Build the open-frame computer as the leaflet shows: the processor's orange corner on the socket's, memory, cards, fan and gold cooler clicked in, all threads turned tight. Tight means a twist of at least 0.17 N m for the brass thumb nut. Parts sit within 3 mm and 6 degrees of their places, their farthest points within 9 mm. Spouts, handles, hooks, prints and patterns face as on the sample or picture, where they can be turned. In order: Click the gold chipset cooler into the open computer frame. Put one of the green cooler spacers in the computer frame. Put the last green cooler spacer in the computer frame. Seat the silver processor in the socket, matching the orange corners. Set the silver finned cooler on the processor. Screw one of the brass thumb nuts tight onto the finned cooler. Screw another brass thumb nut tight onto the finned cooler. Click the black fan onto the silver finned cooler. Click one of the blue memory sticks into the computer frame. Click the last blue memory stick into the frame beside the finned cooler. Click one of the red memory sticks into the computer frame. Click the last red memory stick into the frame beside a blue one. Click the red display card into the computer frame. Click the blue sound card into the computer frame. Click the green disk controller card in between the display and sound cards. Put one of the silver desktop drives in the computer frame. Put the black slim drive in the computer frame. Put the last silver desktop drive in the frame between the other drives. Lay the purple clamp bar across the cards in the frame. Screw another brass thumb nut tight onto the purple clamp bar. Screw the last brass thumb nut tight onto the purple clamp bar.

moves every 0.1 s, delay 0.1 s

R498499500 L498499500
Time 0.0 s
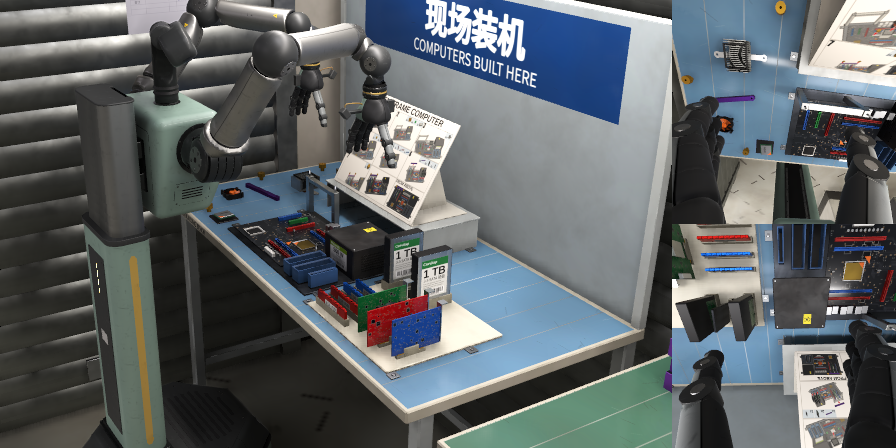C523 R524674777500600499444500583126t500425645i523574647m500574647r477574647e467599725 L479683896500600501556501417126t500576645i523426647m500426647r477426647e401605896

R498497500 L498497500
R499492500e502493502 L498493500e502494500
R499485500e502486502 L498486500e502487501
R498480501e502481502 L498480501e502482500
R498475501e500478504 L499475501e502479497
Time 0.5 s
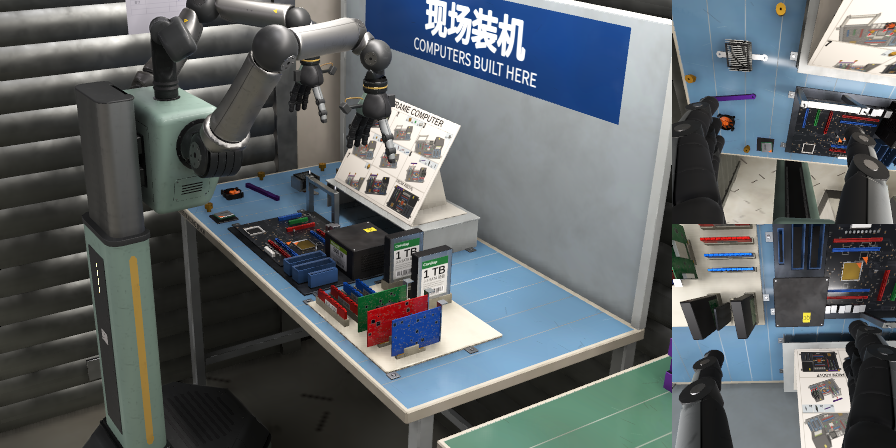C523 R524668777500600499444500583126t500425645i523574647m500574647r477574647e467594725 L479678896500600501556501417126t500576645i523426647m500426647r477426647e401600896

R498473500e499477505 L499474500e502478496
R498476500e500478503 L498477500e502480498
R498480500e502480502 L498480500e502482500
R499480501e502480502 L499480500e502481500
R499479501e502480502 L499480501e502481500
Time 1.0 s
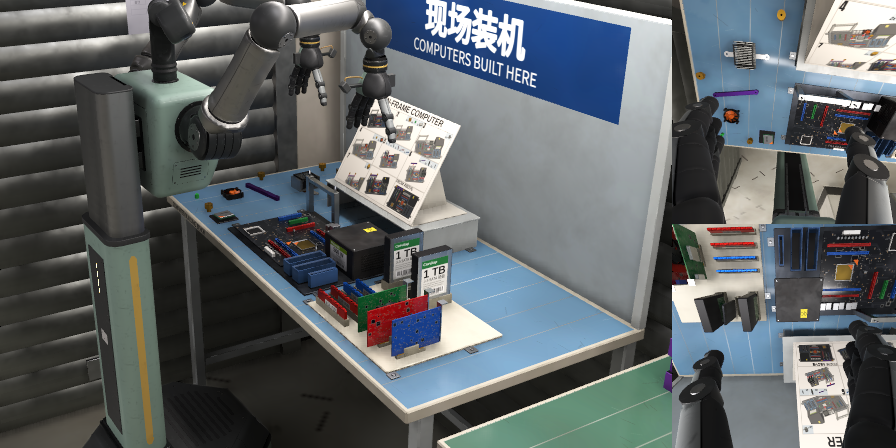C523 R524655777500600499444500583126t500425645i523574647m500574647r477574647e466582726 L479665896500600501556501417126t500576645i523426647m500426647r477426647e401588895

R498479500e502480501 L498480501e502481500
R498479500e502480502 L498479500e502481500
R498478500e502480502 L498479500e502480499
R498478500e501479503 L498478500e502480499
R498479500e502480502 L498480500e502481500
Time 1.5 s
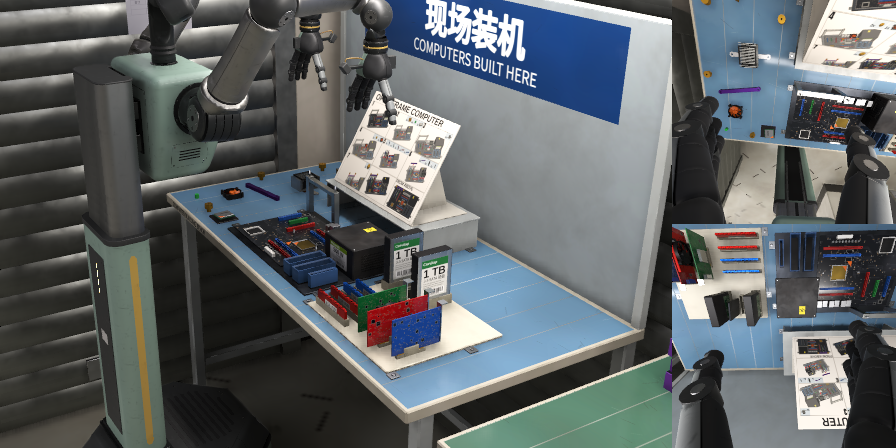C523 R524645777500600499444500583126t500425645i523574647m500574647r477574647e467573726 L479655897500600501556501417126t500576645i523426647m500426647r477426647e401579895

R498481501e503481501 L498482500e502482501
R499485501e504482500 L499485500e503483503
R498491500e504488500 L499491500e503489502
R498497500
hold
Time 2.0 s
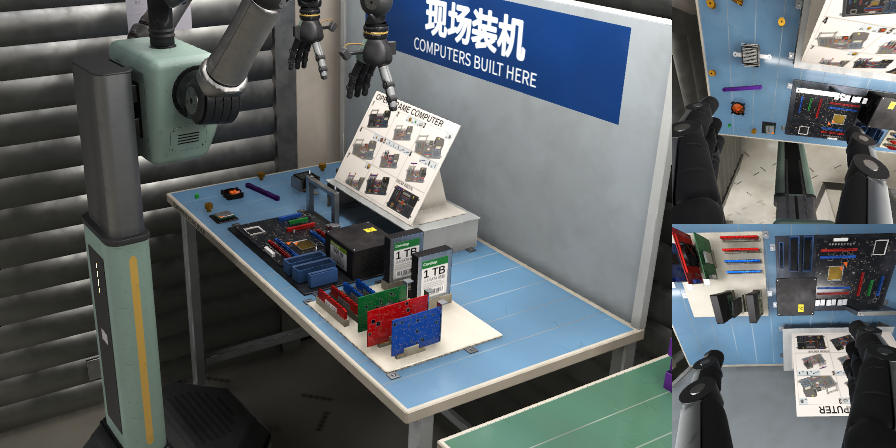C523 R524638777500600499444500583126t500425645i523574647m500574647r477574647e467563725 L479648896500600501556501417126t500576645i523426647m500426647r477426647e401569896

L498498501
hold
hold
B501500496
B506500484
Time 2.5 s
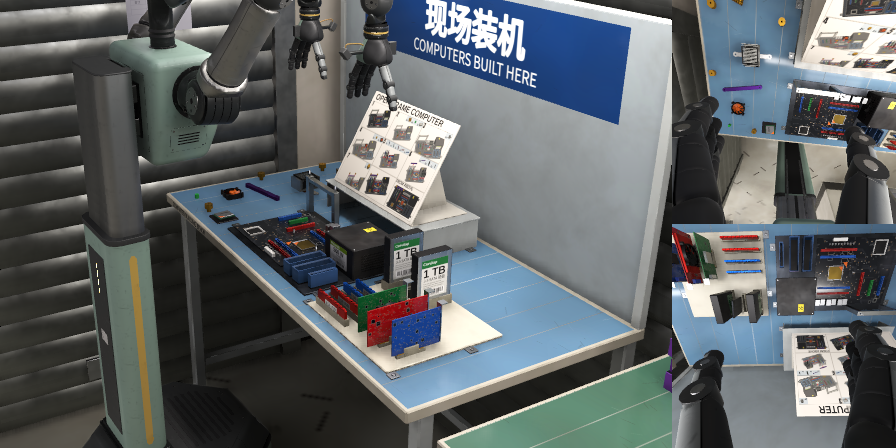C523 R524638777500600499444500583126t500425645i523574647m500574647r477574647e467563725 L480647896500600501556501417126t500576645i523426647m500426647r477426647e402569896

B513501466
B519501451
B522501441
B523500440
B521500445
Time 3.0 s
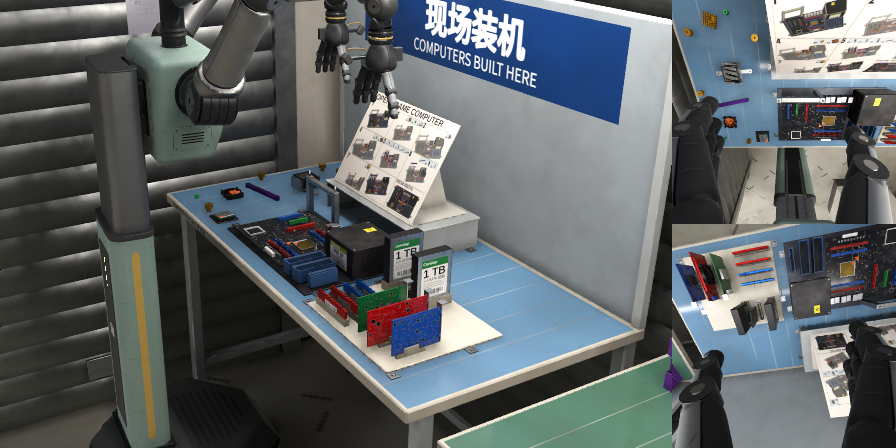C523 R527638757500600499460500592126t500425645i523574647m500574647r477574647e461563716 L505648882500600501540501408126t500576645i523426647m500426647r477426647e428569895

B516500457
B509500473
hold
hold
hold
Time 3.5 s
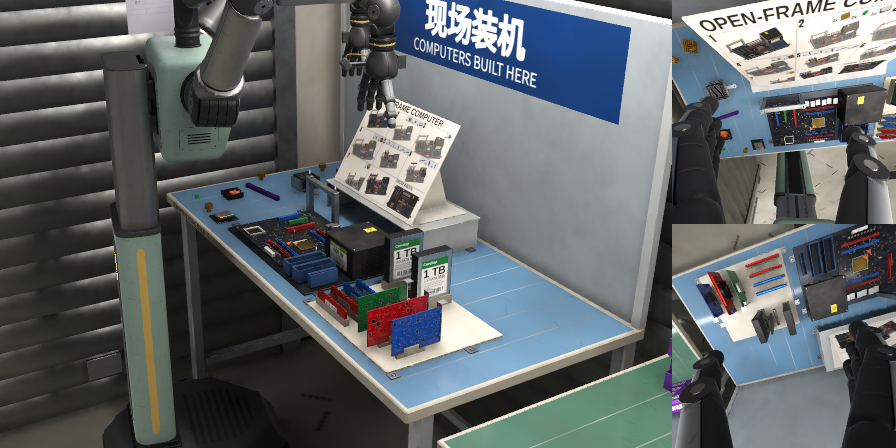C523 R526637746500600500468500595126t500425645i523574647m500574647r477574647e457563711 L515647873500600501532501405126t500576645i523426647m500426647r477426647e440569894

hold
hold
hold
hold
hold
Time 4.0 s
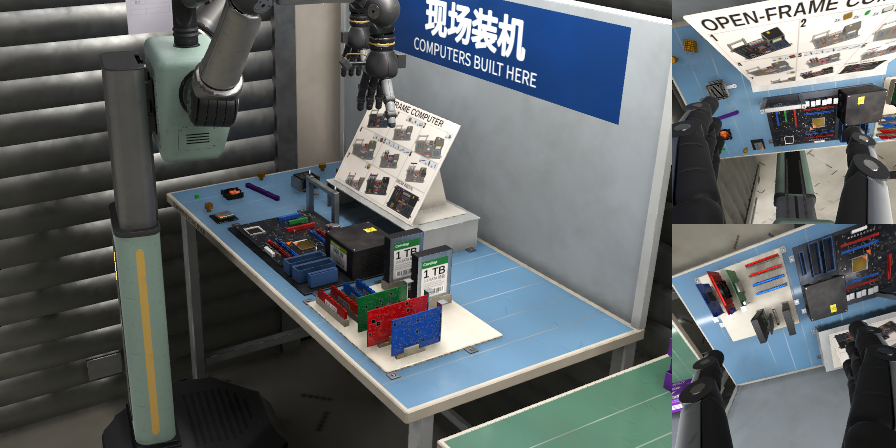C523 R527638746500600500468500595126t500425645i523574647m500574647r477574647e458563711 L516648873500600501532501405126t500576645i523426647m500426647r477426647e440569893

hold
hold
L498502509500496500500t500497500i500503500m500503500r500503500
L497505519500492500500t500494500i500506500m500506500r500506500
L495508530500487500500t500491500i500509500m500509500r500509500
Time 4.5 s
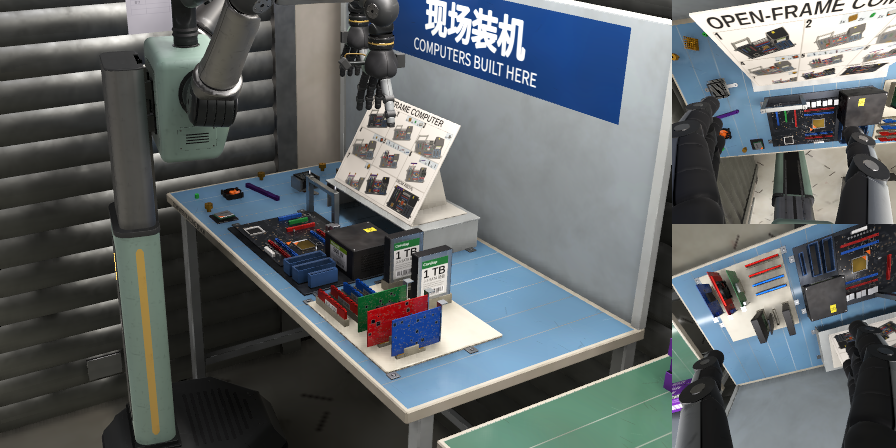C523 R526638746500600500468500595126t500425645i523574647m500574647r477574647e458563711 L515648876500600501536501407126t500574645i523428647m500428647r477428647e440569894

L493509539500483500500t500490500i500510500m500510500r500510500
L492510542499482500500t500490500i500511500m500511500r500511500
L493511543500481500500t500492500i500511500m500511500r500511500
L493510541500481500500t500494500i500511500m500511500r500511500
L494510540500481499500t500494500i500511500m500511500r500511500
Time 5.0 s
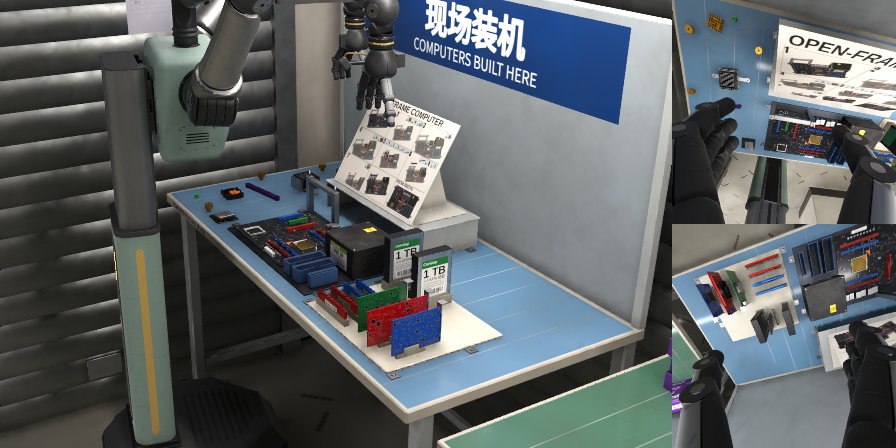C523 R526637747500600499468500595126t500425645i523574647m500574647r477574647e458563711 L511654899500600500567500426097t500560646i523446647m500446647r477446647e435575909

L494510541500481500500t500493500i500511500m500511500r500511500
L493512542500481500500t500492500i500511500m500511500r500511500
L493521540501483500500t500491499i500511500m500511500r500511500
L494530538501483500500t500491499i500505500m500505500r500505500
L495539533500485500500t500490500i500505500m500505500r500505500
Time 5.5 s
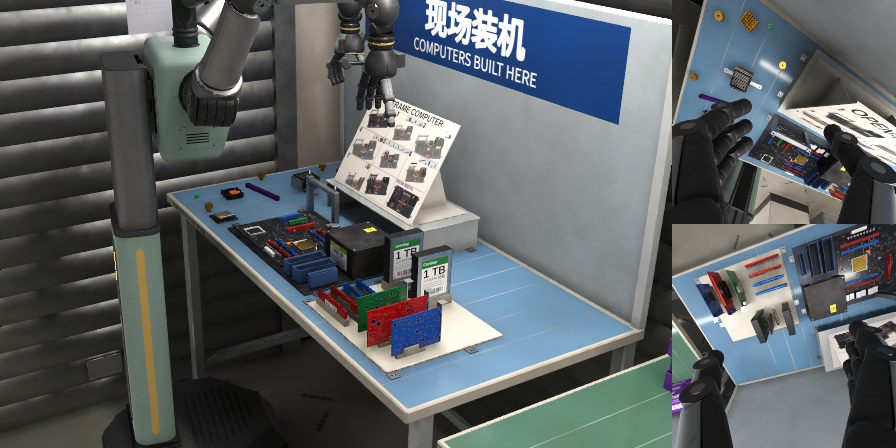C523 R526637747500600500468500595126t500425645i523574647m500574647r477574647e458563711 L508663919500600500586500450074t500551645i523460647m500460647r477460647e433580918

L495546528500487500500t500490500
L495548525500488500500t500490500i500503500m500503500r500503500
L496548525500488499500t500491499i500507499m500507499r500507499
L496547525500489499500t500500499i500501500m500501500r500501500e503534518
L496547525500489499500t500499500e504538517
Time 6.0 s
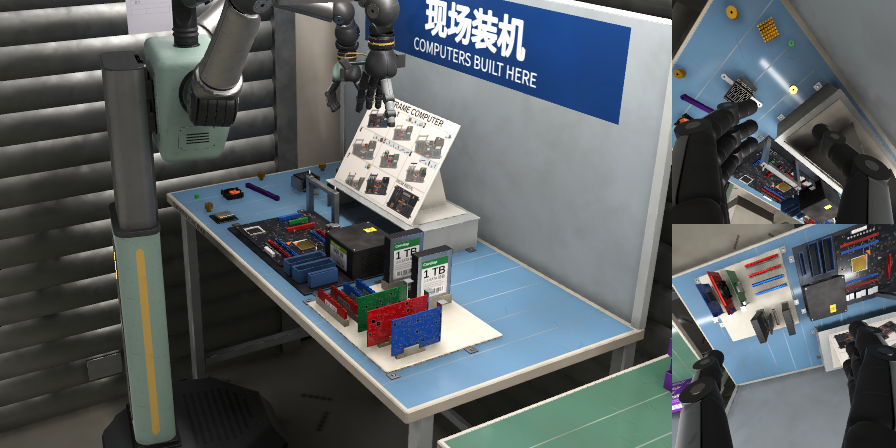C523 R526637747500600499468500595126t500425645i523574647m500574647r477574647e458563711 L506689935500600500596500473055t500539645i523466646m500466646r477466646e433595929

L496547525501488500500t500499500e506537513
L496547525501488500500e505537511
L496546525500489499500e505537509
L496547525500489499500e504538507
L495548525500488499500e507538503
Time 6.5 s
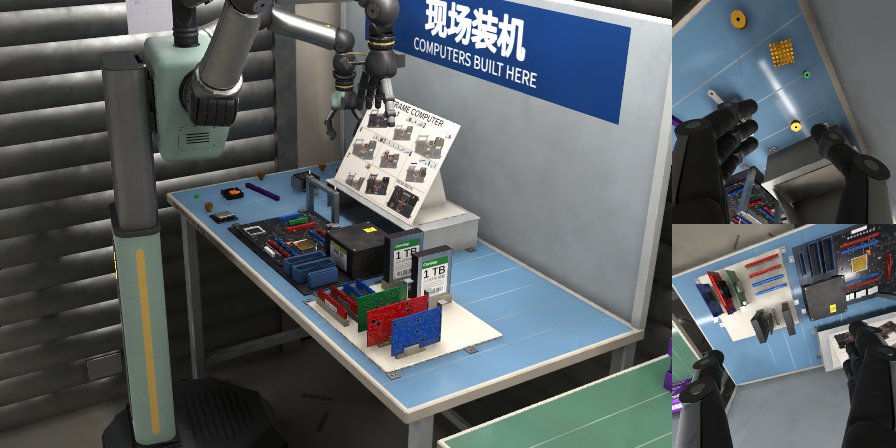C523 R526637747500600499468500595126t500425645i523574647m500574647r477574647e457563711 L504718950500600500600500496056t500538645i523464647m500464647r477464647e434619938

L496547525500488500500e509538500
L496546525501488500500e511538497
L496543523501489499500
L497532517500492499500
L498520511500495500500
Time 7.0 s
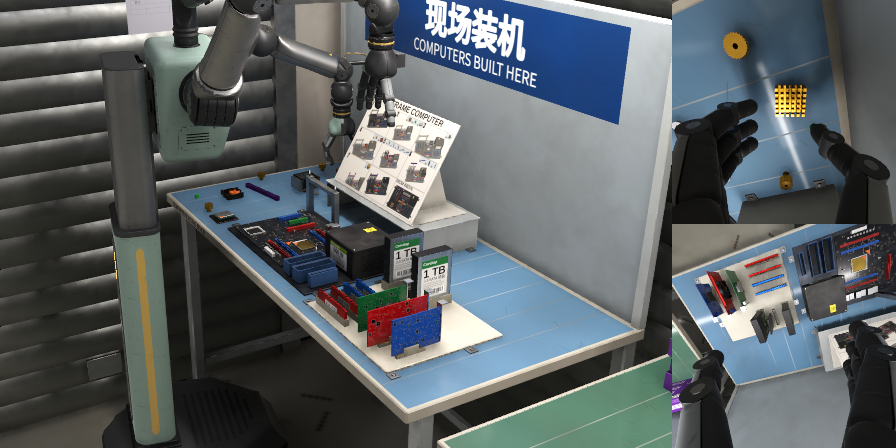C523 R526637747500600499468501595126t500425645i523574647m500574647r477574647e457563711 L501742963500600499599500517056t500538645i523464647m500464647r477464647e439637936

L499509504
hold
hold
hold
hold
hold
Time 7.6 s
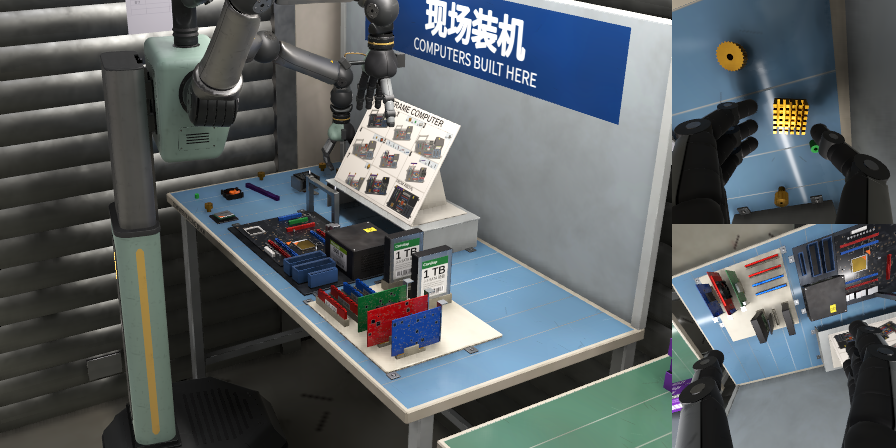C523 R526637747500600499468501595126t500425645i523574647m500574647r477574647e457563711 L501745964500600500598500519056t500538645i523464647m500464647r477464647e440639935

L498498499
hold
L498498499
hold
hold
L502501500500498499500
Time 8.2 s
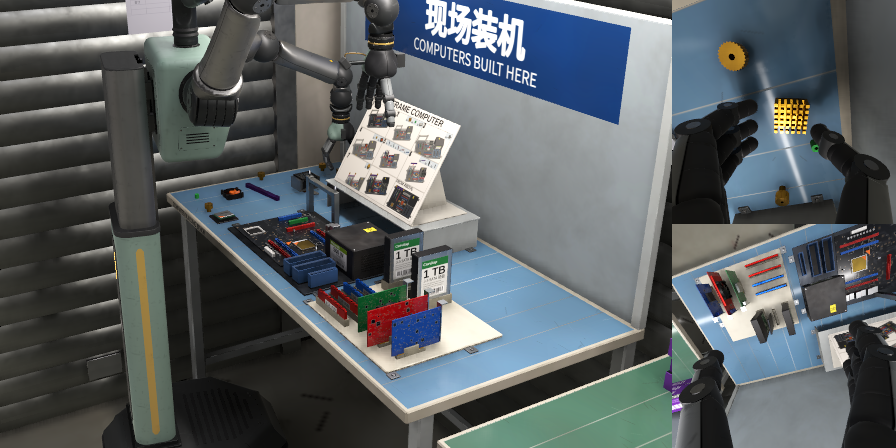C523 R526637747500600499468501595126t500425645i523574647m500574647r477574647e457563711 L501745964500600500598500519056t500538645i523464647m500464647r477464647e440639936

L504504501500497499500
L504508501501498500500
L502511501
L500510500500499500500
L499507500
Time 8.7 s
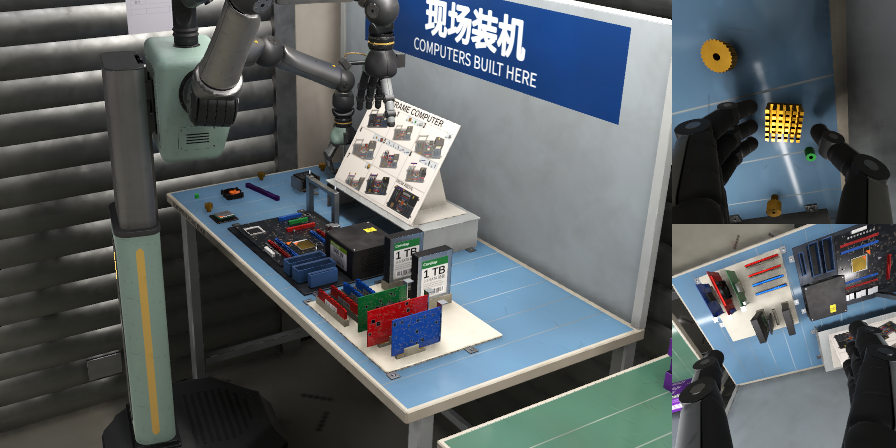C523 R526637747500600499468500595126t500425645i523574647m500574647r477574647e457563711 L503749965500600500597500522056t500538645i523464647m500464647r477464647e443643933

L499504499
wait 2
Lt500498500i500502500m500502500r500502500
Lt500495500i500505500m500505500r500505500
Lm500505500r500505500
Lt500495500i500505500m500505500r500505500
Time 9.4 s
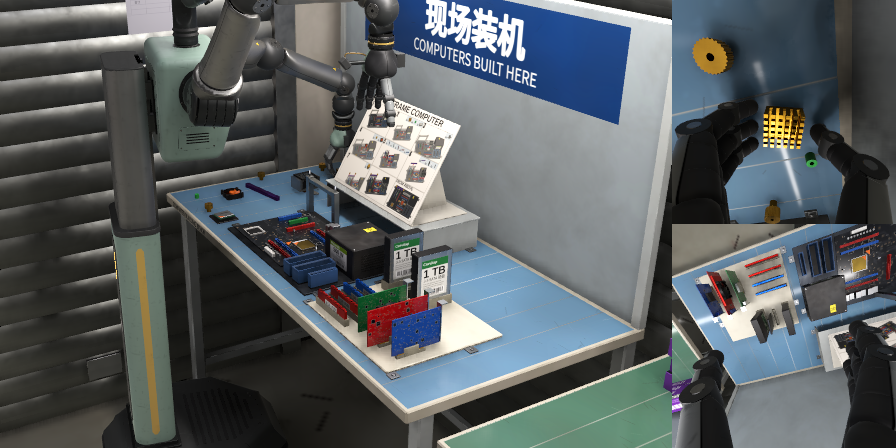C523 R526637747500600499468500595126t500425645i523574647m500574647r477574647e457563711 L503751965500600500597500523051t500536645i523467647m500467647r477467647e444644932

Lt500495500i500506500m500506500r500506500
Lt500495500i500506500m500506500r500506500
Lt500495500i500506500m500506500r500506500
Lt500495500i500506500m500506500r500506500
Lt500499500i500506500m500506500r500506500
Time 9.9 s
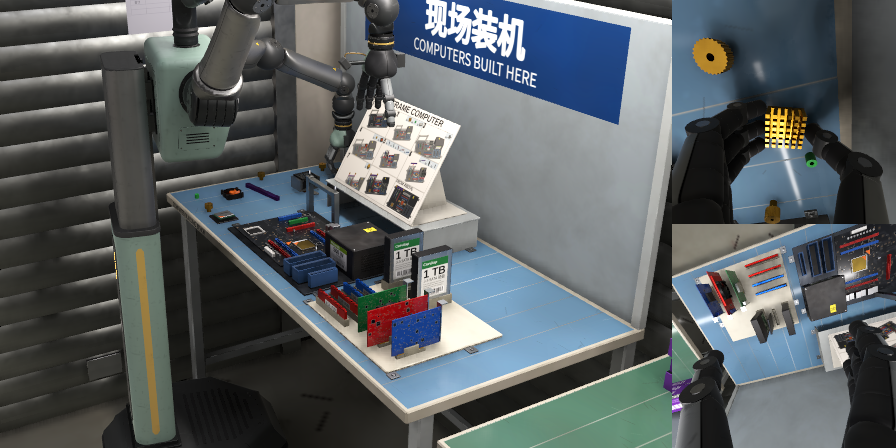C523 R526637747500600499468500595126t500425645i523574647m500574647r477574647e457563711 L503751965500600500597500523038t500530645i523475647m500474647r477474647e443644932

Li500501499m500501499r500501499
Lt500483495i500508497m500508497r500508497
Lt500466486i500515494m500516494r500515494
Lt500457478i500521492m500522492r500521492
Lt500459478r500521492
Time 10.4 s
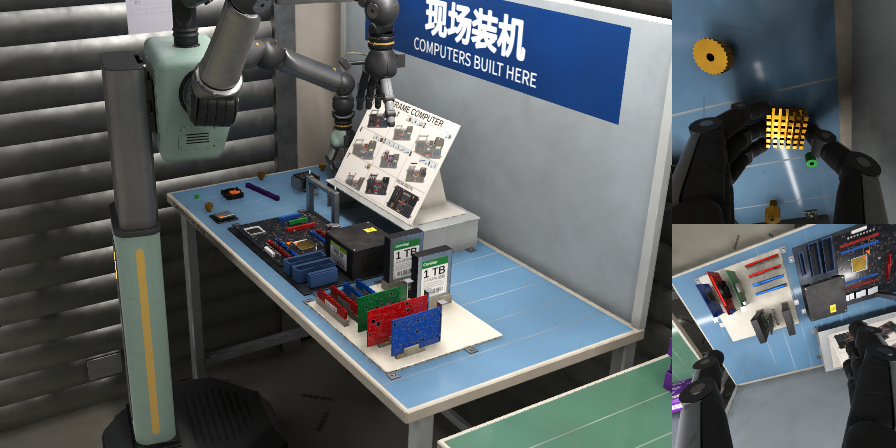C523 R526637747500600499468501595126t500425645i523574647m500574647r477574647e457563711 L503751965500600500597500523035t500528645i523477646m500476646r477477646e443644932

Lt500460479i500522492m500523492r500522492
hold
Lr500523492
L498497499
L498491498
L497483496
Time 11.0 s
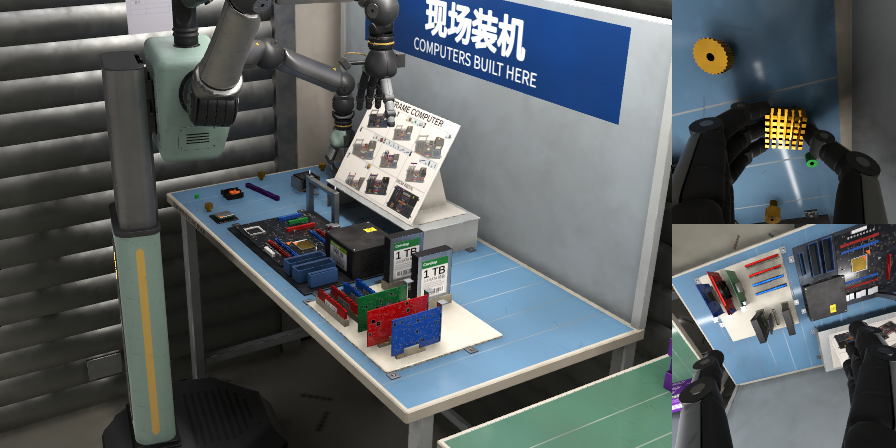C523 R526637747500600499468501595126t500425645i523574647m500574647r477574647e457563711 L503751965500600500597500523033t500527644i523477646m500476646r477477646e443644932

L492478487500499500500
L486477475
L481481464500498500500
L478485457500497500500
L476486454499497500500
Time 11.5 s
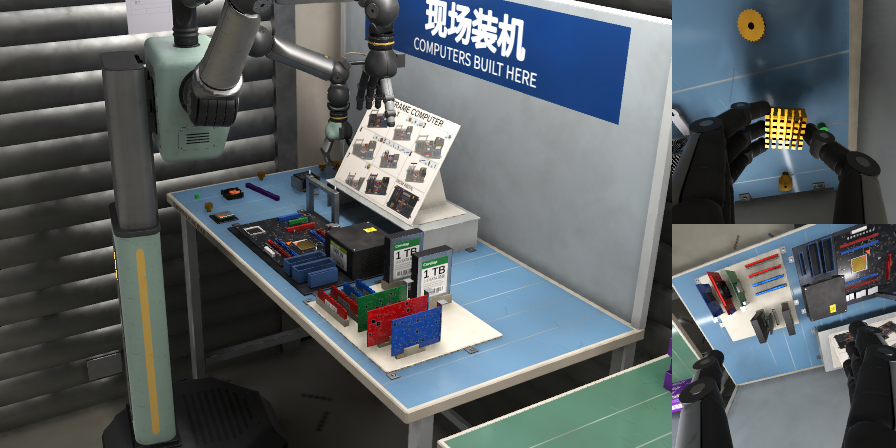C523 R526637747500600499468500595126t500425645i523574647m500574647r477574647e457563711 L497740953501600501597499525033t500527644i523477646m500476646r477477646e429634942

L476487454499497500500
L475489453499497501500
L476490453499497501500e490495504
L476492453499497501500e494495503
L475494452499497501500
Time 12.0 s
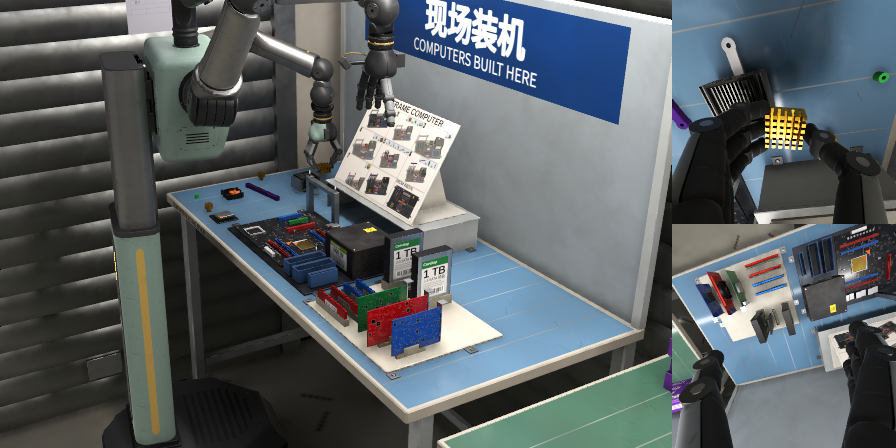C523 R526637747500600499468501595126t500425645i523574647m500574647r477574647e458563711 L485734927501600500595499531033t500527644i523477646m500476646r477477646e419631946

L475495453499497500500
L475495453499496500500
L475495453500496501500
L475495454500497501500
L476495454499497501500e516499493
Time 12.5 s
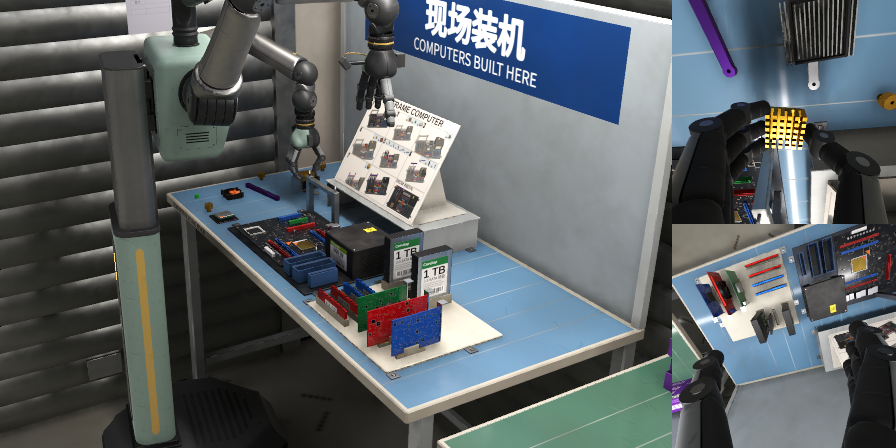C523 R526637747500600499468501595126t500425645i523574647m500574647r477574647e458563711 L472732901501600500593500537033t500527644i523477646m500476646r477477646e421632945

L475495453499497501500e521497491
L475495454500497500500e527493487
L475496453500497500500e534491481
L475499454499497501500e536496477
L475500454499496501500
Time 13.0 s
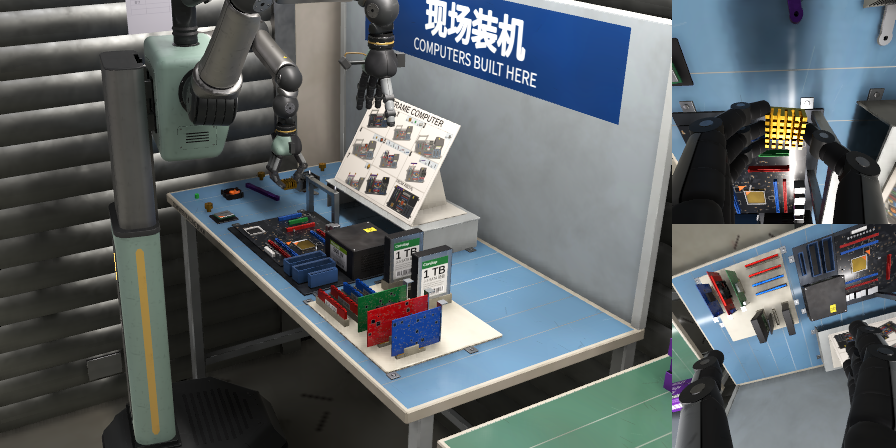C523 R526638747500600499468501595126t500425645i523574647m500574647r477574647e458563711 L460730875501600499591500542033t500527644i523477646m500476646r477477646e438629937

L476501454500496500500
L476501454500497500500e547497454
L475501454499497501500e545493448
L476501455499496501500
L477503457e535503442
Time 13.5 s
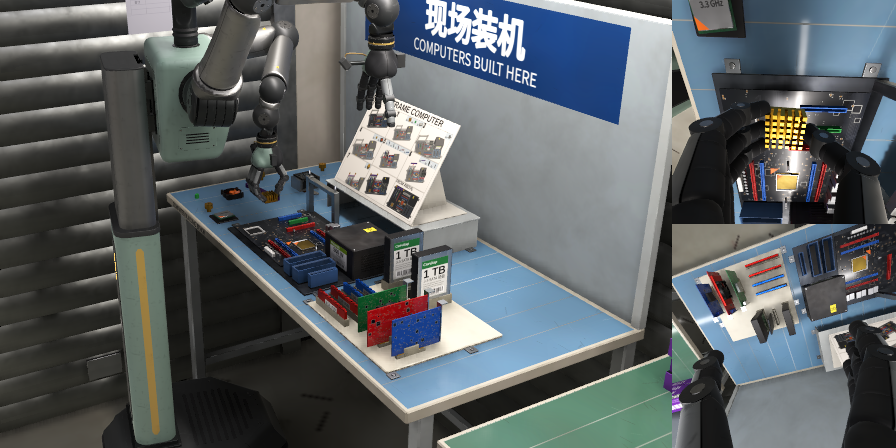C523 R527638747500600499468501595126t500425645i523574647m500574647r477574647e458563711 L447730849500600499588501548033t500527644i523477646m500476646r477477646e463630912

L480507464500497500500e529498441
L486518476
L493527488
L496526497
L498520500
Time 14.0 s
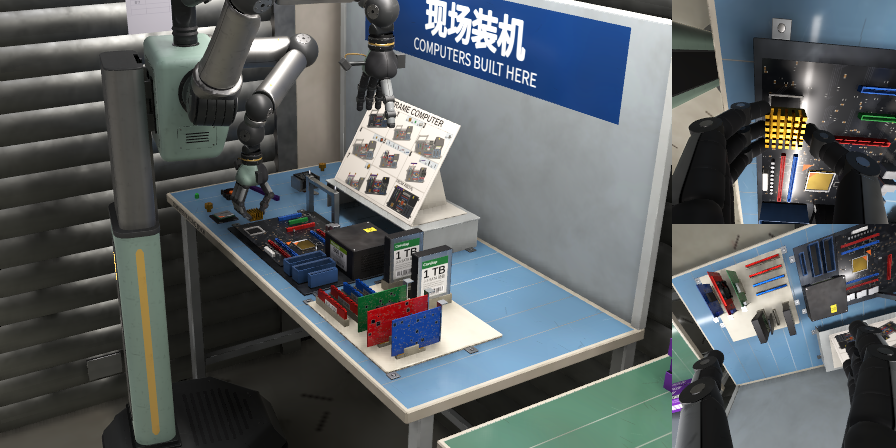C523 R526638746500600500468500595126t500425645i523574647m500574647r477574647e458563711 L440740834500600499586501551033t500527644i523477646m500476646r477477646e472638893

L499510501
hold
hold
hold
hold
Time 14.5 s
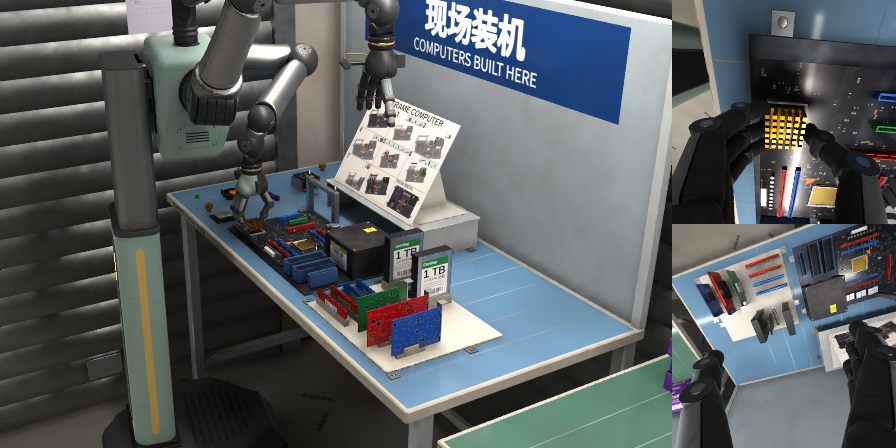C523 R526638746500600500468500595126t500425645i523574647m500574647r477574647e458563711 L440744834500600498586501551033t500527644i523477646m500476646r477477646e472640893

Lt500461480m500524491
hold
L499500502
hold
hold
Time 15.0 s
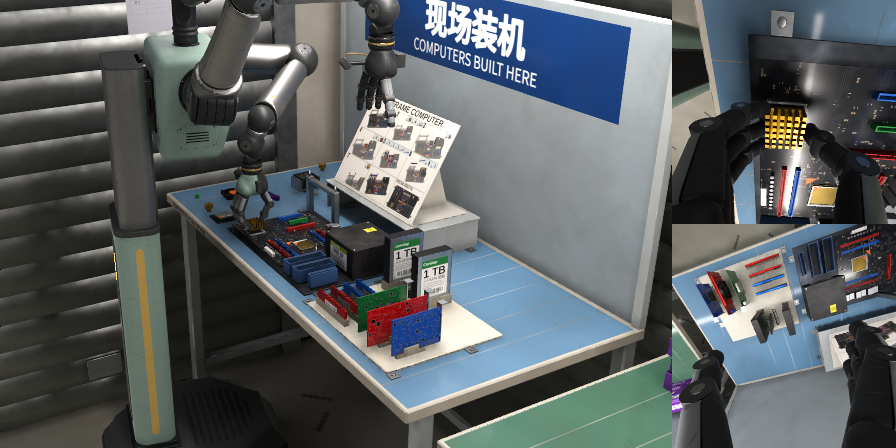C523 R526638747500600500468500595126t500425645i523574647m500574647r477574647e458563711 L441744834500600498586501551033t500527644i523477646m500476646r477477646e471640894

hold
L499502499
L499504499500500499500
L499503499
L499501500
hold
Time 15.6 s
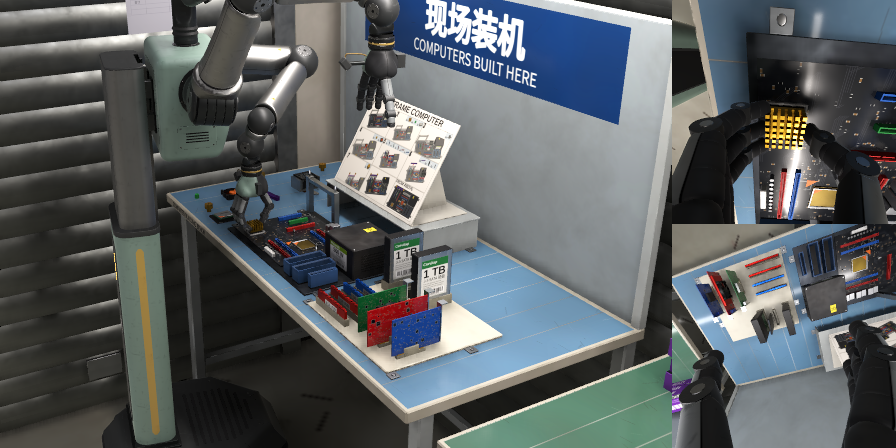C523 R526638746500600500468500595126t500425645i523574647m500574647r477574647e458563711 L441745834501600498586500551033t500527644i523477646m500476646r477477646e472642893

hold
L499500501501500500500
L500500501
L500501501
L499501501
L498502501
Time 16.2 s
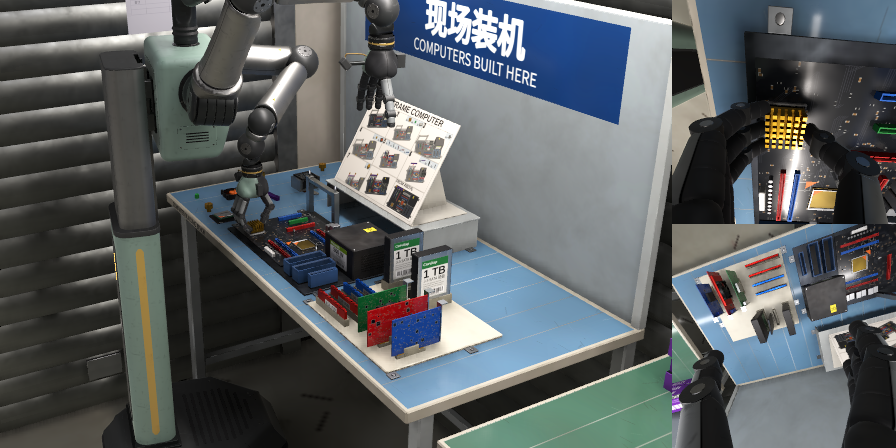C523 R526638746500600500468500595126t500425645i523574647m500574647r477574647e458563711 L441746834501600499586500551033t500527644i523477646m500476646r477477646e472642892

L499502501
hold
L499500501
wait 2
L499502501
L499504501
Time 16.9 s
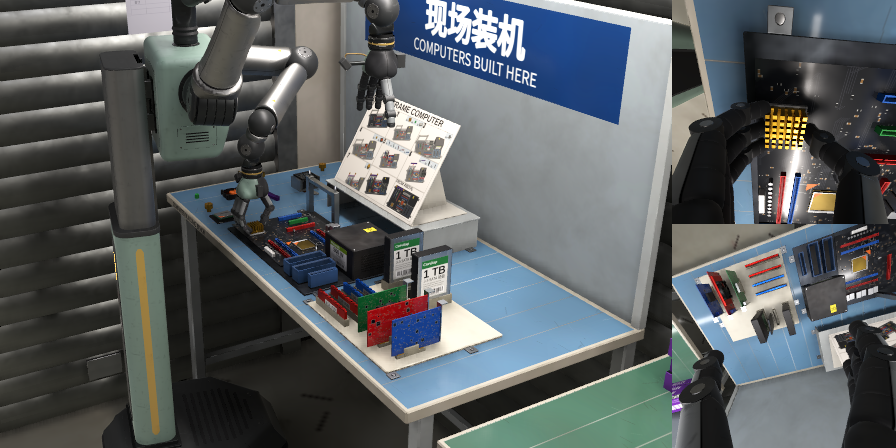C523 R526638746500600500468500595126t500425645i523574647m500574647r477574647e458563711 L441747834501600499586500551033t500527644i523477646m500476646r477477646e472643893

L498506501
L498508501500501500500
L498509502
L498510502
hold
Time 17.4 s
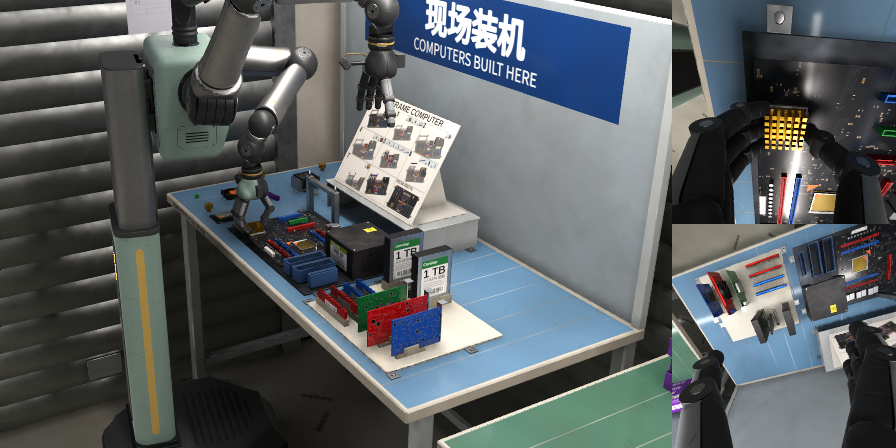C523 R526638746500600500468500595126t500425645i523574647m500574647r477574647e458563711 L441747834501600499587500550033t500527644i523477646m500476646r477477646e471643893

L498510502
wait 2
L498507502
L499503502
L499500501
L499498501
L499497501500500500500
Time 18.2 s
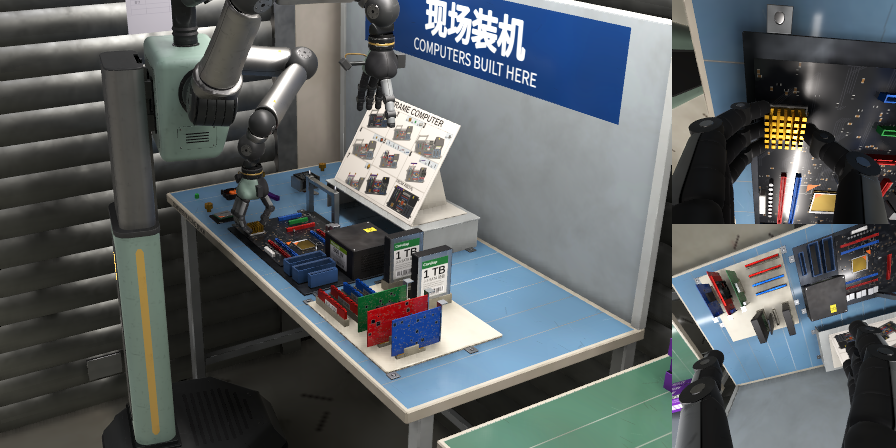C523 R527638746500600500468500595126t500425645i523574647m500574647r477574647e458563711 L441747834500600499586500550033t500527644i523477646m500476646r477477646e471643893

hold
hold
Lt500479493i500512497m500512497r500512497
Lt500499500i500501500m500501500r500501500
Lt500501500i500499500m500499500r500499500
hold
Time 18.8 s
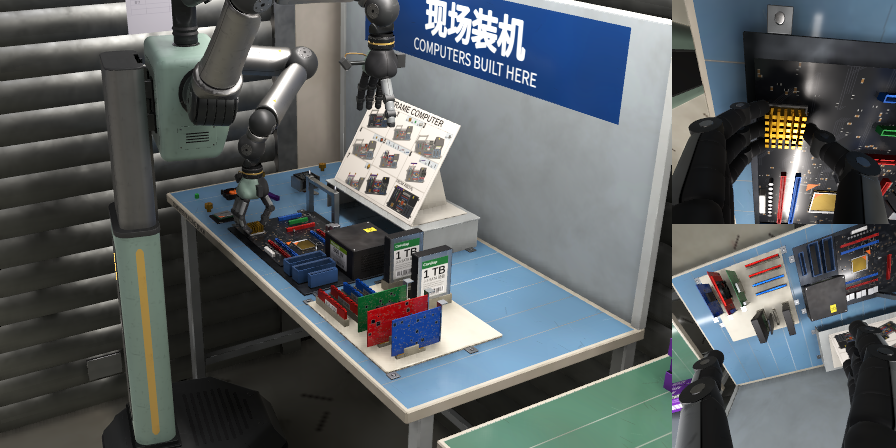C523 R526637746500600500468500595126t500425645i523574647m500574647r477574647e458563711 L441746834500600499586500550036t500528644i523476647m500474647r477475647e471643894

Lt500500499i500500499m500500499r500500499
Lt500500499i500500499m500500499r500500499
Lt500504500i500495500m500495500r500496500
Lt500507500i500491500m500492500r500492500
Lt500507501m500494500
Lt500504501i500496500m500497500r500496500
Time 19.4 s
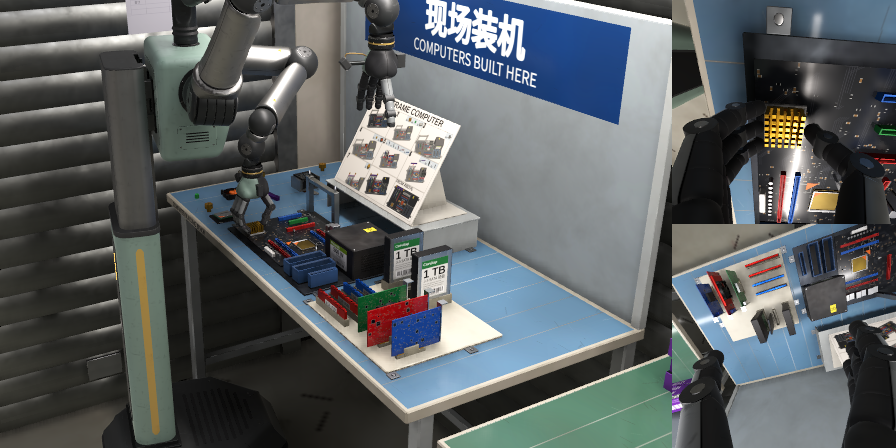C523 R526638747500600500468500595126t500425645i523574647m500574647r477574647e458563711 L441746834500600499586500550047t500533644i523469647m500468647r477469647e471642893

Lt500501501
hold
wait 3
R498499499
R498499495
R497500492501499499500
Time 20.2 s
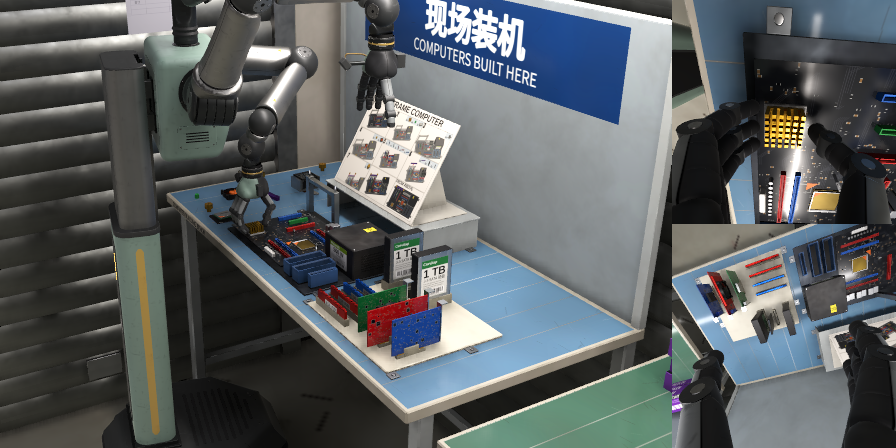C523 R526638745500600499468500595126t500425645i523574647m500574647r477574647e458563711 L441746834500600499586500550051t500535645i523467646m500467647r477467647e472642893

R496500489501498499500
R495500485501498499500e492504494
R494501482502498499500e490504492
R493502480502497499500
R492503478502497498500
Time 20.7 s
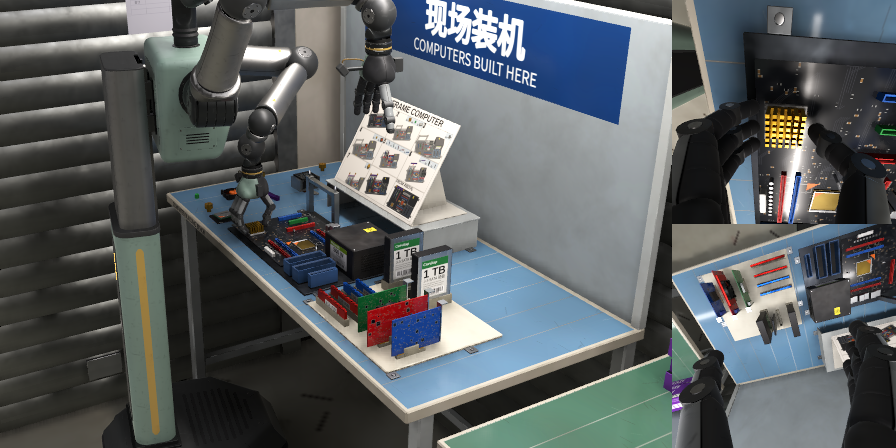C523 R525638736501600503464498593126t500425645i523574647m500574647r477574647e452565705 L441746834500600499586500550051t500535645i523467646m500467647r477467647e472642893

R491505475503496498500
R490507474503495499500e486510483
R489510475503495499500e485510484
R487513476504494499500e485513481
R486516477505492498500e485517478
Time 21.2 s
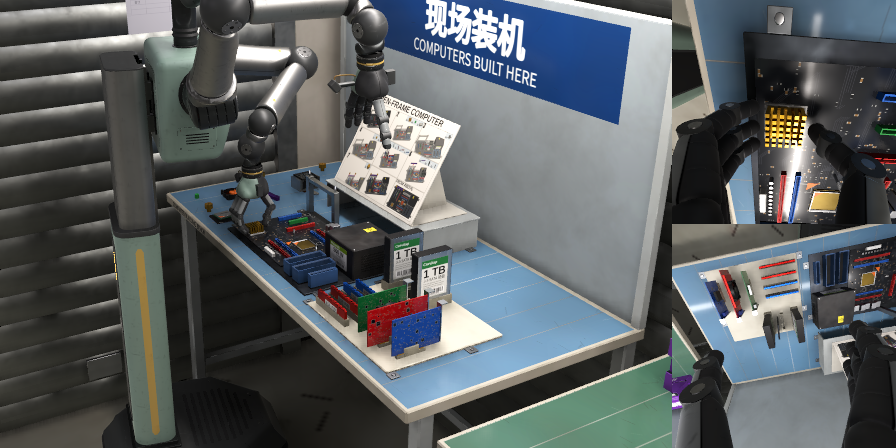C523 R520644722503599510455492589126t500425645i523574647m500574647r477574647e444572693 L441746834500600499586500550051t500535645i523467646m500467647r477467647e472643893

R486519478505491498500
R485522480506490498500
R485524483506489498500
R486527488506488498500e489527479
R486529492506487497500e491531479
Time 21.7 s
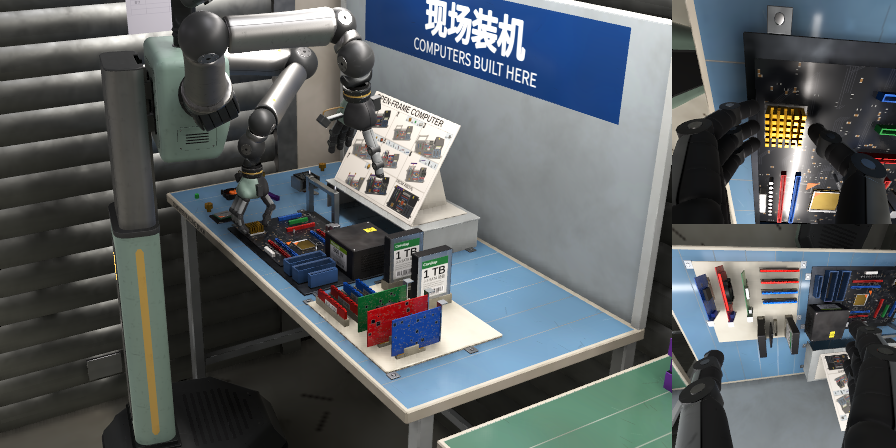C523 R513657711504597523438484577126t500425645i523574647m500574647r477574647e435585681 L441746834500600499586500550051t500535645i523467646m500467647r477467647e471643894

R487530495506486496500e492533480
R488530499506485496500e495533482
R490531504505483496500e499533484
R491532508505482495500e502534486
R493531512505481495500e504533488
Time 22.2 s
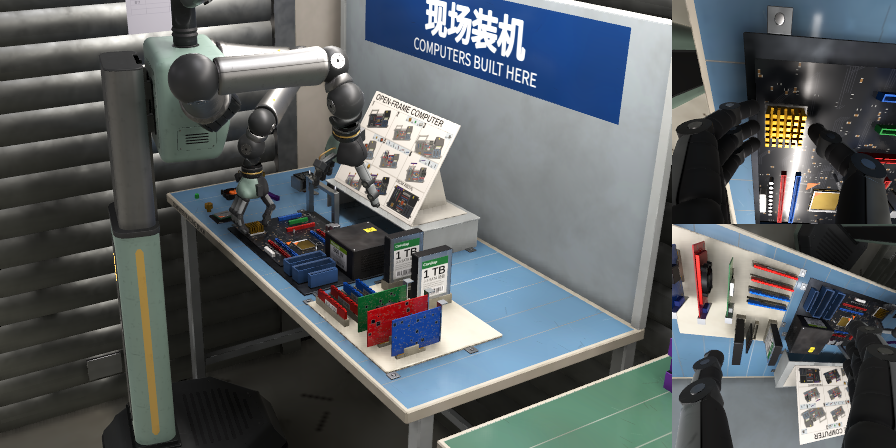C523 R508674711502594535417482552126t500425645i523574647m500574647r477574647e432604671 L441746834500600499586500550051t500535645i523467646m500467647r477467647e471642894

R494529516505479494500e508534490
R495528520504478493500e510533492
R496527524504477493500e515533494
R497524526503476493500e517530495
R498523528503475492500e520529498
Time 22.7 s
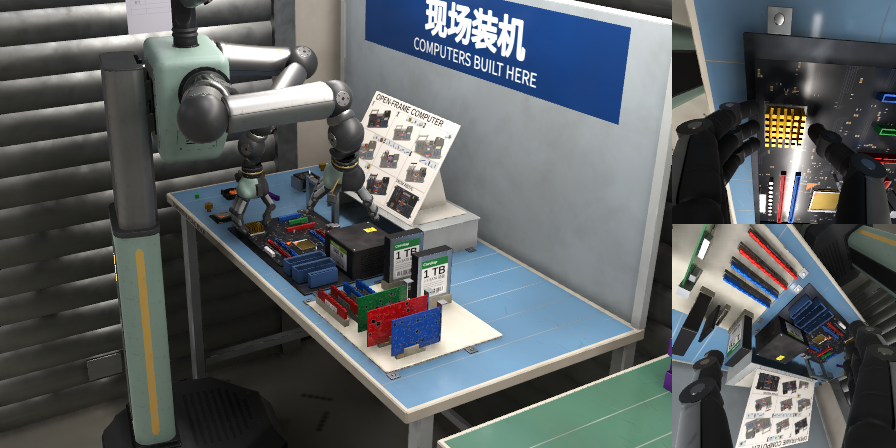C523 R505689721496590543402489516126t500425645i523574647m500574647r477574647e436618667 L441746834500600499586500550051t500535645i523467646m500467647r477467647e471642894

R498520527502475491500e520525501
R498517528501474491500e522520501
R498515528501473491500e525517503
R498513526500473490500e524513505
R499510525500473490500e525509506
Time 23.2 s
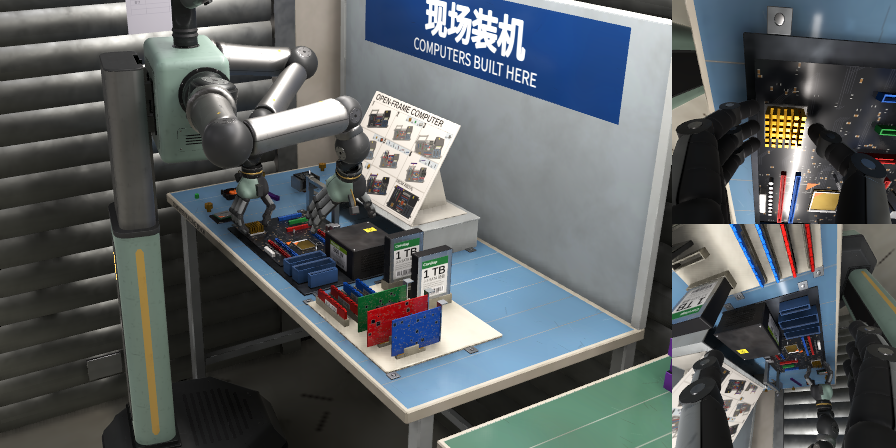C523 R505701737489590542408507461126t500425645i523574647m500574647r477574647e450632668 L441746834500600499586500550051t500535645i523467646m500467647r477467647e471643894

R499508522499473490500e526506507
R499507519498474490500e525503508
R499505517497474490500
R499504513496475491500
R500503510496476491500
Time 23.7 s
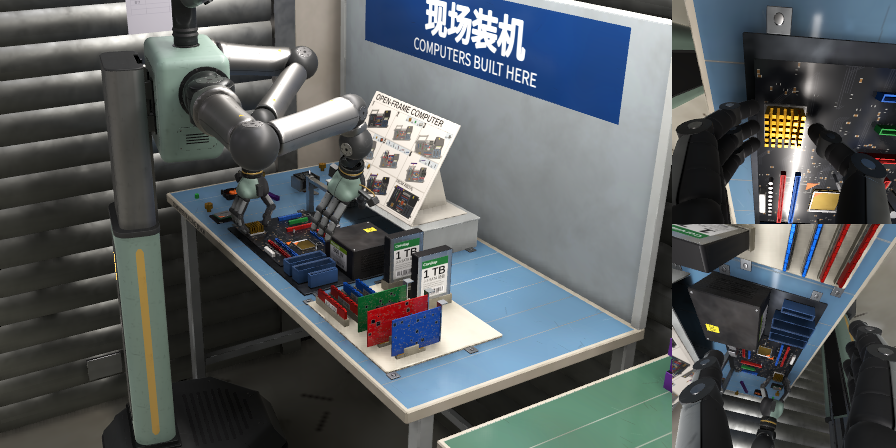C523 R505704747487594533437518424126t500425645i523574647m500574647r477574647e461634672 L441746834500600499586500550051t500535645i523467646m500467647r477467647e471643894

R501501508496477492500e519492509 Le500500499
R501500505495479492500e516489509
R502499503494476491500e517485510
R502499501494478492500
R502498499494482494500e512488507
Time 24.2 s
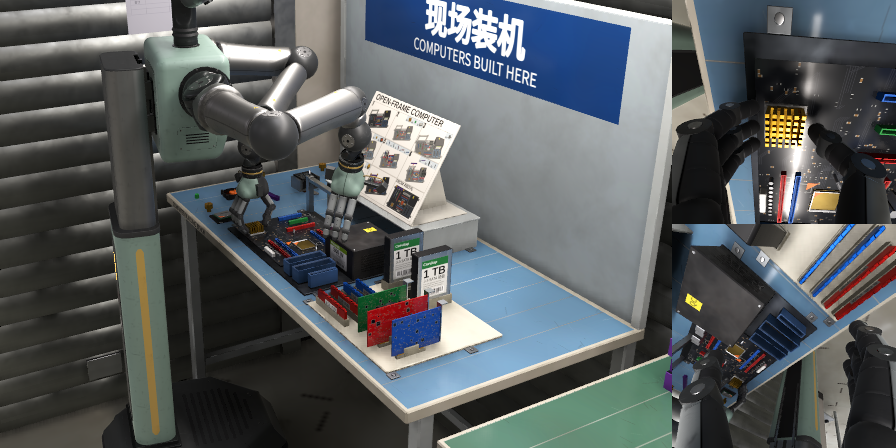C523 R506705749491598518482516403126t500425645i523574647m500574647r477574647e471629677 L441746834500600499586500550051t500535645i523467646m500467647r477467647e472642893

R502498497494484495500
R503497496494486495500e509488506
R502497496495487495500e506486506
R502496496495488496500e505486504
R502496496496490497500e505490505
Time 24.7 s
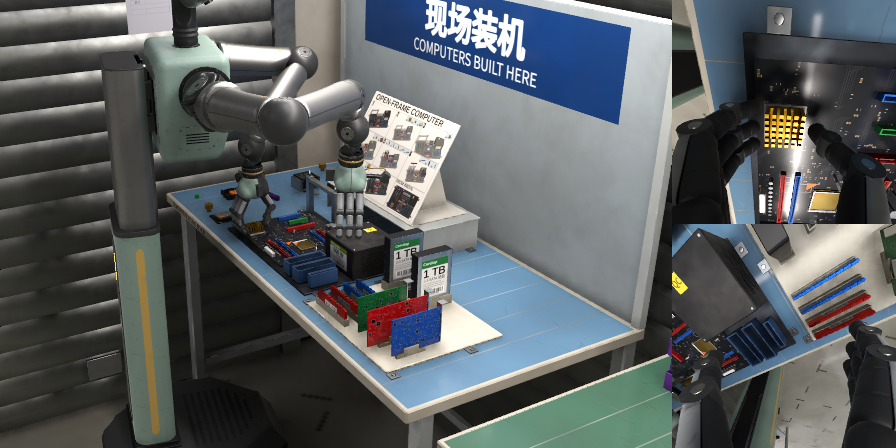C523 R508704747496600506510507401126t500425645i523574647m500574647r477574647e475622680 L441746834500600499586500550051t500535645i523467646m500467647r477467647e472643893

R502496496496492497500e504492504
R501497497496493498500e505494504
R500497497497495498500
R500498498498497499500e501494501
R500498499499498499500
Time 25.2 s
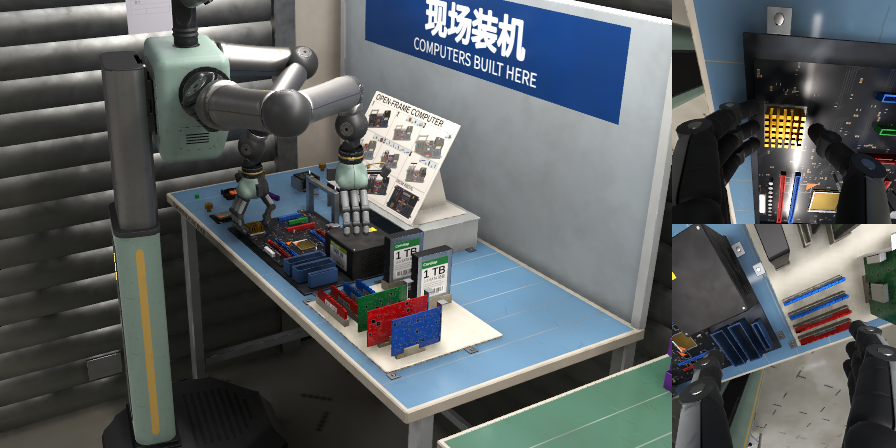C523 R510703744499600500522501402126t500425645i523574647m500574647r477574647e476619682 L441746834500600499586500550051t500535645i523467646m500467647r477467647e472643893

hold
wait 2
R498499501
L499497500t500497500i500502500m500502500r500502500
L499490500t500494500i500506500m500506500r500506500
L499482502t500491500i500509500m500509500r500509500e501481500
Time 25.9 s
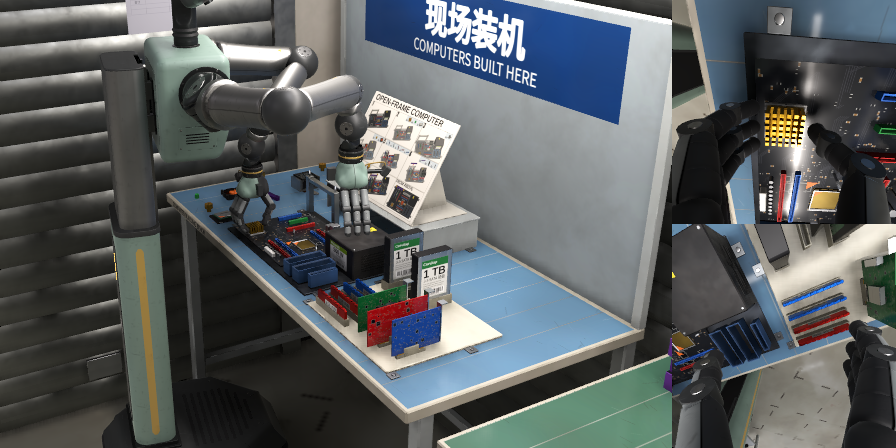C523 R510703744500600500522500403126t500425645i523574647m500574647r477574647e476618682 L441745834500600499586500550049t500534645i523467646m500467647r477468647e472642893

L498474505500499500500t500495500i500505500m500505500r500505500
L498473511500498500500t500495500i500505500m500505500r500505500
L502482523500495500500i500501500m500501500r500501500
L508493536500492500500t500487496i500507498m500507498r500507498
L513500544500490499500t500498500i500501500m500502500r500502500
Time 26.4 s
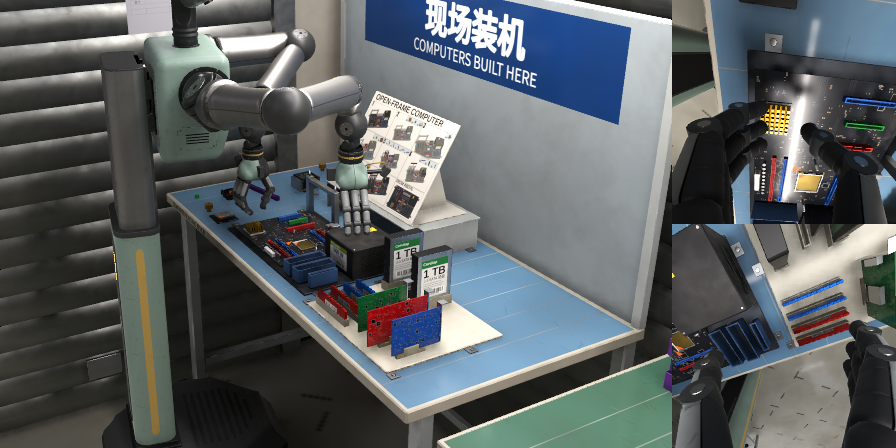C523 R510703744500600500522500403126t500425645i523574647m500574647r477574647e476618682 L442734844500600499582500557031t500525645i523476646m500476646r477476646e466630906

L518502548500489499500t500493498i500503499m500503499r500504499
L521503549500489499500t500503501i500499501m500499501r500499501
L523503546500489499500i500500501m500500501
L525502545500489499500e457493538
L527502544500489499500t500502501e460496531
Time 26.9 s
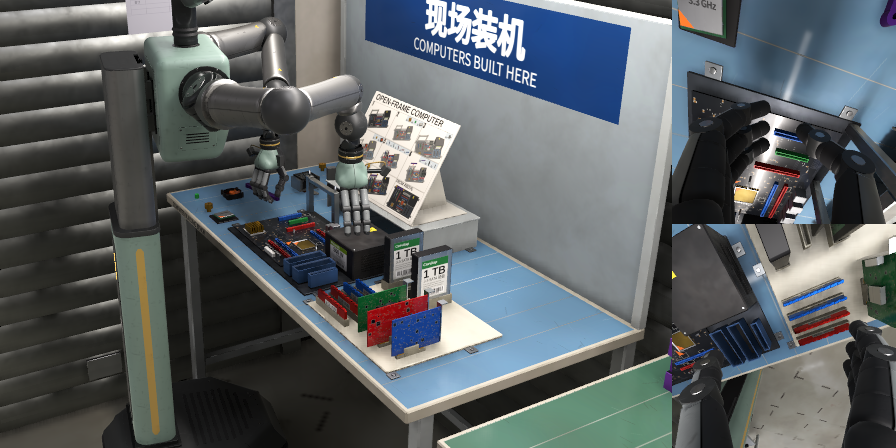C523 R510703745500600500522500403126t500425645i523574647m500574647r477574647e476618682 L454736870502600499569499573028t500523644i523477647m500477647r477477647e442627934

L530503545500489499500e461507527
L529504544500489499500e469509519
L529503544500489499500
L532502543500488499500
L532503542500488499500
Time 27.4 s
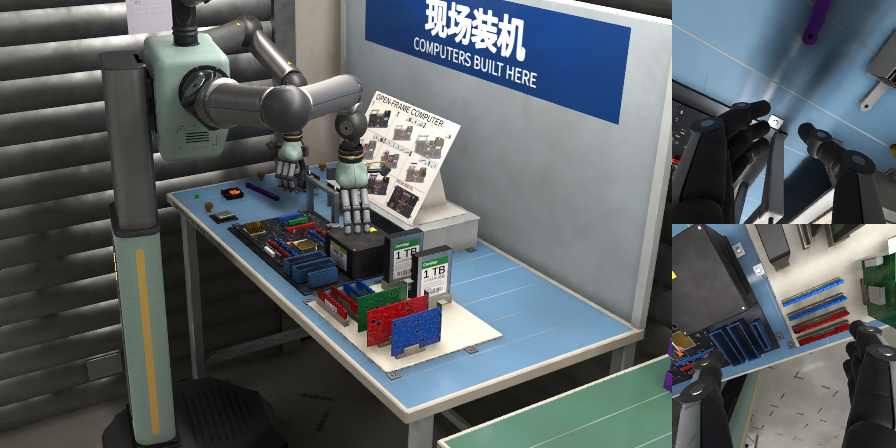C523 R510703745500600500522500403126t500425645i523574647m500574647r477574647e476618682 L470738895503600499551499586029t500524645i523477647m500478647r477477647e425629944

L532503541500489499500
L533503542500489499500
L534504541500489499500
L534505540501489499500e513500494
L533505540501489499500
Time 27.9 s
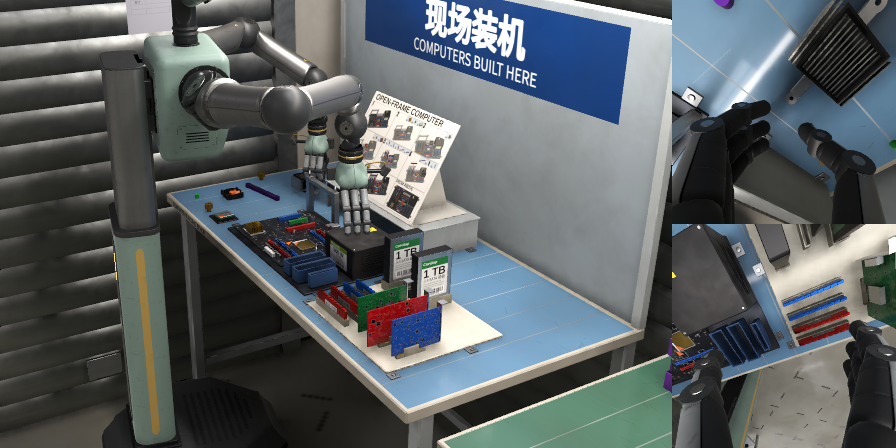C523 R510703745500600500522500403126t500425645i523574647m500574647r477574647e476618682 L488740919504600500532499595029t500524645i523477647m500478647r477477647e426630943

L534505540500489498500
L534506540500488499500
L535506540500488499500
L535506540500489498500
L533506540500489499500
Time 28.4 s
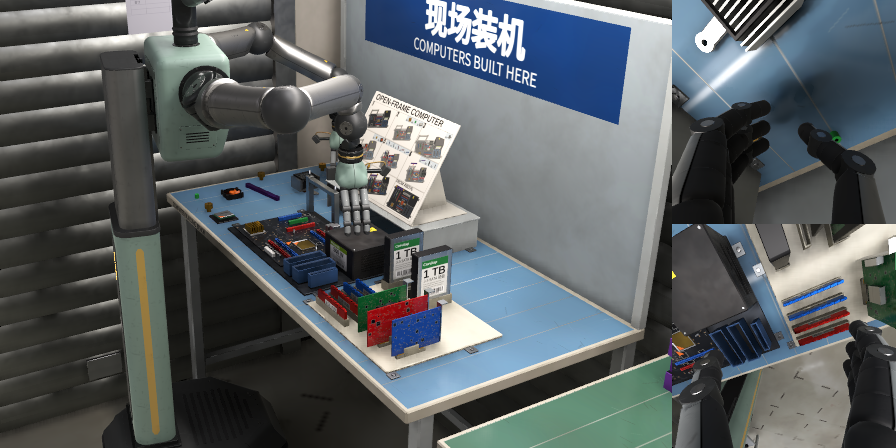C523 R510703745500600500522500403126t500425645i523574647m500574647r477574647e476618682 L505743939505600500513500599029t500524645i523477647m500478647r477477647e435634939

L530505536500490499500
L522503526501493499500
L513501517501496499500
L505499507501498499500
L500499502
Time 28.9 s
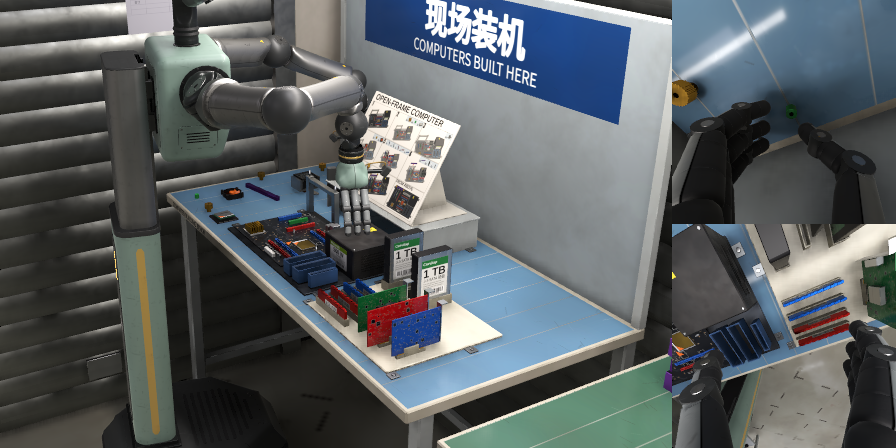C523 R510703745500600500522500403126t500425645i523574647m500574647r477574647e476618682 L518746954506600500499500600029t500524645i523477647m500478647r477477647e449642928

hold
hold
hold
hold
L498499499
hold
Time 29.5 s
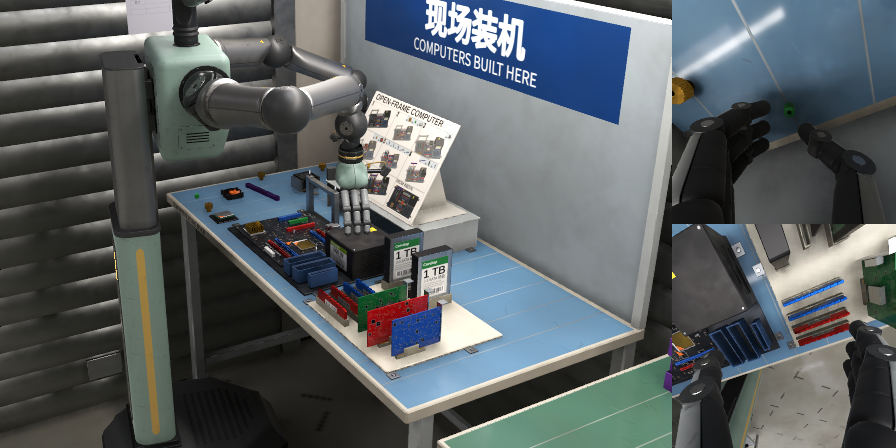C523 R510703745500600500522500403126t500425645i523574647m500574647r477574647e476618682 L518746953506600501499499600029t500524645i523477647m500478647r477477647e449642928

L498499499
hold
hold
L497501502500506500500
L495504503500513500500
L494506504500516500500
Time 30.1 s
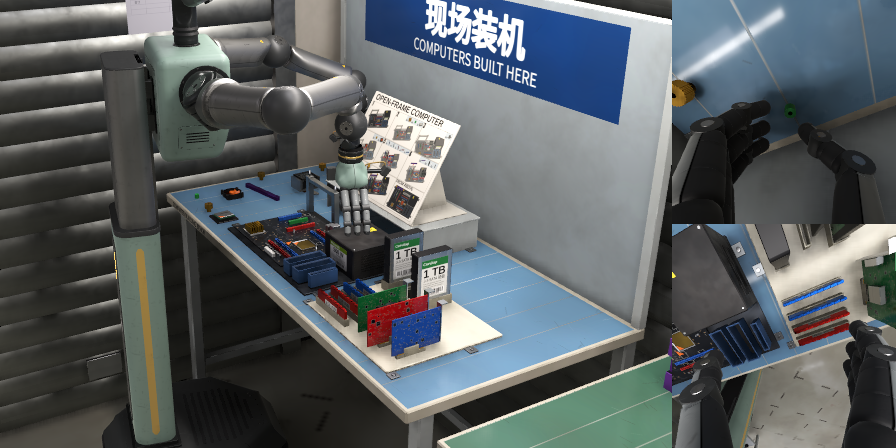C523 R510703745500600500522500403126t500425645i523574647m500574647r477574647e476618682 L517746954506600500503499600029t500524645i523477647m500478647r477477647e449642928

L495508504500516500500
L496511503500511500500
L498512500
L498508500
hold
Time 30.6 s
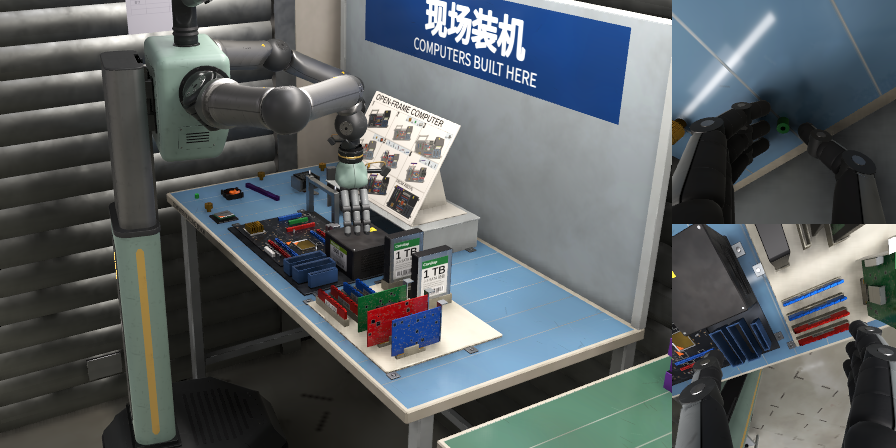C523 R510703745500600500522500403126t500425645i523574647m500574647r477574647e476618682 L516752955506600499525500597029t500524645i523478646m500478647r477477647e450645926

hold
Lt500498500i500501500m500502500r500502500
Lt500495500i500505500m500506500r500505500
Lt500495500
Lt500495500m500506500r500505500
Lt500495500i500505500m500506500r500505500
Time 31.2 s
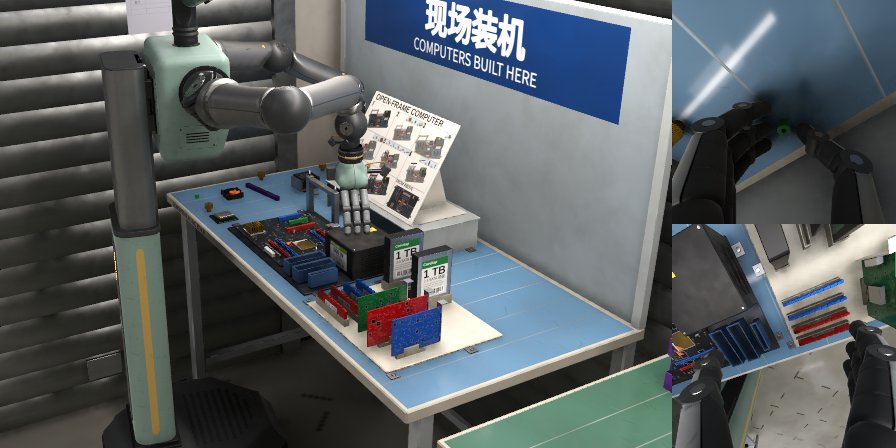C523 R510703744500600500522500403126t500425645i523574647m500574647r477574647e476618682 L516752955506600499525500597022t500521645i523479646m500482647r477481647e450645926

Lt500495500i500505500m500506500r500505500
Lt500495500m500506500r500505500
Lt500495500i500505500m500506500r500505500
Lt500500499i500505500m500501499r500505500
Lt500501499r500505500
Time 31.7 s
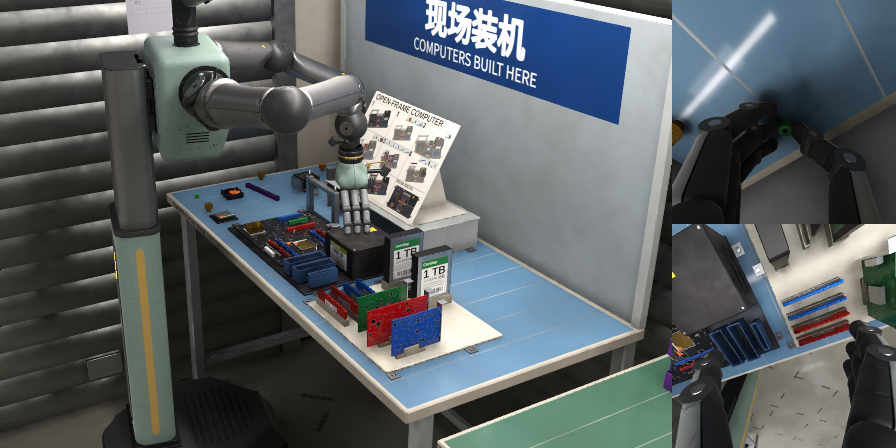C523 R510703744500600500522500403126t500425645i523574647m500574647r477574647e476618682 L516752955506600499525500597011t500516646i523485646m500487648r477488647e450645926

Li500505500r500505500
Lr500505500
Li500504500r500504500
Li500505500
hold
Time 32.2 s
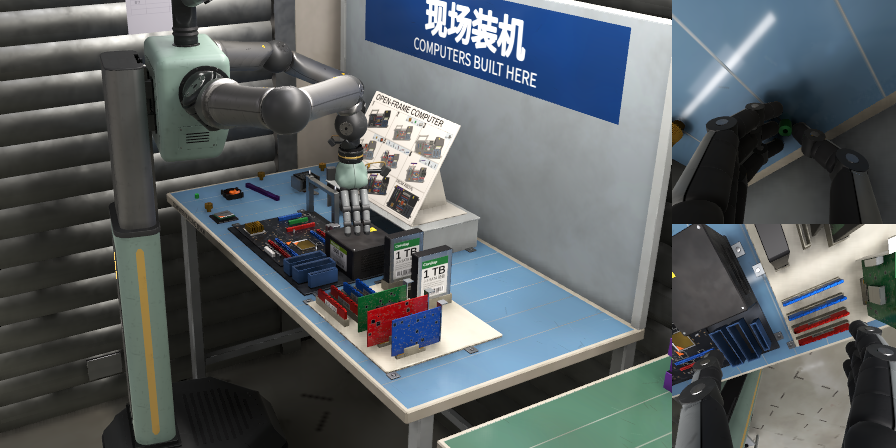C523 R510703744500600500522500403126t500425645i523574647m500574647r477574647e476618682 L516752955506600499525500597013t500517645i523490646m500487647r477495647e450645926

Li500504500
Lt500499499i500499500r500501499
Lt500495499i500499500m500503499r500503499
Lt500492497i500501499m500505498r500504498
Lr500504498
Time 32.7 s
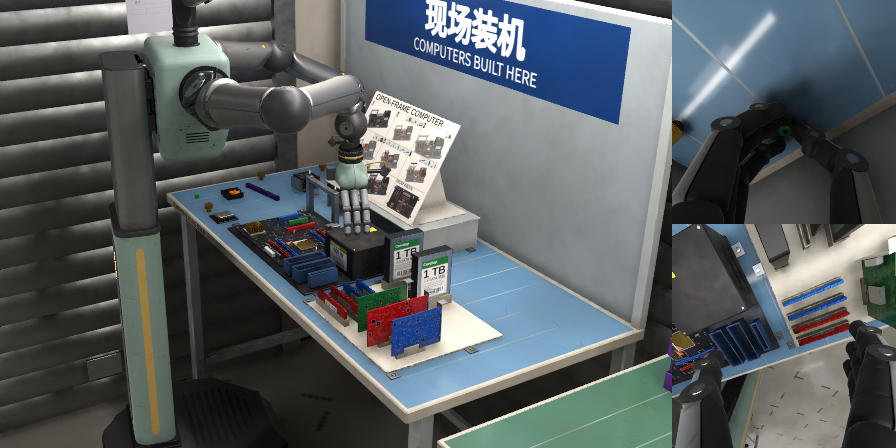C523 R510703745500600500522500403126t500425645i523574647m500574647r477574647e476618682 L516752955506600499525500597011t500516644i523493646m500487647r477497646e450645926

Li500502499m500506498r500503499
Lm500507498
Lt500496499i500502500
hold
hold
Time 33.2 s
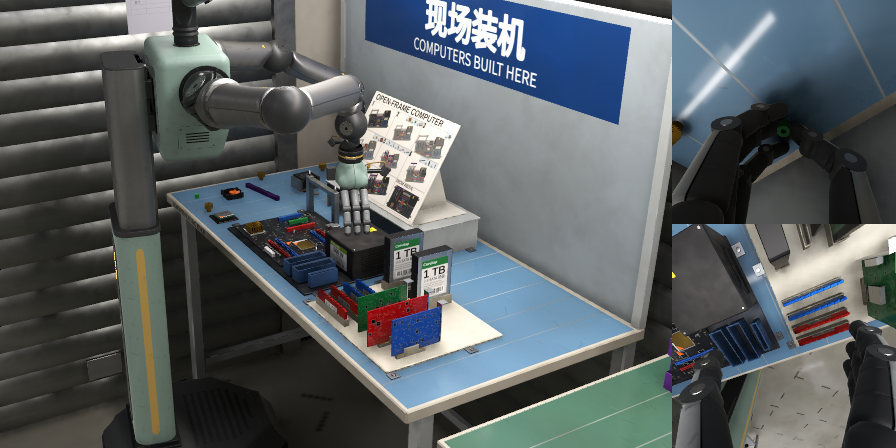C523 R510703745500600500522500403126t500425645i523574647m500574647r477574647e476618682 L516752955506600499525499597010t500514643i523495645m500487647r477500645e450645926

L498491498t500495499
L497481495500501500500
L494471484500502500500m500508497r500501500
L490466472500504500500t500495498i500501500m500509497
L487463463500506501500
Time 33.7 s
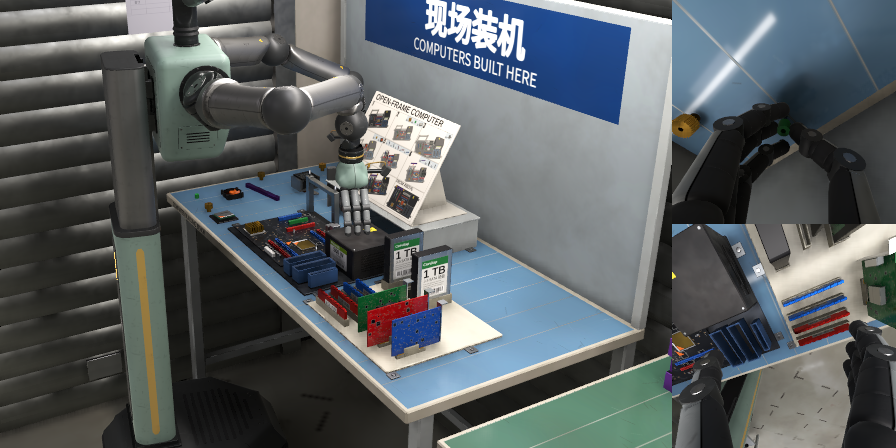C523 R510703745500600500522500403126t500425645i523574647m500574647r477574647e476618682 L515745952506600499526499597010t500514644i523496645m500487647r477501645e446639931

L484465459499506501500r500501500
L483467457499506501500
L482467457499506502500
L481468459499506502500
L480468459499506502500
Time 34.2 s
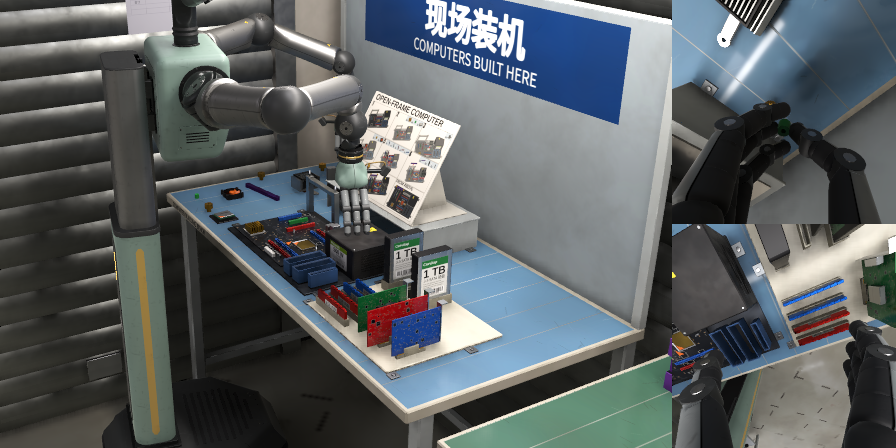C523 R510703745500600500522500403126t500425645i523574647m500574647r477574647e476618682 L507725928504600498538500593009t500514644i523497645m500487647r477502645e434624939

L479468459499506501500
L478468459499506501500e495481499
L478470459499506502500e500476494
L477475458499507502500e502478493
L476488456499507502500e505489494
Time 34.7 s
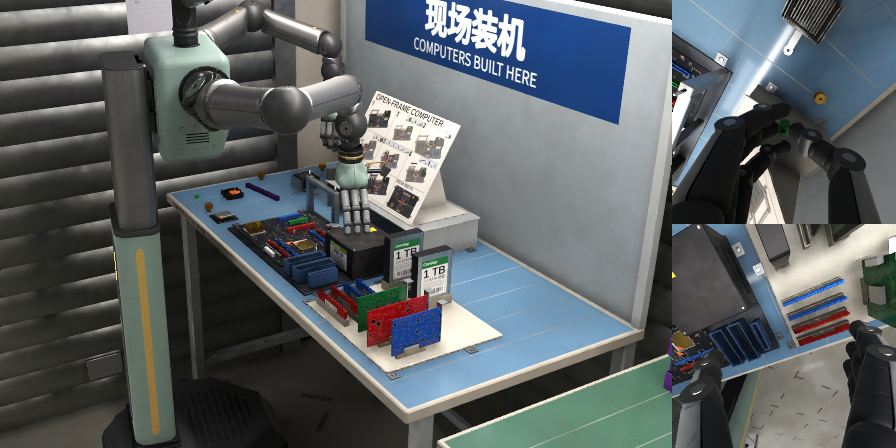C523 R510703745500600500522500403126t500425645i523574647m500574647r477574647e476618682 L496708905503600497548501588009t500514644i523497645m500487647r477502645e431613938

L475501453499507502500e511496492
L475508452499507502500
L476510452499508501500
L477512451499508501500
L479511451499507501500
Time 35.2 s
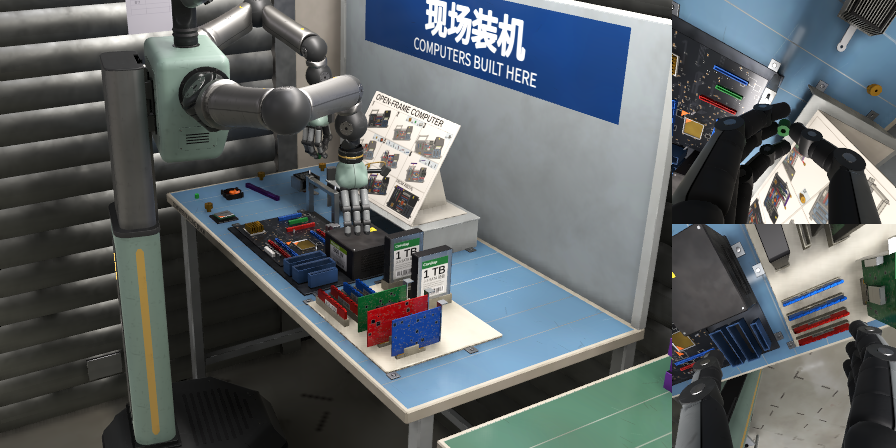C523 R510703744500600500522500403126t500425645i523574647m500574647r477574647e476619682 L484710878500600496560503580009t500514644i523497645m500487647r477502645e440613932

L481511449499507501500
L484511449498507501500e532505470
L487511449498507501500
L490511448499508501500t500495499m500510497
L495511447499507501500
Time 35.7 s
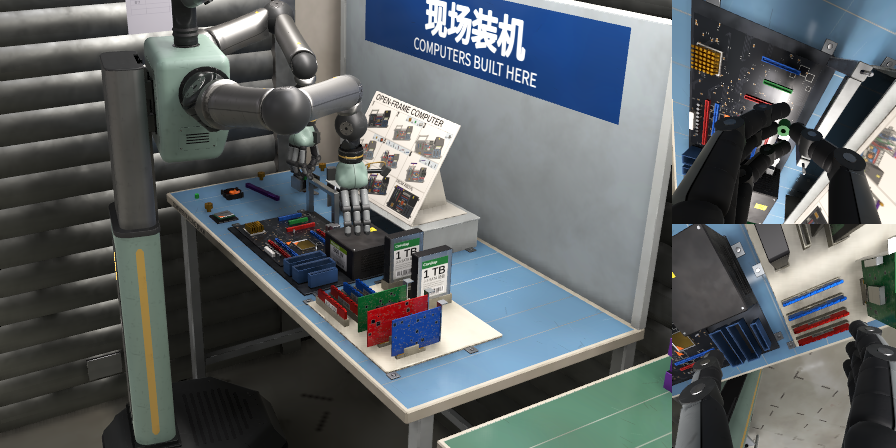C523 R510703744500600500522500403126t500425645i523574647m500574647r477574647e476618682 L476716849497600494571506571009t500514644i523497645m500487647r477502645e458616915

L499511448499507501500
L503510448498507501500e525509453
L507511448498507500500t500494498i500501500m500510496r500501500
L510511448498508500500
L512511449498508500500
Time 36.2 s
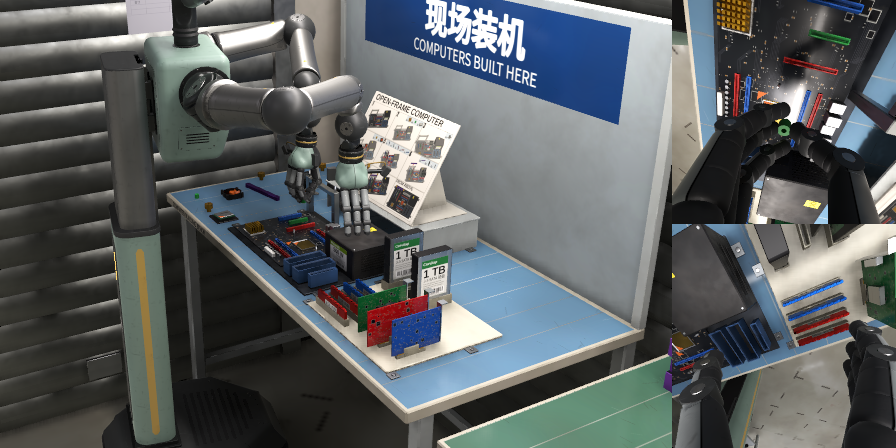C523 R510703744500600500522500403126t500425645i523574647m500574647r477574647e476618682 L479723819495600493580508560009t500514645i523497645m500488647r477502645e473622889

L513512452499507500500
L514514456499506500500
L510523471499504500500
L505531486499502500500
L501529495
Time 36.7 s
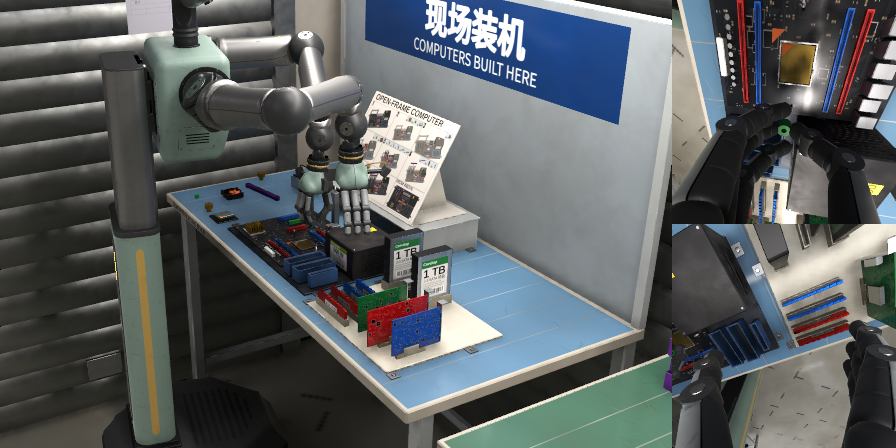C523 R510703744500600500522500403126t500425645i523574647m500574647r477574647e476618682 L486733797492599493586510551009t500514645i523498645m500488647r477503645e477631868

L499521500
L499511501
hold
hold
hold
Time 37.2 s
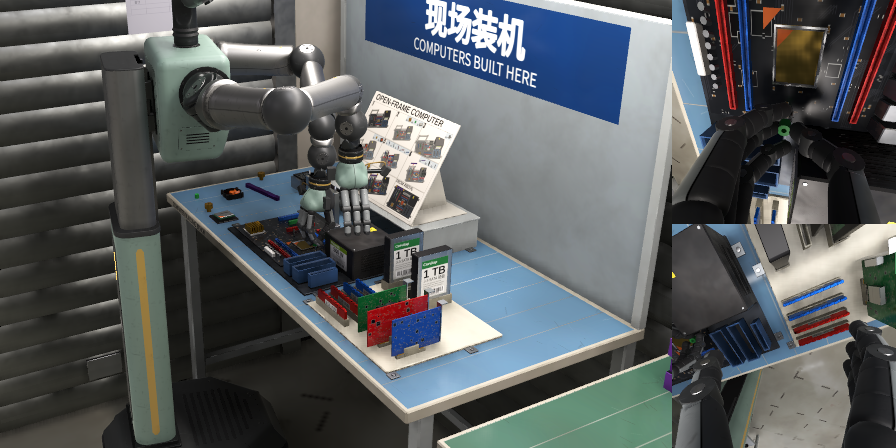C523 R510703744500600500522500403126t500425645i523574647m500574647r477574647e476618682 L486741796492599492586511550009t500514645i523498645m500488647r477503645e477635867

hold
hold
L499499502
hold
L499499502
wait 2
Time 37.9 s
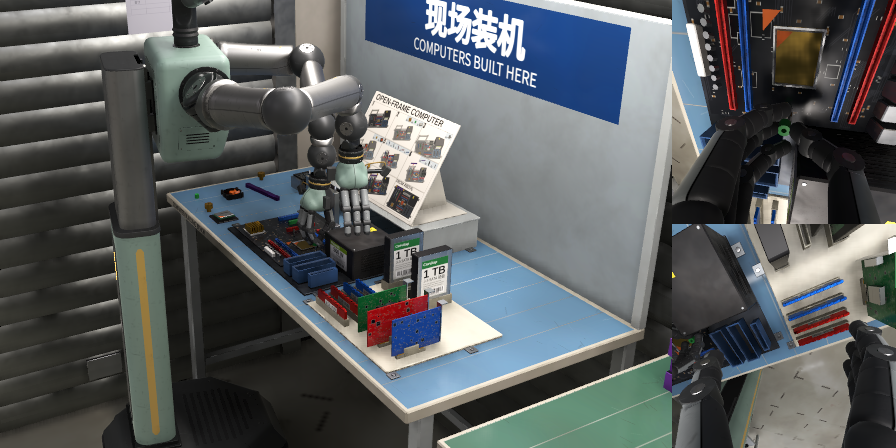C523 R510703744500600500522500403126t500425645i523574647m500574647r477574647e476618682 L486741797493599492586510550009t500514645i523498645m500488647r477503645e477635867

hold
L500501501499500498500
L501502502498500496500
L501501502
hold
hold
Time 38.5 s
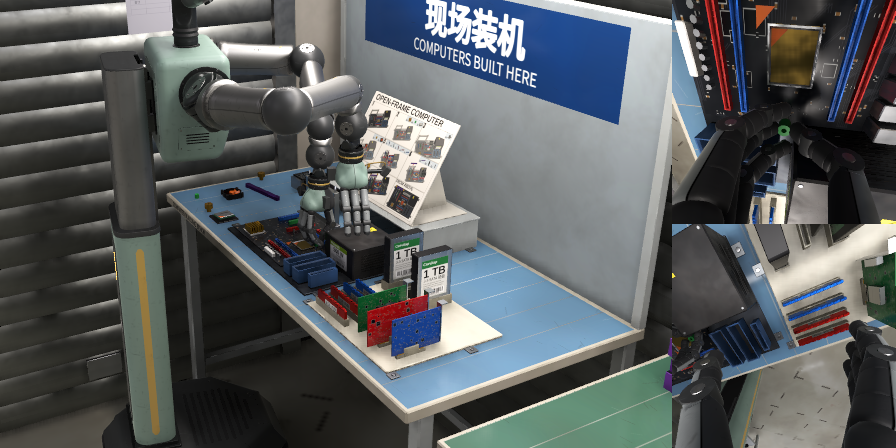C523 R510703744500600500522500403126t500425645i523574647m500574647r477574647e476618682 L487742797496599490586508550009t500514645i523498645m500488647r477503645e477636869

hold
hold
L499503501
L499507502
L498510502
L498512501i500501500m500511496r500501500
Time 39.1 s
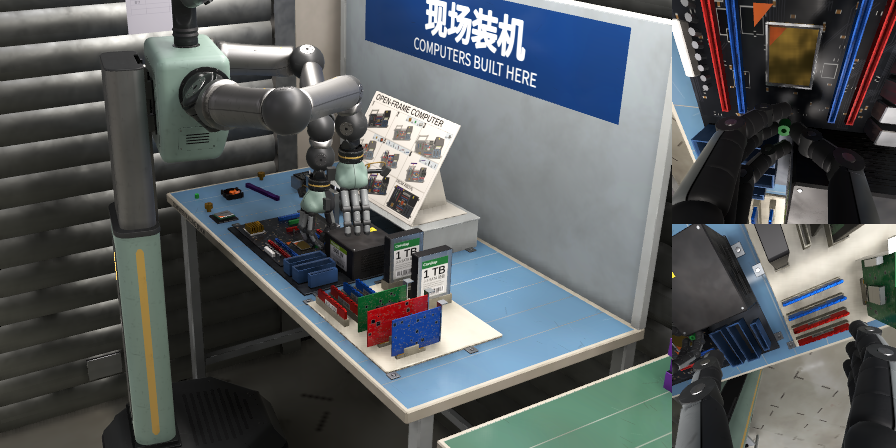C523 R510703744500600500522500403126t500425645i523574647m500574647r477574647e476618682 L487744798496599490586508550009t500514645i523498645m500488647r477503645e477638869

L499511500
L499508500
L499504501
hold
hold
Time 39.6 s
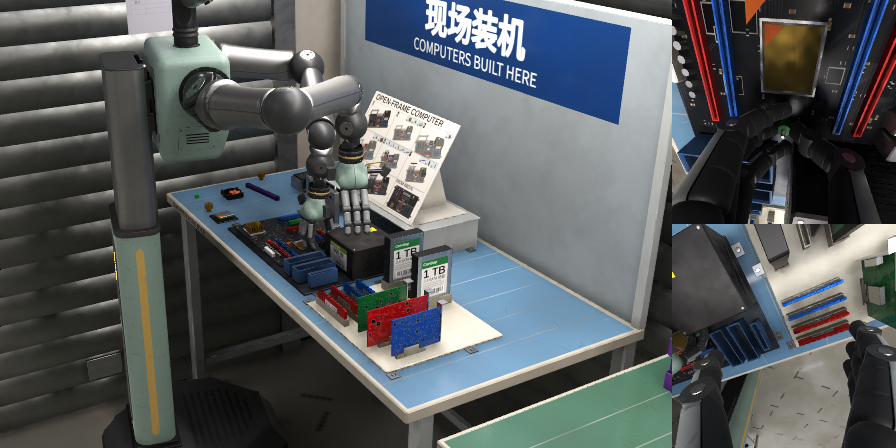C523 R510703744500600500522500403126t500425645i523574647m500574647r477574647e476618682 L487748797496599490586508550009t500514645i523499645m500488647r477504645e477640868

Lt500497499m500506498
Lt500501500m500501500
Li500499500m500499500r500499500
hold
Lt500502500i500498500m500500499r500498500
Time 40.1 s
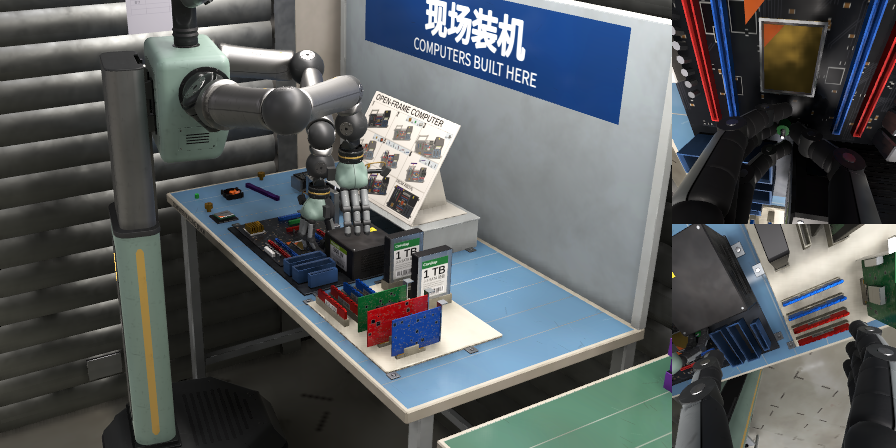C523 R510703744500600500522500403126t500425645i523574647m500574647r477574647e476618682 L487748798496599490586508550011t500514644i523498645m500486648r477503645e477640868

Lt500503500i500498500m500499499r500498500
Lt500507500i500494500m500496499r500494500
Lt500512501i500486501m500492499r500486501
Lt500515501i500485501m500494499r500482501
Lt500515502i500488501m500497500r500483502
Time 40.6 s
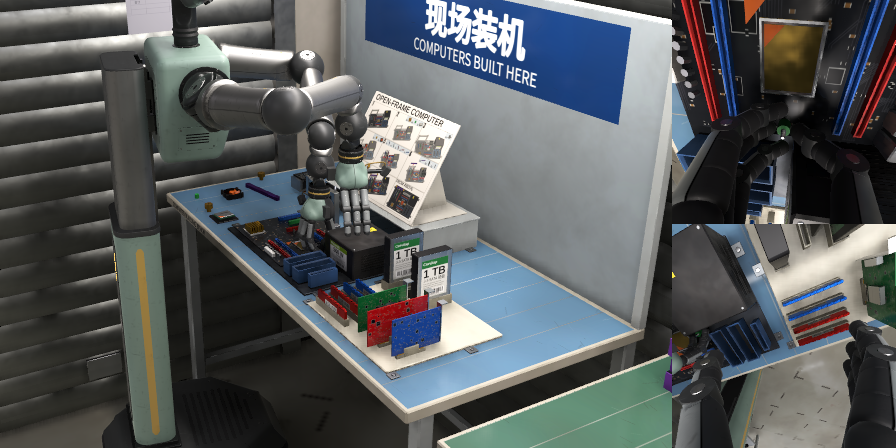C523 R510703744500600500522500403126t500425645i523574647m500574647r477574647e476618682 L487748797496599490586508550017t500517643i523492645m500482647r477498645e477640868

Lt500514502
Lm500501500r500494501
Lt500510502
Lt500508502
Lt500507502
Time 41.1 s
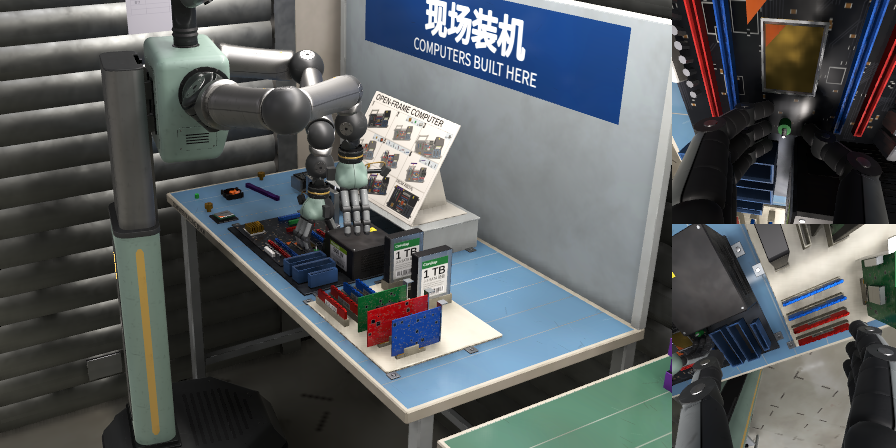C523 R510703744500600500522500403126t500425645i523574647m500574647r477574647e476618682 L487748797496599491586508550031t500528644i523481646m500480647r477481647e477640868

L499502502500500500500t500506502
Lt500505502
L500502502
Lt500504502
Lt500504502
L499502501t500504502
hold
L499497501t500504501
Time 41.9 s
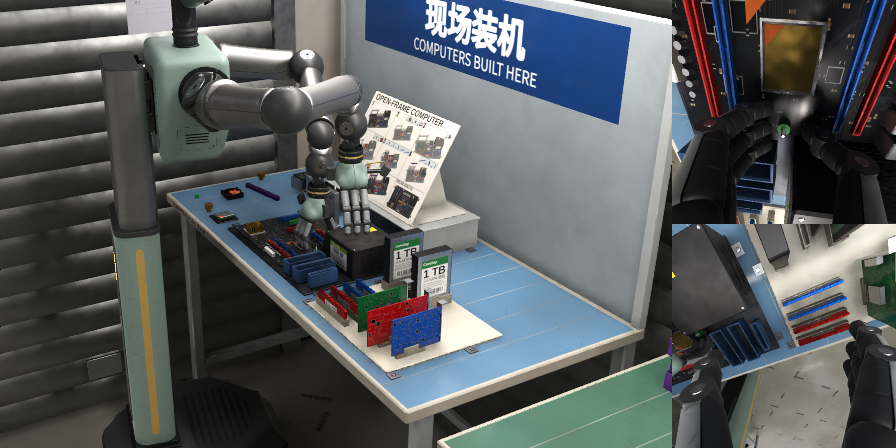C523 R510703744500600500522500403126t500425645i523574647m500574647r477574647e476618682 L487748797497600491586507550030t500528645i523481646m500480647r477481647e477640868

L499489501t500503501
L496478502t500499500
L490469503t500495499
L479472505t500494499
L465483508t500494499
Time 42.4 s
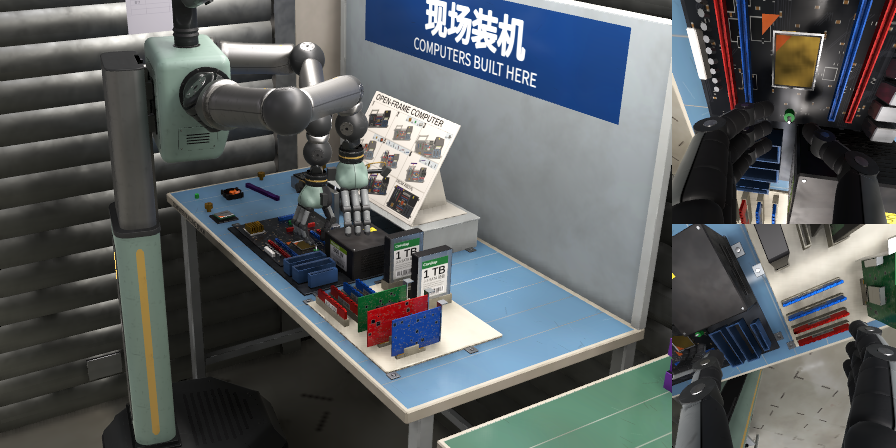C523 R510703744500600500522500403126t500425645i523574647m500574647r477574647e476618682 L485738798496599490586508550031t500528646i523481646m500480647r477481647e477635870

L461493508t500495499
L470498507
L481499505
L492499502
Lt500499500
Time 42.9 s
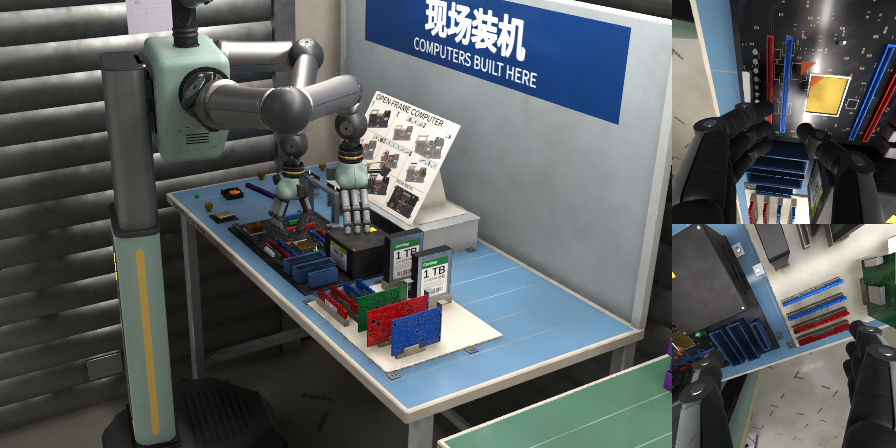C523 R510703744500600500522500403126t500425645i523574647m500574647r477574647e476618682 L470735801496599490586508550025t500523645i523481646m500480647r477480647e476633875

hold
hold
B500499503
B500495512
B499489524
B499483538
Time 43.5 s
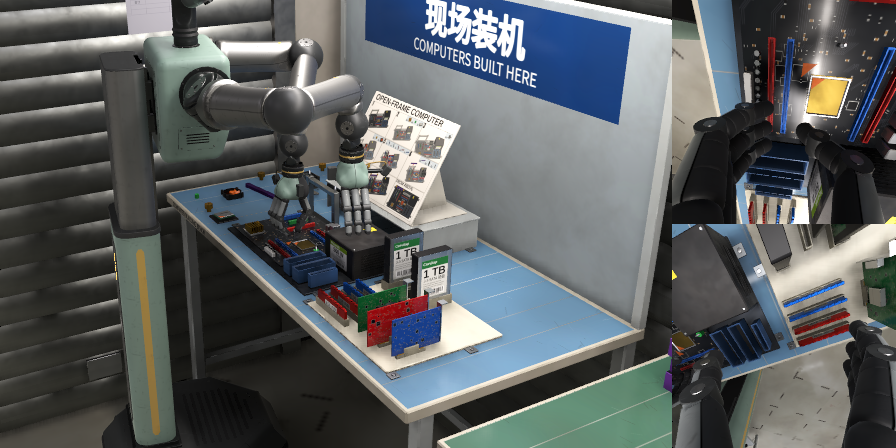C523 R511703746500600500525500403126t500425645i523574647m500574647r477574647e481618683 L470735802496599490585508552025t500522645i523481646m500480647r477480647e474633876

B499479548
B499474558
B498471565
B499469570
B499468574
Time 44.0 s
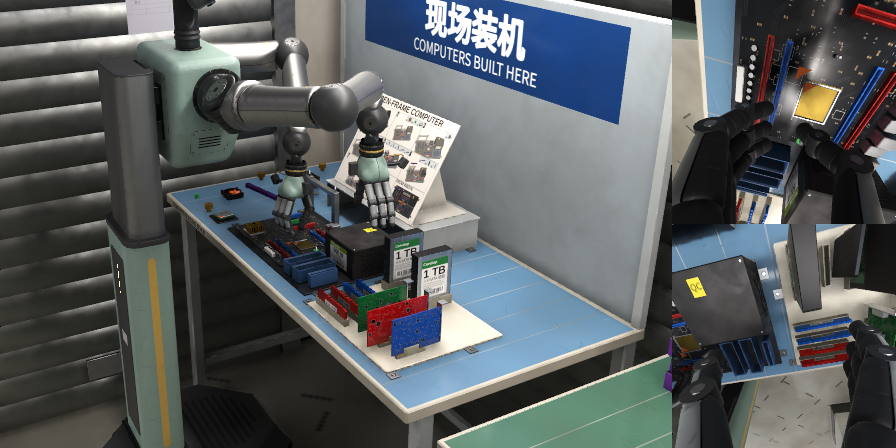C523 R525703759500600500545500411126t500425645i523574647m500574647r477574647e511618693 L473735805498599490572508569025t500522645i523481646m500480647r477480647e460633879

B499468574
B499468573
B499470568
B499472563
B499477554
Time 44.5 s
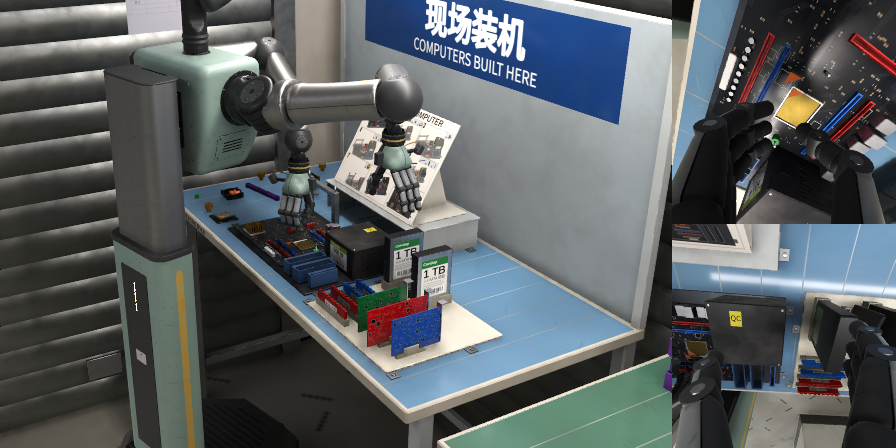C523 R538703781500600500567500426126t500425645i523574647m500574647r477574647e542618713 L476735811501599490550508586025t500522645i523481646m500480647r477480647e443633879

B499482543
B499486531
B499491519
B500497508
hold
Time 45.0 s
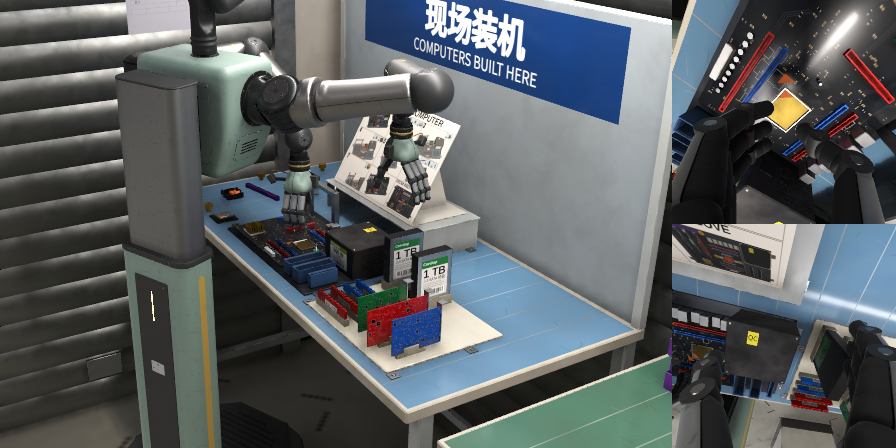C523 R542703792500600500576500435126t500425645i523574647m500574647r477574647e552618723 L476735814503599490539508592025t500522645i523481646m500480647r477480647e437633877

hold
hold
hold
L498499500i500499500m500499500r500499500
L494500505500501500500t500502500i500497500m500498500r500497500
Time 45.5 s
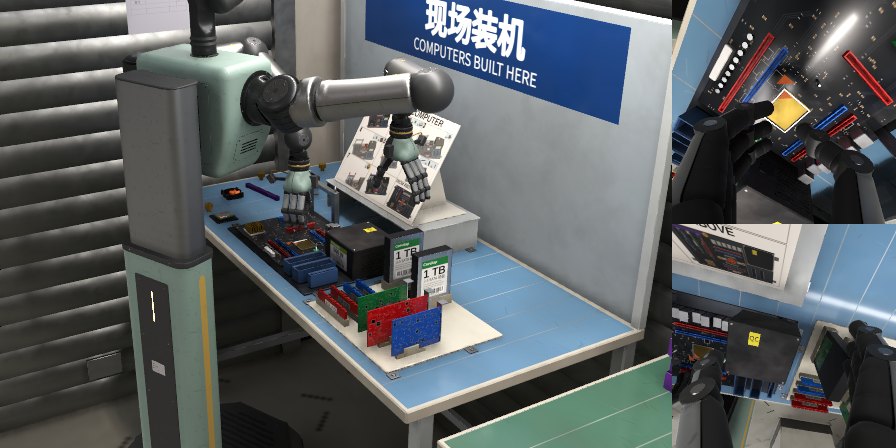C523 R542703793500600500576500435126t500425645i523574647m500574647r477574647e552618722 L476735814503599490539508592025t500522645i523481646m500480647r477480647e437633878

L488501513500502500500
L479502523501504499500
L471503532501506499500
L467503536501507499500
L466503537502507500500
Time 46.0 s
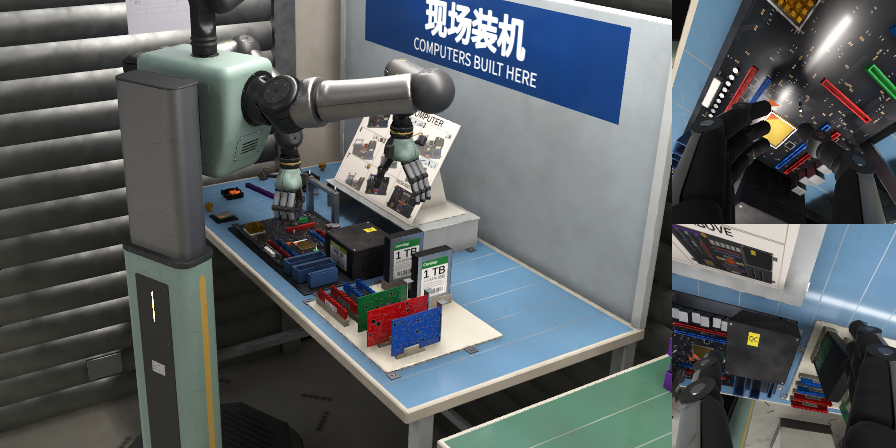C523 R542703793500600500576500435126t500425645i523574647m500574647r477574647e552618723 L468736824503600491544507589028t500524645i523478646m500478647r477478647e428633885

L466503538502507500500e463492523
L466504538501507500500e460491522
L466504537501508499500
L466504537501508499500
L465504538502507500500
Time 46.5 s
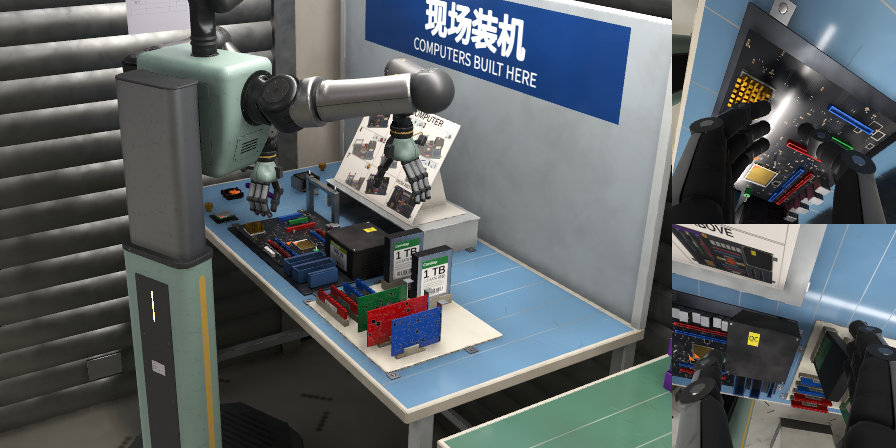C523 R542703793500600500576500435126t500425645i523574647m500574647r477574647e552618722 L447739846502600493558504581028t500524645i523478646m500478647r477478647e400629900

L467503538502507500500
L467504538501507500500
L467504538501507500500e444506507
L466504539502507500500e444509503
L467504537502507499500e443509499
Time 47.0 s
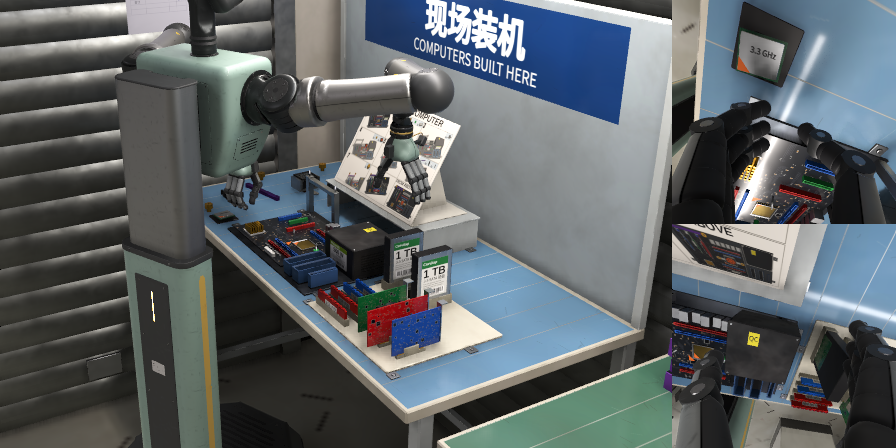C523 R542703793500600500576500435126t500425645i523574647m500574647r477574647e552618722 L430741866502600495568503574028t500524645i523478646m500478647r477478647e376629904

L467503538502507499500e447507495
L466504539502508500500e450508492
L466505539502508500500e452509489
L467503537502507500500
L467503537502507500500
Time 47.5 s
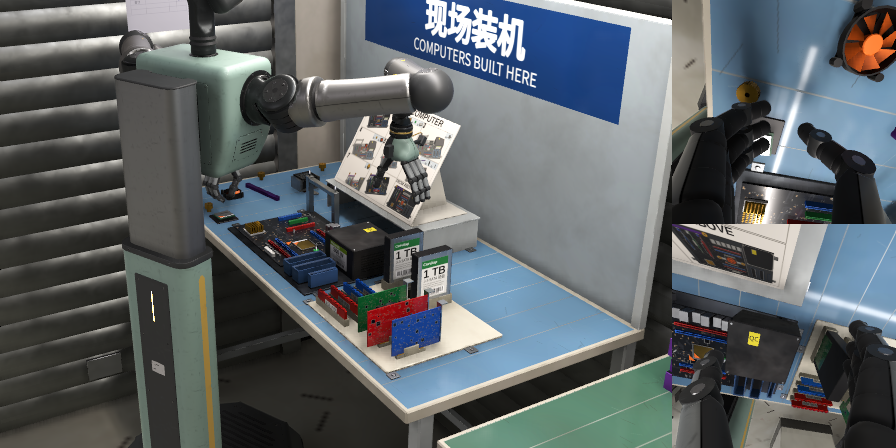C523 R542703793500600500576500435126t500425645i523574647m500574647r477574647e552618722 L411743887502600498577500564028t500524645i523478646m500478647r477478647e347634900

L467504539502508500500
Re500498502 L468504538502507500500e472507487
L470503534501507500500
L476502526501505500500
L486501516501503500500
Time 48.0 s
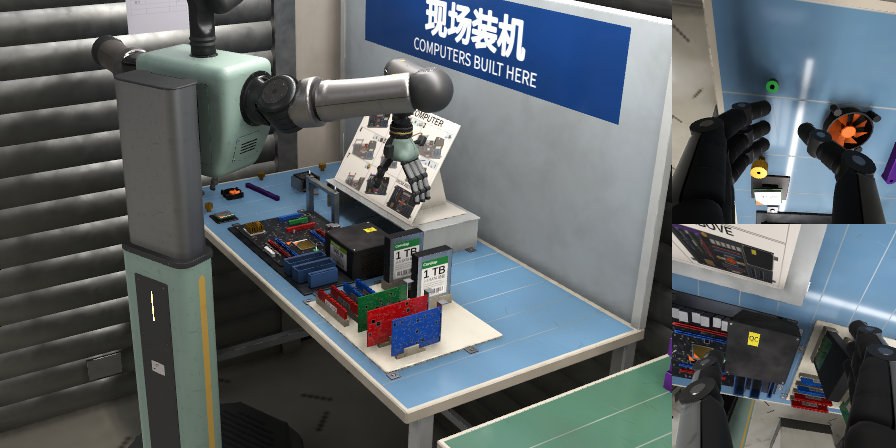C523 R542703793500600500576500435126t500425645i523574647m500574647r477574647e552618722 L391745908501600499586499552029t500524645i523478646m500478647r477478647e328636891

L494500507
hold
L500499499501500500500
hold
hold
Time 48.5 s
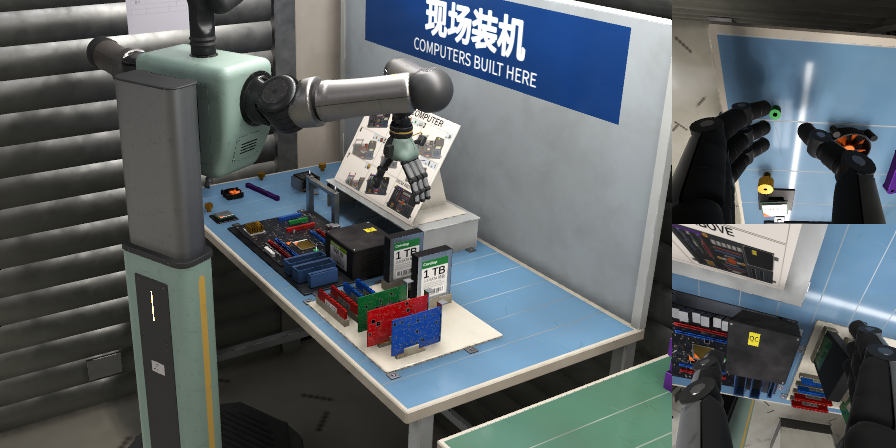C523 R542703793500600500576500435126t500425645i523574647m500574647r477574647e552618722 L389746911501600501587499550029t500524645i523478646m500478647r477478647e327636890

hold
hold
hold
L501500498
hold
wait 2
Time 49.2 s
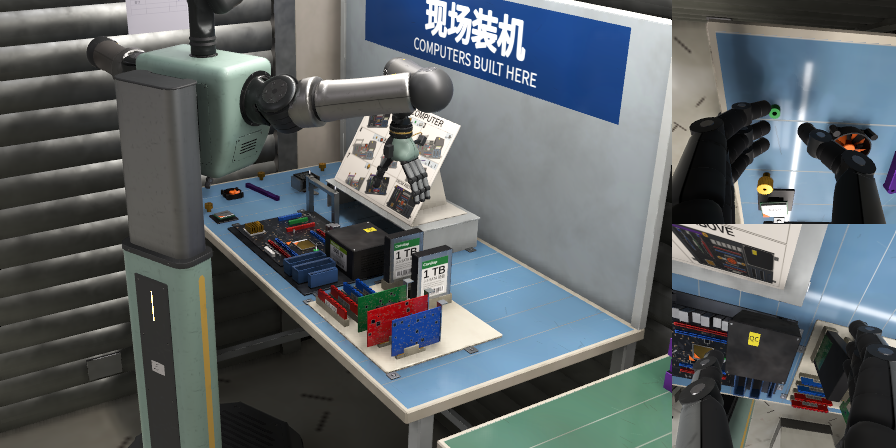C523 R542703793500600500576500435126t500425645i523574647m500574647r477574647e552618722 L389746911501600501587499550029t500524645i523478646m500478647r477478647e328636891

L495502500
L492505500
L491509500
L493511500
L496511499
L498509499
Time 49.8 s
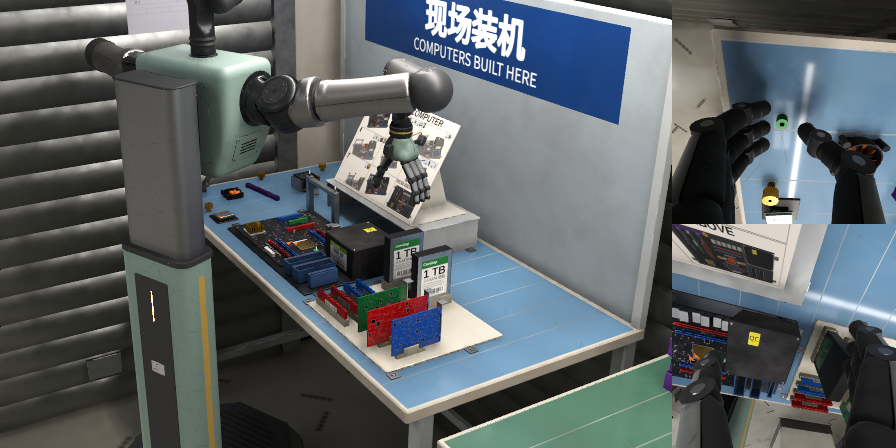C523 R542703793500600500576500435126t500425645i523574647m500574647r477574647e552618722 L386750911501600501586499550029t500524645i523478646m500478647r477478647e327637890

L499505499
L500501499
hold
Lt500499500i500501500m500501500r500502500
Lt500495500i500504500m500505500r500505500
hold
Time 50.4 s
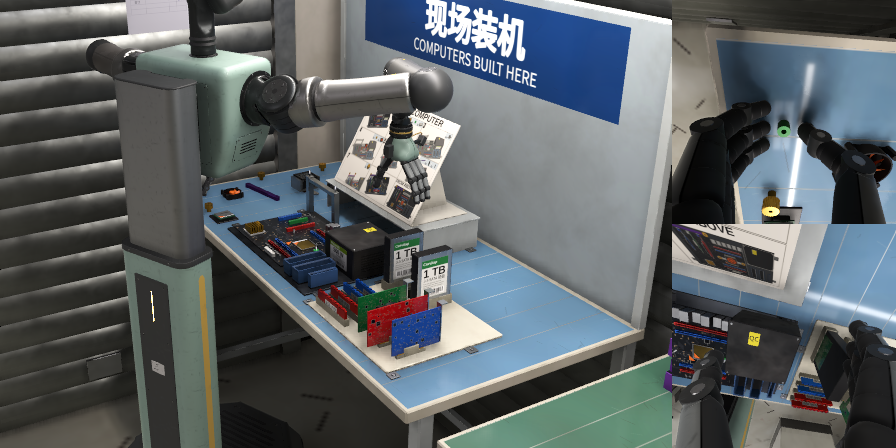C523 R542703793500600500576500435126t500425645i523574647m500574647r477574647e552618722 L385752911501600501587499550028t500524645i523478646m500478646r477478647e327638890

Li500504500m500505500r500505500
Lt500495500i500504500m500505500r500505500
Li500504500m500505500r500505500
Lt500496500i500504500m500505500r500505500
Lt500495500i500504500m500505500r500505500
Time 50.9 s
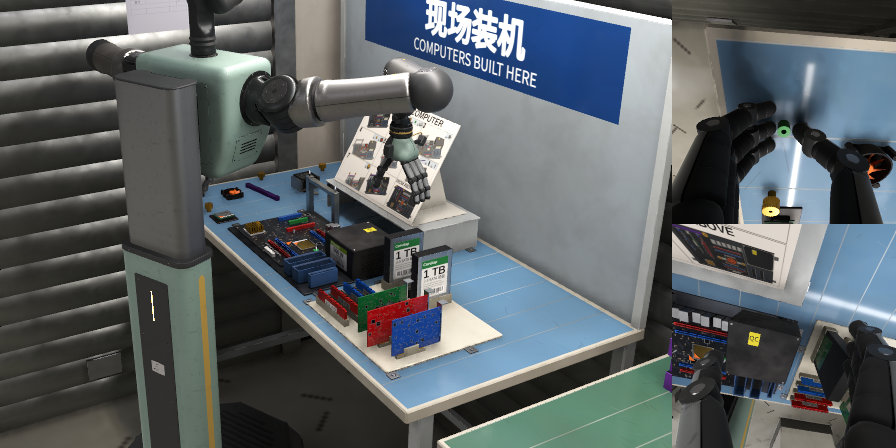C523 R542703793500600500576500435126t500425645i523574647m500574647r477574647e552618722 L385752911501600501587499550015t500517645i523483646m500485647r477485647e327638890

Li500504500m500505500r500505500
Lt500501500i500504500m500500499r500505500
Li500504501r500505500
Li500504501r500505500
Li500505500
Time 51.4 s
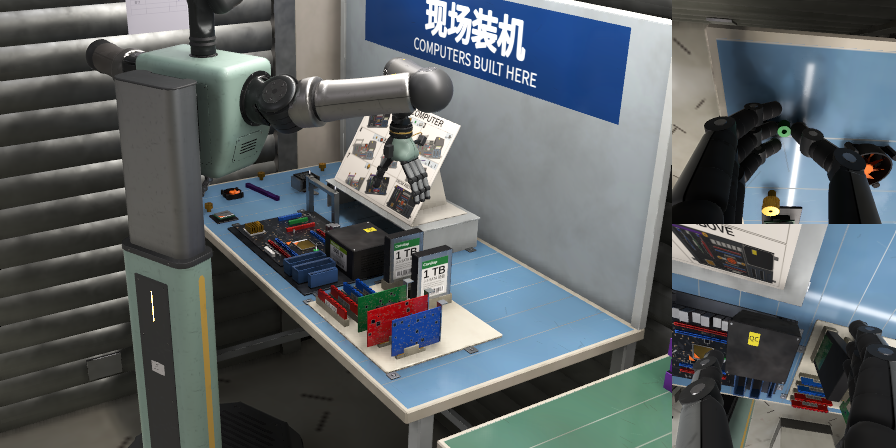C523 R542703793500600500576500435126t500425645i523574647m500574647r477574647e552618722 L385752911501600501587499550013t500517645i523489647m500486646r477493647e327638890

Li500506500m500499501
Lt500497499i500501499m500501500r500501499
Lt500493498i500502499m500502500r500503499
Lt500490497i500502498m500505499r500504498
Lt500492497
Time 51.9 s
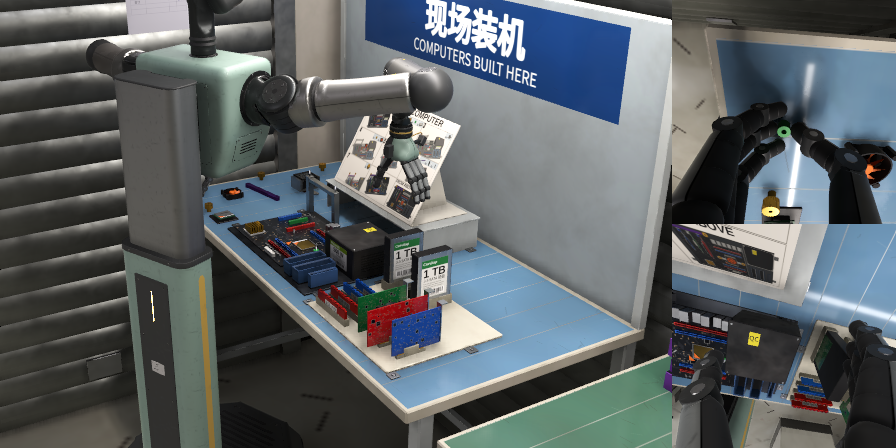C523 R542703793500600500576500435126t500425645i523574647m500574647r477574647e552618722 L385752911501600501587499550011t500514644i523494646m500486647r477497646e327638890

Li500502499m500506498r500503499
Lt500495498
Lm500507498
Li500501500
hold
L499499499
L500492499
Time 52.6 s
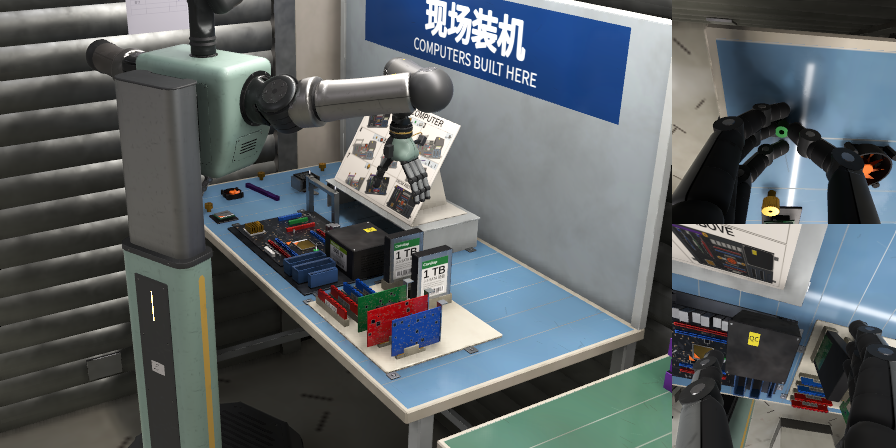C523 R542703793500600500576500435126t500425645i523574647m500574647r477574647e552618722 L385752911501600501587499550009t500512644i523497645m500486647r477500645e327638890

L502485497
L509480489500500501500m500508497
L518480480
L527484472499500501500e521494512
L533489465499500502500e532495517
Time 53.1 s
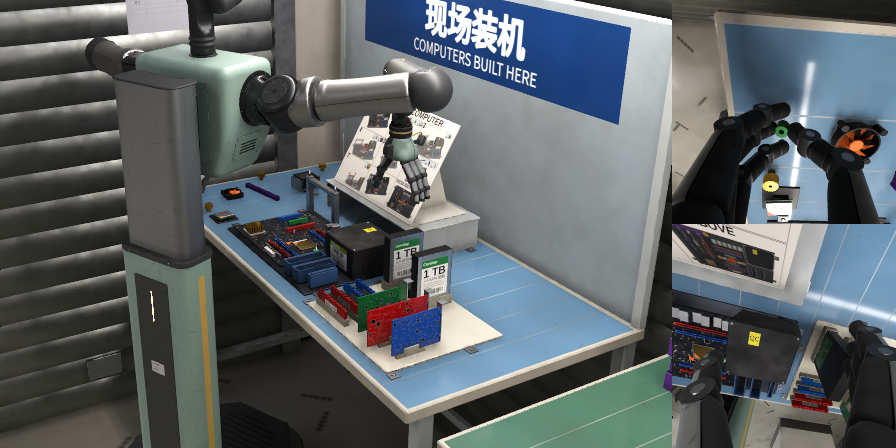C523 R542703793500600500576500435126t500425645i523574647m500574647r477574647e552618722 L390745907500600501586499550009t500512644i523497645m500486647r477500645e327636890

L535492462499500502500e538498518
L535493461499500502500e539499518
L535492461499500501500e545498516
L535491461499500501500
L534491463499500502500
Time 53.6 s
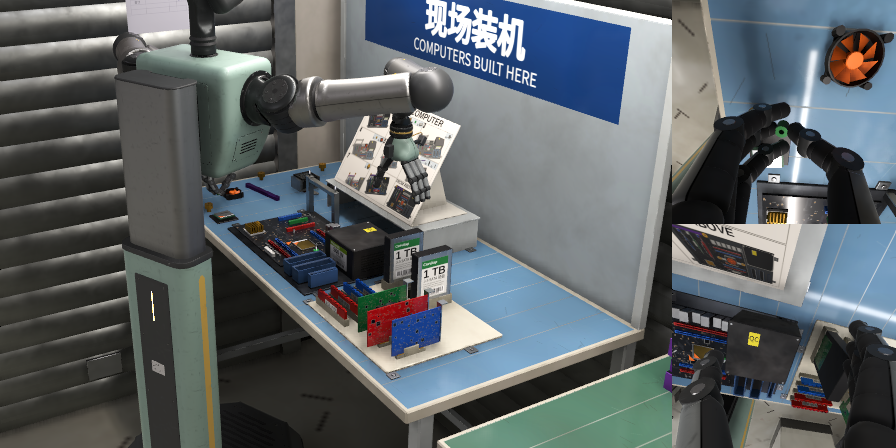C523 R542703793500600500576500435126t500425645i523574647m500574647r477574647e552618722 L411740885497600499586503550009t500512644i523497645m500486647r477500645e353634901

L534492463498500502500
L535492463
L534492463499500501500e556497501
L535492461499500502500e564487496
L535492462e562487491
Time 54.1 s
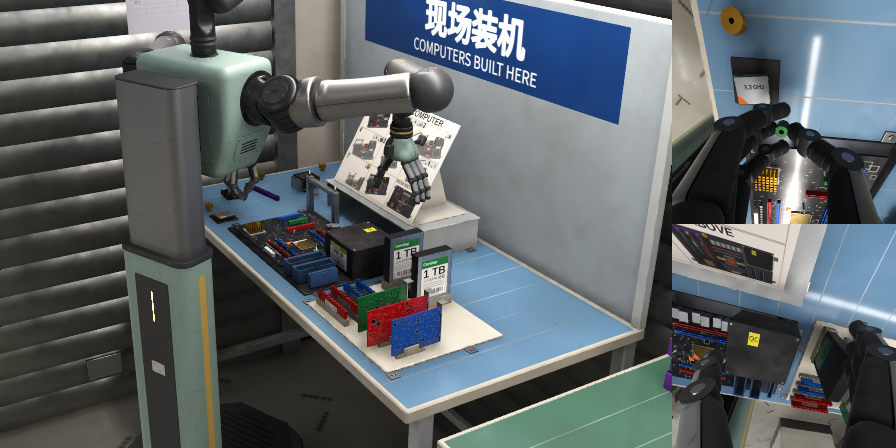C523 R542703793500600500576500435126t500425645i523574647m500574647r477574647e552618722 L432735865494600497586507550009t500512644i523497645m500486647r477500645e385632903

L534492464499500501500t500496499m500509496e554494487
L534491463499500501500e554490483
L534492463499500501500e554487478
L535492463499500501500e550493475
L534492463499500501500e544499475
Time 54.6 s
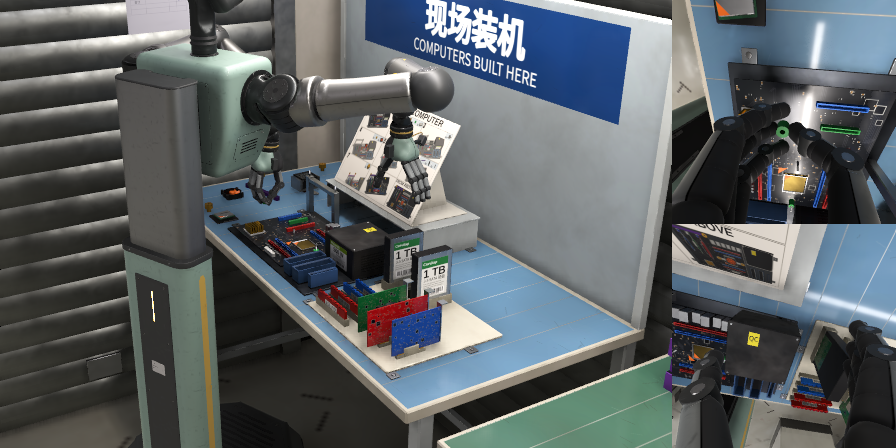C523 R542703793500600500576500435126t500425645i523574647m500574647r477574647e552618722 L452731845492600496586509550009t500513644i523497645m500487646r477500645e415627893

L533492464499500501500e541498472
L531495466498500501500e538491470
L527500471e531492473
L517513481500500500500
L507524491
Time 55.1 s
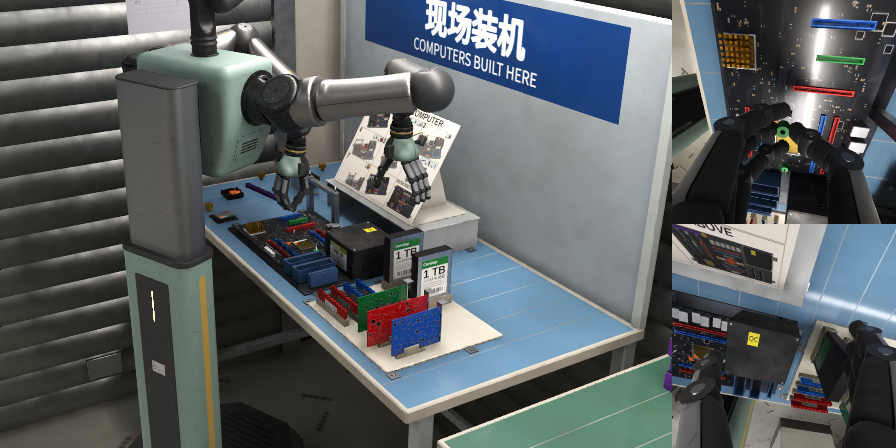C523 R542703792500600500576500435126t500425645i523574647m500574647r477574647e552618723 L470730827489599494586512550009t500513644i523497645m500487646r477500645e434626880

L502525497
L499519500
L498510500500500500500
hold
hold
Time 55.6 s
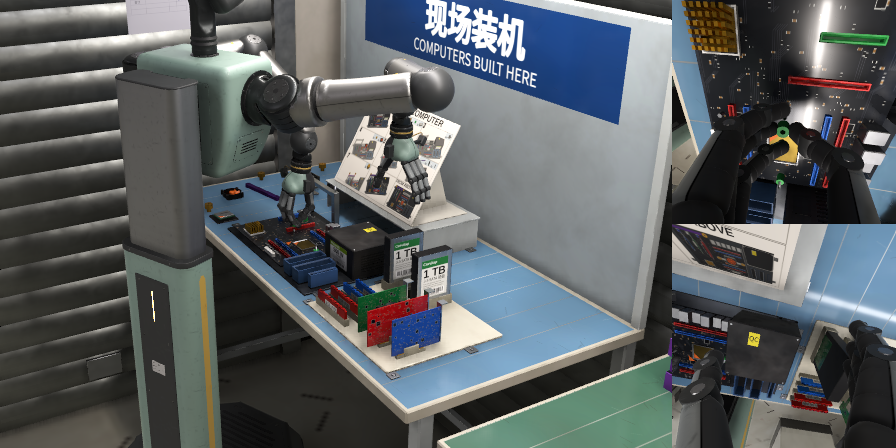C523 R542703793500600500576500435126t500425645i523574647m500574647r477574647e552618722 L471740826489599494586513550009t500513644i523497645m500487646r477500645e436632878

hold
hold
hold
L498499501
hold
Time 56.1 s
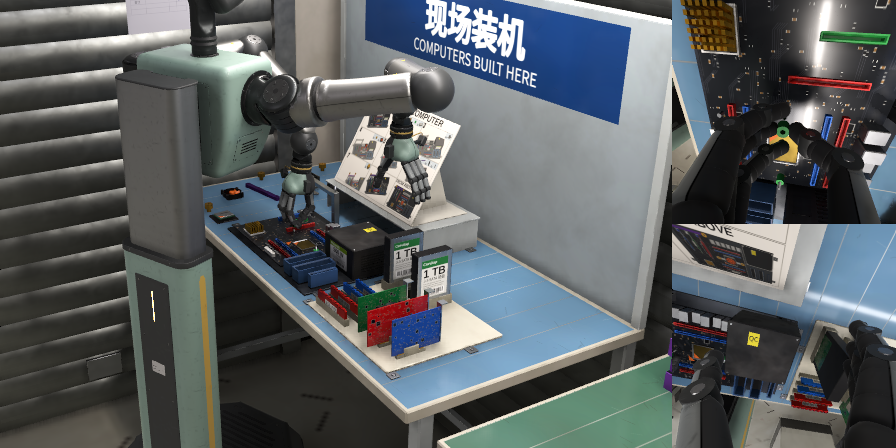C523 R542703793500600500576500435126t500425645i523574647m500574647r477574647e552618723 L471740826489599494586513550009t500513644i523497645m500487646r477500645e436632878

hold
hold
L497502500501500498500
L497504500502500497500
L496504500503500497500
L497503500503500497500
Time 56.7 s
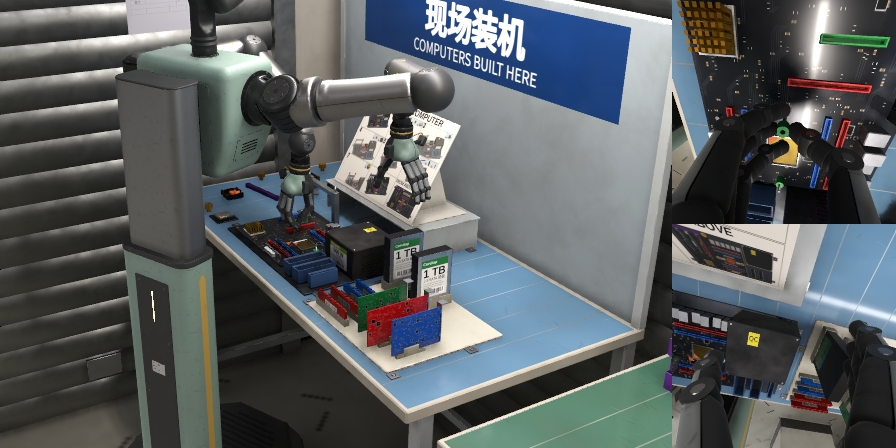C523 R542703793500600500576500435126t500425645i523574647m500574647r477574647e552618722 L471741826492600496586509550009t500513644i523497645m500487646r477500645e436632878

L498502500
L498500499500500499500
L499499500500500499500
L499499500
hold
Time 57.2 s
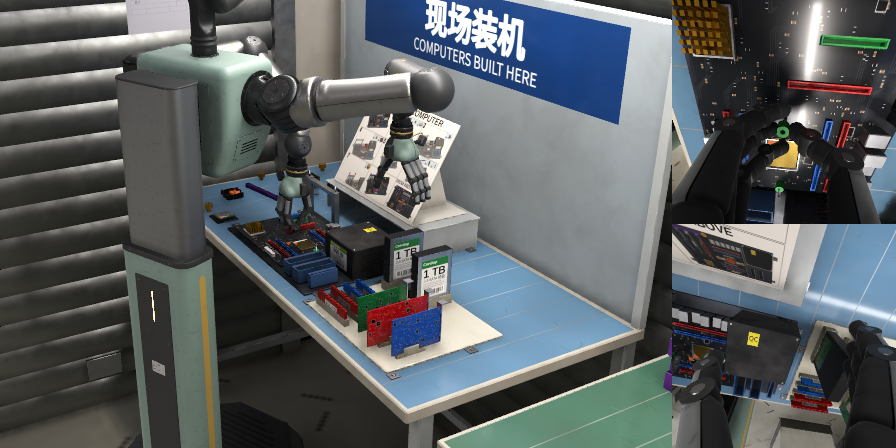C523 R542703793500600500576500435126t500425645i523574647m500574647r477574647e552618723 L470742827494600498586506550009t500513644i523497645m500487646r477500645e436632878

L499500500
L500501500501500500500
L500506500
L499511500
L499514500
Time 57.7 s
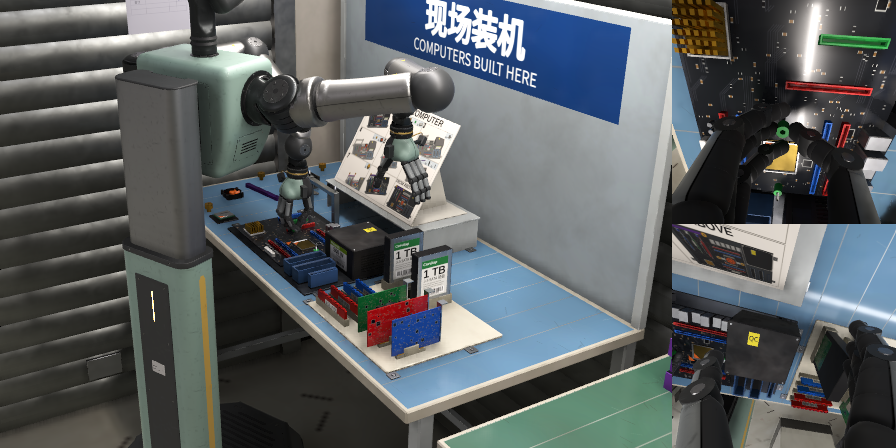C523 R542703793500600500576500435126t500425645i523574647m500574647r477574647e552618723 L471744827494600499586506550009t500513644i523497645m500487646r477500645e437633878

L499514500
L499508500
hold
hold
Lt500498500m500504499
Lt500501500m500501500
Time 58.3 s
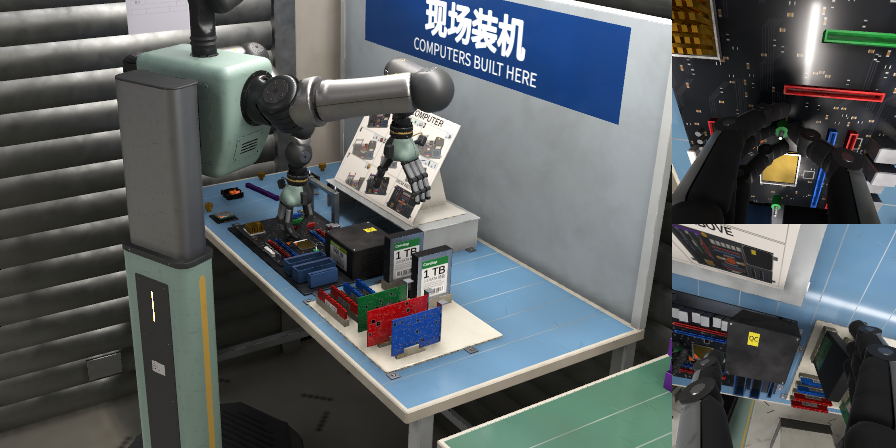C523 R542703793500600500576500435126t500425645i523574647m500574647r477574647e552618723 L471748827494600499586505550009t500512644i523497645m500486646r477500645e437637877

Li500499500m500499500r500499500
hold
Lt500502500i500498500m500500499r500498500
Lt500503500i500498500m500500499r500498500
Lt500507500i500494500m500496499r500494500
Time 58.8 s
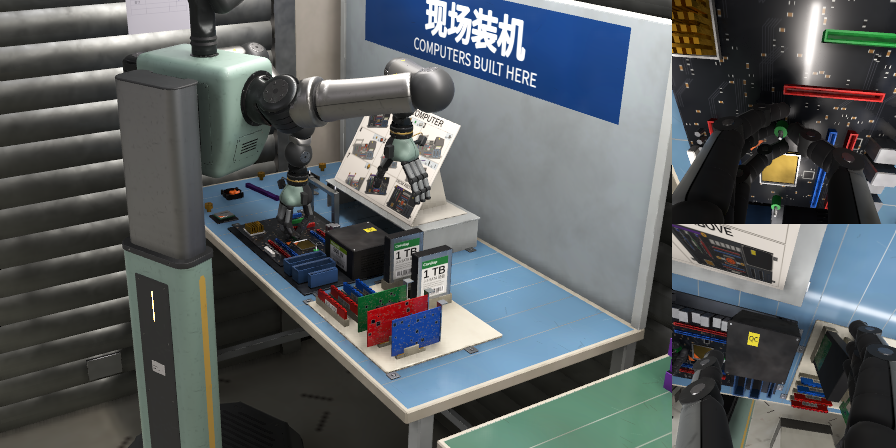C523 R542703793500600500576500435126t500425645i523574647m500574647r477574647e552618723 L471749827494600499586505550011t500512644i523496645m500484647r477499645e437637877

Lt500513501i500487501m500491500r500486501
Lt500515502i500487502m500492501r500483502
Lt500514502i500490501m500496500
Lt500512502m500501500
Lt500510502i500497500m500503500
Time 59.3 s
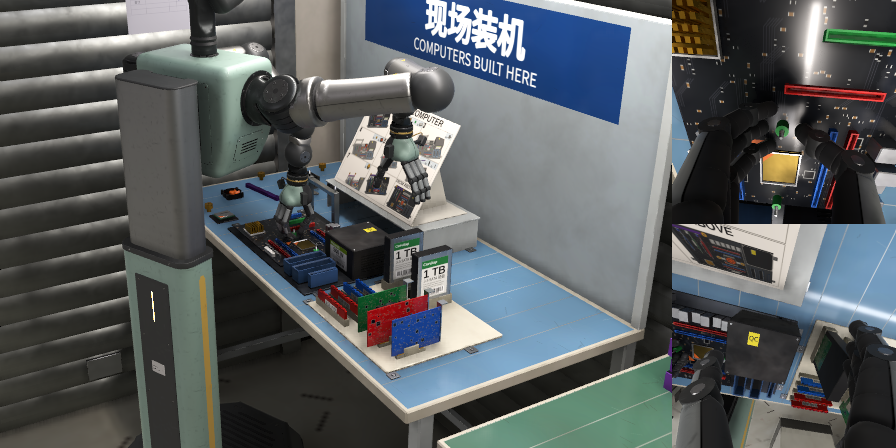C523 R542703793500600500576500435126t500425645i523574647m500574647r477574647e552618723 L471748826494600499586505550028t500522643i523483646m500476647r477484646e437637877

Lt500509502m500503500r500498500
Lm500503500
Lt500507502
Lt500506502m500501500
Lt500505503
hold
Lt500504503
Lt500504502
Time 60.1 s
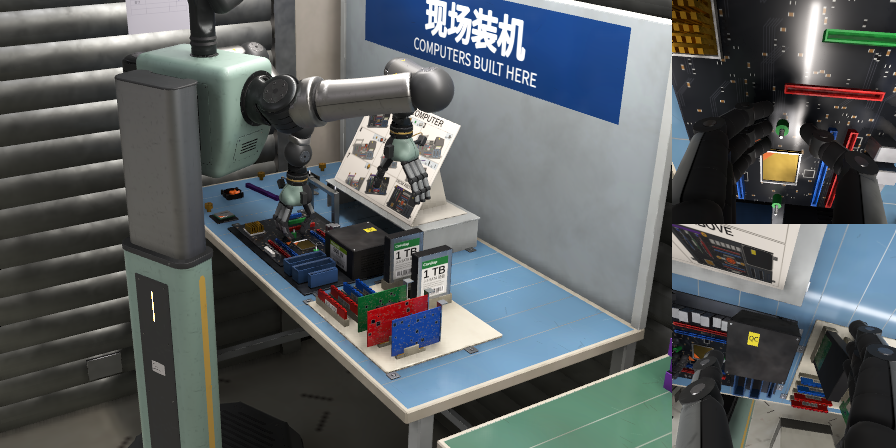C523 R542703793500600500576500435126t500425645i523574647m500574647r477574647e552618723 L471748826495600499586505550028t500526645i523480646m500480646r477480647e437637877

L498498500t500504502
L498492500
L499485500t500501500
L499481500t500495498
L498486500t500494498
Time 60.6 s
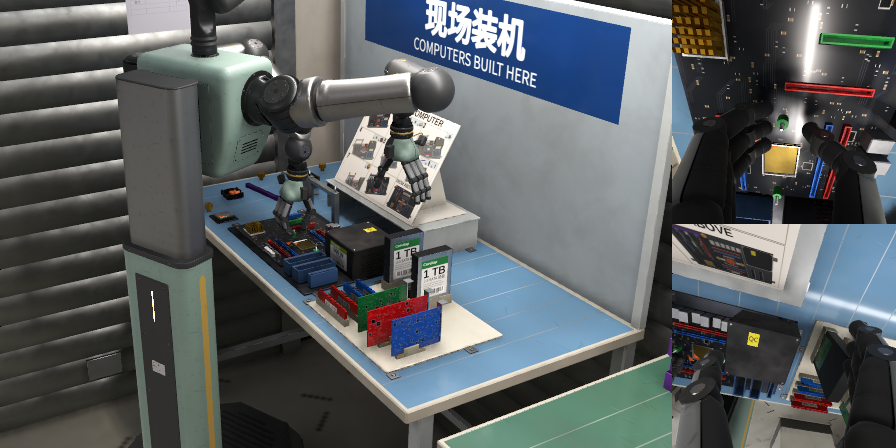C523 R542703793500600500576500435126t500425645i523574647m500574647r477574647e552618723 L471743827494600499586505550030t500528646i523480646m500480646r477480647e436633878

L498493499t500494498
Lt500496499
hold
hold
Lt500502501i500495502m500497501r500496501
Lt500515505i500479504m500484504r500481503
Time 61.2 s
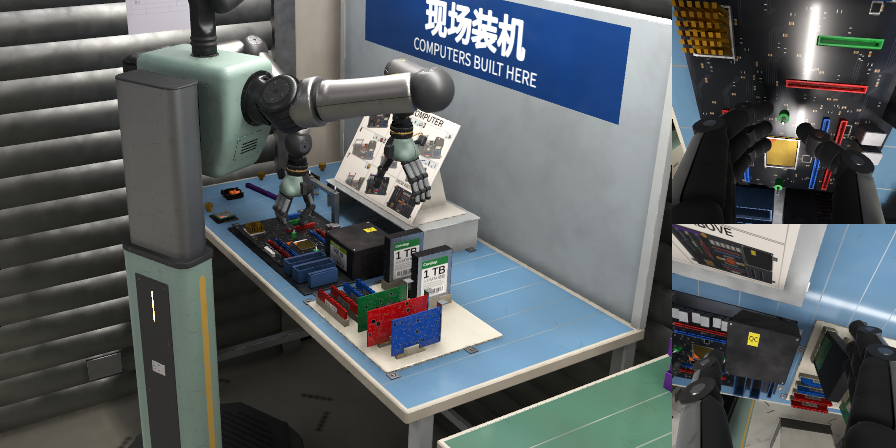C523 R542703793500600500576500435126t500425645i523574647m500574647r477574647e552618723 L471741827494600499586506550025t500522645i523480646m500480646r477480647e436632878

Lt500531505i500445499m500465504r500450501
Lt500545501i500436490m500454500r500428485
Lt500541496i500445483m500461496r500445485
Lt500528495r500470486
Lt500515496i500486491r500487491
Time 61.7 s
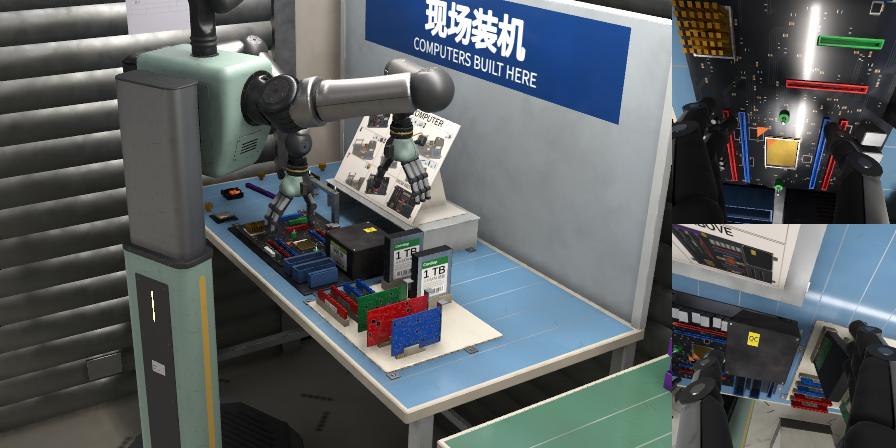C523 R542703793500600500576500435126t500425645i523574647m500574647r477574647e552618723 L470741826494600499586506550115t500565648i523411639m500432649r477410639e436632878

Li500491493r500490492
Li500493494
L496500502500497500500t500498499i500494495m500503500r500495496
L490500506500493499500t500494499m500507500
L484500511501488499500t500491499m500510500e488498513
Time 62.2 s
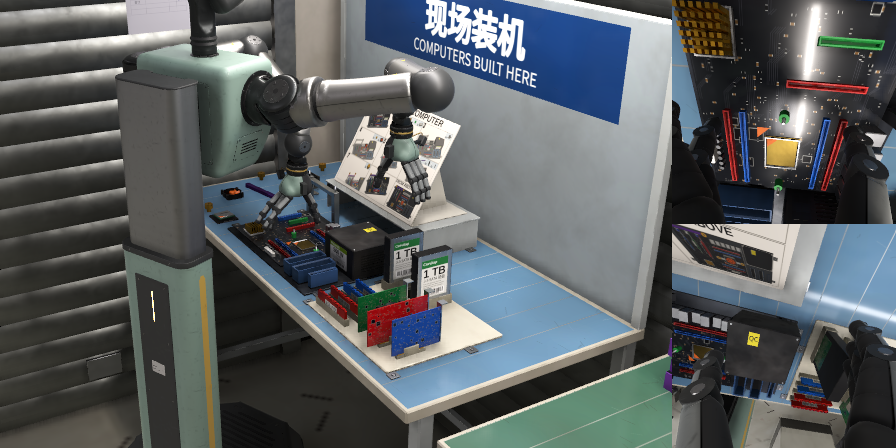C523 R542703793500600500576500435126t500425645i523574647m500574647r477574647e552618723 L470741827494600499585506552126t500574646i523399630m500427647r477399630e436632878

L481500514501484500500t500490500m500511500
L480500515501483500500t500490500m500510500
L479501515501483499500t500492500m500510500
L478500515501483499500t500494500m500511500
L478500515501482500500t500494500m500511500
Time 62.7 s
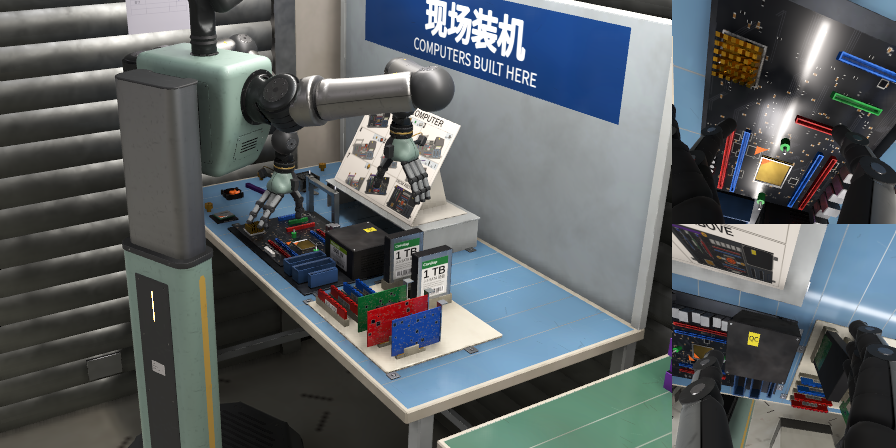C523 R542703793500600500576500435126t500425645i523574647m500574647r477574647e552617723 L459742835496600499565503576098t500560645i523397629m500445647r477398629e424633888

L478500515501482500500t500493500m500511498
L478501515501482500500t500492499m500511493
L479501515501483500500t500492499m500511489
L479500515501483499500t500492499m500511486
L479500514501483499500t500491496m500504493
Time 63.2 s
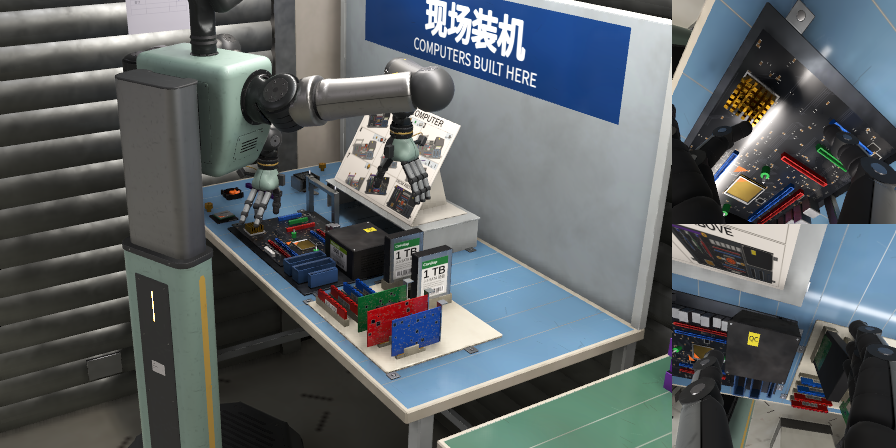C523 R542703793500600500576500435126t500425645i523574647m500574647r477574647e552617722 L448742843497600500536501593070t500550645i523397629m500463639r477398629e411634896

L479500515501482499500t500491493m500504494e475499511
L479501515501482500500t500491490e476499510
L479501515501482500500t500493491e474499511
Re501503501 L478501515500482499500
L478502516500483499500t500497495
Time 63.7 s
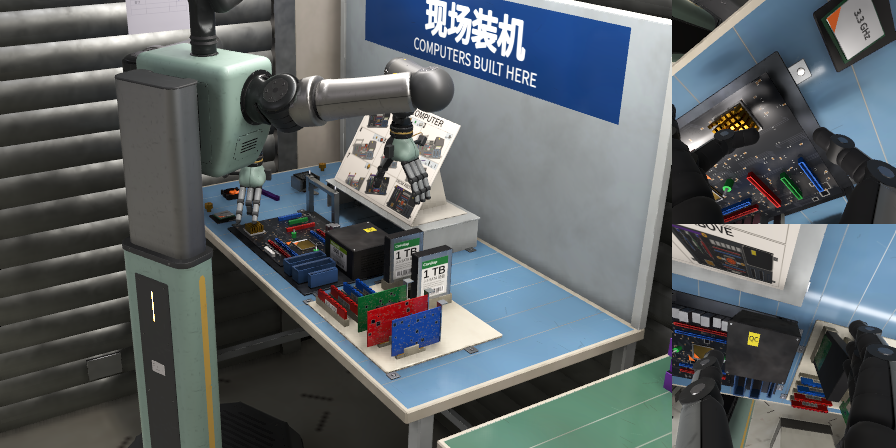C523 R542703793500600500576500435126t500425645i523574647m500574647r477574647e552618722 L437743852498600500502500600050t500537635i523397629m500469630r477398629e395634901

L479502516501483500500t500498495
L479501515501482500500t500498499m500501500
L479503514500482499500t500499503i500502502m500504499r500502502
L479503515500483499500t500499499i500500501m500499500r500499500e468498503
L479503515501483499500t500499499e470498502
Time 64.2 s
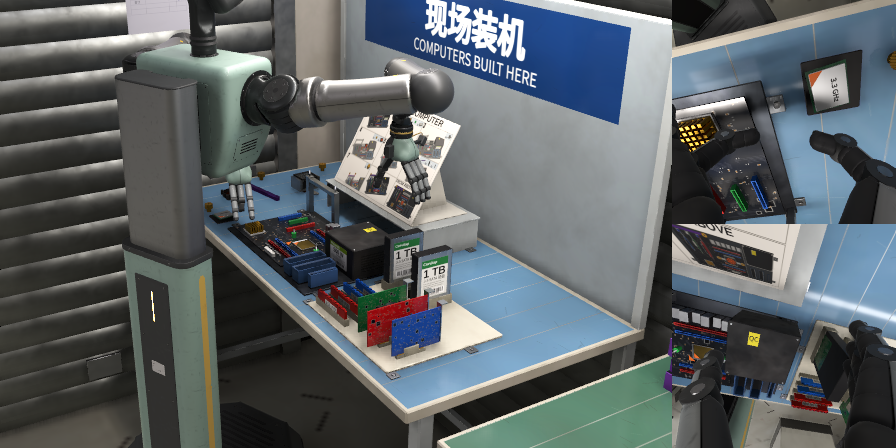C523 R542703793500600500576500435126t500425645i523574647m500574647r477574647e552619722 L425744860499600500468500595046t500534631i523398629m500471630r477398630e377635904

L479503516501482499500
L480503514500483499500t500500499
L484503511500487499500i500498498e469509497
L488502508500491500500i500498498e475512497
hold
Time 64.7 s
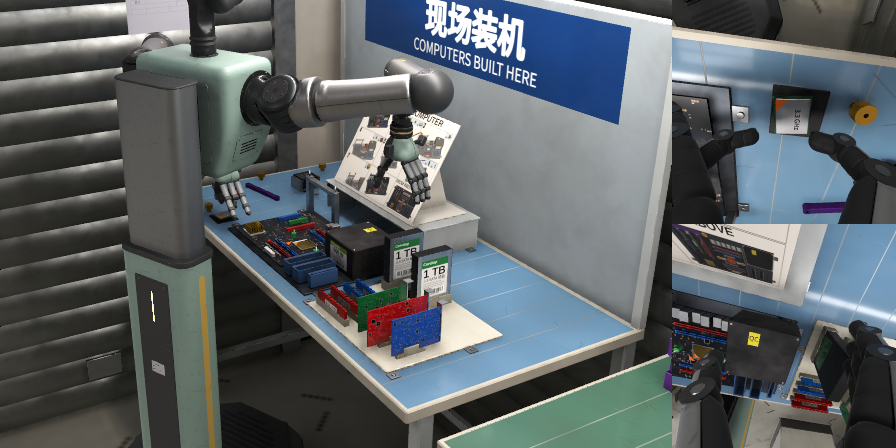C523 R542703793500600500576500435126t500425645i523574647m500574647r477574647e552619722 L415746867501600501442500582047t500533629i523399631m500468630r477398630e360638903

hold
hold
Li500497497
hold
hold
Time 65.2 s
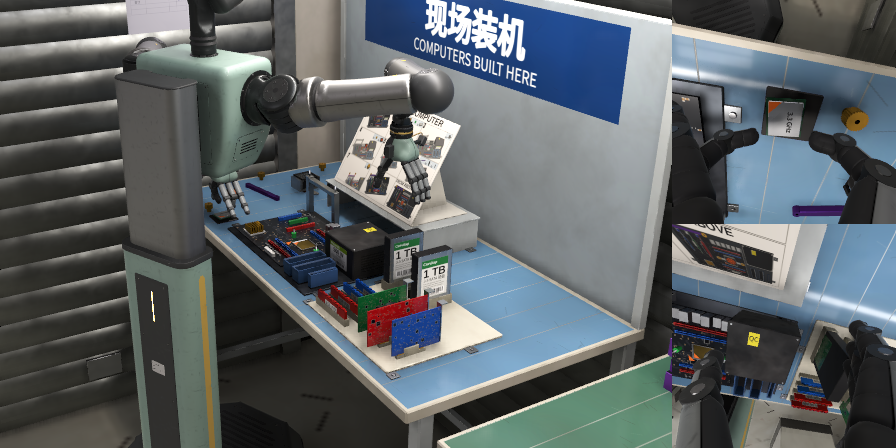C523 R542703793500600500576500435126t500425645i523574647m500574647r477574647e552619722 L414746868500600501441500581047t500533629i523399631m500468630r477399630e360638903

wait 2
L499503499501499500500
L498507499
L498508499
L498507499
L499507499
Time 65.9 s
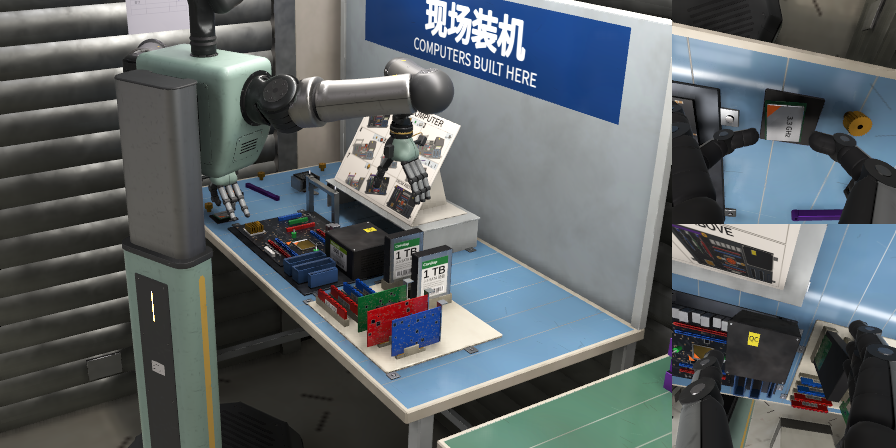C523 R542703793500600500576500435126t500425645i523574647m500574647r477574647e552619722 L414749868500600502440499580047t500533629i523399631m500468630r477399630e361641903

L499508500
L499507500
L499506499
hold
hold
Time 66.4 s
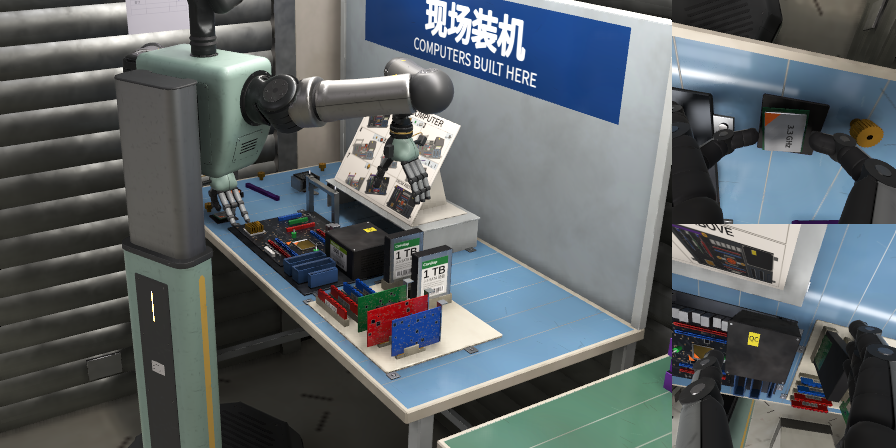C523 R542703793500600500576500435126t500425645i523574647m500574647r477574647e552619722 L414753868500600502440499580047t500533629i523399631m500468630r477399630e361643903

L499500500i500498498m500501500r500499499
Lt500496500m500505500
hold
Lm500505500
Lt500495500m500505501
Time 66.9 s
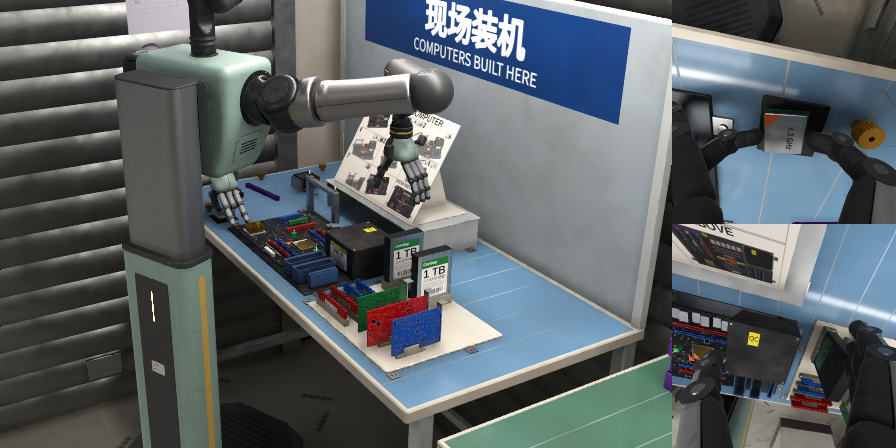C523 R542703793500600500576500435126t500425645i523574647m500574647r477574647e552619722 L414753868500600501440499580040t500530629i523399631m500473630r477399630e361643902

Lt500495500m500505501
Lm500505500
Lt500499500m500501500
Lt500500499i500499499m500504498r500499499
Lt500498498i500502502m500506497r500502502
Li500505504r500505504
Lt500496498i500506505m500506498r500507505
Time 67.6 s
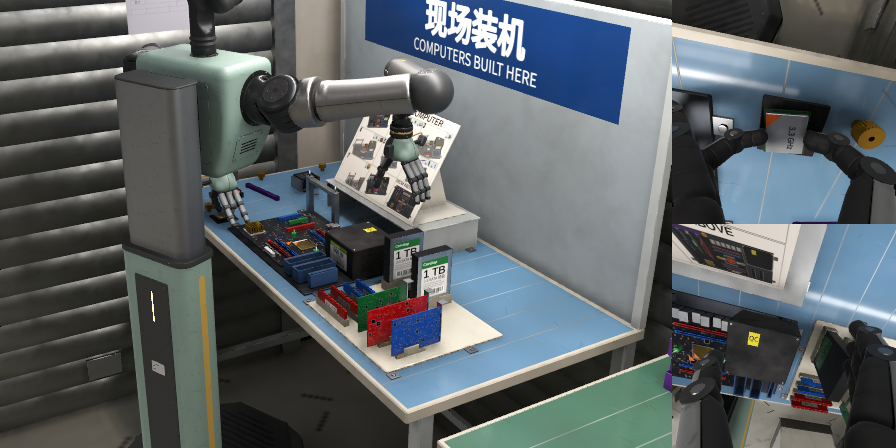C523 R542703793500600500576500435126t500425645i523574647m500574647r477574647e552619722 L414753867500600501440499580033t500528629i523400632m500477630r477400632e361643902

Li500507506r500507506
Lr500506505
Li500507505r500507504
Lr500504503
L499497500r500502501
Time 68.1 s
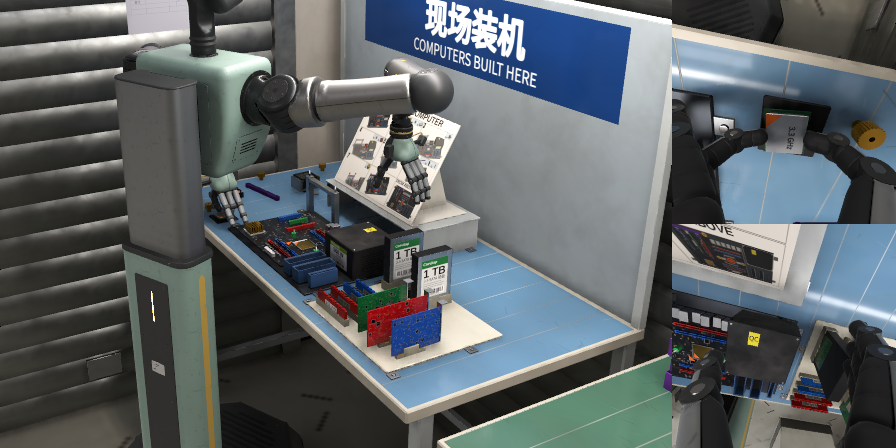C523 R542703793500600500576500435126t500425645i523574647m500574647r477574647e552619722 L414753867501600501440500580033t500528629i523404634m500477631r477410639e360643902

L499495501i500507505
L500492500i500507504
L500488499i500506504r500497498
L503481495500503500500
L507477491500507500500i500505503
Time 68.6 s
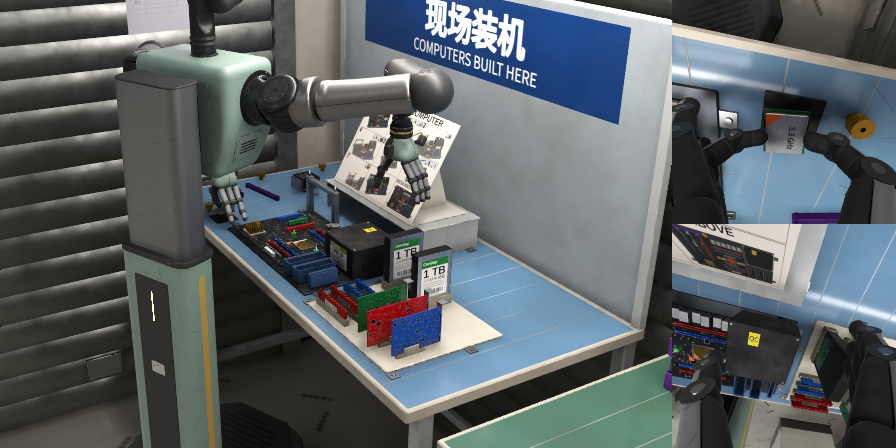C523 R542703793500600500576500435126t500425645i523574647m500574647r477574647e552619722 L414749867500600501440499580033t500528629i523412640m500477631r477413641e360641903

L515481485500512501500i500503502e530487504
L521488480499516502500
L524493478499518502500
L523496478499519501500
L523497477499519501500
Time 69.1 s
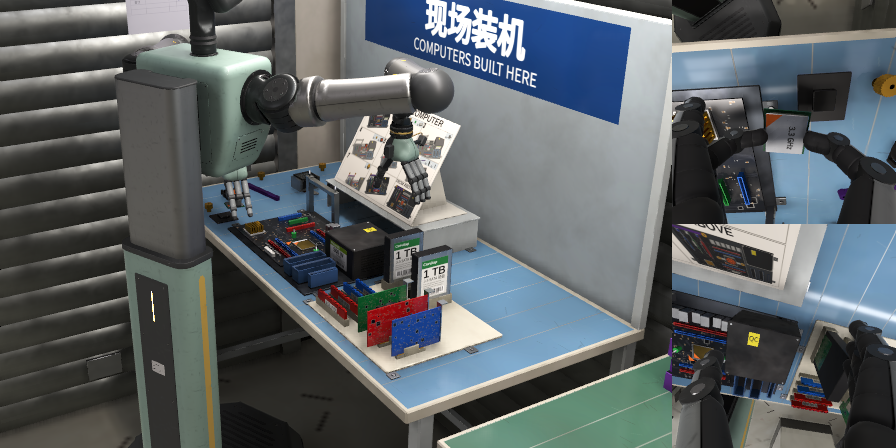C523 R542703793500600500576500435126t500425645i523574647m500574647r477574647e552618722 L426741857499600500468499595033t500528629i523415642m500477631r477411640e381637904

L523497477499519501500i500499499
L523497478499518501500e540499492
L523497478498518501500e539498488
L523497477498519500500i500502501e536499487
L523497478498519500500e534499486
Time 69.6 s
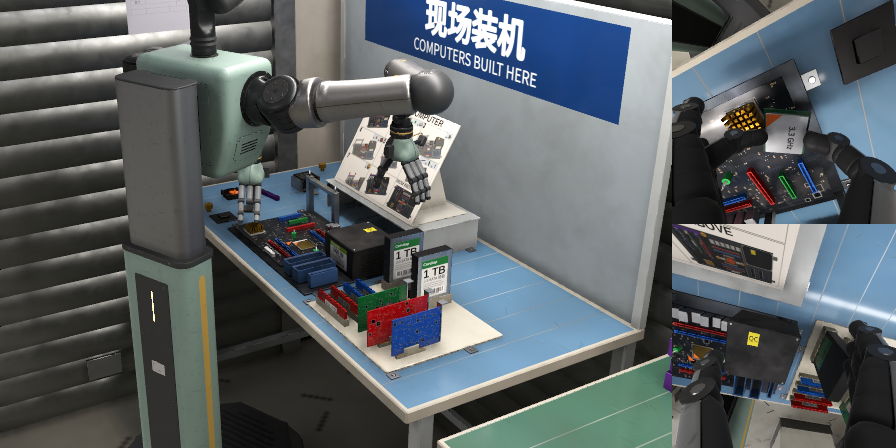C523 R542703793500600500576500435126t500425645i523574647m500574647r477574647e552619722 L440740845496600499504501600033t500528629i523415642m500477631r477411640e404636899

L522498478498518500500
L523497478499518500500
L523497478499518500500
L523497478498518500500
L522497479498518500500
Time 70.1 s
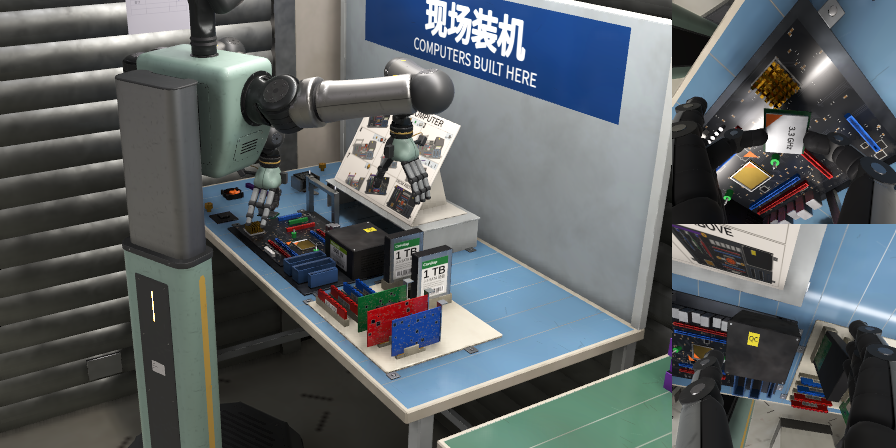C523 R542703793500600500576500435126t500425645i523574647m500574647r477574647e552619722 L454738833494600497538505592033t500528629i523417643m500477631r477411640e421636890

L523497479498518500500
L523497478498518500500
L522497478498518500500
L522497478498518500500e525495478
L523497479498518500500
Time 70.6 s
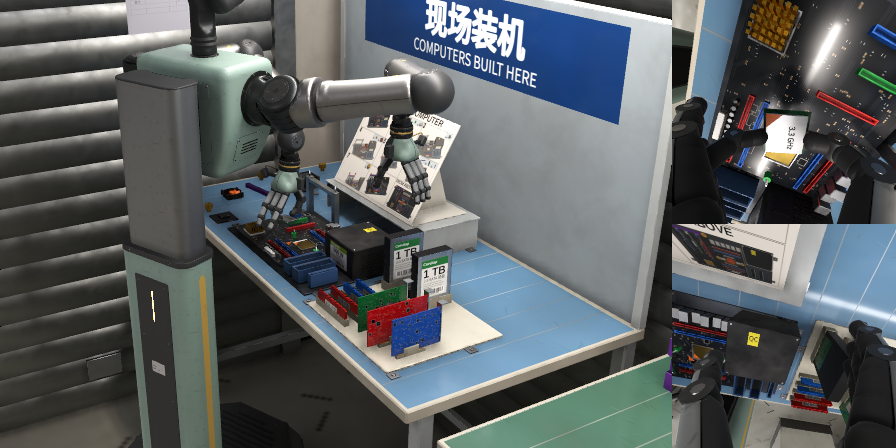C523 R542703793500600500576500435126t500425645i523574647m500574647r477574647e552619722 L467737821492600496567508573033t500528629i523417643m500477631r477411640e436635879

L523499479497518500500
L521503480497517500500
L515514485498512500500
L509525490499508499500
L504526495
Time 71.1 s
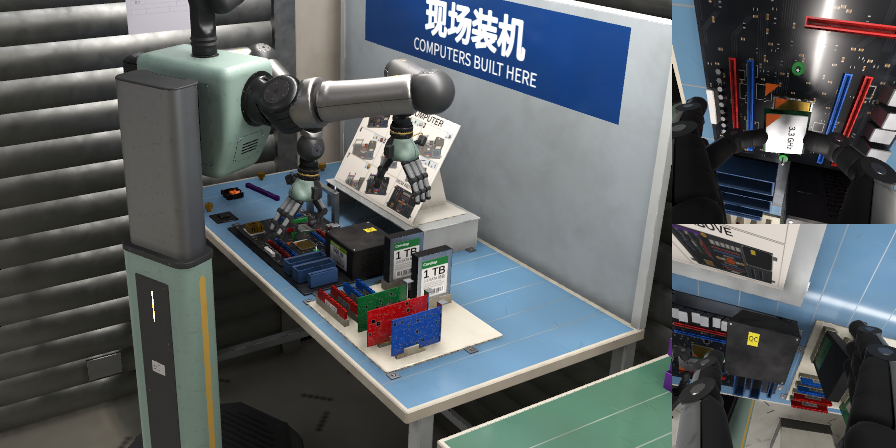C523 R542703793500600500576500435126t500425645i523574647m500574647r477574647e552619723 L478741812490599495584511553033t500528629i523417643m500477631r477411640e444636869

L500520498
L498511500
hold
hold
L499499500
hold
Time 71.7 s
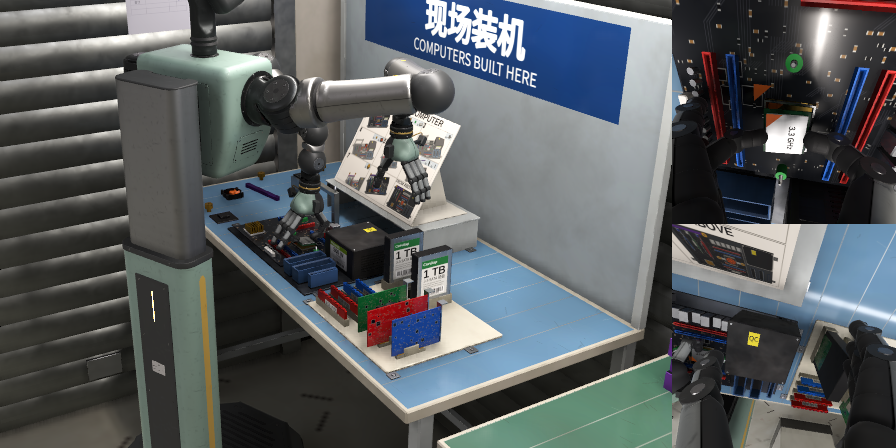C523 R542703793500600500576500435126t500425645i523574647m500574647r477574647e552619723 L478749811491599495585511552033t500528629i523417643m500477631r477411640e445642867

L499500501500501501500
L500501501500501502500
L500501500500501502500
hold
hold
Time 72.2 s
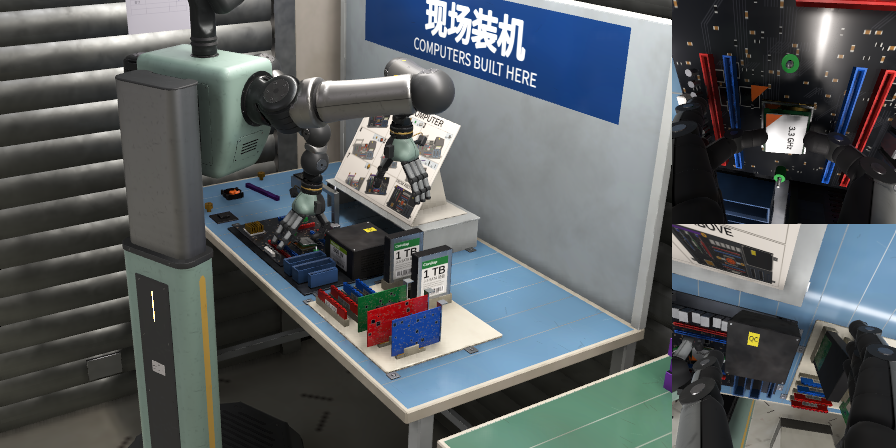C523 R542703793500600500576500435126t500425645i523574647m500574647r477574647e552619723 L479750812488599495585513550033t500528629i523417643m500477631r477411640e446642865

hold
L498500500
hold
L498502500
L498503500
hold
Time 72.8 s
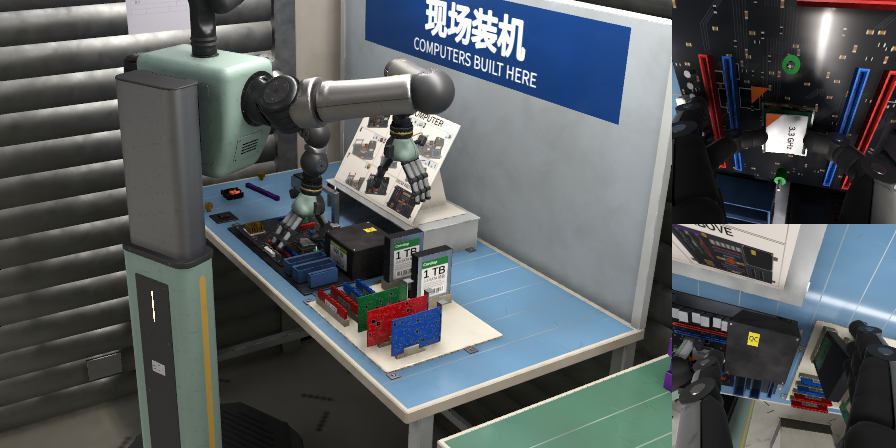C523 R542703793500600500576500435126t500425645i523574647m500574647r477574647e552619723 L478751812488599495585513550033t500528629i523417643m500477631r477411640e446643865

L499500500
hold
hold
Lt500498499m500503499r500499499
L499500500499499500500t500501500m500501500r500499500
Lm500499500
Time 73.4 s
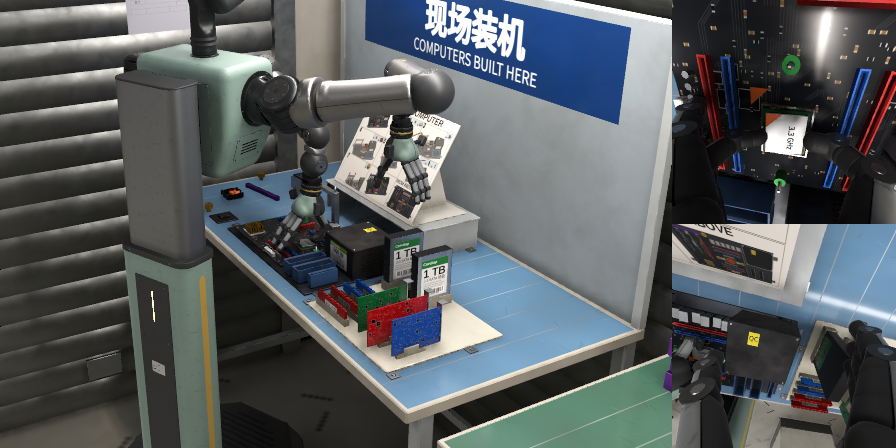C523 R542703793500600500576500435126t500425645i523574647m500574647r477574647e552619723 L478751812488599495585513551033t500527629i523417643m500477631r477412641e446643865

L499500500500500500500r500499499
Lt500502500m500498500
Lt500503500m500498500
Lt500506500m500496500
Lt500507501
Lt500507501
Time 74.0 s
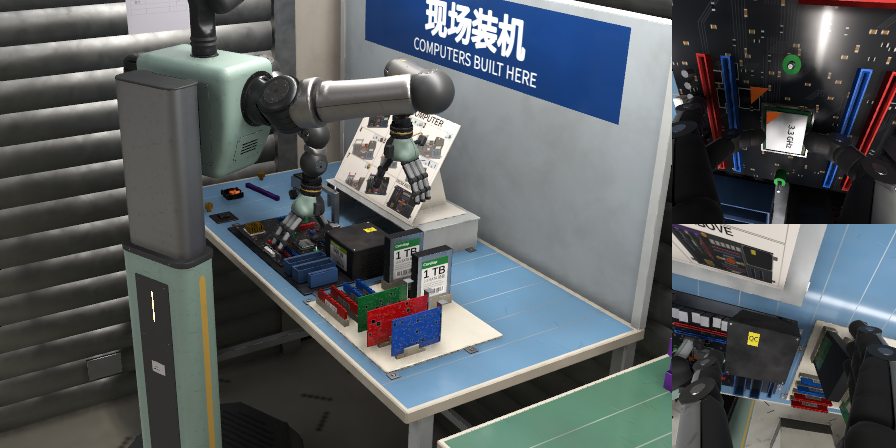C523 R542703793500600500576500435126t500425645i523574647m500574647r477574647e552619723 L478751812489599494585513551038t500529628i523417643m500473631r477411640e446643866

Lt500506501
hold
hold
hold
hold
L498495500t500501501
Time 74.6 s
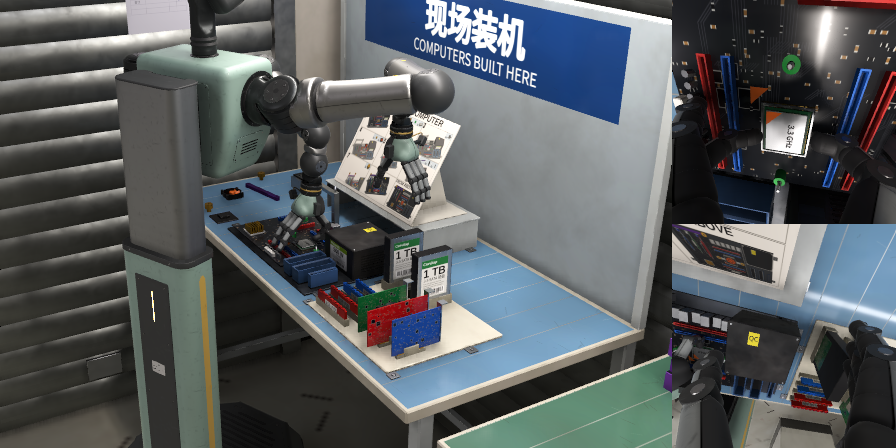C523 R542703793500600500576500435126t500425645i523574647m500574647r477574647e552619723 L478751812489599494585513551045t500534628i523417643m500472631r477411640e446643866

L498490500
L499483499t500498500i500494496m500499500r500496498
L499478499t500496500i500487492r500491493
L499481500t500496500i500487491r500489492
L498488500i500488491r500491493
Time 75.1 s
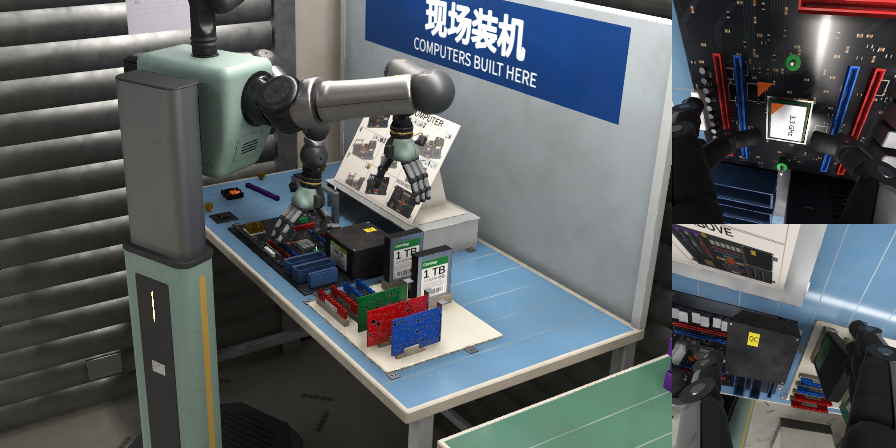C523 R542703793500600500576500435126t500425645i523574647m500574647r477574647e552619723 L478743812489599494585513551045t500533629i523408638m500471631r477406636e445638867

L499493500t500498500i500495496r500494495
Lr500497497
hold
Li500496496r500497497
Li500497497
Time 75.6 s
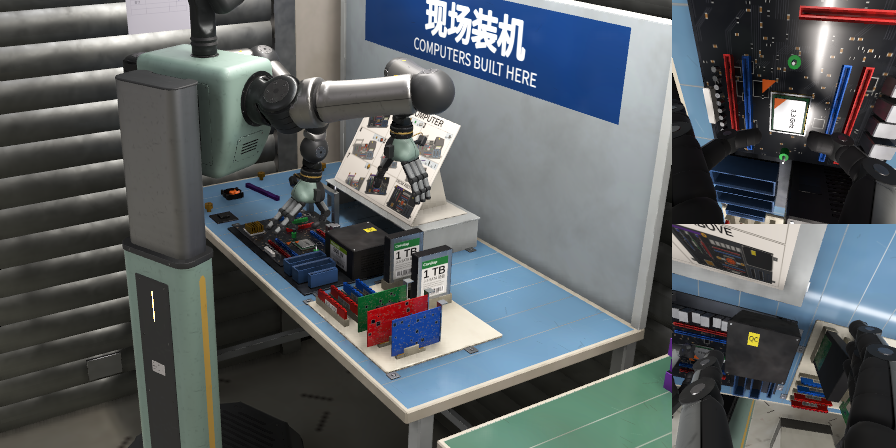C523 R542703793500600500576500435126t500425645i523574647m500574647r477574647e552619723 L478741812488599494585513551043t500531629i523401632m500471631r477401632e445637868

Lt500504505i500501500m500495505r500499499
Lt500518515i500508506m500481514r500509507
Lt500530517i500514509m500465516r500519512
Lt500536511i500519510m500462509r500518510
Lm500475502r500512506
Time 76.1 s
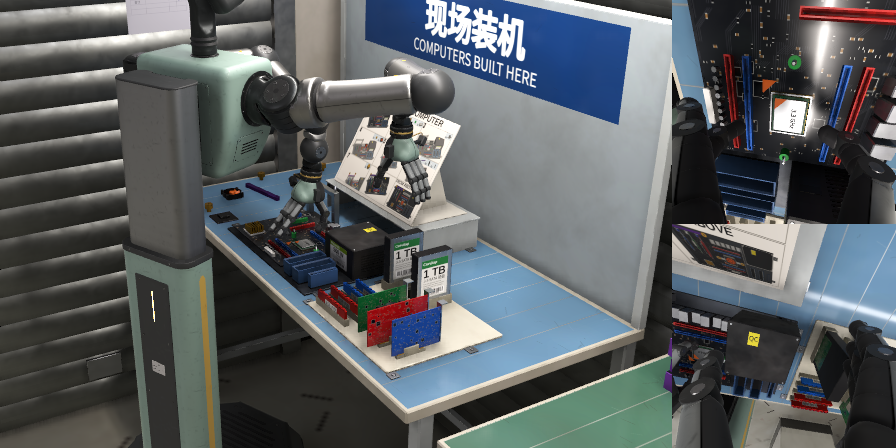C523 R542703793500600500576500435126t500425645i523574647m500574647r477574647e552619723 L478741812488599494585513551102t500557646i523417644m500438648r477417644e445637867

Lt500518499m500488499
Lt500509498i500503500r500505501
Lr500504501
L498499501t500499499i500503500m500503500r500505501
L498494507t500495500i500505500m500506500r500506500
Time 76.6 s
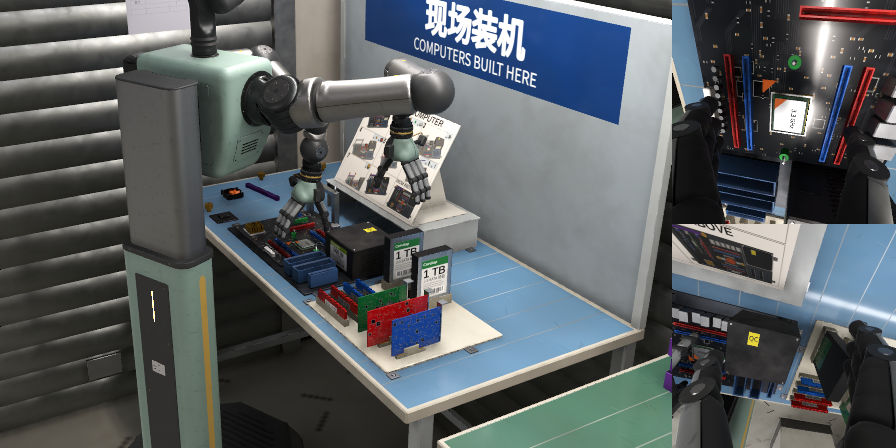C523 R542703793500600500576500435126t500425645i523574647m500574647r477574647e552619723 L478741812488599494585513551126t500575645i523426646m500426646r477426646e445637867

L499488515t500492500i500508500m500509500r500508500
L498479527500500499500t500490500i500510500m500510500r500510500e487479518
L498471536501500498500t500490500i500511500m500510500r500510500
L498468541t500492500i500511500m500510500r500511500
L497467544501499499500t500494500i500505500m500504500r500504500e476467520
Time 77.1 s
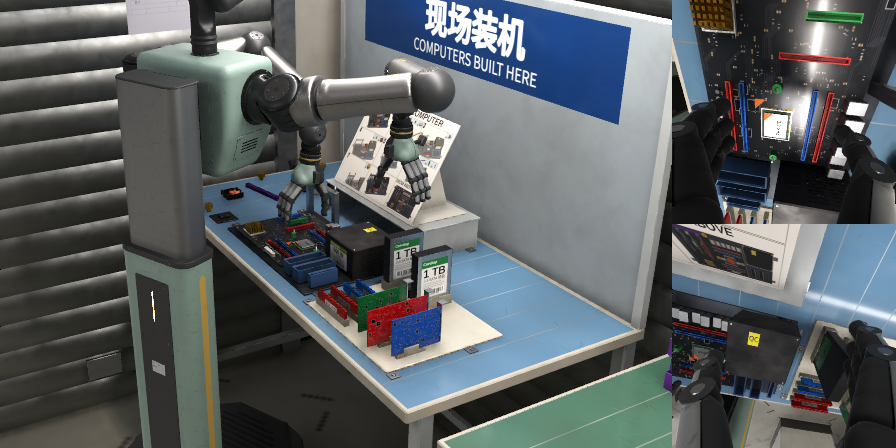C523 R542703793500600500576500435126t500425645i523574647m500574647r477574647e552618723 L478729828490599495585511551103t500562646i523441647m500441647r477441647e436626877

L498469546t500495500i500504500m500504500r500504500e475463517
L498474547501499499500t500502500r500501500e474471516
L498485550501499498500t500504499i500501500m500501500e475483516
L498496552t500501499i500501500m500501500r500502500
L498502555501499498500t500496499
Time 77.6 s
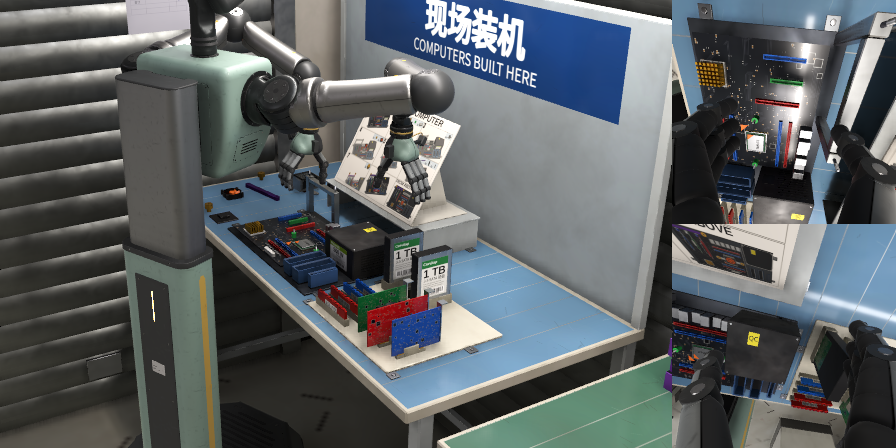C523 R542703793500600500576500435126t500425645i523574647m500574647r477574647e552619722 L476718855492600496585508553099t500561645i523445647m500445647r477444647e422613887

L498506554t500495500i500502500m500502500
L498511552501500498500t500498500i500501500m500501500e485510512
L498514551502499498500t500498500i500501500e487513511
L498516552502499498500i500499500
L498516551501499498500
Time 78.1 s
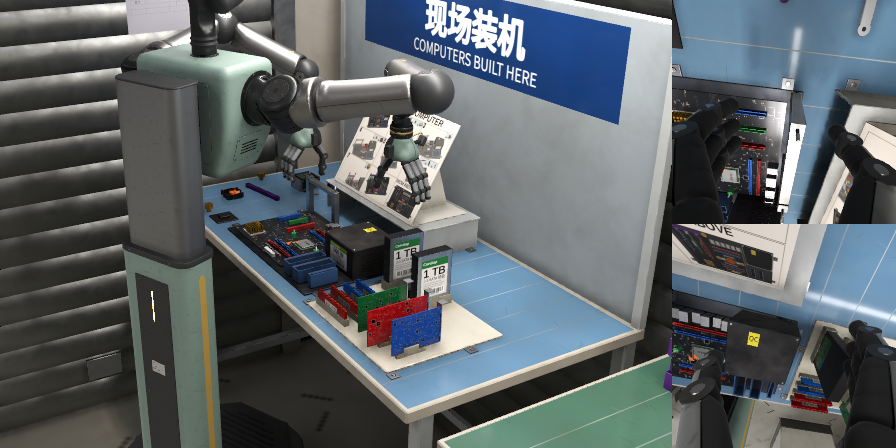C523 R542703793500600500576500435126t500425645i523574647m500574647r477574647e552619722 L475724882495600498584505554094t500557645i523446647m500446647r477446647e414616892

L498516551501499498500
L498516551502499498500
L498516552
L498516551501500498500
L498515551501500497500
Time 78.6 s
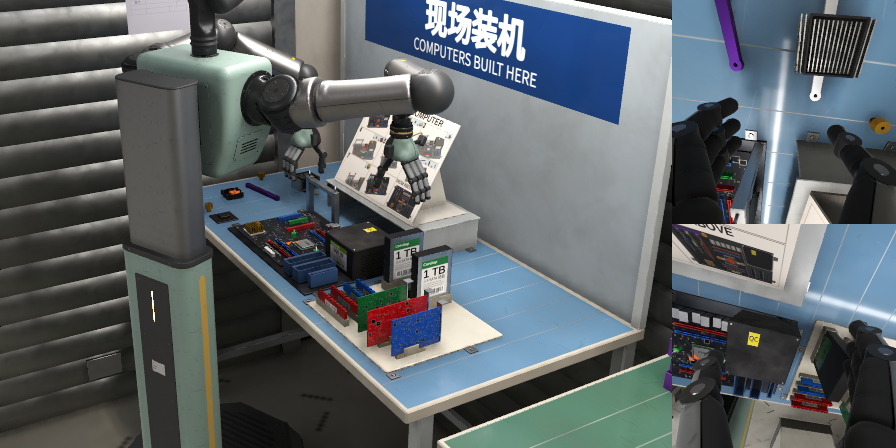C523 R542703793500600500576500435126t500425645i523574647m500574647r477574647e552619722 L474734914498600499583502555093t500556645i523445647m500446647r477446647e412625895

L498514547502499498500e508526499
L498511536502499498500e507524497
L498507522e507517496
L499502510e506509496
Le504504497
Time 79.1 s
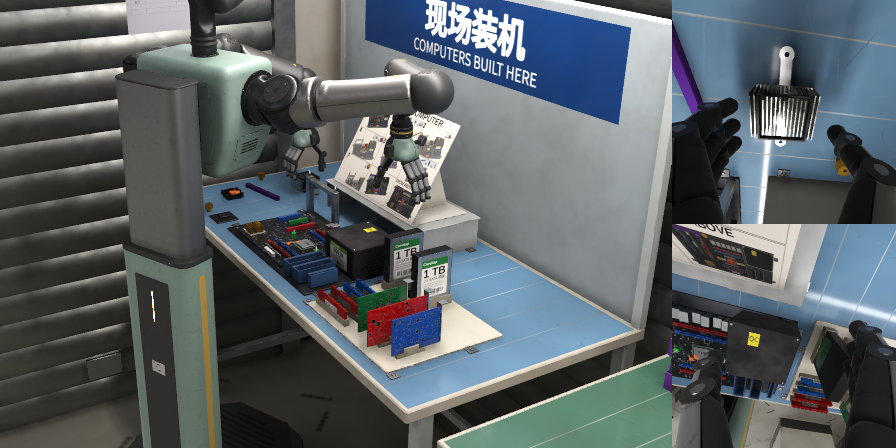C523 R542703793500600500576500435126t500425645i523574647m500574647r477574647e552619722 L473740931500600501583499556093t500556645i523445647m500446647r477446647e415634894

hold
hold
L496501500
L494503501
L495508501
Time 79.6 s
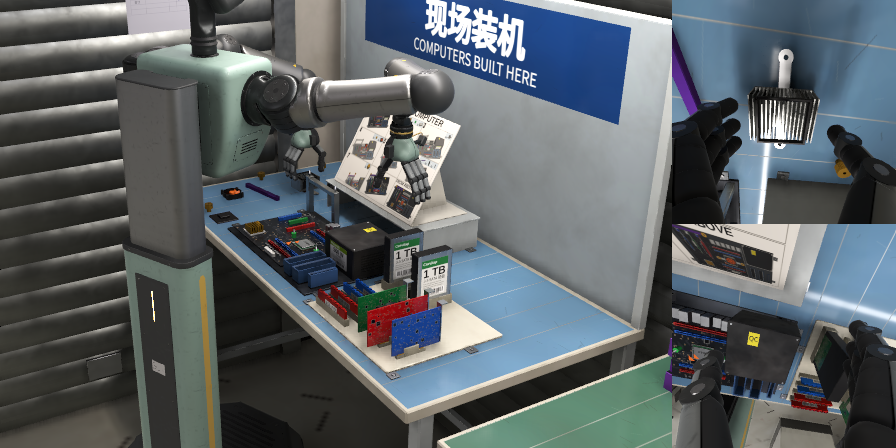C523 R542703793500600500576500435126t500425645i523574647m500574647r477574647e552619722 L473740931500600501583499556093t500556645i523445647m500446647r477446647e414635894

L497513500
L499513499
L499510499
L499506499
hold
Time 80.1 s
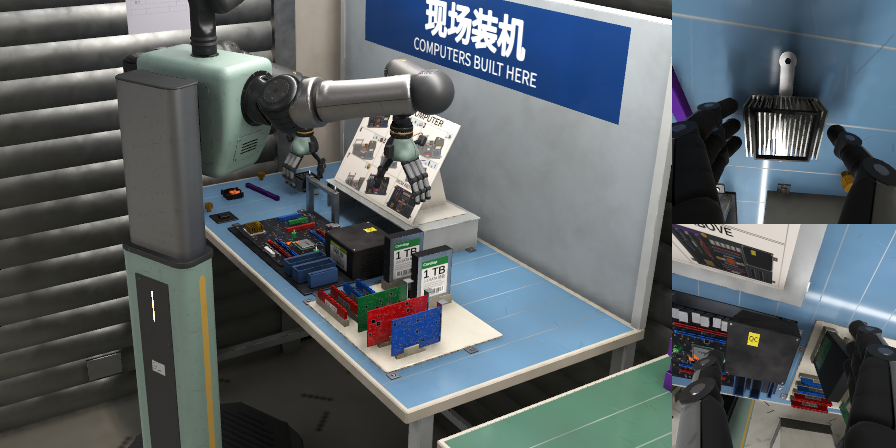C523 R542703793500600500576500435126t500425645i523574647m500574647r477574647e552619722 L473746931500600501583499556093t500556645i523445647m500446647r477446647e415639894

hold
Lt500498500i500502500m500502500r500501500
Lt500495500i500505500m500505500r500505500
Li500505500
Lt500496500i500505500m500505500r500505500
Li500505500m500505500r500505500
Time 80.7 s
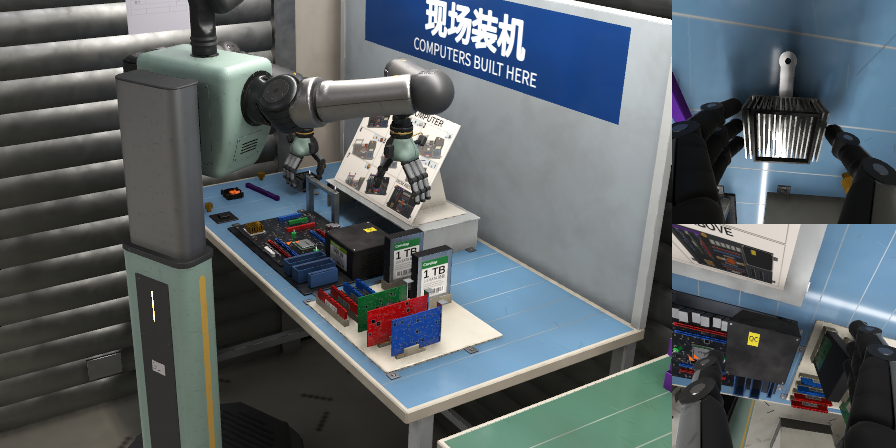C523 R542703793500600500576500435126t500425645i523574647m500574647r477574647e552619722 L473746931500600501583499556085t500553645i523449646m500450647r477450647e415639893

Lt500498500i500505500m500505500r500505500
Lt500497500i500505500m500505500r500505500
Lt500496500i500505500m500505500r500505500
Lt500496500i500505500m500501500r500505500
Lt500496500i500505500m500499500r500505500
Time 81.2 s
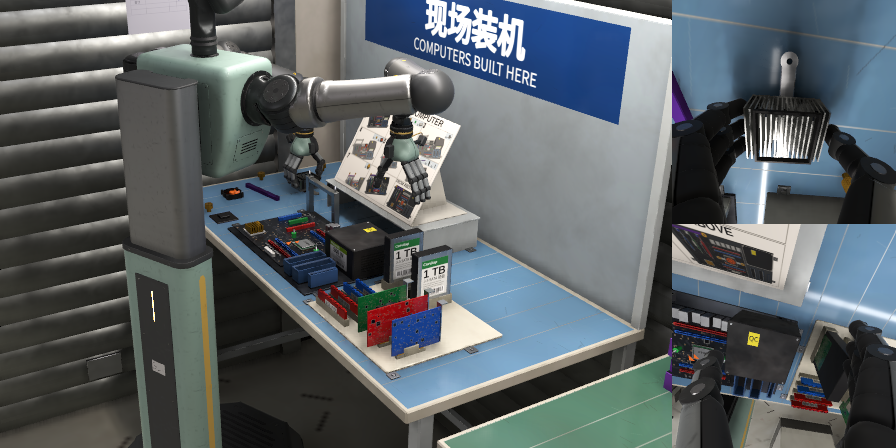C523 R542703793500600500576500435126t500425645i523574647m500574647r477574647e552619722 L472746931500600501583499556075t500549645i523457646m500456647r477457647e415639894

Lt500501500i500501500r500501500
Lt500490500i500505500m500506500r500505500
Lt500479498i500510499m500512499r500510499
Lt500470495i500515498m500516498r500515498
hold
Lt500471495i500517498m500516498r500517498
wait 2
Lt500471495
hold
L497498499
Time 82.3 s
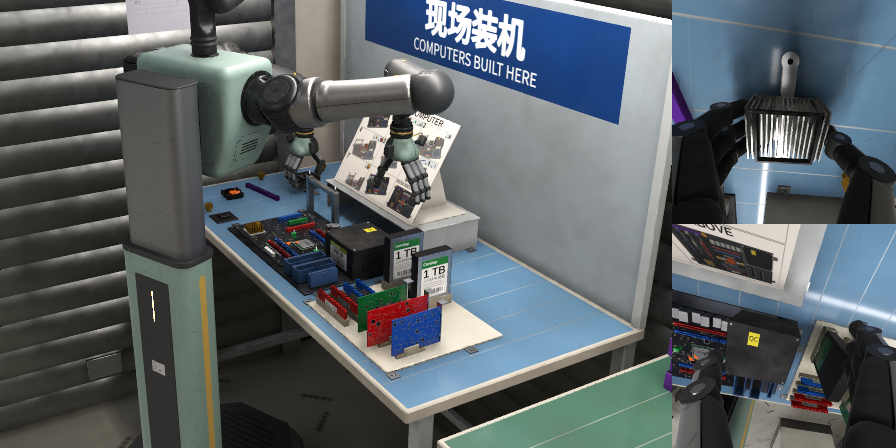C523 R542703793500600500576500435126t500425645i523574647m500574647r477574647e552619722 L473747931500600501583499556070t500546645i523458646m500458646r477458647e415639893

hold
hold
hold
L499490498
L499479495
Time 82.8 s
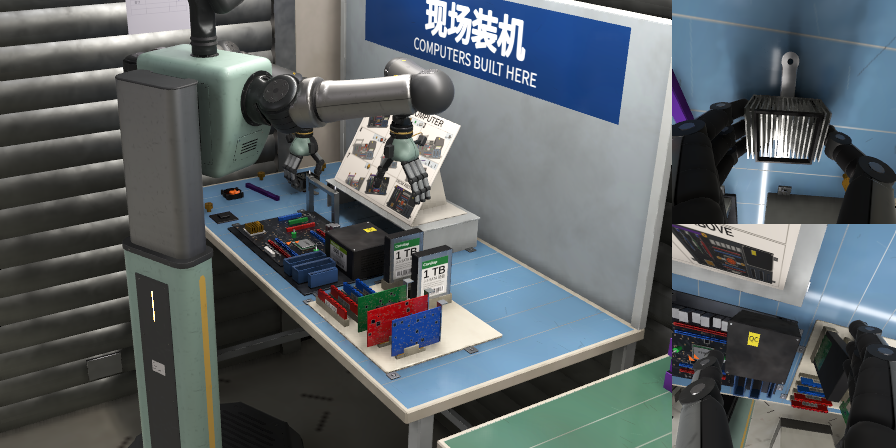C523 R542703793500600500576500435126t500425645i523574647m500574647r477574647e552619722 L472745931500600501583499556070t500546645i523458646m500458646r477458647e414638894

L499467486
L499457475
L498455467
L499456463
L499461460
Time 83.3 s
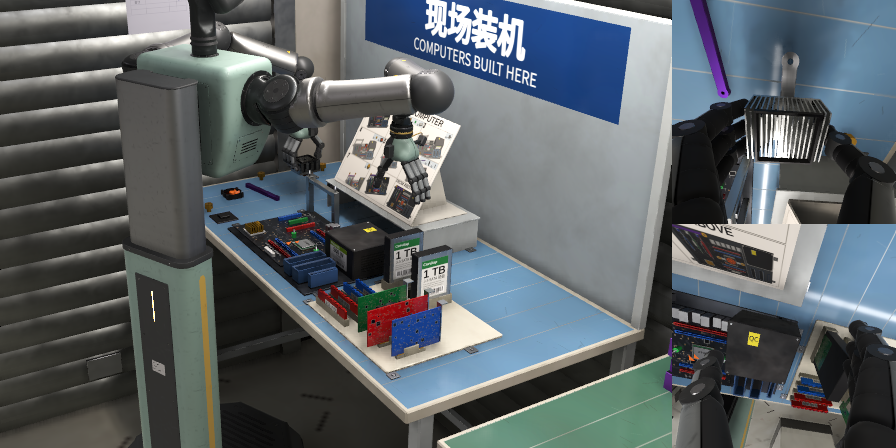C523 R542703793500600500576500435126t500425645i523574647m500574647r477574647e552619722 L473725917501600502583498556070t500546645i523458646m500458646r477458647e406623897

L500463457499501500500
L499466455
L499469454499501500500e500479495
L500476450e505478492
L500484446500501500500e509485492
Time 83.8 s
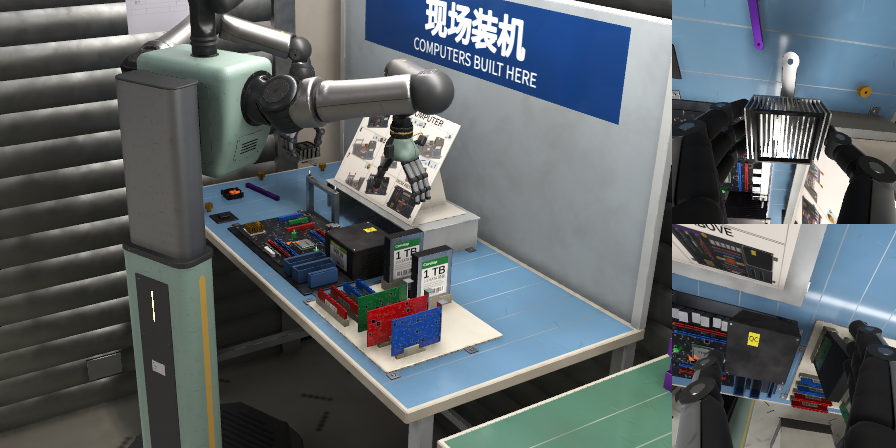C523 R542703793500600500576500435126t500425645i523574647m500574647r477574647e552619722 L474708892501600501584498555070t500546645i523458646m500458646r477458647e403610896

L499493444e513495493
L500500445499501500500e517501493
L499506446e520505492
L499509447499501500500e523506490
L500512447
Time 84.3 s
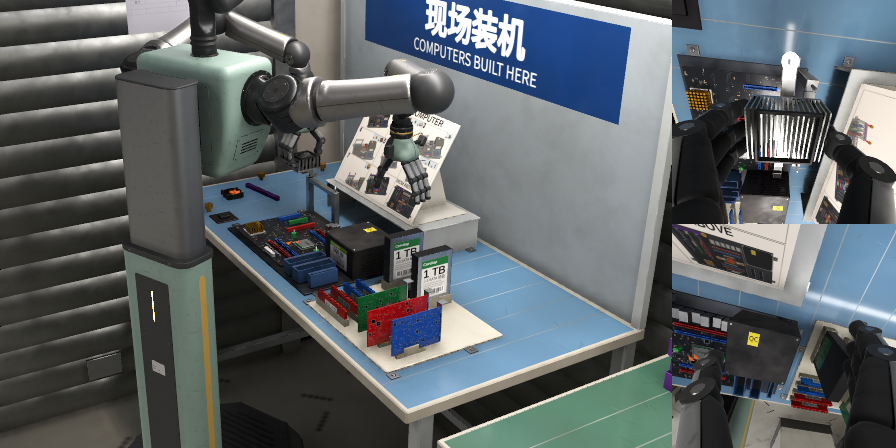C523 R542703793500600500576500435126t500425645i523574647m500574647r477574647e552619722 L475708865501600501584498554070t500546645i523458646m500458646r477458647e410609893

L500513446500501500500
L500514446500501500500
L500514447
L499514446499501500500
L500514447
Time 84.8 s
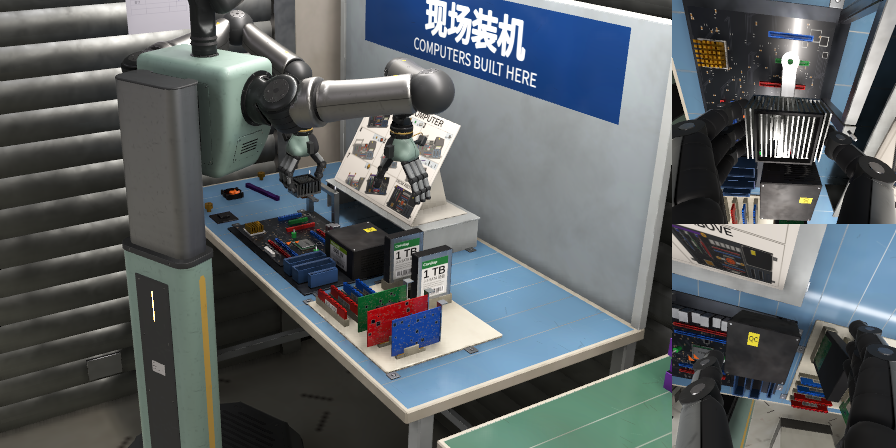C523 R542703793500600500576500435126t500425645i523574647m500574647r477574647e552619722 L477717833501600501585498552070t500546645i523458646m500458646r477458647e430617882

L499515449500501500500
L499517453
L499525467
L499531483
L499528494
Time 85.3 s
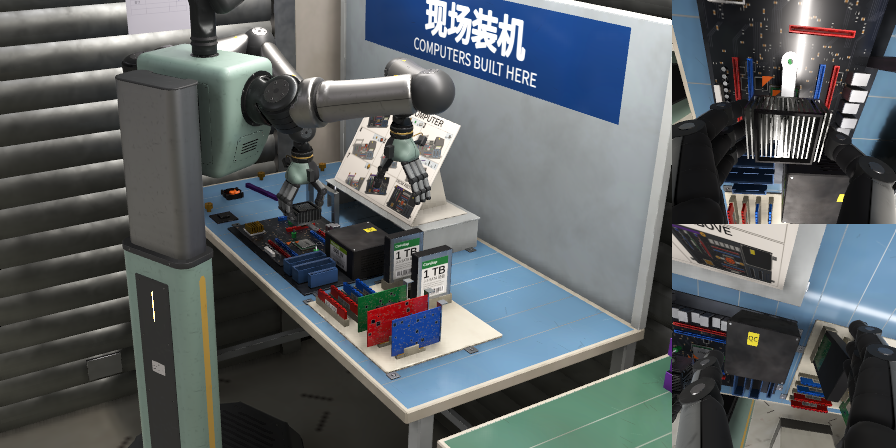C523 R542703792500600500576500435126t500425645i523574647m500574647r477574647e552618723 L478730812501600501586498551070t500546645i523458646m500458646r477458647e444628869

L499521499499501499500e501519500
Re500499500 L499510500
hold
hold
hold
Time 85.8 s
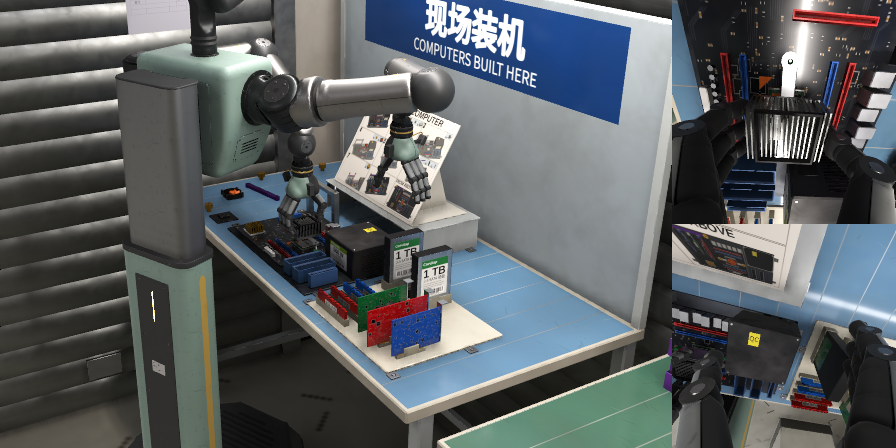C523 R542703793500600500576500435126t500425645i523574647m500574647r477574647e552618723 L478736811502600500586498551070t500546645i523458646m500458646r477458647e444632869

hold
hold
L499499501
hold
hold
L499498500
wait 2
L499501500
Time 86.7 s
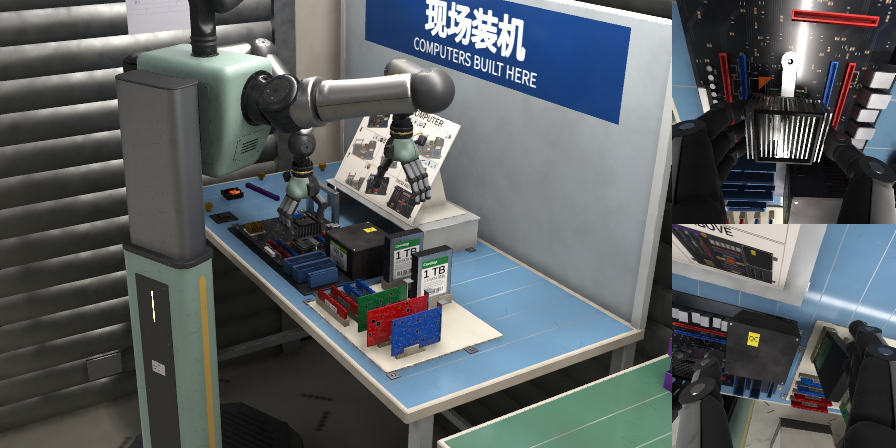C523 R542703793500600500576500435126t500425645i523574647m500574647r477574647e552618723 L478736812502600500586498551070t500546645i523458646m500458646r477458647e444632869

L499504500
L499505499
L498506499
L498505500
L498504500
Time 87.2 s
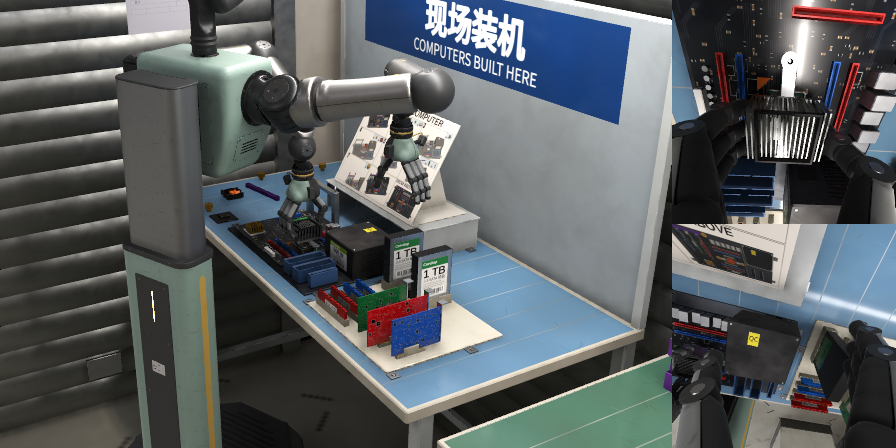C523 R542703793500600500576500435126t500425645i523574647m500574647r477574647e552618723 L478739811502600500586498551070t500546645i523458646m500458646r477458647e444634868

L499502500
hold
hold
Lt500478497i500513499m500512499r500513499
L498499500500499500500t500492500i500504500m500504500r500504500
Lt500501500i500499500m500499500r500499500
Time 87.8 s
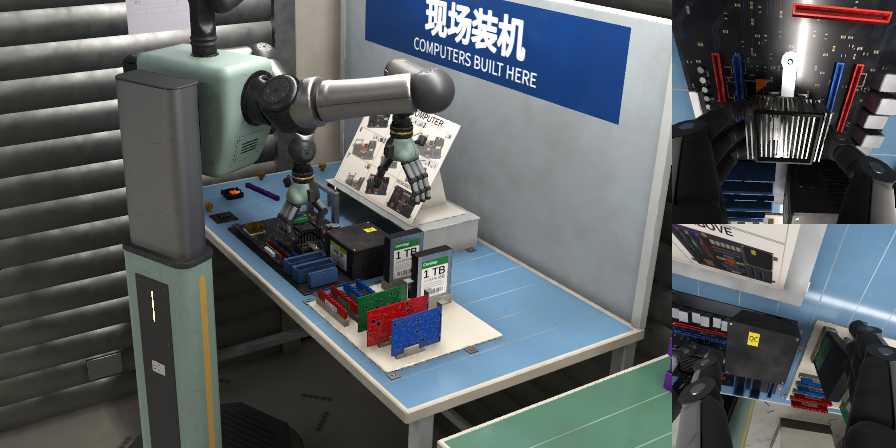C523 R542703793500600500576500435126t500425645i523574647m500574647r477574647e552618723 L478741812502600500586498551071t500546645i523458646m500458646r477458647e445635868

hold
Li500499500m500499500r500499500
Lt500501500i500499500m500499500r500499500
Lt500502500i500497500m500497500r500497500
Lt500506500i500493500m500493500r500492500
Lt500506500i500493500m500493500r500493500
Lt500504500
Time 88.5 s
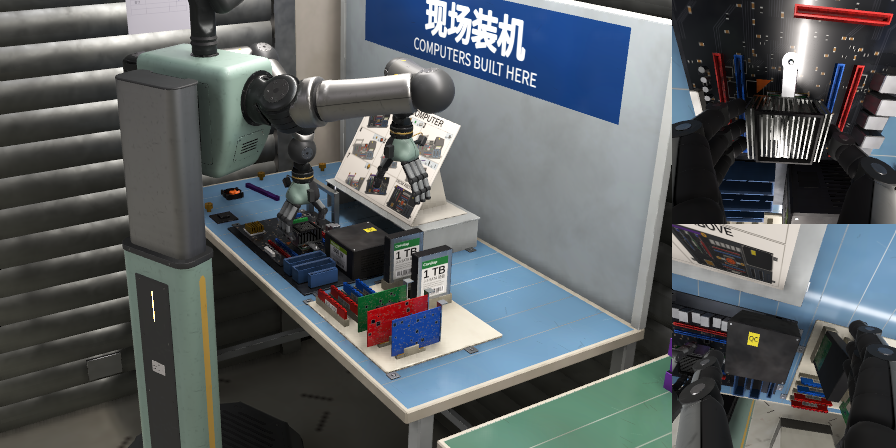C523 R542703793500600500576500435126t500425645i523574647m500574647r477574647e552618723 L478741812502600500586498551084t500552645i523451647m500451647r477451647e445635868

Lt500501500
Lt500499500
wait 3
L499495500
L499490500
L499483500
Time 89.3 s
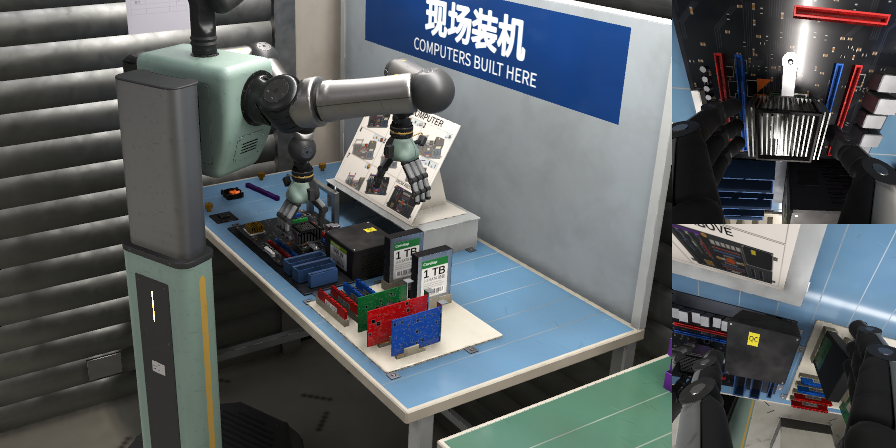C523 R542703793500600500576500435126t500425645i523574647m500574647r477574647e552618723 L478739812502600500586498551086t500553645i523449646m500449647r477449647e444634869

L498478499
L499481499
L499487500
L499493500
hold
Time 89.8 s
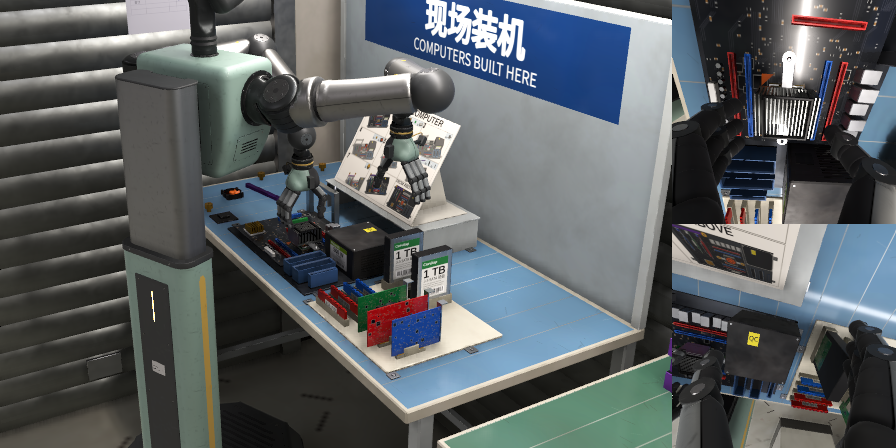C523 R542703793500600500576500435126t500425645i523574647m500574647r477574647e552618723 L478731812502600500586498551086t500553645i523449646m500449647r477449647e444629869

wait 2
Lt500504501i500492500m500496501r500492500
Lt500511502i500477498m500489501r500479498
Lt500515502i500463492m500482501r500458489
Lt500517500i500461486m500482499r500459485
Li500472486m500488499r500474488
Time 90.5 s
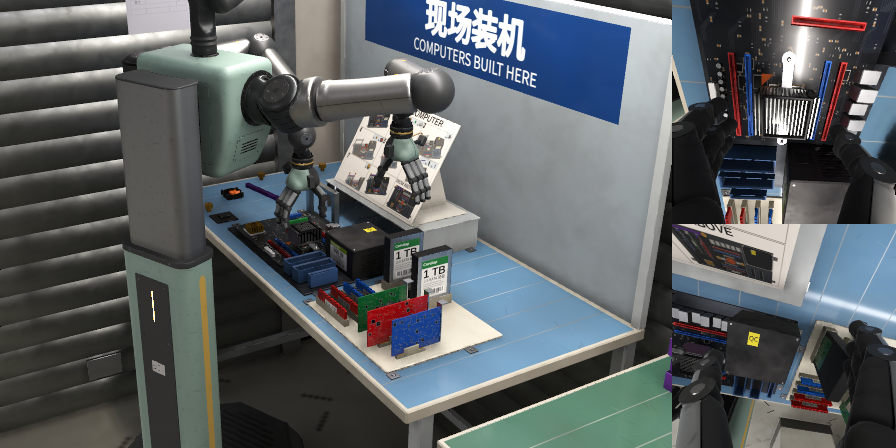C523 R542703793500600500576500435126t500425645i523574647m500574647r477574647e552618723 L478731812502600500586499551112t500564647i523421643m500435648r477419643e444629869

Lt500509498i500484489m500494499r500488491
Li500492494r500494494
hold
L498499501t500499500m500502500
L496499508501501500500t500494500m500506500r500498499
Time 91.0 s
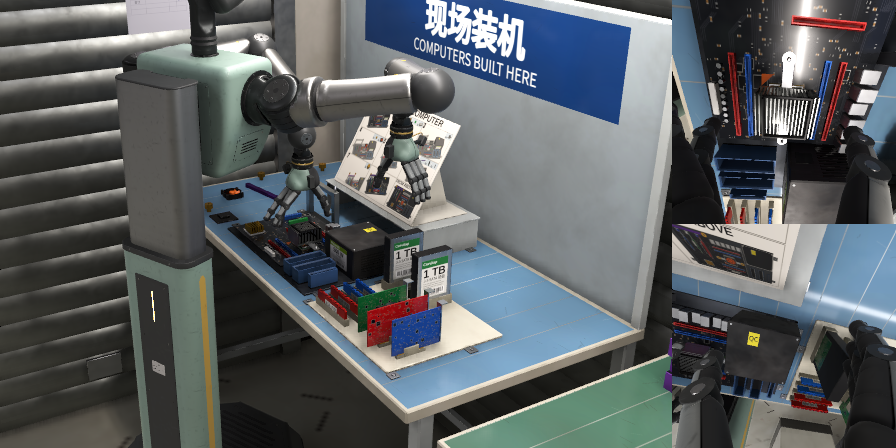C523 R542703793500600500576500435126t500425645i523574647m500574647r477574647e552618723 L478731812502600500586499551126t500575645i523397629m500426646r477399630e443629870

L494499517t500491500m500509500
L490498531500502500500t500490500m500510500
L486497543t500490500m500510500
L484497550500502500500t500492500m500510500
L484498552500503500500t500494500m500511500
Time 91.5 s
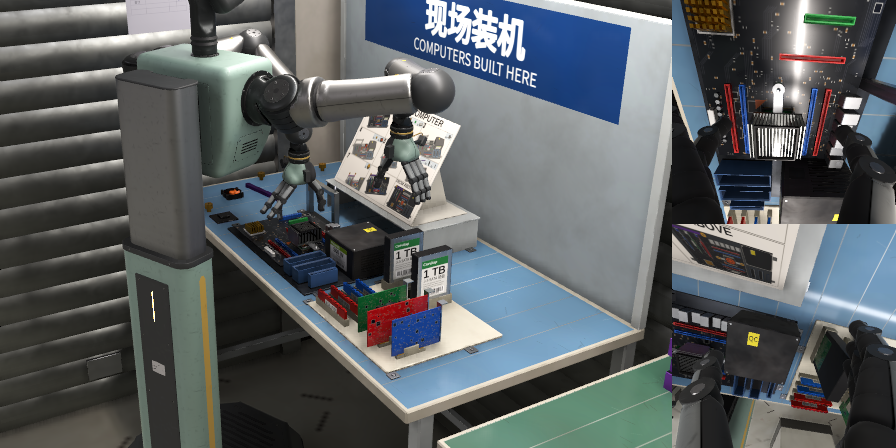C523 R542703793500600500576500435126t500425645i523574647m500574647r477574647e552618723 L473730827501600501587498549105t500562646i523397629m500440647r477397629e431626882

L484498551500503500500t500494500m500511500
L484497551500503500500t500494499m500511500
L484497550500503500500t500493499m500511500
L485497550500503500500t500492499m500512500
L485497550500503500500t500492500m500512500e465491515
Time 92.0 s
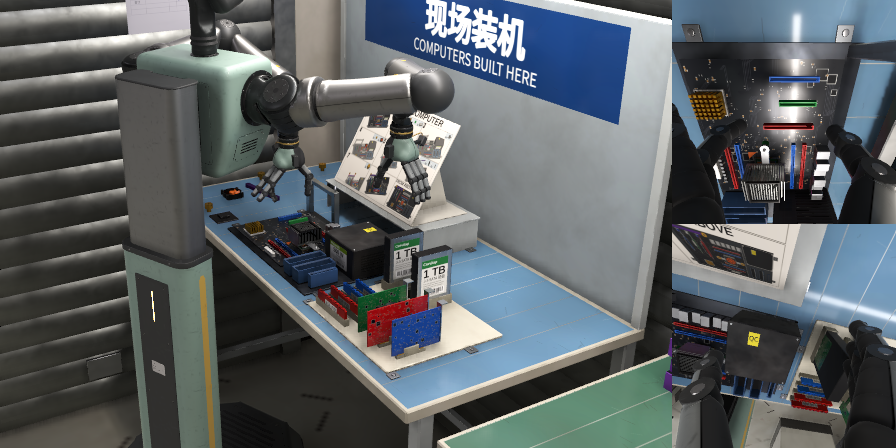C523 R542703793500600500576500435126t500425645i523574647m500574647r477574647e552618722 L465729853501600501590499544083t500555645i523398629m500454647r477397629e413623894

L484499552t500491500m500512500e467492512
L484501552501502500500t500491500m500511500
L484504551501503500500t500491500m500505500
L485507551500503500500t500491500m500505500
L485509551500503499500t500491500
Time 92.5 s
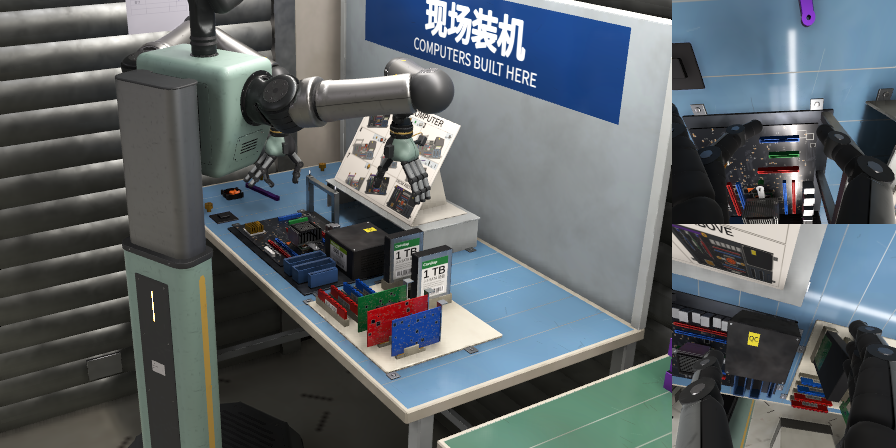C523 R542703793500600500576500435126t500425645i523574647m500574647r477574647e552618722 L456730884501600501592499539055t500542645i523398629m500470647r477397629e392621901

L485509550501503499500t500489500
L484508550501502500500t500498500m500505499
L485508550500502500500t500490498i500502502m500517495r500502502
L485509551500503500500t500498500i500500499m500499500r500501500e495503501
L485509551501503500500t500498500m500497501e497507501
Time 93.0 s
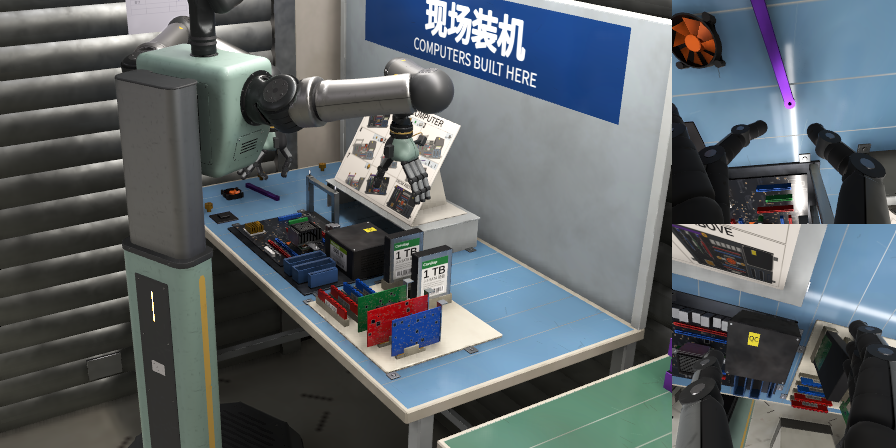C523 R542703793500600500576500435126t500425645i523574647m500574647r477574647e552619722 L448735910501600500594499535039t500534645i523398630m500477646r477398629e384623903

L485508551501503500500t500498500m500491502r500498498e497516502
L484509550501502500500t500498500i500496496e499519502
L485509550501502499500i500496496r500496496e503519501
L485509549501503499500r500496497
L486507547501503500500
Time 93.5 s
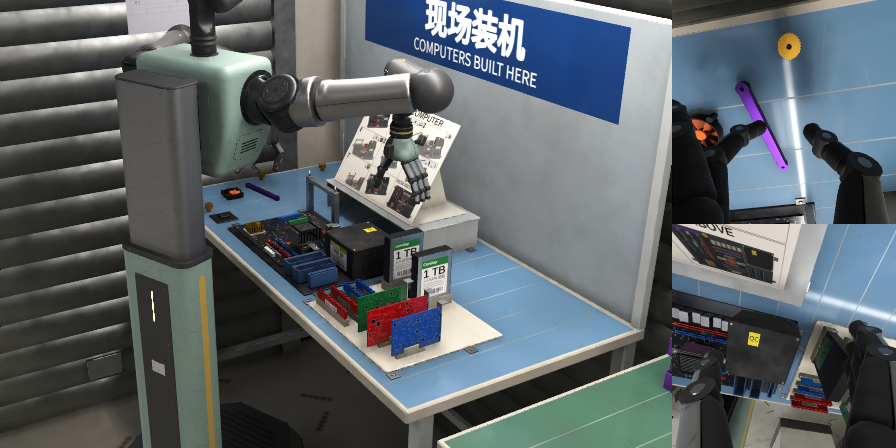C523 R542703793500600500576500435126t500425645i523574647m500574647r477574647e552618722 L439740938501600501595499530039t500530645i523401632m500473646r477400631e382630904

L490504534e516517498
L493503522501501500500r500499499
L496502510i500496496
hold
hold
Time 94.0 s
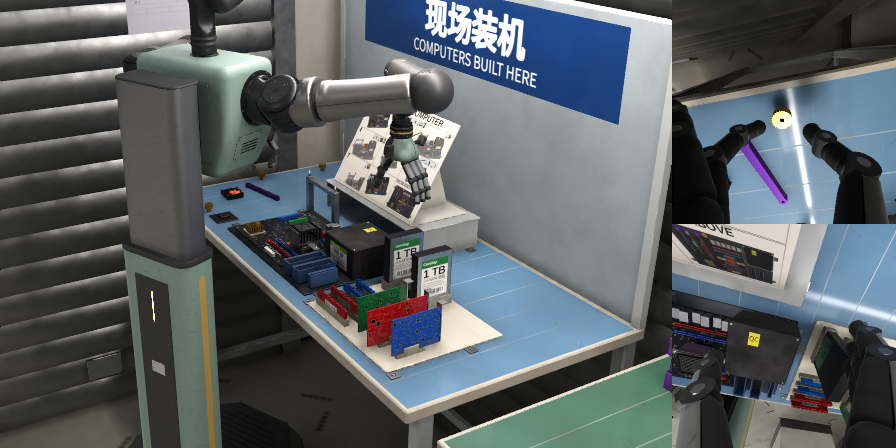C523 R542703793500600500576500435126t500425645i523574647m500574647r477574647e552619722 L434743954501600501596499527039t500529645i523401633m500473646r477397629e388637903

Li500496496
hold
L499499498
Li500496496
hold
hold
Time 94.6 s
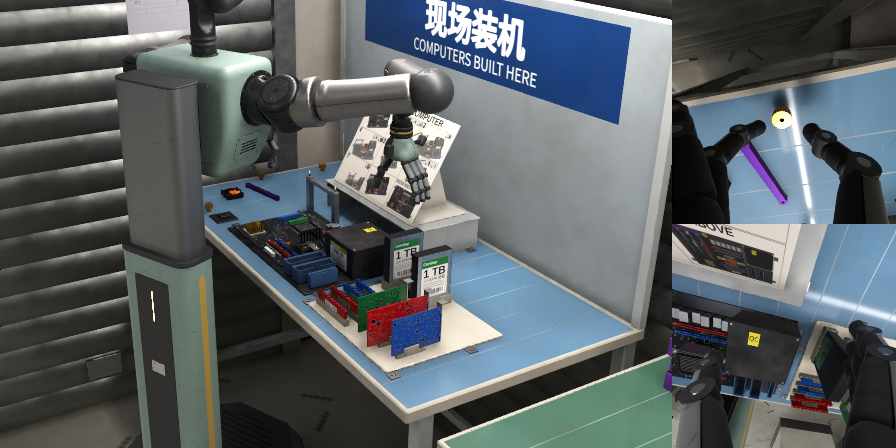C523 R542703793500600500576500435126t500425645i523574647m500574647r477574647e552619722 L434743954501600501596499527039t500529645i523402633m500473646r477397629e388637903

L498504498
L498508498i500496496
L498511499
L498513499
L498511499i500494494
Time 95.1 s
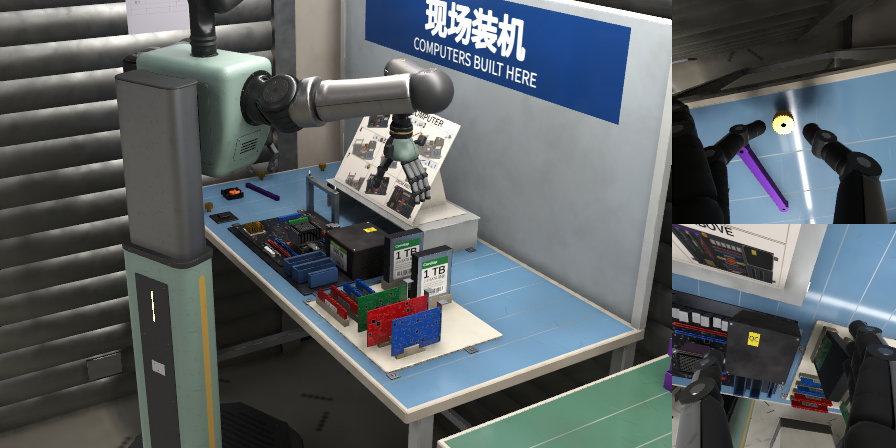C523 R542703793500600500576500435126t500425645i523574647m500574647r477574647e552619722 L434747954500600501596499527039t500529645i523402633m500473646r477397629e388639903

L499508499
hold
L499501499i500496496
Lt500499500m500501500
Lt500495500m500505500
hold
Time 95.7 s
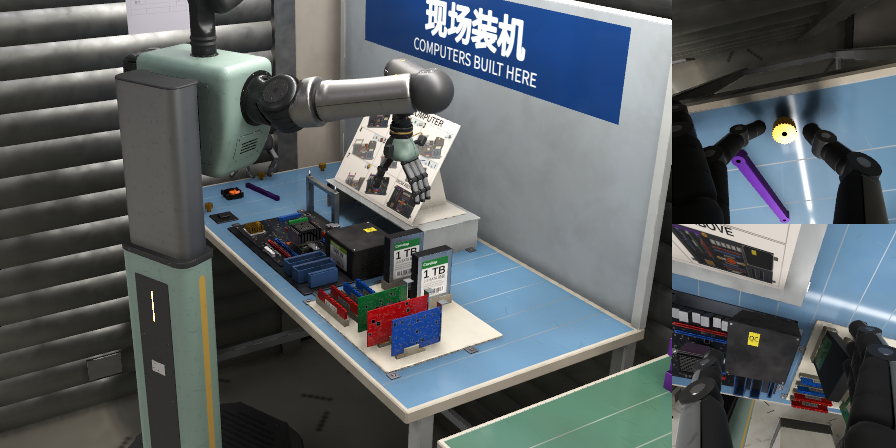C523 R542703793500600500576500435126t500425645i523574647m500574647r477574647e552619722 L433750954501600501596499527038t500529645i523401633m500473646r477397629e389642902

Lm500505500
Lt500496500i500496496m500505500
Lt500496500m500505500
Lt500496500m500505500
L499499499t500496500m500505500
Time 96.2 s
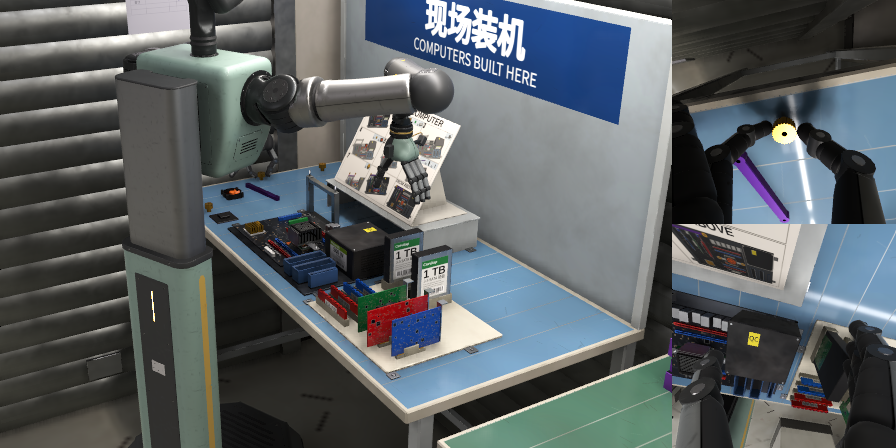C523 R542703793500600500576500435126t500425645i523574647m500574647r477574647e552619722 L434750954501600501596499527024t500523645i523402633m500481647r477397629e389642902

Lt500496500m500505500
Lt500496498i500496497m500507497r500502502
Lt500491496i500499499m500516493r500506505
Lt500486494i500503502m500522489
Lt500486495i500507505m500521491r500506505
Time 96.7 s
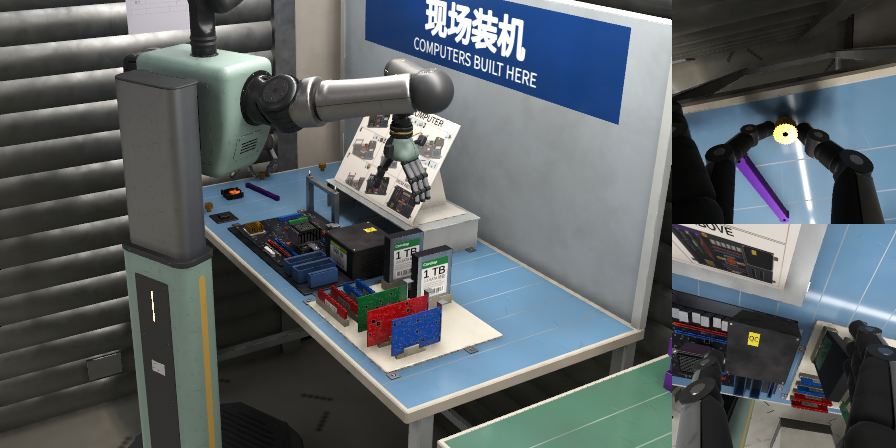C523 R542703793500600500576500435126t500425645i523574647m500574647r477574647e552619722 L434750954501600501596499527019t500521644i523402633m500484646r477402633e389642902

Lt500486495i500506505r500506505
Li500507505r500506505
Li500507504r500507505
hold
L499498499i500507504
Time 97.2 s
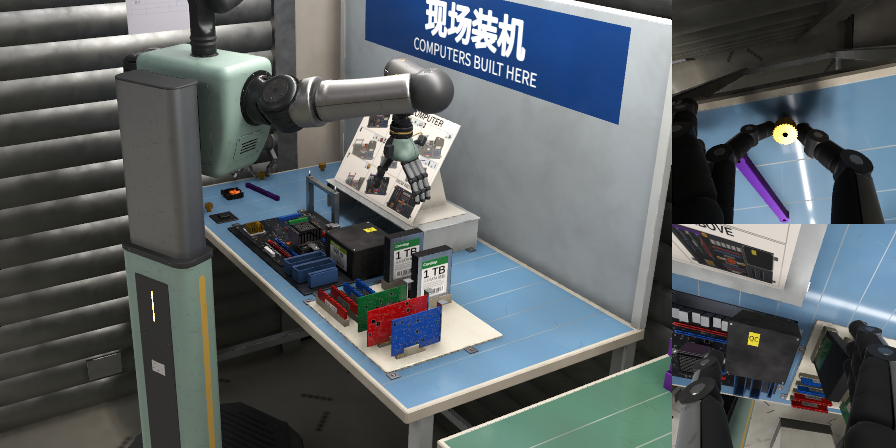C523 R542703793500600500576500435126t500425645i523574647m500574647r477574647e552619722 L434750954501600501596499527019t500520644i523412640m500484646r477410639e389642902

L499491498i500507504r500503502
L500484496
L502481486i500506503r500503502
L505481474499499500500
L508485461499498500500
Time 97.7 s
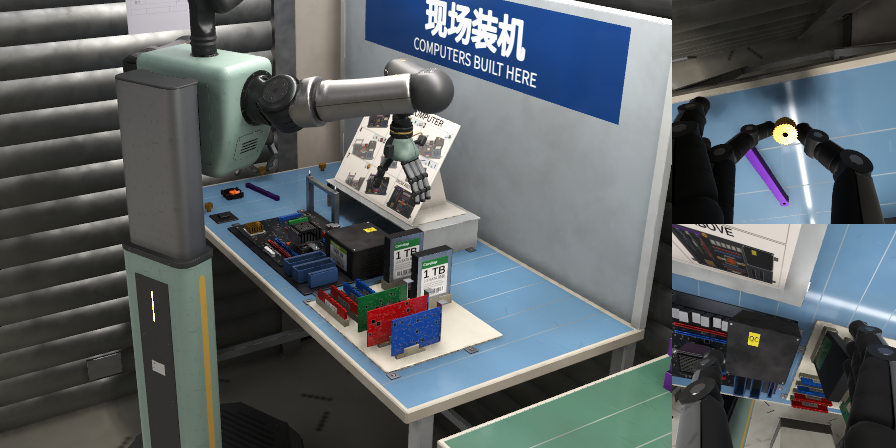C523 R542703793500600500576500435126t500425645i523574647m500574647r477574647e552619722 L435744950501600501596499527019t500520644i523420644m500484646r477413641e386637903

L511490452500497500500
L512493448500497500500
L512492448499497500500
L512492449499497501500
L512493449499497501500
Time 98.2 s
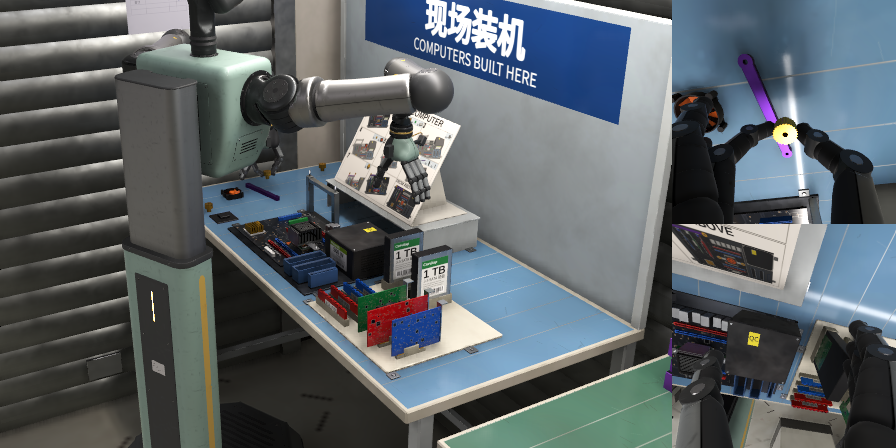C523 R542703793500600500576500435126t500425645i523574647m500574647r477574647e552619722 L443739921500600501594499533019t500520644i523421645m500484646r477414642e378632904

L512494449499497500500
L512494450500497500500
L512493449500497500500e515498499
L511493449499497500500e518496498
L511492450499497500500e521498497
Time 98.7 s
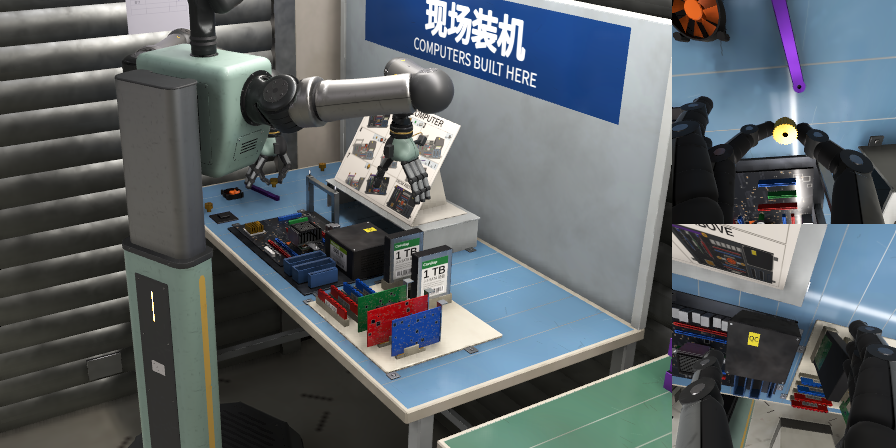C523 R542703793500600500576500435126t500425645i523574647m500574647r477574647e552619722 L451735893500600501592499538019t500520644i523421645m500484646r477414642e385632903

Re501500501 L512493450499497500500
L512494450500497500500
L511493450500497501500e534495491
L512492450500497500500e539486487
L511493450499497500500
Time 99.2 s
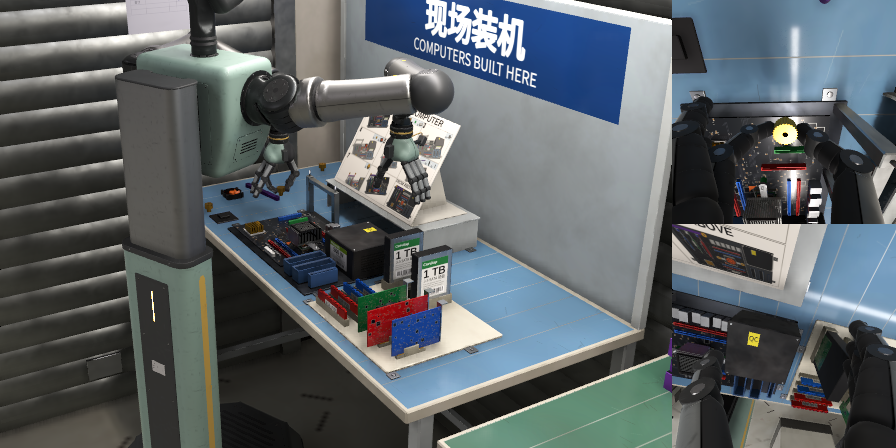C523 R542703793500600500576500435126t500425645i523574647m500574647r477574647e552619722 L459732866500600501590499544019t500520644i523421645m500484646r477414642e401629899

L511493450499497500500e538492483
L511493450500497500500e542488478
L511493451500497500500e539493478
L511493451499497500500e537501475
L510495454e534498475
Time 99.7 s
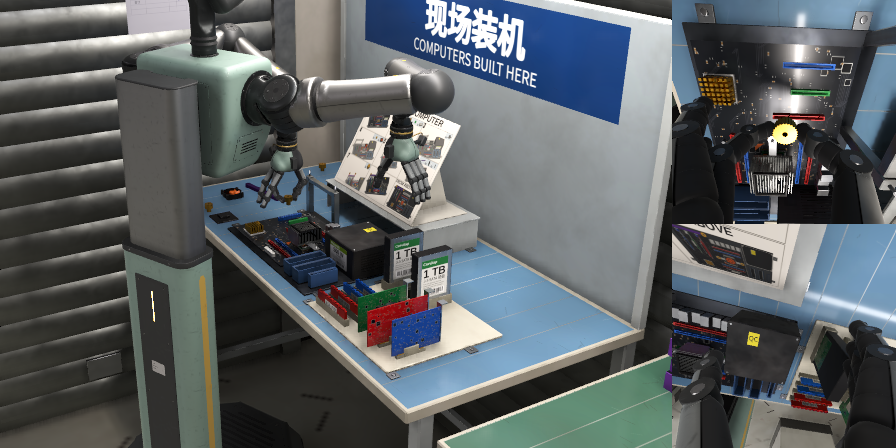C523 R542703793500600500576500435126t500425645i523574647m500574647r477574647e552619722 L467728838500600501587499549019t500520644i523421645m500484646r477414642e423626888

L508501462500498500500e531493474
L505513475e523501480
L502525487e515515487
L500525495499499500500
L499519499
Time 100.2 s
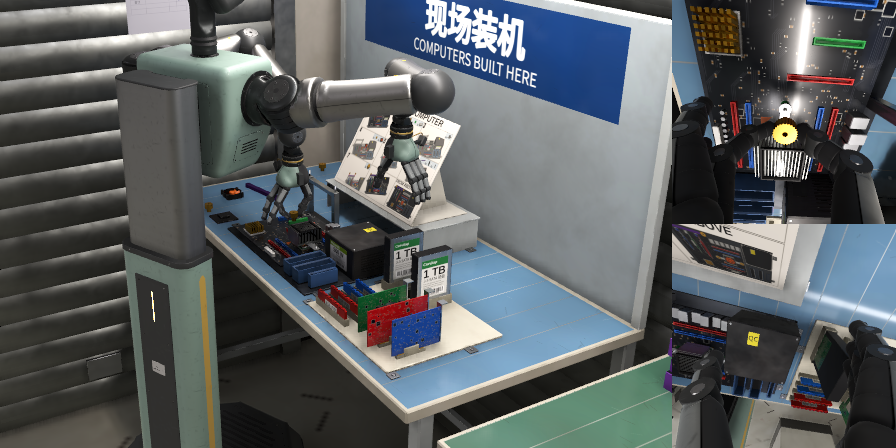C523 R542703793500600500576500435126t500425645i523574647m500574647r477574647e552618723 L470736825500600501586500551019t500520644i523421645m500484646r477414642e435629879

L499510500
L498502500
hold
hold
hold
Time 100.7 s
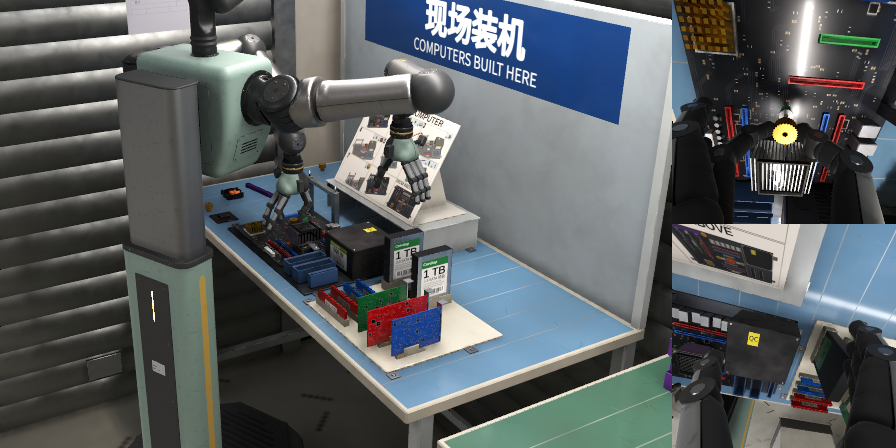C523 R542703793500600500576500435126t500425645i523574647m500574647r477574647e552619722 L470739826500600500586500551019t500520644i523421645m500484646r477414642e435631879

hold
L499499501
hold
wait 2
L499502500500500501500
L499505500499500501500
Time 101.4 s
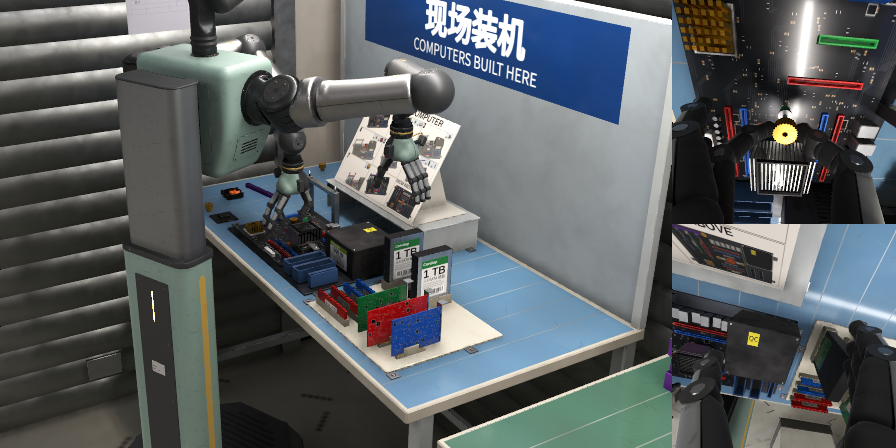C523 R542703793500600500576500435126t500425645i523574647m500574647r477574647e552619722 L470739826500600500586500551019t500520644i523421645m500484646r477414642e435631880

L498506500
L498505500
hold
hold
hold
L499501500t500490497i500501500m500516494r500499500
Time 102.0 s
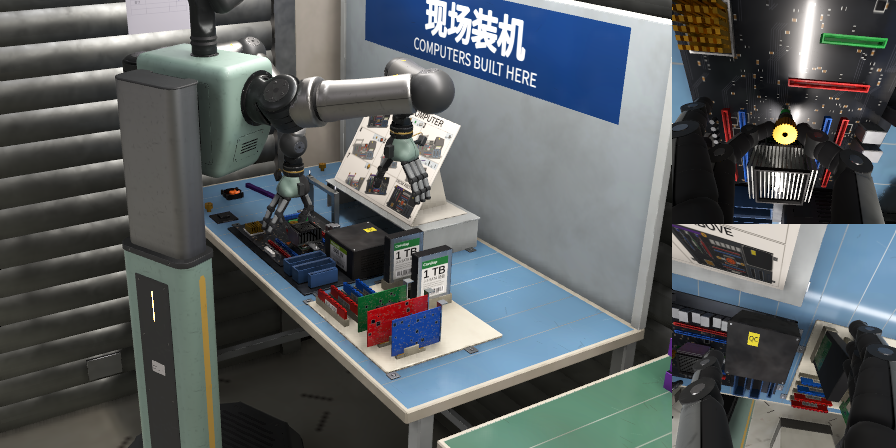C523 R542703793500600500576500435126t500425645i523574647m500574647r477574647e552619722 L470742826499600499586501551019t500520644i523421645m500484646r477414642e435633880

Lt500497499m500506498
Lt500501500i500499500m500500501
Li500499500m500499500r500501500
Lt500501500
L496500501t500501500m500500499r500498499
L485499505501501500500t500503500m500498500r500495497
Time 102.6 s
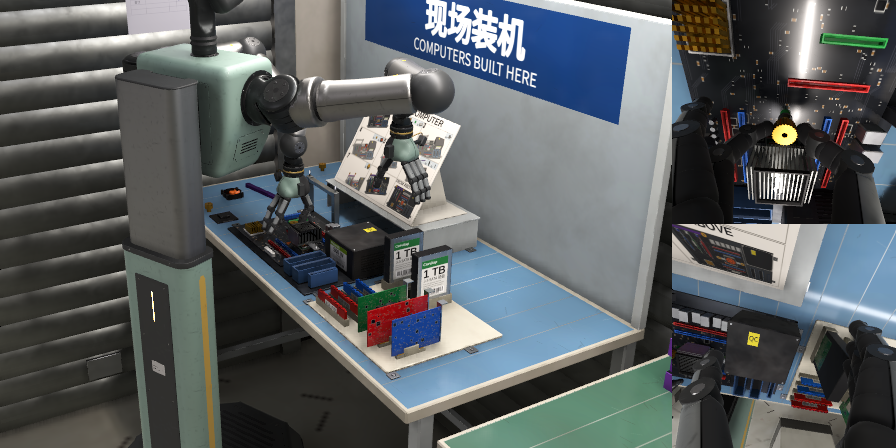C523 R542703793500600500576500435126t500425645i523574647m500574647r477574647e552619723 L470742826499600499586501551023t500522644i523421645m500482646r477418644e434634880

L476498506502501499500m500498500r500495497
L490498487r500498499
L513499468
L530499475t500495499
L532499501t500490498
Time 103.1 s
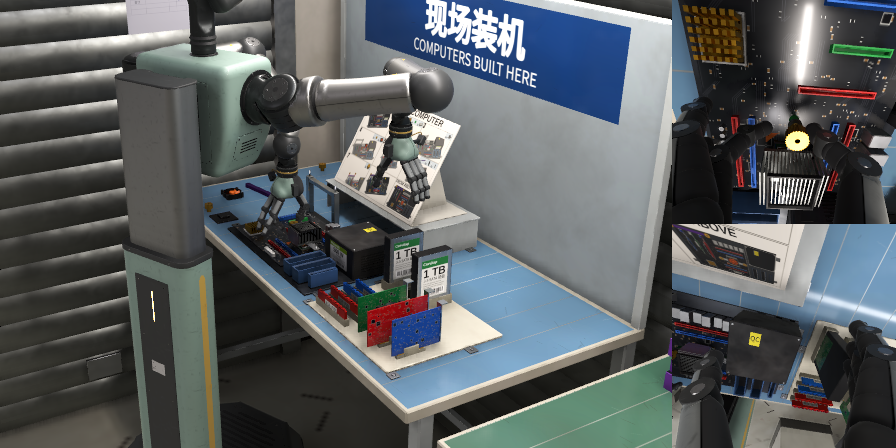C523 R542703793500600500576500435126t500425645i523574647m500574647r477574647e552619722 L469742821500600501586500551033t500530645i523421645m500480646r477415642e439635875

L511498529t500495499i500491495m500498500r500495497e488492514
L484499540t500498500i500486492r500492495e474490528
L464500525i500486492m500499500
L464500502i500489492
L486500470i500492494r500494495
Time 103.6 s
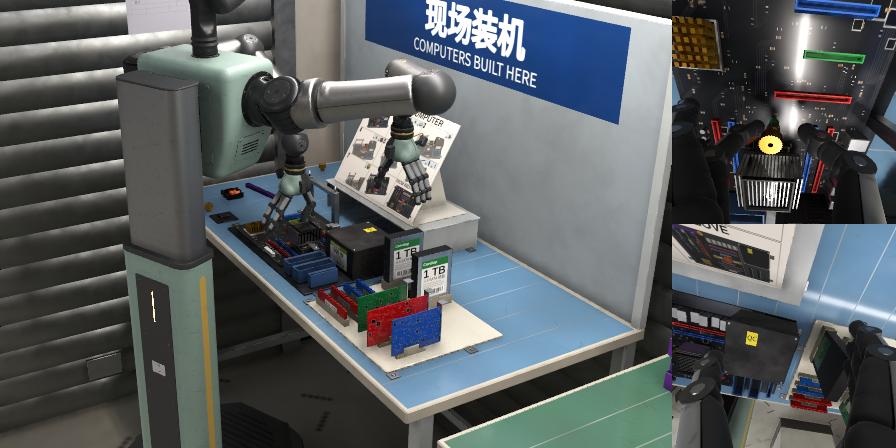C523 R542703793500600500576500435126t500425645i523574647m500574647r477574647e552618723 L467742831500600501586500551031t500524644i523408638m500476647r477408638e431632883

L514499459t500501501i500493494r500493494
L533498474i500494495r500492494
L532500497t500492499r500494495
L511499529t500496499
L483499540i500498499r500498498
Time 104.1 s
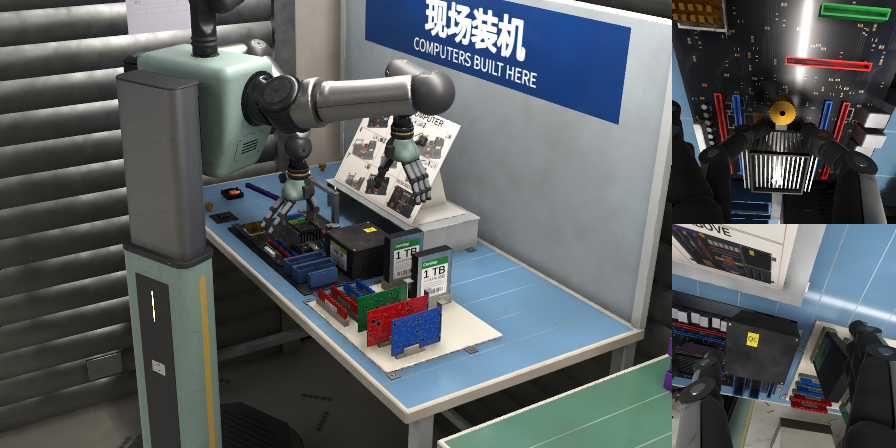C523 R543703792500600500576501435126t500425645i523574647m500574647r477574647e552619722 L476742824499600501586500550031t500526645i523399630m500477647r477399631e437633877

L465499525e478493522
L465499498m500511498
L487500468m500504499
L514500458m500501500
L533499474t500499500
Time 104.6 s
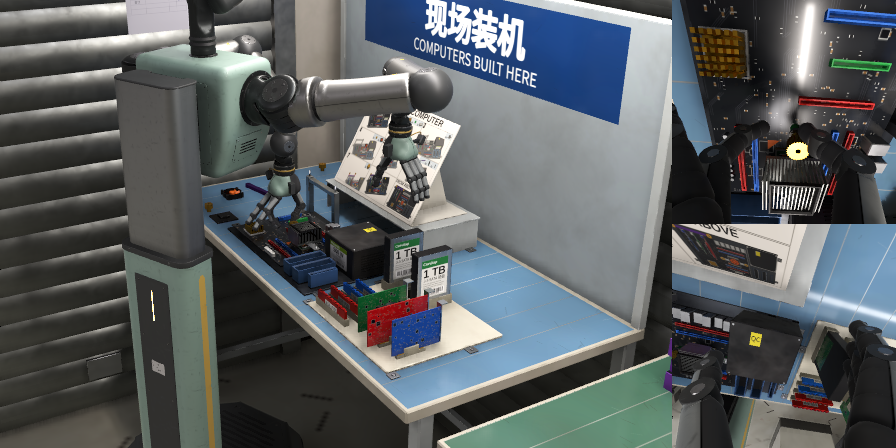C523 R541703794500600500576500435126t500425645i523574647m500574647r477574647e552619723 L464742827500600502586499551031t500526645i523398629m500478646r477398629e434633880

L531500502t500492499
L510498530
L483498541t500498500
L465500525
L466500497m500510498e492498508
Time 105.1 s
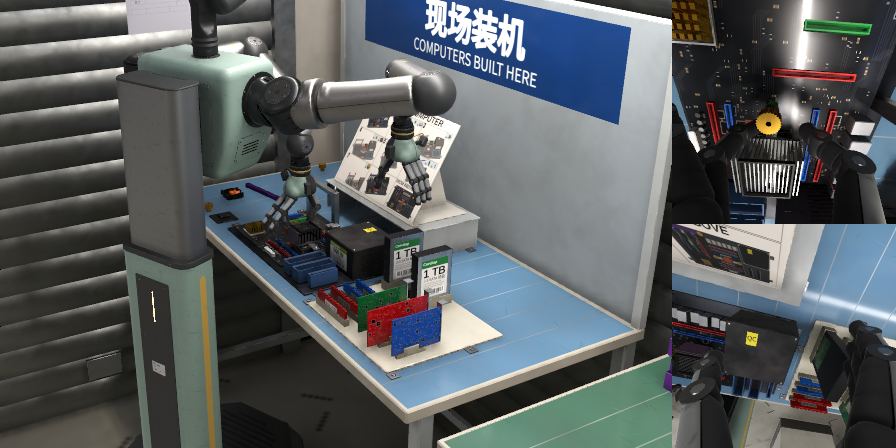C523 R542703792500600500576500435126t500425645i523574647m500574647r477574647e552619722 L473741829499600501586500550039t500525645i523398629m500468648r477398629e434633880

L487500468m500503499
L515499459501500500500
L532499474
L530500502t500492498
L510498530
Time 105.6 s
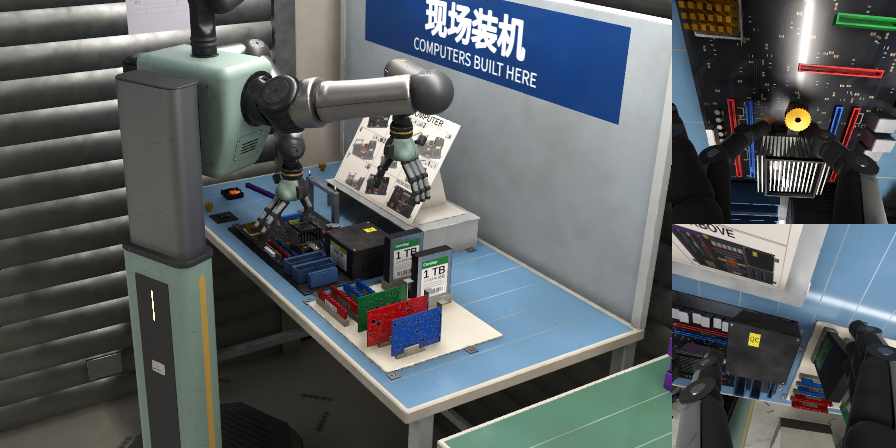C523 R542703792500600500576500435126t500425645i523574647m500574647r477574647e552619722 L474742821500600502586499551032t500527646i523398629m500477646r477398629e439634875

L483499540t500499499
L465500524
L466500496m500510498e493498507
L488500469
L515499459m500501500
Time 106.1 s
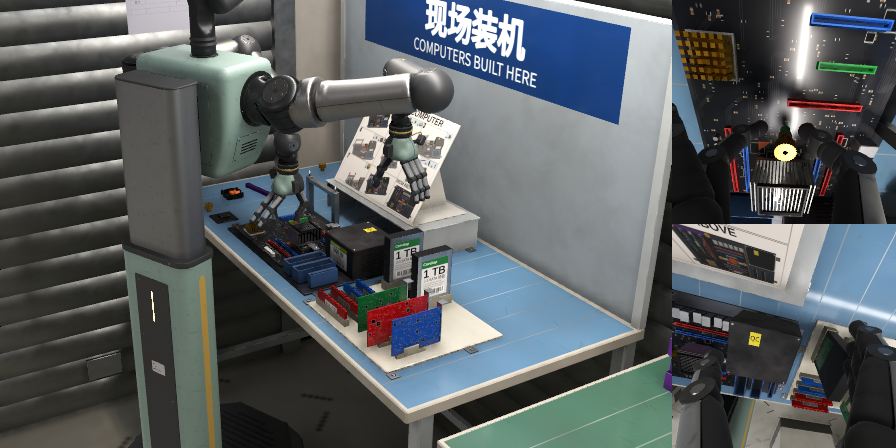C523 R541703794500600500576500435126t500425645i523574647m500574647r477574647e552618723 L464742828500600501586499551030t500525645i523398630m500477646r477398629e434633880

L532499474t500498500
L531500502t500491499
L510498531t500496499
L486498543t500499500
L482500534
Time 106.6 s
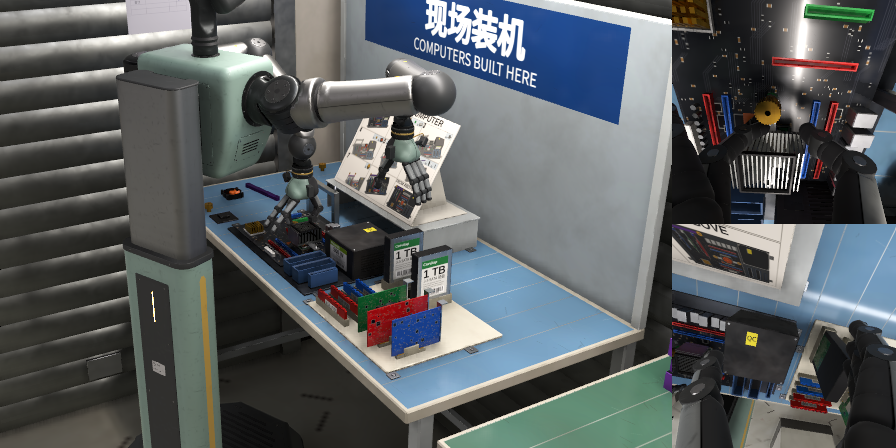C523 R542703792500600500576500435126t500425645i523574647m500574647r477574647e552619722 L476741825500600501586500551032t500525645i523398630m500476647r477398629e437633877

L493500516m500512498
Lm500504499
Lm500501500
hold
L498499500
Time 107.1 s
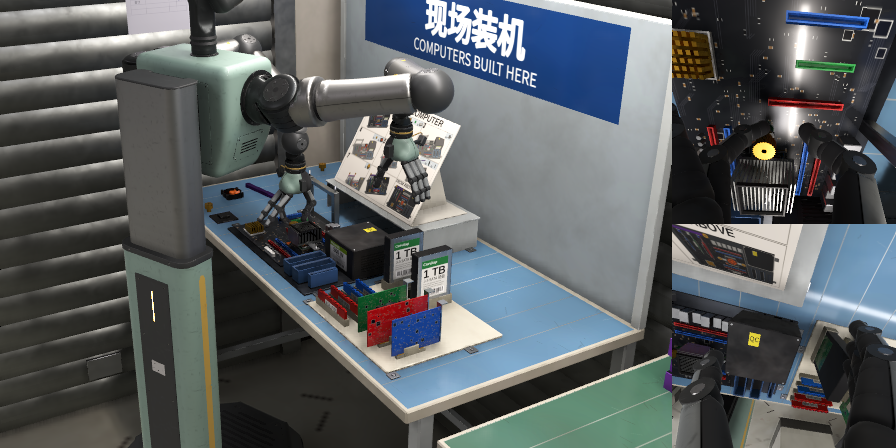C523 R542703792500600500576500435126t500425645i523574647m500574647r477574647e552619722 L472742833500600501586500550030t500525645i523398630m500477646r477398629e432632882

L489499497
L473499488
L477500474e508504492
L501500461e525506476
L524500469e527504474
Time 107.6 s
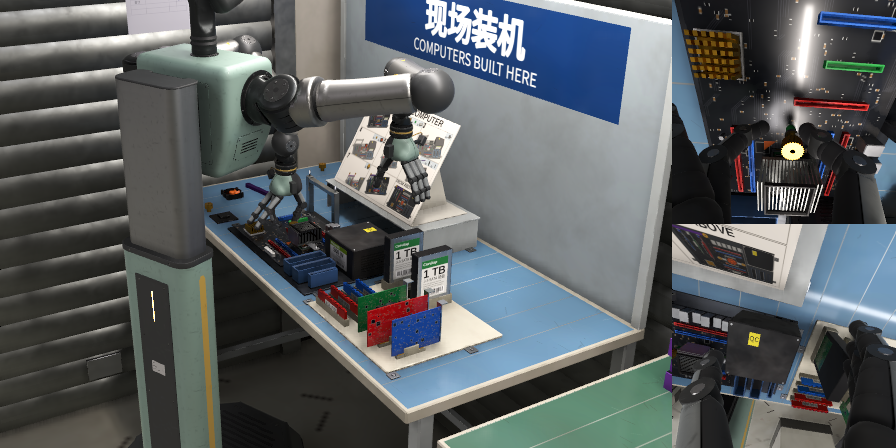C523 R542703793500600500576500435126t500425645i523574647m500574647r477574647e552619723 L464742828500600501586499551031t500525645i523398630m500477647r477398629e432633882

L535500484t500492499
L523499518
L496498539t500497499
L473499534
L461500515
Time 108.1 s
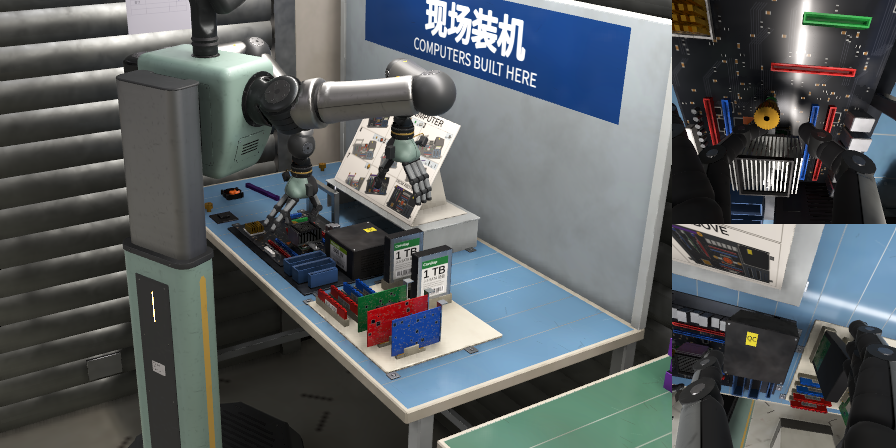C523 R542703792500600500576500435126t500425645i523574647m500574647r477574647e552618723 L472742829499600501586500551039t500524645i523398630m500468648r477398629e432632882

L475500480m500506499
L503500460
L525499467m500501500
L536499482e518499482
L523499518t500494499
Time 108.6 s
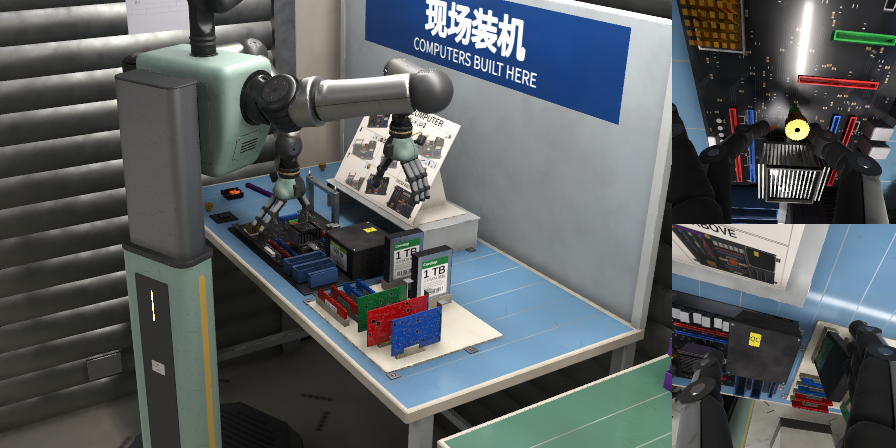C523 R542703793500600500576500435126t500425645i523574647m500574647r477574647e552619722 L470742821500600501586499551035t500530646i523398630m500477647r477398629e438634876

L496498539t500498500
L473499534
L461501515
L474500480m500506498
L502500459m500502499
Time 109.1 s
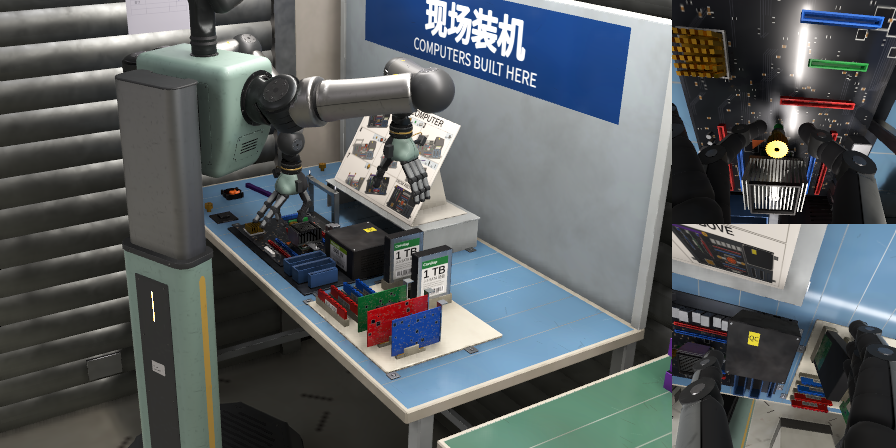C523 R541703793500600500576500435126t500425645i523574647m500574647r477574647e552618723 L464742830500600501586500551031t500525645i523398630m500476647r477398629e432633882

L525499467
L535499484t500494499
L522499518t500494499
L496498539e479491523
L474499533t500499500e475492526
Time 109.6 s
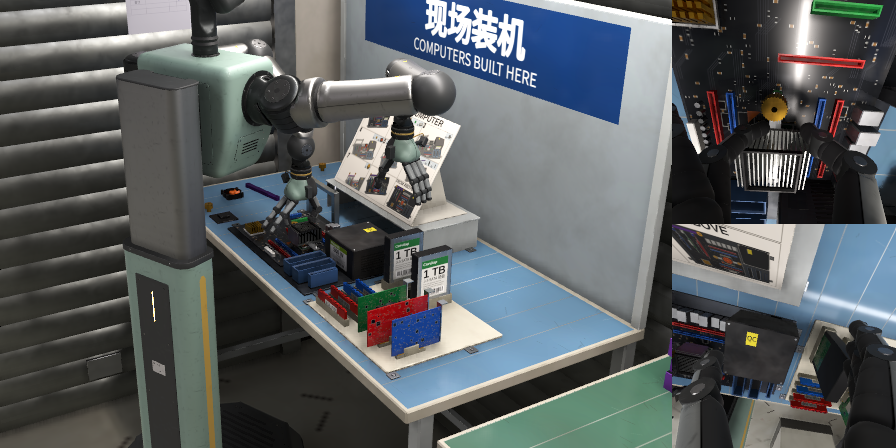C523 R542703792500600500576500435126t500425645i523574647m500574647r477574647e552619722 L476741825500600501586500550032t500525645i523398630m500475647r477398629e436633879

L464500513e485496515
L475500485m500506499
L496500478m500502500
L510499477
L511499473
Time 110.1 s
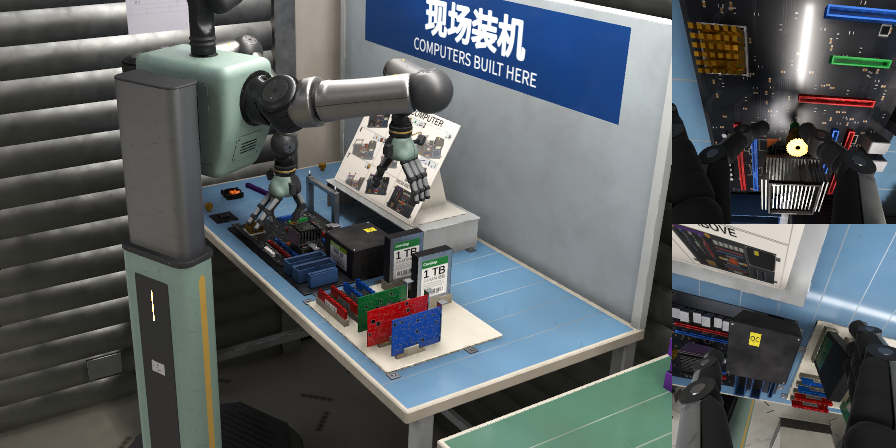C523 R542703793500600500576500435126t500425645i523574647m500574647r477574647e552619722 L466742827500600502586499551033t500528646i523398630m500477646r477398629e435633879

L513499481t500494498
L522499502t500492498
L519499516t500496499
L502499520t500499500
L490500521
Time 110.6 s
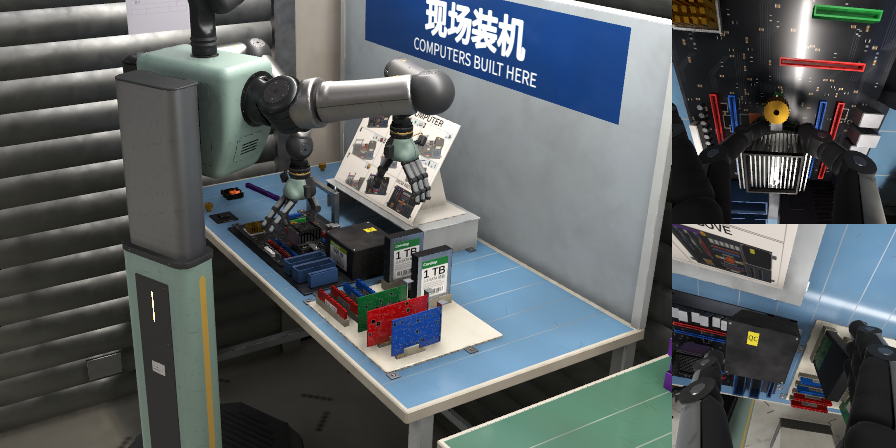C523 R542703792500600500576500435126t500425645i523574647m500574647r477574647e552619723 L475742824500600501586500550029t500524645i523398630m500477647r477398629e437633877

L487500526m500501500
L482500521m500507499
L473499499m500510498
L477499484m500504499
L496499479m500501500
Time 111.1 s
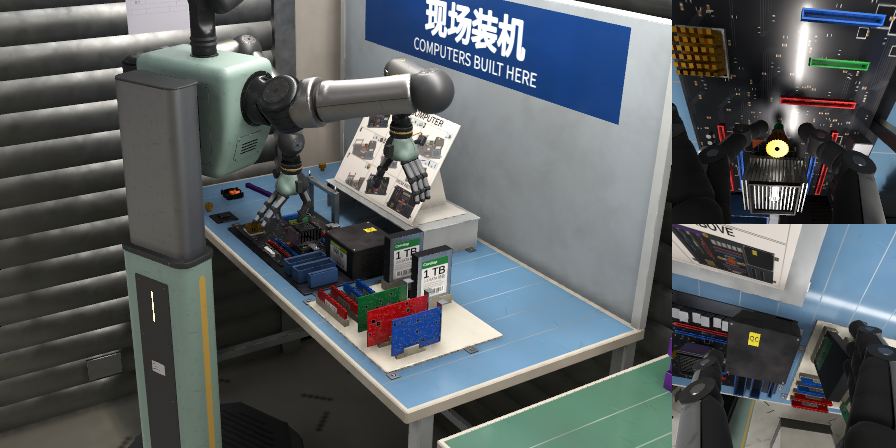C523 R542703793500600500576500435126t500425645i523574647m500574647r477574647e552619723 L465742830500600501586500551029t500524645i523398630m500478647r477398629e432633882

L509500478m500499500e517501484
L511500472
L509499479
L504499506t500492498
L502499519
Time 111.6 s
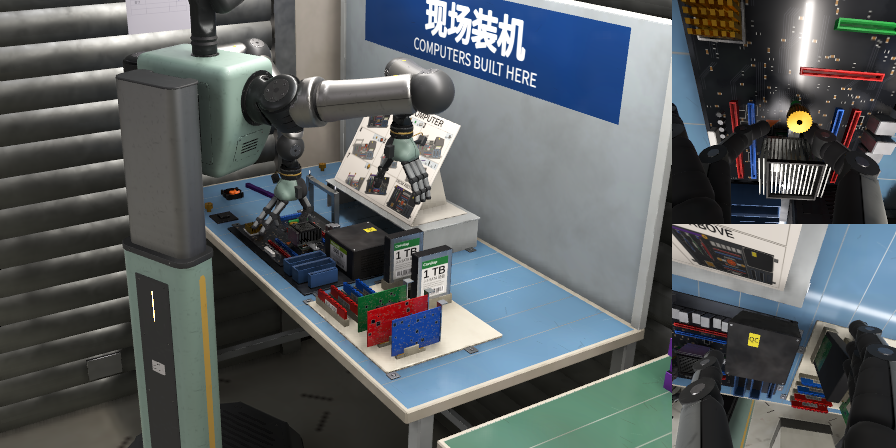C523 R542703792500600500576500435126t500425645i523574647m500574647r477574647e552619722 L470742821500600502586499551032t500527645i523398630m500477646r477398629e437633877

L500500514t500498500
hold
Lt500501500
Lt500501500
hold
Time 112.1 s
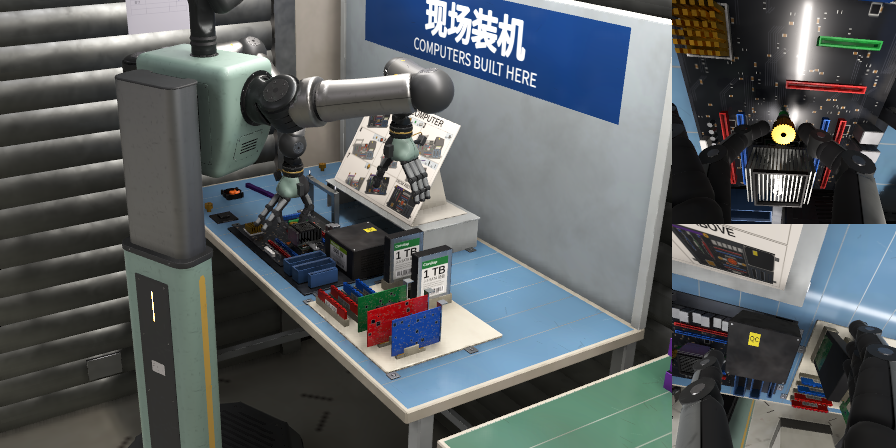C523 R542703793500600500576500435126t500425645i523574647m500574647r477574647e552619722 L470742826500600501586500551029t500524645i523398630m500477646r477398629e436633879

L498499499
hold
hold
hold
L499499499
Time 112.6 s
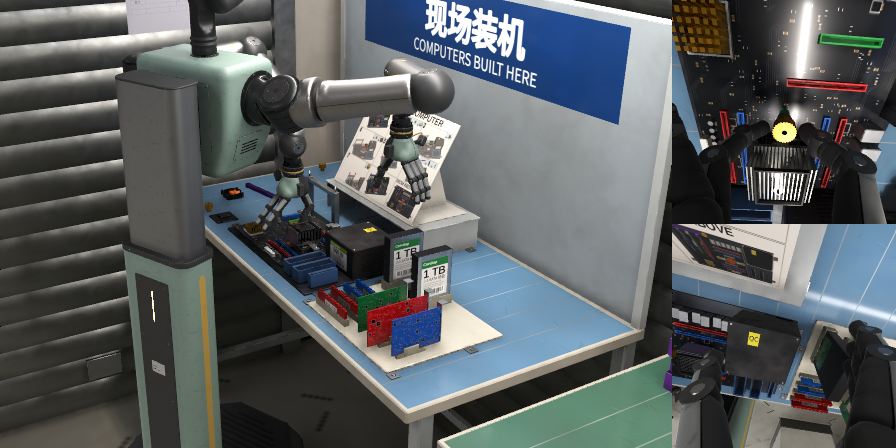C523 R542703793500600500576500435126t500425645i523574647m500574647r477574647e552619722 L470742826500600501586499551030t500525645i523398630m500477646r477398629e436633879

hold
L499500499500499500500
L499500500500495500500
L499500500500490500500
L499500500500487499500
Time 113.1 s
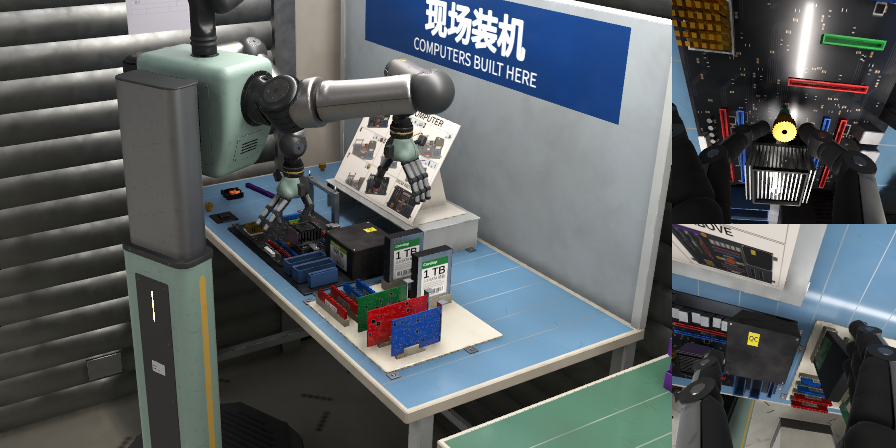C523 R542703793500600500576500435126t500425645i523574647m500574647r477574647e552619722 L470742826500600501582500557030t500525645i523398630m500477646r477398629e436634879

L498500500500485499500
L498500499500484500500
L499499499500485500500
L499499500500486500500
L499500500500489500500
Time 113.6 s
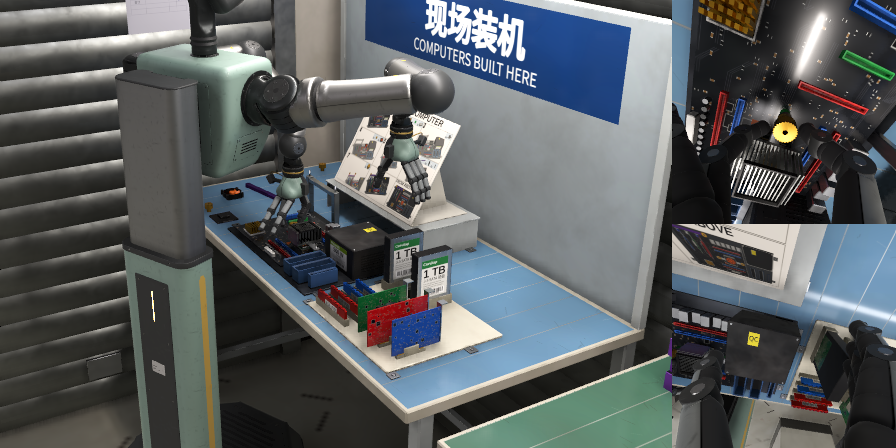C523 R542703793500600500576500435126t500425645i523574647m500574647r477574647e552619722 L470742826500600501563499578030t500525645i523398630m500477646r477398629e435636880

L499500500500493499500
hold
hold
Lt500499500m500501500
Lt500495500m500505500
hold
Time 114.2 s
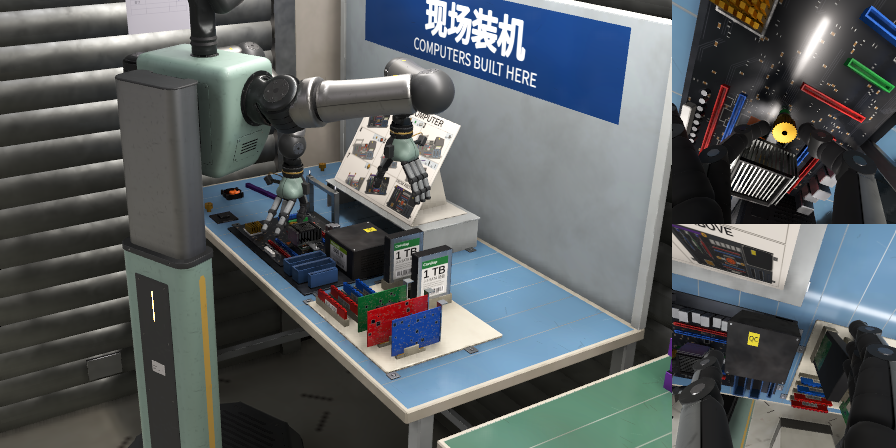C523 R542703793500600500576500435126t500425645i523574647m500574647r477574647e552619722 L470742826501600501558499582029t500524645i523398630m500478646r477398629e434637880

Lm500505500
Lt500495500m500505500
Lt500493498m500510497
Lt500478490i500503502m500532483r500504504
Lt500466480i500506505m500548465r500506505
Lt500462476i500506505m500551458r500506505
Lt500462476i500506505m500551458r500506505
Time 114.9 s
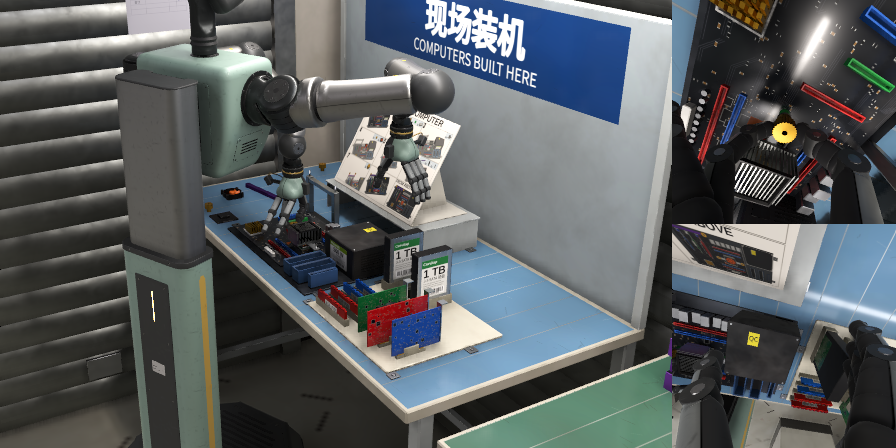C523 R542703793500600500576500435126t500425645i523574647m500574647r477574647e552619722 L470742826501600501558499581018t500519644i523401632m500484646r477400632e434637880

L499499499500501500500i500506505m500551459r500506505
L498499499500506500500t500463477i500507505r500507505
L498498499500512500500i500507505
L498499499500516500500
L499499499500518500500i500503502r500504503e503493497
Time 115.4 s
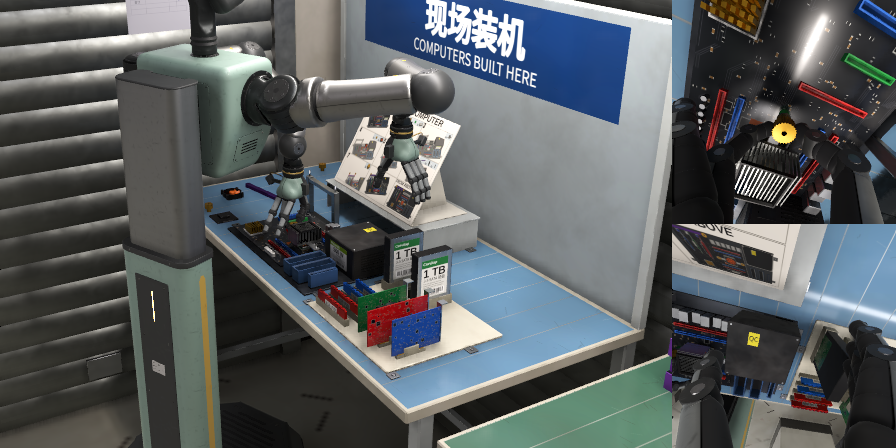C523 R542703793500600500576500435126t500425645i523574647m500574647r477574647e552619722 L470742826500600501568499574017t500518644i523411640m500484646r477411639e435636880

L498498499500519500500r500505503
L498498499500520500500
L499499499500520500500r500501500
L499499500500519499500r500501500
L498498500500519499500r500502501
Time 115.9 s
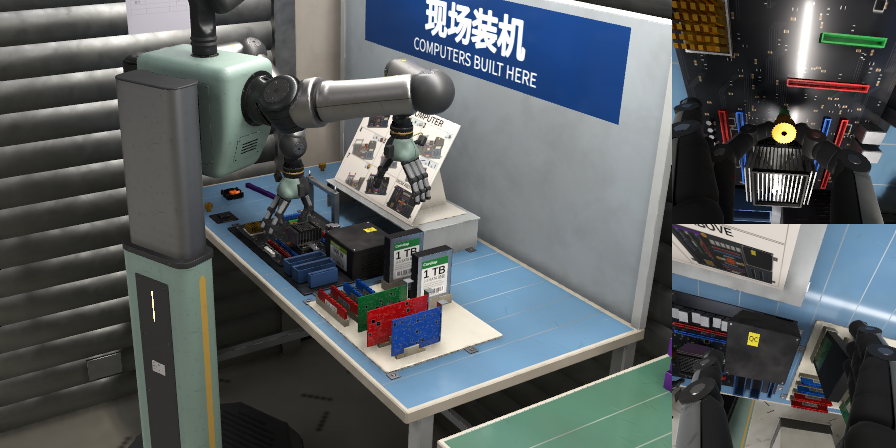C523 R542703793500600500576500435126t500425645i523574647m500574647r477574647e552619722 L470742826500600501589500545017t500518644i523413641m500484646r477415642e436633879

L499498499501519500500r500504502
L499499499501518500500
L499499500500515500500
L498498500500509500500r500503501
hold
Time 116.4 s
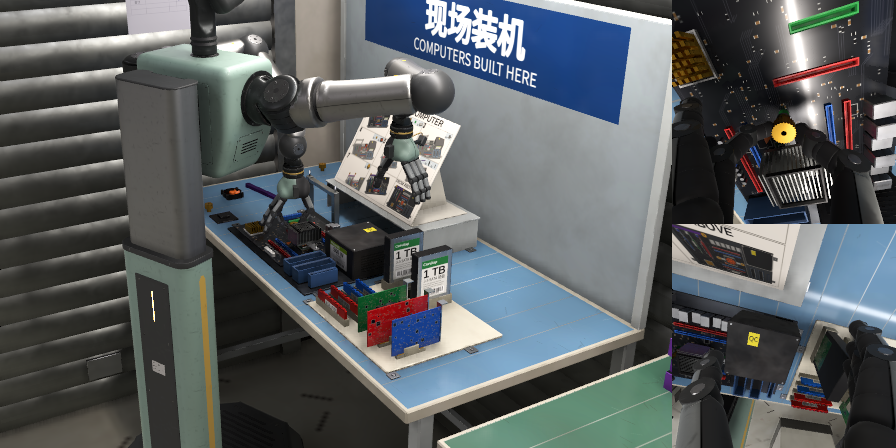C523 R542703793500600500576500435126t500425645i523574647m500574647r477574647e552619722 L470742826500600501599500516017t500518644i523413641m500484646r477419644e437631878

hold
L499499500500501499500r500502501
hold
Lt500480491m500531484r500501500
Lt500501500m500501500r500499500
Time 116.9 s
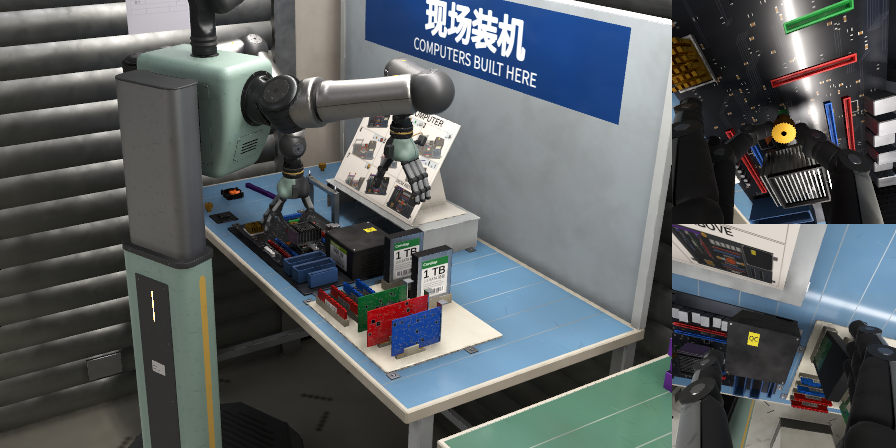C523 R542703793500600500576500435126t500425645i523574647m500574647r477574647e552619722 L470742826500600501599500515017t500518644i523413641m500483646r477423645e436631878

Lm500500501
Lm500500499
Lt500500499m500501500
Lt500501500m500500499
L498499499t500503500m500499500
Lm500499499
L499499500
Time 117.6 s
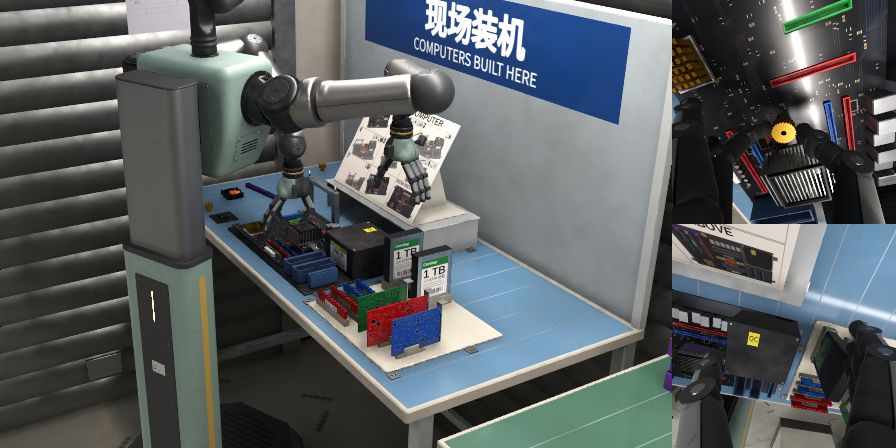C523 R542703793500600500576500435126t500425645i523574647m500574647r477574647e552619722 L470742826500600501599499515023t500521644i523413641m500480646r477421645e436631878

Li500497498m500498500r500496498
Li500492494r500488493
Lt500501501i500489491m500498501r500483490
Li500489491r500484489
Li500491493r500489492
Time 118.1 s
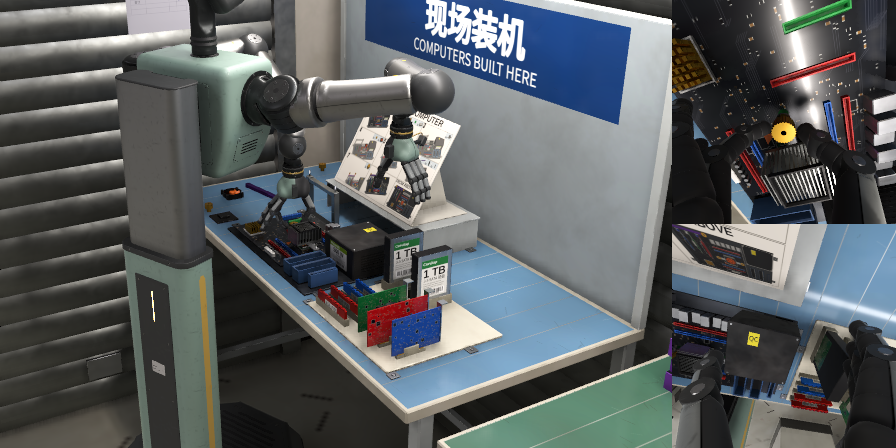C523 R542703793500600500576500435126t500425645i523574647m500574647r477574647e552619722 L470742826500600501599499515028t500524645i523403634m500478647r477406636e436631878

Lt500501500m500499500r500492494
L498495500t500504500m500496500
L498488500t500505500m500495500r500497498e500488499
L498479500r500498498e497483502
L496471501e493480505
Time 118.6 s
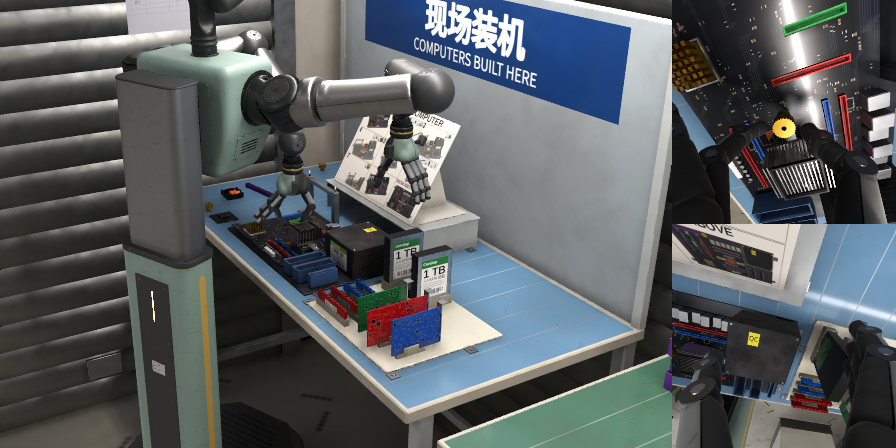C523 R542703793500600500576500435126t500425645i523574647m500574647r477574647e552619722 L470738826501600501599499515036t500527645i523398630m500474647r477399631e436628878

L489474507i500500499
L480485516500499500500
L471497523500498500500i500499499
L465504530500498500500i500496496
L461507532500498500500i500496496
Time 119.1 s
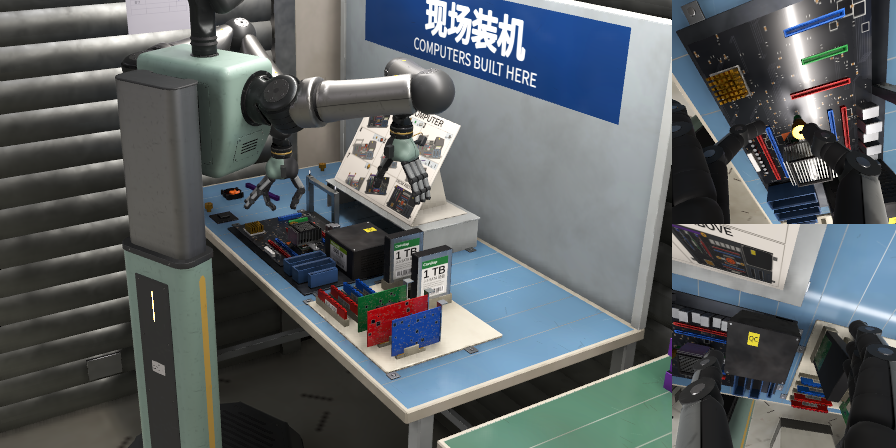C523 R542703793500600500576500435126t500425645i523574647m500574647r477574647e552619723 L458731836501600501599499517039t500529645i523400632m500473647r477397629e423621888

L460508531500498500500
L460508532500498500500i500498498e457499523
L460508532500498500500
L461507531500498500500
L461508532500498500500e442511518
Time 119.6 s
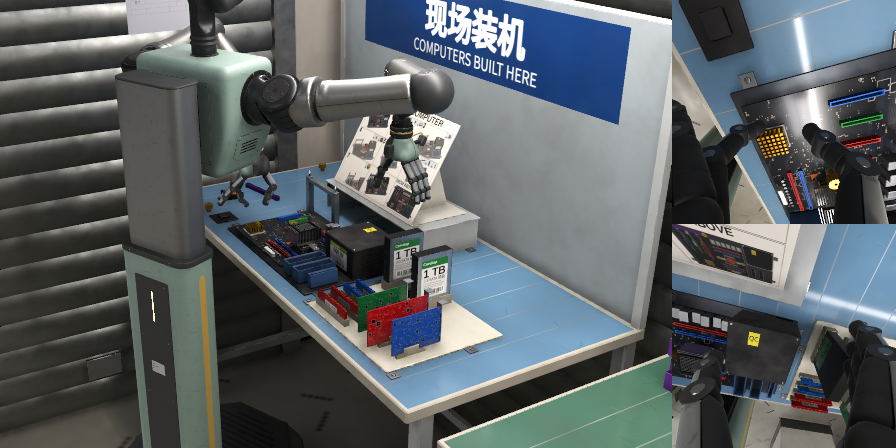C523 R542703793500600500576500435126t500425645i523574647m500574647r477574647e552619722 L436736853501600501598499521039t500529645i523401632m500473647r477397629e397622900

L462508532500498500500e435518515
L461508532500498500500e431522509
L460508533500498500500e430520503
L462507532500498500500e431518496
L461507532501498500500
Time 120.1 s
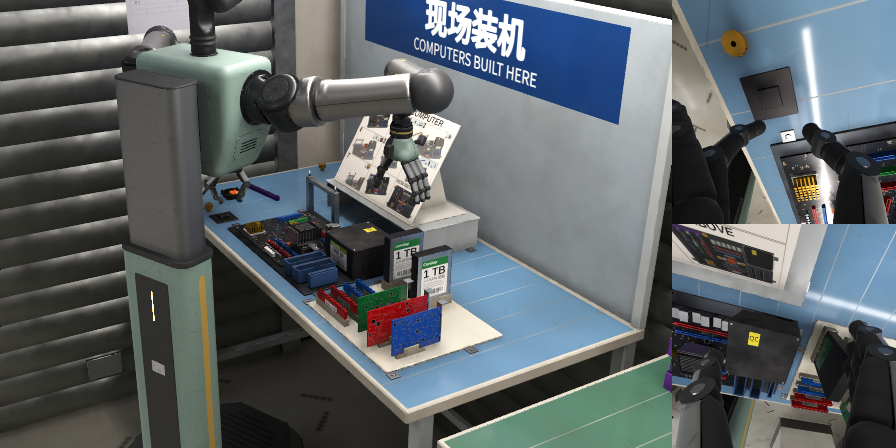C523 R542703793500600500576500435126t500425645i523574647m500574647r477574647e552619722 L415740871501600501597499524039t500529645i523401632m500473647r477397629e358632902

L463507530501498500500
Re500498502 L470506526e453508485
L479505518500499500500e467510488
L488502509500499500500
hold
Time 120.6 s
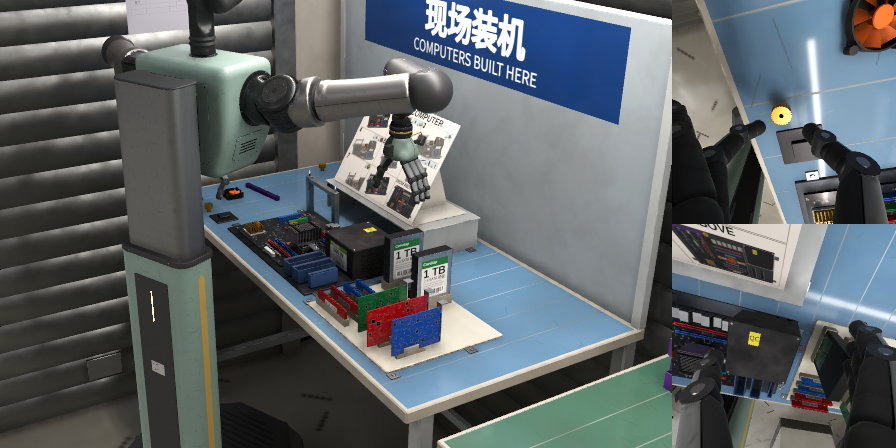C523 R542703793500600500576500435126t500425645i523574647m500574647r477574647e552618722 L400743883501600501596499527039t500529645i523401632m500473647r477397629e336636895

hold
hold
hold
hold
L499504499
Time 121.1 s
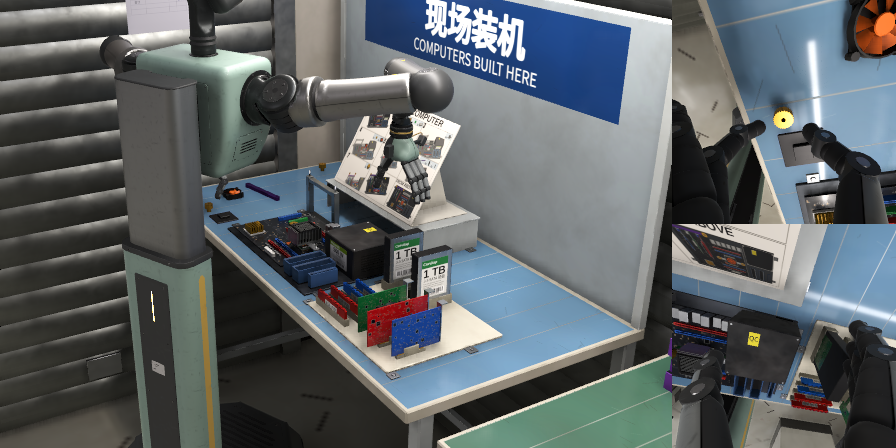C523 R542703793500600500576500435126t500425645i523574647m500574647r477574647e552618722 L400743883500600501596499527039t500529645i523401632m500473647r477397629e336636895

L499508499
L499511499
L499512500
L499511500
L500509499
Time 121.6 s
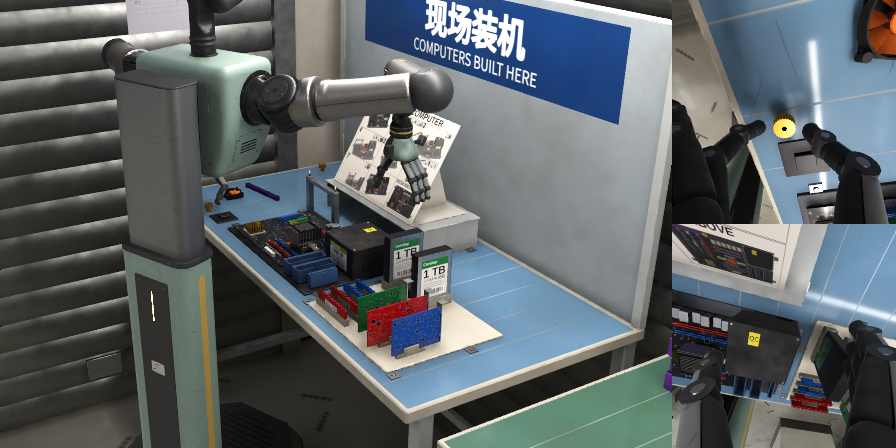C523 R542703793500600500576500435126t500425645i523574647m500574647r477574647e552618722 L400749883500600501596499527039t500529645i523401632m500473647r477397629e337639896

hold
L499501499
hold
Lt500496500m500504500
Lt500495500m500505500
Lt500495500m500505500
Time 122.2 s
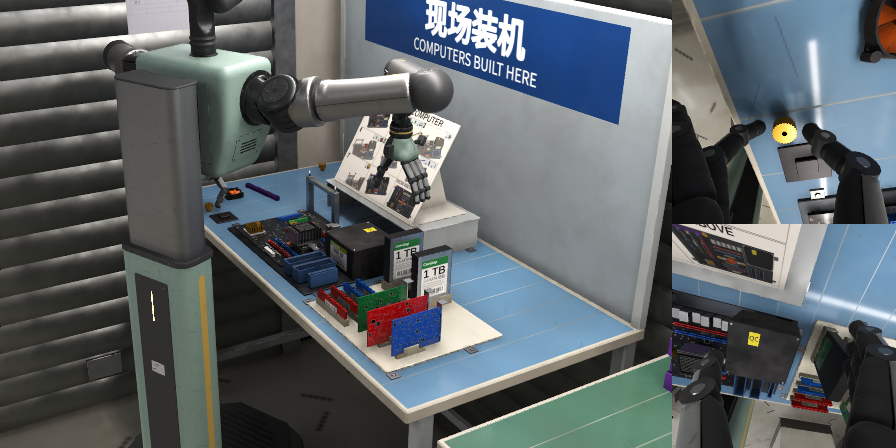C523 R542703793500600500576500435126t500425645i523574647m500574647r477574647e552618722 L400751882500600501596499527036t500528645i523401632m500474647r477397629e338640896

Lt500495500m500505500
Lt500495500m500505500
Lt500495500m500505500
Lt500495500m500505500
Lt500499500m500501500
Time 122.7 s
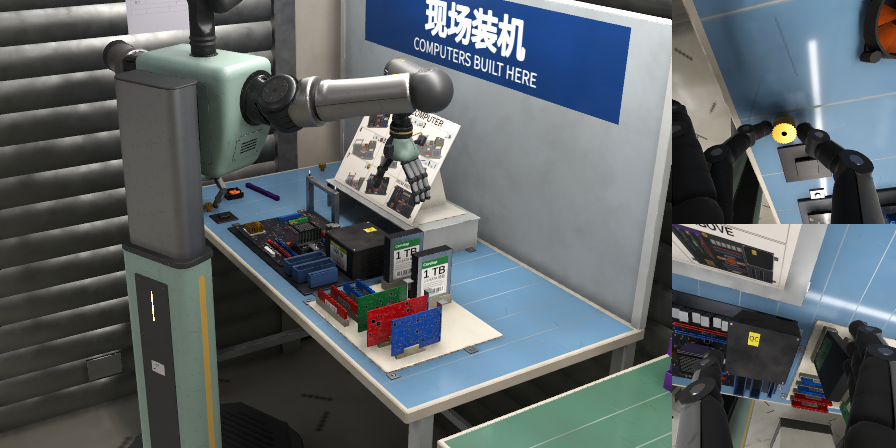C523 R542703793500600500576500435126t500425645i523574647m500574647r477574647e552618722 L400750883500600501596499527023t500521645i523401632m500481647r477397629e338640896

Lt500495498i500498498m500510496r500502502
Lt500489496i500501501m500518493r500506505
Lt500485494i500504503m500523490
Li500506504m500521491r500506505
Lt500485494i500506505m500522491r500506505
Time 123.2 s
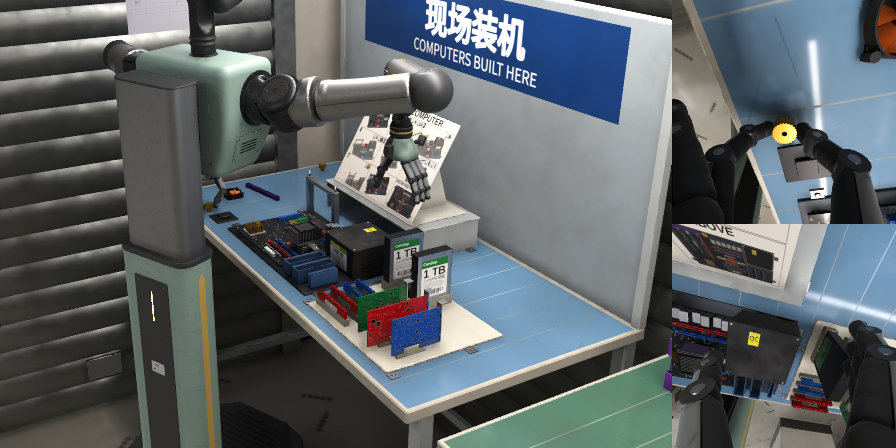C523 R542703793500600500576500435126t500425645i523574647m500574647r477574647e552618722 L400750883500600501596499527019t500520645i523403634m500483646r477402633e338640896

Li500507504r500506505
Li500507504r500507505
Li500507504
Li500507504
L499495500i500507504r500503502
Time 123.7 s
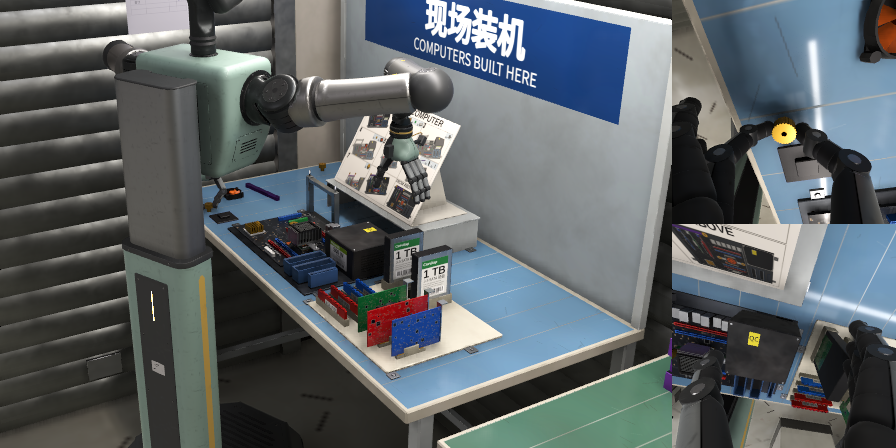C523 R542703793500600500576500435126t500425645i523574647m500574647r477574647e552618722 L400750883500600501596499527019t500519644i523414641m500483646r477411640e338640896

L499489500
L499479499
L499467499
L500466499i500502501
L499474499
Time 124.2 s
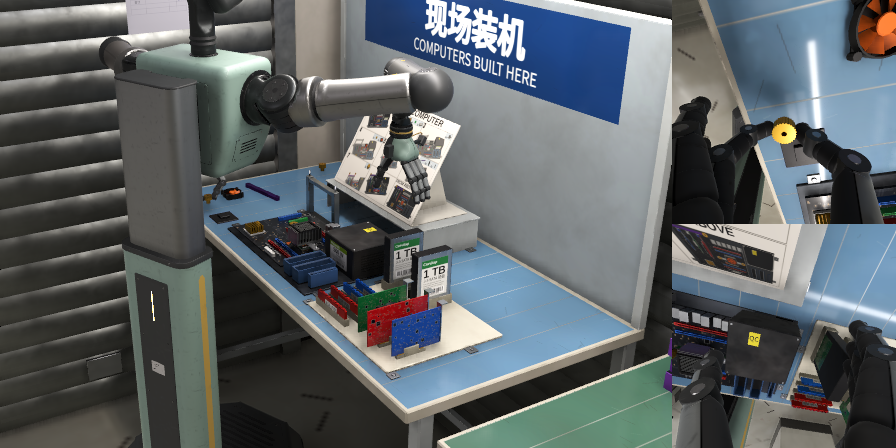C523 R542703793500600500576500435126t500425645i523574647m500574647r477574647e552618722 L400739883501600501596499527019t500519644i523420644m500483646r477413641e334635894

L499485499
L500494500
hold
hold
L499500499
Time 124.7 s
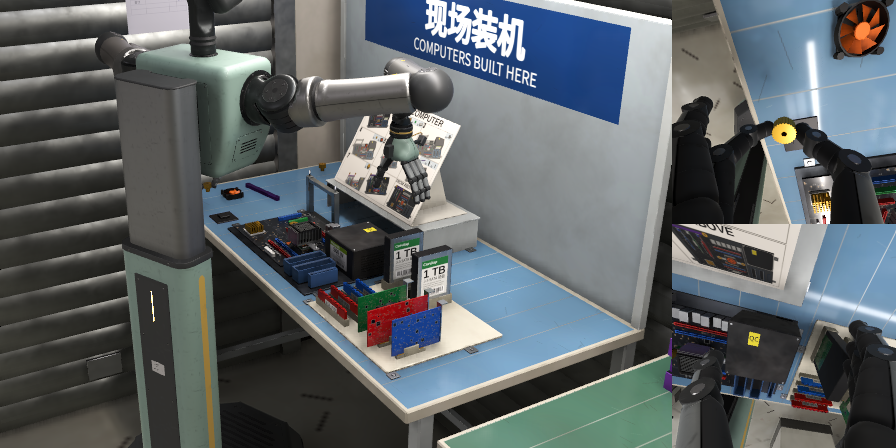C523 R542703793500600500576500435126t500425645i523574647m500574647r477574647e552618722 L400734883501600501596499527019t500519644i523421645m500483646r477413641e333633894

hold
B499500499
B495501492
B487501478
B477502462
B469503449
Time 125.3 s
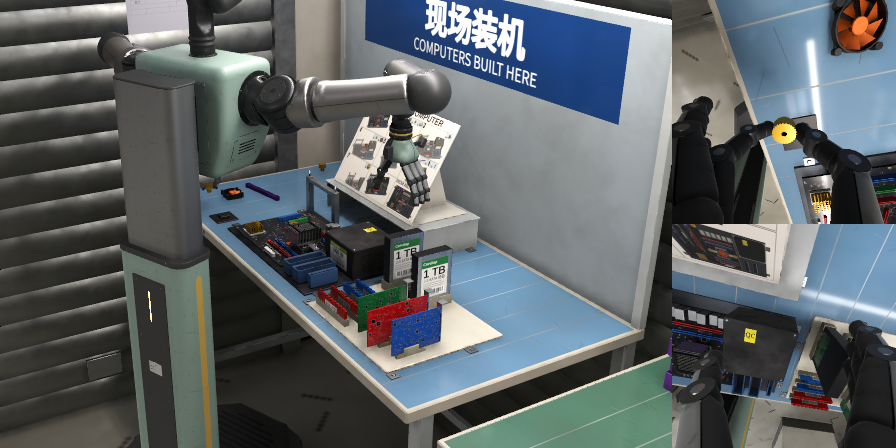C523 R541703785500600499573500432126t500425645i523574647m500574647r477574647e546618709 L403734881500600501597499522019t500519644i523421645m500483646r477413641e337633894

B463505439
B460505434
B458505430
B461505434
B463505438
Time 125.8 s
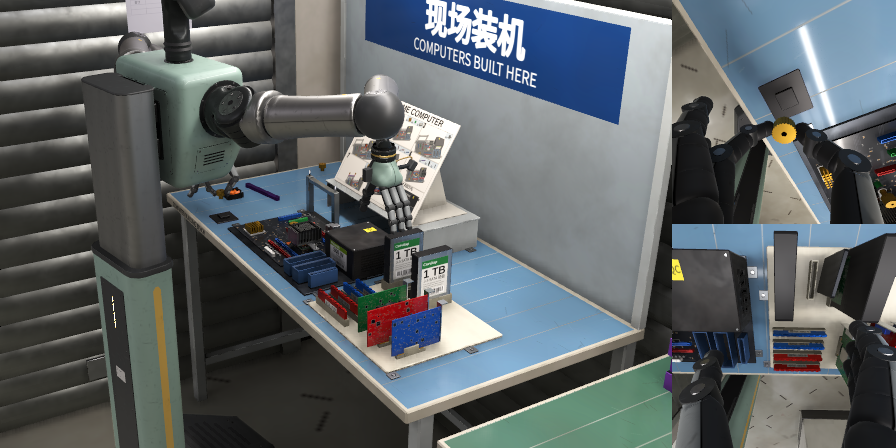C523 R525703738500600500555500416126t500425645i523574647m500574647r477574647e511618663 L414734864501600501600499498019t500519644i523421645m500483646r477413641e356633894

B469504449
B477502462
B486501475
B495501490
hold
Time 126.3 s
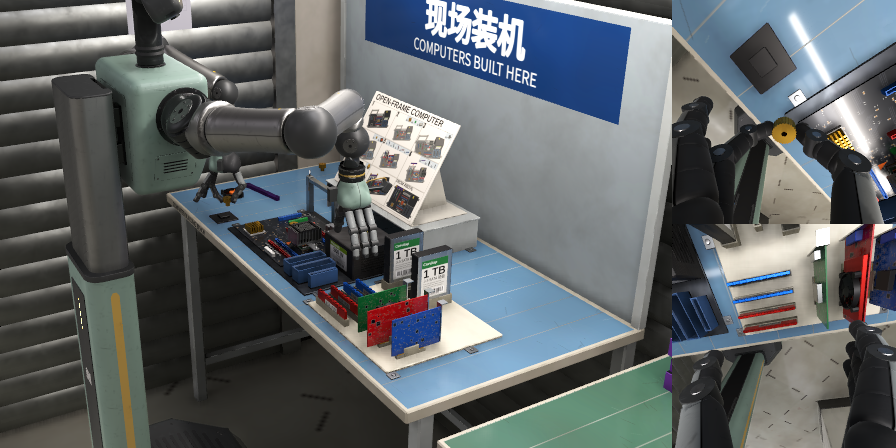C523 R510703711500600500541500409126t500425645i523574647m500574647r477574647e490618644 L420734853501600501599499483019t500519644i523421645m500483646r477413641e365633892

hold
hold
hold
hold
hold
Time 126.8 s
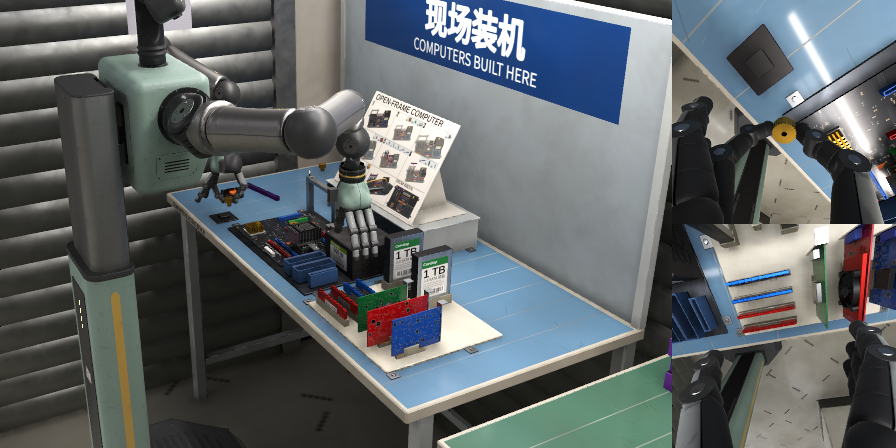C523 R510703712500600500541500409126t500425645i523574647m500574647r477574647e490618644 L420734854501600501599499483019t500519644i523421645m500483646r477413641e364633892

hold
L500499500
L500492499
L501485497500499500500
L508482491500497500500
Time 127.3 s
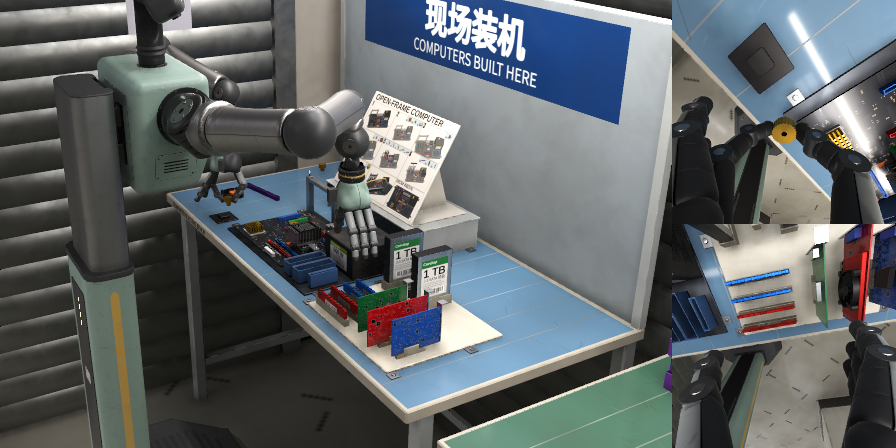C523 R510703712500600500541500409126t500425645i523574647m500574647r477574647e490618644 L420733854501600501599499483019t500519644i523421645m500483646r477413641e364633892

L517484484500495500500
L528489476500491501500
L535496469500489501500e561492492
L538498465500488500500e567485484
L538498466500488500500e562486480
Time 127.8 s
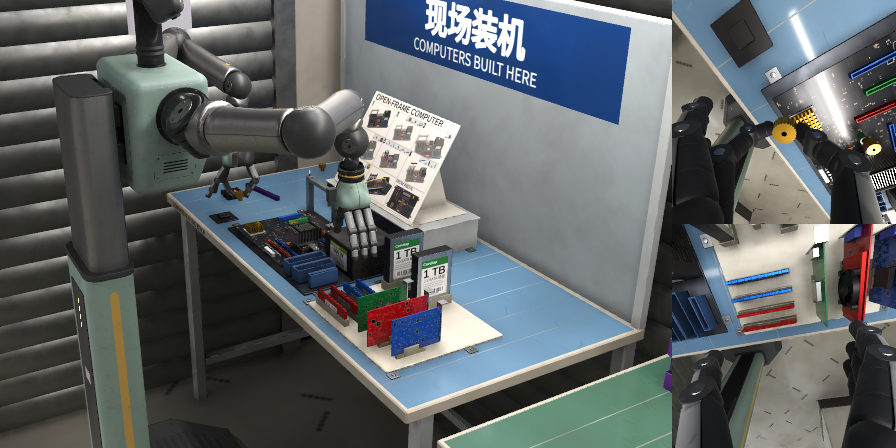C523 R510703712500600500541500409126t500425645i523574647m500574647r477574647e490618644 L435726841500600501600500499019t500519644i523421645m500483646r477413641e391626889

L537498466500488500500e555493479
L537498466499488500500
L537498467499488500500
L538499467500488500500e545495469
L538498467500488500500e542489466
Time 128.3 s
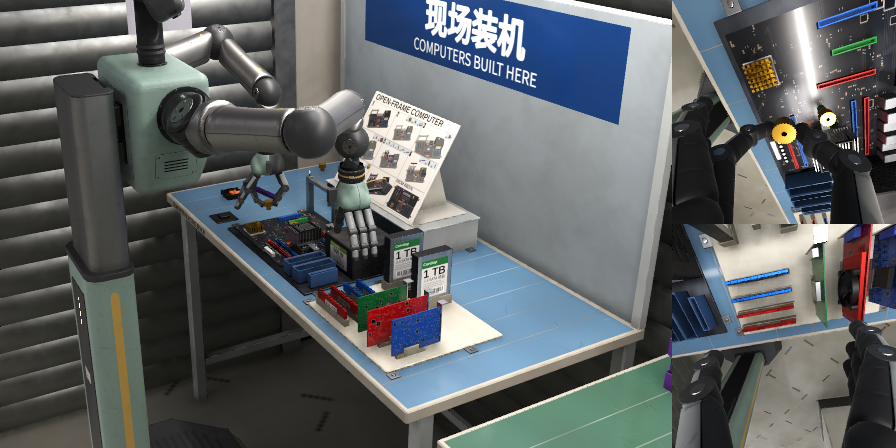C523 R510703712500600500541500409126t500425645i523574647m500574647r477574647e490618644 L457726823499600500598500522019t500519644i523421645m500483646r477413641e420624875

L537497467500488500500e538495465
L537497467500488500500e534501466
L537499467500488500500e532505464
L535502469500489500500e528507465
L530506473500490500500
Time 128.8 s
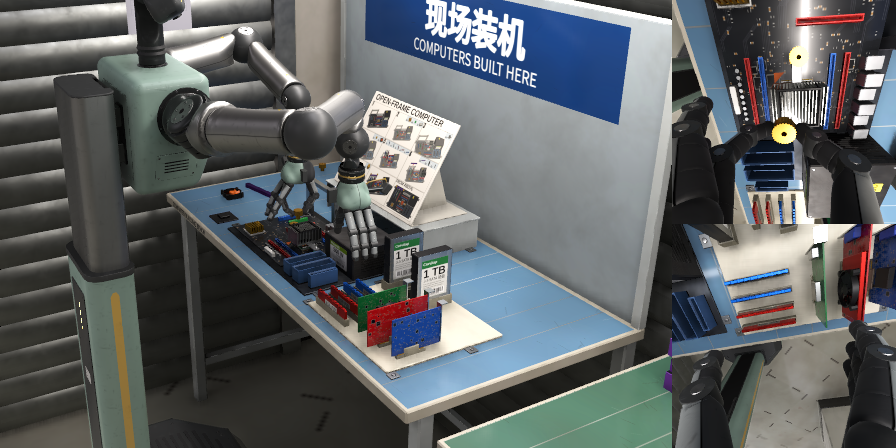C523 R510703712500600500541500409126t500425645i523574647m500574647r477574647e490618644 L479725805498600500590501544019t500519644i523421645m500483646r477413641e439624856

L520517483500493499500
L509527492
L502526498499499499500
L500519500
L498510501
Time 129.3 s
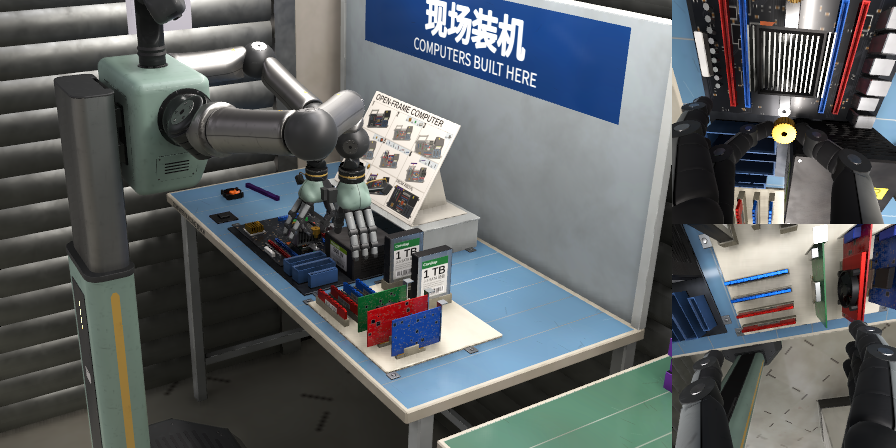C523 R510703712500600500541500409126t500425645i523574647m500574647r477574647e490618644 L487736798499600500586501552019t500519644i523421645m500483646r477413641e444633849

hold
hold
L499499500
L499500500
L499502500
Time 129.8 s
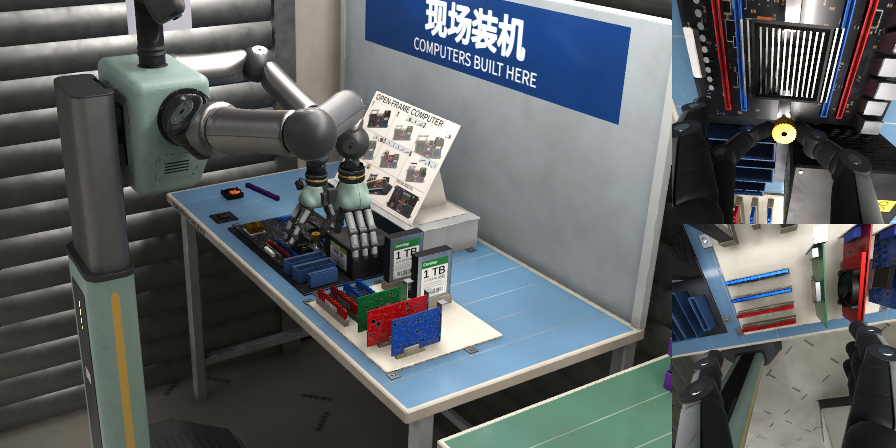C523 R510703712500600500541500409126t500425645i523574647m500574647r477574647e490618644 L487738798499600500586501551019t500519644i523421645m500483646r477413641e444633849

L499503500
L499504499
L499504499
hold
hold
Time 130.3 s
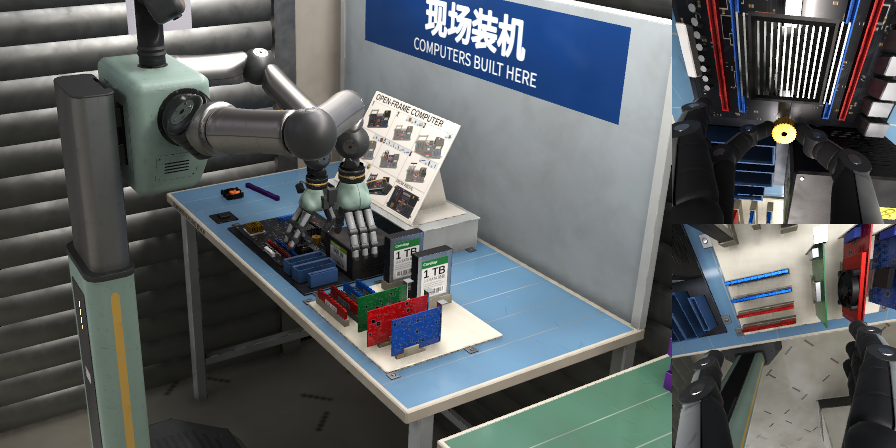C523 R510703712500600500541500409126t500425645i523574647m500574647r477574647e490618644 L487740798499600500586501551019t500519644i523421645m500483646r477413641e445635848

L498499500
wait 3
L499500500501500501500
L499501500
L498502500
L498503500
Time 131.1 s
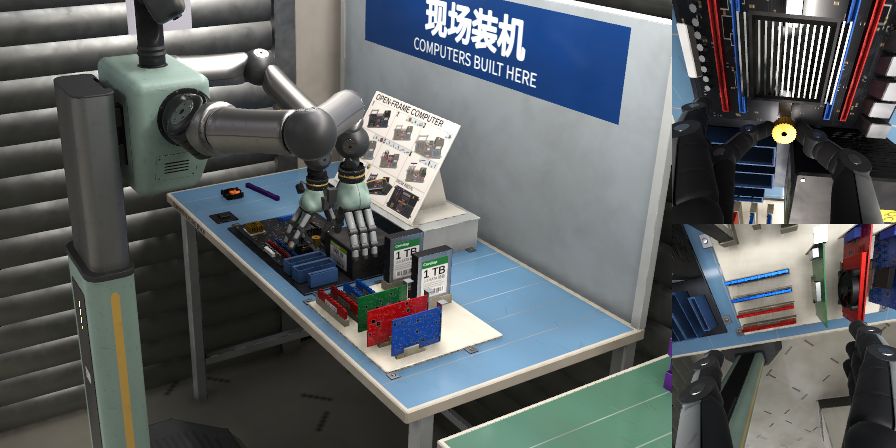C523 R510703712500600500541500409126t500425645i523574647m500574647r477574647e490618644 L487741798498600501586502551019t500519644i523421645m500483646r477413641e445635847

L499503500
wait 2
Lt500489496m500517493
L498501500t500496499m500506498
Lt500501500m500499500
hold
Lt500501500
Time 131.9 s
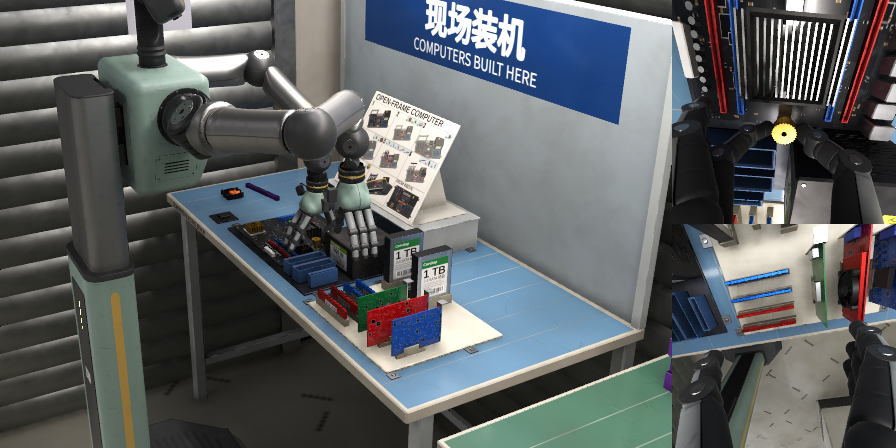C523 R510703712500600500541500409126t500425645i523574647m500574647r477574647e490618644 L487742797498600501586501551022t500521645i523421645m500482647r477413641e445636847

L496500502t500501500m500499500
L483499508500500498500t500503500m500497500
L473498510500501497500
L487499491
L513499472
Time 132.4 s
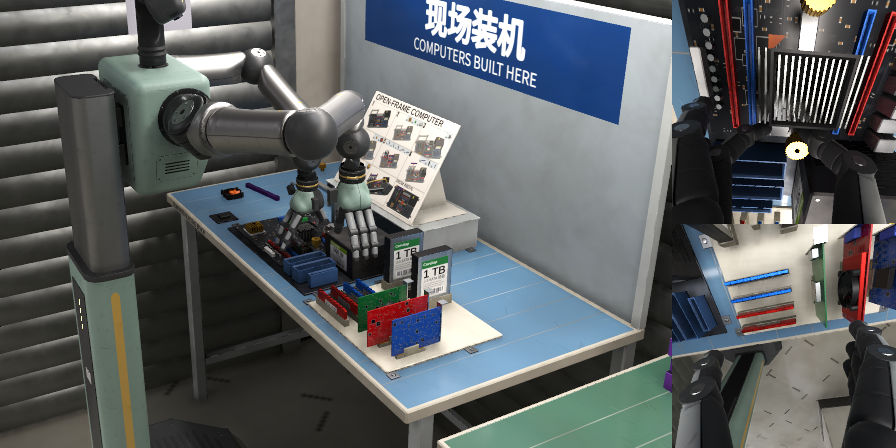C523 R510703712500600500541500409126t500425645i523574647m500574647r477574647e490618644 L481742799501600501586499551029t500525645i523421645m500479647r477413641e443636851

L531499480i500494497m500499500r500496498e516501471
L534499497t500493498e509497483
L513498526i500492496m500499500r500495497
L486498536t500497500i500491495r500496497
L468499525t500499500m500507498r500496497
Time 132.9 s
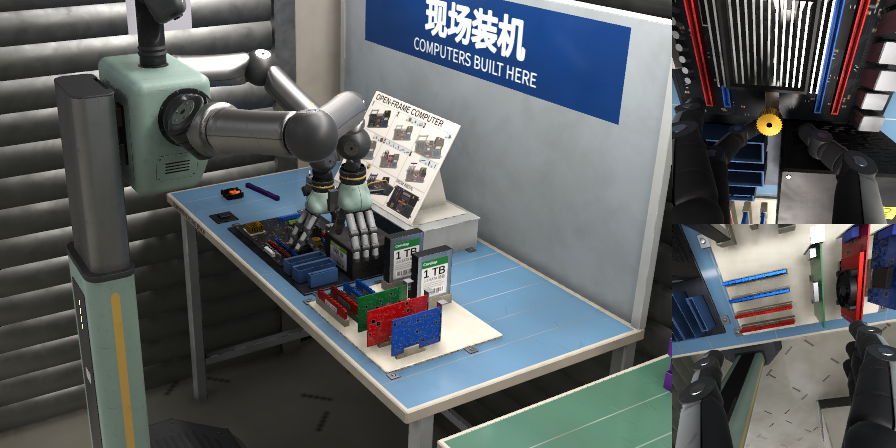C523 R511704710500600500541501409126t500425645i523574647m500574647r477574647e490618643 L489742802500600501586500551036t500524644i523413641m500470648r477409639e443635850

L466499496i500495497m500509498r500496497
L487500470t500501500i500494495m500503499r500493495
L513500462m500501500
L531499480i500496497m500499500r500496496
L532499499t500493499
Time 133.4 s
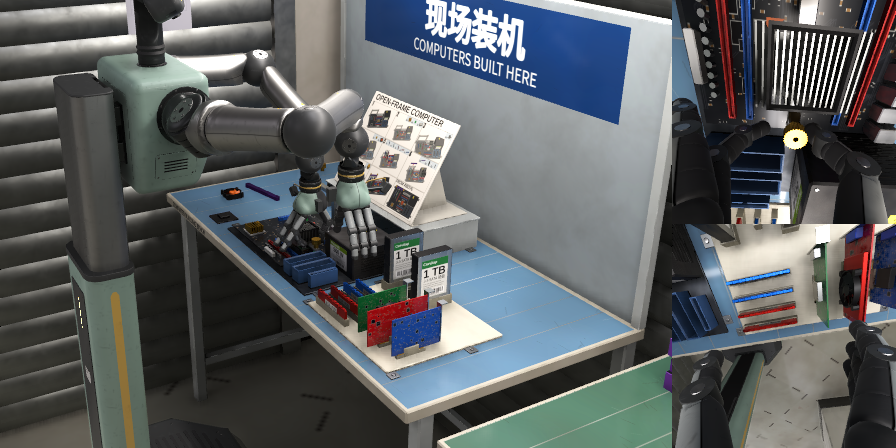C523 R510703712500600500542500409126t500425645i523574647m500574647r477574647e490618644 L488742794500600501586499551033t500528645i523408638m500478646r477403634e446636845

L511498529r500496497
L486498536i500496497r500496497e485493529
L468500524i500496497m500507499e486495526
L466499495t500501500m500509499r500497497e493499510
L487499471i500496497m500503500r500498498
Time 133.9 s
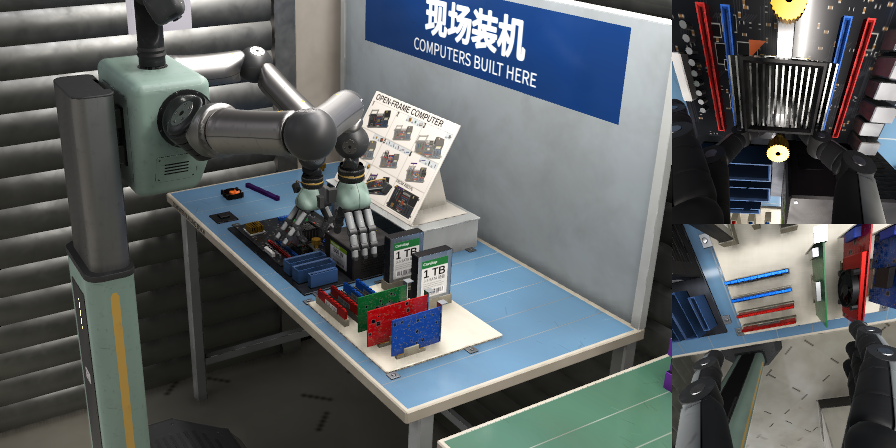C523 R510703712500600500542500409126t500425645i523574647m500574647r477574647e490619644 L483742803501600500586499551031t500524645i523402633m500476647r477401632e442635853

L513500463r500498498
L530500480
L530499501t500493499
L511498529i500499499r500499499
L487498537t500498500
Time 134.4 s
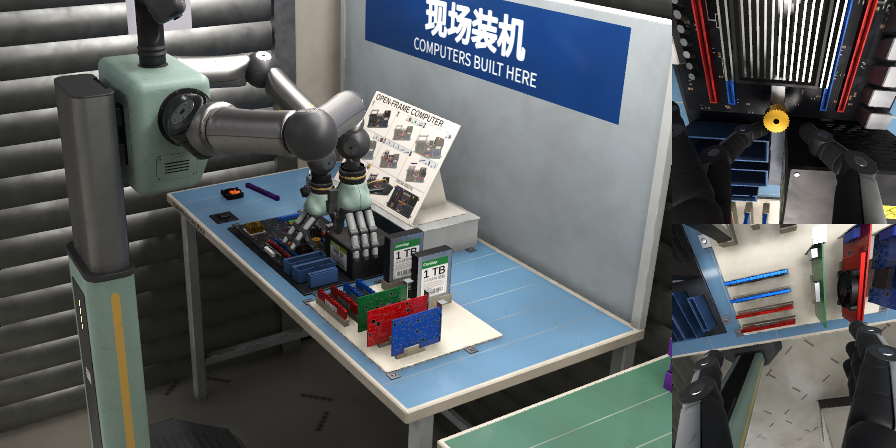C523 R511703711500600500541500409126t500425645i523574647m500574647r477574647e490618644 L491741798500600500586500551037t500525645i523399630m500471648r477399630e446636846

L468500524t500499500
L466499496m500509498e495498510
L487499471m500502499
L513499464t500501500
L530499480i500499499m500499500
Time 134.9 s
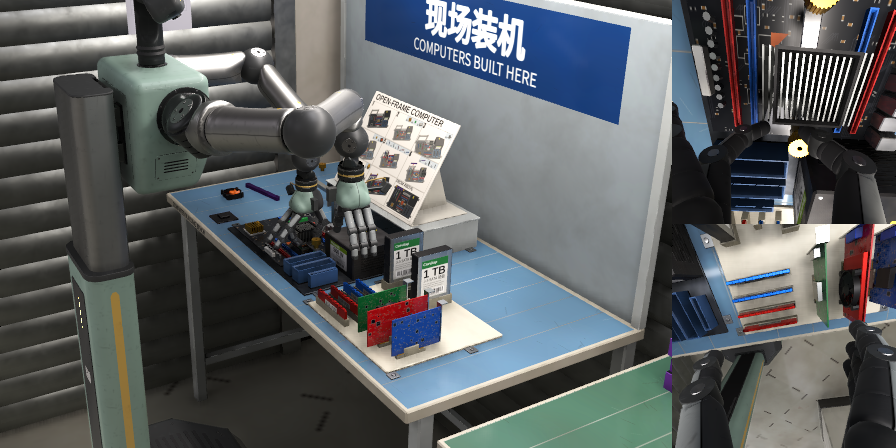C523 R510703712500600500542500409126t500425645i523574647m500574647r477574647e490618644 L482742799501600502586498552032t500528645i523398630m500478646r477398629e443635851

L532500498t500493499
L521499510t500495499
L508498504t500498500
Lm500503500
Lt500501500
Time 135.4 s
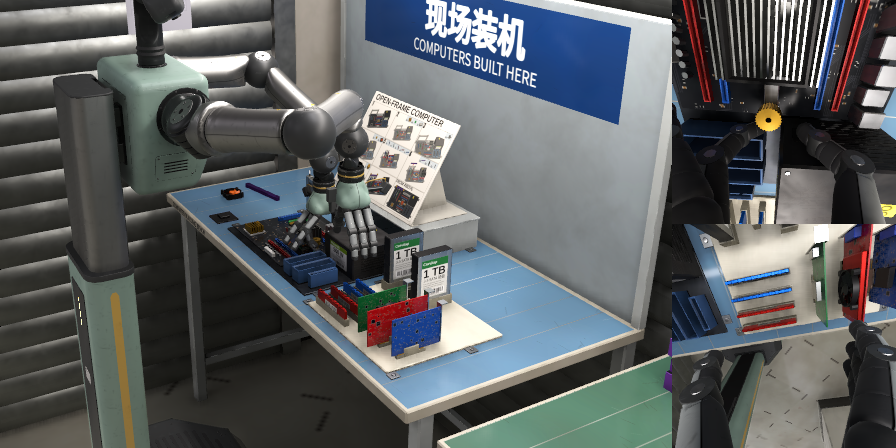C523 R510703712500600500542500409126t500425645i523574647m500574647r477574647e490618644 L492742797500600500586499551032t500522645i523397629m500473647r477398629e447636844

L501499503t500502500m500506499
L491499519m500507499
L480499533t500503501m500508499
L467500524m500512498e486495526
L466499495t500501500m500513497
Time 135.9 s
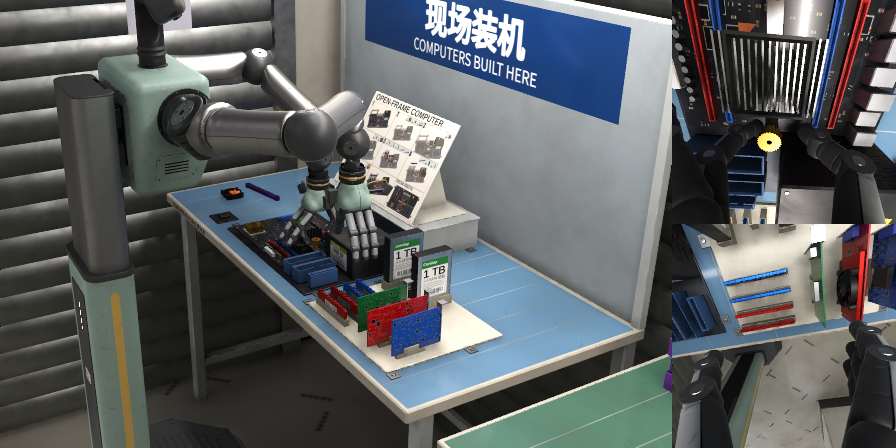C523 R510703712500600500541500409126t500425645i523574647m500574647r477574647e490618644 L485742804501600500586499551030t500524645i523397629m500477647r477398629e442635853

L486499472m500501500
L512499463m500497501
L531499480m500496501
L531499500t500493499
L511499529
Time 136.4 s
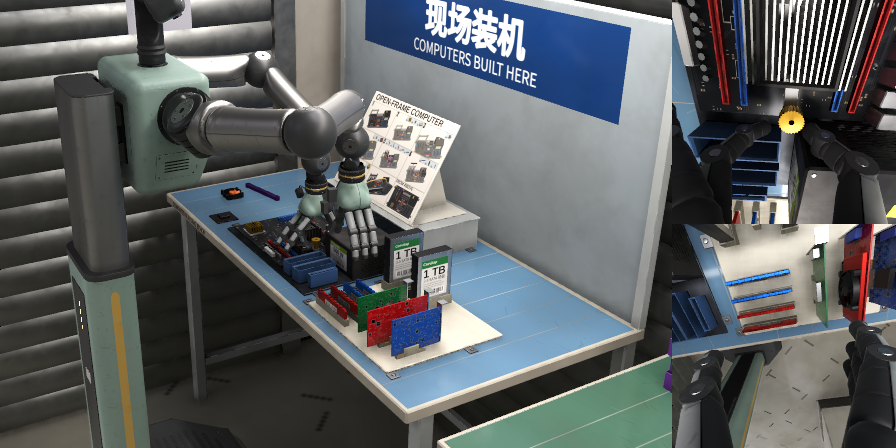C523 R511703712500600500541500409126t500425645i523574647m500574647r477574647e490618644 L489742795500600501586499551031t500527645i523397629m500478647r477398629e446636845

L487498537t500498500
Re501499501 L469500524t500499500e486495526
L467500495t500501500m500508498
L486499471t500501500m500502499
L512499463
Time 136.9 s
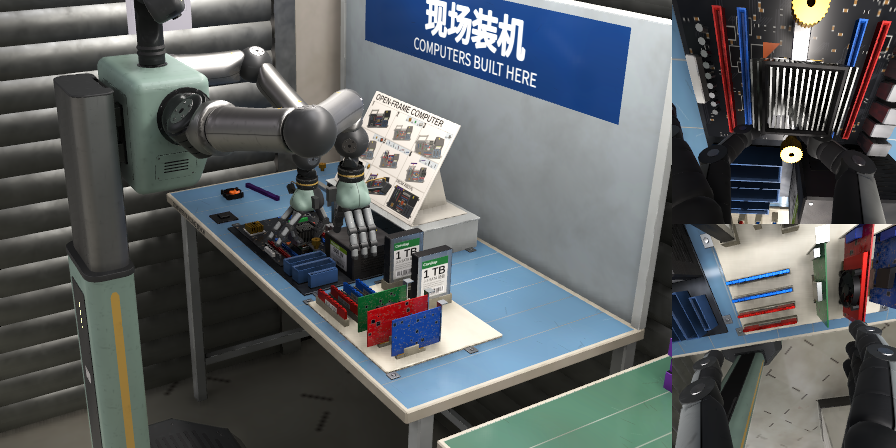C523 R510703712500600500542500409126t500425645i523574647m500574647r477574647e490618644 L481742799501600501586499551030t500525645i523397629m500477646r477398629e443635851

L531499480
L531499500t500493499
L511499529t500495499
L486498537
L468500525m500506499e486494526
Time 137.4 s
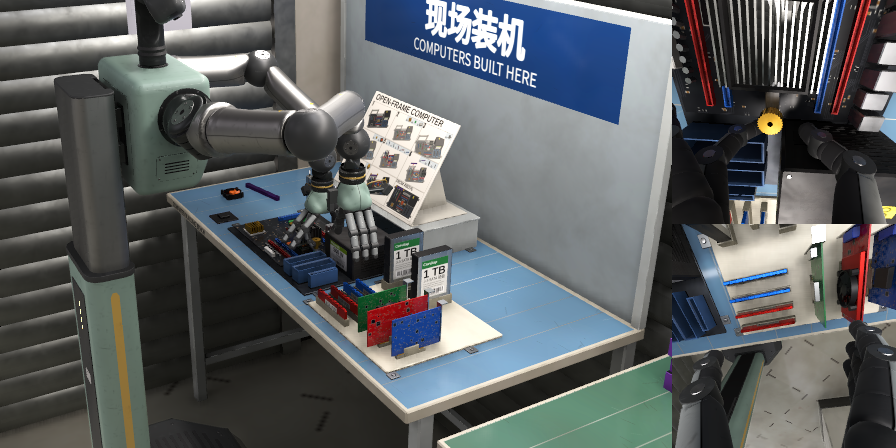C523 R510703711500600500541500409126t500425645i523574647m500574647r477574647e490618644 L488741802500600501586499551037t500525645i523397629m500470647r477398629e443635850

L467500495m500508499e495499509
L487500471t500501500m500503500e510503484
L512499463m500501500
L531498480
L531499501t500492499
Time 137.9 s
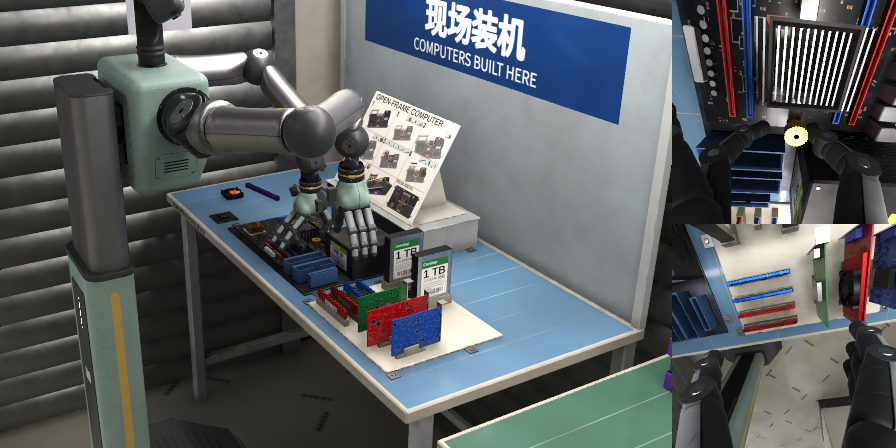C523 R510703712500600500542500409126t500425645i523574647m500574647r477574647e490618644 L488742794500600501586499551034t500529645i523397629m500478647r477398629e447635844

L510499529
L487498537t500497500
L469500525t500499500
L467499495t500501500m500508499
L487499471t500501500m500502500
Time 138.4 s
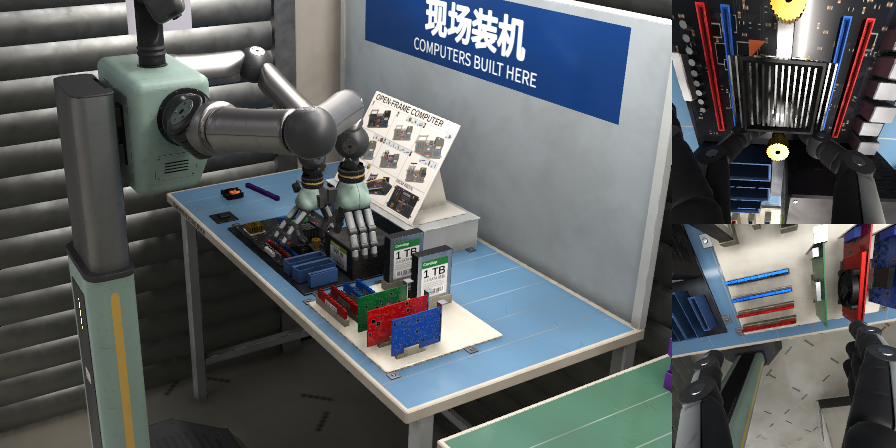C523 R510703712500600500542500409126t500425645i523574647m500574647r477574647e490618644 L481742802501600500586499551030t500524645i523397629m500477647r477398629e441635853

L513500463
L530499480
L531500501t500493499e507498485
L511499529
L487498537t500498500
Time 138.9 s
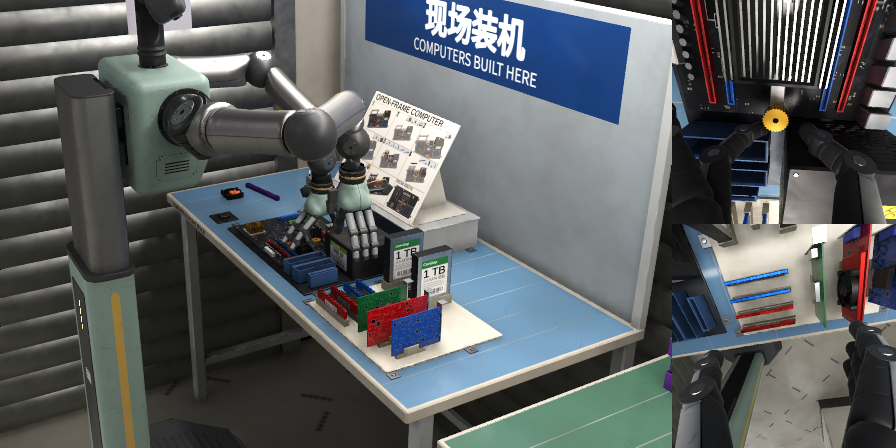C523 R511703711500600500541500409126t500425645i523574647m500574647r477574647e490618644 L491742797500600500586500551036t500525645i523397629m500471648r477398629e446635846

L468499525
L464499499t500500499m500509498
L476500490t500501500m500503499
L490500495m500501500
hold
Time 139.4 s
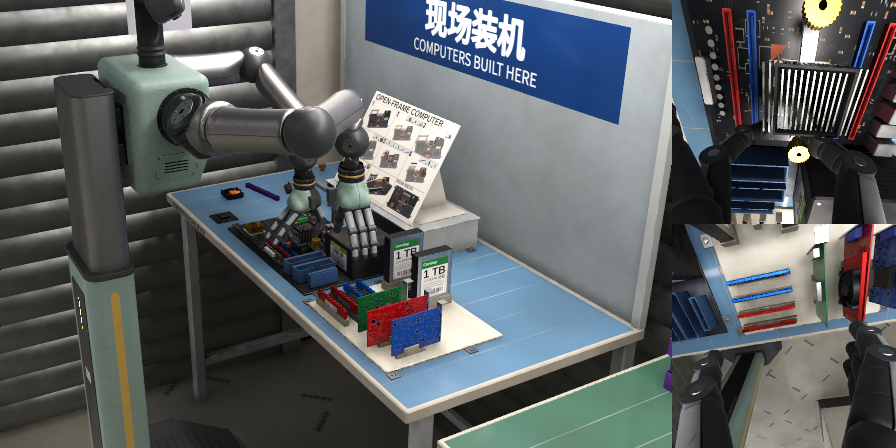C523 R510703712500600500541500409126t500425645i523574647m500574647r477574647e490618644 L479742801501600501586499550030t500525645i523397629m500478647r477398629e441635854

hold
L499499502
hold
hold
L500499502
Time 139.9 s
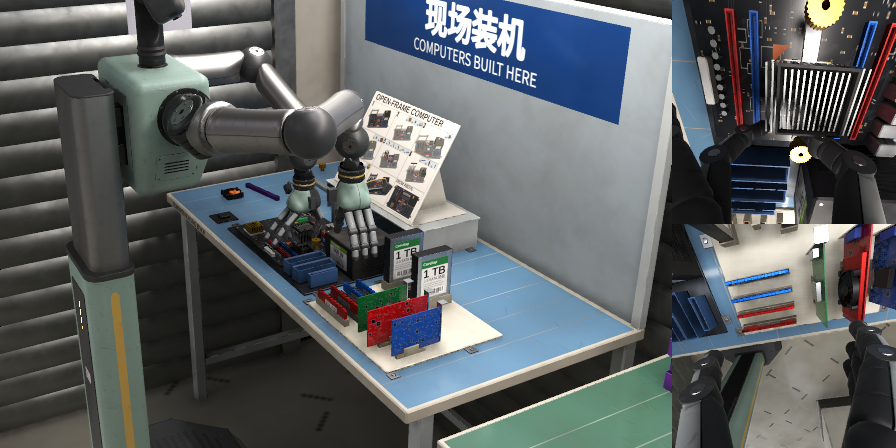C523 R510703712500600500542500409126t500425645i523574647m500574647r477574647e490618644 L479742801500600501586499550030t500525645i523397629m500477647r477398629e441635854

hold
hold
hold
L509500482
L521500467
L530499480
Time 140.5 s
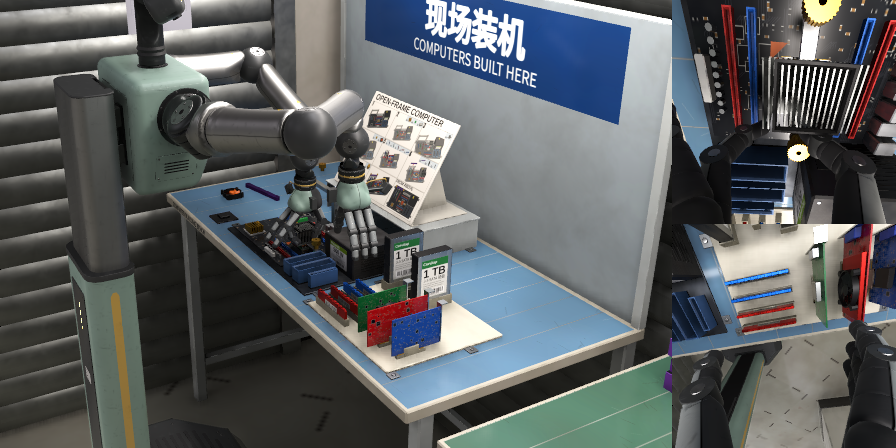C523 R510703712500600500542500409126t500425645i523574647m500574647r477574647e490618644 L482742798500600502586499551033t500528646i523397629m500477647r477398629e445636848

L530499502t500493499e507499486
L510498529t500496499e495493512
L485498536t500498499
L468500525m500508498
L466500496t500501500m500510497
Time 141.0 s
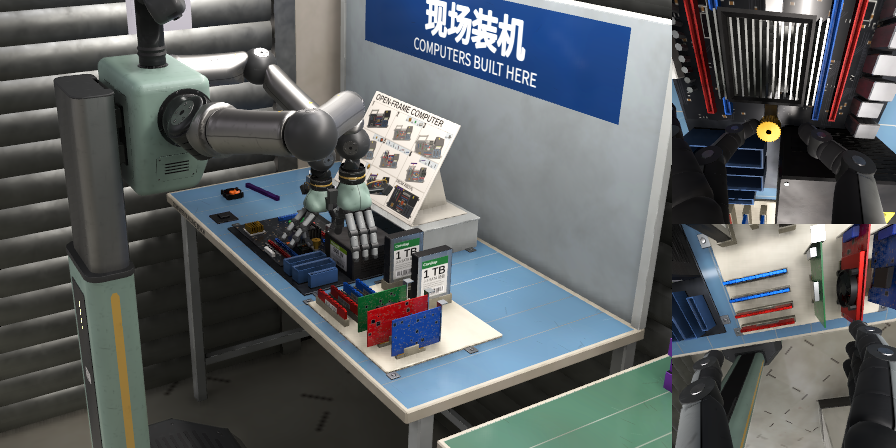C523 R510703711500600500541500409126t500425645i523574647m500574647r477574647e490618644 L487741804501600501586499551034t500524645i523397629m500473648r477398629e442634853

L486500470t500501500m500503499
L512499462
L530499480m500499500
L531499502t500493499
L510498530m500499500
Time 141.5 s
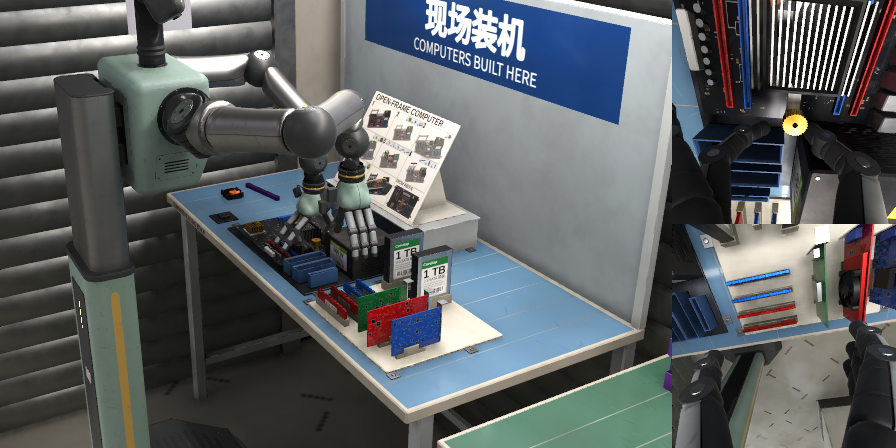C523 R511703712500600500541500409126t500425645i523574647m500574647r477574647e490618644 L490742795500600501586499551032t500526645i523397629m500477646r477398629e447636844

L486498537
L469500525m500508499e487494525
L468499496m500510499
L485499481t500501500m500503500
L503500479
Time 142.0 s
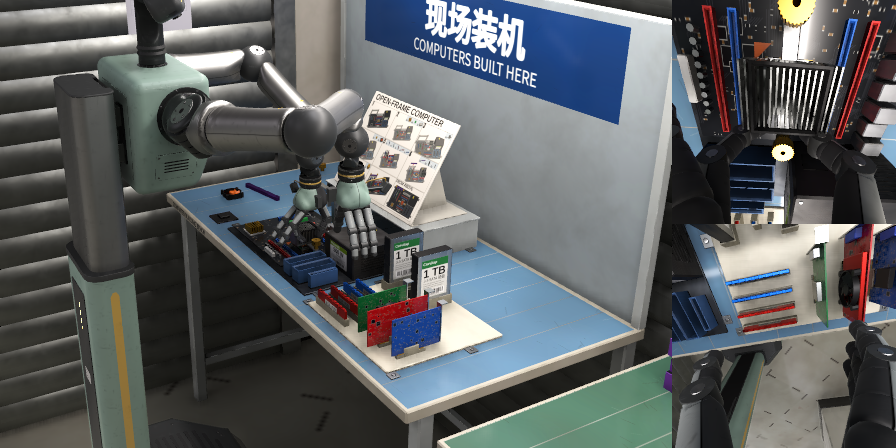C523 R510703713500600500542500409126t500425645i523574647m500574647r477574647e490618644 L481742801501600500586499551029t500524645i523397629m500477647r477398629e442635852

L510499479
L511499478t500499500
L518499490t500494499
L523499509t500492499
L512499518t500496499
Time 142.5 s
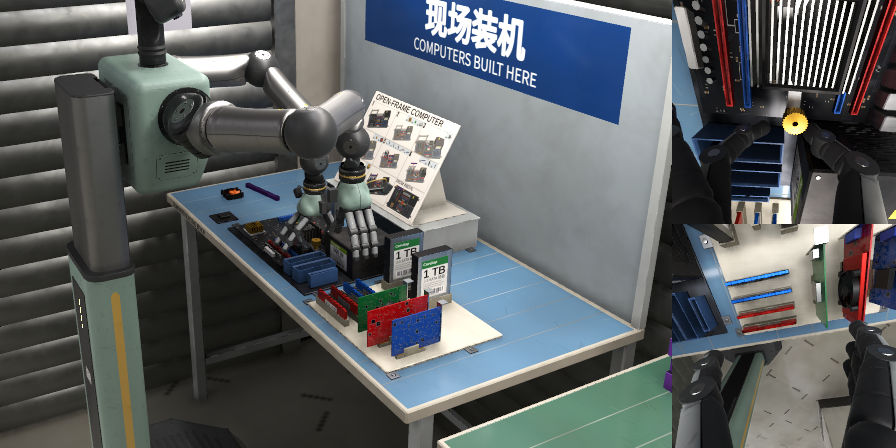C523 R510703712500600500541500409126t500425645i523574647m500574647r477574647e490618644 L489742795500600501586499551031t500526645i523397629m500478647r477398629e446635845

L495499520
L489499524
L488500525t500501500m500509498
L480499507m500510498
L472499489m500504499
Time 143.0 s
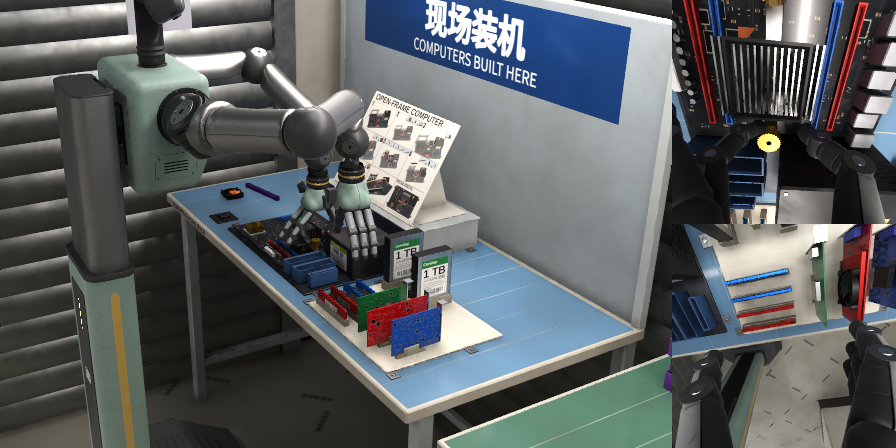C523 R510703712500600500542500409126t500425645i523574647m500574647r477574647e490618644 L487742805501600501586499551030t500524645i523397629m500476647r477398629e442635853

L485499481m500499500
L502500481m500498500e511500483
L509500481
L509499478t500499500
L509499489
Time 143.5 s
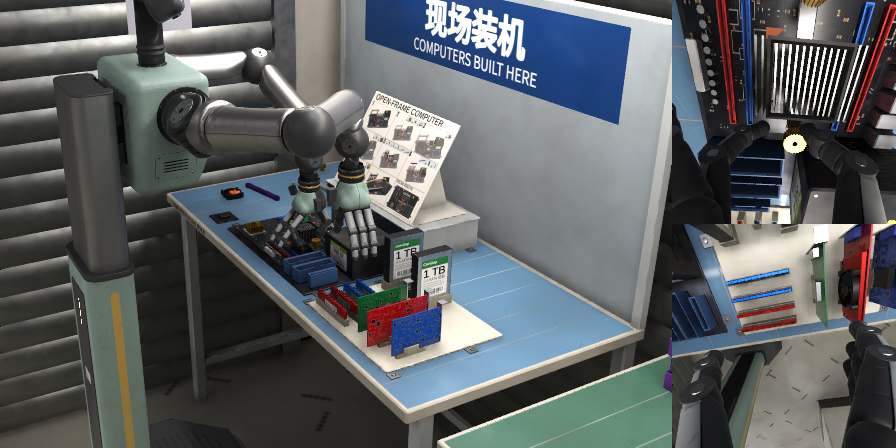C523 R510703712500600500542500409126t500425645i523574647m500574647r477574647e490618644 L484742797501600501586499552036t500530646i523397629m500477646r477398629e445635847

L506499507t500492499
L503498512t500493499
L500499507t500497499
Lt500499500
Lt500501500
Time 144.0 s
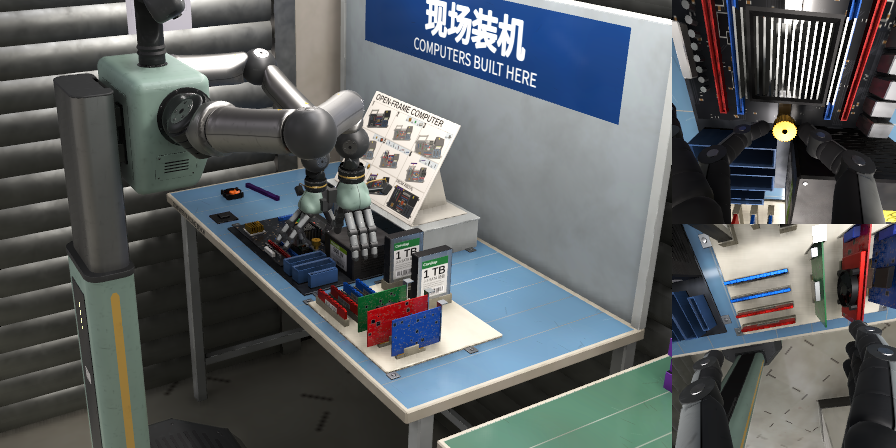C523 R510703712500600500541500409126t500425645i523574647m500574647r477574647e490618644 L487742798501600501586499551029t500523645i523397629m500477646r477398629e445635848

hold
L499499500
L499499500
hold
L498499500
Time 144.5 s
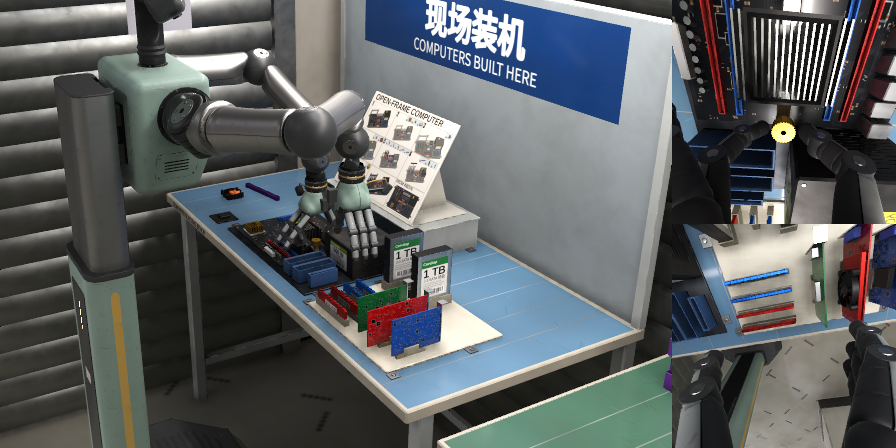C523 R510703712500600500541500409126t500425645i523574647m500574647r477574647e490618644 L487742798501600501586499551030t500524645i523397629m500477646r477398629e445635848

hold
hold
hold
L499499500500494500500
L499500500500487500500
L499500501500484500500
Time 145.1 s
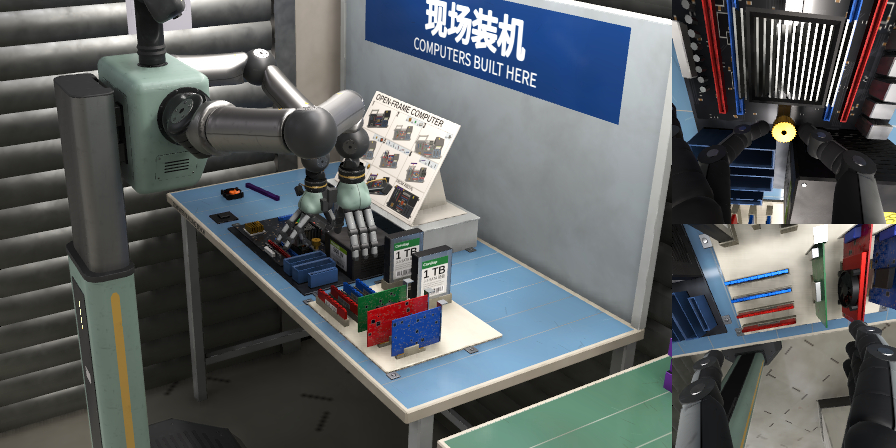C523 R510703712500600500541500409126t500425645i523574647m500574647r477574647e490618644 L487742798500600501583499556030t500524645i523397629m500477646r477398629e445636848

L499500501500483500500
L499500500500482500500
L499500500500482499500
L499499501500482499500
L498499501500483500500
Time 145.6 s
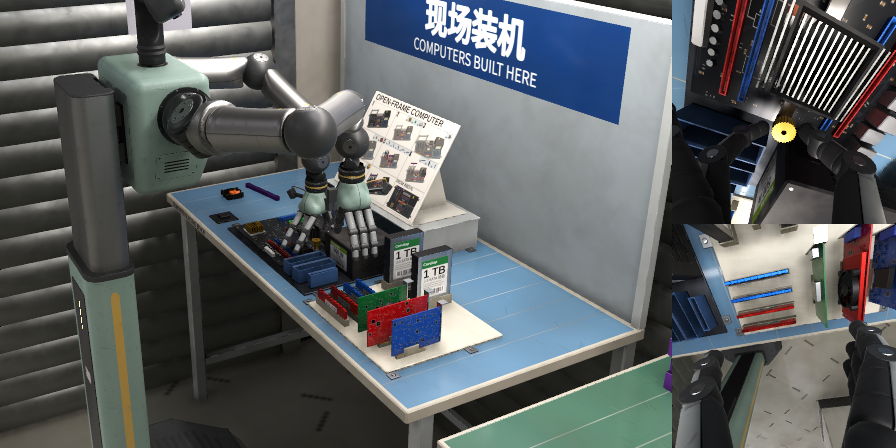C523 R510703712500600500541500409126t500425645i523574647m500574647r477574647e490618644 L487742798501600501562499578030t500524645i523397629m500477646r477398629e444639849

L499500500500484500500
L499500500500486500500
L498499500500492500500
L498499500
hold
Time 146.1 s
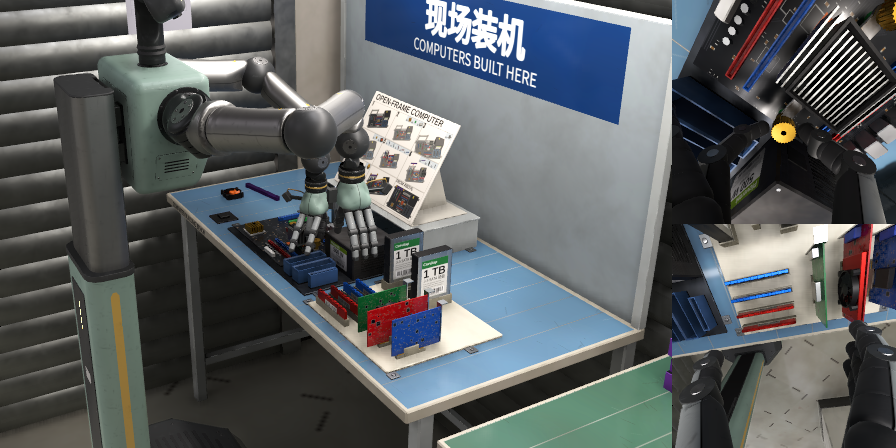C523 R510703712500600500541500409126t500425645i523574647m500574647r477574647e490618644 L487742798501600501540499592030t500524645i523397629m500477646r477398629e444641849

Lt500499500m500501500
Lt500495500m500504500
hold
Lt500495500m500504500
Lt500501500m500504500
Lt500501500m500504500
Lt500492497i500501501m500511496r500501501
Lt500475489i500505505m500532483r500505504
Lt500464480i500506505m500546468r500506505
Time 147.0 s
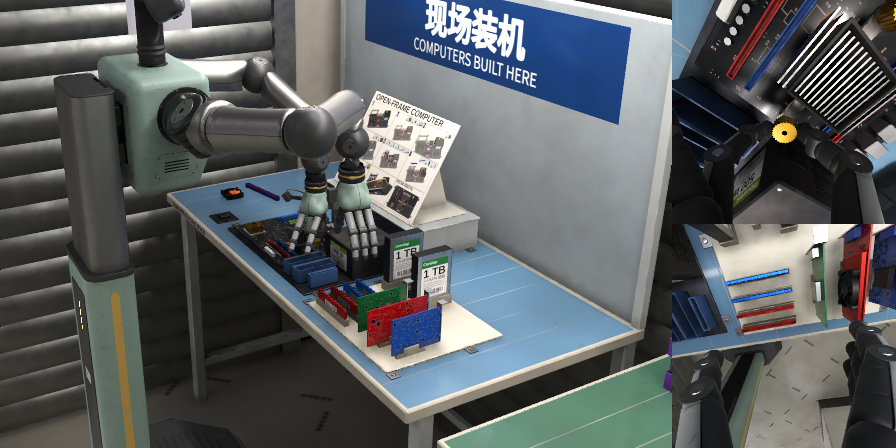C523 R510703712500600500541500409126t500425645i523574647m500574647r477574647e490618644 L487742797501600501540499592022t500521645i523397629m500482647r477398630e444641849

Lt500465480i500506505m500546467r500506505
Lt500463477i500506505m500549461r500506505
Li500506505m500550460r500507505
L498499500500501500500i500507505r500507505
L498499500500506500500r500507504
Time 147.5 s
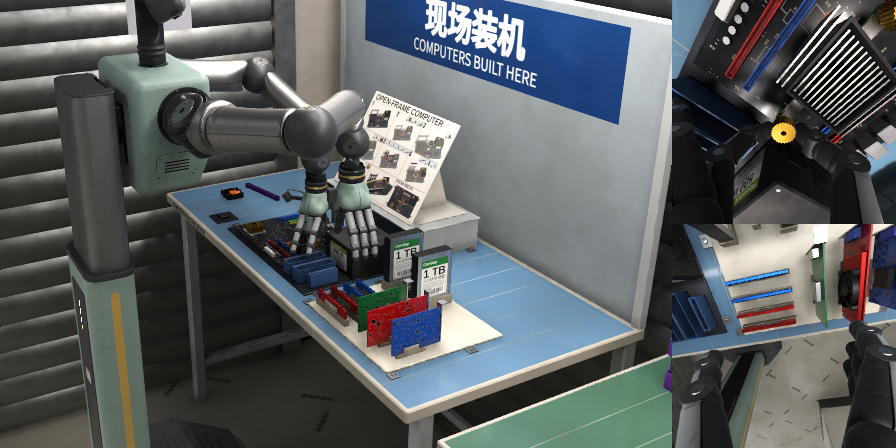C523 R510703712500600500541500409126t500425645i523574647m500574647r477574647e490618644 L487742798501600501540499592017t500518644i523407637m500483645r477408637e444641849

L498498500500513500500r500507504
L498498500500517500500i500504502r500507504
L497499501501519500500i500504502r500507504e503493496
L497499501501519500500i500504503m500550461r500506503
L497498501500520500500i500505503
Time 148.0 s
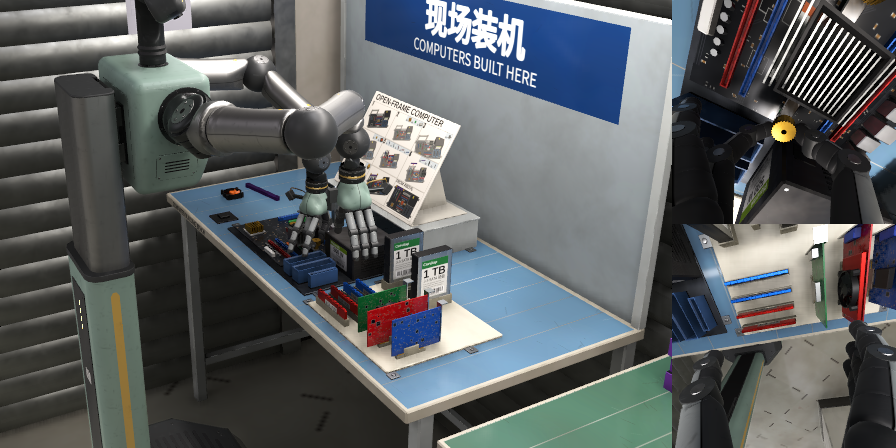C523 R511703712500600500541500409126t500425645i523574647m500574647r477574647e490618644 L488742797500600501559499580017t500518643i523414641m500483645r477417643e444639848

L497498502500519500500i500503502
L497499502500519500500i500499499r500502501
L497499502501520500500i500499499
L497498502501520500500
L497498502500518500500i500502501
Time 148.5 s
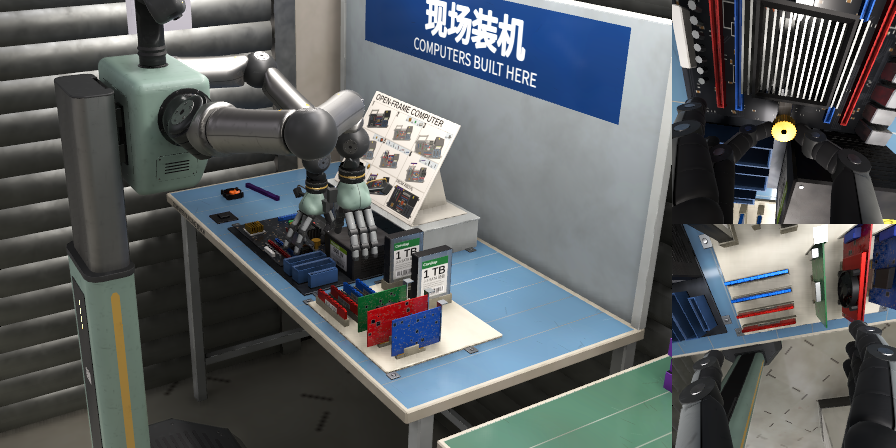C523 R510703712500600500541500409126t500425645i523574647m500574647r477574647e490618644 L487742797500600501584499555017t500518643i523416643m500484645r477421645e445636847

L497499503500515500500e502491497
L498499503501510500500i500503501
hold
L498498503
Li500503501
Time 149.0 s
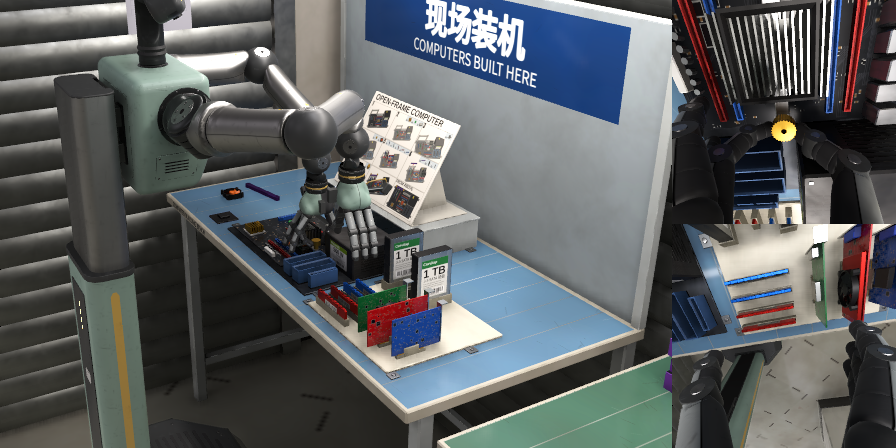C523 R510703712500600500541500409126t500425645i523574647m500574647r477574647e490618644 L487742797500600501593500536016t500517643i523420644m500484645r477422645e446634846

L498499503500501499500t500472485i500502501m500541473
Lt500490496i500501500m500516494
Lt500501500i500498499m500500501
hold
L498499503m500500499
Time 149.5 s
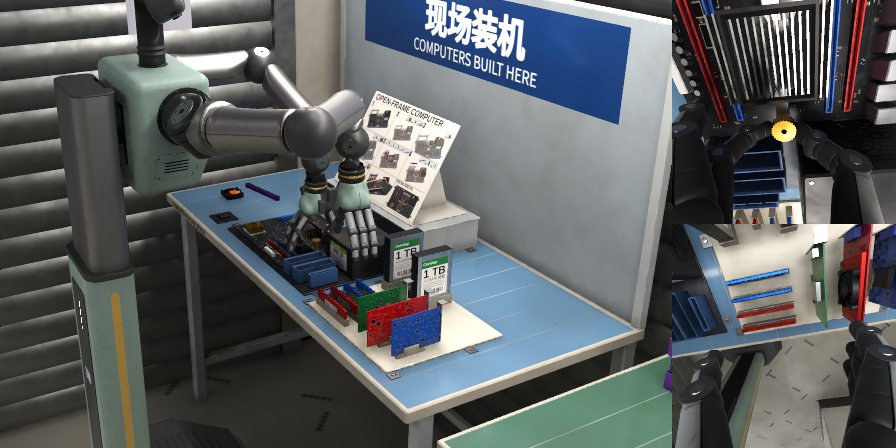C523 R510703712500600500542500409126t500425645i523574647m500574647r477574647e490618644 L487742797501600501594499535020t500520644i523420644m500482646r477422645e445633847

Lt500500499m500500499
Lt500501500m500499499
hold
L499499500500499500500t500501499
L499499500500494500500t500501500
L499499500500488500500
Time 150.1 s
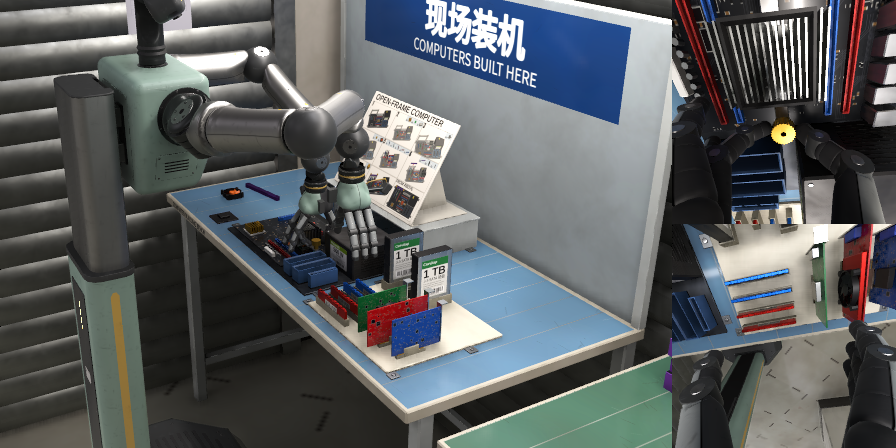C523 R510703712500600500541500409126t500425645i523574647m500574647r477574647e490618644 L487742798501600501593499537024t500521644i523419644m500480646r477422645e445634847

L499499500500483500500
L499499500500482500500t500499500
L499499500500482500500t500499500
L498499500500481500500
L498499500500481500500
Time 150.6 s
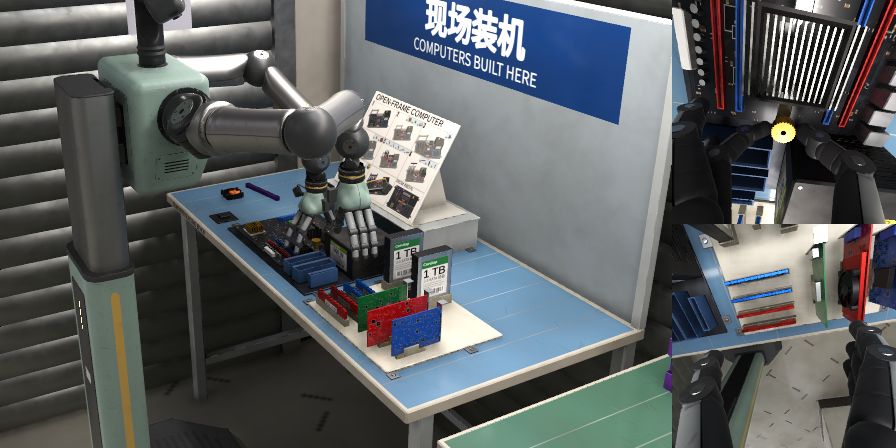C523 R510703712500600500541500409126t500425645i523574647m500574647r477574647e490618644 L487742798500600501576499564024t500521644i523419644m500480646r477422645e445637848

L499499500500482499500
L499500501500482499500
L498500501500482500500
L499499501500483500500
L499499500500485500500
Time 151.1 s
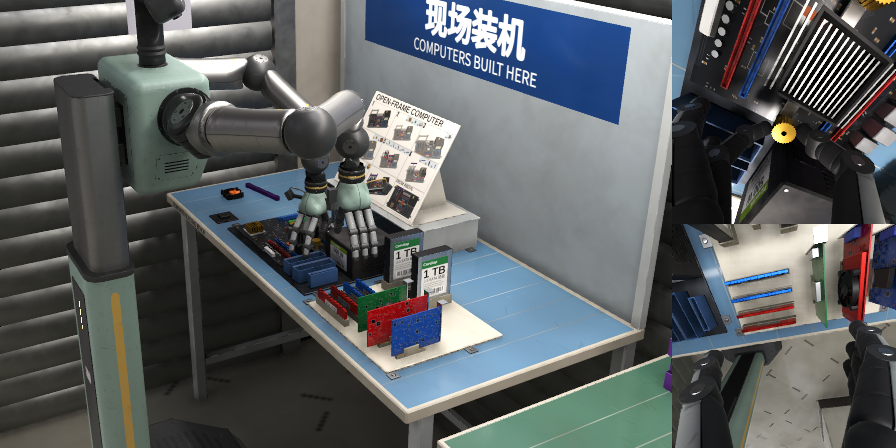C523 R510703712500600500541500409126t500425645i523574647m500574647r477574647e490618644 L487742798500600501550499587024t500521644i523419644m500480646r477422645e444640849

L499499500500491500500
hold
hold
Lt500501501i500478485m500500501r500475484
Lt500498501m500503501
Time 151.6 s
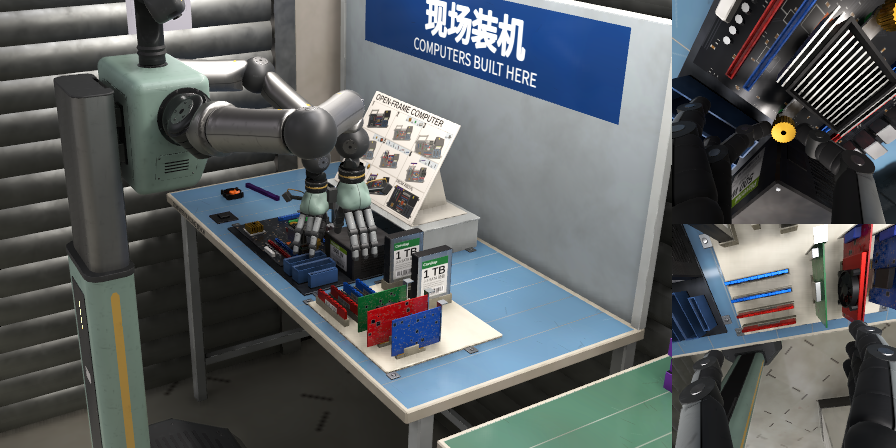C523 R510703712500600500541500409126t500425645i523574647m500574647r477574647e490618644 L487742798500600501539499592024t500521644i523419643m500480646r477421645e444641849

hold
Lt500496500m500505500
Lt500494498i500498499m500510496r500498498
Lt500479491i500502502m500532483r500503502
Lt500466480i500506505m500548465r500506505
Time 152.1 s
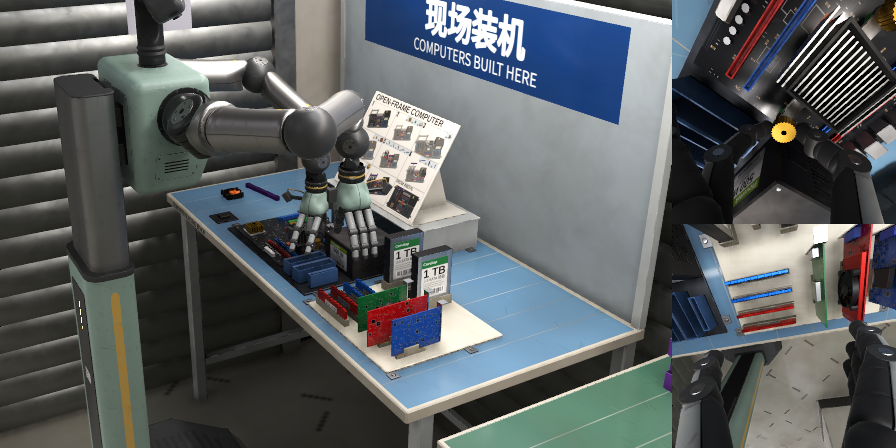C523 R510703712500600500541500409126t500425645i523574647m500574647r477574647e490618644 L487742798500600501540499592020t500520645i523397629m500482646r477398630e444641849

Lt500463477i500506505m500551459r500506505
Li500506505m500551459r500506505
Lt500464477i500506505r500506505
L498498500500501500500i500507505r500507505
L498498500500505500500i500507505r500507504
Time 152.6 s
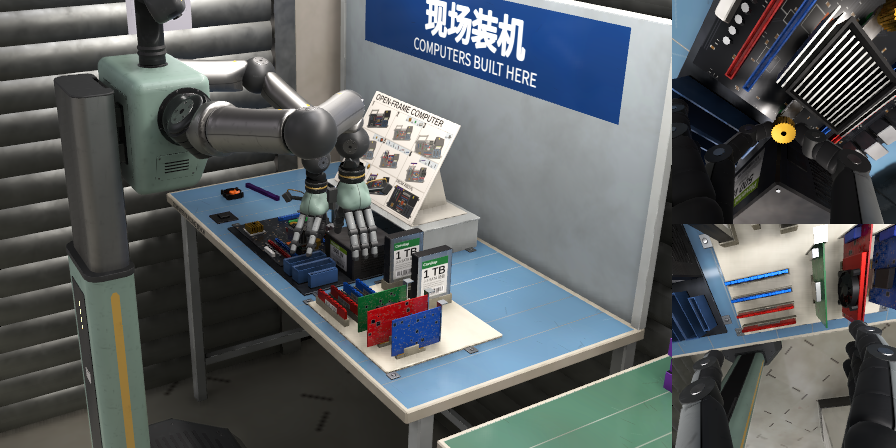C523 R510703712500600500541500409126t500425645i523574647m500574647r477574647e490618644 L487742798500600501540499592017t500518643i523406636m500483645r477406637e444641849

L498498500500510499500i500507504r500505503
L498498500500514499500t500464478i500507504r500506503
L498498500500516500500r500507504
L498498500501516500500i500505503
L497498502501516500500i500505502m500551460r500505503
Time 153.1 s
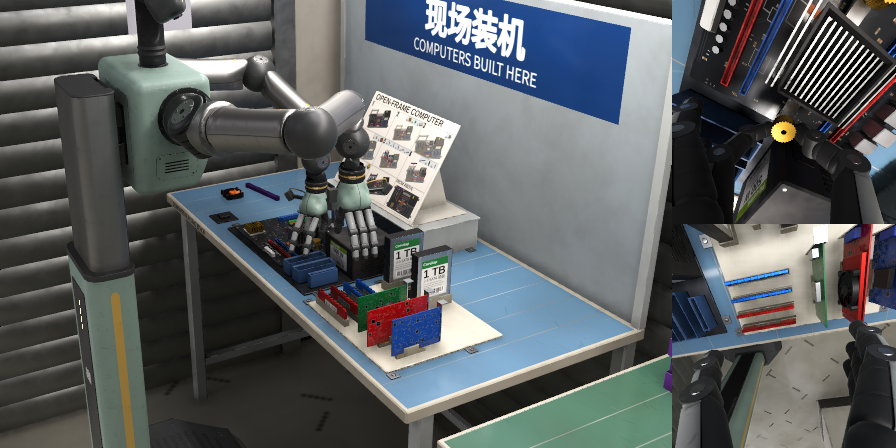C523 R510703712500600500541500409126t500425645i523574647m500574647r477574647e490618644 L488742797501600500556499583016t500518643i523415642m500484645r477415642e444640849

L496498502500516500500
L496499503500516500500
L496499503501515500500i500503501e503493496
L497498503501513500500
L497498503501508500500
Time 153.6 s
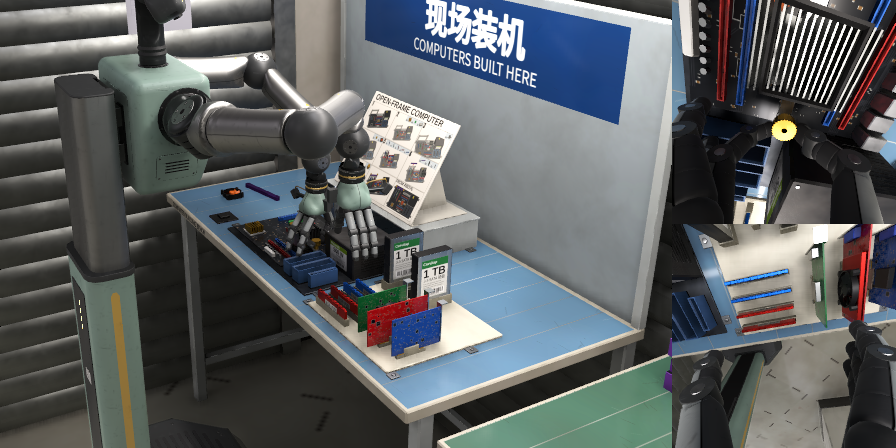C523 R510703712500600500541500409126t500425645i523574647m500574647r477574647e490618644 L488742797501600501578499563016t500518643i523421644m500484645r477420645e445637848

hold
hold
Lt500480491m500530484
Lt500501500m500501500
Lm500500501
L497499503m500500499
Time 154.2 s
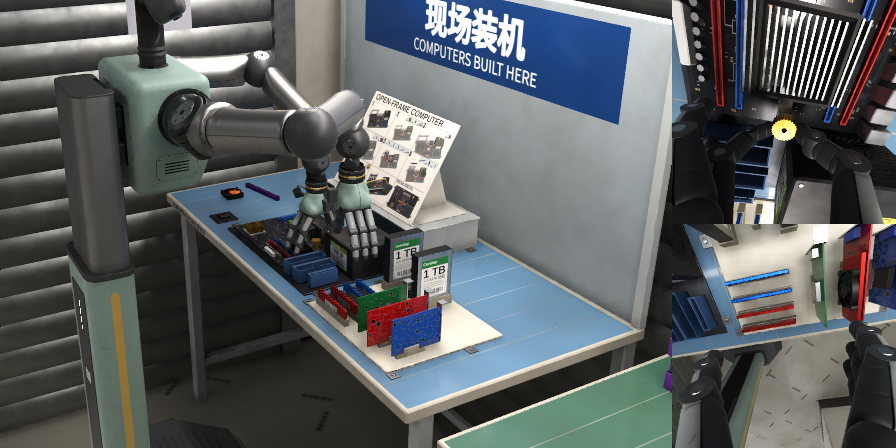C523 R510703712500600500541500409126t500425645i523574647m500574647r477574647e490618644 L488742797501600501581499559018t500518644i523422645m500483646r477420645e445636848

Lt500500499m500501499
Lm500501499
Lt500502499m500499499
Lt500502500
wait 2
Lt500499500
hold
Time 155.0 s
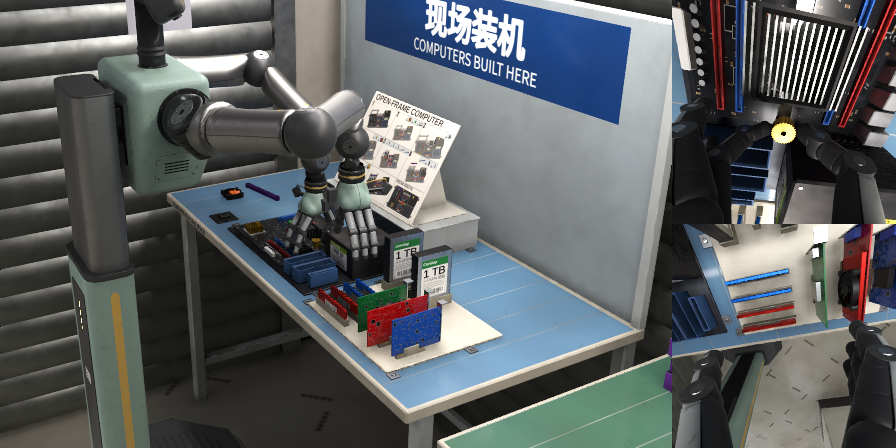C523 R510703712500600500541500409126t500425645i523574647m500574647r477574647e490618644 L487742798501600501581499559024t500521643i523422645m500480645r477420645e445636848

hold
Lt500504501i500491495m500495501r500491495
Lt500505501i500486492r500485490
Lt500506501i500482490m500495501r500484489
Li500485491r500488491
Li500491493r500491493
Li500494495
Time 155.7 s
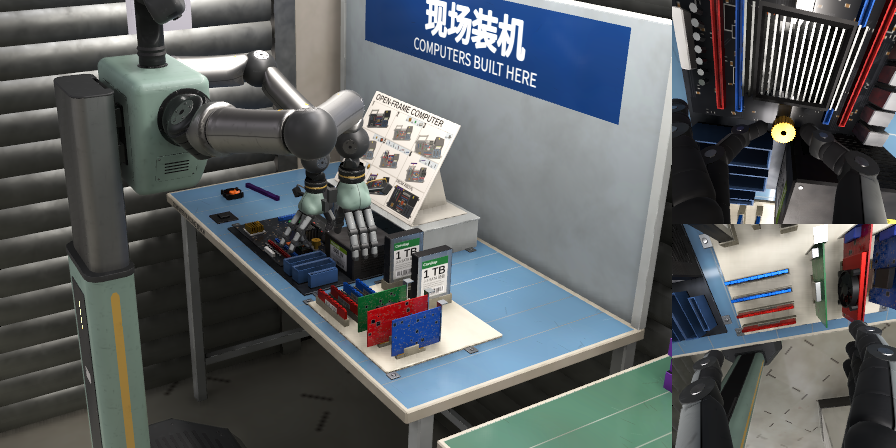C523 R510703712500600500541500409126t500425645i523574647m500574647r477574647e490618644 L487742798501600501581499559035t500527644i523401633m500474646r477402633e445636848

Lr500496497
Lr500497498
Li500496496
Li500497497
hold
L498497500
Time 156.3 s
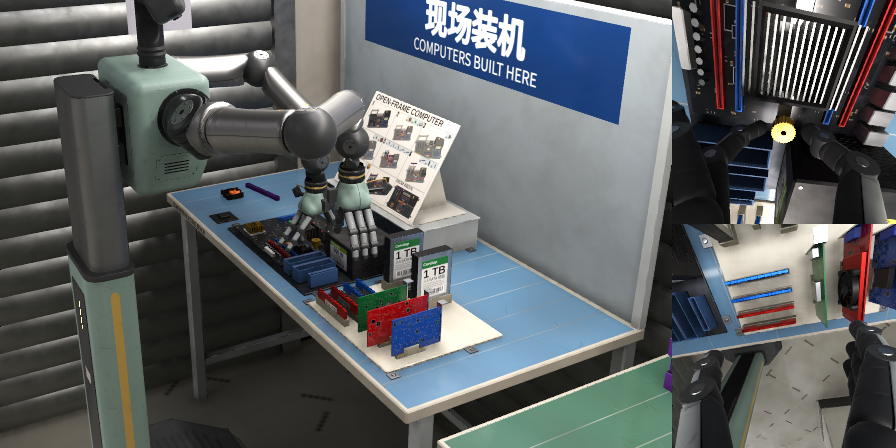C523 R510703712500600500541500409126t500425645i523574647m500574647r477574647e490618644 L487742798501600501581499559035t500527644i523400632m500474646r477397629e445636848

L498493500
L499486501
L499479501
L499479500
L498484500
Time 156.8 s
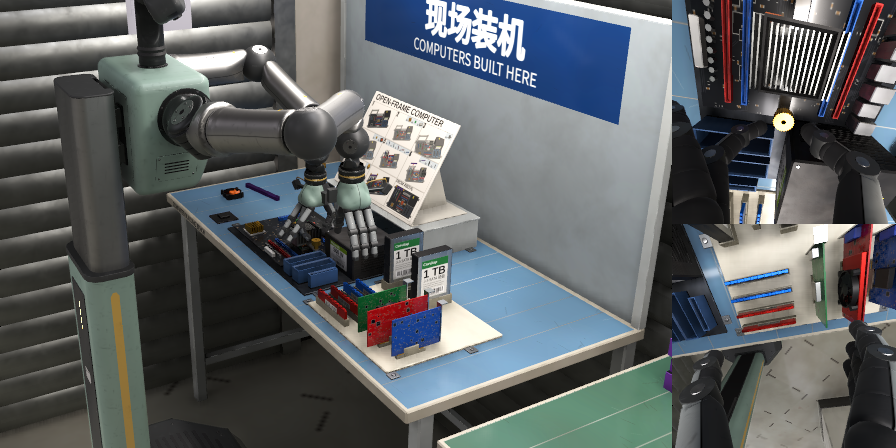C523 R510703712500600500541500409126t500425645i523574647m500574647r477574647e490618644 L487734797501600501581498559035t500527644i523400632m500474646r477397629e444632849

L499490501
hold
hold
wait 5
Lt500503502i500499499m500497501r500501501
L498499500t500515504i500505504m500486503r500508506
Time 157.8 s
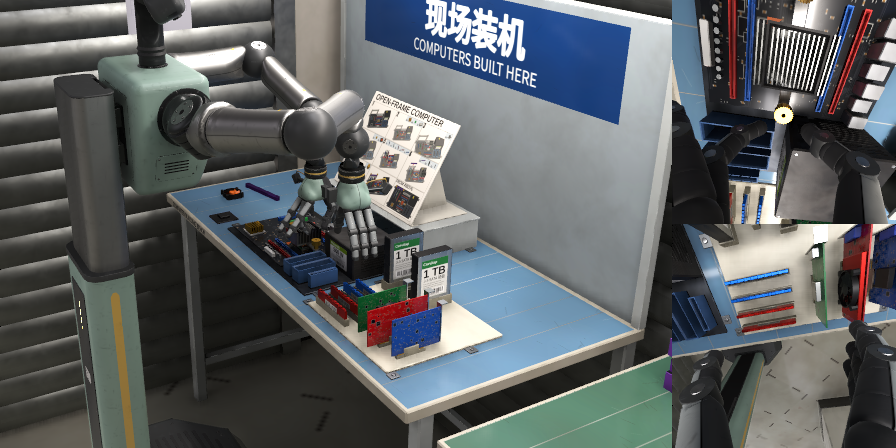C523 R510703712500600500541500409126t500425645i523574647m500574647r477574647e490618644 L487732798501600501581499559037t500528645i523400632m500474647r477398629e444630849

Lt500527505i500512509m500474504r500517512
Lt500538501i500520512m500461500r500524514
Lt500535498i500516509m500464497r500521512
Lt500524496i500509504r500514507
Lt500515496
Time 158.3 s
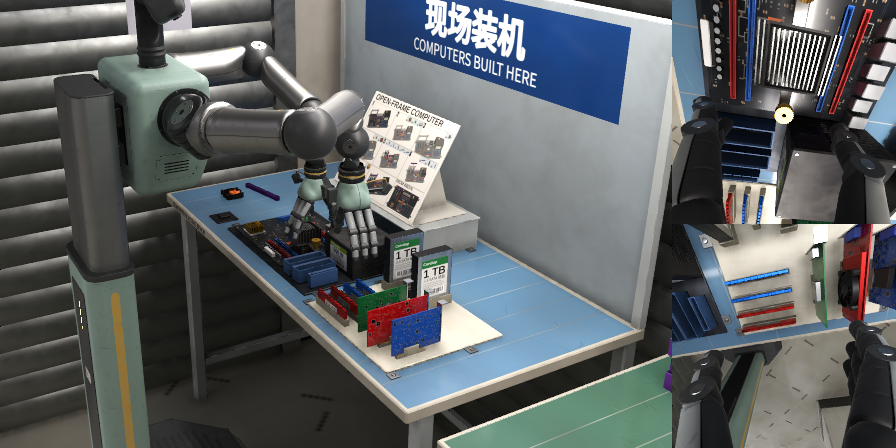C523 R510703712500600500541500409126t500425645i523574647m500574647r477574647e490618644 L487732798501600501581499559116t500565648i523424647m500432649r477422645e444630849

hold
Li500496497r500501500
L496500504t500499499i500502498m500503500r500504500
L492501511500501500500t500494500i500506498m500507500r500507500
L486502522t500491500i500509498m500510500r500509500
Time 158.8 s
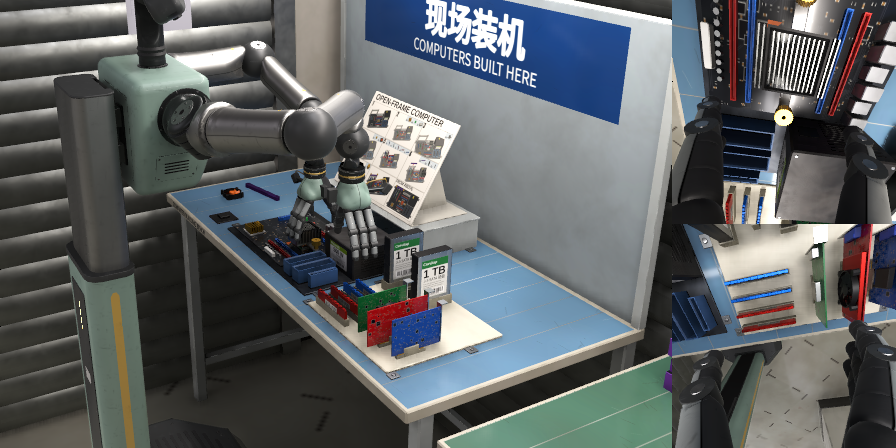C523 R510703712500600500541500409126t500425645i523574647m500574647r477574647e490618644 L486732799501600501581499559126t500574646i523429649m500428647r477429647e443630850

L479502534499501500500t500490499i500507497m500510499r500510499
L474503542499502500500t500491499i500507498m500510499r500510499e474496535
L473504545500502500500t500493499i500508499m500510499r500510499
L472504546t500494500i500509500m500511500r500510500
L472504545500502500500t500493499i500510500m500511500r500511500
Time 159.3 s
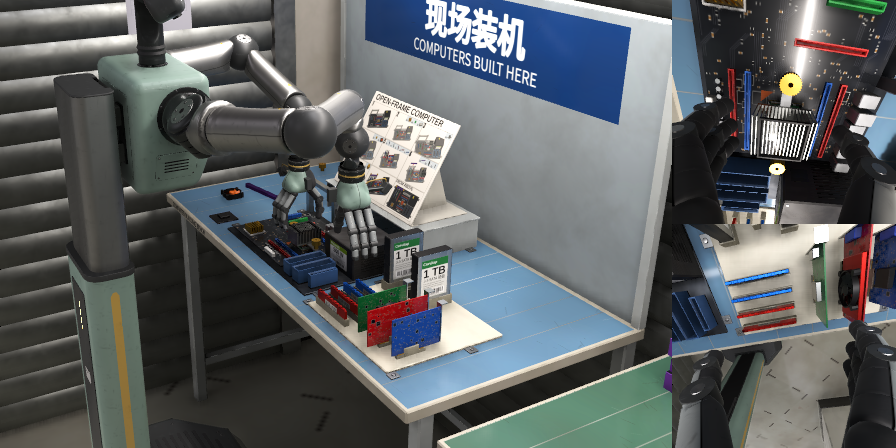C523 R510703712500600500542500409126t500425645i523574647m500574647r477574647e490618644 L474734819501600501583499556099t500561645i523443646m500445646r477444646e431629866

L472504546t500493499i500506500m500506500r500506500
L473504546500502500500t500492500i500505500m500504500r500505500e462498527
L472505546t500492500i500505500m500502500e462496524
L471504546500502500500t500493501i500507500m500507500r500507500
L473504545t500502500i500501500m500501500r500501500
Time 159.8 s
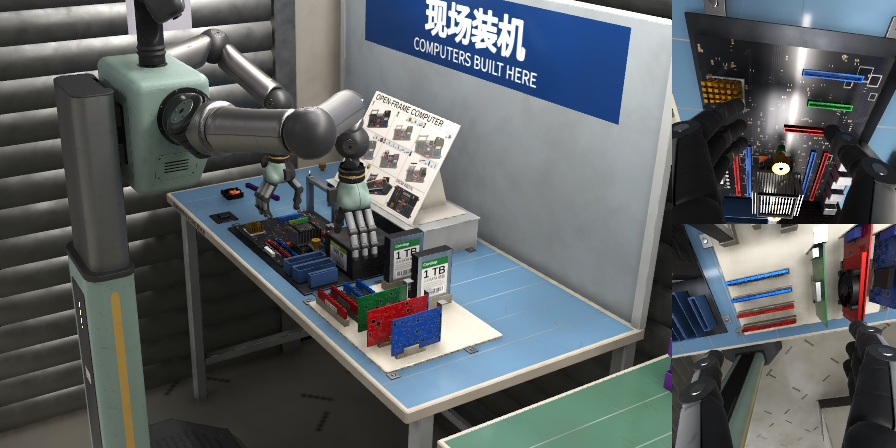C523 R510703712500600500541500409126t500425645i523574647m500574647r477574647e490618644 L458737844501600501585499553080t500551645i523452646m500453646r477453646e409628882

L472505546501502500500t500501500i500501500
L472504546t500499499m500499500r500499500
L473504545500502500500t500496499m500499500r500499500e457507512
L473504545t500497500e458509509
L472505546500501500500t500498500
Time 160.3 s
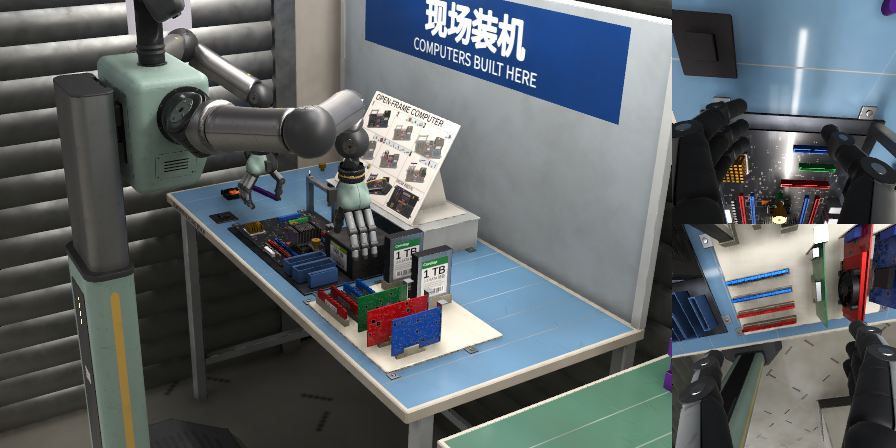C523 R510703712500600500541500409126t500425645i523574647m500574647r477574647e490618644 L441740872501600501587499550076t500549645i523454646m500455646r477455646e380631891

L473504545501502500500
L473504546501502500500e466509502
L473504546500502500500
L473504545500502500500
L474504544
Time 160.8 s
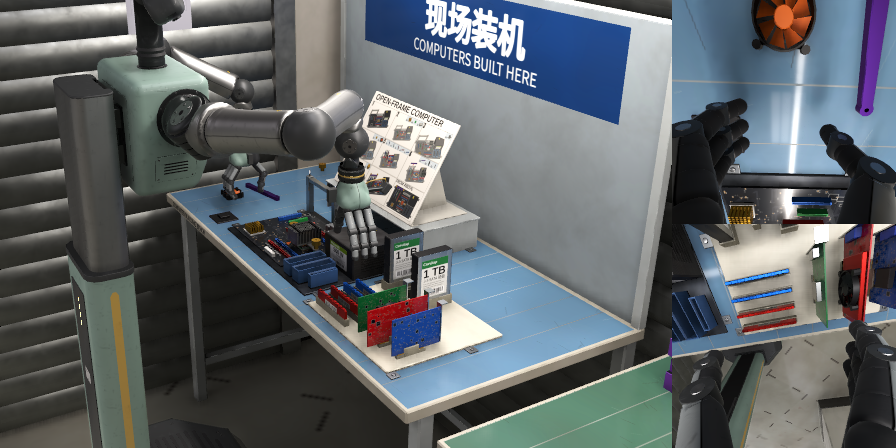C523 R510703712500600500541500409126t500425645i523574647m500574647r477574647e490619644 L425743897500600500588499547076t500548645i523454646m500455646r477455646e361634892

L474505543501501500500
L478503536501502500500
L484502526
L491501514
hold
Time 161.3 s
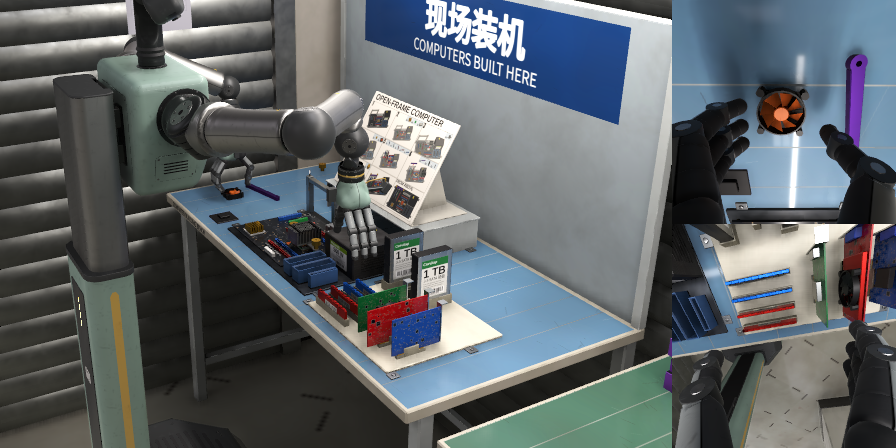C523 R510703712500600500541500409126t500425645i523574647m500574647r477574647e490619644 L415745914500600501589499545076t500548645i523454646m500455646r477455646e354635891

hold
hold
hold
hold
L501498499
hold
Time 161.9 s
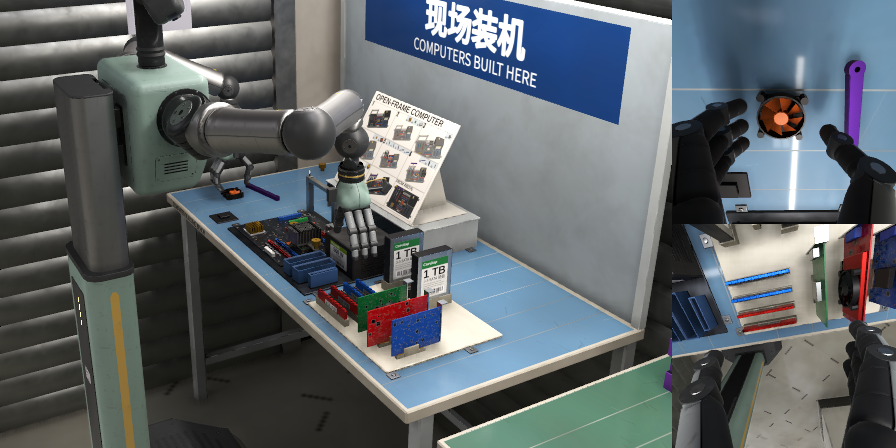C523 R510703712500600500541500409126t500425645i523574647m500574647r477574647e490619644 L415745914500600501589499545076t500548645i523454646m500455646r477455646e354635891

hold
hold
L497503499
L496507499e503499500
L496511499
L497512499
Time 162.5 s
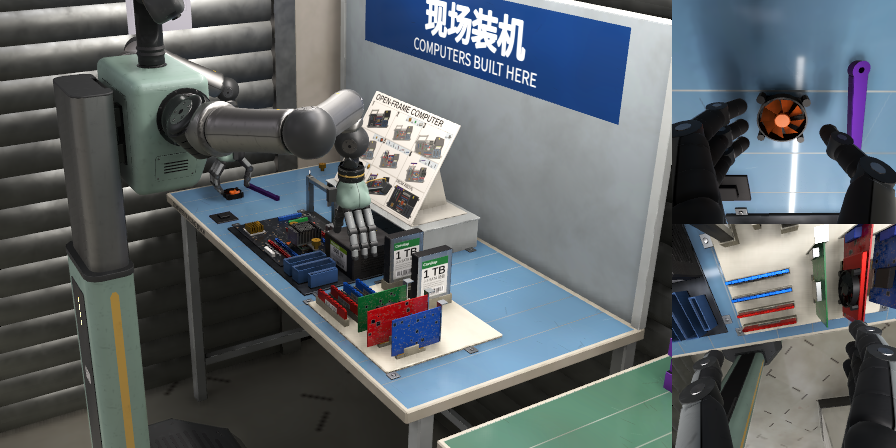C523 R510703712500600500541500409126t500425645i523574647m500574647r477574647e490618644 L414748914500600501589499545076t500548645i523454646m500455646r477455646e355635891

L498511499
L499508499500500499500
hold
L499500499
Lt500499500i500502500m500502500r500502500
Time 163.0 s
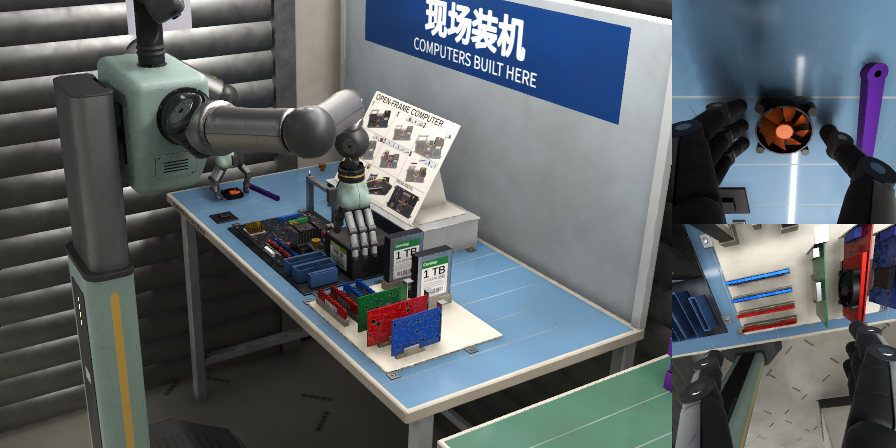C523 R510703712500600500541500409126t500425645i523574647m500574647r477574647e490618644 L414751914501600501589499545076t500548645i523454646m500455646r477455646e356637891

Lt500495500i500505500m500505500r500505500
Li500505500
Li500505500m500505500r500505500
Lt500495500i500505500m500505500r500505500
Lt500495500i500505500m500505500r500505500
Lt500495500i500505500m500505500r500505500
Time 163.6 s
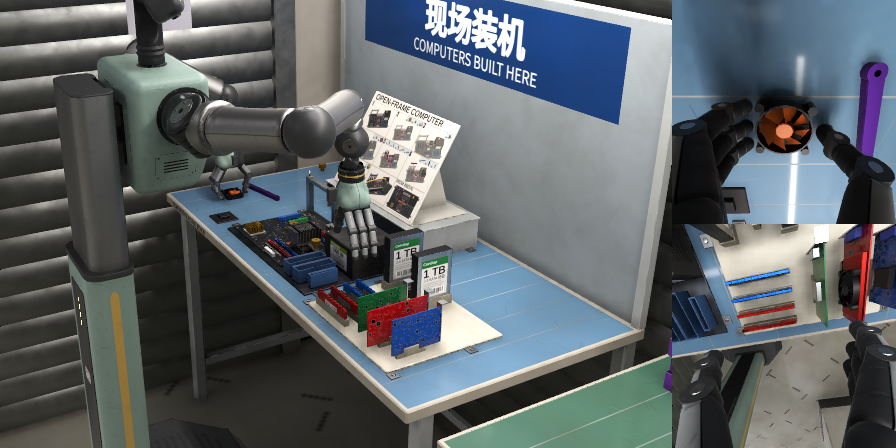C523 R510703712500600500541500409126t500425645i523574647m500574647r477574647e490618644 L414751914501600501589499545064t500542645i523461646m500461646r477461646e356637891

Lt500495500i500505500m500505500r500505500
Lt500495500i500505500m500505500r500505500
Lt500499500i500500501m500500501r500500501
Lt500483497i500507499m500507499r500507499
Lt500467491i500516497m500516497r500516497
Lt500456483i500524494m500524494r500524494
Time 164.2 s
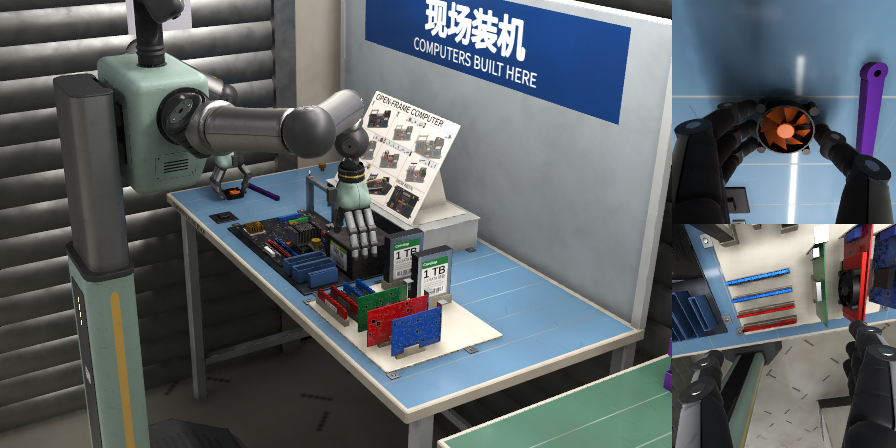C523 R510703712500600500541500409126t500425645i523574647m500574647r477574647e490618644 L414751914501600501589499545057t500539645i523464647m500465647r477465647e356637891

Lt500458483m500524494
Lt500458482i500526493m500526493r500526493
hold
hold
L500492499
L501483496
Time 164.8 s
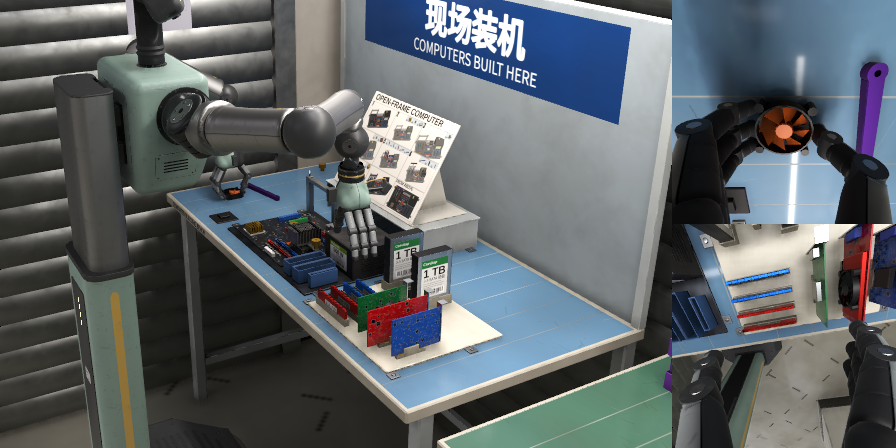C523 R510703712500600500541500409126t500425645i523574647m500574647r477574647e490618644 L414751914501600501589499545053t500536644i523465647m500465647r477465647e355636891

L507478487
L513479476
L520482466500499501500
L525486458
L526488455e522494503
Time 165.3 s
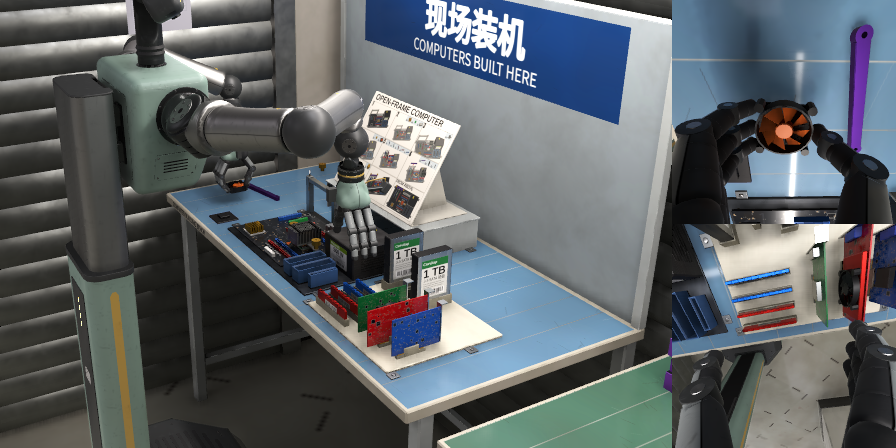C523 R510703712500600500541500409126t500425645i523574647m500574647r477574647e490618644 L421741902501600501589499546053t500536644i523465647m500465647r477465647e358634891

L526488454499499500500e526493502
L525488455e528495501
L525489456e532494500
L525489455500499500500
L526488455
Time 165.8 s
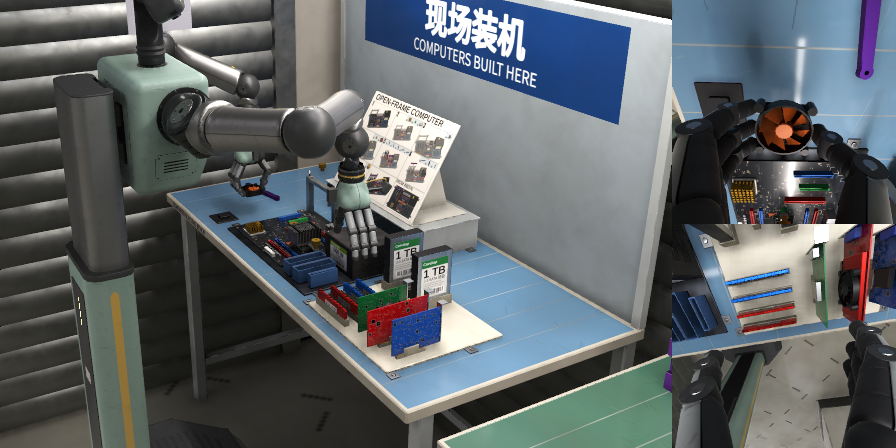C523 R510703712500600500541500409126t500425645i523574647m500574647r477574647e490618644 L437735878501600501588499547053t500536644i523465647m500465647r477465647e374631892

L525489456
L525489456499499500500
L525488456e542495489
L525488456e545494485
L525488456e544495483
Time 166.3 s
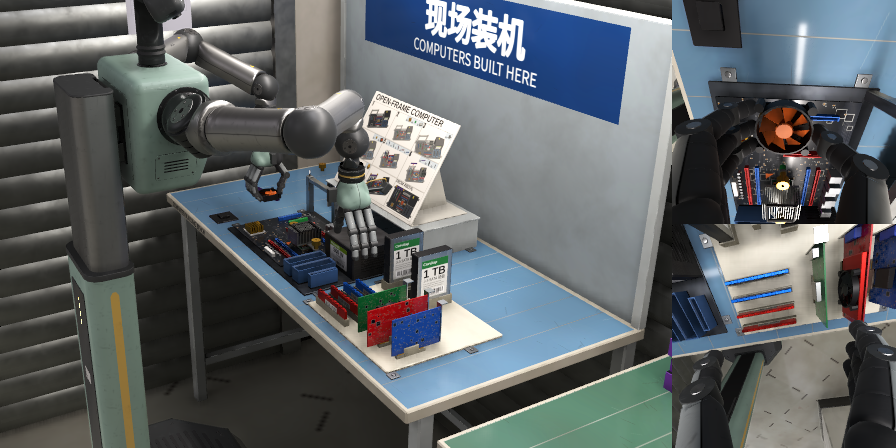C523 R510703712500600500541500409126t500425645i523574647m500574647r477574647e490618644 L452729854501600501587499548053t500536644i523465647m500465647r477465647e396628888

L526488455499499500500e544492480
L526489456e545485475
L525488457500499500500e543485473
L525488457e540489471
L524489458499499500500e538486466
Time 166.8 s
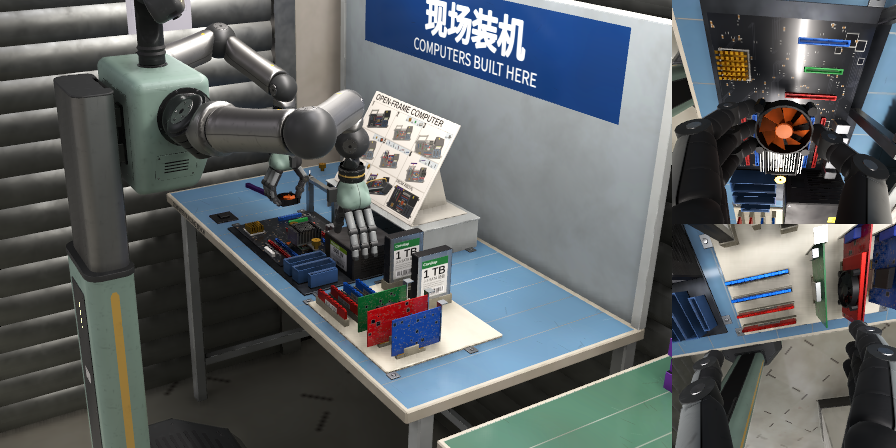C523 R510703712500600500541500409126t500425645i523574647m500574647r477574647e490618644 L468723829501600500587499550053t500536644i523465647m500465647r477465647e420622874

L522492461e533487467
L519497467
L512510478
L506523489
L501525497
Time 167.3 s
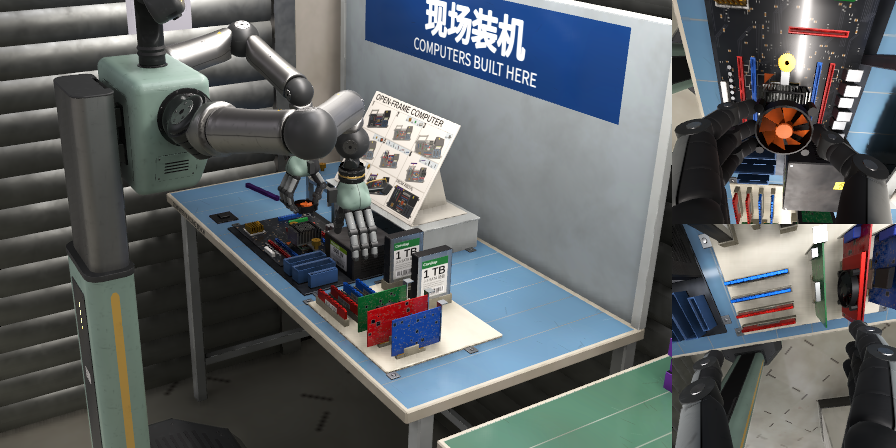C523 R510703712500600500541500409126t500425645i523574647m500574647r477574647e490618644 L479724812500600500586500551053t500536644i523465647m500465647r477465647e434622862

L500519500
L498510500
hold
hold
hold
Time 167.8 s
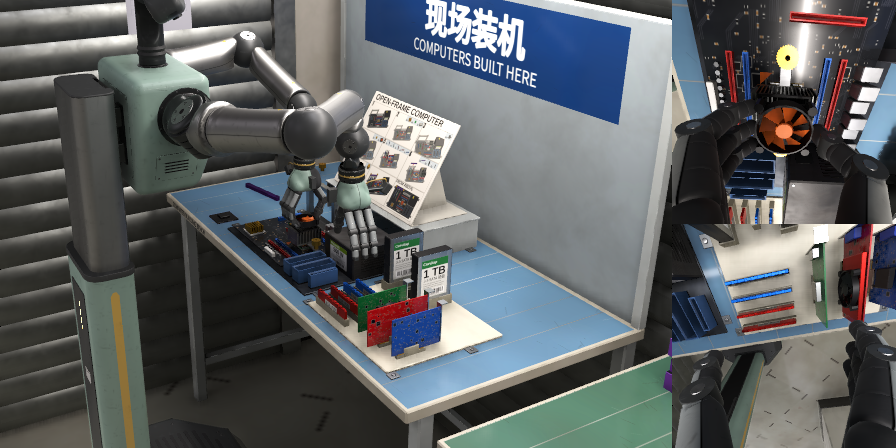C523 R510703712500600500542500409126t500425645i523574647m500574647r477574647e490618644 L479731811501600500586500550053t500536644i523465647m500465647r477465647e435626861

L499499501
hold
L498499502
L498499502
hold
hold
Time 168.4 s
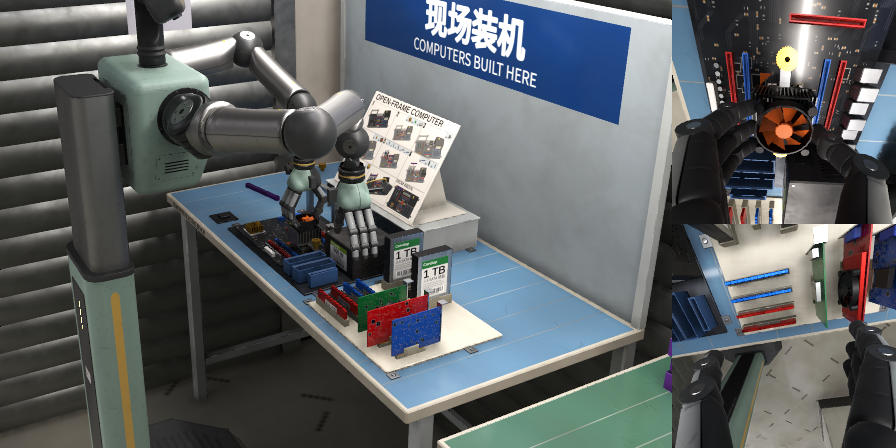C523 R510703712500600500541500409126t500425645i523574647m500574647r477574647e490618644 L479731812501600499586500550053t500536644i523465647m500465647r477465647e434626862

L498501501501499500500
L498503500
L498502500
hold
hold
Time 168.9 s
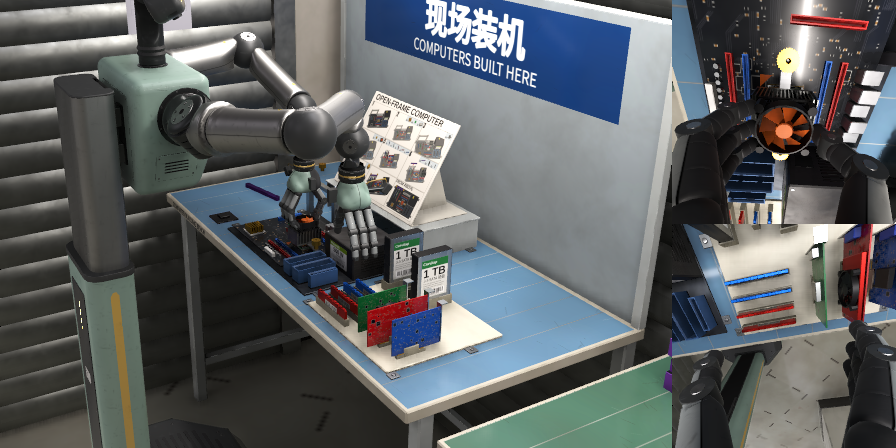C523 R510703712500600500541500409126t500425645i523574647m500574647r477574647e490618644 L479732812501600500586499551053t500536644i523465647m500465647r477465647e435626861

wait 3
L498500499
hold
L499499500
hold
hold
L499500500
L499502500499501500500
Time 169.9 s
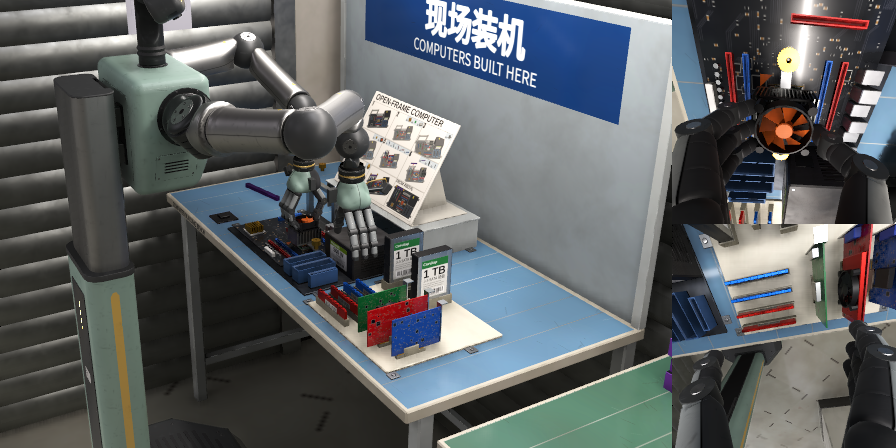C523 R510703712500600500541500409126t500425645i523574647m500574647r477574647e490618644 L479732812501600500586499551053t500536644i523465647m500465647r477465647e435627861

L498502501
L498502501
hold
hold
L498502500
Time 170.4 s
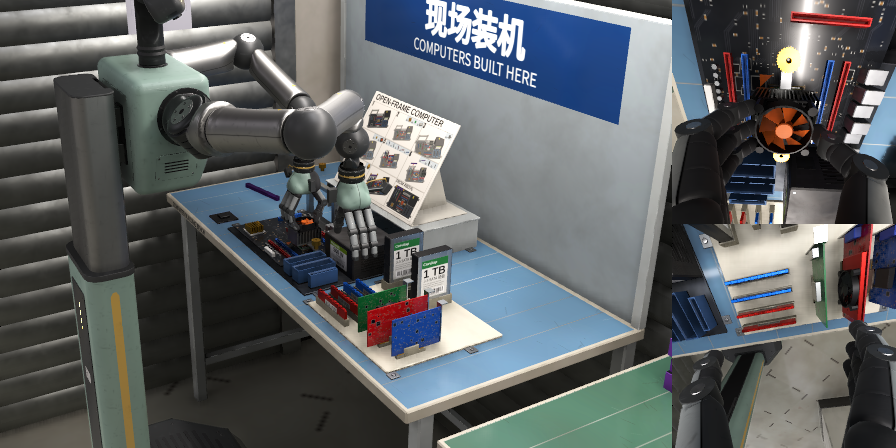C523 R510703712500600500541500409126t500425645i523574647m500574647r477574647e490618644 L479734812501600500586500550053t500536644i523465647m500465647r477465647e435627861

L498504501
L498506501t500459484m500527493r500527493
L497508501
L497510501
L497511501t500458483i500525494m500525494r500525494
hold
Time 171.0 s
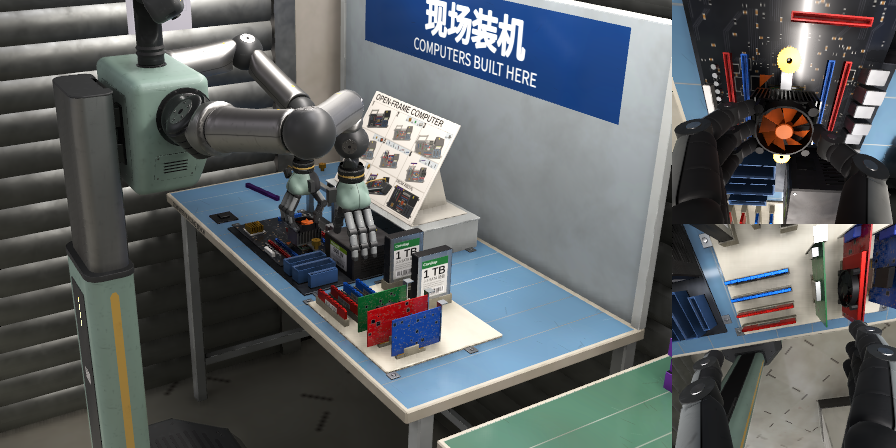C523 R510703712500600500541500409126t500425645i523574647m500574647r477574647e490618644 L478734812501600499586499550053t500536644i523465646m500465646r477465646e435628862

hold
L497507501
L498503501
L499500501
L499497501
hold
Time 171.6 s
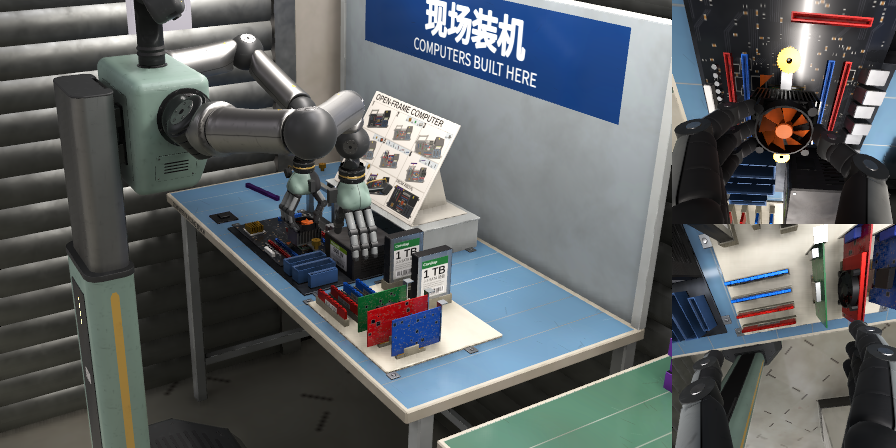C523 R510703712500600500541500409126t500425645i523574647m500574647r477574647e490618644 L479734812500600499586500550053t500536644i523465647m500465647r477465647e435628862

L499497500
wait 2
Lt500477494i500513498m500513498r500513498
Lt500501500i500501500m500501500r500501500
Li500499500m500499500r500499500
hold
Lt500499500i500499500m500499500r500499500
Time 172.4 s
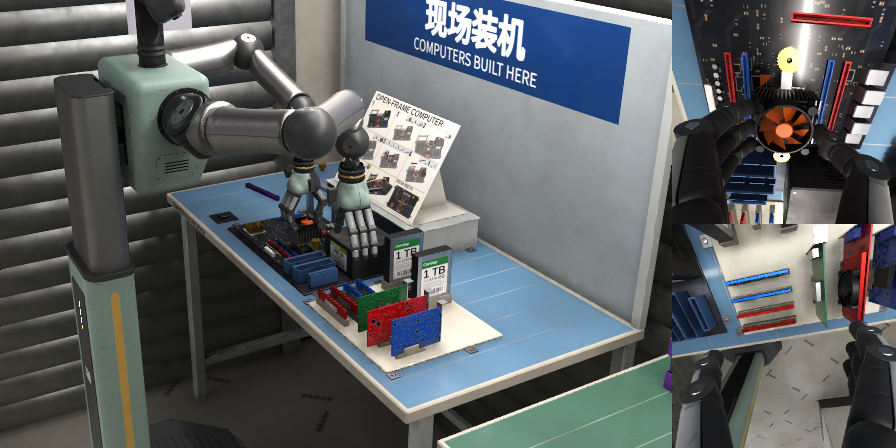C523 R510703712500600500542500409126t500425645i523574647m500574647r477574647e490618644 L479733812500600500586500550058t500538644i523463647m500463647r477463647e435627862

L499499501t500501500
Lt500504500i500496500m500496500r500496500
Lt500506500i500494499m500494499r500494499
hold
Li500498500m500498500r500498500
Lt500501500
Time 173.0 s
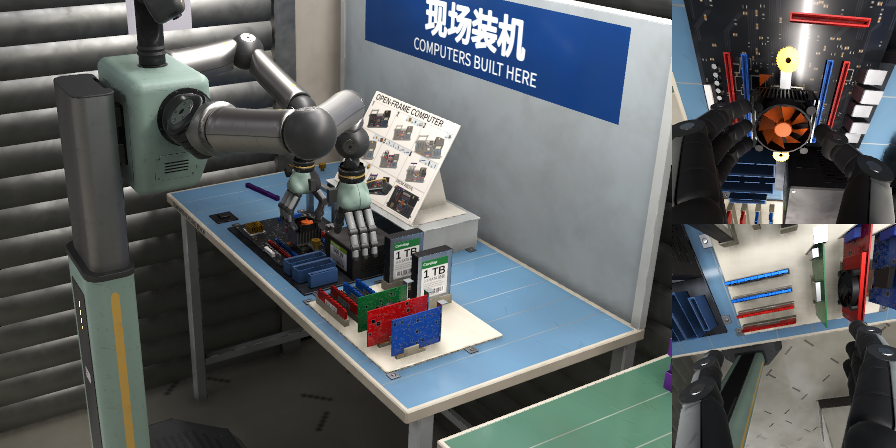C523 R510703712500600500541500409126t500425645i523574647m500574647r477574647e490618644 L479733812501600500586500550067t500543645i523458646m500458646r477458646e435627862

Li500501500
Li500501500m500501500
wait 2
Rt500498499i500502499m500502499r500502499
Rt500491495i500509496m500509496r500509496
Rt500481488i500519489m500519489r500519489
Rt500476482i500524484m500524484r500524484
Rt500480483i500521485m500521485r500521485
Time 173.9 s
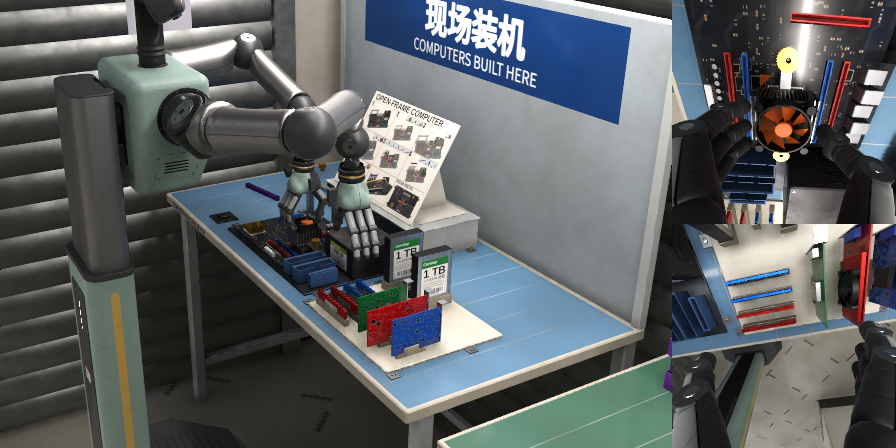C523 R510703712500600500541500409126t500411637i523590638m500590638r477590638e490618644 L479733812500600500586500550068t500544644i523458647m500458647r477458647e435627862

Rt500487488
hold
hold
hold
R499501502500506499500t500503503i500496503m500496503r500496503 L499491500
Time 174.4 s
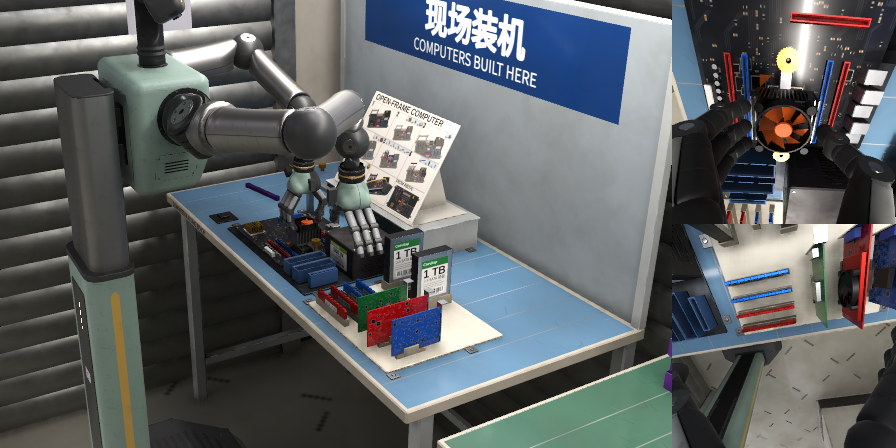C523 R510703712500600500541500409126t500398625i523602629m500602629r477602629e490618644 L479733812500600500586500550068t500544644i523458647m500458647r477458647e435627862

R500504503501513499500t500507507i500492505m500492505r500492505 L498482501e498485500
R501505504501516499500t500510509i500488507m500488507r500488507 L496473503e495482503
R501506504501518499500t500512510i500488508m500488508r500488508 L491470507e490482508
R501506504501518499500t500512510i500488508m500488508r500488508 L482481517e482487517
R501506505501518499500t500512508i500494504m500494504r500494504 L473493527
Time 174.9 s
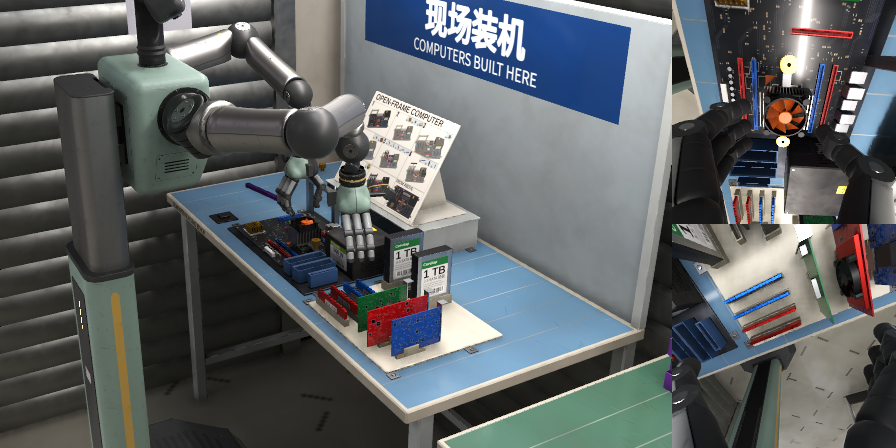C523 R512707713502600501513501401126t500409635i523588638m500588638r477588638e491619645 L475722815501600500586500550068t500544644i523458647m500458647r477458647e429619866

R501505505501518499500t500506504i500494504m500494504r500494504 L466501534
R501505505501517499500t500506503i500495503m500495503r500495503 L463504536
R501505505501517499500t500510505i500496502m500496502r500496502 L462506537
R501506504501518499500t500500501i500499500m500499500r500499500 L461506538e457503527
R502506503501518499500t500502501i500498501m500498501r500498501 L461506538e454501524
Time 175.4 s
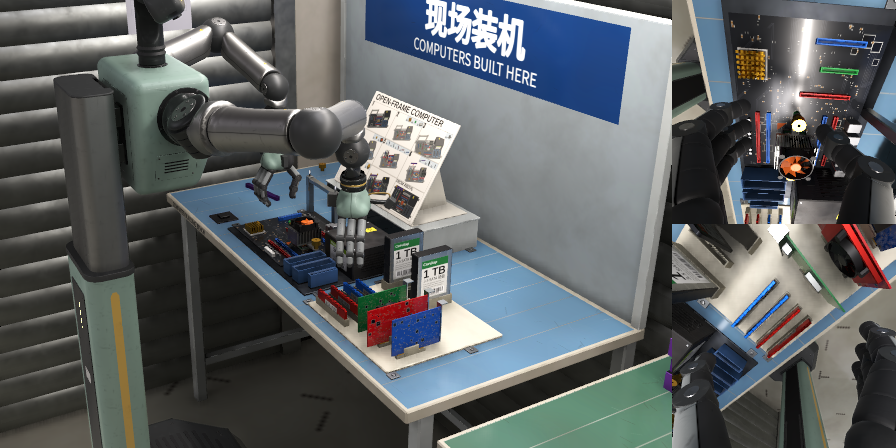C523 R513710716504600502482503402126t500420642i523581642m500581642r477581642e492619646 L457723833501600499586500550068t500544644i523458647m500458647r477458647e412620879

R501506504502518499500t500514505i500491504m500491504r500491504 L461505538
R501506504502518499500t500500499i500500501m500500501r500500501 L462505538
R501506504501518499500e505496505 L462505538
R502506504501518500500t500492497 L462506538
R502505504502517500500 L463505538
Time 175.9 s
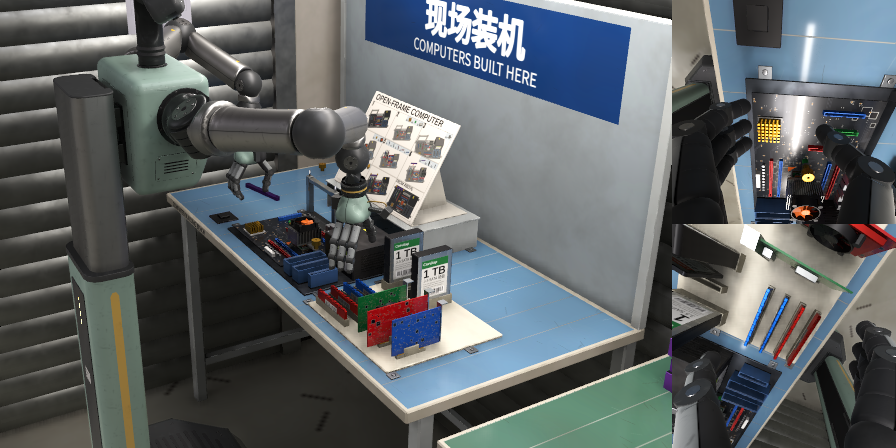C523 R514714718506600503450506414126t500421642i523580644m500580644r477580644e494620648 L436727853501600499586500550068t500544644i523458647m500458647r477458647e384622890

R501506504502517499500 L463505536
R501506504502518499500e504507503 L466505533
R502506503502518500500 L474504525
R503506503502517500500 L483502517
R503506503502517499500 L493500508
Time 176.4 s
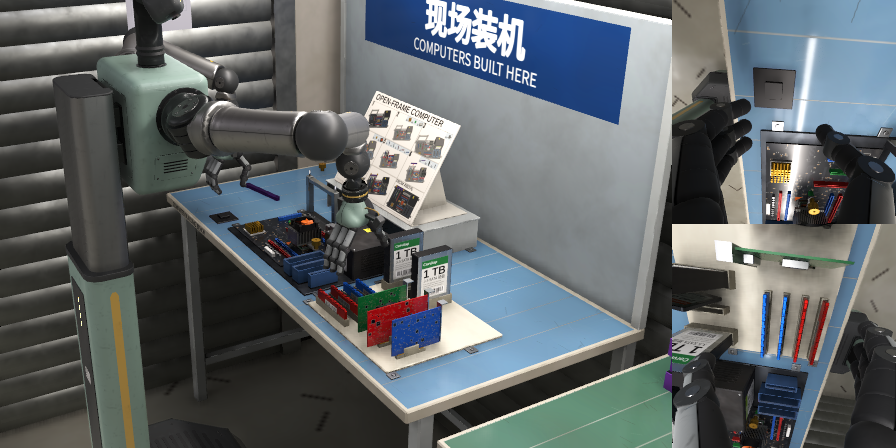C523 R516718721508600505422509438126t500417641i523580643m500580643r477580643e496622650 L418729871500600499586500550068t500544644i523458647m500458647r477458647e353629891

R502507503502518499500 L498500502
R502506503503517500500
R501505503503517500500
R501506504502517500500
R502506504502517500500e505506505
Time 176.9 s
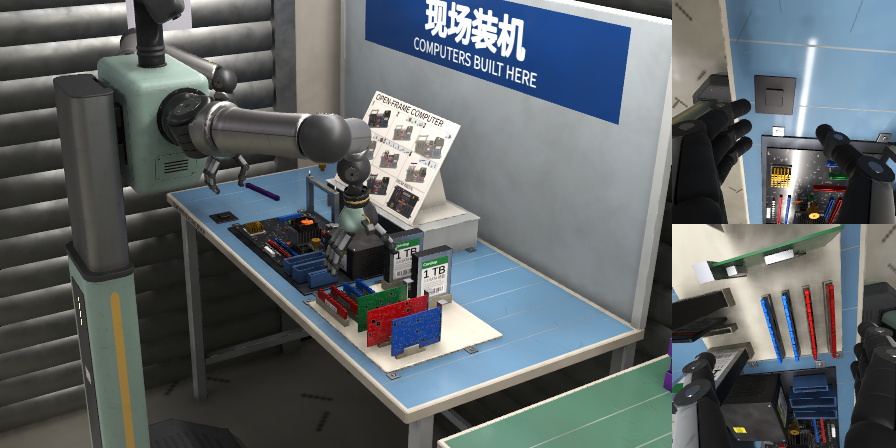C523 R517721723510599506406511468126t500417641i523580643m500580643r477580643e497623652 L417730871500600500586500550068t500544644i523458647m500458647r477458647e352629890

R502506503503517500500
R502506503503517500500
R502506503503517500500 L499499499
R501506504503518500500
R501506504503517500500
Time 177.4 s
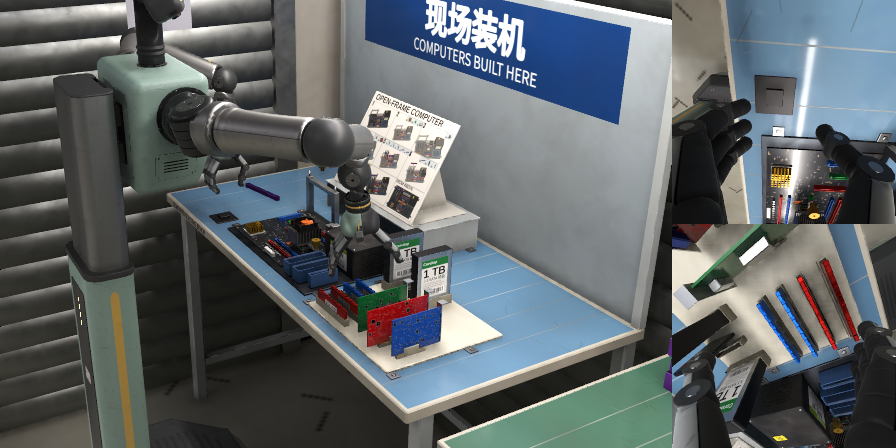C523 R519725725512599507401512502126t500417641i523580643m500580643r477580643e499626653 L417730871500600500586500550068t500544644i523458647m500458647r477458647e353629890

R502505503502517500500
R502506503503517500500
R502506504503517500500
R502506503503517500500
R502505503503517500500
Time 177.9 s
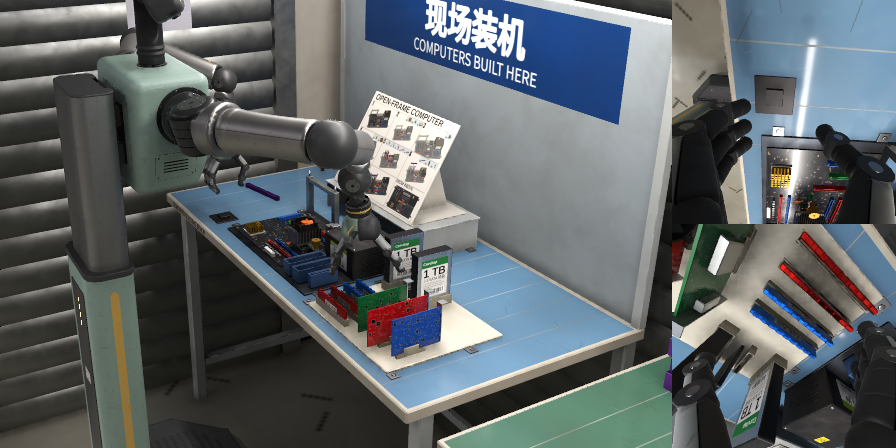C523 R520729727514599508407511534126t500417641i523580643m500580643r477580643e500628655 L417730871500600500586500550068t500544644i523458647m500458647r477458647e352629890

R501505503503516500500e503500504
R501506503504517500500e503499505
R502506503504517500500e503501505
R502506503503516501500e503504504 Le503498500
R502505503503516501500e503503504
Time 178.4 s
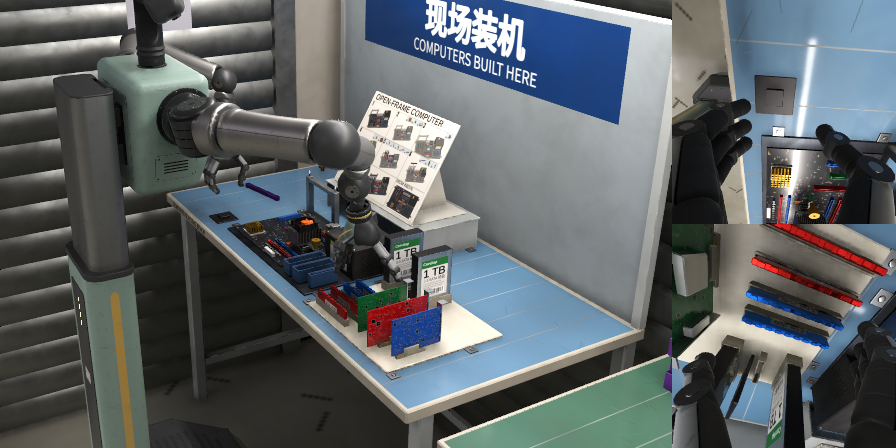C523 R521732730516598509422507563126t500417641i523580643m500580643r477580643e502629657 L417730871500600500586500550068t500544644i523458647m500458647r477458647e352629890

R502506503504517500500
R502506504504517500500
R501506504504517501500
R502505503504516501500
R502506503504516501500
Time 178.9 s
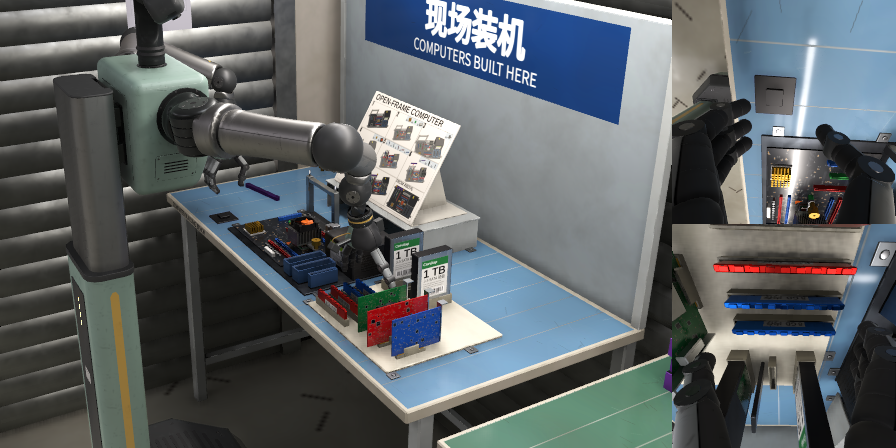C523 R523736732518598511447500585126t500417641i523580643m500580643r477580643e503631658 L417730871500600500586500550068t500544644i523458647m500458647r477458647e353629890

R501505503503515500500
R501504502503513500500
R500502501502508500500
hold
R499499500
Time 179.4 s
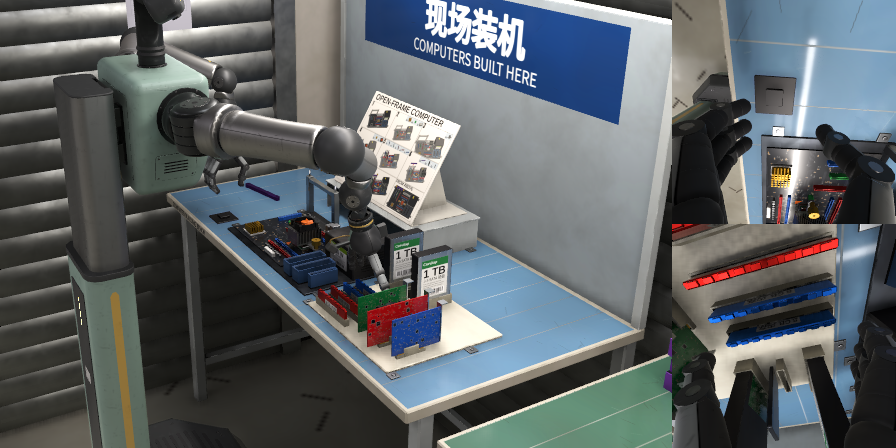C523 R524738733520597511463497593126t500417641i523580643m500580643r477580643e503633660 L417730871500600500586500550068t500544644i523458647m500458647r477458647e353629890

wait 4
R499499499 L500499499
hold
hold
hold
R501503498500499500500
R502507496
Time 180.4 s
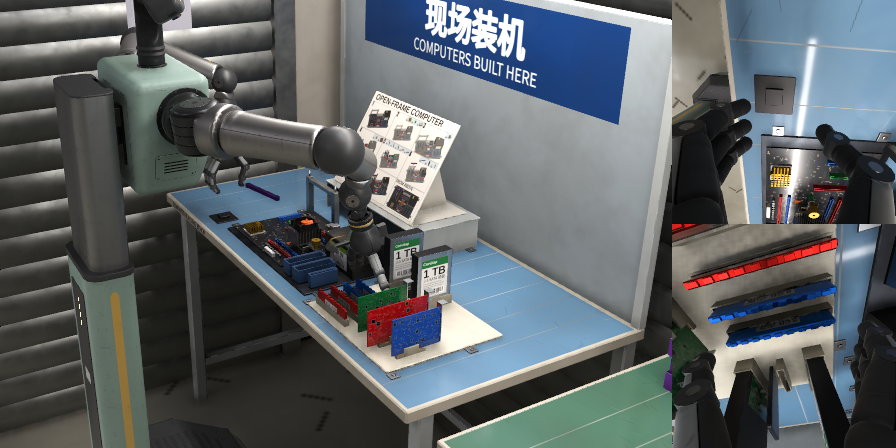C523 R524738733520597511463497593126t500417641i523580643m500580643r477580643e503632659 L417730871500600500586500550068t500544644i523458647m500458647r477458647e353629890

R502511497500499500500
R501512498
R499511500
R499509500
R499505499
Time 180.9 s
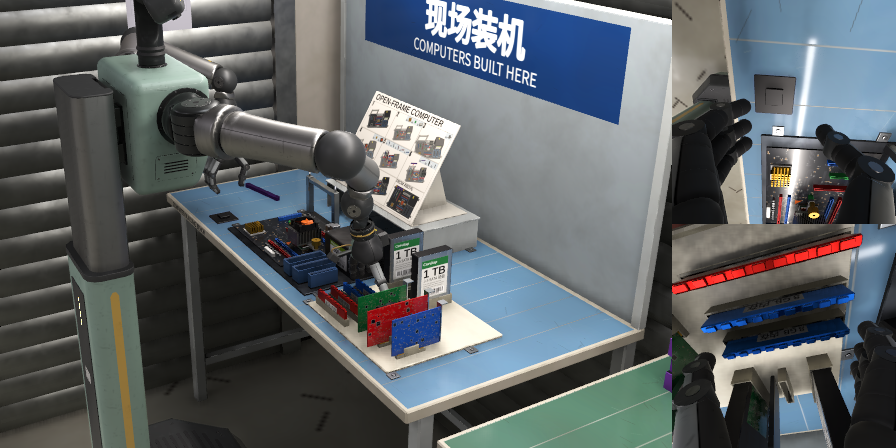C523 R525745732519597511462497592126t500417641i523580643m500580643r477580643e504635660 L417730871500600500586500550068t500544644i523458647m500458647r477458647e353629890

hold
hold
Rt500505503i500497502m500497502r500497502
Rt500508504i500493503m500493503r500493503
Rt500511503i500490503m500490503r500490503
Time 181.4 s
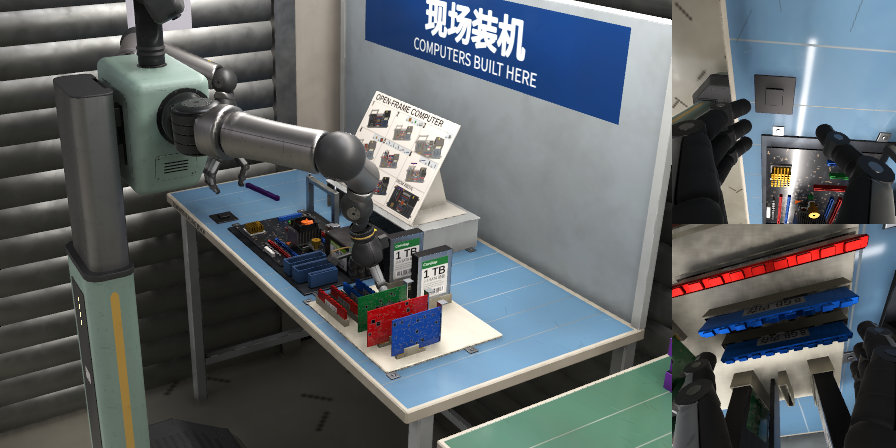C523 R525745732519597511462497592126t500420643i523578645m500578645r477578645e504636660 L417729871500600500586500550068t500544644i523458647m500458647r477458647e353629890

Rt500512502i500488502m500488502r500488502
Rt500507501i500493501m500493501r500493501
Rt500491497i500499501m500495500r500495500
Rt500491498i500496502m500500501r500500501
Rt500497500i500494502m500499501r500499501
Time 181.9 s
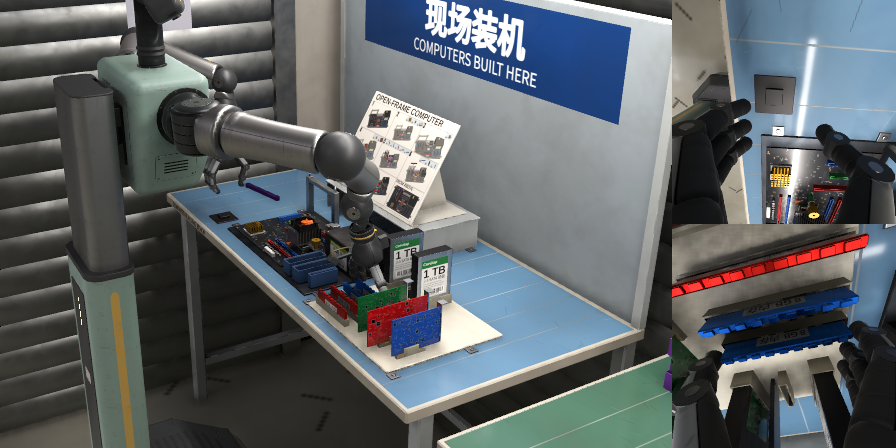C523 R525745732519597511462497592126t500421643i523573646m500567647r477567647e504636660 L417730871500600500586500550068t500544644i523458647m500458647r477458647e353629890

Rt500505502i500492502m500497501r500497501
Ri500492502
Rt500509504i500489502m500493500r500493500
Rt500508504i500489502m500494500r500494500
Ri500488502m500495500r500495500
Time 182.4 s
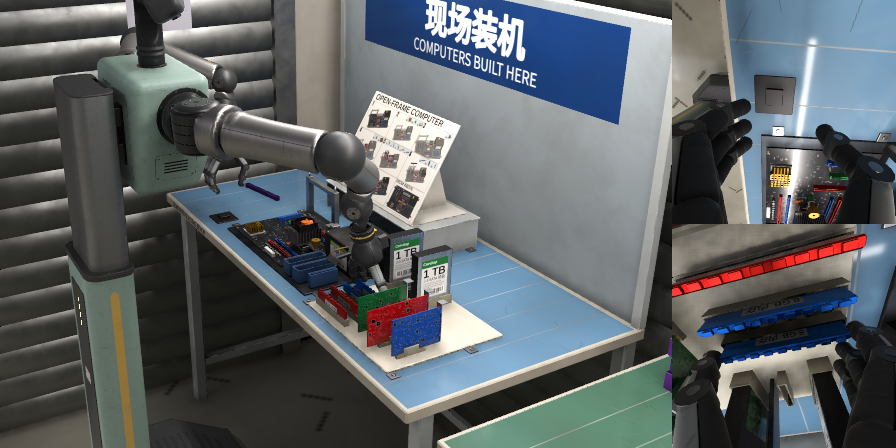C523 R524745732519597511462497592118t500424645i523571646m500560648r477560648e504635660 L417730871500600500586500550068t500544644i523458647m500458647r477458647e353629891

Rt500508503i500487502
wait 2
Rt500507503
R499499499
R499493500e501495499
R500483500e499491498
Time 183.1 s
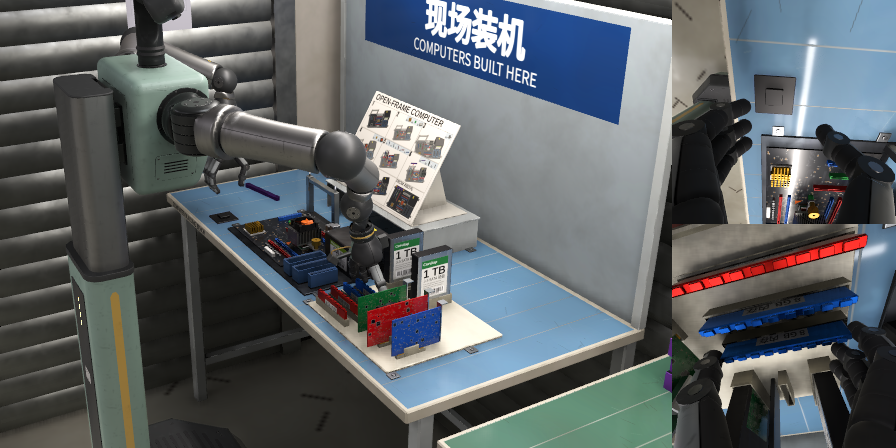C523 R524745732520597511462497593116t500424645i523570645m500558648r477558648e504635660 L417730871500600500586500550068t500544644i523458647m500458647r477458647e353628891

R500470499e496487494
R498460500
R496459508
R493466517
R489475531
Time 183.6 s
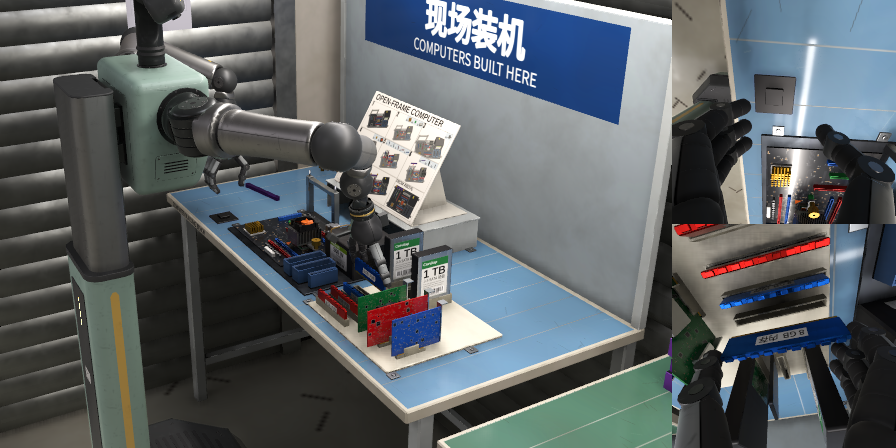C523 R524727734520597512462496592117t500424645i523570645m500558648r477558648e503627659 L417729871500600500586500550068t500544644i523458647m500458647r477458647e353629890

R486483542e521485544
R483489548499500501500t500507502i500486503e522485553
R481491550e519488558
R481494549
R482495549500500500500
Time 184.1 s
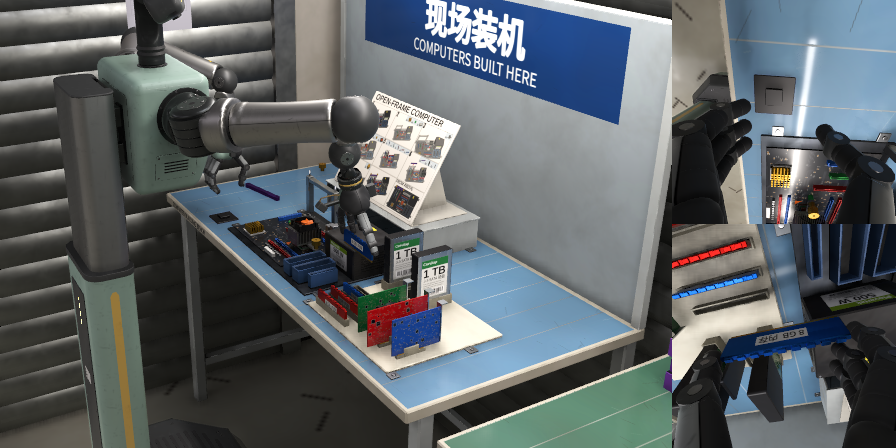C523 R516720756519598511462497592117t500424644i523570645m500558648r477558648e511621681 L417730872500600500586500550068t500544644i523458647m500458647r477458647e353629890

R482496549
R483496549500500500500
R482495550e498495558
R482496549
R482496550500500500500
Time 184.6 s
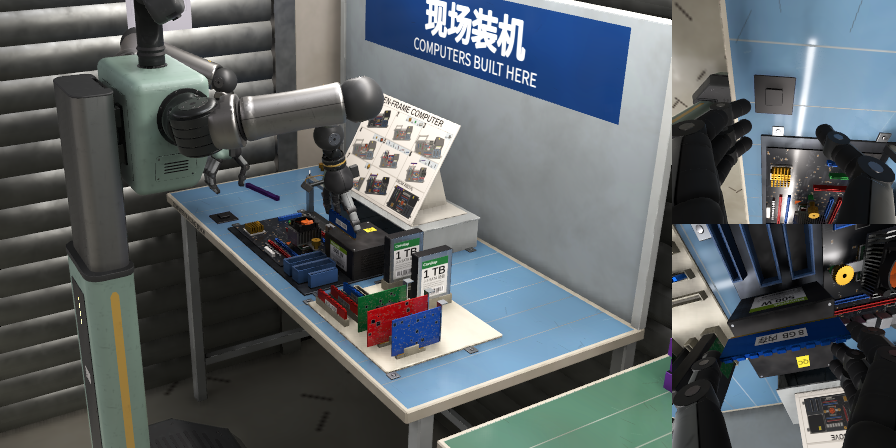C523 R504718787518598510462497593117t500424644i523569645m500558648r477558648e512619718 L417730872500600500586500550068t500544644i523458647m500458647r477458647e353628890

R482496549e484490557
R483496548e481486552
R485499545
R487512536
R490526528500500500500
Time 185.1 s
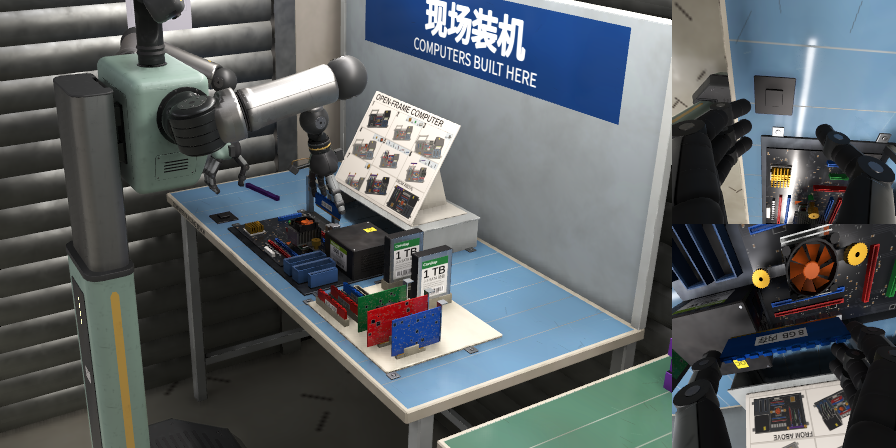C523 R494717813518598510462498593117t500424644i523569645m500558648r477558648e503618745 L417730872500600500586500550068t500544644i523458647m500458647r477458647e353628891

R493538518
R496542512t500506503i500486504
R497535506
R499521501
R499509498
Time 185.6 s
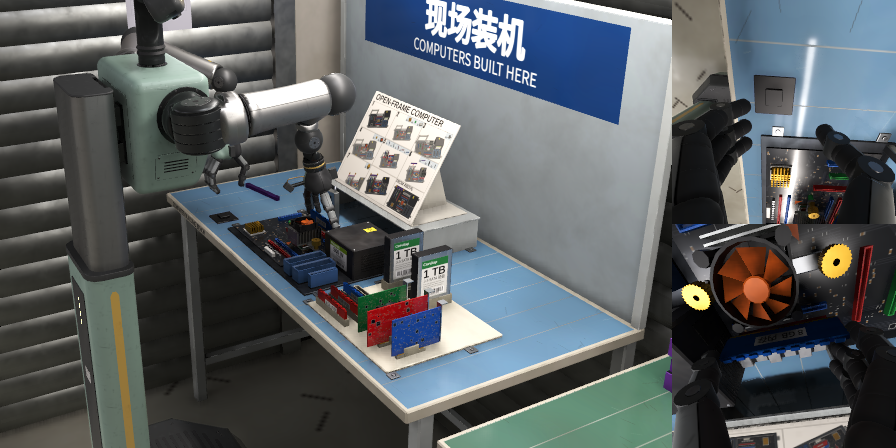C523 R491737822518598509462499593118t500422644i523568646m500558648r477558648e499631754 L417730872500600500586500550068t500544644i523458647m500458647r477458647e353628891

R499502498
hold
hold
R500501497501500499500
R500504496501500498500
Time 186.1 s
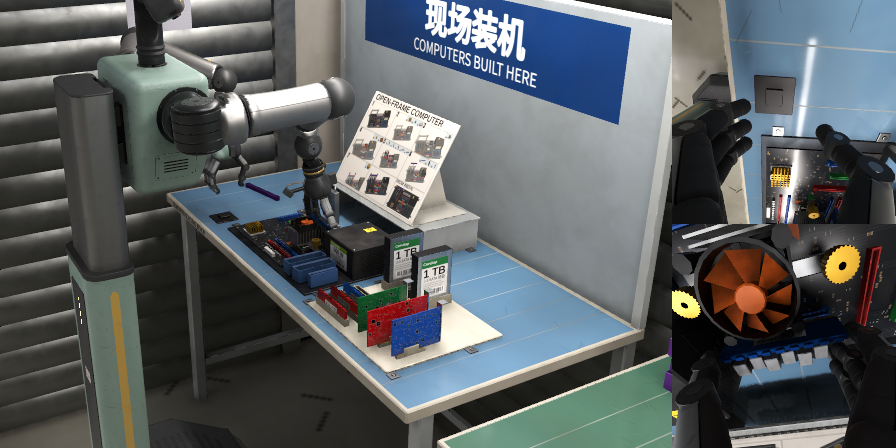C523 R491739821519598510462498593119t500422644i523568646m500558648r477558648e499632753 L417730872500600500586500550068t500544644i523458647m500458647r477458647e353628891

R499505496
R499504497501500498500
hold
hold
hold
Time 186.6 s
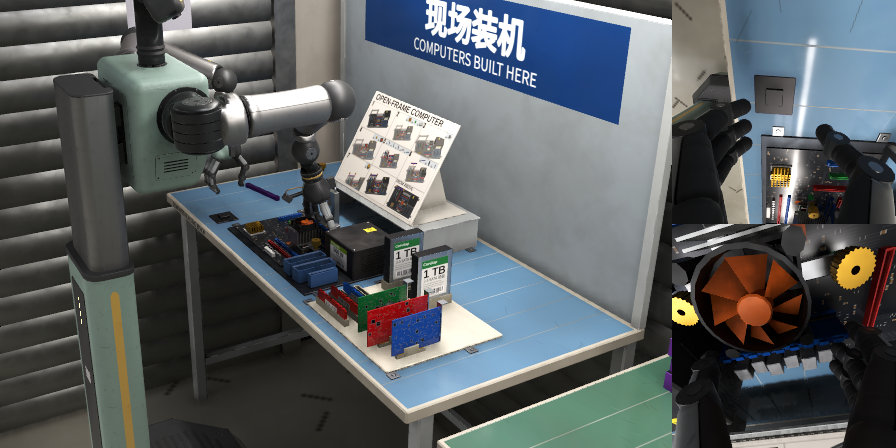C523 R491741820521597511462498593119t500422644i523568646m500558648r477558648e499633753 L417730872500600500586500550068t500544644i523458647m500458647r477458647e353628891

R500499498
hold
R500501498
R500502498
R500503498500501501500
R499503499
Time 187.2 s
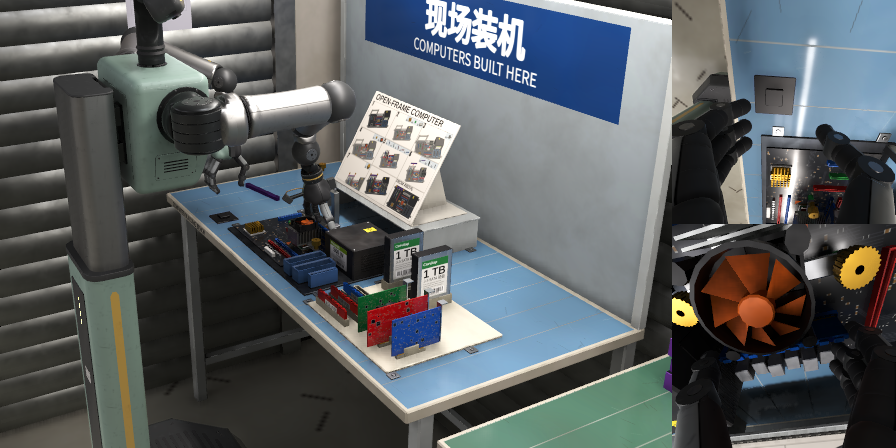C523 R492742820521597511463498593119t500422644i523568646m500558648r477558648e500634753 L417730872500600500586500550068t500544644i523458647m500458647r477458647e353628891

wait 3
Rt500504502i500494502
Rt500499500i500500501
Ri500501500m500501500r500501500
Rt500499500
Rt500500499i500501500m500502500r500502500
Rt500499499m500502500r500502500
Rt500496497i500505500m500506500r500506500
Rt500494496i500507499m500512500r500512500
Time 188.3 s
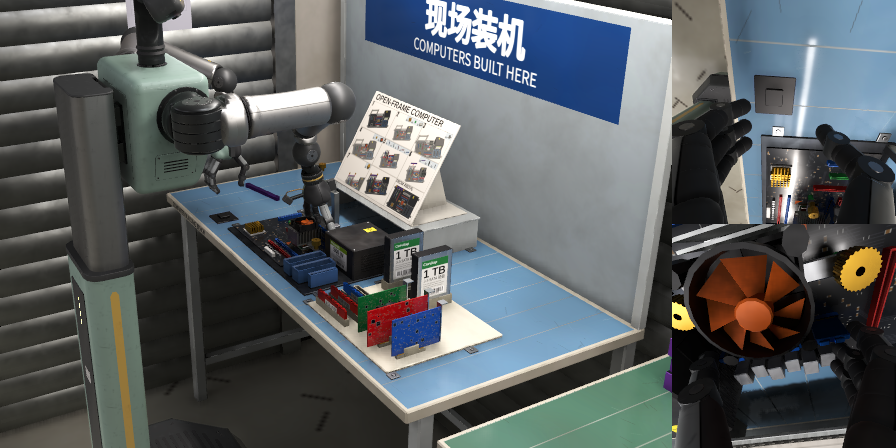C523 R491742820520597510463498593123t500420643i523571646m500560648r477560648e499634753 L417730872500600500586500550068t500544644i523458647m500458647r477458647e353628891

Rt500496497m500515497r500515497
R500499498t500498498m500511497r500511497
hold
Rm500503499r500503499
hold
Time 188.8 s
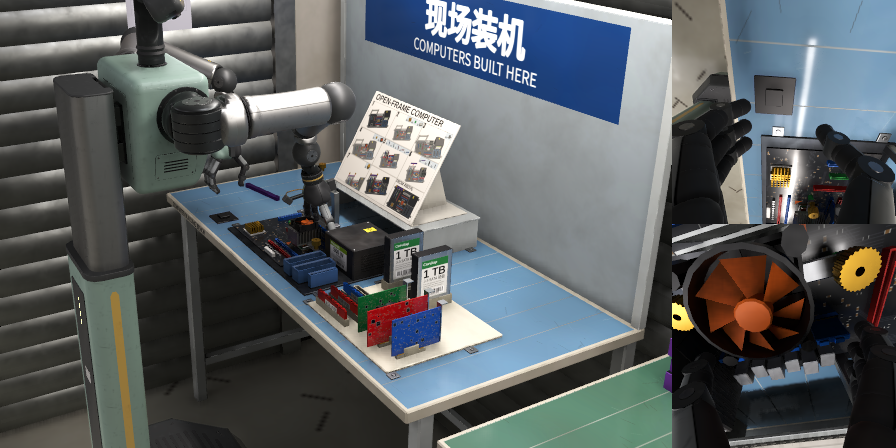C523 R491742820520597510463498593126t500418640i523578645m500576645r477576645e499634753 L417730872500600500586500550068t500544644i523458647m500458647r477458647e353628891

Rt500498499i500499500
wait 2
Rt500498499
hold
Rt500499500
hold
Rt500501500
R500496499
R500491499500499500500t500501500
R498488498499497503500t500504504i500497502m500496502r500496502
R497489497496494508500t500507505i500494502m500493502r500493502
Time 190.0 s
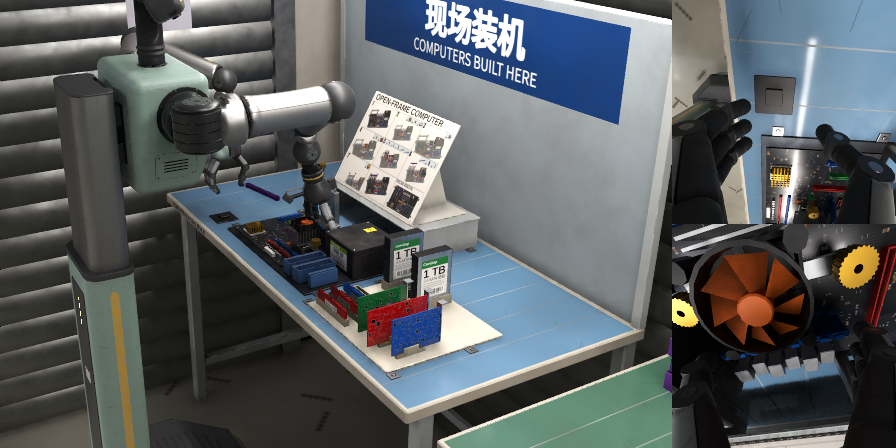C523 R492741820520597510463498593126t500419641i523577645m500577645r477577645e500633753 L417730872500600500586500550068t500544644i523458647m500458647r477458647e353628891

R497492497494492510500t500511503i500491501m500490501r500490501
R498493497494491511500t500513502i500489501m500489501r500489501
R498495497495492510500t500510500i500489500m500489500r500489500
R498498497497495507500t500505500i500494500m500496500r500496500
R498500498498498503500t500505500i500496500m500496500r500496500
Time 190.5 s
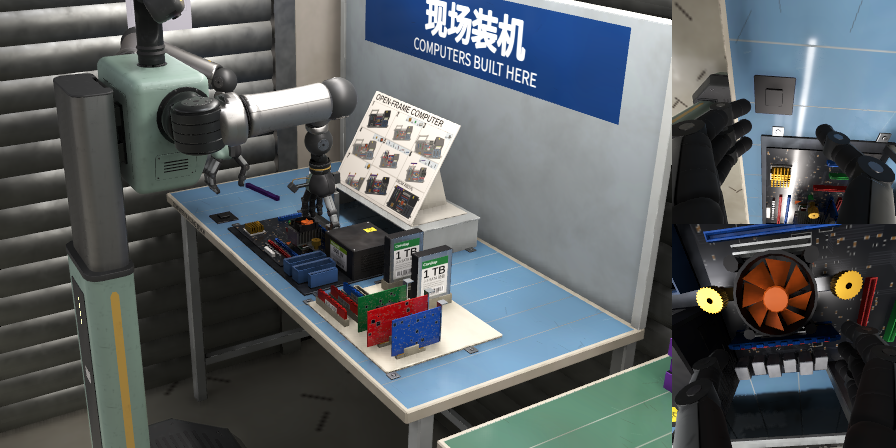C523 R490737819501600502450499586111t500433645i523562647m500562647r477562647e500631752 L417730872500600500586500550068t500544644i523458647m500458647r477458647e353628891

R499501498t500507500i500497500m500497500r500497500
Rt500500501i500498500m500498500r500498500
Rt500498500i500499500m500500499r500500499
R500500499t500500499i500499500m500499500r500499500
R500501499t500505499
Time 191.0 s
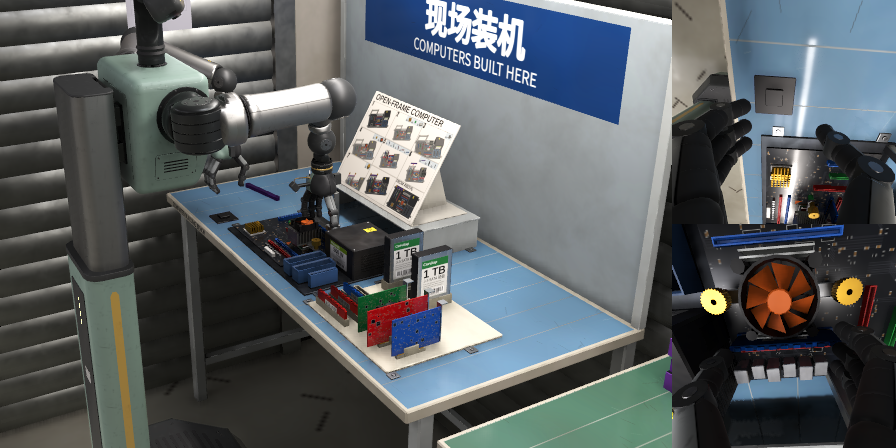C523 R490737819500600500449500586107t500435646i523559647m500559647r477559647e500632753 L417730872500600500586500550068t500544644i523458647m500458647r477458647e353628891

R499502498t500504500
R499504498t500506501i500496500m500496500r500496500
R500505498t500502500i500499500m500499500r500499500
R500506498t500503500i500499500m500499500r500499500
R499509497t500507501i500497501m500496501r500498501
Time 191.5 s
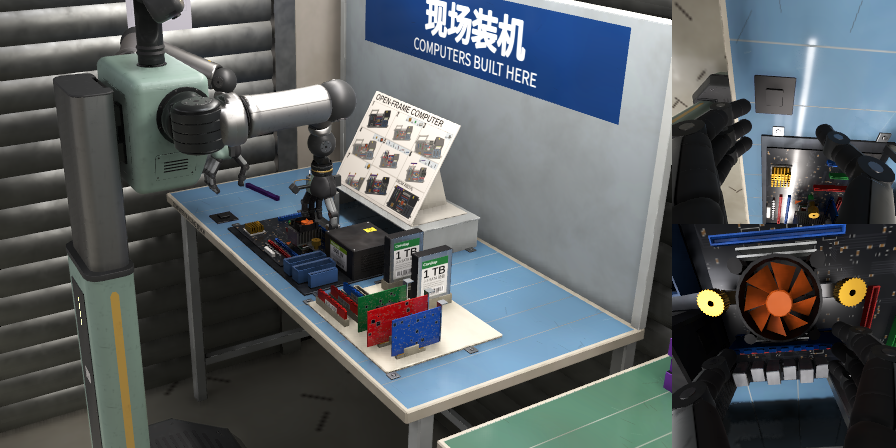C523 R490739819500600501449499586102t500439645i523557647m500559646r477557647e500633753 L417729871500600500586500550068t500544644i523458647m500458647r477458647e353628891

R499512497500500501500t500510501i500496500m500494501r500496500
R499515497t500509501i500497500m500495501r500497500
R499517497t500507501i500499500m500496501r500499500
R498517497t500505501i500502500r500502500
Ri500501500m500494502r500501500
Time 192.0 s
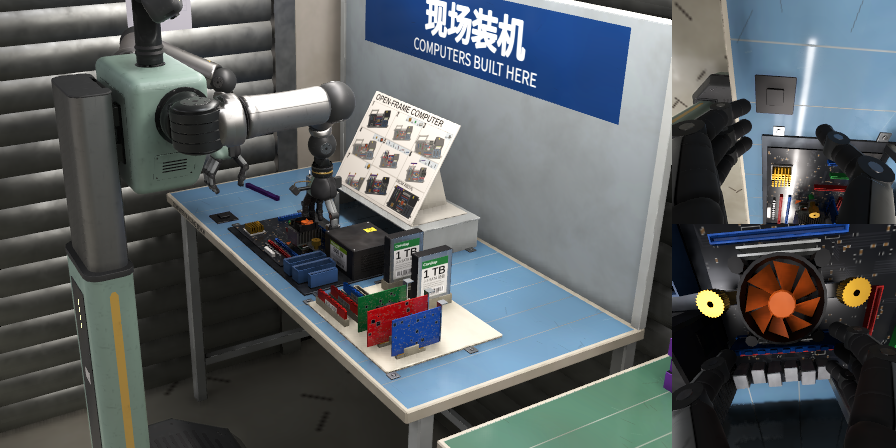C523 R490740818500600501449499586105t500438644i523554647m500561644r477554647e500634752 L417729871500600500586500550068t500544644i523458647m500458647r477458647e353628891

hold
R498515498t500506502
Rm500494503
R498511498
R498502497t500506502i500501500
R498487496t500504502i500503500m500497503r500503500
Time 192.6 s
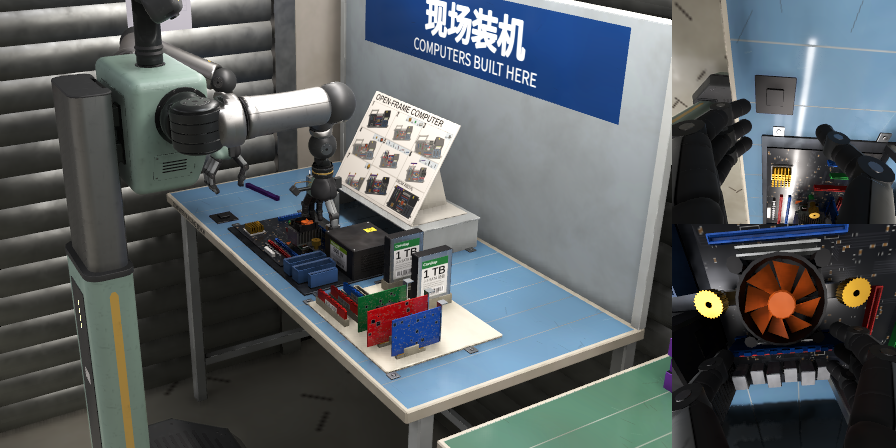C523 R490740818499600502449498586105t500437644i523555647m500560645r477555647e500634752 L417730871500600500586500550068t500544644i523458647m500458647r477458647e353628891

R499468495t500493501i500512499m500507501r500512499e502478495
R501459488t500485499i500520497m500517498r500522497e505472489 Le501499500
R502466477t500480496i500520496m500520496r500522496
R507481465i500515496m500515496
R512496454t500491497i500508498
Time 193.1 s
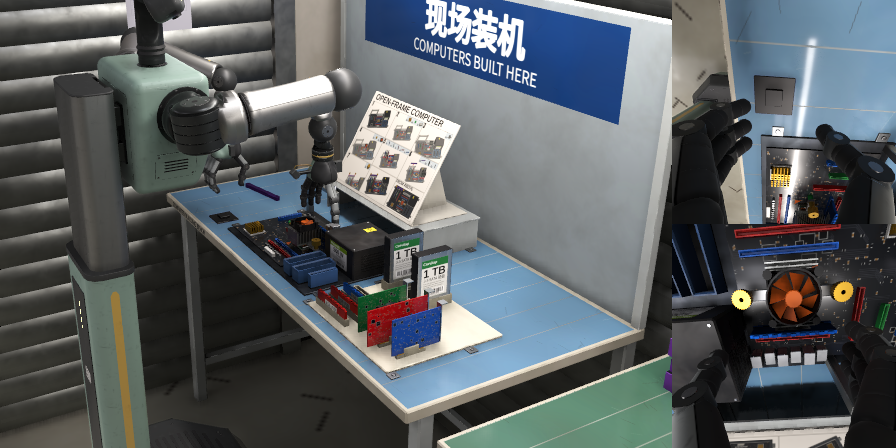C523 R491725812499600501449499586126t500424644i523575644m500575644r477577644e505623742 L417729872500600500586500550068t500544644i523458647m500458647r477458647e353628891

R514502447m500503499
R513505446e514498454
R512504447e510497455
R511504446e508499452
R511504446e505501451
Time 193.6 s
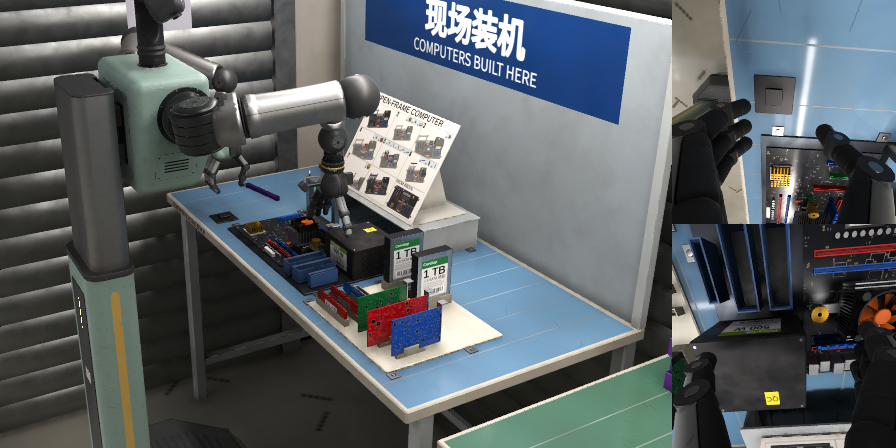C523 R499726783500600501449499586126t500418641i523581643m500580643r477580643e514622715 L417730871500600500586500550068t500544644i523458647m500458647r477458647e353629890

R513504446e502501450
R513504446e499503449
R513504447e495502451
R512508447
R512512448
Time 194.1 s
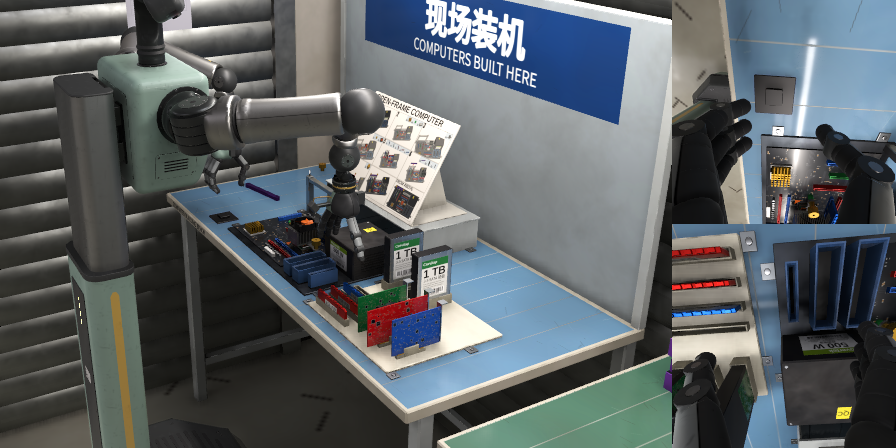C523 R507729754500600501449499586126t500418641i523581643m500580643r477580643e513623685 L417730871500600500586500550068t500544644i523458647m500458647r477458647e353629890

R512515450
R511519452
R509518459
R506512473e490512478
R503506484 Le503499500
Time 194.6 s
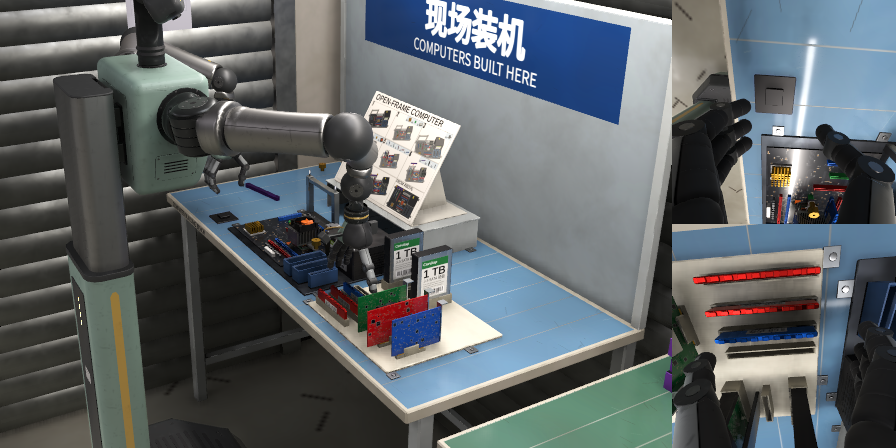C523 R514738729499600501449499586126t500418641i523581643m500580643r477580643e506630664 L417729871500600500586500550068t500544644i523458647m500458647r477458647e353629890

R501502494
hold
hold
hold
R500503499
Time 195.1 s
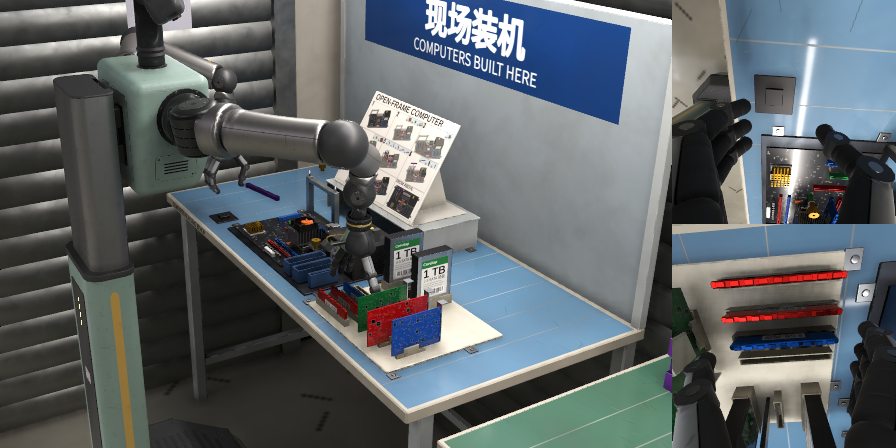C523 R515739727500600500449500586126t500418641i523581643m500580643r477580643e505630663 L417730871500600500586500550068t500544644i523458647m500458647r477458647e353628890

R500507499500500501500
R500510500
R499512500
R499511499
R499508499
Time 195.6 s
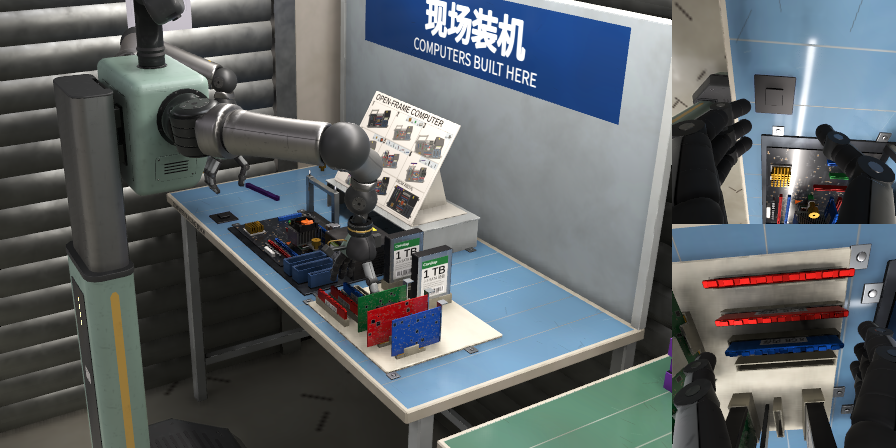C523 R515744727499600500449499586126t500418641i523581643m500580643r477580643e506633665 L417730871500600500586500550068t500544644i523458647m500458647r477458647e353629890

R499504499
hold
hold
Rt500506503i500497501m500499501r500498501
Rt500509503i500494503m500496502r500494503
Rt500512503i500491503m500492503r500491503
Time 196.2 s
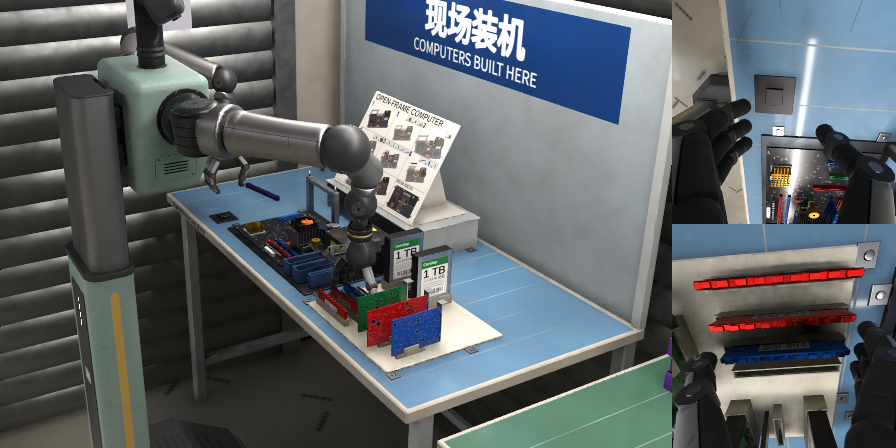C523 R515746727499600500449499586126t500422643i523578644m500580643r477578644e506633665 L417730871500600500586500550068t500544644i523458647m500458647r477458647e353629890

Rt500510501i500489502m500489503r500489502
R499500500t500502500i500492501m500490502
Rt500490497i500494501m500497502r500494501
Rt500490497i500499501m500496502r500500501
Rt500496499i500498501m500496502r500499501
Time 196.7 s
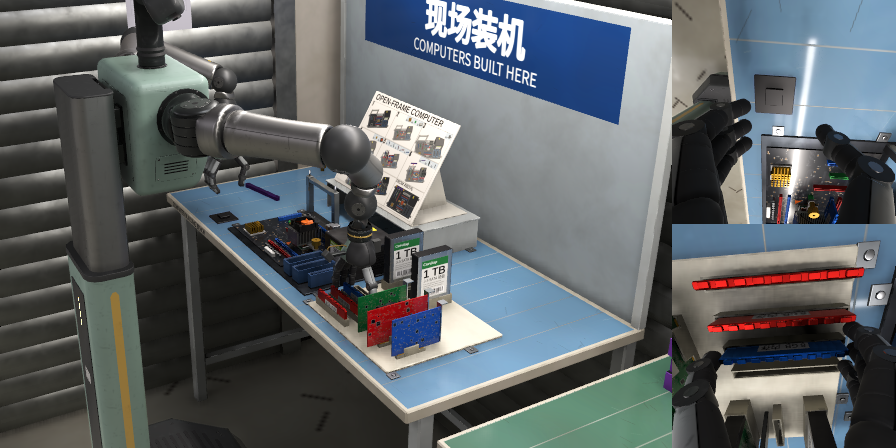C523 R515746727499600500449499586126t500419642i523567647m500573646r477568647e506633665 L417730871500600500586500550068t500544644i523458647m500458647r477458647e353629890

Rt500503501i500497501m500492502r500497501
Rt500505502i500496501m500492502r500496501
Rt500510505i500491501m500488502r500491501
Rt500509505i500492500m500487502r500492500
Rt500509504i500493500r500493500
Rm500487502
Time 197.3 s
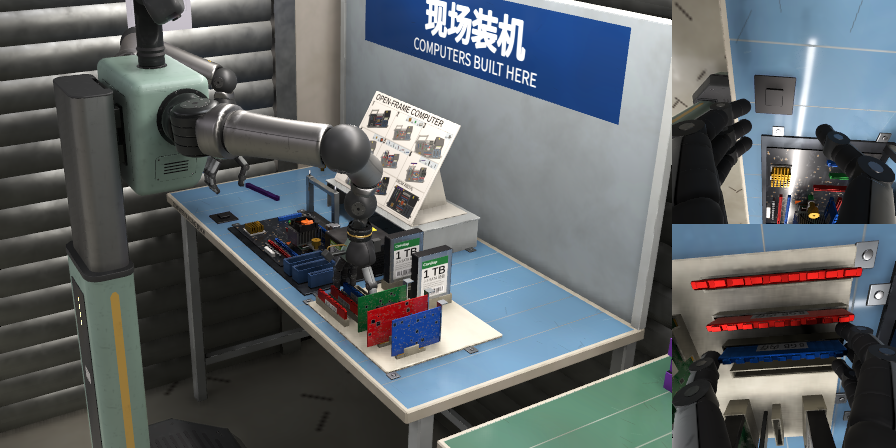C523 R515746727499600500449499586126t500423644i523559648m500571646r477559648e506633665 L417730871500600500586500550068t500544644i523458647m500458647r477458647e353628890

Rt500508503
R499500499500500500500t500507503m500486503
hold
R500499499
R500493499
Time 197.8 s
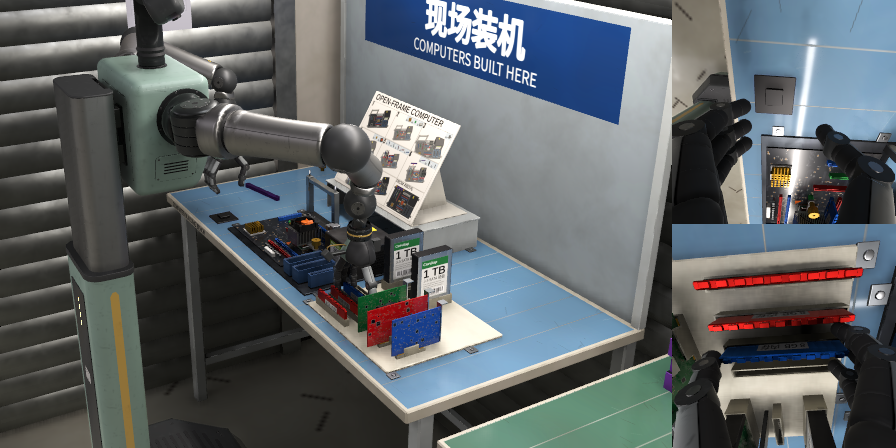C523 R515745727499600499449500586126t500423644i523556648m500571645r477557648e507633666 L417730871500600500586500550068t500544644i523458647m500458647r477458647e353629890

R499485499
R499472499
R499462500
R496463505
R491470511
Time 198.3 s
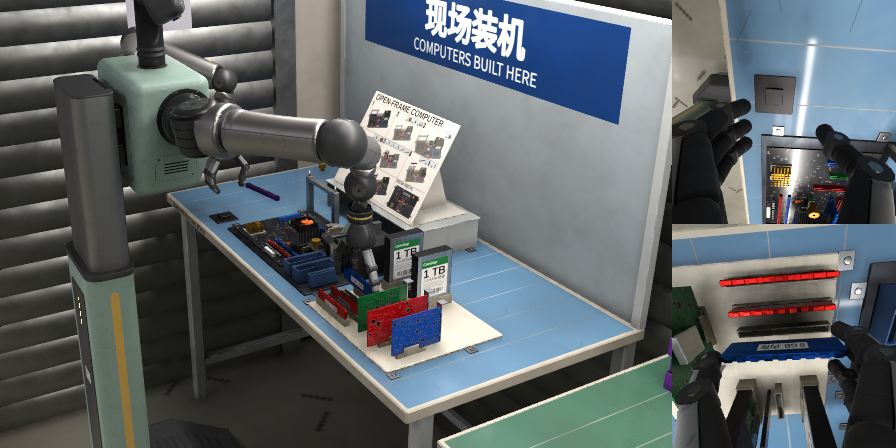C523 R514731728499600500449499586126t500423644i523556648m500571645r477557648e504628662 L417729871500600500586500550068t500544644i523458647m500458647r477458647e353629890

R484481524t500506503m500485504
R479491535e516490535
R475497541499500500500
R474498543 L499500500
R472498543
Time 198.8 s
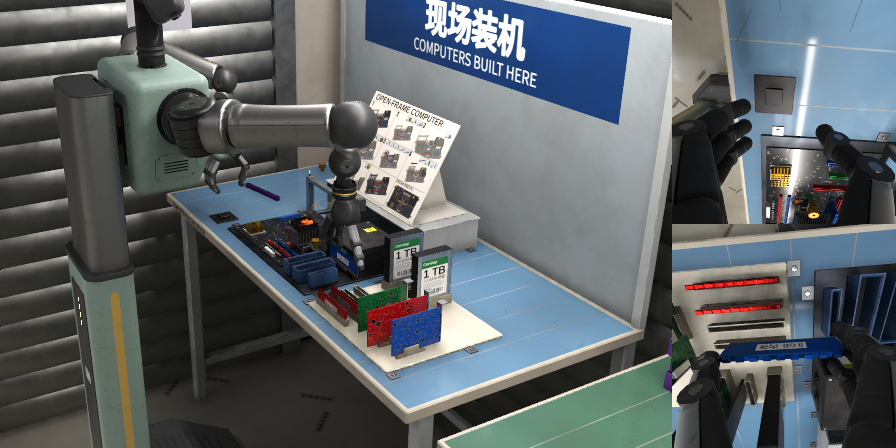C523 R504725744499600499449500586126t500421644i523556648m500569646r477557648e510624675 L417730871500600500586500550068t500544644i523458647m500458647r477458647e353628890

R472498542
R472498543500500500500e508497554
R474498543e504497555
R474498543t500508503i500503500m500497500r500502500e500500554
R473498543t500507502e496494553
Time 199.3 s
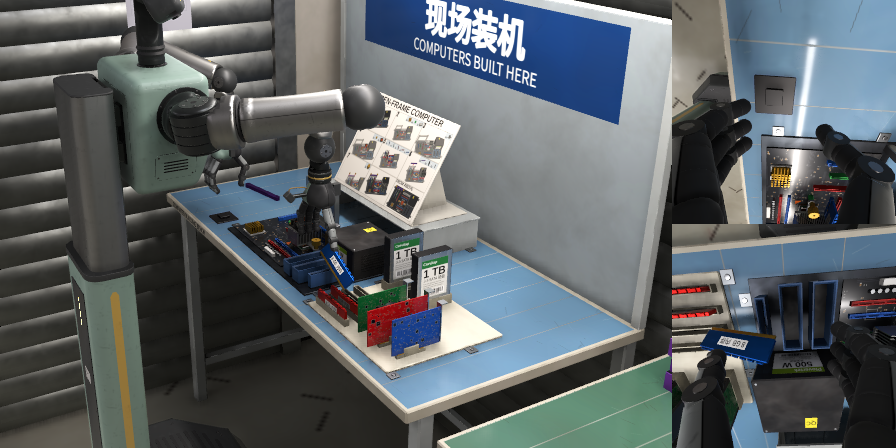C523 R487724771499600499449501586111t500428647i523556648m500557648r477557648e514623710 L417730872500600500586500550068t500544644i523458647m500458647r477458647e353628891

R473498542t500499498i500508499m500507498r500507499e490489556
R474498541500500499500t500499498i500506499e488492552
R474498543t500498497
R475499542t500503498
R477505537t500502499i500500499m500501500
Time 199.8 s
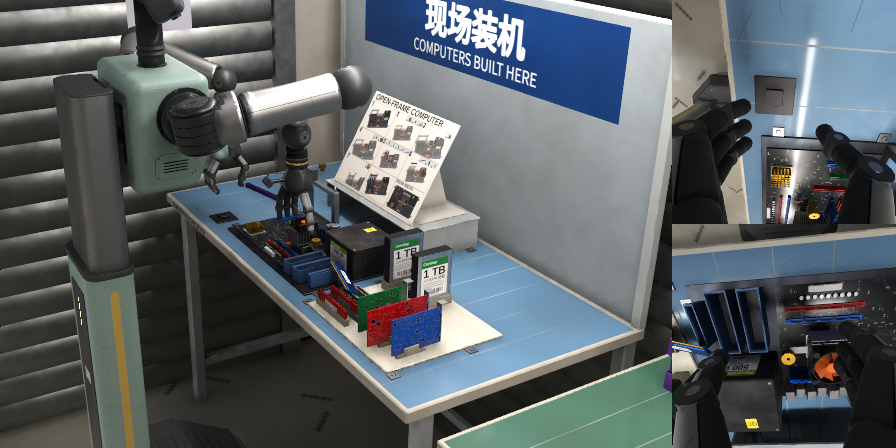C523 R472724795500600499449501586115t500431646i523563647m500563647r477563647e506621739 L417730872500600500586500550068t500544644i523458647m500458647r477458647e353628890

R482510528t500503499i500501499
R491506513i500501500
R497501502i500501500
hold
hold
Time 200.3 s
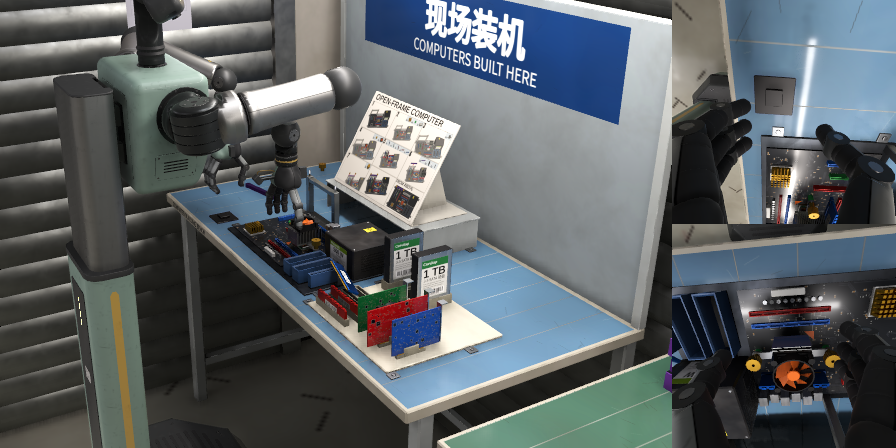C523 R467727803500600499449501586112t500434645i523564646m500564647r477563647e503624747 L417730871500600500586500550068t500544644i523458647m500458647r477458647e353628891

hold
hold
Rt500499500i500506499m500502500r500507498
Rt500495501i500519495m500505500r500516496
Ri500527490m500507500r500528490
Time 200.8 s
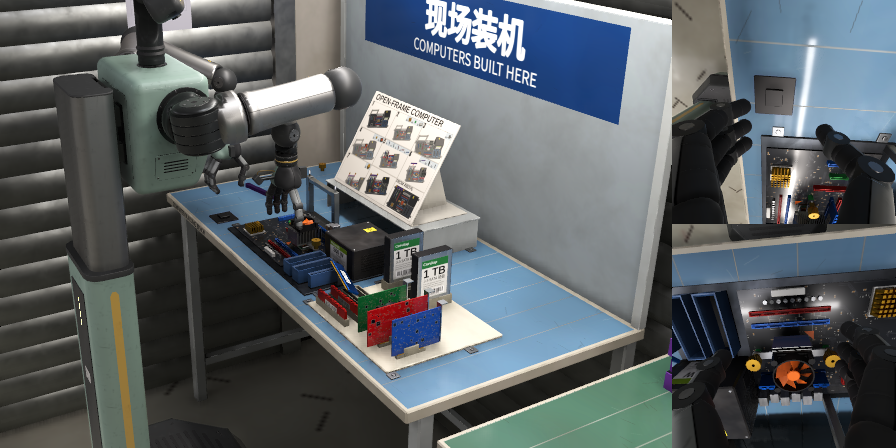C523 R467727803500600499449501586114t500434645i523567646m500565647r477567646e503624747 L417730872500600500586500550068t500544644i523458647m500458647r477458647e353628891

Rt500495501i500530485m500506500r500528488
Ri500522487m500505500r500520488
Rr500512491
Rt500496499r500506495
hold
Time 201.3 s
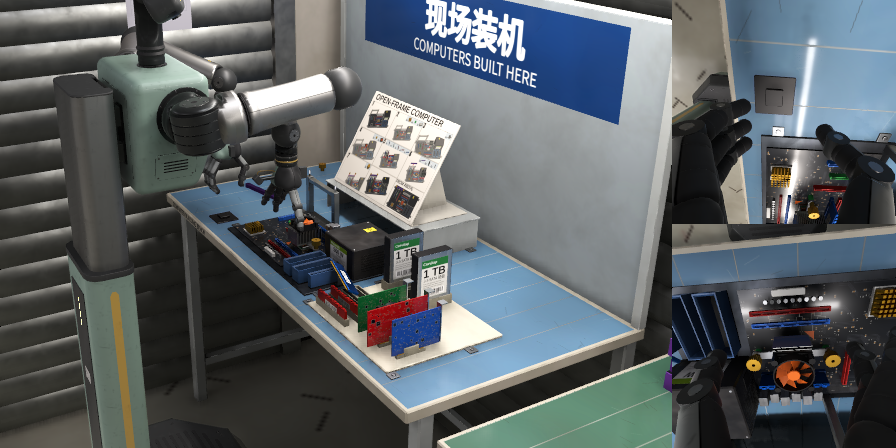C523 R467727803500600499449501586126t500427645i523602629m500574646r477598634e503624747 L417730872500600500586500550068t500544644i523458647m500458647r477458647e353628891

R500499498500499500500t500501499m500498500
R503499493499496501500t500506500m500494500
R508498487499491503500t500509500m500491500
R512498482499487504500t500510500m500490500
R515498479498485505500t500510500m500490500
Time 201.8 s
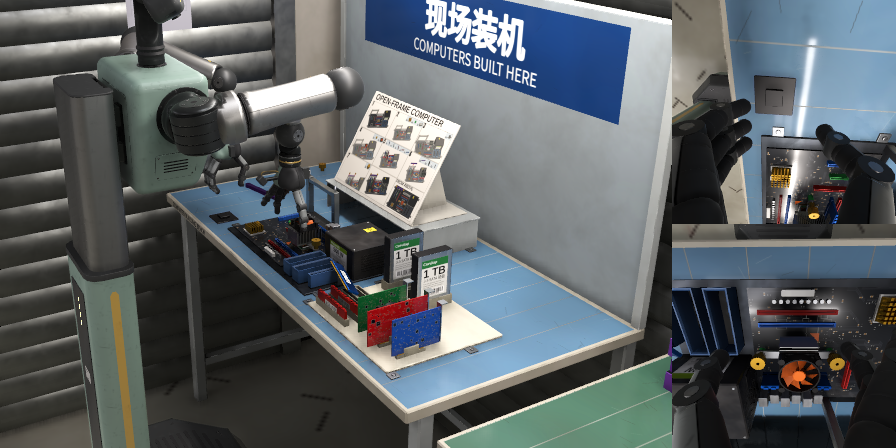C523 R469726799497600498441500581116t500432645i523603629m500566647r477602630e504623744 L417730872500600500586500550068t500544644i523458647m500458647r477458647e353628891

R515498478498484506500t500508500m500489500
R515497479499483506500t500506500m500489500
R514497479499483505500t500506500m500489500
R514497479499484505500t500506499m500489499
R514497480499485506500t500507500m500488495e504493484
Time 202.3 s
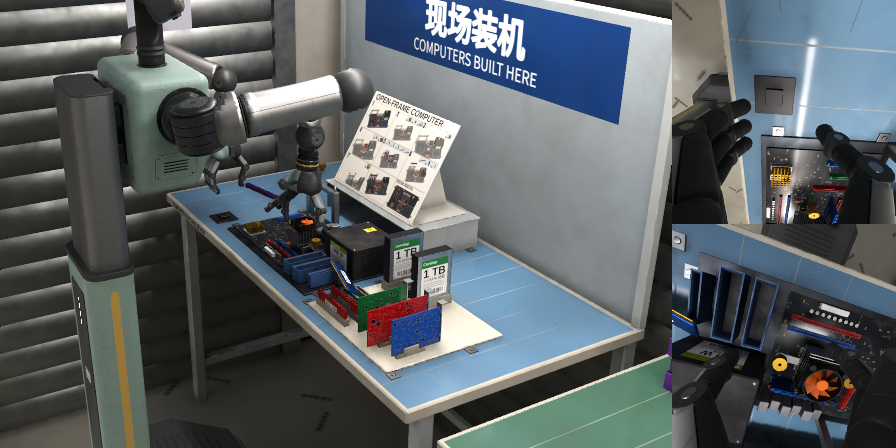C523 R479725787488599492417494556087t500444645i523603629m500548647r477602630e510621730 L417730872500600500586500550068t500544644i523458647m500458647r477458647e353628890

R515498480500485506500t500508499m500488490
R516498479500484506500t500508500m500489487
R515498479500484506500t500509497m500496493
R513498480501485506500t500509494m500497495
R514498480501485506500t500509491
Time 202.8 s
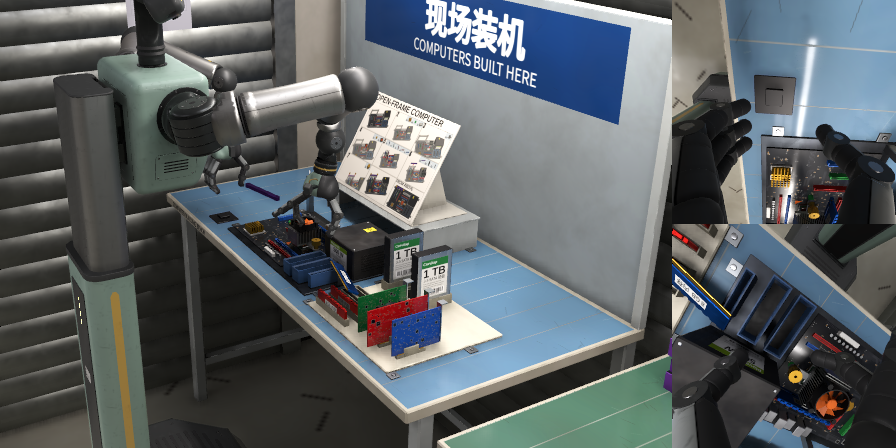C523 R487724777479597487406484529061t500455643i523603629m500534634r477602630e512618721 L417730872500600500586500550068t500544644i523458647m500458647r477458647e353628891

R515497480501485506500t500509489m500499498
R514497480501485506500t500504493
R513498480501486507500t500503495
R514498480501486507500t500502496e499493495
R514498480502486507500t500500503m500496499
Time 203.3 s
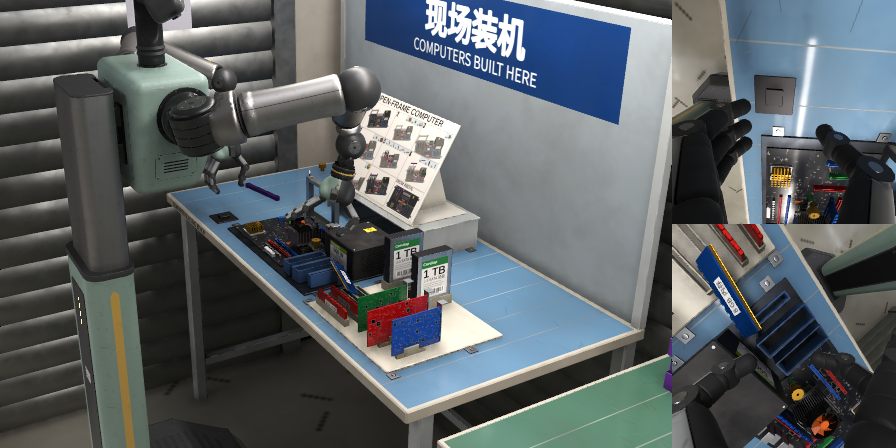C523 R495723766471594482404471502050t500465631i523603629m500533632r477602630e512615715 L417730872500600500586500550068t500544644i523458647m500458647r477458647e353628890

R513498481503486507500t500498502m500500499
R514498480503486507500t500500501m500499500
R514501481502486506500t500501498m500502500
R513510481502486506500t500502497
R512519483503488506500t500501498e503516503
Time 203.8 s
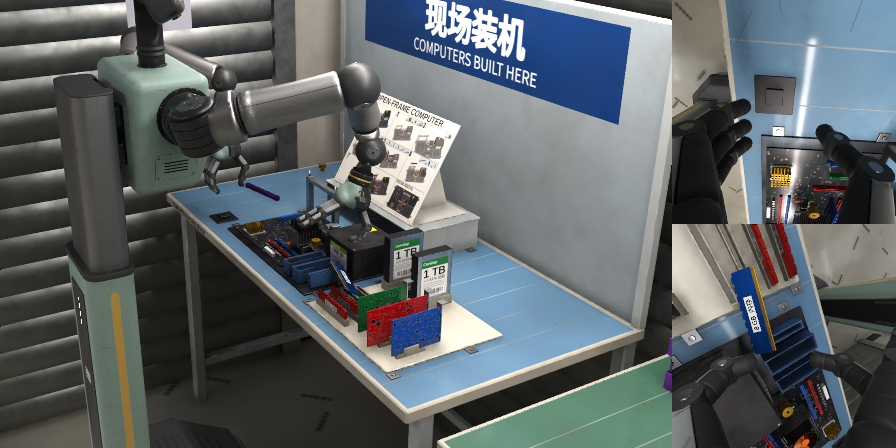C523 R503725756465591478412460475050t500465631i523603629m500533632r477602630e512614712 L417730871500600500586500550068t500544644i523458647m500458647r477458647e353628890

R509532486503491505500e505529503
R507540489502493504500e505535506
R505533493501495502500e504531505
R502520496501497501500
R500509498
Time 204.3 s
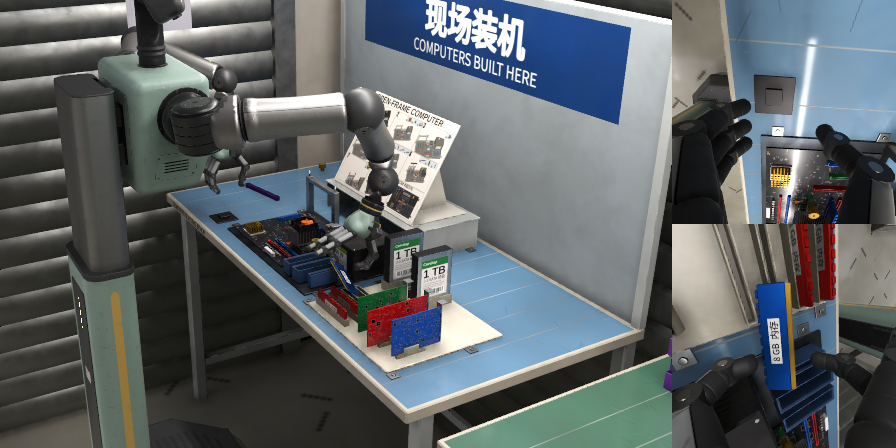C523 R507740751461589476419454464050t500466630i523603629m500533632r477602630e514627713 L417730872500600500586500550068t500544644i523458647m500458647r477458647e353628890

hold
hold
R500499499
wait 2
R499503497499500499500
R499506496
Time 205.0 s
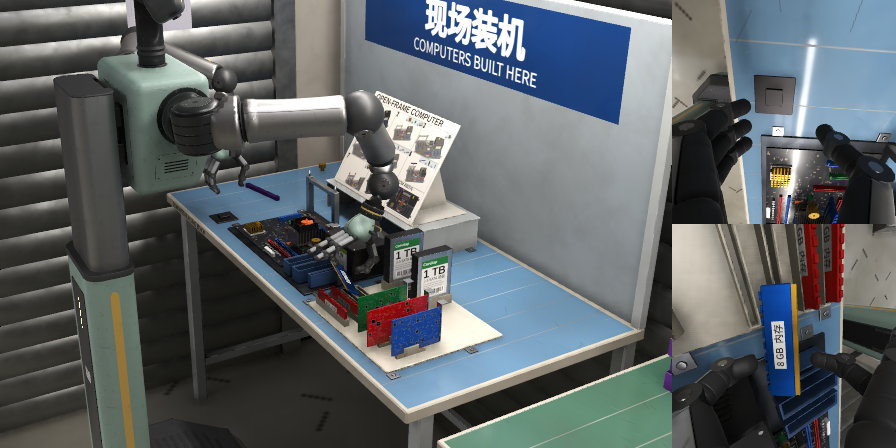C523 R507742751461589476419455464050t500466630i523603629m500533632r477602630e514630714 L417730872500600500586500550068t500544644i523458647m500458647r477458647e353628890

R499508496499500499500
R498507496
R497507496
R497507497
R497506497
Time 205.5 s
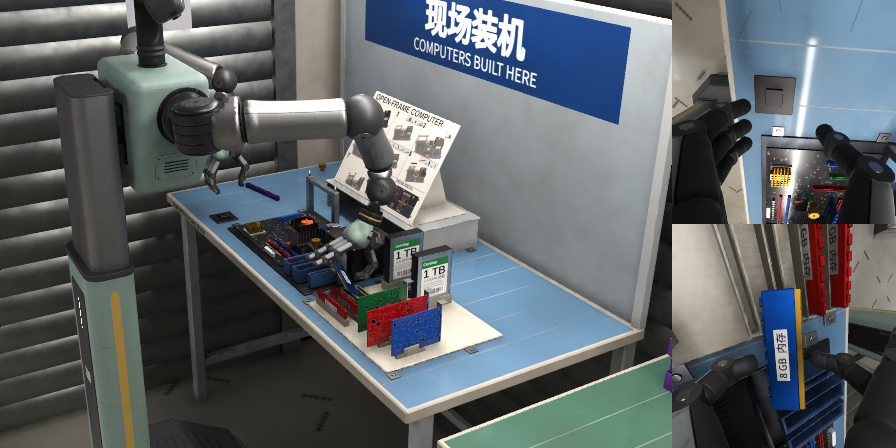C523 R506746749462589475418455464050t500466630i523603629m500533632r477602630e514632714 L417730872500600500586500550068t500544644i523458647m500458647r477458647e353628890

R497504498
R498502498
hold
hold
Rt500501499m500498499
Rt500505499m500494499
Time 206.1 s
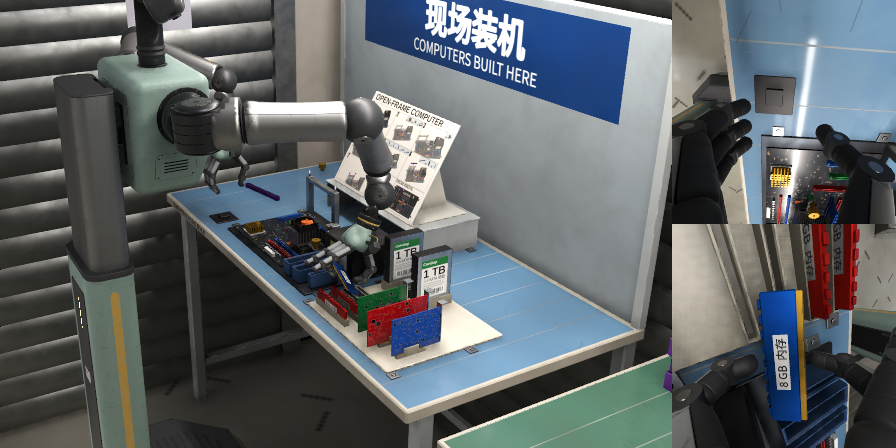C523 R506748749462589475418455464050t500466630i523603629m500533632r477602630e514633714 L417730872500600500586500550068t500544644i523458647m500458647r477458647e353628890

Rt500508499m500491499
Rt500511499m500489499
Rt500508499m500490499
Rt500501499m500499499
Rt500502499i500499501m500498499r500499501
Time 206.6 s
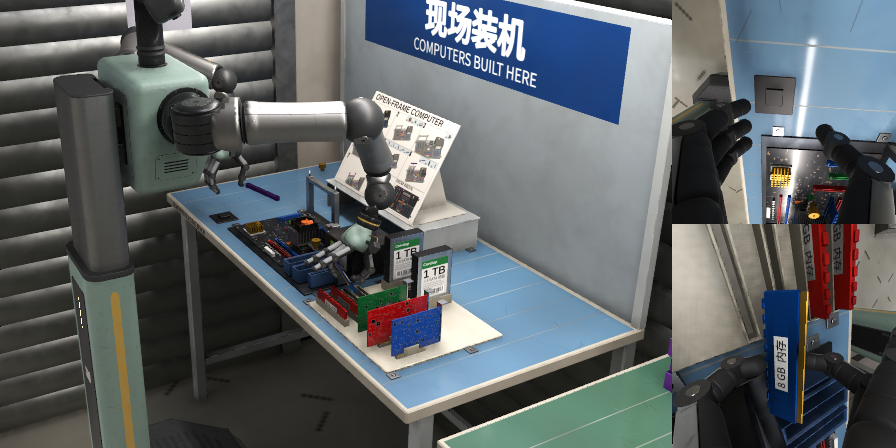C523 R506748749462589475418455464029t500475629i523603629m500522630r477602630e514633714 L417730872500600500586500550068t500544644i523458647m500458647r477458647e353628890

Rt500503498i500496504m500496497r500496503
Rt500505498i500494505m500493497r500492506
Ri500493506
Rt500505499i500494505m500495499r500494505
Rt500504499i500494505m500496500r500493504
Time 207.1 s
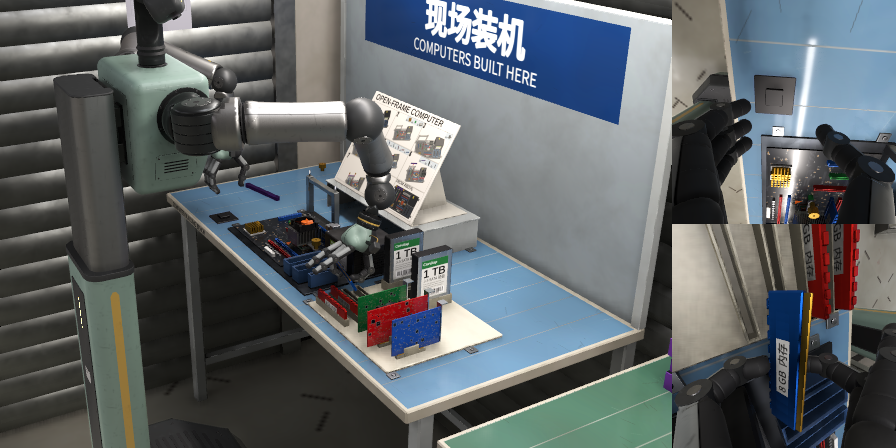C523 R506748749462589475418455464021t500478627i523597634m500517627r477595635e514633714 L417730872500600500586500550068t500544644i523458647m500458647r477458647e353628890

Rt500504499i500494505r500493504
R499500499500500499500t500505499m500495499r500493504
R499502499501500497500t500505498i500497502m500494498r500493504
R499503500503500495500r500493504e502504490
R499503500504500494500t500507498m500493498r500493504
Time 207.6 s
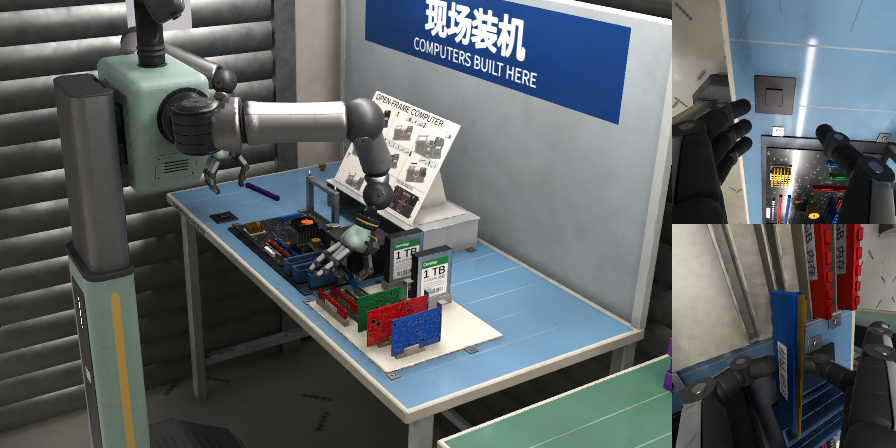C523 R505749749466591476416459463008t500484626i523588641m500510626r477584642e515634712 L417730872500600500586500550068t500544644i523458647m500458647r477458647e353628890

R499503499503500494500i500501499r500494503
R499501499502500496500t500506499m500495499
R498501499t500506499m500494499
Rm500493498
Rt500506498m500492497
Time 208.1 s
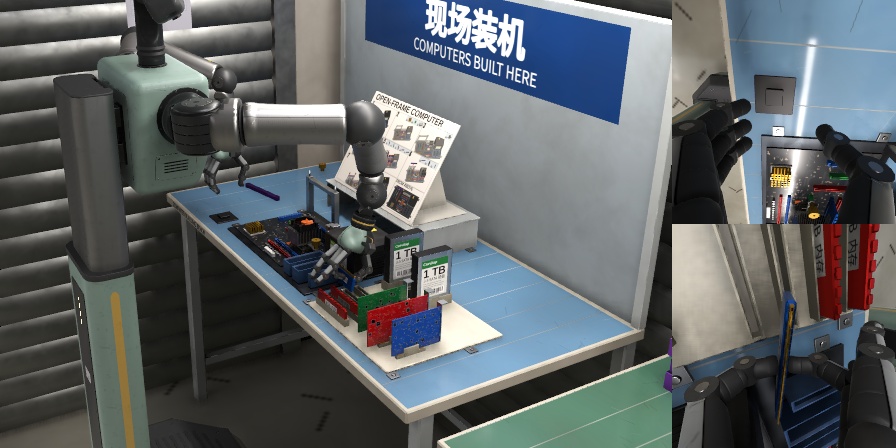C523 R506750750472594480414466462004t500487627i523584643m500508627r477578645e515633708 L417730872500600500586500550068t500544644i523458647m500458647r477458647e353628890

Rt500507498
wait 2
R498499498
R498496498
R499493498
R500490498
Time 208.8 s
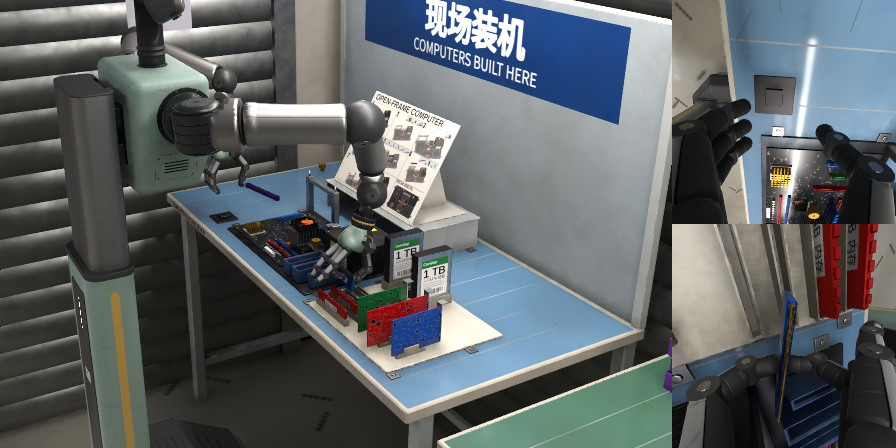C523 R506749750471594480414465462004t500487628i523584643m500509628r477578645e515633708 L417730872500600500586500550068t500544644i523458647m500458647r477458647e353628890

R500488498501499498500
R499485499502499496500
R497483499502499494500t500508496m500489495
R497483499503499494500
R497485498503500495500
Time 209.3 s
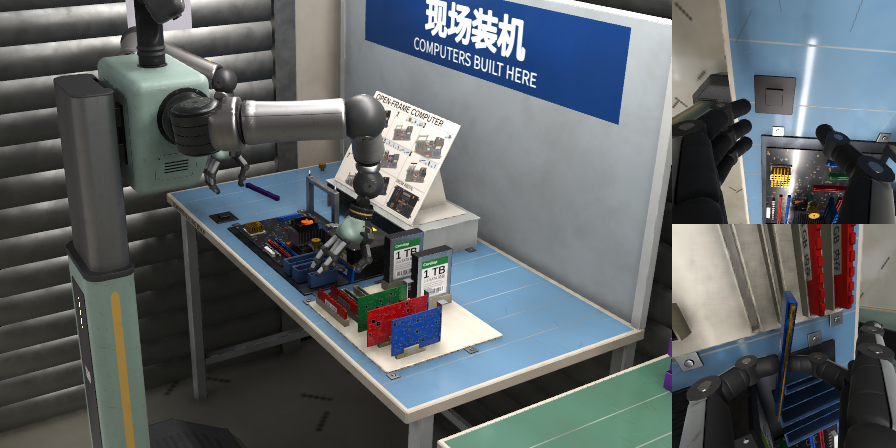C523 R506742750477595481413471461003t500487629i523584643m500509629r477578645e515628704 L417730871500600500586500550068t500544644i523458647m500458647r477458647e353628890

R497488498502500495500
R498493499
hold
R500499499
hold
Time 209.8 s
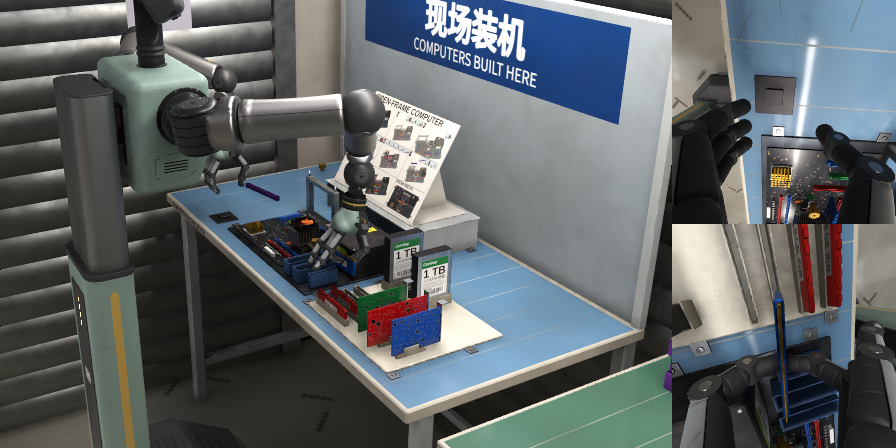C523 R505737749484597484411479460002t500488629i523584643m500508629r477578645e515625700 L417730871500600500586500550068t500544644i523458647m500458647r477458647e353628890

hold
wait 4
Rt500508495m500489493 Lt500504501i500497500m500497500r500497500
Lt500519500i500481500m500481500r500482500
Lt500540493i500463495m500462495r500463495
Lt500550484i500449485m500449485r500449485
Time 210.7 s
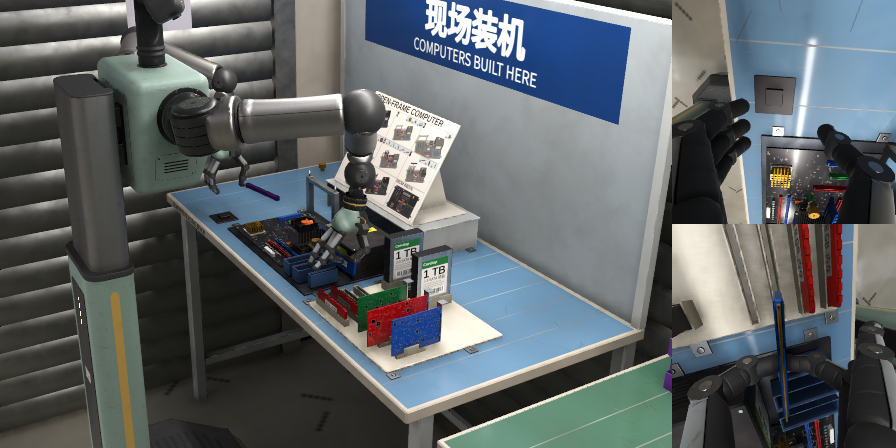C523 R505737749483597484411478460002t500488629i523584643m500508629r477578645e515625700 L417730871500600500586500550087t500552645i523448647m500448647r477448647e353628890

Lt500543480i500460484m500461484r500460484
Li500474486m500474485r500474485
Lt500514490i500489492
Lt500509493i500495496
hold
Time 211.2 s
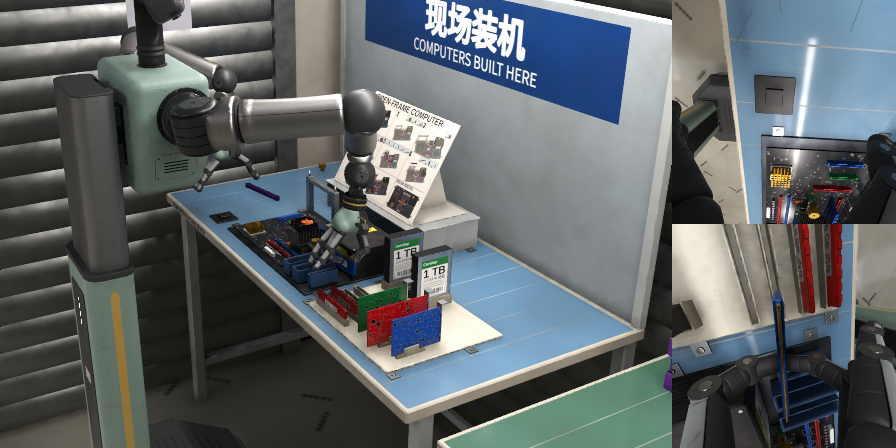C523 R505737749483597484411478460002t500488629i523584643m500508629r477578645e515625700 L417730871500600500586500550126t500597630i523399630m500398629r477399630e353628890

Lt500504496
R498496500501501501500 L502497496499500499500t500497502i500504502m500504502r500504502
R496489502503504501500 L508494491498499498500t500493507i500508505m500508505r500508505
R494480505506508502500 L516490484495498496500t500490509i500511506m500511506r500511506
R492475507508511504500 L524486477492497493500t500489509i500511507m500511507r500511507
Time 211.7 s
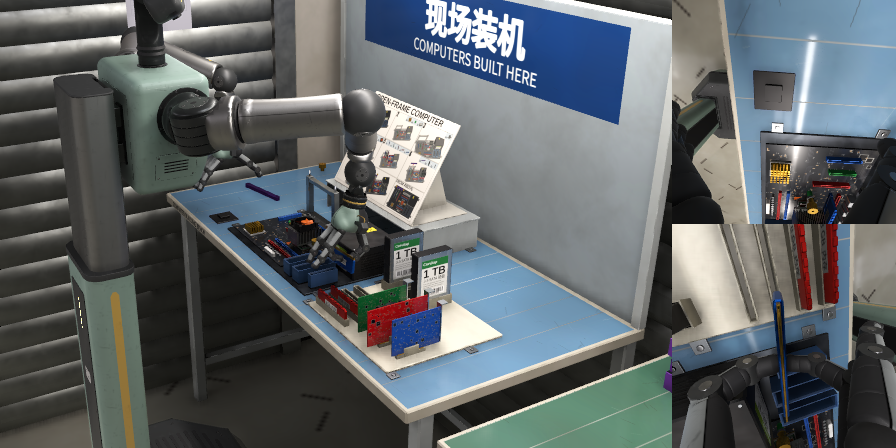C523 R505735750482597487410478462002t500488629i523584643m500508629r477578645e514624697 L419729870501600498586500551126t500599628i523402631m500402631r477403632e353628891

R491474509508512506500e495492478 L529483472490496492500t500488509i500511508m500512508r500511508e505502502
R490475510508513506500 L531482470489496491500t500495503i500502501m500502501r500502501
R490477510507513506500 L531483471489496491500t500483509i500508504m500508504r500508504
R490481509507512507500 L530483472489496492500t500498501i500503501m500502501r500502501
R490482510507512507500 L529483472489496492500t500499502i500503503m500503503r500503503
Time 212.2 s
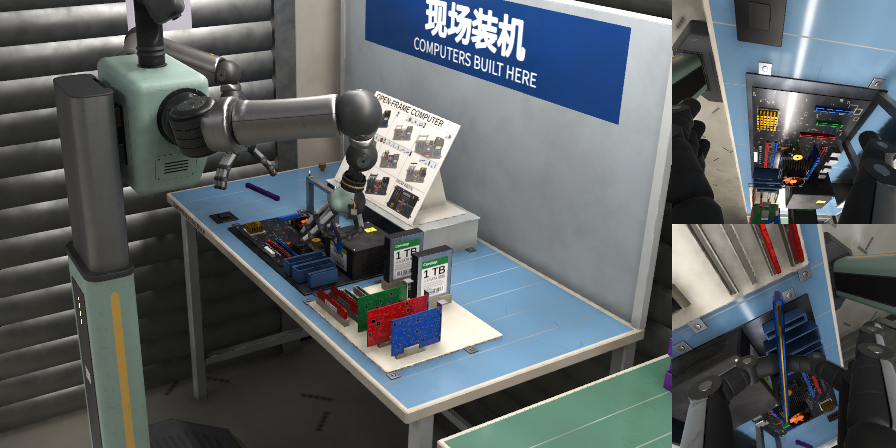C523 R499721756471595508406472482002t500488629i523584643m500508629r477578645e511621682 L437719854519596479581497558126t500583640i523415639m500415639r477416640e357628891

R491483509507512508500 L528484473489496492500t500502500i500501502
R490483509507512508500 L524485475489496493500t500493504i500503502m500503502r500503502
R490484509506511508500 L518486479489497493500t500499500i500501501m500502501r500501501
R490484510506511509500 L513488480489497493500e496501500
R490483510506511509500 L509490482489497493500
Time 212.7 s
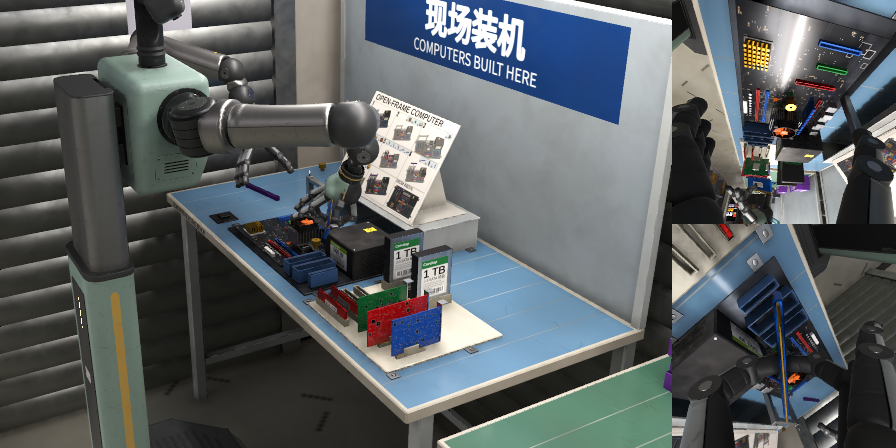C523 R494712762461588526409459499002t500488629i523584643m500508629r477578645e509624672 L452711841533587463577498564126t500581641i523418642m500418642r477418642e358629891

R491484509506510509500 L506491484490497493500t500502499
R491487508505510510500 L503492485490497493500
R491487509505510510500 L502492485489497494500
R491489509505509510500 L502492485489497494500
R491491509505508510500 L501493486490498494500
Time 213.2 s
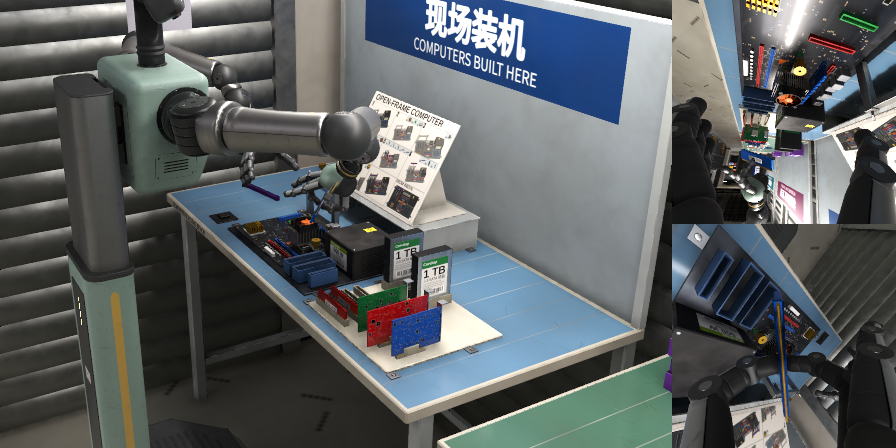C523 R489704768452577543419443511002t500488629i523584643m500508629r477578645e506628664 L455707832546573449573502569126t500584640i523417642m500418642r477417642e352632890

R491493509505508510500 L500493487490498494500
R491494509505509511500 L499493487489498494500
R491495509504508511500 L499494487490498494500
R491496509504507511500 L499494487490498495500
R492496509504507511500 L499493487489498495500
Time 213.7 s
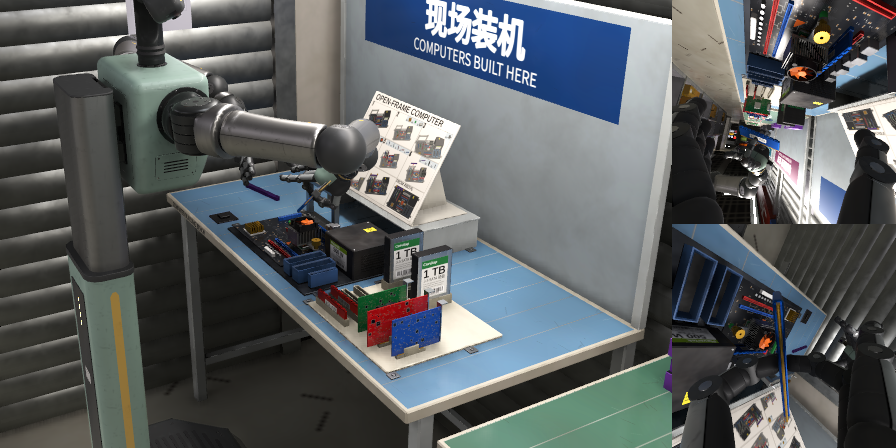C523 R485701773446564555433428518002t500488629i523584643m500508629r477578645e504632661 L456703825555558440571507571126t500584640i523417642m500418642r477417642e347635889

R492497508504507511500 L499493487489498495500
R491497508504507511500 L499494488490498495500
R491497508504506511500 L499494488490498495500
R492497508504505511500 L499494487490499495500
R492498508503505512500 L499494488490499495500
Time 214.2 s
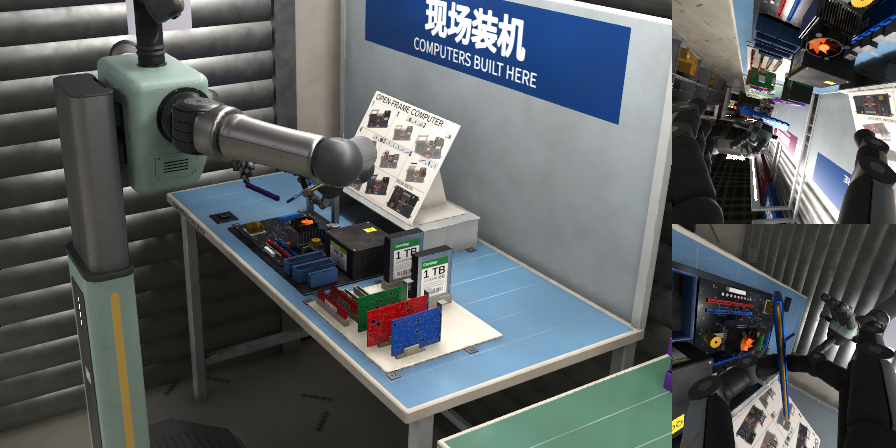C523 R480699778442548566452415520002t500488629i523584643m500508629r477578645e503638658 L456700818562540432569514571126t500584640i523417642m500418642r477417642e344638888

R491498508503505512500 L500494488490499495500
R492497508503505511500 L500495488490499495500
R492497508503504512500e501508503 L499495488490499495500
R492497508503504512500 L499494488490499495500
R491498508503504512500 L499494488491500495500
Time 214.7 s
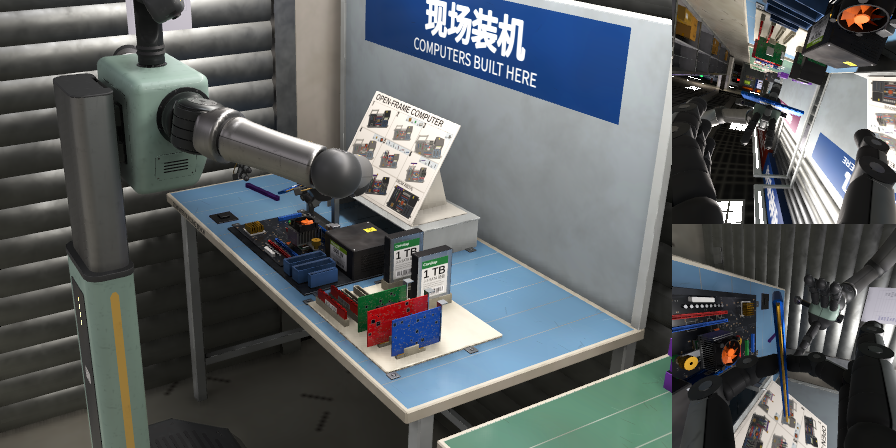C523 R476697783439531573475405519002t500488629i523584643m500508629r477578645e502644659 L457697811566521428569521569126t500584640i523417642m500418642r477417642e346642889

R491497509503503512500 L499495488491500496500e513507502
R492497508503503512500 L500495489491500496500e515507502
R493498508503502511500 L500496492494500497500
R492498508503502511500
R491497508503502512500
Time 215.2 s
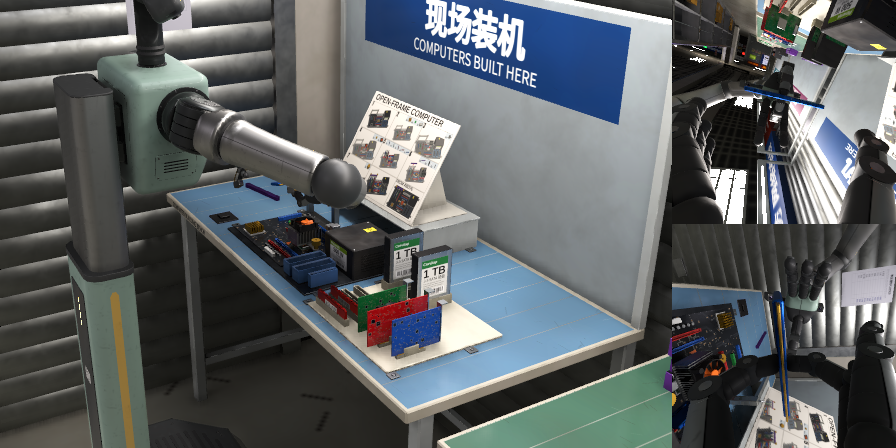C523 R472696789438512578500401515002t500488629i523584643m500508629r477578645e502652661 L457694806567504426571526566126t500584640i523417642m500418642r477417642e352646890

R491497508503502512500
R492498507503501511500
R493498506503500510500
R495498505502500507500
hold
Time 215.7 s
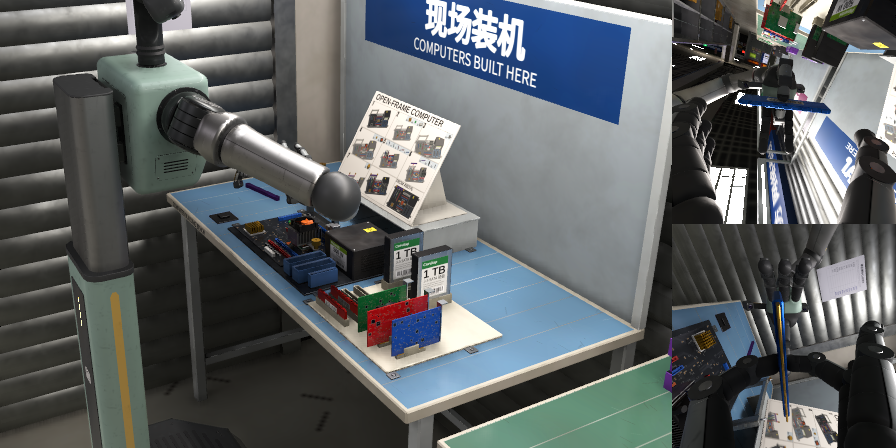C523 R468694793439495579521403510002t500488629i523584643m500508629r477578645e502659665 L457694806567504426571526566126t500584640i523417642m500418642r477417642e352646890

R499499500500501501500
hold
hold
L504500494500500499500i500502501m500499500r500502501
L509501489t500497502i500504502m500501501r500504502
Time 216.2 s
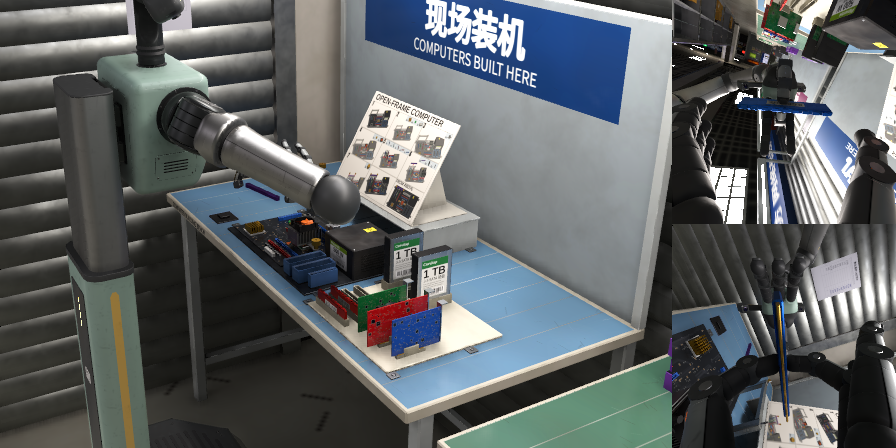C523 R467694793440494580523403510002t500488629i523584643m500508629r477578645e502660665 L457694806567504426571526566126t500584640i523417642m500418642r477417642e352646890

L512502486501500499500t500499501i500502501r500502501
L512502486t500499501i500502501r500502501
L510501487501500499500i500500499m500502501r500500499
L508500489i500500499
L506500490i500499500r500499500
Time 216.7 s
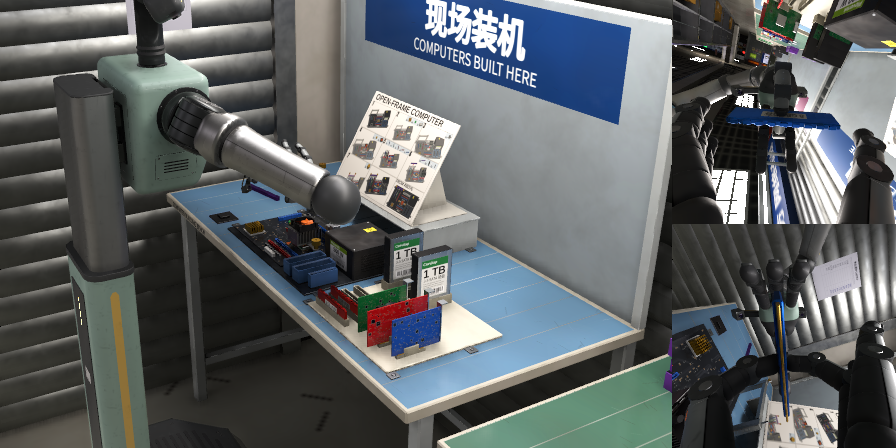C523 R467694793440494580523403510002t500488629i523584643m500508629r477578645e502660665 L464695799567504426572524566126t500583641i523420643m500419643r477420643e363650890

L505499492t500499500r500499500
L503499495
Li500501500
Li500501500
Lt500499501i500504502m500502501r500502501
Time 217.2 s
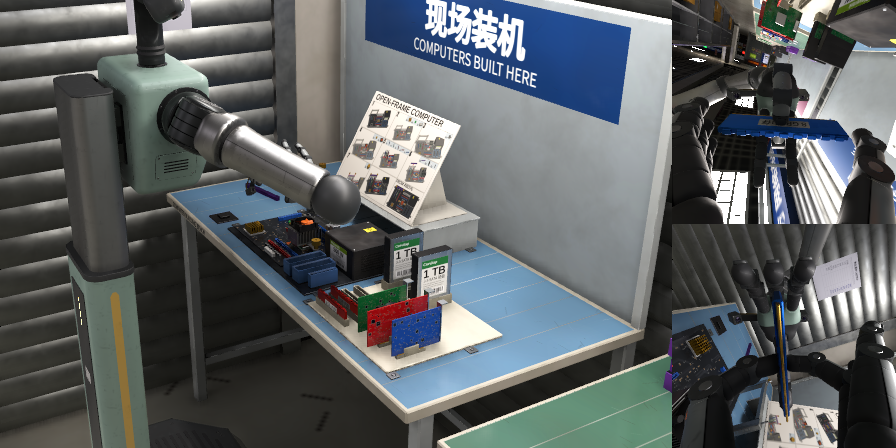C523 R467694793440494580523403510002t500488629i523584643m500508629r477578645e502660665 L466695796567504426571524566126t500582641i523420643m500420643r477419643e366652890

Lt500496503i500506504m500505503r500506503
Lt500492504i500509504m500508504r500509504
Lt500489503i500511502m500510503r500511503
Lt500489502i500511501m500512502r500510502
Lt500498500i500504499m500498499r500506500
Lt500507498i500503500m500497500r500504500
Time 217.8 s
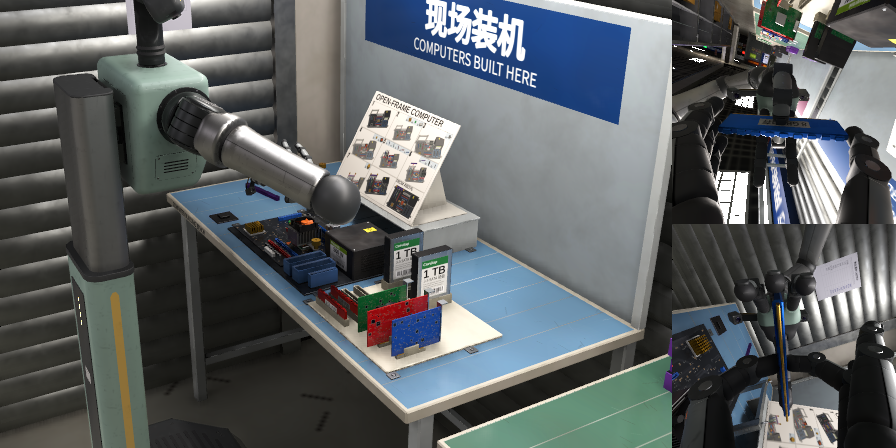C523 R467694793440494580523403510002t500488629i523584643m500508629r477578645e502660665 L466695796567504426571524566126t500574644i523434647m500427645r477432647e366651890

Lt500505499i500499500m500505502r500499500
Lt500497502i500505501m500512503r500503501
Lt500489505i500508501m500515502r500507501
hold
Lm500512502
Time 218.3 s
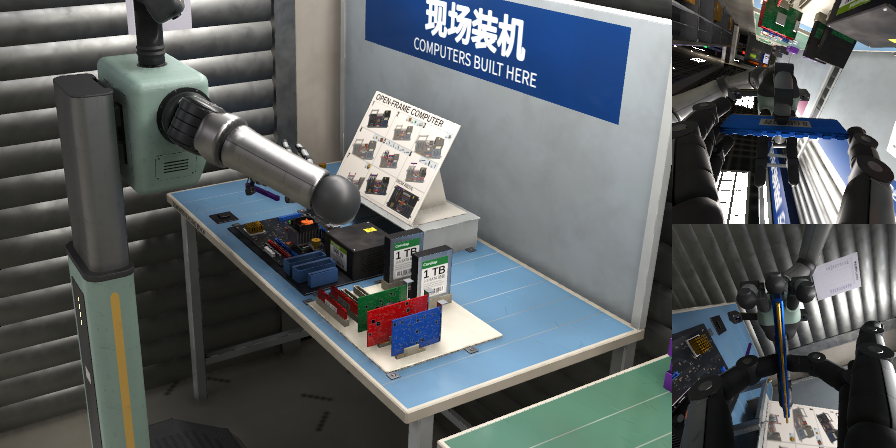C523 R467694793440494580523403510002t500488629i523584643m500508629r477578645e502660665 L466695796567504426571524566126t500576644i523441648m500428645r477439648e366651890

Li500502500m500513503r500502500
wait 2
Rt500511494i500505497m500483488r500501500 Lt500496502m500507502
Rt500514491m500479484 Lt500500499m500500501
Li500499500m500499500r500499500
Rr500499500 Lt500501500i500498500r500498500
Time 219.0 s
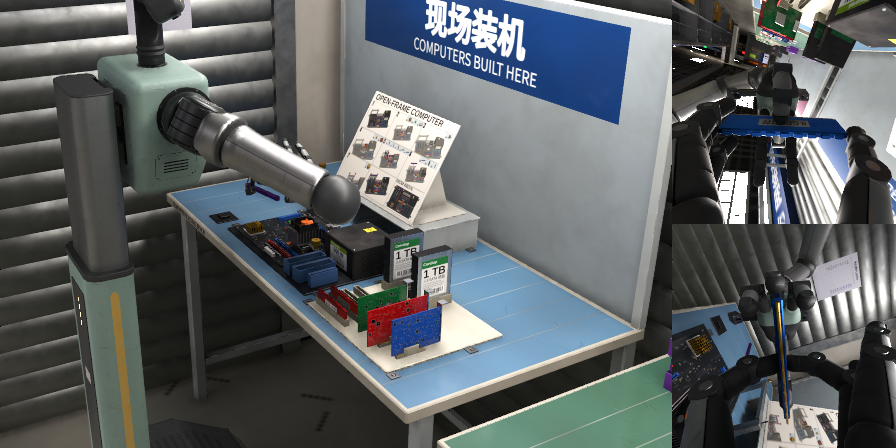C523 R467694793440494580523403510002t500488629i523588641m500508629r477579645e502660665 L466695796567504426571524566126t500577644i523443648m500426644r477441648e366651890

Rt500514491 Lt500502500i500497500m500500501
Lm500499500r500497500
Lt500504497i500494500m500496500r500494500
Lt500507495i500488499m500494498r500486498
Lt500506496i500483497r500485497
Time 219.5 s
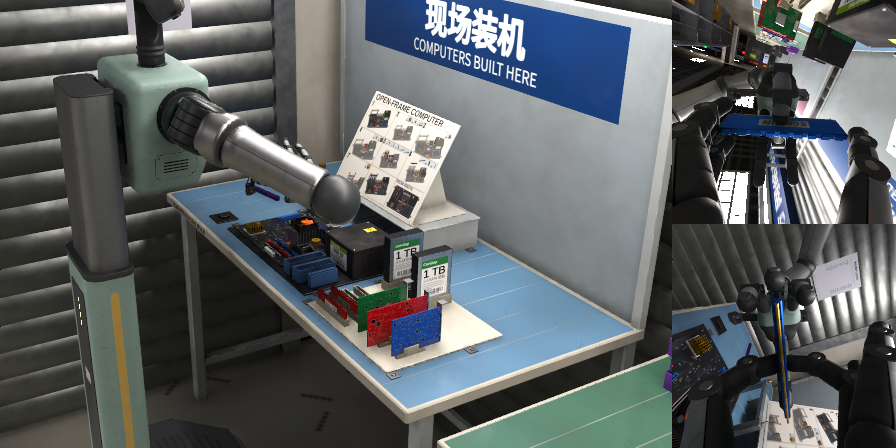C523 R467694793440494580523403510002t500488629i523589640m500508629r477578645e502660665 L466695796567504426571524566126t500581642i523435648m500422644r477433647e366651890

Lt500504498m500498500r500488497
Lt500501500i500492497
Lt500498501m500501501
Lt500497501r500499499
Lt500497502
Lm500501500
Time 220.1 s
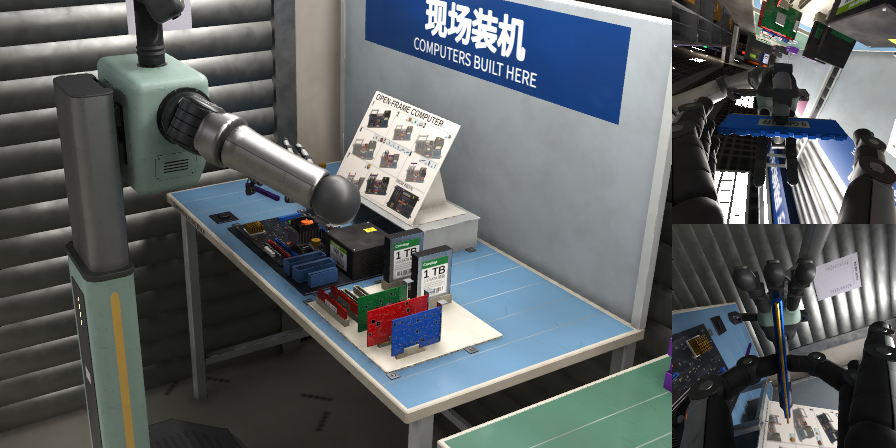C523 R467694793440494580523403510002t500488629i523589640m500508629r477578645e502660665 L466695796567504426571524566126t500582641i523421644m500420644r477422644e366651890

hold
hold
Lt500499500
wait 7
R499499500 L500499499501501500500
L501499498501502500500t500498501i500501501m500502501r500502501
Lt500495503i500505503m500505503r500505503
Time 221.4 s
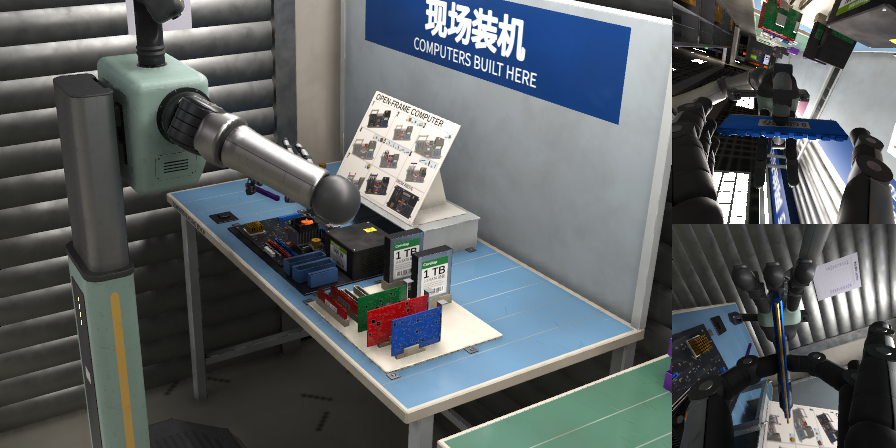C523 R467694793440494580523403510002t500488629i523589640m500508629r477578645e502660665 L466695796566504425572523565126t500580642i523421644m500421644r477421644e367651890

Lt500492503i500508503m500509503r500509503
Lt500489502i500511502m500511502r500511502
Lt500496501m500501500
Lt500500501i500498500m500501501r500497500
Lt500498502i500496500m500503502r500496500
Lt500494503i500498501m500506503r500498501
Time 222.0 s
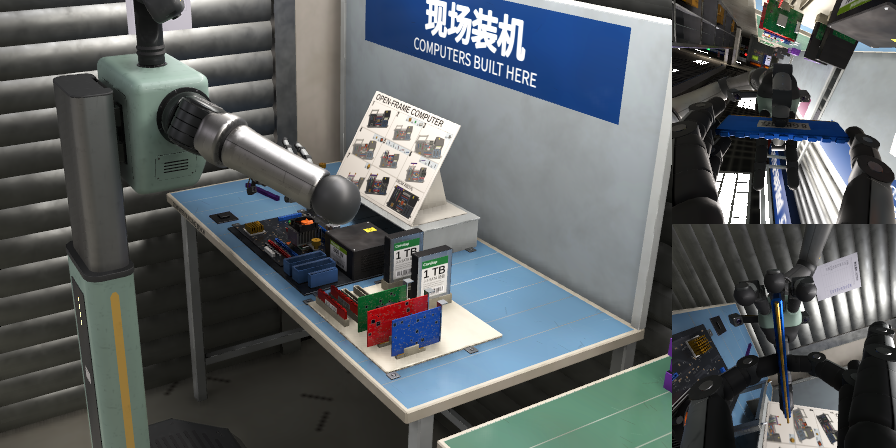C523 R467694793440494580523403510002t500489629i523589640m500508629r477578645e502660665 L467695796566504425573523565126t500577644i523430647m500425645r477430647e367651890

Lm500505502
Lt500490504i500505501m500509502r500505501
Li500505501m500509503
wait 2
Rt500513492i500499500m500481485r500499500 Lm500509503
Rt500509495m500486490
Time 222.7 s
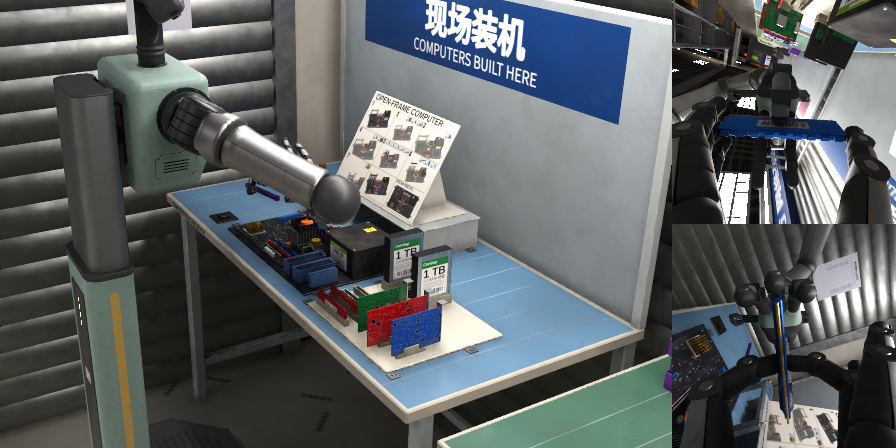C523 R467694793440494580523403510002t500489629i523589640m500508629r477578645e502660665 L467695796566504425572523565126t500575645i523433648m500426646r477434648e367651890

Rt500503498i500501500m500495497r500501500
Rt500499500i500499501m500499500r500501500
Rm500501500
Rt500499500i500499501
Rt500499500i500501499m500501500
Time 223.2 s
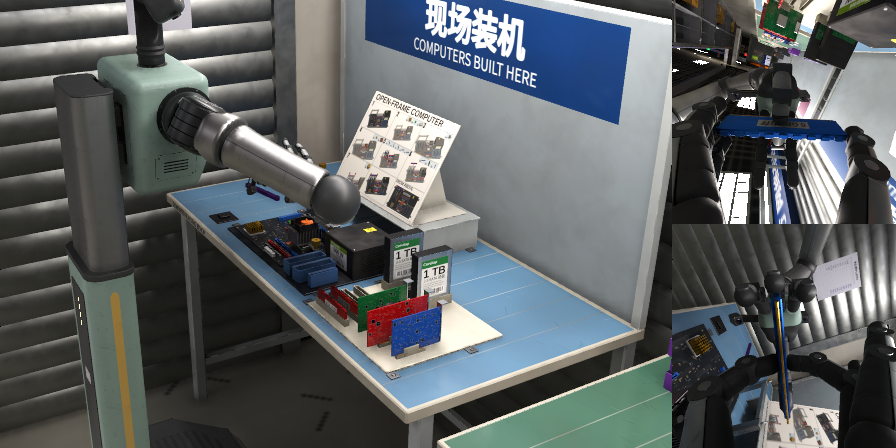C523 R467694793440494580523403510005t500487629i523588641m500509629r477578645e502660665 L467695796566504425572523565126t500575645i523433648m500426646r477434648e367651890

Rt500497500m500503500
Rt500493500i500506496m500508500r500508496
Rt500490500i500506496m500509501r500514492 Lt500493503m500511504
Rt500494500i500512491r500514492
Rt500498500i500507495r500513491
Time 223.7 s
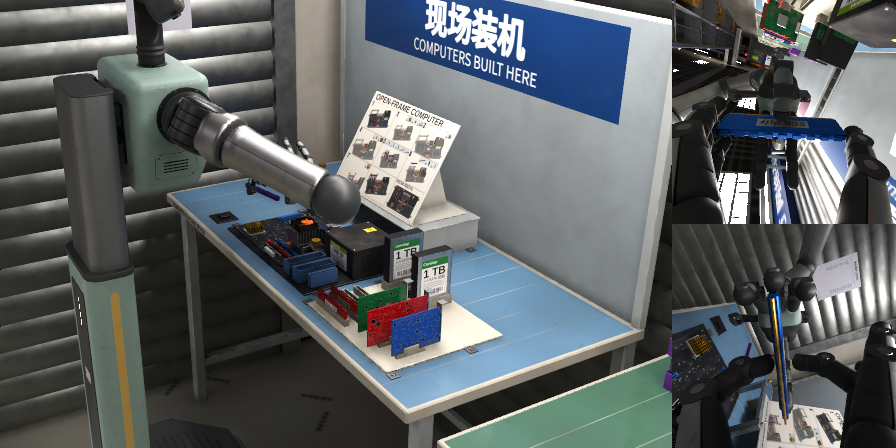C523 R467694793440494580523403510021t500479629i523592638m500518630r477590639e502660665 L467695796566504425573523565126t500575645i523433648m500425645r477434648e367651890

Ri500506495r500511492
Ri500507494r500509493
Rr500506495
hold
hold
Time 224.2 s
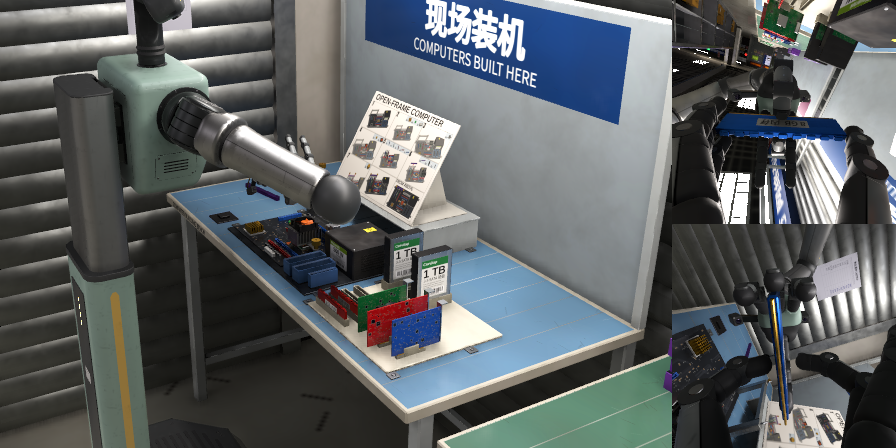C523 R467694793440494580523403510022t500479629i523601630m500519630r477601630e502660665 L467695796566504425573523565126t500575645i523433648m500425646r477434648e367651890

R503500492
R509501485
R514501478498500498500
R515500475496500496500 L499500499501500501500
R513500476494500494500 L499501500501500504500
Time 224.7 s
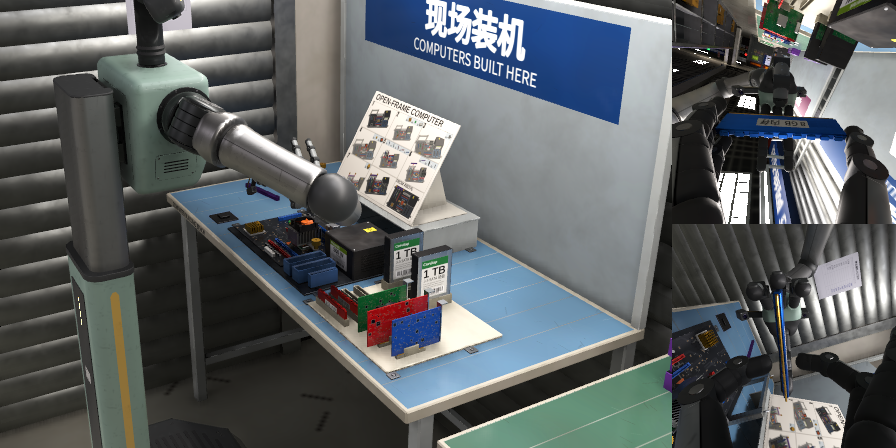C523 R472695786440497580521403512022t500479629i523602630m500519630r477602629e500657660 L467695796566505425572523565126t500575645i523433648m500425646r477434648e367651890

R509500481492499493500 L499501501502500508500
R507499484490499492500 L499501502503499511500t500494502m500512504e500487502
R505499486490500491500 L498502502503499512500
R505499486490500491500 L498503501503499512500
R505499485489500491500 L498503501504498513500
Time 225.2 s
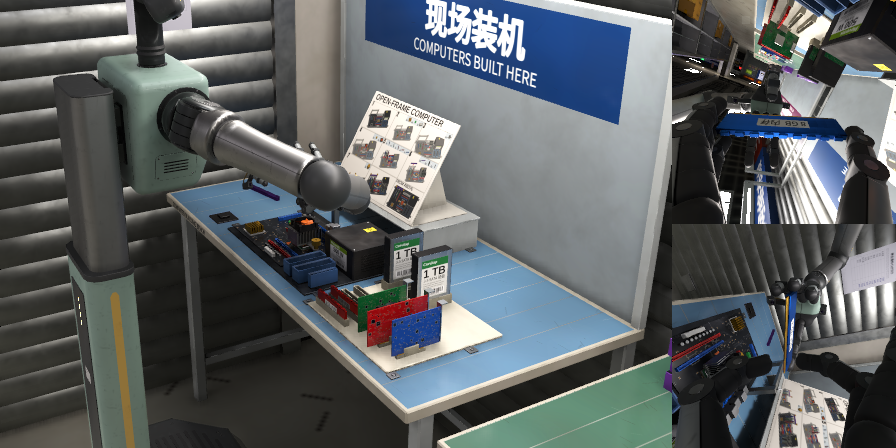C523 R478696776441521578505405529022t500479629i523602630m500519630r477602629e496646650 L466697797564521426566534567126t500575645i523433648m500426646r477434648e366645891

R505499485489499491500 L499502501504498513500
R505500486489499491500 L499502501504498512500
R505500486489499491500 L499503502504497513500
R505500485489500491500 L499503502504497513500
R505500485489500491500 L499503501504496513500
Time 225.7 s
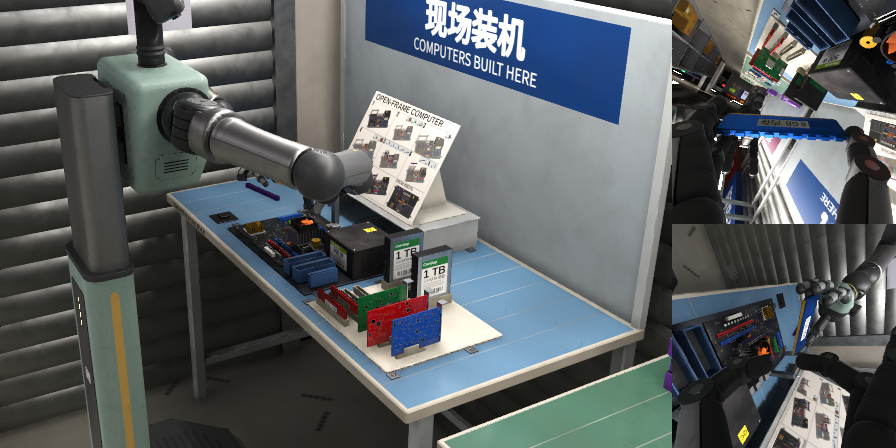C523 R482696768447547571488413548022t500479629i523602630m500519630r477602629e493639646 L466699798560541432552544573126t500576645i523433648m500426646r477434648e368640892

R506500485489499491500 L499503500504496512500
R506501484489499491500e501488500 L499503501504496512500
R506502484489499491500 L499503501504496513500e518484500
R507502483488499490500 L498503501505495513500
R508503482488499490500 L499504502505495513500
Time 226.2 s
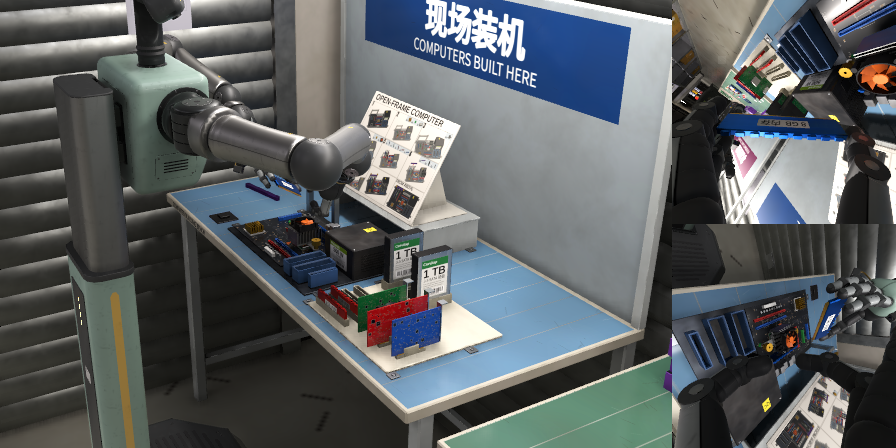C523 R486698759456569558473429565022t500479629i523602630m500519630r477602629e493633645 L466702799554560441534549580126t500576645i523433648m500426646r477434648e375633892

R509504481488499490500 L499504501505494513500
R509504480487499490500 L499504501506494513500
R509506479487499490500 L499505501506494512500
R510507479487499490500 L499505502506493512500
R511507478487499490500 L498506502506493512500
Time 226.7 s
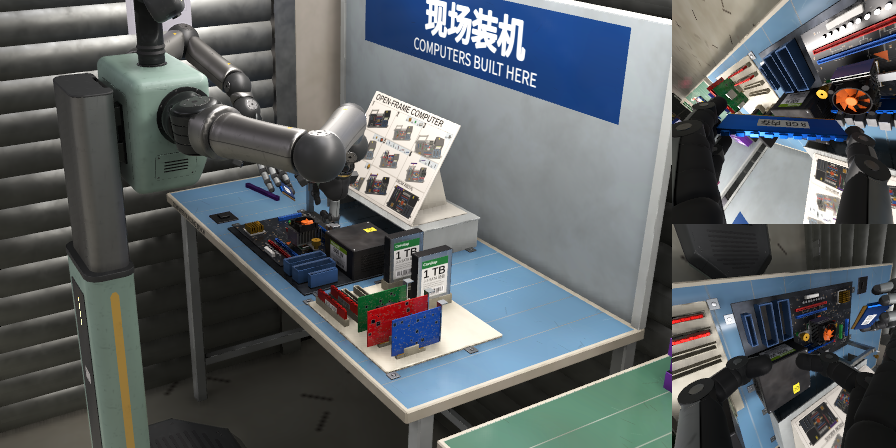C523 R492701748469586541461449577022t500479629i523602630m500519630r477602629e494631646 L466705800545575452514547587126t500576645i523434648m500426646r477434648e386626890

R512506478487499490500 L499506501506493512500
R512507478486499489500 L499506501506492512500e531480485
R512508477486498489500 L499507502507491511500e531480483
R512508476485498489500e509488514 L499509503508491511500e532485482
R511508477485499490500e510481515 L499509502508491511500
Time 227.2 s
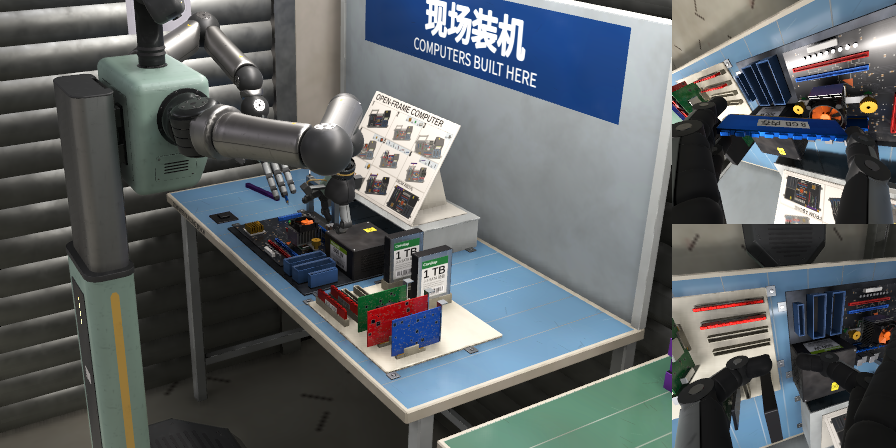C523 R500706735487598517452478585022t500479629i523602630m500519630r477602629e497628651 L466709801533589467491537592126t500576645i523434648m500426646r477434648e402617884

R510507480487499491500e509485514 L499510502508490511500
R507505484490499493500e507490511 L498511501508490511500
R503502491e503491508 L499512501509490511500
R500500497498500498500e502496505 L499512502509490510500
L499512502510490510500
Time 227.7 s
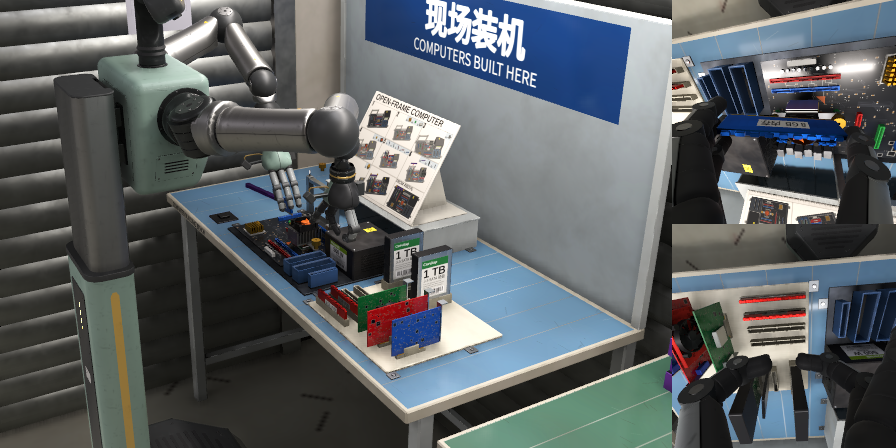C523 R505709726500600500449500586022t500479629i523602630m500519630r477602629e500621656 L465716803516598488465517592126t500576645i523434648m500426646r477434648e423611869

L498512502510489509500
L498512501510490508500
L499509502509492507500
R498499501 L499505501505495504500
L498501501502498501500
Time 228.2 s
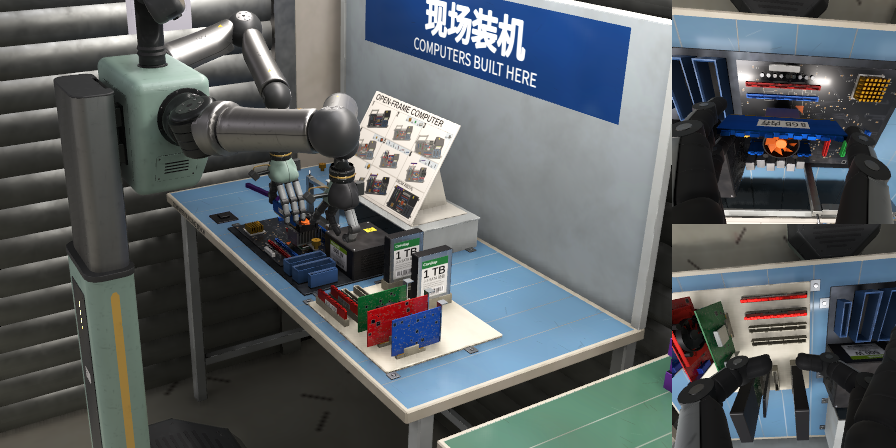C523 R505709726500600500449500586022t500479629i523602630m500519630r477602629e501621657 L465722804502600505449497586126t500576645i523434648m500426646r477434648e435612857

L498499501
hold
hold
hold
L499492500
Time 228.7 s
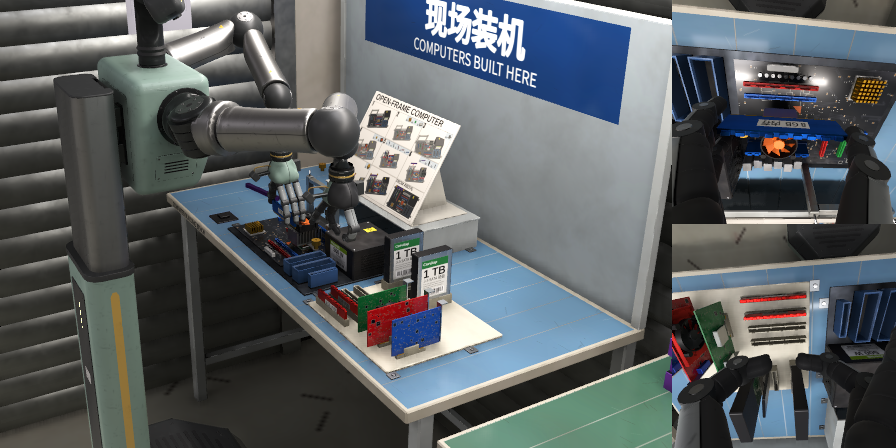C523 R505709727500600500449500586022t500479629i523602630m500519630r477602629e501621657 L465722804502600506449496586126t500576645i523434648m500426646r477434648e436611856

L499485500
L499487501499500500500
L499495501499500501500
L500512501499500501500
L501530501499500501500
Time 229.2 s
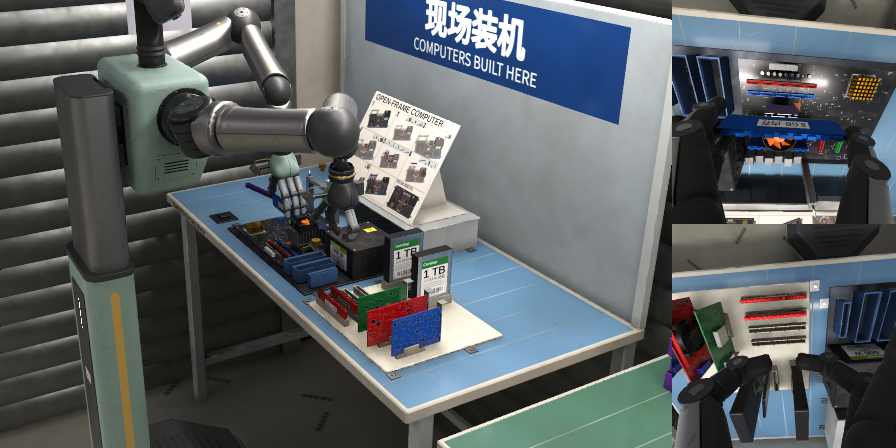C523 R505709727500600500449500586022t500479629i523602630m500519630r477602629e501621657 L465720804501600504449497586126t500576645i523434648m500426646r477434648e435611857

L502542501499500501500e511528496
L502545501499500501500e511530495
L500535501499500501500e507525497
L499523501
L499510501
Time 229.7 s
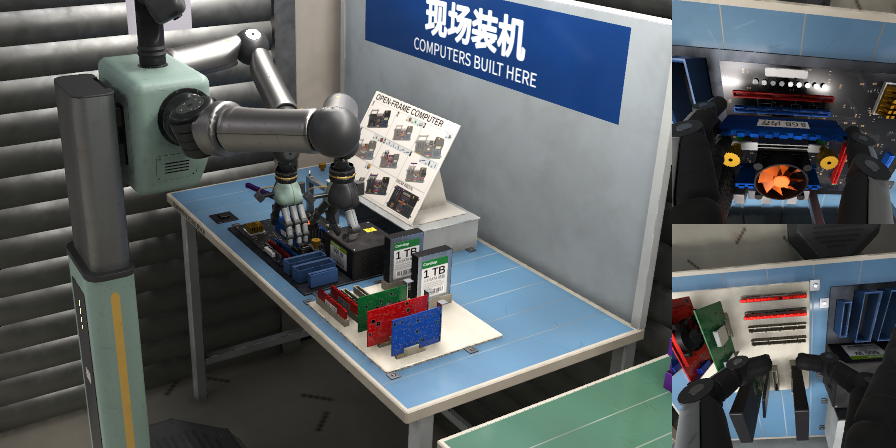C523 R505709727500600500449500586022t500479629i523602630m500519630r477602629e500621656 L467740804499600503449497586126t500576645i523434648m500426646r477434648e439624855

hold
hold
hold
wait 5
L498502501499499500500
L498504502
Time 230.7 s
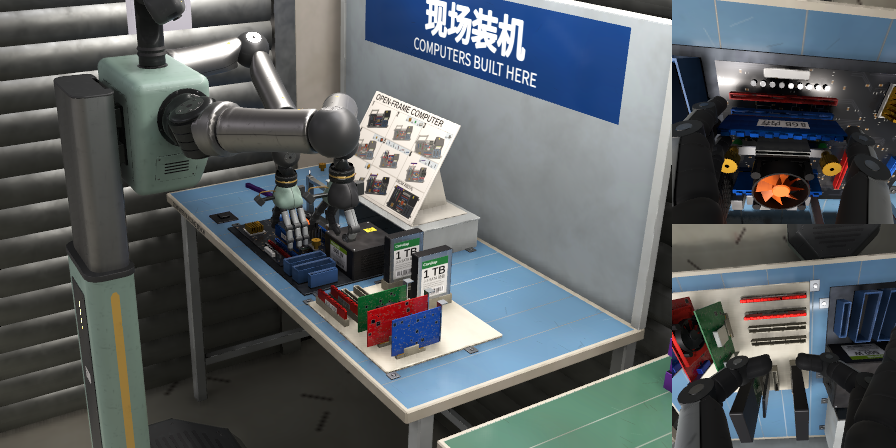C523 R505709727500600500449500586022t500479629i523602630m500519630r477602629e500621657 L467741804499600502448497586126t500576645i523434648m500426646r477434648e439625856

L498504502
L499503500
L499503500
L499503500
hold
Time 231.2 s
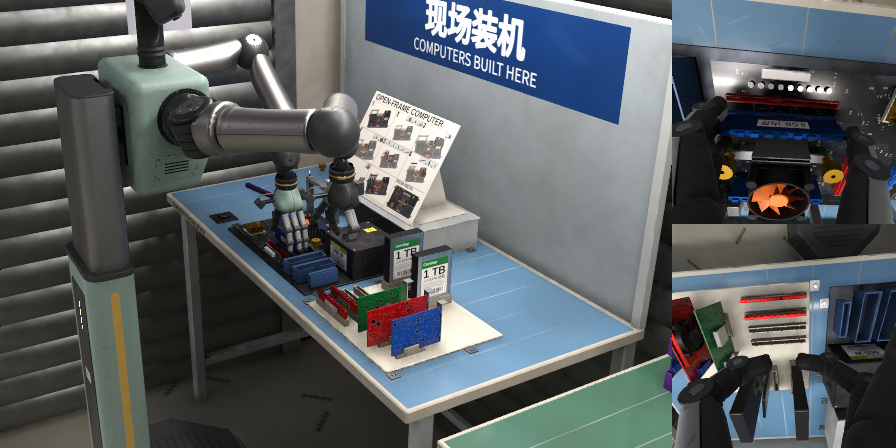C523 R505709727500600500449500586022t500479629i523602630m500519630r477602629e500621656 L466743805499600502448498586126t500575645i523434648m500426646r477434648e439627856

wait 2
Lt500497501m500506502
Lt500501500m500500501
Li500499500m500499500r500499500
hold
Lt500500499i500498500m500500501r500498500
Lt500501499i500498500m500499500r500498500
Lt500504497i500496499m500497498r500496499
Lt500504498
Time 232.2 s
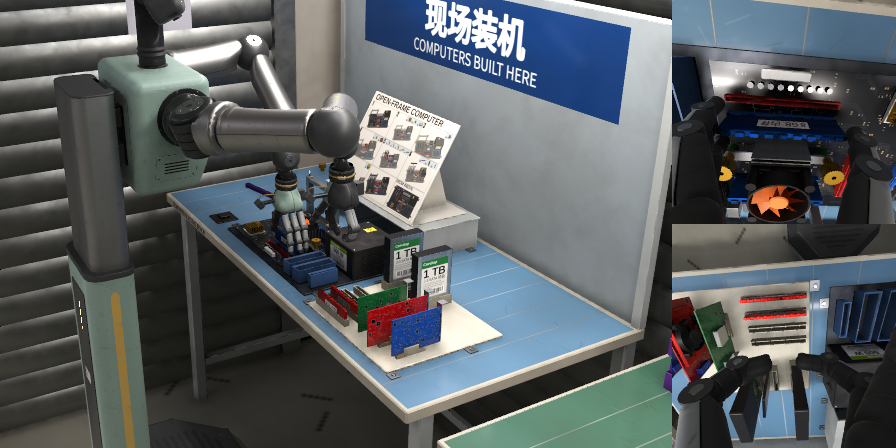C523 R505709727500600500449500586022t500479629i523602630m500519630r477602629e500621657 L466743805499600502448498586126t500578643i523430648m500422645r477431648e439627856

Lt500502499
Lt500500501i500496498m500500499r500495498
Lt500499501i500495498m500501501r500495498
Li500495498r500495498
Lm500501501
Li500498499r500498499
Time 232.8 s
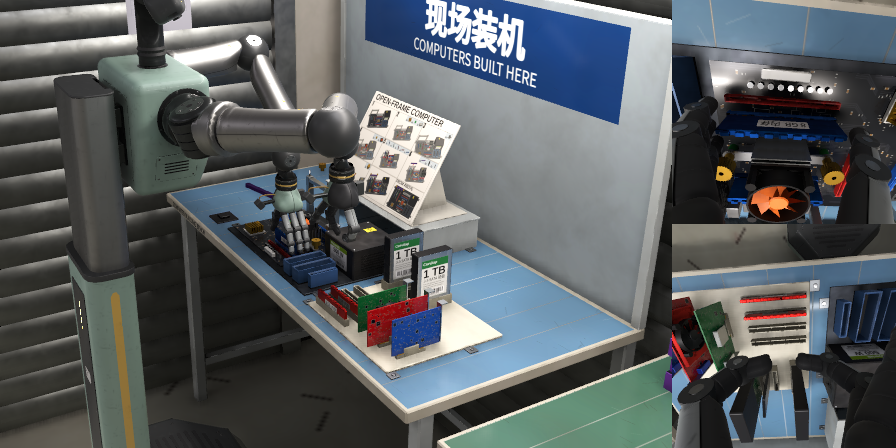C523 R505709727500600500449500586022t500479629i523602630m500519630r477602629e500621657 L466743805499600502448498585126t500580643i523424646m500421644r477424645e439627856

hold
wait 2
L499494500
L499488500t500496502i500502501m500503501r500501501
L499487501500500499500t500492502i500505502m500506502r500505502
L499488500499501499500t500490502i500509502m500509502r500508502
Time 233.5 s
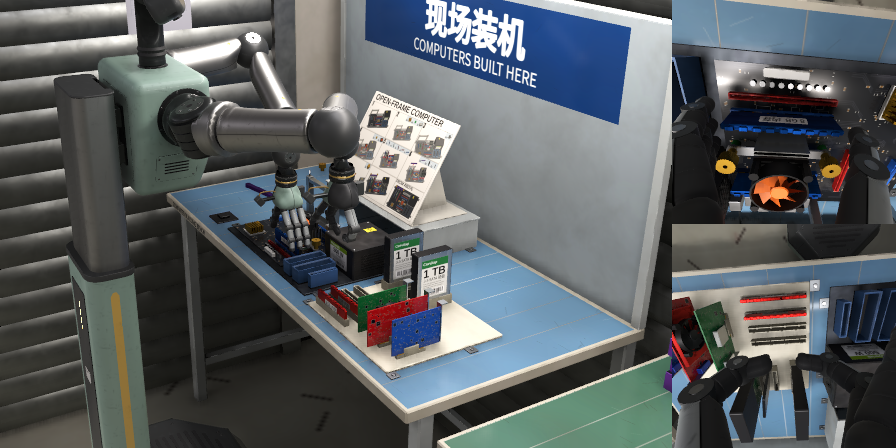C523 R505709727500600500449500586022t500479629i523602630m500519630r477602629e500621657 L467740805499600502448498585126t500578644i523424645m500424645r477423645e439625856

L499490500499501499500t500489500i500511501m500510501r500511501
L499494500499501499500t500494500i500511500m500511500r500511500
Lt500495500i500510500m500510500r500511500
Lt500494500i500504500m500504500r500504500
Lt500493500i500504500m500504500r500504500
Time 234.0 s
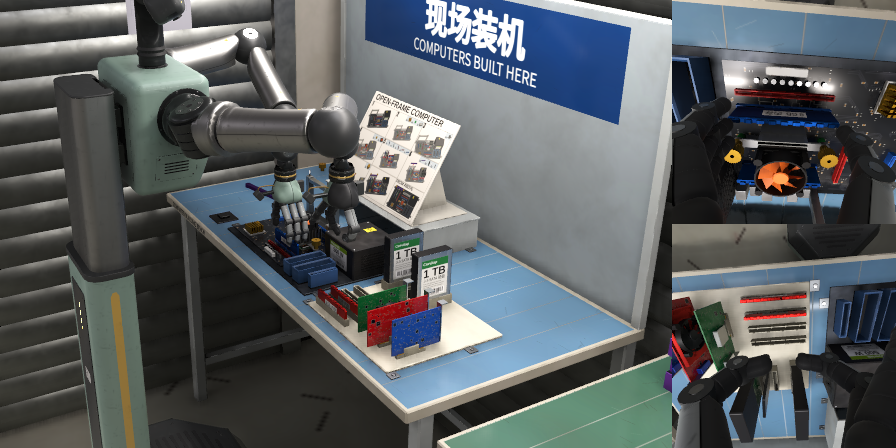C523 R505709727500600500449500586022t500479629i523602630m500519630r477602629e500621657 L467737805501600501449500586108t500565646i523440647m500439647r477440647e437623858

L499501501t500501500i500501500m500502500r500501500
Lm500501500
L498501500t500501499i500501500m500501500r500501500
L498503500t500497499i500499500r500499500
L498505500t500495500i500502500m500502500r500502500
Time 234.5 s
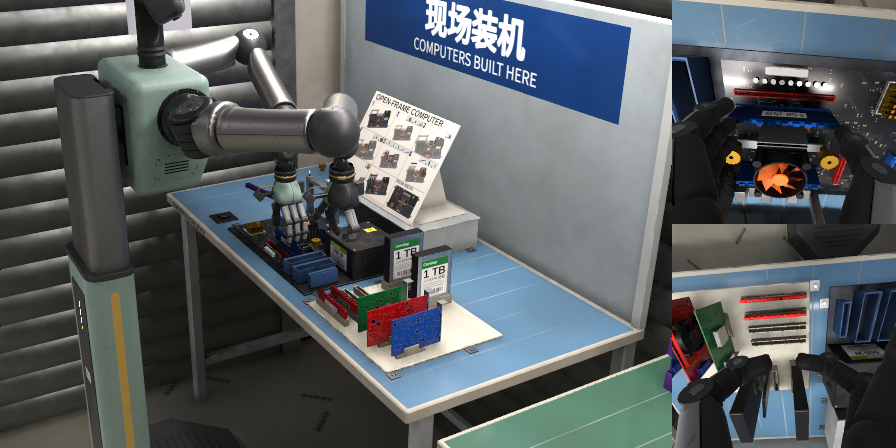C523 R505709727500600500449500586022t500479629i523602630m500519630r477602629e500621657 L467738805500600501449500586105t500563645i523441647m500441647r477441647e437624858

L498506501t500492501i500504500m500505500r500505500
L498508501t500490502i500506501m500506501r500506501
L498511500t500489501
L498513500t500490501i500503500e503506498
L497515500t500492501i500500499m500505502
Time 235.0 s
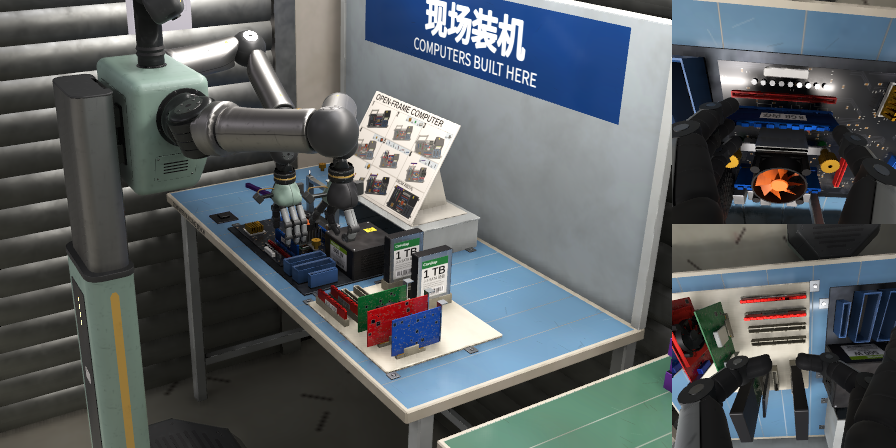C523 R504709726500600500449500586022t500479629i523602630m500519630r477602629e501621657 L466739805501600501449500586104t500562645i523446648m500440645r477446647e437625858

L497517500t500493501i500500499m500507502r500500499
L497517500t500494501
Lt500494501i500499500m500506502r500499499
Lt500494502i500498500m500506503
Lr500498500
Rm500501501 Lt500494502
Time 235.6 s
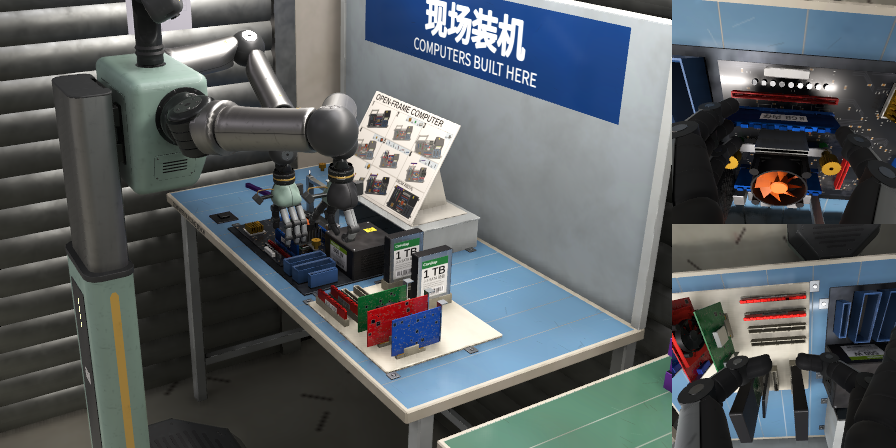C523 R504709726500600500449500586022t500479629i523602630m500519630r477602629e501621657 L466740805502600500449501586108t500565643i523446647m500440644r477446647e437625859

Rt500489507m500511507
Rt500462513m500538514
Rt500436505i500500499m500566506
Rt500431491m500569491r500500499
Rt500449485m500546486
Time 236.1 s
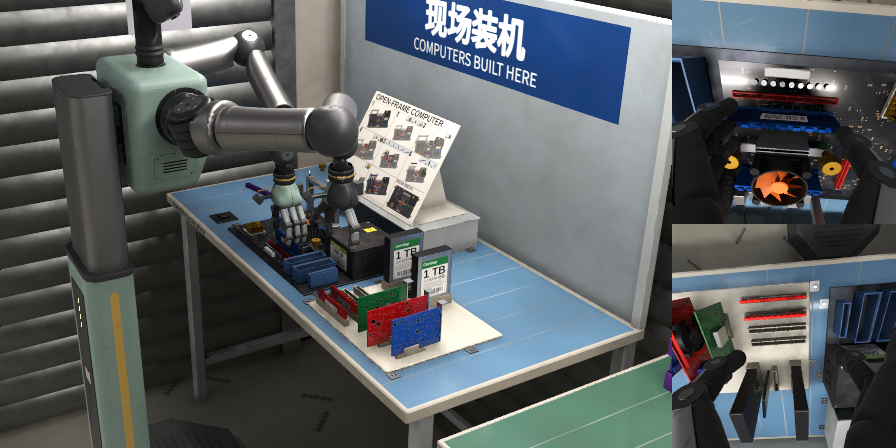C523 R504709726500600500449500586126t500428640i523601630m500579642r477602629e501621657 L467740805502600500449501586108t500565643i523445647m500440644r477445647e437625859

Rt500472486m500523487
Rt500486490
Rm500504497
R500501500t500499500i500498501m500498501r500498501 L497514501
R501507500501501499500t500505505i500494504m500493504r500494504e498499497 L497507501m500505503
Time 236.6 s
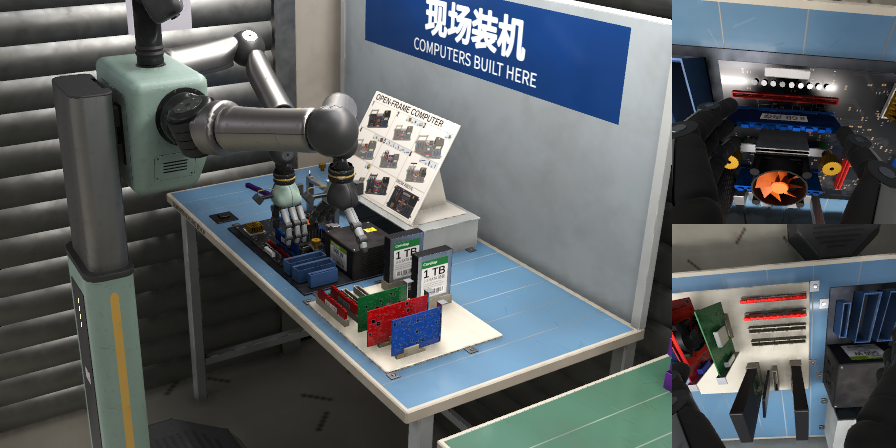C523 R504709726500600500449500586126t500399626i523601629m500601629r477600630e501621657 L467740805502600500449501586108t500565643i523445647m500440644r477445647e437625859

R502517499502503497500t500509508i500491505m500490506r500491505e498501497 L497497501t500494502
R503529497504505494500t500512510i500489507m500489507r500489507e496511492 L497480501
R503541494505506492500t500512510i500488508m500489508r500488508e494521486 L495464503t500496501
R503547493506507491500t500512509i500488508m500489508r500489508e493528486 L488465512i500497500m500499500r500497500
R504546494506507491500t500506504i500494504m500494504r500495504e491524488 L481477523t500499500
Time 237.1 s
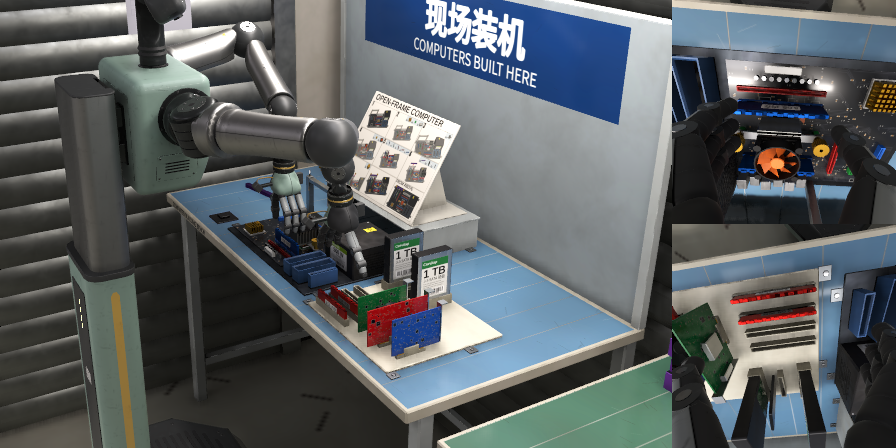C523 R507725725509599506456499590126t500410636i523588638m500587639r477587639e499626653 L465729806501600500449500586098t500560645i523445647m500444647r477445647e435619860

R503535496505506492500t500506503i500495503m500495503r500495503 L475491534
R502522498503504495500t500504502i500499500r500498500 L471499542
R501510499502502497500t500507504i500499501m500497502r500497501 L468502545e459498533
Rt500501501i500499502m500499501r500499501 L467503544e455501533
Ri500500501m500498501 L468503542499500500500e449512532
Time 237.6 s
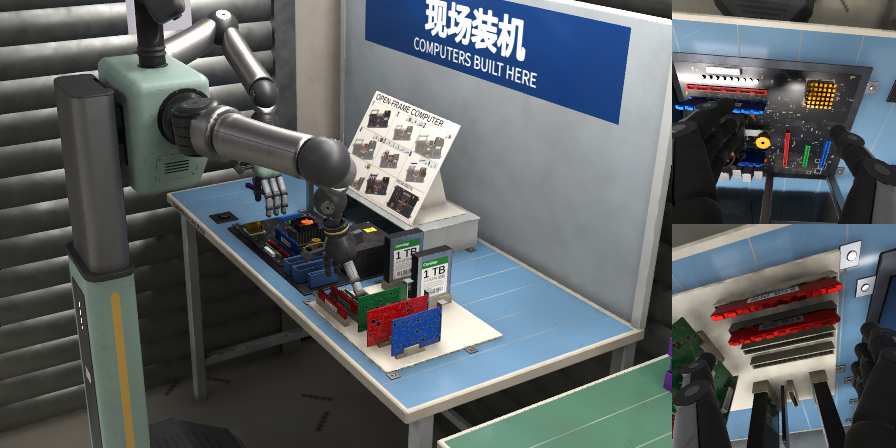C523 R509738723520597511463497593126t500419642i523583642m500581643r477580642e496634648 L448726829501600500449500586099t500559645i523442647m500443646r477442647e411614879

Rt500503502i500496502m500497502r500497502 L468503543e441522533
Rt500499500i500498501m500500499r500499500 L468503543e441522526
Ri500499500m500501499r500500499 L468503545
Rr500502499 L468504544
R499500500 L469503543
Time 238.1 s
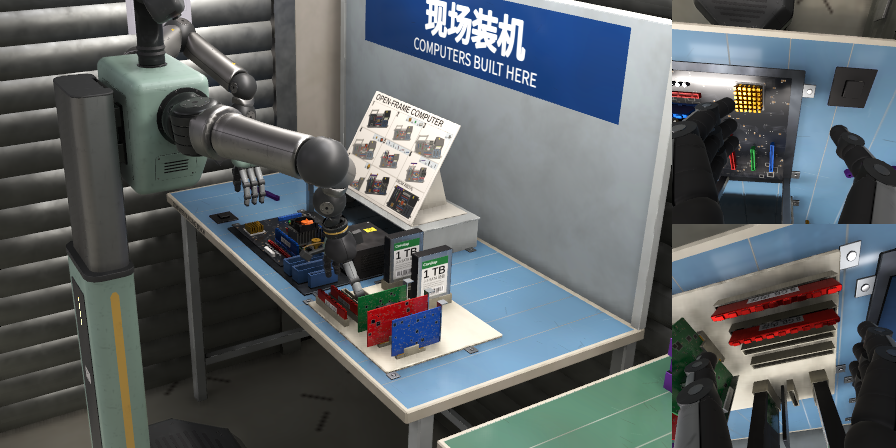C523 R509738723520597511463497593126t500418642i523580643m500580643r477580643e496634648 L430728853500600499449501586099t500559645i523442647m500443646r477442647e376623891

Rr500501500 L470502542
L472502539
L478502530
L486501520
L493500509
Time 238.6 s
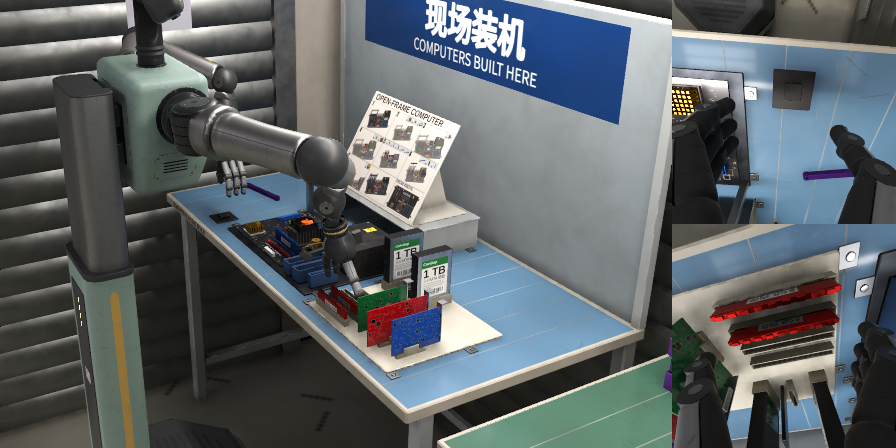C523 R509738723520597511463497593126t500418642i523580643m500580643r477581643e496634648 L417729870500600499449501586099t500559645i523442647m500443646r477442647e354628891

hold
hold
hold
hold
L499500499
hold
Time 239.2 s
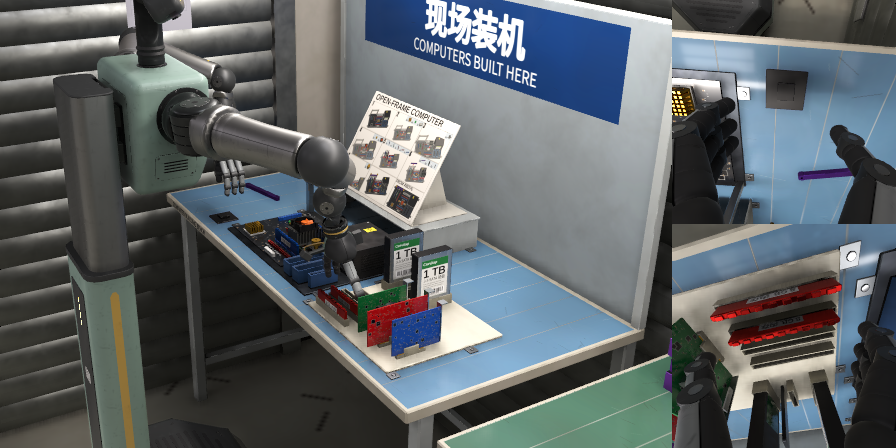C523 R509738723520597511463497593126t500418642i523580643m500580643r477581643e496634649 L416729871500600500449500586099t500559645i523442647m500443646r477442647e352629890

L500500499
hold
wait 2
R500503499500499500500
R500507499
R500511499e502507501
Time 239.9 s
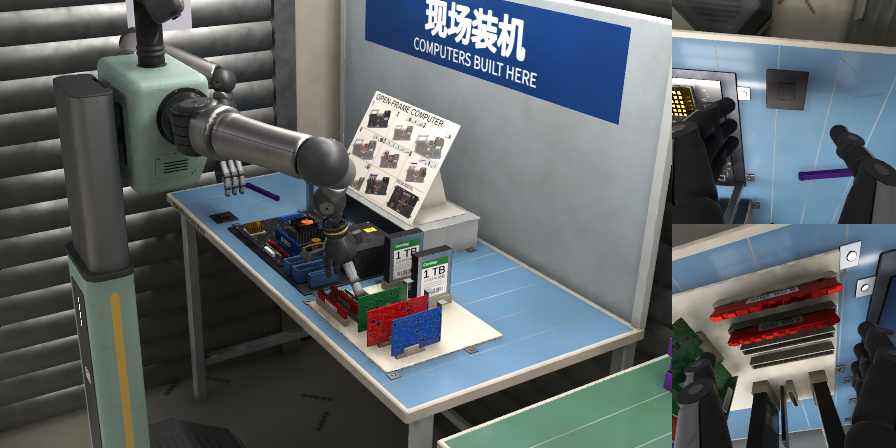C523 R509739723520597511462497593126t500418642i523580643m500580643r477581643e496635649 L417729871500600500449500586099t500559645i523442647m500443646r477442647e352629890

R500512499e501509500
R499511500
R499508500
R499504500
hold
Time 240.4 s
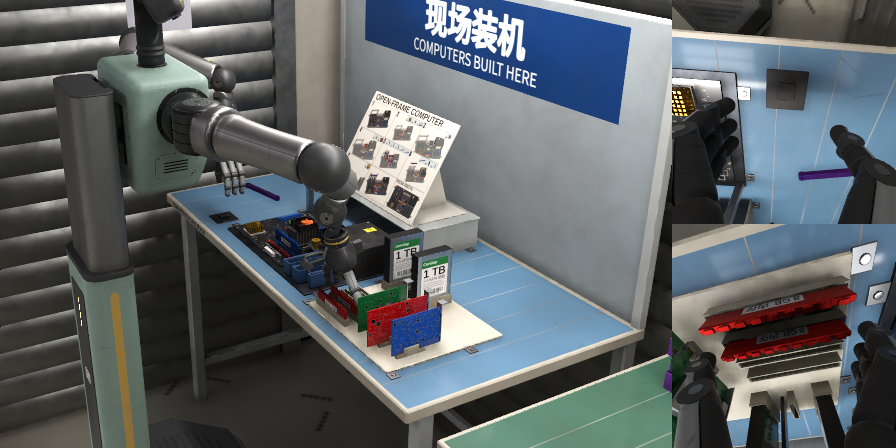C523 R509745723520597511462497593126t500418642i523580643m500580643r477581643e497638650 L417729871500600500449500586099t500559645i523442647m500443646r477442647e352629890

hold
Rt500504502i500499501m500500501r500498501
Rt500507504i500496503m500496503r500495503
Rt500511503i500492504m500492504r500492504
Rt500512502i500489503m500489503r500489503
Rt500510501i500488502m500488502r500488502
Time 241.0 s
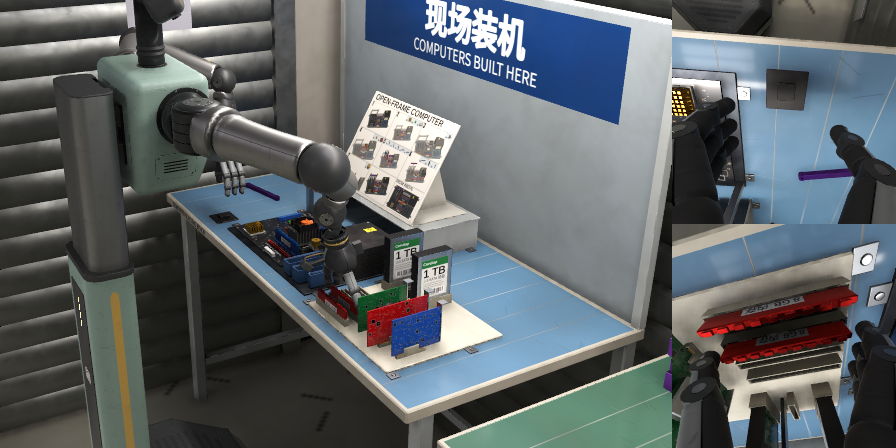C523 R509745723520597511462497593126t500425645i523576646m500576646r477575646e497638649 L417729871500600500449500586099t500559645i523442647m500443646r477442647e352629890

Rt500492497i500499500m500494500r500494500
Rt500490497i500500501m500496500r500496500
Rt500493498i500496502m500501500r500501500
Rt500504502i500490502m500496501r500496501
Rt500512505i500487501m500493501r500493501
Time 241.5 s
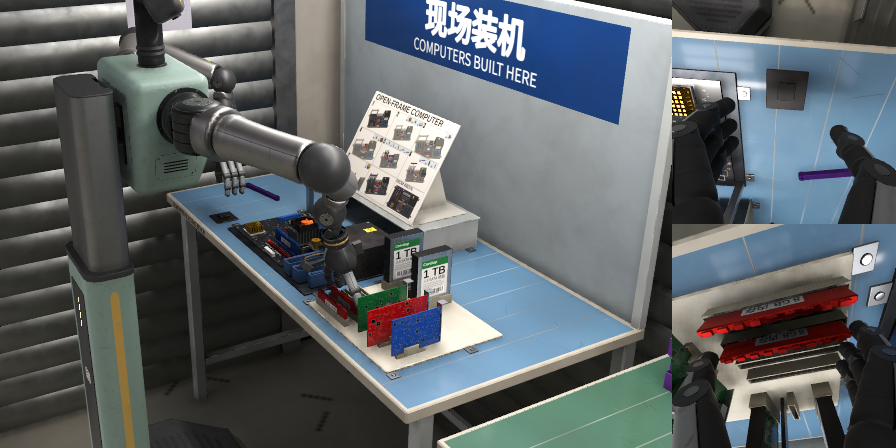C523 R509745723520597511462497593126t500419642i523573646m500566647r477566647e497638650 L417729871500600500449500586099t500559645i523442647m500443646r477442647e352629890

Ri500489501m500492501r500492501
R500500498500499500500t500510504i500489501m500494500r500494500
Ri500487502m500496500r500496500
Ri500486503
hold
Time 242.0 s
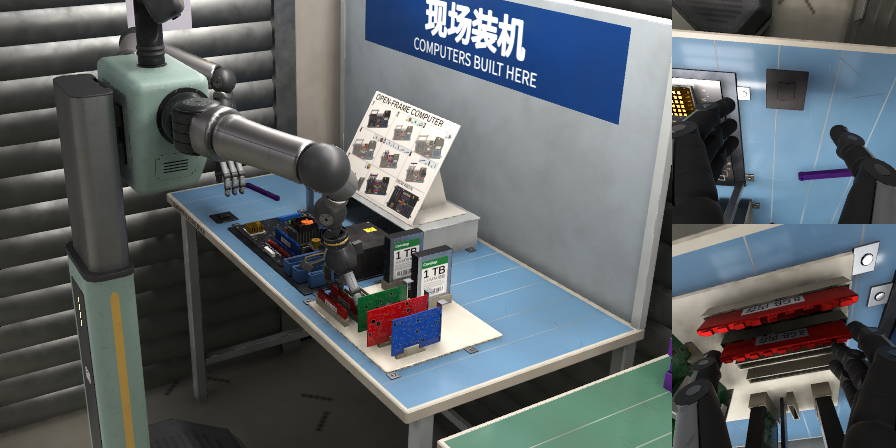C523 R509745723520597511462497592115t500424644i523570645m500558648r477557648e497638650 L417729871500600500449500586099t500559645i523442647m500443646r477442647e352629890

hold
R499492499
R499483499
R499471500
R499461501
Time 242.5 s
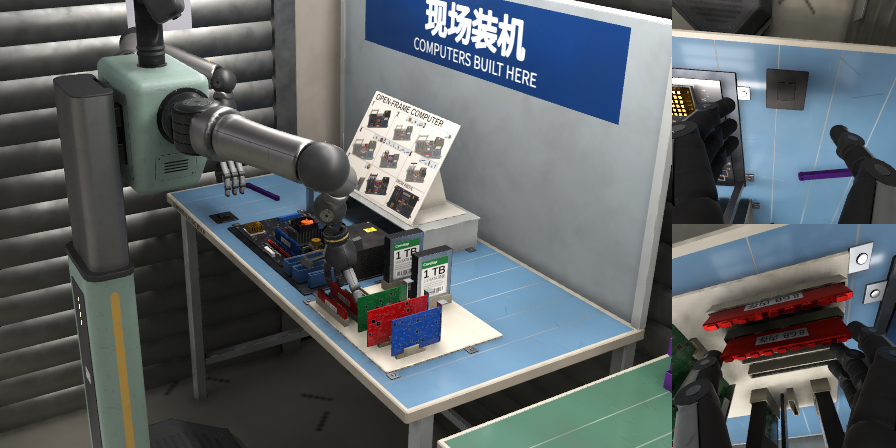C523 R509740723519597511462497592115t500424645i523570645m500557648r477557648e495636647 L417729871500600500449500586099t500559645i523442647m500443646r477442647e352629890

R499462507
R498469517t500507503i500484503
R496480532e526485534
R495489544
R495494549499501500500
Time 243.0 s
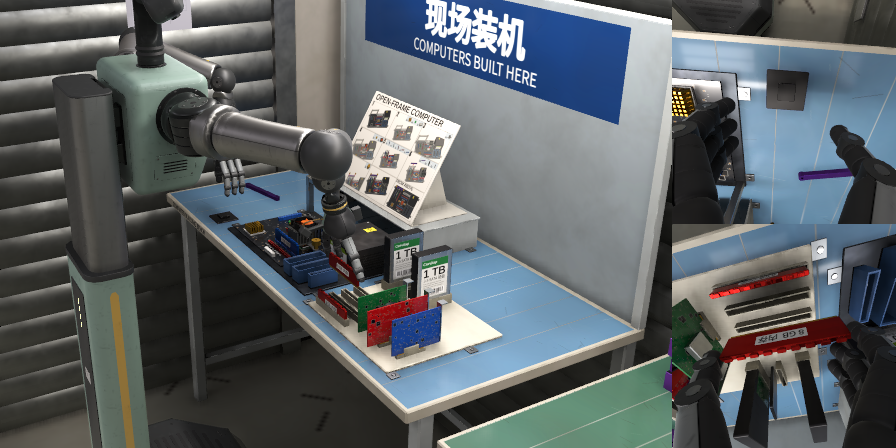C523 R508724733520597512461497592116t500423644i523569645m500557648r477557648e503629660 L417729871500600500449500586099t500559645i523442647m500443646r477442647e352629890

R493494552
R493493552499500500500
R493493552e517485564
R494494550e509478563
R494494551e505485559
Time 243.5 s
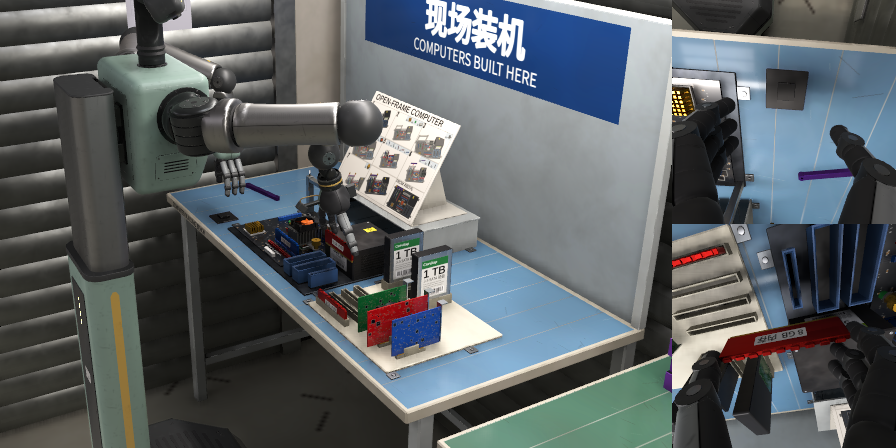C523 R504721762519598510462498593117t500423644i523569645m500557648r477557648e514622695 L417729871500600500449500586099t500559645i523442647m500443646r477442647e352629890

R494494551e501495555
R494494550500500500500e497497554
R494493551e494498552
R494493551e491498549
R494494550e485490551
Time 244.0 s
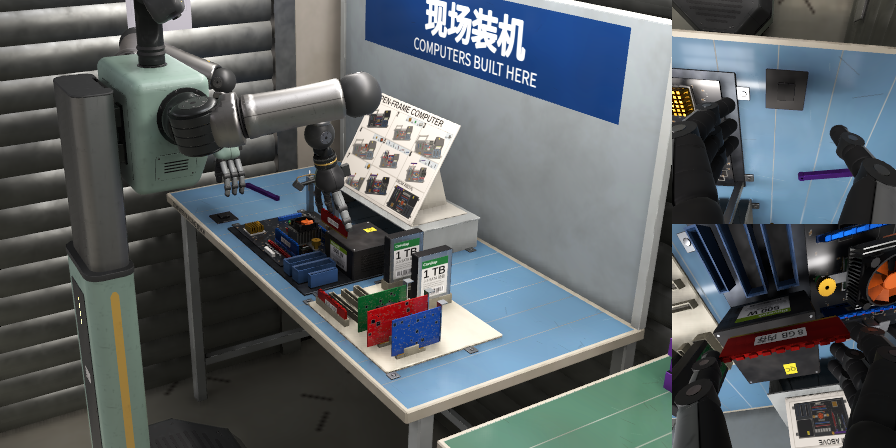C523 R500718791519598509462498593117t500423644i523569645m500557648r477557648e511619725 L417729871500600500449500586099t500559645i523442647m500443646r477442647e352629890

R494494551e481488551
R495496548e481496546
R495501544
R496515533
R498529522500500499500
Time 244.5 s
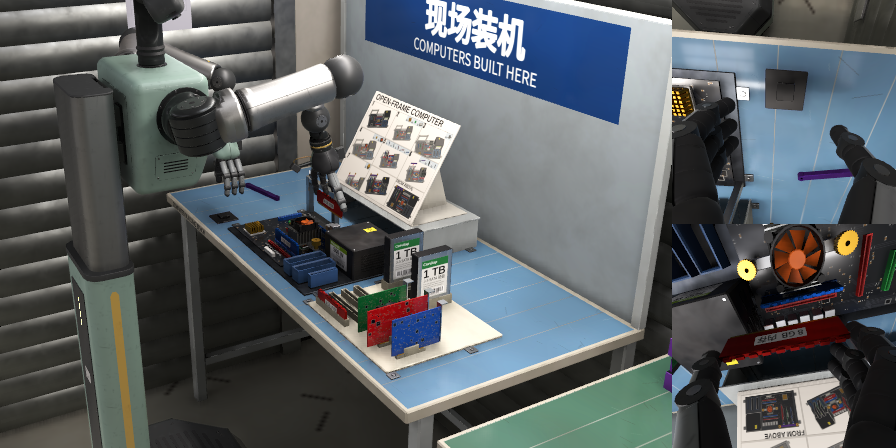C523 R497718818519598510462498593117t500423644i523569645m500557648r477557648e501619748 L416729872500600500449500586099t500559645i523442647m500443646r477442647e352629890

R499541512
R499544507501500500500
R499535502
R499522499
R500509498
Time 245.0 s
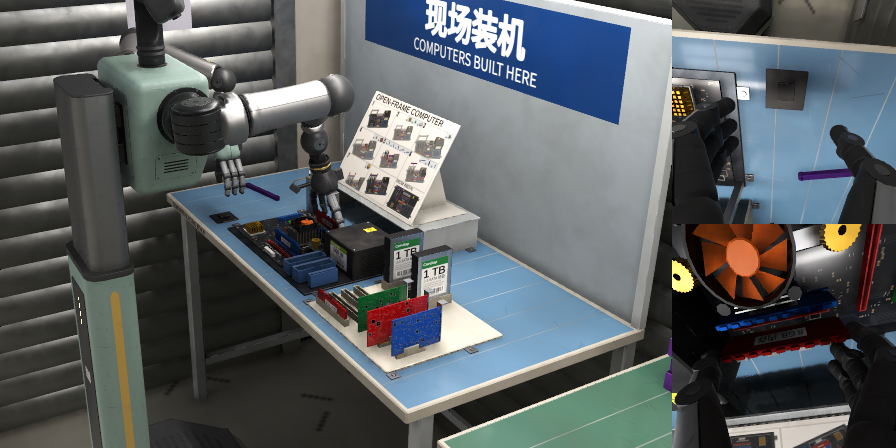C523 R496738824519598509463499593117t500423644i523569645m500557648r477557648e498632754 L417729871500600500449500586099t500559645i523442647m500443646r477442647e352629890

hold
hold
R500499499
hold
R500501498500501499500
R501502497500501498500
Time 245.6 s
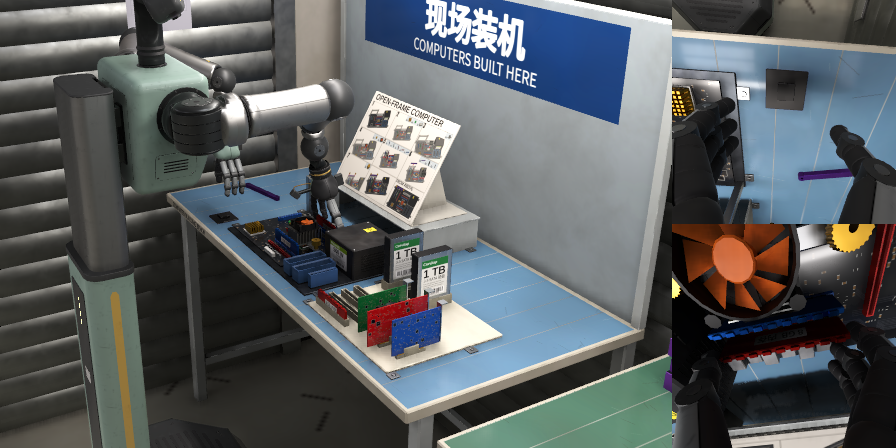C523 R496740824519598509463498593117t500423644i523569645m500557648r477557648e498633754 L416729871500600500449500586099t500559645i523442647m500443646r477442647e352629890

R500502497
hold
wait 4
R500498498
hold
R500499498
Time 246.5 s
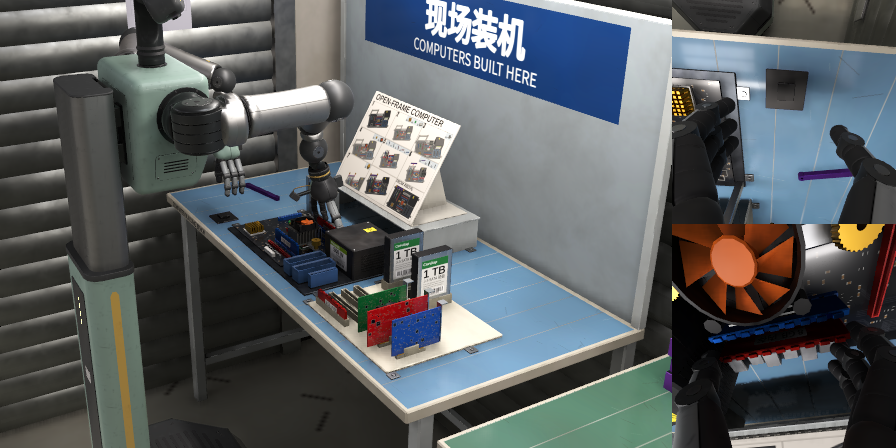C523 R496741823521597509463499593117t500423644i523569645m500557648r477557648e498633754 L416729871500600500449500586099t500559645i523442647m500443646r477442647e352629890

hold
hold
R500501499499500500500
R500503499
R499502499501500498500
R498501499502500496500
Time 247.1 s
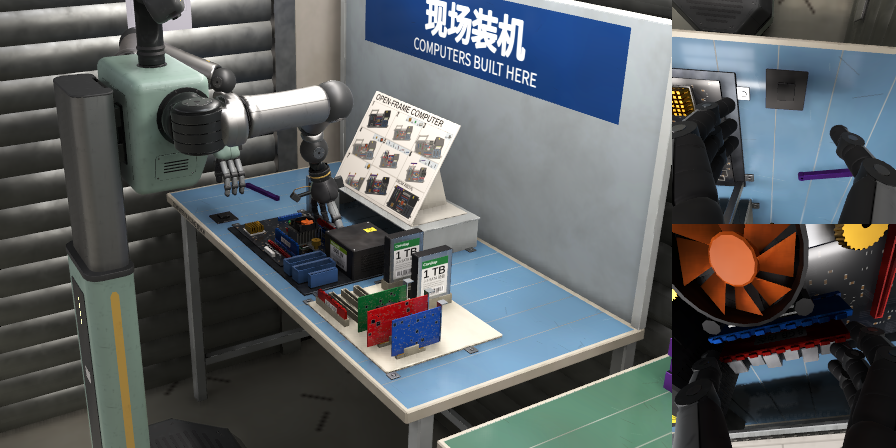C523 R497742823521597508463500593117t500423644i523569645m500557648r477557648e498634755 L416729871500600500449500586099t500559645i523442647m500443646r477442647e352629890

R499501498502500496500
R499501498502500496500
hold
hold
Rt500506502i500489503
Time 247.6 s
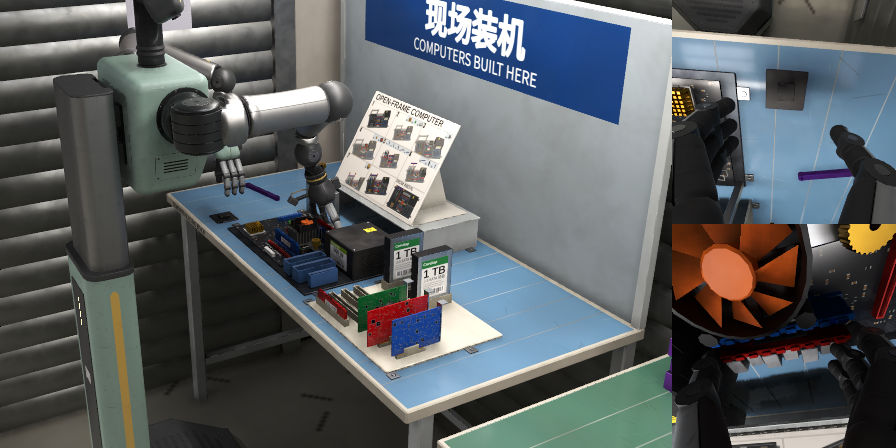C523 R496742823527596512463499593117t500423644i523569645m500557648r477557648e498634755 L416729871500600500449500586099t500559645i523442647m500443646r477442647e352629890

Rt500502501i500496501
Rt500499500i500501500
Rm500501500r500501500
Rt500499500i500501500m500502500r500502500
Rt500499499
Rt500497498i500503500m500504500r500504500
Rt500494496i500507500m500510500r500510500
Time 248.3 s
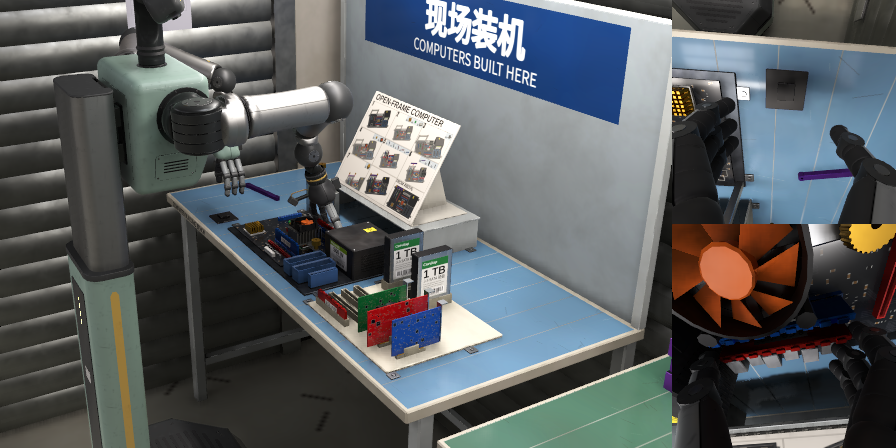C523 R496743823527596511463499593121t500420643i523572644m500559648r477559648e498634755 L416729871500600500449500586099t500559645i523442647m500443646r477442647e352629890

Rt500494496i500507500m500515499r500515499
Rt500496497i500504500m500514497r500515497
Rt500496497m500509497
Ri500499500r500505498
Rt500496497
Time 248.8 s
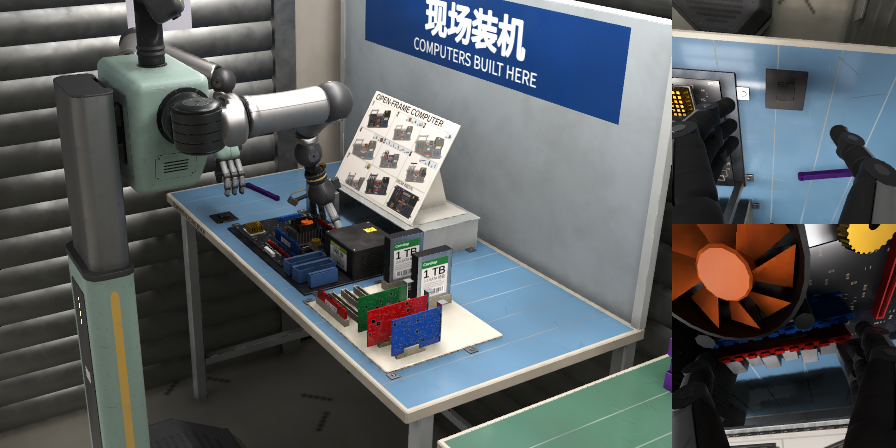C523 R496743823527596511463499593126t500418641i523579644m500576645r477576645e498634755 L416729871500600500449500586099t500559645i523442647m500443646r477442647e352629890

hold
Rt500495497
hold
Rt500496498
Rt500497499
Rt500499500
hold
Rt500499500
Rt500499500
Rt500500501
hold
Rt500501500
hold
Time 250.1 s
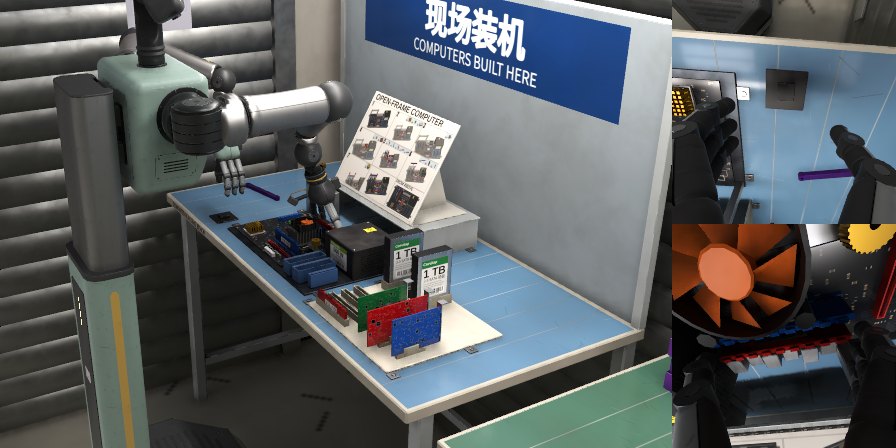C523 R496743823527596511463499593126t500419642i523578644m500577645r477577645e498634755 L416729871500600500449500586099t500559645i523442647m500443646r477442647e352629890

Rt500499499
Rt500498499
hold
R499498499
R499493498500500501500
R499488498499499502500t500502502r500498501
R498488497497496506500t500506504i500496502m500496502r500495502
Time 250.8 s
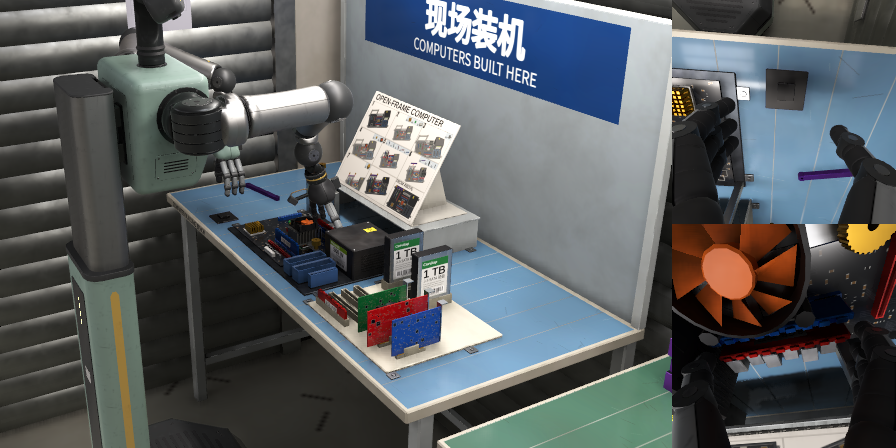C523 R496741823526596511463499593126t500418641i523578644m500577645r477577645e498633755 L416729871500600500449500586099t500559645i523442647m500443646r477442647e352629890

R497491497494493511500t500510504i500493503m500493502r500492502
R497493498494492513500t500512503i500490502m500490502r500489501
R498494498494493513500t500511501i500490501m500490501r500489500
R498496497495494511500t500506500i500490500m500490500r500489500
R497498497497496507500t500505500i500491500m500491500r500496500
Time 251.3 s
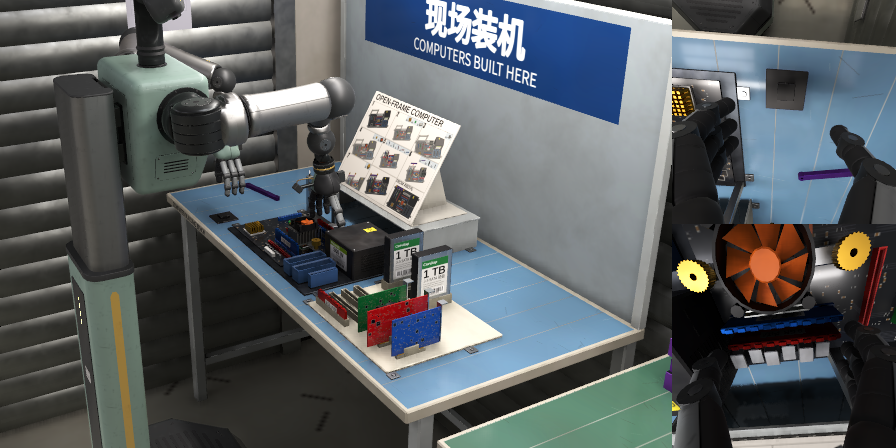C523 R495737822507600503453500588119t500430645i523568647m500567647r477565647e499632754 L417729871500600500449500586099t500559645i523442647m500443646r477442647e352629890

R498500498499498504500t500506500i500496500m500496500r500496500
R499500499500499502500i500501500m500501500r500500499
R500501499t500501501i500499500m500499500r500497500
Rt500498500i500499500m500499500r500499500
R500500498t500501499i500497500m500498500
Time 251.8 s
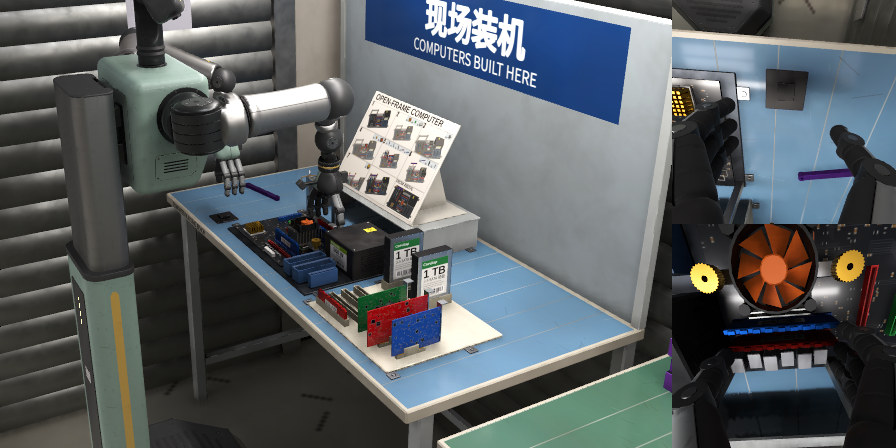C523 R494738822499600501449499586106t500436646i523561647m500560647r477558647e498632754 L416729871500600500449500586099t500559645i523442647m500443646r477442647e352629890

R500500498t500501499i500501500m500501500
R499503498t500505500i500498500m500499500r500497500
R499505498t500501500i500499500r500499500
R499506498t500501500i500500499m500501500
R499508497t500505500i500498500m500498500r500499500
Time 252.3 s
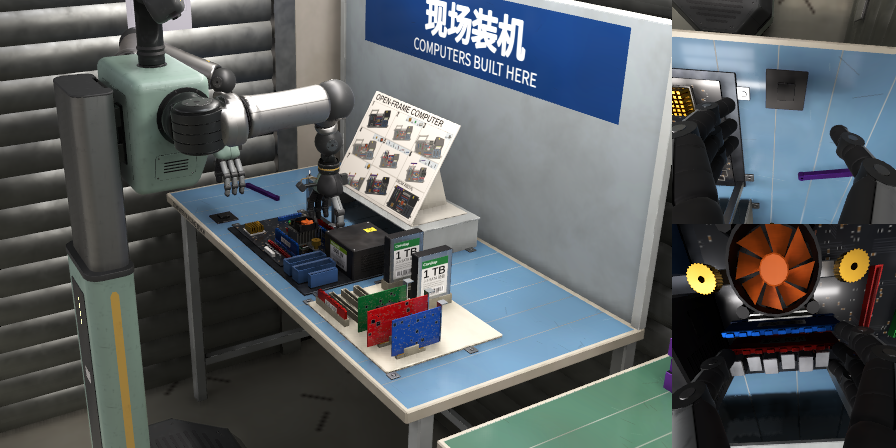C523 R494739822499600501449499586104t500438645i523559647m500559647r477557647e498633754 L416729871500600500449500586099t500559645i523442647m500443646r477442647e352629890

R499510497t500510501i500496501m500496501r500497501
R499513497t500512501i500495501m500494501r500496501
R499515496
R499517496t500509501r500499500
Rt500507502i500495501m500495501r500501500
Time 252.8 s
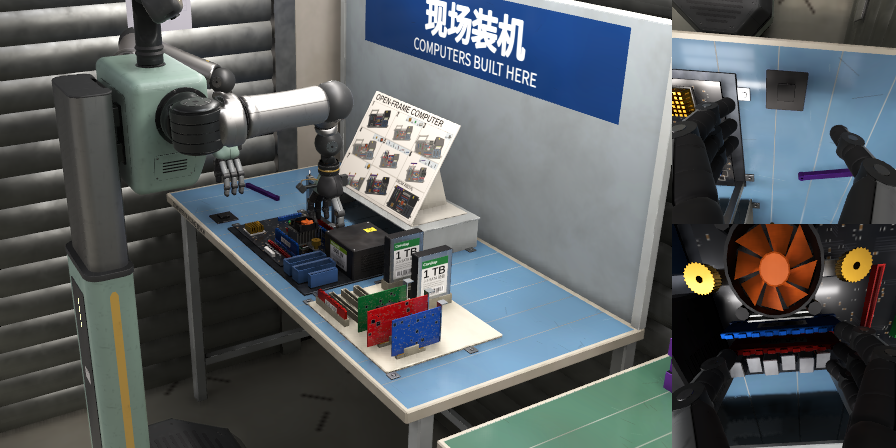C523 R494739821500600501449499586103t500439644i523560646m500560646r477553647e498634754 L416729871500600500449500586099t500559645i523442647m500443646r477442647e352629890

R499517497t500506501i500495501
Rt500505501i500496501m500495501r500502499
Rm500496501r500502499
R499515496t500505502i500497502r500502500
R499508496t500505502m500497501r500502500
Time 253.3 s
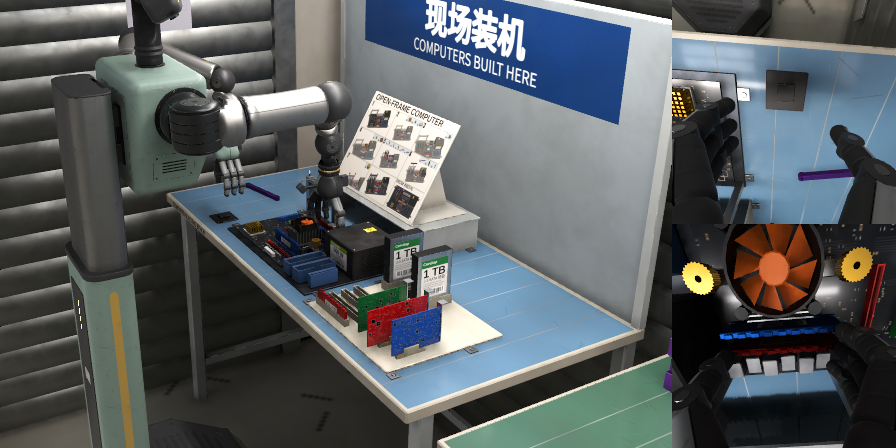C523 R494740821499600501449498586105t500438643i523560645m500560646r477555647e498634754 L416729871500600500449500586099t500559645i523442647m500443646r477442647e352629890

R499498496t500504502i500498501r500502500
R498481495t500498502i500503501m500502501r500506500
R498464493t500486499i500513499m500512499r500516498e504474492 L499498498
R498464483500499499500t500480497i500518497m500521497r500520497
R498477470t500485497i500517496r500518496
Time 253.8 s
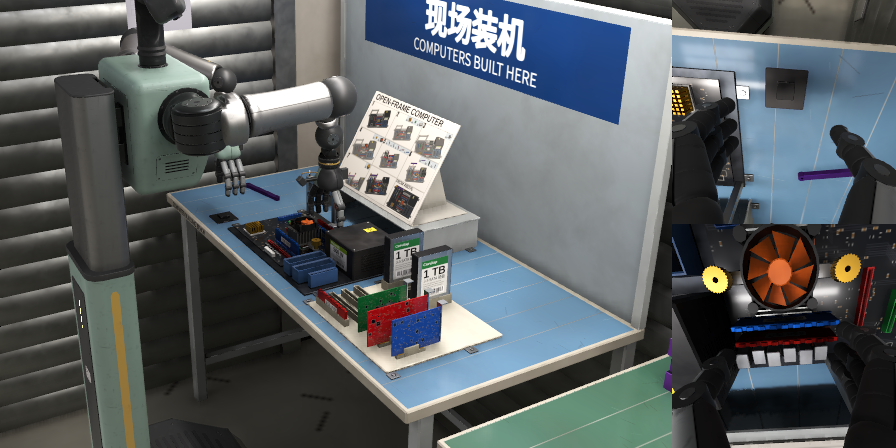C523 R494730820500600501449499586116t500433645i523567646m500566646r477566646e501626750 L417730872500600500449500586099t500559645i523442647m500443646r477442647e352629890

R499491458500498500500t500490497m500510497
R501500450500498501500t500494498
R501505446500498501500
R500505445499498500500
R499505445499498500500e511497456
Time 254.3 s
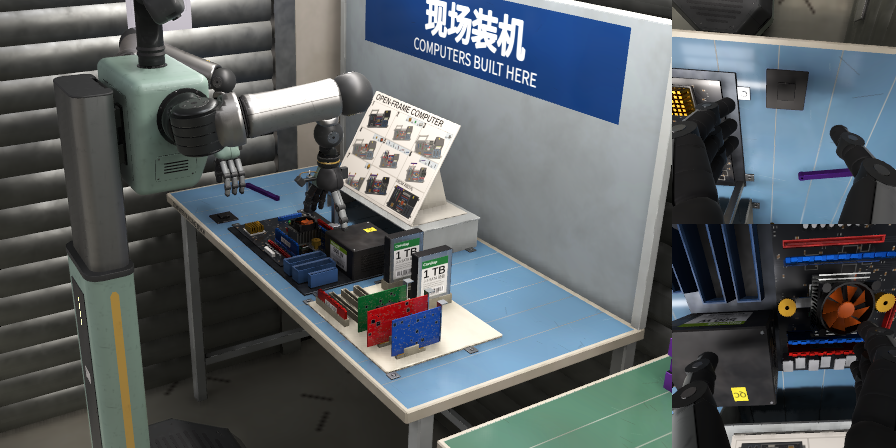C523 R495727794500600501446499584126t500419641i523580643m500580643r477580643e511624726 L417729871500600500449500586099t500559645i523442647m500443646r477442647e352629890

R498505446500498500500
R499506446500498500500
R500507445499498501500
R501508445499497501500
R500509446500497500500e497503451
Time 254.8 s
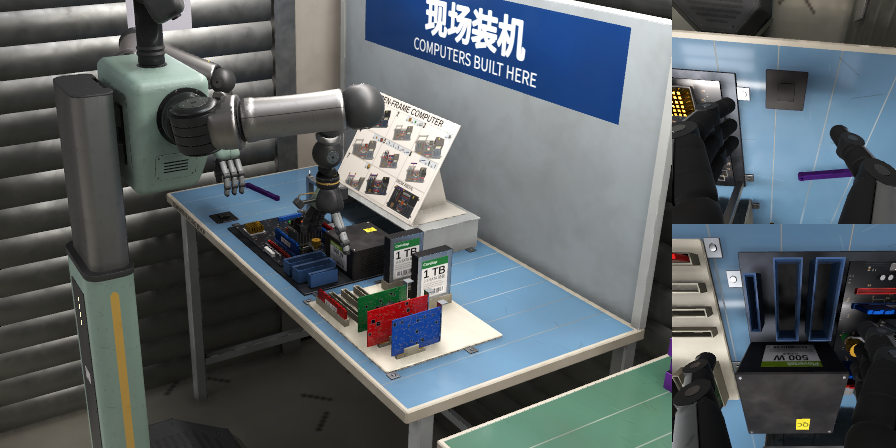C523 R496730765500600500442499582126t500418641i523580643m500580643r477580643e515625699 L416729871500600500449500586099t500559645i523442647m500443646r477442647e352629890

R499509447500498500500e493502452 Le501502501
R499508446500498500500
R499508446499498500500
R500508447499498500500e481513446
R500509448500498500500e475516444
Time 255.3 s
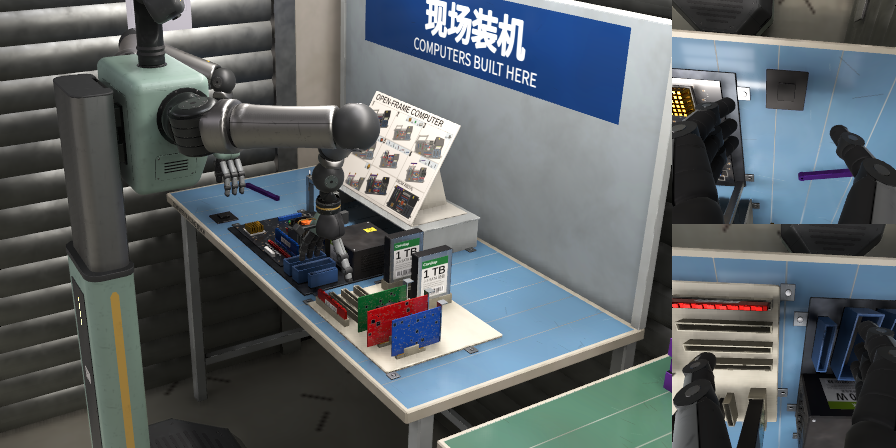C523 R496735736500600500439500579126t500418641i523580643m500580643r477580643e508628669 L416729871500600500449500586099t500559645i523442647m500443646r477442647e352630890

R499508451500498500500e472514449
R499506463
R500504476500499500500
R500501490
hold
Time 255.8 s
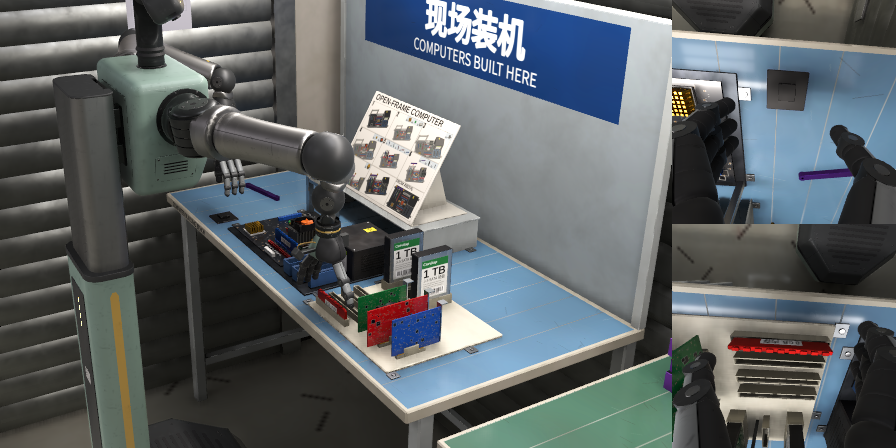C523 R497739715500600500436499577126t500418641i523580643m500580643r477580643e497633650 L417729871500600500449500586099t500559645i523442647m500443646r477442647e352630890

hold
hold
hold
hold
R499500500
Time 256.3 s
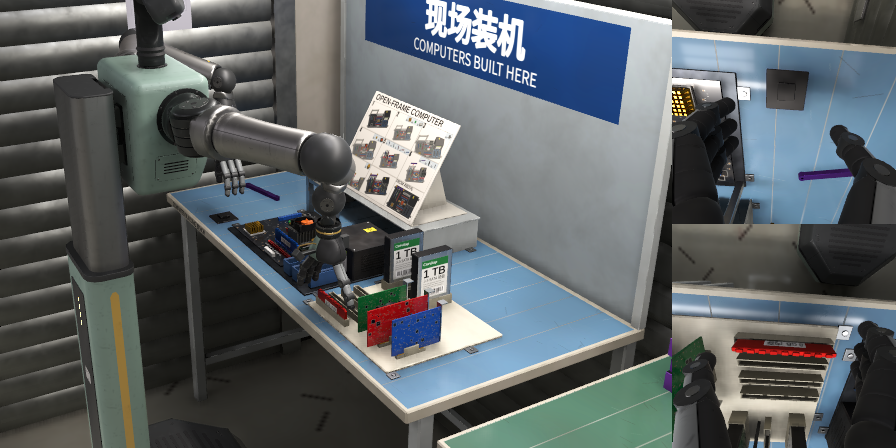C523 R497739715500600500436500577126t500418641i523580643m500580643r477580643e497633650 L417729871500600500449500586099t500559645i523442647m500443646r477442647e352630890

hold
hold
hold
R500503499
R500507499500499499500
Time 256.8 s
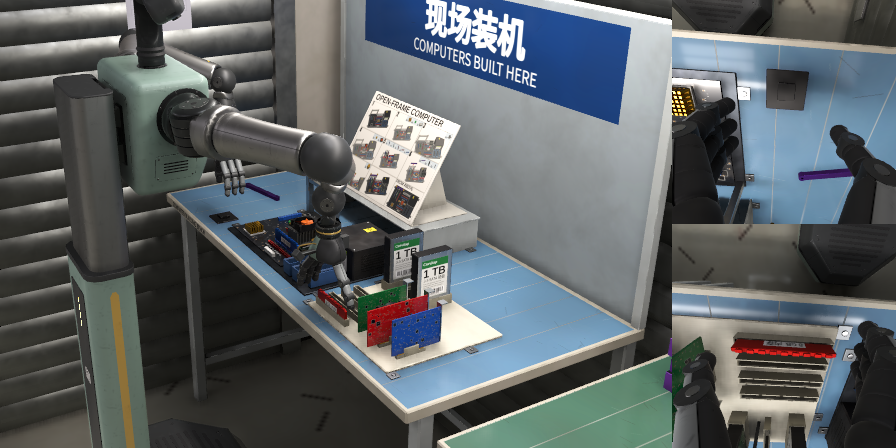C523 R497739716500600500436500577126t500418641i523580643m500580643r477580643e497633651 L417729871500600500449500586099t500559645i523442647m500443646r477442647e352630890

R499510499e502508503 Le502500501
R499512500e502508504
R499511500e502506503
R500508499500500500500
R499504499
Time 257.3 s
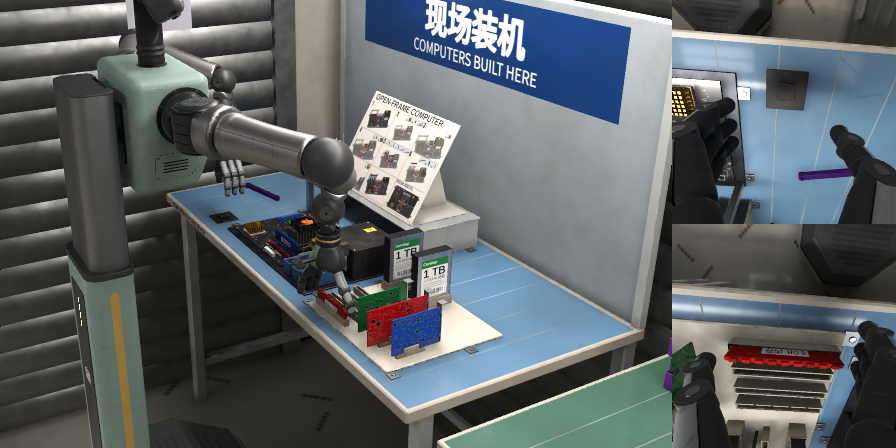C523 R497745716500600500436500577126t500418641i523580643m500580643r477580643e498636652 L417729871500600500449500586099t500559645i523442647m500443646r477442647e352630890

R499501500
hold
Rt500504502i500499501m500499501r500498501
Rt500507504i500496503m500496503r500495503
Rt500510504i500492504m500492504r500491504
Rt500511502i500489503m500490503r500489503
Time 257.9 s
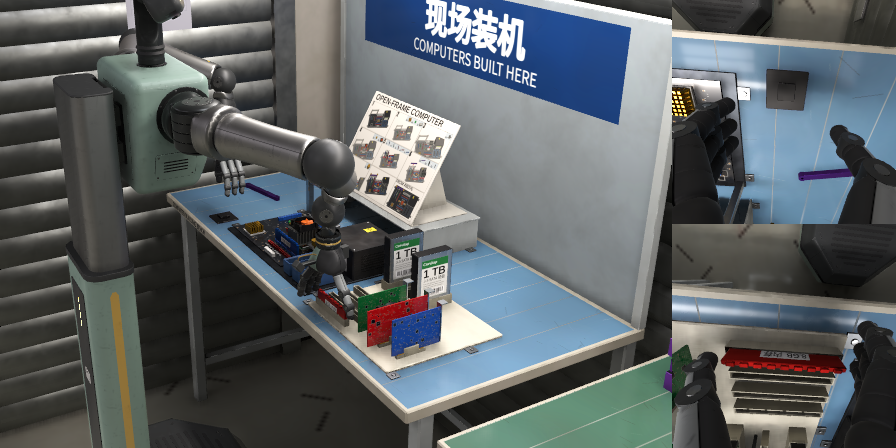C523 R497746716500600500436500577126t500422643i523579644m500579644r477578645e499637652 L417729871500600500449500586099t500559645i523442647m500443646r477442647e352630890

Rt500509501i500488502m500488502r500488502
Rt500499499i500500501m500501500r500498501
Rt500498501i500503500m500503500r500496502
Rt500502503i500502501m500502501r500494503
Rt500506503i500498501
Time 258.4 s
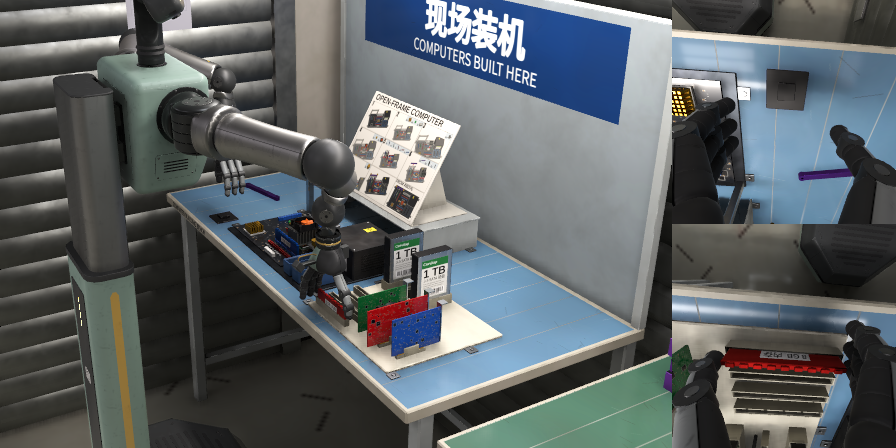C523 R497746716500600500436500577126t500424644i523572647m500573647r477572646e499637652 L417729871500600500449500586099t500559645i523442647m500443646r477442647e352630890

Rt500509503i500495501m500494501r500494501
Rt500510504i500495501m500495501r500493501
Rr500491502
Ri500498500m500498500r500490502
R499499500
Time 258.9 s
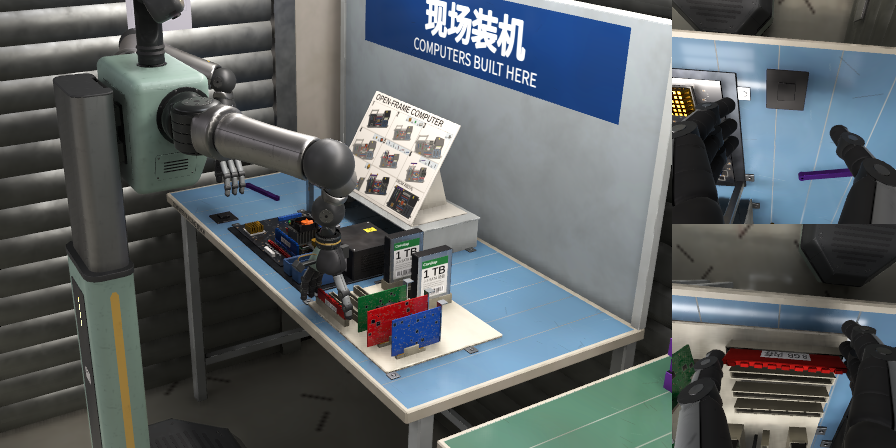C523 R497746715500600499436501577123t500426646i523567648m500567648r477573645e499637652 L417729871500600500449500586099t500559645i523442647m500443646r477442647e352630890

R499493500
R499484499
R499472499
R498463500
R496464506
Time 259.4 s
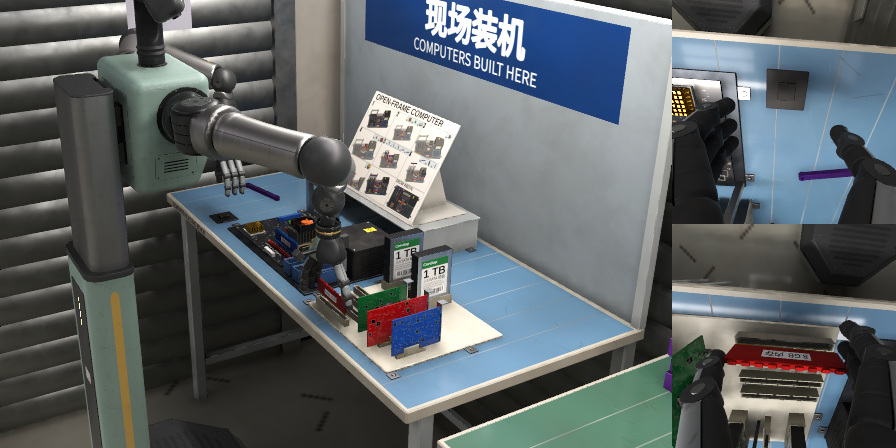C523 R497734716500600500436500577121t500427646i523565648m500565648r477573645e496633649 L417729871500600500449500586099t500559645i523442647m500443646r477442647e352630890

R494470513r500488503
R489483526
R484494537e529491545
R481499544e533490557 Le501498499
R480499546
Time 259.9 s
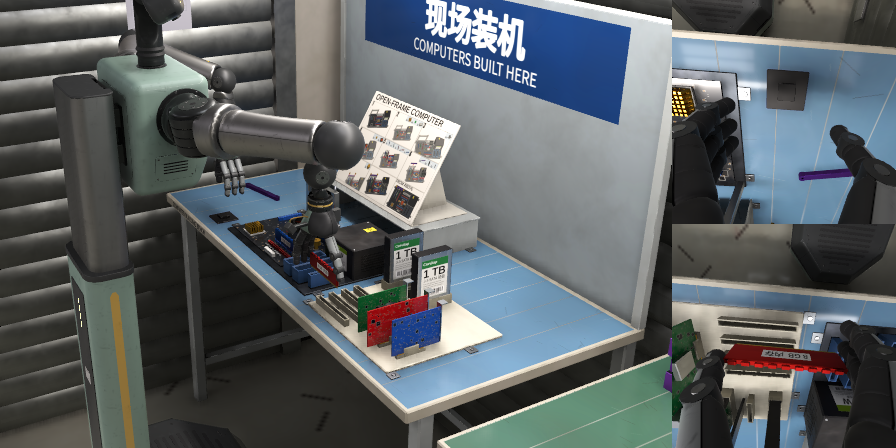C523 R490726731500600500436500577121t500427646i523566648m500565648r477573645e507628666 L416730871500600500449500586099t500559645i523442647m500443646r477442647e352630890

R478500547
R478501546e518491566
R479500546500500500500t500507502r500488504e512487569
R480500545e506492564
R480500546e501500559
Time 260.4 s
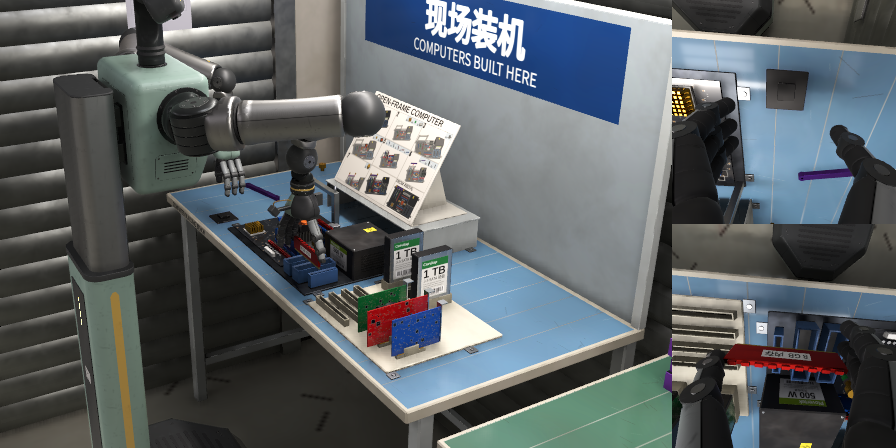C523 R478727757500600499436501577121t500427646i523566648m500565648r477573645e514624703 L416730871500600500449500586099t500559645i523442647m500443646r477442647e352629890

R479500547e497502558
R480500546e494502553
R480500545e490503551
R480500545e486504550
R480500545e485504545
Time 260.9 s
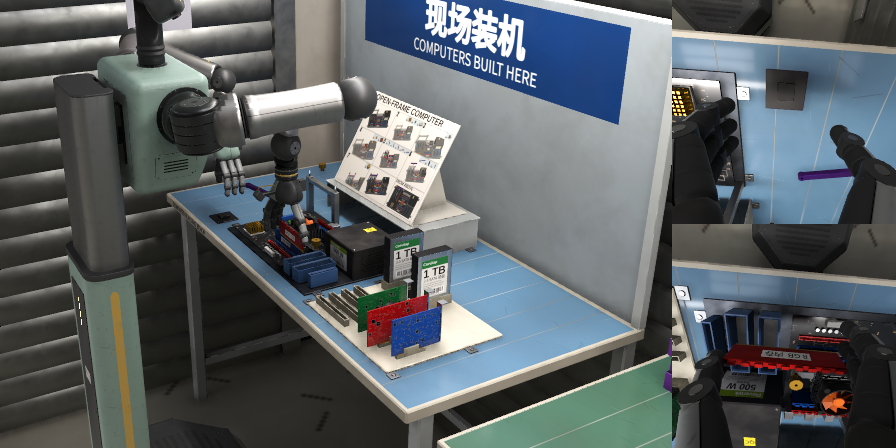C523 R466727784500600499436500577121t500427646i523566648m500565648r477573645e509625734 L416729871500600500449500586099t500559645i523442647m500443646r477442647e352629890

R482503541e483506541
R485507534t500506502r500487504e483502535
R490517522e486508526
R495527510e494517514
R498526502500499501500e497517508 Le502499500
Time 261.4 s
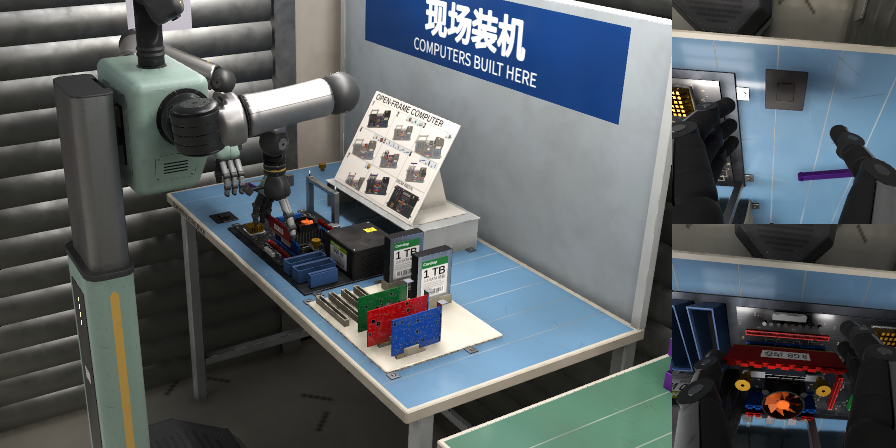C523 R459735800500600499436500577122t500426645i523566648m500565648r477572645e501630750 L416729871500600500449500586099t500559645i523442647m500443646r477442647e352629890

R500519499
R500510498
hold
R499499499
hold
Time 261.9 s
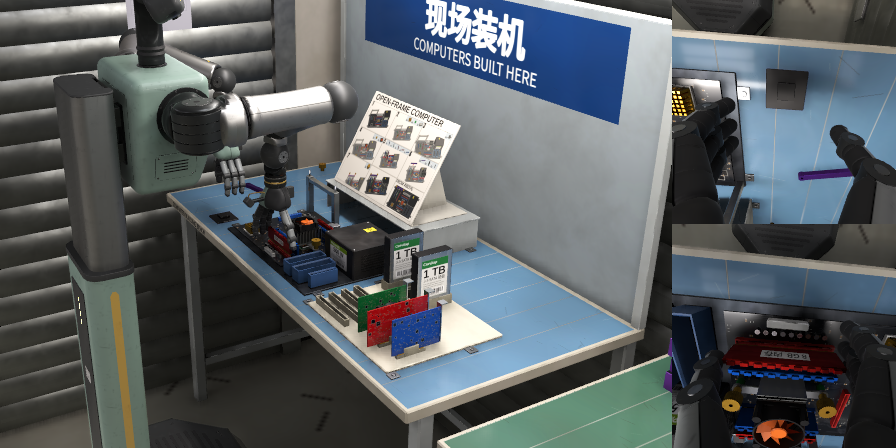C523 R459740800499600499435500576122t500426645i523566648m500565648r477572646e501633751 L416729871500600500449500586099t500559645i523442647m500443646r477442647e352630890

R500500499
R500502499501501499500
R499504499
R498504499500500499500
R499503499
R500502498
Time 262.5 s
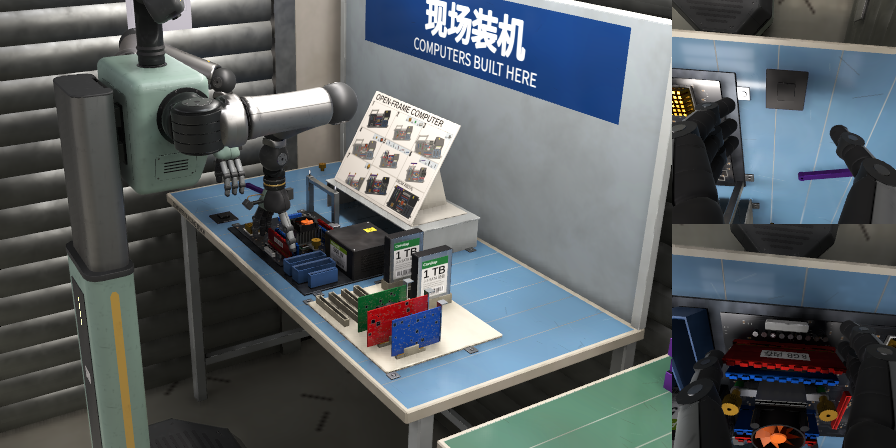C523 R458742800500600499436501577122t500426645i523566648m500565648r477572646e500634752 L416729871500600500449500586099t500559645i523442647m500443646r477442647e352630890

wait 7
Rt500503502r500494502
Rt500499500r500500501
Ri500501500m500501500r500501500
hold
Rt500499500i500502500m500502500r500501500
Rt500499499i500502500m500502500
Rt500495497i500506499m500506499r500505499
Ri500507498m500508498
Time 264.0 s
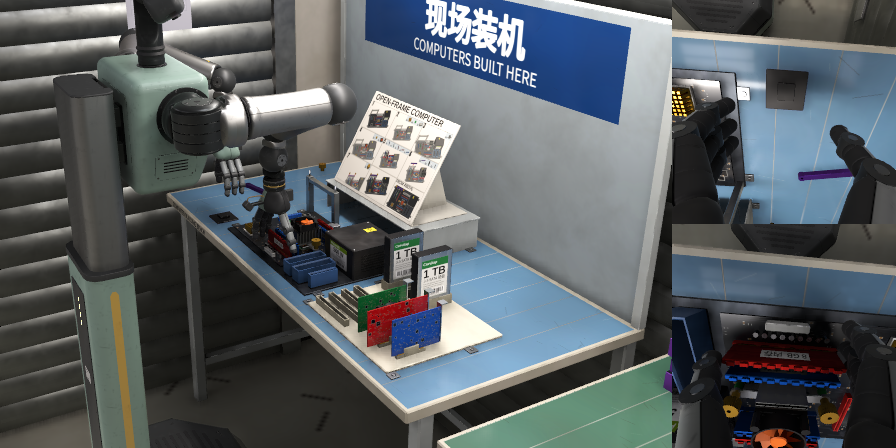C523 R459743800500600499436501577126t500423644i523568648m500568648r477575645e500635752 L416729871500600500449500586099t500559645i523442647m500443646r477442647e352630890

Rt500497498i500507497m500507497r500503499
Rt500501500m500505498
Ri500503498r500499500
Rt500501501i500502499m500502499
hold
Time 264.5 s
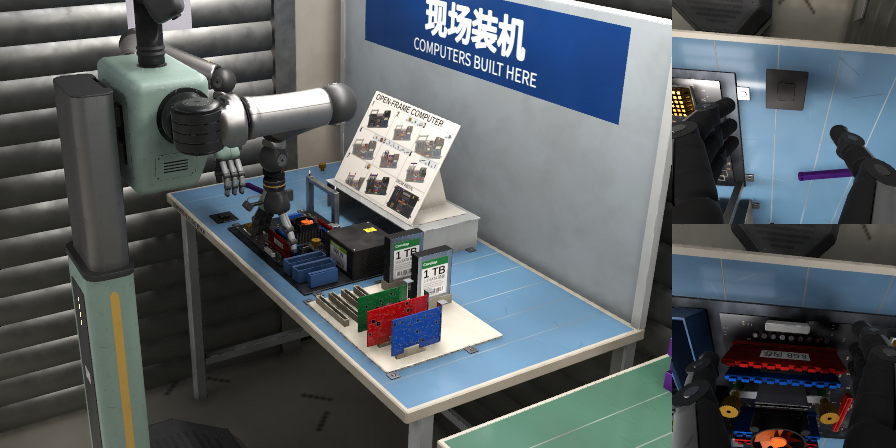C523 R459743800500600499436501577126t500421643i523577645m500577645r477577645e500635752 L416729871500600500449500586099t500559645i523442647m500443646r477442647e352630890

hold
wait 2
R500493498
R500487499500502500500t500503502m500499501
R502486501501506500500t500507502i500496502m500495502r500496502
R504489502501509500500t500510502i500493502m500492502r500493502
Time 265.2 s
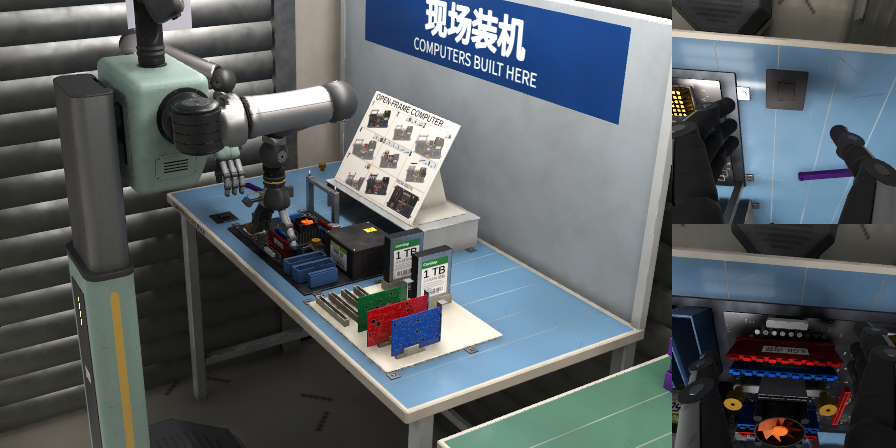C523 R459739800500600500439500579126t500423644i523576645m500576645r477577645e501632751 L416729871500600500449500586099t500559645i523442647m500443646r477442647e352630890

R505493502500509501500t500512501i500490502m500489501r500490502
R504495502500508501500t500506500i500489501m500489501r500490501
R502498501501505500500t500505499i500490500m500489500r500490500
R500500500t500506500i500495500m500496500r500495500
R499501499t500507500i500497500m500496500r500496500
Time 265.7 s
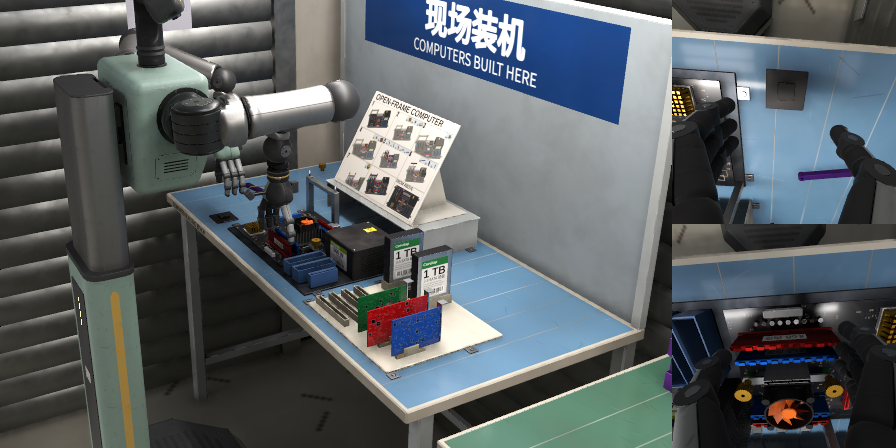C523 R461737802499600500449499586107t500435645i523561647m500560647r477562647e502632749 L416729871500600500449500586099t500559645i523442647m500443646r477442647e352630890

Rt500502500i500501500m500501500r500500499
R500501498t500499500i500498500m500497500r500497500
Rt500497499i500500499m500500499r500499500
R500503498t500501499i500497499m500498499r500497500
R500505498i500501500m500501500r500498500
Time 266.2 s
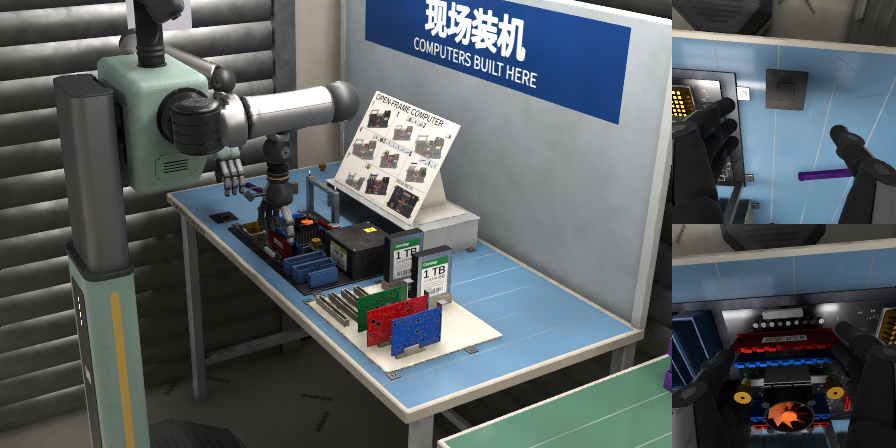C523 R461738801499600501449499586104t500437645i523560646m500559646r477560647e502633749 L416729871500600500449500586099t500559645i523442647m500443646r477442647e352630890

R499506498t500506501i500498501m500497501r500496501
R499508498t500510501i500496501m500495501r500494501
R499510497t500509502r500495501
R500513497t500507501i500498500m500496501r500496500
R500516497
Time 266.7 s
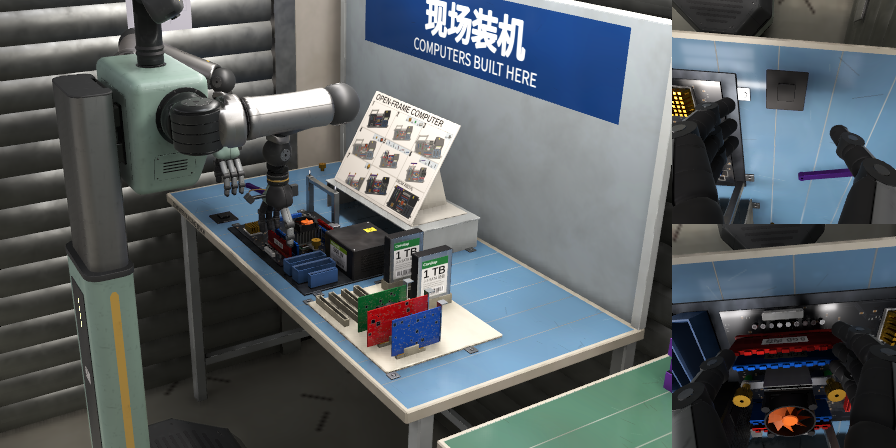C523 R461739801500600502449498586104t500437645i523556647m500559646r477559646e502634749 L416729871500600500449500586099t500559645i523442647m500443646r477442647e352629890

R499517497r500496501
R499517497
hold
Rt500507502i500501500m500496502
Rt500506502m500497502r500497502
R499515497t500505502i500502500
R499508497m500498502
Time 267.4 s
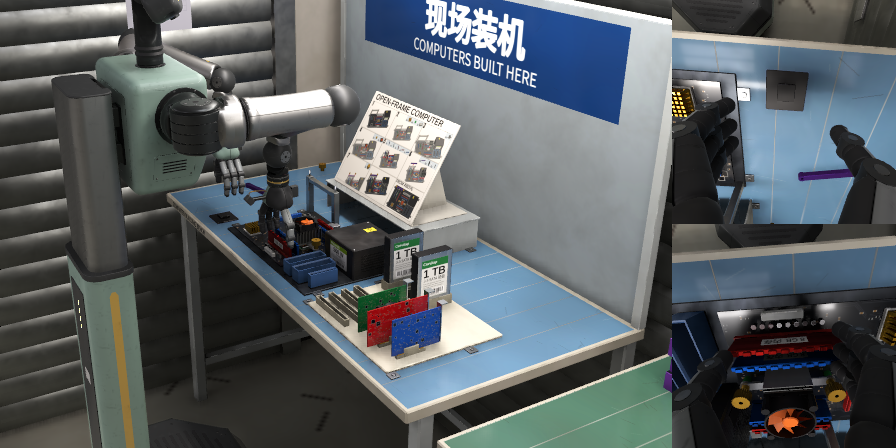C523 R461740801500600503448497586106t500435644i523557647m500559645r477559646e503635748 L416729871500600500449500586099t500559645i523442647m500443646r477442647e352629890

R499497497e497494506
R498481496t500507502i500499500m500496501r500496501
R494467495t500507502r500496501
R484470488t500507501i500498500m500496500r500497500
R476483483t500499499i500501499m500501500r500502499
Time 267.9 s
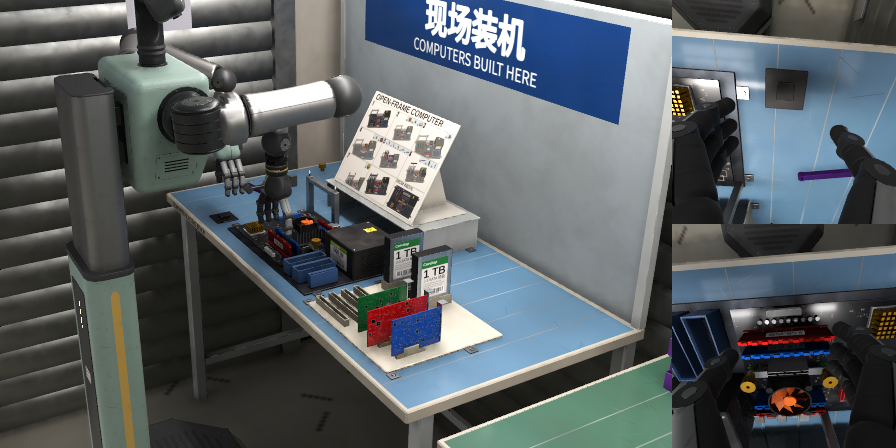C523 R459730800499600501449499586097t500442646i523557647m500556647r477556647e503629748 L417730872500600500449500586099t500559645i523442647m500443646r477442647e352629890

R477493484m500502500e493489508
R483499488499500500500r500503500e493485509
R491500493e495491506
R497500497e498496502
hold
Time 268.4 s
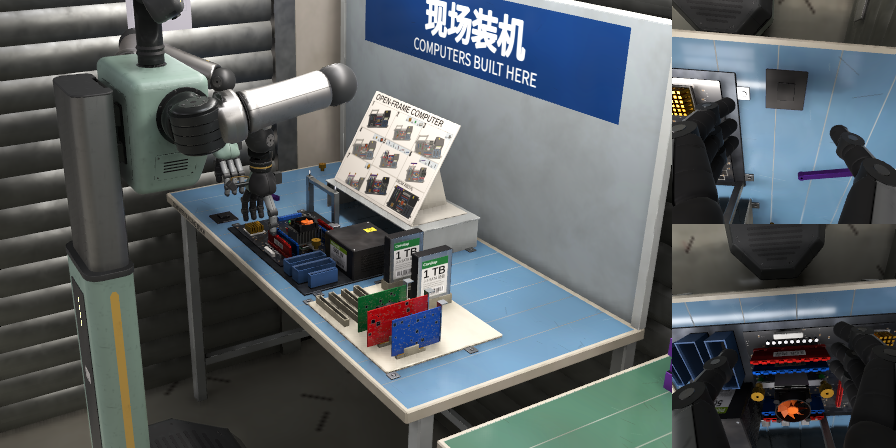C523 R450727794500600500449500586099t500440645i523558646m500557647r477558647e500623751 L416729871500600500449500586099t500559645i523442647m500443646r477442647e352629890

hold
hold
B501503497
B504512489
B508526477
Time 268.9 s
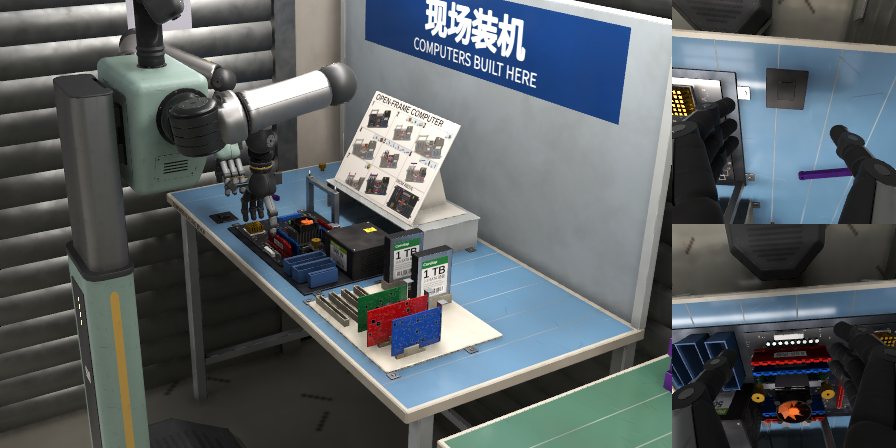C523 R451728794499600500449499586099t500440645i523558646m500557647r477558647e500622751 L417729872500600500450500587099t500559645i523442647m500443646r477442647e352630891

B512539466
B515547459
B516549457
B516547459
B513538466
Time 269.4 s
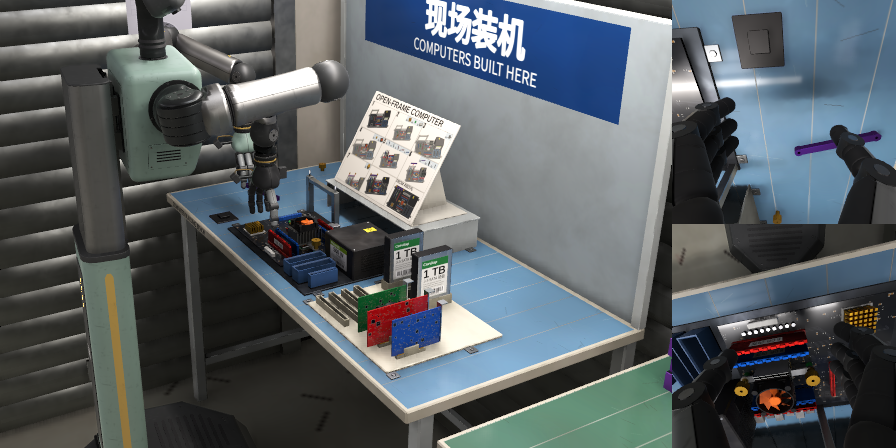C523 R452728809499600500462500592099t500440645i523558646m500557647r477558647e496622757 L430730890500600499463500593099t500559645i523442647m500443646r477442647e367630915

B508526476
B503511489
hold
hold
hold
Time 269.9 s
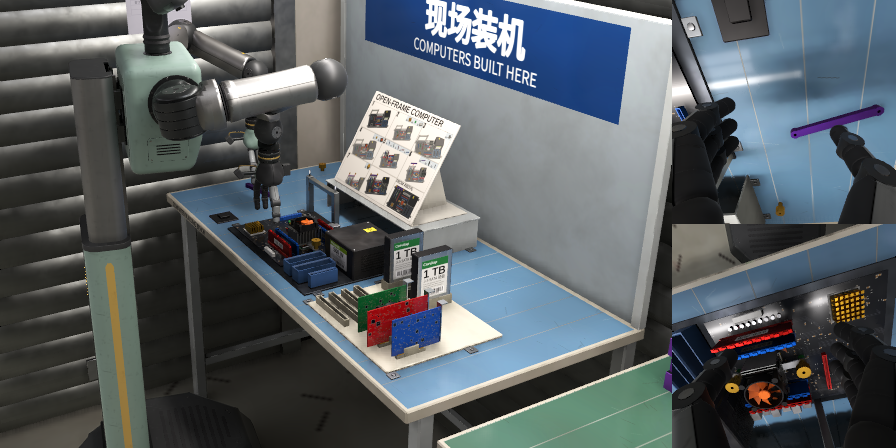C523 R454727813499600501467499594099t500440645i523558646m500557647r477558647e494622760 L437729895500600500468500595099t500559645i523442647m500443646r477442647e377630928

hold
hold
hold
hold
hold
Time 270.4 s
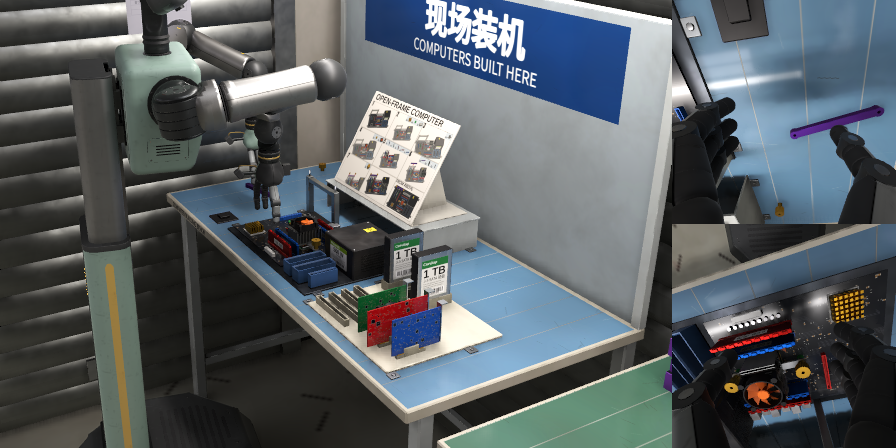C523 R454728814499600500467500594099t500440645i523558646m500557647r477558647e494622761 L437730897500600500468500595099t500559645i523442647m500443646r477442647e377630928

hold
hold
Rt500498500i500501500m500502500r500501500
Rt500495501i500505501m500506500r500506500
Rt500488501i500508502m500508501r500510501
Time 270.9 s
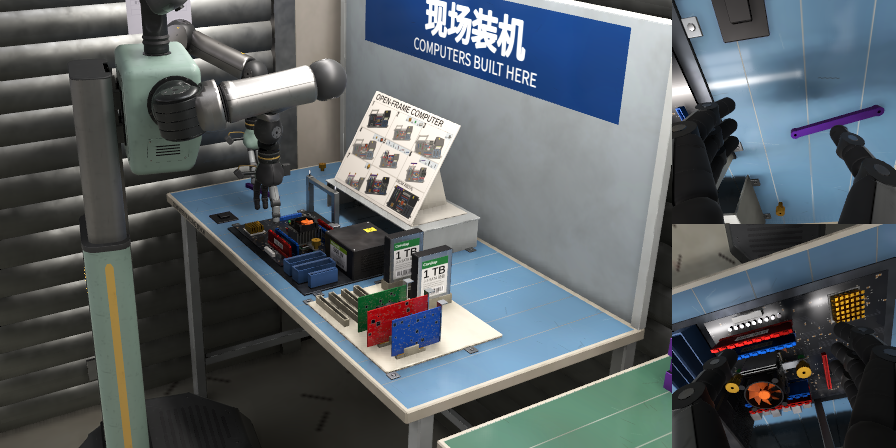C523 R454728814499600500467500594101t500440645i523559646m500558647r477559647e494622761 L437729896500600500468500595099t500559645i523442647m500443646r477442647e377630928

Rt500488501i500509501m500510501r500510501
hold
Ri500506499m500505500r500506499
Rt500497499i500506499m500505499
Rt500497499
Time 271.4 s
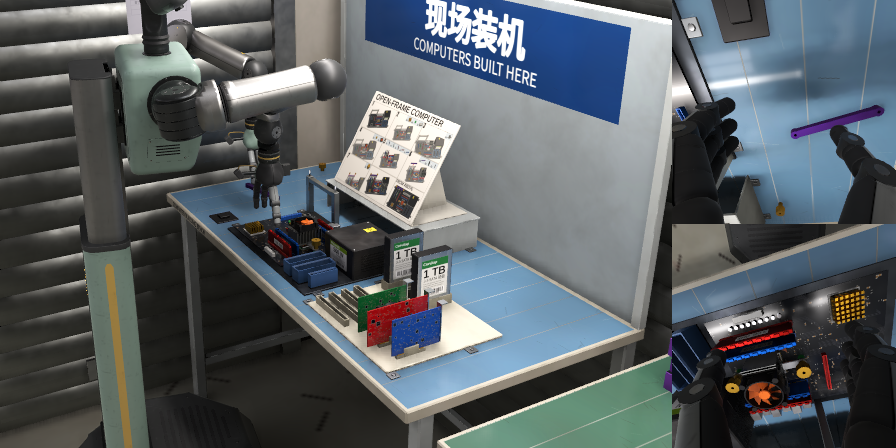C523 R454728814499600500467500594126t500427646i523572647m500571647r477573647e494622761 L437729896500600500468500595099t500559645i523442647m500443646r477442647e377630928

Rt500499499i500499499m500501499r500500499
R503499493t500503500i500494500m500496500r500496500
R507499485t500507500i500491500m500492500r500492500
R514498473500499500500t500510500i500490500m500490500r500490500
R521498462500498500500t500510500i500490500m500489500r500489500
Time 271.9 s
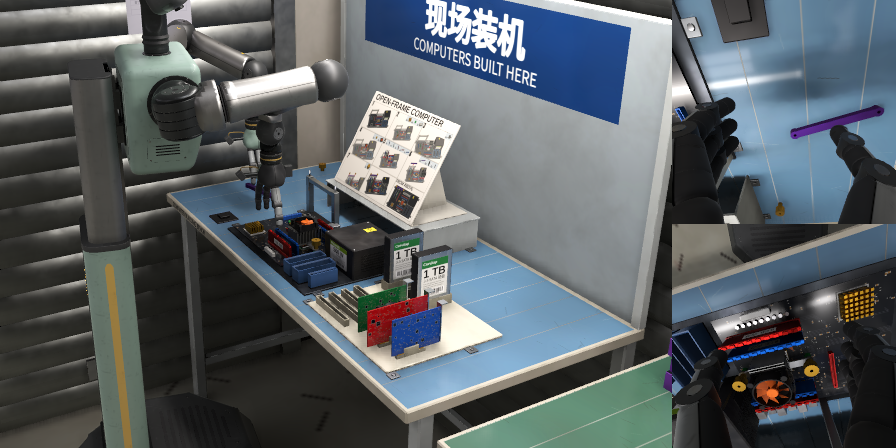C523 R458727808500600500466500594115t500432646i523564647m500565647r477565647e496622754 L437729896500600500468500595099t500559645i523442647m500443646r477442647e377630928

R525498455500498500500t500508500i500489500m500489500r500490500
R526498453500498500500t500507500i500489500m500489500r500490500e506493445
R526498454500498500500t500506499i500489500m500489500r500489500e502492444
R526498455500497500500t500507499i500489500m500489500r500489500e498494444
R526498454t500507499i500489500m500489500r500489500e494496444
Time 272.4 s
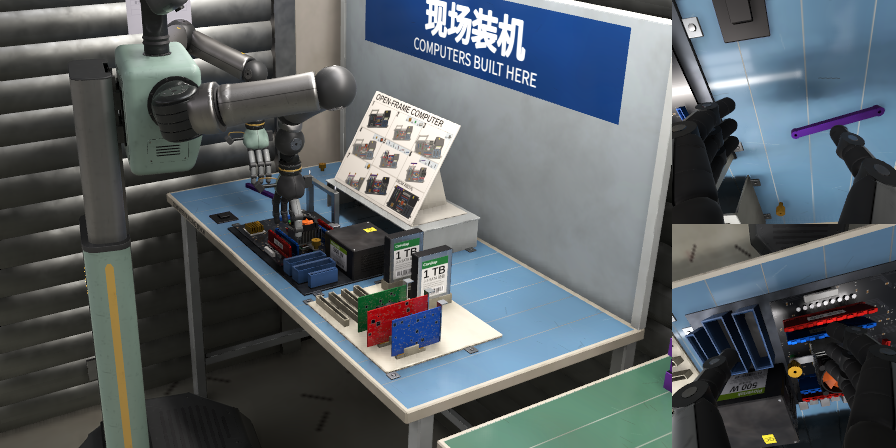C523 R473727783499600501462499593088t500443645i523548647m500549647r477549647e499619723 L437729896500600500468500595099t500559645i523442647m500443646r477442647e377630928

R526498453500498500500t500508500i500488500m500489500r500489500e489497445
R527498453500498500500t500509500i500488500m500489500r500488500
R527497453500498500500t500510500i500488500m500488500r500488500
R526498454500498500500t500511500i500488500m500488500r500488500
R526498454500498500500t500510500i500495500m500494500r500494500
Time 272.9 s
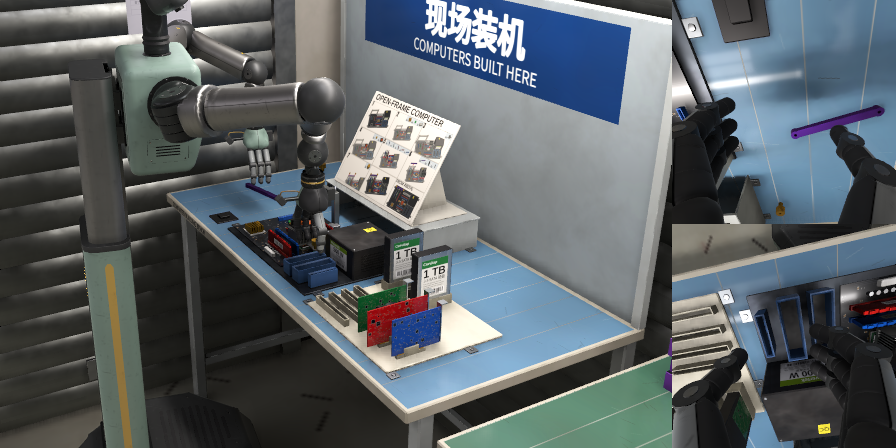C523 R489726758499600501459499591060t500454645i523531647m500532647r477533647e491619692 L437729896500600500468500595099t500559645i523442647m500443646r477442647e377630928

R526498455499498500500t500510500i500495500m500495500r500495500
R527498454499498499500t500510500m500496500r500496500e476510461
R527498454500497499500t500511500
R527498454t500502499i500498499m500497499
R527498454500498500500t500505499i500497499m500497499r500496499
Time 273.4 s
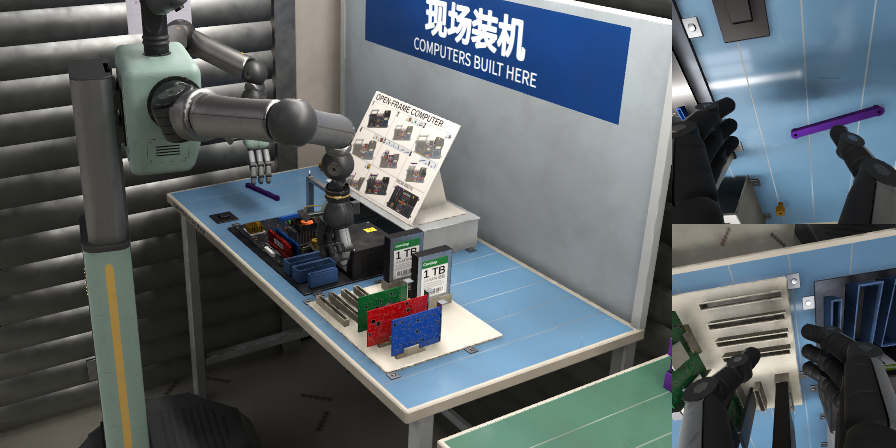C523 R503725735499600501455499589042t500467645i523526647m500526647r477527647e480623674 L437729896500600500468500595099t500559645i523442647m500443646r477442647e377630928

R527498454500497500500i500499500m500500499r500499500
R527498455499497499500t500505500i500501500m500501500e487502488
R527498455499498499500t500501500i500501500m500501500e489500490
R527497454500498499500t500504500i500498500m500498500r500498500e492500494
R526498455500498500500t500501500i500500501m500501500r500501500e495500496
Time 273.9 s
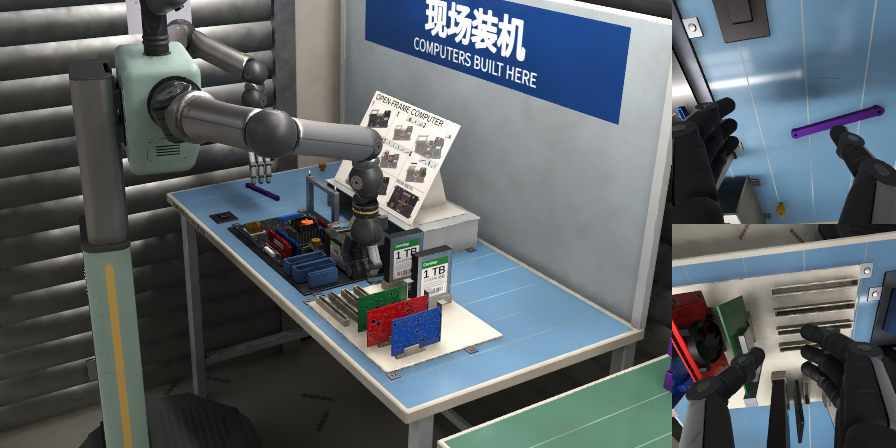C523 R521724707499600501451499587037t500471645i523525646m500525646r477525647e469625663 L437729896500600500468500595099t500559645i523442647m500443646r477442647e377630928

R526499455499498499500t500502500i500499500m500499500r500499500
R525500457499498499500i500501500m500501500r500501500
R519502467i500501500
R513504478500499500500
R506502490
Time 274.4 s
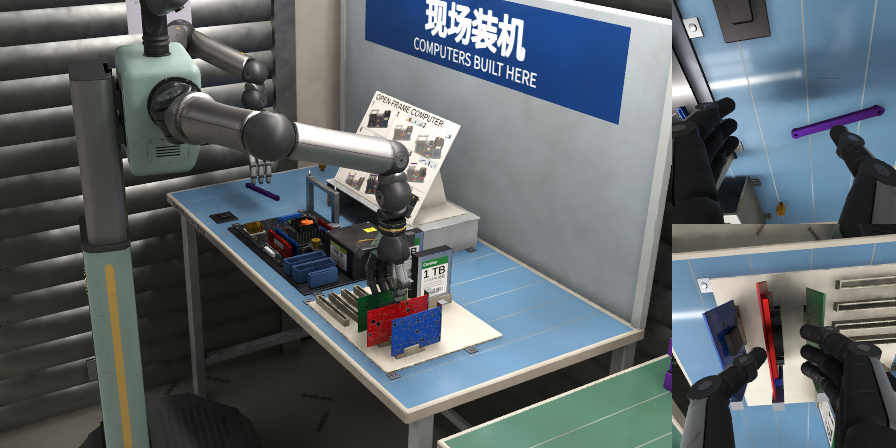C523 R533725688499600501449499586035t500472645i523525647m500525646r477525647e469626663 L437729896500600500468500595099t500559645i523442647m500443646r477442647e377630928

hold
R498499500499500499500
hold
hold
hold
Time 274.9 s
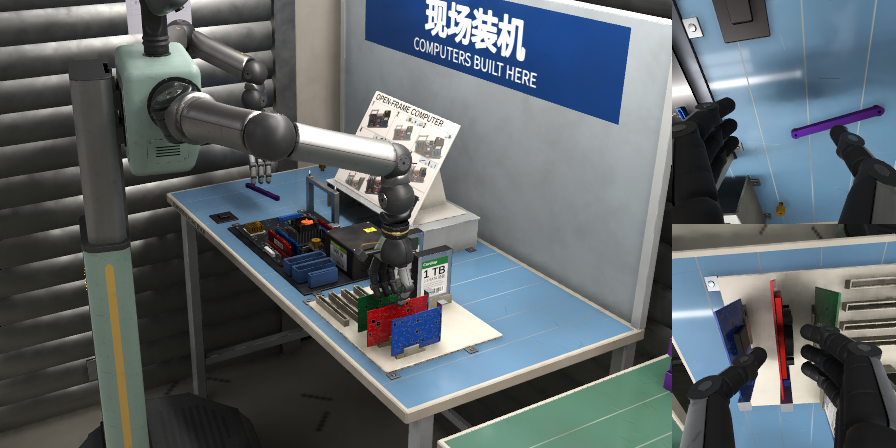C523 R534726687500600500448500585035t500472645i523526647m500525646r477526647e469626663 L437729896500600500468500595099t500559645i523442647m500443646r477442647e377630928

hold
R499499501
R499499502
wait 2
R498499500
R497501499
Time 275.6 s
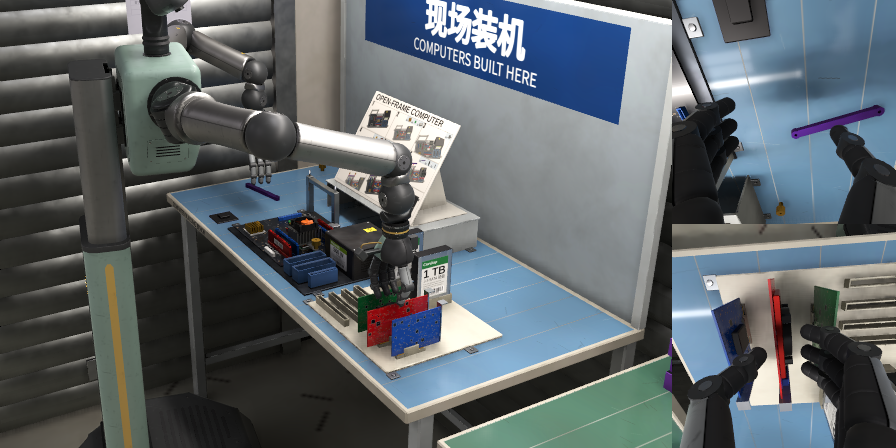C523 R534726687500600500448500585035t500472645i523526647m500525646r477526647e470626663 L437729896500600500468500595099t500559645i523442647m500443646r477442647e377630928

R497507499500501500500
R498513500e503508501
R500514501e505508503
R500513500e504507502
R499507500
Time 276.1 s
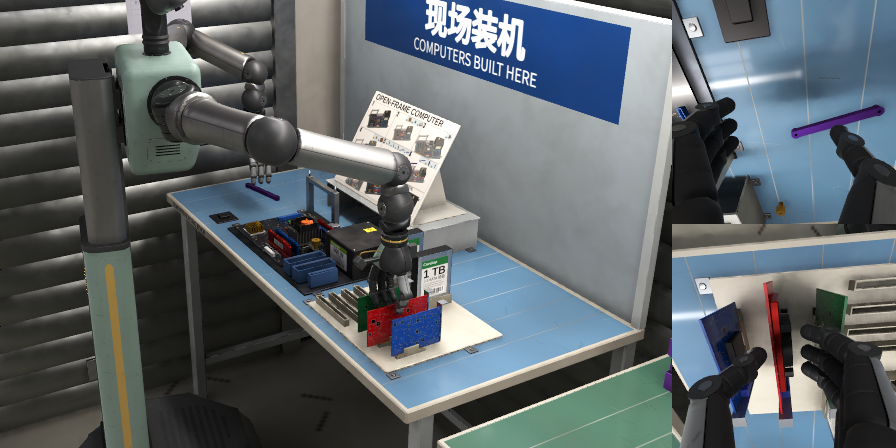C523 R533732687499600500449500586035t500472645i523526647m500525646r477526647e471630664 L437729896500600500468500595099t500559645i523442647m500443646r477442647e377629928

hold
hold
Rt500501500i500498500m500499500r500498500
Rt500504500i500495500m500496500r500495500
Rr500495500
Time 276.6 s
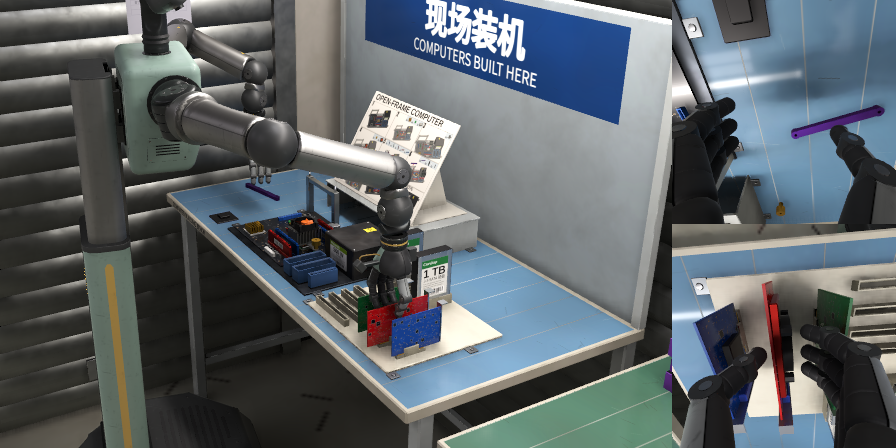C523 R533733687500600500449500586034t500473645i523524647m500524646r477524647e470630663 L437729896500600500468500595099t500559645i523442647m500443646r477442647e377629928

Rt500504500i500495500m500496500r500495500
Rt500504500i500495500m500496500r500495500
Rt500504500i500495500m500496500r500495500
Rt500504501i500495500m500496501r500495500
Rt500504501i500495500m500496501r500494500
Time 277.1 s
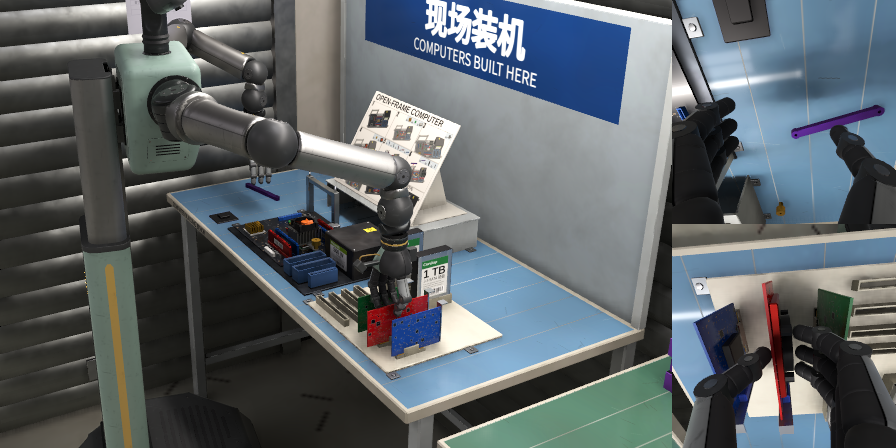C523 R533733687500600500449500586022t500479645i523517647m500519646r477517647e470630663 L437729896500600500468500595099t500559645i523442647m500443646r477442647e377629928

Rt500504500i500495500m500495500r500494500
Rt500500499i500499500m500494500r500499500
Rt500500499m500494499
Rt500503499i500498499m500499499r500497499
Rt500519493i500490497m500493497r500489496
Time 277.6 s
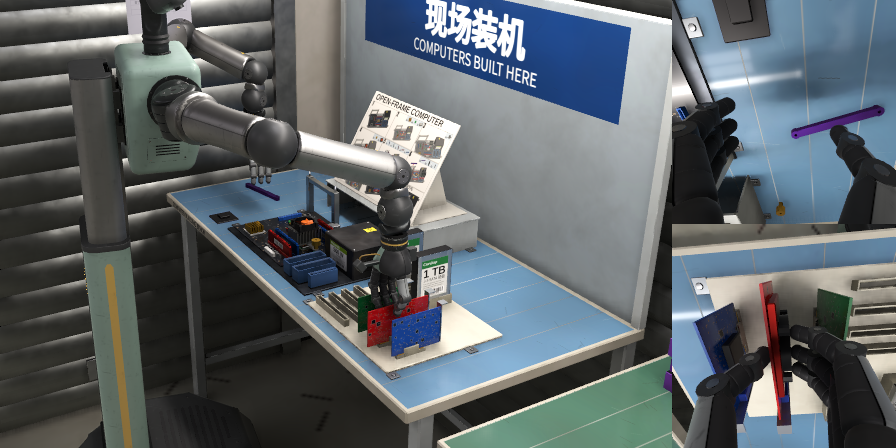C523 R533733687500600500449499586018t500479645i523515647m500514647r477515647e470630663 L437729896500600500468500595099t500559645i523442647m500443646r477442647e377629928

Rt500533484i500483493m500486494r500482493
Rt500540474i500477489m500479490r500477489
Rt500539475r500476489
Rm500478490
Rt500537476
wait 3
R500498500
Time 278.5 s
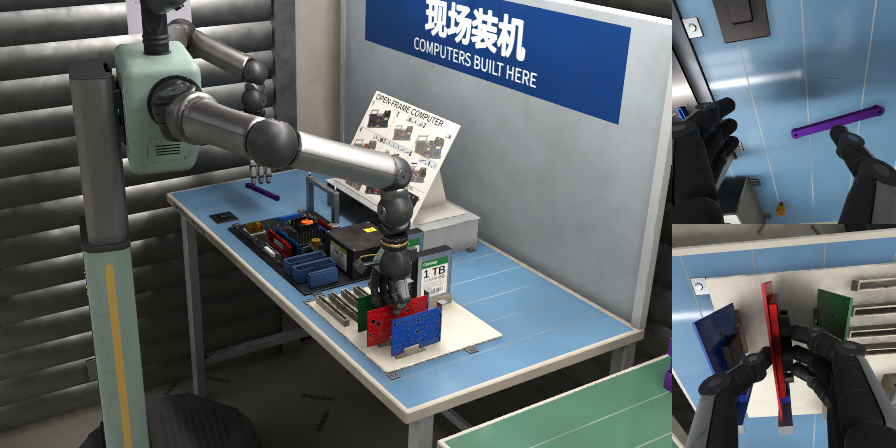C523 R533733687499600501449499586014t500483644i523514647m500514646r477514647e470630663 L437729896500600500468500595099t500559645i523442647m500443646r477442647e377629928

hold
hold
R499498499
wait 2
R499490500
R499481500
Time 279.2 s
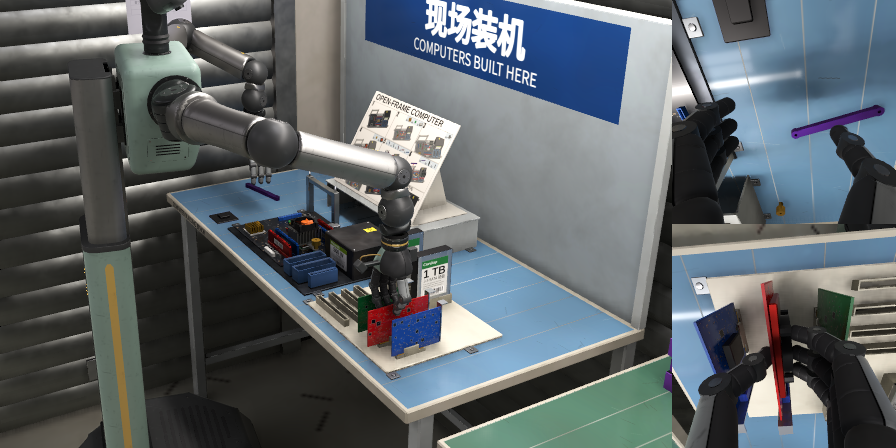C523 R533732687499600501449499586014t500483644i523514647m500514646r477514647e470630663 L437729896500600500468500595099t500559645i523442647m500443646r477442647e377629928

R499471500
R498462501
R495454506
R491450514e496485499
R485456524e497476502
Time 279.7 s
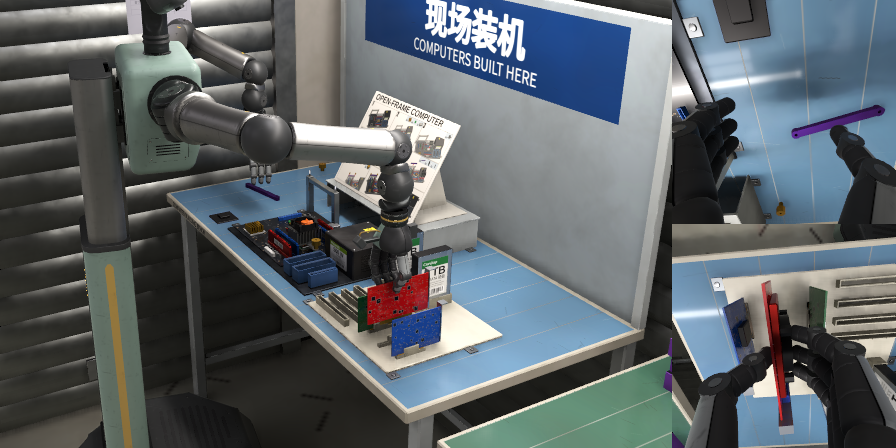C523 R533716688500600501449499586013t500483644i523514647m500514646r477514647e467626661 L437729896500600500468500595099t500559645i523442647m500443646r477442647e377629928

R480464533e498473504
R475479540e500481504
R472493544500500501500t500537477i500476489r500475488e504491505
R472500546e508493508
R473501547
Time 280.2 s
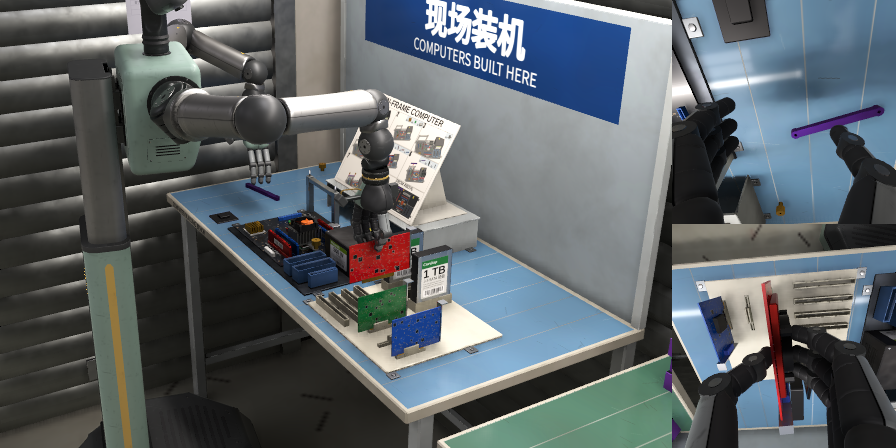C523 R520702709500600500449500586013t500483644i523514647m500514646r477514647e467616663 L437729896500600500468500595099t500559645i523442647m500443646r477442647e377630928

R474501547
R473501548
R474501549e520487522
R475501549e522485527
R476500549e523486531
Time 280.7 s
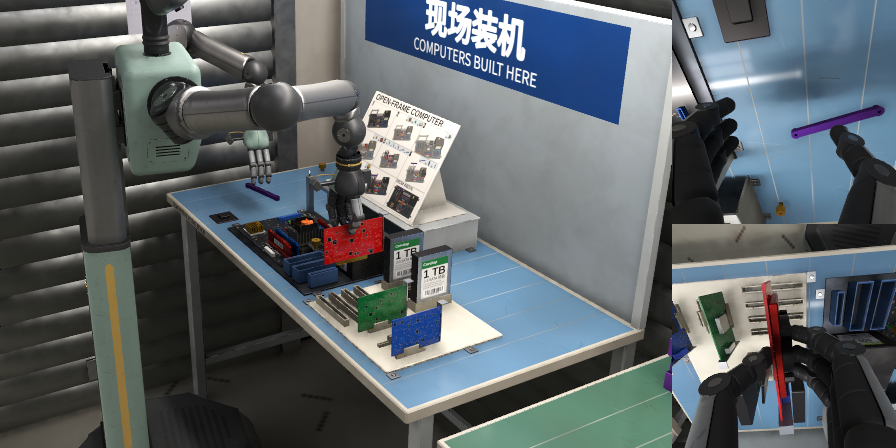C523 R506703735500600500449500586013t500483644i523514647m500514646r477514647e476610673 L437729896500600500468500595099t500559645i523442647m500443646r477442647e377630928

R476501549e524489534
R478500549e524489538
R479500548e523490542
R480501549e522491546
R481501549e519493548
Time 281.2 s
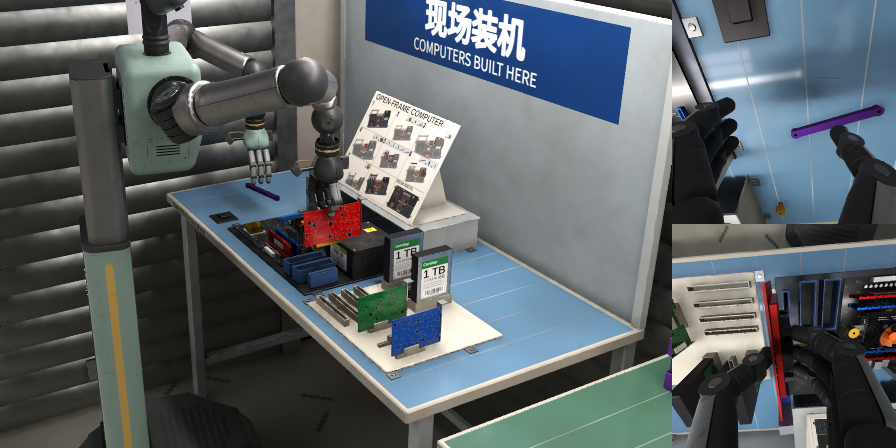C523 R493704762499600501449499586013t500483644i523514647m500514646r477514647e488604696 L437729896500600500468500595099t500559645i523442647m500443646r477442647e377630928

R482500550e517495550
R482500551e515497551
R484501550501500500500e511499552
R484501550e507500554
R486500550e503500552
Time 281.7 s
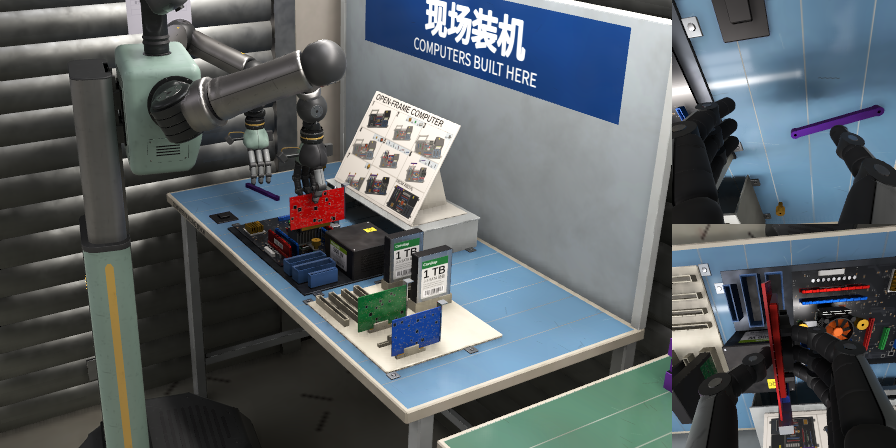C523 R483705790499600501449499586013t500483644i523514647m500514646r477514647e494602726 L437729896500600500468500595099t500559645i523442647m500443646r477442647e377630928

R486500551e500502553
R487501551e498504550
R487501551e494505550
R488505549501500500500t500536478i500476488r500475487e491507549
R489508549e489510548
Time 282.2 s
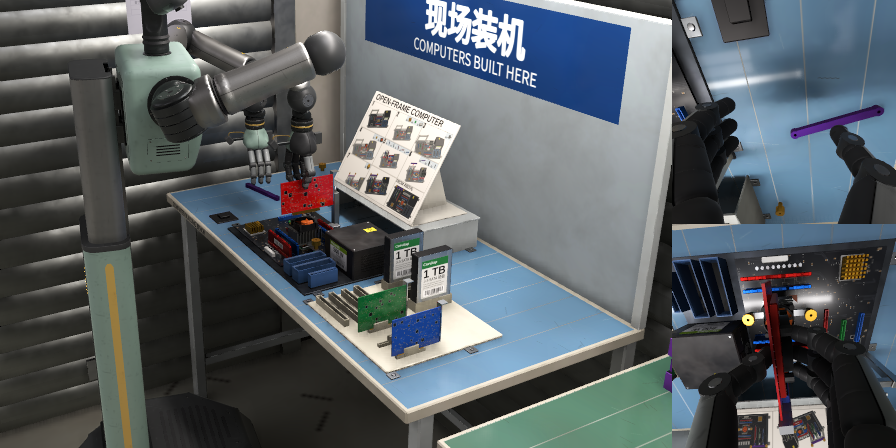C523 R476706816499600501449498586013t500483644i523514647m500514646r477514647e492604749 L437730896500600500468500595099t500559645i523442647m500443646r477442647e377630928

R489512547e487512546
R490516542
R494525529
R497532514
R499529504
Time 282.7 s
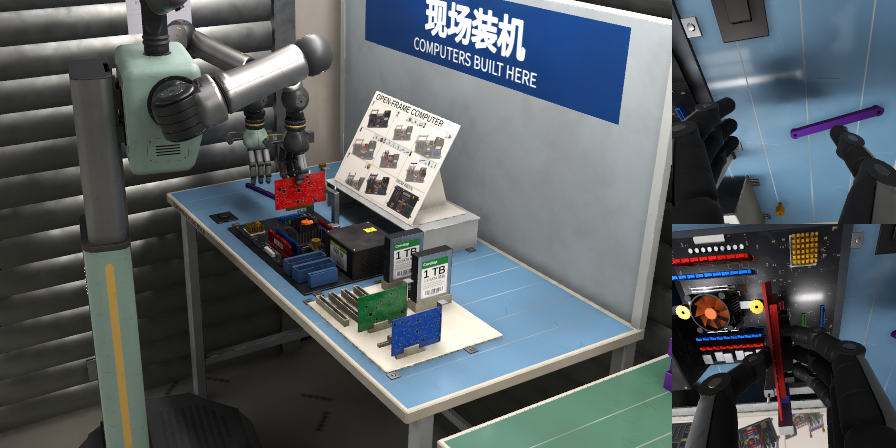C523 R470717841498600501449498586013t500483644i523514647m500514646r477513647e485614775 L436730896500600500468500595099t500559645i523442647m500443646r477442647e377630928

R500520499
R499509498
R499501499501500499500
R499499499
hold
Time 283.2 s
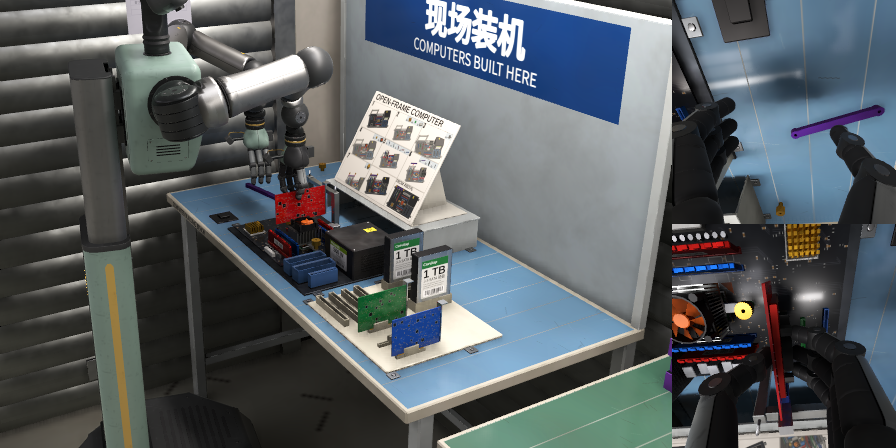C523 R470725842499600502449498586013t500483644i523514647m500514646r477513647e485618776 L437729896500600500468500595099t500559645i523442647m500443646r477442647e377630928

hold
hold
R500499497
hold
hold
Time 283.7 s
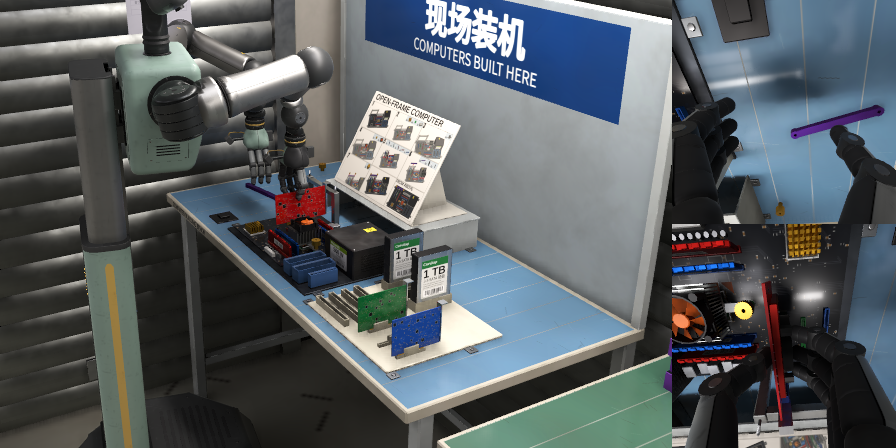C523 R470725842499600502449498586013t500483644i523514647m500514646r477513647e486618775 L437729896500600500468500595099t500559645i523442647m500443646r477442647e377630928

hold
R500501499501500501500
R501503500
R502504501502500501500
R501503501
R501501500501500500500
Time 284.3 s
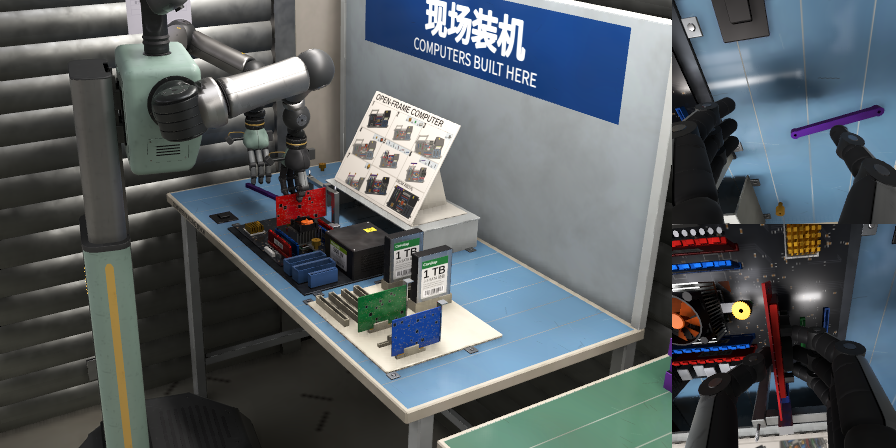C523 R470727842497600504449495586013t500483644i523514647m500514646r477513647e487620775 L437729896500600500468500595099t500559645i523442647m500443646r477442647e377630928

hold
hold
hold
hold
R499501499
R500503499501500500500
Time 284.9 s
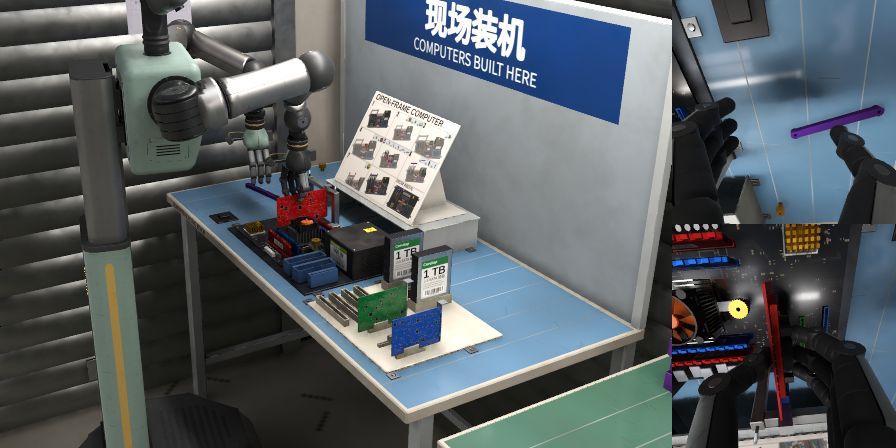C523 R471728843497600505449495586013t500483644i523514647m500514646r477513647e487621775 L437729896500600500468500595099t500559645i523442647m500443646r477442647e377630928

R499504499
R499504498
hold
Rt500535479i500475487m500478489r500474487
hold
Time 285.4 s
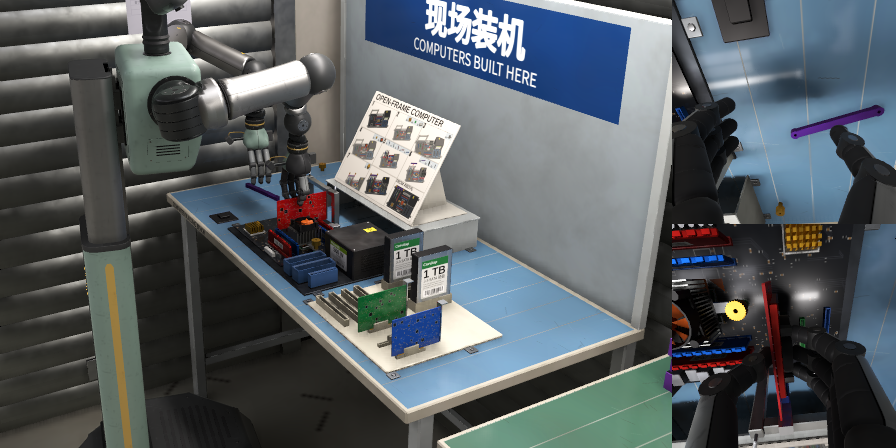C523 R471730843497600505449494586013t500482644i523514646m500514646r477513647e487622775 L437729896500600500468500595099t500559645i523442647m500443646r477442647e377630928

hold
R500501499
R499504498
R499506497
R499509496
R500511496e499506503
R499513495t500537476i500478490m500479490r500477489e499506503
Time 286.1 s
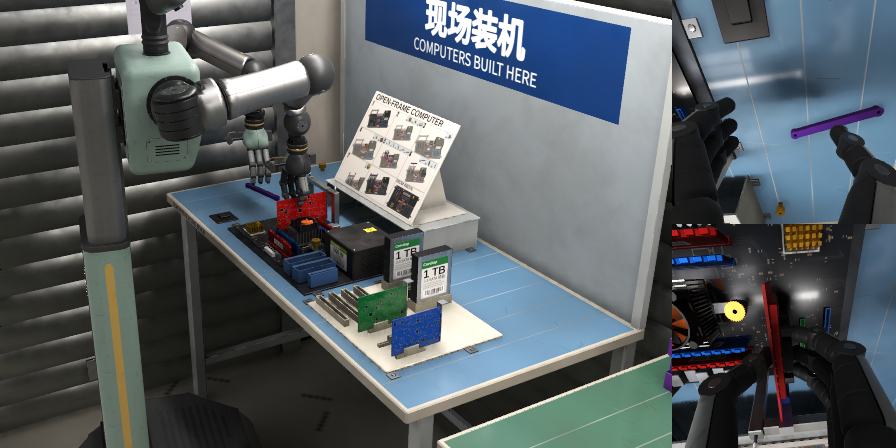C523 R471730843498600506449494586013t500483644i523513646m500513646r477513647e487622775 L436729896500600500468500595099t500559645i523442647m500443646r477442647e377630928

R499515495
R499517494
hold
R499517495498499501500
hold
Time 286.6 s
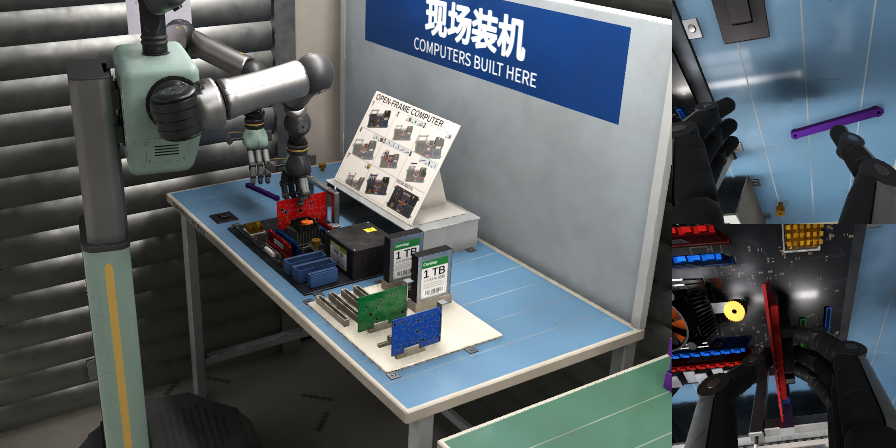C523 R471731843497600507449493586013t500483643i523514646m500514646r477514646e487622774 L436729896500600500468500595099t500559645i523442647m500443646r477442647e378630928

R498516495498500500500
hold
hold
R499511496
R499506497
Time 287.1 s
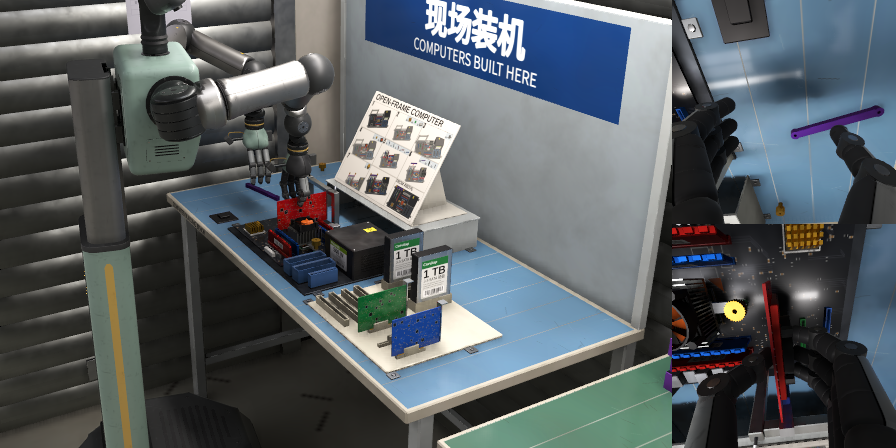C523 R471731843497600506449493586013t500483643i523514646m500514646r477514646e487622775 L436729896500600500468500595099t500559645i523442647m500443646r477442647e377630928

R499501498
R499497499
R499496499
hold
hold
hold
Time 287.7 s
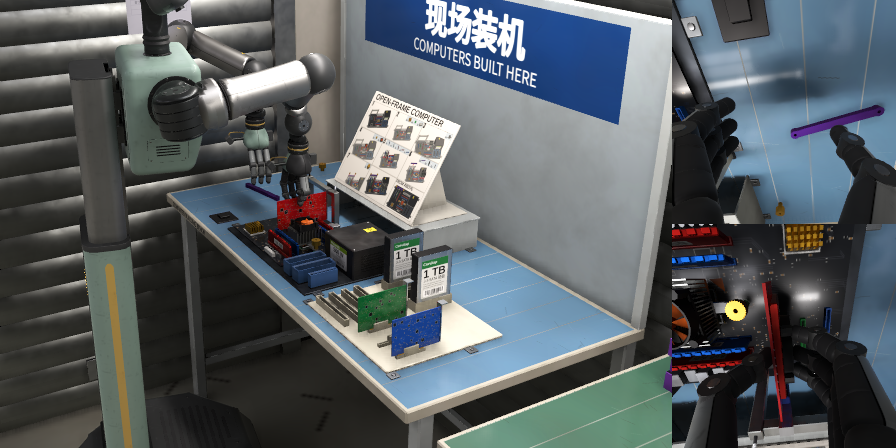C523 R471730843497600505448494586014t500483643i523514646m500514646r477514646e487622775 L437729896500600500468500595099t500559645i523442647m500443646r477442647e377630928

R499497499t500529485i500483493m500484494r500482493
Rt500511496i500494498m500494498r500494498
Rt500499500i500501500m500501500r500501500
hold
Ri500501500
Rt500500499m500501499r500501499
Rt500498500i500503500m500503500r500503500
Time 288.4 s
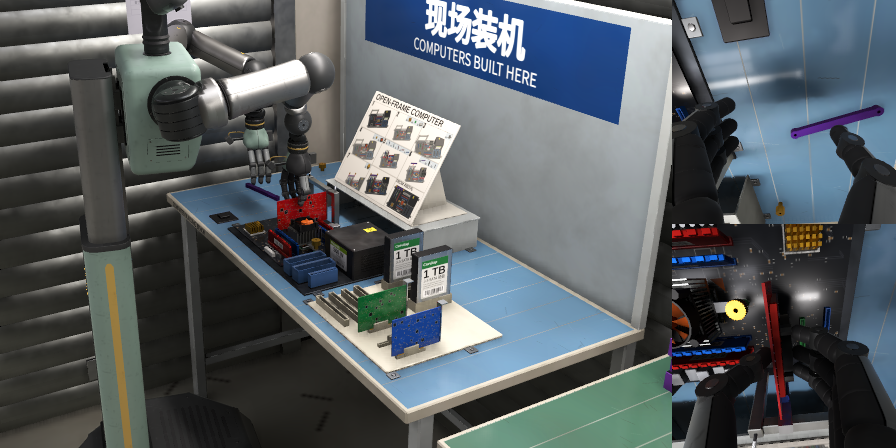C523 R471730843497600505448494586019t500480644i523516647m500516646r477516647e486622775 L437729896500600500468500595099t500559645i523442647m500443646r477442647e377630928

Rt500497500m500504500r500504500
Rt500497499m500503500r500503500
Rt500498500i500503500m500503500r500503500
Ri500504500m500503501r500504500
Rt500499501r500503500
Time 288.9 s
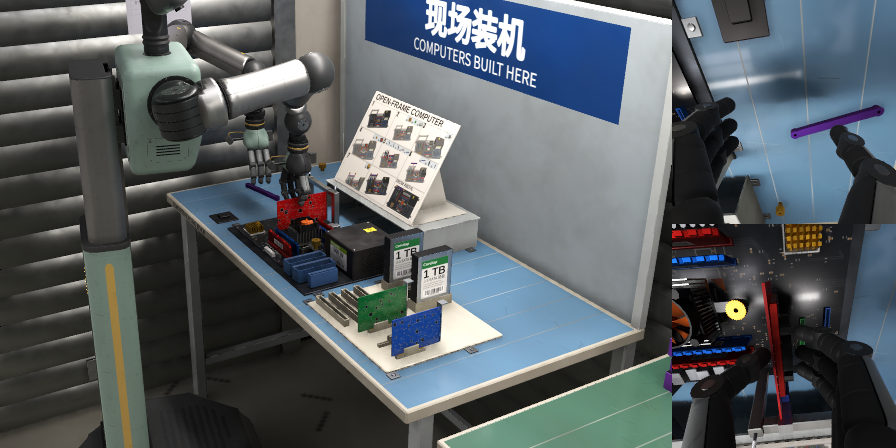C523 R471730843497600505448494586026t500477644i523520647m500520646r477520647e486622775 L437729896500600500468500595099t500559645i523442647m500443646r477442647e377630928

hold
Rm500501500
hold
R500498499
R500492499
R499482499i500498500m500498500r500498500
R499469498t500504501i500495500m500495500r500495500
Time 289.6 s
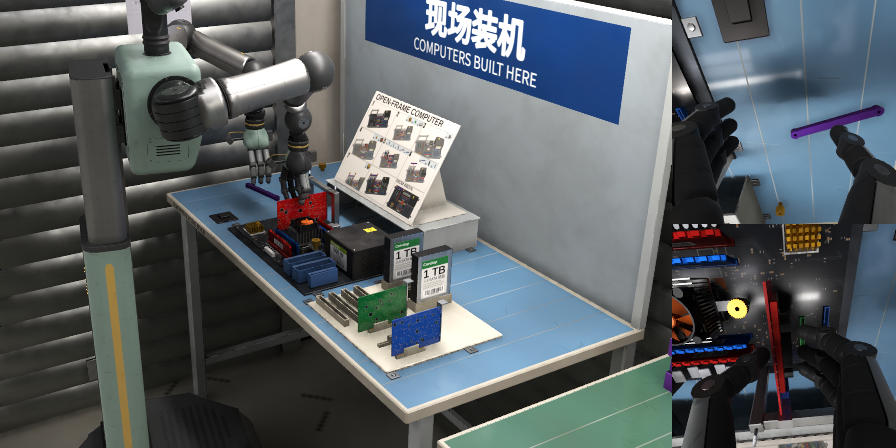C523 R471726843497600505448494585028t500476644i523522647m500522647r477522647e486619774 L437729896500600500468500595099t500559645i523442647m500443646r477442647e377630928

R500460496e498474492
R503466488t500504500m500497500r500497500e501476486
R507477479t500503499i500497499m500497499r500498499
R513490466t500502500i500499500m500499500r500499500
R518499454501500501500
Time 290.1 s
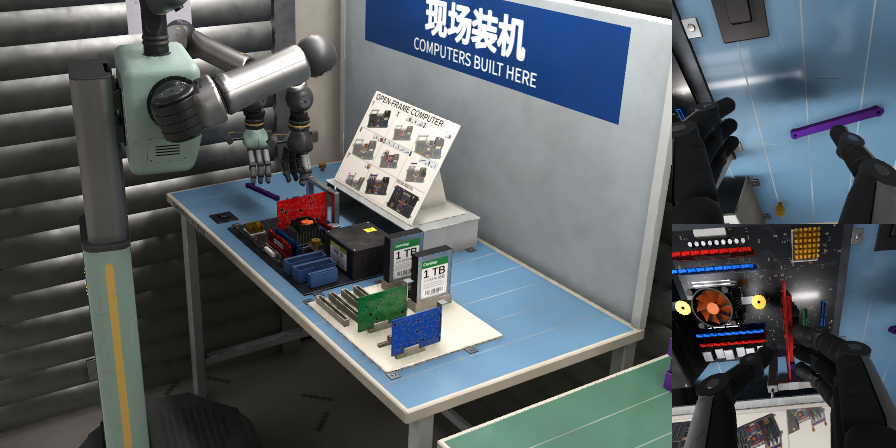C523 R473712837497600505448494585019t500480645i523517646m500517646r477517646e488610768 L436729896500600500468500595099t500559645i523442647m500443646r477442647e377630928

R520503449i500501500m500501500
R519504448e511497454
R518503451e507496457
R518502451500500500500e506499453
R519503450500500501500e503500452
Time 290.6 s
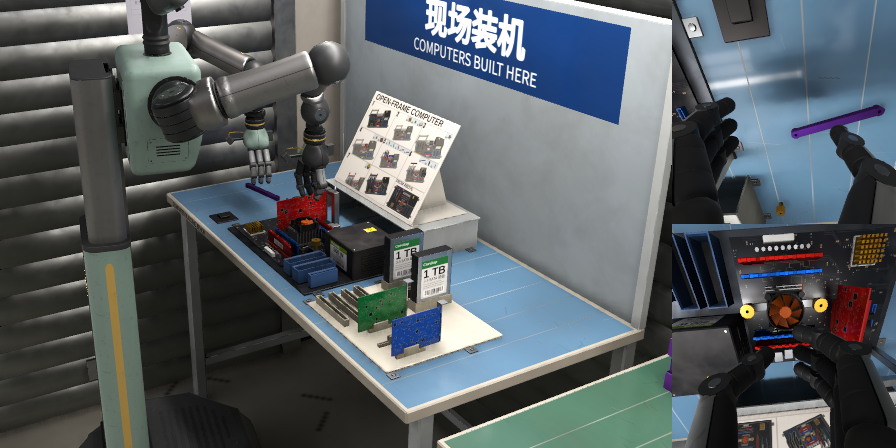C523 R486714808496600506448493585019t500481645i523518646m500518646r477517647e496608737 L437729896500600500468500595099t500559645i523442647m500443646r477442647e377630928

R519504449
R519503450
R519502449501500500500
R519503451e491501454
R519503450
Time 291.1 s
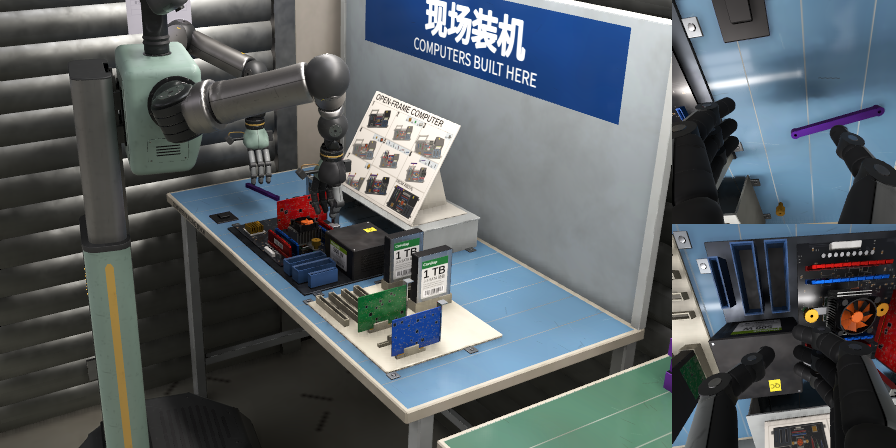C523 R498716780496600507448491585019t500481645i523518646m500518646r477517647e494609709 L437729896500600500468500595099t500559645i523442647m500443646r477442647e377630928

R519503451500500500500
R518503452e487512459
R519503450500500501500e485516459
R520503449e483513462
R519503450501500500500
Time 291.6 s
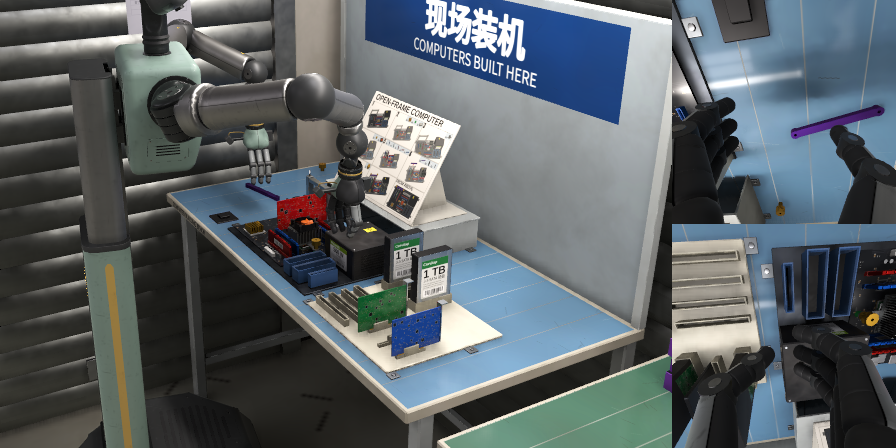C523 R510718753494600508448490585019t500481645i523518646m500518646r477517647e486615685 L437729896500600500468500595099t500559645i523442647m500443646r477442647e377630928

R519503452e482514470
R519503452e484514475
R519503452e485511479
R519503451500500500500e486506483
R519503450e489503488
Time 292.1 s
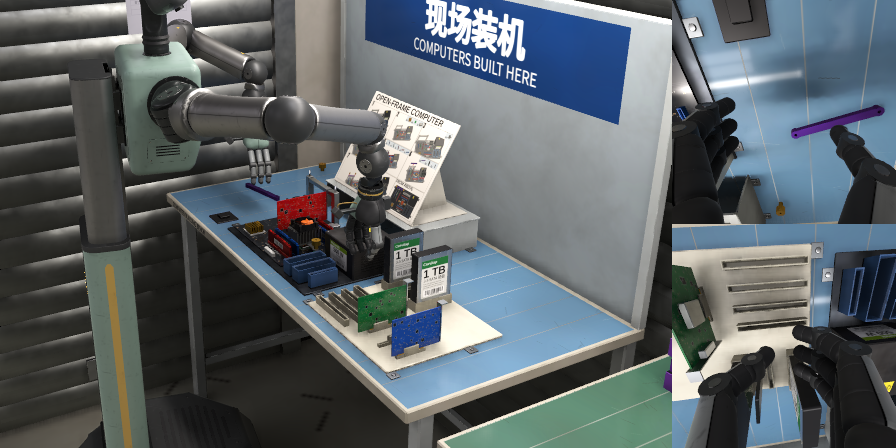C523 R521720726494599509448489585019t500481645i523518646m500518646r477517647e477621671 L437729896500600500468500595099t500559645i523442647m500443646r477442647e377630928

R520502452500500500500
R520503451
R519503451500500500500
R519502452
R519503451500500500500
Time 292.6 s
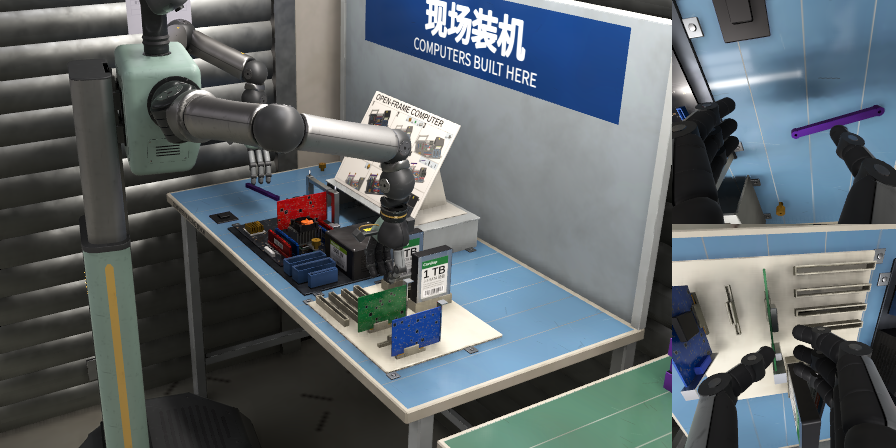C523 R533722699493599510448488585019t500481645i523518646m500518646r477517647e473624667 L437729896500600500468500595099t500559645i523442647m500443646r477442647e377630928

R519503451
R519502454500500499500
R517502456
R513501467
R508500480
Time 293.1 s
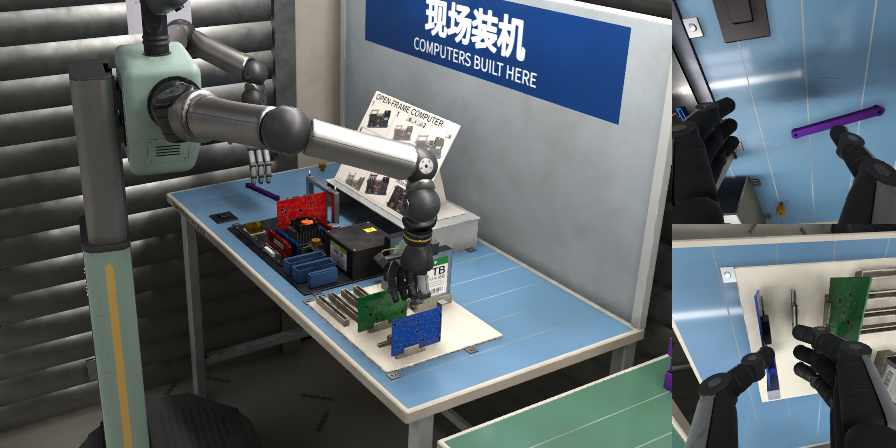C523 R543724675493599511448487585019t500481645i523518646m500518646r477517647e478626671 L437729896500600500468500595099t500559645i523442647m500443646r477442647e377630928

R503499490
hold
R499499500500500500500
hold
hold
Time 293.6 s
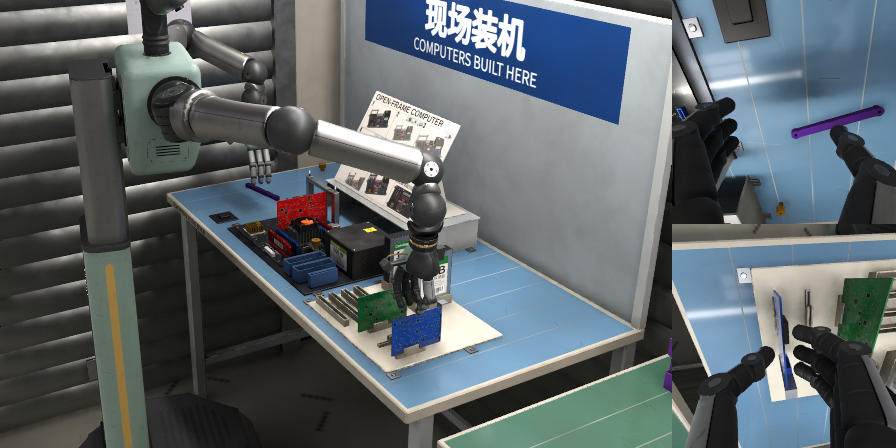C523 R545724673493599511448487585019t500481645i523518646m500518646r477517647e479626673 L437729896500600500468500595099t500559645i523442647m500443646r477442647e377630928

R498499501
hold
R498500501
R498504502500501500500
R497508503e501509499
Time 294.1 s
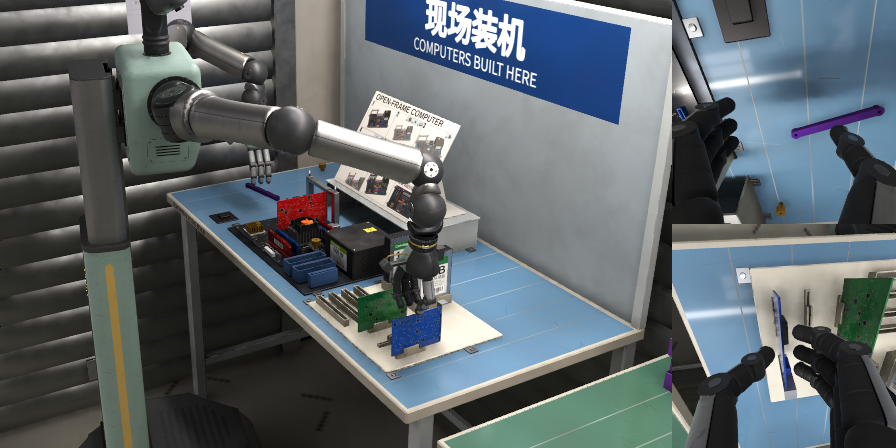C523 R544725673493599511449487585019t500481645i523518646m500518646r477517647e479627673 L437729896500600500468500595099t500559645i523442647m500443646r477442647e377630928

R498512502
R499512500
R499510500
R499506501
R499502501
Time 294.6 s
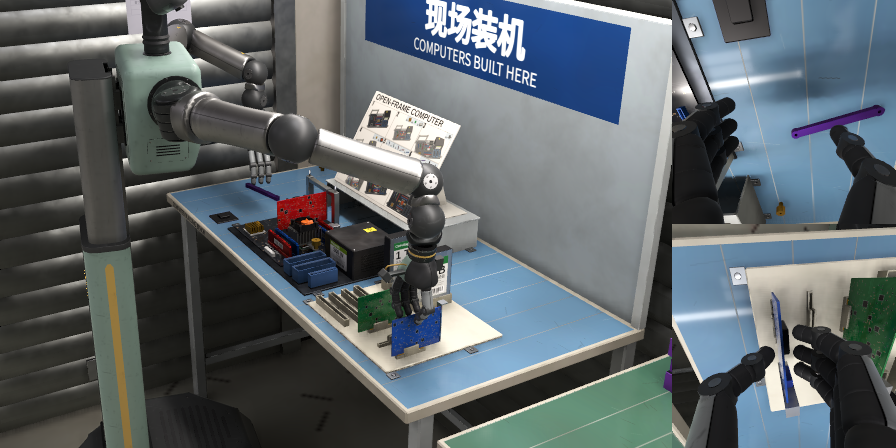C523 R544731674493599511449487585019t500481645i523518646m500518646r477517647e480631673 L437729896500600500468500595099t500559645i523442647m500443646r477442647e377630928

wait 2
Rt500504500i500497500m500497500r500497500
Rt500505500i500495500m500495500r500495500
Rt500505500r500495500
Rt500505500i500495500m500495500r500495500
Rt500505500i500495500m500495500r500495500
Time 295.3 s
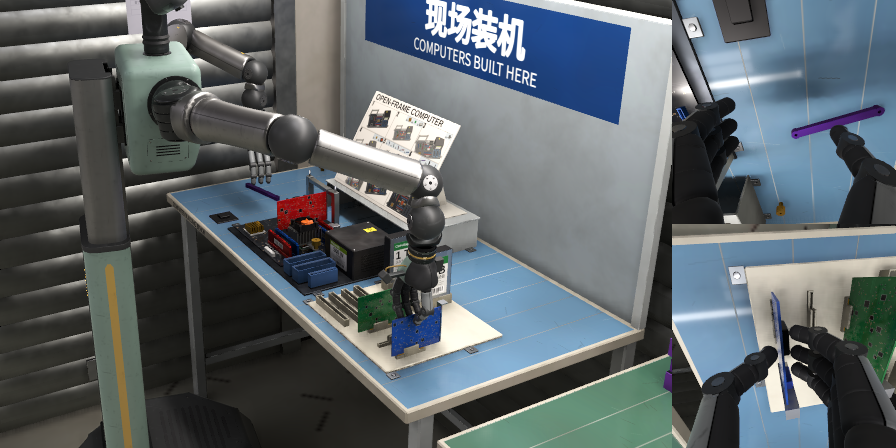C523 R544731674493599511449487585011t500485645i523514646m500513646r477513647e480631673 L437729896500600500468500595099t500559645i523442647m500443646r477442647e377630928

Rt500505500i500495500m500495500r500495500
Rt500505500i500495500m500495500r500495500
Rt500501500i500495500m500495500r500495500
Rt500501499i500498500m500498500r500499500
Rt500516492i500493497m500494497r500493496
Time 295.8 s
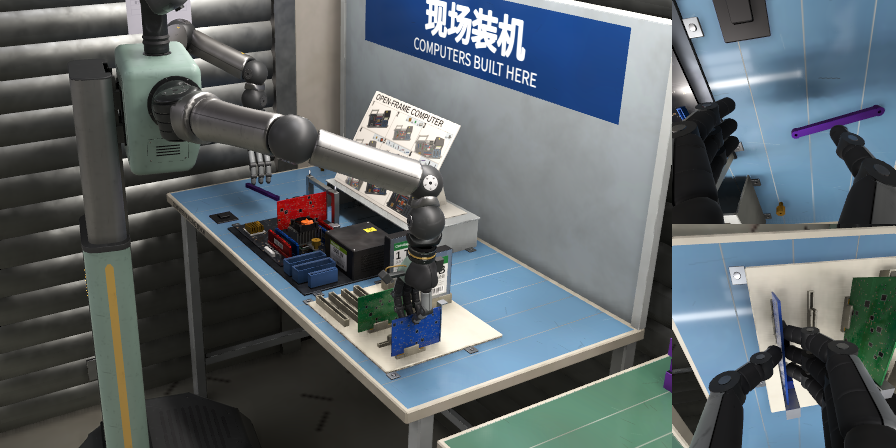C523 R544731674493599511449487585000t500489646i523507647m500507647r477507647e480631673 L437729896500600500468500595099t500559645i523442647m500443646r477442647e377630928

Rt500530482i500486493m500487493r500486492
Rt500538472i500481489m500481489r500480489
Rt500536473i500481489r500480489
R498495501i500480489m500480489r500479489 L500500498
R498489501 L503500493
R498478501 L509499484
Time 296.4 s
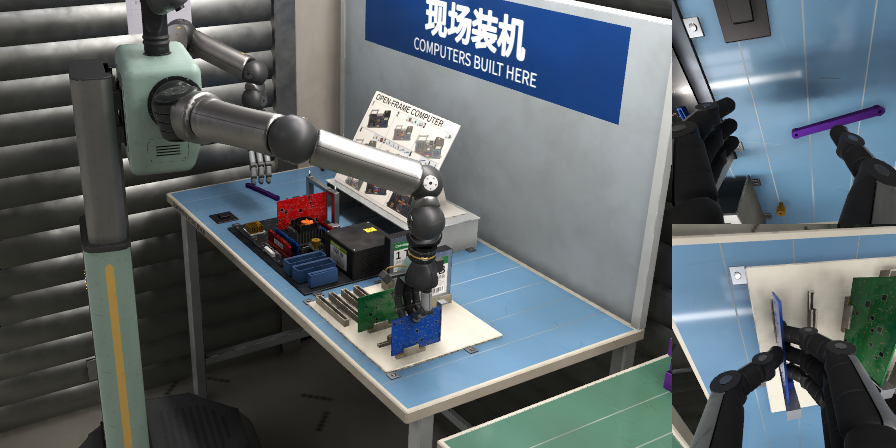C523 R544731673493599510449487585000t500492644i523506646m500506646r477506646e480630673 L437729895500600500468500595099t500559645i523442647m500443646r477442647e377630928

R499466500t500535474 L516499473
R500459498 L521499466
R502459495 L522500465
R506467488 L518499471
R512476479 L512499480e527494491
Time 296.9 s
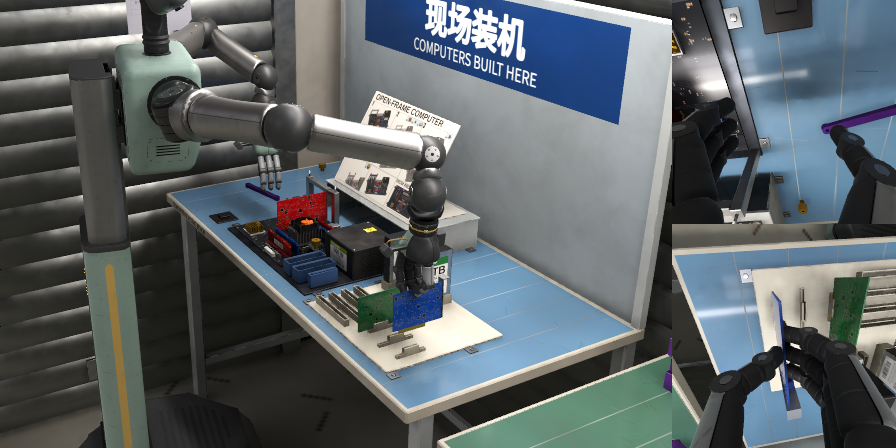C523 R545713673493599511449487585000t500493644i523506646m500506646r477506646e478624672 L447729881500600500468500595099t500559645i523442647m500443646r477442647e397627925

R513482478 L506499489
R510489484e524503531 L502500497
R505493492e516503523
R501495497e509503512
Re503503504
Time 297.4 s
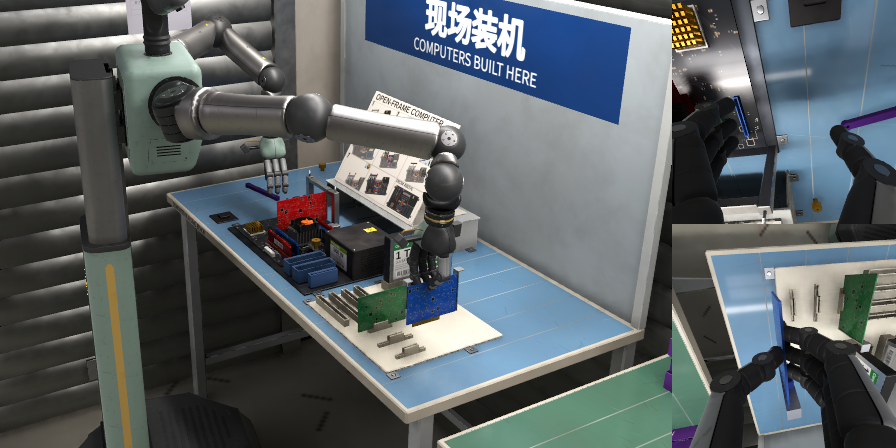C523 R551706663493599511449487585000t500493644i523506646m500506646r477506646e488623686 L451729875500600500468500595099t500559645i523442647m500443646r477442647e405625923

hold
R498499501500500499500
R498499501
hold
hold
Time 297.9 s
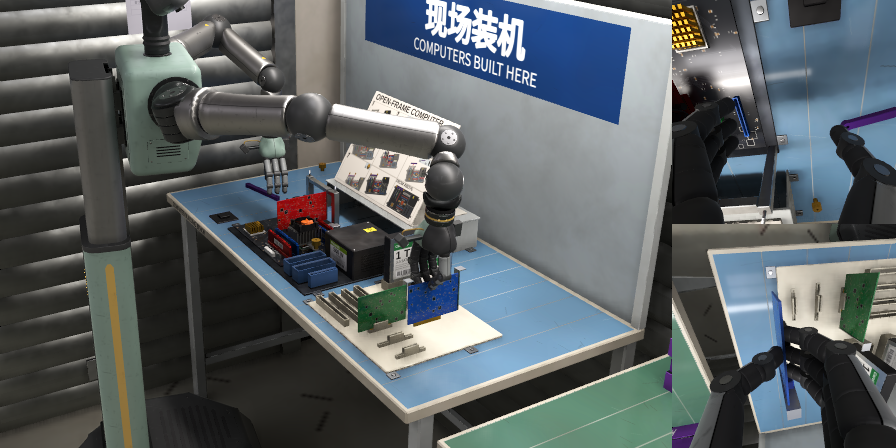C523 R551705663493599511449487585000t500493644i523506646m500506646r477506646e488623685 L451729875500600500468500595099t500559645i523442647m500443646r477442647e405625923

hold
hold
L498499501
L498499502
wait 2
Rt500534475r500479488
hold
B500503500
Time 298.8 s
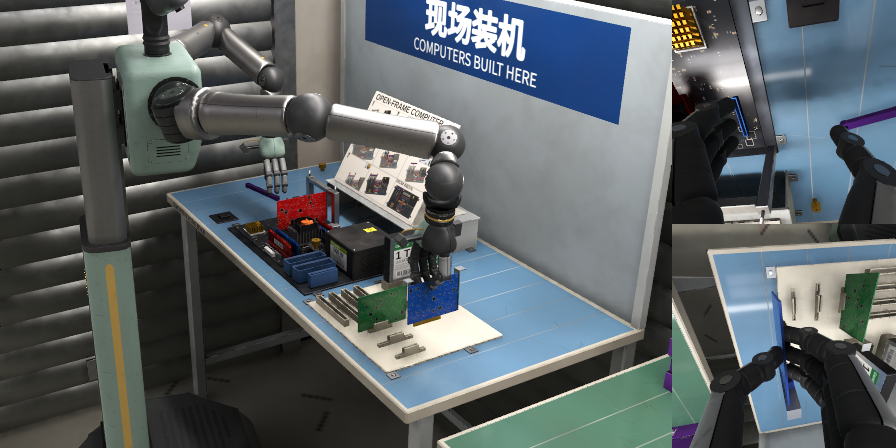C523 R551706663493599511449487585000t500493644i523506646m500506646r477506646e488623685 L451729876500600500468500595099t500559645i523442647m500443646r477442647e404625923

B501514500
B501529500
B502540500
B502540501
B502532501
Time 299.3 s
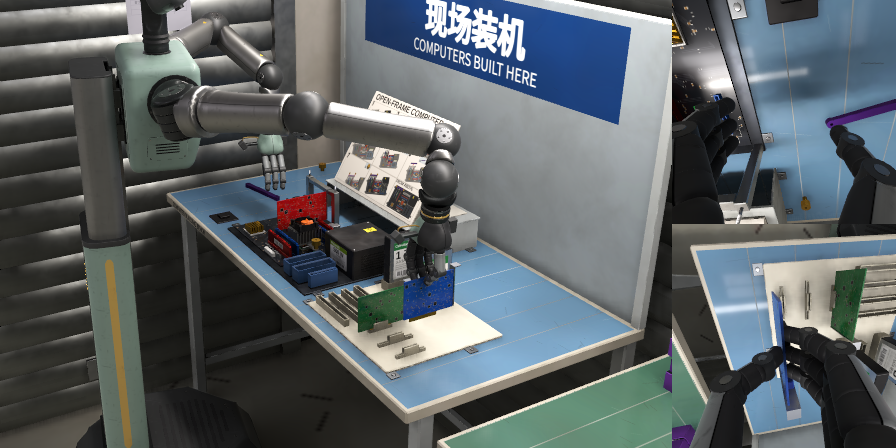C523 R548705676493599511449487585000t500492644i523506646m500506646r477506646e484622700 L447729888500600500468500595099t500559645i523442647m500443646r477442647e399626938

B500515500
hold
hold
hold
hold
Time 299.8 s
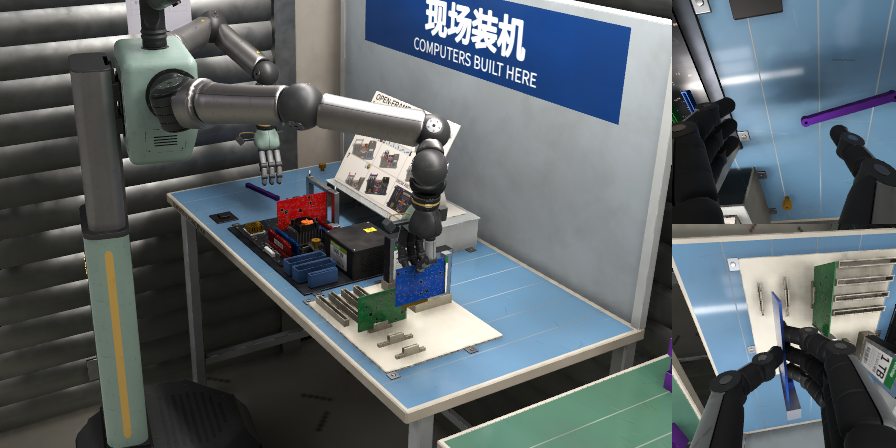C523 R546707680493599511449487585000t500492644i523506646m500506646r477506646e482623703 L446729892500600500468500595099t500559645i523442647m500443646r477442647e399625941

hold
hold
hold
hold
hold
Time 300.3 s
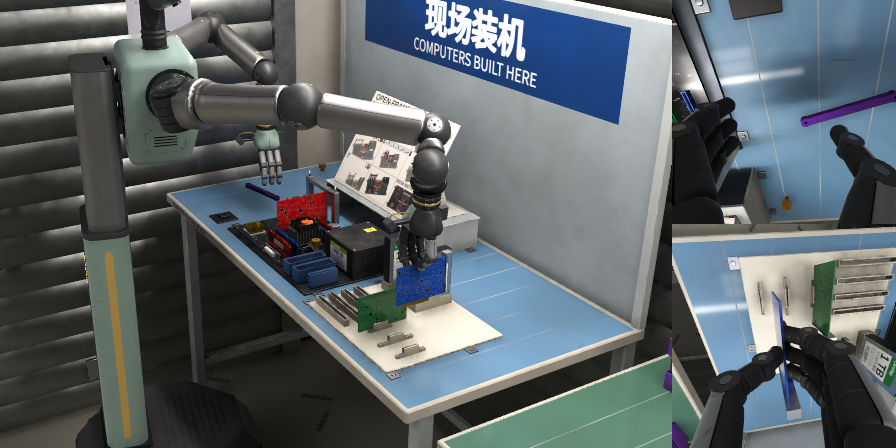C523 R546705682493599511449488585000t500492644i523506646m500506646r477506646e483623704 L445729894500600500468500595099t500559645i523442647m500443646r477442647e399625941

R489498502 L502499506500505500500
R480495507 L504499513500510500500
R471491511 L504499516500512499500
R466490514 L504499516500512499500
R465493521e465490470 L506499517500513500500
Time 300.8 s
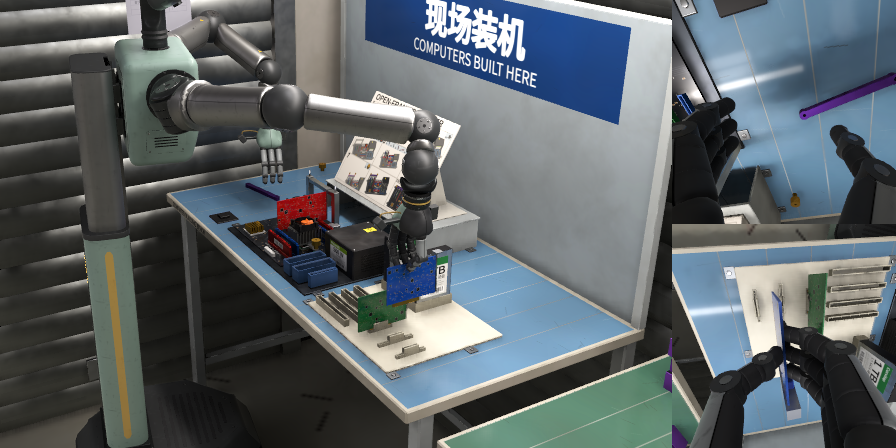C523 R537704684494599511449488585000t500492644i523506646m500506646r477506646e468619686 L447729899500600500482500598099t500559645i523442647m500443646r477442647e396625942

R466497533e470494477 L508499519500515500500
R466498543e474499481 L510499522500517499500
R467498547e482502487 L510498523500517499500
R469498548e488501492 L508498522500517500500
R472499549e495501497 L508499522500517500500
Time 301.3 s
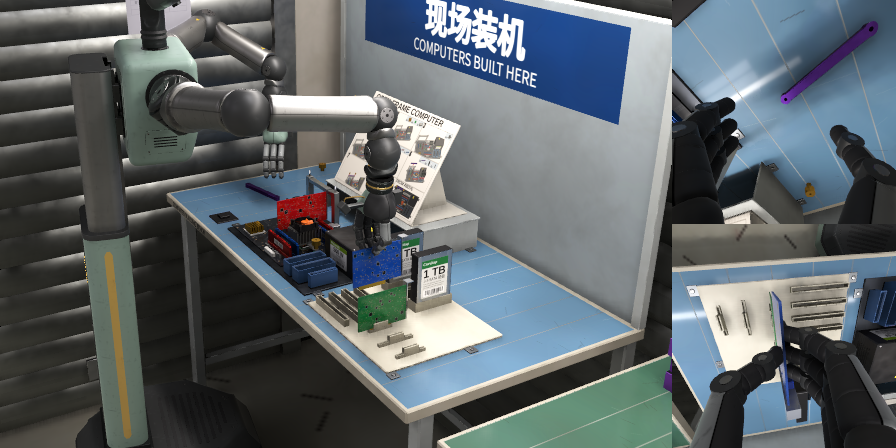C523 R520702704494599510449488585000t500493644i523506646m500506646r477506646e454619675 L452728910500600500512500599099t500559645i523442647m500443646r477442647e394624943

R475499550t500534476i500479488e501503500 L509499521500517499500
R477499549501500501500e507502504 L509499521501517499500
R477499550e511493509 L509498522501517500500
R479498551e514488512 L508498522500517500500
R480497553e518485516 L508499522500518499500
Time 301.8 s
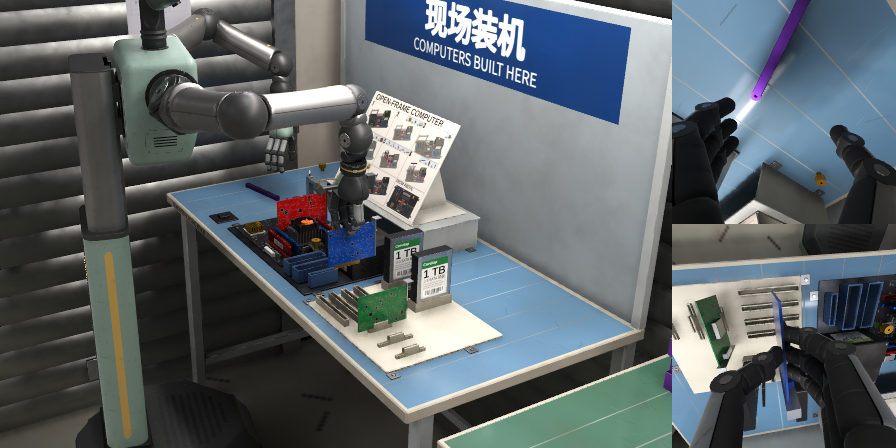C523 R506702731494599510449488585000t500492644i523506646m500506646r477506646e457617677 L457728922500600500544500590099t500559645i523442647m500443646r477442647e394623943

R482497552 L508499521500518499500e504503499
R482497553 L508498520501516500500e503505500
R484497552501500501500 L506499517501513500500
R484496551 L505499512500510499500
R484496551e525483534 L502499506500505499500
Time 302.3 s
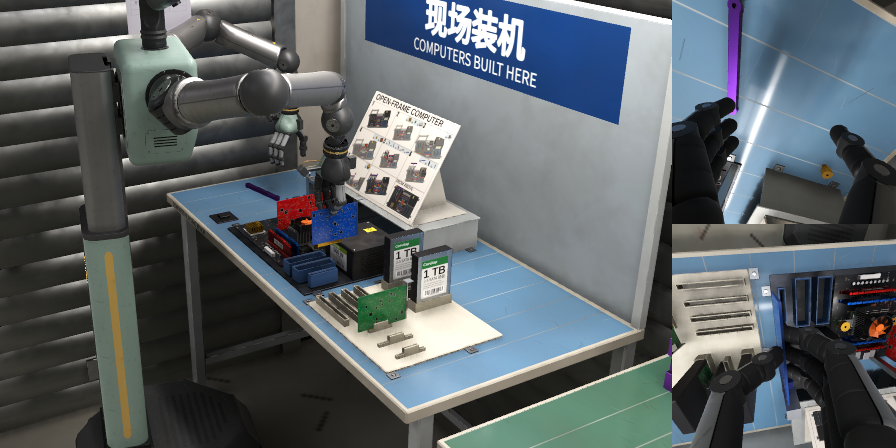C523 R497701757494599510449488585000t500492644i523506646m500506646r477506646e466610687 L461728932500600500567500575099t500559645i523442647m500443646r477442647e395625943

R483497552e525483538 L500498501
R483497552e524486541 L499498499500500500500
R484497551e523490543 L499499499
R484496551e521491545
R484496551e518491546
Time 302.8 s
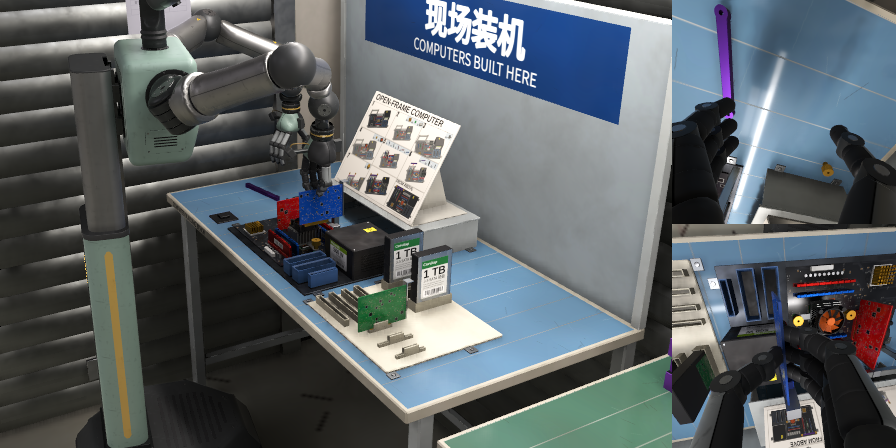C523 R487700788493599511449487585000t500492644i523506646m500506646r477506646e481600714 L462728934500600500570500571099t500559645i523442647m500443646r477442647e395624942

R483497551e516493549
R484497551e513495549
R484497551501500500500e510496550
R484496551e507498549
R484496551e504499550
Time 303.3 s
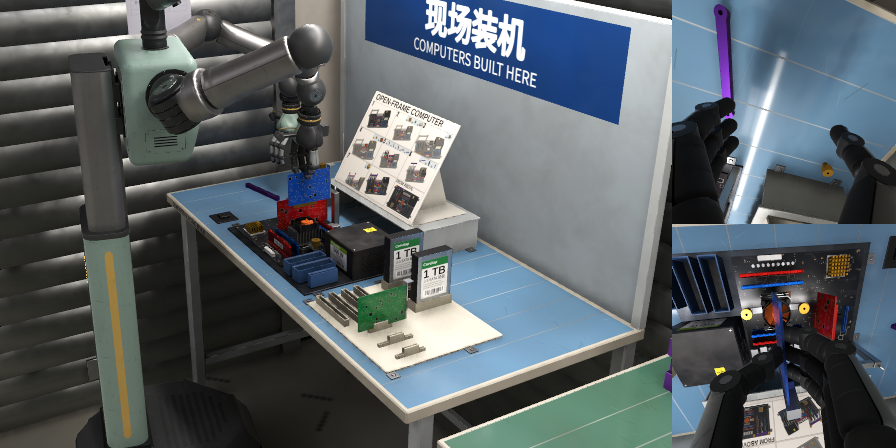C523 R478698818493599512449486585000t500492644i523506646m500506646r477506646e487597743 L462728934500600500570500571099t500559645i523442647m500443646r477442647e395624942

R484497550501500500500e500500549
R484497550e497501549
R485499548501500500500t500533477m500479488r500478488e495503548
R485503547e494506546
R487512540e495512541
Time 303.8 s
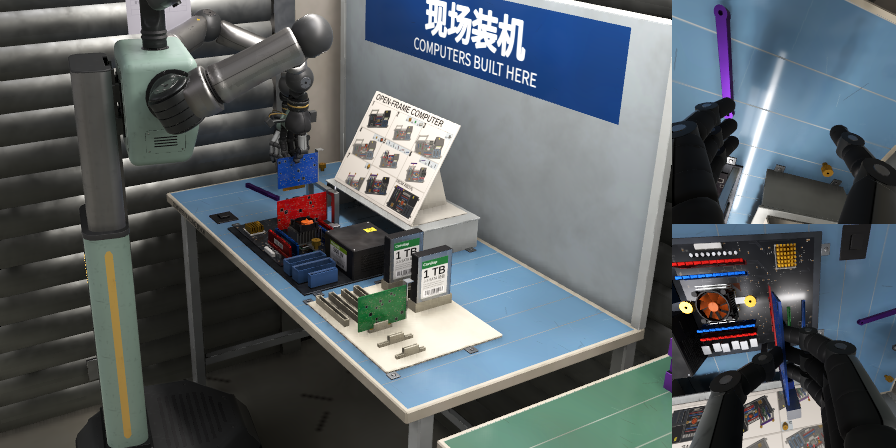C523 R469698846492599512449486585000t500492644i523506646m500506646r477506646e484598770 L462728934500600500570500571099t500559645i523442647m500443646r477442647e395624942

R491525529e498520533
R495537518502500500500e501525525
R496545512
R496543508
R497533504
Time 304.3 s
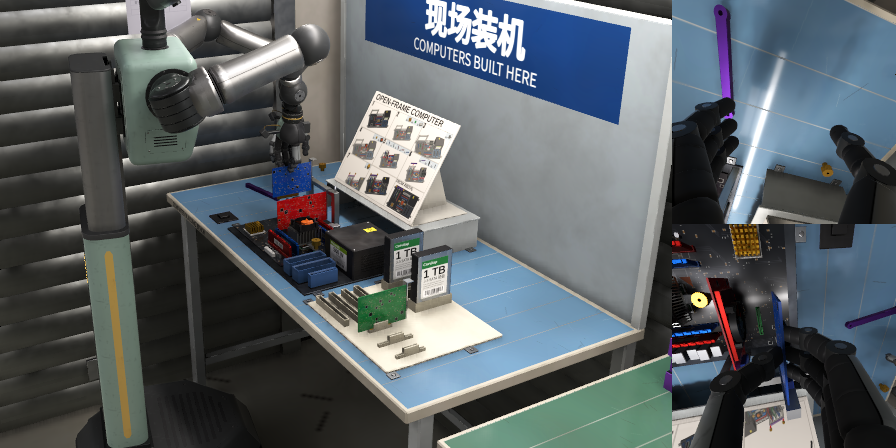C523 R464716859492599513449484585000t500492644i523506646m500506646r477506646e484611785 L462728934500600500570500571099t500559645i523442647m500443646r477442647e395624942

R499519502
R499507500
hold
hold
hold
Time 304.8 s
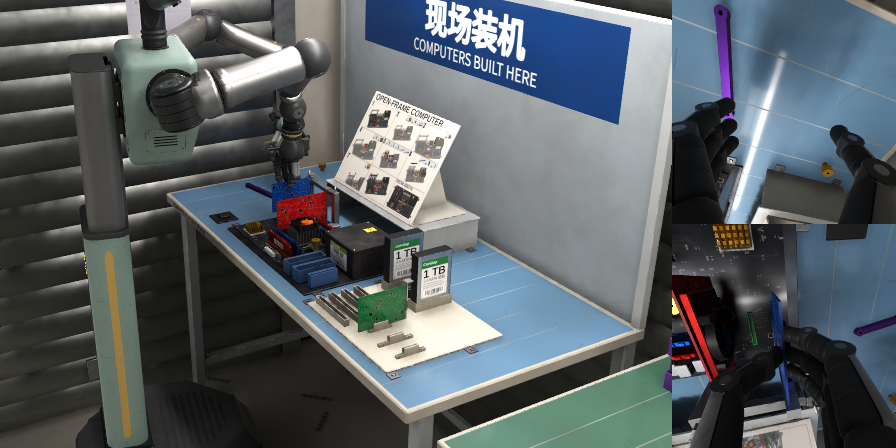C523 R464724861492599514449484585000t500492644i523506646m500506646r477506646e484615786 L462728934500600500570500571099t500559645i523442647m500443646r477442647e395624942

hold
hold
L499499498
R499499499
L500498498
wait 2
R501501499
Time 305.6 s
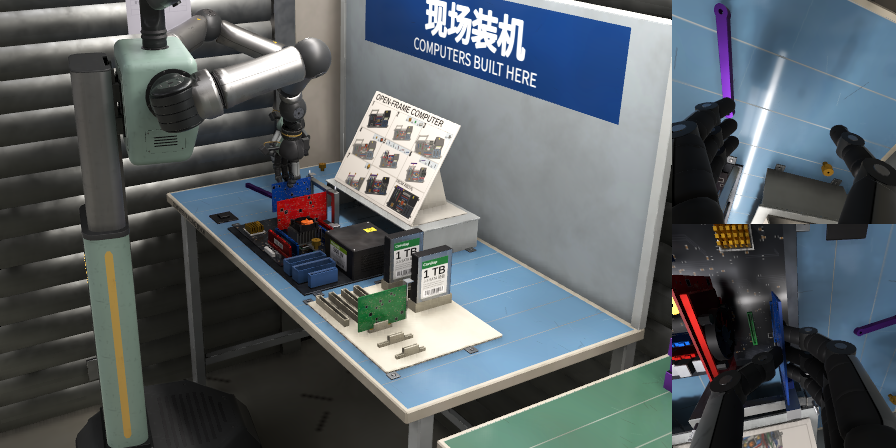C523 R464724861492599514449484585000t500492644i523506646m500506646r477506646e484615786 L462728934500600500570500571099t500559645i523442647m500443646r477442647e395624942

R502503500
R502504500
R502504500
R502502499
R500500499
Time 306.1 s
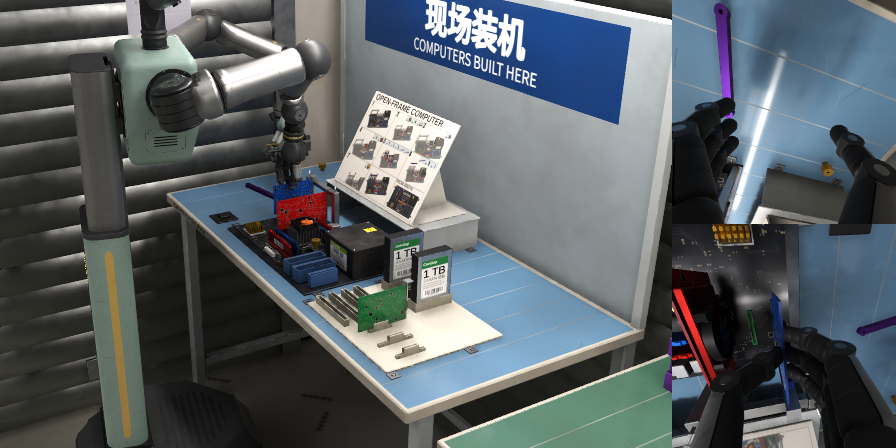C523 R465726861492599514449484585000t500492644i523506646m500506646r477506646e484617787 L462728934500600500570500571099t500559645i523442647m500443646r477442647e395624942

hold
hold
R499501499501500500500
R499503499
R500504498
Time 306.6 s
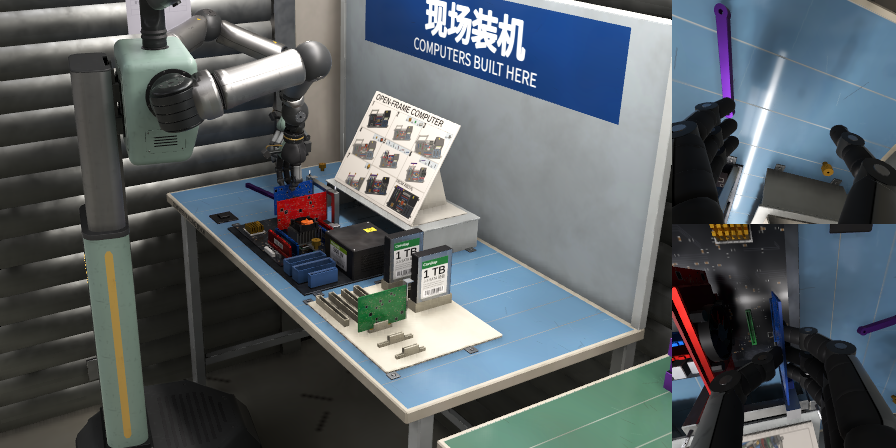C523 R465727861492599514449483585000t500492644i523506646m500506646r477506646e484618787 L462727934500600500570500571099t500559645i523442647m500443646r477442647e395624942

R500503499
R499502499
hold
hold
R499501497
R499504497
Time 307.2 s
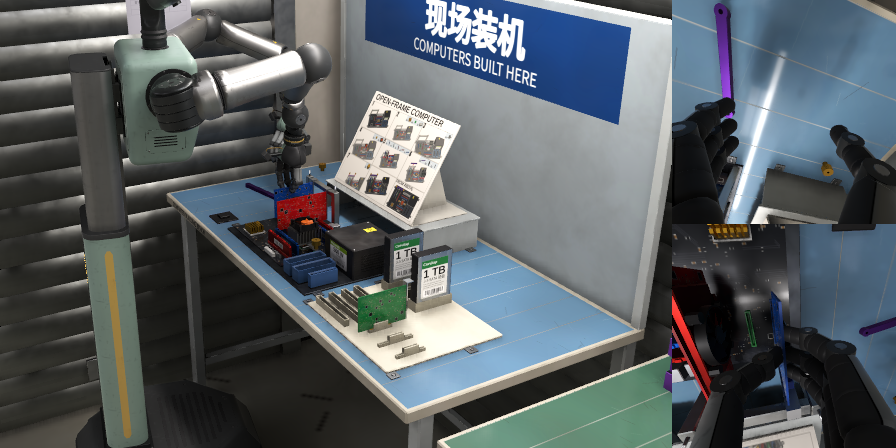C523 R465728861492599514449483585000t500492644i523506646m500506646r477506646e484619787 L462727934500600500570500571099t500559645i523442647m500443646r477442647e395624942

R499506497t500532478i500479487r500478487
R499509496
R499512495e500506502
R499514495t500535474i500481491m500481490r500480490e501507501
R498516494e501510502
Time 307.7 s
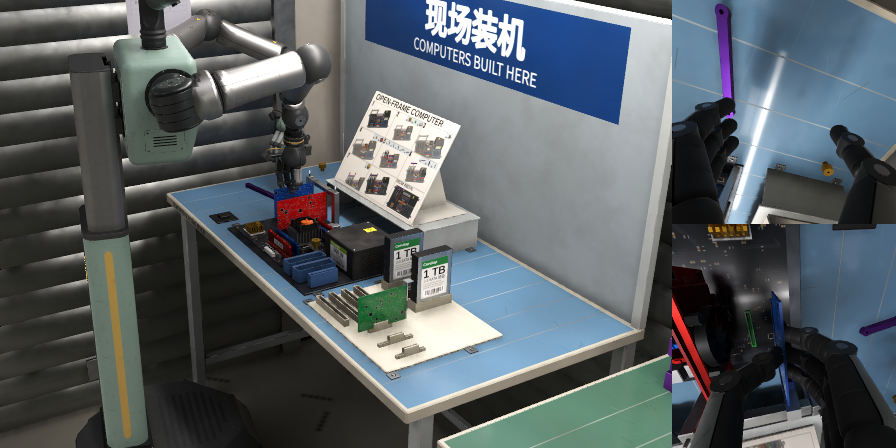C523 R465729861492598515450483585000t500493643i523506645m500506645r477506645e485619787 L462727933500600500570500571099t500559645i523442647m500443646r477442647e395624942

R498518494499500501500e501511502
hold
hold
hold
R498511496 L500499499
R498506497
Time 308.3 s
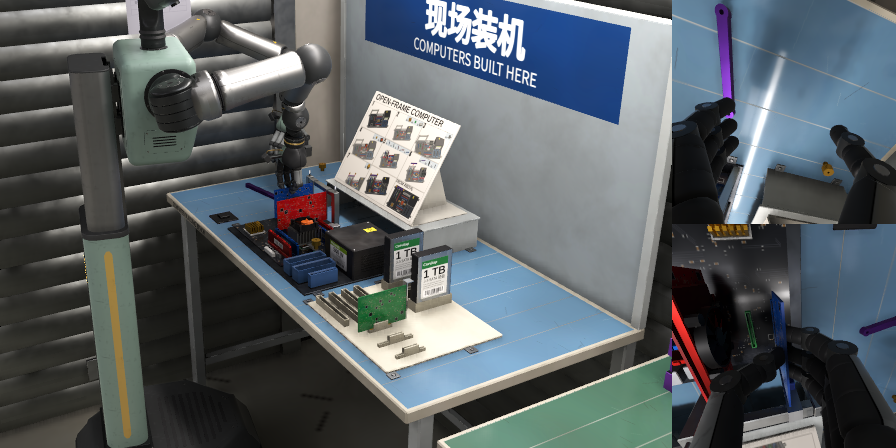C523 R465729861492598516450482584000t500494642i523507646m500507645r477507646e485619786 L462727933500600500570500571099t500559645i523442647m500443646r477442647e395625942

R498501498499500500500
R499496499
R499496499
hold
R499496499
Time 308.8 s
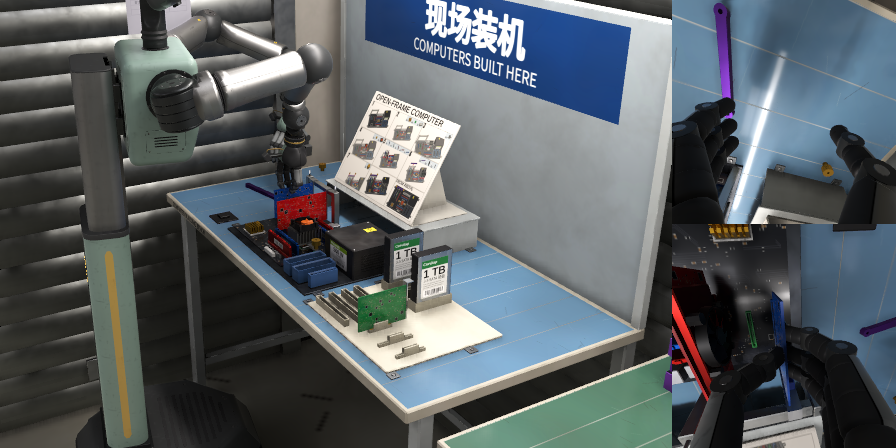C523 R465729861491598515450483585000t500494643i523507646m500507646r477507646e485619786 L462728934500600500570500571099t500559645i523442647m500443646r477442647e395624942

hold
R499497499
R499499499
R499501498
R499504498
R499506497
R499509497
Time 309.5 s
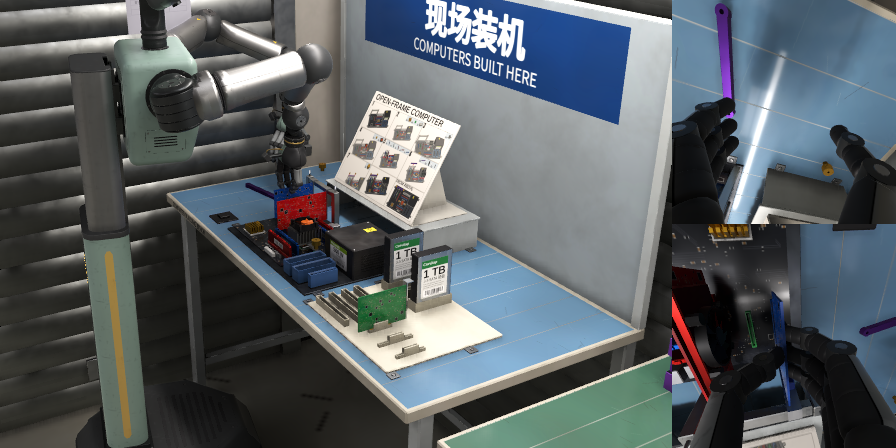C523 R465729861492598516450482585000t500494643i523507646m500507646r477507646e485619786 L462727933500600500570500571099t500559645i523442647m500443646r477442647e395624942

R499511496
R499514496
R498516495498500501500
R498518495
R498520495
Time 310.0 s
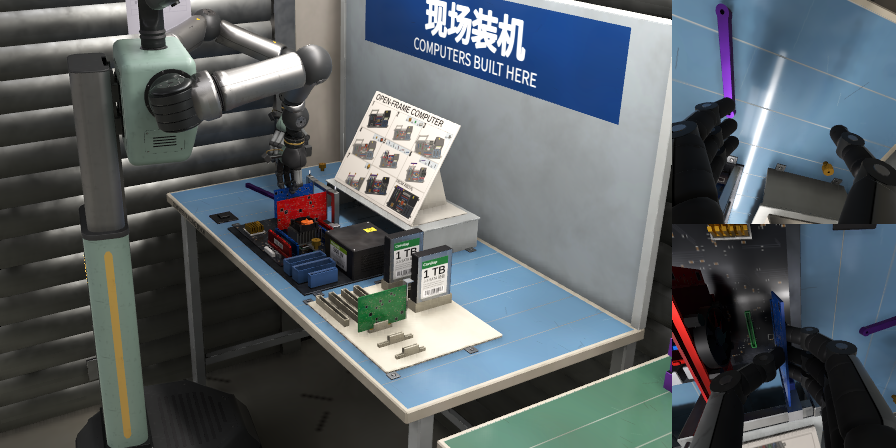C523 R465729861491598516450482584000t500494642i523507646m500507646r477507646e485620786 L462727933500600500570500571099t500559645i523442647m500443646r477442647e395624942

R498520494
hold
hold
R498516496
R498511497
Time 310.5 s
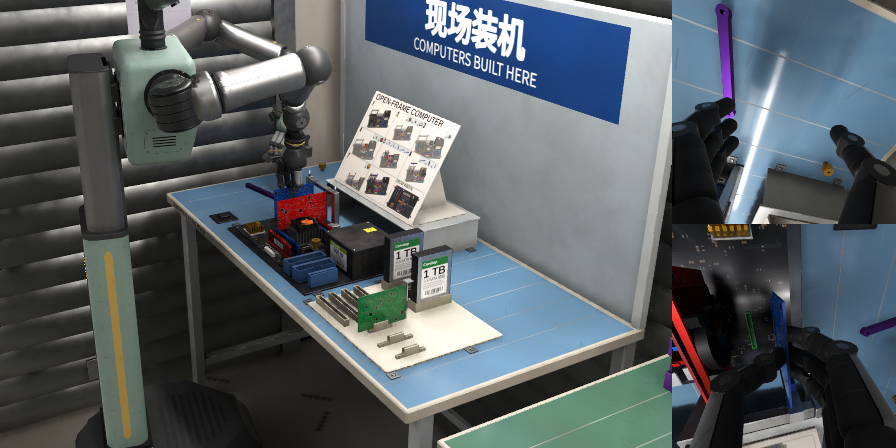C523 R465729861491598516450481584000t500495641i523508646m500508646r477508646e485620786 L462727933500600500570500571099t500559645i523442647m500443646r477442647e395625942

R498507498
R498502499e497499506
R498499500e496496507
R499496500e498496503
R499496500
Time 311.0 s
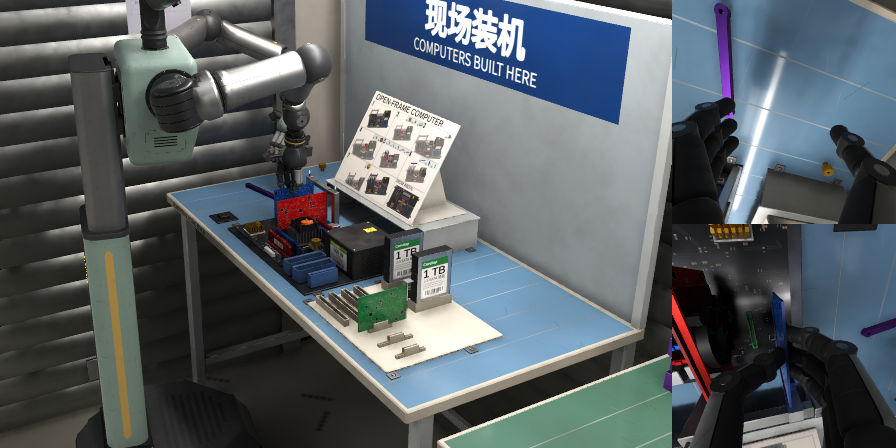C523 R465729861491599514450483585000t500495642i523508647m500508646r477507647e484619787 L462728934500600500570500571099t500559645i523442647m500443646r477442647e395624942

R499496500
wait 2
Rt500518490i500489495m500489495r500489495
Rt500501500i500499500m500499500r500499500
Rt500499500i500501500m500501500r500501500
R499497500
Rt500501498i500501499m500501499r500501499
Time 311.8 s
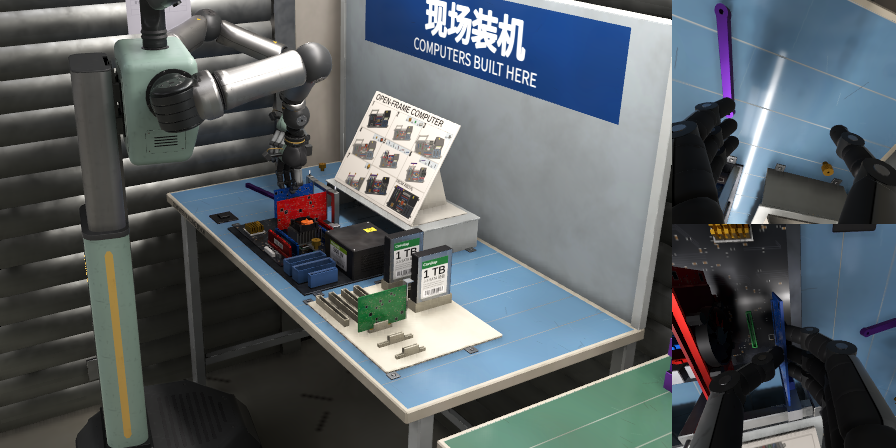C523 R465728861491599514450483585000t500491644i523509647m500509647r477508647e484618787 L462727934500600500570500571099t500559645i523442647m500443646r477442647e395624942

Rt500501499
Rt500502498i500501500m500501500r500501500
hold
Rt500503498
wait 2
R499492499t500503499
R499482499t500502499i500502500m500502500r500502500
R499471498t500496500i500507500m500506500r500507500
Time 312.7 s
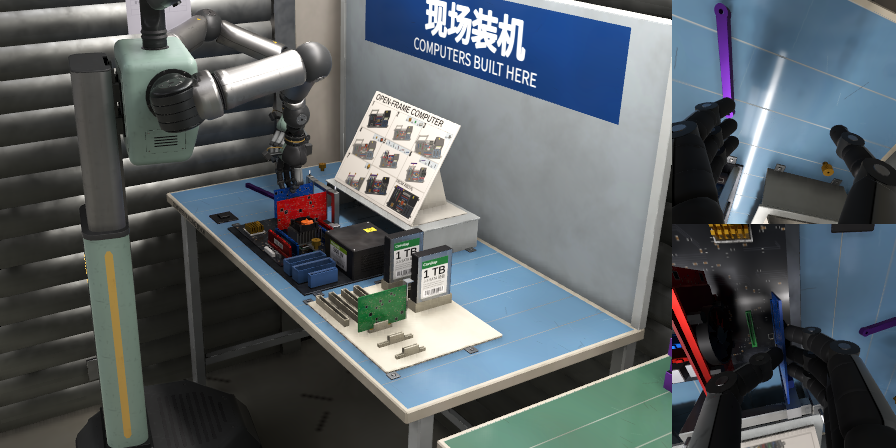C523 R465726861491599514450483585001t500491643i523509647m500509646r477509647e484616786 L462728934500600500570500571099t500559645i523442647m500443646r477442647e395624942

R500465494t500491501i500508500m500507500r500508500
R504471484t500491502
R508483472t500493502m500504500
R512494461e508491468
R516500453t500497501e509493461
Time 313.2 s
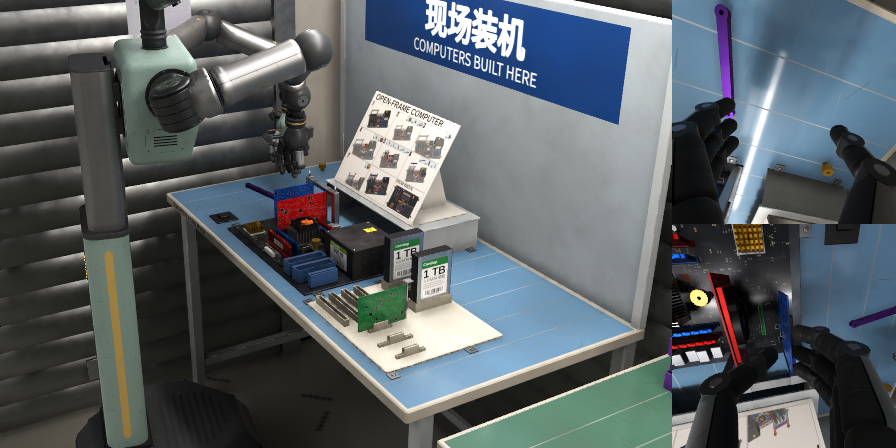C523 R468713853491599515450483585016t500483644i523517647m500517646r477517647e487607773 L462728934500600500570500571099t500559645i523442647m500443646r477442647e395624942

R516503450499500500500e509497458
R516503450e507499457
R516503449e504499456
R516503450e502500455
R516503450e499500456
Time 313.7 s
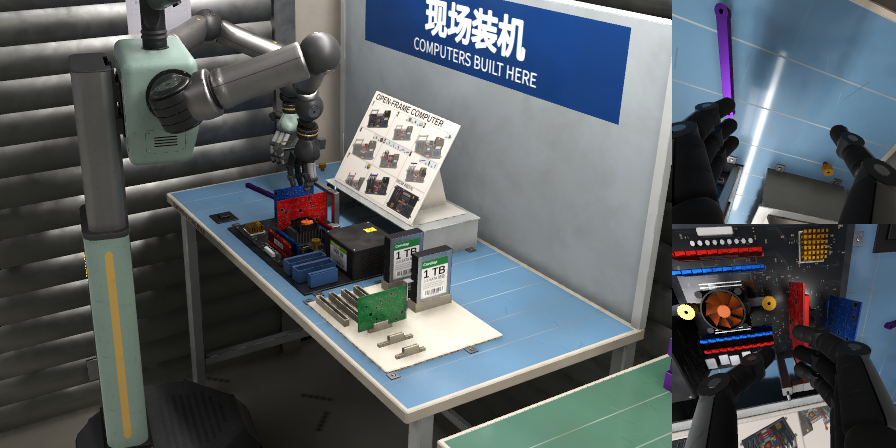C523 R478714826491599514450484585019t500481645i523518647m500518646r477517647e491606748 L462728934500600500570500571099t500559645i523442647m500443646r477442647e395624942

R516503449e496500456
R516503451
R516503450
R516503450e491513454
R516503450499500499500e489516455
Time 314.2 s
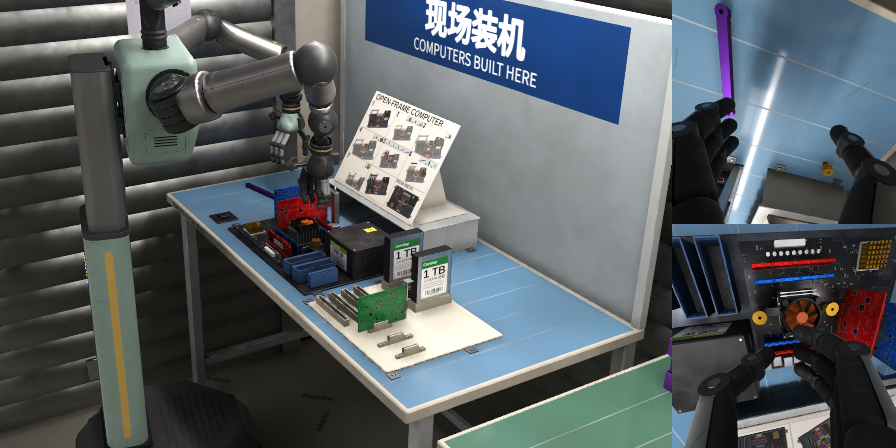C523 R488716799491599514450484585019t500481645i523518647m500518646r477517647e487608721 L462727934500600500570500571099t500559645i523442647m500443646r477442647e395624942

R517503450e486519455
R517503450e484519459
R516503451499500500500e483520462
R516503450
R516503451
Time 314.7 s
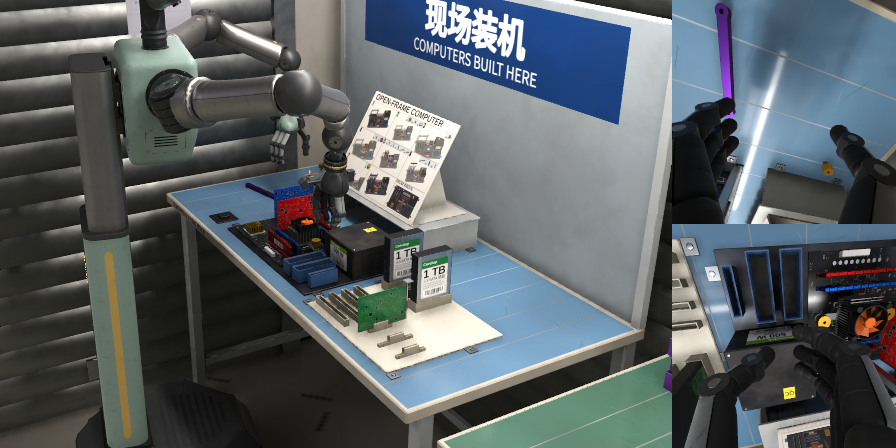C523 R499718772492599513449485585019t500481645i523518647m500518646r477517647e478618697 L462727933500600500570500571099t500559645i523442647m500443646r477442647e395624942

R517502451
R516503451
R516503452
R517503451499500499500e485505485
R517503451e487505488
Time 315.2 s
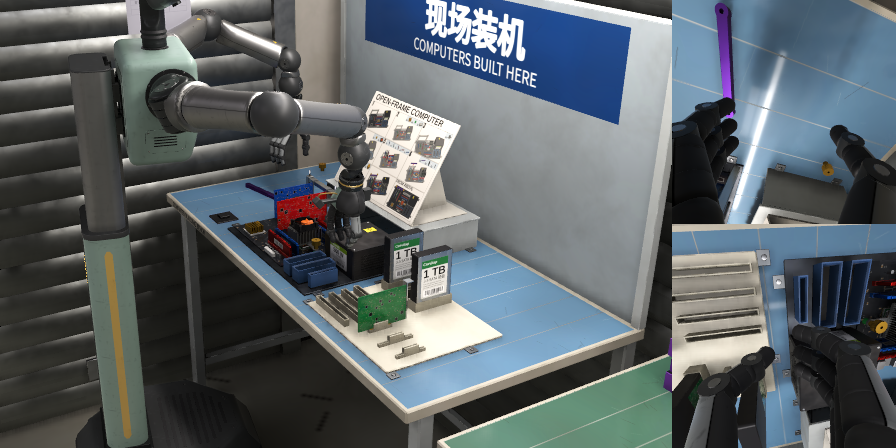C523 R508720747492599512450485585019t500481645i523518647m500518646r477517647e469623686 L462727933500600500570500571099t500559645i523442647m500443646r477442647e395624942

R516503452e488510488
R516502451
R516503452
R516503452499500499500
R516502452
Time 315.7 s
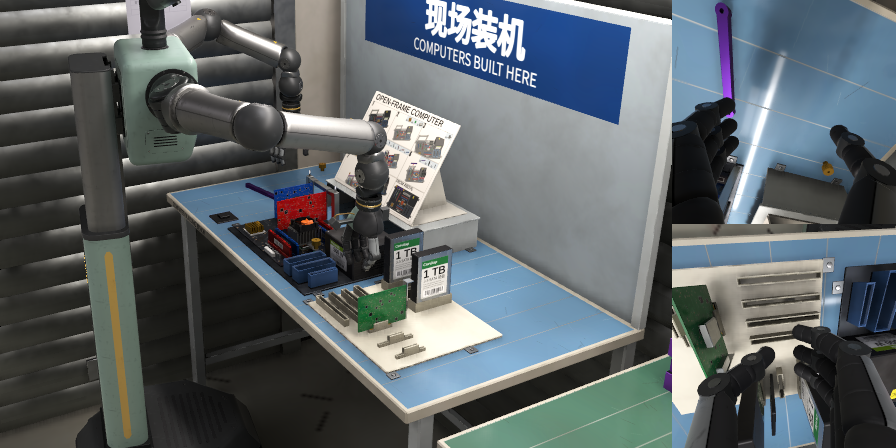C523 R518722720492599512449486585019t500481645i523518647m500518646r477517647e462627679 L462727933500600500570500571099t500559645i523442647m500443646r477442647e395624942

R515502456
R511501467
R507500479
R502500491
R500499498
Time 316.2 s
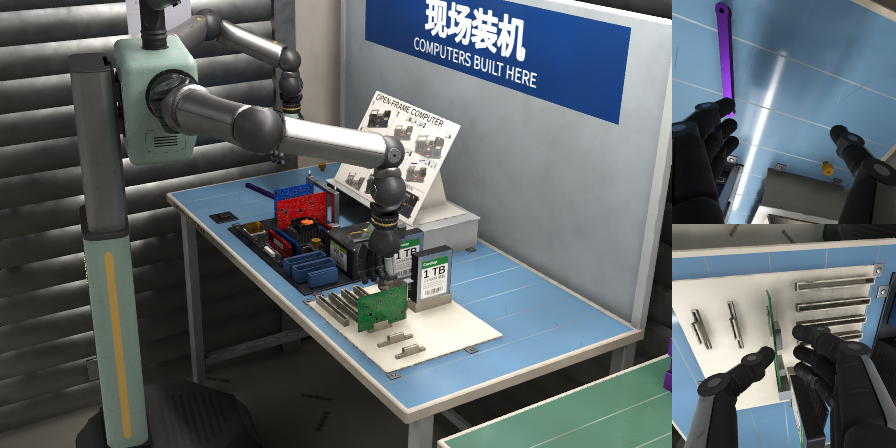C523 R526724700493599512449486585019t500481645i523518647m500518646r477517647e462628679 L462727933500600500570500571099t500559645i523442647m500443646r477442647e395624942

R499499500
hold
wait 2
R498499501
R498499502
hold
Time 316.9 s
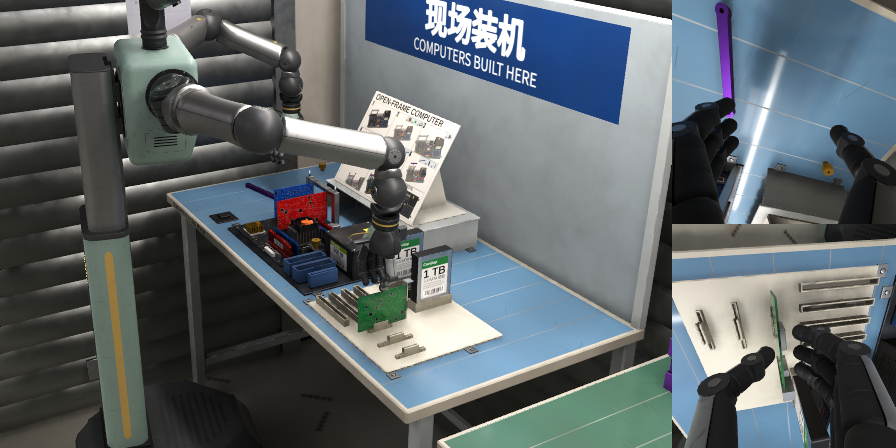C523 R526724699493599511449487585019t500481645i523518647m500518646r477517647e462628679 L462727933500600500570500571099t500559645i523442647m500443646r477442647e395624942

R499499501
hold
hold
R500502500499500500500e504496503
R501506499
R501509499
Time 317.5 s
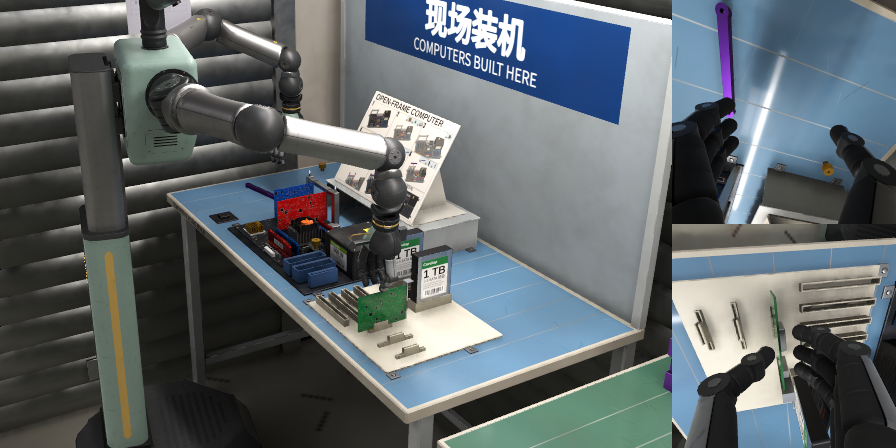C523 R526725699493599510449488585019t500481645i523518647m500518646r477517647e463627680 L462727933500600500570500571099t500559645i523442647m500443646r477442647e395624942

R499512500
R498512500
R499509500e503508502
hold
hold
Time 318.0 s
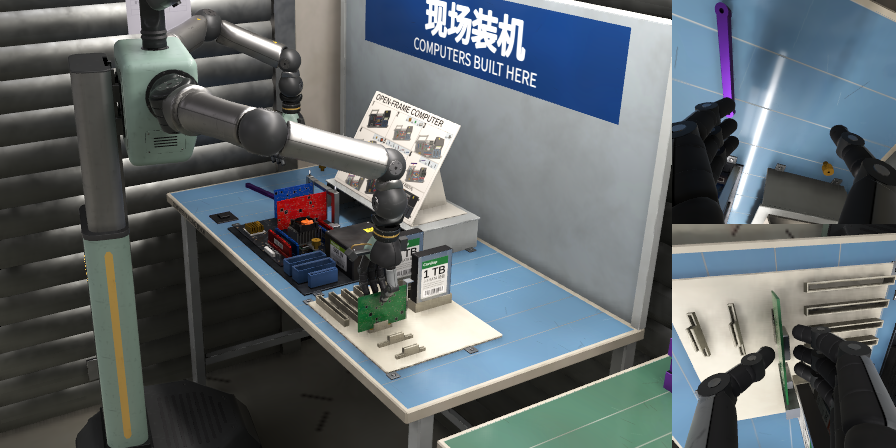C523 R526731699493599510449487585019t500481645i523518647m500518646r477517647e464630681 L462728933500600500570500571099t500559645i523442647m500443646r477442647e395625942

hold
Rt500501501i500498500m500499501r500498500
Rt500504501i500495500m500496501r500495500
Rt500505500i500495500m500496500r500495500
Rt500506500i500494500m500494500r500495500
Rt500506500i500494500m500494500r500494500
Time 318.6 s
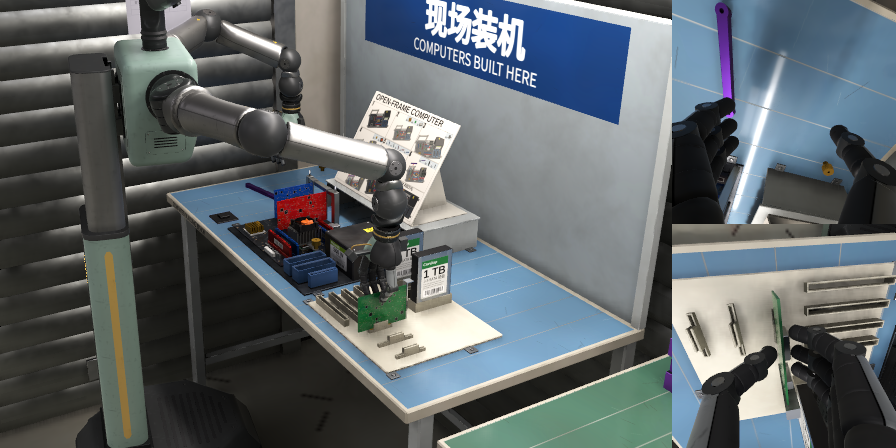C523 R526731699493599510449488585011t500485645i523513647m500514647r477513647e464630681 L462727933500600500570500571099t500559645i523442647m500443646r477442647e395625942

Rt500506500i500494500m500495500r500495500
Rt500506500i500494500m500494500r500494500
Rt500506500i500495500m500494500r500495500
Rt500508496i500496498m500496498r500496498
Rt500522487i500488494m500490494r500489494
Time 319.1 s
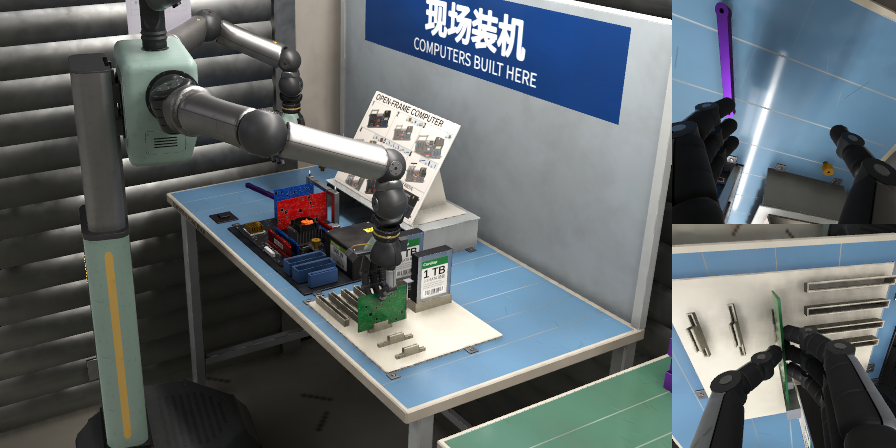C523 R526731699493599510449488585000t500490646i523507648m500507647r477507647e464630681 L462727933500600500570500571099t500559645i523442647m500443646r477442647e395625942

Rt500534475i500481489m500483490r500482489
Rt500536472i500479488m500481489r500480489
Ri500478488m500480490r500479489
hold
Rt500535474
R499495501
R499488501
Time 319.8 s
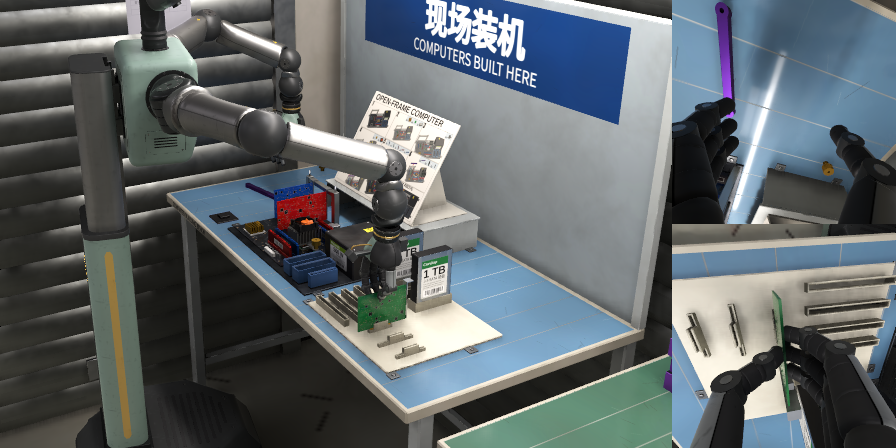C523 R526730699493599510449487585000t500493644i523506646m500506646r477506646e464630681 L462727933500600500570500571099t500559645i523442647m500443646r477442647e395625942

R498477500
R498467500
R497463504
R496464510
R492472520
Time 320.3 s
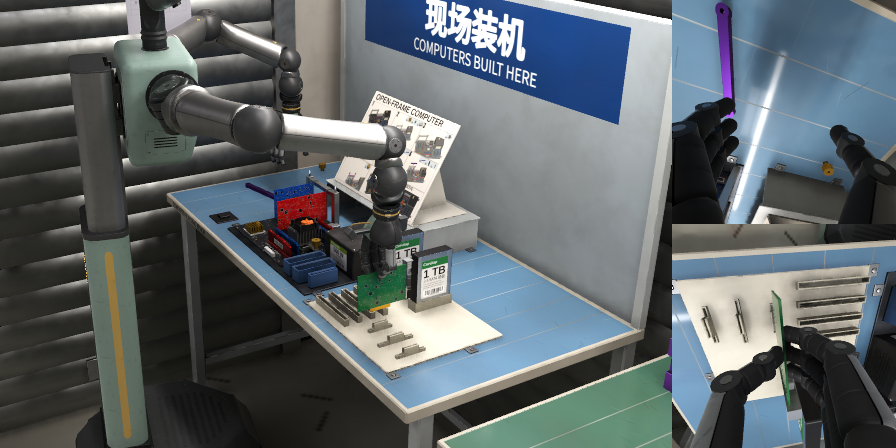C523 R526714701493599510449488585000t500493644i523506646m500506646r477506646e461626678 L462727933500600500570500572099t500559645i523442647m500443646r477442647e395625942

R487483534
R483491544e502495502
R481493549e504492504
R481493550e507494506
R481494549501500501500e510496508
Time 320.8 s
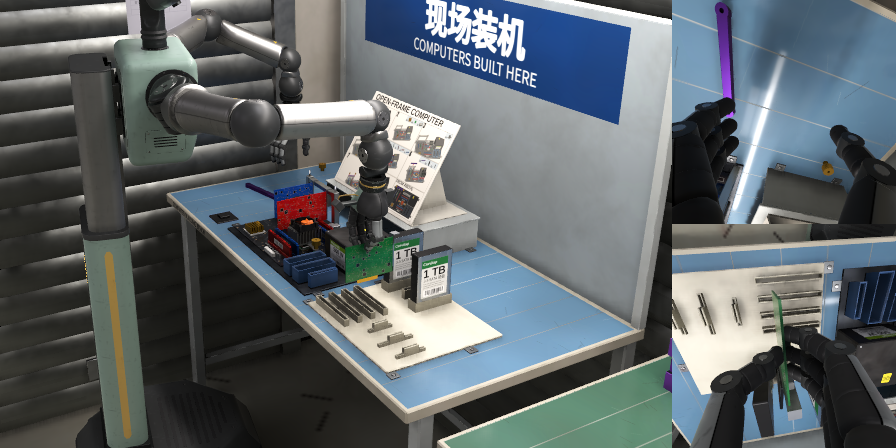C523 R518709721493599510449488585000t500493644i523506646m500506646r477506646e460624678 L462727933500600500570500571099t500559645i523442647m500443646r477442647e395624942

R481494550e513494511
R481493550e515491514
R481493548
R481493549
R481494548e519484522
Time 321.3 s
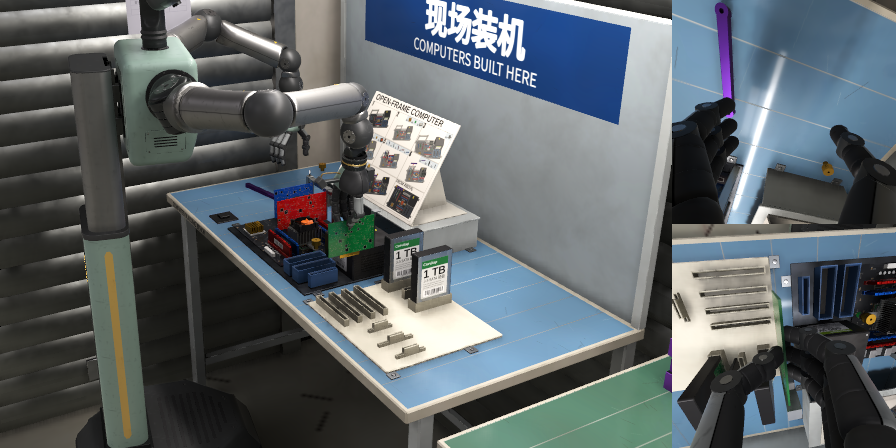C523 R508706749493599510449487585000t500493644i523506646m500506646r477506646e467621684 L462727933500600500570500571099t500559645i523442647m500443646r477442647e395624942

R482494548e520481526
R482493549e521485529
R482493549e521489530
R481493549e521489533
R481494548e521491537
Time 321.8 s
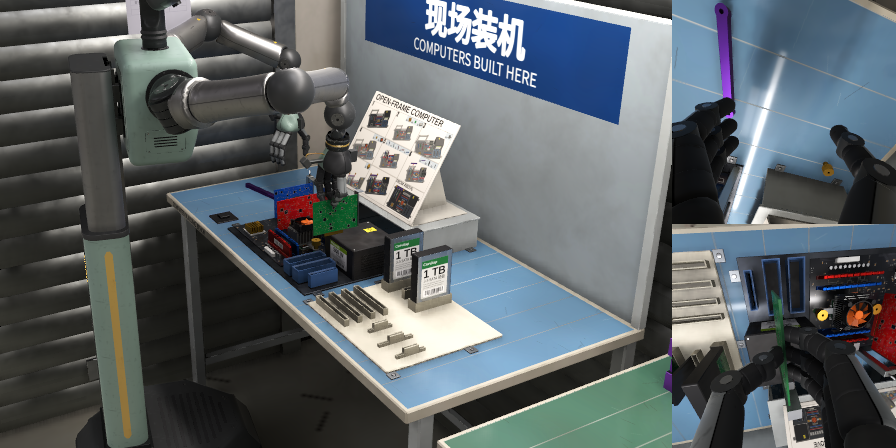C523 R496702779493599511449487585000t500493644i523506646m500506646r477506646e479611703 L462727933500600500570500571099t500559645i523442647m500443646r477442647e395624942

R482494548e519491537
R482493548501500501500e518493541
R482493549e516493543
R482494548501500500500e513492545
R482494548
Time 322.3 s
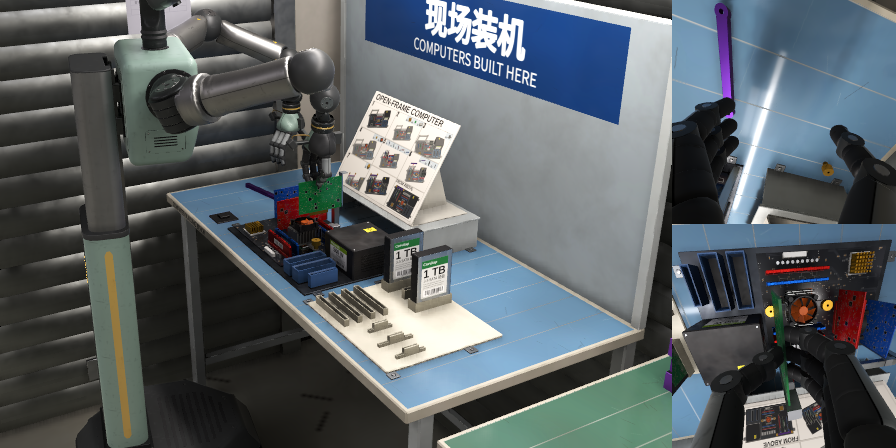C523 R486700805492599511449486585000t500493644i523506646m500506646r477506646e488607726 L462728933500600500570500571099t500559645i523442647m500443646r477442647e395624942

R482493549
R483494547
R482494548
R482494547e499495548
R482493547501500500500
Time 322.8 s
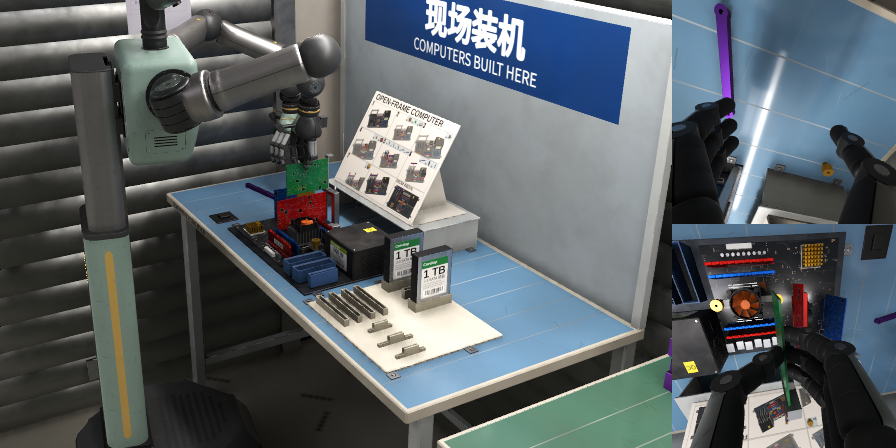C523 R476697833492599512449486585000t500493644i523506646m500506646r477506646e490604753 L462728934500600500570500571099t500559645i523442647m500443646r477442647e395624942

R484498541t500534475i500477487r500478488
R487508533
R492522522
R495536513
R497545507e504527515
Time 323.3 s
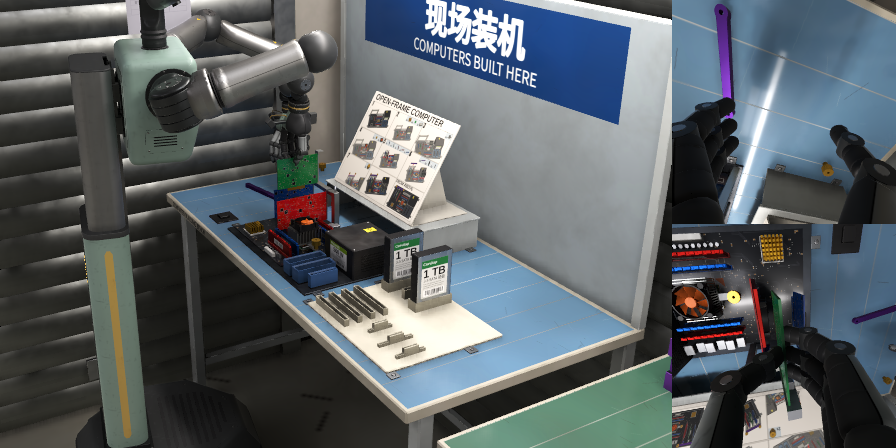C523 R470703849491599512450485585000t500493644i523506646m500506646r477506646e488608769 L462728934500600500570500571099t500559645i523442647m500443646r477442647e395624942

R497547505e503527514
R498539504e502525512
R498528502e501518508
R499515500
R499505498
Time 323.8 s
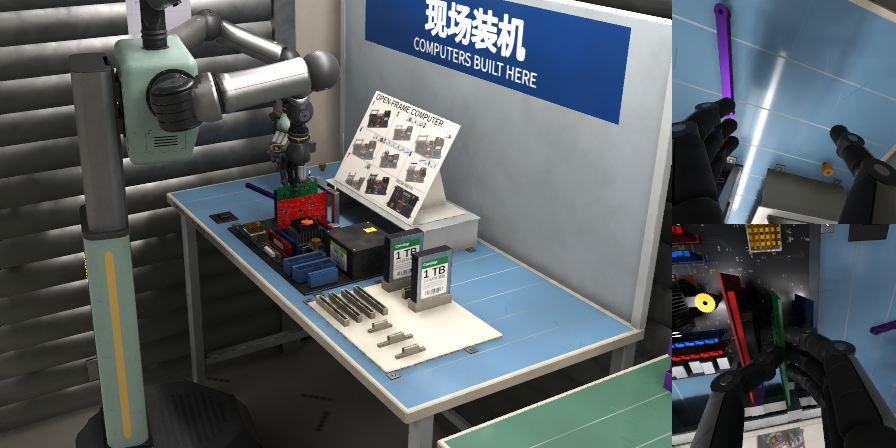C523 R468724852491599512450485585000t500493644i523506646m500506646r477506646e489621777 L462728934500600500570500571099t500559645i523442647m500443646r477442647e395624942

hold
hold
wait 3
R499498498
hold
R500499498
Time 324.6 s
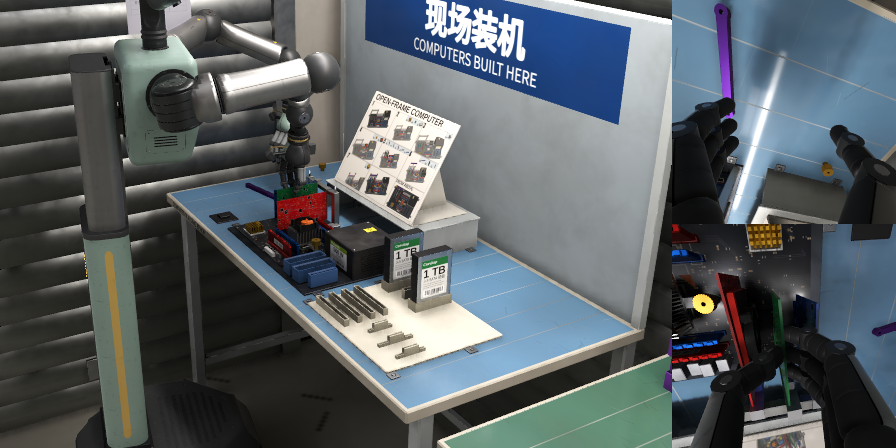C523 R468725852491599512450485585000t500493644i523506646m500506646r477506646e489622777 L462728934500600500570500571099t500559645i523442647m500443646r477442647e395624942

hold
hold
R502501500502501500500
R504503500503501500500
R503502499
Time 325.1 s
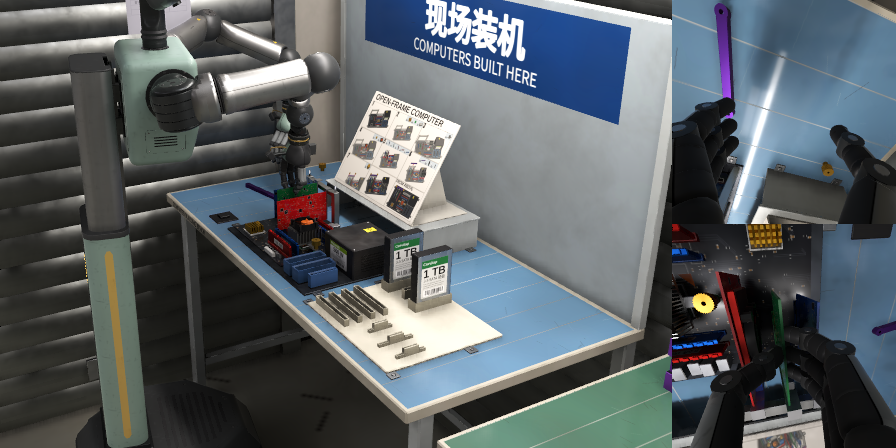C523 R469725852491599514450484585000t500493644i523506646m500506646r477506646e490623775 L462728934500600500570500571099t500559645i523442647m500443646r477442647e395624942

hold
hold
hold
hold
R500501499500500499500
R500503499
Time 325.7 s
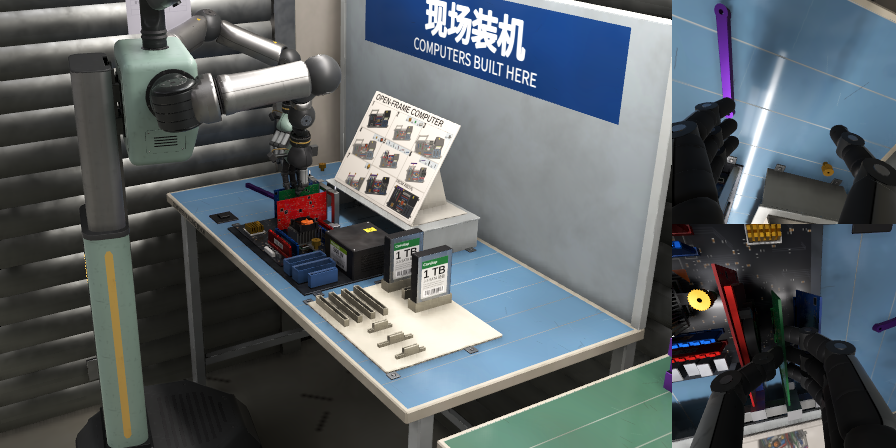C523 R470726852492599515450483585000t500493644i523506646m500506646r477506646e490623775 L462728934500600500570500571099t500559645i523442647m500443646r477442647e395624942

R499504499
R499504499
hold
hold
hold
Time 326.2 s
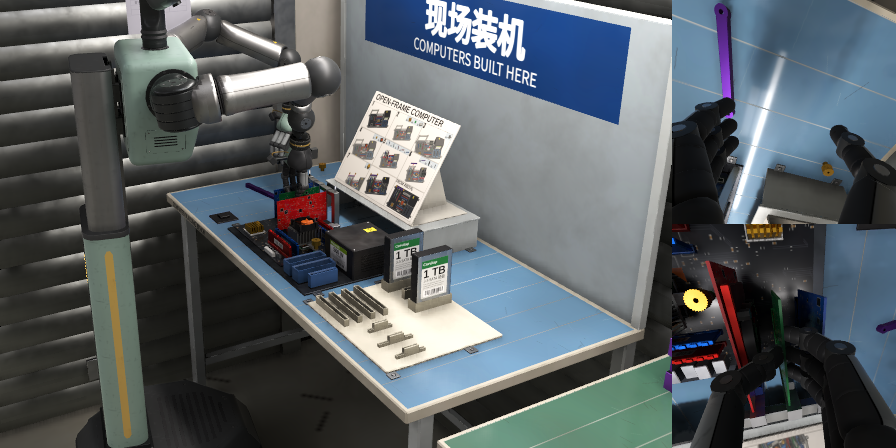C523 R470728852492599515450483585000t500493644i523506646m500506646r477506646e490624776 L462728934500600500570500571099t500559645i523442647m500443646r477442647e395624942

R499502498
R499504498
R499506497
R499509496
R499511496t500533477i500477487
R499514495t500535474i500479489r500479489
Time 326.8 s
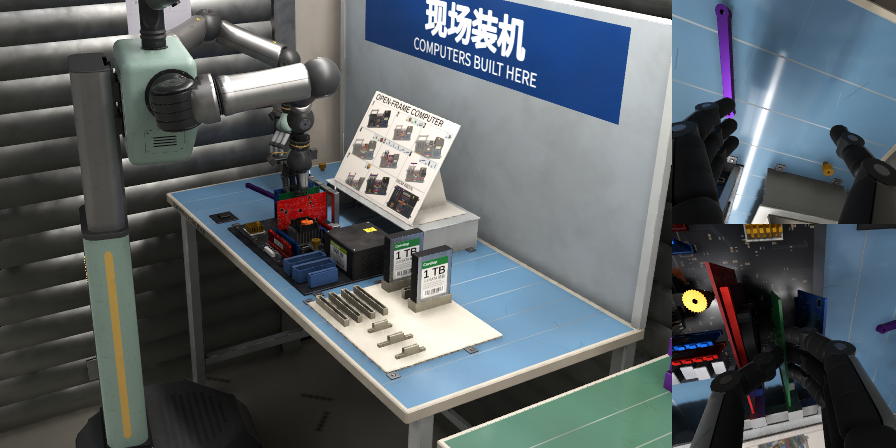C523 R470728852492599515450483585000t500493644i523506646m500506646r477506646e490625776 L462727933500600500570500571099t500559645i523442647m500443646r477442647e395624942

R500516495
R499517495499500501500
hold
R498517495
hold
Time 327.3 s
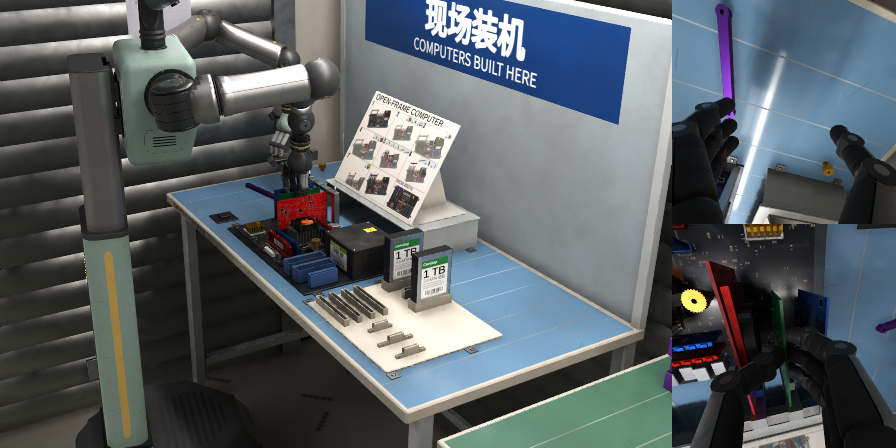C523 R470729852492598516450482585000t500494643i523507646m500507646r477507646e490626775 L462727933500600500570500571099t500559645i523442647m500443646r477442647e395624942

hold
R498511496
R499506497
R499501498
R499497499
R499496499
hold
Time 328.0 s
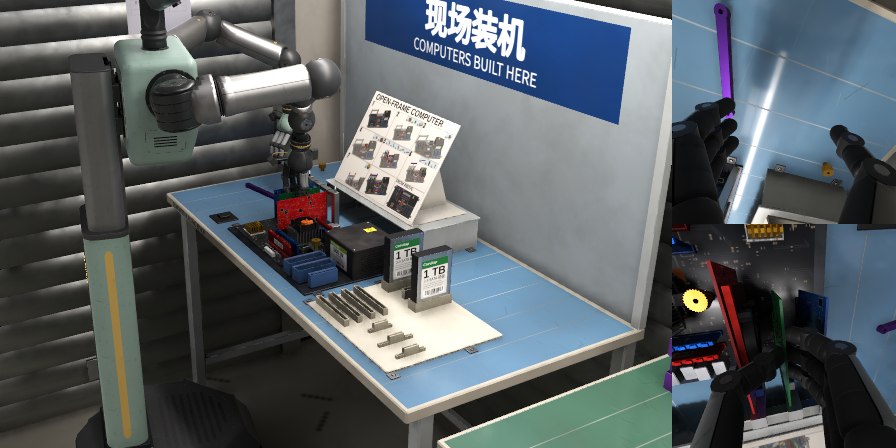C523 R470729852492599515450483585000t500494643i523507646m500507646r477507646e490625775 L462728934500600500570500571099t500559645i523442647m500443646r477442647e395625942

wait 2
R499497499t500527482i500483492m500484492r500484492
Rt500510495i500494498m500494498r500494498
Rt500499500i500501500m500501500r500501500
hold
Rm500501500
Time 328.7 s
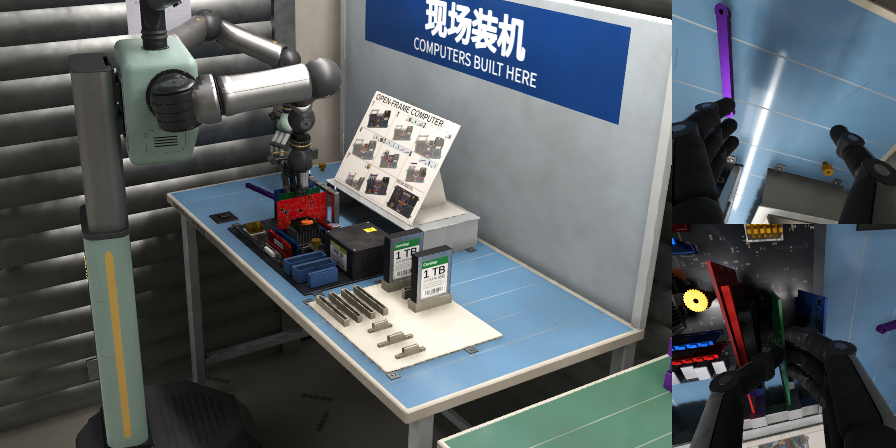C523 R470728852492599515450483585000t500491644i523508647m500508647r477508647e490625775 L462727934500600500570500571099t500559645i523442647m500443646r477442647e395624942

Rt500500499i500501499r500501499
Ri500502500m500501500
Rr500501500
Ri500501500
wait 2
Rt500501499
R499499499
R499495499
R499490499
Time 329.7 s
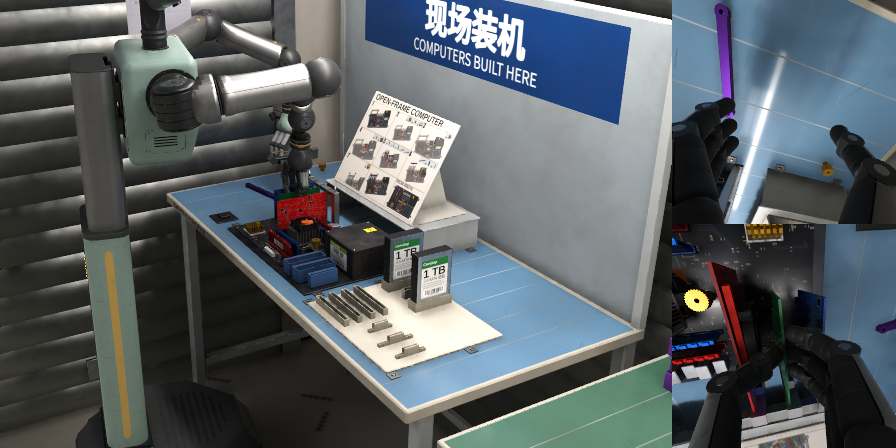C523 R470727852492599515450483585002t500490643i523510646m500509647r477510646e490624775 L462728934500600500570500571099t500559645i523442647m500443646r477442647e395624942

R499483499e499487498
R499478499
R499481499t500499501i500501500m500501500
R499488498t500498501r500501500
R500493498t500497502
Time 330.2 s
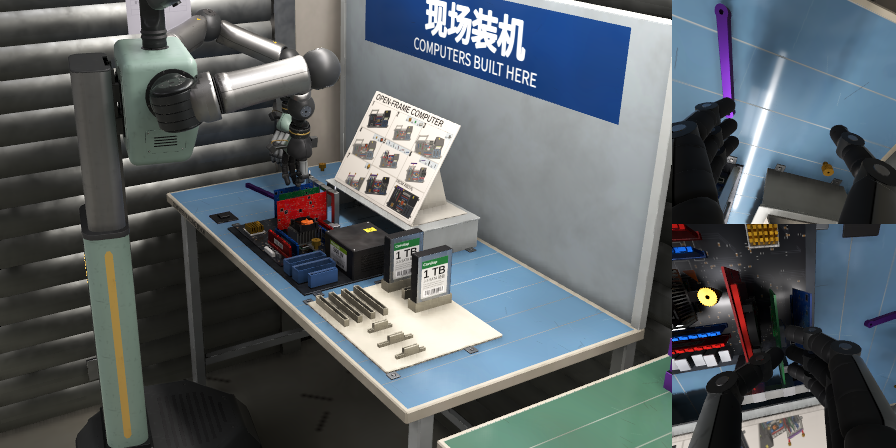C523 R470719852492599515450483585002t500490643i523510646m500510647r477510646e490619774 L462727934500600500570500571099t500559645i523442647m500443646r477442647e395624942

Rm500501500
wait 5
R499500499
hold
hold
hold
Rt500496501i500505502m500503501r500505502
Rt500481506i500521505m500518505r500521505
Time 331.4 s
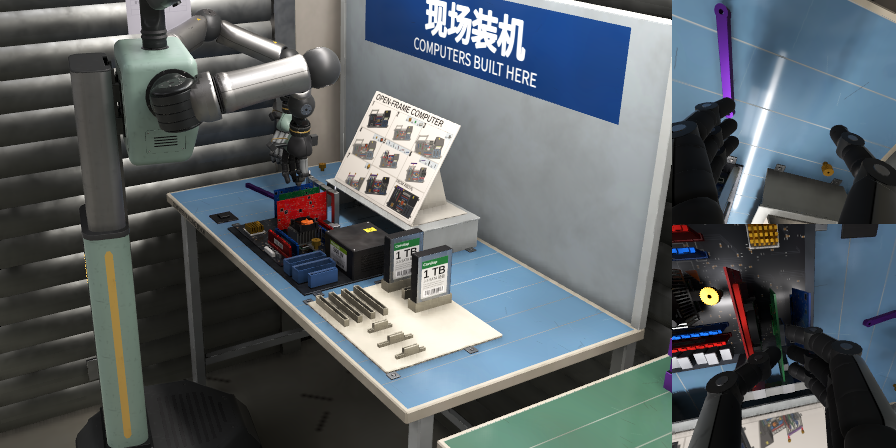C523 R470718852492599515450483585006t500487645i523511647m500511647r477512647e490618774 L462727934500600500570500571099t500559645i523442647m500443646r477442647e395624942

Rt500463506i500562500m500541505r500561501
Rt500446501i500580485m500554500r500580485
Rt500455496i500567479m500547495r500567479
Rt500468494m500528494r500538480
Rt500482494i500515489r500517488
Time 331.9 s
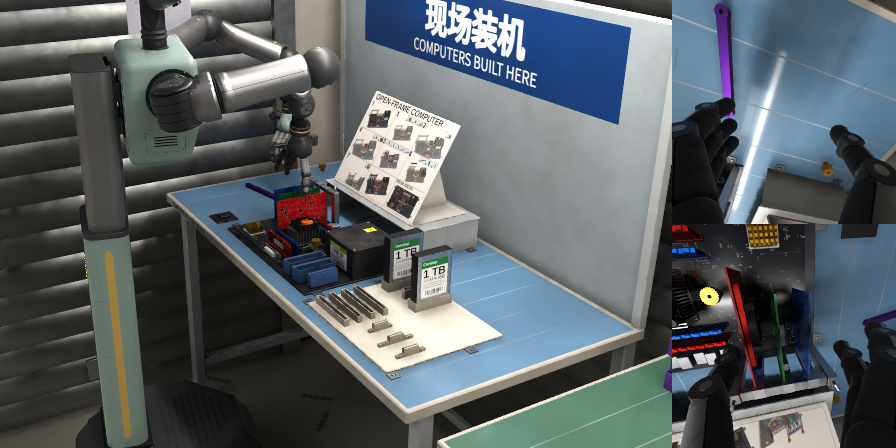C523 R470718852492599515450483585112t500437649i523592637m500567649r477592637e490618774 L462728934500600500570500571099t500559645i523442647m500443646r477442647e395624942

Ri500507494
hold
R501499495500499500500t500501499m500497500
R506498488500497499500t500504500m500496500
R514498477500492498500t500505500m500496500
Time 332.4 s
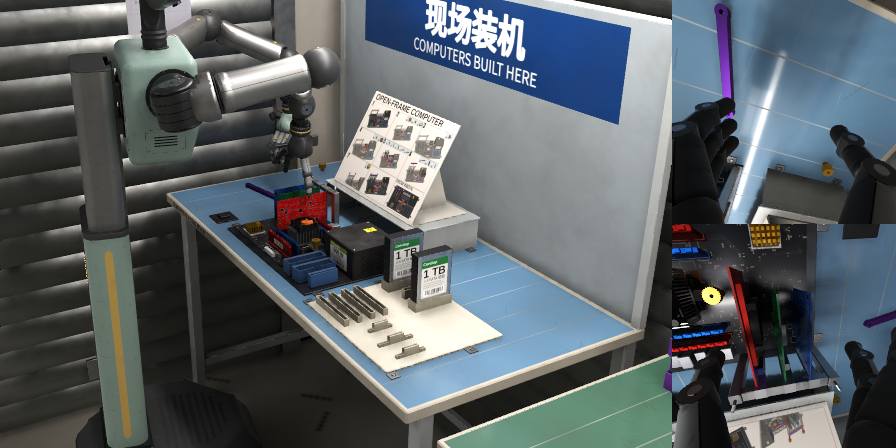C523 R472718850492599514448484584125t500428645i523602629m500571647r477603629e490618772 L462728934500600500570500571099t500559645i523442647m500443646r477442647e395624942

R522497465500488498500t500504500m500497500
R527496457500485498500t500503501i500500501m500494502e504489464
R529496454500484497500t500517504i500497503m500471504r500497502e502487463
R529496454499484497500t500500499i500500501m500499499r500499500
R530496454499484497500t500509501i500499501m500488501r500499500
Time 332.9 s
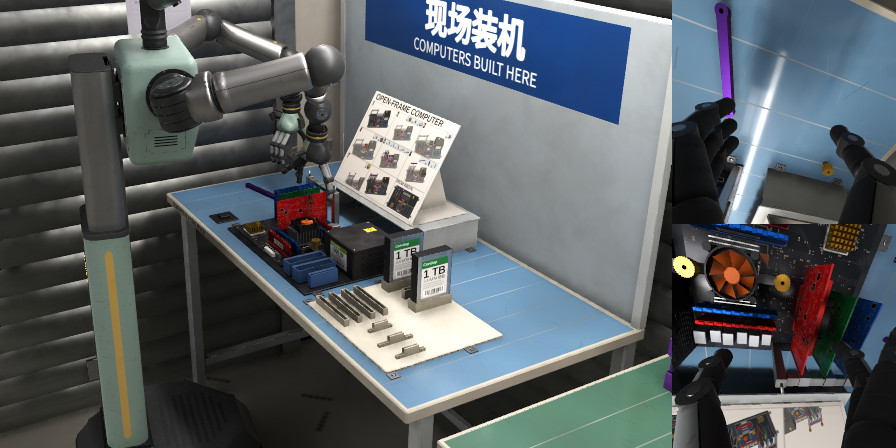C523 R487716829493599512427487567096t500439648i523601631m500553650r477600631e492612752 L462727933500600500570500571099t500559645i523442647m500443646r477442647e395624942

R530496454499484497500t500493497i500502498m500514496r500502498
R530496454499484498500e495491467
R529495455499484498500t500494498r500501500e494491471
R530495455499484497500i500502498r500501500e493493472
R530496454499483497500e494500471
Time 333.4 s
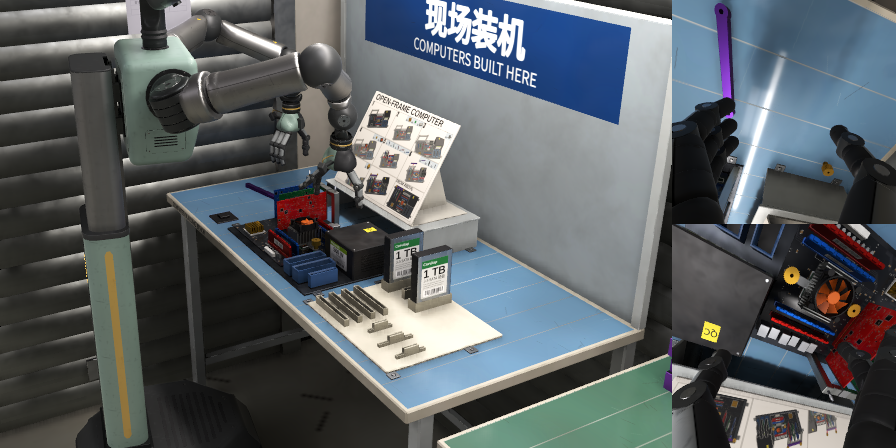C523 R503715807494599510411491544115t500433645i523600631m500565647r477603629e491608737 L462727933500600500570500571099t500559645i523442647m500443646r477442647e395624942

R529497455499483498500e495506472
R530496455499484498500e495508473
R529496455499484498500e495509476
R529496456499484498500e495509479
R529497456499483498500e495508482
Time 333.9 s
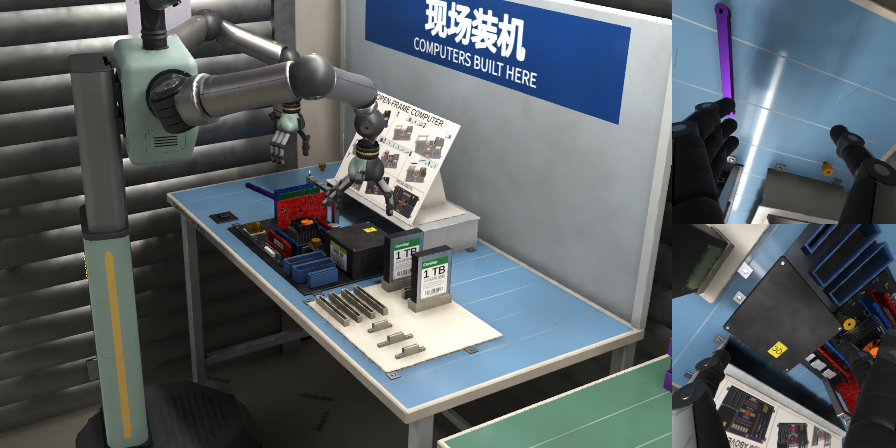C523 R520713782496600507401495515117t500432645i523601631m500566646r477603629e487611720 L462727933500600500570500571099t500559645i523442647m500443646r477442647e395624942

R530497455499483498500
R530497454498483498500
R529497456498484497500
R530498455499484498500e500507496
R530499455499484498500
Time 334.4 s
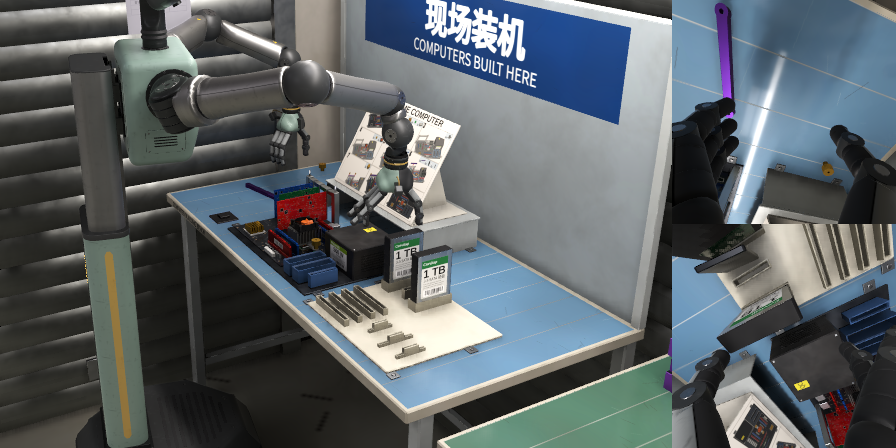C523 R539712755497600504402498480117t500432645i523601631m500566646r477603629e485613711 L462727933500600500570500571099t500559645i523442647m500443646r477442647e395624942

R529501456498483498500
R530500456498483498500e506508508
R529500458499484498500
R523500464499487499500
R517499474499490499500e507509512
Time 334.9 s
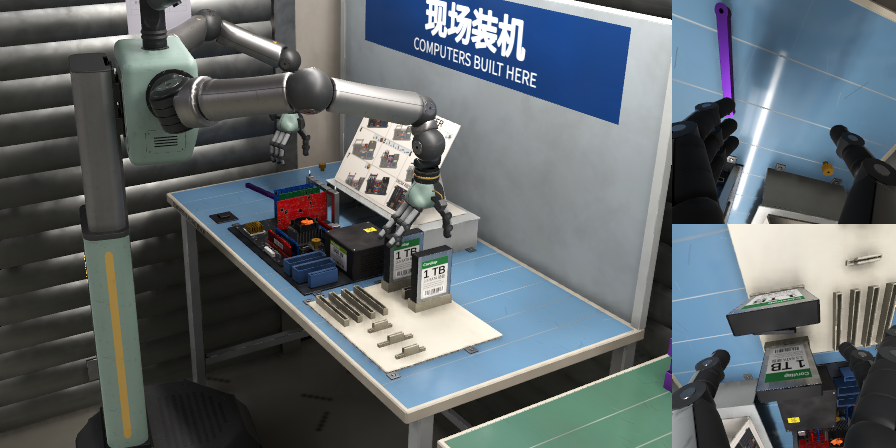C523 R556713732498600501412499453117t500432645i523601631m500566646r477603629e487617714 L462727933500600500570500571099t500559645i523442647m500443646r477442647e395624942

R508499486499494499500e505510507
R502499495499498499500
R499499499
hold
hold
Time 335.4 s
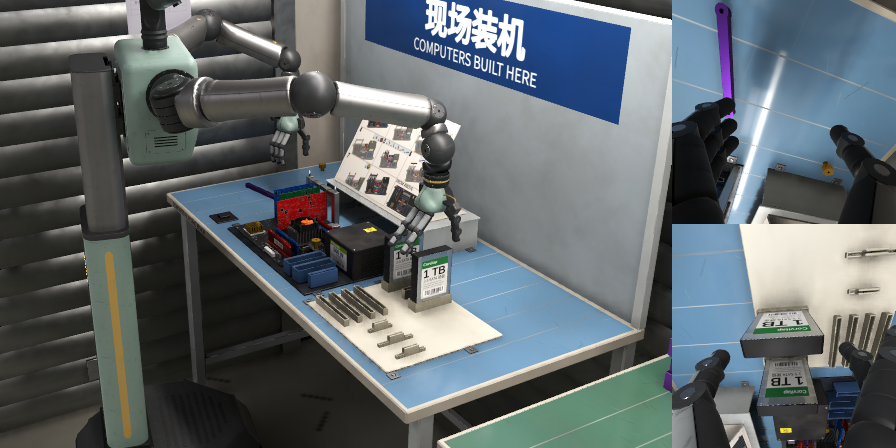C523 R558713729499600500414500448117t500432645i523601631m500566646r477603629e488619715 L462727933500600500570500571099t500559645i523442647m500443646r477442647e395624942

hold
hold
R498500501
hold
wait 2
R499503501
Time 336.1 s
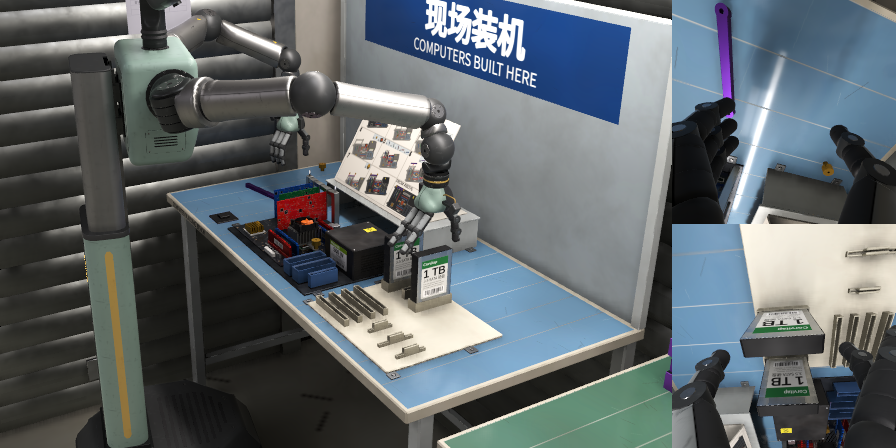C523 R558713729499600500414500448117t500432645i523601631m500566646r477603629e488619715 L462727933500600500570500571099t500559645i523442647m500443646r477442647e395624942

R499507502
R499510502
R499512501
R499512500
R499509499
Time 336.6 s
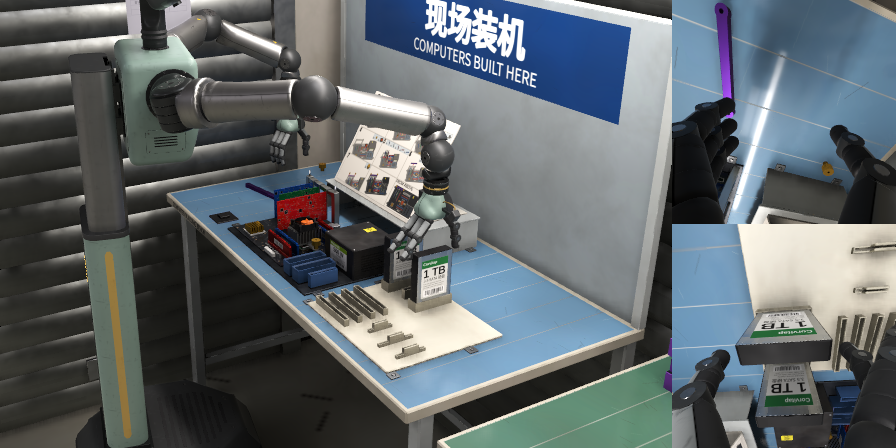C523 R558719730499600500414499448117t500432645i523601631m500566646r477603629e489622716 L462727933500600500570500571099t500559645i523442647m500443646r477442647e395624942

hold
R498500500
Rt500503500i500502498m500498500
Rt500507500m500494500
Rt500510500m500491500
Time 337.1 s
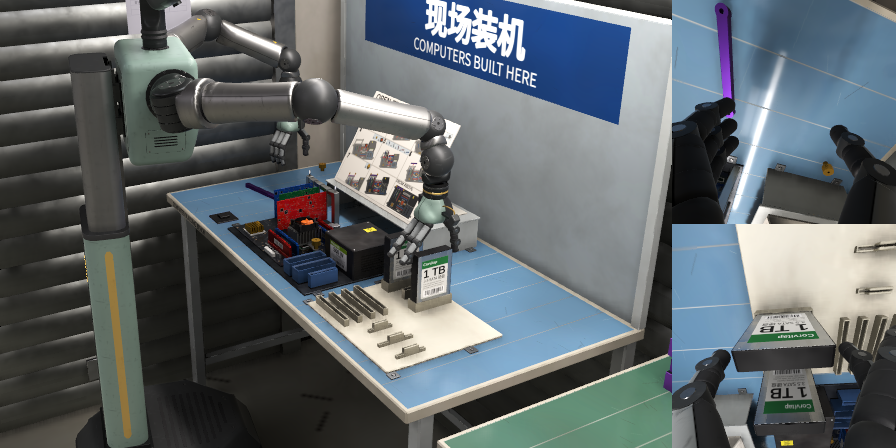C523 R558720730499600500414500448112t500435645i523600631m500564646r477603629e489623716 L462727933500600500570500571099t500559645i523442647m500443646r477442647e395624942

Rt500511500m500490500
Rm500489500
Rt500503500m500499500
Rt500511502i500501499m500473500r500498501
Rt500530501i500498502m500447492r500496504
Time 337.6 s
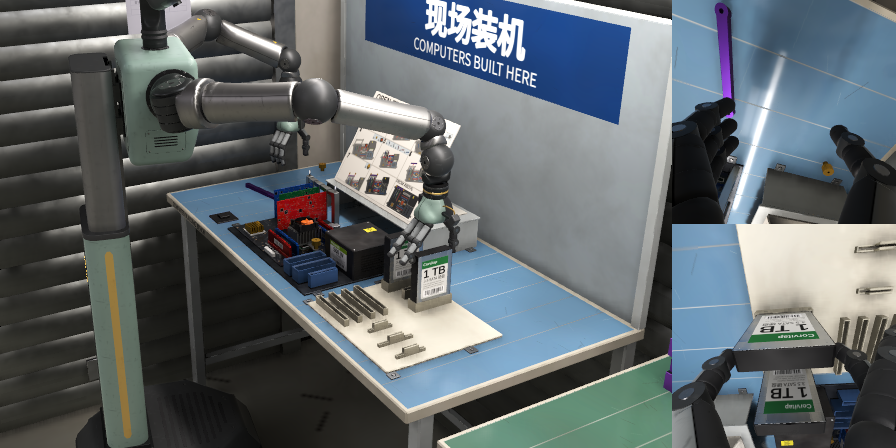C523 R558720730499600500414500448097t500441645i523600632m500556646r477602630e489623716 L462727933500600500570500571099t500559645i523442647m500443646r477442647e395624942

Rt500545496i500495504m500430478r500493506
Ri500493505m500433478r500493506
Rt500549492i500493505m500431475r500493505
Ri500493505r500494504
Ri500493504r500495503
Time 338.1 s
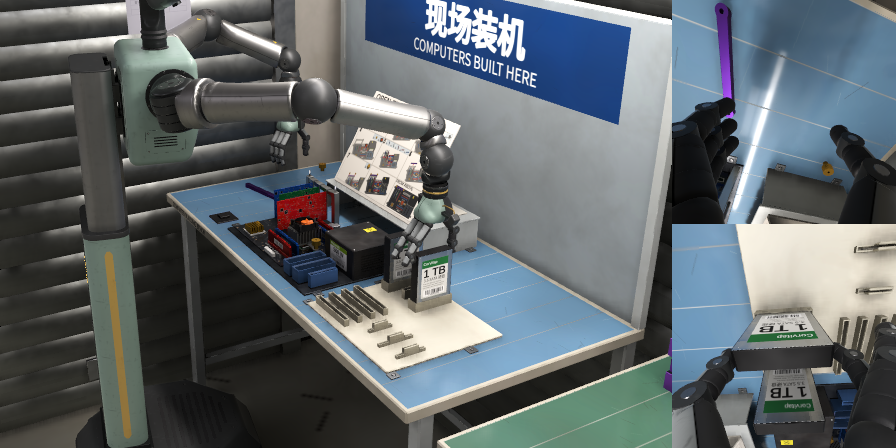C523 R558720730500600500414500448094t500443645i523591638m500554647r477591638e489623716 L462727933500600500570500571099t500559645i523442647m500443646r477442647e395624942

R499499500i500494504r500494504
R499492500i500495503r500493504
R499484500i500495503
R498474500i500497501
R497467500r500497501
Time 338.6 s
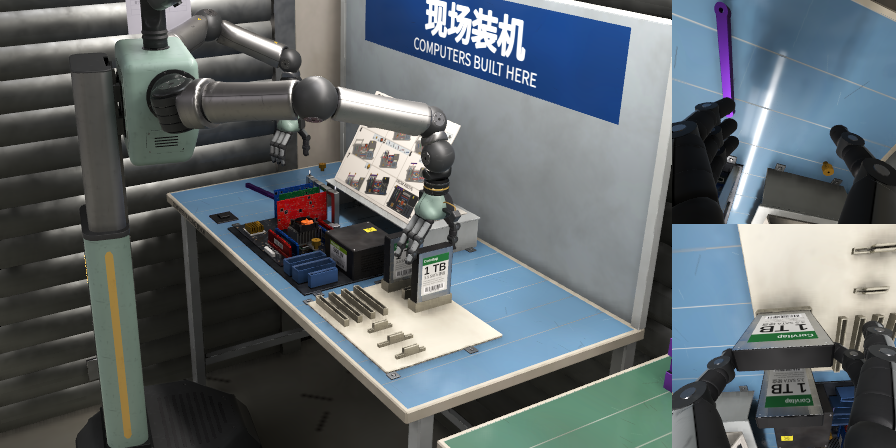C523 R559716730499600500414499448094t500442645i523584643m500554647r477584643e488621716 L462727933500600500570500571099t500559645i523442647m500443646r477442647e395624942

R494467498i500498501r500497501
R489473495i500496502r500497501
R476483487r500496502
R463492479
R455497474
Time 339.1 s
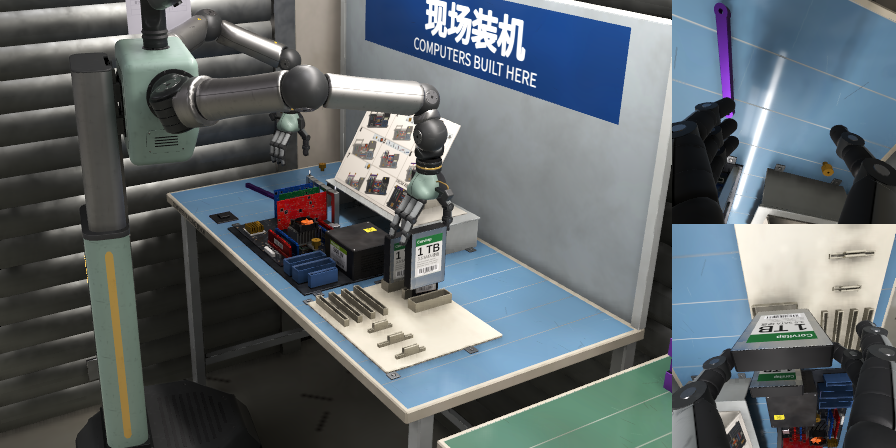C523 R550704724500600500414500448094t500442645i523579645m500553647r477578645e480614703 L462728933500600500570500571099t500559645i523442647m500443646r477442647e395624943

R451498473e467503456
R450499476e465506460
R449499483e464511463
R451498499e470512472
R454498516e478506482
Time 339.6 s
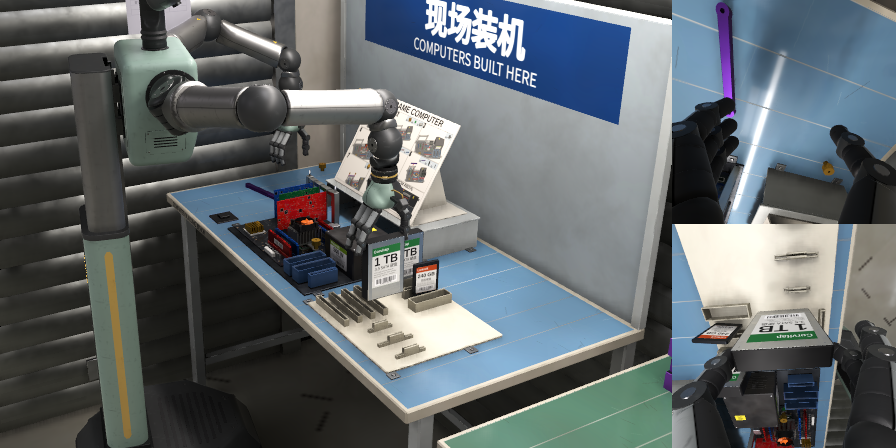C523 R523704714500600500414500448094t500442645i523579645m500553647r477577645e460619679 L462727933500600500570500571099t500559645i523442647m500443646r477442647e395624942

R461498532500500501500e492501494
R467498543e503495503
R470499548e510490509
R471499548e514488513
R472498547e517487516
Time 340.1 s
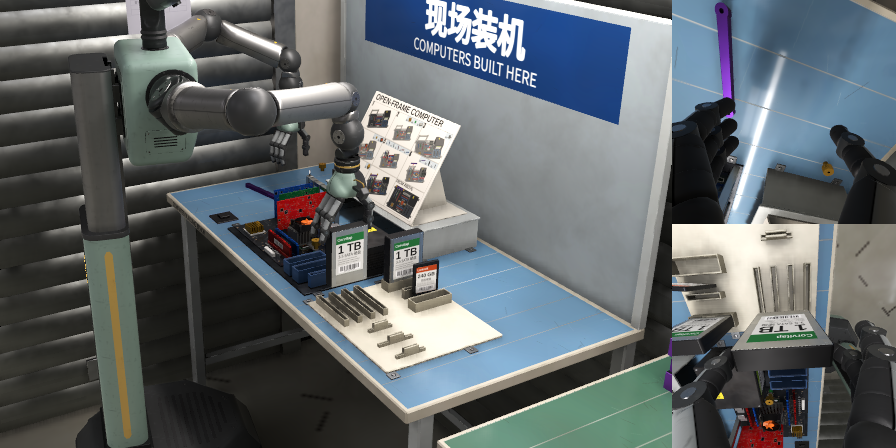C523 R505704736500600500414500448094t500442645i523579645m500553647r477577645e460617680 L462727933500600500570500572099t500559645i523442647m500443646r477442647e395624942

R472498547e520486520
R472499548e523484525
R472499548e524483529
R471499548e525482533
R472499547
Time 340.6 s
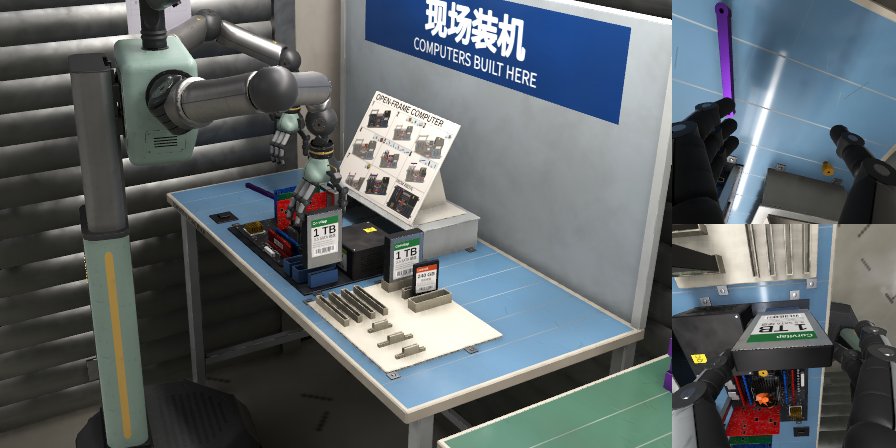C523 R489705761500600500414500448094t500442645i523579645m500553647r477577645e472608694 L462727933500600500570500571099t500559645i523442647m500443646r477442647e395624942

R474499544
R478501537
R486506523
R493509510
R497506502
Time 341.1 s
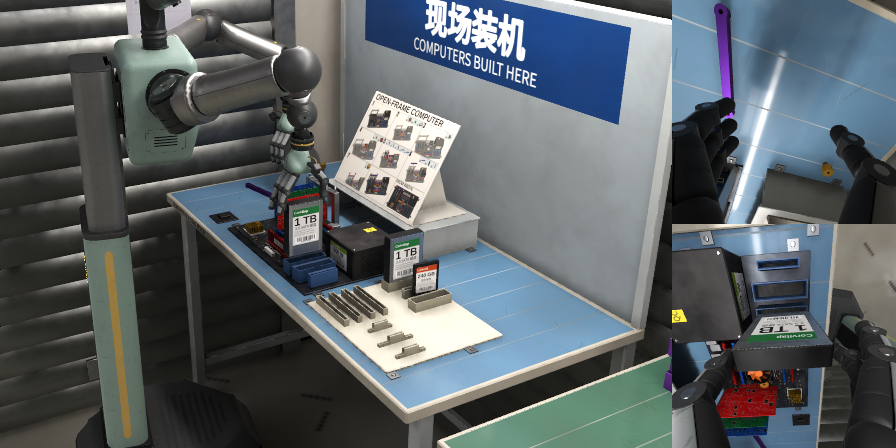C523 R479707778500600500414500448094t500442645i523579645m500553647r477577645e481605709 L462728934500600500570500571099t500559645i523442647m500443646r477442647e395624942

hold
hold
hold
hold
hold
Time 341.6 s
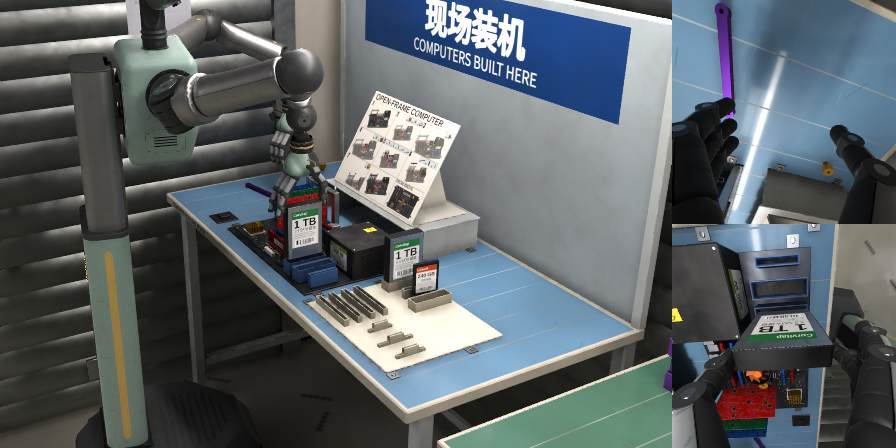C523 R479708778499600501414500448094t500442645i523579645m500553647r477577645e482606710 L462727933500600500570500571099t500559645i523442647m500443646r477442647e395624942

R500498499
hold
hold
R499498499
hold
hold
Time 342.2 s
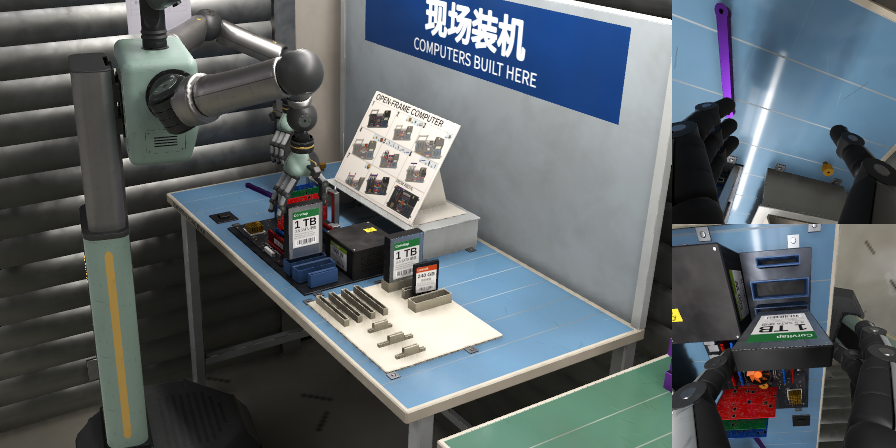C523 R479708778499600501414500448094t500442645i523579645m500553647r477577645e482606710 L462727933500600500570500571099t500559645i523442647m500443646r477442647e395624942

R500500499500500499500
R501502499500500498500e501499504
R500502499e501499504
Re500498502
R499498499
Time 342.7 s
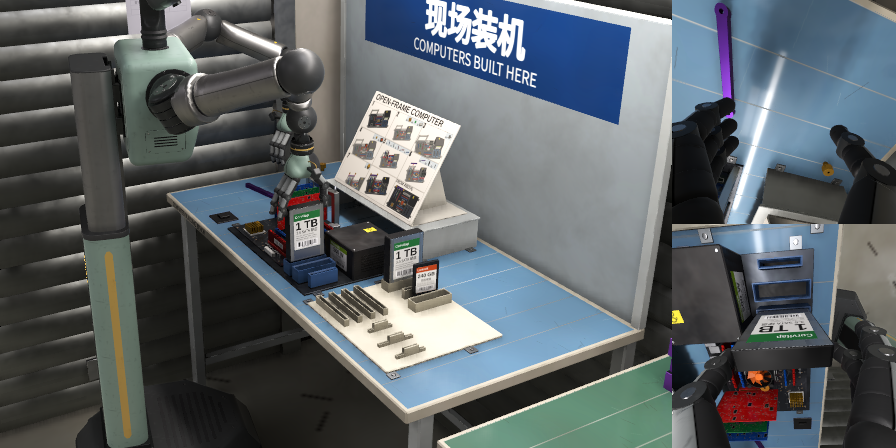C523 R480710778501600501414501448094t500442645i523579645m500553647r477577645e482606711 L462727933500600500570500571099t500559645i523442647m500443646r477442647e395624942

hold
hold
hold
R499498499500501500500
R499499500500501501500
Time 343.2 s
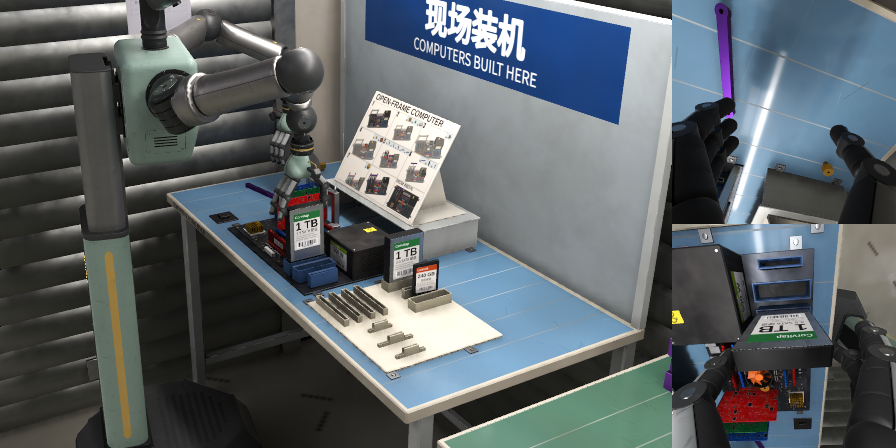C523 R480710778501600501414501449094t500442645i523579645m500553647r477577645e482605711 L462727933500600500570500571099t500559645i523442647m500443646r477442647e395624942

R499503500
R500508499
R500512499
R499514499
R499513499
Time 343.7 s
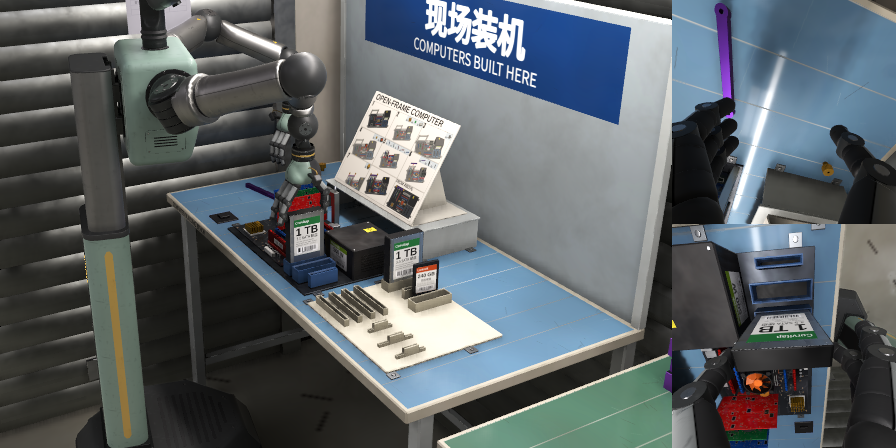C523 R480716778500600501414500449094t500442645i523579645m500553647r477577645e484609712 L462727933500600500570500571099t500559645i523442647m500443646r477442647e395624942

R499510499
R499505499
hold
hold
R499500500t500526500m500461495
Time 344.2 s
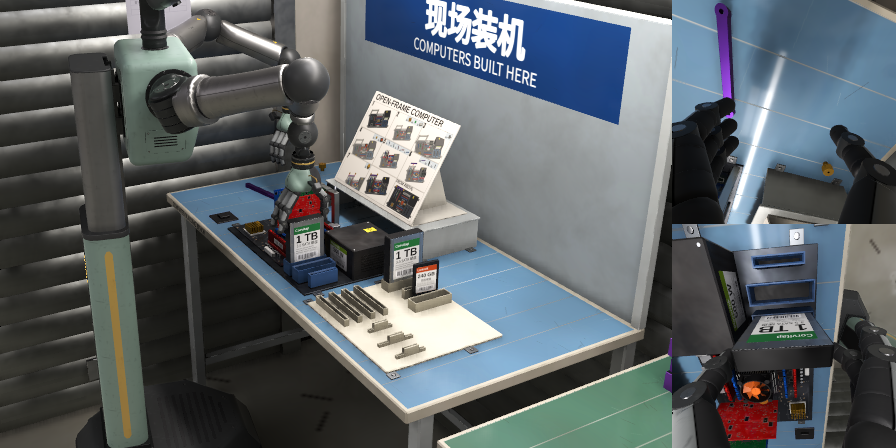C523 R480719778500600501414501449094t500442645i523579645m500554647r477577645e485611713 L462727933500600500570500571099t500559645i523442647m500443646r477442647e395624942

Rt500501500m500500501
R499500499t500499500m500500501
Rm500500501
Rt500499500m500499500
Rm500499500
Rt500496501i500502499m500504500r500502499
Rt500493500i500512493m500509499r500513493
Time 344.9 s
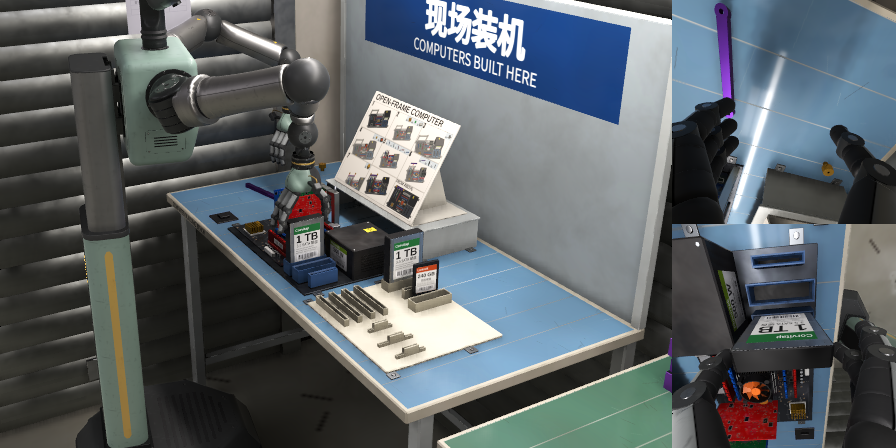C523 R480719778500600501414500449101t500438645i523579645m500557647r477578645e485611713 L462727933500600500570500571099t500559645i523442647m500443646r477442647e395624942

Ri500514492r500514492
Rt500498500i500515491m500504500r500514492
Rt500501500i500513491m500501500r500513491
Ri500510492r500511491
Rr500508493
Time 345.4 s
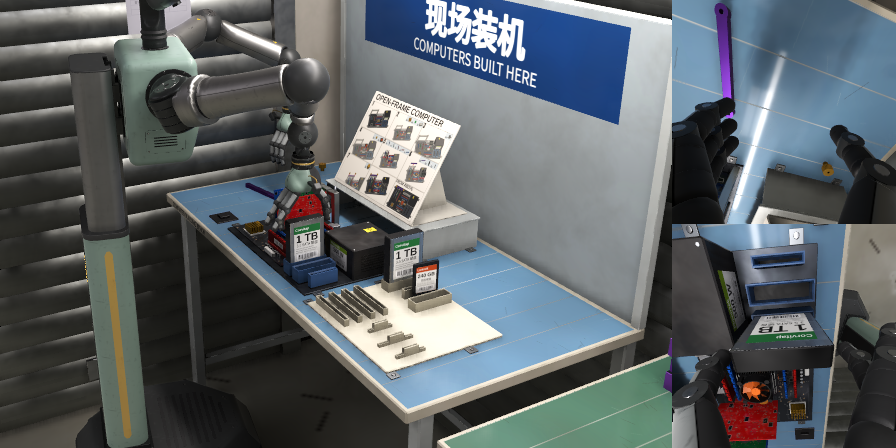C523 R480719778500600501414500449113t500434645i523599632m500564647r477597633e485611713 L462727933500600500570500571099t500559645i523442647m500443646r477442647e395624942

hold
Ri500504497
R499495499
R499488499
R500478499t500502500i500501499m500497500
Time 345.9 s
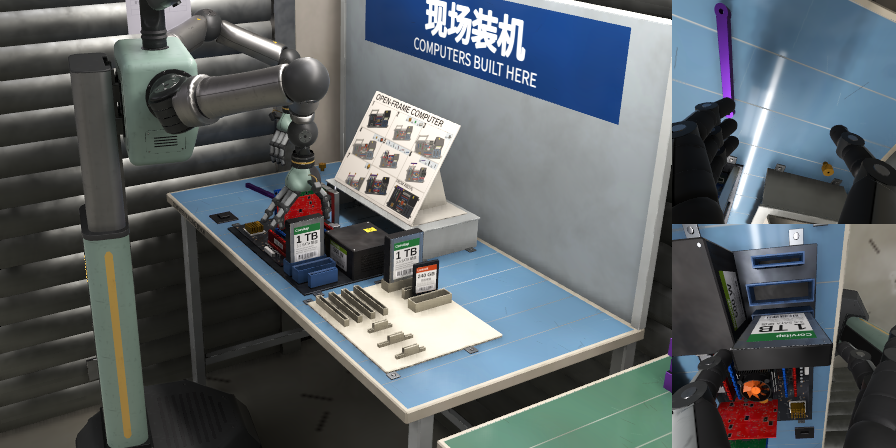C523 R480718778500600501414500449112t500435645i523602630m500564647r477602629e484611712 L462728933500600500570500571099t500559645i523442647m500443646r477442647e395624942

R501467498t500506500m500493500
R507468495t500509500m500491500e488483490
R516480490500501500500t500510500m500489500e490490489
R528492484t500508500m500495500r500501500
R538501479500501500500m500495500
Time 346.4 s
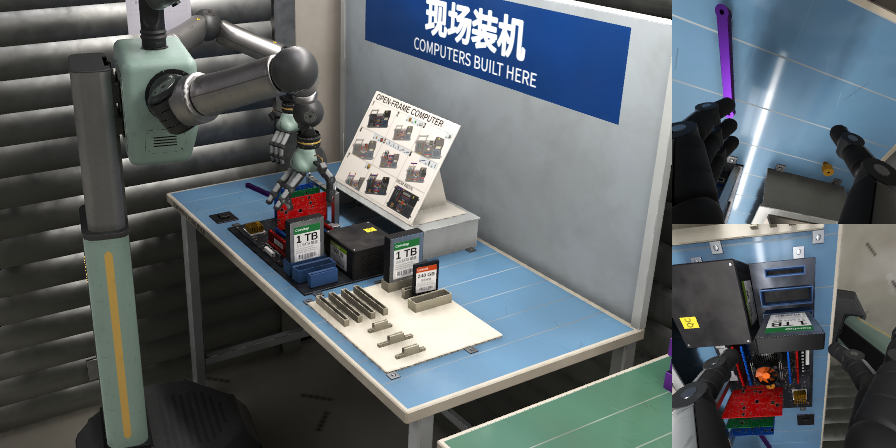C523 R485704775500600501414501450092t500443645i523603629m500553647r477602629e479604707 L462727934500600500570500572099t500559645i523442647m500443646r477442647e395624942

R544505475500502500500t500505501i500498502m500484500r500498502
R544505475500502500500t500495499i500499500m500499500r500499500
R544505475500502500500t500498499i500500499m500502500
R543505475500502499500t500502499i500501499e501503500
R544505475500503499500r500501499
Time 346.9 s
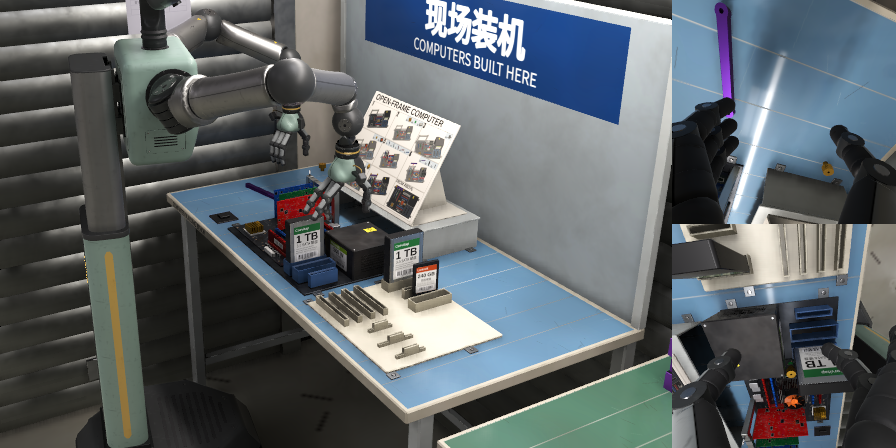C523 R513708761499600501412500453087t500445645i523602629m500550647r477602629e477609701 L462727933500600500570500571099t500559645i523442647m500443646r477442647e395624942

R543504476t500503500r500500501
R545506475499502499500
R545506476499502499500r500500501e512511513
R543510476500502499500
R540517478500502499500
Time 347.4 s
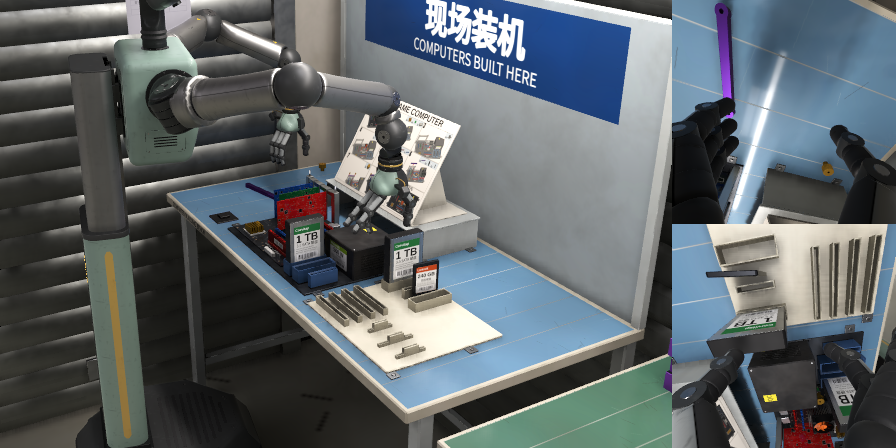C523 R537712748499600501410499456085t500447645i523603629m500550647r477602630e482613706 L462727933500600500570500571099t500559645i523442647m500443646r477442647e395624942

R539521479500502499500r500501499e517521521
R537524480500502499500e518526524
R529521484r500502498e514523521
R520514489e510520516
R510507493
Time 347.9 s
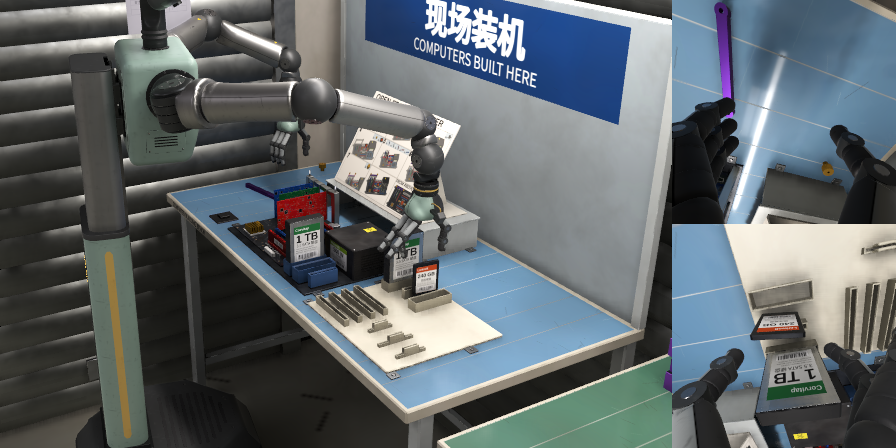C523 R556724739499600501409499459085t500447645i523603629m500550647r477601631e489624716 L462728933500600500570500571099t500559645i523442647m500443646r477442647e395624942

R502502497499501499500
hold
hold
hold
R499503502
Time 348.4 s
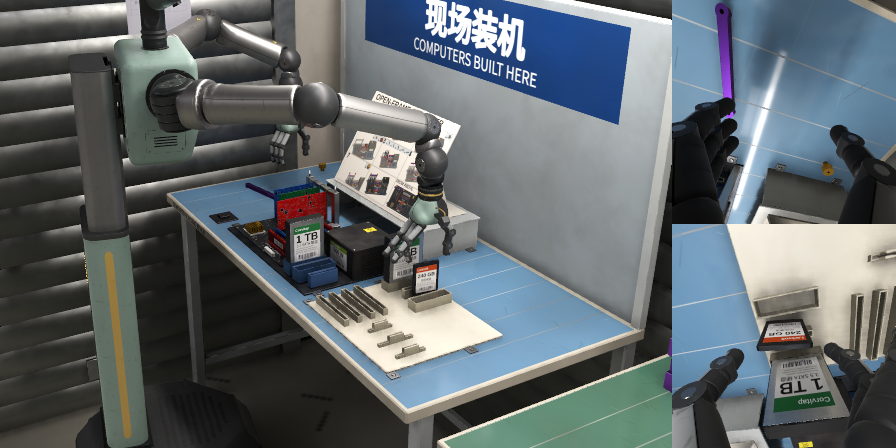C523 R556724738500600500409500459085t500447645i523603629m500550647r477601631e489625717 L462727933500600500570500571099t500559645i523442647m500443646r477442647e395624942

R498507503501500500500
R497511502
R497513500
R498511499
R499508500
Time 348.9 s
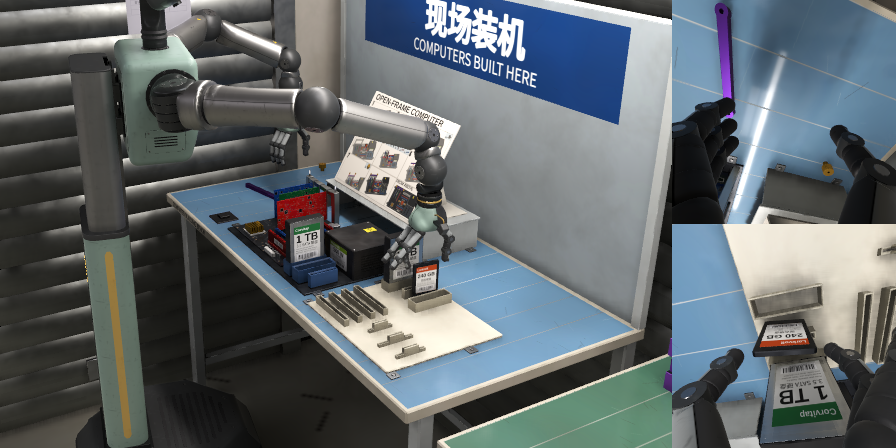C523 R556730739500600501409500459085t500447645i523603629m500550647r477601631e490629718 L462727933500600500570500571099t500559645i523442647m500443646r477442647e395624942

R499505500
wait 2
Rt500502500m500499500r500502498
Rt500505500m500495500
Rt500509500m500492500
Rt500511500m500489500
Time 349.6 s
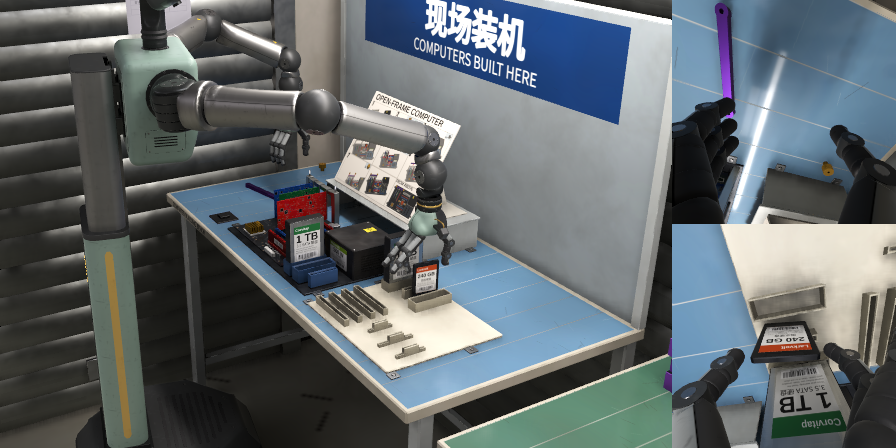C523 R556732739500600501409500459083t500449645i523603629m500549647r477600631e490629718 L462727933500600500570500571099t500559645i523442647m500443646r477442647e395624942

Rt500509500m500489500
Rt500507500m500490500
Rt500496500m500496499
Rt500504500i500496504m500486498r500500499
Rt500512499i500494505m500476495r500497503
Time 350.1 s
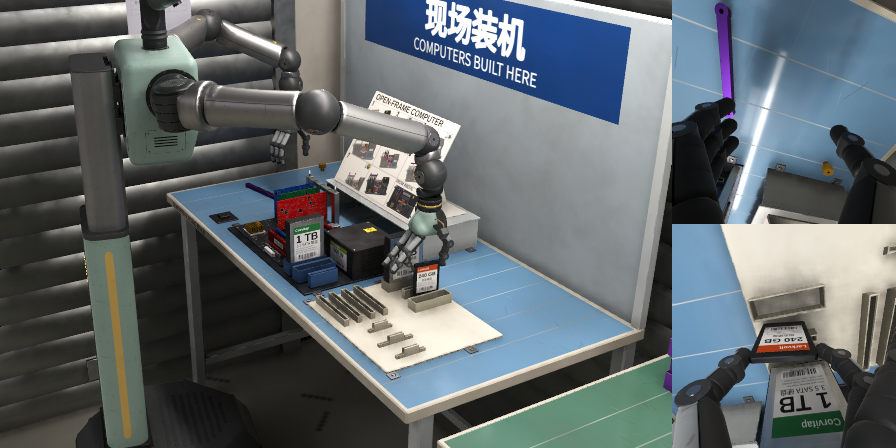C523 R556732739500600501409500459067t500455645i523603629m500540647r477600632e490629718 L462727933500600500570500571099t500559645i523442647m500443646r477442647e395624942

Rt500516498i500494505m500476495r500494505
Rt500521497i500494505m500474494r500494505
Ri500494505m500474494r500494504
Ri500493505r500495503
Ri500494504m500473494r500496503
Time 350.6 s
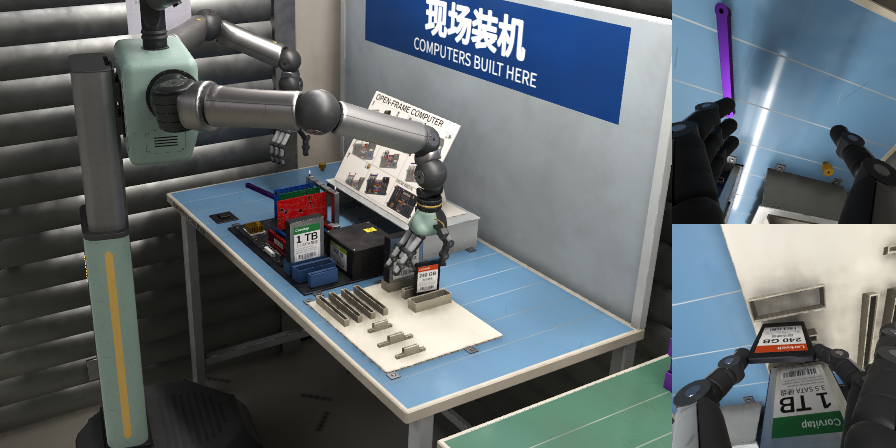C523 R556732739500600501409500459064t500456645i523594636m500537646r477591638e490629718 L462727933500600500570500571099t500559645i523442647m500443646r477442647e395624942

Rr500494504
R498498500i500495503
R498491500i500495503r500499501
R499483499i500495503r500500499
R499474499
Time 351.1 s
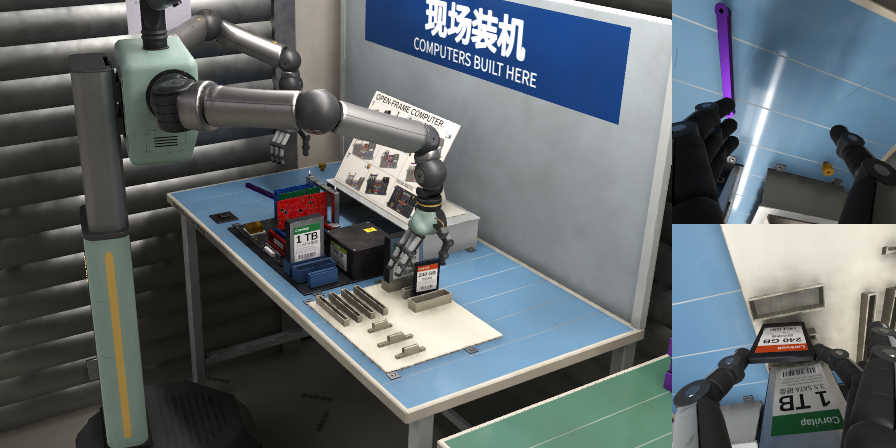C523 R556729739500600501409500459064t500456645i523586642m500537646r477586642e490627717 L462727933500600500570500571099t500559645i523442647m500443646r477442647e395624942

R497468500
R493465501i500498501r500495502
R487467501r500493504
R473476499500499500500
R460489496500498500500
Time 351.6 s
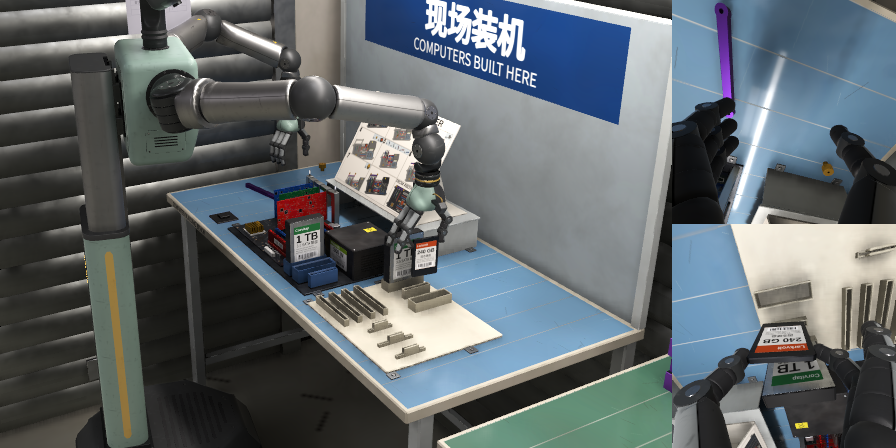C523 R552713740500600501409501459064t500456645i523583643m500537646r477581644e485619709 L462727933500600500570500571099t500559645i523442647m500443646r477442647e395624942

R452495491501498500500
R448496488501498500500
R448497487501498500500e470503463
R448497487500497501500
R448497491500497501500
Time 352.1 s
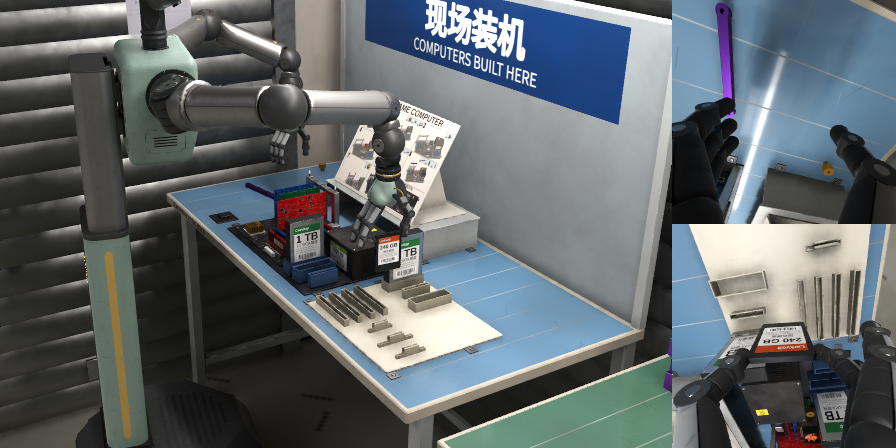C523 R529710734501600502410502456064t500456645i523583643m500537646r477579645e472620690 L462727933500600500570500571099t500559645i523442647m500443646r477442647e395624942

R448497497
R452497509501498501500
R457497522501497500500
R464496535500497500500
R472497542500498501500e519487516
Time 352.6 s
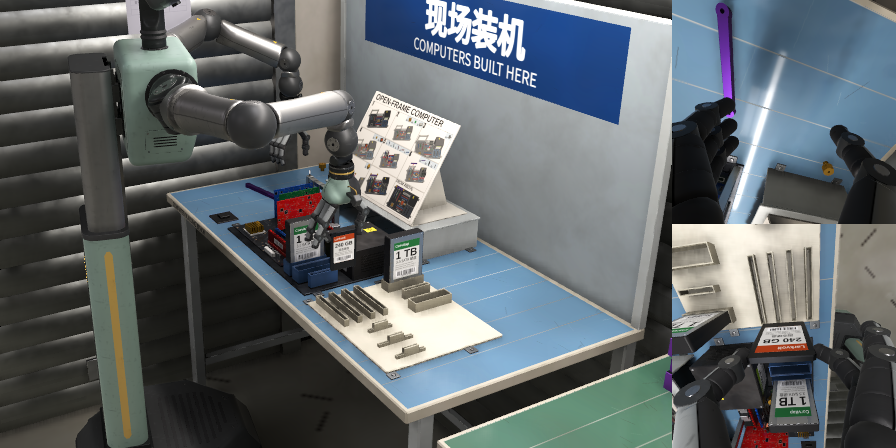C523 R501709737502600502413503451064t500456645i523583643m500537646r477579645e460624678 L462727933500600500570500572099t500559645i523442647m500443646r477442647e395624942

R479499543500498501500e525483523
R485504537e524487522
R490516525501499501500
R495526512
R498526503
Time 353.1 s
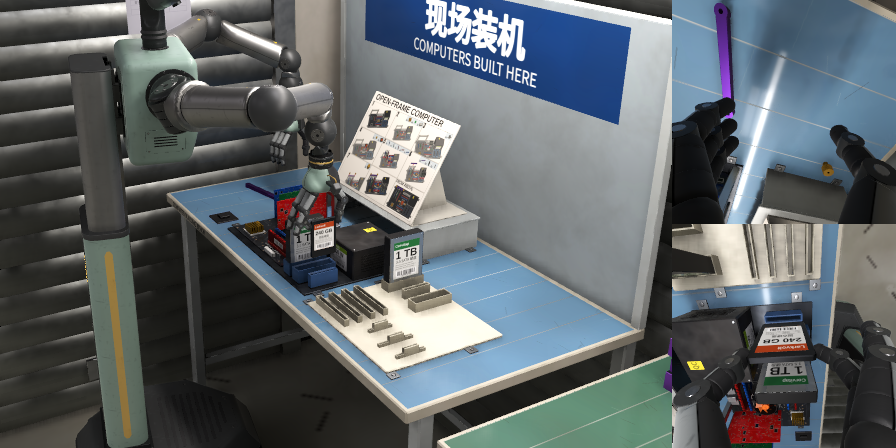C523 R492712756501600502414502449064t500456645i523583643m500537646r477579645e470619687 L462728934500600500570500571099t500559645i523442647m500443646r477442647e395624942

R499520500
R500510500
hold
R499499499
hold
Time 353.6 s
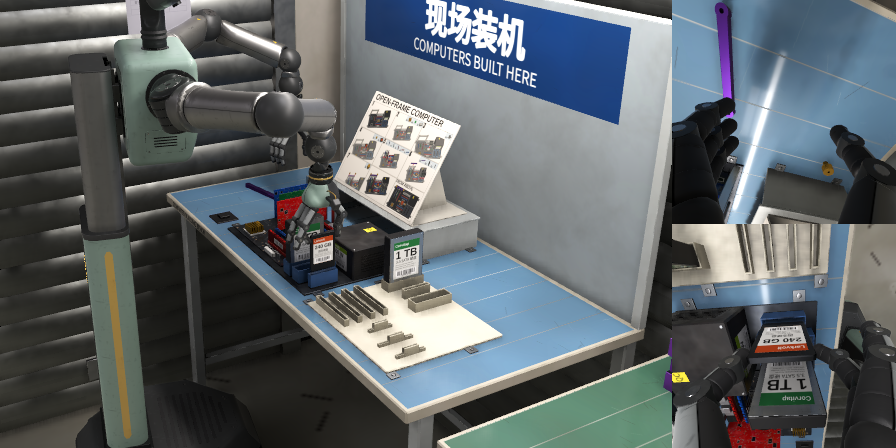C523 R492720757500600503414502449064t500456645i523583643m500537646r477579645e472623689 L462727933500600500570500571099t500559645i523442647m500443646r477442647e395624942

R499499499500500499500
R499501499499500499500
R499503499498500499500
hold
hold
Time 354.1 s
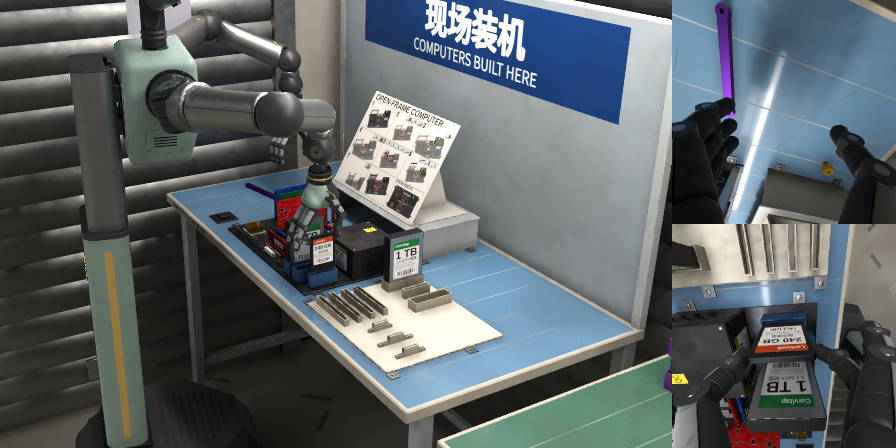C523 R492721756502600501414502449064t500456645i523583643m500537646r477579645e473623690 L462727933500600500570500571099t500559645i523442647m500443646r477442647e395624942

hold
R499505499
R500511499
R500514500
R499515500
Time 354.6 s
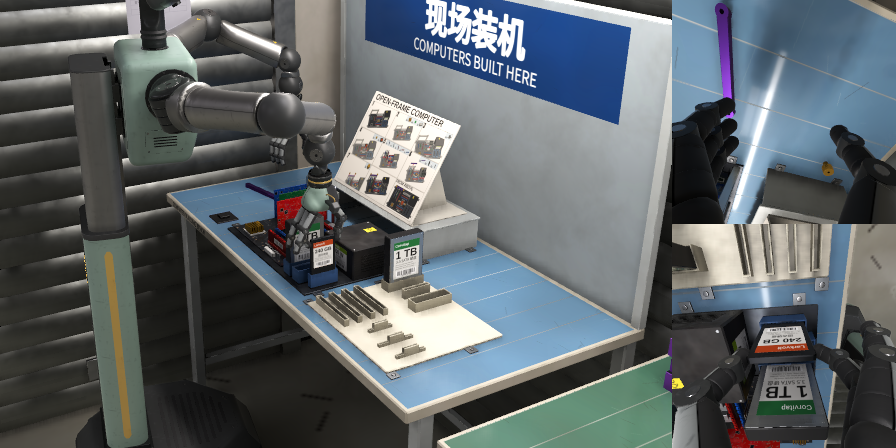C523 R492725756502600501414502449064t500456645i523583643m500537646r477579645e474625691 L462727933500600500570500571099t500559645i523442647m500443646r477442647e395624942

R499514500
R499512500e505502506
R499507499
hold
hold
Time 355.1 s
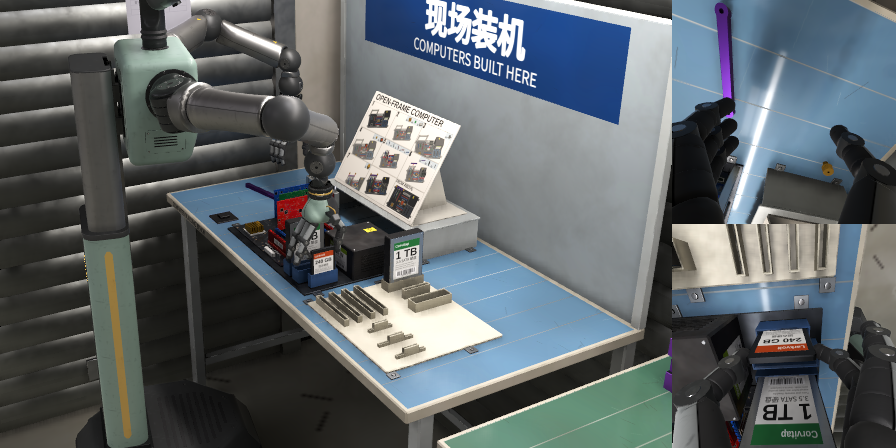C523 R492731756502600501414502449064t500456645i523583643m500537646r477579645e475626692 L462727933500600500570500571099t500559645i523442647m500443646r477442647e395624942

Rt500515498i500499500m500479496
Rt500505500m500493500
Rt500499500i500501500m500501500
Ri500501500
Rt500499500
Rt500499500m500501500
Rt500497500m500502500
Rt500493500i500506496m500509500r500508496
Rt500493500i500510493m500509500r500514492
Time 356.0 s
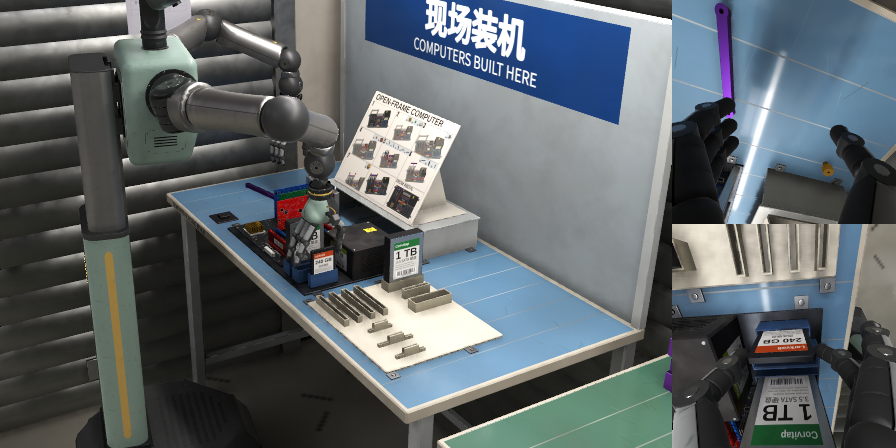C523 R492731756502600501414502449073t500451645i523584643m500542647r477580645e475626692 L462727933500600500570500571099t500559645i523442647m500443646r477442647e395624942

Rt500496500i500511492r500517489
Rt500499500i500513491r500515489
Rt500502500i500510493m500501500r500510492
Rt500502500i500508494r500507494
hold
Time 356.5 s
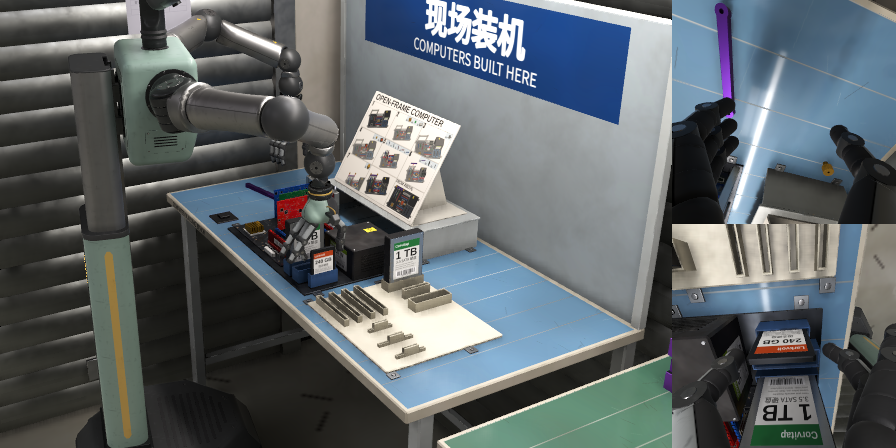C523 R492731756502600501414502449083t500448645i523600632m500549647r477599632e475626692 L462727933500600500570500571099t500559645i523442647m500443646r477442647e395624942

Ri500502498
hold
Rr500501499
Ri500502498
hold
R499498500i500503497
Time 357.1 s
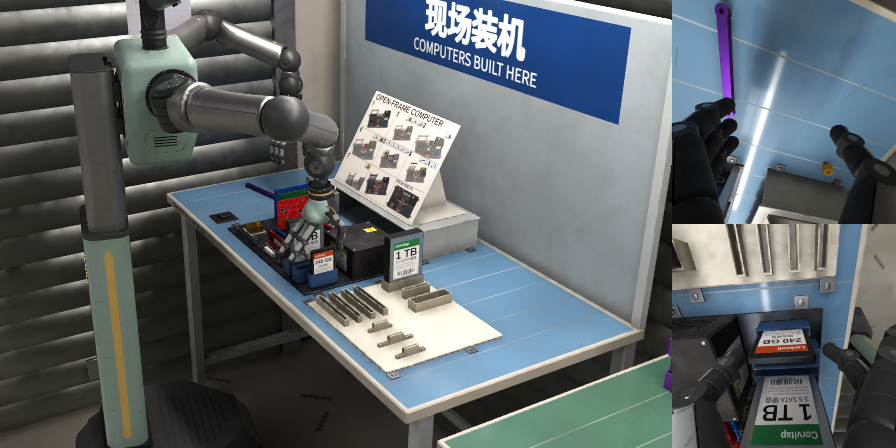C523 R492731756502600501414502449082t500449645i523600631m500549647r477602629e475626692 L462727933500600500570500571099t500559645i523442647m500443646r477442647e395624942

R499493500
R499485500t500498500m500502500
R500473500t500495500m500506500
R502464499t500491500m500509500
R510468499t500489500m500511500
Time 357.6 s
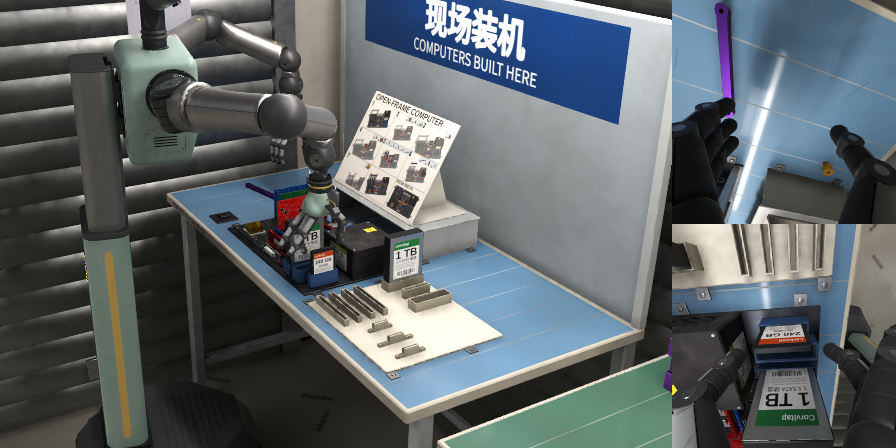C523 R492722756502600501414502449088t500447645i523600631m500552647r477602629e472622690 L462727933500600500570500571099t500559645i523442647m500443646r477442647e395624942

R521478499t500488500m500511500
R534487499t500490500m500509500
R543494498499500501500e513491517
R548496498e516491522
R549495498e516494522
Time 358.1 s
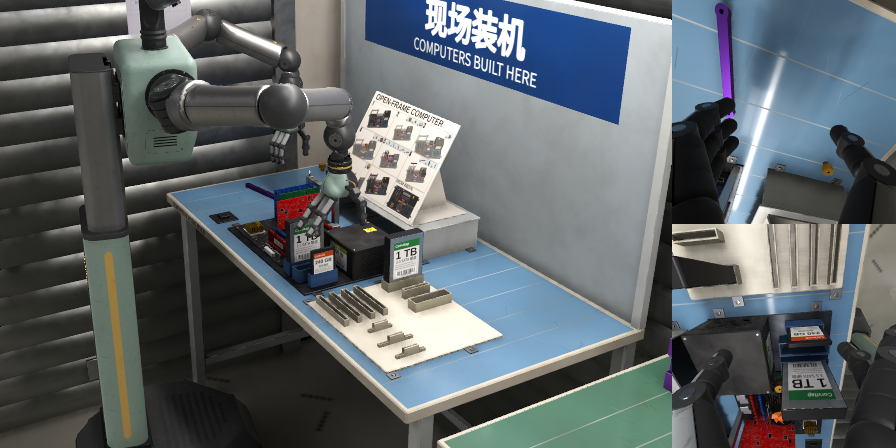C523 R506714756501600501414501449114t500434645i523600631m500565647r477602629e475619693 L462727933500600500570500572099t500559645i523442647m500443646r477442647e395624942

R547495498e516496523
R547496498e517496527
R546498498500499500500
R542499498
R531501498
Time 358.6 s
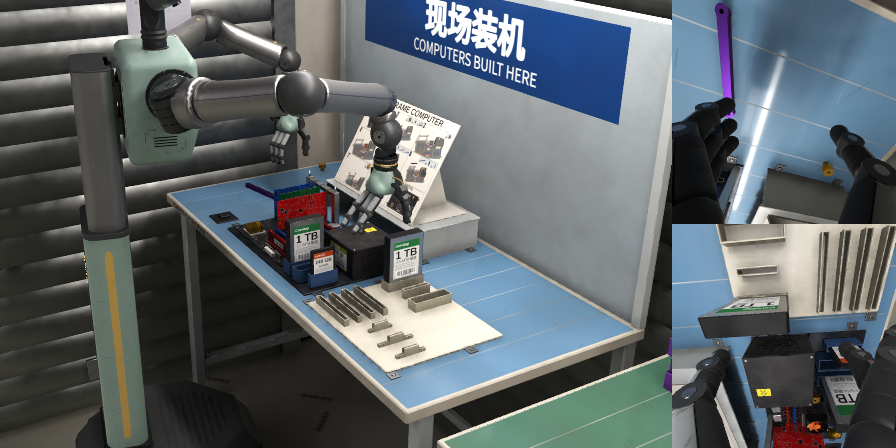C523 R536712756499600500415500448116t500432645i523600631m500566647r477602629e485616710 L462727933500600500570500571099t500559645i523442647m500443646r477442647e395624942

R518501498
R507500499
hold
hold
hold
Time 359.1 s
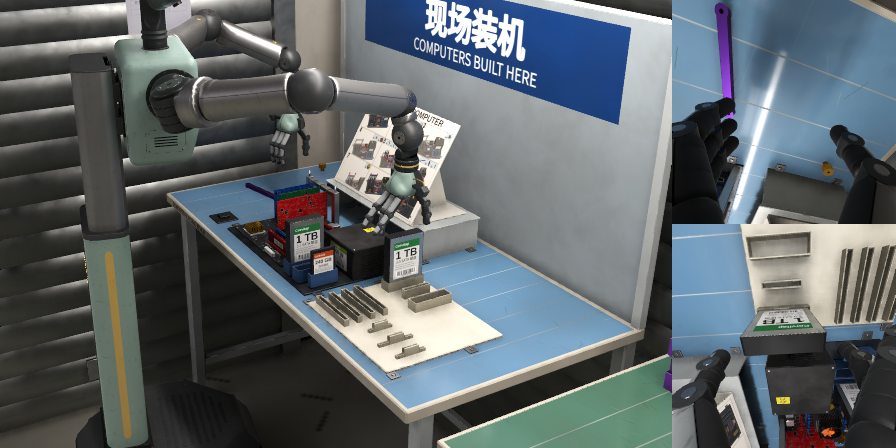C523 R543713756500600500415500448116t500432645i523600631m500566647r477602629e486617713 L462727933500600500570500571099t500559645i523442647m500443646r477442647e395624942

R500503499
R500507499499501499500
R500511499
R499512500
R499511499
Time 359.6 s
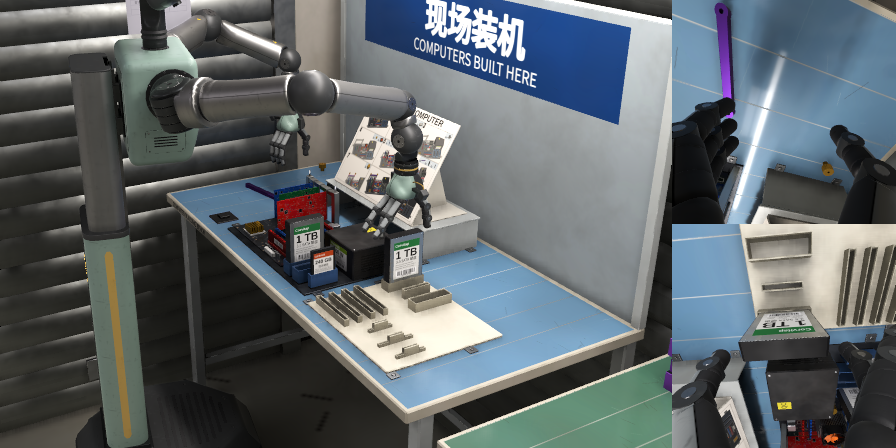C523 R543717756501600499414500449116t500432645i523600631m500566647r477602629e487619714 L462727933500600500570500571099t500559645i523442647m500443646r477442647e395624942

R499509499
hold
hold
Rt500503500i500502498m500499500
Rt500506500m500495500
Rt500509500m500492500
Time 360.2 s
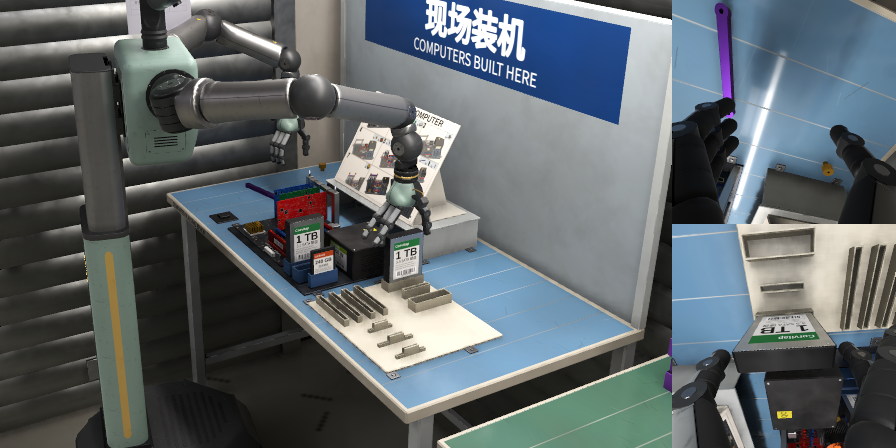C523 R543720756501600499414500449114t500433645i523600632m500566647r477602629e487620714 L462727933500600500570500571099t500559645i523442647m500443646r477442647e395624942

Rt500510500m500490500
Rt500508500i500503497m500489500
Rt500506500m500489500
Rt500502501i500503498m500487501r500499501
Rt500522502i500500499m500460497r500497503
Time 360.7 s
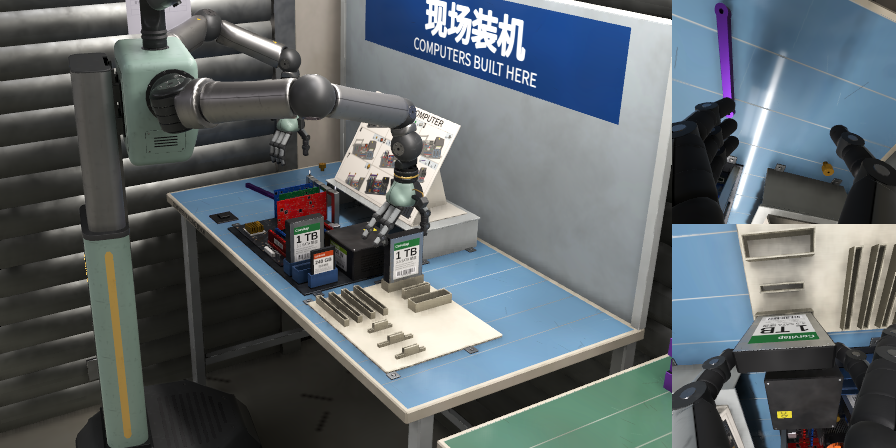C523 R543720756501600499414500449098t500441645i523599632m500557646r477602629e487620714 L462727933500600500570500571099t500559645i523442647m500443646r477442647e395624942

Rt500540498i500497502m500437485r500495504
Rt500546495i500494505m500433479r500494505
Rt500548493i500494505m500431476r500494505
Rt500549491i500494505r500494505
R499500500i500493505r500493505
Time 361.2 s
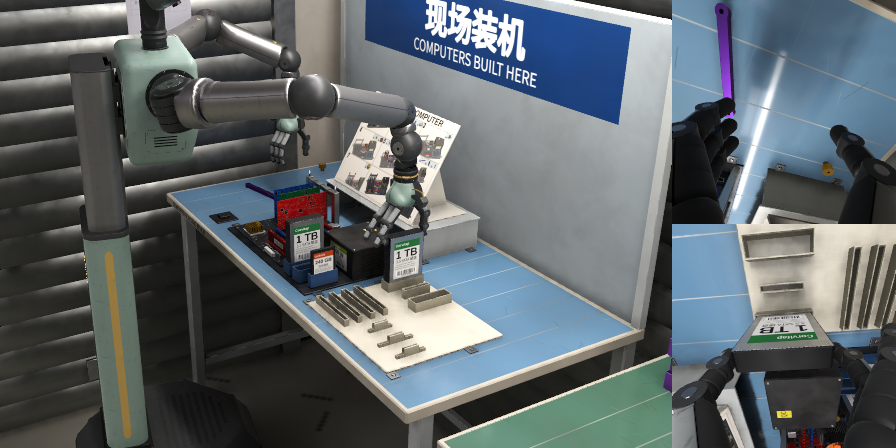C523 R543720756501600499414500449094t500442646i523594636m500554647r477596635e487620714 L462727933500600500570500571099t500559645i523442647m500443646r477442647e395624942

Ri500493504r500493504
Rt500547492i500496502m500430475r500493504
R499499500i500496502r500493504
R499492500i500494503r500493504
R499484500i500493504r500493504
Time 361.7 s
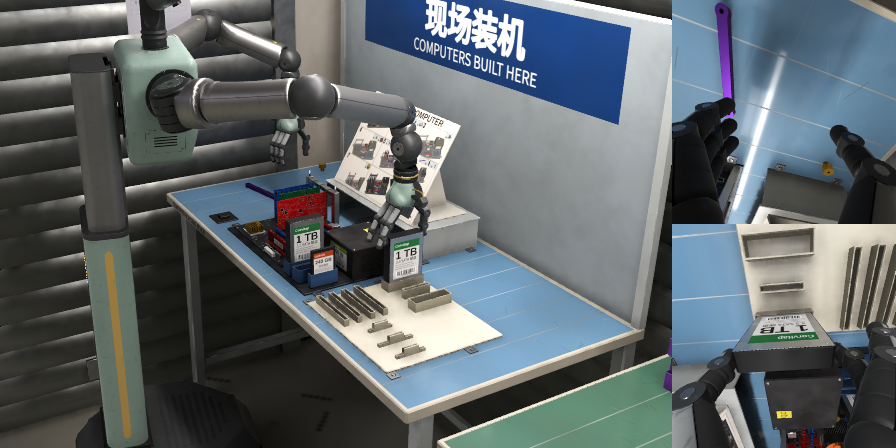C523 R543720756501600499414500449094t500443645i523587641m500555647r477586641e487620714 L462727933500600500570500571099t500559645i523442647m500443646r477442647e395624942

R499472500r500493503
R497462500i500496502
R491459501
R483462503e492480495
R470468506e487476490
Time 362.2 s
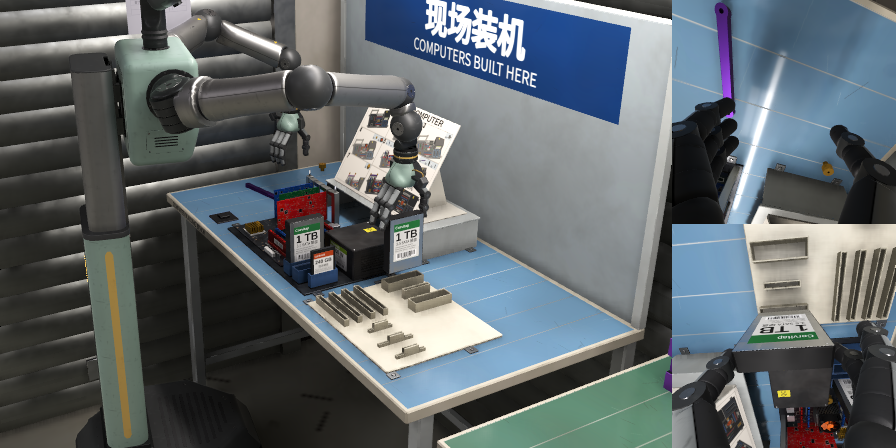C523 R541704756501600499414500449094t500443645i523579645m500554647r477577645e484611711 L462727933500600500570500571099t500559645i523442647m500443646r477442647e395624943

R458476508t500548492i500498500e485481485
R451480509e484484484
R450480510e484484486
R449482510e485486488
R449484511500500500500e485484491
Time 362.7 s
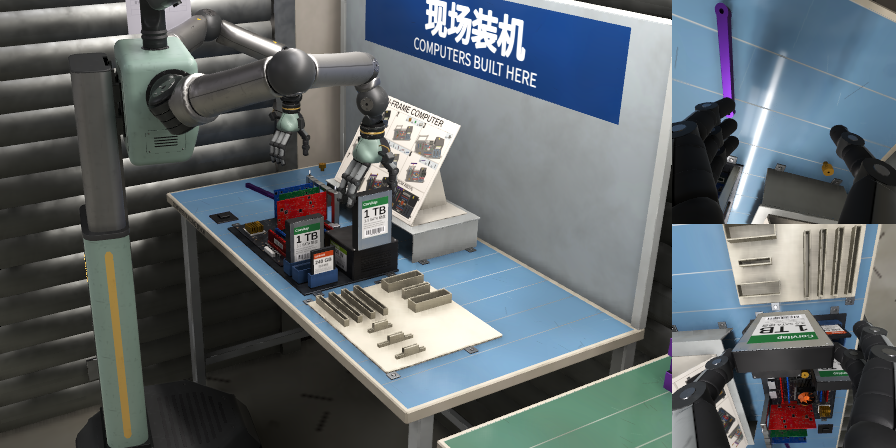C523 R518691761502600500414501449094t500443645i523577645m500554647r477577645e474602701 L462727933500600500570500571099t500559645i523442647m500443646r477442647e395624942

R450489510e487486493
R450496510e492493494
R456510509e499502498
R466524507e506508502
R475536505
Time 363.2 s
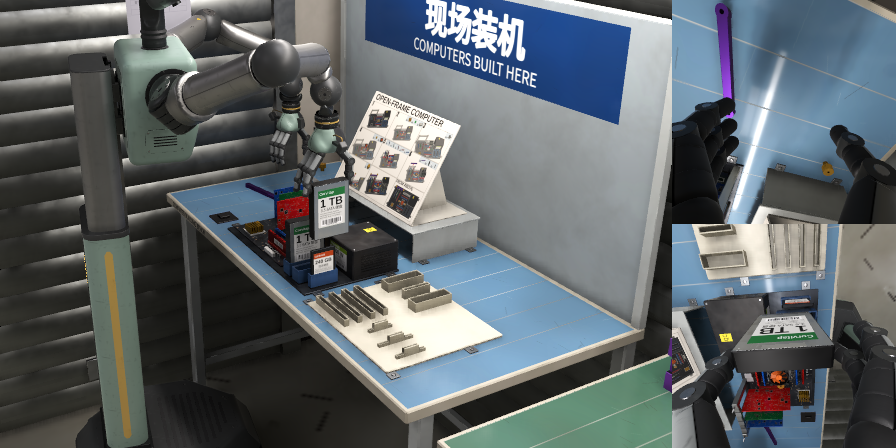C523 R492692765502600499414502449094t500443645i523577645m500554647r477577645e471600698 L462727933500600500570500571099t500559645i523442647m500443646r477442647e395624942

R483540503
R490533501500501500500
R496520501
R499508500
hold
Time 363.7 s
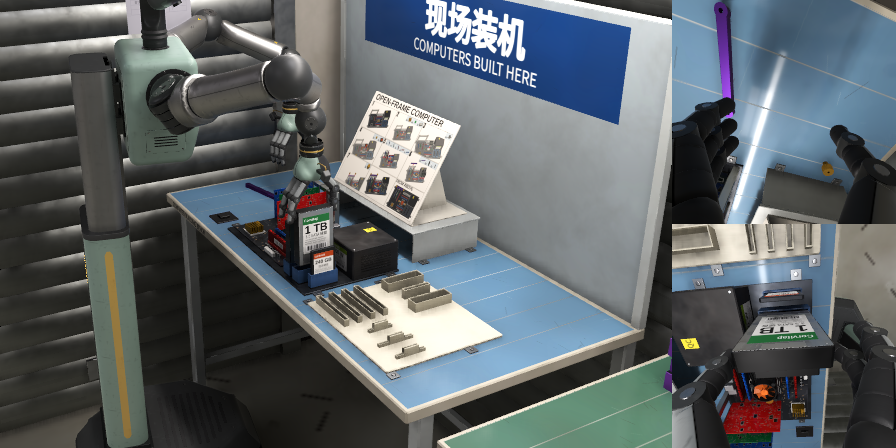C523 R486708767502600499414501450094t500443645i523577645m500554647r477577645e476606700 L462727933500600500570500571099t500559645i523442647m500443646r477442647e395624942

R499498499
hold
hold
R499499500501499501500
R499500500
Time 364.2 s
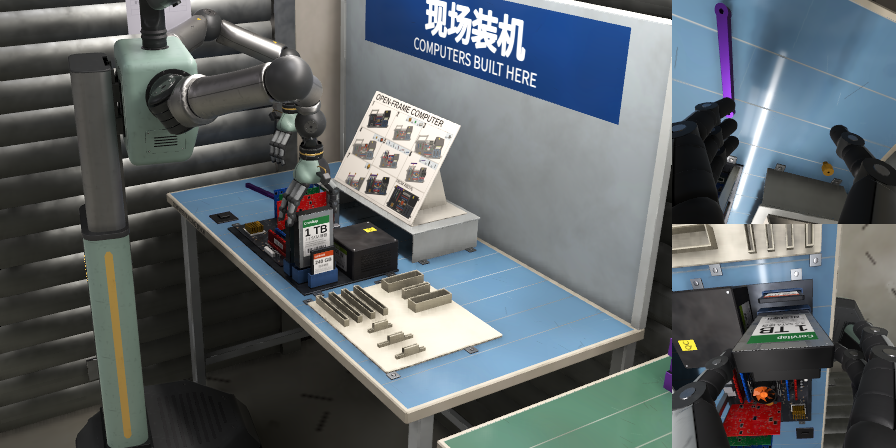C523 R486709767502600499414501449094t500443645i523577645m500554647r477577645e476607700 L462727933500600500570500571099t500559645i523442647m500443646r477442647e395624942

R499500500
hold
hold
hold
R499503499
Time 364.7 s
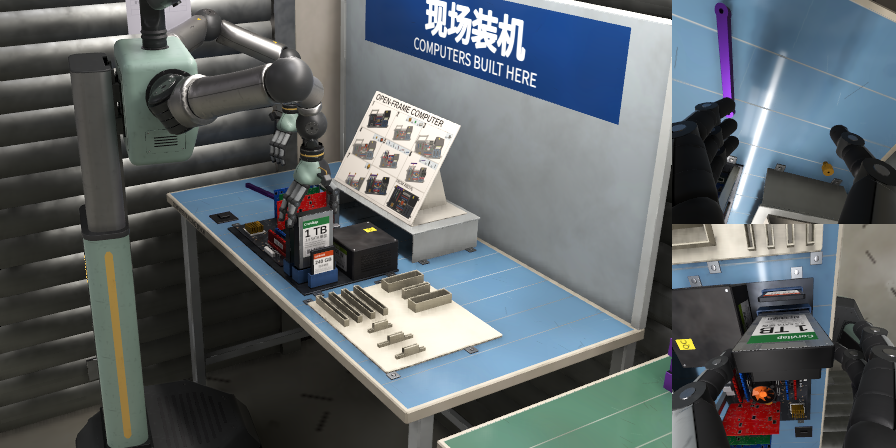C523 R486710767501600500414501449094t500443645i523577645m500554647r477577645e476608700 L462727933500600500570500571099t500559645i523442647m500443646r477442647e395624942

R499509499
R499512499
R499514500
R499513500
R499510500e504511500
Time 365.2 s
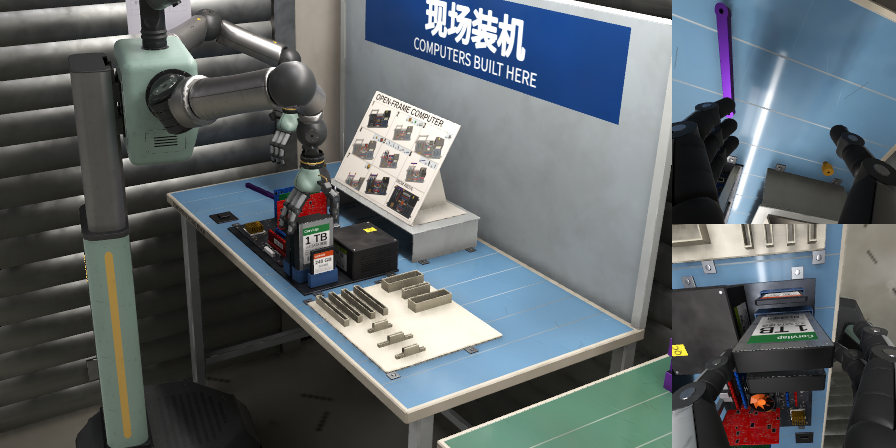C523 R486717767501600500414501449094t500443645i523577645m500554647r477577645e479612702 L462727933500600500570500571099t500559645i523442647m500443646r477442647e395624942

Re502510498
R499500499
hold
hold
R499500500t500537497m500445487
Rt500513501m500480500
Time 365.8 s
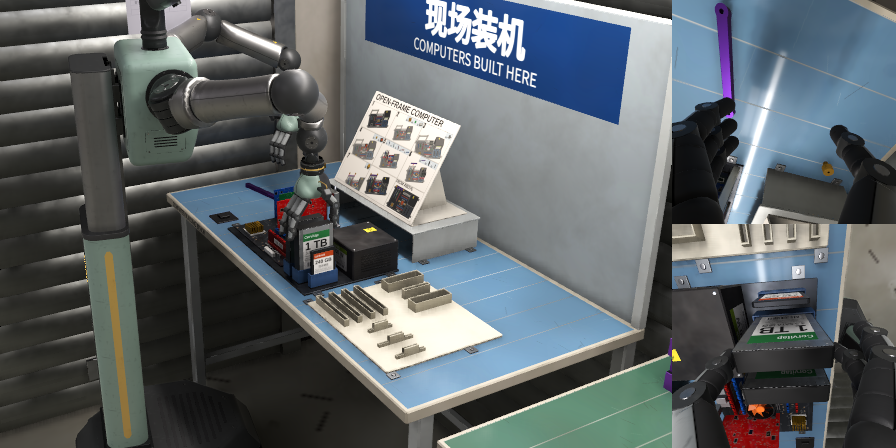C523 R486719767501600500414501449094t500443645i523577645m500554647r477577645e479614701 L462727933500600500570500572099t500559645i523442647m500443646r477442647e395624942

Rt500499500m500500501
hold
Rm500500501
Rt500499500m500499500
R498499499t500498500i500503499m500502500r500503499
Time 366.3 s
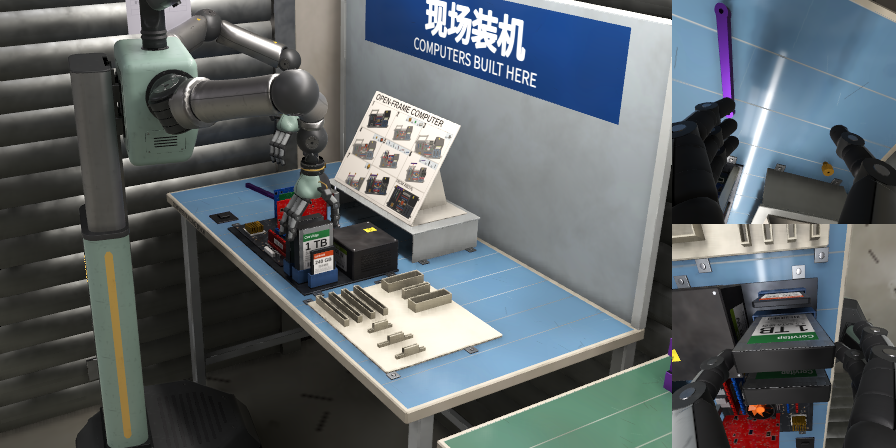C523 R486719767501600500414501449100t500440645i523577645m500557647r477577645e479614701 L462727933500600500570500571099t500559645i523442647m500443646r477442647e395624942

Rt500494500i500510495m500507499r500510495
Rt500493500i500514493r500514492
Rt500495500i500514492r500514492
Rt500499500i500512492r500512492
Ri500511492r500509494
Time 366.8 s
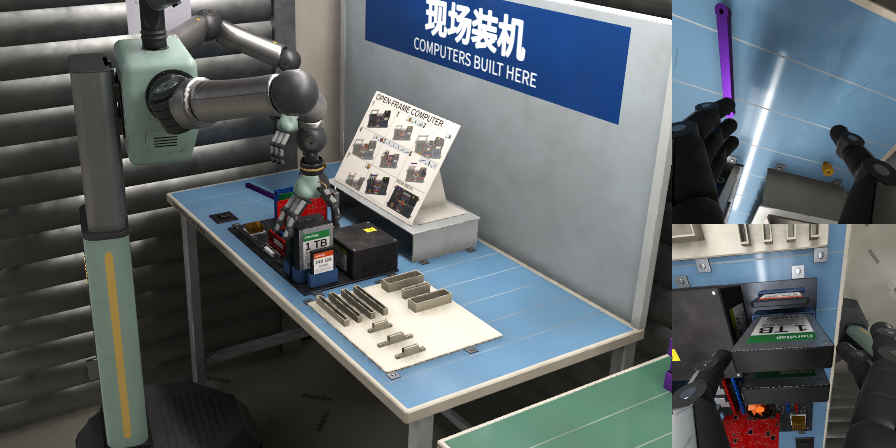C523 R486719767501600500414501449113t500433645i523591638m500564647r477592637e479614701 L462727933500600500570500571099t500559645i523442647m500443646r477442647e395624942

Ri500509493r500508494
Ri500506495r500506495
hold
Rr500502498
R499498500i500501499
R499495500e501495502 Le504497499
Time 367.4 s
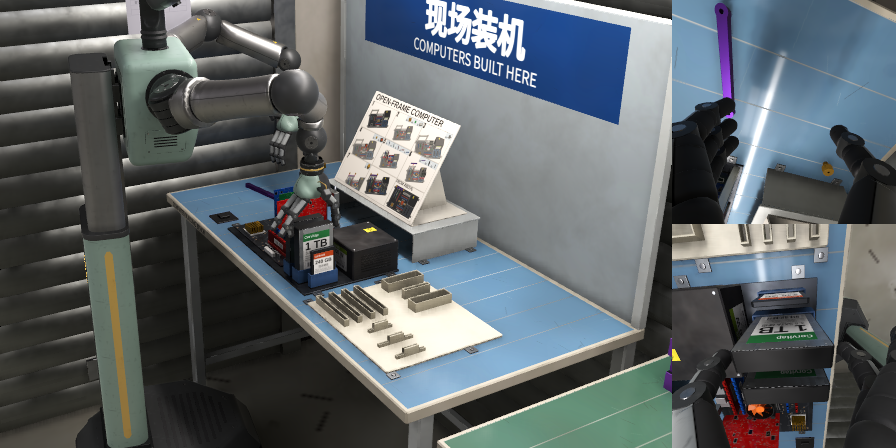C523 R486719767501600500414501449112t500434645i523602629m500564646r477602629e479614701 L462727933500600500570500571099t500559645i523442647m500443646r477442647e395624942

R499492499e501491501 L499500500e505495499
R499490499e501490501 Le506494499
R499489499e501489501 Le506493498
R500486499e501486501 Le507492498
R499483499e501484501 Le507491498
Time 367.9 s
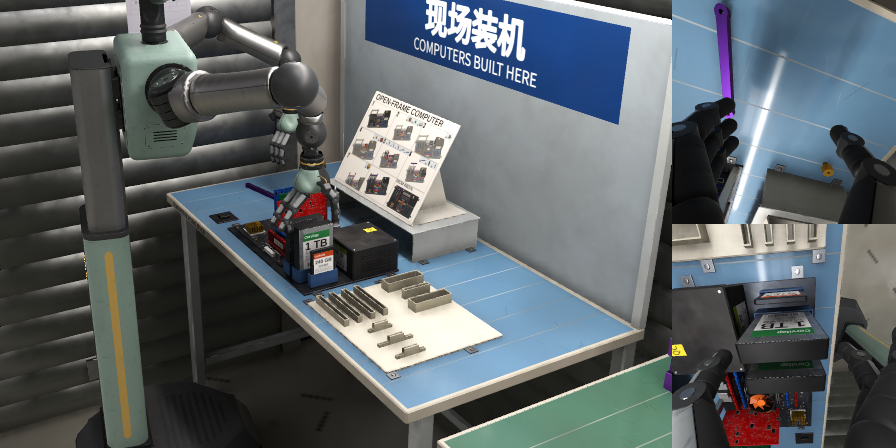C523 R486715767501600500414501449112t500434645i523602629m500564646r477602629e479610701 L462728934500600500570500571099t500559645i523442647m500443646r477442647e396622942

R499481500e501482501 Le508490498
R499481500e501481501 L499500499e508490498
R499479499e501480501 Le508490498
R499478499e501479501 Le508489497
R499479499e501480501 Le508489497
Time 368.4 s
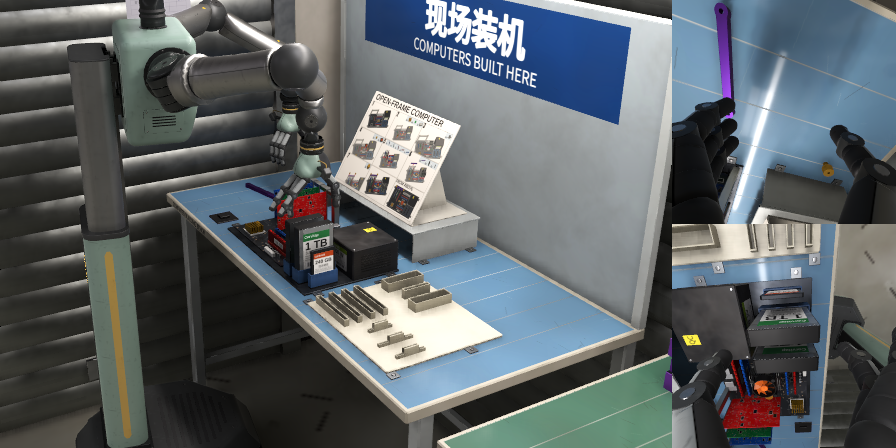C523 R486703767501600500414501449112t500434645i523602629m500564646r477602629e479597701 L462728933500600500570500571099t500559645i523442647m500443646r477442647e400614941

R499479500e501480501 Le508490497
R499479500e501480501 Le508490497
R499480499e501480501 Le508491497
R499481499e501480502 Le508490496
R499482500e501482502 L499498499e508491496
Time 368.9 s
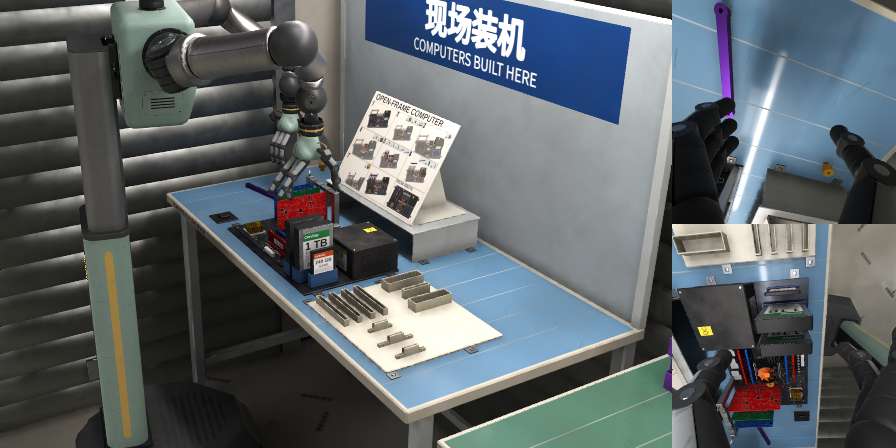C523 R486692767501600500414501449112t500434645i523602629m500564646r477602629e479586701 L462728933500600500570500571099t500559645i523442647m500443646r477442647e403609940

R499484499e502485502 Le507493497
R499487499e502487501 Le506494497
R499490499e501489501 Le506495497
R499492499e501493501 L499499500e505497498
R499493500e501495501
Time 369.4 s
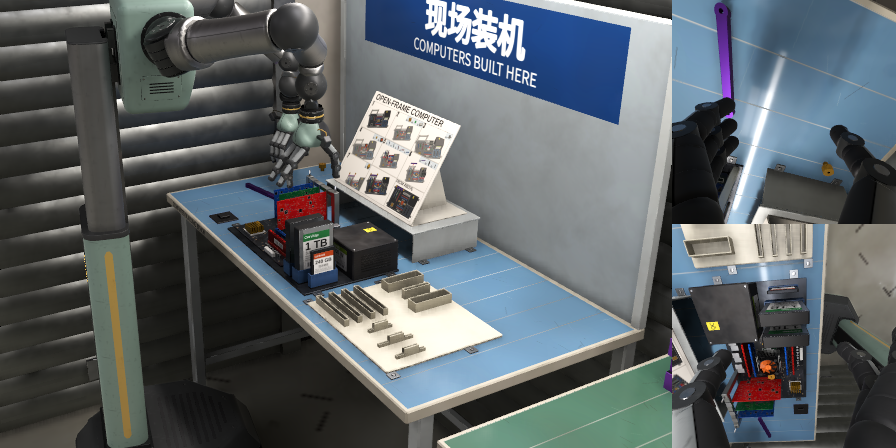C523 R486685767501600500414501449112t500434645i523602629m500564646r477602629e479580701 L462728933500600500570500571099t500559645i523442647m500443646r477442647e406605939

hold
L499498499
R499499499
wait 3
Lt500503501i500498500m500497501r500498500
Lt500507501i500494501m500492501r500494501
Lt500510501i500491501m500492501r500492501
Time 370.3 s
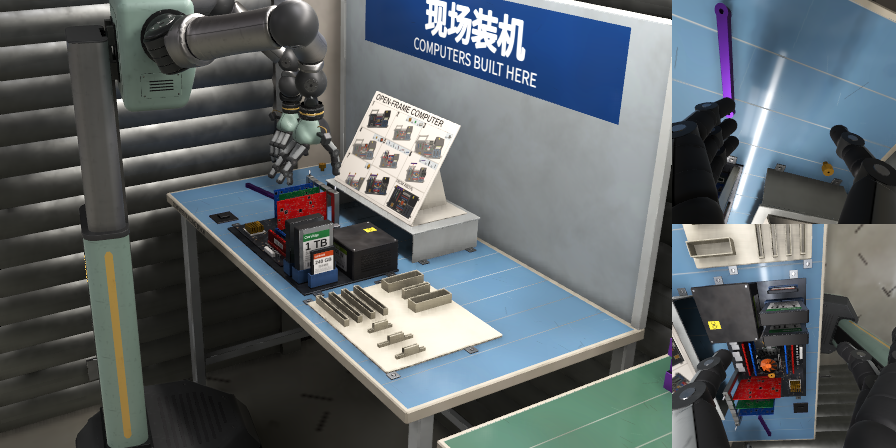C523 R486684767501600500414501449112t500434645i523602629m500564646r477602629e479579701 L462727933500600500570500571103t500561645i523441647m500440647r477441647e406605939

Lt500513500i500491501m500492501r500491501
Lt500510499i500494500r500494500
Li500494499m500495500r500494499
Li500495499m500495499r500495499
hold
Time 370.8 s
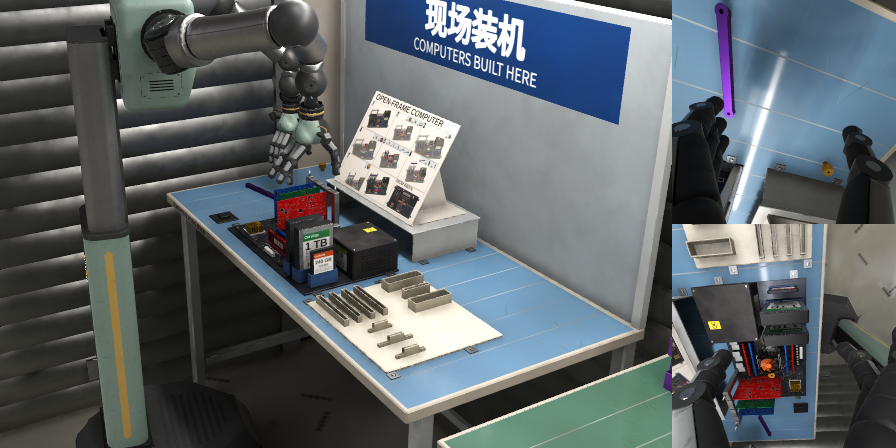C523 R486684767501600500414501449112t500434645i523602629m500564646r477602629e479579701 L462727933500600500570500571126t500574645i523429647m500429647r477429647e406605939

L498500499t500499500i500501500m500500499r500501500
L493503497t500495500i500506500m500505500r500506500e497506501
L486508494500501500500t500491500i500509500m500508500r500509500e492512503
L474517489501502500500t500489500i500510500m500510500r500510500e483519505
L464525485501503500500t500490500i500510500m500510500r500510500e478519506
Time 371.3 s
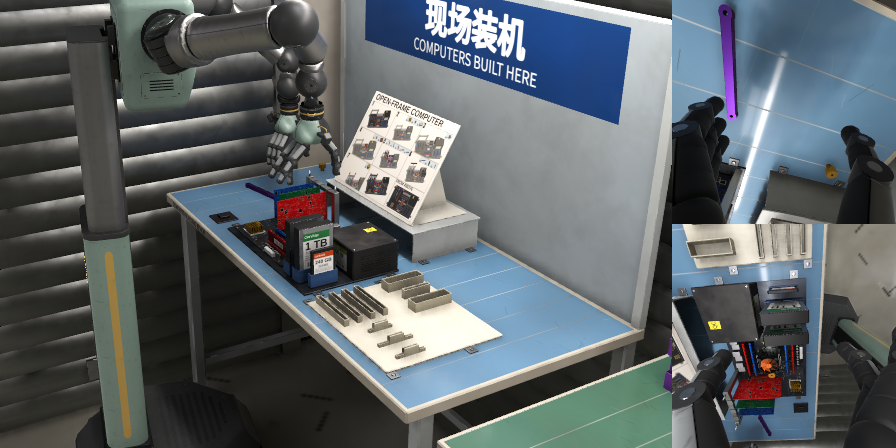C523 R486684767501600500414501449112t500434645i523602629m500564646r477602629e479579701 L458730931500600500571500571117t500568645i523434647m500434647r477434647e401610941

L459529483500503499500t500492500i500510500m500511500r500510500
L462528483500503499500t500494500i500511500m500511500r500510500
L470521487t500494500i500511500m500511500r500511500
L480513491501501500500t500493500i500511500m500511500r500511500
L491506495t500492500i500511500m500511500r500511500
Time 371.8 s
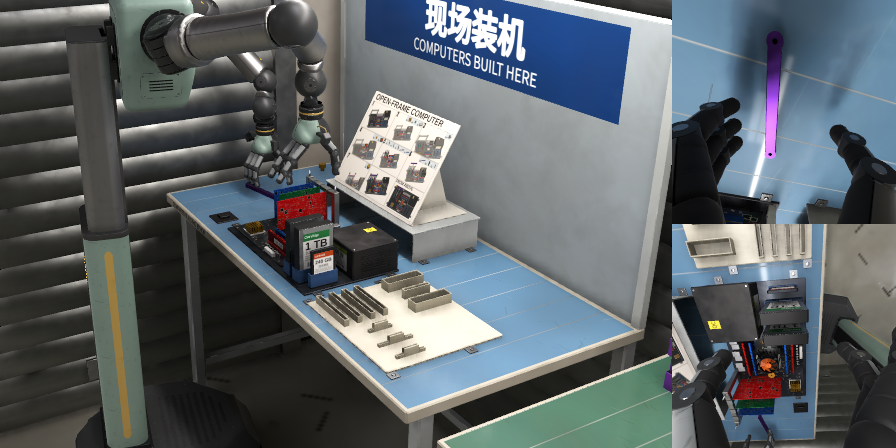C523 R486684767501600500414501449112t500434645i523602629m500564646r477602629e479579701 L439744923501600501574499567090t500558646i523450647m500450647r477450647e392616942

L496501498t500492500i500511500m500511500r500511500
Lt500491500i500511500m500511500r500511500
Lt500490500i500511500m500512500r500511500
Lt500490500i500512500m500512500r500512500
Lt500490499i500507499m500507499r500511499
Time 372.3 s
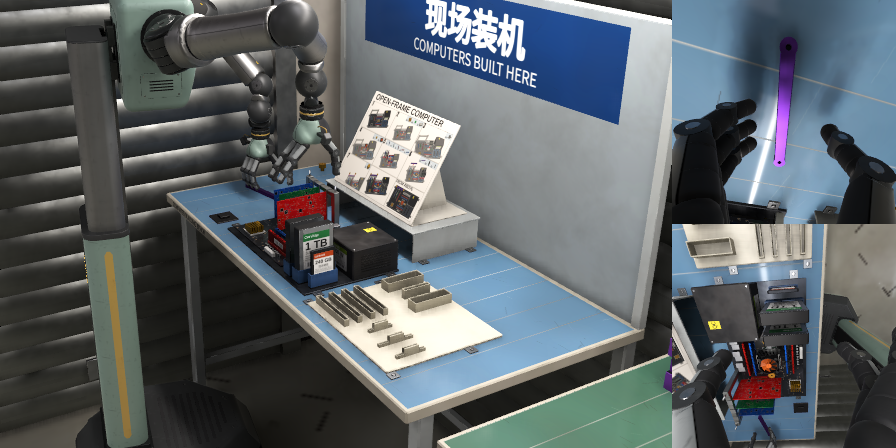C523 R486684767501600500414501449112t500434645i523602629m500564646r477602629e479579701 L438745922500600502574499567062t500546646i523466647m500466647r477466647e392617942

Lt500491499i500506499m500505499r500506499
Lt500490500i500504500m500504500r500504500
Lt500489500i500503500
Lt500499500i500501500m500500501r500501500
Lt500496499i500503499m500503499r500503499
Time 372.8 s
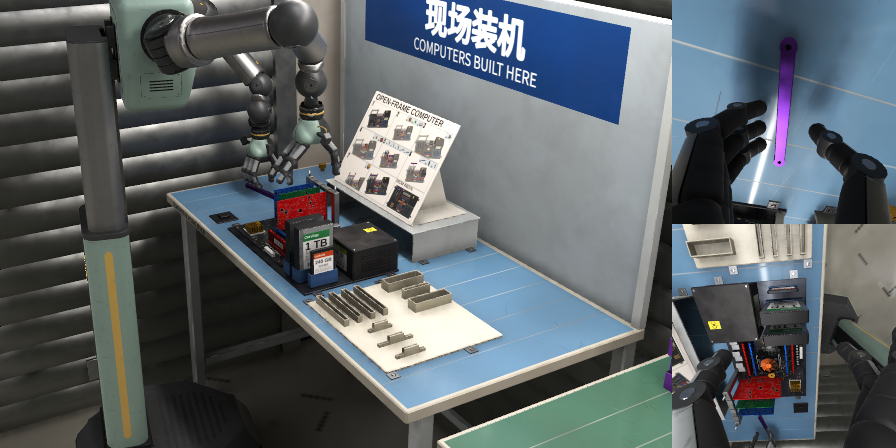C523 R486684767501600500414501449112t500434645i523602629m500564646r477602629e479579701 L438745922500600501574499567041t500533645i523474647m500474647r477475647e392617942

Lt500498500i500501500m500501500r500501500
Lt500495500r500499500
Lt500495500r500499500
Lt500498500i500501500m500501500r500501500
L500500500t500493498i500504499m500504499r500504499
Lt500499500i500501500m500501500r500501500
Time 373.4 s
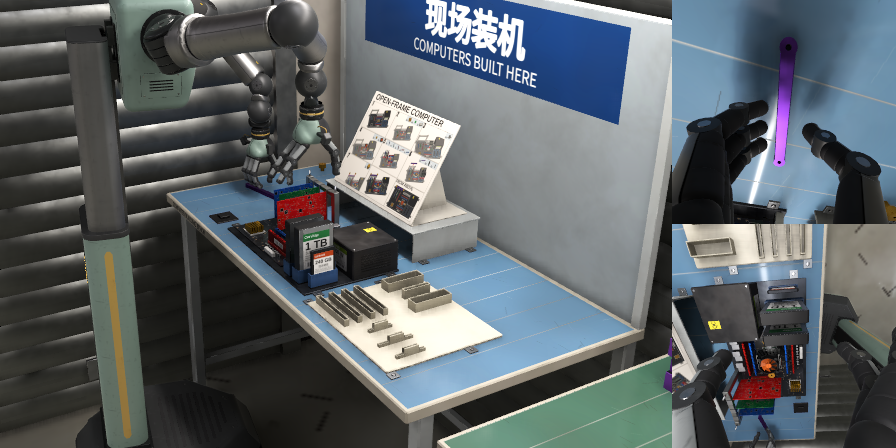C523 R486684767501600500414501449112t500434645i523602629m500564646r477602629e479579701 L438745922500600501574499567036t500529645i523475646m500475647r477476646e392617942

Lt500499500i500499500m500499500r500499500
L499499499
hold
L499502499
L498505500499500500500
L498509500
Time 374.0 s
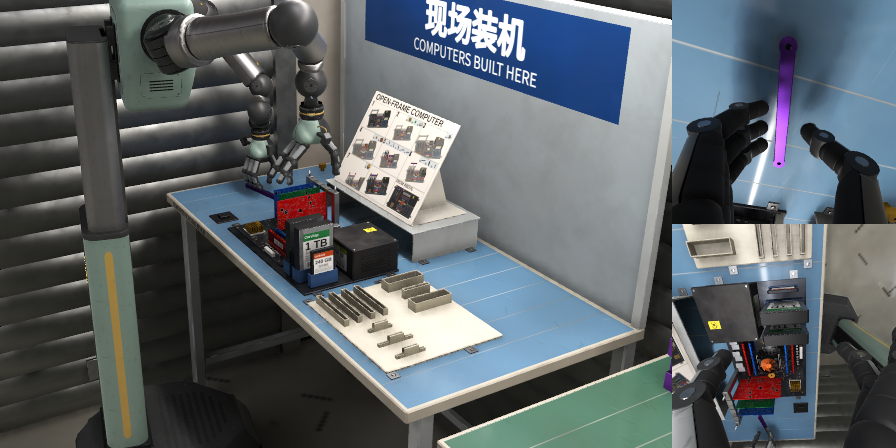C523 R486684767501600500414501449112t500434645i523602629m500564646r477602629e479579701 L438747923500600501574499567034t500527645i523475646m500475647r477476646e393617942

L498512500
L499512499
L499510499
L499506499
hold
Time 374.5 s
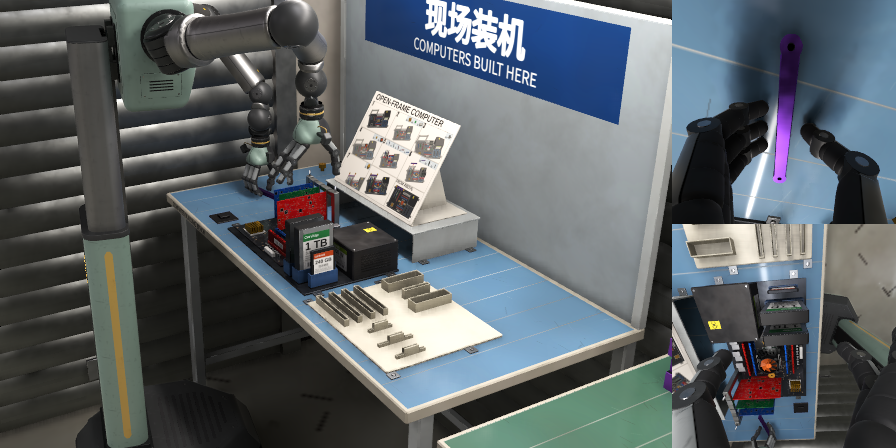C523 R486684767501600500414501449112t500434645i523602629m500564646r477602629e479579701 L438753922500600500574500567034t500527645i523475646m500475646r477476646e394621940

hold
Lt500499500i500501500m500502500r500501500
Lt500496500i500504500m500505500r500504500
hold
Lt500496500i500504500m500505500r500504500
Lt500496500i500504500m500505500r500504500
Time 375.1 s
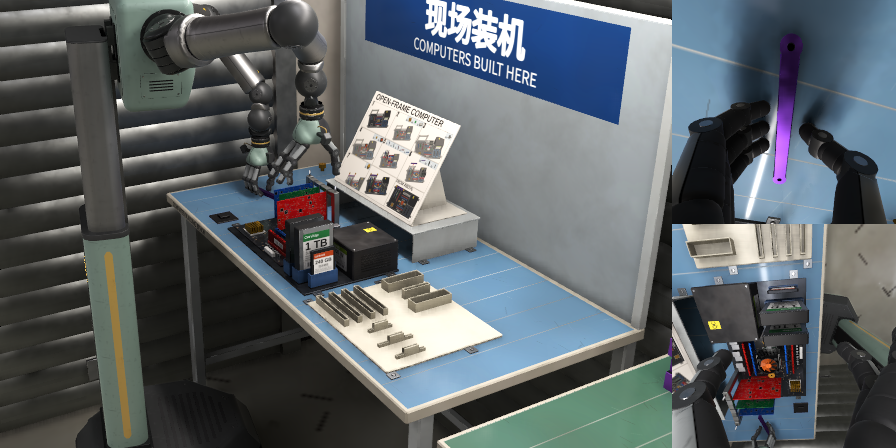C523 R486684767501600500414501449112t500434645i523602629m500564646r477602629e479579701 L438753922500600500574500567029t500525645i523478646m500478646r477478646e395621940

Lt500496500i500504500r500504500
Lt500496500i500504500m500505500r500504500
Lt500496500i500504500m500505500r500504500
Lt500496500i500504500r500504500
Lt500496500i500504500m500505500r500504500
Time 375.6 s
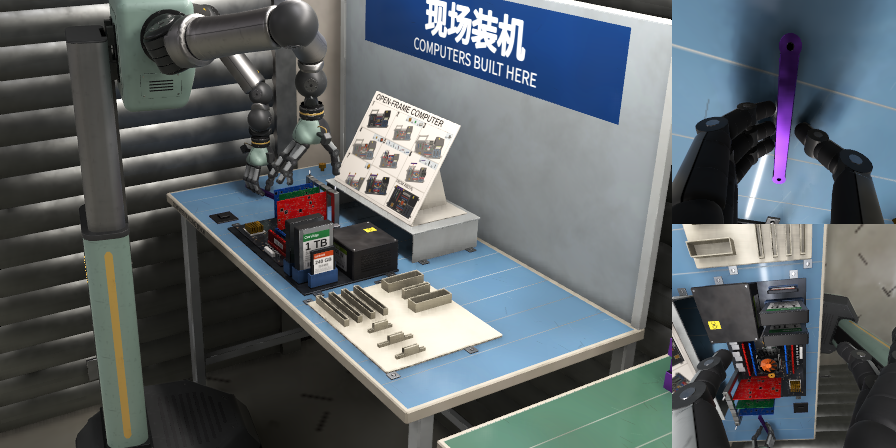C523 R486684767501600500414501449112t500434645i523602629m500564646r477602629e479579701 L438753922500600501574499567018t500520645i523484646m500484646r477484646e395621940

Lt500496500i500504500m500505500r500504500
Lt500496500i500504500m500505500r500504500
Lt500501500i500504500m500499500r500502500
Lt500496498i500501499m500502499r500501499
Lt500490496i500503498m500505498r500504498
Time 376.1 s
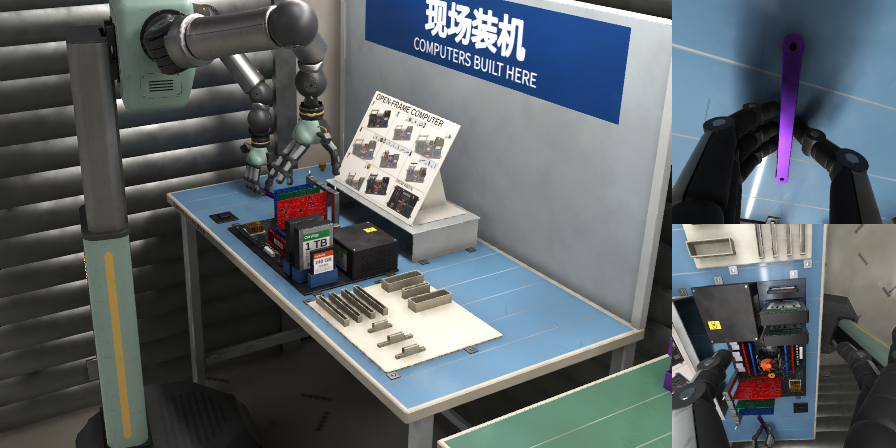C523 R486684767501600500414501449112t500434645i523602629m500564646r477602629e479579701 L438752922500600501574499567014t500518645i523487647m500487647r477487647e394621941

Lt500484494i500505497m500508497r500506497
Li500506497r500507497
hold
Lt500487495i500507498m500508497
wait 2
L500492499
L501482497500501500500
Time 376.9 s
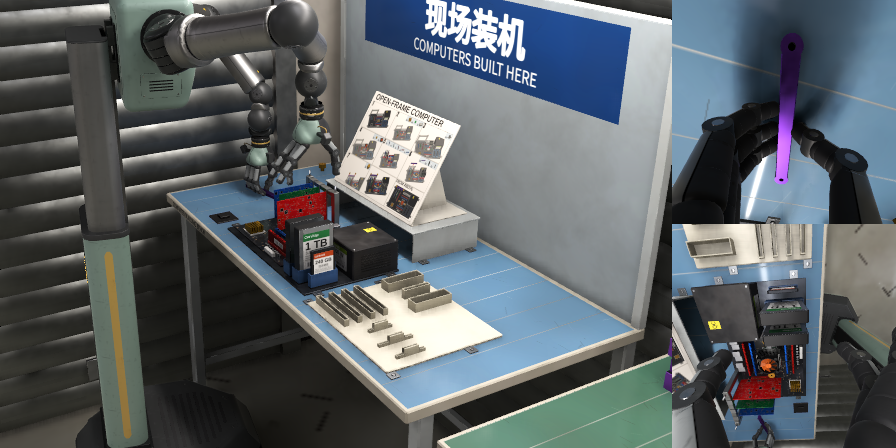C523 R486684767501600500414501449112t500434645i523602629m500564646r477602629e479579701 L438752922500600501574500567011t500516644i523487646m500487646r477488646e394620941

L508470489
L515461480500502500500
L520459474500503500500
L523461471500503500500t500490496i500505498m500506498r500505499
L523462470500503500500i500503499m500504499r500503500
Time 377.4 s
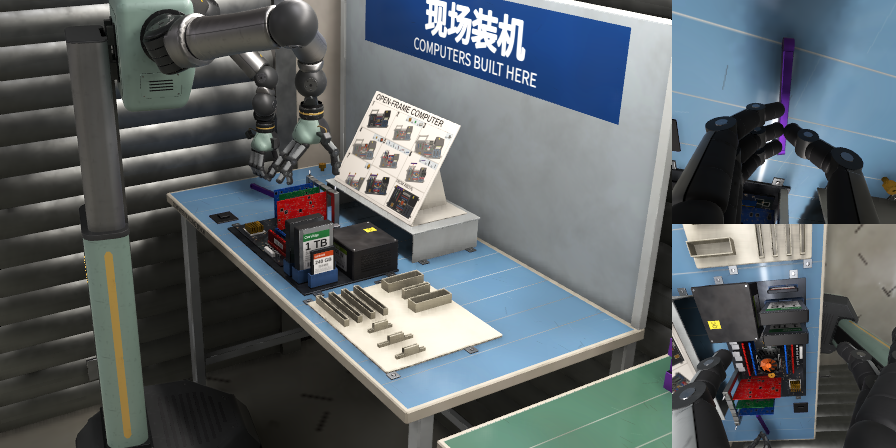C523 R486684767501600500414501449112t500434645i523602629m500564646r477602629e479579701 L444736915501600500576499565000t500507641i523492644m500493644r477493644e395614942

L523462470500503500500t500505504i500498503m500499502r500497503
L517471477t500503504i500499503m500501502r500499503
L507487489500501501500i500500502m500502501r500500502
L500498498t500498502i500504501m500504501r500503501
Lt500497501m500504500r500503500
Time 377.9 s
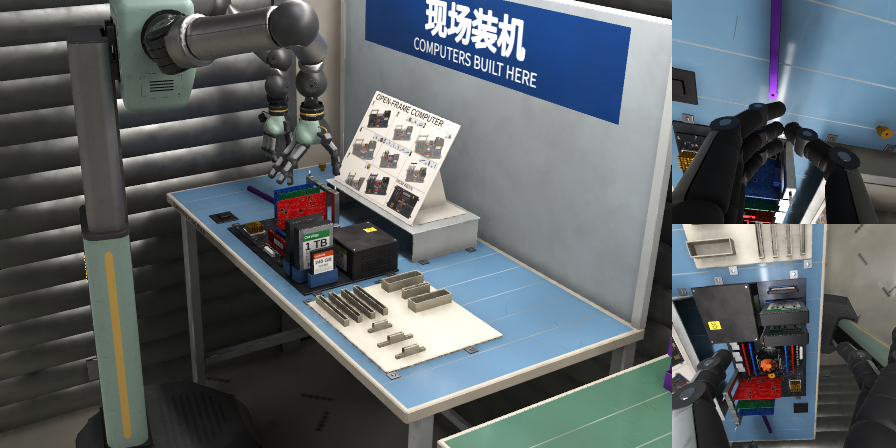C523 R486684767501600500414501449112t500434645i523602629m500564646r477602629e479579701 L455721903500600501579499561000t500509644i523493647m500493647r477494647e404609940

Lt500498499i500501499m500502499r500502499
L496505502t500502499i500497499m500498499r500497499
L491512505t500510499i500488500m500490499r500488500
L484524511t500517500i500481501m500484500r500481501
L478534517t500516501i500483501m500484500r500483501
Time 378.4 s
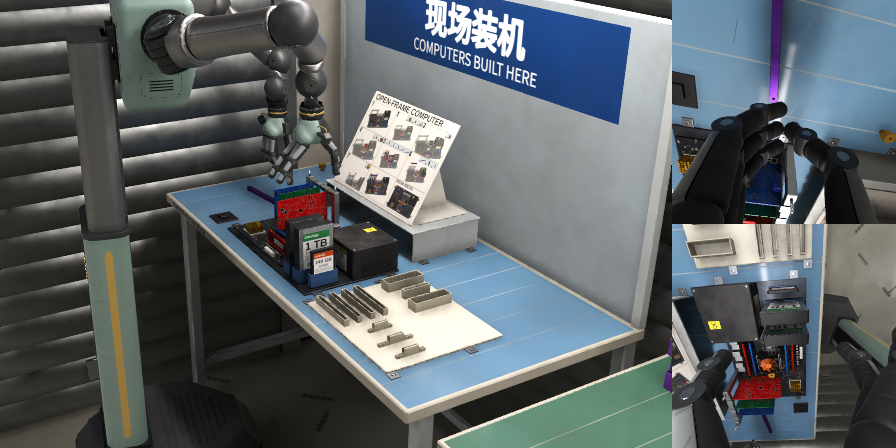C523 R486684767501600500414501449112t500434645i523602629m500564646r477602629e479579701 L452725904500600500579500561006t500513645i523489646m500489647r477490646e401611940

L475539520t500511500i500489500
L474540519t500506500
L479533516501500499500
L487520510
L493509504
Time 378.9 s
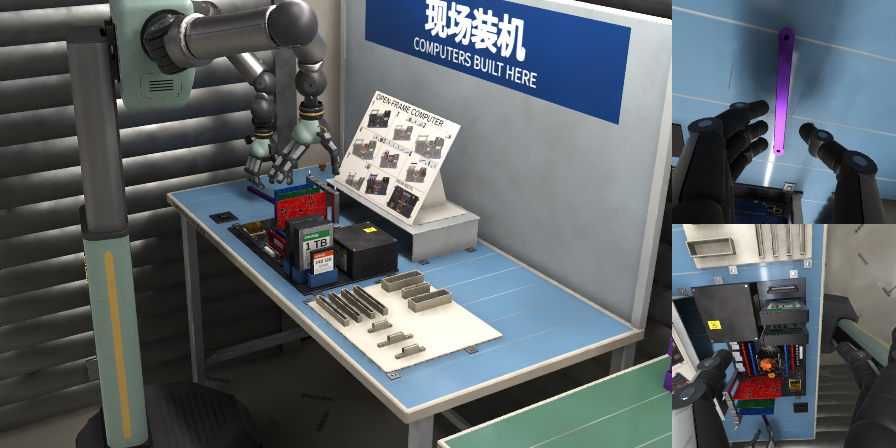C523 R486684767501600500414501449112t500434645i523602629m500564646r477602629e479579701 L440744914500600501579499561034t500526645i523475647m500475647r477476647e394619941

L497502500
hold
hold
L500506499
L500513499e510507495
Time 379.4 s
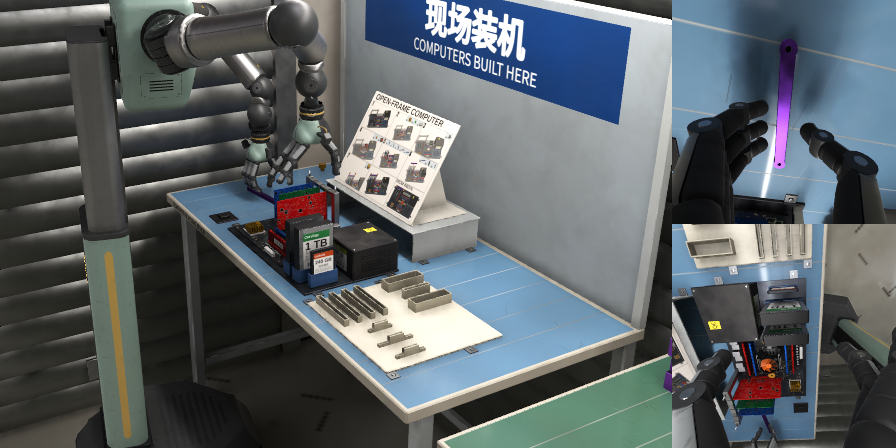C523 R486684767501600500414501449112t500434645i523602629m500564646r477602629e479579701 L439746914501600501579499561034t500527645i523475647m500475647r477475647e394620941

L499515499e510507495
L499513499
L499507499
L499501499
Lt500496500i500503500m500503500r500504500
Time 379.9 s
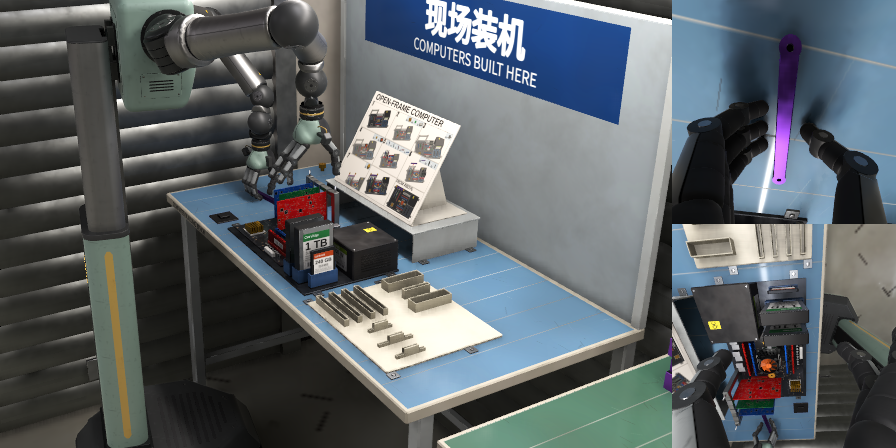C523 R486684767501600500414501449112t500434645i523602629m500564646r477602629e479579701 L439753914500600501579499561034t500527645i523475646m500475646r477476647e397623939

Lt500495500i500505500m500505500r500505500
Lt500495500r500505500
Lt500495500i500505500m500505500r500505500
Lt500495500i500505500m500505500r500505500
Lt500495500i500505500m500505500r500505500
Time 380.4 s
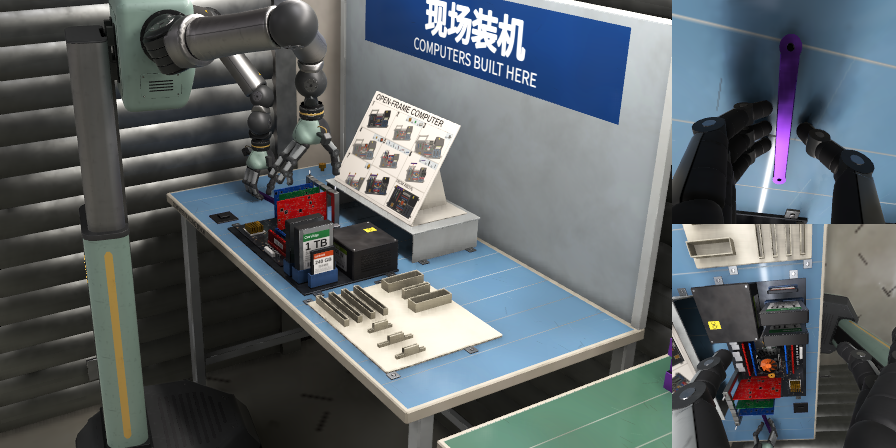C523 R486684767501600500414501449112t500434645i523602629m500564646r477602629e479579701 L439753914500600501579499561024t500522645i523480646m500481647r477481647e397623939

Lt500495500i500505500m500505500r500505500
Lt500495500i500505500m500505500r500505500
Lt500495500i500505500m500505500r500505500
Lt500497500i500505500m500505500r500505500
Lt500497498i500501499m500501499r500502499
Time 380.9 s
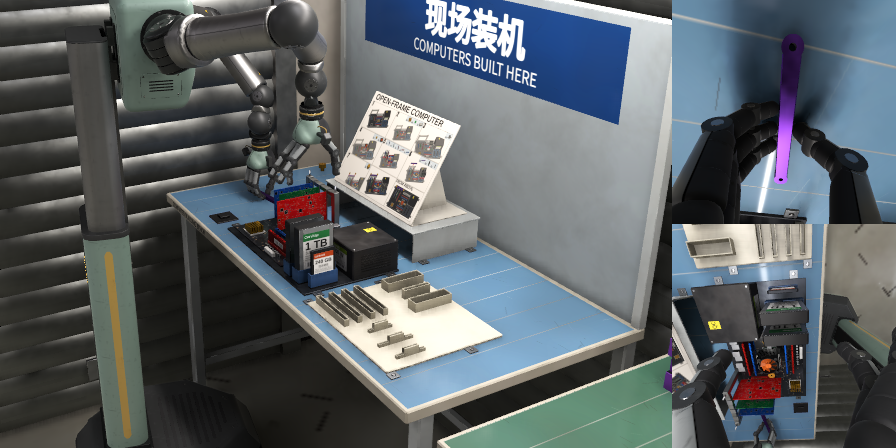C523 R486684767501600500414501449112t500434645i523602629m500564646r477602629e479579701 L439752914501600501579498561013t500518646i523487647m500487647r477487647e397623939

Lt500491496i500503498m500503498r500504498
Lt500485493i500505497m500506497r500506497
Lt500484493i500507497m500507497r500507497
Lt500485494
hold
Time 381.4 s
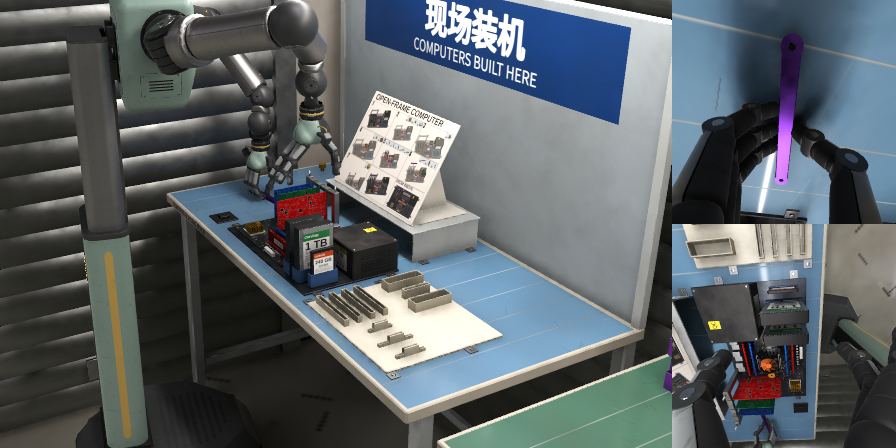C523 R486684767501600500414501449112t500434645i523602629m500564646r477602629e479579701 L439753914501600501579499561011t500516644i523487646m500487646r477488646e397623939

hold
L499493499
L501484497
L508473491
L514466483500501500500
L521464477500502500500
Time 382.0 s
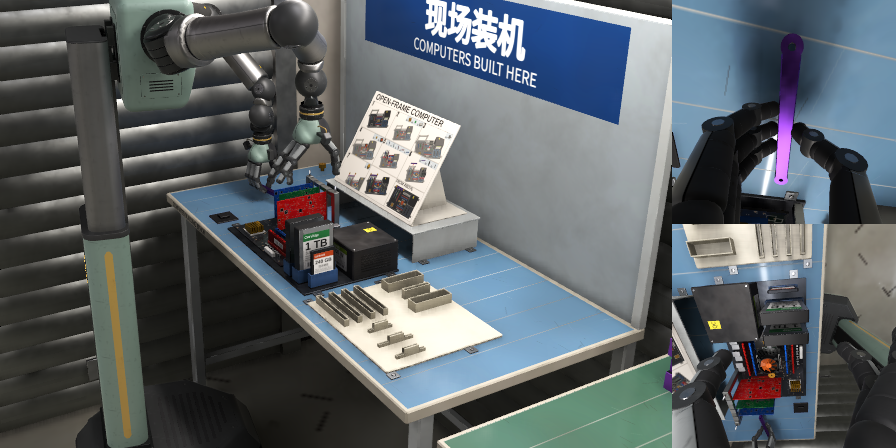C523 R486684767501600500414501449112t500434645i523602629m500564646r477602629e479579701 L441744912501600501579499561011t500516644i523487646m500487646r477488646e396620940

L524466473500502500500
L525467471500502500500e527488491
L525467472500502500500
L526467471500502500500
L525468471500502501500
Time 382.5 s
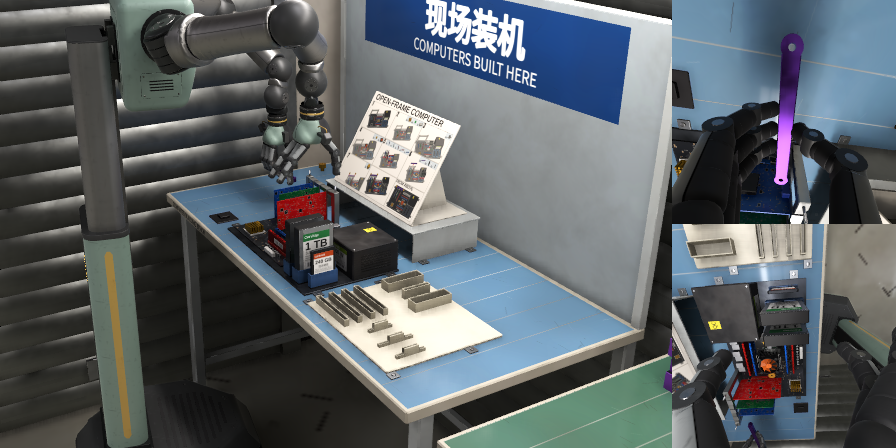C523 R486684767501600500414501449112t500434645i523602629m500564646r477602629e479579701 L457724895501600501582498558011t500516644i523487646m500487646r477488646e409612937

L526471470500503501500
L528475469500503500500
L530478467499502500500
L531479466499502500500e535490473
L531480466500503499500
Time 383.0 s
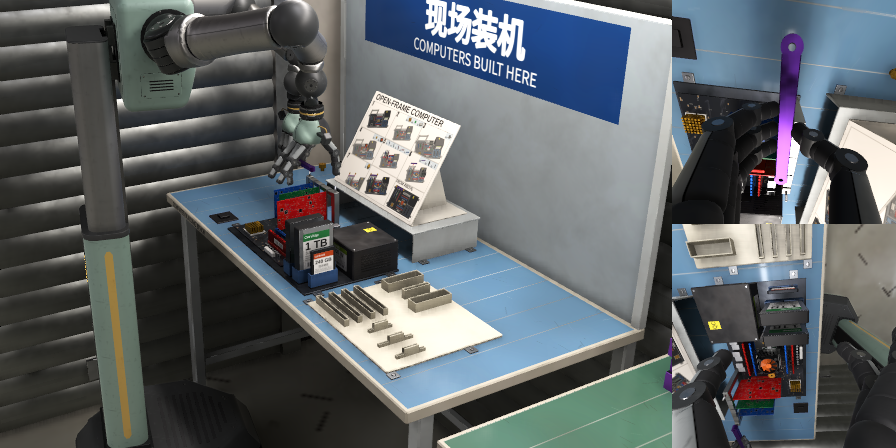C523 R486684767501600500414501449112t500434645i523602629m500564646r477602629e479579701 L472712880501600500584499554011t500516644i523487646m500487646r477488646e423608929

L530481467500503499500
L526485470500502500500
L521493476500502500500
L514508484
L506521493
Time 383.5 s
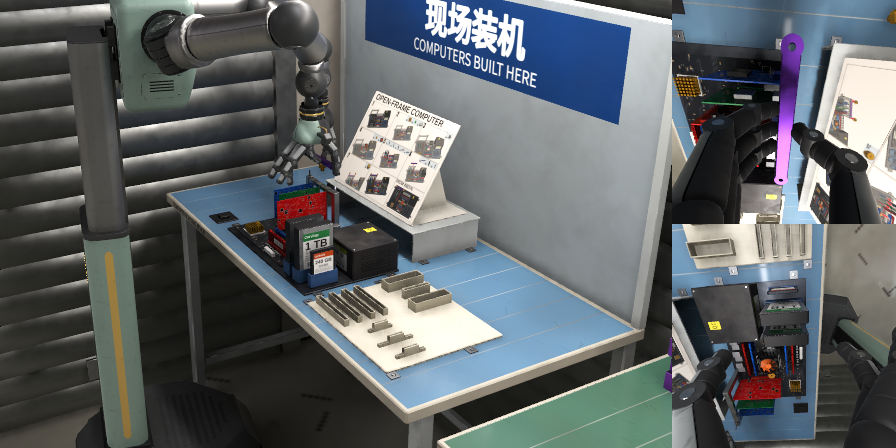C523 R486684766501600500414501449112t500434645i523602629m500564646r477602629e479579701 L488706864501600500586499550011t500516644i523487646m500487646r477488646e440605912

L501522498
L499517500
L499509501
hold
hold
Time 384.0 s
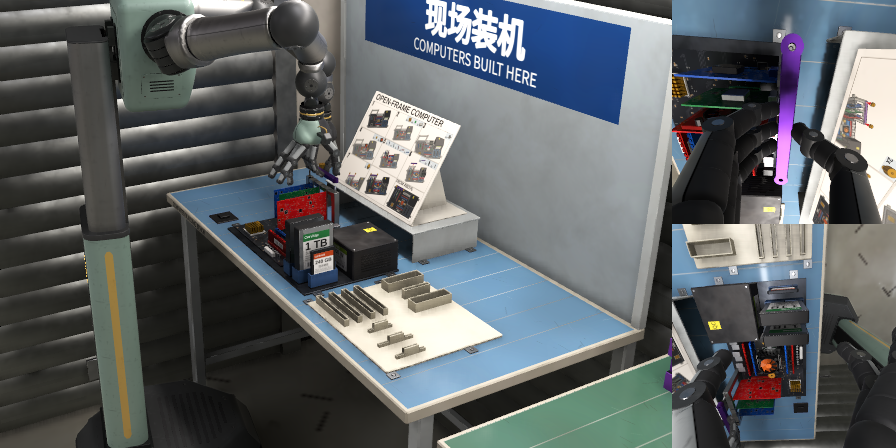C523 R486684767501600500414501449112t500434645i523602629m500564646r477602629e479579701 L489714863501600500586499550011t500516644i523487646m500487646r477488646e441610910

hold
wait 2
L498499502
hold
hold
L499499500
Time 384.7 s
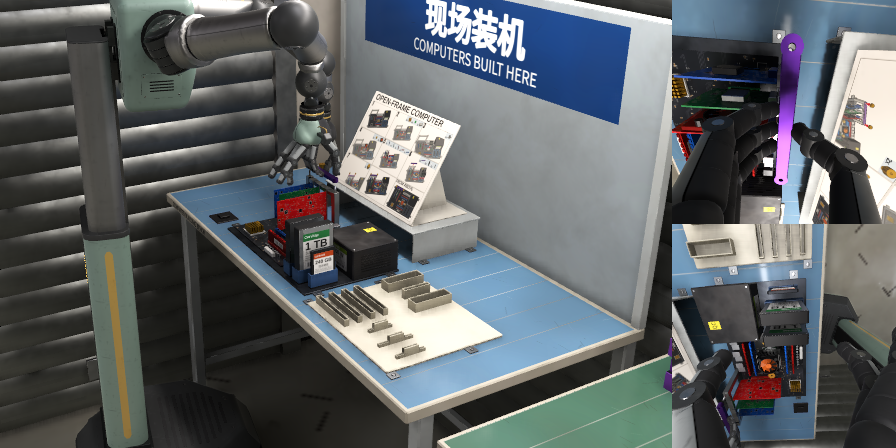C523 R486684767501600500414501449112t500434645i523602629m500564646r477602629e479579701 L489714864501600500586499550011t500516644i523487646m500487646r477488646e441610911

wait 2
L499501500
L499503499
L499504499
L499504500
hold
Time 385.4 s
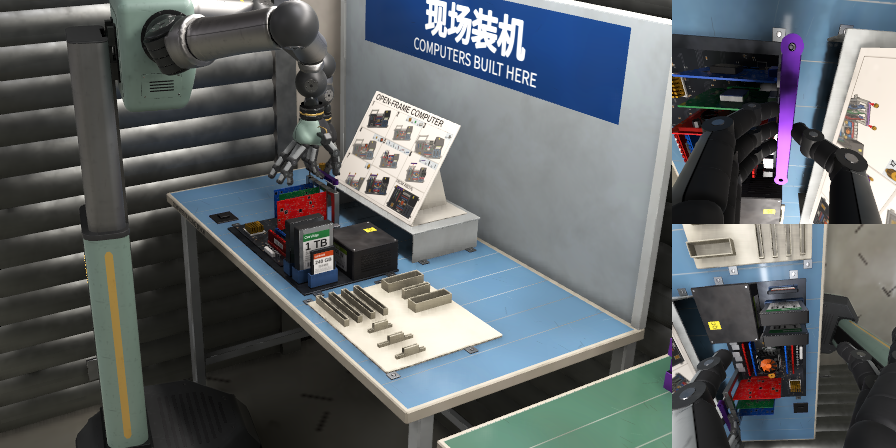C523 R486684767501600500414501449112t500434645i523602629m500564646r477602629e479579701 L489716863501600500586499550011t500516644i523487646m500487646r477488646e441611910

hold
L499499500
hold
L498500500
L498504501
L498509501500501499500t500487495m500508497r500508497
L498511501
L499511500
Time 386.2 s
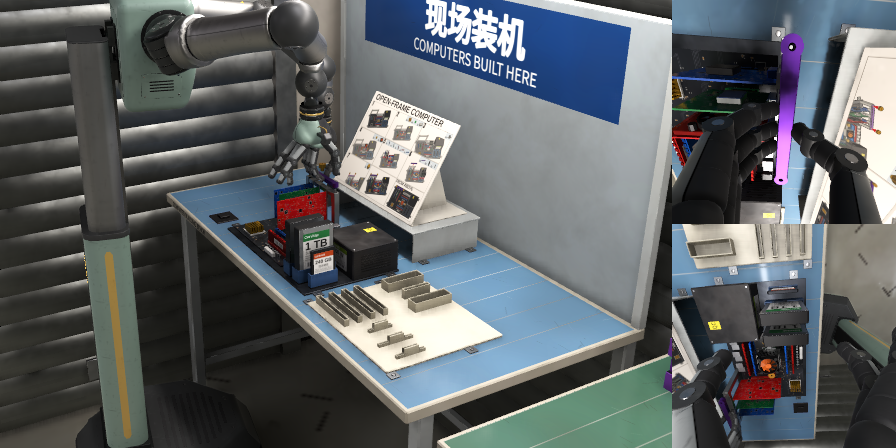C523 R486684767501600500414501449112t500434645i523602629m500564646r477602629e479579701 L489719863502600500587498550011t500516644i523487646m500487646r477488646e441614910

L499506500
hold
hold
Lt500493498i500504499m500504499r500504499
Lt500499500i500501500m500501500r500501500
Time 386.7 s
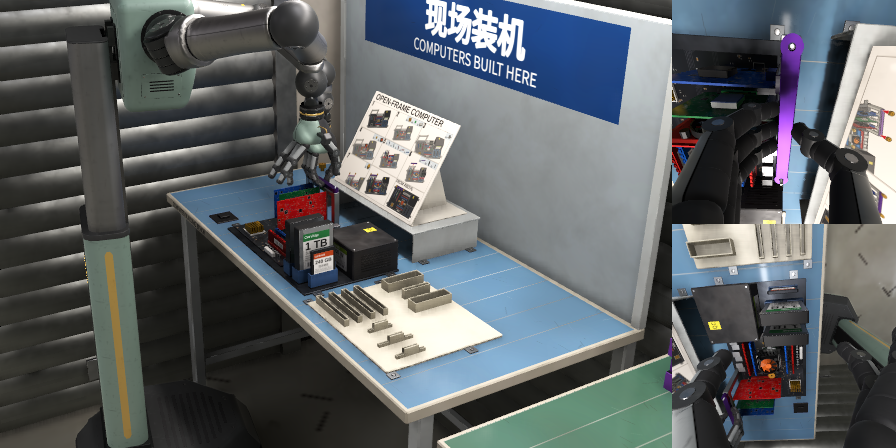C523 R486684767501600500414501449112t500434645i523602629m500564646r477602629e479579701 L489722863502600500587498550011t500516644i523487646m500487646r477488646e441615909

Lt500501500i500499500m500499500r500499500
hold
Lt500500499i500499500m500499500r500499500
Lt500501500i500498500m500498500r500498500
Lt500505500i500495500m500495500r500495500
Lt500507500i500494500m500493500r500493500
Lt500505500i500495500
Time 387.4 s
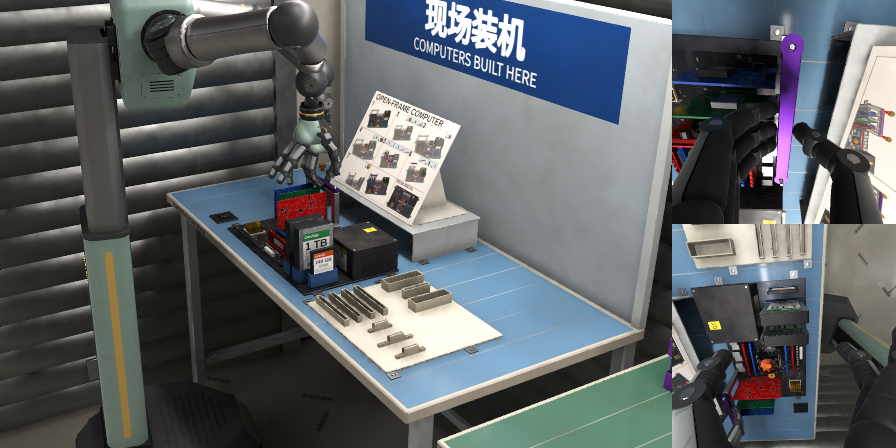C523 R486684767501600500414501449112t500434645i523602629m500564646r477602629e479579701 L489722863502600500587498550020t500520645i523483646m500483646r477484647e441615909

Lt500502500r500496500
Li500498500
hold
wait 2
L499492501
L499485500
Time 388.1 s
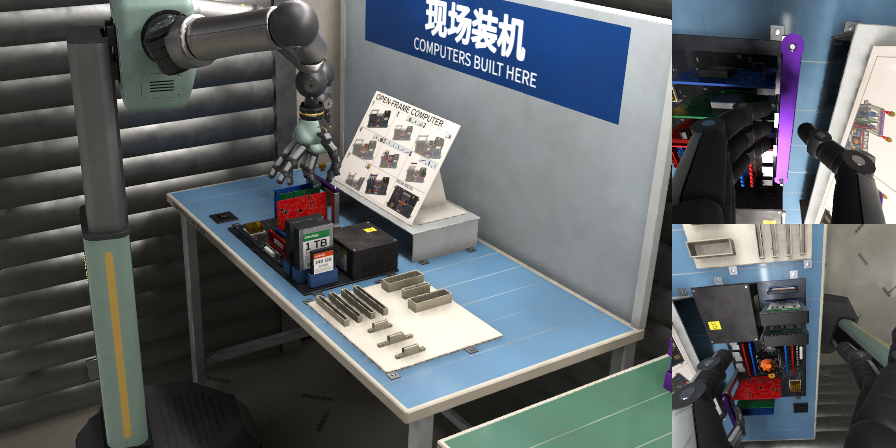C523 R486684767501600500414501449112t500434645i523602629m500564646r477602629e479579701 L489722863502600500587498550028t500524645i523479646m500479646r477479647e441614910

L499482500
L499484500
L499489501
hold
hold
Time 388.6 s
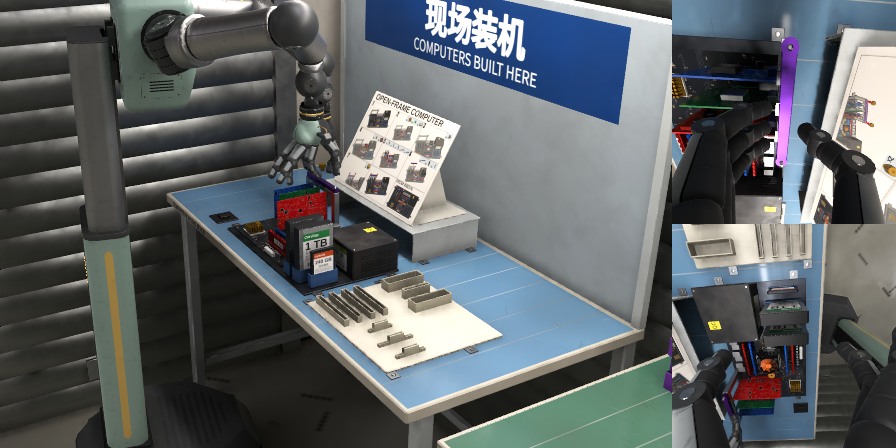C523 R486684767501600500414501449112t500434645i523602629m500564646r477602629e479579701 L489714863502600500587498550028t500524645i523479646m500479646r477479647e441610911

hold
Lt500502501i500496502m500497501r500496501
Lt500515505i500481504m500485504r500481503
Lt500530505i500454501m500466504r500454502
Lt500543501i500432487m500455500r500432488
Lt500539496m500462496r500445484
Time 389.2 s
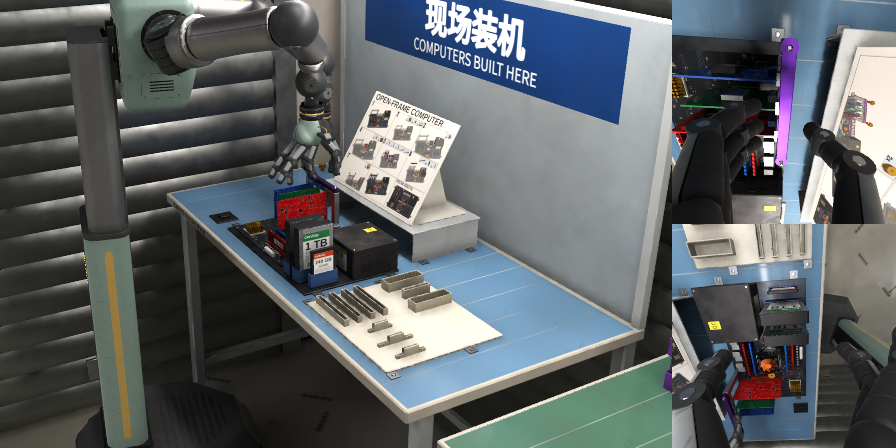C523 R486684767501600500414501449112t500434645i523602629m500564646r477602629e479579701 L489714863502600500587498550067t500541650i523449651m500457651r477449651e441611911

Lt500527495i500468486m500477495r500469486
Lt500515496i500487491r500487491
Li500489491r500489491
hold
L496500504t500498499m500503500e500496501
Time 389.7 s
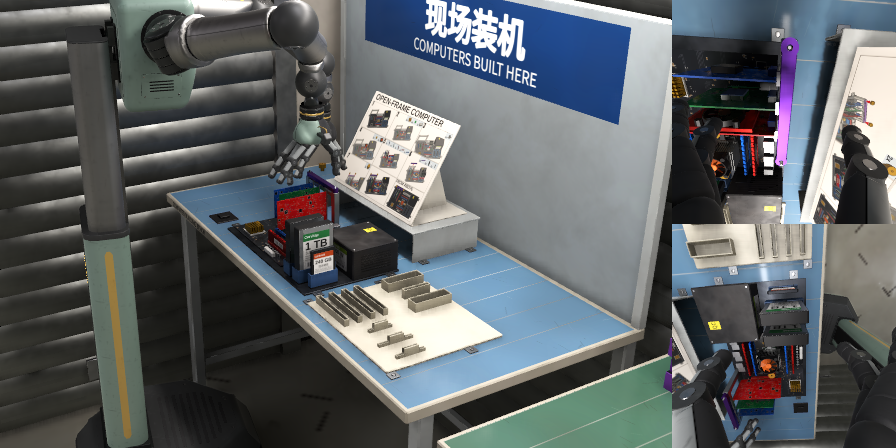C523 R486684767501600500414501449112t500434645i523602629m500564646r477602629e479579701 L489714863502600500587498550126t500575646i523401632m500426647r477402632e441611911

L493500512t500494499m500507500e496495507
L487499524t500491499m500510500e487499517
L480500537500500501500t500490499m500511500e479499526
L475501546t500491500m500511500e471497532
L473502550t500492500m500511500e466496534
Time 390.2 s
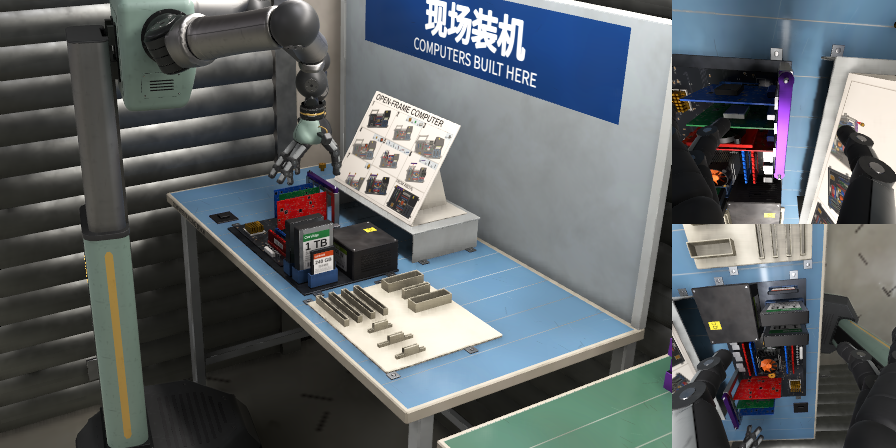C523 R486684767501600500414501449112t500434645i523602629m500564646r477602629e479579701 L482715876501600500587499550108t500564645i523398629m500439647r477398629e431609922

L475500549t500493500m500511500e465494531
L474501548t500494500m500511500e466496527
L475500547t500493500m500511500e464496525
L474501549t500493500m500511500e464497522
L475501548t500492500m500512500e467495518
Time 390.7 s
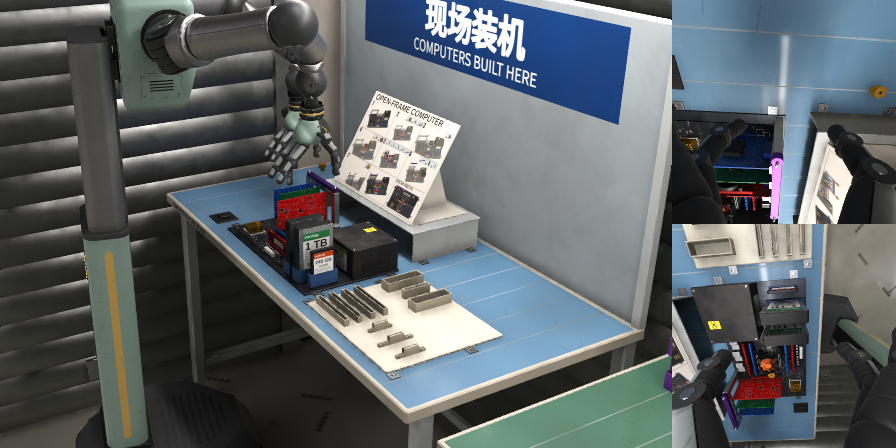C523 R486684767501600500414501449112t500434645i523602629m500564646r477602629e479579701 L468716902501600500587499550083t500555645i523398629m500455647r477398629e410606937

L475501548t500491500m500512500
L479501539t500491500m500512500
L485500527t500491500m500505500
L491500514t500491500m500505500
L497499505t500491500m500503500
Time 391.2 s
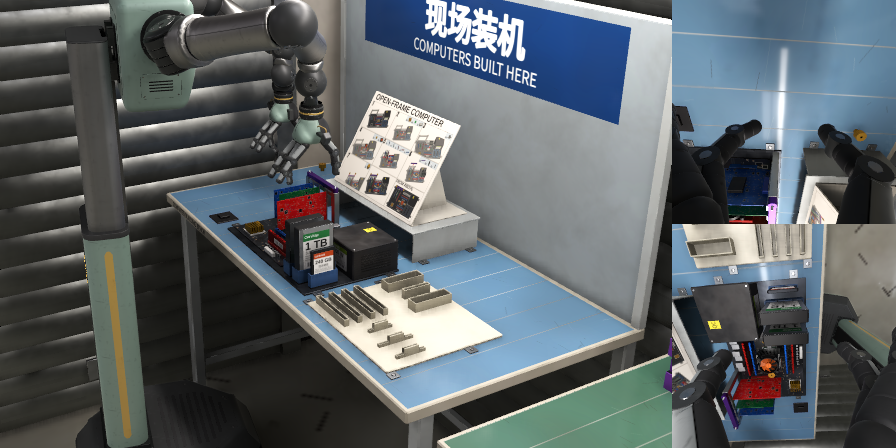C523 R486684767501600500414501449112t500434645i523602629m500564646r477602629e479579701 L456716923501600500587499550057t500544646i523398629m500469647r477398629e396604943

L499499500500500501500t500490500
Lt500489500
Lt500498499i500500501m500505499r500500501
Lt500493498i500502502m500513497r500502502
Lt500497500i500500501m500500499r500500501 B503501500
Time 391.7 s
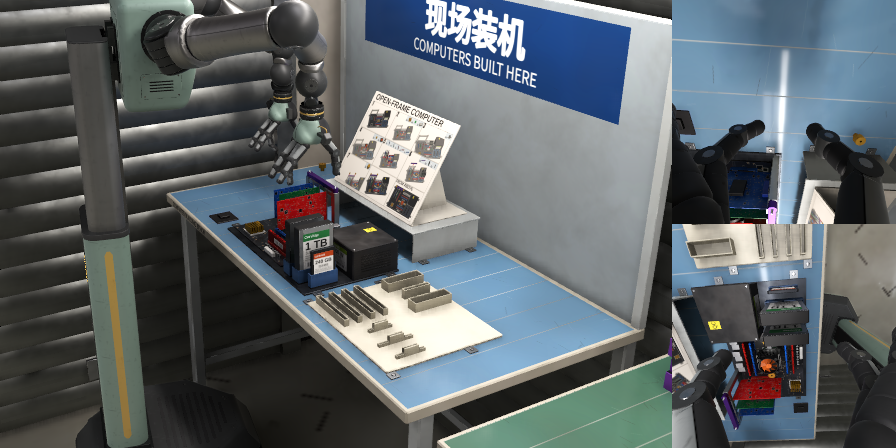C523 R486684767501600500414501449112t500434645i523602629m500564646r477602629e479579701 L456716924500600500587500550043t500533645i523397629m500473647r477397629e396604943

Lt500494499i500501501m500503499r500501501 B512503500
Lt500498500i500499499m500493501r500499499 B524505500
B535508500
B542510500
L503502502i500497497m500498501 B544510500
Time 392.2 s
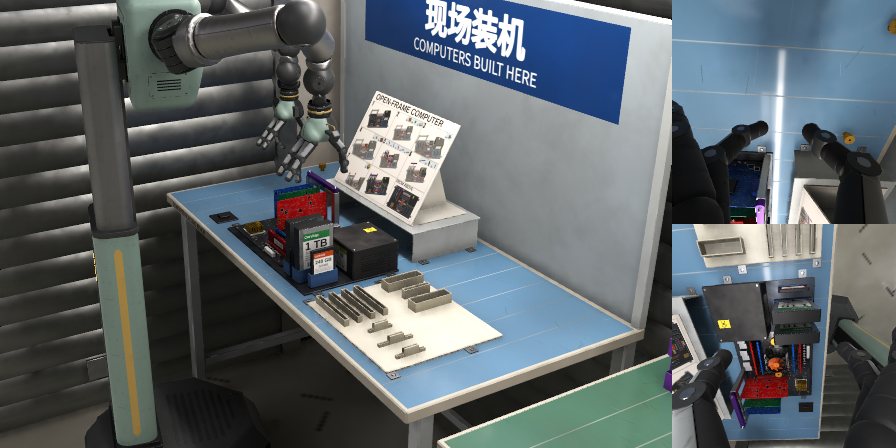C523 R496684773501600500414501449112t500434645i523602629m500564646r477602629e492579709 L466716930500600500587500550038t500529645i523400631m500474646r477398629e409605950

B542509500
B534508500
B525506500
B513503500
hold
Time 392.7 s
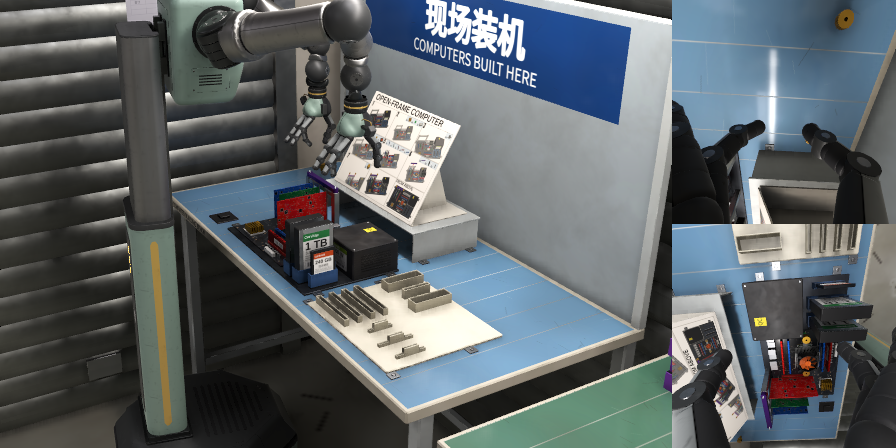C523 R514684784501600500414501449112t500434645i523602629m500564646r477602629e506579717 L483717941500600500587500550039t500529645i523400631m500472647r477398629e422604959

hold
hold
hold
hold
hold
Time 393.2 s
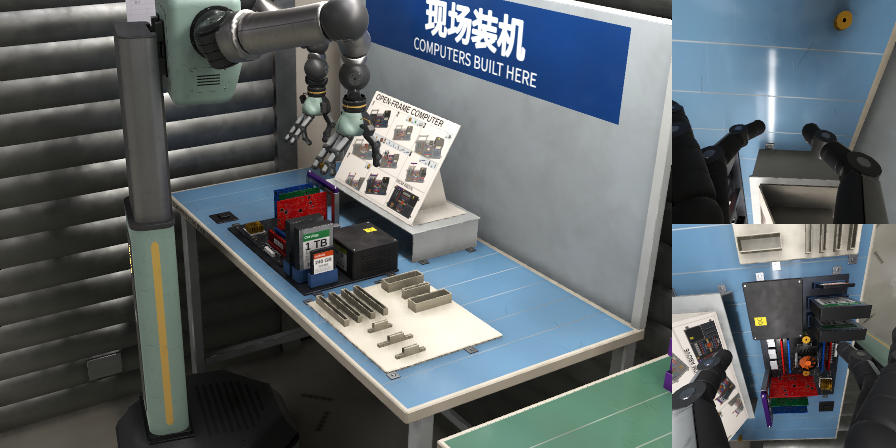C523 R513684783501600500414501449112t500434645i523602629m500564646r477602629e506579717 L482716940500600500587500550039t500529645i523400631m500472647r477397629e423605959

hold
hold
hold
R499500498 L499499500
R500503492 L500503505
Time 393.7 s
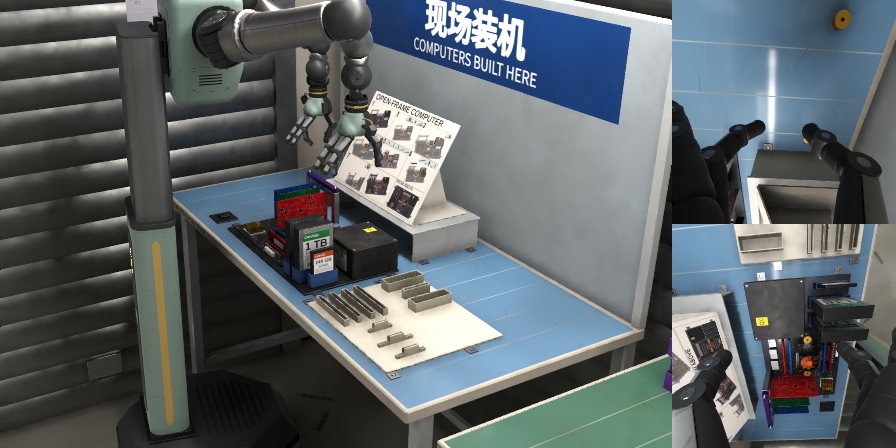C523 R513684783501600500414501449112t500434645i523602629m500564646r477602629e506579717 L483716940500600500587500550039t500529645i523400631m500472647r477397629e423605959

R502507484 L501508511
R503512472e485518474 L501515520
R504516460e477526466 L502520528
R504519453500500501500e472524465 L502524534501499499500
R504519455e471522468 L502526537
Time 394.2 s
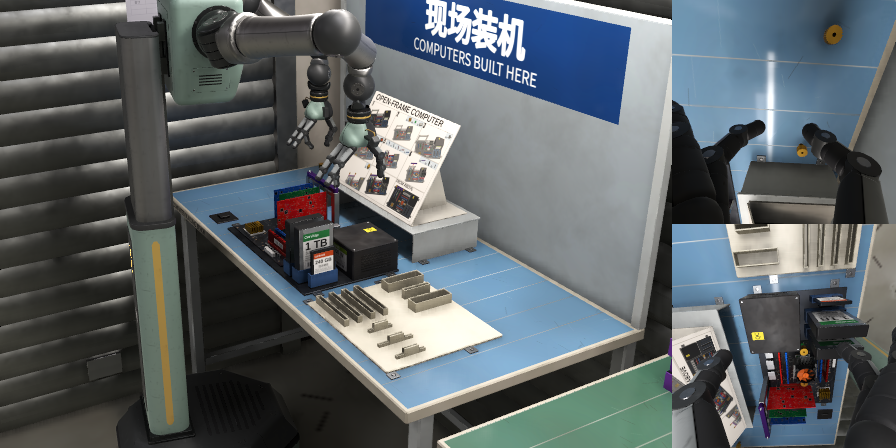C523 R515689772501600500414501449112t500434645i523602629m500564646r477602629e499587706 L484723949500600500587501549039t500529645i523400631m500472647r477397629e424607959

R503514467e478518478 L502527538
R502508479e486513487 L503526538
R501504491e495504495 L502526538
L502523534
R499499501500500500500 L501517524501499499500
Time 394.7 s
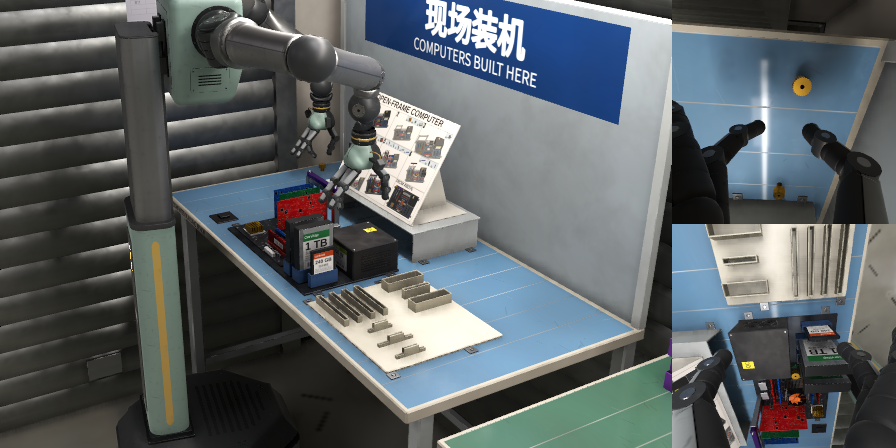C523 R517696756500600500414500449112t500434645i523602629m500564646r477602629e489595695 L485739972500600500586500550039t500529645i523400631m500472647r477397629e432617954

L500510515
L499503506
hold
hold
L499499500
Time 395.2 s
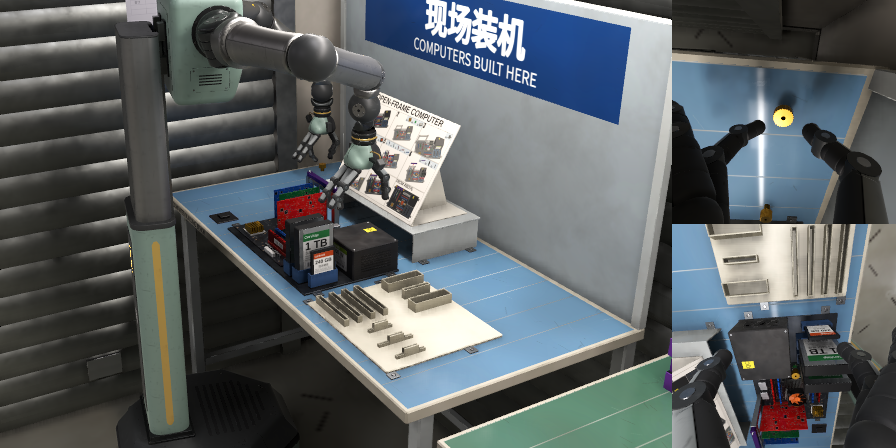C523 R517696756500600500414500449112t500434645i523602629m500564646r477602629e489595695 L485743977501600501586499551039t500529645i523400631m500472647r477397629e433620953

L499500500
L499504500
R499499499 L498508500
L498511500
L499512500
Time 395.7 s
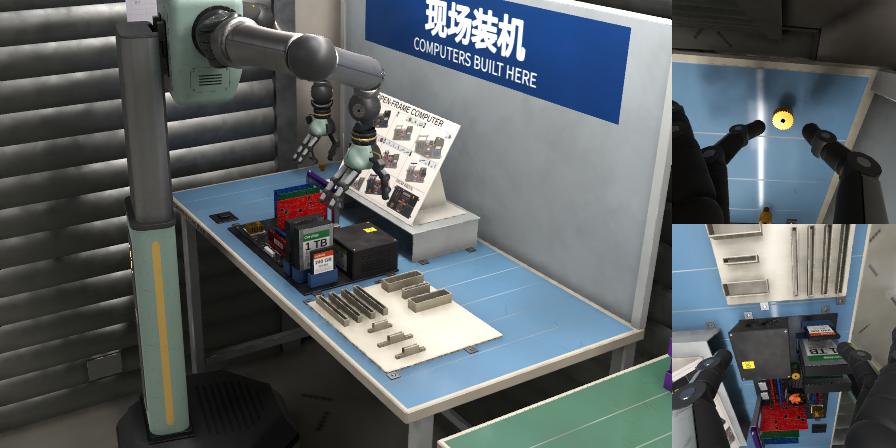C523 R517696756500600500414500449112t500434645i523602629m500564646r477602629e489595695 L485746978500600501586499551039t500529645i523400631m500472647r477397629e435623951

L499511500500501500500
L498508500
L499504499
hold
L499499500
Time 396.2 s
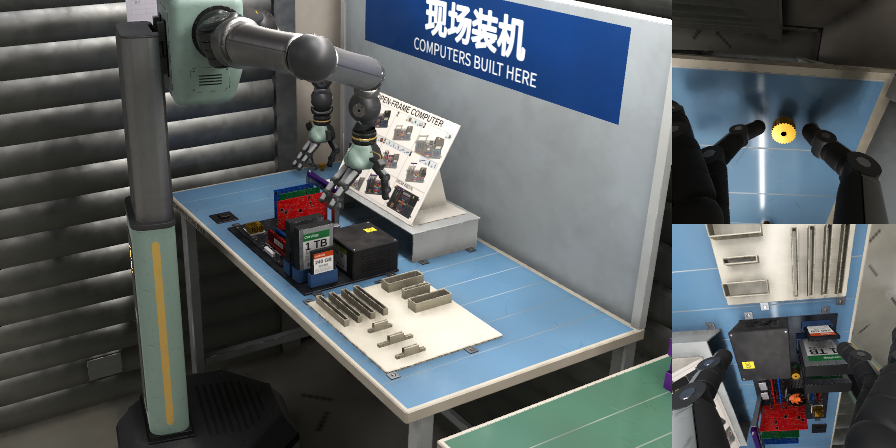C523 R517696756500600500414500449112t500434645i523602629m500564646r477602629e489595695 L485751978500600501586499550039t500529645i523400631m500472647r477397629e436626949

Lt500499501i500498498m500502500
Lt500496501m500505500
Lt500496500m500505500
Lt500495500m500505500
Lt500494500m500505500
Lm500505500
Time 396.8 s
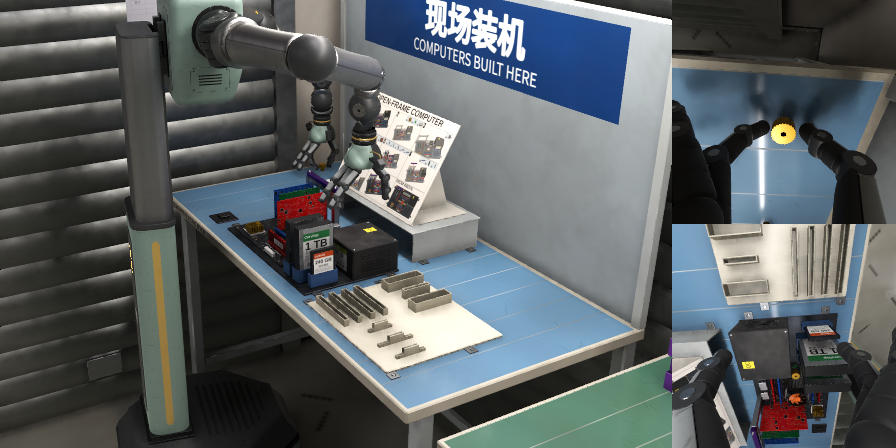C523 R517696756500600500414500449112t500434645i523602629m500564646r477602629e489595695 L485751978500600501586499550028t500524645i523400632m500479647r477397629e436626949

Lt500495500m500505500
Lt500494500m500506500
Lt500499499m500502499
Lt500494498i500498498m500510496r500502502
Lt500489495i500501501m500518492r500506505
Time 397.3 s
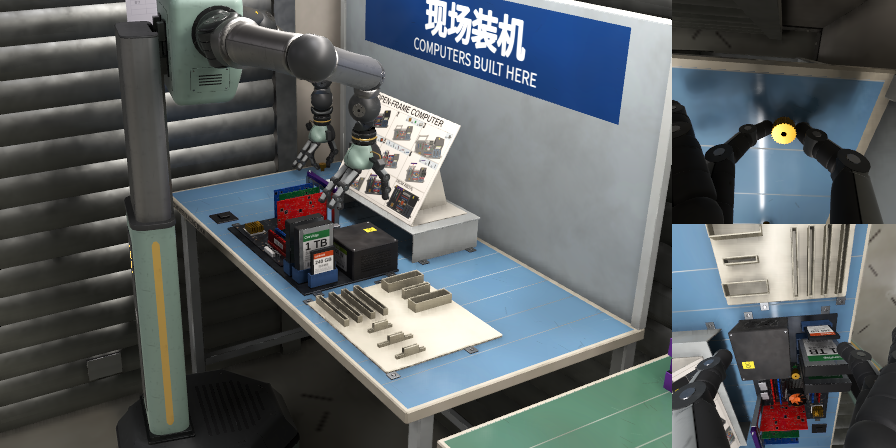C523 R517696756500600500414500449112t500434645i523602629m500564646r477602629e489595695 L485751978500600501586499550022t500520645i523400632m500481647r477397629e436626949

Lt500485494i500505504m500523490
Li500506505r500506505
Li500507505r500506505
Lr500507505
Li500504503r500507505
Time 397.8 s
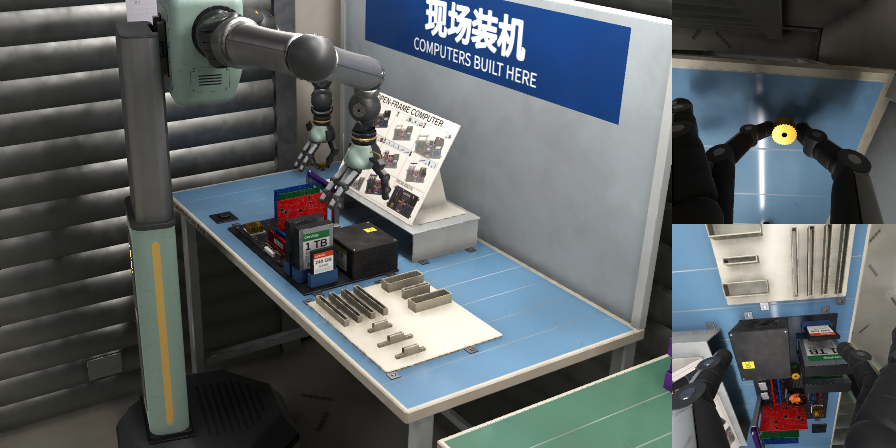C523 R517696756500600500414500449112t500434645i523602629m500564646r477602629e489595695 L485751978500600501586499550019t500519644i523408638m500483646r477405636e436626949

Li500505503r500507504
Lr500507504
Li500502501r500507504
Li500503501r500507504
L499499499i500503502
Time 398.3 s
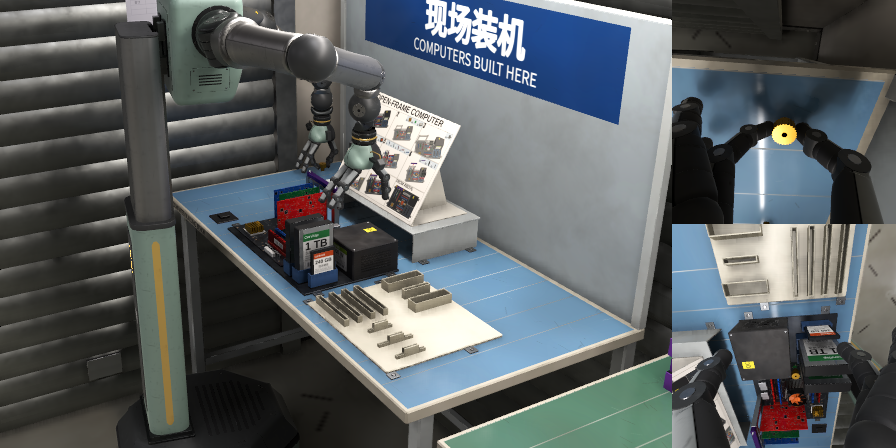C523 R517696756500600500414500449112t500434645i523602629m500564646r477602629e489595695 L485751978500600501586499550019t500519644i523414641m500483646r477417643e436626949

Li500504502
Li500504502r500502501
hold
hold
L499490498i500502501r500501500
L500481495
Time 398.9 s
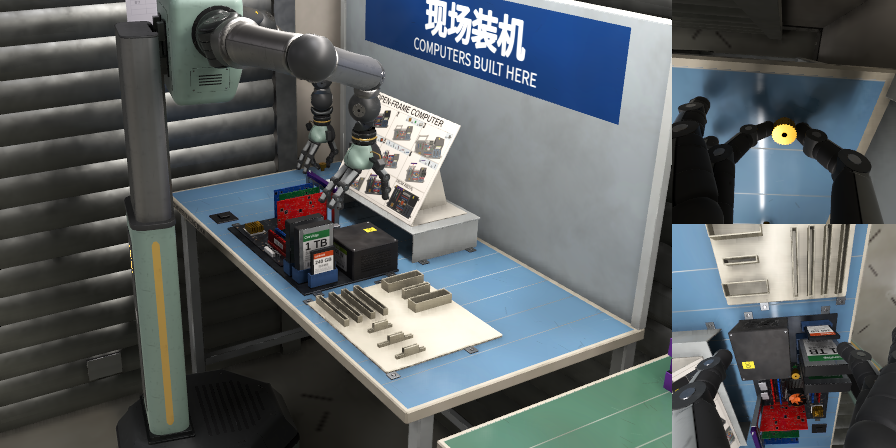C523 R517696756500600500414500449112t500434645i523602629m500564646r477602629e489595695 L485750978500600501586499550019t500519644i523419644m500483646r477420645e436625950

L500474483
L501471470i500502500r500501500
L502471460
L502473453500500501500
L503474450e502485502
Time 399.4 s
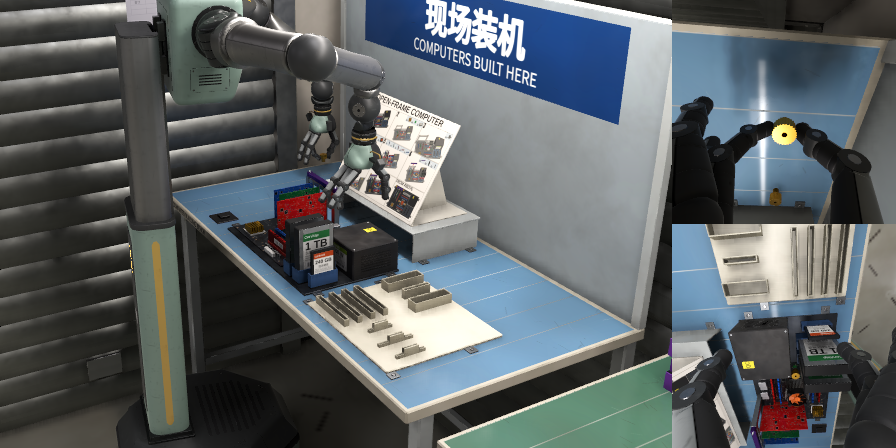C523 R517696756500600500414500449112t500434645i523602629m500564646r477602629e489595695 L486738966501600501586499550019t500519644i523422645m500483646r477422645e430616955

L503475451
L503476452
L503475451
L502475451
L502475452
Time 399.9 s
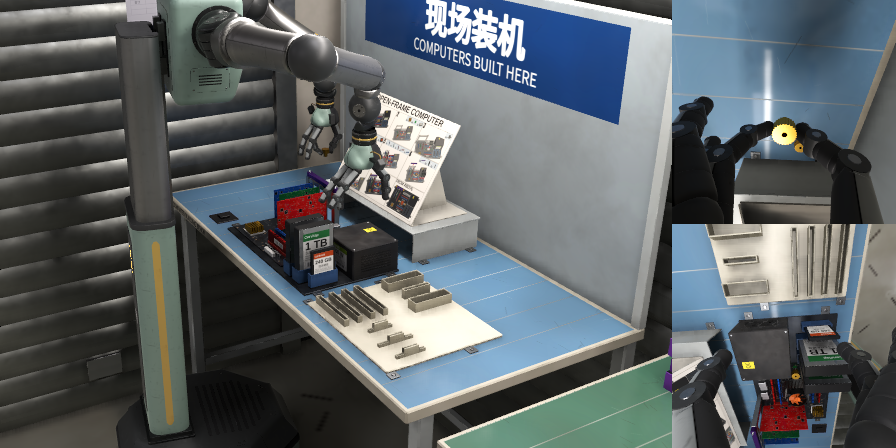C523 R517696756500600500414500449112t500434645i523602629m500564646r477602629e489595695 L489723937500600502586499550019t500519644i523422644m500483646r477422645e431608956

L503474451e520492491
L503475451e523491489
L503475451499500501500e525491487
L502475451
L502476452
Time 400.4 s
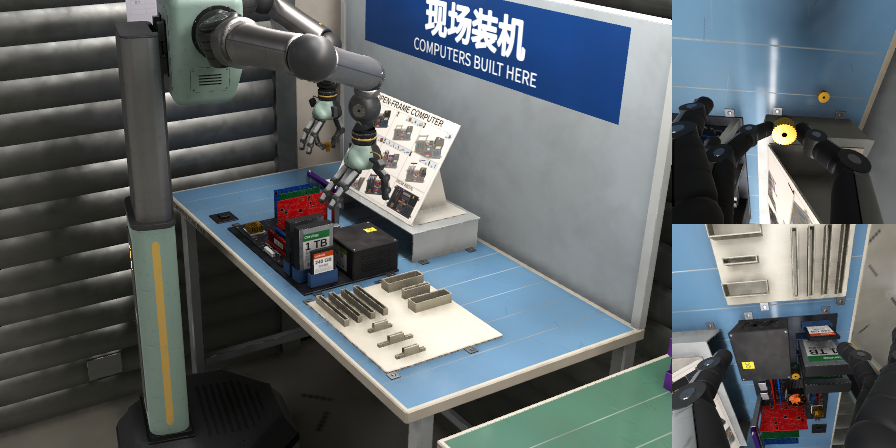C523 R517696756500600500414500449112t500434645i523602629m500564646r477602629e489595695 L492711912500600501586499550019t500519644i523422644m500483646r477422645e440604952

L502479452
L503484448e536489473
Re502498502 L503491447e539487466
L503496448e537494465
Re501503501 L502498447500500501500e534501462
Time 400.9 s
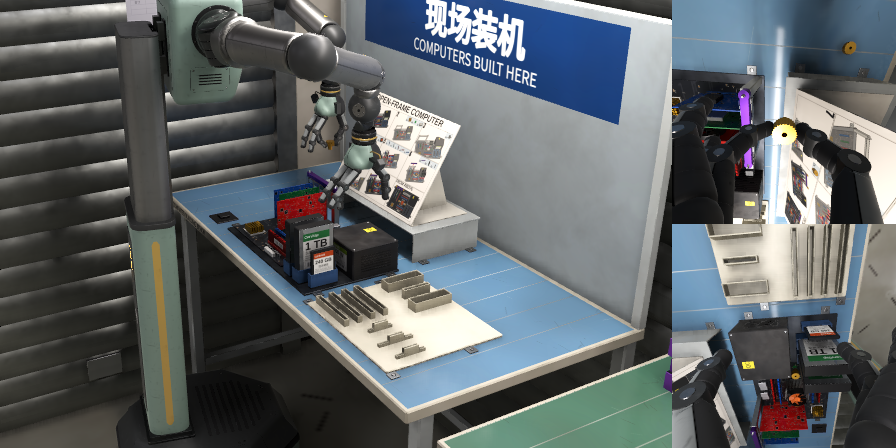C523 R517696756500600500414500449112t500434645i523602629m500564646r477602629e489594695 L495701881500600501586500550019t500519644i523422644m500483646r477422645e461599935

L502498447e533493457
L502498447e530493455
L503498451e524500459
L502504458e519508465
L501515470e514513471
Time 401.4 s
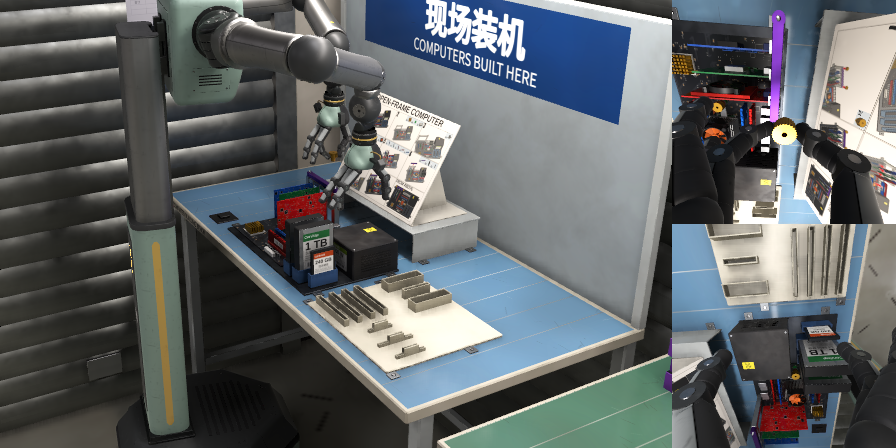C523 R517696755500600500414500449112t500434645i523602629m500564646r477602629e489595695 L498701852499600501586500550019t500519644i523422644m500483646r477422645e477599913

L500527485
L499527496
L499520500
L499510501
L498503501
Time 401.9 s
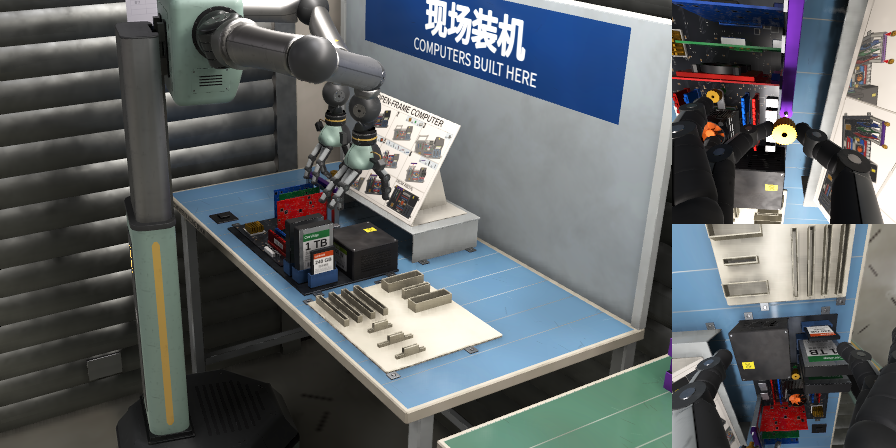C523 R517696756500600500414500449112t500434645i523602629m500564646r477602629e489595695 L499712846499600501586501550019t500519644i523422644m500483646r477422645e479606907

hold
hold
hold
hold
L499499502
hold
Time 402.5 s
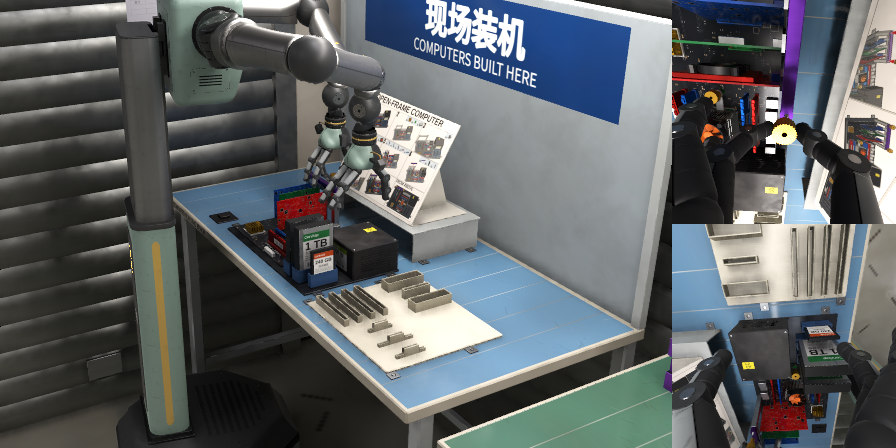C523 R517696756500600500414500449112t500434645i523602629m500564646r477602629e489595695 L499713846499600501586500550019t500519644i523422644m500483646r477422645e479606908

hold
hold
L499501501
L500503501
L500505501499500500500
L500504501
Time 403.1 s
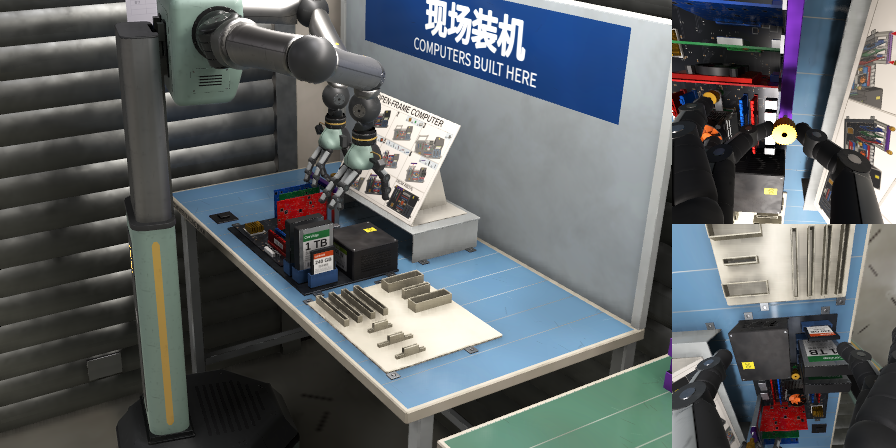C523 R517696756500600500414500449112t500434645i523602629m500564646r477602629e489595695 L499714846499600501586500550019t500519644i523422644m500483646r477422645e479607908

L499502501
hold
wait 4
L498499500
hold
hold
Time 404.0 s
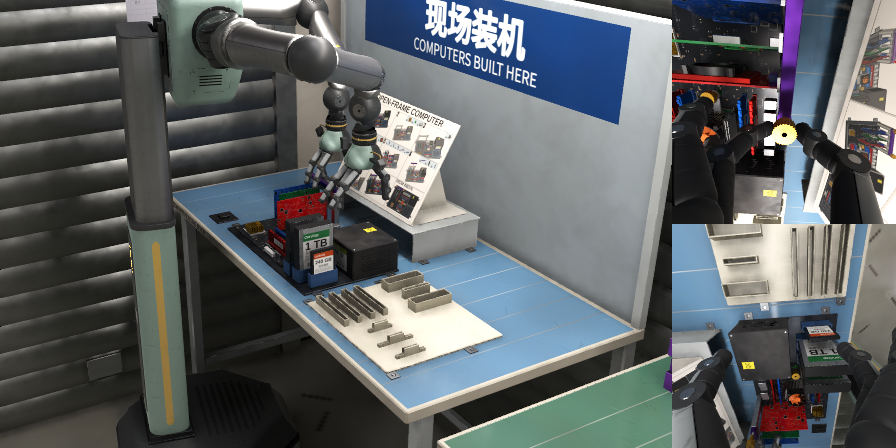C523 R517696756500600500414500449112t500434645i523602629m500564646r477602629e489595695 L499715846499600500586501550019t500519644i523422644m500483646r477422645e479608908

hold
L499501501
L499503501
L499504501
L499503501500500499500
hold
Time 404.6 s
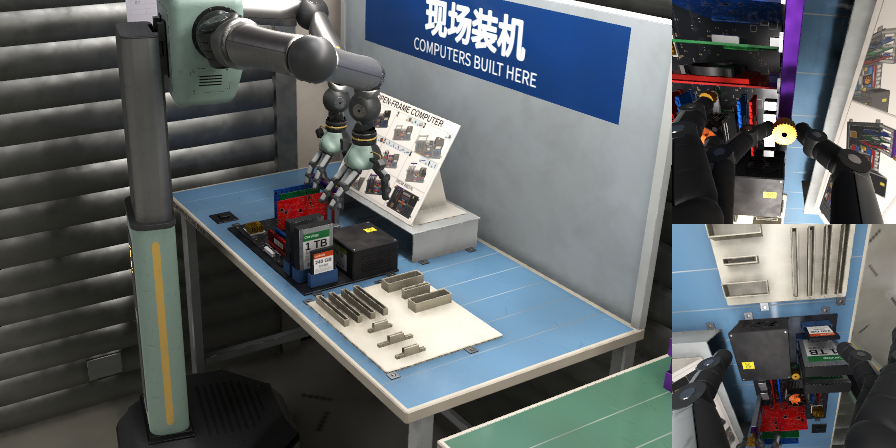C523 R517696756500600500414500449112t500434645i523602629m500564646r477602629e489595695 L499716846499600500586501550019t500519644i523422644m500483646r477422645e479609908

hold
L499501501t500489496m500516494
Lt500496499m500506498
Lt500501500m500500501
Lm500499500
Lt500501500
L496500502t500501500m500500499
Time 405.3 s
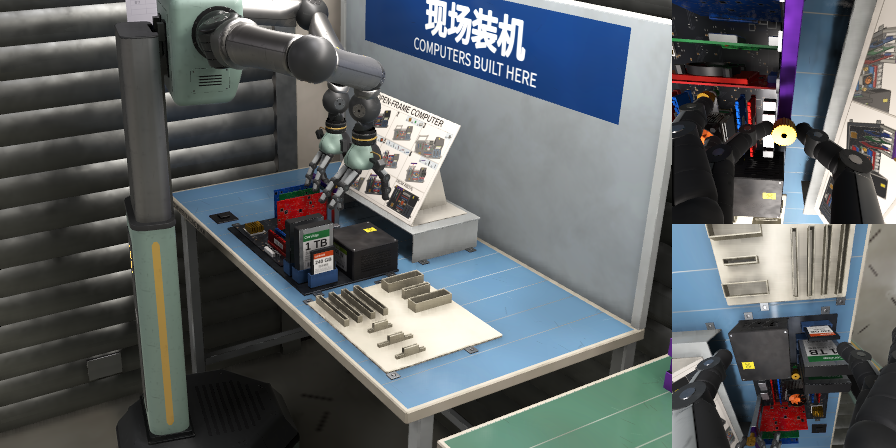C523 R517696756500600500414500449112t500434645i523602629m500564646r477602629e489595695 L499717846500600500586500550022t500521645i523422644m500481647r477422645e479609908

L484498506t500503500i500498499m500497500r500498499
L476497507501499499500t500503500m500497500
L489498488t500501499
L512499469
L530498476t500496499e509497474
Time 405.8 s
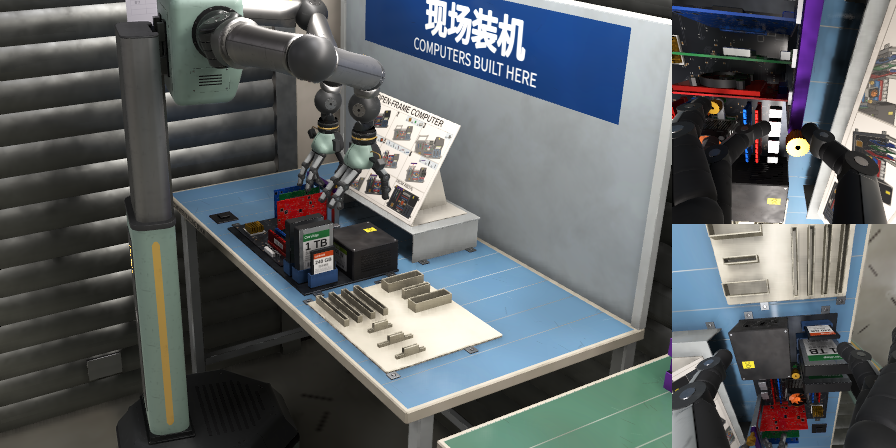C523 R517695757500600500414500449112t500434645i523602629m500564646r477602629e489595695 L497716844501600501585498552036t500532646i523420644m500478646r477421644e479610905

L532499501t500491498
L511498530t500495499i500492496r500491496
L484498540t500498500i500485492m500499500r500487493
L465500526r500486492
L465500500i500490493m500510498r500489493
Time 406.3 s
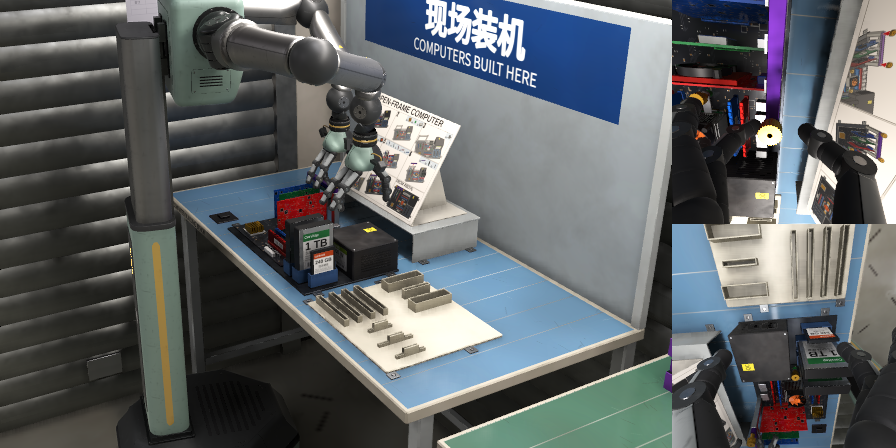C523 R517696755500600500414500449112t500434645i523602629m500564646r477602629e489595695 L498716852501600501586499551033t500524644i523408637m500474647r477409638e476608913

L486500470i500493494r500491493
L514500459i500493495m500501500r500493495
L532499475t500499500i500494496
L531499501r500496496e503495493
L510498531i500499499e494491521
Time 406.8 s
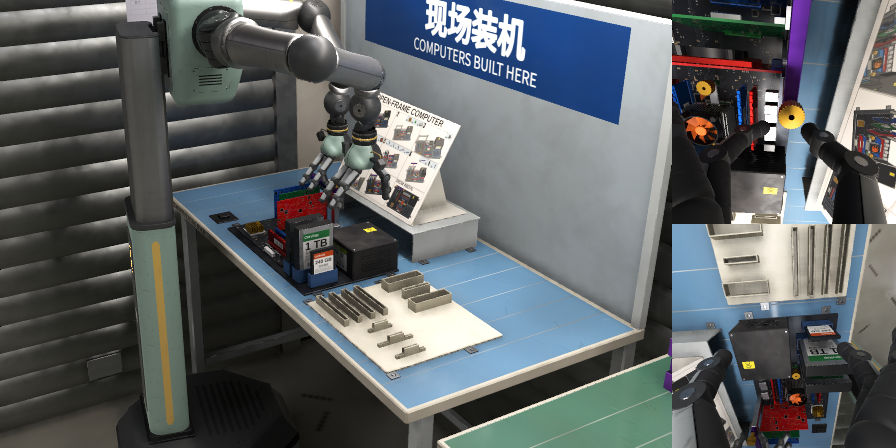C523 R518696755500600500414500449112t500434645i523602629m500564646r477602629e489595695 L503716842500600501586499551032t500526645i523398630m500477647r477400632e480610903

L483498541t500499500r500498498
L465500526i500498498
L465500499m500510498
L487500469m500504499
L515500459m500501500
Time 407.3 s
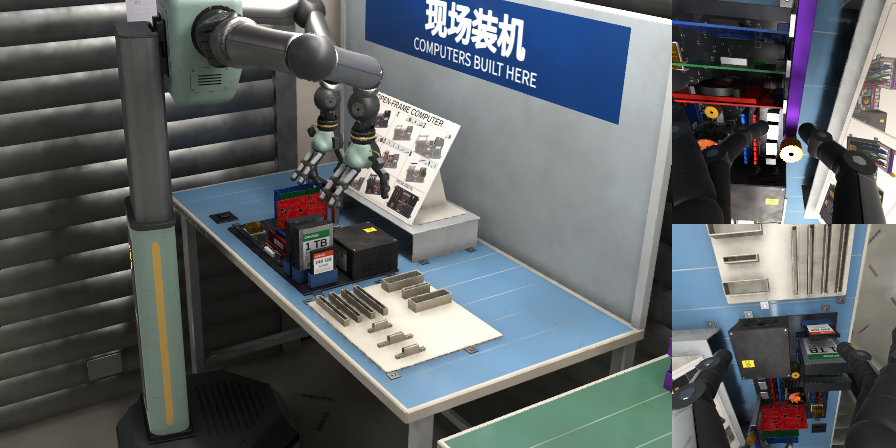C523 R517695757500600500414500449112t500434645i523602629m500564646r477602629e489595695 L494716848501600501586499551031t500526645i523400631m500477646r477398630e478609908

L532499475i500497497
L530499503t500492498
L509498532t500496499e494492521
L483498542t500499500
L465499526
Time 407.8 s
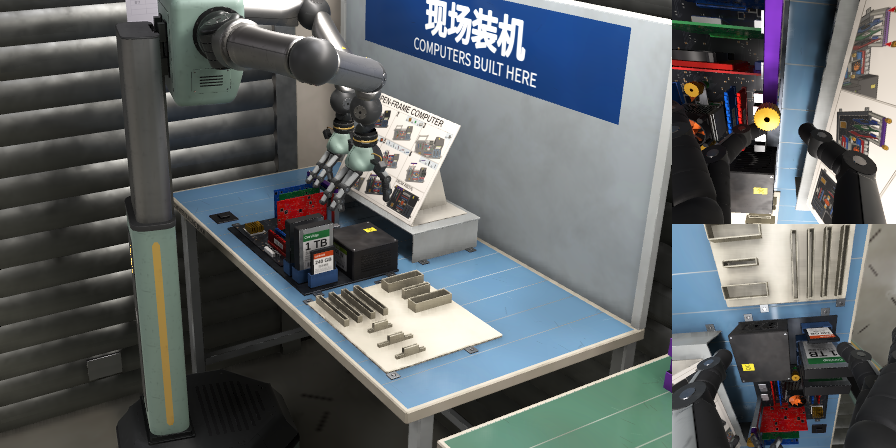C523 R518696754500600500414500449112t500434645i523602629m500564646r477602629e489595695 L504716847500600500586500551038t500525645i523400631m500469648r477398630e479608906

L466500497m500510498
L488500469i500496497m500503499
L515500459
L532499475i500498498
L530499503t500492498
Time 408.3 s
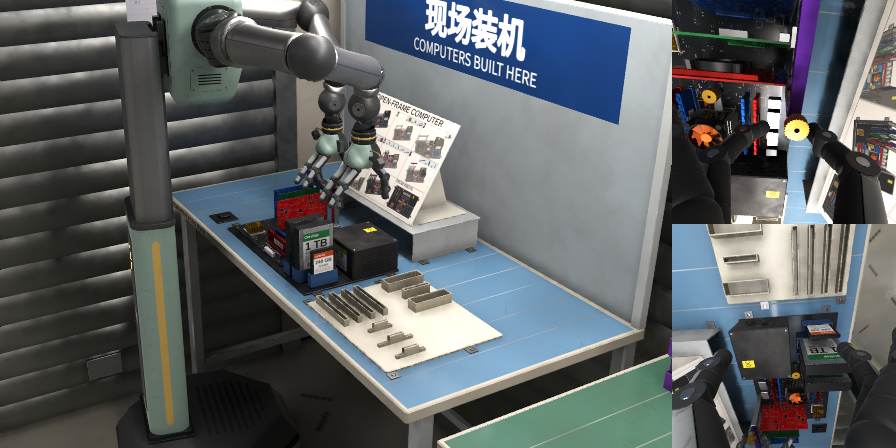C523 R518696756500600500414500449112t500434645i523602629m500564646r477602629e489595695 L501716841500600501586499551033t500528646i523397629m500477646r477398630e480610902

L510498532t500496499e494493521
L483499543e488494535
R497497505 L465500525e491499523
L466500497m500510498
L487500469
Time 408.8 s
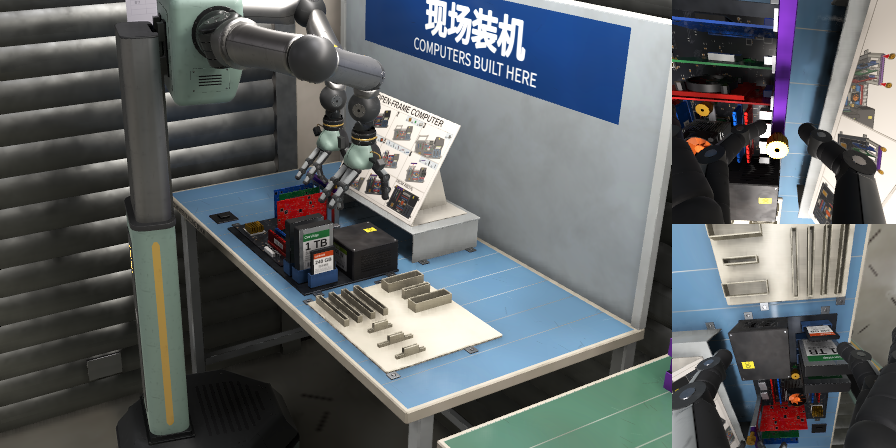C523 R517695756500600500414500449112t500434645i523602629m500564646r477602629e489595695 L496716852501600501586499551032t500524645i523397629m500475647r477398630e477608913

L514500459m500501500
L532498475t500499500
L531499501t500492499
L510498531t500497499
L486499543e488494535
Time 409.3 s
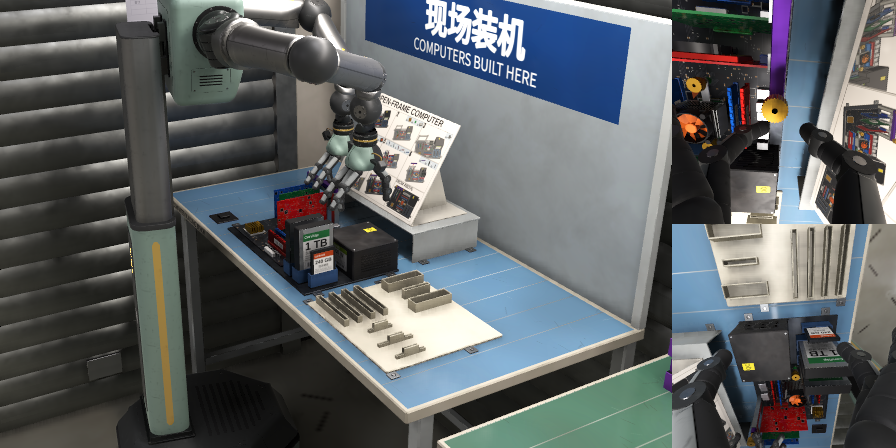C523 R518696755500600500414500449112t500434645i523602629m500564646r477602629e489595695 L505716844500600501586499551031t500525645i523397629m500477646r477398630e480609903

L482499535
Lm500511498
L499500502
Lm500501500
hold
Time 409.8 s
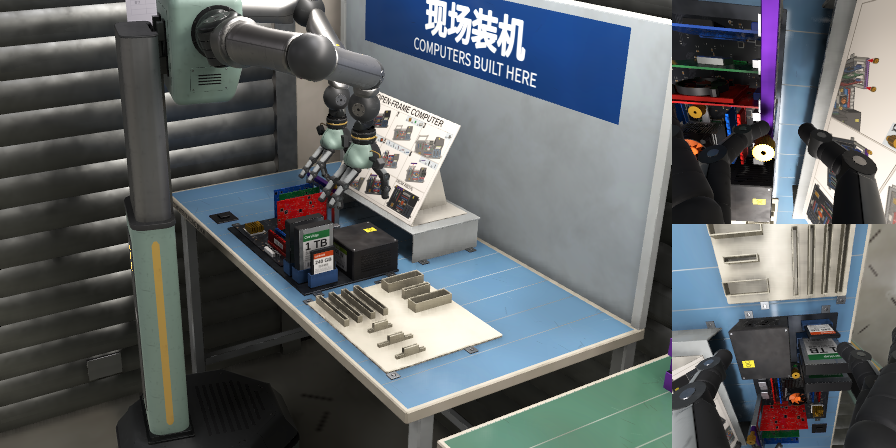C523 R518696756500600500414500449112t500434645i523602629m500564646r477602629e489595695 L500716855501600501586499551030t500525645i523397629m500477646r477398630e476607913

hold
hold
L498499502
hold
hold
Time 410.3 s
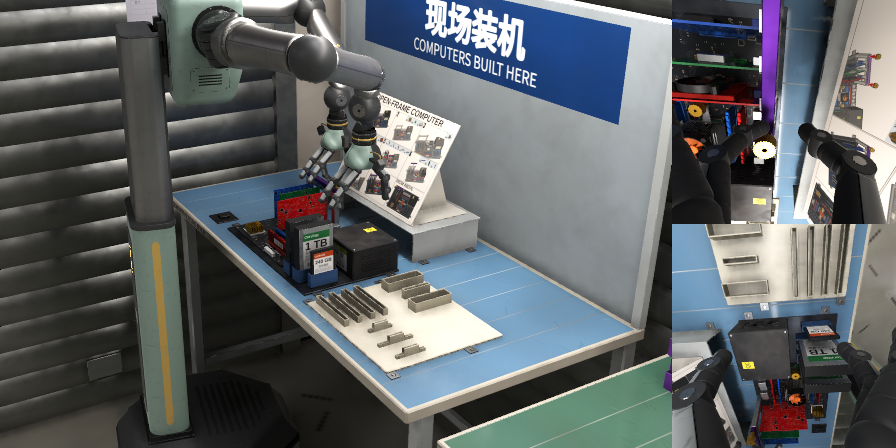C523 R517696756500600500414500449112t500434645i523602629m500564646r477602629e489595695 L500716854501600501586499551030t500525645i523397629m500477647r477398630e476607913

hold
hold
L481499491
L469499481
L486500468
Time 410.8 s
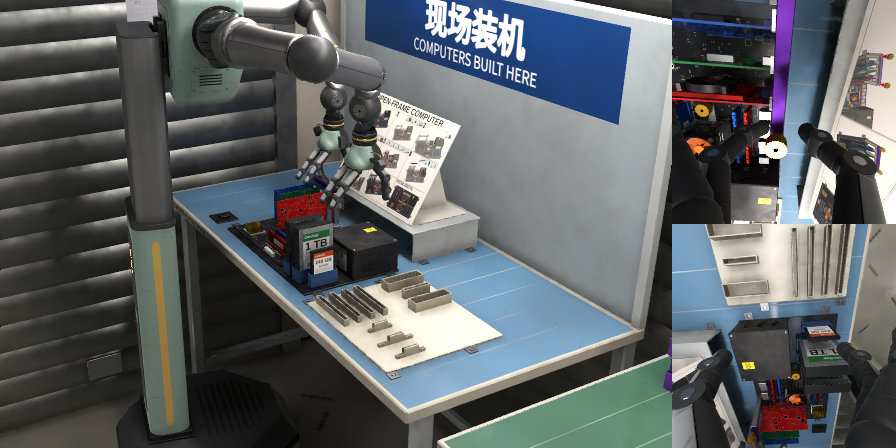C523 R517696756500600500414500449112t500434645i523602629m500564646r477602629e489595695 L494716850501600501586499551030t500525645i523397629m500477647r477398630e477609911

L514500463
L531498475
L531499502t500491499e503495493
L512499530t500496500
L485499541
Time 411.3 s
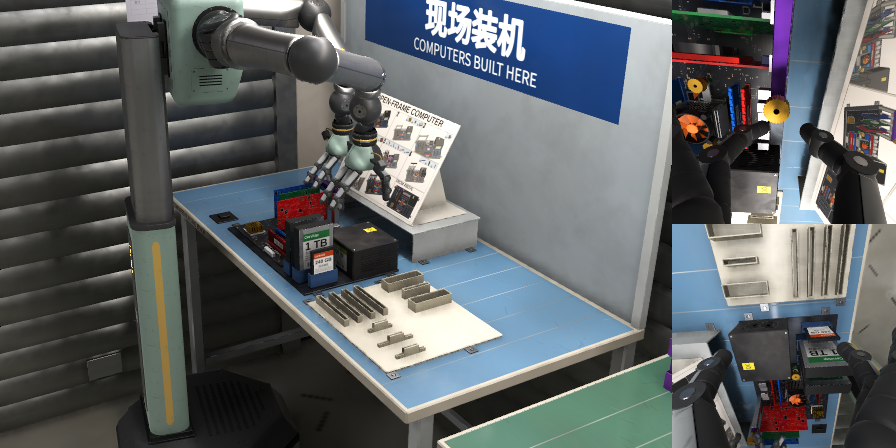C523 R518696755500600500414500449112t500434645i523602629m500564646r477602629e489595695 L505716845500600501586499551032t500525645i523397629m500476647r477398630e480608906

L465499525
L465500499m500510498
L487500470m500504499
L514500459m500501500
L532498474e509497474
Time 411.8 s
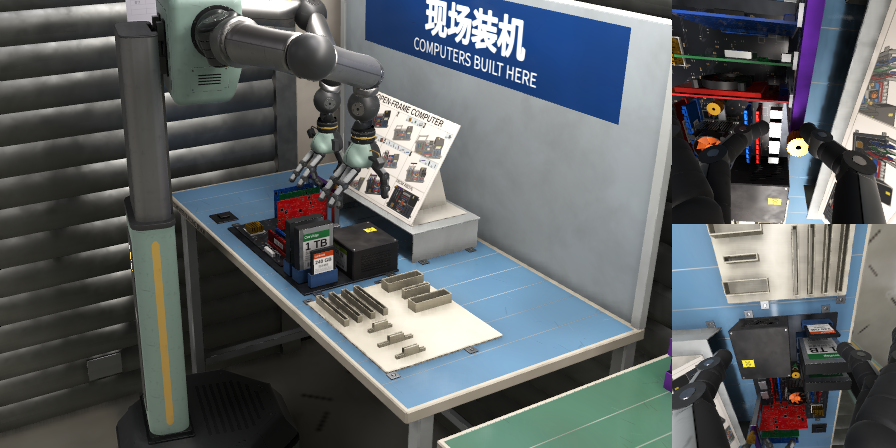C523 R517696757500600500414500449112t500434645i523602629m500564646r477602629e489595695 L497716844501600501585498552037t500532646i523397629m500477646r477398630e479610905

L531499501t500492498
L511498531t500496499
L482499541t500499500
L465500525
L466500498m500510498
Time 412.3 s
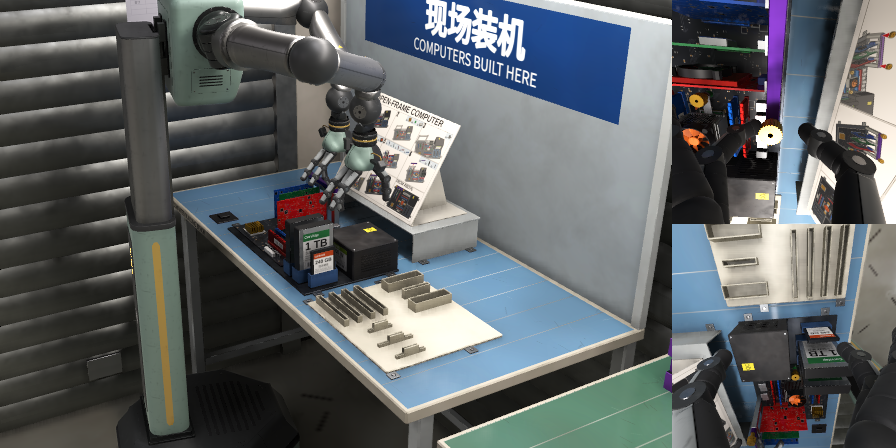C523 R517696756500600500414500449112t500434645i523602629m500564646r477602629e489595695 L498716852501600501586499551033t500525645i523397629m500474647r477398630e476608913

L487500469m500504499
L515500459m500501500
L532498475e509498474
L530499502t500492498e503495493
L510498531t500496499e494493521
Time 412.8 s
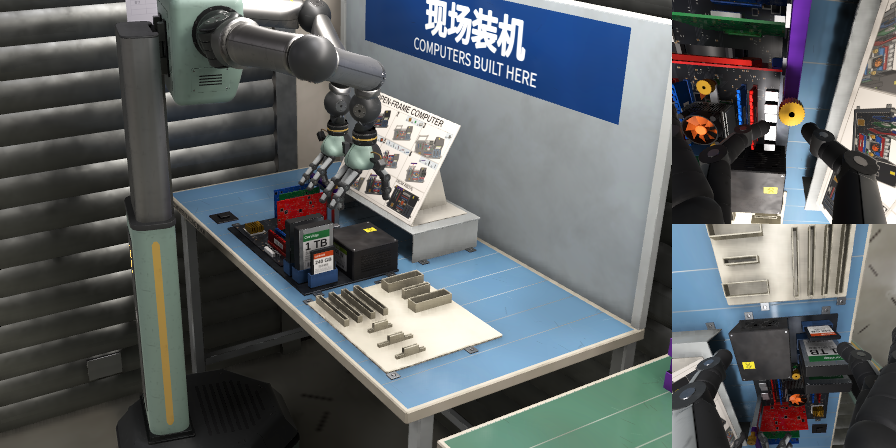C523 R518696755500600500414500449112t500434645i523602629m500564646r477602629e489595695 L505716842500600502586499551032t500526645i523397629m500477647r477398630e481609902

L483499542
L467499524
L467500499m500510498
L484500480m500504499
L505500477m500501500
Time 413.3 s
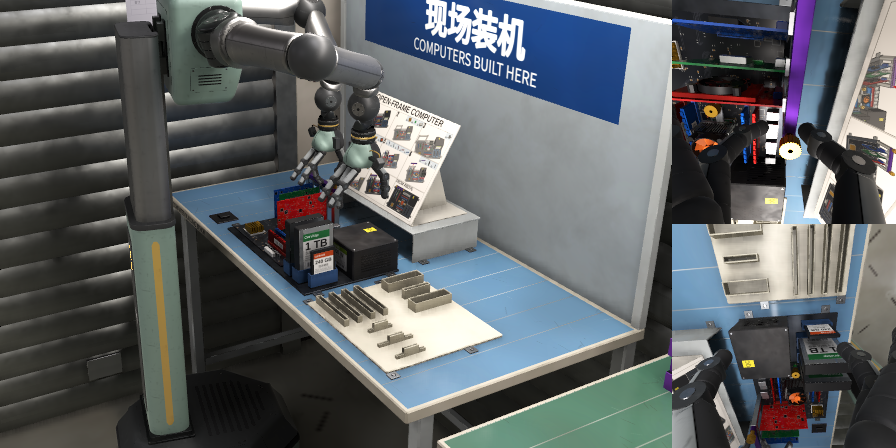C523 R517695757500600500414500449112t500434645i523602629m500564646r477602629e489595695 L493716848501600501586499551030t500524645i523397629m500477647r477398630e478609910

L512499476
L511498474t500497499
L517499489t500493499
L524499511t500495499
L511498520t500498500
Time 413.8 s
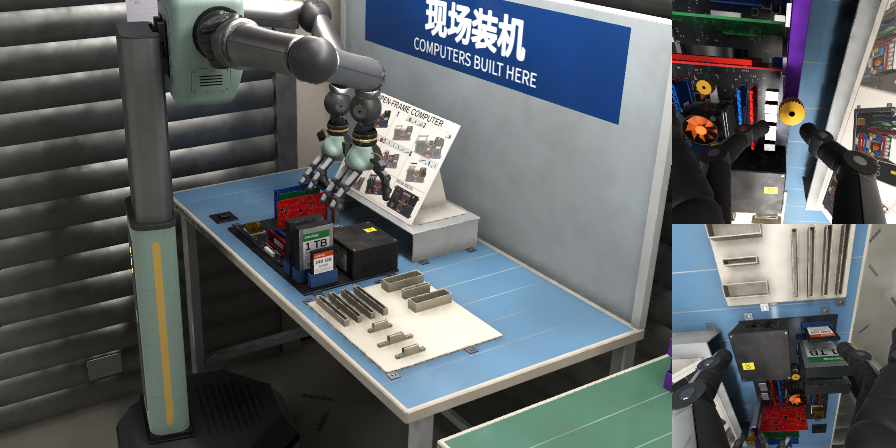C523 R518696755500600500414500449112t500434645i523602629m500564646r477602629e489595695 L502716842500600501586499551031t500525645i523397629m500477647r477398630e480610902

L494499522
L488500523e494495518
L487500524m500505499
L480499509m500509498
L472500490t500501500m500507498
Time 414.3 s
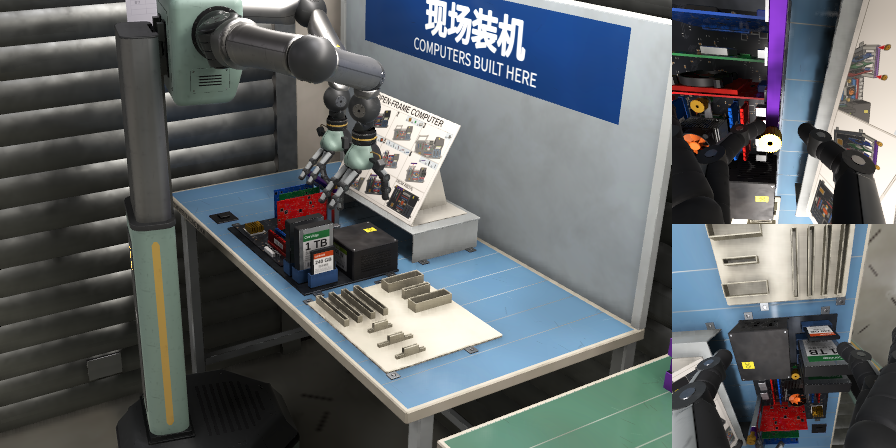C523 R517696756500600500414500449112t500434645i523602629m500564646r477602629e489595695 L498716852501600501586499551031t500524645i523397629m500476647r477398630e477608912

L485500481m500502499
L503499479m500499500
L511499477
L510499475t500496499
L505499494t500492498
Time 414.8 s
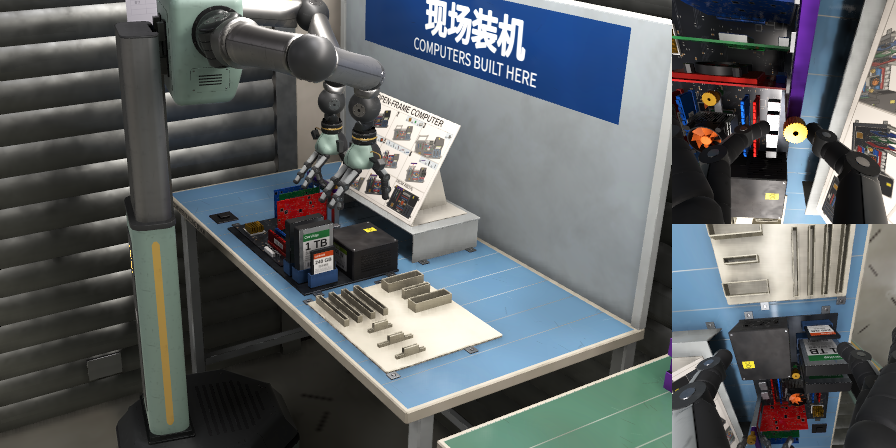C523 R518696756500600500414500449112t500434645i523602629m500564646r477602629e489595695 L498716842501600501586499552035t500530646i523397629m500477646r477398630e480610903

L503498516t500492498
L502498519
Lt500496499
Lt500499500
Lt500502500
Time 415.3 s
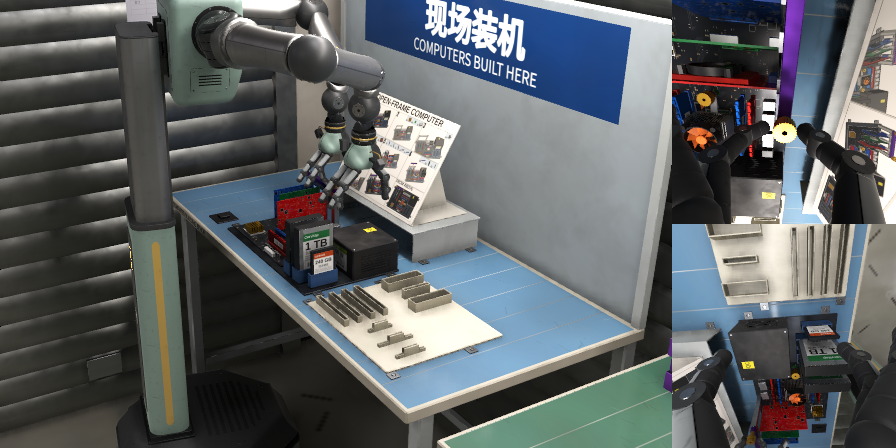C523 R517696756500600500414500449112t500434645i523602629m500564646r477602629e489595695 L499716847501600501586499551028t500522644i523397629m500477646r477398630e479609907

Lt500502501
hold
L498499501500497500500
L498500502500493500500
L499500501500489500500
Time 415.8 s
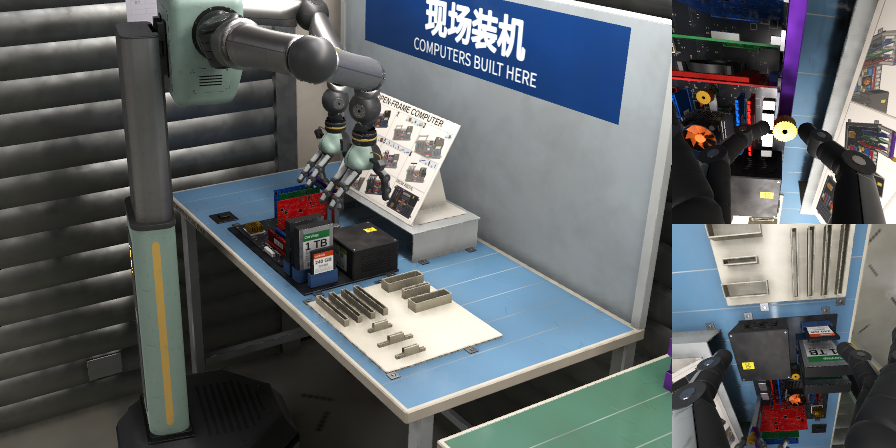C523 R517696755500600500414500449112t500434645i523602629m500564646r477602629e489595695 L499716846500600501584499554030t500524645i523397629m500477646r477398630e479609907

L499500501500486500500
L499500500500485500500
L499500500500484500500
L499500500500485500500e500502499
L499500501500487500500
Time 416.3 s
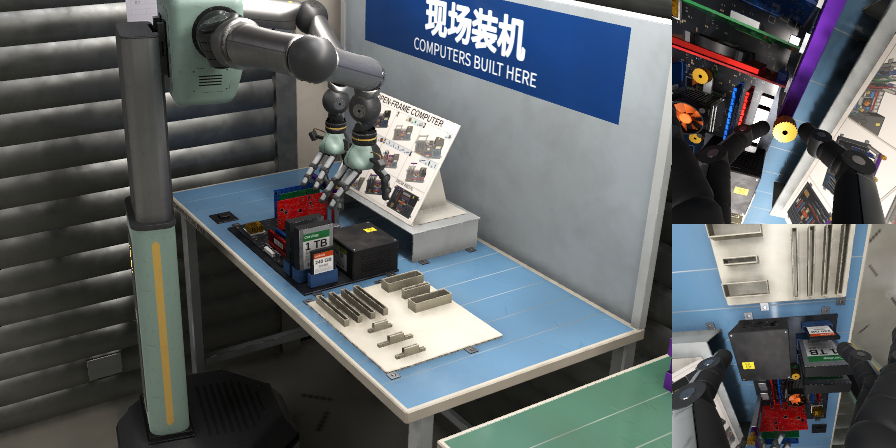C523 R517696756500600500414500449112t500434645i523602629m500564646r477602629e489595695 L499717846500600501564499577030t500524645i523397629m500477646r477398630e478612908

L499499501500491499500
L498499501
hold
hold
Lt500496500m500503500
Lt500495500m500505500
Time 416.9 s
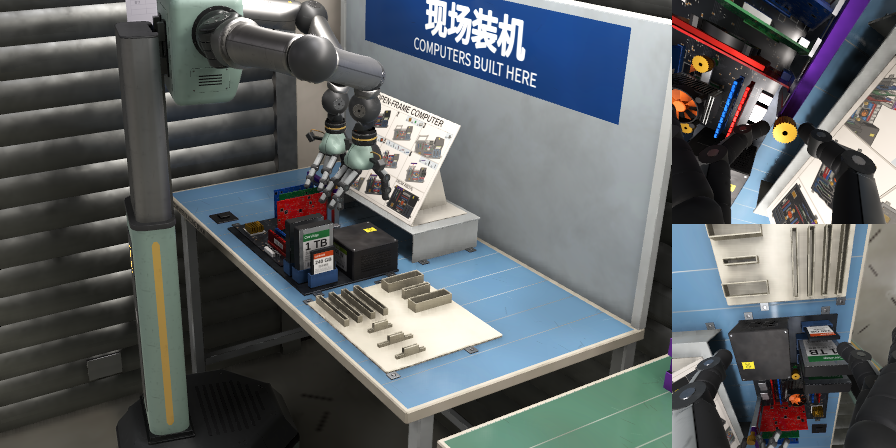C523 R517696756500600500414500449112t500434645i523602629m500564646r477602629e489595695 L499717846501600501558499581029t500524645i523397629m500477646r477398630e478612908

Lt500495500
Lt500497500m500505500
Lt500500499m500505500
Lt500492497i500501501m500510496
Lt500476489i500505504m500532483r500504503
Lt500464479i500506505m500547465r500506505
Lt500461475i500506505m500550459r500506505
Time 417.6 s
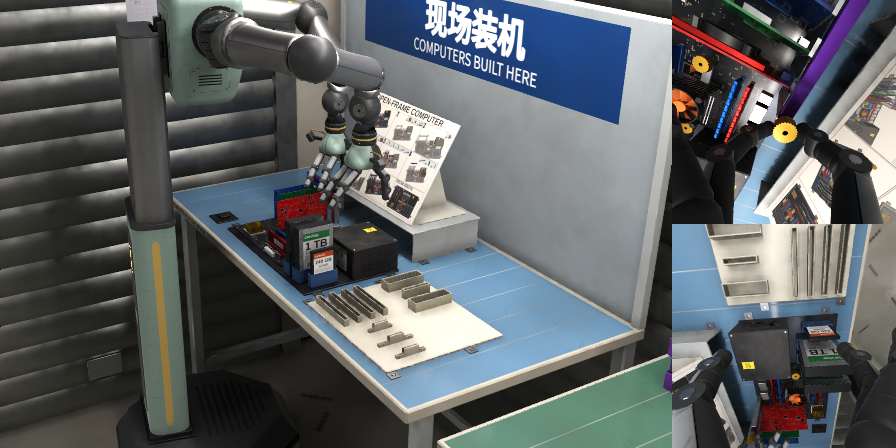C523 R517696756500600500414500449112t500434645i523602629m500564646r477602629e489595695 L499717846501600501558499581018t500519644i523400631m500484646r477400631e478612908

Lt500462476i500506505r500506505
L498499500500503500500i500506505m500550460r500507505
L498498500500509500500t500463477i500507505r500507504
L498498500500515500500i500507504r500507504
L498499500500518500500r500507504
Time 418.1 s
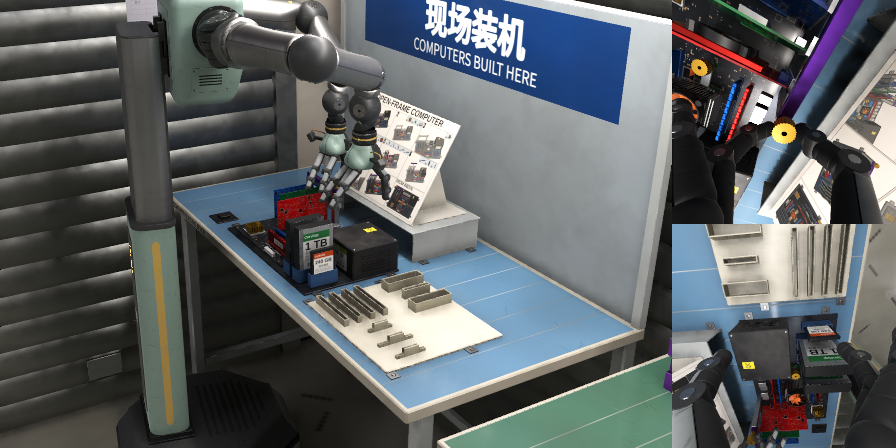C523 R518696756500600500414500449112t500434645i523602629m500564646r477602629e489595695 L499717846500600501565499576017t500518644i523409639m500484645r477410638e478611908

L498498500500519500500i500505503r500506504
L498498500500519500500i500507504r500506503
L498499500500519500500i500507504r500506503
L498499500500519500500r500506503
L498498500500519500500
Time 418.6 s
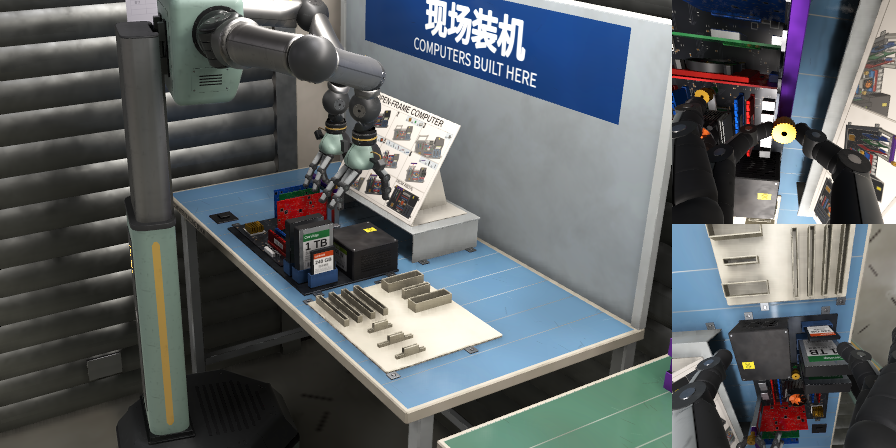C523 R518696756500600500414500449112t500434645i523602629m500564646r477602629e489595695 L499717846500600501588500548017t500518644i523418644m500484645r477419643e479609907

L498498500500518500500e502493496
L498499500500518499500
L498499500500517499500
L499498500500512500500
L499498500500506500500
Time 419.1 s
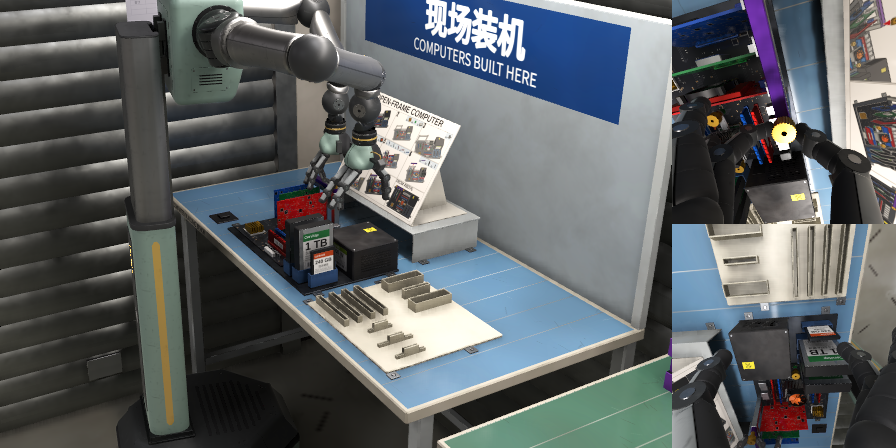C523 R517696756500600500414500449112t500434645i523602629m500564646r477602629e489595695 L499717846500600501598499518017t500518644i523420644m500484645r477422645e480606906

hold
hold
Lt500480491i500501500m500531484
Lt500501500i500501500m500501500
Li500499500m500500501
Li500499500m500499500
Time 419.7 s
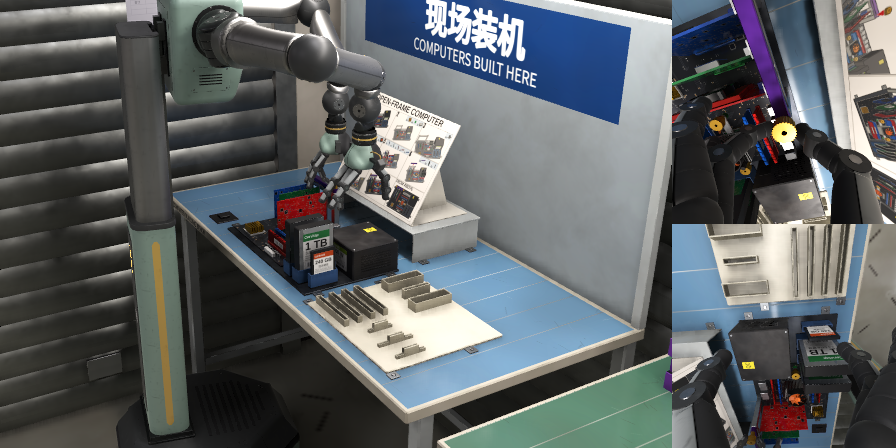C523 R517696756500600500414500449112t500434645i523602629m500564646r477602629e489595695 L499717846500600501599500515020t500520644i523421644m500482646r477422645e480606905

Lt500500499
Lm500500499
Lt500502499m500499499
Lt500502500m500499499
hold
Lt500500501
Li500495497m500499500r500494497
Lt500501501i500488493m500498501r500486493
Li500483489r500486492
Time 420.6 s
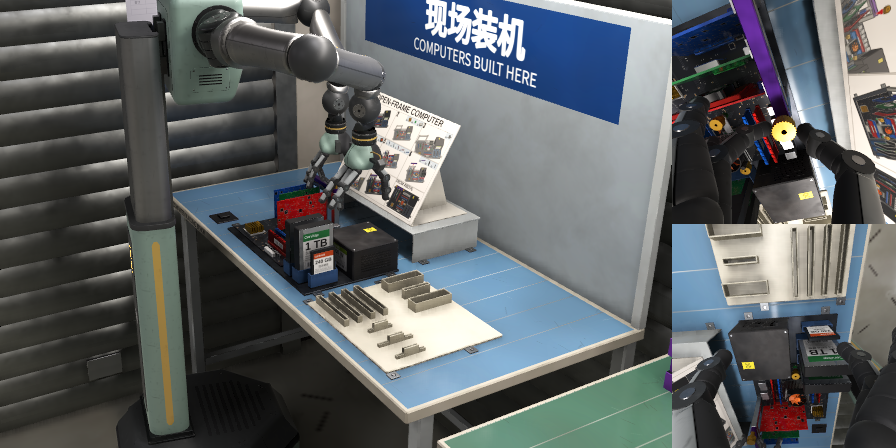C523 R517696756500600500414500449112t500434645i523602629m500564646r477602629e489595695 L499717846500600501599499515026t500523644i523415642m500479646r477417643e480606905

Lt500502500i500485489m500498501r500487491
Lr500489492
L498500501t500501500i500494495r500490492
L498498501t500502500i500496497m500498500
L498491501t500505500i500497498m500495500r500496497
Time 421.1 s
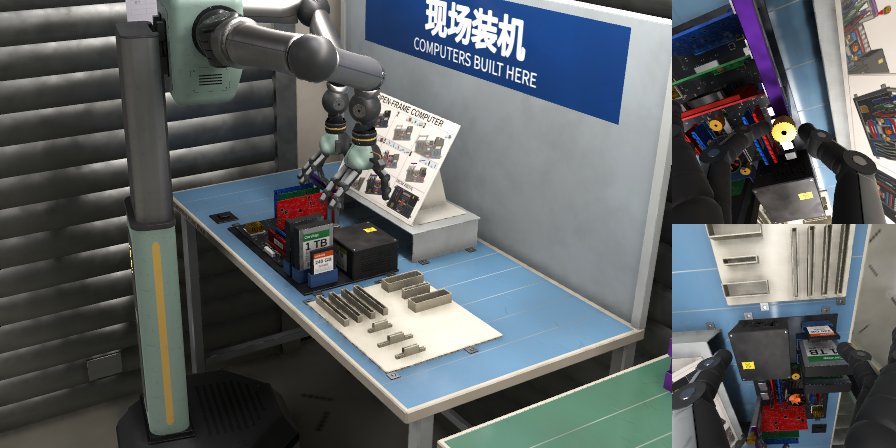C523 R517696756500600500414500449112t500434645i523602629m500564646r477602629e489595695 L499716846500600501599499515029t500524645i523398630m500477646r477400631e480606906

L498482501
L496474502
L492470503e498478507
L480480508
L469493514500499500500
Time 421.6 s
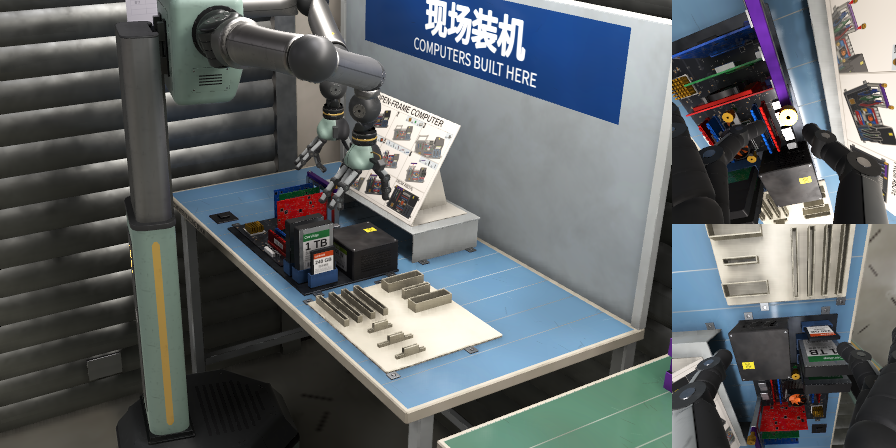C523 R517696756500600500414500449112t500434645i523602629m500564646r477602629e489595695 L495705848501600501599499515038t500529645i523398630m500473647r477397629e478598910

L460503521
L457508528500498500500
L459510534
L464510538500498501500
L472511544500498501500e473503540
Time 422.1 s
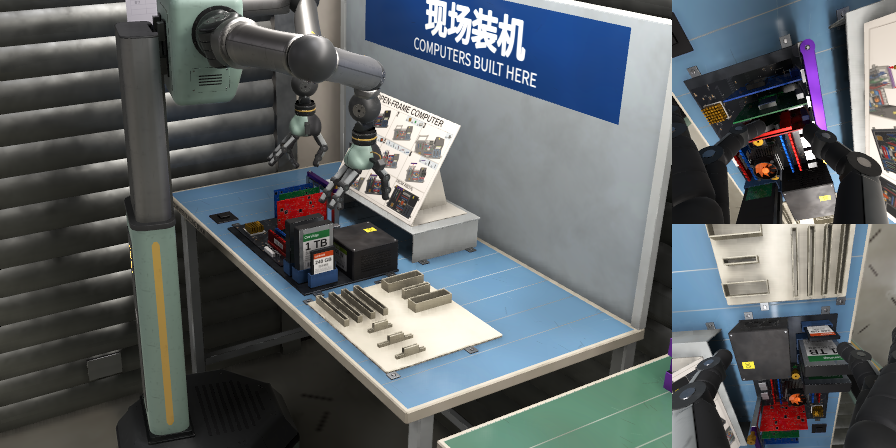C523 R517696756500600500414500449112t500434645i523602629m500564646r477602629e489595695 L474709863501600501598499518039t500529645i523398630m500473647r477397629e469601927

L482511548e467501541
L495512550500499500500e464501541
Re501500501 L508514547500498500500e466502532
L519518545500498500500e470510526
L526520541e475515520
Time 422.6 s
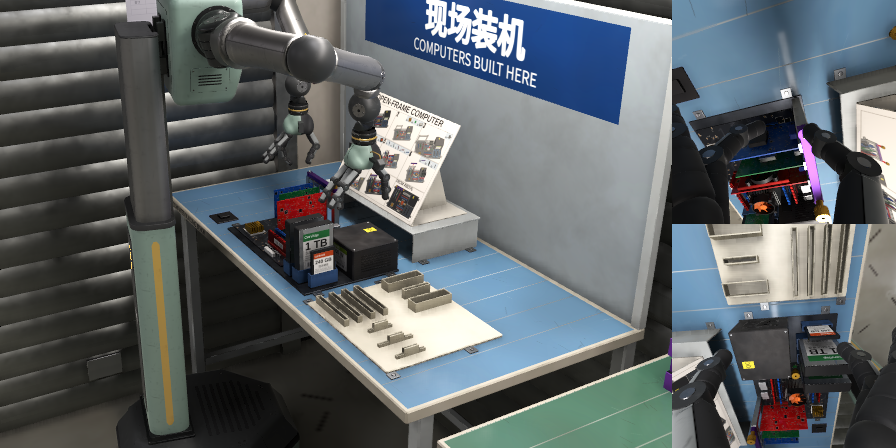C523 R517696756500600500414500449112t500434645i523602629m500564646r477602629e488595695 L473717889500600501598500521039t500529645i523398630m500473647r477397629e450603945

L531521538500498499500e486512510
L533520536
L535520533500499500500
L537520532500498500500
L537522529
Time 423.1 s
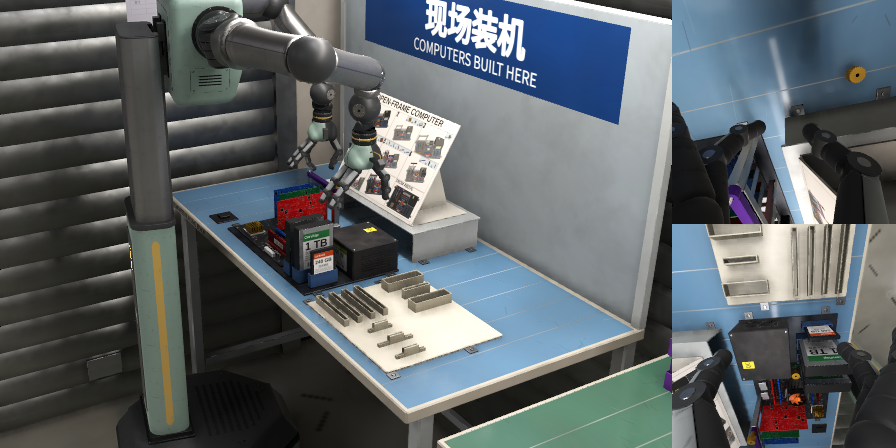C523 R517696756500600500414500449112t500434645i523602629m500564646r477602629e488596695 L492729909500600501597500524039t500529645i523398630m500473647r477397629e448609946

L535524528500499499500
L535525527500499498500
L532524526501498499500e514525482
L524519520e511521483
L514512513
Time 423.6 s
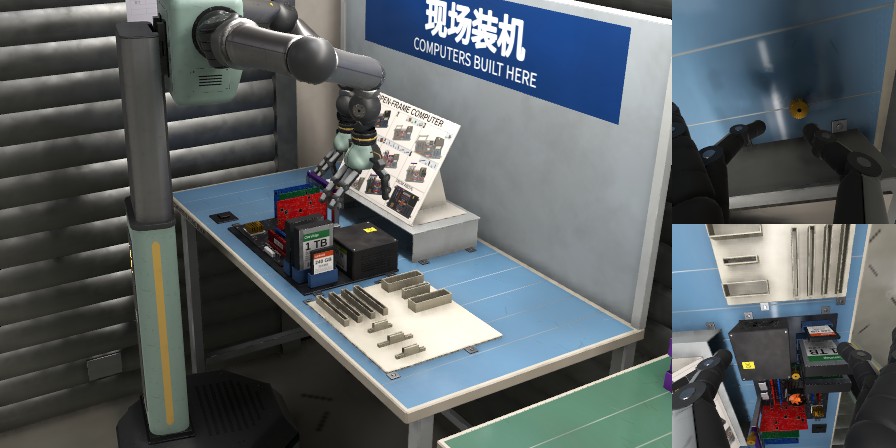C523 R517696756500600500414500449112t500434645i523602629m500564646r477602629e488596695 L508741923500600501596500527039t500529645i523398630m500473647r477397629e454618940

L507505506
L501501501500500499500
hold
hold
hold
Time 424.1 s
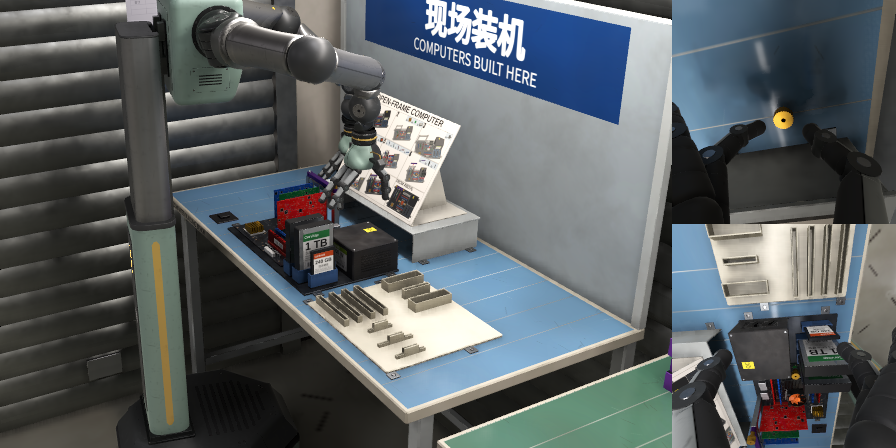C523 R517696756500600500414500449112t500434645i523602629m500564646r477602629e488595695 L511743925501600501596499526039t500529645i523398630m500473647r477397629e456621937

hold
L499500501
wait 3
L499503500
L498507500
L498510499500499500500
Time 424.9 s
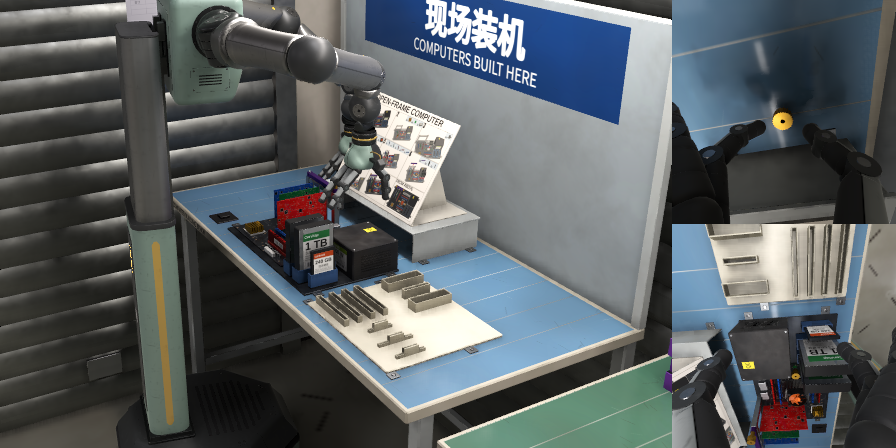C523 R517696756500600500414500449112t500434645i523602629m500564646r477602629e488595695 L511745925501600501596499527039t500529645i523398630m500473647r477397629e456622936

L499512499
L499511500
L498508500
hold
L499501500
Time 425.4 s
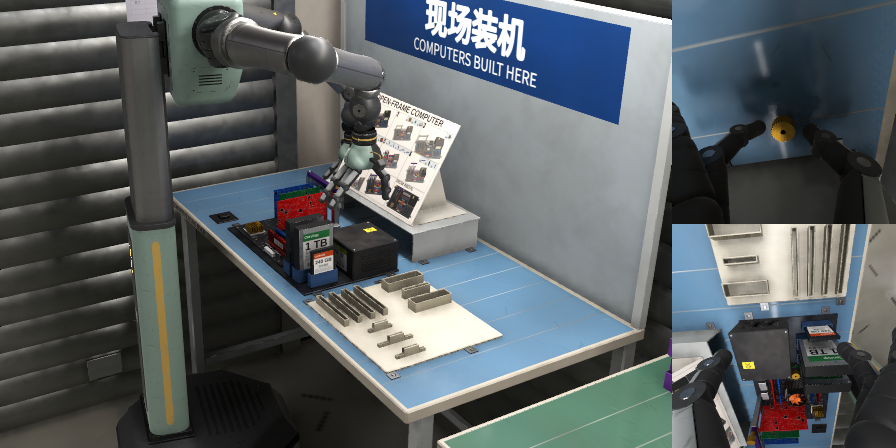C523 R517696756500600500414500449112t500434645i523602629m500564646r477602629e488595695 L511750925500600501596499527039t500529645i523398630m500473647r477397629e457626934

hold
Lt500497500m500503500
Lt500496500m500505500
hold
Lt500496500m500505500
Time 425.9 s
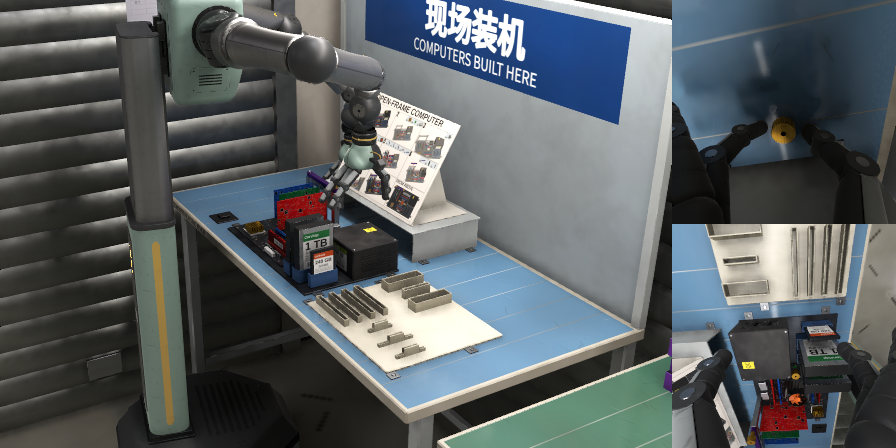C523 R517696756500600500414500449112t500434645i523602629m500564646r477602629e488595695 L511750925500600501596499527032t500526645i523398630m500477647r477397629e457626934

Lt500496500m500505500
Lt500496500m500505500
Lt500496500m500505500
Lt500496500m500505500
Lt500499500m500503499
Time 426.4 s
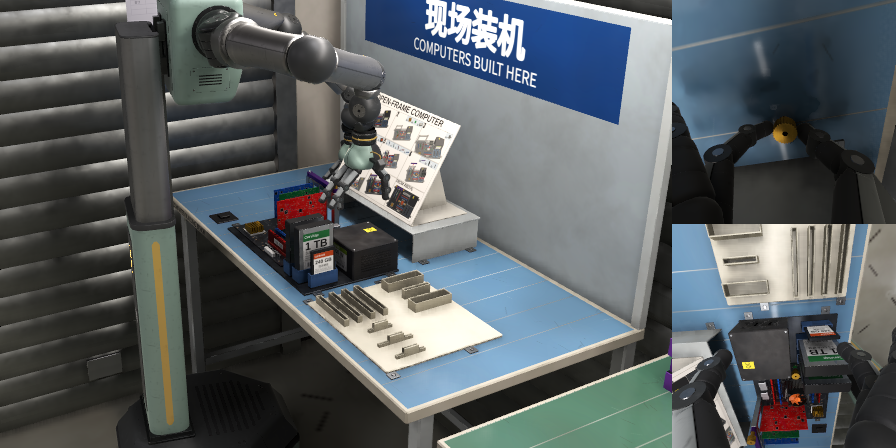C523 R517696756500600500414500449112t500434645i523602629m500564646r477602629e488595695 L511750925500600501596499527023t500522645i523398630m500482647r477397629e457626934

Lt500494498i500501501m500512495r500502502
Lt500488495i500505504m500520491r500506505
Lt500486495i500508506m500521491r500506505
Lt500485495i500507506m500521491r500506505
Lt500486495i500506505r500506505
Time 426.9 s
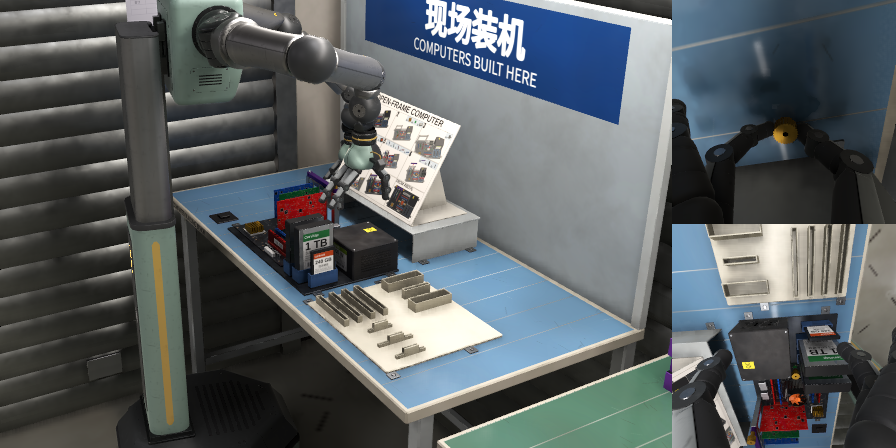C523 R517696756500600500414500449112t500434645i523602629m500564646r477602629e488595695 L511750925500600501596499527019t500521644i523405635m500484646r477403634e457626934

Li500507504r500506505
Li500506504r500507505
hold
L498495500i500507504
L498487499i500506503r500502501
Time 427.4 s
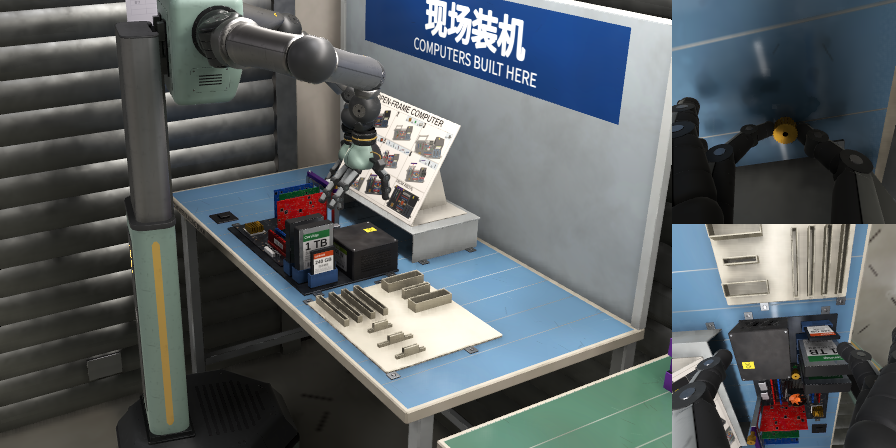C523 R517696756500600500414500449112t500434645i523602629m500564646r477602629e488595695 L511750925500600501596499527019t500521644i523413641m500484646r477411640e457625934

L496475496
L492462492500499500500i500504502r500502501
L488453488500498500500i500504502r500504502
L486451485500497500500
L486450484499497500500i500503501r500504502e491471513
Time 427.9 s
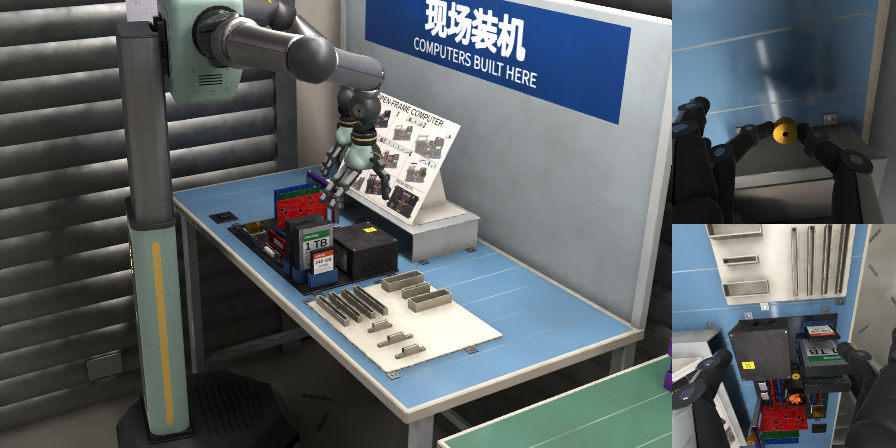C523 R517696756500600500414500449112t500434645i523602629m500564646r477602629e488595695 L507729920501600501595498530019t500521644i523420644m500484646r477415642e451613943

L487451484499497500500r500504502
L485455481500497501500
L481462476500496501500r500503502
L476473470499495501500
L471483464499494501500
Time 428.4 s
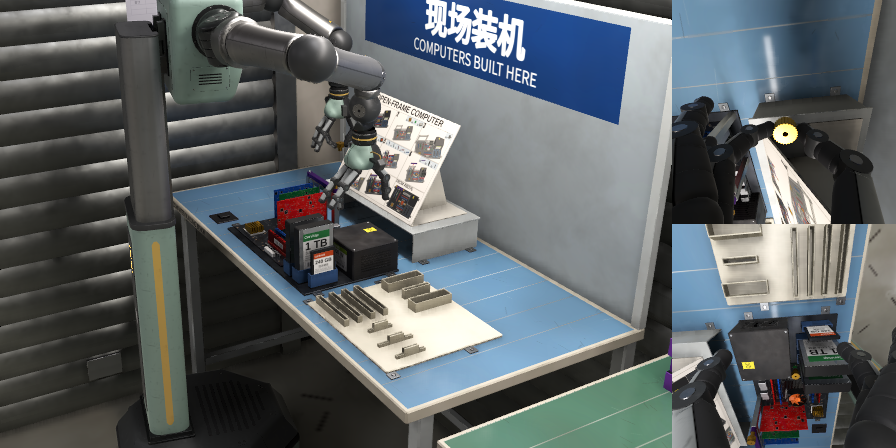C523 R517696756500600500414500449112t500434645i523602629m500564646r477602629e489595695 L498707907501600500593499537019t500521644i523422645m500484646r477419644e446601948

L468488459500493500500r500500499e505497497
L467491458500493500500e510499493
L468492460499493500500e512500491
L471495464499494501500m500520492r500502501
L477505472500495501500
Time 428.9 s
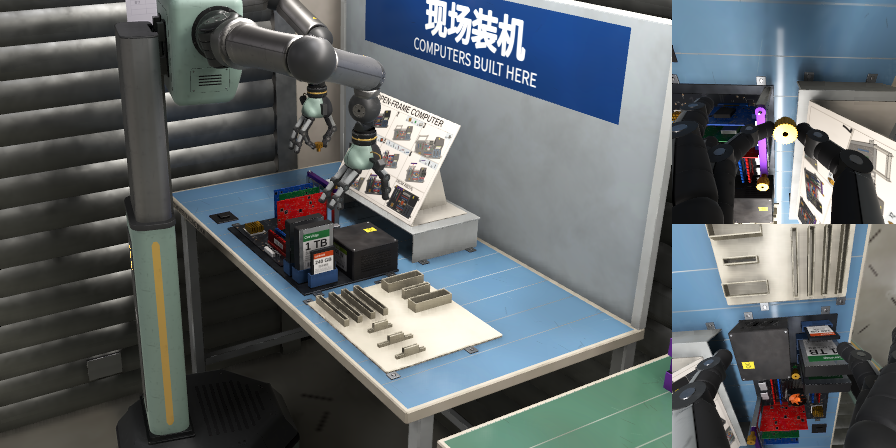C523 R517696756500600500414500449112t500434645i523602629m500564646r477602629e488595695 L484703887502600500588498548019t500521644i523422645m500484646r477420644e449601946

L486519484500497500500
L493525493499499500500
L497523499
L499516501
hold
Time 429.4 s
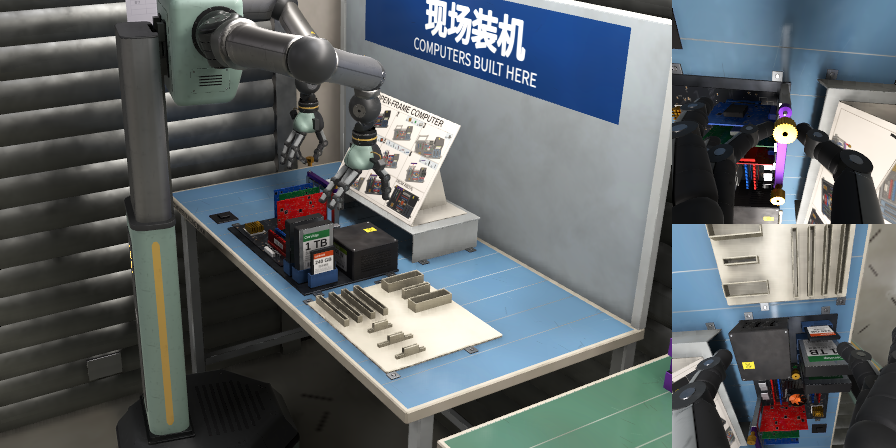C523 R518696756500600500414500449112t500434645i523602629m500564646r477602629e488596695 L479713880501600500586499551019t500520644i523422645m500484646r477422645e454609942

hold
hold
hold
L499502501
L499504502500500501500
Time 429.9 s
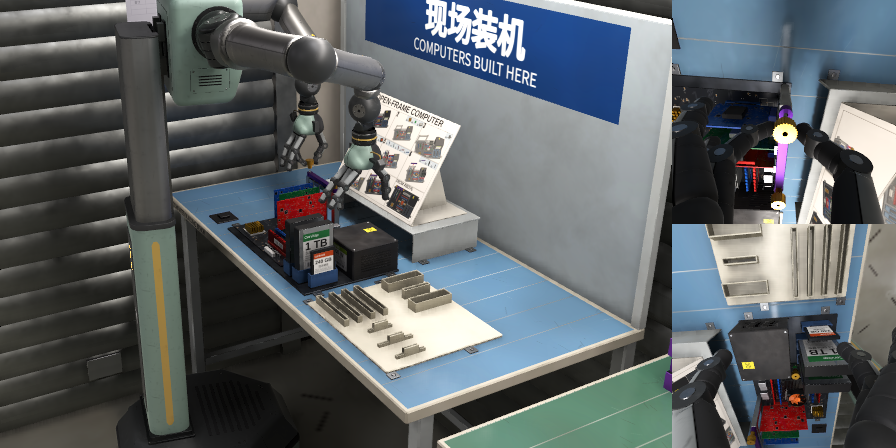C523 R517696756500600500414500449112t500434645i523602629m500564646r477602629e488596695 L479713880501600500586499551019t500520644i523422645m500484646r477422645e454609942

L499504502
L498503501
L498503500
L499503500
hold
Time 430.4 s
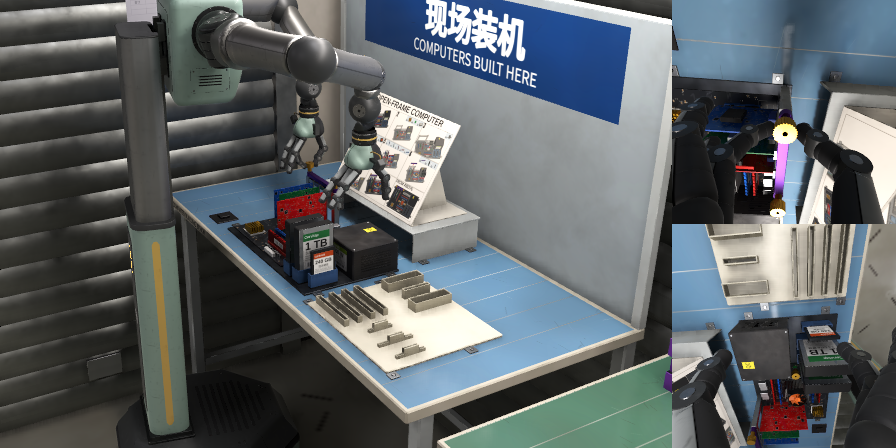C523 R517696756500600500414500449112t500434645i523602629m500564646r477602629e488596695 L479716880500600500586500551019t500520644i523422645m500484646r477422645e454611941

hold
L499500501t500490496m500516494
L499501501t500496499m500506498
Lt500501500m500499500
hold
Lt500501500
L496500501501500500500t500501500m500500499
L485499506t500503500m500498500
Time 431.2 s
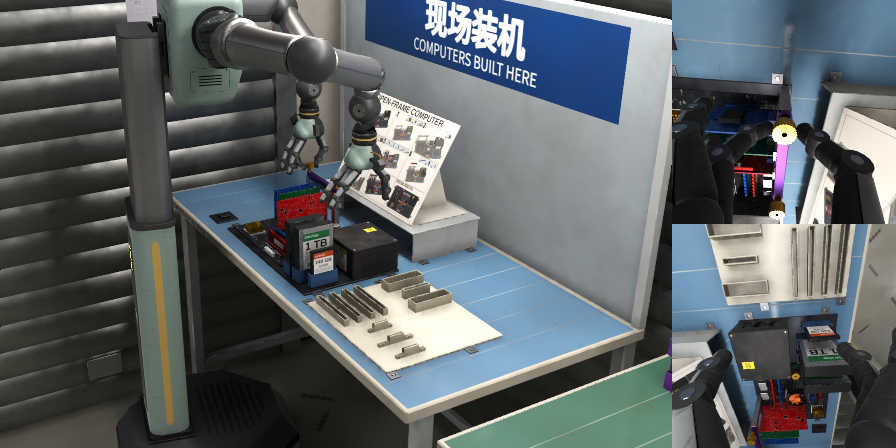C523 R517696756500600500414500449112t500434645i523602629m500564646r477602629e488596695 L479716880500600500586500551023t500522644i523422645m500481646r477422645e454611941

L477499507501500500500t500503500m500498500
L490499488501500500500
L512499469e529503472
L530499477t500495499e524497477
L531499503t500491498
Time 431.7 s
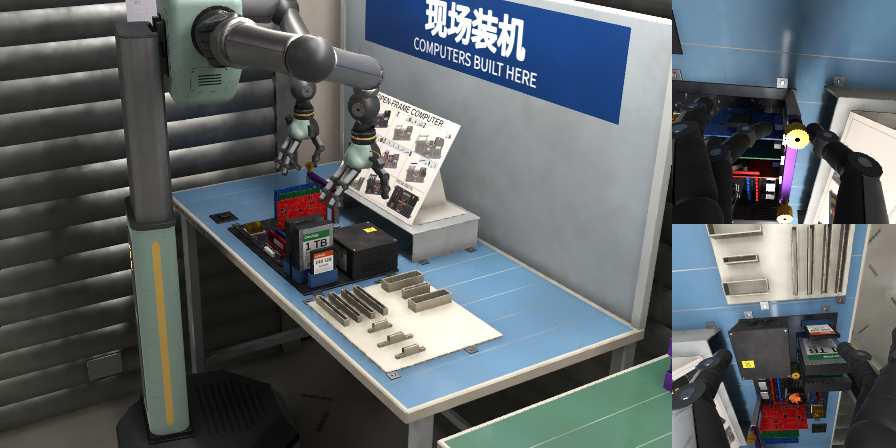C523 R517695757500600500414500449112t500434645i523602629m500564646r477602629e489595695 L478716875501600501586499551033t500530645i523422645m500480646r477422645e460611936

L511498529i500490495m500498500r500490495
L484499539t500498500i500484491r500485491
L464501526i500484491m500499500r500486492
L460502505i500489493m500511498r500489492
L485501473i500493495r500491494
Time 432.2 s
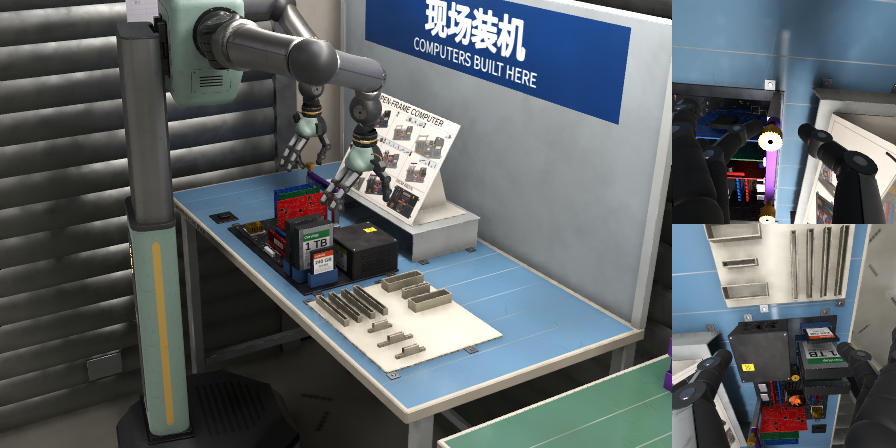C523 R517696755500600500414500449112t500434645i523602629m500564646r477602629e489595695 L476716885501600501586499551032t500524644i523406636m500475647r477408638e450611944

L515500461i500495495m500502500r500492494e536505465
L533498475i500495496e524496478
L532498498t500492499r500498498
L511498527r500498498
L482499539t500499500i500499499
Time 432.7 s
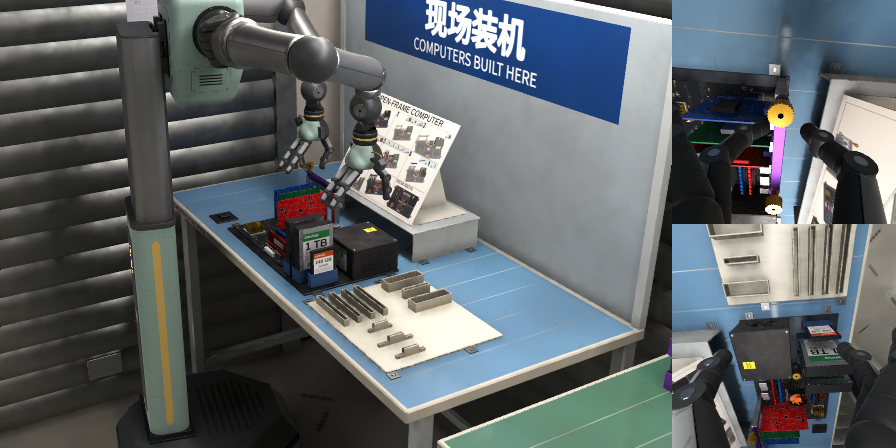C523 R518696755500600500414500449112t500434645i523602629m500564646r477602629e488595695 L486716878500600502586499551030t500525645i523399630m500478647r477401632e457610939

L464500525m500501500r500496496
L463501501m500511497
L486501472i500498498m500504499
L515500460r500498498e535504467
L534498475i500497497e524497477
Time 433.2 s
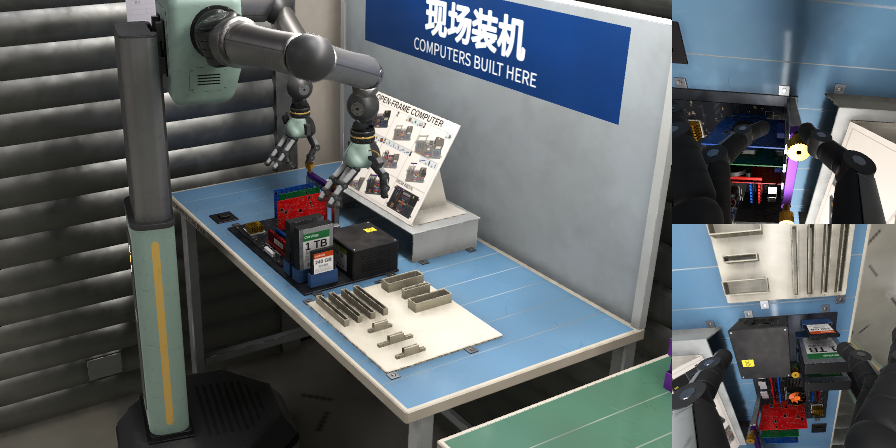C523 R517695757500600500414500449112t500434645i523602629m500564646r477602629e489595695 L474717881501600503586498551034t500529646i523400631m500477646r477401632e457612939

L533499498t500492498
L511498528t500496499
L483498540r500497498
L464500525m500501500
L463501502m500512498r500496496
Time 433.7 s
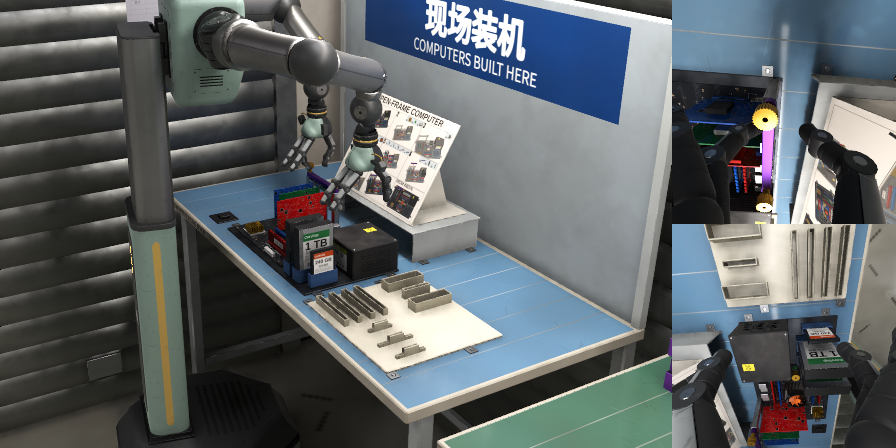C523 R518696754500600501414500449112t500434645i523602629m500564646r477602629e489595695 L480716885500600502586499551037t500525645i523400631m500470648r477401632e451610944

L486501472m500504499e521506481
L515500460e536503466
L533498475t500499500
L532499500t500492499
L511498528
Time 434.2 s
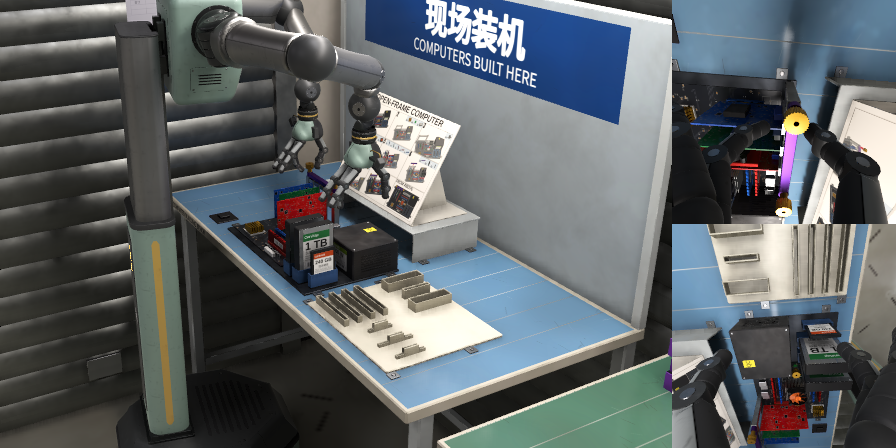C523 R518696756500600500414500449112t500434645i523602629m500564646r477602629e489596695 L483716876500600502586499551032t500527645i523400631m500478646r477398629e460611936

L483498540t500498500
L463500525
L462501503m500511498
L487501472e521506481
L516500460m500501500e536503466
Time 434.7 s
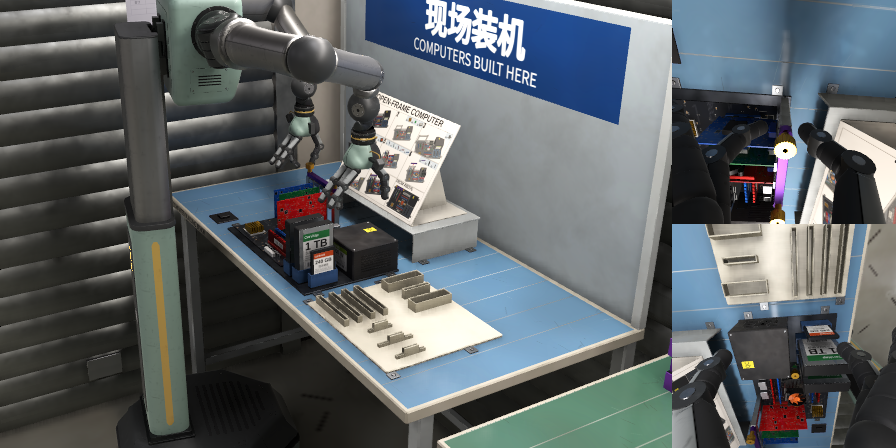C523 R517695757500600500414500449112t500434645i523602629m500564646r477602629e489595695 L473716883501600501586499551030t500524645i523400631m500477647r477398629e454611941

L533499475e524497477
L532499499e506496495
L510498528e483493519
L485498541
L480500534
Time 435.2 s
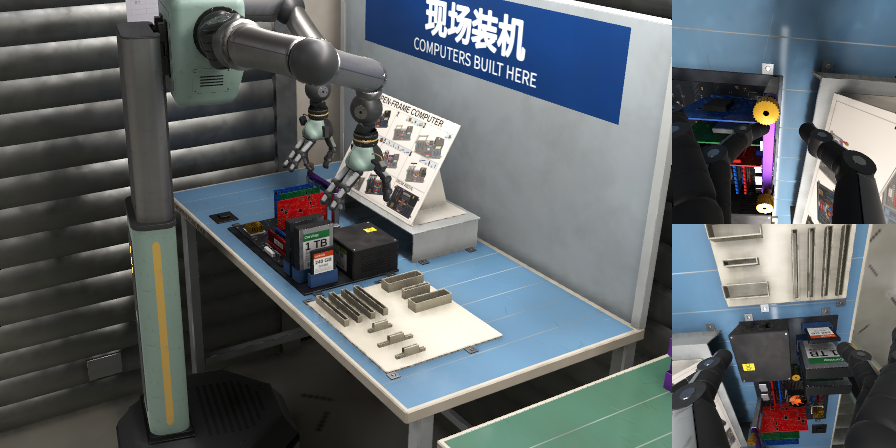C523 R518696754500600501414500449112t500434645i523602629m500564646r477602629e488595695 L485716880501600500586499551037t500525645i523400631m500470648r477398629e454609942

Lm500513498
L499500504m500506499
Lm500502500
L501499497
Lm500499500
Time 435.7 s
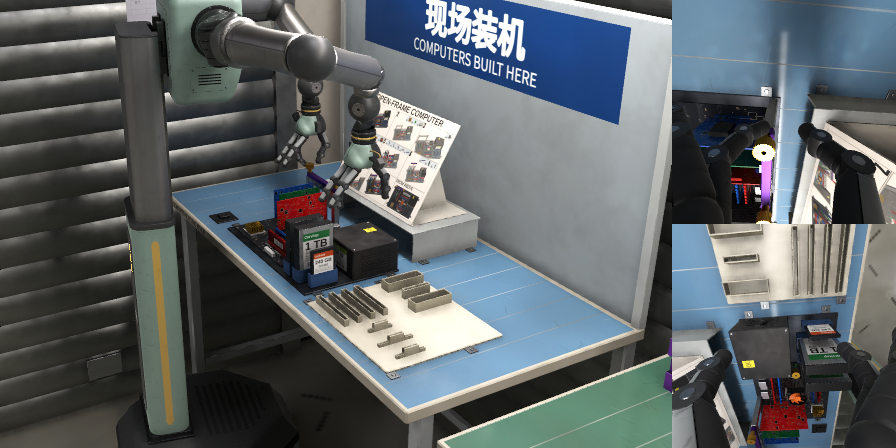C523 R518696756500600500414500449112t500434645i523602629m500564646r477602629e489595695 L480716888500600501586499551030t500525645i523400631m500478647r477398629e451609944

hold
L498499500
hold
hold
hold
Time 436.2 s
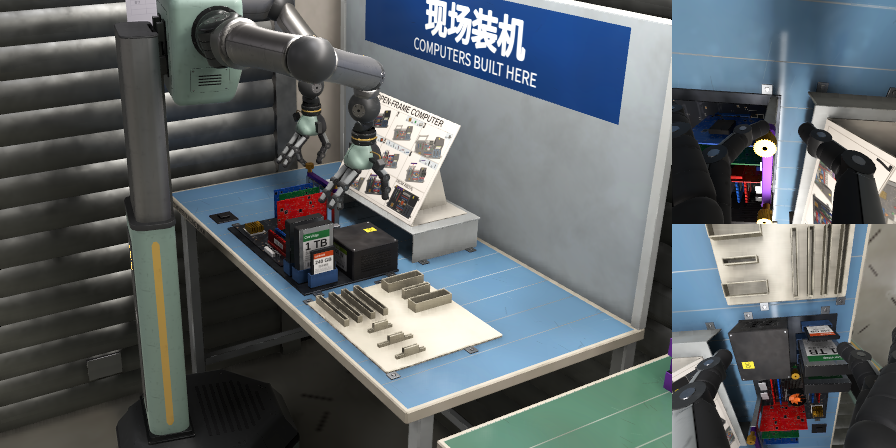C523 R517696756500600500414500449112t500434645i523602629m500564646r477602629e489595695 L480716888500600502586499551030t500525645i523400631m500477647r477398629e451609944

hold
L481500490
L469500480
L486500468
L513500463
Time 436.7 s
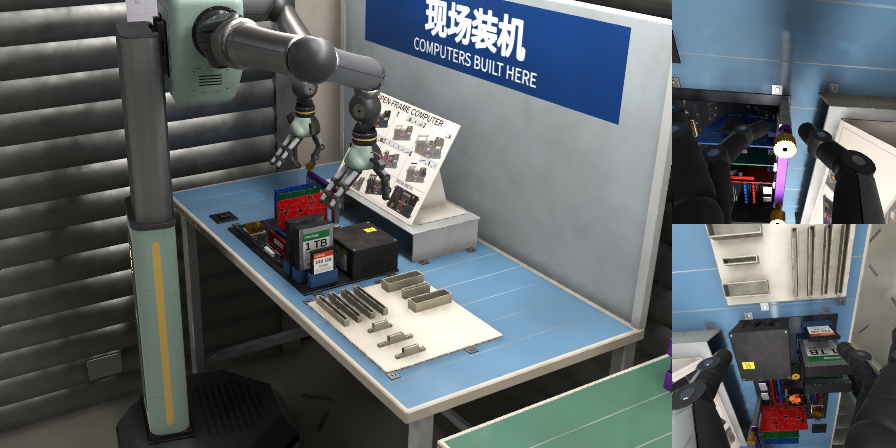C523 R517696756500600500414500449112t500434645i523602629m500564646r477602629e488595695 L473716882500600502586499551031t500525645i523400631m500477647r477398629e454611941

L531499474
L531499503t500490498
L511498530t500496499e484490518
L484499541
L465500523
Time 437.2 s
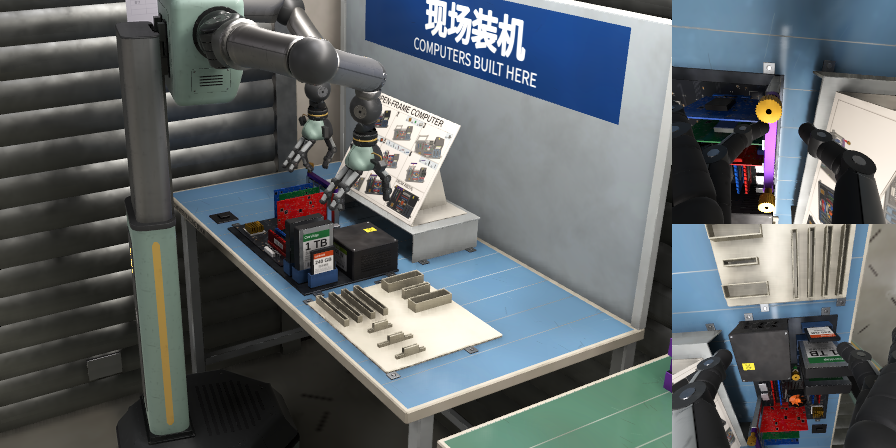C523 R518696755500600500414500449112t500434645i523602629m500564646r477602629e488595695 L485716879500600502586499551031t500524645i523400631m500476647r477398629e457610939

L465500497m500511498
L488500471m500504499
L515500460
L534499473t500499500e524498477
L531499500t500491498
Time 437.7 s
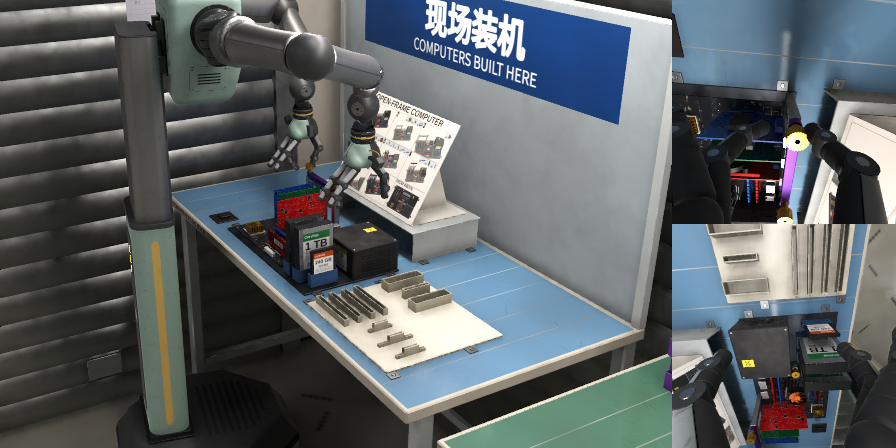C523 R517695757500600500414500449112t500434645i523602629m500564646r477602629e489595695 L477716877501600502586498552038t500532646i523400631m500477646r477398629e458612938

L510498528t500496499
L483498540
L465500523
L465501498m500510498
L487501471
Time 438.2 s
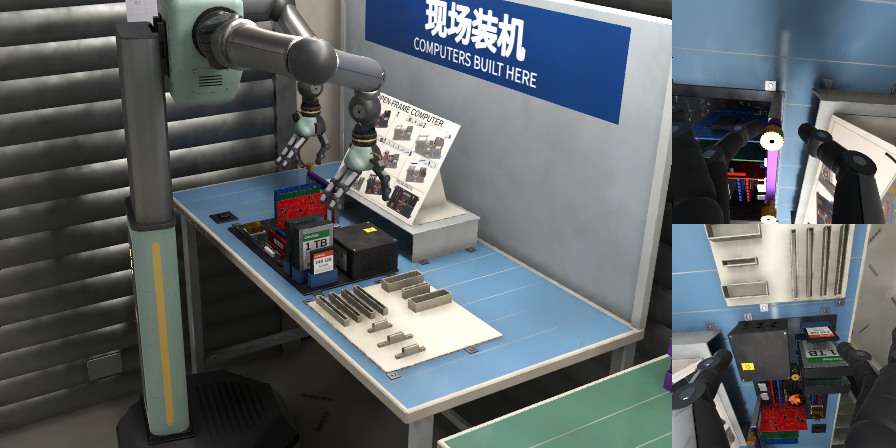C523 R517695756500600500414500449112t500434645i523602629m500564646r477602629e489595695 L475716884501600501586499551032t500524645i523400631m500475647r477398629e451611944

L516500460m500501500e534504468
L534498473t500499500e524497477
L531499500t500491499
L511497528t500496499
L483498540t500498500
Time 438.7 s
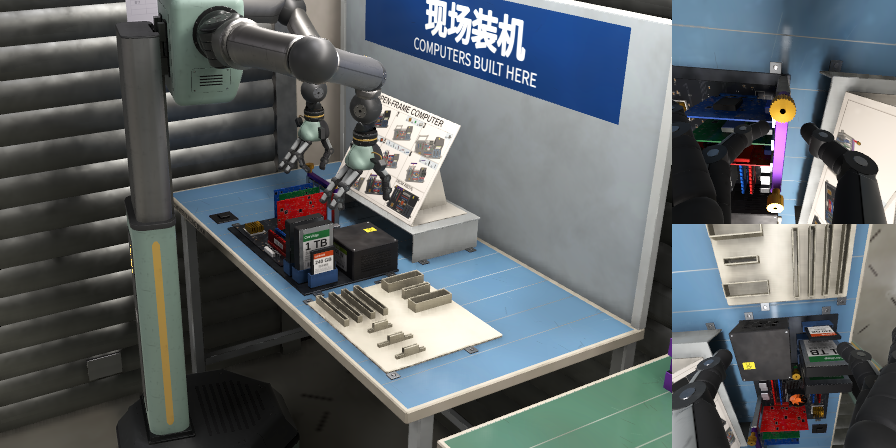C523 R518696755500600500414500449112t500434645i523602629m500564646r477602629e489596695 L485716876500600502586499551032t500526645i523400631m500477646r477397629e460611936

L467500523
L466501500m500510498
L484501481
L506500477m500501500e520502482
L513499475e521500480
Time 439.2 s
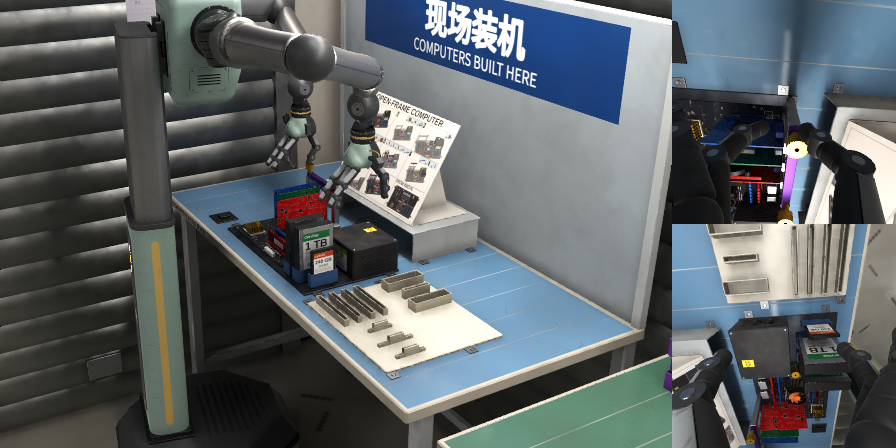C523 R517695757500600500414500449112t500434645i523602629m500564646r477602629e489595695 L474716881501600502586498551031t500526645i523400631m500477646r477397629e455611941

L511499473t500496499
L517499490t500493498
L524498511
L512499520t500498500
L494500522
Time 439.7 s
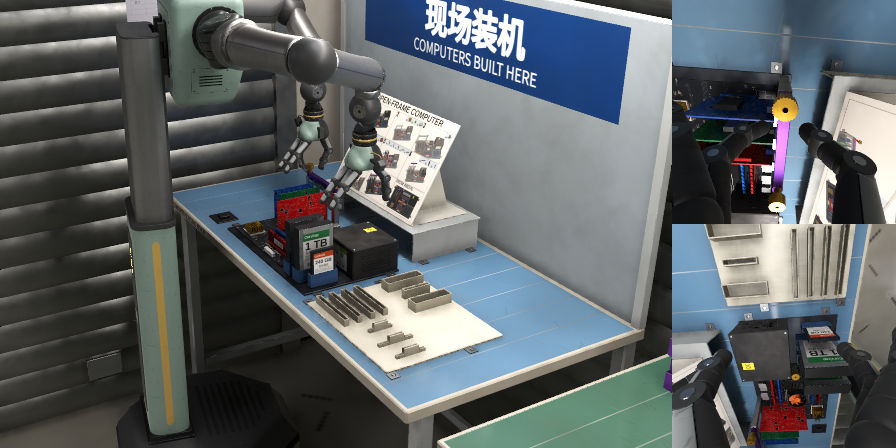C523 R517696755500600500414500449112t500434645i523602629m500564646r477602629e488596695 L485716877500600502586499551030t500525645i523400631m500477647r477397629e458610938

L488500522t500501500
L486500524t500501500
L479499509m500509498
L472500491i500497497m500508498e500502500
L486500482m500503500e512502489
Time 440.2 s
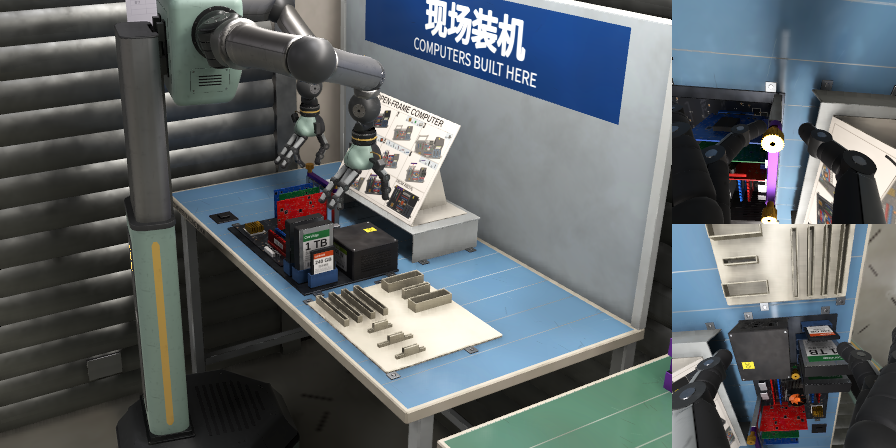C523 R517696756500600500414500449112t500434645i523602629m500564646r477602629e489596695 L476716884500600501586499551031t500525645i523399631m500476647r477397629e452611943

L505499480m500500501
L511499476t500499500
L511499473m500499500
L506499492t500491499
L504498514t500492498
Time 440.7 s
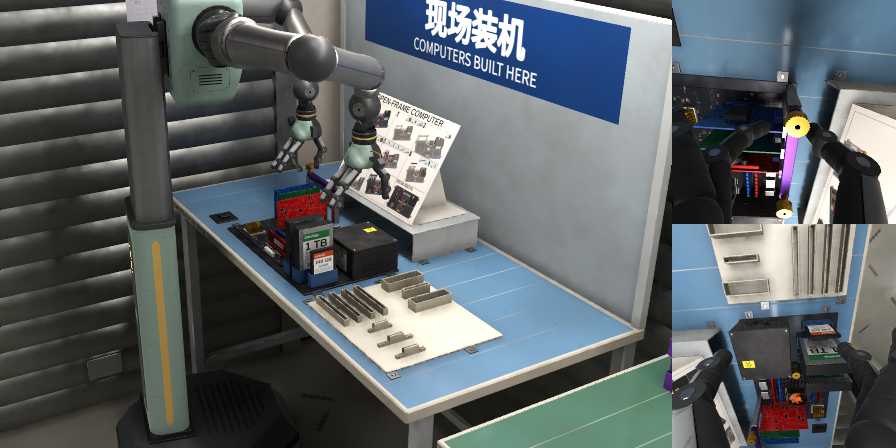C523 R518696756500600500414500449112t500434645i523602629m500564646r477602629e488596695 L478716875500600502586499551034t500528646i523400631m500477647r477397629e459611937

L502499517t500497499
L499500510
Lt500501500
hold
hold
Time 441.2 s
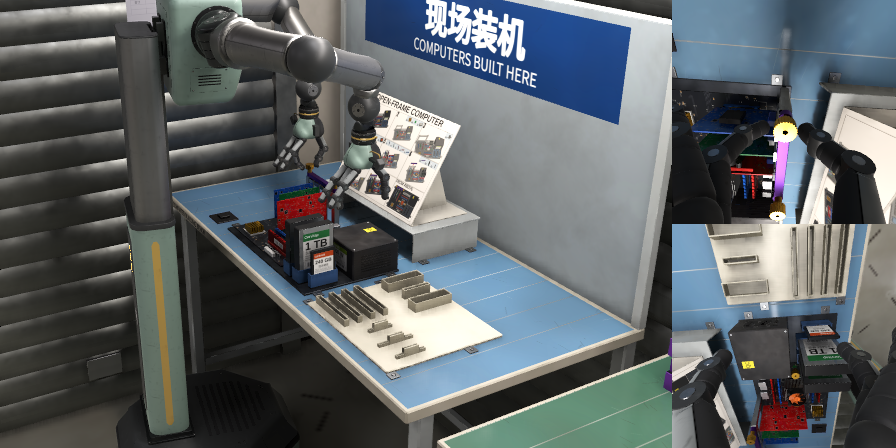C523 R517696756500600500414500449112t500434645i523602629m500564646r477602629e489595695 L479716880500600501586499551029t500524645i523400631m500477647r477397629e456611940

hold
hold
L499499502
L499500502
hold
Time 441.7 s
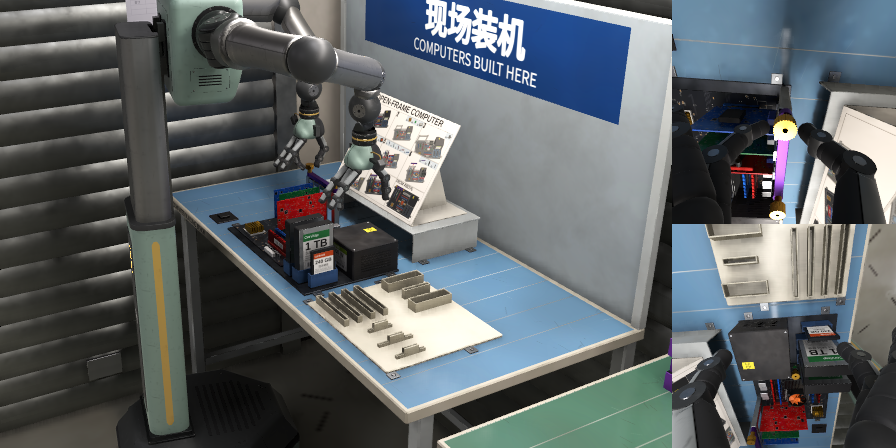C523 R517696756500600500414500449112t500434645i523602629m500564646r477602629e488596695 L479716880500600502586499551030t500524645i523400631m500477647r477397629e456611940

hold
hold
L498499500500495500500
L498499501500489500500
L499500501500486500500
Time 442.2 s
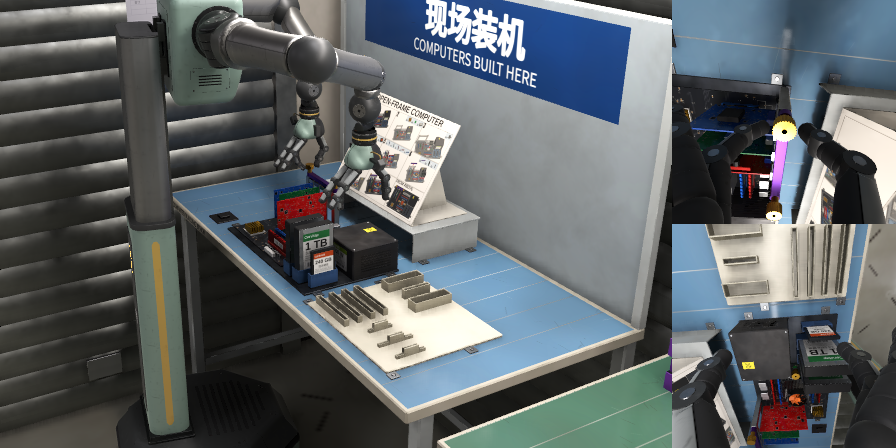C523 R517696756500600500414500449112t500434645i523602629m500564646r477602629e488596695 L479716880500600502582499557030t500524645i523400631m500477647r477397629e455611940

L499500501500485499500
L499500501500485499500
L498500501500486500500
L498500501500486500500e500500500
L499500500499488500500
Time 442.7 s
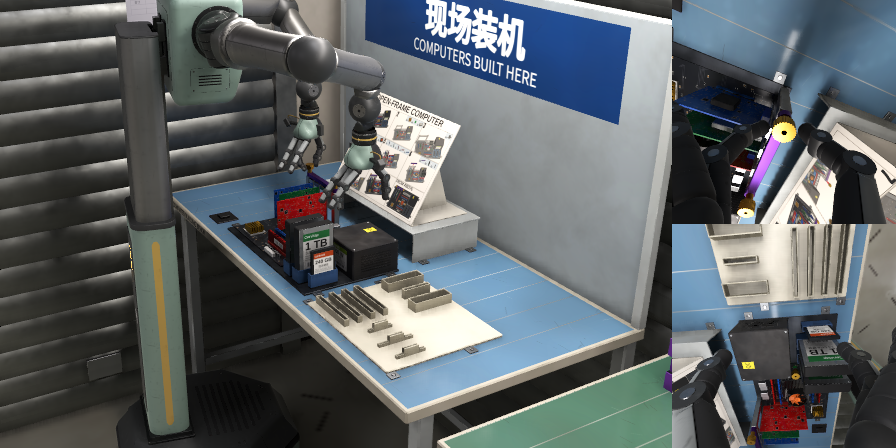C523 R517696756500600500414500449112t500434645i523602629m500564646r477602629e488595695 L479716880501600502563498578030t500524645i523400631m500477647r477397629e455612941

hold
L498500501500498500500
hold
Lt500497500i500498498m500504500
Lt500496500m500505500
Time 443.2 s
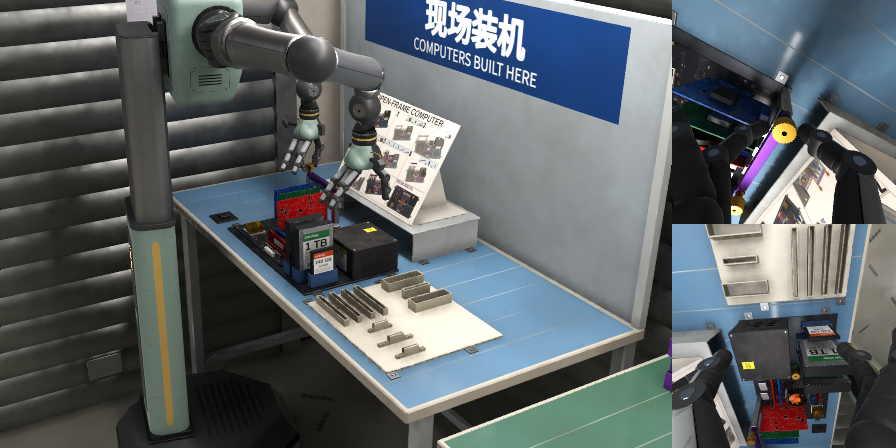C523 R517696756500600500414500449112t500434645i523602629m500564646r477602629e489595695 L479717880500600501558499582029t500524645i523400631m500478647r477397629e455613941

Lt500496500m500505500
Lt500496500m500505500
Lt500501500m500502500
Lt500486495i500499499m500523490r500503503
Lt500471486i500501501m500542474r500505504
Lt500462476i500504504m500552457r500506505
Li500506505m500551458r500506505
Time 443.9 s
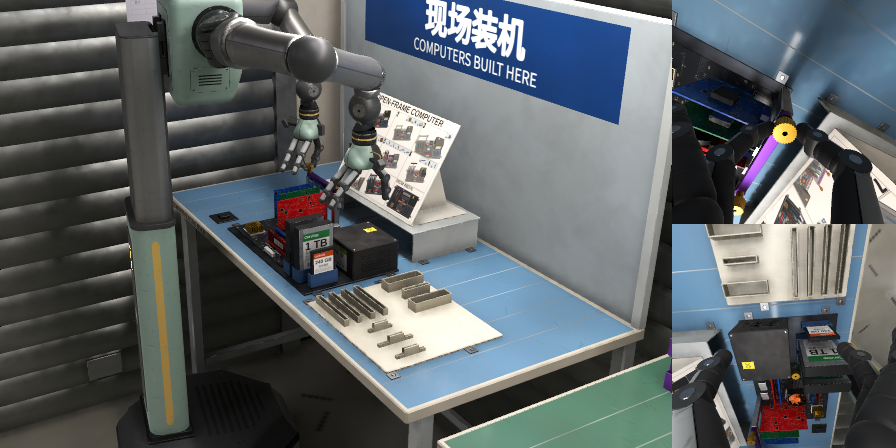C523 R517696756500600500414500449112t500434645i523602629m500564646r477602629e489595695 L479717880500600501558499581018t500519644i523402633m500484646r477401632e455613941

Lt500462477i500507505r500506505
L499498500500503500500t500463477i500506505m500552458r500507505
L499498500500509500500i500505503r500507505
L499499500500514499500i500504503r500507504
L499499500500517499500i500501501r500507504
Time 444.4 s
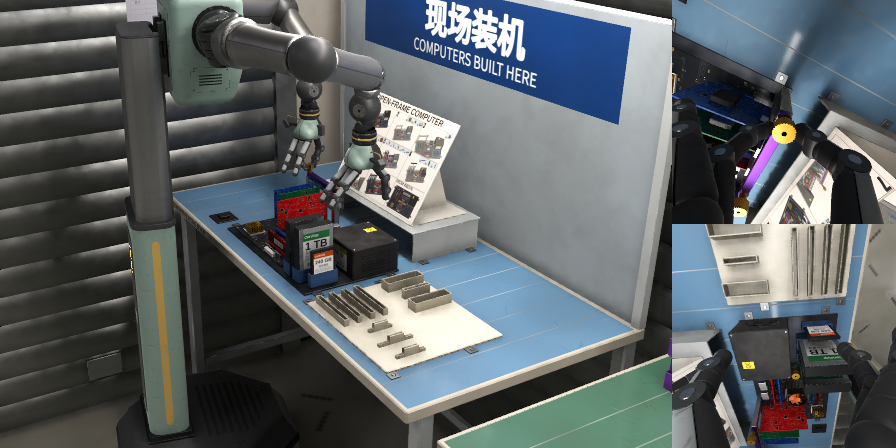C523 R517696756500600500414500449112t500434645i523602629m500564646r477602629e488595695 L479717880500600501565499576017t500518644i523412640m500484646r477410639e455612941

L499498500500519500500r500507504
L499498500500519500500r500507504
L499499500500519500500
L499498500500519499500e504494496
L499498500501519499500
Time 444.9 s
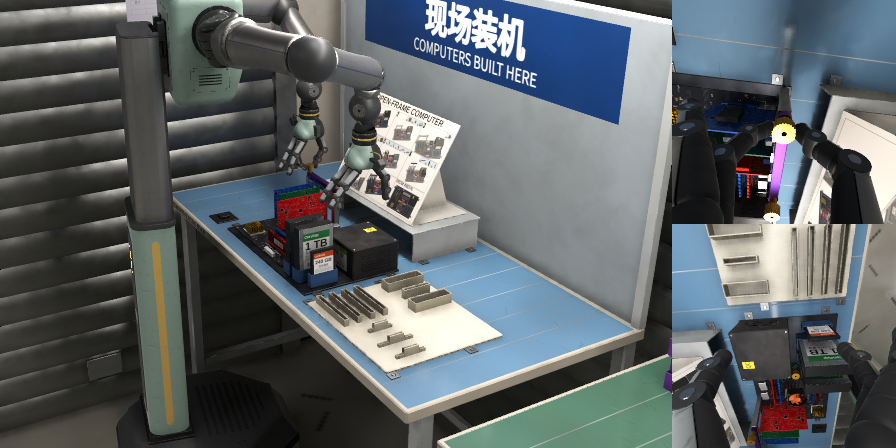C523 R517696756500600500414500449112t500434645i523602629m500564646r477602629e489595695 L479717880500600501587500549017t500518644i523412641m500484646r477419644e455611940

L499499500501520500500
L499498500500519500500
L499498500500517500500
L499499500500512499500
L499499500500506499500
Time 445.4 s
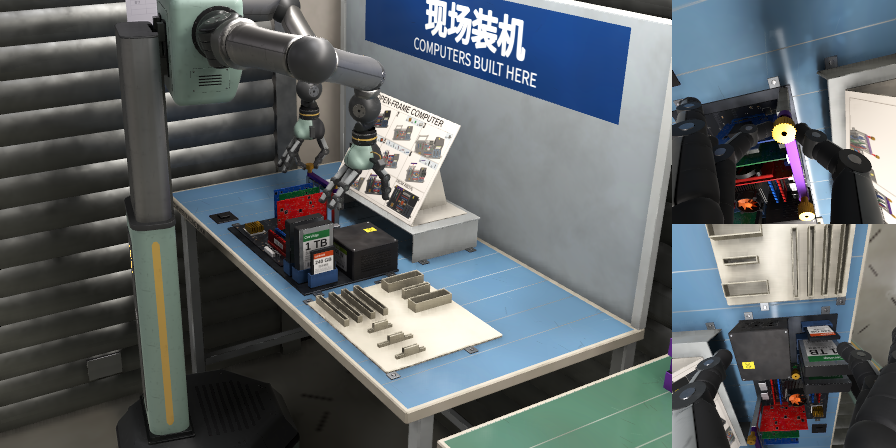C523 R517696756500600500414500449112t500434645i523602629m500564646r477602629e488596695 L479717880500600501598500518017t500518644i523412641m500484646r477420644e456609940

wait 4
L499498501
hold
hold
Lt500471485i500499499m500543471r500501500
Lt500490496i500499500m500517493
Lt500501500m500500501r500499500
Li500499499r500499500
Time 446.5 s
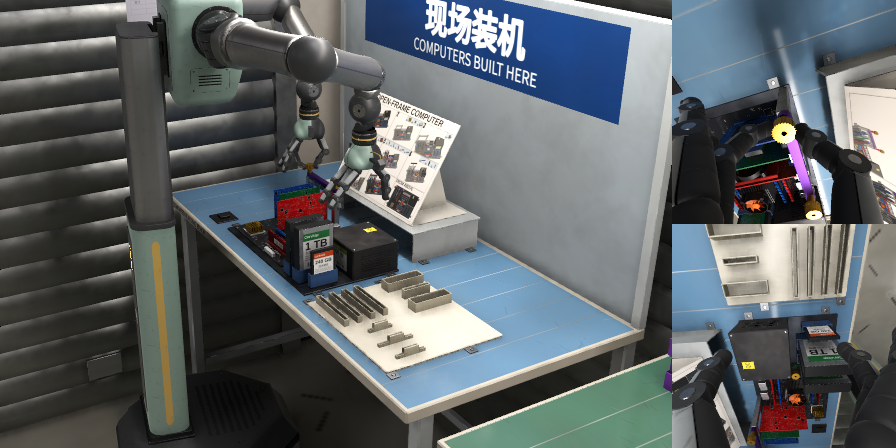C523 R517696756500600500414500449112t500434645i523602629m500564646r477602629e488596695 L479717880501600501599499516019t500519644i523413641m500483646r477421645e456609940

Lt500501500m500500499
L498500501500501500500i500501501m500501499
Lt500502500i500502502m500499499
Lt500503499i500501501m500499499
Li500499500m500499499
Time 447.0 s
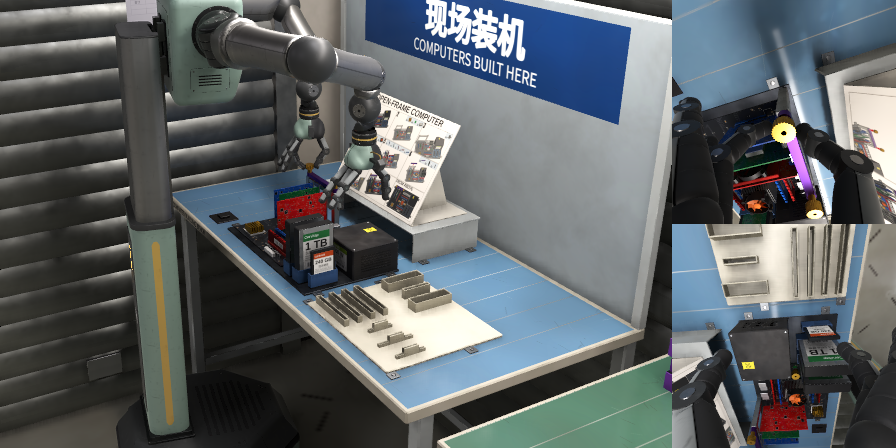C523 R517696756500600500414500449112t500434645i523602629m500564646r477602629e488596695 L479717880501600501599499515024t500521644i523413642m500480647r477420644e456609940

L499499501t500501500
Li500496497m500498500r500495497
Lt500500501i500494496r500488493
Lt500501501i500488491m500498501r500487492
Lr500487491
Li500494495r500490492
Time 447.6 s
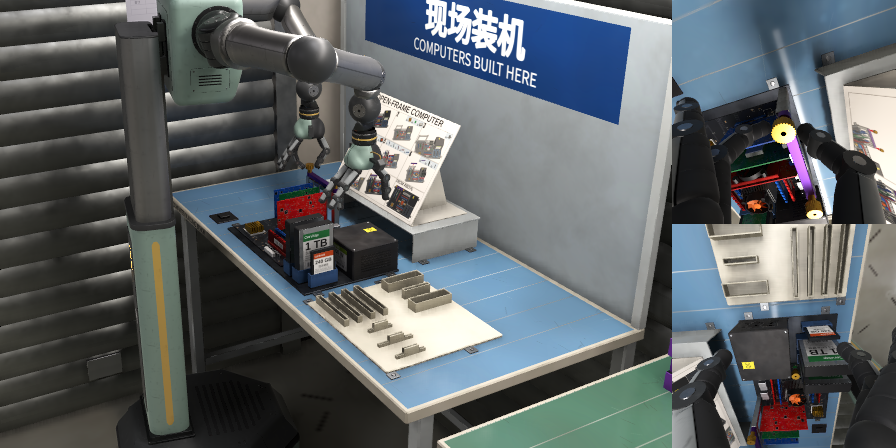C523 R517696756500600500414500449112t500434645i523602629m500564646r477602629e488596695 L479716880501600501599499515028t500524644i523407637m500478646r477409638e456609940

L498498500i500496497r500491493
L498491500i500496496r500494495
L499481501t500502501m500498500
L499468501t500506501m500495500
L498459503t500509500m500491500r500497497
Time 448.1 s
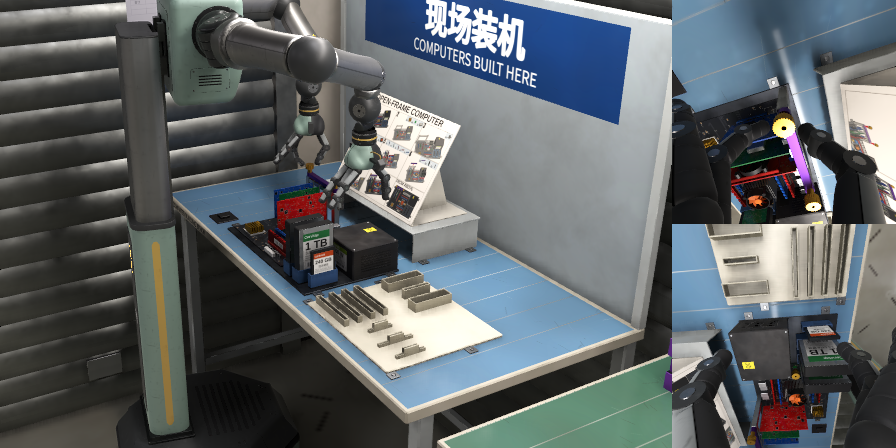C523 R517696756500600500414500449112t500434645i523602629m500564646r477602629e488596695 L479711880501600501599499515031t500525645i523404635m500477647r477400631e455604941

L495465514t500511500m500489500e486476512
L492476527t500512500m500488500r500496496e475481520
L490488540t500513500m500488500e463491527
L488494549499500500500m500491500r500498498e453496529
Re503497502 L487497553t500507500e449496527
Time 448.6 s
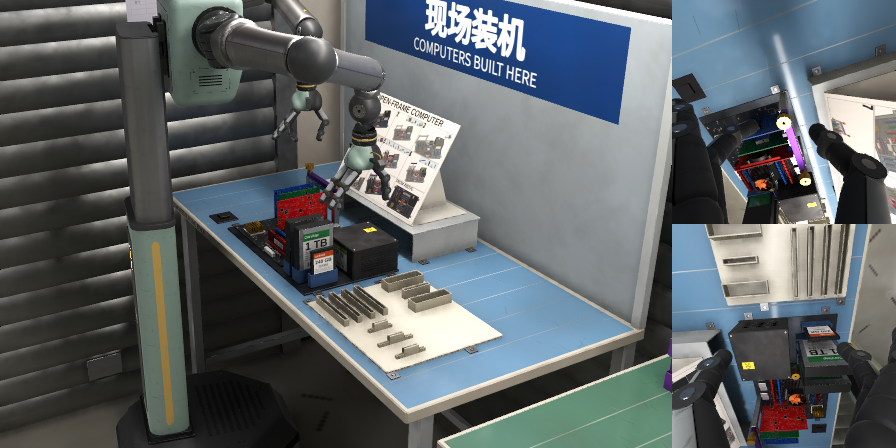C523 R517696756500600500414500449112t500434645i523602629m500564646r477602629e488596695 L476697894501600501599499515061t500540645i523405636m500461647r477400632e438596953

L488497549
L491497537500500500500
L494498523
L497499511
hold
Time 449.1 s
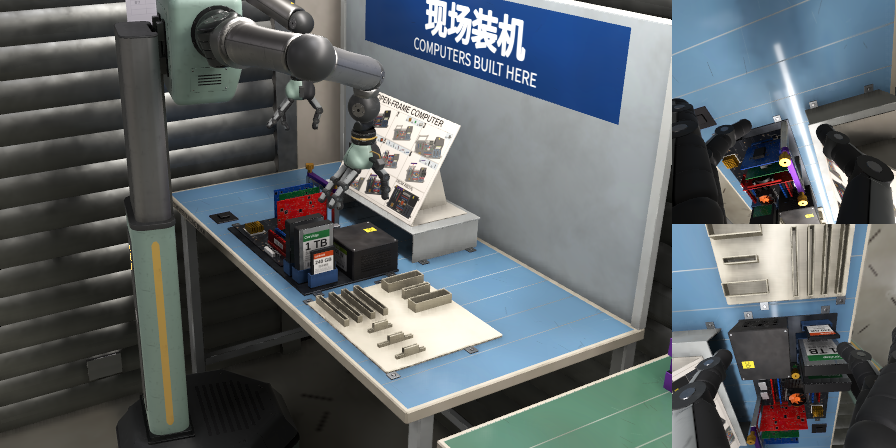C523 R517696756500600500414500449112t500434645i523602629m500564646r477602629e489595695 L470696914501600500599500515069t500544645i523405636m500458647r477401632e420596960

hold
hold
hold
hold
L499499500
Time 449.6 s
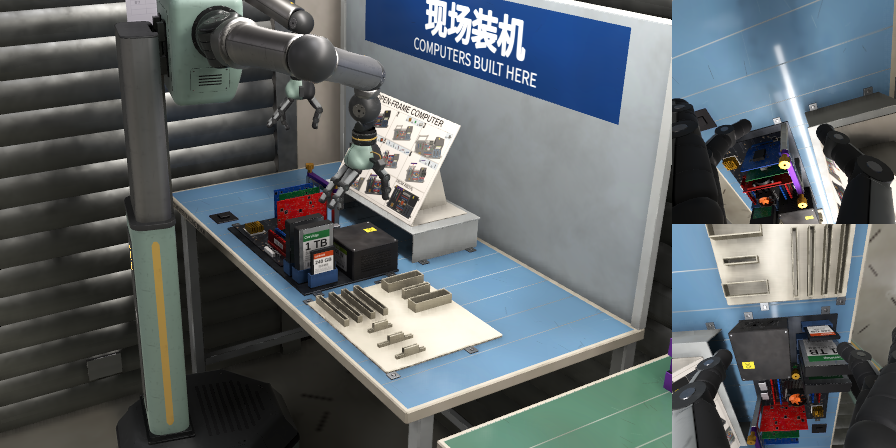C523 R517696756500600500414500449112t500434645i523602629m500564646r477602629e489595695 L471696914500600500599500515069t500544645i523405636m500458647r477401632e420596960

hold
hold
hold
hold
hold
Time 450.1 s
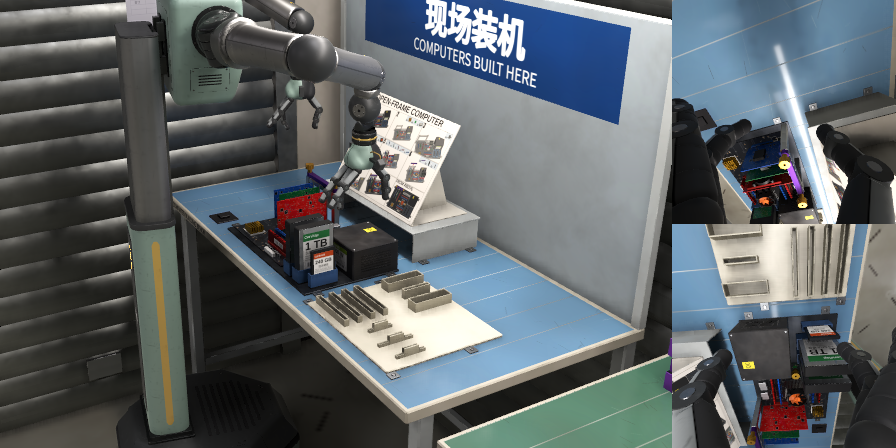C523 R517696756500600500414500449112t500434645i523602629m500564646r477602629e489595695 L471696914500600500599500515069t500544645i523405636m500458647r477401632e420596960

done
